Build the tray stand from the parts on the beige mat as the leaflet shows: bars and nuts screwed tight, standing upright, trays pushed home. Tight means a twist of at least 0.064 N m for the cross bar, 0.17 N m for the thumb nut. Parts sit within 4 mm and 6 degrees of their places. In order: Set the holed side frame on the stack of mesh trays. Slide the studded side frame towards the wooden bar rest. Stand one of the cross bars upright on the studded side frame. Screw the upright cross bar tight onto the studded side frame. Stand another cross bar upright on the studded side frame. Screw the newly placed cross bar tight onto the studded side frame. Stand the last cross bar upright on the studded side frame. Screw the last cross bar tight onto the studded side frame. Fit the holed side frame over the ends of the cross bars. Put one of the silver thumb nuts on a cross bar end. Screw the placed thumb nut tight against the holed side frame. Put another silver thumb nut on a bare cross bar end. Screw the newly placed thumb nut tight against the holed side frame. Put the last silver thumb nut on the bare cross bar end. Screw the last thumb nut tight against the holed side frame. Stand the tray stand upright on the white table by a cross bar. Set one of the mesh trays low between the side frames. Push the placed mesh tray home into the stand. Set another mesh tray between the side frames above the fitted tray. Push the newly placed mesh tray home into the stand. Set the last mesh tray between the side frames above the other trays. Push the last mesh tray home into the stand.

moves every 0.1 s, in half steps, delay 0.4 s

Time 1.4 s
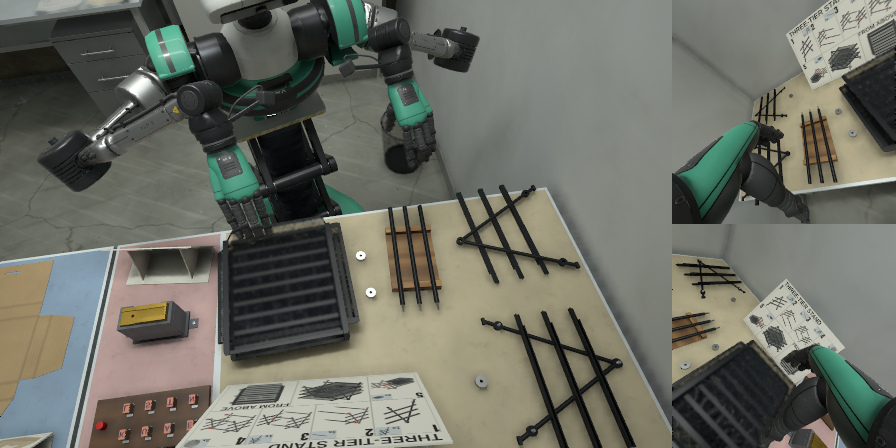C558 R450653355500600500540500408096t515488623i521606624m504606625r487607622l472604602e361637376 L524661401500600499460501591096t515512623i521394624m504394625r488393622l472396602e565657477

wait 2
Li501500500r500511501l500502501
Li502500500m501500500r500542494l502524507
Li502500500m502500500r502564467l506554496
Lr503552448l507562468
Lr502524453l504538454
Li501500500l502512463
Ll500499483
Lr500500498
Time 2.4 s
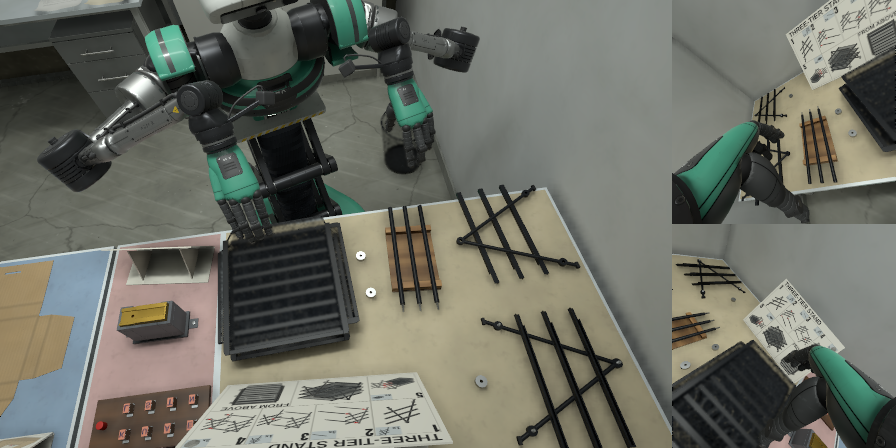C558 R450653355500600500540500408096t515488623i521606624m504606625r487607622l472604602e361637376 L524661401500600499460501591096t515512623i522395624m505394625r487422620l473410608e565657477

Lr500500499
Ri501500500r500489501l500498501
Ri502500500m501500500r500458494l502476507
Rm502500500r502436467l506446496
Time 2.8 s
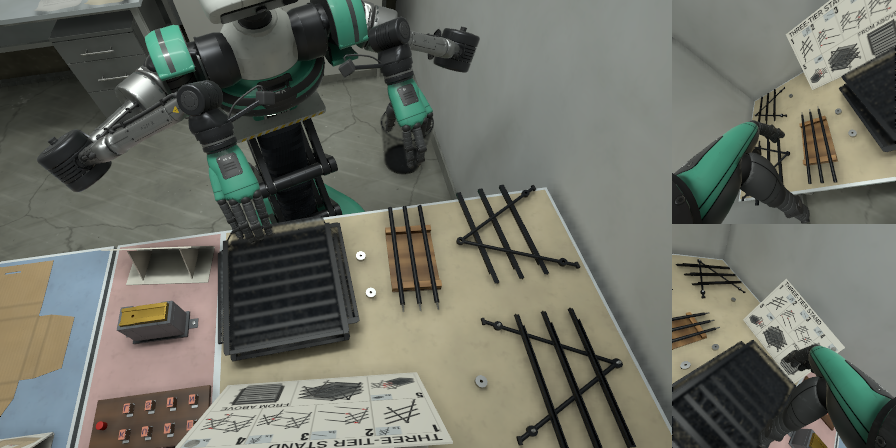C558 R450653355500600500540500408096t515488623i521606624m504606625r487607622l472604602e361637376 L524661401500600499460501591096t515512623i524395624m506394625r490460568l478461562e565657477

Rm502500500r503448447l507438468
Ri501500500r502476456l504462454
Rl502488462
Rl500500484
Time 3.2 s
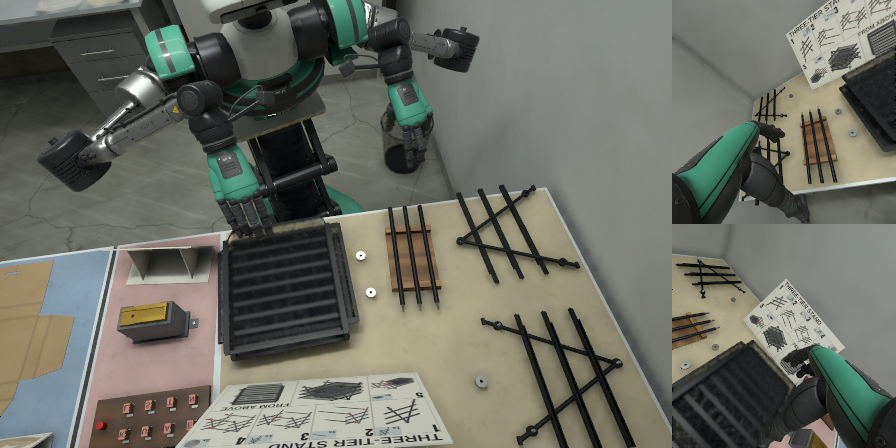C558 R450653355500600500540500408096t515488623i522605624m504606625r487591622l472598605e361637376 L524661401500600499460501591096t515512623i524395624m506394625r490460567l478461560e565657477

Ri500498501r500501495l501500494 Li500502501
R495494495498494498500t500506501i500491501m500494500 L512508496500494500500t500494501i500509501m500506500e503494510
R488486486495484493500t500511501i500486501m500488500 L529520492500484500500t500489501i500515501m500512500e505484523
R476474473490470487500t500511501i500488500m500488500 L553536486500470500500t500489501m500512500e504486528
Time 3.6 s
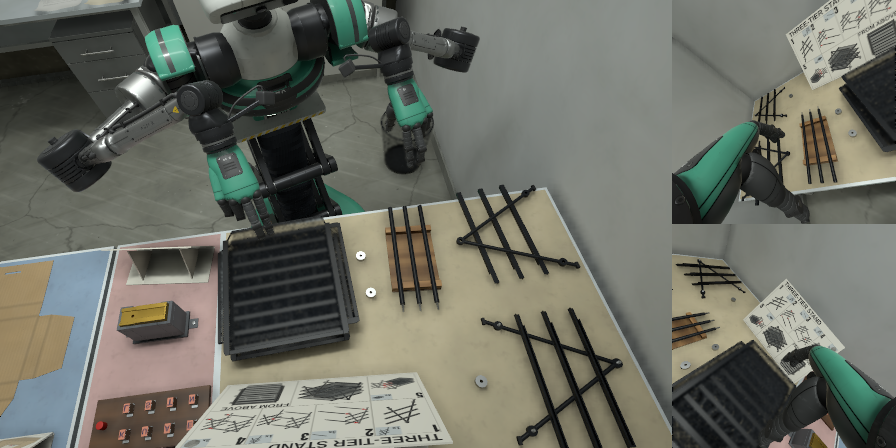C558 R450653355500600500540500408096t515488623i524605624m506606625r490540571l478539563e361637376 L524661401500600499460501591096t515512623i524395624m506394625r490460567l478461560e565657477

R466464461485460484500t500513500i500490499m500488500 L574548479500458500500t500487500i500510499m500512500e502498526
R459460454483452480500t500513500i500489500m500488500 L587560475500450500500t500487500i500511500m500512500
R456456448483448478500t500513500i500488500m500488500 L595564472500446500500t500487500i500512500m500512500
R454454446481446479500t500513500i500487500m500488500 L599568469500444498500t500487500i500513500m500512500
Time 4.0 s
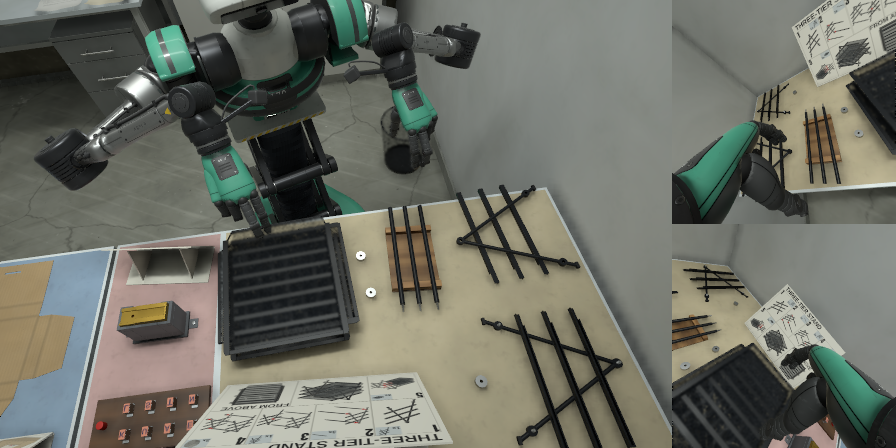C558 R449651353503600498547497412085t515496624i524594626m506598625r490540566l479539559e358637377 L528664400500600499453500588085t515504624i524407626m506402625r490460567l478461560e565656479

R456452446480446477500t500511500i500488500m500488500 L599568469500444498500t500489500i500512500m500512500
R458456448481448479500t500510500i500495500m500488500 L599568469500444498500t500490500i500505500m500512500
R461460453483454480500t500508500i500495500m500495500 L599568471500444498500t500491500i500505500m500505500
R470470464485464484500t500502500m500496500 L599568471500444498500t500498500i500503500m500505500
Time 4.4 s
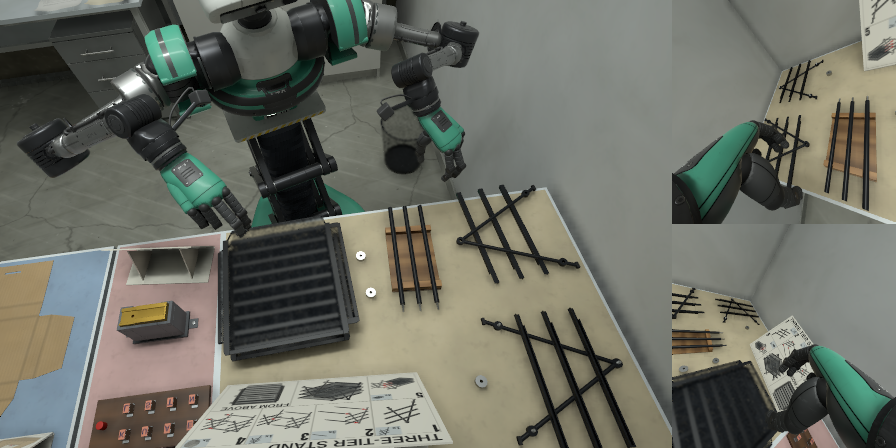C558 R441643343519598490573480434056t515511624i524580625m506583625r490540566l479539559e344639387 L546677394499600500425499566056t515489624i524420625m506417625r490460567l478461560e565657483

R482480476490476489500t500503500 L599568471500444498500t500497500
R492490487495486495500t500506499i500497500m500495499r500500499 L599568469500444498500t500497499m500503499r500499499l501500499
Rt500502500i501500500m500499500r500499500 L599568469500444498500t501487497i499506499m500506498r500500497l501500497e478516436
Rt500506499i500497499m500497499r500500499 L581572476500454498500t500498500i500501500m500501500r500500499l501500500e477514443
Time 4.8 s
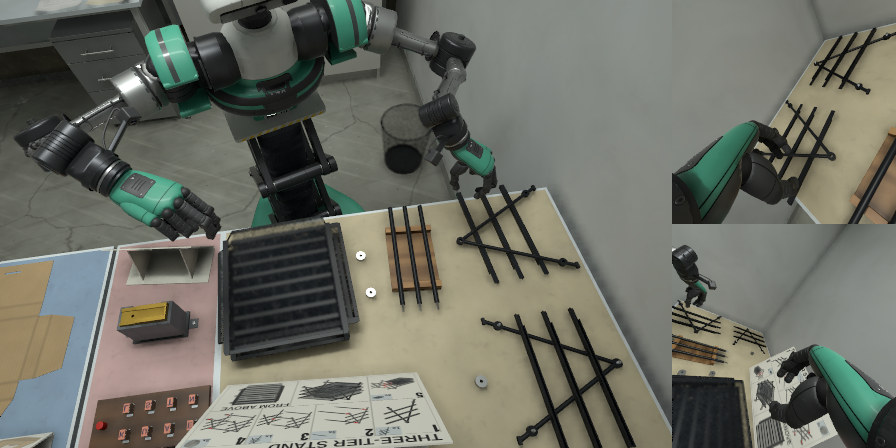C558 R433634333536592488586462466034t515522624i524571625m506572625r490540566l479539559e339640392 L566691388499600500405499532033t515477624i524429625m506429625r490460567l478461560e563662478

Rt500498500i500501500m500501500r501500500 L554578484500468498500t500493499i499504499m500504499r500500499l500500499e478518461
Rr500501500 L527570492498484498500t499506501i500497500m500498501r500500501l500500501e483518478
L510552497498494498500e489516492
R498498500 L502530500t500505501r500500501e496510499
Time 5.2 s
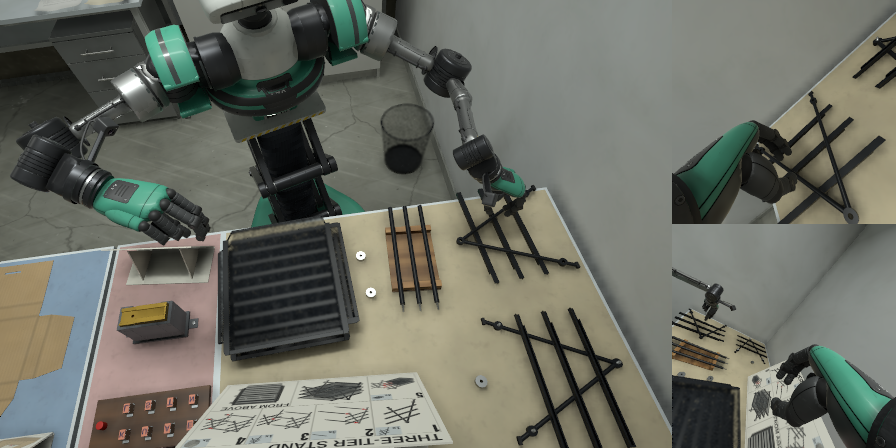C558 R432632330541590488587457475027t515526624i524568625m506568625r490540566l479539559e340641391 L584703383499600500400499498025t515473623i524432625m506432624r490460565l479461559e559667467

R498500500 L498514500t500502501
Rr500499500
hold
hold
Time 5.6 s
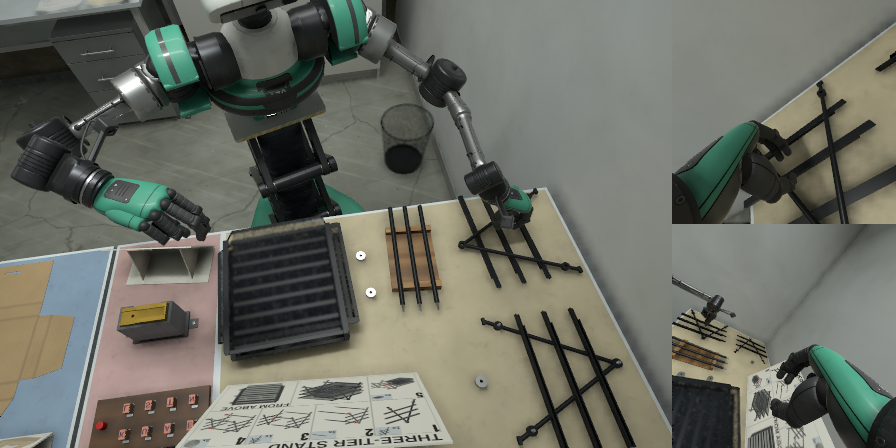C558 R432632330541591488587457475029t515525624i524569625m506569625r490541566l479539559e340641391 L592717380499600500401499483025t515473624i523433625m506433625r490460565l479461559e556670462

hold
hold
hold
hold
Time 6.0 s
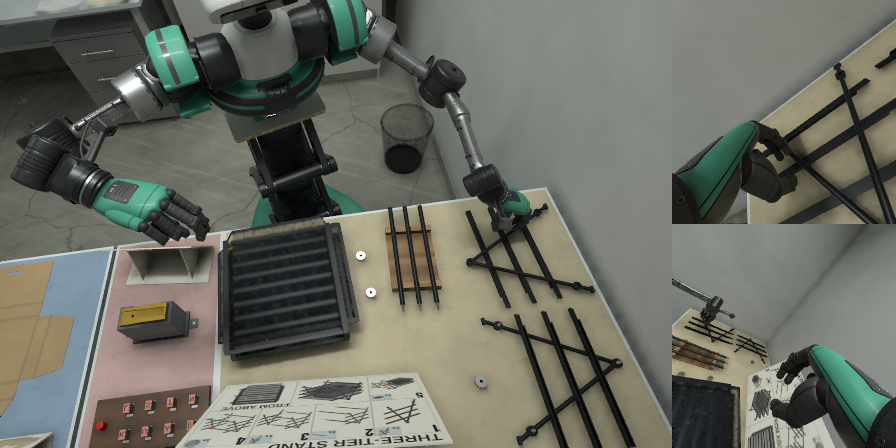C558 R432632330541591488587458475029t515524624i524569625m506569625r490540566l479539559e340641391 L592718380500600500401500484028t515475625i523432625m506432625r490460566l479461559e556671462

L503500481
L508502460
L513504439
L516508431
L512518446
L506528471
L505530491
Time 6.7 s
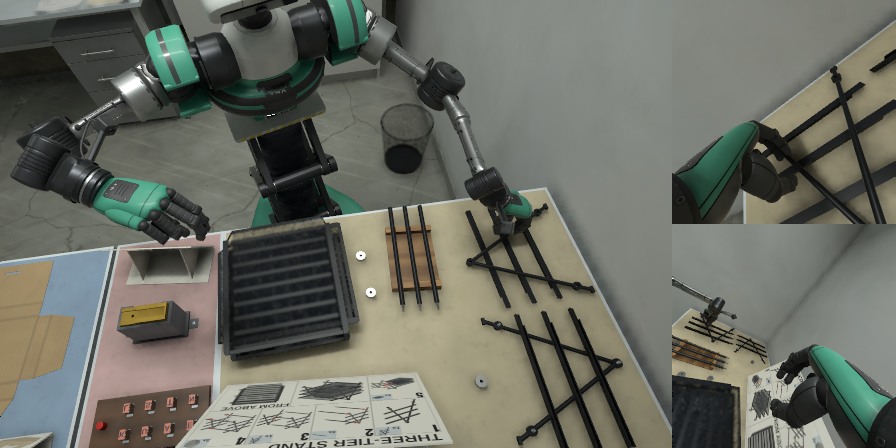C558 R432632330541591488587458475029t515524624i524569625m506569625r490540566l479539559e340641391 L593719377500600500401500484028t515475625i523432625m506432625r490460566l479461559e554671458

L502524498
L500516500
L498506500
hold
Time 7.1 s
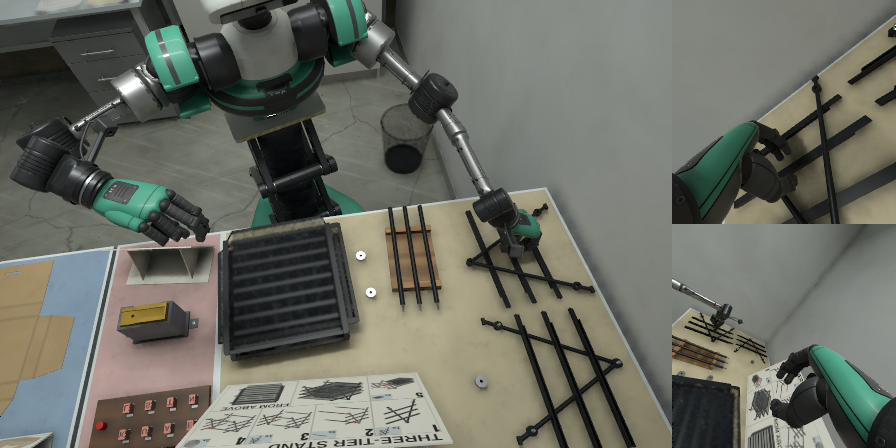C558 R432632330541591488587458475029t515524624i524569625m506569625r490540566l479539559e340641391 L595722366499600500401499484028t515475625i523432625m506432625r490460566l479461559e547668445

Lt500497500i500501500m500502500
Lt500495500i500503500m500504500
Lm500505500
Lt501494500i500503500m500505500
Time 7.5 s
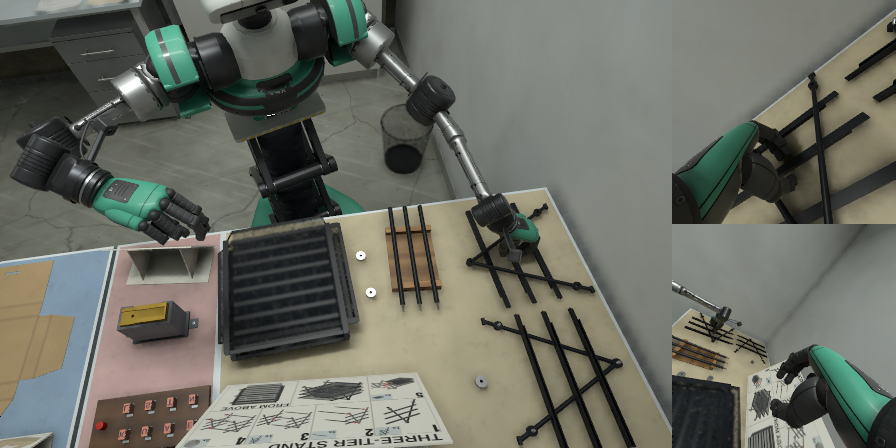C558 R432632330541591488587457475029t515524624i524569625m506569625r490540566l479539559e340641391 L595725365500600500401500484027t515474624i523432625m506432625r490460566l479461559e546669444

Lt501494499i500503500m500505500
Lt501493499i500503500m500505500
Lt500493499i500504500m500505500
Lt500495500i500504500m501500500
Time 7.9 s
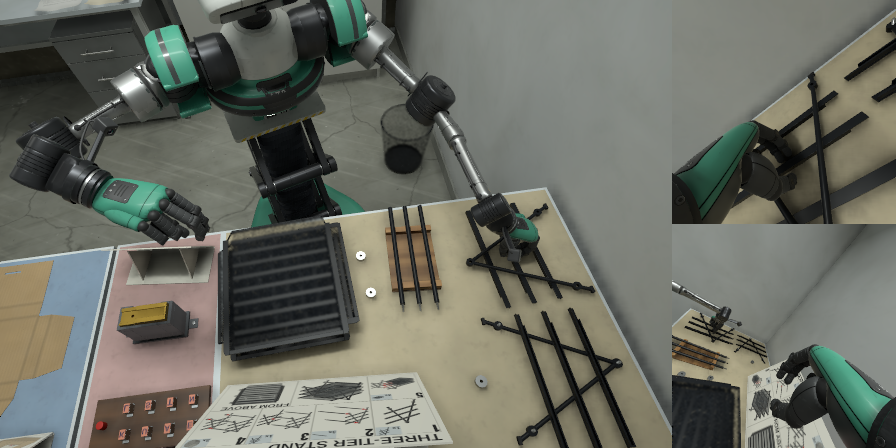C558 R432632330541591488587457475029t515524624i524569625m506569625r490540566l479539559e340641391 L595725365500600500401500484022t514472625i523434625m506436625r490460566l479461559e546669444

Lt500495500
Lt500497500i500504500
Lt500500499
Li500504500
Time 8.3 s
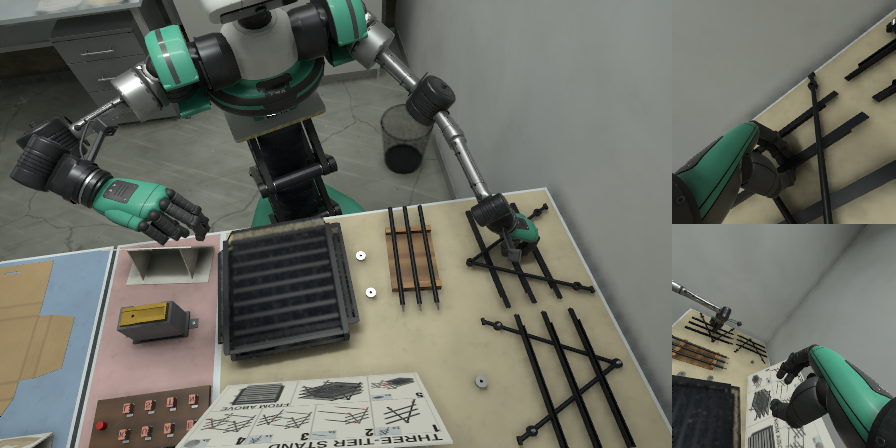C558 R432632330541591488587458475029t515524624i524569625m506569625r490540566l479539559e340641391 L595725365500600500401500484012t515467624i523438625m506441626r490460566l479461559e546669444

Lt501490497i499502499m499504498r500500499
Lt502481495i499505498m499508497r500500497l500500498
Lt503474491i498508496m499511495l501500497
Lt503477491i498510496r500500497
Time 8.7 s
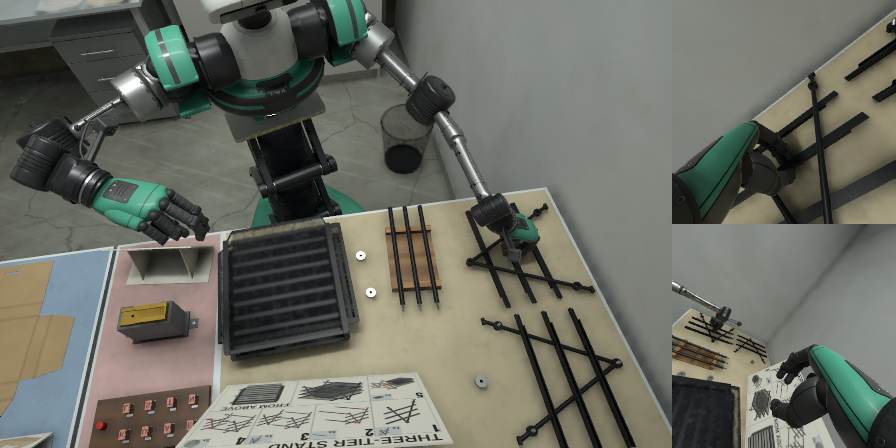C558 R432632330541591488587457475029t515524624i524569625m506569625r490540566l479539559e340641391 L595725365500600500401500484011t515466624i524441625m507440625r490460566l479461559e546669444

Lt502478491r500500497l501499497
hold
Lr500500497l500500498
L502500502r500499497l500500498
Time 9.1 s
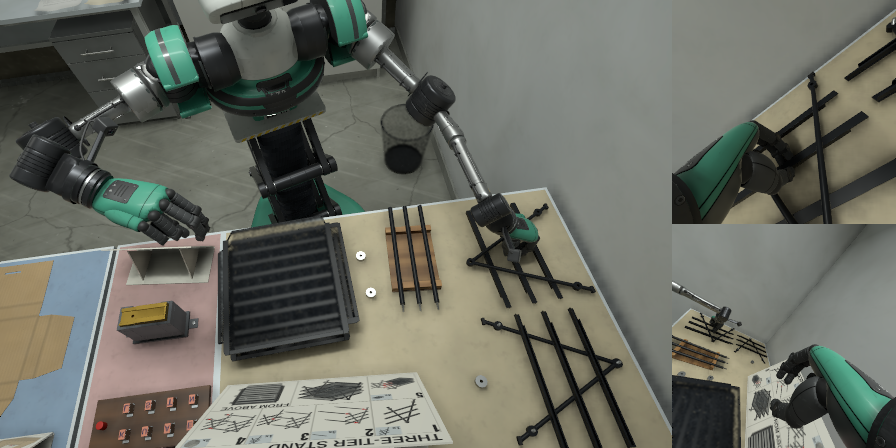C558 R432632330541591488587458475029t515524624i524569625m506569625r490540566l479539559e340641391 L595725365500600500401500484007t515463624i523441625m506441625r490460564l479461558e546669444

L500480502
L498456500r500499498l500499498
L492434499500502498500
L482424499500506500500
L467428497500510500500t502480492i499511496m499511495r500499499l500499499e518484513
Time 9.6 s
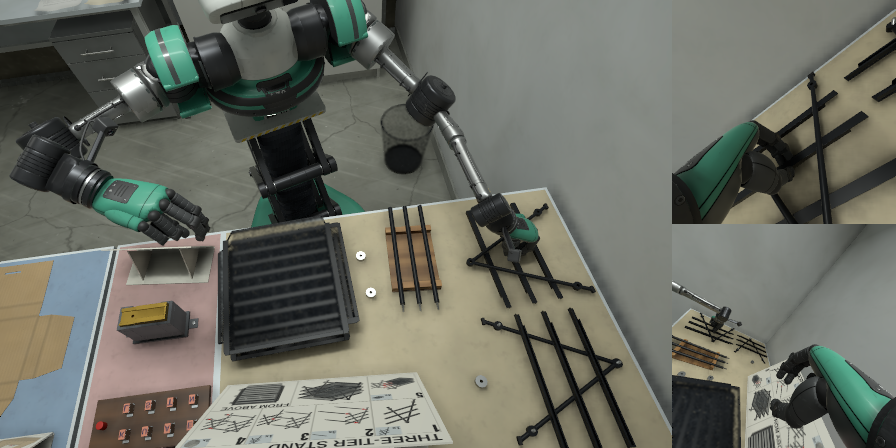C558 R432632330541591488587458475029t515524624i524569625m506569625r490540566l479539559e340641391 L595725365500600500401500484007t515463624i523441625m506441625r490460559l479460554e546669444

L452438493500516500500e516488514
L434446490502522500500e512494514
L417448488502528502500r499499499e510498513
L405448486500536502500e508500513
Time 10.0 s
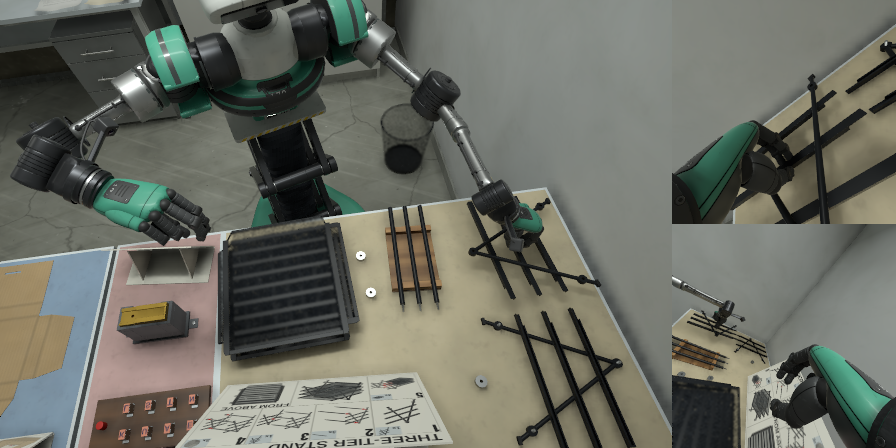C558 R432632330541591488587458475029t515524624i524569625m506569625r490540566l479539559e340641391 L593712365500600500401500486007t515463624i523441625m506441625r490459558l478459552e549667446

L399452487500542500500e506500511
L399460487500550500500e506502511
L399472487500554502500e505504509
L407482487500556502500e503504510
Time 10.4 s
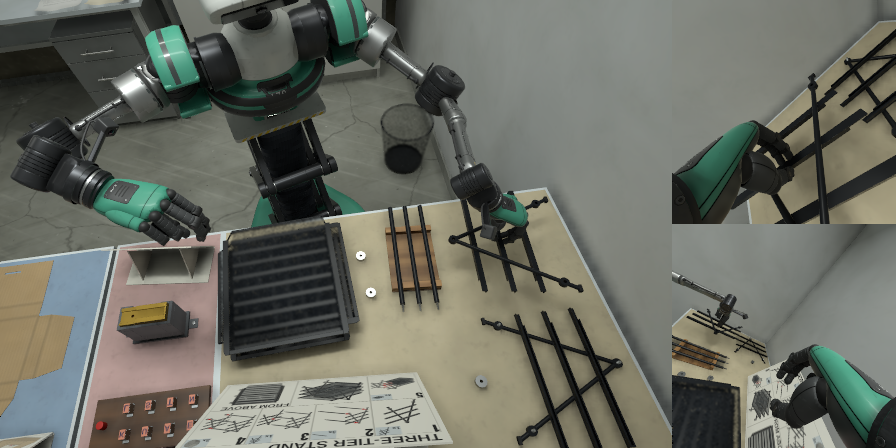C558 R432632330541591488587458475029t515524624i524569625m506569625r490540566l479539559e340641391 L581703363500600500400500500007t515463624i524441625m506441625r490458557l478458552e551666449

L411486489500556502500e503502510
L415488488500556500500
L413492489500556502500
L415490488500556502500
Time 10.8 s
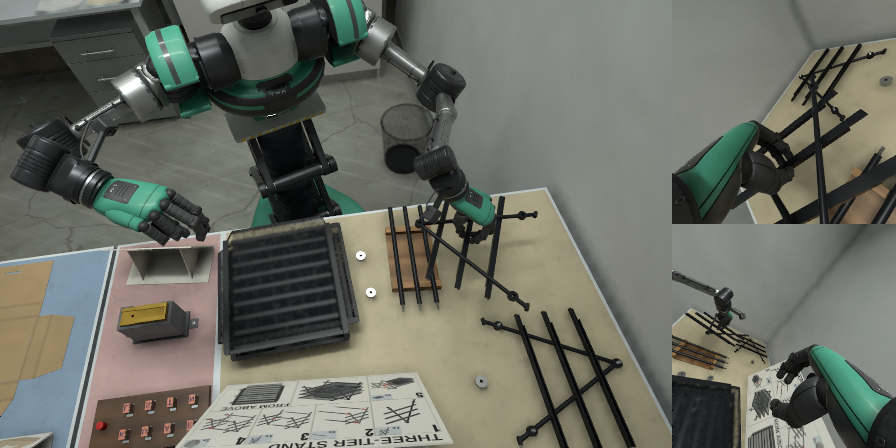C558 R432632330541591488587458475029t515524624i524569625m506569625r490540566l479539559e340641391 L558694360500600500407500538007t515463624i524441625m506441625r490458556l478458551e553666451

L415490488500556502500
L415490488500556500500
L415492488498556500500
L415492488498556502500e494498487
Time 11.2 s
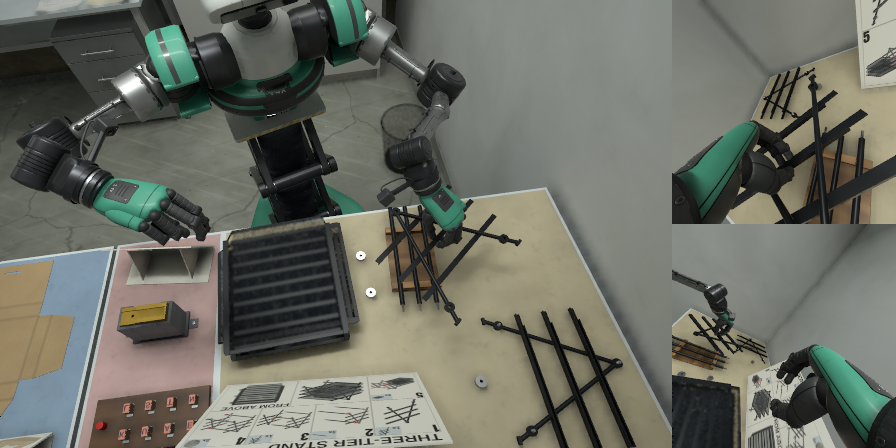C558 R432632330541591488587458475029t515524624i524569625m506569625r490540566l479539559e340641391 L540693358500600500429500571007t515463624i524441625m506441625r490458556l478458551e553667453

L413494487500554502500m500512494r500499499l500500499e491496481
L413494485500554500500
L413496485500556500500
L413496485500556500500
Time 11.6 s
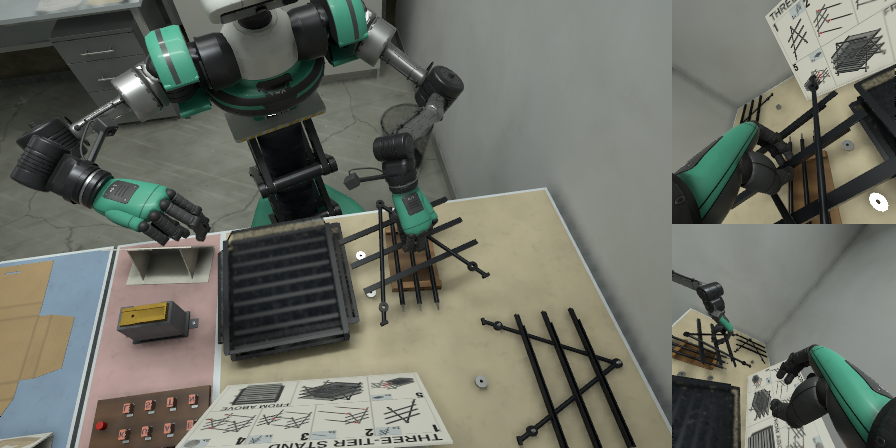C558 R432632330541591488587458475029t515524624i524569625m506569625r490540566l479539559e340641391 L523691355501600500463500593007t515463624i524441625m506441625r490458556l478458551e552668451

L413498483500556500500
L413500483500554500500
L411500483500554500500
L411498483500556500500
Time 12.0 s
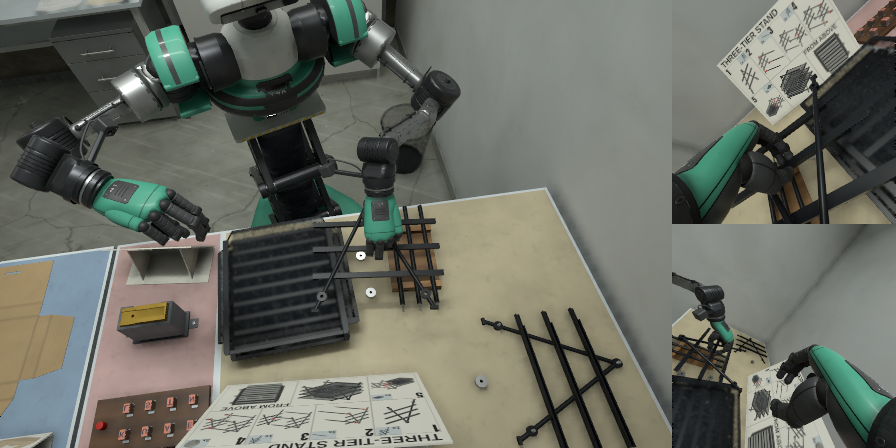C558 R432632330541591488587458475029t515524624i524569625m506569625r490540566l479539559e340641391 L504691352501600501502499600006t515463624i524441625m507441625r490457555l478458551e549668447

L411498483500556500500
L411500483500554500500
L413504483498552498500
L431524486498542500500
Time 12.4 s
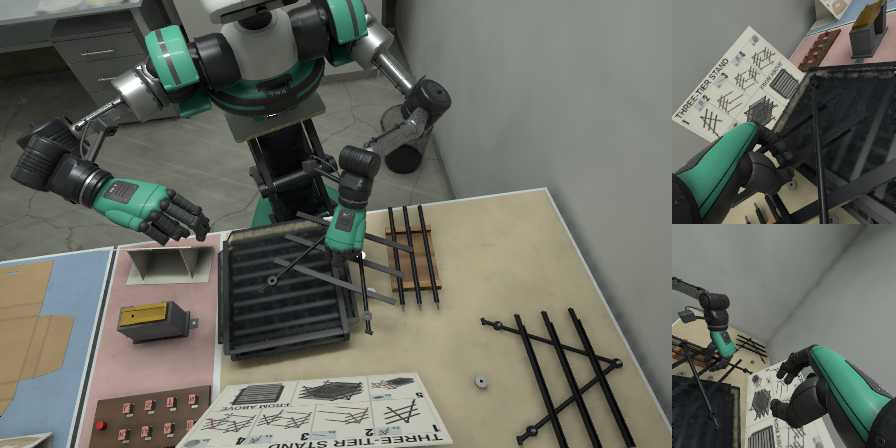C558 R432632330541591488587458475029t515524624i524569625m506569625r490540566l479539559e340641391 L488691349502600501535499594006t515463624i524441625m507441625r490457555l478458551e542668439

L452542491498530500500e467506485
L477548497500516500500e483512496
L494536499e494512503
L500522502
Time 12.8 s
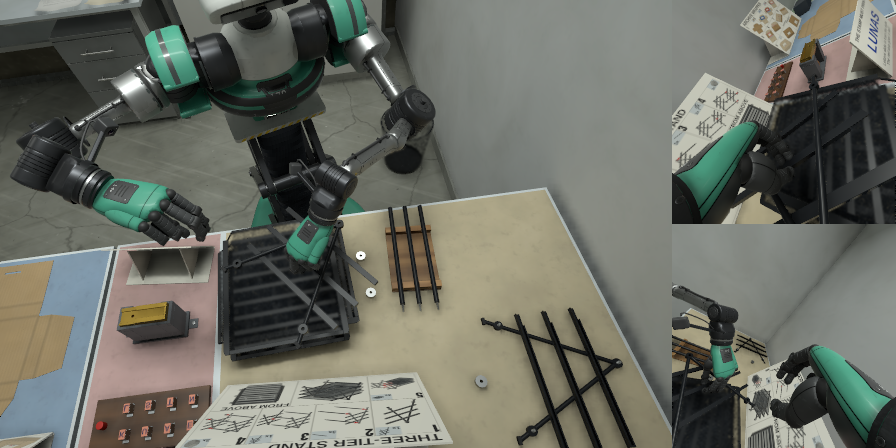C558 R432632330541591488587458475029t515524624i524569625m506569625r490540566l479539559e340641391 L468692345504600500571497570006t515463624i524441625m507441625r490457555l478458551e531666429

hold
hold
hold
hold
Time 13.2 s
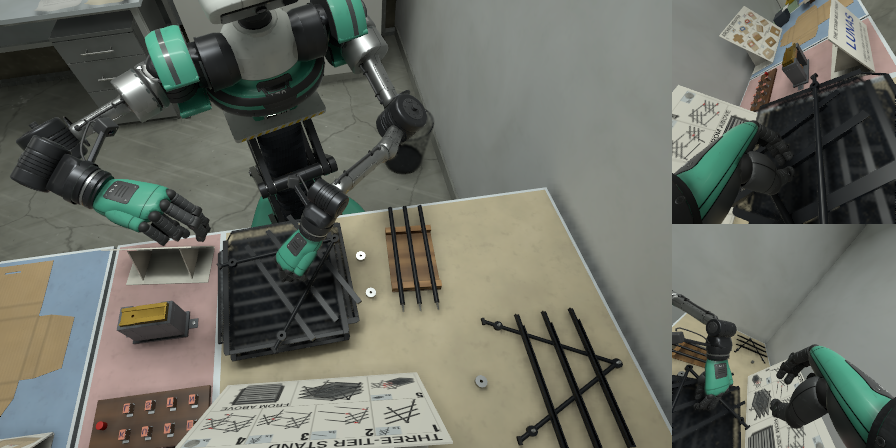C558 R432632330541591488587458475029t515524624i524569625m506569625r490540566l479539559e340641391 L464701344504600500578497562006t515463624i524441625m507441625r490457555l478458551e526668427

hold
L500512500
L500526500t502481493m498513493
L500528502
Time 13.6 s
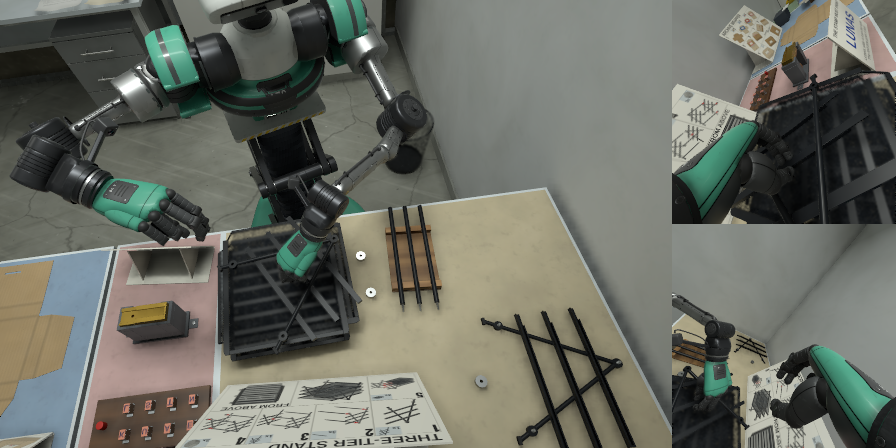C558 R432632330541591488587458475029t515524624i524569625m506569625r490540566l479539559e340641391 L464701344504600499578497563006t515463624i524441625m507441625r490457555l478458551e526669428

L500518502
L500508502
hold
hold
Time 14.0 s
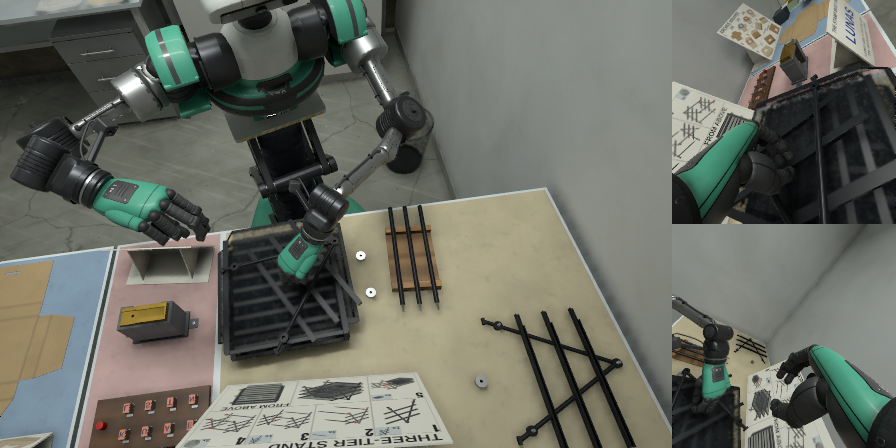C558 R432632330541591488587458475029t515524624i524569625m506569625r490540566l479539559e340641391 L464704344504600499578497563006t515463624i524441625m507441625r490457555l478458551e526670428

L500500500
L500504500t502484494i499508497m500508496
Lt501495498i500503499m500503499
Lt500501500i500499500m500499500
Lt500501500i500498500m500498500
Lt500501500i500498500m500498500
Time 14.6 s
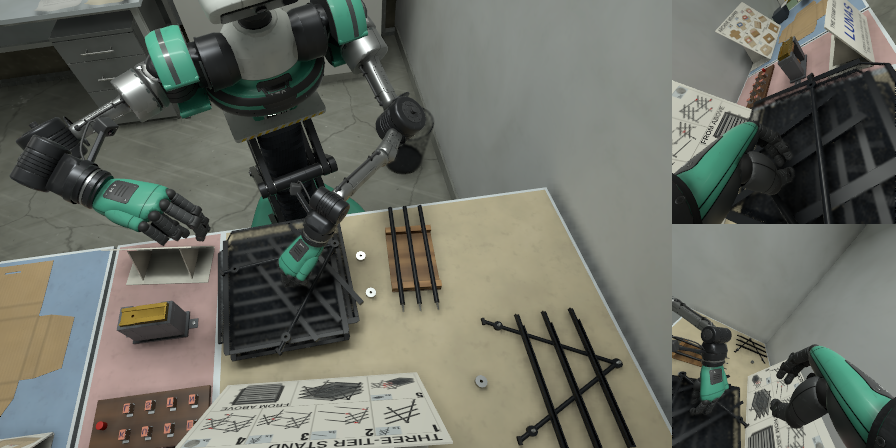C558 R432632330541591488587458475029t515524624i524569625m506569625r490540566l479539559e340641391 L464707344504600499578498563007t515464624i524442625m505442624r490457555l478458551e526671429

Lt500502500i500497500m500498500
Lt500507500i500494500m500495500r500501501l500501501
Lt500509500i500493501m500492501r500501502l501503503
Lt500507500r500501505l500501504
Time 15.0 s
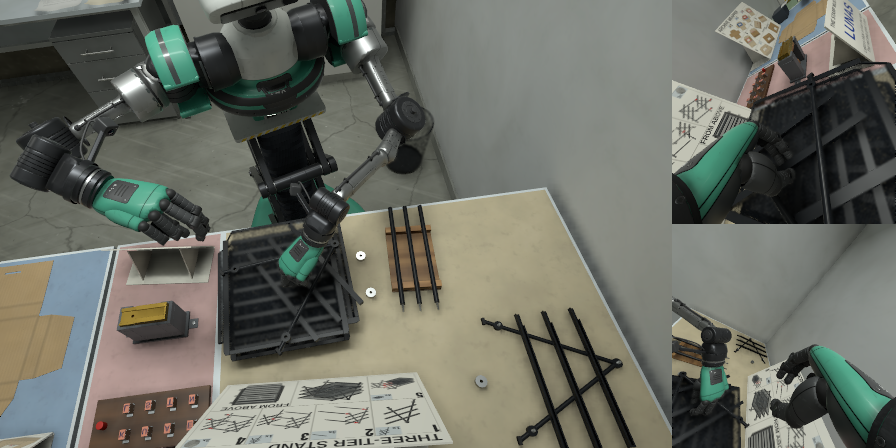C558 R432632330541591488587458475029t515524624i524569625m506569625r490540566l479539559e340641391 L464707344504600499578497563010t515466625i524441625m505441624r490457555l478458551e526671429

Li500497500m501496501r500501504l501501503
Lr500501506l501500506
Lr500501505
Lr500501505
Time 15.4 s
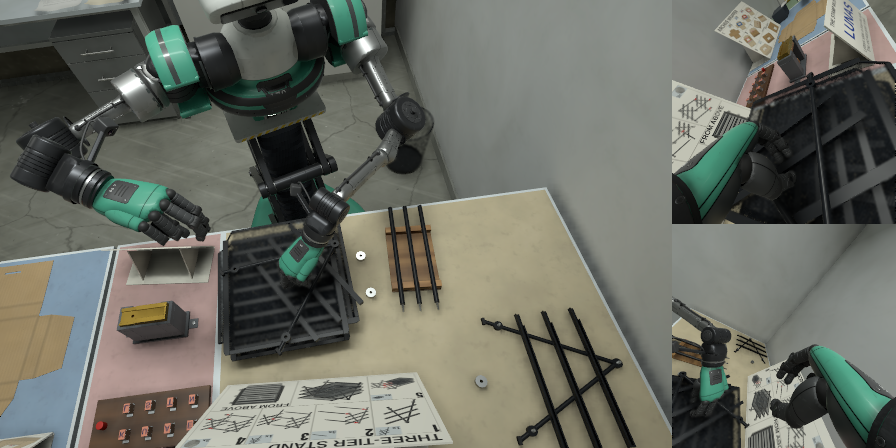C558 R432632330541591488587458475029t515524624i524569625m506569625r490540566l479539559e340641391 L464708344504600499578497563021t515471625i524435625m505436625r490458556l478460552e526671429

Lr500500502
Lr500500501l500500501
Lr500500501
hold
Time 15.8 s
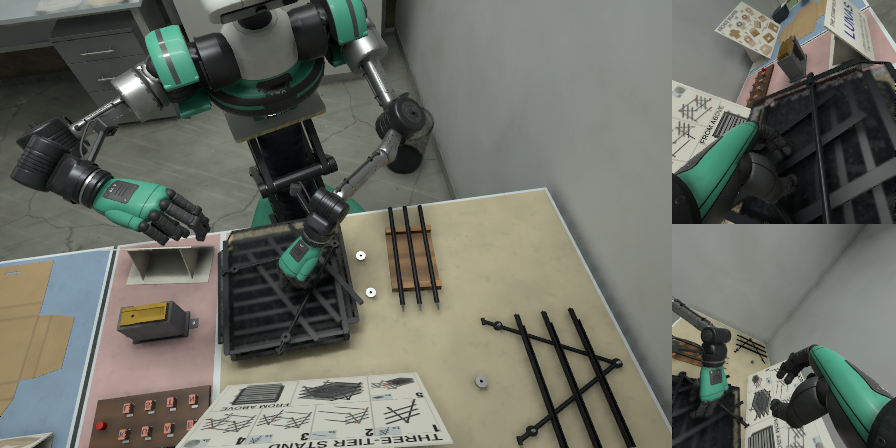C558 R432632330541591488587458475029t515524624i524569625m506569625r490540566l479539559e340641391 L464707344504600499578497563028t514475624i524432625m506432625r490459563l479461558e526671429

L500494500
L500476500
L502452500500498502500
L518436497499488504500
L539434492497474508500
L565452486494458515500
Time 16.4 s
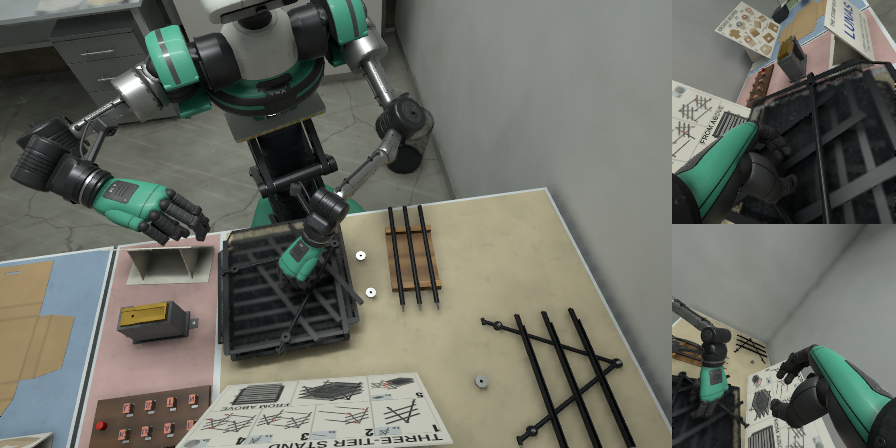C558 R432632330541591488587458475029t515524624i524569625m506569625r490540566l479539559e340641391 L464707344504600499578497563028t514475624i524432625m506432625r490460566l478461560e526671429

L581476484493448519500
L588492483493442521500
L588492483493440521500e543516546
L588492483493440521500e537514545
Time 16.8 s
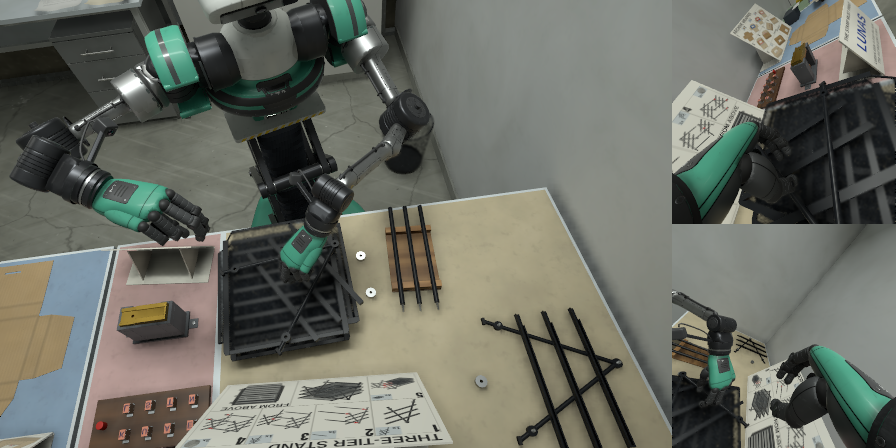C558 R432632330541591488587457475029t515524624i524569625m506569625r490540566l479539559e340641391 L467696344501600498572501569028t514475624i524432625m506432625r490460566l478461560e529668429

L588492483493440521500e530514540
L586494483493440521500
L586494483493440521500
L586498483493440521500
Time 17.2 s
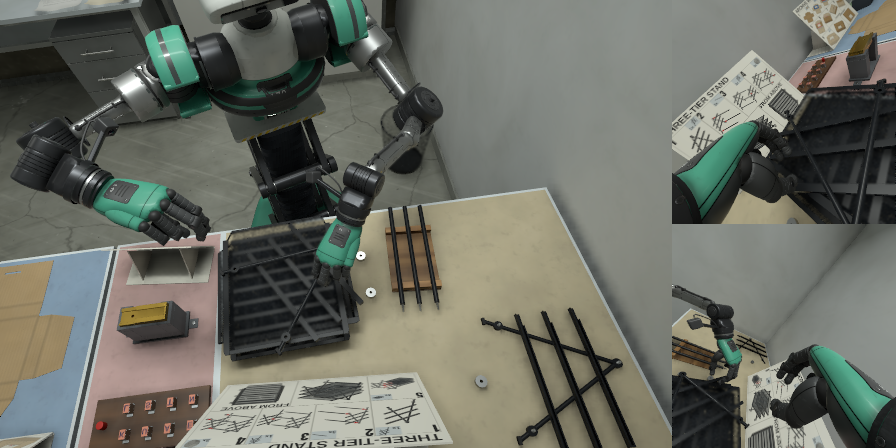C558 R432632330541591488587458475029t515524624i524569625m506569625r490540566l479539559e340641391 L484692340488599491539513591028t514475624i524432625m506432625r490460566l478461560e538671437

L586506483493440521500
L586518483493440521500
L586528483493440521500
L584536483493440519500
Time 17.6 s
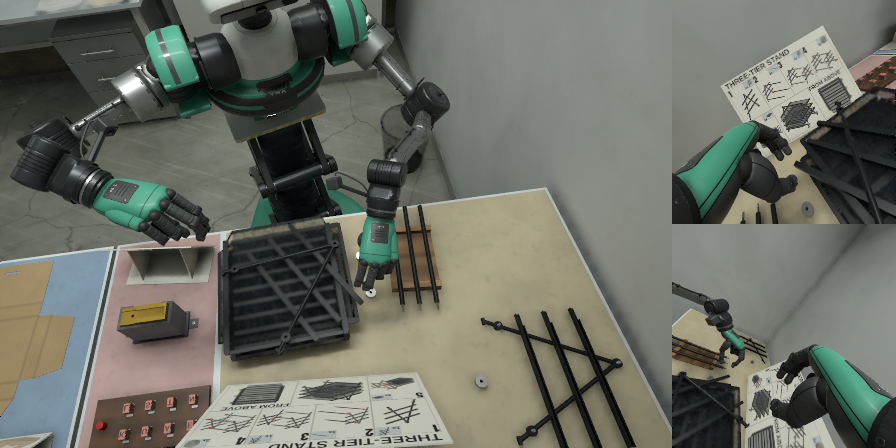C558 R432632330541591488587458475029t515524624i524569625m506569625r490540566l479539559e340641391 L502690335479595479495521598028t514475624i524432625m506432625r490460566l478461560e543674445

L584538483493440519500
L583540484493440521500
L582540482493438521500
L582540482493438521500e473508480
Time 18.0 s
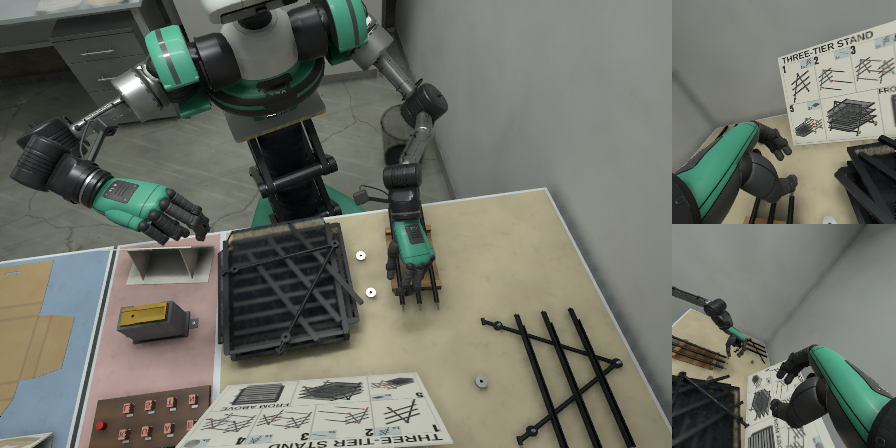C558 R432632330541591488587458475029t515524624i524569625m506569625r490540566l479539559e340641391 L520693331475590464452521585028t514475624i524432625m506432625r490460566l478461560e543679449

L582538482493440519500
L575534485492446517500
L563530487494452517500
L547522489496464513500
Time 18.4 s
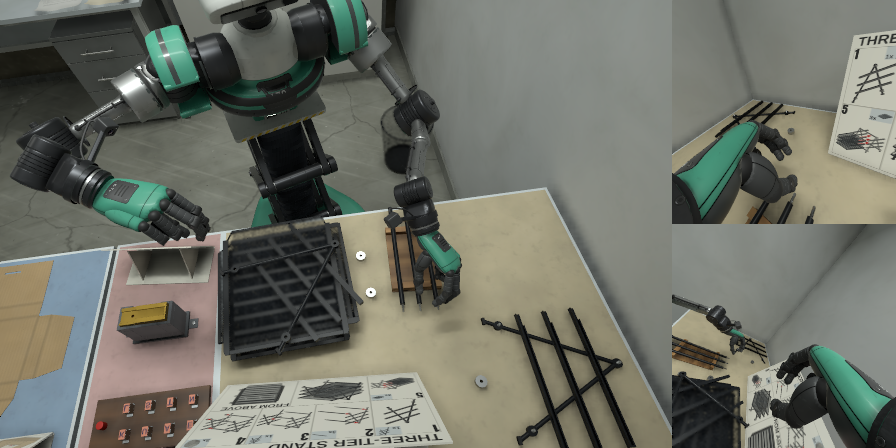C558 R432632330541591488587458475029t515524624i524569625m506569625r490540566l479539559e340641391 L537701327480584450418514556028t514475624i524432625m506432626r490460566l478461560e538684448

L529514492499476508500
L514506496500488502500
L504502499500496500500
hold
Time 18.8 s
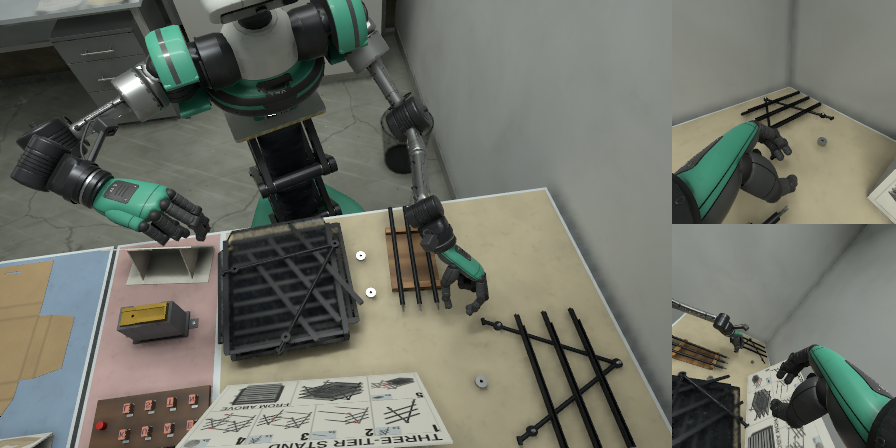C558 R432632330541591488587458475029t515524624i524569625m506569625r490540566l479539559e340641391 L553708324490580440402503521028t514475624i524432625m506432626r490460566l478461560e533683443

L498500500
hold
hold
hold
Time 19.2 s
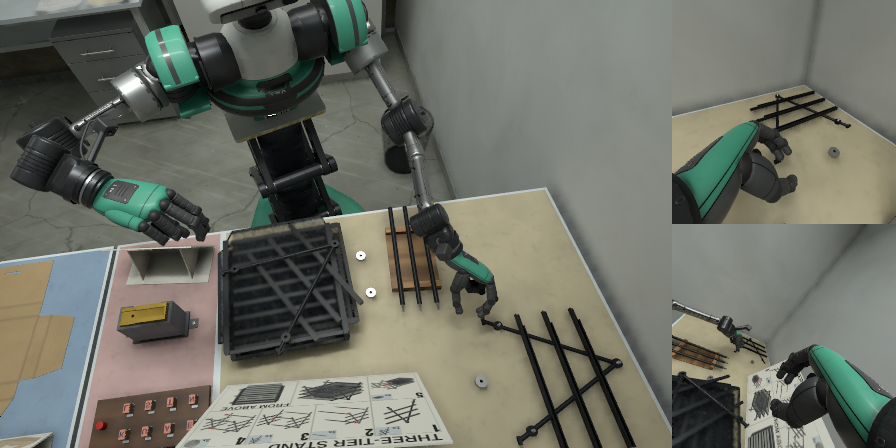C558 R432632330541591488587458475029t515524624i524569625m506569625r490540566l479539559e340641391 L558710322494579439401500510028t514475624i524432625m506432626r490460566l478461560e531682440

L498498500
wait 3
B502500502
B507501507
B515502515
B523503522
B529504528
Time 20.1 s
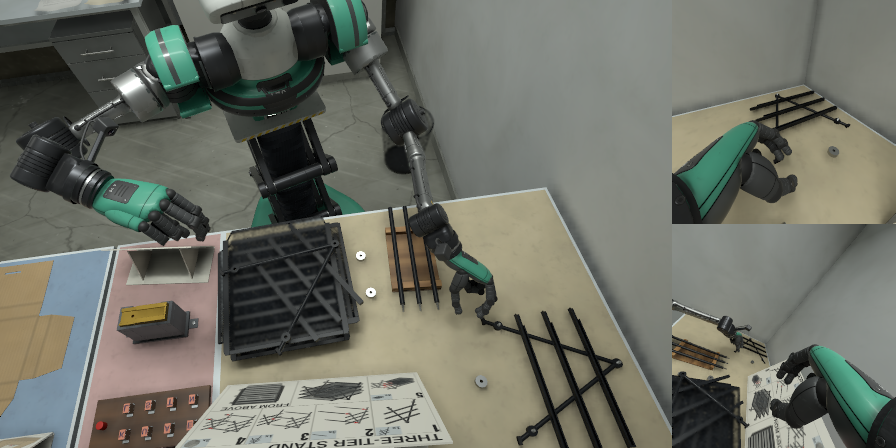C558 R432632330541591488587458475029t515524624i524569625m506569625r490540566l479539559e340641391 L557709322494579439401500510028t514475624i524432625m506432626r490460566l478461560e531682440

B533505532
B534506534
B534506534
B532505532
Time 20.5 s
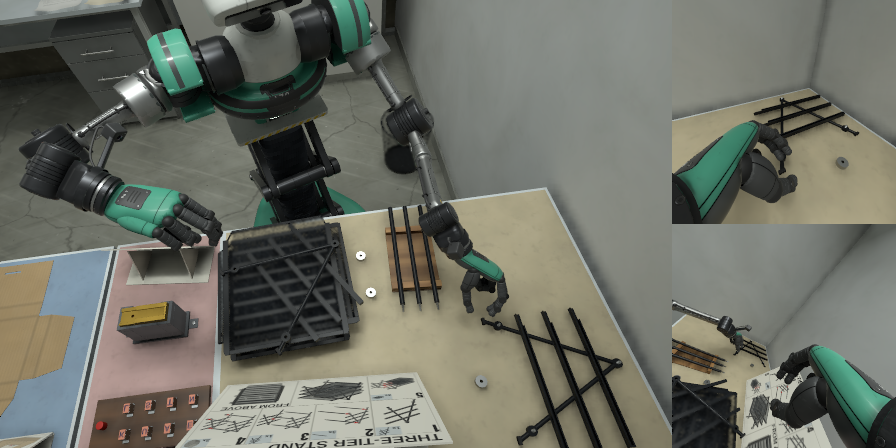C558 R438631327541590489587457477029t515524624i524569625m506569625r490540566l479539559e347641383 L563709323496579438400500507028t514475624i524432625m506432626r490460566l478461560e535682439

B528504527
B521503521
B513502513
hold
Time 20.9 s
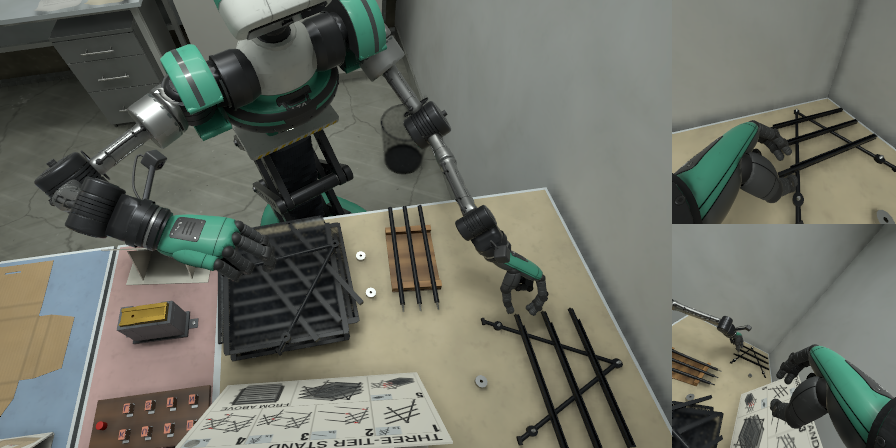C558 R462632315542591494590458486029t515524624i524569625m506569625r490540566l479539559e364641363 L588710323502579439400500497028t514475624i524432625m506432626r490460566l478461560e546682436

hold
hold
hold
hold
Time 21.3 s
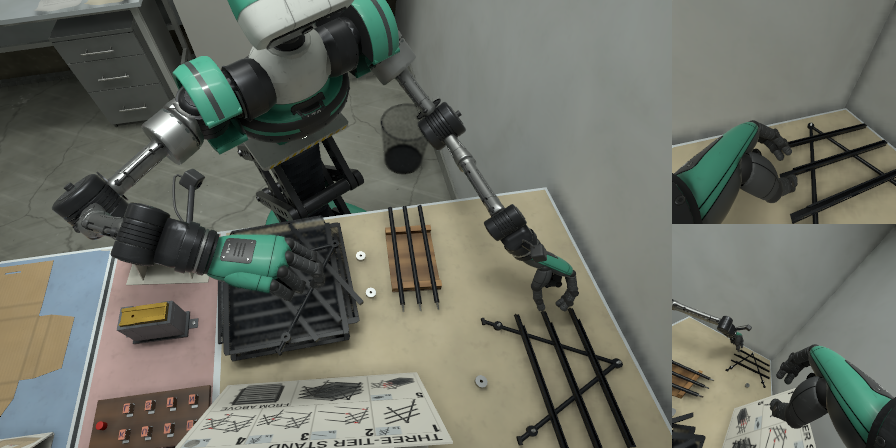C558 R478632308542591496590458492030t515524624i524569625m506569625r490540566l479539559e376641351 L603710325505579439400500491028t514475624i524432625m506432626r490460566l478461560e553682436

hold
hold
hold
L504518489
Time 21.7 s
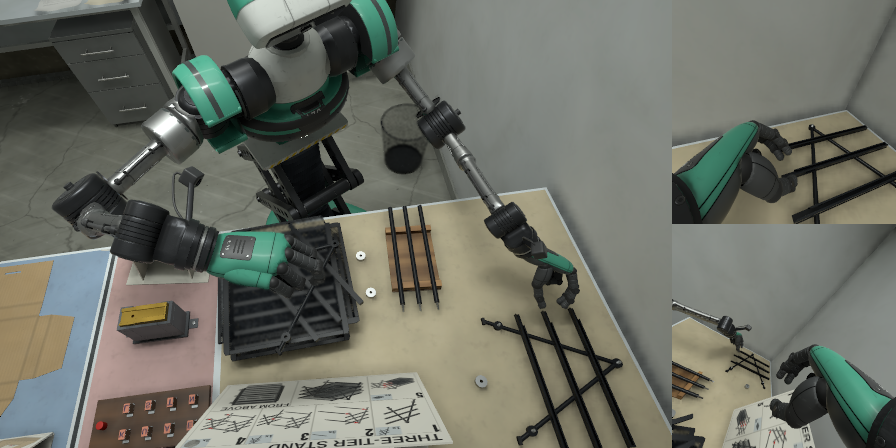C558 R477631309542590496590457492030t515524624i524569625m506569625r490540566l479539559e376641351 L602709326506579439400500491028t514475624i524432625m506432626r490460566l478461560e554682436

L510540474
L513558466
L513560466
L507550477
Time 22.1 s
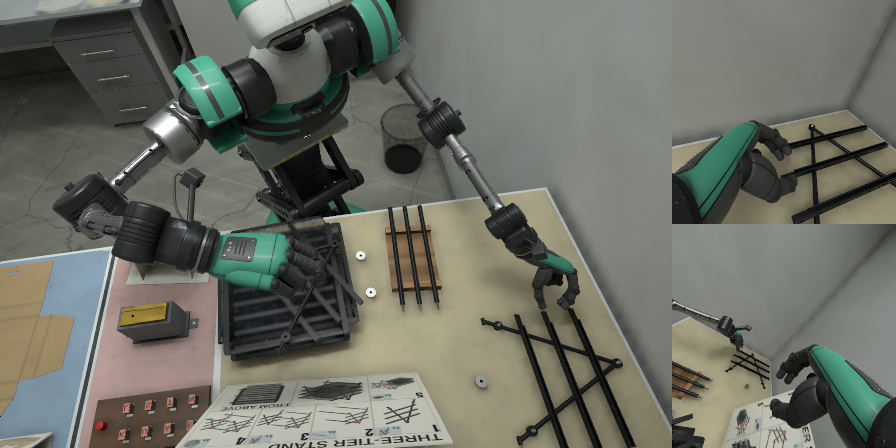C558 R478632309542591496590458492030t515524624i524569625m506569625r490540566l479539559e376641351 L602709325506579439400500491028t514475624i524432625m506432626r490460566l478461560e554682436

L502534488
L501516496
hold
hold
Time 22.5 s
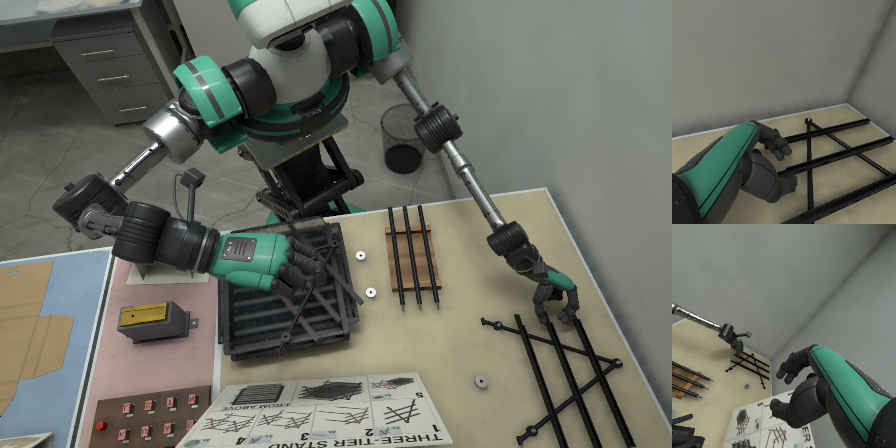C558 R478632309542591496590458492030t515524624i524569625m506569625r490540566l479539559e376641351 L605720319505579439400500491028t514475624i524432625m506432626r490460566l478461560e550679428

L500504500500500500500t501497500i500502500m500502500
Lt501494500i500504500m500505500
hold
Lt500495500i500504500m499505500
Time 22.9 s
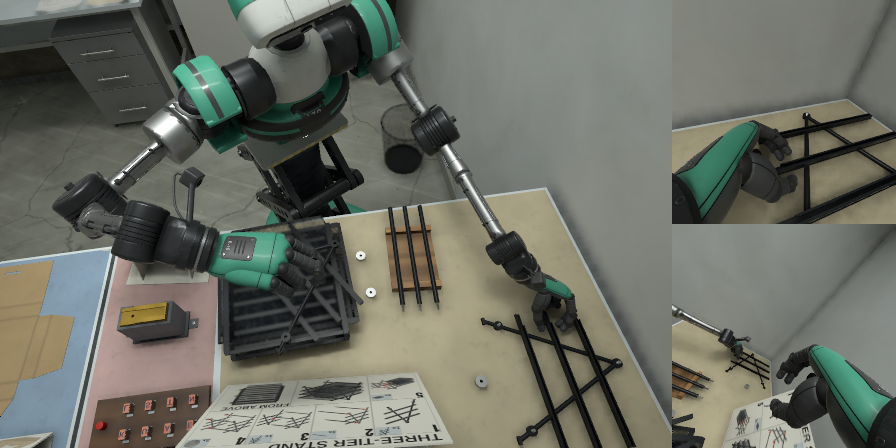C558 R478632309542591496590458492030t515524624i524569625m506569625r490540566l479539559e376641351 L605724318506579439400500491028t514475624i524432625m507432625r490460566l478461560e547677425

Lt500496500i500504500m499505500
Lt500496500i500504500m499505500
Lt500495500i500504500m500506500
Lt499500500i500504500m500506500
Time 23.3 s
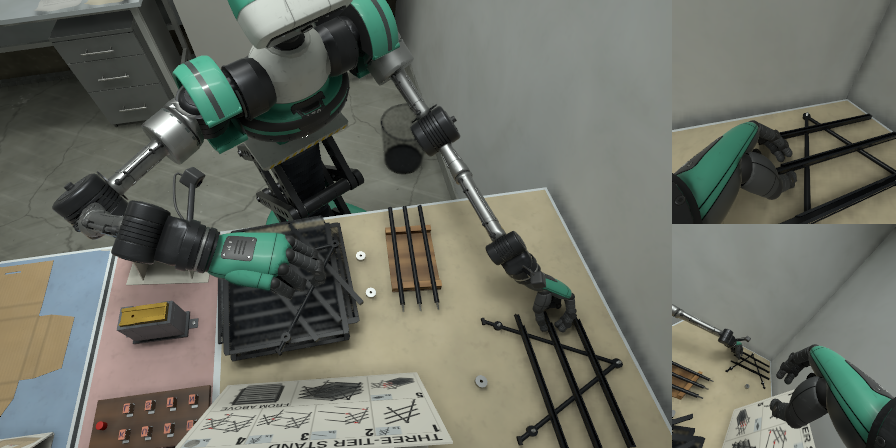C558 R478632309542591496590458492030t515524624i524569625m506569625r490540566l479539559e376641351 L605724318506579438400500491020t515470624i524436625m507435625r490460566l478461560e547677425

Li500504500m500506499
Li500505500m500506499
Li500503500m500506499
Li499500500m499506500
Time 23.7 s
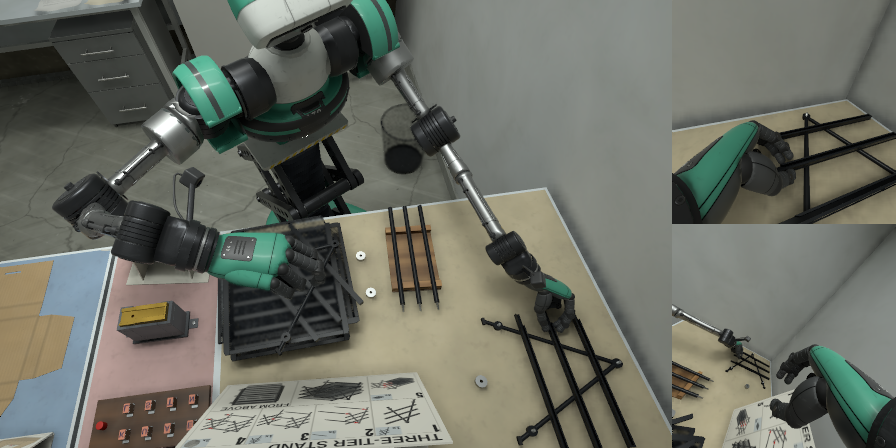C558 R478632309542591496590458492030t515524624i524569625m506569625r490540566l479539559e376641351 L605724318506579438400500491011t515466625i524440625m507439626r490460566l478461560e547677425

Lt501494498i499503499m499502499
Lt502485496i498507498m499505497r500500498l501500498
Lt502478492i498511496m499509494r500500497
Lt502478491i498512495m499511494l501500497
Li498513495r500500497
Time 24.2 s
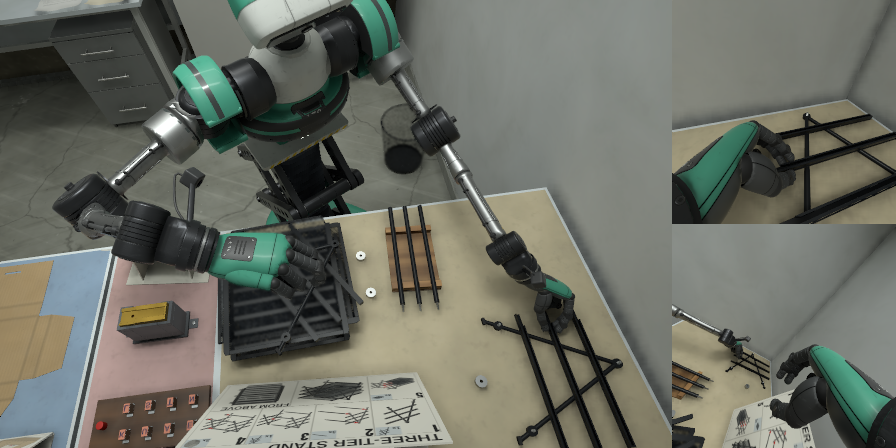C558 R478632309542591496590458492030t515524624i524569625m506569625r490540566l479539559e376641351 L605724318506578438400500491009t515468625i524443626m507444626r490460566l478461560e547677425

Lt502479492r500500497l501500497
Li497512495
Lr500500497l500500498
Lm499510495l500500498
L499502504
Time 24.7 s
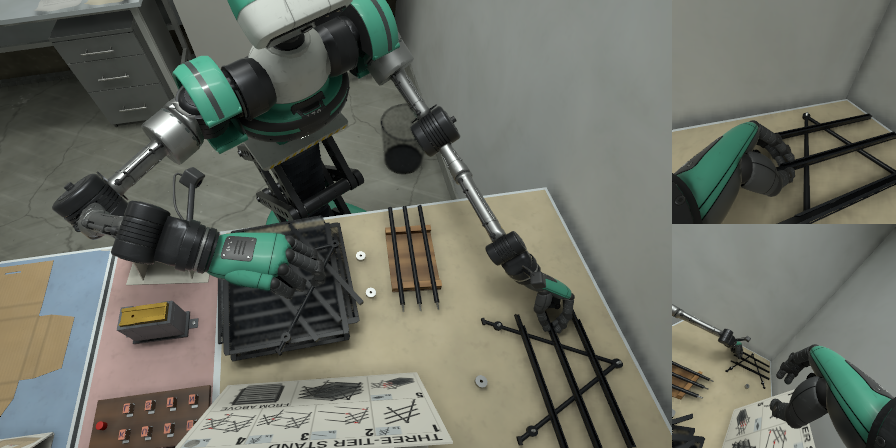C558 R478632309542591496590458492030t515524624i524569625m506569625r490540566l479539559e376641351 L605724318506578438400500491005t515464624i525444625m506444625r490460563l479461557e547677425

L497500519t501479492r500499497l500499498
L496498539
L495498561
L493498574r500499499l500499499
L489498578e525542589
L489498578
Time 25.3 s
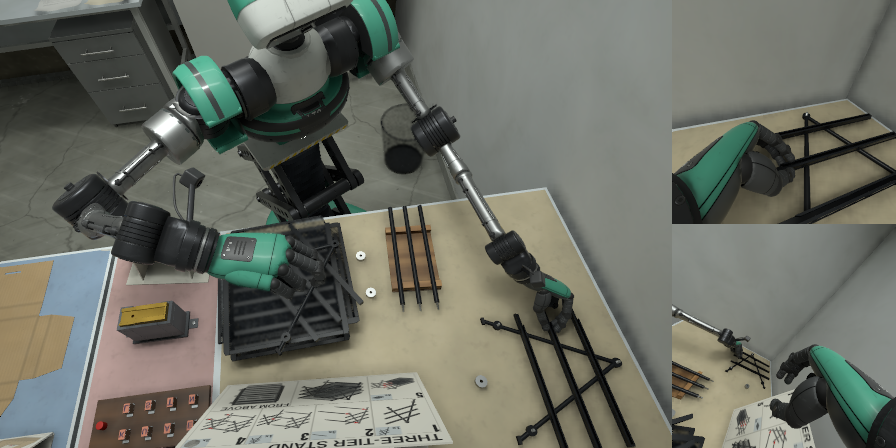C558 R478632309542591496590458492030t515524624i524569625m506569625r490540566l479539559e376641351 L605724318506578438400500491005t515464624i524445625m506444625r490460559l479460553e548678426

L489498578r499499499l500499499
L489498576500502500500
L489498576
L487498577
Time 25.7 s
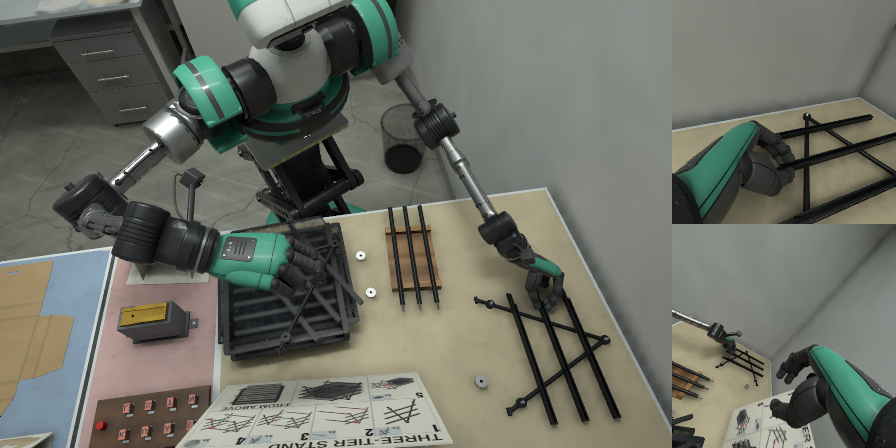C558 R478632309542591496590458492030t515524624i524569625m506569625r490540566l479539559e376641351 L603724330506579439400500491005t515465624i524445625m506444625r490459557l478459552e553688443

L483498577e512504583
L479498576500502500500
L477498574500504500500
L472498571
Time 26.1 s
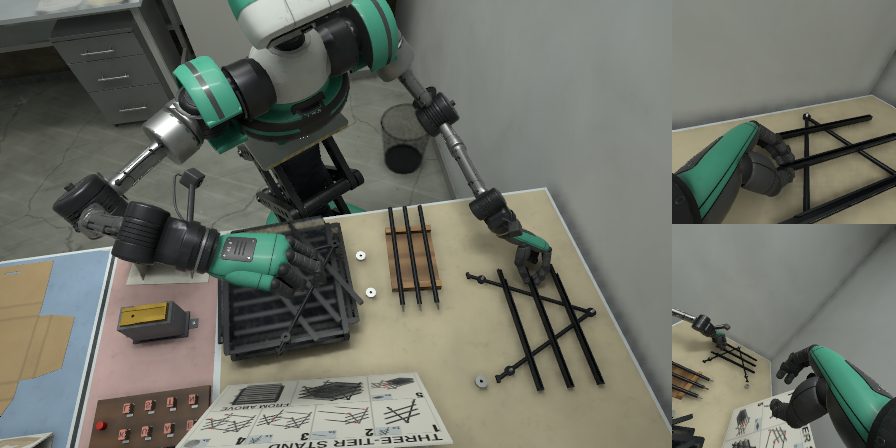C558 R478632309542591496590458492030t515524624i524569625m506569625r490540566l479539559e376641351 L601724346506579438400500491005t515465624i524445625m506444625r490458556l478458551e555694460

L471498565500504502500
L472498559e503484562
L475498552502504500500e504480556
L475500550t501482494i497511496m500507497r500499500e502480554
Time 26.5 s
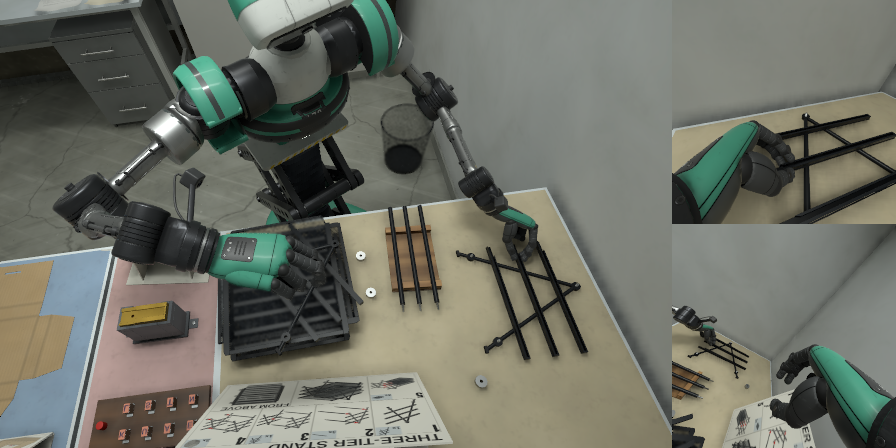C558 R478632309542591496590458492030t515524624i524569625m506569625r490540566l479539559e376641350 L597724364505578438400500492005t515465624i524445625m506444625r490458556l478458551e557694477

L477498548500504500500t501484494i497510496m500506497e502478552
L478498546t501485495m500506498e501478548
L481498537i498509496e502480538
L486500526t501488496i499507497m499504498
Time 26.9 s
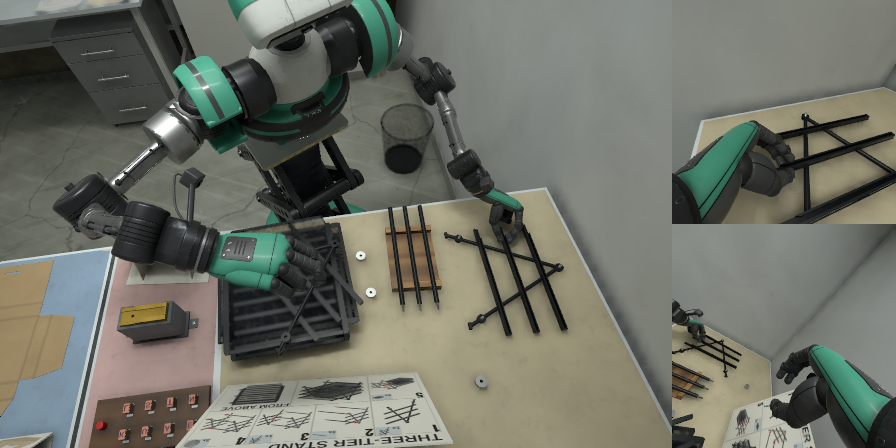C558 R478632309542591496590457492030t515524624i524569625m506569625r490540566l479539559e376641351 L592724375504578438400500493005t515465624i524445625m506445624r490458556l478458551e557691490

Lt500496499i500502499m500501499
L499498504t500501500i500499500m500499500
Lt500501500i500499500m500499500
Lt500502500i500498500m500498500
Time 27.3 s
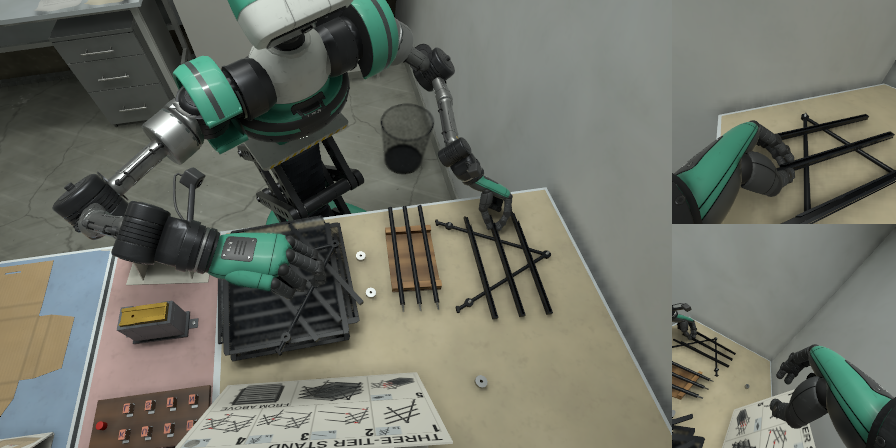C558 R478632309542591496590458492030t515524624i524569625m506569625r490540566l479539559e376641351 L587724386503579438400500495006t515465624i523445625m507444625r490457556l478458551e557687500

Li500497500m500498499
Lt500505500i500493500m500494500r500501501l500501501
Lt500507500i500491500m500491500r500501502
Lt501505500r500502506l500501504
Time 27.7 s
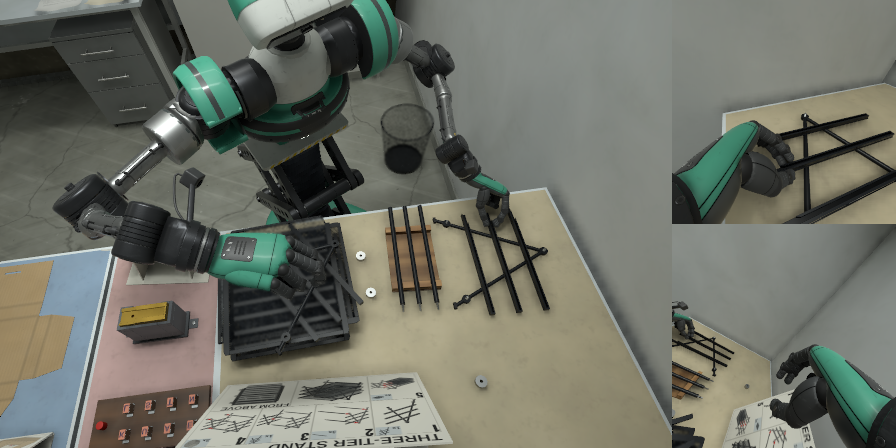C558 R478632309542591496590458492030t515524624i524569625m506569625r490540566l479539559e376641351 L586724387503579438400500495009t514467624i524444625m507443625r490457556l478458551e558686502

Lr500501504l501502506
hold
Lr500502503l500500503
Lr500502503l500500502
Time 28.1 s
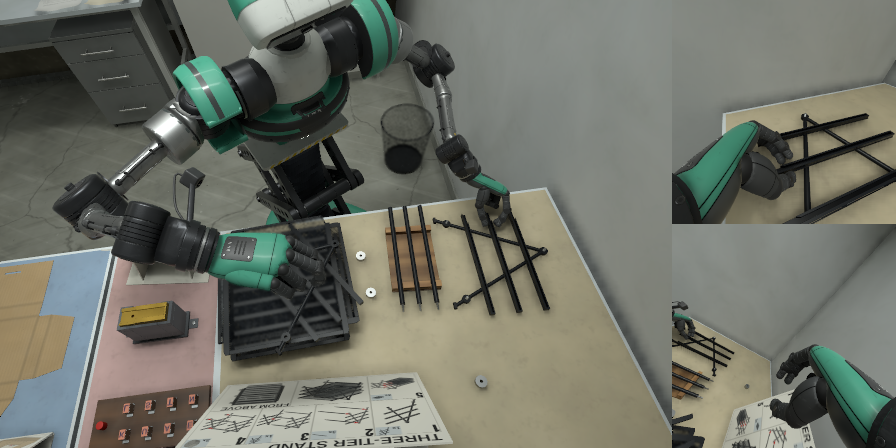C558 R478632309542591496590458492030t515524624i524569625m506569625r490540566l479539559e376641351 L586724387503579438400500495019t514471624i524437625m507437625r490458557l478459551e558686502

Lr500501503
Ll501501502
Lr500499501
Lr500499501
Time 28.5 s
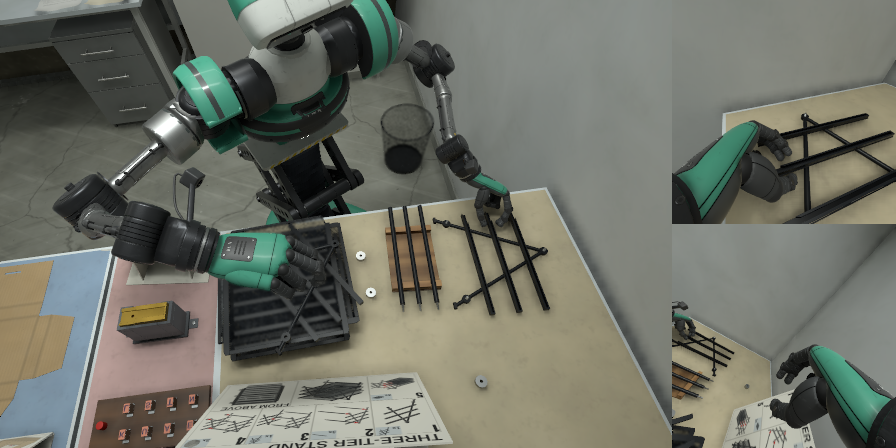C558 R478632309542591496590458492030t515524624i524569625m506569625r490540566l479539559e376641351 L586724387503579438400500495025t515474624i524433625m507433625r490460562l478460557e558686502

Lr500499501
Lr500499501
L500500500
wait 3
L501476506
L499452508500504500500
L489436508499516496500
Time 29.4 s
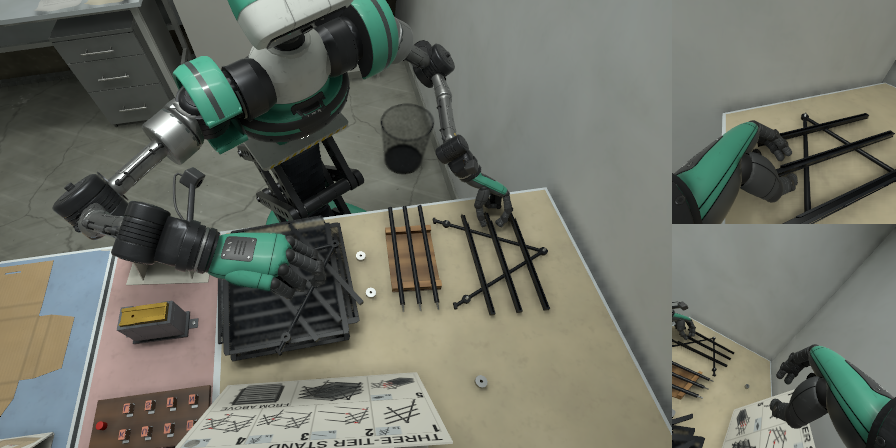C558 R478632309542591496590458492030t515524624i524569625m506569625r490540566l479539559e376641351 L586724387503579438400500495026t515474624i524433625m507433625r490460566l479461560e558686502

L478438503501530492500
L469458494500546488500e531428534
L462480487498560486500
L457494484498566484500
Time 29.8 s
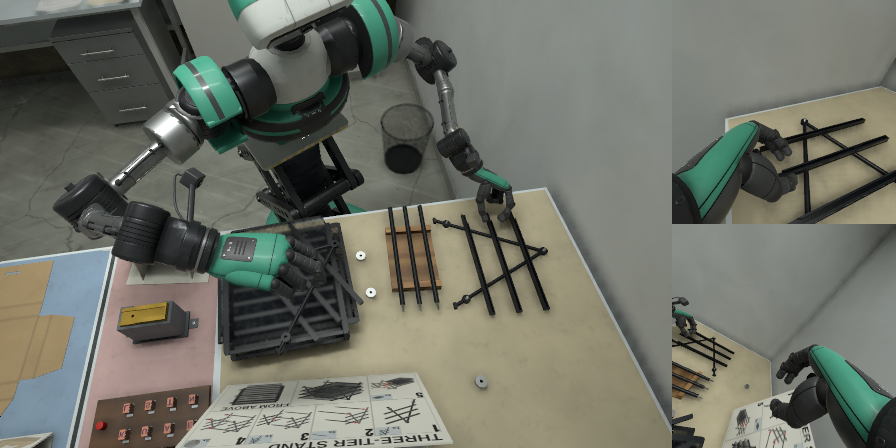C558 R478632309542591496590458492030t515524624i524569625m506569625r490540566l479539559e376641350 L586719388502579438400500496026t515474624i524433625m507433625r490460566l479461560e559684503

L457496484498566484500
L457496482498566484500
L457496482498566484500
L459496482498562486500
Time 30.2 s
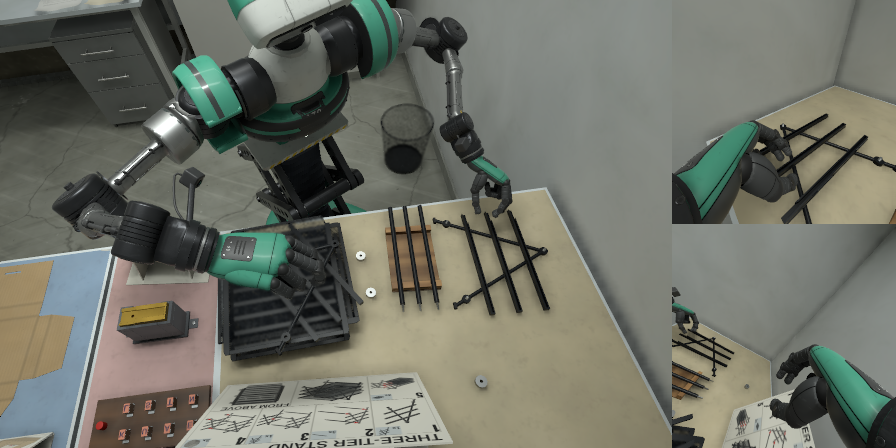C558 R478632309542591496590458492030t515524624i524569625m506569625r490540566l479539559e376641351 L579710387488579440406510532026t515474624i524433625m507433625r490460566l479461560e565671509

L463496483498558486500
L467494485498554488500
L470494488498550488500
L470494488498546488500
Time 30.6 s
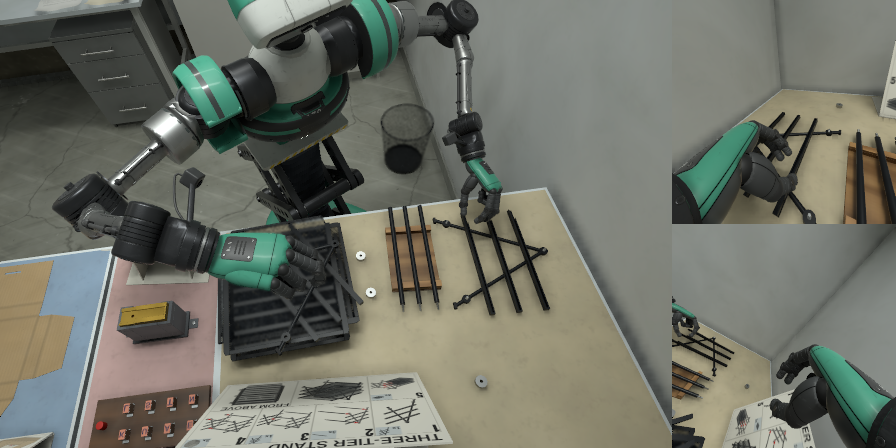C558 R478632309542591496590458492030t515524624i524569625m506569625r490540566l479539559e376641351 L570710384473580447427519566026t515474624i524433625m507433625r490460566l479461560e569659510

L465496485498550488500
L461494482498558486500
L455492480496564484500e505544451
L452492479496566484500e505546441
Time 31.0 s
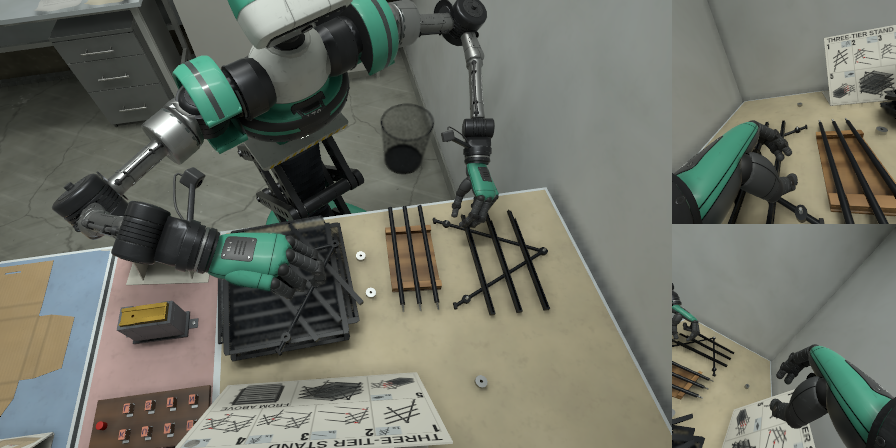C558 R478632309542591496590458492030t515524624i524569625m506569625r490540566l479539559e376641351 L562709382462584461463525590026t515474624i524433625m507433625r490460566l479461560e573655505

L453494481498566484500
L453494481498566484500
L455492480498566484500
L453494481498564484500
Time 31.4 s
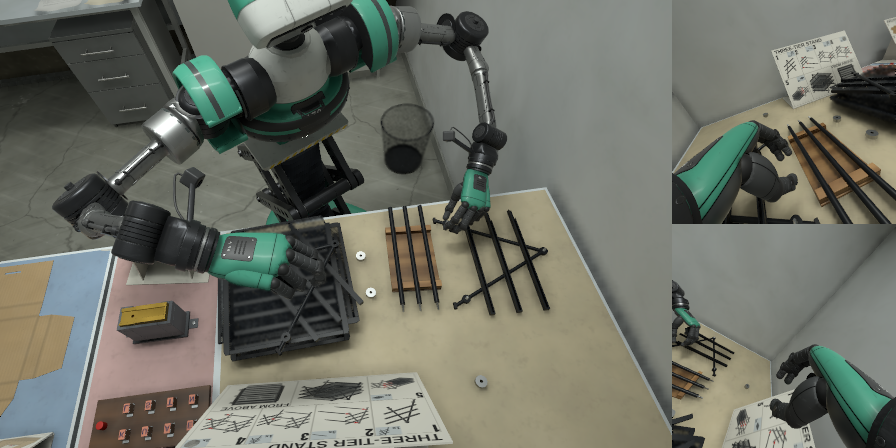C558 R478632309542591496590458492030t515524624i524569625m506569625r490540566l479539559e376641351 L555708379458587474498528596026t515474624i524433625m507433625r490460566l479461560e574661498

L453494481497564482500
L453494481499564482500
L453494481499564482500e489498400
L451494481500564484500e483490401
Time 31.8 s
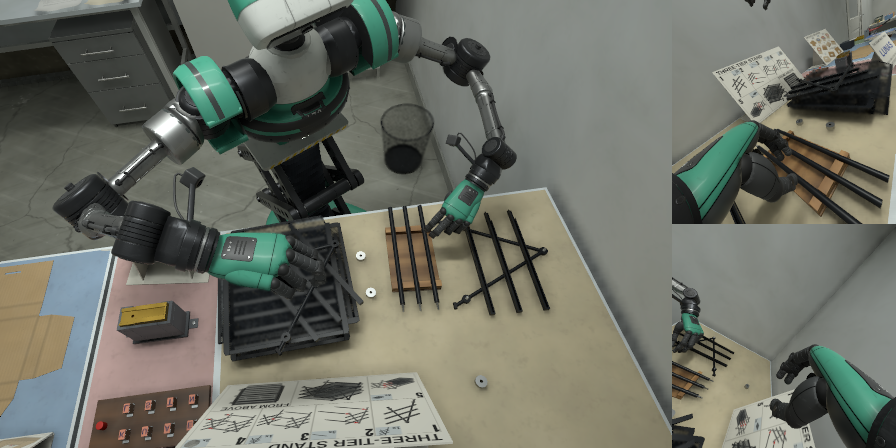C558 R478632309542591496590458492030t515524624i524569625m506569625r490540566l479539559e376641350 L544707375461592494551527582026t515474624i524433625m507433625r490460566l479461560e575670482

L451494483498564484500e477488402
L451496483498564484500e472486405
L458514486498556486500
L466538489498542488500
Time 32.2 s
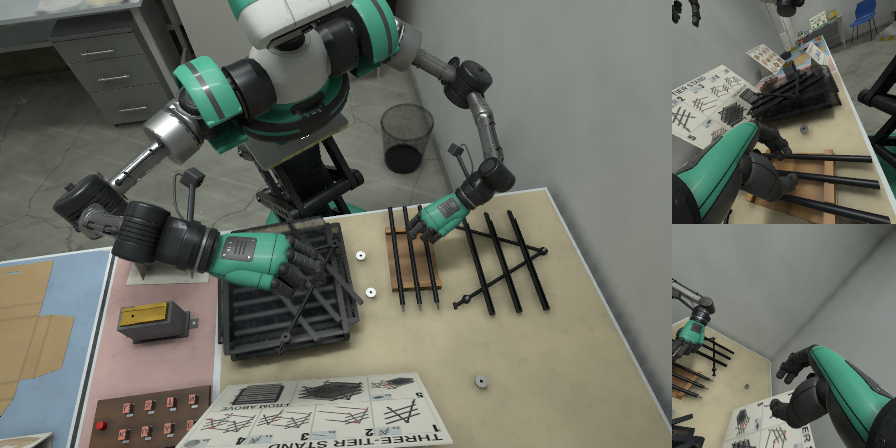C558 R478632309542591496590458492030t515524624i524569625m506569625r490540566l479539559e376641350 L535706372472596507581520555026t515474624i524433625m507433625r490460566l479461560e573673462

L481550493499524492500
L492544497
L498528502
L500512502500500500500
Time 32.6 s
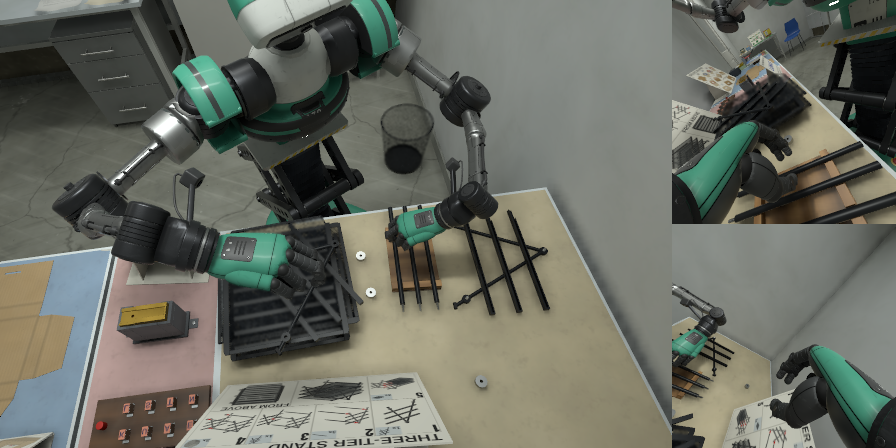C558 R478632309542591496590458492030t515524624i524569625m506569625r490540566l479539559e376641351 L525708369489598515599509510026t515474624i524433625m507433625r490460566l479461560e567671444

hold
hold
hold
L495508493
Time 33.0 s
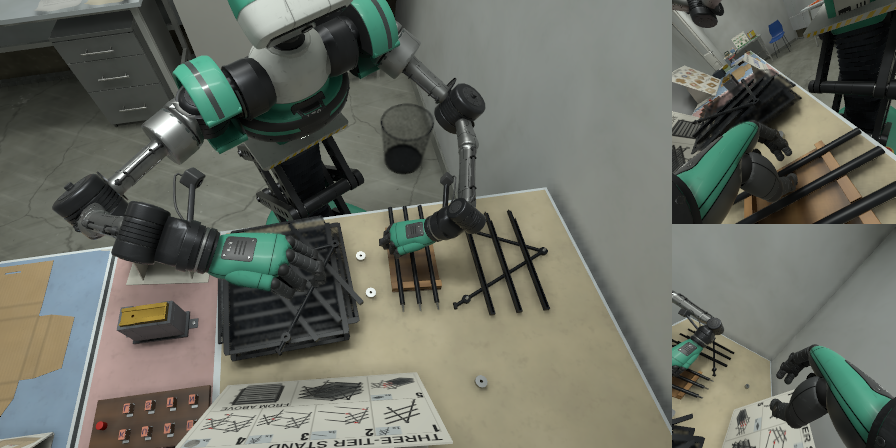C558 R478632309542591496590458492030t515524624i524569625m506569625r490540566l479539559e376641351 L524716368493599516600507503026t515474624i524433625m507433625r490460566l479461560e564673440

L490518487
L492524489
L497526496
L500524500
L500520502
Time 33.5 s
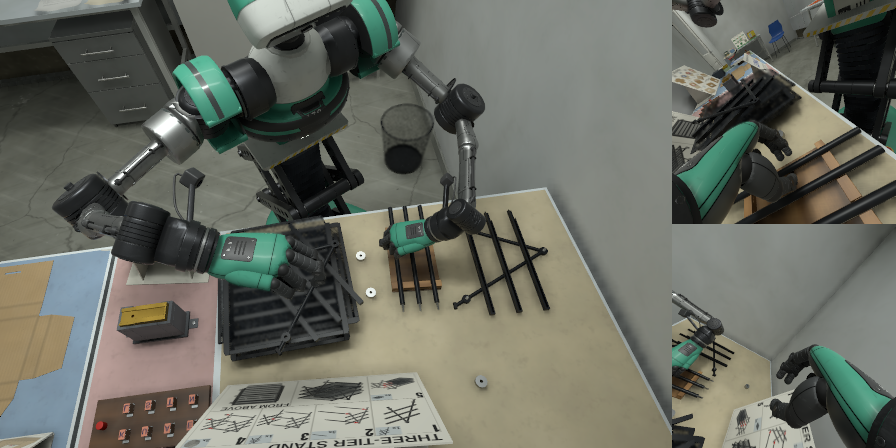C558 R478632309542591496590458492030t515524624i524569625m506569625r490540566l479539559e376641351 L524717368493599516600507503026t515474624i524433625m507433625r490460566l479461560e563673439

hold
hold
hold
L500500500t500495500i500505500m500504500
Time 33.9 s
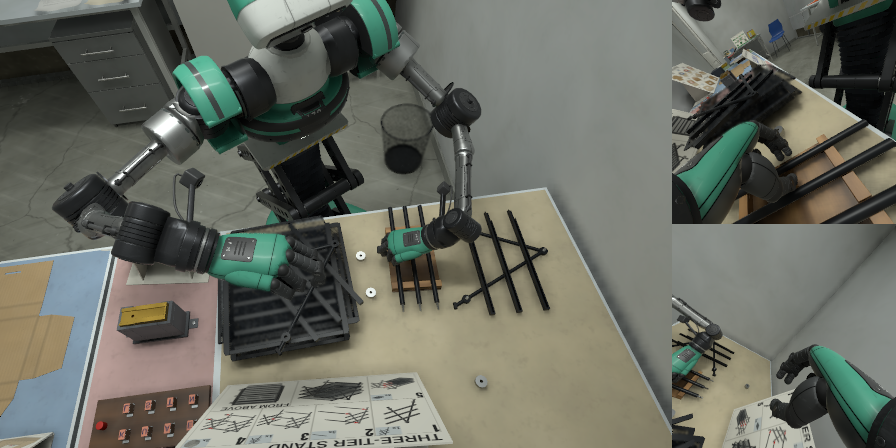C558 R478632309542591496590458492030t515524624i524569625m506569625r490540566l479539559e376641351 L523722366493598516600507503026t515474624i524433625m507433625r490460566l479461560e561675438

hold
Lt500495500i500505500m500504500
Lt500496500i500505500m500505500
Lt500496500i500505500
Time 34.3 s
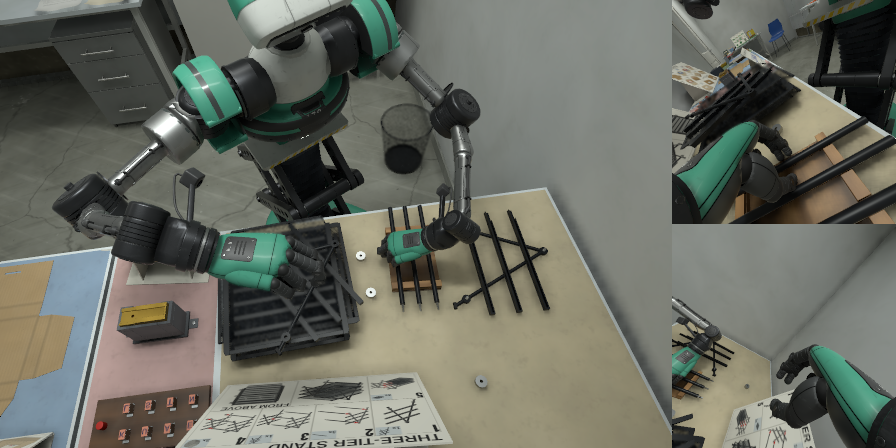C558 R478632309542591496590458492030t515524624i524569625m506569625r490540566l479539559e376641351 L523723366493599516600507503026t515474624i524433625m507433625r490460566l479461560e561675438

Lt500496500i500505500m500505500
Lt500496500i500500499m500505500
Li500499500m499505500
Lt500496499i499504499m499501499
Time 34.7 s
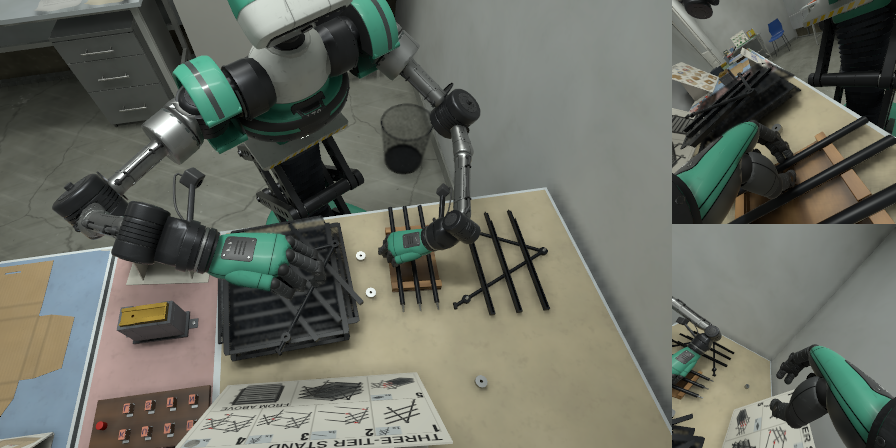C558 R478632309542591496590458492030t515524624i524569625m506569625r490540566l479539559e376641351 L523723366493599516600507503016t515469624i524438625m507437625r490460566l479461560e561675438

Lt500491497i499507499m499503498r500500498l500500498
Lt501486495i498509497m500506496r500500497l501500497
hold
Lt501486495i498509497m500508497r500500497l501499497
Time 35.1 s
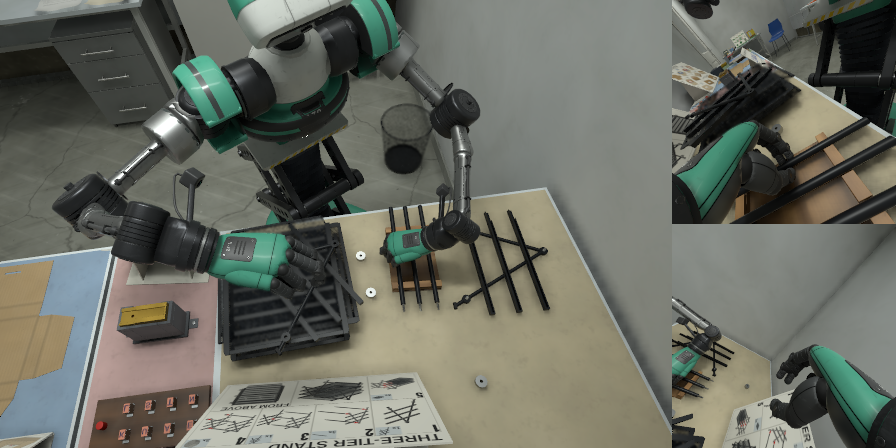C558 R478632309542591496590458492030t515524624i524569625m506569625r490540566l479539559e376641351 L522723366493599516600507503009t515465625i524440625m507442626r490460566l479461560e561675438

Lm499507497r500500497
Ll500500498
Li499509497r500500497l500500498
hold
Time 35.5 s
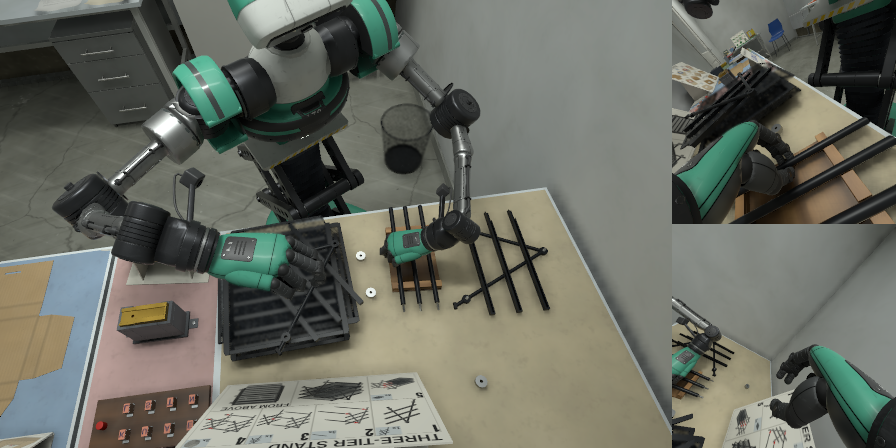C558 R478632309542591496590458492030t515524624i524569625m506569625r490540566l479539559e376641351 L523723366493599516600507503007t515464624i524442626m506442625r490460564l479461557e561675438

L500486500r500499497l500499498
L500464500
L502434500496500501500
L506406499490500499500r500499498l500499498e525468506
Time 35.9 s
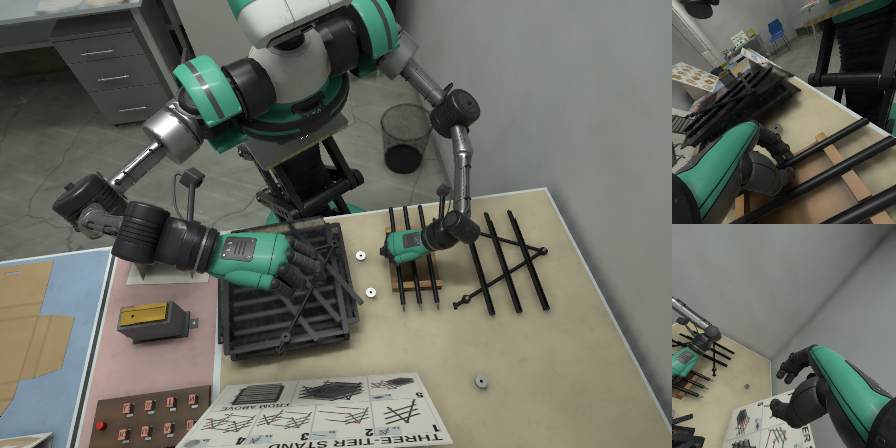C558 R478632309542591496590458492030t515524624i524569625m506569625r490540566l479539559e376641351 L523723366493599516600507503006t515464624i524442626m506442625r490460560l479460554e561675438

L513390494475498496500e535462521
L523386489456494492500e540466541
L530390487442494492500r499498499e540474555
L534394485438494493500e535480560
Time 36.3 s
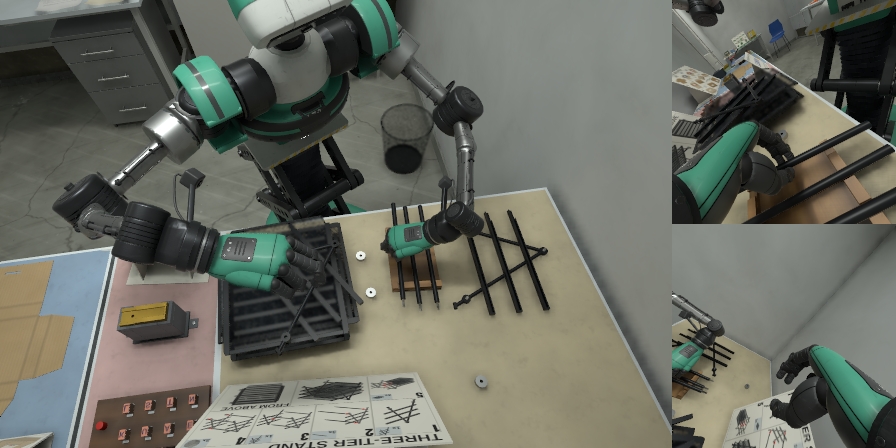C558 R478632309542591496590458492030t515524624i524569625m506569625r490540566l479539559e376641351 L523714366493599514600507503006t515464624i524442626m506442625r490459557l478459552e562673438

L540410482436494493500e529488560
L545432475436494491500
L554462468436492491500
L561484461436492491500
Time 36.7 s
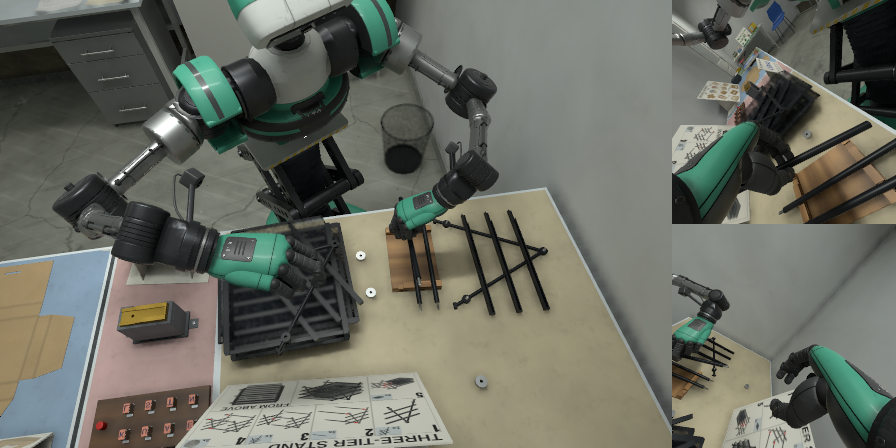C558 R478632309542591496590457492030t515524624i524569625m506569625r490540566l479539559e376641351 L528691362498598481600503505006t515464624i524442626m506442625r490457556l478459551e570666446

L566502456436494491500
L566510454436494491500
L568512452436494491500
L568512452434494492500
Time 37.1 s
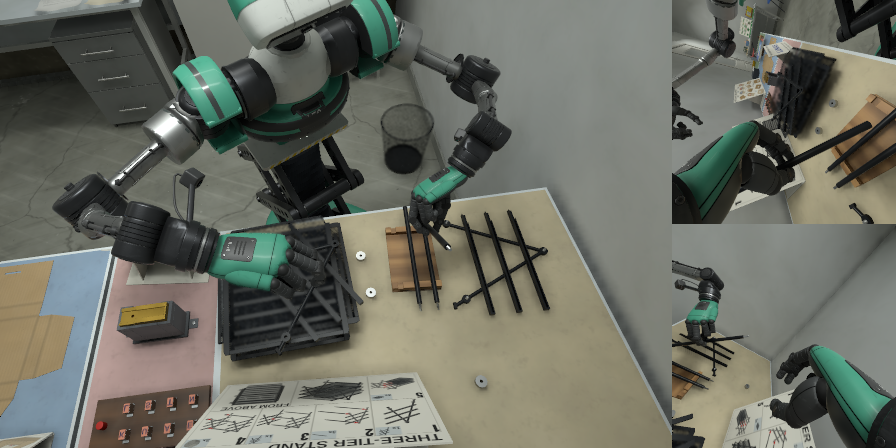C558 R478632309542591496590457492030t515524624i524569625m506569625r490540566l479539559e376641351 L538678355505580440600500509006t515464624i524442626m506442625r490457556l478459551e575666458

L562522456440494493500
L551540464452494493500
L533548477469496494500
L513544490
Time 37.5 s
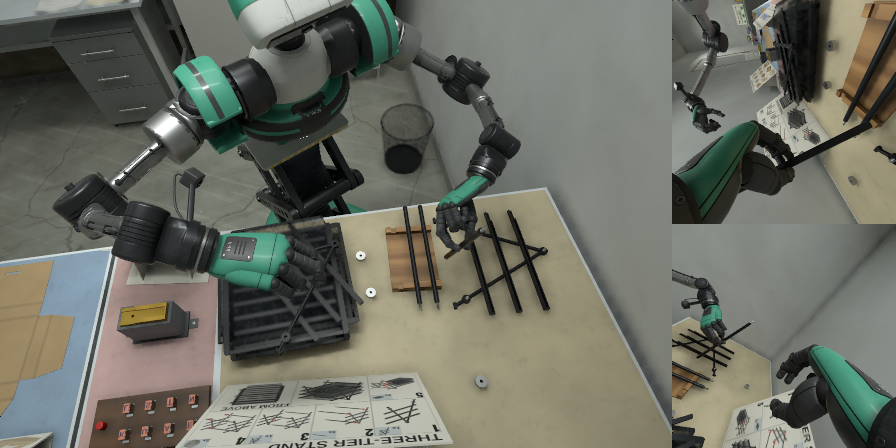C558 R478632309542591496590458492030t515524624i524569625m506569625r490540566l479539559e376641351 L553678344512545411599499513006t515464624i524442626m506442625r490457556l478459551e573674468

L502528498496498499500
L498512500e499502504
Le503496504
hold
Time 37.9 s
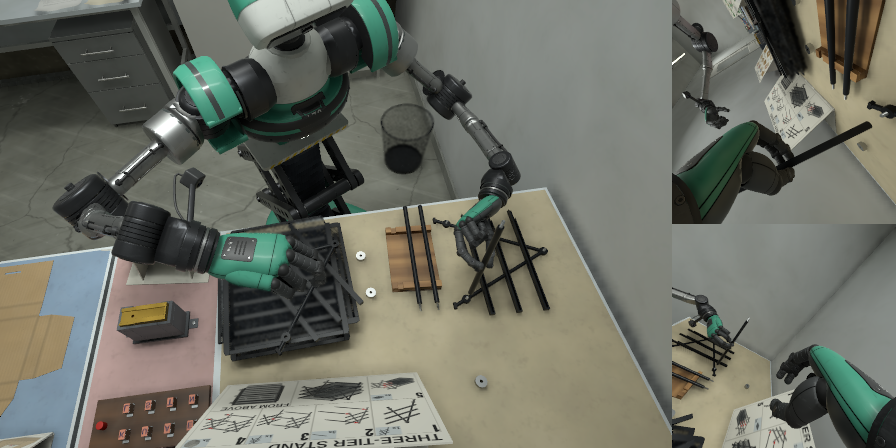C558 R478632309542591496590458492030t515524624i524569625m506569625r490540566l479539559e376641351 L562685337516517403599500516006t515464624i524442626m506442625r490457556l478459551e564687468

hold
hold
hold
hold
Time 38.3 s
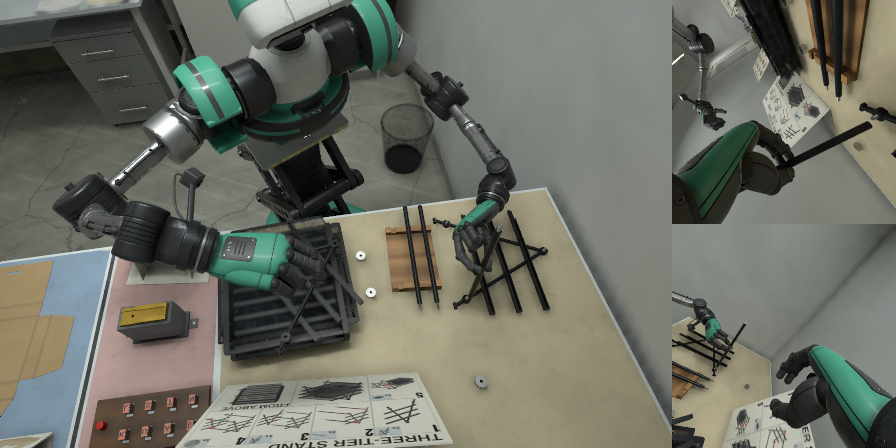C558 R478632309542591496590458492030t515524624i524569625m506569625r490540566l479539559e376641351 L562688337517516403599500517006t515464624i524442626m506442625r490457556l478459551e562689468

L502502498505500503500
L501506494509500507500
hold
hold
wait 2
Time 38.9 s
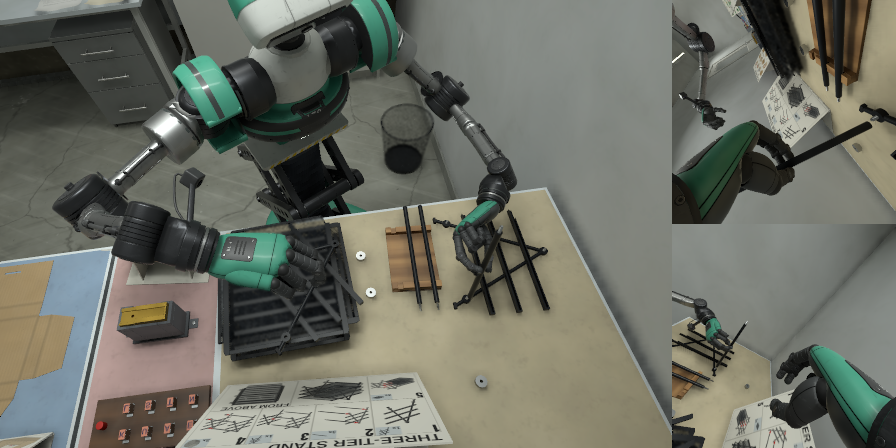C558 R478632309542591496590458492030t515524624i524569625m506569625r490540566l479539559e376641351 L562688337517518403599501517006t515464624i524442626m506442625r490457556l478459551e563688468

hold
L500500500
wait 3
L498498500
L498498498
Lt502486496i498510497
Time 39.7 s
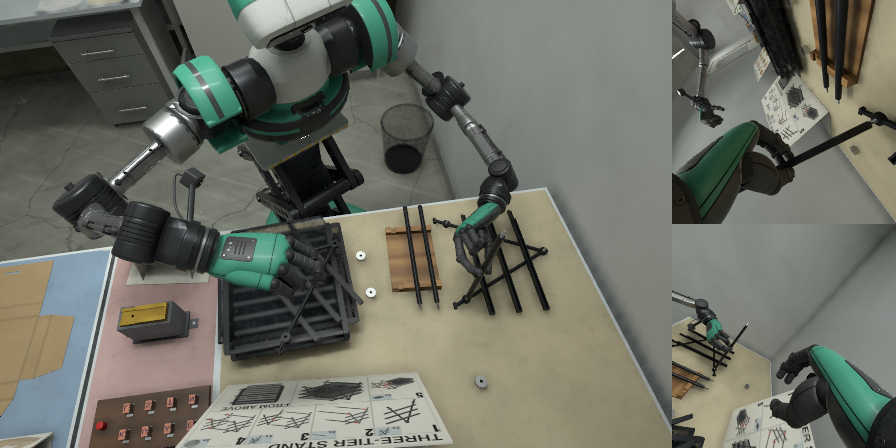C558 R478632309542591496590458492030t515524624i524569625m506569625r490540566l479539559e376641351 L562689336516520404598502517006t515464624i524442626m506442625r490457556l478459551e563688467

L500502500
L500504500
L500504500
L500504500
L500506502
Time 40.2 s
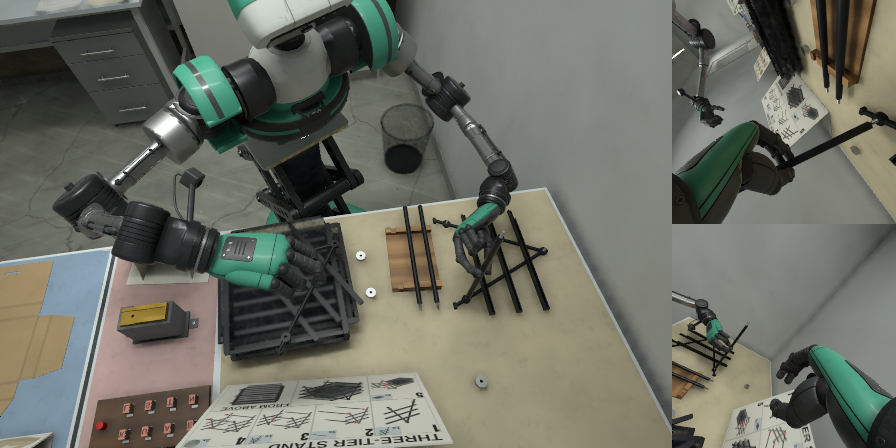C558 R478632309542591496590458492030t515524624i524569625m506569625r490540566l479539559e376641351 L562689336516520403598502517006t515464624i524443626m506442625r490457556l478459551e563688467

L500508502
L500508500
L500510500t504485495i498508497m500506498
L500512500
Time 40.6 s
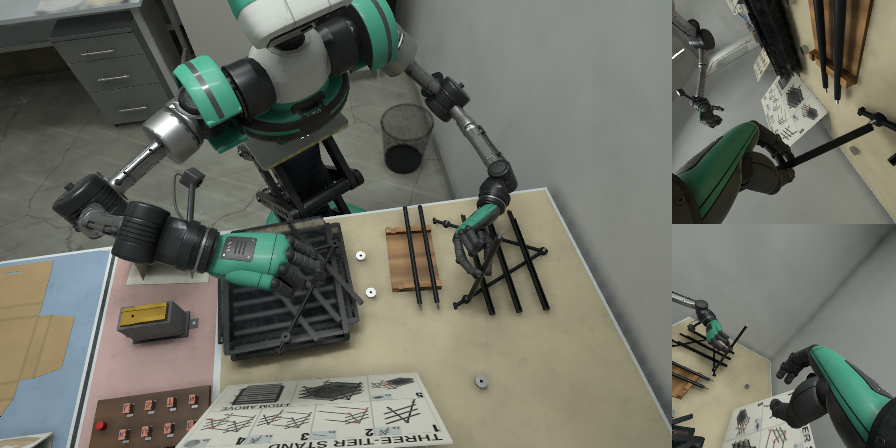C558 R478632309542591496590458492030t515524624i524569625m506569625r490540566l479539559e376641351 L562690336516520403598502517006t514464625i524443626m506443625r490457556l478459551e563688467

L500514500
L500514500
hold
hold
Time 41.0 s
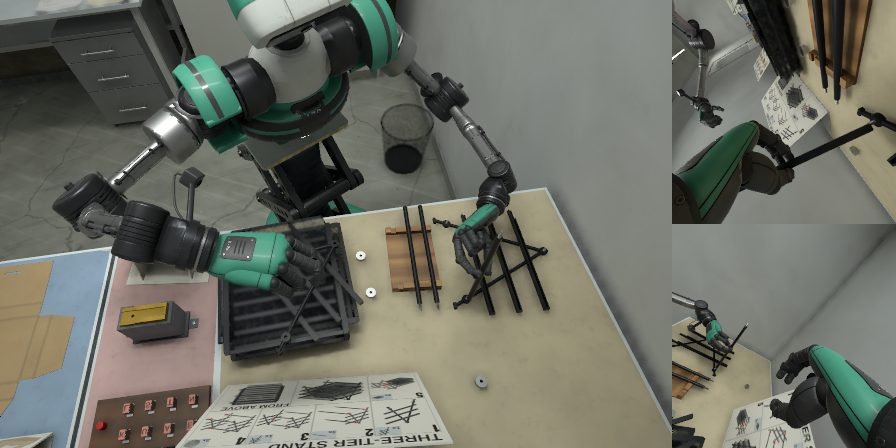C558 R478632309542591496590457492030t515524624i524569625m506569625r490540566l479539559e376641351 L562690336517520403598502517006t514464625i523443626m506443625r490457556l478459551e562688467

L500502500
L500494500t507486495m500506497
L502486500
L500482500
L500486502
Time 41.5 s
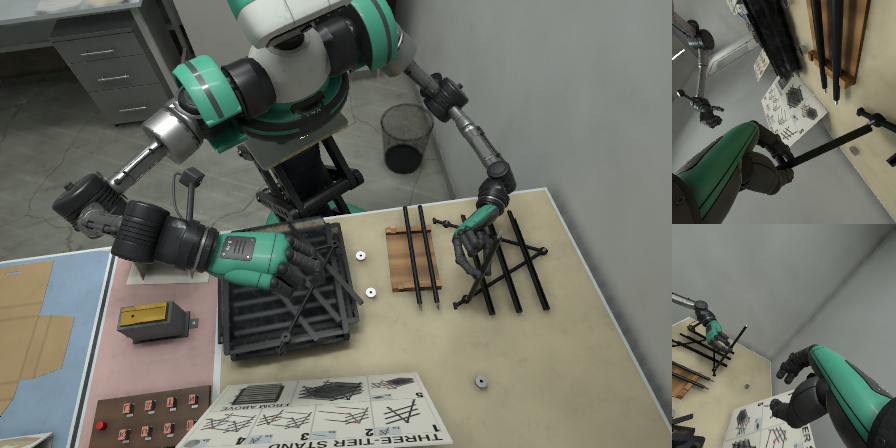C558 R478632309542591496590457492030t515524624i524569625m506569625r490540566l479539559e376641351 L562690336517519403598502517006t513464624i523443626m506443625r490457556l478459551e562689467

L498494502
hold
hold
Lt503486495i498510496m499505498
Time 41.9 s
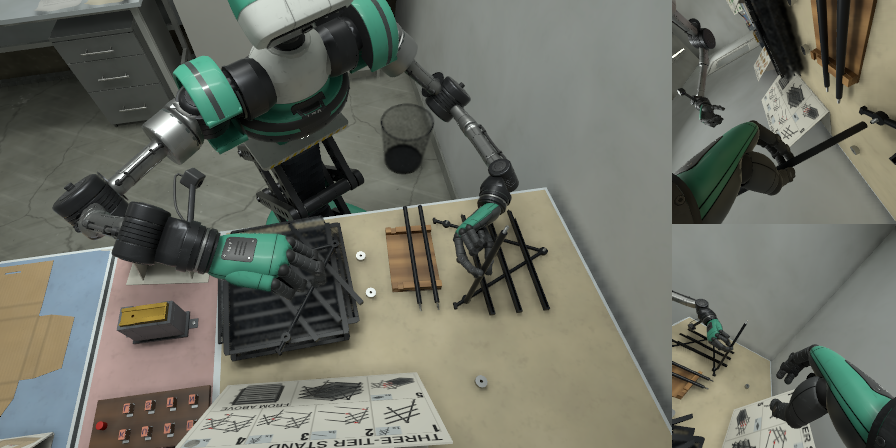C558 R478632309542591496590458492030t515524624i524569625m506569625r490540566l479539559e376641351 L562688336516520404598502517006t516464624i523442626m507443625r490457556l478459551e563688467

hold
hold
L500504500508500497500
L502508500515500492500
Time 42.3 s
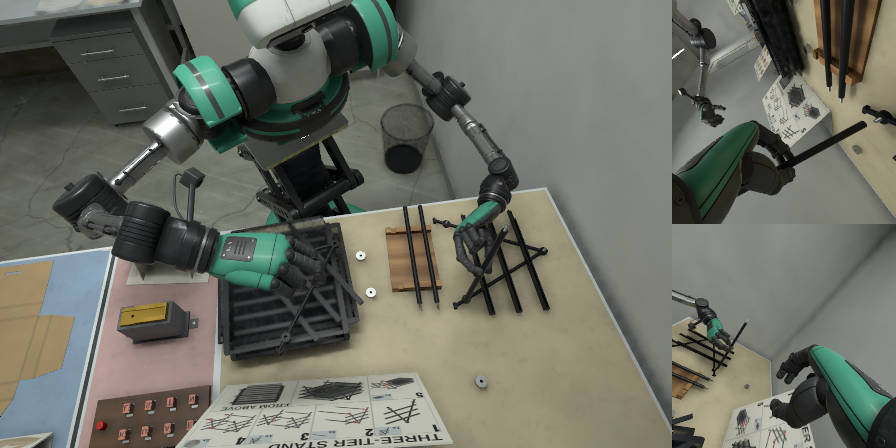C558 R478632309542591496590458492030t515524624i524569625m506569625r490540566l479539559e376641351 L562687336516520403598502517006t516464624i523442626m507443625r490457556l478459551e563687467

L502504500511500492500
hold
hold
hold
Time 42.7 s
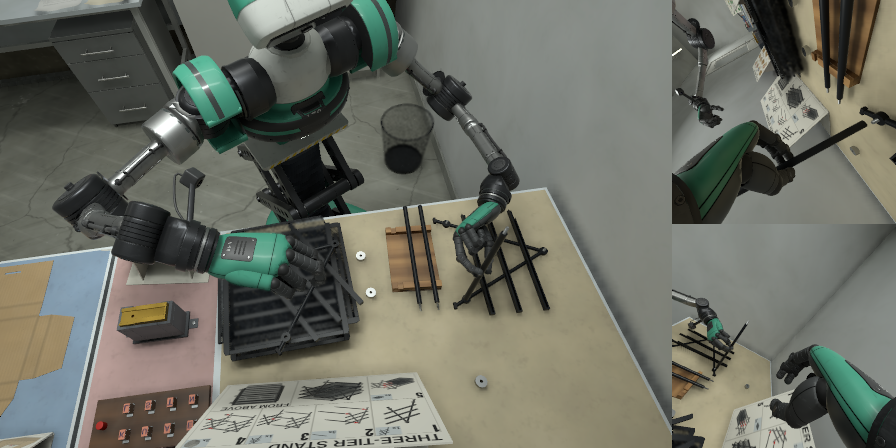C558 R478632309542591496590458492030t515524624i524569625m506569625r490540566l479539559e376641351 L562688336517522404599501517006t516464624i523442626m506443625r490457556l478459551e564687467

hold
hold
Lt502486495
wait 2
L500500498
L499500496
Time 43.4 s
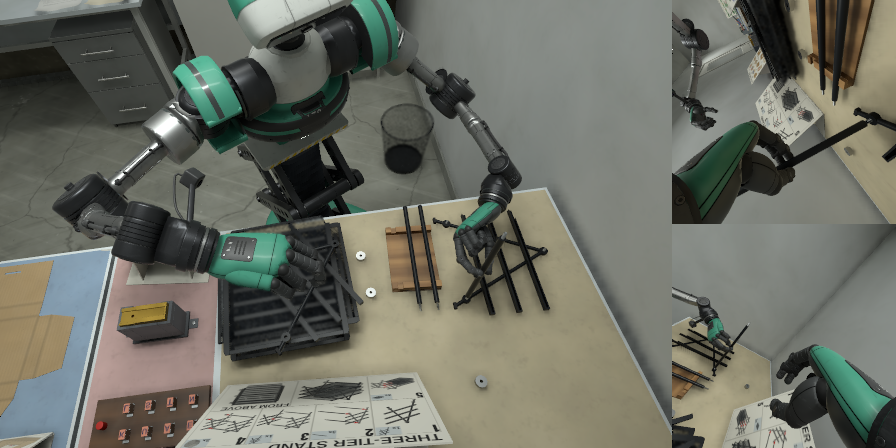C558 R478632309542591496590458492030t515524624i524569625m506569625r490540566l479539559e376641351 L562689336517526405598497517006t516464624i523442626m506443625r490457556l478459551e565685466

hold
L500502500
hold
L500504500
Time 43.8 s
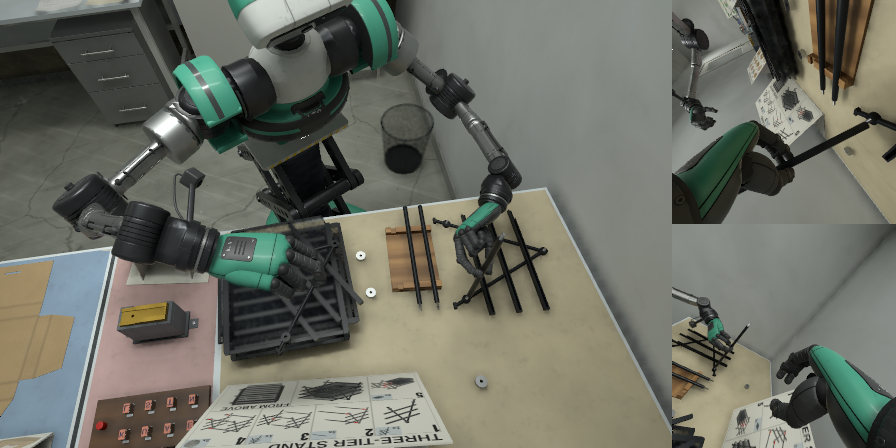C558 R478632309542591496590458492030t515524624i524569625m506569625r490540566l479539559e376641351 L562689336517526405598497517006t515464624i523443626m506443625r490457556l478459551e565685466

L498504500
L498506500
L500506500
L500508500
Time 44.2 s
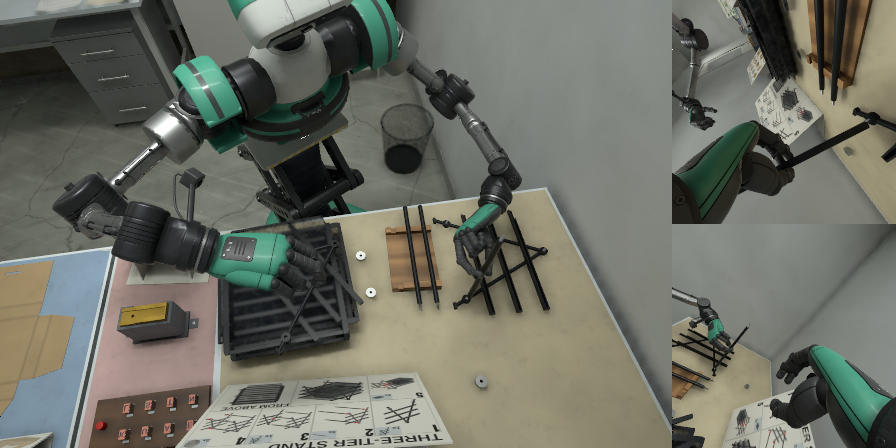C558 R478632309542591496590458492030t515524624i524569625m506569625r490540566l479539559e376641351 L562689335517526405598497517006t515464624i523443626m506443625r490457556l478459551e565685466

L500510502
L500512502
L502512500
L502514500
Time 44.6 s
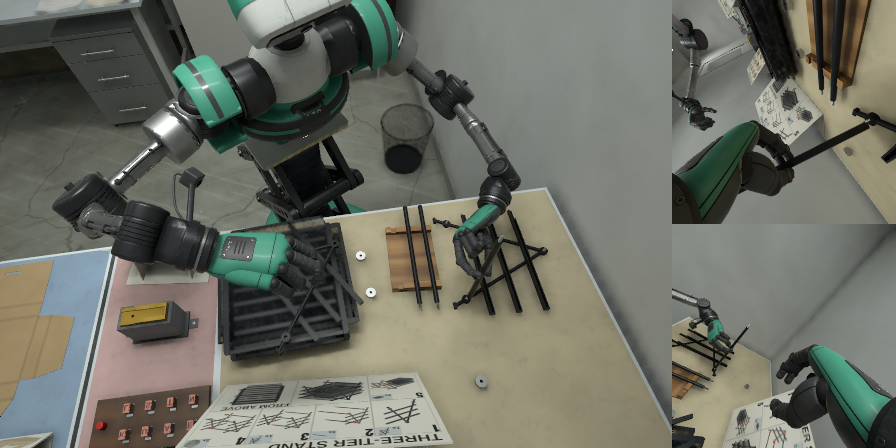C558 R478632309542591496590458492030t515524624i524569625m506569625r490540566l479539559e376641351 L562690335517526405598497517006t514464624i523443626m506443625r490457556l478459551e565685465

Lt506486496m500505497
hold
hold
L500502500
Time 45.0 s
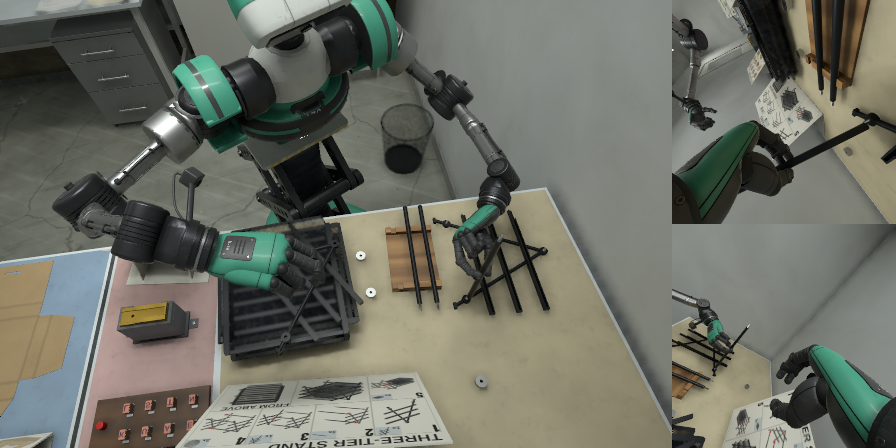C558 R478632309542591496590457492030t515524624i524569625m506569625r490540566l479539559e376641351 L562690335517525405598497517006t513464624i523443625m506443625r490457556l478459551e564686466

L500492502e510488502
L502484502
L502480500
L500486500
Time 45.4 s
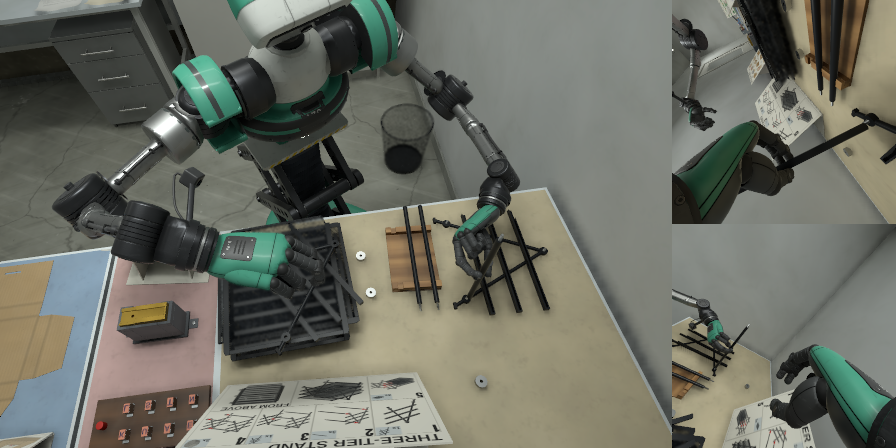C558 R478632309542591496590458492030t515524624i524569625m506569625r490540566l479539559e376641351 L562690335517525405598497517006t514465624i523443625m506444624r490457556l478459551e564686465

hold
hold
hold
hold
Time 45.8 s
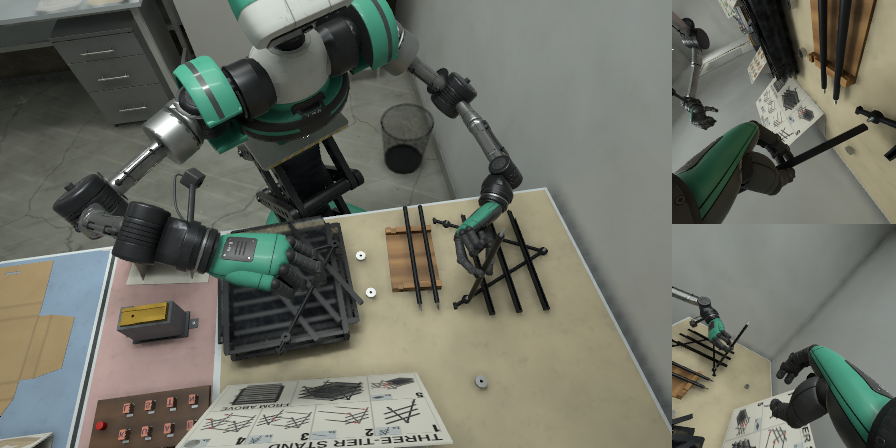C558 R478632309542591496590458492030t515524624i524569625m506569625r490540566l479539559e376641351 L562688335517526405598497517006t515464624i523443625m506444624r490457556l478459551e566684466

hold
hold
L500506502503500504500
L500512502505500505500
hold
L498502500500500502500
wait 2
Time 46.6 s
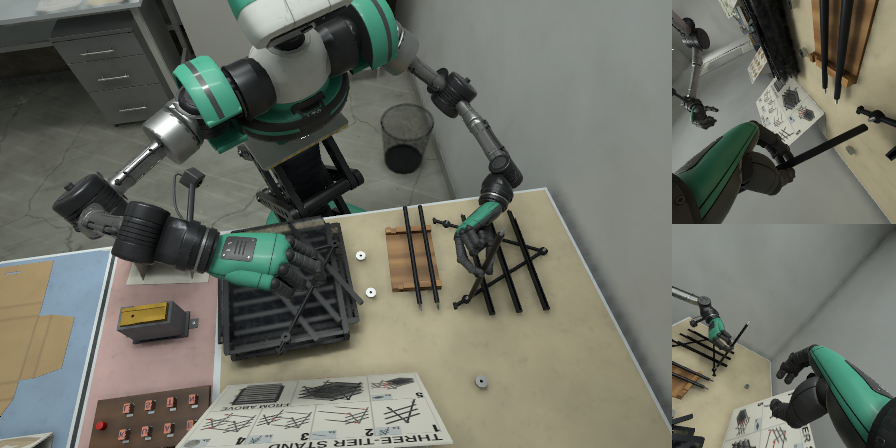C558 R478632309542591496590458492030t515524624i524569625m506569625r490540566l479539559e376641351 L562688335517527405598497517006t515464624i523443625m506444624r490457556l478459551e566684466

Lt502485495i499509497m500504499
hold
hold
hold
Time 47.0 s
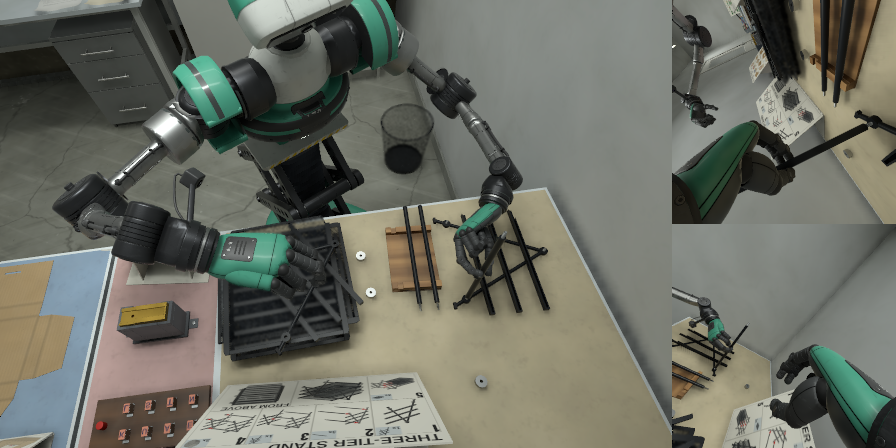C558 R478632309542591496590458492030t515524624i524569625m506569625r490540566l479539559e376641351 L562689336517528406599499517006t515464624i523443625m506444624r490457556l478459551e566684466

hold
hold
L500502500
hold
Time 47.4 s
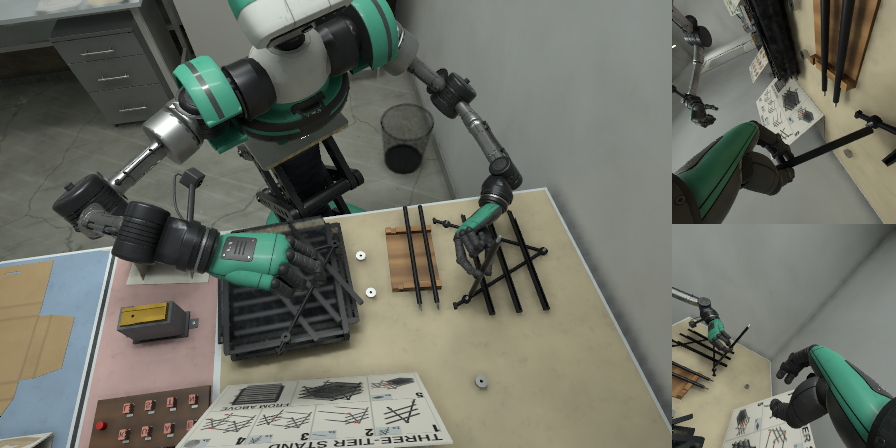C558 R478632309542591496590458492030t515524624i524569625m506569625r490540566l479539559e376641351 L562689336517528406599499517006t515464624i524443625m507443625r490457556l478459551e566684466

L500504500t504486495m499505497
L500504500
L500506500
L500506502
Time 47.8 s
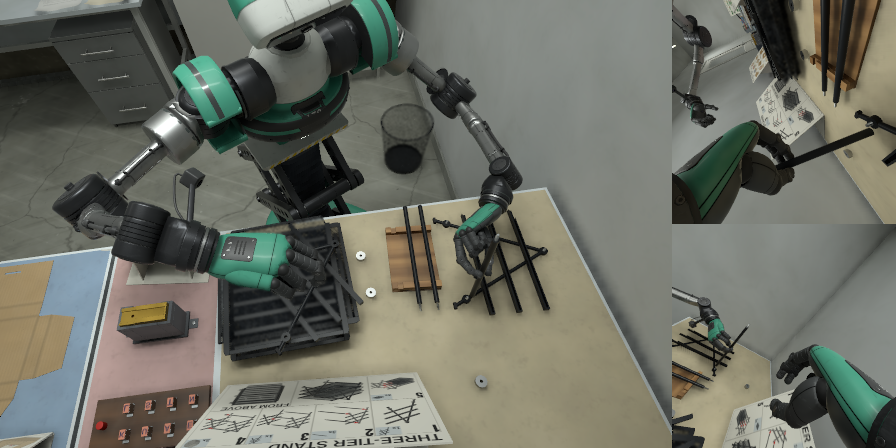C558 R478632309542591496590458492030t515524624i524569625m506569625r490540566l479539559e376641351 L562689336517528406599499517006t515464624i524443625m507443625r490457556l478459551e566684466

L500506502
L500504500
L500504500
hold
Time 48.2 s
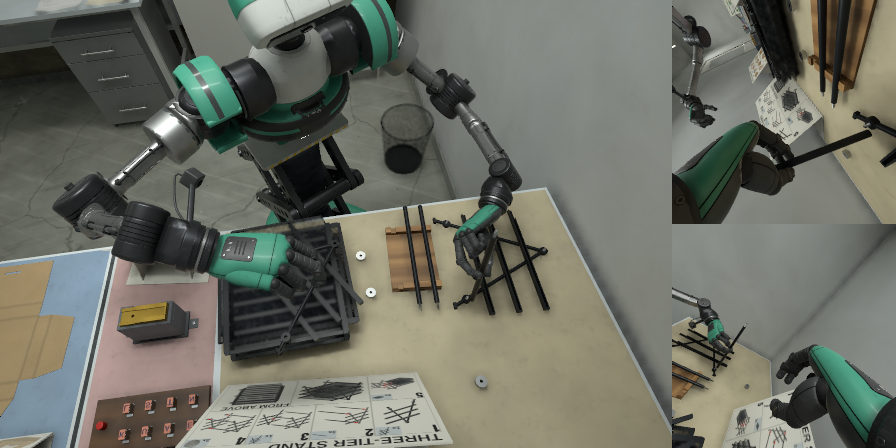C558 R478632309542591496590458492030t515524624i524569625m506569625r490540566l479539559e376641351 L562690335517528406599499517005t515463624i524443626m506443625r490457556l478459551e565685465

L500502500
hold
hold
hold
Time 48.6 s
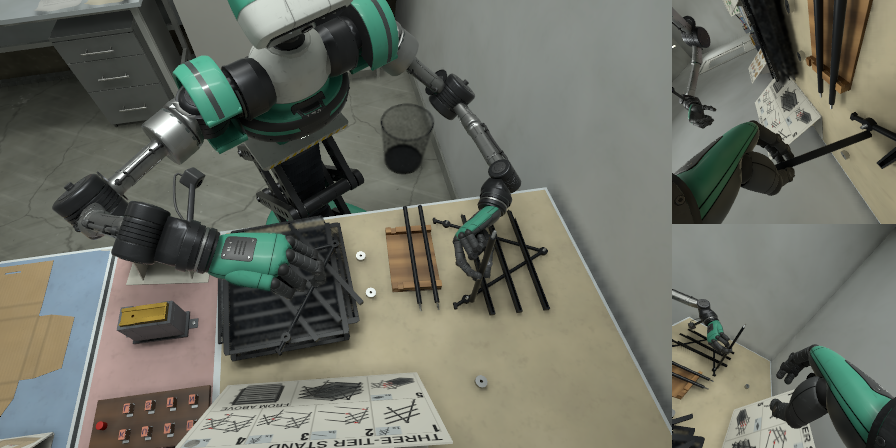C558 R478632309542591496590458492030t515524624i524569625m506569625r490540566l479539559e376641351 L562692336517528406599499517005t515463624i524443626m506443625r490457556l478459551e565685466

L498502502
L498504502
hold
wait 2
L500490500
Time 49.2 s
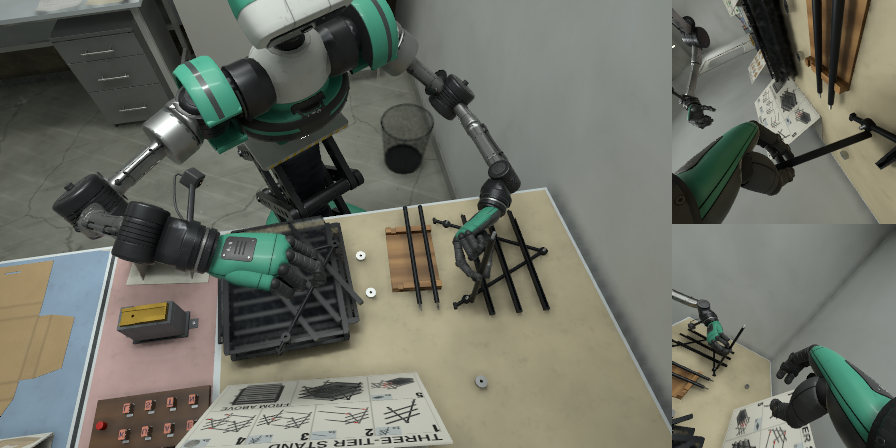C558 R478632309542591496590458492030t515524624i524569625m506569625r490540566l479539559e376641351 L562692336517528406599499517005t515463624i524443626m506443625r490457556l478459551e565685466

L500480500
L500474500t504487496i498510496m500504498
L500476500
hold
L500494500
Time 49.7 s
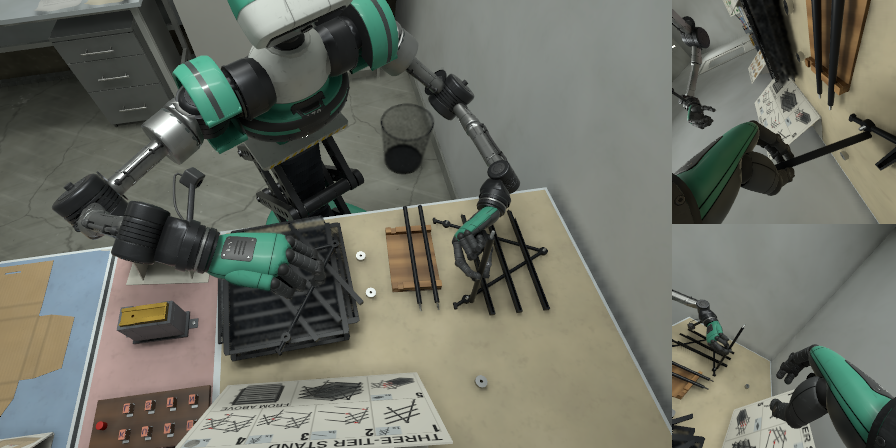C558 R478632309542591496590458492030t515524624i524569625m506569625r490540566l479539559e376641351 L562692336517528406599499517005t515463624i524443626m506443625r490457556l478459551e565685466

hold
hold
hold
hold
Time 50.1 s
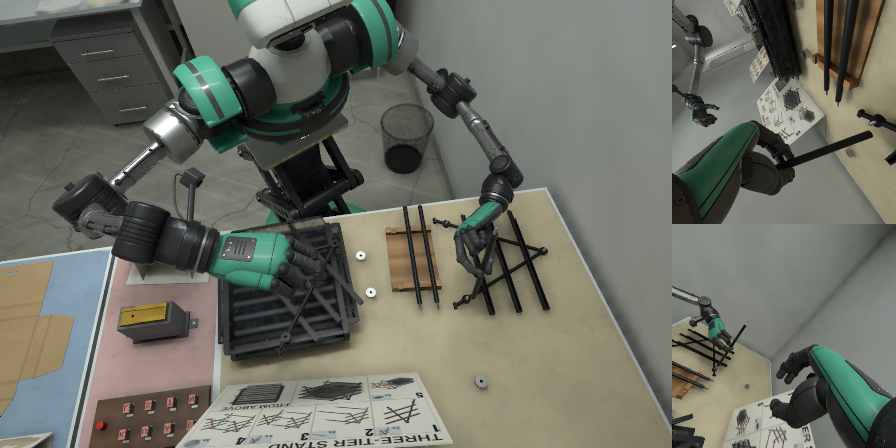C558 R478632309542591496590458492030t515524624i524569625m506569625r490540566l479539559e376641351 L562688336517528406599499517005t515464624i524443625m506443625r490457556l478459551e566684465

hold
L502502500503500510500
L502504500507500519500
L502504500506500515500
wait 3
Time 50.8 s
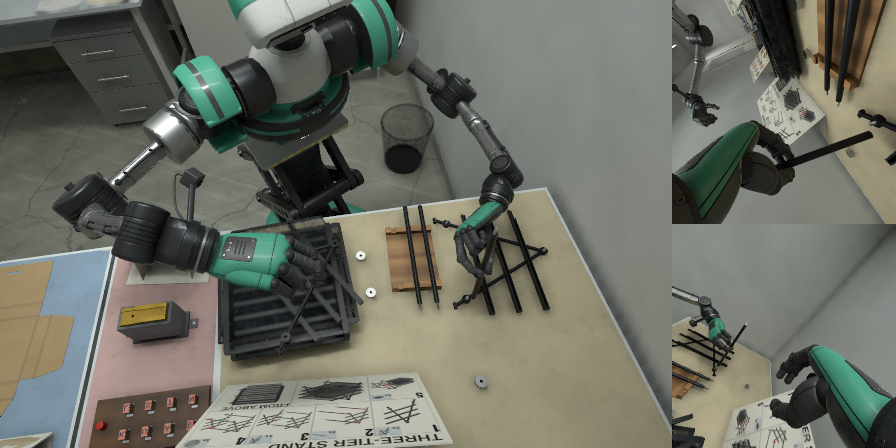C558 R478632309542591496590458492030t515524624i524569625m506569625r490540566l479539559e376641351 L562688336516529406599501517005t515464624i524443625m506443625r490457556l478459551e566684465

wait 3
L500498500
hold
L500500500
L500502500
L500504500
L500504500
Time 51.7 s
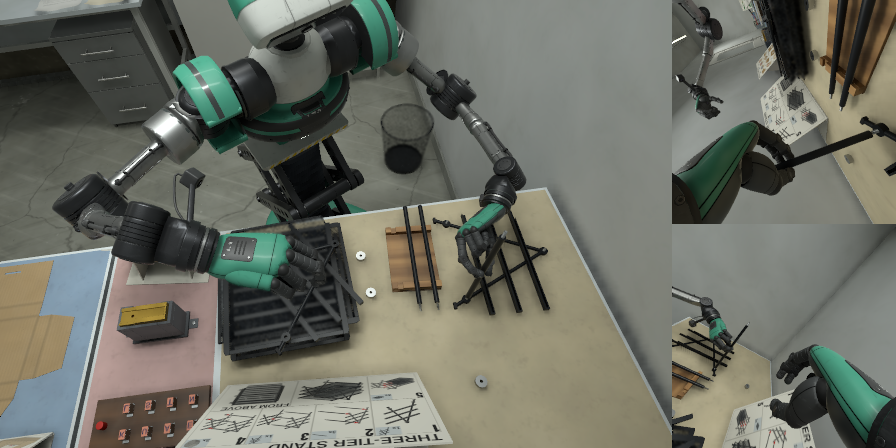C558 R478632309542591496590458492030t515524624i524569625m506569625r490540566l479539559e376641351 L562689335514533407598507517005t515464624i524443625m506443625r490457556l478459551e566684464

L500504500
L500504500
L500506500
L500506500
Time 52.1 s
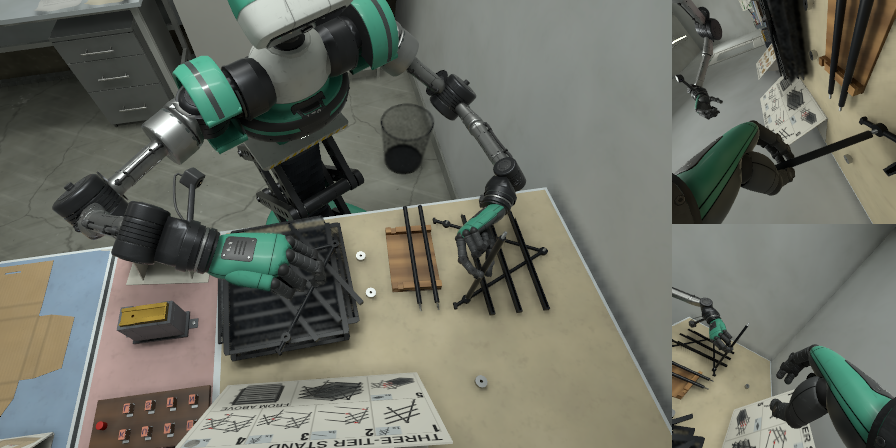C558 R478632309542591496590458492030t515524624i524569625m506569625r490540566l479539559e376641351 L562689335514533407598507517005t515464624i524443625m506443625r490457556l478459551e565684464

L500506502
L500504502
L500504500
L500504500
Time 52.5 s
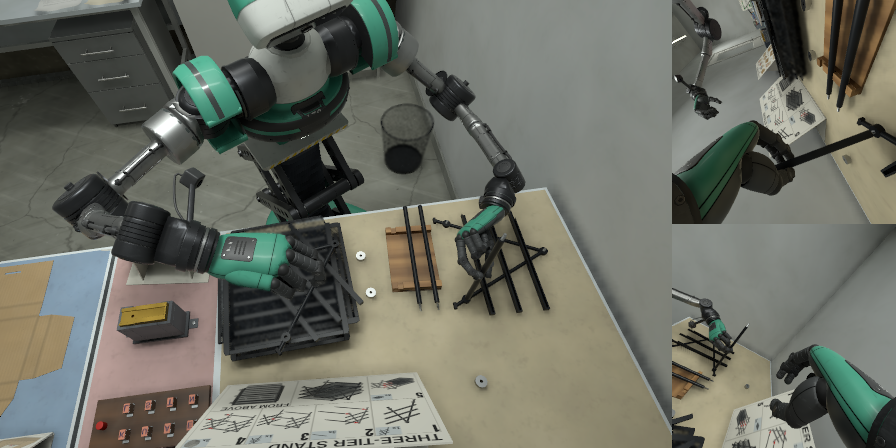C558 R478632309542591496590458492030t515524624i524569625m506569625r490540566l479539559e376641351 L562691335514533407598507517005t515464624i524443625m506443625r490457556l478459551e565685464

hold
hold
L500502502t503490497i498508497m500502499
L499500504t501497499i499503499m500501500
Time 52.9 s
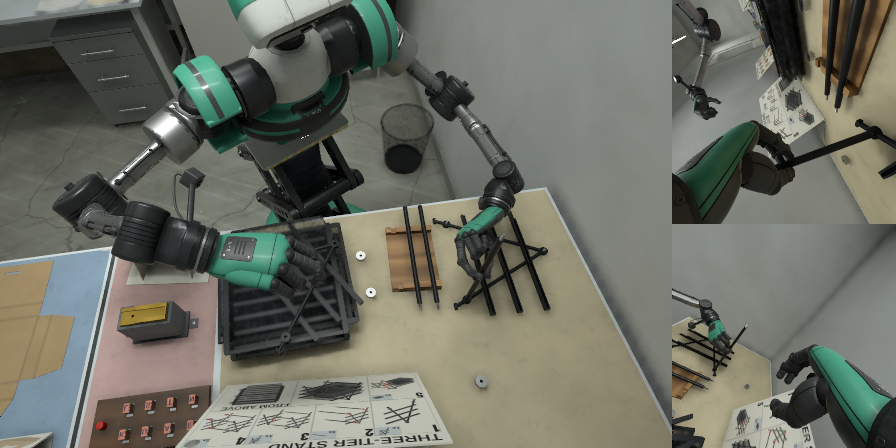C558 R478632309542591496590458492030t515524624i524569625m506569625r490540566l479539559e376641351 L562692335514533407598507517005t515464624i524443625m506444624r490457556l478459551e565685464

Lt500501500i500499500m500499500
L499500506t500501500i500499500m500499500
L498496512t501501500i500498500m500498500
L497492521t501502500i500498500m500498500
L501480536501492506500t500505500i500494500m500494500r500501501l500501501
L506470552502482512500t500507500i500492500m500492499r500501502e518482566
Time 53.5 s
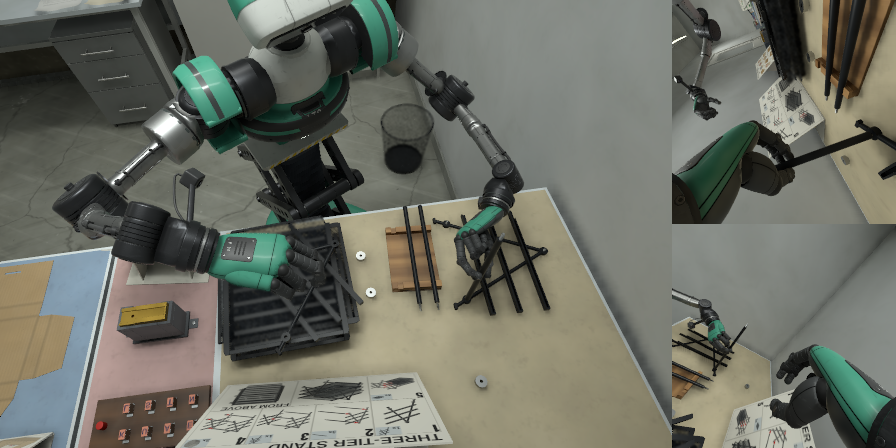C558 R478632309542591496590458492030t515524624i524569625m506569625r490540566l479539559e376641351 L562692336514533407598507517007t514465624i524443625m506443625r490457556l478459551e565685465

L517460550501466520500i500494500m500492500r500502506l500501504e523468575
L526460539502452528500m500497500r500501504e526456569
L529460530502450530500r500502507l501501506e522456553
L524460525500456528500r500501505e503488536
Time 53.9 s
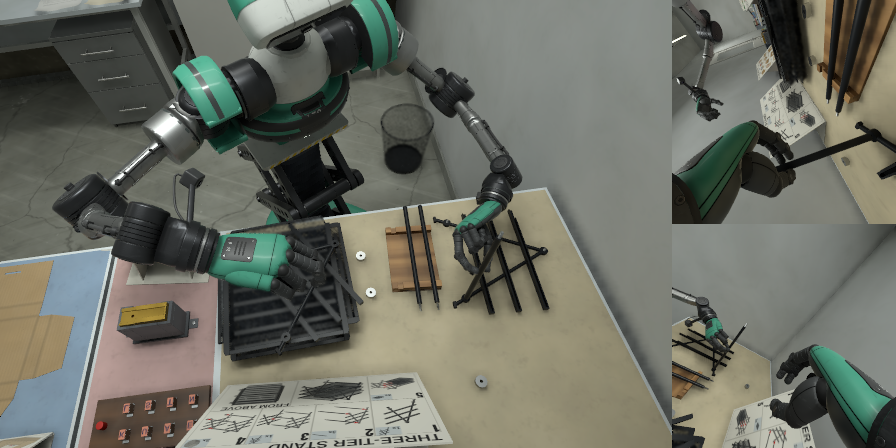C558 R478632309542591496590458492030t515524624i524569625m506569625r490540566l479539559e376641351 L562690340515534407598509519014t515468624i524439626m507438625r490457556l478459551e566685469

L524460523500456526500l501501504e474536516
L528458526500450530500r500500502e449572495
L539452531503442534500e436582477
L543450532503440534500e437576457
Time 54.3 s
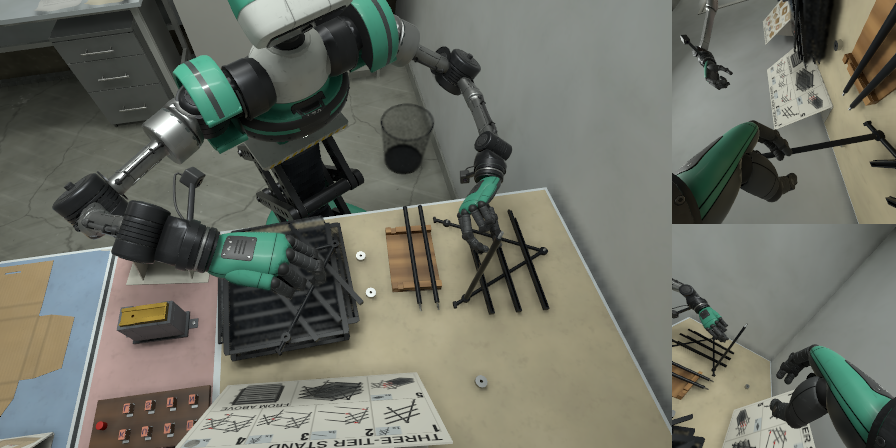C558 R478632309542591496590458492030t515524624i524569625m506569625r490540566l479539559e376641351 L568682349536539415585524547025t515473624i524433626m507432625r490459561l478460555e571677483

L545450534503438534500
L543454534503438536500
L541452528501438536500
L533452521503440536500
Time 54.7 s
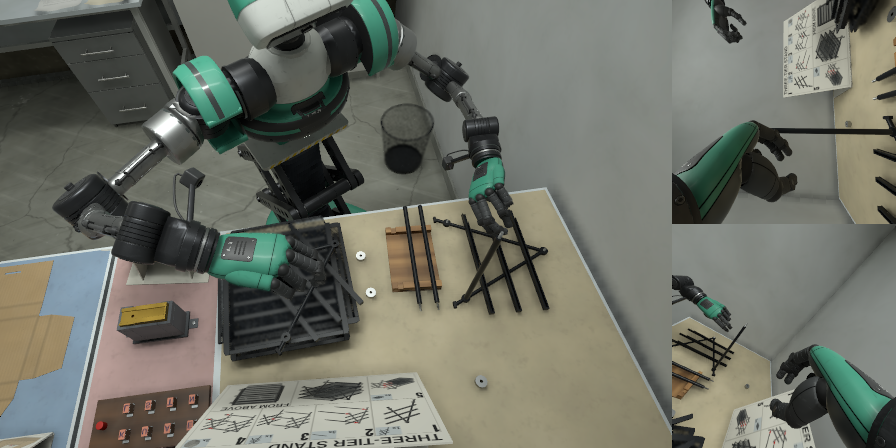C558 R478632309542591496590458492030t515524624i524569625m506569625r490540566l479539559e376641351 L574674355552549430559539571025t515473624i524433626m507433625r490460566l479461559e563688484

L519454505504444538500
L497456480504446542500
L475460455505448546500
L458460435507452547500e491422358
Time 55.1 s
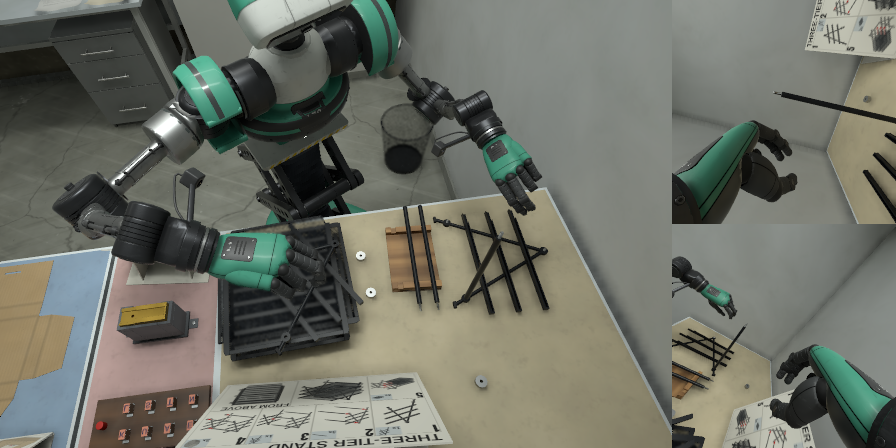C558 R478632309542591496590458492030t515524624i524569625m506569625r490540566l479539559e376641351 L583664362562565455513547587025t515473624i524433626m507433625r490460566l479461559e554696470

L449460427505454548500e504400378
L449458427505454548500e507384398
L449460429503454548500e497380411
L451460430503454548500e484378421
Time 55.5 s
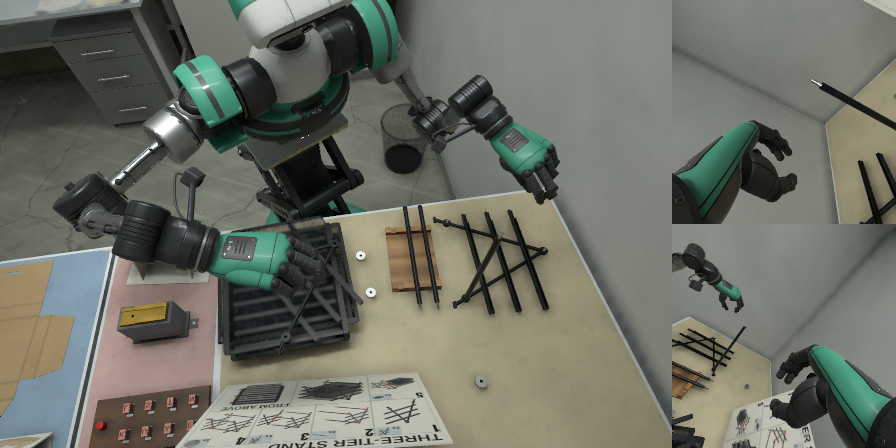C558 R478632309542591496590458492030t515524624i524569625m506569625r490540566l479539559e376641351 L584656360553582479466543584025t515473624i524433626m507433625r490460566l479461559e552691445

L454474438502458544500e479394438
L465500453501468534500e480432462
L478526471501478522500e492472485
L490536487499490510500e507500503
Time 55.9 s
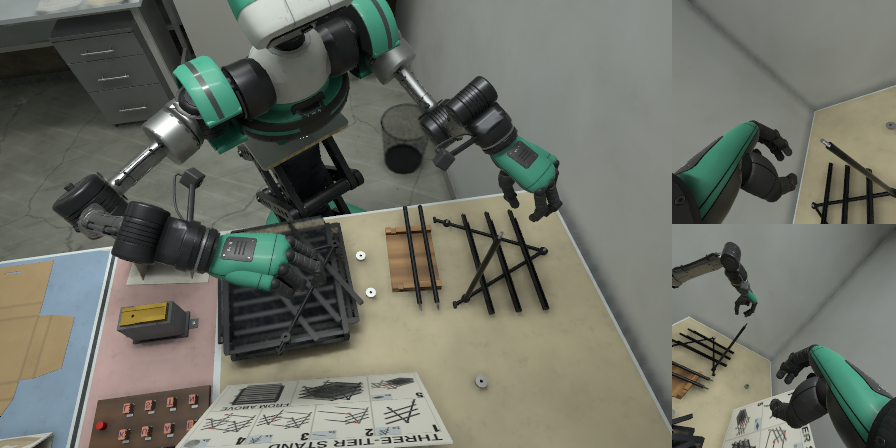C558 R478632309542591496590458492030t515524624i524569625m506569625r490540566l479539559e376641351 L572648346525597495430522568025t515473624i524433626m507433625r490460566l479461559e552668423

L499530496e514510512
L502514500e510506511
L500504502
hold
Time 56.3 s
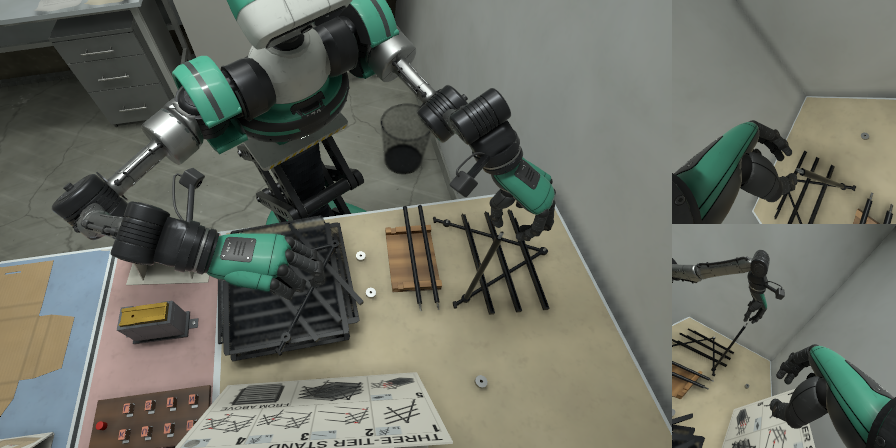C558 R478632309542591496590458492030t515524624i524569625m506569625r490540566l479539559e376641351 L564648336501600501412501548025t515473624i524433626m507433625r490460566l479461559e548653414

hold
L500500500
hold
hold
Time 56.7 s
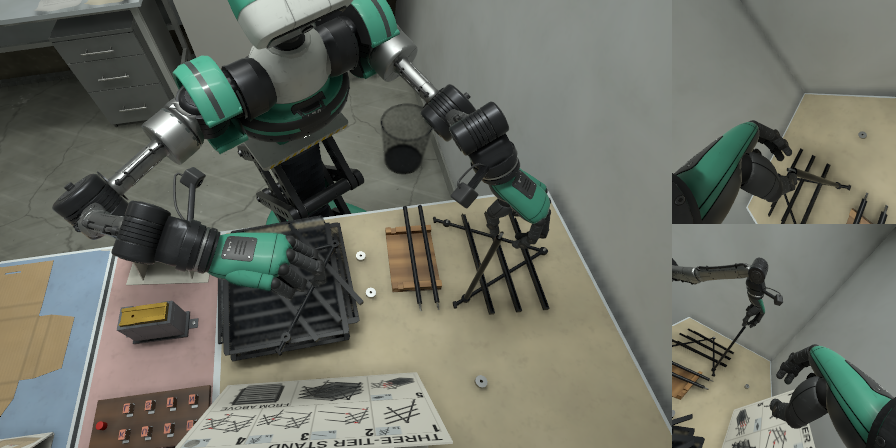C558 R478632309542591496590458492030t515524624i524569625m506569625r490540566l479539559e376641351 L564652335500600500412500547025t515473624i524433626m507433625r490460566l479461559e550654416

L493510505t500498500i500502500m500501500e509506507
L489520508t500497499e516510514
L493528507t501492498i499504499m500503499r500500499l500500499e516512516
L498522502t500499500i500501500m499500500r500500501l500500501e512508512
L500514502t500495499i499503499m500502499r500500499l500500499e507504507
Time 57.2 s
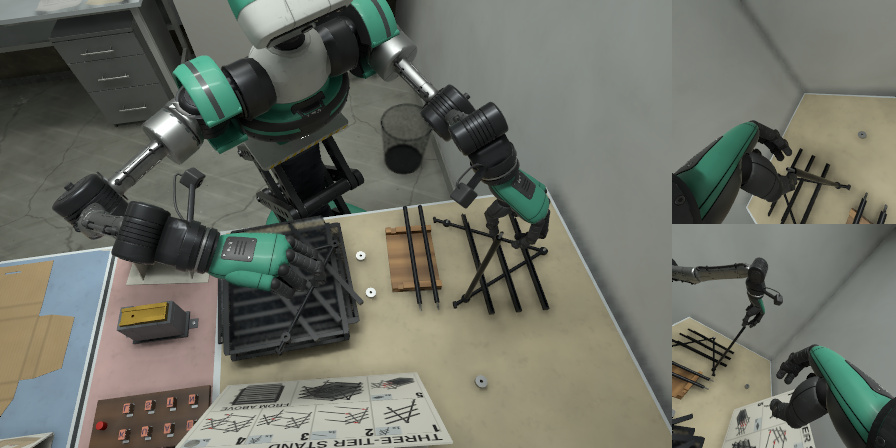C558 R478632309542591496590458492030t515524624i524569625m506569625r490540566l479539559e376641351 L563652335500600500412500547025t515473624i524433626m507433625r490460566l479461559e550654416

Lt500491498i499505499m500504499r500500497l501499497
Lt500502501i500499500m500500501r500499500l501500500
Li501500501m500500502r500500501
Li501502501m500502501
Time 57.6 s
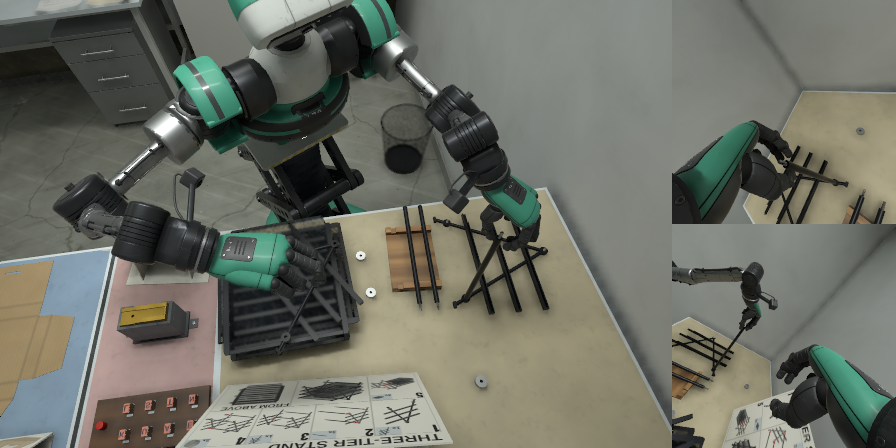C558 R478632309542591496590458492030t515524624i524569625m506569625r490540566l479539559e376641350 L562657336500600500412500547018t515469623i524436625m506435624r490460566l478461559e553656418

Lm500505500r500500501l500500501
Li500506500m500506500
Li500506500m500505500
Lt500501500i500506500m500505500
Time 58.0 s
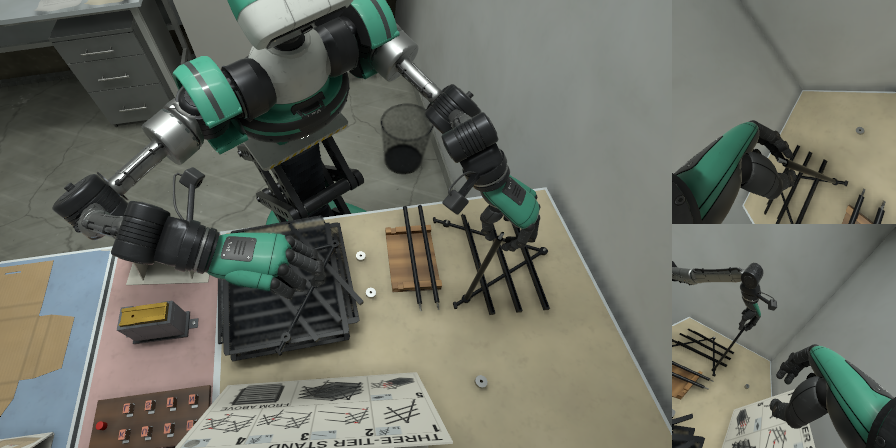C558 R478632309542591496590458492030t515524624i524569625m506569625r490540566l479539559e376641350 L562658337500600500412500547018t515469624i524437625m506436626r490460566l479461559e553656419

Li500501500m500505500
Lm500505500
Lt500498500i499502499m500501500
Lt500491498i499507498m500502498r500500499l500500499
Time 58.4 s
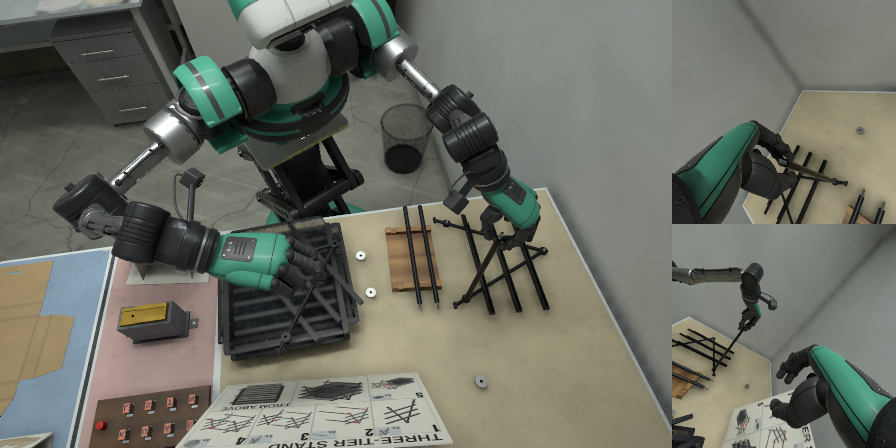C558 R478632309542591496590458492030t515524624i524569625m506569625r490540566l479539559e376641350 L562657337500600500412500547013t515471625i524443626m506442625r490460566l479461560e553656419

Lt501485496i498510497m500504497r500500497l500500497
Lt501483494i498511496m499506496l501500497
Lt501490497i498508497m500502499r500500497
Lt502494499i498507498r500500497l501499497
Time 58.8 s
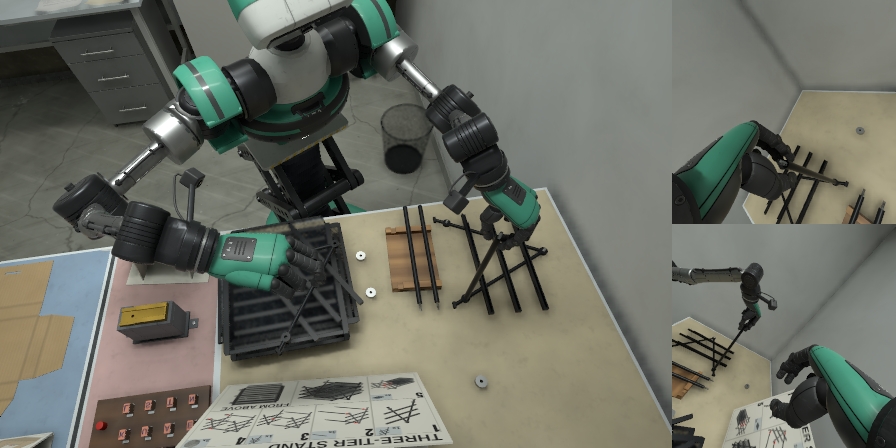C558 R478632309542591496590458492030t515524624i524569625m506569625r490540566l479539559e376641350 L562657337500600500412500547010t515470624i524444626m506447625r490460566l479461560e553656419

Lt503496500m500498502
Lt503495499m500499501r500500497
Lt503494498r500500497l500500498
L500500500500508500500t503493498l500500498
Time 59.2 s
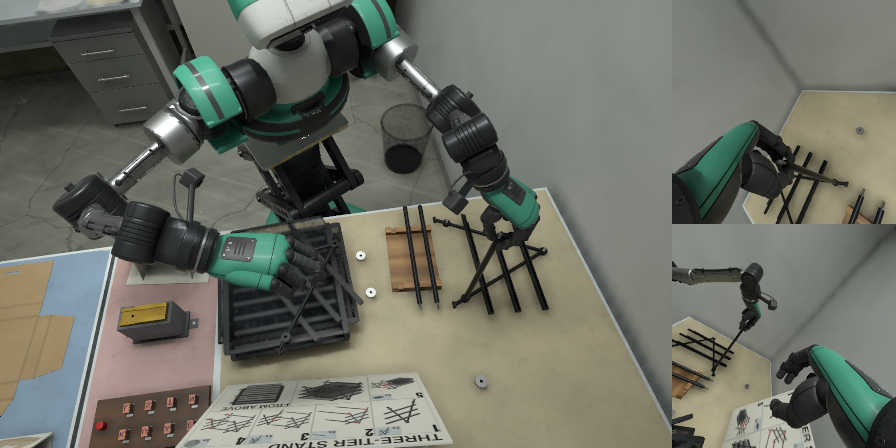C558 R478632309542591496590458492030t515524624i524569625m506569625r490540566l479539559e376641351 L562658336500600500412500547001t514465623i525446626m506451622r490460563l479461557e553656419

L500500500498542500500i498507497r500499497l500500498e533500530
L502500502498580500500t503491498i498509497m500502500l500499498
L503500504500604500500t503490497
L503500504500610502500t502488497i498510497m500503499r500499499l500499499
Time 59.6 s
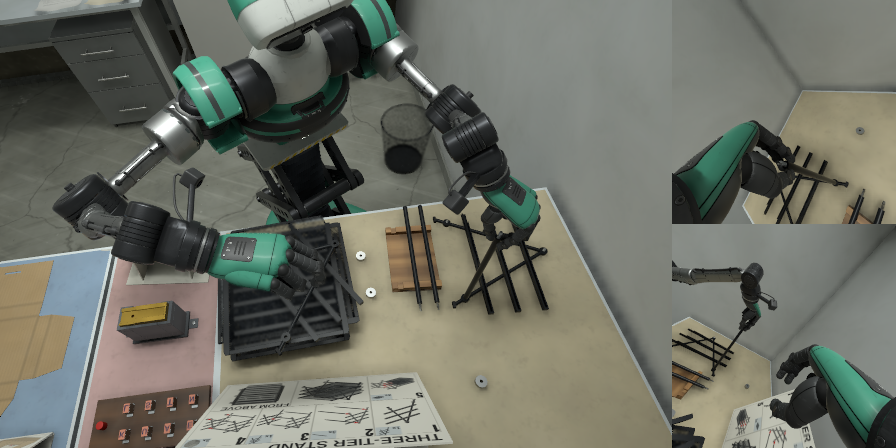C558 R478632309542591496590458492030t515524624i524569625m506569625r490540566l479539559e376641350 L562657336500600500412500548003t514467624i524447626m506450623r490460559l479460553e553656419

L502500502500608502500t502487496i497512495l500499499
L504500501498608502500t502486495i496513495m500503498r499499499
L504500501498608500500t503485495r499499499
L504500499498608500500t504485495
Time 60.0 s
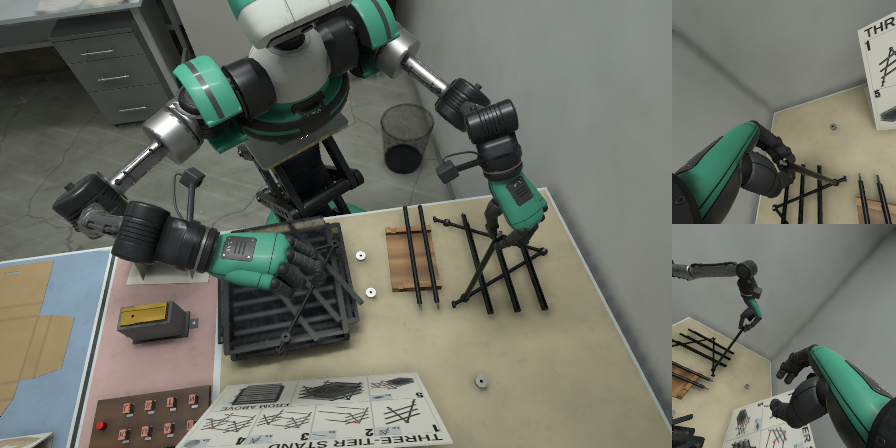C558 R478632309542591496590458492030t515524624i524569625m506569625r490540566l479539559e376641351 L562657336501600500452500588002t515466624i525446626m506452623r490459557l479459551e560658426

L502498498498610502500i496514494r500499500
L502498498498602502500
L502498500498566502500e482442472
L500498500498526500500
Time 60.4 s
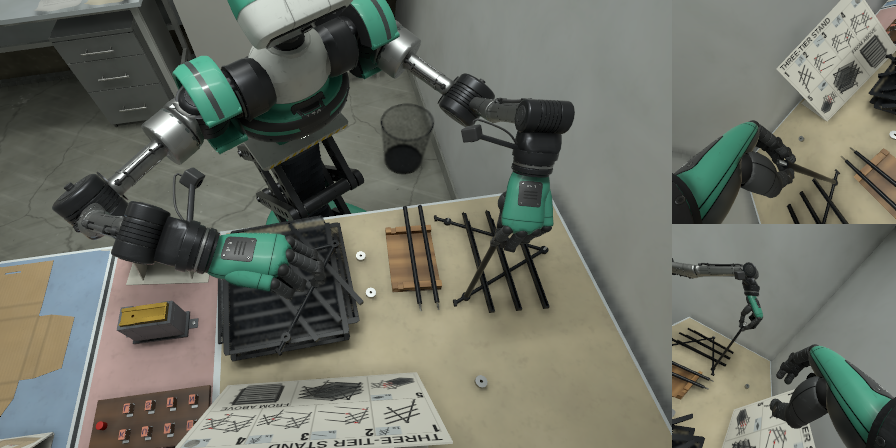C558 R478632309542591496590458492030t515524624i524569625m506569625r490540566l479539559e376641351 L563658337501600500525499597000t514465624i525446626m506454622r490458556l478458550e563657428

L500498502
L500498502500500500500t505490497i495511495m500498501
hold
hold
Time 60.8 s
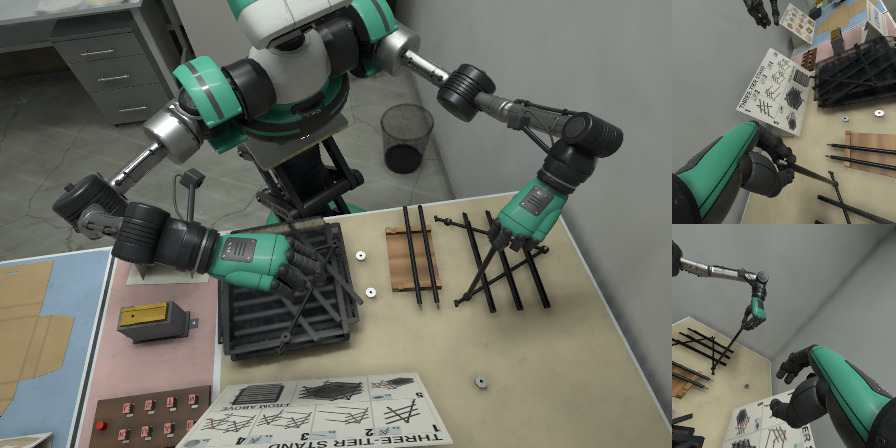C558 R478632309542591496590458492030t515524624i524569625m506569625r490540566l479539559e376641351 L563658336500600500574500567000t514465624i526447626m506454622r490457556l478458550e559645421

Lt506490497
Lt504493498i498510497
Lt501498499i500503499m500499500
L498498502500498500500t500501500i500500499
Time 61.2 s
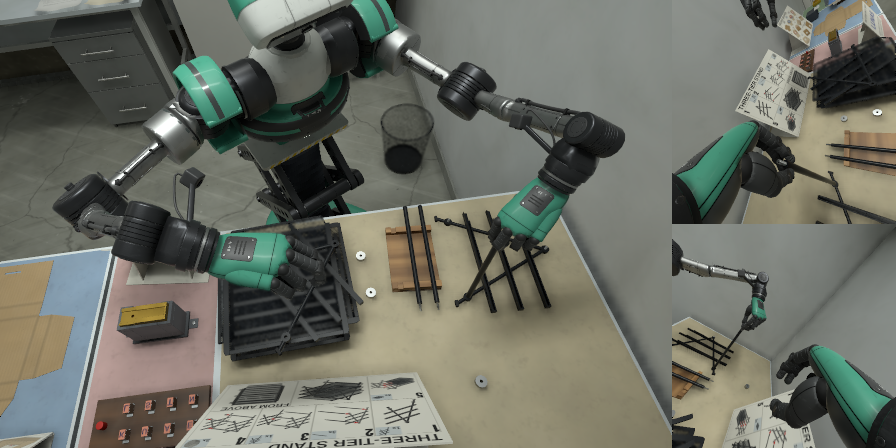C558 R478632309542591496590458492030t515524624i524569625m506569625r490540566l479539559e376641351 L563658336500600500574500567000t514465624i524446626m506453622r490457556l478458550e559644421

L498500502500496500500t500501500i499499499m500498500e510502511
L499500504500488500500t500502500i499498500e517506518
L499500504500454500500t500502500i499498500m500496501
L499500504502418500500t500505500i500494500m501491501r500501501l500501501
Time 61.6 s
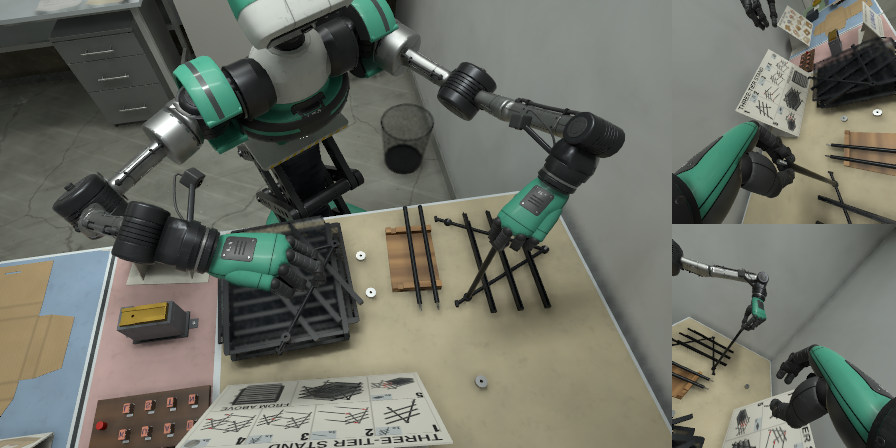C558 R478632309542591496590458492030t515524624i524569625m506569625r490540566l479539559e376641351 L563658336500600500574500567002t514466624i524445627m506453622r490457556l478458550e559644421

L498500502502398500500t501505500i500490499m501484502r500502504l501503503
L496500501500394500500t501502500i500493499m500482502l500501504
L496500501500394500500t501499500i500497499m500489502r500501507l500501503
L496500501500394500500i500501500m500498501l500500505
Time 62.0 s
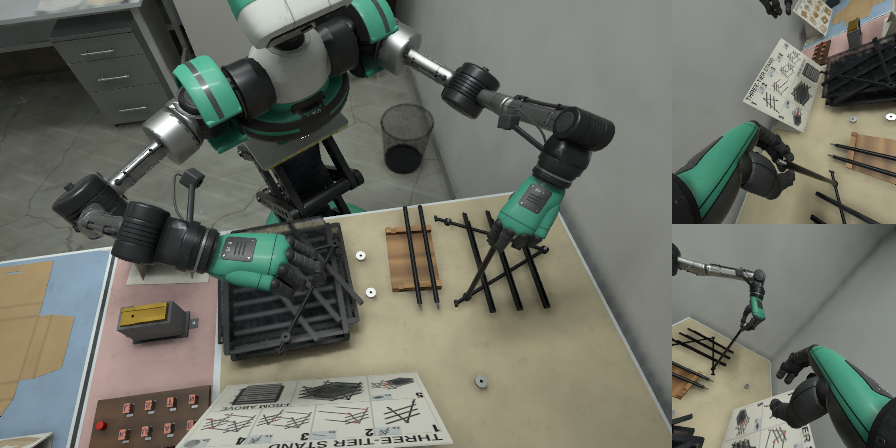C558 R478632309542591496590458492030t515524624i524569625m506569625r490540566l479539559e376641351 L563658337500600500558500582007t514468624i523442626m506451622r490457556l478458550e562647425

L498498498500394500500m500503501r500500504
L498498498500392500500t500498500m500501500r500500503l501500504
L498498498502392500500t500496500i500505500m500504500
L496500499502400500500m500505500
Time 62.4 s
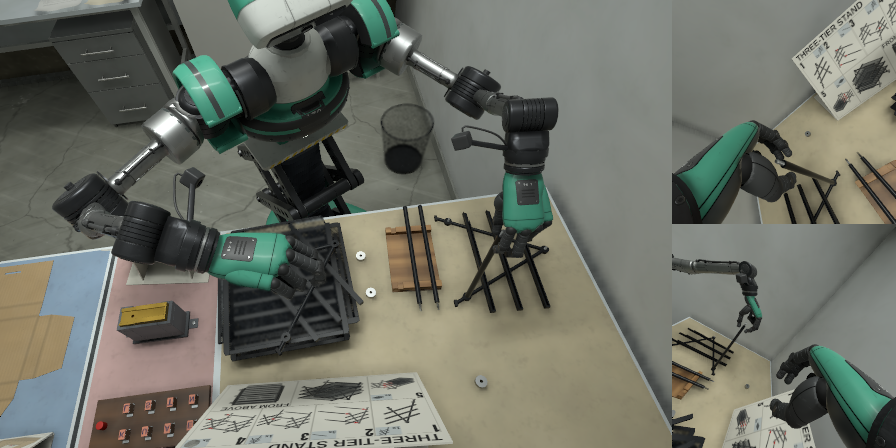C558 R478632309542591496590458492030t515524624i524569625m506569625r490540566l479539559e376641351 L562658337500600500487500599022t515471624i523435625m506433625r490459562l478460554e566655432

L498498498502436498500i500505500
L498498500502474498500t500497500i500505500m500505500
Li500505500m500505500
L500500502t500497501i500505500m500505500
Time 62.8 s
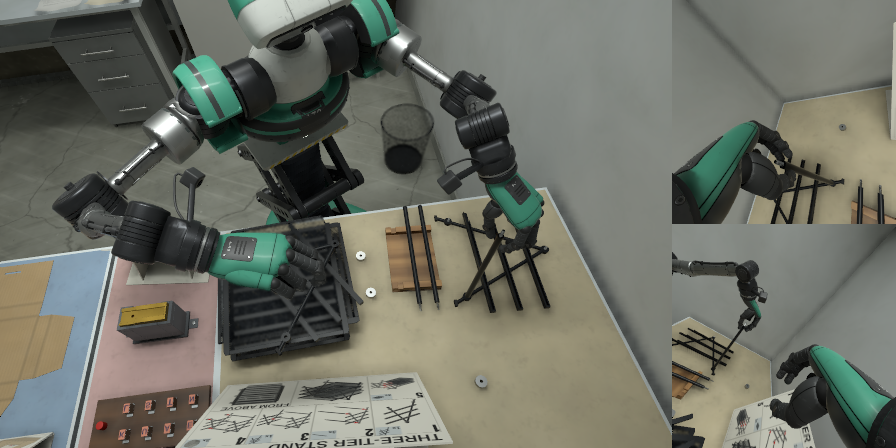C558 R478632309542591496590458492030t515524624i524569625m506569625r490540566l479539559e376641351 L562658337499600499423500563015t515468624i523438626m507437625r490459566l479461559e562653426

Lt500499501i500506500m499500500
Lt500498499i500501499m500502499
L500500500500508502500t501492497i499503498m499505498r500500498l500500499e509496507
L500500502500542502500t501486494i499505497m500508496r500500497l500500497
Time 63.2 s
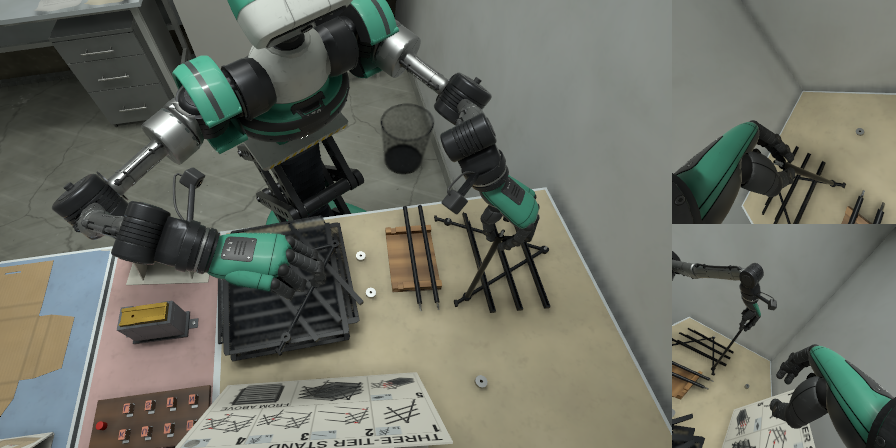C558 R478632309542591496590458492030t515524624i524569625m506569625r490540566l479539559e376641351 L562658337500600499412501547007t515465624i523444626m507442626r490459566l479461559e558651422

L501500504500582500500t501490496i499503498m500507497l501500497
L501500504498604500500t500489497i499504499m500507497r500500497
L503498504498608500500t499488496m499508497r500500497l501499498
L503498504498608500500t499486495i499505498m499509496l500500498
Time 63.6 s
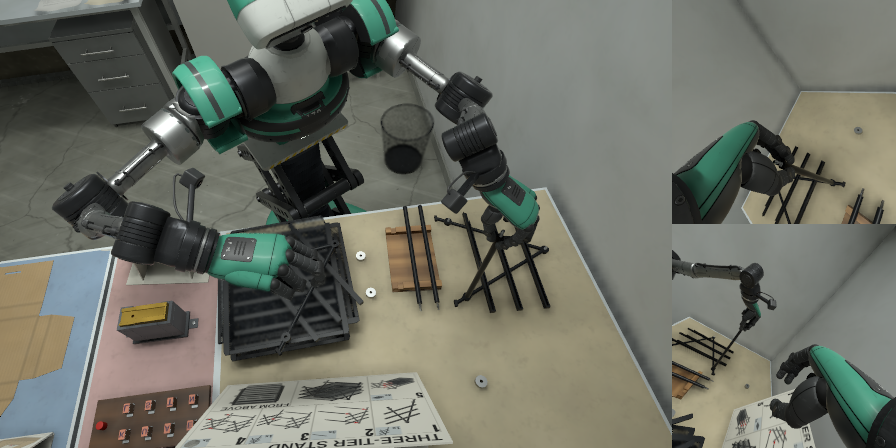C558 R478632309542591496590458492030t515524624i524569625m506569625r490540566l479539559e376641351 L562658336500600500414500551004t515464624i523448625m506443626r490459565l479461559e559651422

L502500502498608502500r500500497l500500498
L504500501498608502500t499485495i499506498m500510496l500500498
L504498501498610502500i499504499r500499497l500499498
L504498501498610500500
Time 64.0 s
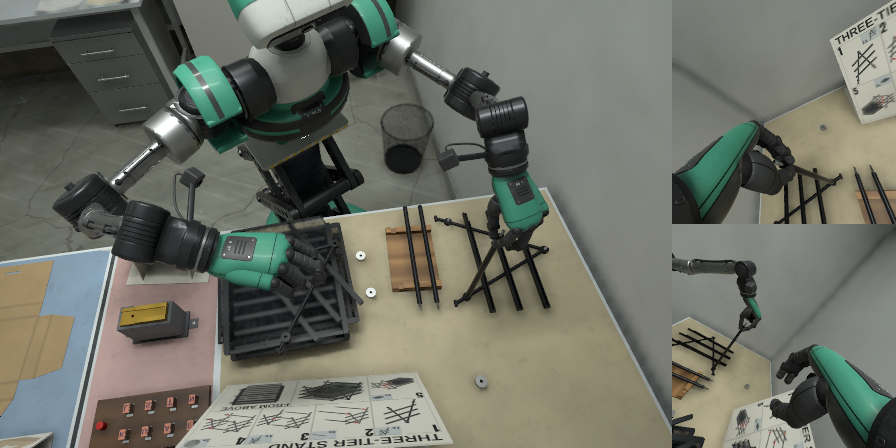C558 R478632309542591496590457492030t515524624i524569625m506569625r490540566l479539559e376641351 L562658337500600500469500595002t517462624i523448625m506443625r490460562l479460555e565654430

L504498499498602502500t498489496m499508496
L502498500498564502500t499496499i500501500m500503499r500501501
Lt500501500i500499500m500499500l500501501
L500498500500500500500t500501500
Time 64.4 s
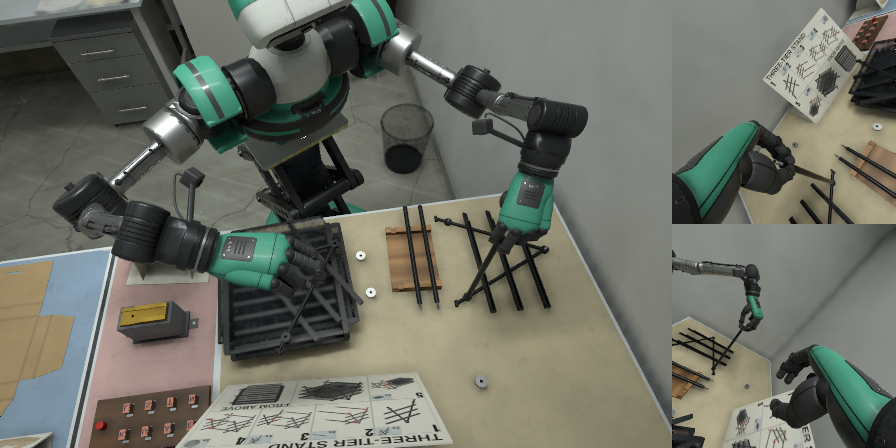C558 R478632309542591496590458492030t515524624i524569625m506569625r490540566l479539559e376641351 L562658337500600500543500590001t517462624i523449625m507443626r490459559l479460553e565653430

L500498500500488500500t500502499i500498499m500498499
L500500500500454498500t500502499i500497499m500498499
L500500500502418498500t500506500i501492500m500494500r500500501l500500501
L498500502502398500500t499506501i501488501m500495500r500500502l501500503
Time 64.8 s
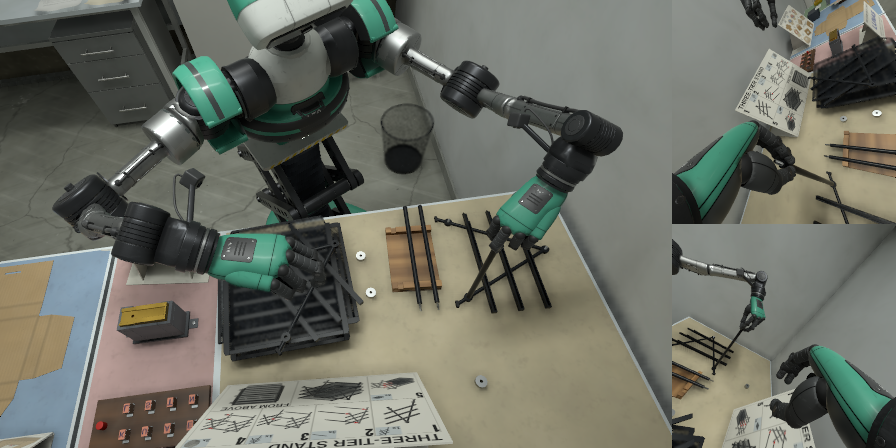C558 R478632309542591496590458492030t515524624i524569625m506569625r490540566l479539559e376641351 L563658337499600500574501568004t517464624i523448625m506442626r490460559l478460553e561645423

L496500503500394500500t498504501i500489501m500497500l501500504e524528539
L496500501500394500500i500495501r500500502
L496500501500394500500i499500501r500500502l500500503
L498500498500394500500i500502500r500500502
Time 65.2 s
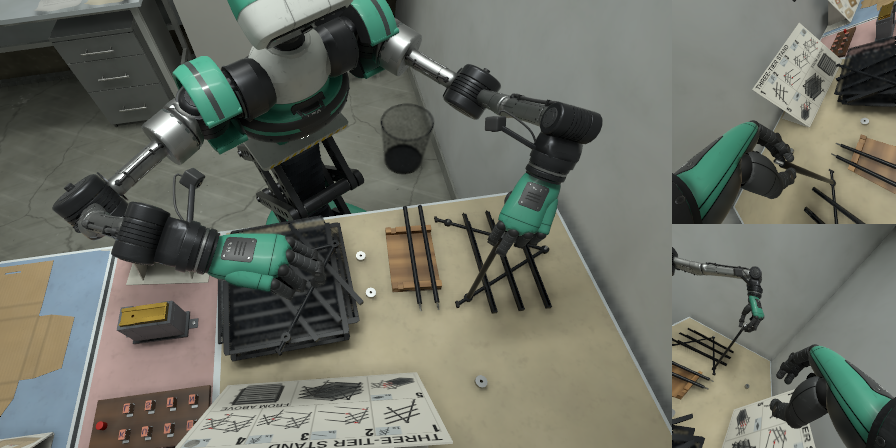C558 R478632309542591496590458492030t515524624i524569625m506569625r490540566l479539559e376641351 L563658337500600500542499591012t517467624i524443624m506438626r490460560l478460554e564650428

L498500498500394500500t500496500i500502500m500503500r500500504l500500502
L498498498500394500500t500494500i500506500m500505500
L498498498502400500500i500505500m500505500
L498498498502436500500t500495500i500506500m500505500
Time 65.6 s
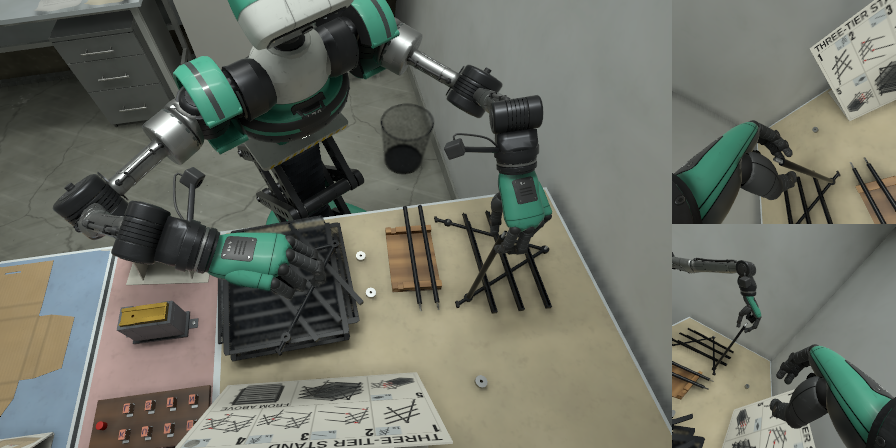C558 R478632309542591496590458492030t515524624i524569625m506569625r490540566l479539559e376641350 L562658337500600500468500595020t515470625i524435626m506436625r490460563l479461558e567654433

L498498500502474500500t500495500i500506500m500501500
Lt500495500i500506500
Lt500499499i500502499m500502499
Lt500494498i499504498m500506498r500500499l500500499
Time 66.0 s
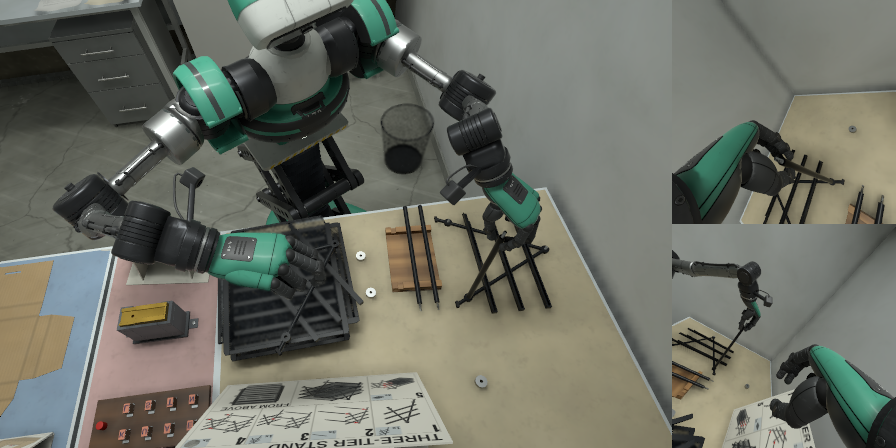C558 R478632309542591496590458492030t515524624i524569625m506569625r490540566l479539559e376641350 L562658337499600499414500551010t515465625i524441626m506440626r490460566l479460559e561651424

Lt501488495i498506497m499508497r500500497l500500497
L500500500500506500500m499506498
L500500502500542500500t501488496r500500497l501500497
L500500502500582500500r500500497l501499498e537514547
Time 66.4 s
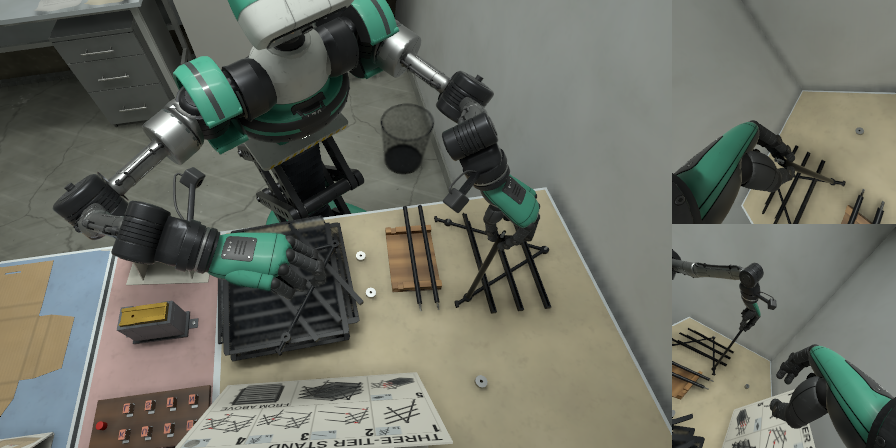C558 R478632309542591496590458492030t515524624i524569625m506569625r490540566l479539559e376641350 L562658337500600499412500547005t515463625i525444626m506441626r490460566l479460559e559650422

L503500504500604500500t501488496i499506498m500506497r500500497l501499498
L503500504498608500500t501486495i498507498m500507497r500500497l500500498
L502500502498610502500t501485494i498508497m500508496r500500497l500500498
L502498500498610502500t500484494l500500498
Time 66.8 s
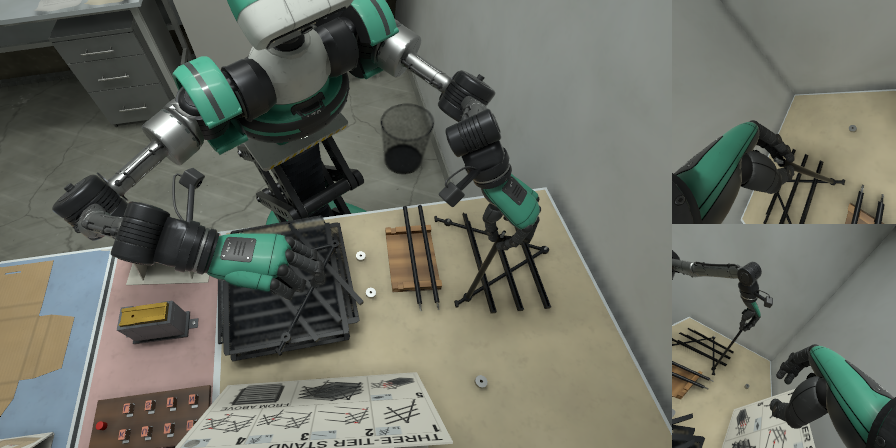C558 R478632309542591496590457492030t515524624i524569625m506569625r490540566l479539559e376641350 L562658337500600500422500563002t515461624i524445625m506443625r490460562l479460556e561651424

L502498500498608502500t500485494r500499498l500499498
L502498500498608502500l500499498
L502498500498608502500
L500498500498602502500t500489496i499506498m500506498
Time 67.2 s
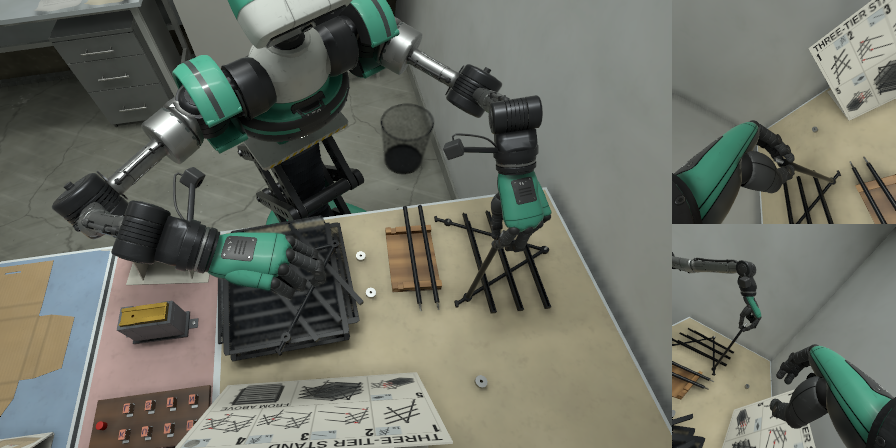C558 R478632309542591496590458492030t515524624i524569625m506569625r490540566l479539559e376641351 L562658337500600501488499599002t516461624i524445625m506443625r491460559l479460553e567654432

L500498500498564500500t500496499i499502499m500502499
Lt500501500i500499500m500499500l500500501
L500498500t500501500i500499500m500498500
L500498500500488500500t500502500i500498500m500498500
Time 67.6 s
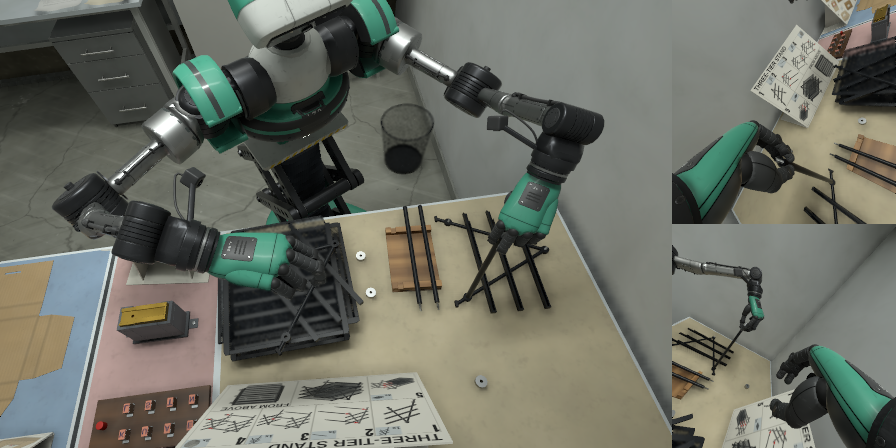C558 R478632309542591496590458492030t515524624i524569625m506569625r490540566l479539559e376641351 L563658337500600501559500580002t516461624i524445625m506443625r491459557l479459551e564649428

L500498500500454500500t500502500i500498500m500498500
L500500502500418500500t500506500i500493500m500494500r500501502l500501501
L501500504500398500500t499506500i500493500m500495500r500500504
L498500502500394500500i499495500r500501503l501502503
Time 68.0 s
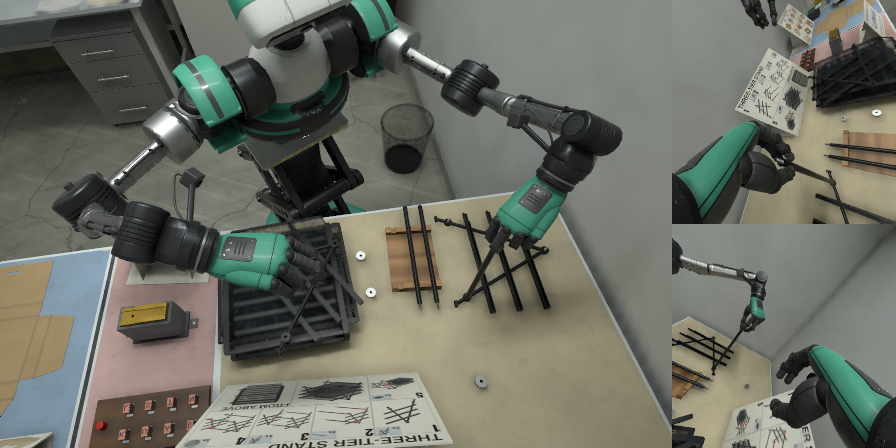C558 R478632309542591496590458492030t515524624i524569625m506569625r490540566l479539559e376641351 L563658337500600500573500568006t516463624i524443626m506441625r491459557l478459552e561644423

L496500501500394500500m501500500r499499505l501502503
L496500499500394500500l501501505
L496500499502394500500i500501500r500499503l500500504e491488483
L496498499502394500500t500497500i500503500m500503500r500500503l500500503
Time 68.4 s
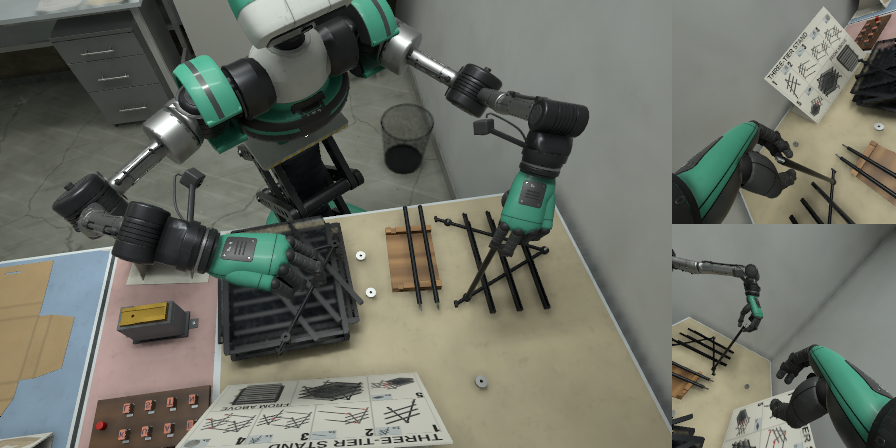C558 R478632309542591496590458492030t515524624i524569625m506569625r490540566l479539559e376641351 L563658337500600500533500594016t516468624i524437625m506437625r491460559l478460553e566652431

L498498498502394500500t500495500i500505500m500505500
L498498498500400500500i500506500m500505500l500500501
L498500498502434498500t500496500i500506500m500505500
Lt500496500i500506500m500505500
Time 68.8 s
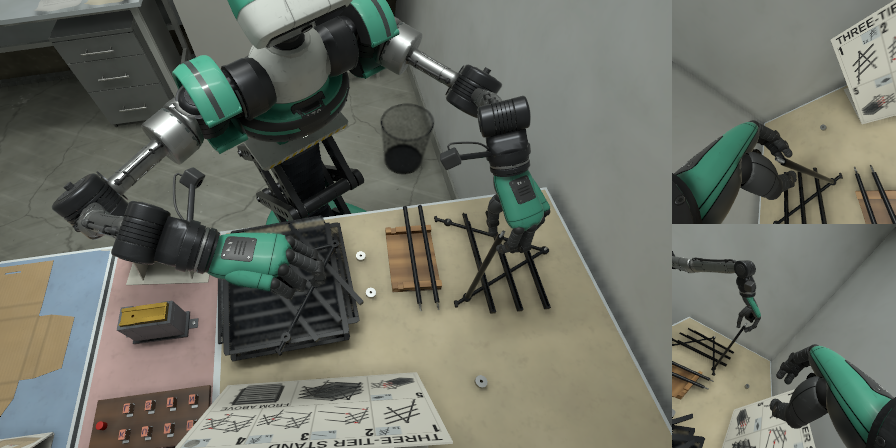C558 R478632309542591496590458492030t515524624i524569625m506569625r490540566l479539559e376641351 L562658337500600500460500592019t515470624i523436626m507436625r490459564l479461558e567654432

Lt500496500i500506500m500505500
Lt500498499i500502499m500502499
L500500502t500491497i499505498m499504498r500500498l500500499
Lt501485494i498507496m499506496r500500497l501500497
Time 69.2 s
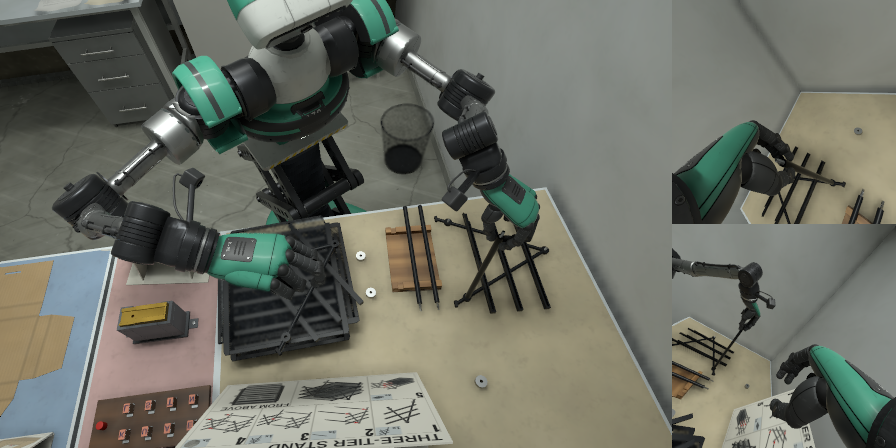C558 R478632309542591496590458492030t515524624i524569625m506569625r490540566l479539559e376641351 L562658337500600499412501547007t515465624i524442626m506442626r490459566l479461560e560650423

L500500502500506500500
L500498502500542502500t501488496i498507498m500505498r500500497l501499497
L502498502500582502500t501489497r500500497l501499497
L503498504498604500500t501489496i498508497e542518554
L503498504498608500500t501486495i498509496m500505497r500500497l500500498
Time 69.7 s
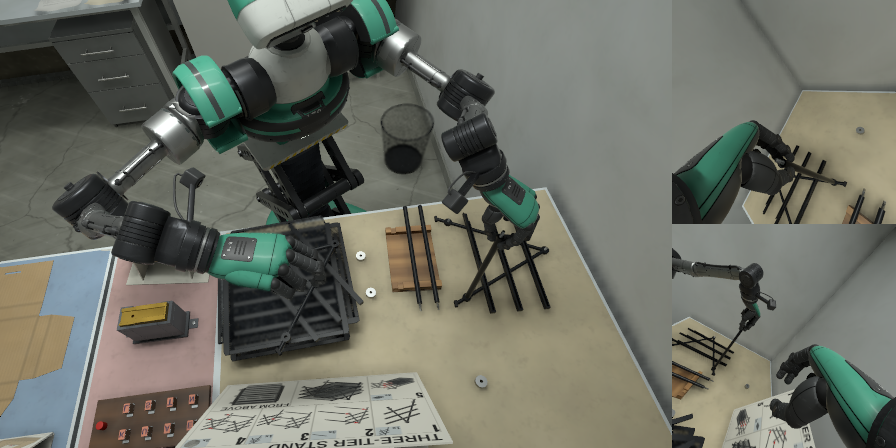C558 R478632309542591496590458492030t515524624i524569625m506569625r490540566l479539559e376641351 L562658337500600500412500547004t515463624i524444626m506445625r490459565l478461559e560650423

L502500502498608502500t501484494i498510496m500506497l500500498
L502498502498608502500r500499497l500500498
L502498502498610502500r500499497l500499498
L502498500498610500500
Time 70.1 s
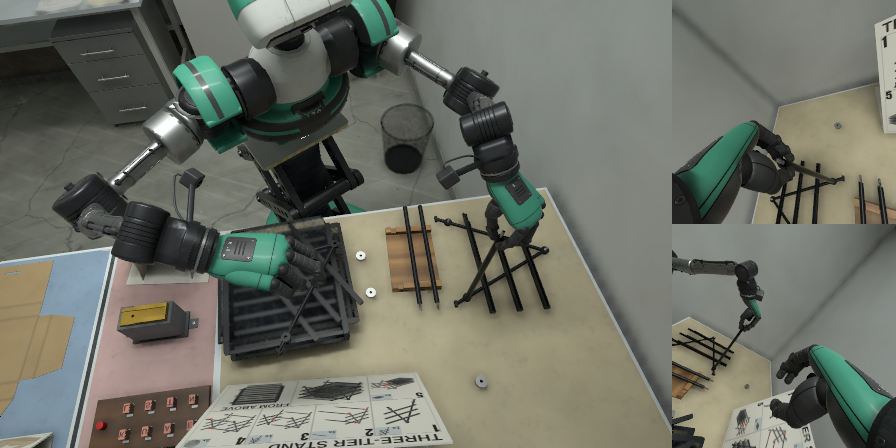C558 R478632309542591496590458492030t515524624i524569625m506569625r490540566l479539559e376641351 L562658337500600500443500582003t516463624i523444626m506446625r490459561l479460555e565652430

L502498498498610502500
L502498498498602502500t500488496i499508497m499505498r500499499
L500496500498564502500t500496499i500503499m500502499r500499500
Lt500501500i500499500m500499500r500500501
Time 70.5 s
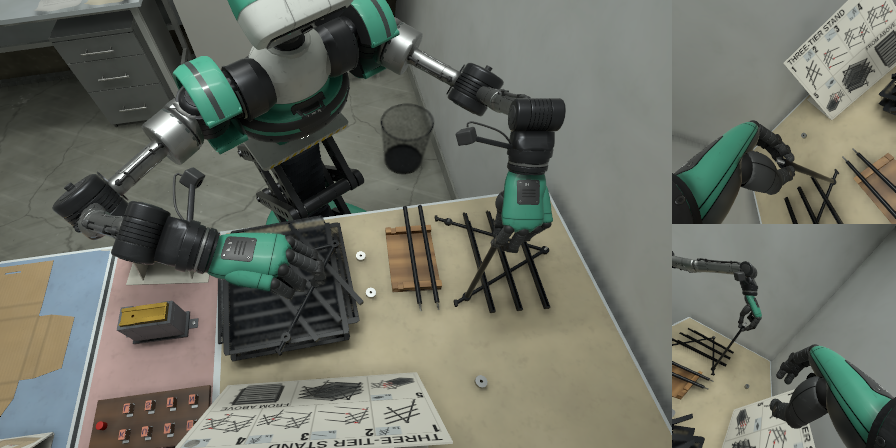C558 R478632309542591496590458492030t515524624i524569625m506569625r490540566l479539559e376641351 L563658337500600501506499600003t516462624i524444626m506445625r490459558l479460553e567653433

L500498502500500500500t500501500i499498500r500501501
L500498502500488500500t500502500i499498500m500498500
L500498502500454498500t500502500i499498500m500497500
L498500502500418498500t500506500i500494500m500493500r500500501l500501501
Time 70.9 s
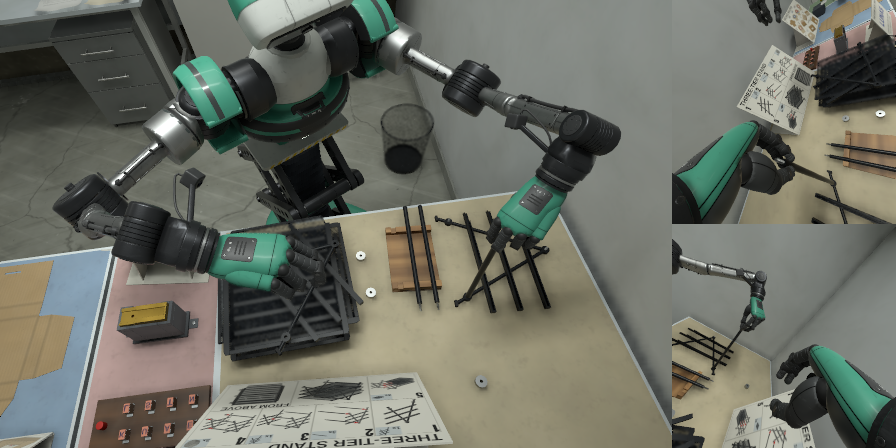C558 R478632309542591496590458492030t515524624i524569625m506569625r490540566l479539559e376641351 L563658337500600500573500569003t516463624i525444626m506445625r490458557l479459552e561644424

L498502502500398500500i500493499m500493500r500500502l501502503
L496500503500394500500t499504500m500495500r499499504l500501505
L496498501500394500500i500498500r499500504
L496500499500394500500i500501500r500500504l500501503e503496504
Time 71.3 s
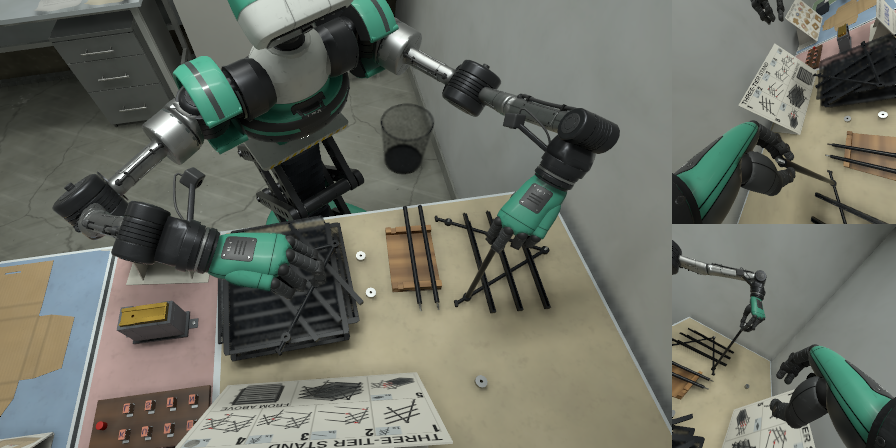C558 R478632309542591496590458492030t515524624i524569625m506569625r490540566l479539559e376641351 L563658337500600500569500572007t516465624i524441626m506443625r491459558l479459552e563647426

L498500498500394502500r500500502l500500502
L498498500500394500500t500497500i500502500m500503500r500501504l501500503
L498500498502394500500t500495500i500504500m500505500r500501503
L498500498502400500500i500504500m500505500
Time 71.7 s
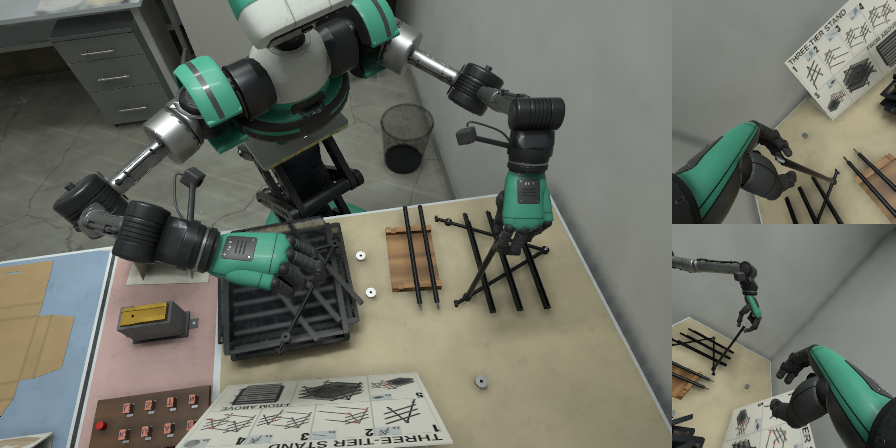C558 R478632309542591496590458492030t515524624i524569625m506569625r490540566l479539559e376641351 L563658338500600500496500600020t515470624i524435625m506436625r490459561l478461556e568654433

L498498498502434500500t500496500i500505500m500505500
Lt500496500i500505500m500505500
Lt500496500i500505500m500505500
Lt499500500i500505500m500501500
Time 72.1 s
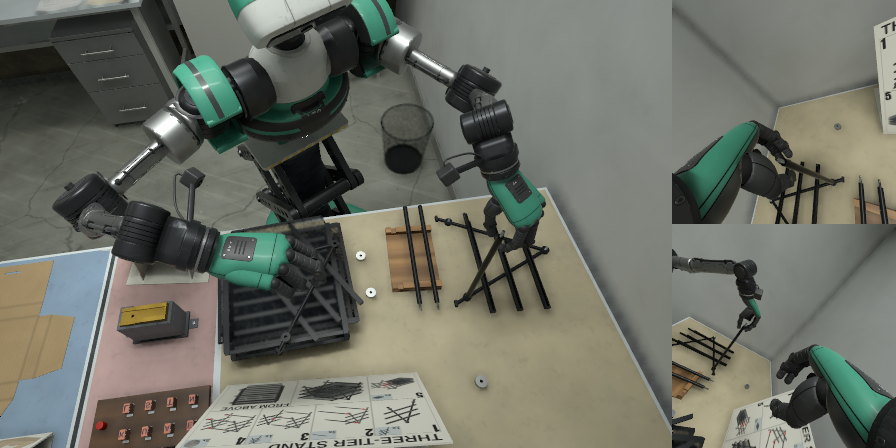C558 R478632309542591496590458492030t515524624i524569625m506569625r490540566l479539559e376641351 L562658337499600499429500570015t515468624i524437625m506438625r490460566l479461559e564651428

Lt500499500i500501500m500502499
Lt500492498i499503499m500504498r500500499l500500499
L500500500500506500500t501486496i498505498m500507497r500500497l500500497
L500500502500542500500
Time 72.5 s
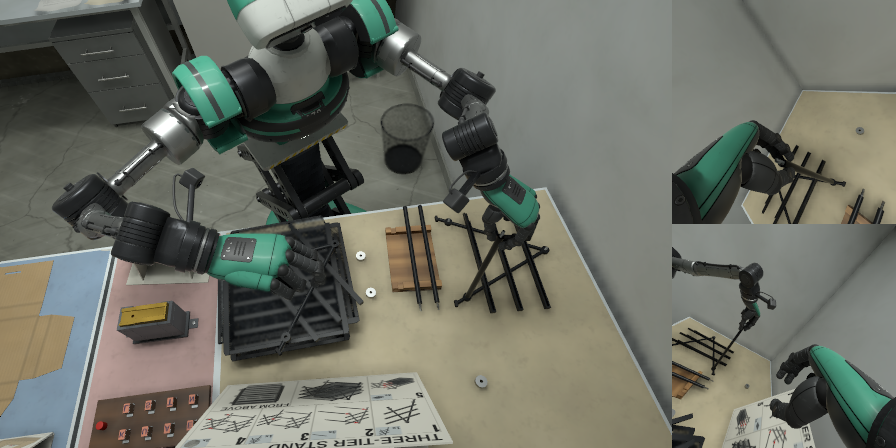C558 R478632309542591496590458492030t515524624i524569625m506569625r490540566l479539559e376641351 L562658337500600499412500547007t515464624i524442625m506443626r490460566l479461560e560649423

L500500502500582500500t501487495i499507497m499507497r500500497l501500497
L503500504500604500500t501486495i499508497m499508497r500500497l501499497e542518554
L503500504498608500500t501485495
L502500502498608502500t501483494i498509497m500508497r500500497l500500498
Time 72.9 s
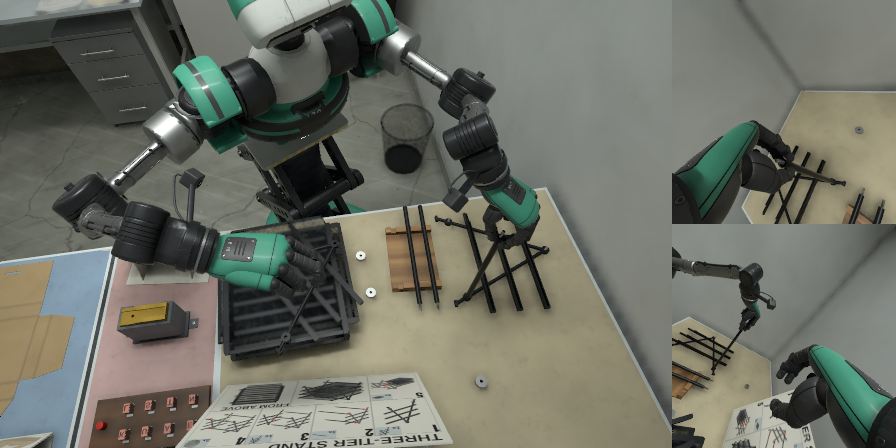C558 R478632309542591496590458492030t515524624i524569625m506569625r490540566l479539559e376641351 L562658337500600500414500551004t515463625i524444626m507444625r490460564l479461558e560649423

L502500500498608502500r500500497l500500498
L502500500498610502500i497510496l500500498
L502498500498610502500r500499497l500499498
L502498500498608502500
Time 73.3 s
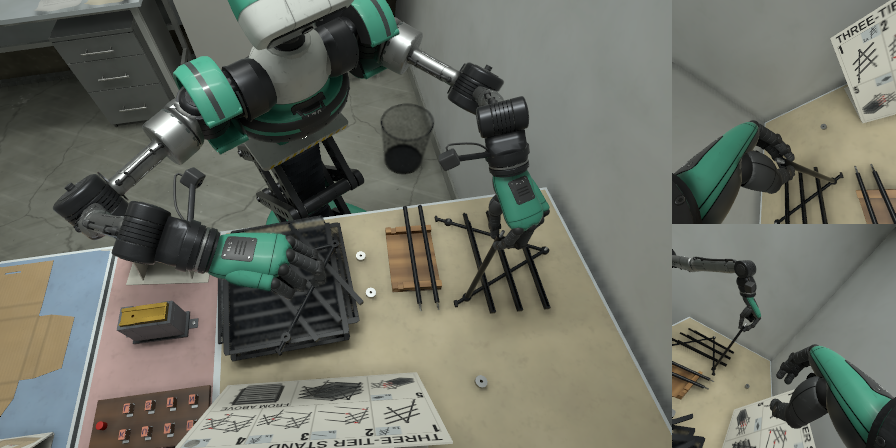C558 R478632309542591496590458492030t515524624i524569625m506569625r490540566l479539559e376641350 L562658337501600500469500595002t516462624i524444626m506446625r490460561l479460555e567652432

L502498498498600500500t500488495i498508497m499505497r500499499
L500498500498564500500t500496499i500503499m500501499r500500501
Lt500501500i501500500m500499500r500501501l500501501
L503498504500500500500t500501500i500499500m501498500r500501501
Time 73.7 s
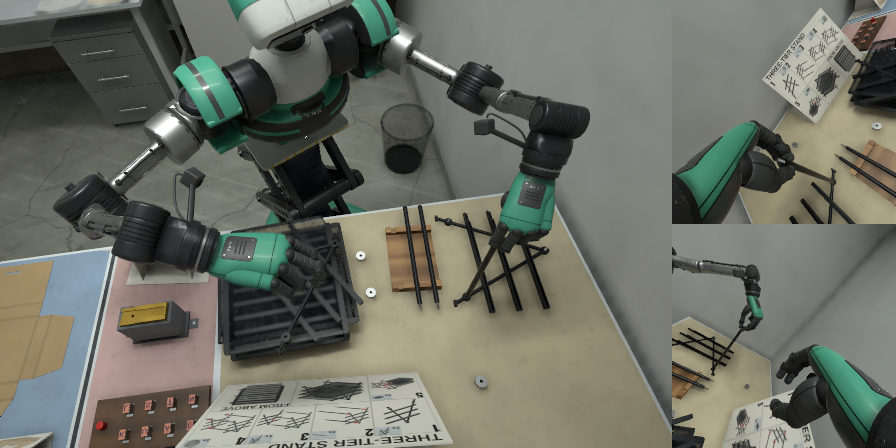C558 R478632309542591496590458492030t515524624i524569625m506569625r490540566l479539559e376641350 L563658337500600501544500590002t517462624i524443626m507447625r490460558l479460552e567651431

L502498502500488500500t499501500i499498500m500498500
L500500502500454498500t499502500i499498500m500497500
L498500502500418498500t499505500i500495500m500492500r500500501l500500501
L499500504500398500500t499507500i500494499m500491500r500500503l500500502
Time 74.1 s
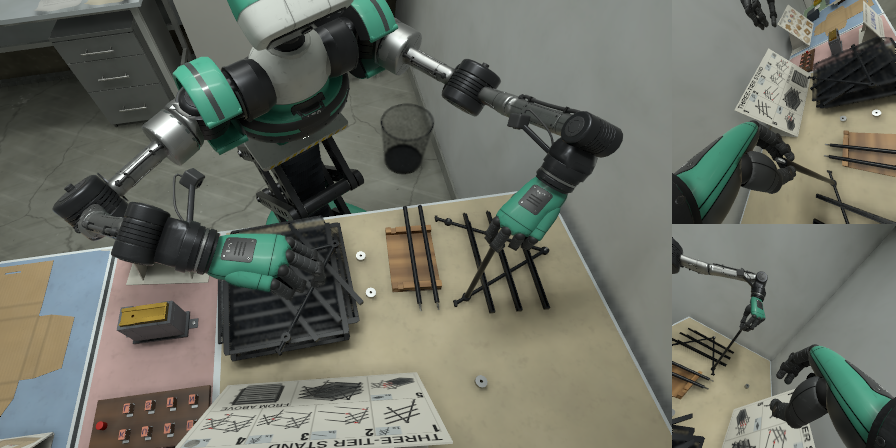C558 R478632309542591496590458492030t515524624i524569625m506569625r490540566l479539559e376641350 L563658337500600500574500567004t517463625i525442626m506446625r491460558l478460552e561644423

L498498502500394500500t499505500m500494500r500500504l500499504
L496500501500394500500i500499500r500500502l500500503e513506522
L496500499500394500500r500500502l500500503
L498500498500394500500r500500502
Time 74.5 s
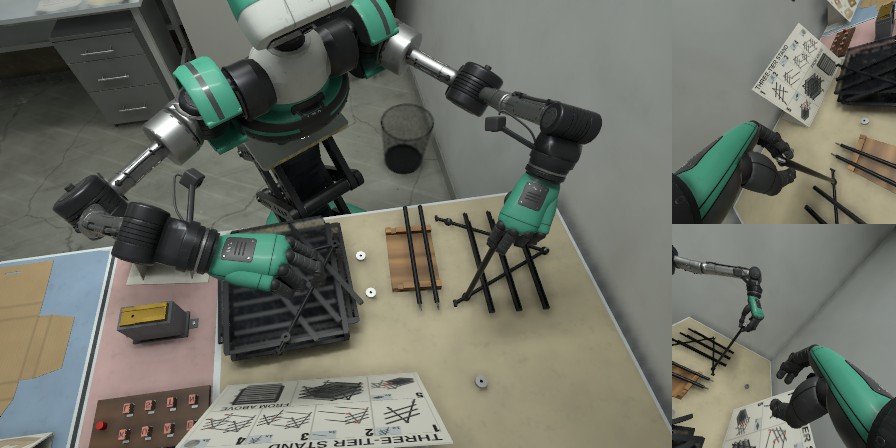C558 R478632309542591496590458492030t515524624i524569625m506569625r490540566l479539559e376641350 L563658337500600500542500591012t516467625i524438626m507440625r491460559l478460553e565650429

L496500499500394500500t500496500i500503500m500503500r499500504l501501503
L498500498502394500500t500494500i500507500m500505500
L498498498502400500500m500505500
L498498498502434500500t500495500i499507500m500505500
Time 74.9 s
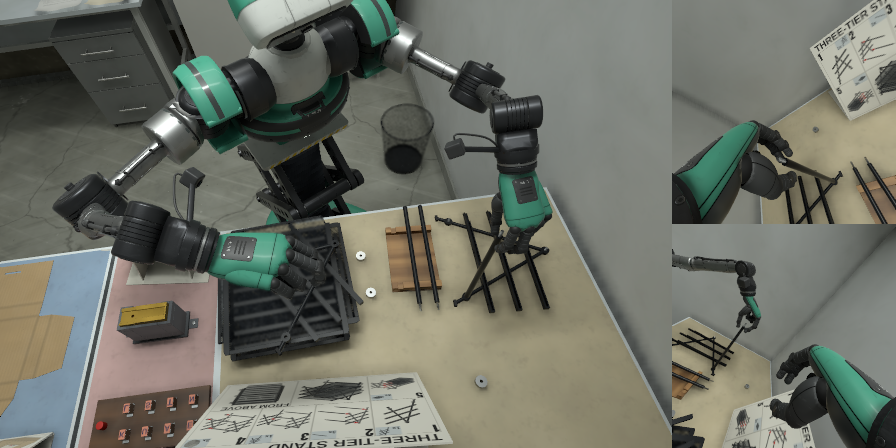C558 R478632309542591496590458492030t515524624i524569625m506569625r490540566l479539559e376641351 L563658337500600500469500595020t515470625i524435626m507436625r491460562l478460557e569652434

Lt500500499i499507500m500505500
Lt500501500i500507500m500505500
L500500502500500500500i500502499m500506500
Lt500496499i499504498m500501499
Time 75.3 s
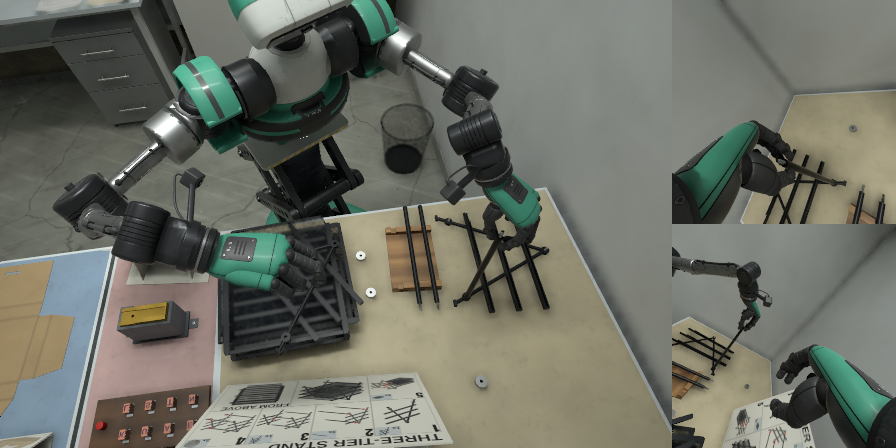C558 R478632309542591496590458492030t515524624i524569625m506569625r490540566l479539559e376641351 L562658337500600499414500552009t515466625i524442626m507441625r490460566l479461560e562649425

Lt501489497i498507497m499503498r500499499l500499498
L498500500500508500500t502482494i498507497m499504497r500500497l501500497
L500500502500542500500t503480493i498507497m499506497l501500497
L503500504500582500500t503479493i498507497m500507497r500500497l501500497e537514547
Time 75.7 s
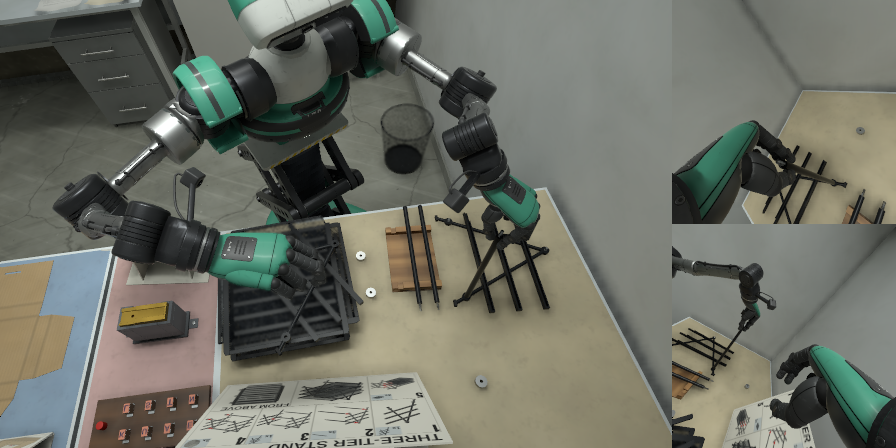C558 R478632309542591496590458492030t515524624i524569625m506569625r490540566l479539559e376641351 L562658337500600499412500547006t515467625i524447627m507447626r490460566l479461560e560648423

L505500503500604500500t504480493r500500497
L503500504500608500500l500500498
L502500502498608502500r500500497l500500498
L504500499498610502500
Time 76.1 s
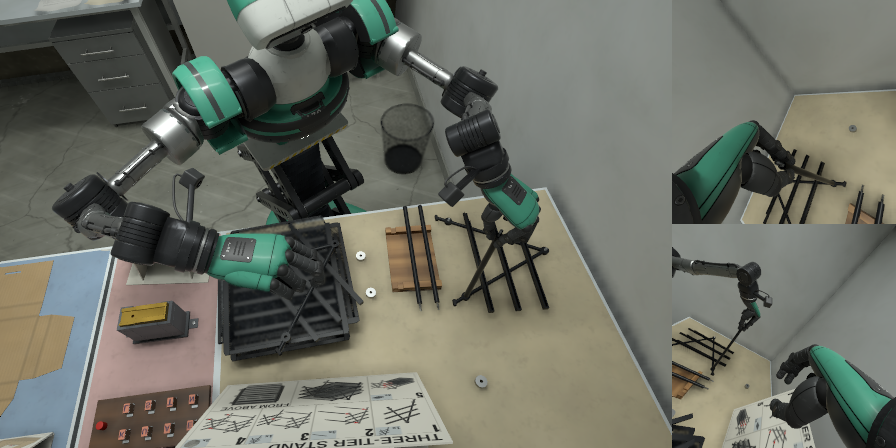C558 R478632309542591496590457492030t515524624i524569625m506569625r490540566l479539559e376641351 L562658337500600500418500557002t514466624i523449626m506447625r490460563l479461557e562649425

L504500499498610502500r500499497l501499498
L504498499498608502500
L504498499498608502500
L504498497498602502500t502485496i499506498m499505498l500500499
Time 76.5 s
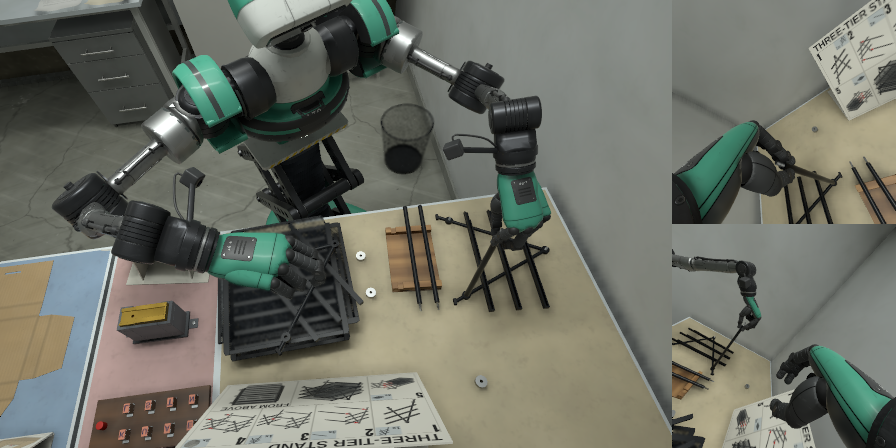C558 R478632309542591496590458492030t515524624i524569625m506569625r490540566l479539559e376641351 L562658337500600500487500599002t514466624i523449626m506447625r490461560l479461554e568652433

L500498498498566502500t501495499i500502500m500502500l499500500
L498498500498524500500t500501500i500499500m500499500r500500501l500500501
L501498504498500500500t500501500i500498501m500498500r500500501
L500498502500488500500t500502499i499498500m500498499
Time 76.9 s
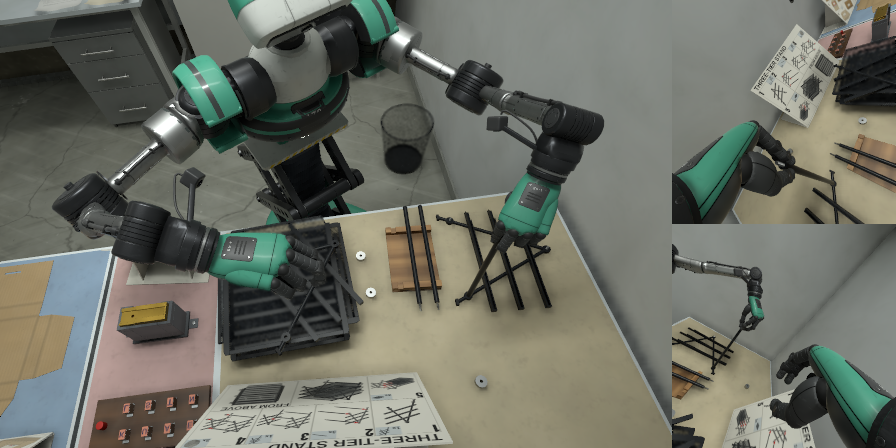C558 R478632309542591496590458492030t515524624i524569625m506569625r490540566l479539559e376641351 L563658337500600500559500580002t514466624i523449626m506447625r490460558l479460553e565648429

L500500502502454500500t500502499i500498500m500497499
L498500502502418498500t500505500i499494500m500493500r500500501l500501501
L497500505500398500500t501506500i500487499m500491500r500500502l500501502e539540557
L496498503500394500500t501503500i500490499r500502503l501502503
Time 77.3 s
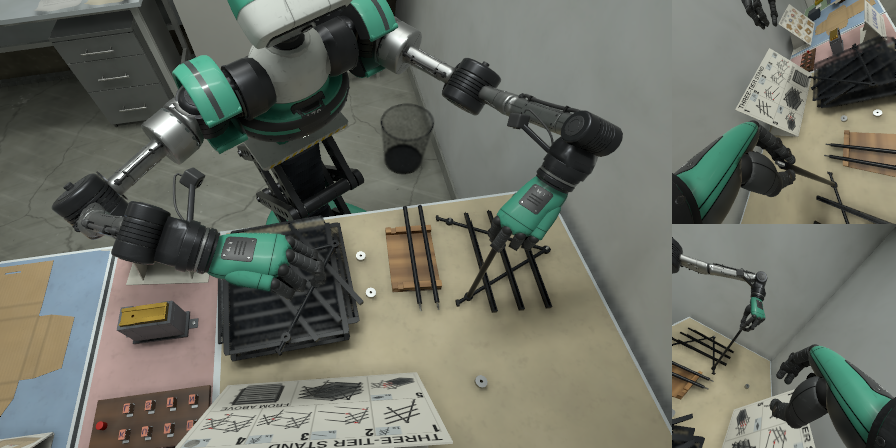C558 R478632309542591496590458492030t515524624i524569625m506569625r490540566l479539559e376641351 L563658337499600499573501569006t514467625i524447626m506446625r490460559l479460553e562644424

L496500501500394500500t501499500i500494499r500500502
L496500499500394500500i500499500m500499501r500500502l501501502
L496500499500394500500t500498500i500501500r500500502l500500502
L498500498500394500500t500497500i500502500m500502500r500499504l500499503
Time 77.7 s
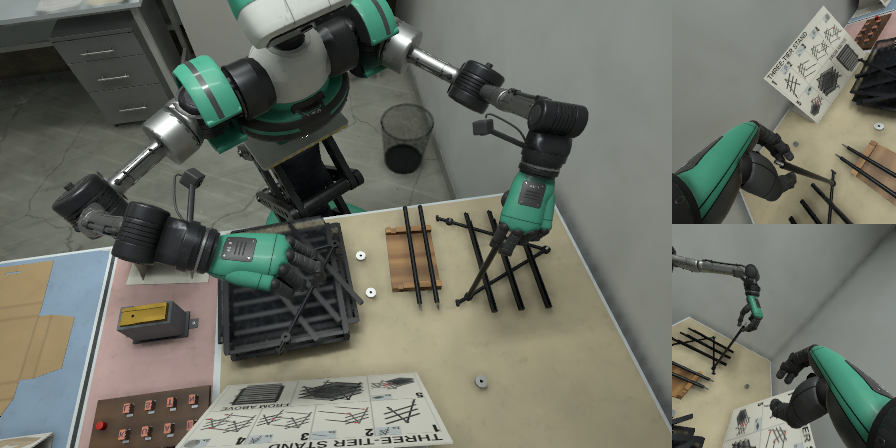C558 R478632309542591496590458492030t515524624i524569625m506569625r490540566l479539559e376641351 L563658337500600500524500597019t515473624i523438626m506438625r490460560l478461555e567651432

L498500498502394500500t500495500i500505500m500505500
L498498498502400500500m500505500
L498498498502434498500t500496500i500505500m500505500
Lt500496500i500505500m500500499
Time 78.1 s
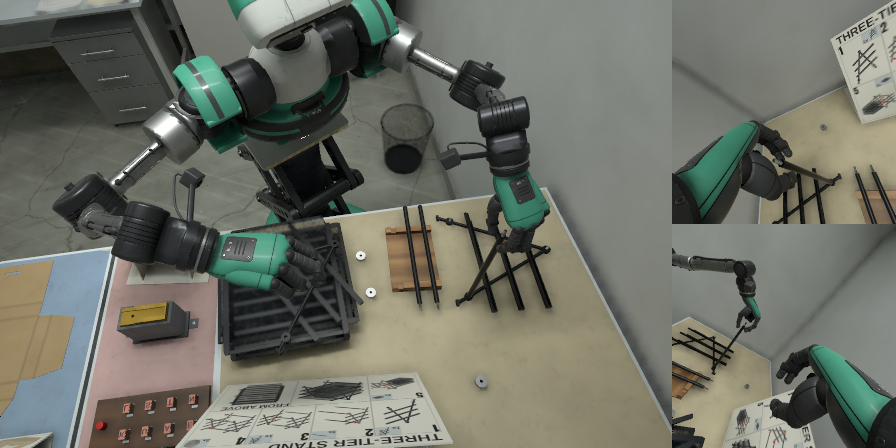C558 R478632309542591496590458492030t515524624i524569625m506569625r490540566l479539559e376641351 L562658337500600499452500587020t515471624i523436625m506436626r490461563l479462557e568651433

Lt500496500i500505500
Lt500496500i500505500m500499500
Lt500496500i500506500
Lt500498499i500502499m500501500
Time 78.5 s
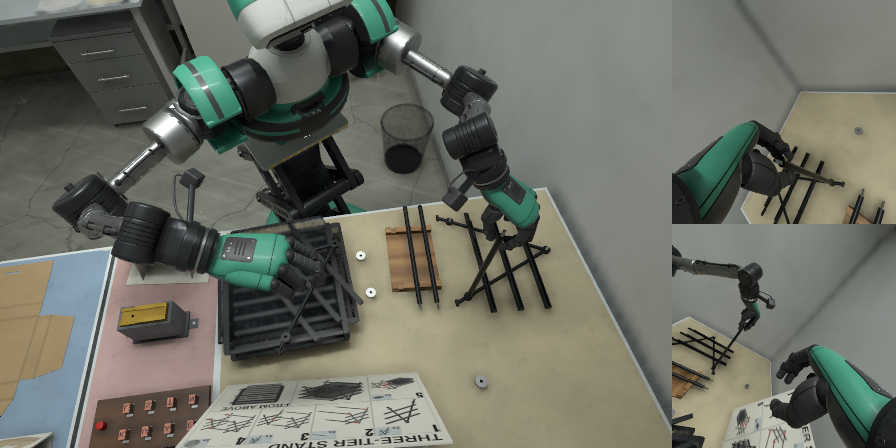C558 R478632309542591496590458492030t515524624i524569625m506569625r490540566l479539559e376641351 L562658337500600499412501548010t515466624i523441625m506440626r490460566l479461559e561648424

L500500502500506502500t500494498i499503498m500503499r500500498l500500499
L500500502500542502500t500492497i499503498m500504498r500500497l500500497
L501500504500582500500t501491497l501500497e540514549
L501500504500604500500t501490496i499504498m500504498r500500497
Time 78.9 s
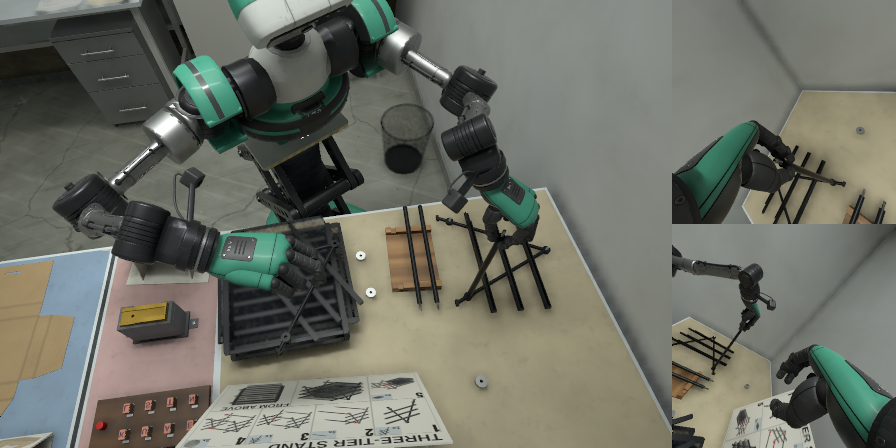C558 R478632309542591496590458492030t515524624i524569625m506569625r490540566l479539559e376641351 L562658337500600500412501548005t516463625i524445626m506439625r490460566l479461559e561648423

L501498504498608500500t501489496i499504498m500505498r500500497l501499498
L500498502498608502500t500488495i499505497m500506497l500500498
L502498502498610502500t500487495i498506498m500507497r500500497l500500498
L502498502498610502500l500500498
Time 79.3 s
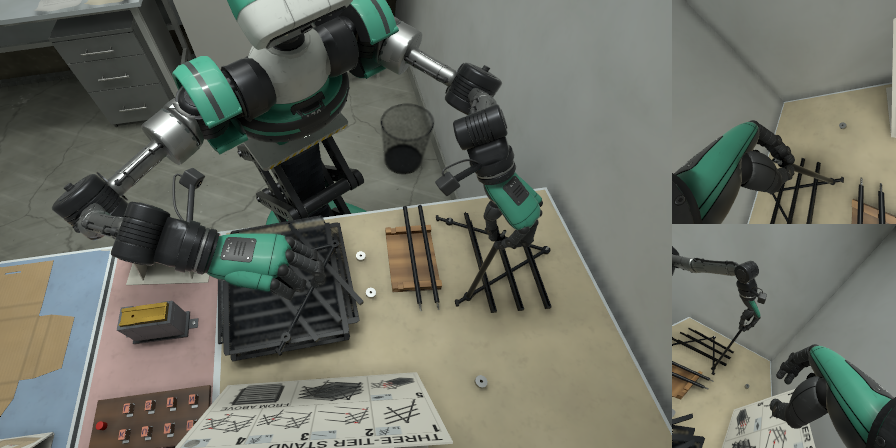C558 R478632309542591496590457492030t515524624i524569625m506569625r490540566l479539559e376641351 L562658337500600500429500570002t516461624i524447625m506440625r490460563l479461557e565649428

L502496500496610503500t499488495i499504499m499508497r499499497l500499498
L502496500496608503500t499487495i499505498l500499498
L500496500498600502500t499490497i499503499m500506498r500500499
L500496498498564500500t500497499i499501500m501502499r500500501l500501500
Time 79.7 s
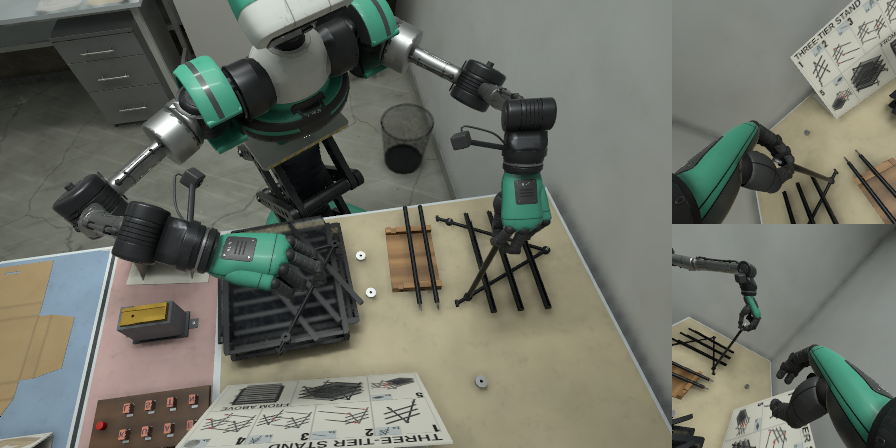C558 R478632309542591496590458492030t515524624i524569625m506569625r490540566l479539559e376641351 L563658338500600501506499600000t517459623i523448624m506440625r491460560l479461554e569652434

Lt500501500i500498500m501499500r501501501l500501501
L502498500500500500500t500502500i500498500m500499500
L502498502500488500500t500502500i500497500m500498500
L502498502500454500500t500503500i500497500m500498499
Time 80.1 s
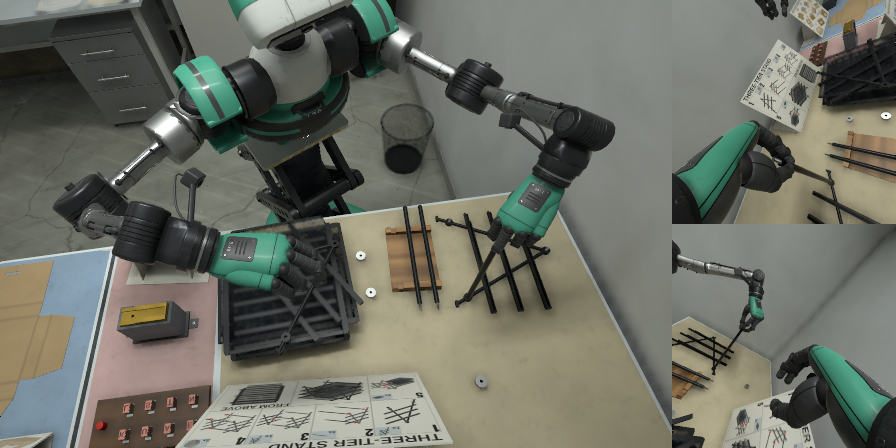C558 R478632309542591496590458492030t515524624i524569625m506569625r490540566l479539559e376641351 L563658338500600500566500575000t516459623i523449624m505440625r490459558l479460552e564646427

L500500502502418498500t500506500i500492500m500496499r500500501l501500501
L498500502502398500500t499507501i501489501m500496500r499500503l500500503
L496500503500394500500t499506501i501488501m500497500r499500504l500500503e527520543
L498500500500394500500i501492501r500501503
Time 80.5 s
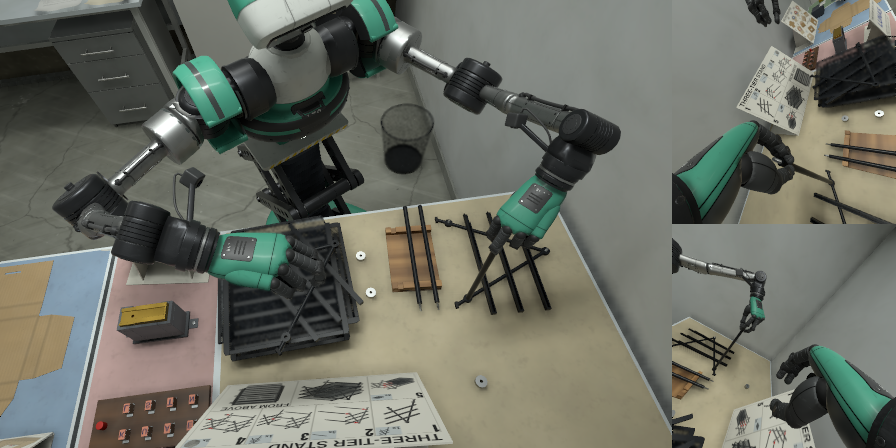C558 R478632309542591496590458492030t515524624i524569625m506569625r490540566l479539559e376641351 L563658337500600500571500570004t516461624i523447624m506437626r491460559l478461553e563644425

L498500500500394500500t499502500i500499500m501500500r500500502l500500502
L498500498500394500500i500502500m500502500r500500502
L496500499500394500500t500497500i500499500r500499503l501500503
L498498498502394500500t500496500i500499500m500505500
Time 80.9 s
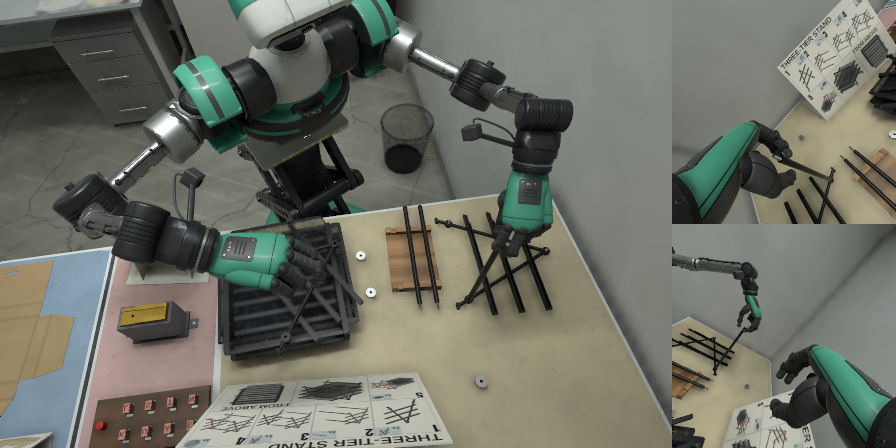C558 R478632309542591496590458492030t515524624i524569625m506569625r490540566l479539559e376641351 L563658338500600500505500600020t516468624i524435625m506432625r490460562l478461556e569651434

L500498500502400500500t500496500m500505500
L498498500502434498500t500496500m500505500l500500501
Lt500496500m500505500
Lt500496500m500505500
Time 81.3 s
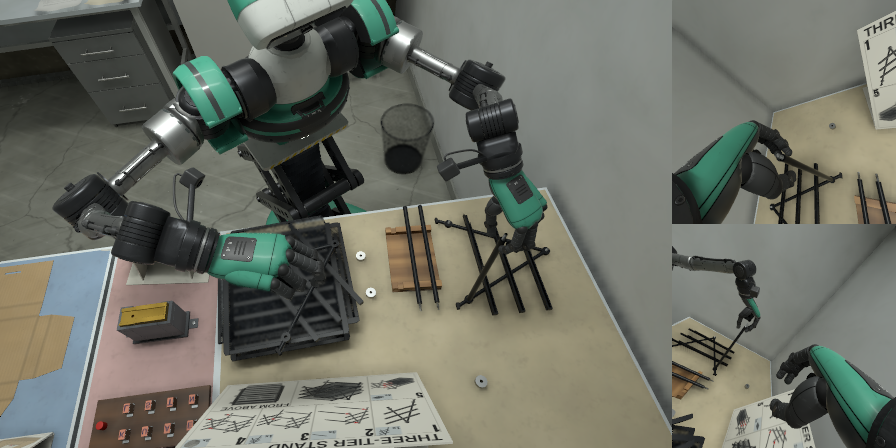C558 R478632309542591496590458492030t515524624i524569625m506569625r490540566l479539559e376641350 L562658337499600499444500583021t515469624i524434625m506433625r490460564l478461558e567650432

Lt500496500m500505500
Lt500496500m500505500
Lt500496500m500505500
Lt500496500m500505500
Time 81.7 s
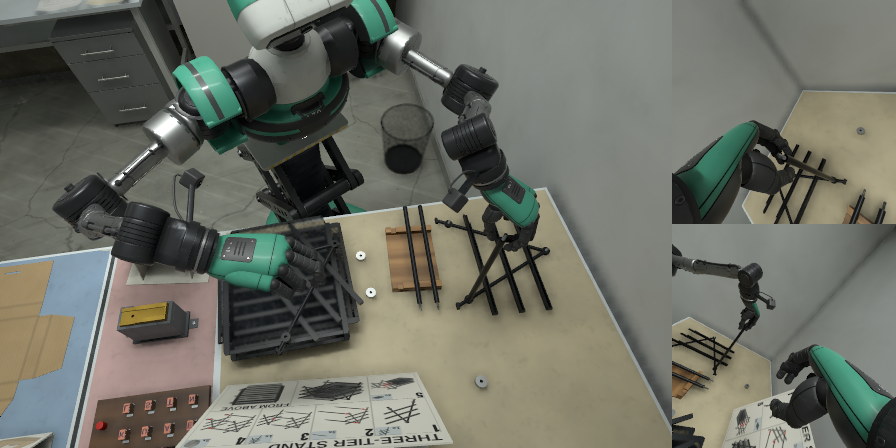C558 R478632309542591496590458492030t515524624i524569625m506569625r490540566l479539559e376641350 L562658337500600499412501547012t515463624i524433625m506440625r491460566l479461560e562647424

Lt500498499i500501500m500501499
Li500502500
L500500500t500504500m500495500
L501500496t500510500i500502500m500492500
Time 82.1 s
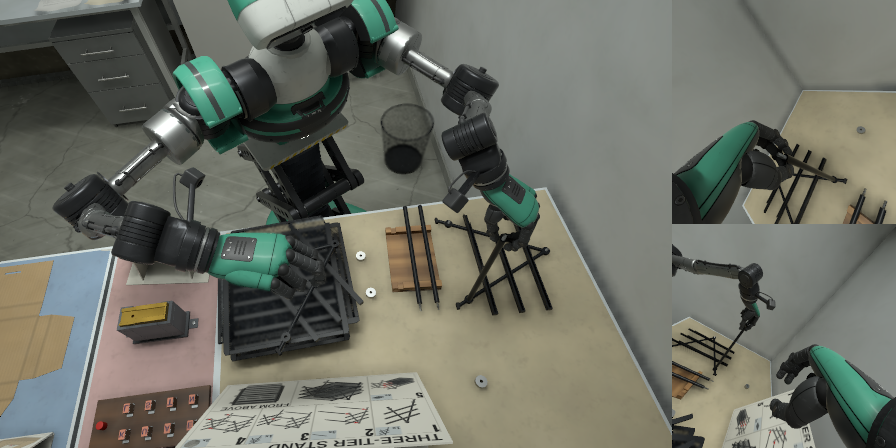C558 R478632309542591496590458492030t515524624i524569625m506569625r490540566l479539559e376641350 L562658337500600500412500547004t515459624i524433625m506446625r491460566l479461560e561647424

L501500494t500512501i500502500m500491501
Lt500509500
L500500498
Lt500496500i500502500m500503500
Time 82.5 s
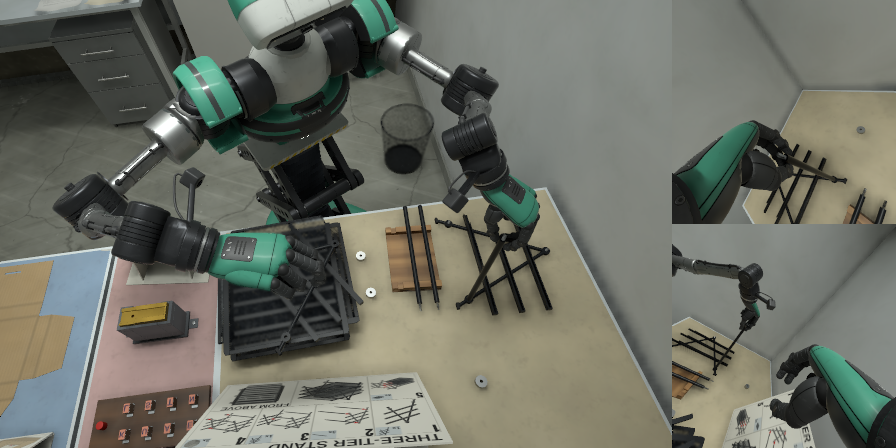C558 R478632309542591496590458492030t515524624i524569625m506569625r490540566l479539559e376641351 L562658337500600500412500547005t515460624i524434625m506444625r491460566l479461560e561647424

Lt500494500i500505500m500506500
hold
Lt500495500i500505500m500506500
Lt500496500i499500500m500506500
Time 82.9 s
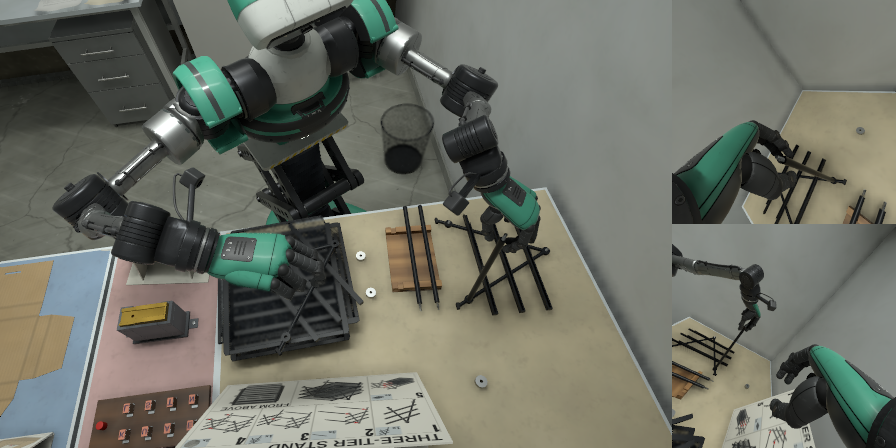C558 R478632309542591496590458492030t515524624i524569625m506569625r490540566l479539559e376641350 L562658336500600500412500547018t515470624i524436625m506437626r491460566l479461560e561647423

Lt500496500m500506500
Lt500498499i499503499m500502499
Lt500494497i499507498m499503497r499500499l500500499
Lt501489496i499510498m499504497r500500497l500500497
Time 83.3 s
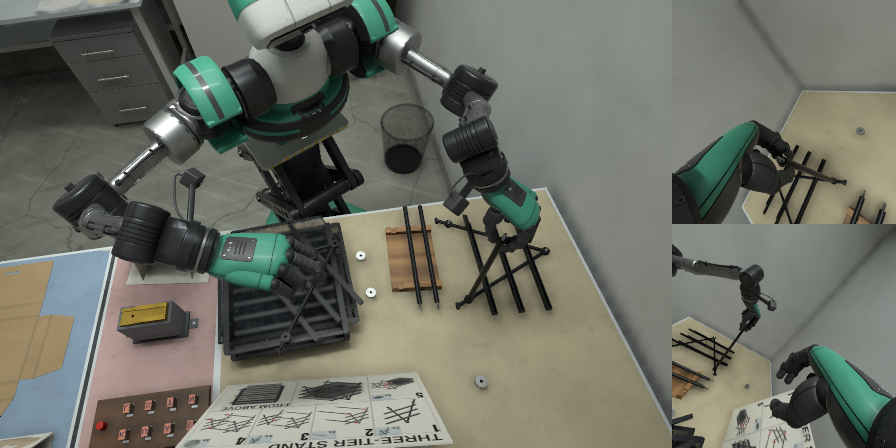C558 R478632309542591496590458492030t515524624i524569625m506569625r490540566l479539559e376641350 L563658336500600500412500547006t515463625i524440626m507444626r491460566l479461560e561647423

L500498500l501500497
Lm500502499r500500497
Lt501489496i499509497m500501500r500500497l501499498
Ll500500498
Lt501488496r500500497l500500498
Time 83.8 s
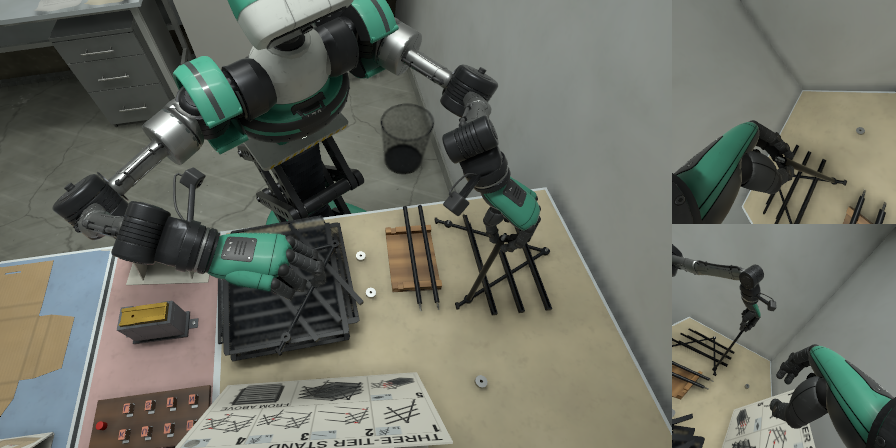C558 R478632309542591496590458492030t515524624i524569625m506569625r490540566l479539559e376641350 L563658336500600500412500547002t515461624i524440626m506448624r490460565l479461559e561647423

Lr500500497l500500498
L500498502500504500500
L502498502500538502500t502489496i497509497r500499498l500499498
L502498502500578502500e537512547
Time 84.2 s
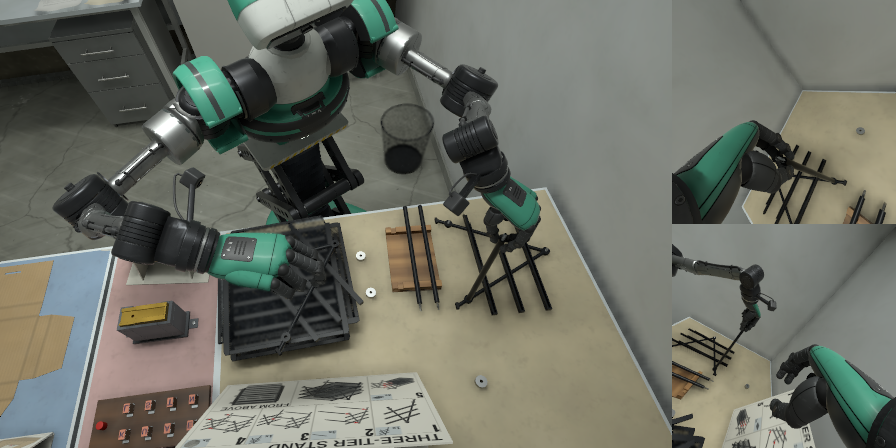C558 R478632309542591496590458492030t515524624i524569625m506569625r490540566l479539559e376641351 L563658336500600500412500547000t515461624i525441626m506449624r490460561l479460556e561647423

L502498502498602500500t502488496r499499498l500499498
L502498502498608500500t502486495i498511496r499499499
L502498500498610502500t503485494m500502499r499499499l500499499
L502498498498610502500t503484494i498512495r500498499l500499499
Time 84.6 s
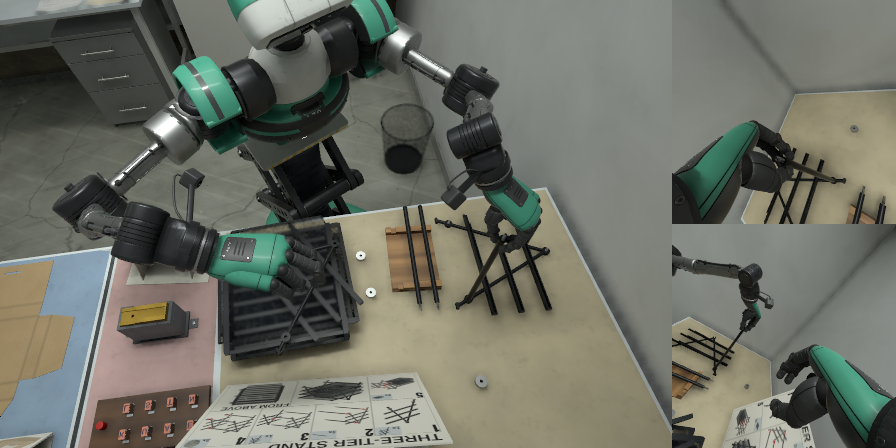C558 R478632309542591496590457492030t515524624i524569625m506569625r490540566l479539559e376641351 L563658336500600500417500556000t514460624i525441626m506449624r491460558l479460553e562648425

L502498498498610502500i497512495
L502498498498608500500
L502496498496606501500
L499496496496602503500t503487495i498511496
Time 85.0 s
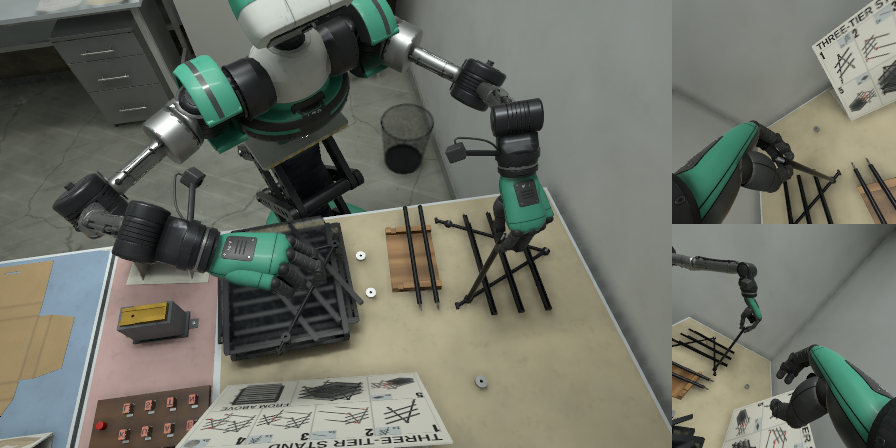C558 R478632309542591496590458492030t515524624i524569625m506569625r490540566l479539559e376641351 L563658336500600501485499599000t514460624i525441626m506449624r490458557l478459551e568651434

L498496498498570502500t501494498i499505499m500501500
Lt500501500i500499500m500499500
L499498504500502498500
L499498506500492498500t500502500i500499500m500498500
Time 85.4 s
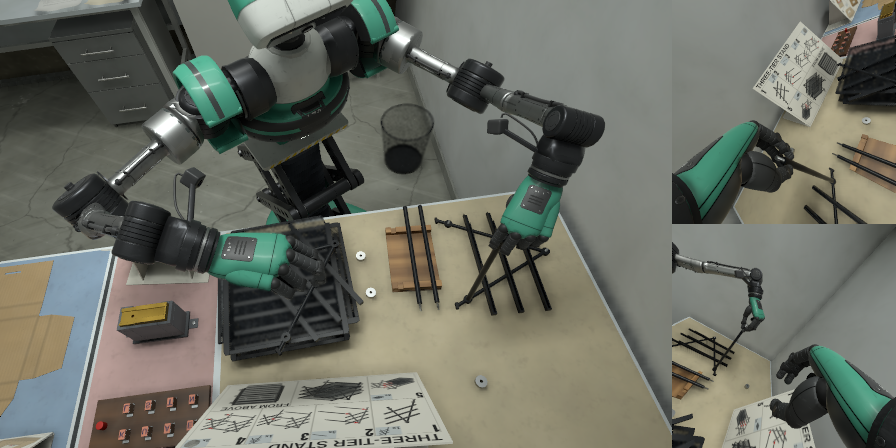C558 R478632309542591496590458492030t515524624i524569625m506569625r490540566l479539559e376641351 L564658336500600500557500582000t514459624i524441626m506450624r490457556l478458551e565647429

L501498506500462498500t500502500i500498500m500497500
L501500504502424500500t500505500i500496499m500494500r500500501
L499500504502400500500t500507500i499494499m500488500r500501502l500501501e541540559
L496500503500394500500t501507501m500488501r500502506l501502505
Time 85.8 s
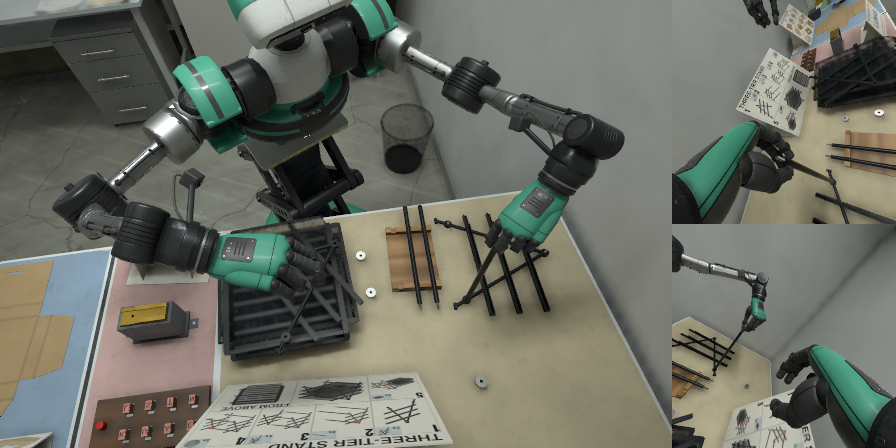C558 R478632309542591496590458492030t515524624i524569625m506569625r490540566l479539559e376641351 L563658336499600500574500568002t514461624i525439626m506449624r490457556l478458551e561642423

L496500501500394500500m501493501r500501504l500502504
L496500499500394500500t501502500i499502500r500501507l501502506
L496500499500394500500t500501500i500504500m500501500r500501505
L498500498500394500500t500497500i500501500l501500504
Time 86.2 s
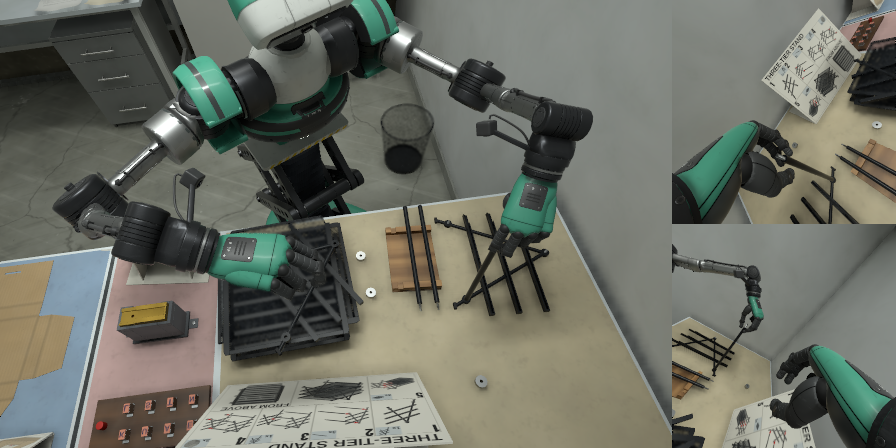C558 R478632309542591496590458492030t515524624i524569625m506569625r490540566l479539559e376641351 L563658337500600500528499596015t514467624i524434625m506440624r490458557l478459551e567649431

L498500498500394500500t500495500i500505500m500504500l500500502
L500498498502396500500i500505500r500500501
L498498500502426500500t500495500m500504500
L498498500502466498500t500496500i500505500m500504500
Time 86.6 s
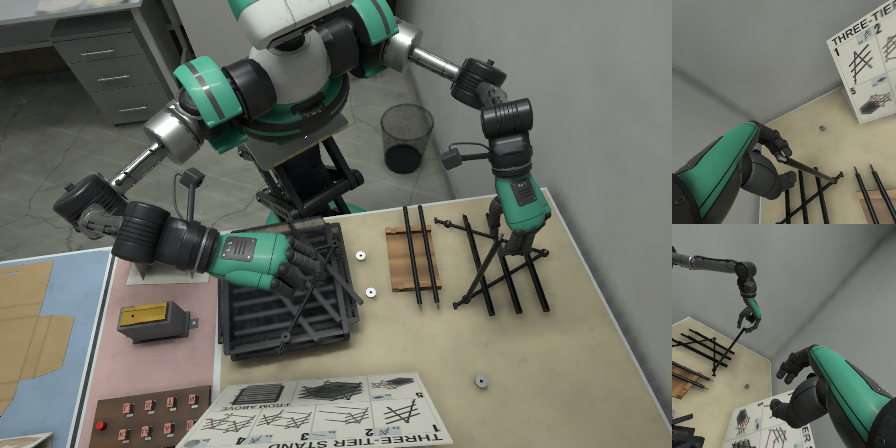C558 R478632309542591496590458492030t515524624i524569625m506569625r490540566l479539559e376641350 L563658336500600500455500589020t515470624i524435625m506436625r490459565l479461558e569650433

Lt500501500i500505500m500504500
L502500502502500500500i500505500m500504500
Li500500499m500504500
Lm500504500
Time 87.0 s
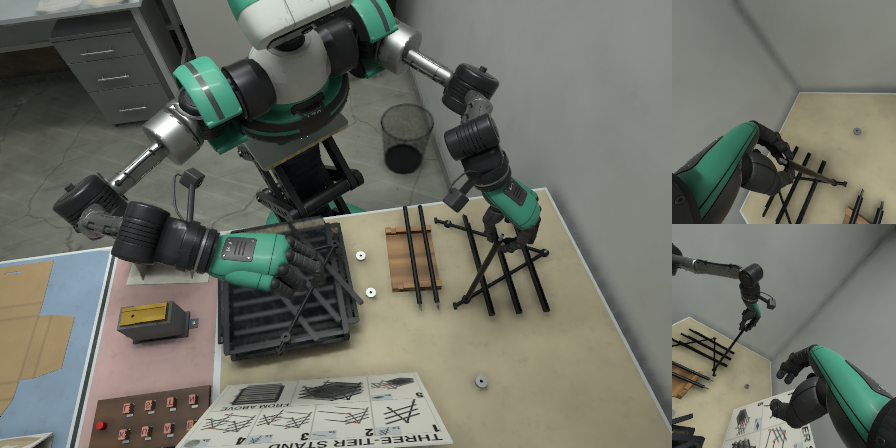C558 R478632309542591496590458492030t515524624i524569625m506569625r490540566l479539559e376641350 L562658336499600499413500550011t515465625i524439625m506439625r490460566l479461559e562647424

L498500500500504500500m500505501
L498500500500534500500t501497499i500501500m500500499e520502523
L500500502500574500500t501491497i499504499m500502498r500500499l500500499
L503500504500600502500t502484495i498508498m499504497r500500497l501500497
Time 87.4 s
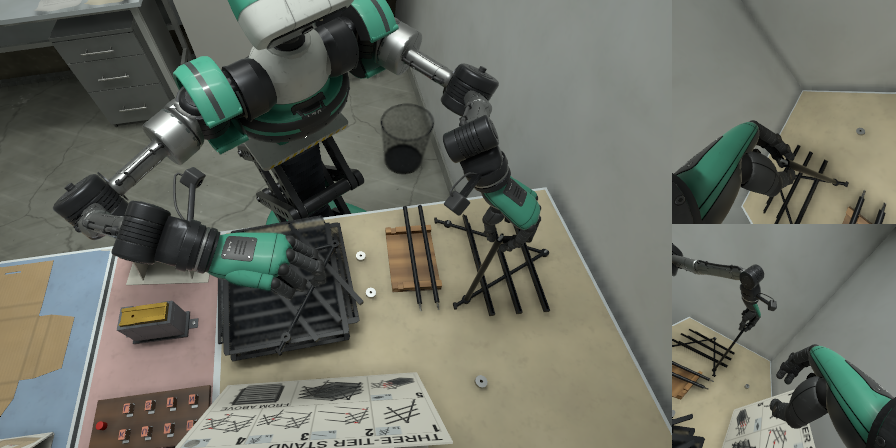C558 R478632309542591496590458492030t515524624i524569625m506569625r490540566l479539559e376641350 L563658336500600500412500547008t515466625i524443626m506444625r490460566l479461559e561646423

L505500503500608502500t501483494i498509497m499506497
L504498501498610502500t501486495i498510497r500500497l501499497
L504498499498610500500t501488496i498511496m500502499r500500497l501499497
L502498500498610502500i498512496
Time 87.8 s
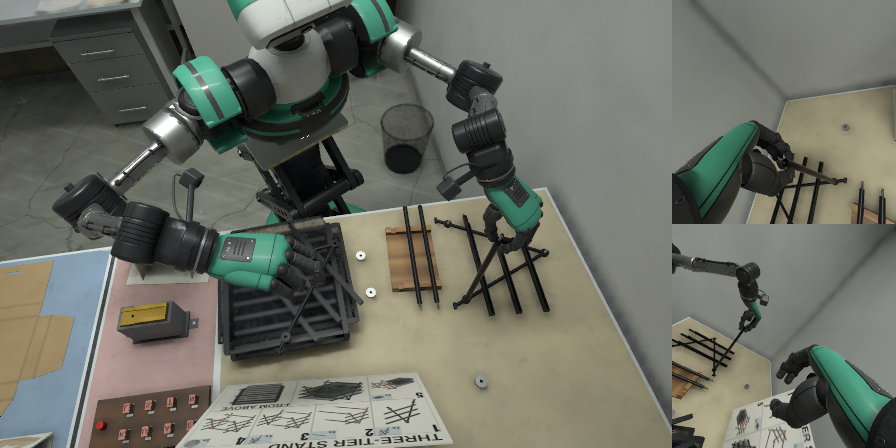C558 R478632309542590496590457492030t515524624i524569625m506569625r490540566l479539559e376641351 L562658336500600500426500567005t515464624i524442625m506447624r490460566l478461559e565647428

L502498500498608502500r500500497l500500498
L502498500496608503500m500502499r500500497l500500498
L502498498496604503500
L500498498498574502500t503487496r500499497l500499498
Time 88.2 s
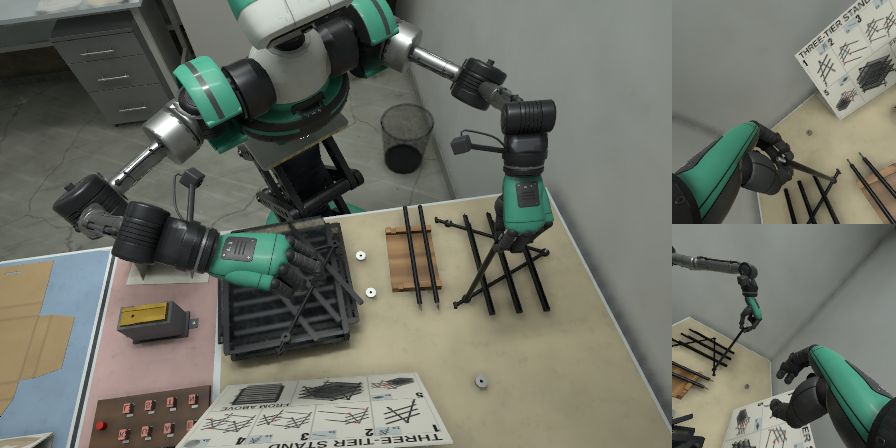C558 R478632309542591496590458492030t515524624i524569625m506569625r490540566l479539559e376641351 L563658336501600501503499600000t515461623i524441626m505452622r490460562l479460555e569650434

L498496500498536500500
hold
Li497512496m500502499r499499499l500499499
L500498500
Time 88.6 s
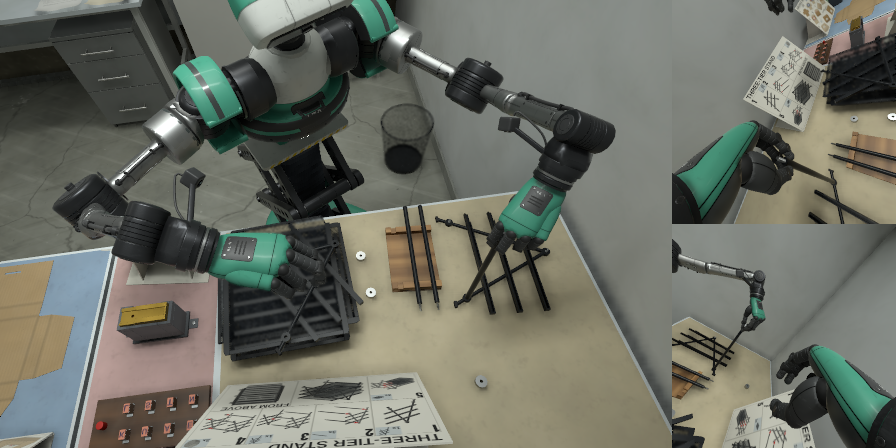C558 R478632309542591496590458492030t515524624i524569625m506569625r490540566l479539559e376641351 L563659336499600500569500573000t514461623i525442626m506452622r491460559l479460553e564645426

hold
Lt502491497i498508497
L500498502500498500500t501498499i500502499m500501500
L500498502500496500500t500501500i500499500m500499500
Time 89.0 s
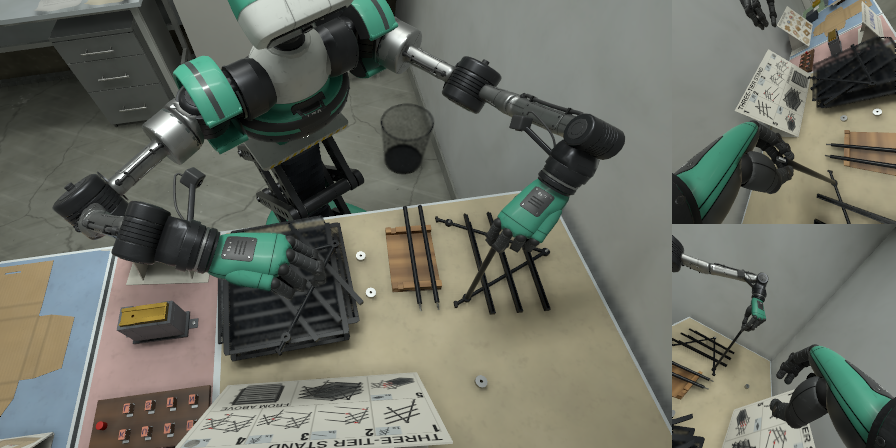C558 R478632309542591496590458492030t515524624i524569625m506569625r490540566l479539559e376641351 L563658336500600499575501567000t514461624i524442626m506452622r490459557l478459551e561642423

L500498502500494500500t500501500i500499500m500498500
L498498502502482500500t500502500i500498500m500497500
L499500504502446500500t500502500i500498500m500497500e532530542
L499502504502412500500t500507500i500494499m500490501r500500502l500501502
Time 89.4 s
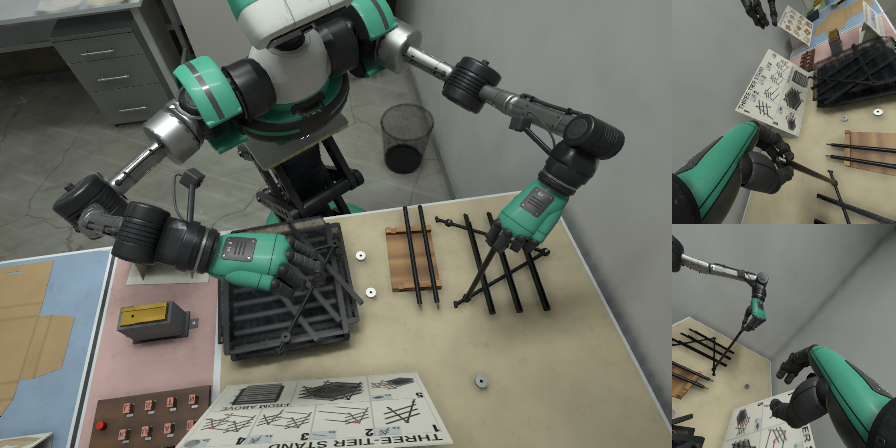C558 R478632309542591496590458492030t515524624i524569625m506569625r490540566l479539559e376641351 L563658336500600499574501567000t514462624i524441626m506452622r490458556l478458551e561642423

L499500504500398500500t501506500i499496499m500488502r501503503l501503503
L496500503500396500500i499498499m500490502r500501506l501502505
L496500501500394500500m500494502r500501504l500501503
L496500499500394500500i500501500r500500503l500500502
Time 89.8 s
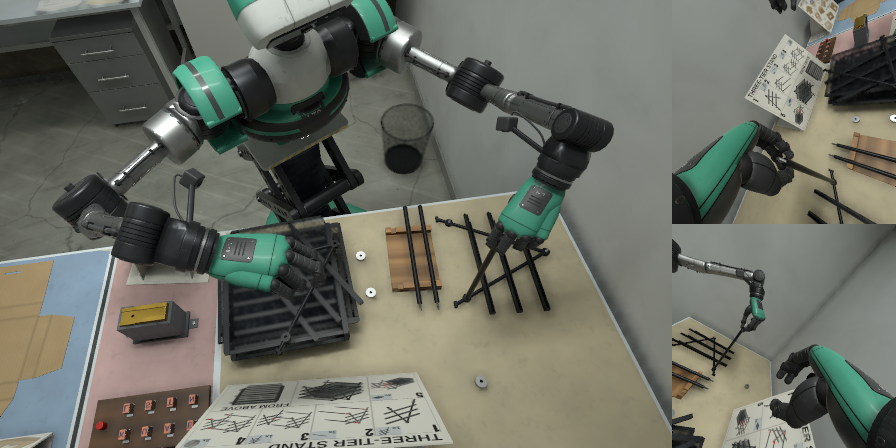C558 R478632309542591496590458492030t515524624i524569625m506569625r490540566l479539559e376641351 L563658336500600500554500584006t514464624i525438626m506449622r490458556l478458551e564645427

L498498498500394500500r500500502l500500502
L498498498502394500500t500497500i500502500m501503500r500500504l501500504
L498500498502392500500t500496500i500504500m501504500
L498498498502406498500m500505500
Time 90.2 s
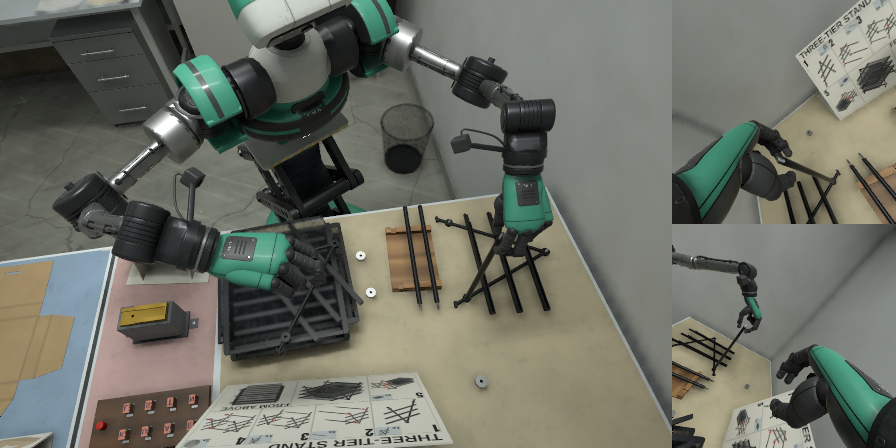C558 R478632309542591496590458492030t515524624i524569625m506569625r490540566l479539559e376641351 L563658337500600500492500600018t515470624i524435625m506438624r490460562l479461555e570650435

L498498498502444498500t500497500i500504500m500505500
L500498500502478500500t500497500i500504500m500505500
Lt500499500i500504500m500505500
Lt500502500i500504500m500505500
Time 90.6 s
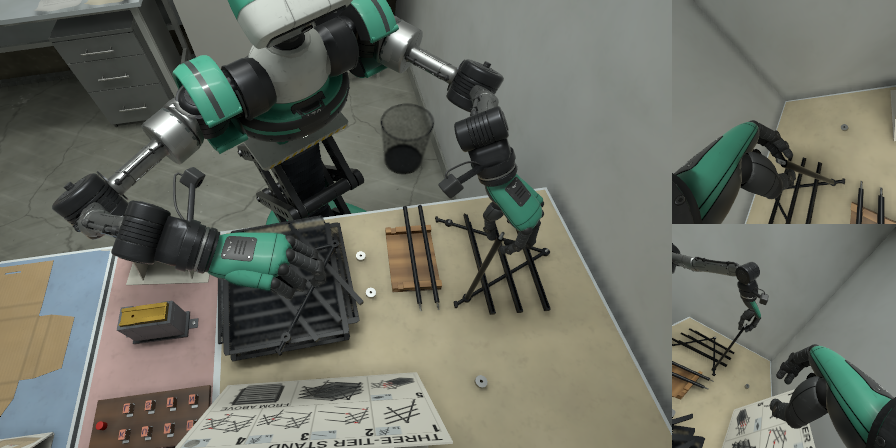C558 R478632309542591496590458492030t515524624i524569625m506569625r490540566l479539559e376641351 L562658336499600499421500561013t515467624i524438625m507439625r490460566l479461559e565647428

Li500504500m500505500
Li500504500m500502500
L498500500500510500500m500500499e509496509
L498500502500540500500t501494499i499501499m500503498
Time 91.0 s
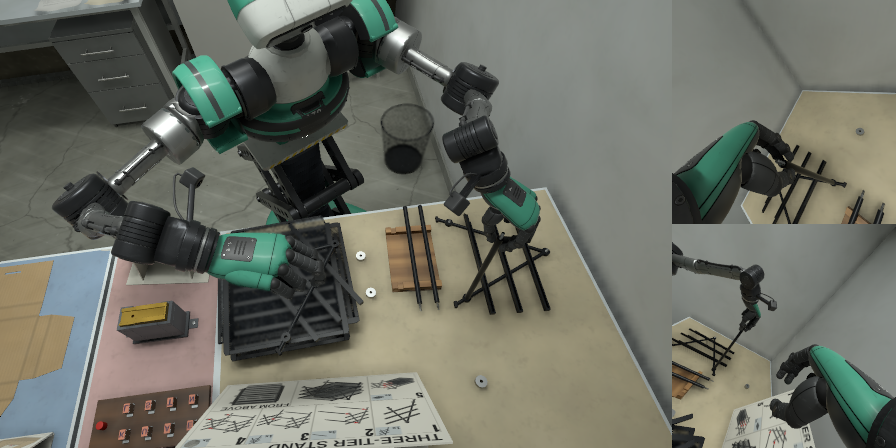C558 R478632309542591496590458492030t515524624i524569625m506569625r490540566l479539559e376641351 L562658336500600499412500547007t515466624i524442625m506444625r490460566l479461560e561646424

L500500502500566500500t501490498i499503499m499505498r500500497l500500498
L500498500500492500500t501487497i498504498m499506498
Lt500489497i499506498r500500497l501500497
Lt500489497i498509497m500504498r500500497l501500497
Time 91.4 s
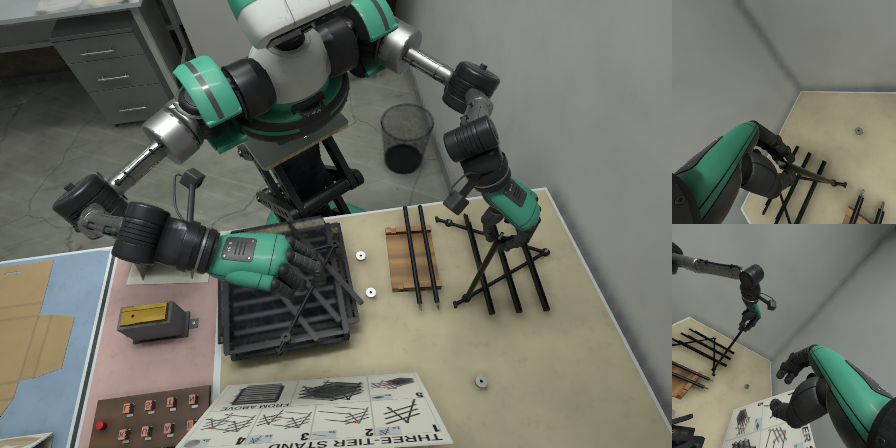C558 R478632309542591496590458492030t515524624i524569625m506569625r490540566l479539559e376641351 L562658336500600500414500551006t515468624i524446626m506447625r490460566l479461560e562645424

Lr500500497
Lr500500497l500500498
Lt501491498i499506498m500503499l500500498
L500498502500498500500t500497499i499502499m500501499r500499500l501500500
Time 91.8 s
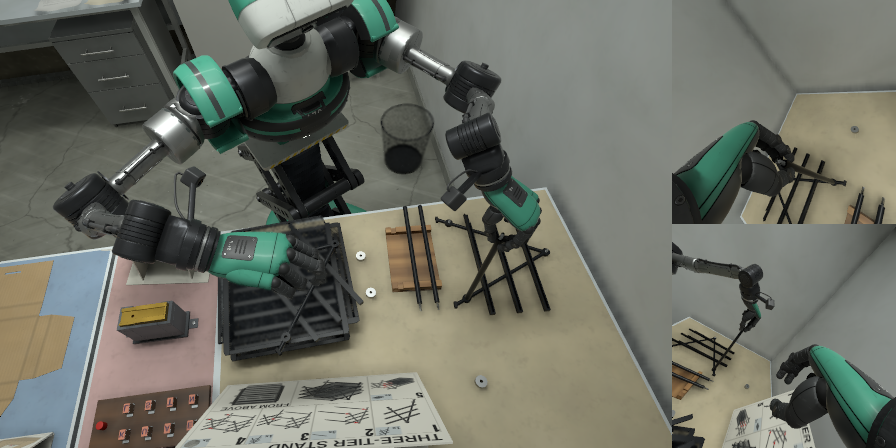C558 R478632309542591496590458492030t515524624i524569625m506569625r490540566l479539559e376641351 L562658336500600500416500554002t515465624i524445626m506450625r490460563l479461557e563646425

L500498502500496500500t500501500i500499500m500499500r500500502l500500501
L500498502500496500500m500499500
L500498502500496500500t500502500i500498500m500498500l500500501
L500498502500492500500t500502500i500498500m500497500
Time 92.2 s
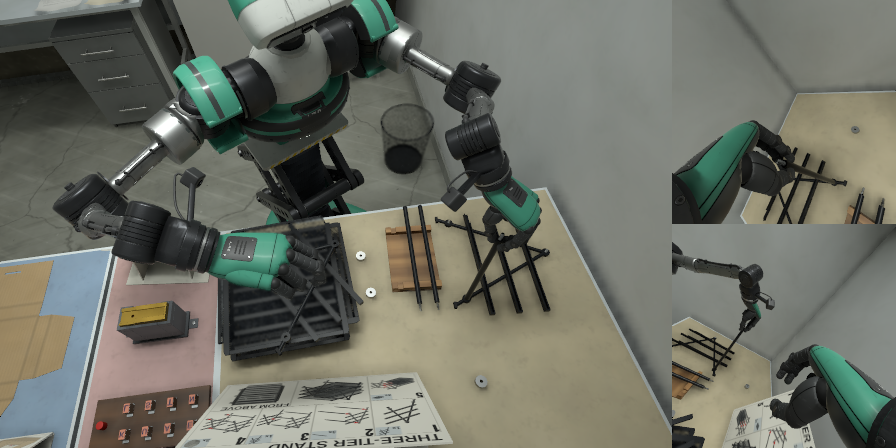C558 R478632309542591496590458492030t515524624i524569625m506569625r490540566l479539559e376641351 L562658336500600500416500554002t515465624i524445626m506450625r490460560l479461554e562646425

L500500502500490500500t500505500i500494500m500493500
L500500500i499493499m500489500r500500502l500500502
R500500500 Lt500502500
Li500498500m500494501r500500502
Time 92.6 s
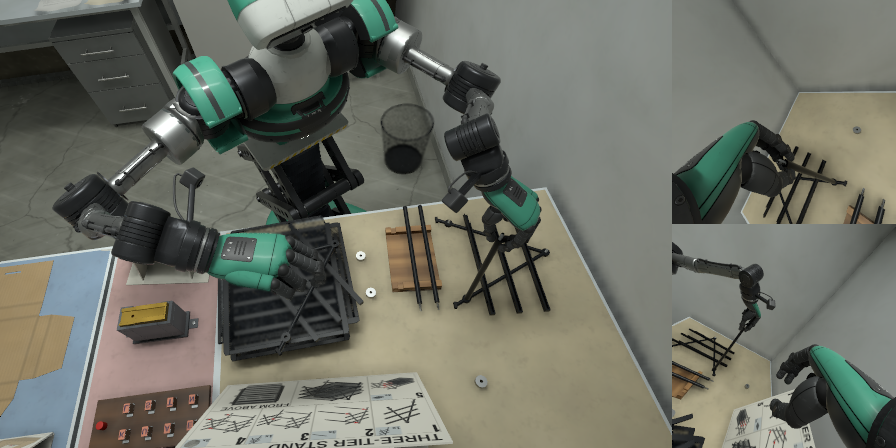C558 R478632309542591496590458492030t515524624i524569625m506569625r490540566l479539559e376641351 L562658336500600500414500551006t515467624i524443626m506448625r490460562l479461556e562646425

Lt500496500i500502500m500502501r500499503l500500502
Lt500493500i500504500l500500502
Li500505500m500505500
Lt500495500i500505500m500506500
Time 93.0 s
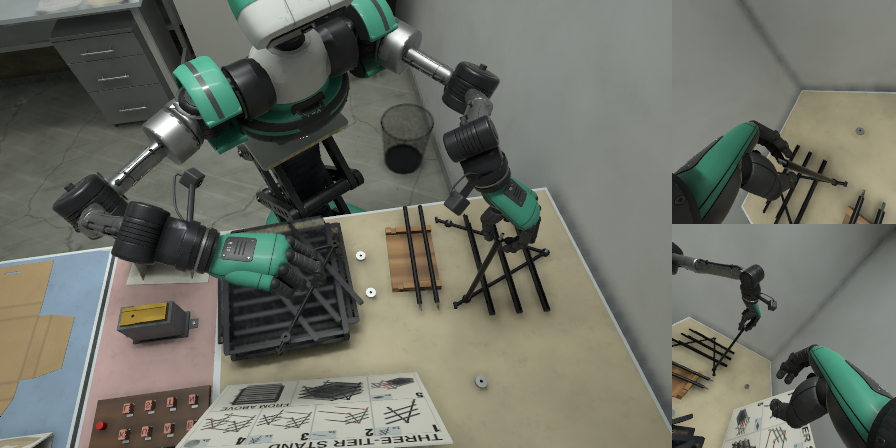C558 R478632309542591496590458492030t515524624i524569625m506569625r490540566l479539559e376641351 L563658336500600500412500547018t515471624i523436625m506439625r491460563l479461557e562645424

Lt500500499i500505500m500506500
L500500502500498500500t500501500i500505500m500506500
Lt500498499i500501499m500501499
Lt501490498i499502499m500502498r500500499l500500499
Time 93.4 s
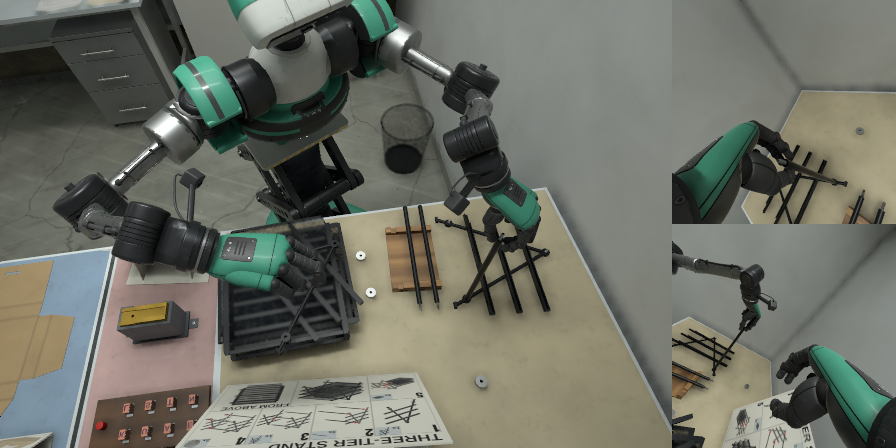C558 R478632309542591496590458492030t515524624i524569625m506569625r490540566l479539559e376641351 L562658336500600500412500548010t515465625i524440625m506441626r491460566l479461559e562645424

Lt502485496i499504498m500504497r500500497l500500497
L500498500t501489497m500503499l501500497
Li499507498r499500497
Lr499500497l501499498
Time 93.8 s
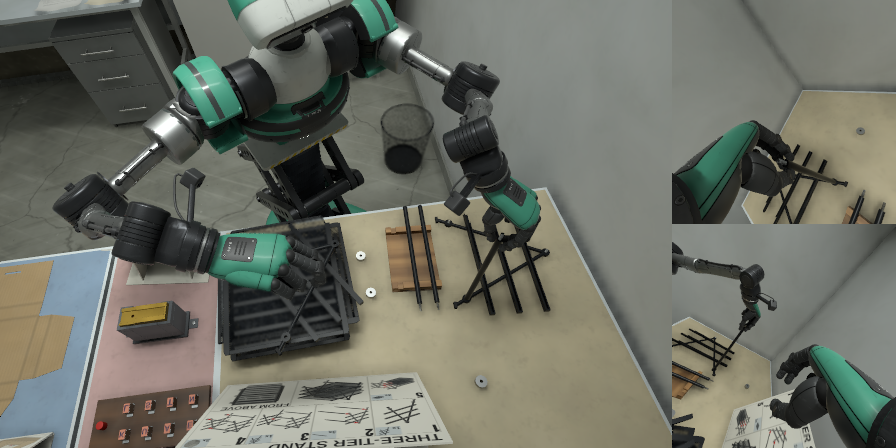C558 R478632309542591496590458492030t515524624i524569625m506569625r490540566l479539559e376641351 L563658336500600500412500547006t515466625i524443626m506447625r491460566l479461559e562645424

Li498508497m500501499l500500498
Lt502491497i498508497r500500497l500500498
Lt502490497r500499497l500500498
L500498502500504500500i499509497m500501500l500499498
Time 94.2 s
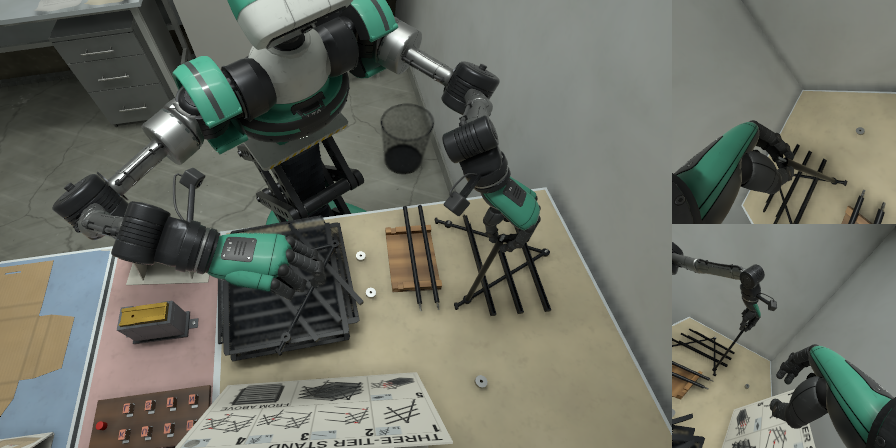C558 R478632309542591496590458492030t515524624i524569625m506569625r490540566l479539559e376641351 L562658336500600500412500547001t515462624i524441626m506450624r490460563l479461556e561645424

L500500502500530500500t502489497r500499497l500499498
L502500502500560500500i498509497l500499498
L504498501498576500500t502488496m499502499r500499498e535512545
L502500502498580500500t503487495i497511496l500499499
L502498502500580500500t503485494m500503498r500499499
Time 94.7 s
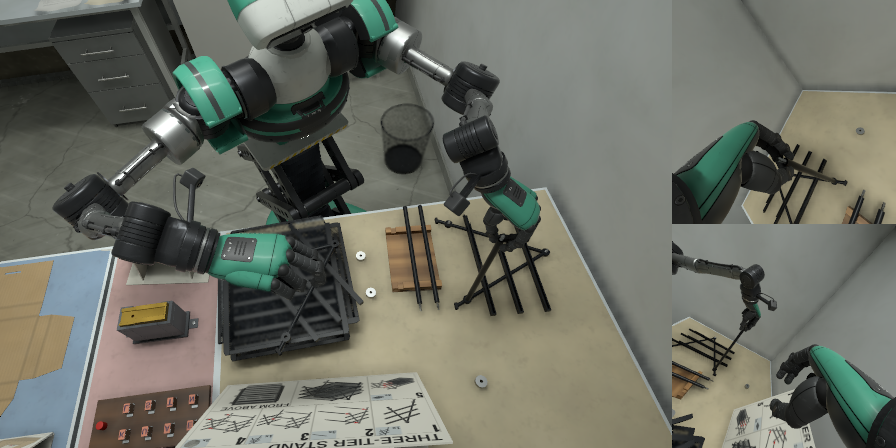C558 R478632309542591496590458492030t515524624i524569625m506569625r490540566l479539559e376641351 L562658336500600500412500548001t515462624i524442626m506450623r490459559l479460553e562645424

L502500500500582502500i498512496r500499499
L504498497498582502500m500503499
L502498500498582502500i497513496
L502498500498580500500
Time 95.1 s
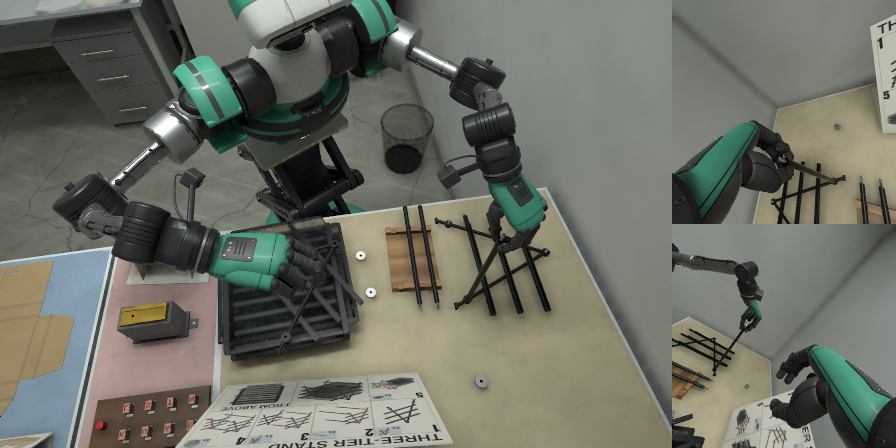C558 R478632309542591496590457492030t515524624i524569625m506569625r490540566l479539559e376641351 L563658336500600500444500583000t514461624i524441626m506451623r490458557l478459551e568648432

L502498498498580500500
L502498498498580500500
L502498498500580502500
L500498498500580500500
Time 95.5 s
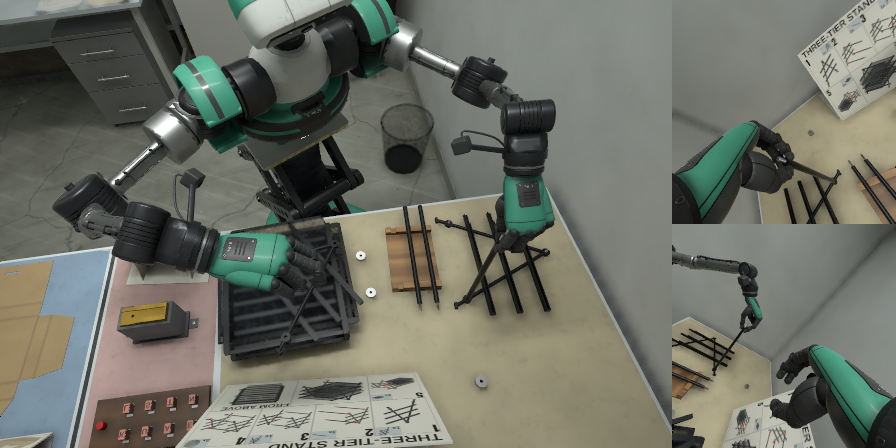C558 R478632309542591496590458492030t515524624i524569625m506569625r490540566l479539559e376641351 L563658336500600500498500600000t514461624i524441626m506452623r490457556l478458551e569650434

L498498498498578500500
L498498500498552500500
L498498500500522500500
hold
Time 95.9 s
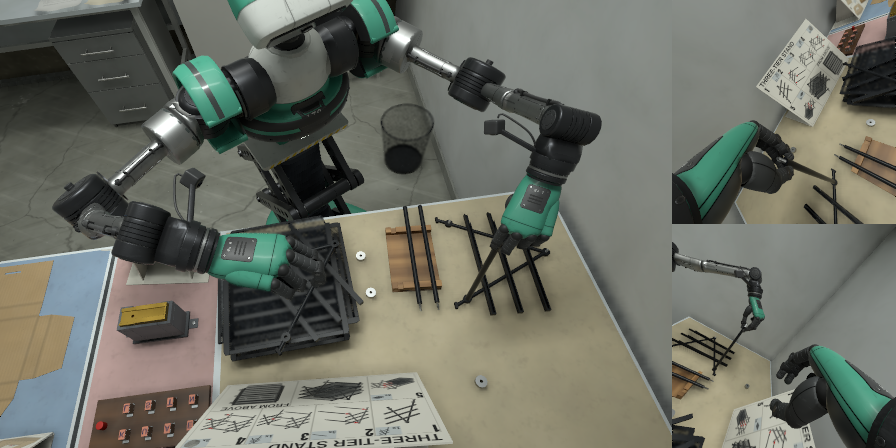C558 R478632309542591496590458492030t515524624i524569625m506569625r490540566l479539559e376641351 L564658336500600500552500585000t514461624i523442626m506452623r490457556l478458551e565646428

hold
hold
hold
L500498502t502492497i499507497m500501499
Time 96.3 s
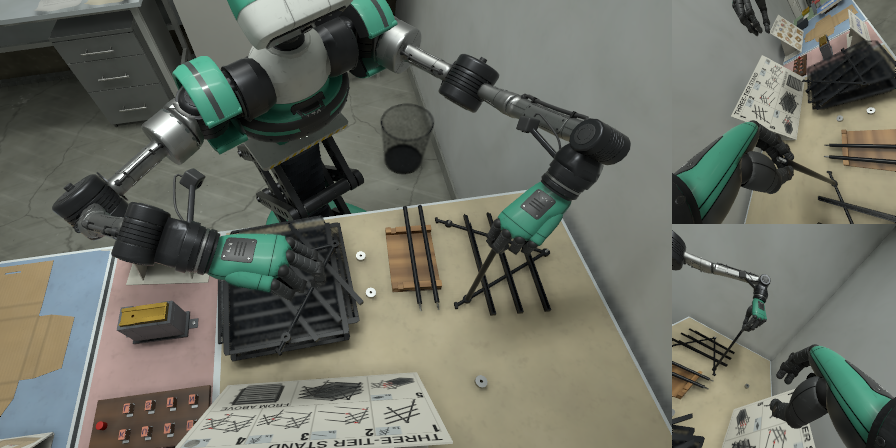C558 R478632309542591496590458492030t515524624i524569625m506569625r490540566l479539559e376641351 L563658335499600500580501560000t514461624i523442626m506452623r490457556l478458551e558638420

L501498504500498500500t500499500i500501500m500501500
L501498506500496500500t500501500i500499500m500499500
L499498504502488502500t500501500i500498500m500498500
L500500500512462510500t500502500i499498500m500497500
L501502496520434523500t500503500i499498500m500497500
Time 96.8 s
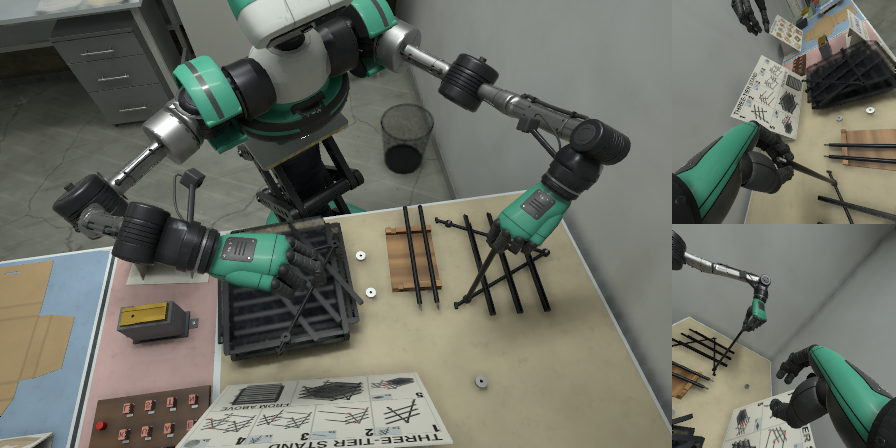C558 R478632309542591496590458492030t515524624i524569625m506569625r490540566l479539559e376641351 L563658335500600500580500560000t514462624i523442626m506452623r490457556l478458551e558638420

L503502495523416533500t500508500i499494499m500486501r500502502l500501501e527530532
L506504499519408536500t501508500i500495499m500486502r500503504l500500503
L508506503512406539500m500488502r500502506l500501504
L507504507506406540500i501499500
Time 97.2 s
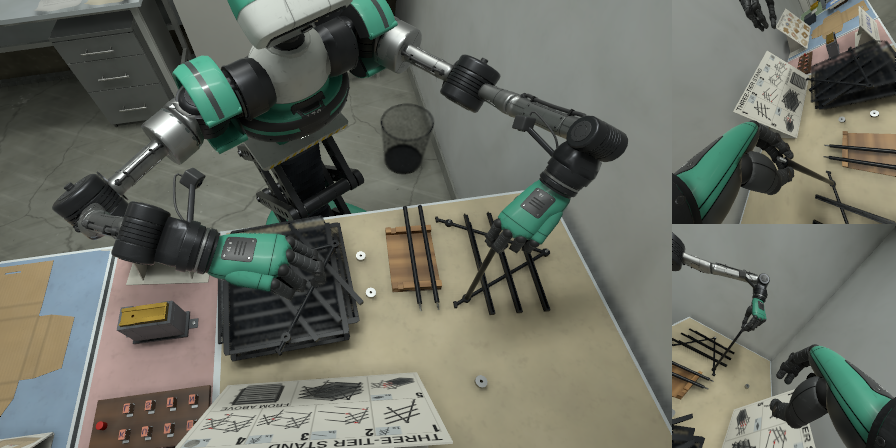C558 R478632309542591496590458492030t515524624i524569625m506569625r490540566l479539559e376641351 L563658336497600503572500570004t514463624i524439626m506451623r490457556l478458551e560641422

L505506509498406543500r500500503l501502504
L503506510492406542500r500500502
L502508512485406539500r500500502l501501503
L498506512479406535500r500500502
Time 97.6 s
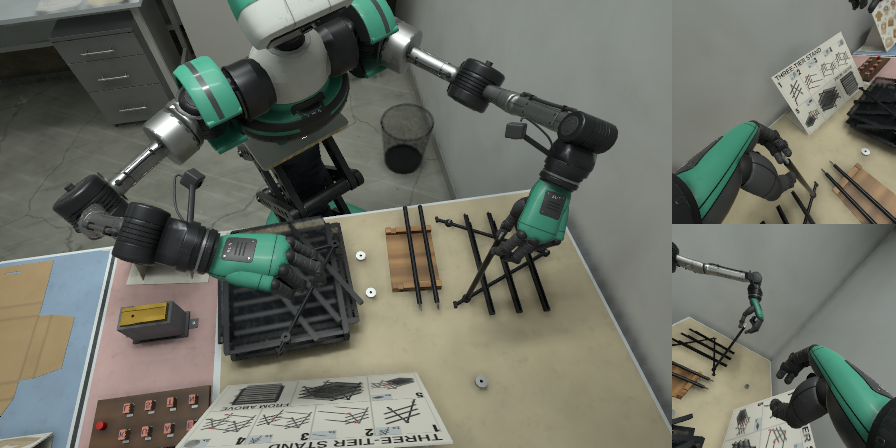C558 R478632309542591496590458492030t515524624i524569625m506569625r490540566l479539559e376641350 L563659335473596507525500597020t514471624i523434626m506438624r490460559l478459553e567649431

L494510511474406532500r500500502l500500502
L491508509472412526500t500498500i500504499m500502500r500500502
L493502505480444517500t500496500i500506499m500504500e492528517
L496500501491478507500t500496500i500505500
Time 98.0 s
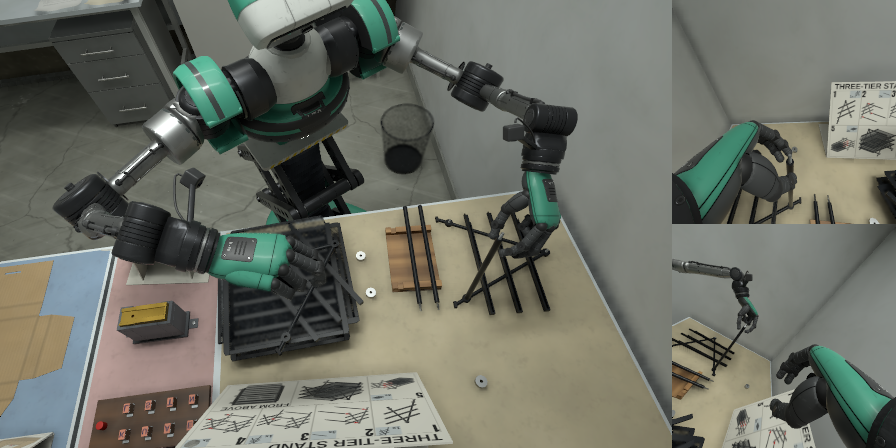C558 R478632309542591496590458492030t515524624i524569625m506569625r490540566l479539559e376641351 L564660336450582471452501587023t515472624i524434626m506435625r490460563l479461558e573662447

Lt500496500i500504500m500504500
Lt500496500i500504500m500504500
Lt500501500i500505500m500504500
Lm500504500
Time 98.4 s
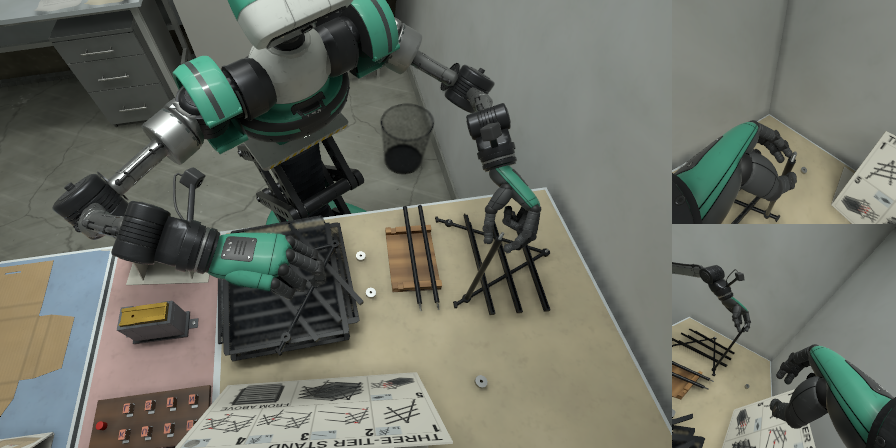C558 R478632309542591496590458492030t515524624i524569625m506569625r490540566l479539559e376641350 L563660337464565433412501548019t515471624i524437625m506436625r490460566l478461560e572671456

Li500504500m500504500
Li500505500m500504500
Li500505500m500504500
L498498500m500504500
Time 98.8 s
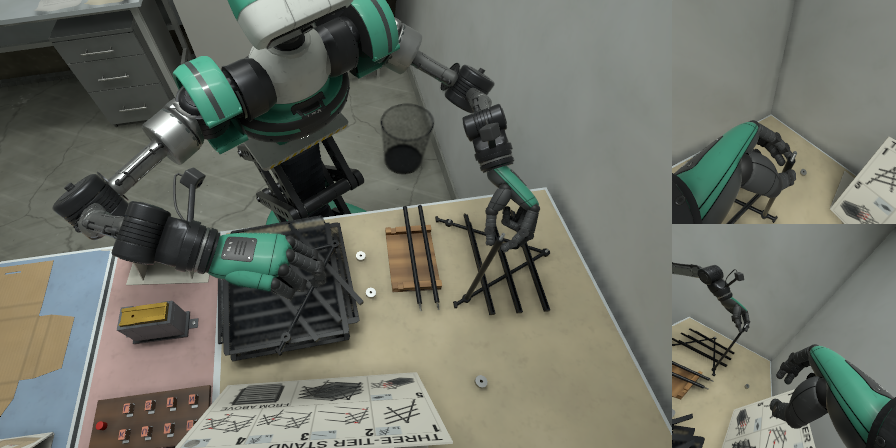C558 R478632309542591496590458492030t515524624i524569625m506569625r490540566l479539559e376641350 L563660336465564432411500546011t515468624i524442625m506441625r490460566l478461560e572671456

Lt500495499i499501499m500501499
Lt501490497i499502498m500502498r500500498l501500498
Lt501485496i498504498m500504497r500500497
Li499505498l501500497
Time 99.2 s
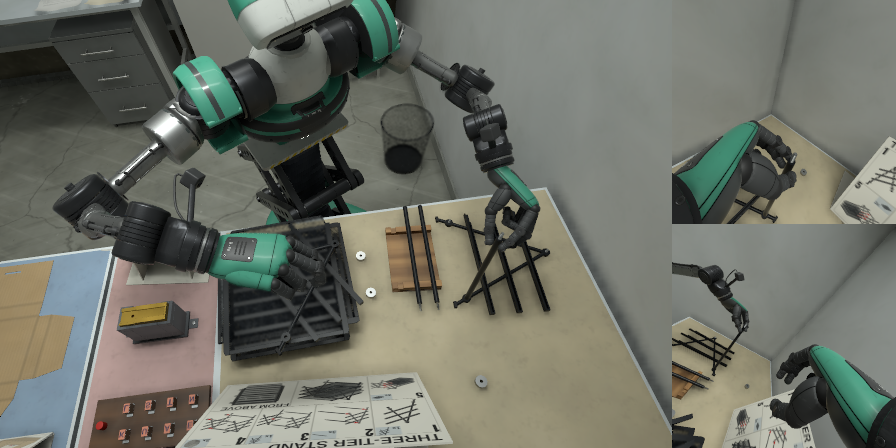C558 R478632309542591496590458492030t515524624i524569625m506569625r490540566l479539559e376641350 L563661336465564432411500546009t515470624i524447626m506446625r490460566l478461560e572671456

Lt501488497i498506498r500500497l501500497
Lr500500497
Lm499506498r500500497l500500498
Lr500500497l500500498
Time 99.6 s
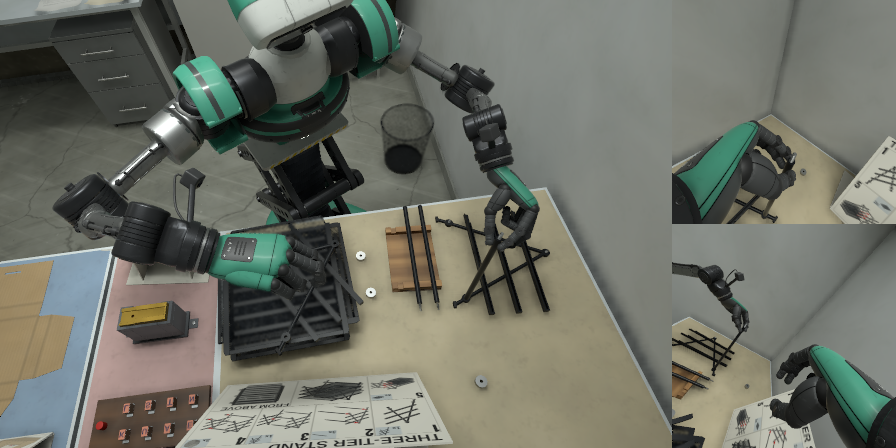C558 R478632309542591496590458492030t515524624i524569625m506569625r490540566l479539559e376641350 L563661336465564432411500546006t515468624i524447625m506446625r490460564l479461558e572671455

Lt502484495i499508497m499508496l500500498
L500502502t504471488i497515493m499514492r500499498l500499498
L500504502500502500500t506459478i495521489m499519487
L502506500500516500500t506459477r500499498l500499499
L506508497500530500500t506459477i494521489m501519488r499499498l500499499
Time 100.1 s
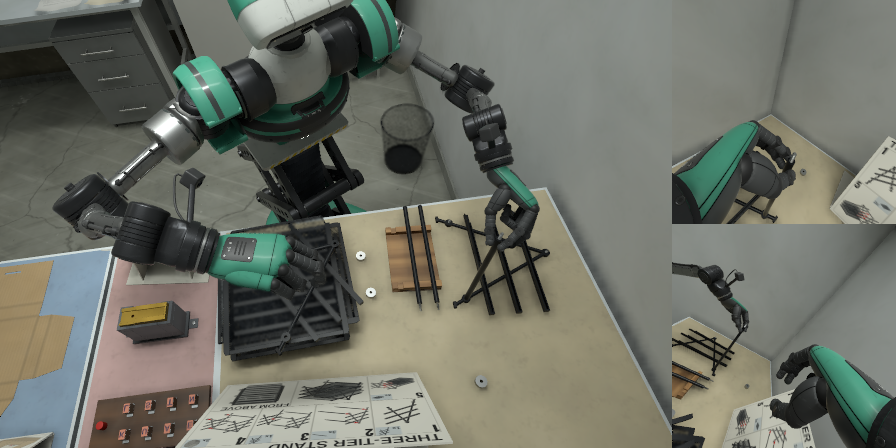C558 R478632309542591496590458492030t515524624i524569625m506569625r490540566l479539559e376641350 L563660336465564432411500546006t515468624i523447625m505446625r490460560l479461554e572671455

L506506497500536502500t505460478m499520488
L505504495500538502500r499499499l500499499
L505504493500540502500
L505504493500540500500
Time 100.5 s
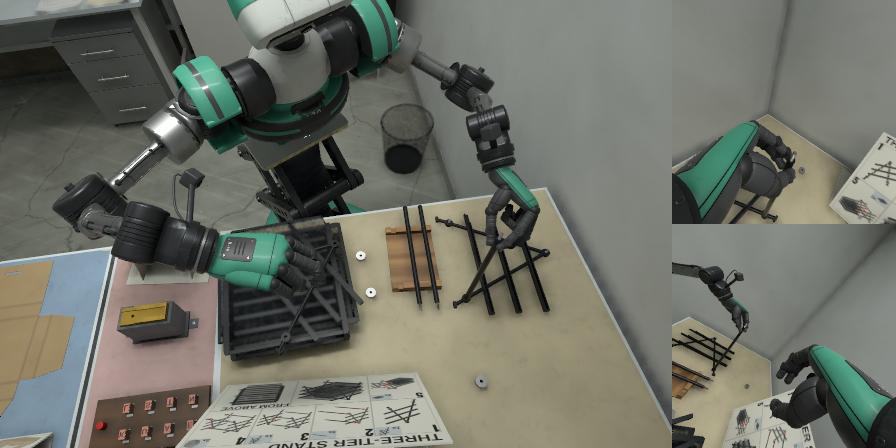C558 R478632309542591496590457492030t515524624i524569625m506569625r490540566l479539559e376641350 L563661336460564435415501552003t516466623i524448625m506447624r490459558l479460552e572671456

L503504495500540500500t504460478r500498499
L503504495500538502500
L503504493500538502500
L503504493500540502500
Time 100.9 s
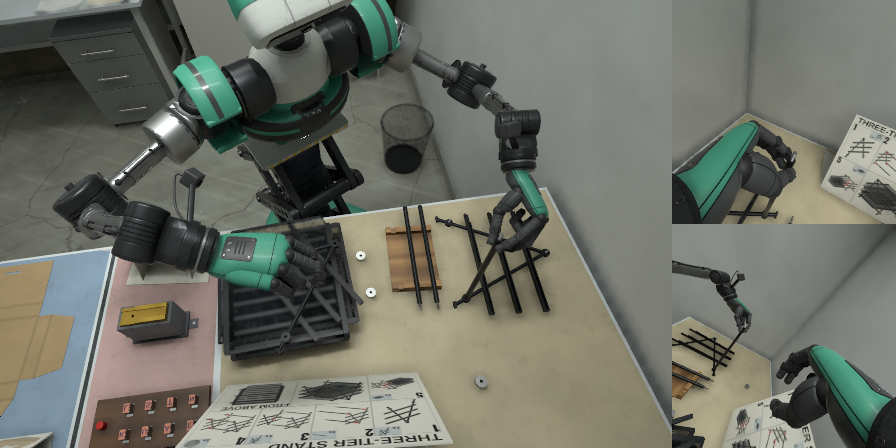C558 R478632309542591496590458492030t515524624i524569625m506569625r490540566l479539559e376641351 L563661336444564448432500573003t516466624i524448625m506447624r490458557l478458551e573669457

L501504494500540502500
L501502494500540500500
L501502494500540500500t502459477
L499504494500538502500
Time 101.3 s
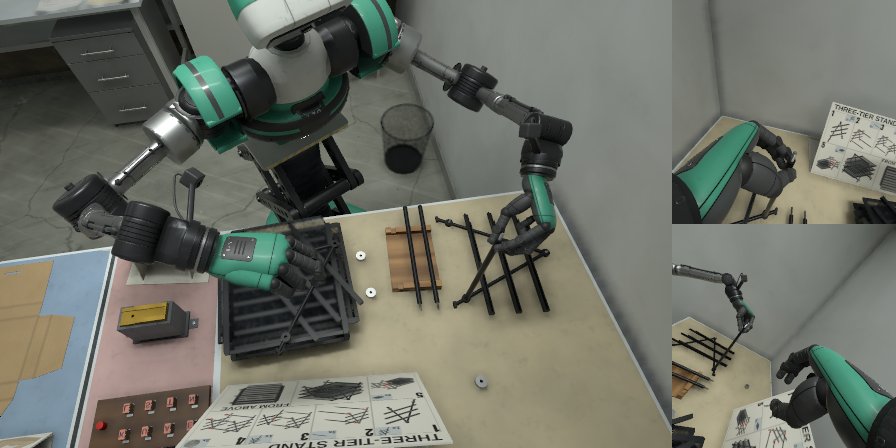C558 R478632309542591496590458492030t515524624i524569625m506569625r490540566l479539559e376641351 L563661335432565464454500589003t517466624i524448625m506447624r490457556l478458551e573667452

L500504498500524502500
hold
L500502502
hold
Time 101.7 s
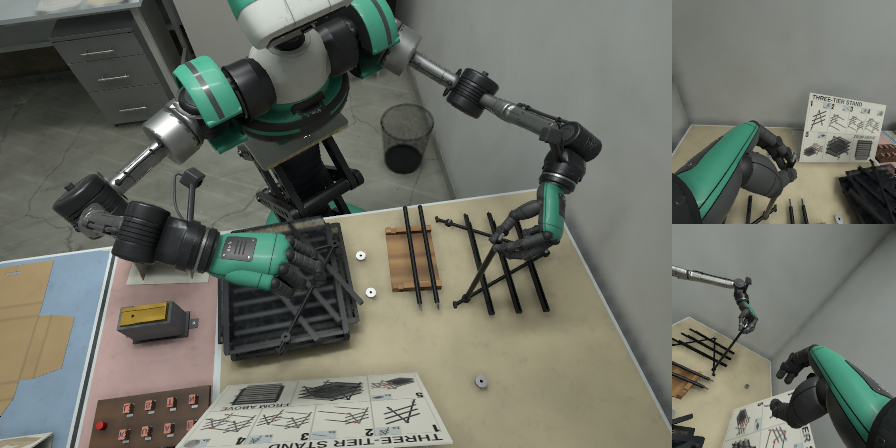C558 R478632309542591496590458492030t515524624i524569625m506569625r490540566l479539559e376641351 L563661335425565484480500598004t517467624i524448625m506448624r490457556l478458551e570663442

Lt500467485i495515492m499514492
Lt499488497i498505498m500505498
Lt500501500i499499500m501500500
Lt501501500i497497501m501498500
Lt500501499i499498500m500497500
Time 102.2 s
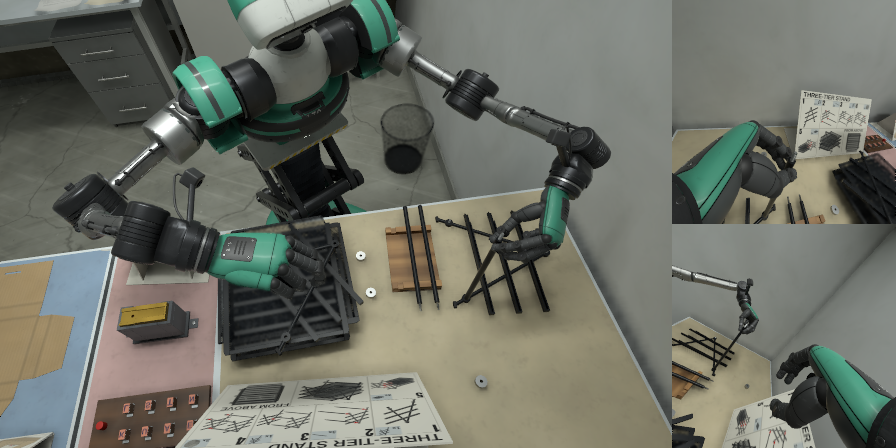C558 R478632309542591496590458492030t515524624i524569625m506569625r490540566l479539559e376641351 L563661335424564489487501599003t518467624i524449625m506448624r490457556l478458551e568661438

Lt499501499i500498499m500496500
Lt499504500i500493500m500493501r500501501l500501501
Lt498506500i500487500m500491501r500500503l500501504
Lt498504500i499490500m500492501r500501505l500501503
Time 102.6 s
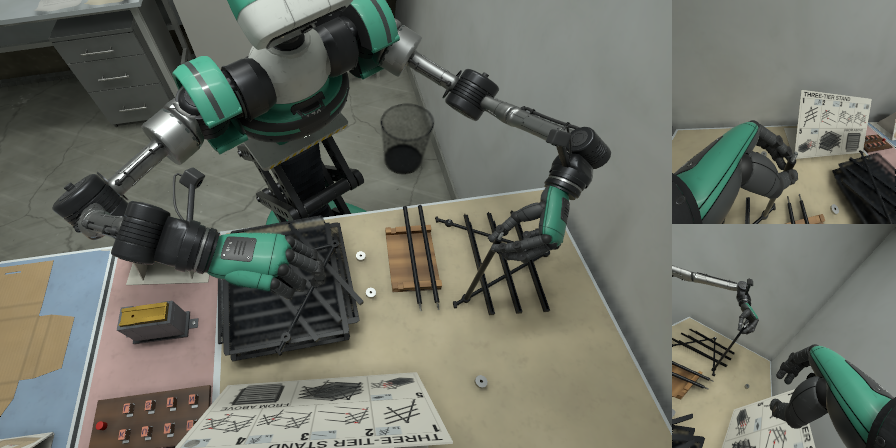C558 R478632309542591496590457492030t515524624i524569625m506569625r490540566l479539559e376641350 L563661335424564490487500599006t518469625i525448625m506448624r490457556l478458551e568661438

Lt498500500i499494500m500495501r500503505l501502504
Lt499497500r500502505l501501504
Lr500501504l501501504
Lr500499503
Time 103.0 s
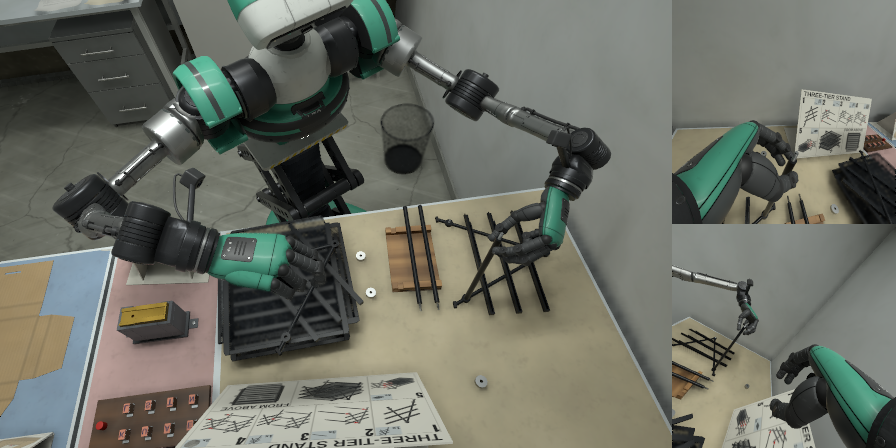C558 R478632309542591496590458492030t515524624i524569625m506569625r490540566l479539559e376641350 L563662335424564490487500599015t518472624i525443625m506442624r490457556l478459552e568661438

Lt499499500r500500502l500500502
L500500500
Lr500501501
hold
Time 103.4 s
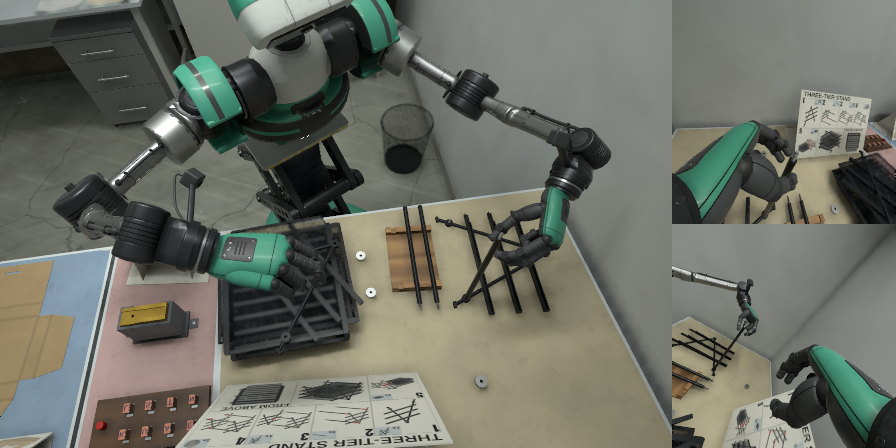C558 R478632309542591496590458492030t515524624i524569625m506569625r490540566l479539559e376641350 L563662335424564490487500599023t516473624i524434625m506435625r490460563l479461557e568661438

L500496500t500502500i500498500m500497500
L506476501
L515452504m500498500
L521422507500502500500
L518404512500508500500
L492398529500524498500
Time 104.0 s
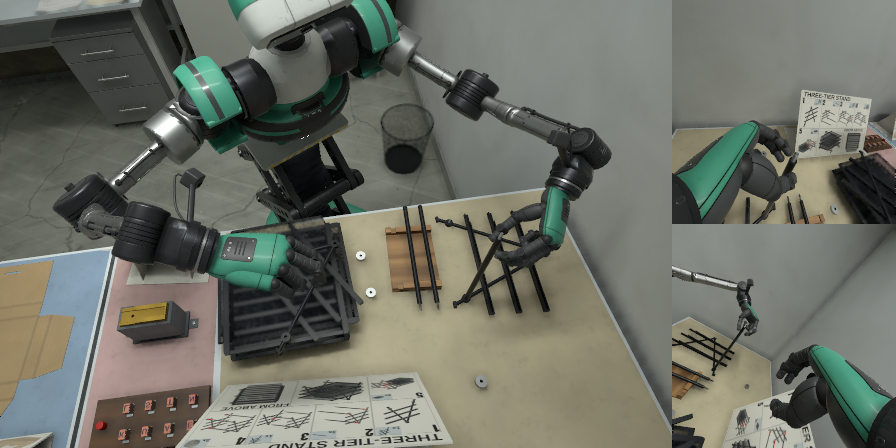C558 R478632309542591496590458492030t515524624i524569625m506569625r490540566l479539559e376641350 L563661335424564490487500599024t515472624i524433625m506434625r490460566l478461560e568661438

L463412550497540496500
L441448567490550489500
L437490580483554482500
L442536585476552475500e518554542
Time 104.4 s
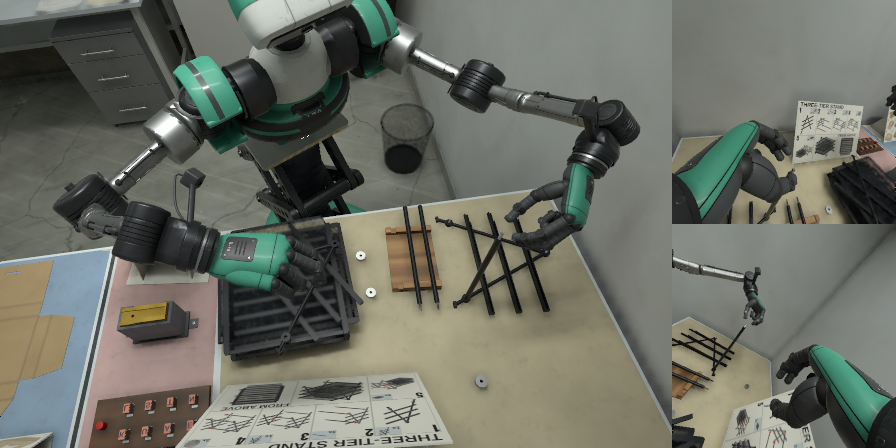C558 R478632309542591496590458492030t515524624i524569625m506569625r490540566l479539559e376641350 L567645337424564493491500600026t515473624i524432625m506433625r490460566l478461560e569652434

L448564585470548472500
L449582582467548470500
L450586574467548470500
L453596553471550470500
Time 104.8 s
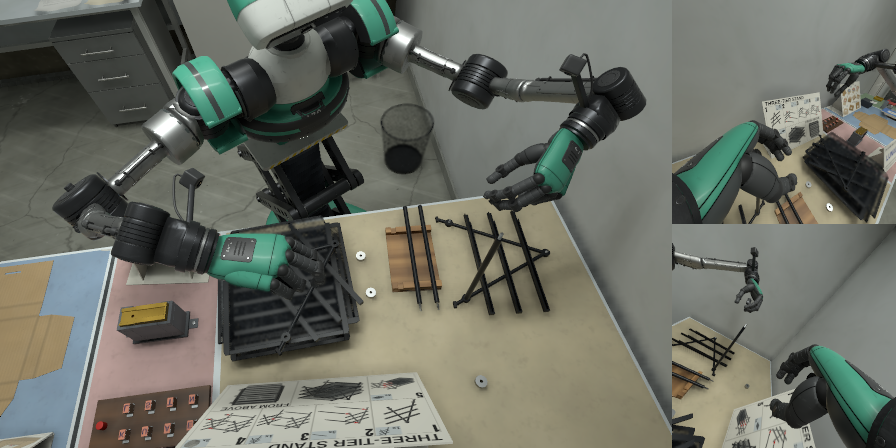C558 R478632309542591496590458492030t515524624i524569625m506569625r490540566l479539559e376641351 L555637352431572513525507596026t515473624i524432625m506433625r490460566l478461560e569648433

L456604531474552472500
L461614510476556473500
L463616497478556475500
L465618493480556475500
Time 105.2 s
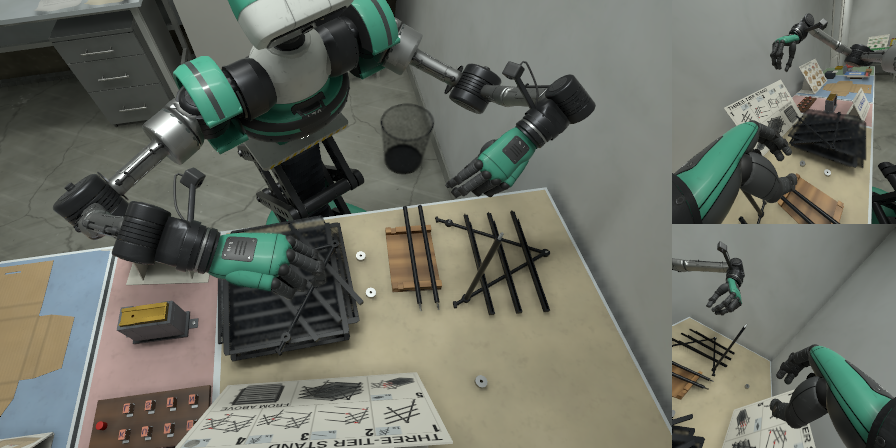C558 R478632309542591496590458492030t515524624i524569625m506569625r490540566l479539559e376641350 L547654367453587513558519580026t515473624i524432625m506433625r490460566l478461560e572663445

L464618491480556475500e480524487
L464618491480556475500
L469616493480552475500
L477608495483540482500
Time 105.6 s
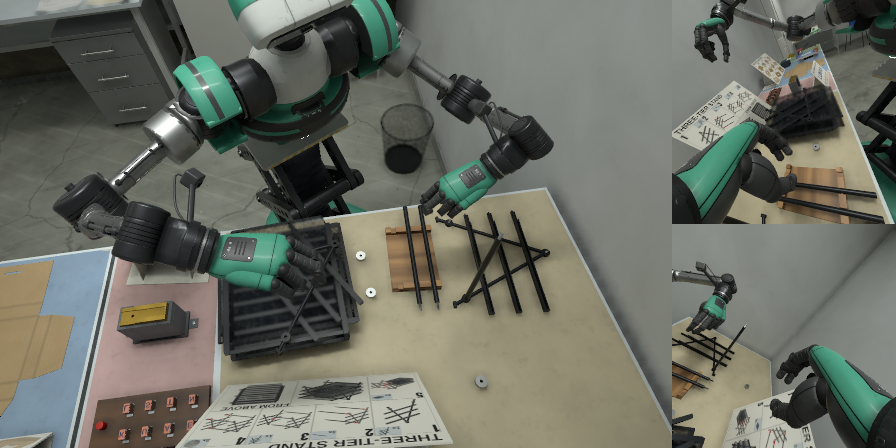C558 R478632309542591496590458492030t515524624i524569625m506569625r490540566l479539559e376641350 L540678369476596511586516548026t515473624i524432625m506433625r490460566l478461560e568672447

L486596498490524489500
L494570501495510495500
L498544500
L500522500
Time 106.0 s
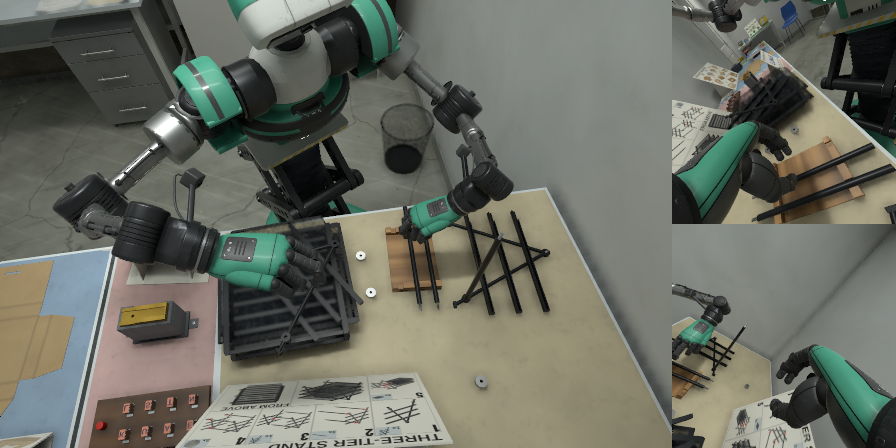C558 R478632309542591496590458492030t515524624i524569625m506569625r490540566l479539559e376641350 L534702367497600503599503511026t515473624i524432625m506433625r490460566l478461560e564677444

hold
hold
hold
hold
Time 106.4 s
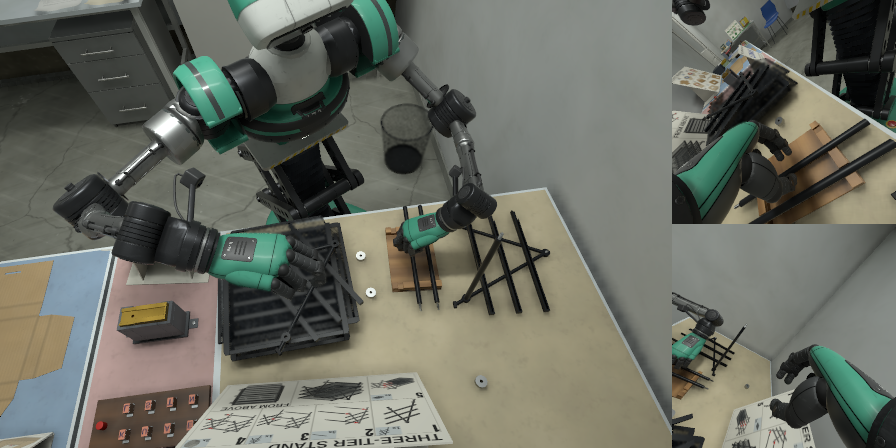C558 R478632309542591496590458492030t515524624i524569625m506569625r490540566l479539559e376641350 L533716367500600500600500503026t515473624i524432625m506433625r490460566l478461560e561681445

L500508502
L500518502
L498526500
L498524500
L498522500
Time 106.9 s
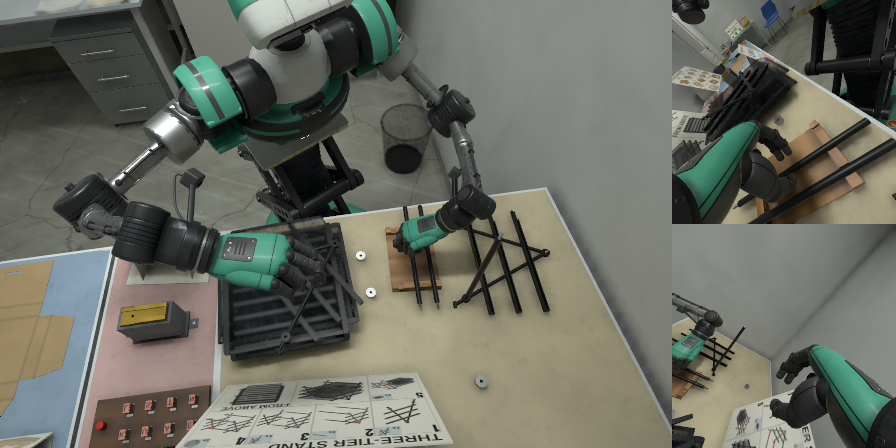C558 R478632309542591496590458492030t515524624i524569625m506569625r490540566l479539559e376641350 L533716367500600500600500503026t515473624i524432625m506433625r490460566l478461560e561682445

L500516502500500502500
L500510500
L500502500
hold
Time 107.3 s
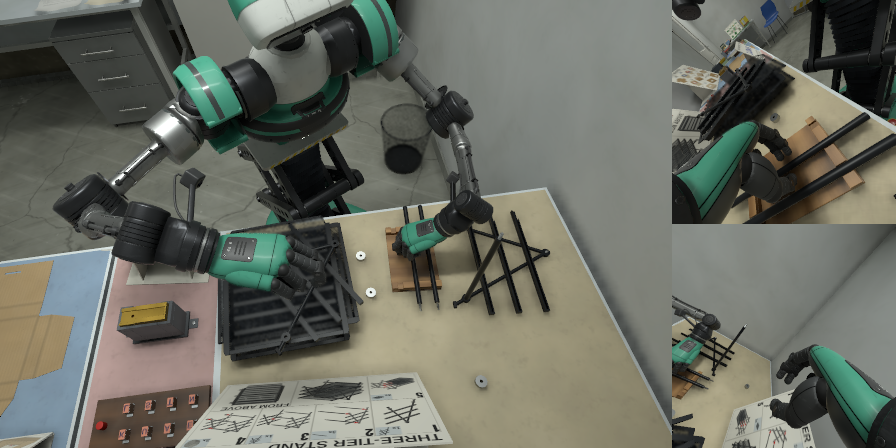C558 R478632309542591496590458492030t515524624i524569625m506569625r490540566l479539559e376641350 L532721367500600500600500503026t515473624i524432625m506433625r490460566l478461560e560683446

Lt500498500i500502500m500503500
Lt500496500i500504500m500505500
Lt500496500m500505500
Lt500496500i500504500m500505500
Lt500497500i500504500m500505500
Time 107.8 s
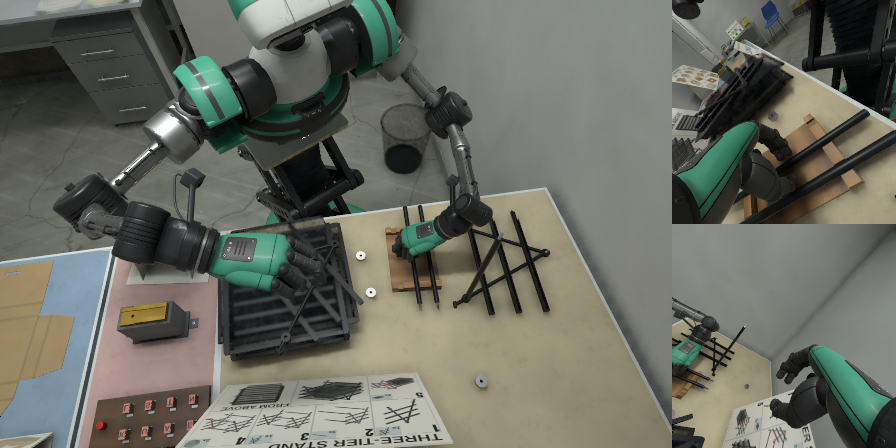C558 R478632309542591496590458492030t515524624i524569625m506569625r490540566l479539559e376641350 L532723367499600500600501503026t515473624i524432625m506433625r490460566l478461560e560684446

Lt500497500i500504500m500505500
Lt500497500i500504500m500505500
Lt500496500i500504500m500500499
Li500504500m500499499
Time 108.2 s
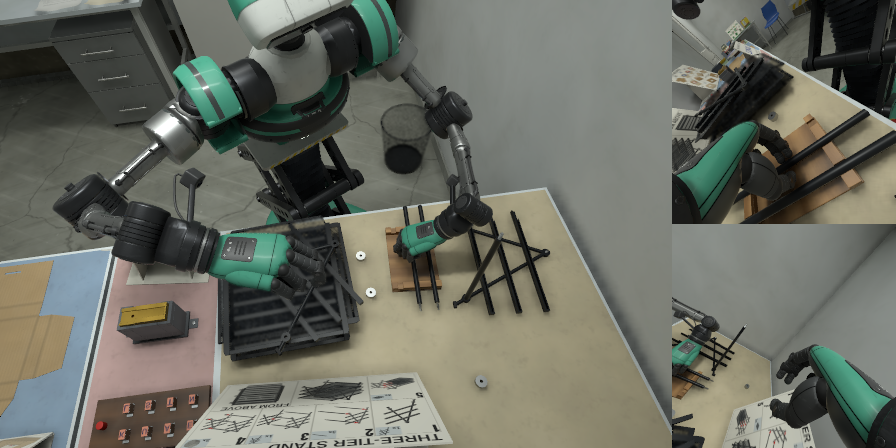C558 R478632309542591496590458492030t515524624i524569625m506569625r490540566l479539559e376641350 L532723367499600500600501503017t515469624i524436625m506438625r490460566l478461560e560684446

Lt500501500
Lt500496498i499502499m500504499
Lt501490497i499504498m500507498r500500497l501500497
Lt501485495i499506497m500508497
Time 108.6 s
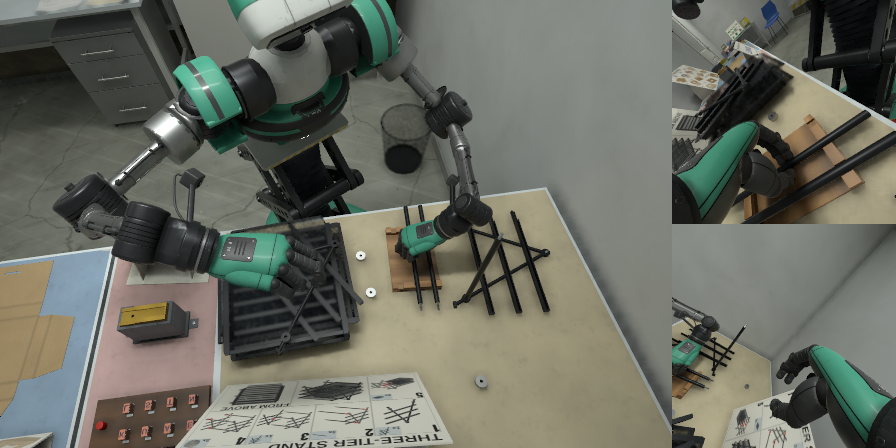C558 R478632309542591496590458492030t515524624i524569625m506569625r490540566l479539559e376641350 L532723367499600500600501503010t515467624i524441625m506442626r490460566l478461560e560684446

Li499506498r500500497
Lt501487496r500500497l501499497
hold
Lr500500497
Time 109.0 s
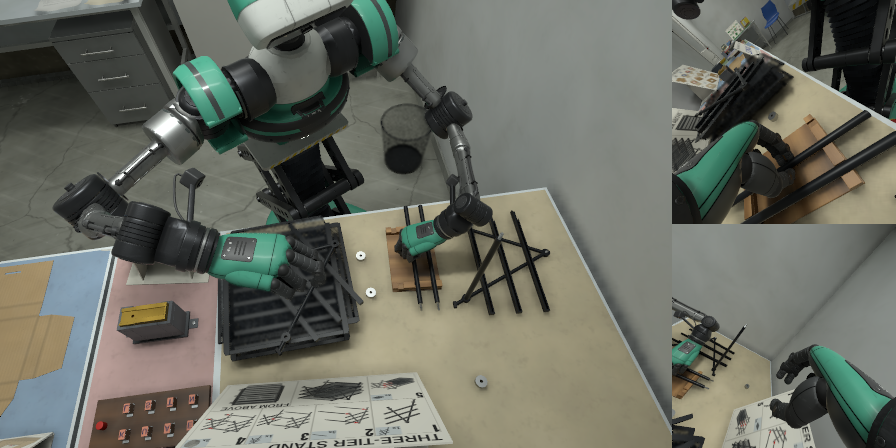C558 R478632309542591496590458492030t515524624i524569625m506569625r490540566l479539559e376641350 L532723367499600500600501503009t515466624i524442625m506442625r490460565l479461559e560684446

L500496500r500499497l500500498
L500476500
L500452502m499507497r500499497l500500498
L508424511495498497500
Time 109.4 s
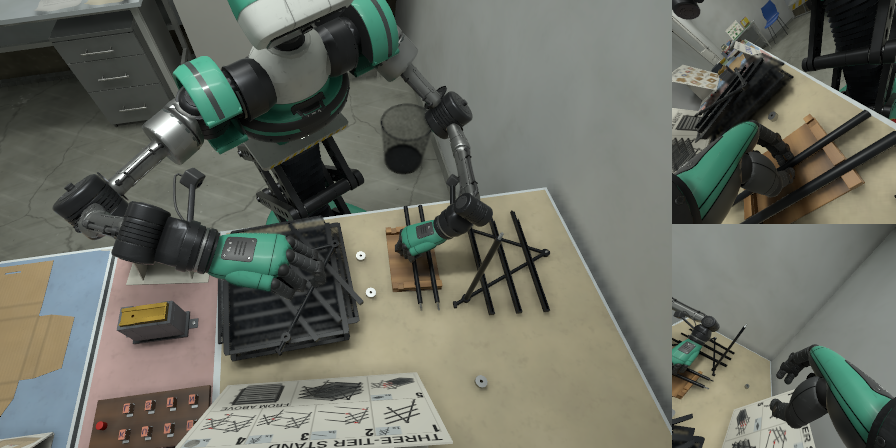C558 R478632309542591496590458492030t515524624i524569625m506569625r490540566l479539559e376641350 L532723367499600500600501503007t515465624i524442625m507443625r490460561l479460555e560684446

L516410524489496494500
L534412552478488489500r500499499l500499499
L553428573465482485500e550482618
L574442574457478480500e545476643
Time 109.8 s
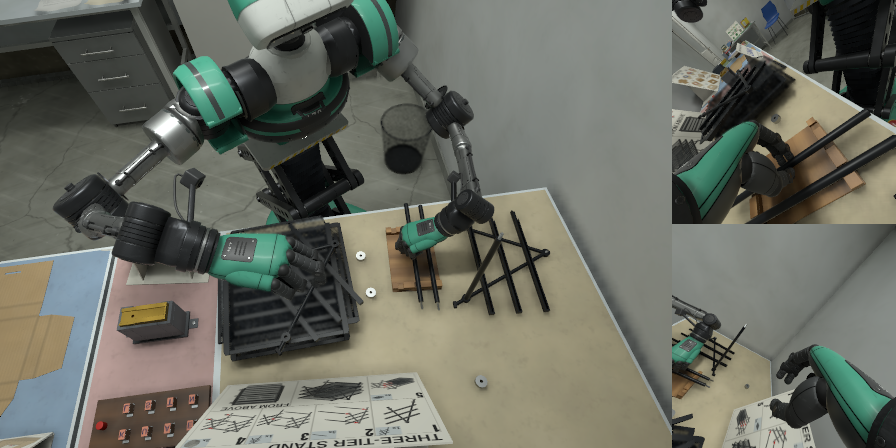C558 R478632309542591496590458492030t515524624i524569625m506569625r490540566l479539559e376641350 L532718367500600500600501503007t515465624i524442625m507443625r490459558l479460553e561683446

L585450556452478479500r499499499l500499499
L595460524450478477500
L603470497448480475500
L608476480446480476500
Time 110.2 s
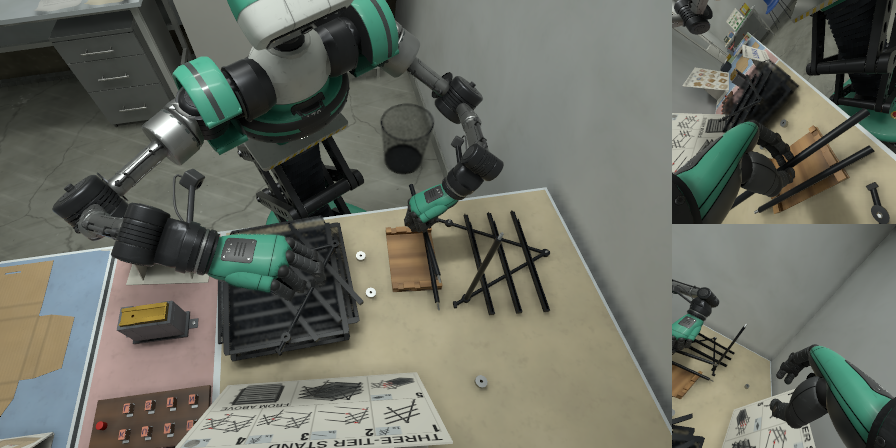C558 R478632308542590496590457492030t515524624i524569625m506569625r490540566l479539559e376641350 L538703373506599488599495510007t515465624i524442625m507443625r490459557l479459552e568679460

L610478476446480474500
L611478473444478474500
L611478473444478474500
L611480471444478474500
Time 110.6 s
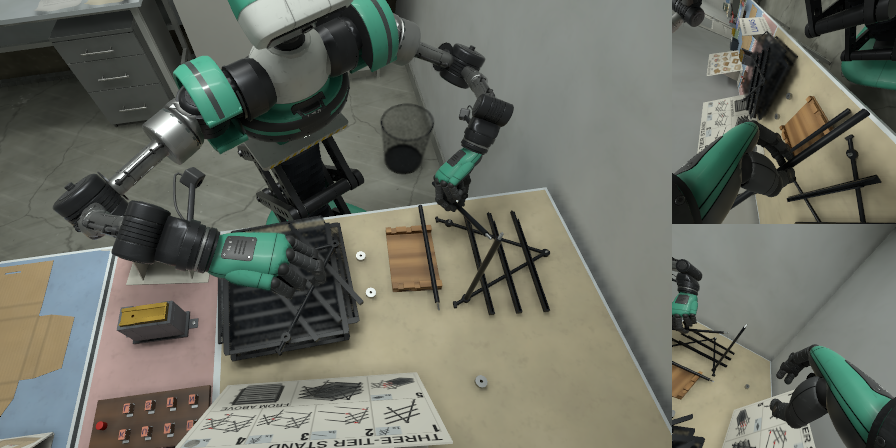C558 R478632309542590496590457492030t515524624i524569625m506569625r490540566l479539559e376641351 L557693381525587457595487528007t515465624i524442625m507443625r490458556l478458551e573673485

L613480471444478474500
L615482469444478474500
L611486469446478476500
L593506474454482478500
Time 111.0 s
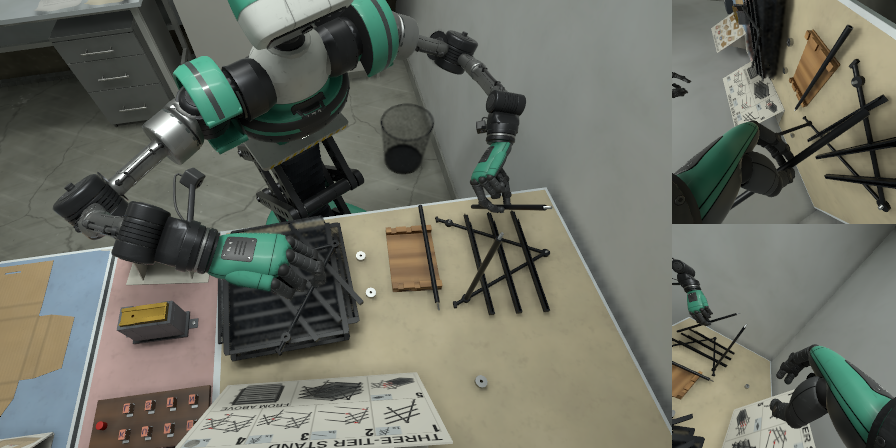C558 R478632309542591496590457492030t515524624i524569625m506569625r490540566l479539559e376641350 L583686374549555432586486550007t515465624i524442625m507443625r490458556l478458551e570673497

L570528482465486483500
L537540489480492491500
L511536494
L500522498
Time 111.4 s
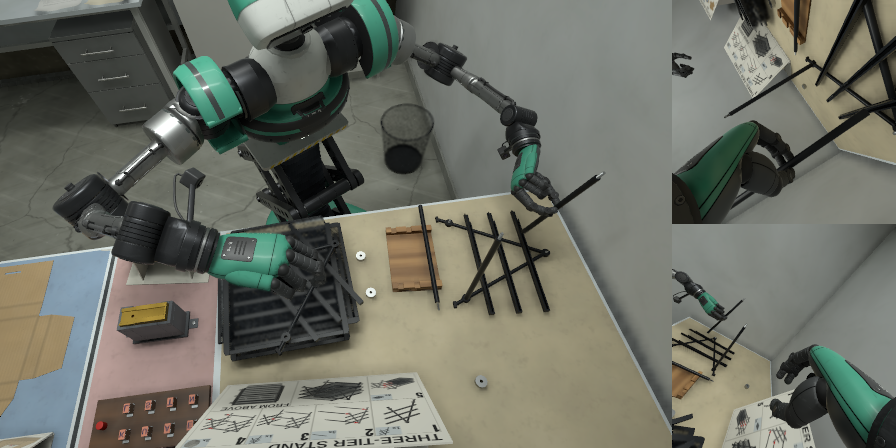C558 R478632309542591496590458492030t515524624i524569625m506569625r490540566l479539559e376641350 L604681369564521426576493564007t515465624i524442625m507443625r490458556l478458551e563683495

hold
hold
hold
hold
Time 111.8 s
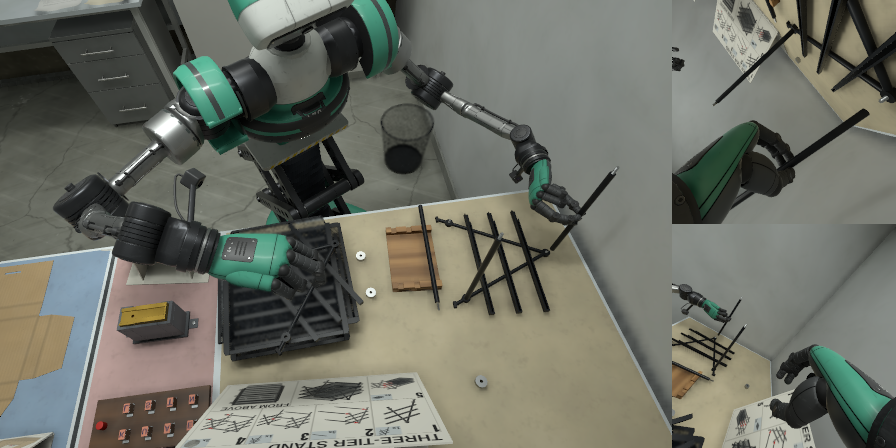C558 R478632309542591496590458492030t515524624i524569625m506569625r490540566l479539559e376641350 L616686366571500429571500571007t515465624i524442625m507443625r490458556l478458551e555695486

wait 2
L497508505502500500500
L495514507504500499500
L497512505504500499500
L498504502
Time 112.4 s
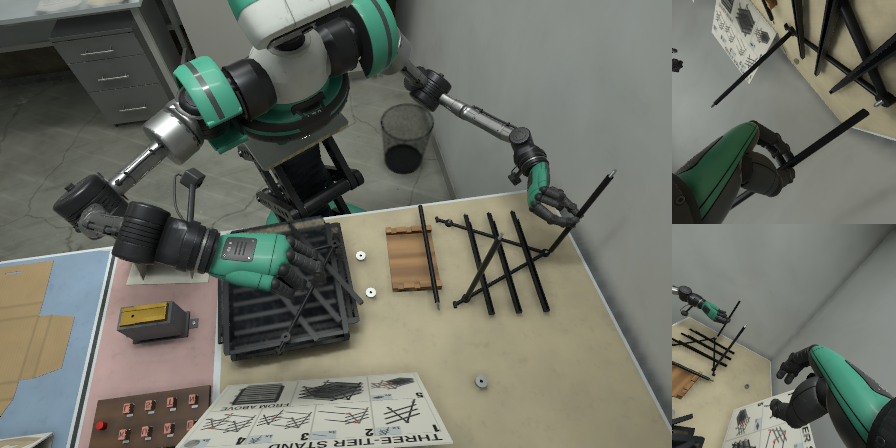C558 R478632309542591496590458492030t515524624i524569625m506569625r490540566l479539559e376641350 L616687365571500429571500571007t515465624i524442625m507443625r490458556l478458551e554695486

hold
hold
hold
hold
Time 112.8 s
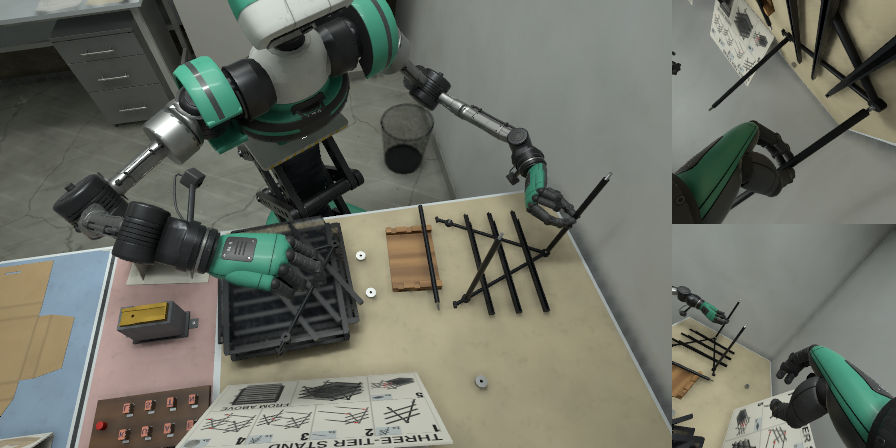C558 R478632309542591496590458492030t515524624i524569625m506569625r490540566l479539559e376641350 L616689366571501430571498571007t515465624i524442625m507443625r490458556l478458551e554695487

L498500502
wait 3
L500500500
hold
L500502502
L500502502
L500504500
hold
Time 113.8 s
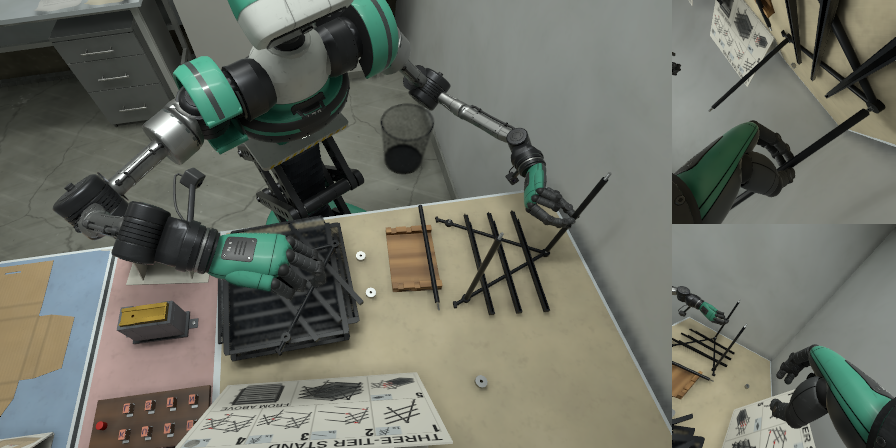C558 R478632309542591496590458492030t515524624i524569625m506569625r490540566l479539559e376641350 L616690367571501429571498571007t515465624i524442625m507443625r490458556l478458551e554696487

L500502500
L500502502
L500504502
L500504500
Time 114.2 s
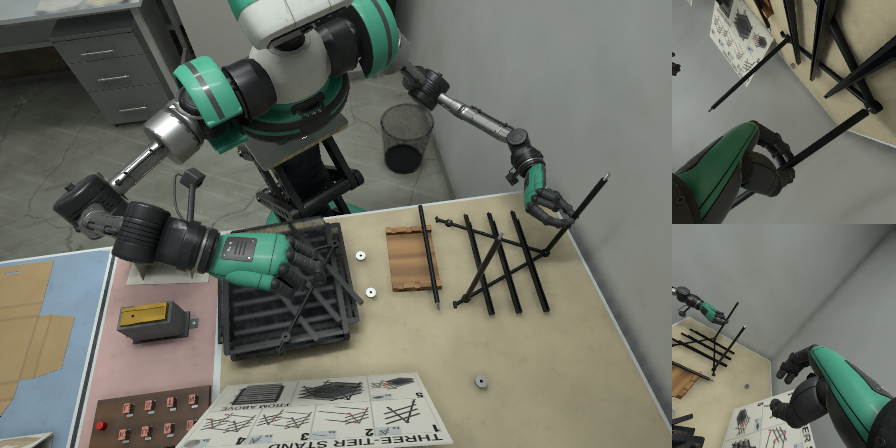C558 R478632309542591496590458492030t515524624i524569625m506569625r490540566l479539559e376641350 L616691367571501429571498571007t515465624i524442625m507443625r490458556l478458551e553696487

L500504500
L500502500
hold
L500504500
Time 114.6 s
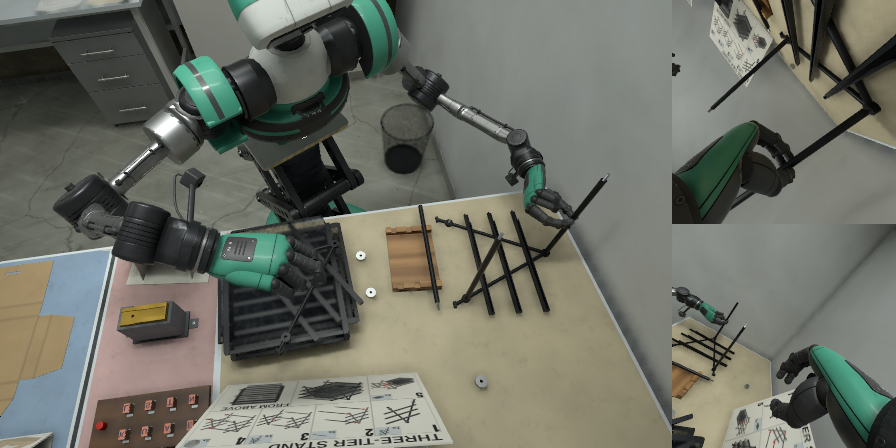C558 R478632309542591496590458492030t515524624i524569625m506569625r490540566l479539559e376641350 L616691367571501429571498571007t515465624i524442625m507443625r490458556l478458551e553696487

hold
hold
L500500500
hold
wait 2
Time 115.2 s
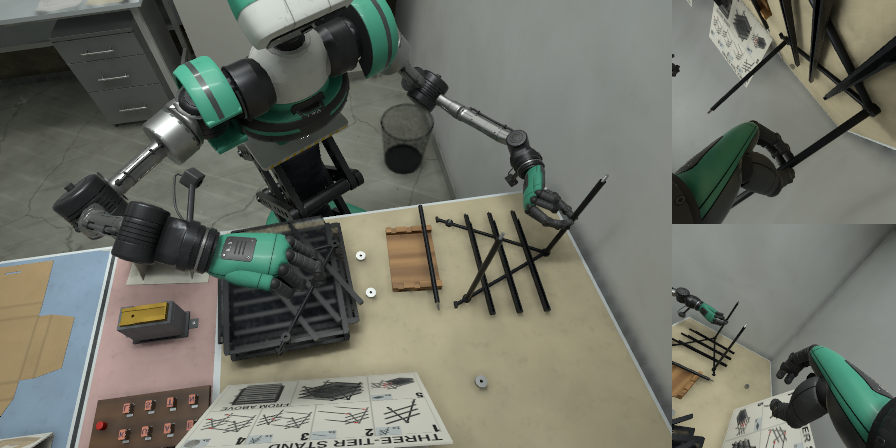C558 R478632309542591496590458492030t515524624i524569625m506569625r490540566l479539559e376641350 L616692367571501430570498571007t515465624i524442625m506443625r490458556l478458551e553697487

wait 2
L498500502t501494498i500503499m500504498
Lt501500500i500501500m500501500
L496500503t500501500i500499500m500499500
L495500505t500501500i500498500m500498500
L491500509t500501500i500497500m500497500
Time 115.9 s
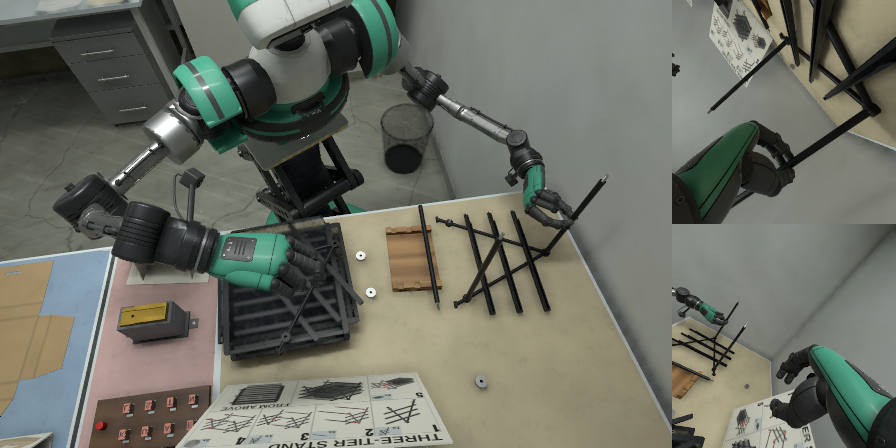C558 R478632309542591496590458492030t515524624i524569625m506569625r490540566l479539559e376641350 L616692367571501430570498571007t515465624i524442625m506443625r490458556l478458551e553696487

L486496512500498502500t500502500i500497500m500497500
L470486517499492506500t500506500i500493500m500493500r500500503l500501503
L458478518496488511500r500501504
L460470506494484515500r500502507l501502506e500488530
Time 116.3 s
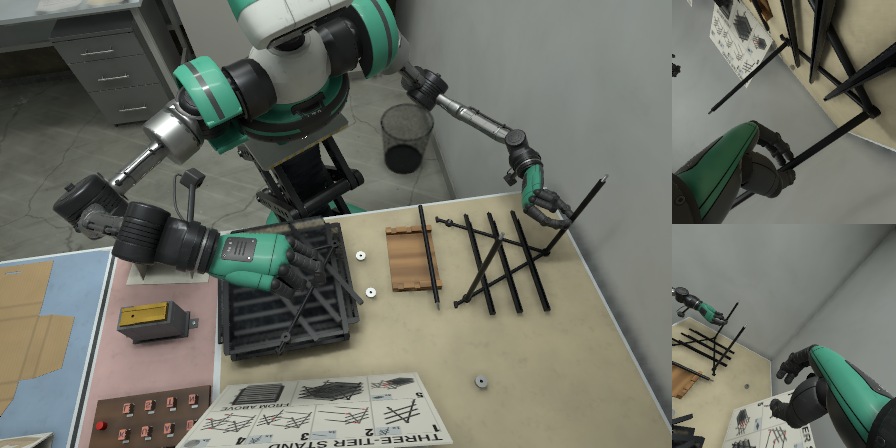C558 R478632309542591496590458492030t515524624i524569625m506569625r490540566l479539559e376641350 L615692368571501430570498571011t515467624i524441625m507441625r490458556l478458551e552697488

L472466490492484517500l500501503e471528484
L481464481490482518500r500500504l500500503e441560444
L485468482492480517500m500499500r500500502l500500502e429564428
L485462480493476519500r500500502e425554416
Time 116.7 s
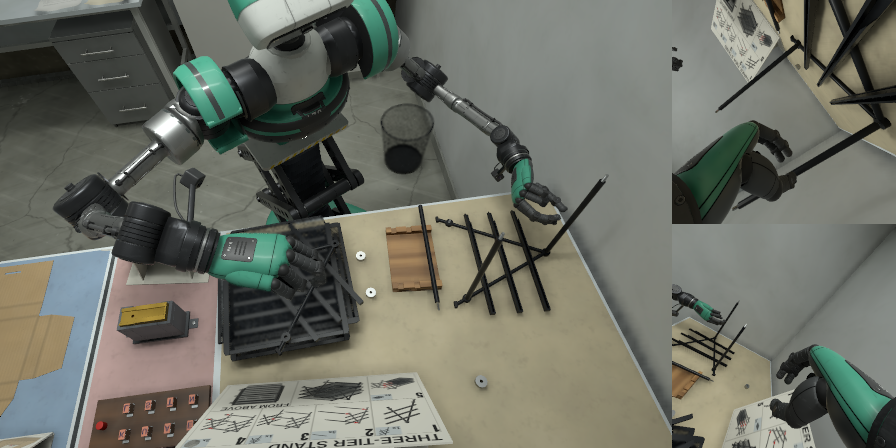C558 R478632309542591496590458492030t515524624i524569625m506569625r490540566l479539559e376641350 L610690371574504433567502574021t515471624i524435625m507435625r490458558l478459553e553694495

L476446473490468528500r500500502e408550382
L468428464485460537500r500500502l501500501e395536348
L464420459482454541500e399510335
L463418455482452543500e416482341
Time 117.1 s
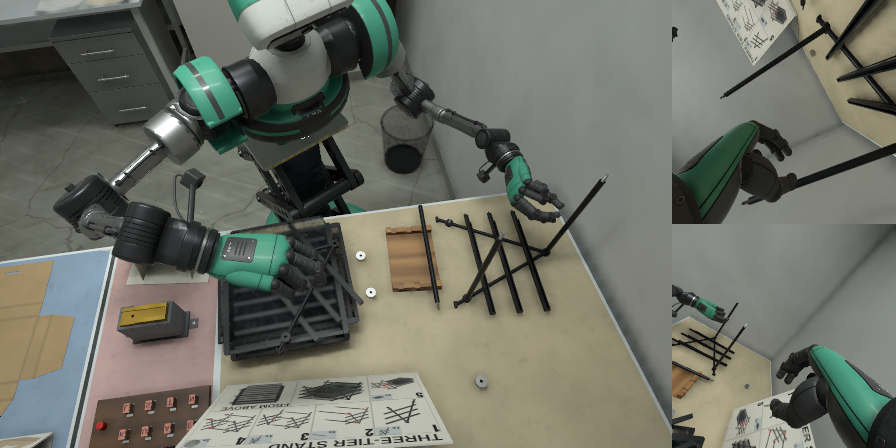C558 R478632309542591496590458492030t515524624i524569625m506569625r490540566l479539559e376641350 L605682368582511444555515582024t515473624i524433625m507433625r490459564l478460558e543703487

L463416455482450543500l500501501e440460351
L463414457482452545500e466442366
L466416459482452543500e497432383
L474422463482452543500e524424401
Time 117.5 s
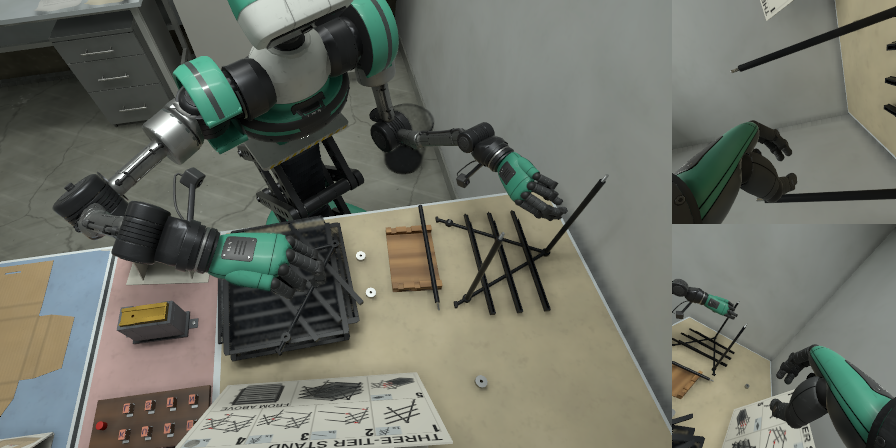C558 R478632309542591496590458492030t515524624i524569625m506569625r490540566l479539559e376641350 L599669361589528465524535591025t515473624i524433625m507433625r490460566l479460559e524709460

L495438479482452543500e547424422
L516454496480454545500e562426442
L536472513480456545500e573432461
L552482523480456545500e577434476
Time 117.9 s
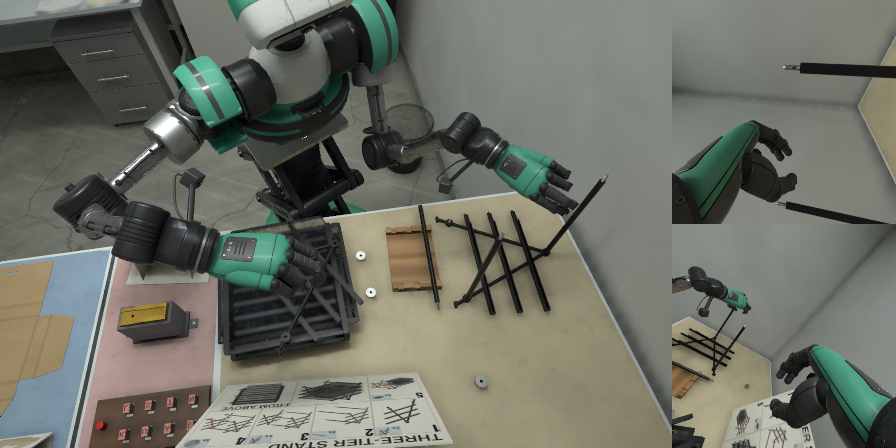C558 R478632309542591496590458492030t515524624i524569625m506569625r490540566l479539559e376641350 L592654354585550487486546588025t515473624i524433625m507433625r490460566l478461560e517699432

L559488528480458545500e579432486
L559490530480458545500e576428495
L559490532481458547500e570426498
L559490532481456547500e551424492
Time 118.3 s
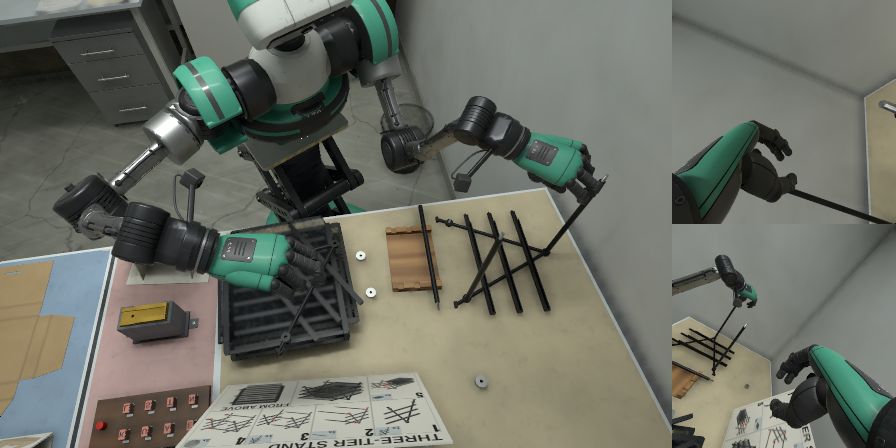C558 R478632309542591496590458492030t515524624i524569625m506569625r490540566l479539559e376641350 L595645354563577506440544567025t515473624i524433625m507433625r490460566l478461560e528684419

L559492532480456545500e535424489
L557496530480460543500
L544514526485468535500
L529536518489478522500
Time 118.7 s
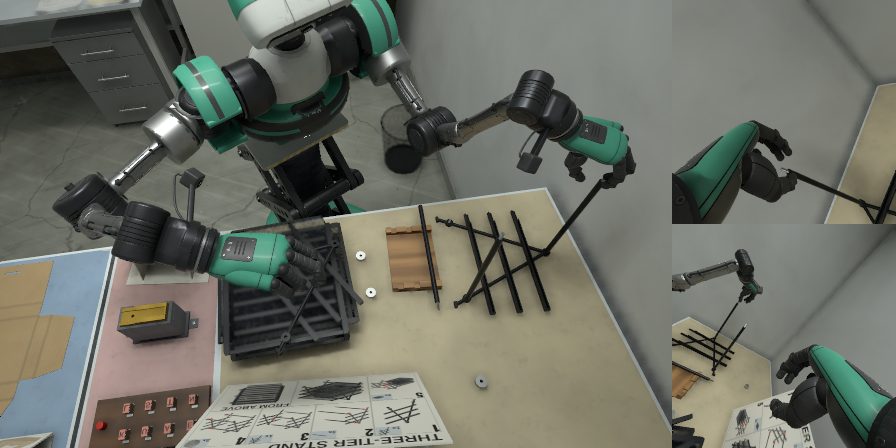C558 R478632309542591496590457492030t515524624i524569625m506569625r490540566l479539559e376641351 L605644359536593509414529542025t515473624i524433625m507433625r490460566l478461560e544669417

L515544508496488511500
L507538503
L500520500
hold
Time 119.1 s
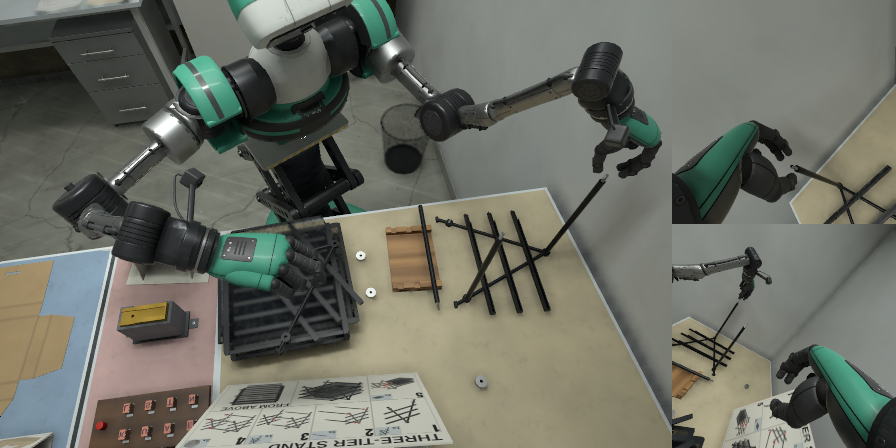C558 R478632309542591496590458492030t515524624i524569625m506569625r490540566l479539559e376641351 L615645365504600502401504514025t515473624i524433625m507433625r490460566l478461560e550656416

L498498500
hold
hold
hold
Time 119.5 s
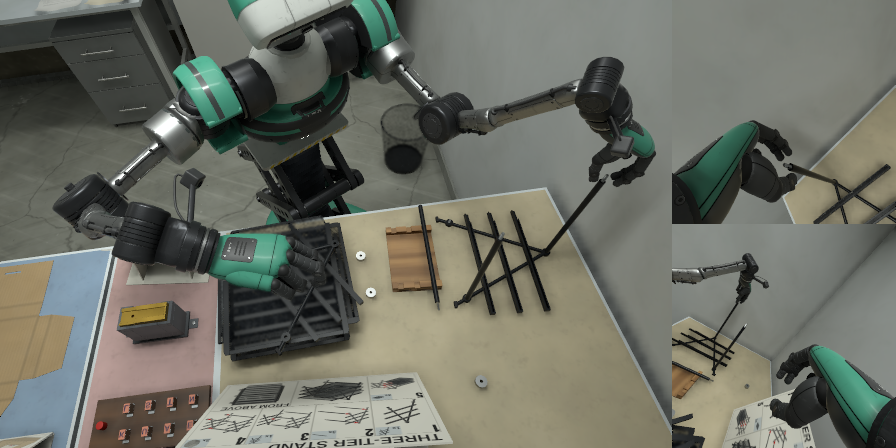C558 R478632309542591496590458492030t515524624i524569625m506569625r490540566l479539559e376641351 L616653366499600500400499508025t515473624i524433625m507433625r490460566l478461560e550659417

L500482500
L500466500
L500450502
L500448502
L500456500
L500470500
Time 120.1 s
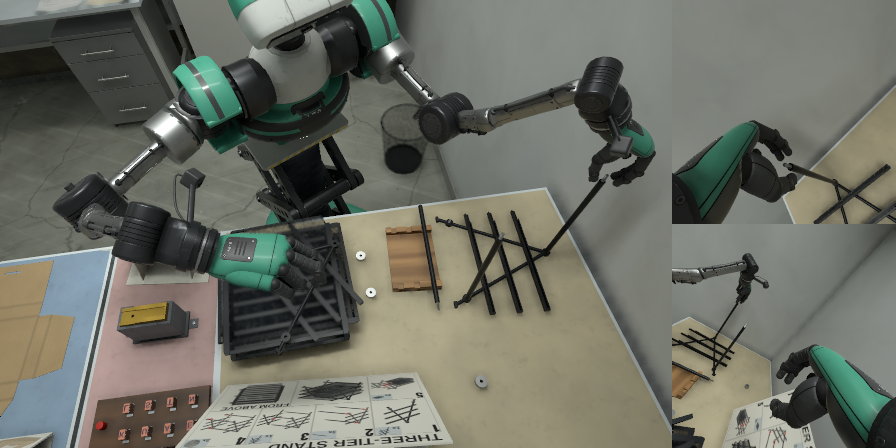C558 R478632309542591496590458492030t515524624i524569625m506569625r490540566l479539559e376641351 L616652365499600500400499509025t515473624i524433625m507433625r490460566l478461560e550658417

L500486500
hold
hold
hold
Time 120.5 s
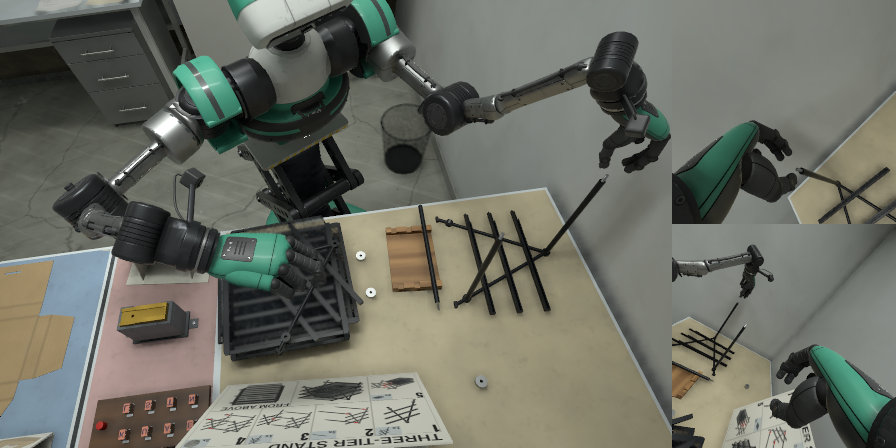C558 R478632309542591496590458492030t515524624i524569625m506569625r490540566l479539559e376641351 L616643366499600500400499508025t515473624i524433625m507433625r490460566l478461560e551650416

L498494498500502498500
L497484494497502496500
L494468487495504493500e511488504
L491454479492506489500e518482510
L486444476492510487500e520476513
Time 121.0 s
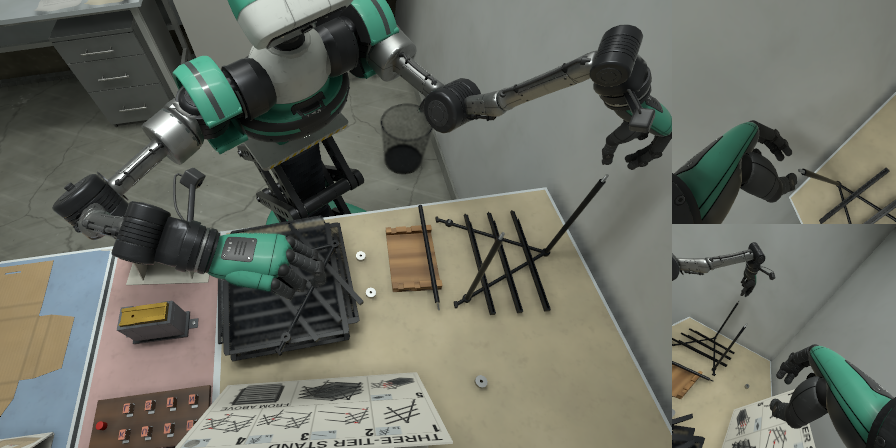C558 R478632309542591496590458492030t515524624i524569625m506569625r490540566l479539559e376641351 L616640365500600500400499508025t515473624i524433625m507433625r490460566l478461560e551649415

L481438470492512487500e520468515
L479436469492512485500e525464519
L477442469494512487500e528460524
L476450473494510489500e528458526
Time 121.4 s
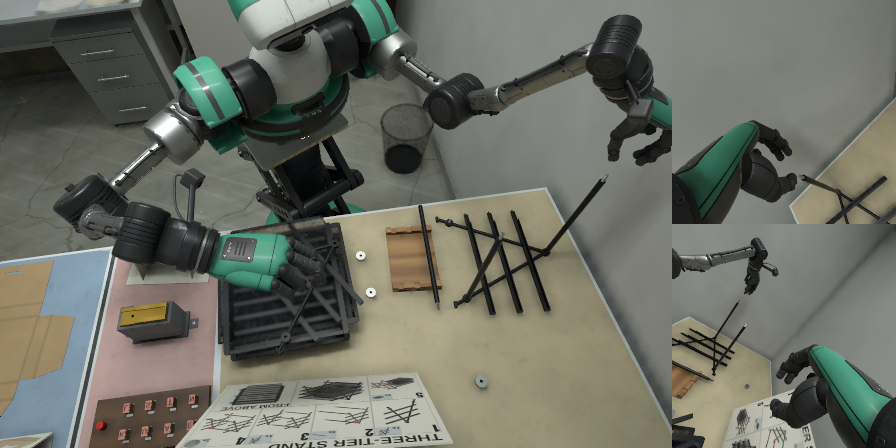C558 R478632309542591496590458492030t515524624i524569625m506569625r490540566l479539559e376641350 L616634363504600498401505511025t515473624i524433625m507433625r490460566l478461560e553647416

L479462479497510492500e529458530
L482476487499508496500e530458536
L491492493502504500500e528458536
L498506502505500503500e526460539
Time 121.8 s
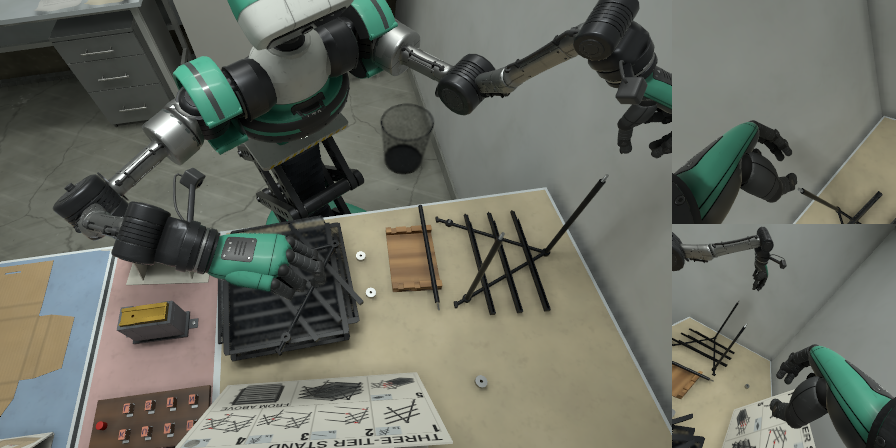C558 R478632309542591496590458492030t515524624i524569625m506569625r490540566l479539559e376641350 L611621355515599492403516520025t515473624i524433625m507433625r490460566l478461560e558639420

L508518513505496509500e524462541
L516524524506494511500e524466541
L523528531506490513500e520470540
L523532535506488515500e516476538
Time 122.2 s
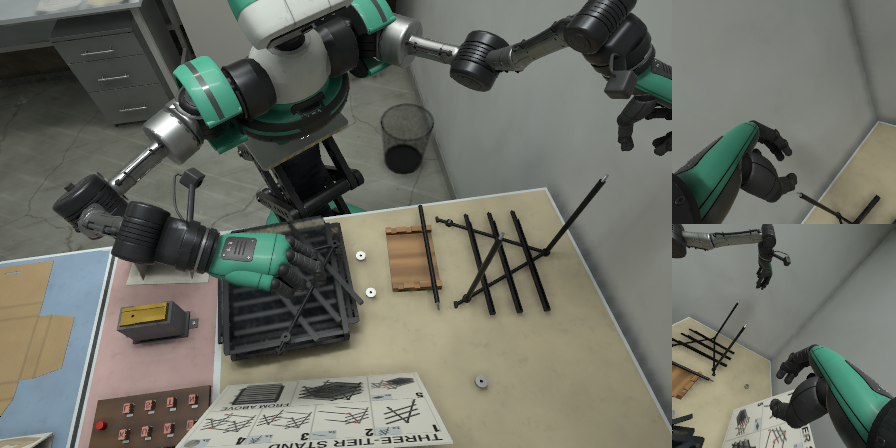C558 R478632309542591496590457492030t515524624i524569625m506569625r490540566l479539559e376641350 L608617353518598492405519523025t515473624i524433625m507433625r490460566l478461560e563630426

L523530535504488516500e515476532
L521526533502488514500e513484532
L521524529502488512500e510490525
L515512520501492508500e507484517
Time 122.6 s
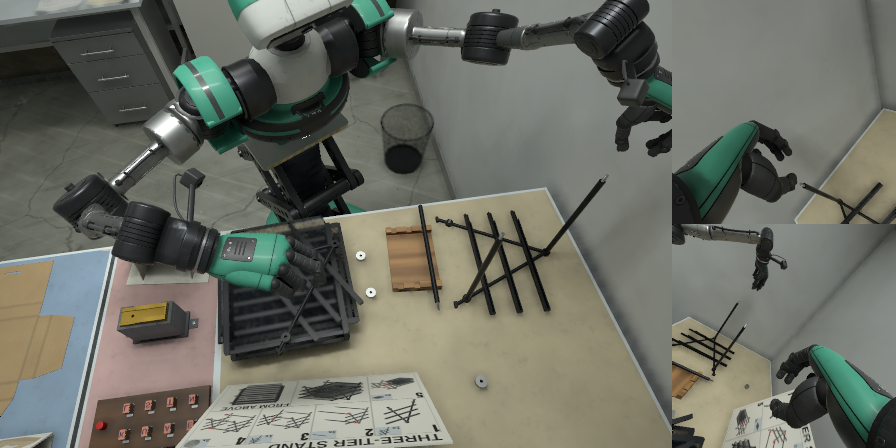C558 R478632309542591496590458492030t515524624i524569625m506569625r490540566l479539559e376641350 L612622358511599497402511519025t515473624i524433625m507433625r490460566l478461560e568623434

L508510515501496506500
L503502508500498502500
hold
hold
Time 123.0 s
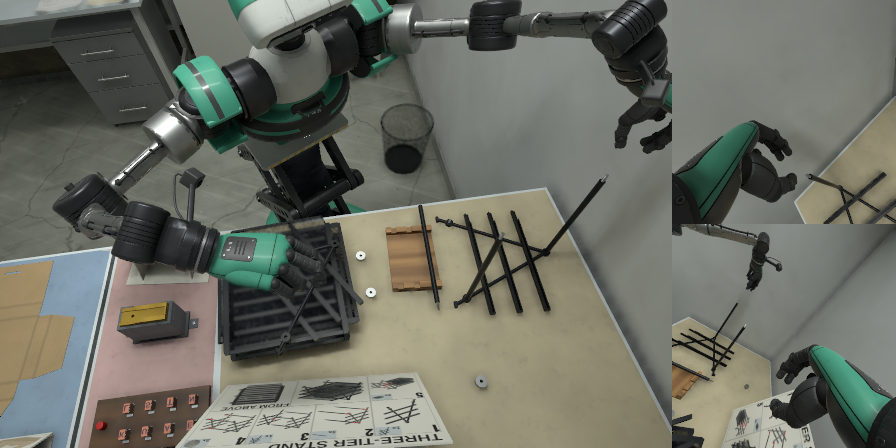C558 R478632309542591496590457492030t515524624i524569625m506569625r490540566l479539559e376641351 L616628364502600500401502510025t515473624i524433625m507433625r490460566l478461560e571620441

L498520500
L498542500
L500566500
L500578500
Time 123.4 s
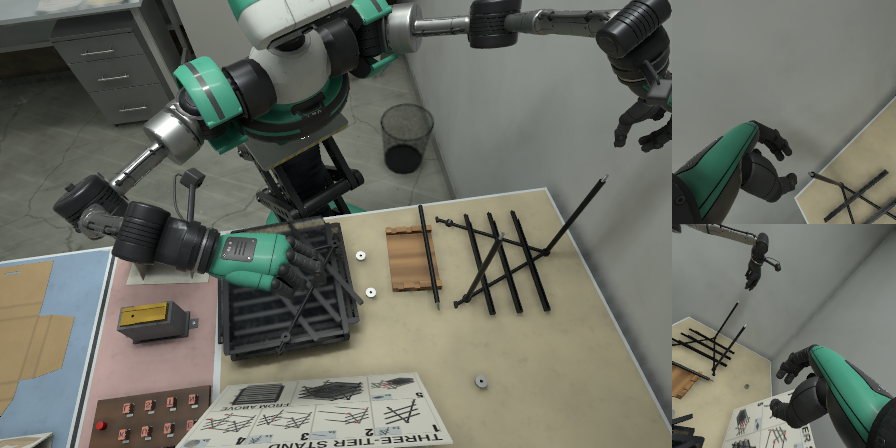C558 R478632309542591496590458492030t515524624i524569625m506569625r490540566l479539559e376641350 L616629366500600500400500509025t515473624i524433625m507433625r490460566l478461560e571619442

L498578500
L498566500
L500548502
L500532502
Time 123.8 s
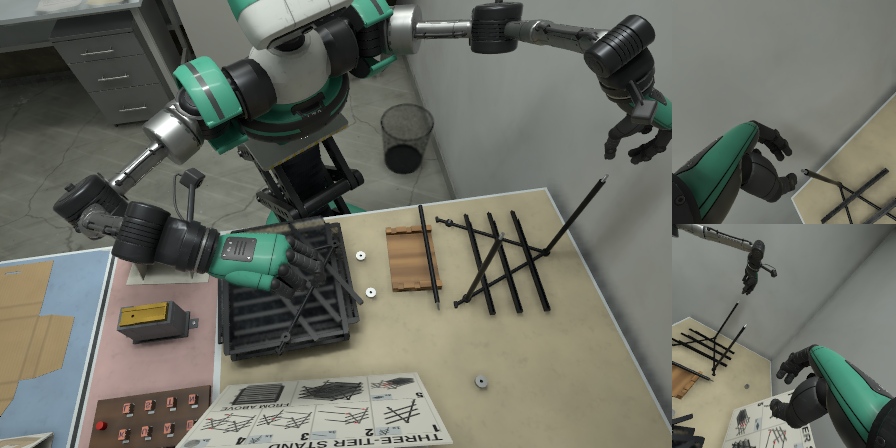C558 R478632309542591496590458492030t515524624i524569625m506569625r490540566l479539559e376641350 L616638365500600500400500509025t515473624i524433625m507433625r490460566l478461560e574623444

L500516500
hold
L498500500
hold
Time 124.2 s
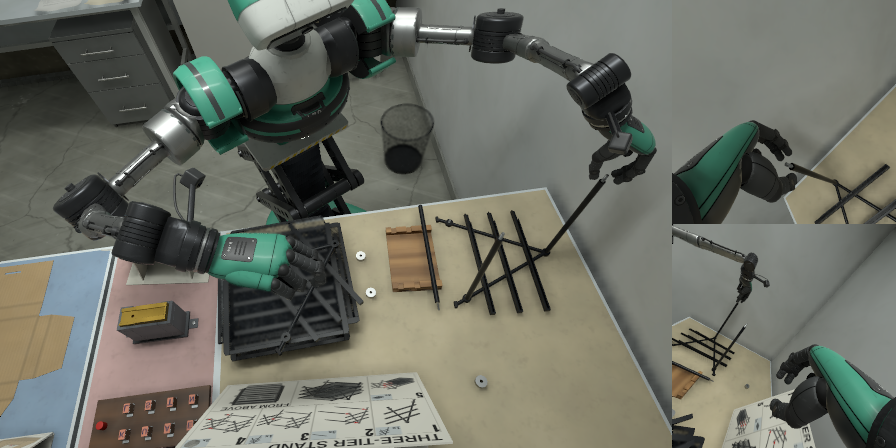C558 R478632309542591496590458492030t515524624i524569625m506569625r490540566l479539559e376641350 L616651366500600500400500509025t515473624i524433625m507433625r490460566l478461560e577631448

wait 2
L502512502t500499500e502498502
L503522504t501494498i499503499m499503499r500500499l501500499
L503526504t500499500i500501500m499500500l501500500
L503522504500498500500t501494499i500503500m500503500r500500498l501500499
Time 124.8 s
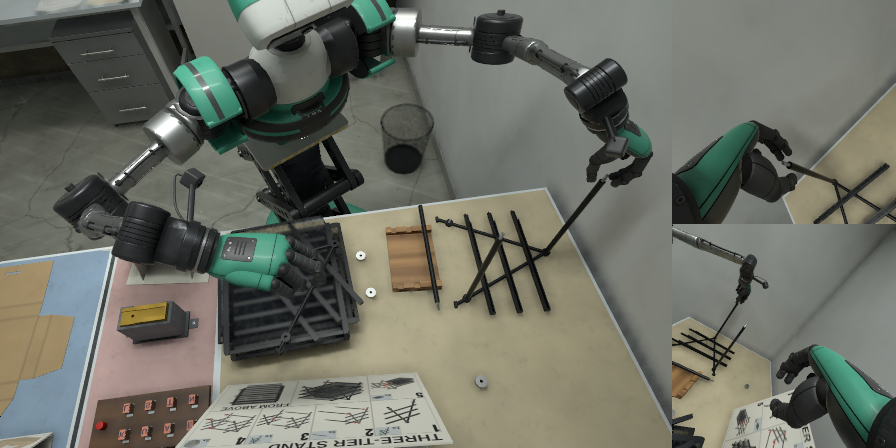C558 R478632309542591496590458492030t515524624i524569625m506569625r490540566l479539559e376641350 L616652366500600500400500509025t515473624i524433625m507433625r490460566l478461560e577632448

L503512504t501490498i499505499m500505499r500500497l500500497
L500504502t501485496i499507498m500507498l501500497
Lt499505502i500498501m500499501r500500502l500500501
Lm500499501r500500503l500500503
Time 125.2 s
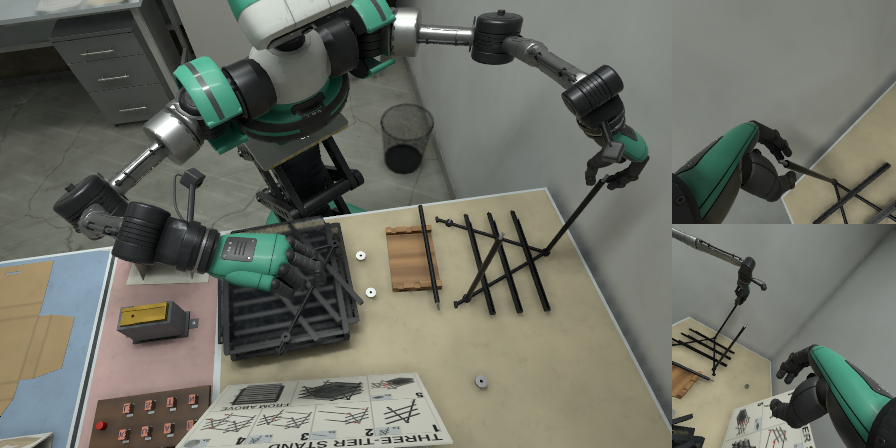C558 R478632309542591496590458492030t515524624i524569625m506569625r490540566l479539559e376641350 L616655366500600500400500509021t515470623i523435625m506434625r490460566l479461559e578633450

Lt499509502m500502502
hold
Lm500505500
Lm500506500
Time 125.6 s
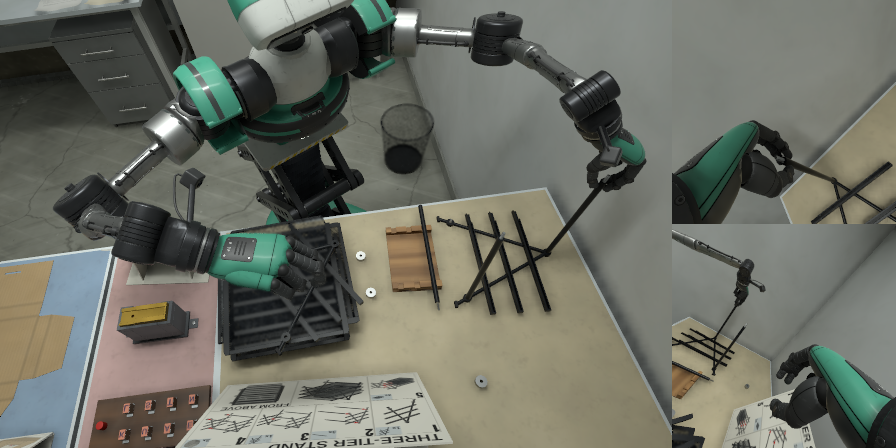C558 R478632309542591496590458492030t515524624i524569625m506569625r490540566l479539559e376641350 L617658366500600500400500508009t516462622i523439624m506439624r490460564l479461557e578634450

Lm500505500
Lm500505500
Lt500498500i500502499m500501499
Lt501492498i500505498m500503498r500500499l500500499
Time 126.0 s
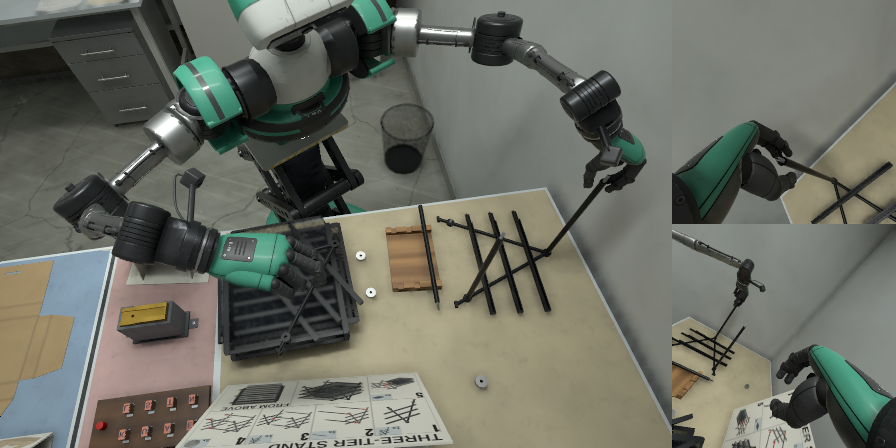C558 R478632309542591496590458492030t515524624i524569625m506569625r490540566l479539559e376641350 L617658366500600500400500508018t515471624i523435626m506441626r490460566l479461560e578634450

Lt501485496i499508498m500505497r500500497l501500497
Lt502484495i499508498m500507497
Lr500500497l501499497
Lt501493498i499506498m500502499r500500497l501500497
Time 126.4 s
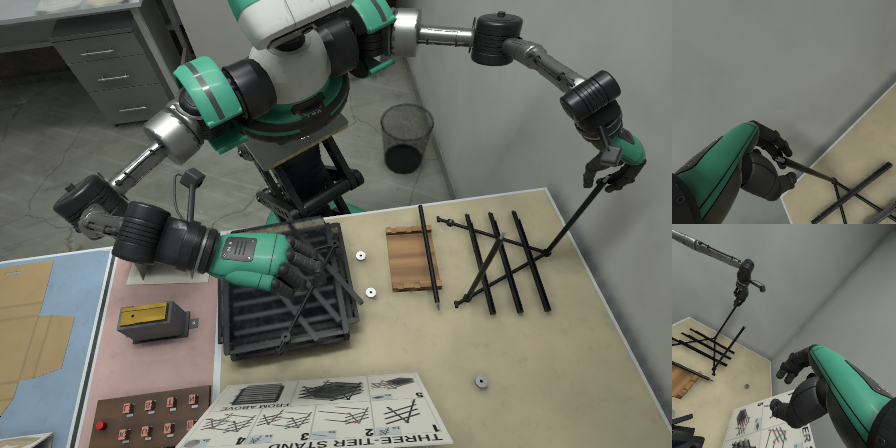C558 R478632309542591496590458492030t515524624i524569625m506569625r490540566l479539559e376641350 L617658366500600500400500508015t515471624i523435626m506447625r490460566l479461560e578634450

Lm499502499
Li499507498r500500497l500500498
Lr500500497l500500498
Lt501495499i500506499m500501500l500500498
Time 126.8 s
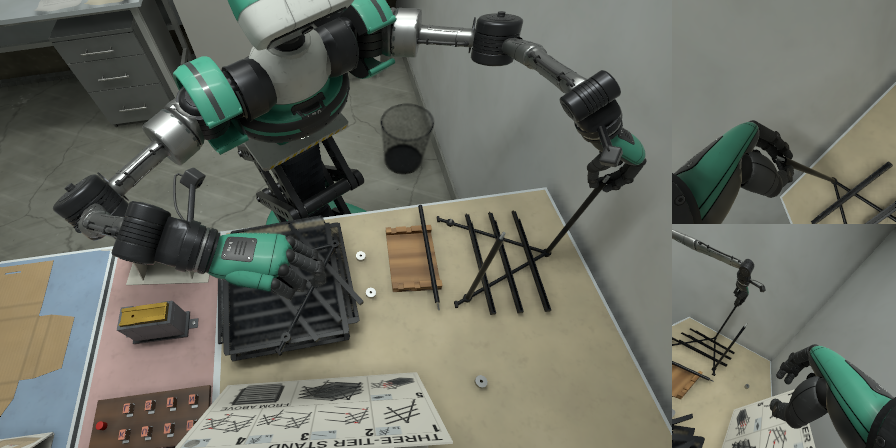C558 R478632309542591496590458492030t515524624i524569625m506569625r490540566l479539559e376641350 L617658366500600500400500508001t516461622i523440624m506451623r490460564l479461557e578634450

L500500500500508500500t500499500i500503499m501499501r500499497l500499498
L500500500500544502500r500499498
L502500502500584502500t500498499i499504499r500499499
L503500504498606500500t501496499i499505499m500501500r500499499l500499499e518514570
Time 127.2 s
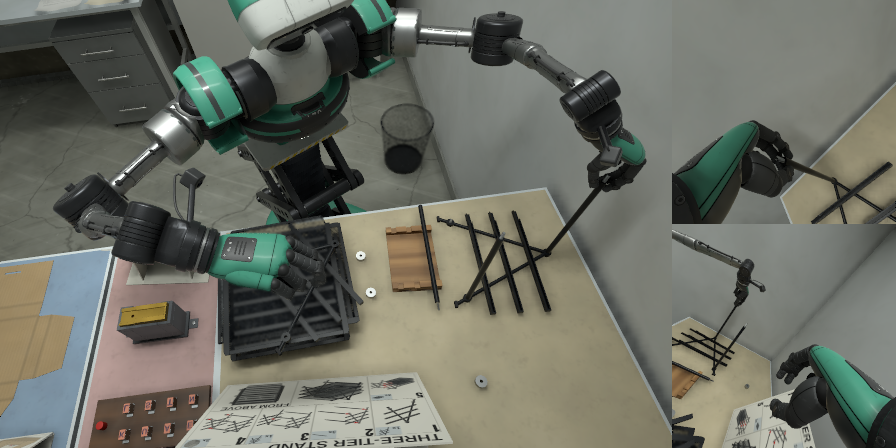C558 R478632309542591496590458492030t515524624i524569625m506569625r490540566l479539559e376641350 L617658366500600500400500508000t515462622i523440624m505452622r490460560l479461554e578634450

L503500504498610500500t501494499i499506499m500502500
L501500504498610502500t501492498i499507498m499503499r499499499l500499499
L502500502498612502500t501491497i499508498r499499499
L502500500496612503500t501489496i498509497m499503498
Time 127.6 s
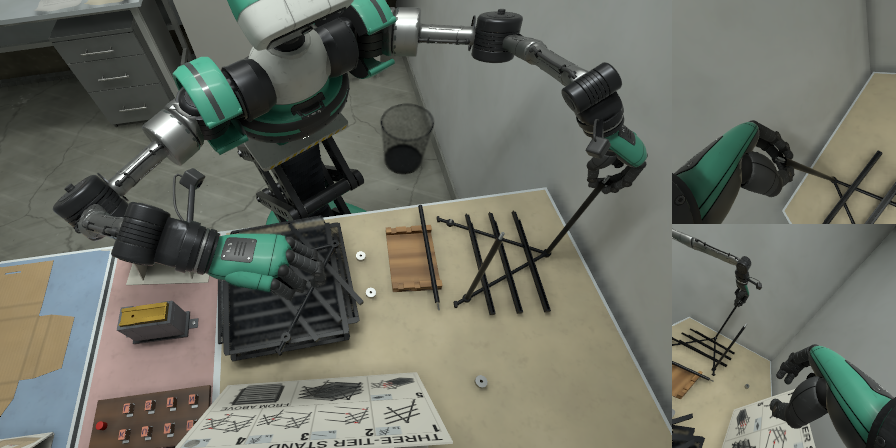C558 R478632309542591496590458492030t515524624i524569625m506569625r490540566l479539559e376641350 L617658366500600501404499528001t516462623i524440625m506452623r490459557l479460552e580635456

L502498498496604501500m500503498r500499499
L500498498496568501500t501488496i498510497m500504498
L500498500498528500500
Lr500499500
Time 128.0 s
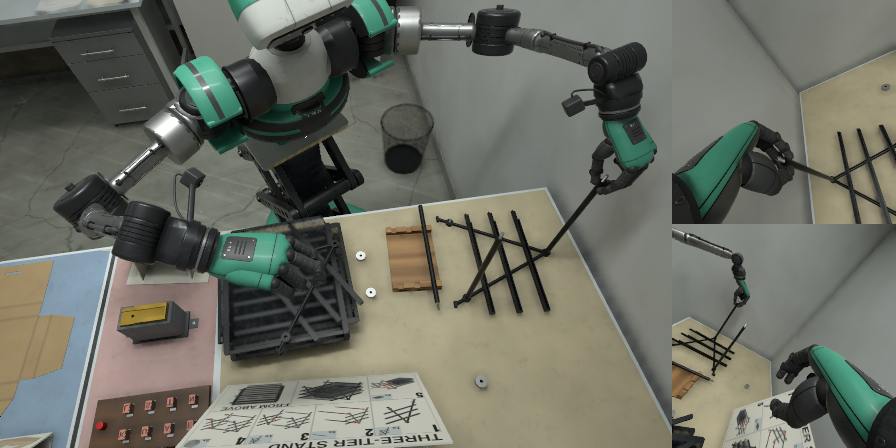C558 R478632309542591496590458492030t515524624i524569625m506569625r490540566l479539559e376641350 L617658367500600501460499592000t516461623i524440625m505453623r490458556l478459551e581638463

Lt501492498i499508498m500502500
Lt501494498i499506498m500501500
L498500500500498500500t500498499i499502499
L498500502t500500499i500499500m500500499r500501500
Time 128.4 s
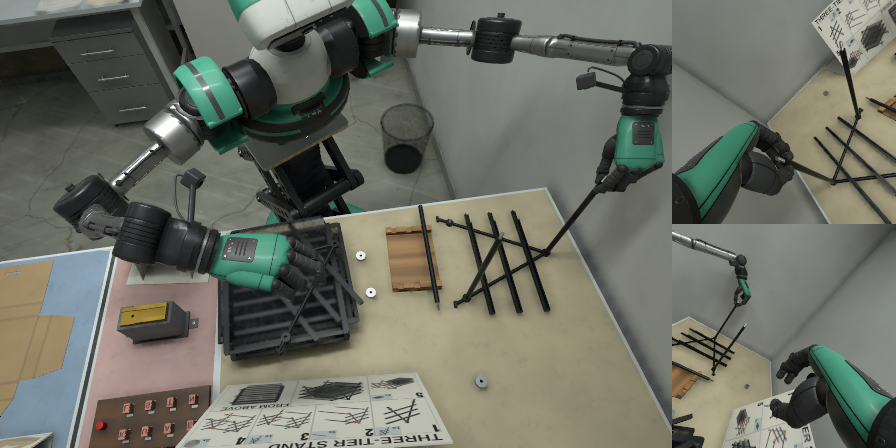C558 R478632309542591496590458492030t515524624i524569625m506569625r490540566l479539559e376641350 L618658366500600500509500600000t515461623i524441625m505454623r490457556l478458551e580638456

L498500502500496500500t500501500i500498500m500498500
L498498502500488500500t500501500i500498500m500497500e504494514
L498498502502454500500t500502500i500498500m500497500
L496498503502416500500t500506500i500495500m500491501r500500501l500501501
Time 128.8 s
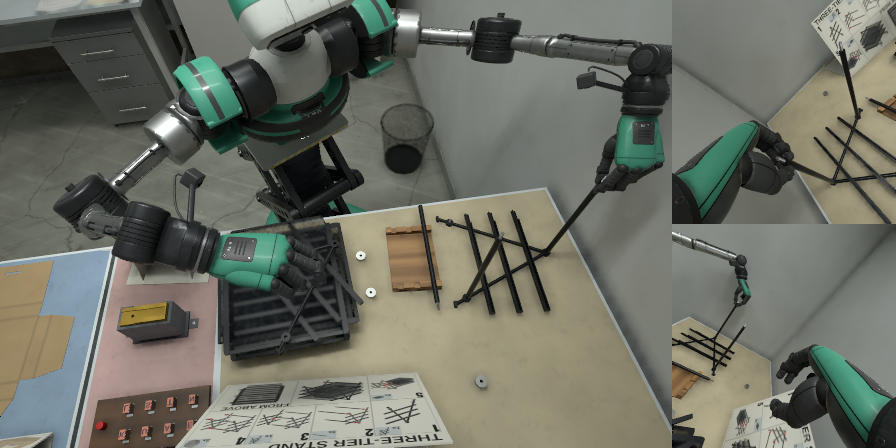C558 R478632309542591496590458492030t515524624i524569625m506569625r490540566l479539559e376641350 L618658366500600500508500600000t515462623i524441626m506454623r490457556l478458551e580638456

L496500501502396500500t500506501m500483502r500500503
L498500498500392498500i500498500m500482502r500501504l500501504
L498500498500392498500i500501500m501487501r500502507
L497500496502392498500t500497501i500504500m501502501r500502508l501501507e492482459
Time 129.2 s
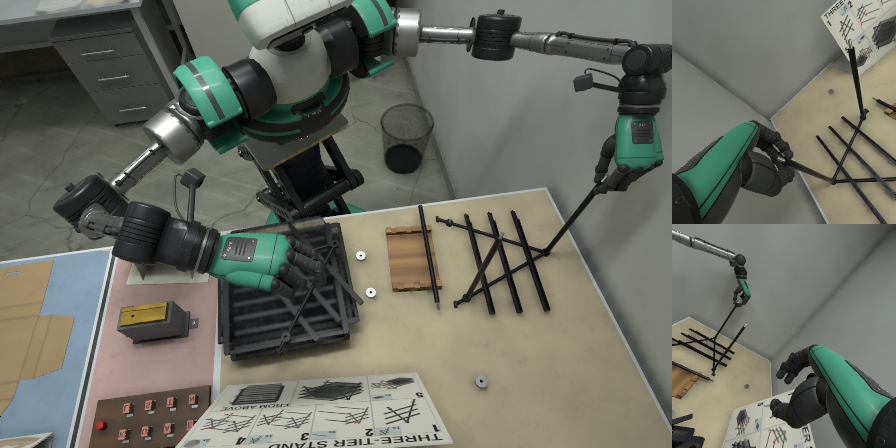C558 R478632309542591496590458492030t515524624i524569625m506569625r490540566l479539559e376641350 L617658367500600500501500600003t515463623i524438626m505452623r490458556l478458551e580638460

L499498496502392500500t500494500i500506499m501504500
L500496498502398500500i500506500l501501504
L500498500502434498500t500494500i499506500m500505500
L500498500t500501500i499505500
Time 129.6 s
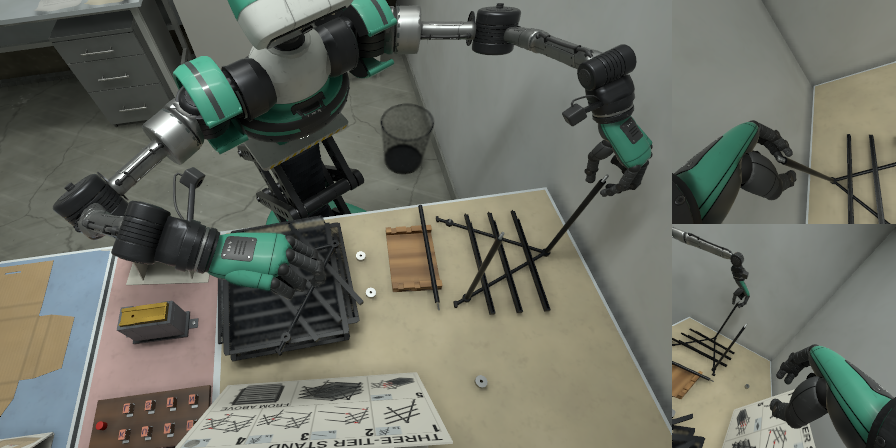C558 R478632309542591496590458492030t515524624i524569625m506569625r490540566l479539559e376641350 L617658367499600500428500569020t515469624i524435626m506433625r490459560l478460554e581637463

L500498502502494500500t500501500i500506500m500505500
Li500501500m500505500
Li500500499m500505500
Lm500505500
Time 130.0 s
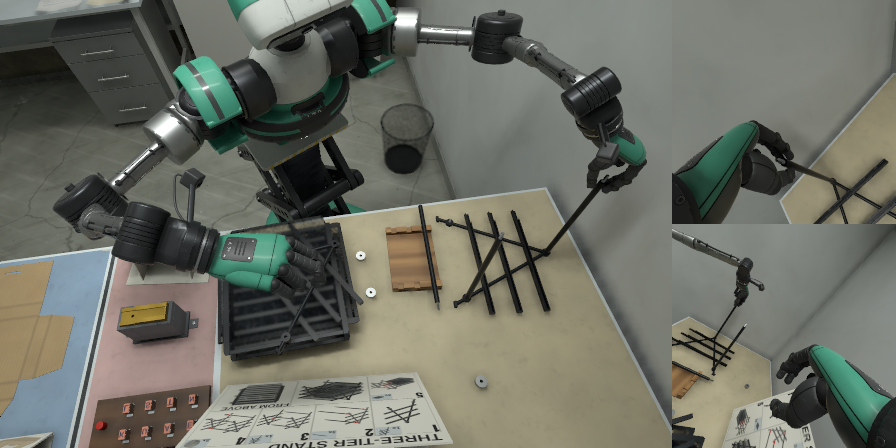C558 R478632309542591496590458492030t515524624i524569625m506569625r490540566l479539559e376641350 L617658366500600499401500512009t515464625i524441626m507438625r490460567l479461559e578634451

Lt500497499i499504499m500501499
Lt501492498i499506499m499502499r500500498l500500499
L500500500500524500500t501488497i498508498m499503498r500500497l500500497
L500500500500566502500t501487496i498509497m499504498l501500497e516506550
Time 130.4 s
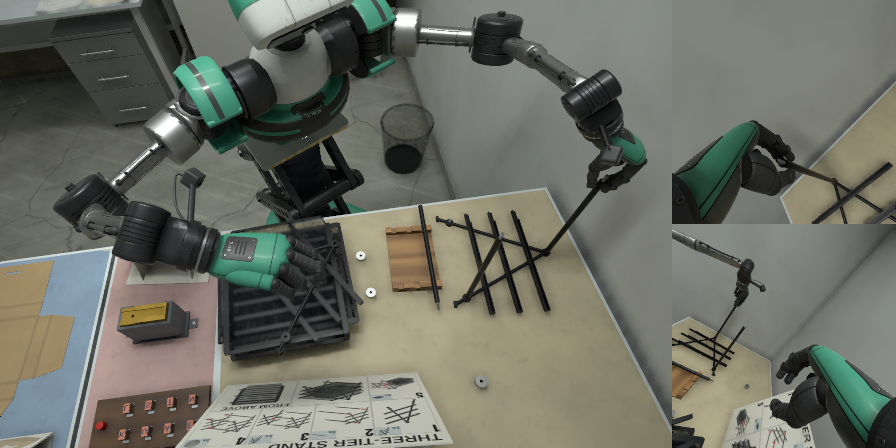C558 R478632309542591496590458492030t515524624i524569625m506569625r490540566l479539559e376641350 L617658366500600500400500509007t515466625i524443626m507445626r490460567l479461559e578634450

L500500502498598502500t501490497i498508497m500503498r500500497
L501500504498610500500t502489496i498509497m500503498r500500497l501499498
L501500504498612500500t502488496i498510497m500504498r500500497l500500498
L502498502498610502500t502486495i498511496r500500497l500500498
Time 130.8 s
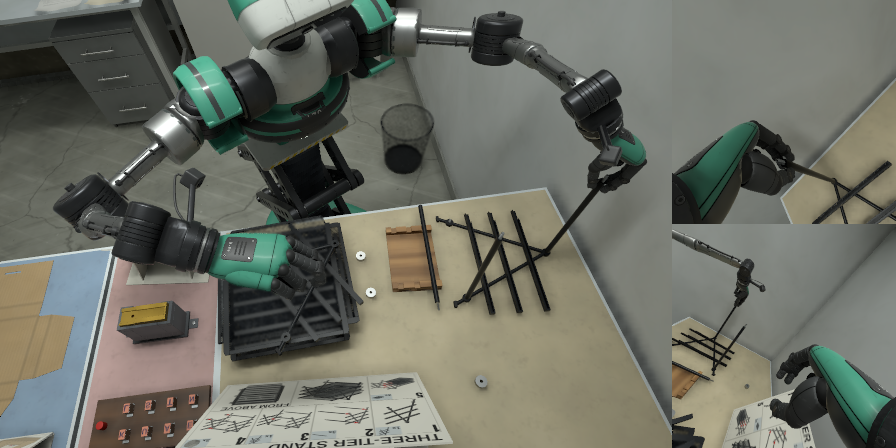C558 R478632309542591496590458492030t515524624i524569625m506569625r490540566l479539559e376641350 L617658366500600500401500514003t515464624i524444626m506447625r490460565l479461558e578634451

L502498500496610503500t502485494i498512495m500505497r500500497l500500498e499504494
L502498498496612503500l500499498
L500496498496588501500t502484494i497512495m500505498r500499497l500499498
L498498498496546501500m500503499
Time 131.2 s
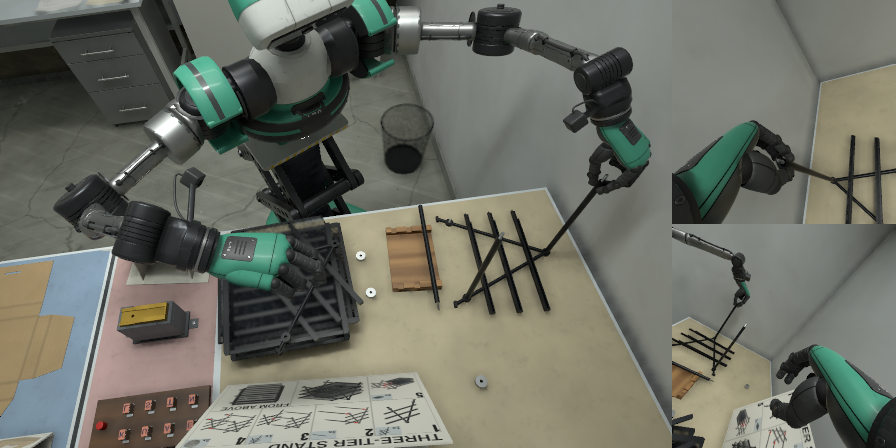C558 R478632309542591496590458492030t515524624i524569625m506569625r490540566l479539559e376641350 L617658366500600501436499577002t515463624i524444626m506448624r490460562l479460555e581637463

hold
L498498502500502500500r500499499l500499499
hold
hold
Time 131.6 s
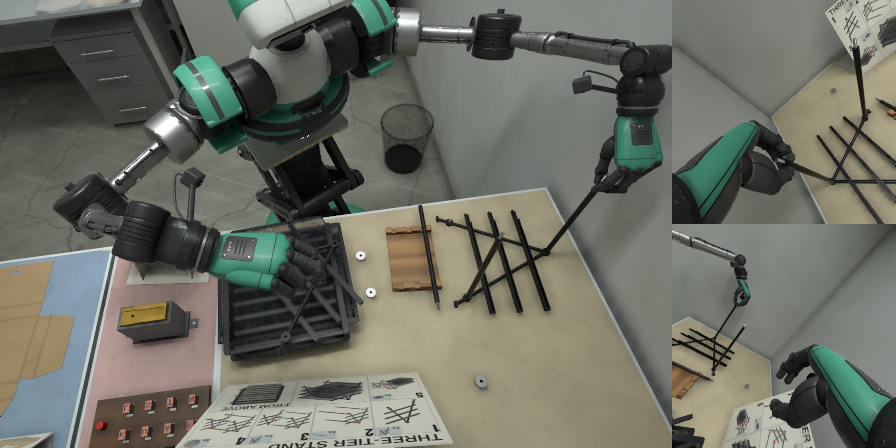C558 R478632309542591496590458492030t515524624i524569625m506569625r490540566l479539559e376641350 L617658366499600501498499600000t515462624i525445626m506449623r490460559l479460553e580637457

Lt503484494i496513495r499499499
Lt502492498i498506498m500501500r500499500
L498498502500498500500t500499500i501500500m500501500r500501500
L498498502500496500500t500501500i500499500m500499500r500501500
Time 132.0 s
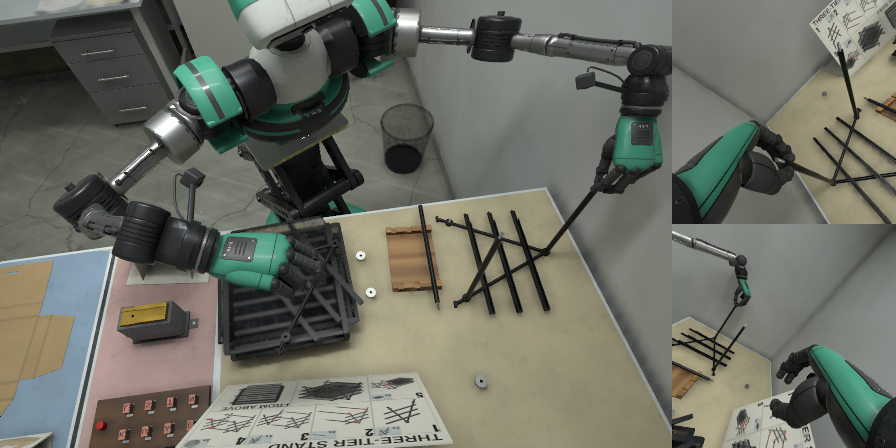C558 R478632309542591496590458492030t515524624i524569625m506569625r490540566l479539559e376641350 L617658366500600500509500600000t514462624i525445626m506450623r490459557l478459551e580637456

L498498502500494500500t500501500i500498500m500498500
L496498501502472500500t500502500i499498500m500497500
L496500501502434500500t500502500i500498500m500497500
L496500501502404500500t500506500i499493499m500489501r500500502l500501503
L496500501500394498500t501506500i499494499m500487501r500501506
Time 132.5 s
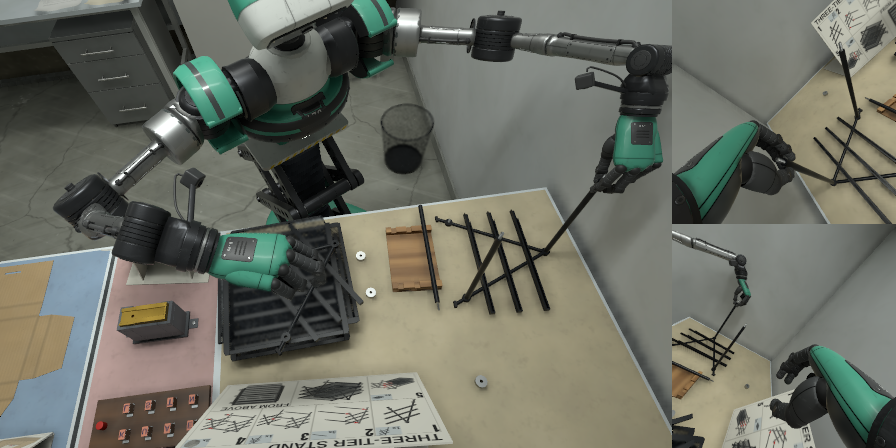C558 R478632309542591496590458492030t515524624i524569625m506569625r490540566l479539559e376641350 L617658366500600500508500600002t514464624i526443626m506449624r490459557l478459551e580637457

L496498499500392498500t501503500m500489501r500501505l501502504e500482500
L498500498502392498500t501501500i499499500m500497501l501501504
L499500496502390500500t500494500i499504500m500503501r500500505l501501505
L499500496502390500500l500500504
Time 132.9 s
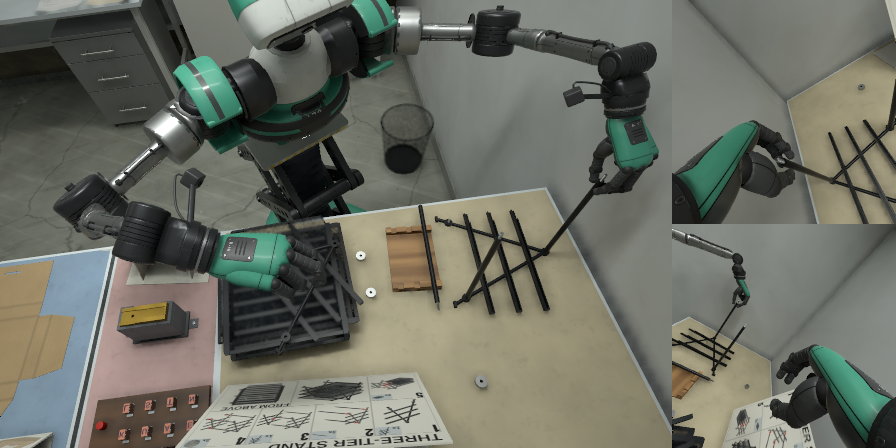C558 R478632309542591496590458492030t515524624i524569625m506569625r490540566l479539559e376641350 L617658367499600501468499595009t514467624i525440626m506444624r490459557l478459552e581638463

L500498498502414498500i500505500m500505500
L500498500502456498500t500496500i500504500m500506500
L500498502502486500500t500496500i500504500m500506500
Lt500501500i500505500m500506500
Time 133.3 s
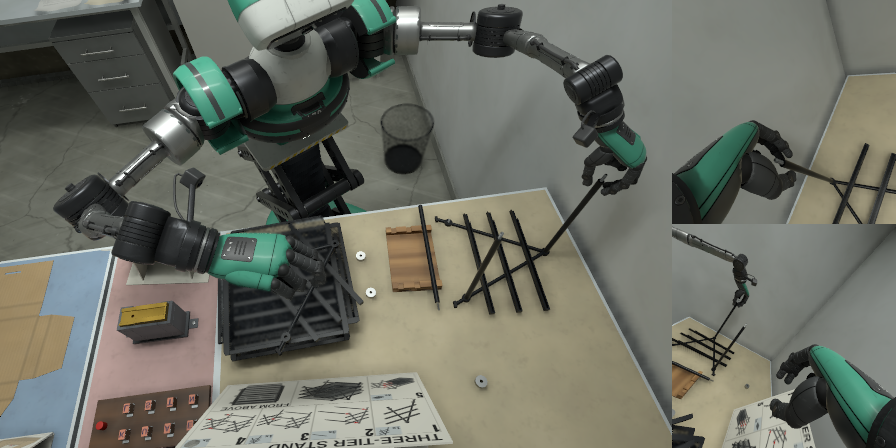C558 R478632309542591496590458492030t515524624i524569625m506569625r490540566l479539559e376641350 L616658366499600499407499538016t515468624i523438625m506436626r490460564l479461558e580635459

Li500505500m500503500
Li500505500m500500499
Lt500491498i499501499m500503498r500499499
L498500500500524500500t501485496i499503498m500505497r500500497l500500497
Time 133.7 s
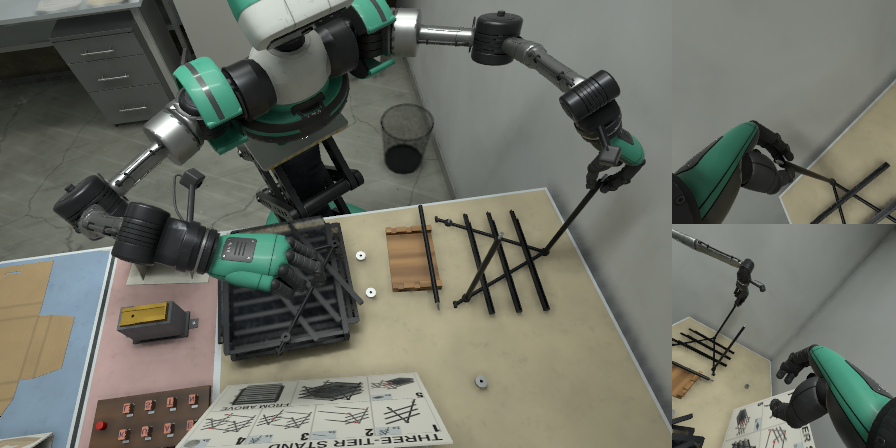C558 R478632309542591496590458492030t515524624i524569625m506569625r490540566l479539559e376641350 L616658366500600500400500509007t515464625i523442625m506442626r490460566l479461560e578633450

L498500502500566500500t501485496i499503498m500506498l501500497e516504554
L501500504498598500500t501488496i499505498r500500497
L501500504498610502500t501488496i499506498m499507497r500500497l501499498
L500500502498612502500t500486495i498507497m499508496r500500497l500500498
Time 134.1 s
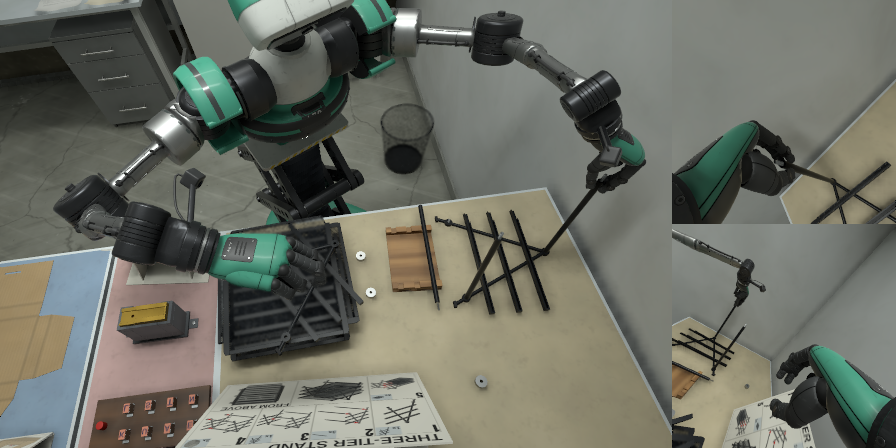C558 R478632309542591496590458492030t515524624i524569625m506569625r490540566l479539559e376641350 L616658366500600500401499510005t515464624i524445626m506444625r490460566l479461559e578633450

L500498502498610502500t500485494i498508497r500500497l500500498
L500498502496610503500t500484494m500508496r500500497l500500498
L502498500496612503500t499484494l500499498
L500498500496588501500t499492497i499504498m500504498r500500499l500500499e492494459
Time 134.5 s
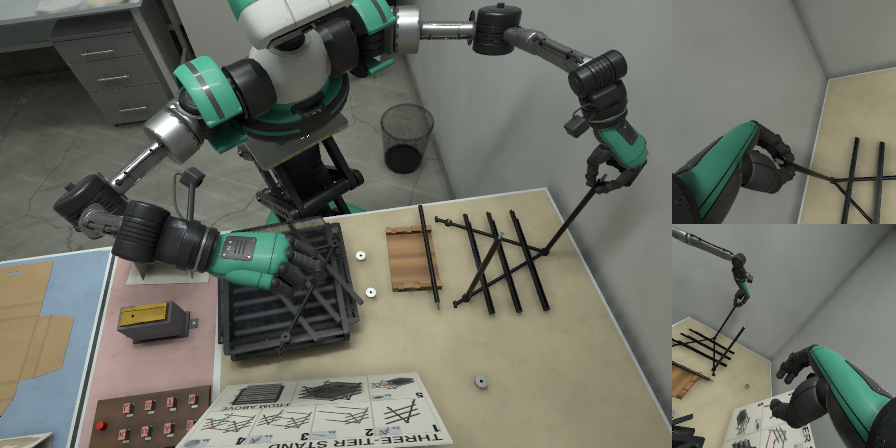C558 R478632309542591496590457492030t515524624i524569625m506569625r490540566l479539559e376641350 L616658366500600501429499570003t517462624i524444625m506444625r490460562l479460556e581635461

L500498500496544501500t500501500i500501500m499500500r500500501l500500501
L498496502498510500500i500499500m500499500r500500502
L498498502500496500500t500501500i500498500m500498500
L500498500502472500500t500502500i500498500m500497500
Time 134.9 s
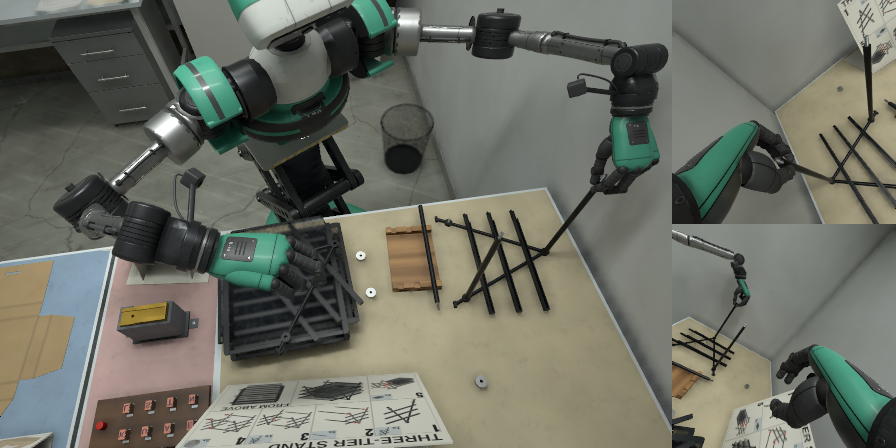C558 R478632309542591496590458492030t515524624i524569625m506569625r490540566l479539559e376641350 L616658367500600501489498599002t517462624i524444625m506445625r490460559l479460554e581638460

L500500500502434500500t500503500i500497500m500497500
L498500502502404500500t499507500i500494500m500493500r500500502l500500502
L496500501500392498500t499505500m501495500r500499503
L498498498500390498500r500499503
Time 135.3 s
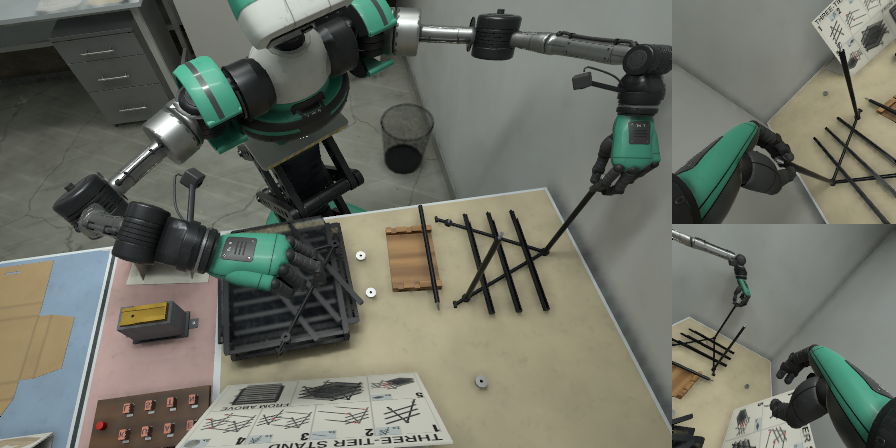C558 R478632309542591496590458492030t515524624i524569625m506569625r490540566l479539559e376641350 L616658367500600500505500600006t517464624i524442625m505443625r491460560l478460554e580637458

L497498496500392498500t499501500r499500503l500500502e495480468
L499500496502392500500t499494500i500505500m500505500r499500503l501501503
L500500498502392500500
L500498498502414500500i500506500m500505500r500500501
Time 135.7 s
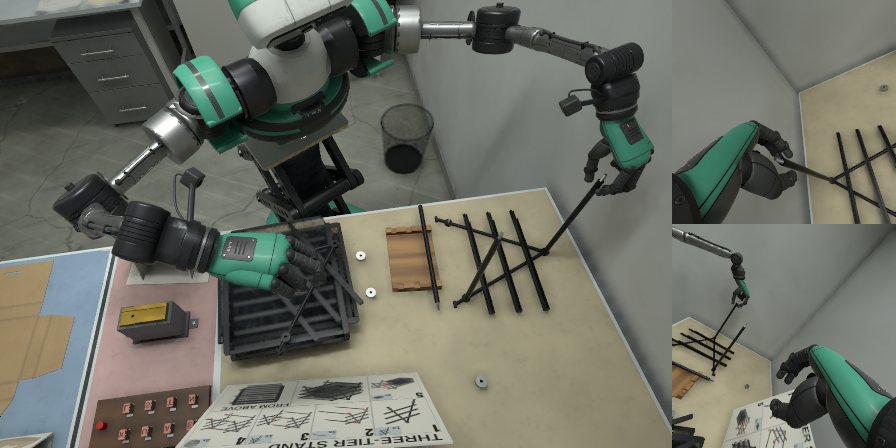C558 R478632309542591496590458492030t515524624i524569625m506569625r490540566l479539559e376641351 L616658367499600501451499587017t516469624i524437625m506437625r491460562l478460556e581637464

L498498500502454498500t500495500i500506500m500505500
Lt500496500i500506500m500505500
Lt500501500i500506500m500501500
Lt500496499i499502499m500502499
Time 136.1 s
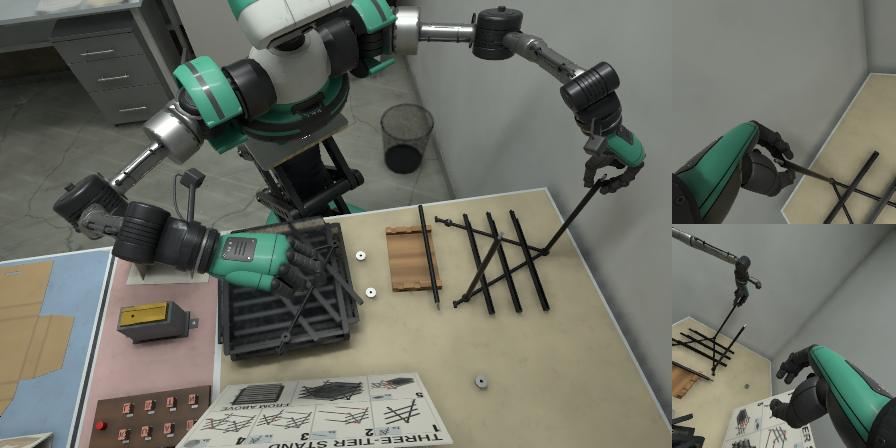C558 R478632309542591496590458492030t515524624i524569625m506569625r490540566l479539559e376641350 L616658366499600499404499529011t515466624i524440626m506440625r490460566l479461559e579634455

Lt501489496i498505497m500505497r500500498l500500499
Lt501486495i498505497m500506497r500500497l500500497
Ll501500497
L500498500500508500500t501488496i499506498m499507497r500500497
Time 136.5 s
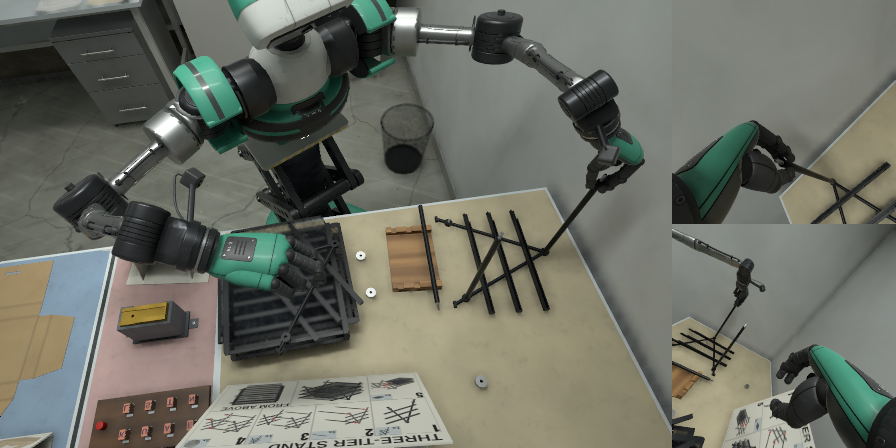C558 R478632309542591496590458492030t515524624i524569625m506569625r490540566l479539559e376641350 L616658366500600499400500509005t515464625i524445626m506443626r490460566l479461559e578633451

L500498500500544502500r500500497l501499498e511500533
L500500502500584502500l500500498
L501498504498606500500t500487496i498506498m500507497r500500497l500500498
L501498504498610500500t500485495i498507498m500507497l500500498
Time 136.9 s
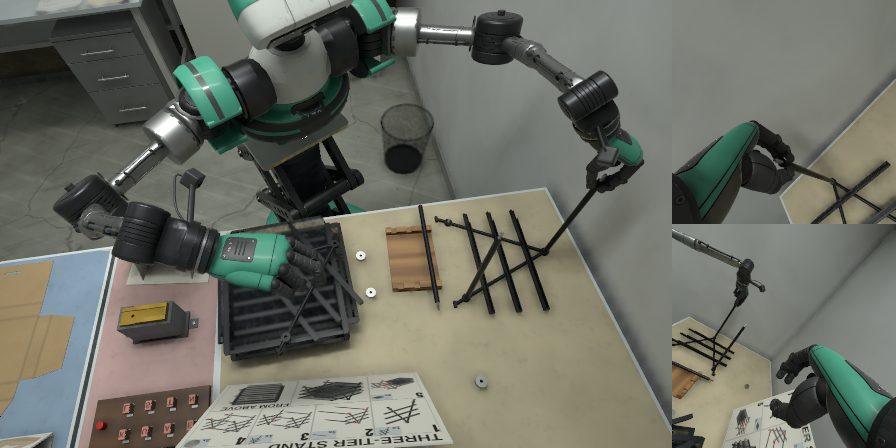C558 R478632309542591496590458492030t515524624i524569625m506569625r490540566l479539559e376641350 L616658366500600500400500510003t515462624i524445625m507443625r490460563l479461557e578633451

L501498504498610502500t500484494i498508497m500508496r500499497l500499498e506512538
L500498502496612503500m500509496l500499498
L500498502496612503500r500499498
L502498500496604503500t500488496i498506498m500507497
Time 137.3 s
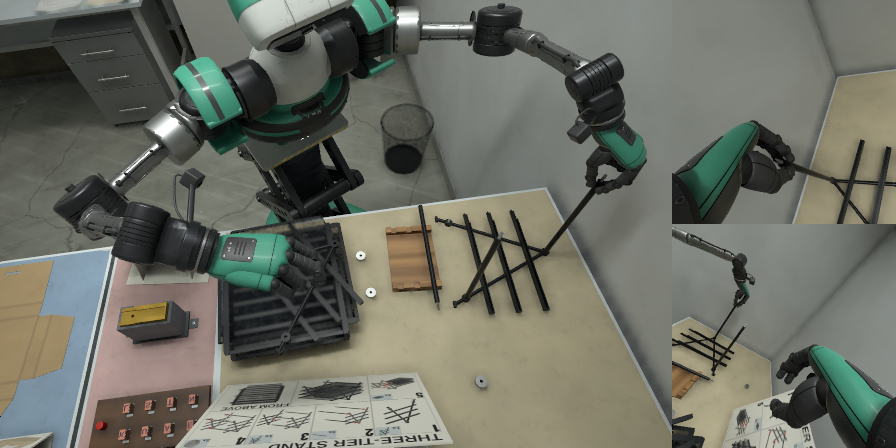C558 R478632309542591496590458492030t515524624i524569625m506569625r490540566l479539559e376641350 L616658366500600501422499563002t516462624i524445625m506444625r490460560l479461554e581635460

L500498500496566501500t500496499i499502499m500502499r500500501
Lt500501500i500499500m500499500l500500501
L500498502500500500500t500501500i500499500m500498500
L500498502500488500500t500502500i500498500m500498500
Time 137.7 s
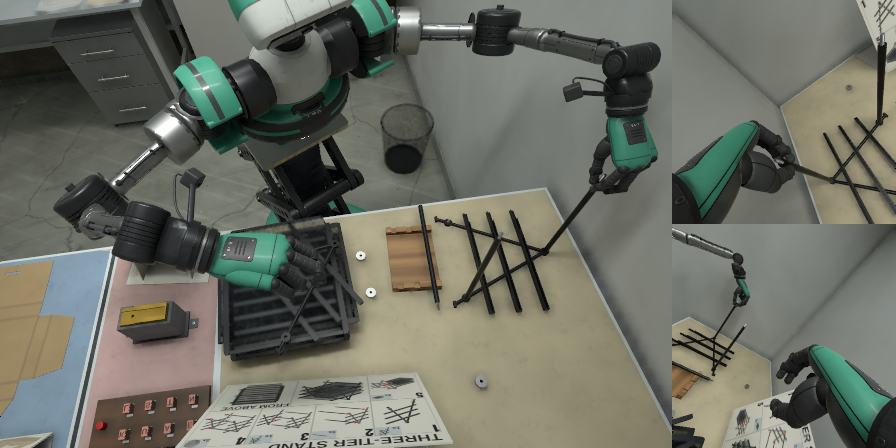C558 R478632309542591496590458492030t515524624i524569625m506569625r490540566l479539559e376641350 L616658367500600501479499598002t516462624i524446625m506444626r490459558l479460552e581637463

L498498500502454500500t500502500i500498500m500498500
L498500500502416500500t500505500i500493500m500495500r500500501l500501501e507494546
L498500500502396500500t499505499i500491499m500493499r500500503l500500502
L498498500500392498500t499505500i500494500m500496500r500500504l500500502
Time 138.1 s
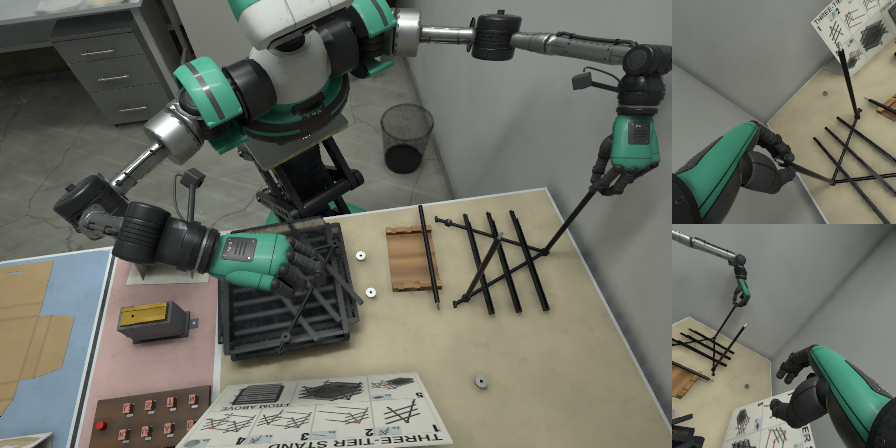C558 R478632309542591496590458492030t515524624i524569625m506569625r490540566l479539559e376641350 L616658367500600500507500600006t516463625i524444626m506442626r490459559l478460553e580637458

L498502498500392498500i500498500r500500504l500500502
L497500496500392498500t499497500i500503500m500503500r500500505l501501505
L497500496502390500500t500494500i500506500m500506500e486478435
L500498498502398500500
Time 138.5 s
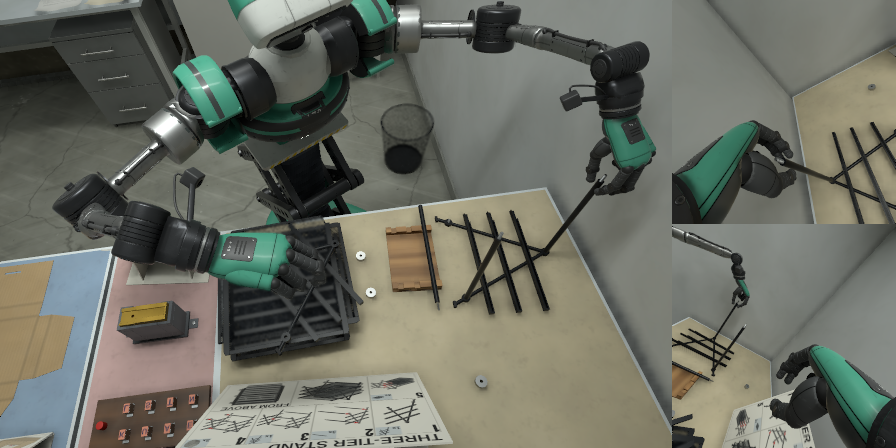C558 R478632309542591496590458492030t515524624i524569625m506569625r490540566l479539559e376641351 L616658367499600501451499587017t516468624i524436625m506436625r490459560l478460554e581636465

L500498498502434498500t500496500i499505500m500505500
L498498500502472500500t500496500i499506500m500506500
Lt500496500i500506500m500506500
Lt500499500i500501500m500502499
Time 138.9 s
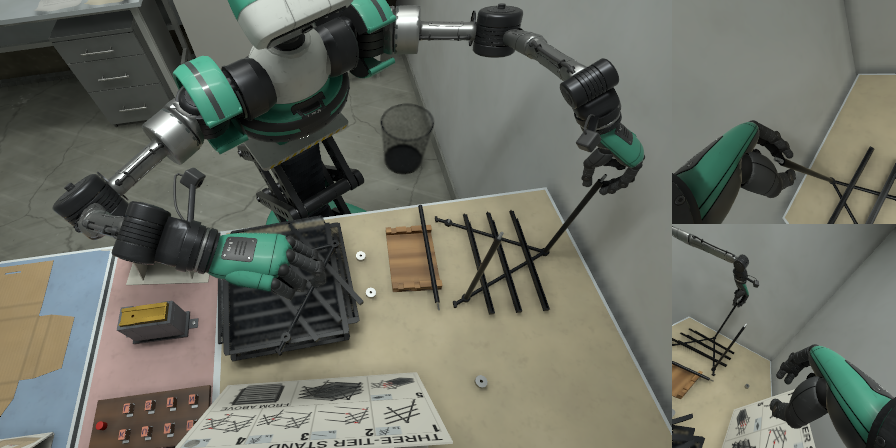C558 R478632309542591496590458492030t515524624i524569625m506569625r490540566l479539559e376641351 L616658366499600500404499529012t515466624i524439626m506439626r490459566l479461559e580634458

Lt500493497i499503498m500503497r500500499l500500499
Lt501486495i498506497m499505496r500500497l500500497
Lt501483493i498509496m499508496
Lr500500497l501499497
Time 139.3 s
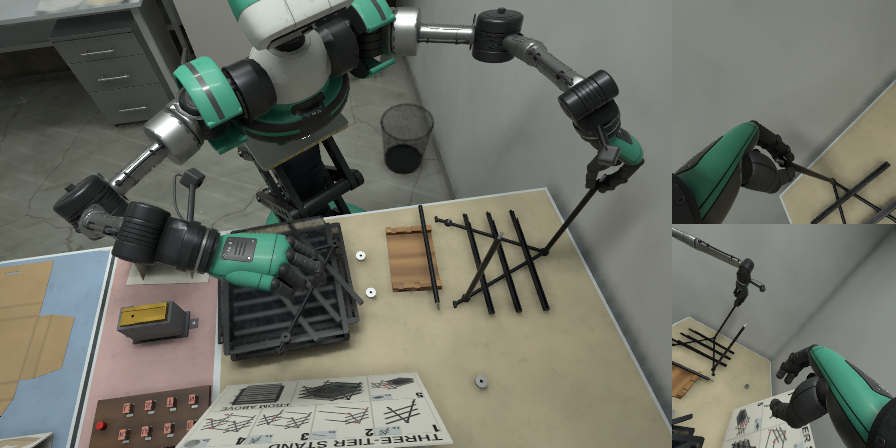C558 R478632309542591496590458492030t515524624i524569625m506569625r490540566l479539559e376641350 L616658366500600500400500509005t515464625i524444626m506444627r490459566l479461559e578632451

L500498502500524500500r500500497l501499498
L500498502500566500500l501499498
L500500502498598500500i498509497r500500497l500500498
L501498504498610502500e514512567
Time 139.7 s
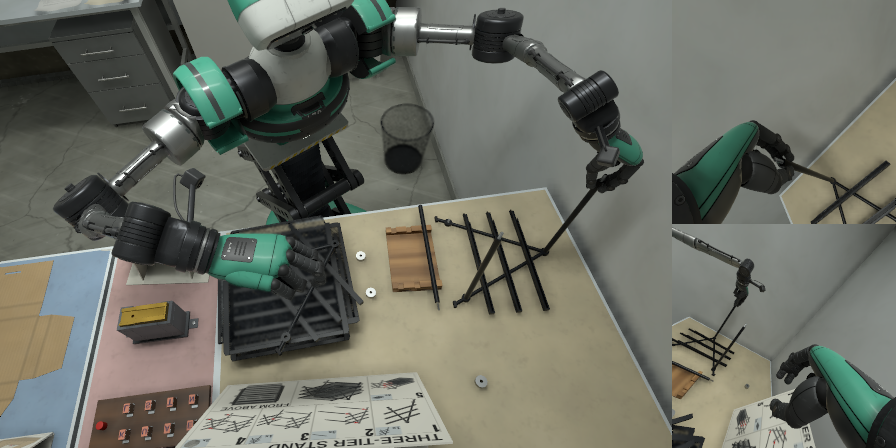C558 R478632309542591496590458492030t515524624i524569625m506569625r490540566l479539559e376641350 L615658366499600500400499509002t515461624i524444625m506444625r490459563l479461557e578632451

L500498502498612502500r500500497l500500498
L502498500498612502500
L502498500496612501500
L502498500496610501500t501486495r499499498l500499499
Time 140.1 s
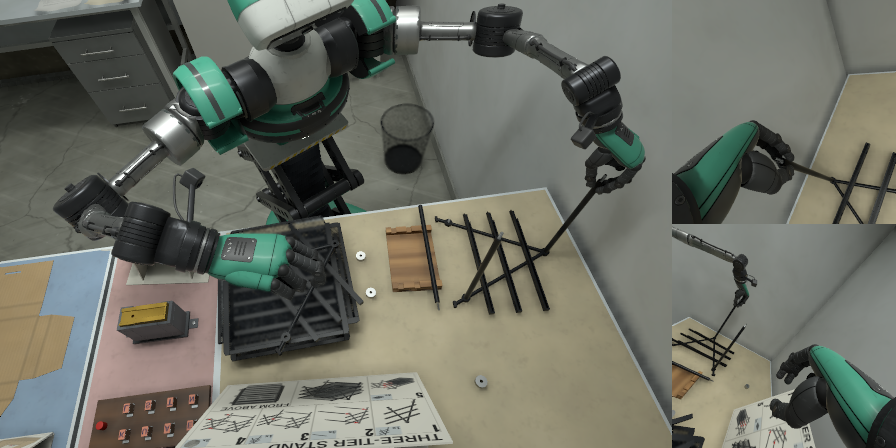C558 R478632309542591496590457492030t515524624i524569625m506569625r490540566l479539559e376641350 L616658366500600501411499546002t515461623i524444625m505445625r490459561l479460554e580634459

L500498500496586503500t500493498i499505499m500503499r500500499
L498496498496544503500t500500499i500501500m500501500r500500501l500500501
L498496500498510500500t500501500i500499500m500499500l500501501
Lt500501500i500498500m500498500r500500501
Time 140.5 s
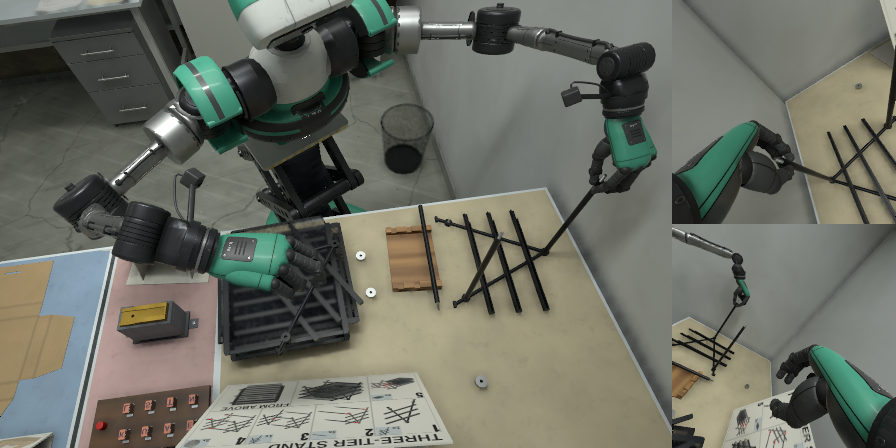C558 R478632309542591496590458492030t515524624i524569625m506569625r490540566l479539559e376641350 L616658367500600501480499598001t515461623i524444625m505445625r491460558l479460552e581637464

L498498502502472500500t500501500i500497500m500497500
L498500500502432500500t500502500i500497500m500497500e508494541
L498500500502402498500t500506500i500494500m500493500r500500502l500500502
L498500500500394498500m501494500r500500504l501501504
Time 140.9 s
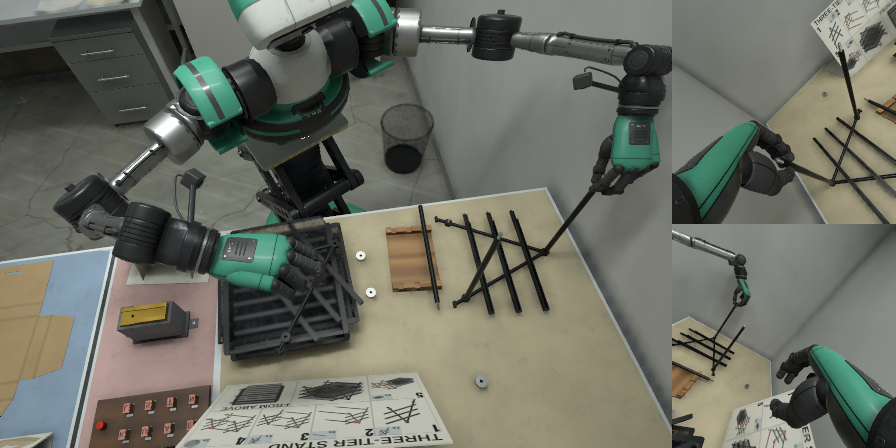C558 R478632309542591496590458492030t515524624i524569625m506569625r490540566l479539559e376641350 L616658366499600500508500600004t515463624i524443626m505445625r490459558l479460553e580637458

L498500498500392500500l500501503
L500500498502392500500r500500504
L500500498502390498500t500495500i499507499m500505500r500500504l500500504e490480445
L500498498502390498500t500496500m500505500
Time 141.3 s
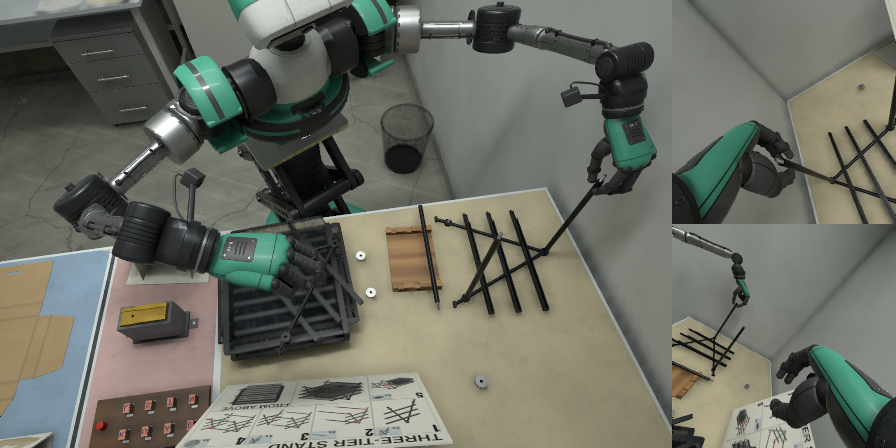C558 R478632309542591496590458492030t515524624i524569625m506569625r490540566l479539559e376641350 L616658367500600501459499591014t515467624i524438626m505439625r490460560l478460554e581636464

L498498500502414498500m500505500
L498498500502456500500t500497500i500504500m500505500
L500500502502486500500i500500501m500505500
Lt500497500i500499500m500501500
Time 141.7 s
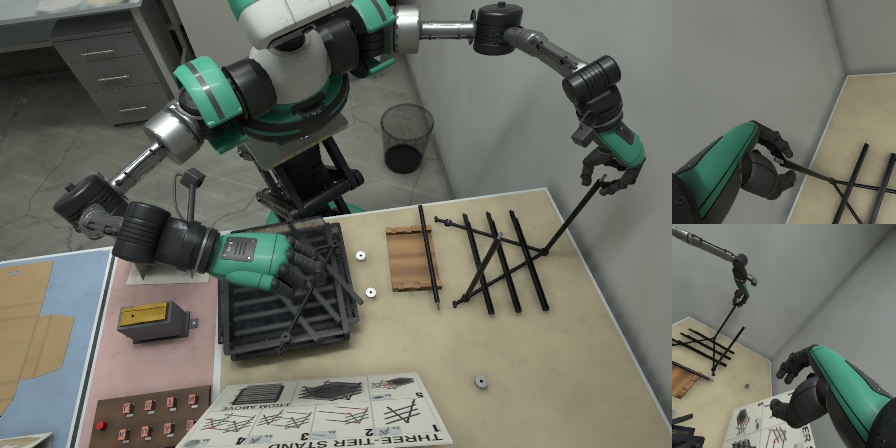C558 R478632309542591496590458492030t515524624i524569625m506569625r490540566l479539559e376641350 L616658366499600500411499547017t515469624i524437626m506437625r491460564l478461557e580634460

Lm500499500
Lt500495498i499505498m500503498r500500499l500500499
Lt501490497i499509498m500507497r500500497l501500497
L500500500500524500500
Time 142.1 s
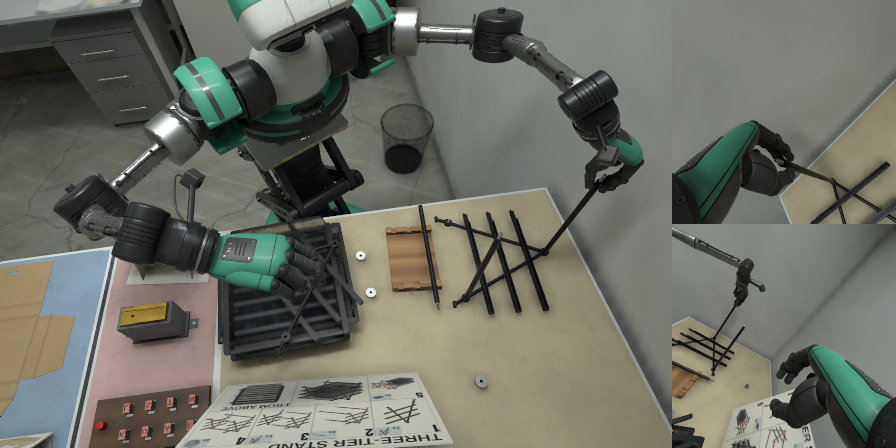C558 R478632309542591496590458492030t515524624i524569625m506569625r490540566l479539559e376641350 L616658366500600500400500509007t515465624i524442626m506444626r490460566l479461560e578632451

L500498502500566502500t501491497r500500497e514506555
L500500502500598502500t501490497r499500497l501500497
L499500504498610502500t501489496m499505498
L498500502496612501500t500488496i498507497r500500497
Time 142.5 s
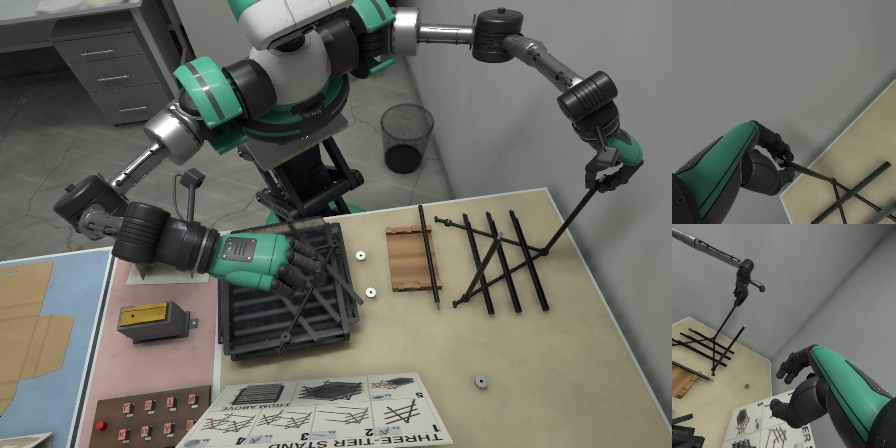C558 R478632309542591496590458492030t515524624i524569625m506569625r490540566l479539559e376641350 L616658366500600500400500509004t515463624i524443625m506444625r491460565l479461559e578632451

L500498500496612501500t501486495i498508497m499506497r500499497l500500498
L502498500498610502500t501486495l500500498e499506494
L502498500498610502500t501485495i498509497m500507497r500499497l500500498
L502496500496588501500t500492498i499505499m500503499r500500499l500500499
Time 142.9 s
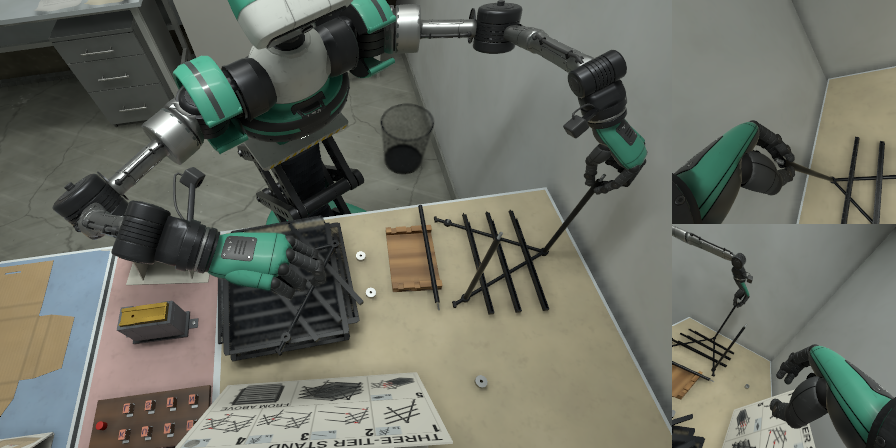C558 R478632309542591496590458492030t515524624i524569625m506569625r490540566l479539559e376641350 L616658367499600501429499570003t516463624i524444626m506445625r490460561l479461555e581634462

Lt500501500i500501500m500499500r500501501l500500501
Lt500501500i500499500
L498498502500498500500t500502500i500498500m500498500
L498498502500472500500t500502500i499498500m500498500
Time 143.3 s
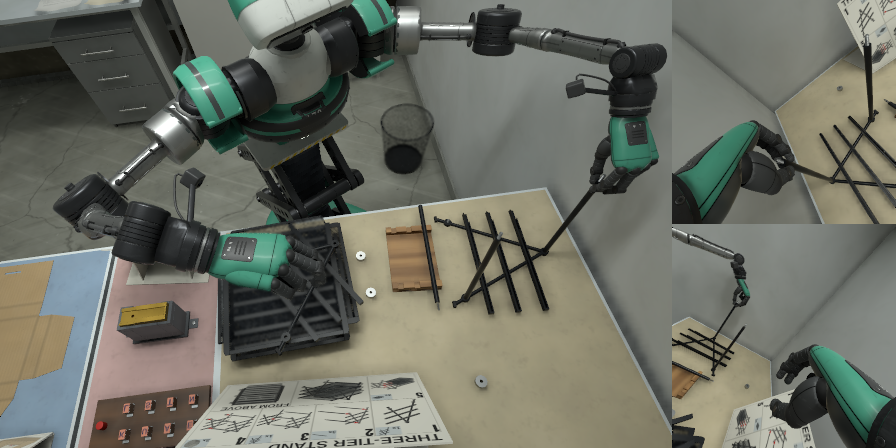C558 R478632309542591496590458492030t515524624i524569625m506569625r490540566l479539559e376641350 L616658367500600501497499600002t516462624i524444626m506446625r490459558l479461553e581636461

L498500500502432500500t500503500i499498499m500497500
L496500501502404500500t500505500i500494499m500493500r500500502l501500502
L496500501500394500500i500493499m500493500r500500504l500500503e504486524
L498500498500392500500i500495500m500495500r500500504l500500503
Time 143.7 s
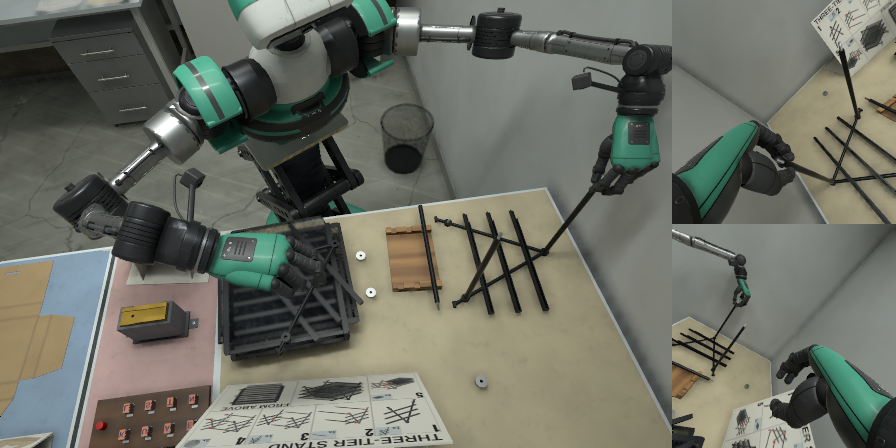C558 R478632309542591496590458492030t515524624i524569625m506569625r490540566l479539559e376641350 L616658367500600500507500600006t516464624i524442626m506444625r490460559l479461554e580636458

L500500498500390498500i500499500m500499500r500499503l500500503
L499498496502390498500t500495500i500504500m501504500r500500504l500500503
L500498498502392500500
L498498498502414500500i500504500m500505500e480480434
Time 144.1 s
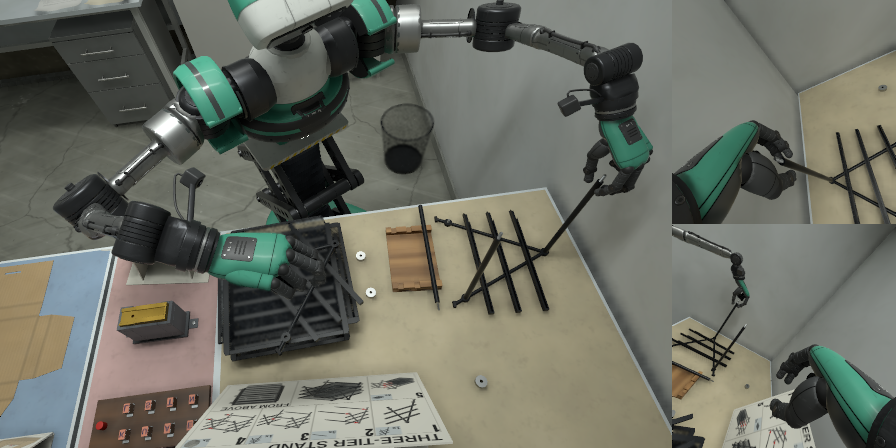C558 R478632309542591496590458492030t515524624i524569625m506569625r490540566l479539559e376641350 L616658367499600501451499587016t515469624i524437625m506437625r490460561l479461555e581636465

L498500498502454498500t500496500i500504500m500505500
Li500504500m500505500
Lt499496500i500504500m500505500
L500500502t499501500i500504500m499500500
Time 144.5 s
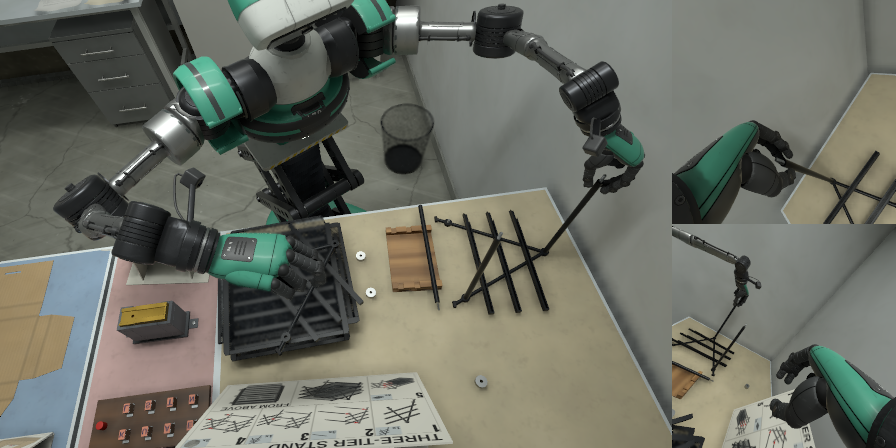C558 R478632309542591496590458492030t515524624i524569625m506569625r490540566l479539559e376641350 L616658366499600499404499529013t515466624i524438625m507439625r490460566l478461559e579633456

Lt500497499i500501500m500502499
Lt501490497i499503499m500504498r500500498l501500498
L498500502500524502500t501487495i499504498m500506497r500500497
L500500502500566502500t501488496l501499497
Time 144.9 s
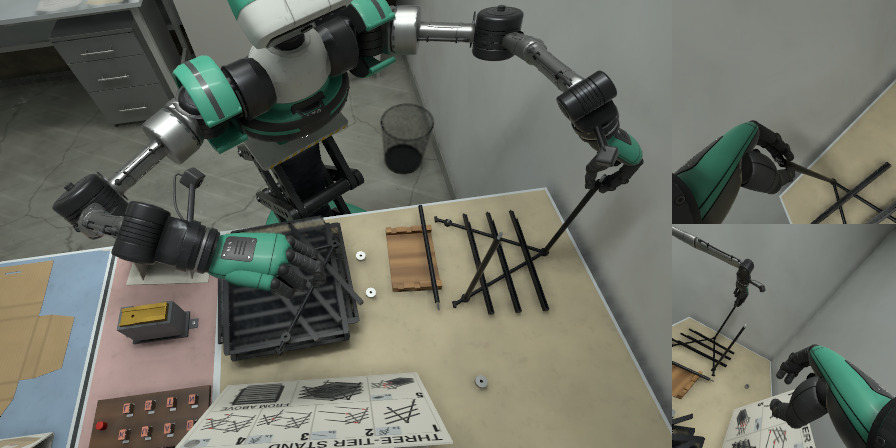C558 R478632309542591496590458492030t515524624i524569625m506569625r490540566l479539559e376641351 L616658366500600500400500509006t515464625i524442625m507444626r490460566l478461559e578631451

L500500502500598502500i499506497m499506497r500500497
L500498502498608500500t500488496i498507497m499507497r500500497l501500498
L500498502496610501500t500486495i498508497l500500498e510514551
L502498502496612503500t500485494i498508497m500507497r500500497l500500498
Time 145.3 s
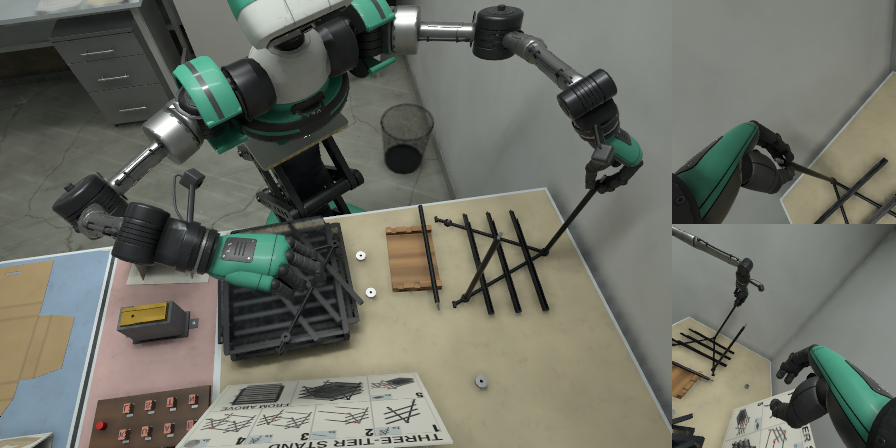C558 R478632309542591496590458492030t515524624i524569625m506569625r490540566l479539559e376641351 L615658366499600500402499521003t516462624i524442625m506444625r490460564l479461558e578631452

L502498500498612502500i498509497l500500498
L502496500496612501500r500500497l500499498
L500496498496588501500t500493498i499505499m500504499r500500499l500500499
L500498500t499500500i500500499m499500500r500500501l500500501
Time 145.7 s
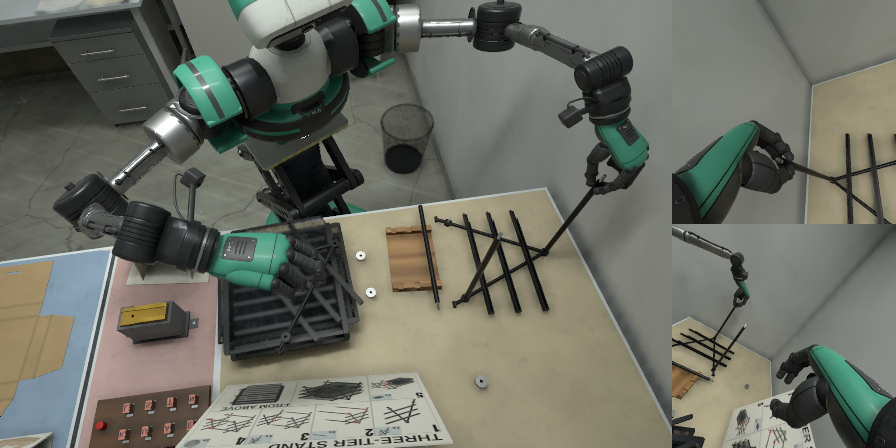C558 R478632309542591496590458492030t515524624i524569625m506569625r490540566l479539559e376641351 L616658367500600501443499582002t517461624i524443625m505445625r491460561l479460555e581635464

Lt500501500i500499500m500499500
L498498502500496500500t500501500i500498500m500498500
L498498502500472500500t500502500i500498500m500497500r500500501
L498500502502434500500t500502500i500497500m500497500
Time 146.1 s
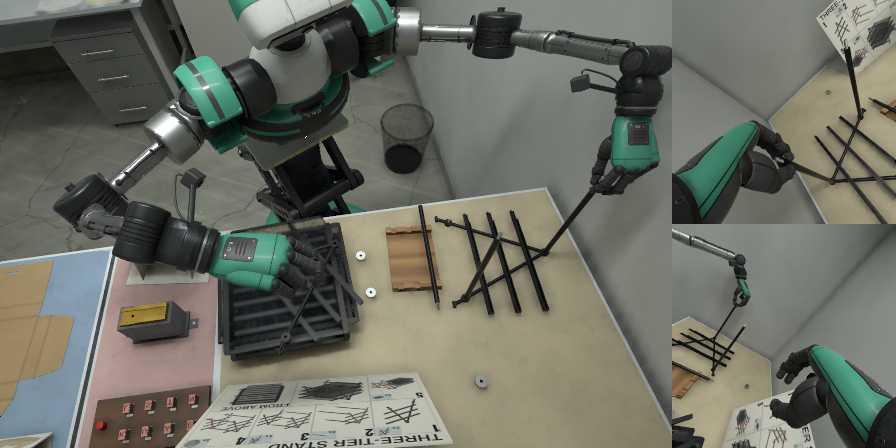C558 R478632309542591496590458492030t515524624i524569625m506569625r490540566l479539559e376641350 L616658366500600500507500600002t517461624i524443625m506446625r491460559l479460553e580637459

L496500501502404500500t499506500i500495500m500493500r500500502l500500502e506490544
L496498501500392500500m501494500l500501504
L498498498500392498500t499505500i500498500r500500502
L500500498502392498500t499502500r500500502
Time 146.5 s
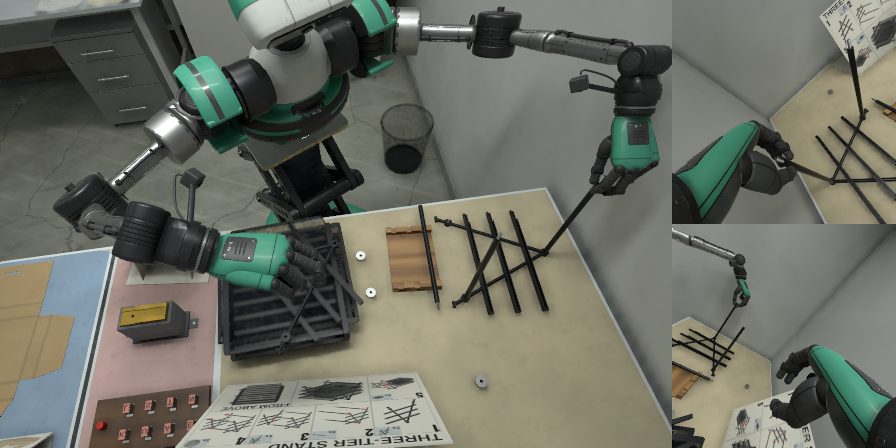C558 R478632309542591496590458492030t515524624i524569625m506569625r490540566l479539559e376641350 L616658367500600500495500600007t517464624i524440625m505443625r491460561l479460554e580637460

L499500496502392500500t499495500i500505500m500504500r499500504l500500502
L499500496502390500500t499495500e481478428
L498498498502414498500i500505500m500505500
L498498500502454498500t500496500i499505500m500505500
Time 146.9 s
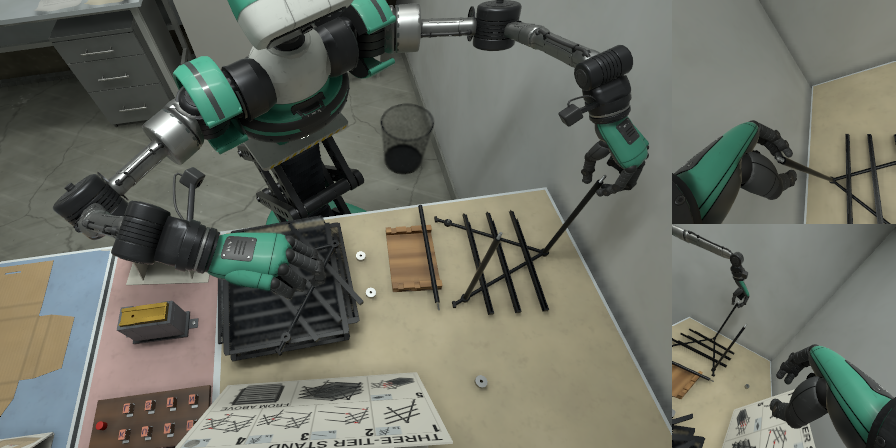C558 R478632309542591496590458492030t515524624i524569625m506569625r490540566l479539559e376641350 L615658367500600500429499570018t516469624i524436625m506436625r491460563l479461558e581635465

Li500505500m500505500
Lt500497500i500503500m500505500
Lt500501500i500500499m500505500
Lm500505500
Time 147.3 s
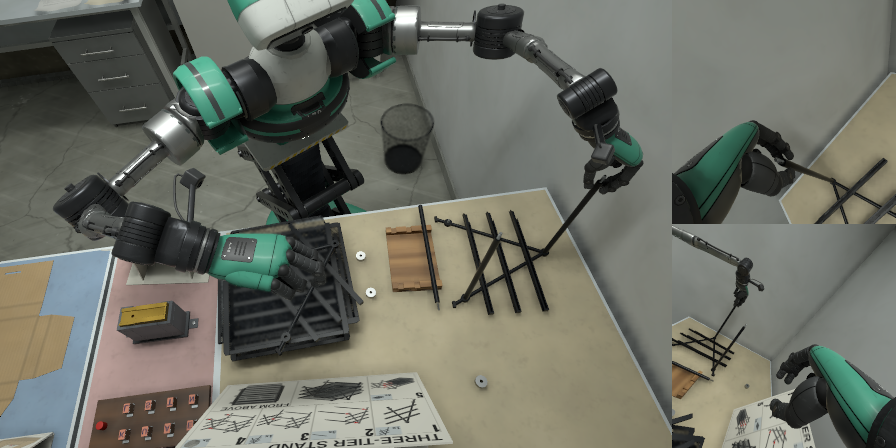C558 R478632309542591496590458492030t515524624i524569625m506569625r490540566l479539559e376641350 L615658366500600500401500511009t515465624i524441625m506441625r490460566l478461560e578631453

Lt500493498i499505499m500502499r500499499l501500499
Lt501486496i498509498m500504497r500500497l501500497
L498498500500508500500
L500498500500544500500m500505497r500500497
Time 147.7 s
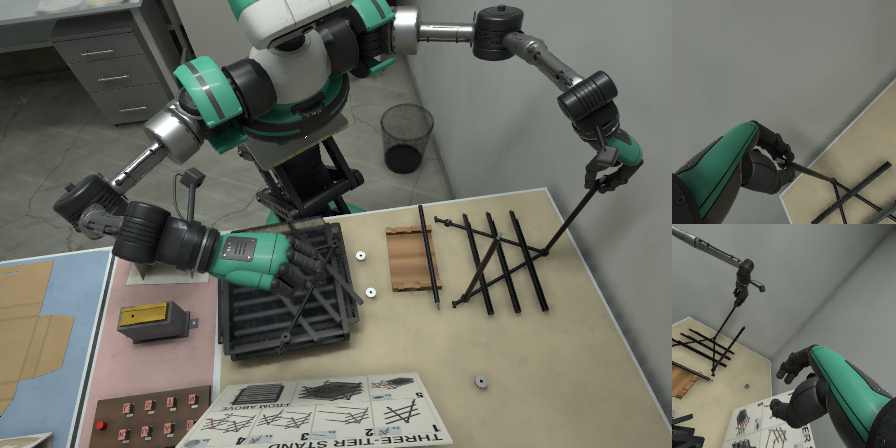C558 R478632309542591496590458492030t515524624i524569625m506569625r490540566l479539559e376641350 L615658366500600500400500509005t515464625i525443626m506446626r490460566l478461560e578631451

L502500502498584502500i498509497r500500497l501500497
L503500504498606502500t501488496e517514572
L503498504498610500500t502486495i498510496r500500497
L502498502498612500500t502484494i497511496m499506497r500499497l500500498
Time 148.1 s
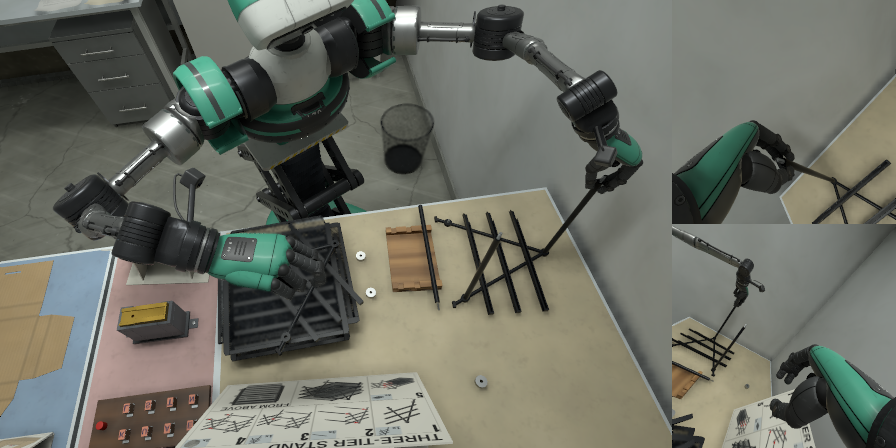C558 R478632309542591496590458492030t515524624i524569625m506569625r490540566l479539559e376641350 L615658366500600500401500511002t515462624i524443626m506447625r490460564l479461557e578631452

L502498500498612502500l500500498
L504498497496612503500t502484494i497511496r500499497l500499498
L504498497496604501500t501488496i498509497m500502499r500500499
L500498500496566501500t500496499i500503499m501500500l500500501
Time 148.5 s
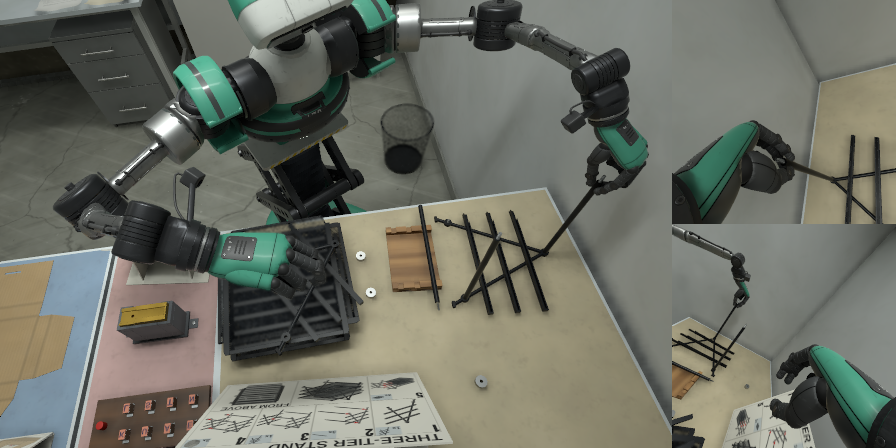C558 R478632309542591496590458492030t515524624i524569625m506569625r490540566l479539559e376641350 L616658366500600501435499576001t515462624i525443626m507448625r490460560l479461555e581634463

Lt500501500i500499500m500498501r500500502
L496498503500500500500t500501500r500500501
L496498503500488500500t500502500i499498500m500497500r500500501
L496498503500454500500t500502500i500498500m500496500e507496535
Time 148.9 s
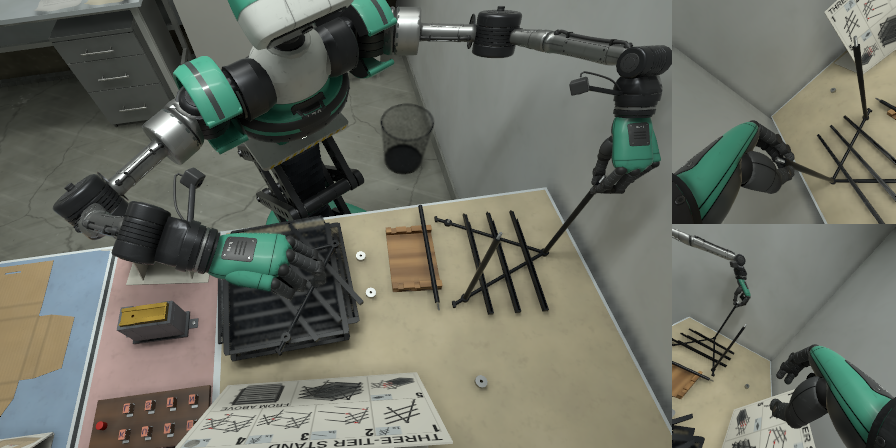C558 R478632309542591496590458492030t515524624i524569625m506569625r490540566l479539559e376641350 L616658366500600501497499600000t515462624i524443626m506450624r490460558l479460552e580636460

L496500501502416500500t500505499i500495499m500490500r500500501l501500501
L496500501502396500500t500506500i500495499m500487501r500500502l500500502
L496498499500392498500i499496499m500490501
L498498498500392498500i499499500m500496501r500500502l500500502
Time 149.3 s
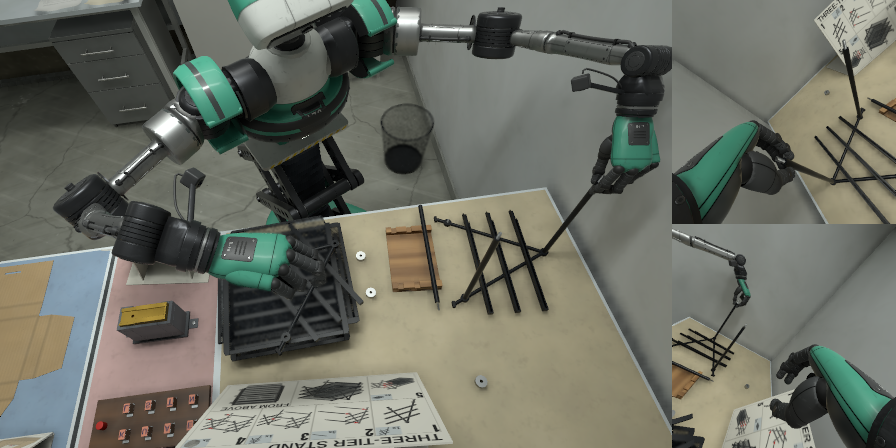C558 R478632309542591496590458492030t515524624i524569625m506569625r490540566l479539559e376641350 L616658366500600500502500600005t515464624i524440626m506448624r490460559l478460554e580636459

L499500496502392498500t500497500i500503500m500502501r500500505l501501504e492476457
L500500498502390500500t500494500i500504500m500504500
L500498498502398498500i500505500m500505500
L500496498502434498500t500496500i500505500m500505500
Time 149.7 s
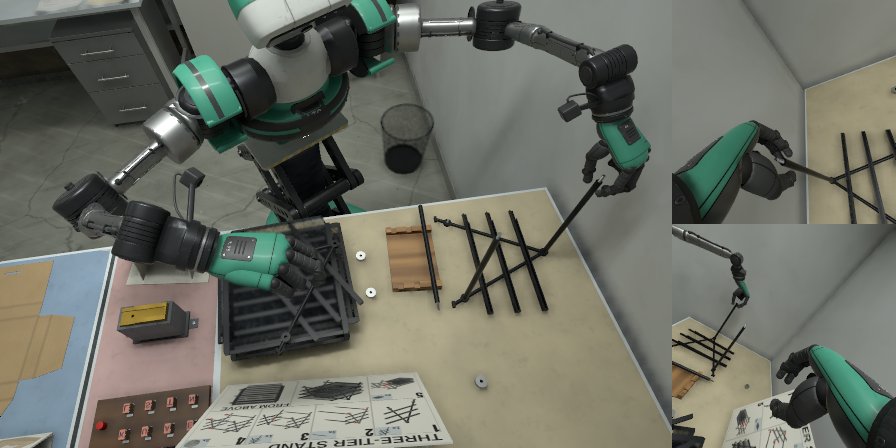C558 R478632309542591496590458492030t515524624i524569625m506569625r490540566l479539559e376641351 L615658366499600500435499576019t515470624i524435625m506435625r490460561l478460556e581635465

L500498500t500496500i500505500m500505500
L500500502502494500500t500501500i500505500m500505500
Li500505500m500505500
Lm500501500
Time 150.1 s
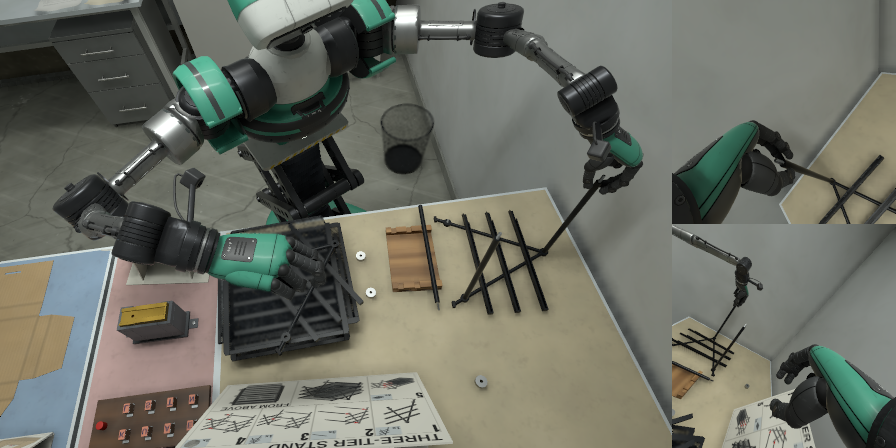C558 R478632309542591496590458492030t515524624i524569625m506569625r490540566l479539559e376641350 L615658366499600499402499521011t515465624i524439625m506439625r490460566l479461559e579631454

Lt501491498i499502499m500501499
L498500500500508500500t502484495i498504498m500503497r500500497l500499498
L500500502500544502500t502480493i498506497m500506496l501500497
L501500504498584502500i498508497m500507497l501500497
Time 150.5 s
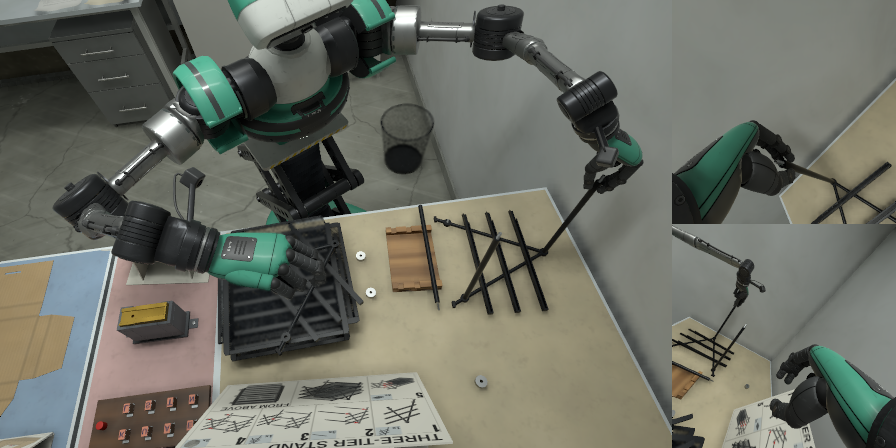C558 R478632309542591496590458492030t515524624i524569625m506569625r490540566l479539559e376641350 L615658366500600500400500509006t515466625i524445626m506445626r490460566l479461559e578631451

L501498504498606502500t501484494i498509496r500500497l501500497e517514574
L501498504498610500500m499507497
L502498502498612500500r500500497l500500498
L502498502496612503500r500500497l500500498
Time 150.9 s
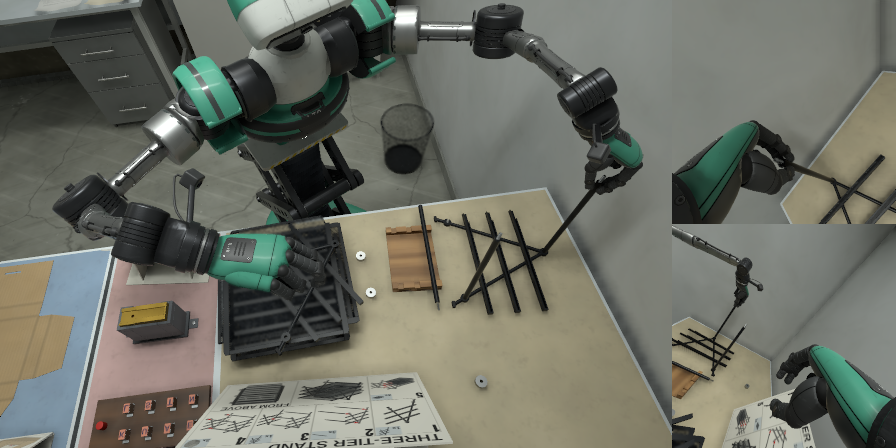C558 R478632309542591496590457492030t515524624i524569625m506569625r490540566l479539559e376641350 L615658366499600501404499529003t516462624i524444626m506444625r490460563l479461557e579631454

L502498502496612503500
L502496500496604501500t500488496i499507498m500505498
L502496500496566501500t500496499i500502499m500502499r500500501
Lt500501500i500499500m500499500l500500501
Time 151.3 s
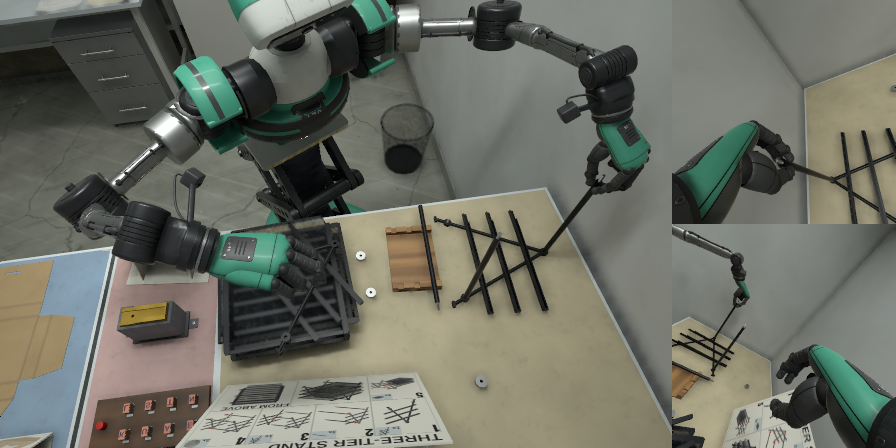C558 R478632309542591496590458492030t515524624i524569625m506569625r490540566l479539559e376641350 L615659366500600502443499582002t516462624i524444625m506445625r491460561l479461555e581635465

Lt500501500
L498498502500488500500t500502500i499498500m500498500e503492510
L498498500500452500500t500502500i500498500m500497500
L498498500502416500500t500505500i500494500m500493500r500500501l500500501
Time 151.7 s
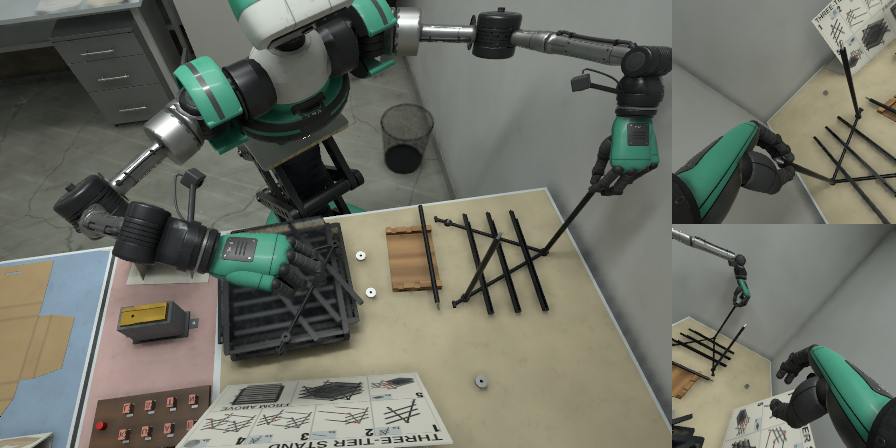C558 R478632309542591496590458492030t515524624i524569625m506569625r490540566l479539559e376641350 L616659366500600500508500600003t516463624i524444625m506445625r491460559l479461553e580636459

L498500500502396500500t499505500i500494500r500500502l500500502
L498500500500392500500i500496500
L498500498500392498500r499500502l500500502
L498500498502392498500t500497500i500503500m501502500r499500505l500500504e492478459
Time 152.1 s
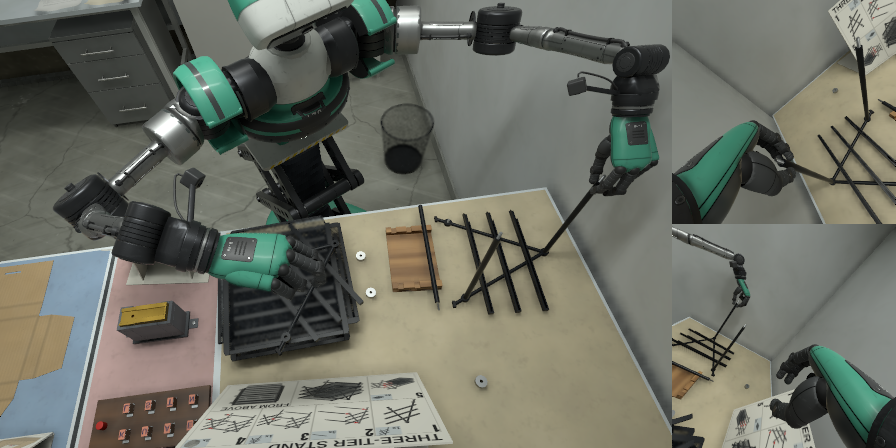C558 R478632309542591496590458492030t515524624i524569625m506569625r490540566l479539559e376641350 L616658366500600500486500599009t516465624i524441625m506442625r491460560l479461554e581636461

L499500496502390498500t500495500i500505500m501504500
L500498498502398498500i500505500
L498498498502434500500t500496500i500506500m500505500
L500498500502472500500t500496500i500506500m500505500
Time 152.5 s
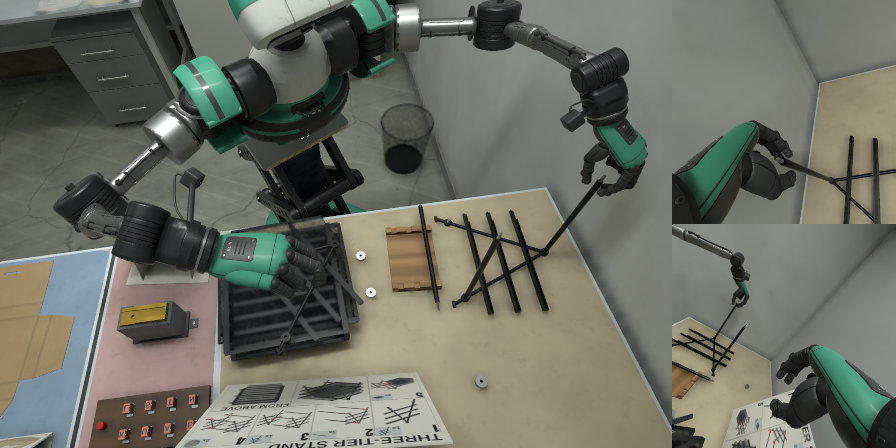C558 R478632309542591496590458492030t515524624i524569625m506569625r490540566l479539559e376641350 L615658366499600500422499563018t515469624i524436625m506436625r490460562l478461557e581634464

L500500502i500506500m500505500
L500500502502500500500t500500499i500502500m500501500
Lt500493497i499503498m499502498r500499499l501500499
Lt501487495i498506497m499505497r500500497l501500497
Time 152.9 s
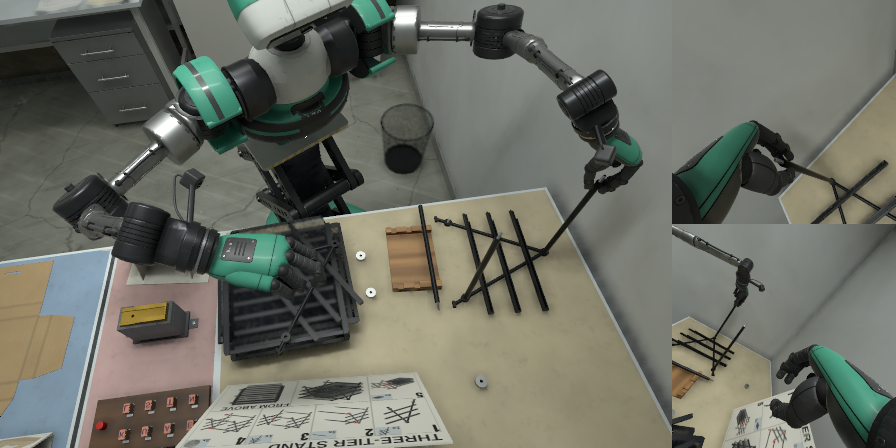C558 R478632309542591496590458492030t515524624i524569625m506569625r490540566l479539559e376641350 L615658366500600499400500510007t515464624i524442626m507441625r490460566l478461560e578631452

L498500502500508500500t501488496
L500500502500544500500m500504498r500500497
L501500504500584502500t501490497r500500497l501500497e518508564
L501500504498606502500m500504498
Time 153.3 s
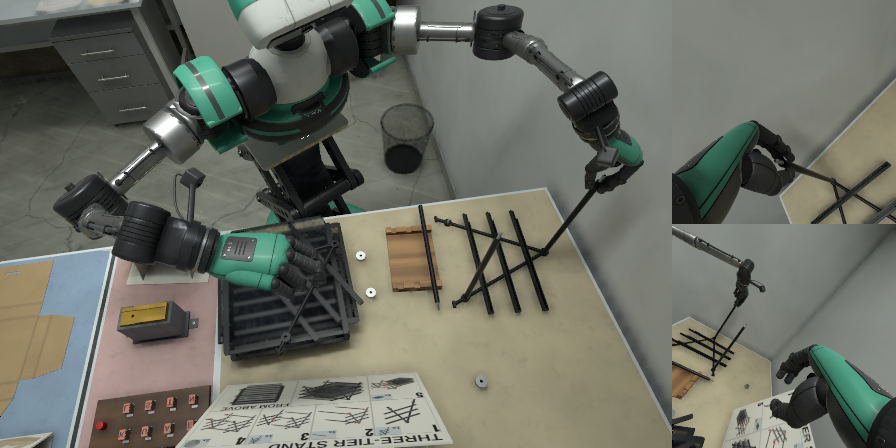C558 R478632309542591496590458492030t515524624i524569625m506569625r490540566l479539559e376641350 L615658366500600500400500509005t515464624i524444626m506443625r490460566l478461560e578630451

L501498504498610502500t500488496i498507497m500505498r500500497
L502498502498612500500t500486495i498508497m500506497r500500497l500500498
L502498502496612501500m500507497l500500498
L502498500496612503500r500499497l500499498
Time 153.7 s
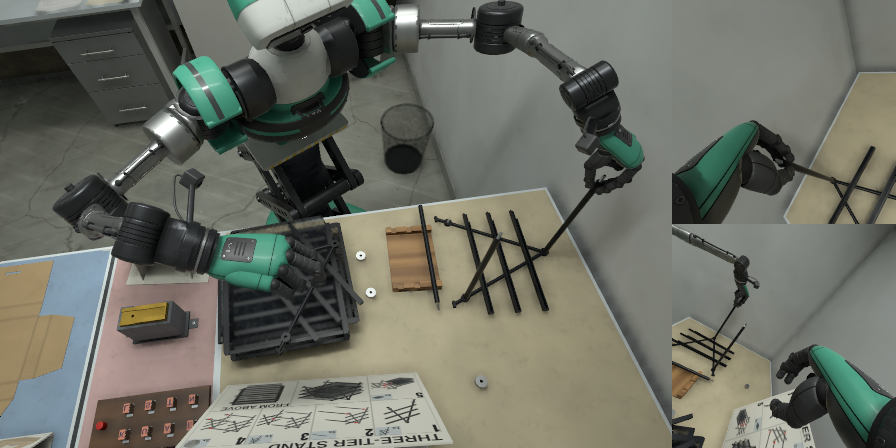C558 R478632309542591496590457492030t515524624i524569625m506569625r490540566l479539559e376641350 L615658366500600501411499546003t516462623i524445625m506444625r490460562l479461556e580632457

L502498500496604503500t500489497i499506498m500505498r500499499
L502498498496566503500t500496499i499502499m500502499r500500501l500500501e492496463
Lt500501500i500499500m500499500
L498498500500500500500t500501500m500498500
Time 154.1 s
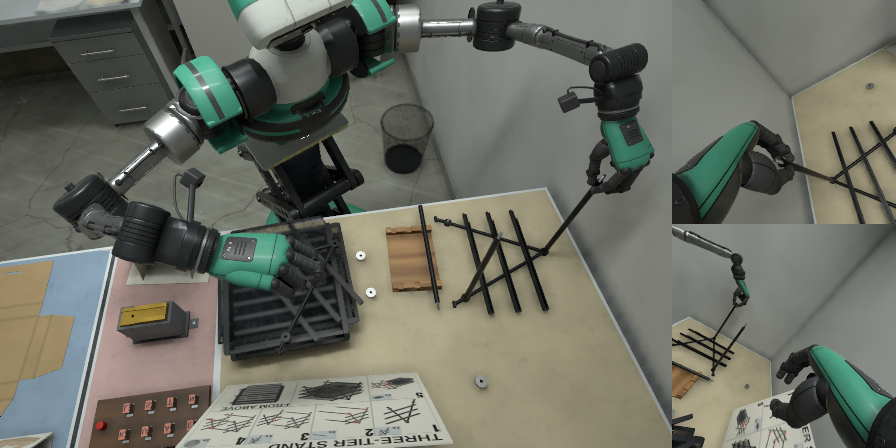C558 R478632309542591496590458492030t515524624i524569625m506569625r490540566l479539559e376641350 L616658367500600502461499592003t516462623i524445625m506443625r490461559l479461553e581635465

L498498502500488500500t500502500i500498500m500498500
L500498502500454500500t500502500i500498500m500497500
L500500500502416500500t500505500i500493500m500495500r500500501l500500501
L498500500502396498500t499505500r500500502l500501503
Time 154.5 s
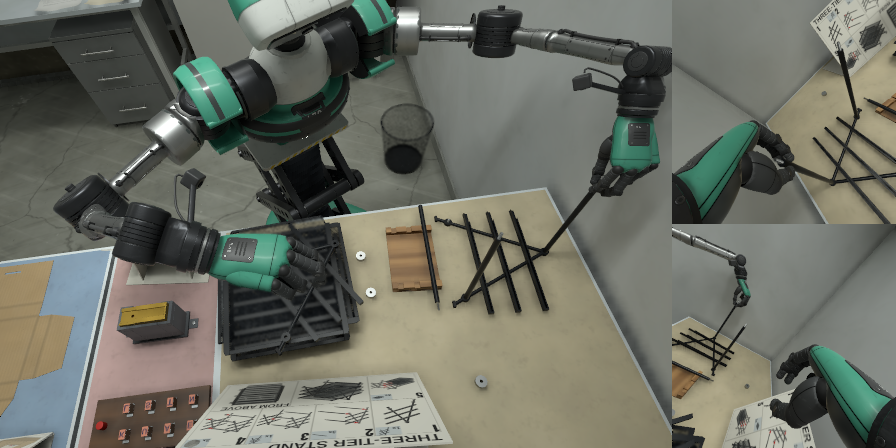C558 R478632309542591496590458492030t515524624i524569625m506569625r490540566l479539559e376641350 L616659366499600500508500600004t516463624i524444626m506443625r490460559l479460553e580635458

L496500501500392498500l500500504
L496498499500392498500r500500502e496480486
L497500496502392500500t500497500i500504500m500502500r500499505l501500503
L500498498502390500500t500495500i500506500m500504500
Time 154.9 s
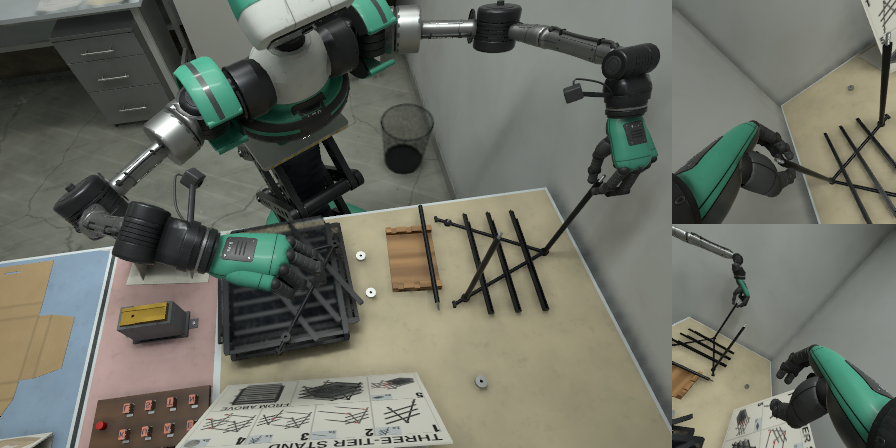C558 R478632309542591496590458492030t515524624i524569625m506569625r490540566l479539559e376641350 L616659367499600501468499595013t516467624i524439626m506438625r490460560l478461554e581635464

L500500498502398498500
L500498498502434498500t500496500i500506499m500504500
Lt500497500i500506499m500504500
L500500502502494500500t500497500i500505500m500504500
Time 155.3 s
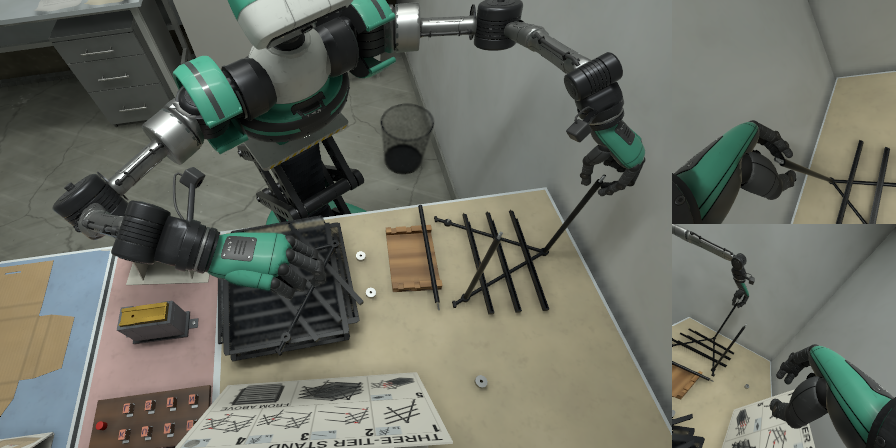C558 R478632309542591496590458492030t515524624i524569625m506569625r490540566l479539559e376641350 L615658366499600500416499555017t515469624i524437626m506437625r490460563l478461558e581632462

Lt499500500i499500500m501500500
Lt500494498i499502499m500502499r500500499
Lt501488496i498504498m500504498r500500497l500500497
L500500500500508500500i499505498m499505497l501500497
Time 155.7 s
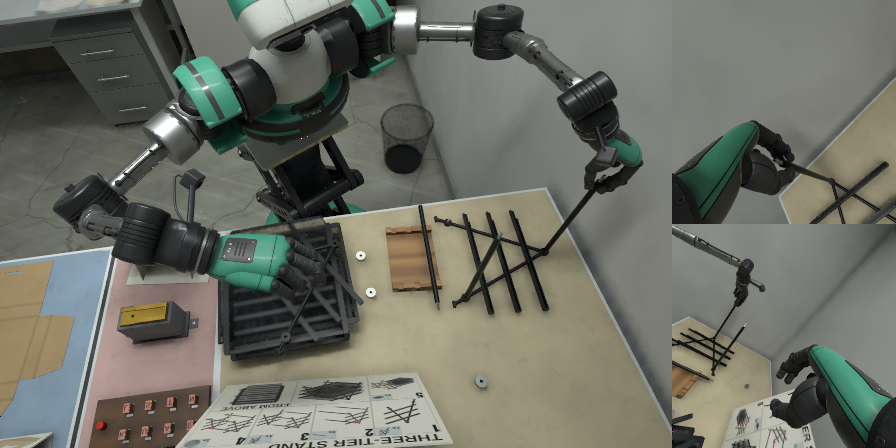C558 R478632309542591496590458492030t515524624i524569625m506569625r490540566l479539559e376641350 L615658366500600499400500510006t515464624i524445625m506442625r490460566l479461559e578630452

L500500502500544500500i499506498m499506497r500500497e511500537
L501500504500584502500r500500497l501499497
L499498504498606502500t501489496
L501498504498612502500t500488496i498506498m500506498r499500497
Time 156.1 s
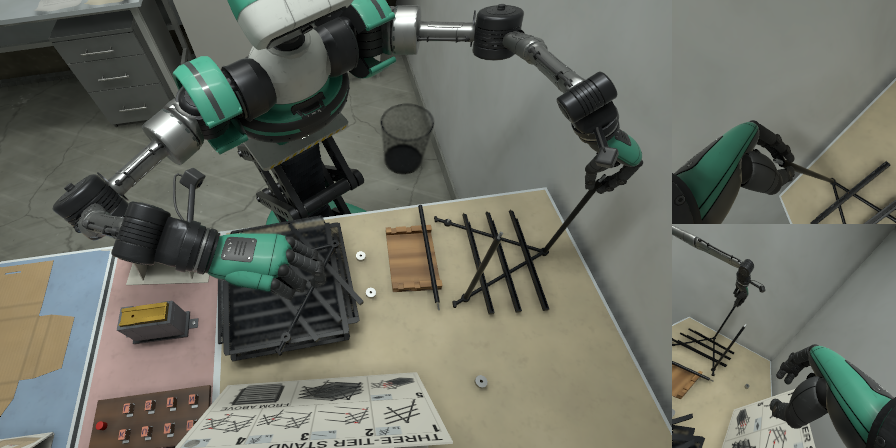C558 R478632309542591496590458492030t515524624i524569625m506569625r490540566l479539559e376641350 L615658366500600500400500509004t515463624i524445625m506442625r490460565l479461559e578630451

L500498502498612500500t500486495i498507497m500507497r499500497l500500498e506514540
L502498502496612501500i498508497l500500498
L502498502496610503500r500499497
L502498500496604503500t499486495m500508497l500499499
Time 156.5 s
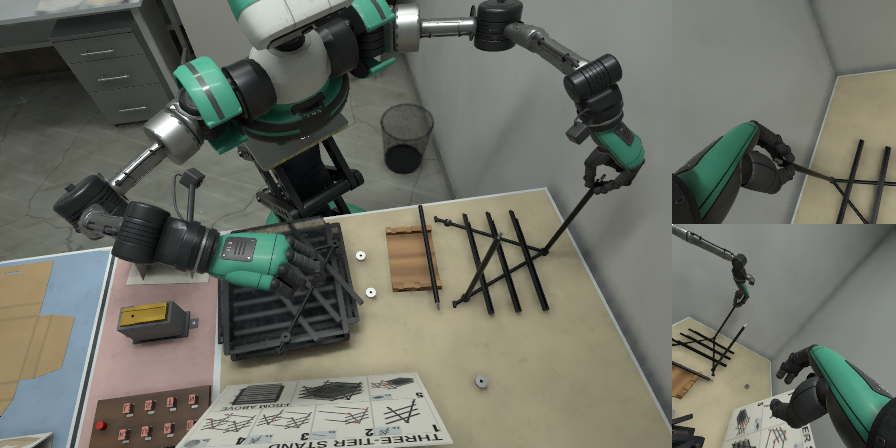C558 R478632309542591496590458492030t515524624i524569625m506569625r490540566l479539559e376641350 L615659366499600501422499562002t516461624i524445625m506443625r491460561l480460554e580632461

L500496498496568501500
L500498498496528501500
L498498500r500499499l500499499
hold
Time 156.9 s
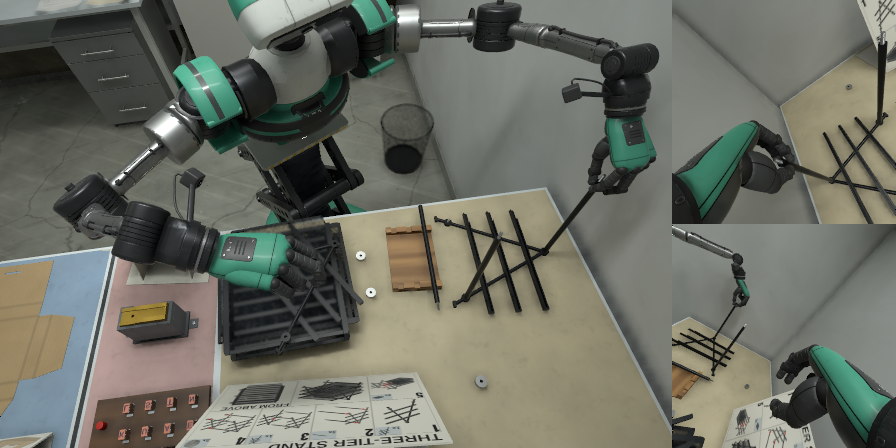C558 R478632309542591496590458492030t515524624i524569625m506569625r490540566l479539559e376641350 L616659367500600501479499598002t516461624i524446625m506443625r490460558l479460553e581635464

hold
Lr499499499
Lt499493497i499504498m500504498r500499500
L498498500502498500500t500499500i500499500m500500501r500501500
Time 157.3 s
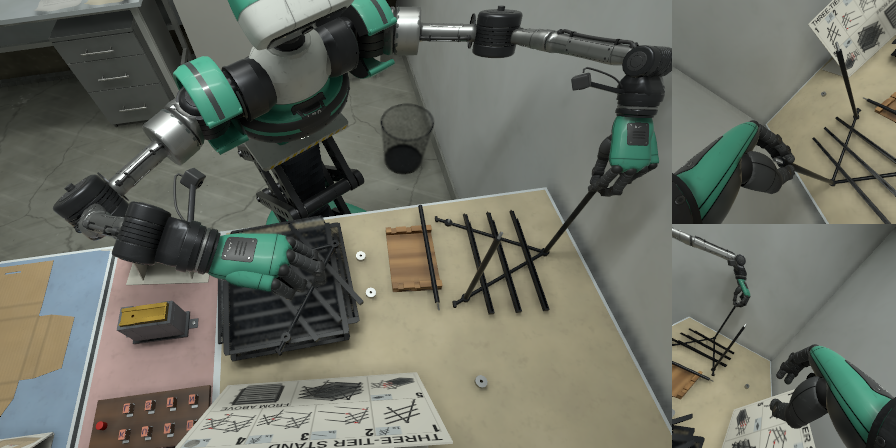C558 R478632309542591496590458492030t515524624i524569625m506569625r490540566l479539559e376641350 L616659367500600500509500600002t516461624i524446625m506444625r490459557l479459552e580636459

L500498500502496500500t500501500m500499500r500501500
L500498500500496500500t500501500i500498500m500498500
L500498502500474500500t500502500i500498500m500498500
L498500502502434500500t500502500i500497500m500497500
L498500502502402500500t500506500i500492500m500494500r500500502l500501503e506488542
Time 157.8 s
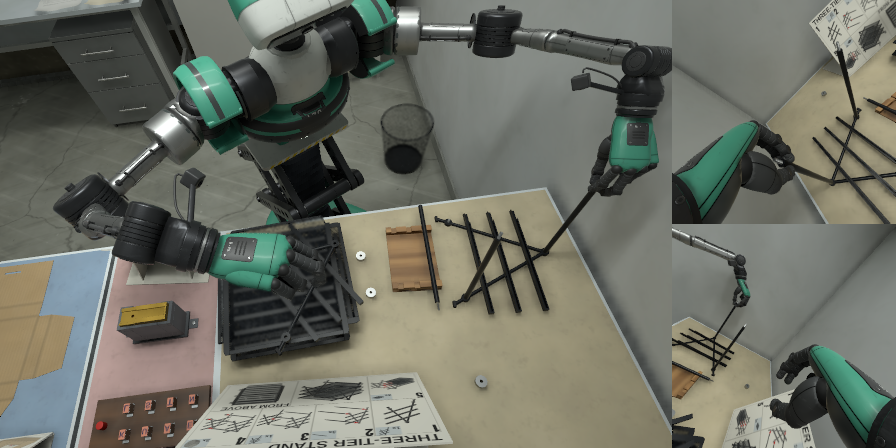C558 R478632309542591496590458492030t515524624i524569625m506569625r490540566l479539559e376641350 L616659367500600500508500600004t516462624i524445625m505443626r490458556l478458551e580636459

L496500501500392500500t499505500i500492500r500501506
L498498498500392498500t499504500i500495500m501497500r500501505l501502506
L497500496500392498500t499502500i500499500
L499500496502392500500t499495500i500504500m501505500r500500505l501501505e488478447
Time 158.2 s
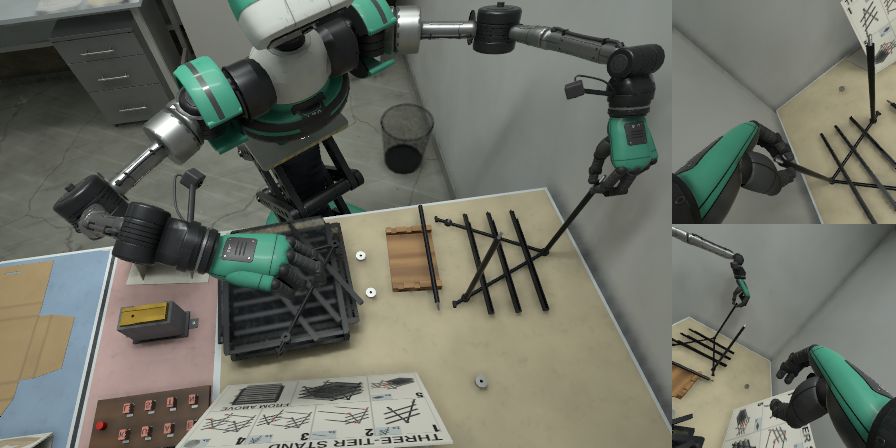C558 R478632309542591496590458492030t515524624i524569625m506569625r490540566l479539559e376641350 L616659367500600501478499597009t516465624i524442625m505440626r490459556l478458551e581636463

L500498498502392500500
L498496500502414498500t500495500i500504500m500506500l500500502
L498500500502454498500t500496500i500505500m500506500
L500500500t500496500m500506500
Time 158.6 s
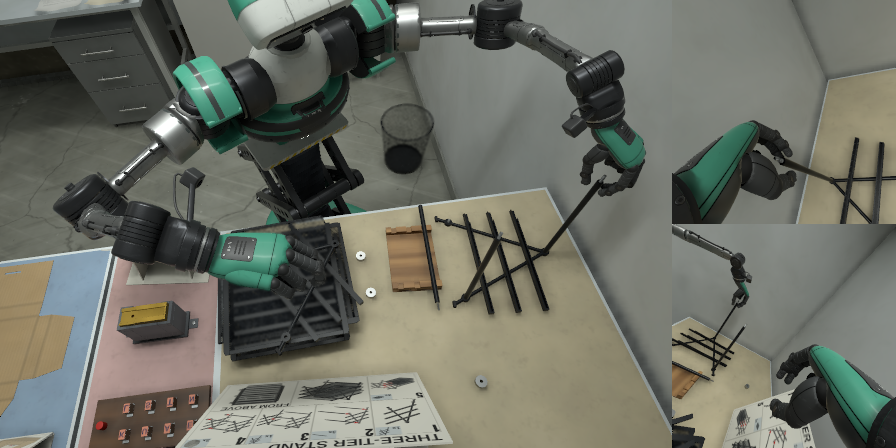C558 R478632309542591496590458492030t515524624i524569625m506569625r490540566l479539559e376641350 L615659366500600500416500555019t515470624i524436625m506436625r490460562l479461557e581633463

Lt500496500i500505500m500506499
Lt501497499i499501500m500502499
Lt501491496i498504498m499505497r500500498l500500498
Lt502485494i498507497m499507496r500500497
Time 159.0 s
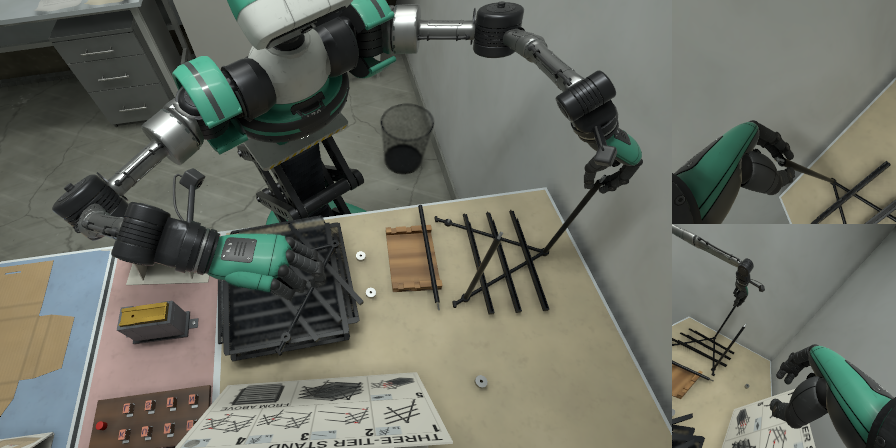C558 R478632309542591496590458492030t515524624i524569625m506569625r490540566l479539559e376641351 L616658366500600500400500509007t515464624i524441625m507443626r490460566l479461560e578630452

Lt502484494i498508497m499508496l501500497
L498500502500504500500t501490497i499506498m500505498r500500497
L500500502500528502500m500504498r500500497l501499497
L500500502500556502500
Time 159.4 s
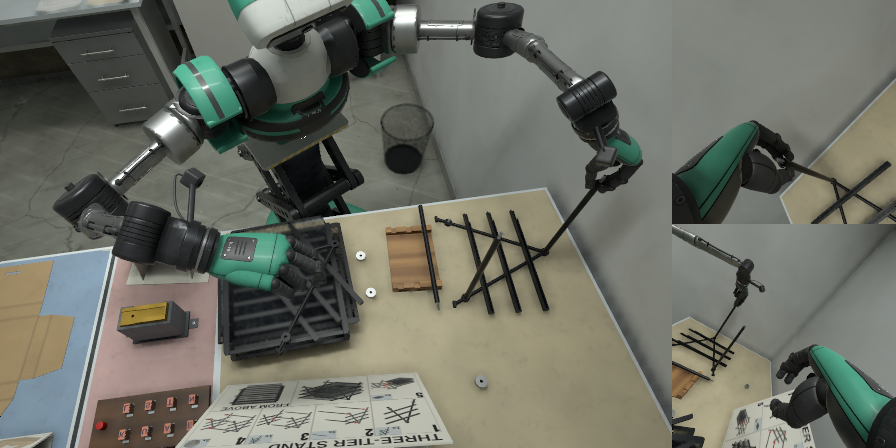C558 R478632309542591496590458492030t515524624i524569625m506569625r490540566l479539559e376641351 L615658366500600500400500509004t515462624i524442625m506445625r490460565l479461559e578630452

L500500502498570500500t501490496r500500497l500500498e514506557
L500498502498574500500t501488496i498507498l500500498
L500498500498574500500t501486495i498508497m499505498r500499497l500500498
L502498500498574502500i498509496m499506497l500499498
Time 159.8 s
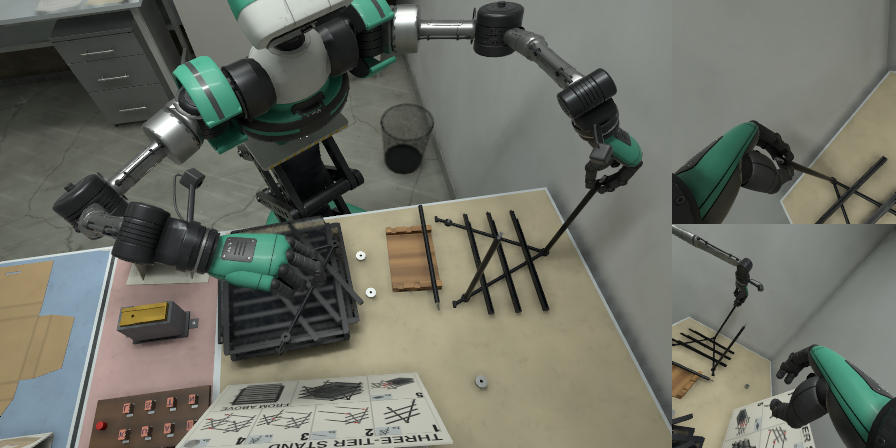C558 R478632309542591496590458492030t515524624i524569625m506569625r490540566l479539559e376641351 L615658366500600500401500517002t515461624i524442625m506446625r490460562l479461556e578630453

L502498500498574502500t501485494i498510496
L502498500498574500500r500499499l500499499
L500498500498574500500
L500498500498574500500
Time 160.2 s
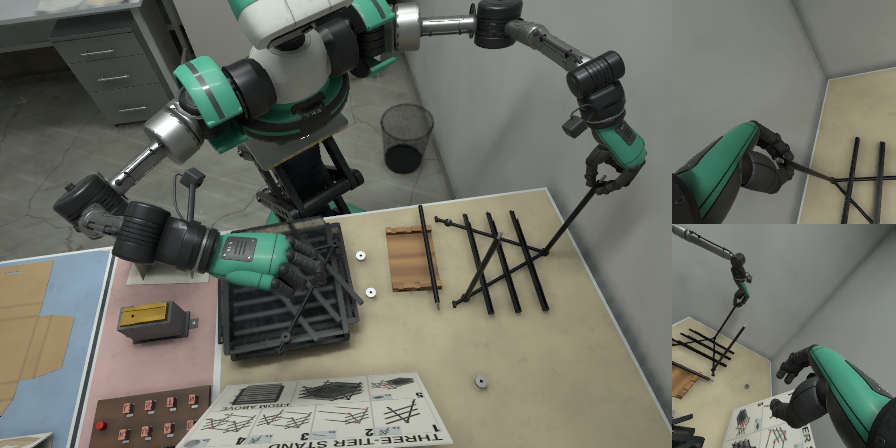C558 R478632309542591496590458492030t515524624i524569625m506569625r490540566l479539559e376641350 L616658366500600501422500563002t515461624i523442626m506446625r490460559l479460553e581632463

L500498500498574500500t500486495m501503499r499499499l500499499
L500498500498568500500
L500498500498544500500e496490470
L500498498500518500500
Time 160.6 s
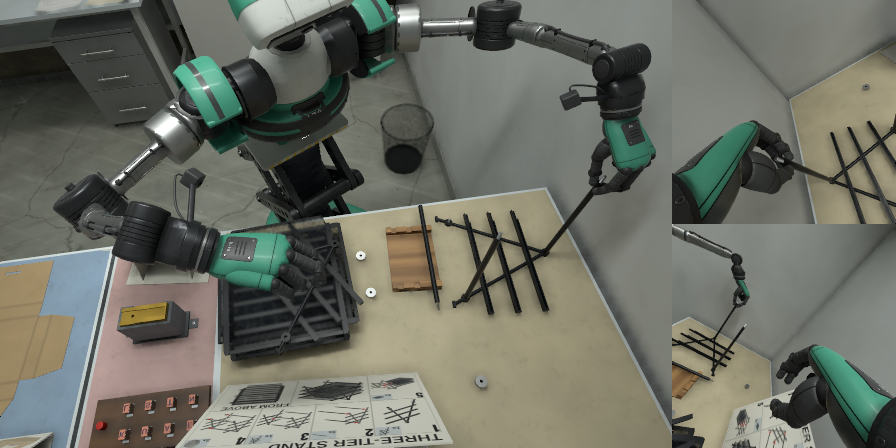C558 R478632309542591496590458492030t515524624i524569625m506569625r490540566l479539559e376641350 L616659366499600500470499596001t515461623i523442625m505448624r490458557l478459552e581635465

Lt500488496m500502499
Lt499491497i499508498m500501500
hold
hold
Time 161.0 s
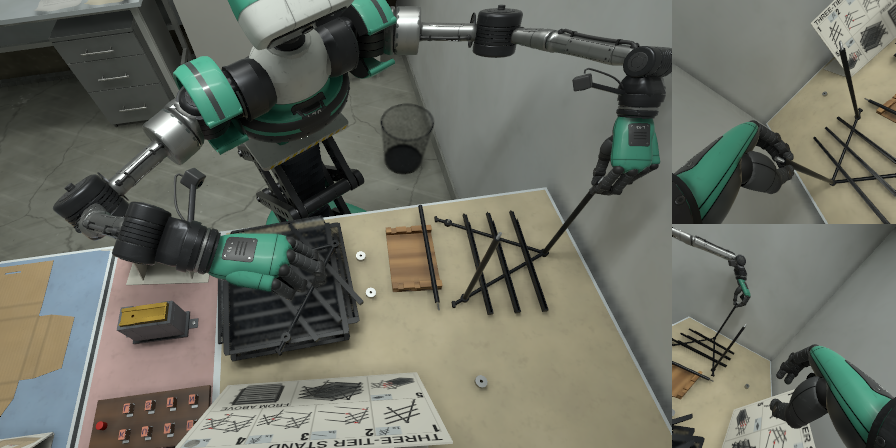C558 R478632309542591496590458492030t515524624i524569625m506569625r490540566l479539559e376641350 L616659366499600500508500600001t515461624i523442625m506448624r490458556l478458551e580635459

L498498502500498500500t500495498i499504498m500501499
Lt501500500i499500500
L498498502500496500500t500501500i499499500m500499500
L498498502500488500500t500501500i500498500m500498500
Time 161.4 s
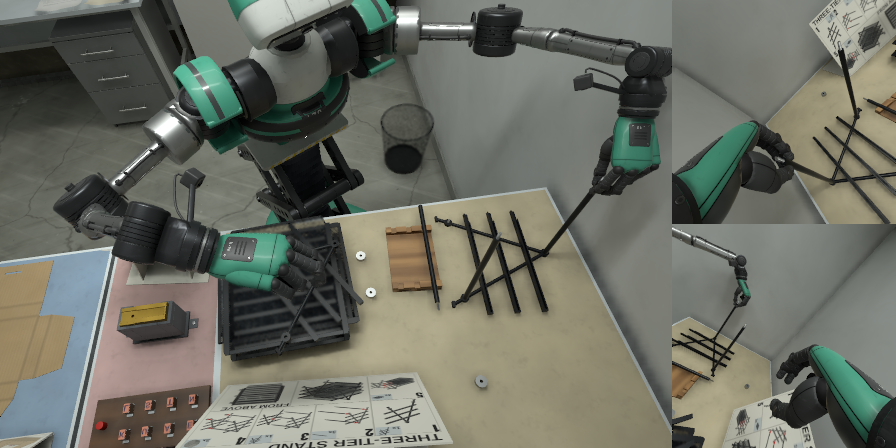C558 R478632309542591496590458492030t515524624i524569625m506569625r490540566l479539559e376641350 L616659366499600500509500600001t515461624i524442626m506447625r490458556l478458551e580634458

L496500503502454500500t500502500i500498500m500497500
L496500503502416500500t500502500i500497500m500497500
L496500503502396498500t500506500i500494499m500490500r500500503l501502502
L496500499500392498500m500489500r500501504l500501503
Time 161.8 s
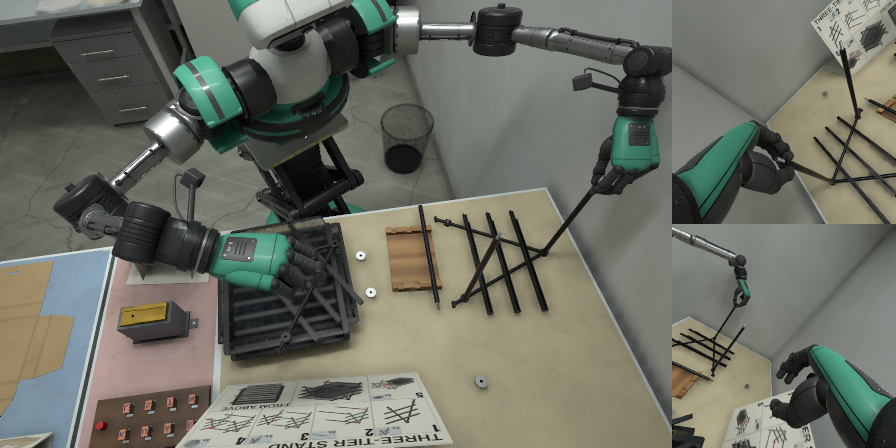C558 R478632309542591496590458492030t515524624i524569625m506569625r490540566l479539559e376641350 L616658366499600500508500600004t515463624i524440626m506447625r490458556l478458551e580634459

L497500496502392498500t500505500i500499499r501503504l501502506
L497500496502392498500t500497500i500503500m500502501r500502508l501502507
L500498498502390498500t500495501m500503501e485474440
L500498498502398498500t500495500i500503500m500504500
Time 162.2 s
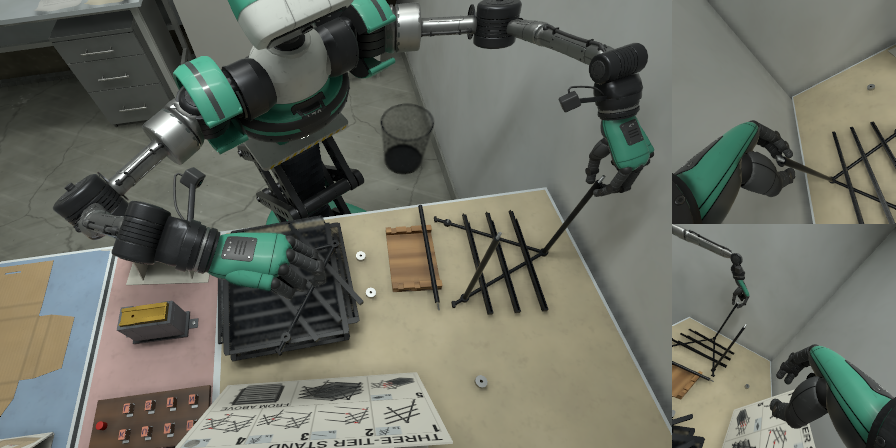C558 R478632309542591496590458492030t515524624i524569625m506569625r490540566l479539559e376641350 L616659367499600501451499587014t515467624i524436625m506440624r490458558l478459552e581634466

L500496500502434498500t500495500i500504500m500505500
L498500500502472500500t500494500m500505500
L500500502t500497500i500504500m500505500
Lt500501500i500504501m500505500
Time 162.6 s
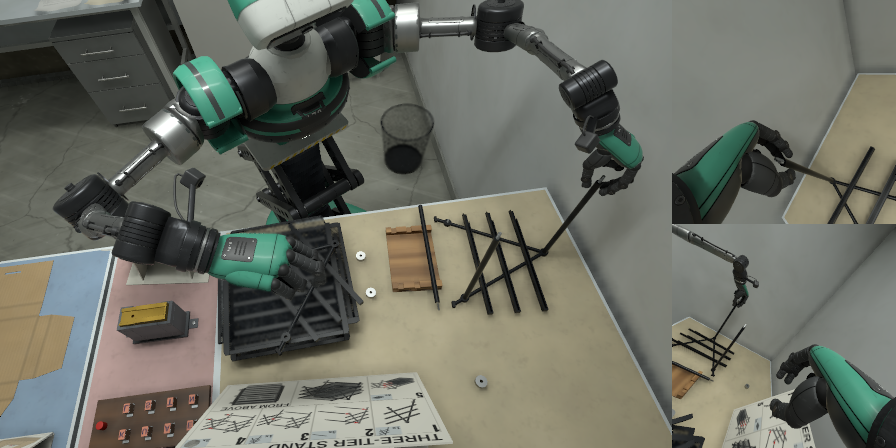C558 R478632309542591496590458492030t515524624i524569625m506569625r490540566l479539559e376641350 L615659366499600499404500529013t515466625i524437625m506438625r490460566l479461559e580631459

Li500504500m500505500
Li500499500m500505500
L500500500502506500500t500492498i499502499m500501499
L500500500500528500500t501485495i499505498m500502497r500499498l500499498
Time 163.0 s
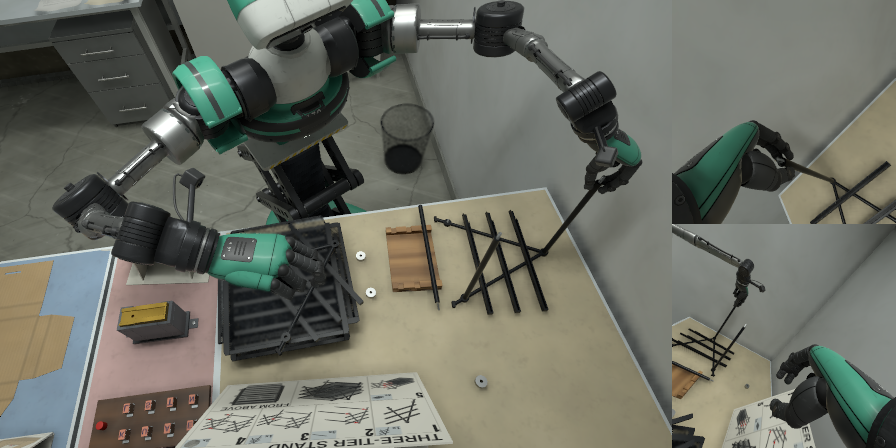C558 R478632309542591496590458492030t515524624i524569625m506569625r490540566l479539559e376641351 L615658366500600499400500509006t515463625i524441625m506443625r490460566l479461560e578629452

L500500502500550500500t501484495i498507498m500504497r500500497l501500497
L500500502500500500500i498508498m499506497l501500497
Lt501488496i498508497r500500497l501500497
Lr500500497
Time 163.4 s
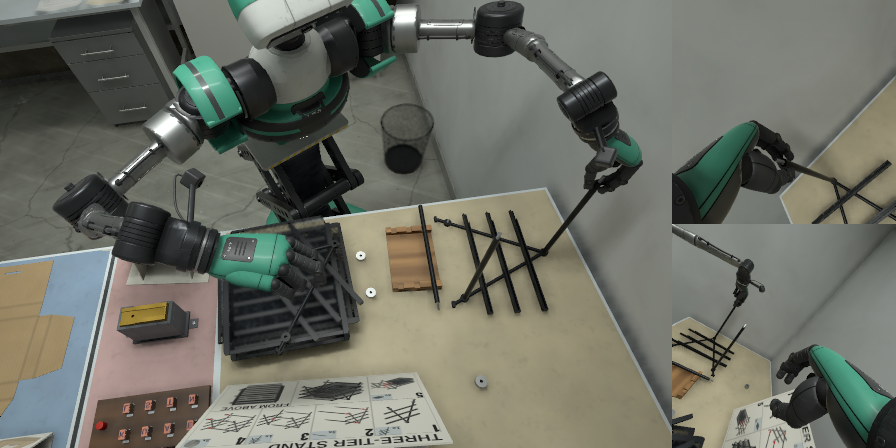C558 R478632309542591496590458492030t515524624i524569625m506569625r490540566l479539559e376641351 L615658366500600501401500512004t515463625i524442626m506446626r490460566l479461560e578629452

Li498509497m500503498l500500498
Lr500500497l500500498
Lm500502499
Lt501494499i499504499m500501500r500500499
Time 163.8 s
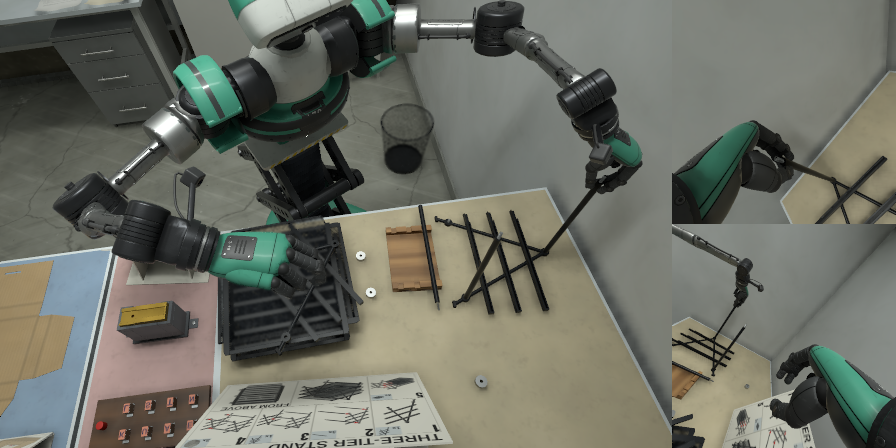C558 R478632309542591496590458492030t515524624i524569625m506569625r490540566l479539559e376641351 L615659366500600500401500517001t514461624i524442626m505448624r490460562l479461556e578630453

L500500498500498500500t500501500i500500499m500501500r500500502l500500501
L500500500500496500500i500499500m500499500r500500502
L500500500498494500500t500502500i500498500m500498500
L501502504480482501500t500502500i500498500m500497500
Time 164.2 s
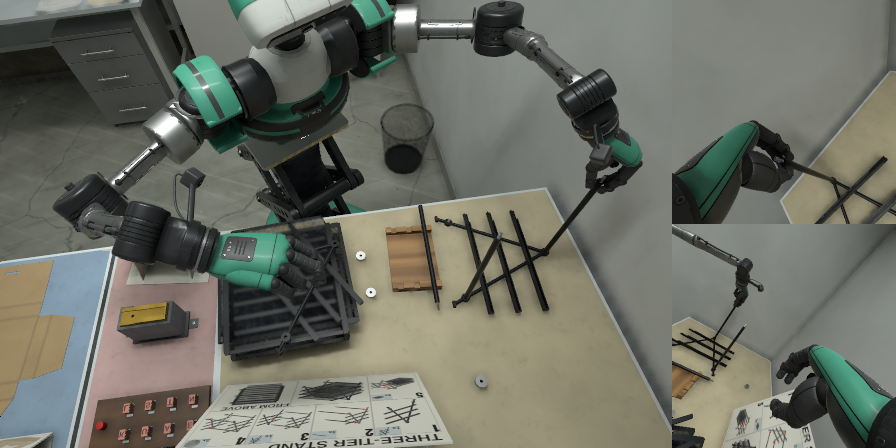C558 R478632309542591496590458492030t515524624i524569625m506569625r490540566l479539559e376641351 L615659366500600500401500516001t514461624i524442626m506448624r490460559l479461554e578630453

L501504510450462501500t500503500i500497500m500496500
L502508516427446497500t501508499i500492499m500488500r500500502l500500502e520530578
L498510516420438490500t501508500i500494500m500486501r500500503e514530581
L492512513420436481500i500497500m501491501r500499503
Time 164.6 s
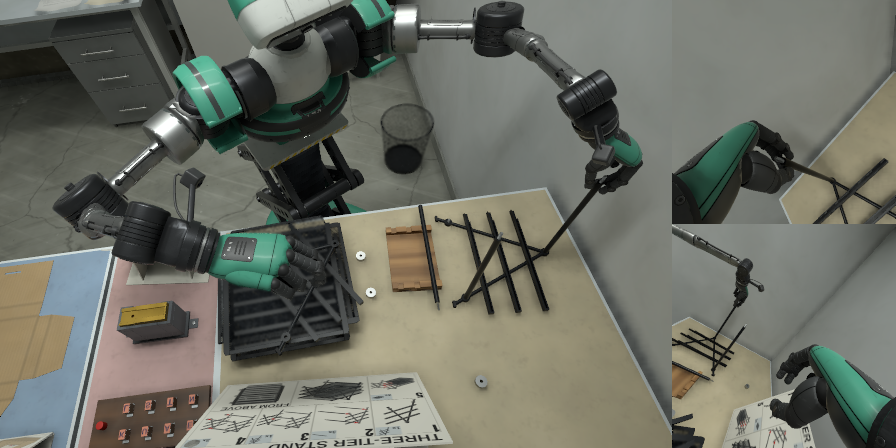C558 R478632309542591496590458492030t515524624i524569625m506569625r490540566l479539559e376641351 L615659366500600499401500513005t514463625i524440626m505447624r490460561l479461555e578630453

L489514508423436473500t501500500m501498501r500499503l501500503
L490512503442452476500t500494500i500506500m501504501
L494506501470476488500i500506500
Li500506500m500505500l500500501
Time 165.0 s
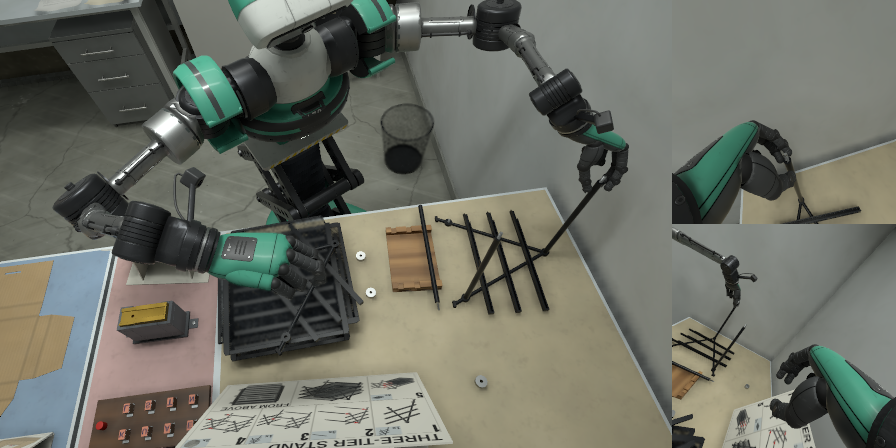C558 R478632309542591496590458492030t515524624i524569625m506569625r490540566l479539559e376641351 L616660367514587452403501475022t515471624i524433625m506434625r490460563l478461557e581635466

L500500500t500496500i500506500m500506500
Lt500496500i500506500m500506500
Lt500501500i500506500m500506500
Li500502499m500506499
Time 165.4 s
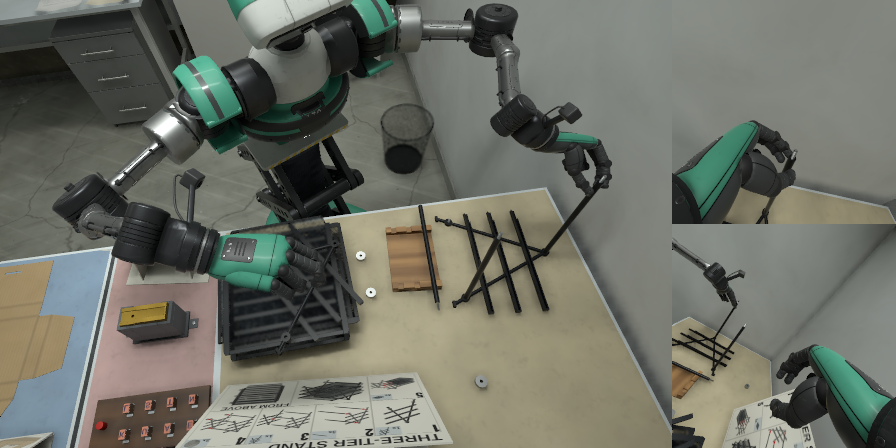C558 R478632309542591496590458492030t515524624i524569625m506569625r490540566l479539559e376641351 L615661367539564434414500449015t515467624i524437626m507436626r490459566l479461559e582641470

Lt500497499i499504499m500502499
Lt501490497i499504498m499502498r500500499l500500499
Lt501485496i498506498m499503498r500500497l500500497
Lt502484495i498507497m499505497l501500497
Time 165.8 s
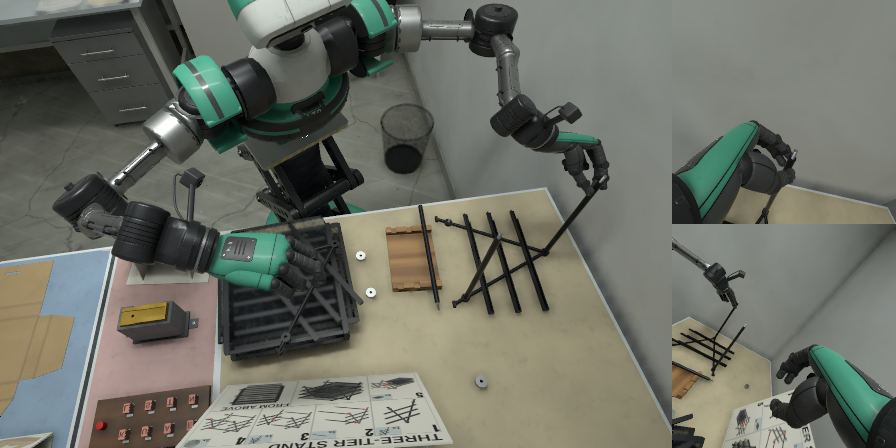C558 R478632309542591496590458492030t515524624i524569625m506569625r490540566l479539559e376641351 L615661367539564434414500449008t515466625i525443626m507443626r490459566l479461560e582641470

Lt502486496r500500497
Li498509497r500500497l501499498
Ll501500498
Lm500505498r500500497l500500498
Lr500500497l500500498
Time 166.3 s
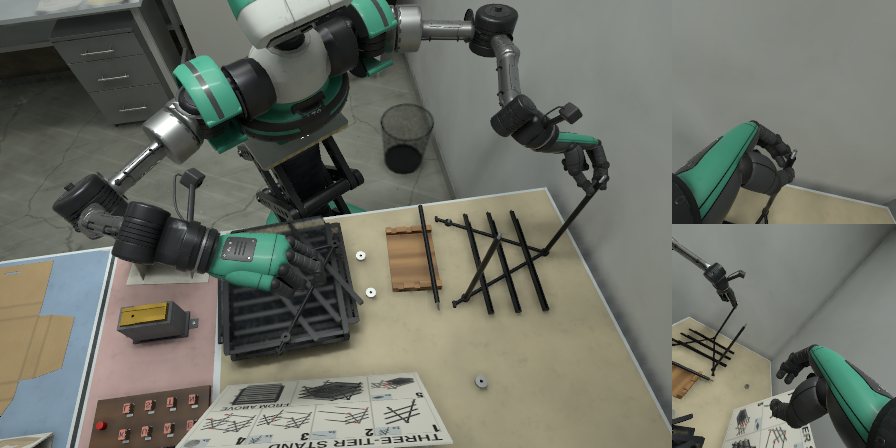C558 R478632309542591496590458492030t515524624i524569625m506569625r490540566l479539559e376641351 L615661367539564434414500449005t515464624i524443626m506444625r490459563l479461557e582641470

Li499508497
Lt501494498i499504499m500502499r500500499
L502500500502498500500t500501500i499500500m499500500r500500502l500500501
Li499499500m500499500r500500502
Lt500501500i500498500m500498500
Lt500499500i500500499r500500503l501500502
L500498500t501494498i500506498m500502499r500500505l500501505
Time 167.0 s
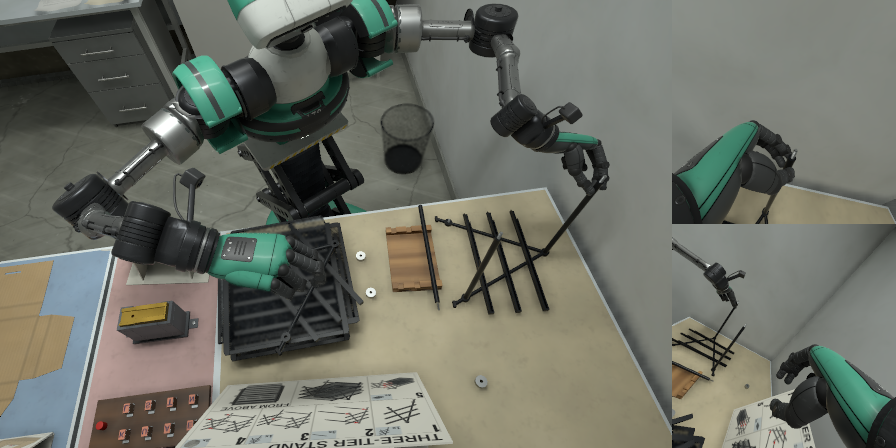C558 R478632309542591496590458492030t515524624i524569625m506569625r490540566l479539559e376641351 L615661367539564434414500449005t515464624i524443626m506444625r490460559l479460553e582641470

L500498500t501488497i499508498m500505499r499500502l500500502
Lt502485496i499509498m500506498r499499498l500499498
Lt502486496r500500497l501499497
Lr500500497
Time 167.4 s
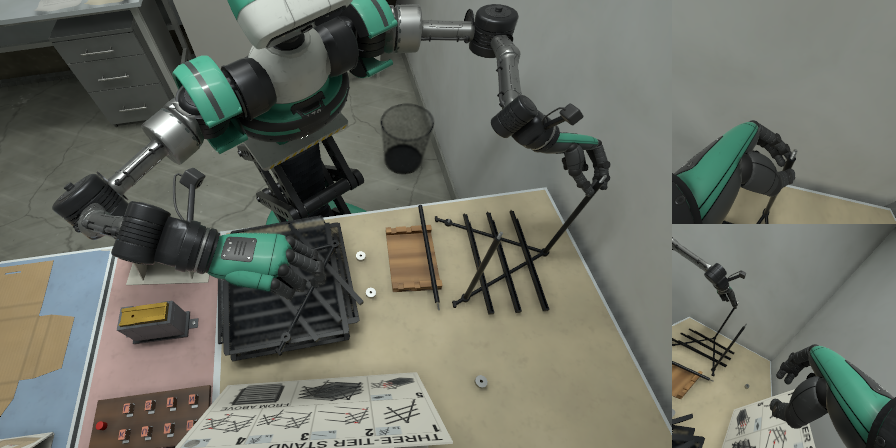C558 R478632309542591496590458492030t515524624i524569625m506569625r490540566l479539559e376641351 L615661367539565435414500448009t514466625i523442626m506442625r491460562l479460555e582641469

Lr500500497l500499498
hold
hold
Lt503481493i497510496m500507497r500499498l500499498
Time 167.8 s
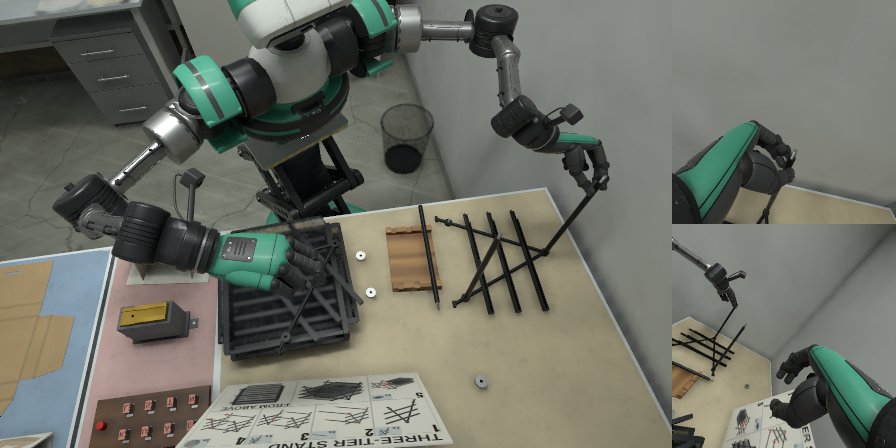C558 R478632309542591496590458492030t515524624i524569625m506569625r490540566l479539559e376641351 L615661367539565435414500448005t514464625i524444626m506444625r490459561l479460555e582641469

L500502500t505468485i496517492m499513493l500500499
L500504500500504500500t507458475i495523488m499519489l500500499
L502508502500516500500t507458475r500499499l500500499
L505510503500530500500t507458475i494523488m499520488r500499499
L507510503500538502500t508458475
L507508503500540502500r500499499
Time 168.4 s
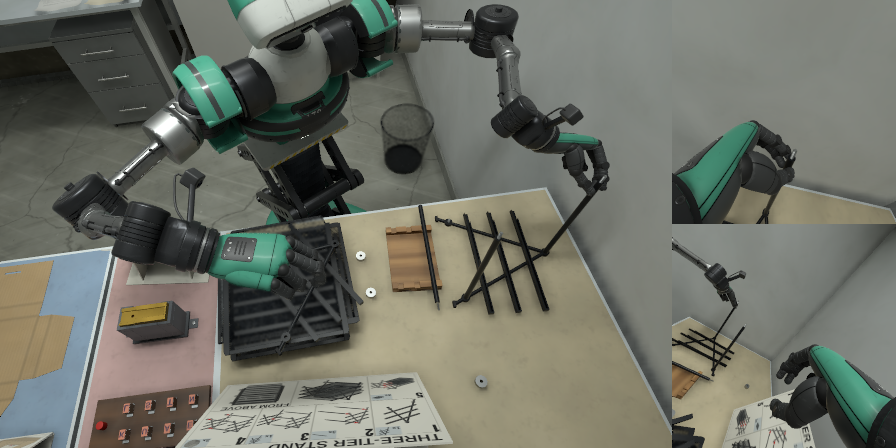C558 R478632309542591496590458492030t515524624i524569625m506569625r490540566l479539559e376641351 L615661367540564435414500448004t514464624i524445626m506444625r490459558l478459552e582641469

L506506501500540502500
L506506501500540500500
L506506501500538500500
L506506501500538500500
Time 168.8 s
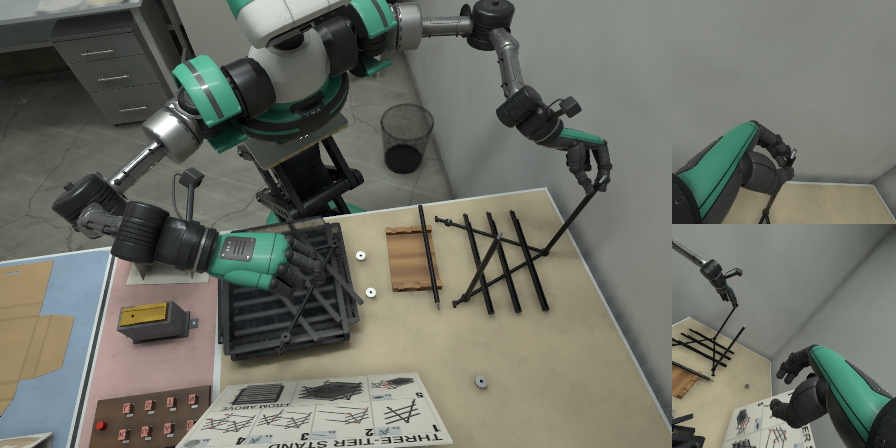C558 R478632309542590496590457492030t515524624i524569625m506569625r490540566l479539559e376641351 L616661367525564428406500467003t515463624i525445626m507444625r490458557l478459551e582641476

L506506499500540502500
L506506497498540502500
L506506497498540502500
L506506497500540500500
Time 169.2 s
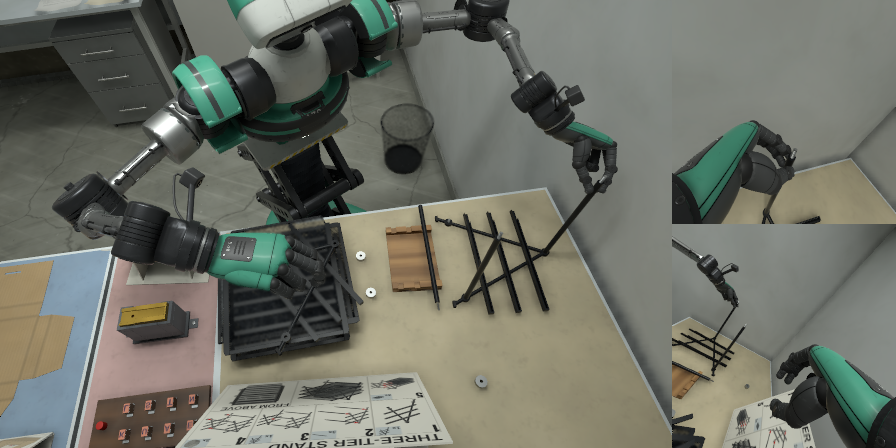C558 R478632309542590496590457492030t515524624i524569625m506569625r490540566l479539559e376641351 L616661367505565424400501494003t515463624i525445626m507444625r490457556l478459551e581641486

L504506497500540500500
L504504497498536500500
L502504498498522500500
hold
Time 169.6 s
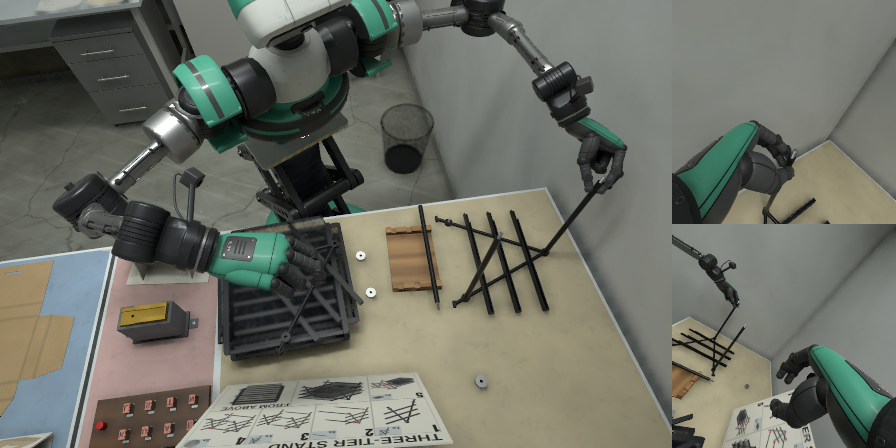C558 R478632309542591496590457492030t515524624i524569625m506569625r490540566l479539559e376641351 L616661367486565425402500518003t515462624i525445626m507444625r490457556l478459551e580641491

hold
Lt507460477
Lt503479492i497511496m499510495
Lt500501500i500499500m500501500
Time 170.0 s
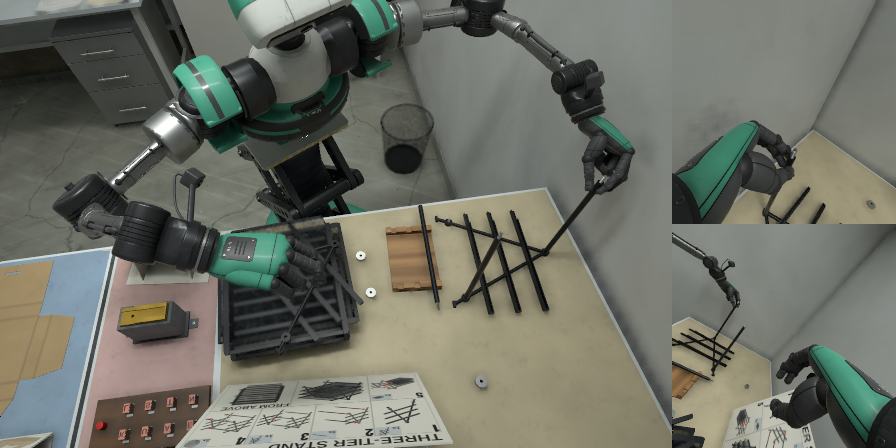C558 R478632309542591496590458492030t515524624i524569625m506569625r490540566l479539559e376641351 L617661367470565430408501540003t515462624i525445626m507444625r490457556l478459551e580641491

Lm500499500
Lt500501500i500499500m500498500
Lt500501500i500499500m500497500
Lt500502499i500497499m500496500
Lt500508500i499491499m500491500r500500503l501501503
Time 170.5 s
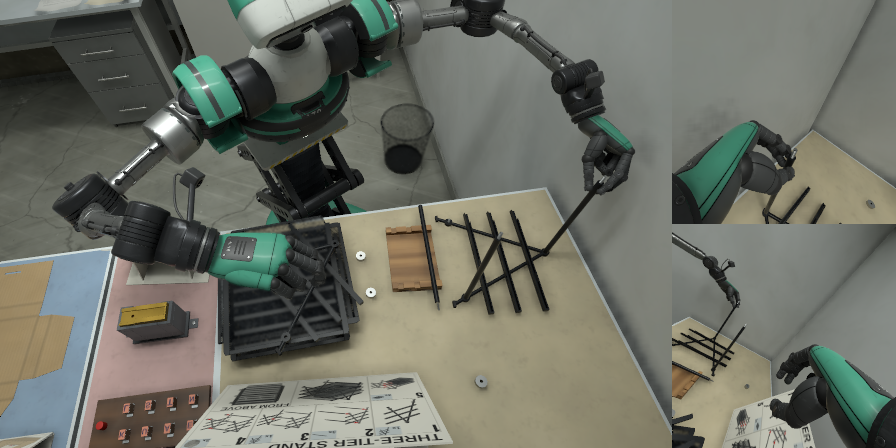C558 R478632309542591496590458492030t515524624i524569625m506569625r490540566l479539559e376641351 L617661367470565430408501540006t515464624i525443626m507443625r490457556l478459551e580641491

Lt500507500i499492499m499492500r500500504l500501503
Lt500505500i499495500m499497500r500501504l501502506
Lt500501500r500504505
Lr500503504l500500503
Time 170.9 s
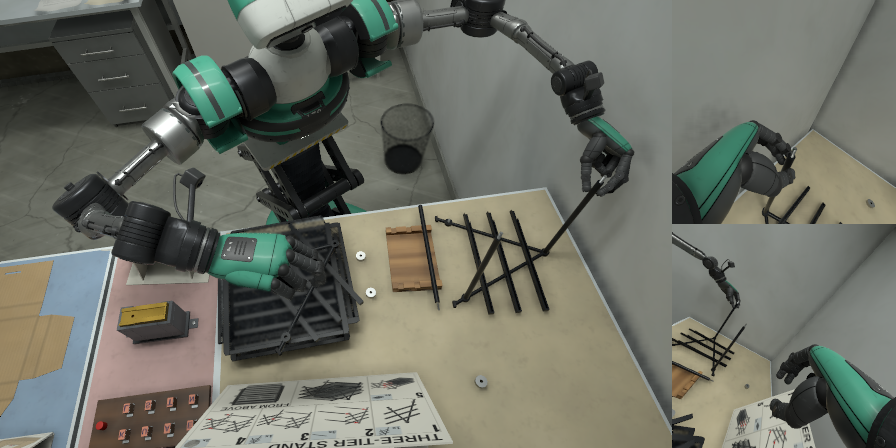C558 R478632309542591496590458492030t515524624i524569625m506569625r490540566l479539559e376641351 L616662367470565430408500540011t515466624i525441625m507439625r490457556l478459551e580641491

Lr500502503l500500502
Lr500500502l500500502
Lr500500502
hold
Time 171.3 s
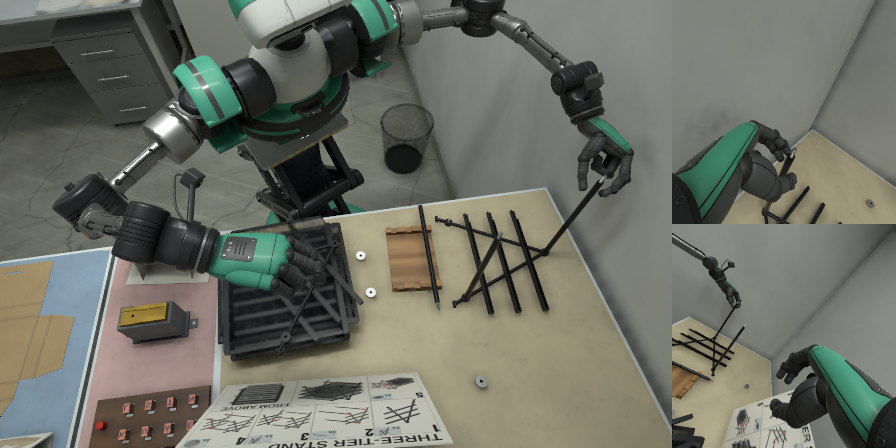C558 R478632309542591496590458492030t515524624i524569625m506569625r490540566l479539559e376641351 L616662367470565430408500540023t515472624i524434625m506434625r490460562l479461557e580641491

Lr500499501
hold
L498498500500486502500
L494496501500462502500
L490494501500444500500
L490494501500438500500
L494496501500452500500t500496500i500504500m500504500
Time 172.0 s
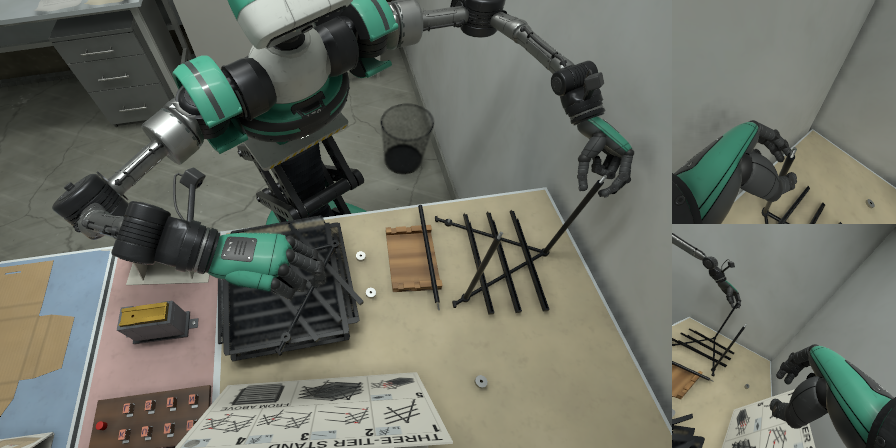C558 R478632309542591496590458492030t515524624i524569625m506569625r490540566l479539559e376641351 L616662367470565430408500540022t515472624i524434625m506435625r490460566l478461559e580641491

L498498500500476500500
Lt500496500i500505500m500504500
Lt500496500i500505500m500504500
Li500505500m500504500
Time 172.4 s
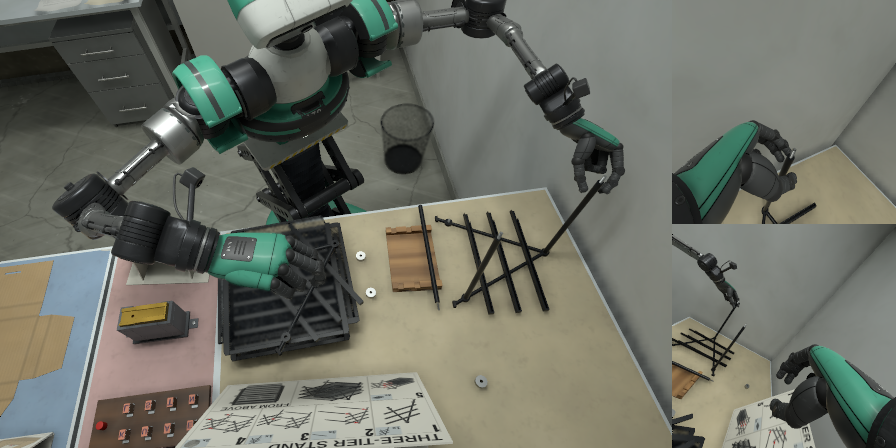C558 R478632309542591496590458492030t515524624i524569625m506569625r490540566l479539559e376641351 L616661367493564424400499508022t515472624i524434625m506435625r490460566l478461559e580641490

Lt500496500i500505500m500504500
Lt500496500i500505500m500504500
Lt500498500i499500500m500499500
Lt500496499i499503499m500502499
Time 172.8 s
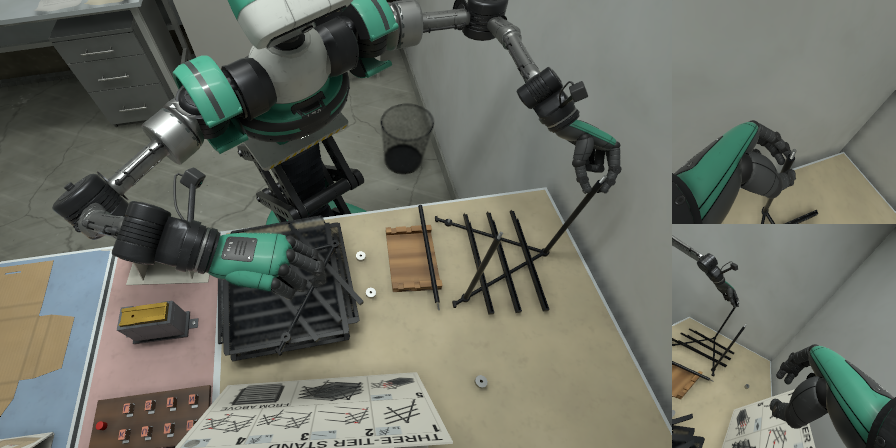C558 R478632309542591496590458492030t515524624i524569625m506569625r490540566l479539559e376641351 L616661367501564423400499498013t515467624i524440625m506439625r490460566l478461559e581641488

Lt501491497i498505498m500504498r500500497l501500498
Lt501488496i499507497m499507497
Ll501500497
Lt501488496i499508497m499507497r500500497
Ll500500498
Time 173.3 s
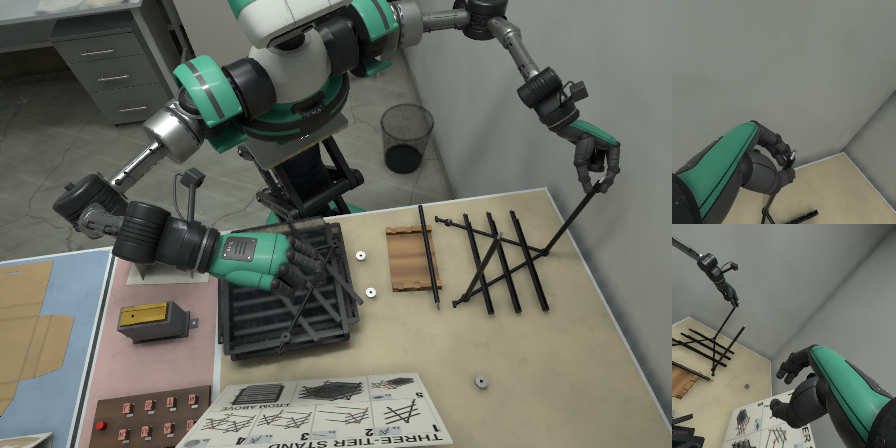C558 R478632309542591496590458492030t515524624i524569625m506569625r490540566l479539559e376641351 L616661367501564424400499498008t515465625i524442626m506441625r490460566l478461559e581641488

Lr500500497l500500498
Li498507498r500500497l500500498
hold
L500500500t503477490i497513495m500512495r499499498l500499498
L500502500t505463480i495520490m499519490
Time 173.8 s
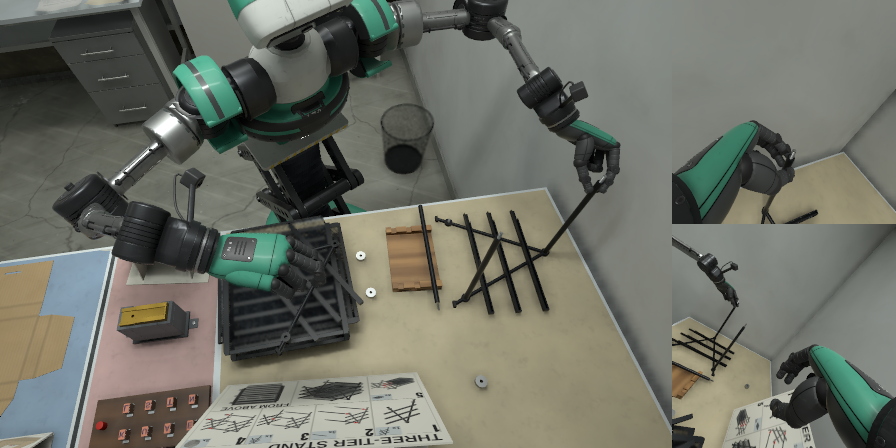C558 R478632309542591496590458492030t515524624i524569625m506569625r490540566l479539559e376641351 L616661367501564424400499498005t515464624i524444625m506443625r491460561l479461556e581641488

L502506500500510500500t506460476i495522489m499521488
L504508499500526500500t506460476r500499498l500499498
L506510499500536500500t506460476
L506510499500540500500i493521489m499522488
L506508499500542502500i494522489r500499499
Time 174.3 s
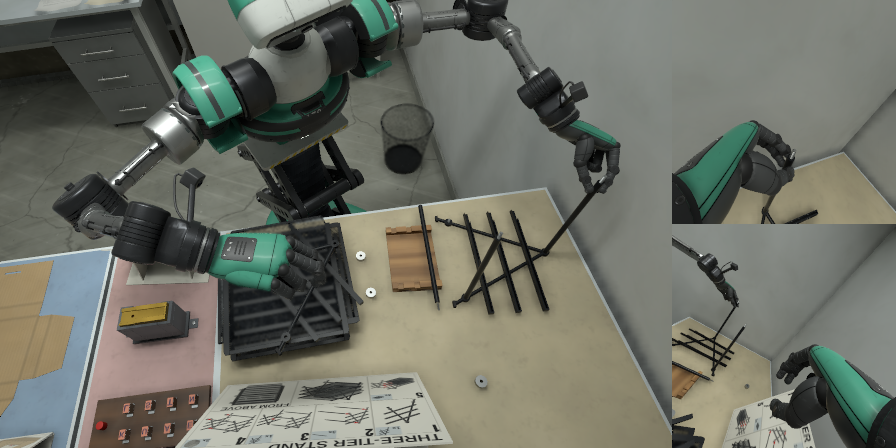C558 R478632309542591496590458492030t515524624i524569625m506569625r490540566l479539559e376641351 L616661367501564424400499498004t515463624i526445625m507443625r490459558l479460553e581641488

L506508499500542502500
L506508499498532502500
hold
L500508500
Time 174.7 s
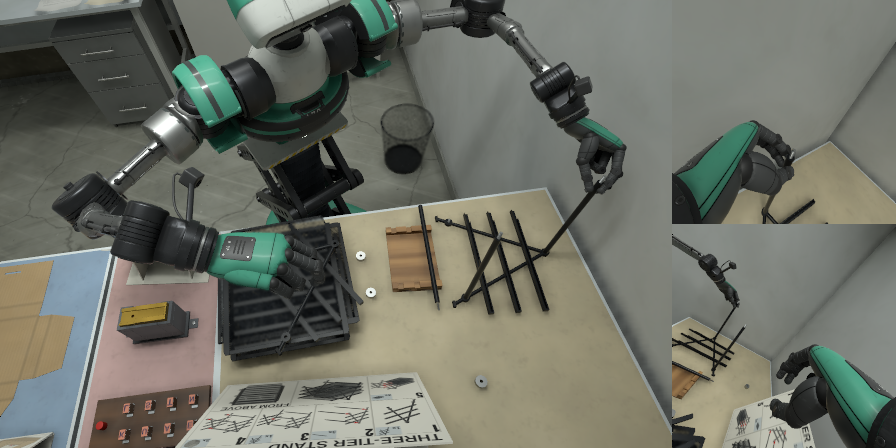C558 R478632309542590496590457492030t515524624i524569625m506569625r490540566l479539559e376641351 L616661367485564425402500520003t515462623i525445625m505443624r490458556l478459551e580641491

hold
L502500500500500500500
hold
hold
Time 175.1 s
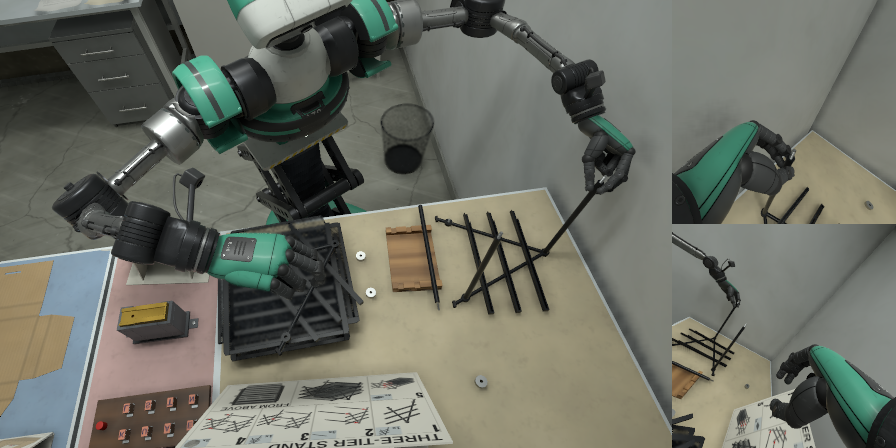C558 R478632309542591496590458492030t515524624i524569625m506569625r490540566l479539559e376641351 L617661367469564429408500540003t515463624i525445625m505444624r490458556l478459551e580641491

hold
hold
Lt503475489i496512495m500512494
Lt500498500i500501500m500501500
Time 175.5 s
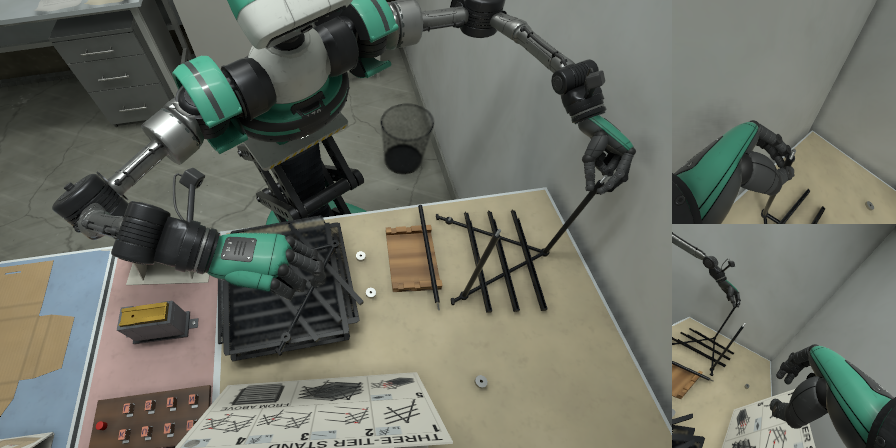C558 R478632309542591496590458492030t515524624i524569625m506569625r490540566l479539559e376641351 L617661367470564429408501540003t515463624i525445625m505444625r490458556l478459551e580641491

Lt500501500i500499500m500499500
L500502500t500501500i501499500m500498500
Lt500501499i500498499m500497500
Lt500501499i500498499m500497500
Lt500507500i500491500m500492501r500502502l500501502
Lt500508500i499492500m501493500r500502506l501502505
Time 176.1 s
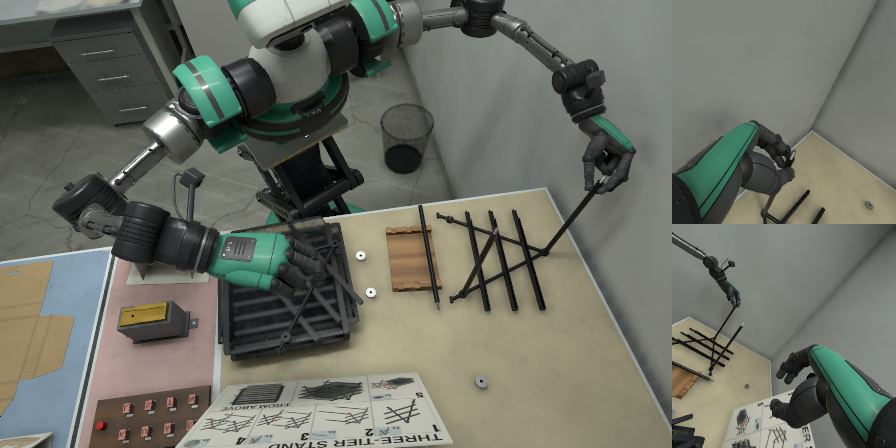C558 R478632309542591496590457492030t515524624i524569625m506569625r490540566l479539559e376641351 L617661367470564429408501540005t515464624i524444626m505444625r490458556l478459551e580641491

Lt500505500m501496500l500501504
Lt500501500
Lr500500502l500500502
Lr500500502
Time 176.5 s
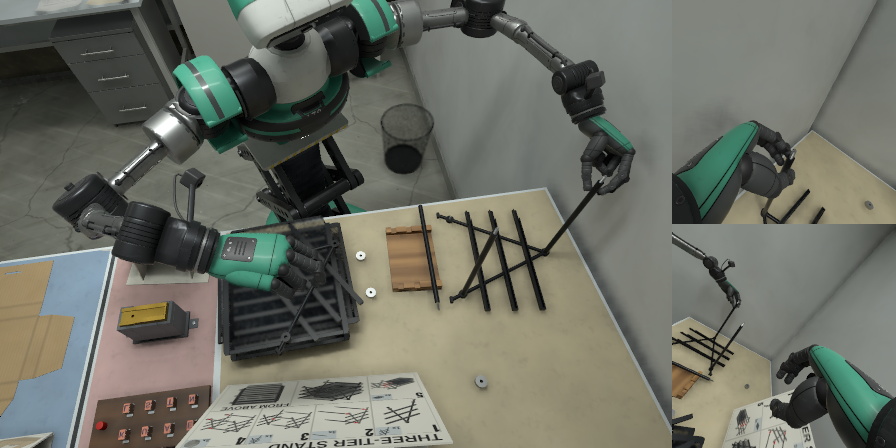C558 R478632309542591496590458492030t515524624i524569625m506569625r490540566l479539559e376641351 L617661367469564429408500540013t515467624i525440625m505439625r490458556l478459551e580642491

Lr500500502
Lr500500502l500500502
Lr500500502
Lr500500502
Ll501500501
L501490504t500502501i500498501m501498501
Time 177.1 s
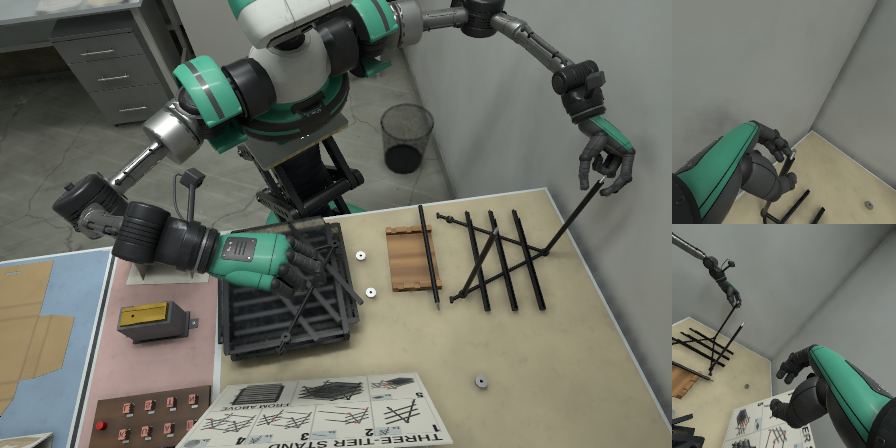C558 R478632309542591496590458492030t515524624i524569625m506569625r490540566l479539559e376641351 L617661367469564429408500540022t515472624i524434625m506435625r490460564l478460557e580641491

L503472510502502502500
L504446516
L505416523m500499500
L492400525500504500500
L463398524500512498500
L436424518499524496500
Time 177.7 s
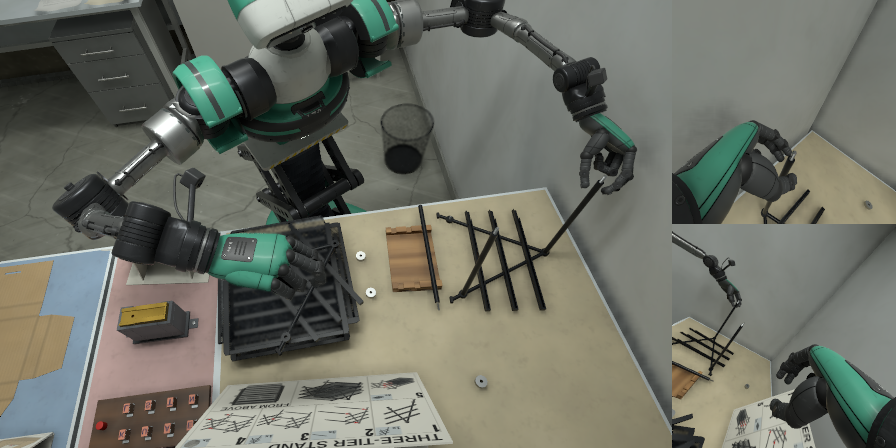C558 R478632309542591496590458492030t515524624i524569625m506569625r490540566l479539559e376641351 L617659367469564430408500540025t515473625i524433626m506433626r490460566l479460559e580641491

L425470509496542488500
L428514503493556483500
L437544497493562481500
L447556496491562481500
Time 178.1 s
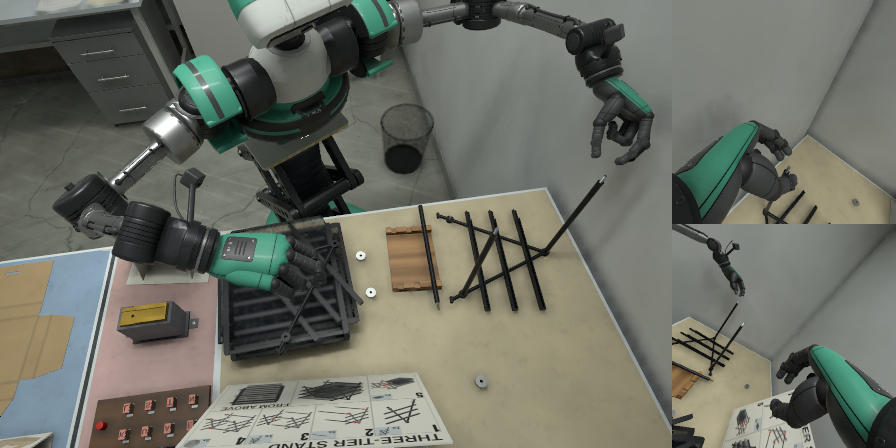C558 R478632309542591496590458492030t515524624i524569625m506569625r490540566l479539559e376641351 L614641372466564431410500544027t515474625i524432626m506432626r490460566l479460559e580638492

L448562493491562479500
L447564494491562479500e505516479
L445564494491562479500
L445560496491560479500
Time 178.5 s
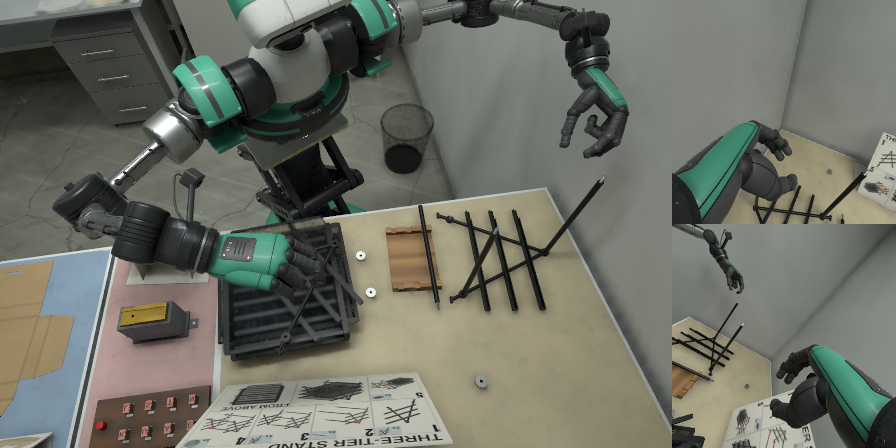C558 R478632309542591496590458492030t515524624i524569625m506569625r490540566l479539559e376641351 L601639374454566441427509567027t515474625i524432626m506432626r490460566l479460559e579639495

L445562494491560479500
L445562494491562477500
L445562494491562477500
L445560496493560479500
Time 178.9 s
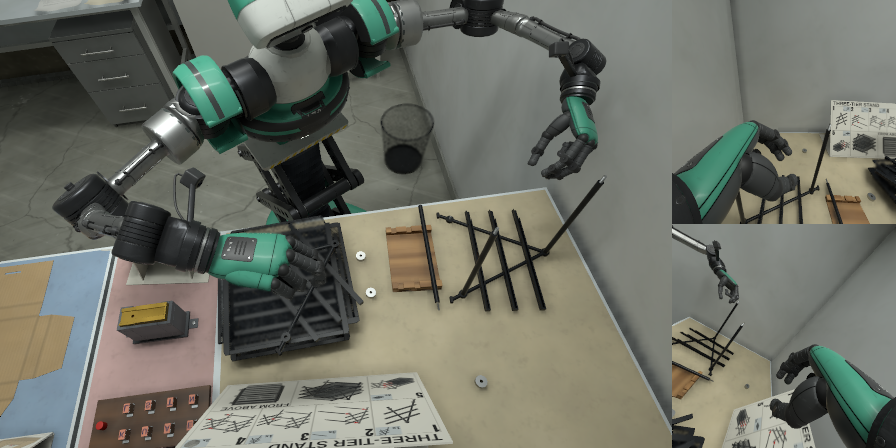C558 R478632309542591496590458492030t515524624i524569625m506569625r490540566l479539559e376641351 L588653373442572463470523592027t515474625i524432626m506432626r490460566l479460559e580642491

L443560494493560479500
L443560494493560477500e497516438
L443560494493560477500e495512436
L443558496493560479500e491514437
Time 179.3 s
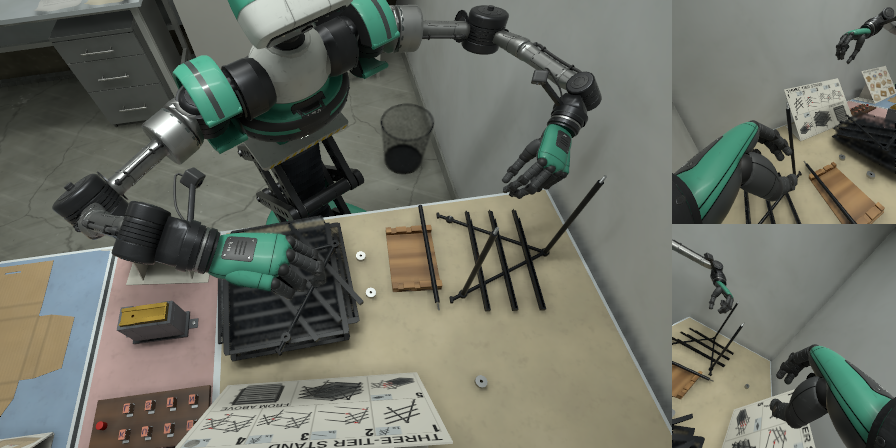C558 R478632309542591496590458492030t515524624i524569625m506569625r490540566l479539559e376641351 L576666373442580484515530594027t515474625i524432626m506432626r490460566l479460559e581648480

L441560497493560479500e489516437
L441560497491560479500e485514440
L441560497491560477500e483512440
L441560497493560477500e481510440
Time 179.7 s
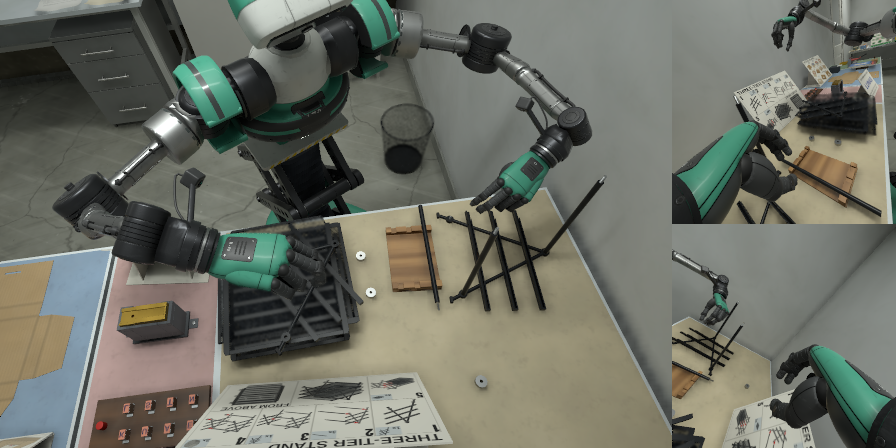C558 R478632309542591496590458492030t515524624i524569625m506569625r490540566l479539559e376641351 L565679373453588502557529577027t515474625i524432626m506432626r490460566l479460559e580652468

L439562499493560479500e479512442
L445566500493554481500
L460574500494538487500
L476574502497522492500
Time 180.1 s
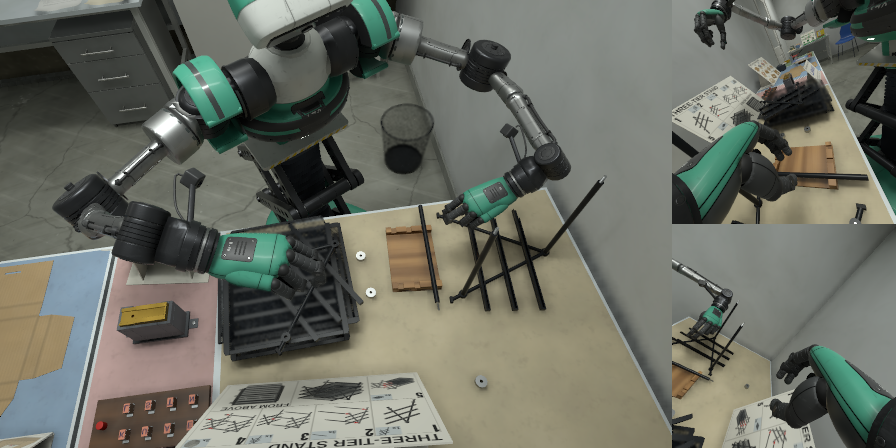C558 R478632309542591496590458492030t515524624i524569625m506569625r490540566l479539559e376641351 L553692372471595513588521543027t515474625i524432626m506432626r490460566l479460559e577655455

L492558501
L498536500500502498500
hold
hold
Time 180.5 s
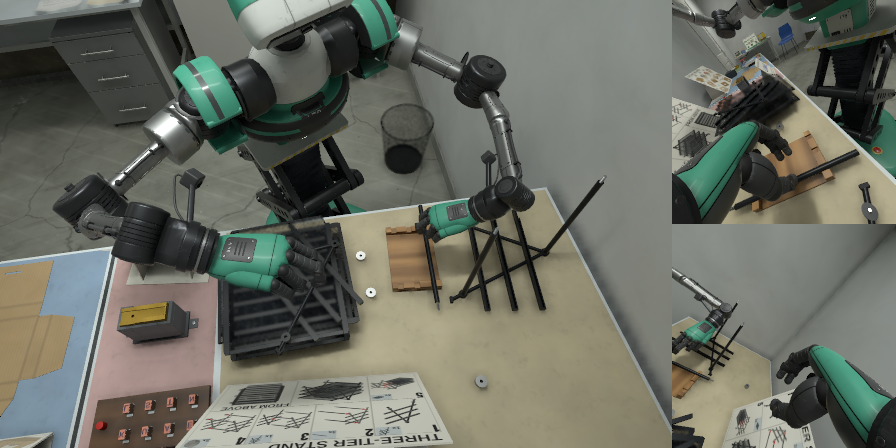C558 R478632309542591496590458492030t515524624i524569625m506569625r490540566l479539559e376641350 L543707372490598516599509507027t515474625i524432626m506432626r490460566l479460559e573659445

hold
hold
hold
L504510497498500500500
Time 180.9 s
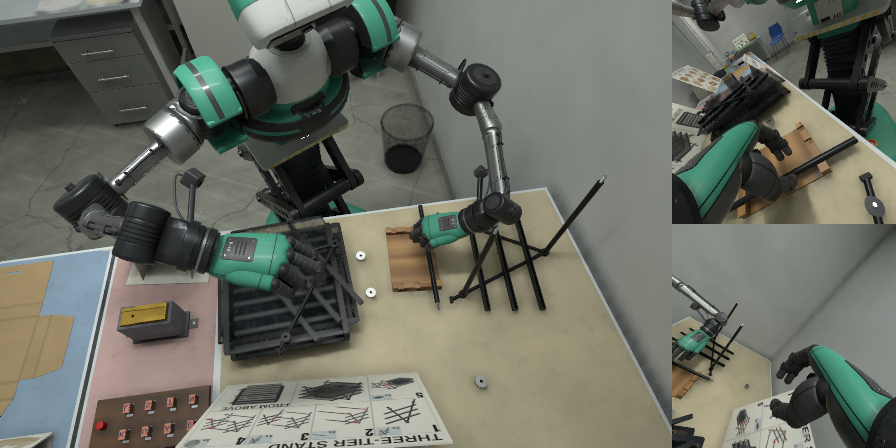C558 R478632309542591496590458492030t515524624i524569625m506569625r490540566l479539559e376641350 L542715372492598517600507503027t515474625i524432626m506432626r490460566l479460559e571662444

L505522495
L503528495
L502526498
L500522500
L500518500
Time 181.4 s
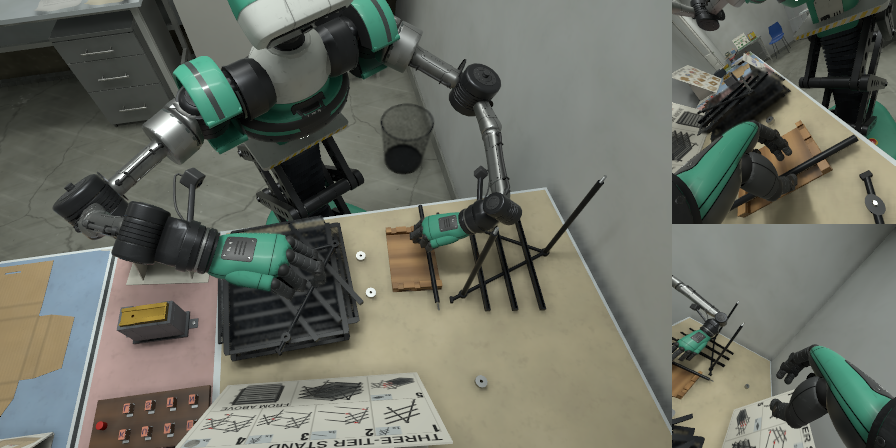C558 R478632309542591496590458492030t515524624i524569625m506569625r490540566l479539559e376641350 L543716372492598516600507503027t515474625i524432626m506432626r490460566l479460559e571662444

L500510500
hold
hold
Lt500493500i500507500m500506500
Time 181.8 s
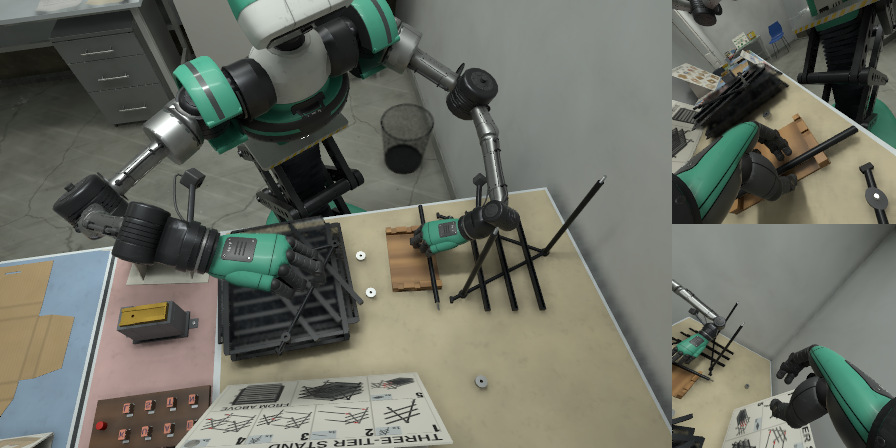C558 R478632309542591496590458492030t515524624i524569625m506569625r490540566l479539559e376641350 L543722371492598516600508503027t515474625i524432626m506432626r490460566l479460559e570665443

hold
Lt500493500i500507500m500506500
Lt500493499i500507499m500506499
Lt500494500m500506500
Lt500494500i500501500m500505500
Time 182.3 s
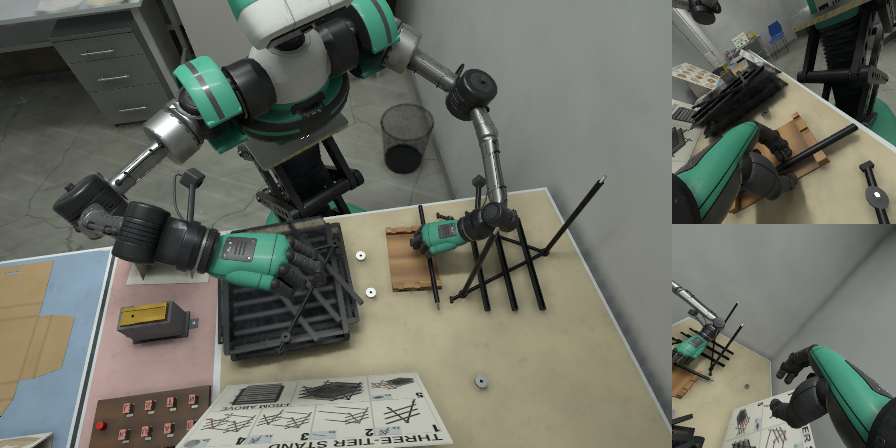C558 R478632309542591496590458492030t515524624i524569625m506569625r490540566l479539559e376641350 L543723371492598516600508503021t515471625i524436626m506435626r490460566l479460559e570665443

Lt501496498i499503499m500501499
Lt501491496i499505498m500503497r500500498l500500499
Lt502486494i498508497m499506496r500500497l500500497
Lt502485495
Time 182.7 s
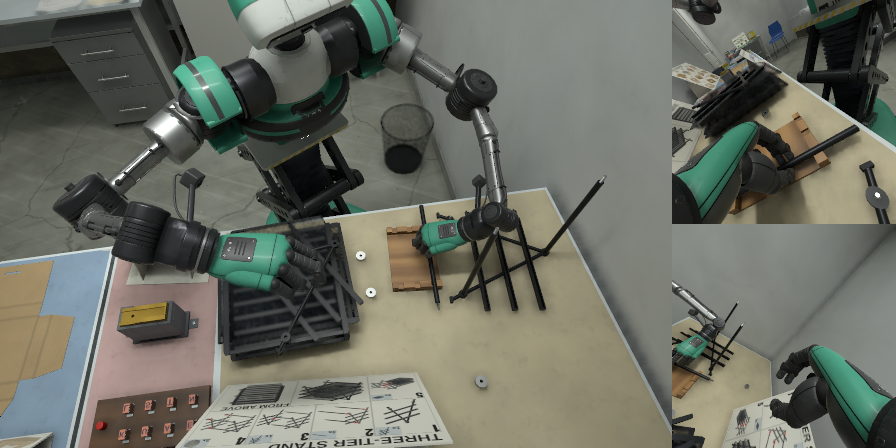C558 R478632309542591496590458492030t515524624i524569625m506569625r490540566l479539559e376641350 L543723371492598516600508503009t515465625i524441626m507441626r490460566l479460559e570665443

Lr500500497
Lr500500497l501499498
Ll501499498
Lr500500497l501499498
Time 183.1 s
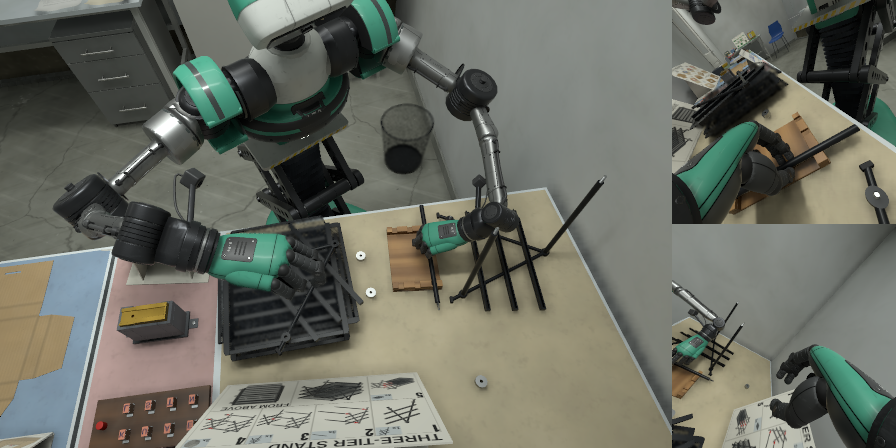C558 R478632309542591496590458492030t515524624i524569625m506569625r490540566l479539559e376641350 L543723371492598516600508503008t515464624i524442625m507442625r490460564l479460558e570665443

Ll500500498
L498486500t501486495r500499497l500500498e505488503
L500466500
L503438504494500499500l500499498
L505416507488500500500r499499498
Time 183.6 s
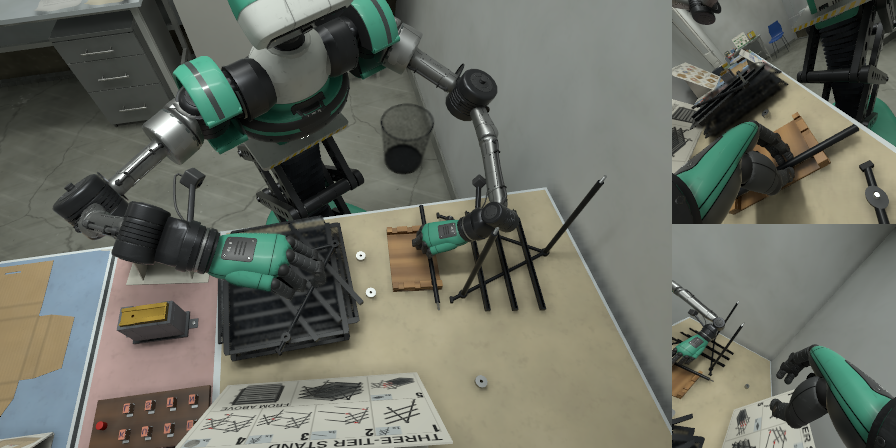C558 R478632309542591496590458492030t515524624i524569625m506569625r490540566l479539559e376641350 L543723371492598516600508503007t515464624i523442625m506442625r490460560l479459554e570665443

L512414512474502500500
L521436521456504502500
L526456528442504505500r500498499e532490606
L529464530438504503500
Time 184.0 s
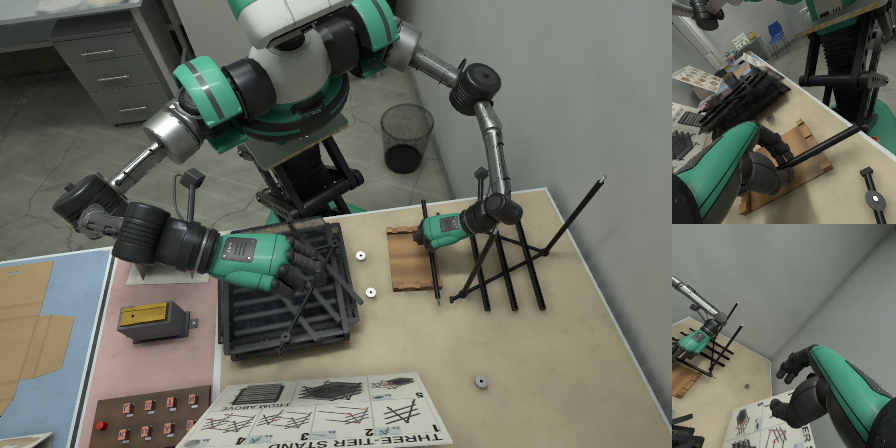C558 R478632309542591496590458492030t515524624i524569625m506569625r490540566l479539559e376641351 L543714372493599513600507503007t514464624i523442625m506441625r490459557l479459552e571662444

L528464528438504503500
L528468528438506503500
L528468526438506503500
L528468526438506503500
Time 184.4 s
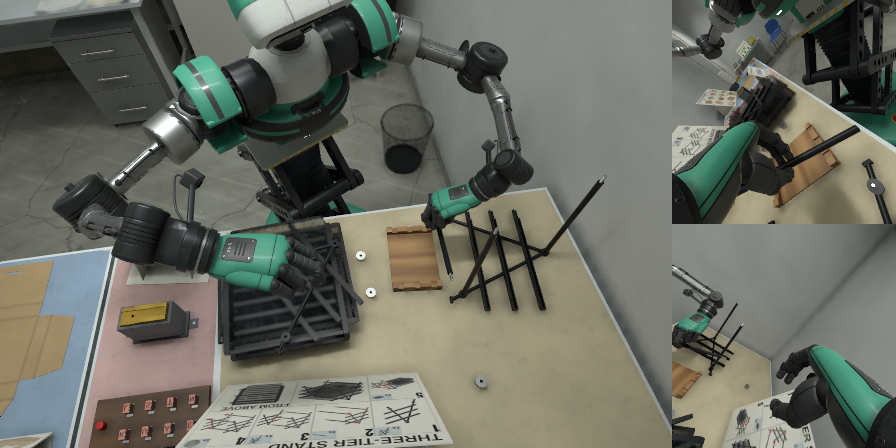C558 R478632309542591496590457492030t515524624i524569625m506569625r490540566l479539559e376641351 L547702374491599486600509499007t514464624i523442625m506441625r490458556l478458551e578659460

L530468526438504505500
L530470524438504503500
L530470522438506503500
L528470522438506503500
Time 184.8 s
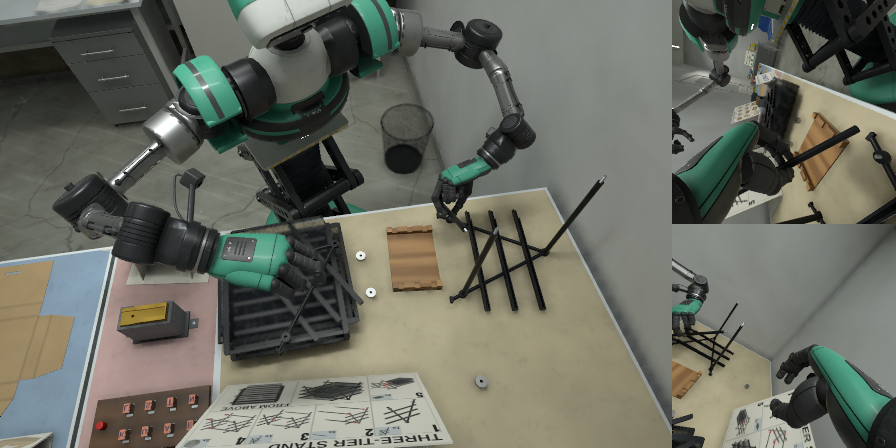C558 R478632309542591496590457492030t515524624i524569625m506569625r490540566l479539559e376641351 L554694378488579440599508490007t514464624i523442625m506441625r490457556l478458551e579657482

L523476521448502502500e484498541
L513488518466496501500e483506535
L500496516480494501500e482518529
L496496515484494500500e478532528
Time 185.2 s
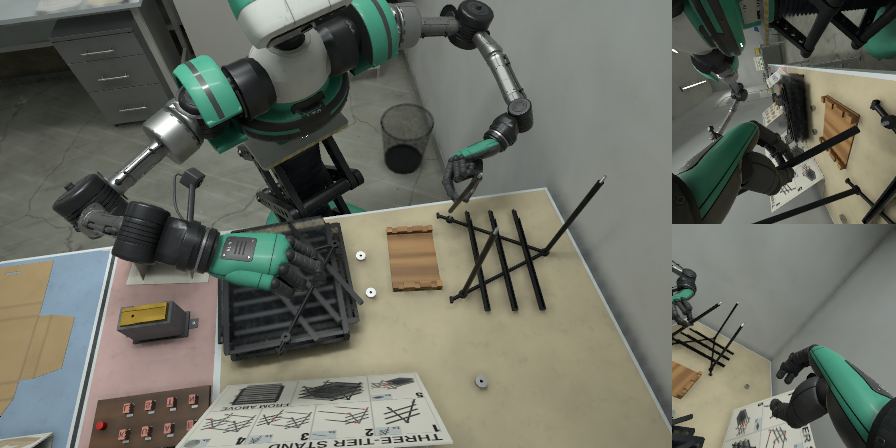C558 R478632309542591496590457492030t515524624i524569625m506569625r490540566l479539559e376641351 L560686383484546413599504484007t514464624i523442625m506441625r490457556l478458551e576654498

L501498518486492500500e468548533
L505498521486492498500e464550532
L506506525488488500500e459548534
L498528531492482499500e444554545
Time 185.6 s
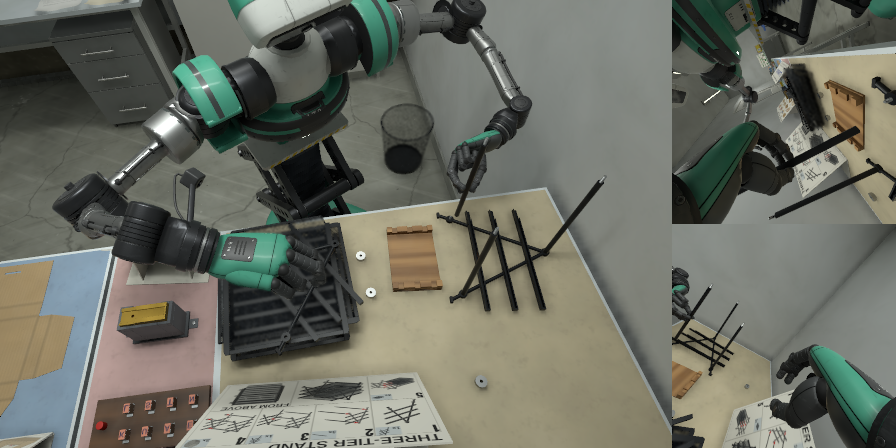C558 R478632309542591496590458492030t515524624i524569625m506569625r490540566l479539559e376641351 L562683386486525404599502486007t514464624i523442625m506441625r490457556l478458551e573654506

L495546533498478500500e434560546
L495546523500484500500e445556526
L499532508e466540505
L500516500e487520496
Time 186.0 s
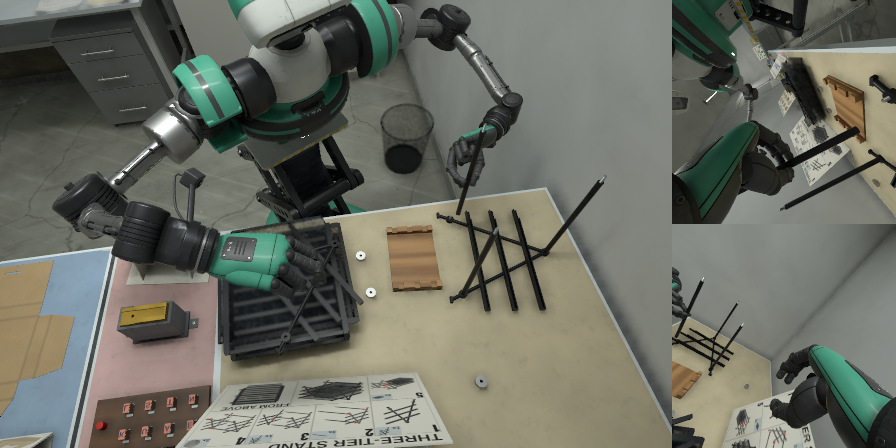C558 R478632309542591496590458492030t515524624i524569625m506569625r490540566l479539559e376641351 L563683391494516401600500494007t514464624i523442625m506441625r490457556l478458551e566664513

Le497506496
hold
hold
L500500500
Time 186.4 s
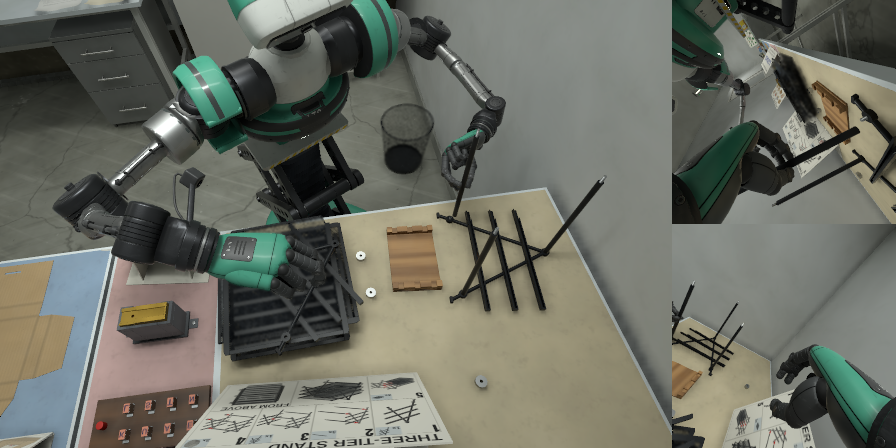C558 R478632309542591496590457492030t515524624i524569625m506569625r490540566l479539559e376641351 L563692394503515401600500503007t514464624i523442625m506441625r490457556l478458551e555675518

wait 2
L496506501505500503500
L494512501507500505500e498506498
L494510501507500503500e496508499
hold
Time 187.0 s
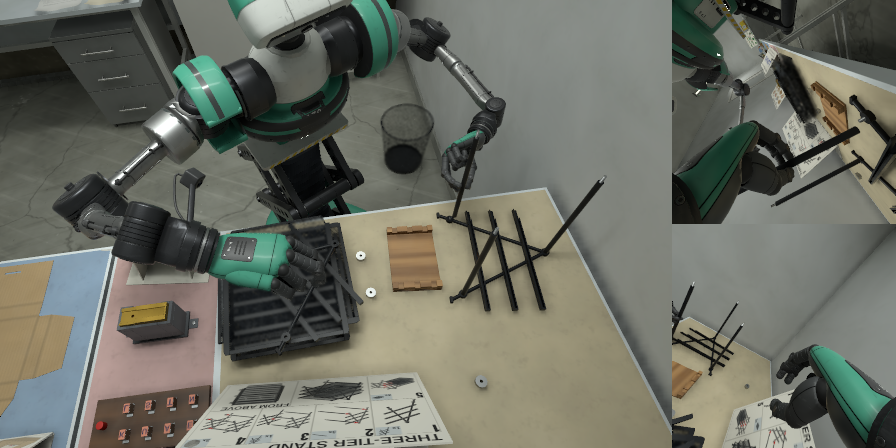C558 R478632309542591496590458492030t515524624i524569625m506569625r490540566l479539559e376641351 L563692394503515401600500503007t514464624i523442625m506441625r490457556l478458551e555675518

hold
hold
hold
hold
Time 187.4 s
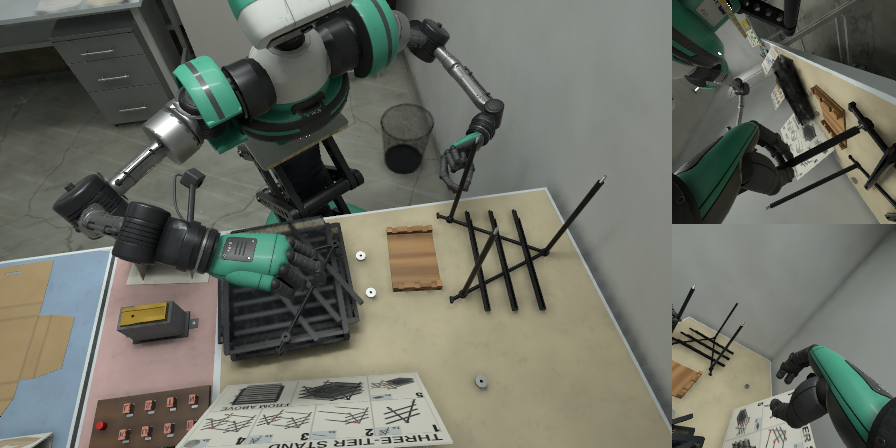C558 R478632309542591496590458492030t515524624i524569625m506569625r490540566l479539559e376641351 L562694394502519402600502503007t514464624i523442625m506441625r490457556l478458551e554676518

L498500500e492512497
Lt501487496
L498498500
hold
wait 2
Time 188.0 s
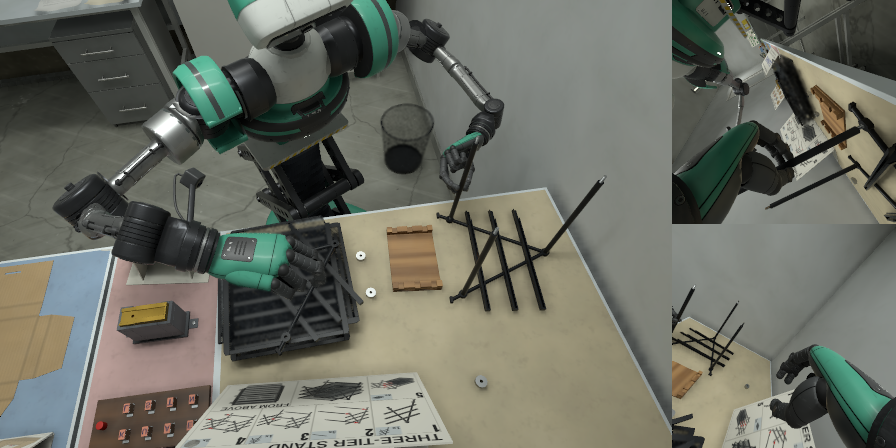C558 R478632309542591496590458492030t515524624i524569625m506569625r490540566l479539559e376641351 L562694394502519402600502503007t514464624i523442625m506441625r490457556l478458551e554677518

hold
L500500500e491514495
L500502500e487520494
L500502500e487520494
L500504500e489516496
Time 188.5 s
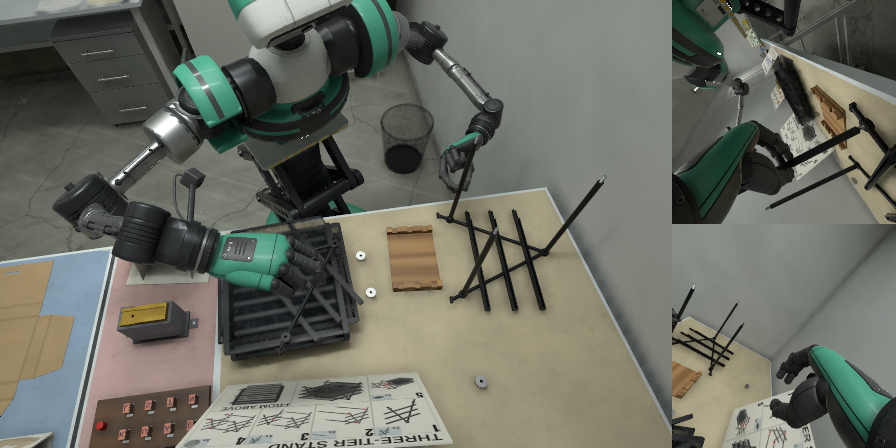C558 R478632309542591496590458492030t515524624i524569625m506569625r490540566l479539559e376641351 L562694394502519402600502503007t514464624i523442625m506441625r490457556l478458551e553678518

L500504500e489516496
Le489516496
L500502500
L500502500e489516494
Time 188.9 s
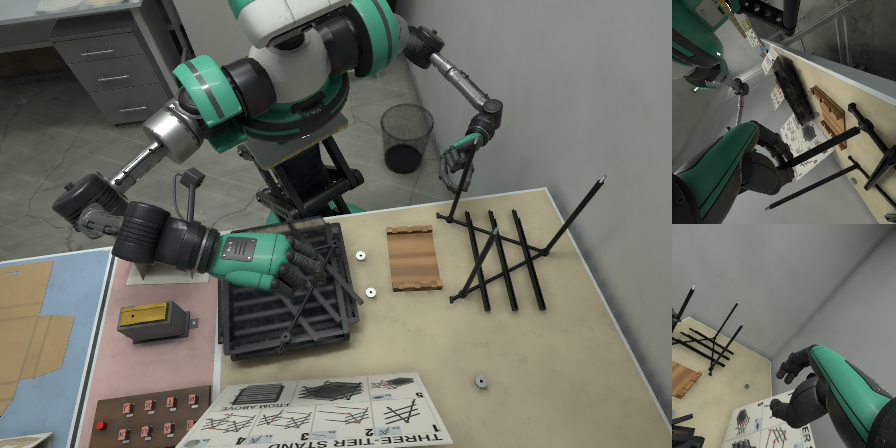C558 R478632309542591496590458492030t515524624i524569625m506569625r490540566l479539559e376641351 L561695394502519402600502503007t514464624i523442625m506441625r490457556l478458551e551681517

L500504500e485520492
Le485518492
L500502500
L500502500
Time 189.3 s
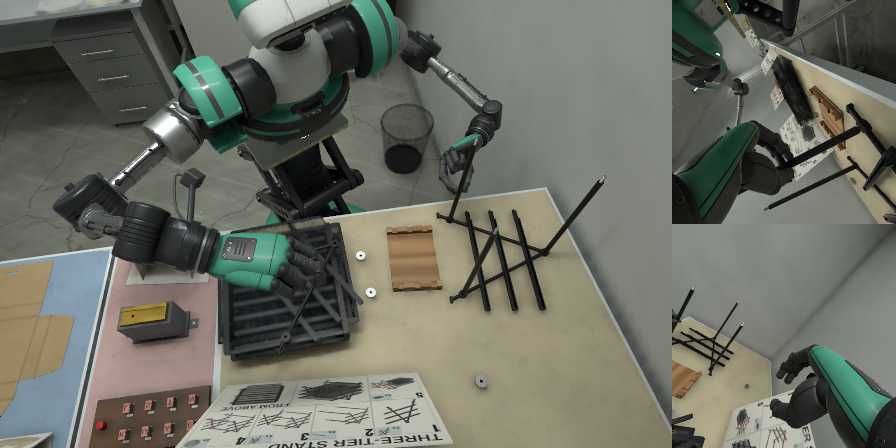C558 R478632309542591496590458492030t515524624i524569625m506569625r490540566l479539559e376641351 L561695394502519402600502503007t514464624i523442625m506441625r490457556l478458551e549684516

hold
hold
R519502517498492502500 L500502502t501493498i500504499m500503499
R540504539497484505500t501508499i499496499m500497499r500501499 L501500504t501500500i501500500m500501500
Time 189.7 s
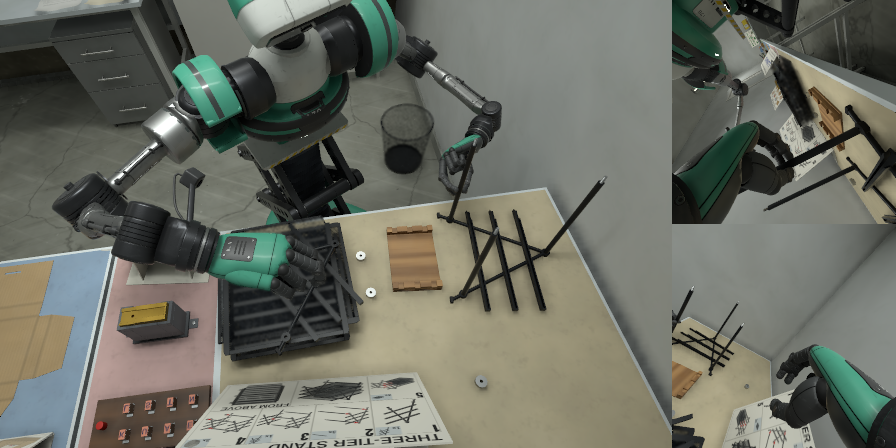C558 R478632309542591496590458492030t515524624i524569625m506569625r490540566l479539559e376641351 L561696394502519402600502503007t514464624i523442625m506441625r490457556l478458551e547687514

R564506561495476509500t500501500i500498500m500499500r500501500 L501500504t500501500i500499500m500499500
R580508577494470511500t500506499i500497499m500497499r500500499 L501500506t500501500i499498500m500498500
R590510588494466513500t501515496i499492498m500493498r500500497l500501498 L500498512t500502500i499498500m500498500
R594510591494464513500t500501500i500499500m500500501r500499500l500501500e588498465 L499496520t500503500i500497500m500497500
R595510593494462513500t501506499i500497500m500497500r500500499l500500499e597492470 L500490538497496505500t501507500i500493500m500494500r500502504l500500502e464510519
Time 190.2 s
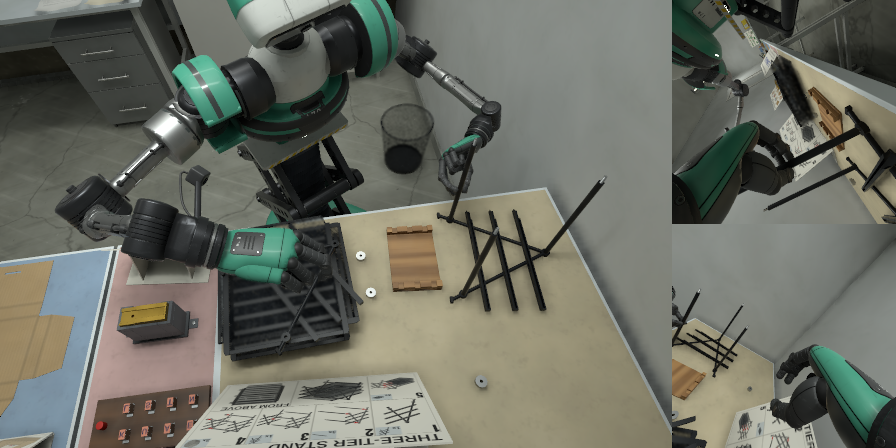C558 R481632312541591497591459497028t515526624i524568625m506569625r490540566l479539559e379641349 L561696395502519402600502503008t514465624i524442626m506441625r490457556l478458551e547687514

R595510593492462511500t499490503i501505502m500504502r500500502l500500502e603490475 L502484556494492513500m500495500l500501503e433526522
R593510593492464511500e609490482 L505476564486484528500i500496500r500502507l501502506e406536520
R593510593494464513500e614484491 L509470563480476541500r500500504l501502505e385544505
R593510593494464513500e619482501 L510470557478472544500r500500504l500500503e381544491
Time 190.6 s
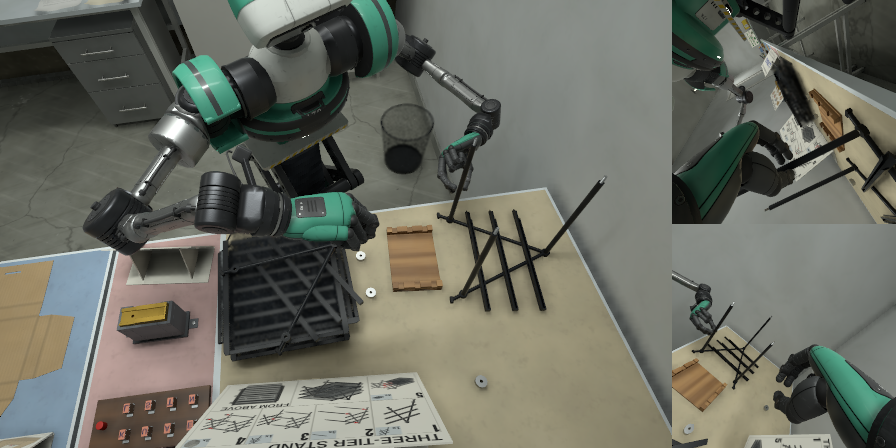C558 R499635329533594502592467520011t516537622i523562624m506563624r490540564l479539558e394642342 L561696397502519402600502503013t514467625i523439626m506438625r490457556l478458551e545687516

R595510593494464511500e621478512 L509474549480474541500r500500502l500500502e392540480
R594512591492464511500 L507482535484482531500r500500502l500500502e422526481
R593512593492464511500 L505488521489488520500r500500502
R593510593494464511500 L501494510493494509500
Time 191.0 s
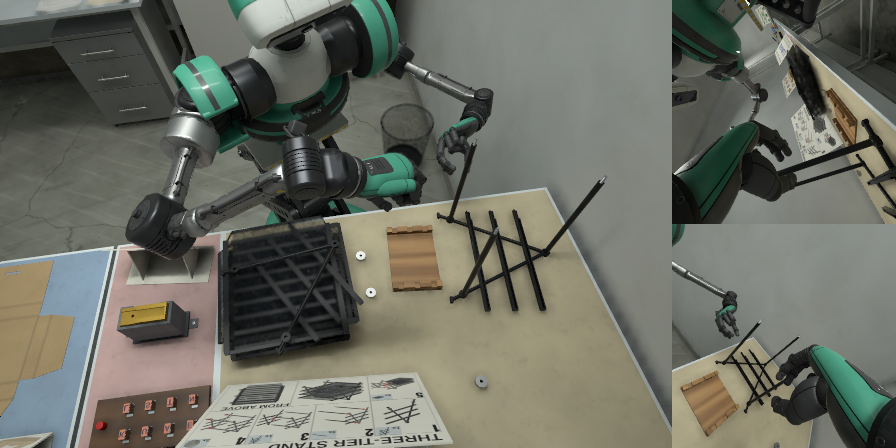C558 R515637346525597504587476543023t515529624i524566626m506567625r490540566l479539560e417640338 L562692407508514401598516510024t514472624i523433626m506434625r490459561l479460556e528693520

R593512595494462511500 L501498504r500501501
R593512595494462511500e624462585
R588514592492466511500e607448597
R569528573493474509500e577456586
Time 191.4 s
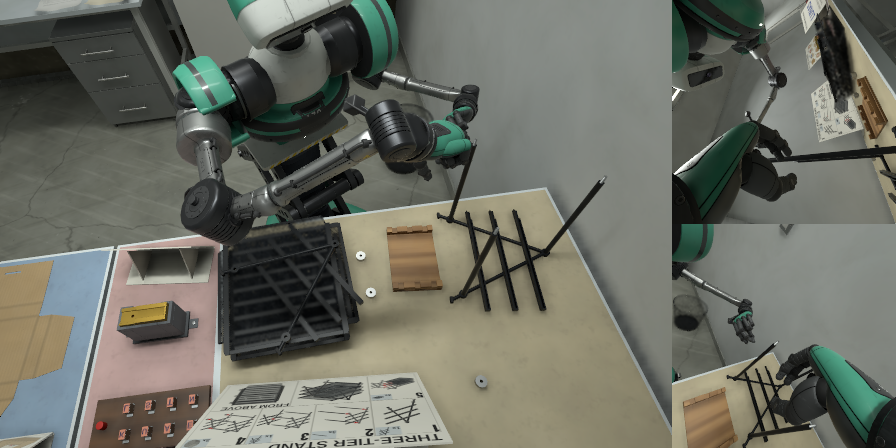C558 R537640367513599504573488568025t515527625i524567626m506567625r490540566l479539560e443634342 L565687417522505403587544522024t514473624i523433626m506434625r490459565l478461559e511699517

R545544548497482505500e549476557
R523546519498492500500e515492520
R508538503e500500498
R500520498500500498500e493502491
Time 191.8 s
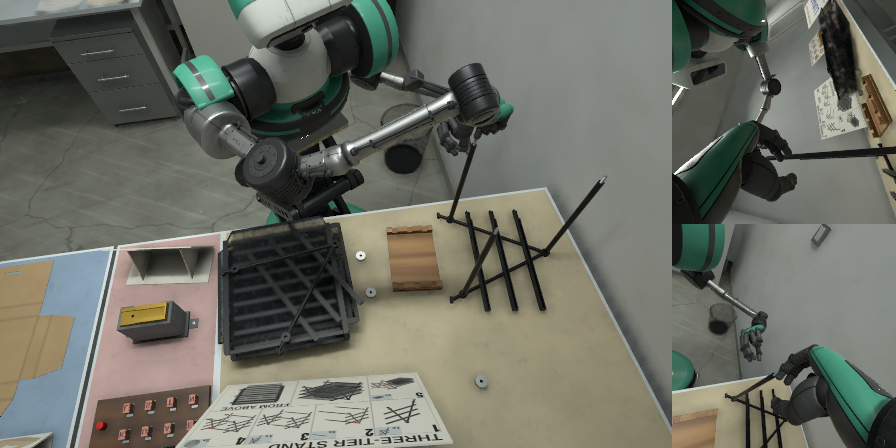C558 R553642384504600503555496583025t515527625i524567626m506567625r490540566l479539560e468627359 L565687417523504403586545522024t514473624i523433626m506434625r490460566l478461559e510699517

hold
hold
hold
hold
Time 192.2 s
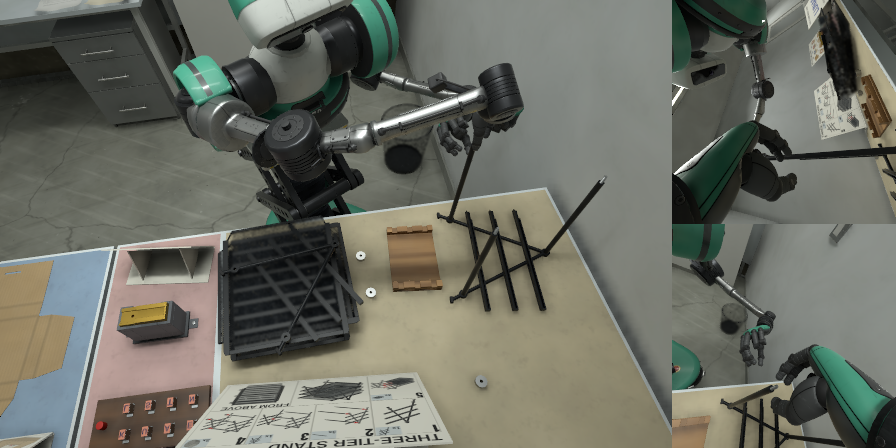C558 R562650393499600500546501589025t515527625i524567626m506567625r490540566l479539560e474624366 L565687418523504403586545522024t514473624i523433626m506434625r490460566l479461559e510699517

hold
hold
L498498500
R500500500
hold
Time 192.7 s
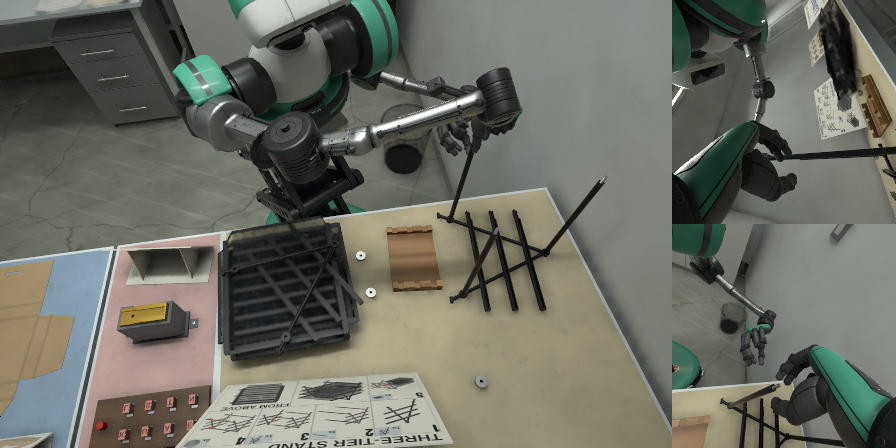C558 R562652393500600500546500589025t515527625i524567626m506567625r490540566l479539560e473624365 L565687417523504403586545522024t514473624i523433626m506434625r490460566l479461559e510699517

hold
R497514505t500502500i500498500m500498500e491502491
R493528509e488498486
R495532507
R498526502
R500518500
hold
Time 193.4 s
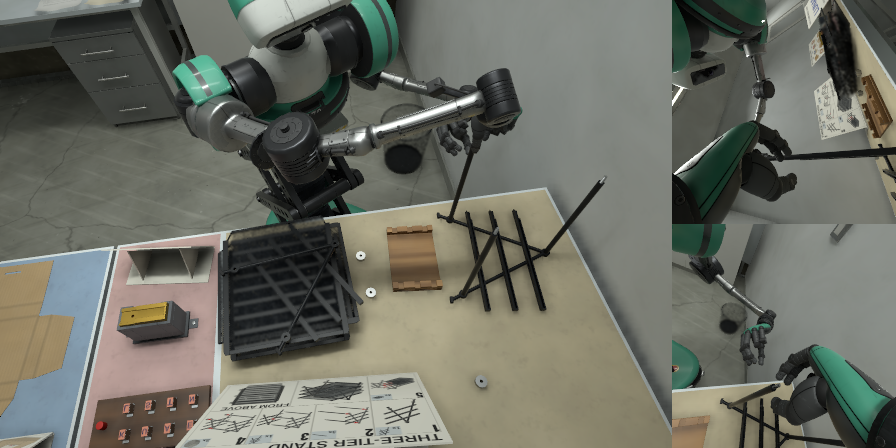C558 R561653393500600500546500589024t515527625i524566626m506567625r490540566l479539560e473624365 L565687417523504403586545522024t514473624i523433626m506434625r490460566l479461559e510699517

hold
Rt500503500i500496500m500497500
Rt500505500i500494500m500495500
Rt500505500i500494500m500495500
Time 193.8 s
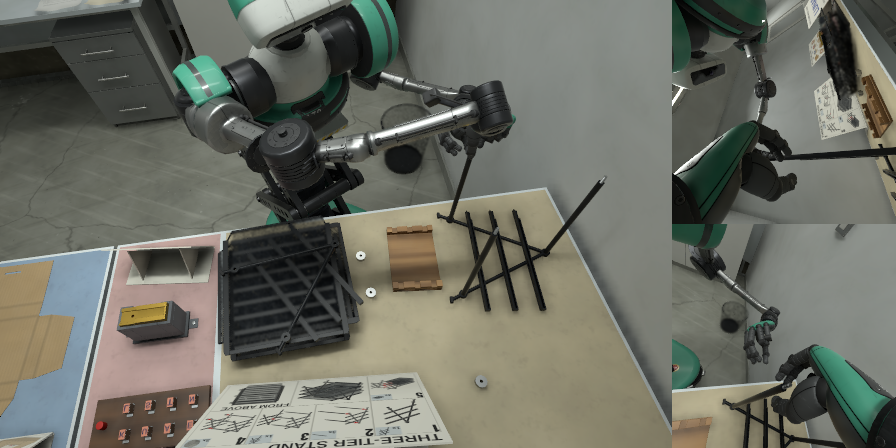C558 R561659394500600500546500589021t515529625i524565626m506565625r490540566l479539560e472625363 L565687417523504403586545522024t514473624i523433626m506434625r490460566l479461559e510699517

Rt500505500i500494500m500495500
Rt500505500i500494500m500495500
Rt500505500i500493500m500495500
Rt500500499i500498499m500495499
Rt500500499m500494500
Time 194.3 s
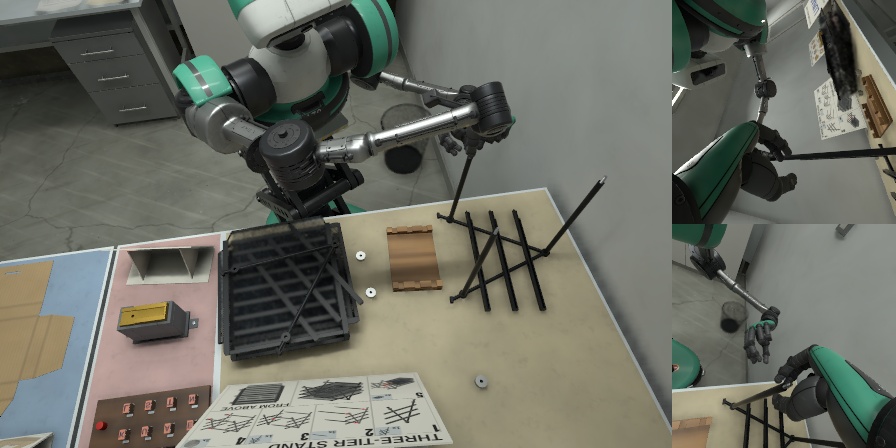C558 R561659394500600500546500589012t515533625i524560626m506561625r490540566l479539560e472625363 L565687417523504403586545522024t514473624i523433626m506434625r490460566l479461559e510699517

Rt501507498i499494498m500499499
Rt501514497i498491498m500497498r500500498l500500498
R498498500t502516495i498490497m500497497r500500497l501500497
hold
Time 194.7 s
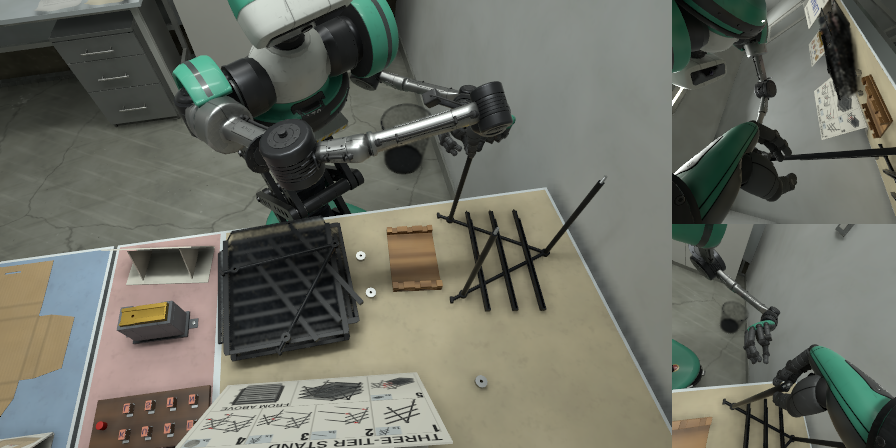C558 R561659394500600500546500589005t515535625i525556627m506555625r490540566l479539560e472625363 L565687417523504403586545522024t514473624i523433626m506434625r490460566l479461559e510699517

Rr500500497l501501497
Rt502513496i497490497r500500497
Rl500500498
Rr500500497l500500498
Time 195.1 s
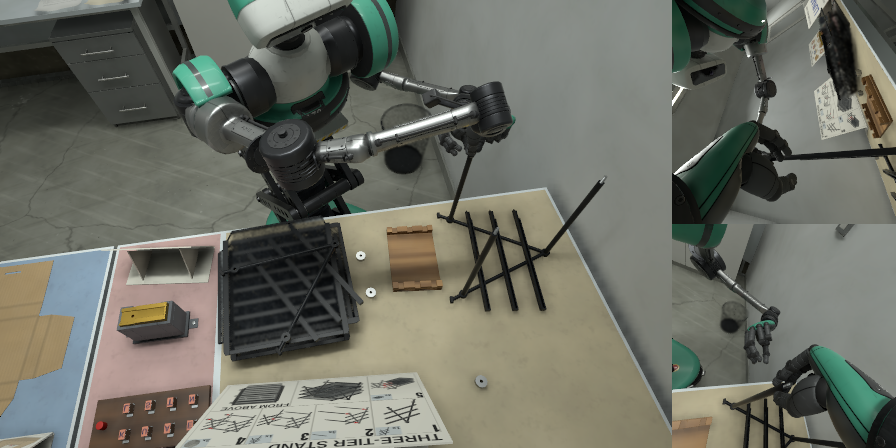C558 R561659394500600500546500589002t514536625i525555626m506553624r490540565l478539559e472625363 L565687417523504403586545522024t514473624i523433626m506434625r490460566l479461559e510699517

hold
R500498500500506500500r500501497l500501498
R500498500500542500500
R500498500500582500500t503514496l500501498e443460456
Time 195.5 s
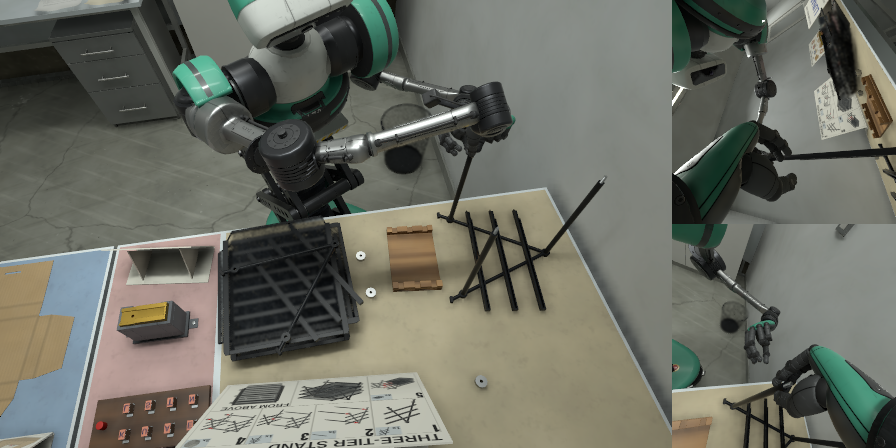C558 R561659394500600500546500589001t514537624i526555627m506552624r490540561l479540555e471625363 L565687417523504403586545522024t514473624i523433626m506434625r490460566l479461559e510699517

R498498498500602498500t503514495r499501498
R496498501500604498500t503517494i496490496m499495498l500501498
R498498502500602498500t503518493i496489495m499494497e460400520
R501496504500602498500r500502499
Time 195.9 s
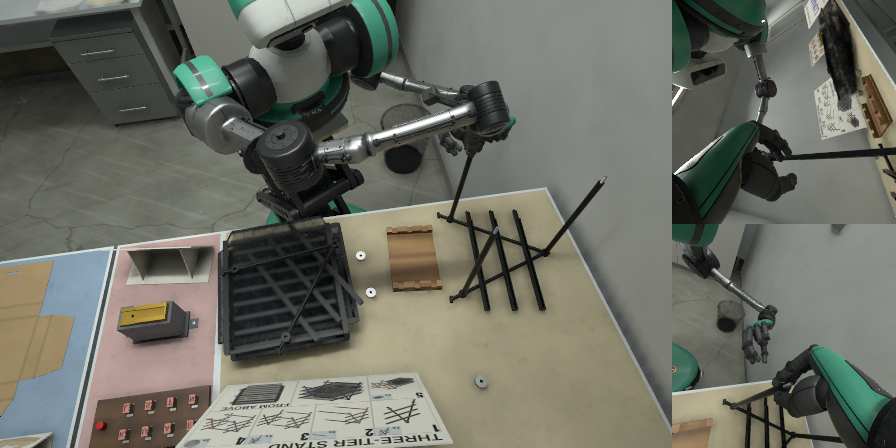C558 R561659394499600500555500583001t514537624i525554627m506553624r490541558l479541553e469624360 L565687417523504403586545522024t514473624i523433626m506434625r490460566l479461559e510699517

R499496504502604498500 L500500500
R499498504502608500500e518438570
R499498504500608500500e542486554
R501498504500606500500e558526538
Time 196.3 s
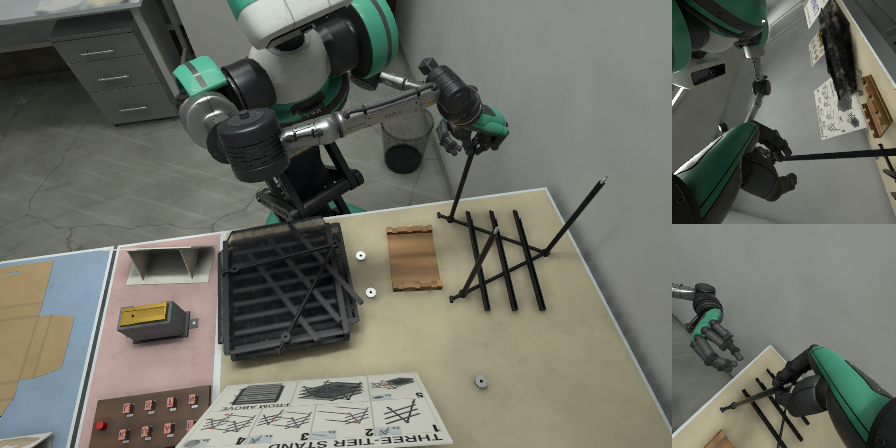C558 R560659394500600500597500526000t512538624i525554626m506553624r490542556l478542551e458609358 L565687417523504403586545522024t514473624i523433626m506434625r490460566l479461559e510699517

R500498502500576500500e548534521
hold
R498498500498508500500t505515495i497490497m500495498
Rt505511496i497492497m501497498
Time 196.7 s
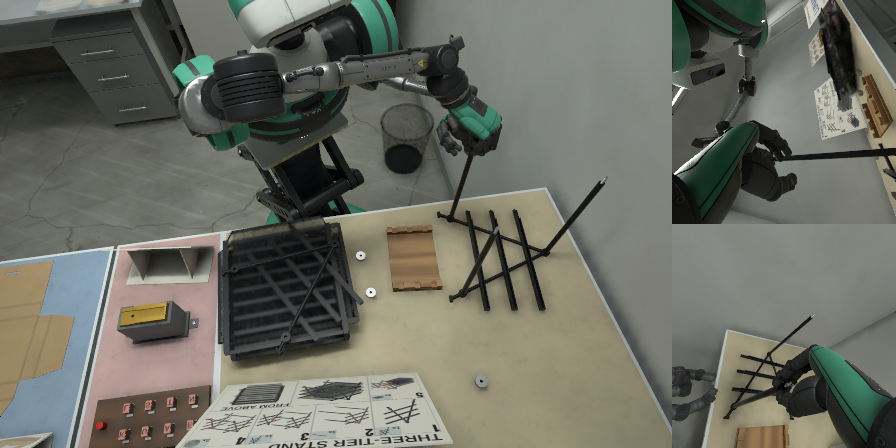C558 R560659394500600501589501454000t512539624i525554626m505553624r490543556l478542551e461596370 L565687417523504403586545522024t514473624i523433626m506434625r490460566l479461559e510699517

hold
hold
R500498502m500496499
R500498502500498502500t504508498i497494498m500499500r500499502l500499501e503514492
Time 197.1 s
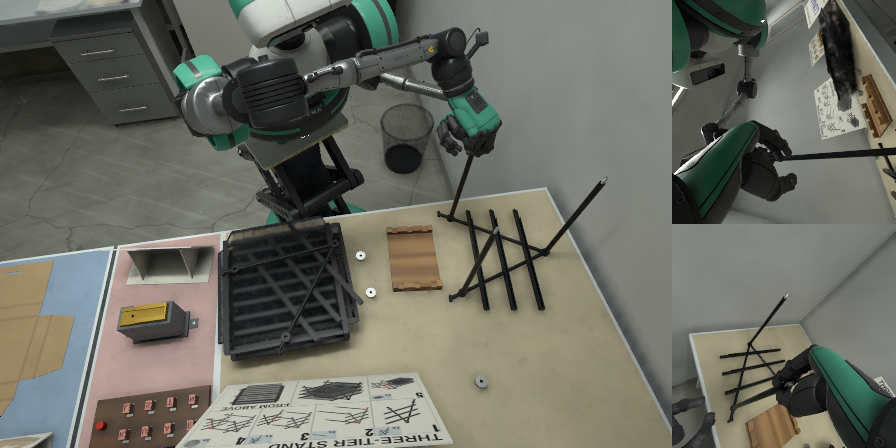C558 R560659394501600500569500427000t512539624i525554626m505553624r490543556l478542551e467600373 L565687417523504403586545522024t514473624i523433626m506434625r490460566l479461559e510699517

R500498502500496502500t503500500i499501499m500505501r500497503l501497503e504520487
R500500500502488500500t503492501i500507499m500510501r500498508l501498507e501524478
R500500500500454500500t502491500i499509499m500510501r500498508l501498507e486542449
R500500498500418500500t502491500i499508499m500508501
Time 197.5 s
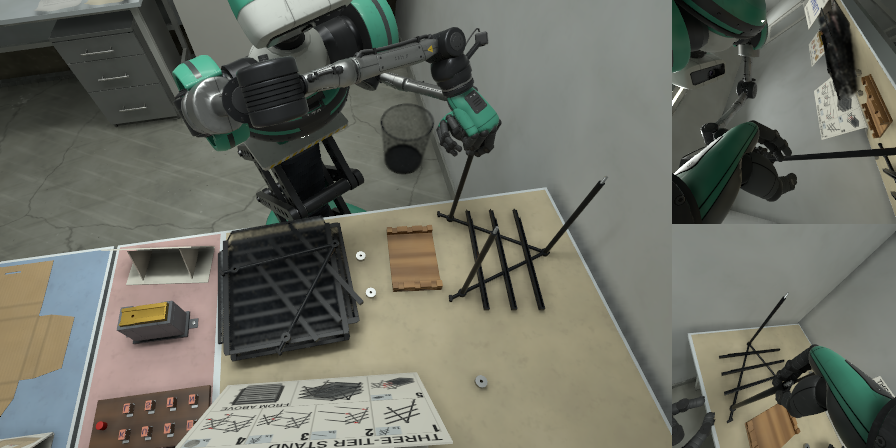C558 R560659394501600500568499427000t512539624i525555626m506553624r490543556l478542551e467600373 L565687417523504403586545522024t514473624i523433626m506434625r490460566l479461559e510699517

R499502494500398500500t500496500i499504500m500503500r500500502
R499500494500394500500t500499500r500500501l500500501e465552442
R500500498500394500500i500499500m500499500r500500501
R500500500502394500500
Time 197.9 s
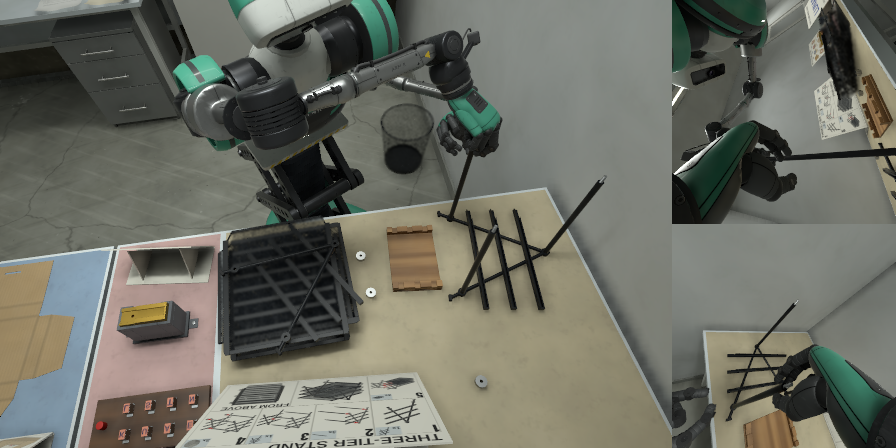C558 R560659395500600500578500438013t515533624i525560625m506561625r490540563l479539557e466606367 L565687417523504403586545522024t514473624i523433626m506434625r490460566l479461559e510699517

R500502500502394500500e517568491
R502502498502394500500t500503500i500497500m500497500
R500500500502392500500t500505500i500495500m500495500e552520537
R500502502502400500500m500495500e556488552
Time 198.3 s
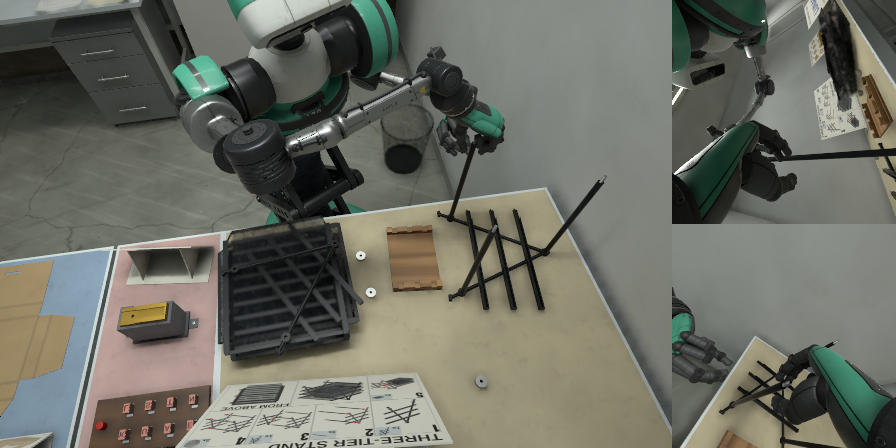C558 R560659394500600499599500515020t515529624i524564625m506564625r490540566l479539559e460617355 L565687417523504403586545522024t514473624i523433626m506434625r490460566l479461559e510699517

R502496502500434498500t500504500i499500500m500494500
Rt500504500m500494500
Rt500504500i500501500m500494500
Rt500504500m500499499
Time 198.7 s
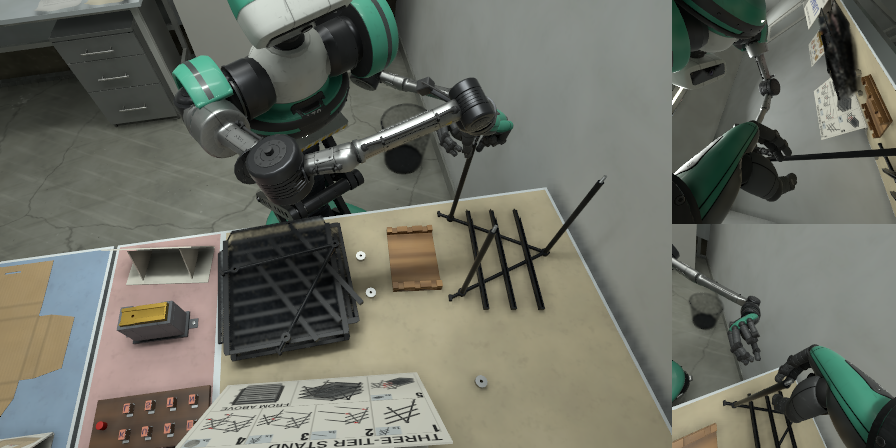C558 R560659394500600500562500579013t515533624i524561626m506560626r490540566l479539559e466628357 L565687417523504403586545522024t514473624i523433626m506434625r490460566l479461559e510699517

Rt500504500m500500499
R498500500500500500500t500504500
Rt500502499i499498499m500497499
Rt500506497i499496498m500495498r500501498l500500499
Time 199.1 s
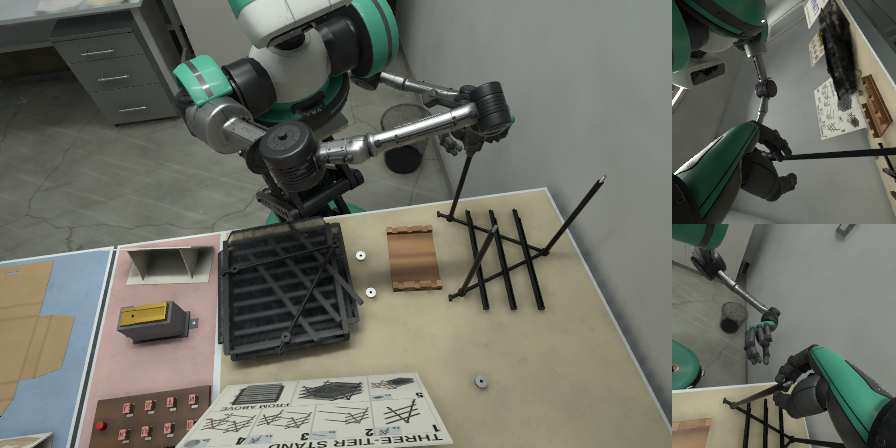C558 R561659394500600500545500589006t515537624i524562625m506555626r490540566l479539559e471626362 L565687417523504403586545522024t514473624i523433626m506434625r490460566l479461559e510699517

R500498500500508500500t501511495i499494498m500493497r500500497l501500497e493490495
R500498500500542500500e466472473
R498496500500582500500r500500497l501501497
R496496501500602500500t501510497i499493499m499499500r500500497l501501497e435430467 Le500500500
R496496501500604498500t502512496i498492498m499498500
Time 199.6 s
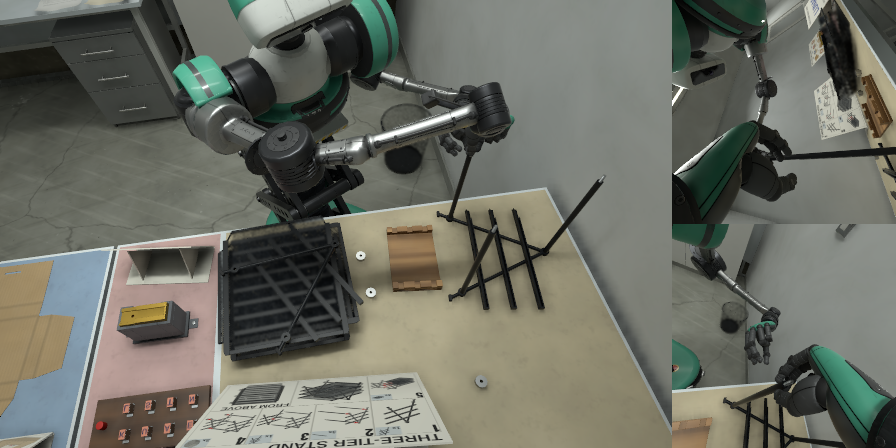C558 R560659394500600500546500589003t515539624i523561625m506554625r490540565l479539559e471626362 L565687417523504403586545522024t514473624i523433626m506434625r490460566l479461559e510699517

R498496502500602498500t502514495i498491497m499497499r500500497l500500498e459394526
R499498504502602498500l500500498 L500500502500500502500
R499498506502604498500t504514495i498490497m500497499r500501497
R499498504500606500500l500501498e520436578
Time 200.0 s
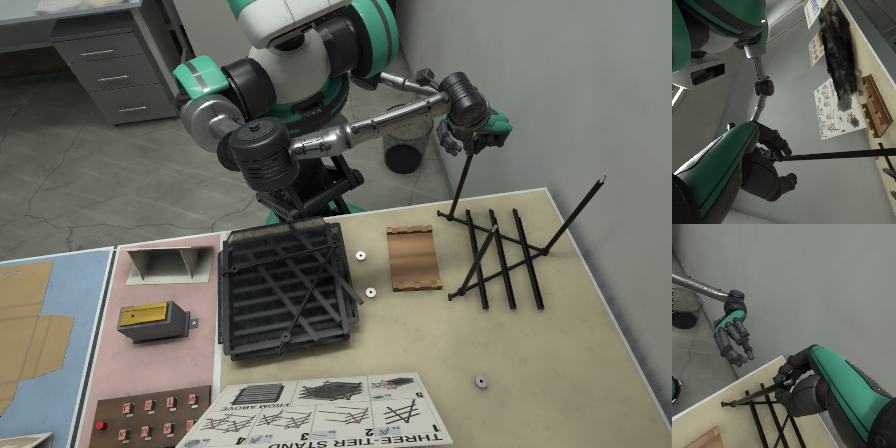C558 R560659394499600500581501559000t515541623i524561625m506551624r490540562l479540555e462617356 L565687417523504403586545522024t514473624i523433626m506434625r490460566l479461559e510699517

R501498504500608500500e541484559
R503500504500608500500t504511496i498491497m500496497e558526536
R500500502500574500500t501505499i499496499m500498499e549536517
R500500502500532500500t499500500i500501500m500501500r500500501l500499501e527528502
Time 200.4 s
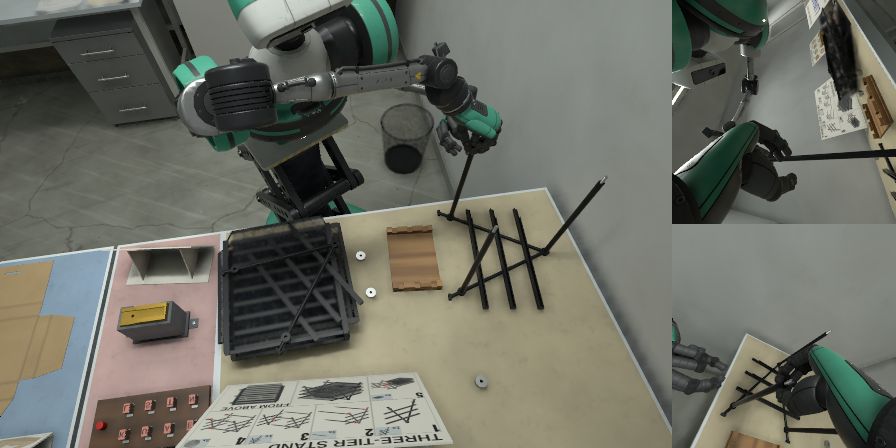C558 R559659395500600500598500481000t513542623i524560625m505550624r490541558l479540553e457596366 L565687417523504403586546522024t514473624i523433626m506434625r490460566l479461559e510699517

R500500500500504502500t500499500
R500500500500494502500i500502500m500503501e504518485
R500500500500462502500t500498499i500503499m500504500e492550445
R500502498500424502500t500496499i500505499m500506500e477576414
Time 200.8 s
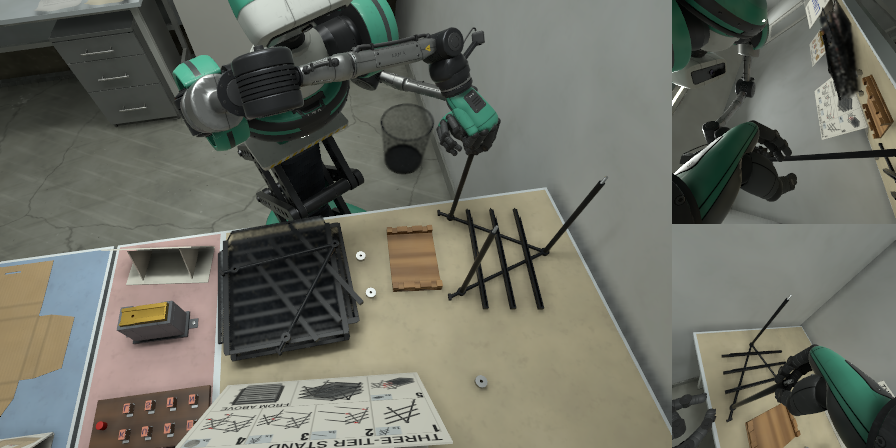C558 R560659395501600500570500428000t513541624i524560626m506549624r490541557l479541551e466597374 L565687417523504403586546522024t514473624i523433626m506434625r490460566l479461559e510699517

R499502492500402500500t501491500i500505500m500512501r500500503l501499502
R499500494500396500500i500502500r500500504l501499505
R500500498500394500500t501495501i500499501r500499503e475558453
R500500500502392500500i500497500m501502500r499500502l500500503e492558471
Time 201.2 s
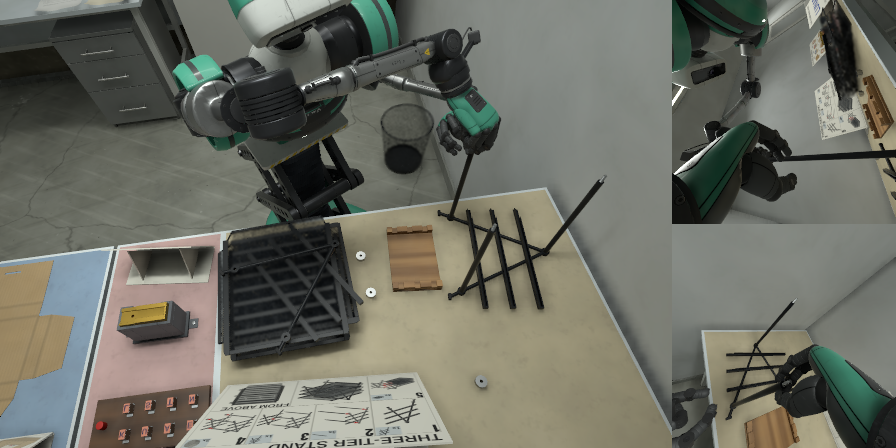C558 R560659396500600500581500441005t513538624i524563625m506553624r491541558l478540552e466603369 L565687418523504403586546522024t514473624i523433626m506434625r490460566l479461559e510699517

R502500498502392500500r499500502l500500502
R502498498502394500500t501502500i500498500m500499500r500500504l500500503
R500504500502394500500t501505500i500497500m500496500e551546529
R500500500502396500500i499500500e556506548
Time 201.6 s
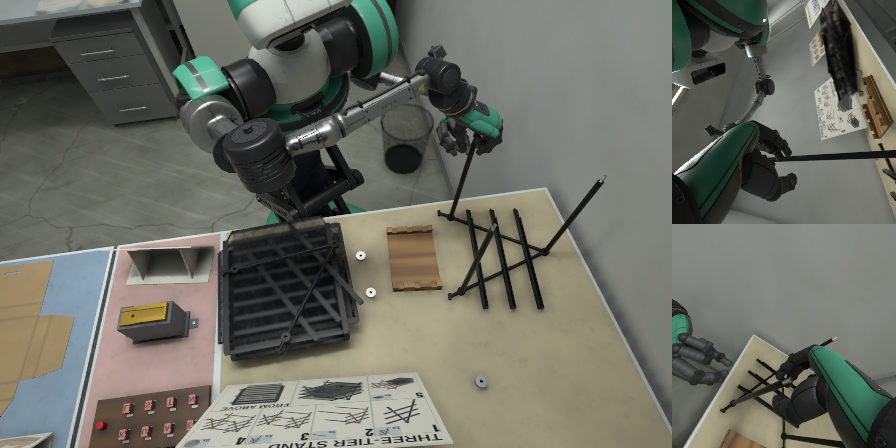C558 R560659395499600499599501511020t514530624i524566625m506563625r491540562l479539557e460617355 L565687417523504403586546522024t514473624i523433626m506434625r490460566l479461559e510699517

R500498502502426498500t500504500m500495500
R500496502502466498500t500504500m500501500e522492523
Rt500504500
Rt500504500
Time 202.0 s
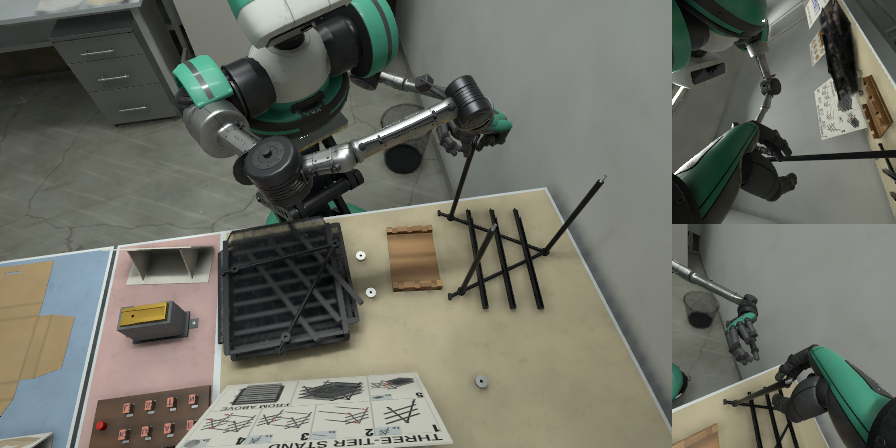C558 R560659394500600500565500576015t515533624i524564626m506561625r490540566l479539560e466628356 L565687417523504403586546522024t514473624i523433626m506434625r490460566l479461559e510698517

Rt500504500
Rt500504500
Rt500504500
R498498500500504500500t500503498i500497499m500497499l500500499
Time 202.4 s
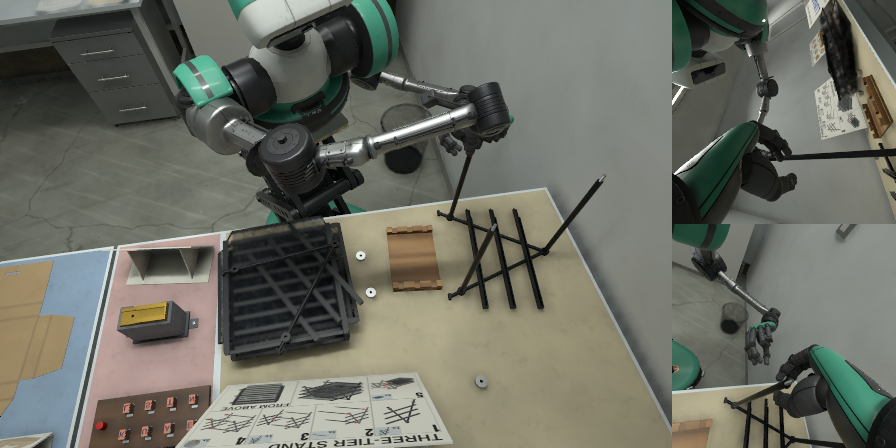C558 R560659394500600501545499589010t515538624i523565625m506561625r490540566l479539560e471627362 L565687417523504403586546522024t514473624i523433626m506434625r490460566l479461559e510699517

R498498500498534500500t500506497i500495499m500496499r500500497l500500497e474478477
R500498500498576500500l501500497
R498498500500600500500t501508497e434432463
R496498503502604498500t501509497i499496499m500497499r500500497l501501497
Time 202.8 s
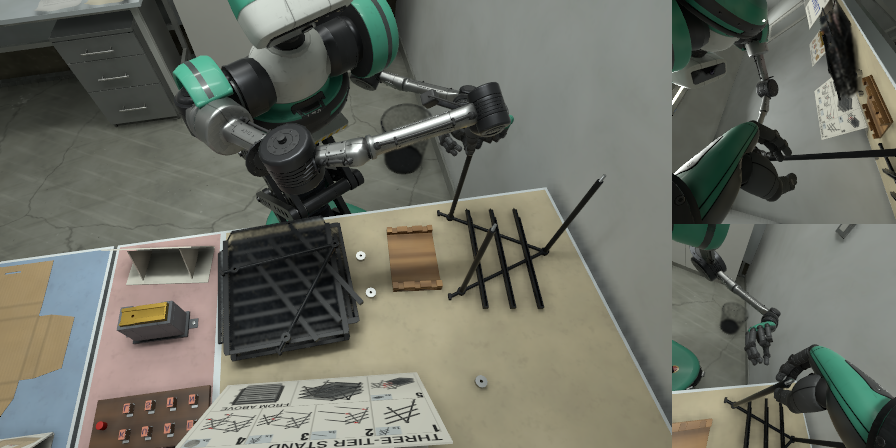C558 R560659394500600501545499589007t515541625i523565625m506562625r490540566l479539560e471627362 L565687417523504403586546522024t514473624i523433626m506434625r490460566l479461559e510699517

R497498505500602498500t502511496i499495498m500496498
R499498506500602498500t502512496i499493498m500495498r500500497
R501496506502604498500t502513495m500494498r500500497l500500498e498400569
R501498504502606500500l500500498e517430572
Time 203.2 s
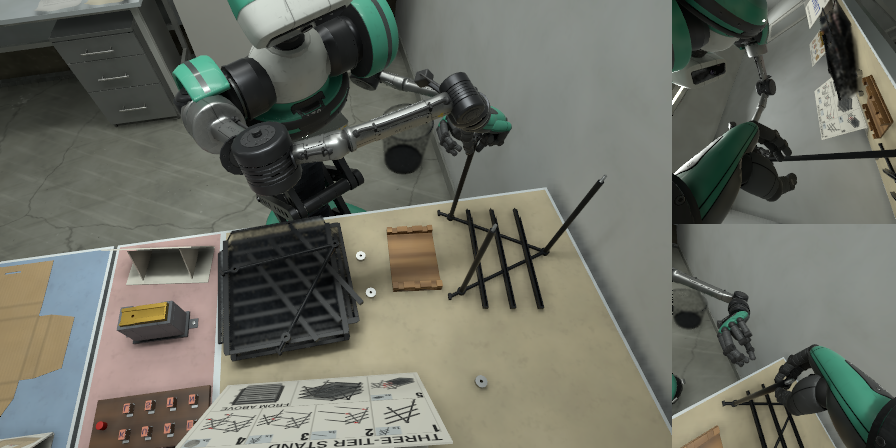C558 R560659394499600500584501554004t515542623i524563625m506560625r490540563l479539557e463619356 L565687417523504403586546522024t514473624i523433626m506434625r490460566l479461559e510699517

R501498504502608500500t503514495i498492498r499501497l500500498e541480557
R503500504500610500500t503513495e560526540
R502500502500582500500t501506498i499496499m500498499r500500499e556540524
R502500500500540500500t499500500i500500499m500501500r501499501l500500501e533536505
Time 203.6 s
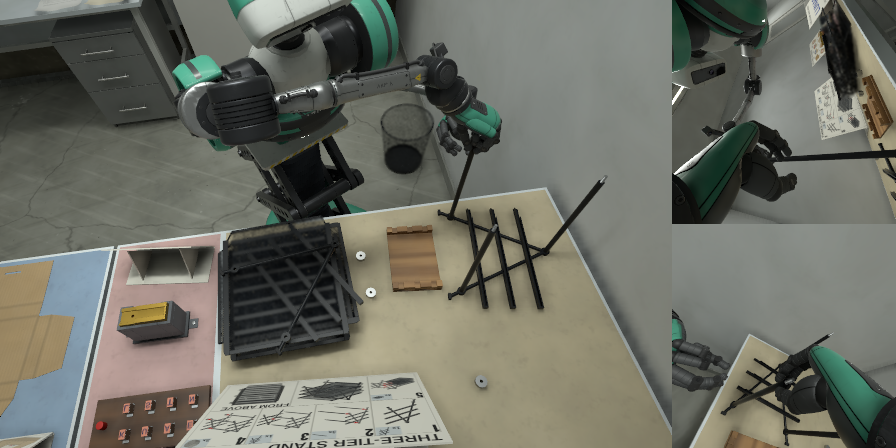C558 R559659395500600500600500494003t515543623i524562625m506559625r491540560l479540554e457600363 L565687417523504403586546522024t514473624i523433626m506434625r490460566l479461559e510699517

R502500498500508502500t500499500i500501500m500502500
R500502498500498502500t500499500i500502500m500503500r500500501e504518489
R500502498500470502500t500498499i500502500m500504500e492538461
R500500498500430500500t500497499i500503500m500504500
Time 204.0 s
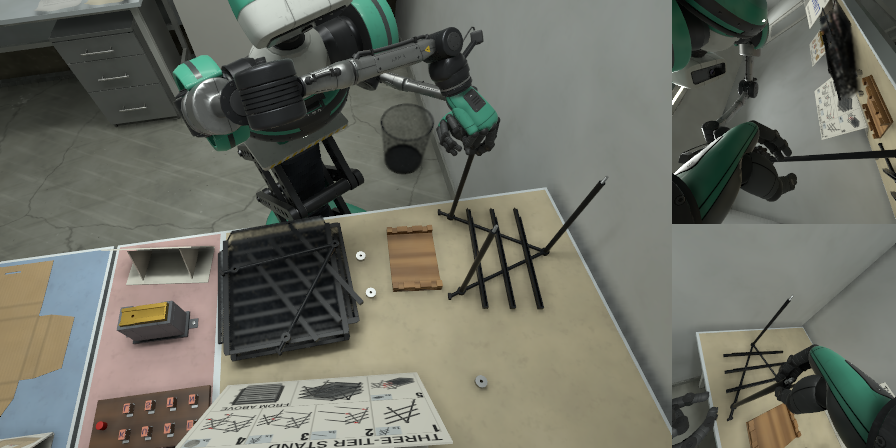C558 R560659396501600500572500431002t515543623i524562625m506557624r490541557l479540552e466600371 L565687418523504403586546522024t514473624i523433626m506434625r490460566l479461559e510699517

R499502494500404500500t500497499
R499498494500396500500i500501500m500501500
R499500496500394500500t500499500i500498500
R500500498500392500500t500495501i500497500m500500501r500500502l500500502e487556468
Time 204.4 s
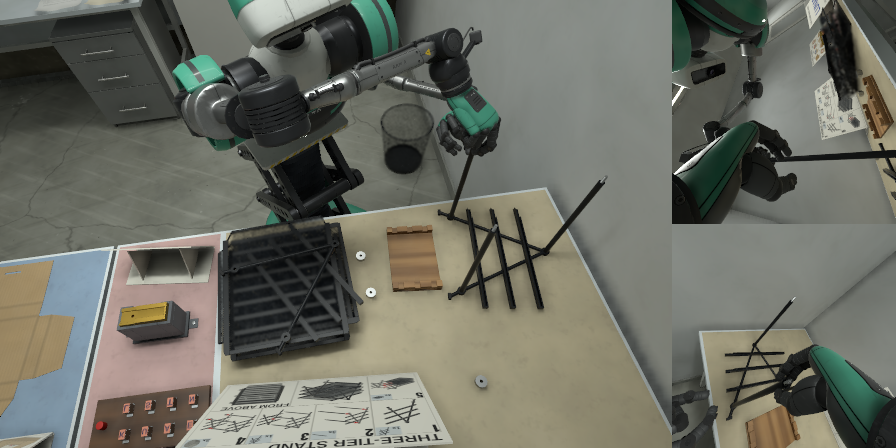C558 R560659396500600500575500433008t515540624i524564625m506561624r491540559l479540553e467605368 L565687418523504403586546522024t514473624i523433626m506434625r490460566l479461559e510699517

R502500498502392500500t500494501r500500504l500499504
R502500500502394500500t500497501i499500500m500501501r499500507
R500502500502394500500t500503501m500495500l500500504e546552526
R500502500502394500500e555514546
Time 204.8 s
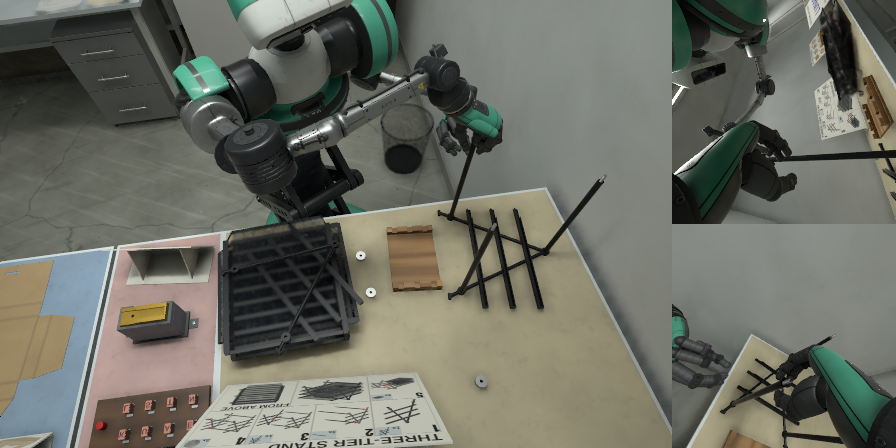C558 R560659395500600499600500507013t515537623i524565625m506563624r491540559l479540554e461617355 L565687417523504403586546522024t514473624i523433626m506434625r490460566l479461559e510699517

R500498502502418500500t500505500m500495500e545486548
R500498502502458500500t500506500m500500499
Rt500505500m500502500
Rt500505500
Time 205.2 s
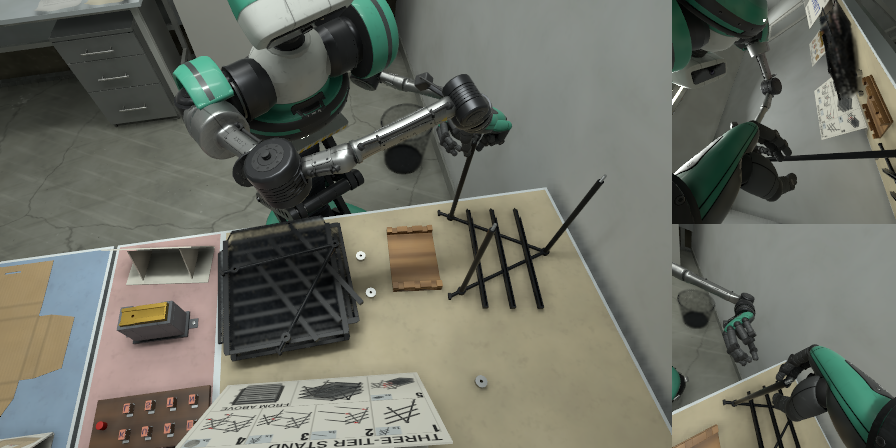C558 R560659395500600500568500573014t515534625i523565625m506561626r490540566l478539558e465629356 L565687417523504403586546522024t514473624i523433626m506434625r490460566l479461559e510699517

Rt500503499i500499500m500498500
Rt501506497i500497499m500494498r500500498l501500498
Rr500500497
R498498500498528500500t501507497i500496499m500494498l501501497e475480479
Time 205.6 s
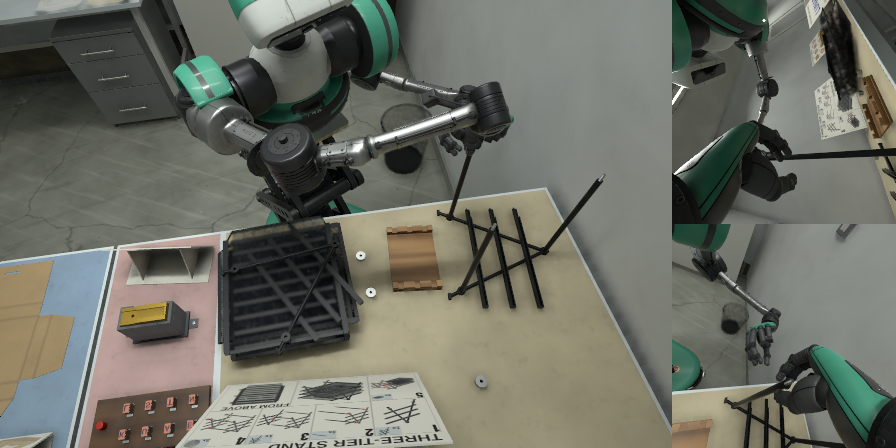C558 R560659395500600501545499589008t515539625i523565625m506560625r490540566l478539559e472627362 L565687417523504403586546522024t514473624i523433626m506434625r490460566l479461559e510699517

R498498500498570500500t501508498r500500497
R496496501500596498500t501510497i499496499r500500497l501500498e433440457
R496496503502604498500t501511496i499495499l500500498
R496496503500604498500t501513495i499493498m499496498r500500497l500500498
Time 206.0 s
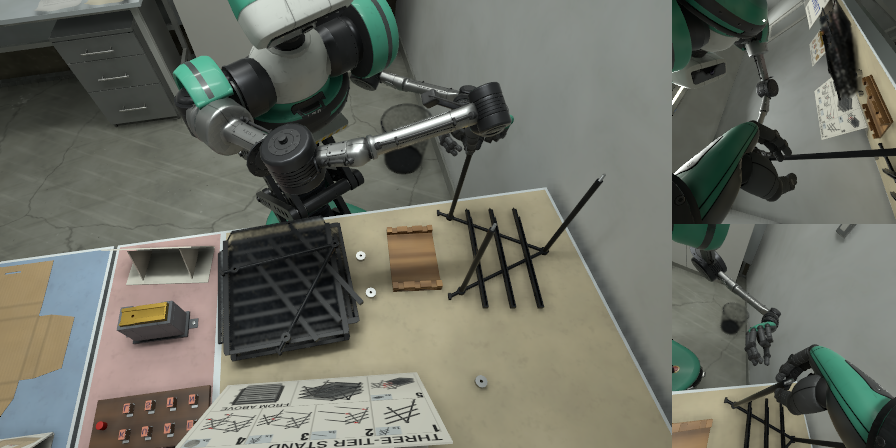C558 R560659395500600501546500589004t515541624i523563625m506558625r490540564l479539557e471627362 L565687417523504403586546522024t514473624i523433626m506434625r490460566l479461559e510699517

R499496504500602498500t502514494i499492498m499495498l500500498
R501496506502602498500i498491497r500501497l500501498e493400560
R501498506502606498500m500497499r500501497l500501498
R501500504500608500500t503513495l500501498e534460568
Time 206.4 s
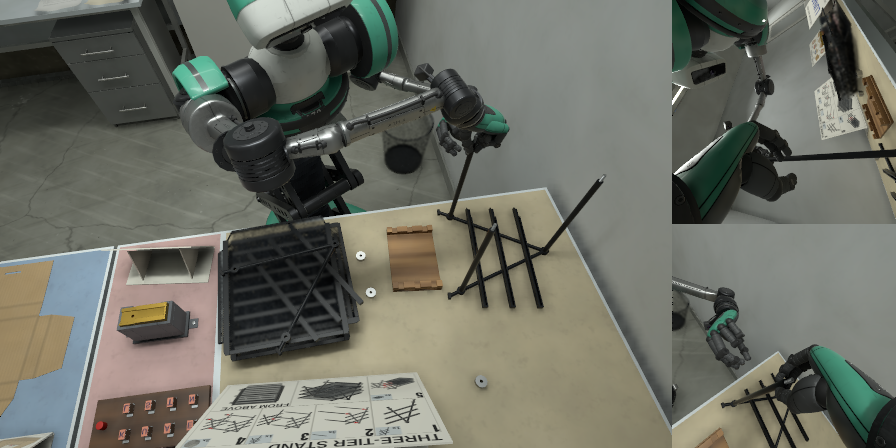C558 R559659395500600500587500549002t515543624i524563625m506556624r490540561l479540555e460616356 L565687417523504403586546522024t514473624i523433626m506434625r490460566l479461559e510699517

R501500504500610500500r500501498e557516544
R502500502500590500500t502507498i499495499m500499500r500501500e558542526
R502500500500548500500t500501500i500499500m499500500r500500501l500500501e538534511
Rt500499500i500501500m500501500
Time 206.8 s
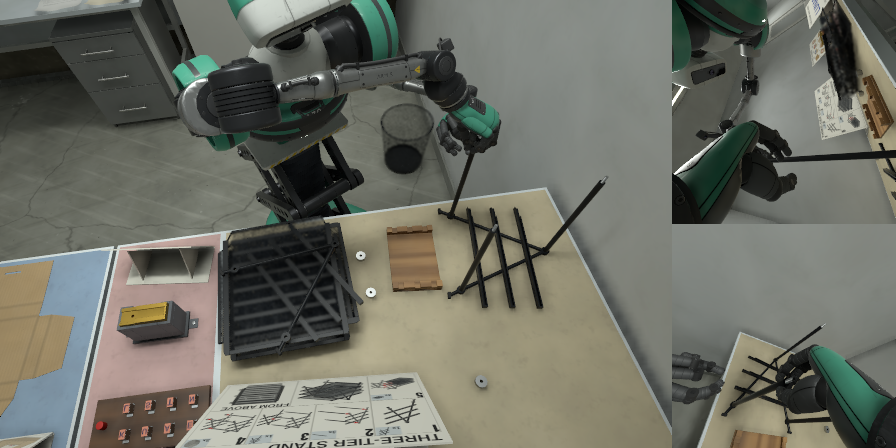C558 R559659396500600500595500470000t514544623i524563625m506553623r490541558l478541552e458597366 L565687417523504403586546522024t514473624i523433626m506434625r490460566l479461559e510698517

R500500498500498502500t500499499i500502500m500502500e506520489
R502502498500476502500t500499499i500503500m500503500e497536466
R501502496500438502500t500498499i500503500m500504500e481552438
R501500494500408502500t501491500i500504500m500508501r500500502l500500502
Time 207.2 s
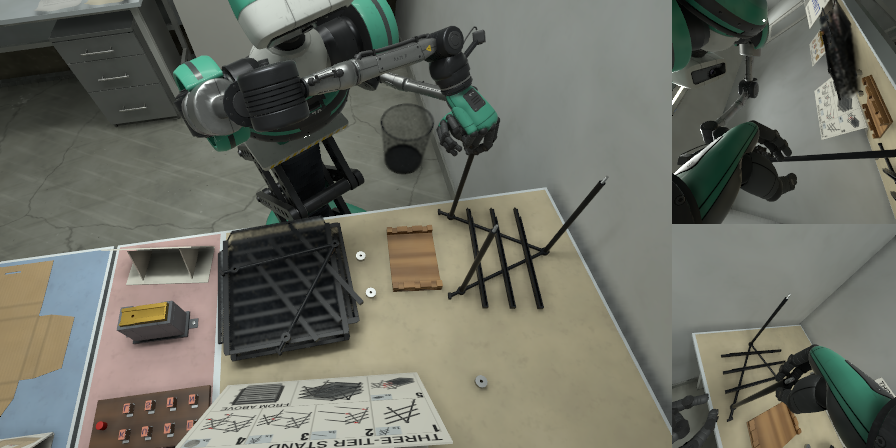C558 R560659396501600500570499428000t514543624i524563625m505553623r490541557l478541551e467601372 L565687417523504403586546522024t514473624i523433626m506434625r490460566l479461559e510699517

R499500494500396500500t501489500i500502500m501508501r500500504
R498500498502394500500t501489501i499500500m501505501r500499503l501498504e470556448
R498502500502394500500t501495501i500498500m501502501r500500502l501499503e483554464
R502500500502394500500t500499501i500496500r500500502l500500503
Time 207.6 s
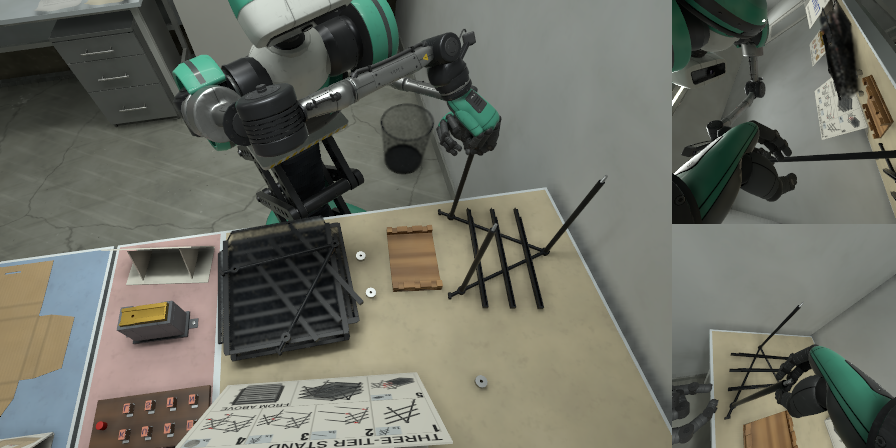C558 R560659396500600500587500450008t514539623i524567625m505557623r490541558l478541552e466607365 L565687418523504403586546522024t514473624i523433626m506434625r490460566l479461559e510698517

R502500500502394500500i500496500r500500502l500500502
R502500498502392500500t500505500m500496500r500500504l501499503e539554520
R500502500502392500500t500505500i500496500e555520542
R500500502502412500500t500505500i500501500m500495500e550492549
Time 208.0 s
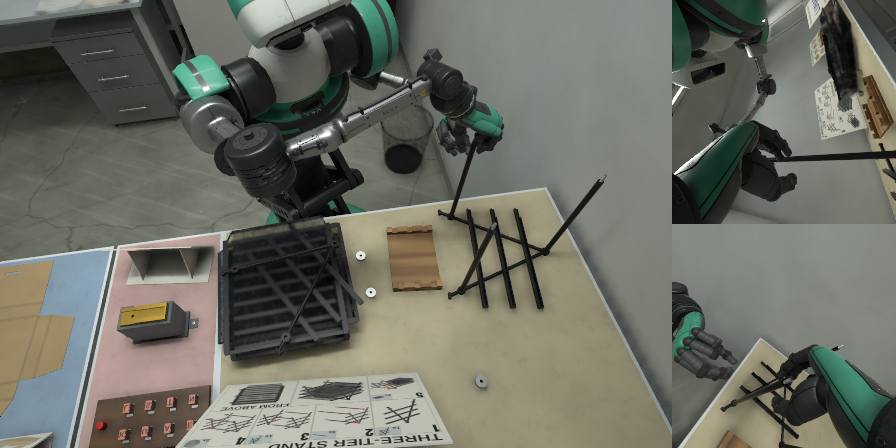C558 R560659395499600500599501513022t515529624i523568625m506563625r490540561l478540556e460619354 L565687417523504403586546522024t514473624i523433626m506434625r490460566l479461559e510698517

R501498504500452498500t500504500i500501500m500501500r500500501
R498496502500484498500t500504500
Rt500504500
Rt500504500
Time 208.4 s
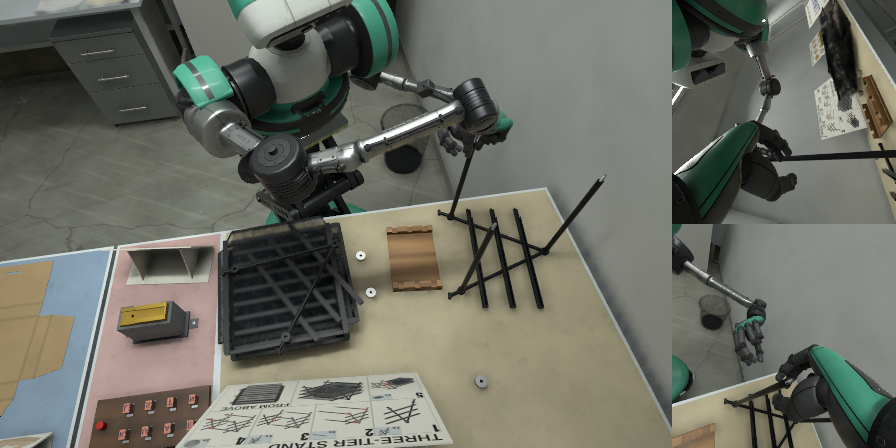C558 R560659395500600500556500583014t515533624i524563625m506560625r490540566l479539559e468628358 L565687417523504403586546522024t514473624i523433626m506434625r490460566l479461559e510699517

Rt500504500
Rt500504500
R500500500t500501500m500499500
R500500498500520500500t501506497i500497499m500496498r500500499l500500499e486486486
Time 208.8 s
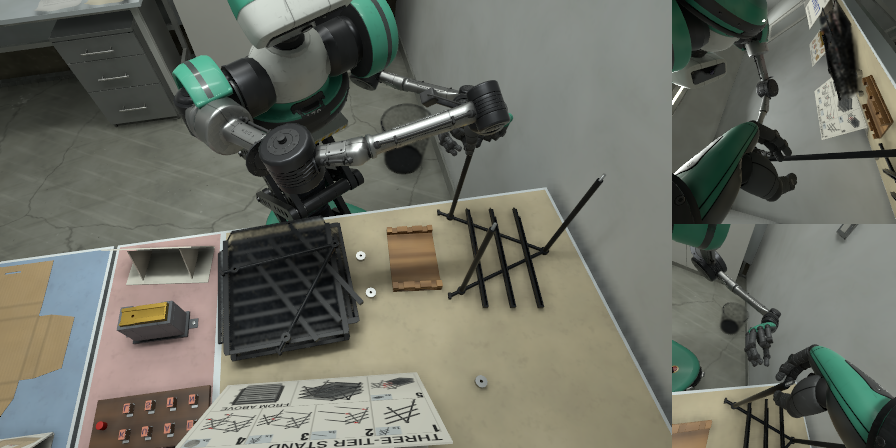C558 R560659395501600501545499589011t515538624i524565625m506562625r490540566l479539560e471627362 L565687417523504403586546522024t514473624i523433626m506434625r490460566l479461559e510699517

R500500498498560500500t501512494i499494498m500493497r500500497l500500497
R498498498498592500500t502516493i499492498m499493497e435446457
R496496501500604498500t501513495r500500497
R496496503502604498500i499493498r500500497l501501497e452408501
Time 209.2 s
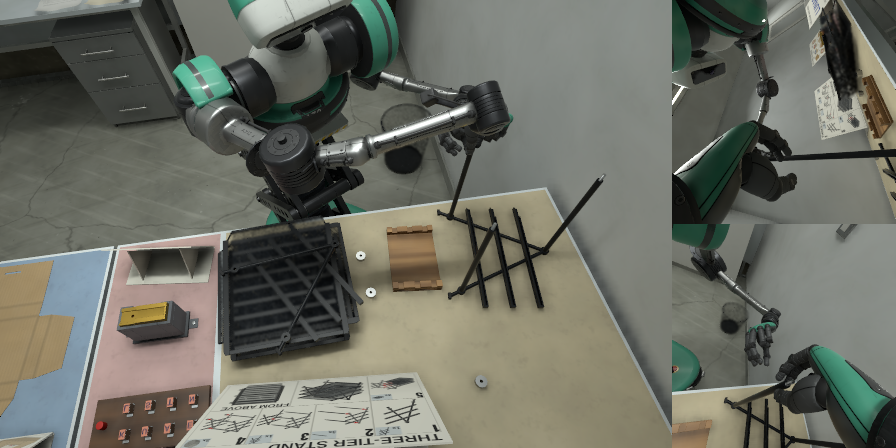C558 R560659395500600500546499589009t515540625i524565625m506562625r490540566l479539560e471627362 L565687417523504403586546522024t514473624i523433626m506434625r490460566l479461559e510699517

R499496504502602498500t501511496i498492498m500498499
R501496504502604498500r500500497
R501498506502606500500t502511496i498491498r500500497l500500498e507410578
R501500504500608500500e529448573
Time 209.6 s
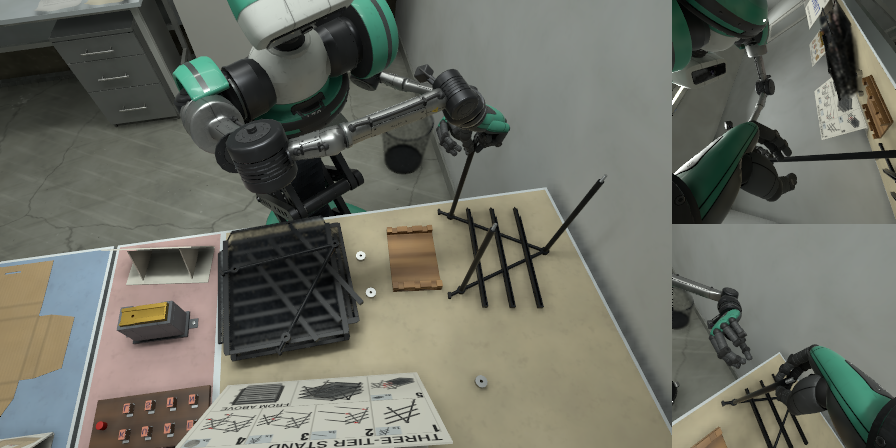C558 R559659395500600499590501545001t515544622i524563625m505557623r490540563l479539557e461617356 L565687417523504403586546522024t514473624i523433626m506434625r490460566l479461559e510699517

R501500504500608500500r500501497l500500498e550500551
R502500502500596500500t502508497i499494498m500498500r500500499e559536530
R502500500500556500500t500502499i500499499m500499500r500500501l500500501e542538512
R502500498t500499500i500501500m500501500
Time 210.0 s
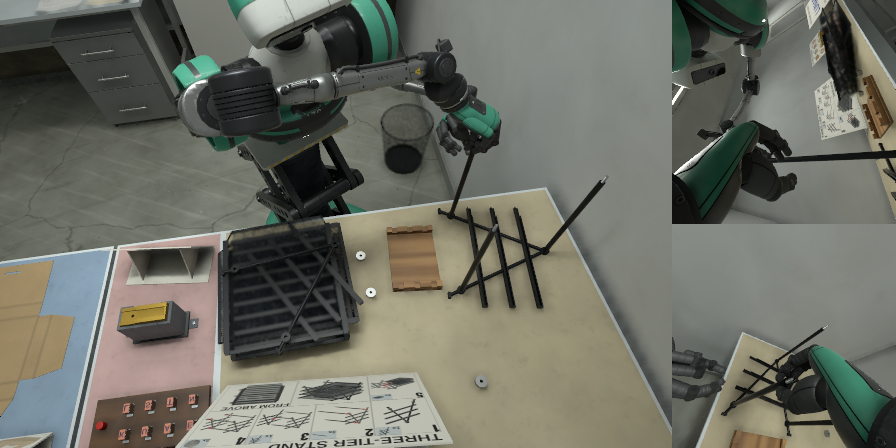C558 R559659396500600501598500482001t514544623i524563625m505557623r490540560l479540554e458598365 L565687417523504403586546522024t514473624i523433626m506434625r490460566l479461559e510699517

R500502498500500502500t500499500i500502500m500502500e507520491
R500502498500484502500t500499500i500503500m500503500e500530474
R502502498500448502500t500498500i500503500m500504500e484546444
R501500496500412500500t500497499
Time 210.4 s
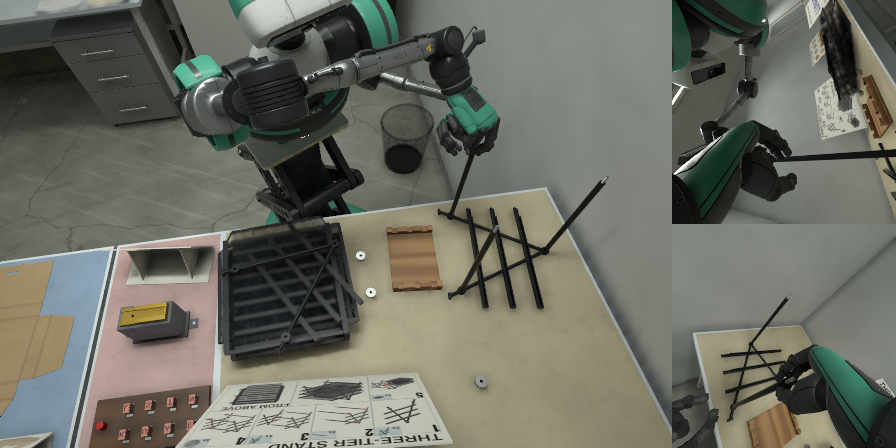C558 R560659396501600500569499428002t514543623i524563625m505557623r491540558l479540553e467600372 L565687417523504403586546522024t514473624i523433626m506434625r490460566l479461559e510699517

R499500494500396500500i499500500m500501500
R497500496500394500500i500498500m500499500
R500500498502394500500i500497500e482558460
R502500500502392500500t500495501i500497500m500501501r500500502l500500502
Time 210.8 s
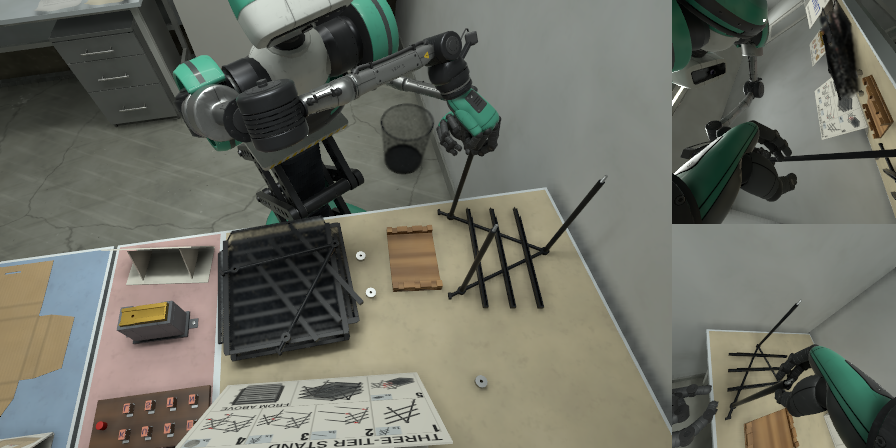C558 R560659396500600500580500440008t514540624i524566625m505559623r491540559l479540554e466606367 L565687418523504403586546522024t514473624i523433626m506434625r490460566l479461559e510699517

R502500500502392500500t501493501m501502501
R500502500502394500500t501499502i500498500m501500502r499500507l500499506 L500500500
R500502500502394500500i500496500m501498501e552528537
R500500502502406500500i500501500m500497501e552492549
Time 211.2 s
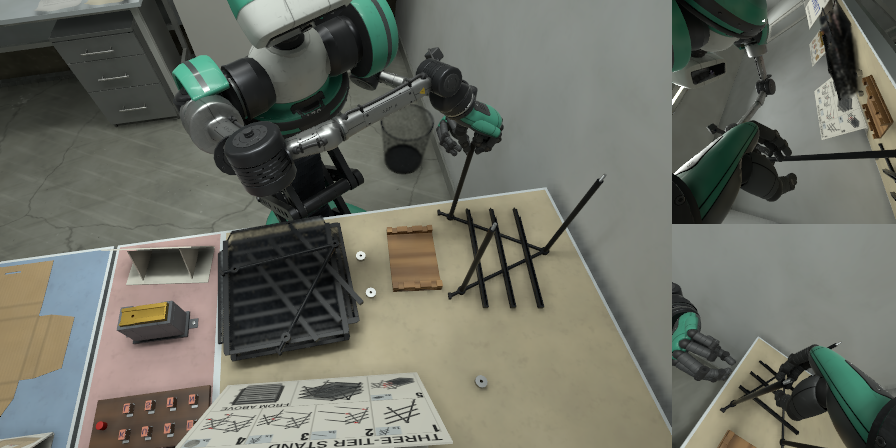C558 R560659395499600499600501509009t514538623i524565625m505560623r491540559l479540554e460618355 L565687417523504403586546522024t514473624i523433626m506434625r490460566l479461559e510698517

R500498502502442500500t500505500i500501500m500501500r500500501
Rt500505500
R498498500t500505500m500502500
Rm500499500
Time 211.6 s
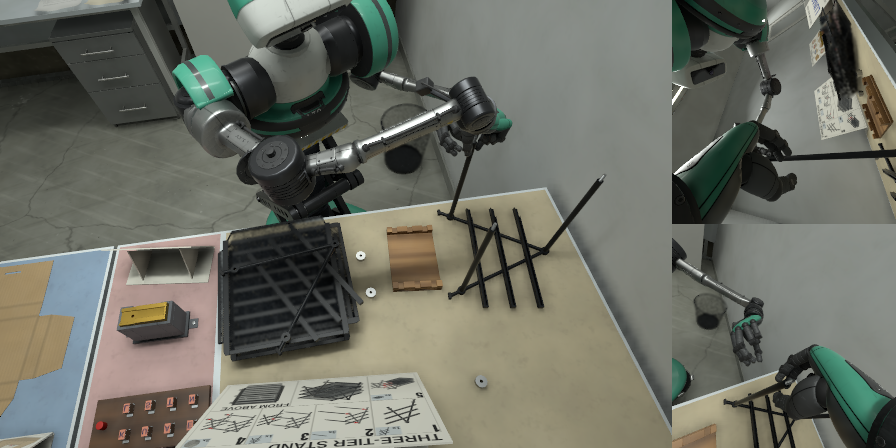C558 R560660395500600500559500581011t515535625i524562625m506560625r490540566l478539560e467629357 L565687417523504403586546522024t514473624i523433626m506434625r490460566l479461559e510698517

Rt501507497i499497499m500496499r500500499l501500499
Rt501509496i499495499m500494498r500500497l501500497
R500500500498512498500t501506497i499497499m500496498e488486490
R500498500498552498500t500507497m500496498r500500497l501500497e461466467
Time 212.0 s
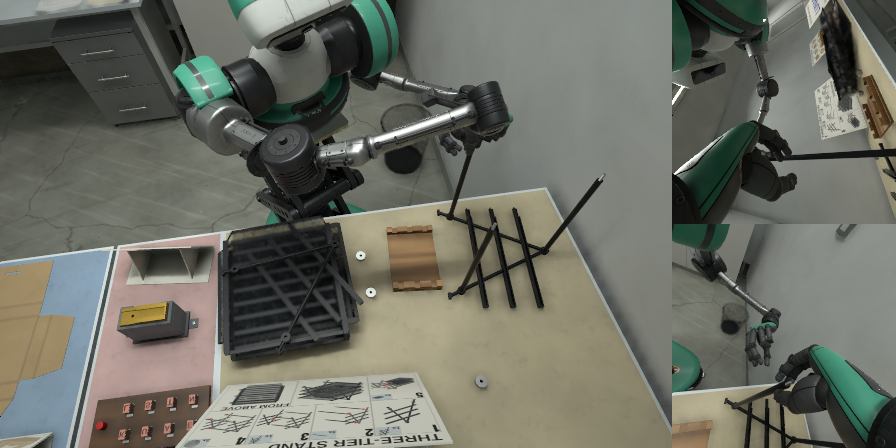C558 R560659395500600501545499589008t515540625i524564625m506562625r490540566l478539560e471627362 L565687417523504403586546522024t514473624i523433626m506434625r490460566l479461559e510699517

R498496498500588500500t501508497i500498499m500496498r500500497l501500497
R496498499502602500500t501510496i500496499m500495498e437430469
R496498501502604498500t501511496i499495499m499494498r500500497l500500498
R498496502500604498500t501512495i499494498m499493497r500501497l500500498
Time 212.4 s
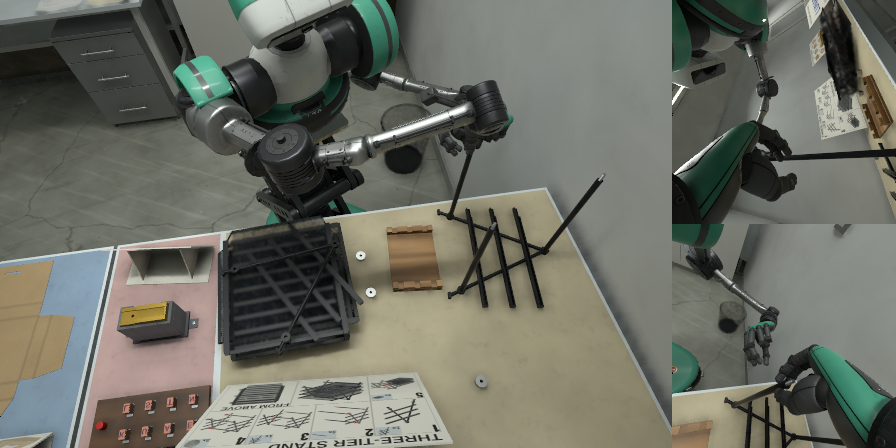C558 R560659395500600500548500588005t515541624i523561625m506560625r490540564l479539558e471627361 L565687417523504403586546522024t514473624i523433626m506434625r490460566l479461559e510699517

R499498504500602498500t501513495i499493498l500500498e488398554
R501496504500604498500m500495498r500501497l500501498
R501498504500608500500t502512495e524450567
R502498502500610500500i498493498r500501498l500501499e549504545
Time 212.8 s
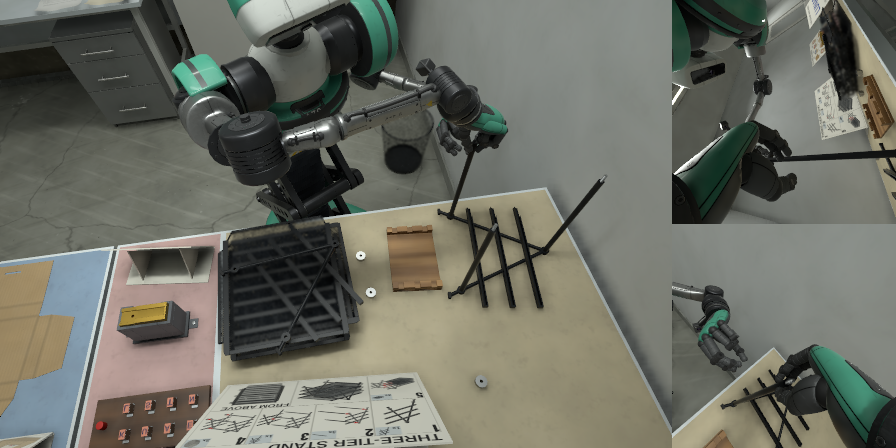C558 R560659395500600500592500540003t515542623i524562625m506559625r490540561l479539555e459613356 L565686417523504403586546522024t514473624i523433626m506434625r490460566l479461559e510698517

R502500502500602500500t502509497i498494499m500497499e561540529
R502500500500564500500t500503499i499498499m500499499r500500501e545538516
Rt500499500i501500500m500501500l500499501e522528501
R502500498500502500500t500499500i501502500m500502500
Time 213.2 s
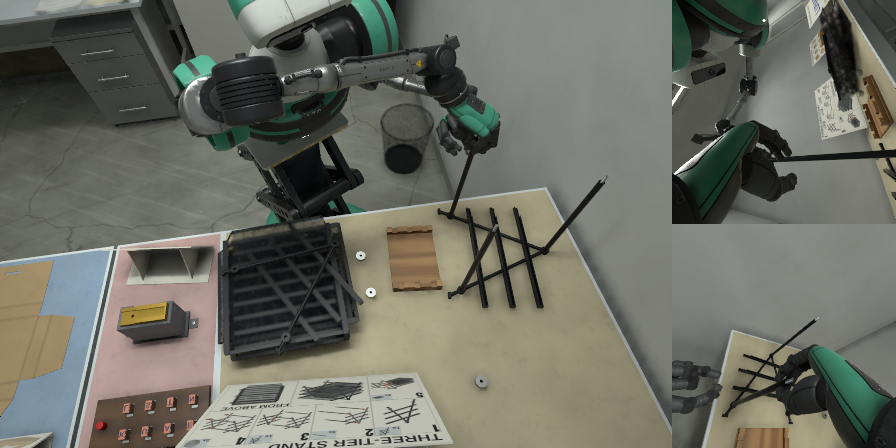C558 R559659396500600500591500459001t515543623i524562625m506557624r490541557l479540552e459596368 L565687417523504403586546522024t514473624i523433626m506434625r490460566l479461559e510699517

R500502498500490500500t500499500i500502500m500503500e501522482
R500502498500456502500t500499500i500503500m500504501e488548449
R502502498500418502500t500498499i500503500m500504500
R501500494500398500500t500498499i500501500
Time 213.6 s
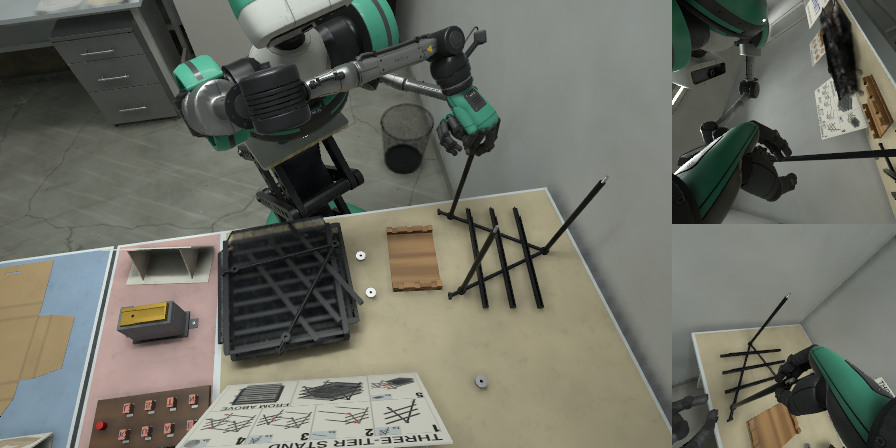C558 R560659396500600500569500428003t514542623i524562625m506557624r490541557l478540552e468602371 L565687417523504403586546522024t514473624i523433626m506434625r490460566l479461559e510699517

R499500494500394500500t500499499i500499500m500500499
R498500498502392500500i500497500m500499500e475554457
R500500500502392500500i500497500
R502498500502394500500t500495501m500501501r500500502l500500503
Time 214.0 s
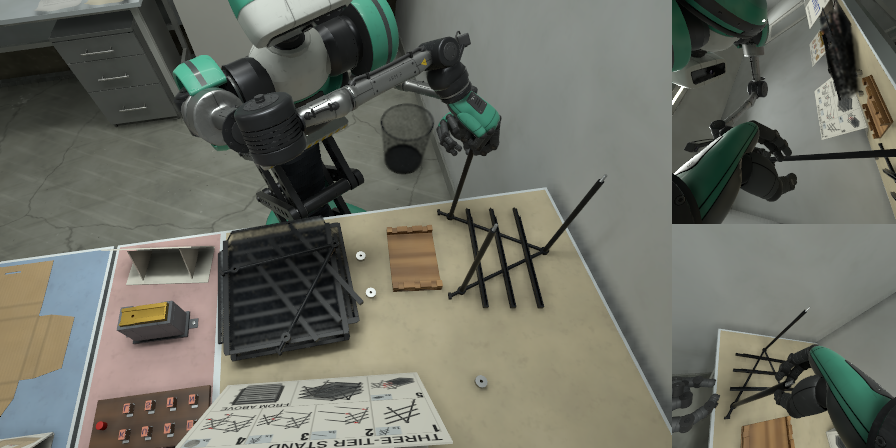C558 R560659396500600500592500460011t514538623i525565625m506562624r490541558l478539553e465610363 L565687417523504403586546522024t514473624i523433626m506434625r490460566l479461559e510699517

R502500500502394500500t501497502i499499501m501500502r500499508l501500507e534558513
R500502500502392500500t501500501i499496500m501498501e545526534
R500500502502400500500m500496501e552492551
R500498502502436498500t500505500i500499500m500495500
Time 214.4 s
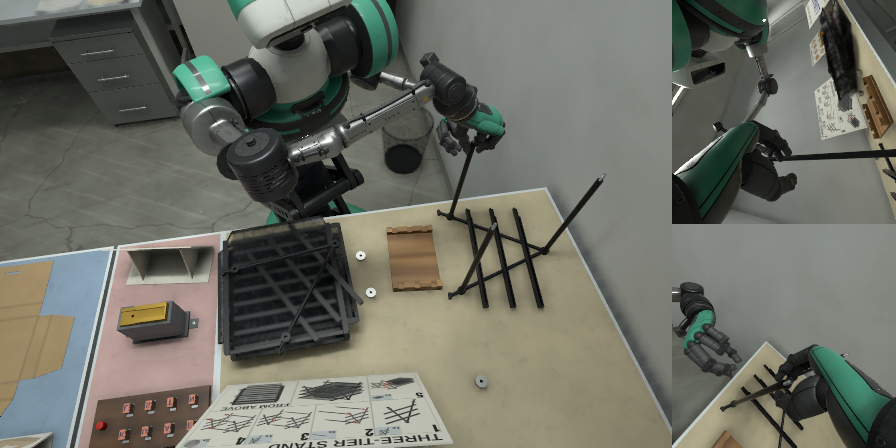C558 R560659395500600499594501533009t514537623i525563625m506561624r490541558l478539553e461621354 L565687417523504403586546522024t514473624i523433626m506434625r490460566l479461559e510699517

R500496502500474498500m500501500
R498500498t500503500
R498498498500500500500t500502499i499498500m500497499
R500500500t501506497i499495498m500493498r500501498l500500498
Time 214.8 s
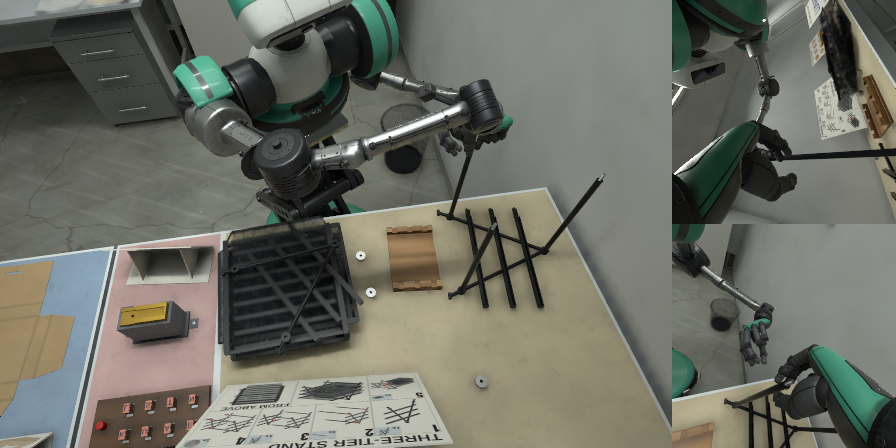C558 R560660395499600500555500583010t515536624i524561625m506560625r490540566l479539560e469627360 L565687417523504403586546522024t514473624i523433626m506434625r490460566l479461559e510699517

Rr500500497
Rt501507497l501500497
R500498500500508500500t501510496i499496499r500500497e493488495
R500498498500542500500r500500497l501501497e466470473
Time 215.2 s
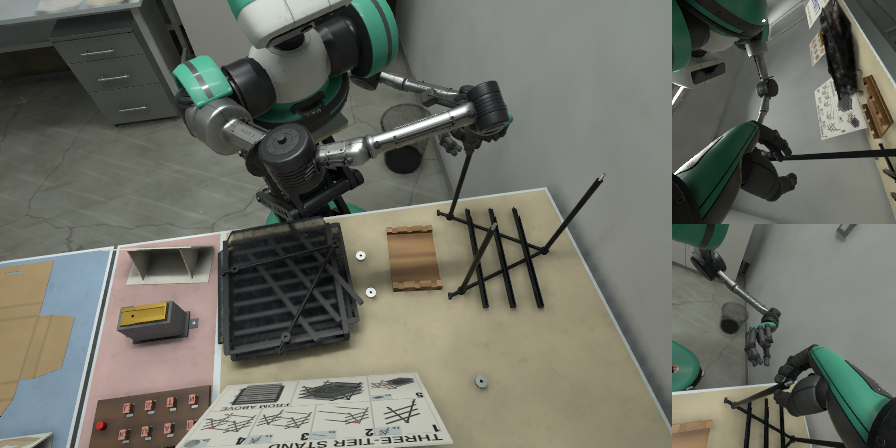C558 R560659395500600500545499589006t515539624i524560626m506559626r490540566l479539560e471627362 L565687417523504403586546522024t514473624i523433626m506434625r490460566l479461559e510699517

R500498498498582500500m499495498
R498496498500602500500t500510497r500500497l500500498e436430467
R498498500500604498500t501512496i499494498m499494497l500500498
R500498500500602498500t501514495i499493498m500494497r499501497l500500498
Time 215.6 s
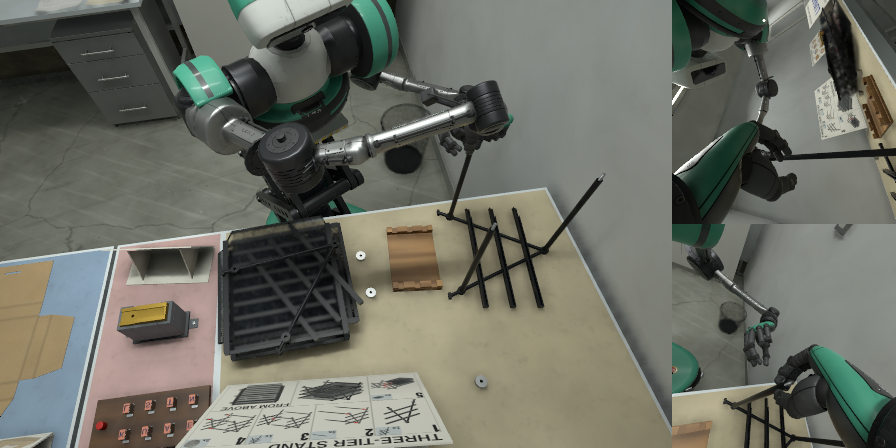C558 R560660395500600500550500587004t516539623i524559625m507557625r490540562l479539557e471626362 L565687417523504403586546522024t514473624i523433626m506434625r490460566l479461559e510699517

R500500502502602498500t501513495l500500498e481396551
R500498502502604498500i498492497l500501498
R500498502500608500500t501513495r500501498e519438574
R502498502500610500500l500501499e542490552
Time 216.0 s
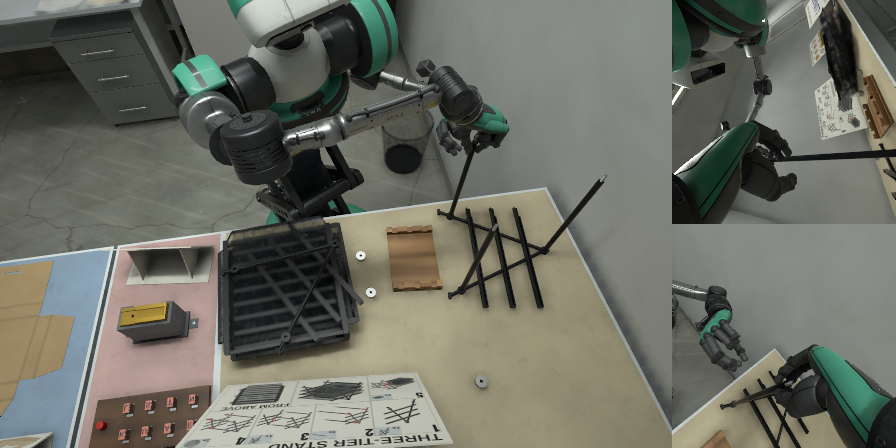C558 R560659395500600500594500535002t515540623i524559625m506556625r491540559l479540554e460613356 L565686417523504403586546522024t514473624i523433626m506434625r490460566l479461559e510698517

R502500502500606500500t501511496i498493498m500496498r500501499e560530536
R500500500500572500500t500505498i499497499m500498499e549538517
R500502500500532500500t500499500i500501500m500501500r500499501e524530500
R500500498500504500500t500499500r500499501
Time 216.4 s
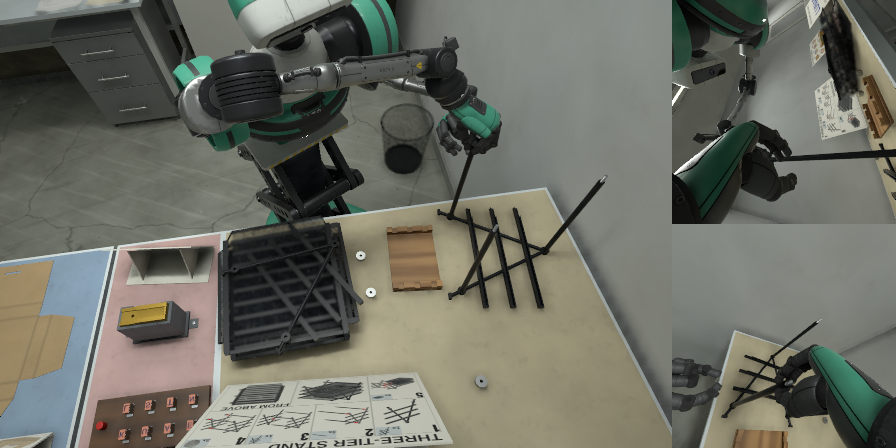C558 R560659395500600500596500471001t515541623i524559625m506555624r490541557l479541552e459595369 L565687417523504403586546522024t514473624i523433626m506434625r490460566l479461559e510699517

R498502500500494502500t500499500i500502500m500502500e502520484
R500500500500462502500t500499500i500502500m500503500e490548449
R500500500500424502500t500497500i500504500m500505500
R499502494502400500500t500497499i500503500
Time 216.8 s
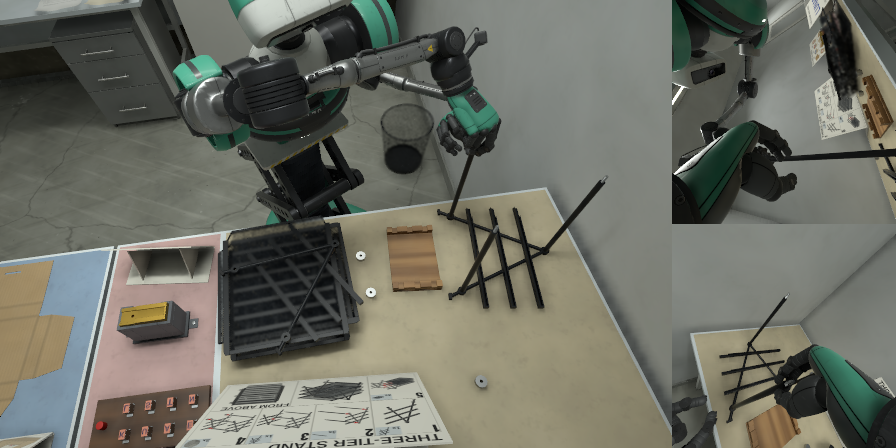C558 R560659395501600500569499428004t515539623i524560625m506555624r490541557l478541551e467600373 L565687417523504403586546522024t514473624i523433626m506434625r490460566l479461559e510699517

R499500494502394500500i500501500
R498500498500394500500i500499500
R500500500500394500500t500498501m500502501r500500502l501498502
R502500500502394500500t500497501m500502501r500499506l501498505
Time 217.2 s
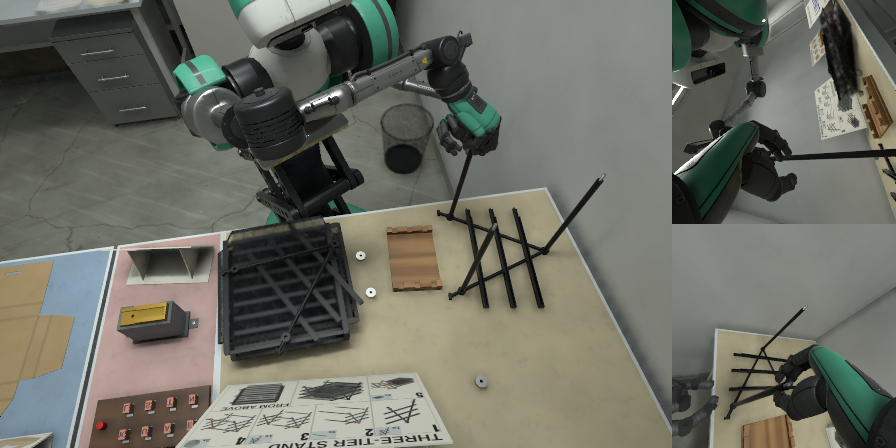C558 R560660396499600500586500449009t515536624i524562625m506558624r490541557l478541551e465608364 L565687418523504403586546522024t514473624i523433626m506434625r490460566l479461559e510699517

R502500500502392500500t500497501m500500501r500499509l501498508
R500502500502392500500t500502501i500496500m500496500r500500507e543532530
R500502502502396500500m500495500e552492549
R500498502502428500500t500504500i500496500m500495500
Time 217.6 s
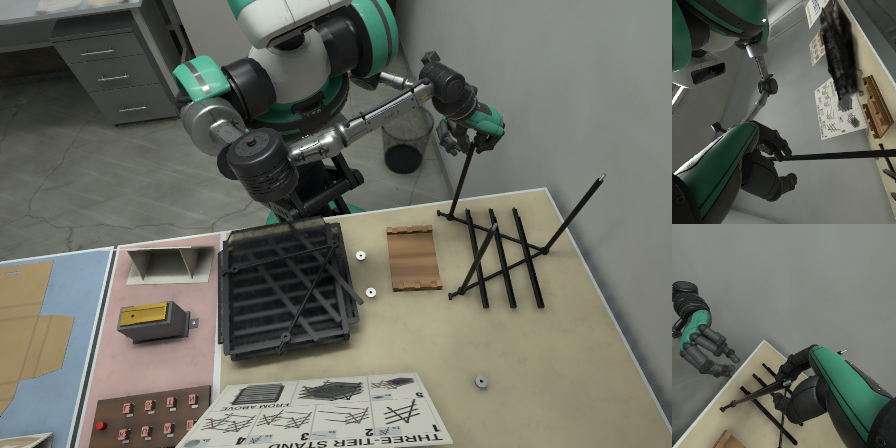C558 R560659395499600499596501529014t515533623i524563625m506562625r490541558l479540552e461621354 L565687417523504403586546522024t514473624i523433626m506434625r490460566l479461559e510699517

R500496502502468498500t500505500i499501500m500501500e519488521
R498498500500492500500t500505500m500502500
hold
Rt500504500
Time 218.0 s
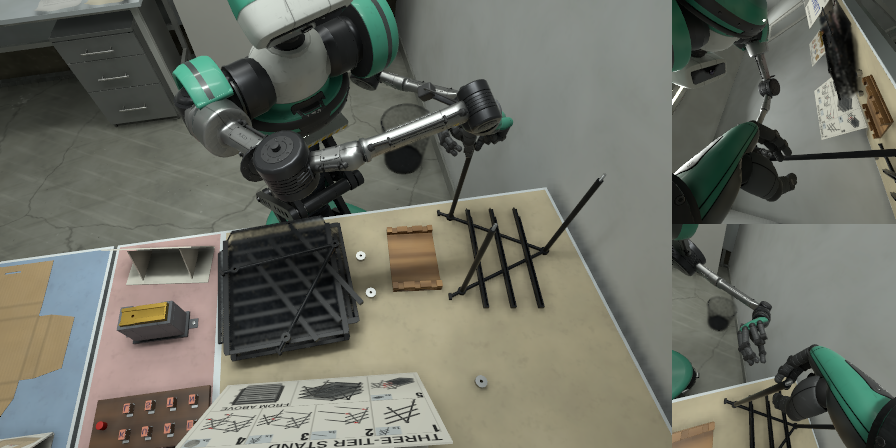C558 R560660395500600500558500582012t515533624i524561625m506559625r490540566l479539559e469628359 L565687417523504403586546522024t514473624i523433626m506434625r490460566l479461559e510699517

Rt500505500
R500498500500504500500t501503498i500498499m500498499
R500498500500536500500t501507497i500496499m500496498r500500497l500500498e472480476
R500498498500576500500
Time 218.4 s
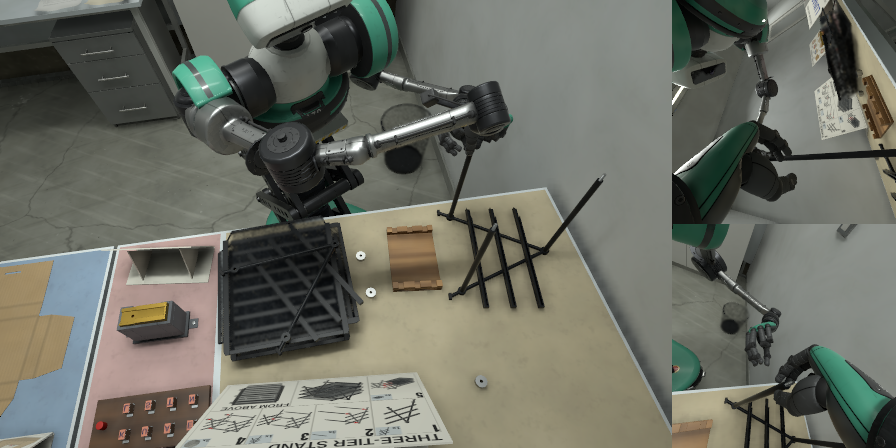C558 R560659395500600500545500589008t515538625i523562625m506560625r490540566l479539560e471626362 L565687417523504403586546522024t514473624i523433626m506434625r490460566l479461559e510699517

R498496498500598498500t501508497i499496499m500496498r500500497l501500497
R498498500500604498500t501509497i499495499r500500497l501501497e443422484
R498498502500604498500t501511496i499494498m500495498r500500497
R500498502500602498500t502512496i499493498r500500497l500500498e476392544
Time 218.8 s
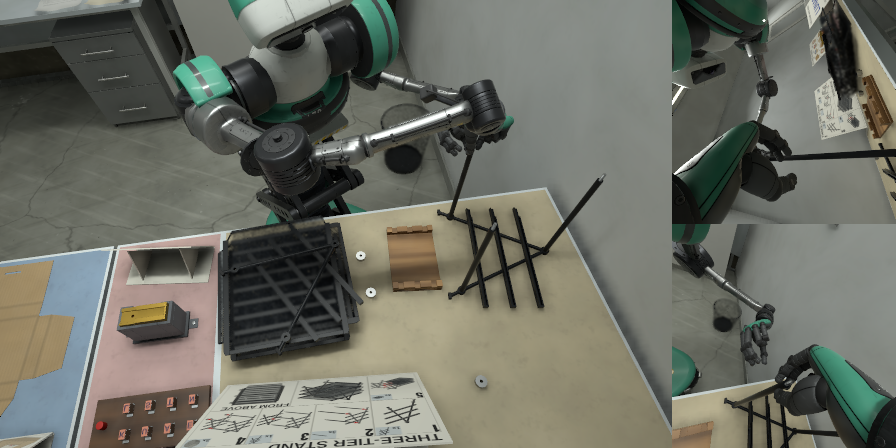C558 R560660395499600500559500581004t515540624i524561625m506559625r490540565l479539559e469625360 L565687417523504403586546522024t514473624i523433626m506434625r490460566l479461559e510699517

R500498502502604498500t502514494i498492497m500494498r500500497l500500498
R500498502502606500500l500500498e516432570
R502500502502608500500r500501497l500501498e540484553
R502500502500608500500t502513495r500500498e560528538
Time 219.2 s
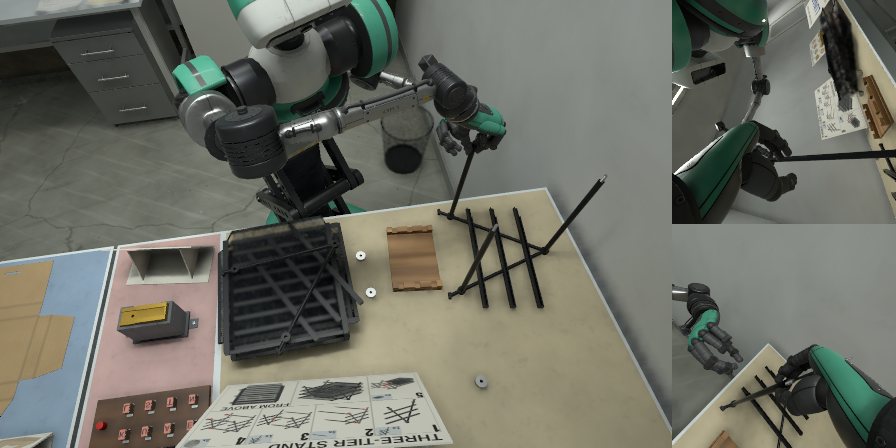C558 R560659395500600500596500529003t515541623i524560625m506558624r490540561l479540556e459610357 L565686417523504403586546522024t514473624i523433626m506434625r490460566l479461559e510699517

R502500500500582500500t501506498i499496499m500498499r500500499e554540522
R500502500500540500500t500501500i500501500m500501500r500499501l500499501e531534506
Rt500499500m500502500
R498502498500496502500t500499500i500502500m500502500r500500501e504520487
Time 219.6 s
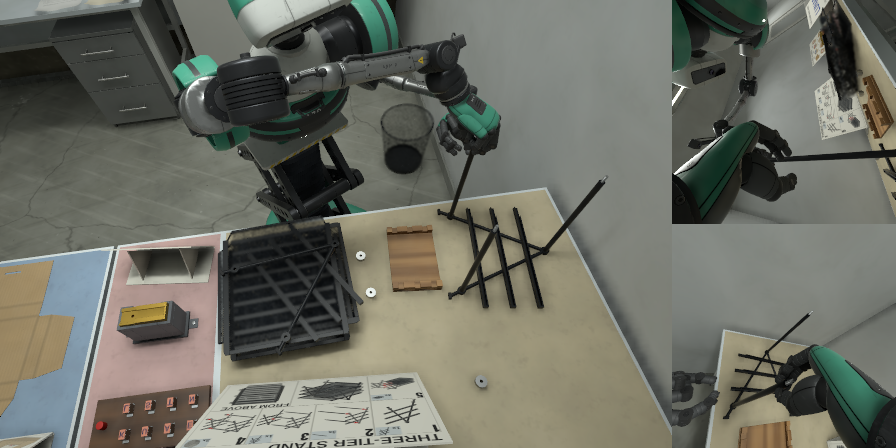C558 R560659396500600501586500449002t515541623i524560625m506557624r491541558l479540553e461597369 L565686417523504403586546522024t514473624i523433626m506434625r490460566l479461559e510699517

R500500498500470502500t500499499i500502500m500503500e494540460
R500502498500430502500t500498499i500504500m500504500
R499502496500404502500t500497499m500503500
R499498496500394500500i500501500
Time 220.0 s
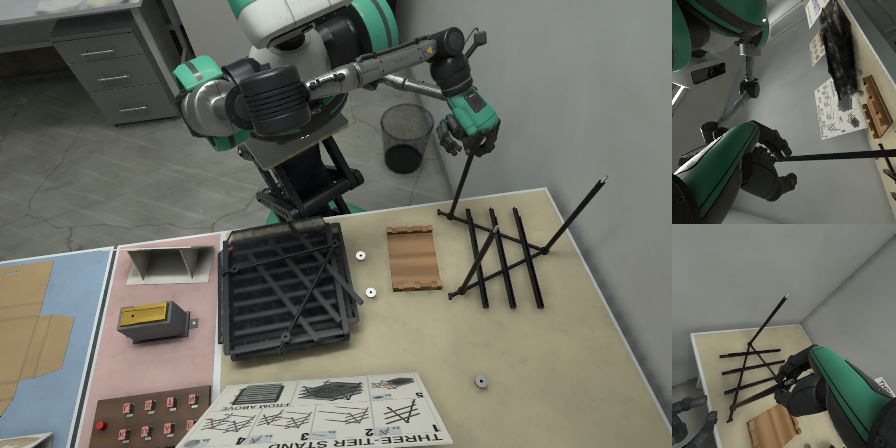C558 R560659395501600500569499428006t515539624i524562625m506558624r491540559l479539553e468603371 L565687417523504403586546522024t514473624i523433626m506434625r490460566l479461559e510699517

R500498498502394500500i500498500
R500500498502394500500t500497501r500500502l500500502e487556468
R500500500502394500500t500496501m500501501r500500503l500500503
R500500500502392500500i500501500m500502501r499500507l500500503
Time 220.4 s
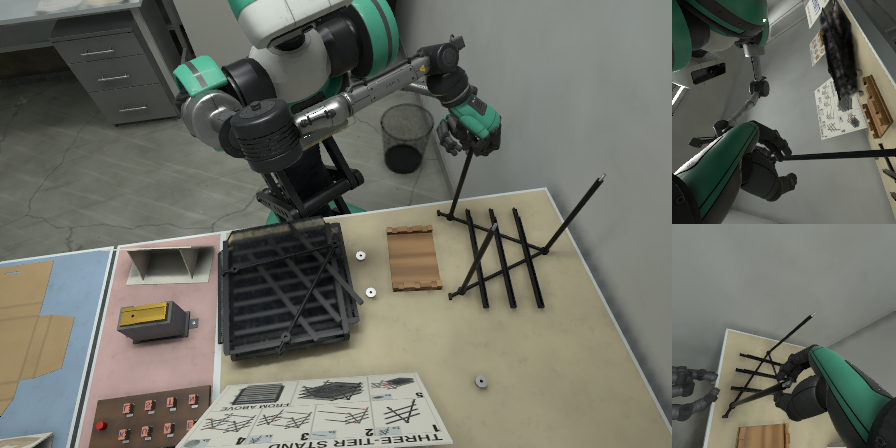C558 R560660395499600500592501462012t515536623i524565625m506562624r491540559l479539554e464611361 L565687417523504403586546522024t514473624i523433626m506434625r490460566l479461559e510699517

R500502500502392500500t501503501i500496500m500497501l500500505e546550526
R500502502502394500500t501503500e555512546
R501498504502420500500t500504500i500501500m500495500e545484548
R500496502502460498500t500504500m500495500
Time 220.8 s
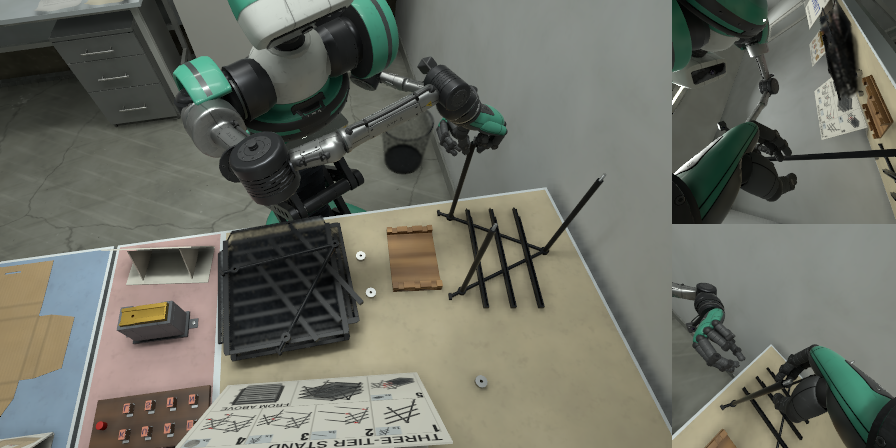C558 R560659395500600499590501543015t514533624i524563625m506563625r491540561l478539556e461623354 L565687417523504403586546522024t514473624i523433626m506434625r490460566l479461559e510699517

Ri500503500m500501500l501500500
Rt500504500
Rt500504500
Rt500504500
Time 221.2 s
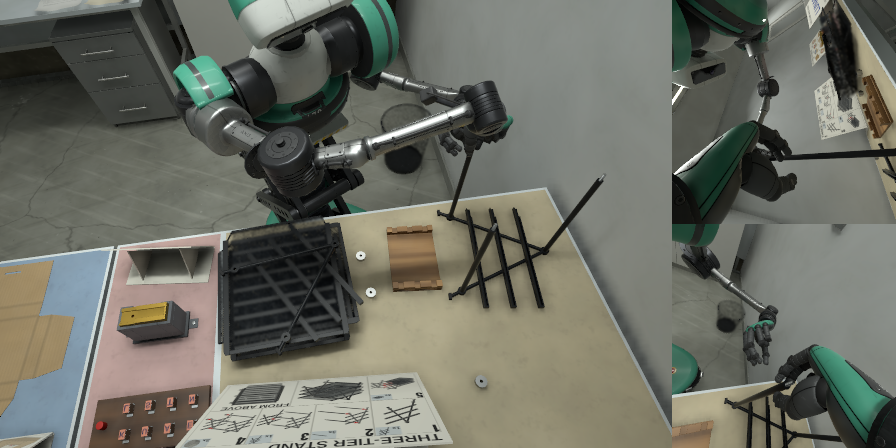C558 R560660395500600500547500588010t515536624i524562625m506559625r490540566l478539560e470628361 L565687417523504403586546522024t514473624i523433626m506434625r490460566l479461559e510699517

Rt500502500m500499500
R500498500500526500500t500504498i500498499m500496498r500500499l500500499e481484483
R500500500498568500500t501507497i499497499m500495498r500500497l500500497
R498498498500596500500l501500497e435442459
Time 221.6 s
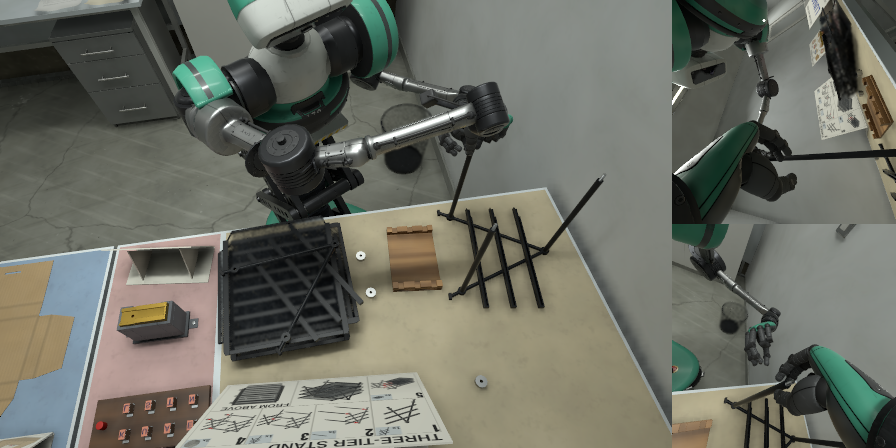C558 R560659395501600500546499589008t515539625i524564625m506561626r490540566l479539560e471627362 L565687417523504403586546522024t514473624i523433626m506434625r490460566l479461559e510699517

R496496501502602498500t500507497i499497499r500500497
R496496503502604498500t501509497i499495499m500498499r500500497l501501497
R499498504500604500500t502510496i499493498m500497499
R501498504500604500500t502512495i499492498m500496498r500500497e493398562
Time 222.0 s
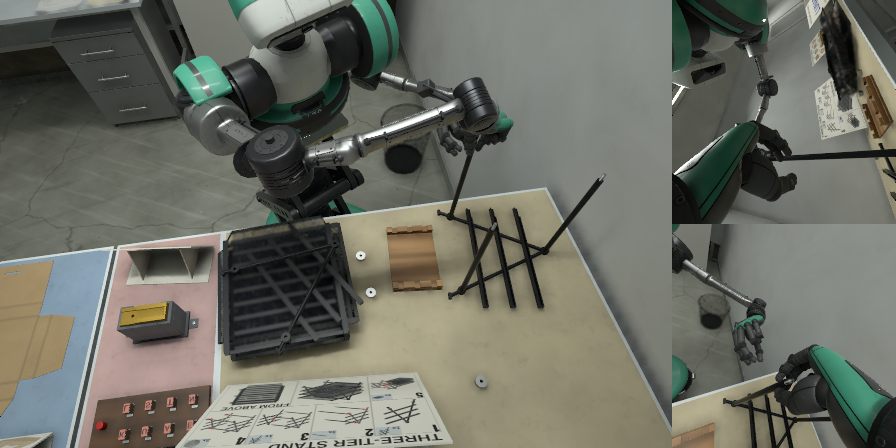C558 R560660395500600499564501577005t515541624i524563625m506558624r490540565l479539559e467624358 L565687417523504403586546522024t514473624i523433626m506434625r490460566l479461559e510699517

R501498504502606500500r500501497l500500498
R500498502502608498500t503512495l500500498e532460564
R502500502500608500500m500497499r500501497l500500498e555514544
R502500502500590500500i498491498l500501498e557538528
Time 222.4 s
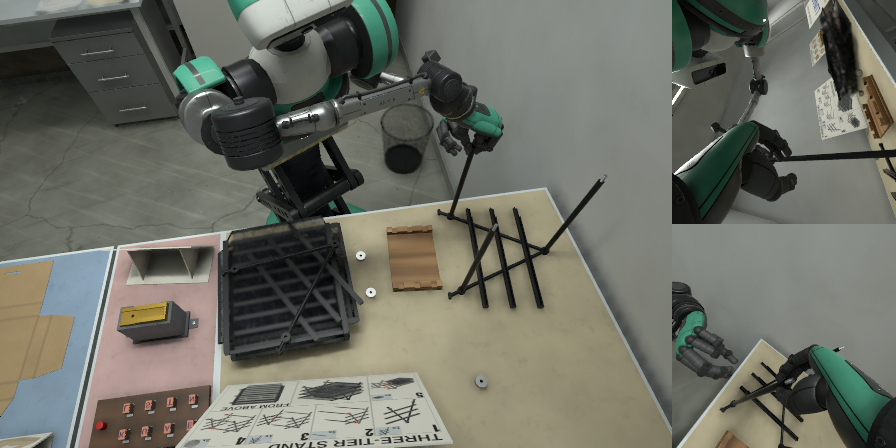C558 R559660395500600500600500506002t514543623i524563625m506557624r490540561l479540555e458607358 L565687417523504403586546522024t514473624i523433626m506434625r490460566l479461559e510699517

R500500502500550500500
R500502500i498491497m500499500r500501499
hold
hold
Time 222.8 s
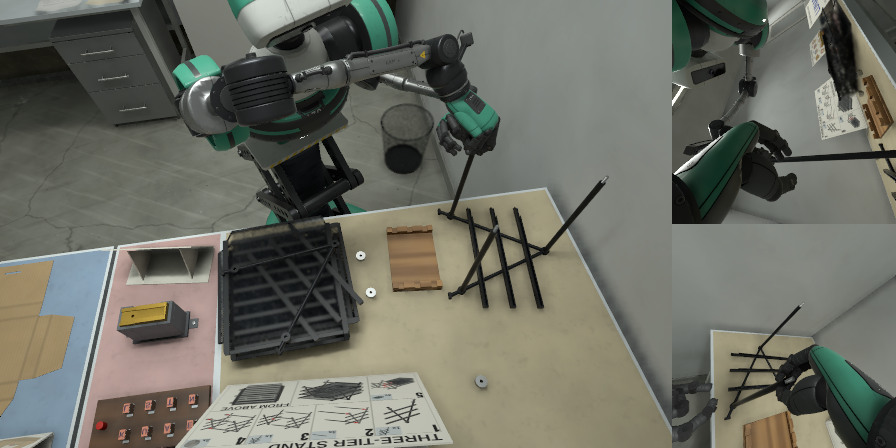C558 R560659396500600500578500437000t514544623i524563625m506555623r490541558l479540552e463598370 L565687417523504403586546522024t514473624i523433626m506434625r490460566l479461559e510699517

Rt502507498i499495499e505510495
R502502500500498502500t500501500i500499500m500500499
R502500500500496502500t500499500i500501500m500501500e504518489
R502500500500488500500t500499499i500502500m500502500e501524480
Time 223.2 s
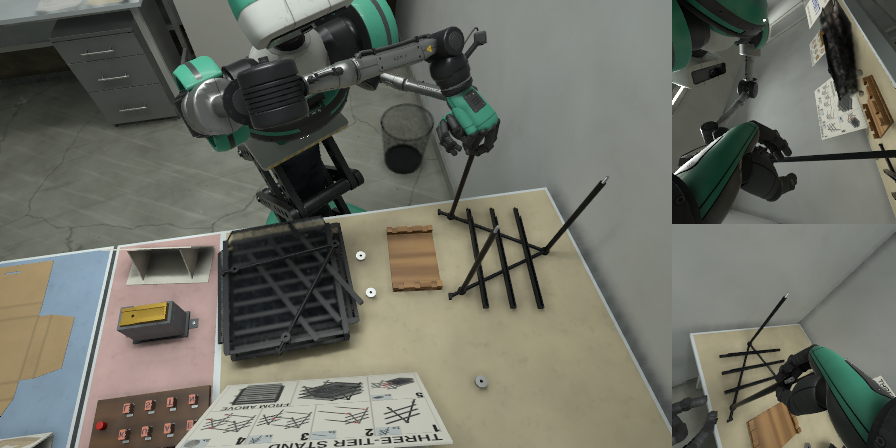C558 R560659396501600500569499427000t514543623i524562625m506555623r490542557l478541551e467601373 L565687417523504403586546522024t514473624i523433626m506434625r490460566l479461559e510699517

R502502500500454500500t500498499i500502500m500503500e486546447
R502500498500418500500i500503500m500504500
R499500496500398500500t500497500i500503500m500505500
R497500496500394500500i500501500m500503501
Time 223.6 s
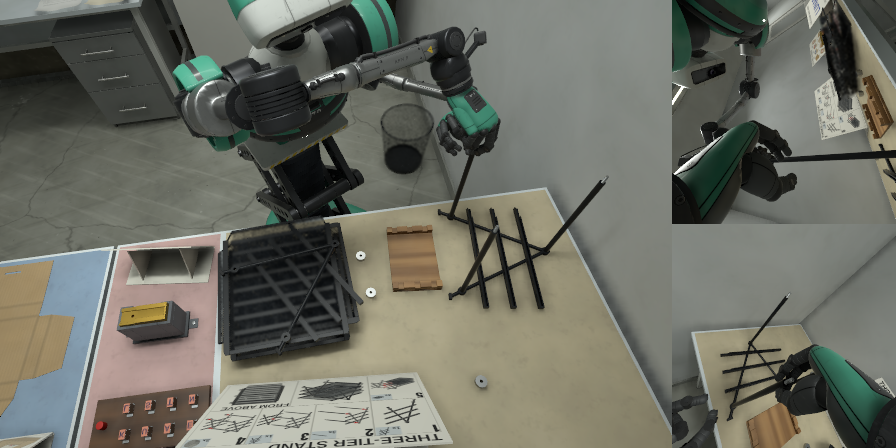C558 R560659396500600500570500429003t514541623i524563625m506555623r490542557l478541551e468603371 L565687417523504403586546522024t514473624i523433626m506434625r490460566l479461559e510699517

R498500498500394500500t501498500i500498500r500499501e480556459
R500500500502394500500t501494501i500497500m500502501r500499504l501498502e492554475
R502498500502394500500t501494501m500502501l500498505
R502500500502392500500t501499501m500500501r500499508l500498508
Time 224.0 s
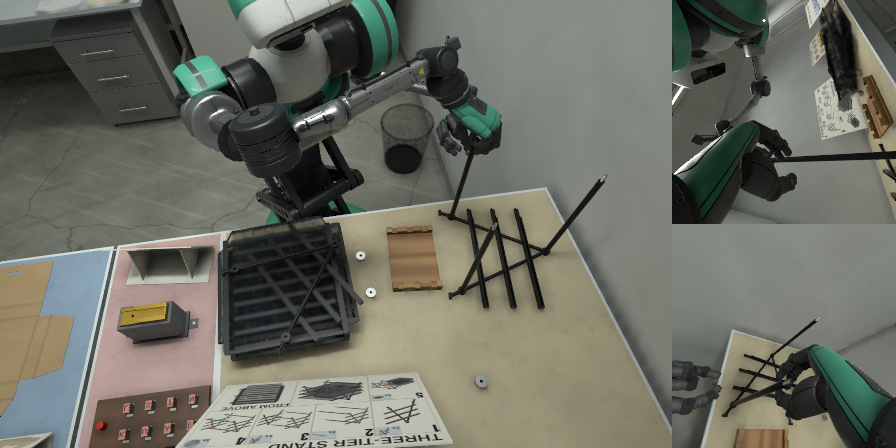C558 R560660396500600500595500469009t514539623i524566625m506559623r490542557l478541551e463612360 L565687417523504403586546522024t514473624i523433626m506434625r490460566l479461559e510699517

R500502502502392500500t501503501i500496500m500497501e549534533
R501502504502400500500e554492551
R501498504502436500500t500504500i500496500m500501500
R498496502500474498500t500505500i500495500m500503500
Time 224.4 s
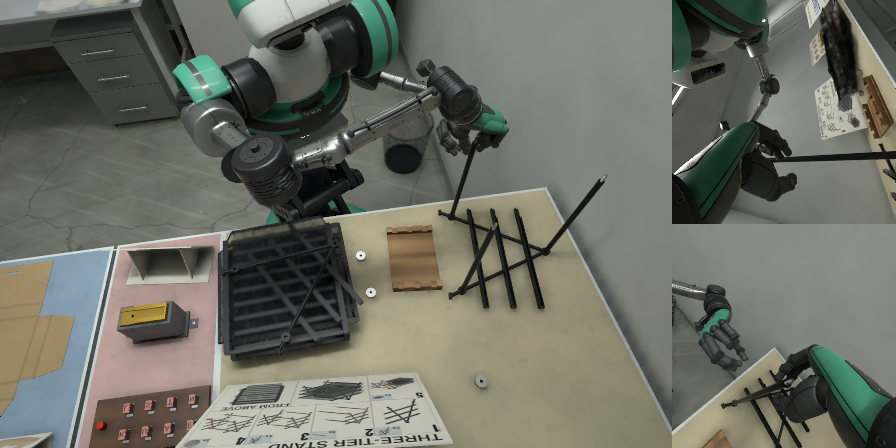C558 R560659395500600499591501542015t514533624i524564625m506562624r490541560l479539554e462624354 L565687417523504403586546522024t514473624i523433626m506434625r490460566l479461559e510698517

hold
R498498498500500500500t500499500i500495500
Ri500495500
Ri500495500
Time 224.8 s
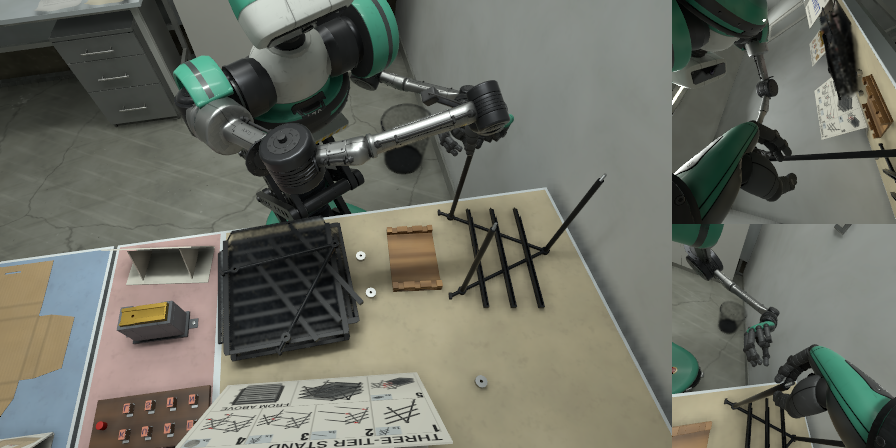C558 R560660396500600501546500589009t515537624i524560625m506561625r490540566l478539560e471627362 L565687417523504403586546522024t514473624i523433626m506434625r490460566l479461559e510699517

Rt500501500i499497500
Rt501508498i498497499m500496499r500501499l501501499
R500500498500514500500t501515495i498495497m500493497r500500497l501500497e486484490
R502500498500544500500t501513496m500494498
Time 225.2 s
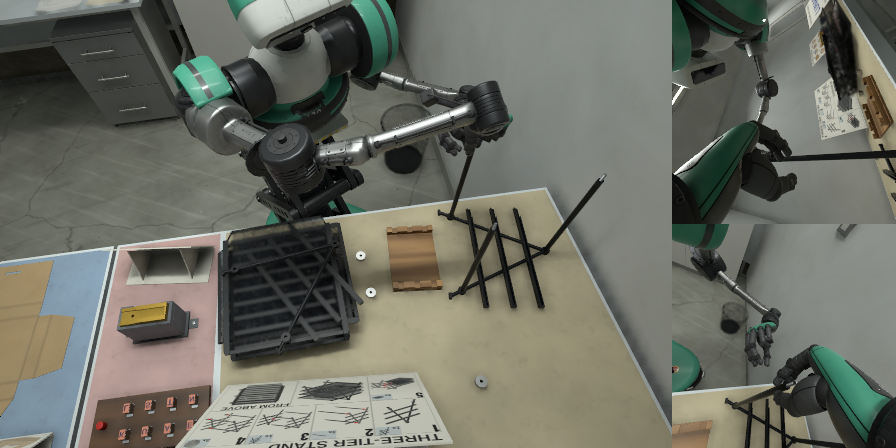C558 R560659395500600500545500589007t515537625i524555626m506563625r490540566l478539560e471627362 L565687417523504403586546522024t514473624i523433626m506434625r490460566l479461559e510699517

R502498498500570500500r500500497l501500497e450458465
R500498500500580498500i499497499m500493498r500500497l501501497
R500498502500580498500m500493497r500500497
R500500502500580500500t502511496i499496499m500492497r500500497l500500498e465424507
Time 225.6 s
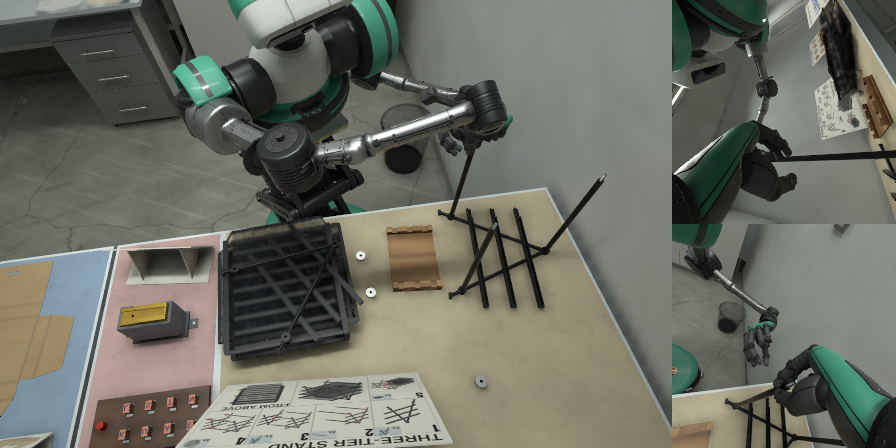C558 R560660396500600500552500586001t515541624i523552625m506561625r490540564l479539558e471626361 L565687417523504403586546522024t514473624i523433626m506434625r490460566l479461559e510699517

R502498502500580500500t502513495i499495498m499491496r500500497l500500498
R502498500500582498500t501511496i499497499m499492497l500500498
R502498502502582498500t501509496i500498499m499493497r499501498l500501498
R502498500502582500500t501511496e510444557
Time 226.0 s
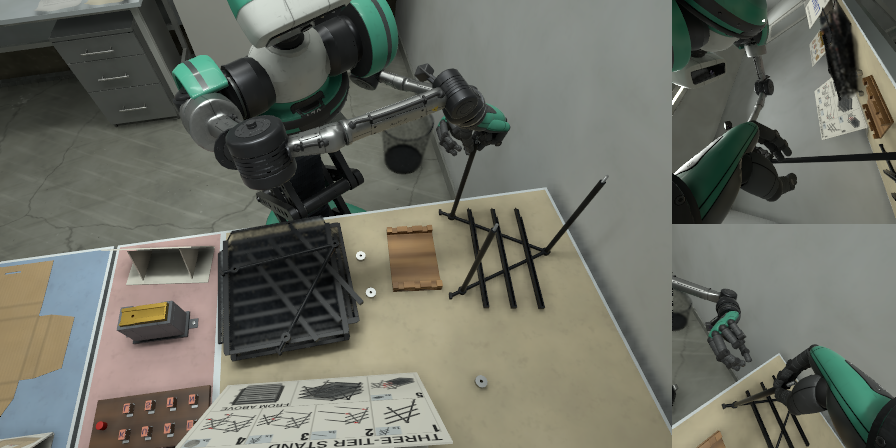C558 R560660396500600500589500546000t515542624i523552624m506562625r491540560l480540555e461616356 L565687417523504403586546522024t514473624i523433626m506434625r490460566l479461559e510698517

R502500502500580500500t501508497i499498499l500501499e525480543
R504500501500580500500r500501499l500501499e538514527
R504500499502582500500t501509497i499497499e549536519
R502500500500582500500t502511496i499496499m500493497r500501499l500501499e556548520
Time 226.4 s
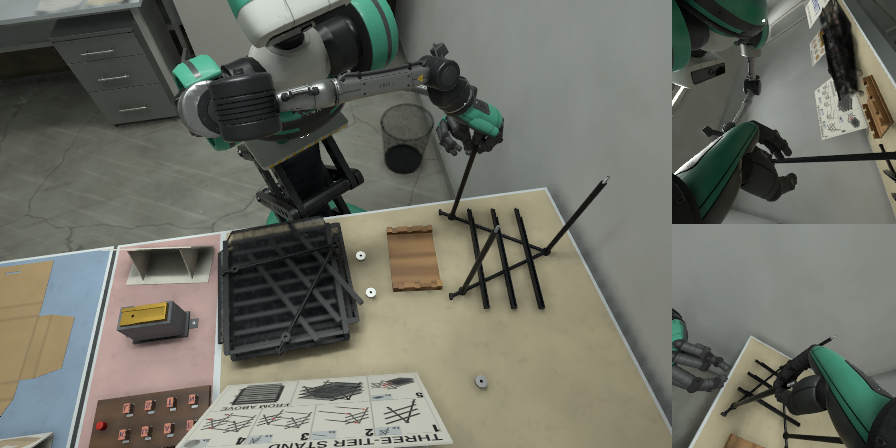C558 R560659396500600500599500490000t515542623i523551624m506562625r490540558l479540552e458599364 L565687417523504403586546522024t514473624i523433626m506434625r490460566l479461559e510698517

R500502500500566500500t502513495i499496498m500492497r500502499e550544521
R500502502500536500500t502514495i499496498
Rt501511496i499497499
Rt502513495
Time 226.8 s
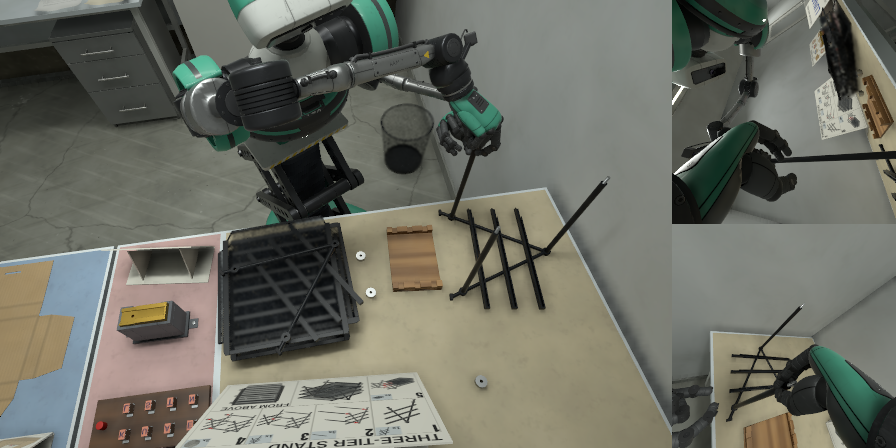C558 R561659396500600501578500437000t515541624i523551624m505561625r490541557l478541551e465600370 L565687417523504403586546522024t514473624i523433626m506434625r490460566l479461559e510699517

Rt501508497i500498499m500493497
Rt501505498i500499499m500496498
R498500498500498502500t500501500m500499500e503514492
R498500498500496502500t500499500i500501500m500501500e500518486
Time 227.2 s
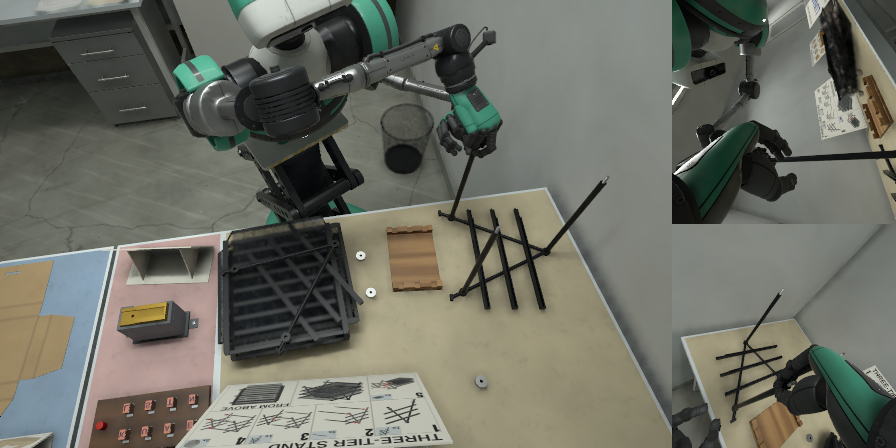C558 R561659396501600500561499421000t515542624i523550624m505562625r490543556l478542551e471605373 L565687417523504403586546522024t514473624i523433626m506434625r490460566l479461559e510699517

R497500496500496500500t500499500i500502500m500502500e498514486
R495500497500476500500t500498500i500503501m500502500e488516471
R496500499500436500500t500498500i500504501m500503500
R497500496500404500500t500492500i501511501m500506500r500499502l500499501e453532428
R497500496500390500500t500492500i501513501m501504500r500498506l501498505
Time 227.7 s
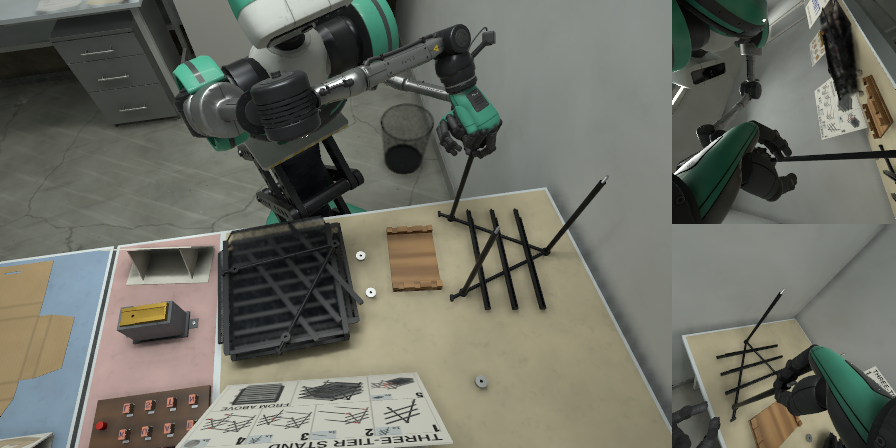C558 R561660396500600500563500422001t515540624i523550624m505562625r490543556l478542551e471607372 L565687417523504403586546522024t514473624i523433626m506434625r490460566l479461559e510699517

R498500498502388500500t500492500i500509500m501501500r500499505l500498504
R500500500502390500500t501496500i500503500m501498500r500499503l501498504e480564459
R502500498502394500500m500496500r500500502l500499504
R502500498502394500500r500500502
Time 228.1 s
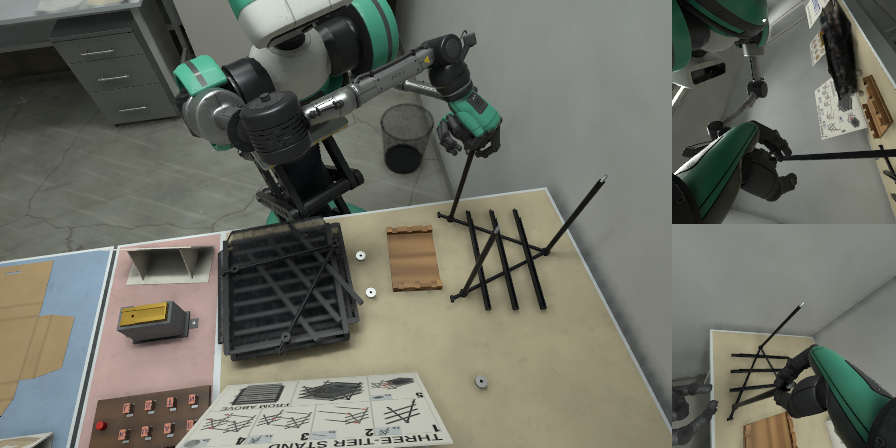C558 R561660396500600500587500451009t515537624i523555625m505566625r490543556l478542551e466612362 L565687417523504403586546522024t514473624i523433626m506434625r490460566l479461559e510699517

R500500500502392500500t500504500i500498500m500497500r500499505l500500503e533546517
R500500502502390500500i500497500m500495500e546508540
R503498504502402498500e548484552
R503496504502442498500t500503500i500497500m500495500
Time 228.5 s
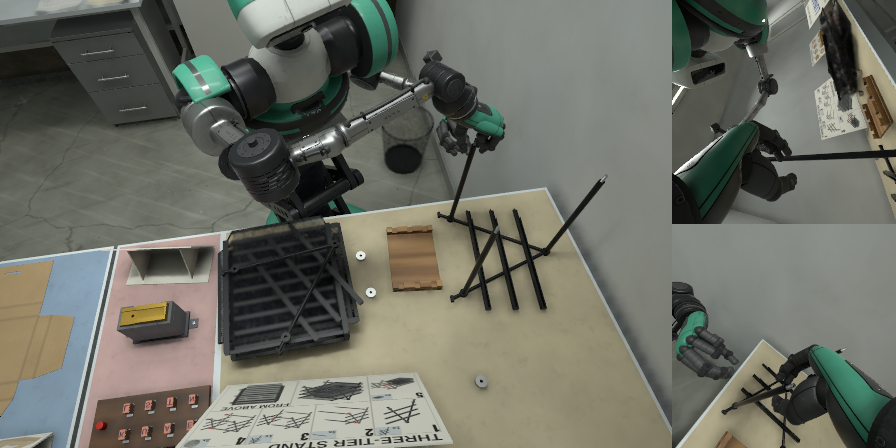C558 R560660395499600500597501526020t515530624i524564625m506566625r490541561l479539556e462623354 L565687417523504403586546522024t514473624i523433626m506434625r490460566l479461559e510699517

R500498502500478498500t500498500i500497500m500495500
Ri500497500m500495500
Ri500497500m500495500
Ri500497500m500495500
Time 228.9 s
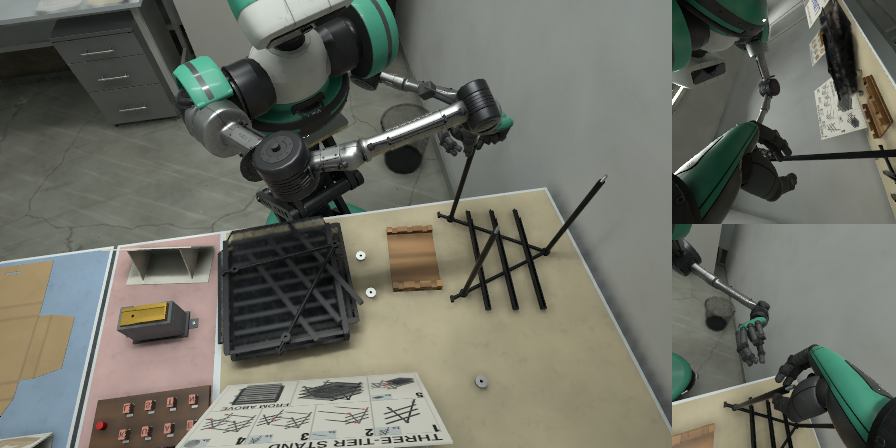C558 R560660395500600500554500584013t515533624i524561625m506561625r490540566l478539559e470627360 L565687417523504403586546522024t514473624i523433626m506434625r490460566l479461559e510699517

Ri500497501m500500499
Ri500496500m500501499
Ri500495500
R500498498500516500500t500502500i500499500m500498500e484486488
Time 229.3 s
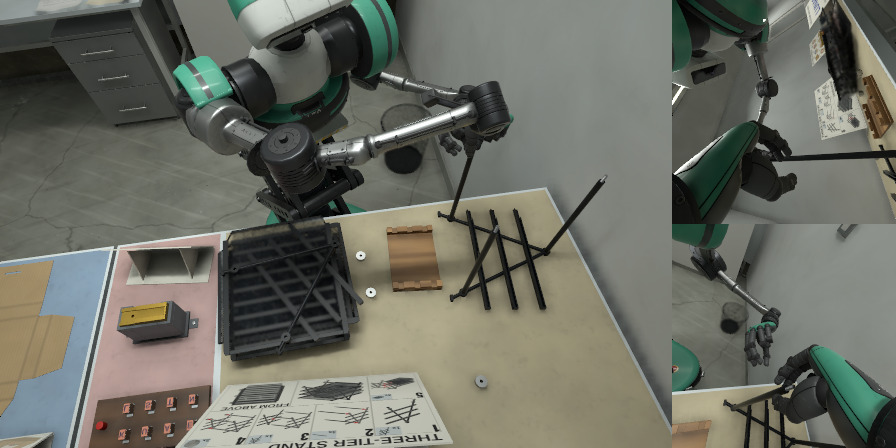C558 R561660395500600500545500589011t515532624i524558625m506557625r490540566l478539559e472627362 L565687417523504403586546522024t514473624i523433626m506434625r490460566l479461559e510699517

R500498498500544500500t501509498i499497498m500494498r500500498l501500499
R500498498500566500500t501515496i498495497m499491497r500500497l501500497e448462463
R498498498500574500500t501515495i498493497m499492496
R498496498500576500500t501514495m499491496r500500497
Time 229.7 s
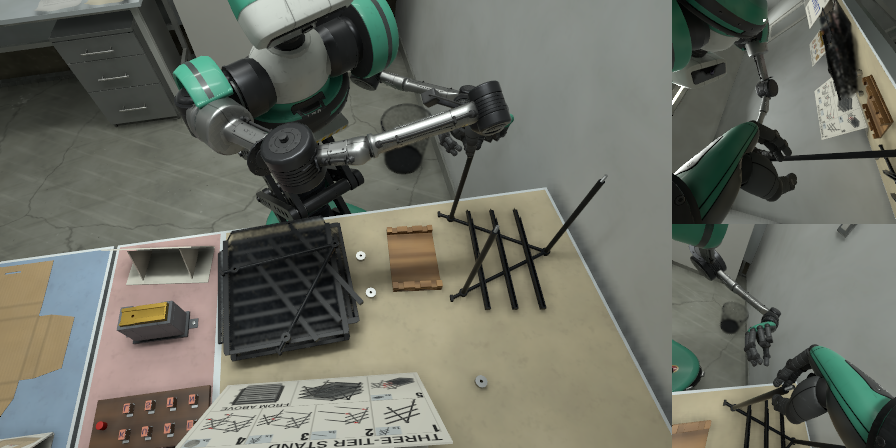C558 R561660396500600500545500589009t515531624i524553625m506556625r490540566l478539559e472627362 L565687417523504403586546522024t514473624i523433626m506434625r490460566l479461559e510699517

R498498500500576498500r500500497l501501497e464432499
R500498500500576498500
R500496500500574498500r500500497
R500496502502558498500r500500497l500500498e491436534
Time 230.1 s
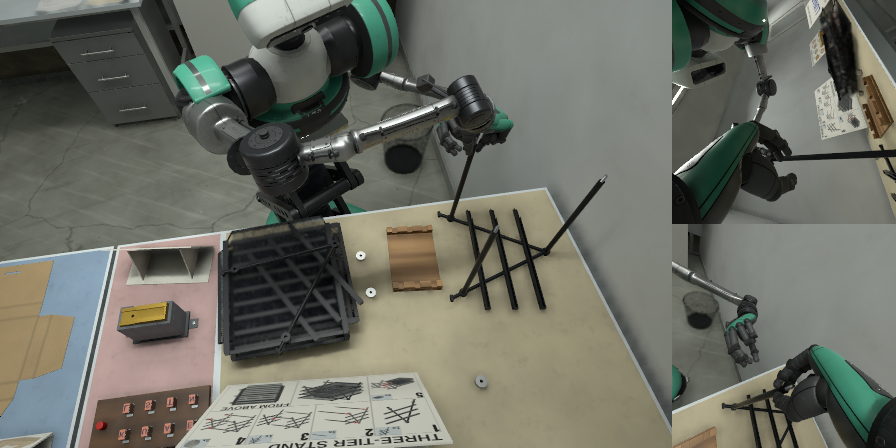C558 R561660395500600500576500565003t515535623i523552624m506554625r490540564l479539557e464620357 L565687417523504403586546522024t514473624i523433626m506434625r490460566l479461559e510699517

R500498502502530498500
R498496500500510500500
Rr499501498l500501499
R500498500
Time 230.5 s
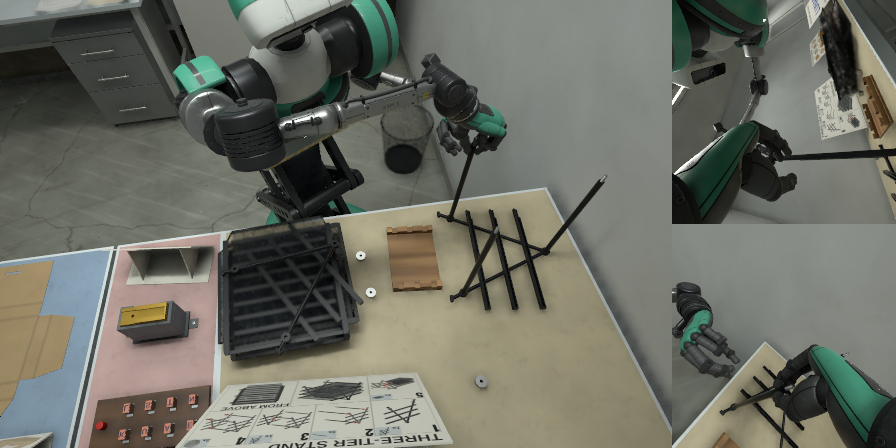C558 R560660395500600500599500517003t515535623i523552625m506554625r491540561l480540554e458606359 L565687417523504403586546522024t514473624i523433626m506434625r490460566l479461559e510699517

hold
Rt500507498i499497499m500495498
R498498500500498500500t500501500i500501500m500501500r501499501l500499501
R498498500500496500500t500499500
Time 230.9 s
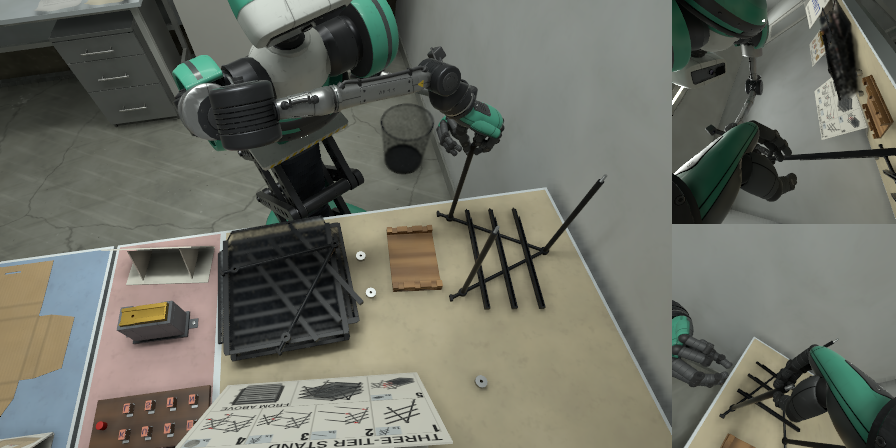C558 R560660395500600500600500503003t515535623i523552625m506554625r490540558l479540552e458601362 L565687417523504403586546522024t514473624i523433626m506434625r490460566l479461559e510698517

R498498498500494500500t500499500i500502500m500502500
R499500496519492503500t500498500i500502500m500502500
R503504493548484507500t500498500i500503500m500503500
R504510487572478510500t500493500i501511500m500509500r500500502l500500502
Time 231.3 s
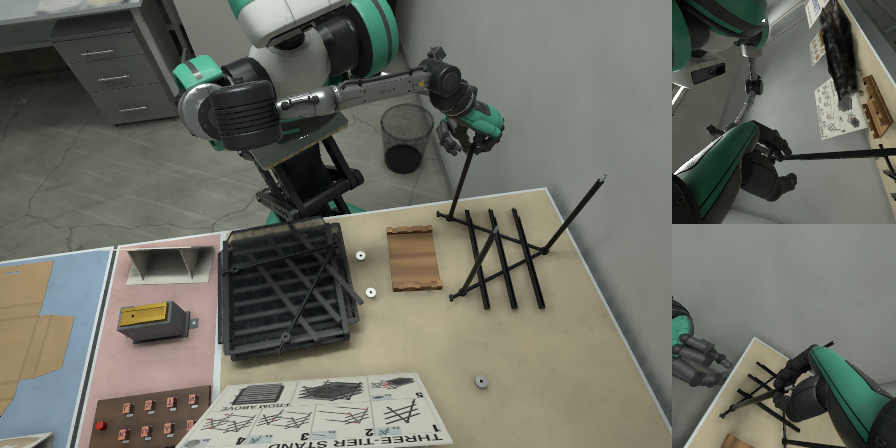C558 R560660395500600500600500504005t515534624i523553625m506555626r490540558l479540552e458601362 L565687417523504403586546522024t514473624i523433626m506434625r490460566l479461559e510698517

R504514483581472514500i500510500r499501505l501498503
R504516485582470518500l500499505
R507516493578468521500t500499501r499500503
R506514497563474519500t500505501i500497501m500495500r500500504l500501504
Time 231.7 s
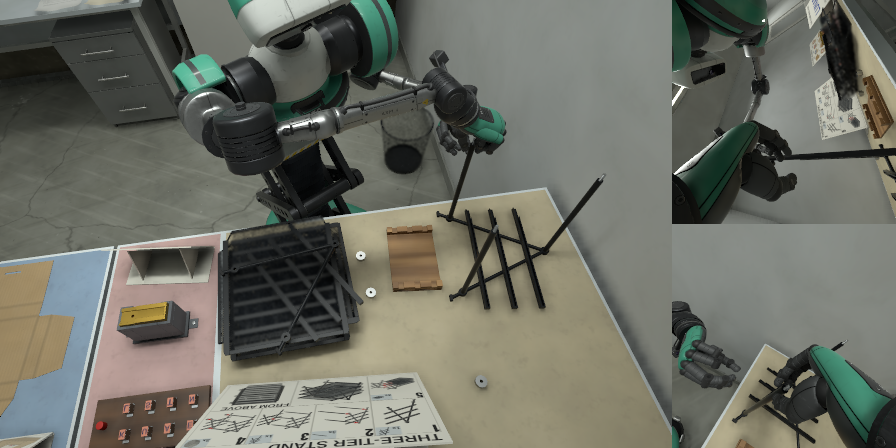C558 R560660396498599514599501511009t515532624i523555625m506558626r491540558l478540553e458609357 L565686418523504403586546522024t514473624i523433626m506434625r490460566l479461559e510698517

R502508500536484511500
R498502500t500506500i500496500m500494500
Rt500506500i500494500m500494500
Rt500505500i500494500m500494500
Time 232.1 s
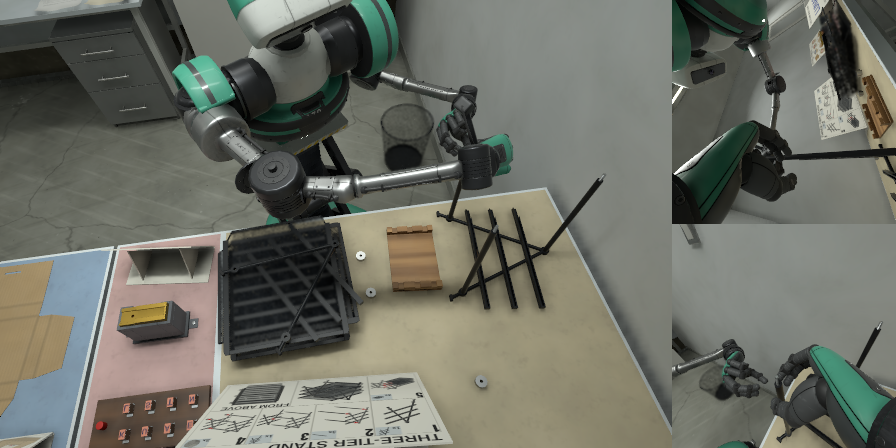C558 R561661395476571566594500533024t515526624i523565625m506565626r490540563l478539558e465635355 L565687417523504403586546522024t514473624i523433626m506434625r490460566l479461559e510698517

Rt500505500i500495500m500494500
Rt500500499i500494499m500499499
Rt500503499i500495500m500497499
Rt500508498i500498499m500495498r500500499l500500499
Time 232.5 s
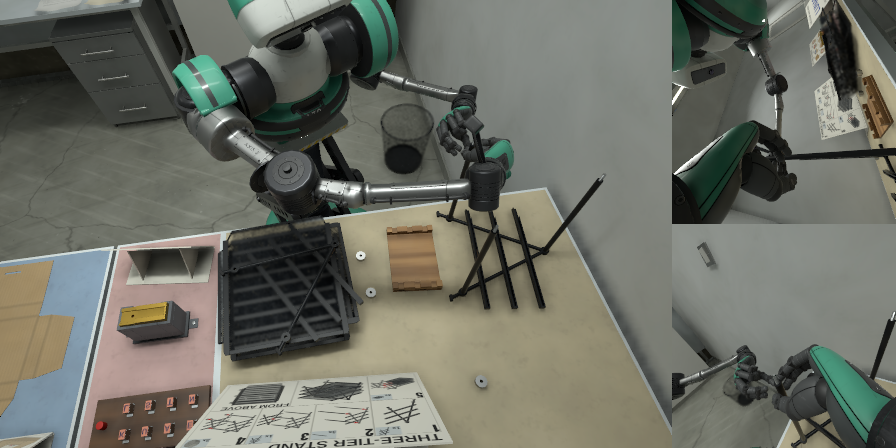C558 R561662395472564572593499537010t515533625i523559626m506558626r490540566l479539560e470640360 L565687417523504403586546522024t514473624i523433626m506434625r490460566l479461559e510698517

Rt501514496i499497498m500493497r500500497l500500497
Rt501517495i499495497m499492496l501500497
Rt501515495r500500497
Ri499495498r500500497l501501498
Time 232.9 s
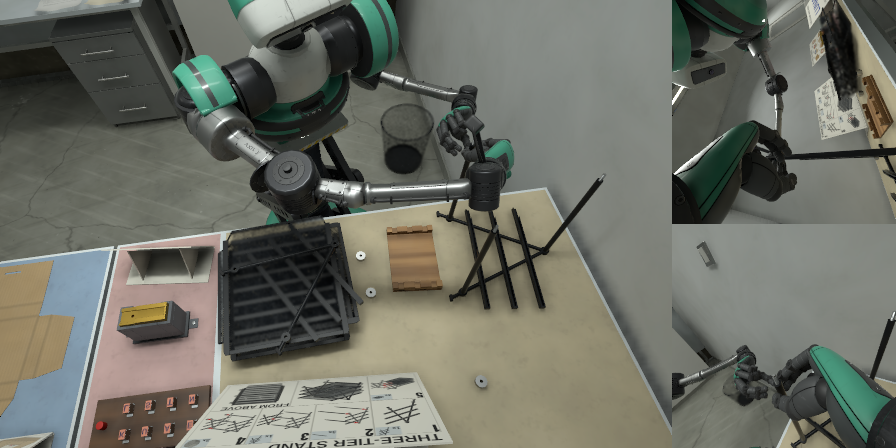C558 R561662395471564571593500537007t515533625i524554626m506557626r490540566l479539560e470640360 L565687417523504403586546522024t514473624i523433626m506434625r490460566l479461559e510698517

Rl501500498
Rr500500497l500500498
Rr500500497l500500498
hold
Rt501508498i499498499m500495498r500500499
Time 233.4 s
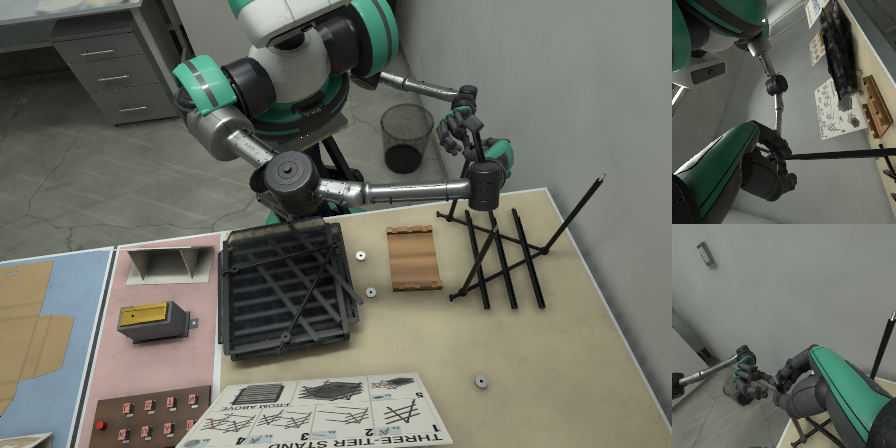C558 R561662395472564571593500537005t515535625i524554625m506557626r490540561l479540556e470640359 L565687417523504403586546522024t514473624i523433626m506434625r490460566l479461559e510698517

Rt500501500i500499500m500499500r500500501l500500501
R500498498498502500500t500499500i500501500m500501500r500500502
R499498496t500499500i500501500m500502500
Rt500507498i499499499m500496498r500500506l500499505
R499500496t501512497i499496499m500493497r500501503l500500503
Rt501512497i499495499r499501499l500501499
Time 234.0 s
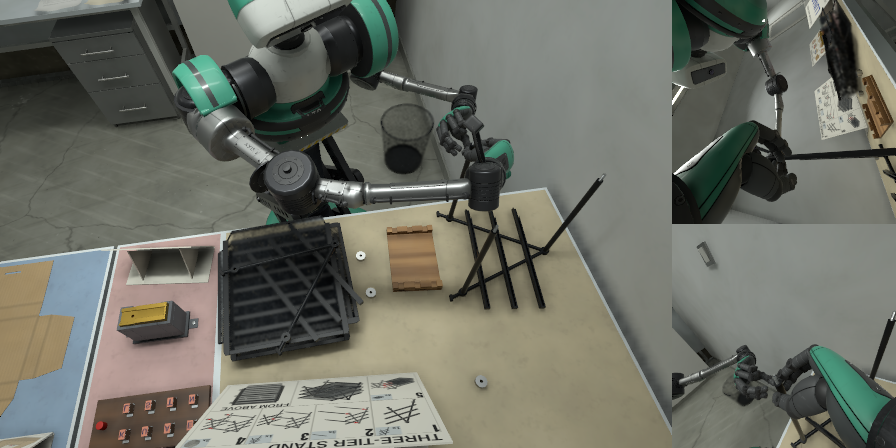C558 R561662395472564571593500537007t515534625i524555625m506557626r490540560l479540554e470640359 L565687417523504403586546522024t514473624i523433626m506434625r490460566l479461559e510698517

Rm500493497r500500497l501501497
Rt500510497i499495498r500500497
Rr500500497l501501498
Rl500500498
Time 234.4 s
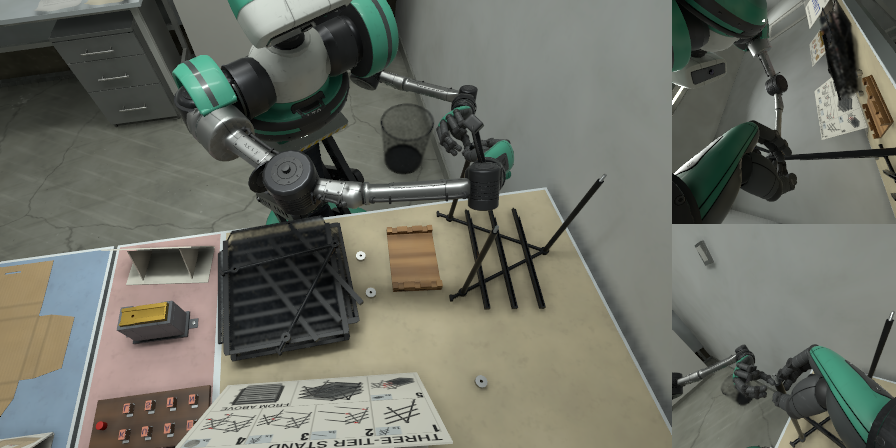C558 R561662394472565571593500537006t516535625i524555625m506557626r491540564l478539558e470640359 L565687417523504403586546522024t514473624i523433626m506434625r490460566l479461559e510698517

hold
Rt501517494i498492497m499490496r500501498l500501498
R500502500t502527488i497487495m499485493l500501499
R500504498500506500500t503533484i496485493m498483491l500501499
R497506496500522500500r499501499l500500499
R495504495500534500500t504536482i496483492m499481490
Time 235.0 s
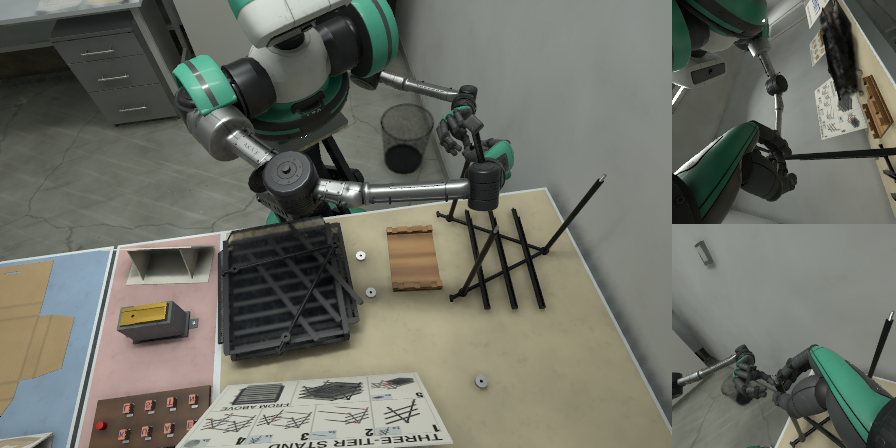C558 R561662394472565571593500537006t516535625i524555625m507557626r490540559l479541553e470640359 L565687417523504403586546522024t514473624i523433626m506434625r490460566l479461559e510698517

R493504495500538500500t505539478i497481491m504481490r500501499
R493504495500538502500t505542475i498478489m503479488r500501499
R493502497500540502500
R494500499500540500500i496479489
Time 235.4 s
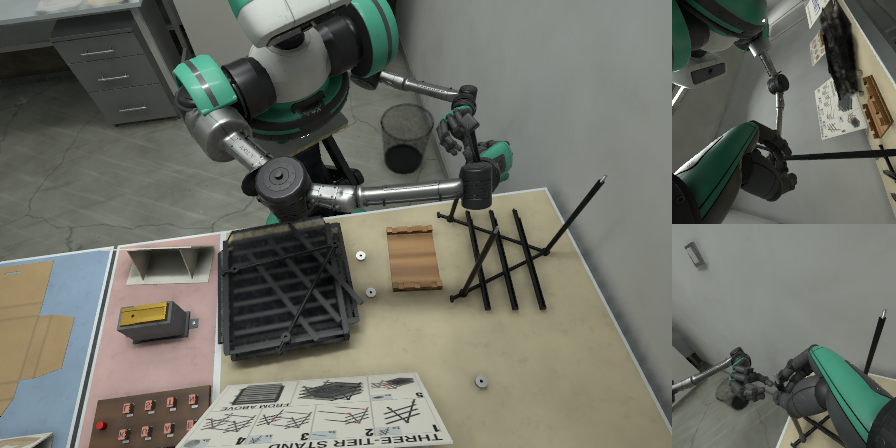C558 R561662394479565573596500528003t515537624i522554625m500555625r490542557l478541552e467641356 L565687418523504403586546522024t514473624i523433626m506434625r490460566l479461559e510698517

R494502499500538500500t503542475
R494502499502538500500
R494500501502538500500
R494502501500538500500
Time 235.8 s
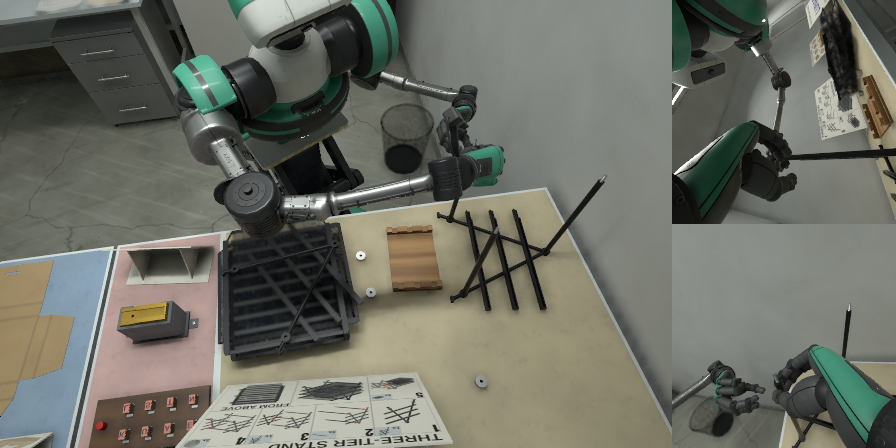C558 R560662394497565576600500504003t517537624i523554625m506556625r490543556l478541551e454640347 L565687417523504403586546522024t514473624i523433626m506434625r490460566l479461559e510698517

R494500501500538500500
R497500505500540500500
R496500503502530500500
R496500501502514502500
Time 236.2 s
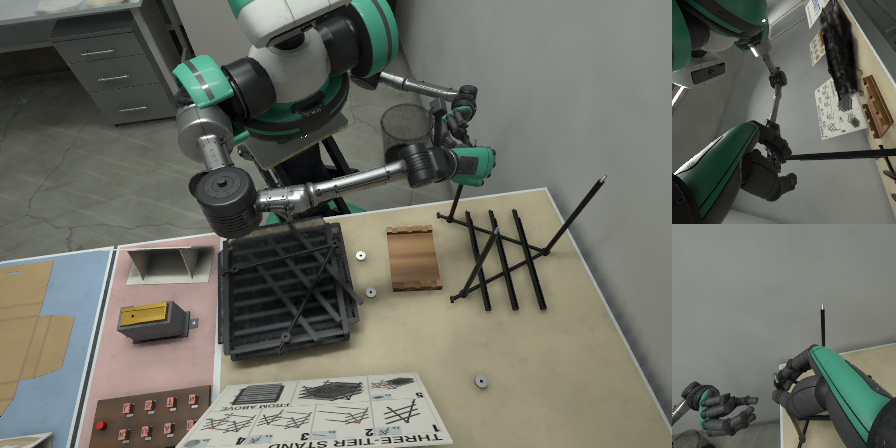C558 R560663394521565574596499473003t517537624i523554625m506556625r490543556l478541551e445632343 L565687417523504403586546522024t514473624i523433626m506434625r490460566l479461559e510698517

R498500500
Rt501540477i496480490m498479488
hold
R500500500500502500500t501542475i496479489
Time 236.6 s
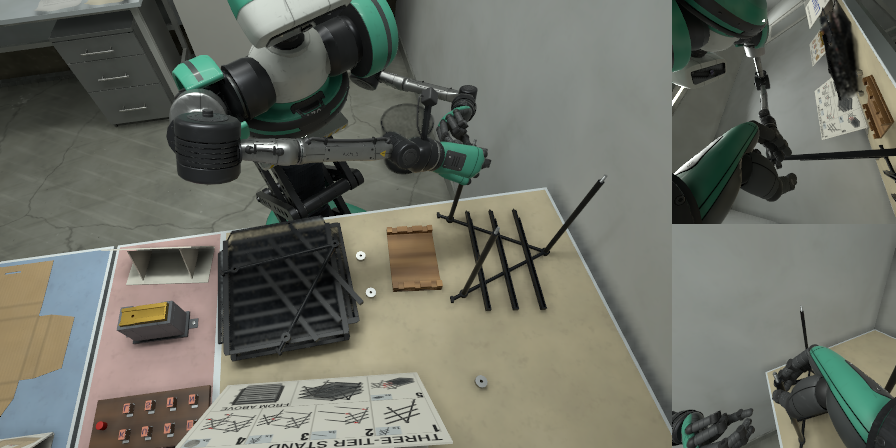C558 R560663394536565567588499453003t517537624i523554625m506556625r490543556l478541551e443606350 L565686417523504403586546522024t514473624i523433626m506434625r490460566l479461559e510698517

Rt500537480i496483492m498481490r500501499l500501499
Rt498531485i497486493m498484492
R500500500i498485493
Rt500535482i497483492m500482491
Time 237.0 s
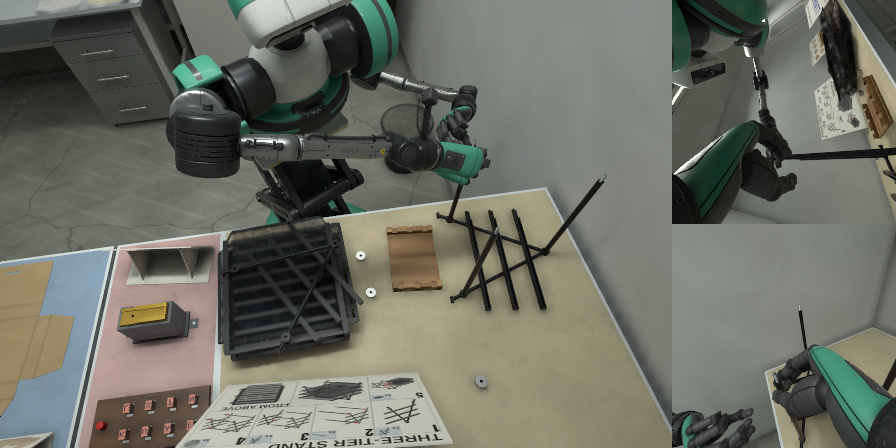C558 R559663394537565567588500452003t517537624i524554625m507556625r490543556l478541551e444604352 L565687417523504403586546522024t514473624i523433626m506434625r490460566l479461559e510698517

Rt502538479i495483492m503481489
R500500500t503540477i495483491m503479488
Rt502540477i495482491
Ri493484492
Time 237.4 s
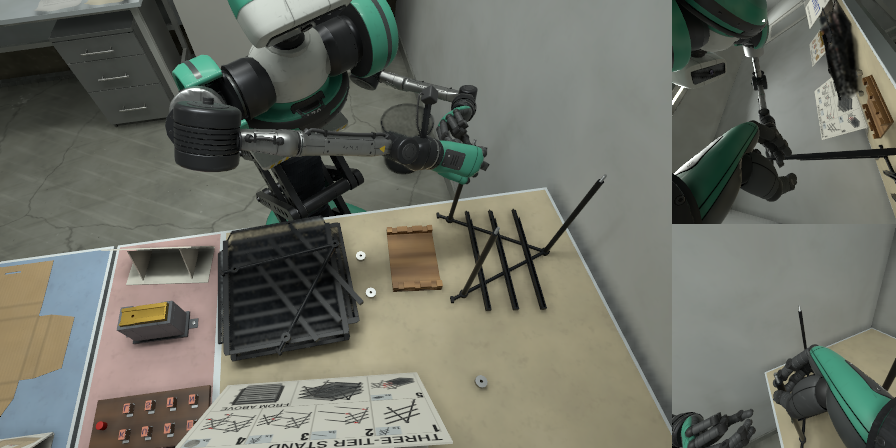C558 R559662394538565567587500451002t515537624i525553624m501556625r490543555l478542550e444602353 L565687417523504403586546522024t514473624i523433626m506434625r490460566l479461559e510698517

hold
Rt500528487i494489495m499486493
Rt500507498i498498499m500496499
Rt500499500i500501500m500501500
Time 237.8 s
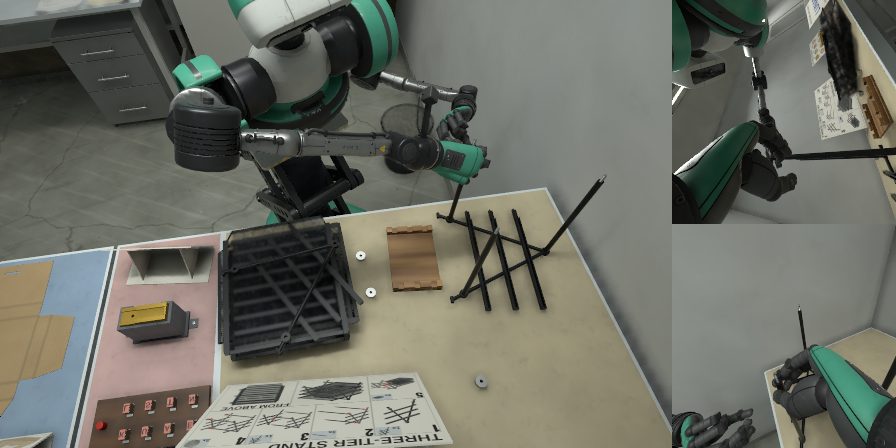C558 R559663394537565566587500451002t516537624i527552624m506557625r490543555l478542550e444602353 L565687417523504403586546522024t514473624i523433626m506434625r490460566l479461559e510698517

Rt500499500i501501500m501501500
Rt500499499i501501499m500502499
Rt500498499i500502499m500502499
Rt500494500i500508500m500506500r500499502l500499502
Rt499492500i499510501m500507500r500496504
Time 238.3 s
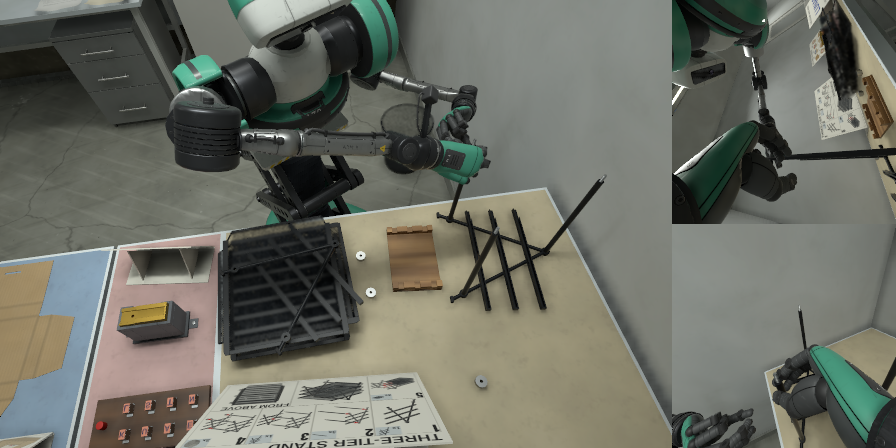C558 R559663394537565566587500451004t516536624i526554625m505557626r490543555l478542550e444602353 L565687417523504403586546522024t514473624i523433626m506434625r490460566l479461559e510698517

Rt499495500i498508501m500505500r500499505l501498505
Rr500497505l501498506
Ri498501500r500500506
Rl500500503
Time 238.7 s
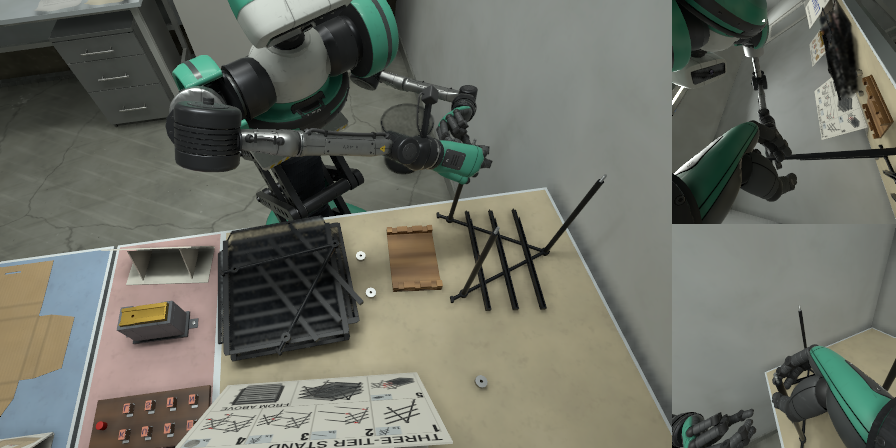C558 R559663394537564567587500451011t516533624i527557624m506561625r490543556l478542551e444602353 L565687417523504403586546522024t514473624i523433626m506434625r490460566l479461559e510698517

Rr500501503l500500502
Rr500500502
hold
hold
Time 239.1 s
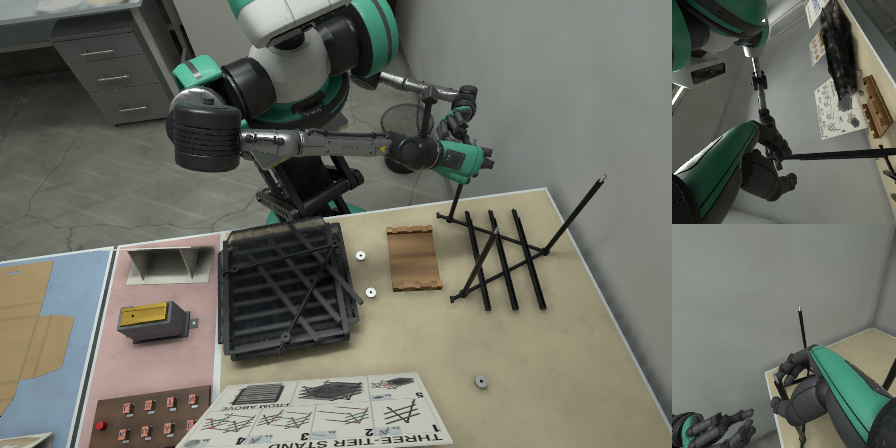C558 R559663394537564567587500451023t515528624i525565625m506566625r490540562l478540556e444602353 L565687417523504403586546522024t514473624i523433626m506434625r490460566l479461559e510698517

R502500498500494500500i500501500l501499501e499516490
R502498500500486500500e501540478
R502498500500482500500
R502498498500482500500
R501500496500484502500
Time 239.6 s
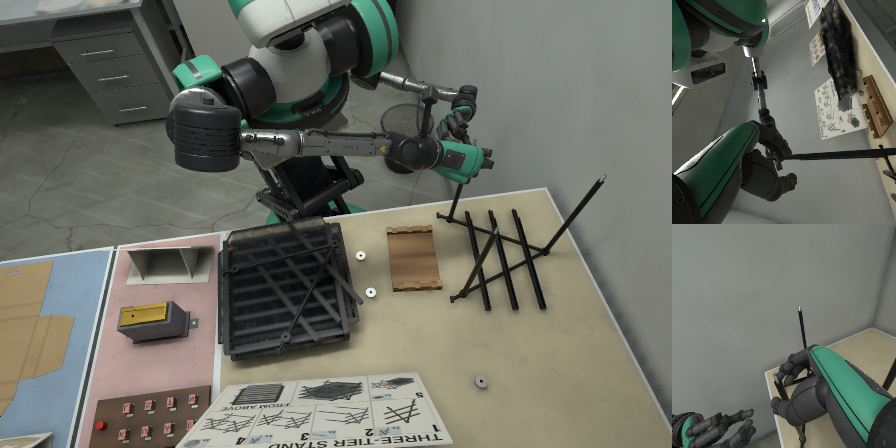C558 R559663394537565567587500451023t515528624i524565625m506566625r490540566l478540559e444602353 L565687417523504403586546522024t514473624i523433626m506434625r490460566l479461559e510698517

R502498498502484500500
R502496500502482500500
R504500499500470500500
R508500499500454500500m501499500
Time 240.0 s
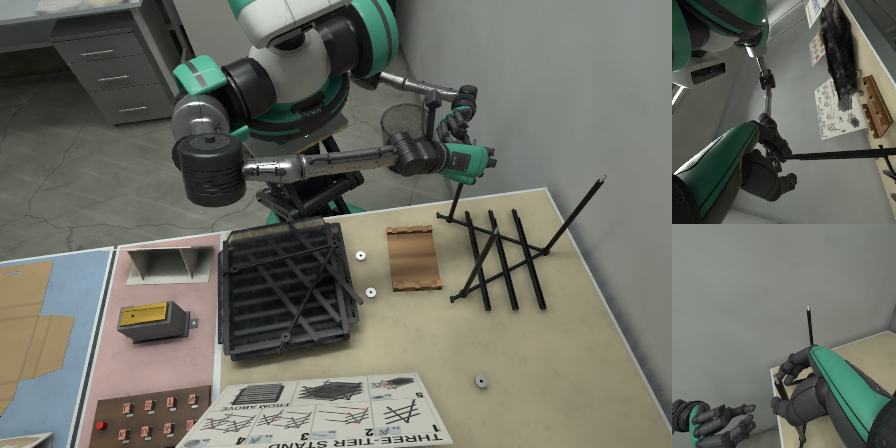C558 R560662394530565570592500461023t515528624i524566625m506566625r490540566l479539560e443614347 L565687417523504403586546522024t514473624i523433626m506434625r490460566l479461559e510699517

R506502499502460500500t500504500i500496500m501495500
R502500500502480500500
Rm500495500
Rt500503500i500496500m500495500
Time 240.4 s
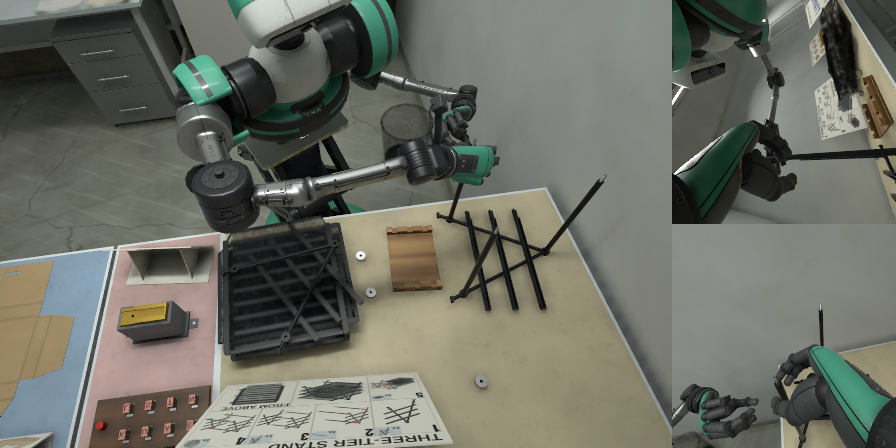C558 R560662394516565575598500479023t515528624i524566625m506566625r490540566l479539560e445628344 L565687417523504403586546522024t514473624i523433626m506434625r490460566l479461559e510699517

Ri500496500m500495500
Rt500503500i500496500m500495500
Rt500503500i500496500m500500499
Rt500499500i500496500m500500499
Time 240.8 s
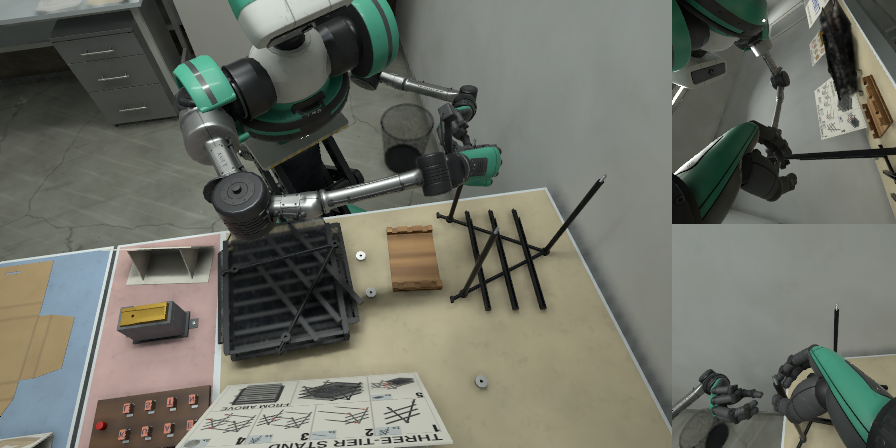C558 R560662394505564577600500493015t515531624i524562625m507560625r490540566l479539560e450637345 L565687417523504403586546522024t514473624i523433626m506434625r490460566l479461559e510699517

Ri500496500
Ri500495500
Rt500501500i499499500
Rt500506499i499498499m499498499r500500499l500501499
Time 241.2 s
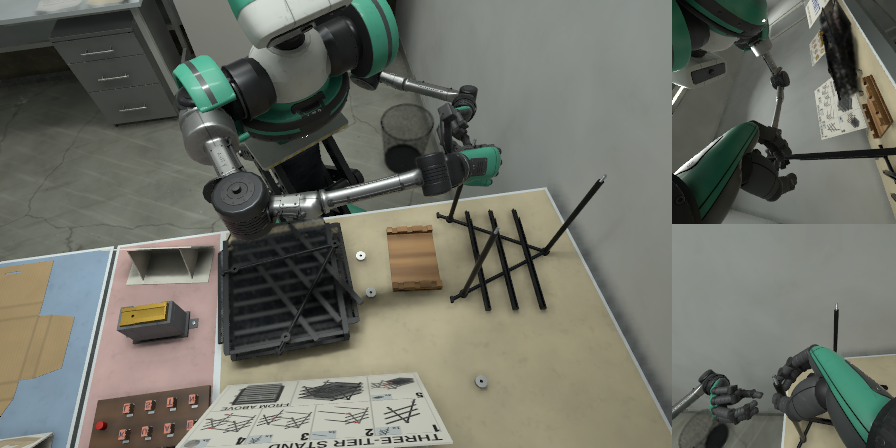C558 R560662394506564577600500492009t515533624i524558625m507557626r490540566l479539560e450637345 L565687417523504403586546522024t514473624i523433626m506434625r490460566l479461559e510699517

Rr500500497l500500497
hold
Rt501506498i499497498m500497499r500500497l501500497
Rt501507498i499496498r500500497l501501497
Rr500500497
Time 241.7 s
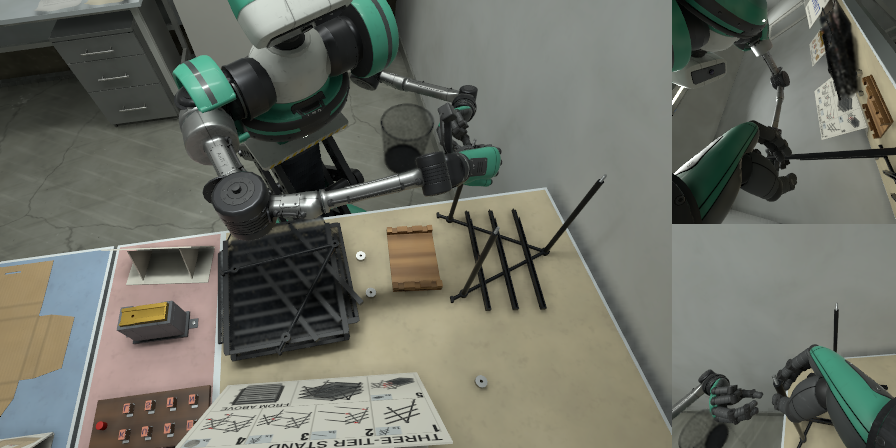C558 R560662394506564577600500492008t515533624i524555626m507558625r490540566l479539560e450637345 L565687417523504403586546522024t514473624i523433626m506434625r490460566l479461559e510699517

Ri499496499m500496499r500500497l500500498
Rl500500498
Rt500503499i500498499m500499499r500500499l500500499
Rt500499500i500501500m500501500r500500501l500500501
R498498498m500502500
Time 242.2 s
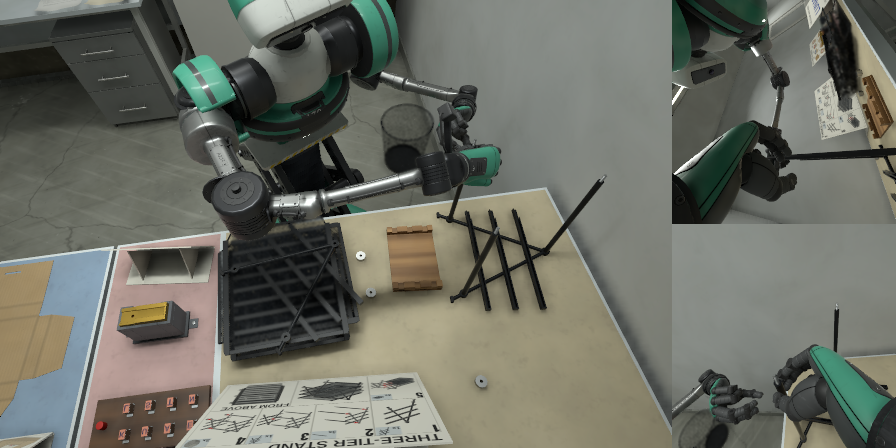C558 R560662394506564577600500492006t515534624i524554625m506557625r490540561l479540555e450637345 L565687417523504403586546522024t514473624i523433626m506434625r490460566l479461559e510699517

R497498496498498498500r500500506l500499505
Rt500505499i500498499m500498499
Rt501509498i499496499m500496499r499501501l500500501
Rt501510497i499495498r500500497l501501497
Rm500496499r500500497l501501497
Ri499494498r500500497l501501498
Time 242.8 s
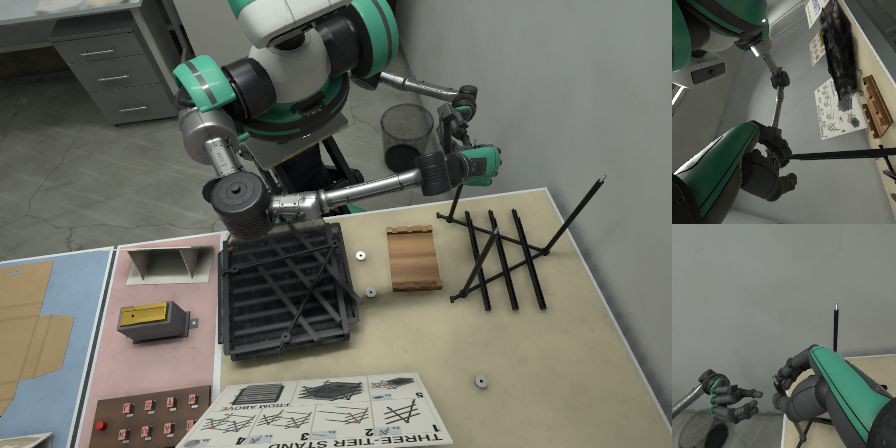C558 R560662394506564577600500492009t515533624i524556625m506558625r490540561l479539555e450637345 L565687417523504403586546522024t514473624i523433626m506434625r490460566l479461559e510699517

Rr500500497l500500498
Rl500500498
Rr500501497l500500498
Rt501509497m499496498l500501498
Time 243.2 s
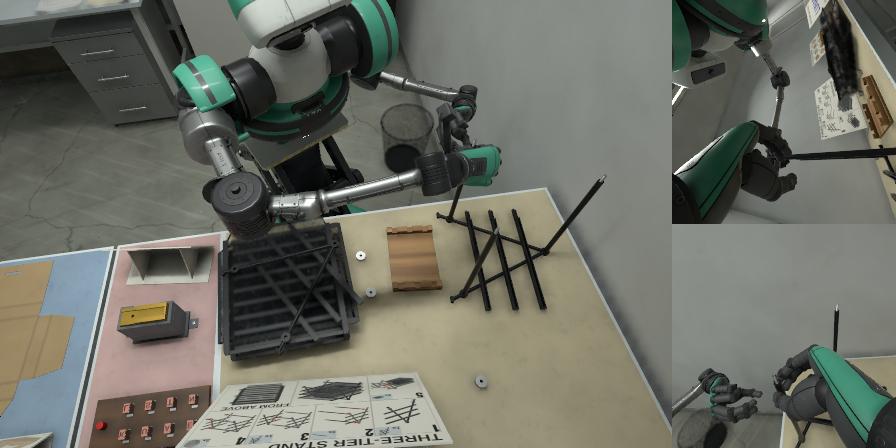C558 R560662393506565576600500493006t515535624i524556625m507557625r490540562l479540555e450637345 L565687417523504403586546522024t514473624i523433626m506434625r490460566l479461559e510699517

R498500500t502519493i498490496m499491496l500501499
R498504500t504531486i496484493m499486492r499501499
R498506498500512500500t504533484i496483492m499485492l500501499
R496508499500528500500t504534483i496482491m498484491r500501499
R496506499500538500500t504537479i495480490m497483490r500501499
R496504501500540500500t505539477i496479489m497481489
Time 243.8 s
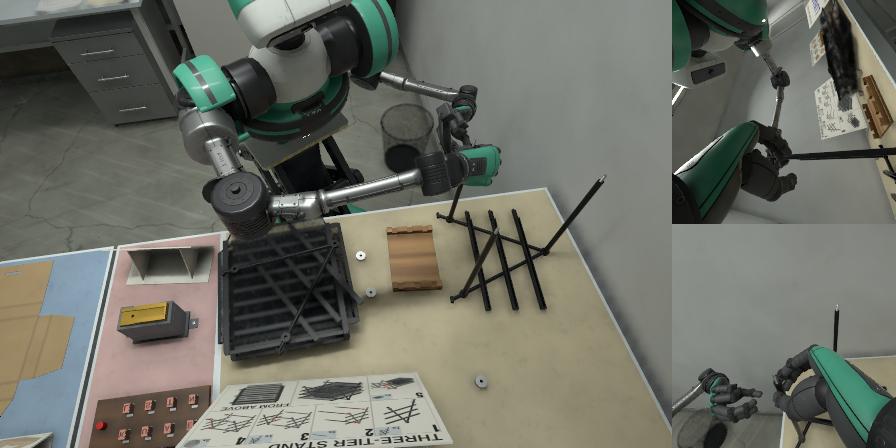C558 R560662393506565576600500493005t515535623i524555625m506557624r490541558l479541552e450637345 L565687417523504403586546522024t514473624i523433626m506434625r490460566l479461559e510699517

R496502501500542502500t505540477i498478489m496482490r500501499
R497502505500542500500
R496502503500530500500t505539478
R496500499
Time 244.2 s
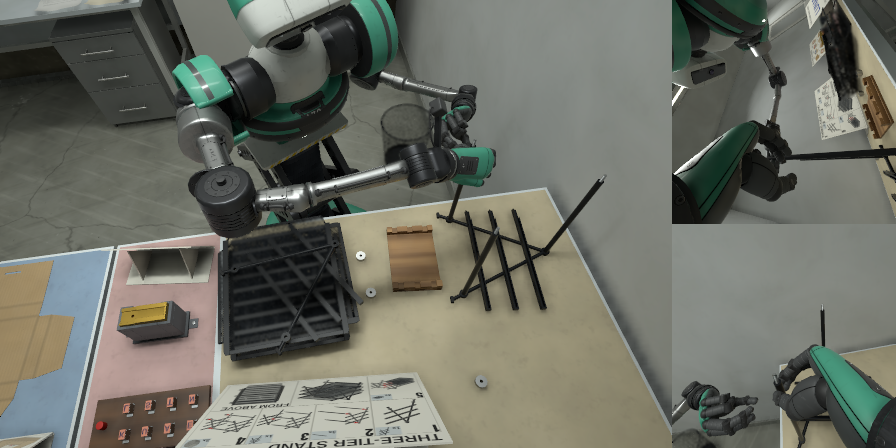C558 R560662394520565574597499474004t516536623i522555625m508556623r490542557l478542551e445631343 L565687417523504403586546522024t514473624i523433626m506434625r490460566l479461559e510699517

hold
Rt504535481i495481490m497482490
Rt503529487i496484493m497485493e509480517
R500500500t501514495i498493497m499493497
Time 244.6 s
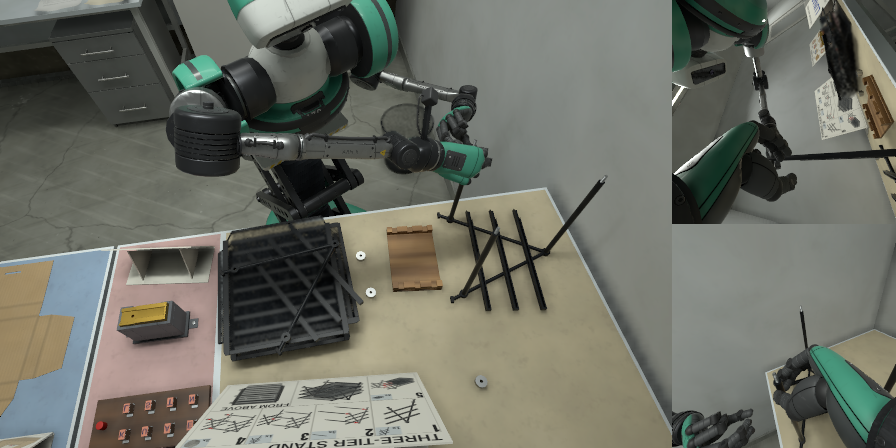C558 R560663394537565567588499452003t516537623i524555625m508556624r490543556l478542551e444604352 L565687417523504403586546522024t514473624i523433626m506434625r490460566l479461559e510699517

Rt500499500i499500500m502500500
Ri500501500m503501500
Rt500499500i500501500m501502500
Rt499499500i499502500m500502500
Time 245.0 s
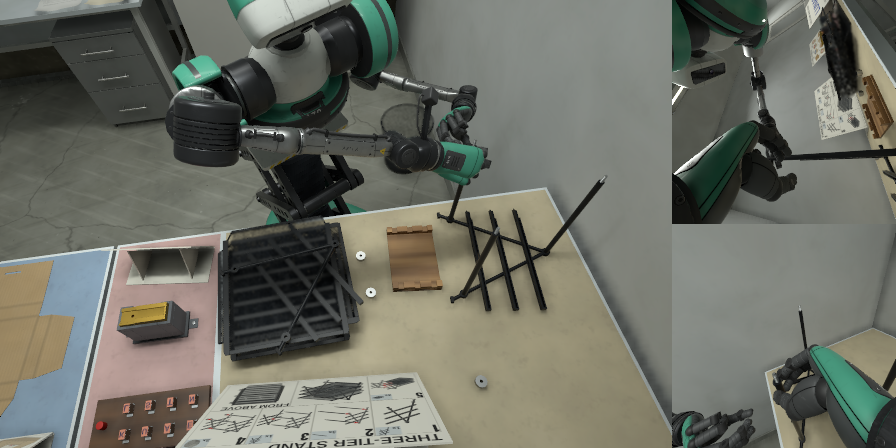C558 R559662394537565567588500452003t516537623i525555625m505556624r490543556l478542551e444601354 L565686417523504403586546522024t514473624i523433626m506434625r490460566l479461559e510699517

Rt499497500i499503500m500504500
Rt499493500i500509499m500508500r500499502l500499501
Ri500507500m499507501r500498506l501498505
Rt500497501i500505500m499503501r500499505l500499504
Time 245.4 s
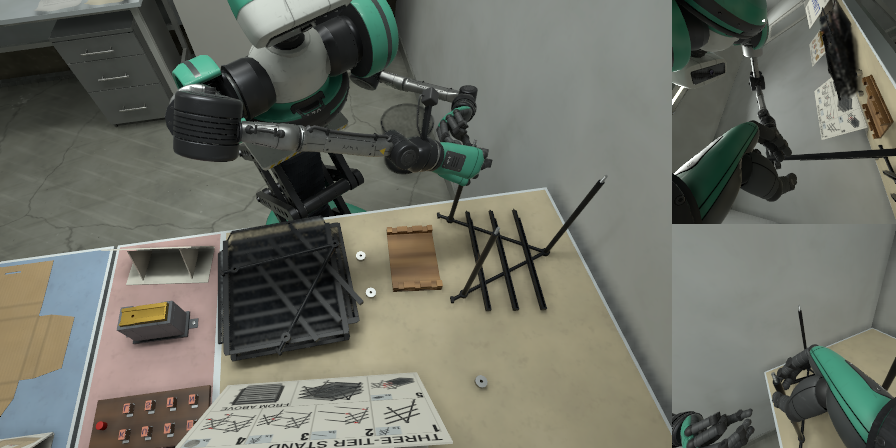C558 R559663393537565567587500452008t516534624i525557626m508558624r490543556l478542551e444599355 L565687417523504403586546522024t514473624i523433626m506434625r490460566l479461559e510698517

Rm499500501r500499503l500499503
Rr500500502l500500502
Rr500500502
Rr500500502
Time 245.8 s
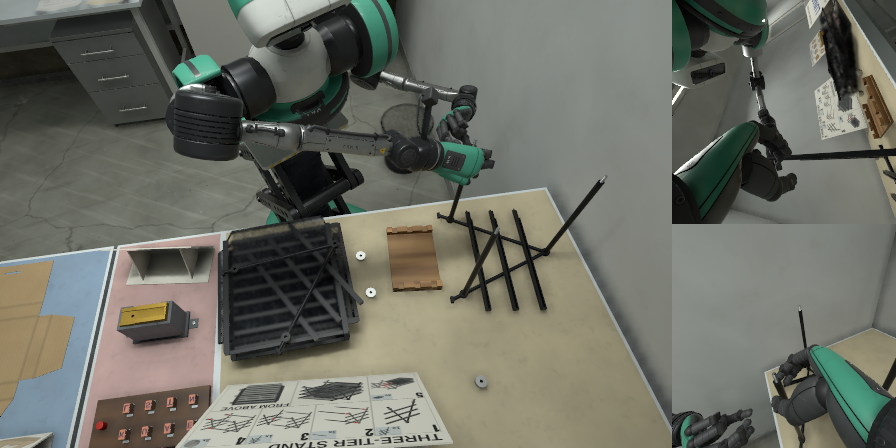C558 R559663393537565567588500452022t515528624i524565625m507566625r490541560l479540554e445599355 L565687417523504403586546522024t514473624i523433626m506434625r490460566l479461559e510698517

Rr500500502l500500502
Rr500500502
Rr500500502
Rt500499500m500501500l501500501
R497484496t500497500i500503500m500503500r500499501
R492460489
R485432478l500499501
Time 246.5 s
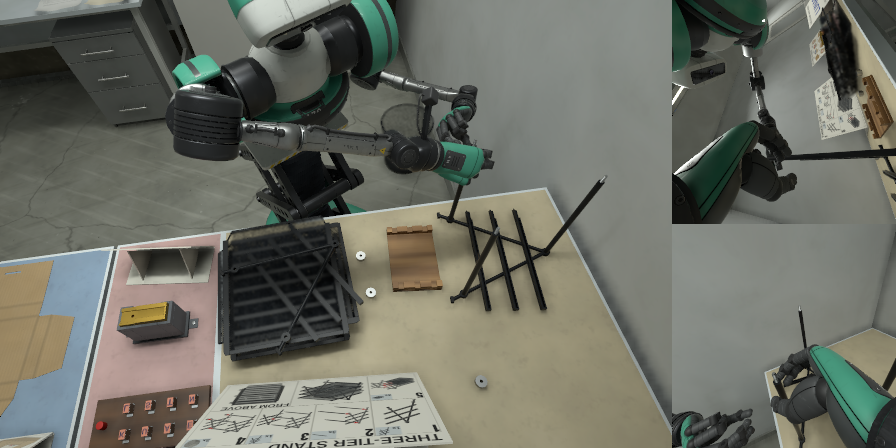C558 R559663393537565567588500452022t515529625i524565625m507565625r490541564l478540558e445599355 L565687417523504403586546522024t514473624i523433626m506434625r490460566l479461559e510698517

R473412468498496500500
R446438460490486499500
R416490454477474497500
R400532452471466498500
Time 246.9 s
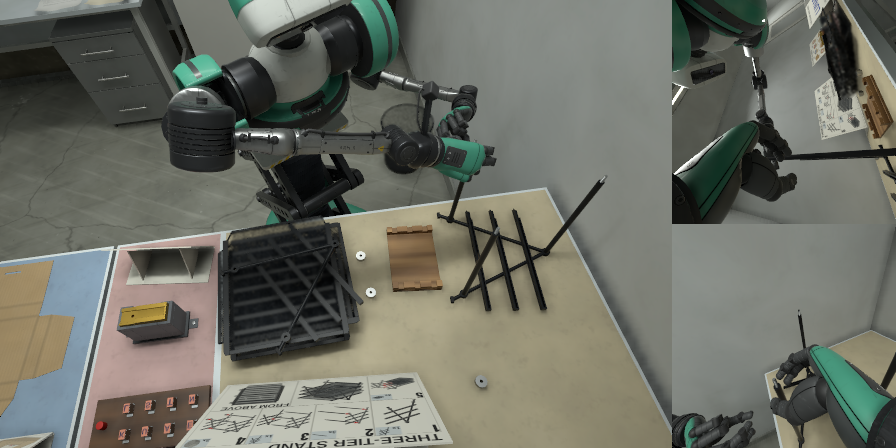C558 R559657392537565567587500452027t515526625i524568625m507568625r490540566l479540559e442602352 L565687417523504403586546522024t514473624i523433626m506434625r490460566l479461559e510698517

R396548453469462498500e413570470
R394552453469462498500e413560483
R394552455469462496500e416556492
R395550457469462496500e419552500
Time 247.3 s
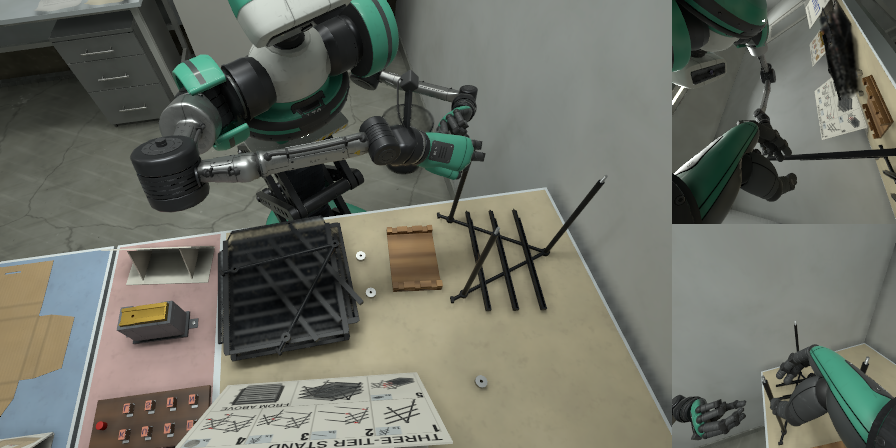C558 R549648385532570564591495459028t515526625i524568625m507568625r490540566l479539560e428612343 L565687417523504403586546522024t514473624i523433626m506434625r490460566l479461559e510698517

R395550457467462499500e422540507
R395552457467464499500e423538513
R395552457469464498500e424532519
R394552455469462498500e427524525
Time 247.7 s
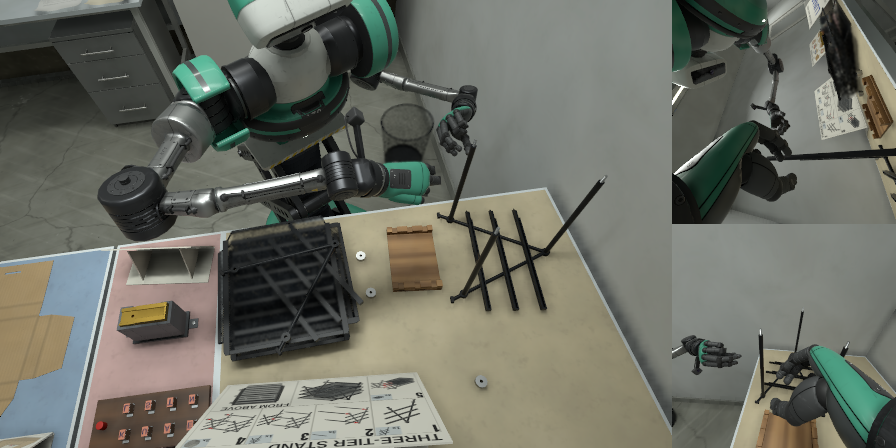C558 R524660373518584552598486489028t515526625i524568625m507568625r490540566l479539560e410625339 L565687417523504403586546522024t514473624i523433626m506434625r490460566l479461559e510699517

R394552455469462498500
R395550457467462499500
R393552457468464501500
R393552457469464498500
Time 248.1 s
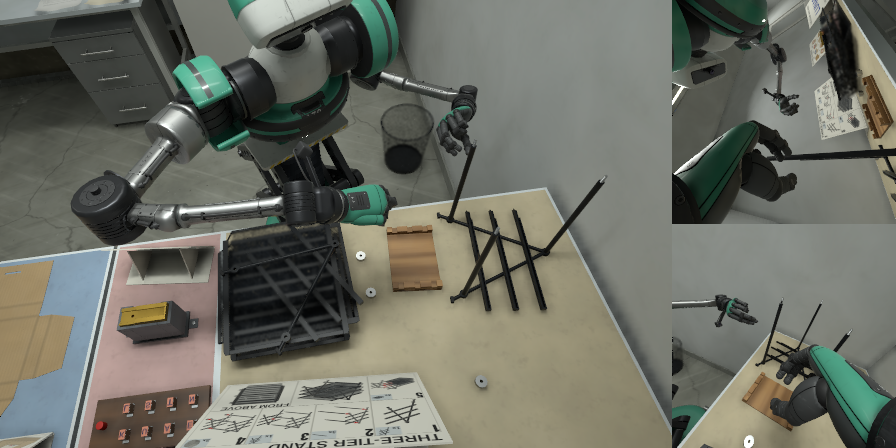C558 R502670364509593535597484517028t515526625i524568625m507568625r490540566l479539560e393633342 L565687417523504403586546522024t514473624i523433626m506434625r490460566l479461559e510699517

R395554457469464498500
R414564464474470500500
R442576476482480501500
R470574490492488501500
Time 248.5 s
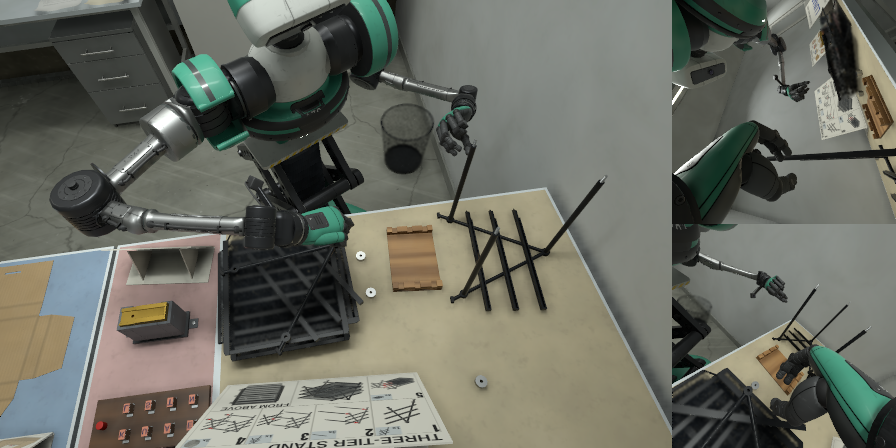C558 R480680354504599515589490544028t515526625i524568625m507568625r490540566l479539560e378637349 L565687417523504403586546522024t514473624i523433626m506434625r490460566l479461559e510698517

R489556496
R500530498
R500512500
hold
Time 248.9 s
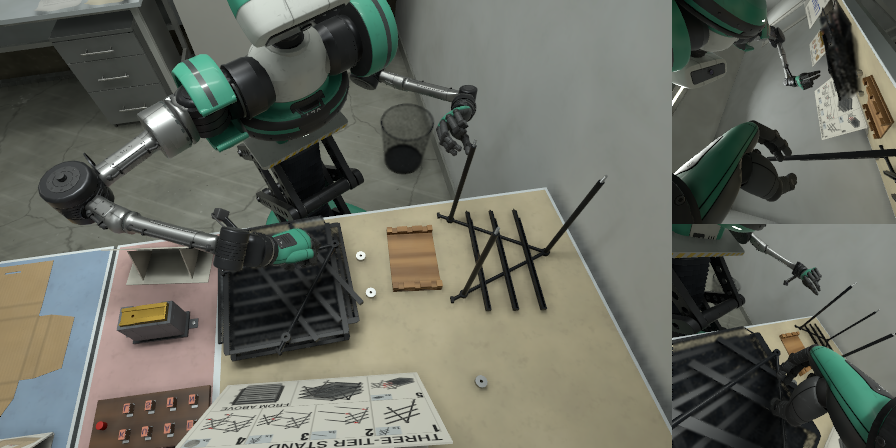C558 R464694347504600500579497561028t515526625i524568625m507568625r490540566l479539560e368639357 L565687417523504403586546522024t514473624i523433626m506434625r490460566l479461559e510698517

hold
hold
R500510500
R500522498500498500500
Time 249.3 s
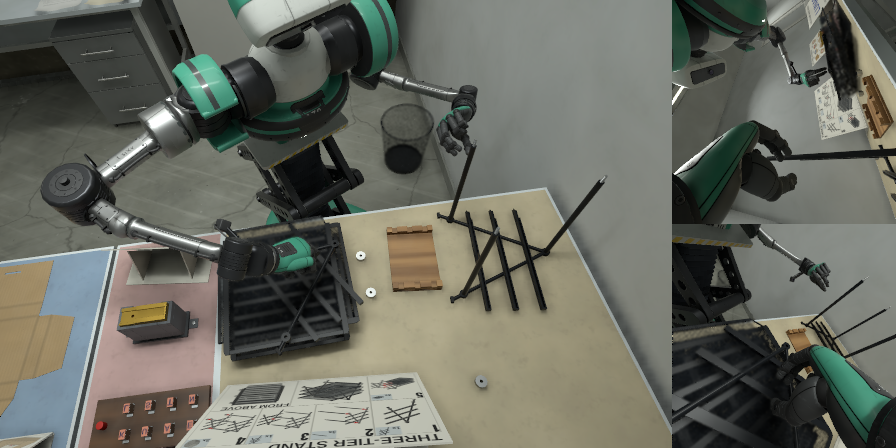C558 R464700347504600500578497562028t515526625i524568625m507568625r490540566l479539560e368640357 L565687417523504403586546522024t514473624i523433626m506434625r490460566l479461559e510698517

R502532498
R502532498500498500500
R500528500
R500520498500498500500
R500510500
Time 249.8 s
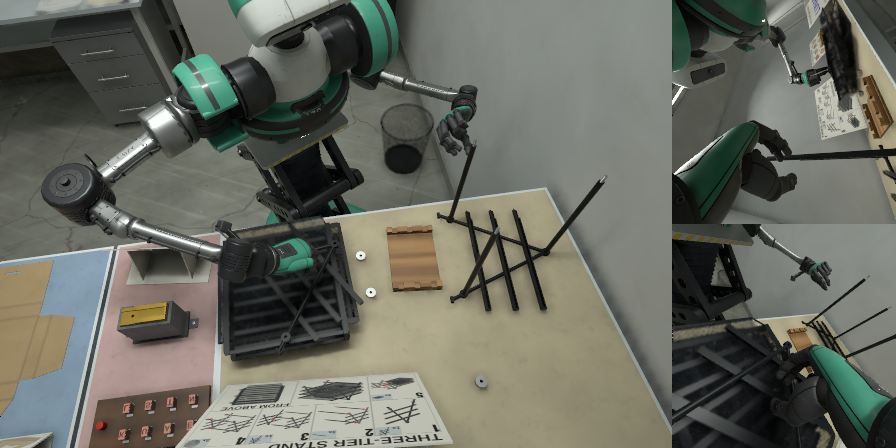C558 R464702347504600500578497562028t515526625i524568625m507568625r490540566l479539560e368641357 L565687417523504403586546522024t514473624i523433626m506434625r490460566l479461559e510698517

R500504500
hold
Rt500504500i500497500m500497500
Rt500506500i500495500m500494500
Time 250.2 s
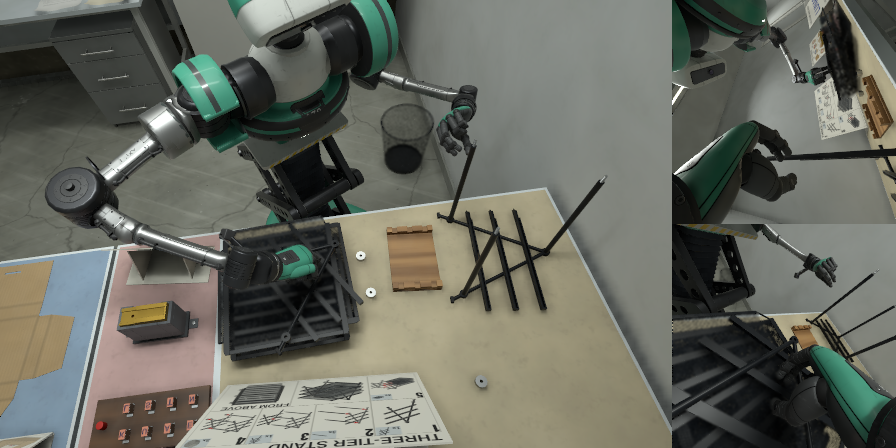C558 R464708346504600500577497563028t515526625i524568625m507568625r490540566l479539560e369642356 L565687417523504403586546522024t514473624i523433626m506434625r490460566l479461559e510698517

Rt500506500i500495500
Rt500505500i500495500m500494500
Rt500505500i500495500m500494500
Rt500505500i500494500m500494500
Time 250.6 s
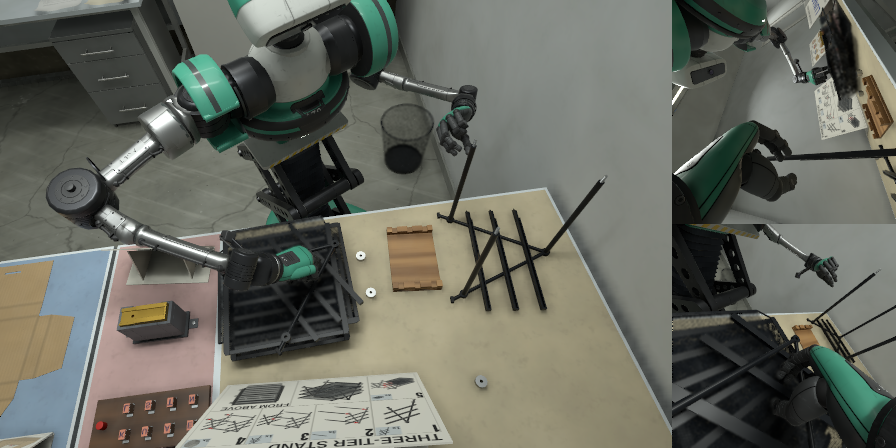C558 R464708346504600500577497563025t515527625i524567625m507567626r490540566l479539560e370642356 L565687417523504403586546522024t514473624i523433626m506434625r490460566l479461559e510698517

Rt500505500i500494500m500494500
Rt500501500i500494500m499499500
Rt500506498i499497499m499496498
Rt501515494i498494497m499493496r500501498l500501498
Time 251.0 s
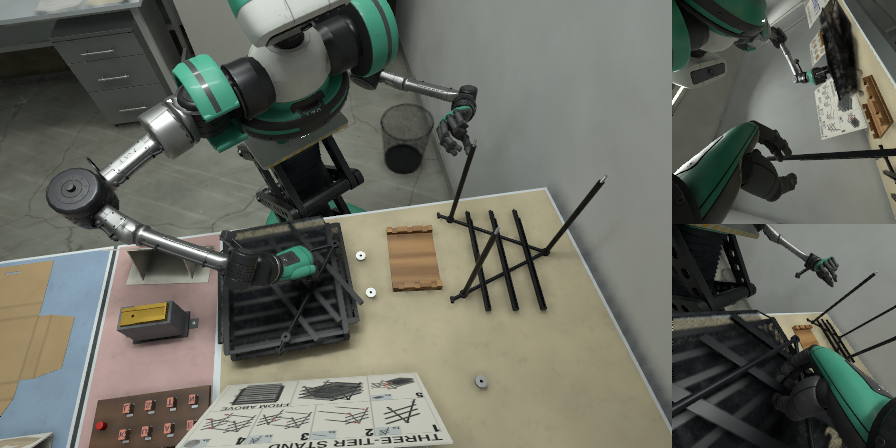C558 R464708346504600500577497563011t515534625i524560626m507559626r490540566l479539560e370642356 L565687417523504403586546522024t514473624i523433626m506434625r490460566l479461559e510698517

Rt502524491i498491496m499489495r500500497l501500497
Rt503524490i498490495m499489494l501501497
Rr500500497l501501497
Rt502523491i498490496r500500497
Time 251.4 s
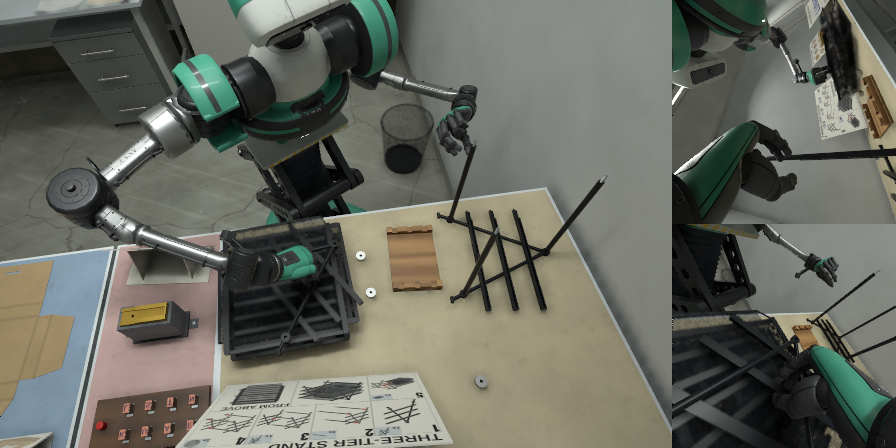C558 R464708346504600500577497563008t515535625i524557626m506557626r490540566l479539560e370642356 L565687417523504403586546522024t514473624i523433626m506434625r490460566l479461559e510698517

Rm500489495l500500498
Rr500500497l500500498
hold
Ri497489496r500501497l500501498
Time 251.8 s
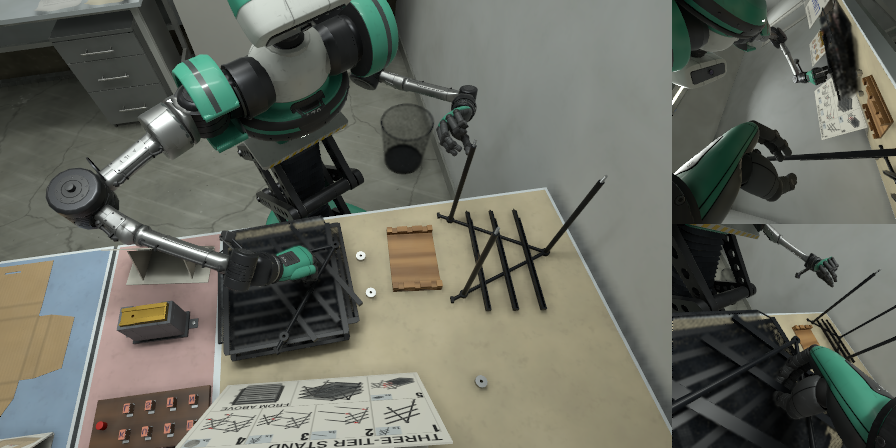C558 R464708346504600500577497563005t515537624i524557625m505557625r490540562l479540556e370642356 L565687417523504403586546522024t514473624i523433626m506434625r490460566l479461559e510698517

hold
R500496502
Rr499501498l500501498
hold
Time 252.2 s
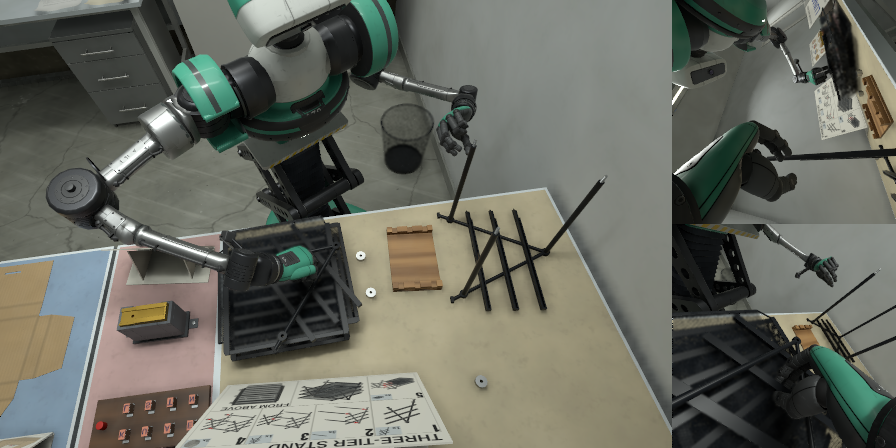C558 R464708346504600500577497563005t516537624i524557625m506557625r491540559l479540554e370642356 L565687417523504403586546522024t514473624i523433626m506434625r490460566l479461559e510698517

hold
R504478501t501522491r500502499
R508456501
R514434502
R520418501500504500500
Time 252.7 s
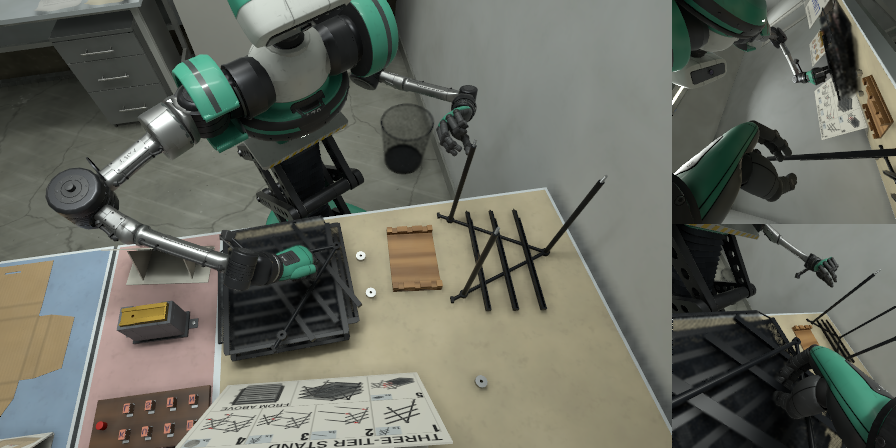C558 R464708347504600500577497563005t515537624i523557625m506557625r490541557l478541551e369642356 L565687417523504403586546522024t514473624i523433626m506434625r490460566l479461559e510698517

R532410499502510500500e516480485
R542410496502516502500
R551412492500524502500
R557416490500528502500
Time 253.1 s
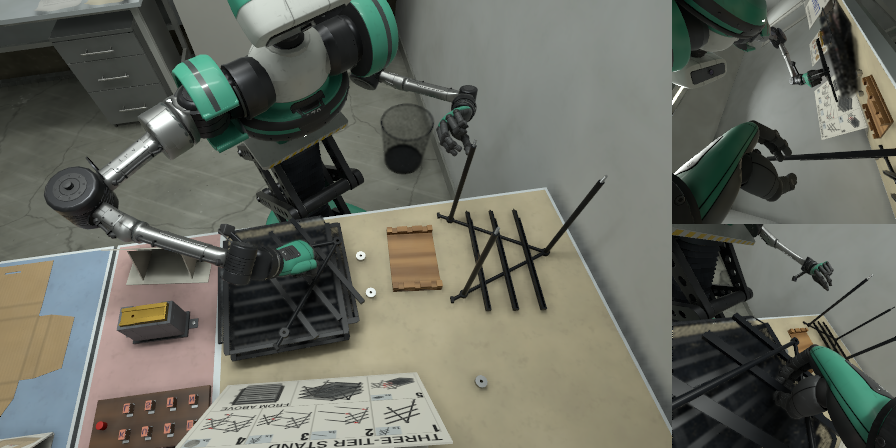C558 R465703347504600500577497563005t515537624i523557625m506557626r490543556l478542551e370641356 L565687417523504403586546522024t514473624i523433626m506434625r490460566l479461559e510698517

R559418489500532500500
R559418489500532500500
R559418489500532500500
R559418487500532500500e545460479
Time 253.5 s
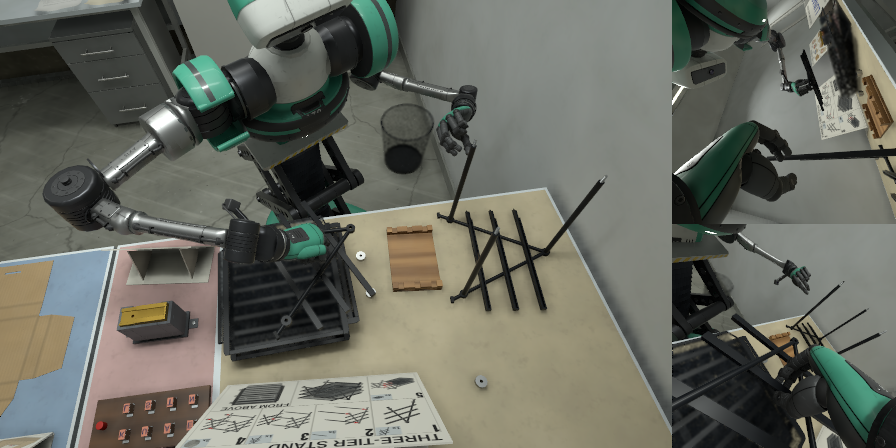C558 R473683346503600500584498555005t515537624i523557625m506557626r490543556l478542551e374637352 L565687417523504403586546522024t514473624i523433626m506434625r490460566l479461559e510699517

R559418489500532500500
R559418489500532500500
R559420489500532500500
R557420490500530500500
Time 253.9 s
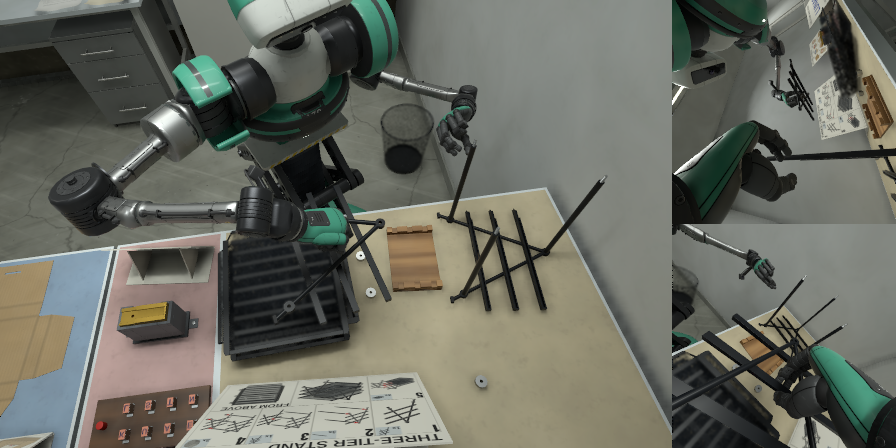C558 R486666343502600500594498535005t515537624i523557625m506557626r490543556l478542551e382632347 L565687417523504403586546522024t514473624i523433626m506434625r490460566l479461559e510699517

R551428490500528500500
R544440494500524500500
R530456496500516500500
R520470497498510500500e519478503
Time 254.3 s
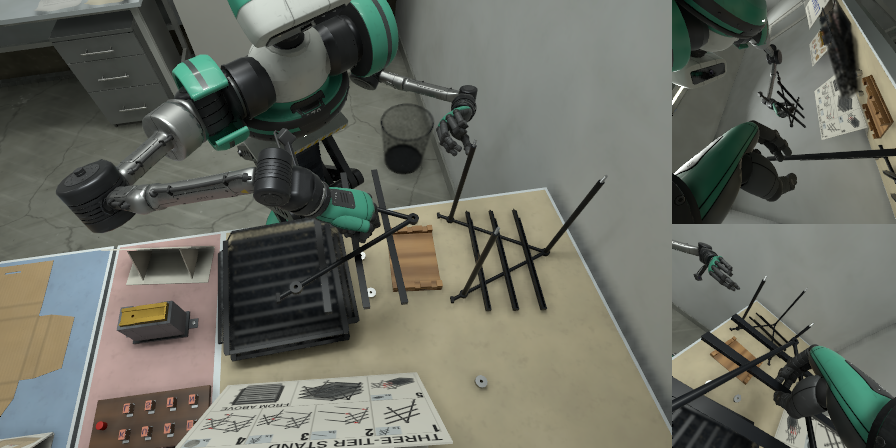C558 R498650340501600500599499512005t515537624i523557625m506557626r490543556l478542551e393624343 L565687417523504403586546522024t514473624i523433626m506434625r490460566l479461559e510698517

Re507482505
R502494500
hold
hold
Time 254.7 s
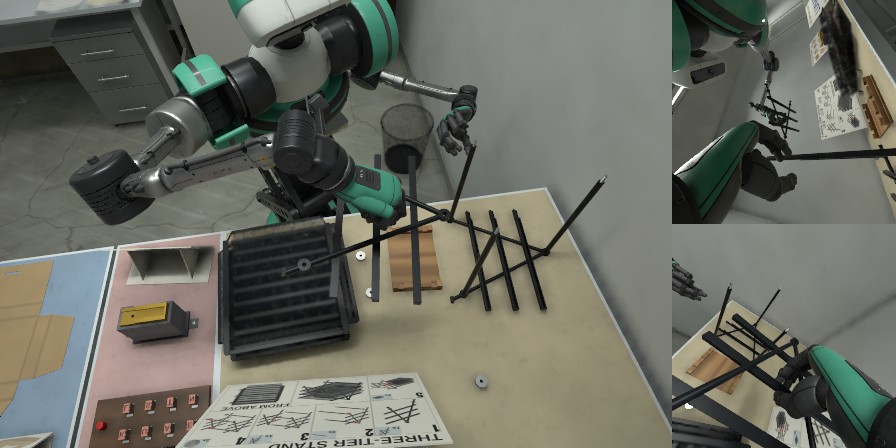C558 R507638339501600500600499496005t515537624i523557625m506557626r490543556l478542551e403617342 L565687417523504403586546522024t514473624i523433626m506434625r490460566l479461559e510698517

hold
hold
hold
hold
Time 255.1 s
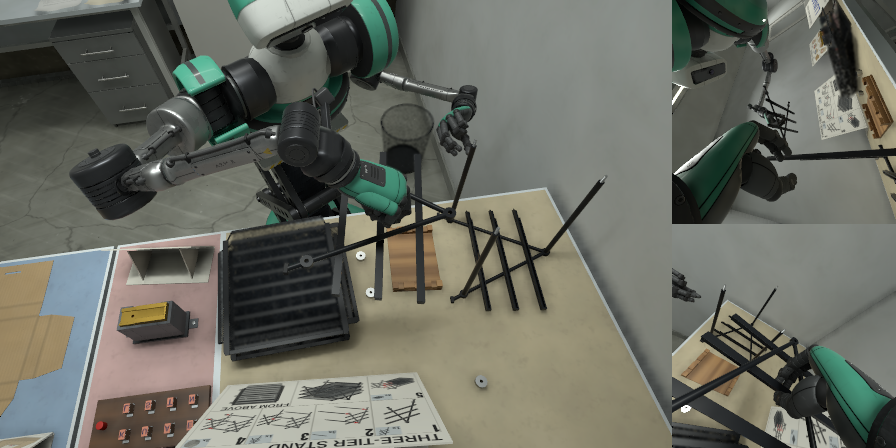C558 R508636338501600500600499494005t515537624i523557625m506557626r490543556l478542551e404615343 L565687417523504403586546522024t514473624i523433626m506434625r490460566l479461559e510699517

hold
B501501505
B503506518
R502500500 B505512537
L506502501500500500500 B506517552
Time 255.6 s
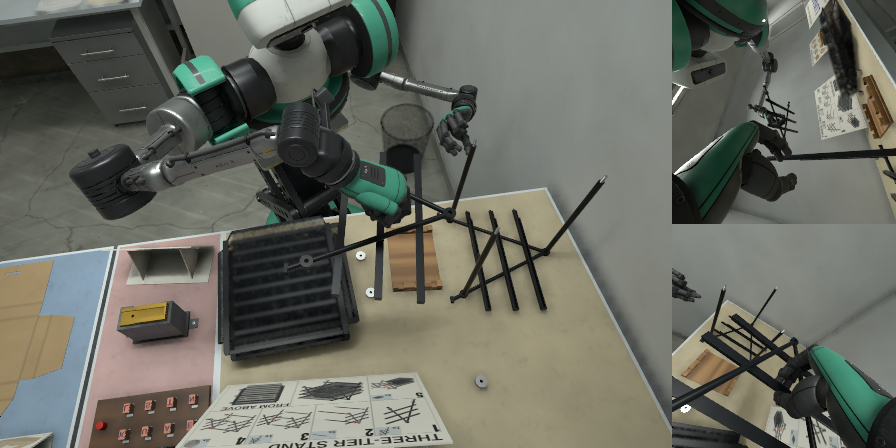C558 R508636338501600499600499494005t515537624i523557625m506557626r490543556l478542551e404615343 L565687417523504403586546522024t514473624i523433626m506434625r490460566l479461559e510699517

B507519561
Rt501521491 B508519561
B507516553
B505512538
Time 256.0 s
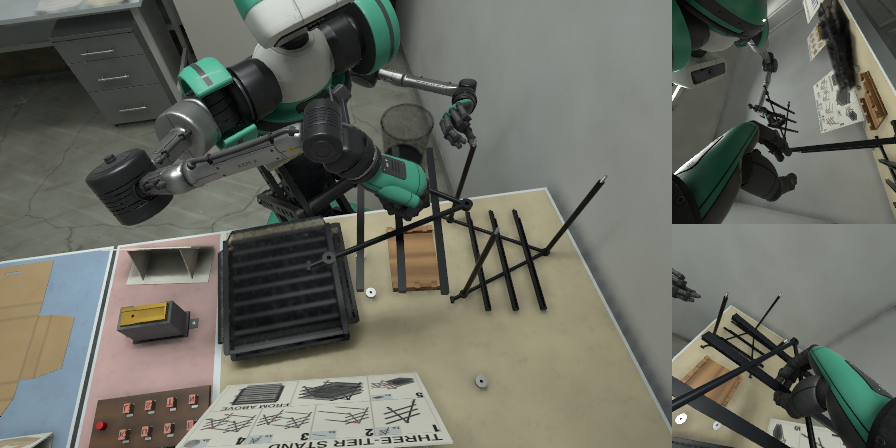C558 R519637342501600500600499501005t515537624i523557625m506557626r490543556l478542551e412615341 L570686426530504405584546529024t514473624i523433626m506434625r490460566l479461559e509699520

B503506520
hold
L496498499
hold
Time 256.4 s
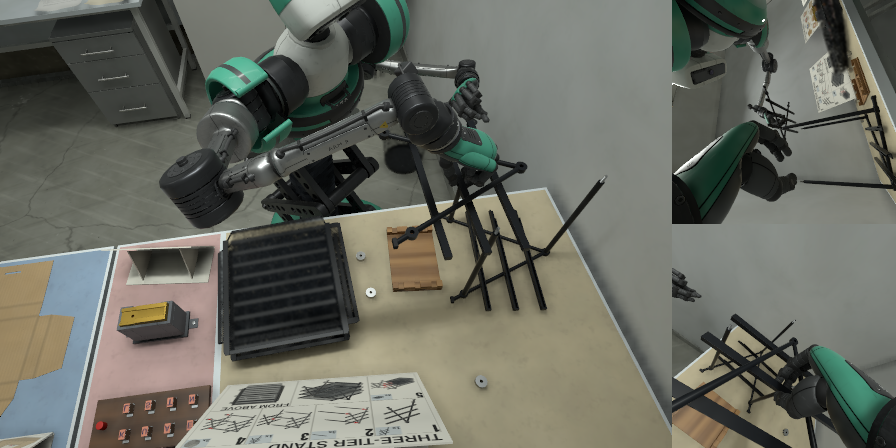C558 R545637357500600500599500517005t515537624i523557625m506557626r490543556l478542551e440615338 L582687447545504411579546541024t514473624i523433626m506434625r490460566l479461559e505699530

hold
hold
R521500505500502500500
R542504508500506498500
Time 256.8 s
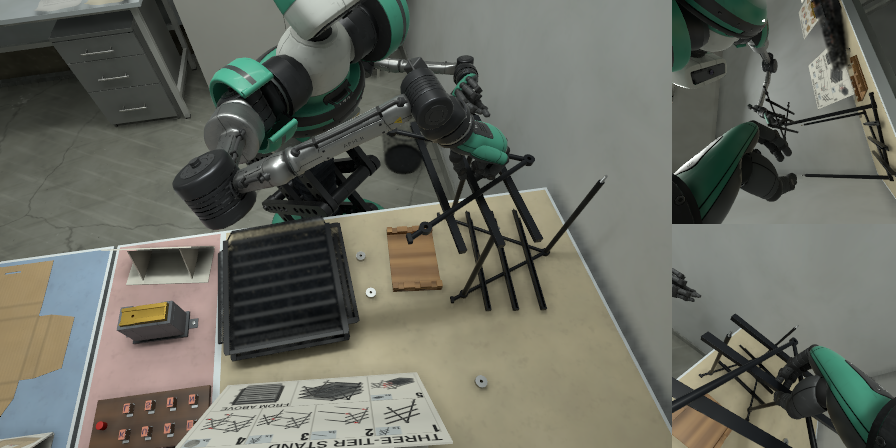C558 R547637358501600500598499519005t515537624i523557625m506557626r490543556l478542551e446615337 L582687449546504412578545543024t514473624i523433626m506434625r490460566l479461559e504699532

R569508512499508496500
R585508516499510494500
R598508518499512494500
R602510519497514494500e581486530
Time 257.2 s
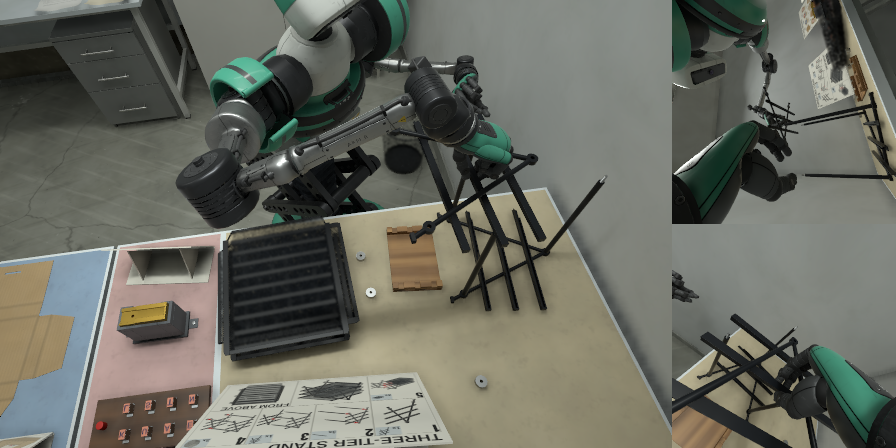C558 R549637359501600500598499518005t515537624i523557625m506557626r490543556l478542551e447614338 L582687449547504412578546543024t514473624i523433626m506434625r490460566l479461559e504699532

R602512519497514494500e580486537
R598512520499512492500e579492539
R575528515499510494500
R548542509
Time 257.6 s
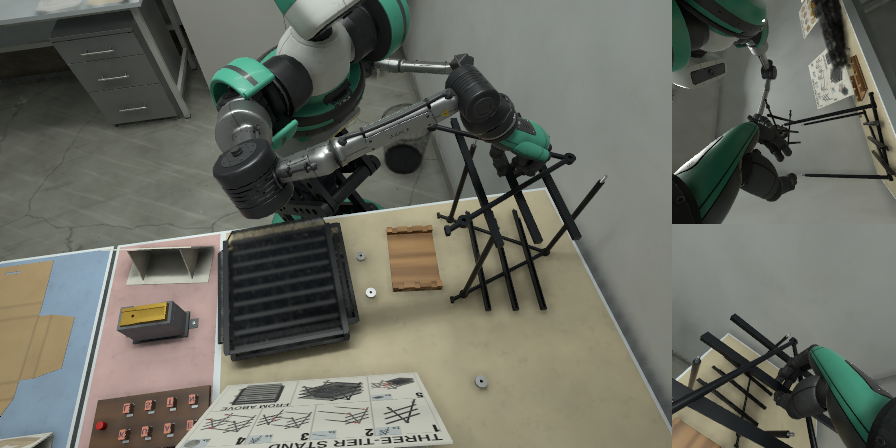C558 R568639362504600499599496510005t515537624i523557625m506557626r490543556l478542551e460613340 L583687449547504412578546543024t514473624i523433626m506434625r490460566l479461559e504699532

R523542503499504496500
R506532499
R498514500
hold
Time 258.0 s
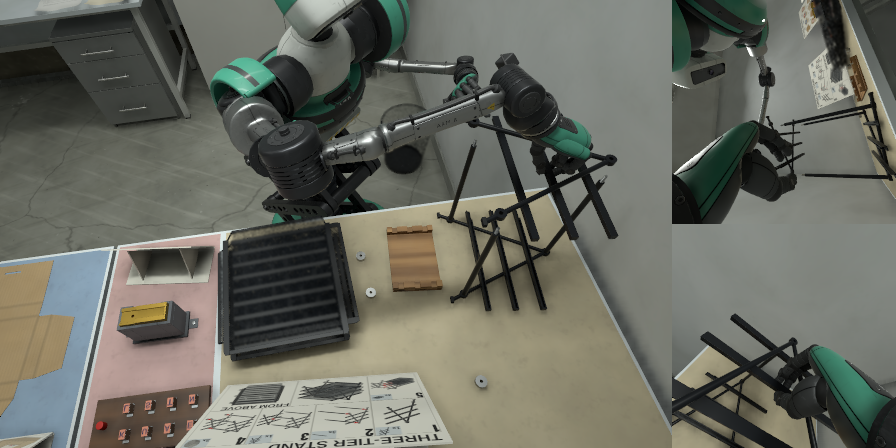C558 R586644365506600498600494503005t515537624i523557625m506557626r490543556l478542551e476612348 L583687449547504412578546543024t514473624i523433626m506434625r490460566l479461559e504699532

hold
R500498500
hold
Rt501520493m499488494
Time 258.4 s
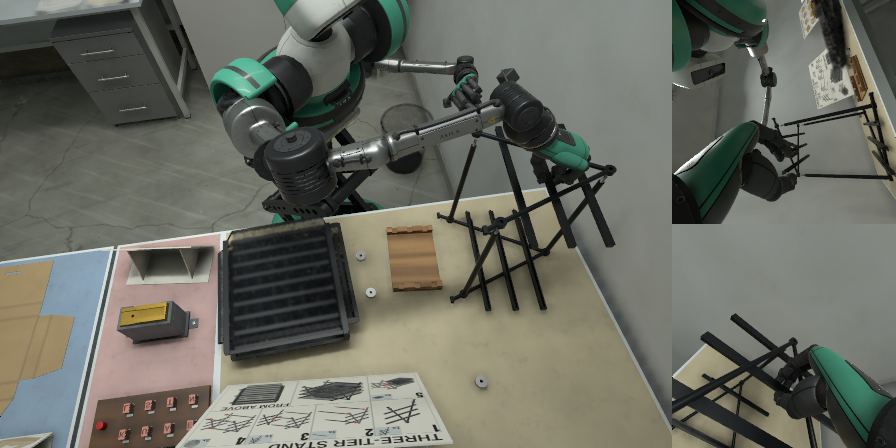C558 R588650365508600498600492502005t514537624i523557625m506557626r490543556l478542551e478615347 L582687449546504412578546543024t514473624i523433626m506434625r490460566l479461559e504699532

hold
hold
R500506500498500498500
R502512500t501521492
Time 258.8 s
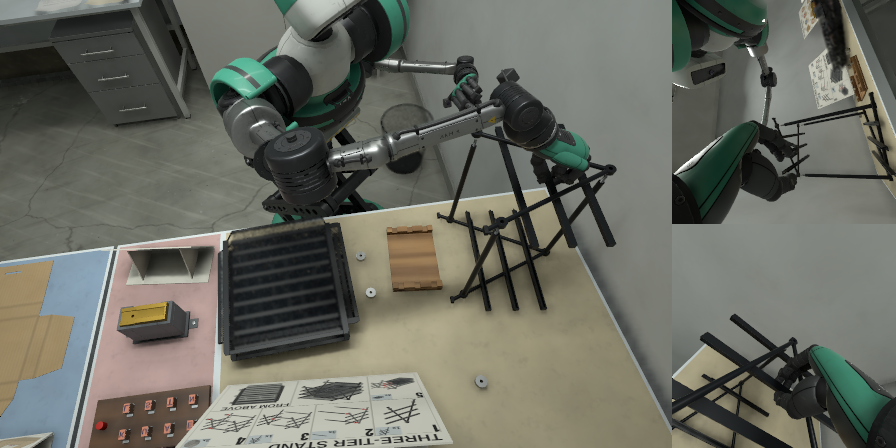C558 R588650365508600498600492502005t514537624i523557625m506557626r490543556l478542551e478615347 L582687449546504412578546543024t514473624i523433626m506434625r490460566l479461559e504699532

R500510500500502498500
hold
hold
hold
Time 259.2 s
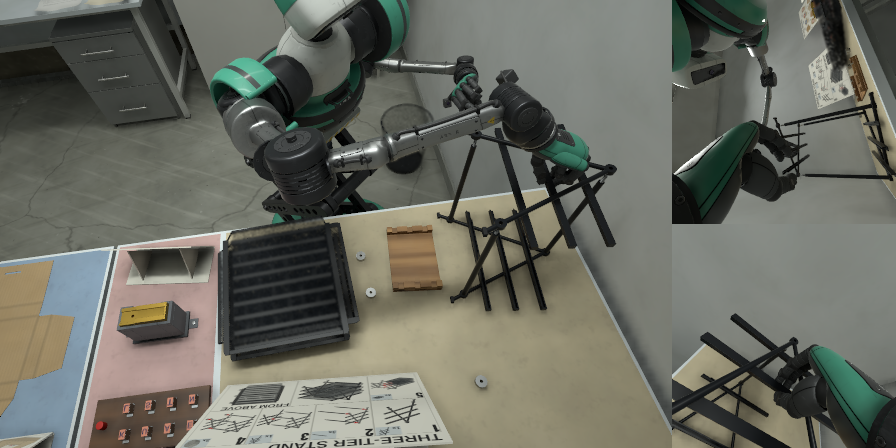C558 R588651365509600498600491502005t514537624i523557625m506557626r490543556l478542551e478615347 L582687449546504412578546543024t514473624i523433626m506434625r490460566l479461559e504699532

R500498500
hold
hold
hold
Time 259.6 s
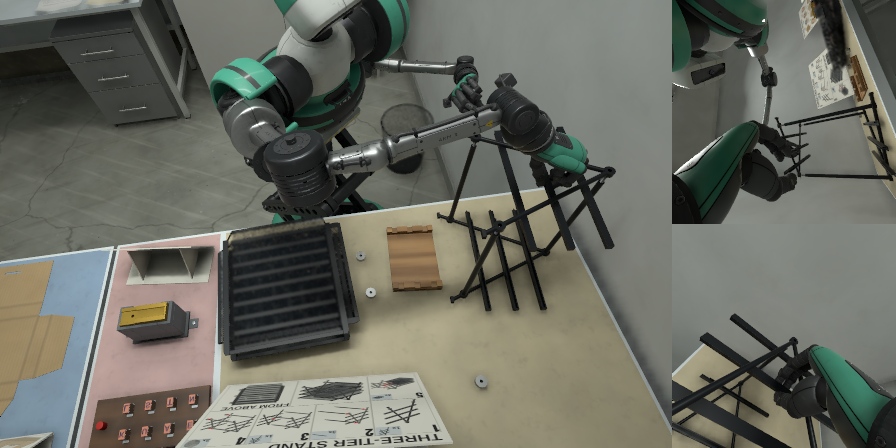C558 R588652365509600498600491501005t514537624i523557625m506557626r490543556l478542551e477615347 L582687449546504412578546543024t514473624i523433626m506434625r490460566l479461559e504699532

R500498502500500502500
R502498502501500504500
hold
R500500500
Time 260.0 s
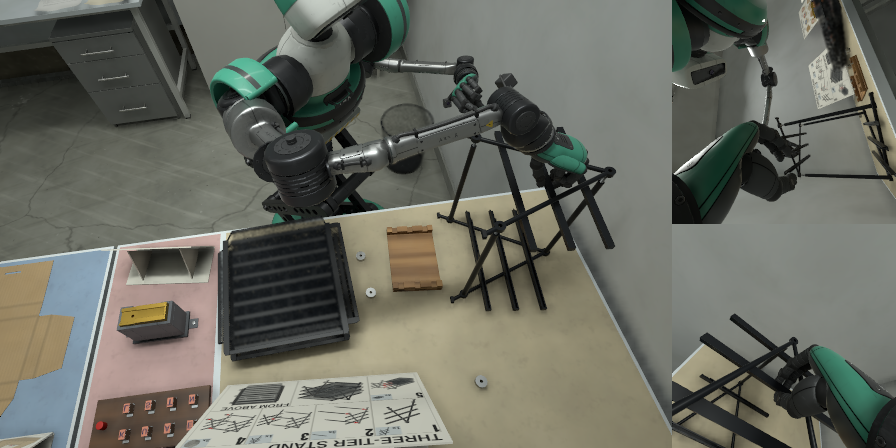C558 R588652365509600497600491501005t514537624i523557625m506557626r490543556l478542551e477616347 L582687449546504412578546543024t514473624i523433626m506434625r490460566l479461559e504699532

R498502500
R498504498
R500504500
R500504500
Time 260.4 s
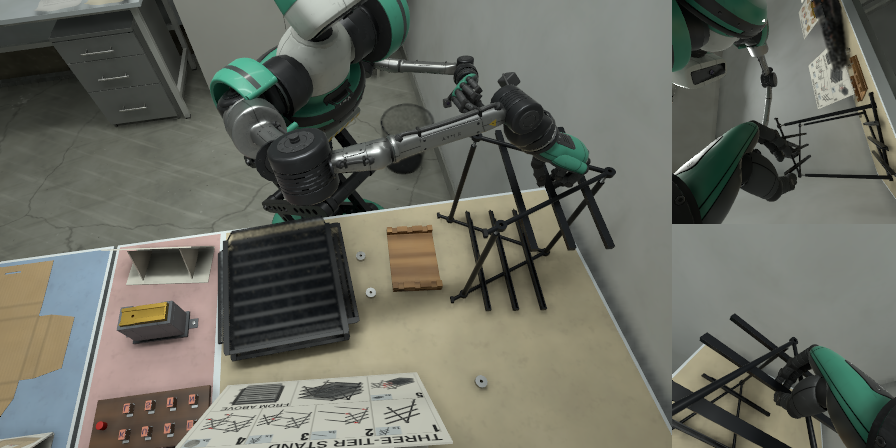C558 R588652365508600498600492501005t514537624i523557625m506557626r490543556l478542551e478615347 L583687449546504412578546543024t514473624i523433626m506434625r490460566l479461559e504699532

R500504502
R498504500
R498502500
hold
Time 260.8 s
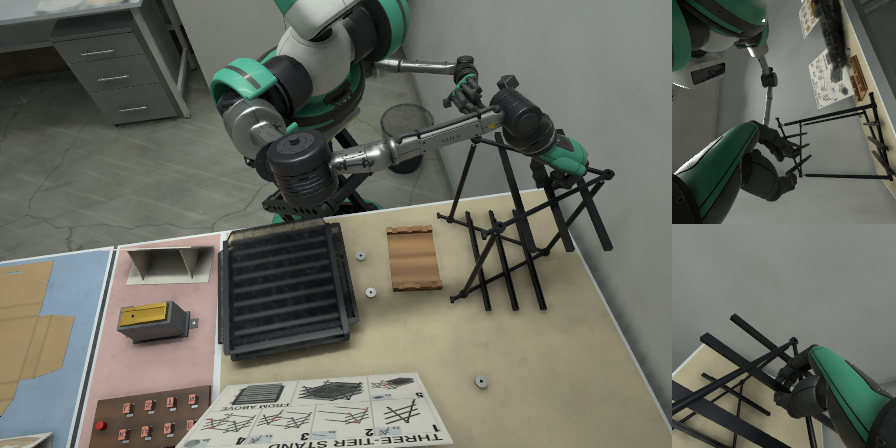C558 R588653365508600498600492501005t514537624i523557625m506557626r490543556l478542551e478616347 L582687449546504412578546543024t514473624i523433626m506434625r490460566l479461559e504699532

hold
hold
hold
R500504500
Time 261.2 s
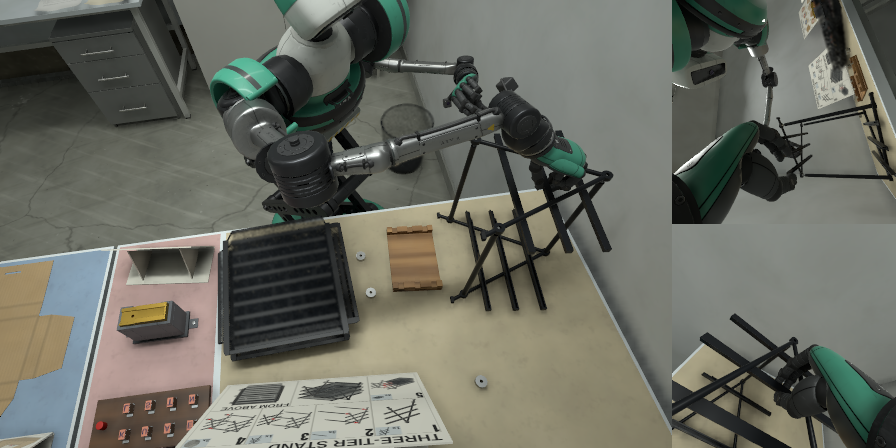C558 R588655365508600498600492501005t514537624i523557625m506557626r490543556l478542551e478616347 L582687449546504412578546543024t514473624i523433626m506434625r490460566l479461559e504699532

R500508500
R498512500
R498510500e498498498
R500506500e499494504
R500500502e500494502
Re502502500
hold
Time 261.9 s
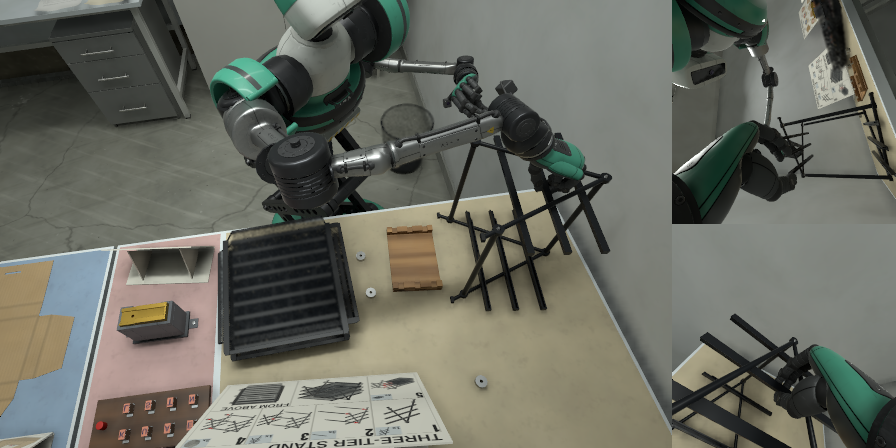C558 R588656365508600498600492501005t514537624i523557625m506557626r490543556l478542551e478617347 L582687449546504412578546543024t514473624i523433626m506434625r490460566l479461559e504699532

hold
hold
hold
hold
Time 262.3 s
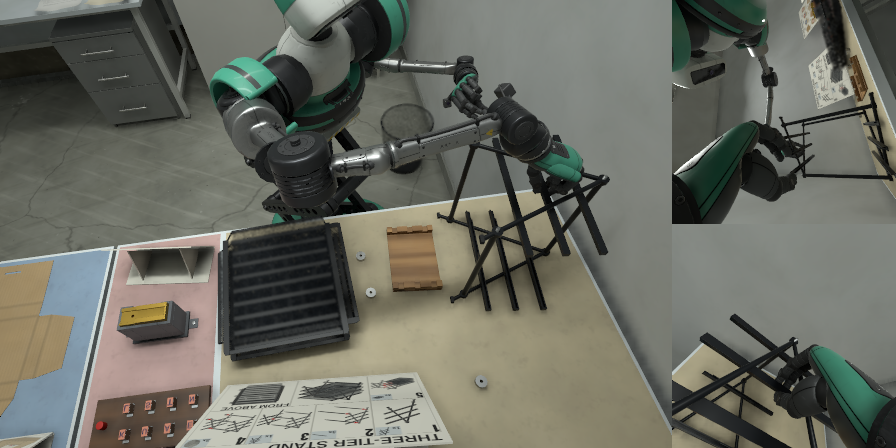C558 R588658366508600498600492501005t514537624i523557625m506557626r490543556l478542551e478617347 L582687449546504412578546543024t514473624i523433626m506434625r490460566l479461559e504699532

Rt501516494i499492497m500491495
Rt500506498i500497499m500497498
Rt500499500i500501500m500501500
Rt500499500
Rt500498500i499502500m500502500
R500500500t500498500i500502500m500502500
Rt500495500i500506500m500506500r500499501l500499501
Rt500492500i501508500m500508500r500499502
Rt501494500r500498506l500499504
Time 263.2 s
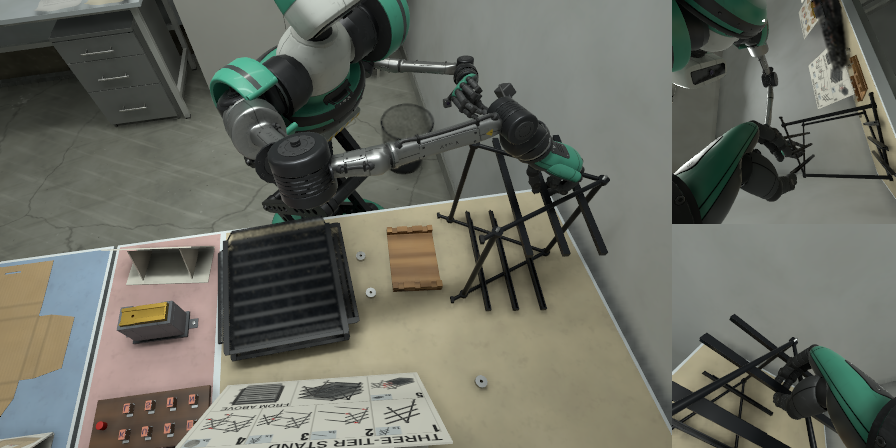C558 R588658365508600498600492501009t514534625i523558625m506558626r490543556l478542551e478617347 L582687449546504412578546543024t514473624i523433626m506434625r490460566l479461559e504699532

Rr500499504l500499503
Rr500498507l501498506
Rr500499505l501499504
Rl501499504
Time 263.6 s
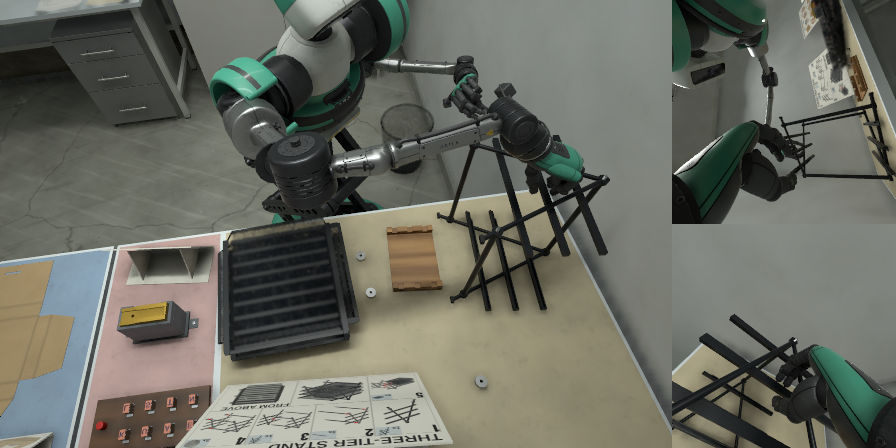C558 R588658365508600498600492501022t514528625i523565625m506565626r490542557l478541552e478617347 L582687449546504412578546543024t514473624i523433626m506434625r490460566l479461559e504699532

Rr500500502
Rl500500502
hold
hold
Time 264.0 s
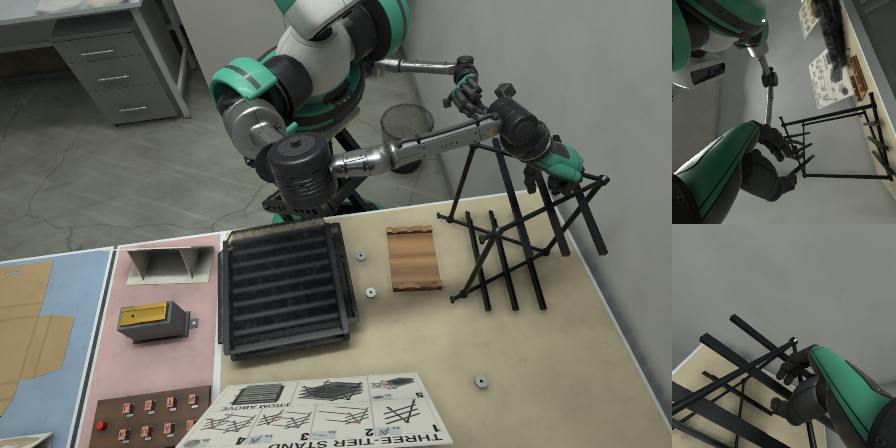C558 R588658365508600498600492501026t515526625i524567625m506567626r490540564l479539557e478617347 L582687449546504412578546543024t514473624i523433626m506434625r490460566l479461559e504699532

R498474500t500495500i500505500m500505500
R497450496t500494500i500506500m500506500
R490434475500504500500
R478438445500506502500
R467456412501508504500e470488488
R460478391503510504500
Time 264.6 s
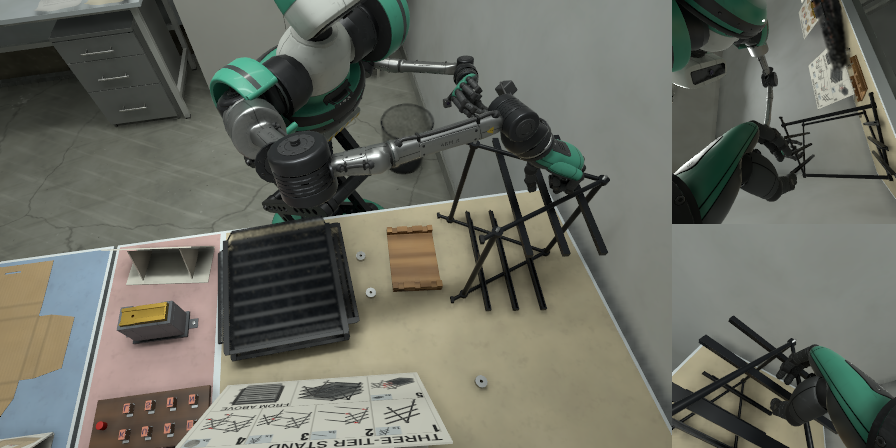C558 R588656365508600498600493501028t515525625i524568625m506568626r490540566l479539560e478616347 L582687449546504412578546543024t514473624i523433626m506434625r490460566l479461559e504699532

R456490379503512504500
R456496379501512504500
R456508383501512504500e471512484
R459526389501512504500e478514485
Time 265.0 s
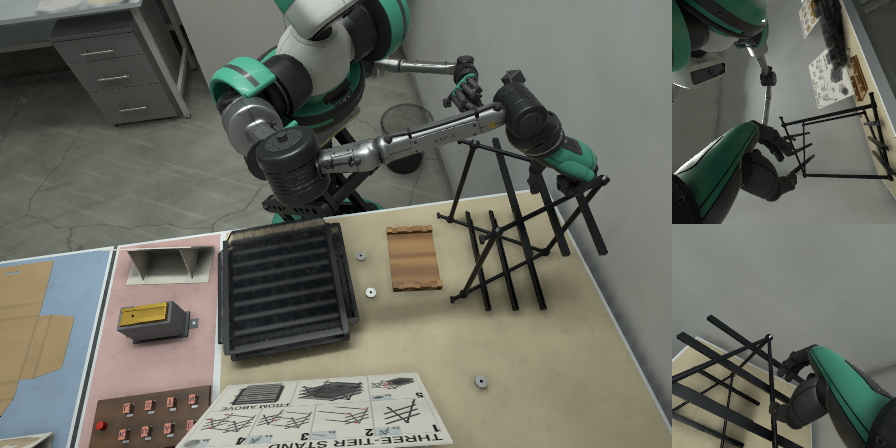C558 R585645355506600498600494497038t515520625i524573625m506573626r490540566l479539560e475614346 L582687450546504412578546543024t514473624i523433626m506434625r490460566l479461559e504698532

R466558404501510504500
R474586421500508502500
R478606433500506502500
R481610440500506502500
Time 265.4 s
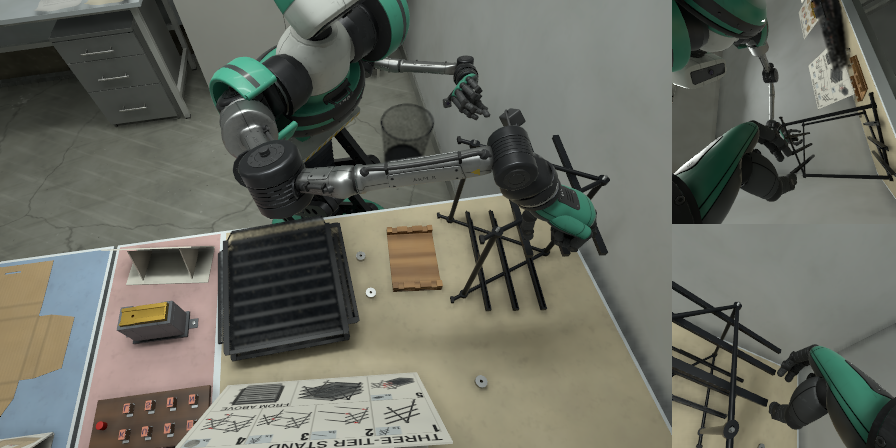C558 R576644331504600498599496489038t515520625i524573625m506573626r490540566l479539560e468616342 L582687449546504412578546543024t514473624i523433626m506434625r490460566l479461559e504698532

R481612442e490544489
R480612444500504500500e493542491
R479612442500506500500
R482612444500506502500
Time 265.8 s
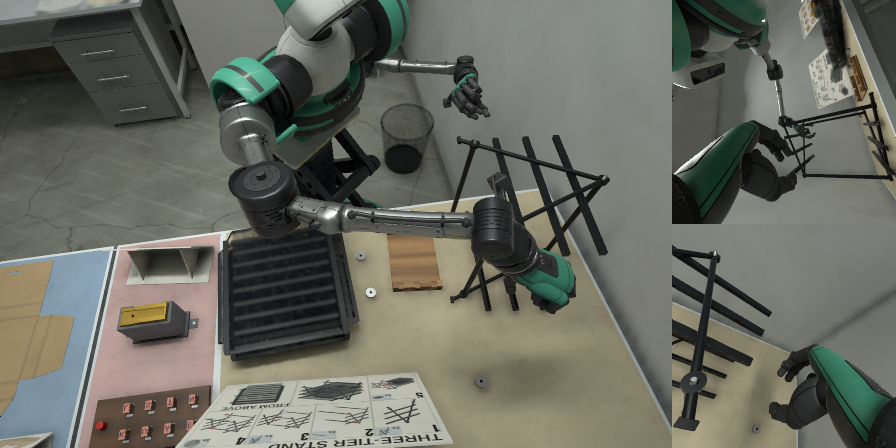C558 R569663312501600499598499482038t515520625i524573625m506573626r490540566l479539560e464624338 L582687449546504412578546543024t514473624i523433626m506434625r490460566l479461559e504699532

R482614444
R482612448498504500500
R484608460498504500500
R493596477
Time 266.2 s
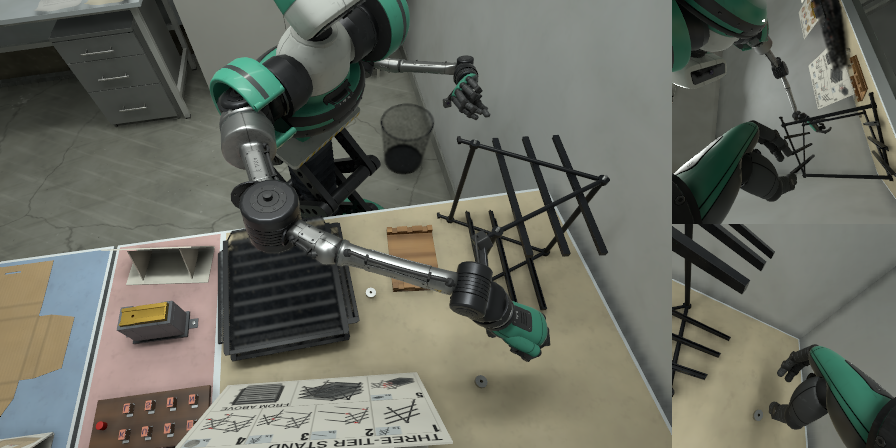C558 R565686300501600500598499479038t515520625i524573625m506573626r490540566l479539560e463633337 L582687449546504412578546543024t514473624i523433626m506434625r490460566l479461559e504699532

R497574490500502500500e522532513
R499548496
R500520500
hold
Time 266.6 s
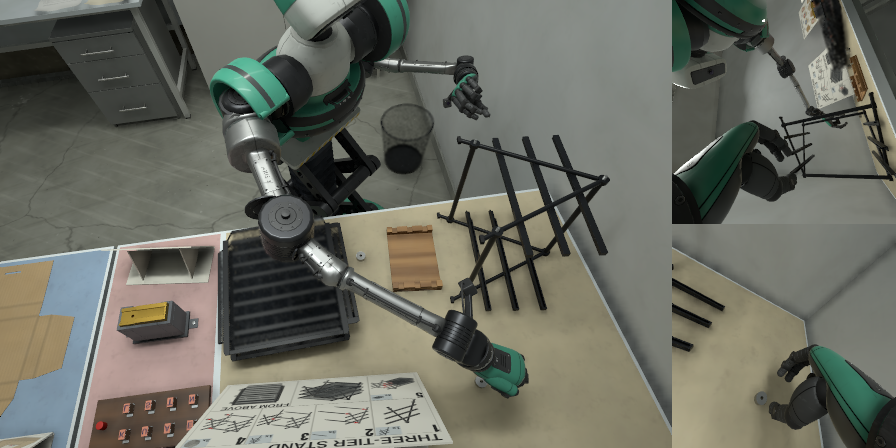C558 R561709290500600500597500477038t515520625i524573625m506573626r490540566l479539560e467645338 L582687449546504412578546543024t514473624i523433626m506434625r490460566l479461559e504699532

R500500500
hold
hold
hold
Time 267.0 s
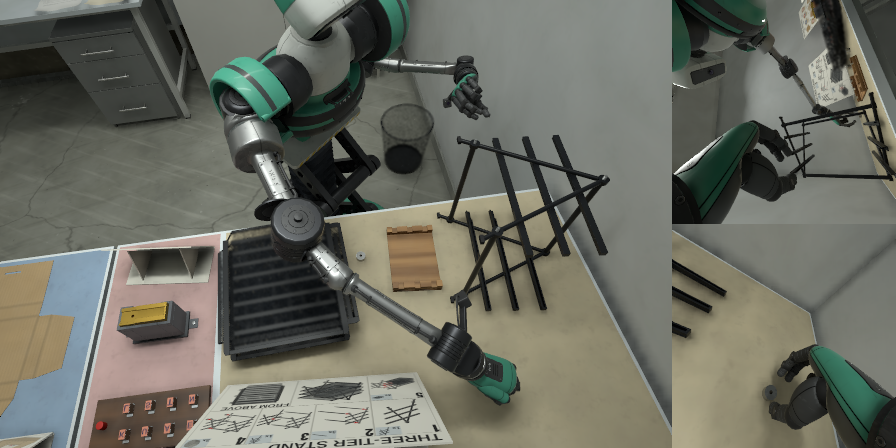C558 R561718290500600500597500476038t515520625i524573625m506573626r490540566l479539560e471651340 L582687449546504412578546543024t514473624i523433626m506434625r490460566l479461559e504698532

hold
hold
R500498500
hold
hold
R500498500
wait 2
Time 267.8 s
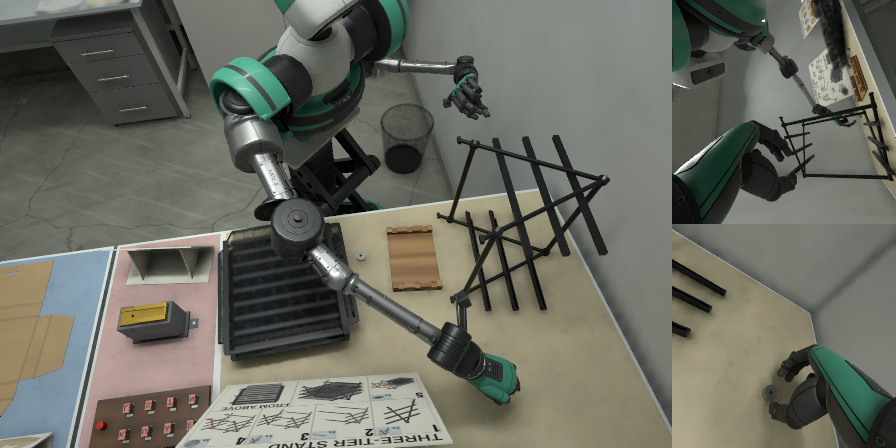C558 R561718290500600500597500476038t515520625i524573625m506573626r490540566l479539560e471651340 L582687449546504412578546543024t514473624i523433626m506434625r490460566l479461559e504698532

R500510502
R498522502
R498530500
R500530500
R500526502
R500520500
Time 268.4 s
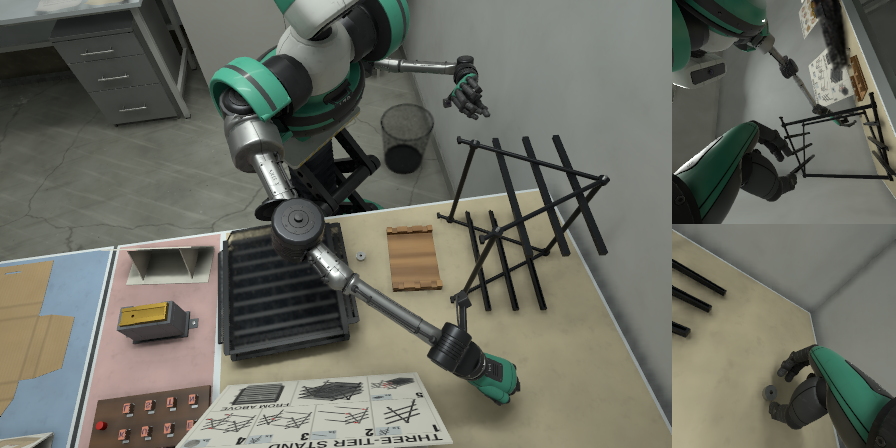C558 R561719290500600500597500476038t515520625i524573625m506573626r490540566l479539560e471651340 L582687449546504412578546543024t514473624i523433626m506434625r490460566l479461559e504698532

hold
hold
hold
Rt500507500i500495500m500494500
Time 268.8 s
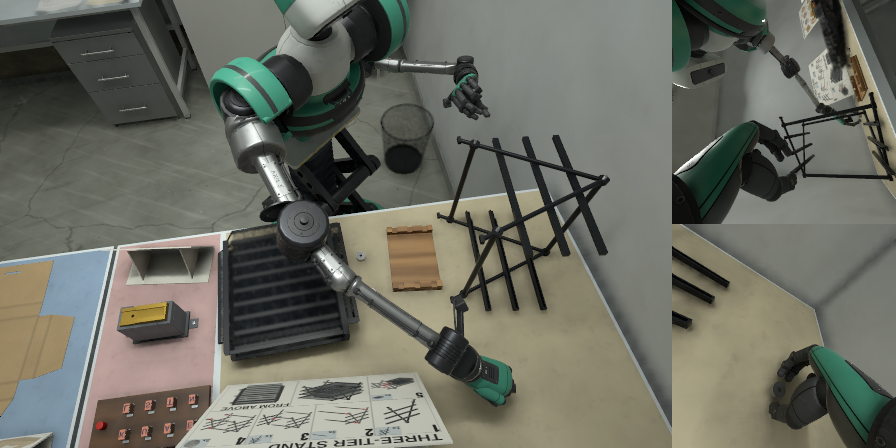C558 R561725290500600500597500476038t515520625i524573625m506573626r490540566l479539560e472654342 L582687449546504412578546543024t514473624i523433626m506434625r490460566l479461559e504698532

R498500500
Rt500507500i500495500m500494500
Rt500506500i500495500m500494500
Rt500505500i500495500m500494500
Rt500505500i500495500m500494500
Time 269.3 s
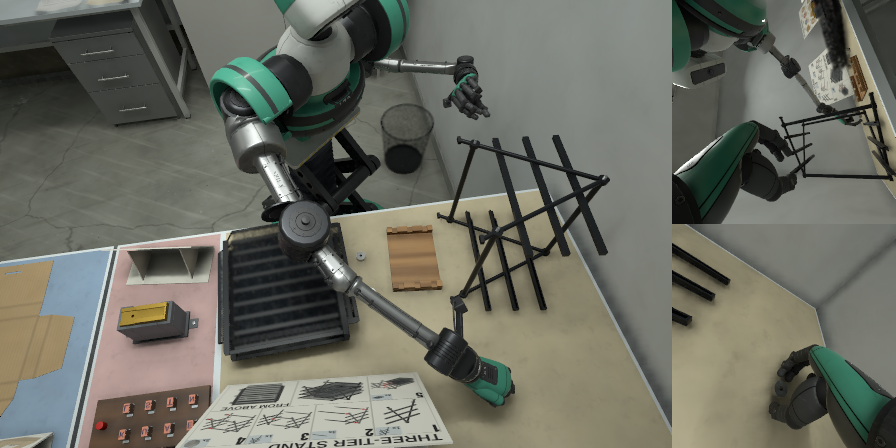C558 R561726290500600500597500476036t515521625i524572625m506572626r490540566l479539560e473655342 L582687449546504412578546543024t514473624i523433626m506434625r490460566l479461559e504698532

Rt500500499i500495500m500499499
Rt500503499i500499500m500497499
Rt501510497i499497499m500495498r500500499l500500499
Rt502517495i499495498m500492497r500500497l501500497
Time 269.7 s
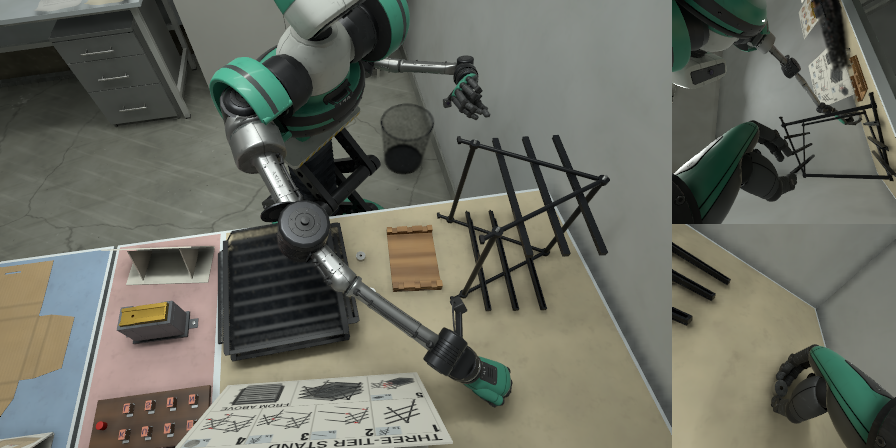C558 R561726290500600500597500476020t515529625i524565625m506564626r490540566l479539560e473655342 L582687449546504412578546543024t514473624i523433626m506434625r490460566l479461559e504698532

Rt501515496m500493497
Rt501513496r500500497l501501497
Ri499494498r500500497l501500497
Rt501513496m500492497
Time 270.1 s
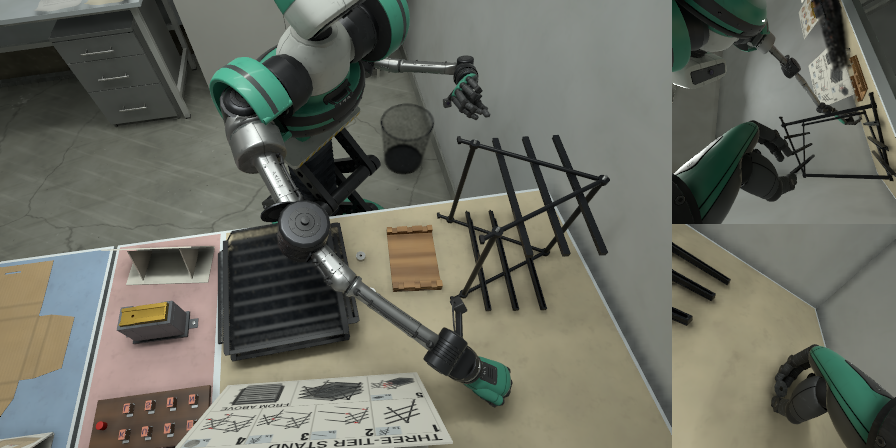C558 R561726290500600500597500476019t515530625i524563626m506563626r490540566l479539560e473655342 L582687449546504412578546543024t514473624i523433626m506434625r490460566l479461559e504698532

Rr500500497l500500498
R500486500t501514496r500500497l500500498
R500466500i499494498l500500498
R501438504500496500500t501515496r500501498l500501498
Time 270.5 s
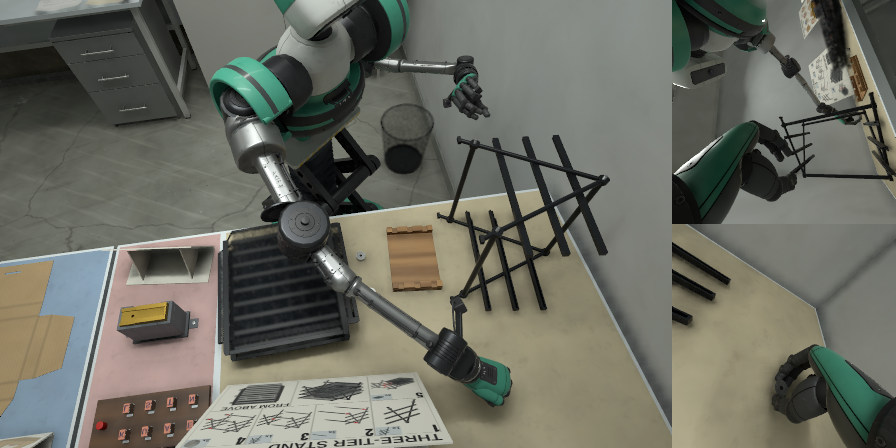C558 R561726290500600500597500476017t515531624i524563625m506563626r490540562l479540556e473655342 L582687449546504412578546543024t514473624i523433626m506434625r490460566l479461559e504698532

R500414512500488500500
R501394522500476500500t501516495i499493498m499491496r499501499l500501499e473450484
R501388534502466500500t501517495r499501499l500501499e480450487
R500386540502458500500i498492498m500490496e487454494
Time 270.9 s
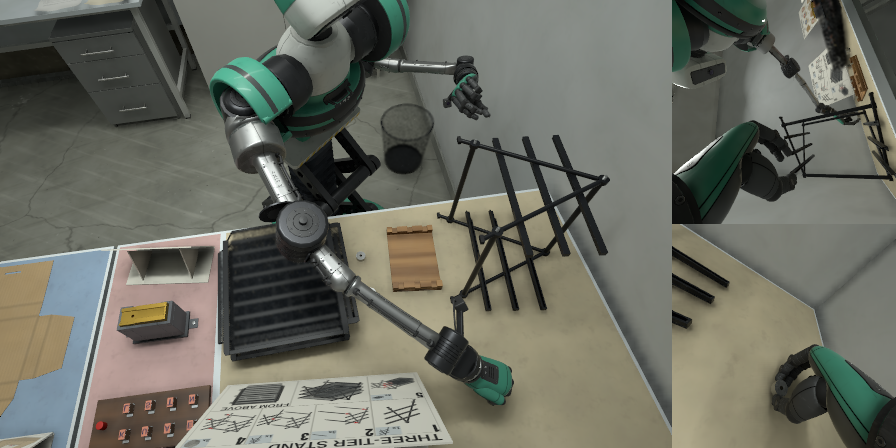C558 R561723290500600500597500476017t515531624i524563625m506563626r491540559l479539553e472654341 L582687449546504412578546543024t514473624i523433626m506434625r490460566l479461559e504698532

R500386544502456500500t502517495m500492497r500501499l500501499
R500384544502456500500r500502499
R500386544500456502500
R502386544500456502500
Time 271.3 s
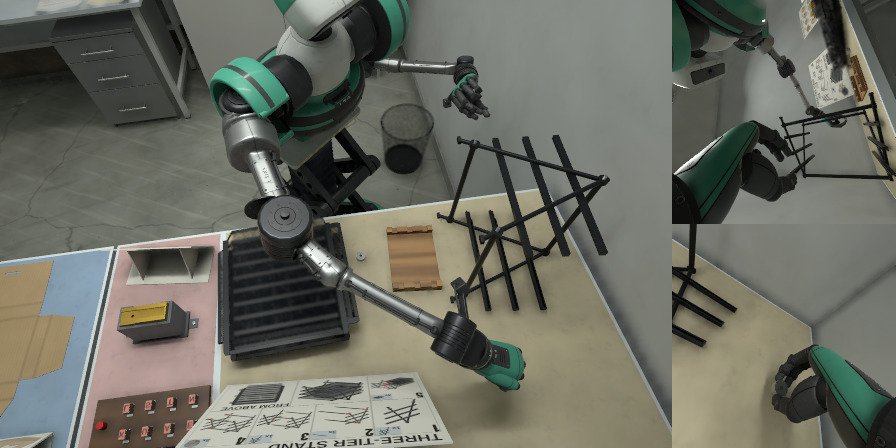C558 R561703294500600499600500490016t515532624i524563625m506562625r490541557l479541552e467644338 L582687449546504412578546543024t514473624i523433626m506434625r490460566l479461559e504699532

R502386544502456500500
R501388548502456500500
R501388550502456502500
R501396563500456502500e550444539
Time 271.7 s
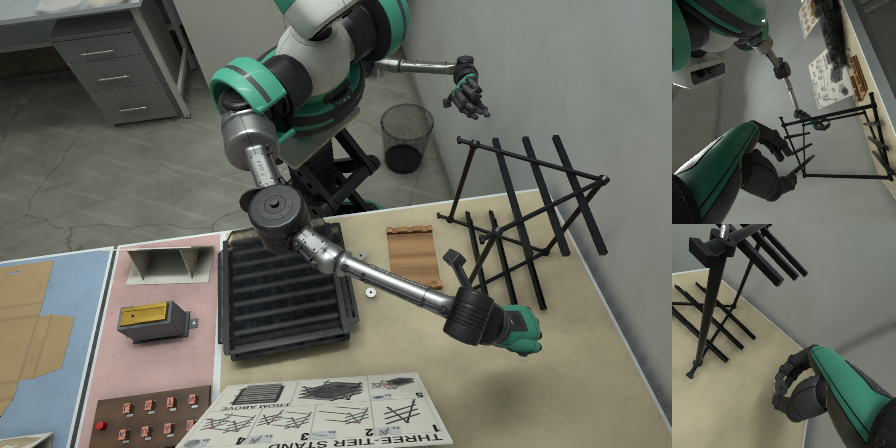C558 R561683301500600500599500517016t515532624i524564626m506562625r490542556l478542551e467636338 L582687449546504412578546543024t514473624i523433626m506434625r490460566l479461559e504699532

R502412581500458500500e528452526
R502432595500462500500e501470510 Le500500500
R502448607502466500500e490480498
R500484597503466504500
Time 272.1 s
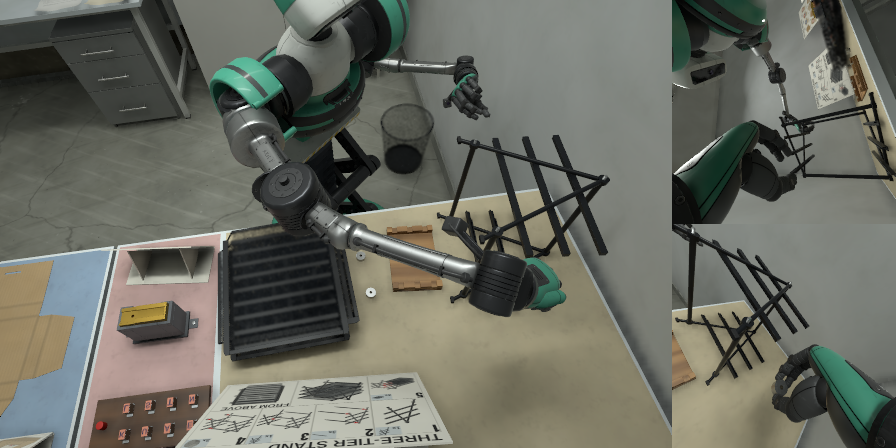C558 R561657311500600499587500549016t515532624i524564626m506562625r490543556l478542551e476627343 L582687449546504412578546543024t514473624i523433626m506434625r490460566l479461559e504699532

R503504572502462502500i498490497
R502528544502464500500
R499536520502472500500
R499524506502484500500
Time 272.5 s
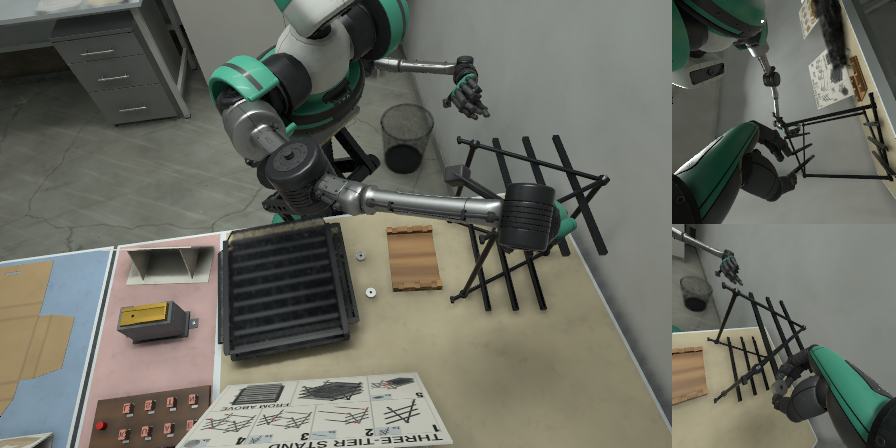C558 R562643327501600499572500569016t515532624i524564626m506562625r490543556l478542551e478620345 L582687449546504412578546543024t514473624i523433626m506434625r490460566l479461559e504699532

R500512500
hold
hold
hold
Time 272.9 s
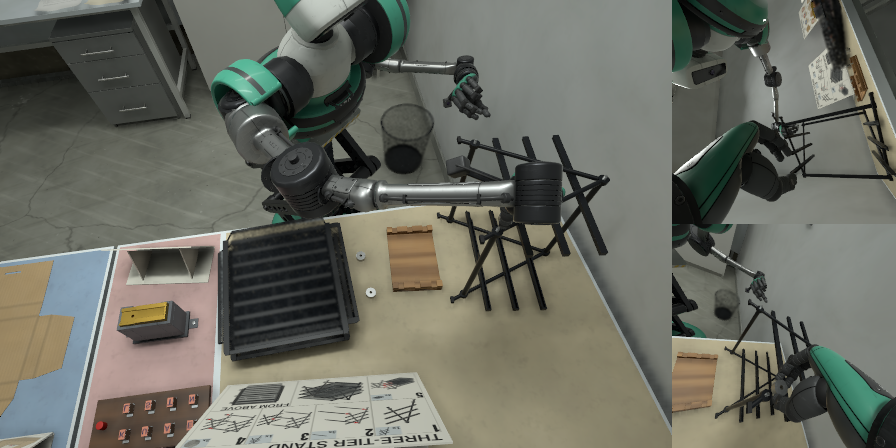C558 R562646341500600500551500586016t515532624i524564625m506562625r490543556l478542551e479622346 L583687449546504412578546543024t514473624i523433626m506434625r490460566l479461559e504699532

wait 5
R491502495500500498500
R486506490501500496500
R488506490
R495504497502498498500
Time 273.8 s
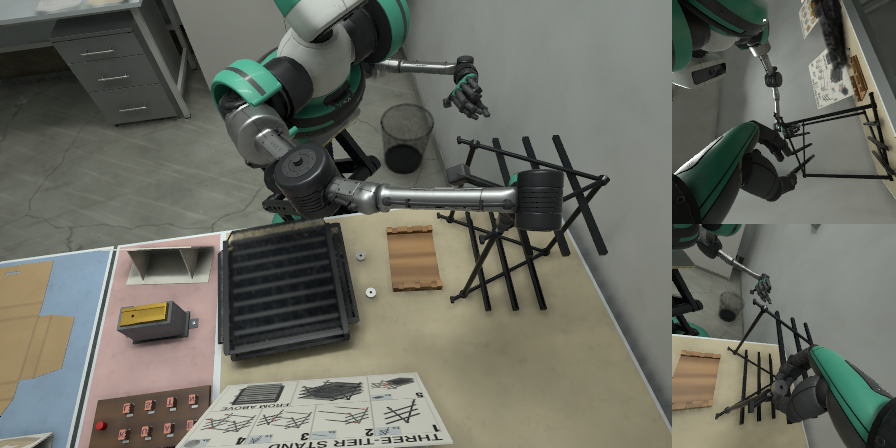C558 R562647341500600500549500587016t515532624i524564625m506562625r490543556l478542551e480623346 L582687449546504412578546543024t514473624i523433626m506434625r490460566l479461559e504699532

R500504502
R502504502
R502502500
R502502500
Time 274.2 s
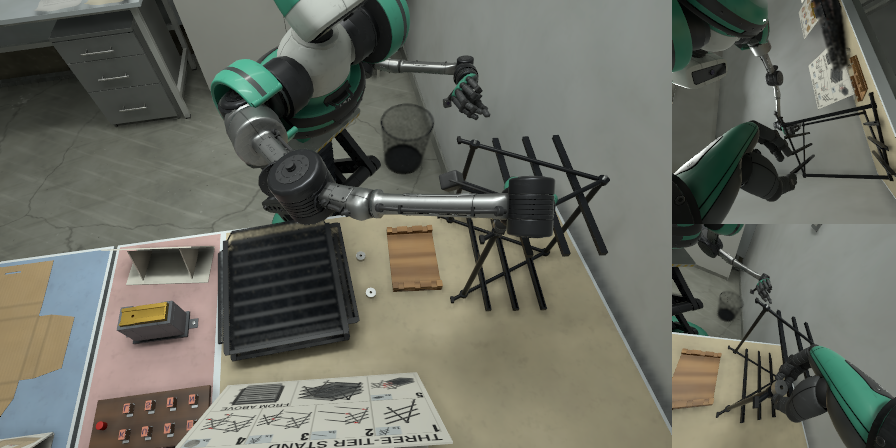C558 R560648339502600501549498587016t515532624i524564625m506562625r490543556l478542551e477624344 L582687449546504412578546543024t514473624i523433626m506434625r490460566l479461559e504699532

hold
R502504502
hold
R502504502
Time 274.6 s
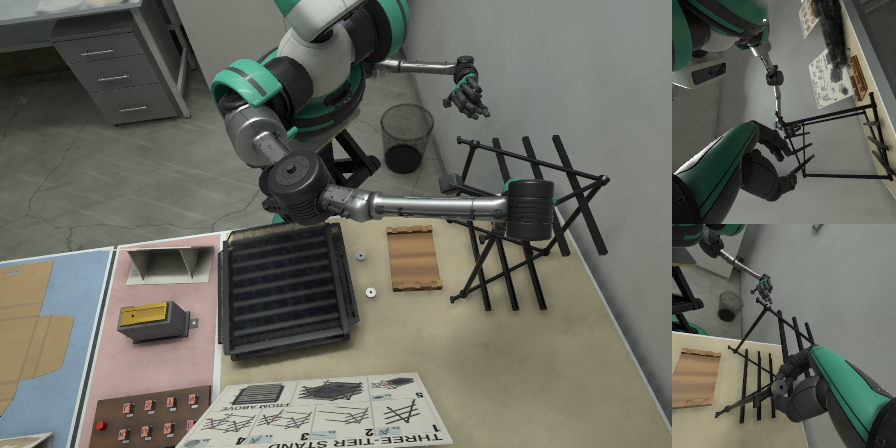C558 R561649339503600501548498588016t515532624i524564625m506562625r490543556l478542551e478625344 L582687449546504412578546543024t514473624i523433626m506434625r490460566l479461559e504699532

R502504500
R502504500
R502504500
R500504500t500516495m501493498
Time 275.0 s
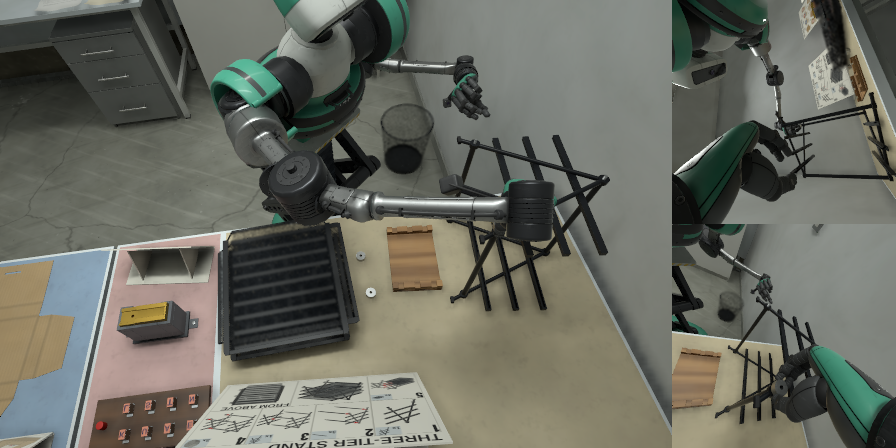C558 R561649339502600501548498588016t515532624i524564625m506562625r490543556l478542551e478625344 L582687449546504412578546543024t514473624i523433626m506434625r490460566l479461559e504699532

R500504500
hold
R500504500
hold
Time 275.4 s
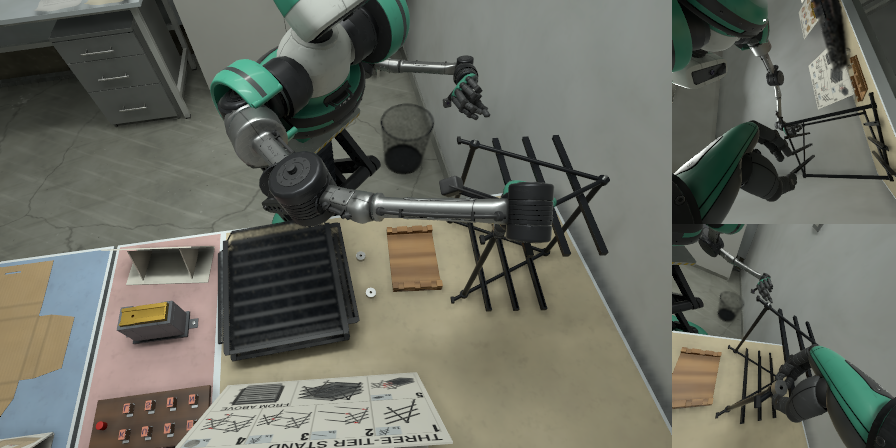C558 R561650339502600501548498588016t515532624i524564625m506562625r490543556l478542551e478626344 L582687449546504412578546543024t514473624i523433626m506434625r490460566l479461559e504699532

hold
R500504500500544500500
R500504500500586500500e404498455
R496502499500608500500
R498502498500608498500t503517495
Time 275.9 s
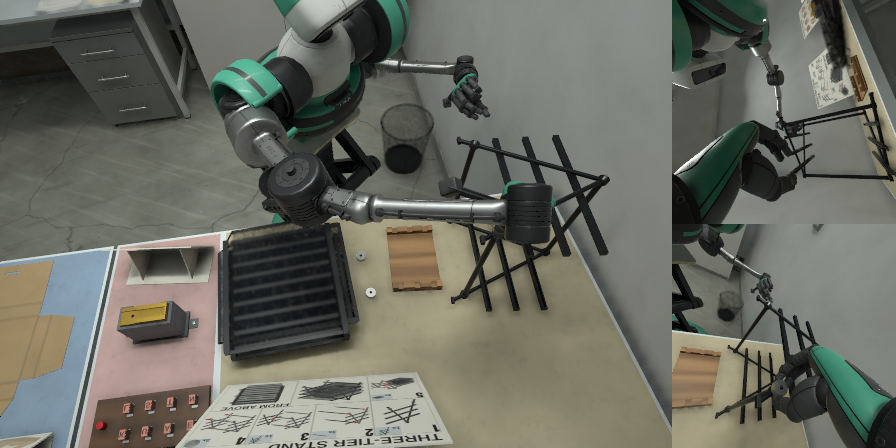C558 R561651339503600501548497587016t515532624i524563625m506562626r490543556l478542551e478626344 L582687449546504412578546543024t514473624i523433626m506434625r490460566l479461559e504699532

R500504500502610498500
R500502500502610498500e454460501
R500502500500608498500
R500502500500608498500
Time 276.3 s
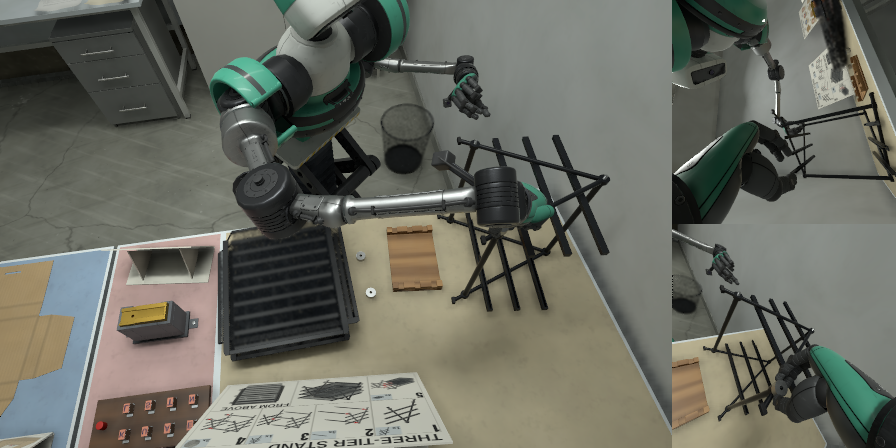C558 R561650339502600499583499556016t513532624i524563625m507562626r490543556l478542551e463625338 L582686449546504412578545543024t514473624i523433626m506434625r490460566l479461559e504698532

R502502500500608498500
R502502500500602500500e548458527
R502502500500566500500t504517495i498490497m499492497
R500500500498528500500
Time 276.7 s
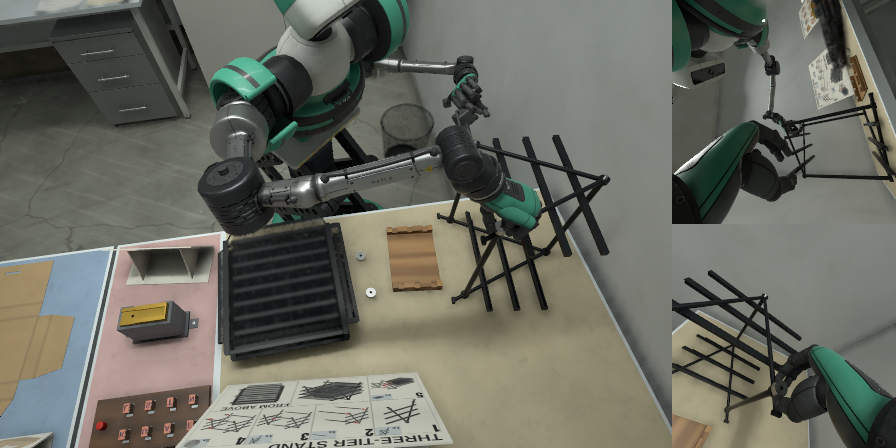C558 R561651340502600498598497482016t514532624i524563625m507562626r490543556l478542551e453618337 L582687449546504412578546543024t514473624i523433626m506434625r490460566l479461559e504699532

hold
R500502498
Rt503513496i499493497m500495497
R500500500502498502500t501504499i499497499m500498499
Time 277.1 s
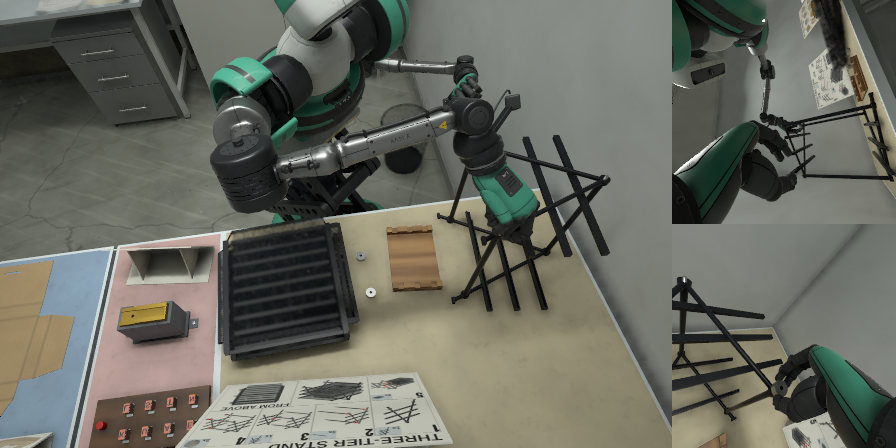C558 R561651340501600497569497428016t514532624i524563625m507562626r490543556l478542551e460610341 L582687449546504412578546543024t514473624i523433626m506434625r490460566l479461559e504699532

R500498500504496501500t500499500i500501500m500501500
R500498500504496501500t500499500i500501500m500502500
R500496502504490501500t500499500i500502500m500502500
R500496502502454502500t500499500i500503500m500503500
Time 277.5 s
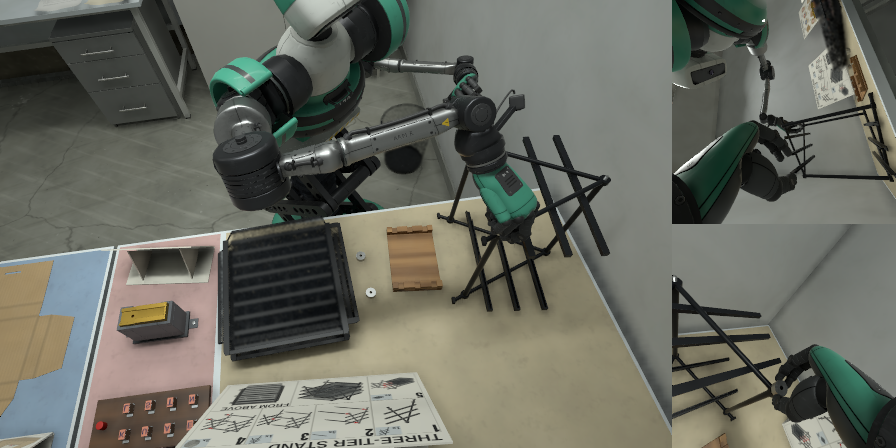C558 R561651339501600496565496424016t515532624i524563625m506562626r490543556l478542551e460610342 L582687449546504412578546543024t514473624i523433626m506434625r490460566l479461559e504699532

R500498502502416502500t500495500i500506500m500507500r500499501l500499501e465530479
R500500498502398500500t500493499m500507499r500499502
R500500498502394500500t500495500i500503500m501505500r500498506l501498505
R500500498500394500500t500498500m501501500r500499504l501499504
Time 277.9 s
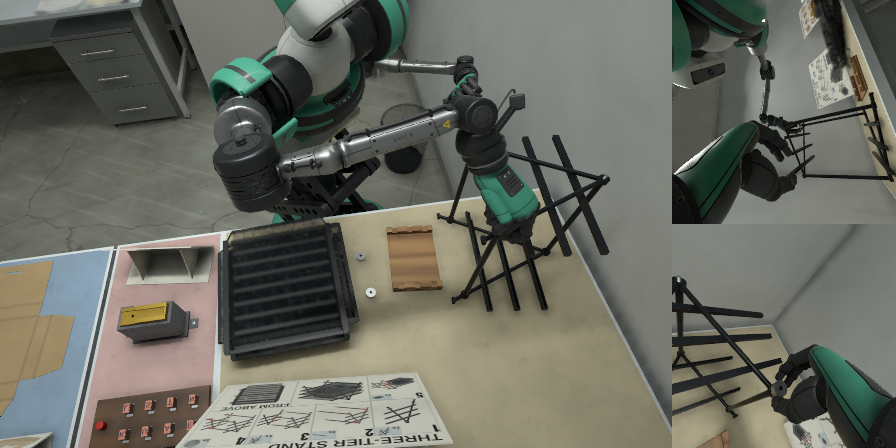C558 R561651340500600498567499426020t515529625i524564625m506563626r490543556l478542551e460611341 L582687449546504412578546543024t514473624i523433626m506434625r490460566l479461559e504699532

R500498500500392500500r500497504l501498504e528532498
R500500502502392500500t501501500r500498503l501498503
R500498502502392500500t501504500i500497500m500497500r500500505l500500504
R500504502502394500500t500506500i500495500m500494500
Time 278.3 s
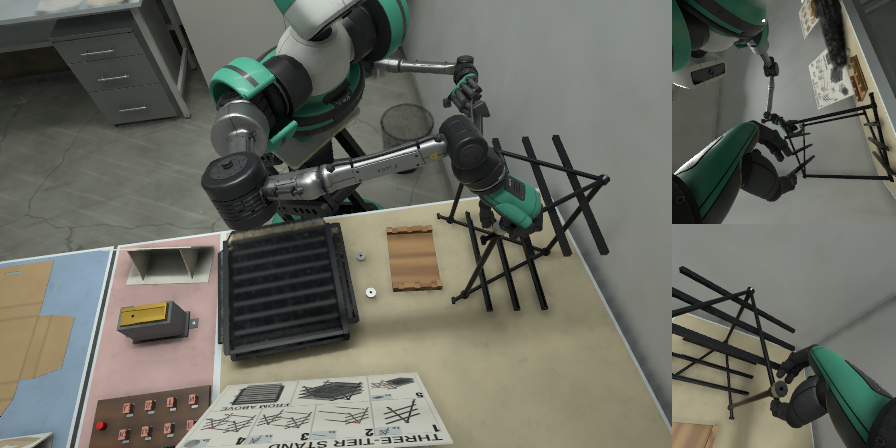C558 R561650340499600500597501474031t515524624i524570625m506570625r490542557l478541552e455618337 L582687449546504412578546543024t514473624i523433626m506434625r490460566l479461559e504699532

R502500502502400500500l500501502
R500500502500436500500t500505500i499495500m500494500
R500498502500474500500t500502500i499495500m500494500
R498498500t500501500i500495500m500494500
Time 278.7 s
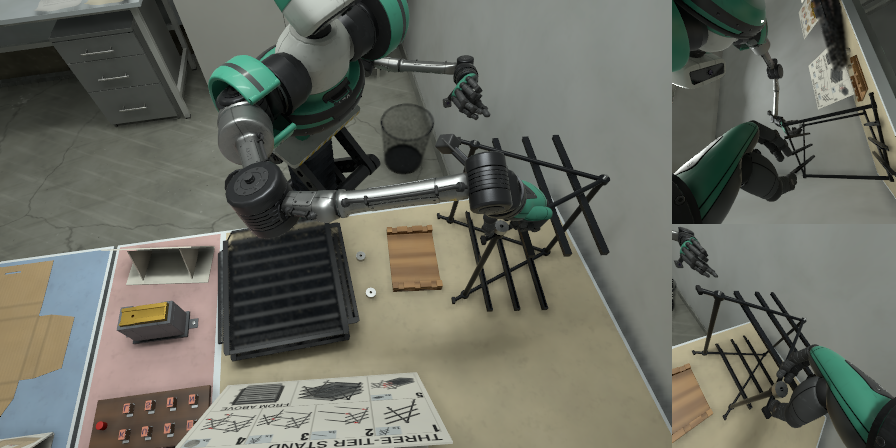C558 R561650340499600499583501556031t515524625i524570625m507570626r490539564l479538558e464624338 L582687449546504412578546543024t514473624i523433626m506434625r490460566l479461559e504698532

Ri500495500m500499499
Rt500503499i500499500m500498499
Rt501512497i499497499m499495498r500500499l500500499
R498500500498506500500t501518495i499495498m499491497r500500497l500500497
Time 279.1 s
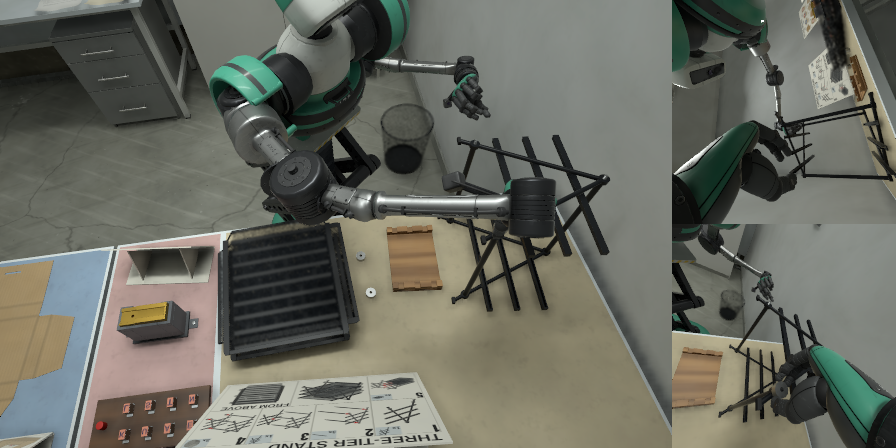C558 R561650340500600500549500587021t515528625i524564625m507563626r490540566l479539560e478625345 L583687449546504412578546543024t514473624i523433626m506434625r490460566l479461559e504698532

R500498498498542500500i499494498l501500497e450496473
R500498498500582500500i499494498r500500497
R500498498500604498500t501517495i499494498r500500497l501501497
R500498498500608498500t502519495i499493498m500490496
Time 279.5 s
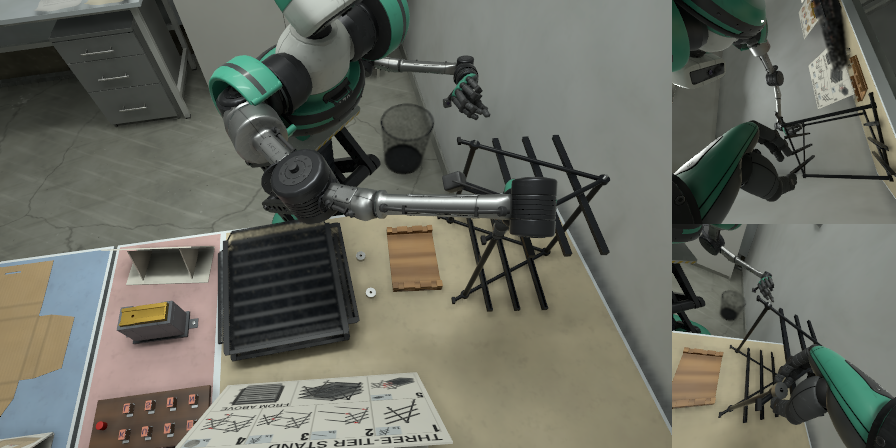C558 R561650340500600500549500587019t515528625i524561626m506562626r490540566l479539560e479625345 L582687449546504412578546543024t514473624i523433626m506434625r490460566l479461559e504698532

R500498498500610498500t502520494i499492497m500489495r500500497e427468486
R500498500500610498500t502521493i498491497m500488495r500500497l500500498
R500498500499608496500l500500498
R500498498499608496500r500501497l500500498e498454514
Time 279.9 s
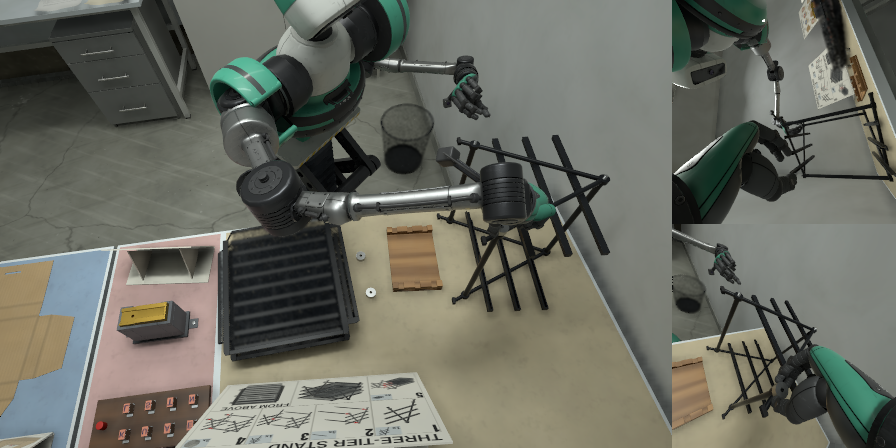C558 R561651340499600499577501564017t515529625i524560625m506561626r490540563l479539557e465624339 L583687449546504412578546543024t514473624i523433626m506434625r490460566l479461559e504699532

R500498498500610498500
R498496500500602498500t502516495i499493498m499491496
R500496500500564498500t501505499i500498499m500497499r500499501
R500496500t500499500i500501500m500501500l500500501
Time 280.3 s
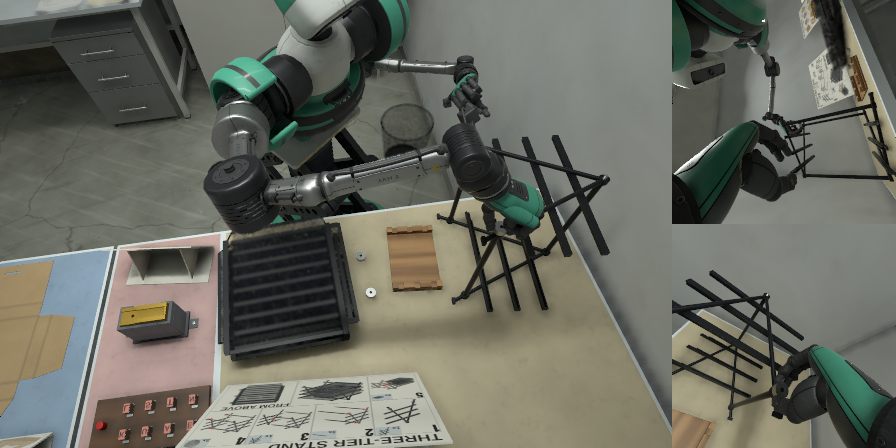C558 R561651340499600499600501492016t515530625i524560625m507562626r490540559l479540554e455618338 L582687449546504412578546543024t514473624i523433626m506434625r490460566l479461559e504699532

R498498500500502502500t500499500m500501500
R498498500500490502500t500499500i500502500m500502500
R498498500500454502500t500498500i500502500m500502500e476510489
R498500500500416502500t500495500i500506500m500507499r500500501l500500501
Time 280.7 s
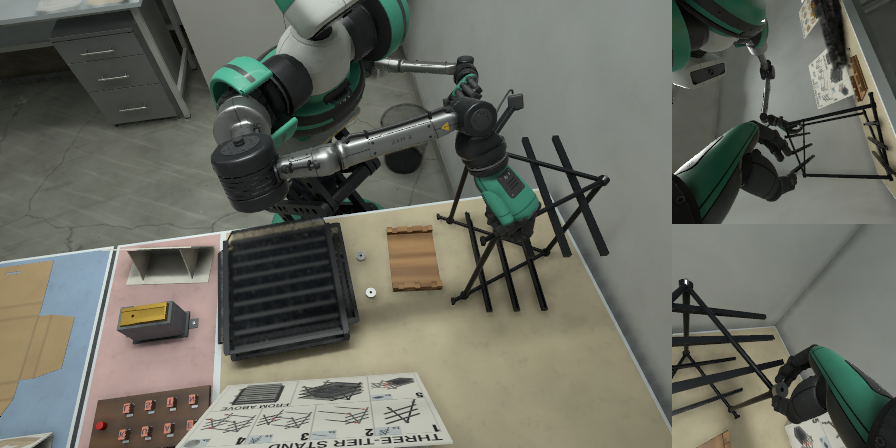C558 R561651340501600500568499427017t515529625i524561625m507562626r490541557l479540552e460610341 L583687449546504412578546543024t514473624i523433626m506434625r490460566l479461559e504698532

R498500498500398500500t500494500i500507500r500500503l501499502
R500500498500394498500t500497500m499504499r500500504l501498503
R500500500500392500500r500499503l501498503e504542487
R500500500500392500500t501501500r500500502l500500502
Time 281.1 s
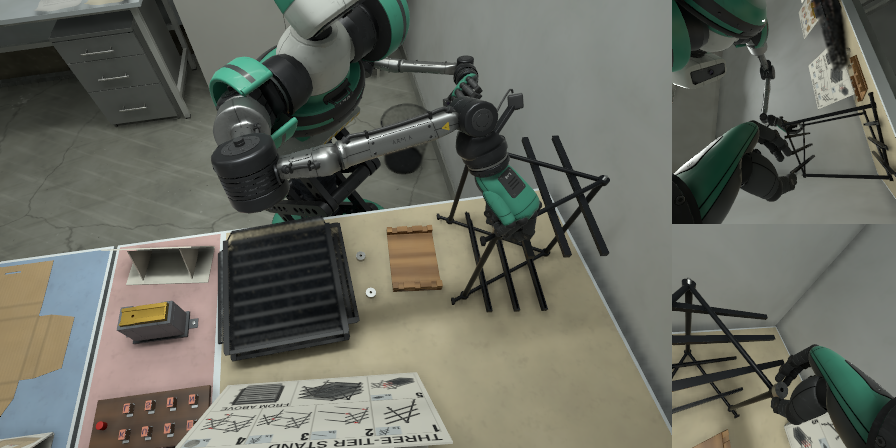C558 R561650340499600500576500435022t515527625i524563625m507565626r490540558l479540553e459611341 L583687449546504412578546543024t514473624i523433626m506434625r490460566l479461559e504698532

R502500502502392500500r500500502l500500502
R500502502502394500500t500505500i500497500m500497500r499501504l500501503
R500500502502394500500t500507500i500495500m500495500e593508531
R500500502502400500500m500495500
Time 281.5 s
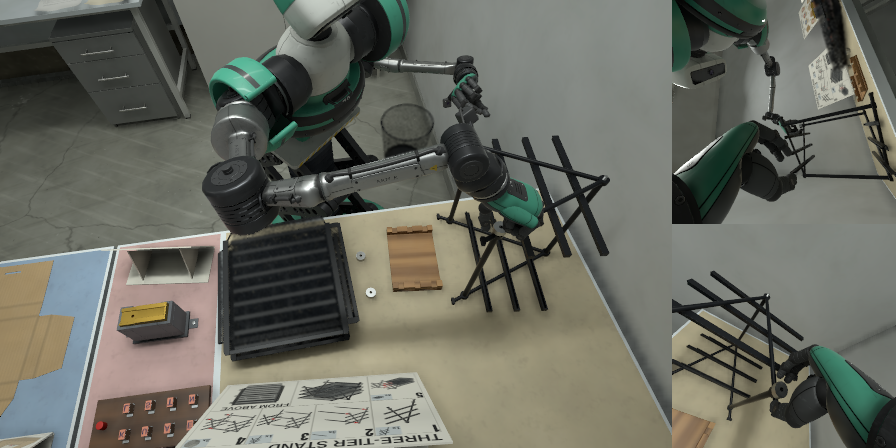C558 R561651340499600499600501502032t514523625i524570625m506570625r491540562l479538556e455620337 L582687449546504412578546543024t514473624i523433626m506434625r490460566l479461559e504698532

R501498504500434500500t500506500i500495500m500495500
Rt500500499i500495500m500495500
Ri500495500m500495500
Rt500500499i500495500m500495500
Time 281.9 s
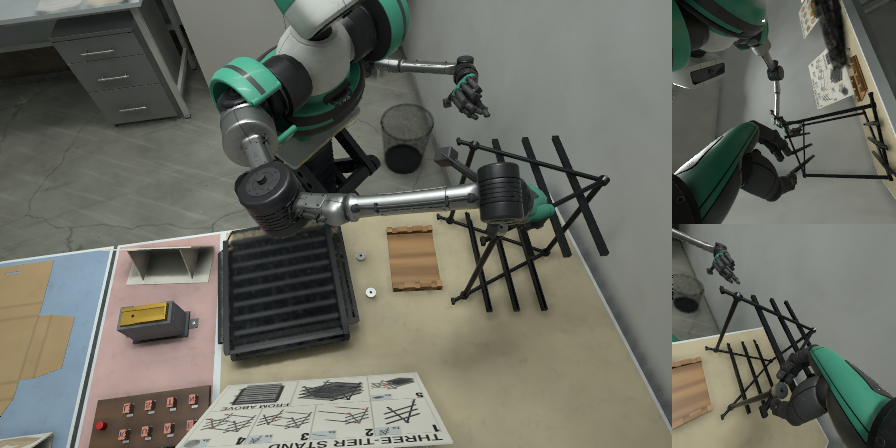C558 R561650340500600499578501563028t515525625i524568625m506569625r490540565l479539559e469625340 L582687449547504412578546543024t514473624i523433626m506434625r490460566l479461559e504698532

Ri500495500m500495500
Rt500505499i500498499m500498499
R500500500500508500500t501513497i499496498m500496497r500500498l500500498
R500500498500542500500t502521494i498494497m500493496r500500497
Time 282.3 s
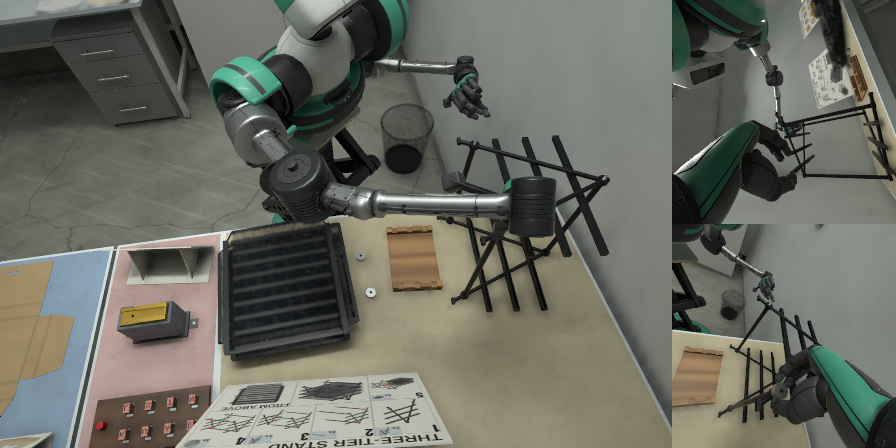C558 R561650340500600499548500588020t515527625i524562625m506562625r490540566l479539560e478624345 L582687449546504412578546543024t514473624i523433626m506434625r490460566l479461559e504698532

R499498496500582500500t502523493i498492497m500492496l501500497e415500458
R500498498500604500500i498491497r500500497
R500498500500608498500t502520494i498490497m499491496r500500497l501501497e416476476
R502496500500608498500
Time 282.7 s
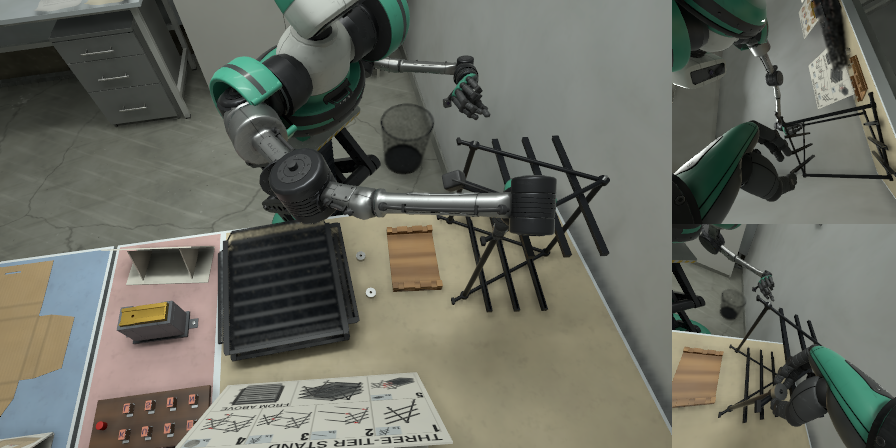C558 R561651340500600499550501587018t515526624i524559625m506560625r490540566l479539559e478624344 L583687449546504412578546543024t514473624i523433626m506434625r490460566l479461559e504698532

R500496500499608496500t503520494r500500497l500500498
R500500498500608498500l500500498e475458508
R500498498500608498500r500501497l500500498
R502498500498608498500
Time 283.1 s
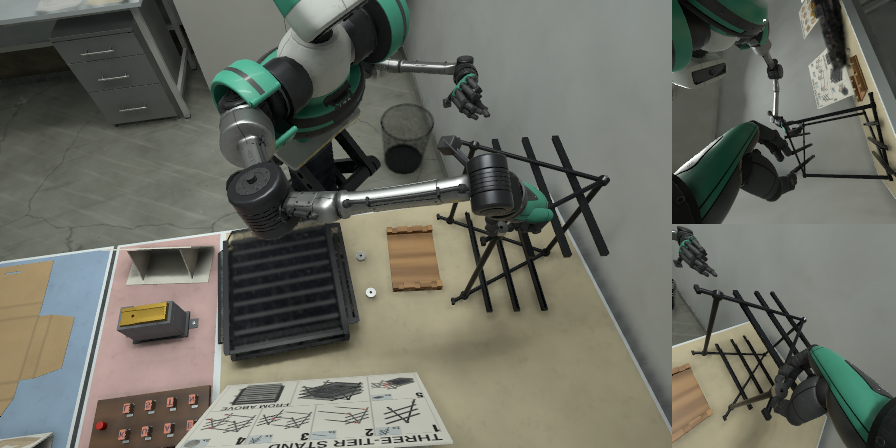C558 R561651340499600499588502547016t514529624i524560625m507560625r490540563l479539557e461623338 L582687449546504412578546543024t514473624i523433626m506434625r490460566l479461559e504699532

R500496500498602498500t502515496i499492497m500493497r500500498l500500499e541454528
R500496500498566500500t501505499i500497499m500497499r500499501l500500501
R498496500t500499500i500501500m500501500
R498498500498502502500t500499500i499502500m500501500
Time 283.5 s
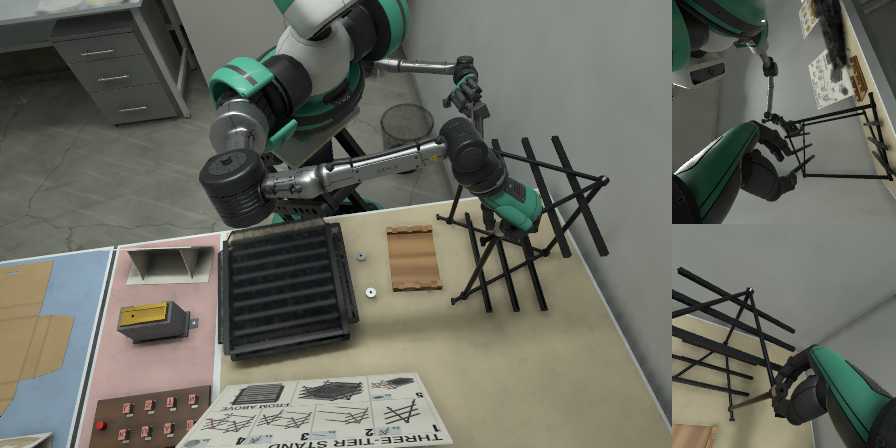C558 R561651339500600500593500464016t514529624i524560625m506560625r490540559l479540553e455614339 L582687449546504412578546543024t514473624i523433626m506434625r490460566l479461559e504699532

R498498500500488500500t500498500i499502500m500502500
R498498502500454500500t500498500i500502500m500502500
R498498502500418502500t500495500i500507500m500507500r500500501l500500501
R498500500500398502500t501496500i500507500m500508499r500500503l501499502e469538478
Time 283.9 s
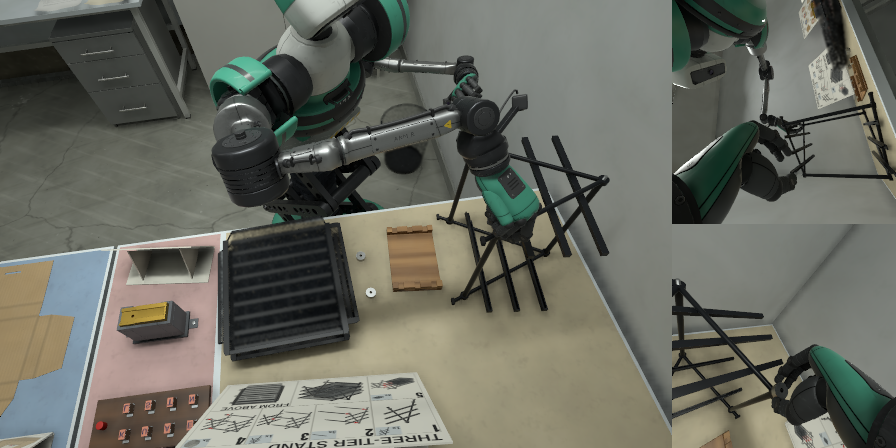C558 R561651339500600500566500425018t514528624i524561626m506561625r490540559l478540553e460609342 L583687449546504412578546543024t514473624i523433626m506434625r490460566l479461559e504698532

R500500498500394500500t501498500m501507499r500500504l501499504
R500500498500394500500m501502500
R500500498500394500500r500501503l500500503
R500502500502394500500t500501500r500500502e553530504
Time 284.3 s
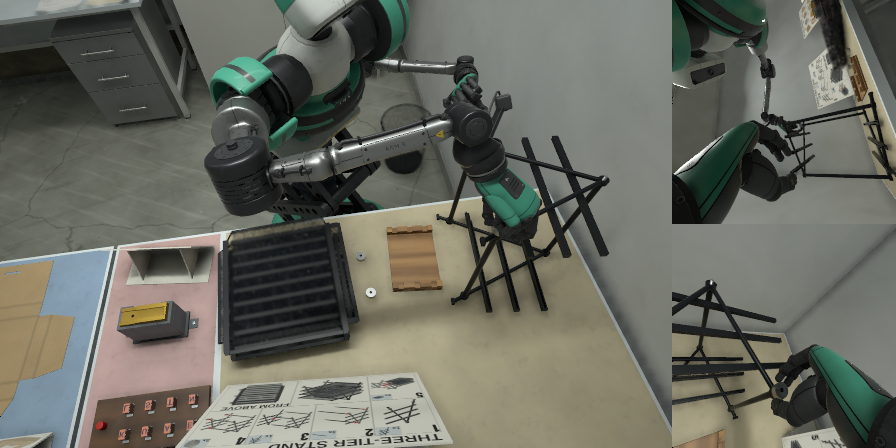C558 R561650340499600500586500449025t514525624i524564626m506565626r490540560l478540554e456612340 L582687449546504412578546543024t514473624i523433626m506434625r490460566l479461559e504698532

R500502502502394500500t500503500i500496500m500498500r500500502l500500502
R500500502502392500500t500505500i500494500m500495500
R498504502500400502500t500505500i500494500m500495500
R501500504500434500500t500504500i500494500m500495500
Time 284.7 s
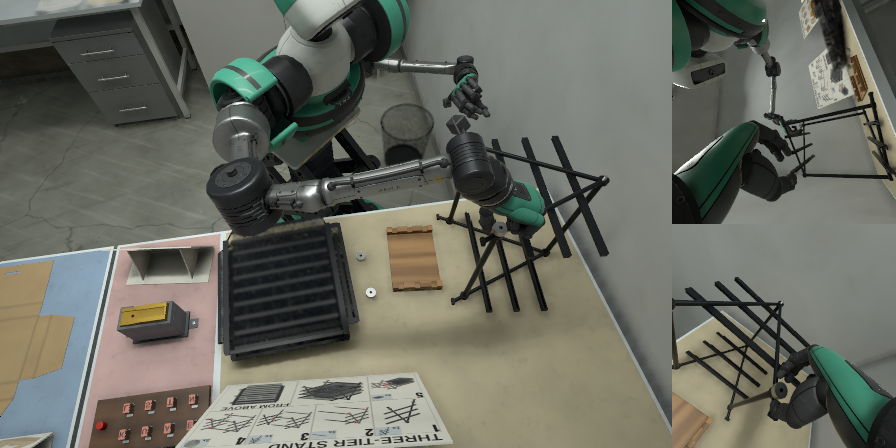C558 R561650340499600499598501521032t515523624i523570626m507571625r490540564l479539558e457621337 L582687449547504412578546543024t514473624i523433626m506434625r490460566l479461559e504699532

Rt500499500i500494500m500495500
Ri500494500m500495500
Ri500494500m500495500
Ri500493500m500495500
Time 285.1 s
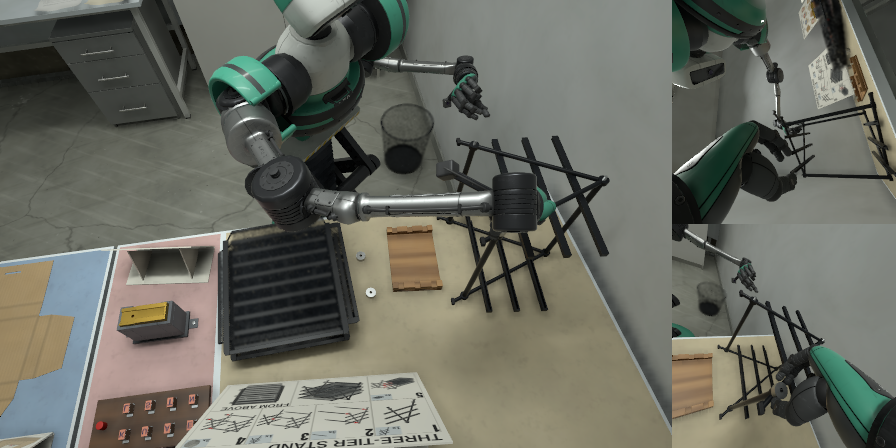C558 R561650339500600500558500581023t515527624i523565626m507566625r490540566l479539560e474624342 L582687449546504412578546543024t514473624i523433626m506434625r490460566l479461559e504698532

Rt500503499i500498499m500499499
R500500500500506502500t501510498i499496498m500497498r500500499l500500499
R502500498500542500500t501517496i498494497m499495497r500500497l501500497
R502500498498582500500t502521494i498491496m499492496e411496459
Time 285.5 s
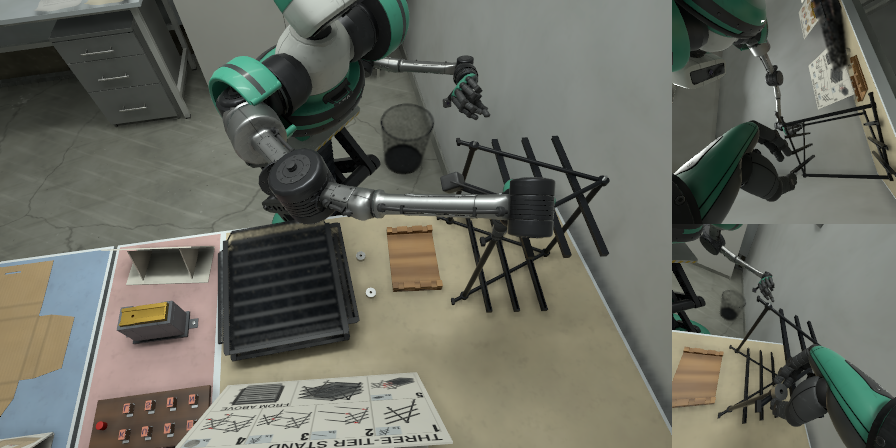C558 R561650340501600500548500588019t515525625i524558626m507561626r490540566l479539560e478624345 L582687449546504412578546543024t514473624i523433626m506434625r490460566l479461559e504698532

R500498498500604498500m499492497r500500497l501501497
R502498500500608498500t503521494i498490496m500490496r500500497l501501497
R502498500500608498500e432466492
R502498500500608498500r500500497l500500498
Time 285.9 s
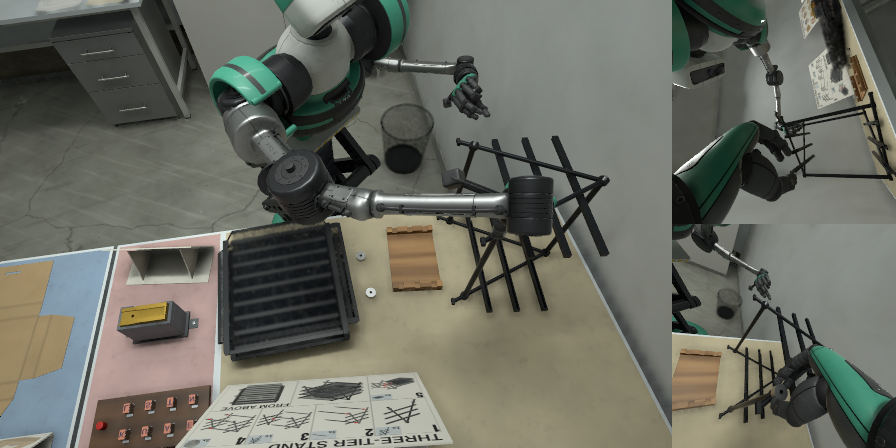C558 R561651340500600499558501582017t515526624i524557626m507560625r490540565l479539559e475625343 L583687449546504412578546543024t514473624i523433626m506434625r490460566l479461559e504698532

R500498498500608498500m499490496r500500497l500500498
R502498498500608498500e501450518
R502498498500608498500i498489496r500501498l500501498
R500496500498602498500t502515496i499492497m499492497
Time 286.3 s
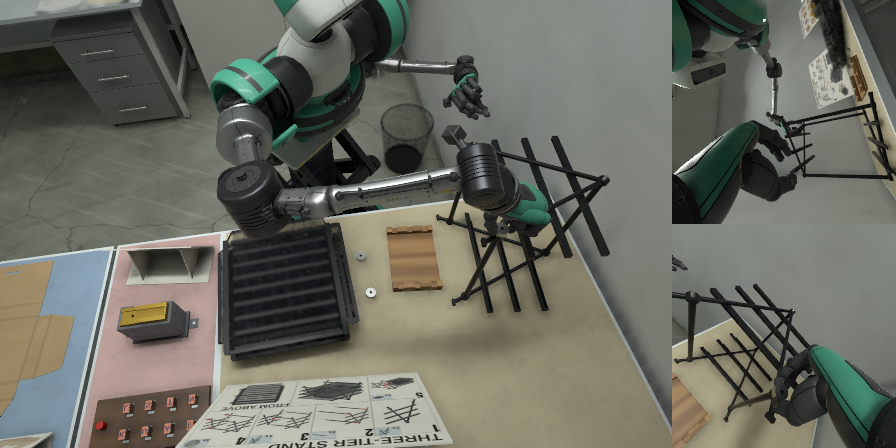C558 R562651340499600499595501530015t515528624i524556625m507560625r490540561l479540555e458621337 L582687449546504412578546543024t514473624i523433626m506434625r490460566l479461559e504699532

R498496500498566500500t501505499i499497499m500497499r500500501l500500501
Rt500499500i500501500m500501500
R496498499498502502500t500499500i499502500
R496498501498488500500t500498500i500502500m500502500
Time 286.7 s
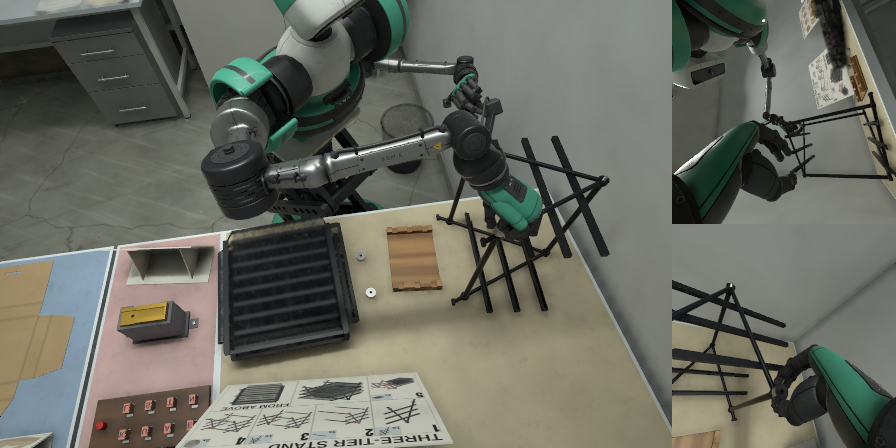C558 R562651339500600501585500447015t515528624i524557625m507560625r491540558l479540553e457611340 L582687449546504412578546543024t514473624i523433626m506434625r490460566l479461559e504699532

R496498501500454500500t500498500i500502500m500502500e474510488
R498500500500418502500t500495500i500507500m500507500r500500501l500500501
R498500498500398502500i500512499m500508499r500500502l500499502
R498502498500394500500t501499500m500505499l500499504
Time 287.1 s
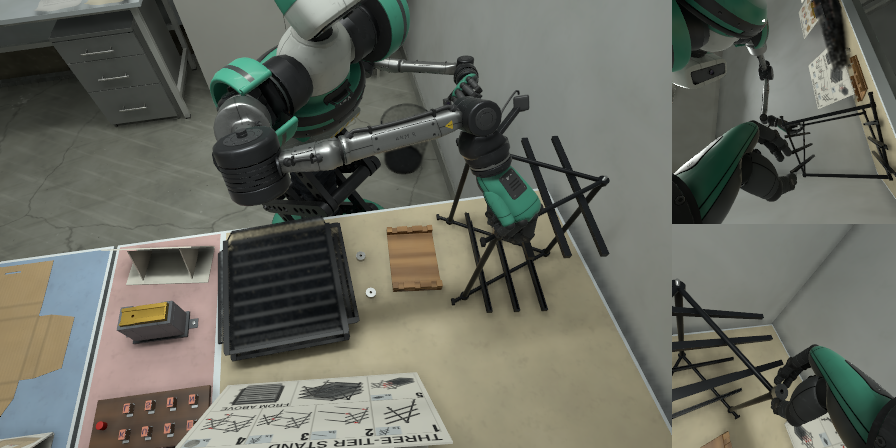C558 R562651339500600500567500426019t514526624i524558626m507562626r491540559l479540553e460608343 L582687449546504412578546543024t514473624i523433626m506434625r490460566l479461559e504699532

R500500498500394500500i500505500m500502500r500500502l500499504
R500500500500394500500r500500502l500500504e527538494
R500500502502392500500t500501500i500499500l501500502
R500500502502392500500t500503500i500498500m500497500r499500504
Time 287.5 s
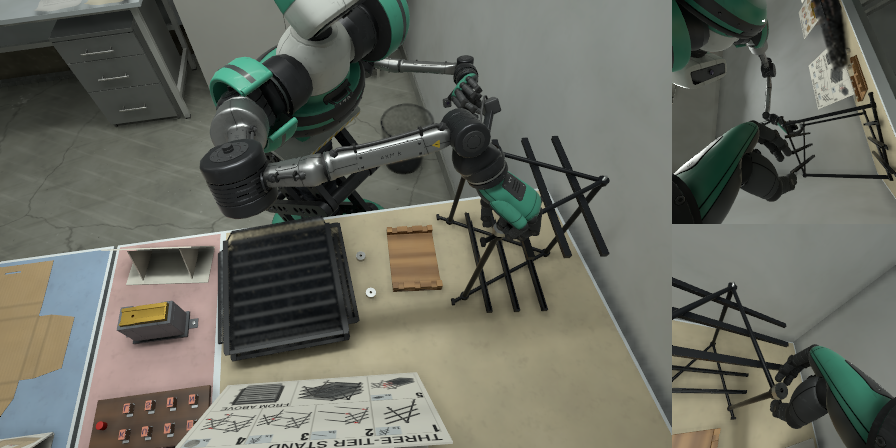C558 R561651339499600499594501465029t514522624i524566626m507568626r491540560l478540554e455613339 L582687449546504412578546543024t514473624i523433626m506434625r490460566l479461559e504699532

R500500502502392500500t500505500i500495500m500494500
R500500502502400502500e604504547
R501500504500436502500t500504500i500495500m500494500
R501500506500474502500t500499500i500495500m500494500
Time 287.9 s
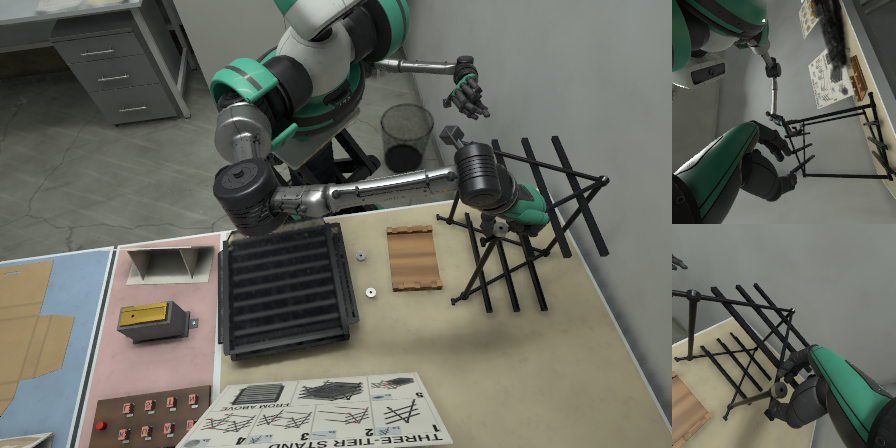C558 R561651339499600499592501539032t515523624i524571625m507570625r491540563l478539559e460622338 L582687449546504412578546543024t514473624i523433626m506434625r490460566l479461559e504699532

Ri500495500m500494500
Ri500495500m500494500
Ri500495500m500499500
Ri500495500
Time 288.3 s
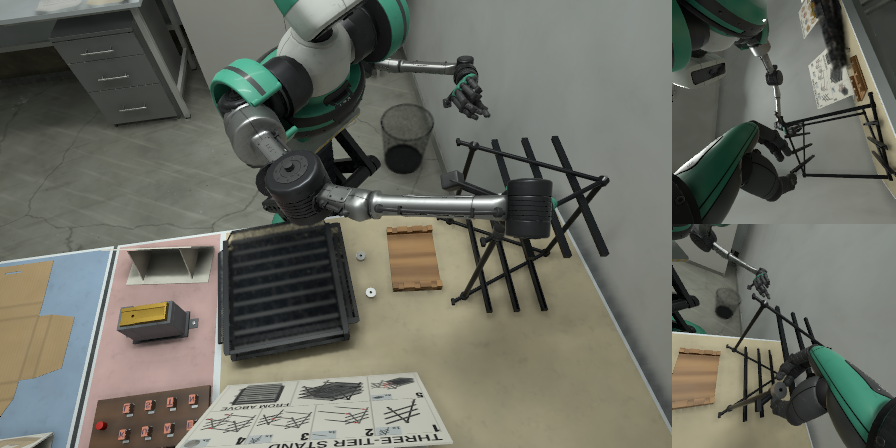C558 R561651339500600500553500585024t515527624i524566625m507565626r490540566l479539559e477624344 L582687449547504412578546543024t514473624i523433626m506434625r490460566l479461559e504699532

R500500500500508500500i500494500
R502500498498542500500t500505499i499498499m500497499
R501500496498582500500t501514497i499495498m499493497r500501498l500500499e411492461
R499498494500604498500t502520495i498493497m499491496r500500497l500500497
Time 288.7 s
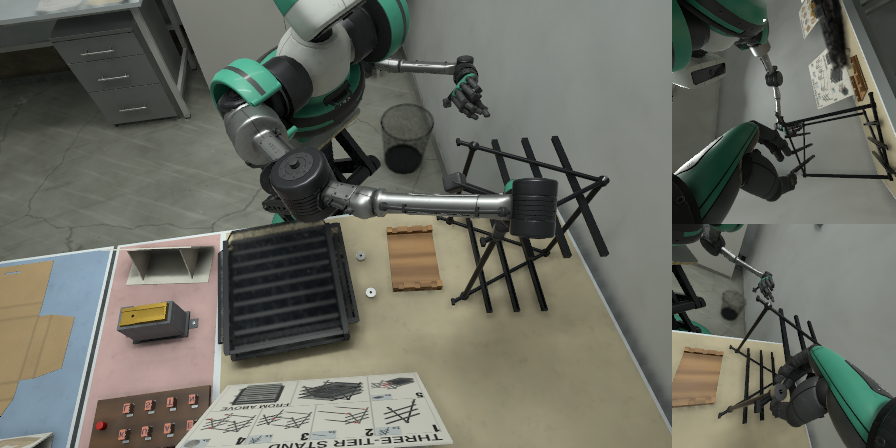C558 R561651340500600500548500588020t515524625i524560626m507559626r490540566l479539559e479624345 L582687449546504412578546543024t514473624i523433626m506434625r490460566l479461559e504699532

R497496496501608496500t503523493i498490496m499490495l501500497
R500498498501608496500t503521494m499489495r500500497
R500498498500608498500r500500497l501501497e452456501
R498496498500610498500
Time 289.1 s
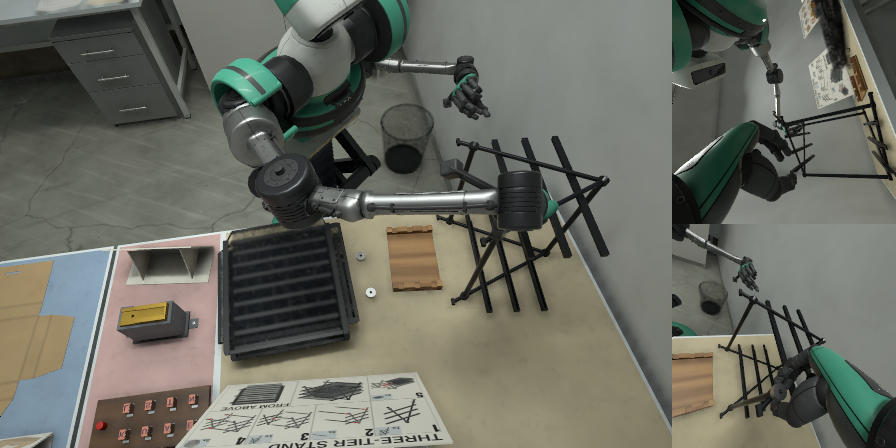C558 R562651340499600499564502577019t514524625i524558626m507559626r490540566l479539559e470623341 L583687449546504412578546543024t514473624i523433626m506434625r490460566l479461559e504699532

R496496499500610498500m500489495r500500497
R498496498500608498500r500501497l500500498
R498496498498602498500t502515496i498493497m500491496r500500498e541452530
R498496500498566500500t501505499i499498499m500497499r500500501l501500500
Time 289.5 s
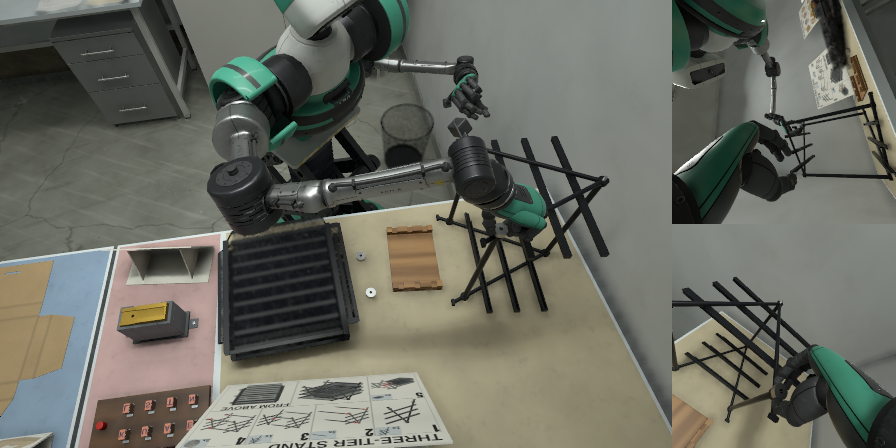C558 R562651339499600500600501502016t514527624i524557625m505559626r490540562l479539556e455618338 L582687449546504412578546543024t514473624i523433626m506434625r490460566l479461559e504698532

R498496502t500499500i500501500m499500500l500500501
R498498502498502500500t500499500i500501500m499501500
R498496502498488500500t500498500i500501500m499502500l500500501
R501498504500454502500t500498500i500502500
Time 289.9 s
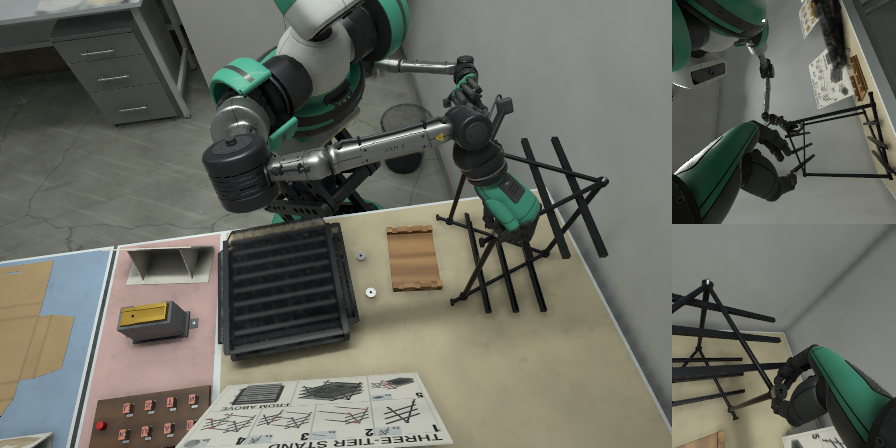C558 R561651338500600501580500440016t514527624i524557625m506559626r490540559l479540553e458609342 L582687449546504412578546543024t514473624i523433626m506434625r490460566l479461559e504699532

R501500504500418502500t500495500i500507500m500507499r500500501l501500501e464532477
R498500500500398500500t501496500i500510500m501510499r500500502l501499502
R498500498500394500500t501499500l500499504
R500500498502392500500t501502500m501504500r500500502
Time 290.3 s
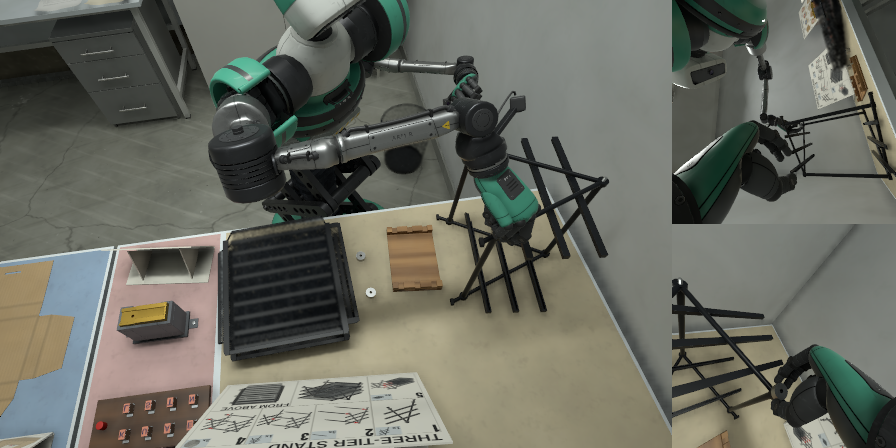C558 R561651339500600499567499426020t514525624i524559626m505561626r490540560l478540554e459607343 L582687449546504412578546543024t514473624i523433626m506434625r490460566l479461559e504699532

R502500498502392500500m501500500r500500502l500500503
R500500500502392500500r500500502e549534503
R500500502500394500500t500503500i500496500m500497500r500500503
R500500502500394500500t500505500i500494500m500495500
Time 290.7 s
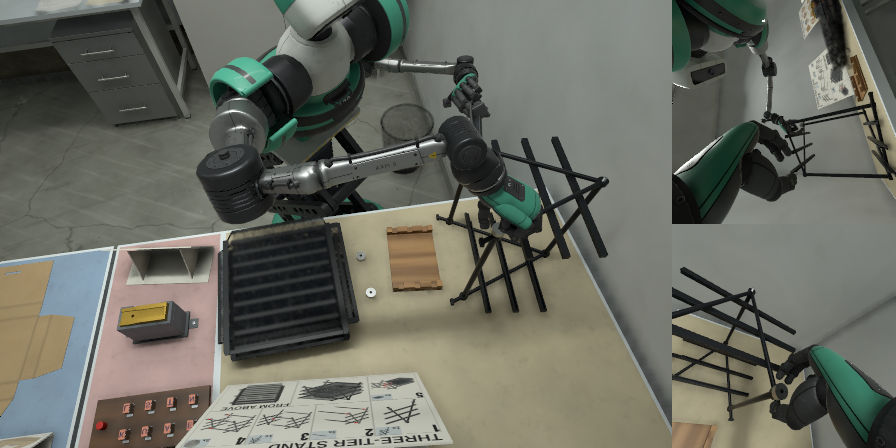C558 R561651340499600499597500474032t514521624i524567626m505569625r490540561l479539556e454615338 L582687449546504412578546543024t514473624i523433626m506434625r490460566l479461559e504699532

R501498504502400500500i500494500m500495500e601506544
R499502506502434502500t500499500i500494500m500495500
R501500508i500494500m500495500
Rt500499500i500494500m500495500
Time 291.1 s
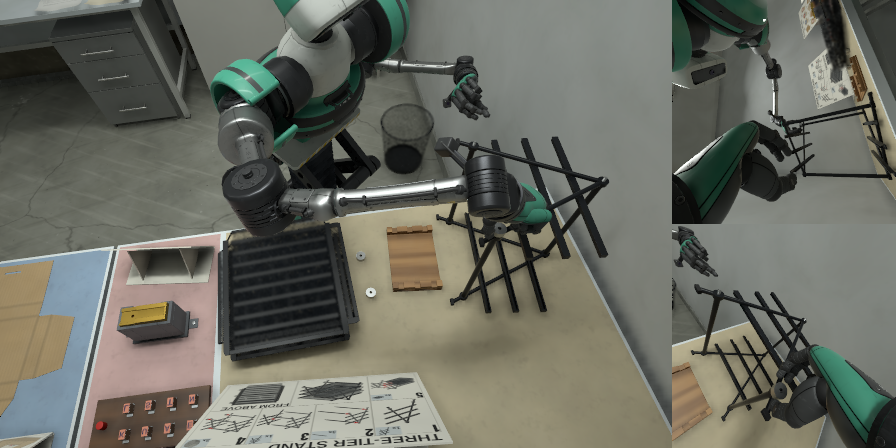C558 R561651339500600499583501555031t515524624i524569626m506570625r490540564l479539559e464623338 L582687449547504412578546543024t514473624i523433626m506434625r490460566l479461559e504699532

Ri499493500m500495500
Ri499493500m500495500
Ri500496500m500495500
R500500500500506500500i500499499m500495500
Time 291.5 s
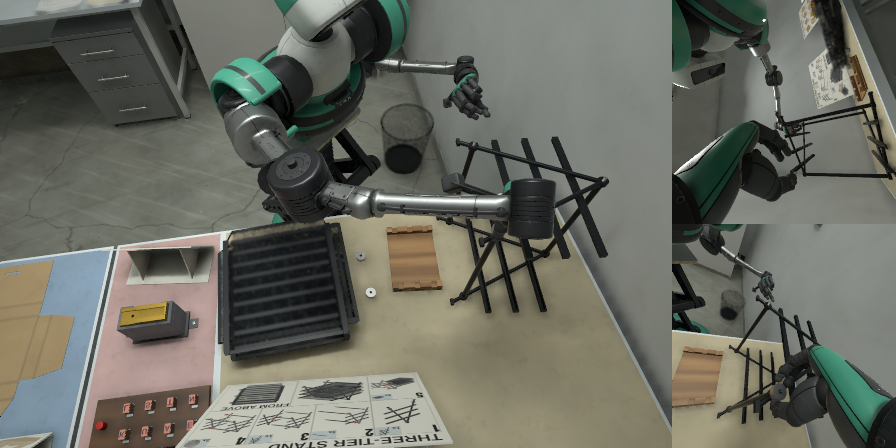C558 R561651340500600500548500588024t515524625i524562626m506564625r490540566l479539559e478623345 L583687449546504412578546543024t514473624i523433626m506434625r490460566l479461559e504699532

R502500498500542500500m500495500
R503500495500582500500m500497500
R501498496500604498500t501512498i499493498m500497498r500500499e399486462
R499498496500610498500t502519496i498489497m499494496r500500497l500500498
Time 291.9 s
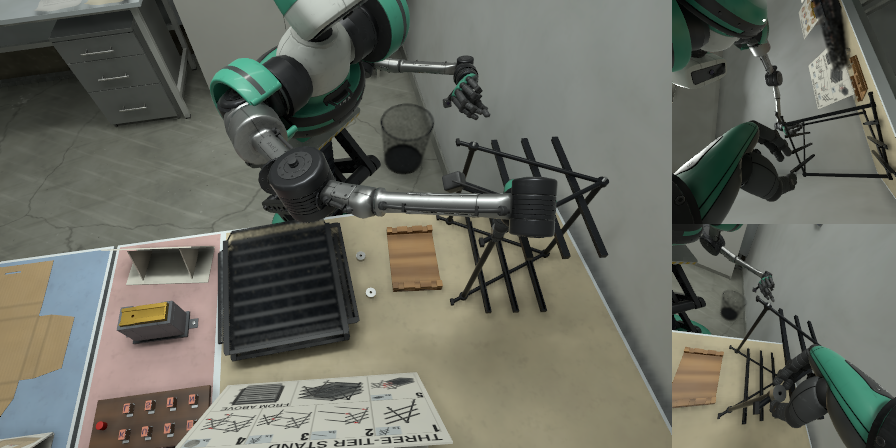C558 R561651340500600500548500587020t515522625i524556627m506558625r490540566l479539559e478623345 L582687449546504412578546543024t514473624i523433626m506434625r490460566l479461559e504699532

R500498498500610498500t503524493i497486495m499491494l501500497
R502498498500608498500m499490494r500500497e450458501
R502496498499608496500t505523494i496486495m499489495r500500497l501501497
R500496500499608496500r500500497
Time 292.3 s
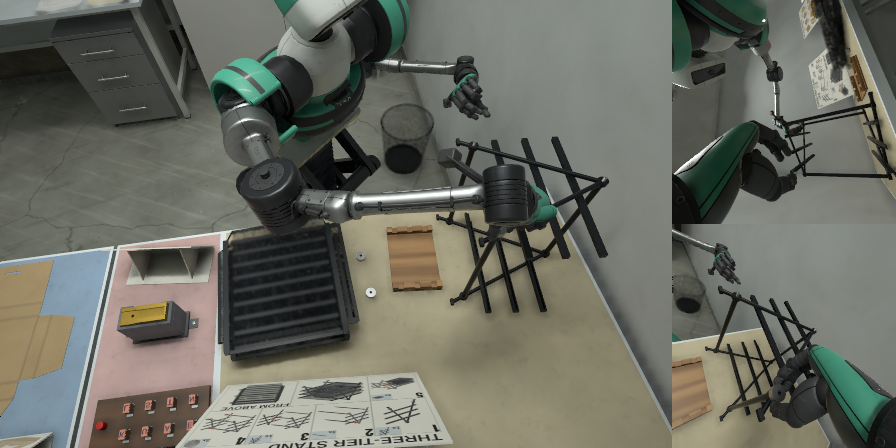C558 R562651339499600499583501556018t514523625i524556626m507555626r490540566l479539559e465623339 L582687449546504412578546543024t514473624i523433626m506434625r490460566l479461559e504699532

R500496500500610498500t506523494r500500497l500500498e520446527
R500498500498602498500t504518496i498490496m500492496l500500499
R500498502498566500500t501506499i500496499m500498499r500500501
R501498504498524500500t499500500i500501500m500501500l500500501
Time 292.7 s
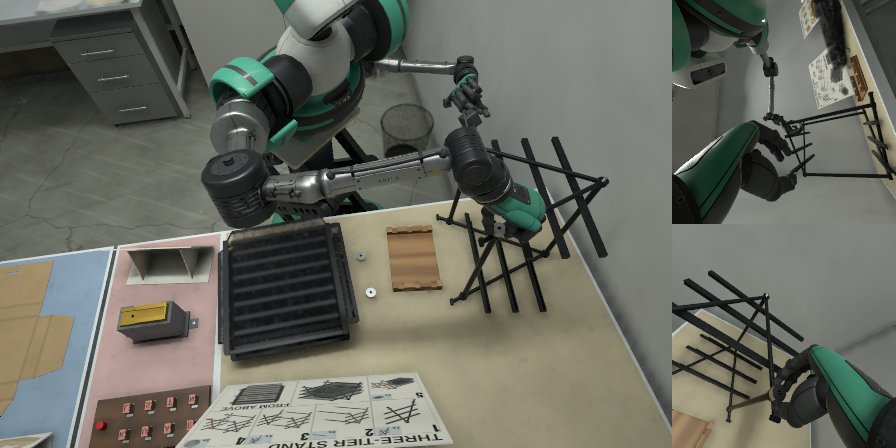C558 R562651339499600500599501483015t512525624i525555626m506555625r490540562l479539556e455615339 L582687449546504412578546543024t514473624i523433626m506434625r490460566l479461559e504698532

R498500502t500499500i500502500m500502500
R496500503500490500500t501499500i499502500
R499500504500454502500t501498499i500502499m500502499
R499498504500418502500t501495499i500506499m500507499r500500501l501500501e462530477
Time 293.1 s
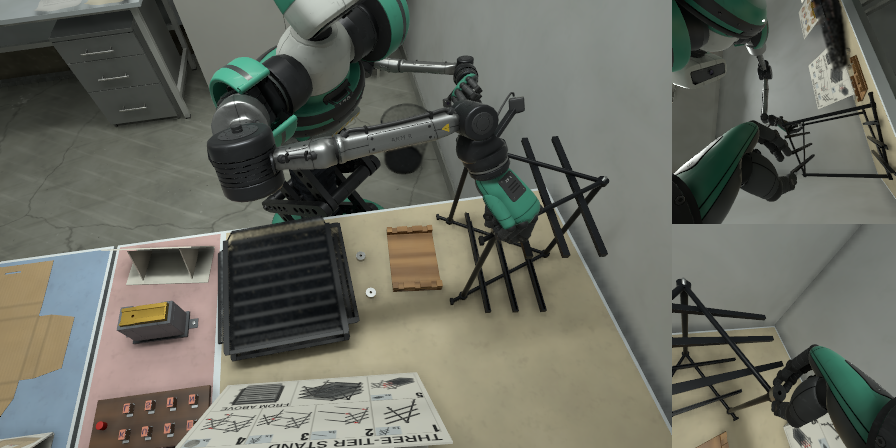C558 R561651338500600500568500427016t512524625i524555626m505555626r491540560l479540554e459606343 L582687449546504412578546543024t514473624i523433626m506434625r490460566l479461559e504699532

R498500500500398500500t502495500i499515499m500514499r500500502l500500502
R498498498500394500500t502498500i499512499m501514499r500501503l500499502
R500500498500394500500t502502500i500507500m501507500r499501503l500500502
R500500500500394500500t501505500m501500500r500500502l500500502e529544492
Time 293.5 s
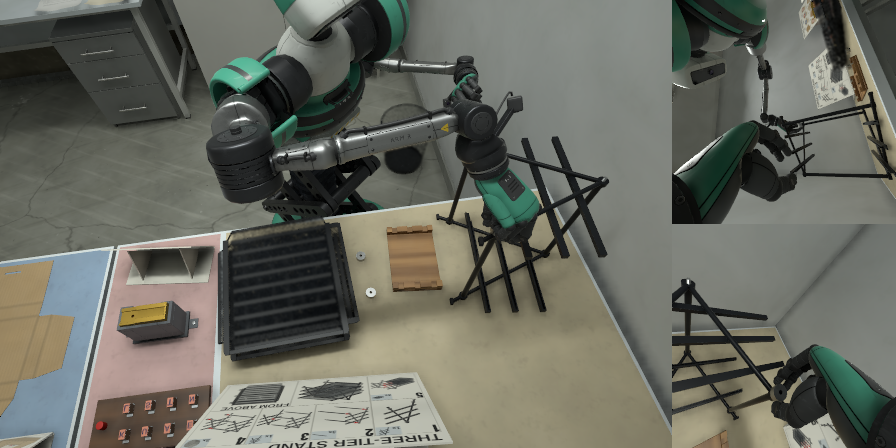C558 R561651339500600500576500435021t512522625i524558626m505558626r491540561l479540555e458608342 L582687449546504412578546543024t514473624i523433626m506434625r490460566l479461559e504699532

R500502500502392500500t501505500r500500502
R500500502502392500500i500497500l500500502
R500502502502394500500t501505500i500494500m500496500e593514529
R499500504500400502500
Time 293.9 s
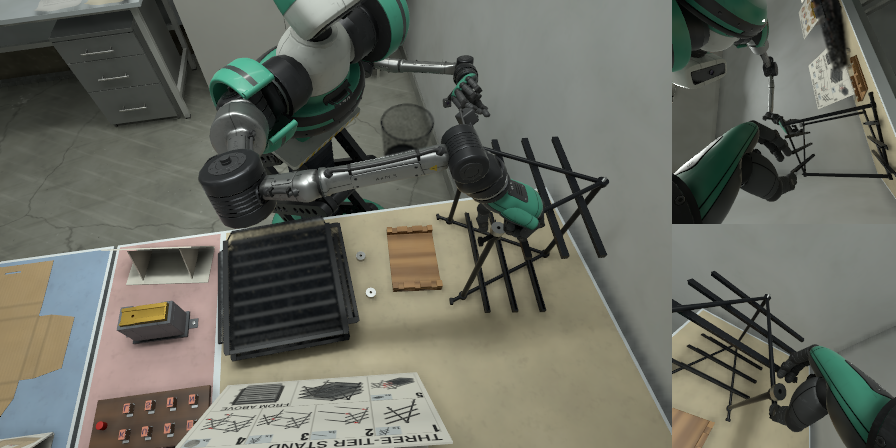C558 R561651339499600499600501502038t514519624i523570625m506572625r490540564l479539557e455617338 L582687449546504412578546543024t514473624i523433626m506434625r490460566l479461559e504699532

R501498506500436502500t500504500i500494500m500496500
R501502508500474502500t500503500i500494500m500496500
R501500504t500499500i500494500m500496500
Ri500494500m500496501
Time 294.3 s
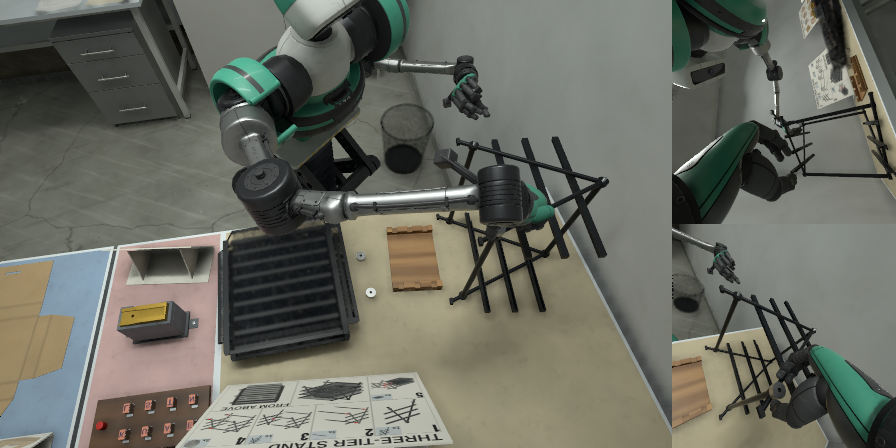C558 R561651339500600499571501570029t515524624i524568626m506569625r490540566l478539560e468623340 L582687449547504412578546543024t514473624i523433626m506434625r490460566l479461559e504698532

R500500502500500500500i500494500m500496501
Ri499499500m500495500
Ri499500499m500494499
Rm500494500
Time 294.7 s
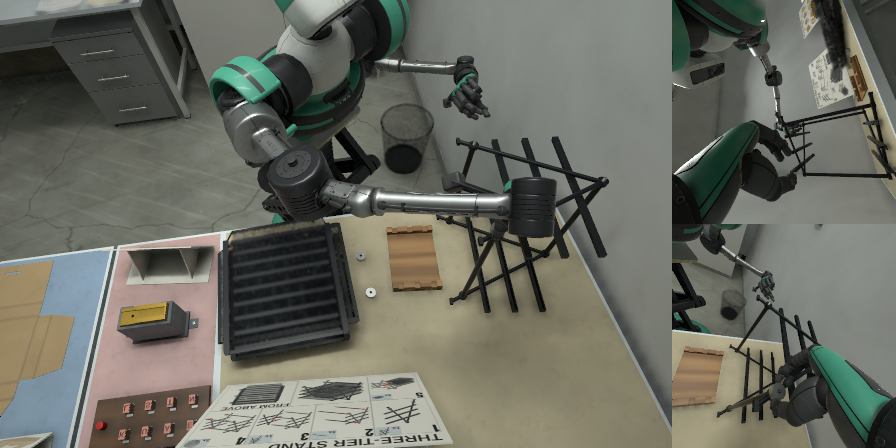C558 R561651340500600499548501588022t515525625i524561626m506564625r490540566l478539560e478623345 L582687449546504412578546543024t514473624i523433626m506434625r490460566l479461559e504698532

Rm500495500
Rm500495500
R500502500t500507499i500497499m500498498
Rt501515497i499494498m499495497r500500498l501500498
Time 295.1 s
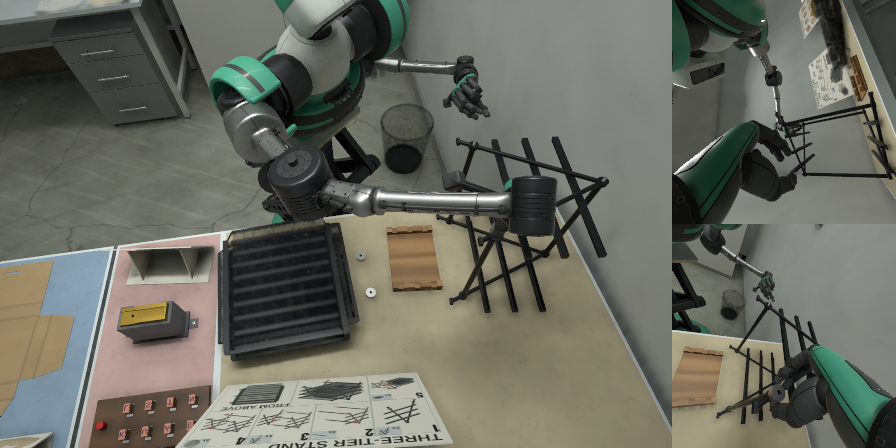C558 R561651340500600499548501588020t515523625i524558626m506558625r490540566l478539560e478623345 L582687449546504412578546543024t514473624i523433626m506434625r490460566l479461559e504698532

Rt502523494i498491497m499493495r500500497
Ri498491497m499492496l501500497
Rt502522494i498489497m499491496r500500497l501500497
R500500500500524500500t502521494r500500497
R502500498500564500500l500500498
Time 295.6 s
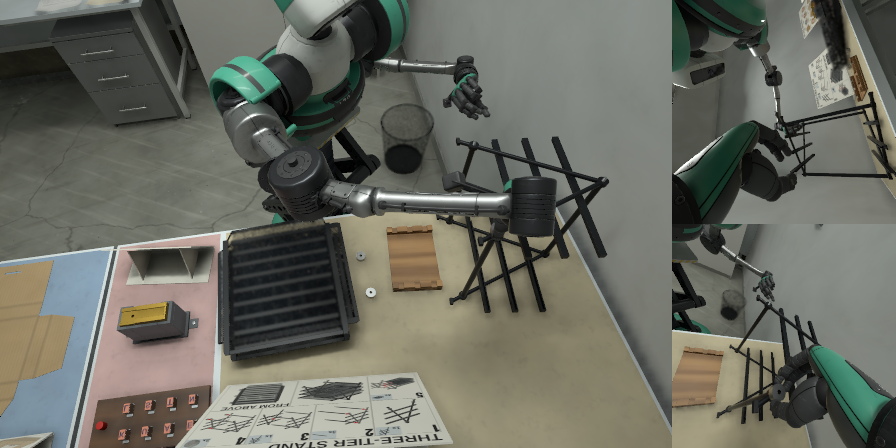C558 R561651340500600499548501588017t515524624i524558625m506555625r490540566l479539559e478623345 L582687449546504412578546543024t514473624i523433626m506434625r490460566l479461559e504698532

R501500494500594500500r499500497l500500498e405488461
R501500494500606498500
R501500494500608498500i498490496r500501497l500501498
R501500496500608498500e441462497
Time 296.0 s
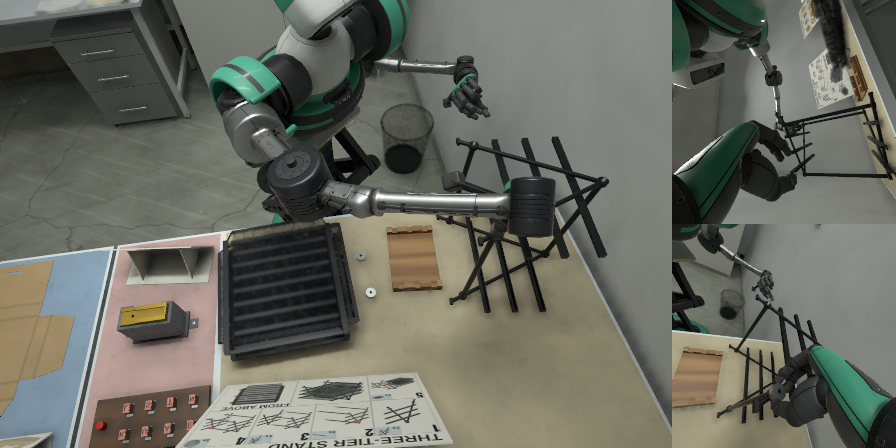C558 R561651340500600499553501585015t514526624i523557626m505554625r491540562l480539556e476623344 L583687449546504412578546543024t514473624i523433626m506434625r490460566l479461559e504698532

R499498496500608498500
R499498496500610498500t504521494r499501498l500501498
R499498496500610498500e507448523
R498498498500608498500
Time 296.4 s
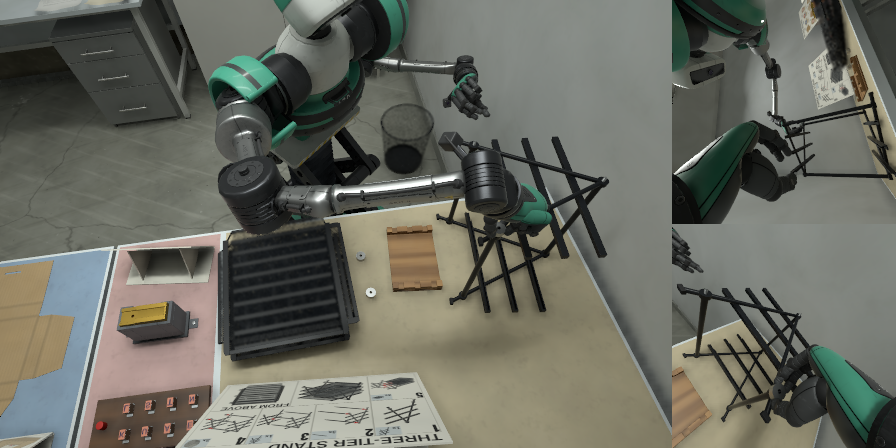C558 R561651339499600499595501530015t514526624i523558626m505554625r490540559l479540554e459620338 L582687449546504412578546543024t514473624i523433626m506434625r490460566l479461559e504698532

R498498500498584498500t502511498i499495498m500496498
R500498502498544500500t499500500i500499500m500499500r501500501l500499501
R501498504500510500500t500499500i500501500m500501500
R499498506t501499500i500502500m500501500e501492504
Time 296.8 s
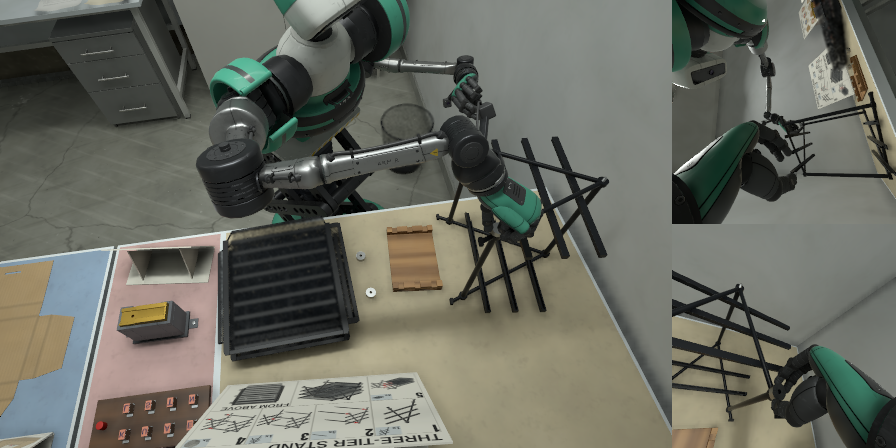C558 R561651338500600500589500455015t514526624i523557625m505554625r490541556l478541551e455610340 L582687449546504412578546543024t514473624i523433626m506434625r490460566l479461559e504699532

R499500506500474502500t501498500i500502500m500502500
R501498506500434502500t501497500i500503500m500502500
R500502502500404502500t501494499i500511499m500513499r499499502l501500502
R498500500500396500500t501497500m501516499e478546475
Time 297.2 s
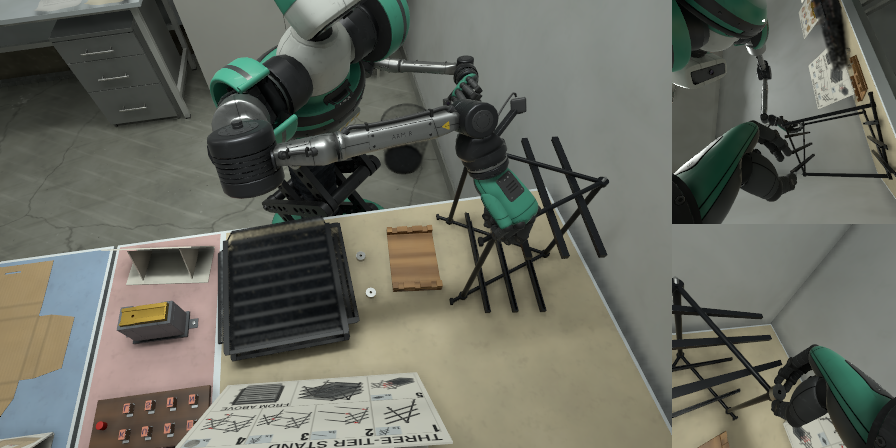C558 R561651338500600499567499426018t513524625i523558626m505555626r491541557l478540552e459605344 L582687449546504412578546543024t514473624i523433626m506434625r490460566l479461559e504699532

R500500500500394500500t501501500i500507500m501515498r500499506l501499505
R500498500500394500500t501504500m501504500l500499503
R500500500502394500500m501498500r500500503l500500503
R498500500502394500500t500502500m500496501r500500502l500500502e561536505
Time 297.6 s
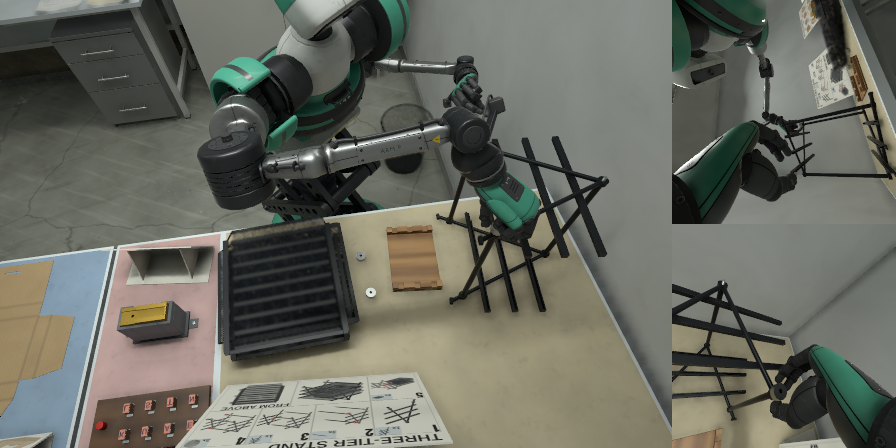C558 R561651339499600500590501457026t514521624i523563626m505560626r491541558l478540552e454610340 L582687449546504412578546543024t514473624i523433626m506434625r490460566l479461559e504699532

R498502502502392502500t500505501i500494500r500500503l500500503
R498500502500392502500t500504500m500496500r500500503
R501502506500416500500t500505500i500494500m500495500
R501500508500456500500t500506500i500494500m500495500
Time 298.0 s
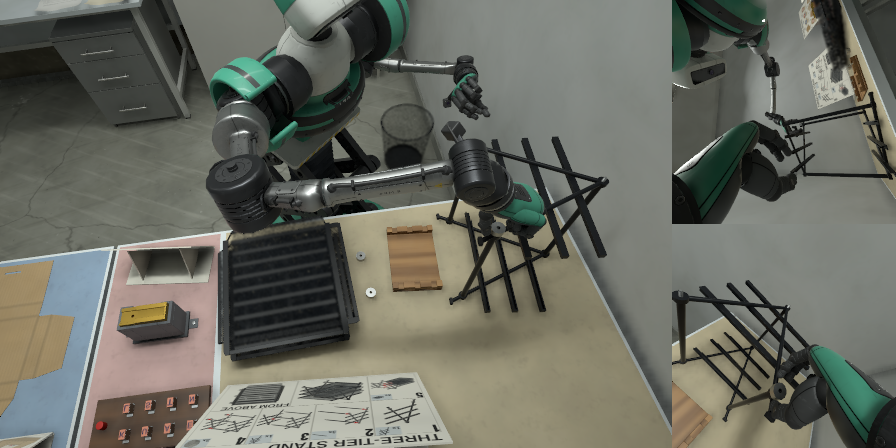C558 R561651339499600499598501521034t515522624i523570626m506573625r491540563l479539557e457620338 L582687449547504412578546543024t514473624i523433626m506434625r490460566l479461559e504699532

R501500506t499500500i500494500m500495500
R501500504t500501499i500494499m500495500
Ri500496500m500495500
Ri500500499m500495500
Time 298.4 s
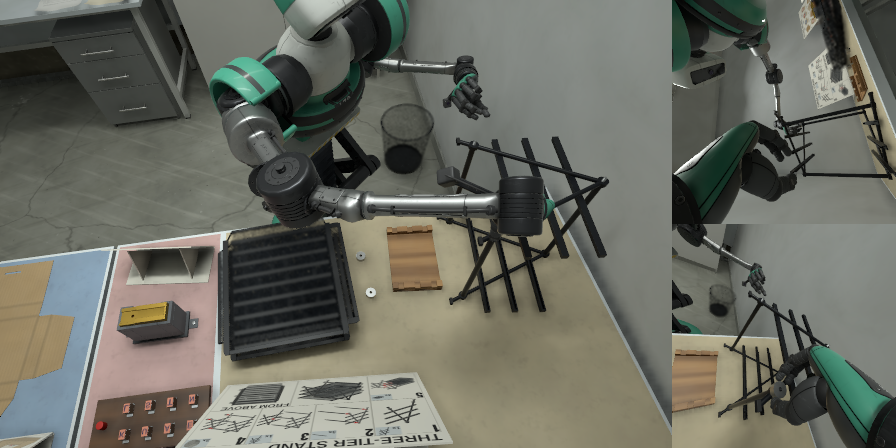C558 R561651339501600499553500585024t515527625i523565626m506567625r490540566l478539560e475624343 L583687449547504412578546543024t514473624i523433626m506434625r490460566l479461559e504698532

Rt500502500m500495500
R500500500500524500500i500501500m500495500e472490486
R502498498500564500500t500502500m500497500
R499498496500596500500t501510498i499497499m500498498r500500499l501500499
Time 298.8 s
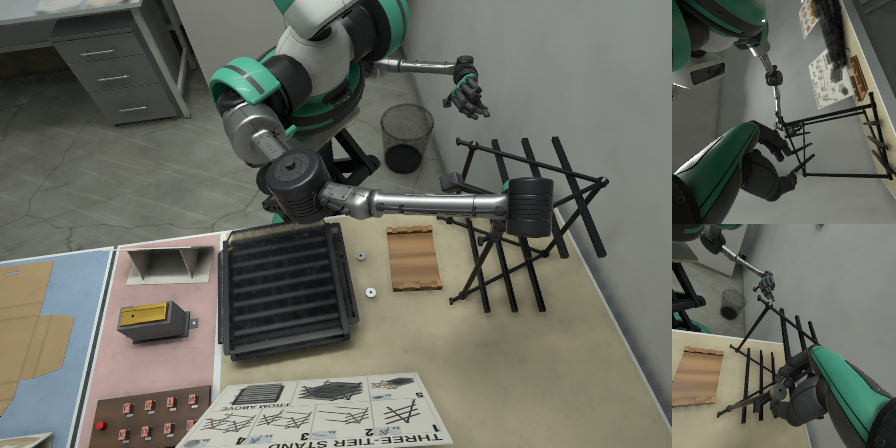C558 R561651340501600499548500588021t515525625i524559626m506562625r490540566l478539560e477624344 L582687449546504412578546543024t514473624i523433626m506434625r490460566l479461559e504698532

R498500498500606498500t502517496i499493498m500495497r500500497l501500497e407482469
R500498500502608498500t503522493i498491496m499492495
R500496500502608498500t503520494r500500497e441458499
R502496500499610496500t504521494i498490496m499490495r500500497l500500498
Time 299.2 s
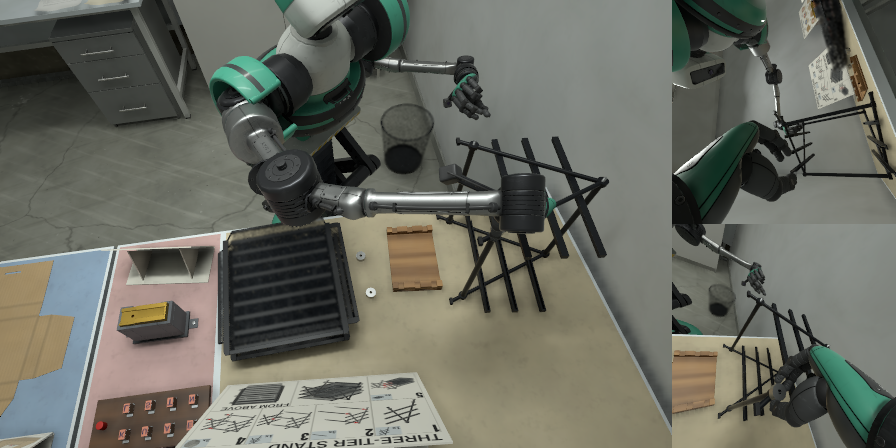C558 R561651340500600499558501581020t515524625i524560625m506556626r490540566l478539560e471622342 L583687449546504412578546543024t514473624i523433626m506434625r490460566l479461559e504698532

R502496500497610496500i499490497m500490496l500500498
R500496500500610498500r500500497l500500498e512444527
R500498500500608498500m500491496r500500497l501501498
R502498500498586498500t502510498i499495499m500495498r500500499l500500499
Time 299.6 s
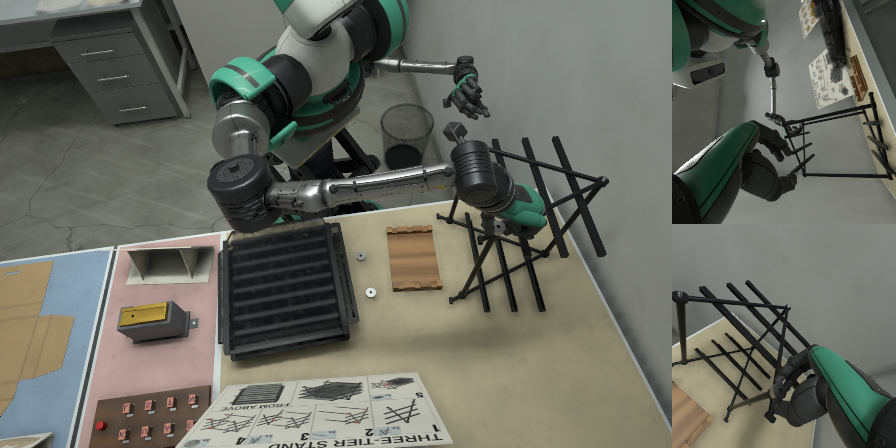C558 R561651340499600500599501512015t514528624i523559625m505556624r490540563l479539557e455617338 L582687449546504412578546543024t514473624i523433626m506434625r490460566l479461559e504698532

Rt500501500i499500500m499500500r500500502l500500501
R502498502t500499500i499501500m499501500r500500502
R500500500500498500500t501499499i500502499m500502499
R498498502500474500500t501499499i500503499m500502499e485506492
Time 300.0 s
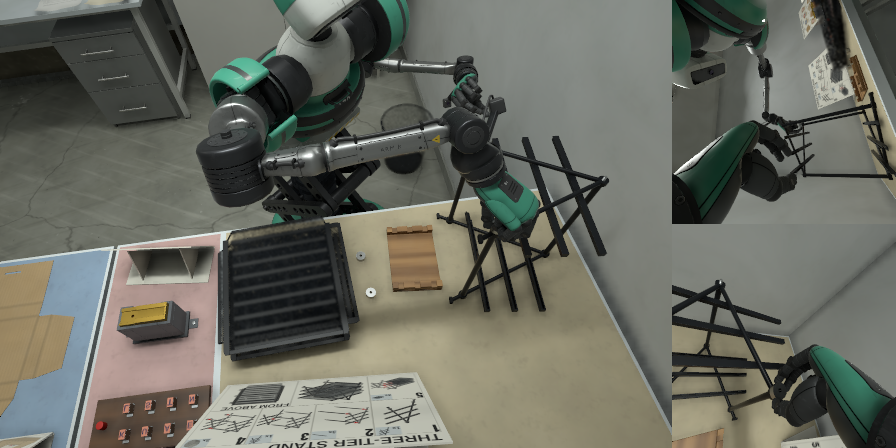C558 R561651339500600501580501439015t513527624i524558625m506556625r491540560l479540554e456606342 L582687449546504412578546543024t514473624i523433626m506434625r490460566l479461559e504699532

R500500502500434502500t501498500i500503500m500503500
R498500502500406502500t501495500i500508500m500511500r500500502l500500502
R498500498500396500500t501497501i500507501m501512500e476548473
R500498498500394500500t502500501m501510500r499501503l500499502
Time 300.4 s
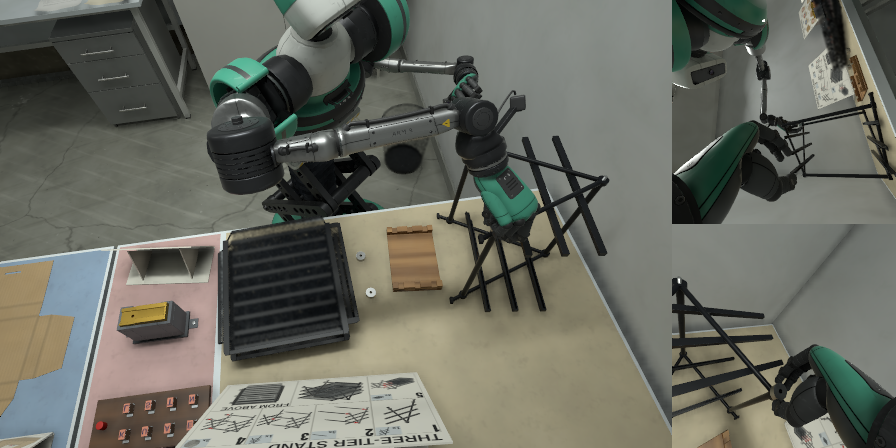C558 R561651339500600500567500426019t512525624i523560625m505558625r491540561l479540555e459604344 L582687449546504412578546543024t514473624i523433626m506434625r490460566l479461559e504699532

R500500498500394500500t501502500i500503500m501503500r499500502l500500502
R500502500500394500500m500499500r500500502
R500502500502394500500r500500502l500500502e563536505
R500500502502394502500t500505500i500496500m500496500
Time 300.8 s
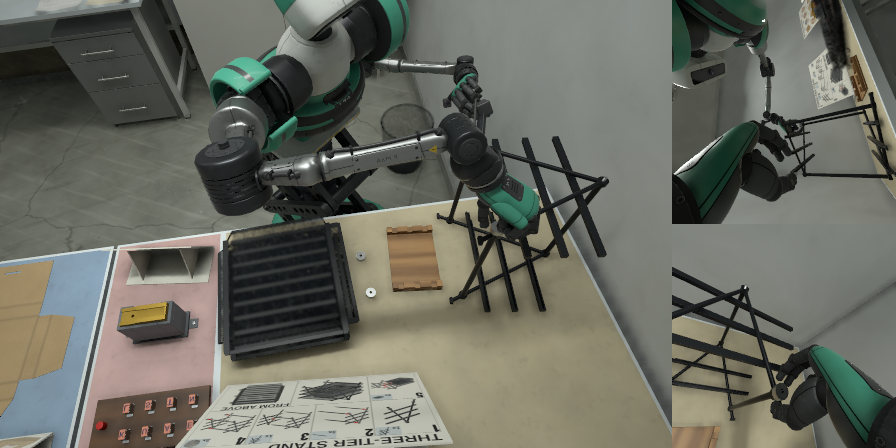C558 R561651340499600499597501475031t514521624i523567625m506568625r491540563l479540557e453611340 L582687449546504412578546543024t514473624i523433626m506434625r490460566l479461559e504699532

R498500502500392500500i500497500m500496500
R499500504500414500500i500497500m500496500
R501500506500456502500t500504500i500496500m500496500
R501500504500488502500t500499500m500496500
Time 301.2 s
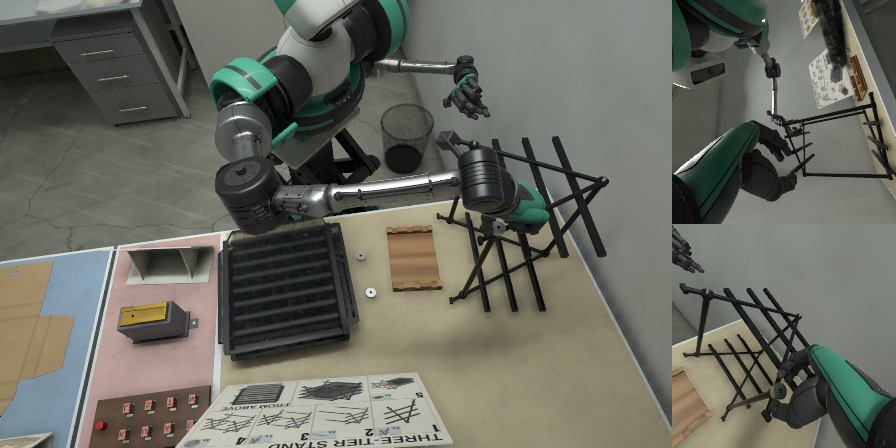C558 R561651340500600499592501539032t515523624i523569625m506571625r490540565l478539559e461621338 L582687449547504412578546543024t514473624i523433626m506434625r490460566l479461559e504699532

Ri500496500m500496500
Ri500496500m500496500
Ri500496500m500496500
Ri500496500m500496500
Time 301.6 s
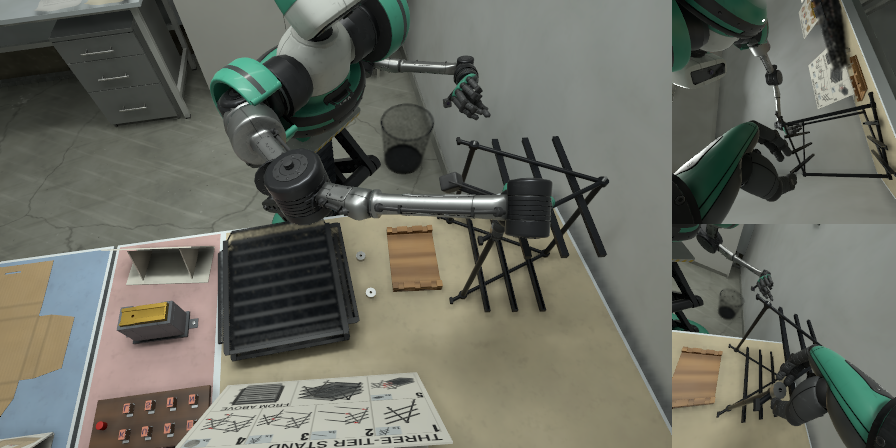C558 R561651340501600500549500587025t515526625i523566625m506566625r490540566l478539560e477623344 L583687449547504412578546543024t514473624i523433626m506434625r490460566l479461559e504699532

Ri500501500m500495500
R500498500500506500500m500495500
R500498498500542500500m500498500e450488477
R501498496500582500500t501510498i500496499m500498498r500500499l501500499
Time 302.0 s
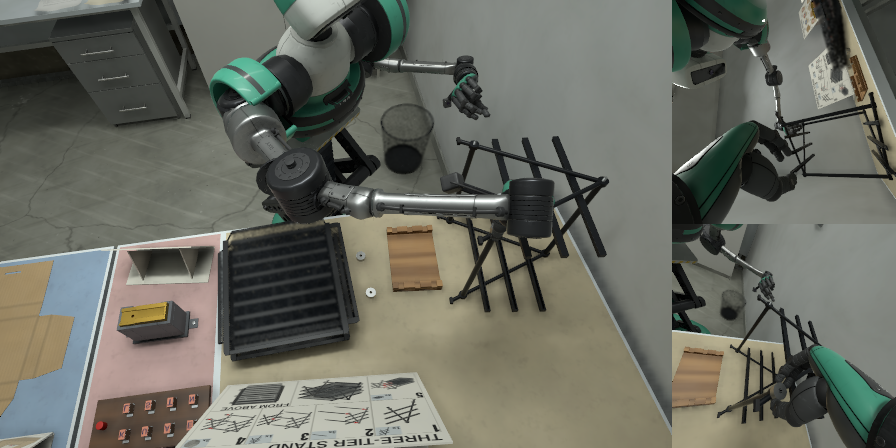C558 R561651340500600500548500587021t515525625i523561625m506561625r490540566l478539560e477623344 L582687449546504412578546543024t514473624i523433626m506434625r490460566l479461559e504699532

R497498496500604500500t501516496i499492498m500496497r500500497l501500497
R498498498500608498500t502521494i499489497m499492496
R500498500499610496500t504519495m499491496r500500497l501500497e426460493
R500496500499610496500t504519495i498490497m499490496r500500497l501501497
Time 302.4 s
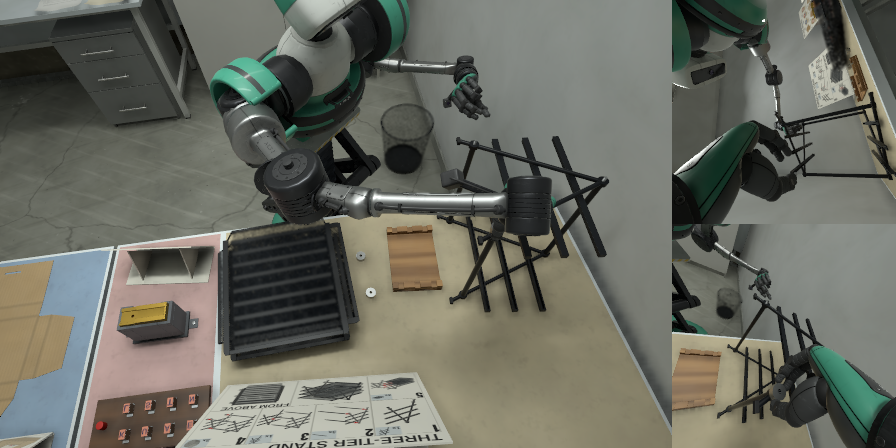C558 R561651340500600499558501582020t515524625i523562625m506556625r490540566l478539560e474622343 L583687449546504412578546543024t514473624i523433626m506434625r490460566l479461559e504699532

R500496502500608498500t505519495
R500498502500608498500i497489496m500494497r500500497l500500498
R500498500500610498500t506519494r500500497l500500498e523440533
R502498500500602498500t504514496i498491497m500496498r500500498
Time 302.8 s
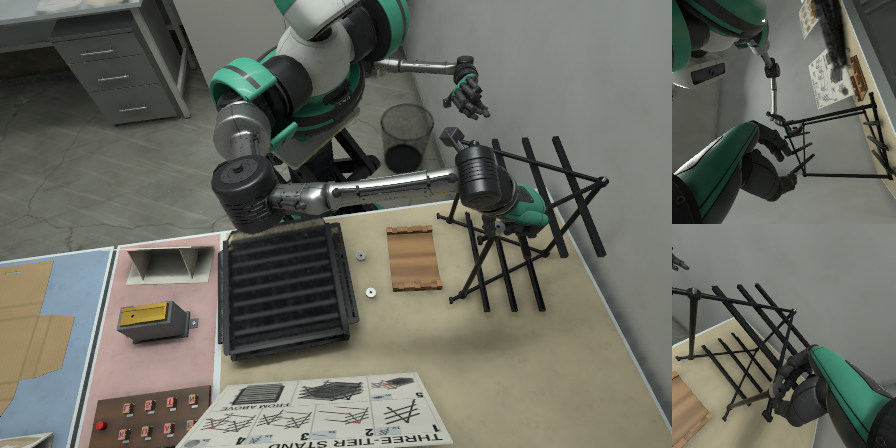C558 R561651339499600499598501521014t513528624i524559625m506555624r490540563l479539557e456617338 L582687449546504412578546543024t514473624i523433626m506434625r490460566l479461559e504699532

R502498502498566498500t501505499i500497499m500499499r500500501l500501500
Rt499500500i500501500m500501500l500500501
R500500502498502500500t500499500i500502500m500501500
R500500502500488502500t501498500i500502500m500502500l501500501
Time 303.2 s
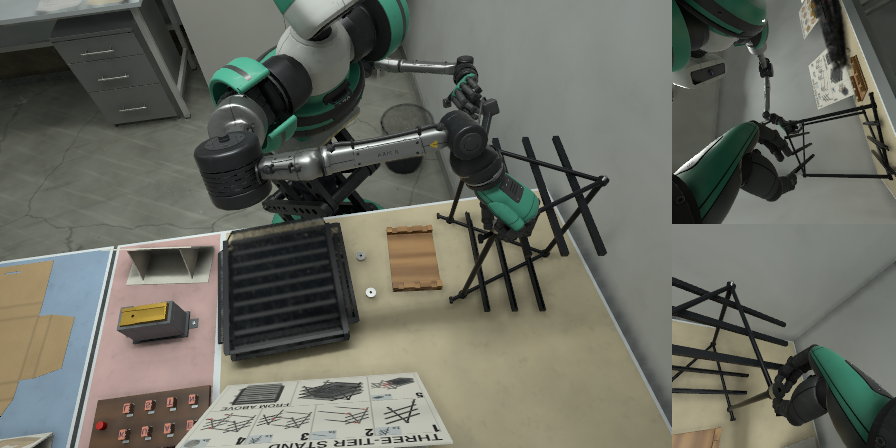C558 R561651339500600500585501447013t513528624i524559625m505554624r490540560l479540554e455607342 L582687449546504412578545543024t514473624i523433626m506434625r490460566l479461559e504699532

R500500502500454502500t501498500i500502500m500502500
R500500502500418502500t501495500i500507500m500508500r500500501l501500501e464534473
R500502500500398500500t501495500i500508500m500514501r500500502l500499502
R500500500500394500500t501498500m501515500r500501503l500499503
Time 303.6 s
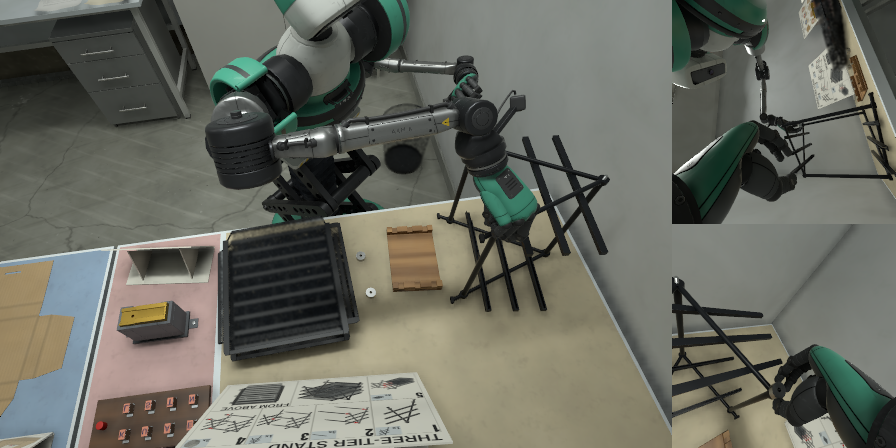C558 R561651339500600500567499426016t512527624i524561625m505556624r490540560l479540554e459603345 L582687449546504412578546543024t514473624i523433626m506434625r490460566l479461559e504699532

R498500498500394500500t501501500m501509500r500501503
R500500498500394500500t501502500m501501500r500500502l500500502
R500500498502394500500r500500502l500500502e550540499
R500502502502394500500t501503500i500497500m500499501l500500502
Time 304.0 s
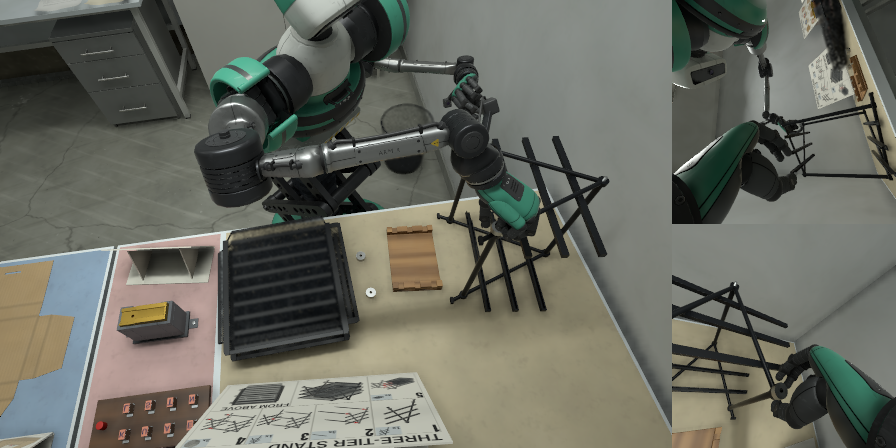C558 R561651340499600500594501466028t513523624i524567625m505564625r490540561l479540555e454609341 L582687449546504412578546543024t514473624i523433626m506434625r490460566l479461559e504698532

R498500502502394500500t501505500i500495500m500496500
R499502504500400502500i500495500m500495500
R501500504500434502500t500504500i500494500m500495500
R501500506t500503500i500494500m500495500
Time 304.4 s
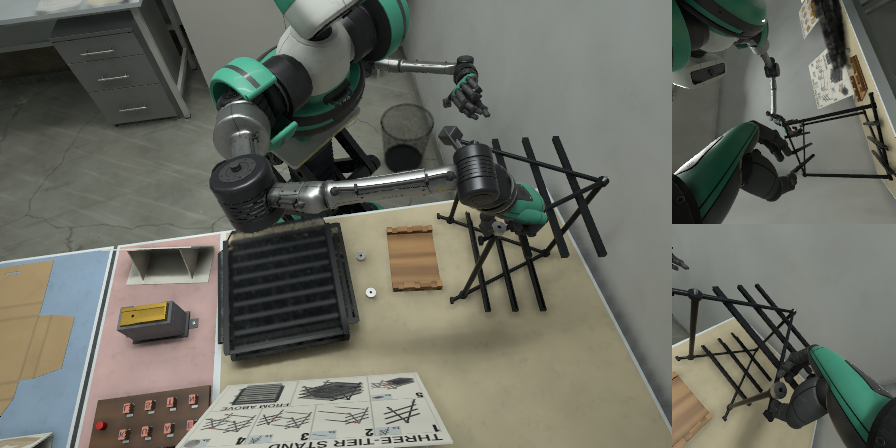C558 R561651340499600499592501539032t514523624i524570625m506571625r491540565l479539558e459619338 L582687449546504412578546543024t514473624i523433626m506434625r490460566l479461559e504698532

Rt500499500i500494500m500495500
Ri499494500m500495500
R500500502500500500500i499499500m500495500
Rm500495500
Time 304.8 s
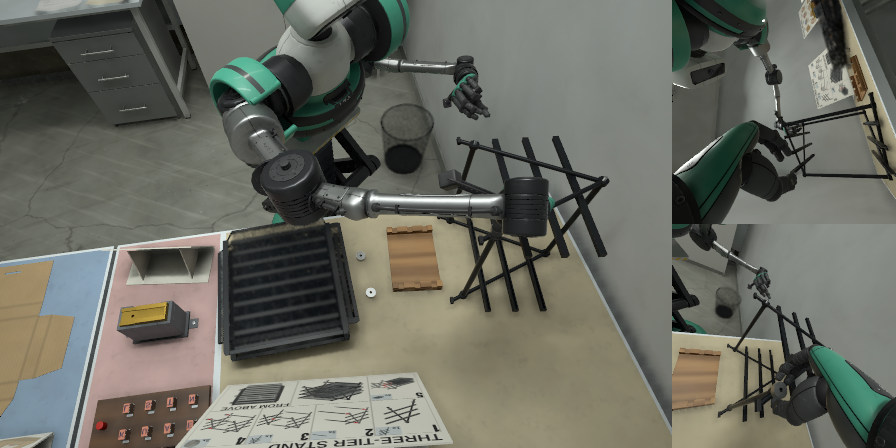C558 R561651340500600500550500586024t515527624i524564626m506567625r490541565l479539560e476623344 L583687449547504412578546543024t514473624i523433626m506434625r490460566l479461559e504698532

R500500500500506500500m500495500e492490497
R500498498500542500500m500497500
R499498496498582500500t501510498i500494498m500498498l500500499
R497500496500604500500t501518496i499491497m499495497r500500497l500500497
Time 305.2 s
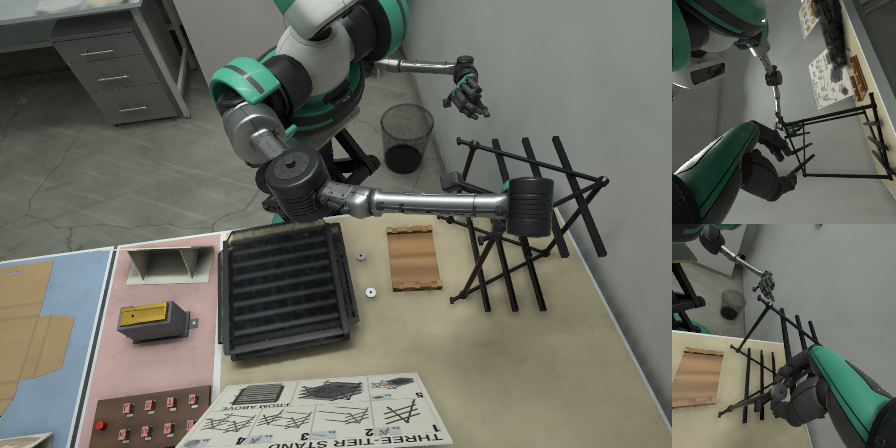C558 R561651340500600499549500587020t514525625i524559626m506561625r490541565l479539560e477623344 L582687449546504412578546543024t514473624i523433626m506434625r490460566l479461559e504698532

R500498498500608498500t503523493i498489496m499492495l501500497e412470481 Le500502500
R500498500499610496500t504521494
R500498500499610496500i498488496m500490495r499500497l501501498
R500496500502608498500m500490496l501500498e474442518
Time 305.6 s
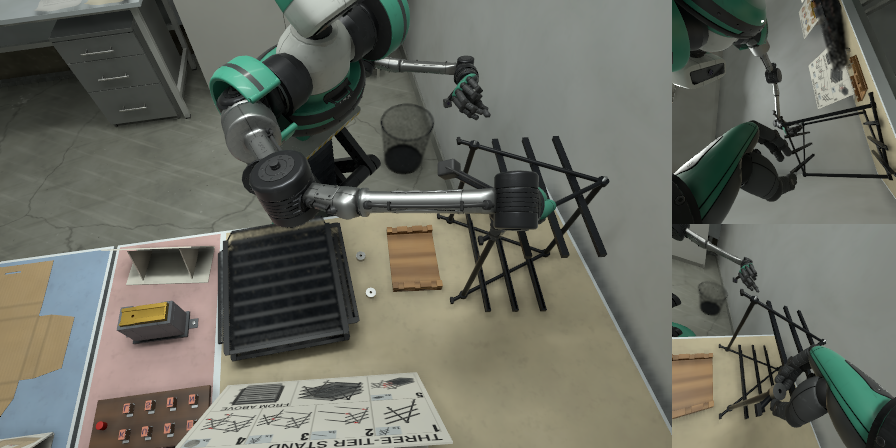C558 R561651340500600499564501577019t515524625i523560626m506558626r490541565l479539560e468621341 L583687449546504412578546543024t514473624i523433626m506434625r490460566l479461559e504698532

R502496502500608498500r500500497l500500498
R502496502500610498500r500501497l500500498
R500496502498602498500
R500498500498568498500t505521494m499491496r500501497l500501498
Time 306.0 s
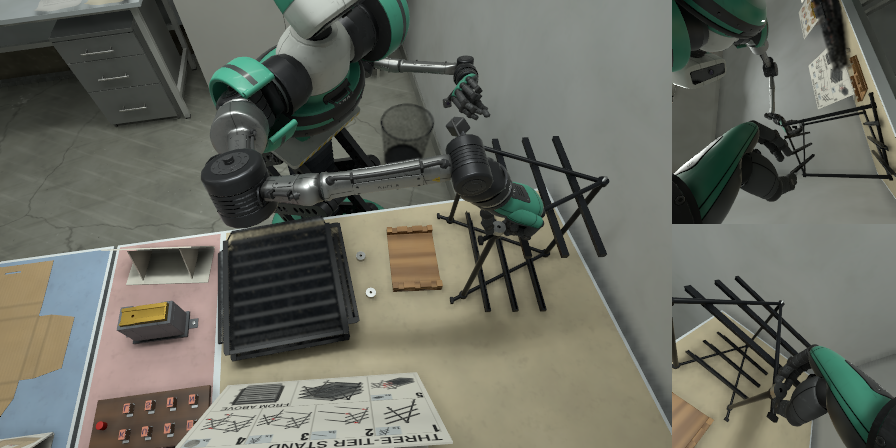C558 R561652340499600499600501501015t513528624i524559625m506558625r490541562l479539556e454614338 L582687449546504412578546543024t514473624i523433626m506434625r490460566l479461559e504698532

R502498500
hold
Rt506521494r499501499l500501499
hold
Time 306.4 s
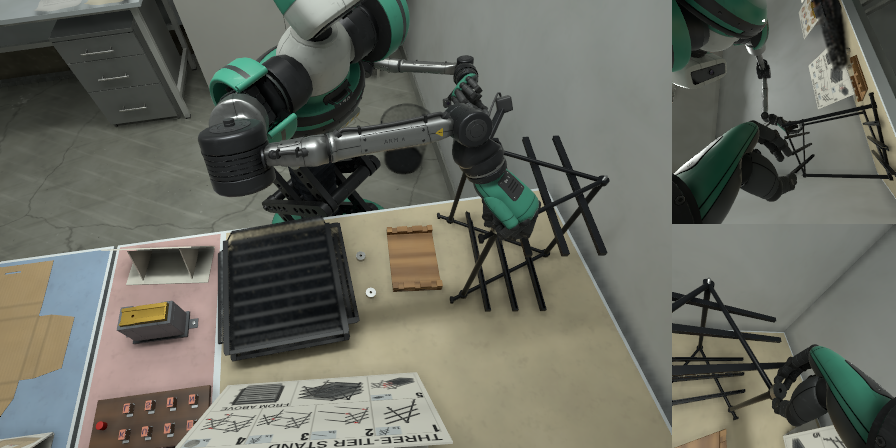C558 R561651340500600501580501440015t513528624i524558625m507557625r490541559l479540554e457603344 L582687449546504412578546543024t514473624i523433626m506434625r490460566l479461559e504699532

Rt504516496i498491497m499493497r500501499
Rt501506499i499497499m500498499r501500500
R500500502500498500500t499500500i500501500m500501500l500499501
R498500502500496500500t499499500i500501500m500502500r500499501
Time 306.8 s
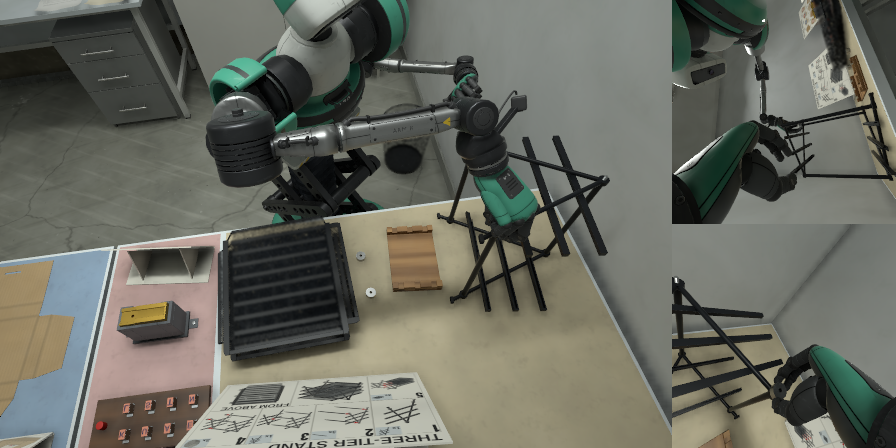C558 R561651339500600500566500425015t514527624i524558626m506557625r490542557l478541552e459602346 L582687449546504412578546543024t514473624i523433626m506434625r490460566l479461559e504699532

R498500502500488500500t500498500i500502500m500502500
R500500502500454500500t500498500i500502500m500502500e473516484
R500500502500418502500t501495500i500507500m500507500r500500501l501500501
R498500500500398502500i500509499m500511499r500500502l501499503
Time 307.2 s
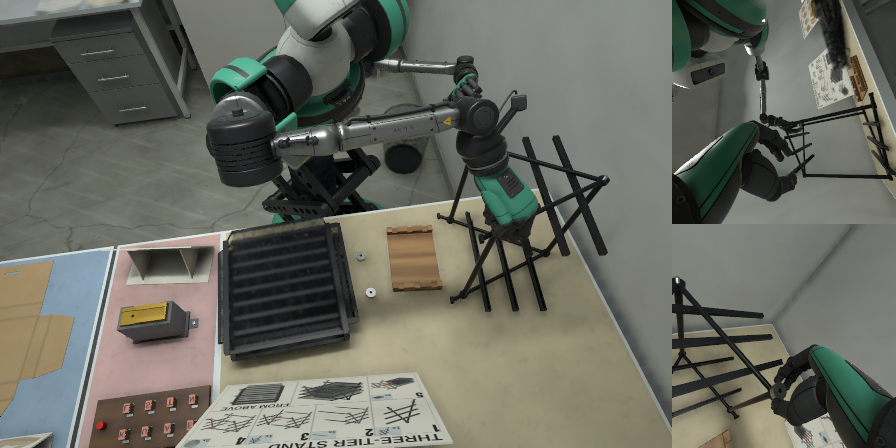C558 R561651340500600499567500425018t513526625i524560626m506559625r491542557l478541552e459602346 L582687449546504412578546543024t514473624i523433626m506434625r490460566l479461559e504699532

R498500498500394500500t501499500m500511499r500499506l501498503e484554472
R500500498500394500500t501502500m500505500l501498503
R500500498502394500500m500500501r500500503l501499503
R500500500502394500500r500500502
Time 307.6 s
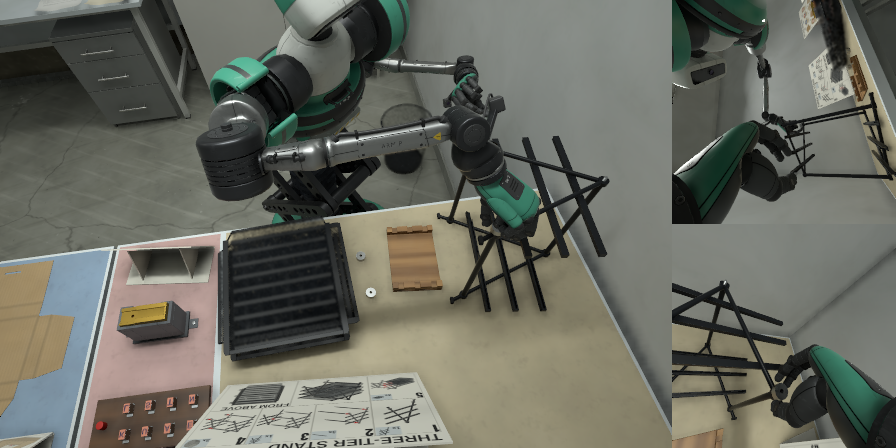C558 R561651340499600499590501457027t514523625i524565626m506564626r490541558l478540553e455605343 L582687449546504412578546543024t514473624i523433626m506434625r490460566l479461559e504699532

R498500500502394500500t500504500i499499501m500498500r500500503l500501503e572530510
R498502502500394500500t500506500i499496501m500494500
R501500504500400500500
R501502506502434502500t500505500i500494500m500494500
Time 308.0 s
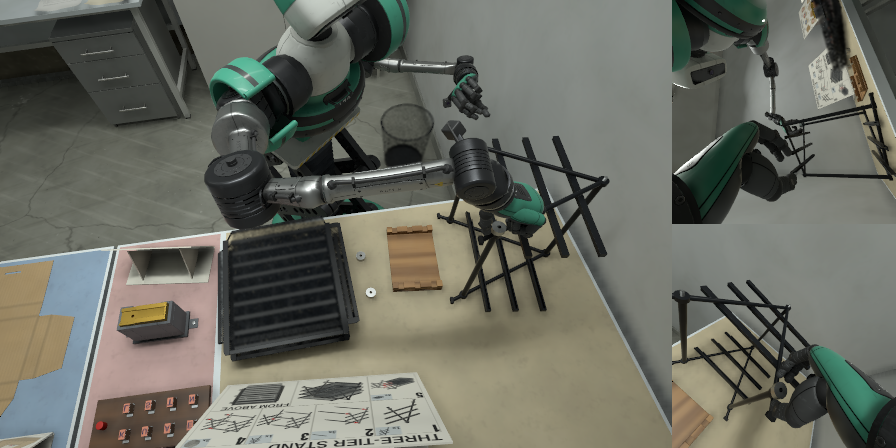C558 R561651340499600499595501530032t515523625i524570625m506571626r490541563l479538557e456616338 L582687449546504412578546543024t514473624i523433626m506434625r490460566l479461559e504699532

Rt500500499i500493500m500494500
Ri500493500m500494500
R498498502498500502500t500501499i500493499m500494499
Rt500501500i500498499
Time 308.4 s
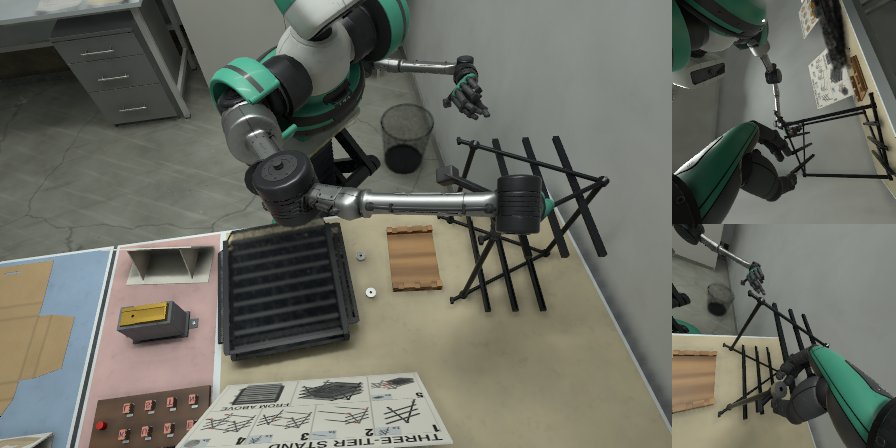C558 R561651340501600499553500585023t515528625i523567626m506566626r490540566l479539559e472622342 L582687449547504412578546543024t514473624i523433626m506434625r490460566l479461559e504699532

Rt501513497i499494498m500495497r500500499l500500499
R500498500500500500500t503527492i498489496m500490495r500500497l500500497
Rt504536486i497484494m499486493
R500498500500514500500t504533486i497484493r500500497l501501497
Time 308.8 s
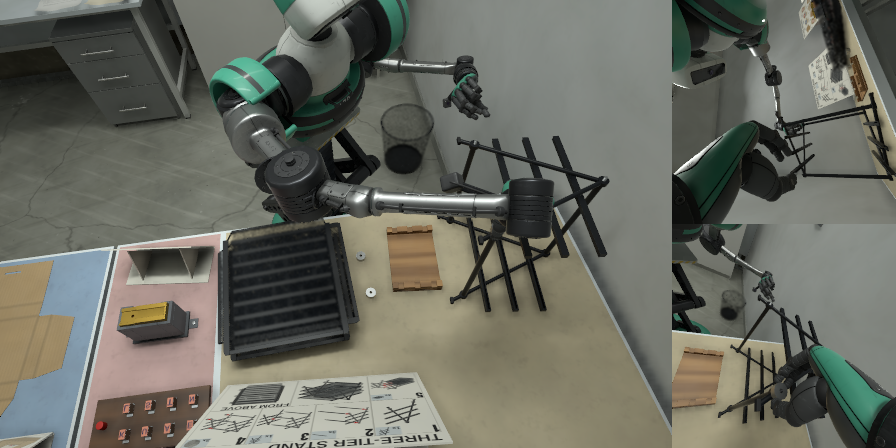C558 R561651340500600500549500587019t515526624i524560626m506560626r490540566l479539560e477622344 L582687449546504412578546543024t514473624i523433626m506434625r490460566l479461559e504699532

R500498500500540500500t504533486i496482493m499484492r500500497l501501498e452496477
R500500500500560498500l501501498
R500500500500566498500r500500497l500500498
R502498500500566498500e437482481
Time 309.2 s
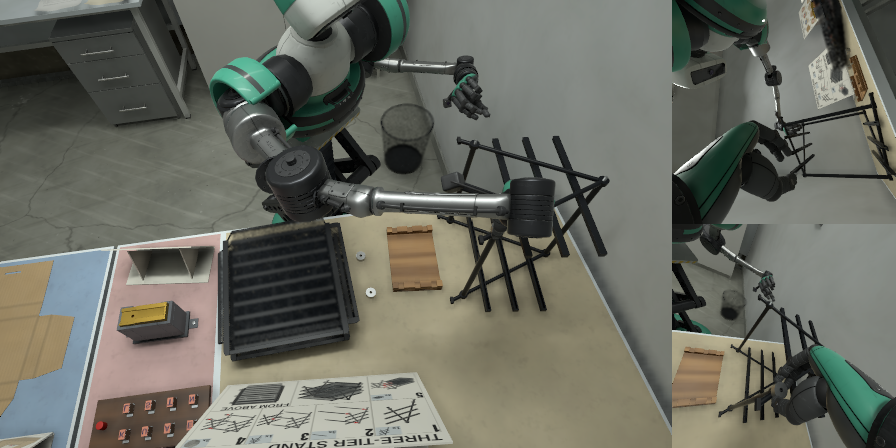C558 R561651340500600500549501587015t515529624i524559625m506559625r491540563l479539557e477622344 L582687449546504412578546543024t514473624i523433626m506434625r490460566l479461559e504699532

R502498500500568500500r499500497l500500498
R502498500500568500500
R502498500500568498500
R502498500500568498500r500501498l500501498e466466505
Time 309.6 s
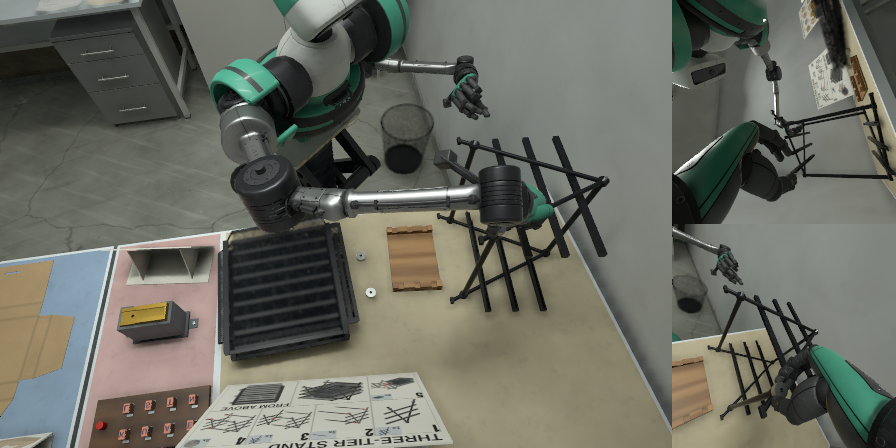C558 R561651340500600499580501560015t515529624i523559626m506559625r491540560l479540554e466621339 L582687449546504412578545543024t514473624i523433626m506434625r490460566l479461559e504699532

R500498500500568498500
R500498500500566500500
R500496500500566500500t504533486r500502499l500501500
R502496500500568500500e507460519
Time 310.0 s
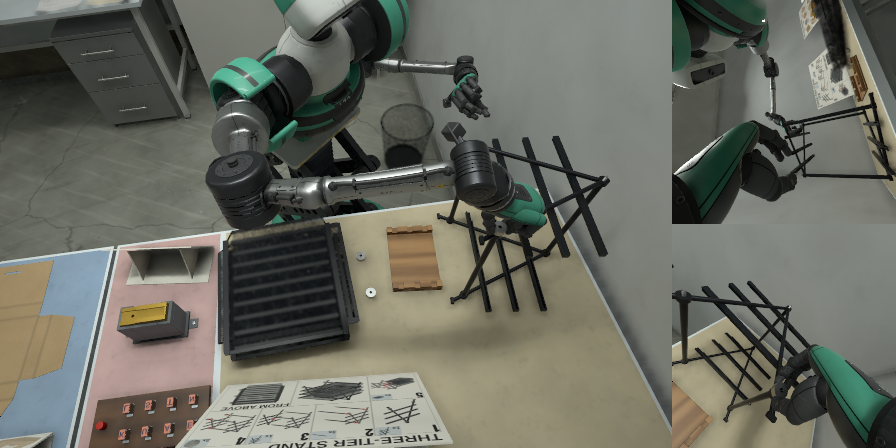C558 R561651340500600499599500516015t515529624i523559626m506559625r490540558l479540553e456617338 L582687449546504412578546543024t514473624i523433626m506434625r490460566l479461559e504699532

R502496500500568498500
R500496500500568498500
R500498500500568500500e533464530
R500498500500554500500
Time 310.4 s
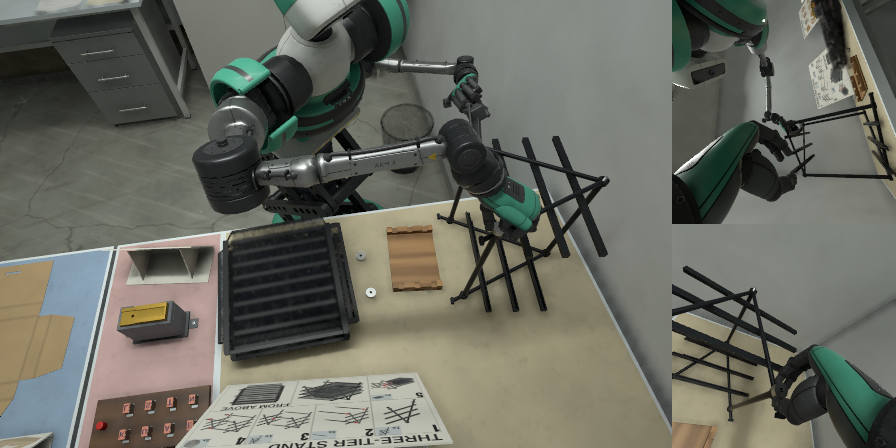C558 R561652340500600500595500470015t515529624i523560626m506559625r490542556l478542551e453610340 L582687449546504412578546543024t514473624i523433626m506434625r490460566l479461559e504699532

R500498502498528500500
hold
R500498500500502502500
hold
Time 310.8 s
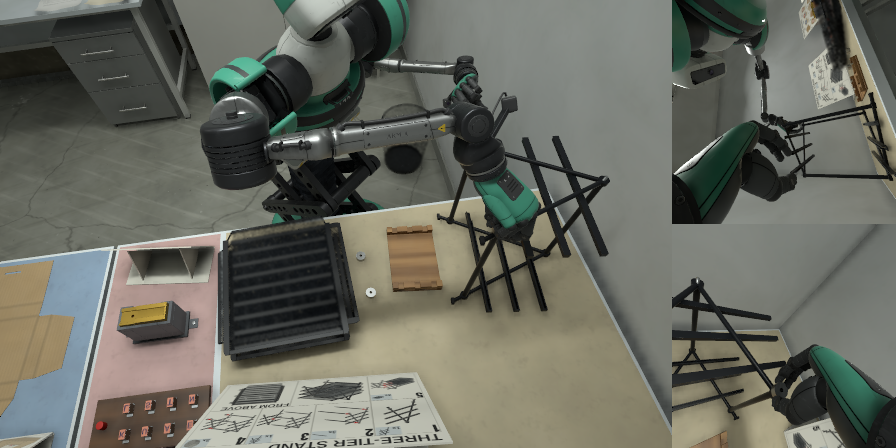C558 R561652339500600500571500430015t514530624i523560626m506559625r490543556l478542551e457602345 L582687449546504412578546543024t514473624i523433626m506434625r490460566l479461559e504699532

hold
hold
R498496502500498500500t502517495i499490497m500492497
R498498502500496500500t500499500i500499500m500499500
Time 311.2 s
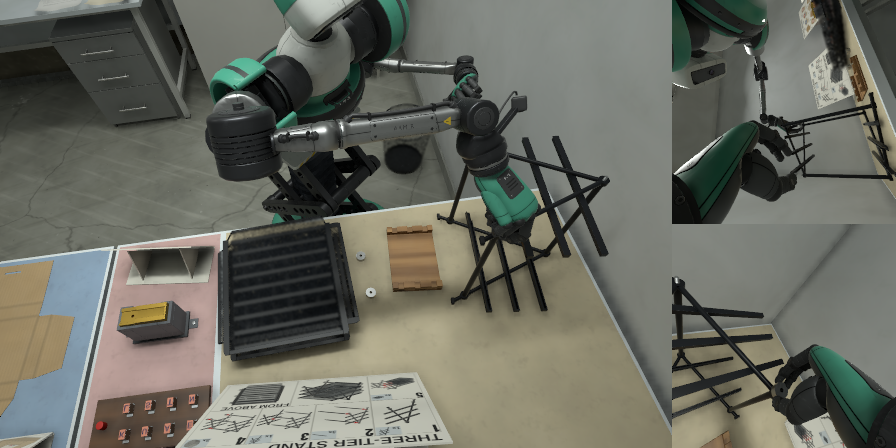C558 R561652339500600499566500425015t514530624i523560626m506559625r490543556l478542551e459600347 L582687449546504412578546543024t514473624i523433626m506434625r490460566l479461559e504699532

R498498502500496500500i500501500m500501500
R498498502500490500500t500499500i499502500m500501500
R498500502500454500500t500499499i499502499m500502499
R498500500500418502500t500498499i499502499m500502499
R496502499500398502500t500493500i500509499m500509499r500500503l501498502e465548467
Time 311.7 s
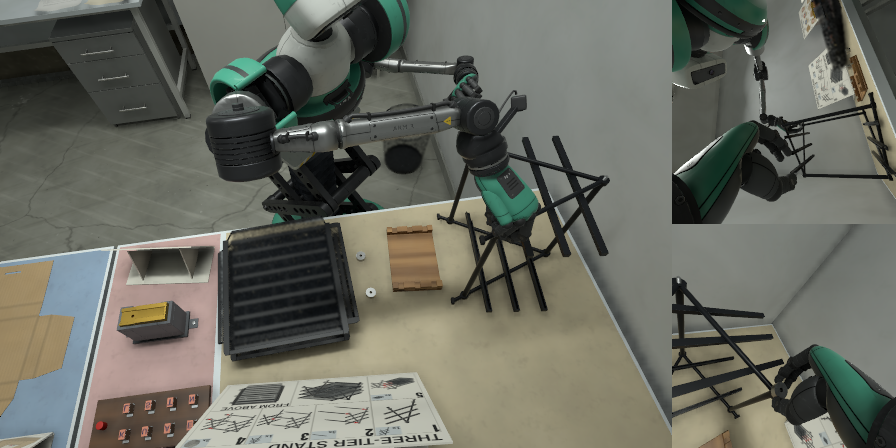C558 R561651339500600499567500426017t514528624i524560626m506560626r490543556l478542551e459600347 L582687449546504412578546543024t514473624i523433626m506434625r490460566l479461559e504699532

R498500498500394500500t501496500i501508500m500509499r500499504l500499503
R500500500502394500500t501498501i501505500m500507500r500498507l501498505
R500502500502394500500m500501500l500500504
R500502500502394500500t500501500r500500504l500499502
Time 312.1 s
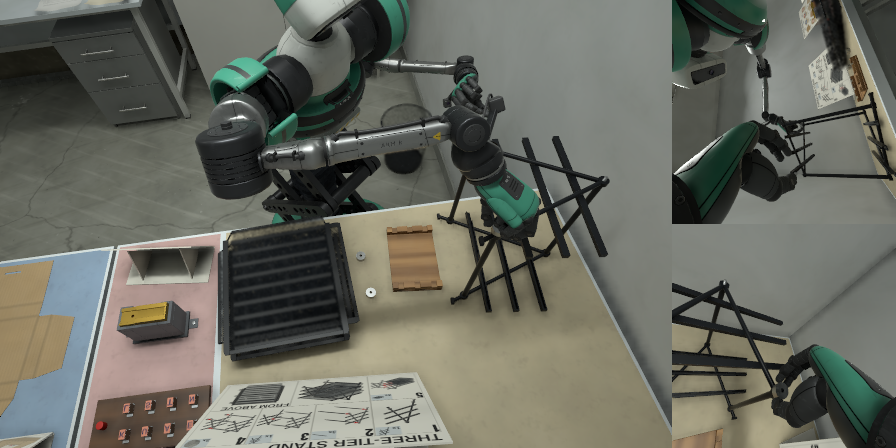C558 R561651340499600499590500457022t514526624i522563625m506564625r490543556l478542551e455605343 L582687449546504412578546543024t514473624i523433626m506434625r490460566l479461559e504699532

R500500500500392500500t500504500i500497500r500499504l500499504e570534510
R500500502500392502500t500506500i500495500m500496500
R501500504500400502500
R499500506502436502500t500505500i500495500m500496500
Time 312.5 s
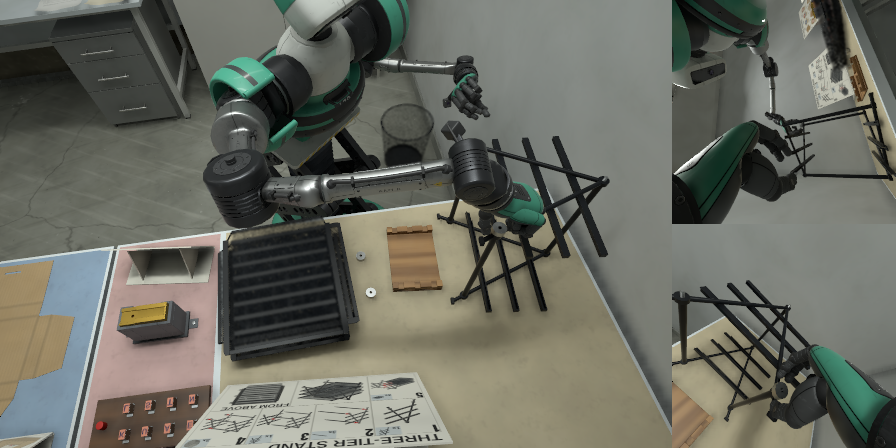C558 R561651340500600499595501530033t515523625i523570625m506571625r490541563l478540556e455616338 L582687449546504412578546543024t514473624i523433626m506434625r490460566l479461559e504699532

R499500506502474502500t500499500i500495500m500496500
Rt500500499i500495500m500496500
Ri500495500m500496500
Ri500495500m500496501
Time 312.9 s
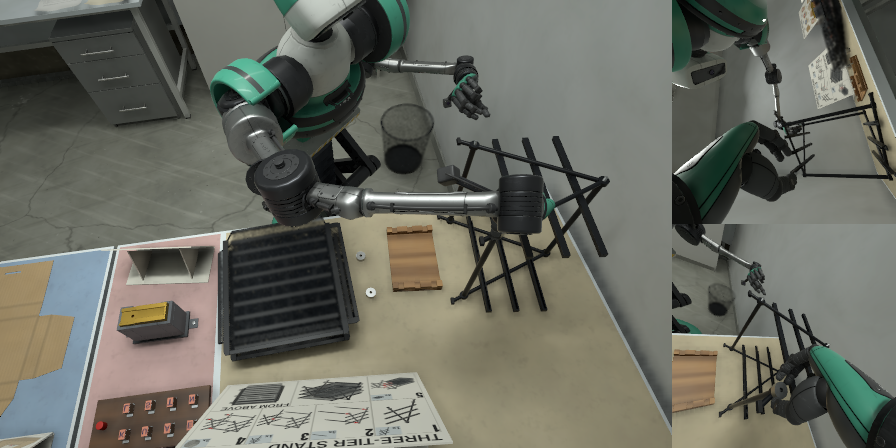C558 R561651340500600499553501585024t515527625i523565625m506567625r490540566l478539560e473622342 L583687449547504412578546543024t514473624i523433626m506434625r490460566l479461559e504699532

Ri500495500m500496500
Rt500501500m500495500
R500500500t500501500i500500499m500494499
Rt500501500i501514499m500510500
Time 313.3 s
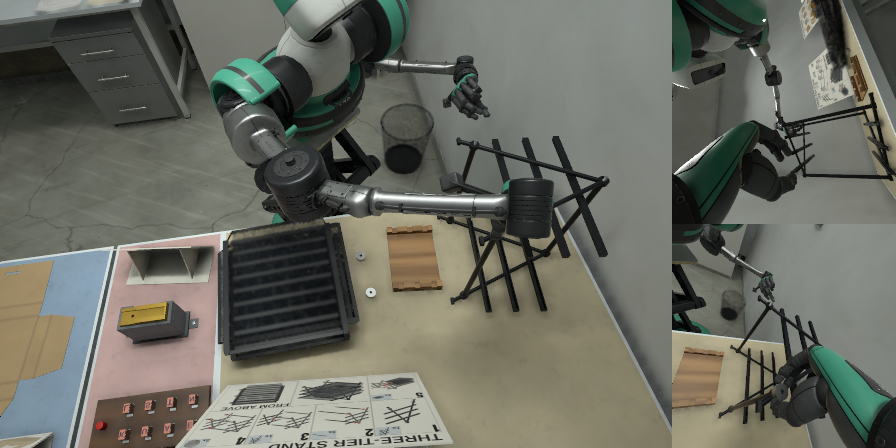C558 R561651340500600500549500587020t515525624i524559626m506562625r490540566l478539560e477622344 L582687449546504412578546543024t514473624i523433626m506434625r490460566l479461559e504699532

Rt499500500i501517499m500514499
R500500498t499500500i500513500m500515499
Ri499503500m500505500
Ri499498500m500499500
Rt501500500
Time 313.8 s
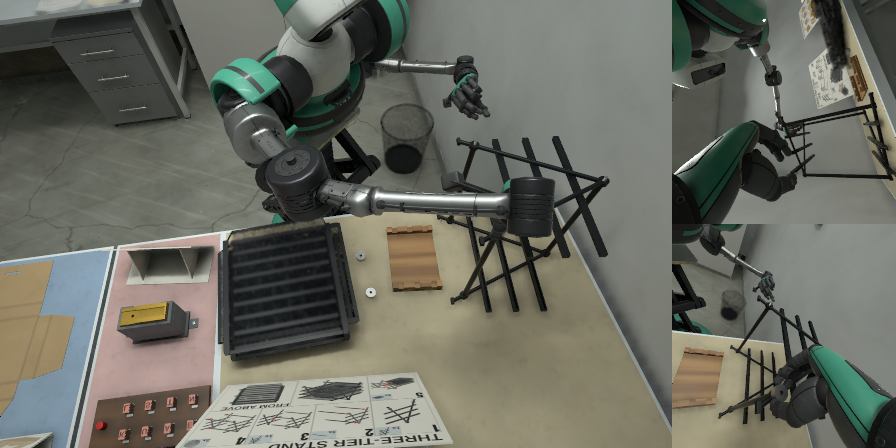C558 R561651340500600500549500587019t515524624i524558625m506559626r490540566l478539560e477622344 L582687449546504412578546543024t514473624i523433626m506434625r490460566l479461559e504699532

hold
R502500498
Rt500505500i500496500m500496500
R502500500
R500498502t500502500m500496500
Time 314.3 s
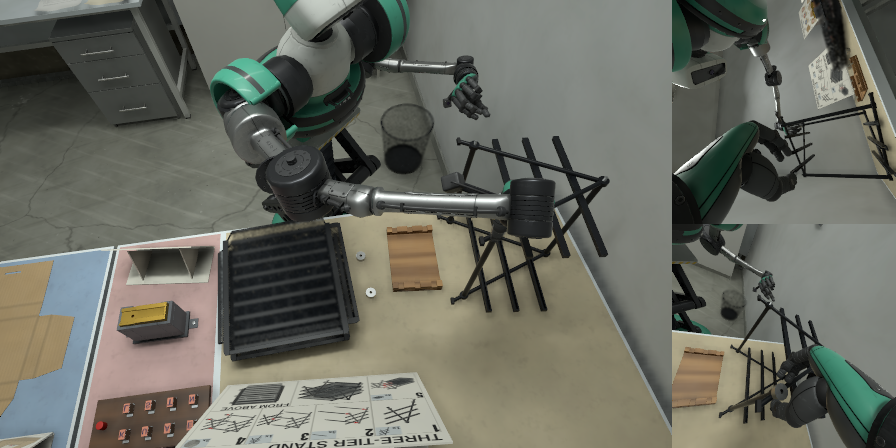C558 R561651340500600500549500587032t515524624i524570625m506571625r490540566l478539560e477622344 L582687449546504412578546543024t514473624i523433626m506434625r490460566l479461559e504699532

Rt500499499i500496500m500496500
Rm500496500
Ri500496500m500496500
Ri500496500m500496500
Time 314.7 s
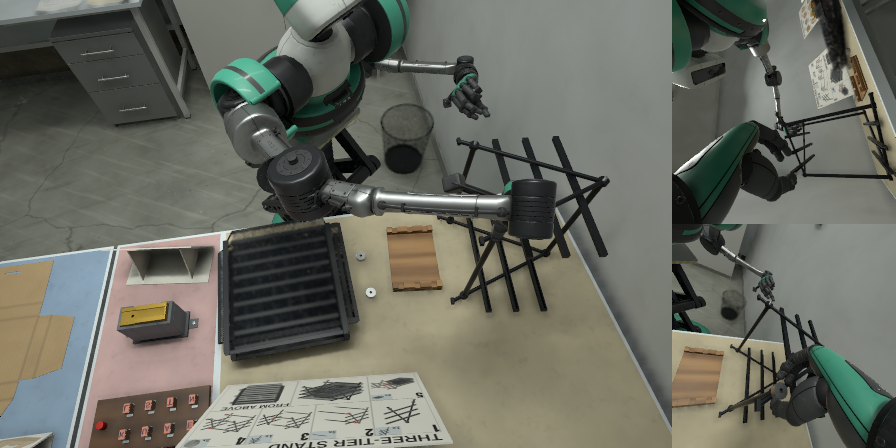C558 R561651340500600500549500587027t515526625i524567625m506568625r490540566l478539560e478622345 L582687449546504412578546543024t514473624i523433626m506434625r490460566l479461559e504699532

R500500500t500500501i500496500m500496500
Ri500496500m500496500
Ri500496500m500496500
Ri500496500m500495500
R500500500500510500500m500501500
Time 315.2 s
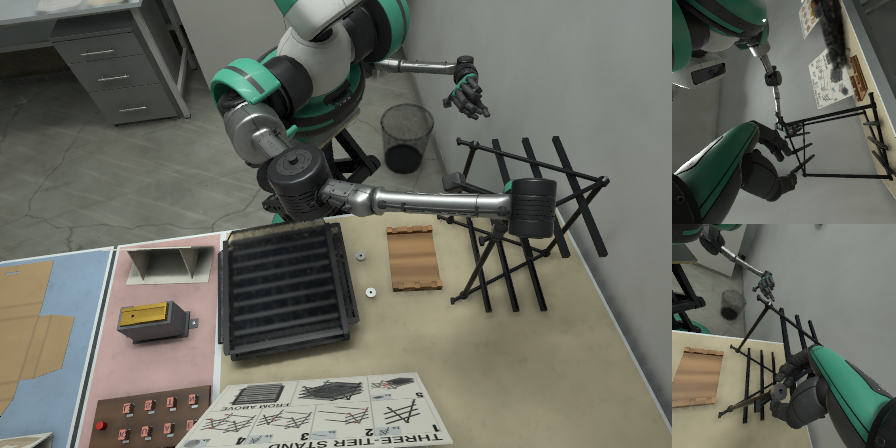C558 R561651340500600500549500587024t515524624i524563625m506562625r490540566l478539560e478622345 L582687449546504412578546543024t514473624i523433626m506434625r490460566l479461559e504699532

R500500498500534500500t501515497i499496499m500496498r500501499l501500499e459492480
R500500498500556500500t502528492i498492496m500491495r500500497l501500497
R500498498500566498500t503534487i497487494m499486492
R502498498500568498500t504531488m499485492r500500497l501500497
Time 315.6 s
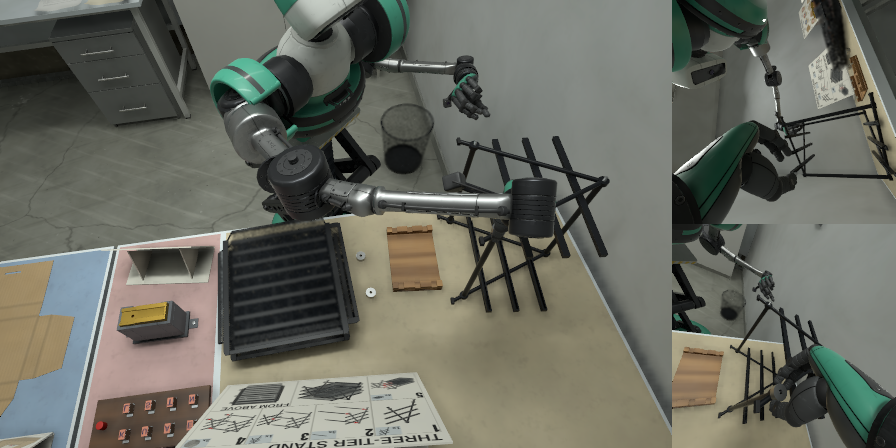C558 R561651340500600500549500587020t515523625i524558625m506558626r490540566l478539560e478622345 L582687449546504412578546543024t514473624i523433626m506434625r490460566l479461559e504699532

R502498498500568498500t505527490i498488495m499486493r500500497l501500497e439480487
R502496500500566498500r500500497
R500496500500566498500t507527490i497488495m499486493r500500497l500500498
R500498500500568500500t507528490i496487495m499485493r500500497l500500498e468466505
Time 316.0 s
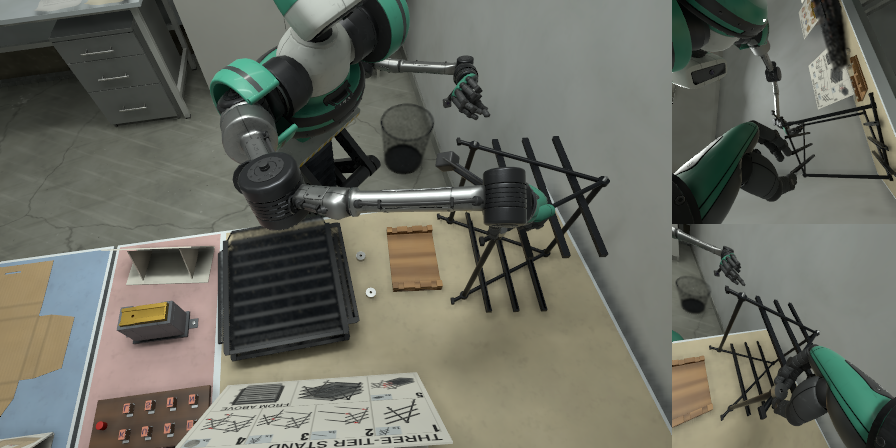C558 R561652340500600499578501562015t513528624i524557625m506559625r490540564l479539557e467621340 L582687449546504412578546543024t514473624i523433626m506434625r490460566l479461559e504699532

R500496498500568500500t508528490l500500498
R500500500500494500500t509528489i497487494m501485492r500501498l500501498
Rt510528489m501485492
R500502498i497486494r499501498
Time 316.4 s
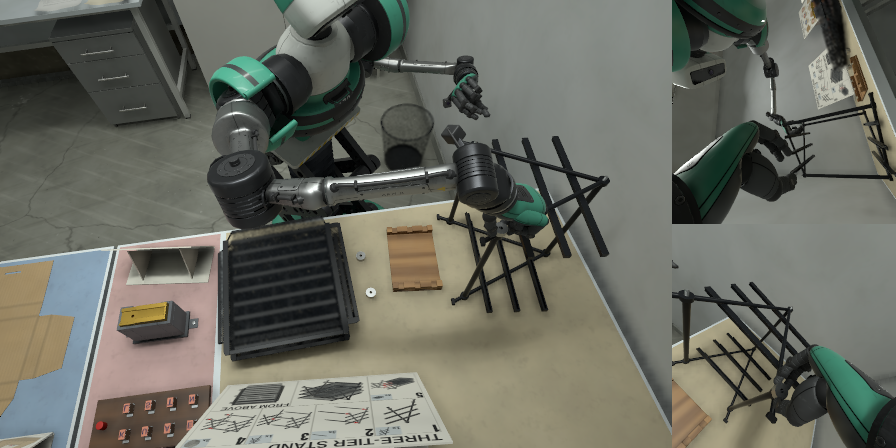C558 R561652340500600499598500519014t512529624i524557625m505558625r491540560l479539554e457617338 L582687449546504412578546543024t514473624i523433626m506434625r490460566l479461559e504698532

hold
Rr499501499l500501499
Rt505531488i496483493m498484492
R500500502500512500500r500502499
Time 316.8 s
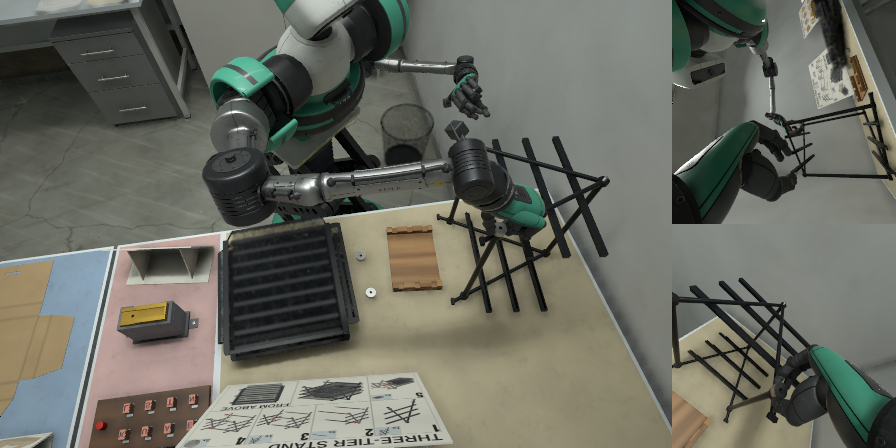C558 R561652339500600499599500516015t515528624i525558625m507558625r491540558l479540552e455615338 L582687449546504412578546543024t514473624i523433626m506434625r490460566l479461559e504698532

R500500500500524500500t506532487l500501499
R500498500500532500500m502487493 L500500500
R502498500500534500500
R502498500500524500500
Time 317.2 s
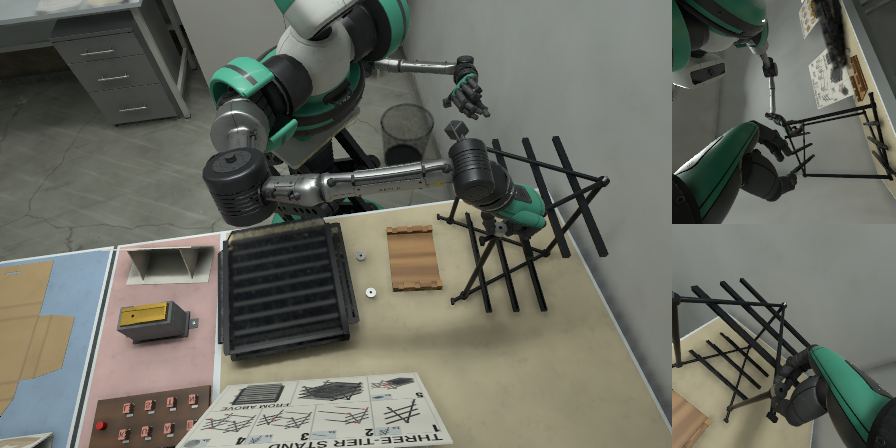C558 R561652339500600499599500515014t515528624i525557625m504557624r490541557l478541551e455615338 L582687449546504412578546543024t514473624i523433626m506434625r490460566l479461559e504698532

R500498502500512500500
R500500500
Rt510532487i494484492m498485492
hold
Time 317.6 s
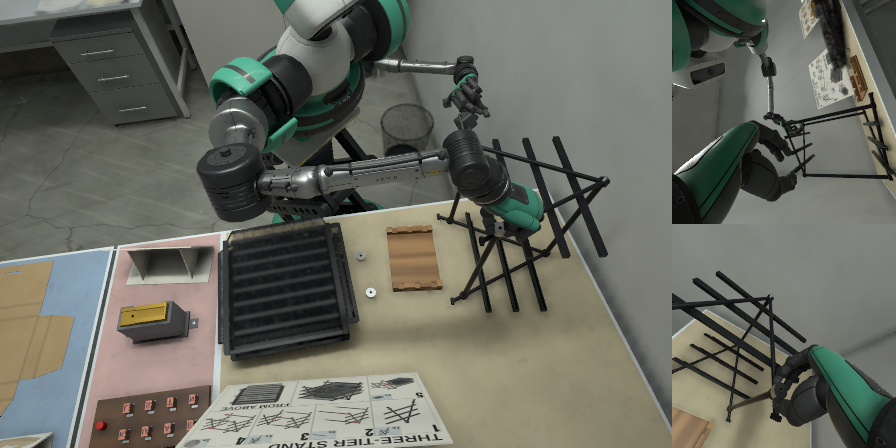C558 R561652339500600500600500494013t513528624i526557625m507557625r490543556l478542550e454613339 L582687449546504412578546543024t514473624i523433626m506434625r490460566l479461559e504699532

hold
R500498502500512500500t511533487i495482492
R500500502500524500500
R500500502500532500500e499476510
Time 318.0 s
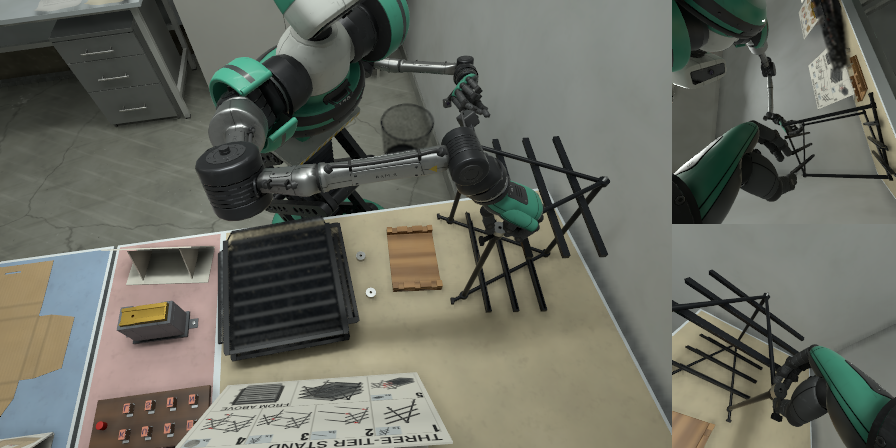C558 R561652339500600500600500491014t512528624i525557625m508557625r490543556l478542550e454612339 L582687449546504412578546543024t514473624i523433626m506434625r490460566l479461559e504699532

R502498500498534500500
R502498500498524500500
R502498502500512498500
Rt513534486i500483493
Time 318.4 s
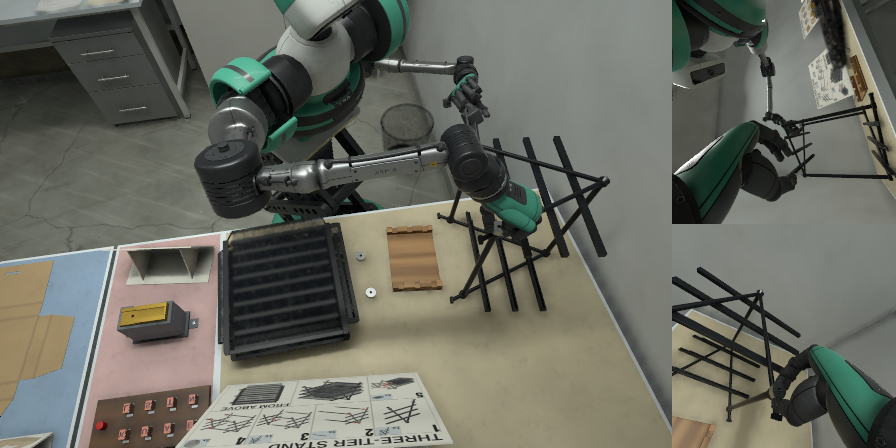C558 R561652339499600500598501481015t514528624i521559625m509556624r490543556l478542550e453611340 L582687449546504412578546543024t514473624i523433626m506434625r490460566l479461559e504699532

R502500500500502500500
R502500500
hold
hold
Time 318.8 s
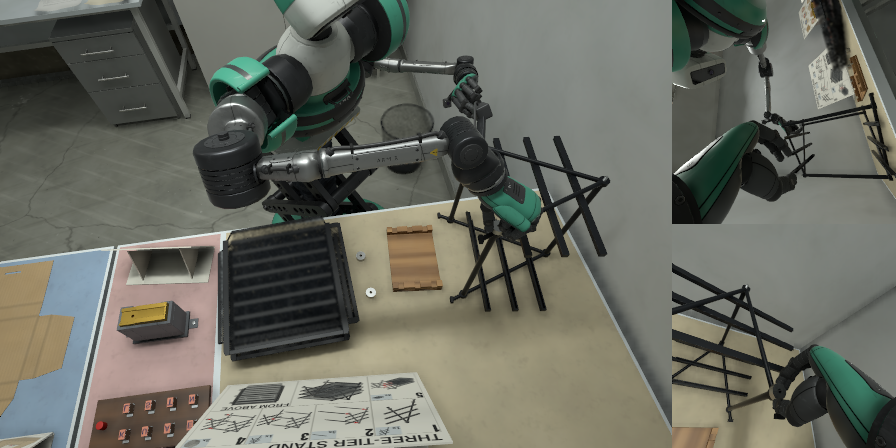C558 R561652339500600500595500468015t512527624i521558625m509556624r490543556l478542550e454608341 L582687449546504412578546543024t514473624i523433626m506434625r490460566l479461559e504699532

R502500502500512500500
R500500500500524500500t512534486i495483492
R502500502500532500500
R502500502500534500500
R502500502498526500500
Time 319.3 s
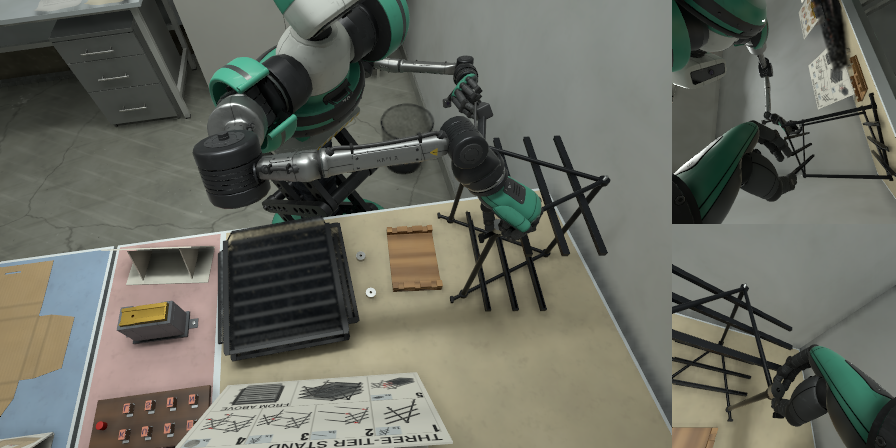C558 R561652339499600500595500468014t515528624i526558625m509555624r490543556l478542550e454608341 L582687449546504412578546543024t514473624i523433626m506434625r490460566l479461559e504699532

Rt514533486i494481492
hold
Ri493480491
hold
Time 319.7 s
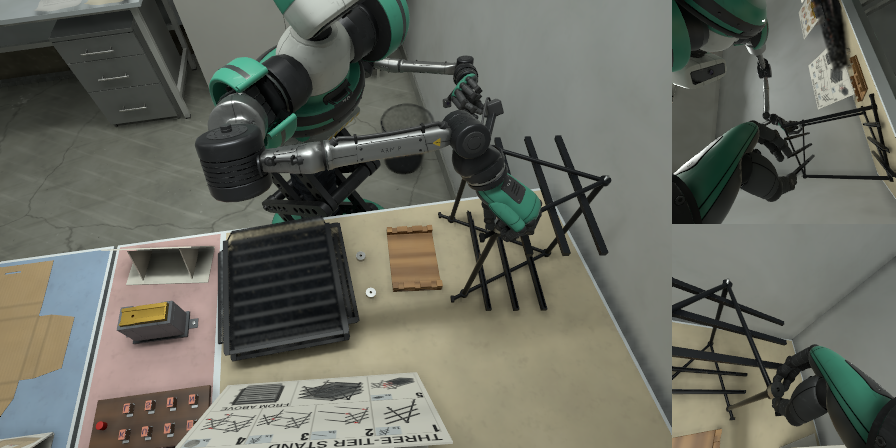C558 R561652339499600500587501450013t513529624i526558625m509555624r490543556l478542550e455605343 L582687449546504412578546543024t514473624i523433626m506434625r490460566l479461559e504699532

R502498502500512500500t515531486i493478490
R500500502502524500500t508529488i497475490m499495499
R501500504500530500500t496522490i499485495e514482514
R500500502500530500500t493518492
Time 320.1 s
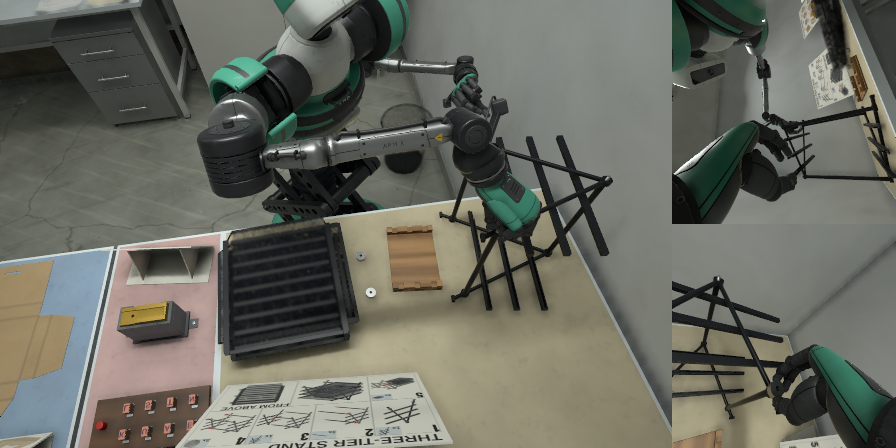C558 R561652339499600499584500446011t514530624i526559625m509553623r490543556l478542550e456605343 L582687449546504412578546543024t514473624i523433626m506434625r490460566l479461559e504699532

R500500502500522500500t490490505i501502501m501509507r500499504l501498504
Rt492494505i499497500r500498510l501497509
hold
Rt497502501r500499506
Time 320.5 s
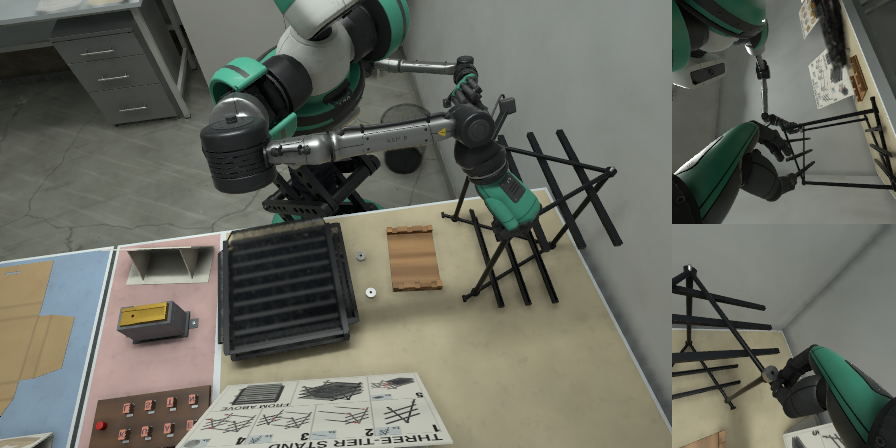C558 R561652339499600500576500435000t525546619i523553624m506542618r490543556l478542550e457603345 L582687449546504412578546543024t514473624i523433626m506434625r490460566l479461559e504699532

Rt499494500i500508500m500510501
Rt499488500i500517500m500515501
Rt499483500i500522499m500519500
Rt500485500i500525498m500515500
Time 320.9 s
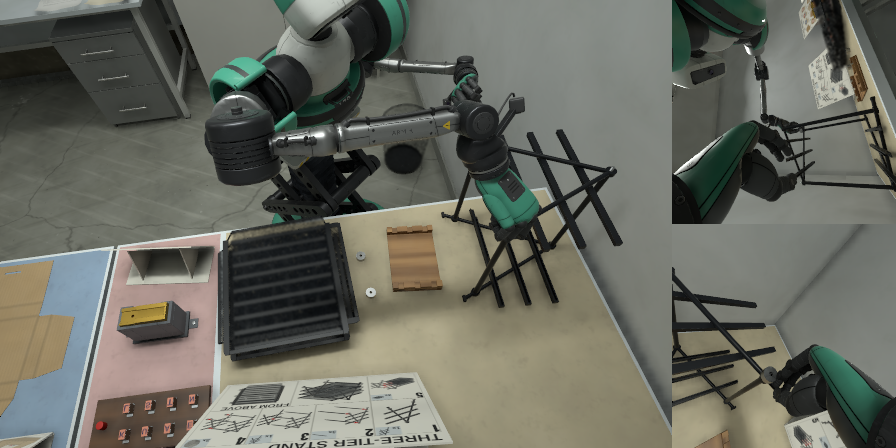C558 R561652339499600500569500428000t517540624i524553625m507549624r490541562l479539556e459601346 L582687449546504412578546543024t514473624i523433626m506434625r490460566l479461559e504699532

Ri498519498
Ri499503501
Ri500494502
Ri501491502
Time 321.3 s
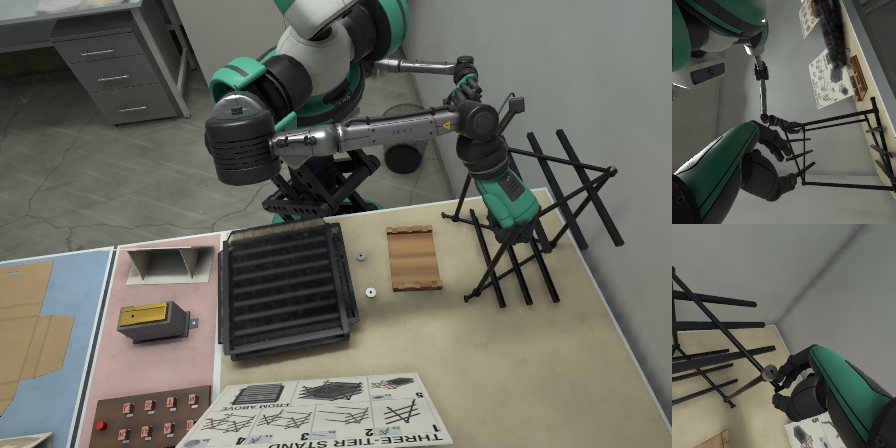C558 R561652339499600500570500428020t515530624i524566625m507564625r490540566l479539559e459601346 L582687449546504412578546543024t514473624i523433626m506434625r490460566l479461559e504699532

hold
hold
R498482500
R498466500
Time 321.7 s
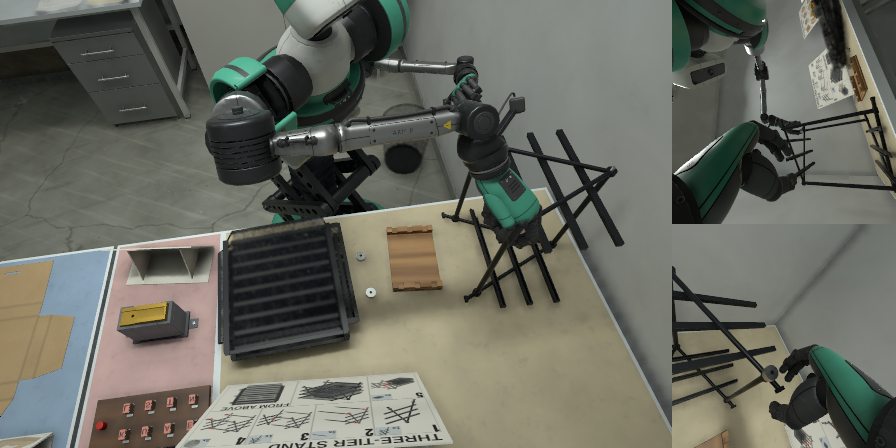C558 R561652339499600500570500428040t515521624i523580624m507573625r490540566l479539559e459601346 L582687449546504412578546543024t514473624i523433626m506434625r490460566l479461559e504699532

R498462502
R499472506
R501484504500500498500
hold
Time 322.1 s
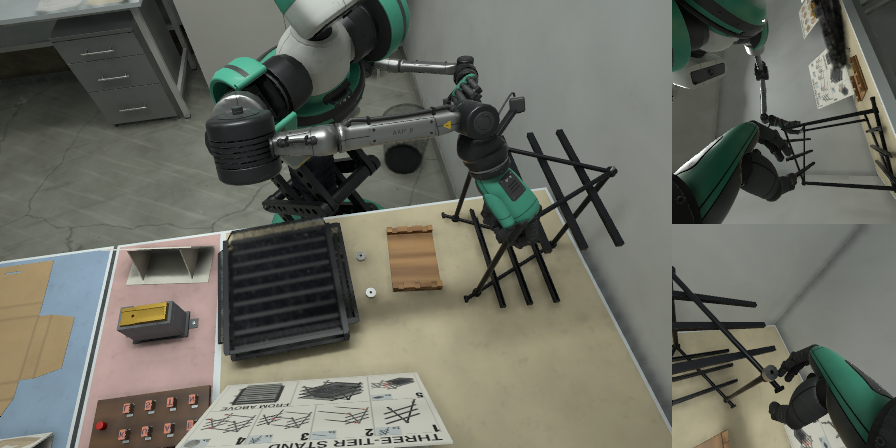C558 R561651339499600500570501428038t515520624i524573626m507573625r490540566l479539559e459601346 L582687449546504412578546543024t514473624i523433626m506434625r490460566l479461559e504699532

hold
hold
hold
hold
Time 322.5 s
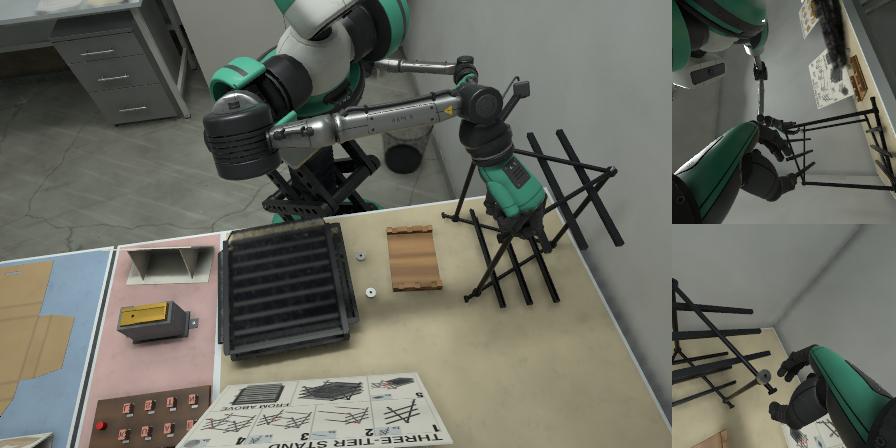C558 R561645340500600500570500428037t515520624i524573626m507573625r490540566l479539559e459600347 L582687449546504412578546543024t514473624i523433626m506434625r490460566l479461559e504699532

hold
R502500500500488500500
R502500500500474500500
R504500501500458500500
R506502501500448500500e485522484
R508500501500440500500
R508502501500436500500
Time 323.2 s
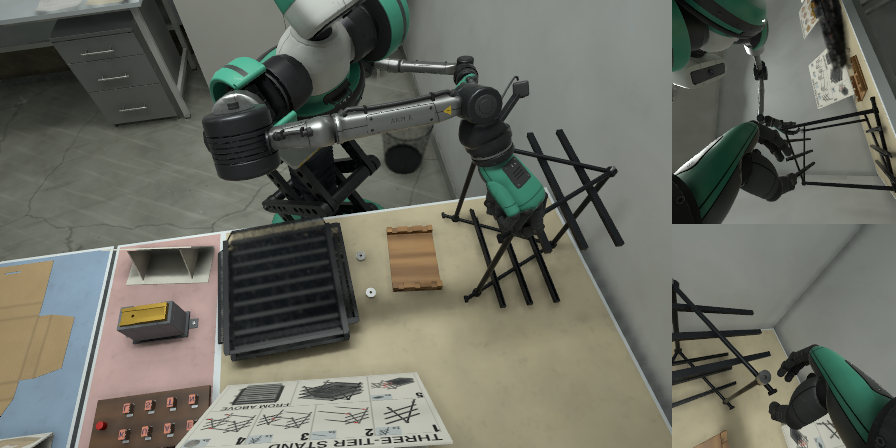C558 R561645340500600500570500429037t515520624i524573626m507573625r490540566l479539559e458600346 L582687449546504412578546543024t514473624i523433626m506434625r490460566l479461559e504699532

R508500501500436500500
R508502501500436500500
R508502503500434500500e523528493
R508502503500434500500
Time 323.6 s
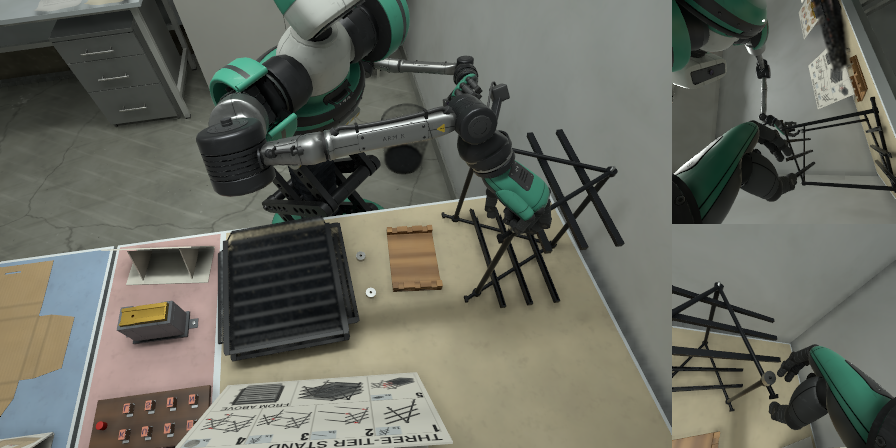C558 R563645340500600500591500459037t515520624i524573626m507573625r490540566l479539559e456605343 L582687449546504412578546543024t514473624i523433626m506434625r490460566l479461559e504699532

R508500503500434500500
R508502503500436500500
R508502503500436500500
R508502503500436500500
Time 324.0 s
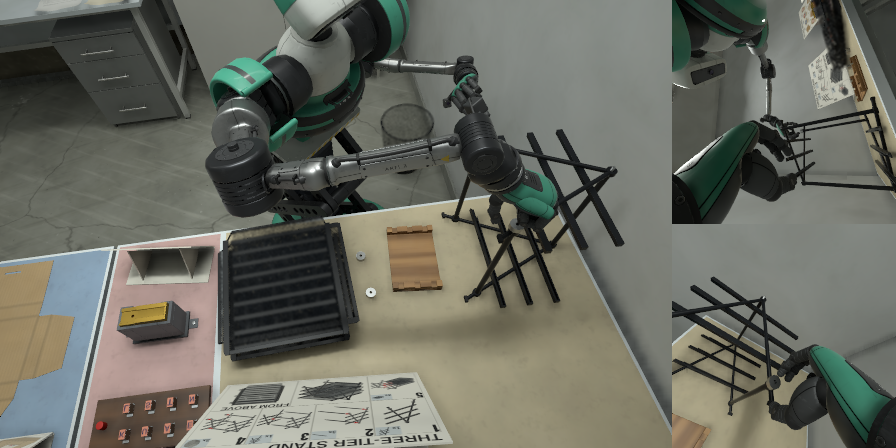C558 R565645340500600500600500504037t515520624i524573626m507573625r490540566l479539559e458612340 L582687449546504412578546543024t514473624i523433626m506434625r490460566l479461559e504699532

R507502503500436500500e571508530
R507504503500438500500t500502500i500498500m500498500
R507510503500450500500t500504499i500497499
R505524503500464500500t500501500i500498500
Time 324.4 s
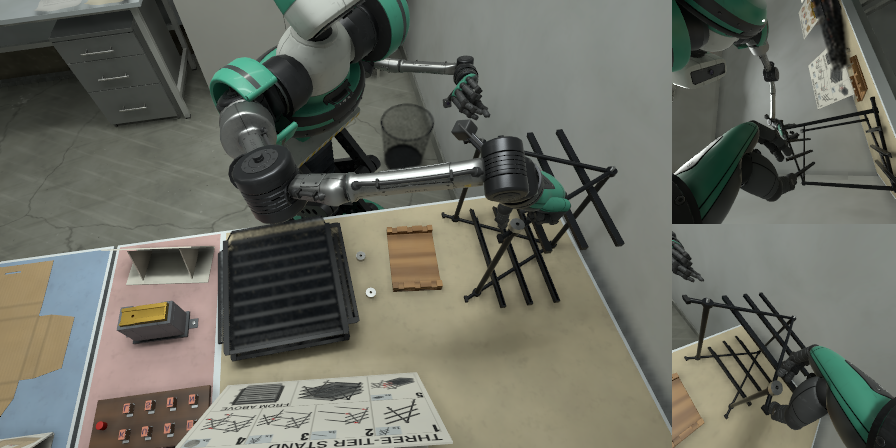C558 R566645341500600500588500548037t515520624i524573626m507573625r490540566l479539559e467618341 L582687449546504412578546543024t514473624i523433626m506434625r490460566l479461559e504699532

R502526500500482500500t500504499i500497499m500498499
R500526498t500508499i500496500m500496499r500500497l500500498
R498516500498500500500t500503500m500495500r500500501l500501500
Rt500502501i500497501r500500501l500500501
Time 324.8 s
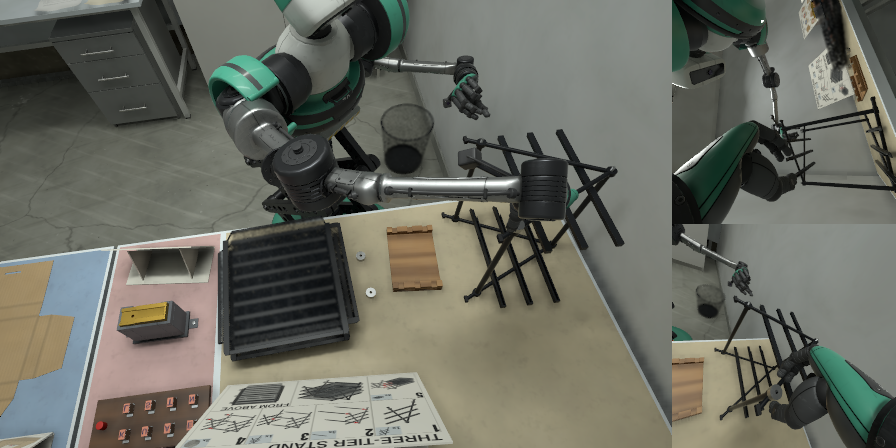C558 R568647341500600500560500580034t515522624i524571625m507572625r490540566l479539559e482620348 L582687449546504412578546543024t514473624i523433626m506434625r490460566l479461559e504698532

Rt500501501i500496501m500496501l500500501
Ri500496500m500495500
Rt500504500i500494500m500495500
R500498498t500499500i500494500m500495500
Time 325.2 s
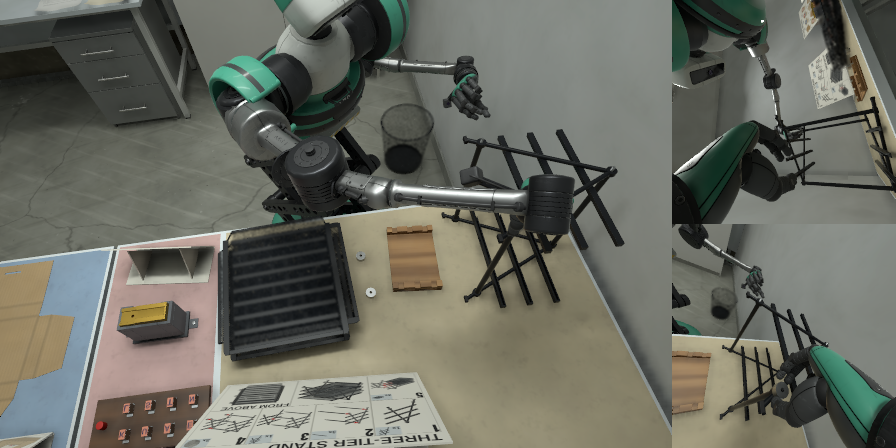C558 R568651341500600500554500584024t515528623i524567625m507568625r490540565l479539558e484622349 L582687449546504412578546543024t514473624i523433626m506434625r490460566l479461559e504698532

Rt500499500i500494500m499500500
Ri500493500
Rt500505499i499497499m500496498
Rt501511497i499495497m500493497r500500497l501500498
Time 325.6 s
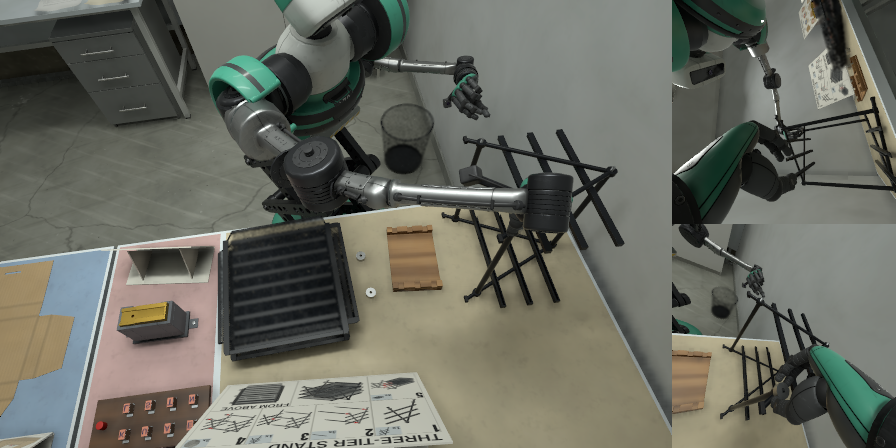C558 R568651341500600500554500584020t515528624i524563626m507563626r490540566l478539559e484622349 L582687449546504412578546543024t514473624i523433626m506434625r490460566l479461559e504698532

Rt501511497m500493498
Rt501512497i499494497r500500497l501501497
Rm500492497r500500497
Rr500500497l501500497
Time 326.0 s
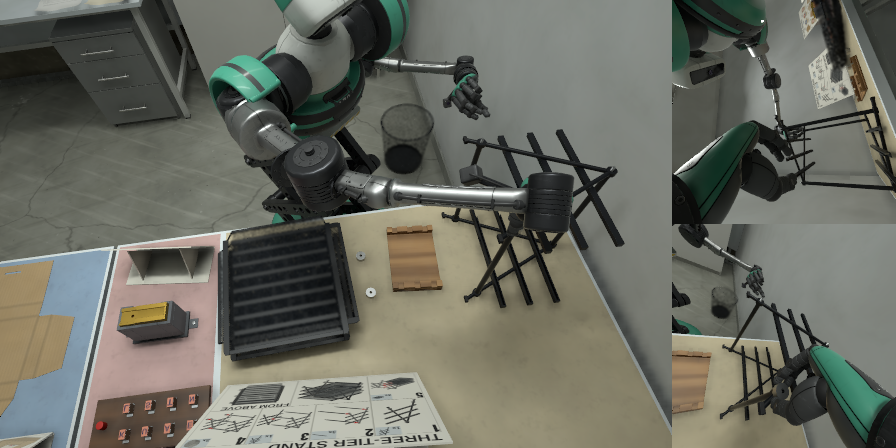C558 R568651341500600500554500584018t515527624i524558627m506563626r490540566l478539559e484622349 L582687449546504412578546543024t514473624i523433626m506434625r490460566l479461559e504698532

Rr500500497l500500498
Rr500500497l500500498
R500500500500504500500l500500498
R500500500500524500500r500501497l500501498
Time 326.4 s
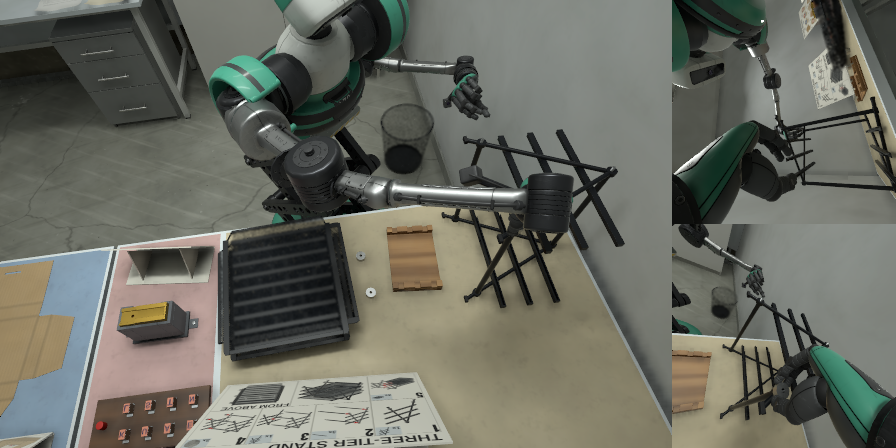C558 R568651341500600500554500584016t515530624i524558625m507562626r490540562l479540556e484622349 L582687449546504412578546543024t514473624i523433626m506434625r490460566l479461559e504698532

R500498498500548500500e442496462
R498500500500498500500t501513497m499492497l500501498
R498500500t503513497i499495499r500501499
Rt504513497m499491497l500501499
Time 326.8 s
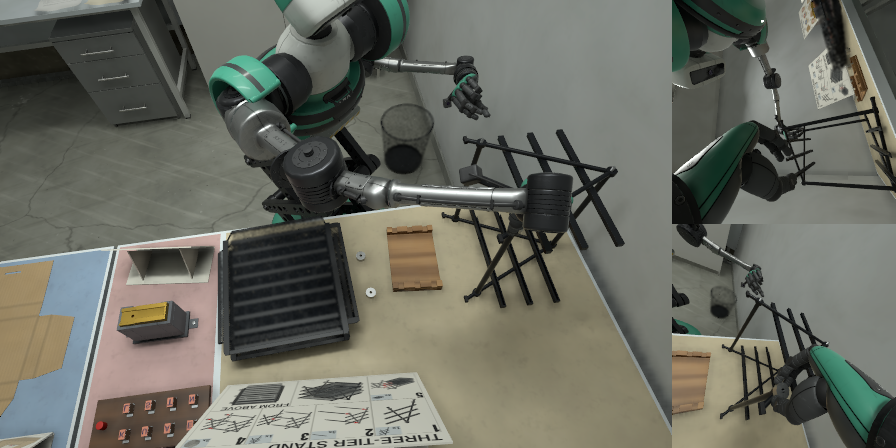C558 R568651341500600500556500583016t515529624i524558625m507562625r490540559l479540553e483622349 L582687449546504412578546543024t514473624i523433626m506434625r490460566l479461559e504698532

Ri499496499r499501499
R500500502
Rt502515496r499501499
R502500502500510500500t503517495i499495498m499491496
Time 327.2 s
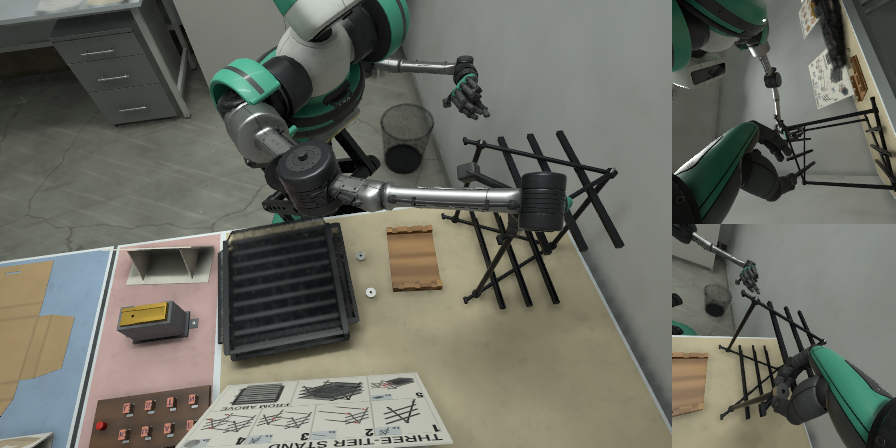C558 R568651341500600500559500581016t515529624i524557625m506562625r490541557l479541551e481622347 L582687449546504412578546543024t514473624i523433626m506434625r490460566l479461559e504699532

R502500502500524500500t503518495r500501499
R500500502500532500500t503519494
R500500502500534500500
R502500502502524500500m500490496
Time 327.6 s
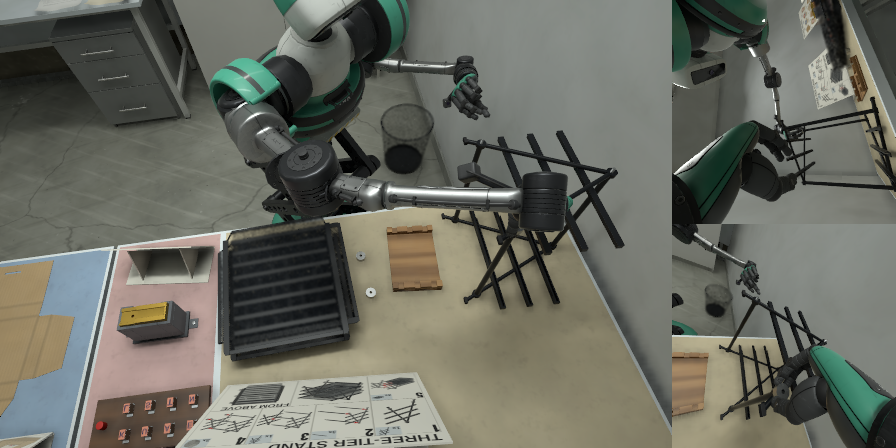C558 R568651341500600500559500581015t515528624i524557625m506561625r490542556l478542551e482622347 L582687449546504412578546543024t514473624i523433626m506434625r490460566l479461559e504699532

Rt507518495
hold
Rm499488495
R500500500500502500500
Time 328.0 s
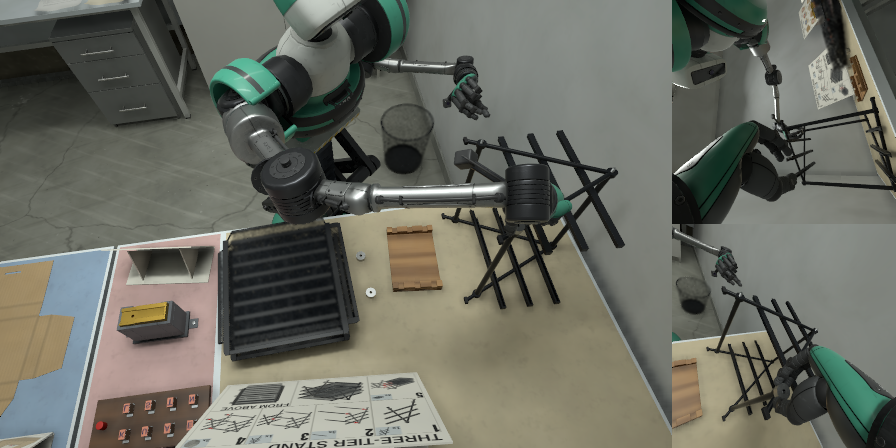C558 R568651341500600500575501567015t512529624i524556625m506563626r490543556l478542551e475622343 L582687449546504412578546543024t514473624i523433626m506434625r490460566l479461559e504699532

R500500500500512500500t508519494
R502500500500524500500
R502500502500532500500
R502500502498534500500e466486491
R502498502500526498500t510519494
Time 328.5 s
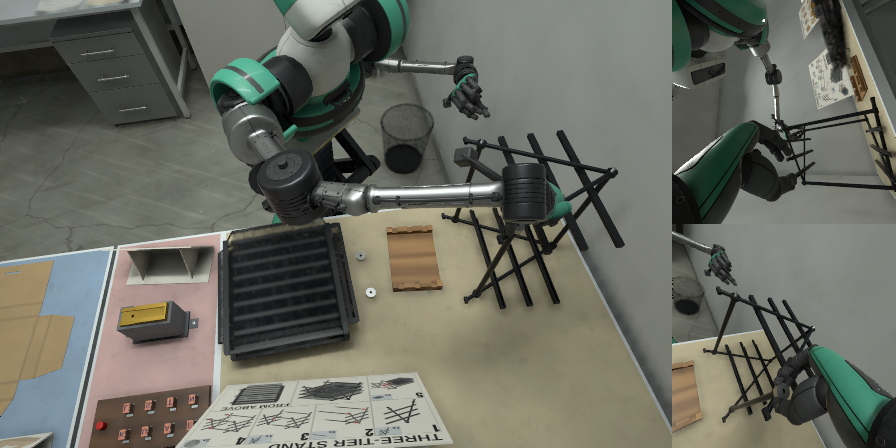C558 R568651341500600500576500565015t512529624i524556625m506562626r490543556l478542551e474622343 L582687449546504412578546543024t514473624i523433626m506434625r490460566l479461559e504699532

hold
R502498498500502500500t503515495i499499500m499488494
hold
Rt500515495
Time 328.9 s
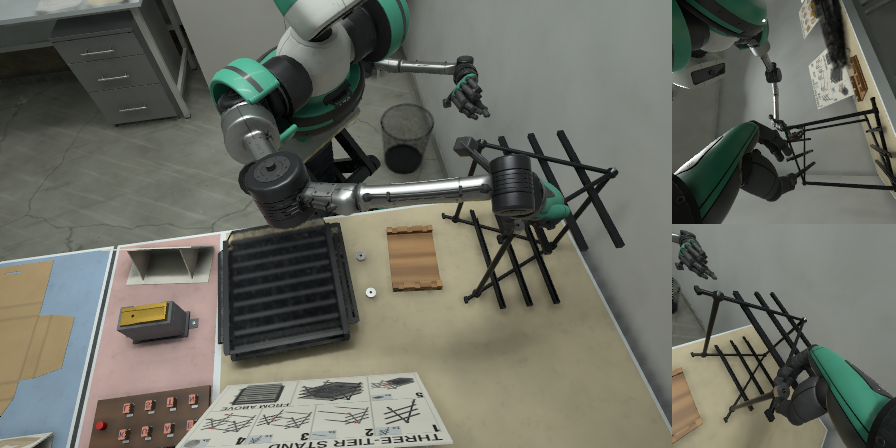C558 R568652342500600500587500549015t512529624i524555624m506563626r490543556l478542551e469621341 L582687449546504412578545543024t514473624i523433626m506434625r490460566l479461559e504699532

hold
R500498500
hold
R500496500t499514496
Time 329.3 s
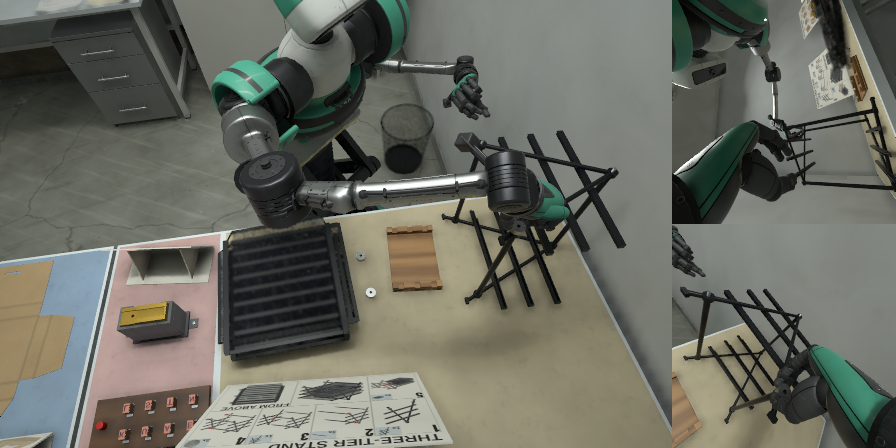C558 R568652341500600500589500545011t519532624i523554624m506562625r490543556l478542551e468620340 L582687449546504412578546543024t514473624i523433626m506434625r490460566l479461559e504700532

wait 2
Rt499513496m500488495
R500496500500498500500t500506498i500499500m500495498
R500496500500496500500t501500500i500501500m500501500
R502496500500490500500t500499500
R502498500500468500500t500498500i500502500m500501500
R500500500500444500500t499498500i500503500m500502500
R500502500500432500500t500497500i500504500m500504500e570506536
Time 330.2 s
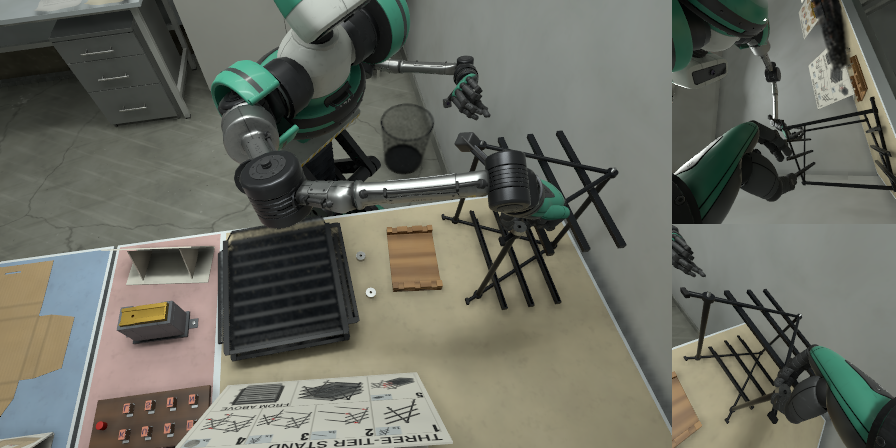C558 R568651341500600500589500545012t518532624i523554625m505563625r490543556l478542551e468620341 L582687449546504412578546543024t514473624i523433626m506434625r490460566l479461559e504700532

R500502502500434500500t497500500i501500501m501497500r500497510l501497509
R500500502500456500500i501498501m501495500
Rt497501500
Ri500494500m500494500
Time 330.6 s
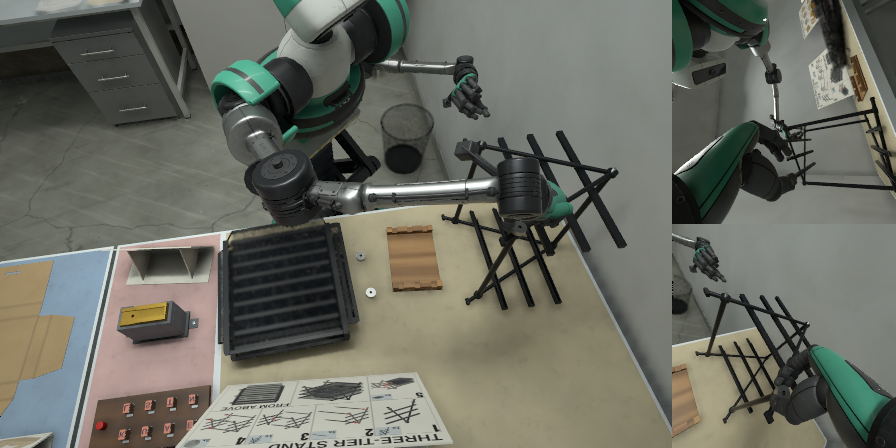C558 R569651341500600500577500563016t518529624i523556625m505565626r490543556l478542551e474622343 L582687449547504412578546543024t514473624i523433626m506434625r490460566l479461559e504700532

Rt498502500i500494500m500494500
Rm500494500
Rt499509498i499497498m500497498l500500499
Rt500522493i497493496m500492495r500501498l500500498
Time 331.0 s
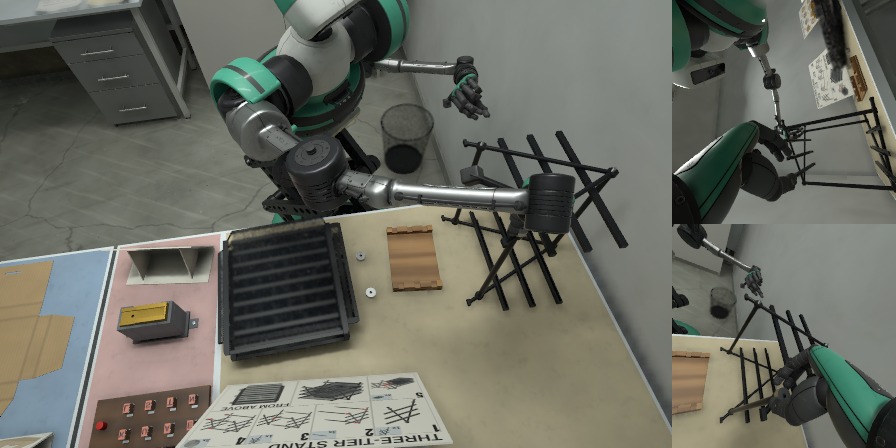C558 R569651341501600500554499584018t517526625i524556626m506562626r490540565l479539559e485622349 L582687449546504412578546543024t514473624i523433626m506434625r490460566l479461559e504699532

Rt502533487i496488494m499487492r500500497l501500497
Rt502533486i497489494m499484491
Rt500527489i498491496m499482491r500500497l501501497
Rt499526489m499482491r500500497
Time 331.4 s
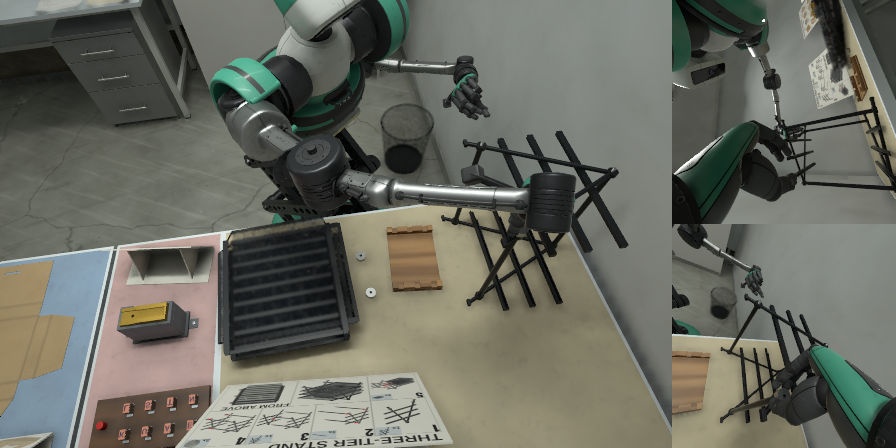C558 R569651341500600500554500584013t517526625i524550625m506558626r490540566l479539560e485622350 L582687449546504412578546543024t514473624i523433626m506434625r490460566l479461559e504699532

Rt498527488i497491496m498481490l500500498
Rt500528487i496489495m497486493r500500497l500500498
Rt503525488i495486494m498494498l500500498
Rt499494503i502501501m500508506r500500499l500500499
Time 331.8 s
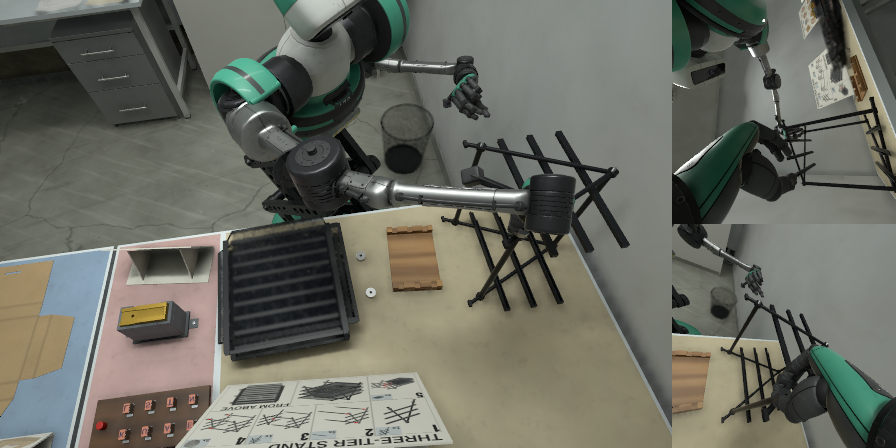C558 R569651341500600500554500584002t519535623i522545622m507558625r490540563l479539557e485622349 L582687449546504412578546543024t514473624i523433626m506434625r490460566l479461559e504699532

Rt499499503i502502501m500508505r500500507l500500506
Rt499500502
Rt500504501
Rt500504499i499498499m500498499
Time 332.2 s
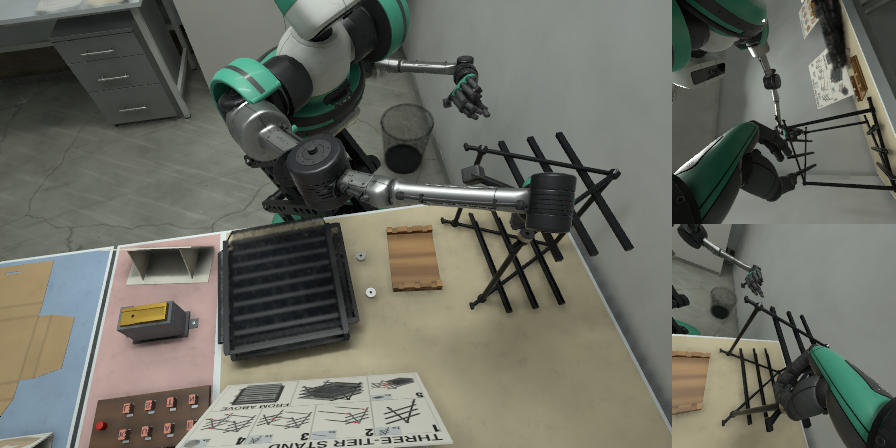C558 R569651341500600500554500584000t516541621i522548625m506546620r490540559l479539554e485622350 L582687449546504412578546543024t514473624i523433626m506434625r490460566l479461559e504699532

Rt501510496i498495497m500494497r500501499l500500499
Rt500505498i499499499m500499499
Rt500491500i502511501m500510501
Rt499480501i502519501m500517501r500500501l500500501
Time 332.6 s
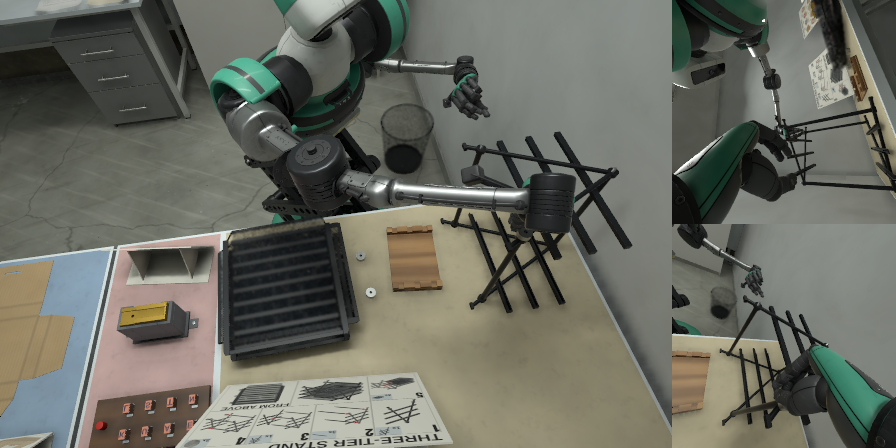C558 R569651341500600500554500584000t516540624i524550626m506554625r490540565l479539559e485622349 L582687449546504412578546543024t514473624i523433626m506434625r490460566l479461559e504699532

Rt499478501i500517501m500519501
Rt498481500i499514499m500512500
Rt499490500
Rt500498500
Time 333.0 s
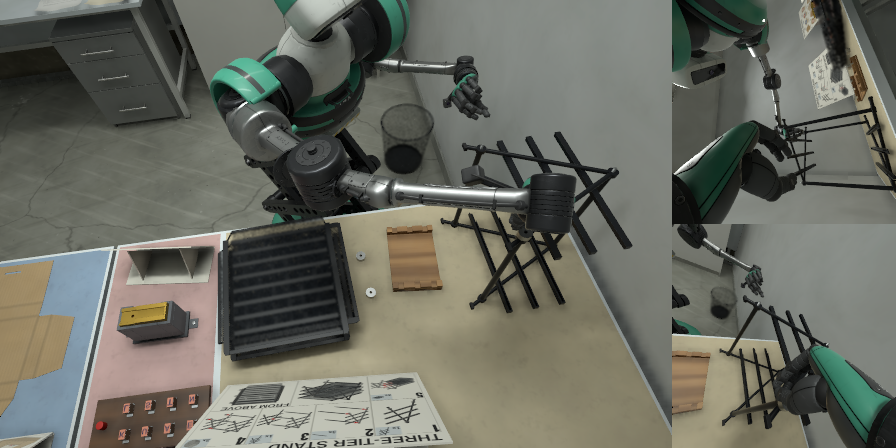C558 R569651341500600500554500584000t516543623i524551625m506553624r490541565l478539559e485622349 L582687449546504412578546543024t514473624i523433626m506434625r490460566l479461559e504699532

Rt500502500
hold
hold
hold
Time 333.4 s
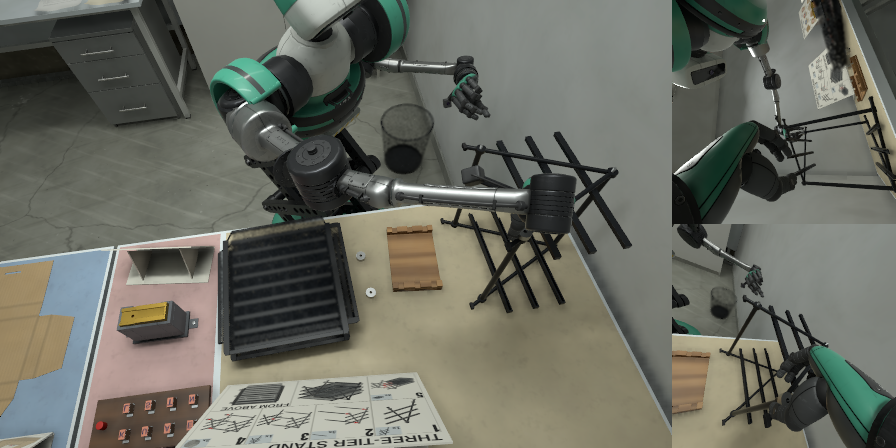C558 R569651341500600500554500584038t515519624i524572625m506573625r490541566l478539560e485622350 L582687449546504412578546543024t514473624i523433626m506434625r490460566l479461559e504699532

hold
R500500502
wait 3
R498484500
R498468500
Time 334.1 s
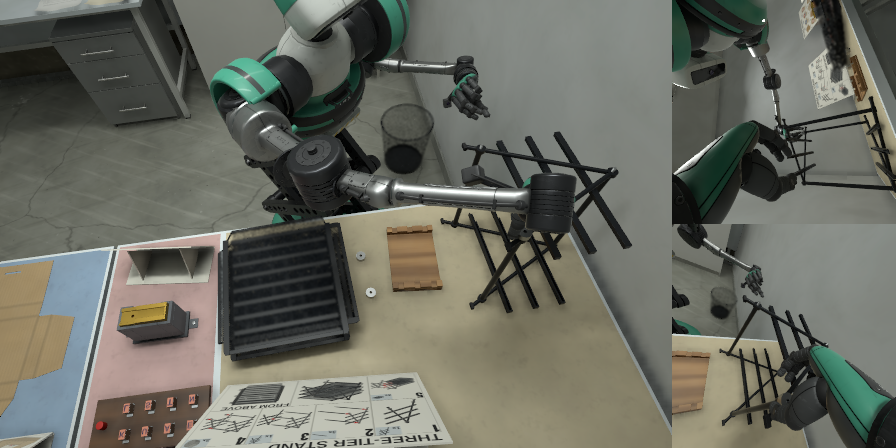C558 R569651341500600500554500584037t515521624i524573625m506573625r490541566l478539560e485622350 L582687449546504412578546543024t514473624i523433626m506434625r490460566l479461559e504699532

R498464500
R498474500
R500486500
R500494500
hold
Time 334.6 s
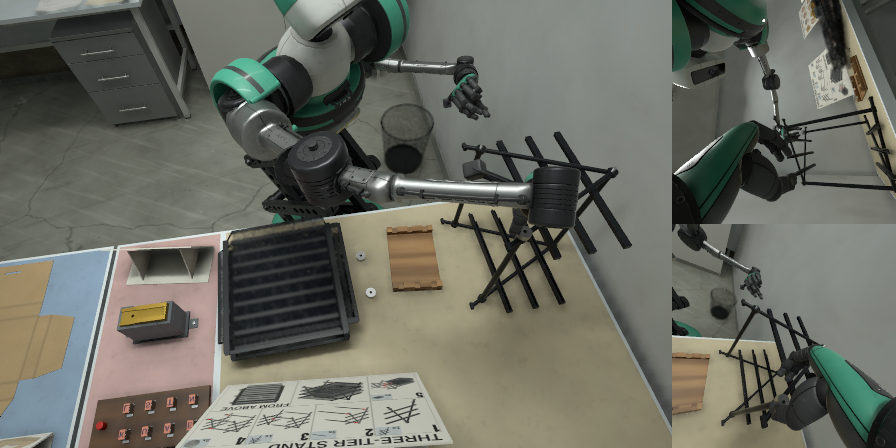C558 R569648341500600500554500584037t515521624i524573625m506573625r490541566l478539560e485621350 L582687449546504412578546543024t514473624i523433626m506434625r490460566l479461559e504699532

hold
hold
hold
hold
R508504487500508500500
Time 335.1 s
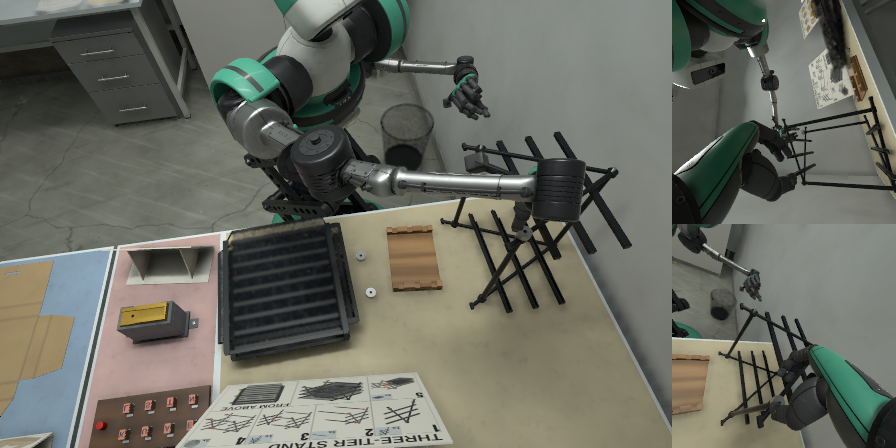C558 R569645341500600500554500584037t515521624i524573625m506573625r490541566l478539560e487619352 L582687449546504412578546543024t514473624i523433626m506434625r490460566l479461559e504699532

R515508476500514500500t500502500i500498500m500498500
R515520478500514500500t500503500i499499500
R510528486498510500500t501508499i499496500m500496499r500500498l501500498
R503528492t500501500i500499500m500499500r500499500l501500500
R499520496t500506499i500497499m500497499r500500499l501500499
R500510500t500497501i500501501m500501501r500500501l500500501
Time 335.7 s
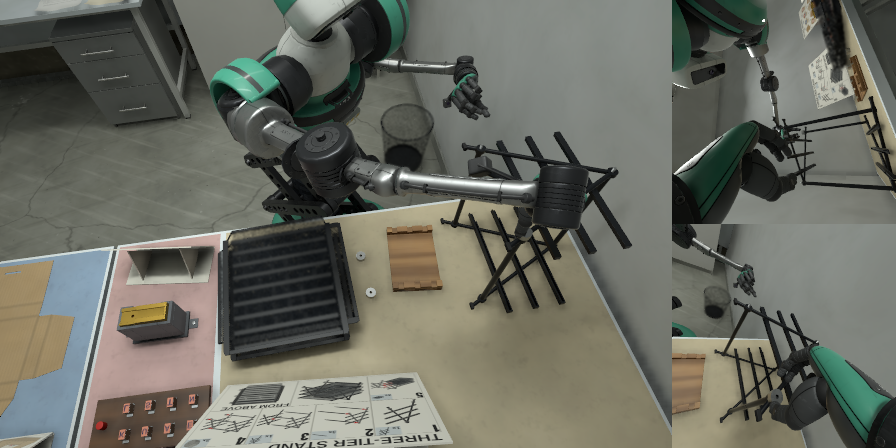C558 R570645339500600500558500581037t515521624i524573625m506573625r490541566l478539560e489620354 L582687449546504412578546543024t514473624i523433626m506434625r490460566l479461559e504699532

Rt500497501i500501501
hold
Rt500502500i500496500m500497500
Rt500505500i500493500m500494500
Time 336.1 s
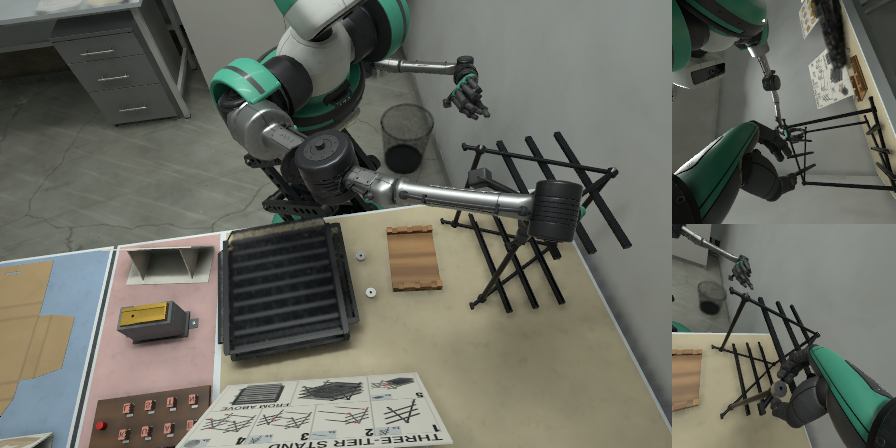C558 R571651337500600500562500579029t515526624i524570625m506570625r490540565l479539559e488622352 L582687449546504412578546543024t514473624i523433626m506434625r490460566l479461559e504699532

Rt500506500
Rt500505500i500493500m500494500
Rt500504500i500493500m500494500
Rt500499500i500495500m500494500
Rt500501500i500496499m500499500
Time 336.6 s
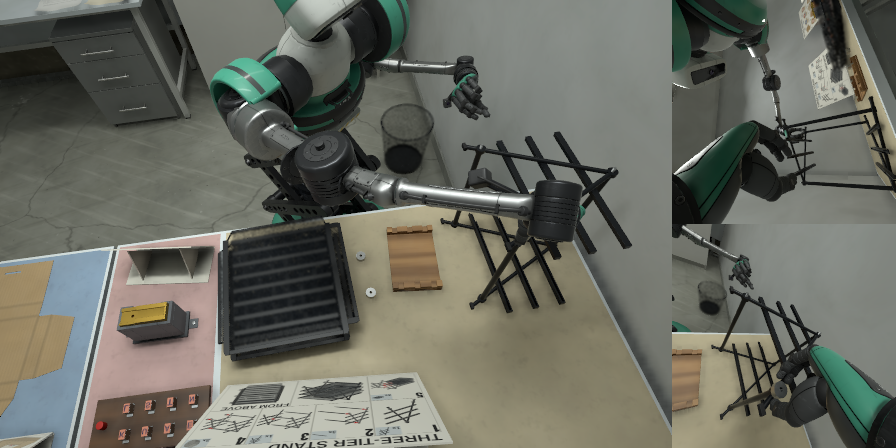C558 R571651337500600499562500579027t515526624i523568626m506568626r490540566l479539560e488622352 L582687449546504412578546543024t514473624i523433626m506434625r490460566l479461559e504699532

Rt500509498i499494498m500497498r500500499l500500499
Rt501516496i499492497m500495497r500500497l500500497
Rt502520493i498490496m499492496l501500497
Rt502519494r500500497
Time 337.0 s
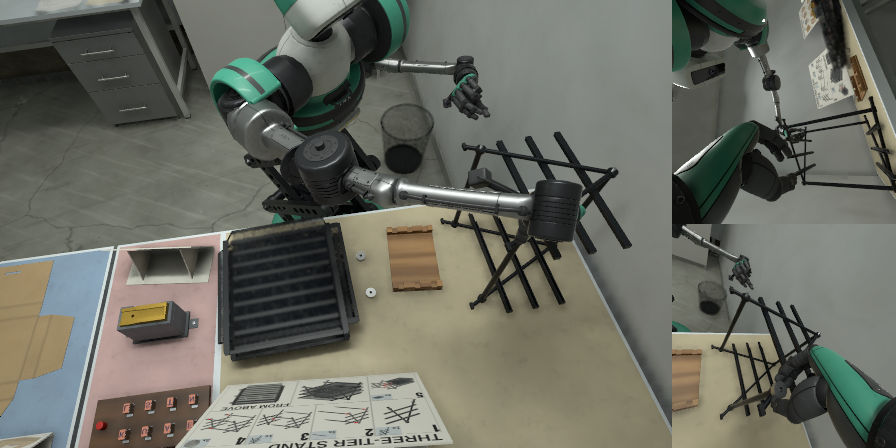C558 R571651337500600499562500579019t515528625i524562627m506562626r490540566l479539560e488622352 L582687449546504412578546543024t514473624i523433626m506434625r490460566l479461559e504699532

Ri498489496r500500497l501501498
Rm500492497l501500498
Rr500500497l500500498
Rr500500497l500500498
R500500500500504500500
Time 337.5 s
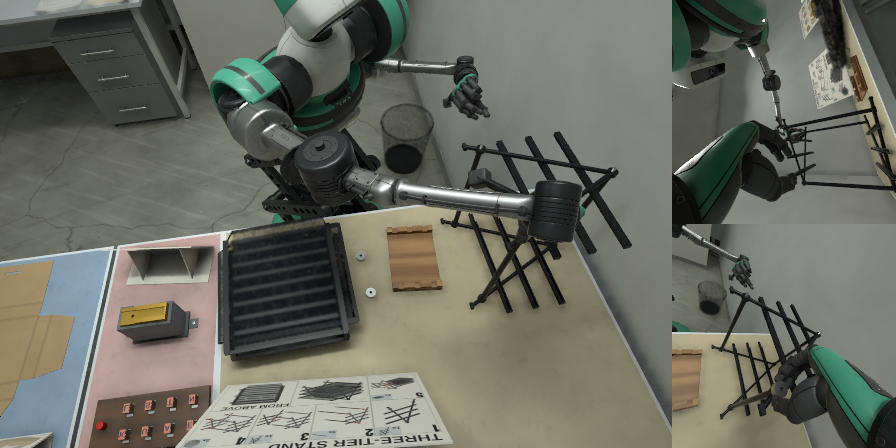C558 R571651337500600499562500579016t515530624i524561626m506560625r490540563l479539557e488622352 L582687449546504412578546543024t514473624i523433626m506434625r490460566l479461559e504699532

R500498500500526500500r500501497l500501498
R500498498500548500500e430492454
R498498498500560500500
R498498500502562500500t505518495r499501499l500501499
R498498500502564498500
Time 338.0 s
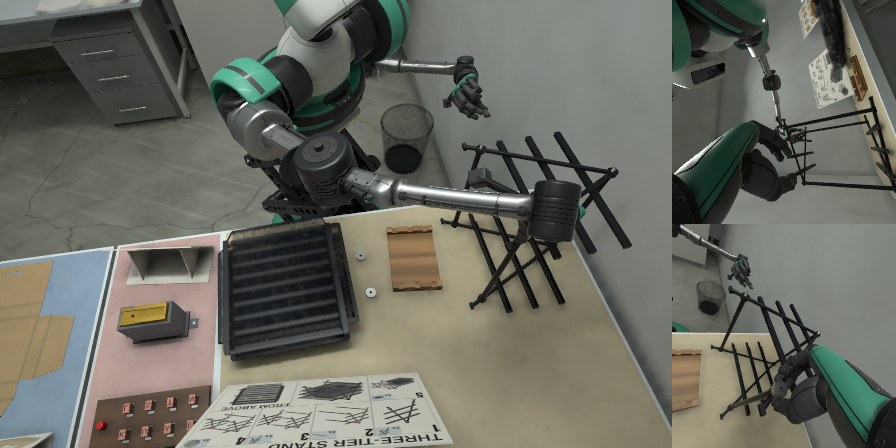C558 R571651337500600500562500578015t515530624i525561626m506560625r490540559l479540554e487622351 L582687449546504412578546543024t514473624i523433626m506434625r490460566l479461559e504699532

R498498500500560498500t509518495m500491496r500501499l500501499
R498498500500546500500t511518495r500502499e465476493 Le500502500
R498498502500532500500
R500498502500524500500t513518495i497490497
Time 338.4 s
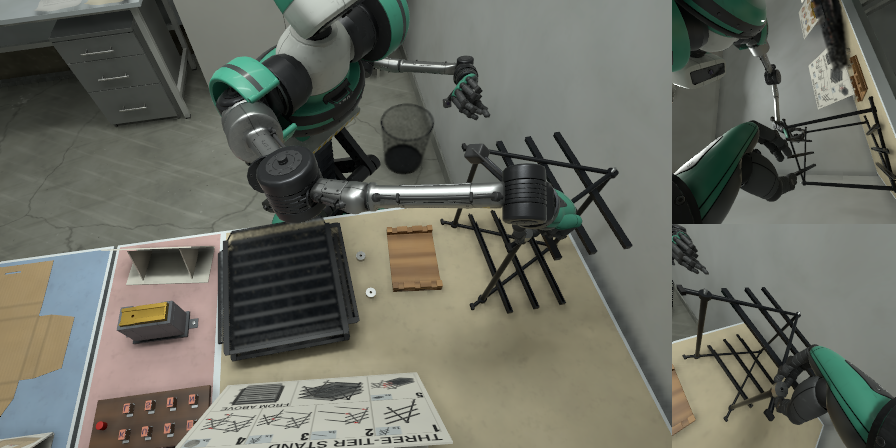C558 R571651337499600500587501550015t510531624i525560625m506561625r490541557l479541552e474621343 L582687449546504412578546543024t514473624i523433626m506434625r490460566l479461559e504698532

R500500500500496500500
Rt514518494i496489496
hold
hold
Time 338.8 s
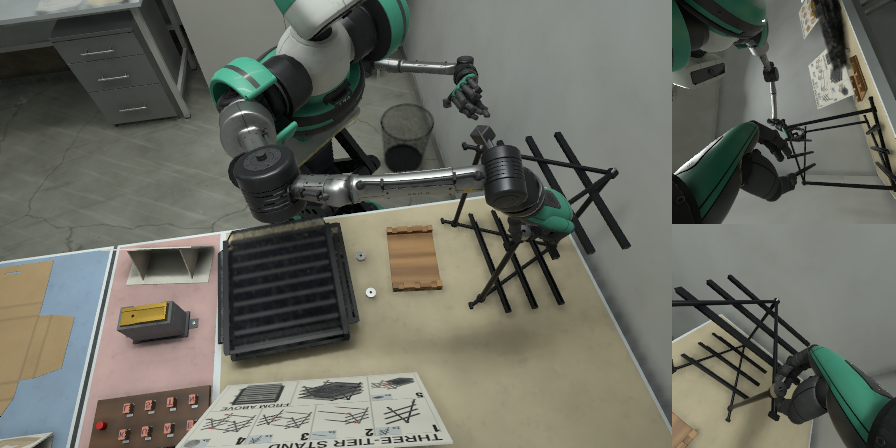C558 R571652337500600500599500516013t509531624i525560625m507559625r490543556l478542551e466617341 L582687449546504412578546543024t514473624i523433626m506434625r490460566l479461559e504699532

Rt513519494m499495498
R500498500500504500500
R500498500500516500500 L500500500
R500498500500528500500
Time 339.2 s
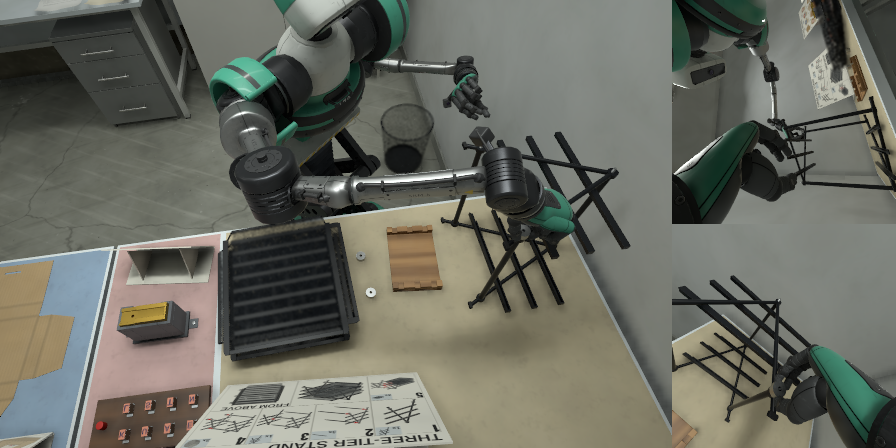C558 R571652337500600500598500521014t511531624i524561626m507558624r490543556l478542551e466618341 L582687449546504412578546543024t514473624i523433626m506434625r490460566l479461559e504699532

R500498500500522500500
hold
hold
hold
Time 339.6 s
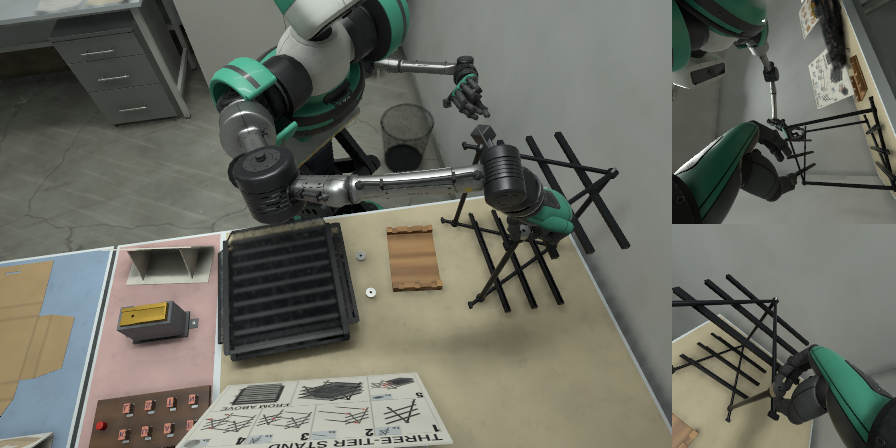C558 R571652337500600501599500514014t511531624i524561626m506557624r490543556l478542551e466617341 L582687449546504412578546543024t514473624i523433626m506434625r490460566l479461559e504699532

hold
R502498500498514500500i497486495m500497498
R502498500498524500500
R500498502500520500500
Rt511518494m500497499
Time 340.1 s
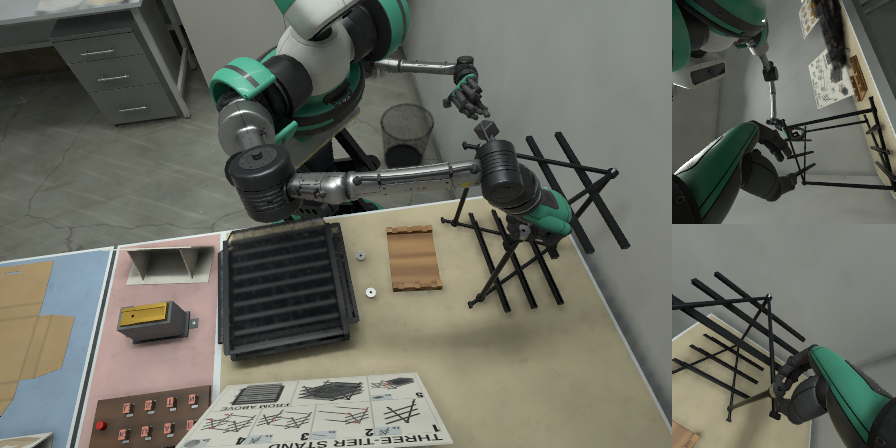C558 R571652337500600501600500508014t511531624i524561626m506557624r490543556l478542551e465616341 L582687449546504412578546543024t514473624i523433626m506434625r490460566l479461559e504699532

R500502502500502500500
hold
Rt506513496i498489497
Rt502504499i499496499
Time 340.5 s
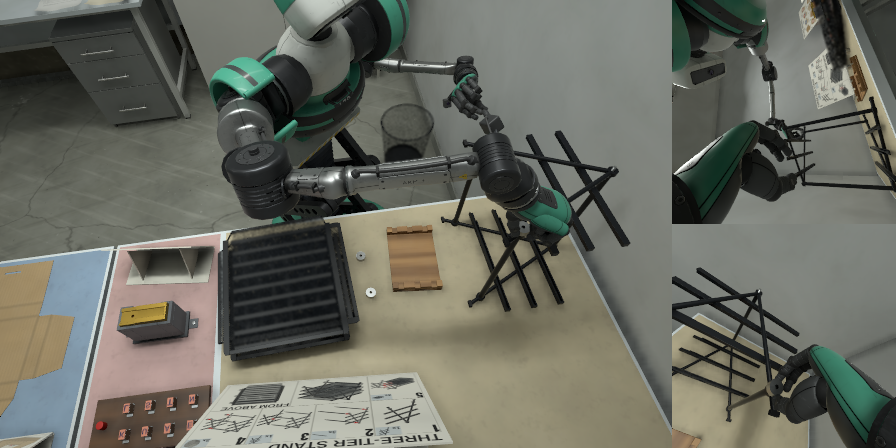C558 R571651337500600500600500497012t515531624i523561626m506555622r490543556l478542551e464614341 L582687449546504412578546543024t514473624i523433626m506434625r490460566l479461559e504699532

R503502504500498500500t500499500i500501500m500501500
R503500504500496500500t500499500i500501500m500502500
R503500504500488500500t501499500i500502500m500503500e502500502
R501500504500462502500t501499500i500503500m500504501
R500500502500434502500t501496499i500507499m500509501r500499501l500499501
R500500500500420500500t501494500m500511502r500499502l500500503
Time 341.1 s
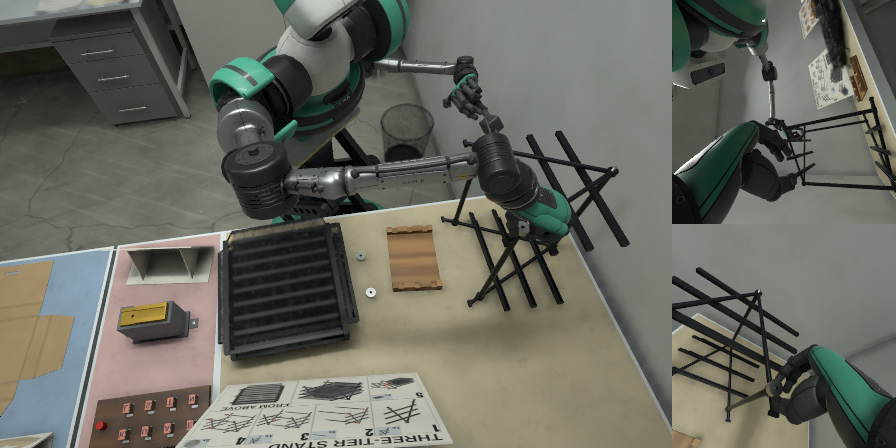C558 R571651337500600500600500497014t515529624i523562626m506553622r490543556l478542551e464614341 L582687449546504412578546543024t514473624i523433626m506434625r490460566l479461559e504699532

R500500500500416500500t501502500i500494500m501501503r500497510l501497508
R500500500500420500500t500501500i500495500m501499502e574516538
R500502502500424500500i500495500
R498500502500448500500i500498499m500495500l500500502
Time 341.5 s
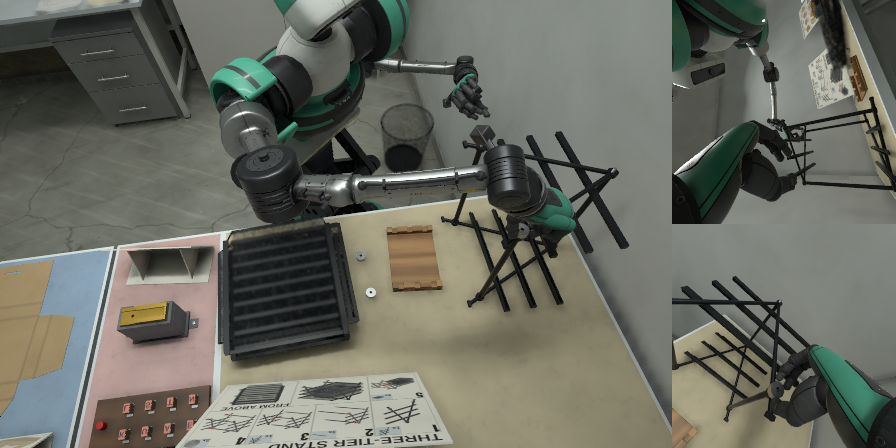C558 R571651337499600500596501529023t515526624i523567626m506560623r490543556l478541552e467617341 L582687449547504412578546543024t514473624i523433626m506434625r490460566l479461559e504699532

R498502502500476500500i500498499
Rm500495500
Rm500494500
R498498498t500501500i500499500m500499499
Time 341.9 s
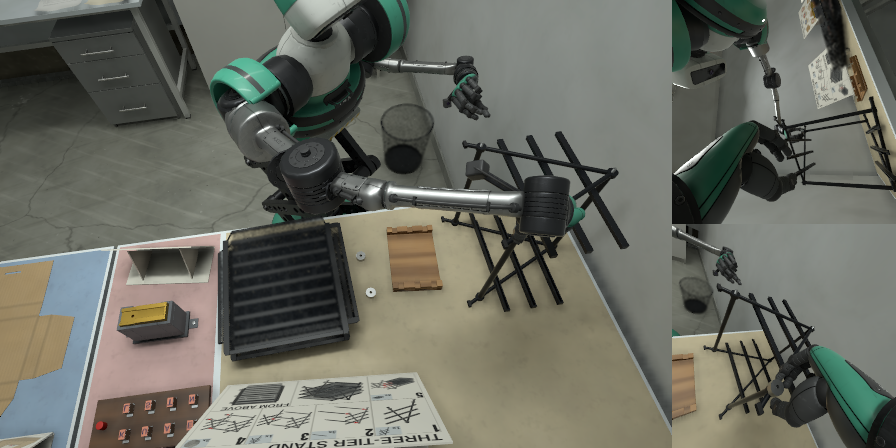C558 R571651337500600500566500575022t516526624i523564626m507561625r490540566l479539559e482622348 L583687449547504412578546543024t514473624i523433626m506434625r490460566l479461559e504699532

Rt501514497i499493498m499494496r500500499l500500499
Rt502526492i498487496m499489493r500500497l501500497
Rt503529489i498485495m499487493r500500498l501500498
Rt502510497i499494498m500497499r500500499l501500500
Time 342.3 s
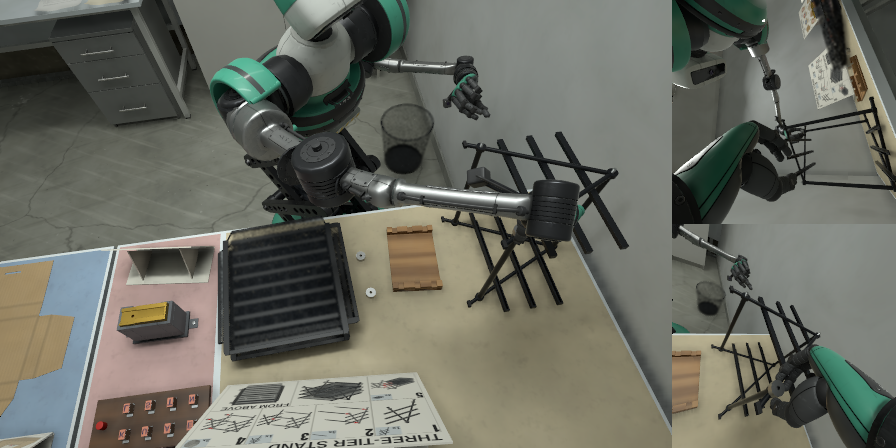C558 R571651337500600500563500578019t516526624i524564625m507556626r490540566l478539560e487622351 L582687449546504412578546543024t514473624i523433626m506434625r490460566l479461559e504699532

R496498503t501493501i500501500m500508504r500500502l500500502
R495498505t501492501i500501500m501511505
R493500507t501492501i500502500m501510504
R492500503t501495501i500503500m500506501
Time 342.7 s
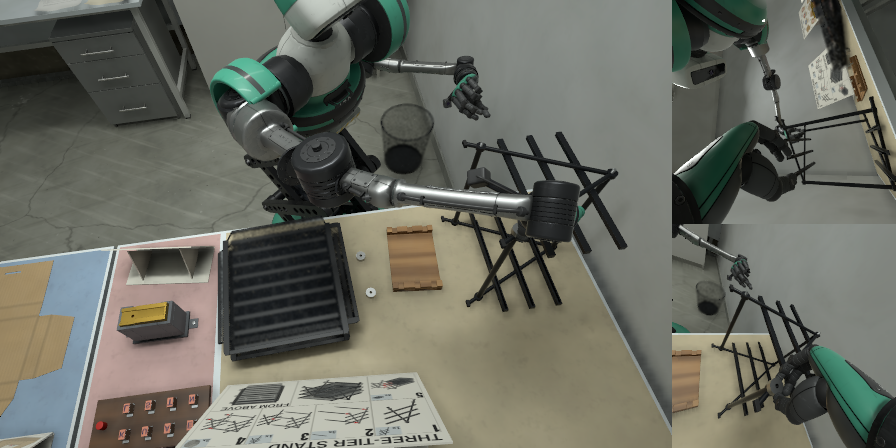C558 R571651337500600500563500578007t514534623i524563625m506548621r490540564l479539558e486622351 L583687449546504412578546543024t514473624i523433626m506434625r490460566l479461559e504699532

Rt501495501i500504500m500505501
Rt500496500i500504500m500512500
Rt499503500i500499500m500508501
Rt499507500i500495500m500501500
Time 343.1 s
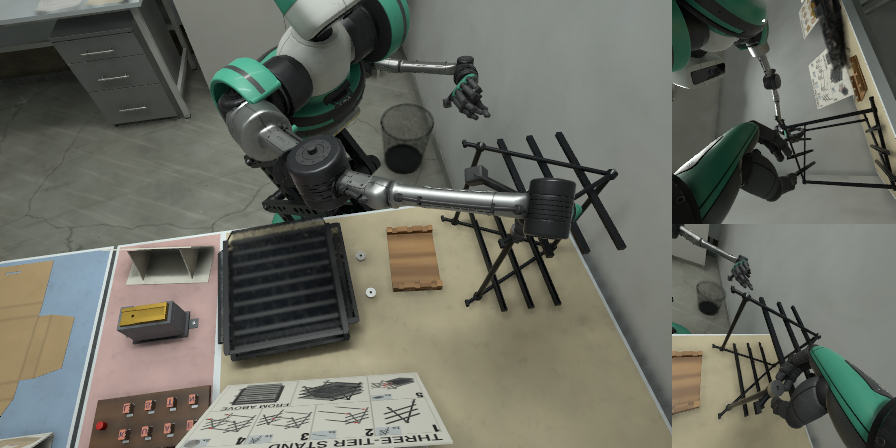C558 R570651338500600500563500578020t515526623i524566625m507556625r490540566l479539559e485622349 L582687449546504412578546543024t514473624i523433626m506434625r490460566l479461559e504699532

R500498502t500505500m500501500
Rt500505500i500495500
Rt500499500i500494500m500502500
Rt500502500i500498500m500499500
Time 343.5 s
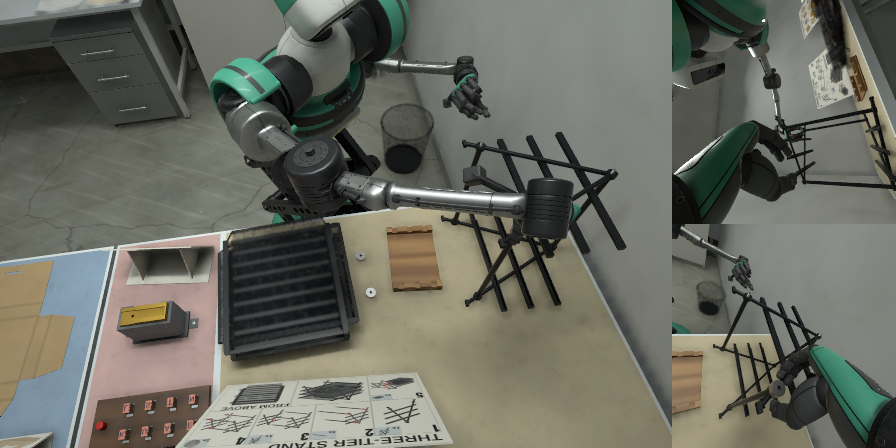C558 R570651338500600500563500578030t515523624i524569625m507566625r490540566l479539559e484622349 L582687449546504412578546543024t514473624i523433626m506434625r490460566l479461559e504699532

Rt502515496i499493497m499492498r500500499l500500499
Rt503526492i498489496m499488496r500500497l501500497
Ri498489496
Rt503523492i497485495m500493497r500500497
R502500502i497484494m500495498r500500497l501500497
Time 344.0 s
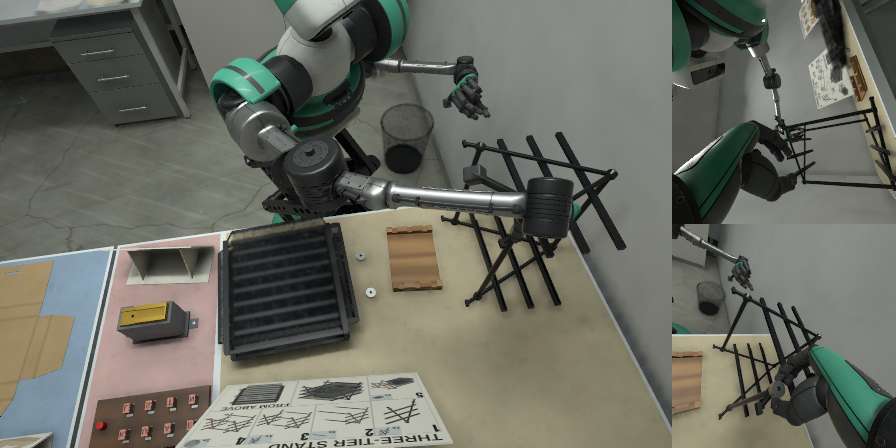C558 R570651338500600500563500578023t515527624i524563626m507566625r490540566l479539559e484622349 L582687449546504412578546543024t514473624i523433626m506434625r490460566l479461559e504699532

Ri497484495
Rt505522492i497484495r500500497
Rm500495498l500500498
Rt503510497i499493498m500498499r500500499l500500499
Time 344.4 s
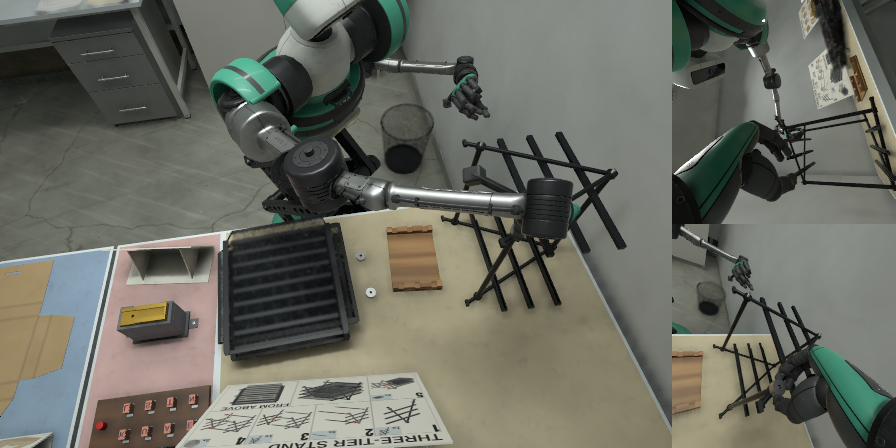C558 R570651338500600500563500578014t514532624i524564626m506558623r490540563l479539557e484622349 L582687449546504412578546543024t514473624i523433626m506434625r490460566l479461559e504699532

R500500502t500499500i500500499m500501500r500500501l500500501
R499500504500498500500t500499500i500501500
R497500505t500499500i500502500m500502500
Rt500499500i500503500m500503500
Rt501498500i500504500m500505500
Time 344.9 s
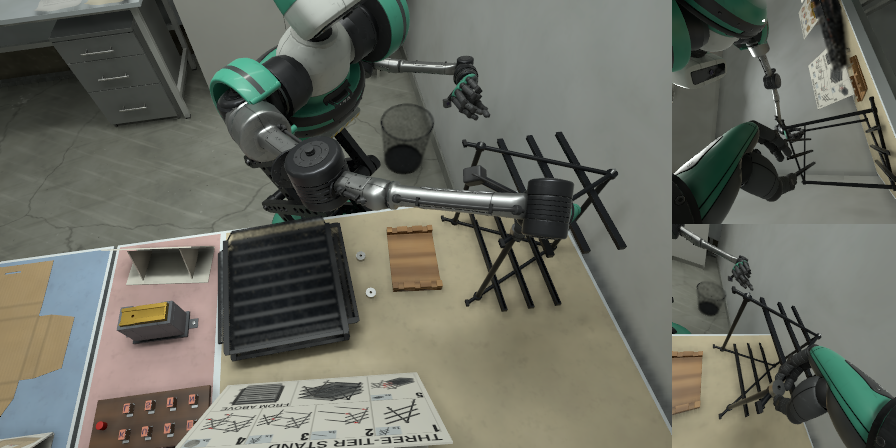C558 R570651338500600500563500578014t513531624i524563626m506557623r490540559l479539553e484622349 L582687449546504412578546543024t514473624i523433626m506434625r490460566l479461559e504699532

Rt503501500i499499500m500506503r500500506l500500505
Ri499495500m500505503
Rt503501500m500504502
Rt502501500i500494500
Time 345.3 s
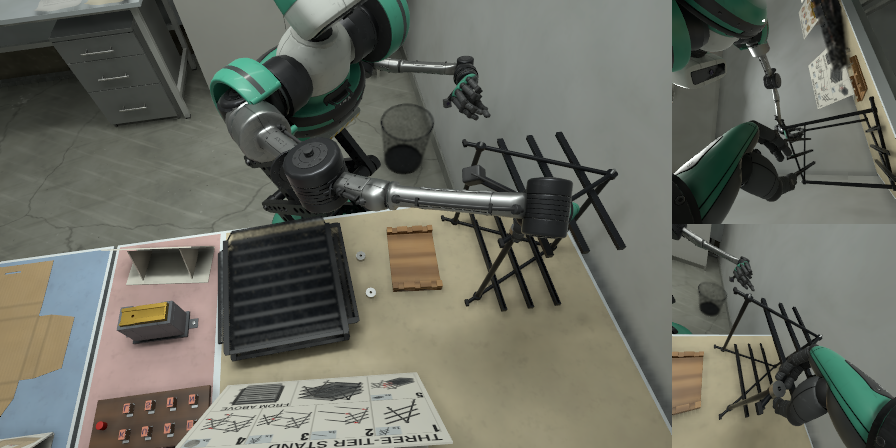C558 R569651338500600500562500578020t512528624i524566625m506560623r490540561l479539555e483622349 L582687449546504412578546543024t514473624i523433626m506434625r490460566l479461559e504699532

R498498500t502504499i500498499m500498499
Rt502517495i499493497m500492497r500501498l500500498
Rt504529490i498488495m500486495r500500497
Rt505533487i497483494m500486494l501500497
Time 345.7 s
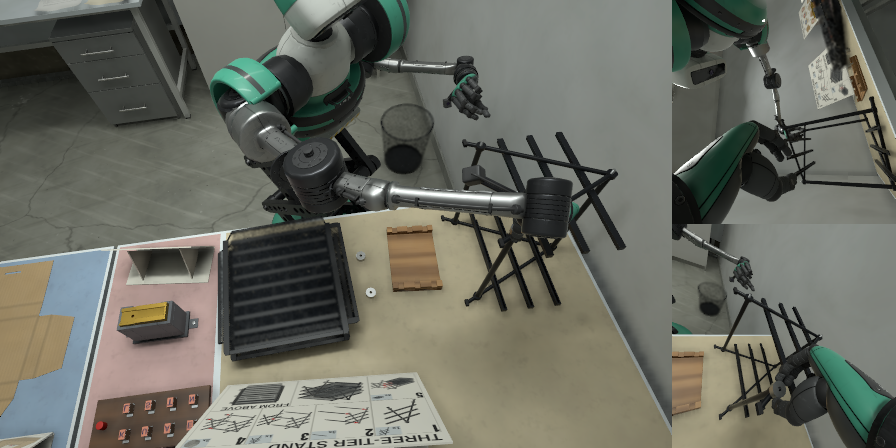C558 R569651338500600500562500578022t513527624i524563626m506566625r490540566l479539559e483622349 L582687449546504412578546543024t514473624i523433626m506434625r490460566l479461559e504699532

Rt505529488i497482493m500490496r500500497
Rt505520493i497485495m500494498r500500497l501501497
Rm499495498
Rr500500497l500500498
Rt507519493l500500498
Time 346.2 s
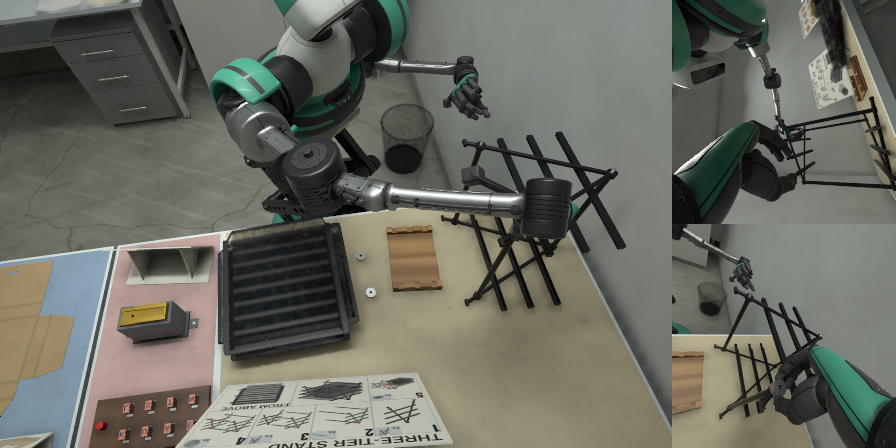C558 R569651338500600500562500578014t513532623i524563625m506559623r491540564l479539558e483622348 L582687449546504412578546543024t514473624i523433626m506434625r490460566l479461559e504699532

Rr499500497l500500498
R500500502500518500500t507520493i497484495l500501498
R498500500500542500500t508523491i497482494m500494498r500501498l500501498
R496500499500558500500t508527489i497481493m500493497e432486462
R498498498500562500500t510529488i496480492m500492496l500501499
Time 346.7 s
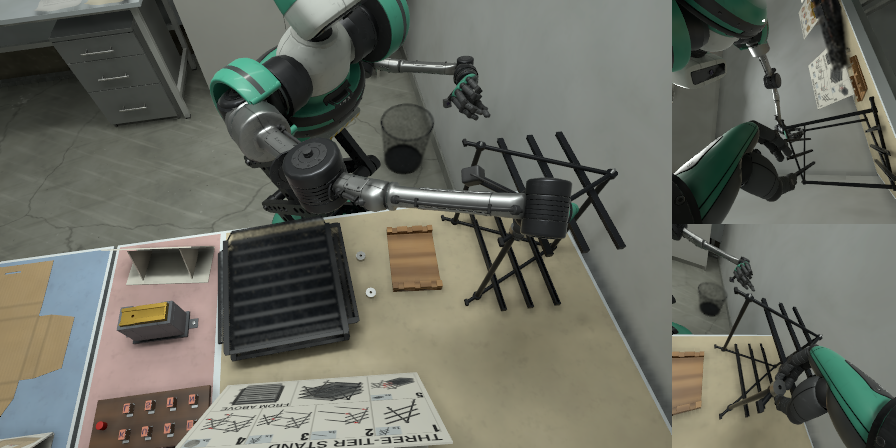C558 R569651338500600500562500579013t512533623i524563625m506559623r491540560l479540554e483622348 L582687449546504412578546543024t514473624i523433626m506434625r490460566l479461559e504699532

R498498500500552498500t512528488r499501499
R498500502500536498500t512525489i495477491m500492497
R500498502500524500500t511521492m500495499r499501499
R500498502500520500500t505514494i497488496m500498500r500501499
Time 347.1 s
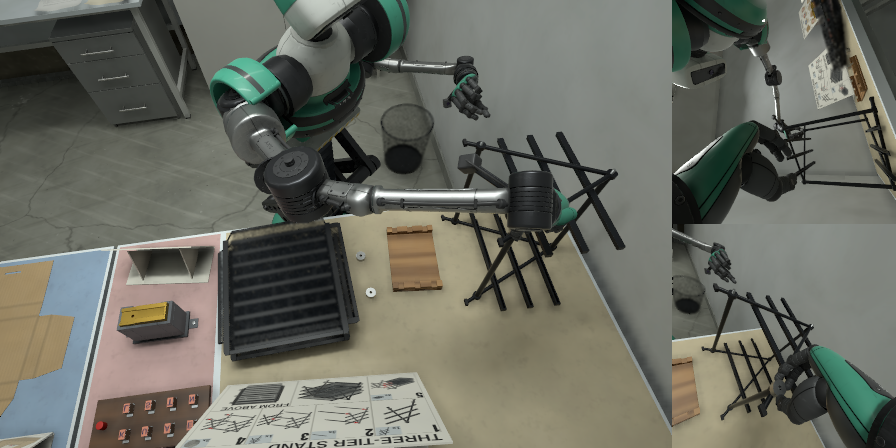C558 R569651338499600500579500562012t509534623i525563626m506558623r490540557l479541552e475622343 L582687449546504412578546543024t514473624i523433626m506434625r490460566l479461559e504699532

R498498498500520500500t501513495i496493498m500495499r500502499
R496498499500520500500t499488505i498506503m501507504r500501502l500499501
R498500500500518500500t499492505i500500502m500502504r500498510l501497508
Rt499495504i500498501m500500503
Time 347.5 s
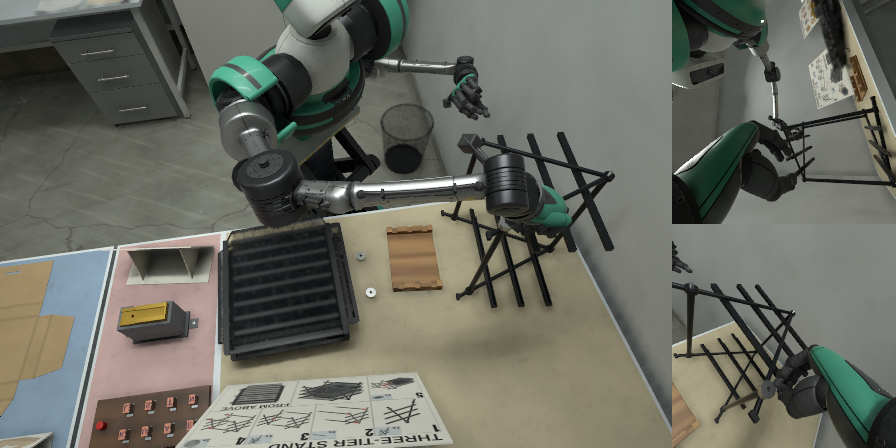C558 R569651339500600500593500537000t516548619i525551622m506552621r490541557l478542551e467619341 L582687449546504412578546543024t514473624i523433626m506434625r490460566l479461559e504698532

Ri500496500m500497501
Rt501502500m500499500
Rt501500499i500501499m500501499
R500498498t501492500i500508500m500508500
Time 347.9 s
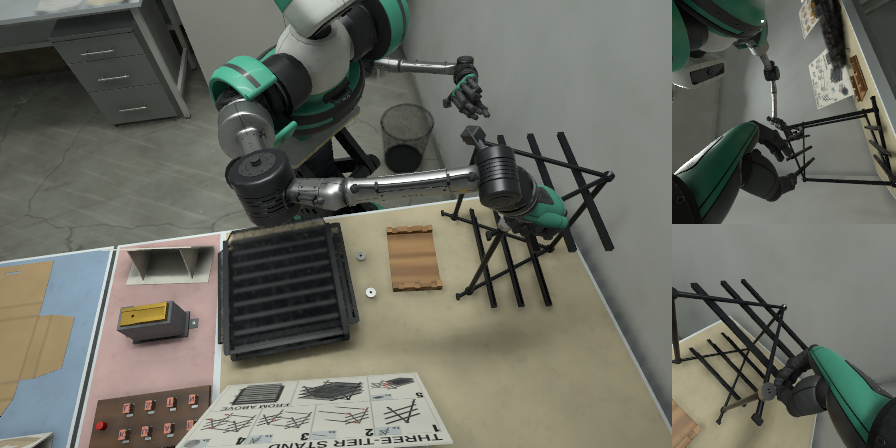C558 R568651338500600500597500525000t516545621i523555625m506554623r490542557l478541552e464618340 L582687449546504412578546543024t514473624i523433626m506434625r490460566l479461559e504698532

R497498496t500483501i501517501m500516501
R495500497t500480501i500520501m500518501
R495500497t500483500i500514500m500513500
R493500497t500492499
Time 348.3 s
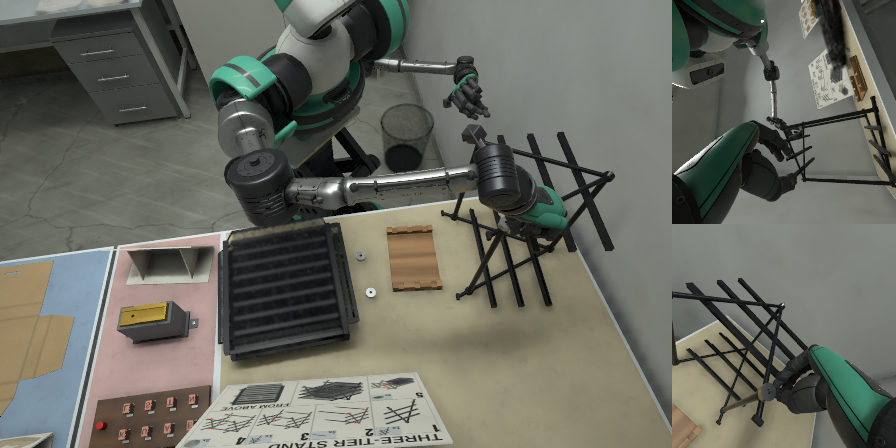C558 R568651338500600500598500522000t515541624i524552625m506554625r490540566l479539559e464618340 L582687449546504412578546543024t514473624i523433626m506434625r490460566l479461559e504698532

R494498499
R492498499
R492498501
R492500501t500500501
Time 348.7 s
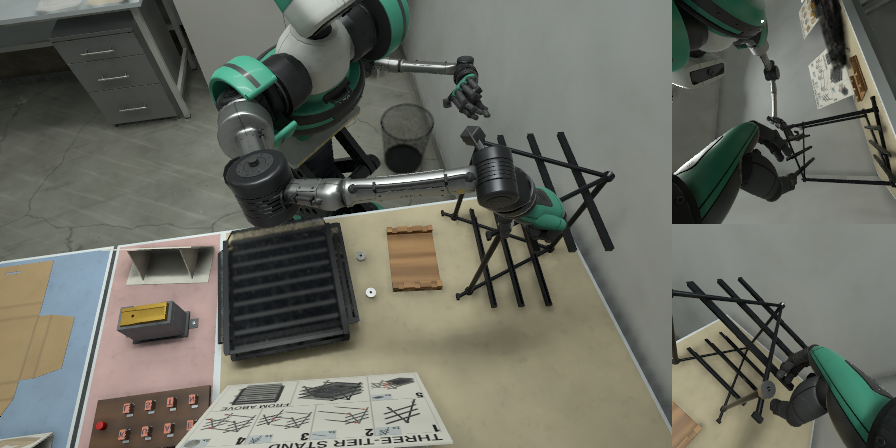C558 R568651338500600500598500522034t515522625i524571626m506572626r490540566l479539559e463618340 L582687449546504412578546543024t514473624i523433626m506434625r490460566l479461559e504698532

R495500505
R497500507
R498498510t500501500
R496500513
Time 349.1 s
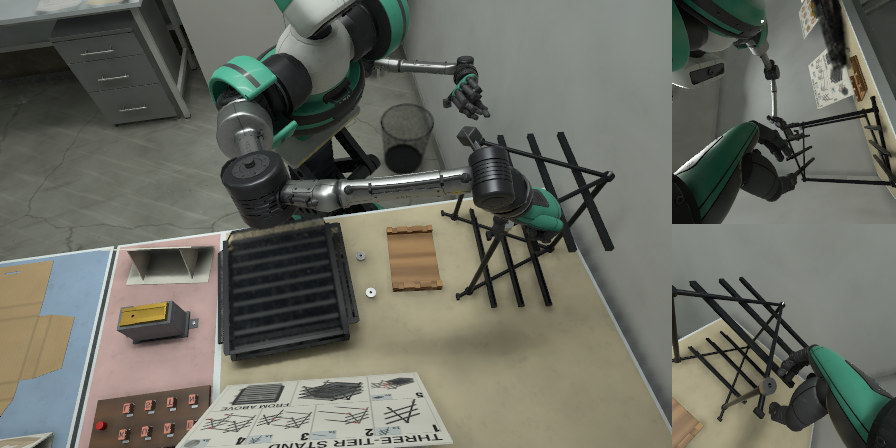C558 R567651337500600500597500522039t515520624i524573625m506574625r490540566l479539559e462618339 L582687449546504412578546543024t514473624i523433626m506434625r490460566l479461559e504698532

R494500517500496500500
R494500517500490500500
R496500515500480500500t500502500i500499500m500499500
R499500506500470500500t501509499i499496500m500496499r500500499l500501500
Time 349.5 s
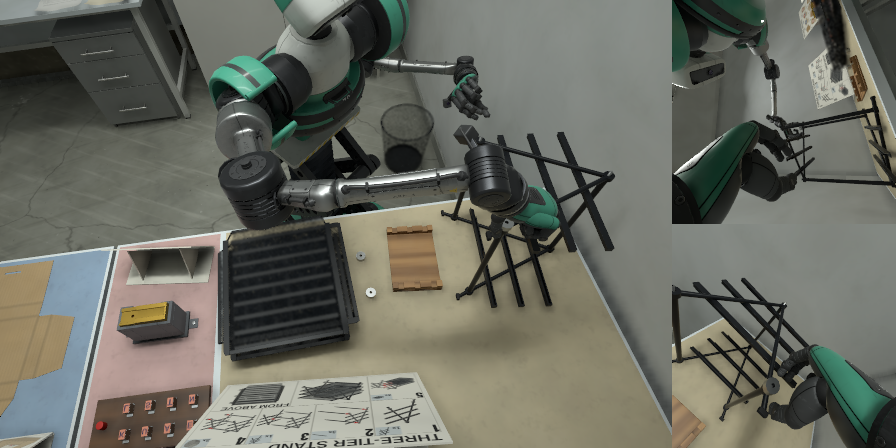C558 R566651338500600500597500522039t515520625i524573625m506574625r490540566l479539559e461618339 L582687449546504412578546543024t514473624i523433626m506434625r490460566l479461559e504698532

R500500502500464500500t500502500i500499500m500499500r500500501
R500500500500460500500t500509498i500495499m500495499r500500499l500501499
R500500502500462500500t499497500i501500500m500500501r500500501l500500501e527508508
R500500502500464500500
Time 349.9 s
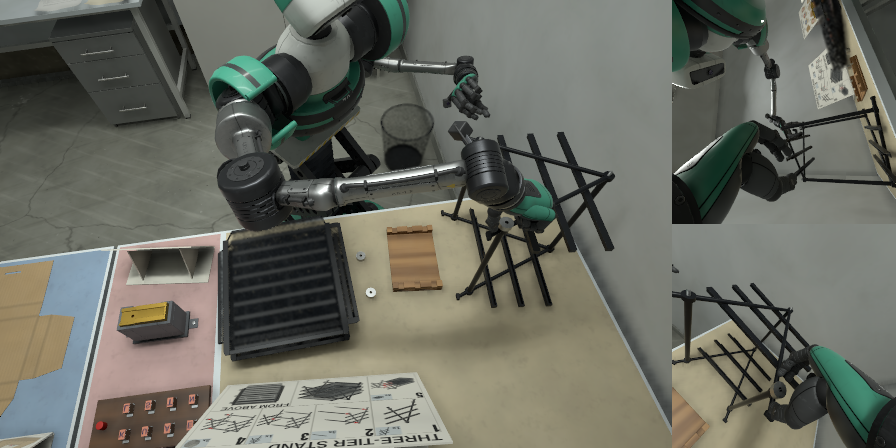C558 R565651342500600500596500529038t515521625i524573625m506574625r490540566l479539559e460619339 L582687449546504412578546543024t514473624i523433626m506434625r490460566l479461559e504698532

R500498500500468500500t500495501
R500500500500474500500i500501500
R500500500500482500500t500499500m500500499
hold
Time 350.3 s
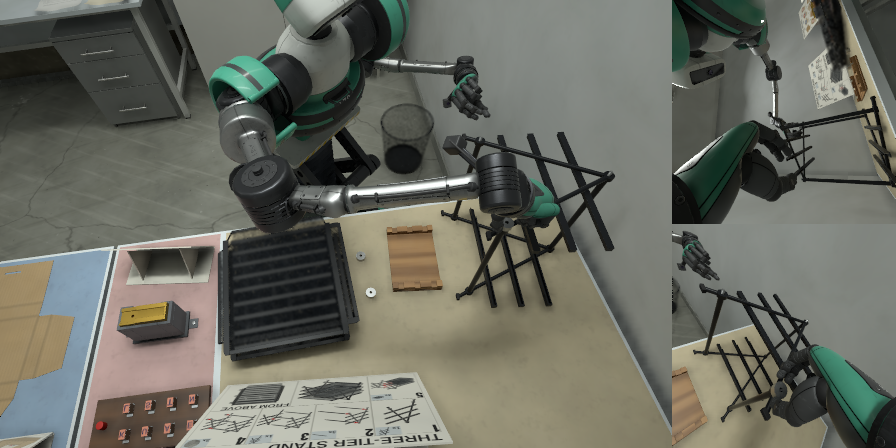C558 R565651342500600500586500551028t515527624i524569625m506570625r490540566l479540559e466622339 L582687449546504412578546543024t514473624i523433626m506434625r490460566l479461559e504698532

Rt500501500
hold
hold
R498500500500500502500t500501500
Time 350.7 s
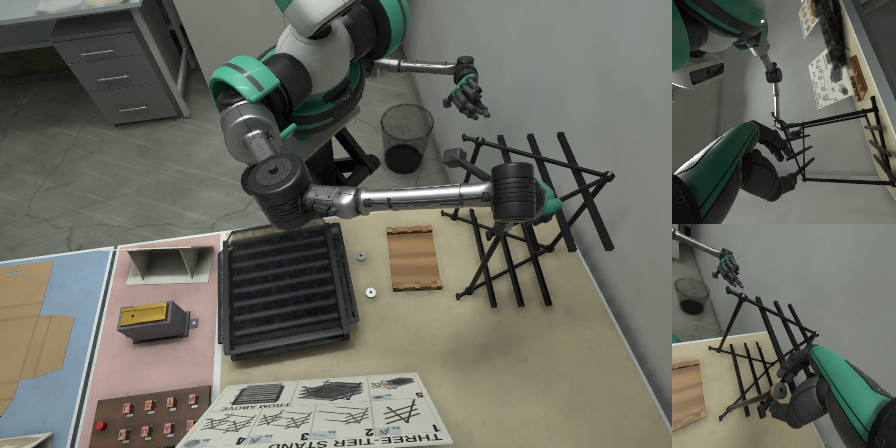C558 R565651342501600500573499569034t515522625i524571625m506571626r490540567l479539560e471623341 L582687449546504412578546543024t514473624i523433626m506434625r490460566l479461559e504698532

R498502498t500507499i499497500m500497500r500500499l500500499
Rt500503500i500498500m500499500
Rt500505500i500495500m500496500
Rt500503500i500495500m500496500l501500500
Rt500504500
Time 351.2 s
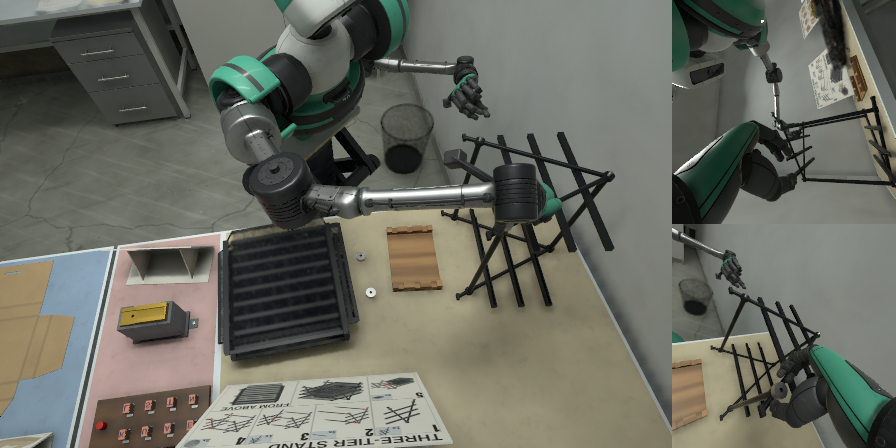C558 R564651342500600500572500569032t515523624i524571625m506571625r490540567l479539560e471623341 L582687449546504412578546543024t514473624i523433626m506434625r490460566l479461559e504698532

Rt500499500i500495500m500496500
Ri500495500m500496500
Ri500495500m500496500
Ri499500500m500496500
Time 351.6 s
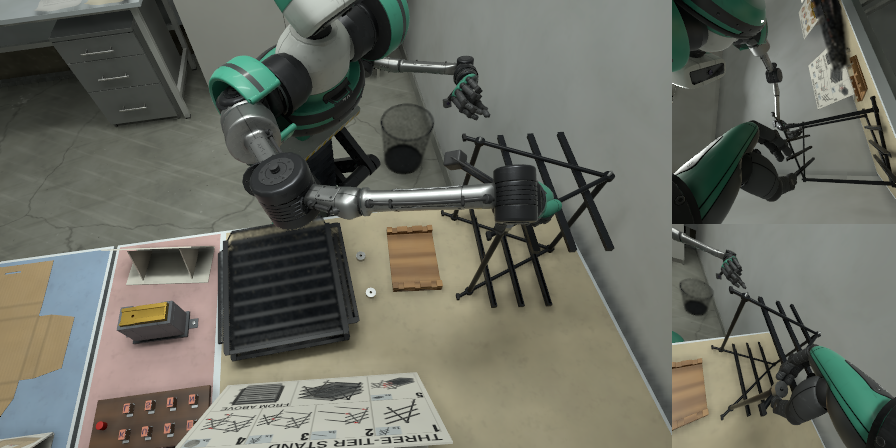C558 R564652342500600500572500569023t515528624i524565625m506566625r490540566l479539559e471623341 L582687449546504412578546543024t514473624i523433626m506434625r490460566l479461559e504698532

Ri500501500m500498500
Rt501512497i499494498m500497498r500500499l500500499
Rt502520494i499489496m500492496r500500497l500500497
Rt502521494i498489497m499491496
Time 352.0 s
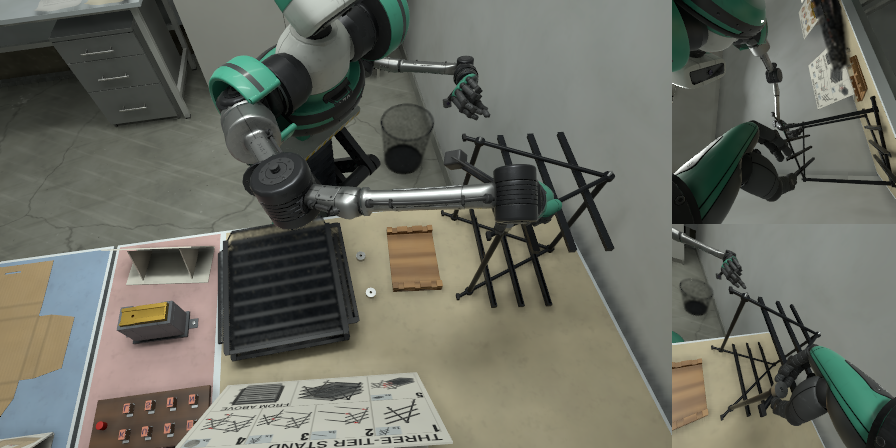C558 R565652342500600500572500569020t515526625i524561626m506562625r490540566l479539559e471623341 L582687449546504412578546543024t514473624i523433626m506434625r490460566l479461559e504698532

Rt502523493i498488496m499489496r500500497
Rr500500497l501501498
Rt502522492i498487495m500489495l501501498
Rr500500497l501501498
R500498500498502500500t501522492r500501497l500500498
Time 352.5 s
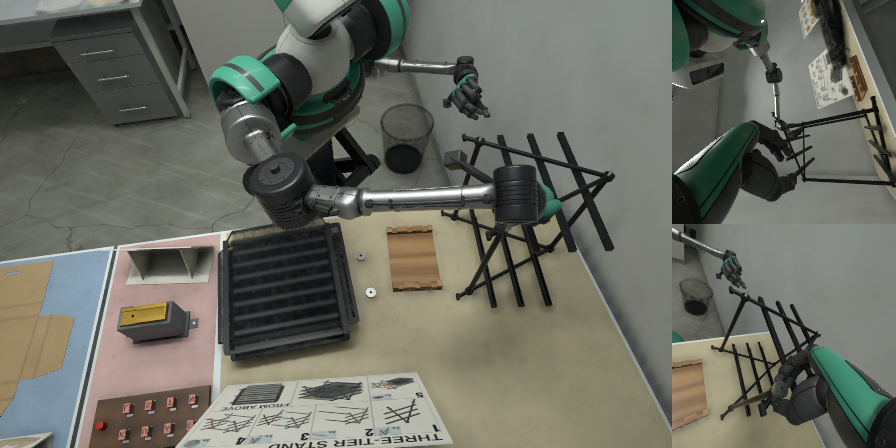C558 R564652342500600500572500569016t516530624i524560625m506561625r490540563l479539557e471623341 L582687449546504412578546543024t514473624i523433626m506434625r490460566l479461559e504698532

R500498500500512500500
R500498500500524500500i497488496r500501497l500500498
R498498500500532500500e472486490
R500498500500534500500
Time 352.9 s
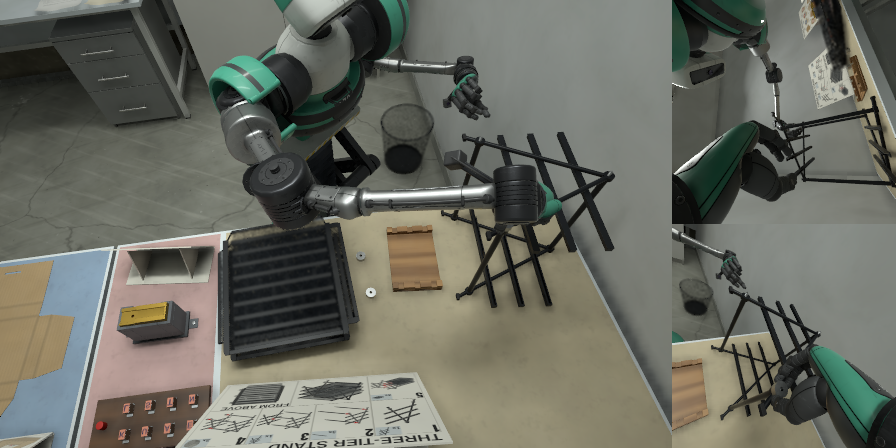C558 R564652342500600500572500569015t516530624i524560625m506561625r490540560l479540554e471623341 L582687449546504412578546543024t514473624i523433626m506434625r490460566l479461559e504698532

R500498500500532500500t504522492r500501499l500501499
R500498500500530500500
R500498500500520500500t508526490i498488495m499487494
Rt510529489i497486495m499486494r499501499
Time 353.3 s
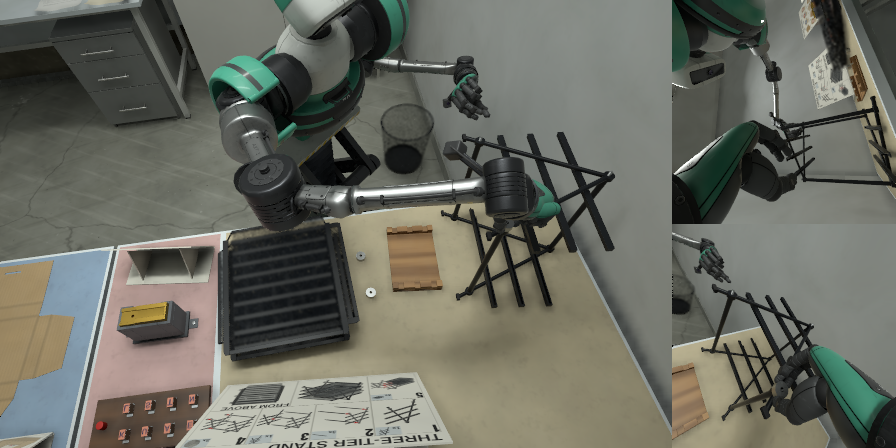C558 R564652342499600500583501556015t513530624i524560625m506561625r490541557l479540552e467622340 L582687449546504412578546543024t514473624i523433626m506434625r490460566l479461559e504698532

Rt512532487i497485494m499484493
hold
Rr500501500
Rt512532486m500485492
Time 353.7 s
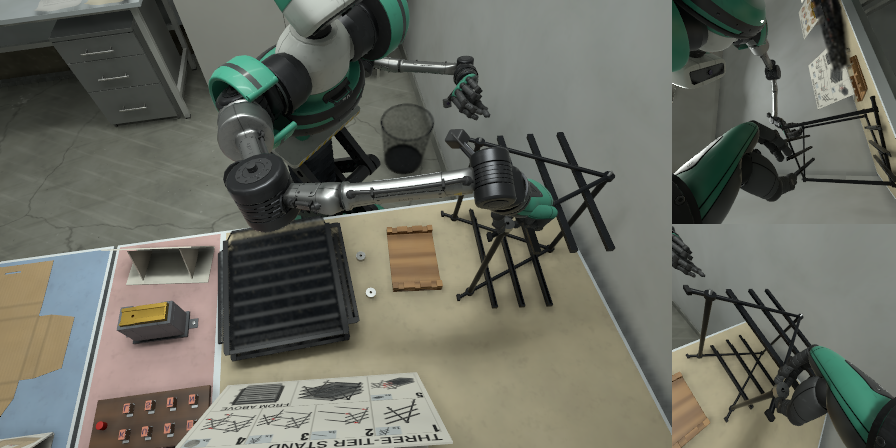C558 R564652342499600500591501541015t510530623i524558625m506561625r490542556l478541551e463620339 L582687449546504412578546543024t514473624i523433626m506434625r490460566l479461559e504698532

R500498500500510500500
R500498500500524500500
R500498500500526498500t513532486i496484493
R500498500498516498500
hold
Rt516531486m498483492
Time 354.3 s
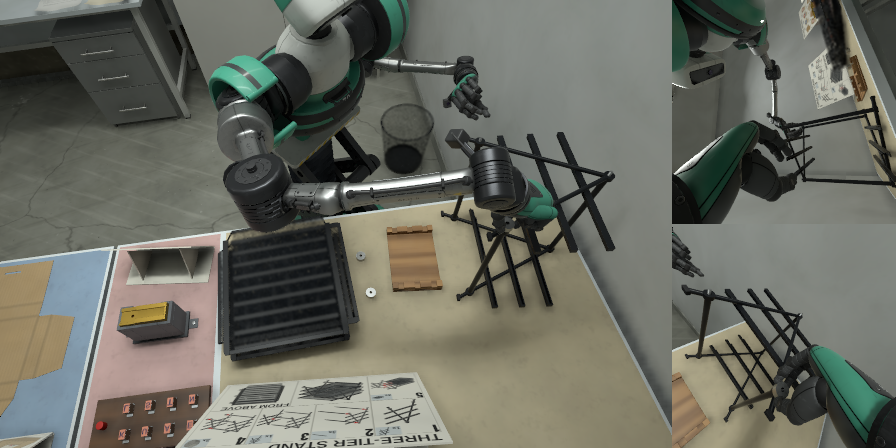C558 R564652342499600500592501540014t510531624i525558625m506561625r490543556l478541551e462620339 L582687449546504412578546543024t514473624i523433626m506434625r490460566l479461559e504698532

hold
Rt509517495i497492497m499491496
R500498500500500500500t499500500i500499500m501500500
R500498500500498502500t500499500i500501500m501501500
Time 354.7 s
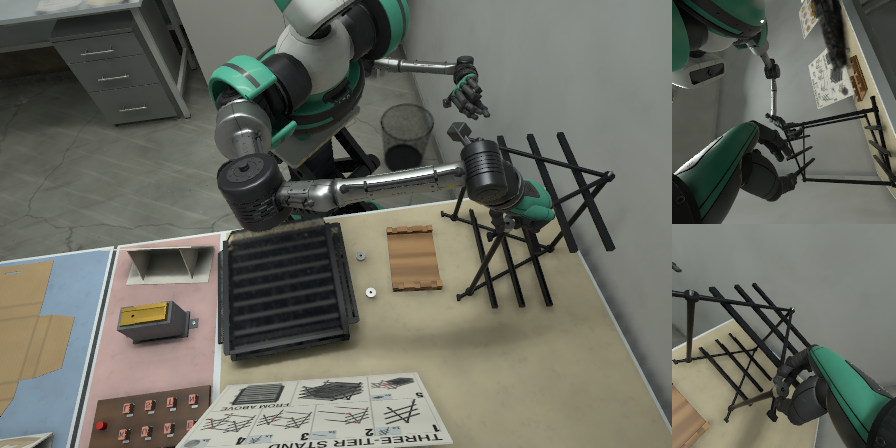C558 R564652342500600500596500528013t509531623i526557625m507561625r490543556l478541551e460619338 L582687449546504412578546543024t514473624i523433626m506434625r490460566l479461559e504698532

R500498502500496502500t500499500i500502500m501502500
R500498502500496500500t501498500i500502500m501502500
R500498500500496500500t501498500i500503500m501503500
R500498500500496500500t503493500i501511500m500508500r500498503l500500502
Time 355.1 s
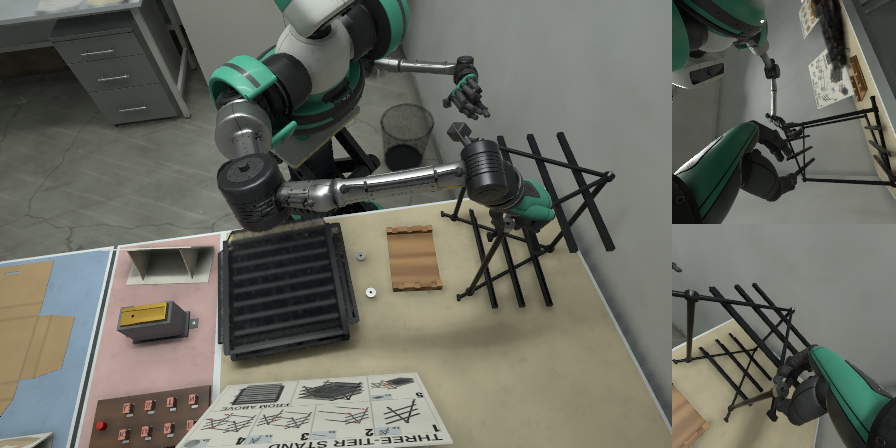C558 R564652342500600500596500528014t509530624i526558625m506562625r490543556l478541551e460619338 L582687449546504412578546543024t514473624i523433626m506434625r490460566l479461559e504698532

Rt504491500i499513500m500509500r500497504l500499503
Rt504494501i498510500r500498506l501498506
Rt503497501r500500504l501498505
Rr500500503l500500503
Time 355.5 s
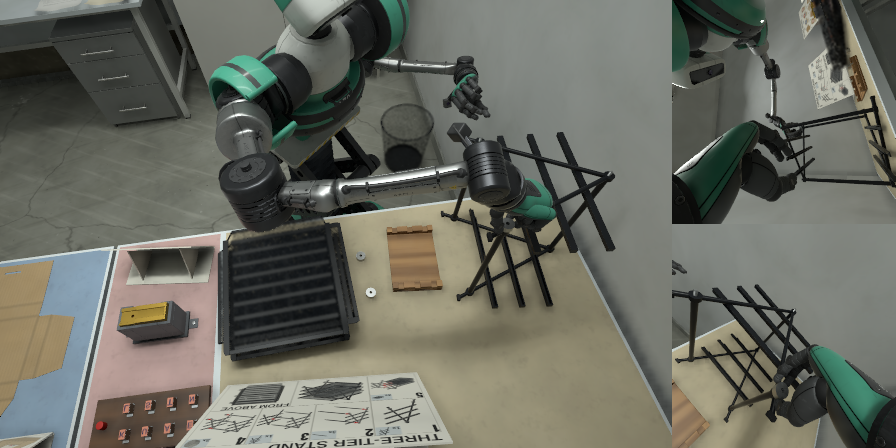C558 R565651342500600500595500531020t509528624i526561625m507564625r490543556l478541551e461619339 L582687449546504412578546543024t514473624i523433626m506434625r490460566l479461559e504698532

Ri499500500r500500502l500500502
Rt501501500r500500502l500500502
R498488500r500500502
R498466500r500500502e505480507
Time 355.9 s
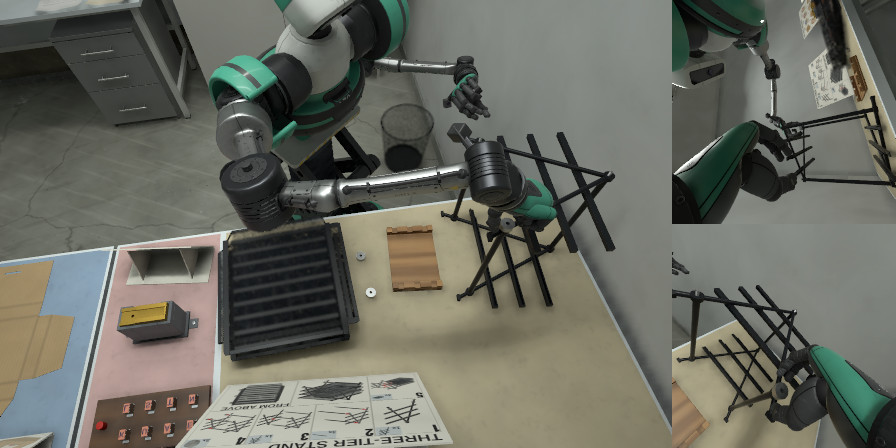C558 R565651342500600500595500532038t513520624i525573625m507573625r490540562l479539557e461619339 L582687449546504412578546543024t514473624i523433626m506434625r490460566l479461559e504698532

R488442502500496500500
R470426502500488500500
R441442499500480500500
R413486497500470500500
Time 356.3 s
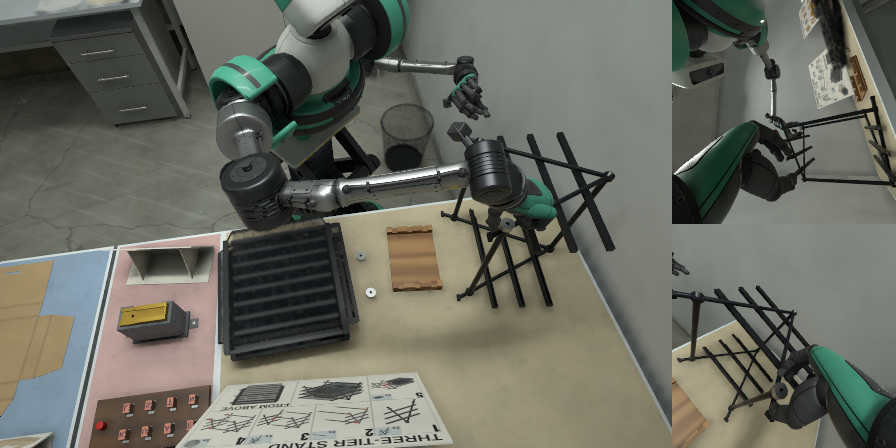C558 R564650342500600500595500532038t515520625i524573625m507573625r490541565l478539559e461619339 L582687449546504412578546543024t514473624i523433626m506434625r490460566l479461559e504698532

R402538496500470500500e418530476
R414576494500478500500e416540478
R429598496502484502500e425546485
R435608499502486502500e432546490
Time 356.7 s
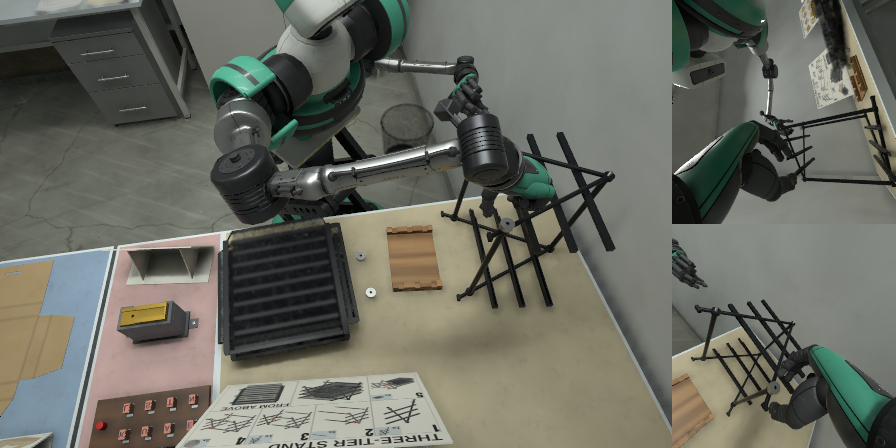C558 R556638342500600499591501541038t515520625i524573625m507573625r490540566l478539559e459615339 L583687449546504412578546543024t514473624i523433626m506434625r490460566l479461559e504698532

R437608499500488502500
R437604497500490500500
R435604497500488500500
R435604497500488500500
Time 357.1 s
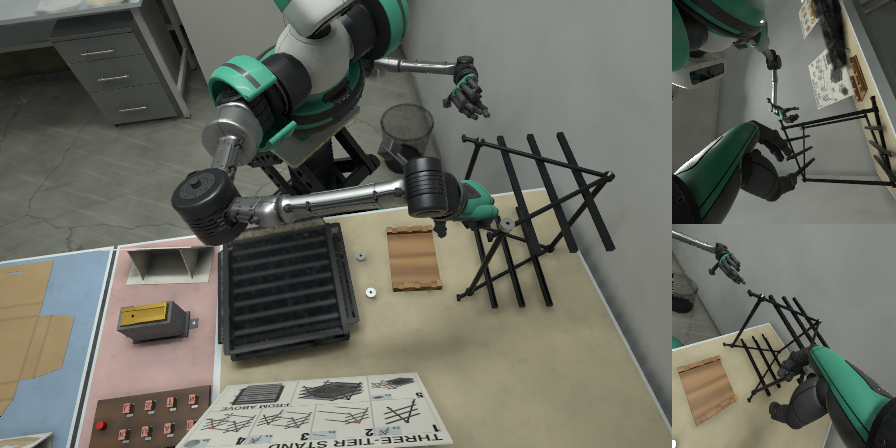C558 R539654342500600500583500555038t515520625i524573625m507573625r490540566l478539559e442623335 L582687449546504412578546543024t514473624i523433626m506434625r490460566l479461559e504698532

R437606499500488502500
R437604497500488502500
R437604497500488500500
R437604499500488500500
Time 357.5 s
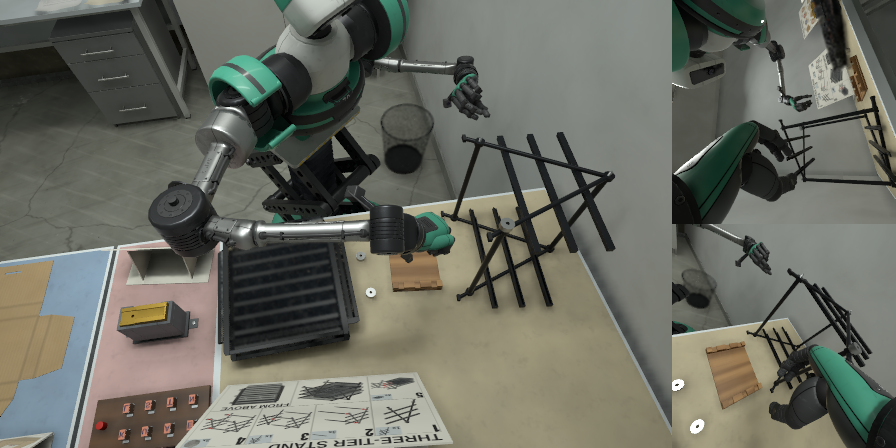C558 R526676341501600499578500562038t515520625i524573625m507573625r490540566l478539559e428632335 L582687449546504412578546543024t514473624i523433626m506434625r490460566l479461559e504698532

R449602499500490500500
R467596499e492512503
R484580498
R496556499
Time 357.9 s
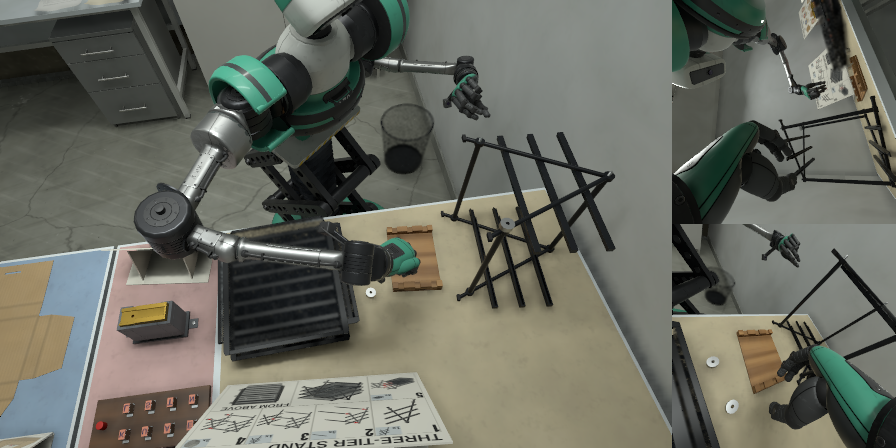C558 R515694341500600499574500568038t515520625i524573625m507573625r490540566l478539559e418639337 L582687449546504412578546543024t514473624i523433626m506434625r490460566l479461559e504698532

R500532500
R500512500
R500500500500498500500
hold
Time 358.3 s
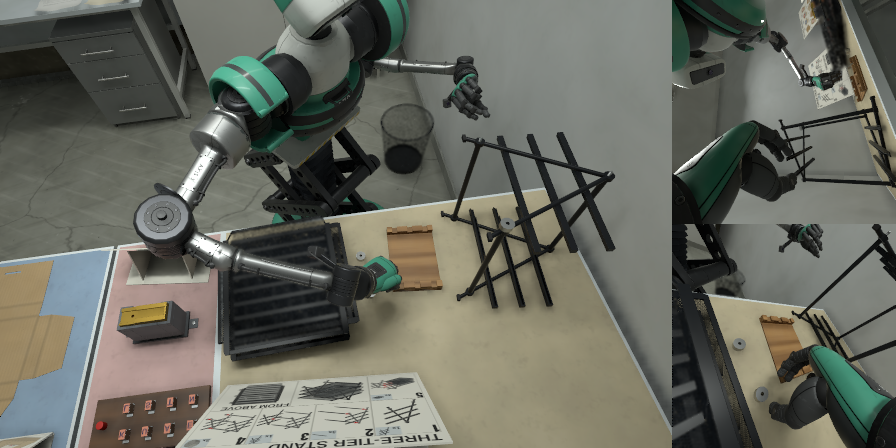C558 R507715341500600500571500571038t515520625i524573625m507573625r490540566l478539559e414642339 L582687449546504412578546543024t514473624i523433626m506434625r490460566l479461559e504698532

hold
R500500500
hold
hold
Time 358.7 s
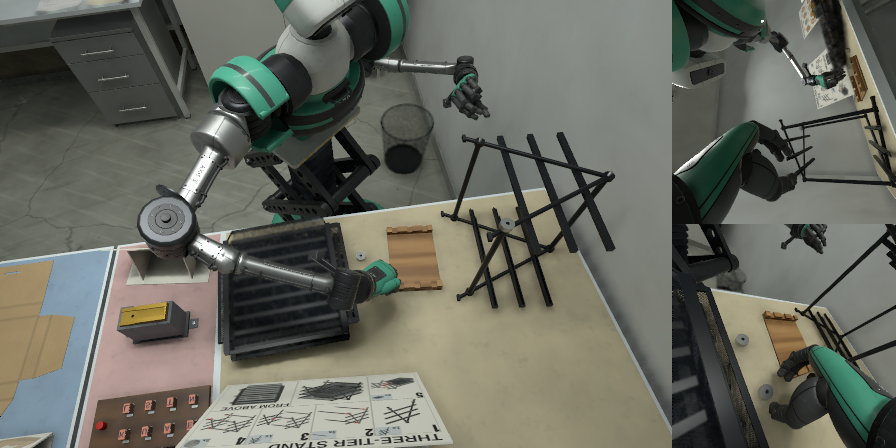C558 R507718341500600500570500571038t515520625i524573625m507573625r490540566l478539559e415643338 L582687449546504412578546543024t514473624i523433626m506434625r490460566l479461559e504698532

R490508503
R485518506
R487526506
R494526503
R498524500
R500520500
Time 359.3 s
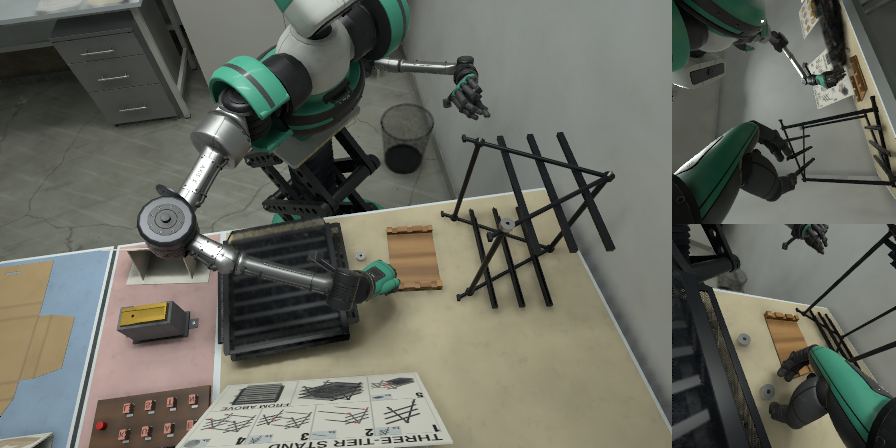C558 R506719341500600500570500571038t515520625i524573625m507573625r490540566l478539559e415643338 L582687449546504412578546543024t514473624i523433626m506434625r490460566l479461559e504698532

R500510500
hold
hold
R500500500t500506500i500495500m499495500
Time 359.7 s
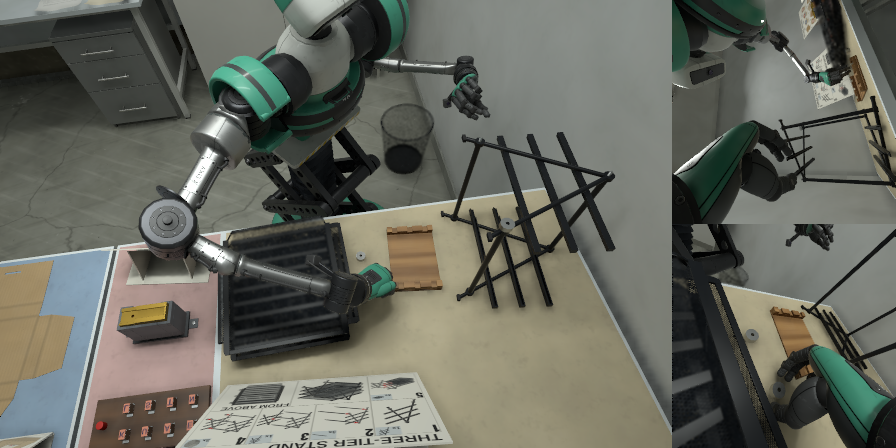C558 R505724342500600500570500571038t515520625i524573625m507573625r490540566l478539559e415644339 L582687449546504412578546543024t514473624i523433626m506434625r490460566l479461559e504698532

hold
Rt500506500i500495500m500495500
Rt500505500i500495500m500495500
Rt500505500i500495500m500495500
Rt500505500i500495500m500495500
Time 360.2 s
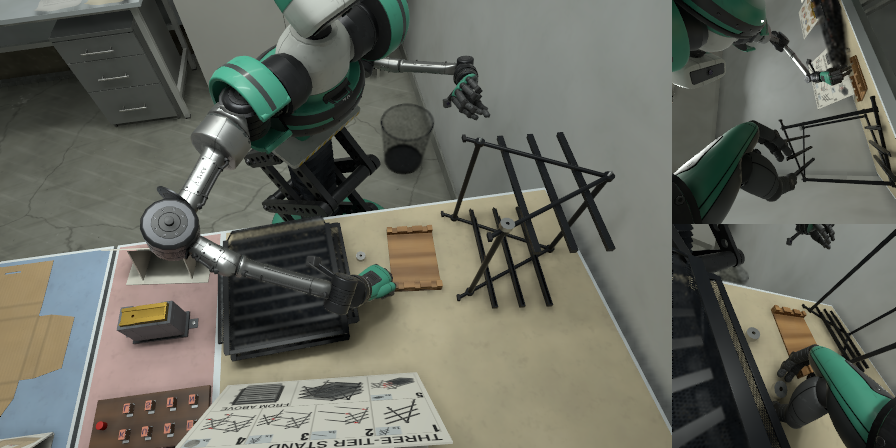C558 R505725342500600500570500571036t515521625i524572625m507573625r490540566l478539559e415645339 L582687449546504412578546543024t514473624i523433626m506434625r490460566l479461559e504698532

Rt500505500i500495500m500495500
Rt500500499i499500500m500495500
Rt501507498i499497499m500498499
Rt501514496i499494498m500496497r500500497l501500498
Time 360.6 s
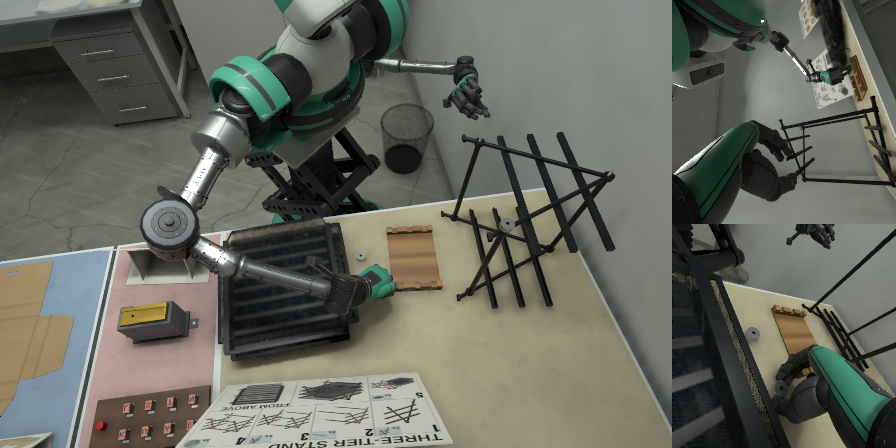C558 R505725342500600500570500571021t515529625i524565625m506565625r490540566l478539559e415645339 L582687449546504412578546543024t514473624i523433626m506434625r490460566l479461559e504698532

Rt501515496
Rt501513496r500500497l501500497
Rm500494498r500500497
Ri499493498l501500498
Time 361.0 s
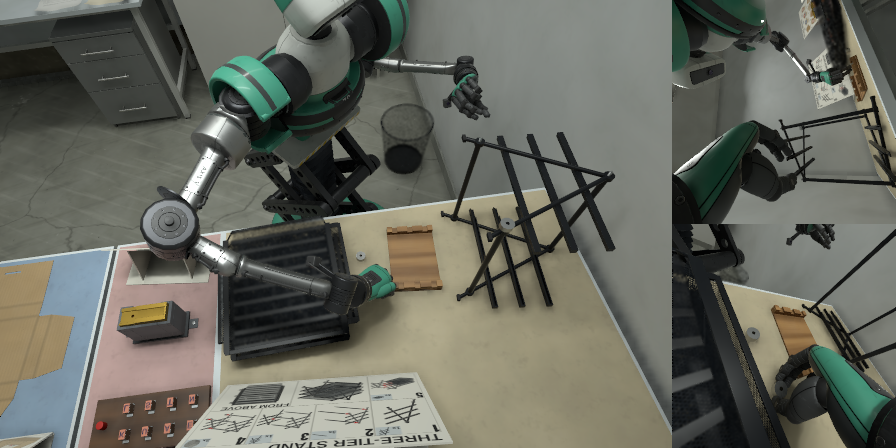C558 R505725342500600500570500571019t515530624i523564625m506563626r490540566l478539559e415645339 L582687449546504412578546543024t514473624i523433626m506434625r490460566l479461559e504698532

Rt502511497r500500497l500500498
hold
Rr500501497l500500498
R500486500
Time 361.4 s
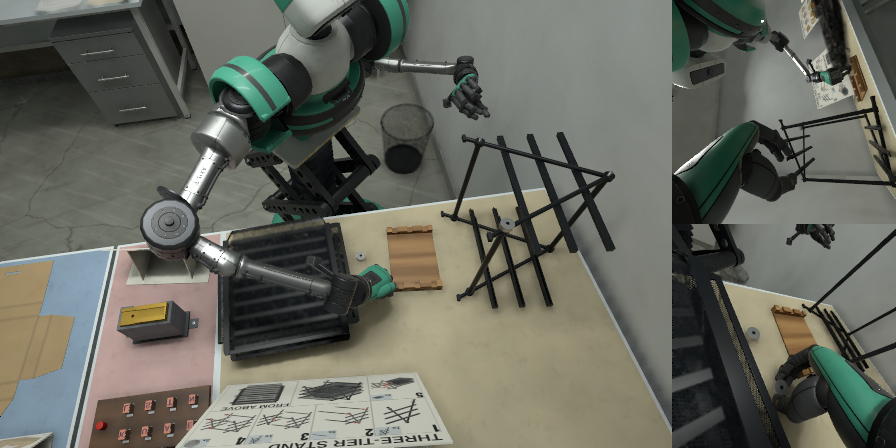C558 R505725342500600500570500571017t515532624i524564626m506563625r490540562l479539556e415645339 L582687449546504412578546543024t514473624i523433626m506434625r490460566l479461559e504698532

R500464500r500501498l500501498
R507434507
R519412519500496500500r499501498l500501498
R535400533500490502500
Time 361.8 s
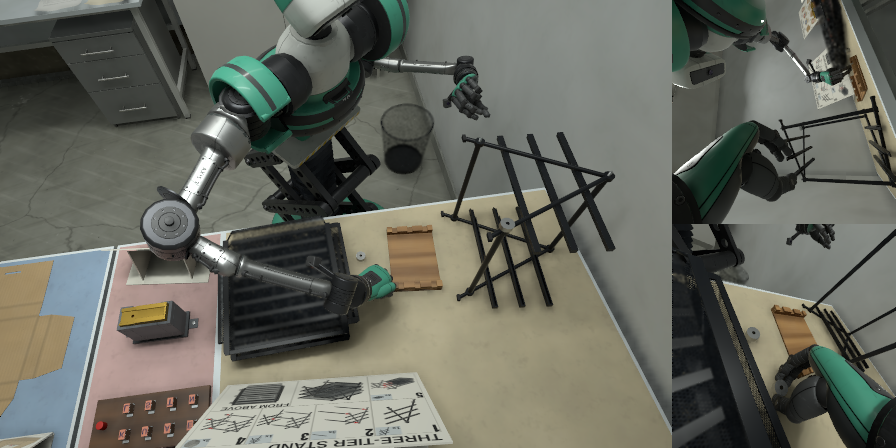C558 R505725342500600500570500571017t515531624i524563625m506563625r490541559l479539554e415645339 L582687449546504412578546543024t514473624i523433626m506434625r490460566l479461559e504698532

R549398543500486502500t501513496i498492498l500501499e536478487
R558398550502486500500t502514496m499494498r500501499e548472483
R560400554502486500500
R559402556500484502500
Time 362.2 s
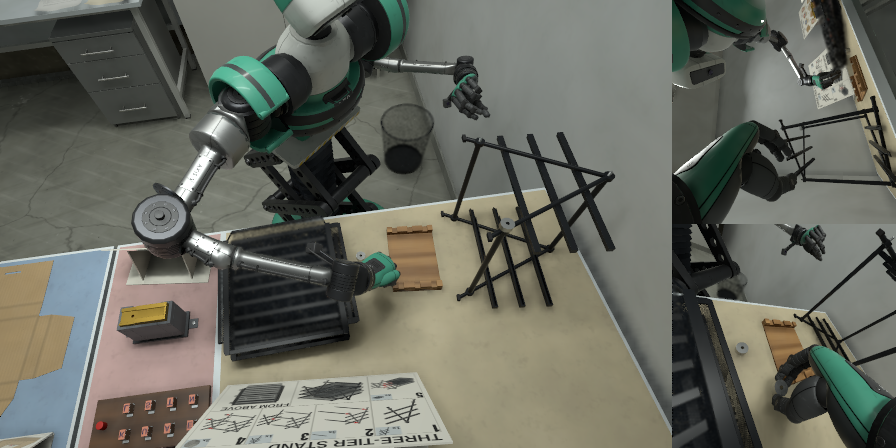C558 R507711344501600500569500573017t515531624i524563625m506563625r490542557l478541552e413642339 L582687449546504412578546543024t514473624i523433626m506434625r490460566l479461559e504698532

R559398554500484500500t502515495i499491497m500494497r500501500
R559400554502484500500
R559400554502486500500e578460497
R559400554500486500500m500494498
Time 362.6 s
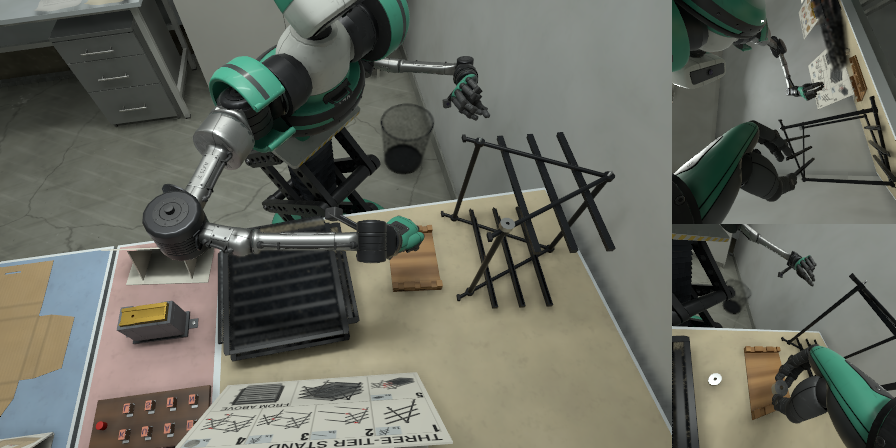C558 R519691355500600500561500579016t515532624i524564626m506562625r490543556l478541551e422637336 L582687449546504412578546543024t514473624i523433626m506434625r490460566l479461559e504698532

R559400554500484500500t502516495i498491497
R559402556500484500500
R559400554502486498500i498490497e584454520
R561404556502484498500e587450530
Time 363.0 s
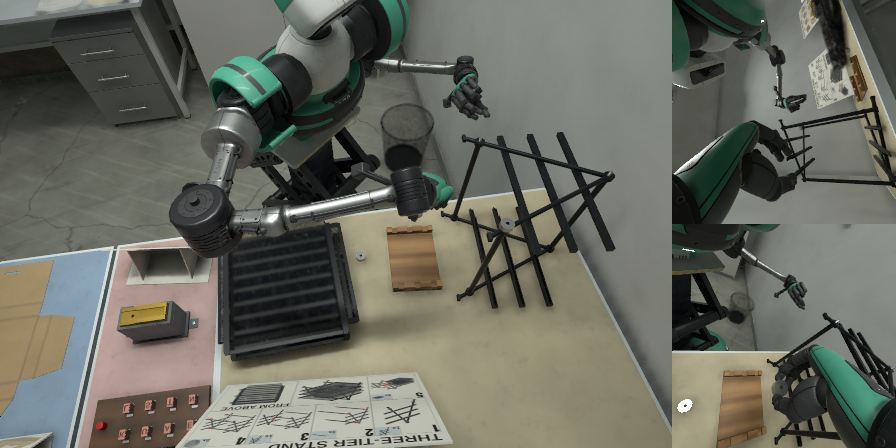C558 R531670365499600500552500586016t515532624i524563625m506562624r490543556l478541551e437631334 L582687449546504412578546543024t514473624i523433626m506434625r490460566l479461559e504698532

R564414561500480500500e599454542
R573432572500472500500e609462555
R582468579500462500500e621480569
R580500573500454500500e618498576
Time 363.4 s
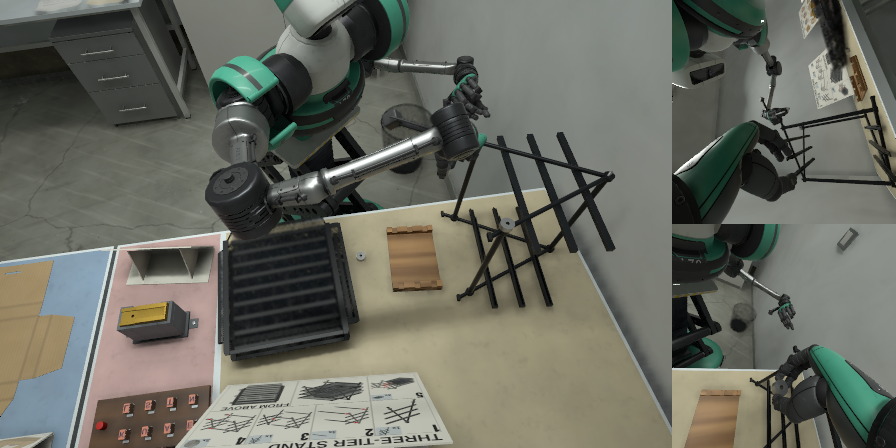C558 R543650376500600500542500591016t515532624i524563625m506562625r490543556l478541551e455622336 L582687449546504412578546543024t514473624i523433626m506434625r490460566l479461559e504698532

R561532556500452500500e595518567
R535546533500458498500e561522546
R512544512500470498500
R500528502500482498500
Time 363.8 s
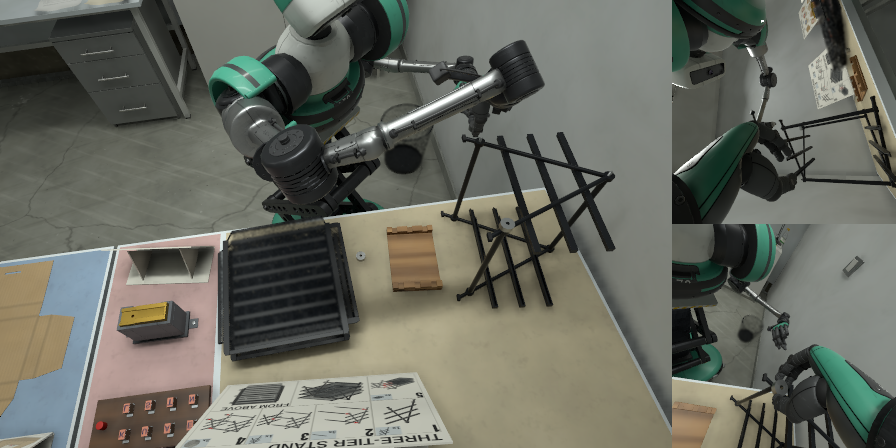C558 R559638391499600500520500598016t515532624i524563625m506562625r490543556l478541551e477614347 L582687449547504412578546543024t514473624i523433626m506434625r490460566l479461559e504698532

hold
hold
hold
hold
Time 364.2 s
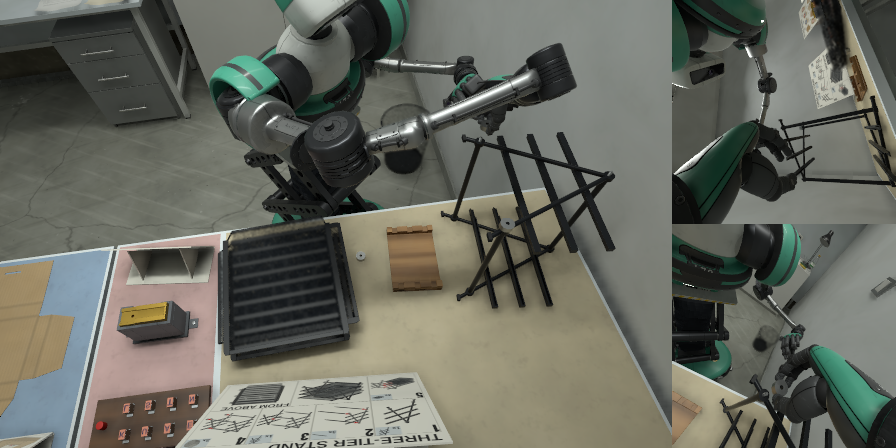C558 R565646397499600500495500600016t515532624i524563625m506562625r490543556l478541551e492618358 L583687449546504412578546543024t514473624i523433626m506434625r490460566l479461559e504698532

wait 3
R500500500
hold
hold
R492502489505500503500
R485506480509500505500
R487508484
R495506493504500501500
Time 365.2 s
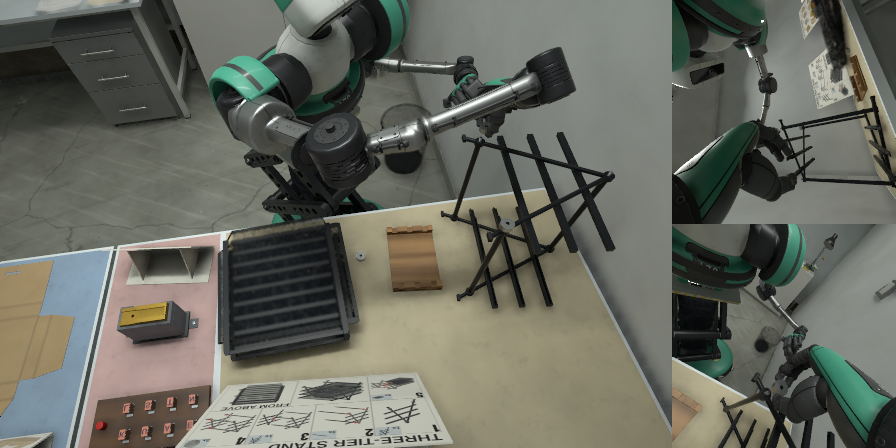C558 R565647397500600500492500600016t515532624i524563625m506562625r490543556l478541551e493619358 L582687449546504412578546543024t514473624i523433626m506434625r490460566l479461559e504698532

R500502502
R503502504t501515495i498489496
hold
R500504500
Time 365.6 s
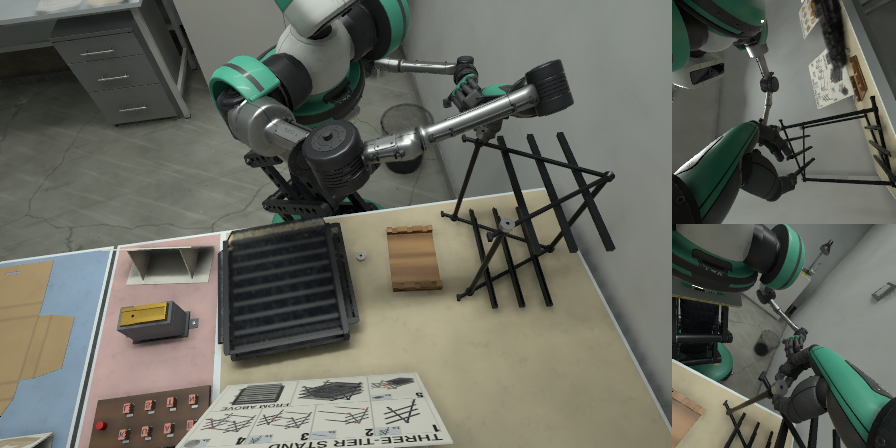C558 R563648394498600504492496600016t515532624i524563625m506562625r490543556l478541551e491621355 L582687449546504412578546543024t514473624i523433626m506434625r490460566l479461559e504698532

R500504500
R500504502
hold
R502502502
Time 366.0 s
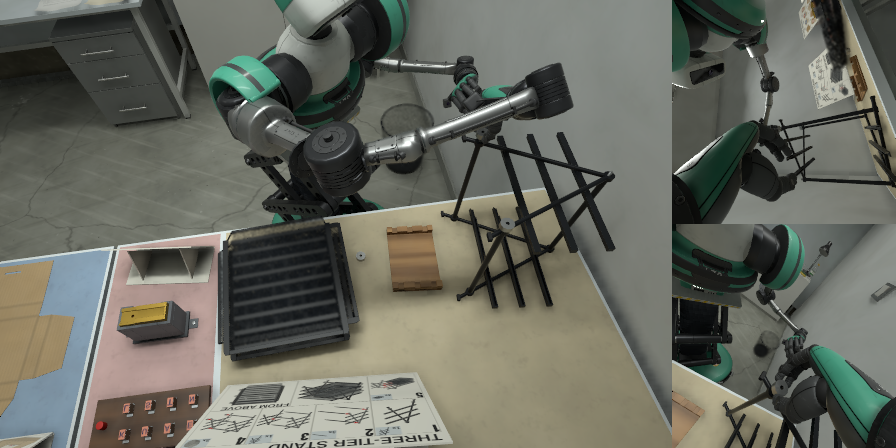C558 R563649395498600505492495600016t515532624i524563625m506562625r490543556l478541551e491621356 L582687449546504412578546543024t514473624i523433626m506434625r490460566l479461559e504698532

R502502502
R500504502
R500504500
R500504500t503516496
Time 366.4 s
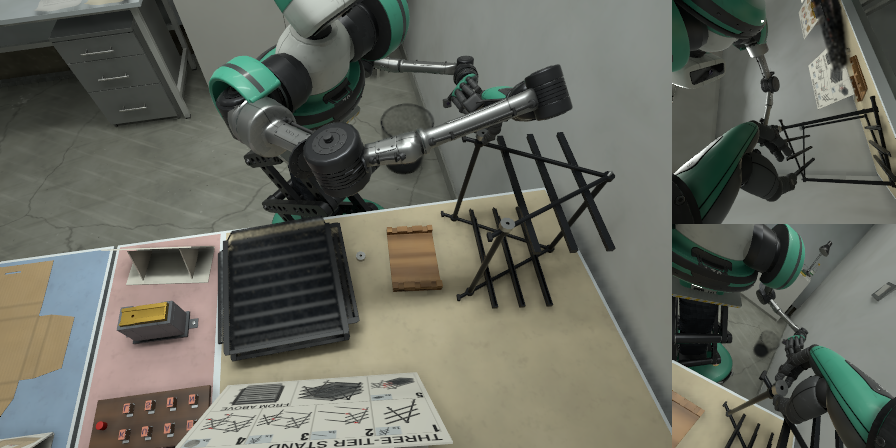C558 R564650395498600505492495600016t514532624i524562625m506562625r490543556l478541551e491622355 L582687449546504412578546543024t514473624i523433626m506434625r490460566l479461559e504698532

R500504498
R500504498
hold
hold
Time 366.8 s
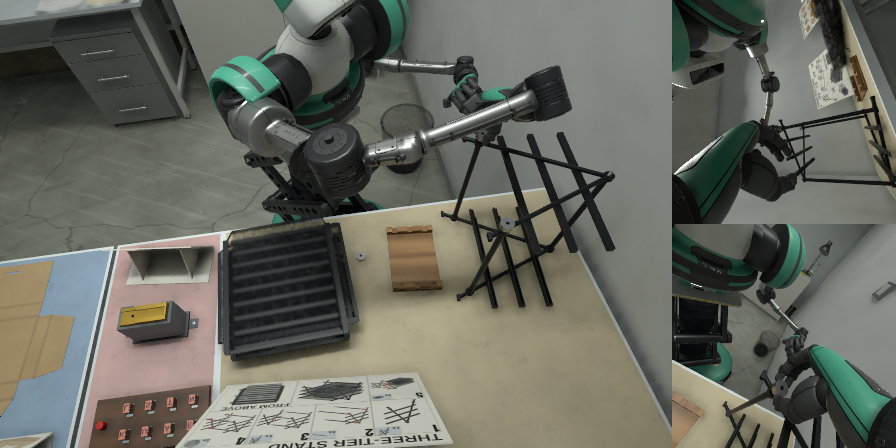C558 R564650395498600505492495600016t514532624i524562625m506562625r490543556l478541551e492622356 L582687449546504412578546543024t514473624i523433626m506434625r490460566l479461559e504698532

R500502498498544500500e459494466
R500502498498590500500e420482439
R497502496500614500500
R499502496502614500500e402458456
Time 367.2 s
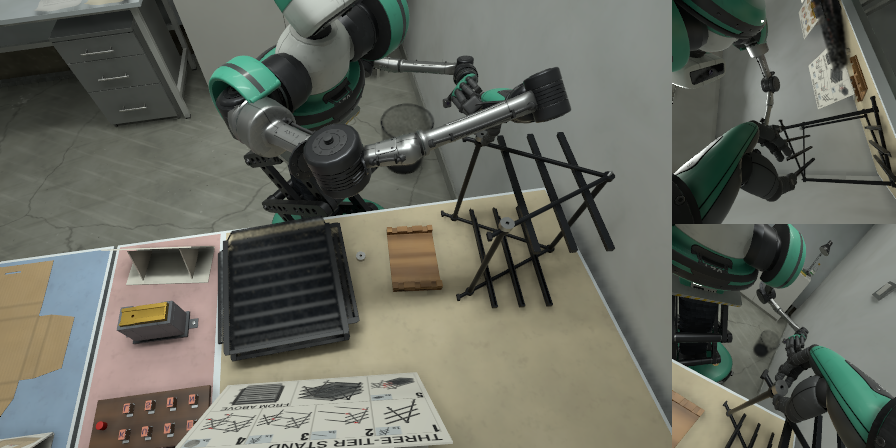C558 R564651395498600505492495600015t514532624i525563625m506562625r490543556l478541551e491622355 L582687449546504412578546543024t514473624i523433626m506434625r490460566l479461559e504698532

R500502498502610498500
R500502498500608498500e429422500
R500502500502604498500
R502500500502600498500e468402545
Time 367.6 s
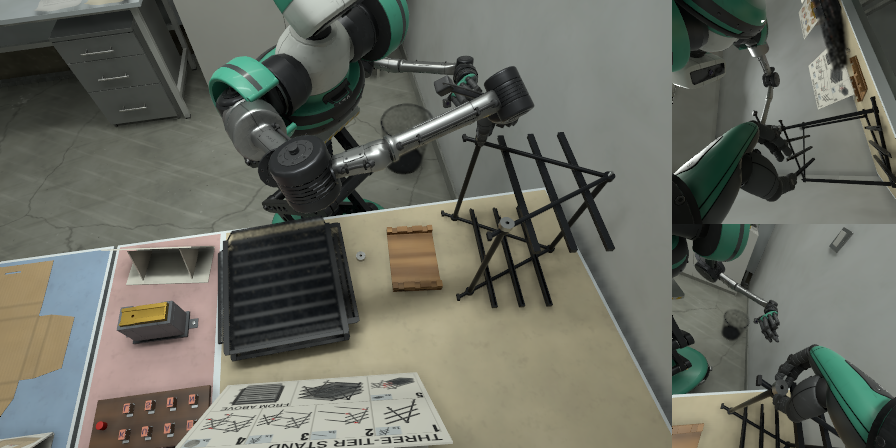C558 R563651395500600504550497587015t514532624i525563625m506562625r490543556l478541551e479619347 L582687449546504412578546543024t514473624i523433626m506434625r490460566l479461559e504698532

R502500500500600498500t504515495i497488496
R502500500500602498500
R502500502500588498500e517428576
R502500500500552498500
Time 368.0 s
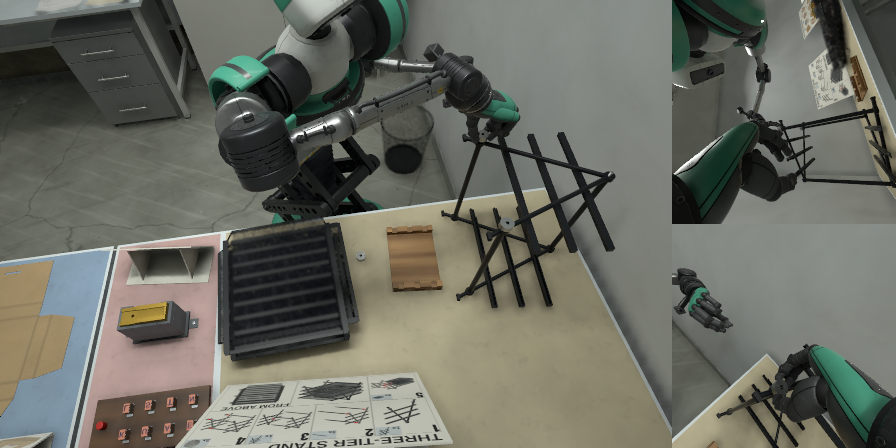C558 R563651395503600503595496530015t514532624i525563625m506562625r490543556l478541551e465604346 L582687449546504412578546543024t514473624i523433626m506434625r490460566l479461559e504698532

hold
hold
hold
hold
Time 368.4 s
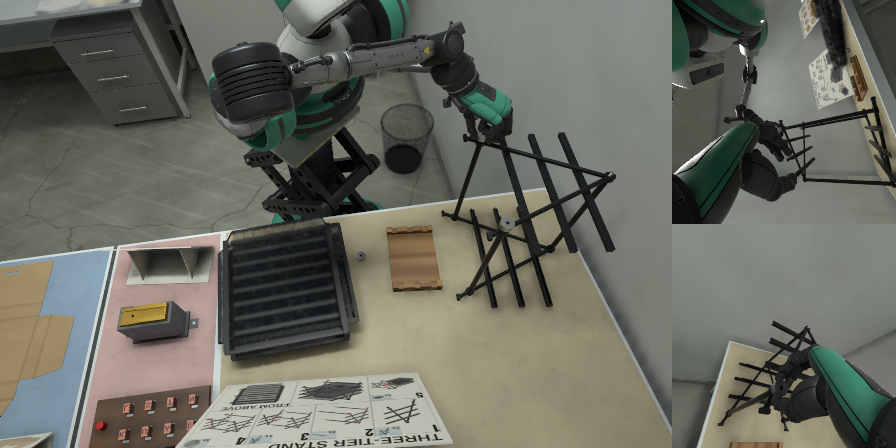C558 R563651395505600500594496467016t515531624i524563625m506561625r490543556l478541551e464587360 L582687450546504412578546543024t514473624i523433626m506434625r490460566l479461559e504698532

R502500502500498502500t501510497i498493498m500497499
R500498502501498506500t500502500i500499500m500499500
R500496502501496508500t500499500i500501500m500501500
R502496502501488506500t500499500i500501500m500502500
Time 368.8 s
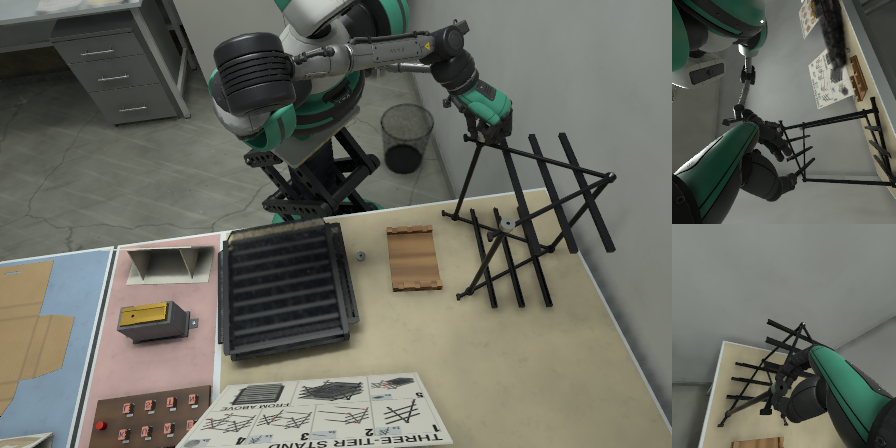C558 R563651395505600500593495464016t516531624i524563625m506561625r490543556l478541551e465585362 L582687449546504412578546543024t514473624i523433626m506434625r490460566l479461559e504698532

R500496502501454504500t500498500i500502500m500502500
R500498502498418502500t500498500i500503500m500503500e486560435
R500500500500396502500t500495500i500505500m500506500r500498502l500499501e500598419
R500502498500392502500m500506500r500497504l500499503e521628422
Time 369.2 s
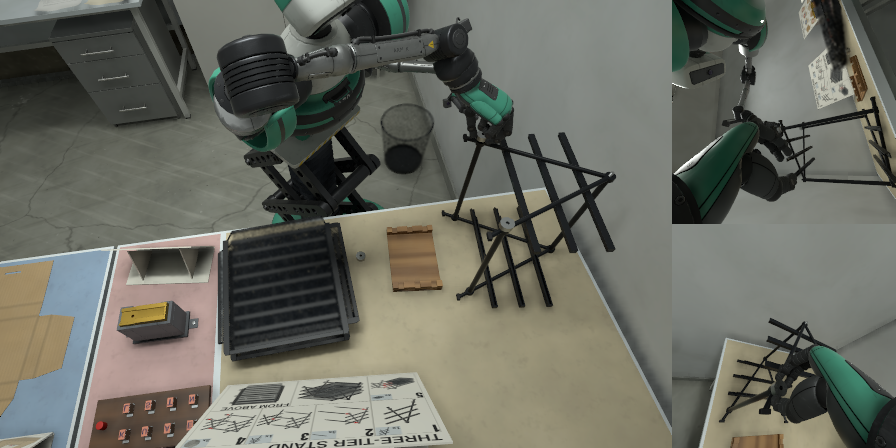C558 R563651395502600500594499465018t515530625i524564625m506562625r490543556l478541551e466585362 L582687449546504412578546543024t514473624i523433626m506434625r490460566l479461559e504698532

R499502496502392502500r500498507
R499502496502390500500m501501500l501499506
R500500502502386500500r500500504l501499504
R501500504502386502500t500504500i500498500m501499500r500500504l501499505e577552527
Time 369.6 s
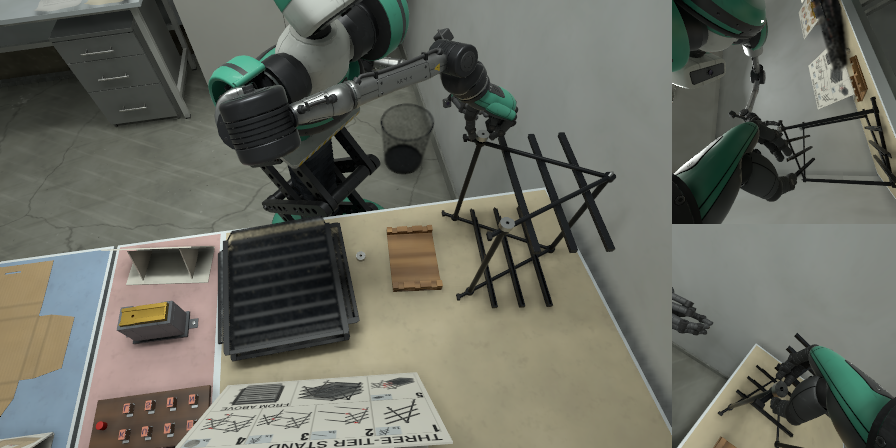C558 R563650396499600499597501523027t515526625i524568625m506567625r490542557l478541552e466597351 L582687449546504412578546543024t514473624i523433626m506434625r490460566l479461559e504698532

R501500504502386502500t500506500i500495500m500495500
R500500502502390502500t500506500
R498502502502422502500t500506500i500495500m500495500e560508550
Rt500505500i500495500m500495500
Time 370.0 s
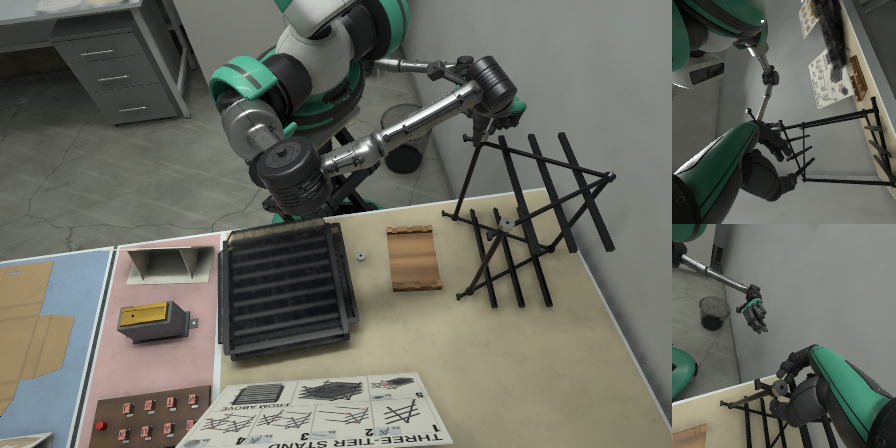C558 R563651395500600499553501585031t515524625i524570625m506570625r490540564l479539557e475618345 L582687449546504412578546543024t514473624i523433626m506434625r490460566l479461559e504698532

R496498503498492500500t499500499i500495500m500495500
R498498500t500504499i499498500m500499500
Rt501513496i499496498m500497498r500500498l500500499
Rt502521494i498493498m499494497r500500497l500500497
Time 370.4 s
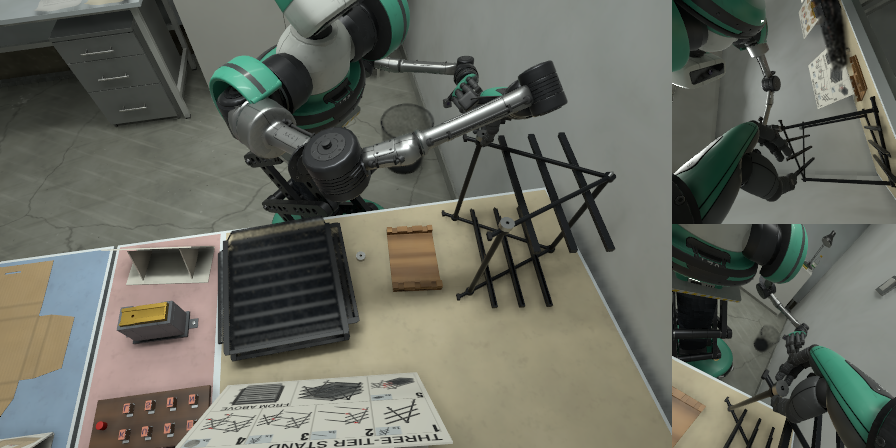C558 R564651395500600501492499600020t516529625i524564625m506564625r490540566l479539560e491623354 L583687449546504412578546543024t514473624i523433626m506434625r490460566l479461559e504698532

R498498500500504500500t502523493i498490497m499491496l501500497
R498498500500536500500t502521493i498490497r500500497
R498498502500580500500i498489496m500490496r500500497l501501497
R498498500500606500500e417476444
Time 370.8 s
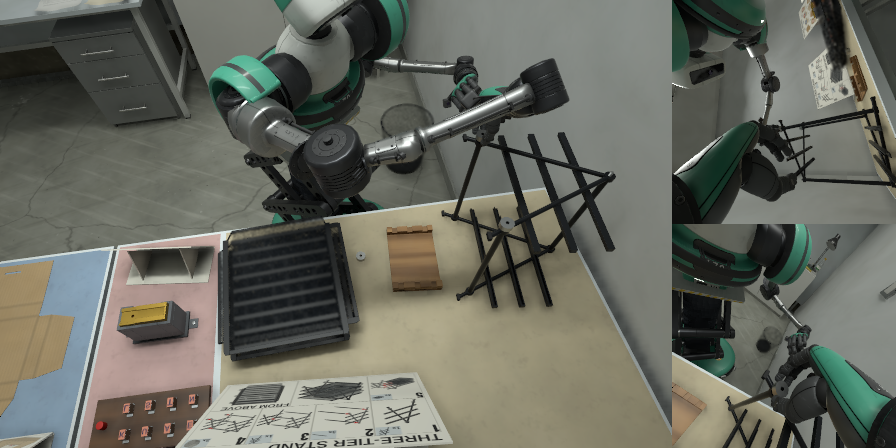C558 R564651395500600500491500600018t515530625i524563626m507563625r490541565l479539559e491622355 L582687449546504412578546543024t514473624i523433626m506434625r490460566l479461559e504698532

R498498500500614498500m500491496r500500497
R500498500500614498500r500500497l500500498
R500496502500612498500e436434493
R500496502502610498500r500501497l500500498
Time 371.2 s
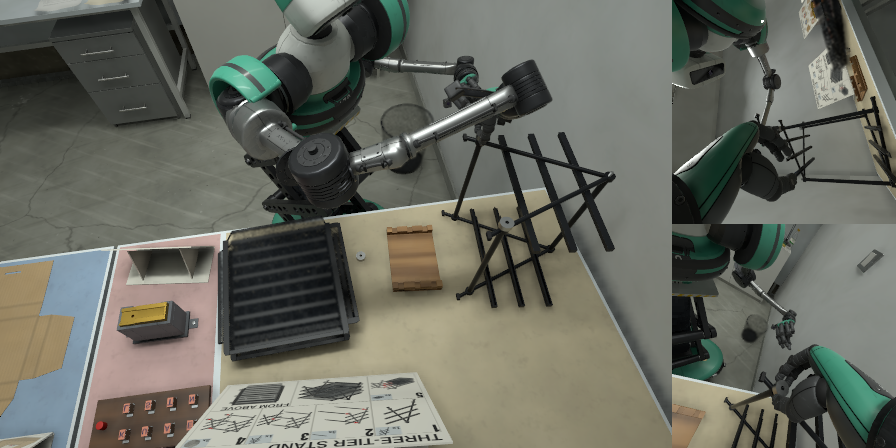C558 R563651396499600500527501596016t515532624i524563626m506563625r490540561l479540555e486622350 L583687449546504412578546543024t514473624i523433626m506434625r490460566l479461559e504698532

R501496504502608498500e471410535
R501496504500610498500
R501496504498612498500t503519494i499490497l500501499
R502496502498584498500t501509498i499495499m500496499e519438560
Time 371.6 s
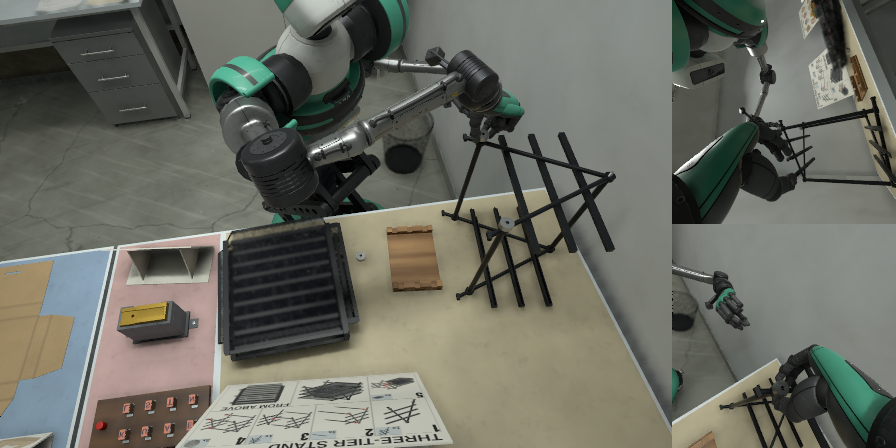C558 R563651396499600499588501548016t515532624i524563625m506563625r490540559l479540553e470612344 L582687449546504412578546543024t514473624i523433626m506434625r490460566l479461559e504698532

R502496500498540498500t500499500i499500500m500499500l500500501
Ri499501500m500501500l500499501
R499498496500498500500t500499500i500502500m500502500
R499498496500468500500t500499500i500502500
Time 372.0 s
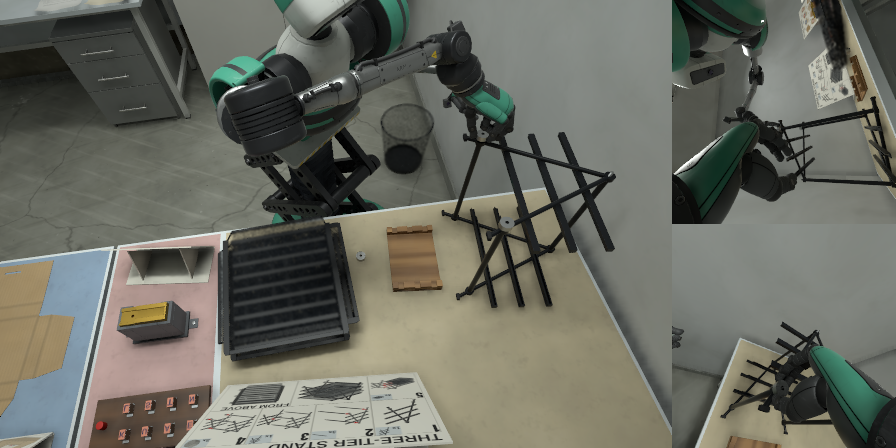C558 R563651396499600500597501474016t515532624i524563625m506563625r490541557l479541552e468595354 L582687449546504412578546543024t514473624i523433626m506434625r490460566l479461559e504698532

R500500498500426502500t500498500i500503500m500504500
R500502498500398502500t500494500i500505500m500505500r500499502l501500502e487572439
R499502496500392500500r500499506
R500500498500392500500t501497500l501499505
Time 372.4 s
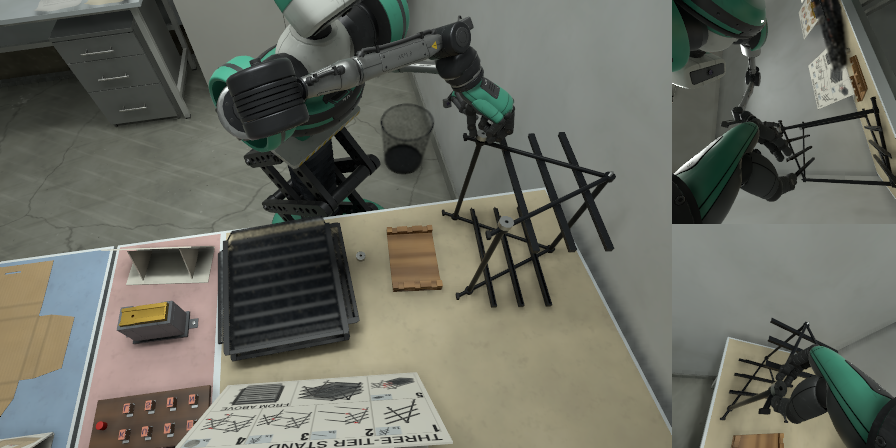C558 R564651396500600500594500466020t515529625i523565626m506564625r490541557l478540552e469591358 L582687449546504412578546543024t514473624i523433626m506434625r490460566l479461559e504698532

R500502498500390500500l500499504
R502502500502386502500r500500502l500500504e559572499
R500502502502386502500r500500502l500500502
R501500504502386502500t500507500i500494500m500494500r500500503l500500502
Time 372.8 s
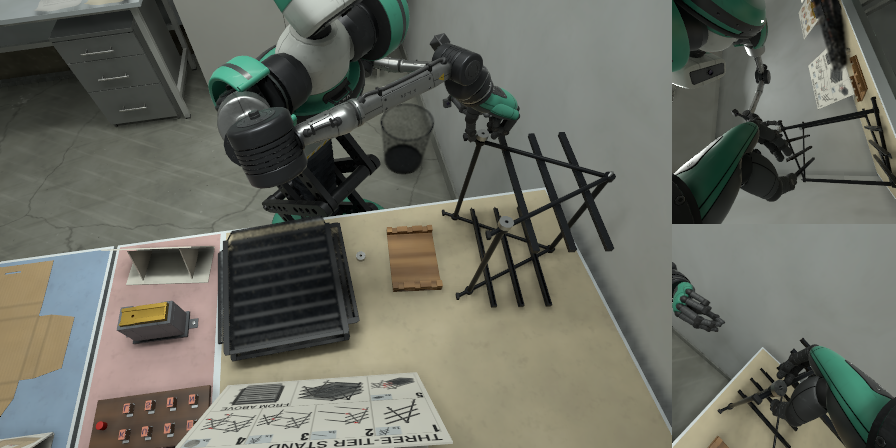C558 R563651396499600499594501535031t514524625i523570626m506570626r490540560l479540554e467604347 L582687449546504412578546543024t514473624i523433626m506434625r490460566l479461559e504698532

R498500502502386502500e589528558
R498500502502410502500t500507500i500493500m500494500
R498500502502452500500t500506499i500498499m500499499
R498500500500486500500t500503499
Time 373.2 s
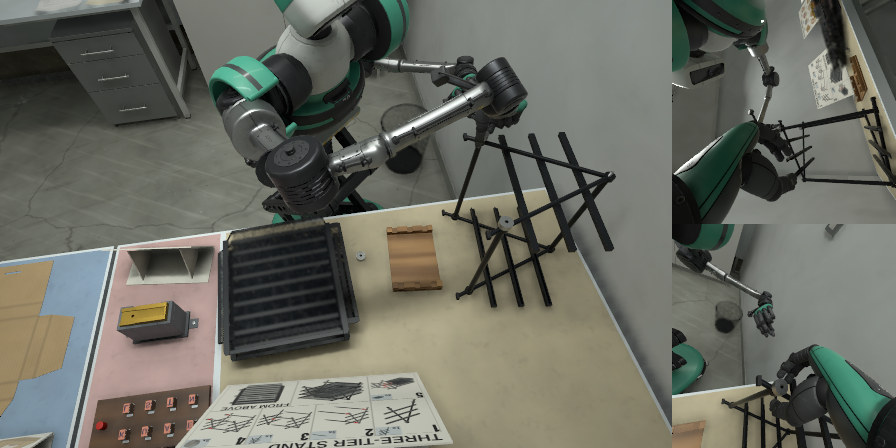C558 R564651395500600499541501591031t515524625i523570626m506570626r490540564l479539559e478618346 L582687449546504412578546543024t514473624i523433626m506434625r490460566l479461559e504698532

Rt500508497i500495498m500496498r500500499l501500499
Rt501514495i499491498m500491497r500500497l501500497
R500500500t502520493i499488497m500488496
Rr500500497l501500497
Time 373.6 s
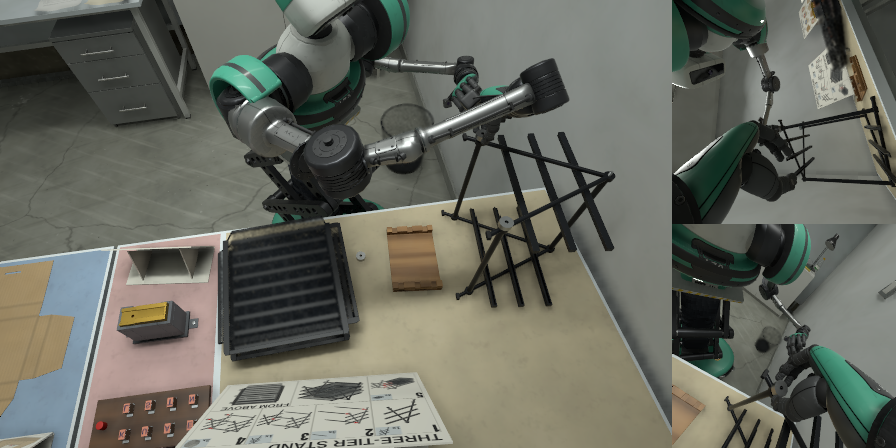C558 R564651396500600501492499600019t516530625i524565626m506564626r490540566l478539560e491623355 L583687450546504412578546543024t514473624i523433626m506434625r490460566l479461559e504698532

R500498498500524500500r500500497l501500497
R498498498498568500500i498491497e445488456
R496498499500602500500r500500497l500500498
R494498499500614500500r499500497l500500498e410462449
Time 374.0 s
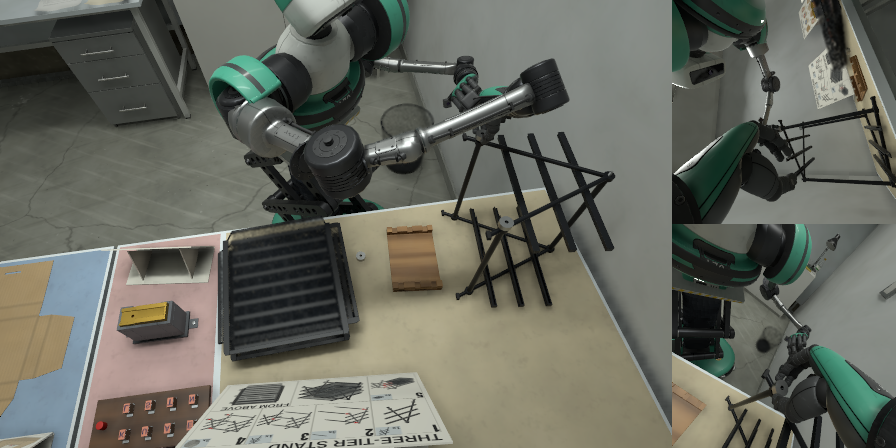C558 R564651395500600500491500600016t516532624i524563625m506564625r490540563l479539557e491623355 L582687449546504412578546543024t514473624i523433626m506434625r490460566l479461559e504698532

R496498499502614498500
R498498500500612498500
R498498502500610498500r500501498l500501499e445422508
R496498503500608498500
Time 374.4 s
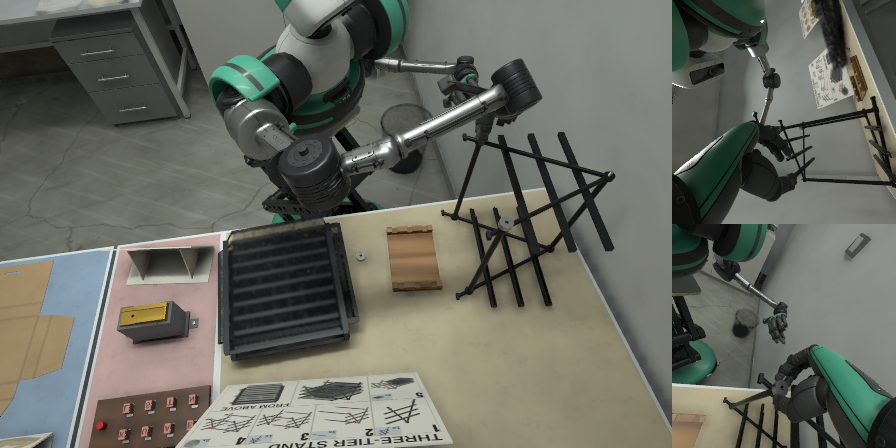C558 R563651396499600500540501592015t514532624i525562625m506563625r491540560l479539554e482621348 L582687449546504412578546543024t514473624i523433626m506434625r490460566l479461559e504698532

R496496503500610498500e481406547
R499496504500612498500t504519493r500502499l500501499
R501496504500596498500t503512497i499495499m500494498r500501500e516426568
R500496502500554498500t501502500i500499500m500499500r500499500l500500501
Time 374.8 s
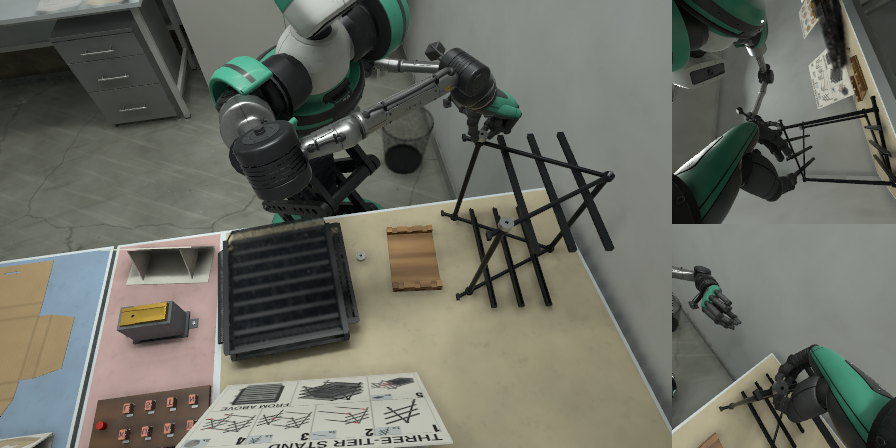C558 R563651396499600500593501536015t514532624i524562625m506563625r490540557l479540552e468609345 L582687449546504412578546543024t514473624i523433626m506434625r490460566l479461559e504698532

R502496500t500499500i500501500m500501500l500499501
R502498498498498500500t500499500i500501500m500501500r500499500
R500498498498478500500t500499499i500502499m500502499
R500500498500440500500t500498500i500503500m500503500
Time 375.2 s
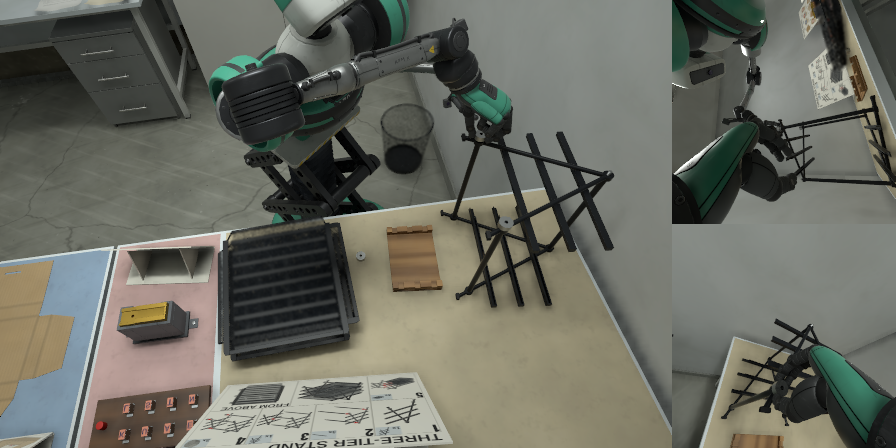C558 R562651396500600501595501468016t515532624i525563625m506564625r490542557l478541551e467592356 L582687449546504412578546543024t514473624i523433626m506434625r490460566l479461559e504698532

R500500498500406502500t500495500i500505500m500505500r500500502l501500502e487568439
R501502494500392502500t500494500i499504500m500503500r500501505l501499504
R501500496500392500500i499503500m500502500l501500503
R502502498502390500500t501498500r500500503l500500502e532586471
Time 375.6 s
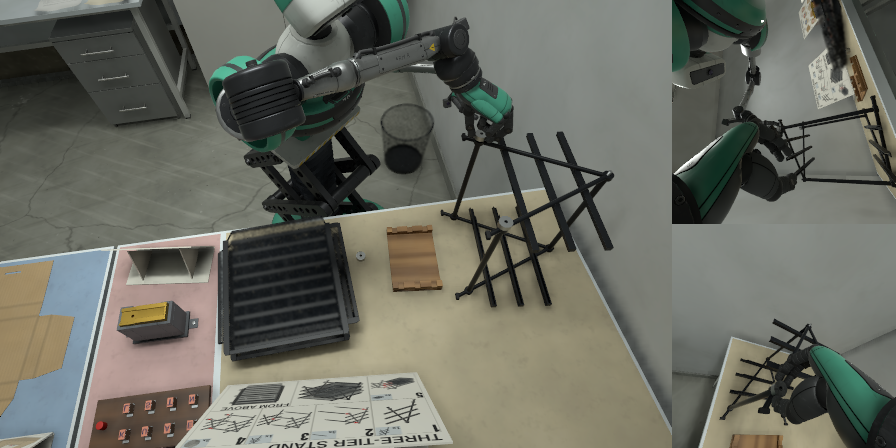C558 R563651396500600500596500471021t514529624i525564625m506565625r490540557l478540552e468591357 L582687449546504412578546543024t514473624i523433626m506434625r490460566l479461559e504698532

R500500500502388500500r500500502l500500502
R500500502502386500500r500500502
R500500502502386502500t500504500i500497500m500496500r500500504l500500503e580546533
R500502502502388502500t500505500i500496500m500495500
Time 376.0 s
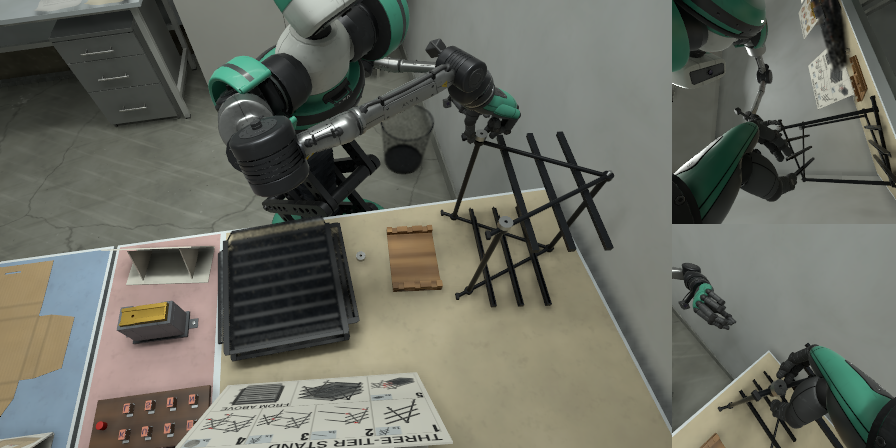C558 R563651396499600499588501548031t514523624i524569625m506569625r490541561l479539556e467607346 L582687449546504412578546543024t514473624i523433626m506434625r490460566l479461559e504698532

R501500504502400502500t500505500i500496500m500495500
R498502502500440502500t500504500i500496500m500500499
Rt500504500i500496500m500501500
R497498496498496500500t500504500i500496500
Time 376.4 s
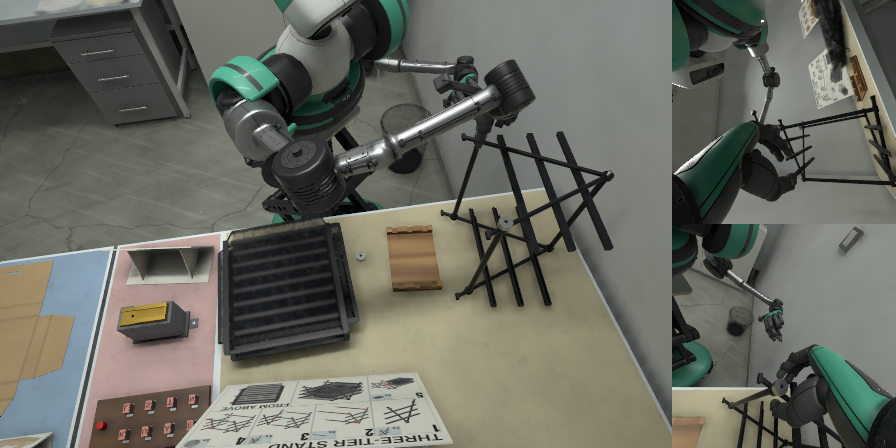C558 R563651395500600500527500596028t515525624i524568625m506568625r490540565l478539558e480620347 L582687449547504412578546543024t514473624i523433626m506434625r490460566l479461559e504698532

Rt500500499i500499500
R500500500500500500500t501506498i499496499m500497499r500500499l501500499
Rt501512496i498492497m500493497r500500497l501500497
Rt502517495i498491497m500492497
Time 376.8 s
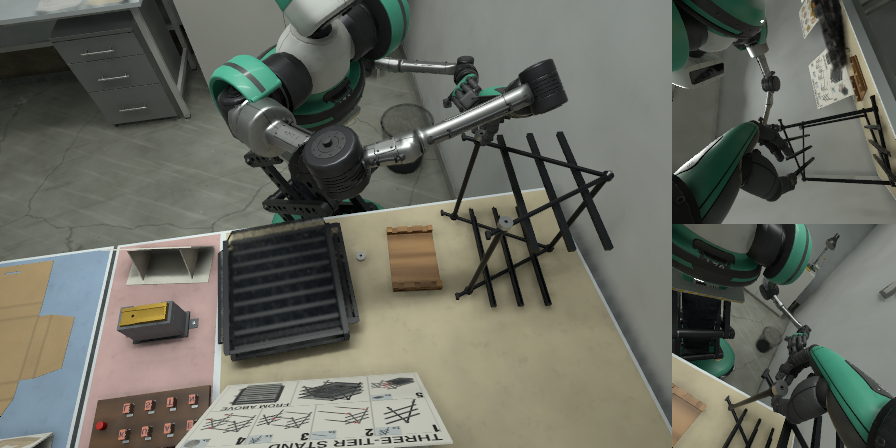C558 R563651395500600500491500600021t515530624i524565626m506566625r490540566l478539559e491623355 L583687449546504412578546543024t514473624i523433626m506434625r490460566l479461559e504698532

R500498498500514500500t501512497i499493498m500495498r500500497
R498498498500554500500r500500497l500500498e454490462
R496498499500592500500l500500498
R494498499500610500500t502513496i499492498m499494498r499500497l500501498e409466447
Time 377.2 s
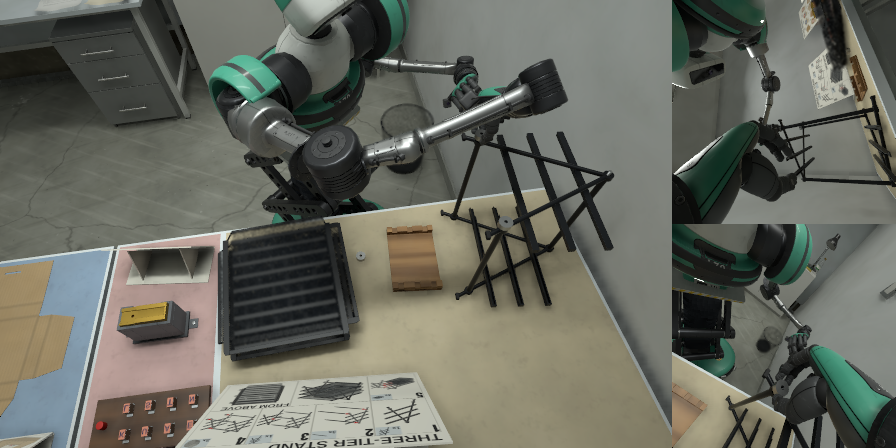C558 R563651395500600500491500600018t515531624i524564625m506565625r490540565l479539558e491623355 L582687449546504412578546543024t514473624i523433626m506434625r490460566l479461559e504698532

R496498501500614498500t502514495i498491497m499492497r499500497l501501498
R496498503500612498500t503516495i498490497m499491497l500501498e423436483
R496498503502610498500r500501497l500501498
R498498502502610498500l500501498e457414525
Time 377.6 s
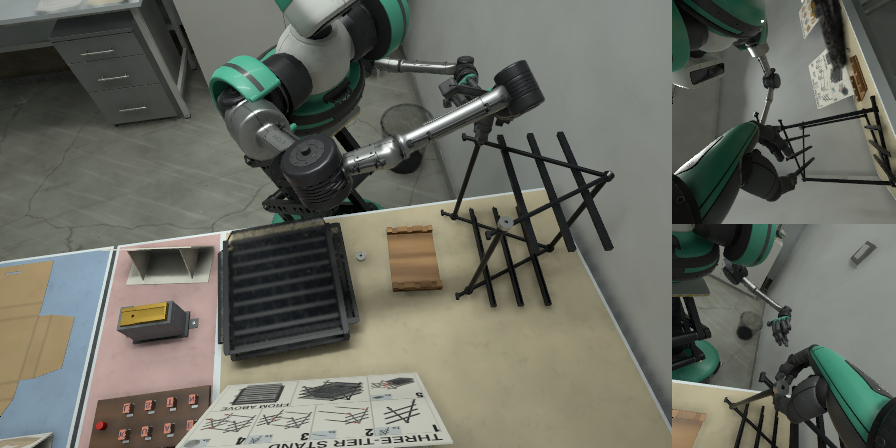C558 R563651395499600500534501594017t514533624i524564625m507566625r491540561l479540555e483621349 L582687449546504412578546543024t514473624i523433626m506434625r490460566l479461559e504698532

R498498502500610498500
R499498504500612498500e499406565
R501496504500606498500t503512496i499493498m500494498r500501499
R502496502498568498500t501504499i500498499m500498499r500501500
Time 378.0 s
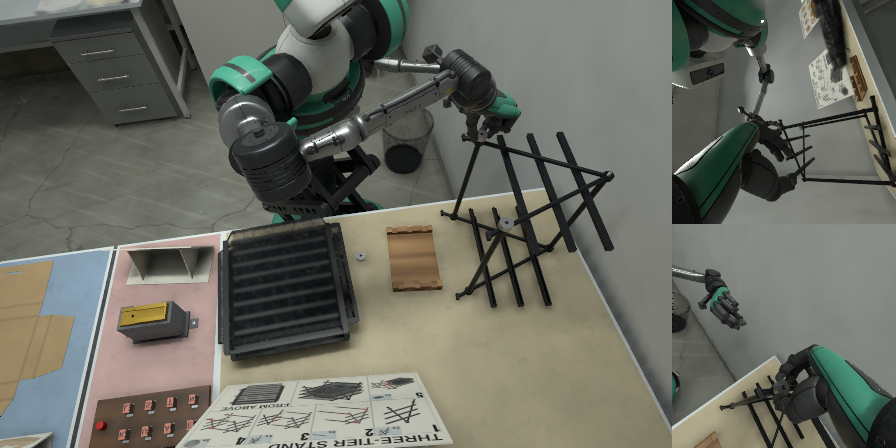C558 R562651396499600500591501542017t514533624i524564625m506565625r490541558l478541552e468609345 L582687449546504412578546543024t514473624i523433626m506434625r490460566l479461559e504698532

Rt500499500i500501500m500501500r500500501
R499498496498502500500i500502500m500501500r500499501
R499498496500488500500t500498500i500503500m500502500e493502495
R501500496500452502500t500498500i500503500m500502500
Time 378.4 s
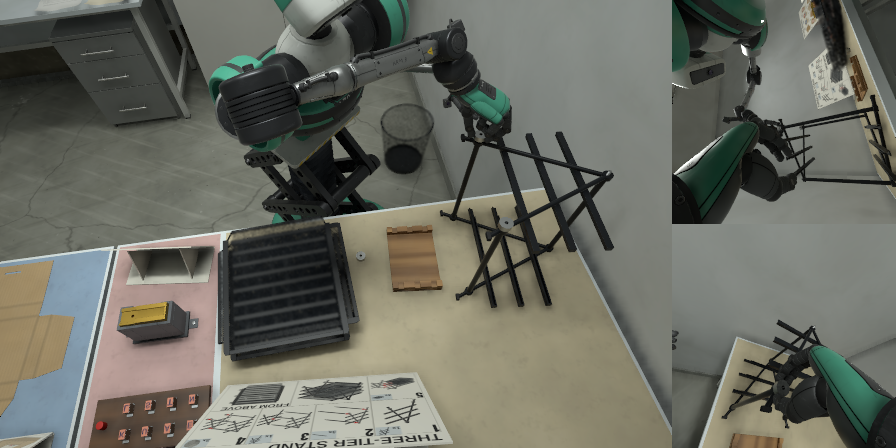C558 R562651396500600501595500470017t514533624i524563625m506566625r490542556l478541551e466592356 L582687449546504412578546543024t514473624i523433626m506434625r490460566l479461559e504698532

R502500498500414502500t499496500i500504500m500503500
R501502496500394500500m500501500
R499502494500390500500e509604440
R499502496502390500500t500498500r500500503l500499504
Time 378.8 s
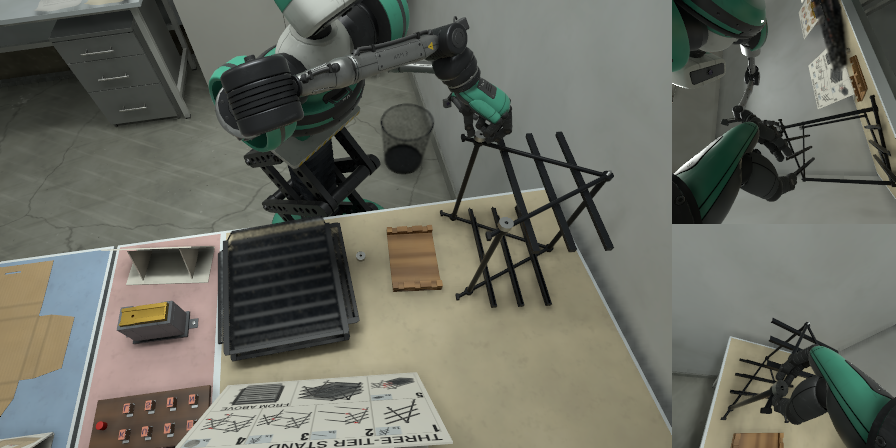C558 R562651396500600500596500472022t515530624i524566625m506567625r490541557l478541551e467590358 L582687449546504412578546543024t514473624i523433626m506434625r490460566l479461559e504698532

R500502500502388500500t501498500r500499504l500499503
R502500502502386500500t501498500m500501500r500498504l501497504
R500500502502386502500t501501500i500499500m500498500r500500506l501499506e579548529
R500500502502386502500t501504500i500496500m500496500
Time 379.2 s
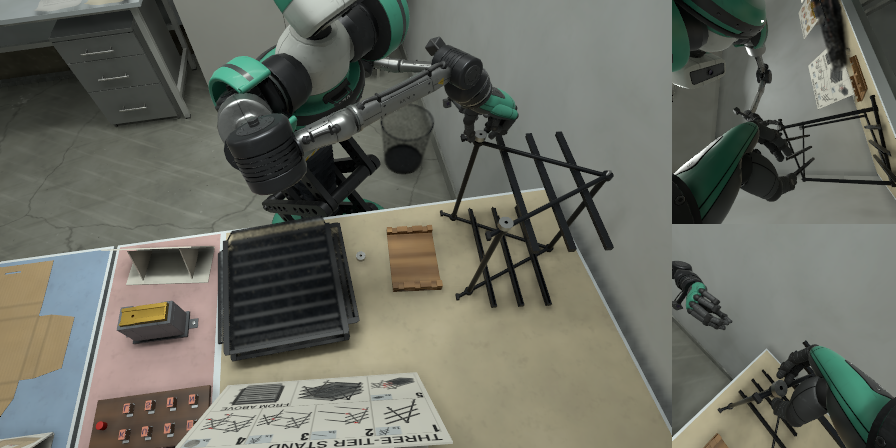C558 R562651395499600499590501543027t514527624i524569625m506569625r490541557l478541551e467606346 L582687449546504412578546543024t514473624i523433626m506434625r490460566l479461559e504698532

R501500504502392500500l500500503
R500500502500426500500i500496500m500495500e560508548
R500500498500468502500t500503500i500496500m500495500
Ri500498500
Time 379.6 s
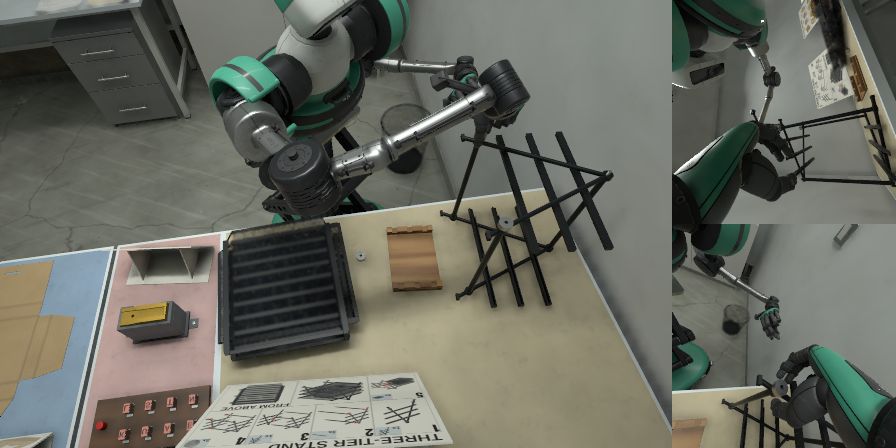C558 R562651395500600500533500594028t515526624i524569625m506568625r490540564l479539558e479621346 L582687449546504412578546543024t514473624i523433626m506434625r490460566l479461559e504698532

Rt500503501i499500500m501500500
Rt500501499i499498499m500498499
Rt501508498i499494499m500495498r500500498l500501498
R498500500500506500500t501515495i499489497m499490496r500500497l501500497
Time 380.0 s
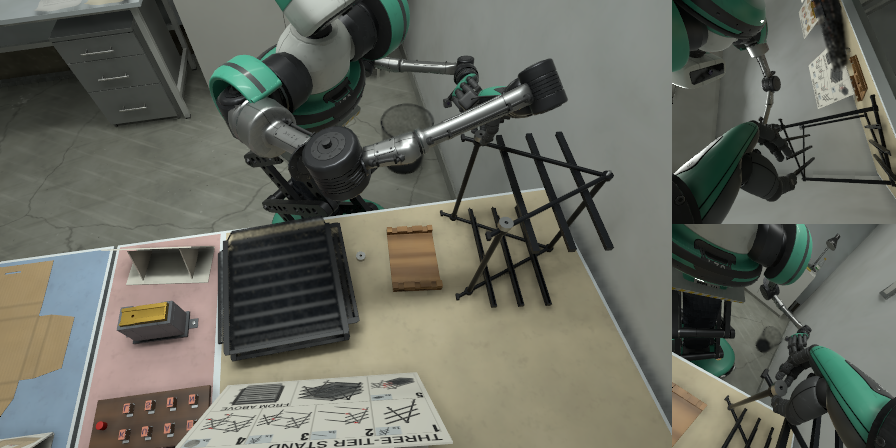C558 R563651395500600500491500600020t515529624i524565625m506563625r490540566l479539560e491623354 L583687449546504412578546543024t514473624i523433626m506434625r490460566l479461559e504698532

R498500498498540500500t502517494i499489497m500490496
R497500496498582500500t502518494i498489497m500490496r500500497l501500497e430486448
R495498497500608498500i498490497r500500497
R495498497500614498500l500500498
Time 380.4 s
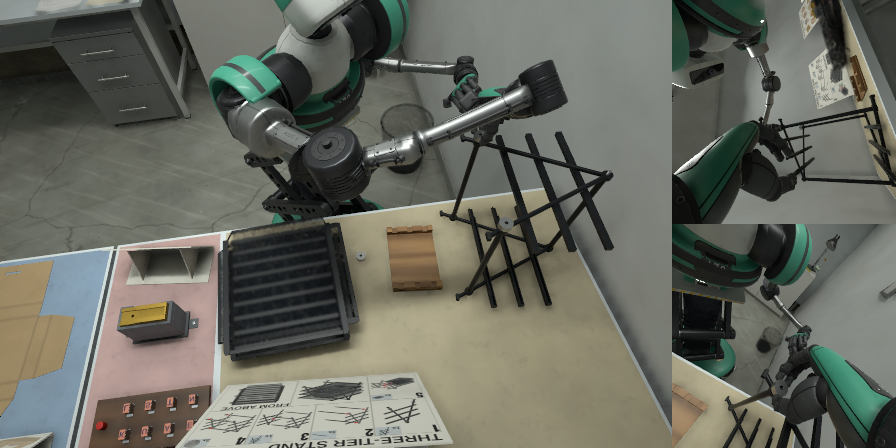C558 R563651395499600500491500600017t515531624i524565625m506562625r490540565l479539558e491623355 L582687449546504412578546543024t514473624i523433626m506434625r490460566l479461559e504698532

R496498499500614498500r500500497l500500498e417446474
R496498501502612498500
R496498503502610498500r500501497l500501498
R496496503500608498500e470412533
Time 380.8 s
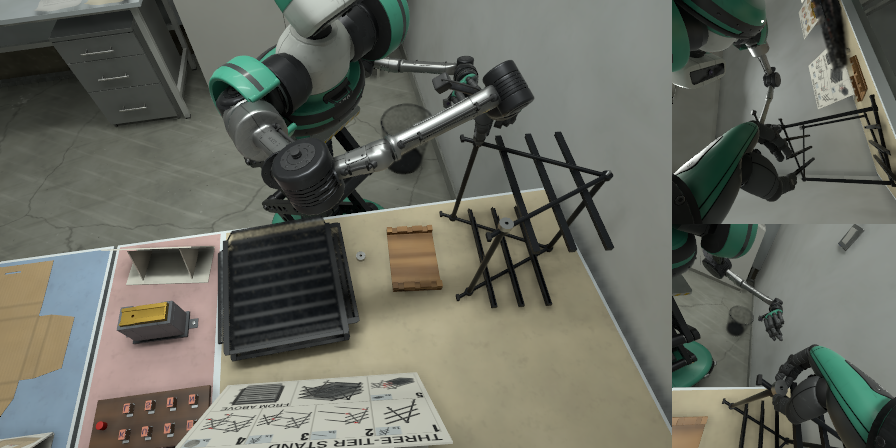C558 R562651395499600499547501588016t515532624i524564625m507562625r490540561l479539555e480621347 L582687449546504412578546543024t514473624i523433626m506434625r490460566l479461559e504698532

R497496505500610498500
R499496504500612498500t503516495i499491497m499492497l500501499e512412567
R501496504500582498500t501507498i499496499m500496499
Rt501500500i500501500m501500500l500500501
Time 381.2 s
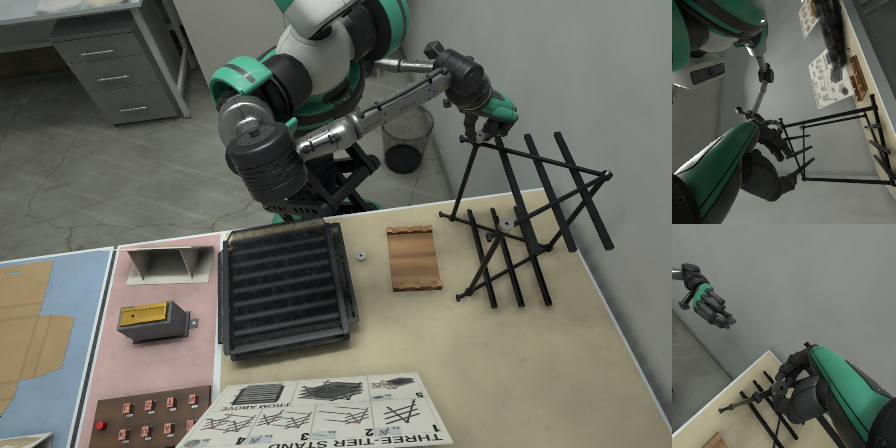C558 R562651395499600500596501529016t514532624i524563625m507562625r491541558l479540553e466609344 L582687449546504412578546543024t514473624i523433626m506434625r490460566l479461559e504698532

R502496500498506500500t500499500m500501500l500499501
R502498498498496500500t500499500i500502500m500502500
R500498500500464500500t500499500i500502500m500502500
R500500500500424502500t500497500i500504500m500504500e483550452
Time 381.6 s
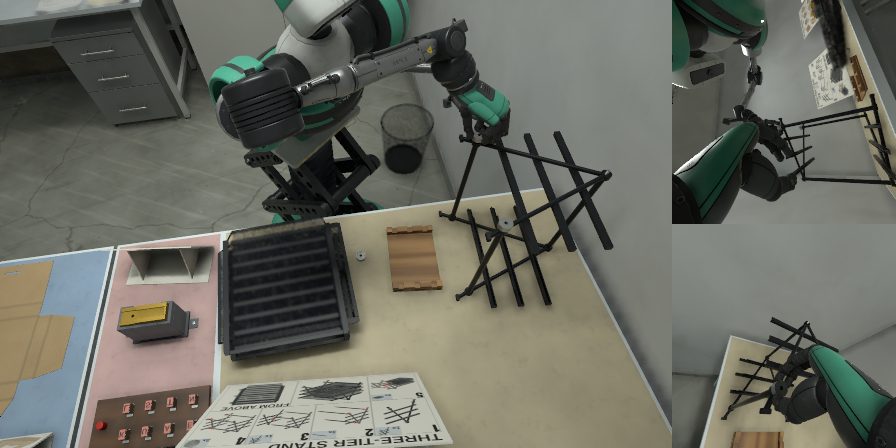C558 R561651395500600501594500466017t514531624i524564625m506562625r491541557l479541552e467593355 L582687449546504412578546543024t514473624i523433626m506434625r490460566l479461559e504698532

R500502498500398502500t500495500i500504500m500506500r500500503l501499502
R501502496500392500500r500499503l501498503
R502502498502390500500t501497500l500499505
R502500500502388500500r499500505l500500504e540580482
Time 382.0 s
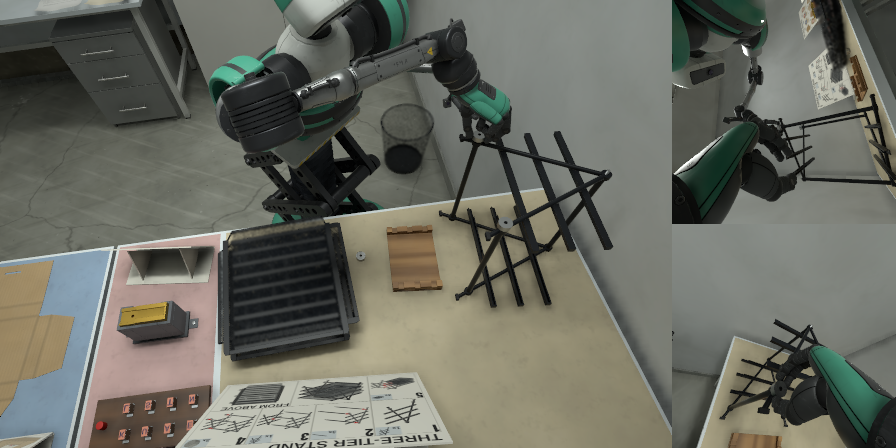C558 R562651396499600500598501482022t514529624i524566625m507564626r491541557l478540553e467594354 L582687450546504412578546543024t514473624i523433626m506434625r490460566l479461559e504698532

R500500502502388500500
R500500502502388500500t500501500i500499500m500499500r500500504l500501502e570552520
R500502502502386502500t500505500i500495500m500495500r500500503
R500500502500386502500
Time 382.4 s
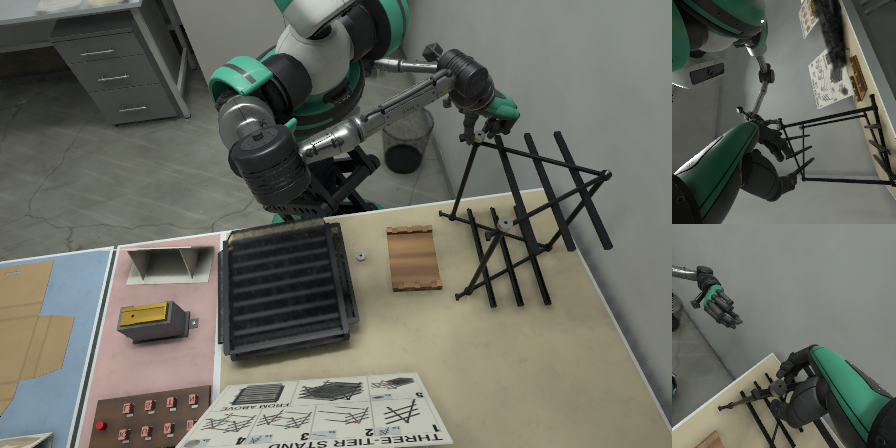C558 R562651395499600499584501555031t515524624i524569625m507570625r491540560l479538557e468610344 L582687449546504412578546543024t514473624i523433626m506434625r490460566l479461559e504698532

R498502502500414502500i500495500m500494500e570510552
R498500500500458502500t500504500i499500500m500499500
R498498498500488500500
Rt500503500
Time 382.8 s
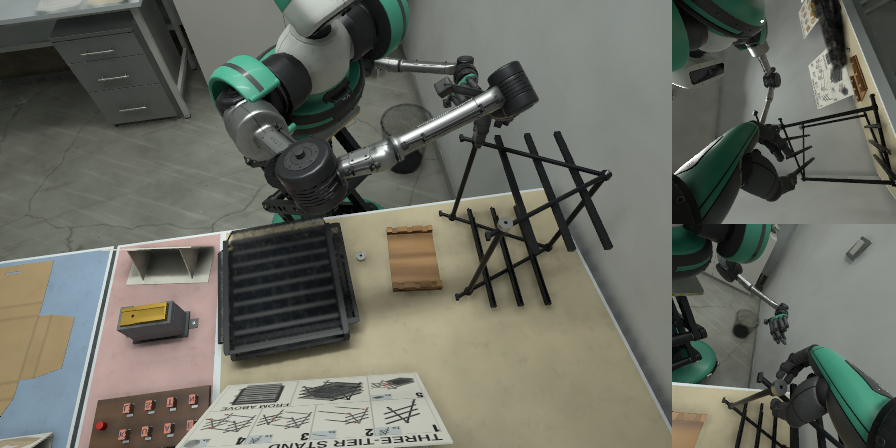C558 R562651395500600500530500596028t515525624i524568625m507568626r490540565l478539559e481621347 L582687449546504412578546543024t514473624i523433626m506434625r490460566l479461559e504698532

R498500498t500504500
Rt500504500
Rt500501500i500498500m500497499
R498500500500528500500t501507498i500494499m499494498r500500498l501500499
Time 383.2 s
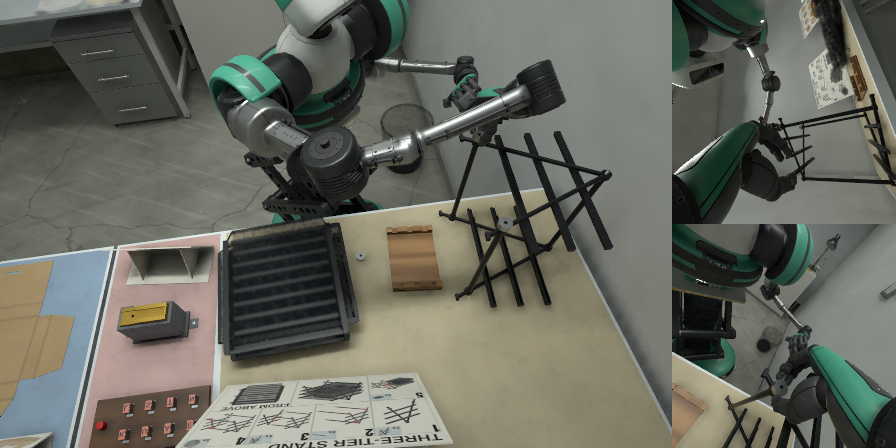C558 R562651395500600500491500600021t515530624i524566626m507565626r490540566l478539559e490623354 L583687449546504412578546543024t514473624i523433626m506434625r490460566l479461559e504698532

R498500498500572500500t501515494i499491497m499490496r500500497l501500497
R495500497500604500500t502520493i499491497m499490496e415476444
R495498497500614500500m500490496r500500497
R496498499500614498500i499490497m500489496r500500497l501500498
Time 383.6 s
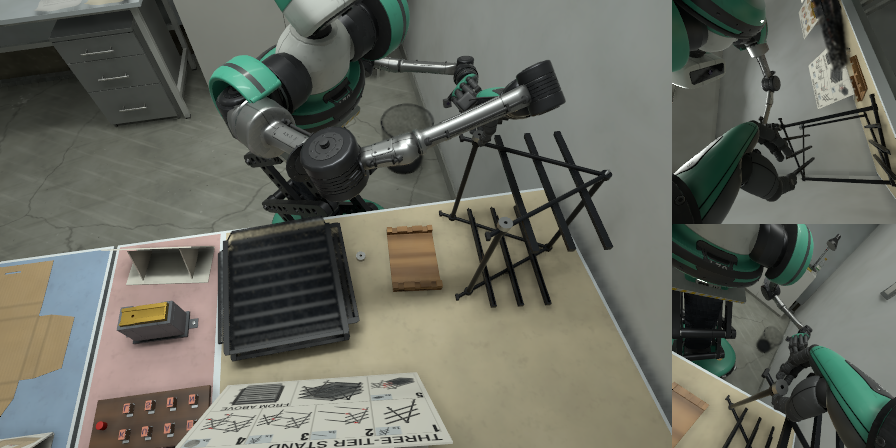C558 R562651395500600500492500600020t515531625i523566626m507566626r490540566l478539559e490623354 L582687449546504412578546543024t514473624i523433626m506434625r490460566l479461559e504698532

R496498501502612498500l501501498e430436490
R496496503502610498500r500500497l500500498
R496496503500608498500l500500498
R497496505500610498500r500501497l500500498
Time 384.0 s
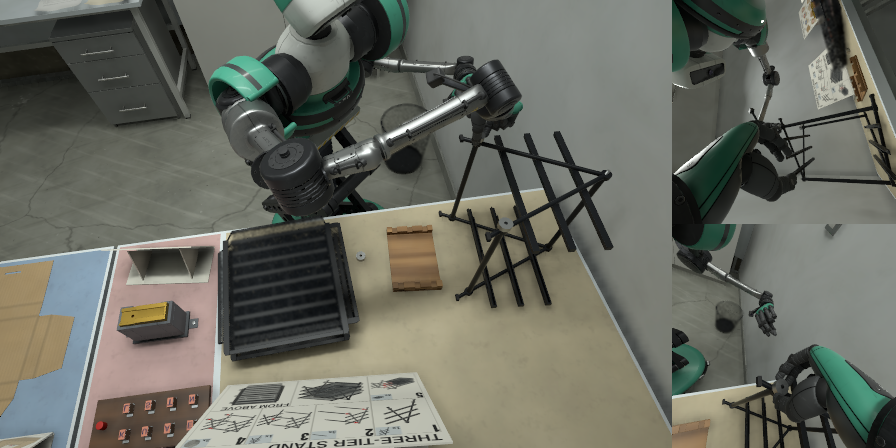C558 R561651395499600499559501581016t515534624i524565625m506565625r490540563l479539556e476619345 L582687449546504412578546543024t514473624i523433626m506434625r490460566l479461559e504698532

R499496504500612498500e507412564
R501496504500594498500t502510497i498495499m500494498r500500499
R502494502498550498500t500501500i500499500m500499500r500499501l500500501
Rt500499500i500501500m500501500
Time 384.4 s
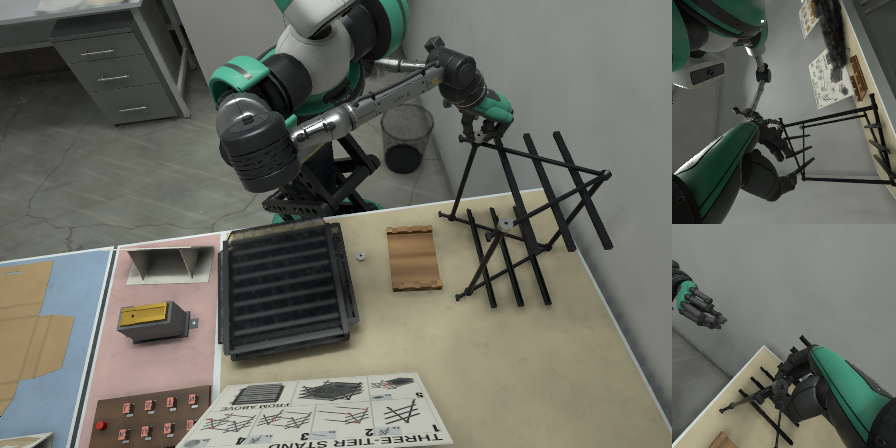C558 R561651395499600500599501517015t514534624i525564625m506564625r490540559l479540554e465604346 L582687449546504412578546543024t514473624i523433626m506434625r490460566l479461559e504698532

R502496498498498500500t500499500i500502500m500501500
R502498498500476500500t501499500i500502500m500502500
R502500500500436500500t500498500i500503500m500503500e484542458
R500502498500404500500t500494500i500504500m500504500r500500502l500500502
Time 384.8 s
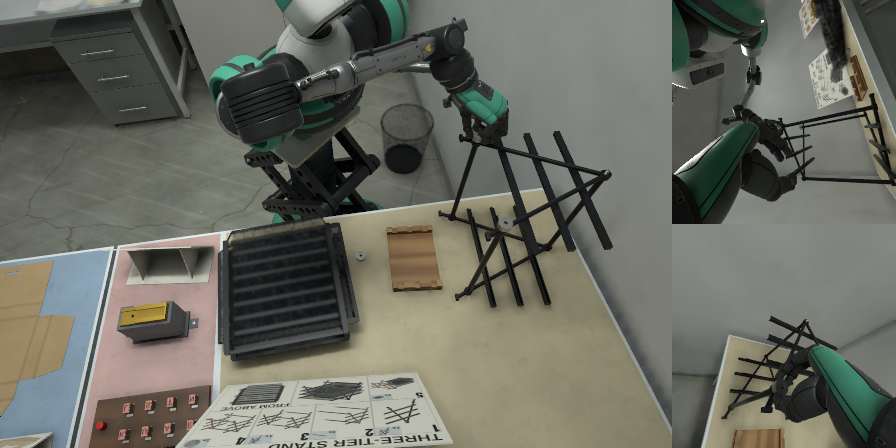C558 R561651396500600501594501466017t514533624i525565625m506565626r490540558l479540553e467592356 L583687449546504412578546543024t514473624i523433626m506434625r490460566l479461559e504698532

R501500496500392500500t500493500i499502500
R501502494500390500500i499501500e516584459
R502502498502390500500t501498500r500500502l500500502
R500500502502388500500r500500502
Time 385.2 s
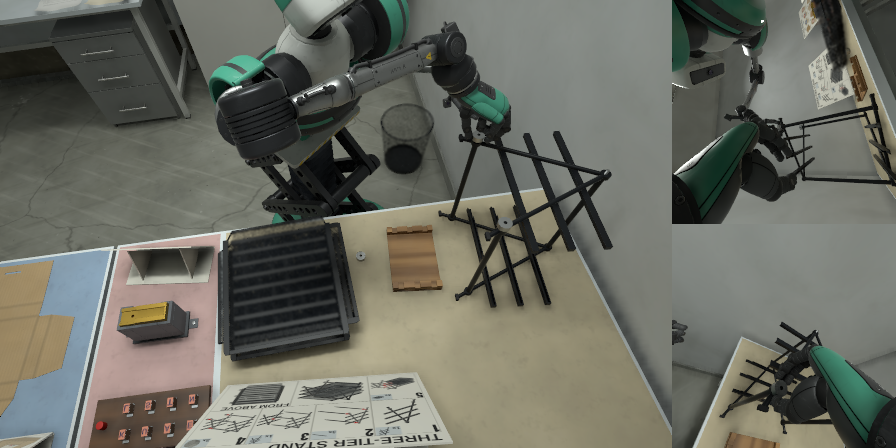C558 R561651396499600500600501494023t514529624i525568625m506568626r490540559l478540554e466595352 L582687450546504412578546543024t514473624i523433626m506434625r490460566l479461559e504698532

R500500502502386502500r500500502e571560514
R500500502502386502500t500505500i500495500m500495500r500501504l501499503
R500502502502388502500m500494500
R500500502502404500500t500505500i500495500m500494500e579518553
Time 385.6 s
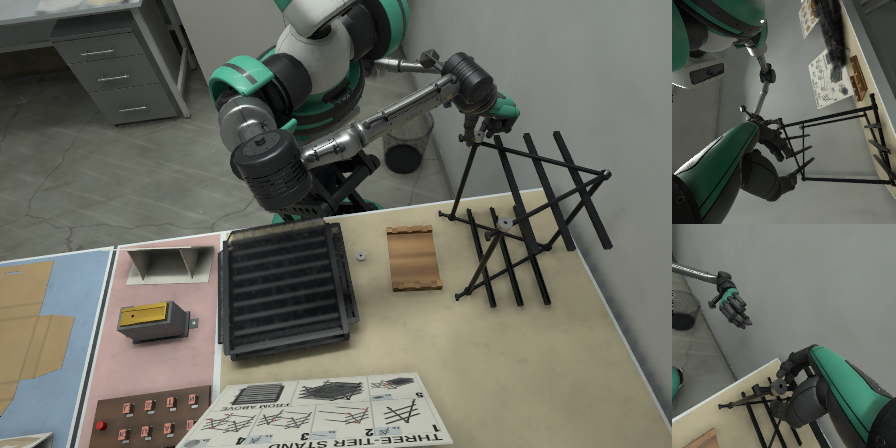C558 R561651395500600499576501565031t515523624i524569625m506570626r490540562l478540556e468612344 L582687449546504412578546543024t514473624i523433626m506434625r490460566l479461559e504698532

R500500500500444500500t500505500i500495500m500499499
R498500498498480502500t500504500i500499500
R497500496t500504500
Rt500502499i499496499m500497499
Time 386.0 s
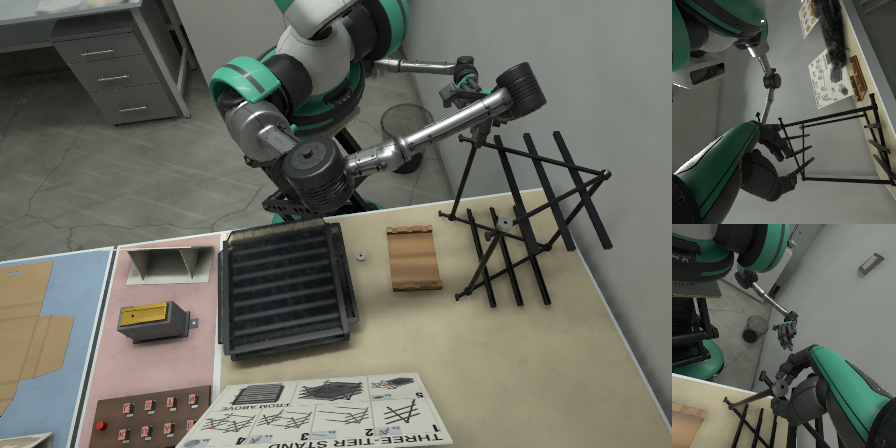C558 R562651395500600500507500600023t515528624i524566625m506566626r490540566l479539559e484622349 L583687449547504412578546543024t514473624i523433626m506434625r490460566l479461559e504698532

R500500498500500500500t501509497i498491498m500493498r500500498l500500498
Rt502515495i498487497m500489497r500500497
Rt503518493i498488496m500490496l501500497
R498500498500518500500t503519494r499500497
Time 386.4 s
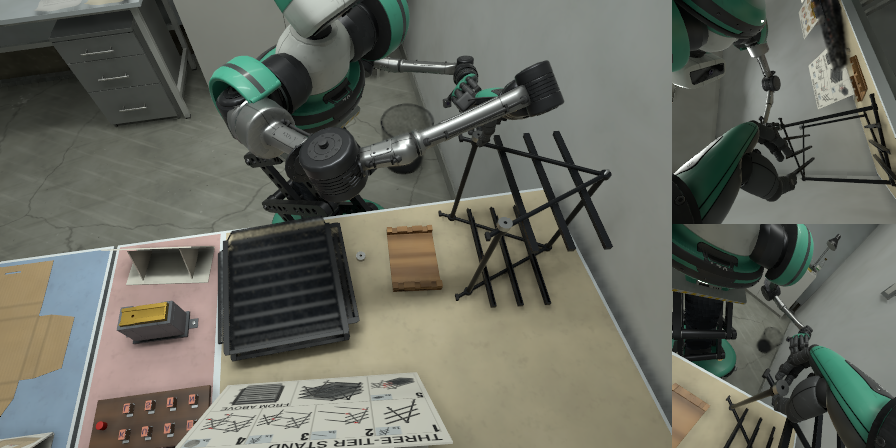C558 R561651395499600500491500600020t515531625i524566626m506566625r490541566l479539560e490623354 L582687449546504412578546543024t514473624i523433626m506434625r490460566l479461559e504698532

R498500498500558500500r499500497l501501497e452490463
R496498499498596500500m499491497
R493498497500612498500r500500497l500500498
R494498499500614498500t503518494l500500498e412452466
R496498503502612498500
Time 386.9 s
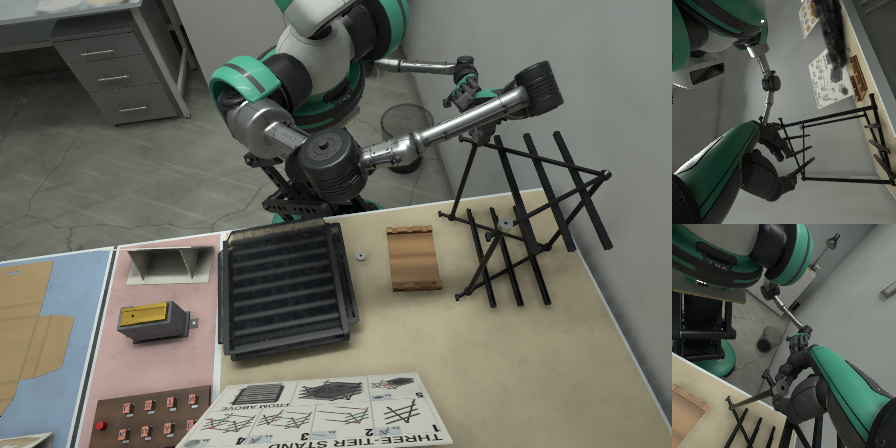C558 R561651395499600500495500600016t515532624i524563625m506563625r490541563l479539557e489623353 L583687449546504412578546543024t514473624i523433626m506434625r490460566l479461559e504698532

R499496504500610498500r500501497l500501498
R497498507500610498500e459416524
R499496506500610498500
R499496506500612498500r500501499l500501499e499408563
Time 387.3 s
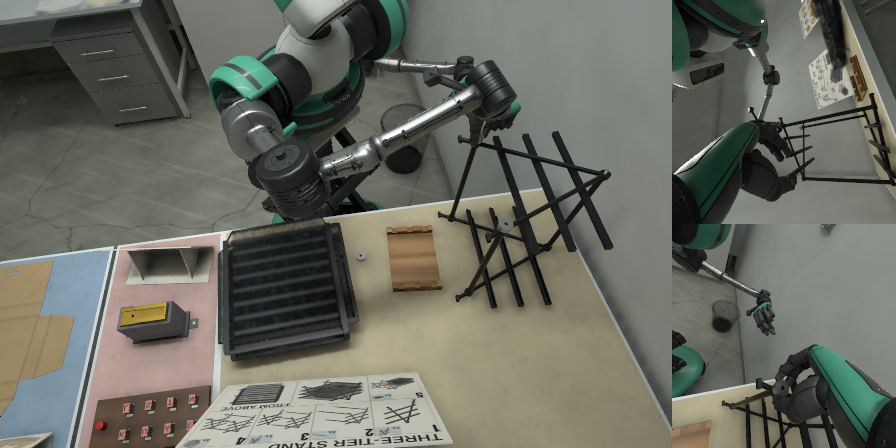C558 R561651395499600499562501578016t515532624i524563625m505563625r490540560l479540554e472617344 L582687449546504412578546543024t514473624i523433626m506434625r490460566l479461559e504698532

R499496506499604496500t502513496i499492498m500494498
R501496504499564496500t501504499i500498499m500498499
Rt500499500i500501500m500501500r500499500l500499501
R502496498500500500500t500499500i500501500m500501500
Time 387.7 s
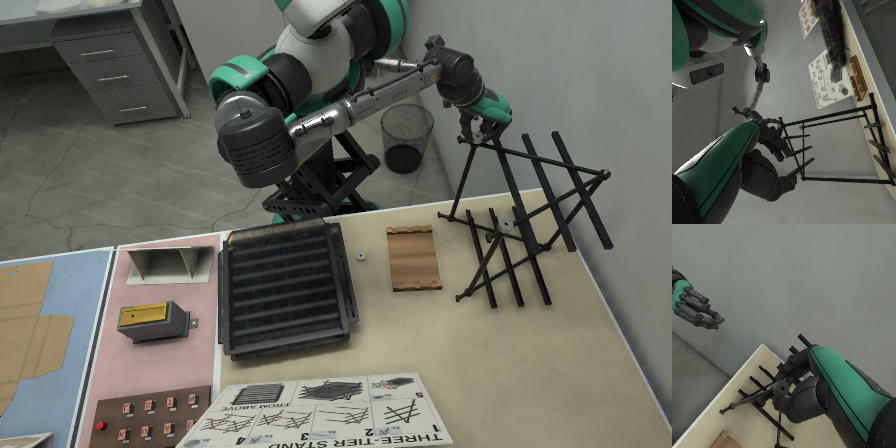C558 R560651395498600500599502512016t515532624i524563625m505563625r490541557l478541552e464601348 L582687449546504412578546543024t514473624i523433626m506434625r490460566l479461559e504698532

R501496496498486500500t500499500i500502500m500502500
R502498498498448502500t500498500i500503500m500502500e485530466
R500500498500410502500t500495500i500505500m500505500r500500502l501500501
R499502496502394500500t501495500i499504500l500500503
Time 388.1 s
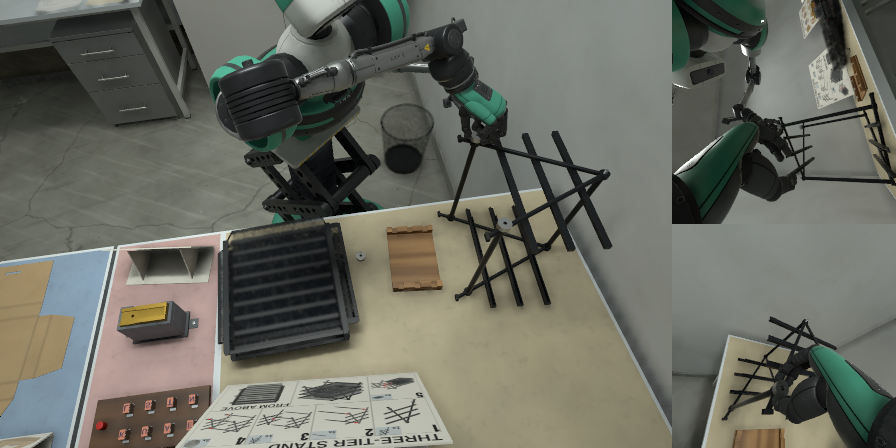C558 R560651396500600500594500465019t514530624i524564625m505564625r490542557l478541552e466591356 L583687450546504412578546543024t514473624i523433626m506434625r490460566l479461559e504698532

R501502494502392500500m501503500r500500505l501499503e514604445
R502502498500390500500
R502502500500388500500l500500502
R500502502502388500500r500500502l500500502
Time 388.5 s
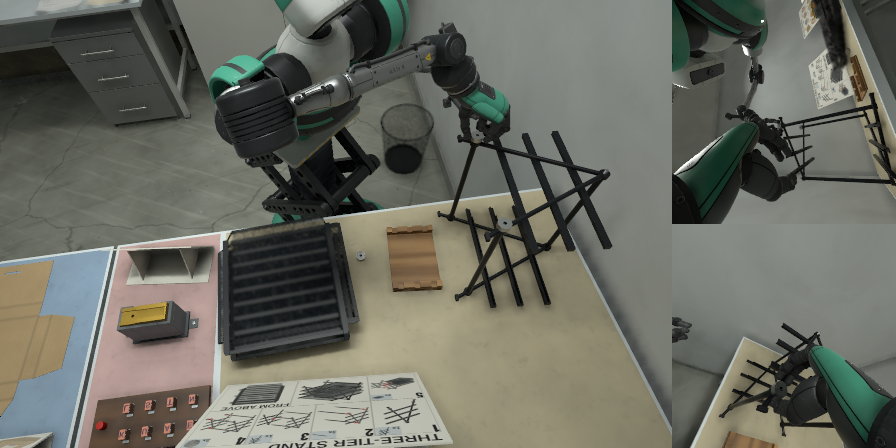C558 R561651396499600499599501489023t514528624i524567625m505566625r490541557l478540552e464597350 L582687450546504412578546543024t514473624i523433626m506434625r490460566l479461559e504698532

R500502502502388502500t500503500i500497500m500497500r500500504l500500504e575544527
R500502502502386502500t500505500i500495500m500495500
R500500502502394502500i500495500m500495500
R500500502500430502500t500504500i500494500m500495500
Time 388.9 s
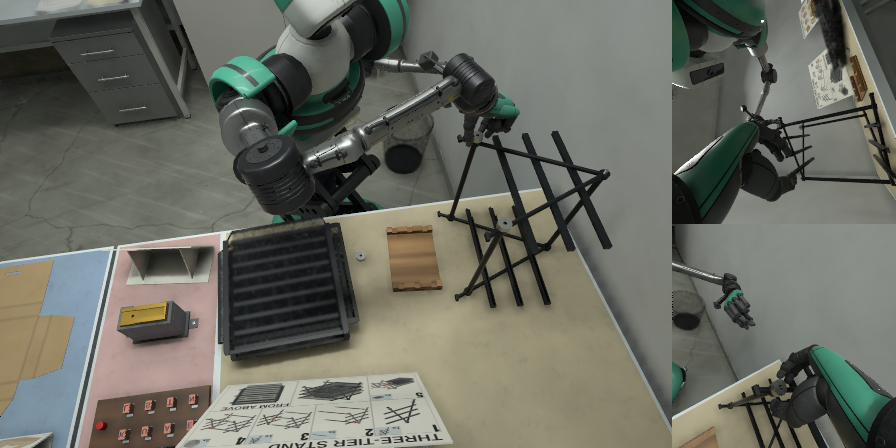C558 R561651395500600499573501569031t515524624i523570625m506570625r490541562l479539556e470616343 L582687449546504412578546543024t514473624i523433626m506434625r490460566l479461559e504698532

R500500498t500504500i500500499m500495500
Ri500501500m500501500
R497500496500500500500t500503499i500496499m500498499
Rt500509497i499491498m500494497r500500498l501500498
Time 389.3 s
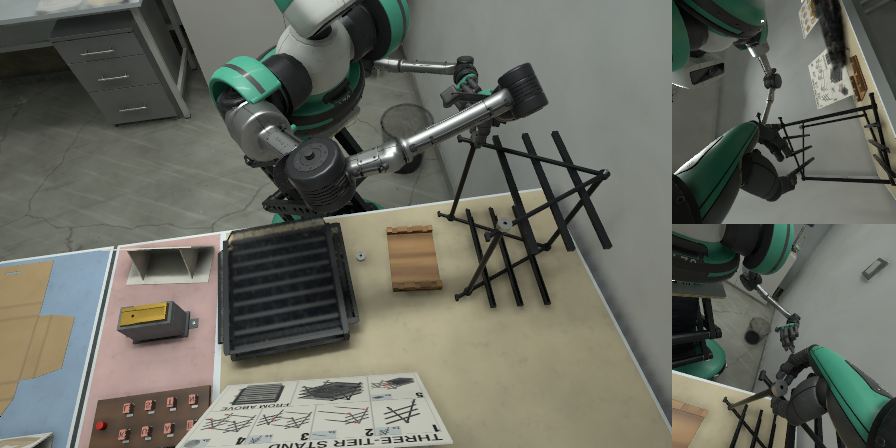C558 R561651395500600500504499600023t515528624i524566626m506566625r490541566l478539560e487624351 L582687449547504412578546543024t514473624i523433626m506434625r490460566l479461559e504698532

Rt501511496i499489497m500491496r500500497
Rm500492497l501500497
R498498498500508500500t501512497r500500497
R498498498500546500500i498492498r500500497l501500498e461492469
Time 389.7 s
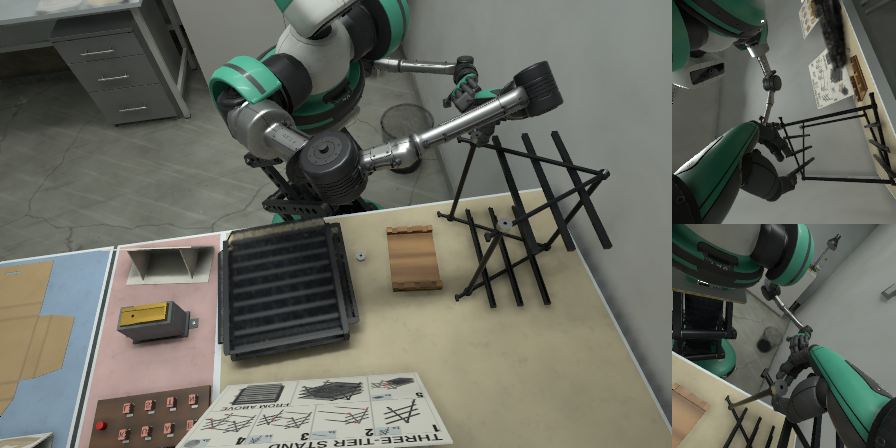C558 R561651395500600500491500600020t515530624i524567626m506565626r490541566l478539560e490624353 L582687449546504412578546543024t514473624i523433626m506434625r490460566l479461559e504698532

R495498497498586500500t501513496l500500498
R495498497500608500500t502515495i498491497m499493497r500500497l500500498e409474447
R495498497500614498500t503517495i498489497m499492497l500500498
R496498499500614498500t503517494m499491497r500500497l500501498e420444477
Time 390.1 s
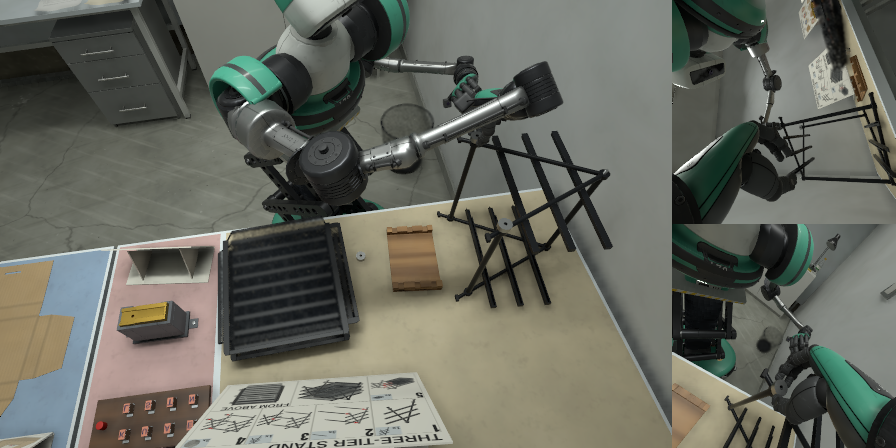C558 R561651395500600500493500600017t515531624i524563625m507562625r490541563l479539557e489624353 L582687449546504412578546543024t514473624i523433626m506434625r490460566l479461559e504698532

R496498503502612498500l500501498
R496498503502610498500r499501498l500501498e454422515
R496496503500608498500
R497496505500610498500
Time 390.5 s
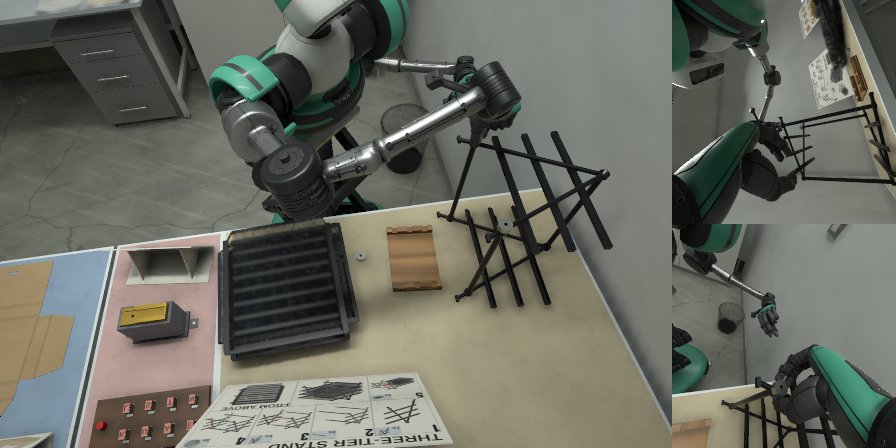C558 R561651394499600500549501587016t515532624i524563625m506562625r490540560l479539555e474619344 L582687449546504412578546543024t514473624i523433626m506434625r490460566l479461559e504698532

R499496506500610498500t502515495i498490497m500494497r500501499l500501499e518416564
R501496504498578498500t501506499i499496499m500497499
Rt501500500i500501500m500501500r500499500l500500501
R502496500500504500500t501499500i500501500r500499501l500499501
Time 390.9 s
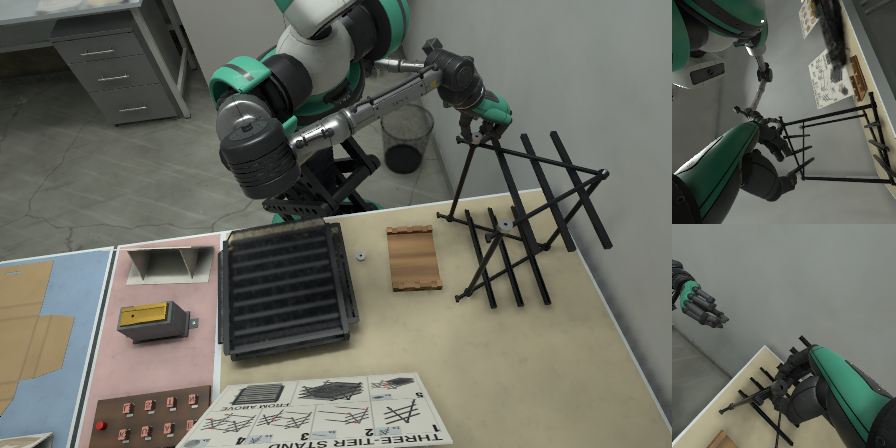C558 R560651395499600500598501518015t515532624i524563626m505561625r490541557l478541552e464604346 L582687449546504412578546543024t514473624i523433626m506434625r490460566l479461559e504698532

R504496497500494500500t501499500i500502500m500502500
R504498499500460500500t500499500i500502500m500502500
R502500500500420500500t500497500i500505500m500505500
R499502496500396500500t500495500m500506500r500500503l500500502e484572446
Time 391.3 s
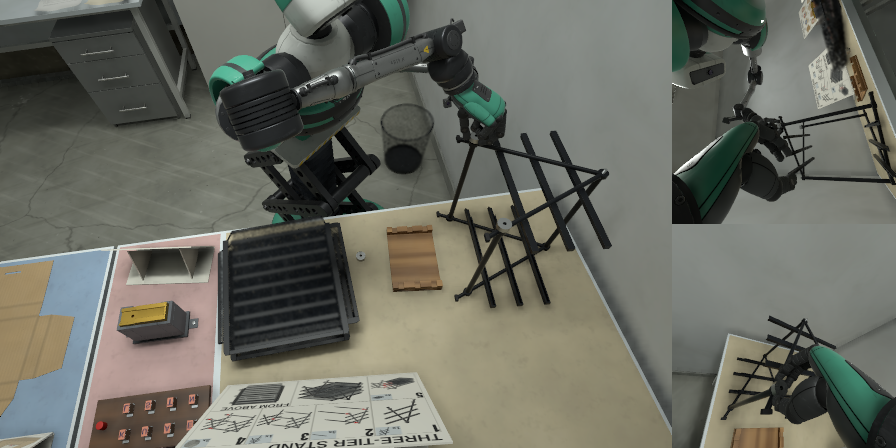C558 R560651395500600500594500466017t514531624i524563626m505562625r490542556l478542551e467593354 L583687449546504412578546543024t514473624i523433626m506434625r490460566l479461559e504698532

R499502494500392500500t500494500m501505500r500499504l501500503
R502500498500390500500t500497500l501499503
R502500500502388500500r500501504l501498503
R502502502502388500500t500501500r500501504l501498503e561566503
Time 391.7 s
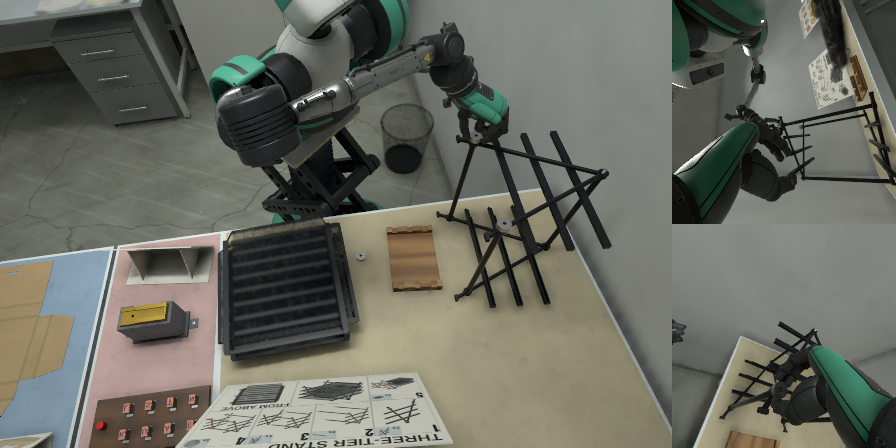C558 R560651395499600500599501484022t515528624i524566626m505564625r490541557l478541552e465599349 L582687449546504412578546543024t514473624i523433626m506434625r490460566l479461559e504698532

R500502502502388502500t500502500i499497500m500499500r500500504l500500504
R500500502502386502500t500505500i499494500m500495500e583532540
R501502504502388502500t500505500i500494500
R500500502500418500500t500505500i500498500m500495500
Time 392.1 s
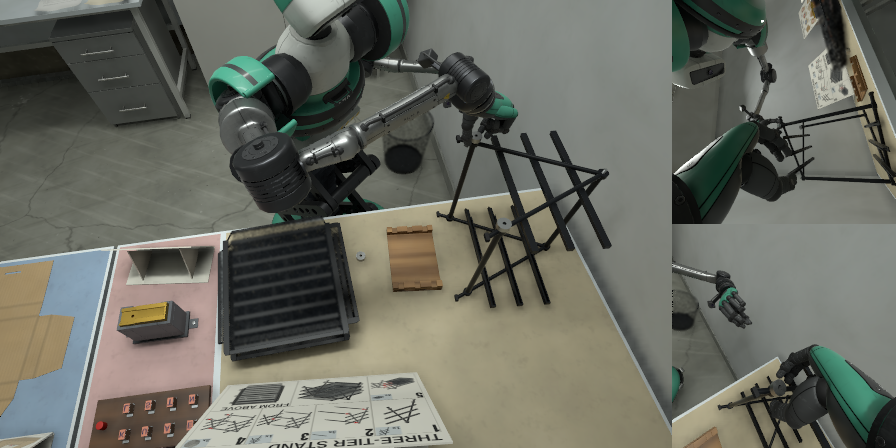C558 R560651395499600499577501564032t515523624i524570626m506570625r490540562l479539556e469615343 L582687449546504412578546543024t514473624i523433626m506434625r490460566l479461559e504698532

R500500500500462500500t500504500i500500499m500495500
R497500496t500504500m500495500
R497500496t500504500m500495500
Rt500504500m500500499
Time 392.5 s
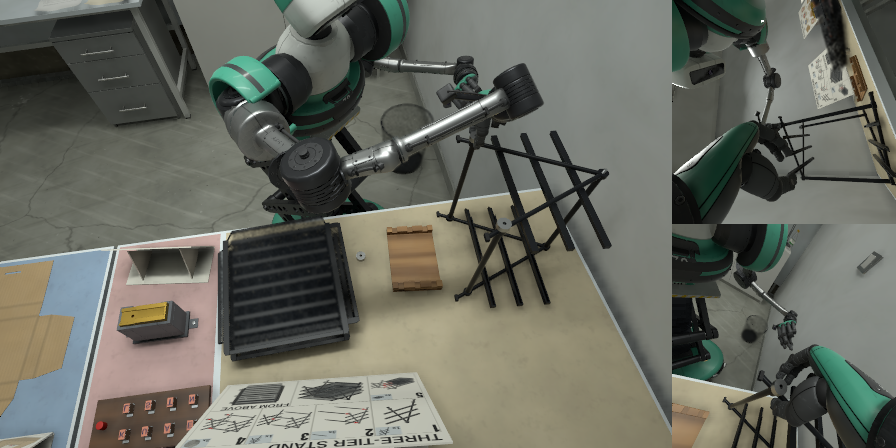C558 R561651395500600500508500600024t515527624i524566626m506566625r490540566l478539560e485622350 L582687449547504412578546543024t514473624i523433626m506434625r490460566l479461559e504698532

Rt501505499i500497500m500496498
Rt501512496i499493498m500492496r500500498l501500498
R498500498500532500500t502518493i498490497m499488495r500500497
R498500498498576500500t501514495i499492498m499490496l501500497e437488455
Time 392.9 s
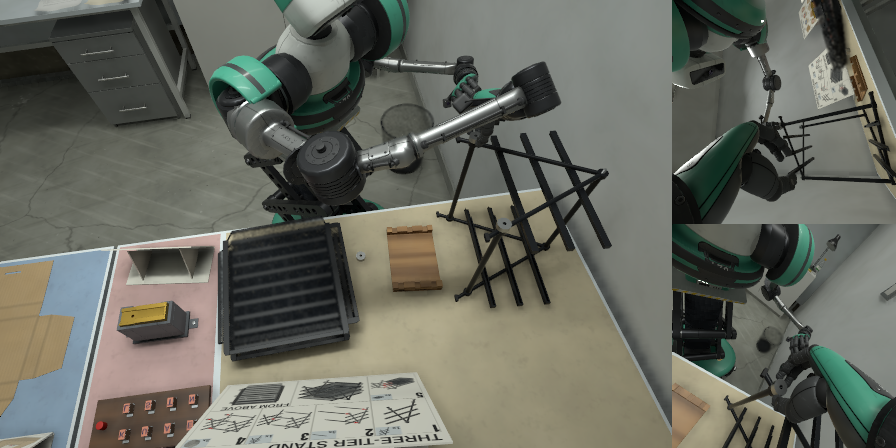C558 R561651395500600500491500600019t515531624i524566625m506563626r490540566l478539560e489623353 L582687449546504412578546543024t514473624i523433626m506434625r490460566l479461559e504698532

R495498497500604500500i499494498m499492497r500500497
R495498497500614500500t501515495i499492498m500492497r500500497l501500498e409460457
R496498499502614498500t502517494i499491497m500491496l500500498
R496498501500612498500m500490496r500500497l500500498
R496498503500610498500l500500498e451426511
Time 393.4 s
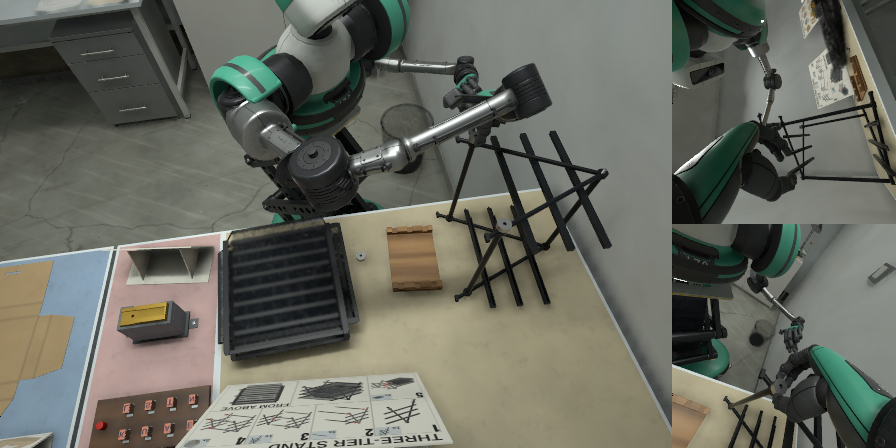C558 R561651394499600499515501599015t515533624i523565625m506561625r490540563l479539557e483623348 L583687449546504412578546543024t514473624i523433626m506434625r490460566l479461559e504698532

R498496502500608498500r500501497l500501498
R499496504500610498500e486412544
R499496506500612498500i498492498m500491497l500501498
R499496504499590496500
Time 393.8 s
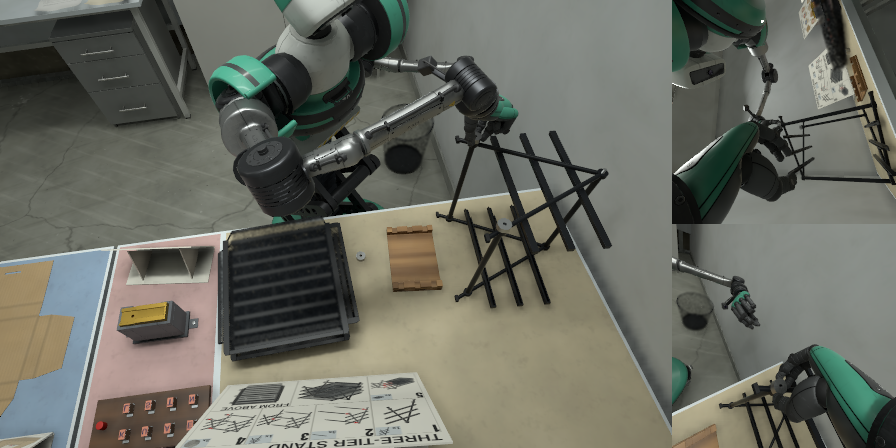C558 R560651394499600499581501558015t515533624i524565625m506562625r490540560l479540555e467613343 L582687449546504412578546543024t514473624i523433626m506434625r490460566l479461559e504698532

R501496504499548496500r499501499l500501498e513464534
R500496500
Rt501514495i499493498m500492496
Rt501511497i499494499m500494497r500501499
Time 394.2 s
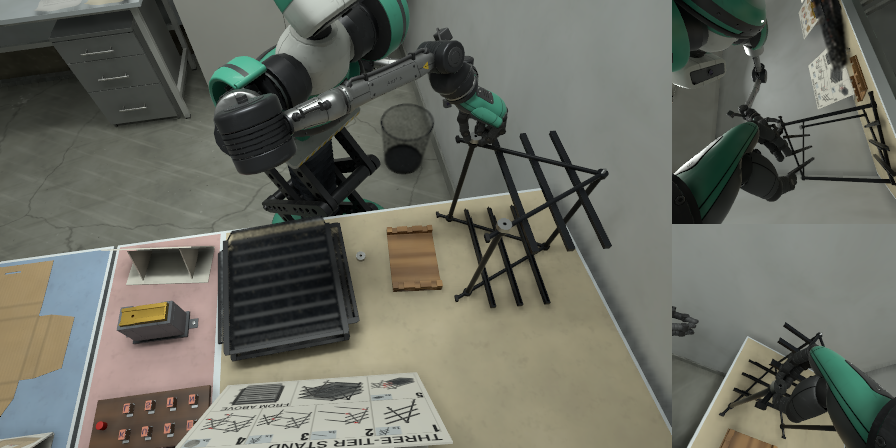C558 R559652394499600501599502485015t515533624i524565625m506561625r490541558l478541553e464597351 L582687449546504412578546543024t514473624i523433626m506434625r490460566l479461559e504698532

hold
Rr500502499
R498498500i499494498
hold
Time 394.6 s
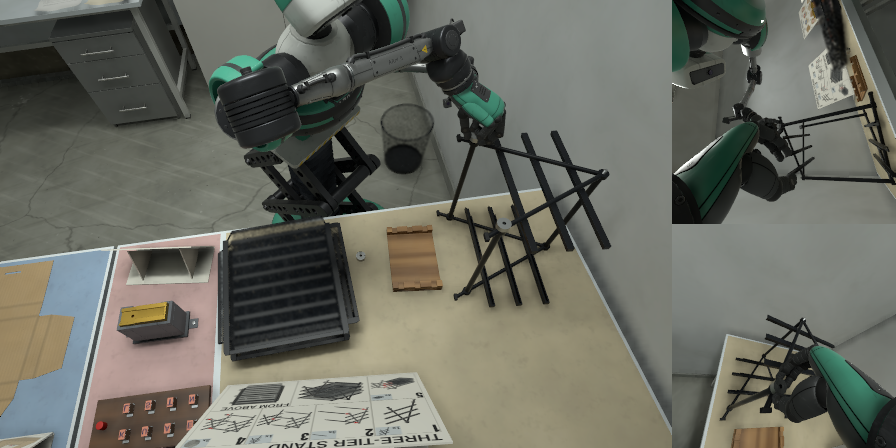C558 R560651395500600501593500464015t515533624i524565625m506561626r490541557l478541551e466592355 L582687449546504412578546543024t514473624i523433626m506434625r490460566l479461559e504698532

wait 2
R500498502500498502500t500506498i499497499m500497499
Rt500499500i500500501m500499500
R502498502500496500500i500501500m500501500
R504496499500488498500t500499500i500502500m500502500
R502498500500452500500t500499500i500503500m500503500
R502500498500414502500t500499500i500503500m500503500e483558450
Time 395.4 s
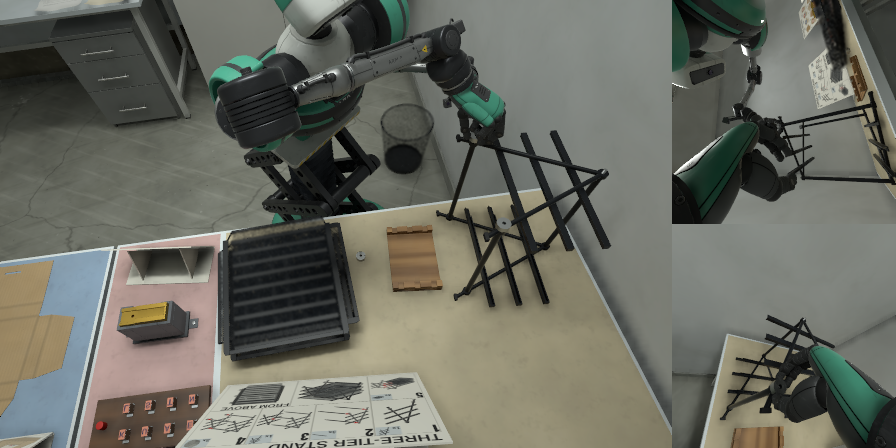C558 R559651395500600500594500465016t515532624i524565625m507562625r490543556l478542551e466592355 L582687449546504412578546543024t514473624i523433626m506434625r490460566l479461559e504698532

R501502496500394500500t500494500i500504500m500506500r500498504l500499503
R501502496500392500500i500502500r500499503
R500500498500392500500r500498507l501498506
R500500500502388500500t500499500r500500504l500499504e545574487
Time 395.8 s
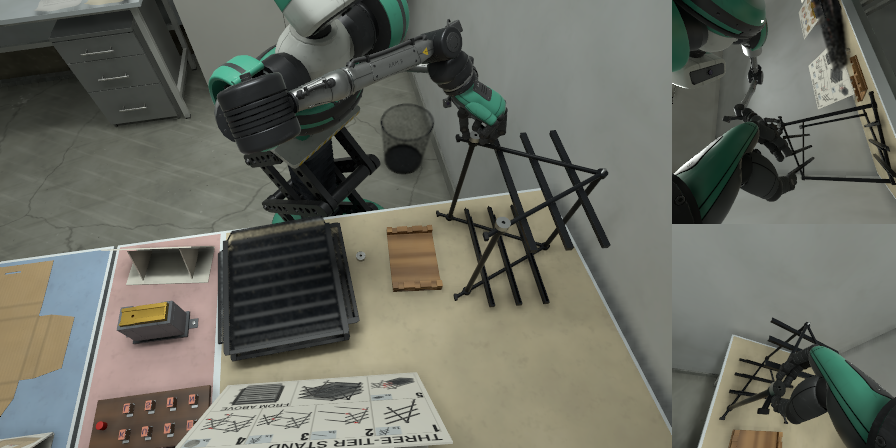C558 R560651395499600500598501479021t515529625i524567625m507564626r490543556l478542551e465595352 L582687450546504412578546543024t514473624i523433626m506434625r490460566l479461559e504698532

R500502502502386500500r500500504l500500503
R500502502502386502500t500504500i500497500m500497500r500499504l501500503
R500502502502388502500t500506500i500494500m500494500e587532542
R501500504502392502500l501499502
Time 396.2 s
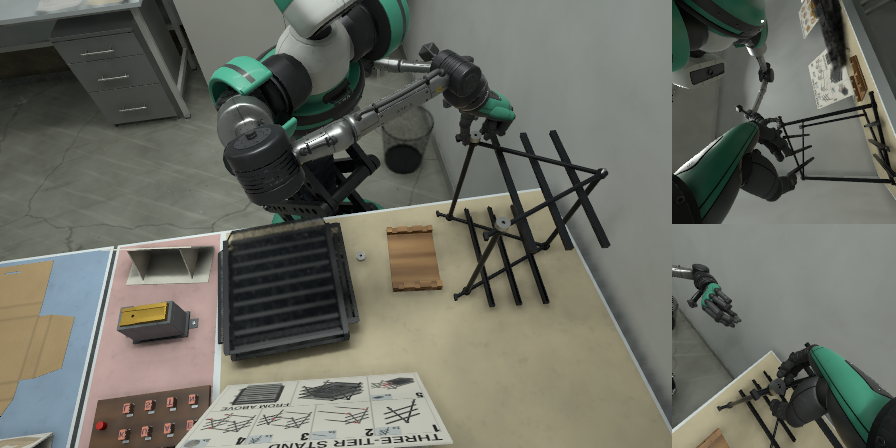C558 R560651395499600499591501542030t515524625i524570625m507569626r490542559l478541553e466611343 L582687449546504412578546543024t514473624i523433626m506434625r490460566l479461559e504698532

R498500502500426502500t500505500i500499500m500499500
R498502498500468502500t500504500
Rt500504500
Rt500505500
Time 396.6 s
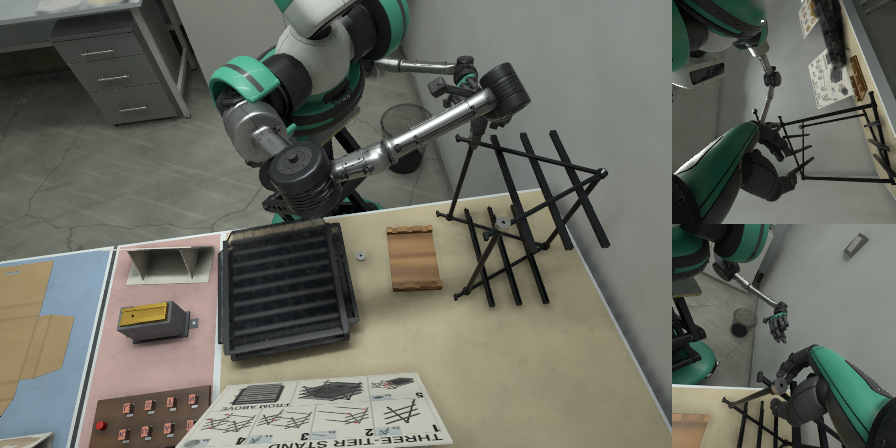C558 R560651394500600500524500597026t515527625i524569626m507567626r490540565l479539559e481622347 L582687449547504412578546543024t514473624i523433626m506434625r490460566l479461559e504698532

Rt500505500
Rt500503499i499496499m500497499
Rt501509497i499492498m499493498r500500498l500500499
Rt501514495i499490498m499492497r500500497l501500497
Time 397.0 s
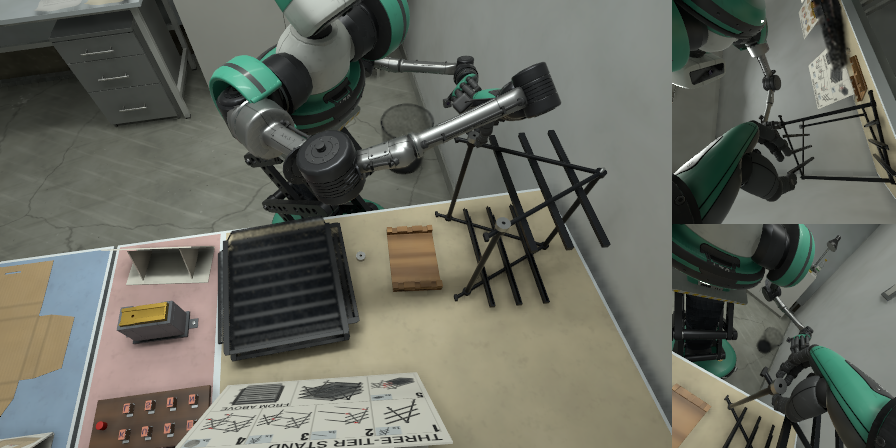C558 R560651394500600501491499600021t515532625i524569626m507566626r490540566l479539559e488623352 L582687449546504412578546543024t514473624i523433626m506434625r490460566l479461559e504698532

Ri499491498
Ri499491498r500500497l501501497
Rr500500497l501500497
R500500500
Rr500500497l500500498
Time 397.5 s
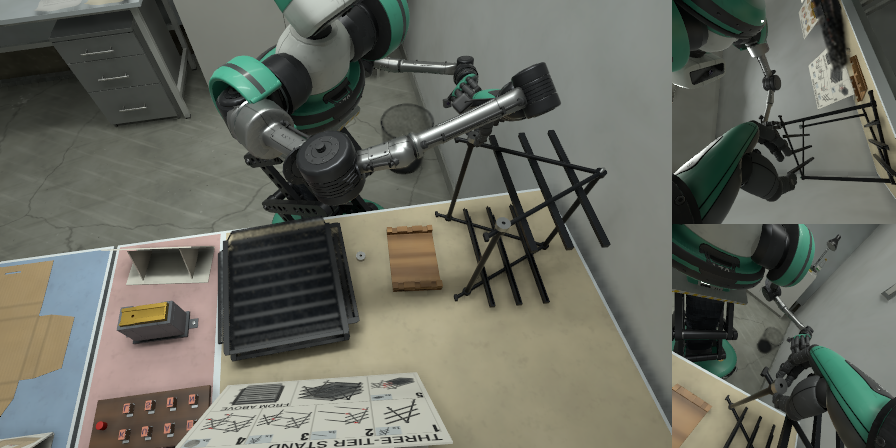C558 R560651394499600500491500600017t515534624i524567626m506564625r490540564l479539558e489623352 L582687449546504412578546543024t514473624i523433626m506434625r490460566l479461559e504698532

hold
R500500498500520500500r500501497l500501498
R498500498498562500500e446488462
R495498497498598498500
R493498497500612498500t502515494i498490497r500501498l500501499
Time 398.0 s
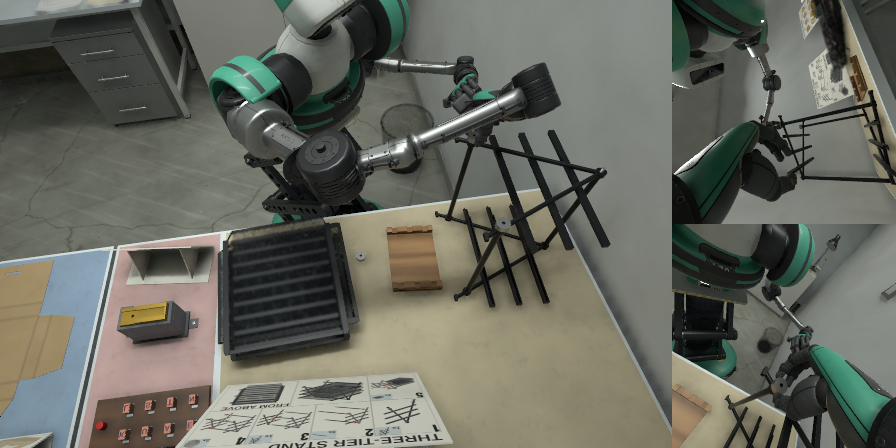C558 R560651394499600500491500600016t515534624i525567626m506563625r490540560l479539554e489623352 L582687449546504412578546543024t514473624i523433626m506434625r490460566l479461559e504698532

R496498499502614498500t503517494i497489497m500494498e412456468
R496498501502612498500t503519493i497488496m500492497r499501499
R496498501500610498500r499502499l500501499
R496498503500606498500e461418524
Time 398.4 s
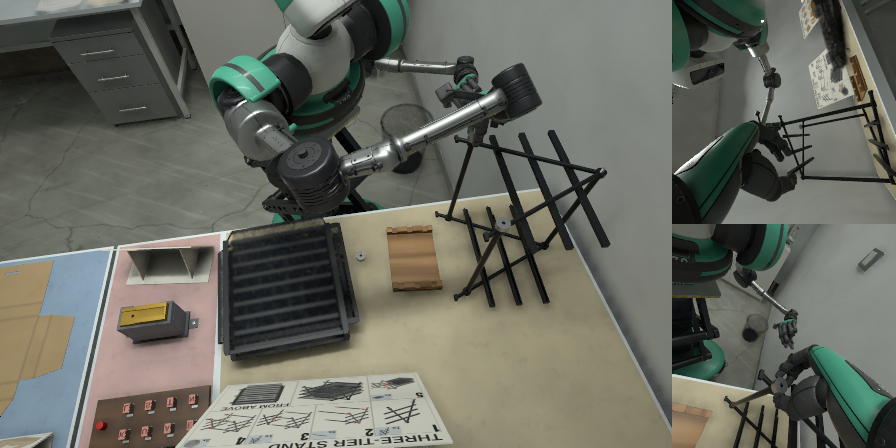C558 R560651394499600499529501596016t514535624i525567626m506563625r490541558l479540552e480621346 L582687449546504412578546543024t514473624i523433626m506434625r490460566l479461559e504698532

R499498504500606498500
R499498506500608498500
R499498506500602500500e522424564
R501498504500566498500
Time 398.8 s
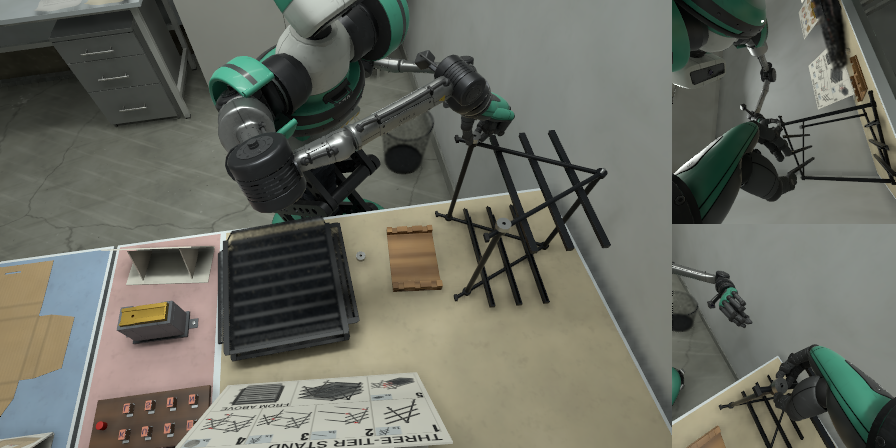C558 R559651394499600500588501547015t514535624i524567625m506563625r490542556l478541551e464610343 L582687449546504412578546543024t514473624i523433626m506434625r490460566l479461559e504698532

hold
Rt506516495i498489498m501494498
Rt507514496i498491498m501495499
Rt507516494i498489497m500494498
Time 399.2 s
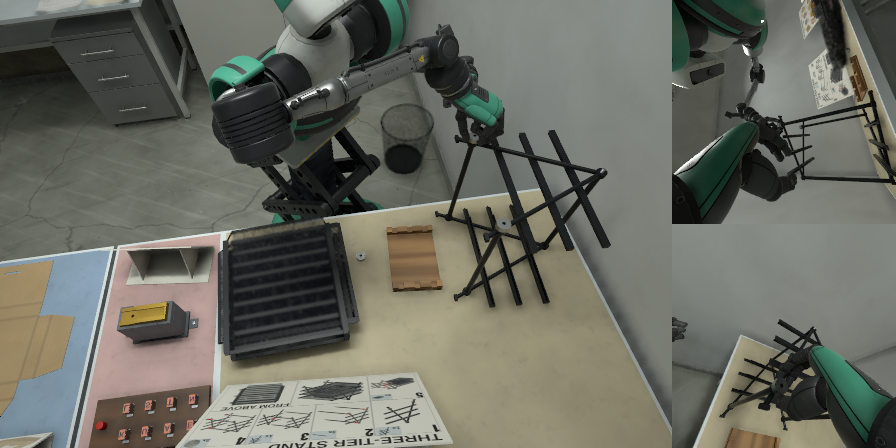C558 R558652395500600500599500483015t513535624i524567625m506563625r490543556l478542551e464594353 L582687449546504412578546543024t514473624i523433626m506434625r490460566l479461559e504698532

R500498500t506518494
Rt504513496i498492498m500496499
Rt502506498i499496499m500499499
R502498500500498500500t500499500i500500501m501500500
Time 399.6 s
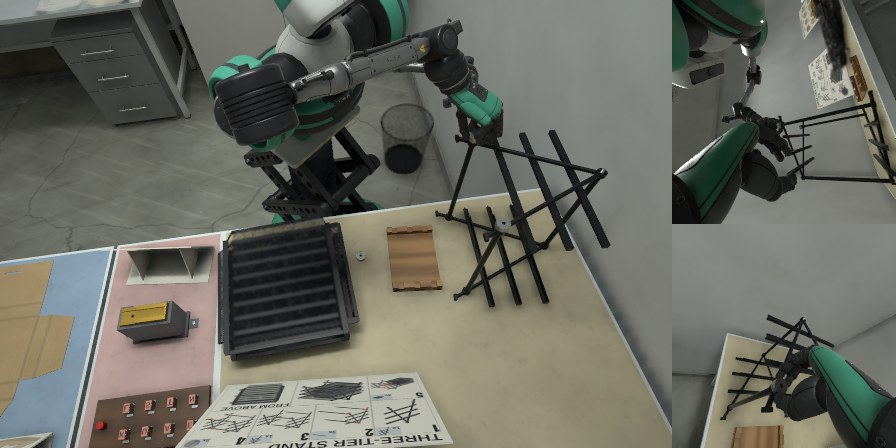C558 R558652395500600500593500464015t513534624i524567626m507563625r490543556l478542551e465591355 L582687449546504412578546543024t514473624i523433626m506434625r490460566l479461559e504698532

R504498501500496502500t500499500i500501500m500501500
R506498501500494502500t500499500i500502500m500502500
R506500501500468500500t500499499i500503499m500503500
R504500499500428500500t500499500i500504500m500504500
R501500496500400500500t501494500i500504500m500505501r500499502l500499501e483574442
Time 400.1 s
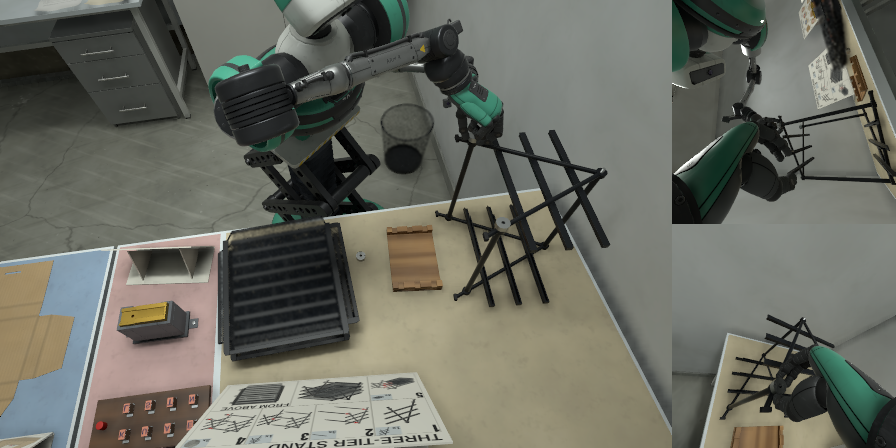C558 R559652395500600500594500465017t514533624i524567626m507563625r490543556l478542551e465591355 L582687449546504412578546543024t514473624i523433626m506434625r490460566l479461559e504698532

R501502494502392500500t502493500i500501500m500504500r500498506l501498505
R499502496502392500500t502494500i500499500r500499505l500498504
R500500500500390500500t501498500r500499503l501498504e538576480
R500500502500388500500t500501500r500498504l501498503
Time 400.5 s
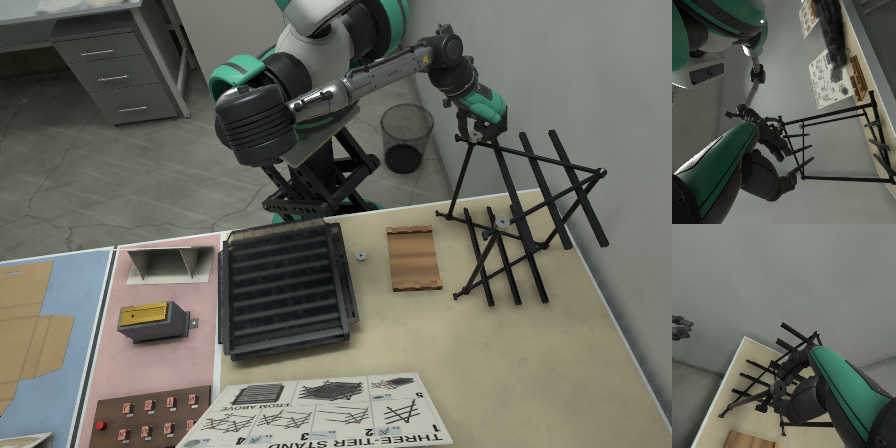C558 R560651396499600499600501498025t514529625i524571626m507566625r490543556l478542551e464597351 L582687450546504412578546543024t514473624i523433626m506434625r490460566l479461559e504698532

R501502504502386502500i500499500l501499503e575554517
R500502502502386502500t500506500i500494500m500496501r500500504l500500504
R500500502502386502500
R498500502500410502500t500505500i500499500m500495500e574514550
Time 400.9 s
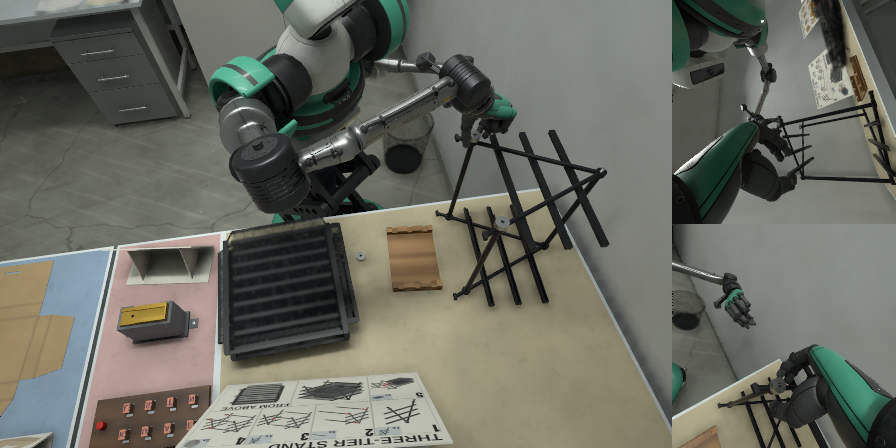C558 R560651395500600499580501561033t515523625i524571626m507570625r490541561l478539555e467613343 L582687449546504412578546543024t514473624i523433626m506434625r490460566l479461559e504698532

R498500498500452502500t500505500m500499499
Rt500504500
R497500496t500504500
Rt500505500
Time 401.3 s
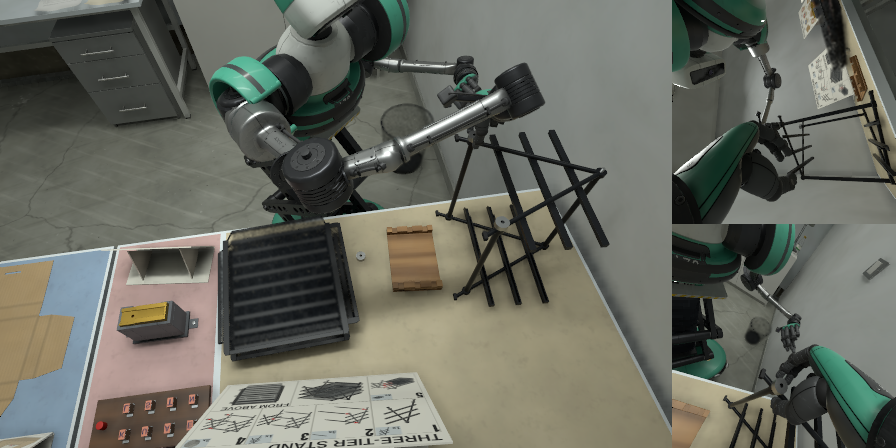C558 R560651395500600500503500600024t515528625i524567626m507567626r490540566l478539560e483622348 L582687449547504412578546543024t514473624i523433626m506434625r490460566l479461559e504698532

Rt500505500m500499500
Rt500501500i500498500
R498500500500514500500t501512496i499491498m499493498r500500499l501501498
R498500498500538500500t502524490i498485496m499487495r500500497l501500497
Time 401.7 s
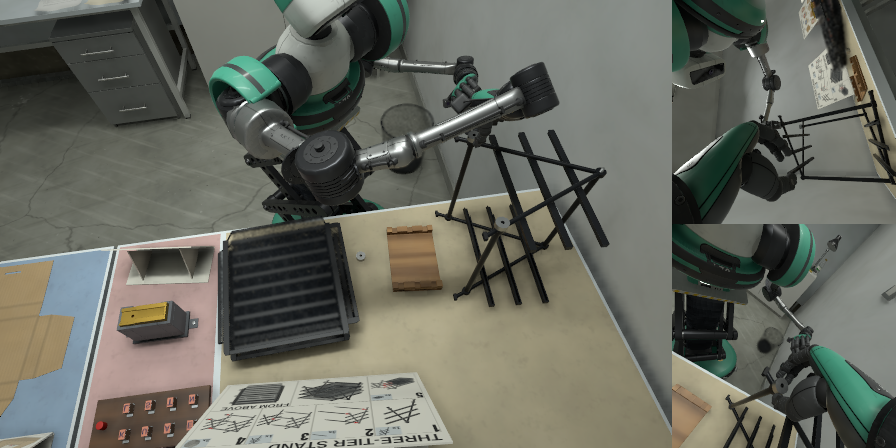C558 R560651394500600500491500600021t515533625i524569626m507568625r490540566l478539560e488623352 L582687449546504412578546543024t514473624i523433626m506434625r490460566l479461559e504698532

R497500496500558500500t504533484i497482494m499483493
R498498498500566500500t503525489i498487496m500487495r500500497l501500497e444484466
R498498500500556498500i498487496r500500497
R498498500500540498500t506526488i497485495m500485494l501501497
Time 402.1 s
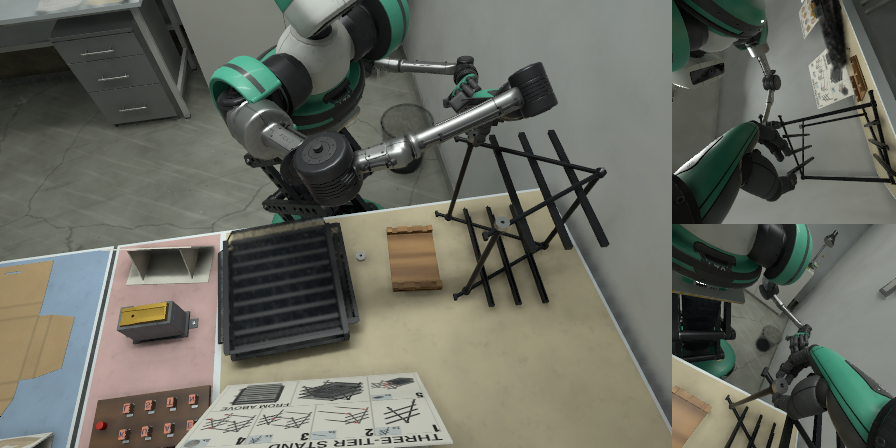C558 R560651395499600500494500600019t515534625i524568626m507567626r490540566l479539560e487623352 L582687449546504412578546543024t514473624i523433626m506434625r490460566l479461559e504698532

R500500500500526500500t507521491i497489496m499488495r500500497
R500500500500522500500t509524489i497488496m499486494l500500498
R500498498500522500500t509527488i497487496m499485494r500501497l500500498
R500500500500492500500t510529487i497486496m500485494
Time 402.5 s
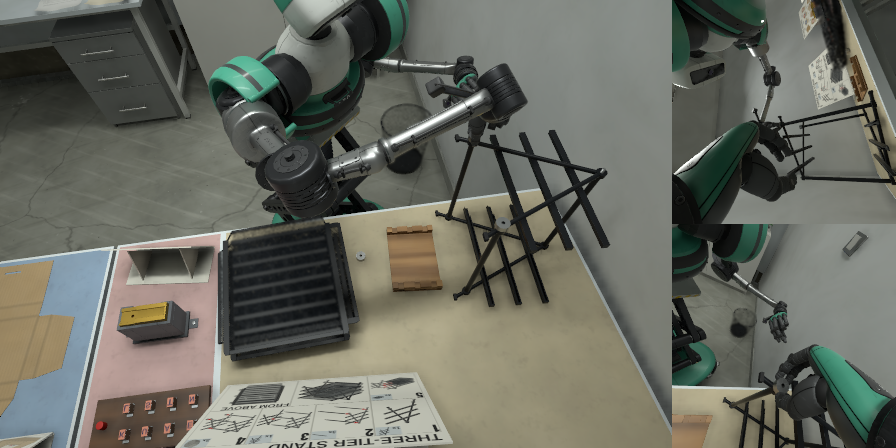C558 R559651394499600500535500594015t512536624i525566625m506567625r490540562l479539556e477620345 L582687449546504412578546543024t514473624i523433626m506434625r490460566l479461559e504698532

Rr500501498l500501498
Ri497485495r500501498
Rl500501499
hold
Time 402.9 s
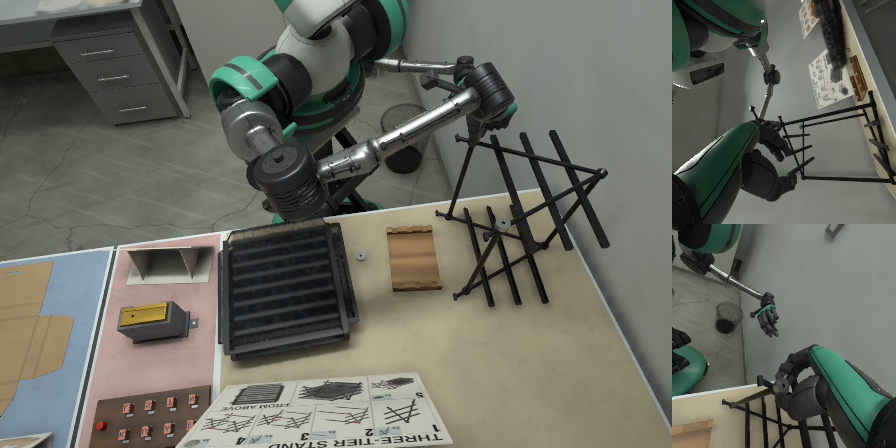C558 R559651394499600500551500586014t512536623i525565625m505566625r490541558l479540553e473619343 L582687449546504412578546543024t514473624i523433626m506434625r490460566l479461559e504698532

R500498500500508500500t507530485i497483494r499502499l500501500
R500498500500520500500
R498498500500530500500
R498498500500534500500e473480492
R498498500500528500500
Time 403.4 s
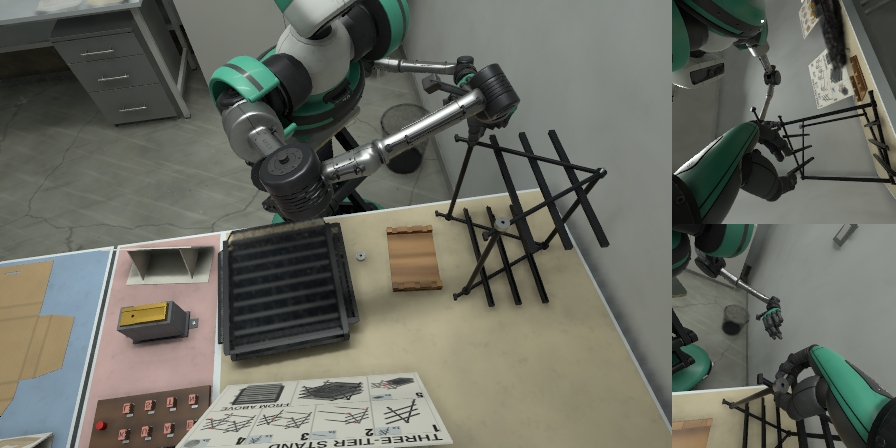C558 R559651395499600500544500590014t514536624i525566625m506566625r490542556l479541551e475620344 L582687449546504412578546543024t514473624i523433626m506434625r490460566l479461559e504698532

R500498500500516500500t510529486i495484494m500484493
hold
hold
hold
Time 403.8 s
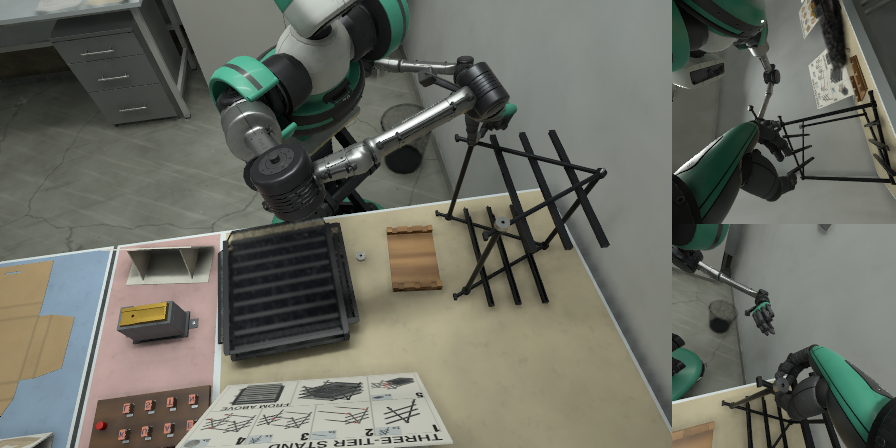C558 R559651395499600500559500581013t513537623i526565625m506566625r490543556l478542551e471618343 L582687449546504412578546543024t514473624i523433626m506434625r490460566l479461559e504698532

R500500500500510500500
R498500500500518500500
R498498500498516498500
hold
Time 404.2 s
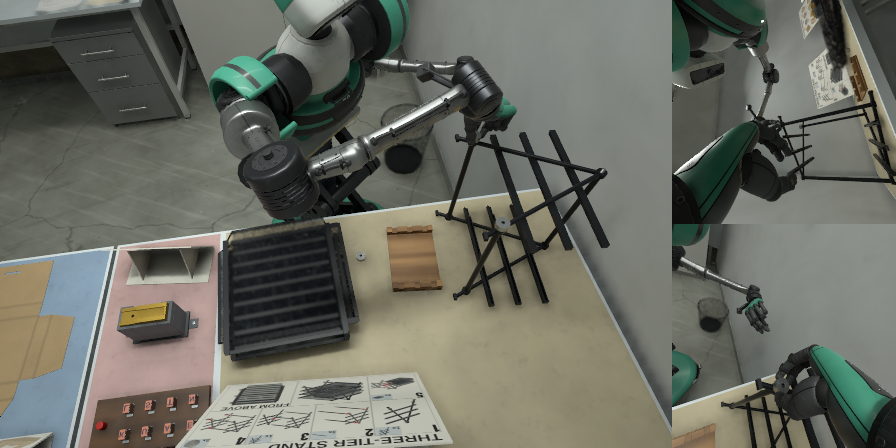C558 R559651395499600501564500576014t513537623i525566625m506566625r490543556l478542551e470617342 L582687449546504412578546543024t514473624i523433626m506434625r490460566l479461559e504698532

R500500498500502500500t511530485
hold
Rt508523490i497487496m500488495
R502498500500498500500t502508498i499495499m500496499
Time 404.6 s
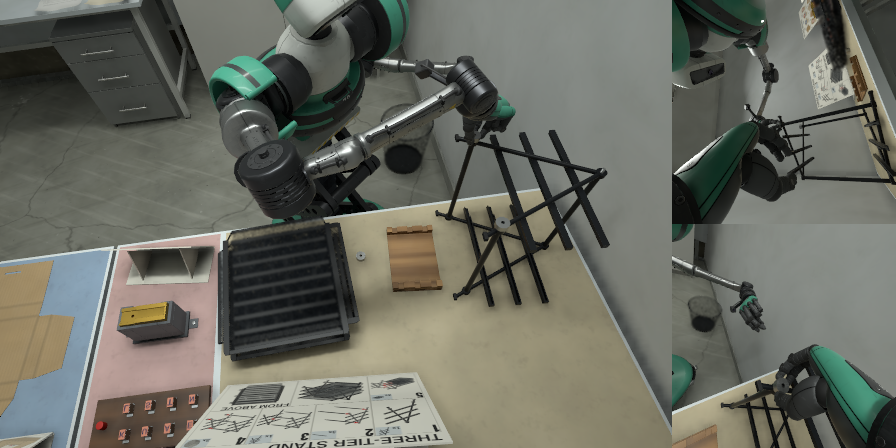C558 R559651395500600500570500571014t514537624i524566625m506566625r490543556l478542551e468616342 L582687449546504412578546543024t514473624i523433626m506434625r490460566l479461559e504698532

Rt498499500i500501500m500501500
R502500502500498500500t499499500m500501500
R502500502500496500500t499499500i500502500m500502500
R505500503500494500500t500498500i499502500m500502500
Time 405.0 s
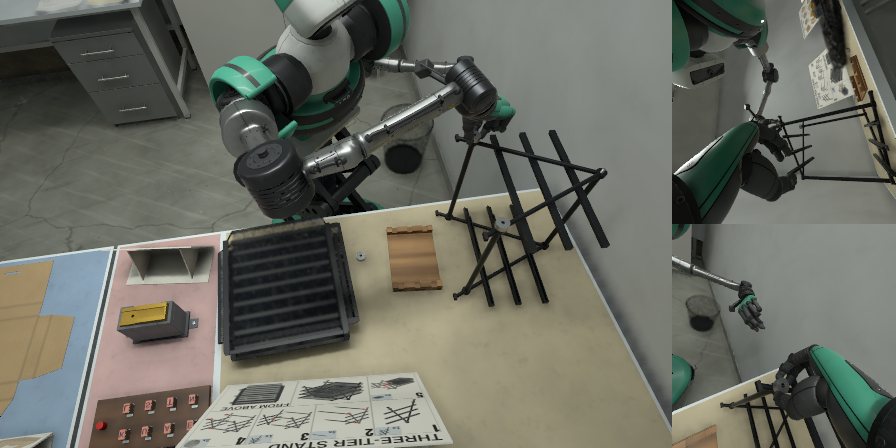C558 R559651395500600500571500571014t515537624i524566625m506566625r490543556l478542551e468616342 L582687449546504412578546543024t514473624i523433626m506434625r490460566l479461559e504698532

R505500503500494498500t500493500i499505500m500506500r500499501l500499501
Rt500486500i499509500m500508500r500499502l500499504
Rt500485499i500507500m500505500r500498506l500499503
Rt501492500i500502500m500501500r500499504l501499506
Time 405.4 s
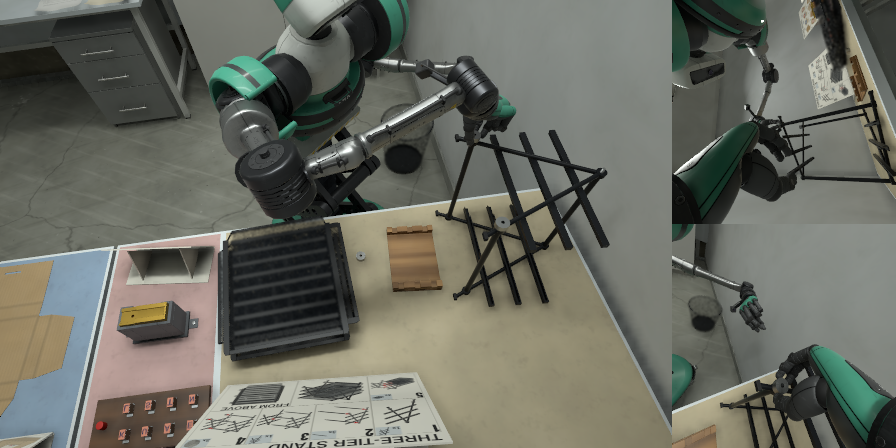C558 R559651395500600500569500572019t514534624i525568625m506567625r490543556l478542551e469616342 L582687449546504412578546543024t514473624i523433626m506434625r490460566l479461559e504698532

Rt501498500i500497500r501497504l501499504
Rt501502500r500498504l500500503
Rm500499500l500500502
Rt500503500i500497500m500498500r500501503
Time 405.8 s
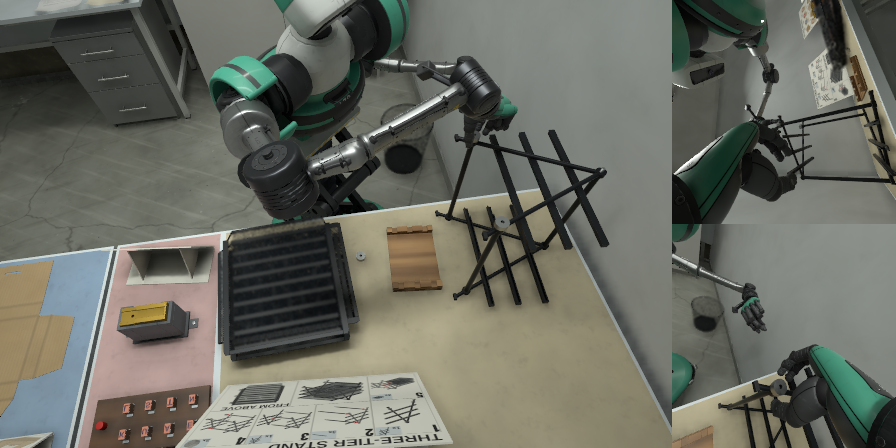C558 R560651395500600500567500574039t514522624i524576625m506575625r490542559l478540554e470617342 L582687449546504412578546543024t514473624i523433626m506434625r490460566l479461559e504698532

R501498504498500502500i499498500m500499500l501499501
R499498506t501511498i499494499m500495499r500501499l501500499
R499500506t500503500i500496500m500496500r500500501l501500501
Rt500503500i500496500m500496500
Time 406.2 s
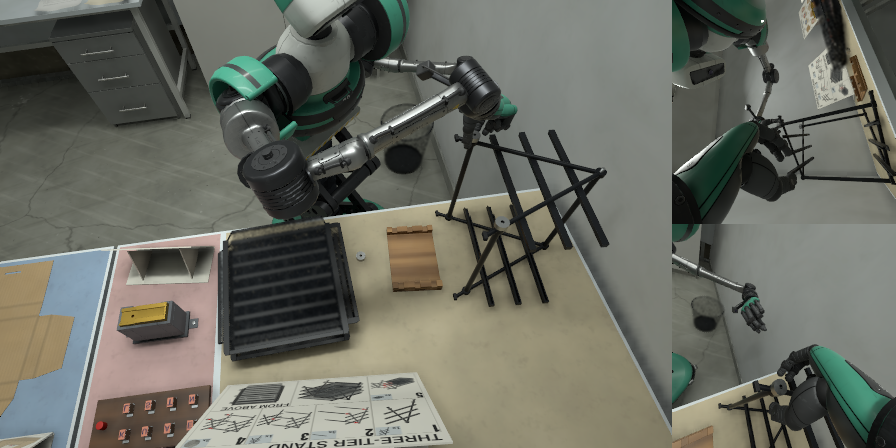C558 R560651395500600500567500574039t515520624i524573625m506574625r490539564l478540558e470617342 L582687449546504412578546543024t514473624i523433626m506434625r490460566l479461559e504698532

Rt499500501i500497500m500496500
Rt500502501i500496500m500496500
Rt500503500i500496500m500496500
Rt500504500i500496500m500496500
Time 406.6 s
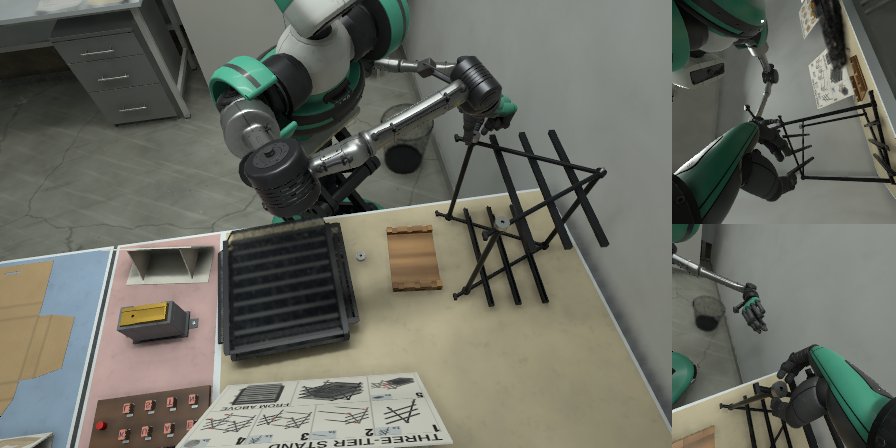C558 R560651396499600499567501574027t516527623i523568625m506570625r490540565l479539559e471616343 L582687449546504412578546543024t514473624i523433626m506434625r490460566l479461559e504698532

Rt500505500i500496500m500496500
Rt500499500i501500500m500496500
Rt500503499i500498499m500499499
Rt501516495i499493497m500494497r500501498l500500498
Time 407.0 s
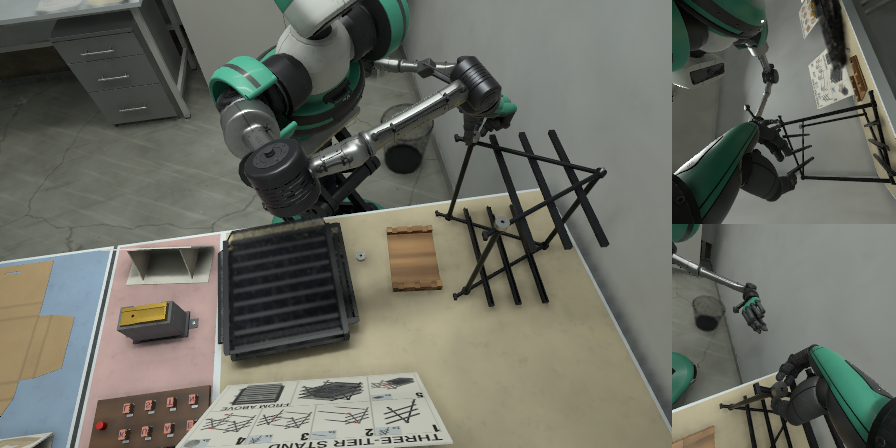C558 R560651396499600500567501574021t515528624i524564625m506565625r490540566l479539560e471616343 L582687449546504412578546543024t514473624i523433626m506434625r490460566l479461559e504698532

Rt502525491i498488496m500490495r500500497
Rl500500497
Rt502522492r500500497
Rr500500497l501500497
Rr500500497
Rr500500497l501501498
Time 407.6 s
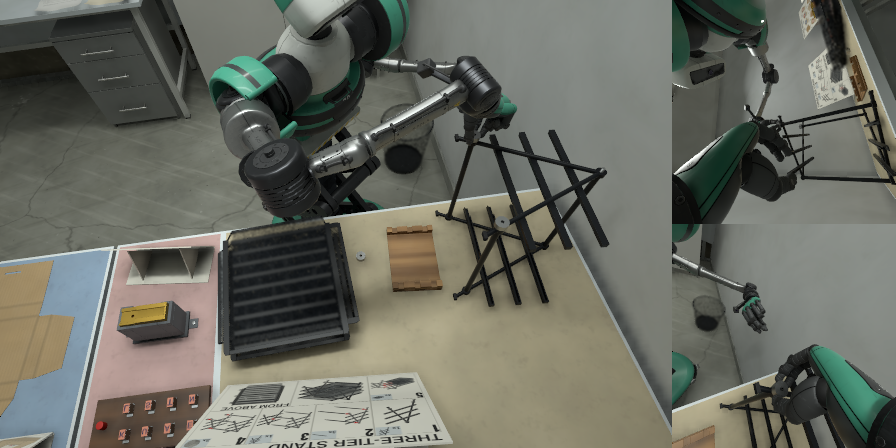C558 R560652396499600500567501574016t515531624i524562625m506562624r490540564l479540558e471616343 L582687449546504412578546543024t514473624i523433626m506434625r490460566l479461559e504698532

Rr500500497l500500498
hold
Rr500501497l500500498
R502496502
hold
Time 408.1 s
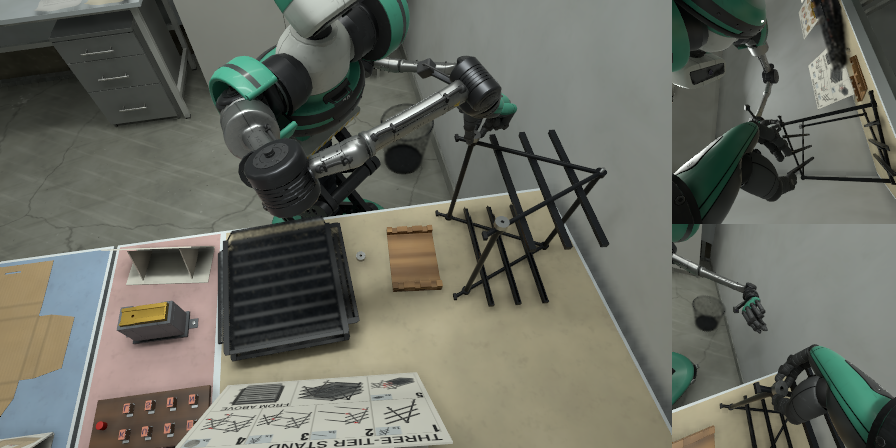C558 R560652396499600500567501574015t515531624i524562625m506562624r490540561l479540555e470616343 L582687449546504412578546543024t514473624i523433626m506434625r490460566l479461559e504698532

Rr499501499l500501499
hold
R498498500
R498498500500508500500r500502499l500501499
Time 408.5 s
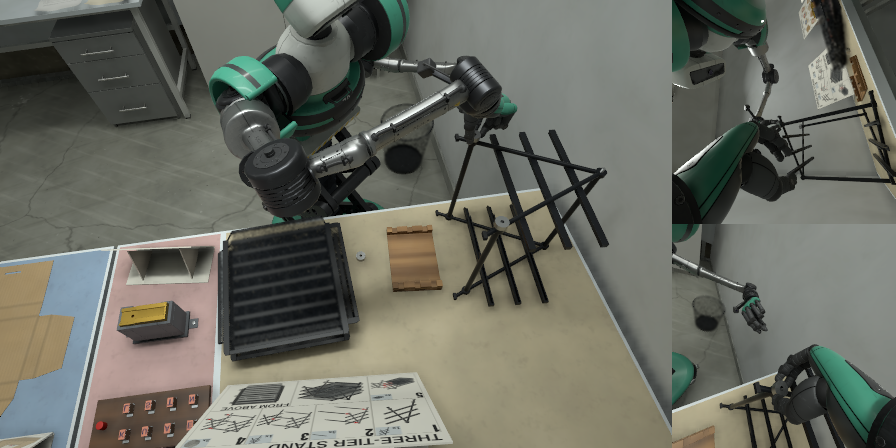C558 R560651396499600500567501574015t515531624i524562625m506562624r491541557l479540552e471616343 L582687449546504412578546543024t514473624i523433626m506434625r490460566l479461559e504698532

R500498500500520500500e486482500
R500498500500528500500
R498498500500532498500
R500500500500534500500
R500498500500534500500t506523492i497488496m499488495
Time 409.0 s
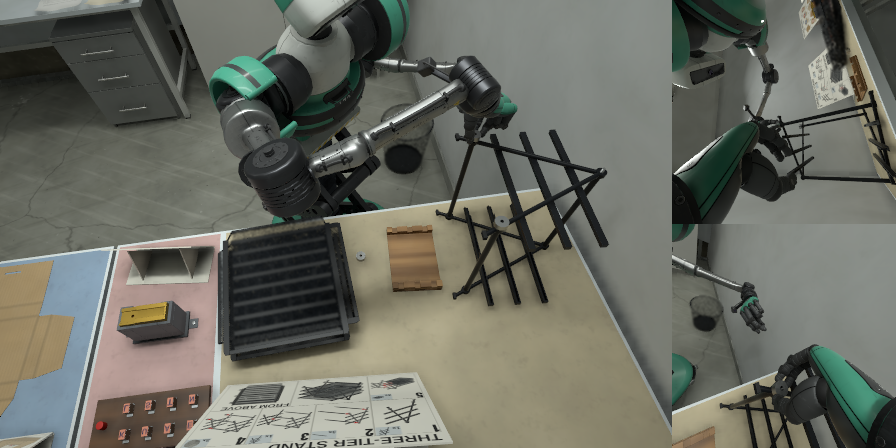C558 R560651396499600500570501572015t515531624i524562625m506562624r490542556l478542551e470616343 L583687449546504412578546543024t514473624i523433626m506434625r490460566l479461559e504698532

R500498500500534500500t508526490i497487495m499486494
R500498500500532500500t510529488i497486495m499485493e487470510
R500498500500526500500t512531487m499484493
R500500500
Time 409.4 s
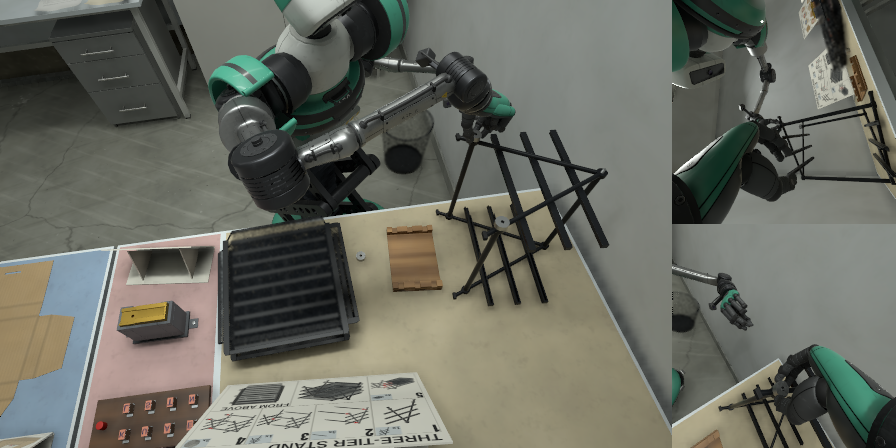C558 R560651396500600500583500556015t512532623i525561625m506563625r490543556l478542551e467612343 L582687449546504412578546543024t514473624i523433626m506434625r490460566l479461559e504698532

Rt513530487i496486495
hold
hold
hold
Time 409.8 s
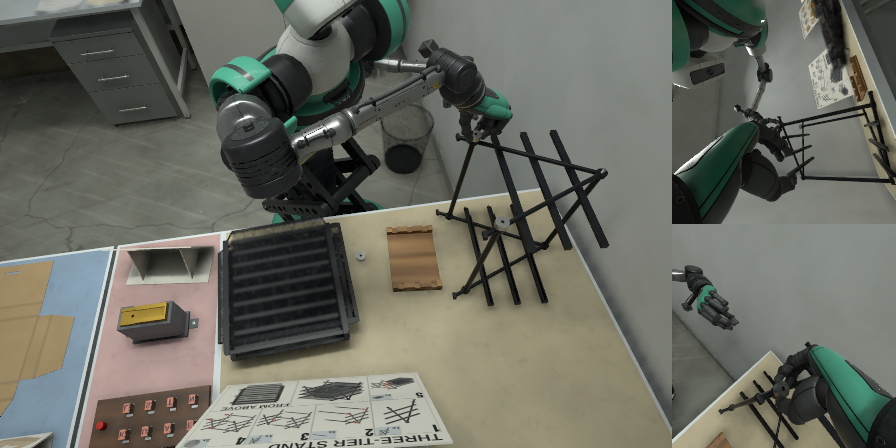C558 R560651397499600501593500536014t510532623i525560625m505562625r490543556l478542551e465607345 L582687449546504412578546543024t514473624i523433626m506434625r490460566l479461559e504698532

Rt514530486i497484493
R500500498498502500500
hold
hold
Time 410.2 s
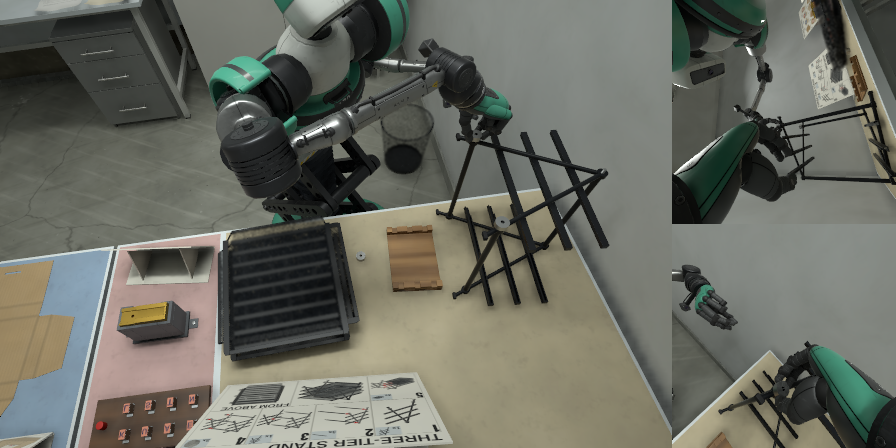C558 R560651397499600500593500536014t511532623i524560625m505562625r490543556l478542551e464606345 L582687449546504412578546543024t514473624i523433626m506434625r490460566l479461559e504698532

hold
R500500498500500500500t507516495i497492497m500492497
R500500498500498500500t499500500i500499500m500499500
R500500498500498500500t500499500i500501500m500501500
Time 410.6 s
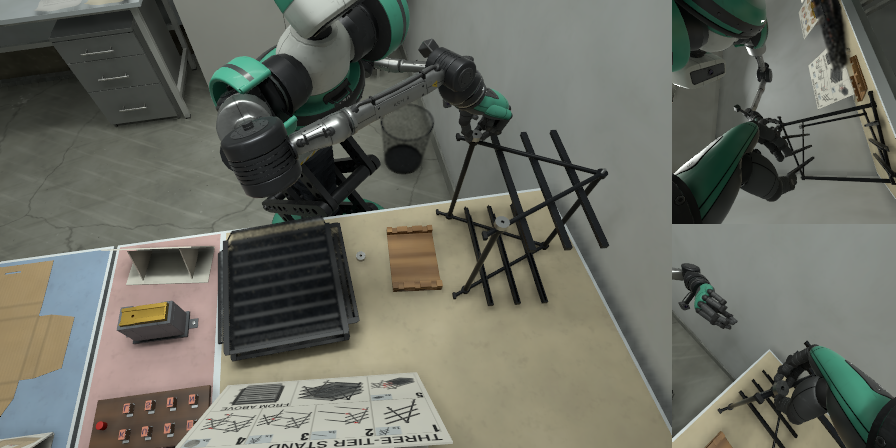C558 R560651396499600500593501536013t512533623i526560625m505562625r490543556l478542551e464606345 L582687449546504412578546543024t514473624i523433626m506434625r490460566l479461559e504698532

R500502498500498500500t500499500i500501500m500502500
R500502498500496500500t501499500i500502500m500502500
R500500498500494498500t501498500i500502500m500503500
Rt502490500i500508500m500508500r500498504l500499503
Ri498511499m501508500r500499504
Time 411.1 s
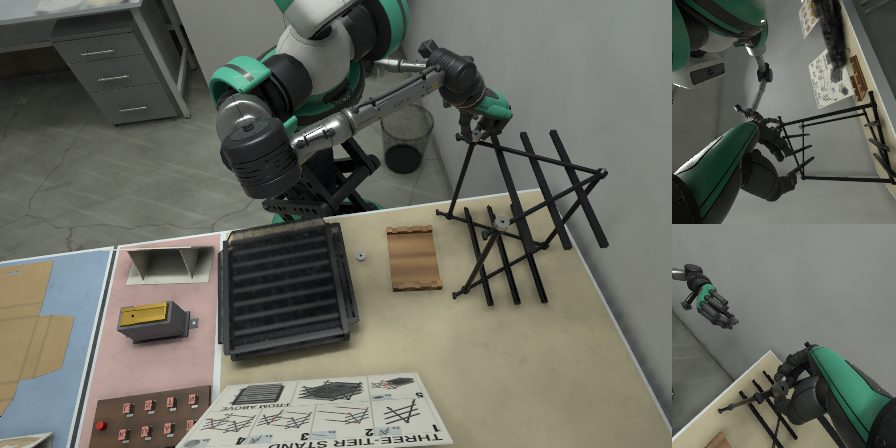C558 R560651396500600500593500538017t511531624i526562625m505563625r490543556l478542551e464607345 L582687449546504412578546543024t514473624i523433626m506434625r490460566l479461559e504698532

Rt502493500i497509499r500498507l501498506
Ri498503500l500499503
Rt501499501m501501500r500500504l500500503
Rr500500502l500500502
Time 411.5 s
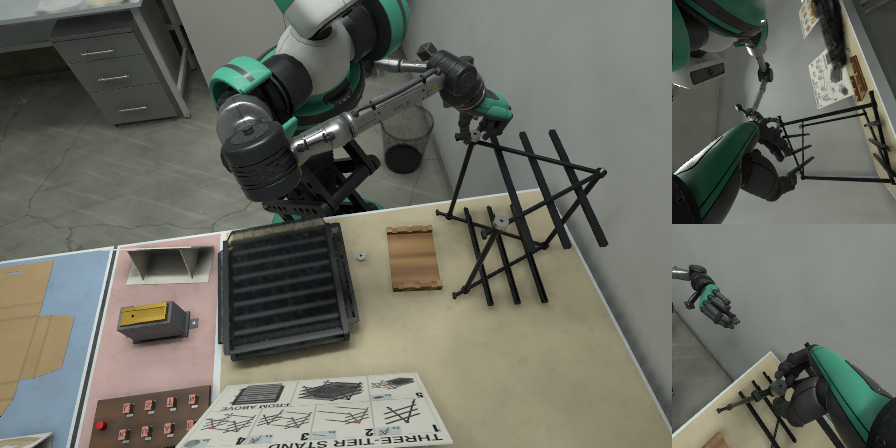C558 R560652396500600500591500540024t512528624i526566625m505567625r490543556l478542551e464608344 L582687449546504412578546543024t514473624i523433626m506434625r490460566l479461559e504698532

Rr500500502
hold
Rr500500502l501500501
R500498502
hold
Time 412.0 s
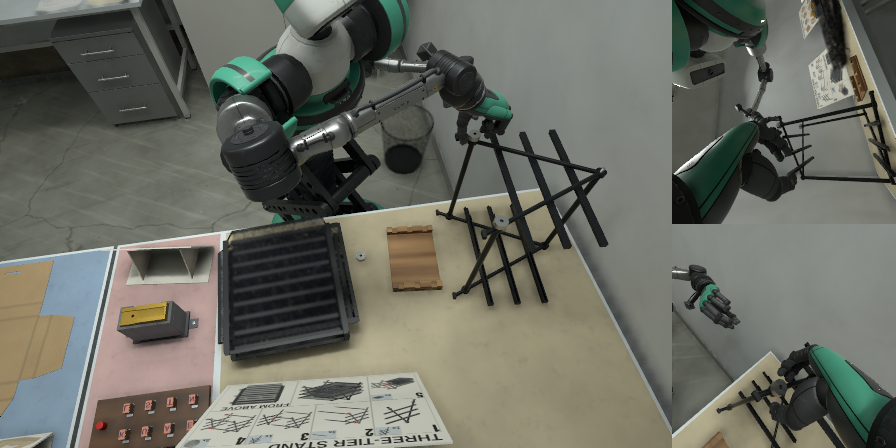C558 R560652396501600500591500540038t514520624i524574625m506573625r490541564l478540558e464608344 L582687449546504412578546543024t514473624i523433626m506434625r490460566l479461559e504698532

Rl500499501
R498500500
hold
R500486500t501501500i500499500m500499500 L493502495503502506500t501505500i501495500m500495500
R500462500 L482508485510508513500t501507500i501494500m500493500
R490442489500502500500 L467516470520516523500
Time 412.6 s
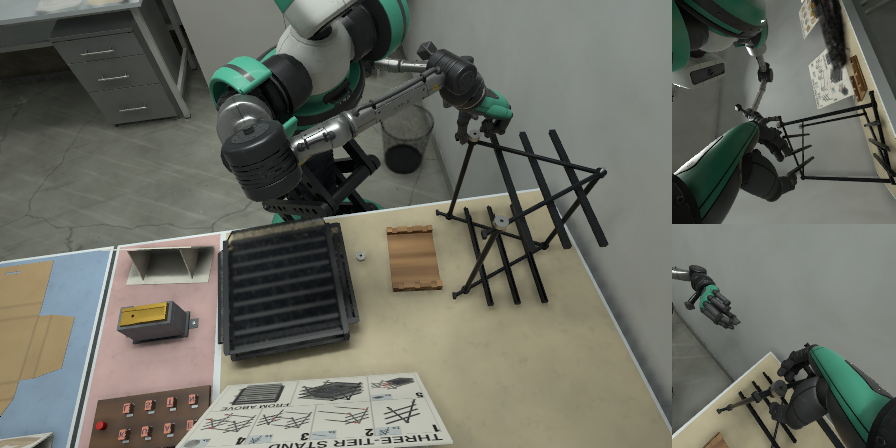C558 R560651396500600500591500541038t514520625i524573625m506573625r490541566l479540559e464608344 L582687449546504412578546543024t514473624i523433626m506434625r490460566l479461559e504698532

R475430469500504500500e471484498 L455524458527522534500t500503500i500497500
R457442442500506500500e448492488 L444530452532526542500
R439468416502510502500e424508477 L440532446535528543500
R427492400502512502500e409526471 L439534444535528545500
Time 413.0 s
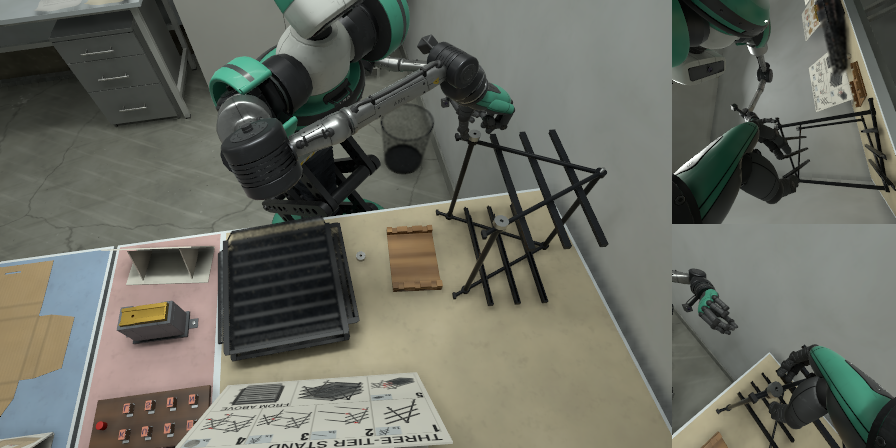C558 R560647396501600500591500540037t515521625i524573625m506573625r490541566l479539560e464607345 L580688447543511410577548542034t515478625i524429626m506428625r490460566l479461559e504698533

R424498394500512502500e405536474 L441536442537528547500
R424498394500512502500e411534483 L441534440537528547500
R424498396500512502500e414532491 L438534438537526547500
R424498396498512502500 L434532433541520544500
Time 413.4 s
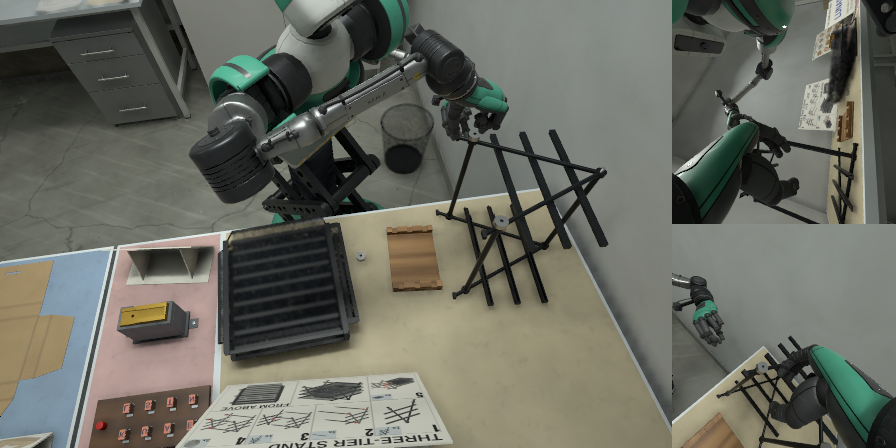C558 R550637383500600500594500535036t515521625i524573625m506572625r490541566l479539560e454606342 L568696437518541411569560541038t515480625i524427626m506427625r490460566l479461559e513692540

R422498394498512502500 L426528424547514542500
R422500394500514502500 L421522417552504537500
R424498394500514500500 L416514411555494528500
R429498399500512500500 L416508409558486522500
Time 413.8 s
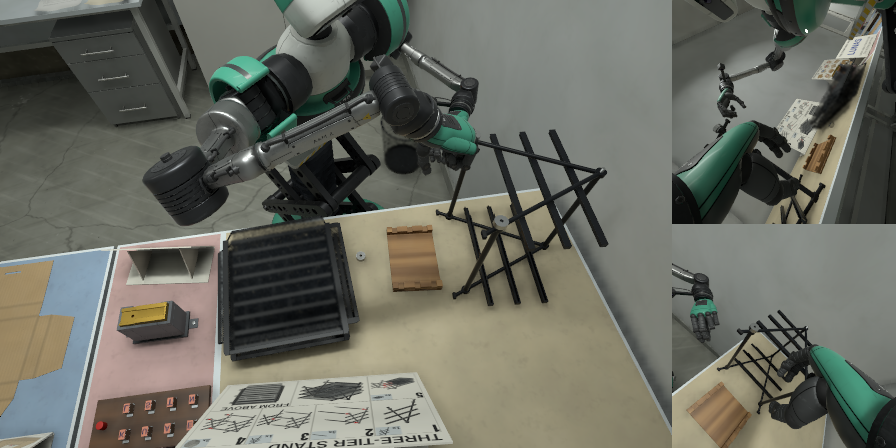C558 R534637362500600501596500527036t515521625i524572625m506572625r490541566l479539560e435613338 L554704424484564424555569547038t515480625i524427626m506427625r490460566l479461559e531688541

R434498411498510502500 L416504411556484520500
R447498427498508502500e469510509 L418502409555482518500e525550371
R462498449500506502500 L417502405555480514500e500558350
R477498469 L419498405551474501500e487548340
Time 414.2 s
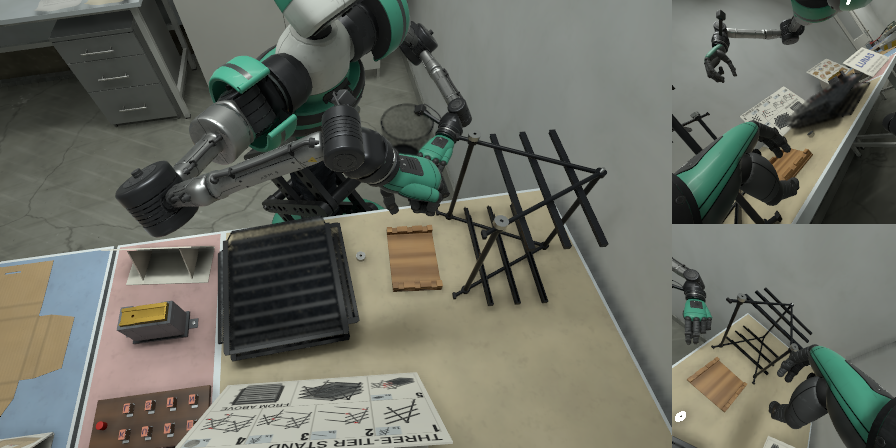C558 R518636340501600500598499517036t515521625i524572625m506572625r490541566l479539560e420621339 L536710408466581452540558571038t515480625i524427626m506427625r490460566l479461559e549688531

L426488408540466480500e476530340
R498500498498500500500 L436480410531462463500e466514337
L443476415524460454500e457496334
L451490426518464455500
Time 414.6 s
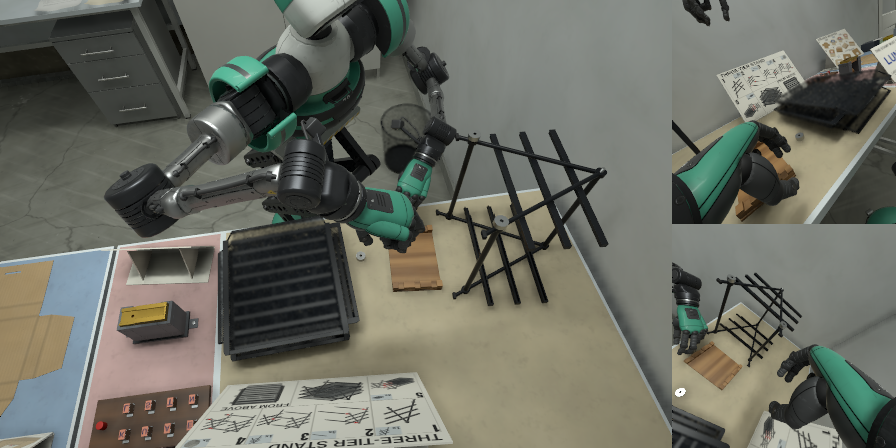C558 R509636327500600501599500512036t515521625i524572625m506572625r490541566l479539560e413624341 L518711391459590482524529593038t515480625i524427626m506427625r490460566l479461559e556696506

L462522445513472464500
L477544467509482476500
L490544485
L497530496
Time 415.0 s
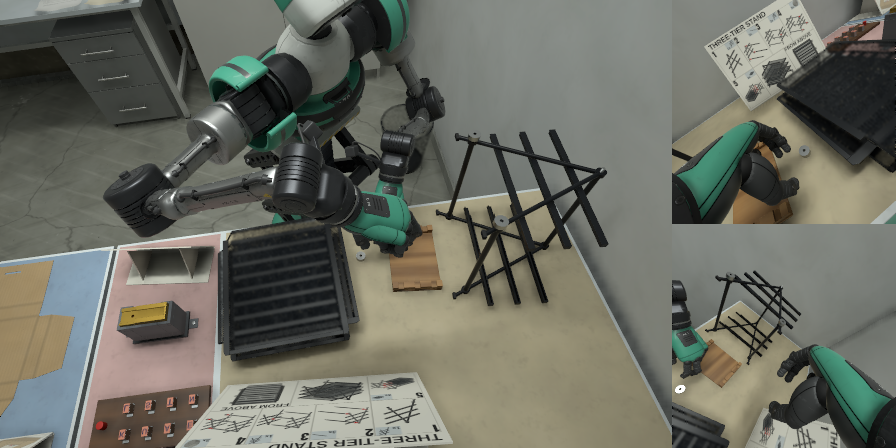C558 R508636326500600500599500512036t515521625i524572625m506572625r490541566l479539560e412624341 L508709376481598495506506600038t515480625i524427626m506427625r490460566l479461559e550699473

L500516500
hold
L498500500500500498500
hold
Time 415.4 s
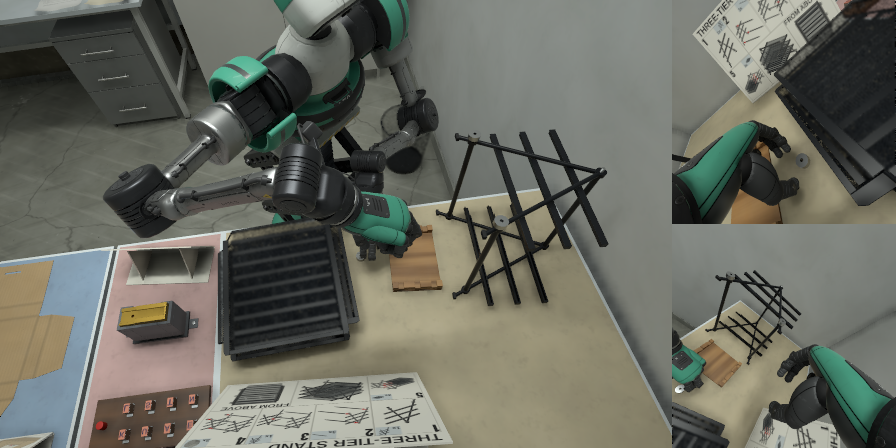C558 R508636326500600500599500512036t515521625i524572625m506572625r490541566l479539560e413625341 L503717368499600500492500600038t515480625i524427626m506427625r490460566l479461559e543698461

L500498500
hold
hold
hold
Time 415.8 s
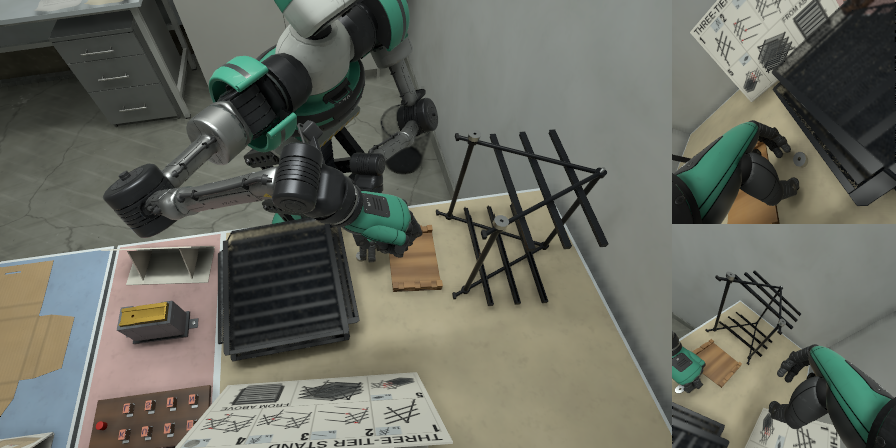C558 R508636326500600500599500512036t515521625i524572625m506572625r490541566l479539560e413625341 L503718368500600500492500600038t515480625i524427626m506427625r490460566l479461559e543699462

L489504492
L482512485
L484520488
L491526495
L498526500
L500520500
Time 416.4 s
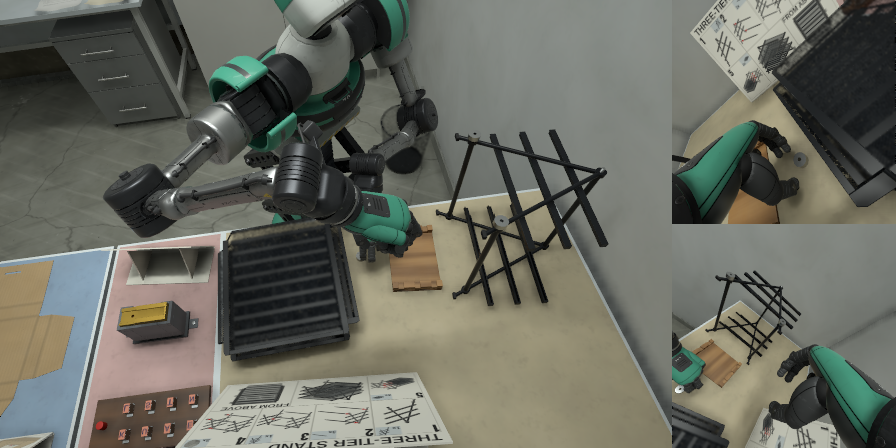C558 R508636326500600500599500512036t515521625i524572625m506572625r490541566l479539560e413625341 L503718368500600500492500600038t515480625i524427626m506427625r490460566l479461559e542699461

hold
L500504500
hold
Lt500494500i500506500m500505500
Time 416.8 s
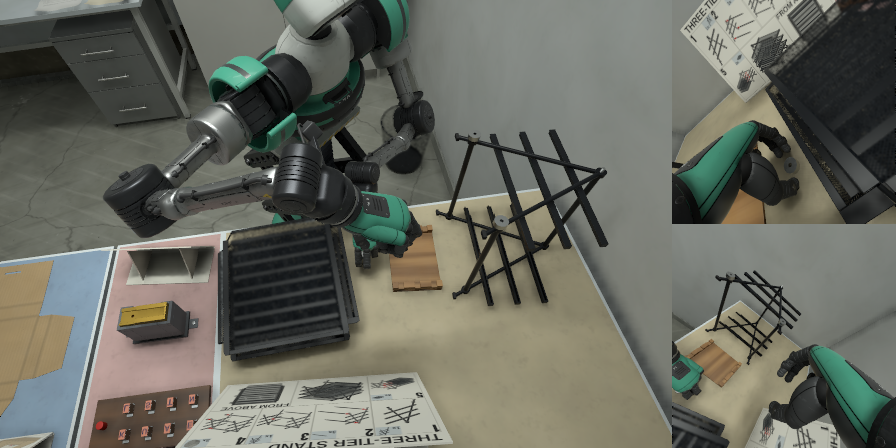C558 R508636326500600500599500512036t515521625i524572625m506572625r490541566l479539560e413625341 L500723366500600500493500600038t515480625i524427626m506427625r490460566l479461559e540699461

hold
Lt500494500i500506500m500505500
Lt500495500i500506500m500505500
Lt500495500i500506500m500505500
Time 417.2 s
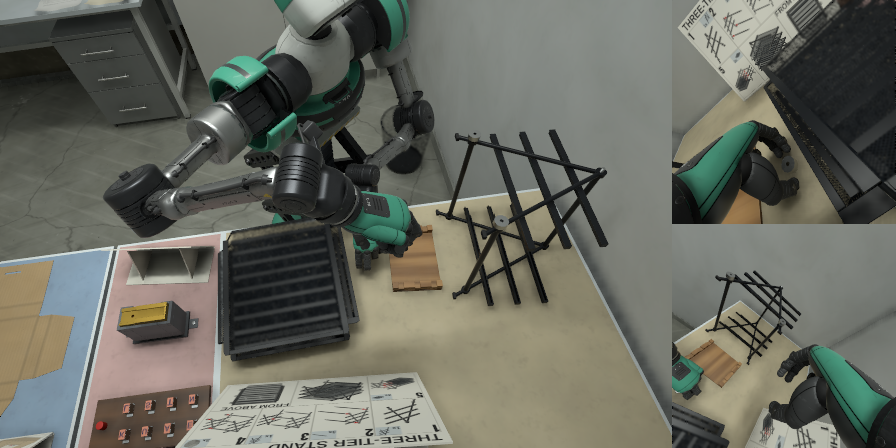C558 R508636326500600500599500512036t515521625i524572625m506572625r490541566l479539560e413625341 L500725366500600500492500600038t515480625i524427626m506427625r490460566l479461559e540700461

Lt500496500i500506500m500505500
Lt500498500i500502500m500505500
Lt500501500m500505500
Lm500505500
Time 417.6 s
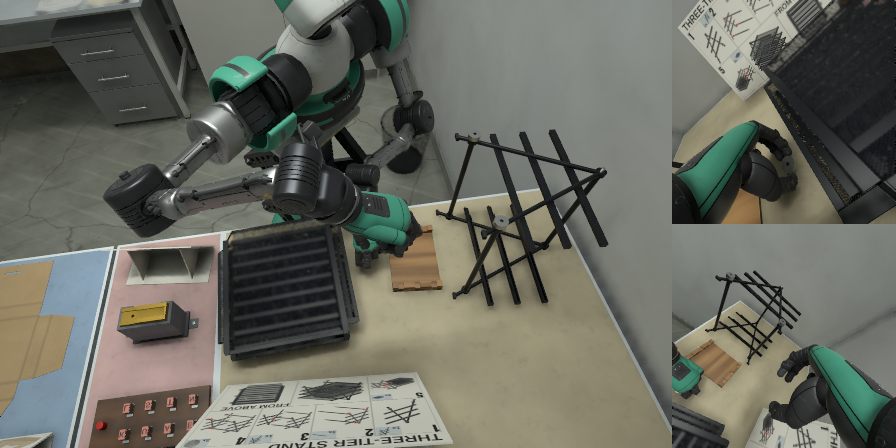C558 R508636326500600500599500512036t515521625i524572625m506572625r490541566l479539560e413625341 L500725366500600500493500600026t515473625i524433626m506432625r490460566l479461559e540700461

hold
Lt500490498i499505499m500502499
Lt501483496i499508498m500503498r500500497l500500498
Ll501500497
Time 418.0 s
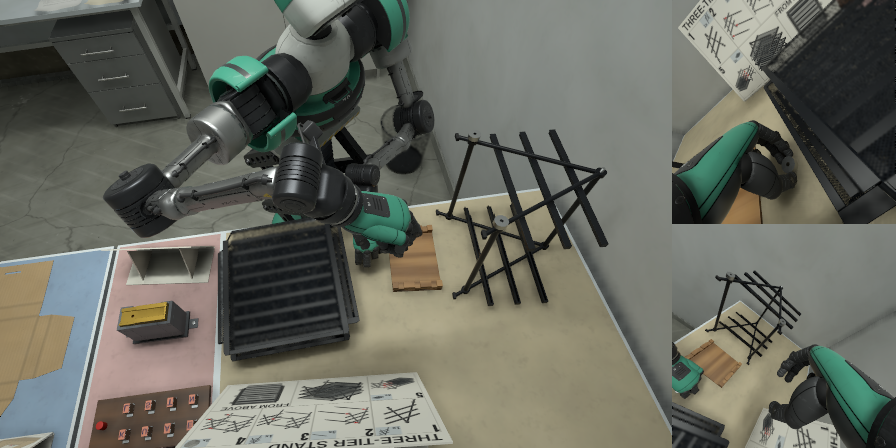C558 R508636326500600500599500512036t515521625i524572625m506572625r490541566l479539560e413625341 L500725366500600500492500600019t515471625i524436626m506438626r490460566l479461559e540700461

Li499509497m500505497r500500497
Lm500506497r500500497l501499498
Lt502486496r500500497l500500498
Ll500500498
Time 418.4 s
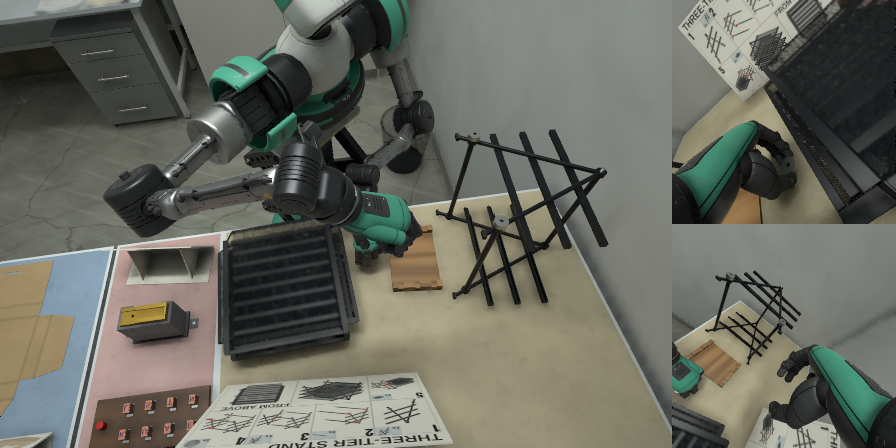C558 R508636326500600500599500512036t515521625i524572625m506572625r490541566l479539560e413625341 L500725366500600500493500600016t515470625i524438626m506440626r490460565l478461559e540700461

Lt503485495i498509497r500500497l500500498
Lt503484495l500499498
L500486500i498510497m500506498r500499497l500499498
L502464502l500499498
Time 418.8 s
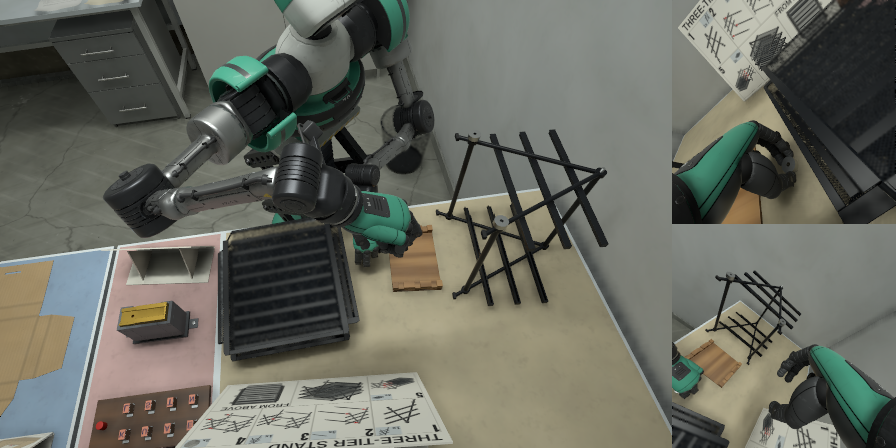C558 R508636326500600500599500512036t515521625i524572625m506572625r490541566l479539560e413625341 L500725366500600500493500600015t514470625i525438626m506441625r490460562l479460556e540700461

L506434499498496502500t502484495
L511408494495490507500t502483495m499507497r499499499l500499499e506482471
L514388488492482513500i497511497l500499499e520468461
L515380482490474518500t503482494i497512496r500499499e543446449
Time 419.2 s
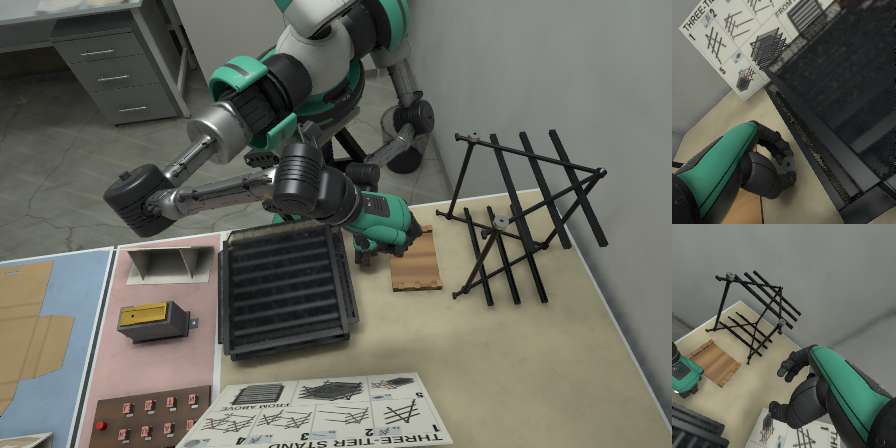C558 R508636326500600500599500512036t515521625i524572625m506572625r490541566l479539560e413625341 L500723366500600500493500600015t515469624i525438626m507441625r490459558l479459553e540700461

L517378479489468520500r500498499e559426445
L517378479489466520500e561412449
L521380481489466520500e552410456
L532382481488468518500e553404464
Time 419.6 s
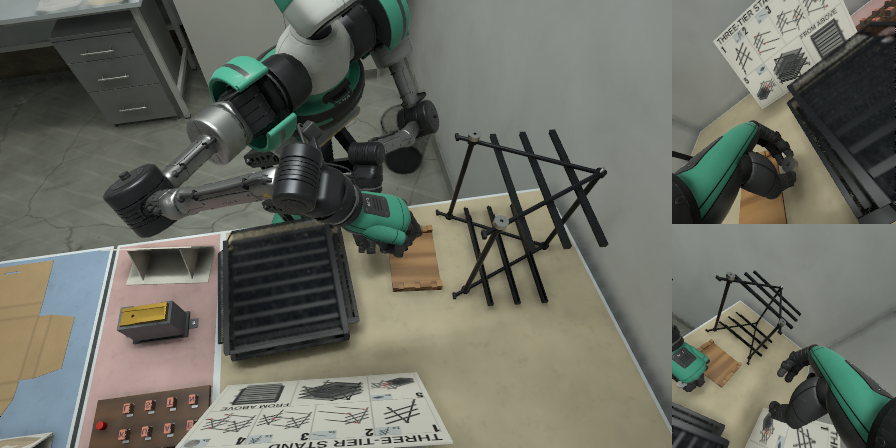C558 R508636326500600500599500512036t515521625i524572625m506572625r490541566l479539560e413625341 L502703364494600495483504599015t515469624i524438626m506441625r490459557l478458551e542696456

L551394486489472510500e564394480
L574408493492476499500e575382503
L593422498495480493500e572382524
L603432501496484488500e555412532
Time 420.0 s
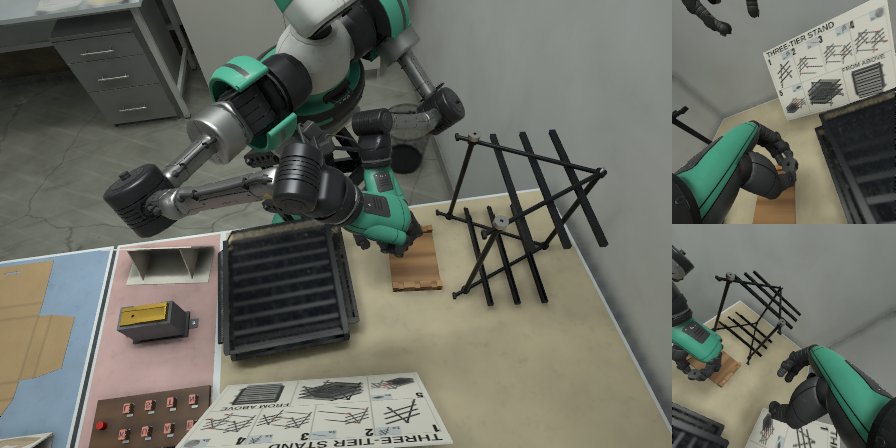C558 R508636326500600500599500512036t515521625i524572625m506572625r490541566l479539560e413624341 L506678359482597484459507591015t515469624i524438626m506441625r490457556l478458551e554679445

L607438502498486484500e539444533
L607442502500488484500e528462528
L607442502500488484500e524464529
L607444502497486482500e522464527
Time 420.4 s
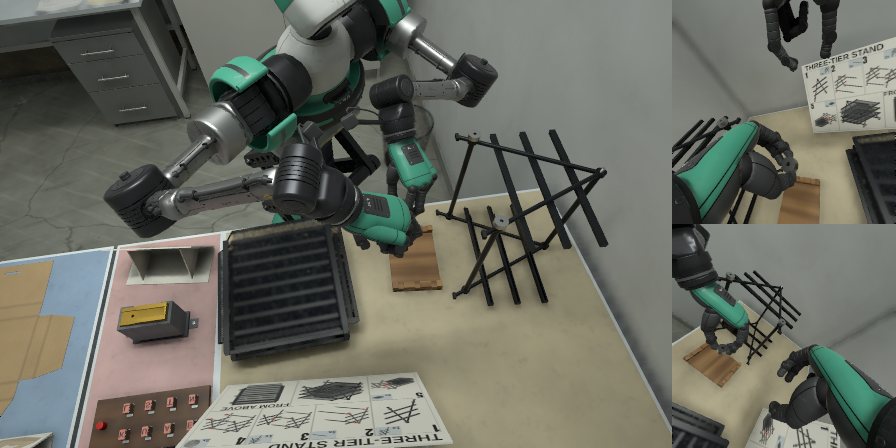C558 R508636326500600500599500512036t515521625i524572625m506572625r490541566l479539560e413625341 L522660357486596476445513583015t515469624i524438626m506441625r490457556l478458551e568656445

L607442502497486482500
L608444504498486484500
L610446506500484486500
L613456510502478490500
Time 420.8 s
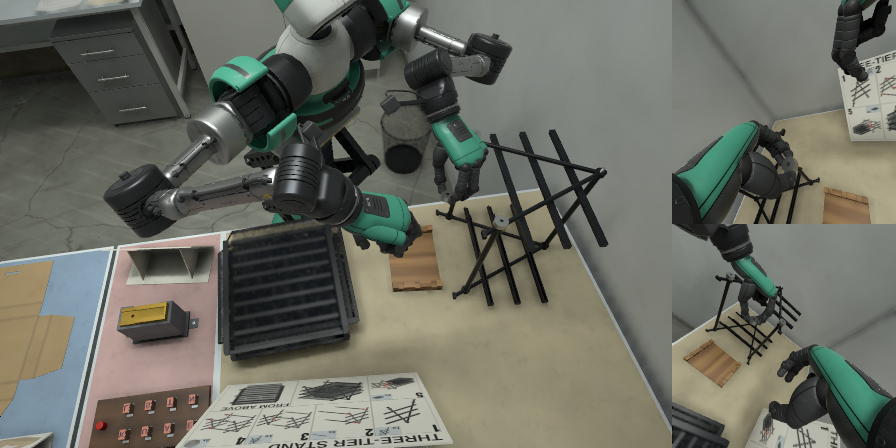C558 R508636326500600500599500512036t515521625i524572625m506572625r490541566l479539560e413625341 L545648358499597474440520577015t515469624i524438626m506441625r490457556l478458551e575646451

L615470515506470497500
L618488521509462507500
L621500527514456514500e498474502
L621508529515454518500e495470495
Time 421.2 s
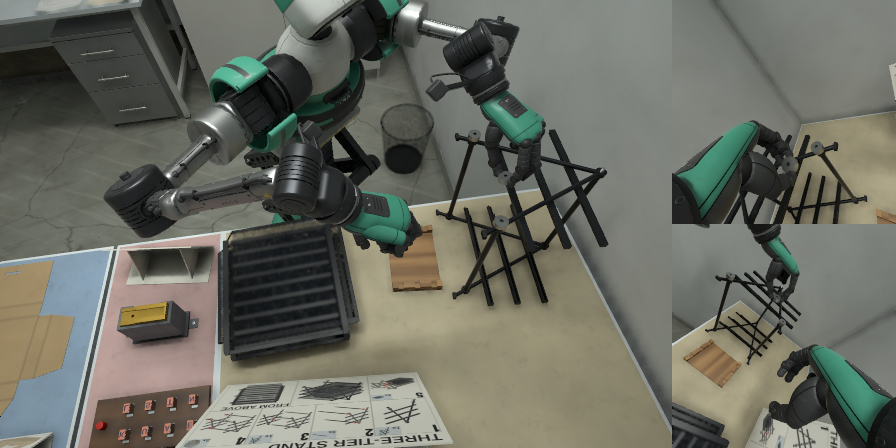C558 R508636326500600500599500512036t515521625i524572625m506572625r490541566l479539560e413625341 L568637358512596474434527570015t515469624i524438626m506441625r490457556l478458551e578640456

L620508531515452518500
L620514533517452518500
L603522527515452516500
L576540519510450511500
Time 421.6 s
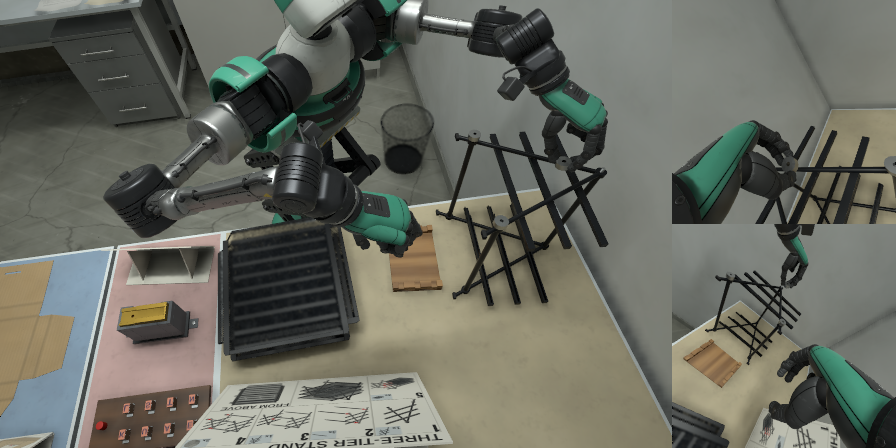C558 R508636326500600500599500512036t515521625i524572625m506572625r490541566l479539560e413625341 L593635363512598486416517551015t515469624i524438626m506441625r490457556l478458551e579635457

L542546510505456505500
L517542504502468502500
L502528500502482500500
L500514500
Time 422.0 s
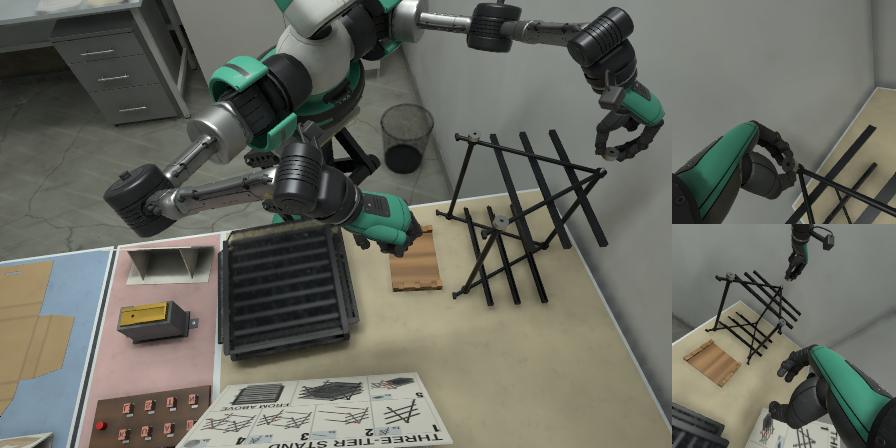C558 R508636326500600500599500512036t515521625i524572625m506572625r490541566l479539560e413625341 L615639370501600498402501521015t515469624i524438626m506441625r490457556l478458551e576629453

L498502500500498498500
hold
hold
hold
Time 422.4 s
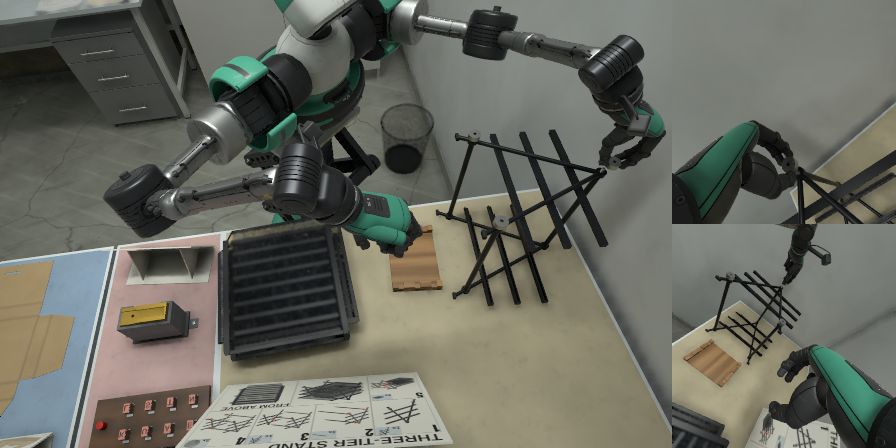C558 R508636326500600500599500512036t515521625i524572625m506572625r490541566l479539560e413625341 L619646371499600500400499501015t515469624i524438626m506441625r490457556l478458551e573629448

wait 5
L492500501496500499500
L484502504491500495500
L486504504492500497500
L494504503
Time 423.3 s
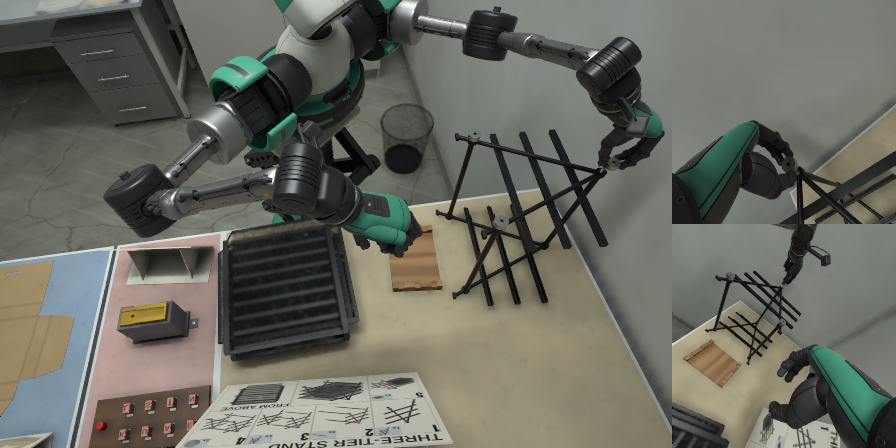C558 R508636326500600500599500512036t515521625i524572625m506572625r490541566l479539560e413625341 L619646371500600500400500501015t515469624i524438626m506441625r490457556l478458551e573630448

L500504500
L500504500
L500502502
L501502504
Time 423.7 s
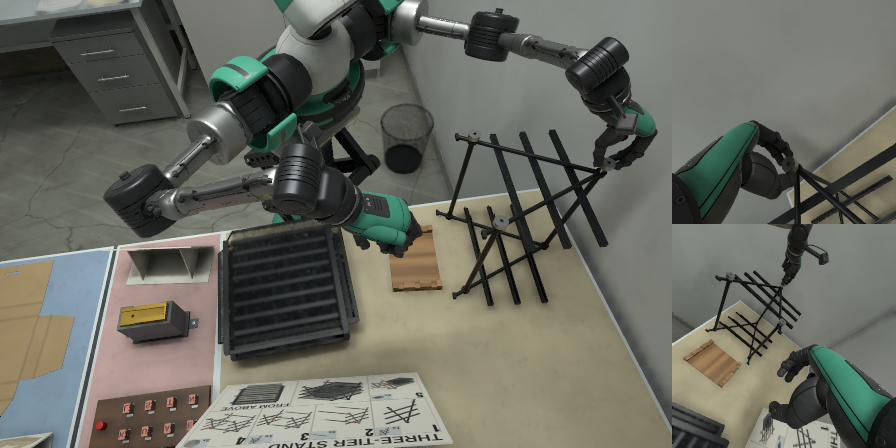C558 R508636326500600500599500512036t515521625i524572625m506572625r490541566l479539560e413625341 L617647371502600496400502500015t515469624i524438626m506441625r490457556l478458551e575633451

L502504502
L502504502
L502506502
L503506504
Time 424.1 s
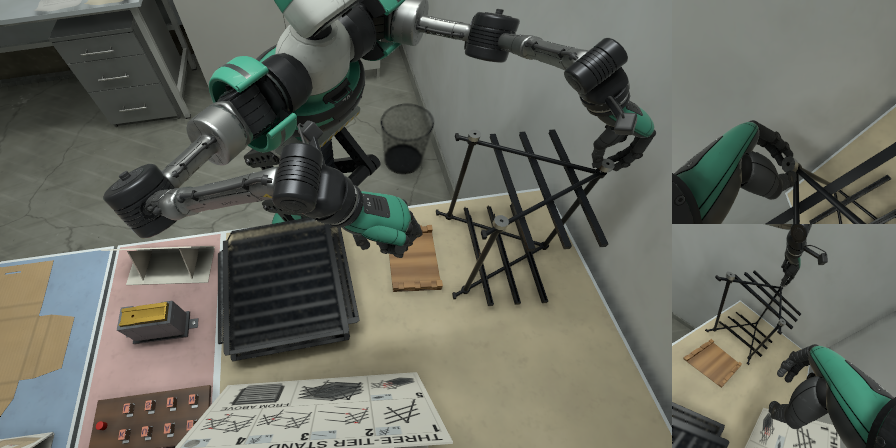C558 R508636326500600500599500512036t515521625i524572625m506572625r490541566l479539560e413625341 L617648371502600495400502501015t515469624i524438626m506441625r490457556l478458551e575633452

L503508504
Lt502482494m500505498
L502510502
L502512500
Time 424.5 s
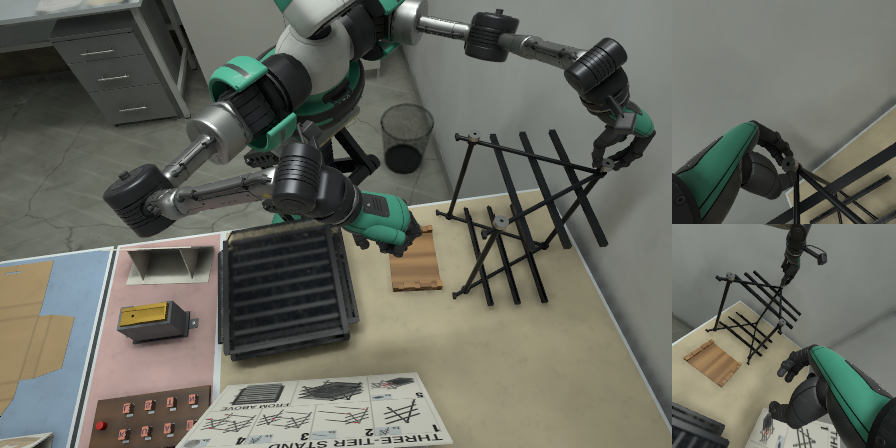C558 R508636326500600500599500512036t515521625i524572625m506572625r490541566l479539560e413625341 L617648371502600495400502501015t515469624i524438626m506441625r490457556l478458551e575633452

L502514500
hold
L502514502
hold
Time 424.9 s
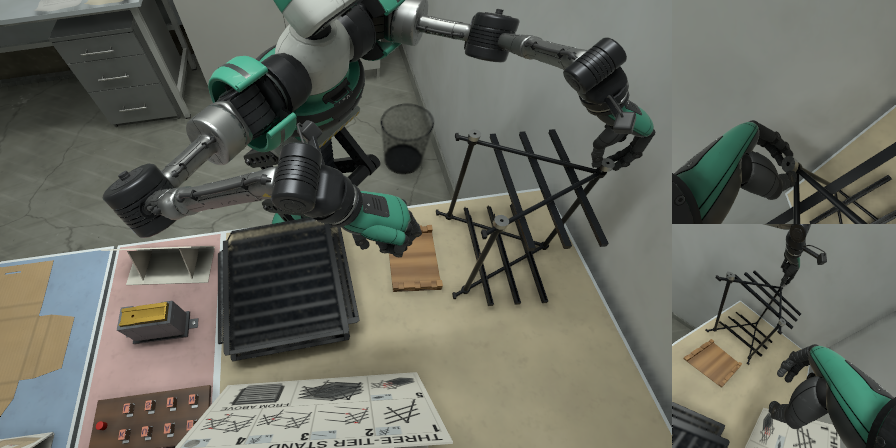C558 R508636326500600500599500512036t515521625i524572625m506572625r490541566l479539560e413625341 L617648371502600495400502501015t516469624i524438626m506442625r490457556l478458551e576634452

hold
L502502502
L504494499
L510490497507500503500
L513490494511500504500
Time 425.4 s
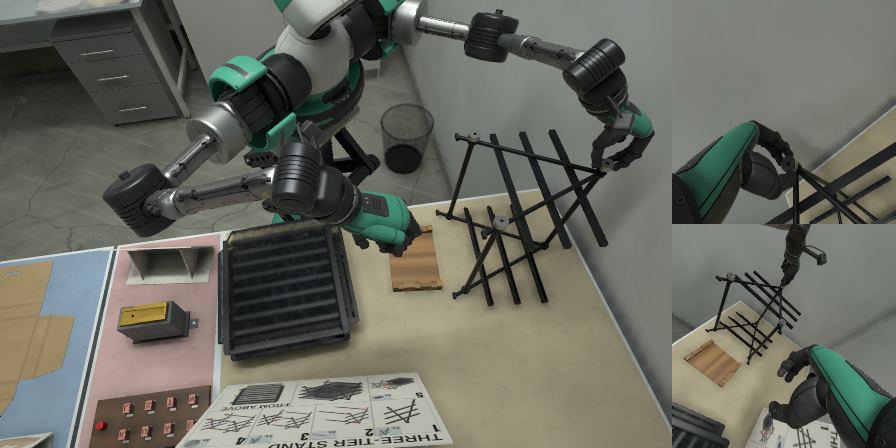C558 R508636326500600500599500512036t515521625i524572625m506572625r490541566l479539560e413625341 L617648371502600495400502501015t516469624i524438626m506442624r490457556l478458551e576634452

hold
hold
L500498502
hold
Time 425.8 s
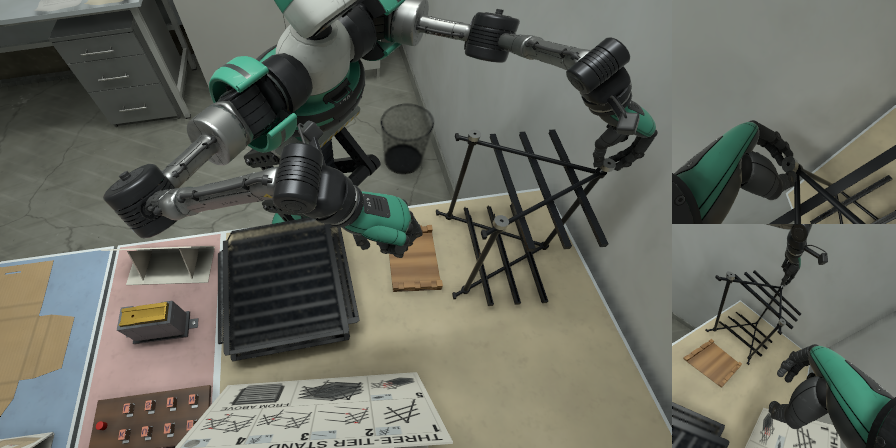C558 R508636326500600500599500512036t515521625i524572625m506572625r490541566l479539560e413625341 L618647371501600497400501501015t515469624i524438626m506441625r490457556l478458551e575632451

hold
hold
hold
hold
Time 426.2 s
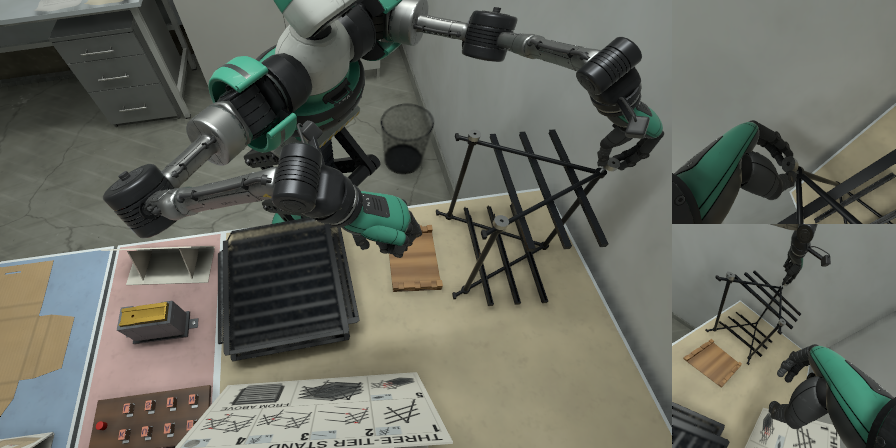C558 R508636326500600500599500512036t515521625i524572625m506572625r490541566l479539560e413625341 L619646371499600500400499501015t515469624i524438626m506441625r490457556l478458551e572630448

hold
hold
Lt501482495i498513496m500505498
L500500502
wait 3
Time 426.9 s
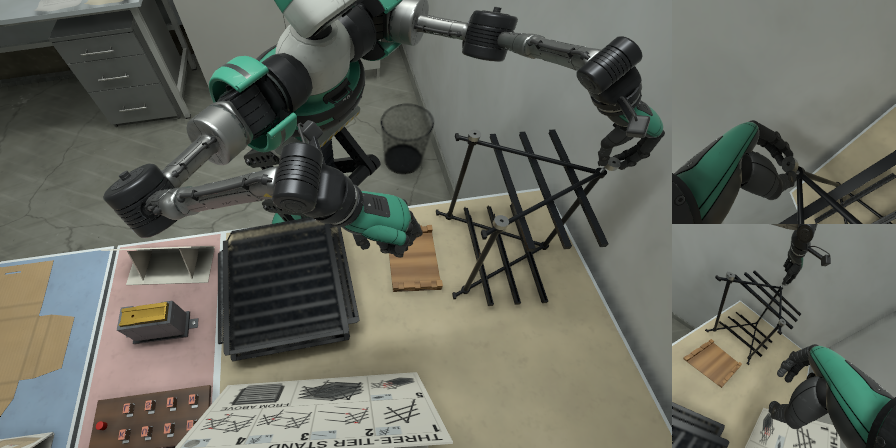C558 R508636326500600500599500512036t515521625i524572625m506572625r490541566l479539560e413625341 L619646371500600500400500501015t515469624i524438626m506441625r490457556l478458551e573630448

L492500503492500499500
L485502506483500496500
L487504506486500498500
L494504503t504482495e508506515
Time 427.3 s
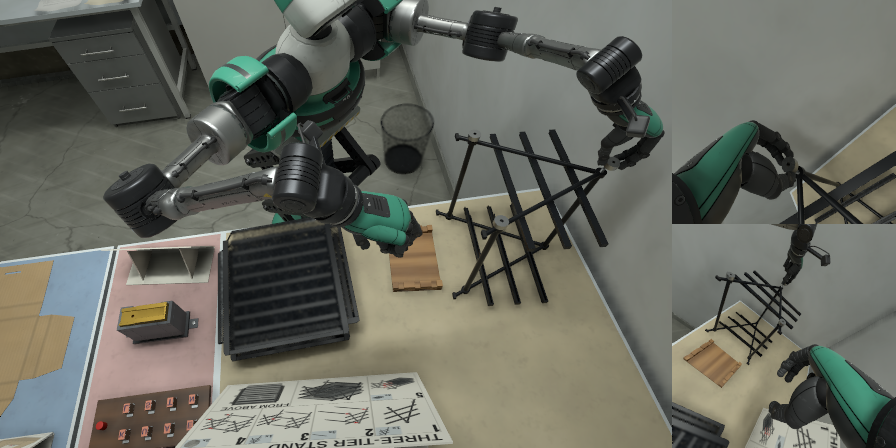C558 R508636326500600500599500512036t515521625i524572625m506572625r490541566l479539560e413625341 L619646371500600500400500501015t514469624i525439626m506441625r490457556l478458551e573630448

L500502500e503496504
L500502500e502496500
L500504502
hold
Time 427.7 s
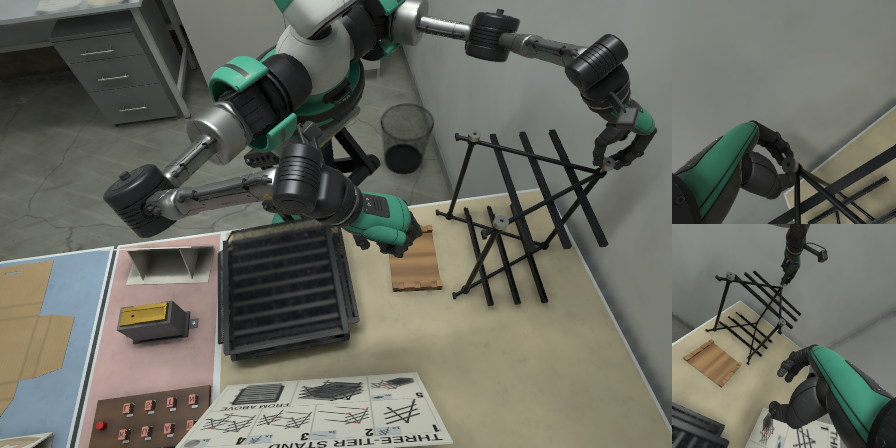C558 R508636326500600500599500512036t515521625i524572625m506572625r490541566l479539560e413625341 L617647372501600492400501501015t514469624i525439626m506441625r490457556l478458551e576634453

L503504504
hold
L502504502
hold
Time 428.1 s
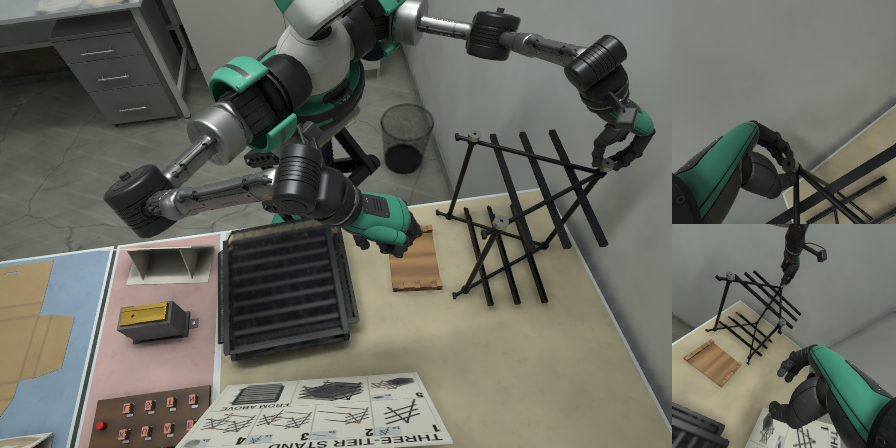C558 R508636325500600500599500512036t515521625i524572625m506572625r490541566l479539560e413625341 L617648371501600492400501501015t515469625i525438626m506441625r490457556l478458551e577634454

L500502502
L500502502
L500504502
L500504500
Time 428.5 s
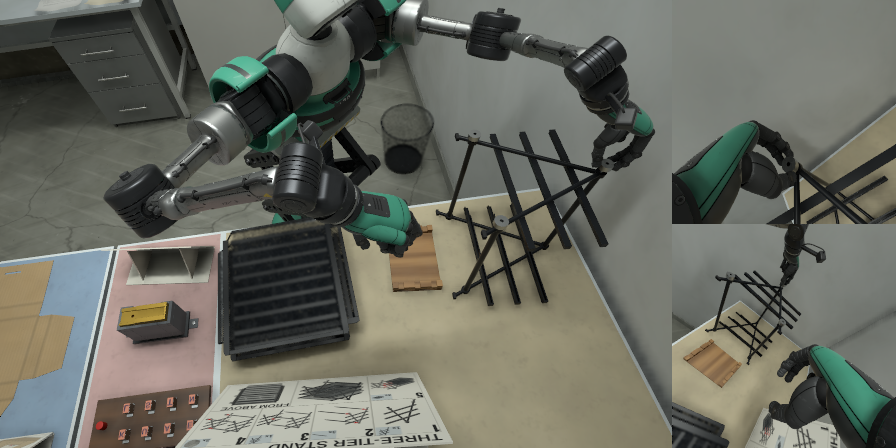C558 R508636326500600500599500512036t515521625i524572625m506572625r490541566l479539560e413625341 L617648372500600492400501501015t515469625i525438626m506441625r490457556l478458551e577634454

L500504500
L500504500
L500504500
hold
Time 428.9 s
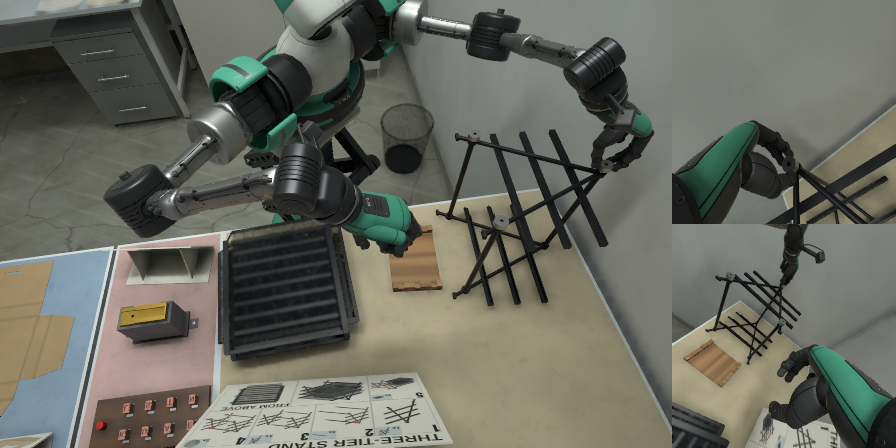C558 R508636326500600500599500512036t515521625i524572625m506572625r490541566l479539560e413625341 L617649372500600492400501501015t515470625i525438626m506441625r490457556l478458551e577635454

hold
L502504500500542500500
L502504500500586500500
L502504502500608500500
L504504499500612500500
L502504498498612502500e511510531
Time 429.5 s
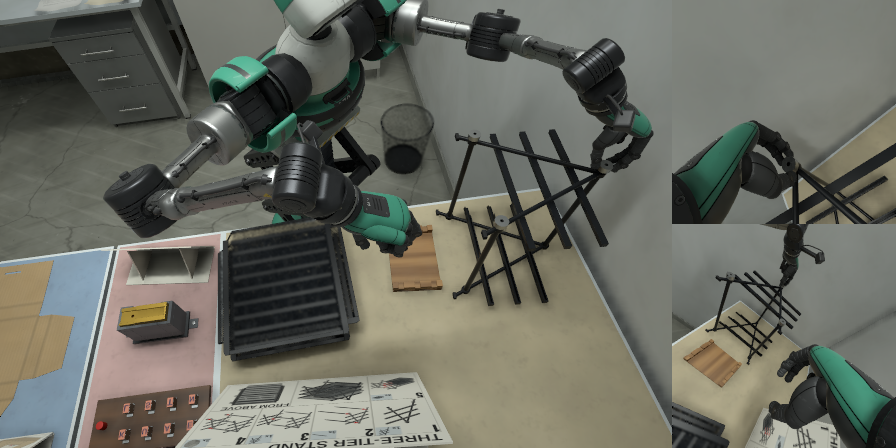C558 R508636326500600500599500512036t515521625i524572625m506572625r490541566l479539560e413625341 L617649372501600492400501501015t515470625i525438626m506441625r490457556l478458551e577635454

L502504498498612502500t502482494i497514495m500504499
L502502500498608500500
L500502498498602500500
L498504498496570501500
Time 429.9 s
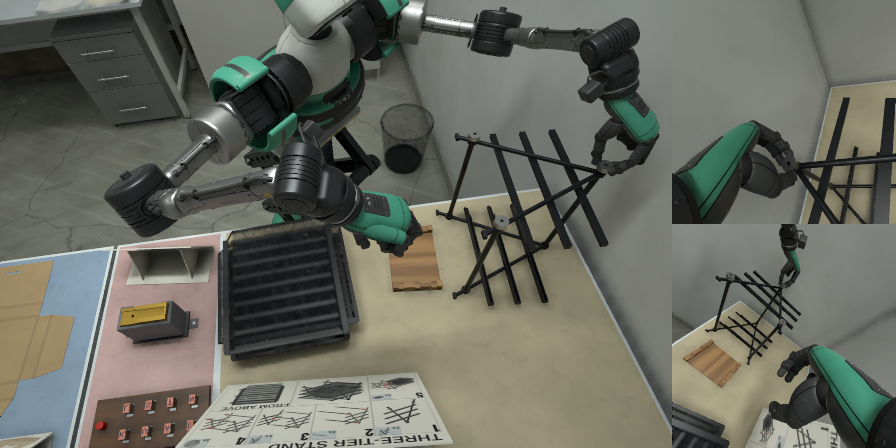C558 R508636326500600500599500512036t515521625i524572625m506572625r490541566l479539560e413625341 L618649372495600495429500570015t516469625i525438626m506441625r490457556l478458551e582640464

hold
L498502502
hold
Lt502487496i498512496
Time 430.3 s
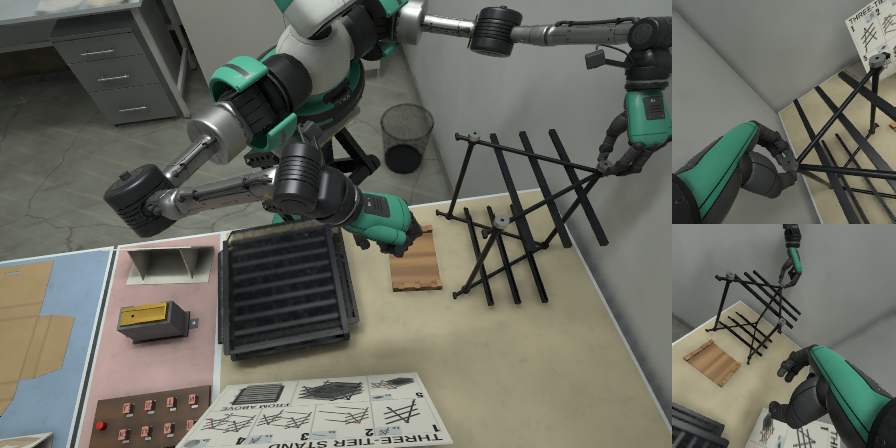C558 R508636326500600500599500512036t515521625i524572625m506572625r490541566l479539560e413625341 L618650371493600499485500599015t516468625i524437626m506441625r490457556l478458551e580636460

L496502501502500498500t501495499i499505499m500502500
L496502501503498493500t500501500i500499500m500499500
L494502501502496490500t500501500
L494502501502492490500t500501500i500498500m500498500
L496500501503460493500t500502500i500498500m500498500
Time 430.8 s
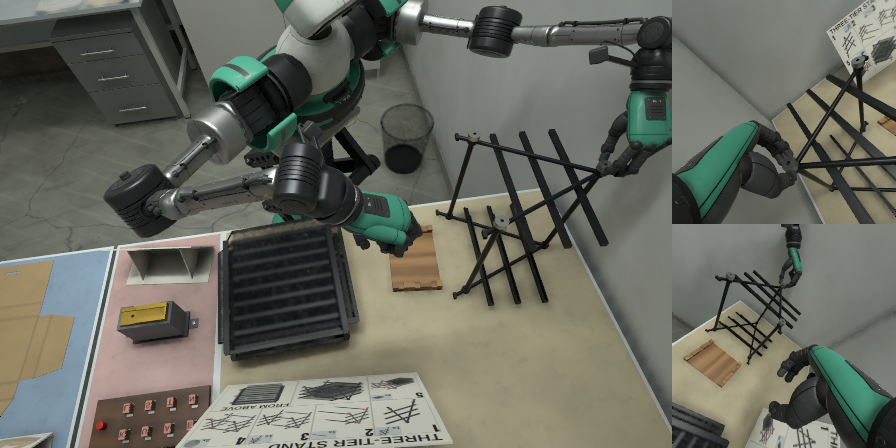C558 R508636326500600500599500512036t515521625i524572625m506572625r490541566l479539560e413625341 L618650371492600498498501600015t516469625i524437626m506441625r490457556l478458551e579635458

L496500499501420496500t500505500i500495500m500494500r500501501l500500501
L496500501502398498500t500508499i500494499m500490499r500502504l501502503
L498500500500394498500t500505499i499496499m500492499r500501503l501503504
L500496498500392500500t500502500m500497500r500501506l500501503e491480477
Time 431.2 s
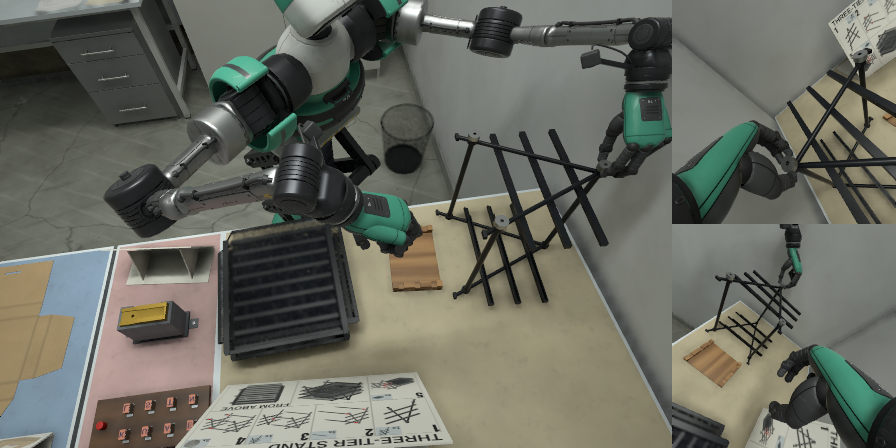C558 R508636326500600500599500512036t515521625i524572625m506572625r490541566l479539560e413625341 L618650371498600500495500600019t516471625i524435626m506439626r490457556l478458551e580637460

L499498496500392500500t500496500i500504500m500503500r500501507l500501506
L500498498502392500500t500494500i500505500m500505500
L498498498502398500500i500505500m500505500
L498498500502430498500t499496500i500506500m500505500
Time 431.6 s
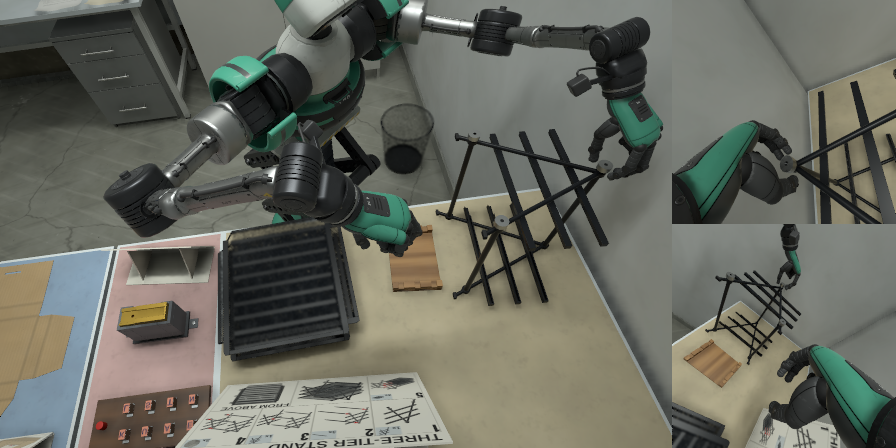C558 R508636326500600500599500512036t515521625i524572625m506572625r490541566l479539560e413625341 L617650371500600500444500583031t516476624i524430626m506431625r490459558l478459553e582639464

L498498500502470498500t500501500i500505500m500505500
Lt500502500i500506500m500505500
Li500502500m500505500
Lm500505500
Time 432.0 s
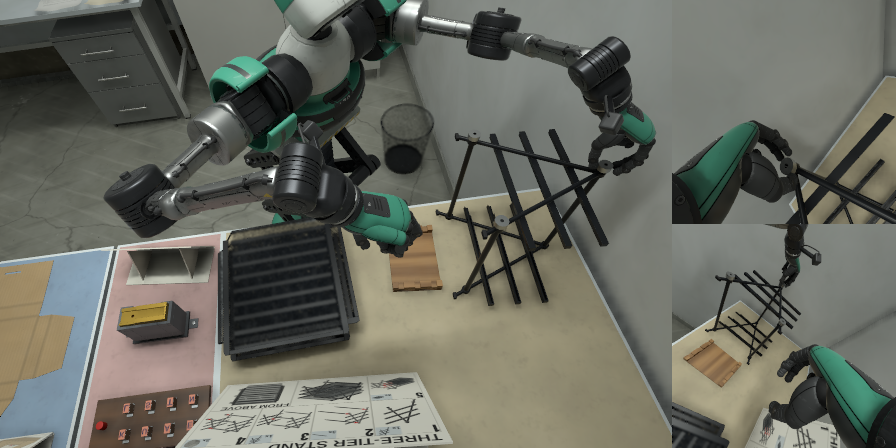C558 R508636326500600500599500512036t515521625i524572625m506572625r490541566l479539560e413625341 L618650371500600499401500514024t515473624i524434625m506434625r490460566l478461559e576634453

Lt500499500i500502499m500501499
Lt500492498i499505498m500503498r500500499
Lt501486497i499508498m499506497r500500497l501500497
L498500500500520502500t501486496i498509497
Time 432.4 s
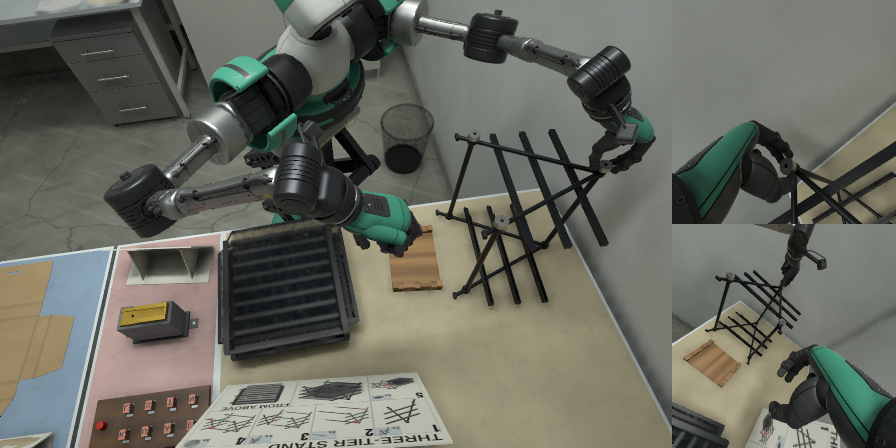C558 R508636326500600500599500512036t515521625i524572625m506572625r490541566l479539560e413625341 L618650371501600500400501500020t515474624i524439626m506439626r490460566l478461559e574632450

L498498500500560502500m500507497r500500497e529514548
L498500500500594500500t501488497i498509497r500500497l501499498
L498498502498608500500t501486497i498510497m500507497l501499498
L498498502498610502500t501484496i498511497m499508497r500500497l500500498
L498498500498610502500t501482495i498512496m499509496r500500497l500500498
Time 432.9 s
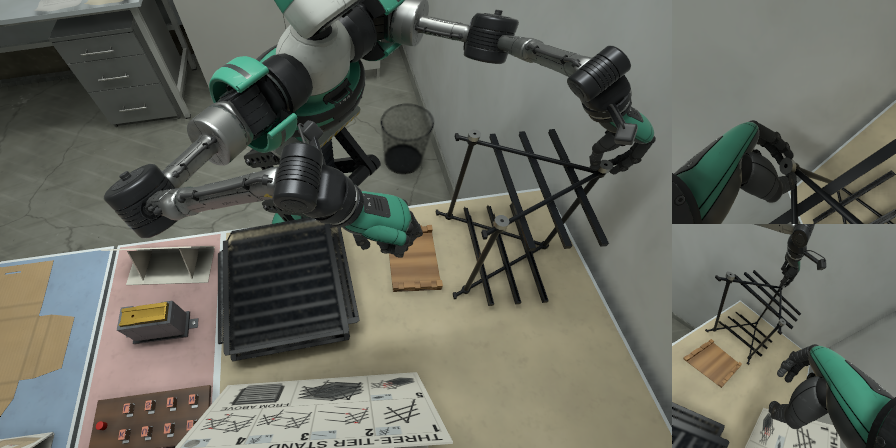C558 R508636326500600500599500512036t515521625i524572625m506572625r490541566l479539560e413625341 L617650371501600500400501501017t515472624i524440626m506440625r490460564l479461558e575633450

L498498498498610500500l500500498
L498498500498610500500r500499497l500499498
L498498500496590501500l500499498
L498498500496550501500
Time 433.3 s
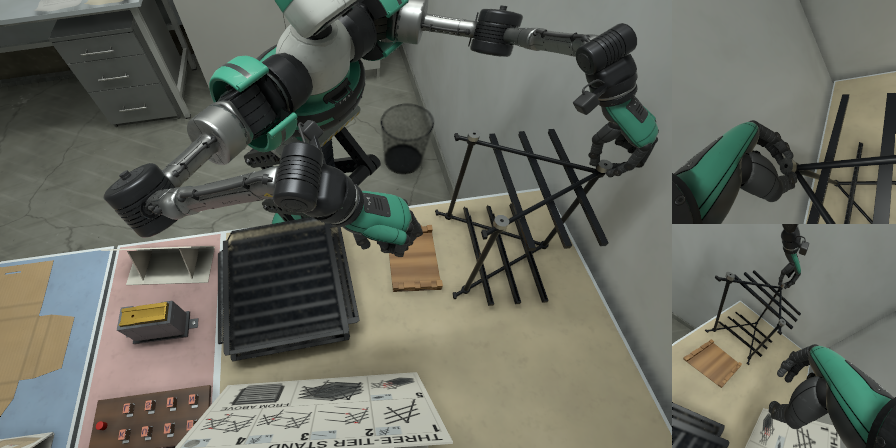C558 R508636326500600500599500512036t515521625i524572625m506572625r490541566l479539560e413625341 L617650371500600501427499569016t516471624i524439626m506441625r490460560l479460555e581638462

hold
Lt500485495i498510496m500507497r499499499l500499499
Lt499488497i498508497m501505498
Lr500498499
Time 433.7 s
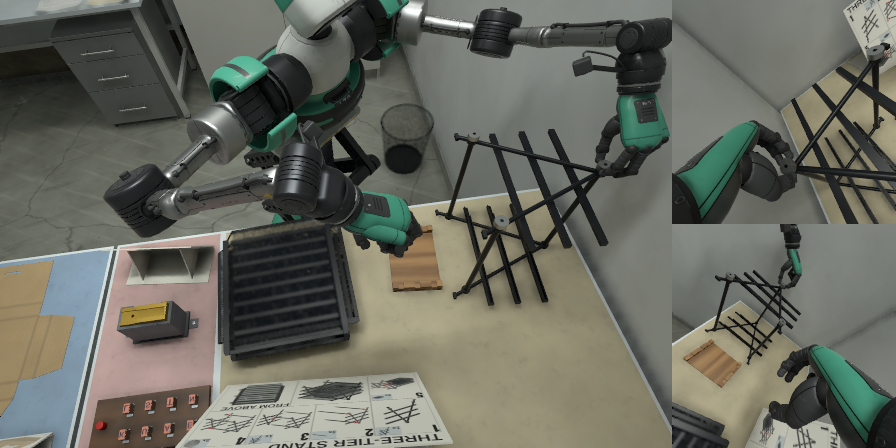C558 R508636326500600500599500512036t515521625i524572625m506572625r490541566l479539560e413625341 L617650371500600501486499599016t516471624i524440626m505441625r490459558l479460552e580637461

hold
L498496502r500499500
hold
hold
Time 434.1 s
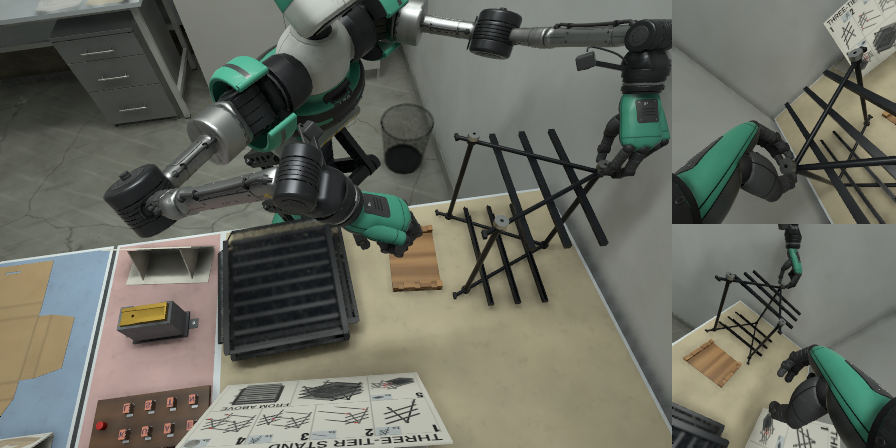C558 R508636326500600500599500512036t515521625i524572625m506572625r490541566l479539560e413625341 L617650371500600500499500600016t515472624i524440625m506441625r490458556l478458551e580637460

Lt500489497i499507498
L500496502500498500500t500496499i500503499m500502499
L500496502500496500500t500501500i500499500m500499500
L500496502500488500500m500499500e506496511
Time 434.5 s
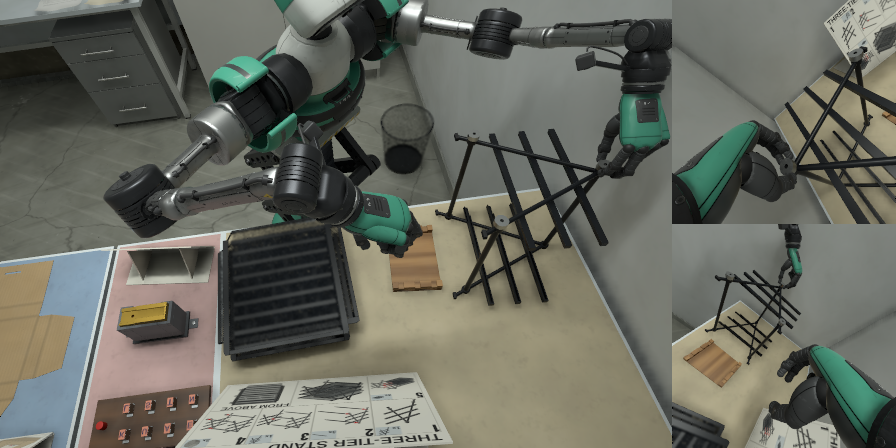C558 R508636326500600500599500512036t515521625i524572625m506572625r490541566l479539560e413625341 L617650371500600500499500600017t515472624i524440625m507441625r490457556l478458551e580637460

L500498502502454500500t500502500i499498500m500498500
L500500502502416500500t500502500i500498500m500498500
L498500502500398500500t500505500i500494500m500494500r500501501l500500501
L498500500500394500500i500493500m500492500r500503503l500502504
L500500500500392500500t500501500r500502506l500501503
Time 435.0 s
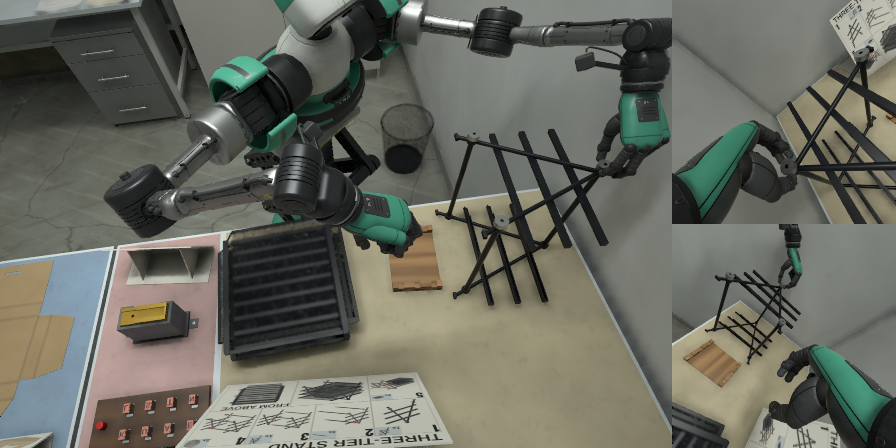C558 R508636326500600500599500512036t515521625i524572625m506572625r490541566l479539560e413625341 L617650371500600500495500600020t515474624i524439626m507439626r490457556l478458551e581637461

L500500498500392500500t500495500i500505500m500505500r500501509l501502508
L500500498502392500500t501493500i500506500m500506500r500500507
L498500498502400500500t500494500i500506500m500506500
L498498500502434498500t500495500i500507500m500506500
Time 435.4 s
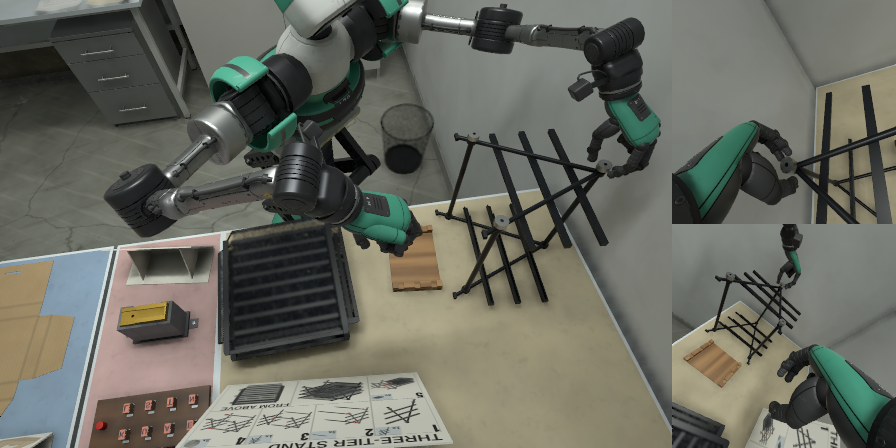C558 R508636326500600500599500512036t515521625i524572625m506572625r490541566l479539560e413625341 L617650371500600500435500576029t515478624i524433626m507433626r490458557l478459552e582638464

Lt500501500m500501500
Lt501501500i500507500
L500502502502500502500t501491498i499504498m499505497r500500499l500500499
Lt501484496i498505497m499508497r500500497l500500497
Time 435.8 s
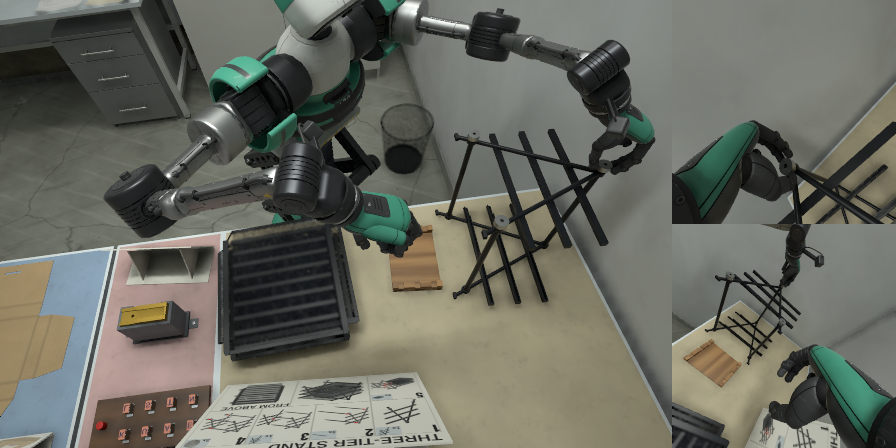C558 R508636326500600500599500512036t515521625i524572625m506572625r490541566l479539560e413625341 L617649371500600499400500506021t515472625i524437626m507436626r490460566l479461560e576633453

L498500500t502481495i498507497m499509497l501500497
L500500500500508500500t502485496i499507498m500507498r500500497
L500500500500544500500m500507497r500500497l501499498e524508539
L500500500498582500500i498507497l501500498
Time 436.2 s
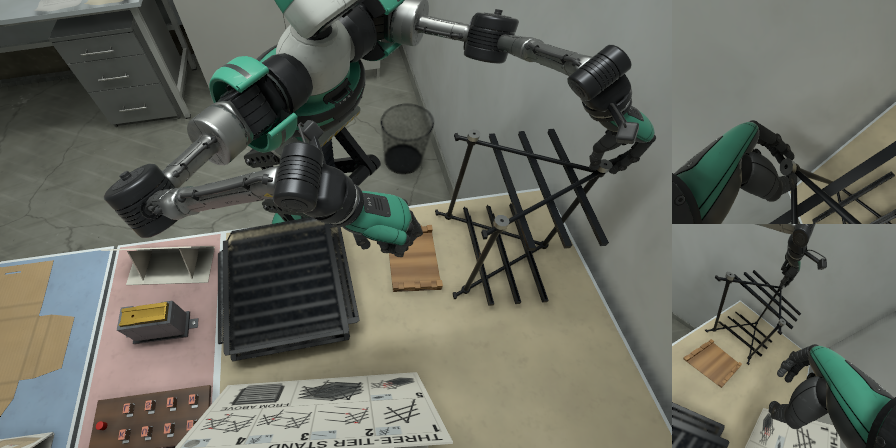C558 R508636326500600500599500512036t515521625i524572625m506572625r490541566l479539560e413625341 L617649371500600500400500500019t515473625i524441627m507438626r490460566l479461560e574632450

L498500502498604502500t501485496i498508497m500508497r500500497l500500498
L498500502498610502500t500482495m500508497r500500497l500500498
L498500500498610500500t500481493i498510496m500509496l500500498
L498498500498610500500t499480493i498511496r500499497l500499498
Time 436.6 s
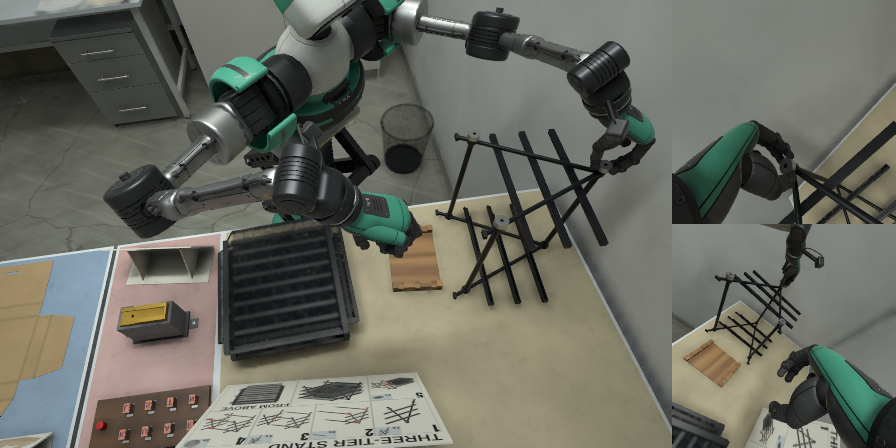C558 R508636325500600500599500512036t515521625i524572625m506572625r490541566l479539560e413625341 L617650371501600501402500520016t516471624i524441626m506439625r490460562l479460556e576633452

L498498500498612500500l500499498
L498498500498604500500t500485496i498508498m500507497
L498498500496566501500t500495499i499503499m500503499r500500501l500501501
Lt500501500i500499500m500499500l500501501
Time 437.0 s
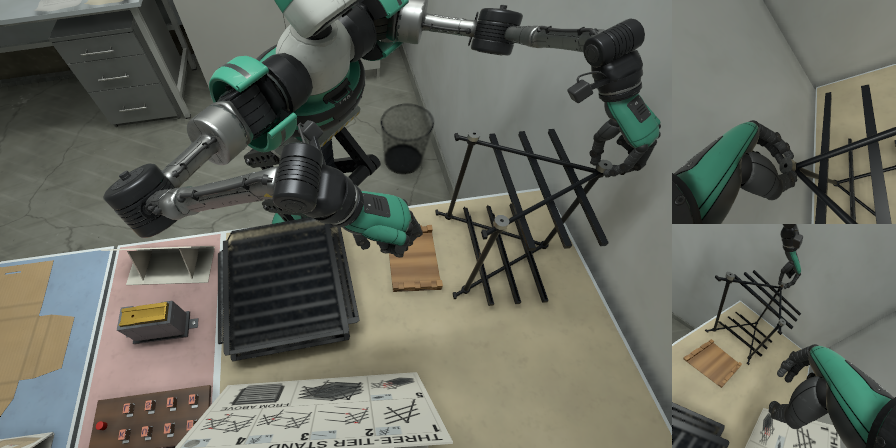C558 R508636326500600500599500512036t515521625i524572625m506572625r490541566l479539560e413625341 L617650371500600501443500582015t516470624i524440625m506439625r490460559l479460553e582638464

L500498502500500500500i500498500r500501501
L500498502500488500500t500501500i500498500m500498500
L500498502500454500500t500502500i500498500m500498500e512504529
L500500502502416500500t500506500i500493500m500493500r500500502l501500501
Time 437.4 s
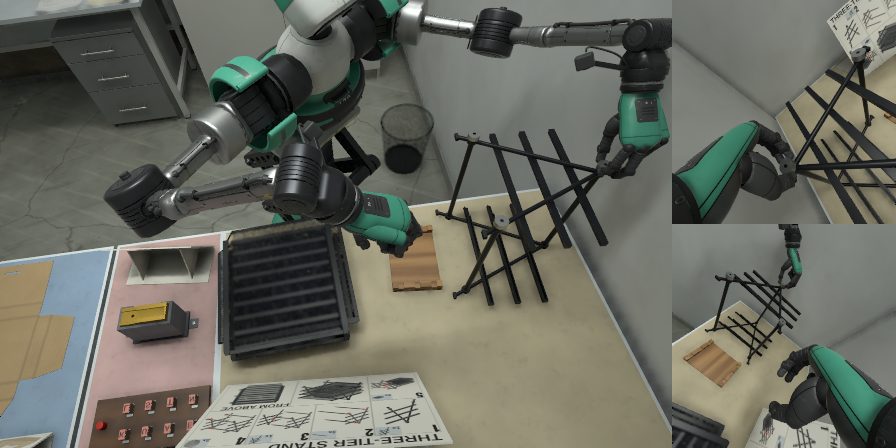C558 R508636326500600500599500512036t515521625i524572625m506572625r490541566l479539560e413625341 L617650371500600500496500600016t516471624i524440626m506439625r490459557l479459552e580637460

L500500502502396500500t500506500i499491499r500500503l500500503
L500500500500394500500t500503500i499493500r500501504l500500503
L500498498500394500500t499500500i500498500r500500502
L498498498500392500500t500495500i500503500m500504500r500500505l501501504
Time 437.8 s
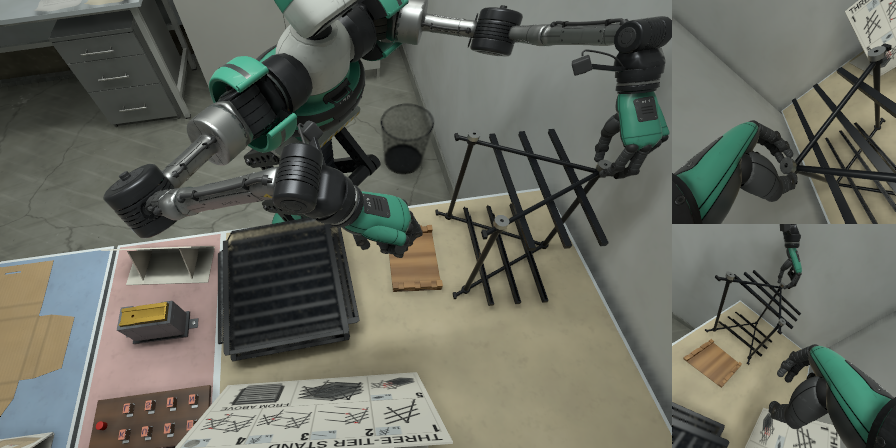C558 R508636326500600500599500512036t515521625i524572625m506572625r490541566l479539560e413625341 L617650371500600500477500597022t516473624i524437626m506436626r490460558l478460553e581638463

L500500498502392500500t500493500i500506500m500506500
L500498498502400498500t500494500i500506500m500506500
L498498500502434498500t500495500i500505500m500506500
L500498502t500501500i500506500m500506500
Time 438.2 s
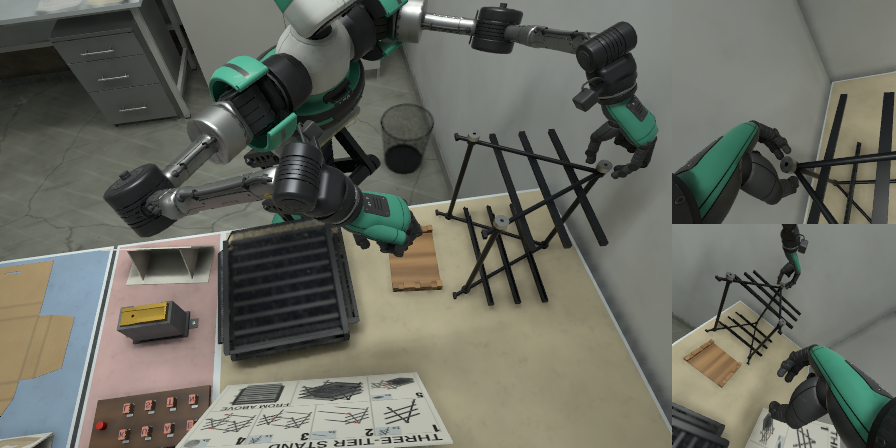C558 R508636326500600500599500512036t515521625i524572625m506572625r490541566l479539560e413625341 L617650371499600500416500555032t515477624i524429626m506430626r491460562l478460556e581637463

Li500506500m500501499
Li500506500
Lt500490498i499502499m500504498r500499499
Lt501483496i499504498m500508498r500500497l500500498
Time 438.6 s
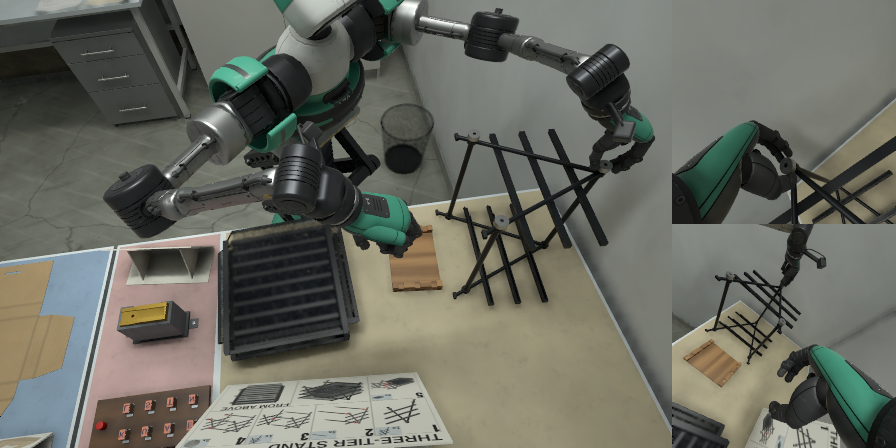C558 R508636325500600500599500512036t515521625i524572625m506572625r490541566l479539560e413625341 L617649371500600499400500501020t515471625i524436626m506437626r491460566l479461559e575632451

L498500500500506500500t501487497i499502498m500506498l501500497
L500500500500542500500t501488497i499505498m500506498r500500497e523508535
L498500500500584502500t501486496i499506498m499507497r500500497l501499497
L498500500500606502500t500485496i499508498m499508497
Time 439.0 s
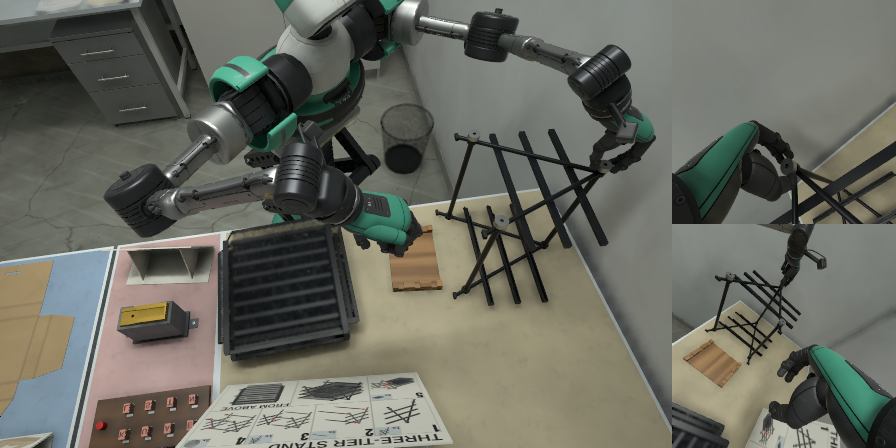C558 R508636326500600500599500512036t515521625i524572625m506572625r490541566l479539560e413625341 L617650371500600500400500501018t515472625i524439626m506439625r491460565l479461559e574632450

L496500501498610500500t500483494i498508497m500509496r499500497l500500498
L496500499498610500500t500481494i498509497m500510496r499500497l500500498
L496498499498610500500i498510497l500500498
L496498499498612502500r500499498l500499498
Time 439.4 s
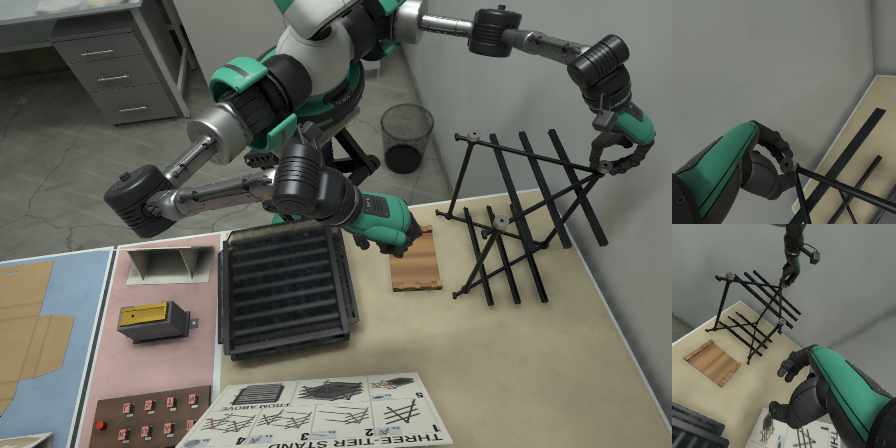C558 R508636326500600500599500512036t515521625i524572625m506572625r490541566l479539560e413625341 L617650371500600500404500529017t516470624i524438625m506439625r491460562l480461556e578634456

L496498499498604502500t500486496i499507498m500508497
L496498499498566500500t500495499i499502499m500503499r500500501l500500501
L496498501498524500500t501500500i500499500m500499500
L498498502498500500500t500501500i500498500m500498500e503496508
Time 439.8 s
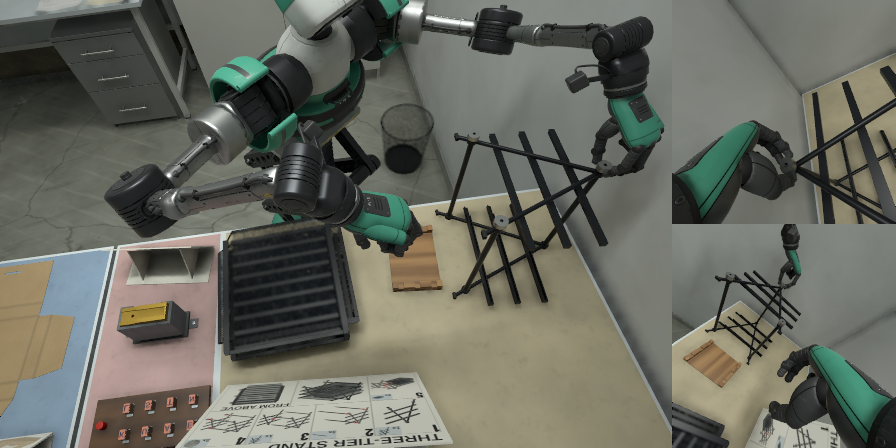C558 R508636326500600500599500512036t515521625i524572625m506572625r490541566l479539560e413625341 L617650371501600501460500592015t516469624i524439625m506439625r490460559l479460553e582638464

L498498502500488500500t500501500i500498500m500498500
L500498502502454500500t500502500i500497500m500498500
L500502500502416500500t500505500i500494500m500493500r500500501l501500501
L500500502500396498500i500494500m500493500r500500503l501501502
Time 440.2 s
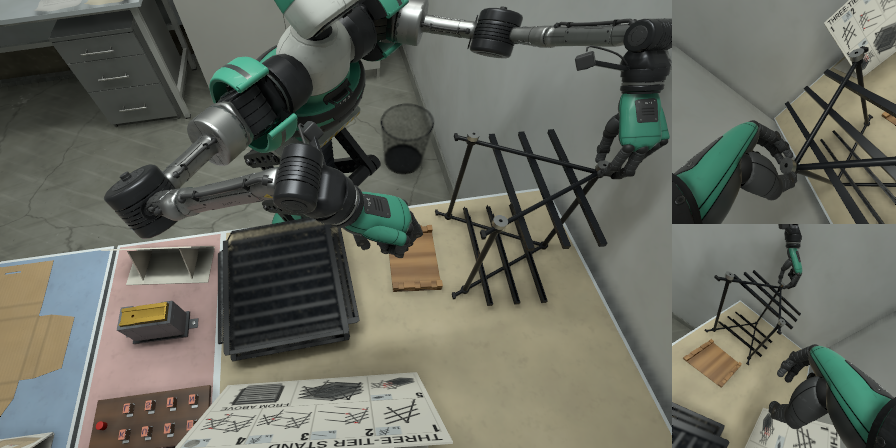C558 R508636325500600500599500512036t515521625i524572625m506572625r490541566l479539560e413625341 L616650371500600500498500600018t515471625i524438625m506439625r490460559l479460553e580637460

L498500500500392498500t500503500m501495500r500500504l500501504
L500498500500392500500
L500498498500392500500t500495500i500504500m500504500r500500504l500500504
L500498500502392500500t500493500i500505500m500506500e468468436
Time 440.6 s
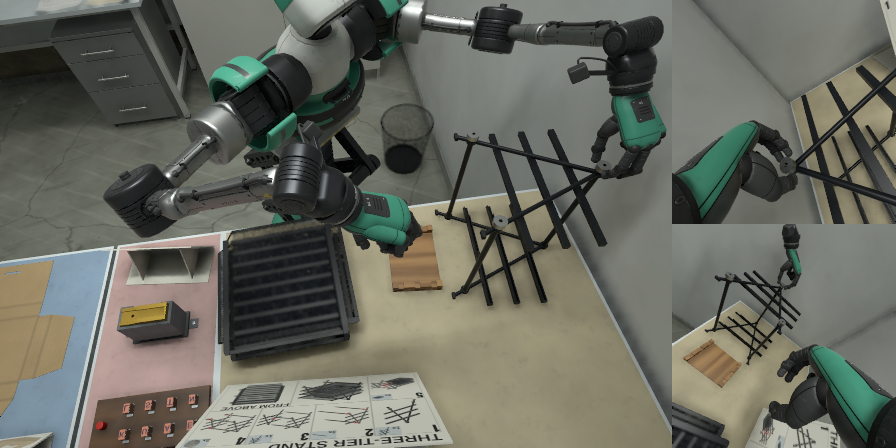C558 R508636326500600500599500512036t515521625i524572625m506572625r490541566l479539560e413625341 L616650371500600500459500591027t515475625i524433625m506433626r490460560l479460554e582638464

L500500500502400500500i500506500
L500498500502436498500t500495500i500506500m500506500
R500498500 L500498500502474498500t500500499i500506500m500506500
L502498502502494500500i500506500m500501500
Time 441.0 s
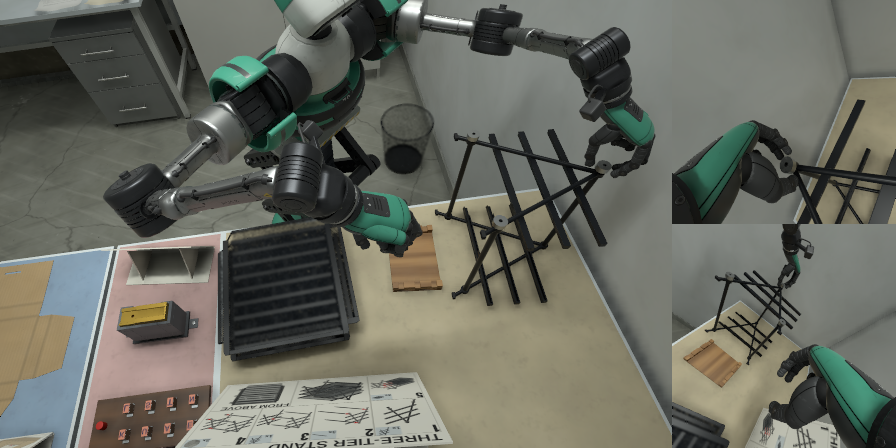C558 R508636326500600500599500512036t515521625i524572625m506572625r490541566l479539560e413625341 L616650371499600499407500538027t515474625i524432626m506432626r490460565l478461559e580636460

Lt500495498i499502499m500503498
Lt501485497i499504498m500505497r500499498l500499498
Lt501481496i498505498m500507497r500500497l501500497
L500498502500508500500t502483496i499506498l501500497
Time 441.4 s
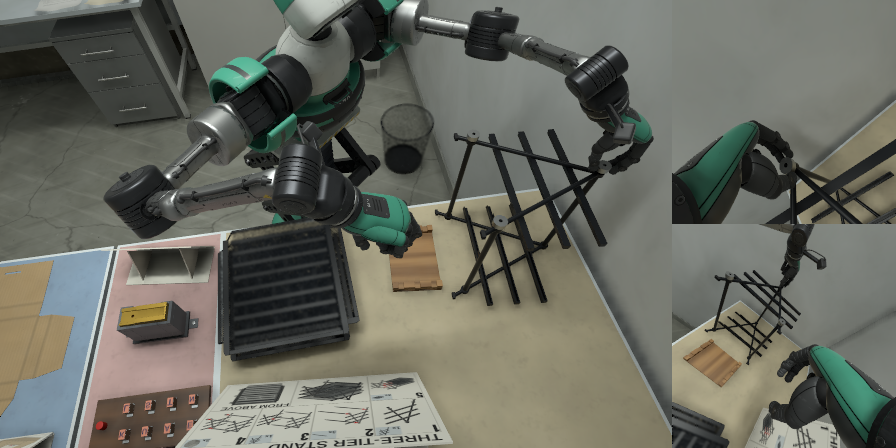C558 R508636325500600500599500512036t515521625i524572625m506572625r490541566l479539560e413625341 L617650371500600499400500500019t515472625i524439626m506437626r490460566l479461560e575631451

L500500502500544500500i499507498r500500497l501499497
L500500502500582500500m499508497r500500497l501500497
L498500502500604500500t501483494i498508497m499509496r500500497l500500498e537526573
L498500502498610500500t500481494i498509497m499510496r500500497l500500498
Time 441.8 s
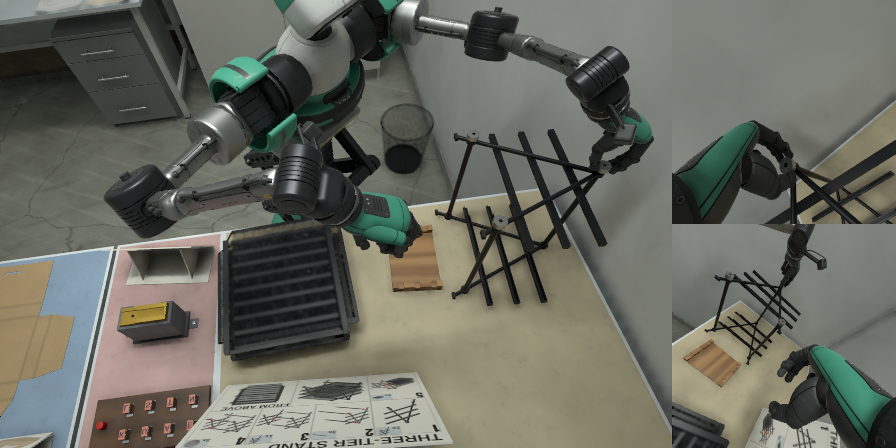C558 R508636325500600500599500512036t515521625i524572625m506572625r490541566l479539560e413625341 L616650371500600500400500500017t515470625i524439626m507437625r490460564l479461558e574631450

L496498501498612502500t500480493i498510496l500500498
L496498501498610502500i498511496r500499497l500499498
L496498501498610500500l500499498
L496498501498604500500t500485496i499508498m500508497
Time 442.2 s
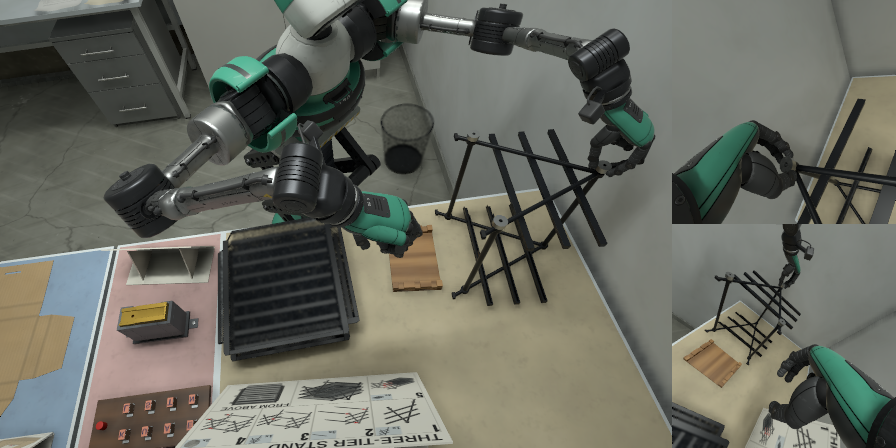C558 R508636326500600500599500512036t515521625i524572625m506572625r490541566l479539560e413625341 L616650371500600501411500546016t516469625i524439626m506438625r491460561l479461555e580635460

L498498498498566500500t500495499i500503499m500503499r500500501l500500501
Lt500501500i500499500m500499500
L498498500498500500500i500498500
L500498500500488500500t500501500i500497500m500498500r500501501l500501500
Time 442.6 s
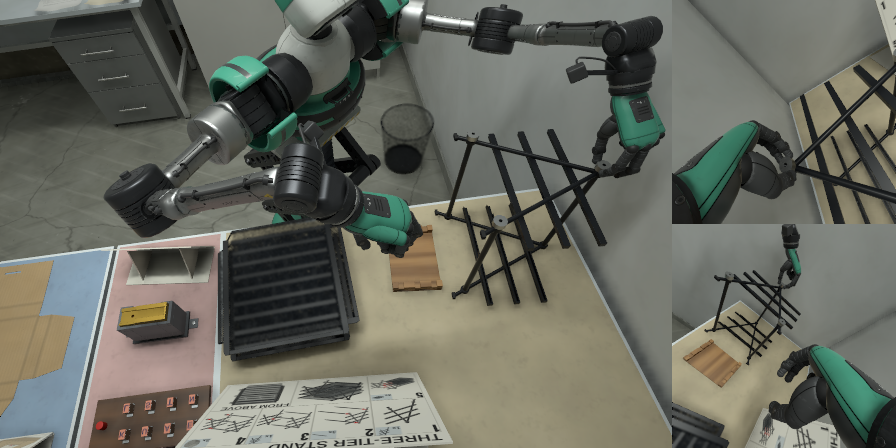C558 R508636326500600500599500512036t515521625i524572625m506572625r490541566l479539560e413625341 L616650371500600501478499598015t516469624i524439625m505437625r491459557l479460552e582638464

L500500500500454500500t501501500i500497500m500498500
L500500500502416500500t501505500i500494500m500494500r500500501l500501501e513504530
L500500502500396500500t500506499i500494500r500500502l500500503
L500498500500394500500t500504499r499499505
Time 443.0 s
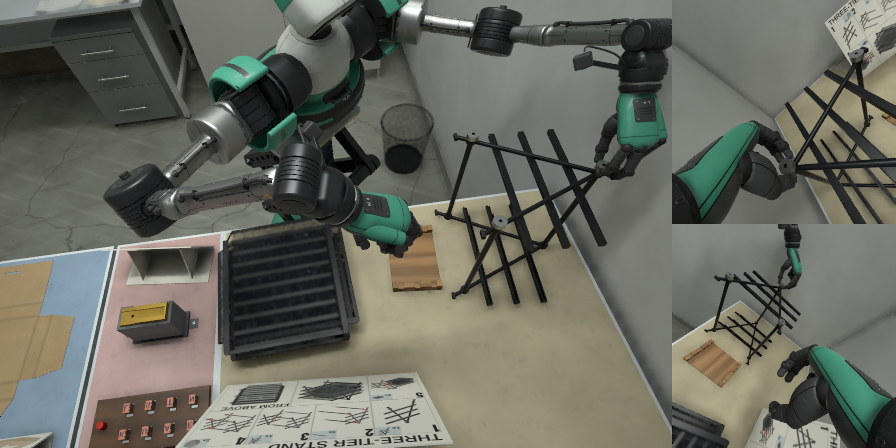C558 R508636326500600500599500512036t515521625i524572625m506572625r490541566l479539560e413625341 L616650371500600500496500600019t515471625i524438625m505436626r491460558l478460553e581637461

L498498498500394500500m501499500
L498500498502392500500t500496500i500503500m501504499r500500505l501500504
L500500500502392500500i500505500m501506499r500500503
L500498500502398498500
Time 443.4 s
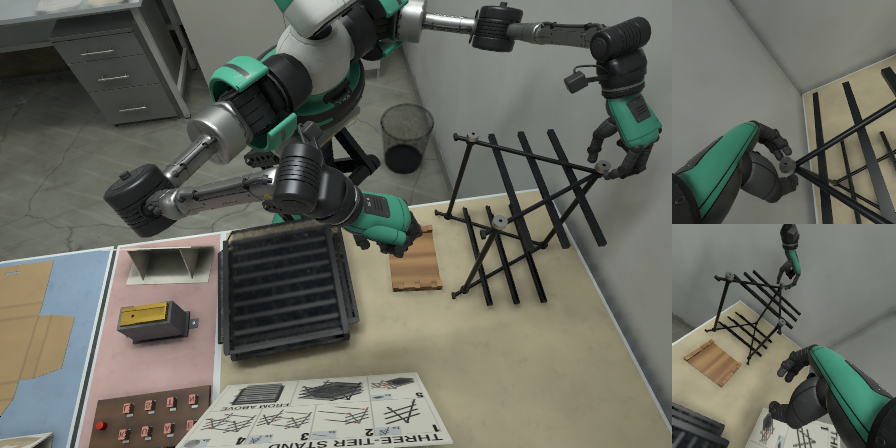C558 R508636326500600500599500512036t515521625i524572625m506572625r490541566l479539560e413625341 L616650371500600500450500587028t516475625i524432625m505431626r491460560l478461554e582637466

L500498500502434498500t499496500i500505500m500505500
L498500500502474500500i500505500m500504500
L500500502t500497500i500505500m500499500
Lt500496500i499505500m500499500
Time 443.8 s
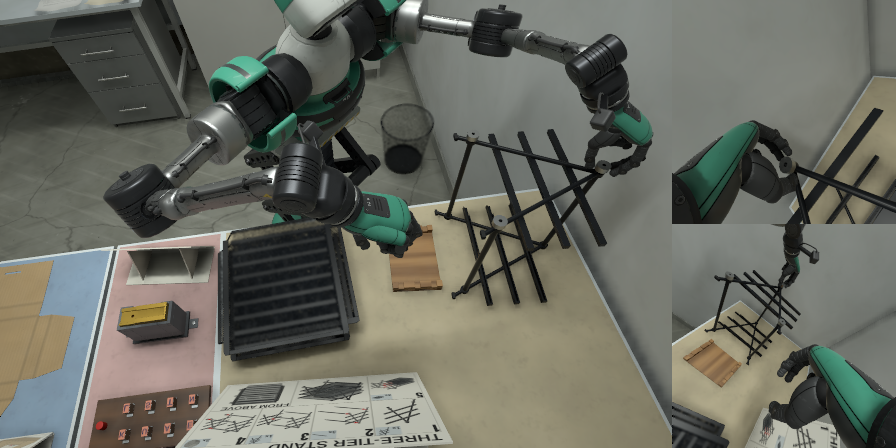C558 R508636325500600500599500512036t515521625i524572625m506572625r490541566l479539560e413625341 L616650371499600499402500520024t516474624i524434625m507434625r490460566l479461559e579634457

Lt500497499i499502499m500503499
Lt501490497i499505498m499507498r500500497l500500498
L498500500500506500500t500492497i499504498m499506498
L498500502500542500500t501491497i499505498r500500497l501500497e524508539
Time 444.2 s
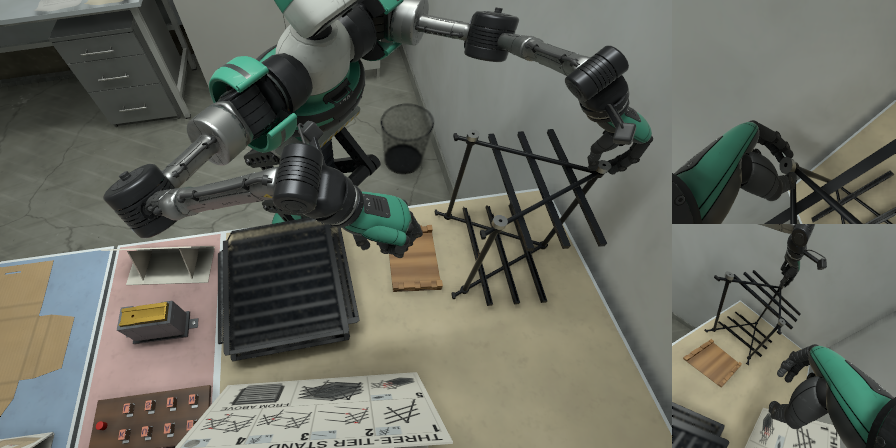C558 R508636326500600500599500512036t515521625i524572625m506572625r490541566l479539560e413625341 L616650371500600500400500500019t515471624i524439626m507435625r490460566l479461559e574632450

L496500503500584500500t501489497i499506498m500506498r500500497
L496500503500606500500t501487497i499507498m500507498r500500497l501499498
L496498503498610502500t500486496i498509497m500508497r500500497l500500498
L496498503498610502500t500484495i498510497m500509497r500500497l500500498
L496498501498610500500m500510496l500500498e510512527
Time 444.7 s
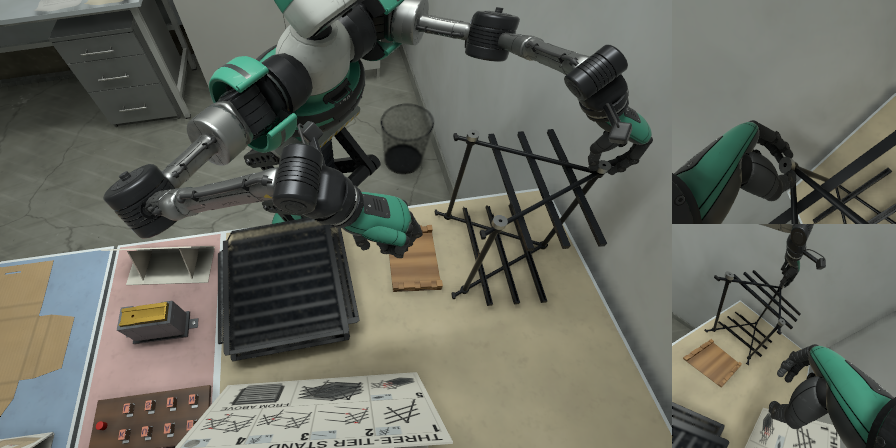C558 R508636325500600500599500512036t515521625i524572625m506572625r490541566l479539560e413625341 L616650371500600500401500511017t515469624i524439625m506437625r490460563l479461557e576632453

L496498501498610500500r500499497l500499498
L496498501496604503500t500488496i499507498m500507497l500500499
L498498498496566503500t500496499i500502499m500502499r500500501
Lt501500500i500499500m500499500l500501501
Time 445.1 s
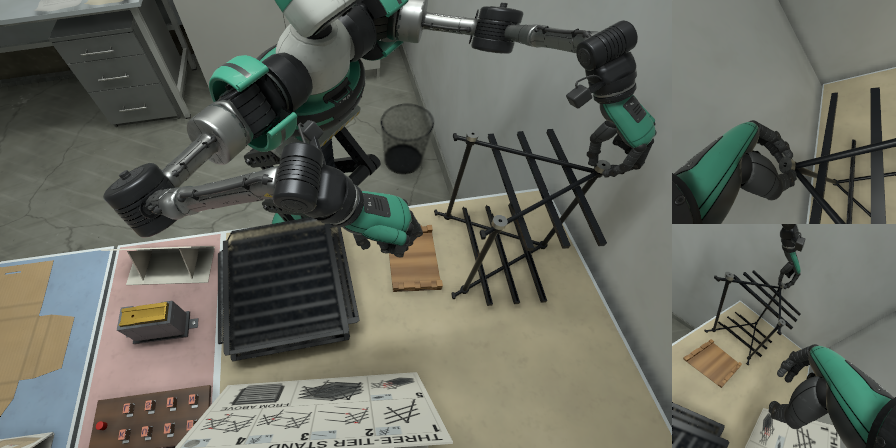C558 R508636326500600500599500512036t515521625i524572625m506572625r490541566l479539560e413624341 L616650371500600501436499576016t516468624i524439625m506437625r490460560l479460554e582637464

L500498498500502498500t501500500i500498500m500498500
L500498500500488500500t500501500i500497500m500497500
L500498500500454500500t500501500i500497500m500497500
L500500500502416500500t500504499i500493500m500495500r500500501l501500501
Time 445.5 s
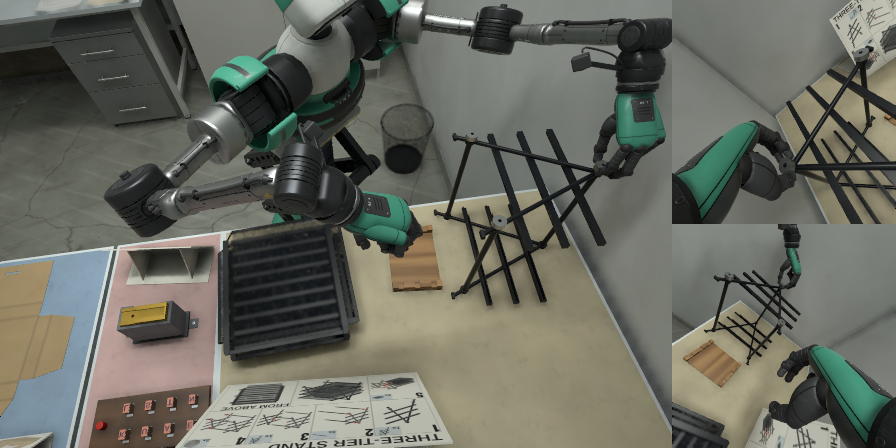C558 R508636326500600500599500512036t515521625i524572625m506572625r490541566l479539560e413625341 L616650371500600500496500600016t515470624i524440625m506437625r490459558l479460553e581637462

L500500500502396500500t500505500r500500503l500500502
L500500500500392500500r500500504
L500500500500392498500r500500504l500500502e490478475
L500500500502392498500t500497500i500502500m500502500r500500504l501500504
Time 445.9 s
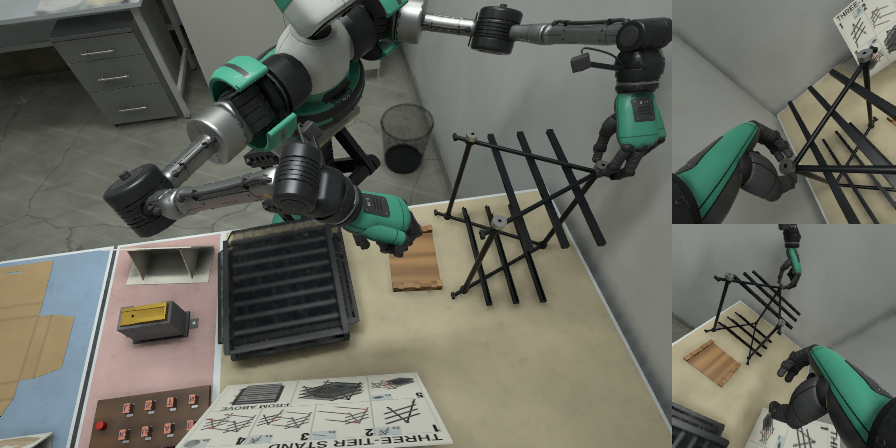C558 R508636326500600500599500512036t515521625i524572625m506572625r490541566l479539560e413625341 L615650371500600500485500599021t515472624i524436625m506434625r490460560l478461554e582637463

L500498500502392500500t500495500i500504500m500504500
L500498498502400500500m500504500l500500503
L498498500502436498500t500496500i500504500m500504500
L498500500502474498500t500497500i500504500m500504500
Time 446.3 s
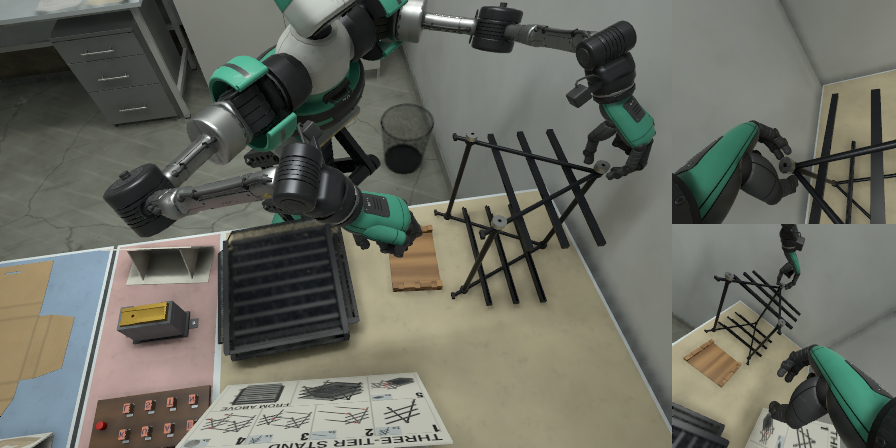C558 R508636326500600500599500512036t515521625i524572625m506572625r490541566l479539560e413625341 L616650371499600500422500562031t515476624i524431625m506430625r490460563l478461556e582636463

L501500504502494500500t499497500i500504500m500499500
Lt499497500i500504500m500499500
Lt499500500i499500500m500501500
Lt500493498i499503499m500505499r500500499l500500499
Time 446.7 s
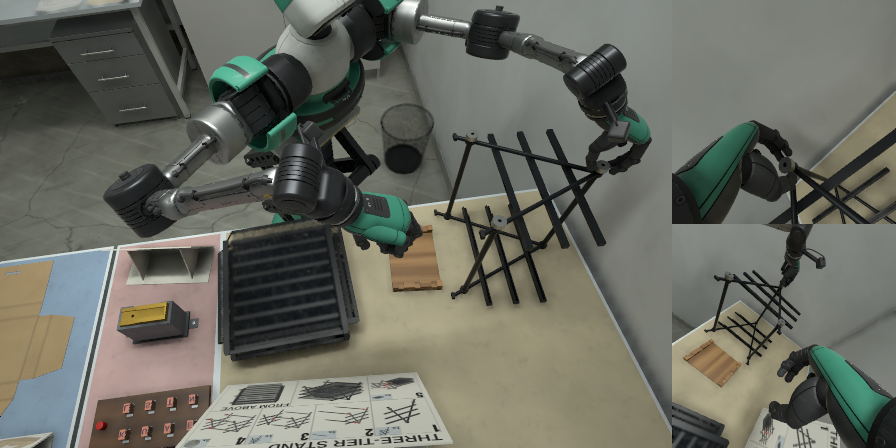C558 R508636325500600500599500512036t515521625i524572625m506572625r490541566l479539560e413624341 L616650370500600499400500503022t516471624i524435625m506434625r490460566l479461560e575631451

L500500500500508500500t501486495i498507497m500509497r500500497l501500497
L498500502500544500500t501484495i499508497
L496498503500584502500t501488496i499507498r500500497e538522567
L497498505498604502500r500500497l501500498
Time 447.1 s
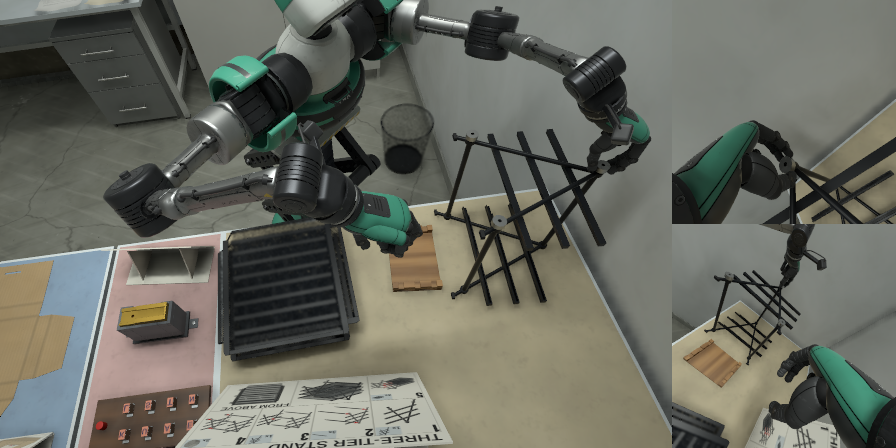C558 R508636326500600500599500512036t515521625i524572625m506572625r490541566l479539560e413624341 L616650371500600500400500500019t515470624i524437626m506434625r490460566l479461560e574631450

L496498503498610500500t500487496i499508498m500508497l500500498
L494498503498610500500t500485495i499509497m499509497r500500497l500500498e519518548
L494498501498610500500t500483494i498510497m499510496r500500497l500500498
L496498501498610502500l500499498
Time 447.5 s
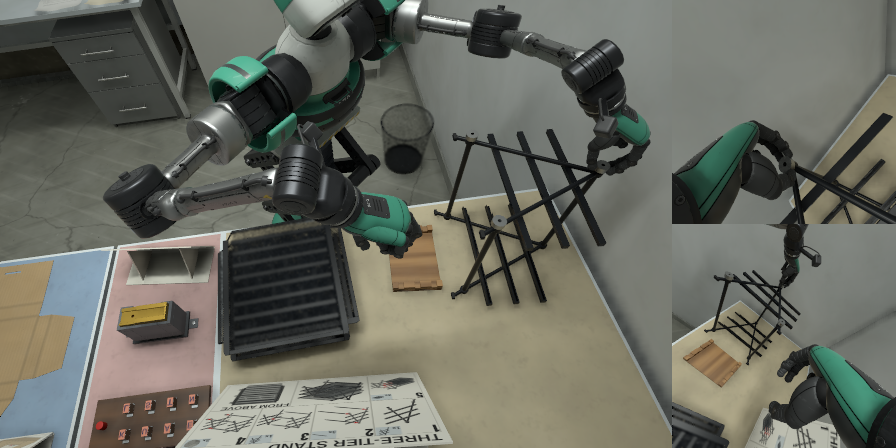C558 R508636325500600500599500512036t515521625i524572625m506572625r490541566l479539560e413625341 L615650371500600500402500520016t516468624i524438625m506436625r491460563l479461557e578633457

L498498500498604502500t501487496i499507498m500507497
L500496500498566500500t500496499i500502499m500502499r500500501l500500501
L500496498t500501500i501499500m500499500
L500498498498500500500t500501500i500498500m500498500
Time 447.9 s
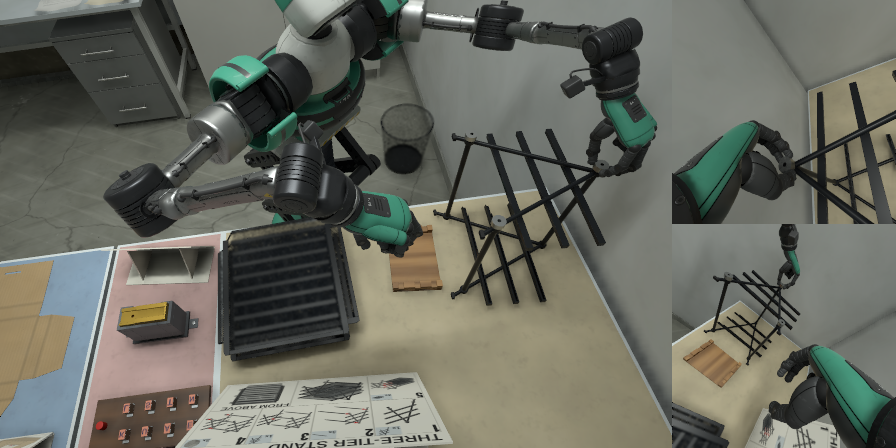C558 R508636326500600500599500512036t515521625i524572625m506572625r490541566l479539560e413624341 L615650371501600501451499587015t516468624i524439625m506436625r491460560l479461554e583637466

L500498500500488500500t500501500i500498500m500498500
L502500500502454500500t500501500i500497500m500497500
L502500500502418500500t500503500i500496500m500496500
L500500500500396500500
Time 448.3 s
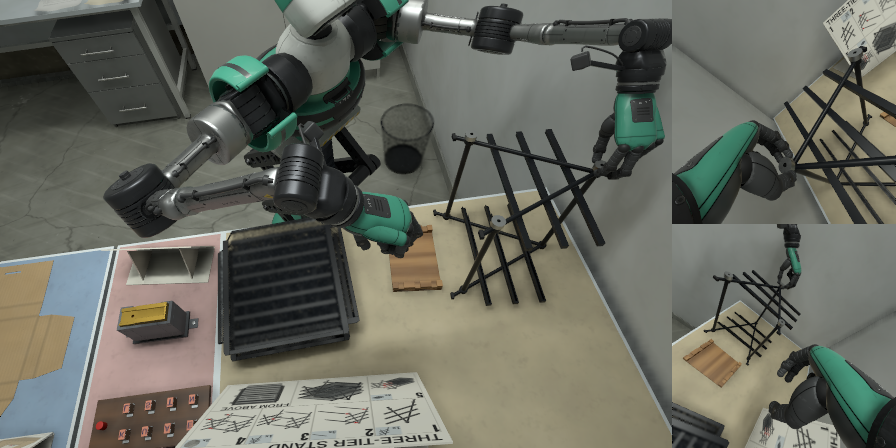C558 R508636325500600500599500512036t515521625i524572625m506572625r490541566l479539560e412624341 L615650371500600500498500600017t516469624i524438625m506436625r491460559l479460554e581636462

L498500500500392498500i500497500r500500501l500500501e500486498
L498500498500392498500t500502500i500497500r500500502l500500502
L500498498500394500500t500498500i500502500m501502500r499499506l500501505
L502498498502392500500t500496500m501504500
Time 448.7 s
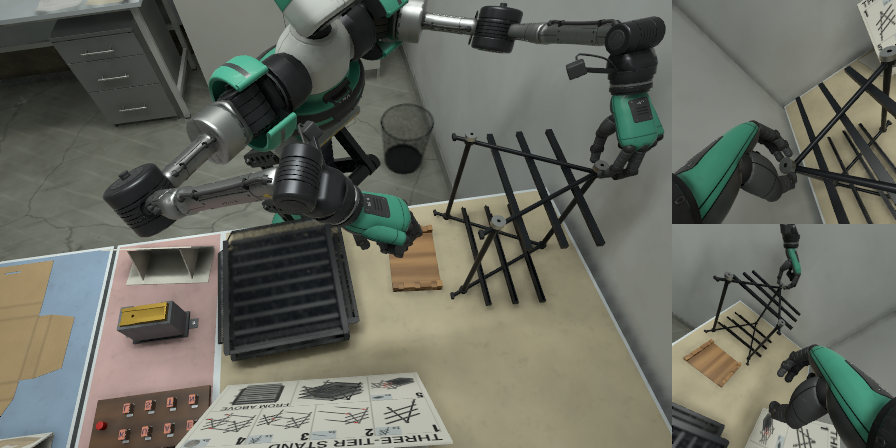C558 R508636325500600500599500512036t515521625i524572625m506572625r490541566l479539560e412624341 L615650371500600501468499595023t515472624i524435625m506433625r491460560l479460554e582637465

L500500500502398500500
L496498501502434498500t500496500i500504500m500504500r500500501
L496500501502474500500t500502500m500504500
Li500504500m499500500
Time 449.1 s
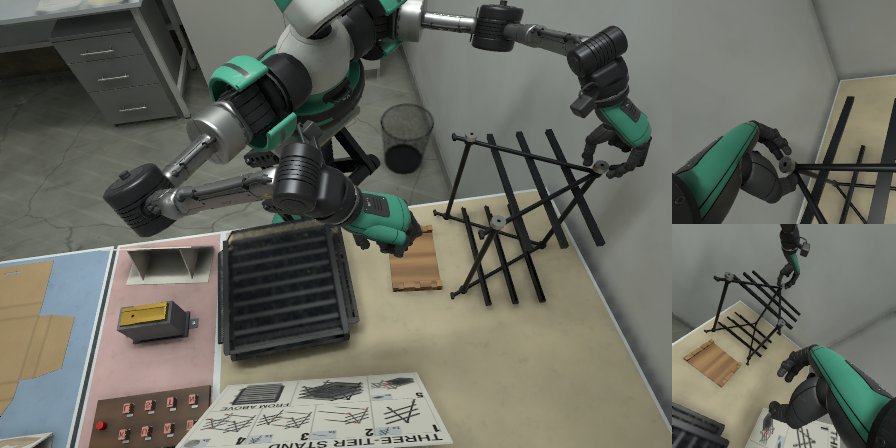C558 R508636326500600500599500512036t515521625i524572625m506572625r490541566l479539560e413624341 L615650371500600499416500555028t515474624i524432625m506431625r491460561l479460556e581635461

L498500502t500498499i499500500m500502499
Lt501488497i499503499m500505498r500500498l501499498
Lt502481495i498507498m500508497r500500497l501500497
Lt501484496l501499497
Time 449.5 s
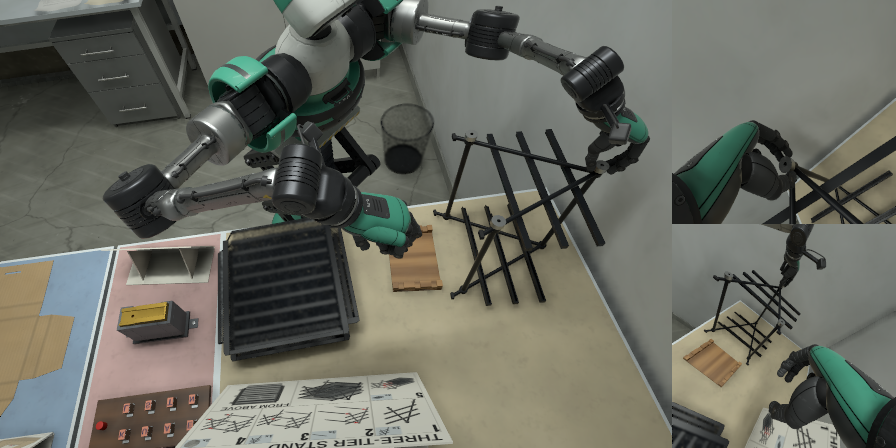C558 R508636325500600500599500512036t515521625i524572625m506572625r490541566l479539560e413624341 L615650371500600499400500500020t515470624i524436625m506435625r490460566l478461560e575631451

Lm499509497r500500497l501500497
L500498502500524500500i499509497r500500497
L498500502500564500500t501485495l500500498e534510554
L498500502500596500500m500509496r500500497l500500498
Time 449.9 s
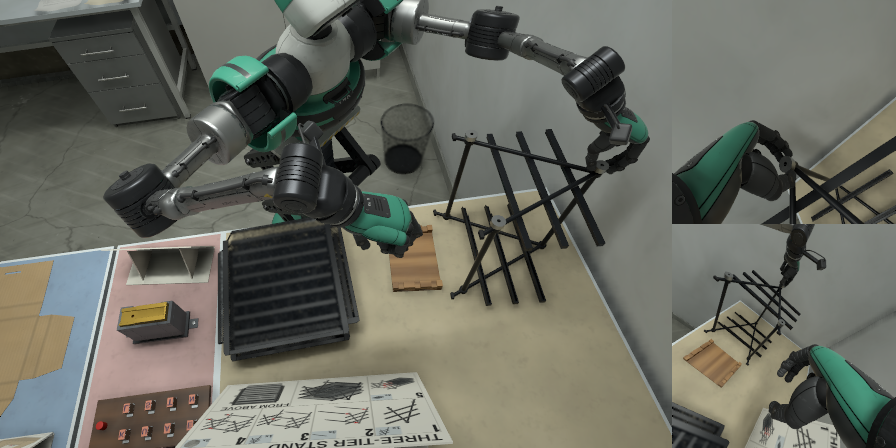C558 R508636325500600500599500512036t515521625i524572625m506572625r490541566l479539560e413624341 L615650371500600500400500500017t516468623i524437625m506436625r490460564l479461558e575631451

L498500502498608500500t501484494l500500498
L496498503498610502500r500499497l500499498
L496498503498610502500m500509496l500499498
L498498500498610500500
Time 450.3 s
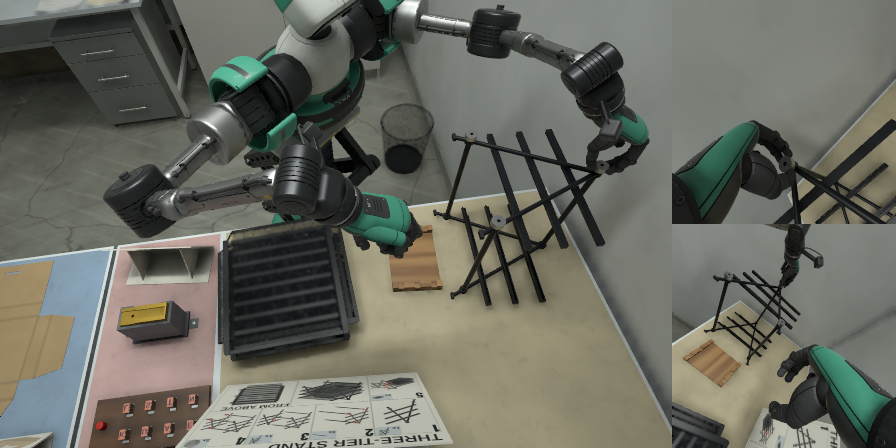C558 R508636325500600500599500512036t515521625i524572625m506572625r490541566l479539560e413625341 L615650371500600500402500520016t516468624i523437625m506436625r490460561l479461555e578632455

L500498498498610500500t500484495r500499498l500499499
L498498498498586500500t500492498i499504499m500505499r500500499
L498496498498544500500t500499500i500499500m500500501r500500501l500500501
L498498498498510500500t500501500m500499500
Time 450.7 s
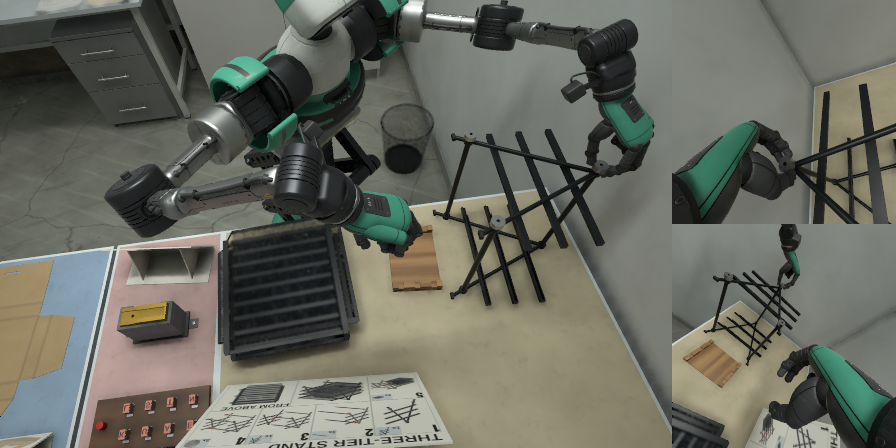C558 R508636326500600500599500512036t515521625i524572625m506572625r490541566l479539560e413625341 L615650371500600501443499582016t516468623i524437625m506436625r490459558l479460552e583637466

L500498500500496500500t500501500i500498500m500498500r500500501
L500500500500472500500t500501499i500497500m500497499
L500500500500434500500t500502499i500497500m500497499e512500529
L500502500500404500500t501503500i500497500m500497500
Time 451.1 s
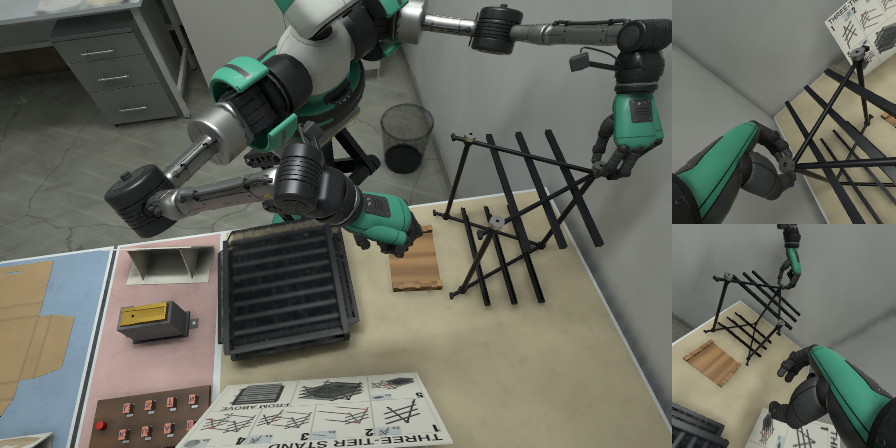C558 R508636325500600500599500512036t515521625i524572625m506572625r490541566l479539560e413625341 L615650371500600500498500600018t515469624i523437625m506436625r490459557l478459552e581637462

L500498500500394498500i500498500r500500501
L500500500502392500500t500503501i500498501r500500502l501502503
L500500498502392500500i500498500m500499500
L500500498502392500500t499496500i500504500m500505500r500501507l500501506
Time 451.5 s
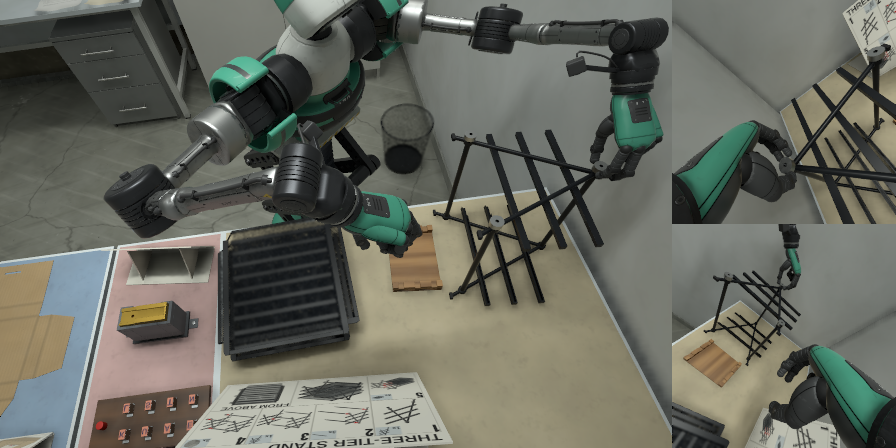C558 R508636325500600500599500512036t515521625i524572625m506572625r490541566l479539560e413625341 L615650371500600500476500597023t515471623i524434625m506433625r490459558l478459553e582637465

L500500500502392498500i500506500l500500505
L498498500502416498500i500505500
L496498501502456500500t500499500i500505500m500505500
Lt500502500i500501500m500505500
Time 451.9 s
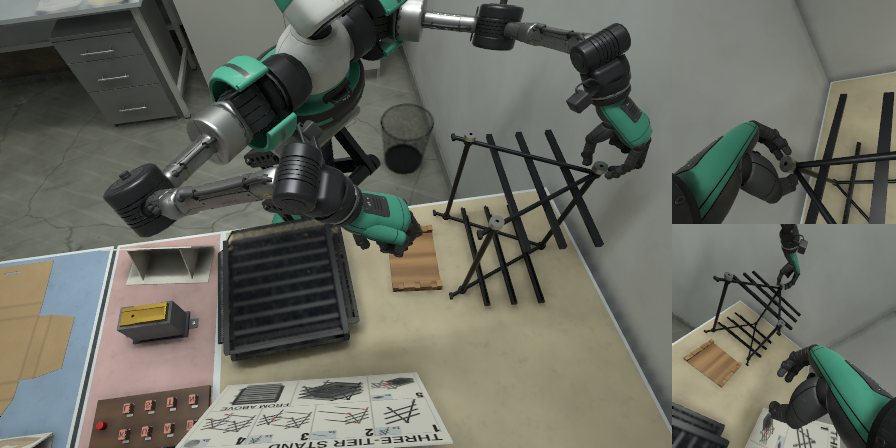C558 R508636326500600500599500512036t515521625i524572625m506572625r490541566l479539560e413625341 L615650371499600500416500555029t516475624i524431626m506431625r490459560l479461555e581635463

Lt501498499i500503499m500502499
Lt501490497i499506498m500504497r500499498l500500498
Lt502482495i499509497m500507496r500500497l501500497
Lt502482495i498510497m500509496
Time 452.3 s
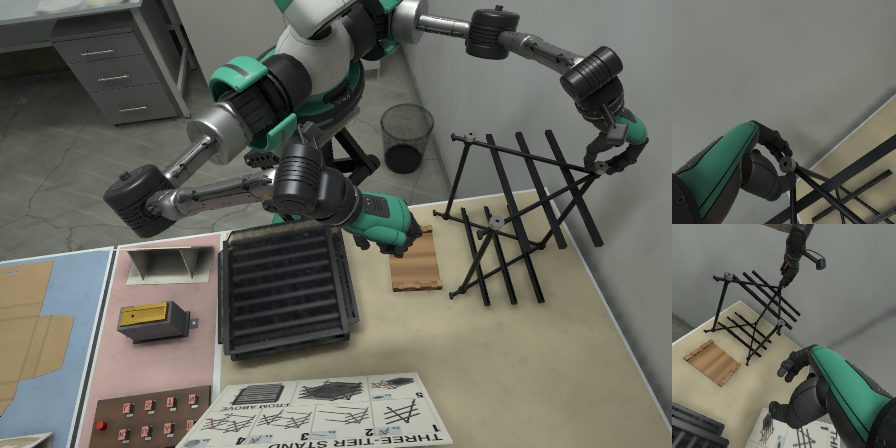C558 R508636325500600500599500512036t515521625i524572625m506572625r490541566l479539560e413625341 L615650371500600499400500501020t515471624i524436626m506435626r491460566l479461560e575631451

L498498500500522500500r500500497l501499497e513500522
L498498500500564500500t501484495r500500497
L498498502500596500500i498511497l500500498
L496498503498608500500r499500497l500500498
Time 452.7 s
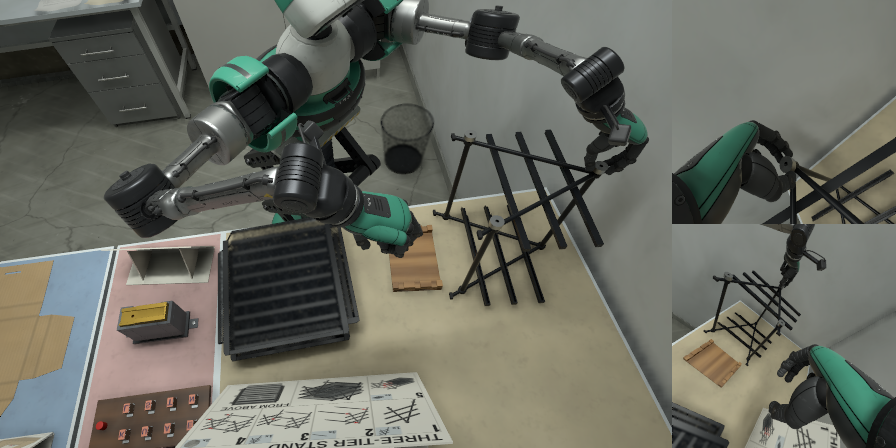C558 R508636325500600500599500512036t515521625i524572625m506572625r490541566l479539560e413625341 L615650371500600500400500500017t515469623i524437625m506437625r491460564l479461558e575631451

L496498503498610502500
L496498501498612502500r500499497l500499498e513516536
L498498500498612500500
L498498500498610500500
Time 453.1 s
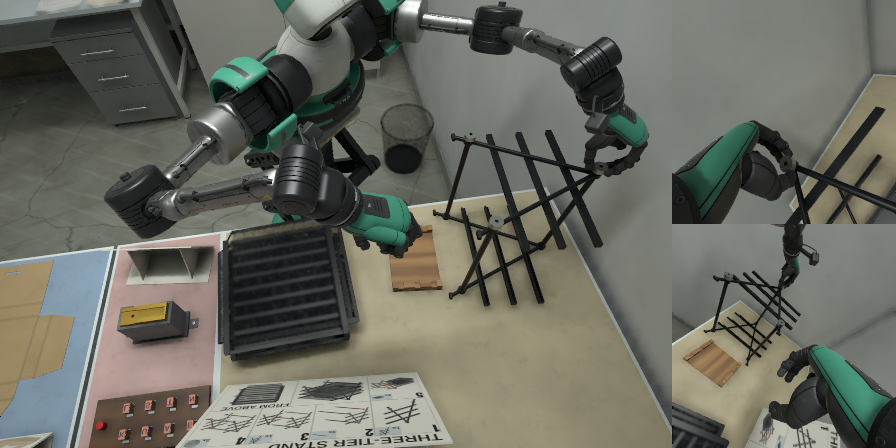C558 R508636325500600500599500512036t515521625i524572625m506572625r490541566l479539560e413625341 L615650371500600501407500537017t516469623i524437625m506437625r491460561l479460555e580633459

L498498498496586501500t500492498i499505499m500504499
Lt500499500i500501500m500500501r500501501l500500501
Lt500501500i500499500m500499500
L498498500500498500500t500501500i500498500m500498500
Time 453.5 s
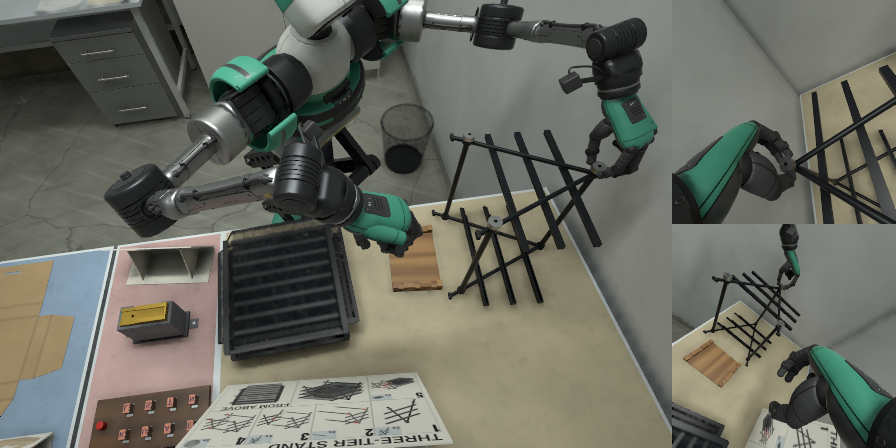C558 R508636326500600500599500512036t515521625i524572625m506572625r490541566l479539560e413625341 L614650371501600501461499592017t515469624i523437626m506437625r490459558l479460553e583637466

L500498500502472500500t500501499i500497499m500498499
L500500500502432500500t500502500i500497500m500497500
L500500502500404500500t500505500i500495500m500496500r500500502l500500502
L500500502500394500500m500496500r499500503e503486506
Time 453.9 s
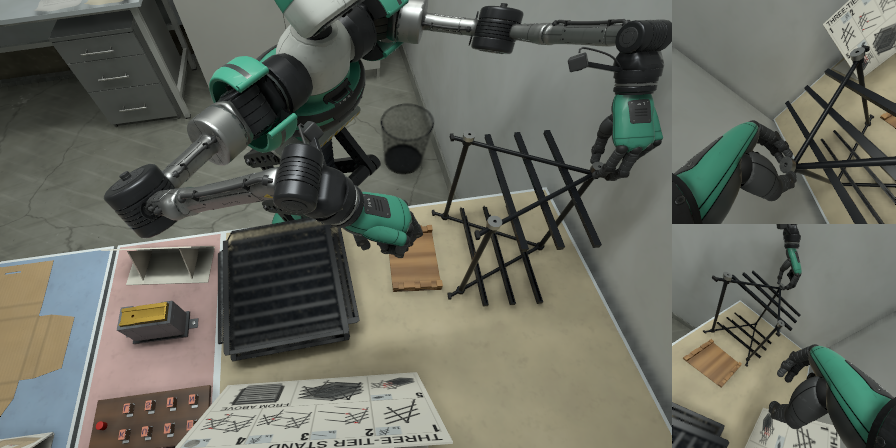C558 R508636325500600500599500512036t515521625i524572625m506572625r490541566l479539560e413625341 L614650370500600500498500600019t515471624i523436626m506436626r491460558l479460553e581636463

L500498500500392500500t500503500r500501503
L500498498500392500500r500500502l500500502
L500500498502394500500t500496501i500506500m500504501r500499505l501501504
L500500498502394500500
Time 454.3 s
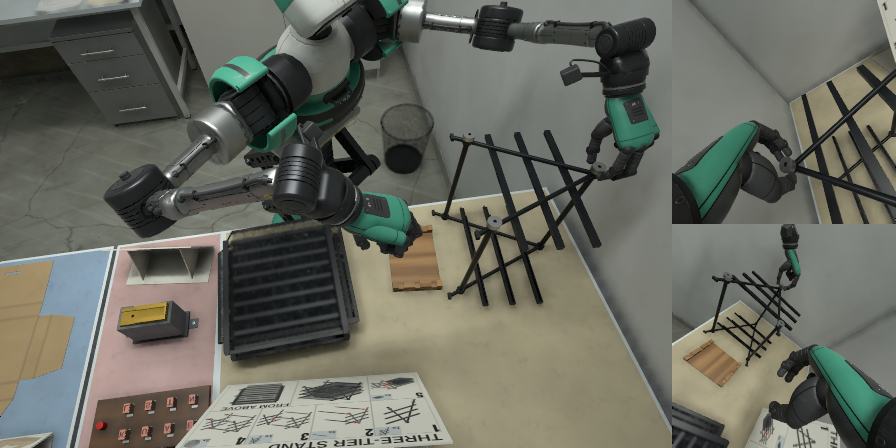C558 R508636325500600500599500512036t515521625i524572625m506572625r490541566l479539560e413625341 L614650370500600500468500595024t515472624i523433626m506434625r491460559l478460553e583637466

L498498500502414498500t500496500i500506499m500505500
L498498500502454498500t500494500i500506500m500506500r500500501
L498498502i500506500m500506500
Lt501500500i501500500m500506500
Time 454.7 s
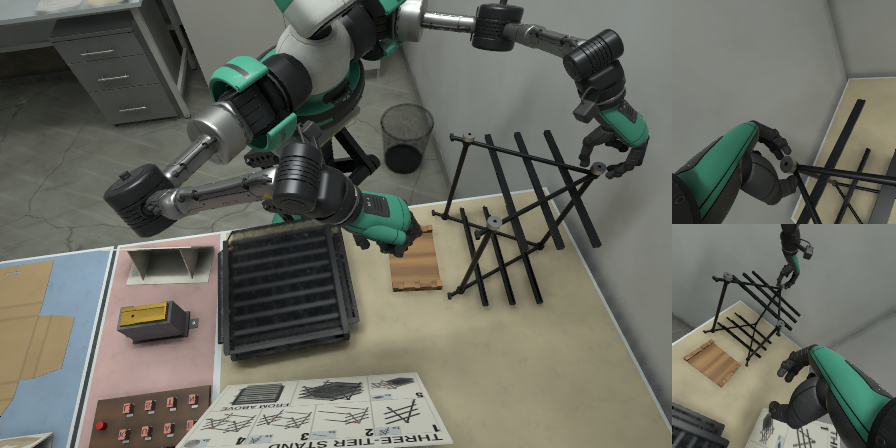C558 R508636326500600500599500512036t515521625i524572625m506572625r490541566l479539560e413625341 L614650371499600499408500538029t515476624i523431626m506431625r490460563l478460557e580633460

Lt501495498i500503498m500502498
Lt501487496i499507497m500505496r500500497l500500498
Lt501481494i498509497m500507496
Lt501486496i498507498m500506497r500500497l501500497
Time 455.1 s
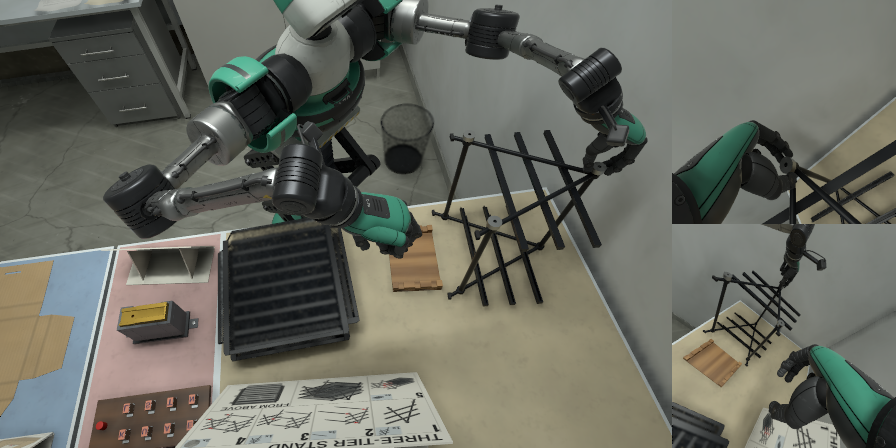C558 R508636325500600500599500512036t515521625i524572625m506572625r490541566l479539560e413625341 L614650370500600499400500500019t515471625i524437626m506437626r490460566l479461559e575630451

L498498500500508500500i498508498r500500497
L500498500500544500500r500500497l501500498e522508539
L498498500500582500500r500500497l500500498
L498498502500604500500t501486496i499509497m499507498r500500497l500500498
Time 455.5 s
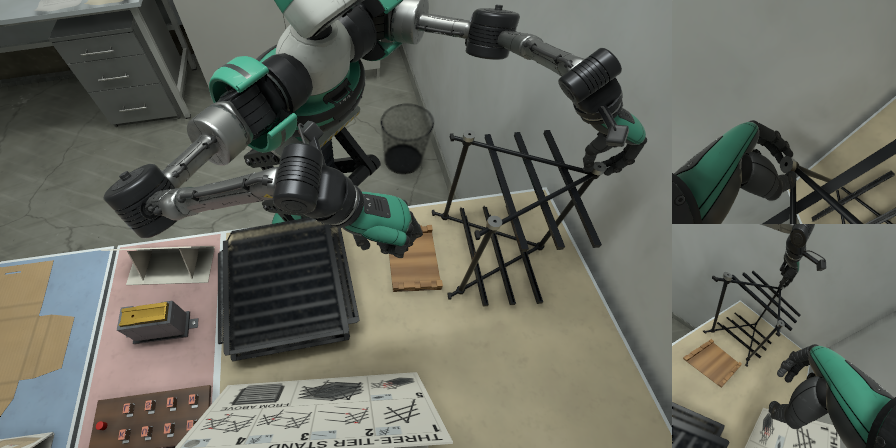C558 R508636325500600500599500512036t515521625i524572625m506572625r490541566l479539560e413625341 L614650370500600500400500500017t515470624i524438625m506438625r490460564l479461558e575630451

L498498502500610502500t501484495i499510497m499507497l500500498
L498498500498612502500t501483495i498511497m500508497r500499497l500499498e519520548
L498498498498610500500t501481494i498511496m500508496l500499498
L498498498498610500500
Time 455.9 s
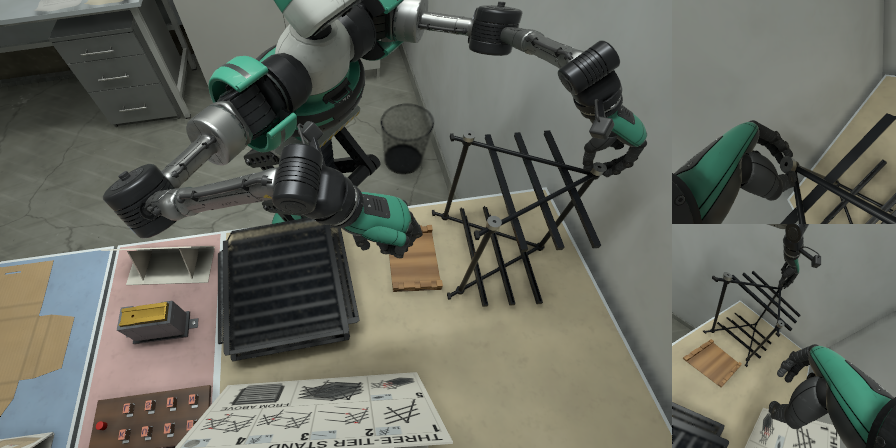C558 R508636325500600500599500512036t515521625i524572625m506572625r490541566l479539560e412624341 L614650370500600500402500520017t515470624i524437626m506438625r490460561l479461556e578632457

L498498498498604502500t501486496i499509498m500506498
L498498498496566503500t500495499i500503500m500502500
Lt500501500i500499500m500499500r500500501l500500501
L498498502500500498500i500498500m500499500
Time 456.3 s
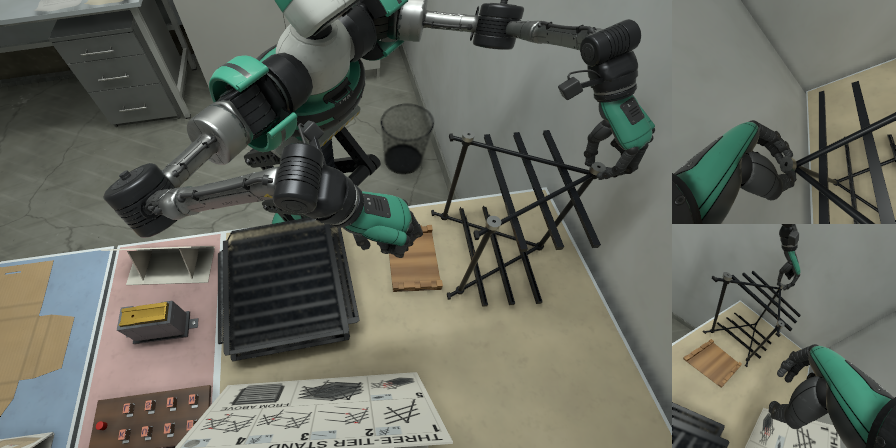C558 R508636326500600500599500512036t515521625i524572625m506572625r490541566l479539560e413625341 L614650370500600501452499587016t515469624i524438626m506439625r491459558l479460553e583636466

L498498502500488498500t500501500i500498500m500498500
L500498502500454500500t501502500i500497500m500498500
L500500502502416500500t501505500i500494500m500494500r500500501l500501501
L498500502502396500500m500493500r500500503l500500503e507492517
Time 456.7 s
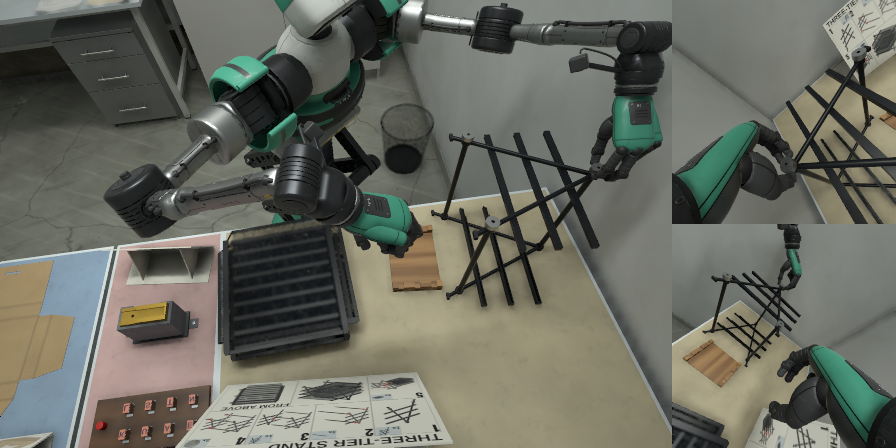C558 R508636325500600500599500512036t515521625i524572625m506572625r490541566l479539560e413625341 L614650370500600500498500600017t515470624i524437626m506438626r491459557l479459552e581636462

L498498500500392500500t500503500m500496500r500500504l500500503
L500498500500392500500l500500503
L500498498500394498500t500496500i500505500m500504500r499500505l501501504
L500500498502394498500t500494500i500507500m500506500
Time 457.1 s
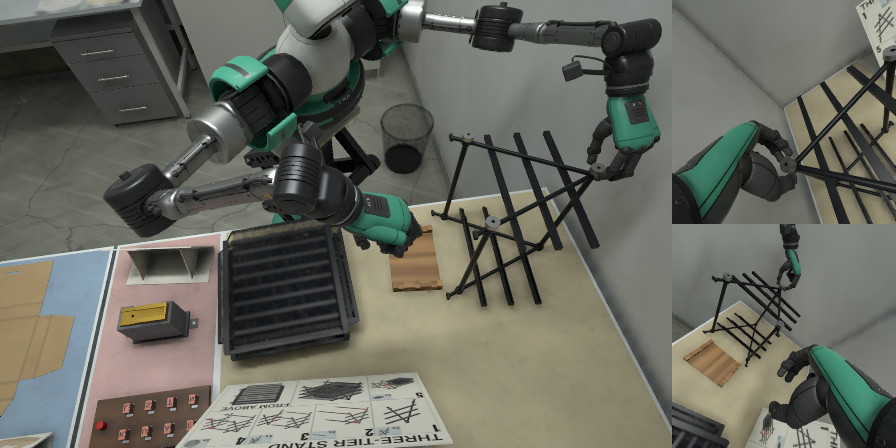C558 R508636326500600500599500512036t515521625i524572625m506572625r490541566l479539560e413625341 L614650370500600500468500595025t515473624i524433626m506434626r491459558l478460553e582637466

L500498500502400500500i500507500e458468421
L498498500502434500500t500496500i499507500m500506500r500500501
L498498502502472500500t500501500i499507500m500506500
Li500502499m500506500
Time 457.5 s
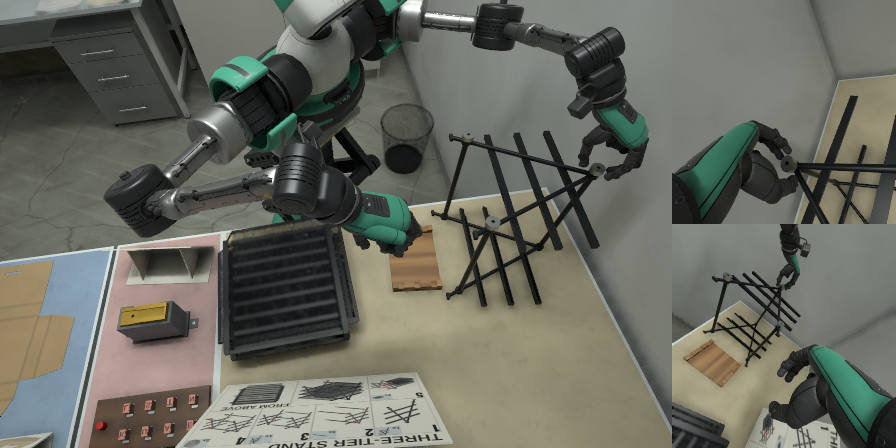C558 R508636326500600500599500512036t515521625i524572625m506572625r490541566l479539560e413625341 L614650370500600499412500547030t515476624i524431626m506431626r490459563l478460557e581634461

L500500502t500498499i500505498m500501499
Lt501489497i499507497m500502498r500500499l500500499
Lt502481495i498510497m500505497r500500497l500500497
Lt502481495i498511497m500507497
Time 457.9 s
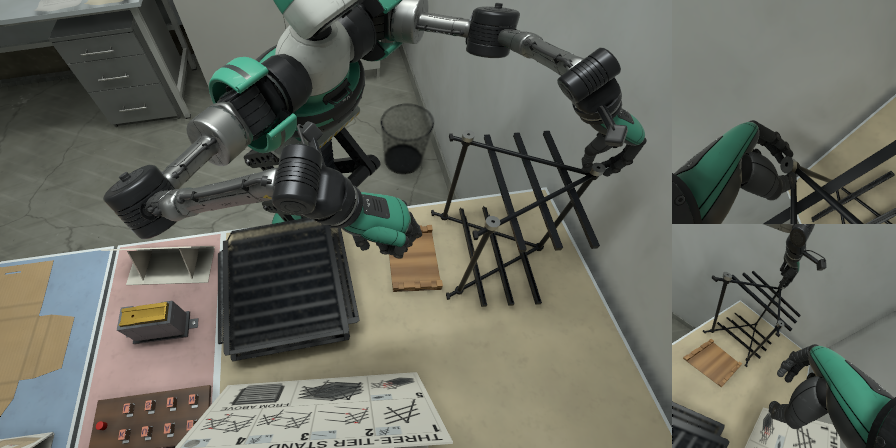C558 R508636325500600500599500512036t515521625i524572625m506572625r490541566l479539560e413625341 L614650370500600499400500500019t515472625i524437627m506438626r490460566l479461559e575630451

Lt502485496i498510497m500505498r500500497
L500498500500524500500t502486496r500500497l501499498
L500498498500564500500l501499498
L500500500500596500500r500500497l501499498e539522573
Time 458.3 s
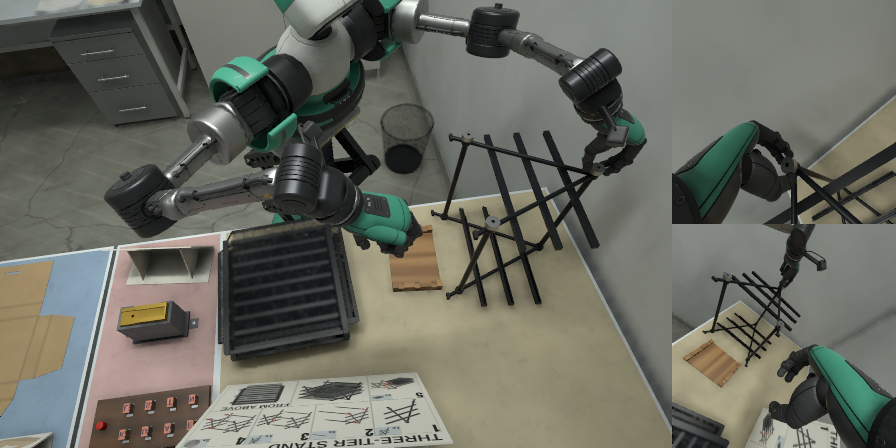C558 R508636326500600500599500512036t515521625i524572625m506572625r490541566l479539560e413625341 L614650370500600500400500500017t515471624i524439626m506440625r490460565l479461559e575630451

L500500502498608500500t502485496i498511497l500500498
L500498500498610500500t502483495i498512496m499506497r500499497l500500498
L500498498498610500500t502481494i497513496m499507497l500500498
L500498498498610502500i497514495m499508497r500499498l500499498
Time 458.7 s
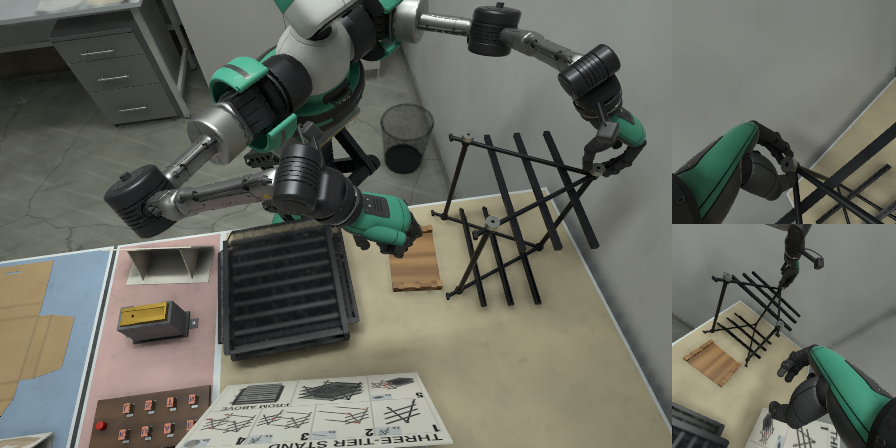C558 R508636325500600500599500512036t515521625i524572625m506572625r490541566l479539560e413625341 L614650370500600500402500520016t515470624i524438626m507440625r490460561l479460555e577631455

L500498498498610502500
L498498498498586500500t501490497i499507498m500504498
L498498500498544500500t500499500i501500500m500499500r500500501l500501501
L496498503498510500500t500501500i500499500m500498500
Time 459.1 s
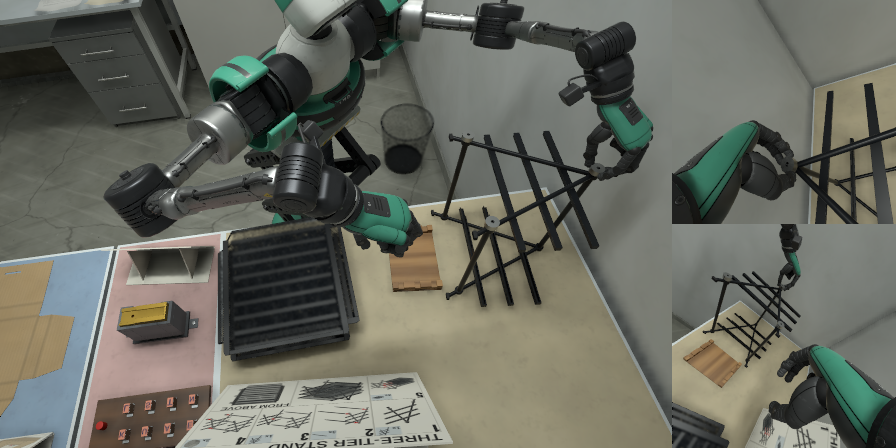C558 R508636326500600500599500512036t515521625i524572625m506572625r490541566l479539560e413625341 L614650370501600501443500582015t515470624i524438626m506440625r490459558l479460553e582636466

Lt500501500i500498500m500498500
L496498503500472500500t500502500i500498500m500498500
L498500502502432500500t501502500i500497500m500497500e512498529
L498500502502404500500t501506500i500492500m500492500r500500502l501500502
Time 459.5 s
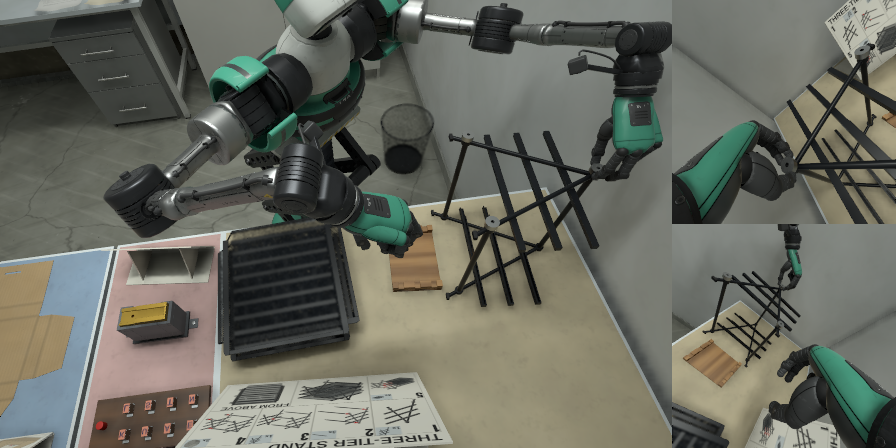C558 R508636325500600500599500512036t515521625i524572625m506572625r490541566l479539560e413625341 L614650369500600500498500600017t515471624i524438626m506440625r490459557l478459552e581636462

L500500502500394500500t501504500i499494499m501492500r500502503l501501504
L500498500500392500500t500502500m501495500r500501506l500501503
L500498498500392500500i500500499
L500500498502394498500t500494500i500506500m500505500r500500505l500500504
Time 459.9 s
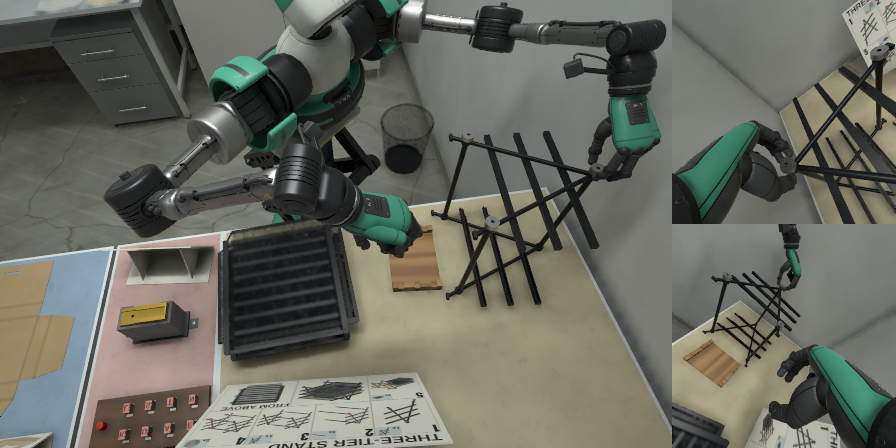C558 R508636325500600500599500512036t515521625i524572625m506572625r490541566l479539560e413625341 L613650370500600500476500597022t514473624i524435626m506436625r490459558l478460553e582637465

L500500500502392498500i500505500
L498498500502414500500t500495500i500505500m500505500e460472433
L498496500502456500500t500495500i500506500m500505500
Lt500501500m500505500
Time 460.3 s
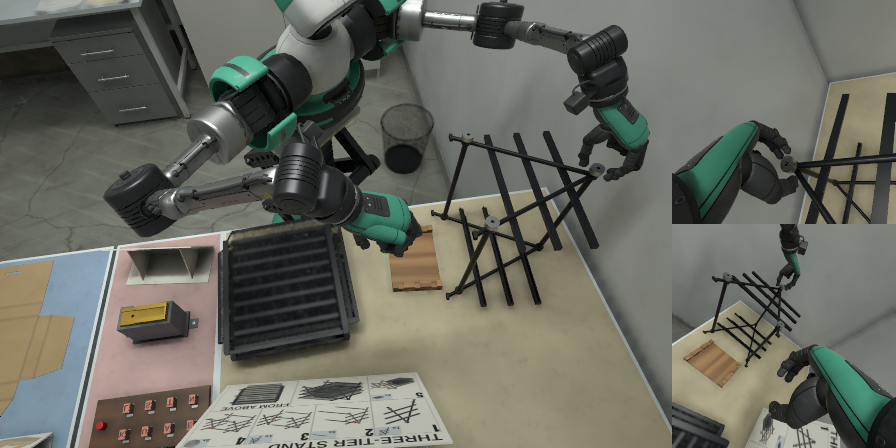C558 R508636326500600500599500512036t515521625i524572625m506572625r490541566l479539560e413625341 L613650370499600499416500555032t515476624i524429625m506429625r490460563l478461556e581634463

L503500504i500503500m500505500
Li500500499m500505500
Lm500506500
Lm500506500
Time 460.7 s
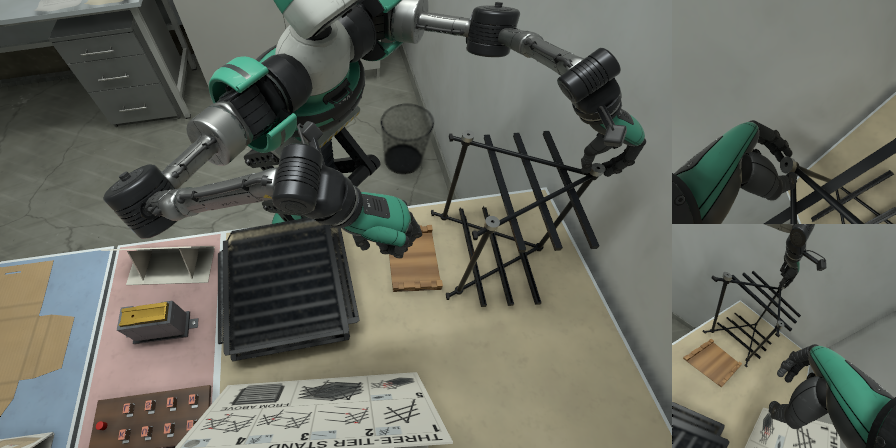C558 R508636325500600500599500512036t515521625i524572625m506572625r490541566l479539560e413625341 L613650370500600499400500501021t515471625i524436626m506435625r491460566l479461560e575629451

Lt500493498i499504499m500502498r500499499l500500499
L498500498500506500500t501488497i499506499m499504497r500500497l500500497
L498500498500542500500t501483496i499508499m499506496l501500497
L500500498500582500500t501486496i499507498r500500497
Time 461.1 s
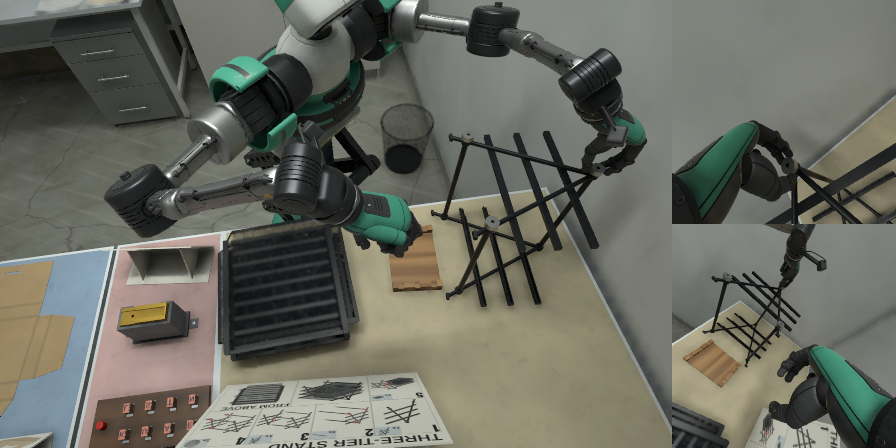C558 R508636326500600500599500512036t515521625i524572625m506572625r490541566l479539560e413625341 L614650370500600500400500501019t515473625i524437625m506440626r491460566l479461560e575629451

L502500502500604500500t501486496i499508497m500507496r500500497l501499498
L500500502498610502500t501485495i498510497m500508496l501500498e530522564
L500498500498612502500t501483495i498511497m500509496r500500497l500500498
L500498498498612502500t501482494r499500497l500500498
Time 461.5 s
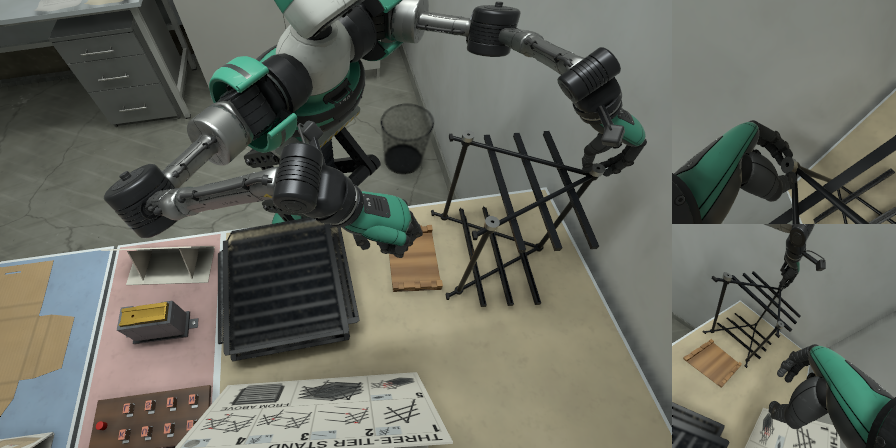C558 R508636325500600500599500512036t515521625i524572625m506572625r490541566l479539560e413625341 L613650370500600500401500512016t515470624i524438625m506441625r491460564l479461557e576630453

L500498498498610500500l500500498
L498498498496602501500r500499497l500499498
L498498500496568501500
L498498500
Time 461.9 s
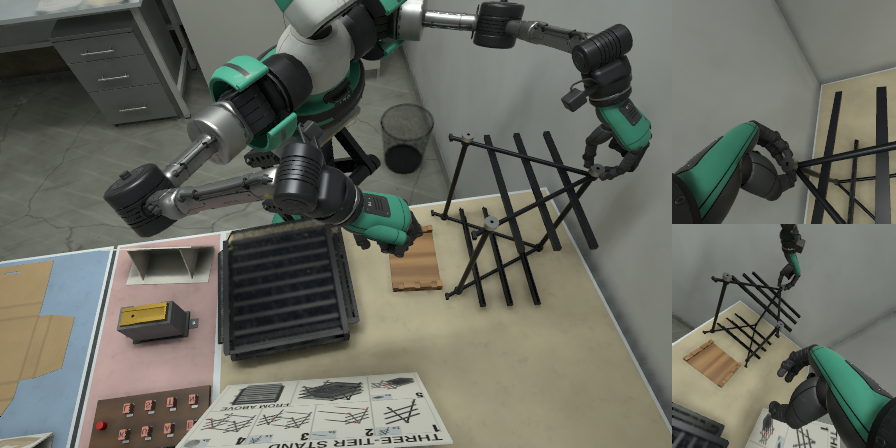C558 R508636326500600500599500512036t515521625i524572625m506572625r490541566l479539560e413624341 L614650370500600501436499577015t516470624i524438625m506441625r491460561l479461555e582634465

Lt501485496i499510497m499507497r499499499l500499499
L498498500500500500500t500488497i499508498m500506498
Lt500487496i499509497m500506497r499499499l500499499
Lt501484496m500507497r500499499
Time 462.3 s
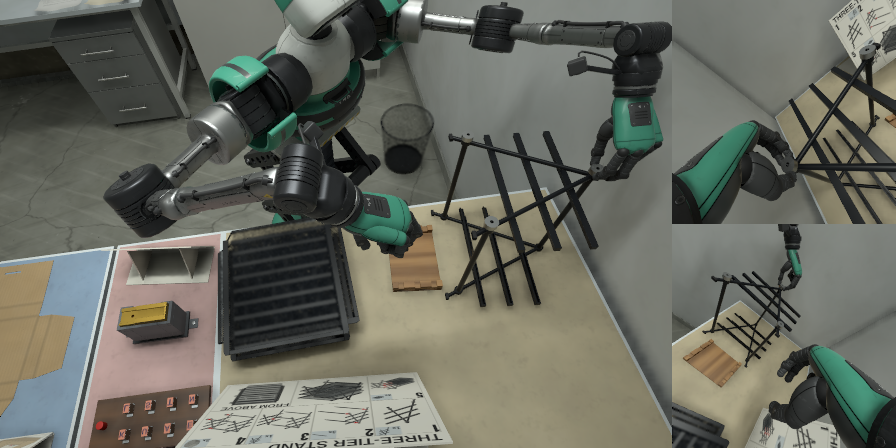C558 R508636325500600500599500512036t515521625i524572625m506572625r490541566l479539560e413624341 L614650369500600500497500600015t515470624i524438626m506442625r490460558l479460552e581636462

Lt501490497i499506498m500504498
L498498502500498500500t500497499i499502499m500501499
L498498502500496500500t500501500i500499500m500499500r500501501
L496498503500496500500t500501500i500499500m500499500
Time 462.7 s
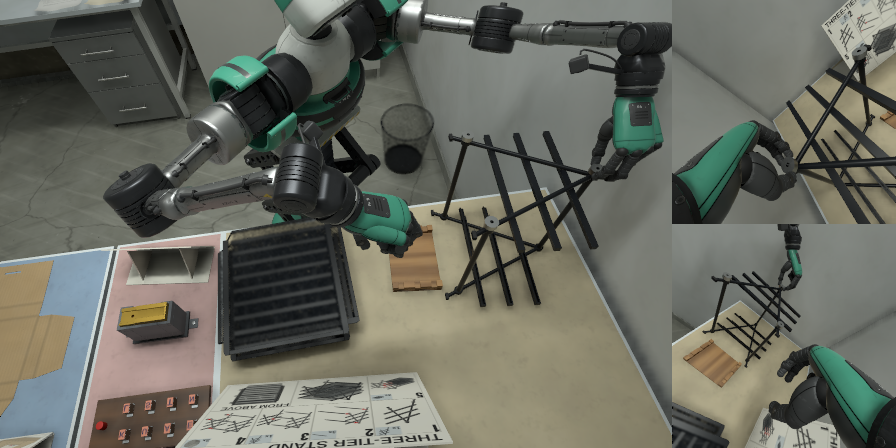C558 R508636325500600500599500512036t515521625i524572625m506572625r490541566l479539560e413624341 L614650369500600500499500600016t515471624i524438626m506441625r490459557l478459552e581635462

L496498503500490500500t500502500i500498500m500498500
L498500502502454500500t501502500i500497500m500498500
L498500502502416500500t501505500i500494500m500493500r500500501l500501501e512496529
L498500502500396500500i500494500m500490499r500502503l501502503
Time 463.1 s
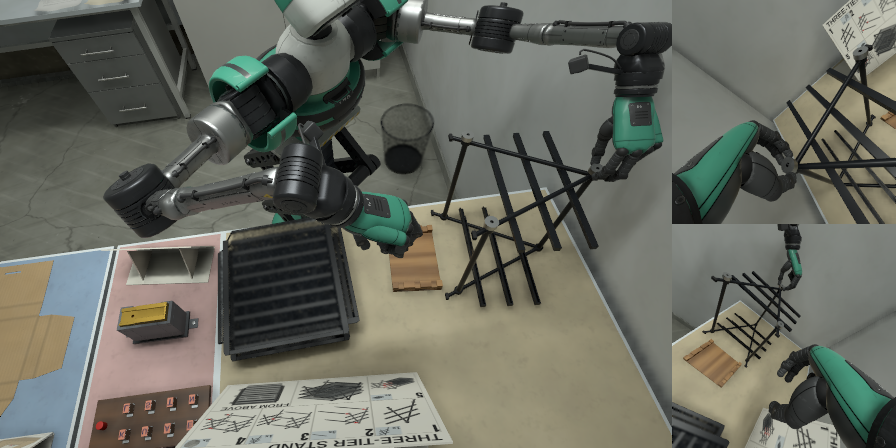C558 R508636325500600500599500512036t515521625i524572625m506572625r490541566l479539560e413624341 L614650369500600500498500600017t515471624i524438625m507441625r490458556l478458551e581636462

L500500502500394500500t500502500r500501506l500502505
L500498500500394500500m500497500r500500504l500501505
L500500498502392500500t500496500i500504500m500503501r500499506l500501506
L500498498502392500500t500494500i500505500
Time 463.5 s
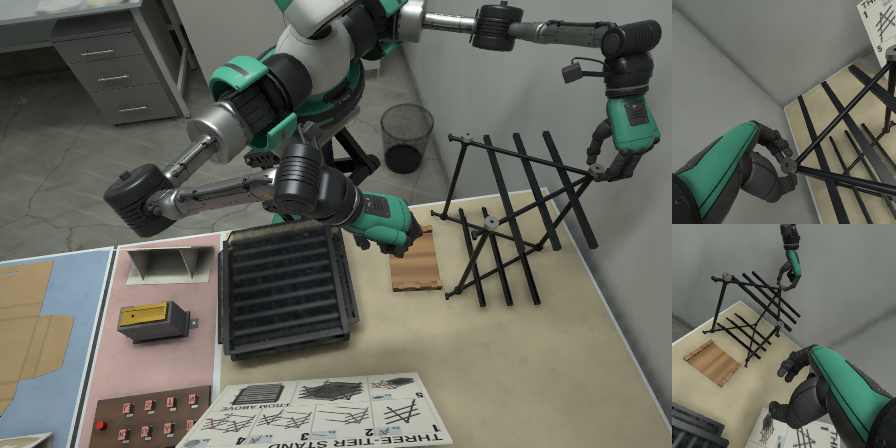C558 R508636325500600500599500512036t515521625i524572625m506572625r490541566l479539560e413625341 L613650370500600501468499595024t515474624i524434626m506436626r490459557l478459551e582636466

L500498500502398498500i500506500m500505500l501500502
L498498500502434498500t500495500i500506500m500506500
L500500500t500501500i500506500m500506500
L502500502i500506500m500506500
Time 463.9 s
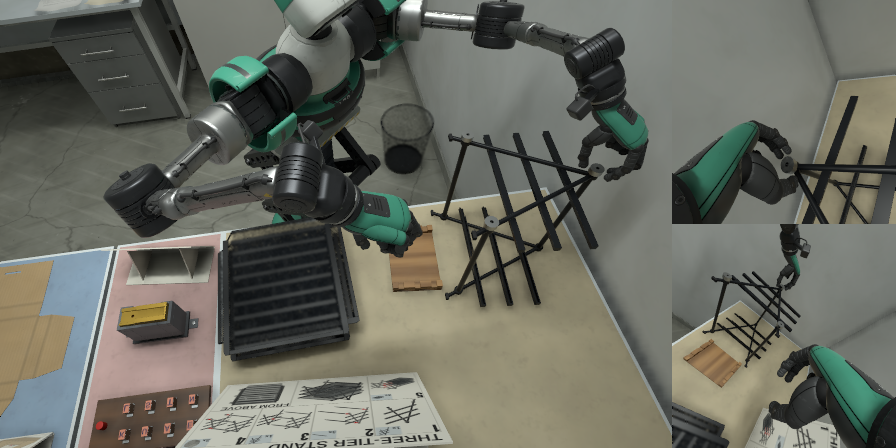C558 R508636326500600500599500512036t515521625i524572625m506572625r490541566l479539560e413625341 L613650370499600500412500547031t515476624i524431626m507430625r490460563l478461557e580633461

Li499501500m500506500
Lm500506500
Lm500506500
Lt501494499i500505499m500502499
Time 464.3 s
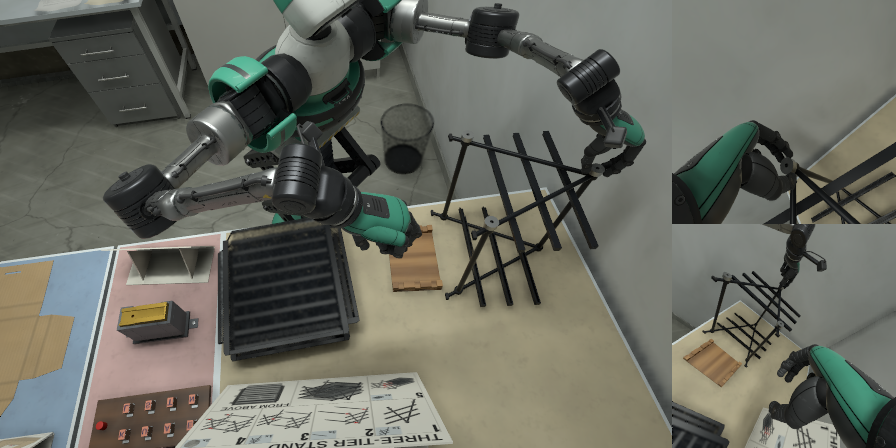C558 R508636325500600500599500512036t515521625i524572625m506572625r490541566l479539560e413625341 L613650370500600499400500501021t514472625i524437626m507436626r490460566l479461560e574630451

Lt501487497i499508498m499505497r500500498l500500498
L498500498500522500500t502480495i499511497m499508495r500500497e513498520
L498500498500564500500l501500497
L500500498500596502500t501486496i499509497m500507496r500500497
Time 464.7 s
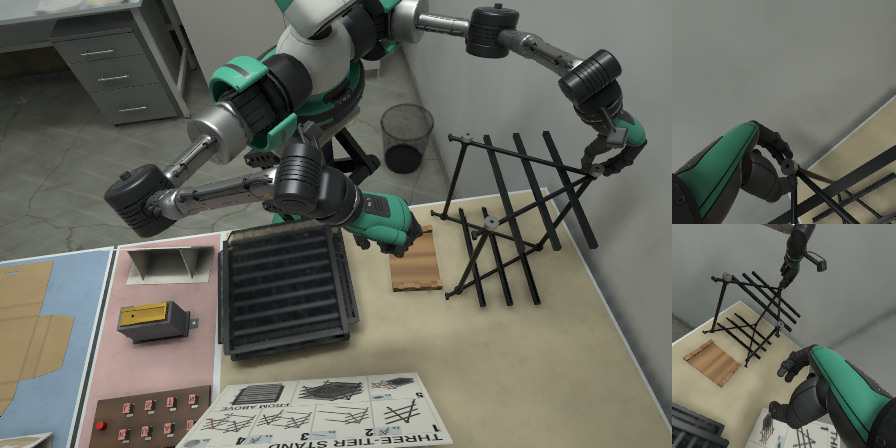C558 R508636326500600500599500512036t515521625i524572625m506572625r490541566l479539560e413625341 L614650370500600500400500501020t515475625i523439626m507441626r490460566l479461560e574629450

L500500500498608502500t501486496r500500497l501499497
L498498500498610502500t501484495i498511496m500508496
L498498498498610500500t502481494i497512496m499509496r500500497l500500498e514518538
L498498498498610500500l500500498
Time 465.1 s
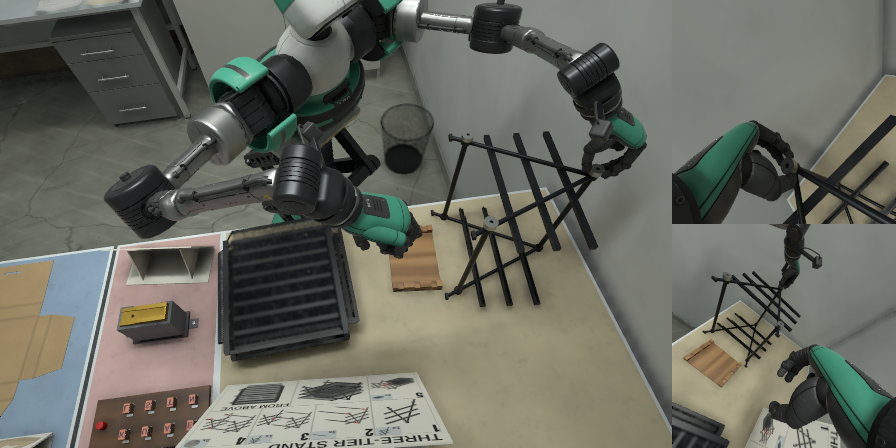C558 R508637325500600500599500512036t515521625i524572625m506572625r490541566l479539560e413625341 L614650369501600500402500520016t515472624i524440626m506442626r490460563l479461557e577630455

L498498498498610500500t502480494r500499497l500500498
L498498498496588503500l500499498
L498498498496546503500
L498498500498514500500t500483495i498511496m500506497r499499498l500499499
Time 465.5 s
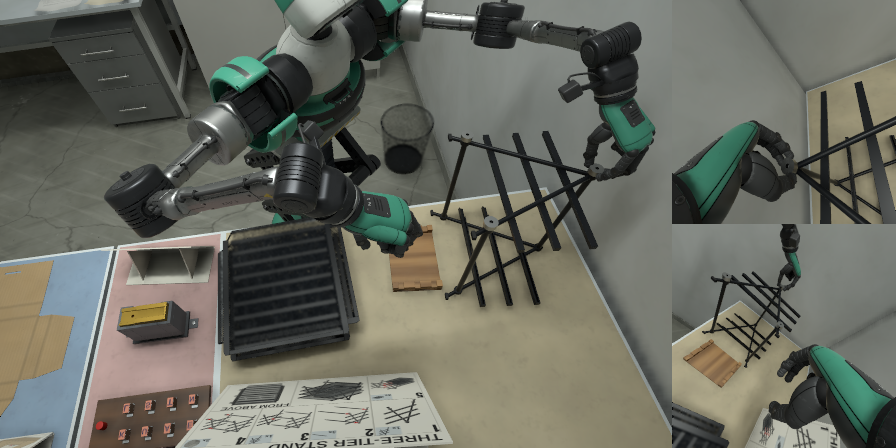C558 R508636326500600500599500512036t515521625i524572625m506572625r490541566l479539560e413625341 L614650369500600501443499582016t515472624i524440626m507442625r490460560l479460555e582635465

Lt499485496m500505498l500499499
Lt499483495m500506497r499499499
Lt499491498i500506498m500503498
L498498502500498500500t501500500i501500500m500501500r501500501l500501501
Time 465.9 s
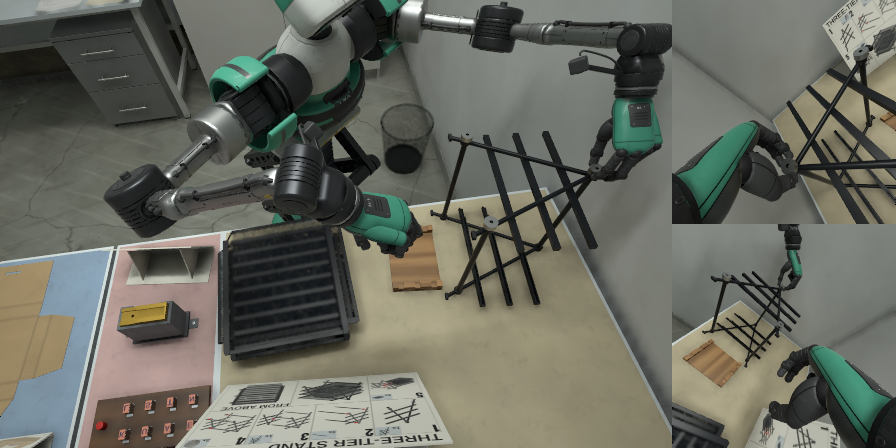C558 R508636325500600500599500512036t515521625i524572625m506572625r490541566l479539560e413625341 L613650369500600500499500600015t517472624i523440626m506443625r490459557l479459552e581635462

L498498502500496500500t500501500i500499500m500499500
L497498505500496500500t500502500i499499500m500499500
L497498505502474500500t500502500i499498500m500498500
L498498502502434500500t500503500i500498500m500498500
L500500502502404500500t499505500i500491499m500489499r500501502l501500502
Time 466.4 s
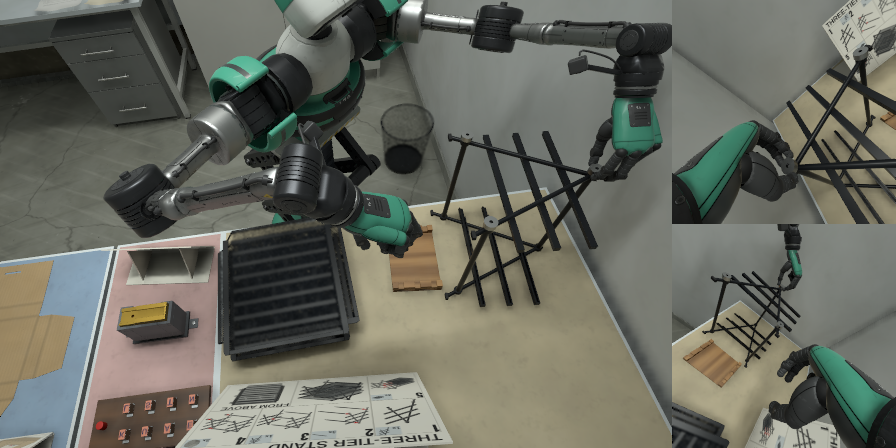C558 R508636325500600500599500512036t515521625i524572625m506572625r490541566l479539560e413625341 L613650369500600500498500600018t517473625i524438626m506442626r490458557l478459552e581635462

L500500502500394500500t499503500i500493499m500488499r499501504l500500502
L498500500500392498500t499500500l501501505e494478485
L500500498500392498500i500499500m500498500l500501504
L500500498502392500500t499493500i501505500m501504500r500500506l501501505
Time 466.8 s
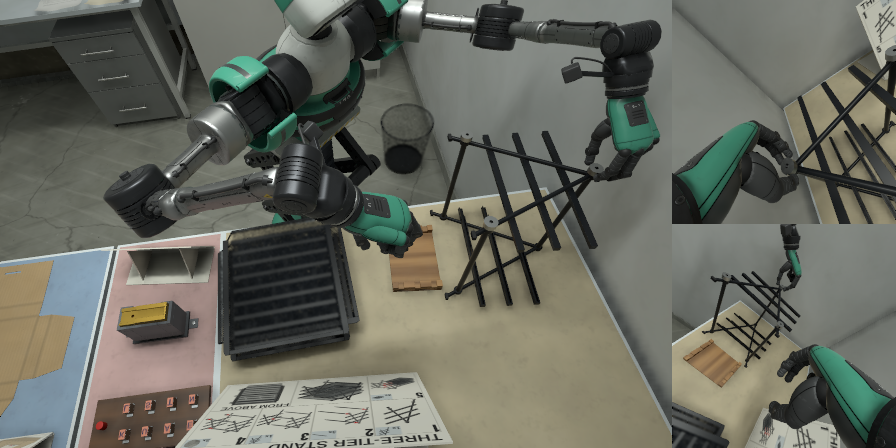C558 R508636325500600500599500512036t515521625i524572625m506572625r490541566l479539560e413625341 L613650369500600501477499597022t517475625i523436626m506440626r491458557l478459552e582636465

L500498500502392500500t499493500
L500498500502416500500i500505500m500504500
L500498502502456498500t500500499i500505500m500504501r500500501
L502500502502486500500i500505500m500504500
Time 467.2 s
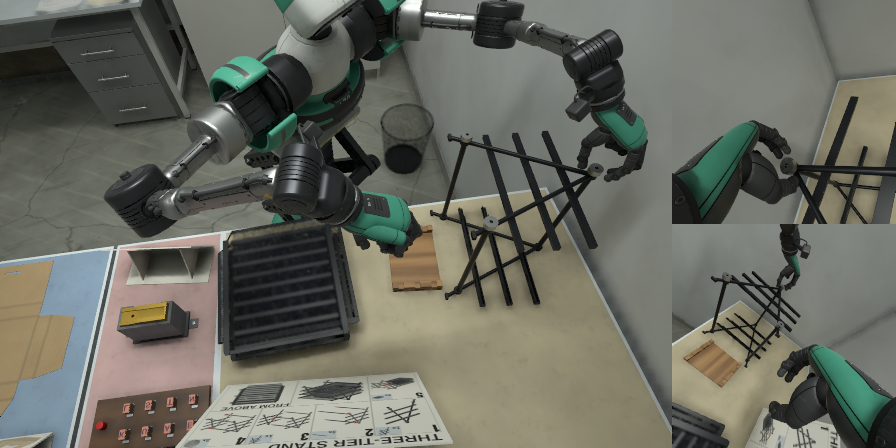C558 R508636326500600500599500512036t515521625i524572625m506572625r490541566l479539560e413625341 L613650370500600499411500547032t516477625i523430625m506429625r490459561l479460557e581633463

Lt501501500i500505500m500505500
Li500505500m500506500
Li500505500
Li500502500m500505500
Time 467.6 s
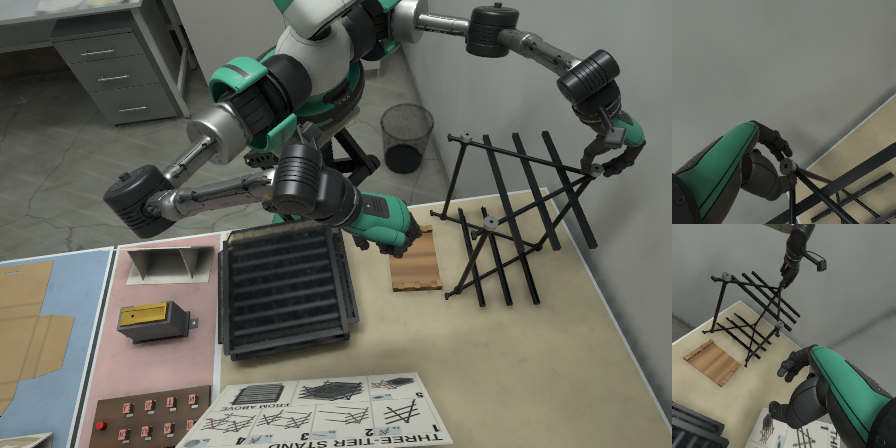C558 R508636325500600500599500512036t515521625i524572625m506572625r490541566l479539560e413625341 L613650370501600499400501500023t514473625i524436625m506434626r490460566l479461560e574629451

Lt501491498i499504498m500503498
L500500500500504500500t502478494i498509497m499508496r500500497l500500498
L500500500500526500500t503467488i497515494m499513493
L500498500500548500500t504466486i497516493m499515492r500500497l501500497e525506545
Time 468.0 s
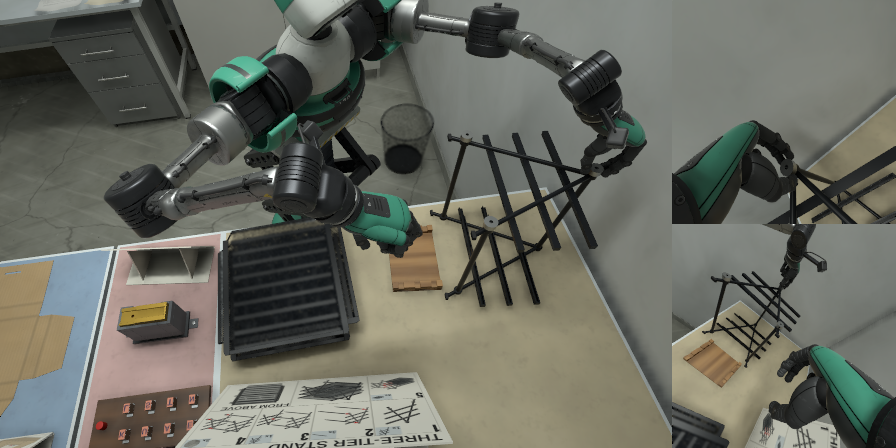C558 R508636326500600500599500512036t515521625i524572625m506572625r490541566l479539560e413625341 L614650370500600500400500500019t515475625i524441626m506440626r490460566l479461560e574629450

L500498502500560500500t503466486i496518493m499517492r500500497l501500497
L500498500498562500500r500500497
L500498500498564500500i496518492m500515492r500500497l500500498
L500500500500496500500t499467486i496519491r500500497l500500498
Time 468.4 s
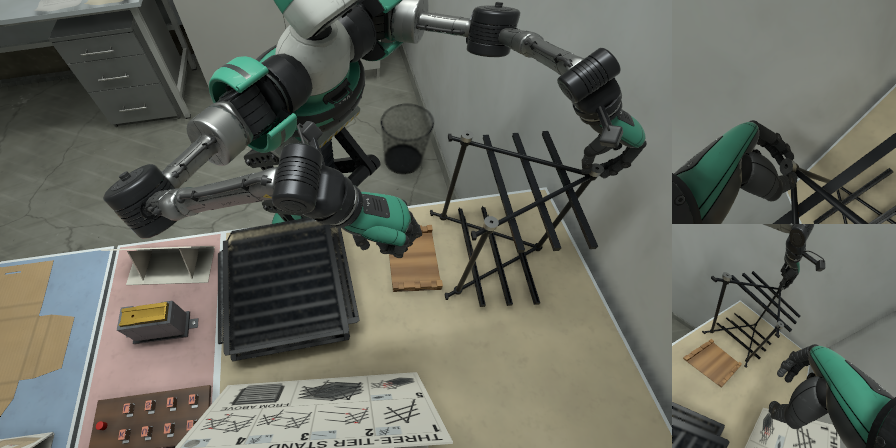C558 R508636325500600500599500512036t515521625i524572625m506572625r490541566l479539560e413625341 L613650369500600500401500512015t516471624i524442625m506441625r490460564l479461558e575630452

hold
Lt497467486i496518492m499513493r500499497l500499498
hold
Lm498517492l500499498
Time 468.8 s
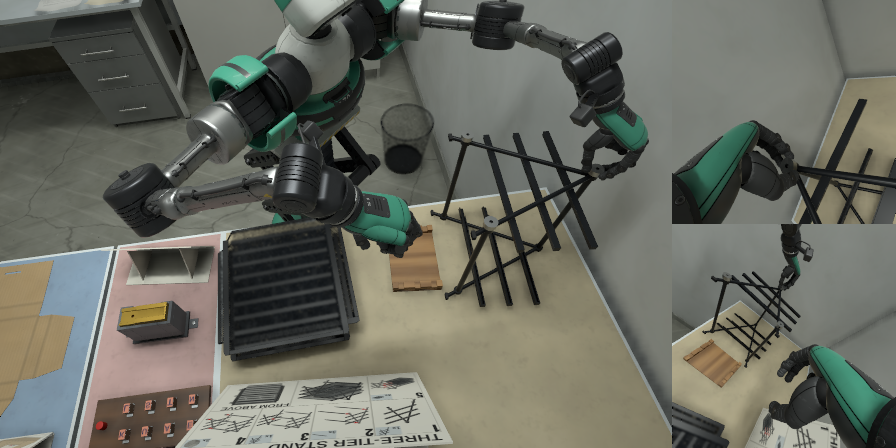C558 R508636326500600500599500512036t515521625i524572625m506572625r490541566l479539560e412624341 L614650369500600500412500548013t519471624i524441626m505443625r490460561l479461555e580632461

hold
L500498500500510500500i494517493r499499499l500499499
L500498500500524500500
L500498500500532500500
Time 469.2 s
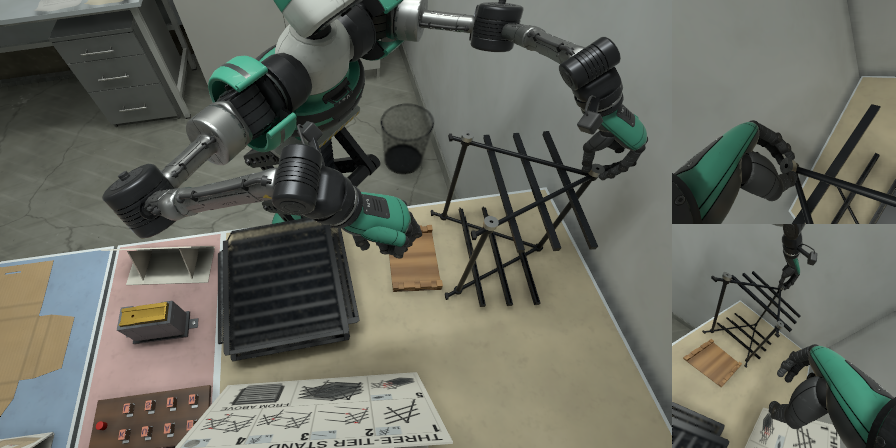C558 R508636325500600500599500512036t515521625i524572625m506572625r490541566l479539560e413624341 L613650369500600500407500536014t516471624i526443625m506441625r490459557l479460553e579632458

L500498502500534500500r500498499
L498500502500524500500
Lt497468486i496519492
hold
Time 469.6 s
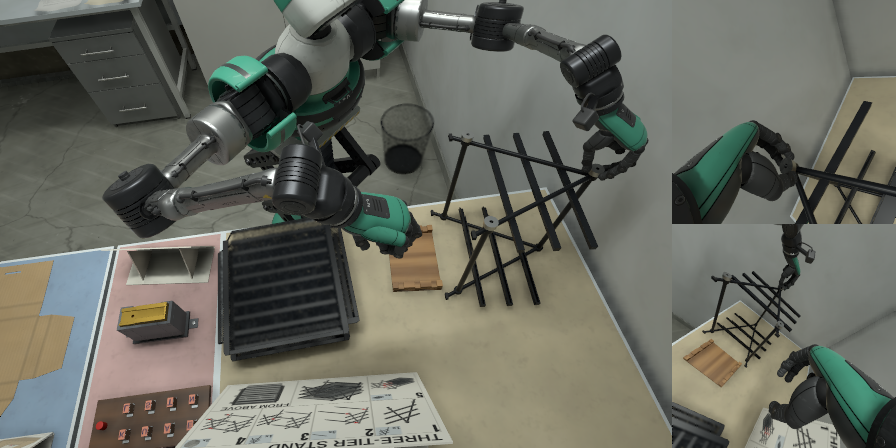C558 R508636325500600500599500512036t515521625i524572625m506572625r490541566l479539560e412624341 L613650369500600500411500546014t517470624i524442626m504442625r490458557l478459551e580632460

hold
hold
L500498500500510500500t495468487
L500498500500518500500
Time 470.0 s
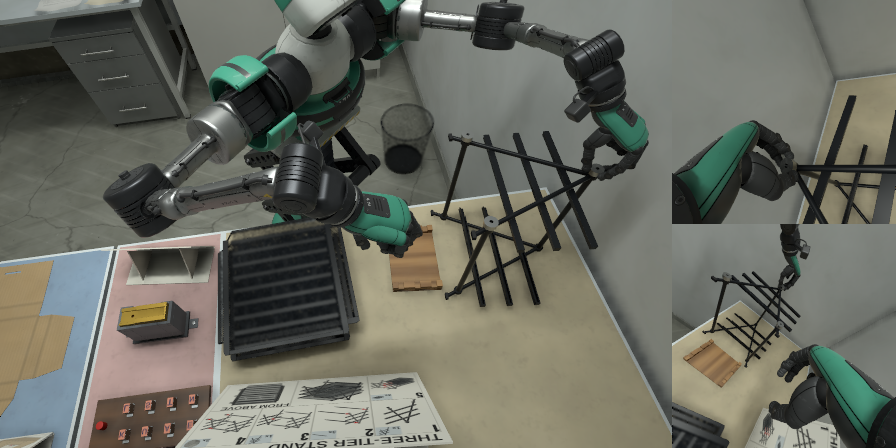C558 R508636325500600500599500512036t515521625i524572625m506572625r490541566l479539560e412624341 L613650369501600501418500557013t518470624i525441626m504442625r490457556l478459551e581633462

L498498500498522500500e506500513
L498500500500520500500
L498498500500514500500
Lt494468486
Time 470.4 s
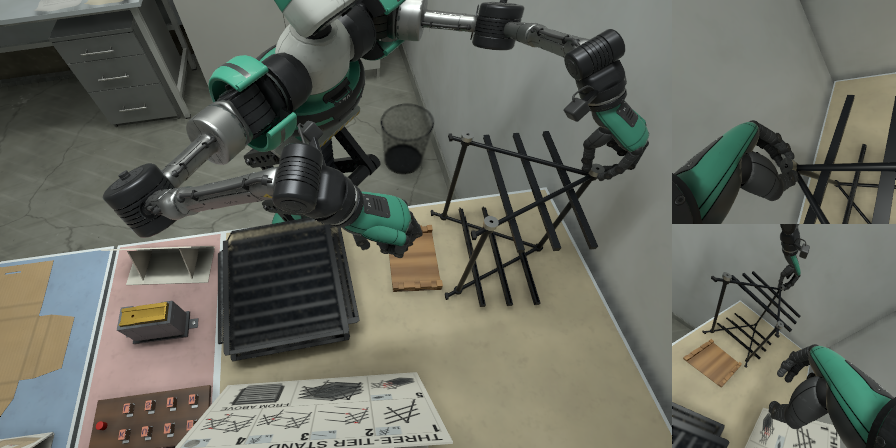C558 R508636325500600500599500512036t515521625i524572625m506572625r490541566l479539560e412624341 L613650369501600501419500558013t518470624i525442626m504442625r490457556l478459551e581633462

hold
hold
hold
L500500502500500500500t496476491i496515494m501512494
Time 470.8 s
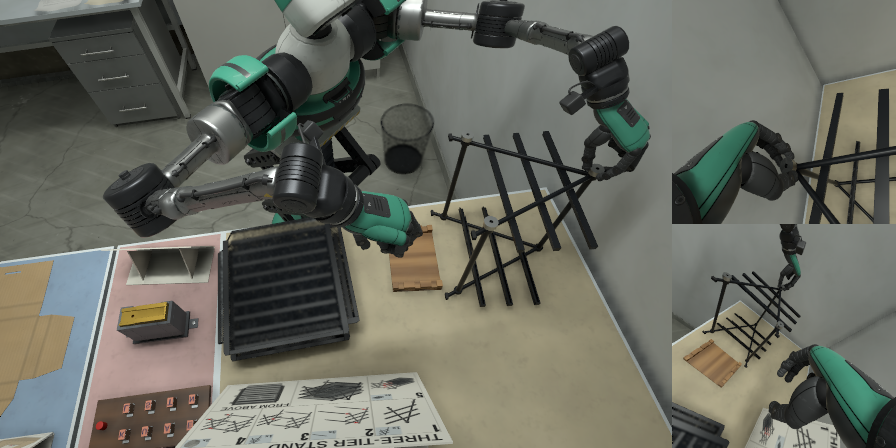C558 R508636326500600500599500512036t515521625i524572625m506572625r490541566l479539560e412624341 L613650369501600500427500568013t518470624i525442626m504442625r490457556l478459551e582634464

L500500502500498500500t498491498i499505499m501504499
L498498502t500501500i500499500m500499500
L498500502500496502500t500501500
L499500504500496502500t499502499i500499499m499499499
L499500504500496500500t499502500i500498500m500498500
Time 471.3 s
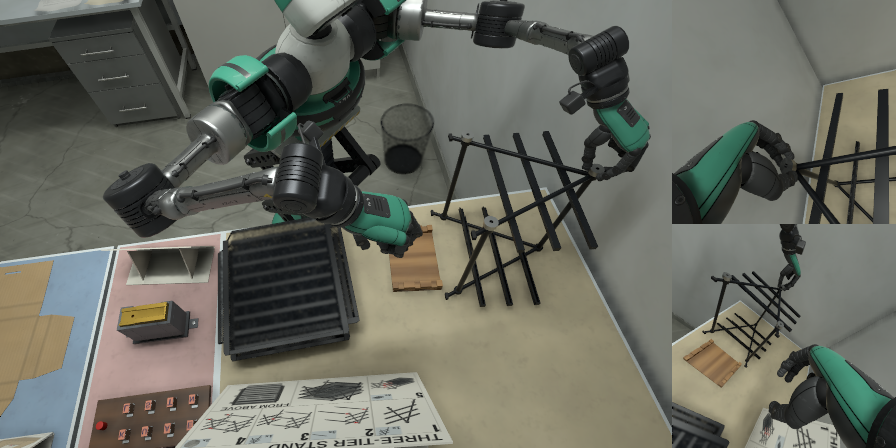C558 R508636325500600500599500512036t515521625i524572625m506572625r490541566l479539560e412624341 L613650369501600500427500568013t517470624i524442626m504442625r490457556l478459551e582634464

Lt499505500i500494500m500494500r500501501l500501501
L498500502500498500500t499509500i499487499m501487500r500500503l500501504
Lt499507500i499486498m502487499r500501505l500501503
L500498500t499503500i499493499m502493500r500503505l501501506
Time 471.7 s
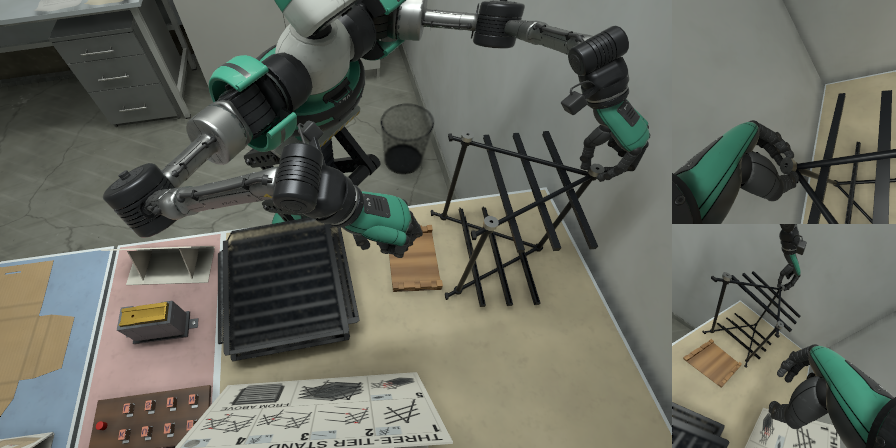C558 R508636325500600500599500512036t515521625i524572625m506572625r490541566l479539560e412624341 L613650369500600500425500566018t517472624i525439626m504440625r490457556l478459551e582634464

Lr500502505
Li500502501r500501504l501501504
L500494500t499503500i500498501m500497500
L500476500t499506500i500495500m500494500r500500502
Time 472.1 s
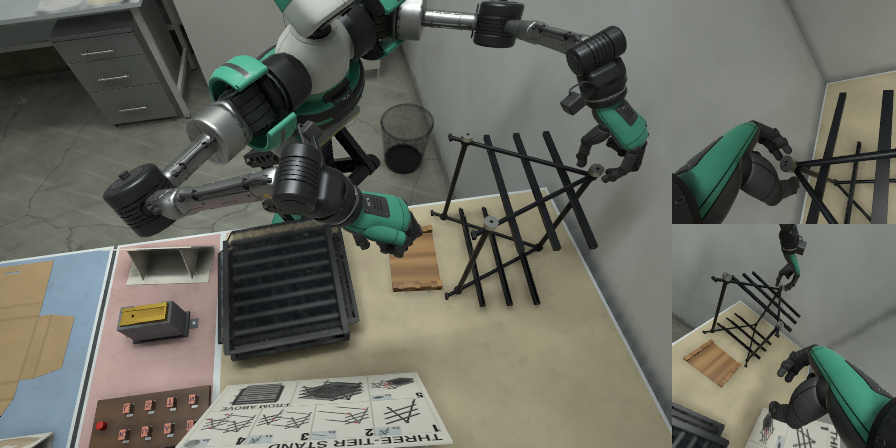C558 R508636326500600500599500512036t515521625i524572625m506572625r490541566l479539560e412624341 L613650370500600500424500565037t516480624i524427625m505428625r490457559l478460554e582634465

L498454502498500500500r500500502
L498436512489500506500t500503500
L498432525477500511500
L500454542462500520500
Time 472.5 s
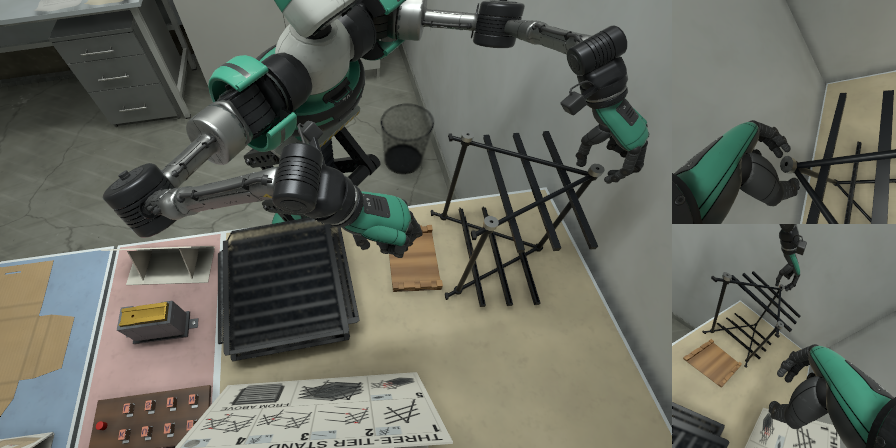C558 R508636326500600500599500512036t515521625i524572625m506572625r490541566l479539560e412624341 L613650370500600500424500565040t515480624i524426625m506426625r490459564l479461559e582633464

L500484557451500527500e528552605
L499502563444498533500e522568622
L497504563442498533500
L495506561444500533500
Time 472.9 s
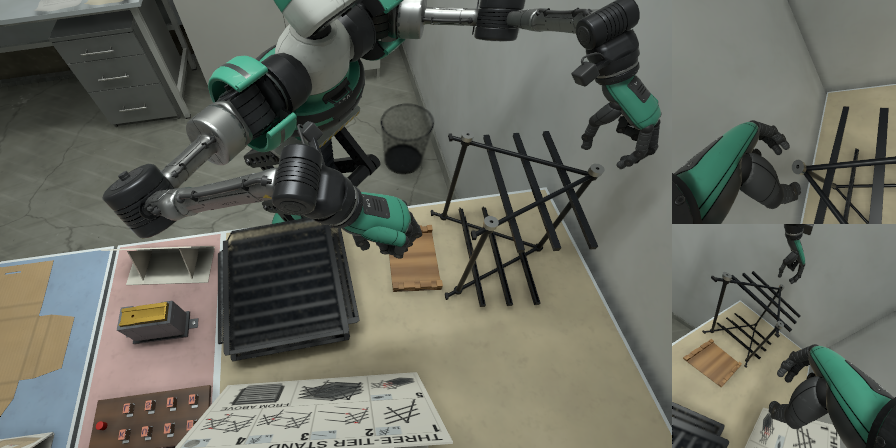C558 R508636325500600500599500512036t515521625i524572625m506572625r490541566l479539560e412624341 L613640371498600495424502565050t515485624i524421625m506420625r490460566l479461559e582630466

L495504559444500531500
L495506559442500531500
L495512561442498533500
L494524572444496534500
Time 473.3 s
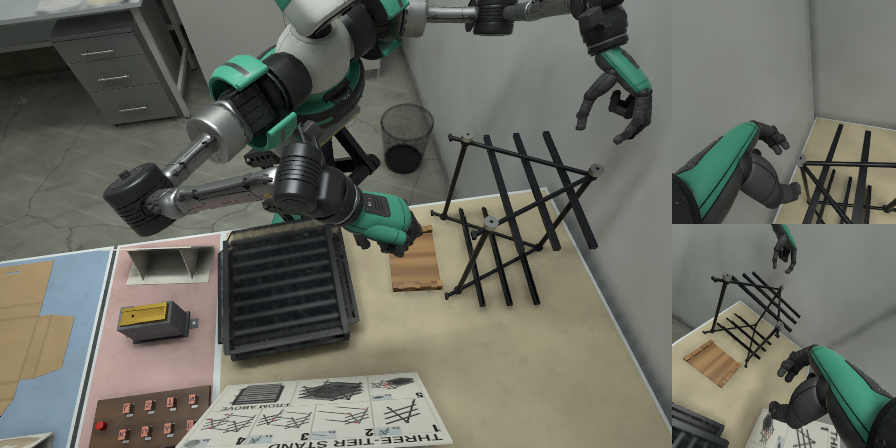C558 R508636326500600500599500512036t515521625i524572625m506572625r490541566l479539560e412624341 L612636380480590461423509563050t515486624i524421625m506420625r490460566l479461559e587643489

L495534576446494534500e440498628
L495540565458492528500
L499540551469490523500
L500542538474492518500
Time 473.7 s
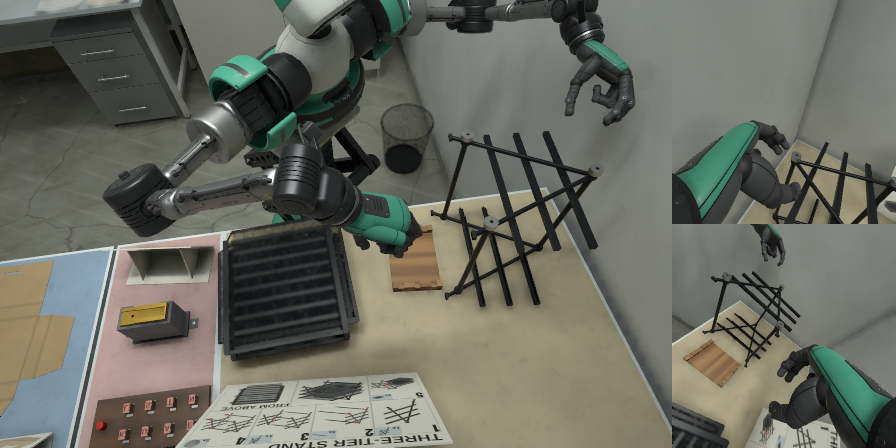C558 R508636325500600500599500512036t515521625i524572625m506572625r490541566l479539560e412624341 L610636392464562430419517557050t515486624i524421625m506420625r490460566l479461559e581654513

L501542534474492518500
L506562525470490519500
L510584515464486519500
L514602500460484520500e409692431
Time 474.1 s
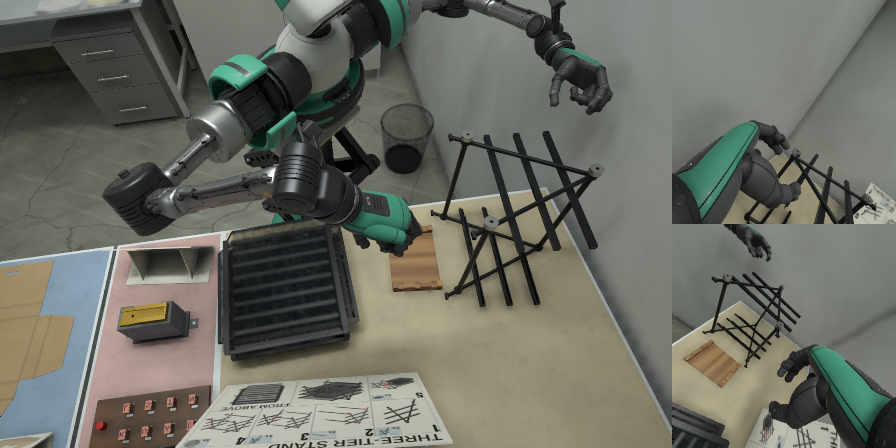C558 R508636326500600500599500512036t515521625i524572625m506572625r490541566l479539560e412624341 L609642406459524412412516545050t515486624i524421625m506420625r490460566l479461559e571653534

L514604486460486520500e394680398
L515606476462486518500e386650371
L515606465464484517500
L513606452470484517500
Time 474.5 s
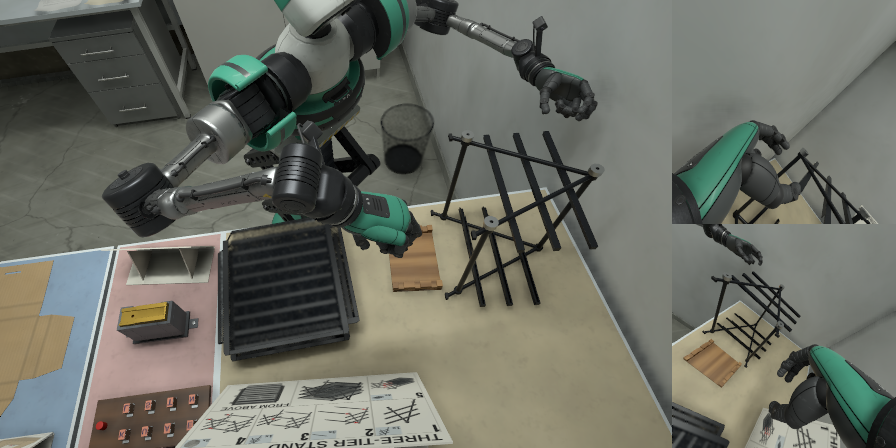C558 R508636326500600500599500512036t515521625i524572625m506572625r490541566l479539560e412624341 L611654411465500407407513535050t515486624i524421625m506420625r490460566l479461559e561672535

L512582428488486514500
L511548409507490509500
L511518407519494503500
L508502420524496500500
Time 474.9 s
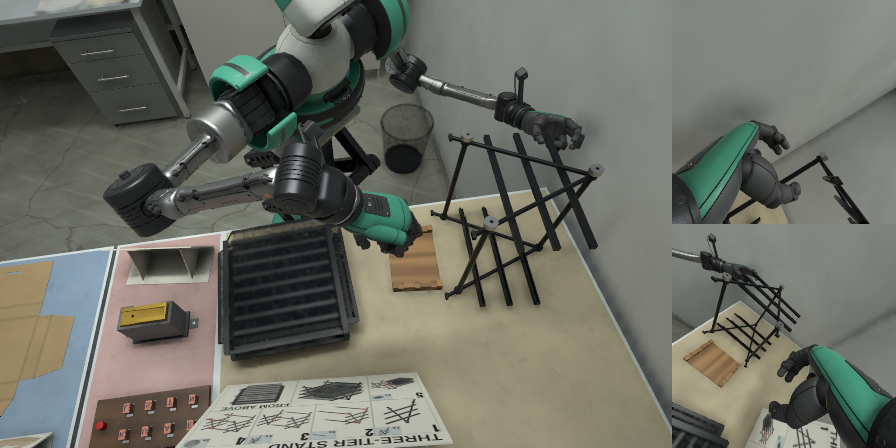C558 R508636326500600500599500512036t515521625i524572625m506572625r490541566l479539560e412624341 L615675407476471407403508522050t515486624i524421625m506420625r490460566l479461559e538704510

L507496440522498501500
L506496461516498502500
L503498481510498501500
L501498494
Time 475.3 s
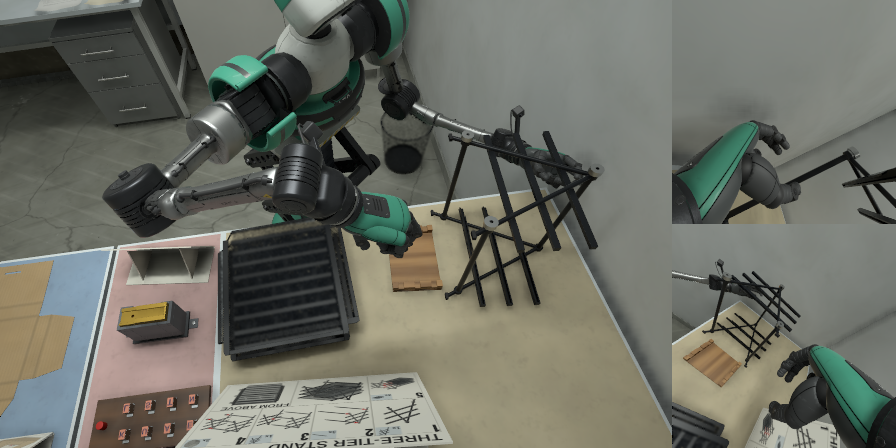C558 R508636325500600500599500512036t515521625i524572625m506572625r490541566l479539560e412624341 L617687390485469406401502516050t515486624i524421625m506420625r490460566l479461559e535708492

hold
hold
Lt505498500i500496500
Lt530483498i501484499m500489502r500501505l500500502
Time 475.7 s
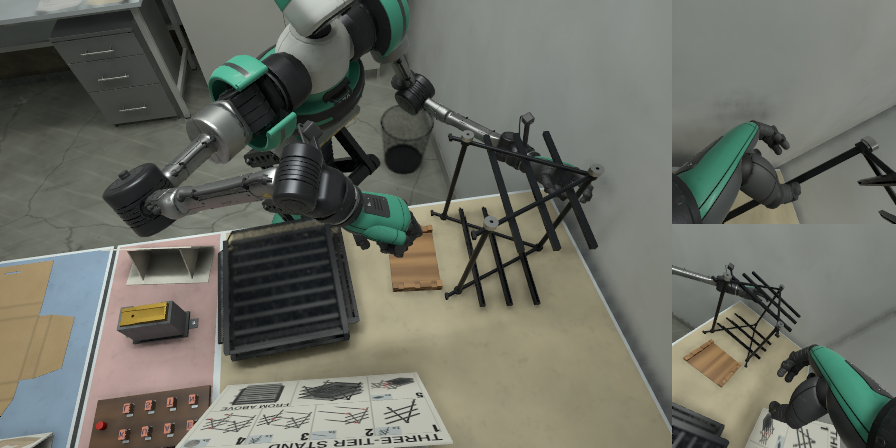C558 R508636326500600500599500512036t515521625i524572625m506572625r490541566l479539560e412624341 L618687381486480403401500514050t515486624i524421625m506420625r490460566l479461559e545704494

Lt550460486i502462492m500468501r498491534l500501513
Lt548440469i502447478m499439486r494449554l492479540
Lt520432456i501458477m498440476r493405532l482436537
Lt489444460i500478484r494411502l478419511
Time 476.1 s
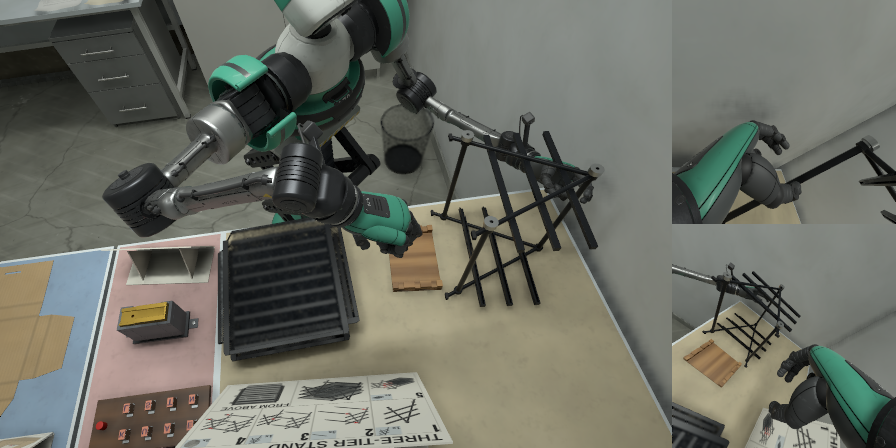C558 R508636326500600500599500512036t515521625i524572625m506572625r490541566l479539560e412624341 L618687381486481403401500514050t516485624i524420625m506420625r490460566l479461559e546703494

Lt488470477i500491491m499485487r499448482l485440489
Lt494491492i500498498m499489489l496477487
Lt501501501i499514508m500501499r501500500l500496496
Lt503503503i498535510m500524507r501519509l502508505
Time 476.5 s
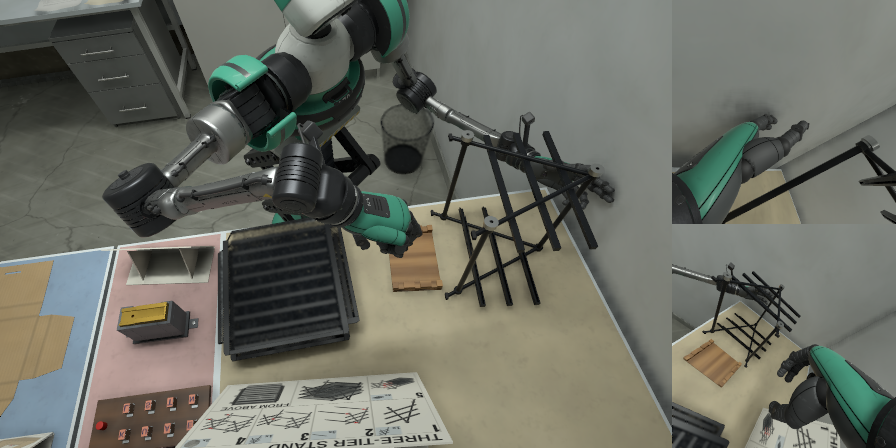C558 R508636326500600500599500512036t515521625i524572625m506572625r490541566l479539560e412624341 L618687380486481403401500515040t573417588i526365605m505360615r483391620l467423605e546703494

Lt502504504i498549504m500547503r503542509l506526510
Lt502504503i498541495m500549498r503551500l508538504
L498498500i499522495r502539492l507538496
Li500509496l504523493
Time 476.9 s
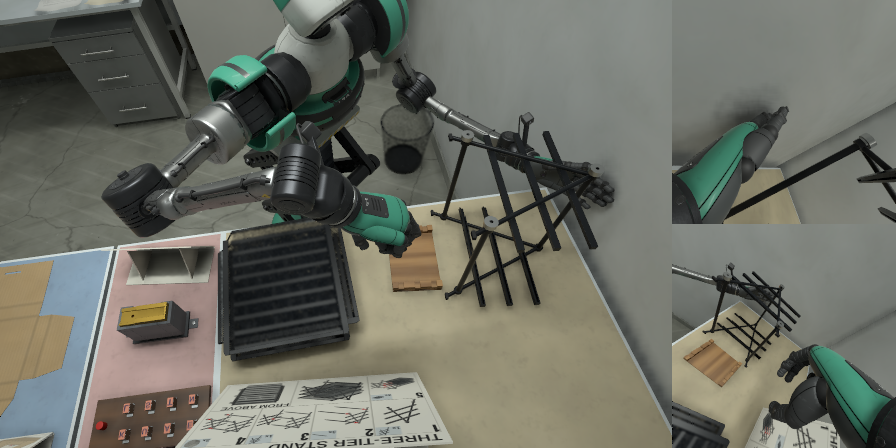C558 R508636325500600500599500512036t515521625i524572625m506572625r490541566l479539560e412624341 L617687380486481403401500515020t562400576i525370607m505361614r483364606l458383590e546703494

Lm500505496
Lt500500501l501503498
L497500490t500501501
L492500473500498500500t500500501
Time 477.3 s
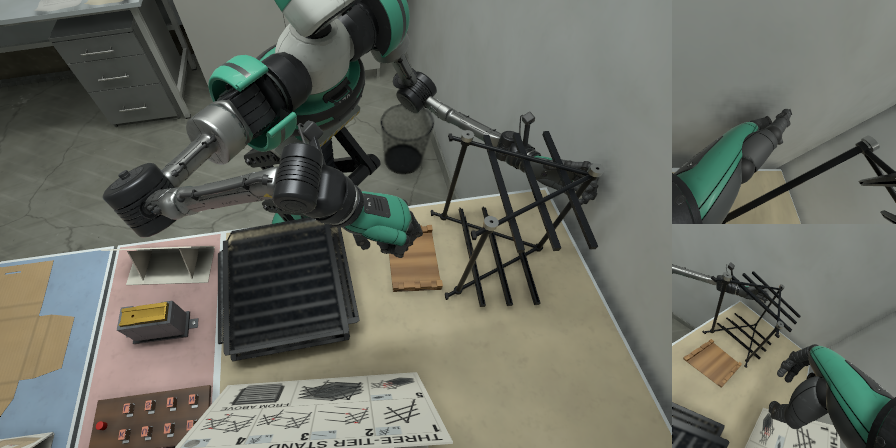C558 R508636326500600500599500512036t515521625i524572625m506572625r490541566l479539560e413624341 L618687381486481403401500514000t564404579i523417606m505412614r487419607l467425594e546703494

L485498456t500500499
L484494446t500500499
L486490443
L486488443
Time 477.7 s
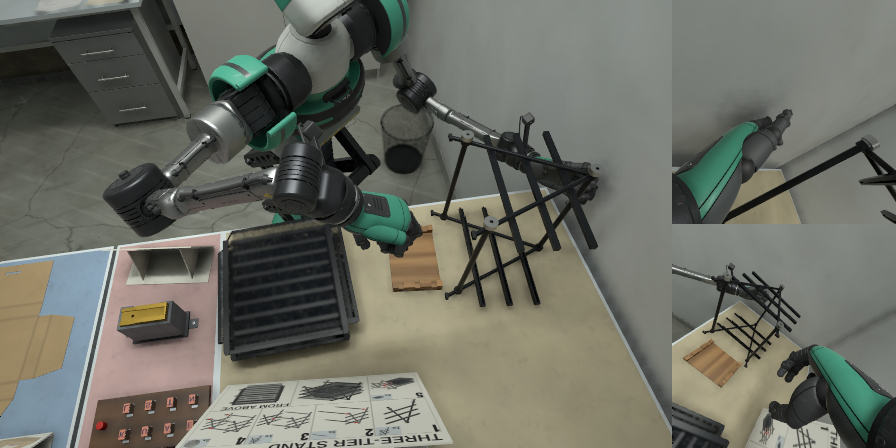C558 R508636326500600500599500512036t515521625i524572625m506572625r490541566l479539560e412624341 L618687379486481403401500514000t564404580i523420605m505416611r487422606l468431591e546703494

L484490446
L479490451
L478490461
L480494475
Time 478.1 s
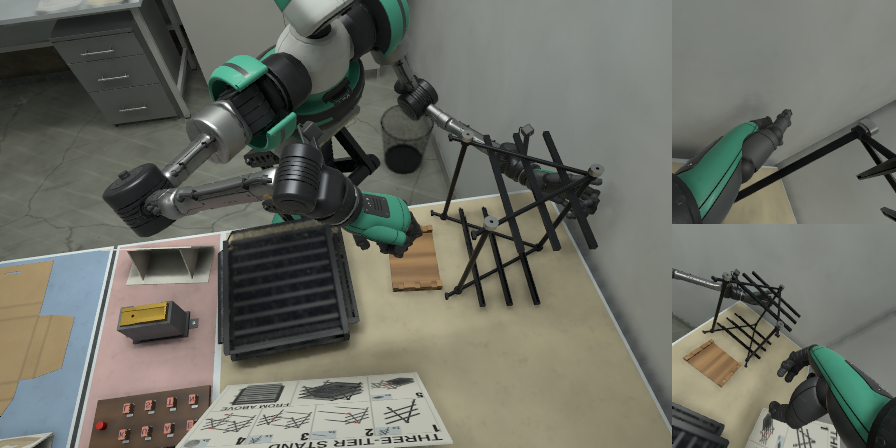C558 R508636325500600500599500512036t515521625i524572625m506572625r490541566l479539560e412624341 L615686368487481403401500513000t564404579i523420605m505416611r487422606l468431591e546703486

L486498486
hold
hold
hold
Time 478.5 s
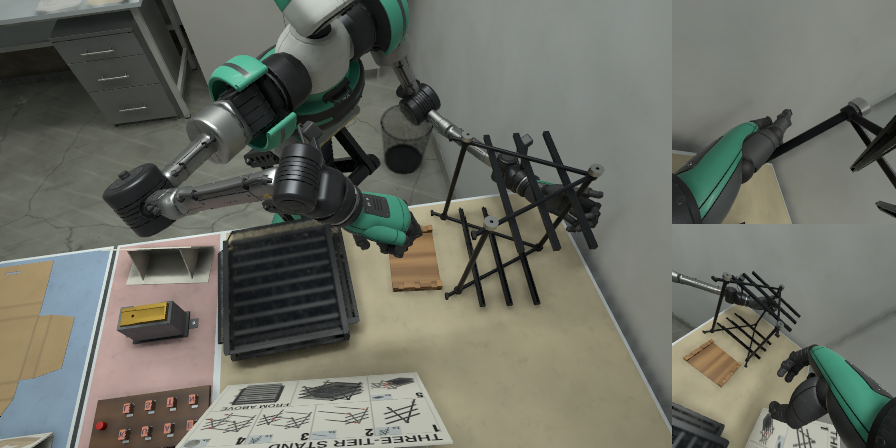C558 R508636325500600500599500512036t515521625i524572625m506572625r490541566l479539560e412624341 L610684359487481403401500513000t564405579i523420605m505416611r487422606l468431591e547702479

Li499513493m500515492r501513492l502511494
hold
Li499512492m500514492r501513492l501510493
Li500510491m500511490r500511490l501508492
Li500509491m500510490r500510490l501507491
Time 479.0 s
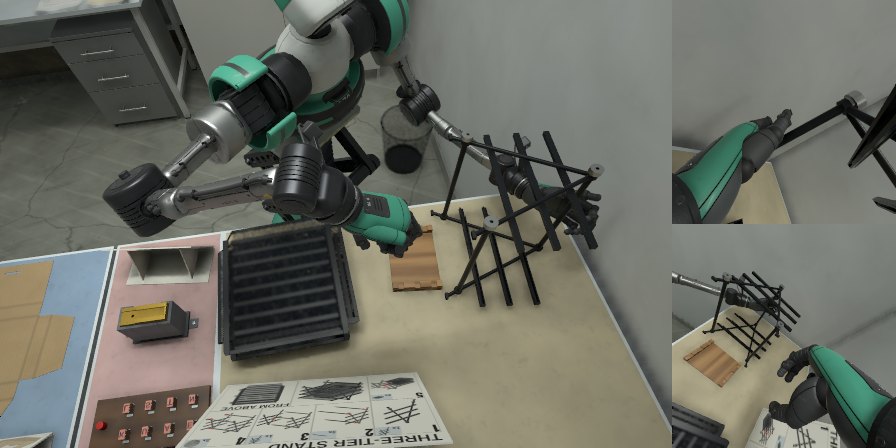C558 R508636326500600500599500512036t515521625i524572625m506572625r490541566l479539560e412624341 L609684358487481403401500513000t564405579i523420605m505416611r487422606l468431591e546702478

Li500508490m500509489r500508489l500506491
L500498500i500506490m500507489r501506489l500505491
Li500506490m500507489r501506489l500504491
Li500506489m500507488r500506489l500504491
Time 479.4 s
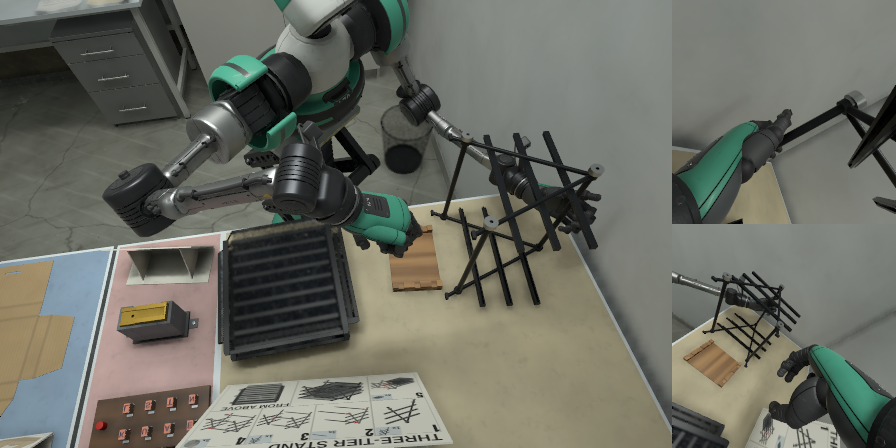C558 R508636326500600500599500512036t515521625i524572625m506572625r490541566l479539560e412624341 L609684358487481403401500513000t564405579i522435595m505434600r488438595l470444582e546702478

Li500500502m500507488r500506488l500504491
Lm500505487r500505488l500503491
Li500500499m500499500r500500501l500500501
Lt499499500i500501499m500500499r499500500l500500501
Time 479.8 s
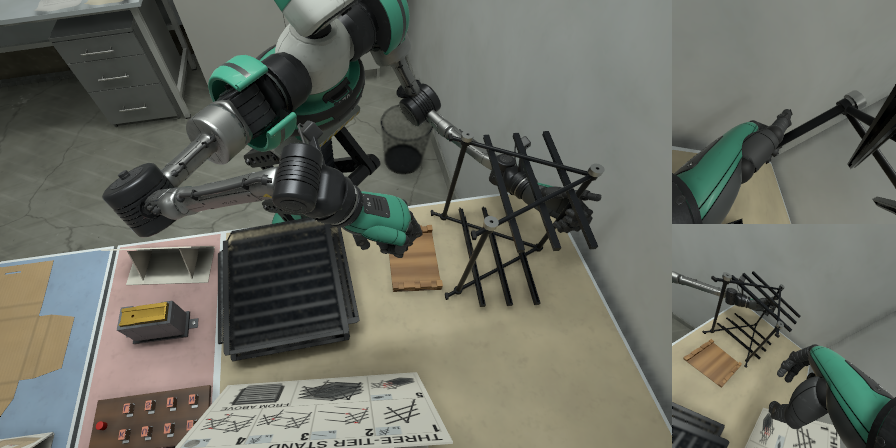C558 R508636325500600500599500512036t515521625i524572625m506572625r490541566l479539560e412624341 L609683358487481403401500513000t564405579i522444582m505444585r488448580l471451570e547702479

Lt498499500i500501498m500500499r500500499l500499500
Lt496498500i500501497m500500498r500500498l500500499
Lt495497499m500500497r500500498l500500499
Lt494497499m500500497r500500498l500500499
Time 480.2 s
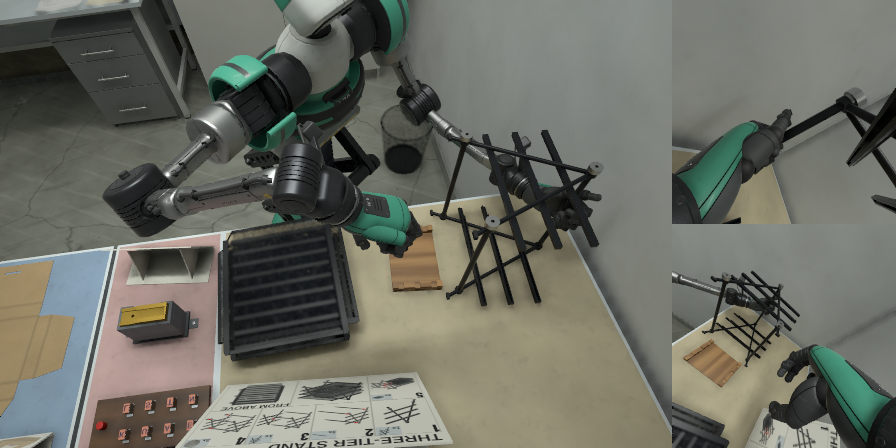C558 R508636326500600500599500512036t515521625i524572625m506572625r490541566l479539560e412624341 L609683358487481403401500513000t564405579i522446582m505451573r488454568l471455561e547702478

Lt495498499i500501496m500500496r500500497
Lm500500496r500500497
Li500501496m500500496r500500497l500500499
Lt502501501i500501496m500500496r500500497
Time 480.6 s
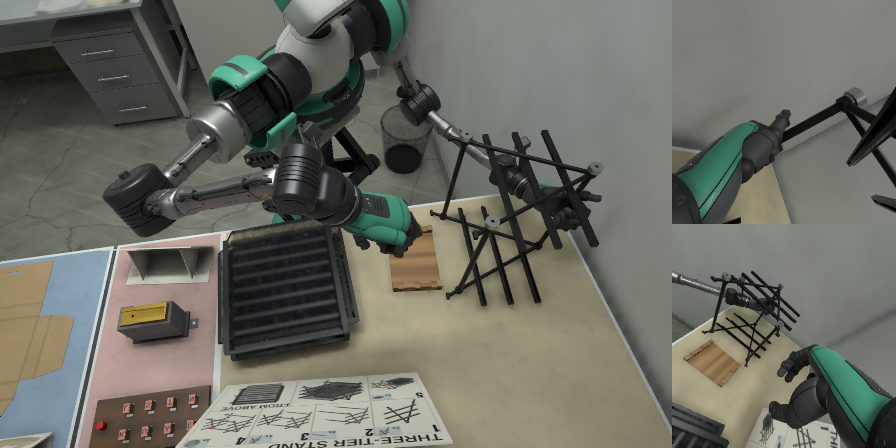C558 R508636325500600500599500512036t515521625i524572625m506572625r490541566l479539560e412624341 L609683358487481403401500513000t561403579i522447577m505450573r488453568l471455562e547702478

Lt505502501r500500497l500500499
Lt508504502i500501496m500500496r500500497l500500499
hold
L503502504m500500496r500500497l500500499
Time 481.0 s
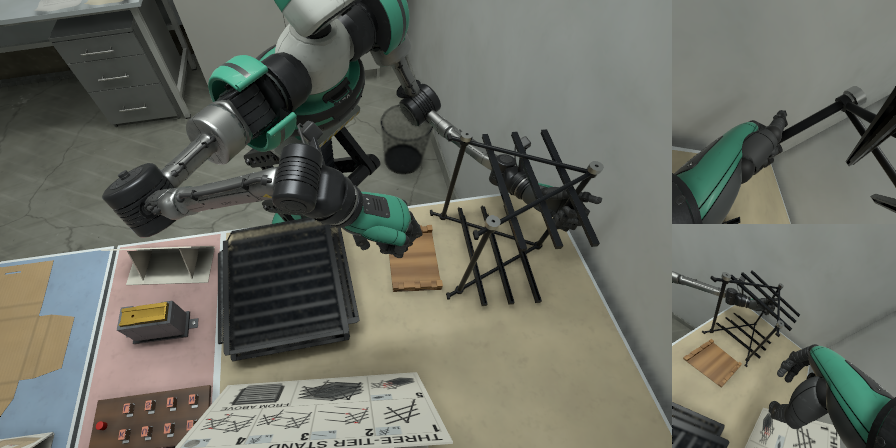C558 R508636325500600500599500512036t515521625i524572625m506572625r490541566l479539560e412624341 L609683358487481403401500513000t556401578i522448574m505451569r488453565l471454561e547702478

L505502503i500501496l500500499
L505502503m500500496
Lr500499497l500500499
Li500500496l500500499
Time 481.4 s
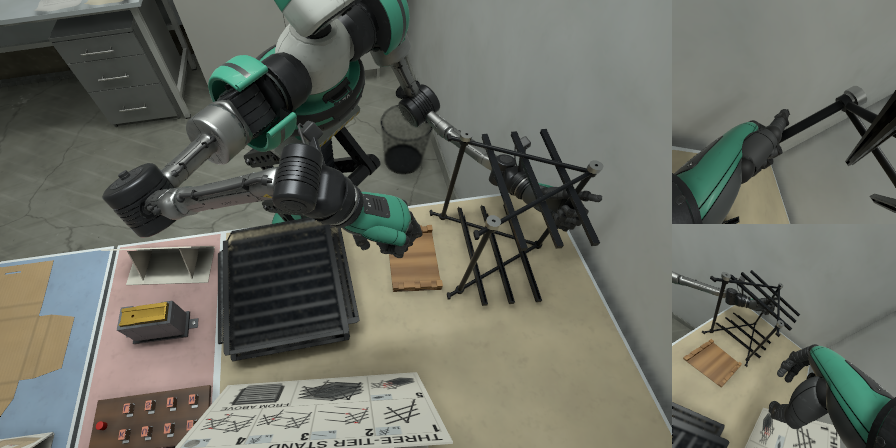C558 R508636325500600500599500512036t515521625i524572625m506572625r490541566l479539560e412624341 L609683358487480403401500513000t561402578i522450572m505452567r488454562l471454559e546702478

Li500500496m500500496
Lr500499497l500500499
Li501500496l500500499
L503500504m500499496
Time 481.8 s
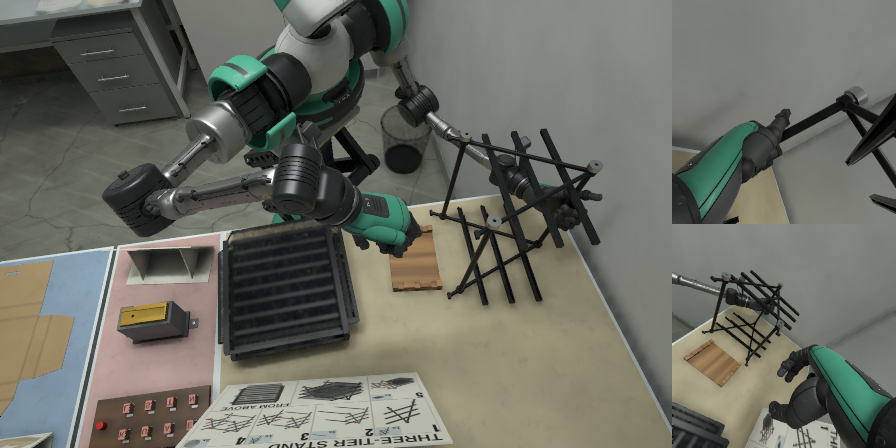C558 R508636325500600500599500512036t515521625i524572625m506572625r490541566l479539560e412624341 L609683358487480403401500513000t563403578i522451571m505453566r488455560l471454559e545702478

L494488503503500493500i500500496m500499496r499499497l500500499
L484472500502500488500i500500496
L473460498504502483500i500500496m500499496l500500499
L471456498504502483500r500499497l500500499
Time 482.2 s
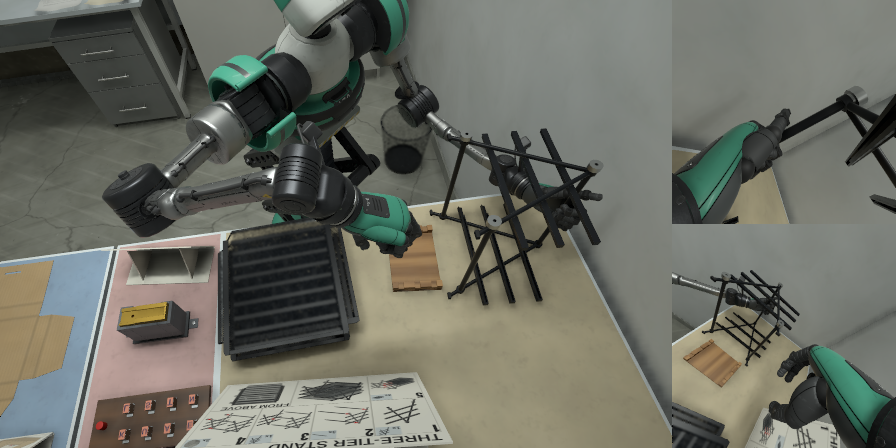C558 R508636325500600500599500512036t515521625i524572625m506572625r490541566l479539560e412624341 L609683358488480403401500513000t563403578i522452570m505454564r488455558l471454557e545702478

L471454498504502483500i500500496e538482527
L471456496504502485500m500499497l500500499
L473454498504502485500i500500496m500499496r500499497
L474454502504502487500l500500499
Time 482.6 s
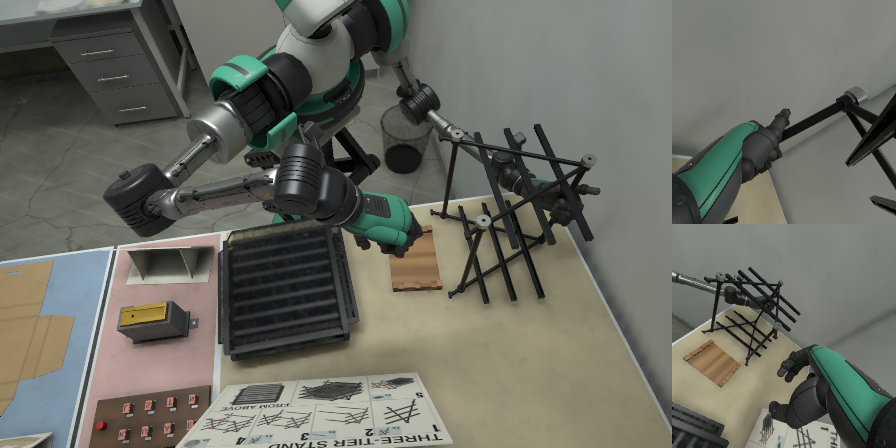C558 R508636325500600500599500512036t515521625i524572625m506572625r490541566l479539560e413624341 L606678358486481403401508513000t563403578i522453568m505455561r487455556l471454557e546702479

L468446505504502485500i501499496
L460436506504502483500i501499496m501498496r500499497
L454426503505500477500l500500499
L453420499507498469500i500499496m500498497e550460511
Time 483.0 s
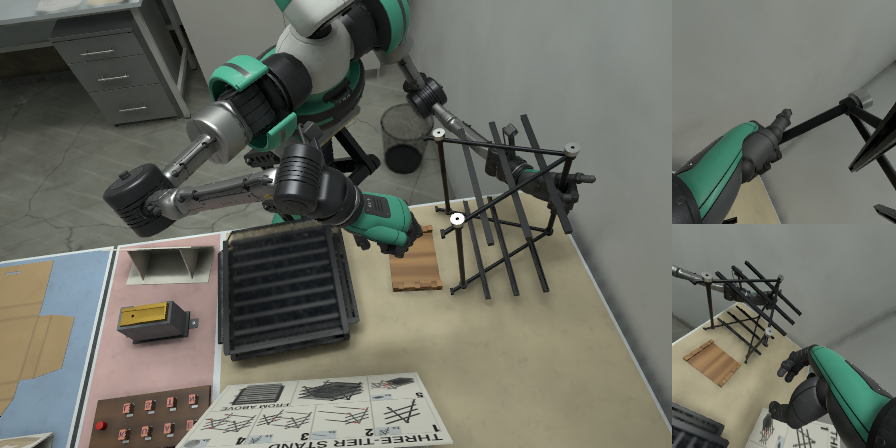C558 R508636325500600500599500512036t515521625i524572625m506572625r490541566l479539560e412624341 L600669358484484403403520513000t564404579i522455567m505456559r487456554l471454556e552700483

L460428490509494462500i500499496m500499497r500499497e540464496
L467442479508492458500i500499496l500500499e534466485
L478456471510490456500i500498496m500498498e531466477
L483468468510488456500i501498495r500499498e524470472
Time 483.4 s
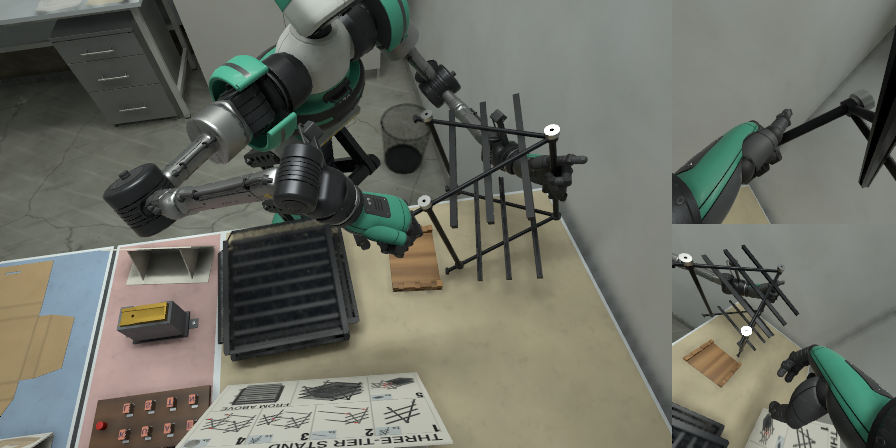C558 R508636325500600500599500512036t515521625i524572625m506572625r490541566l479539560e412624341 L592656359482489402408536513000t564404579i522457565m505457555r488457551l471454556e561694488

L487472466510486456500r500499498e522472470
L487474464512486458500l500500499e519470467
L490484457514484459500i500498496r500498498e519468463
L493492451514480459500i500499496m500498499r500498498e516466457
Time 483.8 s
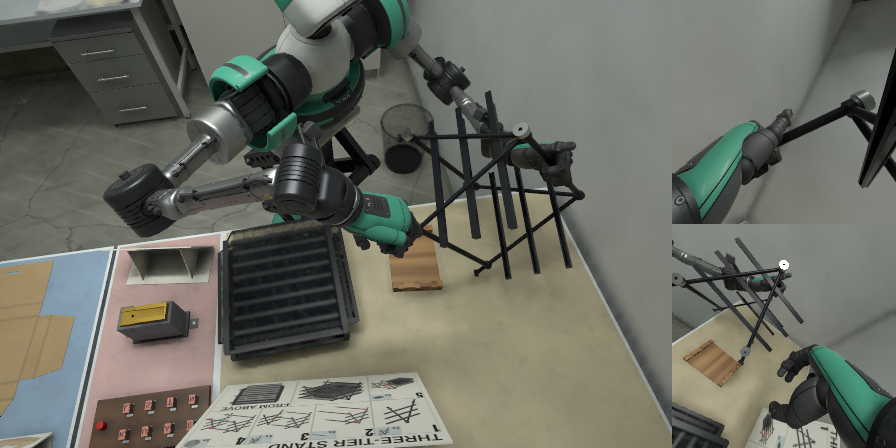C558 R508636325500600500599500512036t515521625i524572625m506572625r490541566l479539560e412624341 L586646354487499401423563510000t565404579i522458565m505458553r488458549l471454555e566689485

L495504440517476461500e511468448
L496510434517474463500i500499497e501472441
L497520428519472467500e492474432
L501524425520468469500l500500499e483474426
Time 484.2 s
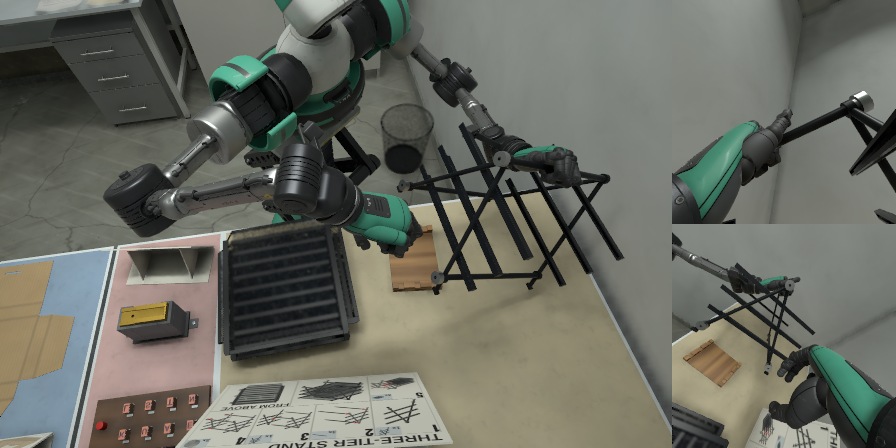C558 R508636325500600500599500512036t515521625i524572625m506572625r490541566l479539560e412624341 L584642347497507400443582508000t565405580i523459561m505457553r488458548l471454555e569684477

L501526425520468469500i500498499e475476425
L502524429518470471500e471476425
L500520445515478478500m500498500e473480441
L501512464512484486500i500498499l500499499e480484459
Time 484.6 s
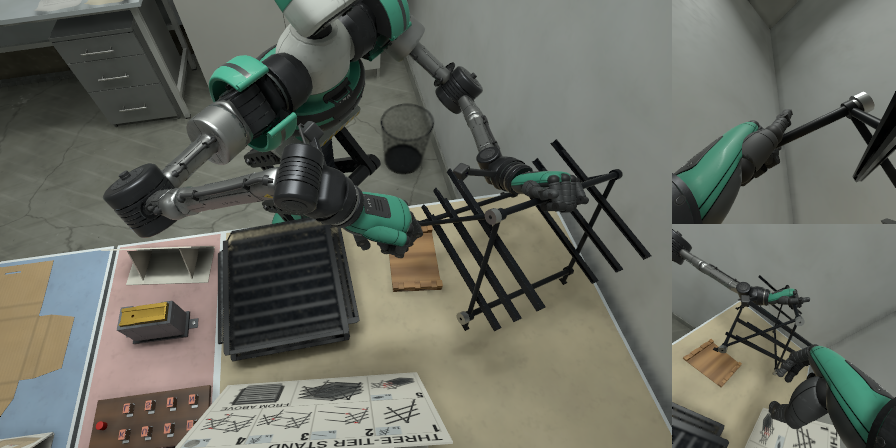C558 R508636325500600500599500512036t515521625i524572625m506572625r490541566l479539560e412624341 L584646331521516404469595509000t565405580i522459558m505457552r488458547l471455555e568679465

L500504484507492493500m500498500
Li500498499m500498500
Lt497498500
L500496502504500501500t494497499i500498499
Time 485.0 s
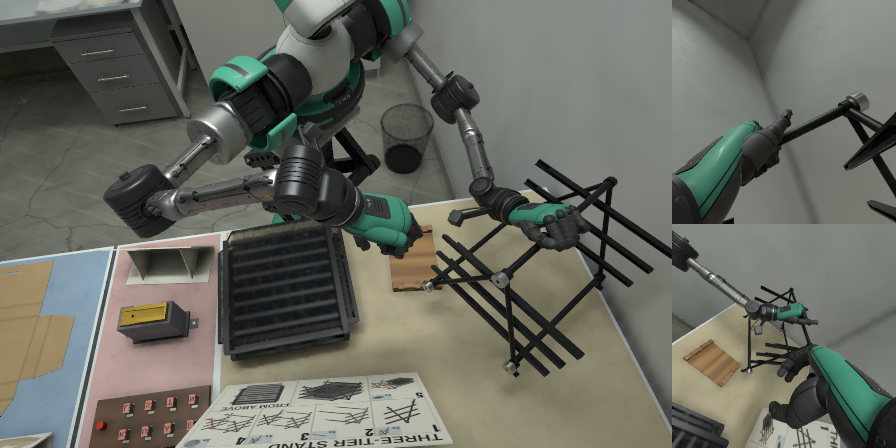C558 R508637325500600500599500512036t515521625i524572625m506572625r490541566l479539560e412624341 L586651318542519411486598514000t564404580i522458557m505456552r488458547l471455555e563674450

hold
Lt497499499i500498500m500498500
Lt496499499
Li501498500
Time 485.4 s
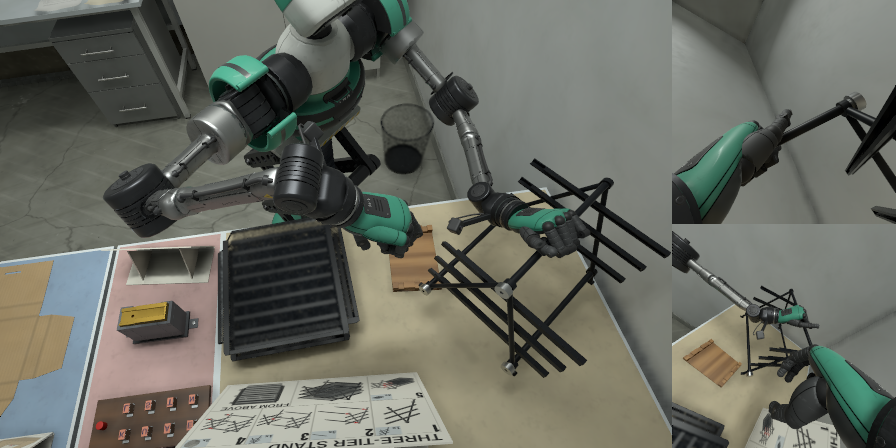C558 R508636325500600500599500512036t515521625i524572625m506572625r490541566l479539560e412624341 L586651317545519412487598515000t563404580i522456556m505456552r488458547l471455554e561673448

L500496500504498499500t497499499
Lt498499500
Li500498499
L498496502
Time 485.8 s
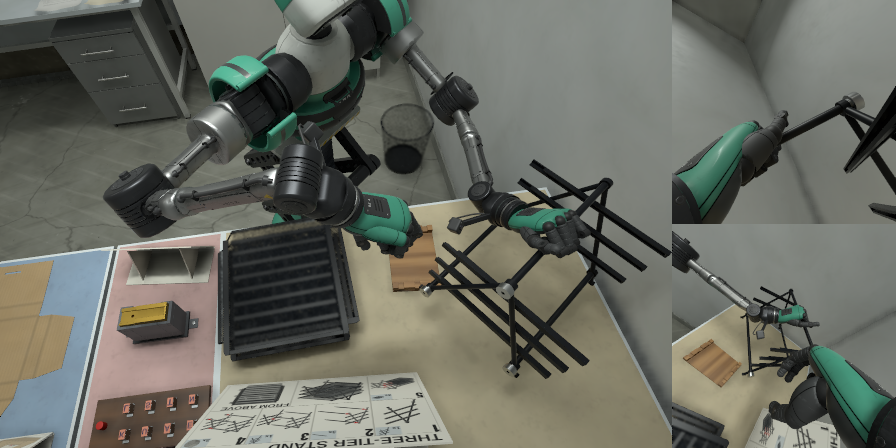C558 R508636325500600500599500512036t515521625i524572625m506572625r490541566l479539560e412624341 L586651317545519413487598515000t557401578i522455556m505456553r488458547l471455554e561673448

hold
Li500498500
hold
hold
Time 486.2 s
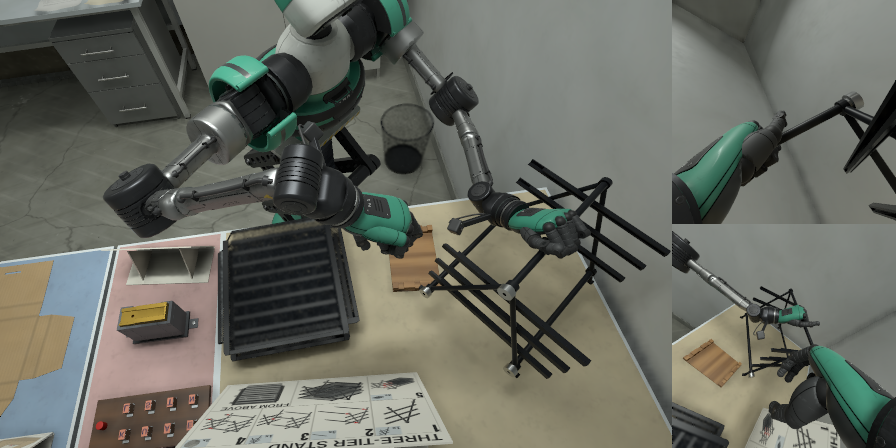C558 R508636325500600500599500512036t515521625i524572625m506572625r490541566l479539560e412624341 L586651317546519413488598515000t555400578i523454555m505456553r488458547l471455554e561673448

hold
hold
hold
hold
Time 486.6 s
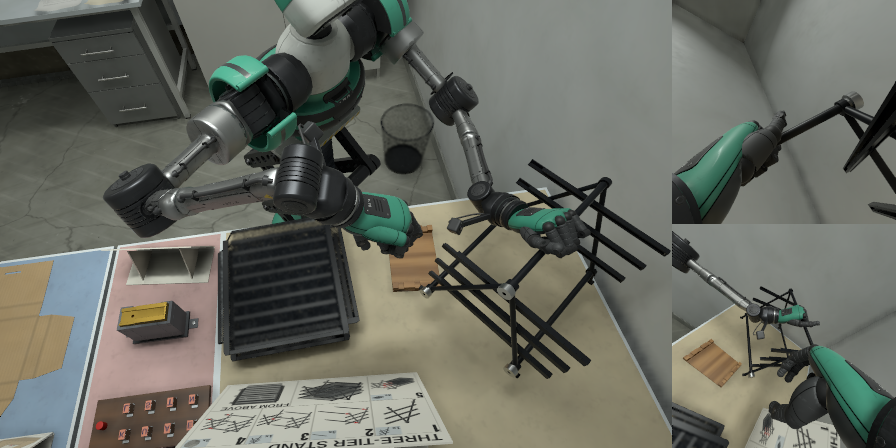C558 R508636325500600500599500512036t515521625i524572625m506572625r490541566l479539560e412624341 L586651317545520413487598515000t554400578i523454556m505456553r488458547l471455554e561673448

hold
hold
hold
hold
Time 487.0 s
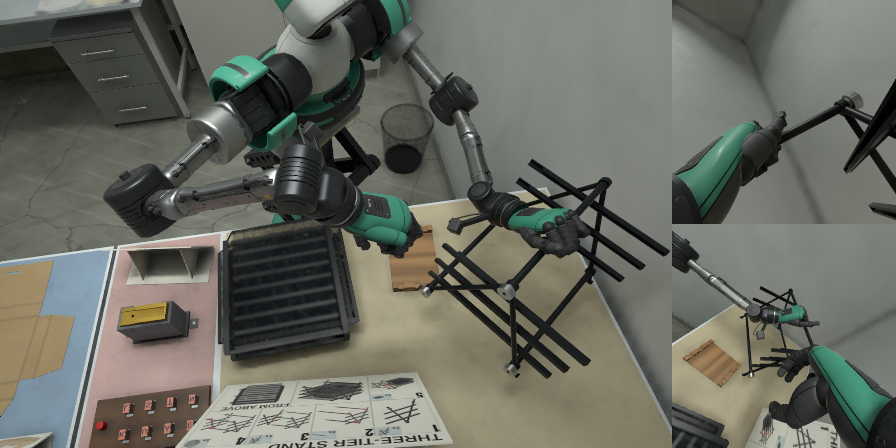C558 R508636325500600500599500512036t515521625i524572625m506572625r490541566l479539560e412624341 L586651317545519413488598515000t554400578i523454556m505456553r488458547l471455554e561673448

hold
hold
L499516496500506498500
L501536490497510496500
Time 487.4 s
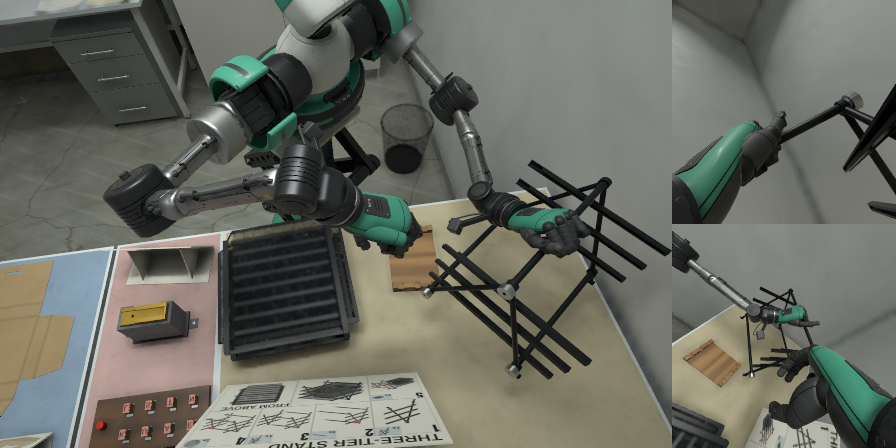C558 R508636325500600500599500512036t515521625i524572625m506572625r490541566l479539560e412624341 L586651317545520413487598515000t554400578i523454556m505456553r488458547l471455554e561673448

L502552488495512495500
L502550490495510495500l499499499
L501550496
L500542498502502500500
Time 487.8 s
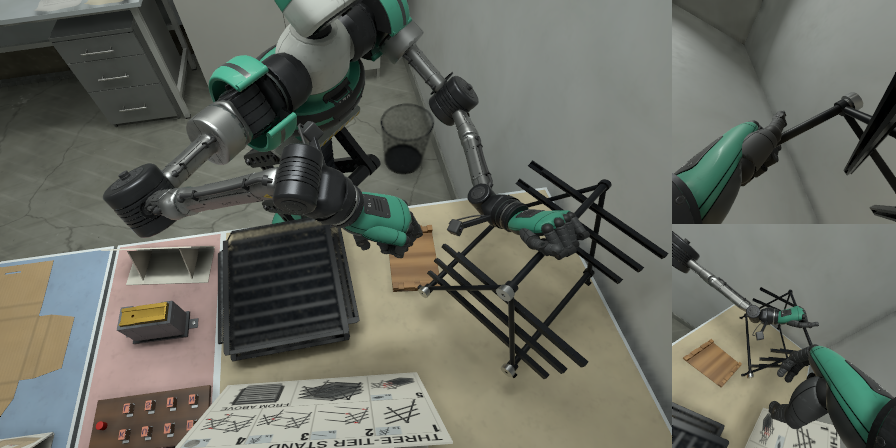C558 R508636325500600500599500512036t515521625i524572625m506572625r490541566l479539560e412624341 L586654317543518412489598515000t554400578i523454556m505456553r488458547l471455554e561673448

L498528500
L498518500
L500510502
L502508502
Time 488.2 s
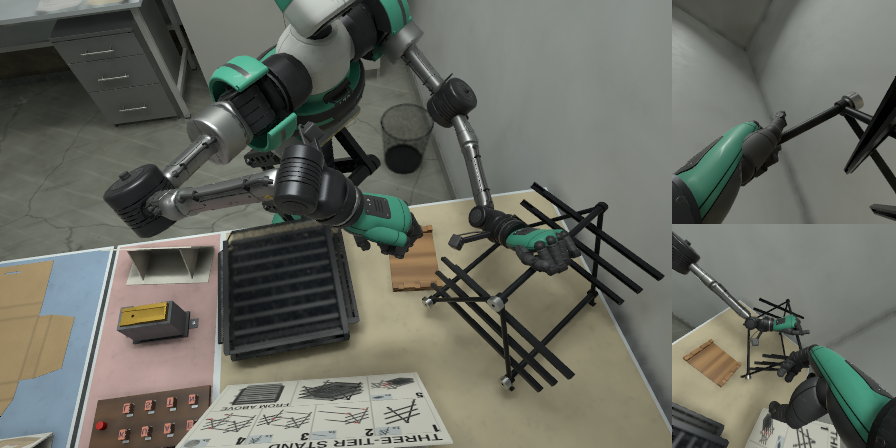C558 R508637325500600500599500512036t515521625i524572625m506572625r490541566l479539560e412624341 L586664315539513409493599511000t554400578i523454556m505456553r488458547l470456554e559672445

Ll500499499
L500500500
hold
hold
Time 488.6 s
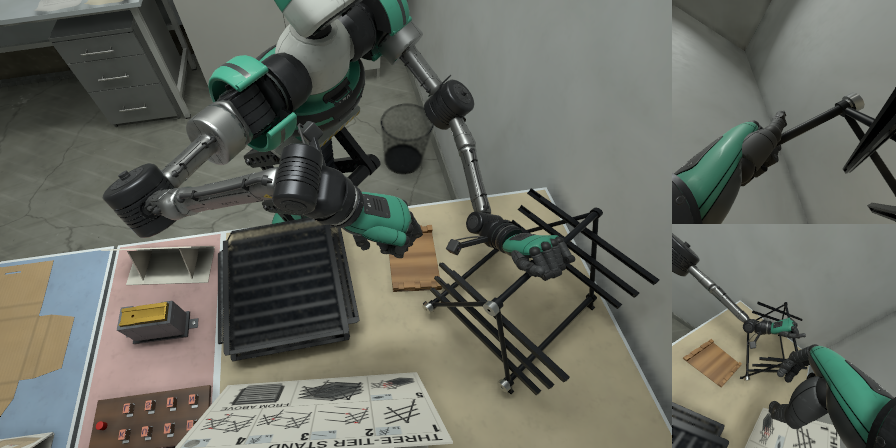C558 R508636325500600500599500512036t515521625i524572625m506572625r490541566l479539560e412624341 L586668315539513409493599511000t554400578i523454556m505456553r488458547l470456554e558673444

L500496502502500502500
Ll500499499
hold
hold
L498496502504500501500
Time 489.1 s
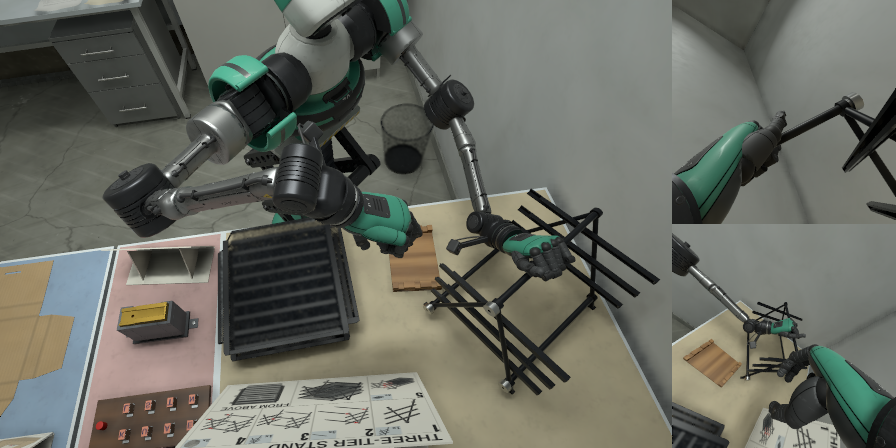C558 R508636325500600500599500512036t515521625i524572625m506572625r490541566l479539560e412624341 L586669315539514409493599512000t554400578i523454556m505456553r488458547l470456554e558673444

hold
L498496502502500500500
hold
L500498500498500500500i500499498m500499498r500499498l500500499
Lt503501500i499502511m500502513r500503513l501501509
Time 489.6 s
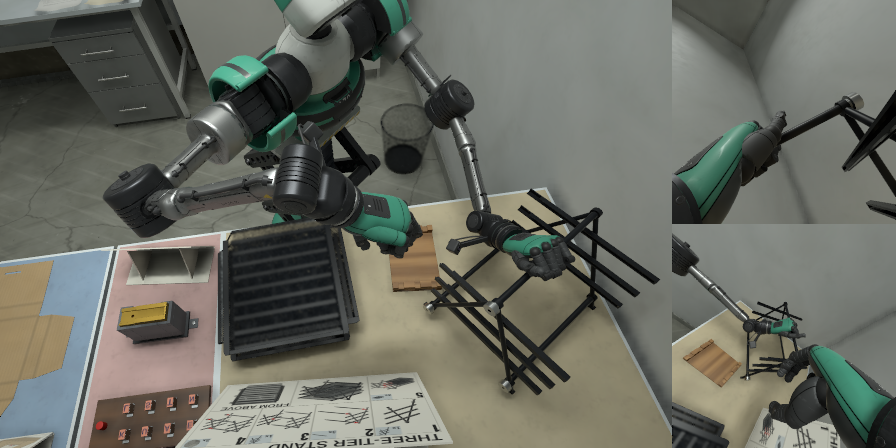C558 R508636325500600500599500512036t515521625i524572625m506572625r490541566l479539560e412624341 L586669315539515409493599513000t554400578i523454556m505456553r488458547l471456554e558674445

Lt505502501i499491534m500493538r501496537l500491528
Lt509504502i500469547m500464556r499471555l498476535
Lt508504502i501463537m500459544r498461545l497476526
Li501472517
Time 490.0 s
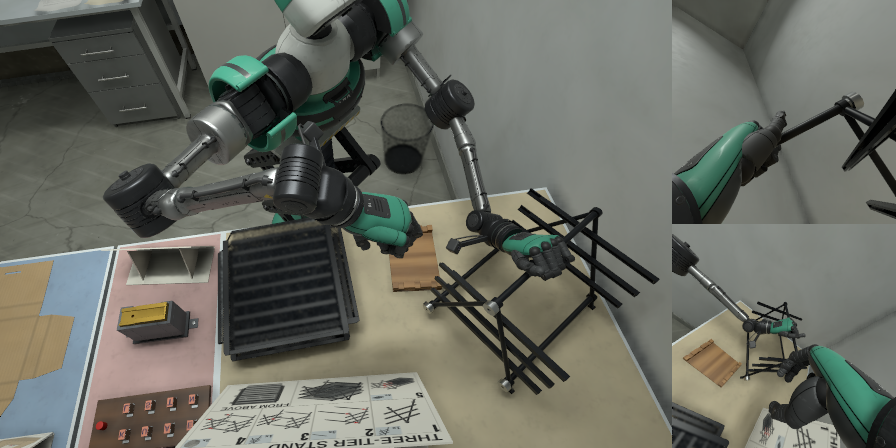C558 R508636325500600500599500512036t515521625i524572625m506572625r490541566l479539560e412624341 L586669315539514409493599512000t554400578i523454555m505456552r488458547l471456554e558674445

Lt502501500i501487504m500485505r500485505l499493503
Li500496501m500495501r500495501
hold
hold
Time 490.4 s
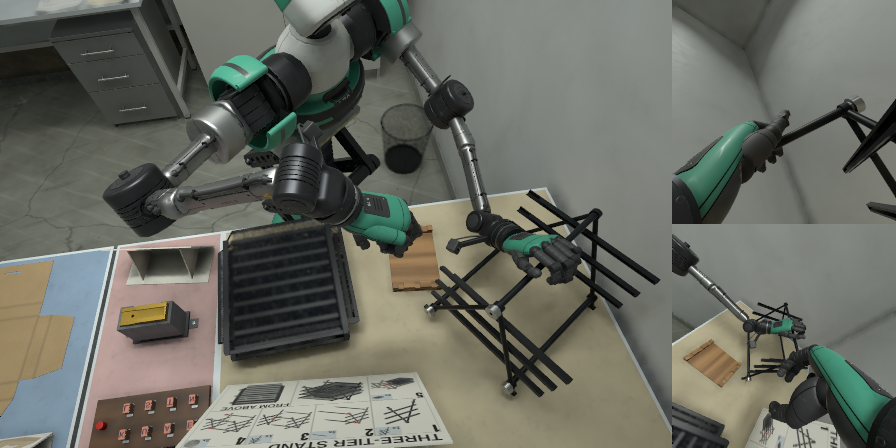C558 R508636326500600500599500512036t515521625i524572625m506572625r490541566l479539560e412624341 L586668315539514409493599512000t562403580i522432601m505431607r487438600l470438588e558673445

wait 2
L495496509
L490492518498502498500
L488488526
L486488530
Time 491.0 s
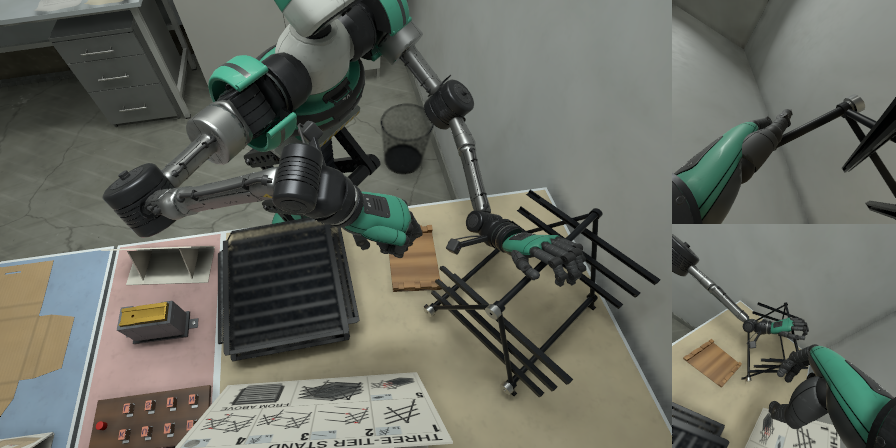C558 R508636325500600500599500512036t515521625i524572625m506572625r490541566l479539560e412624341 L586669315539514409493599512000t564404580i523420605m505416611r487422606l469431591e558674445

L485488535
L484484541498500500500
L480480543
L476478542e514518542
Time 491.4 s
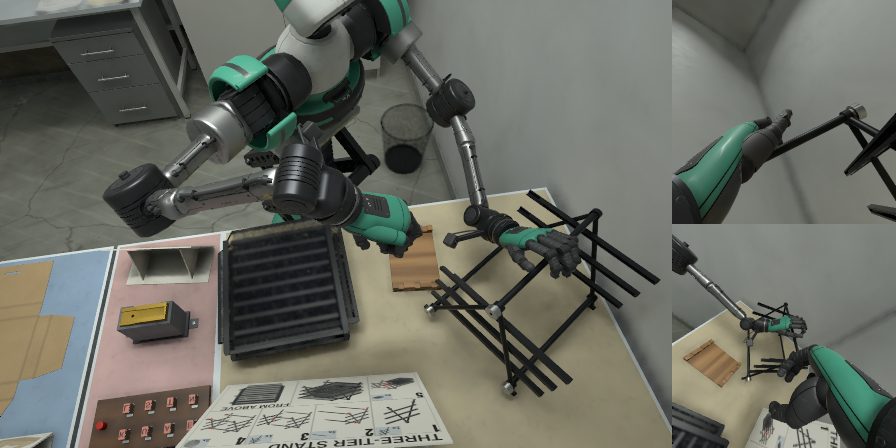C558 R508636325500600500599500512036t515521625i524572625m506572625r490541566l479539560e412624341 L584667319538513409493599512000t564404580i523420605m505416611r487422606l469431591e560676448

L474474540
L471470539
L466464543
L461456548
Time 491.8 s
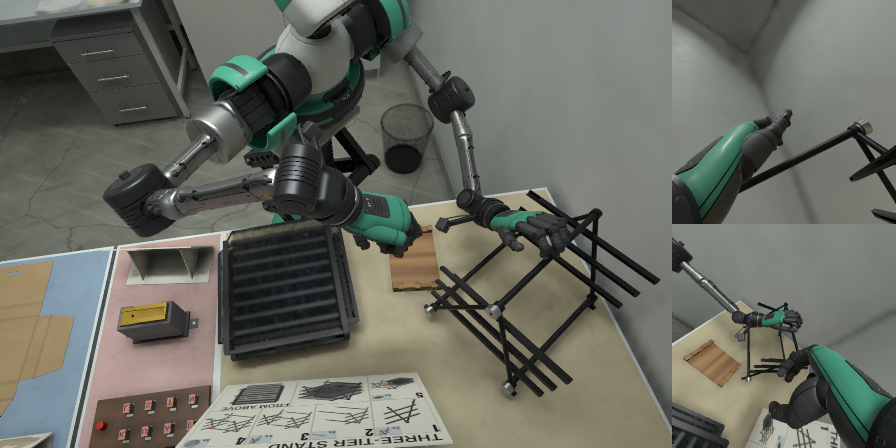C558 R508636325500600500599500512036t515521625i524572625m506572625r490541566l479539560e412624341 L580664327538513409493599511000t564404580i523420605m505416611r487422606l469431591e563681457

L457454553
L459456549e507506535
L469468537
L481478525
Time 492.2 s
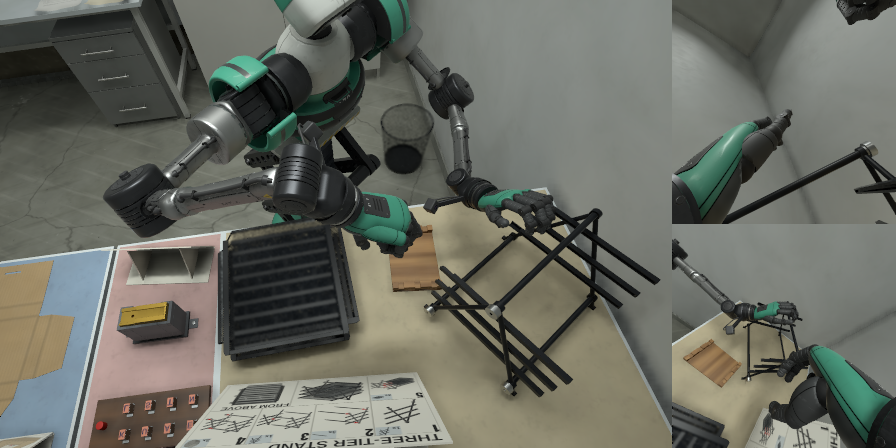C558 R508636325500600500599500512036t515521625i524572625m506572625r490541566l479539560e413624341 L575659334538513409493599511000t564404580i523420605m505416611r487422606l469431591e564684465

L490490512
hold
hold
hold
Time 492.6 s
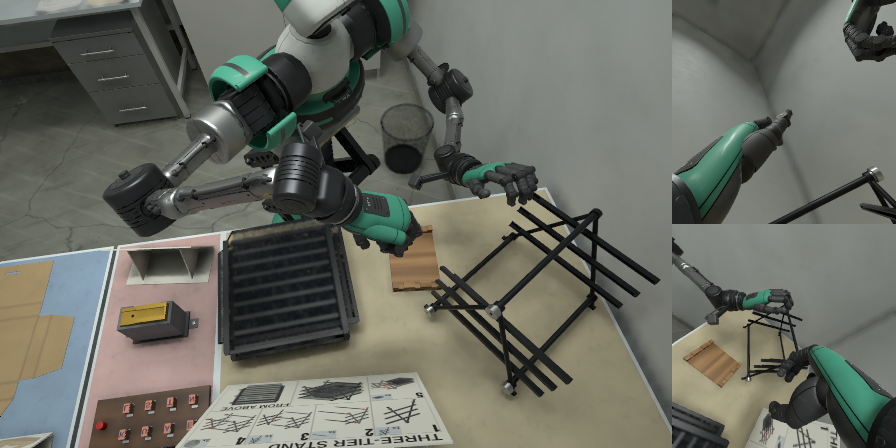C558 R508636326500600500599500512036t515521625i524572625m506572625r490541566l479539560e412624341 L567650344539513409493599511000t564404580i523420605m505416611r487422606l469431591e565686472

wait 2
B499499497
B495498488
B490496475
L494496503500500498500 B485494461
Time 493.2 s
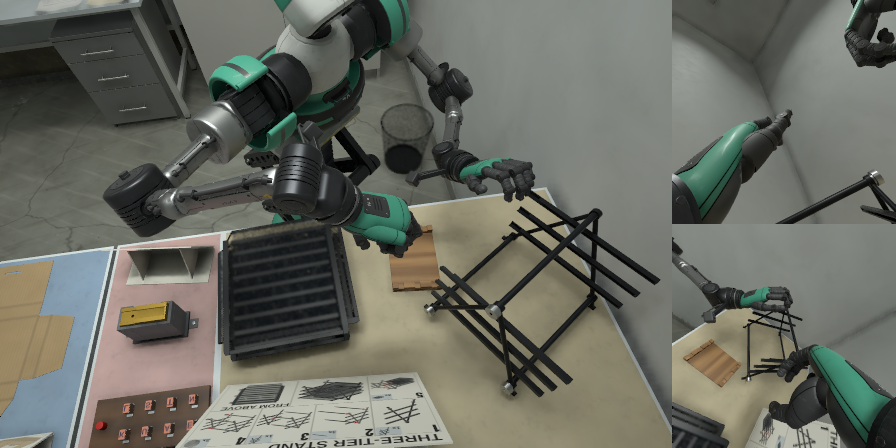C558 R508636326500600500599500512036t515521625i524572625m506572625r490541566l479539560e412624341 L566649346539513409493599511000t564404580i523420605m505416611r487422606l469431591e566686473

B481492449
B477491439
L498498500 B473489431
B471488424
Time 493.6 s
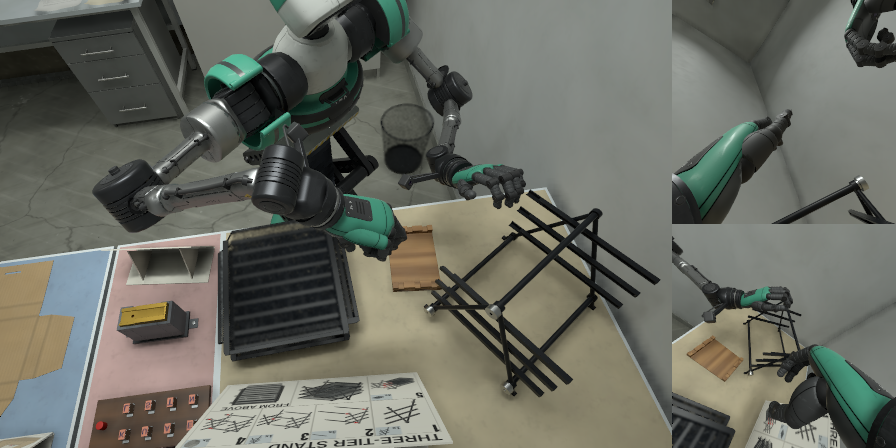C558 R502637325499600500600501509036t515521625i524572625m506572625r490541566l479539560e407624343 L561650343535513407493599511000t564404580i523420605m505416611r487422606l469431591e564686471

B469488421
B469489420
B470489422
B472489427
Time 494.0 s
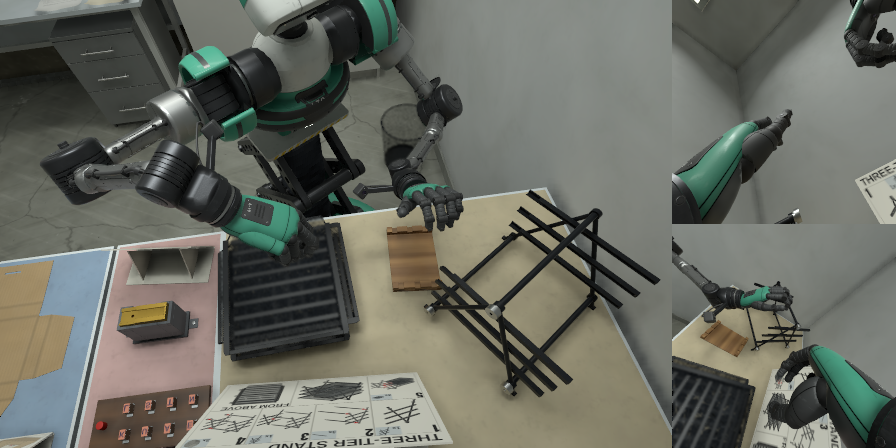C558 R464636324500600500599500489036t515521625i524572625m506572625r490541566l479539560e379624358 L525649331517513402496599512000t564404580i523420605m505416611r487422606l469431591e556686458

B474490434
B478491443
B483493454
B488495468
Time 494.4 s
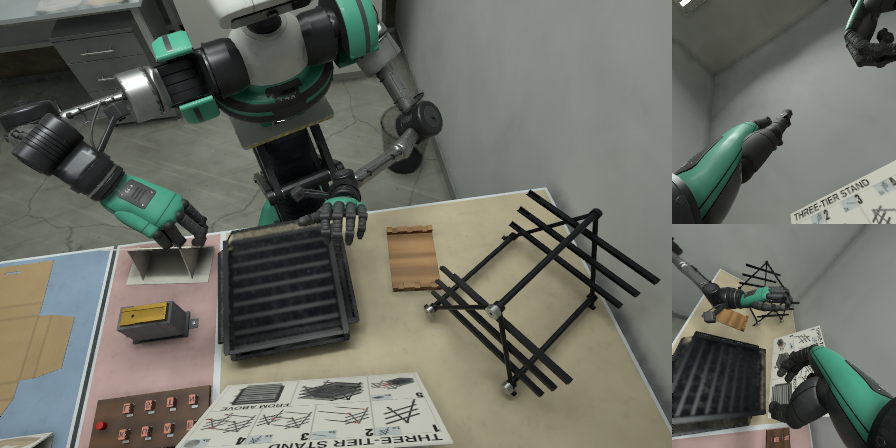C558 R422636334500600500594500467036t515521625i524572625m506572625r490541566l479539560e346624386 L483649326494513401499599513000t564404580i523420605m505416611r487422606l469431591e541686443

B493497481
hold
hold
hold
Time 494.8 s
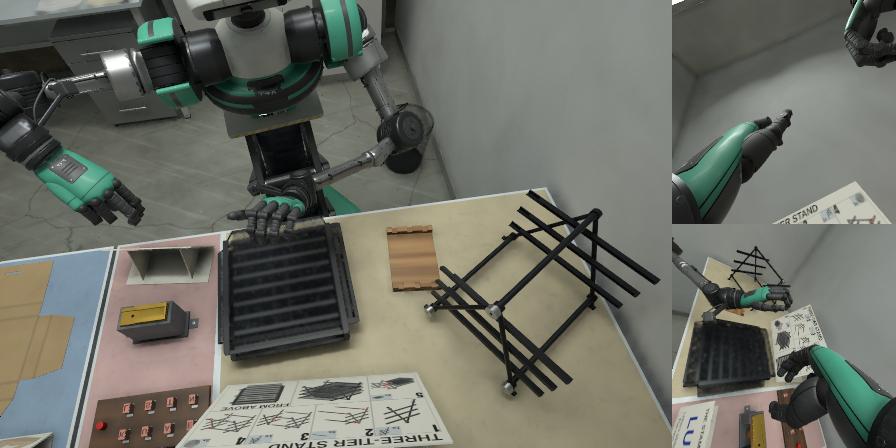C558 R394636345500600500588500453036t515521625i524572625m506572625r490541566l479539560e327624410 L454649329480513403501599513000t564404580i523420605m505416611r487422606l469431591e528686434

hold
hold
hold
hold
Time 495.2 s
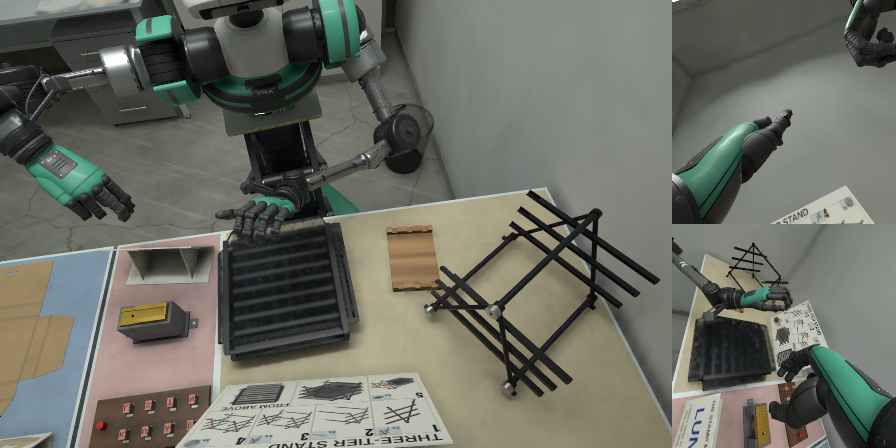C558 R391636347500600500587500451036t515521625i524572625m506572625r490541566l479539560e323624416 L450649329477513403501599513000t564404580i523420605m505416611r487422606l469431591e525686432

hold
Lt502502501i500499501
Lt511518512i500495510m500497503r500503499l500501499
Lt508548531i500486518m500492508r501517492l501508497
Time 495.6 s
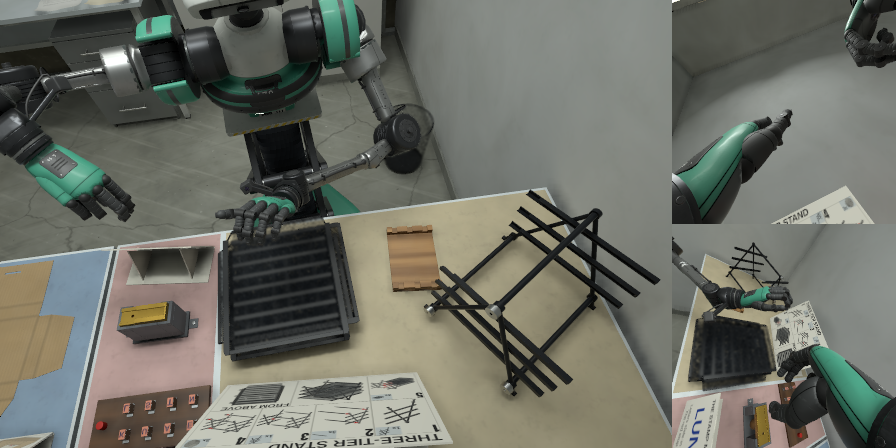C558 R391636347500600500587500451036t515521625i524572625m506572625r490541566l479539560e323624415 L450649329477513403501599513000t564404580i523420605m505416611r487422606l469431591e525686433

Lt483577542i501478517m501485512r502532477l505520489
Lt445585533i501484509m501485510r502531470l509526477
Lt448560516i500494502m501486506r502520470l507521474
Lt466536500i500498499l507510480
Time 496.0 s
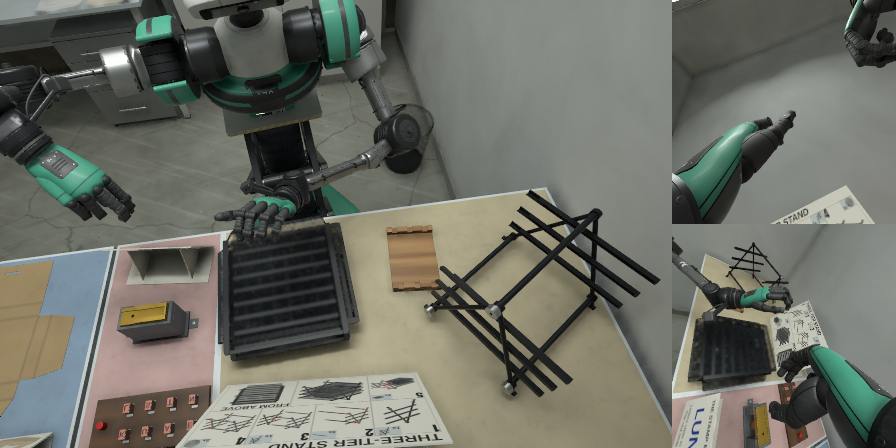C558 R391636347500600500587500451036t515521625i524572625m506572625r490541566l479539560e323624415 L450649329477513403501599513000t571413586i523416612m505414613r487424605l469432591e525686433

Lt487516496
Lt492508497r501501497l502500496
Lt495503499i500499500
Lr500500499l501500499
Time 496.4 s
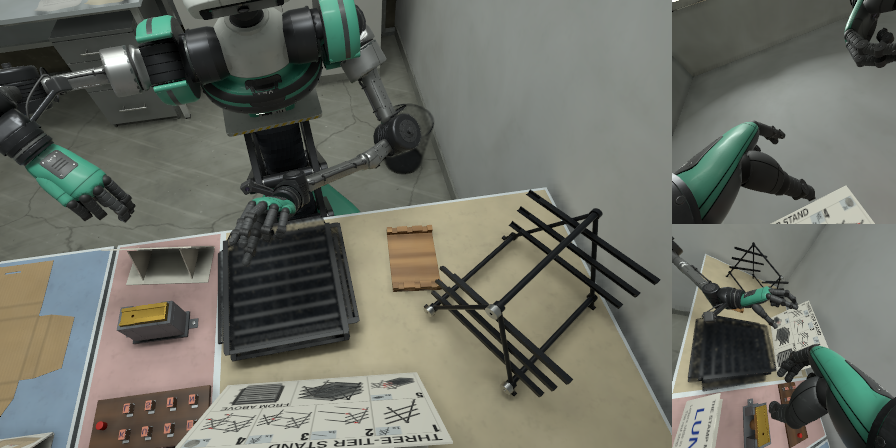C558 R391636347500600500587500451036t515521625i524572625m506572625r490541566l479539560e323624415 L450649329477513403501599513090t525501626i523397625m506395625r489458572l476460566e525686433

Lt499500500
hold
hold
L496498501500502498500
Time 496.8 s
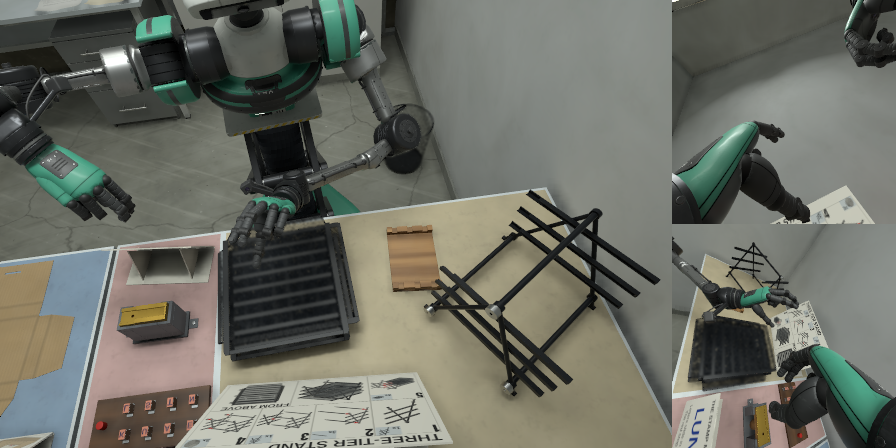C558 R391636347500600500587500451036t515521625i524572625m506572625r490541566l479539560e323624415 L450649329477513403501599513096t516513623i524394624m506393625r490460566l479461560e525686433

L490496501499508494500
L484496502498514488500e508492499
L478496503497520482500e510490499
L472498504497524478500e514488496
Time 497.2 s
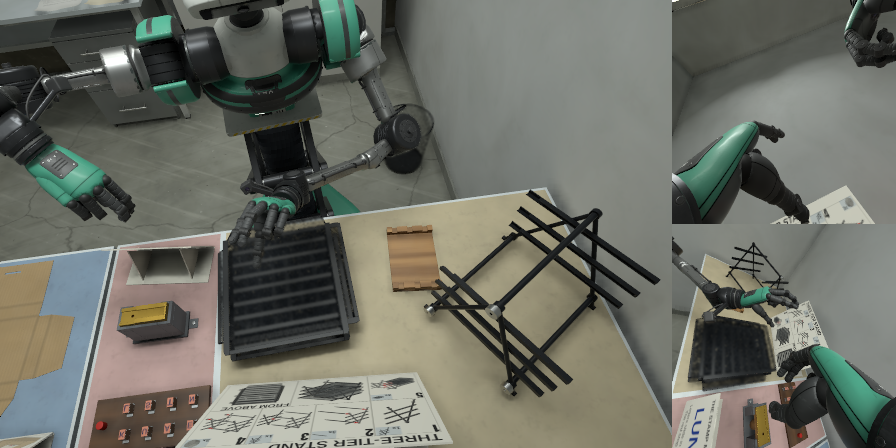C558 R391636347500600500587500451036t515521625i524572625m506572625r490541566l479539560e323624415 L450649329477513403501599513096t515513623i524394624m506393625r490460566l479461560e525686433

L471504508498530474500e519482495
L469514511501534467500e522480497
L472520514504536461500e524476496
L478532517508536456500
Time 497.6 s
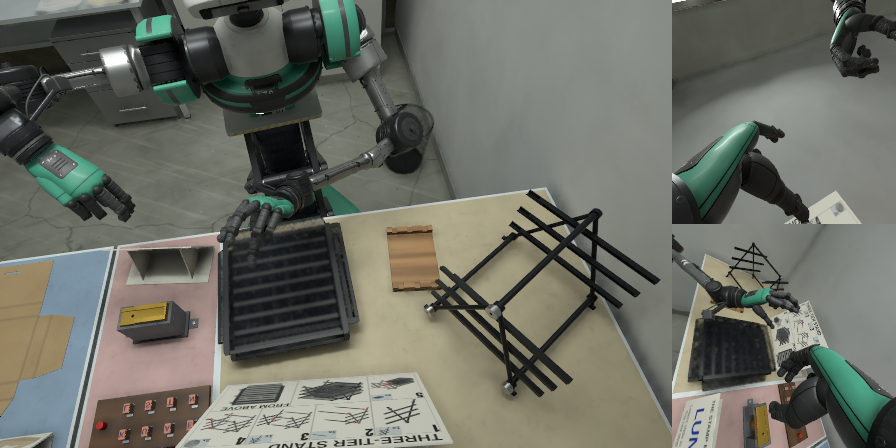C558 R391636347500600500587500451036t515521625i524572625m506572625r490541566l479539560e323624415 L446648330468514406512599511096t515512623i524394624m506393625r490460566l479461560e527685432

L489544520513534454500
L503556522517532449500e528466498
L520562523522530446500e522474501
L536568525526528444500e520476501
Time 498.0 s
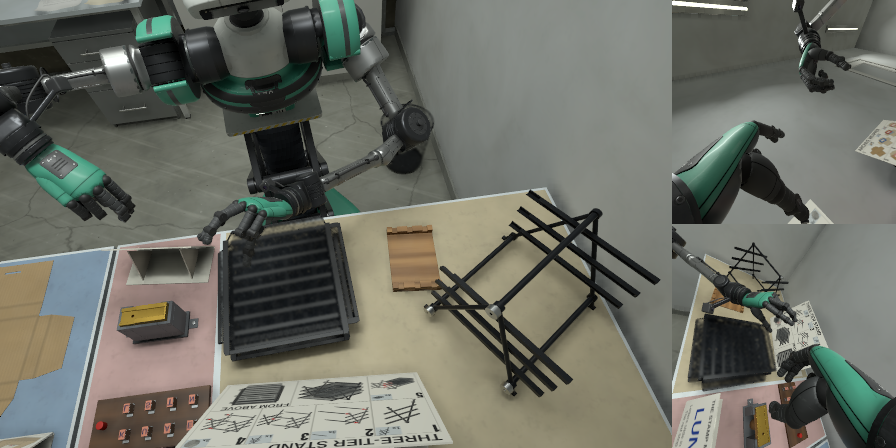C558 R391636347500600500587500451036t515521625i524572625m506572625r490541566l479539560e323624415 L439652332452525416538592506096t515512623i524394624m506393625r490460566l479461560e531681431

L554568524530522443500e526468498
L569564526532516445500e524468500
L583562526533510447500e525468502
L591550527533506449500e521468503
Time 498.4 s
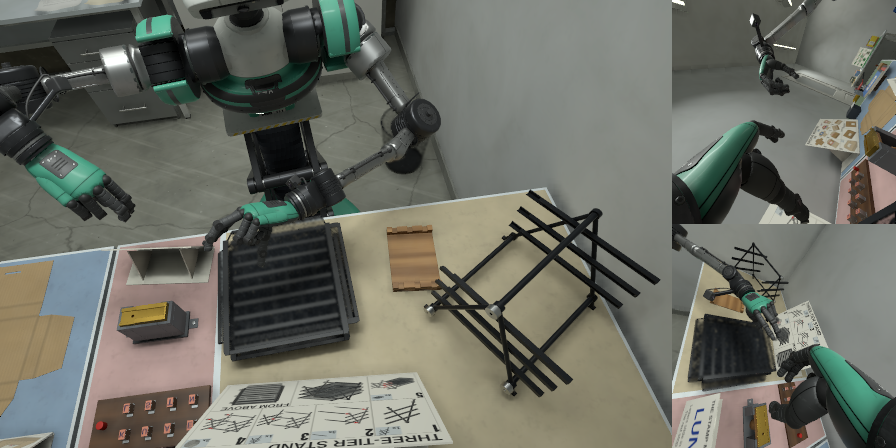C558 R392636347500600500587500451036t515521625i524572625m506572625r490541566l479539560e323624415 L441665337450553432569572505096t515512623i524394624m506393625r490460566l479461560e536675431

L593542527531502451500e518472501
L591530527530498455500e516474502
L585524526527496462500e514478500
L574514523524496468500e510480501
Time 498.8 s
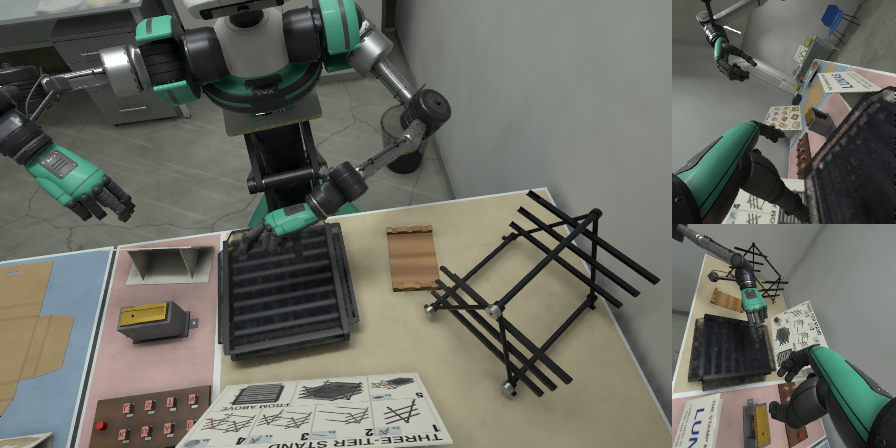C558 R391636347500600500587500451036t515521625i524572625m506572625r490541566l479539560e323624415 L456680343470582451592539509096t515512623i524394624m506393625r490460566l479461560e541669431

L560510521519496475500e506486501
L543502516513496482500e504488499
L526502510508498489500
L511500504
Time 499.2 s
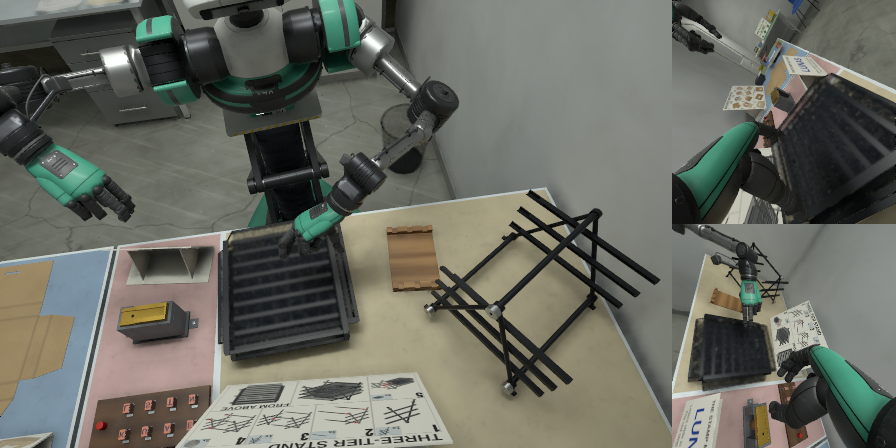C558 R391636347500600500587500451036t515521625i524572625m506572625r490541566l479539560e323624415 L474686348494594466598511515096t515512623i524394624m506393625r490460566l479461560e545664432

L502500500502500498500
hold
hold
hold
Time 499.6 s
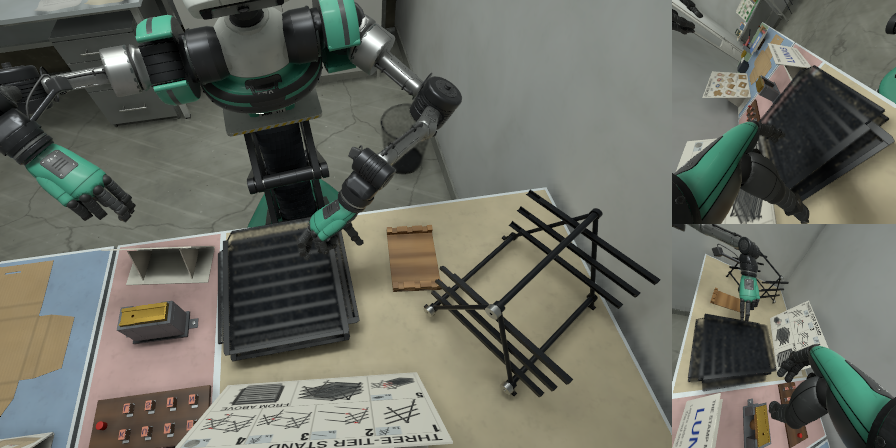C558 R391636347500600500587500451036t515521625i524572625m506572625r490541566l479539560e323624415 L484688352509597477598496517096t515512623i524394624m506393625r490460566l479461560e546662433

hold
hold
L498500500
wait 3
R512520498498492500500 L500518502t500493502i500504501m500505500
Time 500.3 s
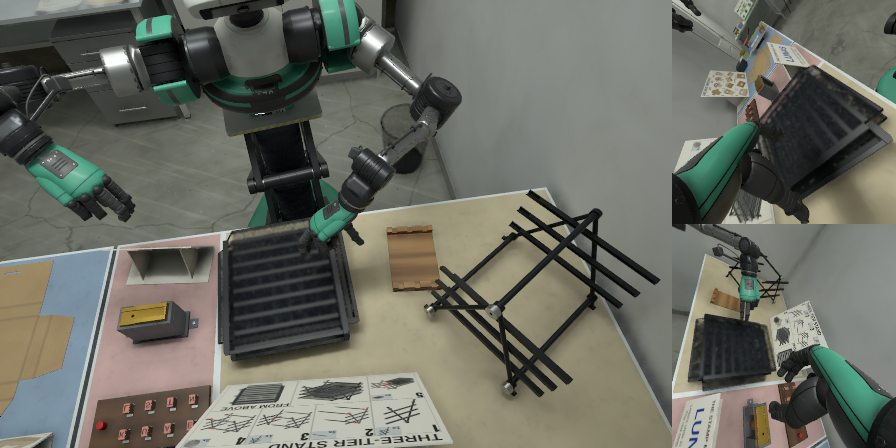C558 R391636347500600500587500451036t515521625i524572625m506572625r490541566l479539560e323624415 L484688352509597477598495517096t515512623i524394624m506393625r490460566l479461560e546661432

R524546496494484503500 L502536502t500487502i500510501m500510500
R540576494490476503500 L502552502t500485501i500511501m500512500
R549592491488468504500 L502554500t500490500i500512500m500512500
R557606490487464506500 L500548500i500511500m500512500
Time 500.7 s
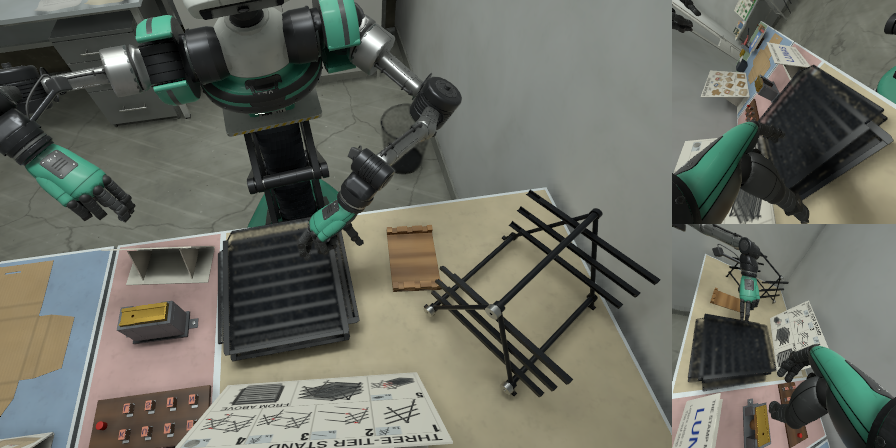C558 R392636347500600500588500452036t515521625i524572625m506572625r490541566l479539560e323624415 L484688352509597477598495517096t515512623i524394624m506394625r490460566l479461560e546661432

R559610489485462506500 L500532500i500511500m500512500
R559612489484462504500e518510469 Lt500499498i500511500m500512500
R559612491486460504500e523506466 L500504500t500493499i500511500m500512500
R559612491486460504500 Lt500489500i500510500m500510500
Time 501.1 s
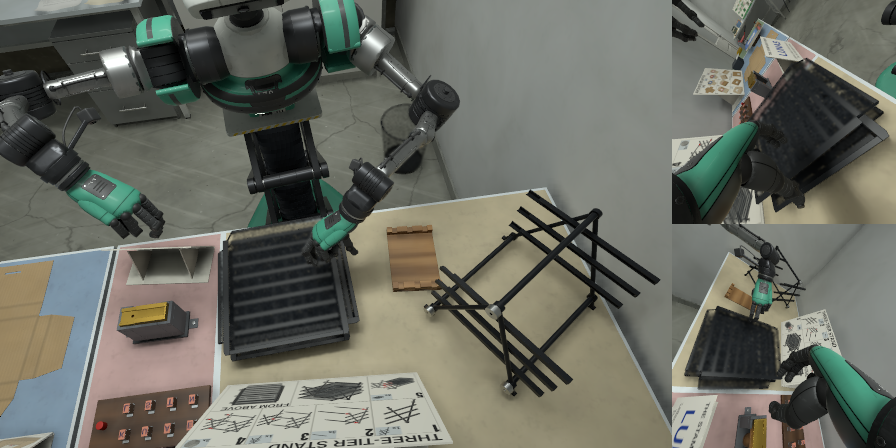C558 R399650345498600494594500466036t515521625i524572625m506572625r490541566l479539560e324627414 L484697352509597477598495517076t515498626i523407626m506406625r490460566l479461560e546665434

R557612490486464504500 Lt500488500i500505500m500505500
R543606492488472504500 Lt500489500i500503500m500503500
R528598496490482503500 Lt501491499i500507499m500506499r500500499l500500499
R512574498494490501500 Lt500501500i500501500m500501500r501500500l500501500
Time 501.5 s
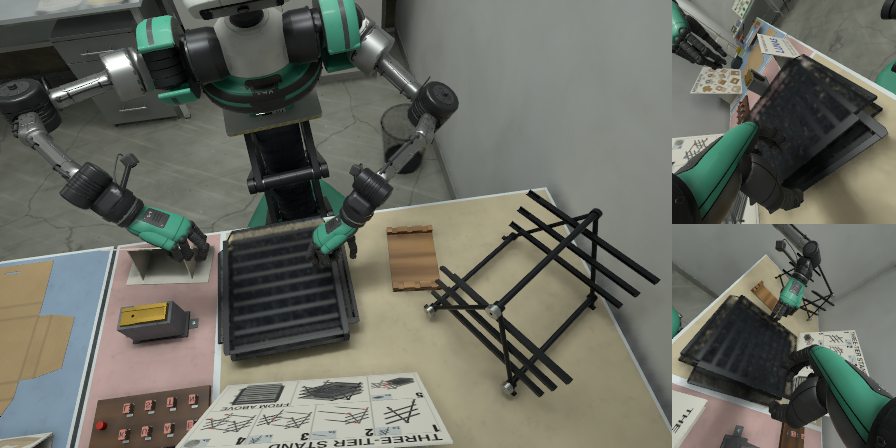C558 R411673343497599484600502493036t515521625i524572625m506572625r490541566l479539560e328629407 L484701352509597477598495517058t515494624i523421626m506421625r490460566l479461560e546667435

R504548499 Lt500501500i500501500m500501500r500500501l500501500
R500522500 Lt499499500i500497500m500498500r500500501l500500501
Lt500497500m500499500
hold
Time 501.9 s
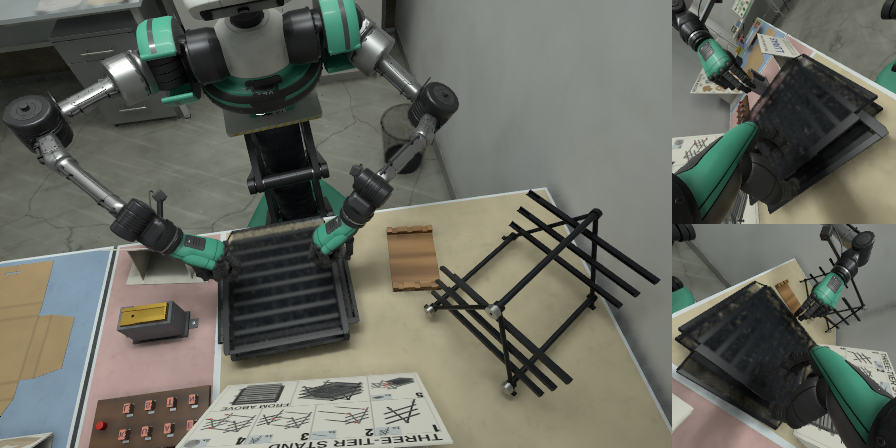C558 R420697341498597476599506514036t515521625i524572625m506572625r490541566l479539560e334634399 L484701352509597477598495517035t515479624i523430625m506430625r490460566l479461559e546667435

R500498500
hold
hold
hold
R496516503e504498497 L499514494500498500500
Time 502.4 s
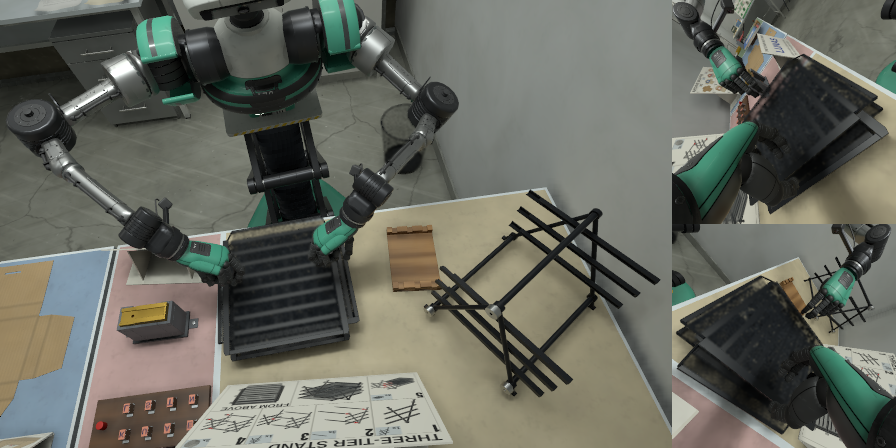C558 R420701341499597475599505515036t515521625i524572625m506572625r490541566l479539560e335636399 L484701352509597477598495517036t515479624i523428625m506428625r490460567l478461560e546667435

R494532503 L499530490
R496538503 L499538492
R498536500 L499536496
R500528500 L500526498
R500522500 L500520502
R500512502 L500512502
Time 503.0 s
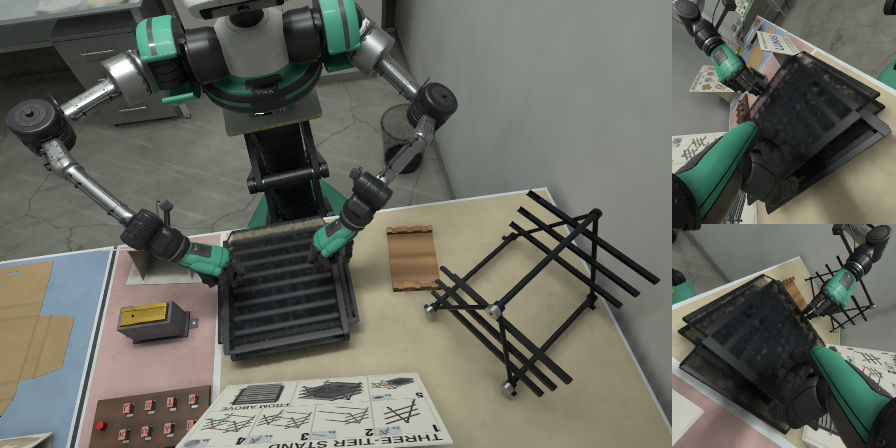C558 R420704341499597475599505515036t515521625i524572625m506572625r490541566l479539560e335636399 L484704351509597477598495518036t515479624i523428625m506428625r490460567l478461560e545667435

hold
R498500500
Rt500503500i500498500m500498500 Lt500498500i500502500m500502500
Rt500505500i500496500m500495500 Lt500496500i500504500m500504500
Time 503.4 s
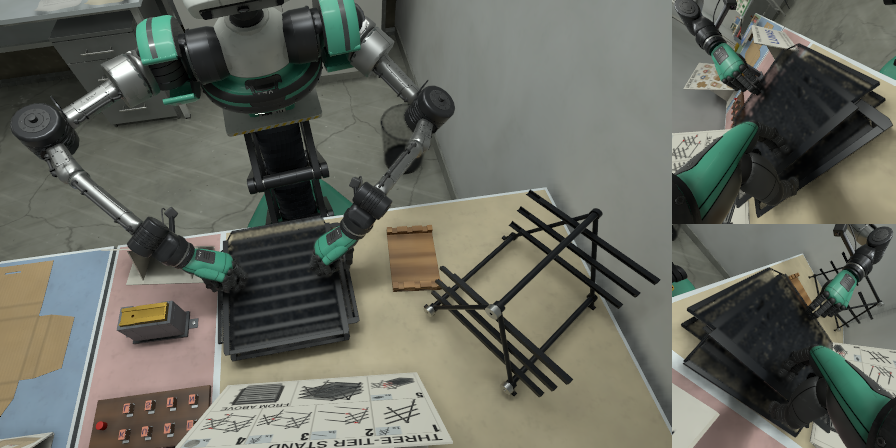C558 R420710342499597475599505515036t515521625i524572625m506572625r490541566l479539560e336638398 L484710350509597477598495518036t515479624i523428625m506428625r490460567l478461560e544670435

Rt500505500i500496500 Lt500496500m500504500
Rt500505500i500496500m500495500 Lt500496500i500504500m500504500
Rt500505500i500496500m500495500 Lt500496500i500504500m500504500
Rt500505500i500496500m500495500 Li500504500m500504500
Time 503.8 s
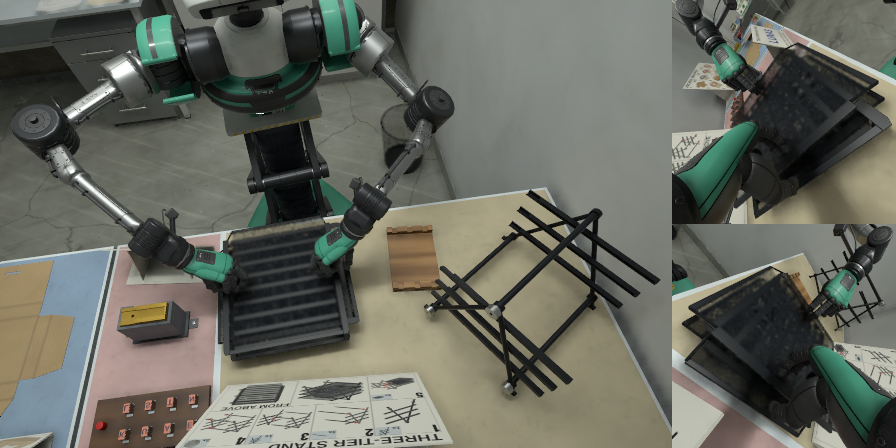C558 R420711342499597475599505515036t515521625i524572625m506572625r490541566l479539560e336639398 L484711350509597477598495518035t515478624i523428625m506428625r490460567l478461560e544670435

Rt500505500i500496500m500495500 Lt500497500i500504500m500504500
Rt499505500i500496500m500495500 Lt500496500i500504500m500504500
Rt499505500i500496500m500495500 Li500499500m500505500
Rt500505500i500495500m500500499 Lt500496500i500499500m500499500
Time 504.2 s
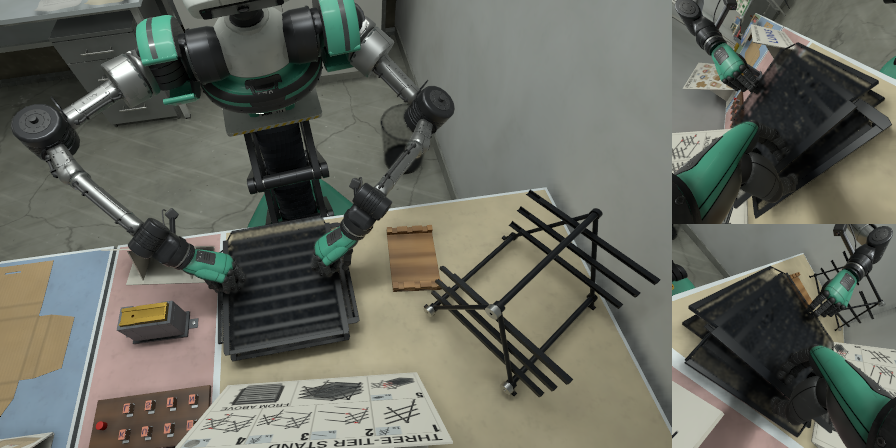C558 R420711342499597475599505515024t515528625i524567625m506566625r490541566l479539560e336639398 L484711350509597477598495518025t515473624i523433625m506434625r490460567l478461560e544670435

Rt500505500i500501500m500501500 Lt500496500
Rt501505498i499498499m500496498
Rt501514495i498493498m499491498r500500498l500501498 Lt499496500
Rt502522491i498487496m499487495r500500497l501500497 Lt499496500
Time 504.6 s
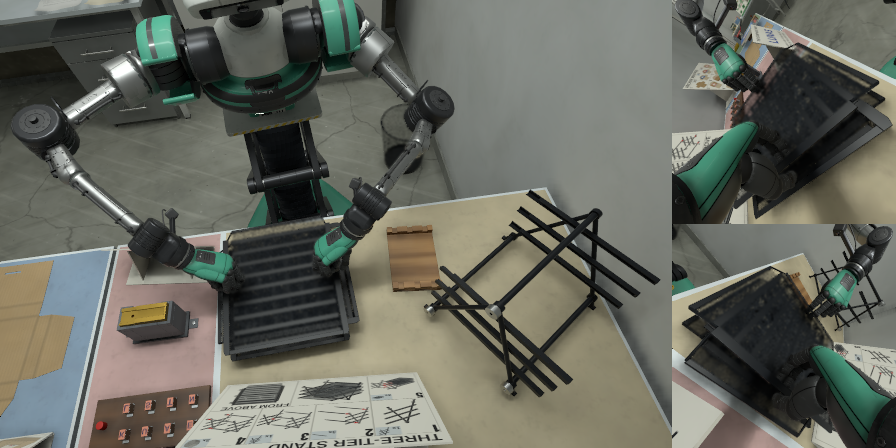C558 R420711342499597475599505515013t515534625i524563625m506561626r490541566l479539560e336639398 L484711350509597477598495518018t515469624i524436626m506437626r490460567l478461560e544670435

Rt502524489i498486495m499486494l501500497
Rr500500497l501501497 Lt500496500
Ri498488496r500500497l501500498 Lt500496500
Rt502524490i498489496l500500498
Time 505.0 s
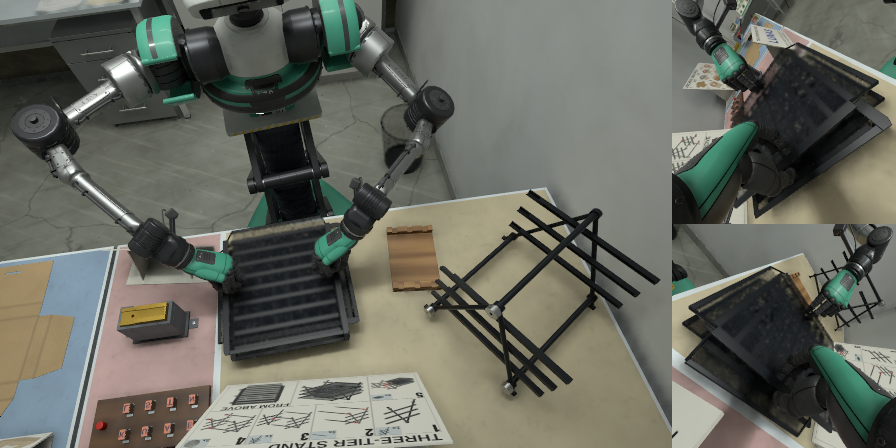C558 R420711342499597475599505515011t515536625i524563625m507561625r490541566l479539560e336639398 L484711350509597477598495518016t516466624i524434625m506435625r490460567l478461560e544670435

Rr500500497l500500498 Lt501496498i500504499m500503499r500500499l501500499
Lt502487495i499508498m500508497r500500497l501500497
Rr500500497l500501498 Lt503479490i498513496m500512495
Lt502478490i498513496m499512495r500500497l501500497
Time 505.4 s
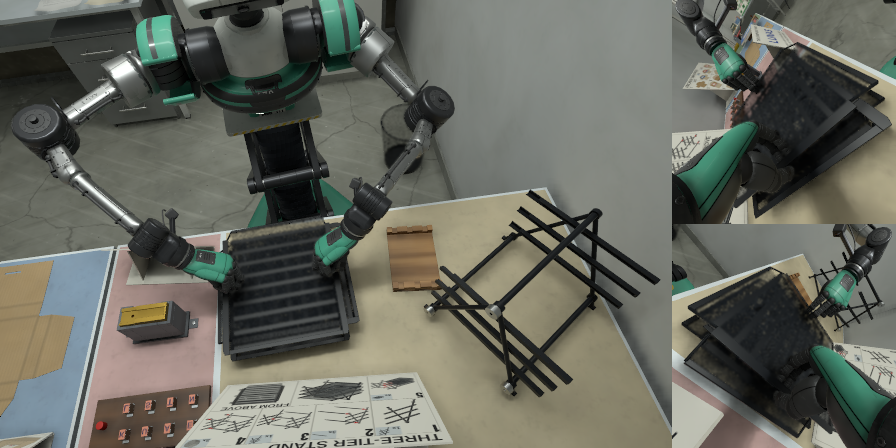C558 R420711342499597475599504515008t515537624i523560625m506559625r490541562l479540555e336639398 L484711350509597477598495518012t515462625i524434626m506435625r490460567l478461560e544670435

Lt502478490r500500497l501500497
Rr499501498l500501499 Lr500500497
Lr500500497l500500498
Lr500500497l500500498
hold
Rt501524490r500502499l500501499 Lr500499497l500499498
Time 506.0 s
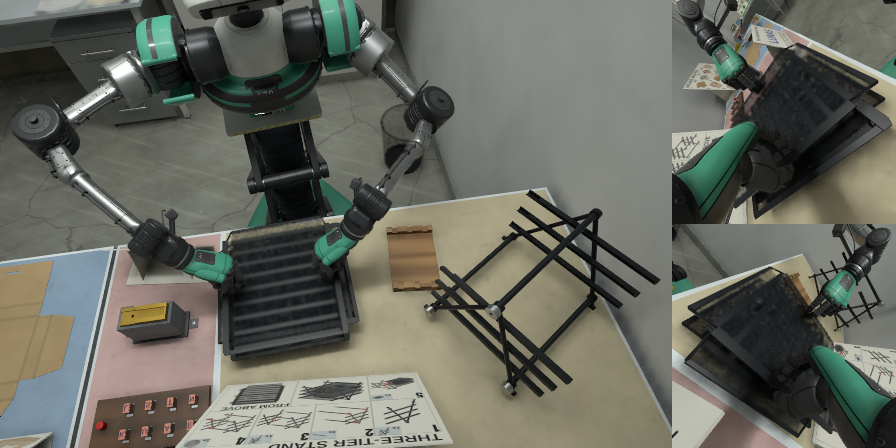C558 R420712342499597475599504515008t515537624i523560625m506559625r491540558l479540552e335639398 L484711350509597477598495518008t516459623i523436625m506437625r490460563l479461556e544670435

hold
hold
hold
Lt501479490r499499499l500499499
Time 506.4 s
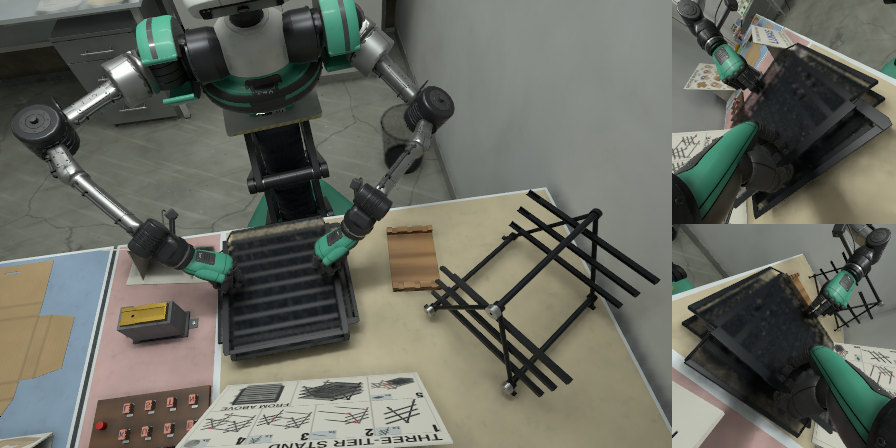C558 R420711342499597475599504515008t515537624i523560625m506559625r490542556l478542551e336639398 L484711350509597477598496518007t515459623i523436625m506437625r491460559l479461553e544670436

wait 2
R498480500 L500480500r500498499l500499499
R500460502 L500462502
R504448501 L506450501
R513450504 L513450506
R528448514500498502500e509478493 L529448518502498500500
R546452526500494502500e514476488 L544454536502494500500
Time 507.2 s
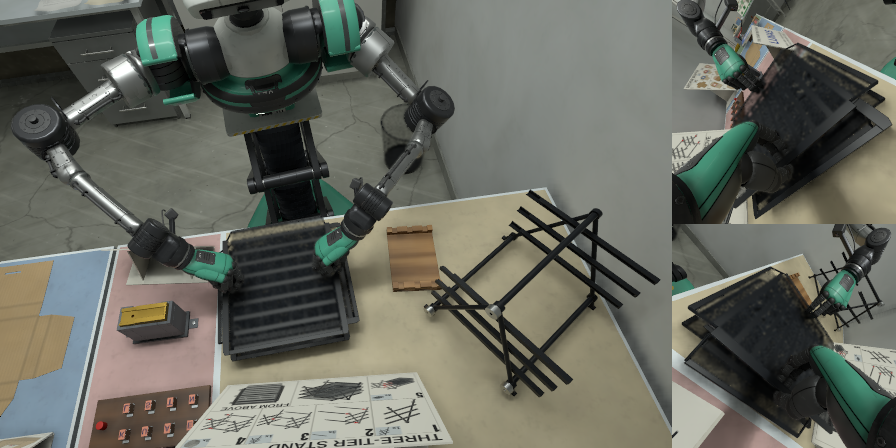C558 R420711342499597475599504515008t515537624i523560625m506559625r490543556l478542551e335639398 L484710350509597477598496518008t515459623i523436625m505437625r490458556l478459551e544670435

R561474544500492502500e520482483 L556476563500492498500
R567500559500490502500e523492480 L561500584500490498500
R564510561500488502500e523498480 L559510586502488498500
R557510554500490502500e525496480 L552508575502490498500
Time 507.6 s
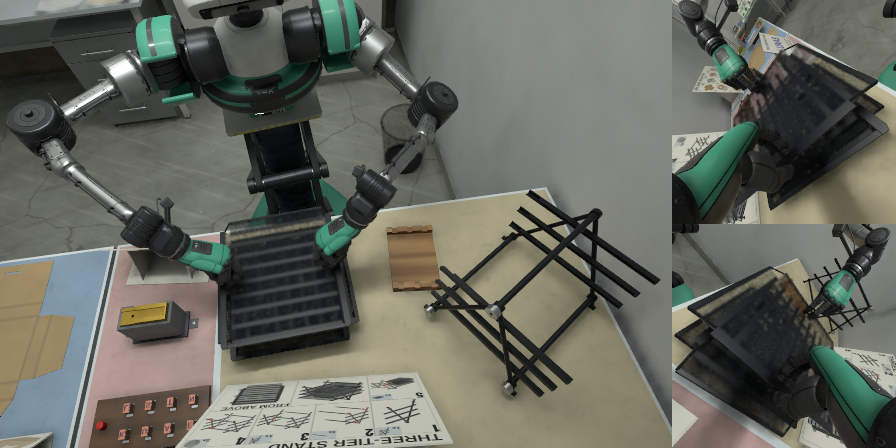C558 R422700342500597475599504516008t515537624i523560625m506559625r490543556l478542551e335635398 L487700351508597477598496519007t515459623i523436625m505437625r490457556l478458551e547666436

R540510539500494500500t500524490e520496485 L536508555502492498500
R526504524500496500500 L523506535
R512502512 L511504517
hold
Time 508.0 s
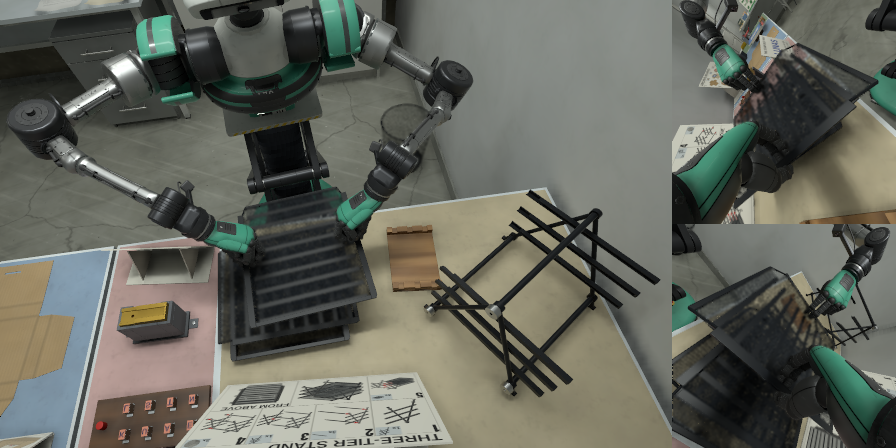C558 R434698351501597476598505522008t515537624i523560625m506559625r490543556l478542551e340633395 L497698364510597477597496524007t515459623i523437625m505437624r490457556l478458550e557663453

hold
R500498500 L500498500502498498500
Lt500479491m500510496
hold
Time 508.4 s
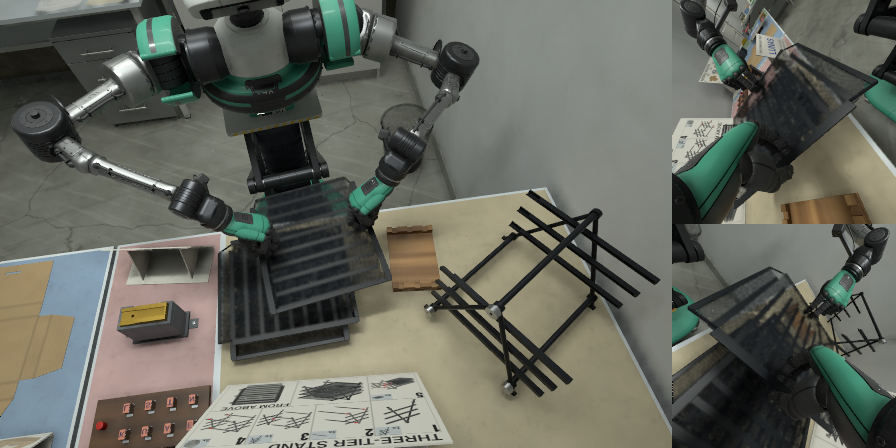C558 R442699359502597476596504526008t514537624i523560625m506559625r490543556l478542551e343633392 L505699374511597478596496529007t515459623i523437625m505437624r490457556l478458550e562659463

hold
B499502508
B498506523
Ri499490497m499487494 B498511540
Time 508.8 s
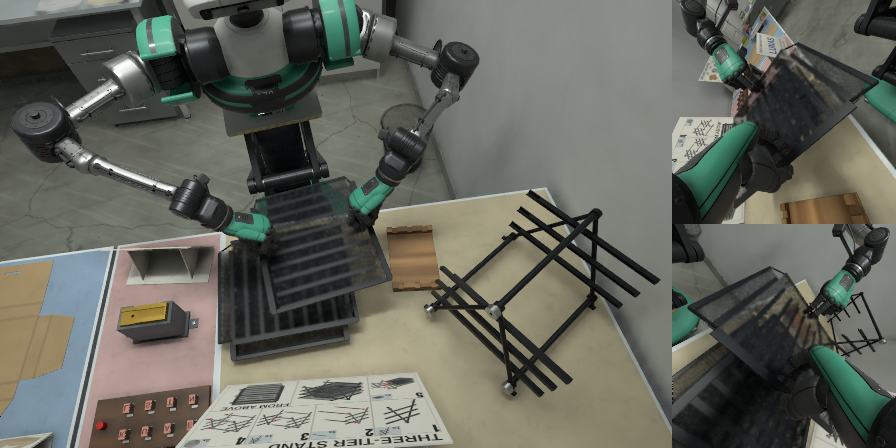C558 R442700359502597476596504526008t514537624i523560625m506559625r490543556l478542551e343633392 L505699374511597479595495529007t515460623i523437625m505437624r490457556l478458550e562659462

R505496503499500504500 B497515553
B496517564
B495519571
B495519573
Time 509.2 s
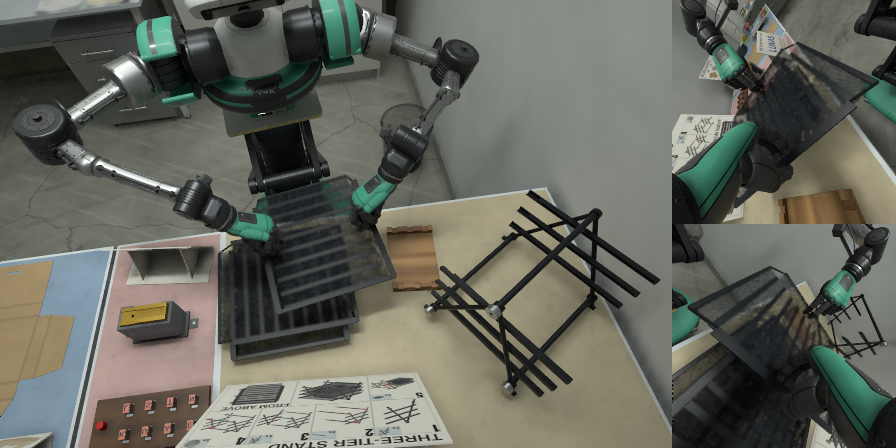C558 R444700359503597476596504528008t514537624i523560625m506559625r490543556l478542551e346633390 L506699375512597479595495531008t514460624i523437625m506437624r490457556l478458550e563660466

B494518569
B495516562
B496514552
B498510538
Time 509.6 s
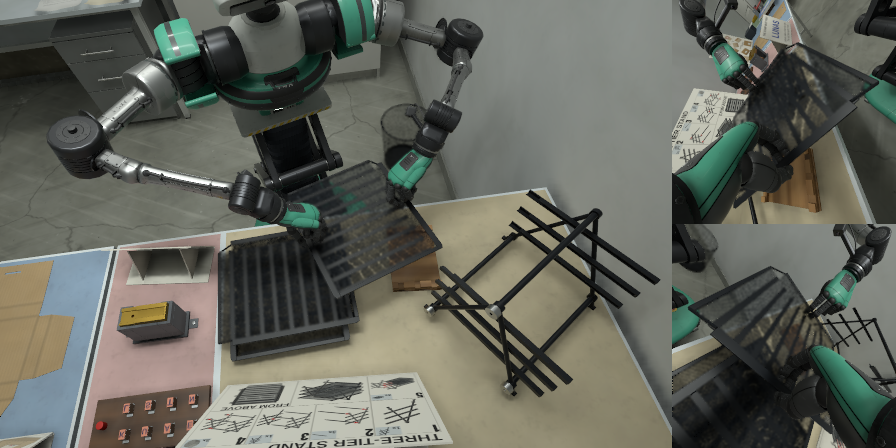C558 R473700366506597477589505545008t514537624i523560625m505559625r490543556l478542551e369633379 L531699394515597481588495548008t514460624i523437625m506437624r490457556l478458550e569659492

B499506521
hold
hold
hold
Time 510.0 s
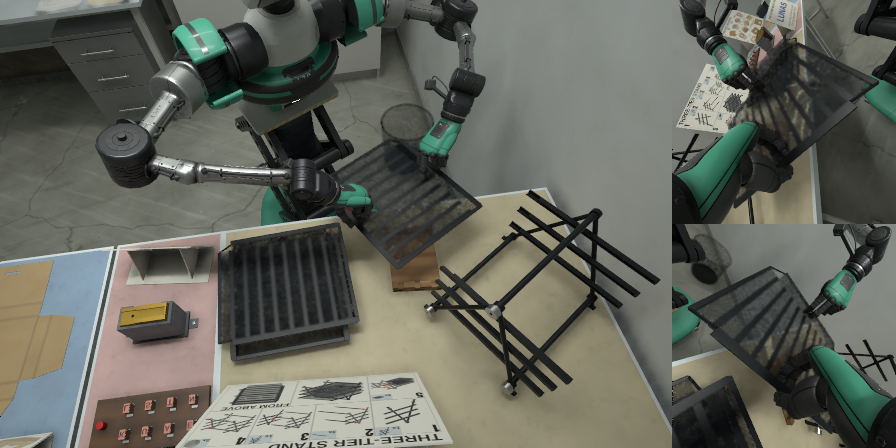C558 R496699377510597478581505559008t514537624i523560625m505559625r490543556l478542551e394633373 L549699414518597484579496562008t514460624i523437625m506437624r490457556l478458550e571659519

L500498502502500498500
hold
hold
hold
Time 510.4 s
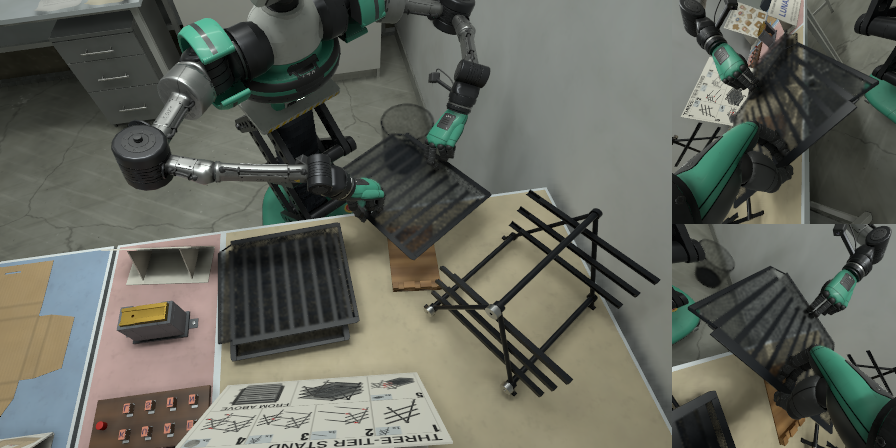C558 R503699381511597478577505563008t514537624i523560625m505559625r490543556l478542551e399633372 L554699421519597485575496566008t514460624i523437625m506437624r490457556l478458550e570659525

R500500498 L500500498
R506510489 L506510489
R513522480 L515522480
R518532471 L520530471
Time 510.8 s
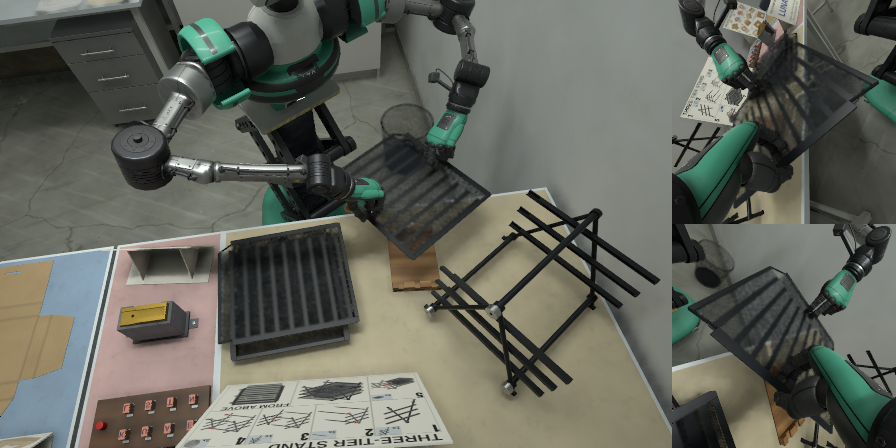C558 R503699381511597478577505563008t514537624i523560625m505559625r490543556l478542551e399633372 L554699421519597485575495566008t514460624i523437625m506437624r490457556l478458550e571659525

R520532469498502500500 L519532467
R516528473 L516526471500502498500
R511520480 L511518480499502496500
R507508491 L507508491
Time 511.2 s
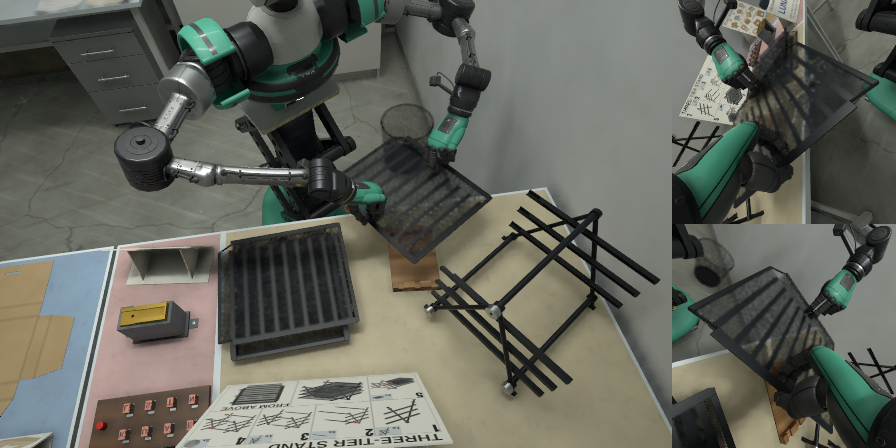C558 R504702379511597479578505563008t514536624i523560625m505559625r490543556l478542551e401634371 L556701419519597485575495566008t514460624i523437625m506437624r490457556l478458550e570661522

hold
hold
R498498500
hold
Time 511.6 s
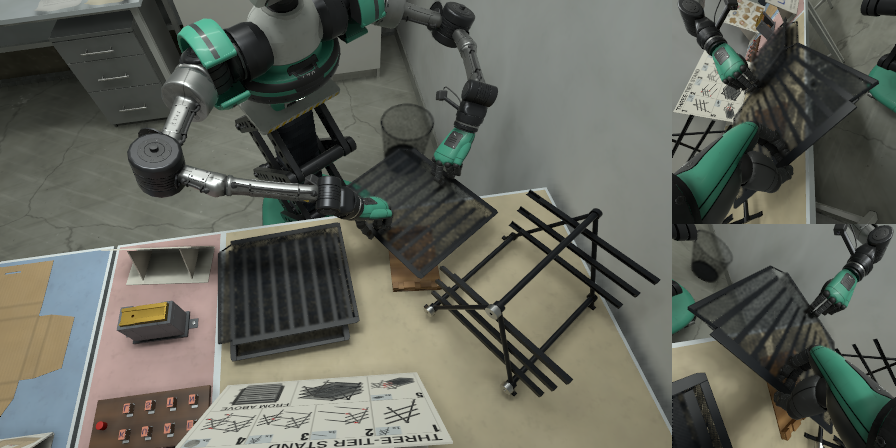C558 R508708374511597478578505562008t514536624i523560625m505559625r490543556l478542551e405637371 L559707413520597485576495565008t514460624i523437625m506438624r490457556l478458550e570665517

hold
hold
hold
hold
hold
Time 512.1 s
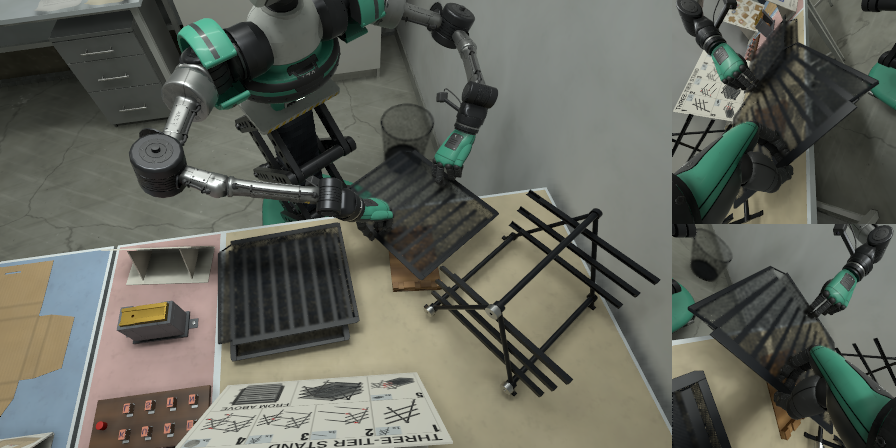C558 R508708373511597478578505562008t514536624i523560625m505559625r490543556l478542551e405637371 L559708413520597485576495565008t514460624i523437625m506437624r490457556l478458550e570665517

hold
R502500500 L502498502
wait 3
R507498493498500500500t500524490 L507500495
R514500488 L516502487
R520500483 L522502483500500500500
R520500483 L521502481
R519500481e520498499 L519500481
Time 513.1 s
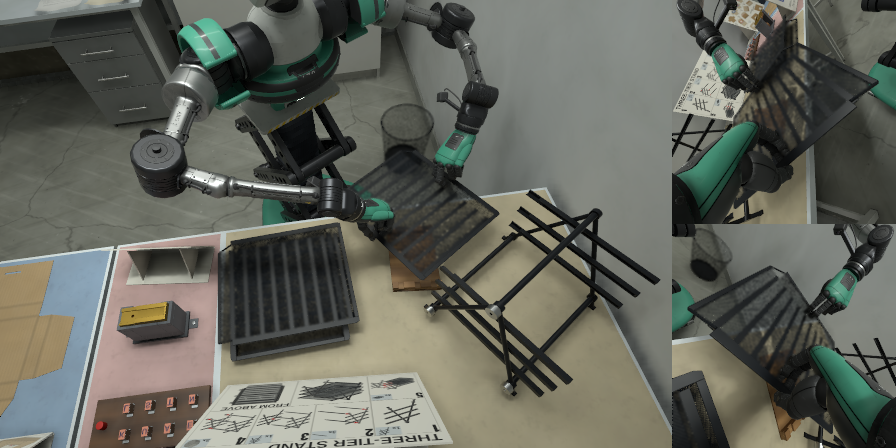C558 R508708373511597478578505562008t514536624i523560625m505559625r490543556l478542551e406637370 L560708413520597485576495565008t514460624i523437625m506437624r490457556l478458550e570665517

R517500481e520498499 L517500481
R517498479e520500499 L517498479
R515498480501500504500e522504501 L517500479502500500500
R513500482503500506500e524504500 L515500482504500501500
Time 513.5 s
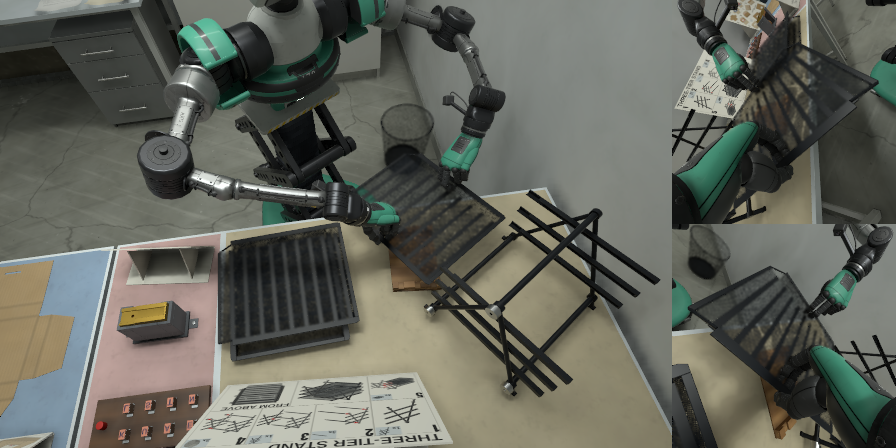C558 R512709370512597478578505562008t514536624i523560625m505559625r490543556l478542551e409638370 L564708409519597485576495565008t514460624i523437625m506437624r490457556l478458550e570666513

R514500484505502505500e524504500 L514500484507500503500
R512502486e522504501 L512502486
R512498484500500502500e518502501 L512498486
R512498486e518502501 L512498486
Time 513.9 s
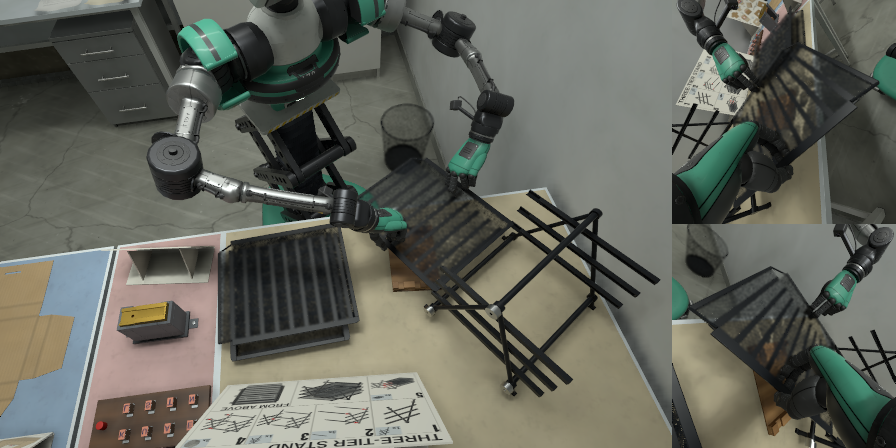C558 R516709366511597478578505562008t514536624i523560625m505559625r490543556l478542551e413639370 L567709405519597485576495565008t514460624i523437625m506437624r490457556l478458550e569667508

R512500486e518504501 L512500486
R514498484e516502502 L516498484
R515498480498500500500e519502503 L517498479
R522500472496500499500e527506504 L524500470499500496500
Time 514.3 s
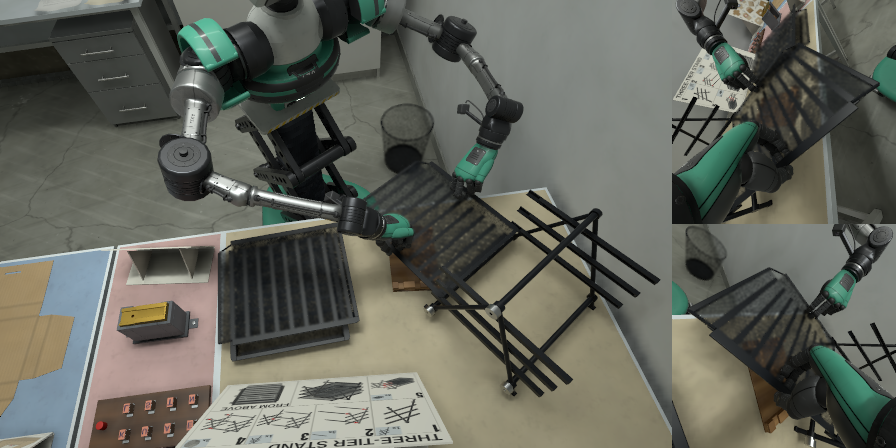C558 R518709362509598481578505562008t514536624i523560625m505559625r490543556l478542551e418640370 L570709402517598487576495565008t514460624i523437625m506437624r490457556l478458550e569667503

R531498461e537506507 L531498463497500496500
R536500456496500501500e550510509 L536500458
R538498456e554510512 L538498456
R531498463e546508513 L533498461499500496500
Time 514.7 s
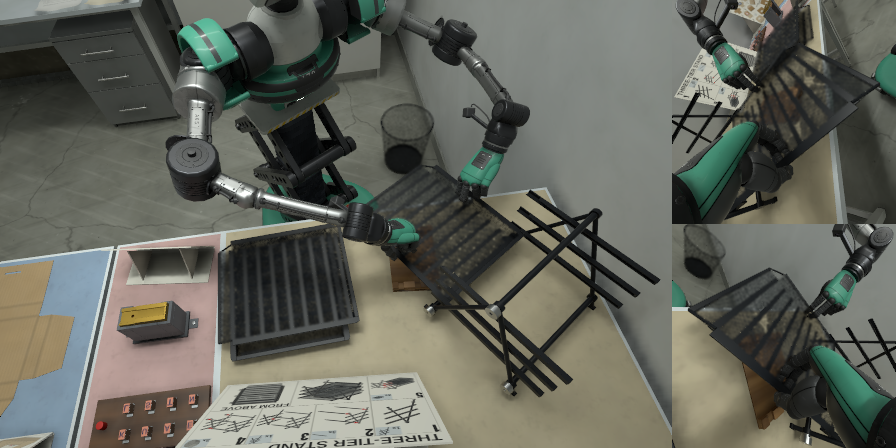C558 R521710359509598481578505562008t514536624i523560625m505559625r490543556l478542551e421641370 L573709398517598487576495565008t514460624i523437625m506437624r490457556l478458550e568667499

R520498473498500500500e536508511 L522498472
R510496486e521504507 L510498486
R503496495e508498503 L503496495
Re502496500
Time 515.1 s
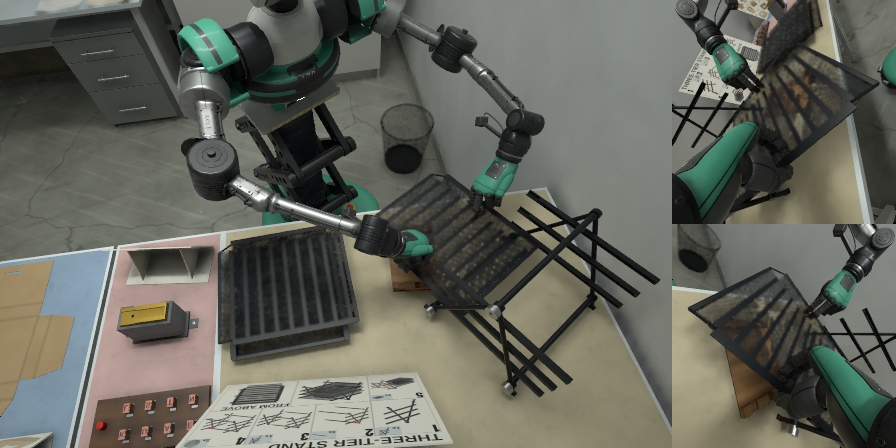C558 R528710350510597479578505562008t514536624i523560625m505559625r490543556l478542551e431643372 L580709390518597486576495565008t514460624i523437625m506437624r490457556l478458550e566665488

hold
R500498500
hold
hold
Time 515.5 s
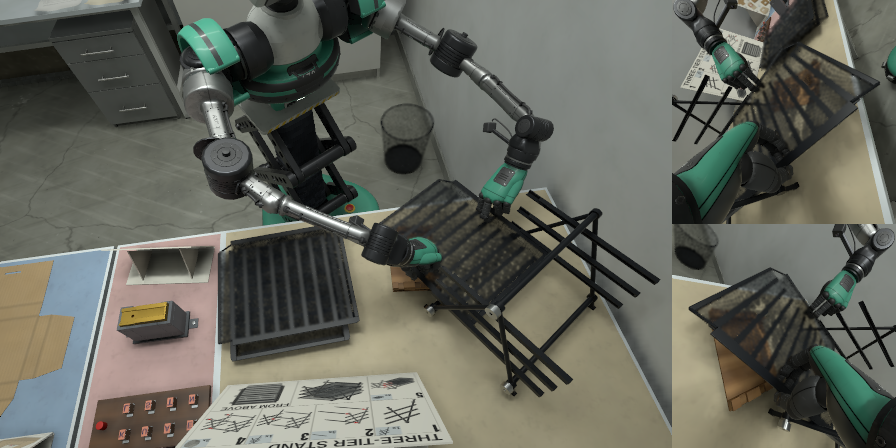C558 R531710346510597479578505562008t514536624i523560625m505559625r490543556l478542551e436645374 L583709386519597486576495565008t514460624i523437625m506437625r490457556l478458550e565664483

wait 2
R500500500500500500500t500519493i499491497m500489495 L500500500500500500500t500482492i500509497m500508497
Rt500507498i500497499m500496498 Lt500493498i500503499m500503499
Rt500499500i500501500m500501500 Lt500501500i500499500m500499500
Rt500499500 Lt500501500i499499500
Rt500499500i500502500m500502500 Lt500502500i499498500m500498500
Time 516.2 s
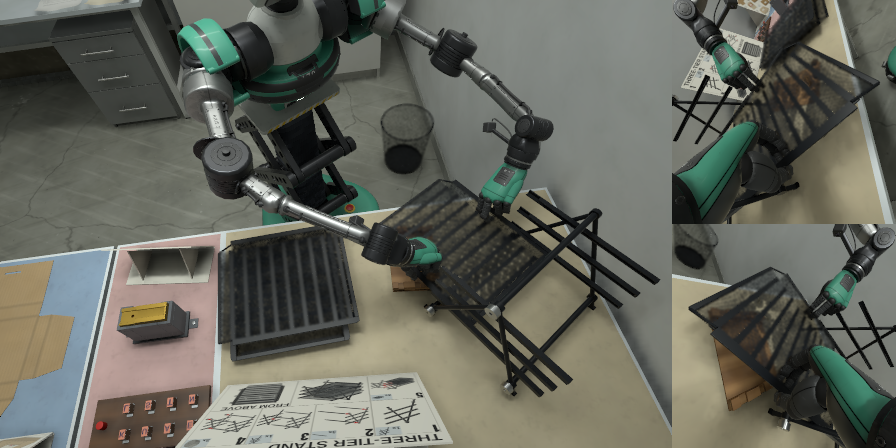C558 R531710346510597479578505562008t514536624i523560625m505559625r490543556l478542551e436645374 L583709386519597486576495565008t514460624i523437625m506437625r490457556l478458550e565664483

Rt500498500i500502500m500502500 Lt500502500i500498500m500498500
Rt500495499i500505500m500505500r500499501l500499501 Lt500506500i500495500m500495500r500501501l500500501
Rt500488499i500510500m500510500r500498504l501498503 Lt500515499i501491500m500491500r500502504l500502504
Rt501489500i500508500r500499503l501498506 Lt501513500i501494500m500494500l501503504
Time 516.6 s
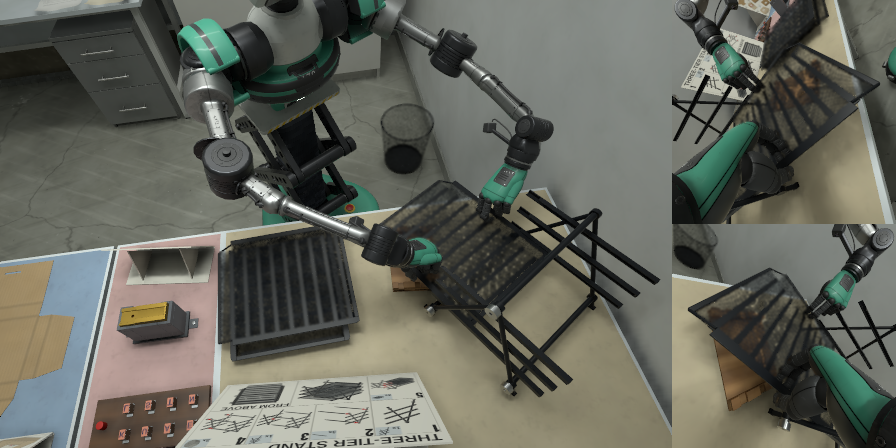C558 R532710346510597479578505562011t514534625i524561625m506560625r490543556l478542551e436645374 L583710386518597485576495565011t514462624i523435625m506436625r490457556l478458550e565664483

Rt501493500r500499507l500499503 Li501497500m500498500r500501507l500501504
Ri500501500m501502500r500499505l501498503 Li500502500r500501505l500500502
Rr500500504l501498503 Lr500501504l500500502
R498498502r500500502l501499504 L498498502r500500502
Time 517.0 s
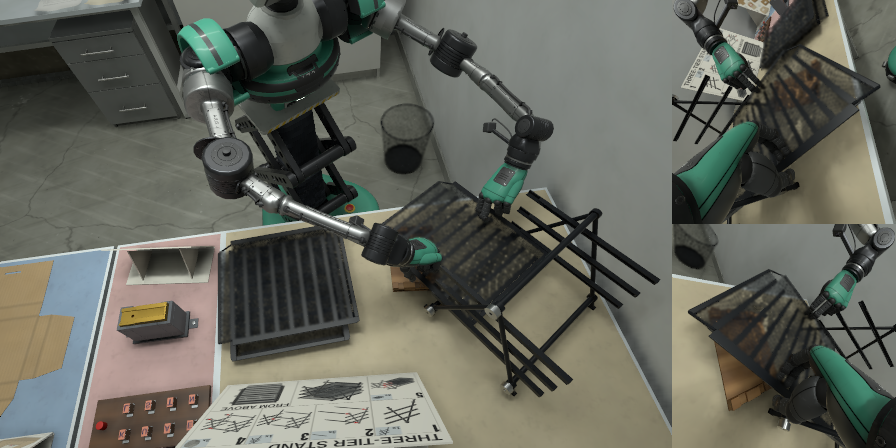C558 R532710346510597479578505562022t514529624i524567625m506566625r490542557l478541552e436645374 L583709386519597486576495565023t514469624i523430625m506431625r490458557l478459552e565664483

R486494516r500500502 L486494516r500500502l501500502
R471488535 L473488536
R452486556e426474481 L452486560l500500502
R438490574e413470485 L436490576
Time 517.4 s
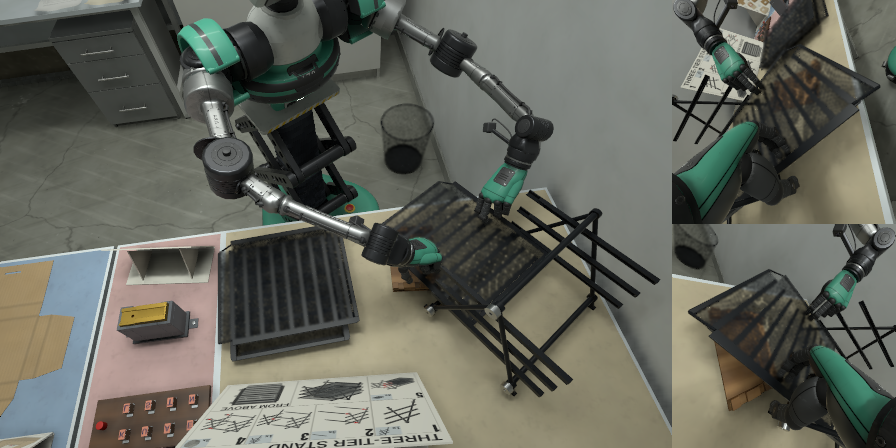C558 R532710346510597479578505562034t515522624i524571625m506571625r490540564l479539557e436645374 L583709386519597486576495565034t515477624i524428625m506429625r490460564l478460556e565664483

R428496585e409472489 L428496587
R426498590e413476497 L426498590l501500501e511492601
R424502590e421482501 L425502592
R428502587e424484505 L426502590
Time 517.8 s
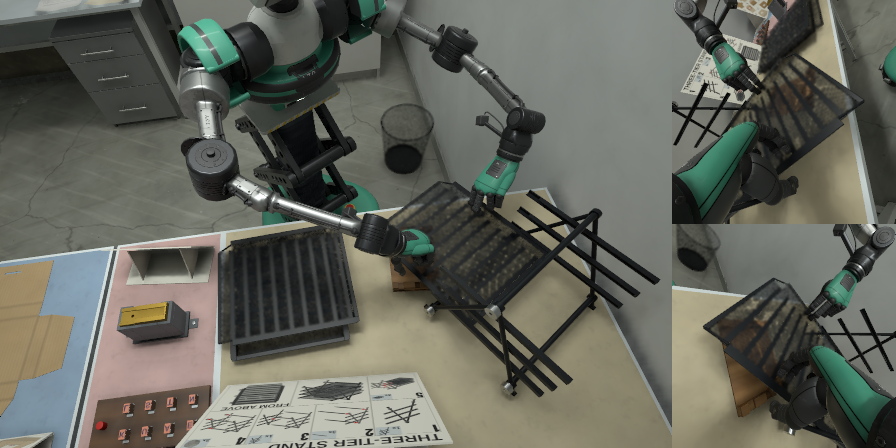C558 R526708353510597479578505562035t515522624i524571625m507571625r490541566l479539559e427642371 L578708392519597485576495565034t515478624i524429625m506429625r490460566l479460558e567666492

R435514578e438492507 L433512581
R445526565e454500507 L445524567502500502500
R469540537 L469538537
R492552511 L490552512
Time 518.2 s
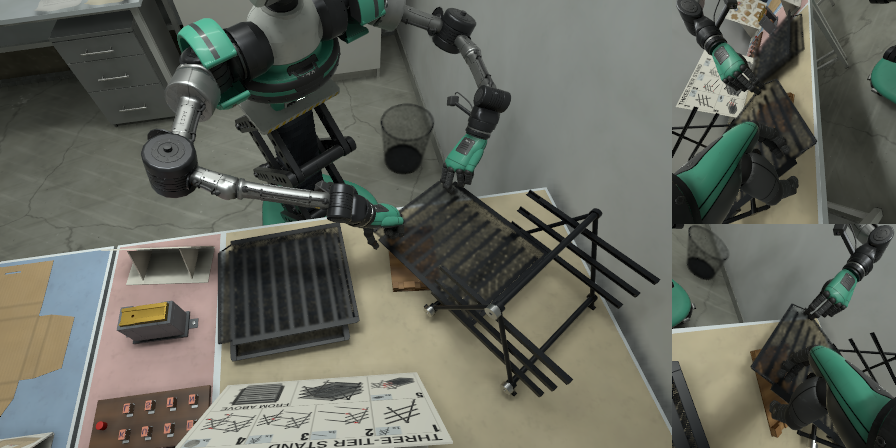C558 R513708369511597478578505562035t515522624i524571625m507571625r490541566l479539559e409636370 L565707408519597485576495565034t515478624i524429625m506429625r490460566l479461559e570665514

R514538484 L514538484
R528516468 L528518468
R533500461 L532502459
R533498461 L532498459
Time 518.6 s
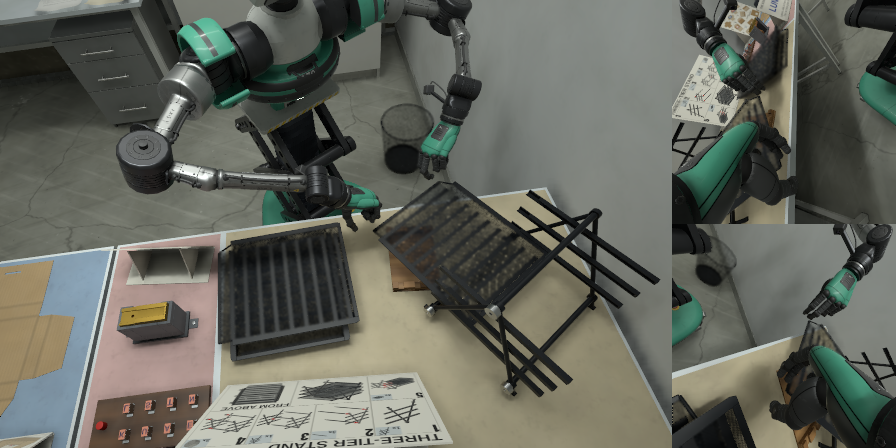C558 R500712384511597479578505562035t515522624i524571625m507571625r490541566l479539559e399636372 L552712424519597485576495565034t515478624i524429625m506429625r490460566l479460559e569662527

R533498461 L535498461
R532498459e532502497 L535498461m500499501
R535498461 L534498459
R534496459 L534496459
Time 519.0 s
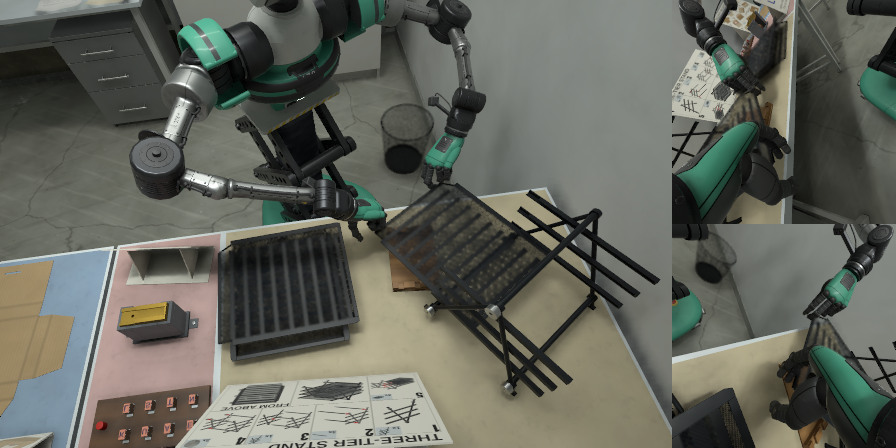C558 R505717379510597479578505562034t515522624i524571625m507571625r490541566l479539559e404639371 L556717418518597486576495565034t515478624i524429625m506429625r490460566l479460559e569666522

R538494454 L538494454
R543492447 L543494447
R546494443 L548494440
R548494442e560510507 L550494440
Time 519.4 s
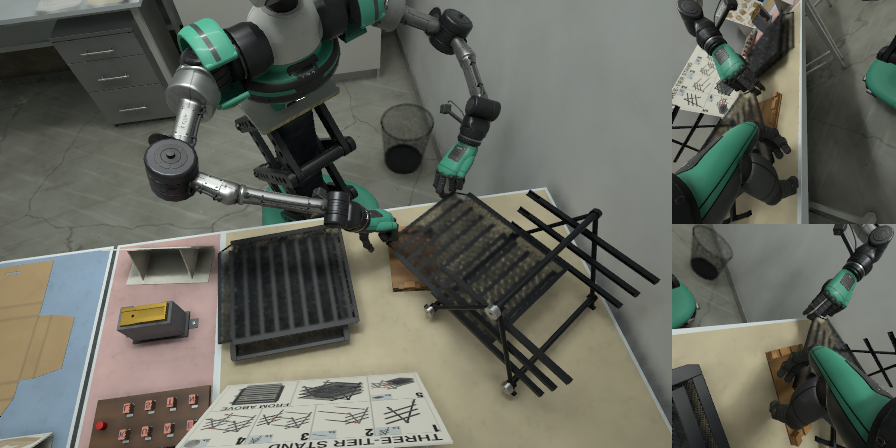C558 R511717371510597479578505562035t515522624i524571625m507571625r490541566l479539559e411641370 L563717410518597486576495565034t515478624i524429625m506428625r490460566l479460559e569668513

R541494451e554506508 L543494449m500501500
R533494463e544506510 L533496461
R524498472e534510509 L524498472
R519498477e527506508 L519498477
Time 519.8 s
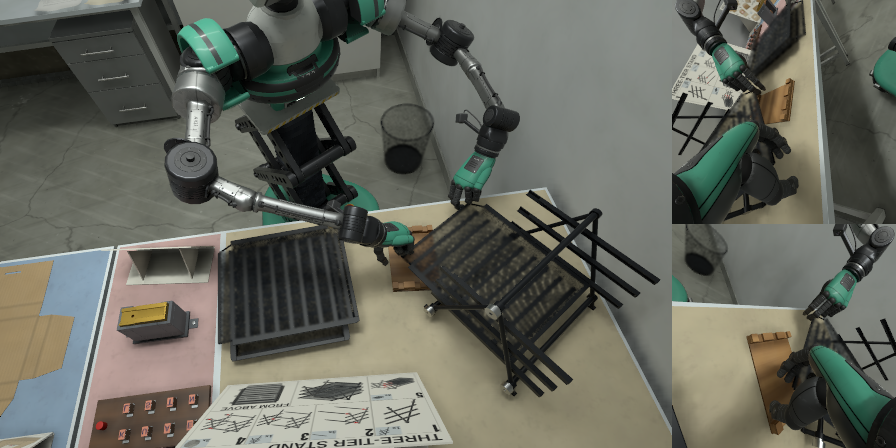C558 R519716362510597479578505562035t515522624i524571625m507571625r490541566l479539559e420644371 L570716401518597486576495565034t515478624i524429625m506428626r490460566l479460559e568669501

R513500482 L513498482
R510498486 L512498486498500500500m500500499
R507498493
L504498497
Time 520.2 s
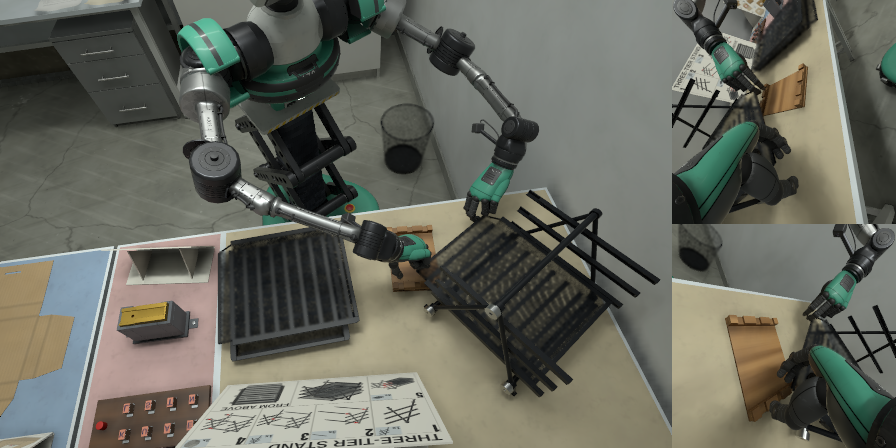C558 R527715352510597479578505562035t515522624i524571625m507571625r490541566l479539559e430646372 L578715391518597486576495565034t515478624i524429625m506429626r490460566l479460559e566668490

hold
hold
hold
Rm499500500
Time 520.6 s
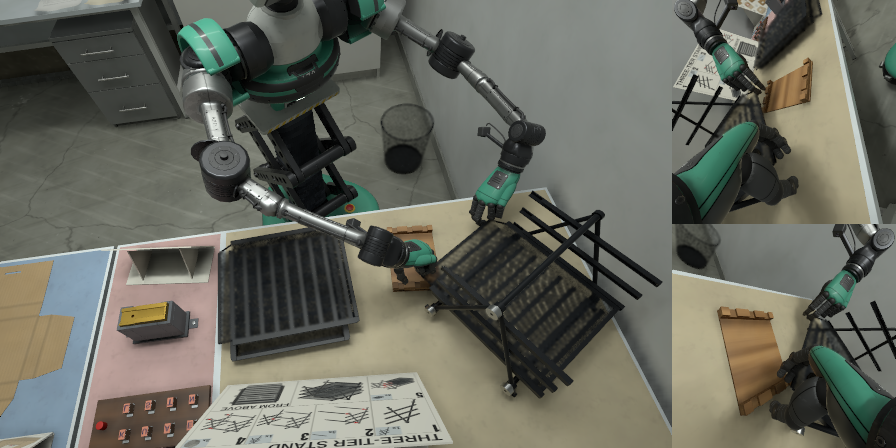C558 R530715349510597479578505562035t515522624i524571625m507571625r490541566l479539559e434646373 L581715388518597486576495564033t515478624i524429625m507429625r490460566l479460559e565667486

hold
Lm499499500
Lm499499501
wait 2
R488494512 L486494516
R474488528m500500501 L470488533
R459476549500500498500 L455476553e521500572
R448464560m501500500 L445464563e522492580
R442452561500498498500 L437454568500500500500
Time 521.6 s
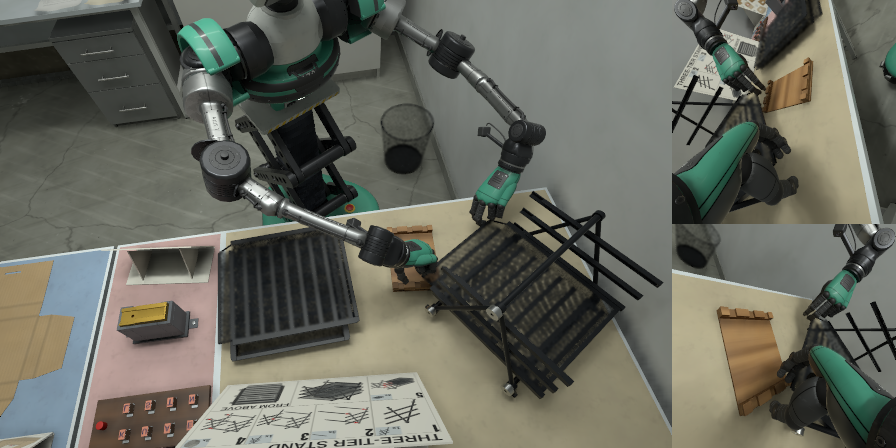C558 R530715349510597479578505562035t515522624i524571625m506571625r490541566l479539559e434646373 L581715388518597485576495565034t515478624i524429625m506428626r490460566l479460559e565667486

R437450552500496500500e424460495 L428450561500498500500
R427460525500492502500 L411460541502492500500
R416474494502486502500 L394474522502488500500
R411488471502482500500 L383488503502484502500
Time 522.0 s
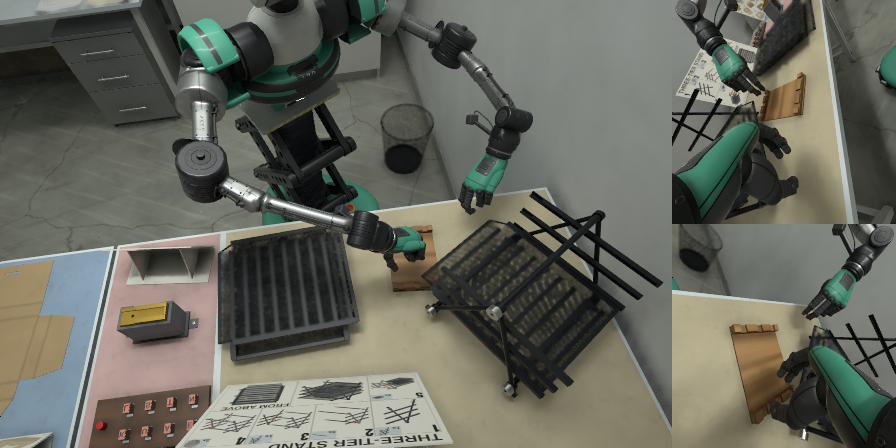C558 R523711357511597478578505562035t515522624i524571625m506571626r490541566l479539559e422642371 L574710397519597485576495565034t515478624i524429625m506428626r490460566l479460559e568667499

R413496458502480500500 L382494493500482502500
R421500459500482502500e449504512 L391498488500482500500
R432500466500484502500e463500510 L407498489500484500500
R452498475500488502500e473498508 L432498492500488500500
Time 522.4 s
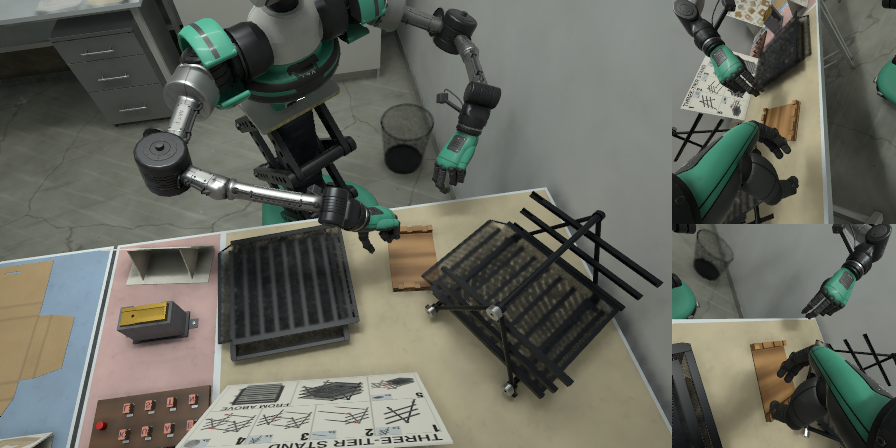C558 R508702363513597478575505566035t515522624i524571625m507571625r490541566l479539559e406637370 L556702406520597486573495568034t515478624i524429625m506428626r490460566l479460559e570665510

R467500483502492502500 L457500496
R487498492500496500500 L479498497500498500500
R495500497
hold
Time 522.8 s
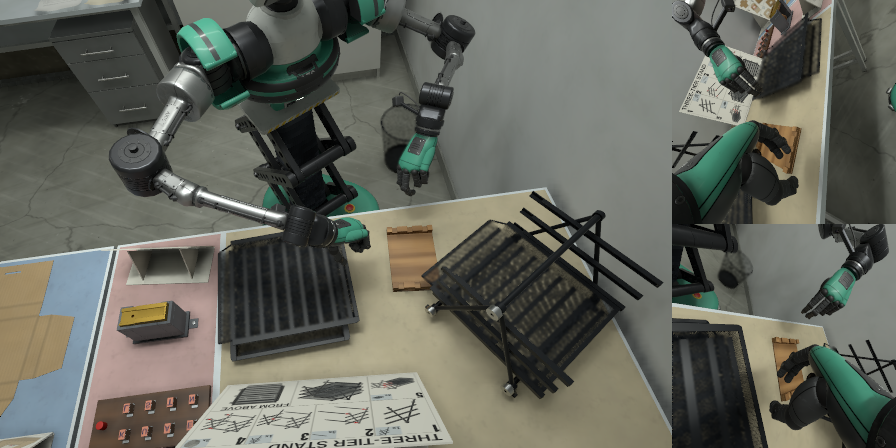C558 R492702355516597480566505575035t515522624i524571625m507571625r490541566l479539559e394638373 L534701404522597489564495577034t515478624i524429625m506428626r490460566l479460559e568668505

hold
B500500501
B498496506
B496488514
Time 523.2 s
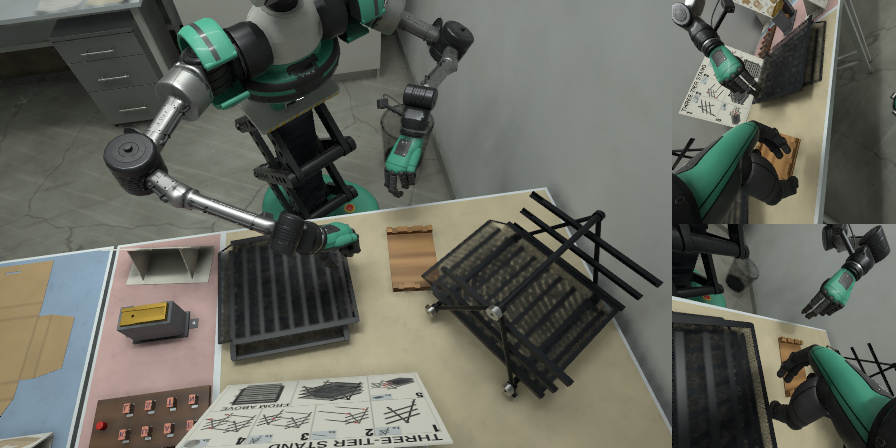C558 R488702353516597481563505578035t515522624i524571625m507571625r490541566l479539559e392639373 L528701404522597489561495579034t515478624i524429625m506428626r490460566l479460559e567669502

B493478525
B490470534
B488463543
B486457550
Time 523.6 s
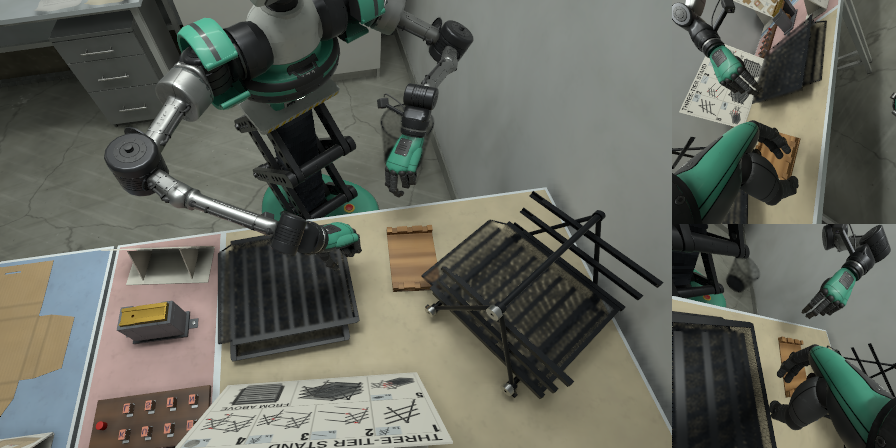C558 R489702353516597481562505578035t515522624i524571625m507571625r490541566l479539559e392639373 L528702405522597490561495579034t515478624i524429625m506428626r490460566l479460559e567669502

B485452556
B485449558
B485449559
B485450558
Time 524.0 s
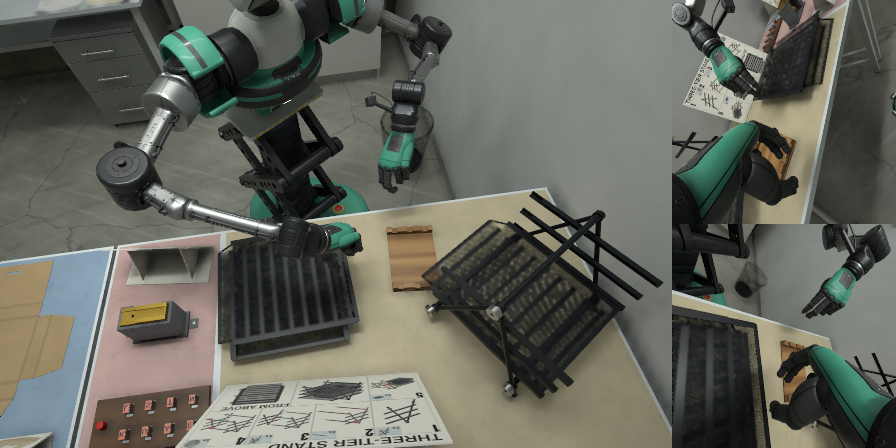C558 R489702353518597483554505584035t515522624i524571625m507571625r490541566l479539559e392639364 L523701408523597492552495585034t515478624i524429625m506428626r490460566l479460559e554669509

B485453555
B486457550
B488463543
B491470534
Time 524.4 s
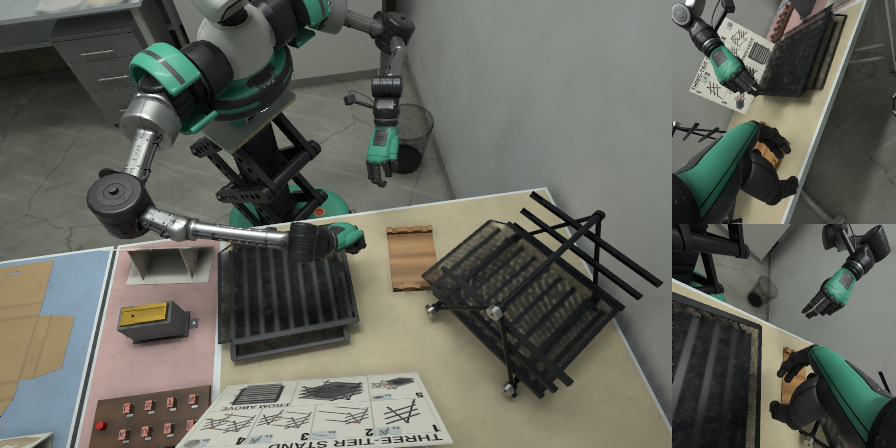C558 R491702354521597486541505591035t515522624i524571625m507571625r490541566l479539559e393639348 L516701413524597495539495592034t515478624i524429625m506428626r490460566l479460559e529669518

B493479524
B496489513
hold
hold
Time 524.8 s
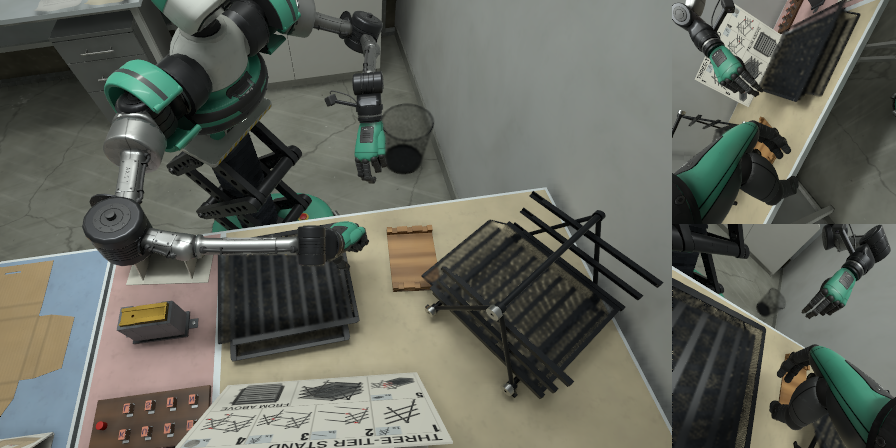C558 R492702354523597489526505596035t515522624i524571625m507571625r490541566l479539559e397639335 L508701417525597499524495597034t515478624i524429625m506428626r490460566l479460559e507669522

hold
hold
hold
R485498484500496500500 L476498485500496500500
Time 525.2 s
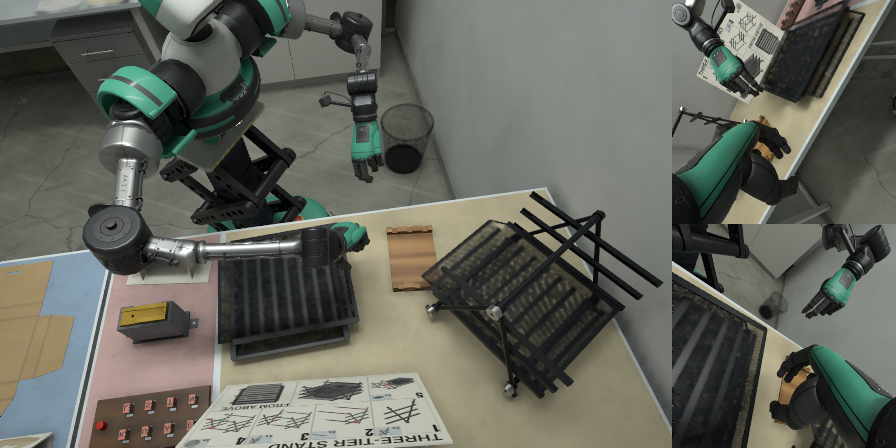C558 R493702354523597490523505597035t515522624i524571625m507571625r490541566l479539559e398639331 L507701417525597500521495598034t515478624i524429625m506428626r490460566l479460559e499669523

R471498466500492500500 L451498471500490500500
R452498446500486500500 L422498451500486500500
R439498432500482500500 L402498438500482498500
R434498425500480500500 L390498429500480498500
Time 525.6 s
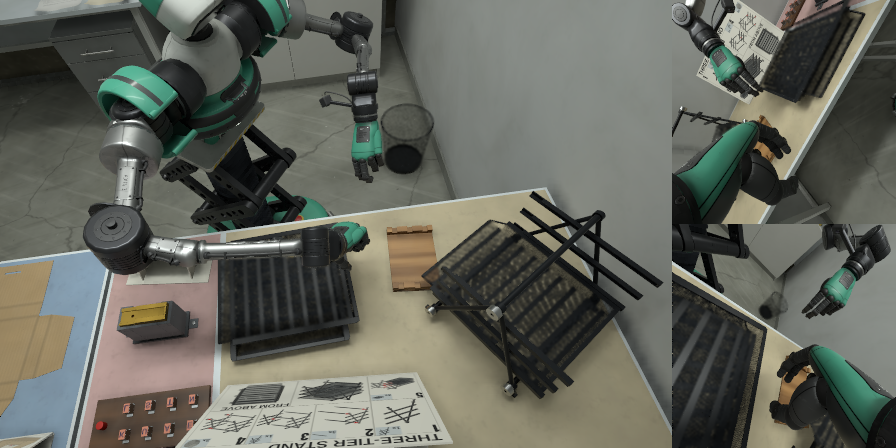C558 R492702354523597490523505597035t515522624i524571625m507571625r490541566l479539559e398639331 L507701417525597500521495598034t515478624i524429625m506428626r490460566l479460559e499669523

R434498425500480502500 L388498428500480500500
R432496425500478502500e470494500 L388496426500480500500
R432496425500478502500e478492499 L388496426500480500500
R432496425500480502500 L386496424500480500500
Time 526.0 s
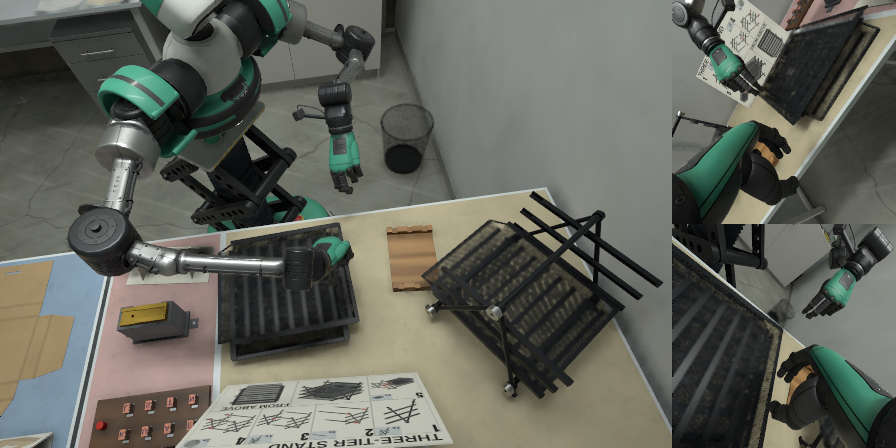C558 R482701342524597492513505599035t515522624i524571625m507571625r490541566l479539559e391639330 L490701407525597503510495599034t515478624i524429625m506428626r490460566l479460559e500674511

R435502429498480502500 L388502426500480500500
R442510438498482500500 L401508434498482498500e452486396
R452524450500486502500 L419524447498486498500e472464421
R472532472500492502500 L455532470500492500500e496460456
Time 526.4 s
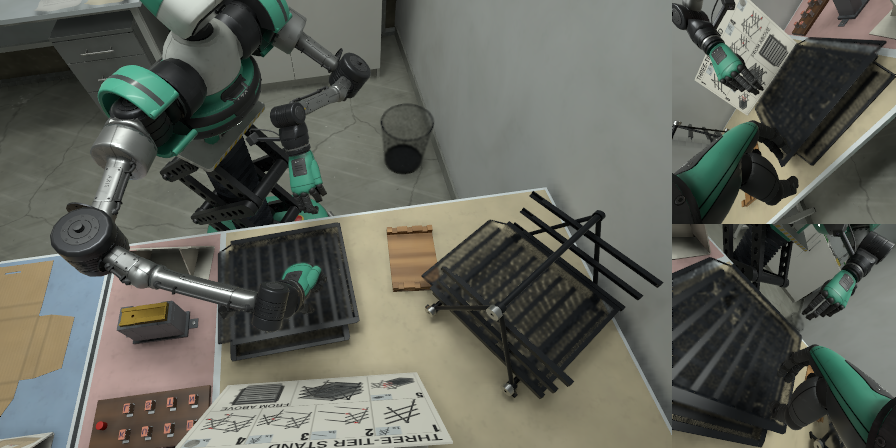C558 R470701329525597496499505600035t515522624i524571625m507571625r490541566l479539559e384639330 L469701393524597506497495600034t515478624i524429625m506428626r490460566l479460559e495679486

R493532491 L486534490e510472486
R500522500 L502522502e512488502
L502508502498500500500e507496505
L500500500
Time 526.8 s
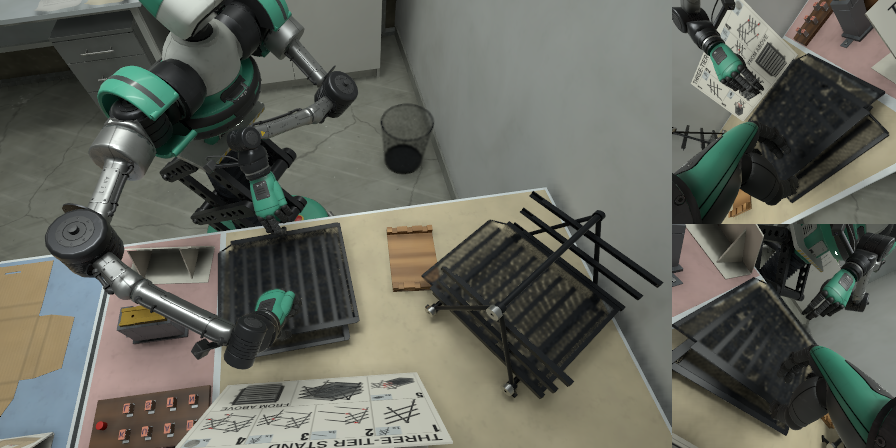C558 R457704315525597499486504599035t515522624i524571625m507571625r490541566l479539559e382639330 L447704379524597509484495599034t515478624i524429625m506428626r490460566l479460559e486677464

hold
hold
hold
hold
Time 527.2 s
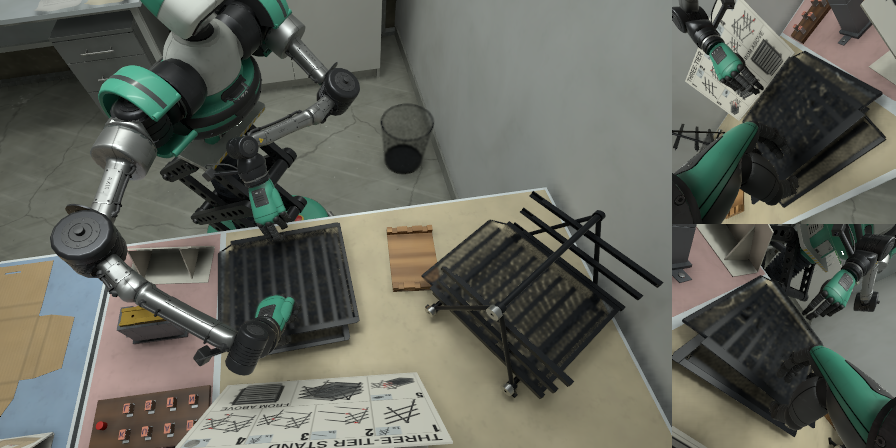C558 R457708315525597499486505599035t515522624i524571625m507571625r490541566l479539559e383641330 L447708379523597509483495598034t515478624i524429625m506428626r490460566l479460559e487673462

hold
R501516504498498500500 L501514496
R501532506 L503530492500498502500
R501538506 L503538493
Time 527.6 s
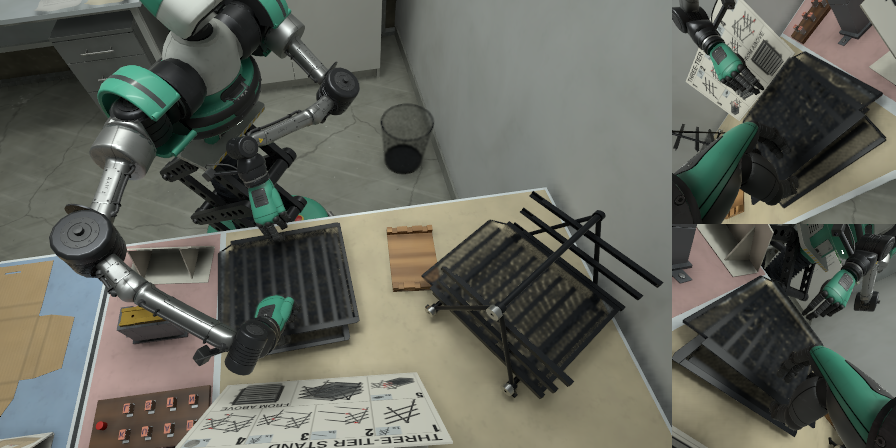C558 R457708315525597499486505599035t515522624i524571625m507571625r490541566l479539559e383640330 L447708379523597509483495598034t515478624i524429625m506428626r490460566l479460559e487673462

R502534502 L500534498
R500528500 L500528500
R500520500 L498520500
R500510500 L498512502
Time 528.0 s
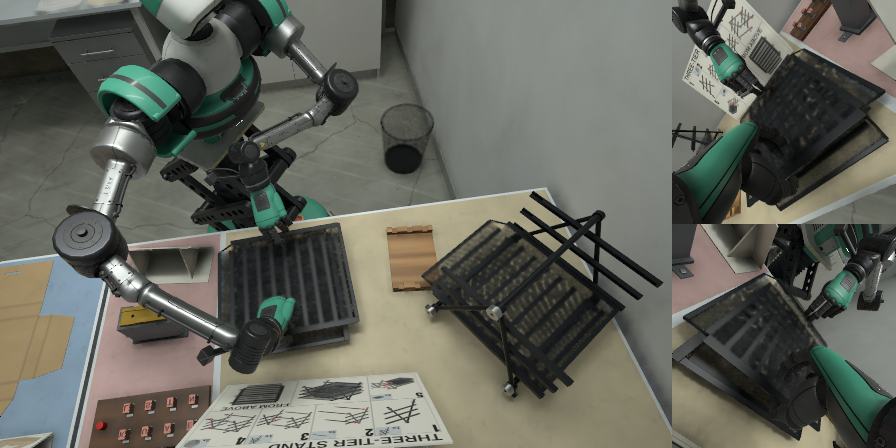C558 R457712316524597498485505599035t515522624i524571625m507571625r490541566l479539559e383641330 L447712377523597509482495598034t515478624i524429625m506428626r490460566l479460559e487674463

R500504502
hold
Rt500502500i500497500m500497500 Lt500498500i500501500m501503499
Rt500504500i500495500m500495500 Lt500496500i500504500m501506499
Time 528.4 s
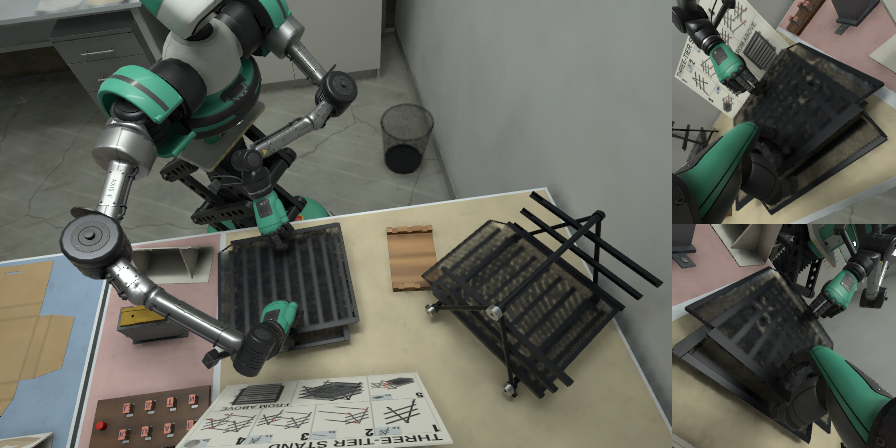C558 R457717316525597498485505599035t515522624i524571625m507571625r490541566l479539559e385643330 L447717377522597509482495598034t515478624i524429625m506428626r490460566l479460559e486676464

Ri500495500m500495500
Rt500503500i500495500m500495500 Lt500496500i500504500m500504500
Rt500503500i500495500m500495500 Lt500497500i500504500m500504500
Ri500495500m500495500 Lt500497500m500504500
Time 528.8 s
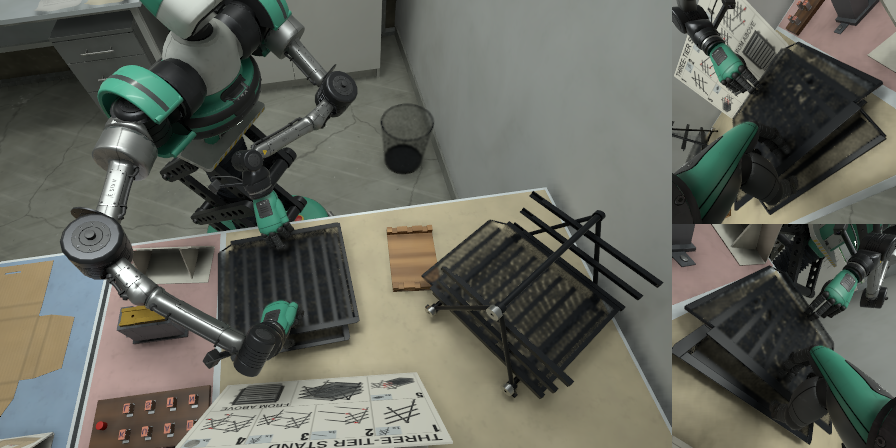C558 R457718316525597498485505599032t515523624i524570625m507570625r490541566l479539559e385643330 L447717378522597509482495598032t515477624i523430625m506430625r490460566l479460559e486677464

Rt500503500i500495500m500495500 Lt500497500i500504500m500504500
Rt500503500i500495500m500495500 Lt500496500i500504500m500504500
Rt500503500i500495500m500495500 Li500504500m500504500
Rt500504501i500498500m500494500 Lt500496500i500504500m500504500
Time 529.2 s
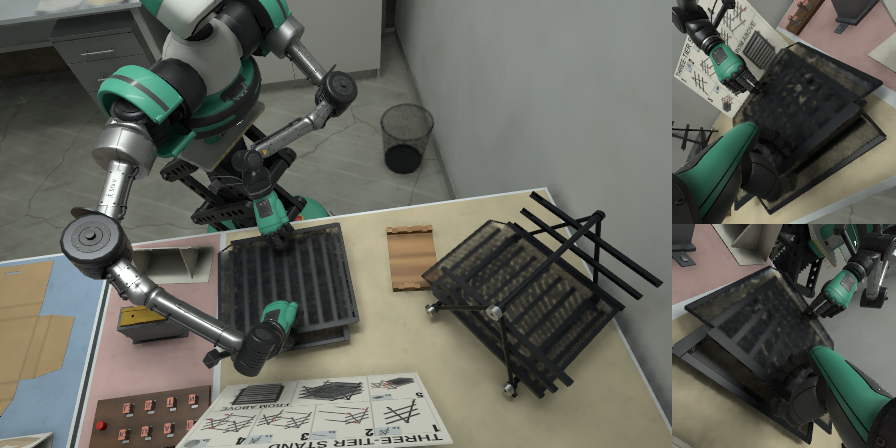C558 R457718316525597498485505599022t515527624i524563625m507563625r490541566l479539559e385643330 L447717378522597509482495598022t515472624i524435625m507436625r490460566l479460559e486677464

Rt500504500i500500499m500499499 Lt499496500i500504500m499500500
Rt500505500 Li500499500m500499500
R500500498t500505499i499496499m499496498 L500500500t499500500i500501500m500501500
Rt501513496i498490498m499490497r500500498l500501498 Lt501491497i499505498m500506498r500500499l500500499
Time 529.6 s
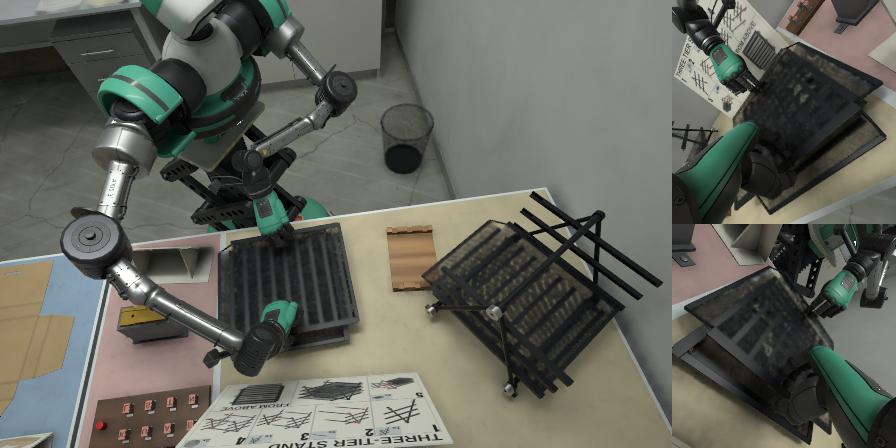C558 R457718316525597498485505599014t515530624i524559626m507558626r490541566l479539559e385643330 L447717377522597509482495598014t516468624i524439625m507440625r490460566l479460559e486677464

Rt502521492i497486496m499485494r500500497l501500497 Lt502482494i498511497m499510496r500500497l500500497
Rt502524490i497486495m499485493l501500497 Lt503476490i498514495m499513494
Rt502525490i498487495r500500497l501500497 Lr500500497
Rr500500497 Lr500500497l501499498
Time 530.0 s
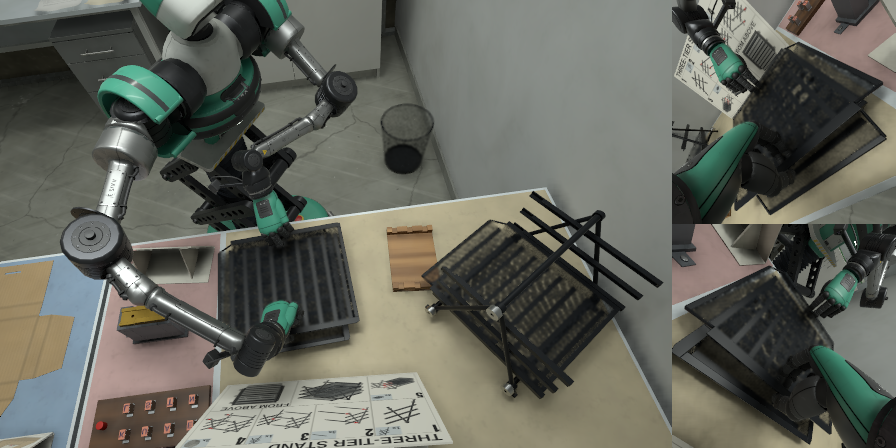C558 R457718316525597498485505599011t515533625i524559625m507558625r490541566l479539559e385643330 L447717377522597509482495598012t515467624i524439626m507440625r490460566l479460559e486677464

Ri498488495l500500498 Ll501499498
Rr500500497l500500498 Lr500500497l500499498
Lr500500497l500500498
R500496500r500501497l500501498 L500496502
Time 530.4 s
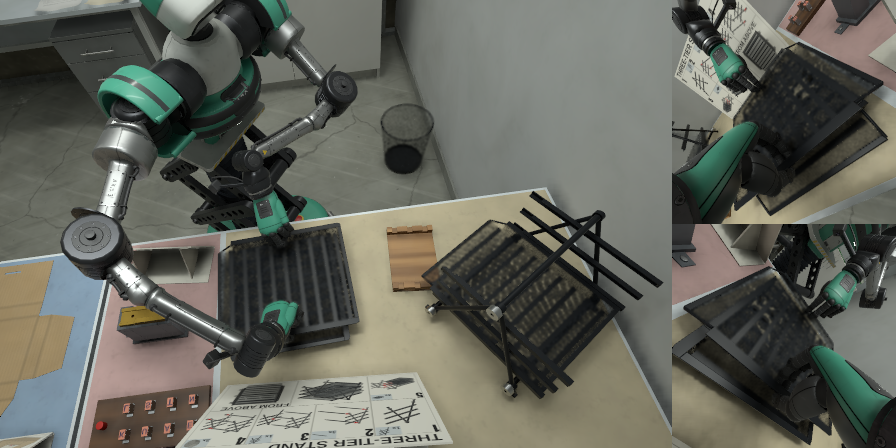C558 R457718316524597499485505599008t516533624i523557625m507556626r490540562l479539556e385643330 L447717377522597509482495598008t516464624i524441625m506441625r490460562l479460556e486677464

R500480500 L500480502i497513495r500499497l500500498
R502460500 L502460502
R508448501r499501499l500501499 L508448503e511476490
R519446505 L521446507502502500500t502478491r499499499l500499499e524464496
R533444521498504500500 L544446522502504500500e539462520
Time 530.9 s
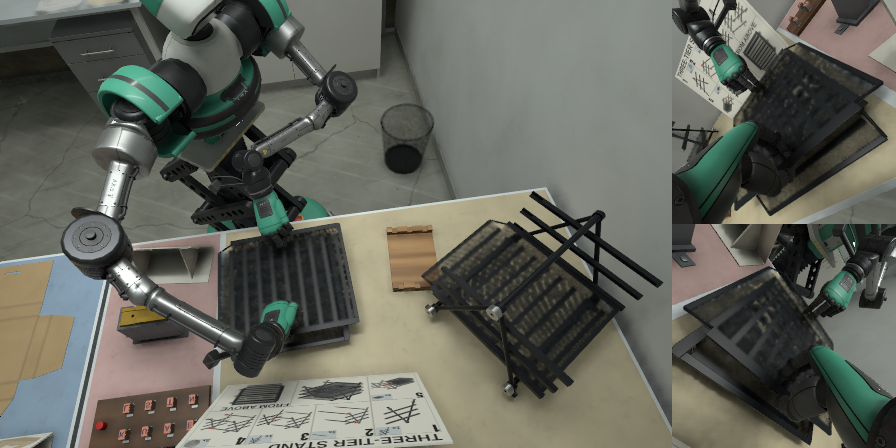C558 R457718316524597499485505599008t516533624i523557625m508556626r490541558l479540553e385643330 L447717377522597509482495598008t516464624i524441625m506441625r490460559l479459553e486677464

R544448540500510500500r500501499l500501499 L565448543502510500500
R548462564500516500500 L583462567502516500500r500498499
R546476580498520498500 L591478586502520500500
R543484589498524498500e490490499 L593486593502522500500
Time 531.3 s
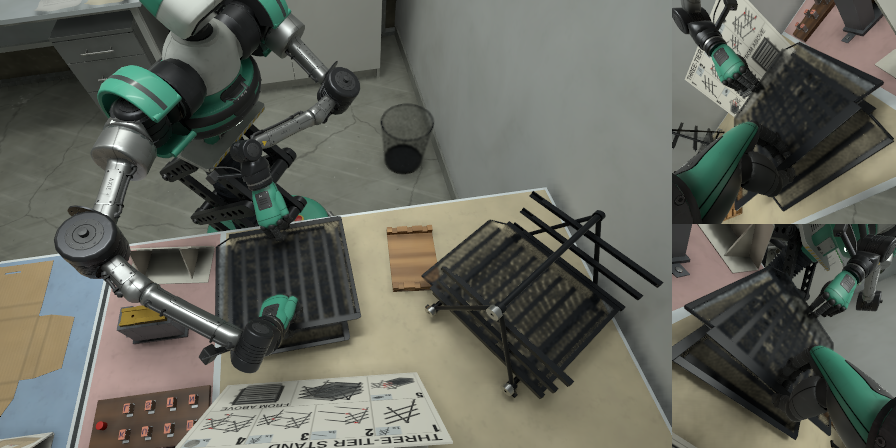C558 R458710316525597499485505599008t516533624i523557625m508556626r490542557l478541552e384641330 L449710377523597508482496598008t516464624i523441625m506441625r490459557l478459552e489672463

R542488591498526498500e494490499 L592488591502524502500
R542490591500524500500e502492500 L594488589502524502500e522468638
R542490593500524500500 L594488589502524500500
R542486595500524498500t501525490i499489496 L594486587502522500500
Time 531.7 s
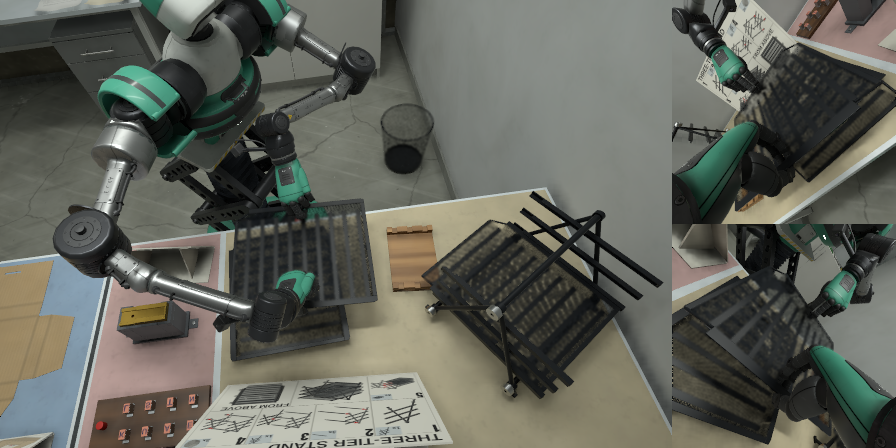C558 R468701328524597497495505600008t516533624i523556625m508556626r490543556l478542551e385640330 L465700390524597506493496600008t516464624i523441625m506442625r490457556l478458551e500668481

R541488597500524498500 L592490588504522501500
R543488597500524498500 L593486585504524501500
R545488599500524498500e541488502 L593486583502524500500
R545490600498524500500e547482503 L593488583502524500500
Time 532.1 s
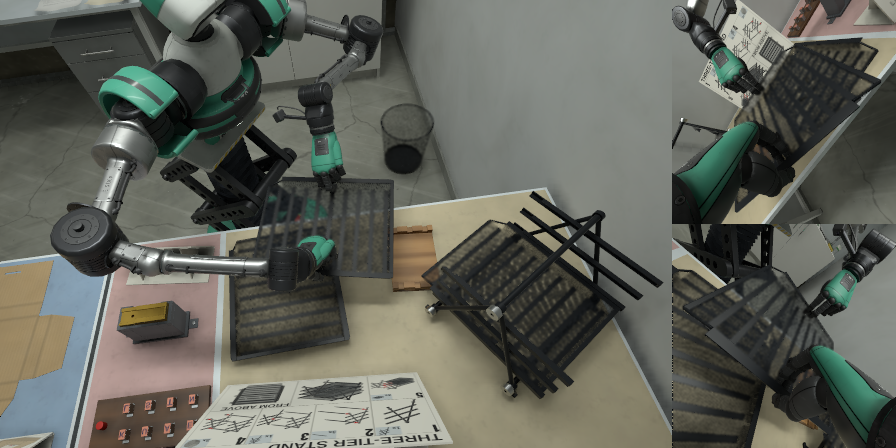C558 R477699346523597492512505599008t516533624i523556625m508556626r490543556l478542551e385638330 L485698408525597501511496599007t516464624i523441625m506442625r490457556l478458551e505663510

R543488601498524500500e560482507 L591488582502524500500
R540488595500522498500e558482510 L586488574502522500500
R537490586500520498500i497491496 L576490564502520500500
R528490565500516498500 L557492546502516500500
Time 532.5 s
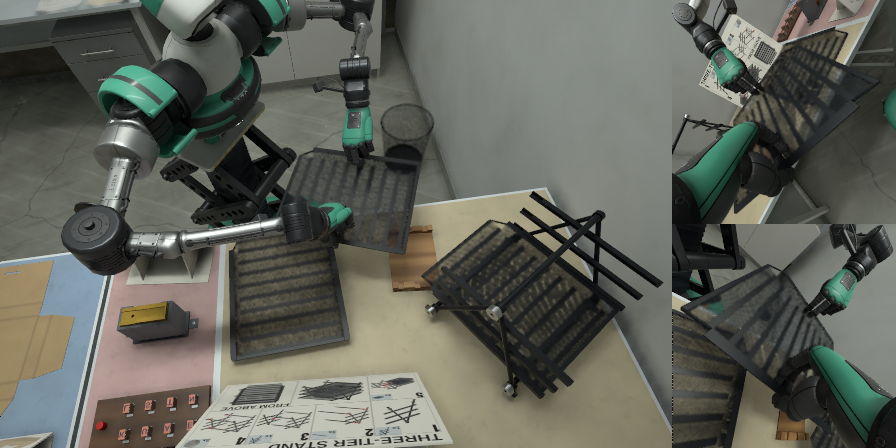C558 R486696366522597489529505596008t516532624i524556625m508556625r490543556l478542551e391637330 L504695425524597498527495596007t516464624i523441625m506442625r490457556l478458551e501656533

R516496542500510500500 L535496529502510500500
R507498521 L514498514
L503498504504502499500t501477490i499510496
hold
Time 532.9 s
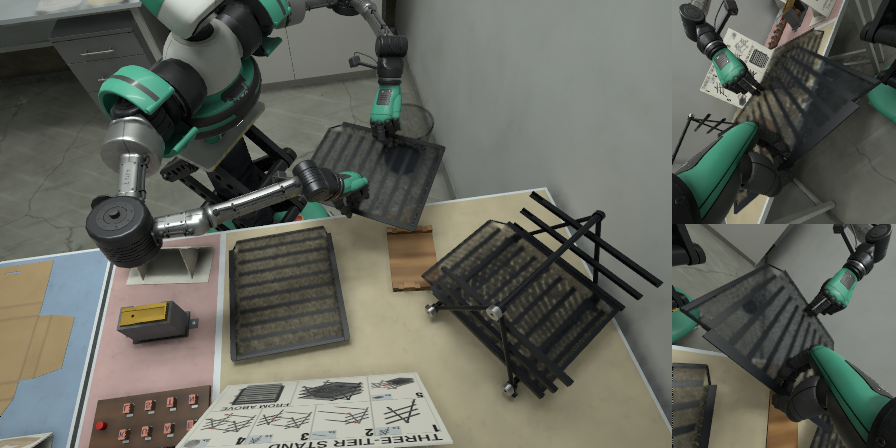C558 R495694385520597485544505590009t515532625i524555625m508555625r490543556l478542551e403633332 L522693441524597494541496591007t516465624i523442625m506443625r490457556l478458551e496651543

R500498500498500500500 L497500496
hold
hold
hold
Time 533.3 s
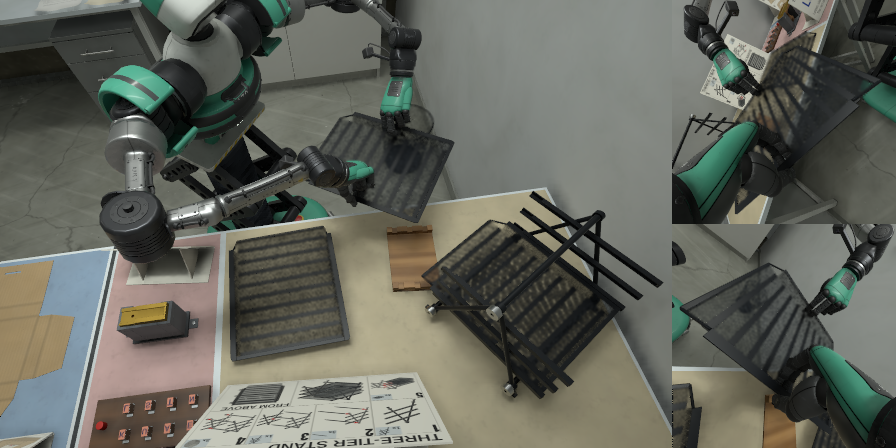C558 R497694390519597485547504588009t515532625i523556625m508555625r490543556l478542551e408633333 L527692445523597492545496589007t516465624i523442625m506443624r490457556l478458551e495651545

B503507492
B508519477
B514532460
B520542447
B524550436
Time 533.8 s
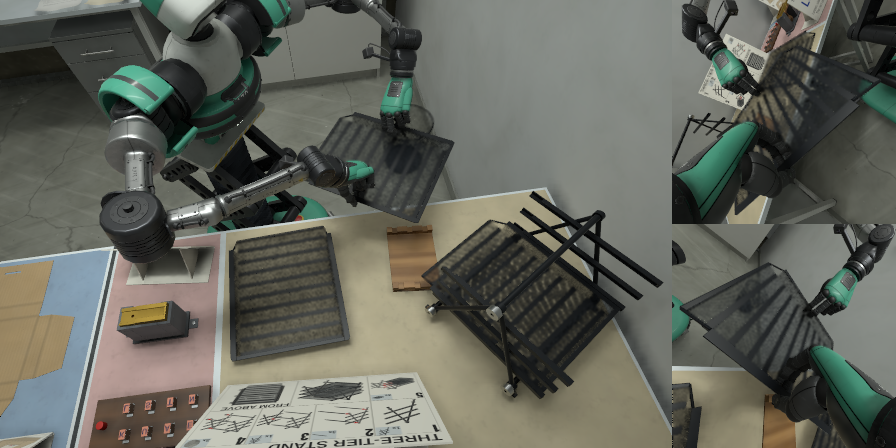C558 R497694390520597485547504588009t515532625i523555625m508555625r490543556l478542551e408633333 L527692445523597493546495589007t516465624i524443625m506444624r490457556l478458551e495651544

Rt502527489i499492497m498488494 B527555429
B527556428
B526554431
Lt500476491m499509496 B523549438
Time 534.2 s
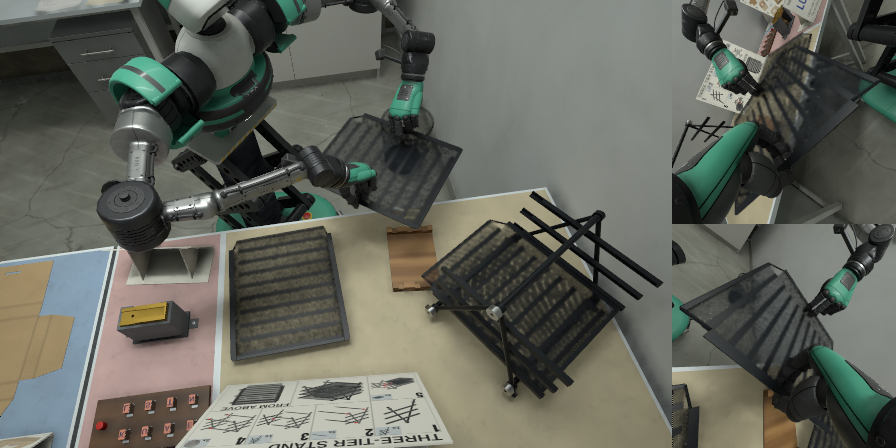C558 R499694389518597483556504583008t515532625i523555625m508555625r490543556l478542551e405633341 L534692440523597491554495584007t516465624i524443625m506444624r490457556l478458551e513651542

B519540449
B513528464
B506515481
hold
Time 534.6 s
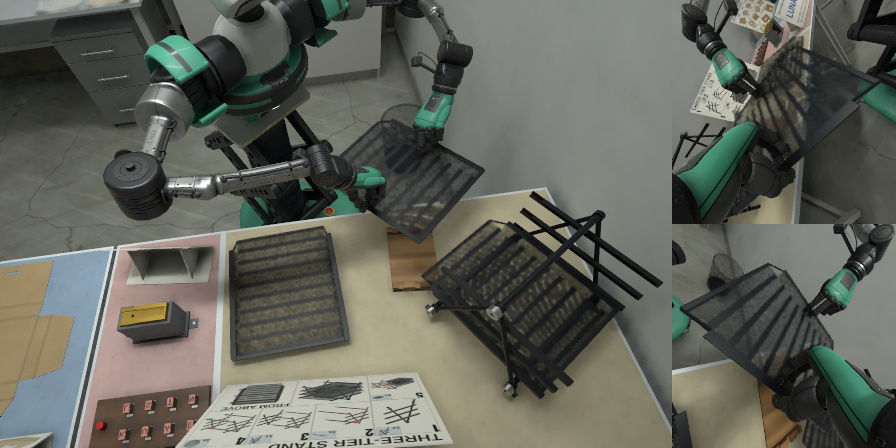C558 R504694385514597479571505570008t515532624i524556625m507555625r490543556l478542551e401633356 L549693428520597486570495571007t516465624i524443625m506444624r490457556l478458551e548651532

hold
hold
hold
hold
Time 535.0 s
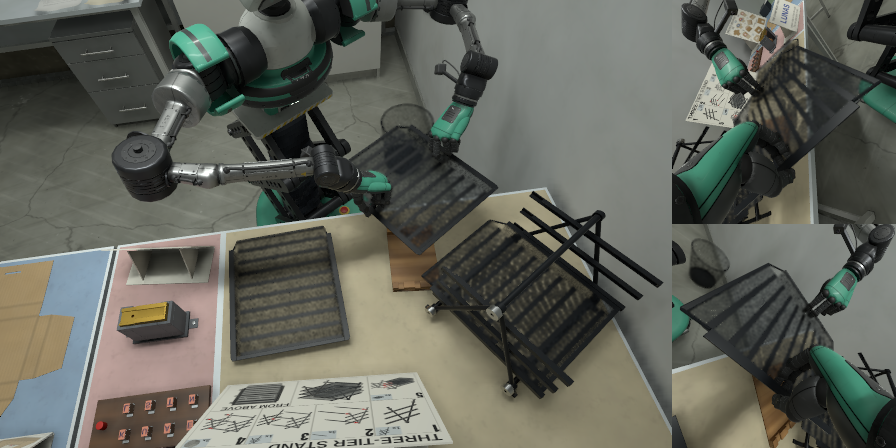C558 R507694382511597478579505562008t515532624i524556625m507555625r490543556l478542551e401633365 L556693420518597484577495563007t515466624i524443625m506444624r490457556l478458551e566651524

hold
hold
R508498485500500500500 L510498484500500500500
R520498471 L522500469
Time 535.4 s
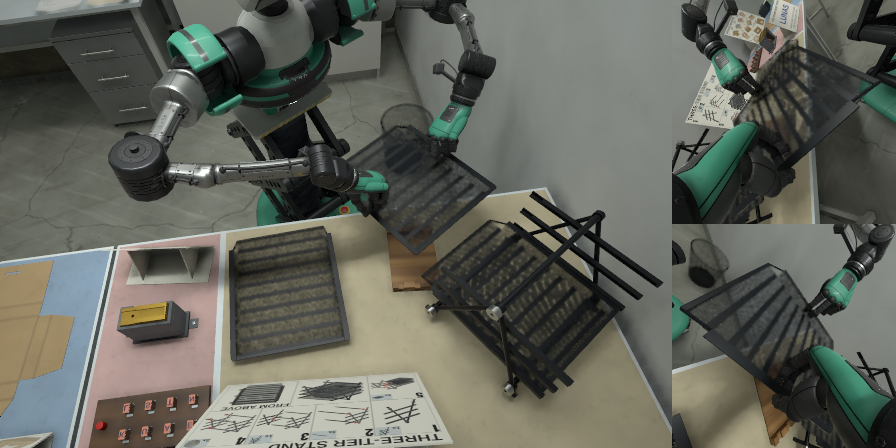C558 R506694382512597478579504561008t515532624i524556625m507555625r490543556l478542551e401633365 L555692420519597484578495563007t515466624i524443625m506444624r490457556l478458551e566651524

R525500466 L525500464
R522500472 L520500471
R512498484 L510498484
hold
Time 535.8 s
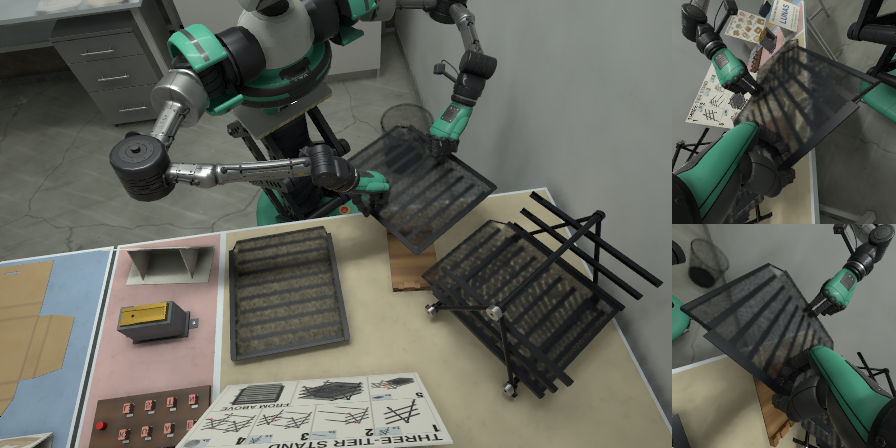C558 R506694381512597478579504562008t515532624i524556625m507556625r490543556l478542551e401633365 L556692419519597484577495563007t515465624i524443625m506444624r490457556l478458551e566651523

hold
hold
hold
hold
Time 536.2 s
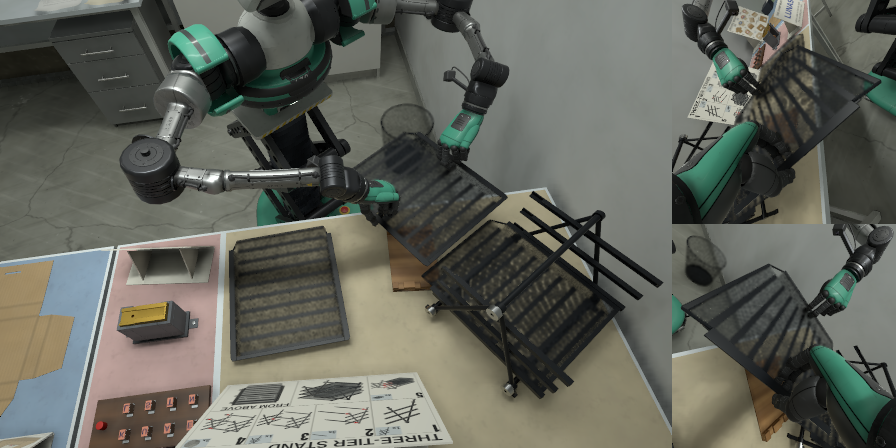C558 R511694375512597479579504562008t515532624i524556625m507556625r490543556l478542551e405634365 L560693413518597484577496563007t515465624i524443625m506444624r490457556l478458551e567653517

hold
Lt500475490
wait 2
R505496493498502502500 L506498489500502500500
R512496484496504501500 L513500480498502500500
R515494480 L519500475498502498500
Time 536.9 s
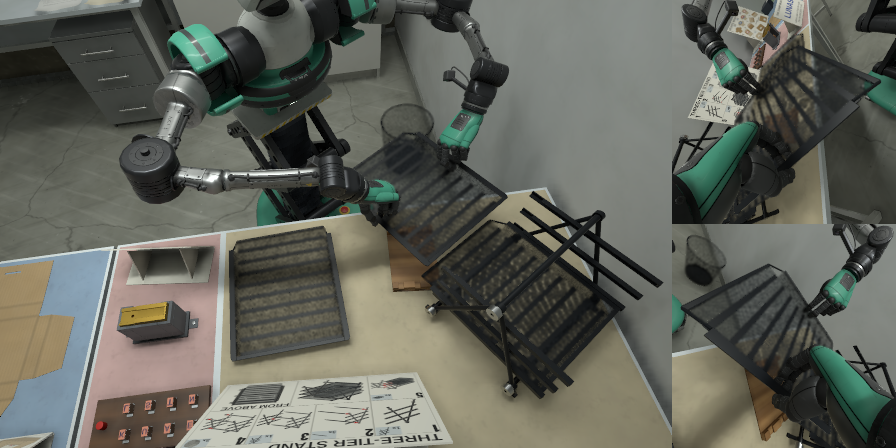C558 R511694375512597478579504562008t515532624i524556625m507556625r490543556l478542551e405634365 L560693413518597484577496563007t515465624i524443625m506444624r490457556l478458551e567653517

R515496482496502501500i499493498 L519500475498502498500
R517494479 L517498475498502498500
R517496479496502501500 L515500478
R517498479e524492500 L515500478
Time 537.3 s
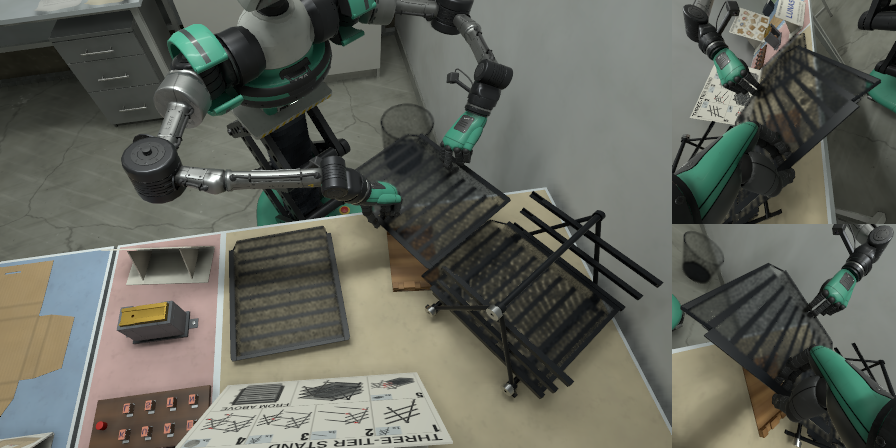C558 R512694373512597477580505560008t515532624i524556625m507556625r490543556l478542551e406634365 L562693411517597483578497563007t515465624i524443625m506444624r490457556l478458551e567653515

R517500479498500502500 L517500477
R515498482503500504500 L515500480504502501500
R514500484505500505500 L513502482507502503500
R514500484505500505500 L512500482507500503500
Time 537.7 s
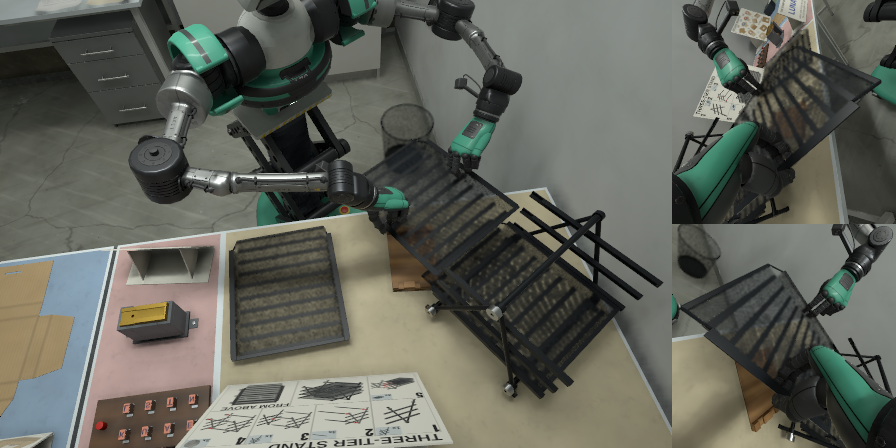C558 R516693368512596476580505559008t515532624i524556625m507556626r490543556l478542551e409634365 L566693406517597481579498562007t515465624i524443625m506444624r490457556l478458551e567655510

R514500484 L512500482
R514498484500500502500 L512500482
R512498484 L512498482
R512500484 L512498482
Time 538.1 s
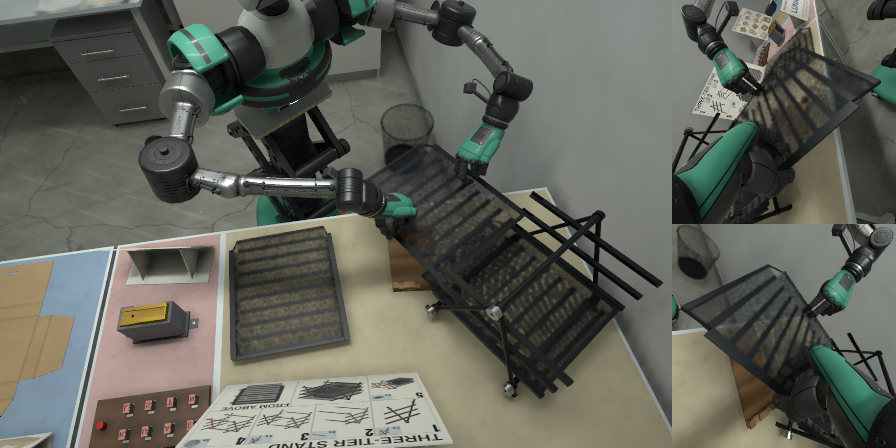C558 R519693364509597478580506560008t515533624i525556625m507556626r490543556l478542551e414634365 L569693402515597483579498561007t515465624i524443625m506444624r490457556l478458551e567655504

R515500482498500500500 L513498480
R522500472496500499500 L520500471499500496500
R531498461 L529500461497500496500
R536498456 L535500452497500496500e490486443
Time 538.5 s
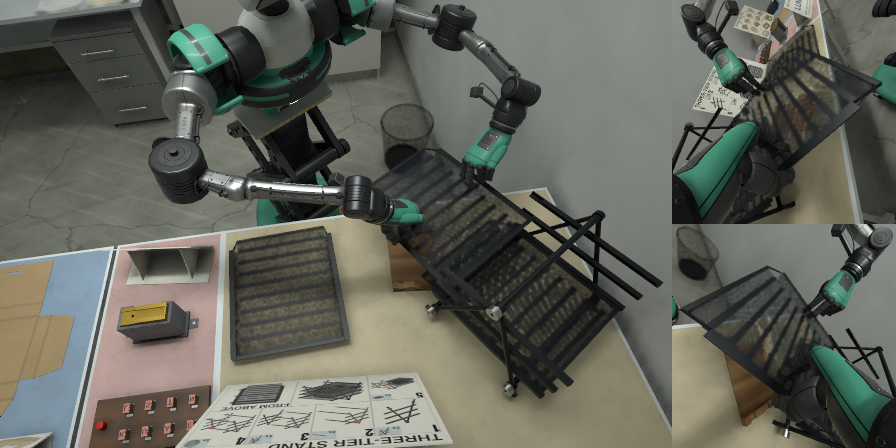C558 R522693361509597479580506560008t516533624i525556626m507556626r490543556l478542551e418635365 L572694398515598484579498561007t515465624i524443625m506444624r490457556l478458551e566655499

R536500454498502500500 L535498450
R530498459 L530498457
R524498468 L521498467
R514498484e524494509 L511496480
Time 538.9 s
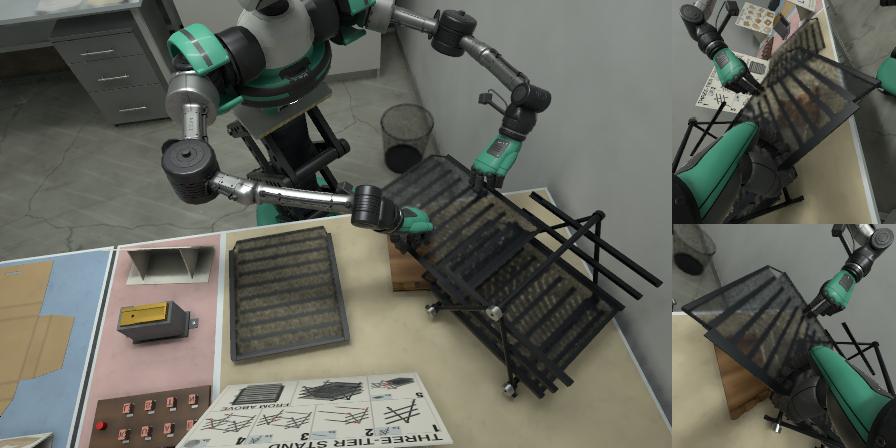C558 R527694354510597478580506560008t516533624i525556626m507556626r490543556l478542551e423637366 L577694392515597483579498562007t515465624i524443625m506444624r490457556l478458551e565655492

R503498495
Li497510496m500508496
R498498502498500500500 L498498498
Rt502527489i498492497m498488494
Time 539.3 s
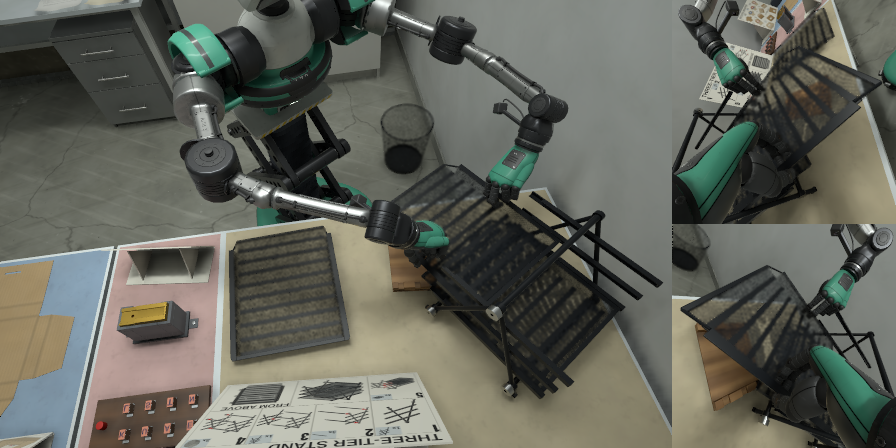C558 R533694346510597478580506560008t516533624i525556626m507556626r490543556l478542551e432639368 L583694384516597483579498562007t515465624i524443625m506444624r490457556l478458551e562652480

hold
R498498500
hold
hold
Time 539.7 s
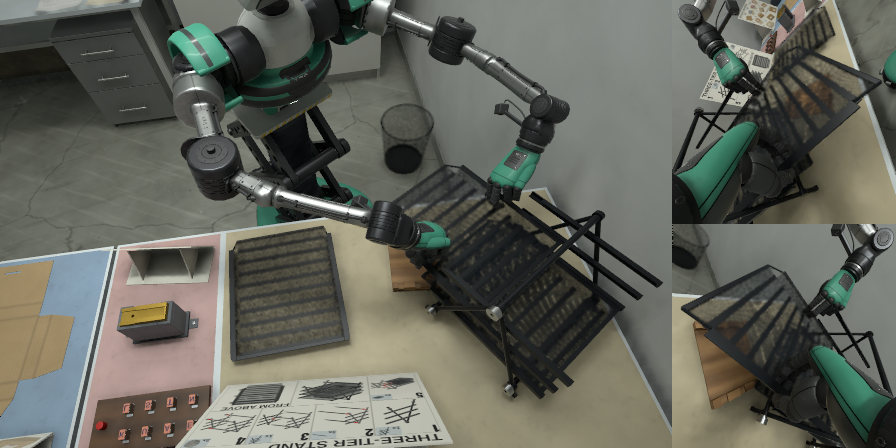C558 R533694346510597477580506559008t516533624i525556626m507556626r490543556l478542551e433638368 L584694384516597483579498562007t515465624i523443624m506444624r490457556l478458551e561652479

hold
L498498500500500500500
hold
R498498500498500502500
hold
Rt501523491i498492497m500490495 Lt501479491i499508497m500507497
Rt500510497i499497499m500496498 Lt500491497i500504499m500503499
R498498500500500500500t500499500i500501500m500501500 Lt500501500i500499500m500499500
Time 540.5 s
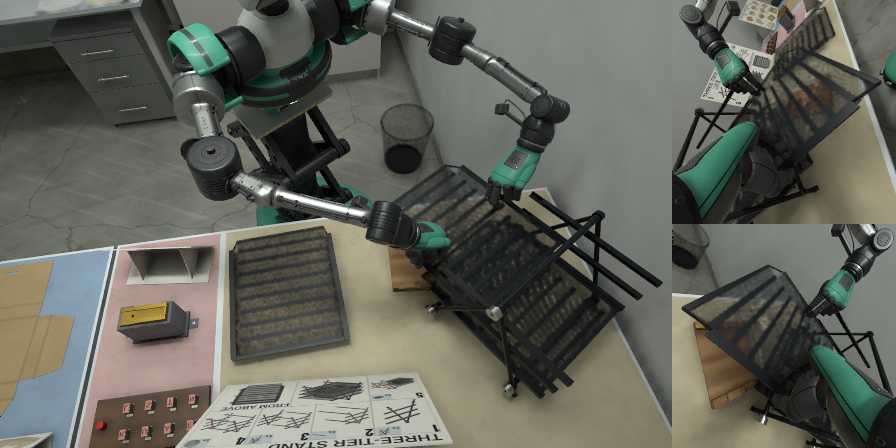C558 R533694346510597477580506560008t515533624i524557626m506556626r490543556l478542551e433638368 L584694384516597482579498561007t515465624i522443624m506443624r490457556l478458551e561652479

Rt500499500 Lt500501500
Rt500498500i500501500m500502500 Lt500501500i499498500m500498500
Rt500498500i500502500m500502500 L500498500t500501500i500498500m500498500
Rt500497500i500505500m500505500 Lt499503500i500495500m500495500
R500500502t500492500i500511500m500511500r500498503l500499501 Lt499510499i501489500m500489500r500501502l500500503
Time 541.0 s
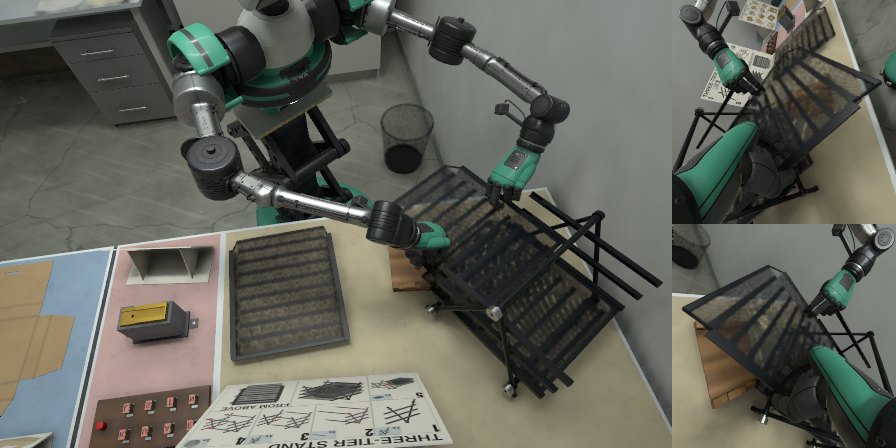C558 R533694346510597477580506560011t515531624i524558626m506557626r490543556l478542551e433638368 L584694384516597482579498561010t515467624i523441625m506442625r490457556l478458551e561652479

Rt500492500i500511500m500512500r500498506l501498505 Lt500511500m500489501r500502506l500501504
Rt500495500r500499505l500498504 Lt500507500i501493501r500502504l501503504
Rr500500503l501499506 Lt500502500r500502506l501502505
Rr500500502 Lt500499500m500499500r500501505l500500503
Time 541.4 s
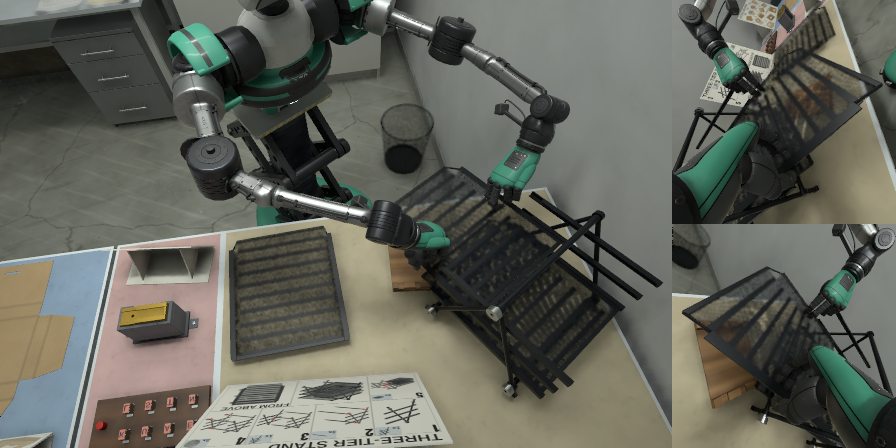C558 R533694346510597477580506560018t515528625i524562626m506561626r490542556l478542551e433638368 L584694383516597483579498561017t515470624i522438625m506439625r490457556l478458551e561651478

Rr500500502l501499504 Ll500500503
Rr500500502l500500502
Rr500500502l500500501 L498500502r500500501
R488494514r500500502 L488494514r500500501l501500501
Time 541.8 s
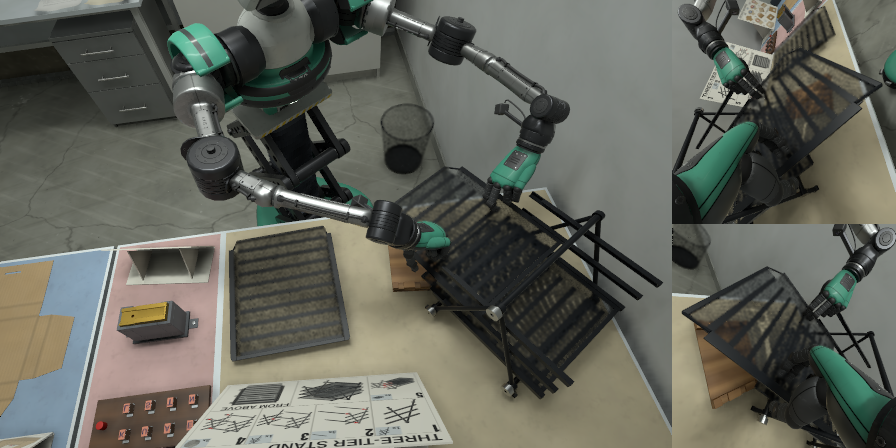C558 R533694346510597477580506560034t515522625i524571626m506572626r490541562l478540557e433638368 L584694383516597483579498561034t515478624i524429626m506429626r490460562l479461557e561651478

R474488532 L472488530500500498500
R454486555r500500501 L456486555
R440488574e421476485 L438490576
R430494585500500500500 L430494589
R428498589 L427498592
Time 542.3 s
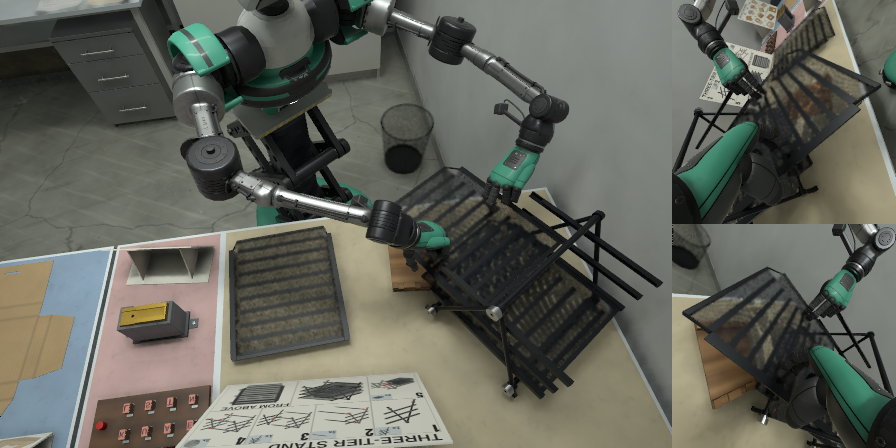C558 R533694347509597477580506560035t515522625i524571626m506572626r490541565l478539559e432638368 L583694384516597483579498561034t515478624i524429626m506429625r490460565l478461559e562652480

R426504590 L425502592
R428502587e430486502 L426502590e500484599
R433510581 L433508583
R443522569500500502500 L444522571
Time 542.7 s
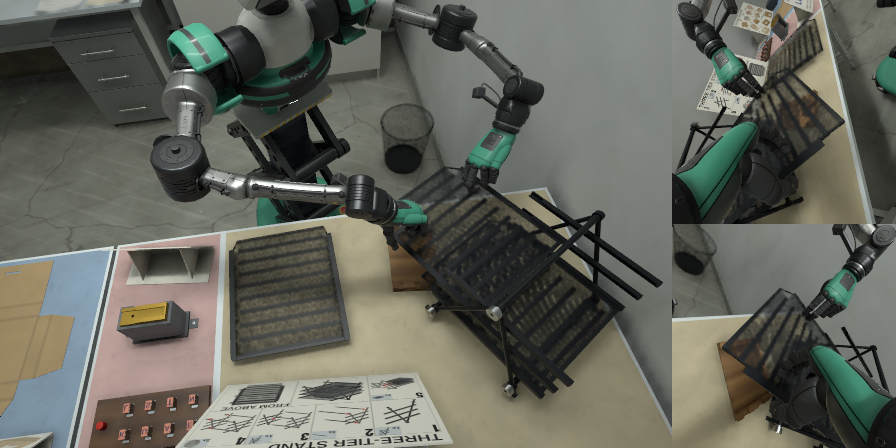C558 R521691361510597476580506560035t515522625i524571626m506572626r490541565l478539559e417633365 L572691398518597482579497562034t515478624i524429626m506429625r490460566l479461560e566654499

R466540541 L466538543
R490552514 L490550514502500502500
R512540484 L512540486
R526520468 L526520468
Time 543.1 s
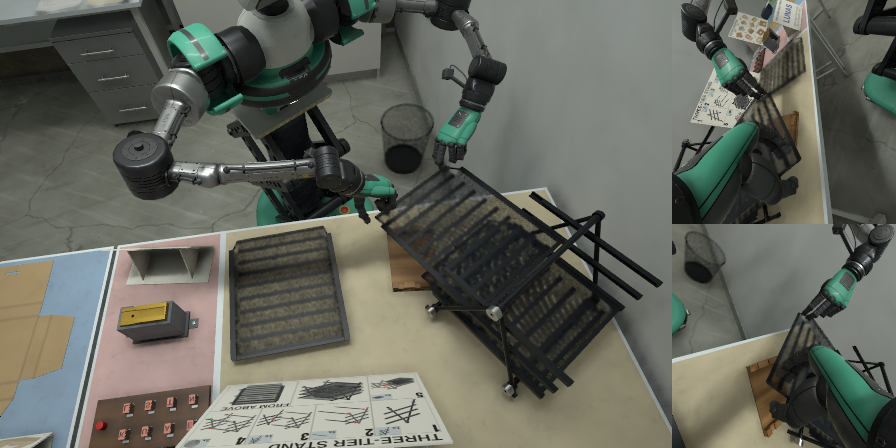C558 R507692379510597476580506560035t515522625i524571626m506572626r490541565l478539559e402631365 L557692416518597482579497562034t515478624i524429626m506429625r490460566l479461560e566652520

R533502461e530498498 L533504461
R533498461e530498498 L532498459
R532496459m500500499e528500498 L532498459
R532500459e528506498 L532500459
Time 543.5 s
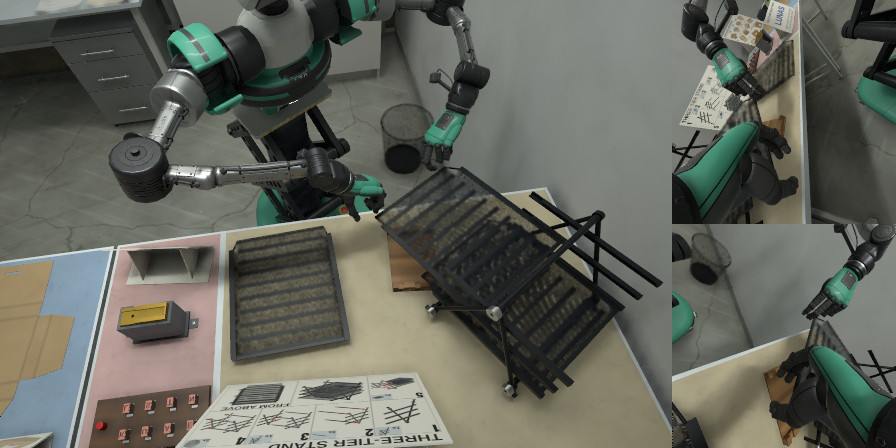C558 R503701383509597476580507560035t515522625i524571626m506572626r490541565l478539559e400635365 L554701421517597483579497562034t515478624i524429626m506429625r490460566l479461560e565653525

R532498459e532504499 L532498459
R532496459 L532496459
R536494454m501500500 L538494454m500499500
R543494447 L543494447
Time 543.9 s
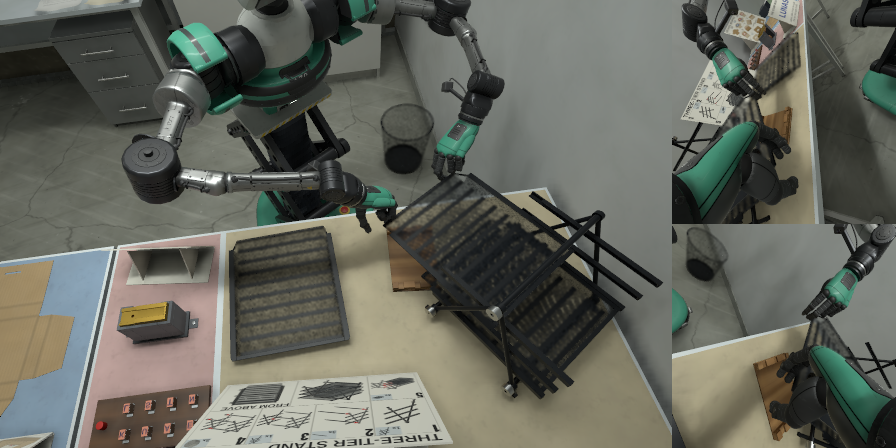C558 R510701375509597477580507560034t515522625i524571626m506571626r490541565l478539559e406635365 L560701413517597483579497561034t515478624i524429626m506429625r490460566l479461560e566656516

R548494442 L548494440
R548494442m499500501 L548494440
R541494449e550506507 L541494447
R533496461e542502508 L532494459e492486445
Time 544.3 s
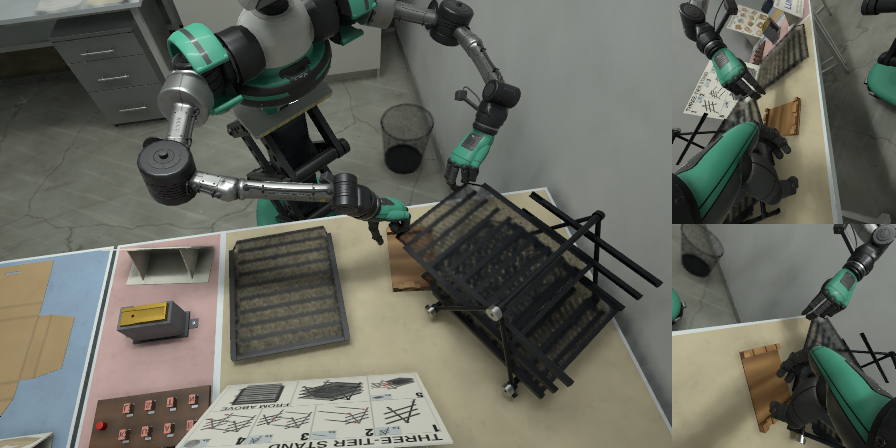C558 R516701368509597477580507560034t515522625i524571626m506571625r490541565l478539559e413636365 L566701405517597483579497561034t515478624i524429626m506429625r490460566l479461560e566657506

R524496470 L524498470
R519496477 L521496477
R513500482 L513500482m500501500
R512498486 L512498486
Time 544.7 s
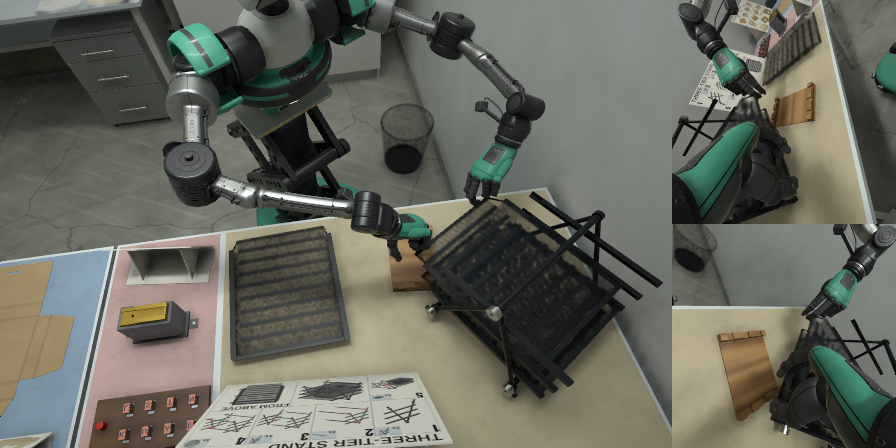C558 R526700355509597477580507560034t515522625i524571626m506571626r490541565l478539559e424639366 L577700392516597483579497561034t515478624i524429626m506428625r490460566l479461560e564657491

R507498491 L507498491
hold
Rm500500499
hold
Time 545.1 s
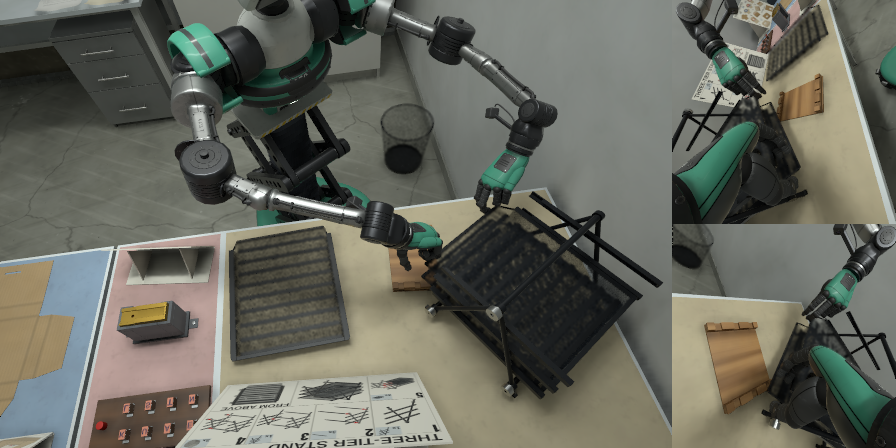C558 R531700349509597477580507560034t515522625i524571626m506571626r490541565l478539559e430640367 L581699387517597483579497561034t515478624i524429626m507428625r490460566l479461560e562655483

hold
hold
hold
R488494514 L488494516m499500500
R474488530502498500500 L475488536
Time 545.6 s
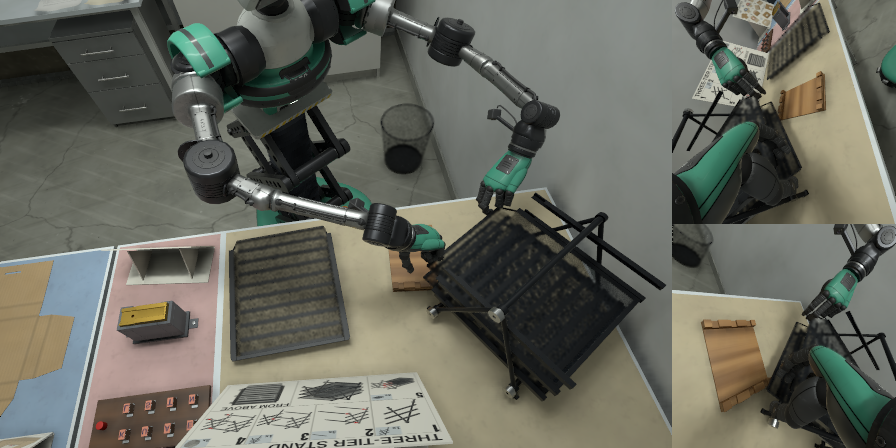C558 R531699348509597476580507560034t515522625i524571626m506571625r490541565l478539559e431640368 L582699385517597483579497561034t515478624i524429626m507429625r490460566l479461560e562655482

R459476549 L460476556
R448464560e431470488 L447464568502498500500
R438456562500500498500e424464491 L438456570e518484584
R431460553e422470495 L432460559502500500500
R420490522502504500500 L428490521502504500500m501500500
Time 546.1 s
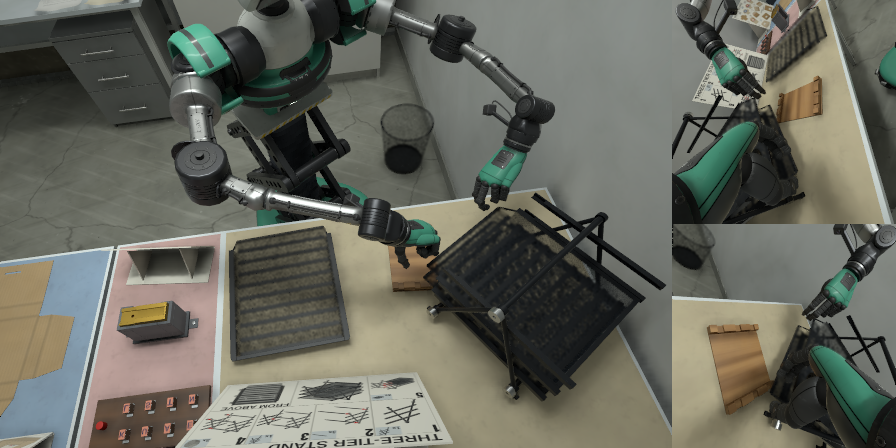C558 R528698352510597477580506560034t515522625i524571626m506571625r490541565l478539559e427639367 L579698390518597483579497562034t515478624i524429626m506429625r490460566l479461560e563655487

R414528491504508501500 L425528483502508500500
R414556466504508501500 L427554456502510500500
R421560457502508500500 L434558447502508500500
R430554462500508500500 L440554450502508500500
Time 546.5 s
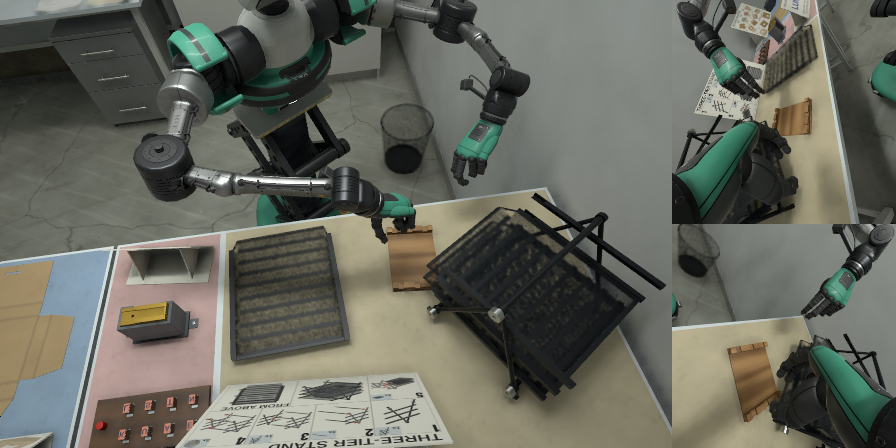C558 R515690364511596476580506560034t515522625i524571626m506571625r490541565l478539559e412633365 L566690403519597483578495562034t515478624i524429626m506429625r490460566l479461560e567653504

R439546469500508500500 L449546457500508500500
R454534478e469504509 L461532469498506500500
R470522486500504502500 L475522481
R487510494 L489510492
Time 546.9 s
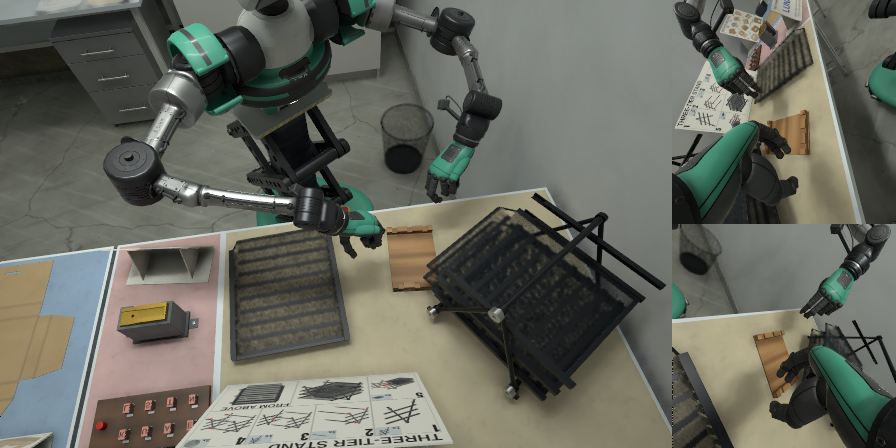C558 R498700357510597477583504555034t515522625i524571626m506571625r490541565l478539559e396637366 L552701394518597484582494557034t515478624i524429626m507429625r490460566l479461560e565657498

hold
R500500500 L500498500
L500498500500502500500
hold
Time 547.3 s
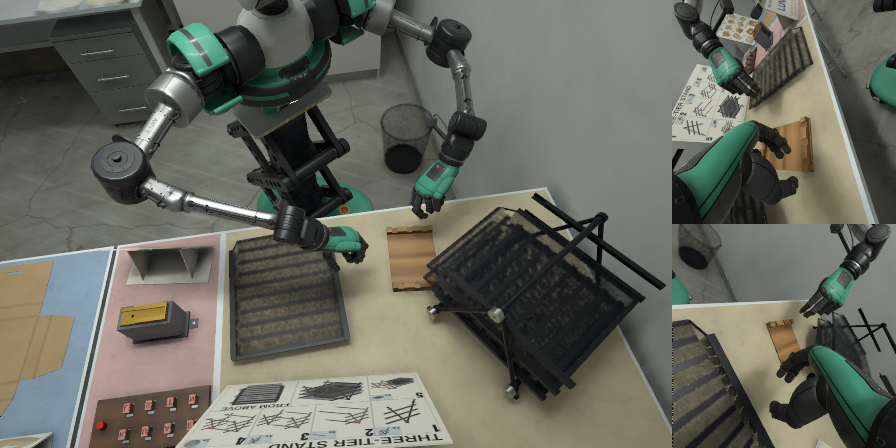C558 R490706353509597477585504552034t515522625i524571626m506571625r490541565l478539559e388639368 L545706388518597483584494554034t515478624i524429626m507429625r490460566l479461560e562661490

hold
hold
hold
B500499496
B499496485
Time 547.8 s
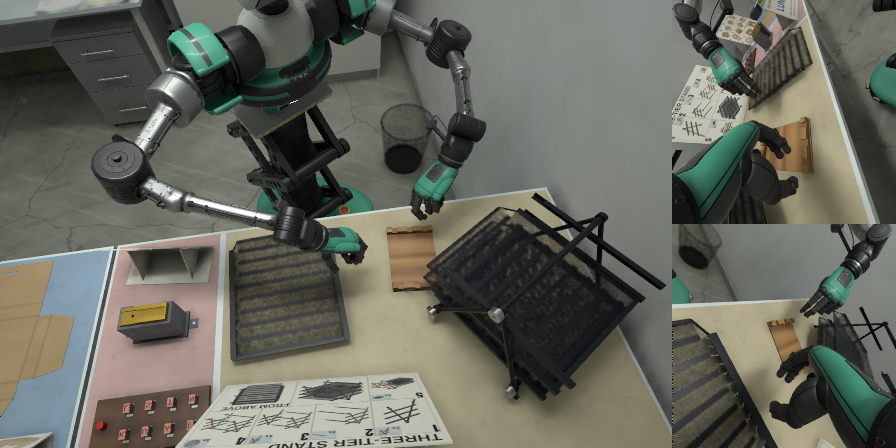C558 R490707353508597477585505552034t515522625i524571626m506571625r490541565l478539559e388639368 L544707388518597483584494554034t515478624i524429626m507429625r490460566l479461560e562661490

B498491468
B498486453
B497482440
B496480432
B496480428
B496481430
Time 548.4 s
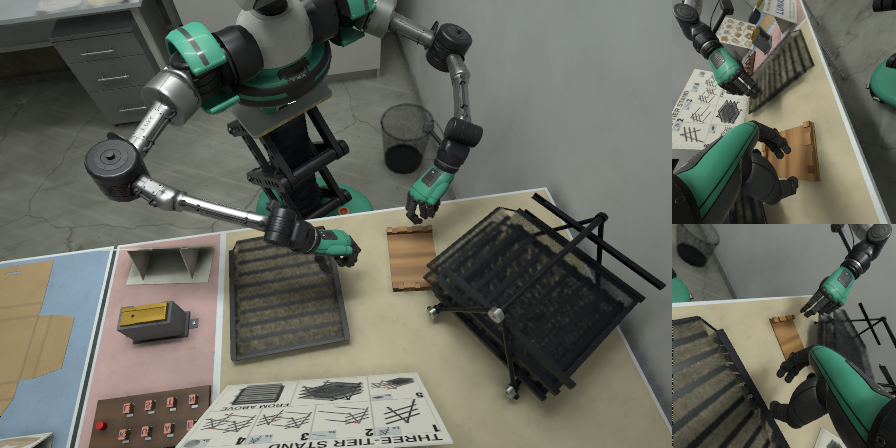C558 R483707351507597476587505548034t515522625i524571626m506571625r490541565l478539559e381639370 L539707383516597482586495550034t515478624i524429626m507429625r490460566l479461560e561661484

B496482436
B497484447
B499488461
B499494477
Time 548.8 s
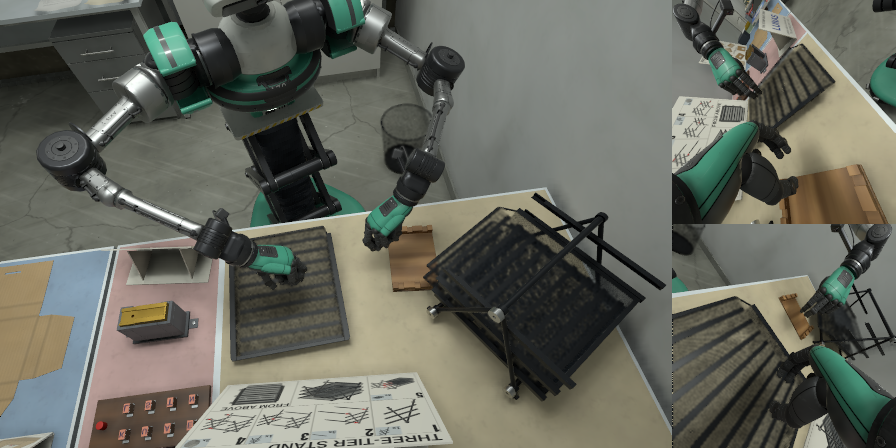C558 R454707342504597476594505534034t515522625i524571626m506571625r490541565l478539559e354639380 L515707366514597480593494536034t515478624i524429626m507429625r490460566l479461560e552661459

hold
hold
hold
hold
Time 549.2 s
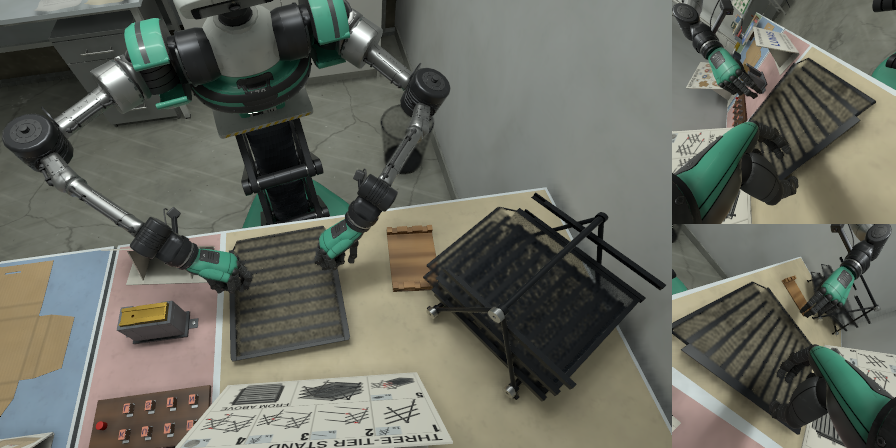C558 R424707340500597475598505517034t515522625i524571626m506571625r490541565l478539559e333639392 L487707352510597478598494519034t515478624i524429626m507429625r490460566l479461560e541661439

hold
R501516496 L502516498
R507532493500498500500 L505532495500498500500
R507536493 L505538495
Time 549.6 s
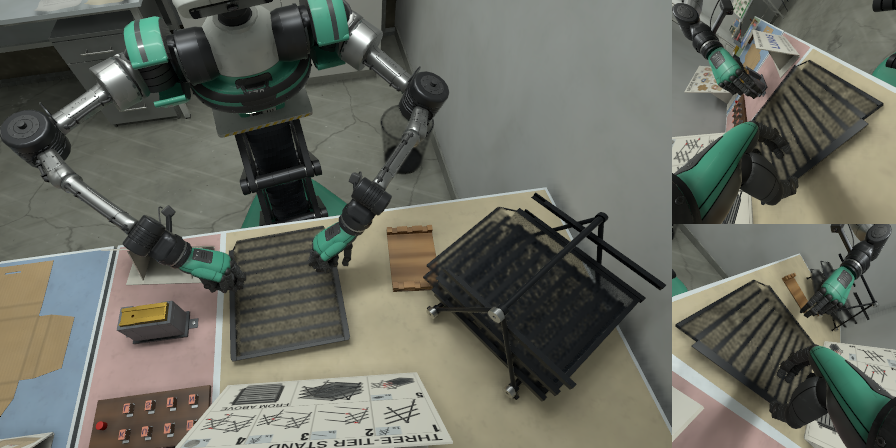C558 R420707340499597475599505515034t515522625i524571626m506571625r490541565l478539559e332639393 L484707351509597477598494517034t515478624i524429626m507429625r490460566l479461560e540661438

R505528491 L505530495
R501516496 L501516496
hold
hold
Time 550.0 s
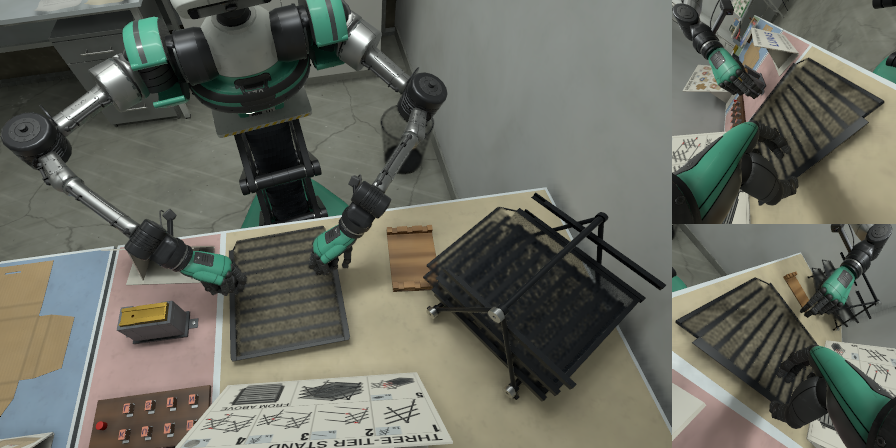C558 R420710339499597476599505515034t515522625i524571626m506571625r490541565l478539559e333640392 L484710350510597477598494517034t515478624i524429626m507429625r490460566l479461560e539663438

hold
R500500502
hold
hold
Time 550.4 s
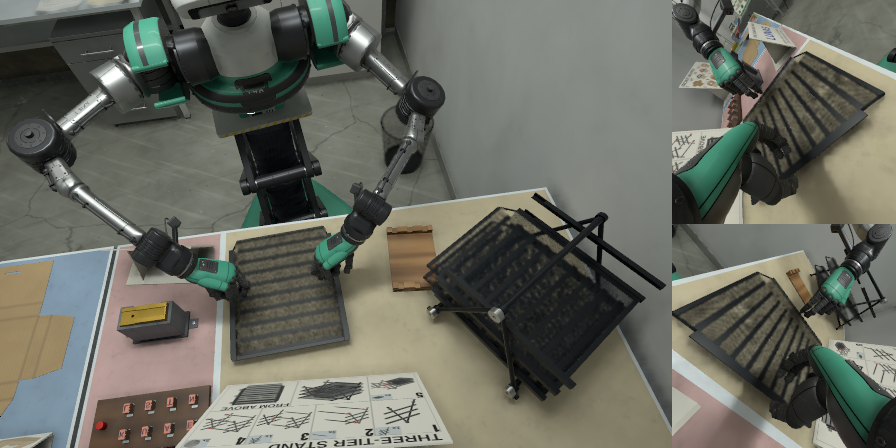C558 R421714338499597476599505515034t515522625i524571626m506571625r490541565l478539559e334641391 L484714349510597478598494518034t515478624i524429626m507429625r490460566l479461560e538664437

hold
hold
hold
L500500498
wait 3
R498512514 L495514505
R496526527 L493530505
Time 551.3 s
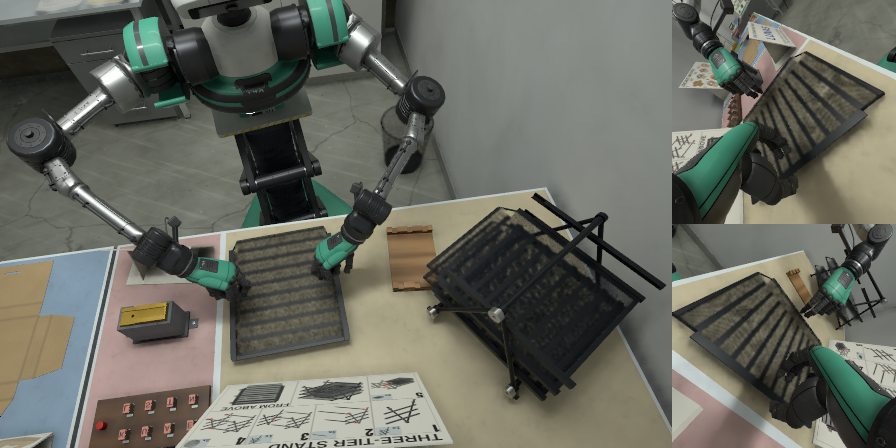C558 R421714338499597475599505515034t515522625i524571626m506571625r490541565l478539559e334641391 L484714349510597477598494518034t515478624i524429626m507429625r490460566l479461560e538664437

R497536523 L495538505
R499536510 L498534502
R500532502 L500528500498498502500
R500526500 L500522500
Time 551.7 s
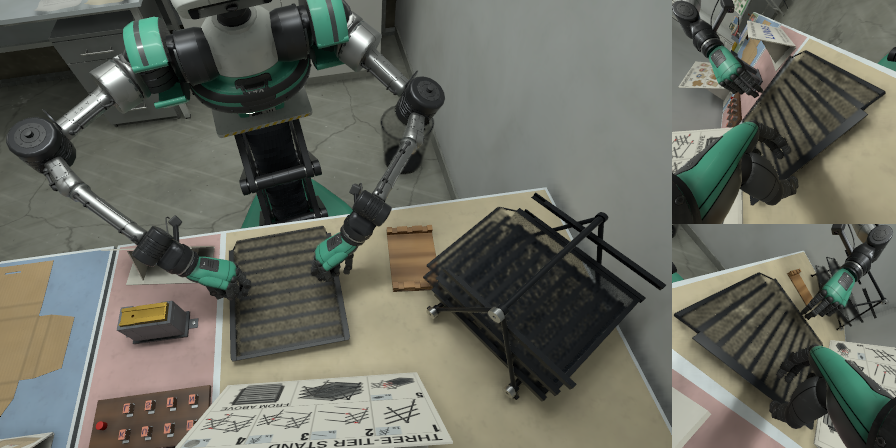C558 R421716340499597475599505516034t515522625i524571626m506571625r490541565l478539559e334642392 L484716349510597477598494518034t515478624i524429626m507429625r490460566l479461560e538665437

L500512500500500500500
R500504502
hold
R500500500t500504500i500496500m500498501 Lt500498500i500503500m500503500
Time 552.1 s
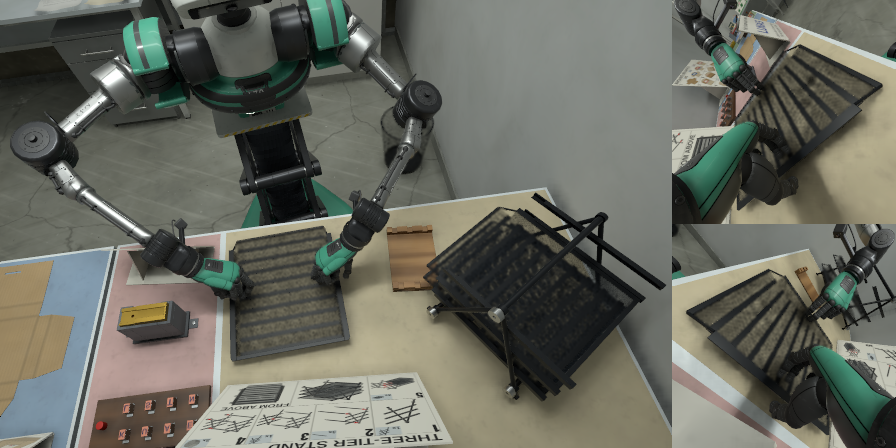C558 R420723342499597475599505515034t515522625i524571626m506571625r490541565l478539559e334644392 L483723350509597477598495518034t515478624i524429626m507429625r490460566l479461560e537668438

Rt500506500i500493500m500496501 Lt500496500i500506500m500505500
Rm500495500 Lt500496500m500505500
Rt500505500i499493500m500494500 Lt500496500i500506500m500506500
Rt500505500i499493500m500494500 Lt500496500i500506500m500505500
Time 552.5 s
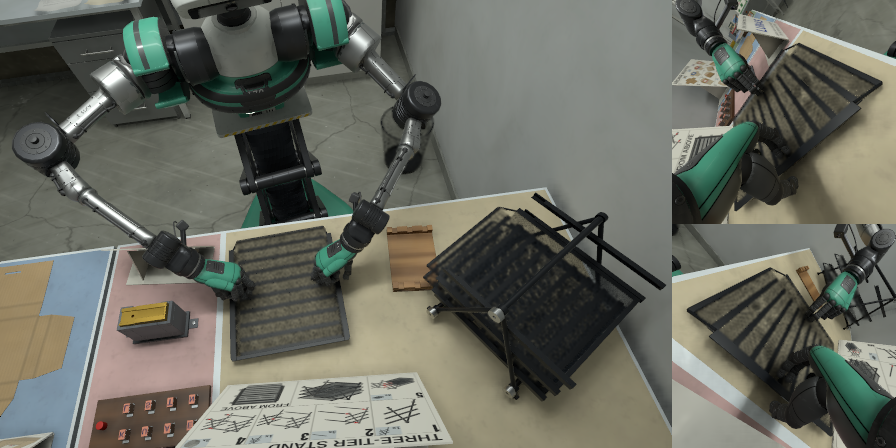C558 R421724342499597475599505515034t515522625i524571626m506571625r490541565l478539559e334645392 L483724350509597477598495518033t515478624i523429626m507429625r490460566l479461560e536668438

Rt500505500i500493500m500495500 Li500506500m500506500
Rt500505500i500493500m500494500 Lt500496500i500506500m500506500
Rt500505500i500493500m500494500 Lt500496500m500506500
Rt500500499i500498499m500494500 Lt500496500i500501499m500506499
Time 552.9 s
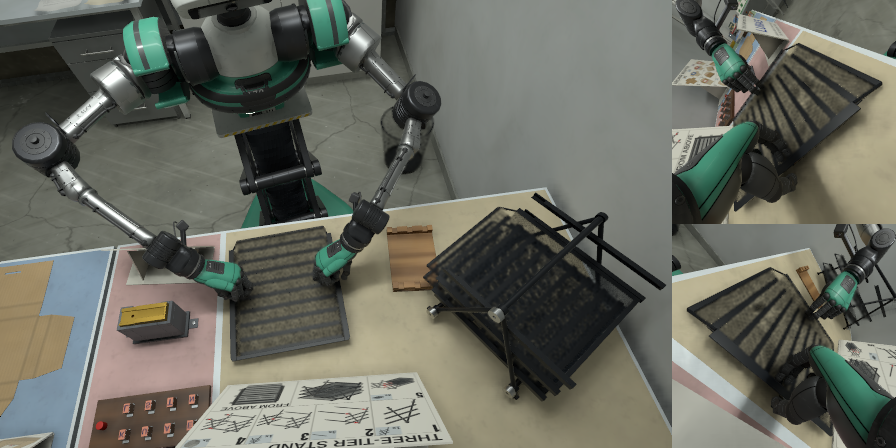C558 R420724342499597476599505515022t515528625i524564626m506566625r490541565l478539559e334645392 L483724350509597477598495518024t515474624i523435626m507434625r490460566l479461560e536668438

Rt500500499m500494499 Lt500496500i500500499m500500499
Rt500503499i499497498m500499499 Lt500496500
Rt501513497i498489497m500496497r500500499 Lt500496499i500504499m499504498
Rt502523493i497485496m499492496r500500497l501500497 Lt501488496i499509498m499510497r500500498l500500498
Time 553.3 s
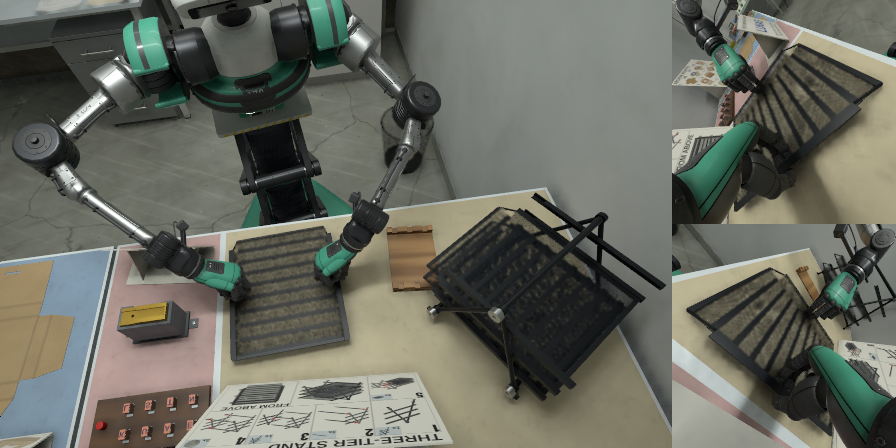C558 R421724342499597475599505515011t515532625i524558627m506558626r490541565l478539559e334645392 L483724350509597477598495518013t515468624i524440626m507441626r490460566l479461560e536668438

Rt503529489i496482494m499488494 Lt502480492i498514495m499515494r500500497
Rr500500497 Lt502478491i497514495m499515494l501500497
Rt502527489r500500497l501500498 Lt502478491m499514493r500500497
Rl501500498 Lr500500497l501500498
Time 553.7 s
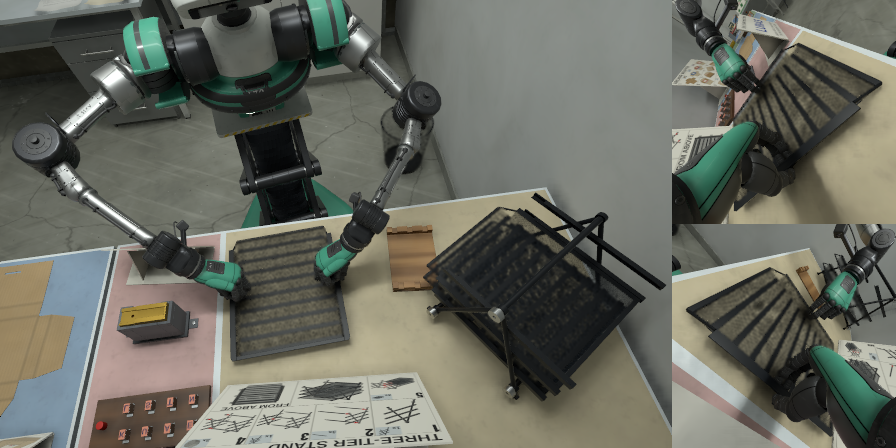C558 R421724342499597476599505515009t515532625i524557626m506556625r490541565l478539559e334645392 L483724350509597477598495518010t515466624i524440626m507441625r490460566l479461560e536668438

Rr500500497l500500498 Ll500500498
Rl500500498 Lr500500497l500500498
R498496500r500501497l500500498 L502496502
R498480500 L502480502i499511496r500499497l500499498
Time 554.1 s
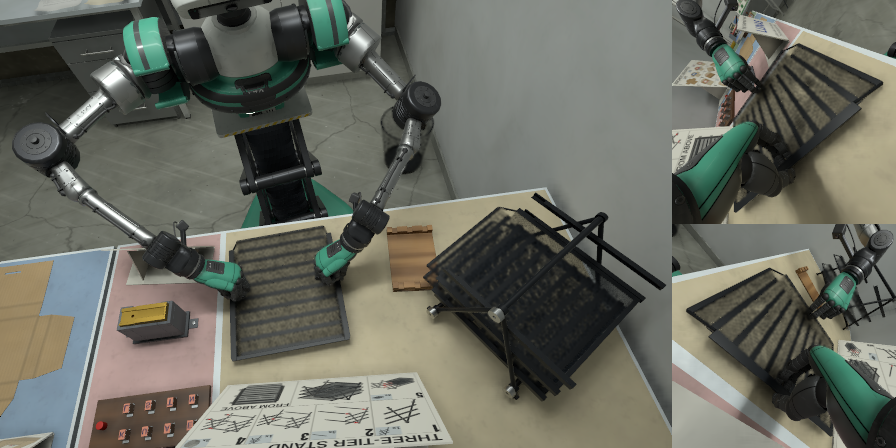C558 R421724342500597476599504515008t515533625i523557627m506556625r490540562l479539556e334645392 L483724350509597477598495518008t516465624i523442625m507443625r490460563l479461557e536668438

R500462500l500501498e496480501 L504462499
R508450501e500476498 L512450500
R515448504r499501499e503478495 L519446505t500478491r499499498l500499498
R522438513498496502500 L525438521500496498500
R524430529498494502500l500501499 L526430541500492498500e539466535
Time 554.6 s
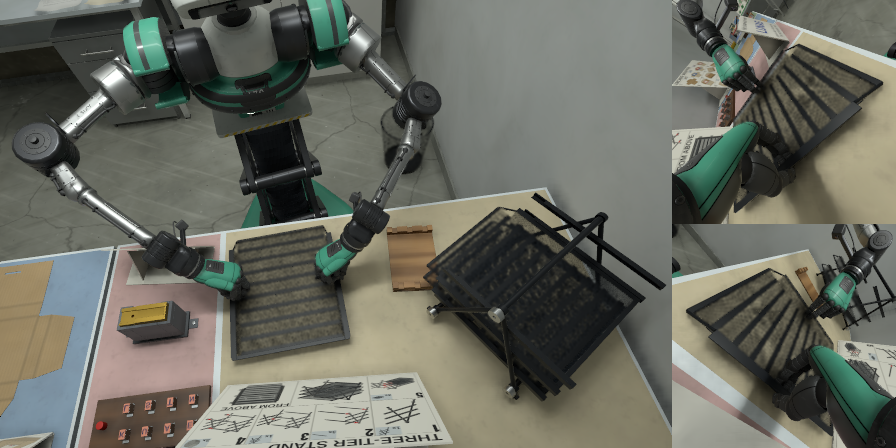C558 R421724342500597476599504515008t515533625i523557627m506556625r490541558l479539553e333645392 L483724350508597477598496518008t516465624i523442625m508443625r490460559l479460554e537668438

R515428548498490502500r500501499 L515430573500488498500r500498499l500499499e551462557
R503436564500486502500 L500436597502486498500
R496446569500484502500 L493446604502484498500
R495452561500484502500 L492452594502484498500
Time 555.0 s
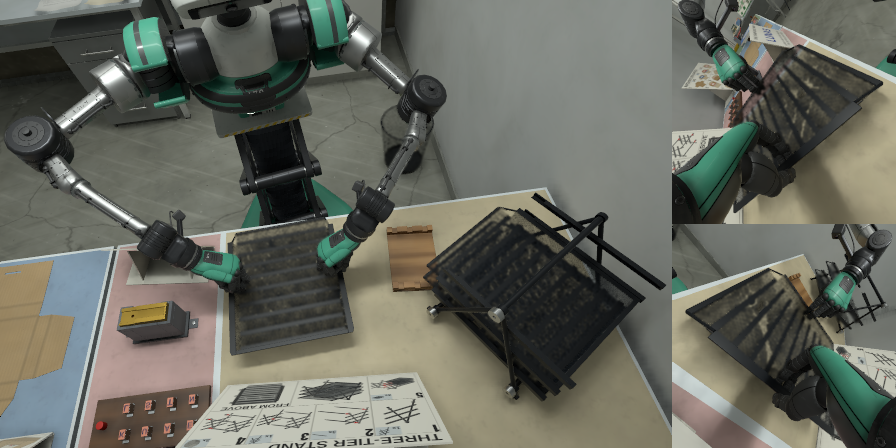C558 R423713343500597476599504516008t515533625i523557627m506556625r490542557l478540552e333640392 L486712351509597477598496518008t516465624i524442625m508443625r490459557l478459552e540664440

R496464543500488502500 L494466570502488498500
R498478529500492502500 L497478545504492497500
R498490512 L499488522
R497494505t501526490 L501494508
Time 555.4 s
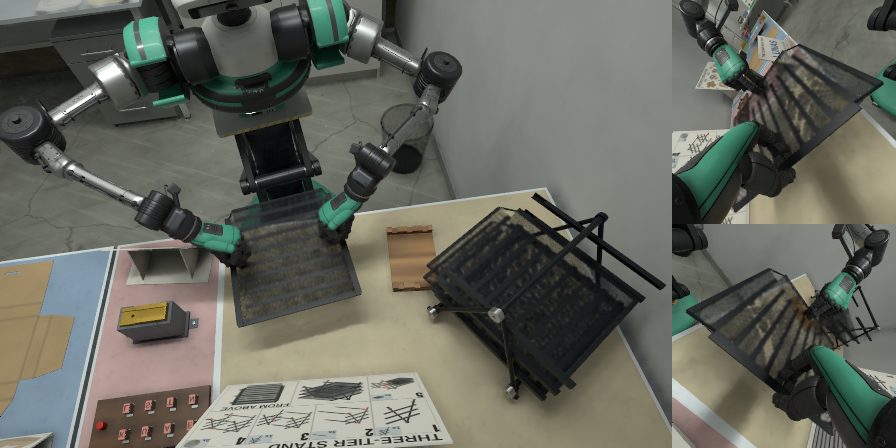C558 R426701353502597475597504524008t515534625i523557627m506556625r490543556l478541551e329637396 L487701366510597477596496526008t516465624i524442625m508443625r490457556l478458551e550658454

hold
hold
hold
B500505509
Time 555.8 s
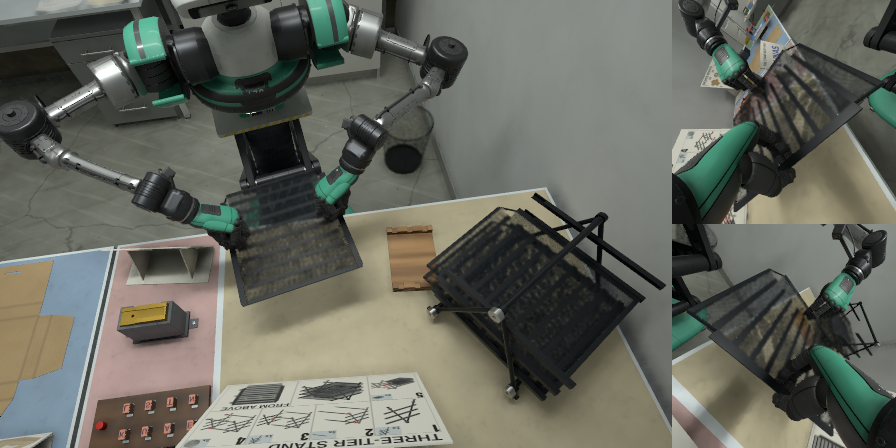C558 R425695361504597476595504531008t515534624i523557627m506556625r490543556l478541551e327636398 L486694379512597478594496533008t516465624i524442625m508442625r490457556l478458551e554654461

B501512524
B502521542
B502527556
R506498501 B502532565
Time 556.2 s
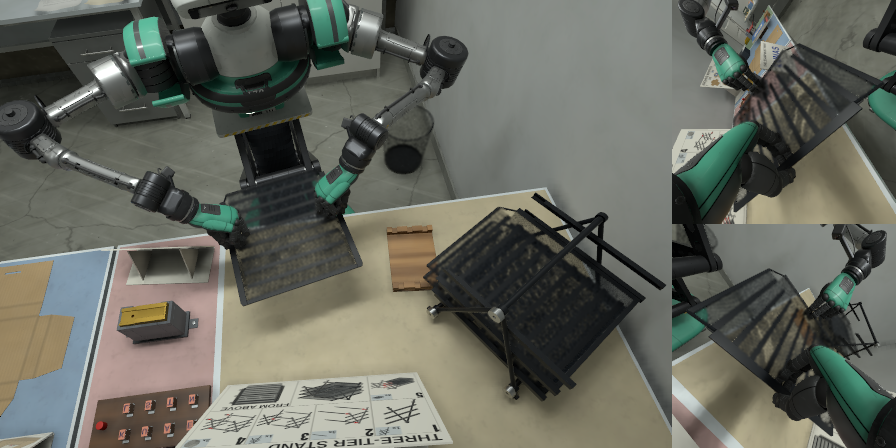C558 R425694362504597476595504531008t515534625i523557627m506556625r490543556l478541551e326636398 L486694379512597479594496533008t516465624i524442625m508442626r490457556l478458551e554654461

B502534569
B502533567
B502529560
B502523547
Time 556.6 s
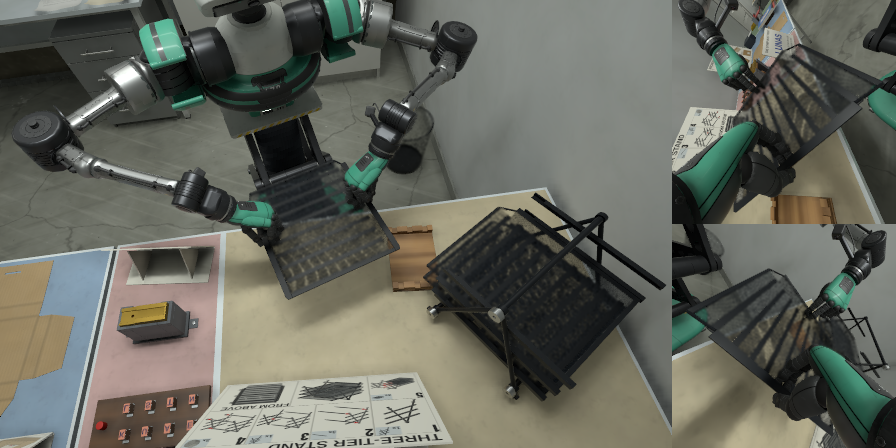C558 R449695364507597477590503543008t515534625i523557627m506556625r490543556l478541551e343636390 L507694389515597481589496545008t516465624i524442625m508442626r490457556l478458551e562654476

B502515531
B501506514
hold
hold
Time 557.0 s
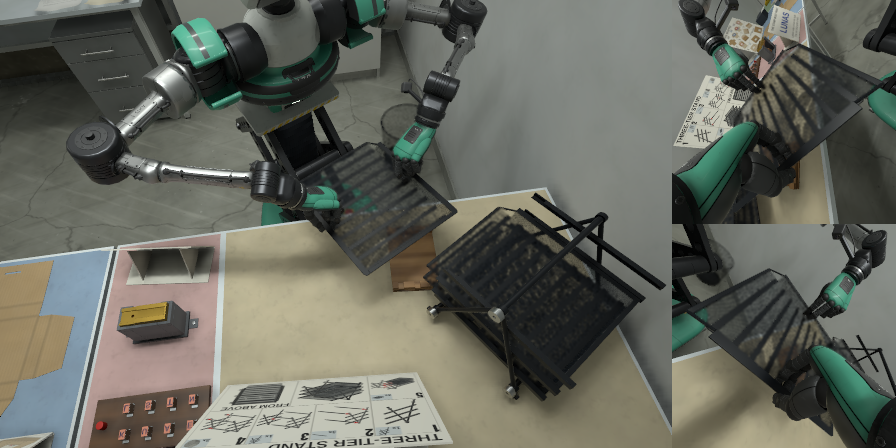C558 R483694374511597478581504559008t515534625i523557627m506556625r490543556l478541551e374636379 L535694409518597483579496561008t516465624i524442625m508442625r490457556l478458551e573654505

hold
hold
hold
hold
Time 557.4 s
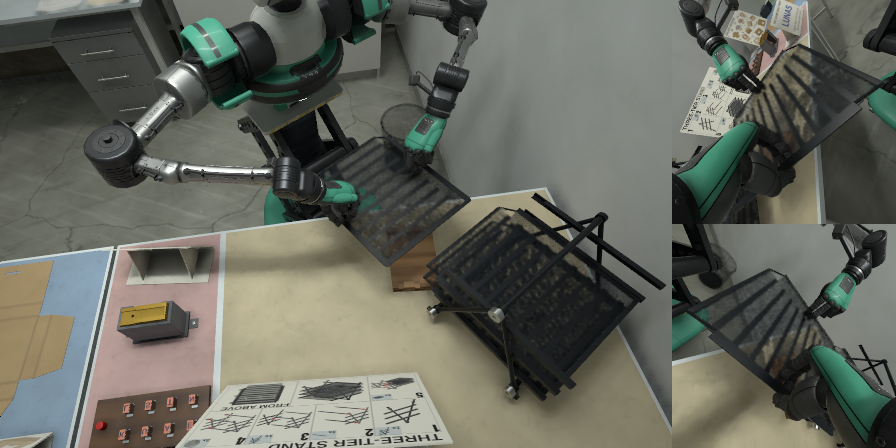C558 R489694376512597479579504562008t515534625i523557627m506556625r490543556l478541551e383636376 L539694413519597484577496564008t516465624i524442625m508442625r490457556l478458551e575654513

hold
R516500514500500500500 L516500514500500500500
R539500529 L537500529
R557498544 L557500542
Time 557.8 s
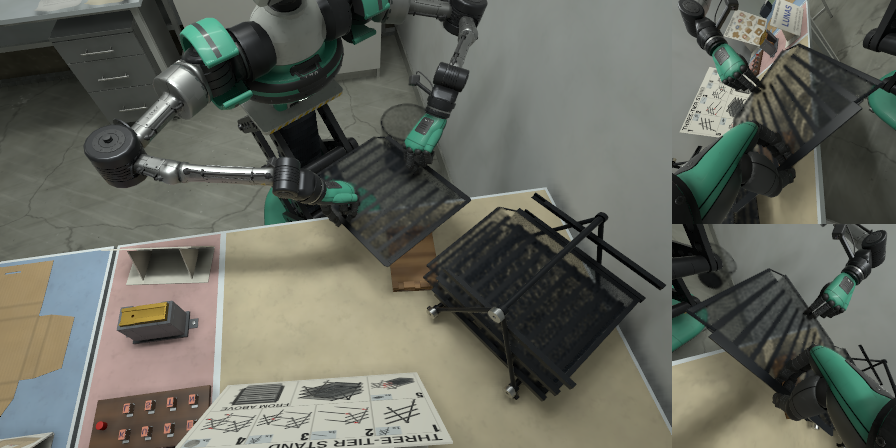C558 R489694376512597479579504562008t515534625i523557627m506556625r490543556l478541551e383636376 L540694413518597484577496564008t516465624i524442625m508442625r490457556l478458551e575654513

R563496545 L561498546
R551498531t500527489m500490495 L551498531
R534498509 L534498509
R514498500 L516500498
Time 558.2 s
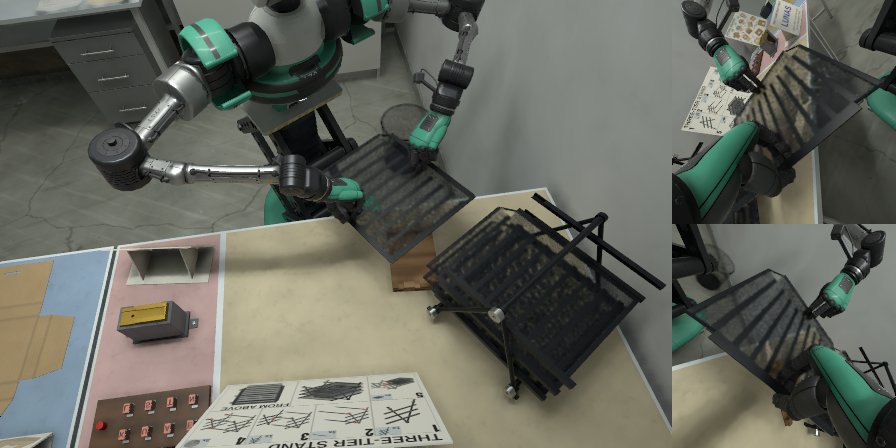C558 R493695379512597480579503562008t515533625i523556627m506556625r490543556l478541551e386636375 L544694416518597483577497564008t516465624i524442625m508443625r490457556l478458551e575653517

hold
R500498500498500500500
L498498502502500498500
hold
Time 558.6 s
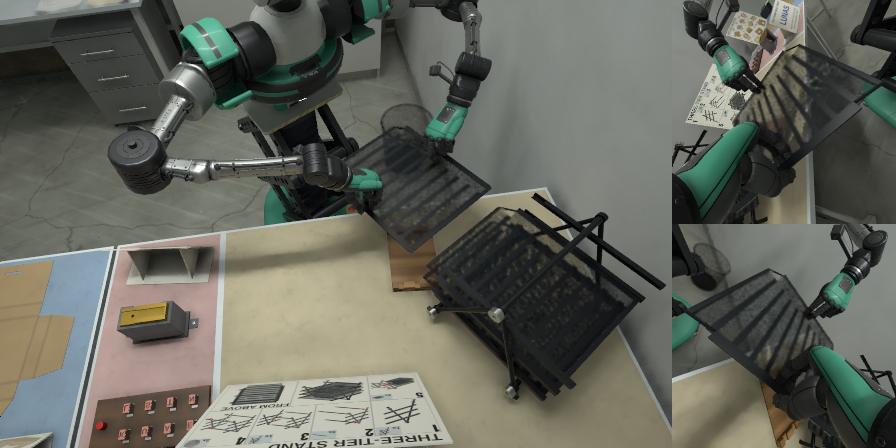C558 R503695384512597479579503562008t514533625i523556627m507556625r490543556l478541551e397635371 L554694421518597483577497564008t516465624i524443625m508443625r490457556l478458551e574650525

L500498500
R498500500
R498500500498500502500
hold
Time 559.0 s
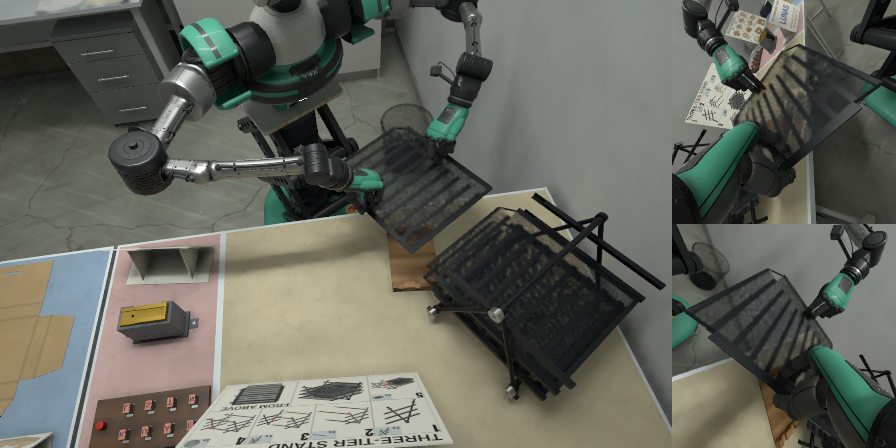C558 R503694384512597479579503562008t514533625i523556627m507556625r490543556l478541551e397635371 L554695421518597484577496564008t516466624i524443625m508443625r490457556l478458551e574651525

hold
hold
Lt500477490i498510496m497513494
L500498502
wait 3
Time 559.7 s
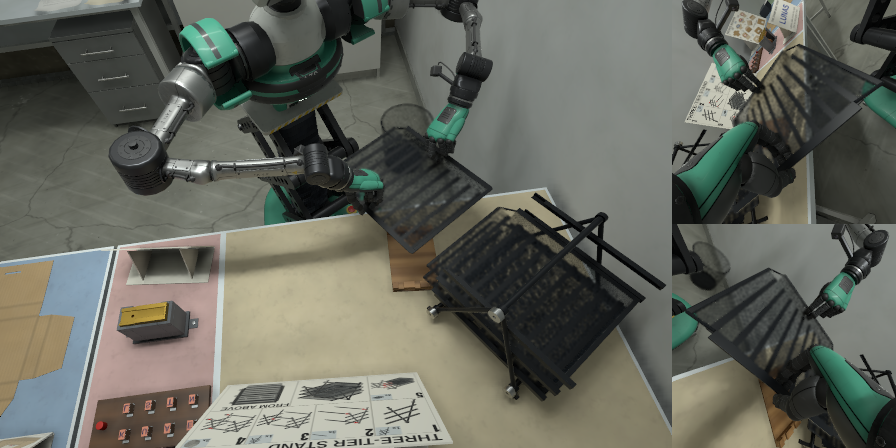C558 R503695384512597479579503561008t514533625i523556627m507556625r490543556l478541551e397635371 L554694421518597484577496563008t516466624i524443625m508443625r490457556l478458551e574651525

R503478495t502527489e504486499 L505480495
R507458491e508478499 L511460490
R510444486498500502500e510476499 L514446486
R512446486e514480498 L514448486
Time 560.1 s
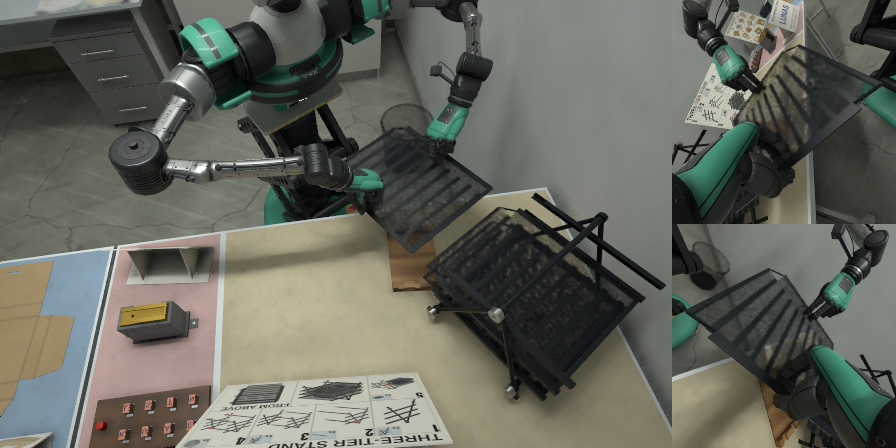C558 R503695384512597479579503561008t514533625i523556627m507556625r490543556l478541551e397635371 L554694421518597484577496563007t515465624i524443625m505443625r490457556l478458551e574651525

R517444481 L519446479502502500500
R519450477 L523452474
R526464468 L528466468
R531478461 L533480461
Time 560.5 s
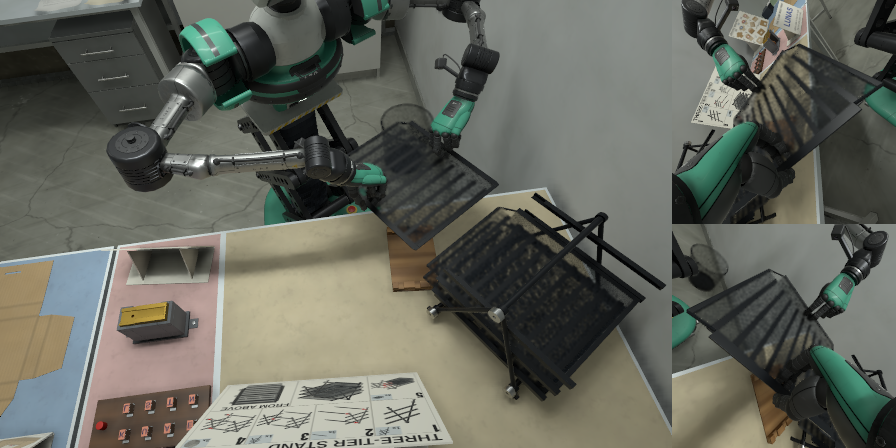C558 R505687382512597479579504561008t514533625i523556627m507556625r490543556l478541551e398632371 L556687419518597484577496563008t515465624i524442625m505443625r490457556l478458551e575650523

R532492459 L532492459499500496500
R529496461496502501500 L531496463
R524498468 L526498468t500477490m501512494e502496471
R520498473e524496498 L522496472
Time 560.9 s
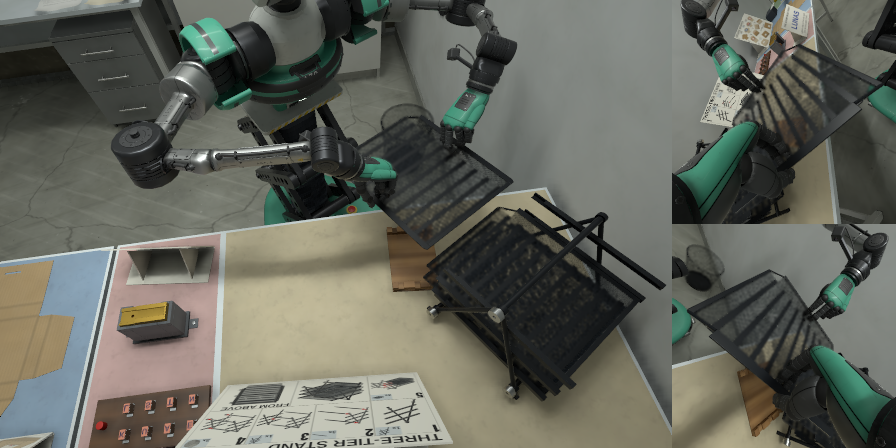C558 R509678376512597479579504561008t515533625i523556627m507556625r490543556l478541551e402630370 L561678413517597484578497563008t515466624i524442625m505443625r490457556l478458551e576649516

R519498475500500502500e524498498 L521498477502498500500
R517498477e524498498 L517500479
R513502482503500506500e526498500 L515504482506500501500
R512500482503500506500e524498500 L514500484507500503500
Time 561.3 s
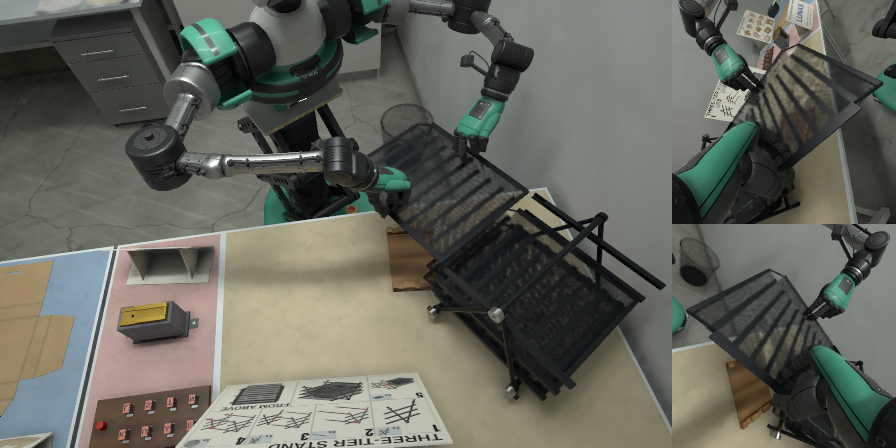C558 R515678369511597478579504561008t515533625i523556627m507556625r490543556l478541551e409630369 L567678405518597483578496562008t515466624i524443625m506443625r490457556l478458551e576650507

R512498484503500504500e522498501 L512498486
R510502486e518506499 L512504488504500499500
R512498484e516498502 L514498486
R512498484 L514500484
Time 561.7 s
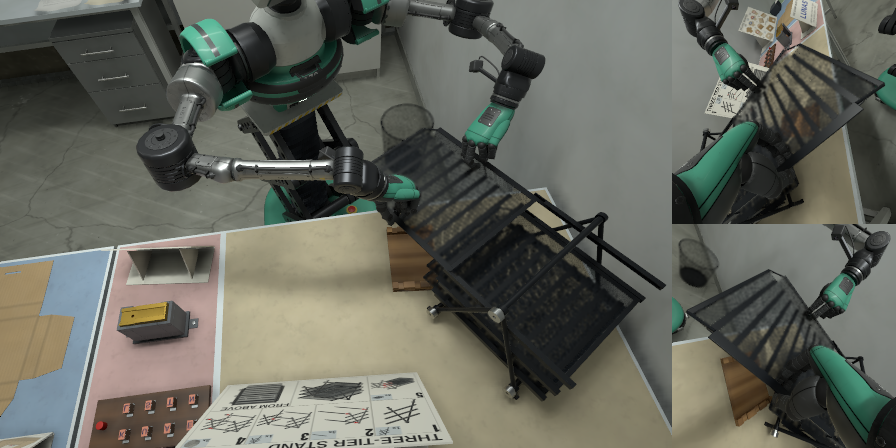C558 R519678364509598480579505561008t515533625i523556627m507556625r490543556l478541551e414630369 L570678401516598486578496563008t515466623i524443625m507443625r490457556l478458551e576650502

R512498482 L514498484
R513500480 L515502482499500496500
R522498470496500499500 L524500472
R531498461 L533498461497500496500
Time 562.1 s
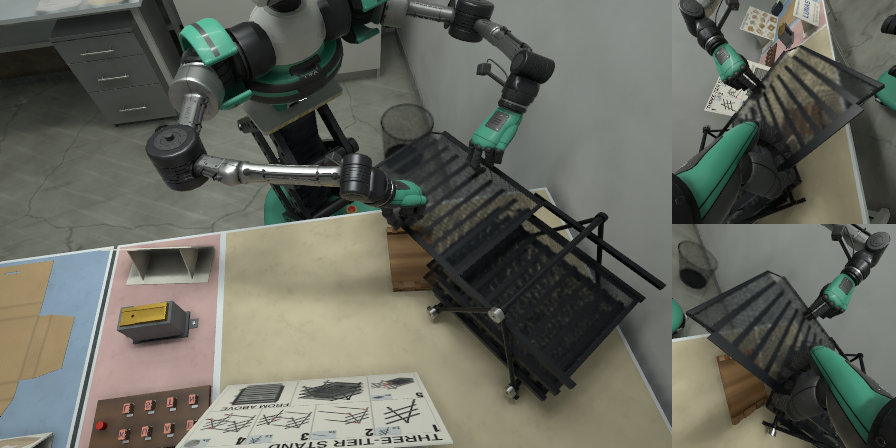C558 R522678361509598482579504561008t515533625i523557627m507556625r490543556l478541551e418631369 L573678398515598487578496563008t515466623i524443625m507443625r490457556l478458551e576649497

R536498454496500499500 L538498454
R536498454 L538500454
R529498461 L531498463
R522498470 L522498472
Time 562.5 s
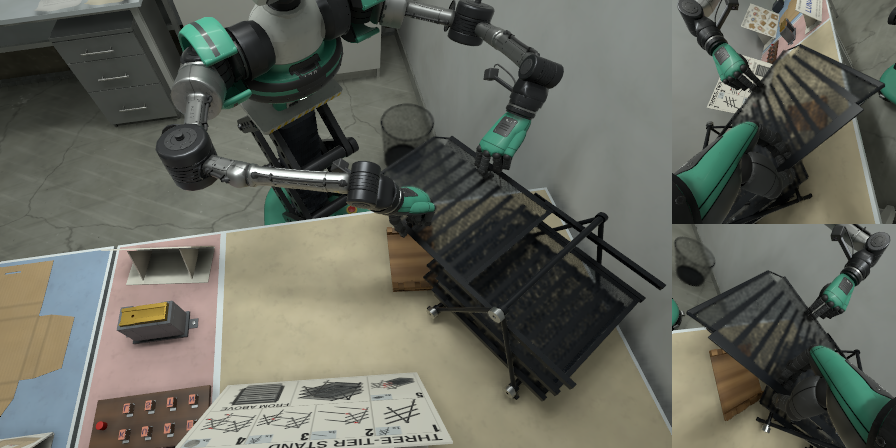C558 R525678356510598481579504561008t515533625i523557627m507556625r490543556l478541551e422631369 L577678393516598486578496563008t515466623i524443625m507443625r490457556l478458551e575649493

R512496484 L512498484
R503496493
hold
hold
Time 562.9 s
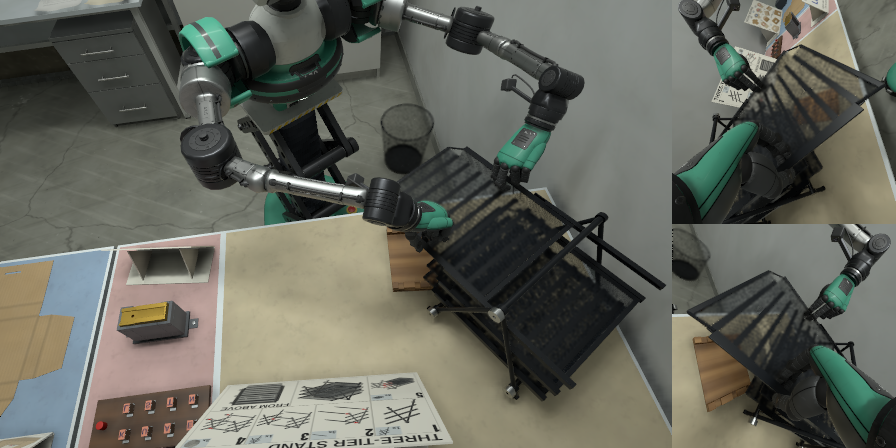C558 R532678348510597480579504561008t515533625i523557627m507556625r490543556l478541551e432633371 L584678384516598485578497563008t515466623i524443625m507443625r490457556l478458551e572647482

hold
hold
hold
R498498500t501514496i499491497m499495498 L500498502500500498500t499488496i499505498m499506497
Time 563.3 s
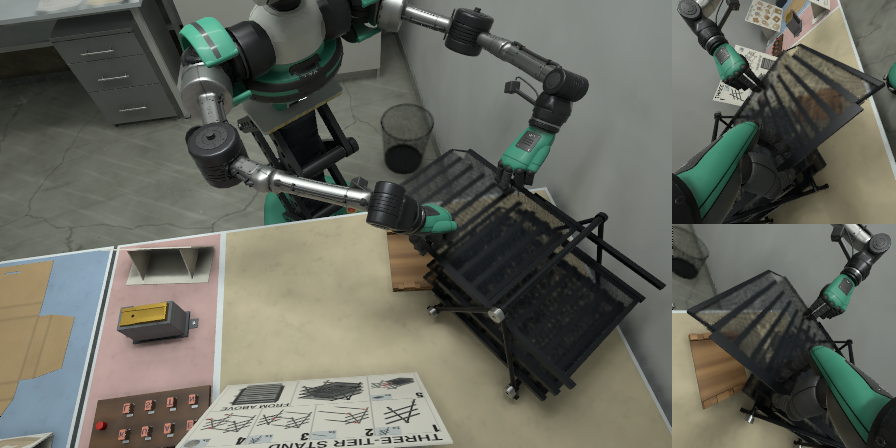C558 R534678346511597480579504561008t515533625i523557627m507556625r490543556l478541551e435633372 L585678383517597485578497563008t515466623i524443625m507443625r490457556l478458551e570647479

Rt501500500i500499500m500499500 Lt501500500i500501500m500501500
Rt500499500i500501500m500501500 Lt500501500i500499500m500499500
Rt500499500i499501500m500502500 Lt500502500i500499500m500498500
R498498500500500500500t499498499i499501499m500502499 Lt499502500i500498500m500498500
Rt499498499i499502499m500502499 Lt499502500i500498500m500497500
Rt500493499i500511498m500508499r500500503l500500502 Lt499508500i500491500m500490500r500501504l500502503
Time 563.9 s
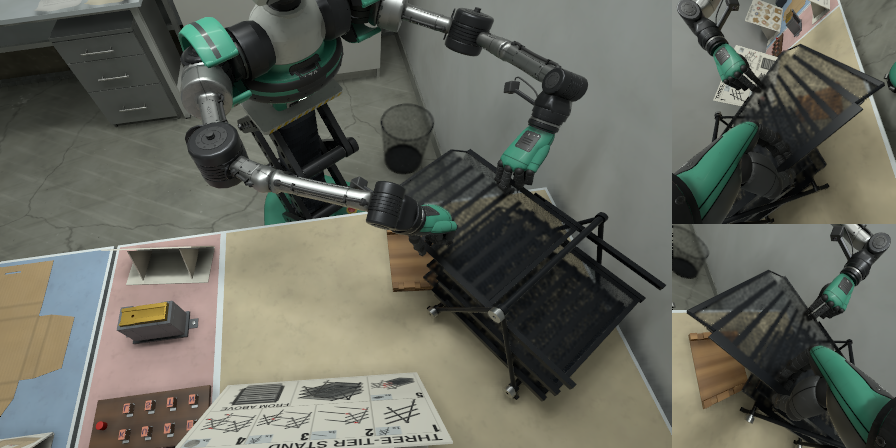C558 R533678346510597480579504561011t515532625i524558627m507557626r490543556l478541551e435633372 L585678383517597484578497563010t516467624i524441625m507442625r490457556l478458551e571647480

Rt500489500i500515498m500512500r500499504l500499503 Lt500509501i500490500m499489500l500501503
Rt500493500i501511499r500498507l501498506 Lr500502507l500501503
Rt500497500i501504500l501499503 Ll501502504
Rr500500504 Lt500501500r500500503
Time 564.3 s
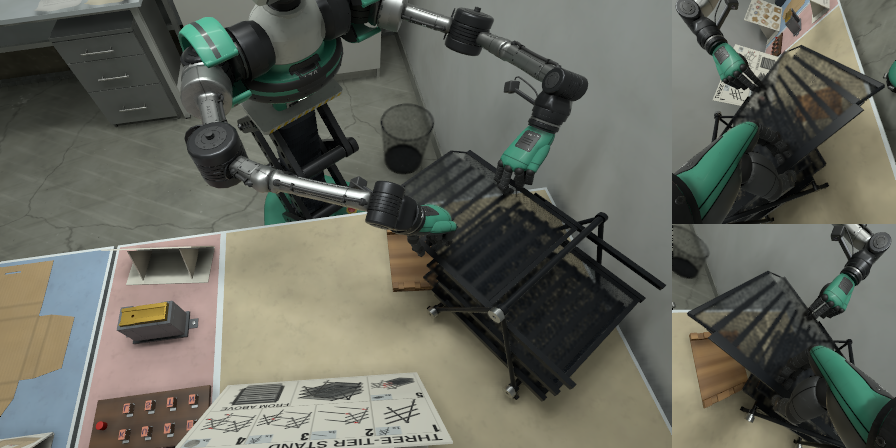C558 R533678346510597479579504561015t515530624i523560626m507560625r490543556l478541551e435633372 L585678383517597485578496563015t515469624i524439625m508439625r490457556l478458551e571647479

Rr500500502l500500502 Li499499500r500500502l501501503
Ri500499500r500500502 Lr500500502
Ll500500502
R493496509r500500502l500500502e487490496 L491496509r500500502
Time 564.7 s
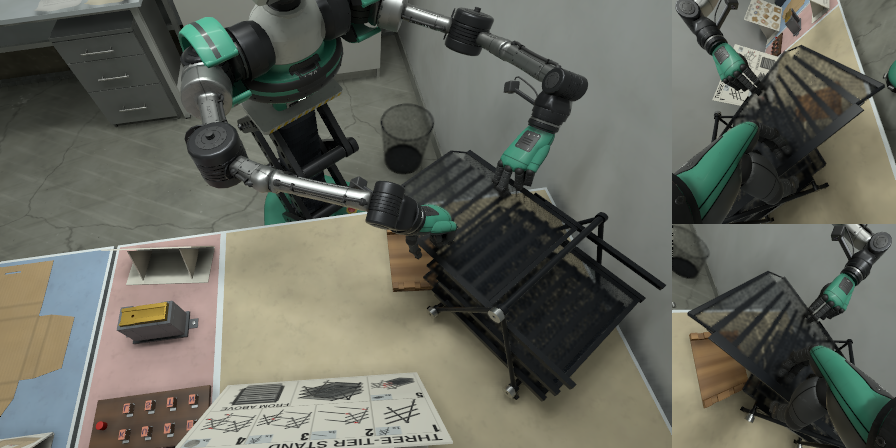C558 R533678346510597480579504561035t515522624i524573625m507571625r490541563l479540556e435633372 L585678383517597485578496563033t515478625i524430625m507429626r490459563l478460556e571647479

R480490527 L477490526r500501501l500500502
R461488548 L461488550
R443486569 L444486571e523506586
R431492583 L432494587e521504598
R426496590 L427498592e515502601
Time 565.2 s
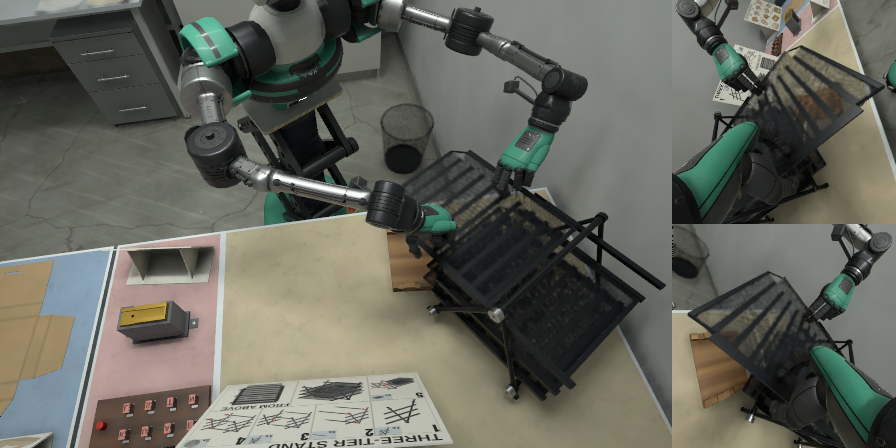C558 R533678347510597480579504561034t515522624i524572625m507571625r490541565l478540558e434632372 L584678383517597485578496563034t515477624i523429625m507429626r490459565l478461558e571647480

R427502592r500499500 L427502592
R428502589e422490507 L427502592
R433508583 L432508585
R440518574 L440518576
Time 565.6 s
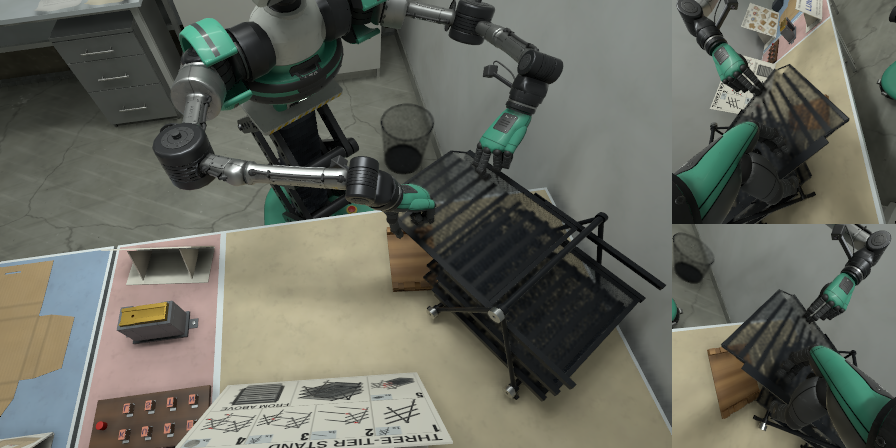C558 R525676357510597479579504561034t515522624i524572625m507571625r490541566l478540559e419630369 L576676394518597484578496563034t515477624i523429625m507429626r490460566l478461560e576649496

R459536551 L459534551
R483550521 L483548521
R507546491 L505546493
R524524470 L522526472
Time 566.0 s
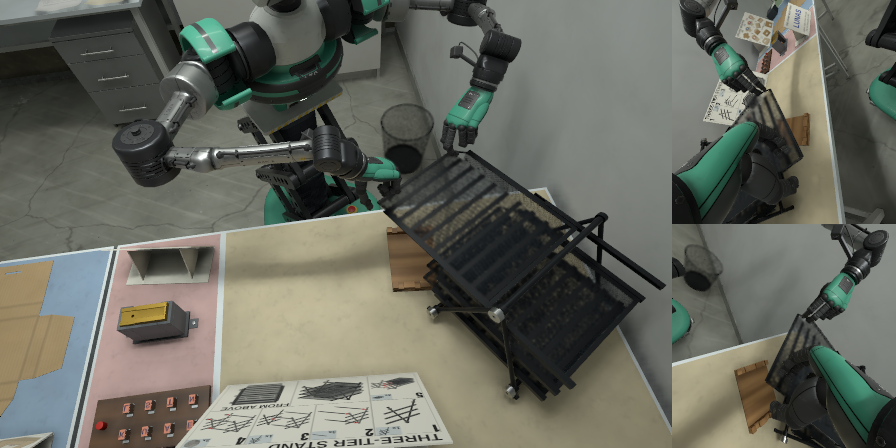C558 R508676378511597479579504561034t515522624i524572625m507571625r490540566l478540559e402628371 L559677414518597484578496563034t515477624i523429625m507429626r490460566l478461560e576648516

R531506461 L531506461
R531500461e529498494 L532498459
R531498461e534494495 L533498461e504504459
R533496461 L533500461
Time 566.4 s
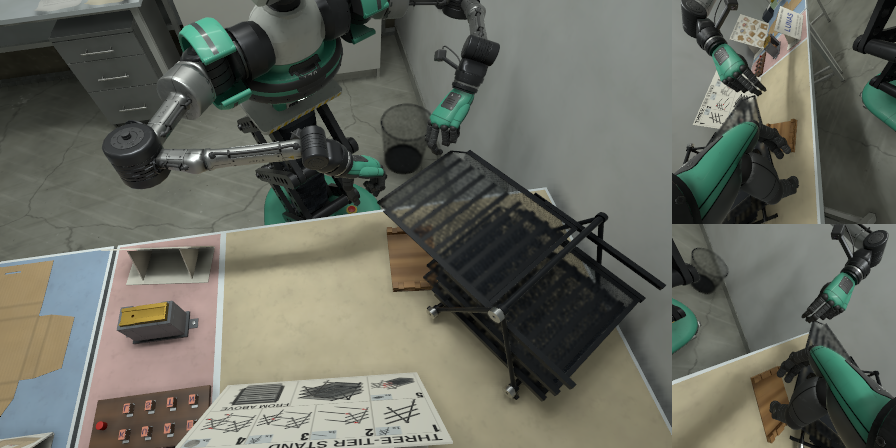C558 R503685384511597480579504561034t515522624i524572625m507571625r490540566l478540559e398632371 L555685420517597484578496563034t515477624i523429625m507429626r490460566l478461560e575649523

R533496461 L534496459m499499500
R533500461 L532498459
R536496454 L536496454
R541494447 L541494449
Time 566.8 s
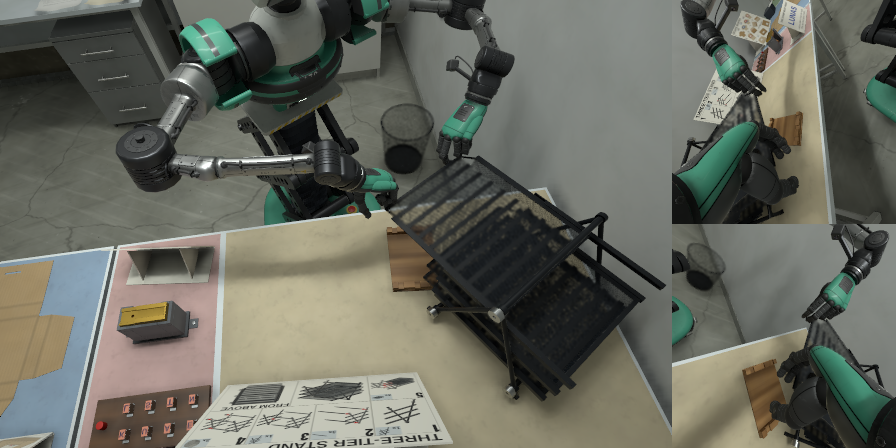C558 R509686377510597480579504561034t515522624i524572625m507571625r490540566l478540559e404632370 L560686413517597485578496563033t515477624i523429625m507429625r490460566l478461560e576651515

R544492443 L546494443
R548492440e559498503 L549492438
R543494447 L544494445
R536496456 L536496456
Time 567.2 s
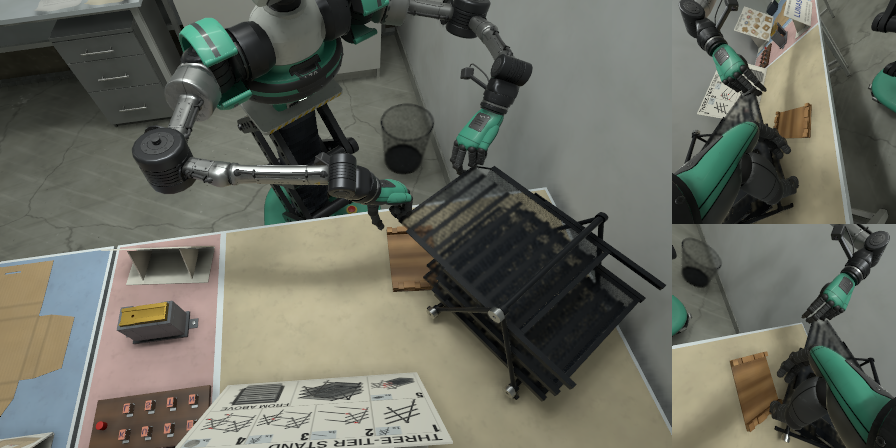C558 R516685368510597480579504561034t515522624i524572625m507571625r490540566l478540559e412633369 L567685405517597485578496563034t515477624i523429625m506428625r490460566l478461560e576652505

R526500468 L526498468m500500499
R521496477 L521496475
R515496482 L515498480
R512498484 L512498484m500501500
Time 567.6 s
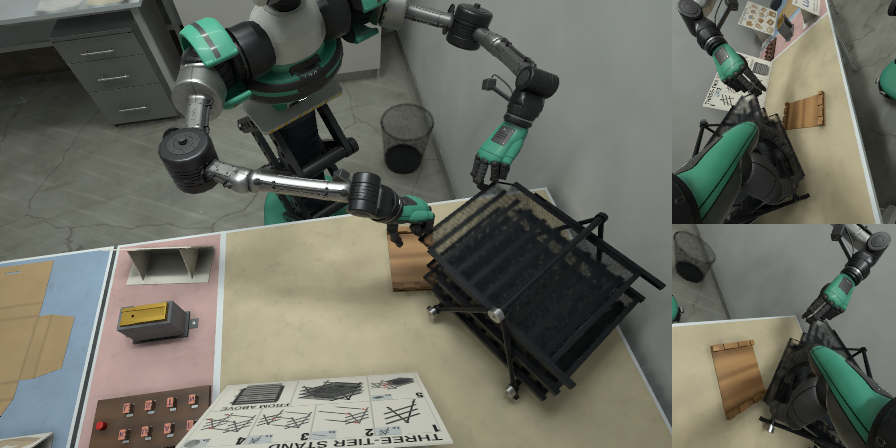C558 R525684356510598480579504561034t515522624i524572625m507571625r490540566l478540559e424633369 L576684393517597485578496563034t515477624i523429625m506428625r490460566l478461560e574652492

R508500489 L509498491
hold
hold
Lm500500501
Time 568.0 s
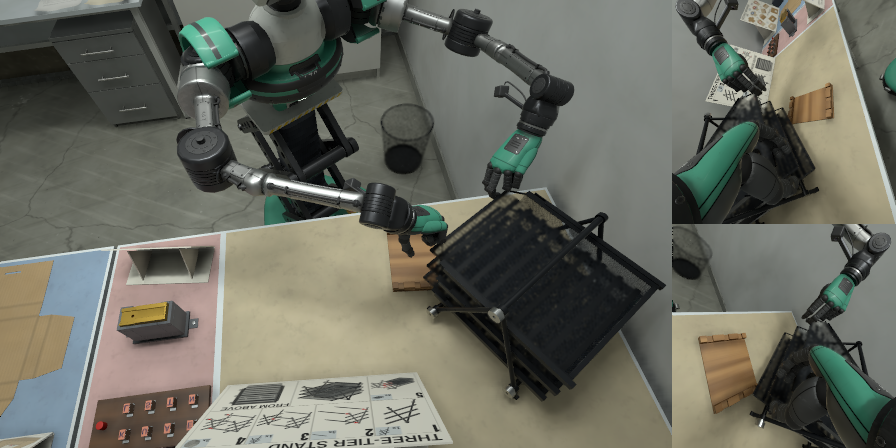C558 R531684349510597480579504561034t515522624i524572625m507571625r490540566l478540559e431634371 L582684386517597485578496563034t515477624i523429625m506428625r490460566l478461560e572651484

hold
L502500498m499500501
Lm499500500
hold
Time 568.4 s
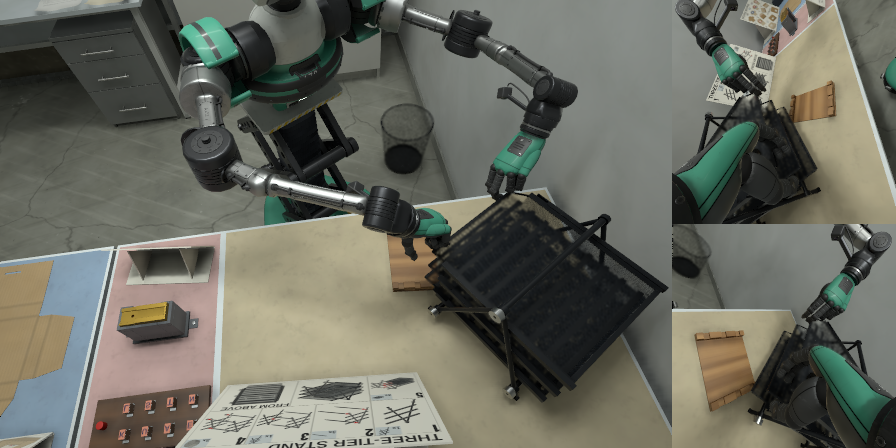C558 R532684348510597480579504561034t515522624i524572625m507571625r490540566l478540559e433635371 L583684385517597485578496562034t515477624i523429625m507429625r490460566l478461560e571650483

hold
hold
Lm498499500
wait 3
R490500514 L488498516
R478502531 L477500536e517504550
R463504550498500500500e442488490 L462504558
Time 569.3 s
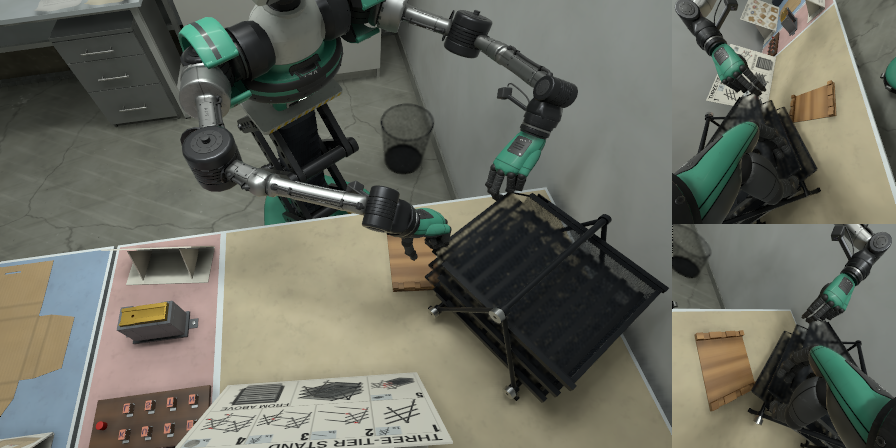C558 R532684348510597480579504561034t515522624i524572625m507571625r490540566l478540559e432635371 L583684385517597485578496562034t515477624i523429625m506429625r490460566l478461560e571650482

R453510564 L452510572500500500500m501500500
R453532564 L452532572500502498500
R458564557500500500500 L457564563
R466584541 L463584550
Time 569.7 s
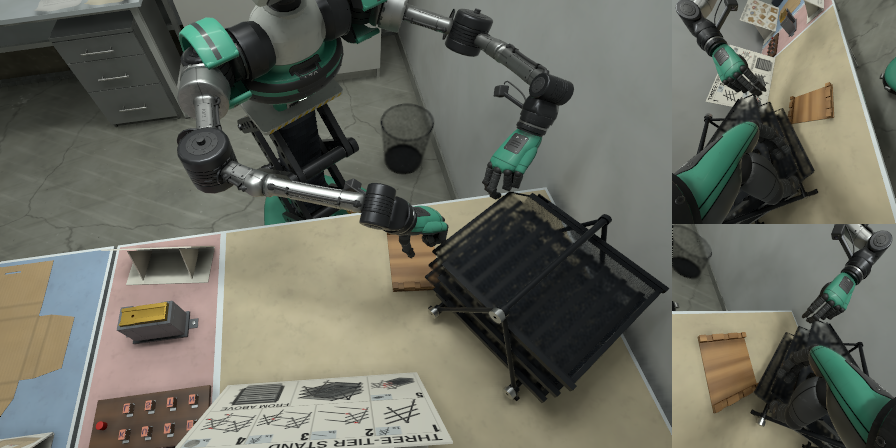C558 R531684350510597480579504561034t515522624i524572625m507571625r490540566l478540559e429634370 L582684387517597485578496562034t515477624i523429625m505428625r490460566l478461560e573651487

R472588532500500500500e472524500 L470588541500500500500
R476584528e480520501 L473582536
R479570523 L476570532
R483552519500500500500 L483550523
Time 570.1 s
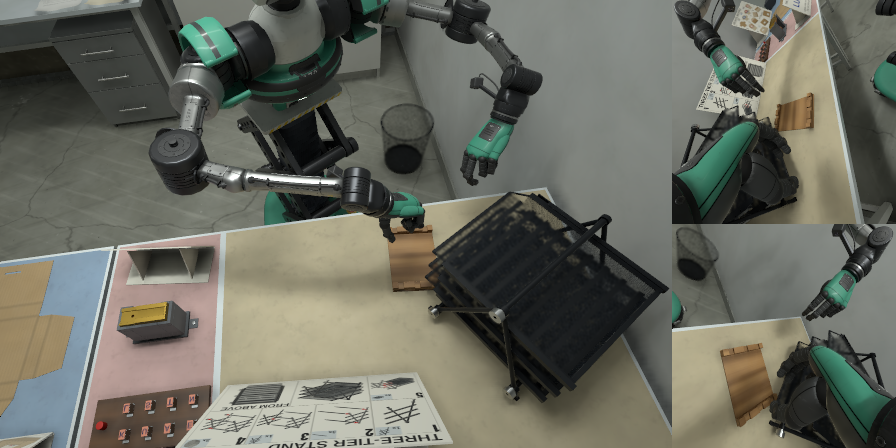C558 R521691363511597478579505561034t515522624i524572625m507571625r490540566l478540559e416635369 L572691402519597484578495562034t515477624i523429625m506428625r490460566l478461560e575654504

R490532512 L490532514
R495516507 L495516507
hold
hold
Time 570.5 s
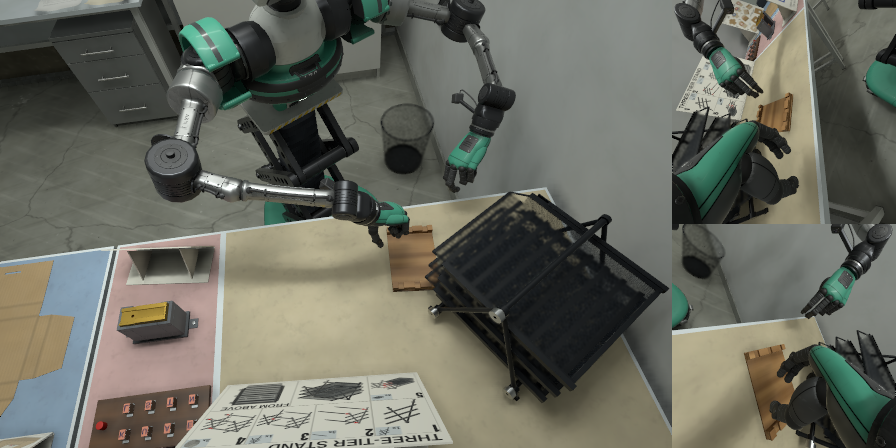C558 R516708369511597478579505561034t515522624i524572625m507571625r490540566l478540559e412640369 L566708409519597484578495562034t515477624i523429625m506428625r490460566l478461560e574658513

hold
hold
hold
hold
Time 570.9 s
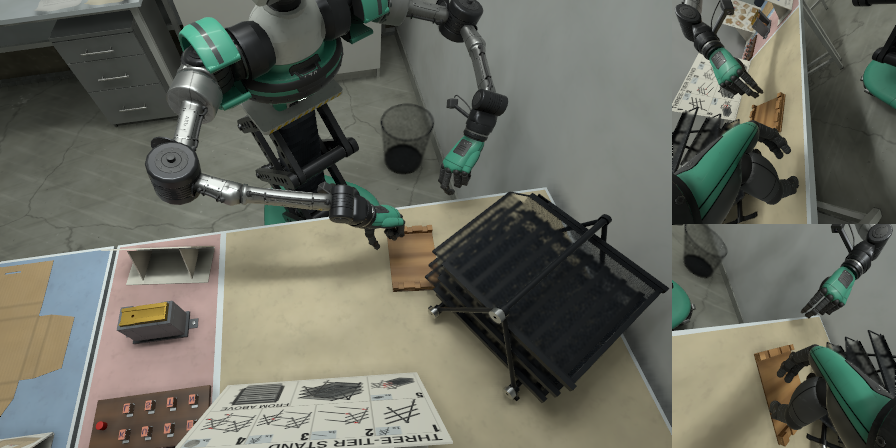C558 R514712371511597478579505561034t515522624i524572625m507571625r490540566l478540559e411642369 L565712411519597484578495562034t515477624i523429625m506428625r490460566l478461560e574659515

hold
hold
hold
hold
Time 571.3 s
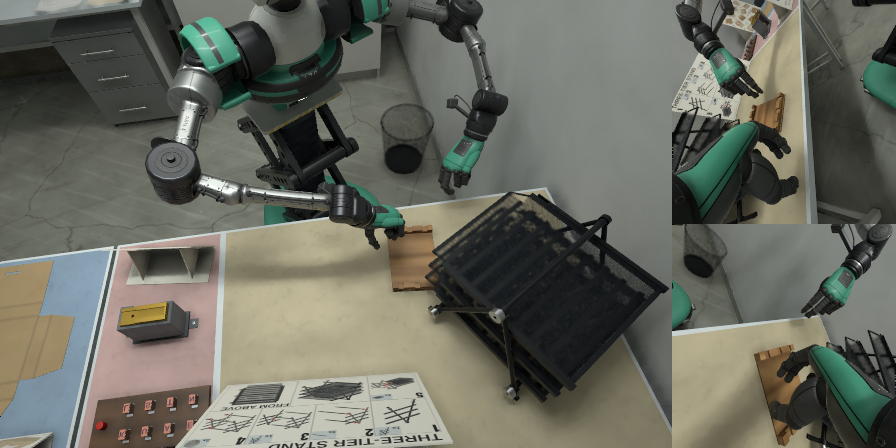C558 R514712371511597478579505561034t515522624i524572625m507571625r490540566l478540559e411642369 L565712411519597484578495562034t515477624i523429625m506428625r490460566l478461560e574659515

hold
hold
hold
hold
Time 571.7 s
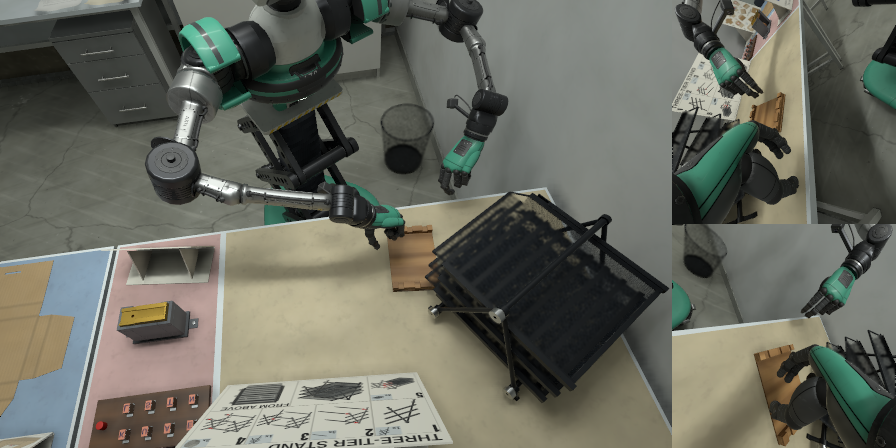C558 R514712371511597478579505561034t515522624i524572625m507571625r490540566l478540559e411642369 L565712411519597484578495562034t515477624i523429625m506428625r490460566l478461560e574659515

done
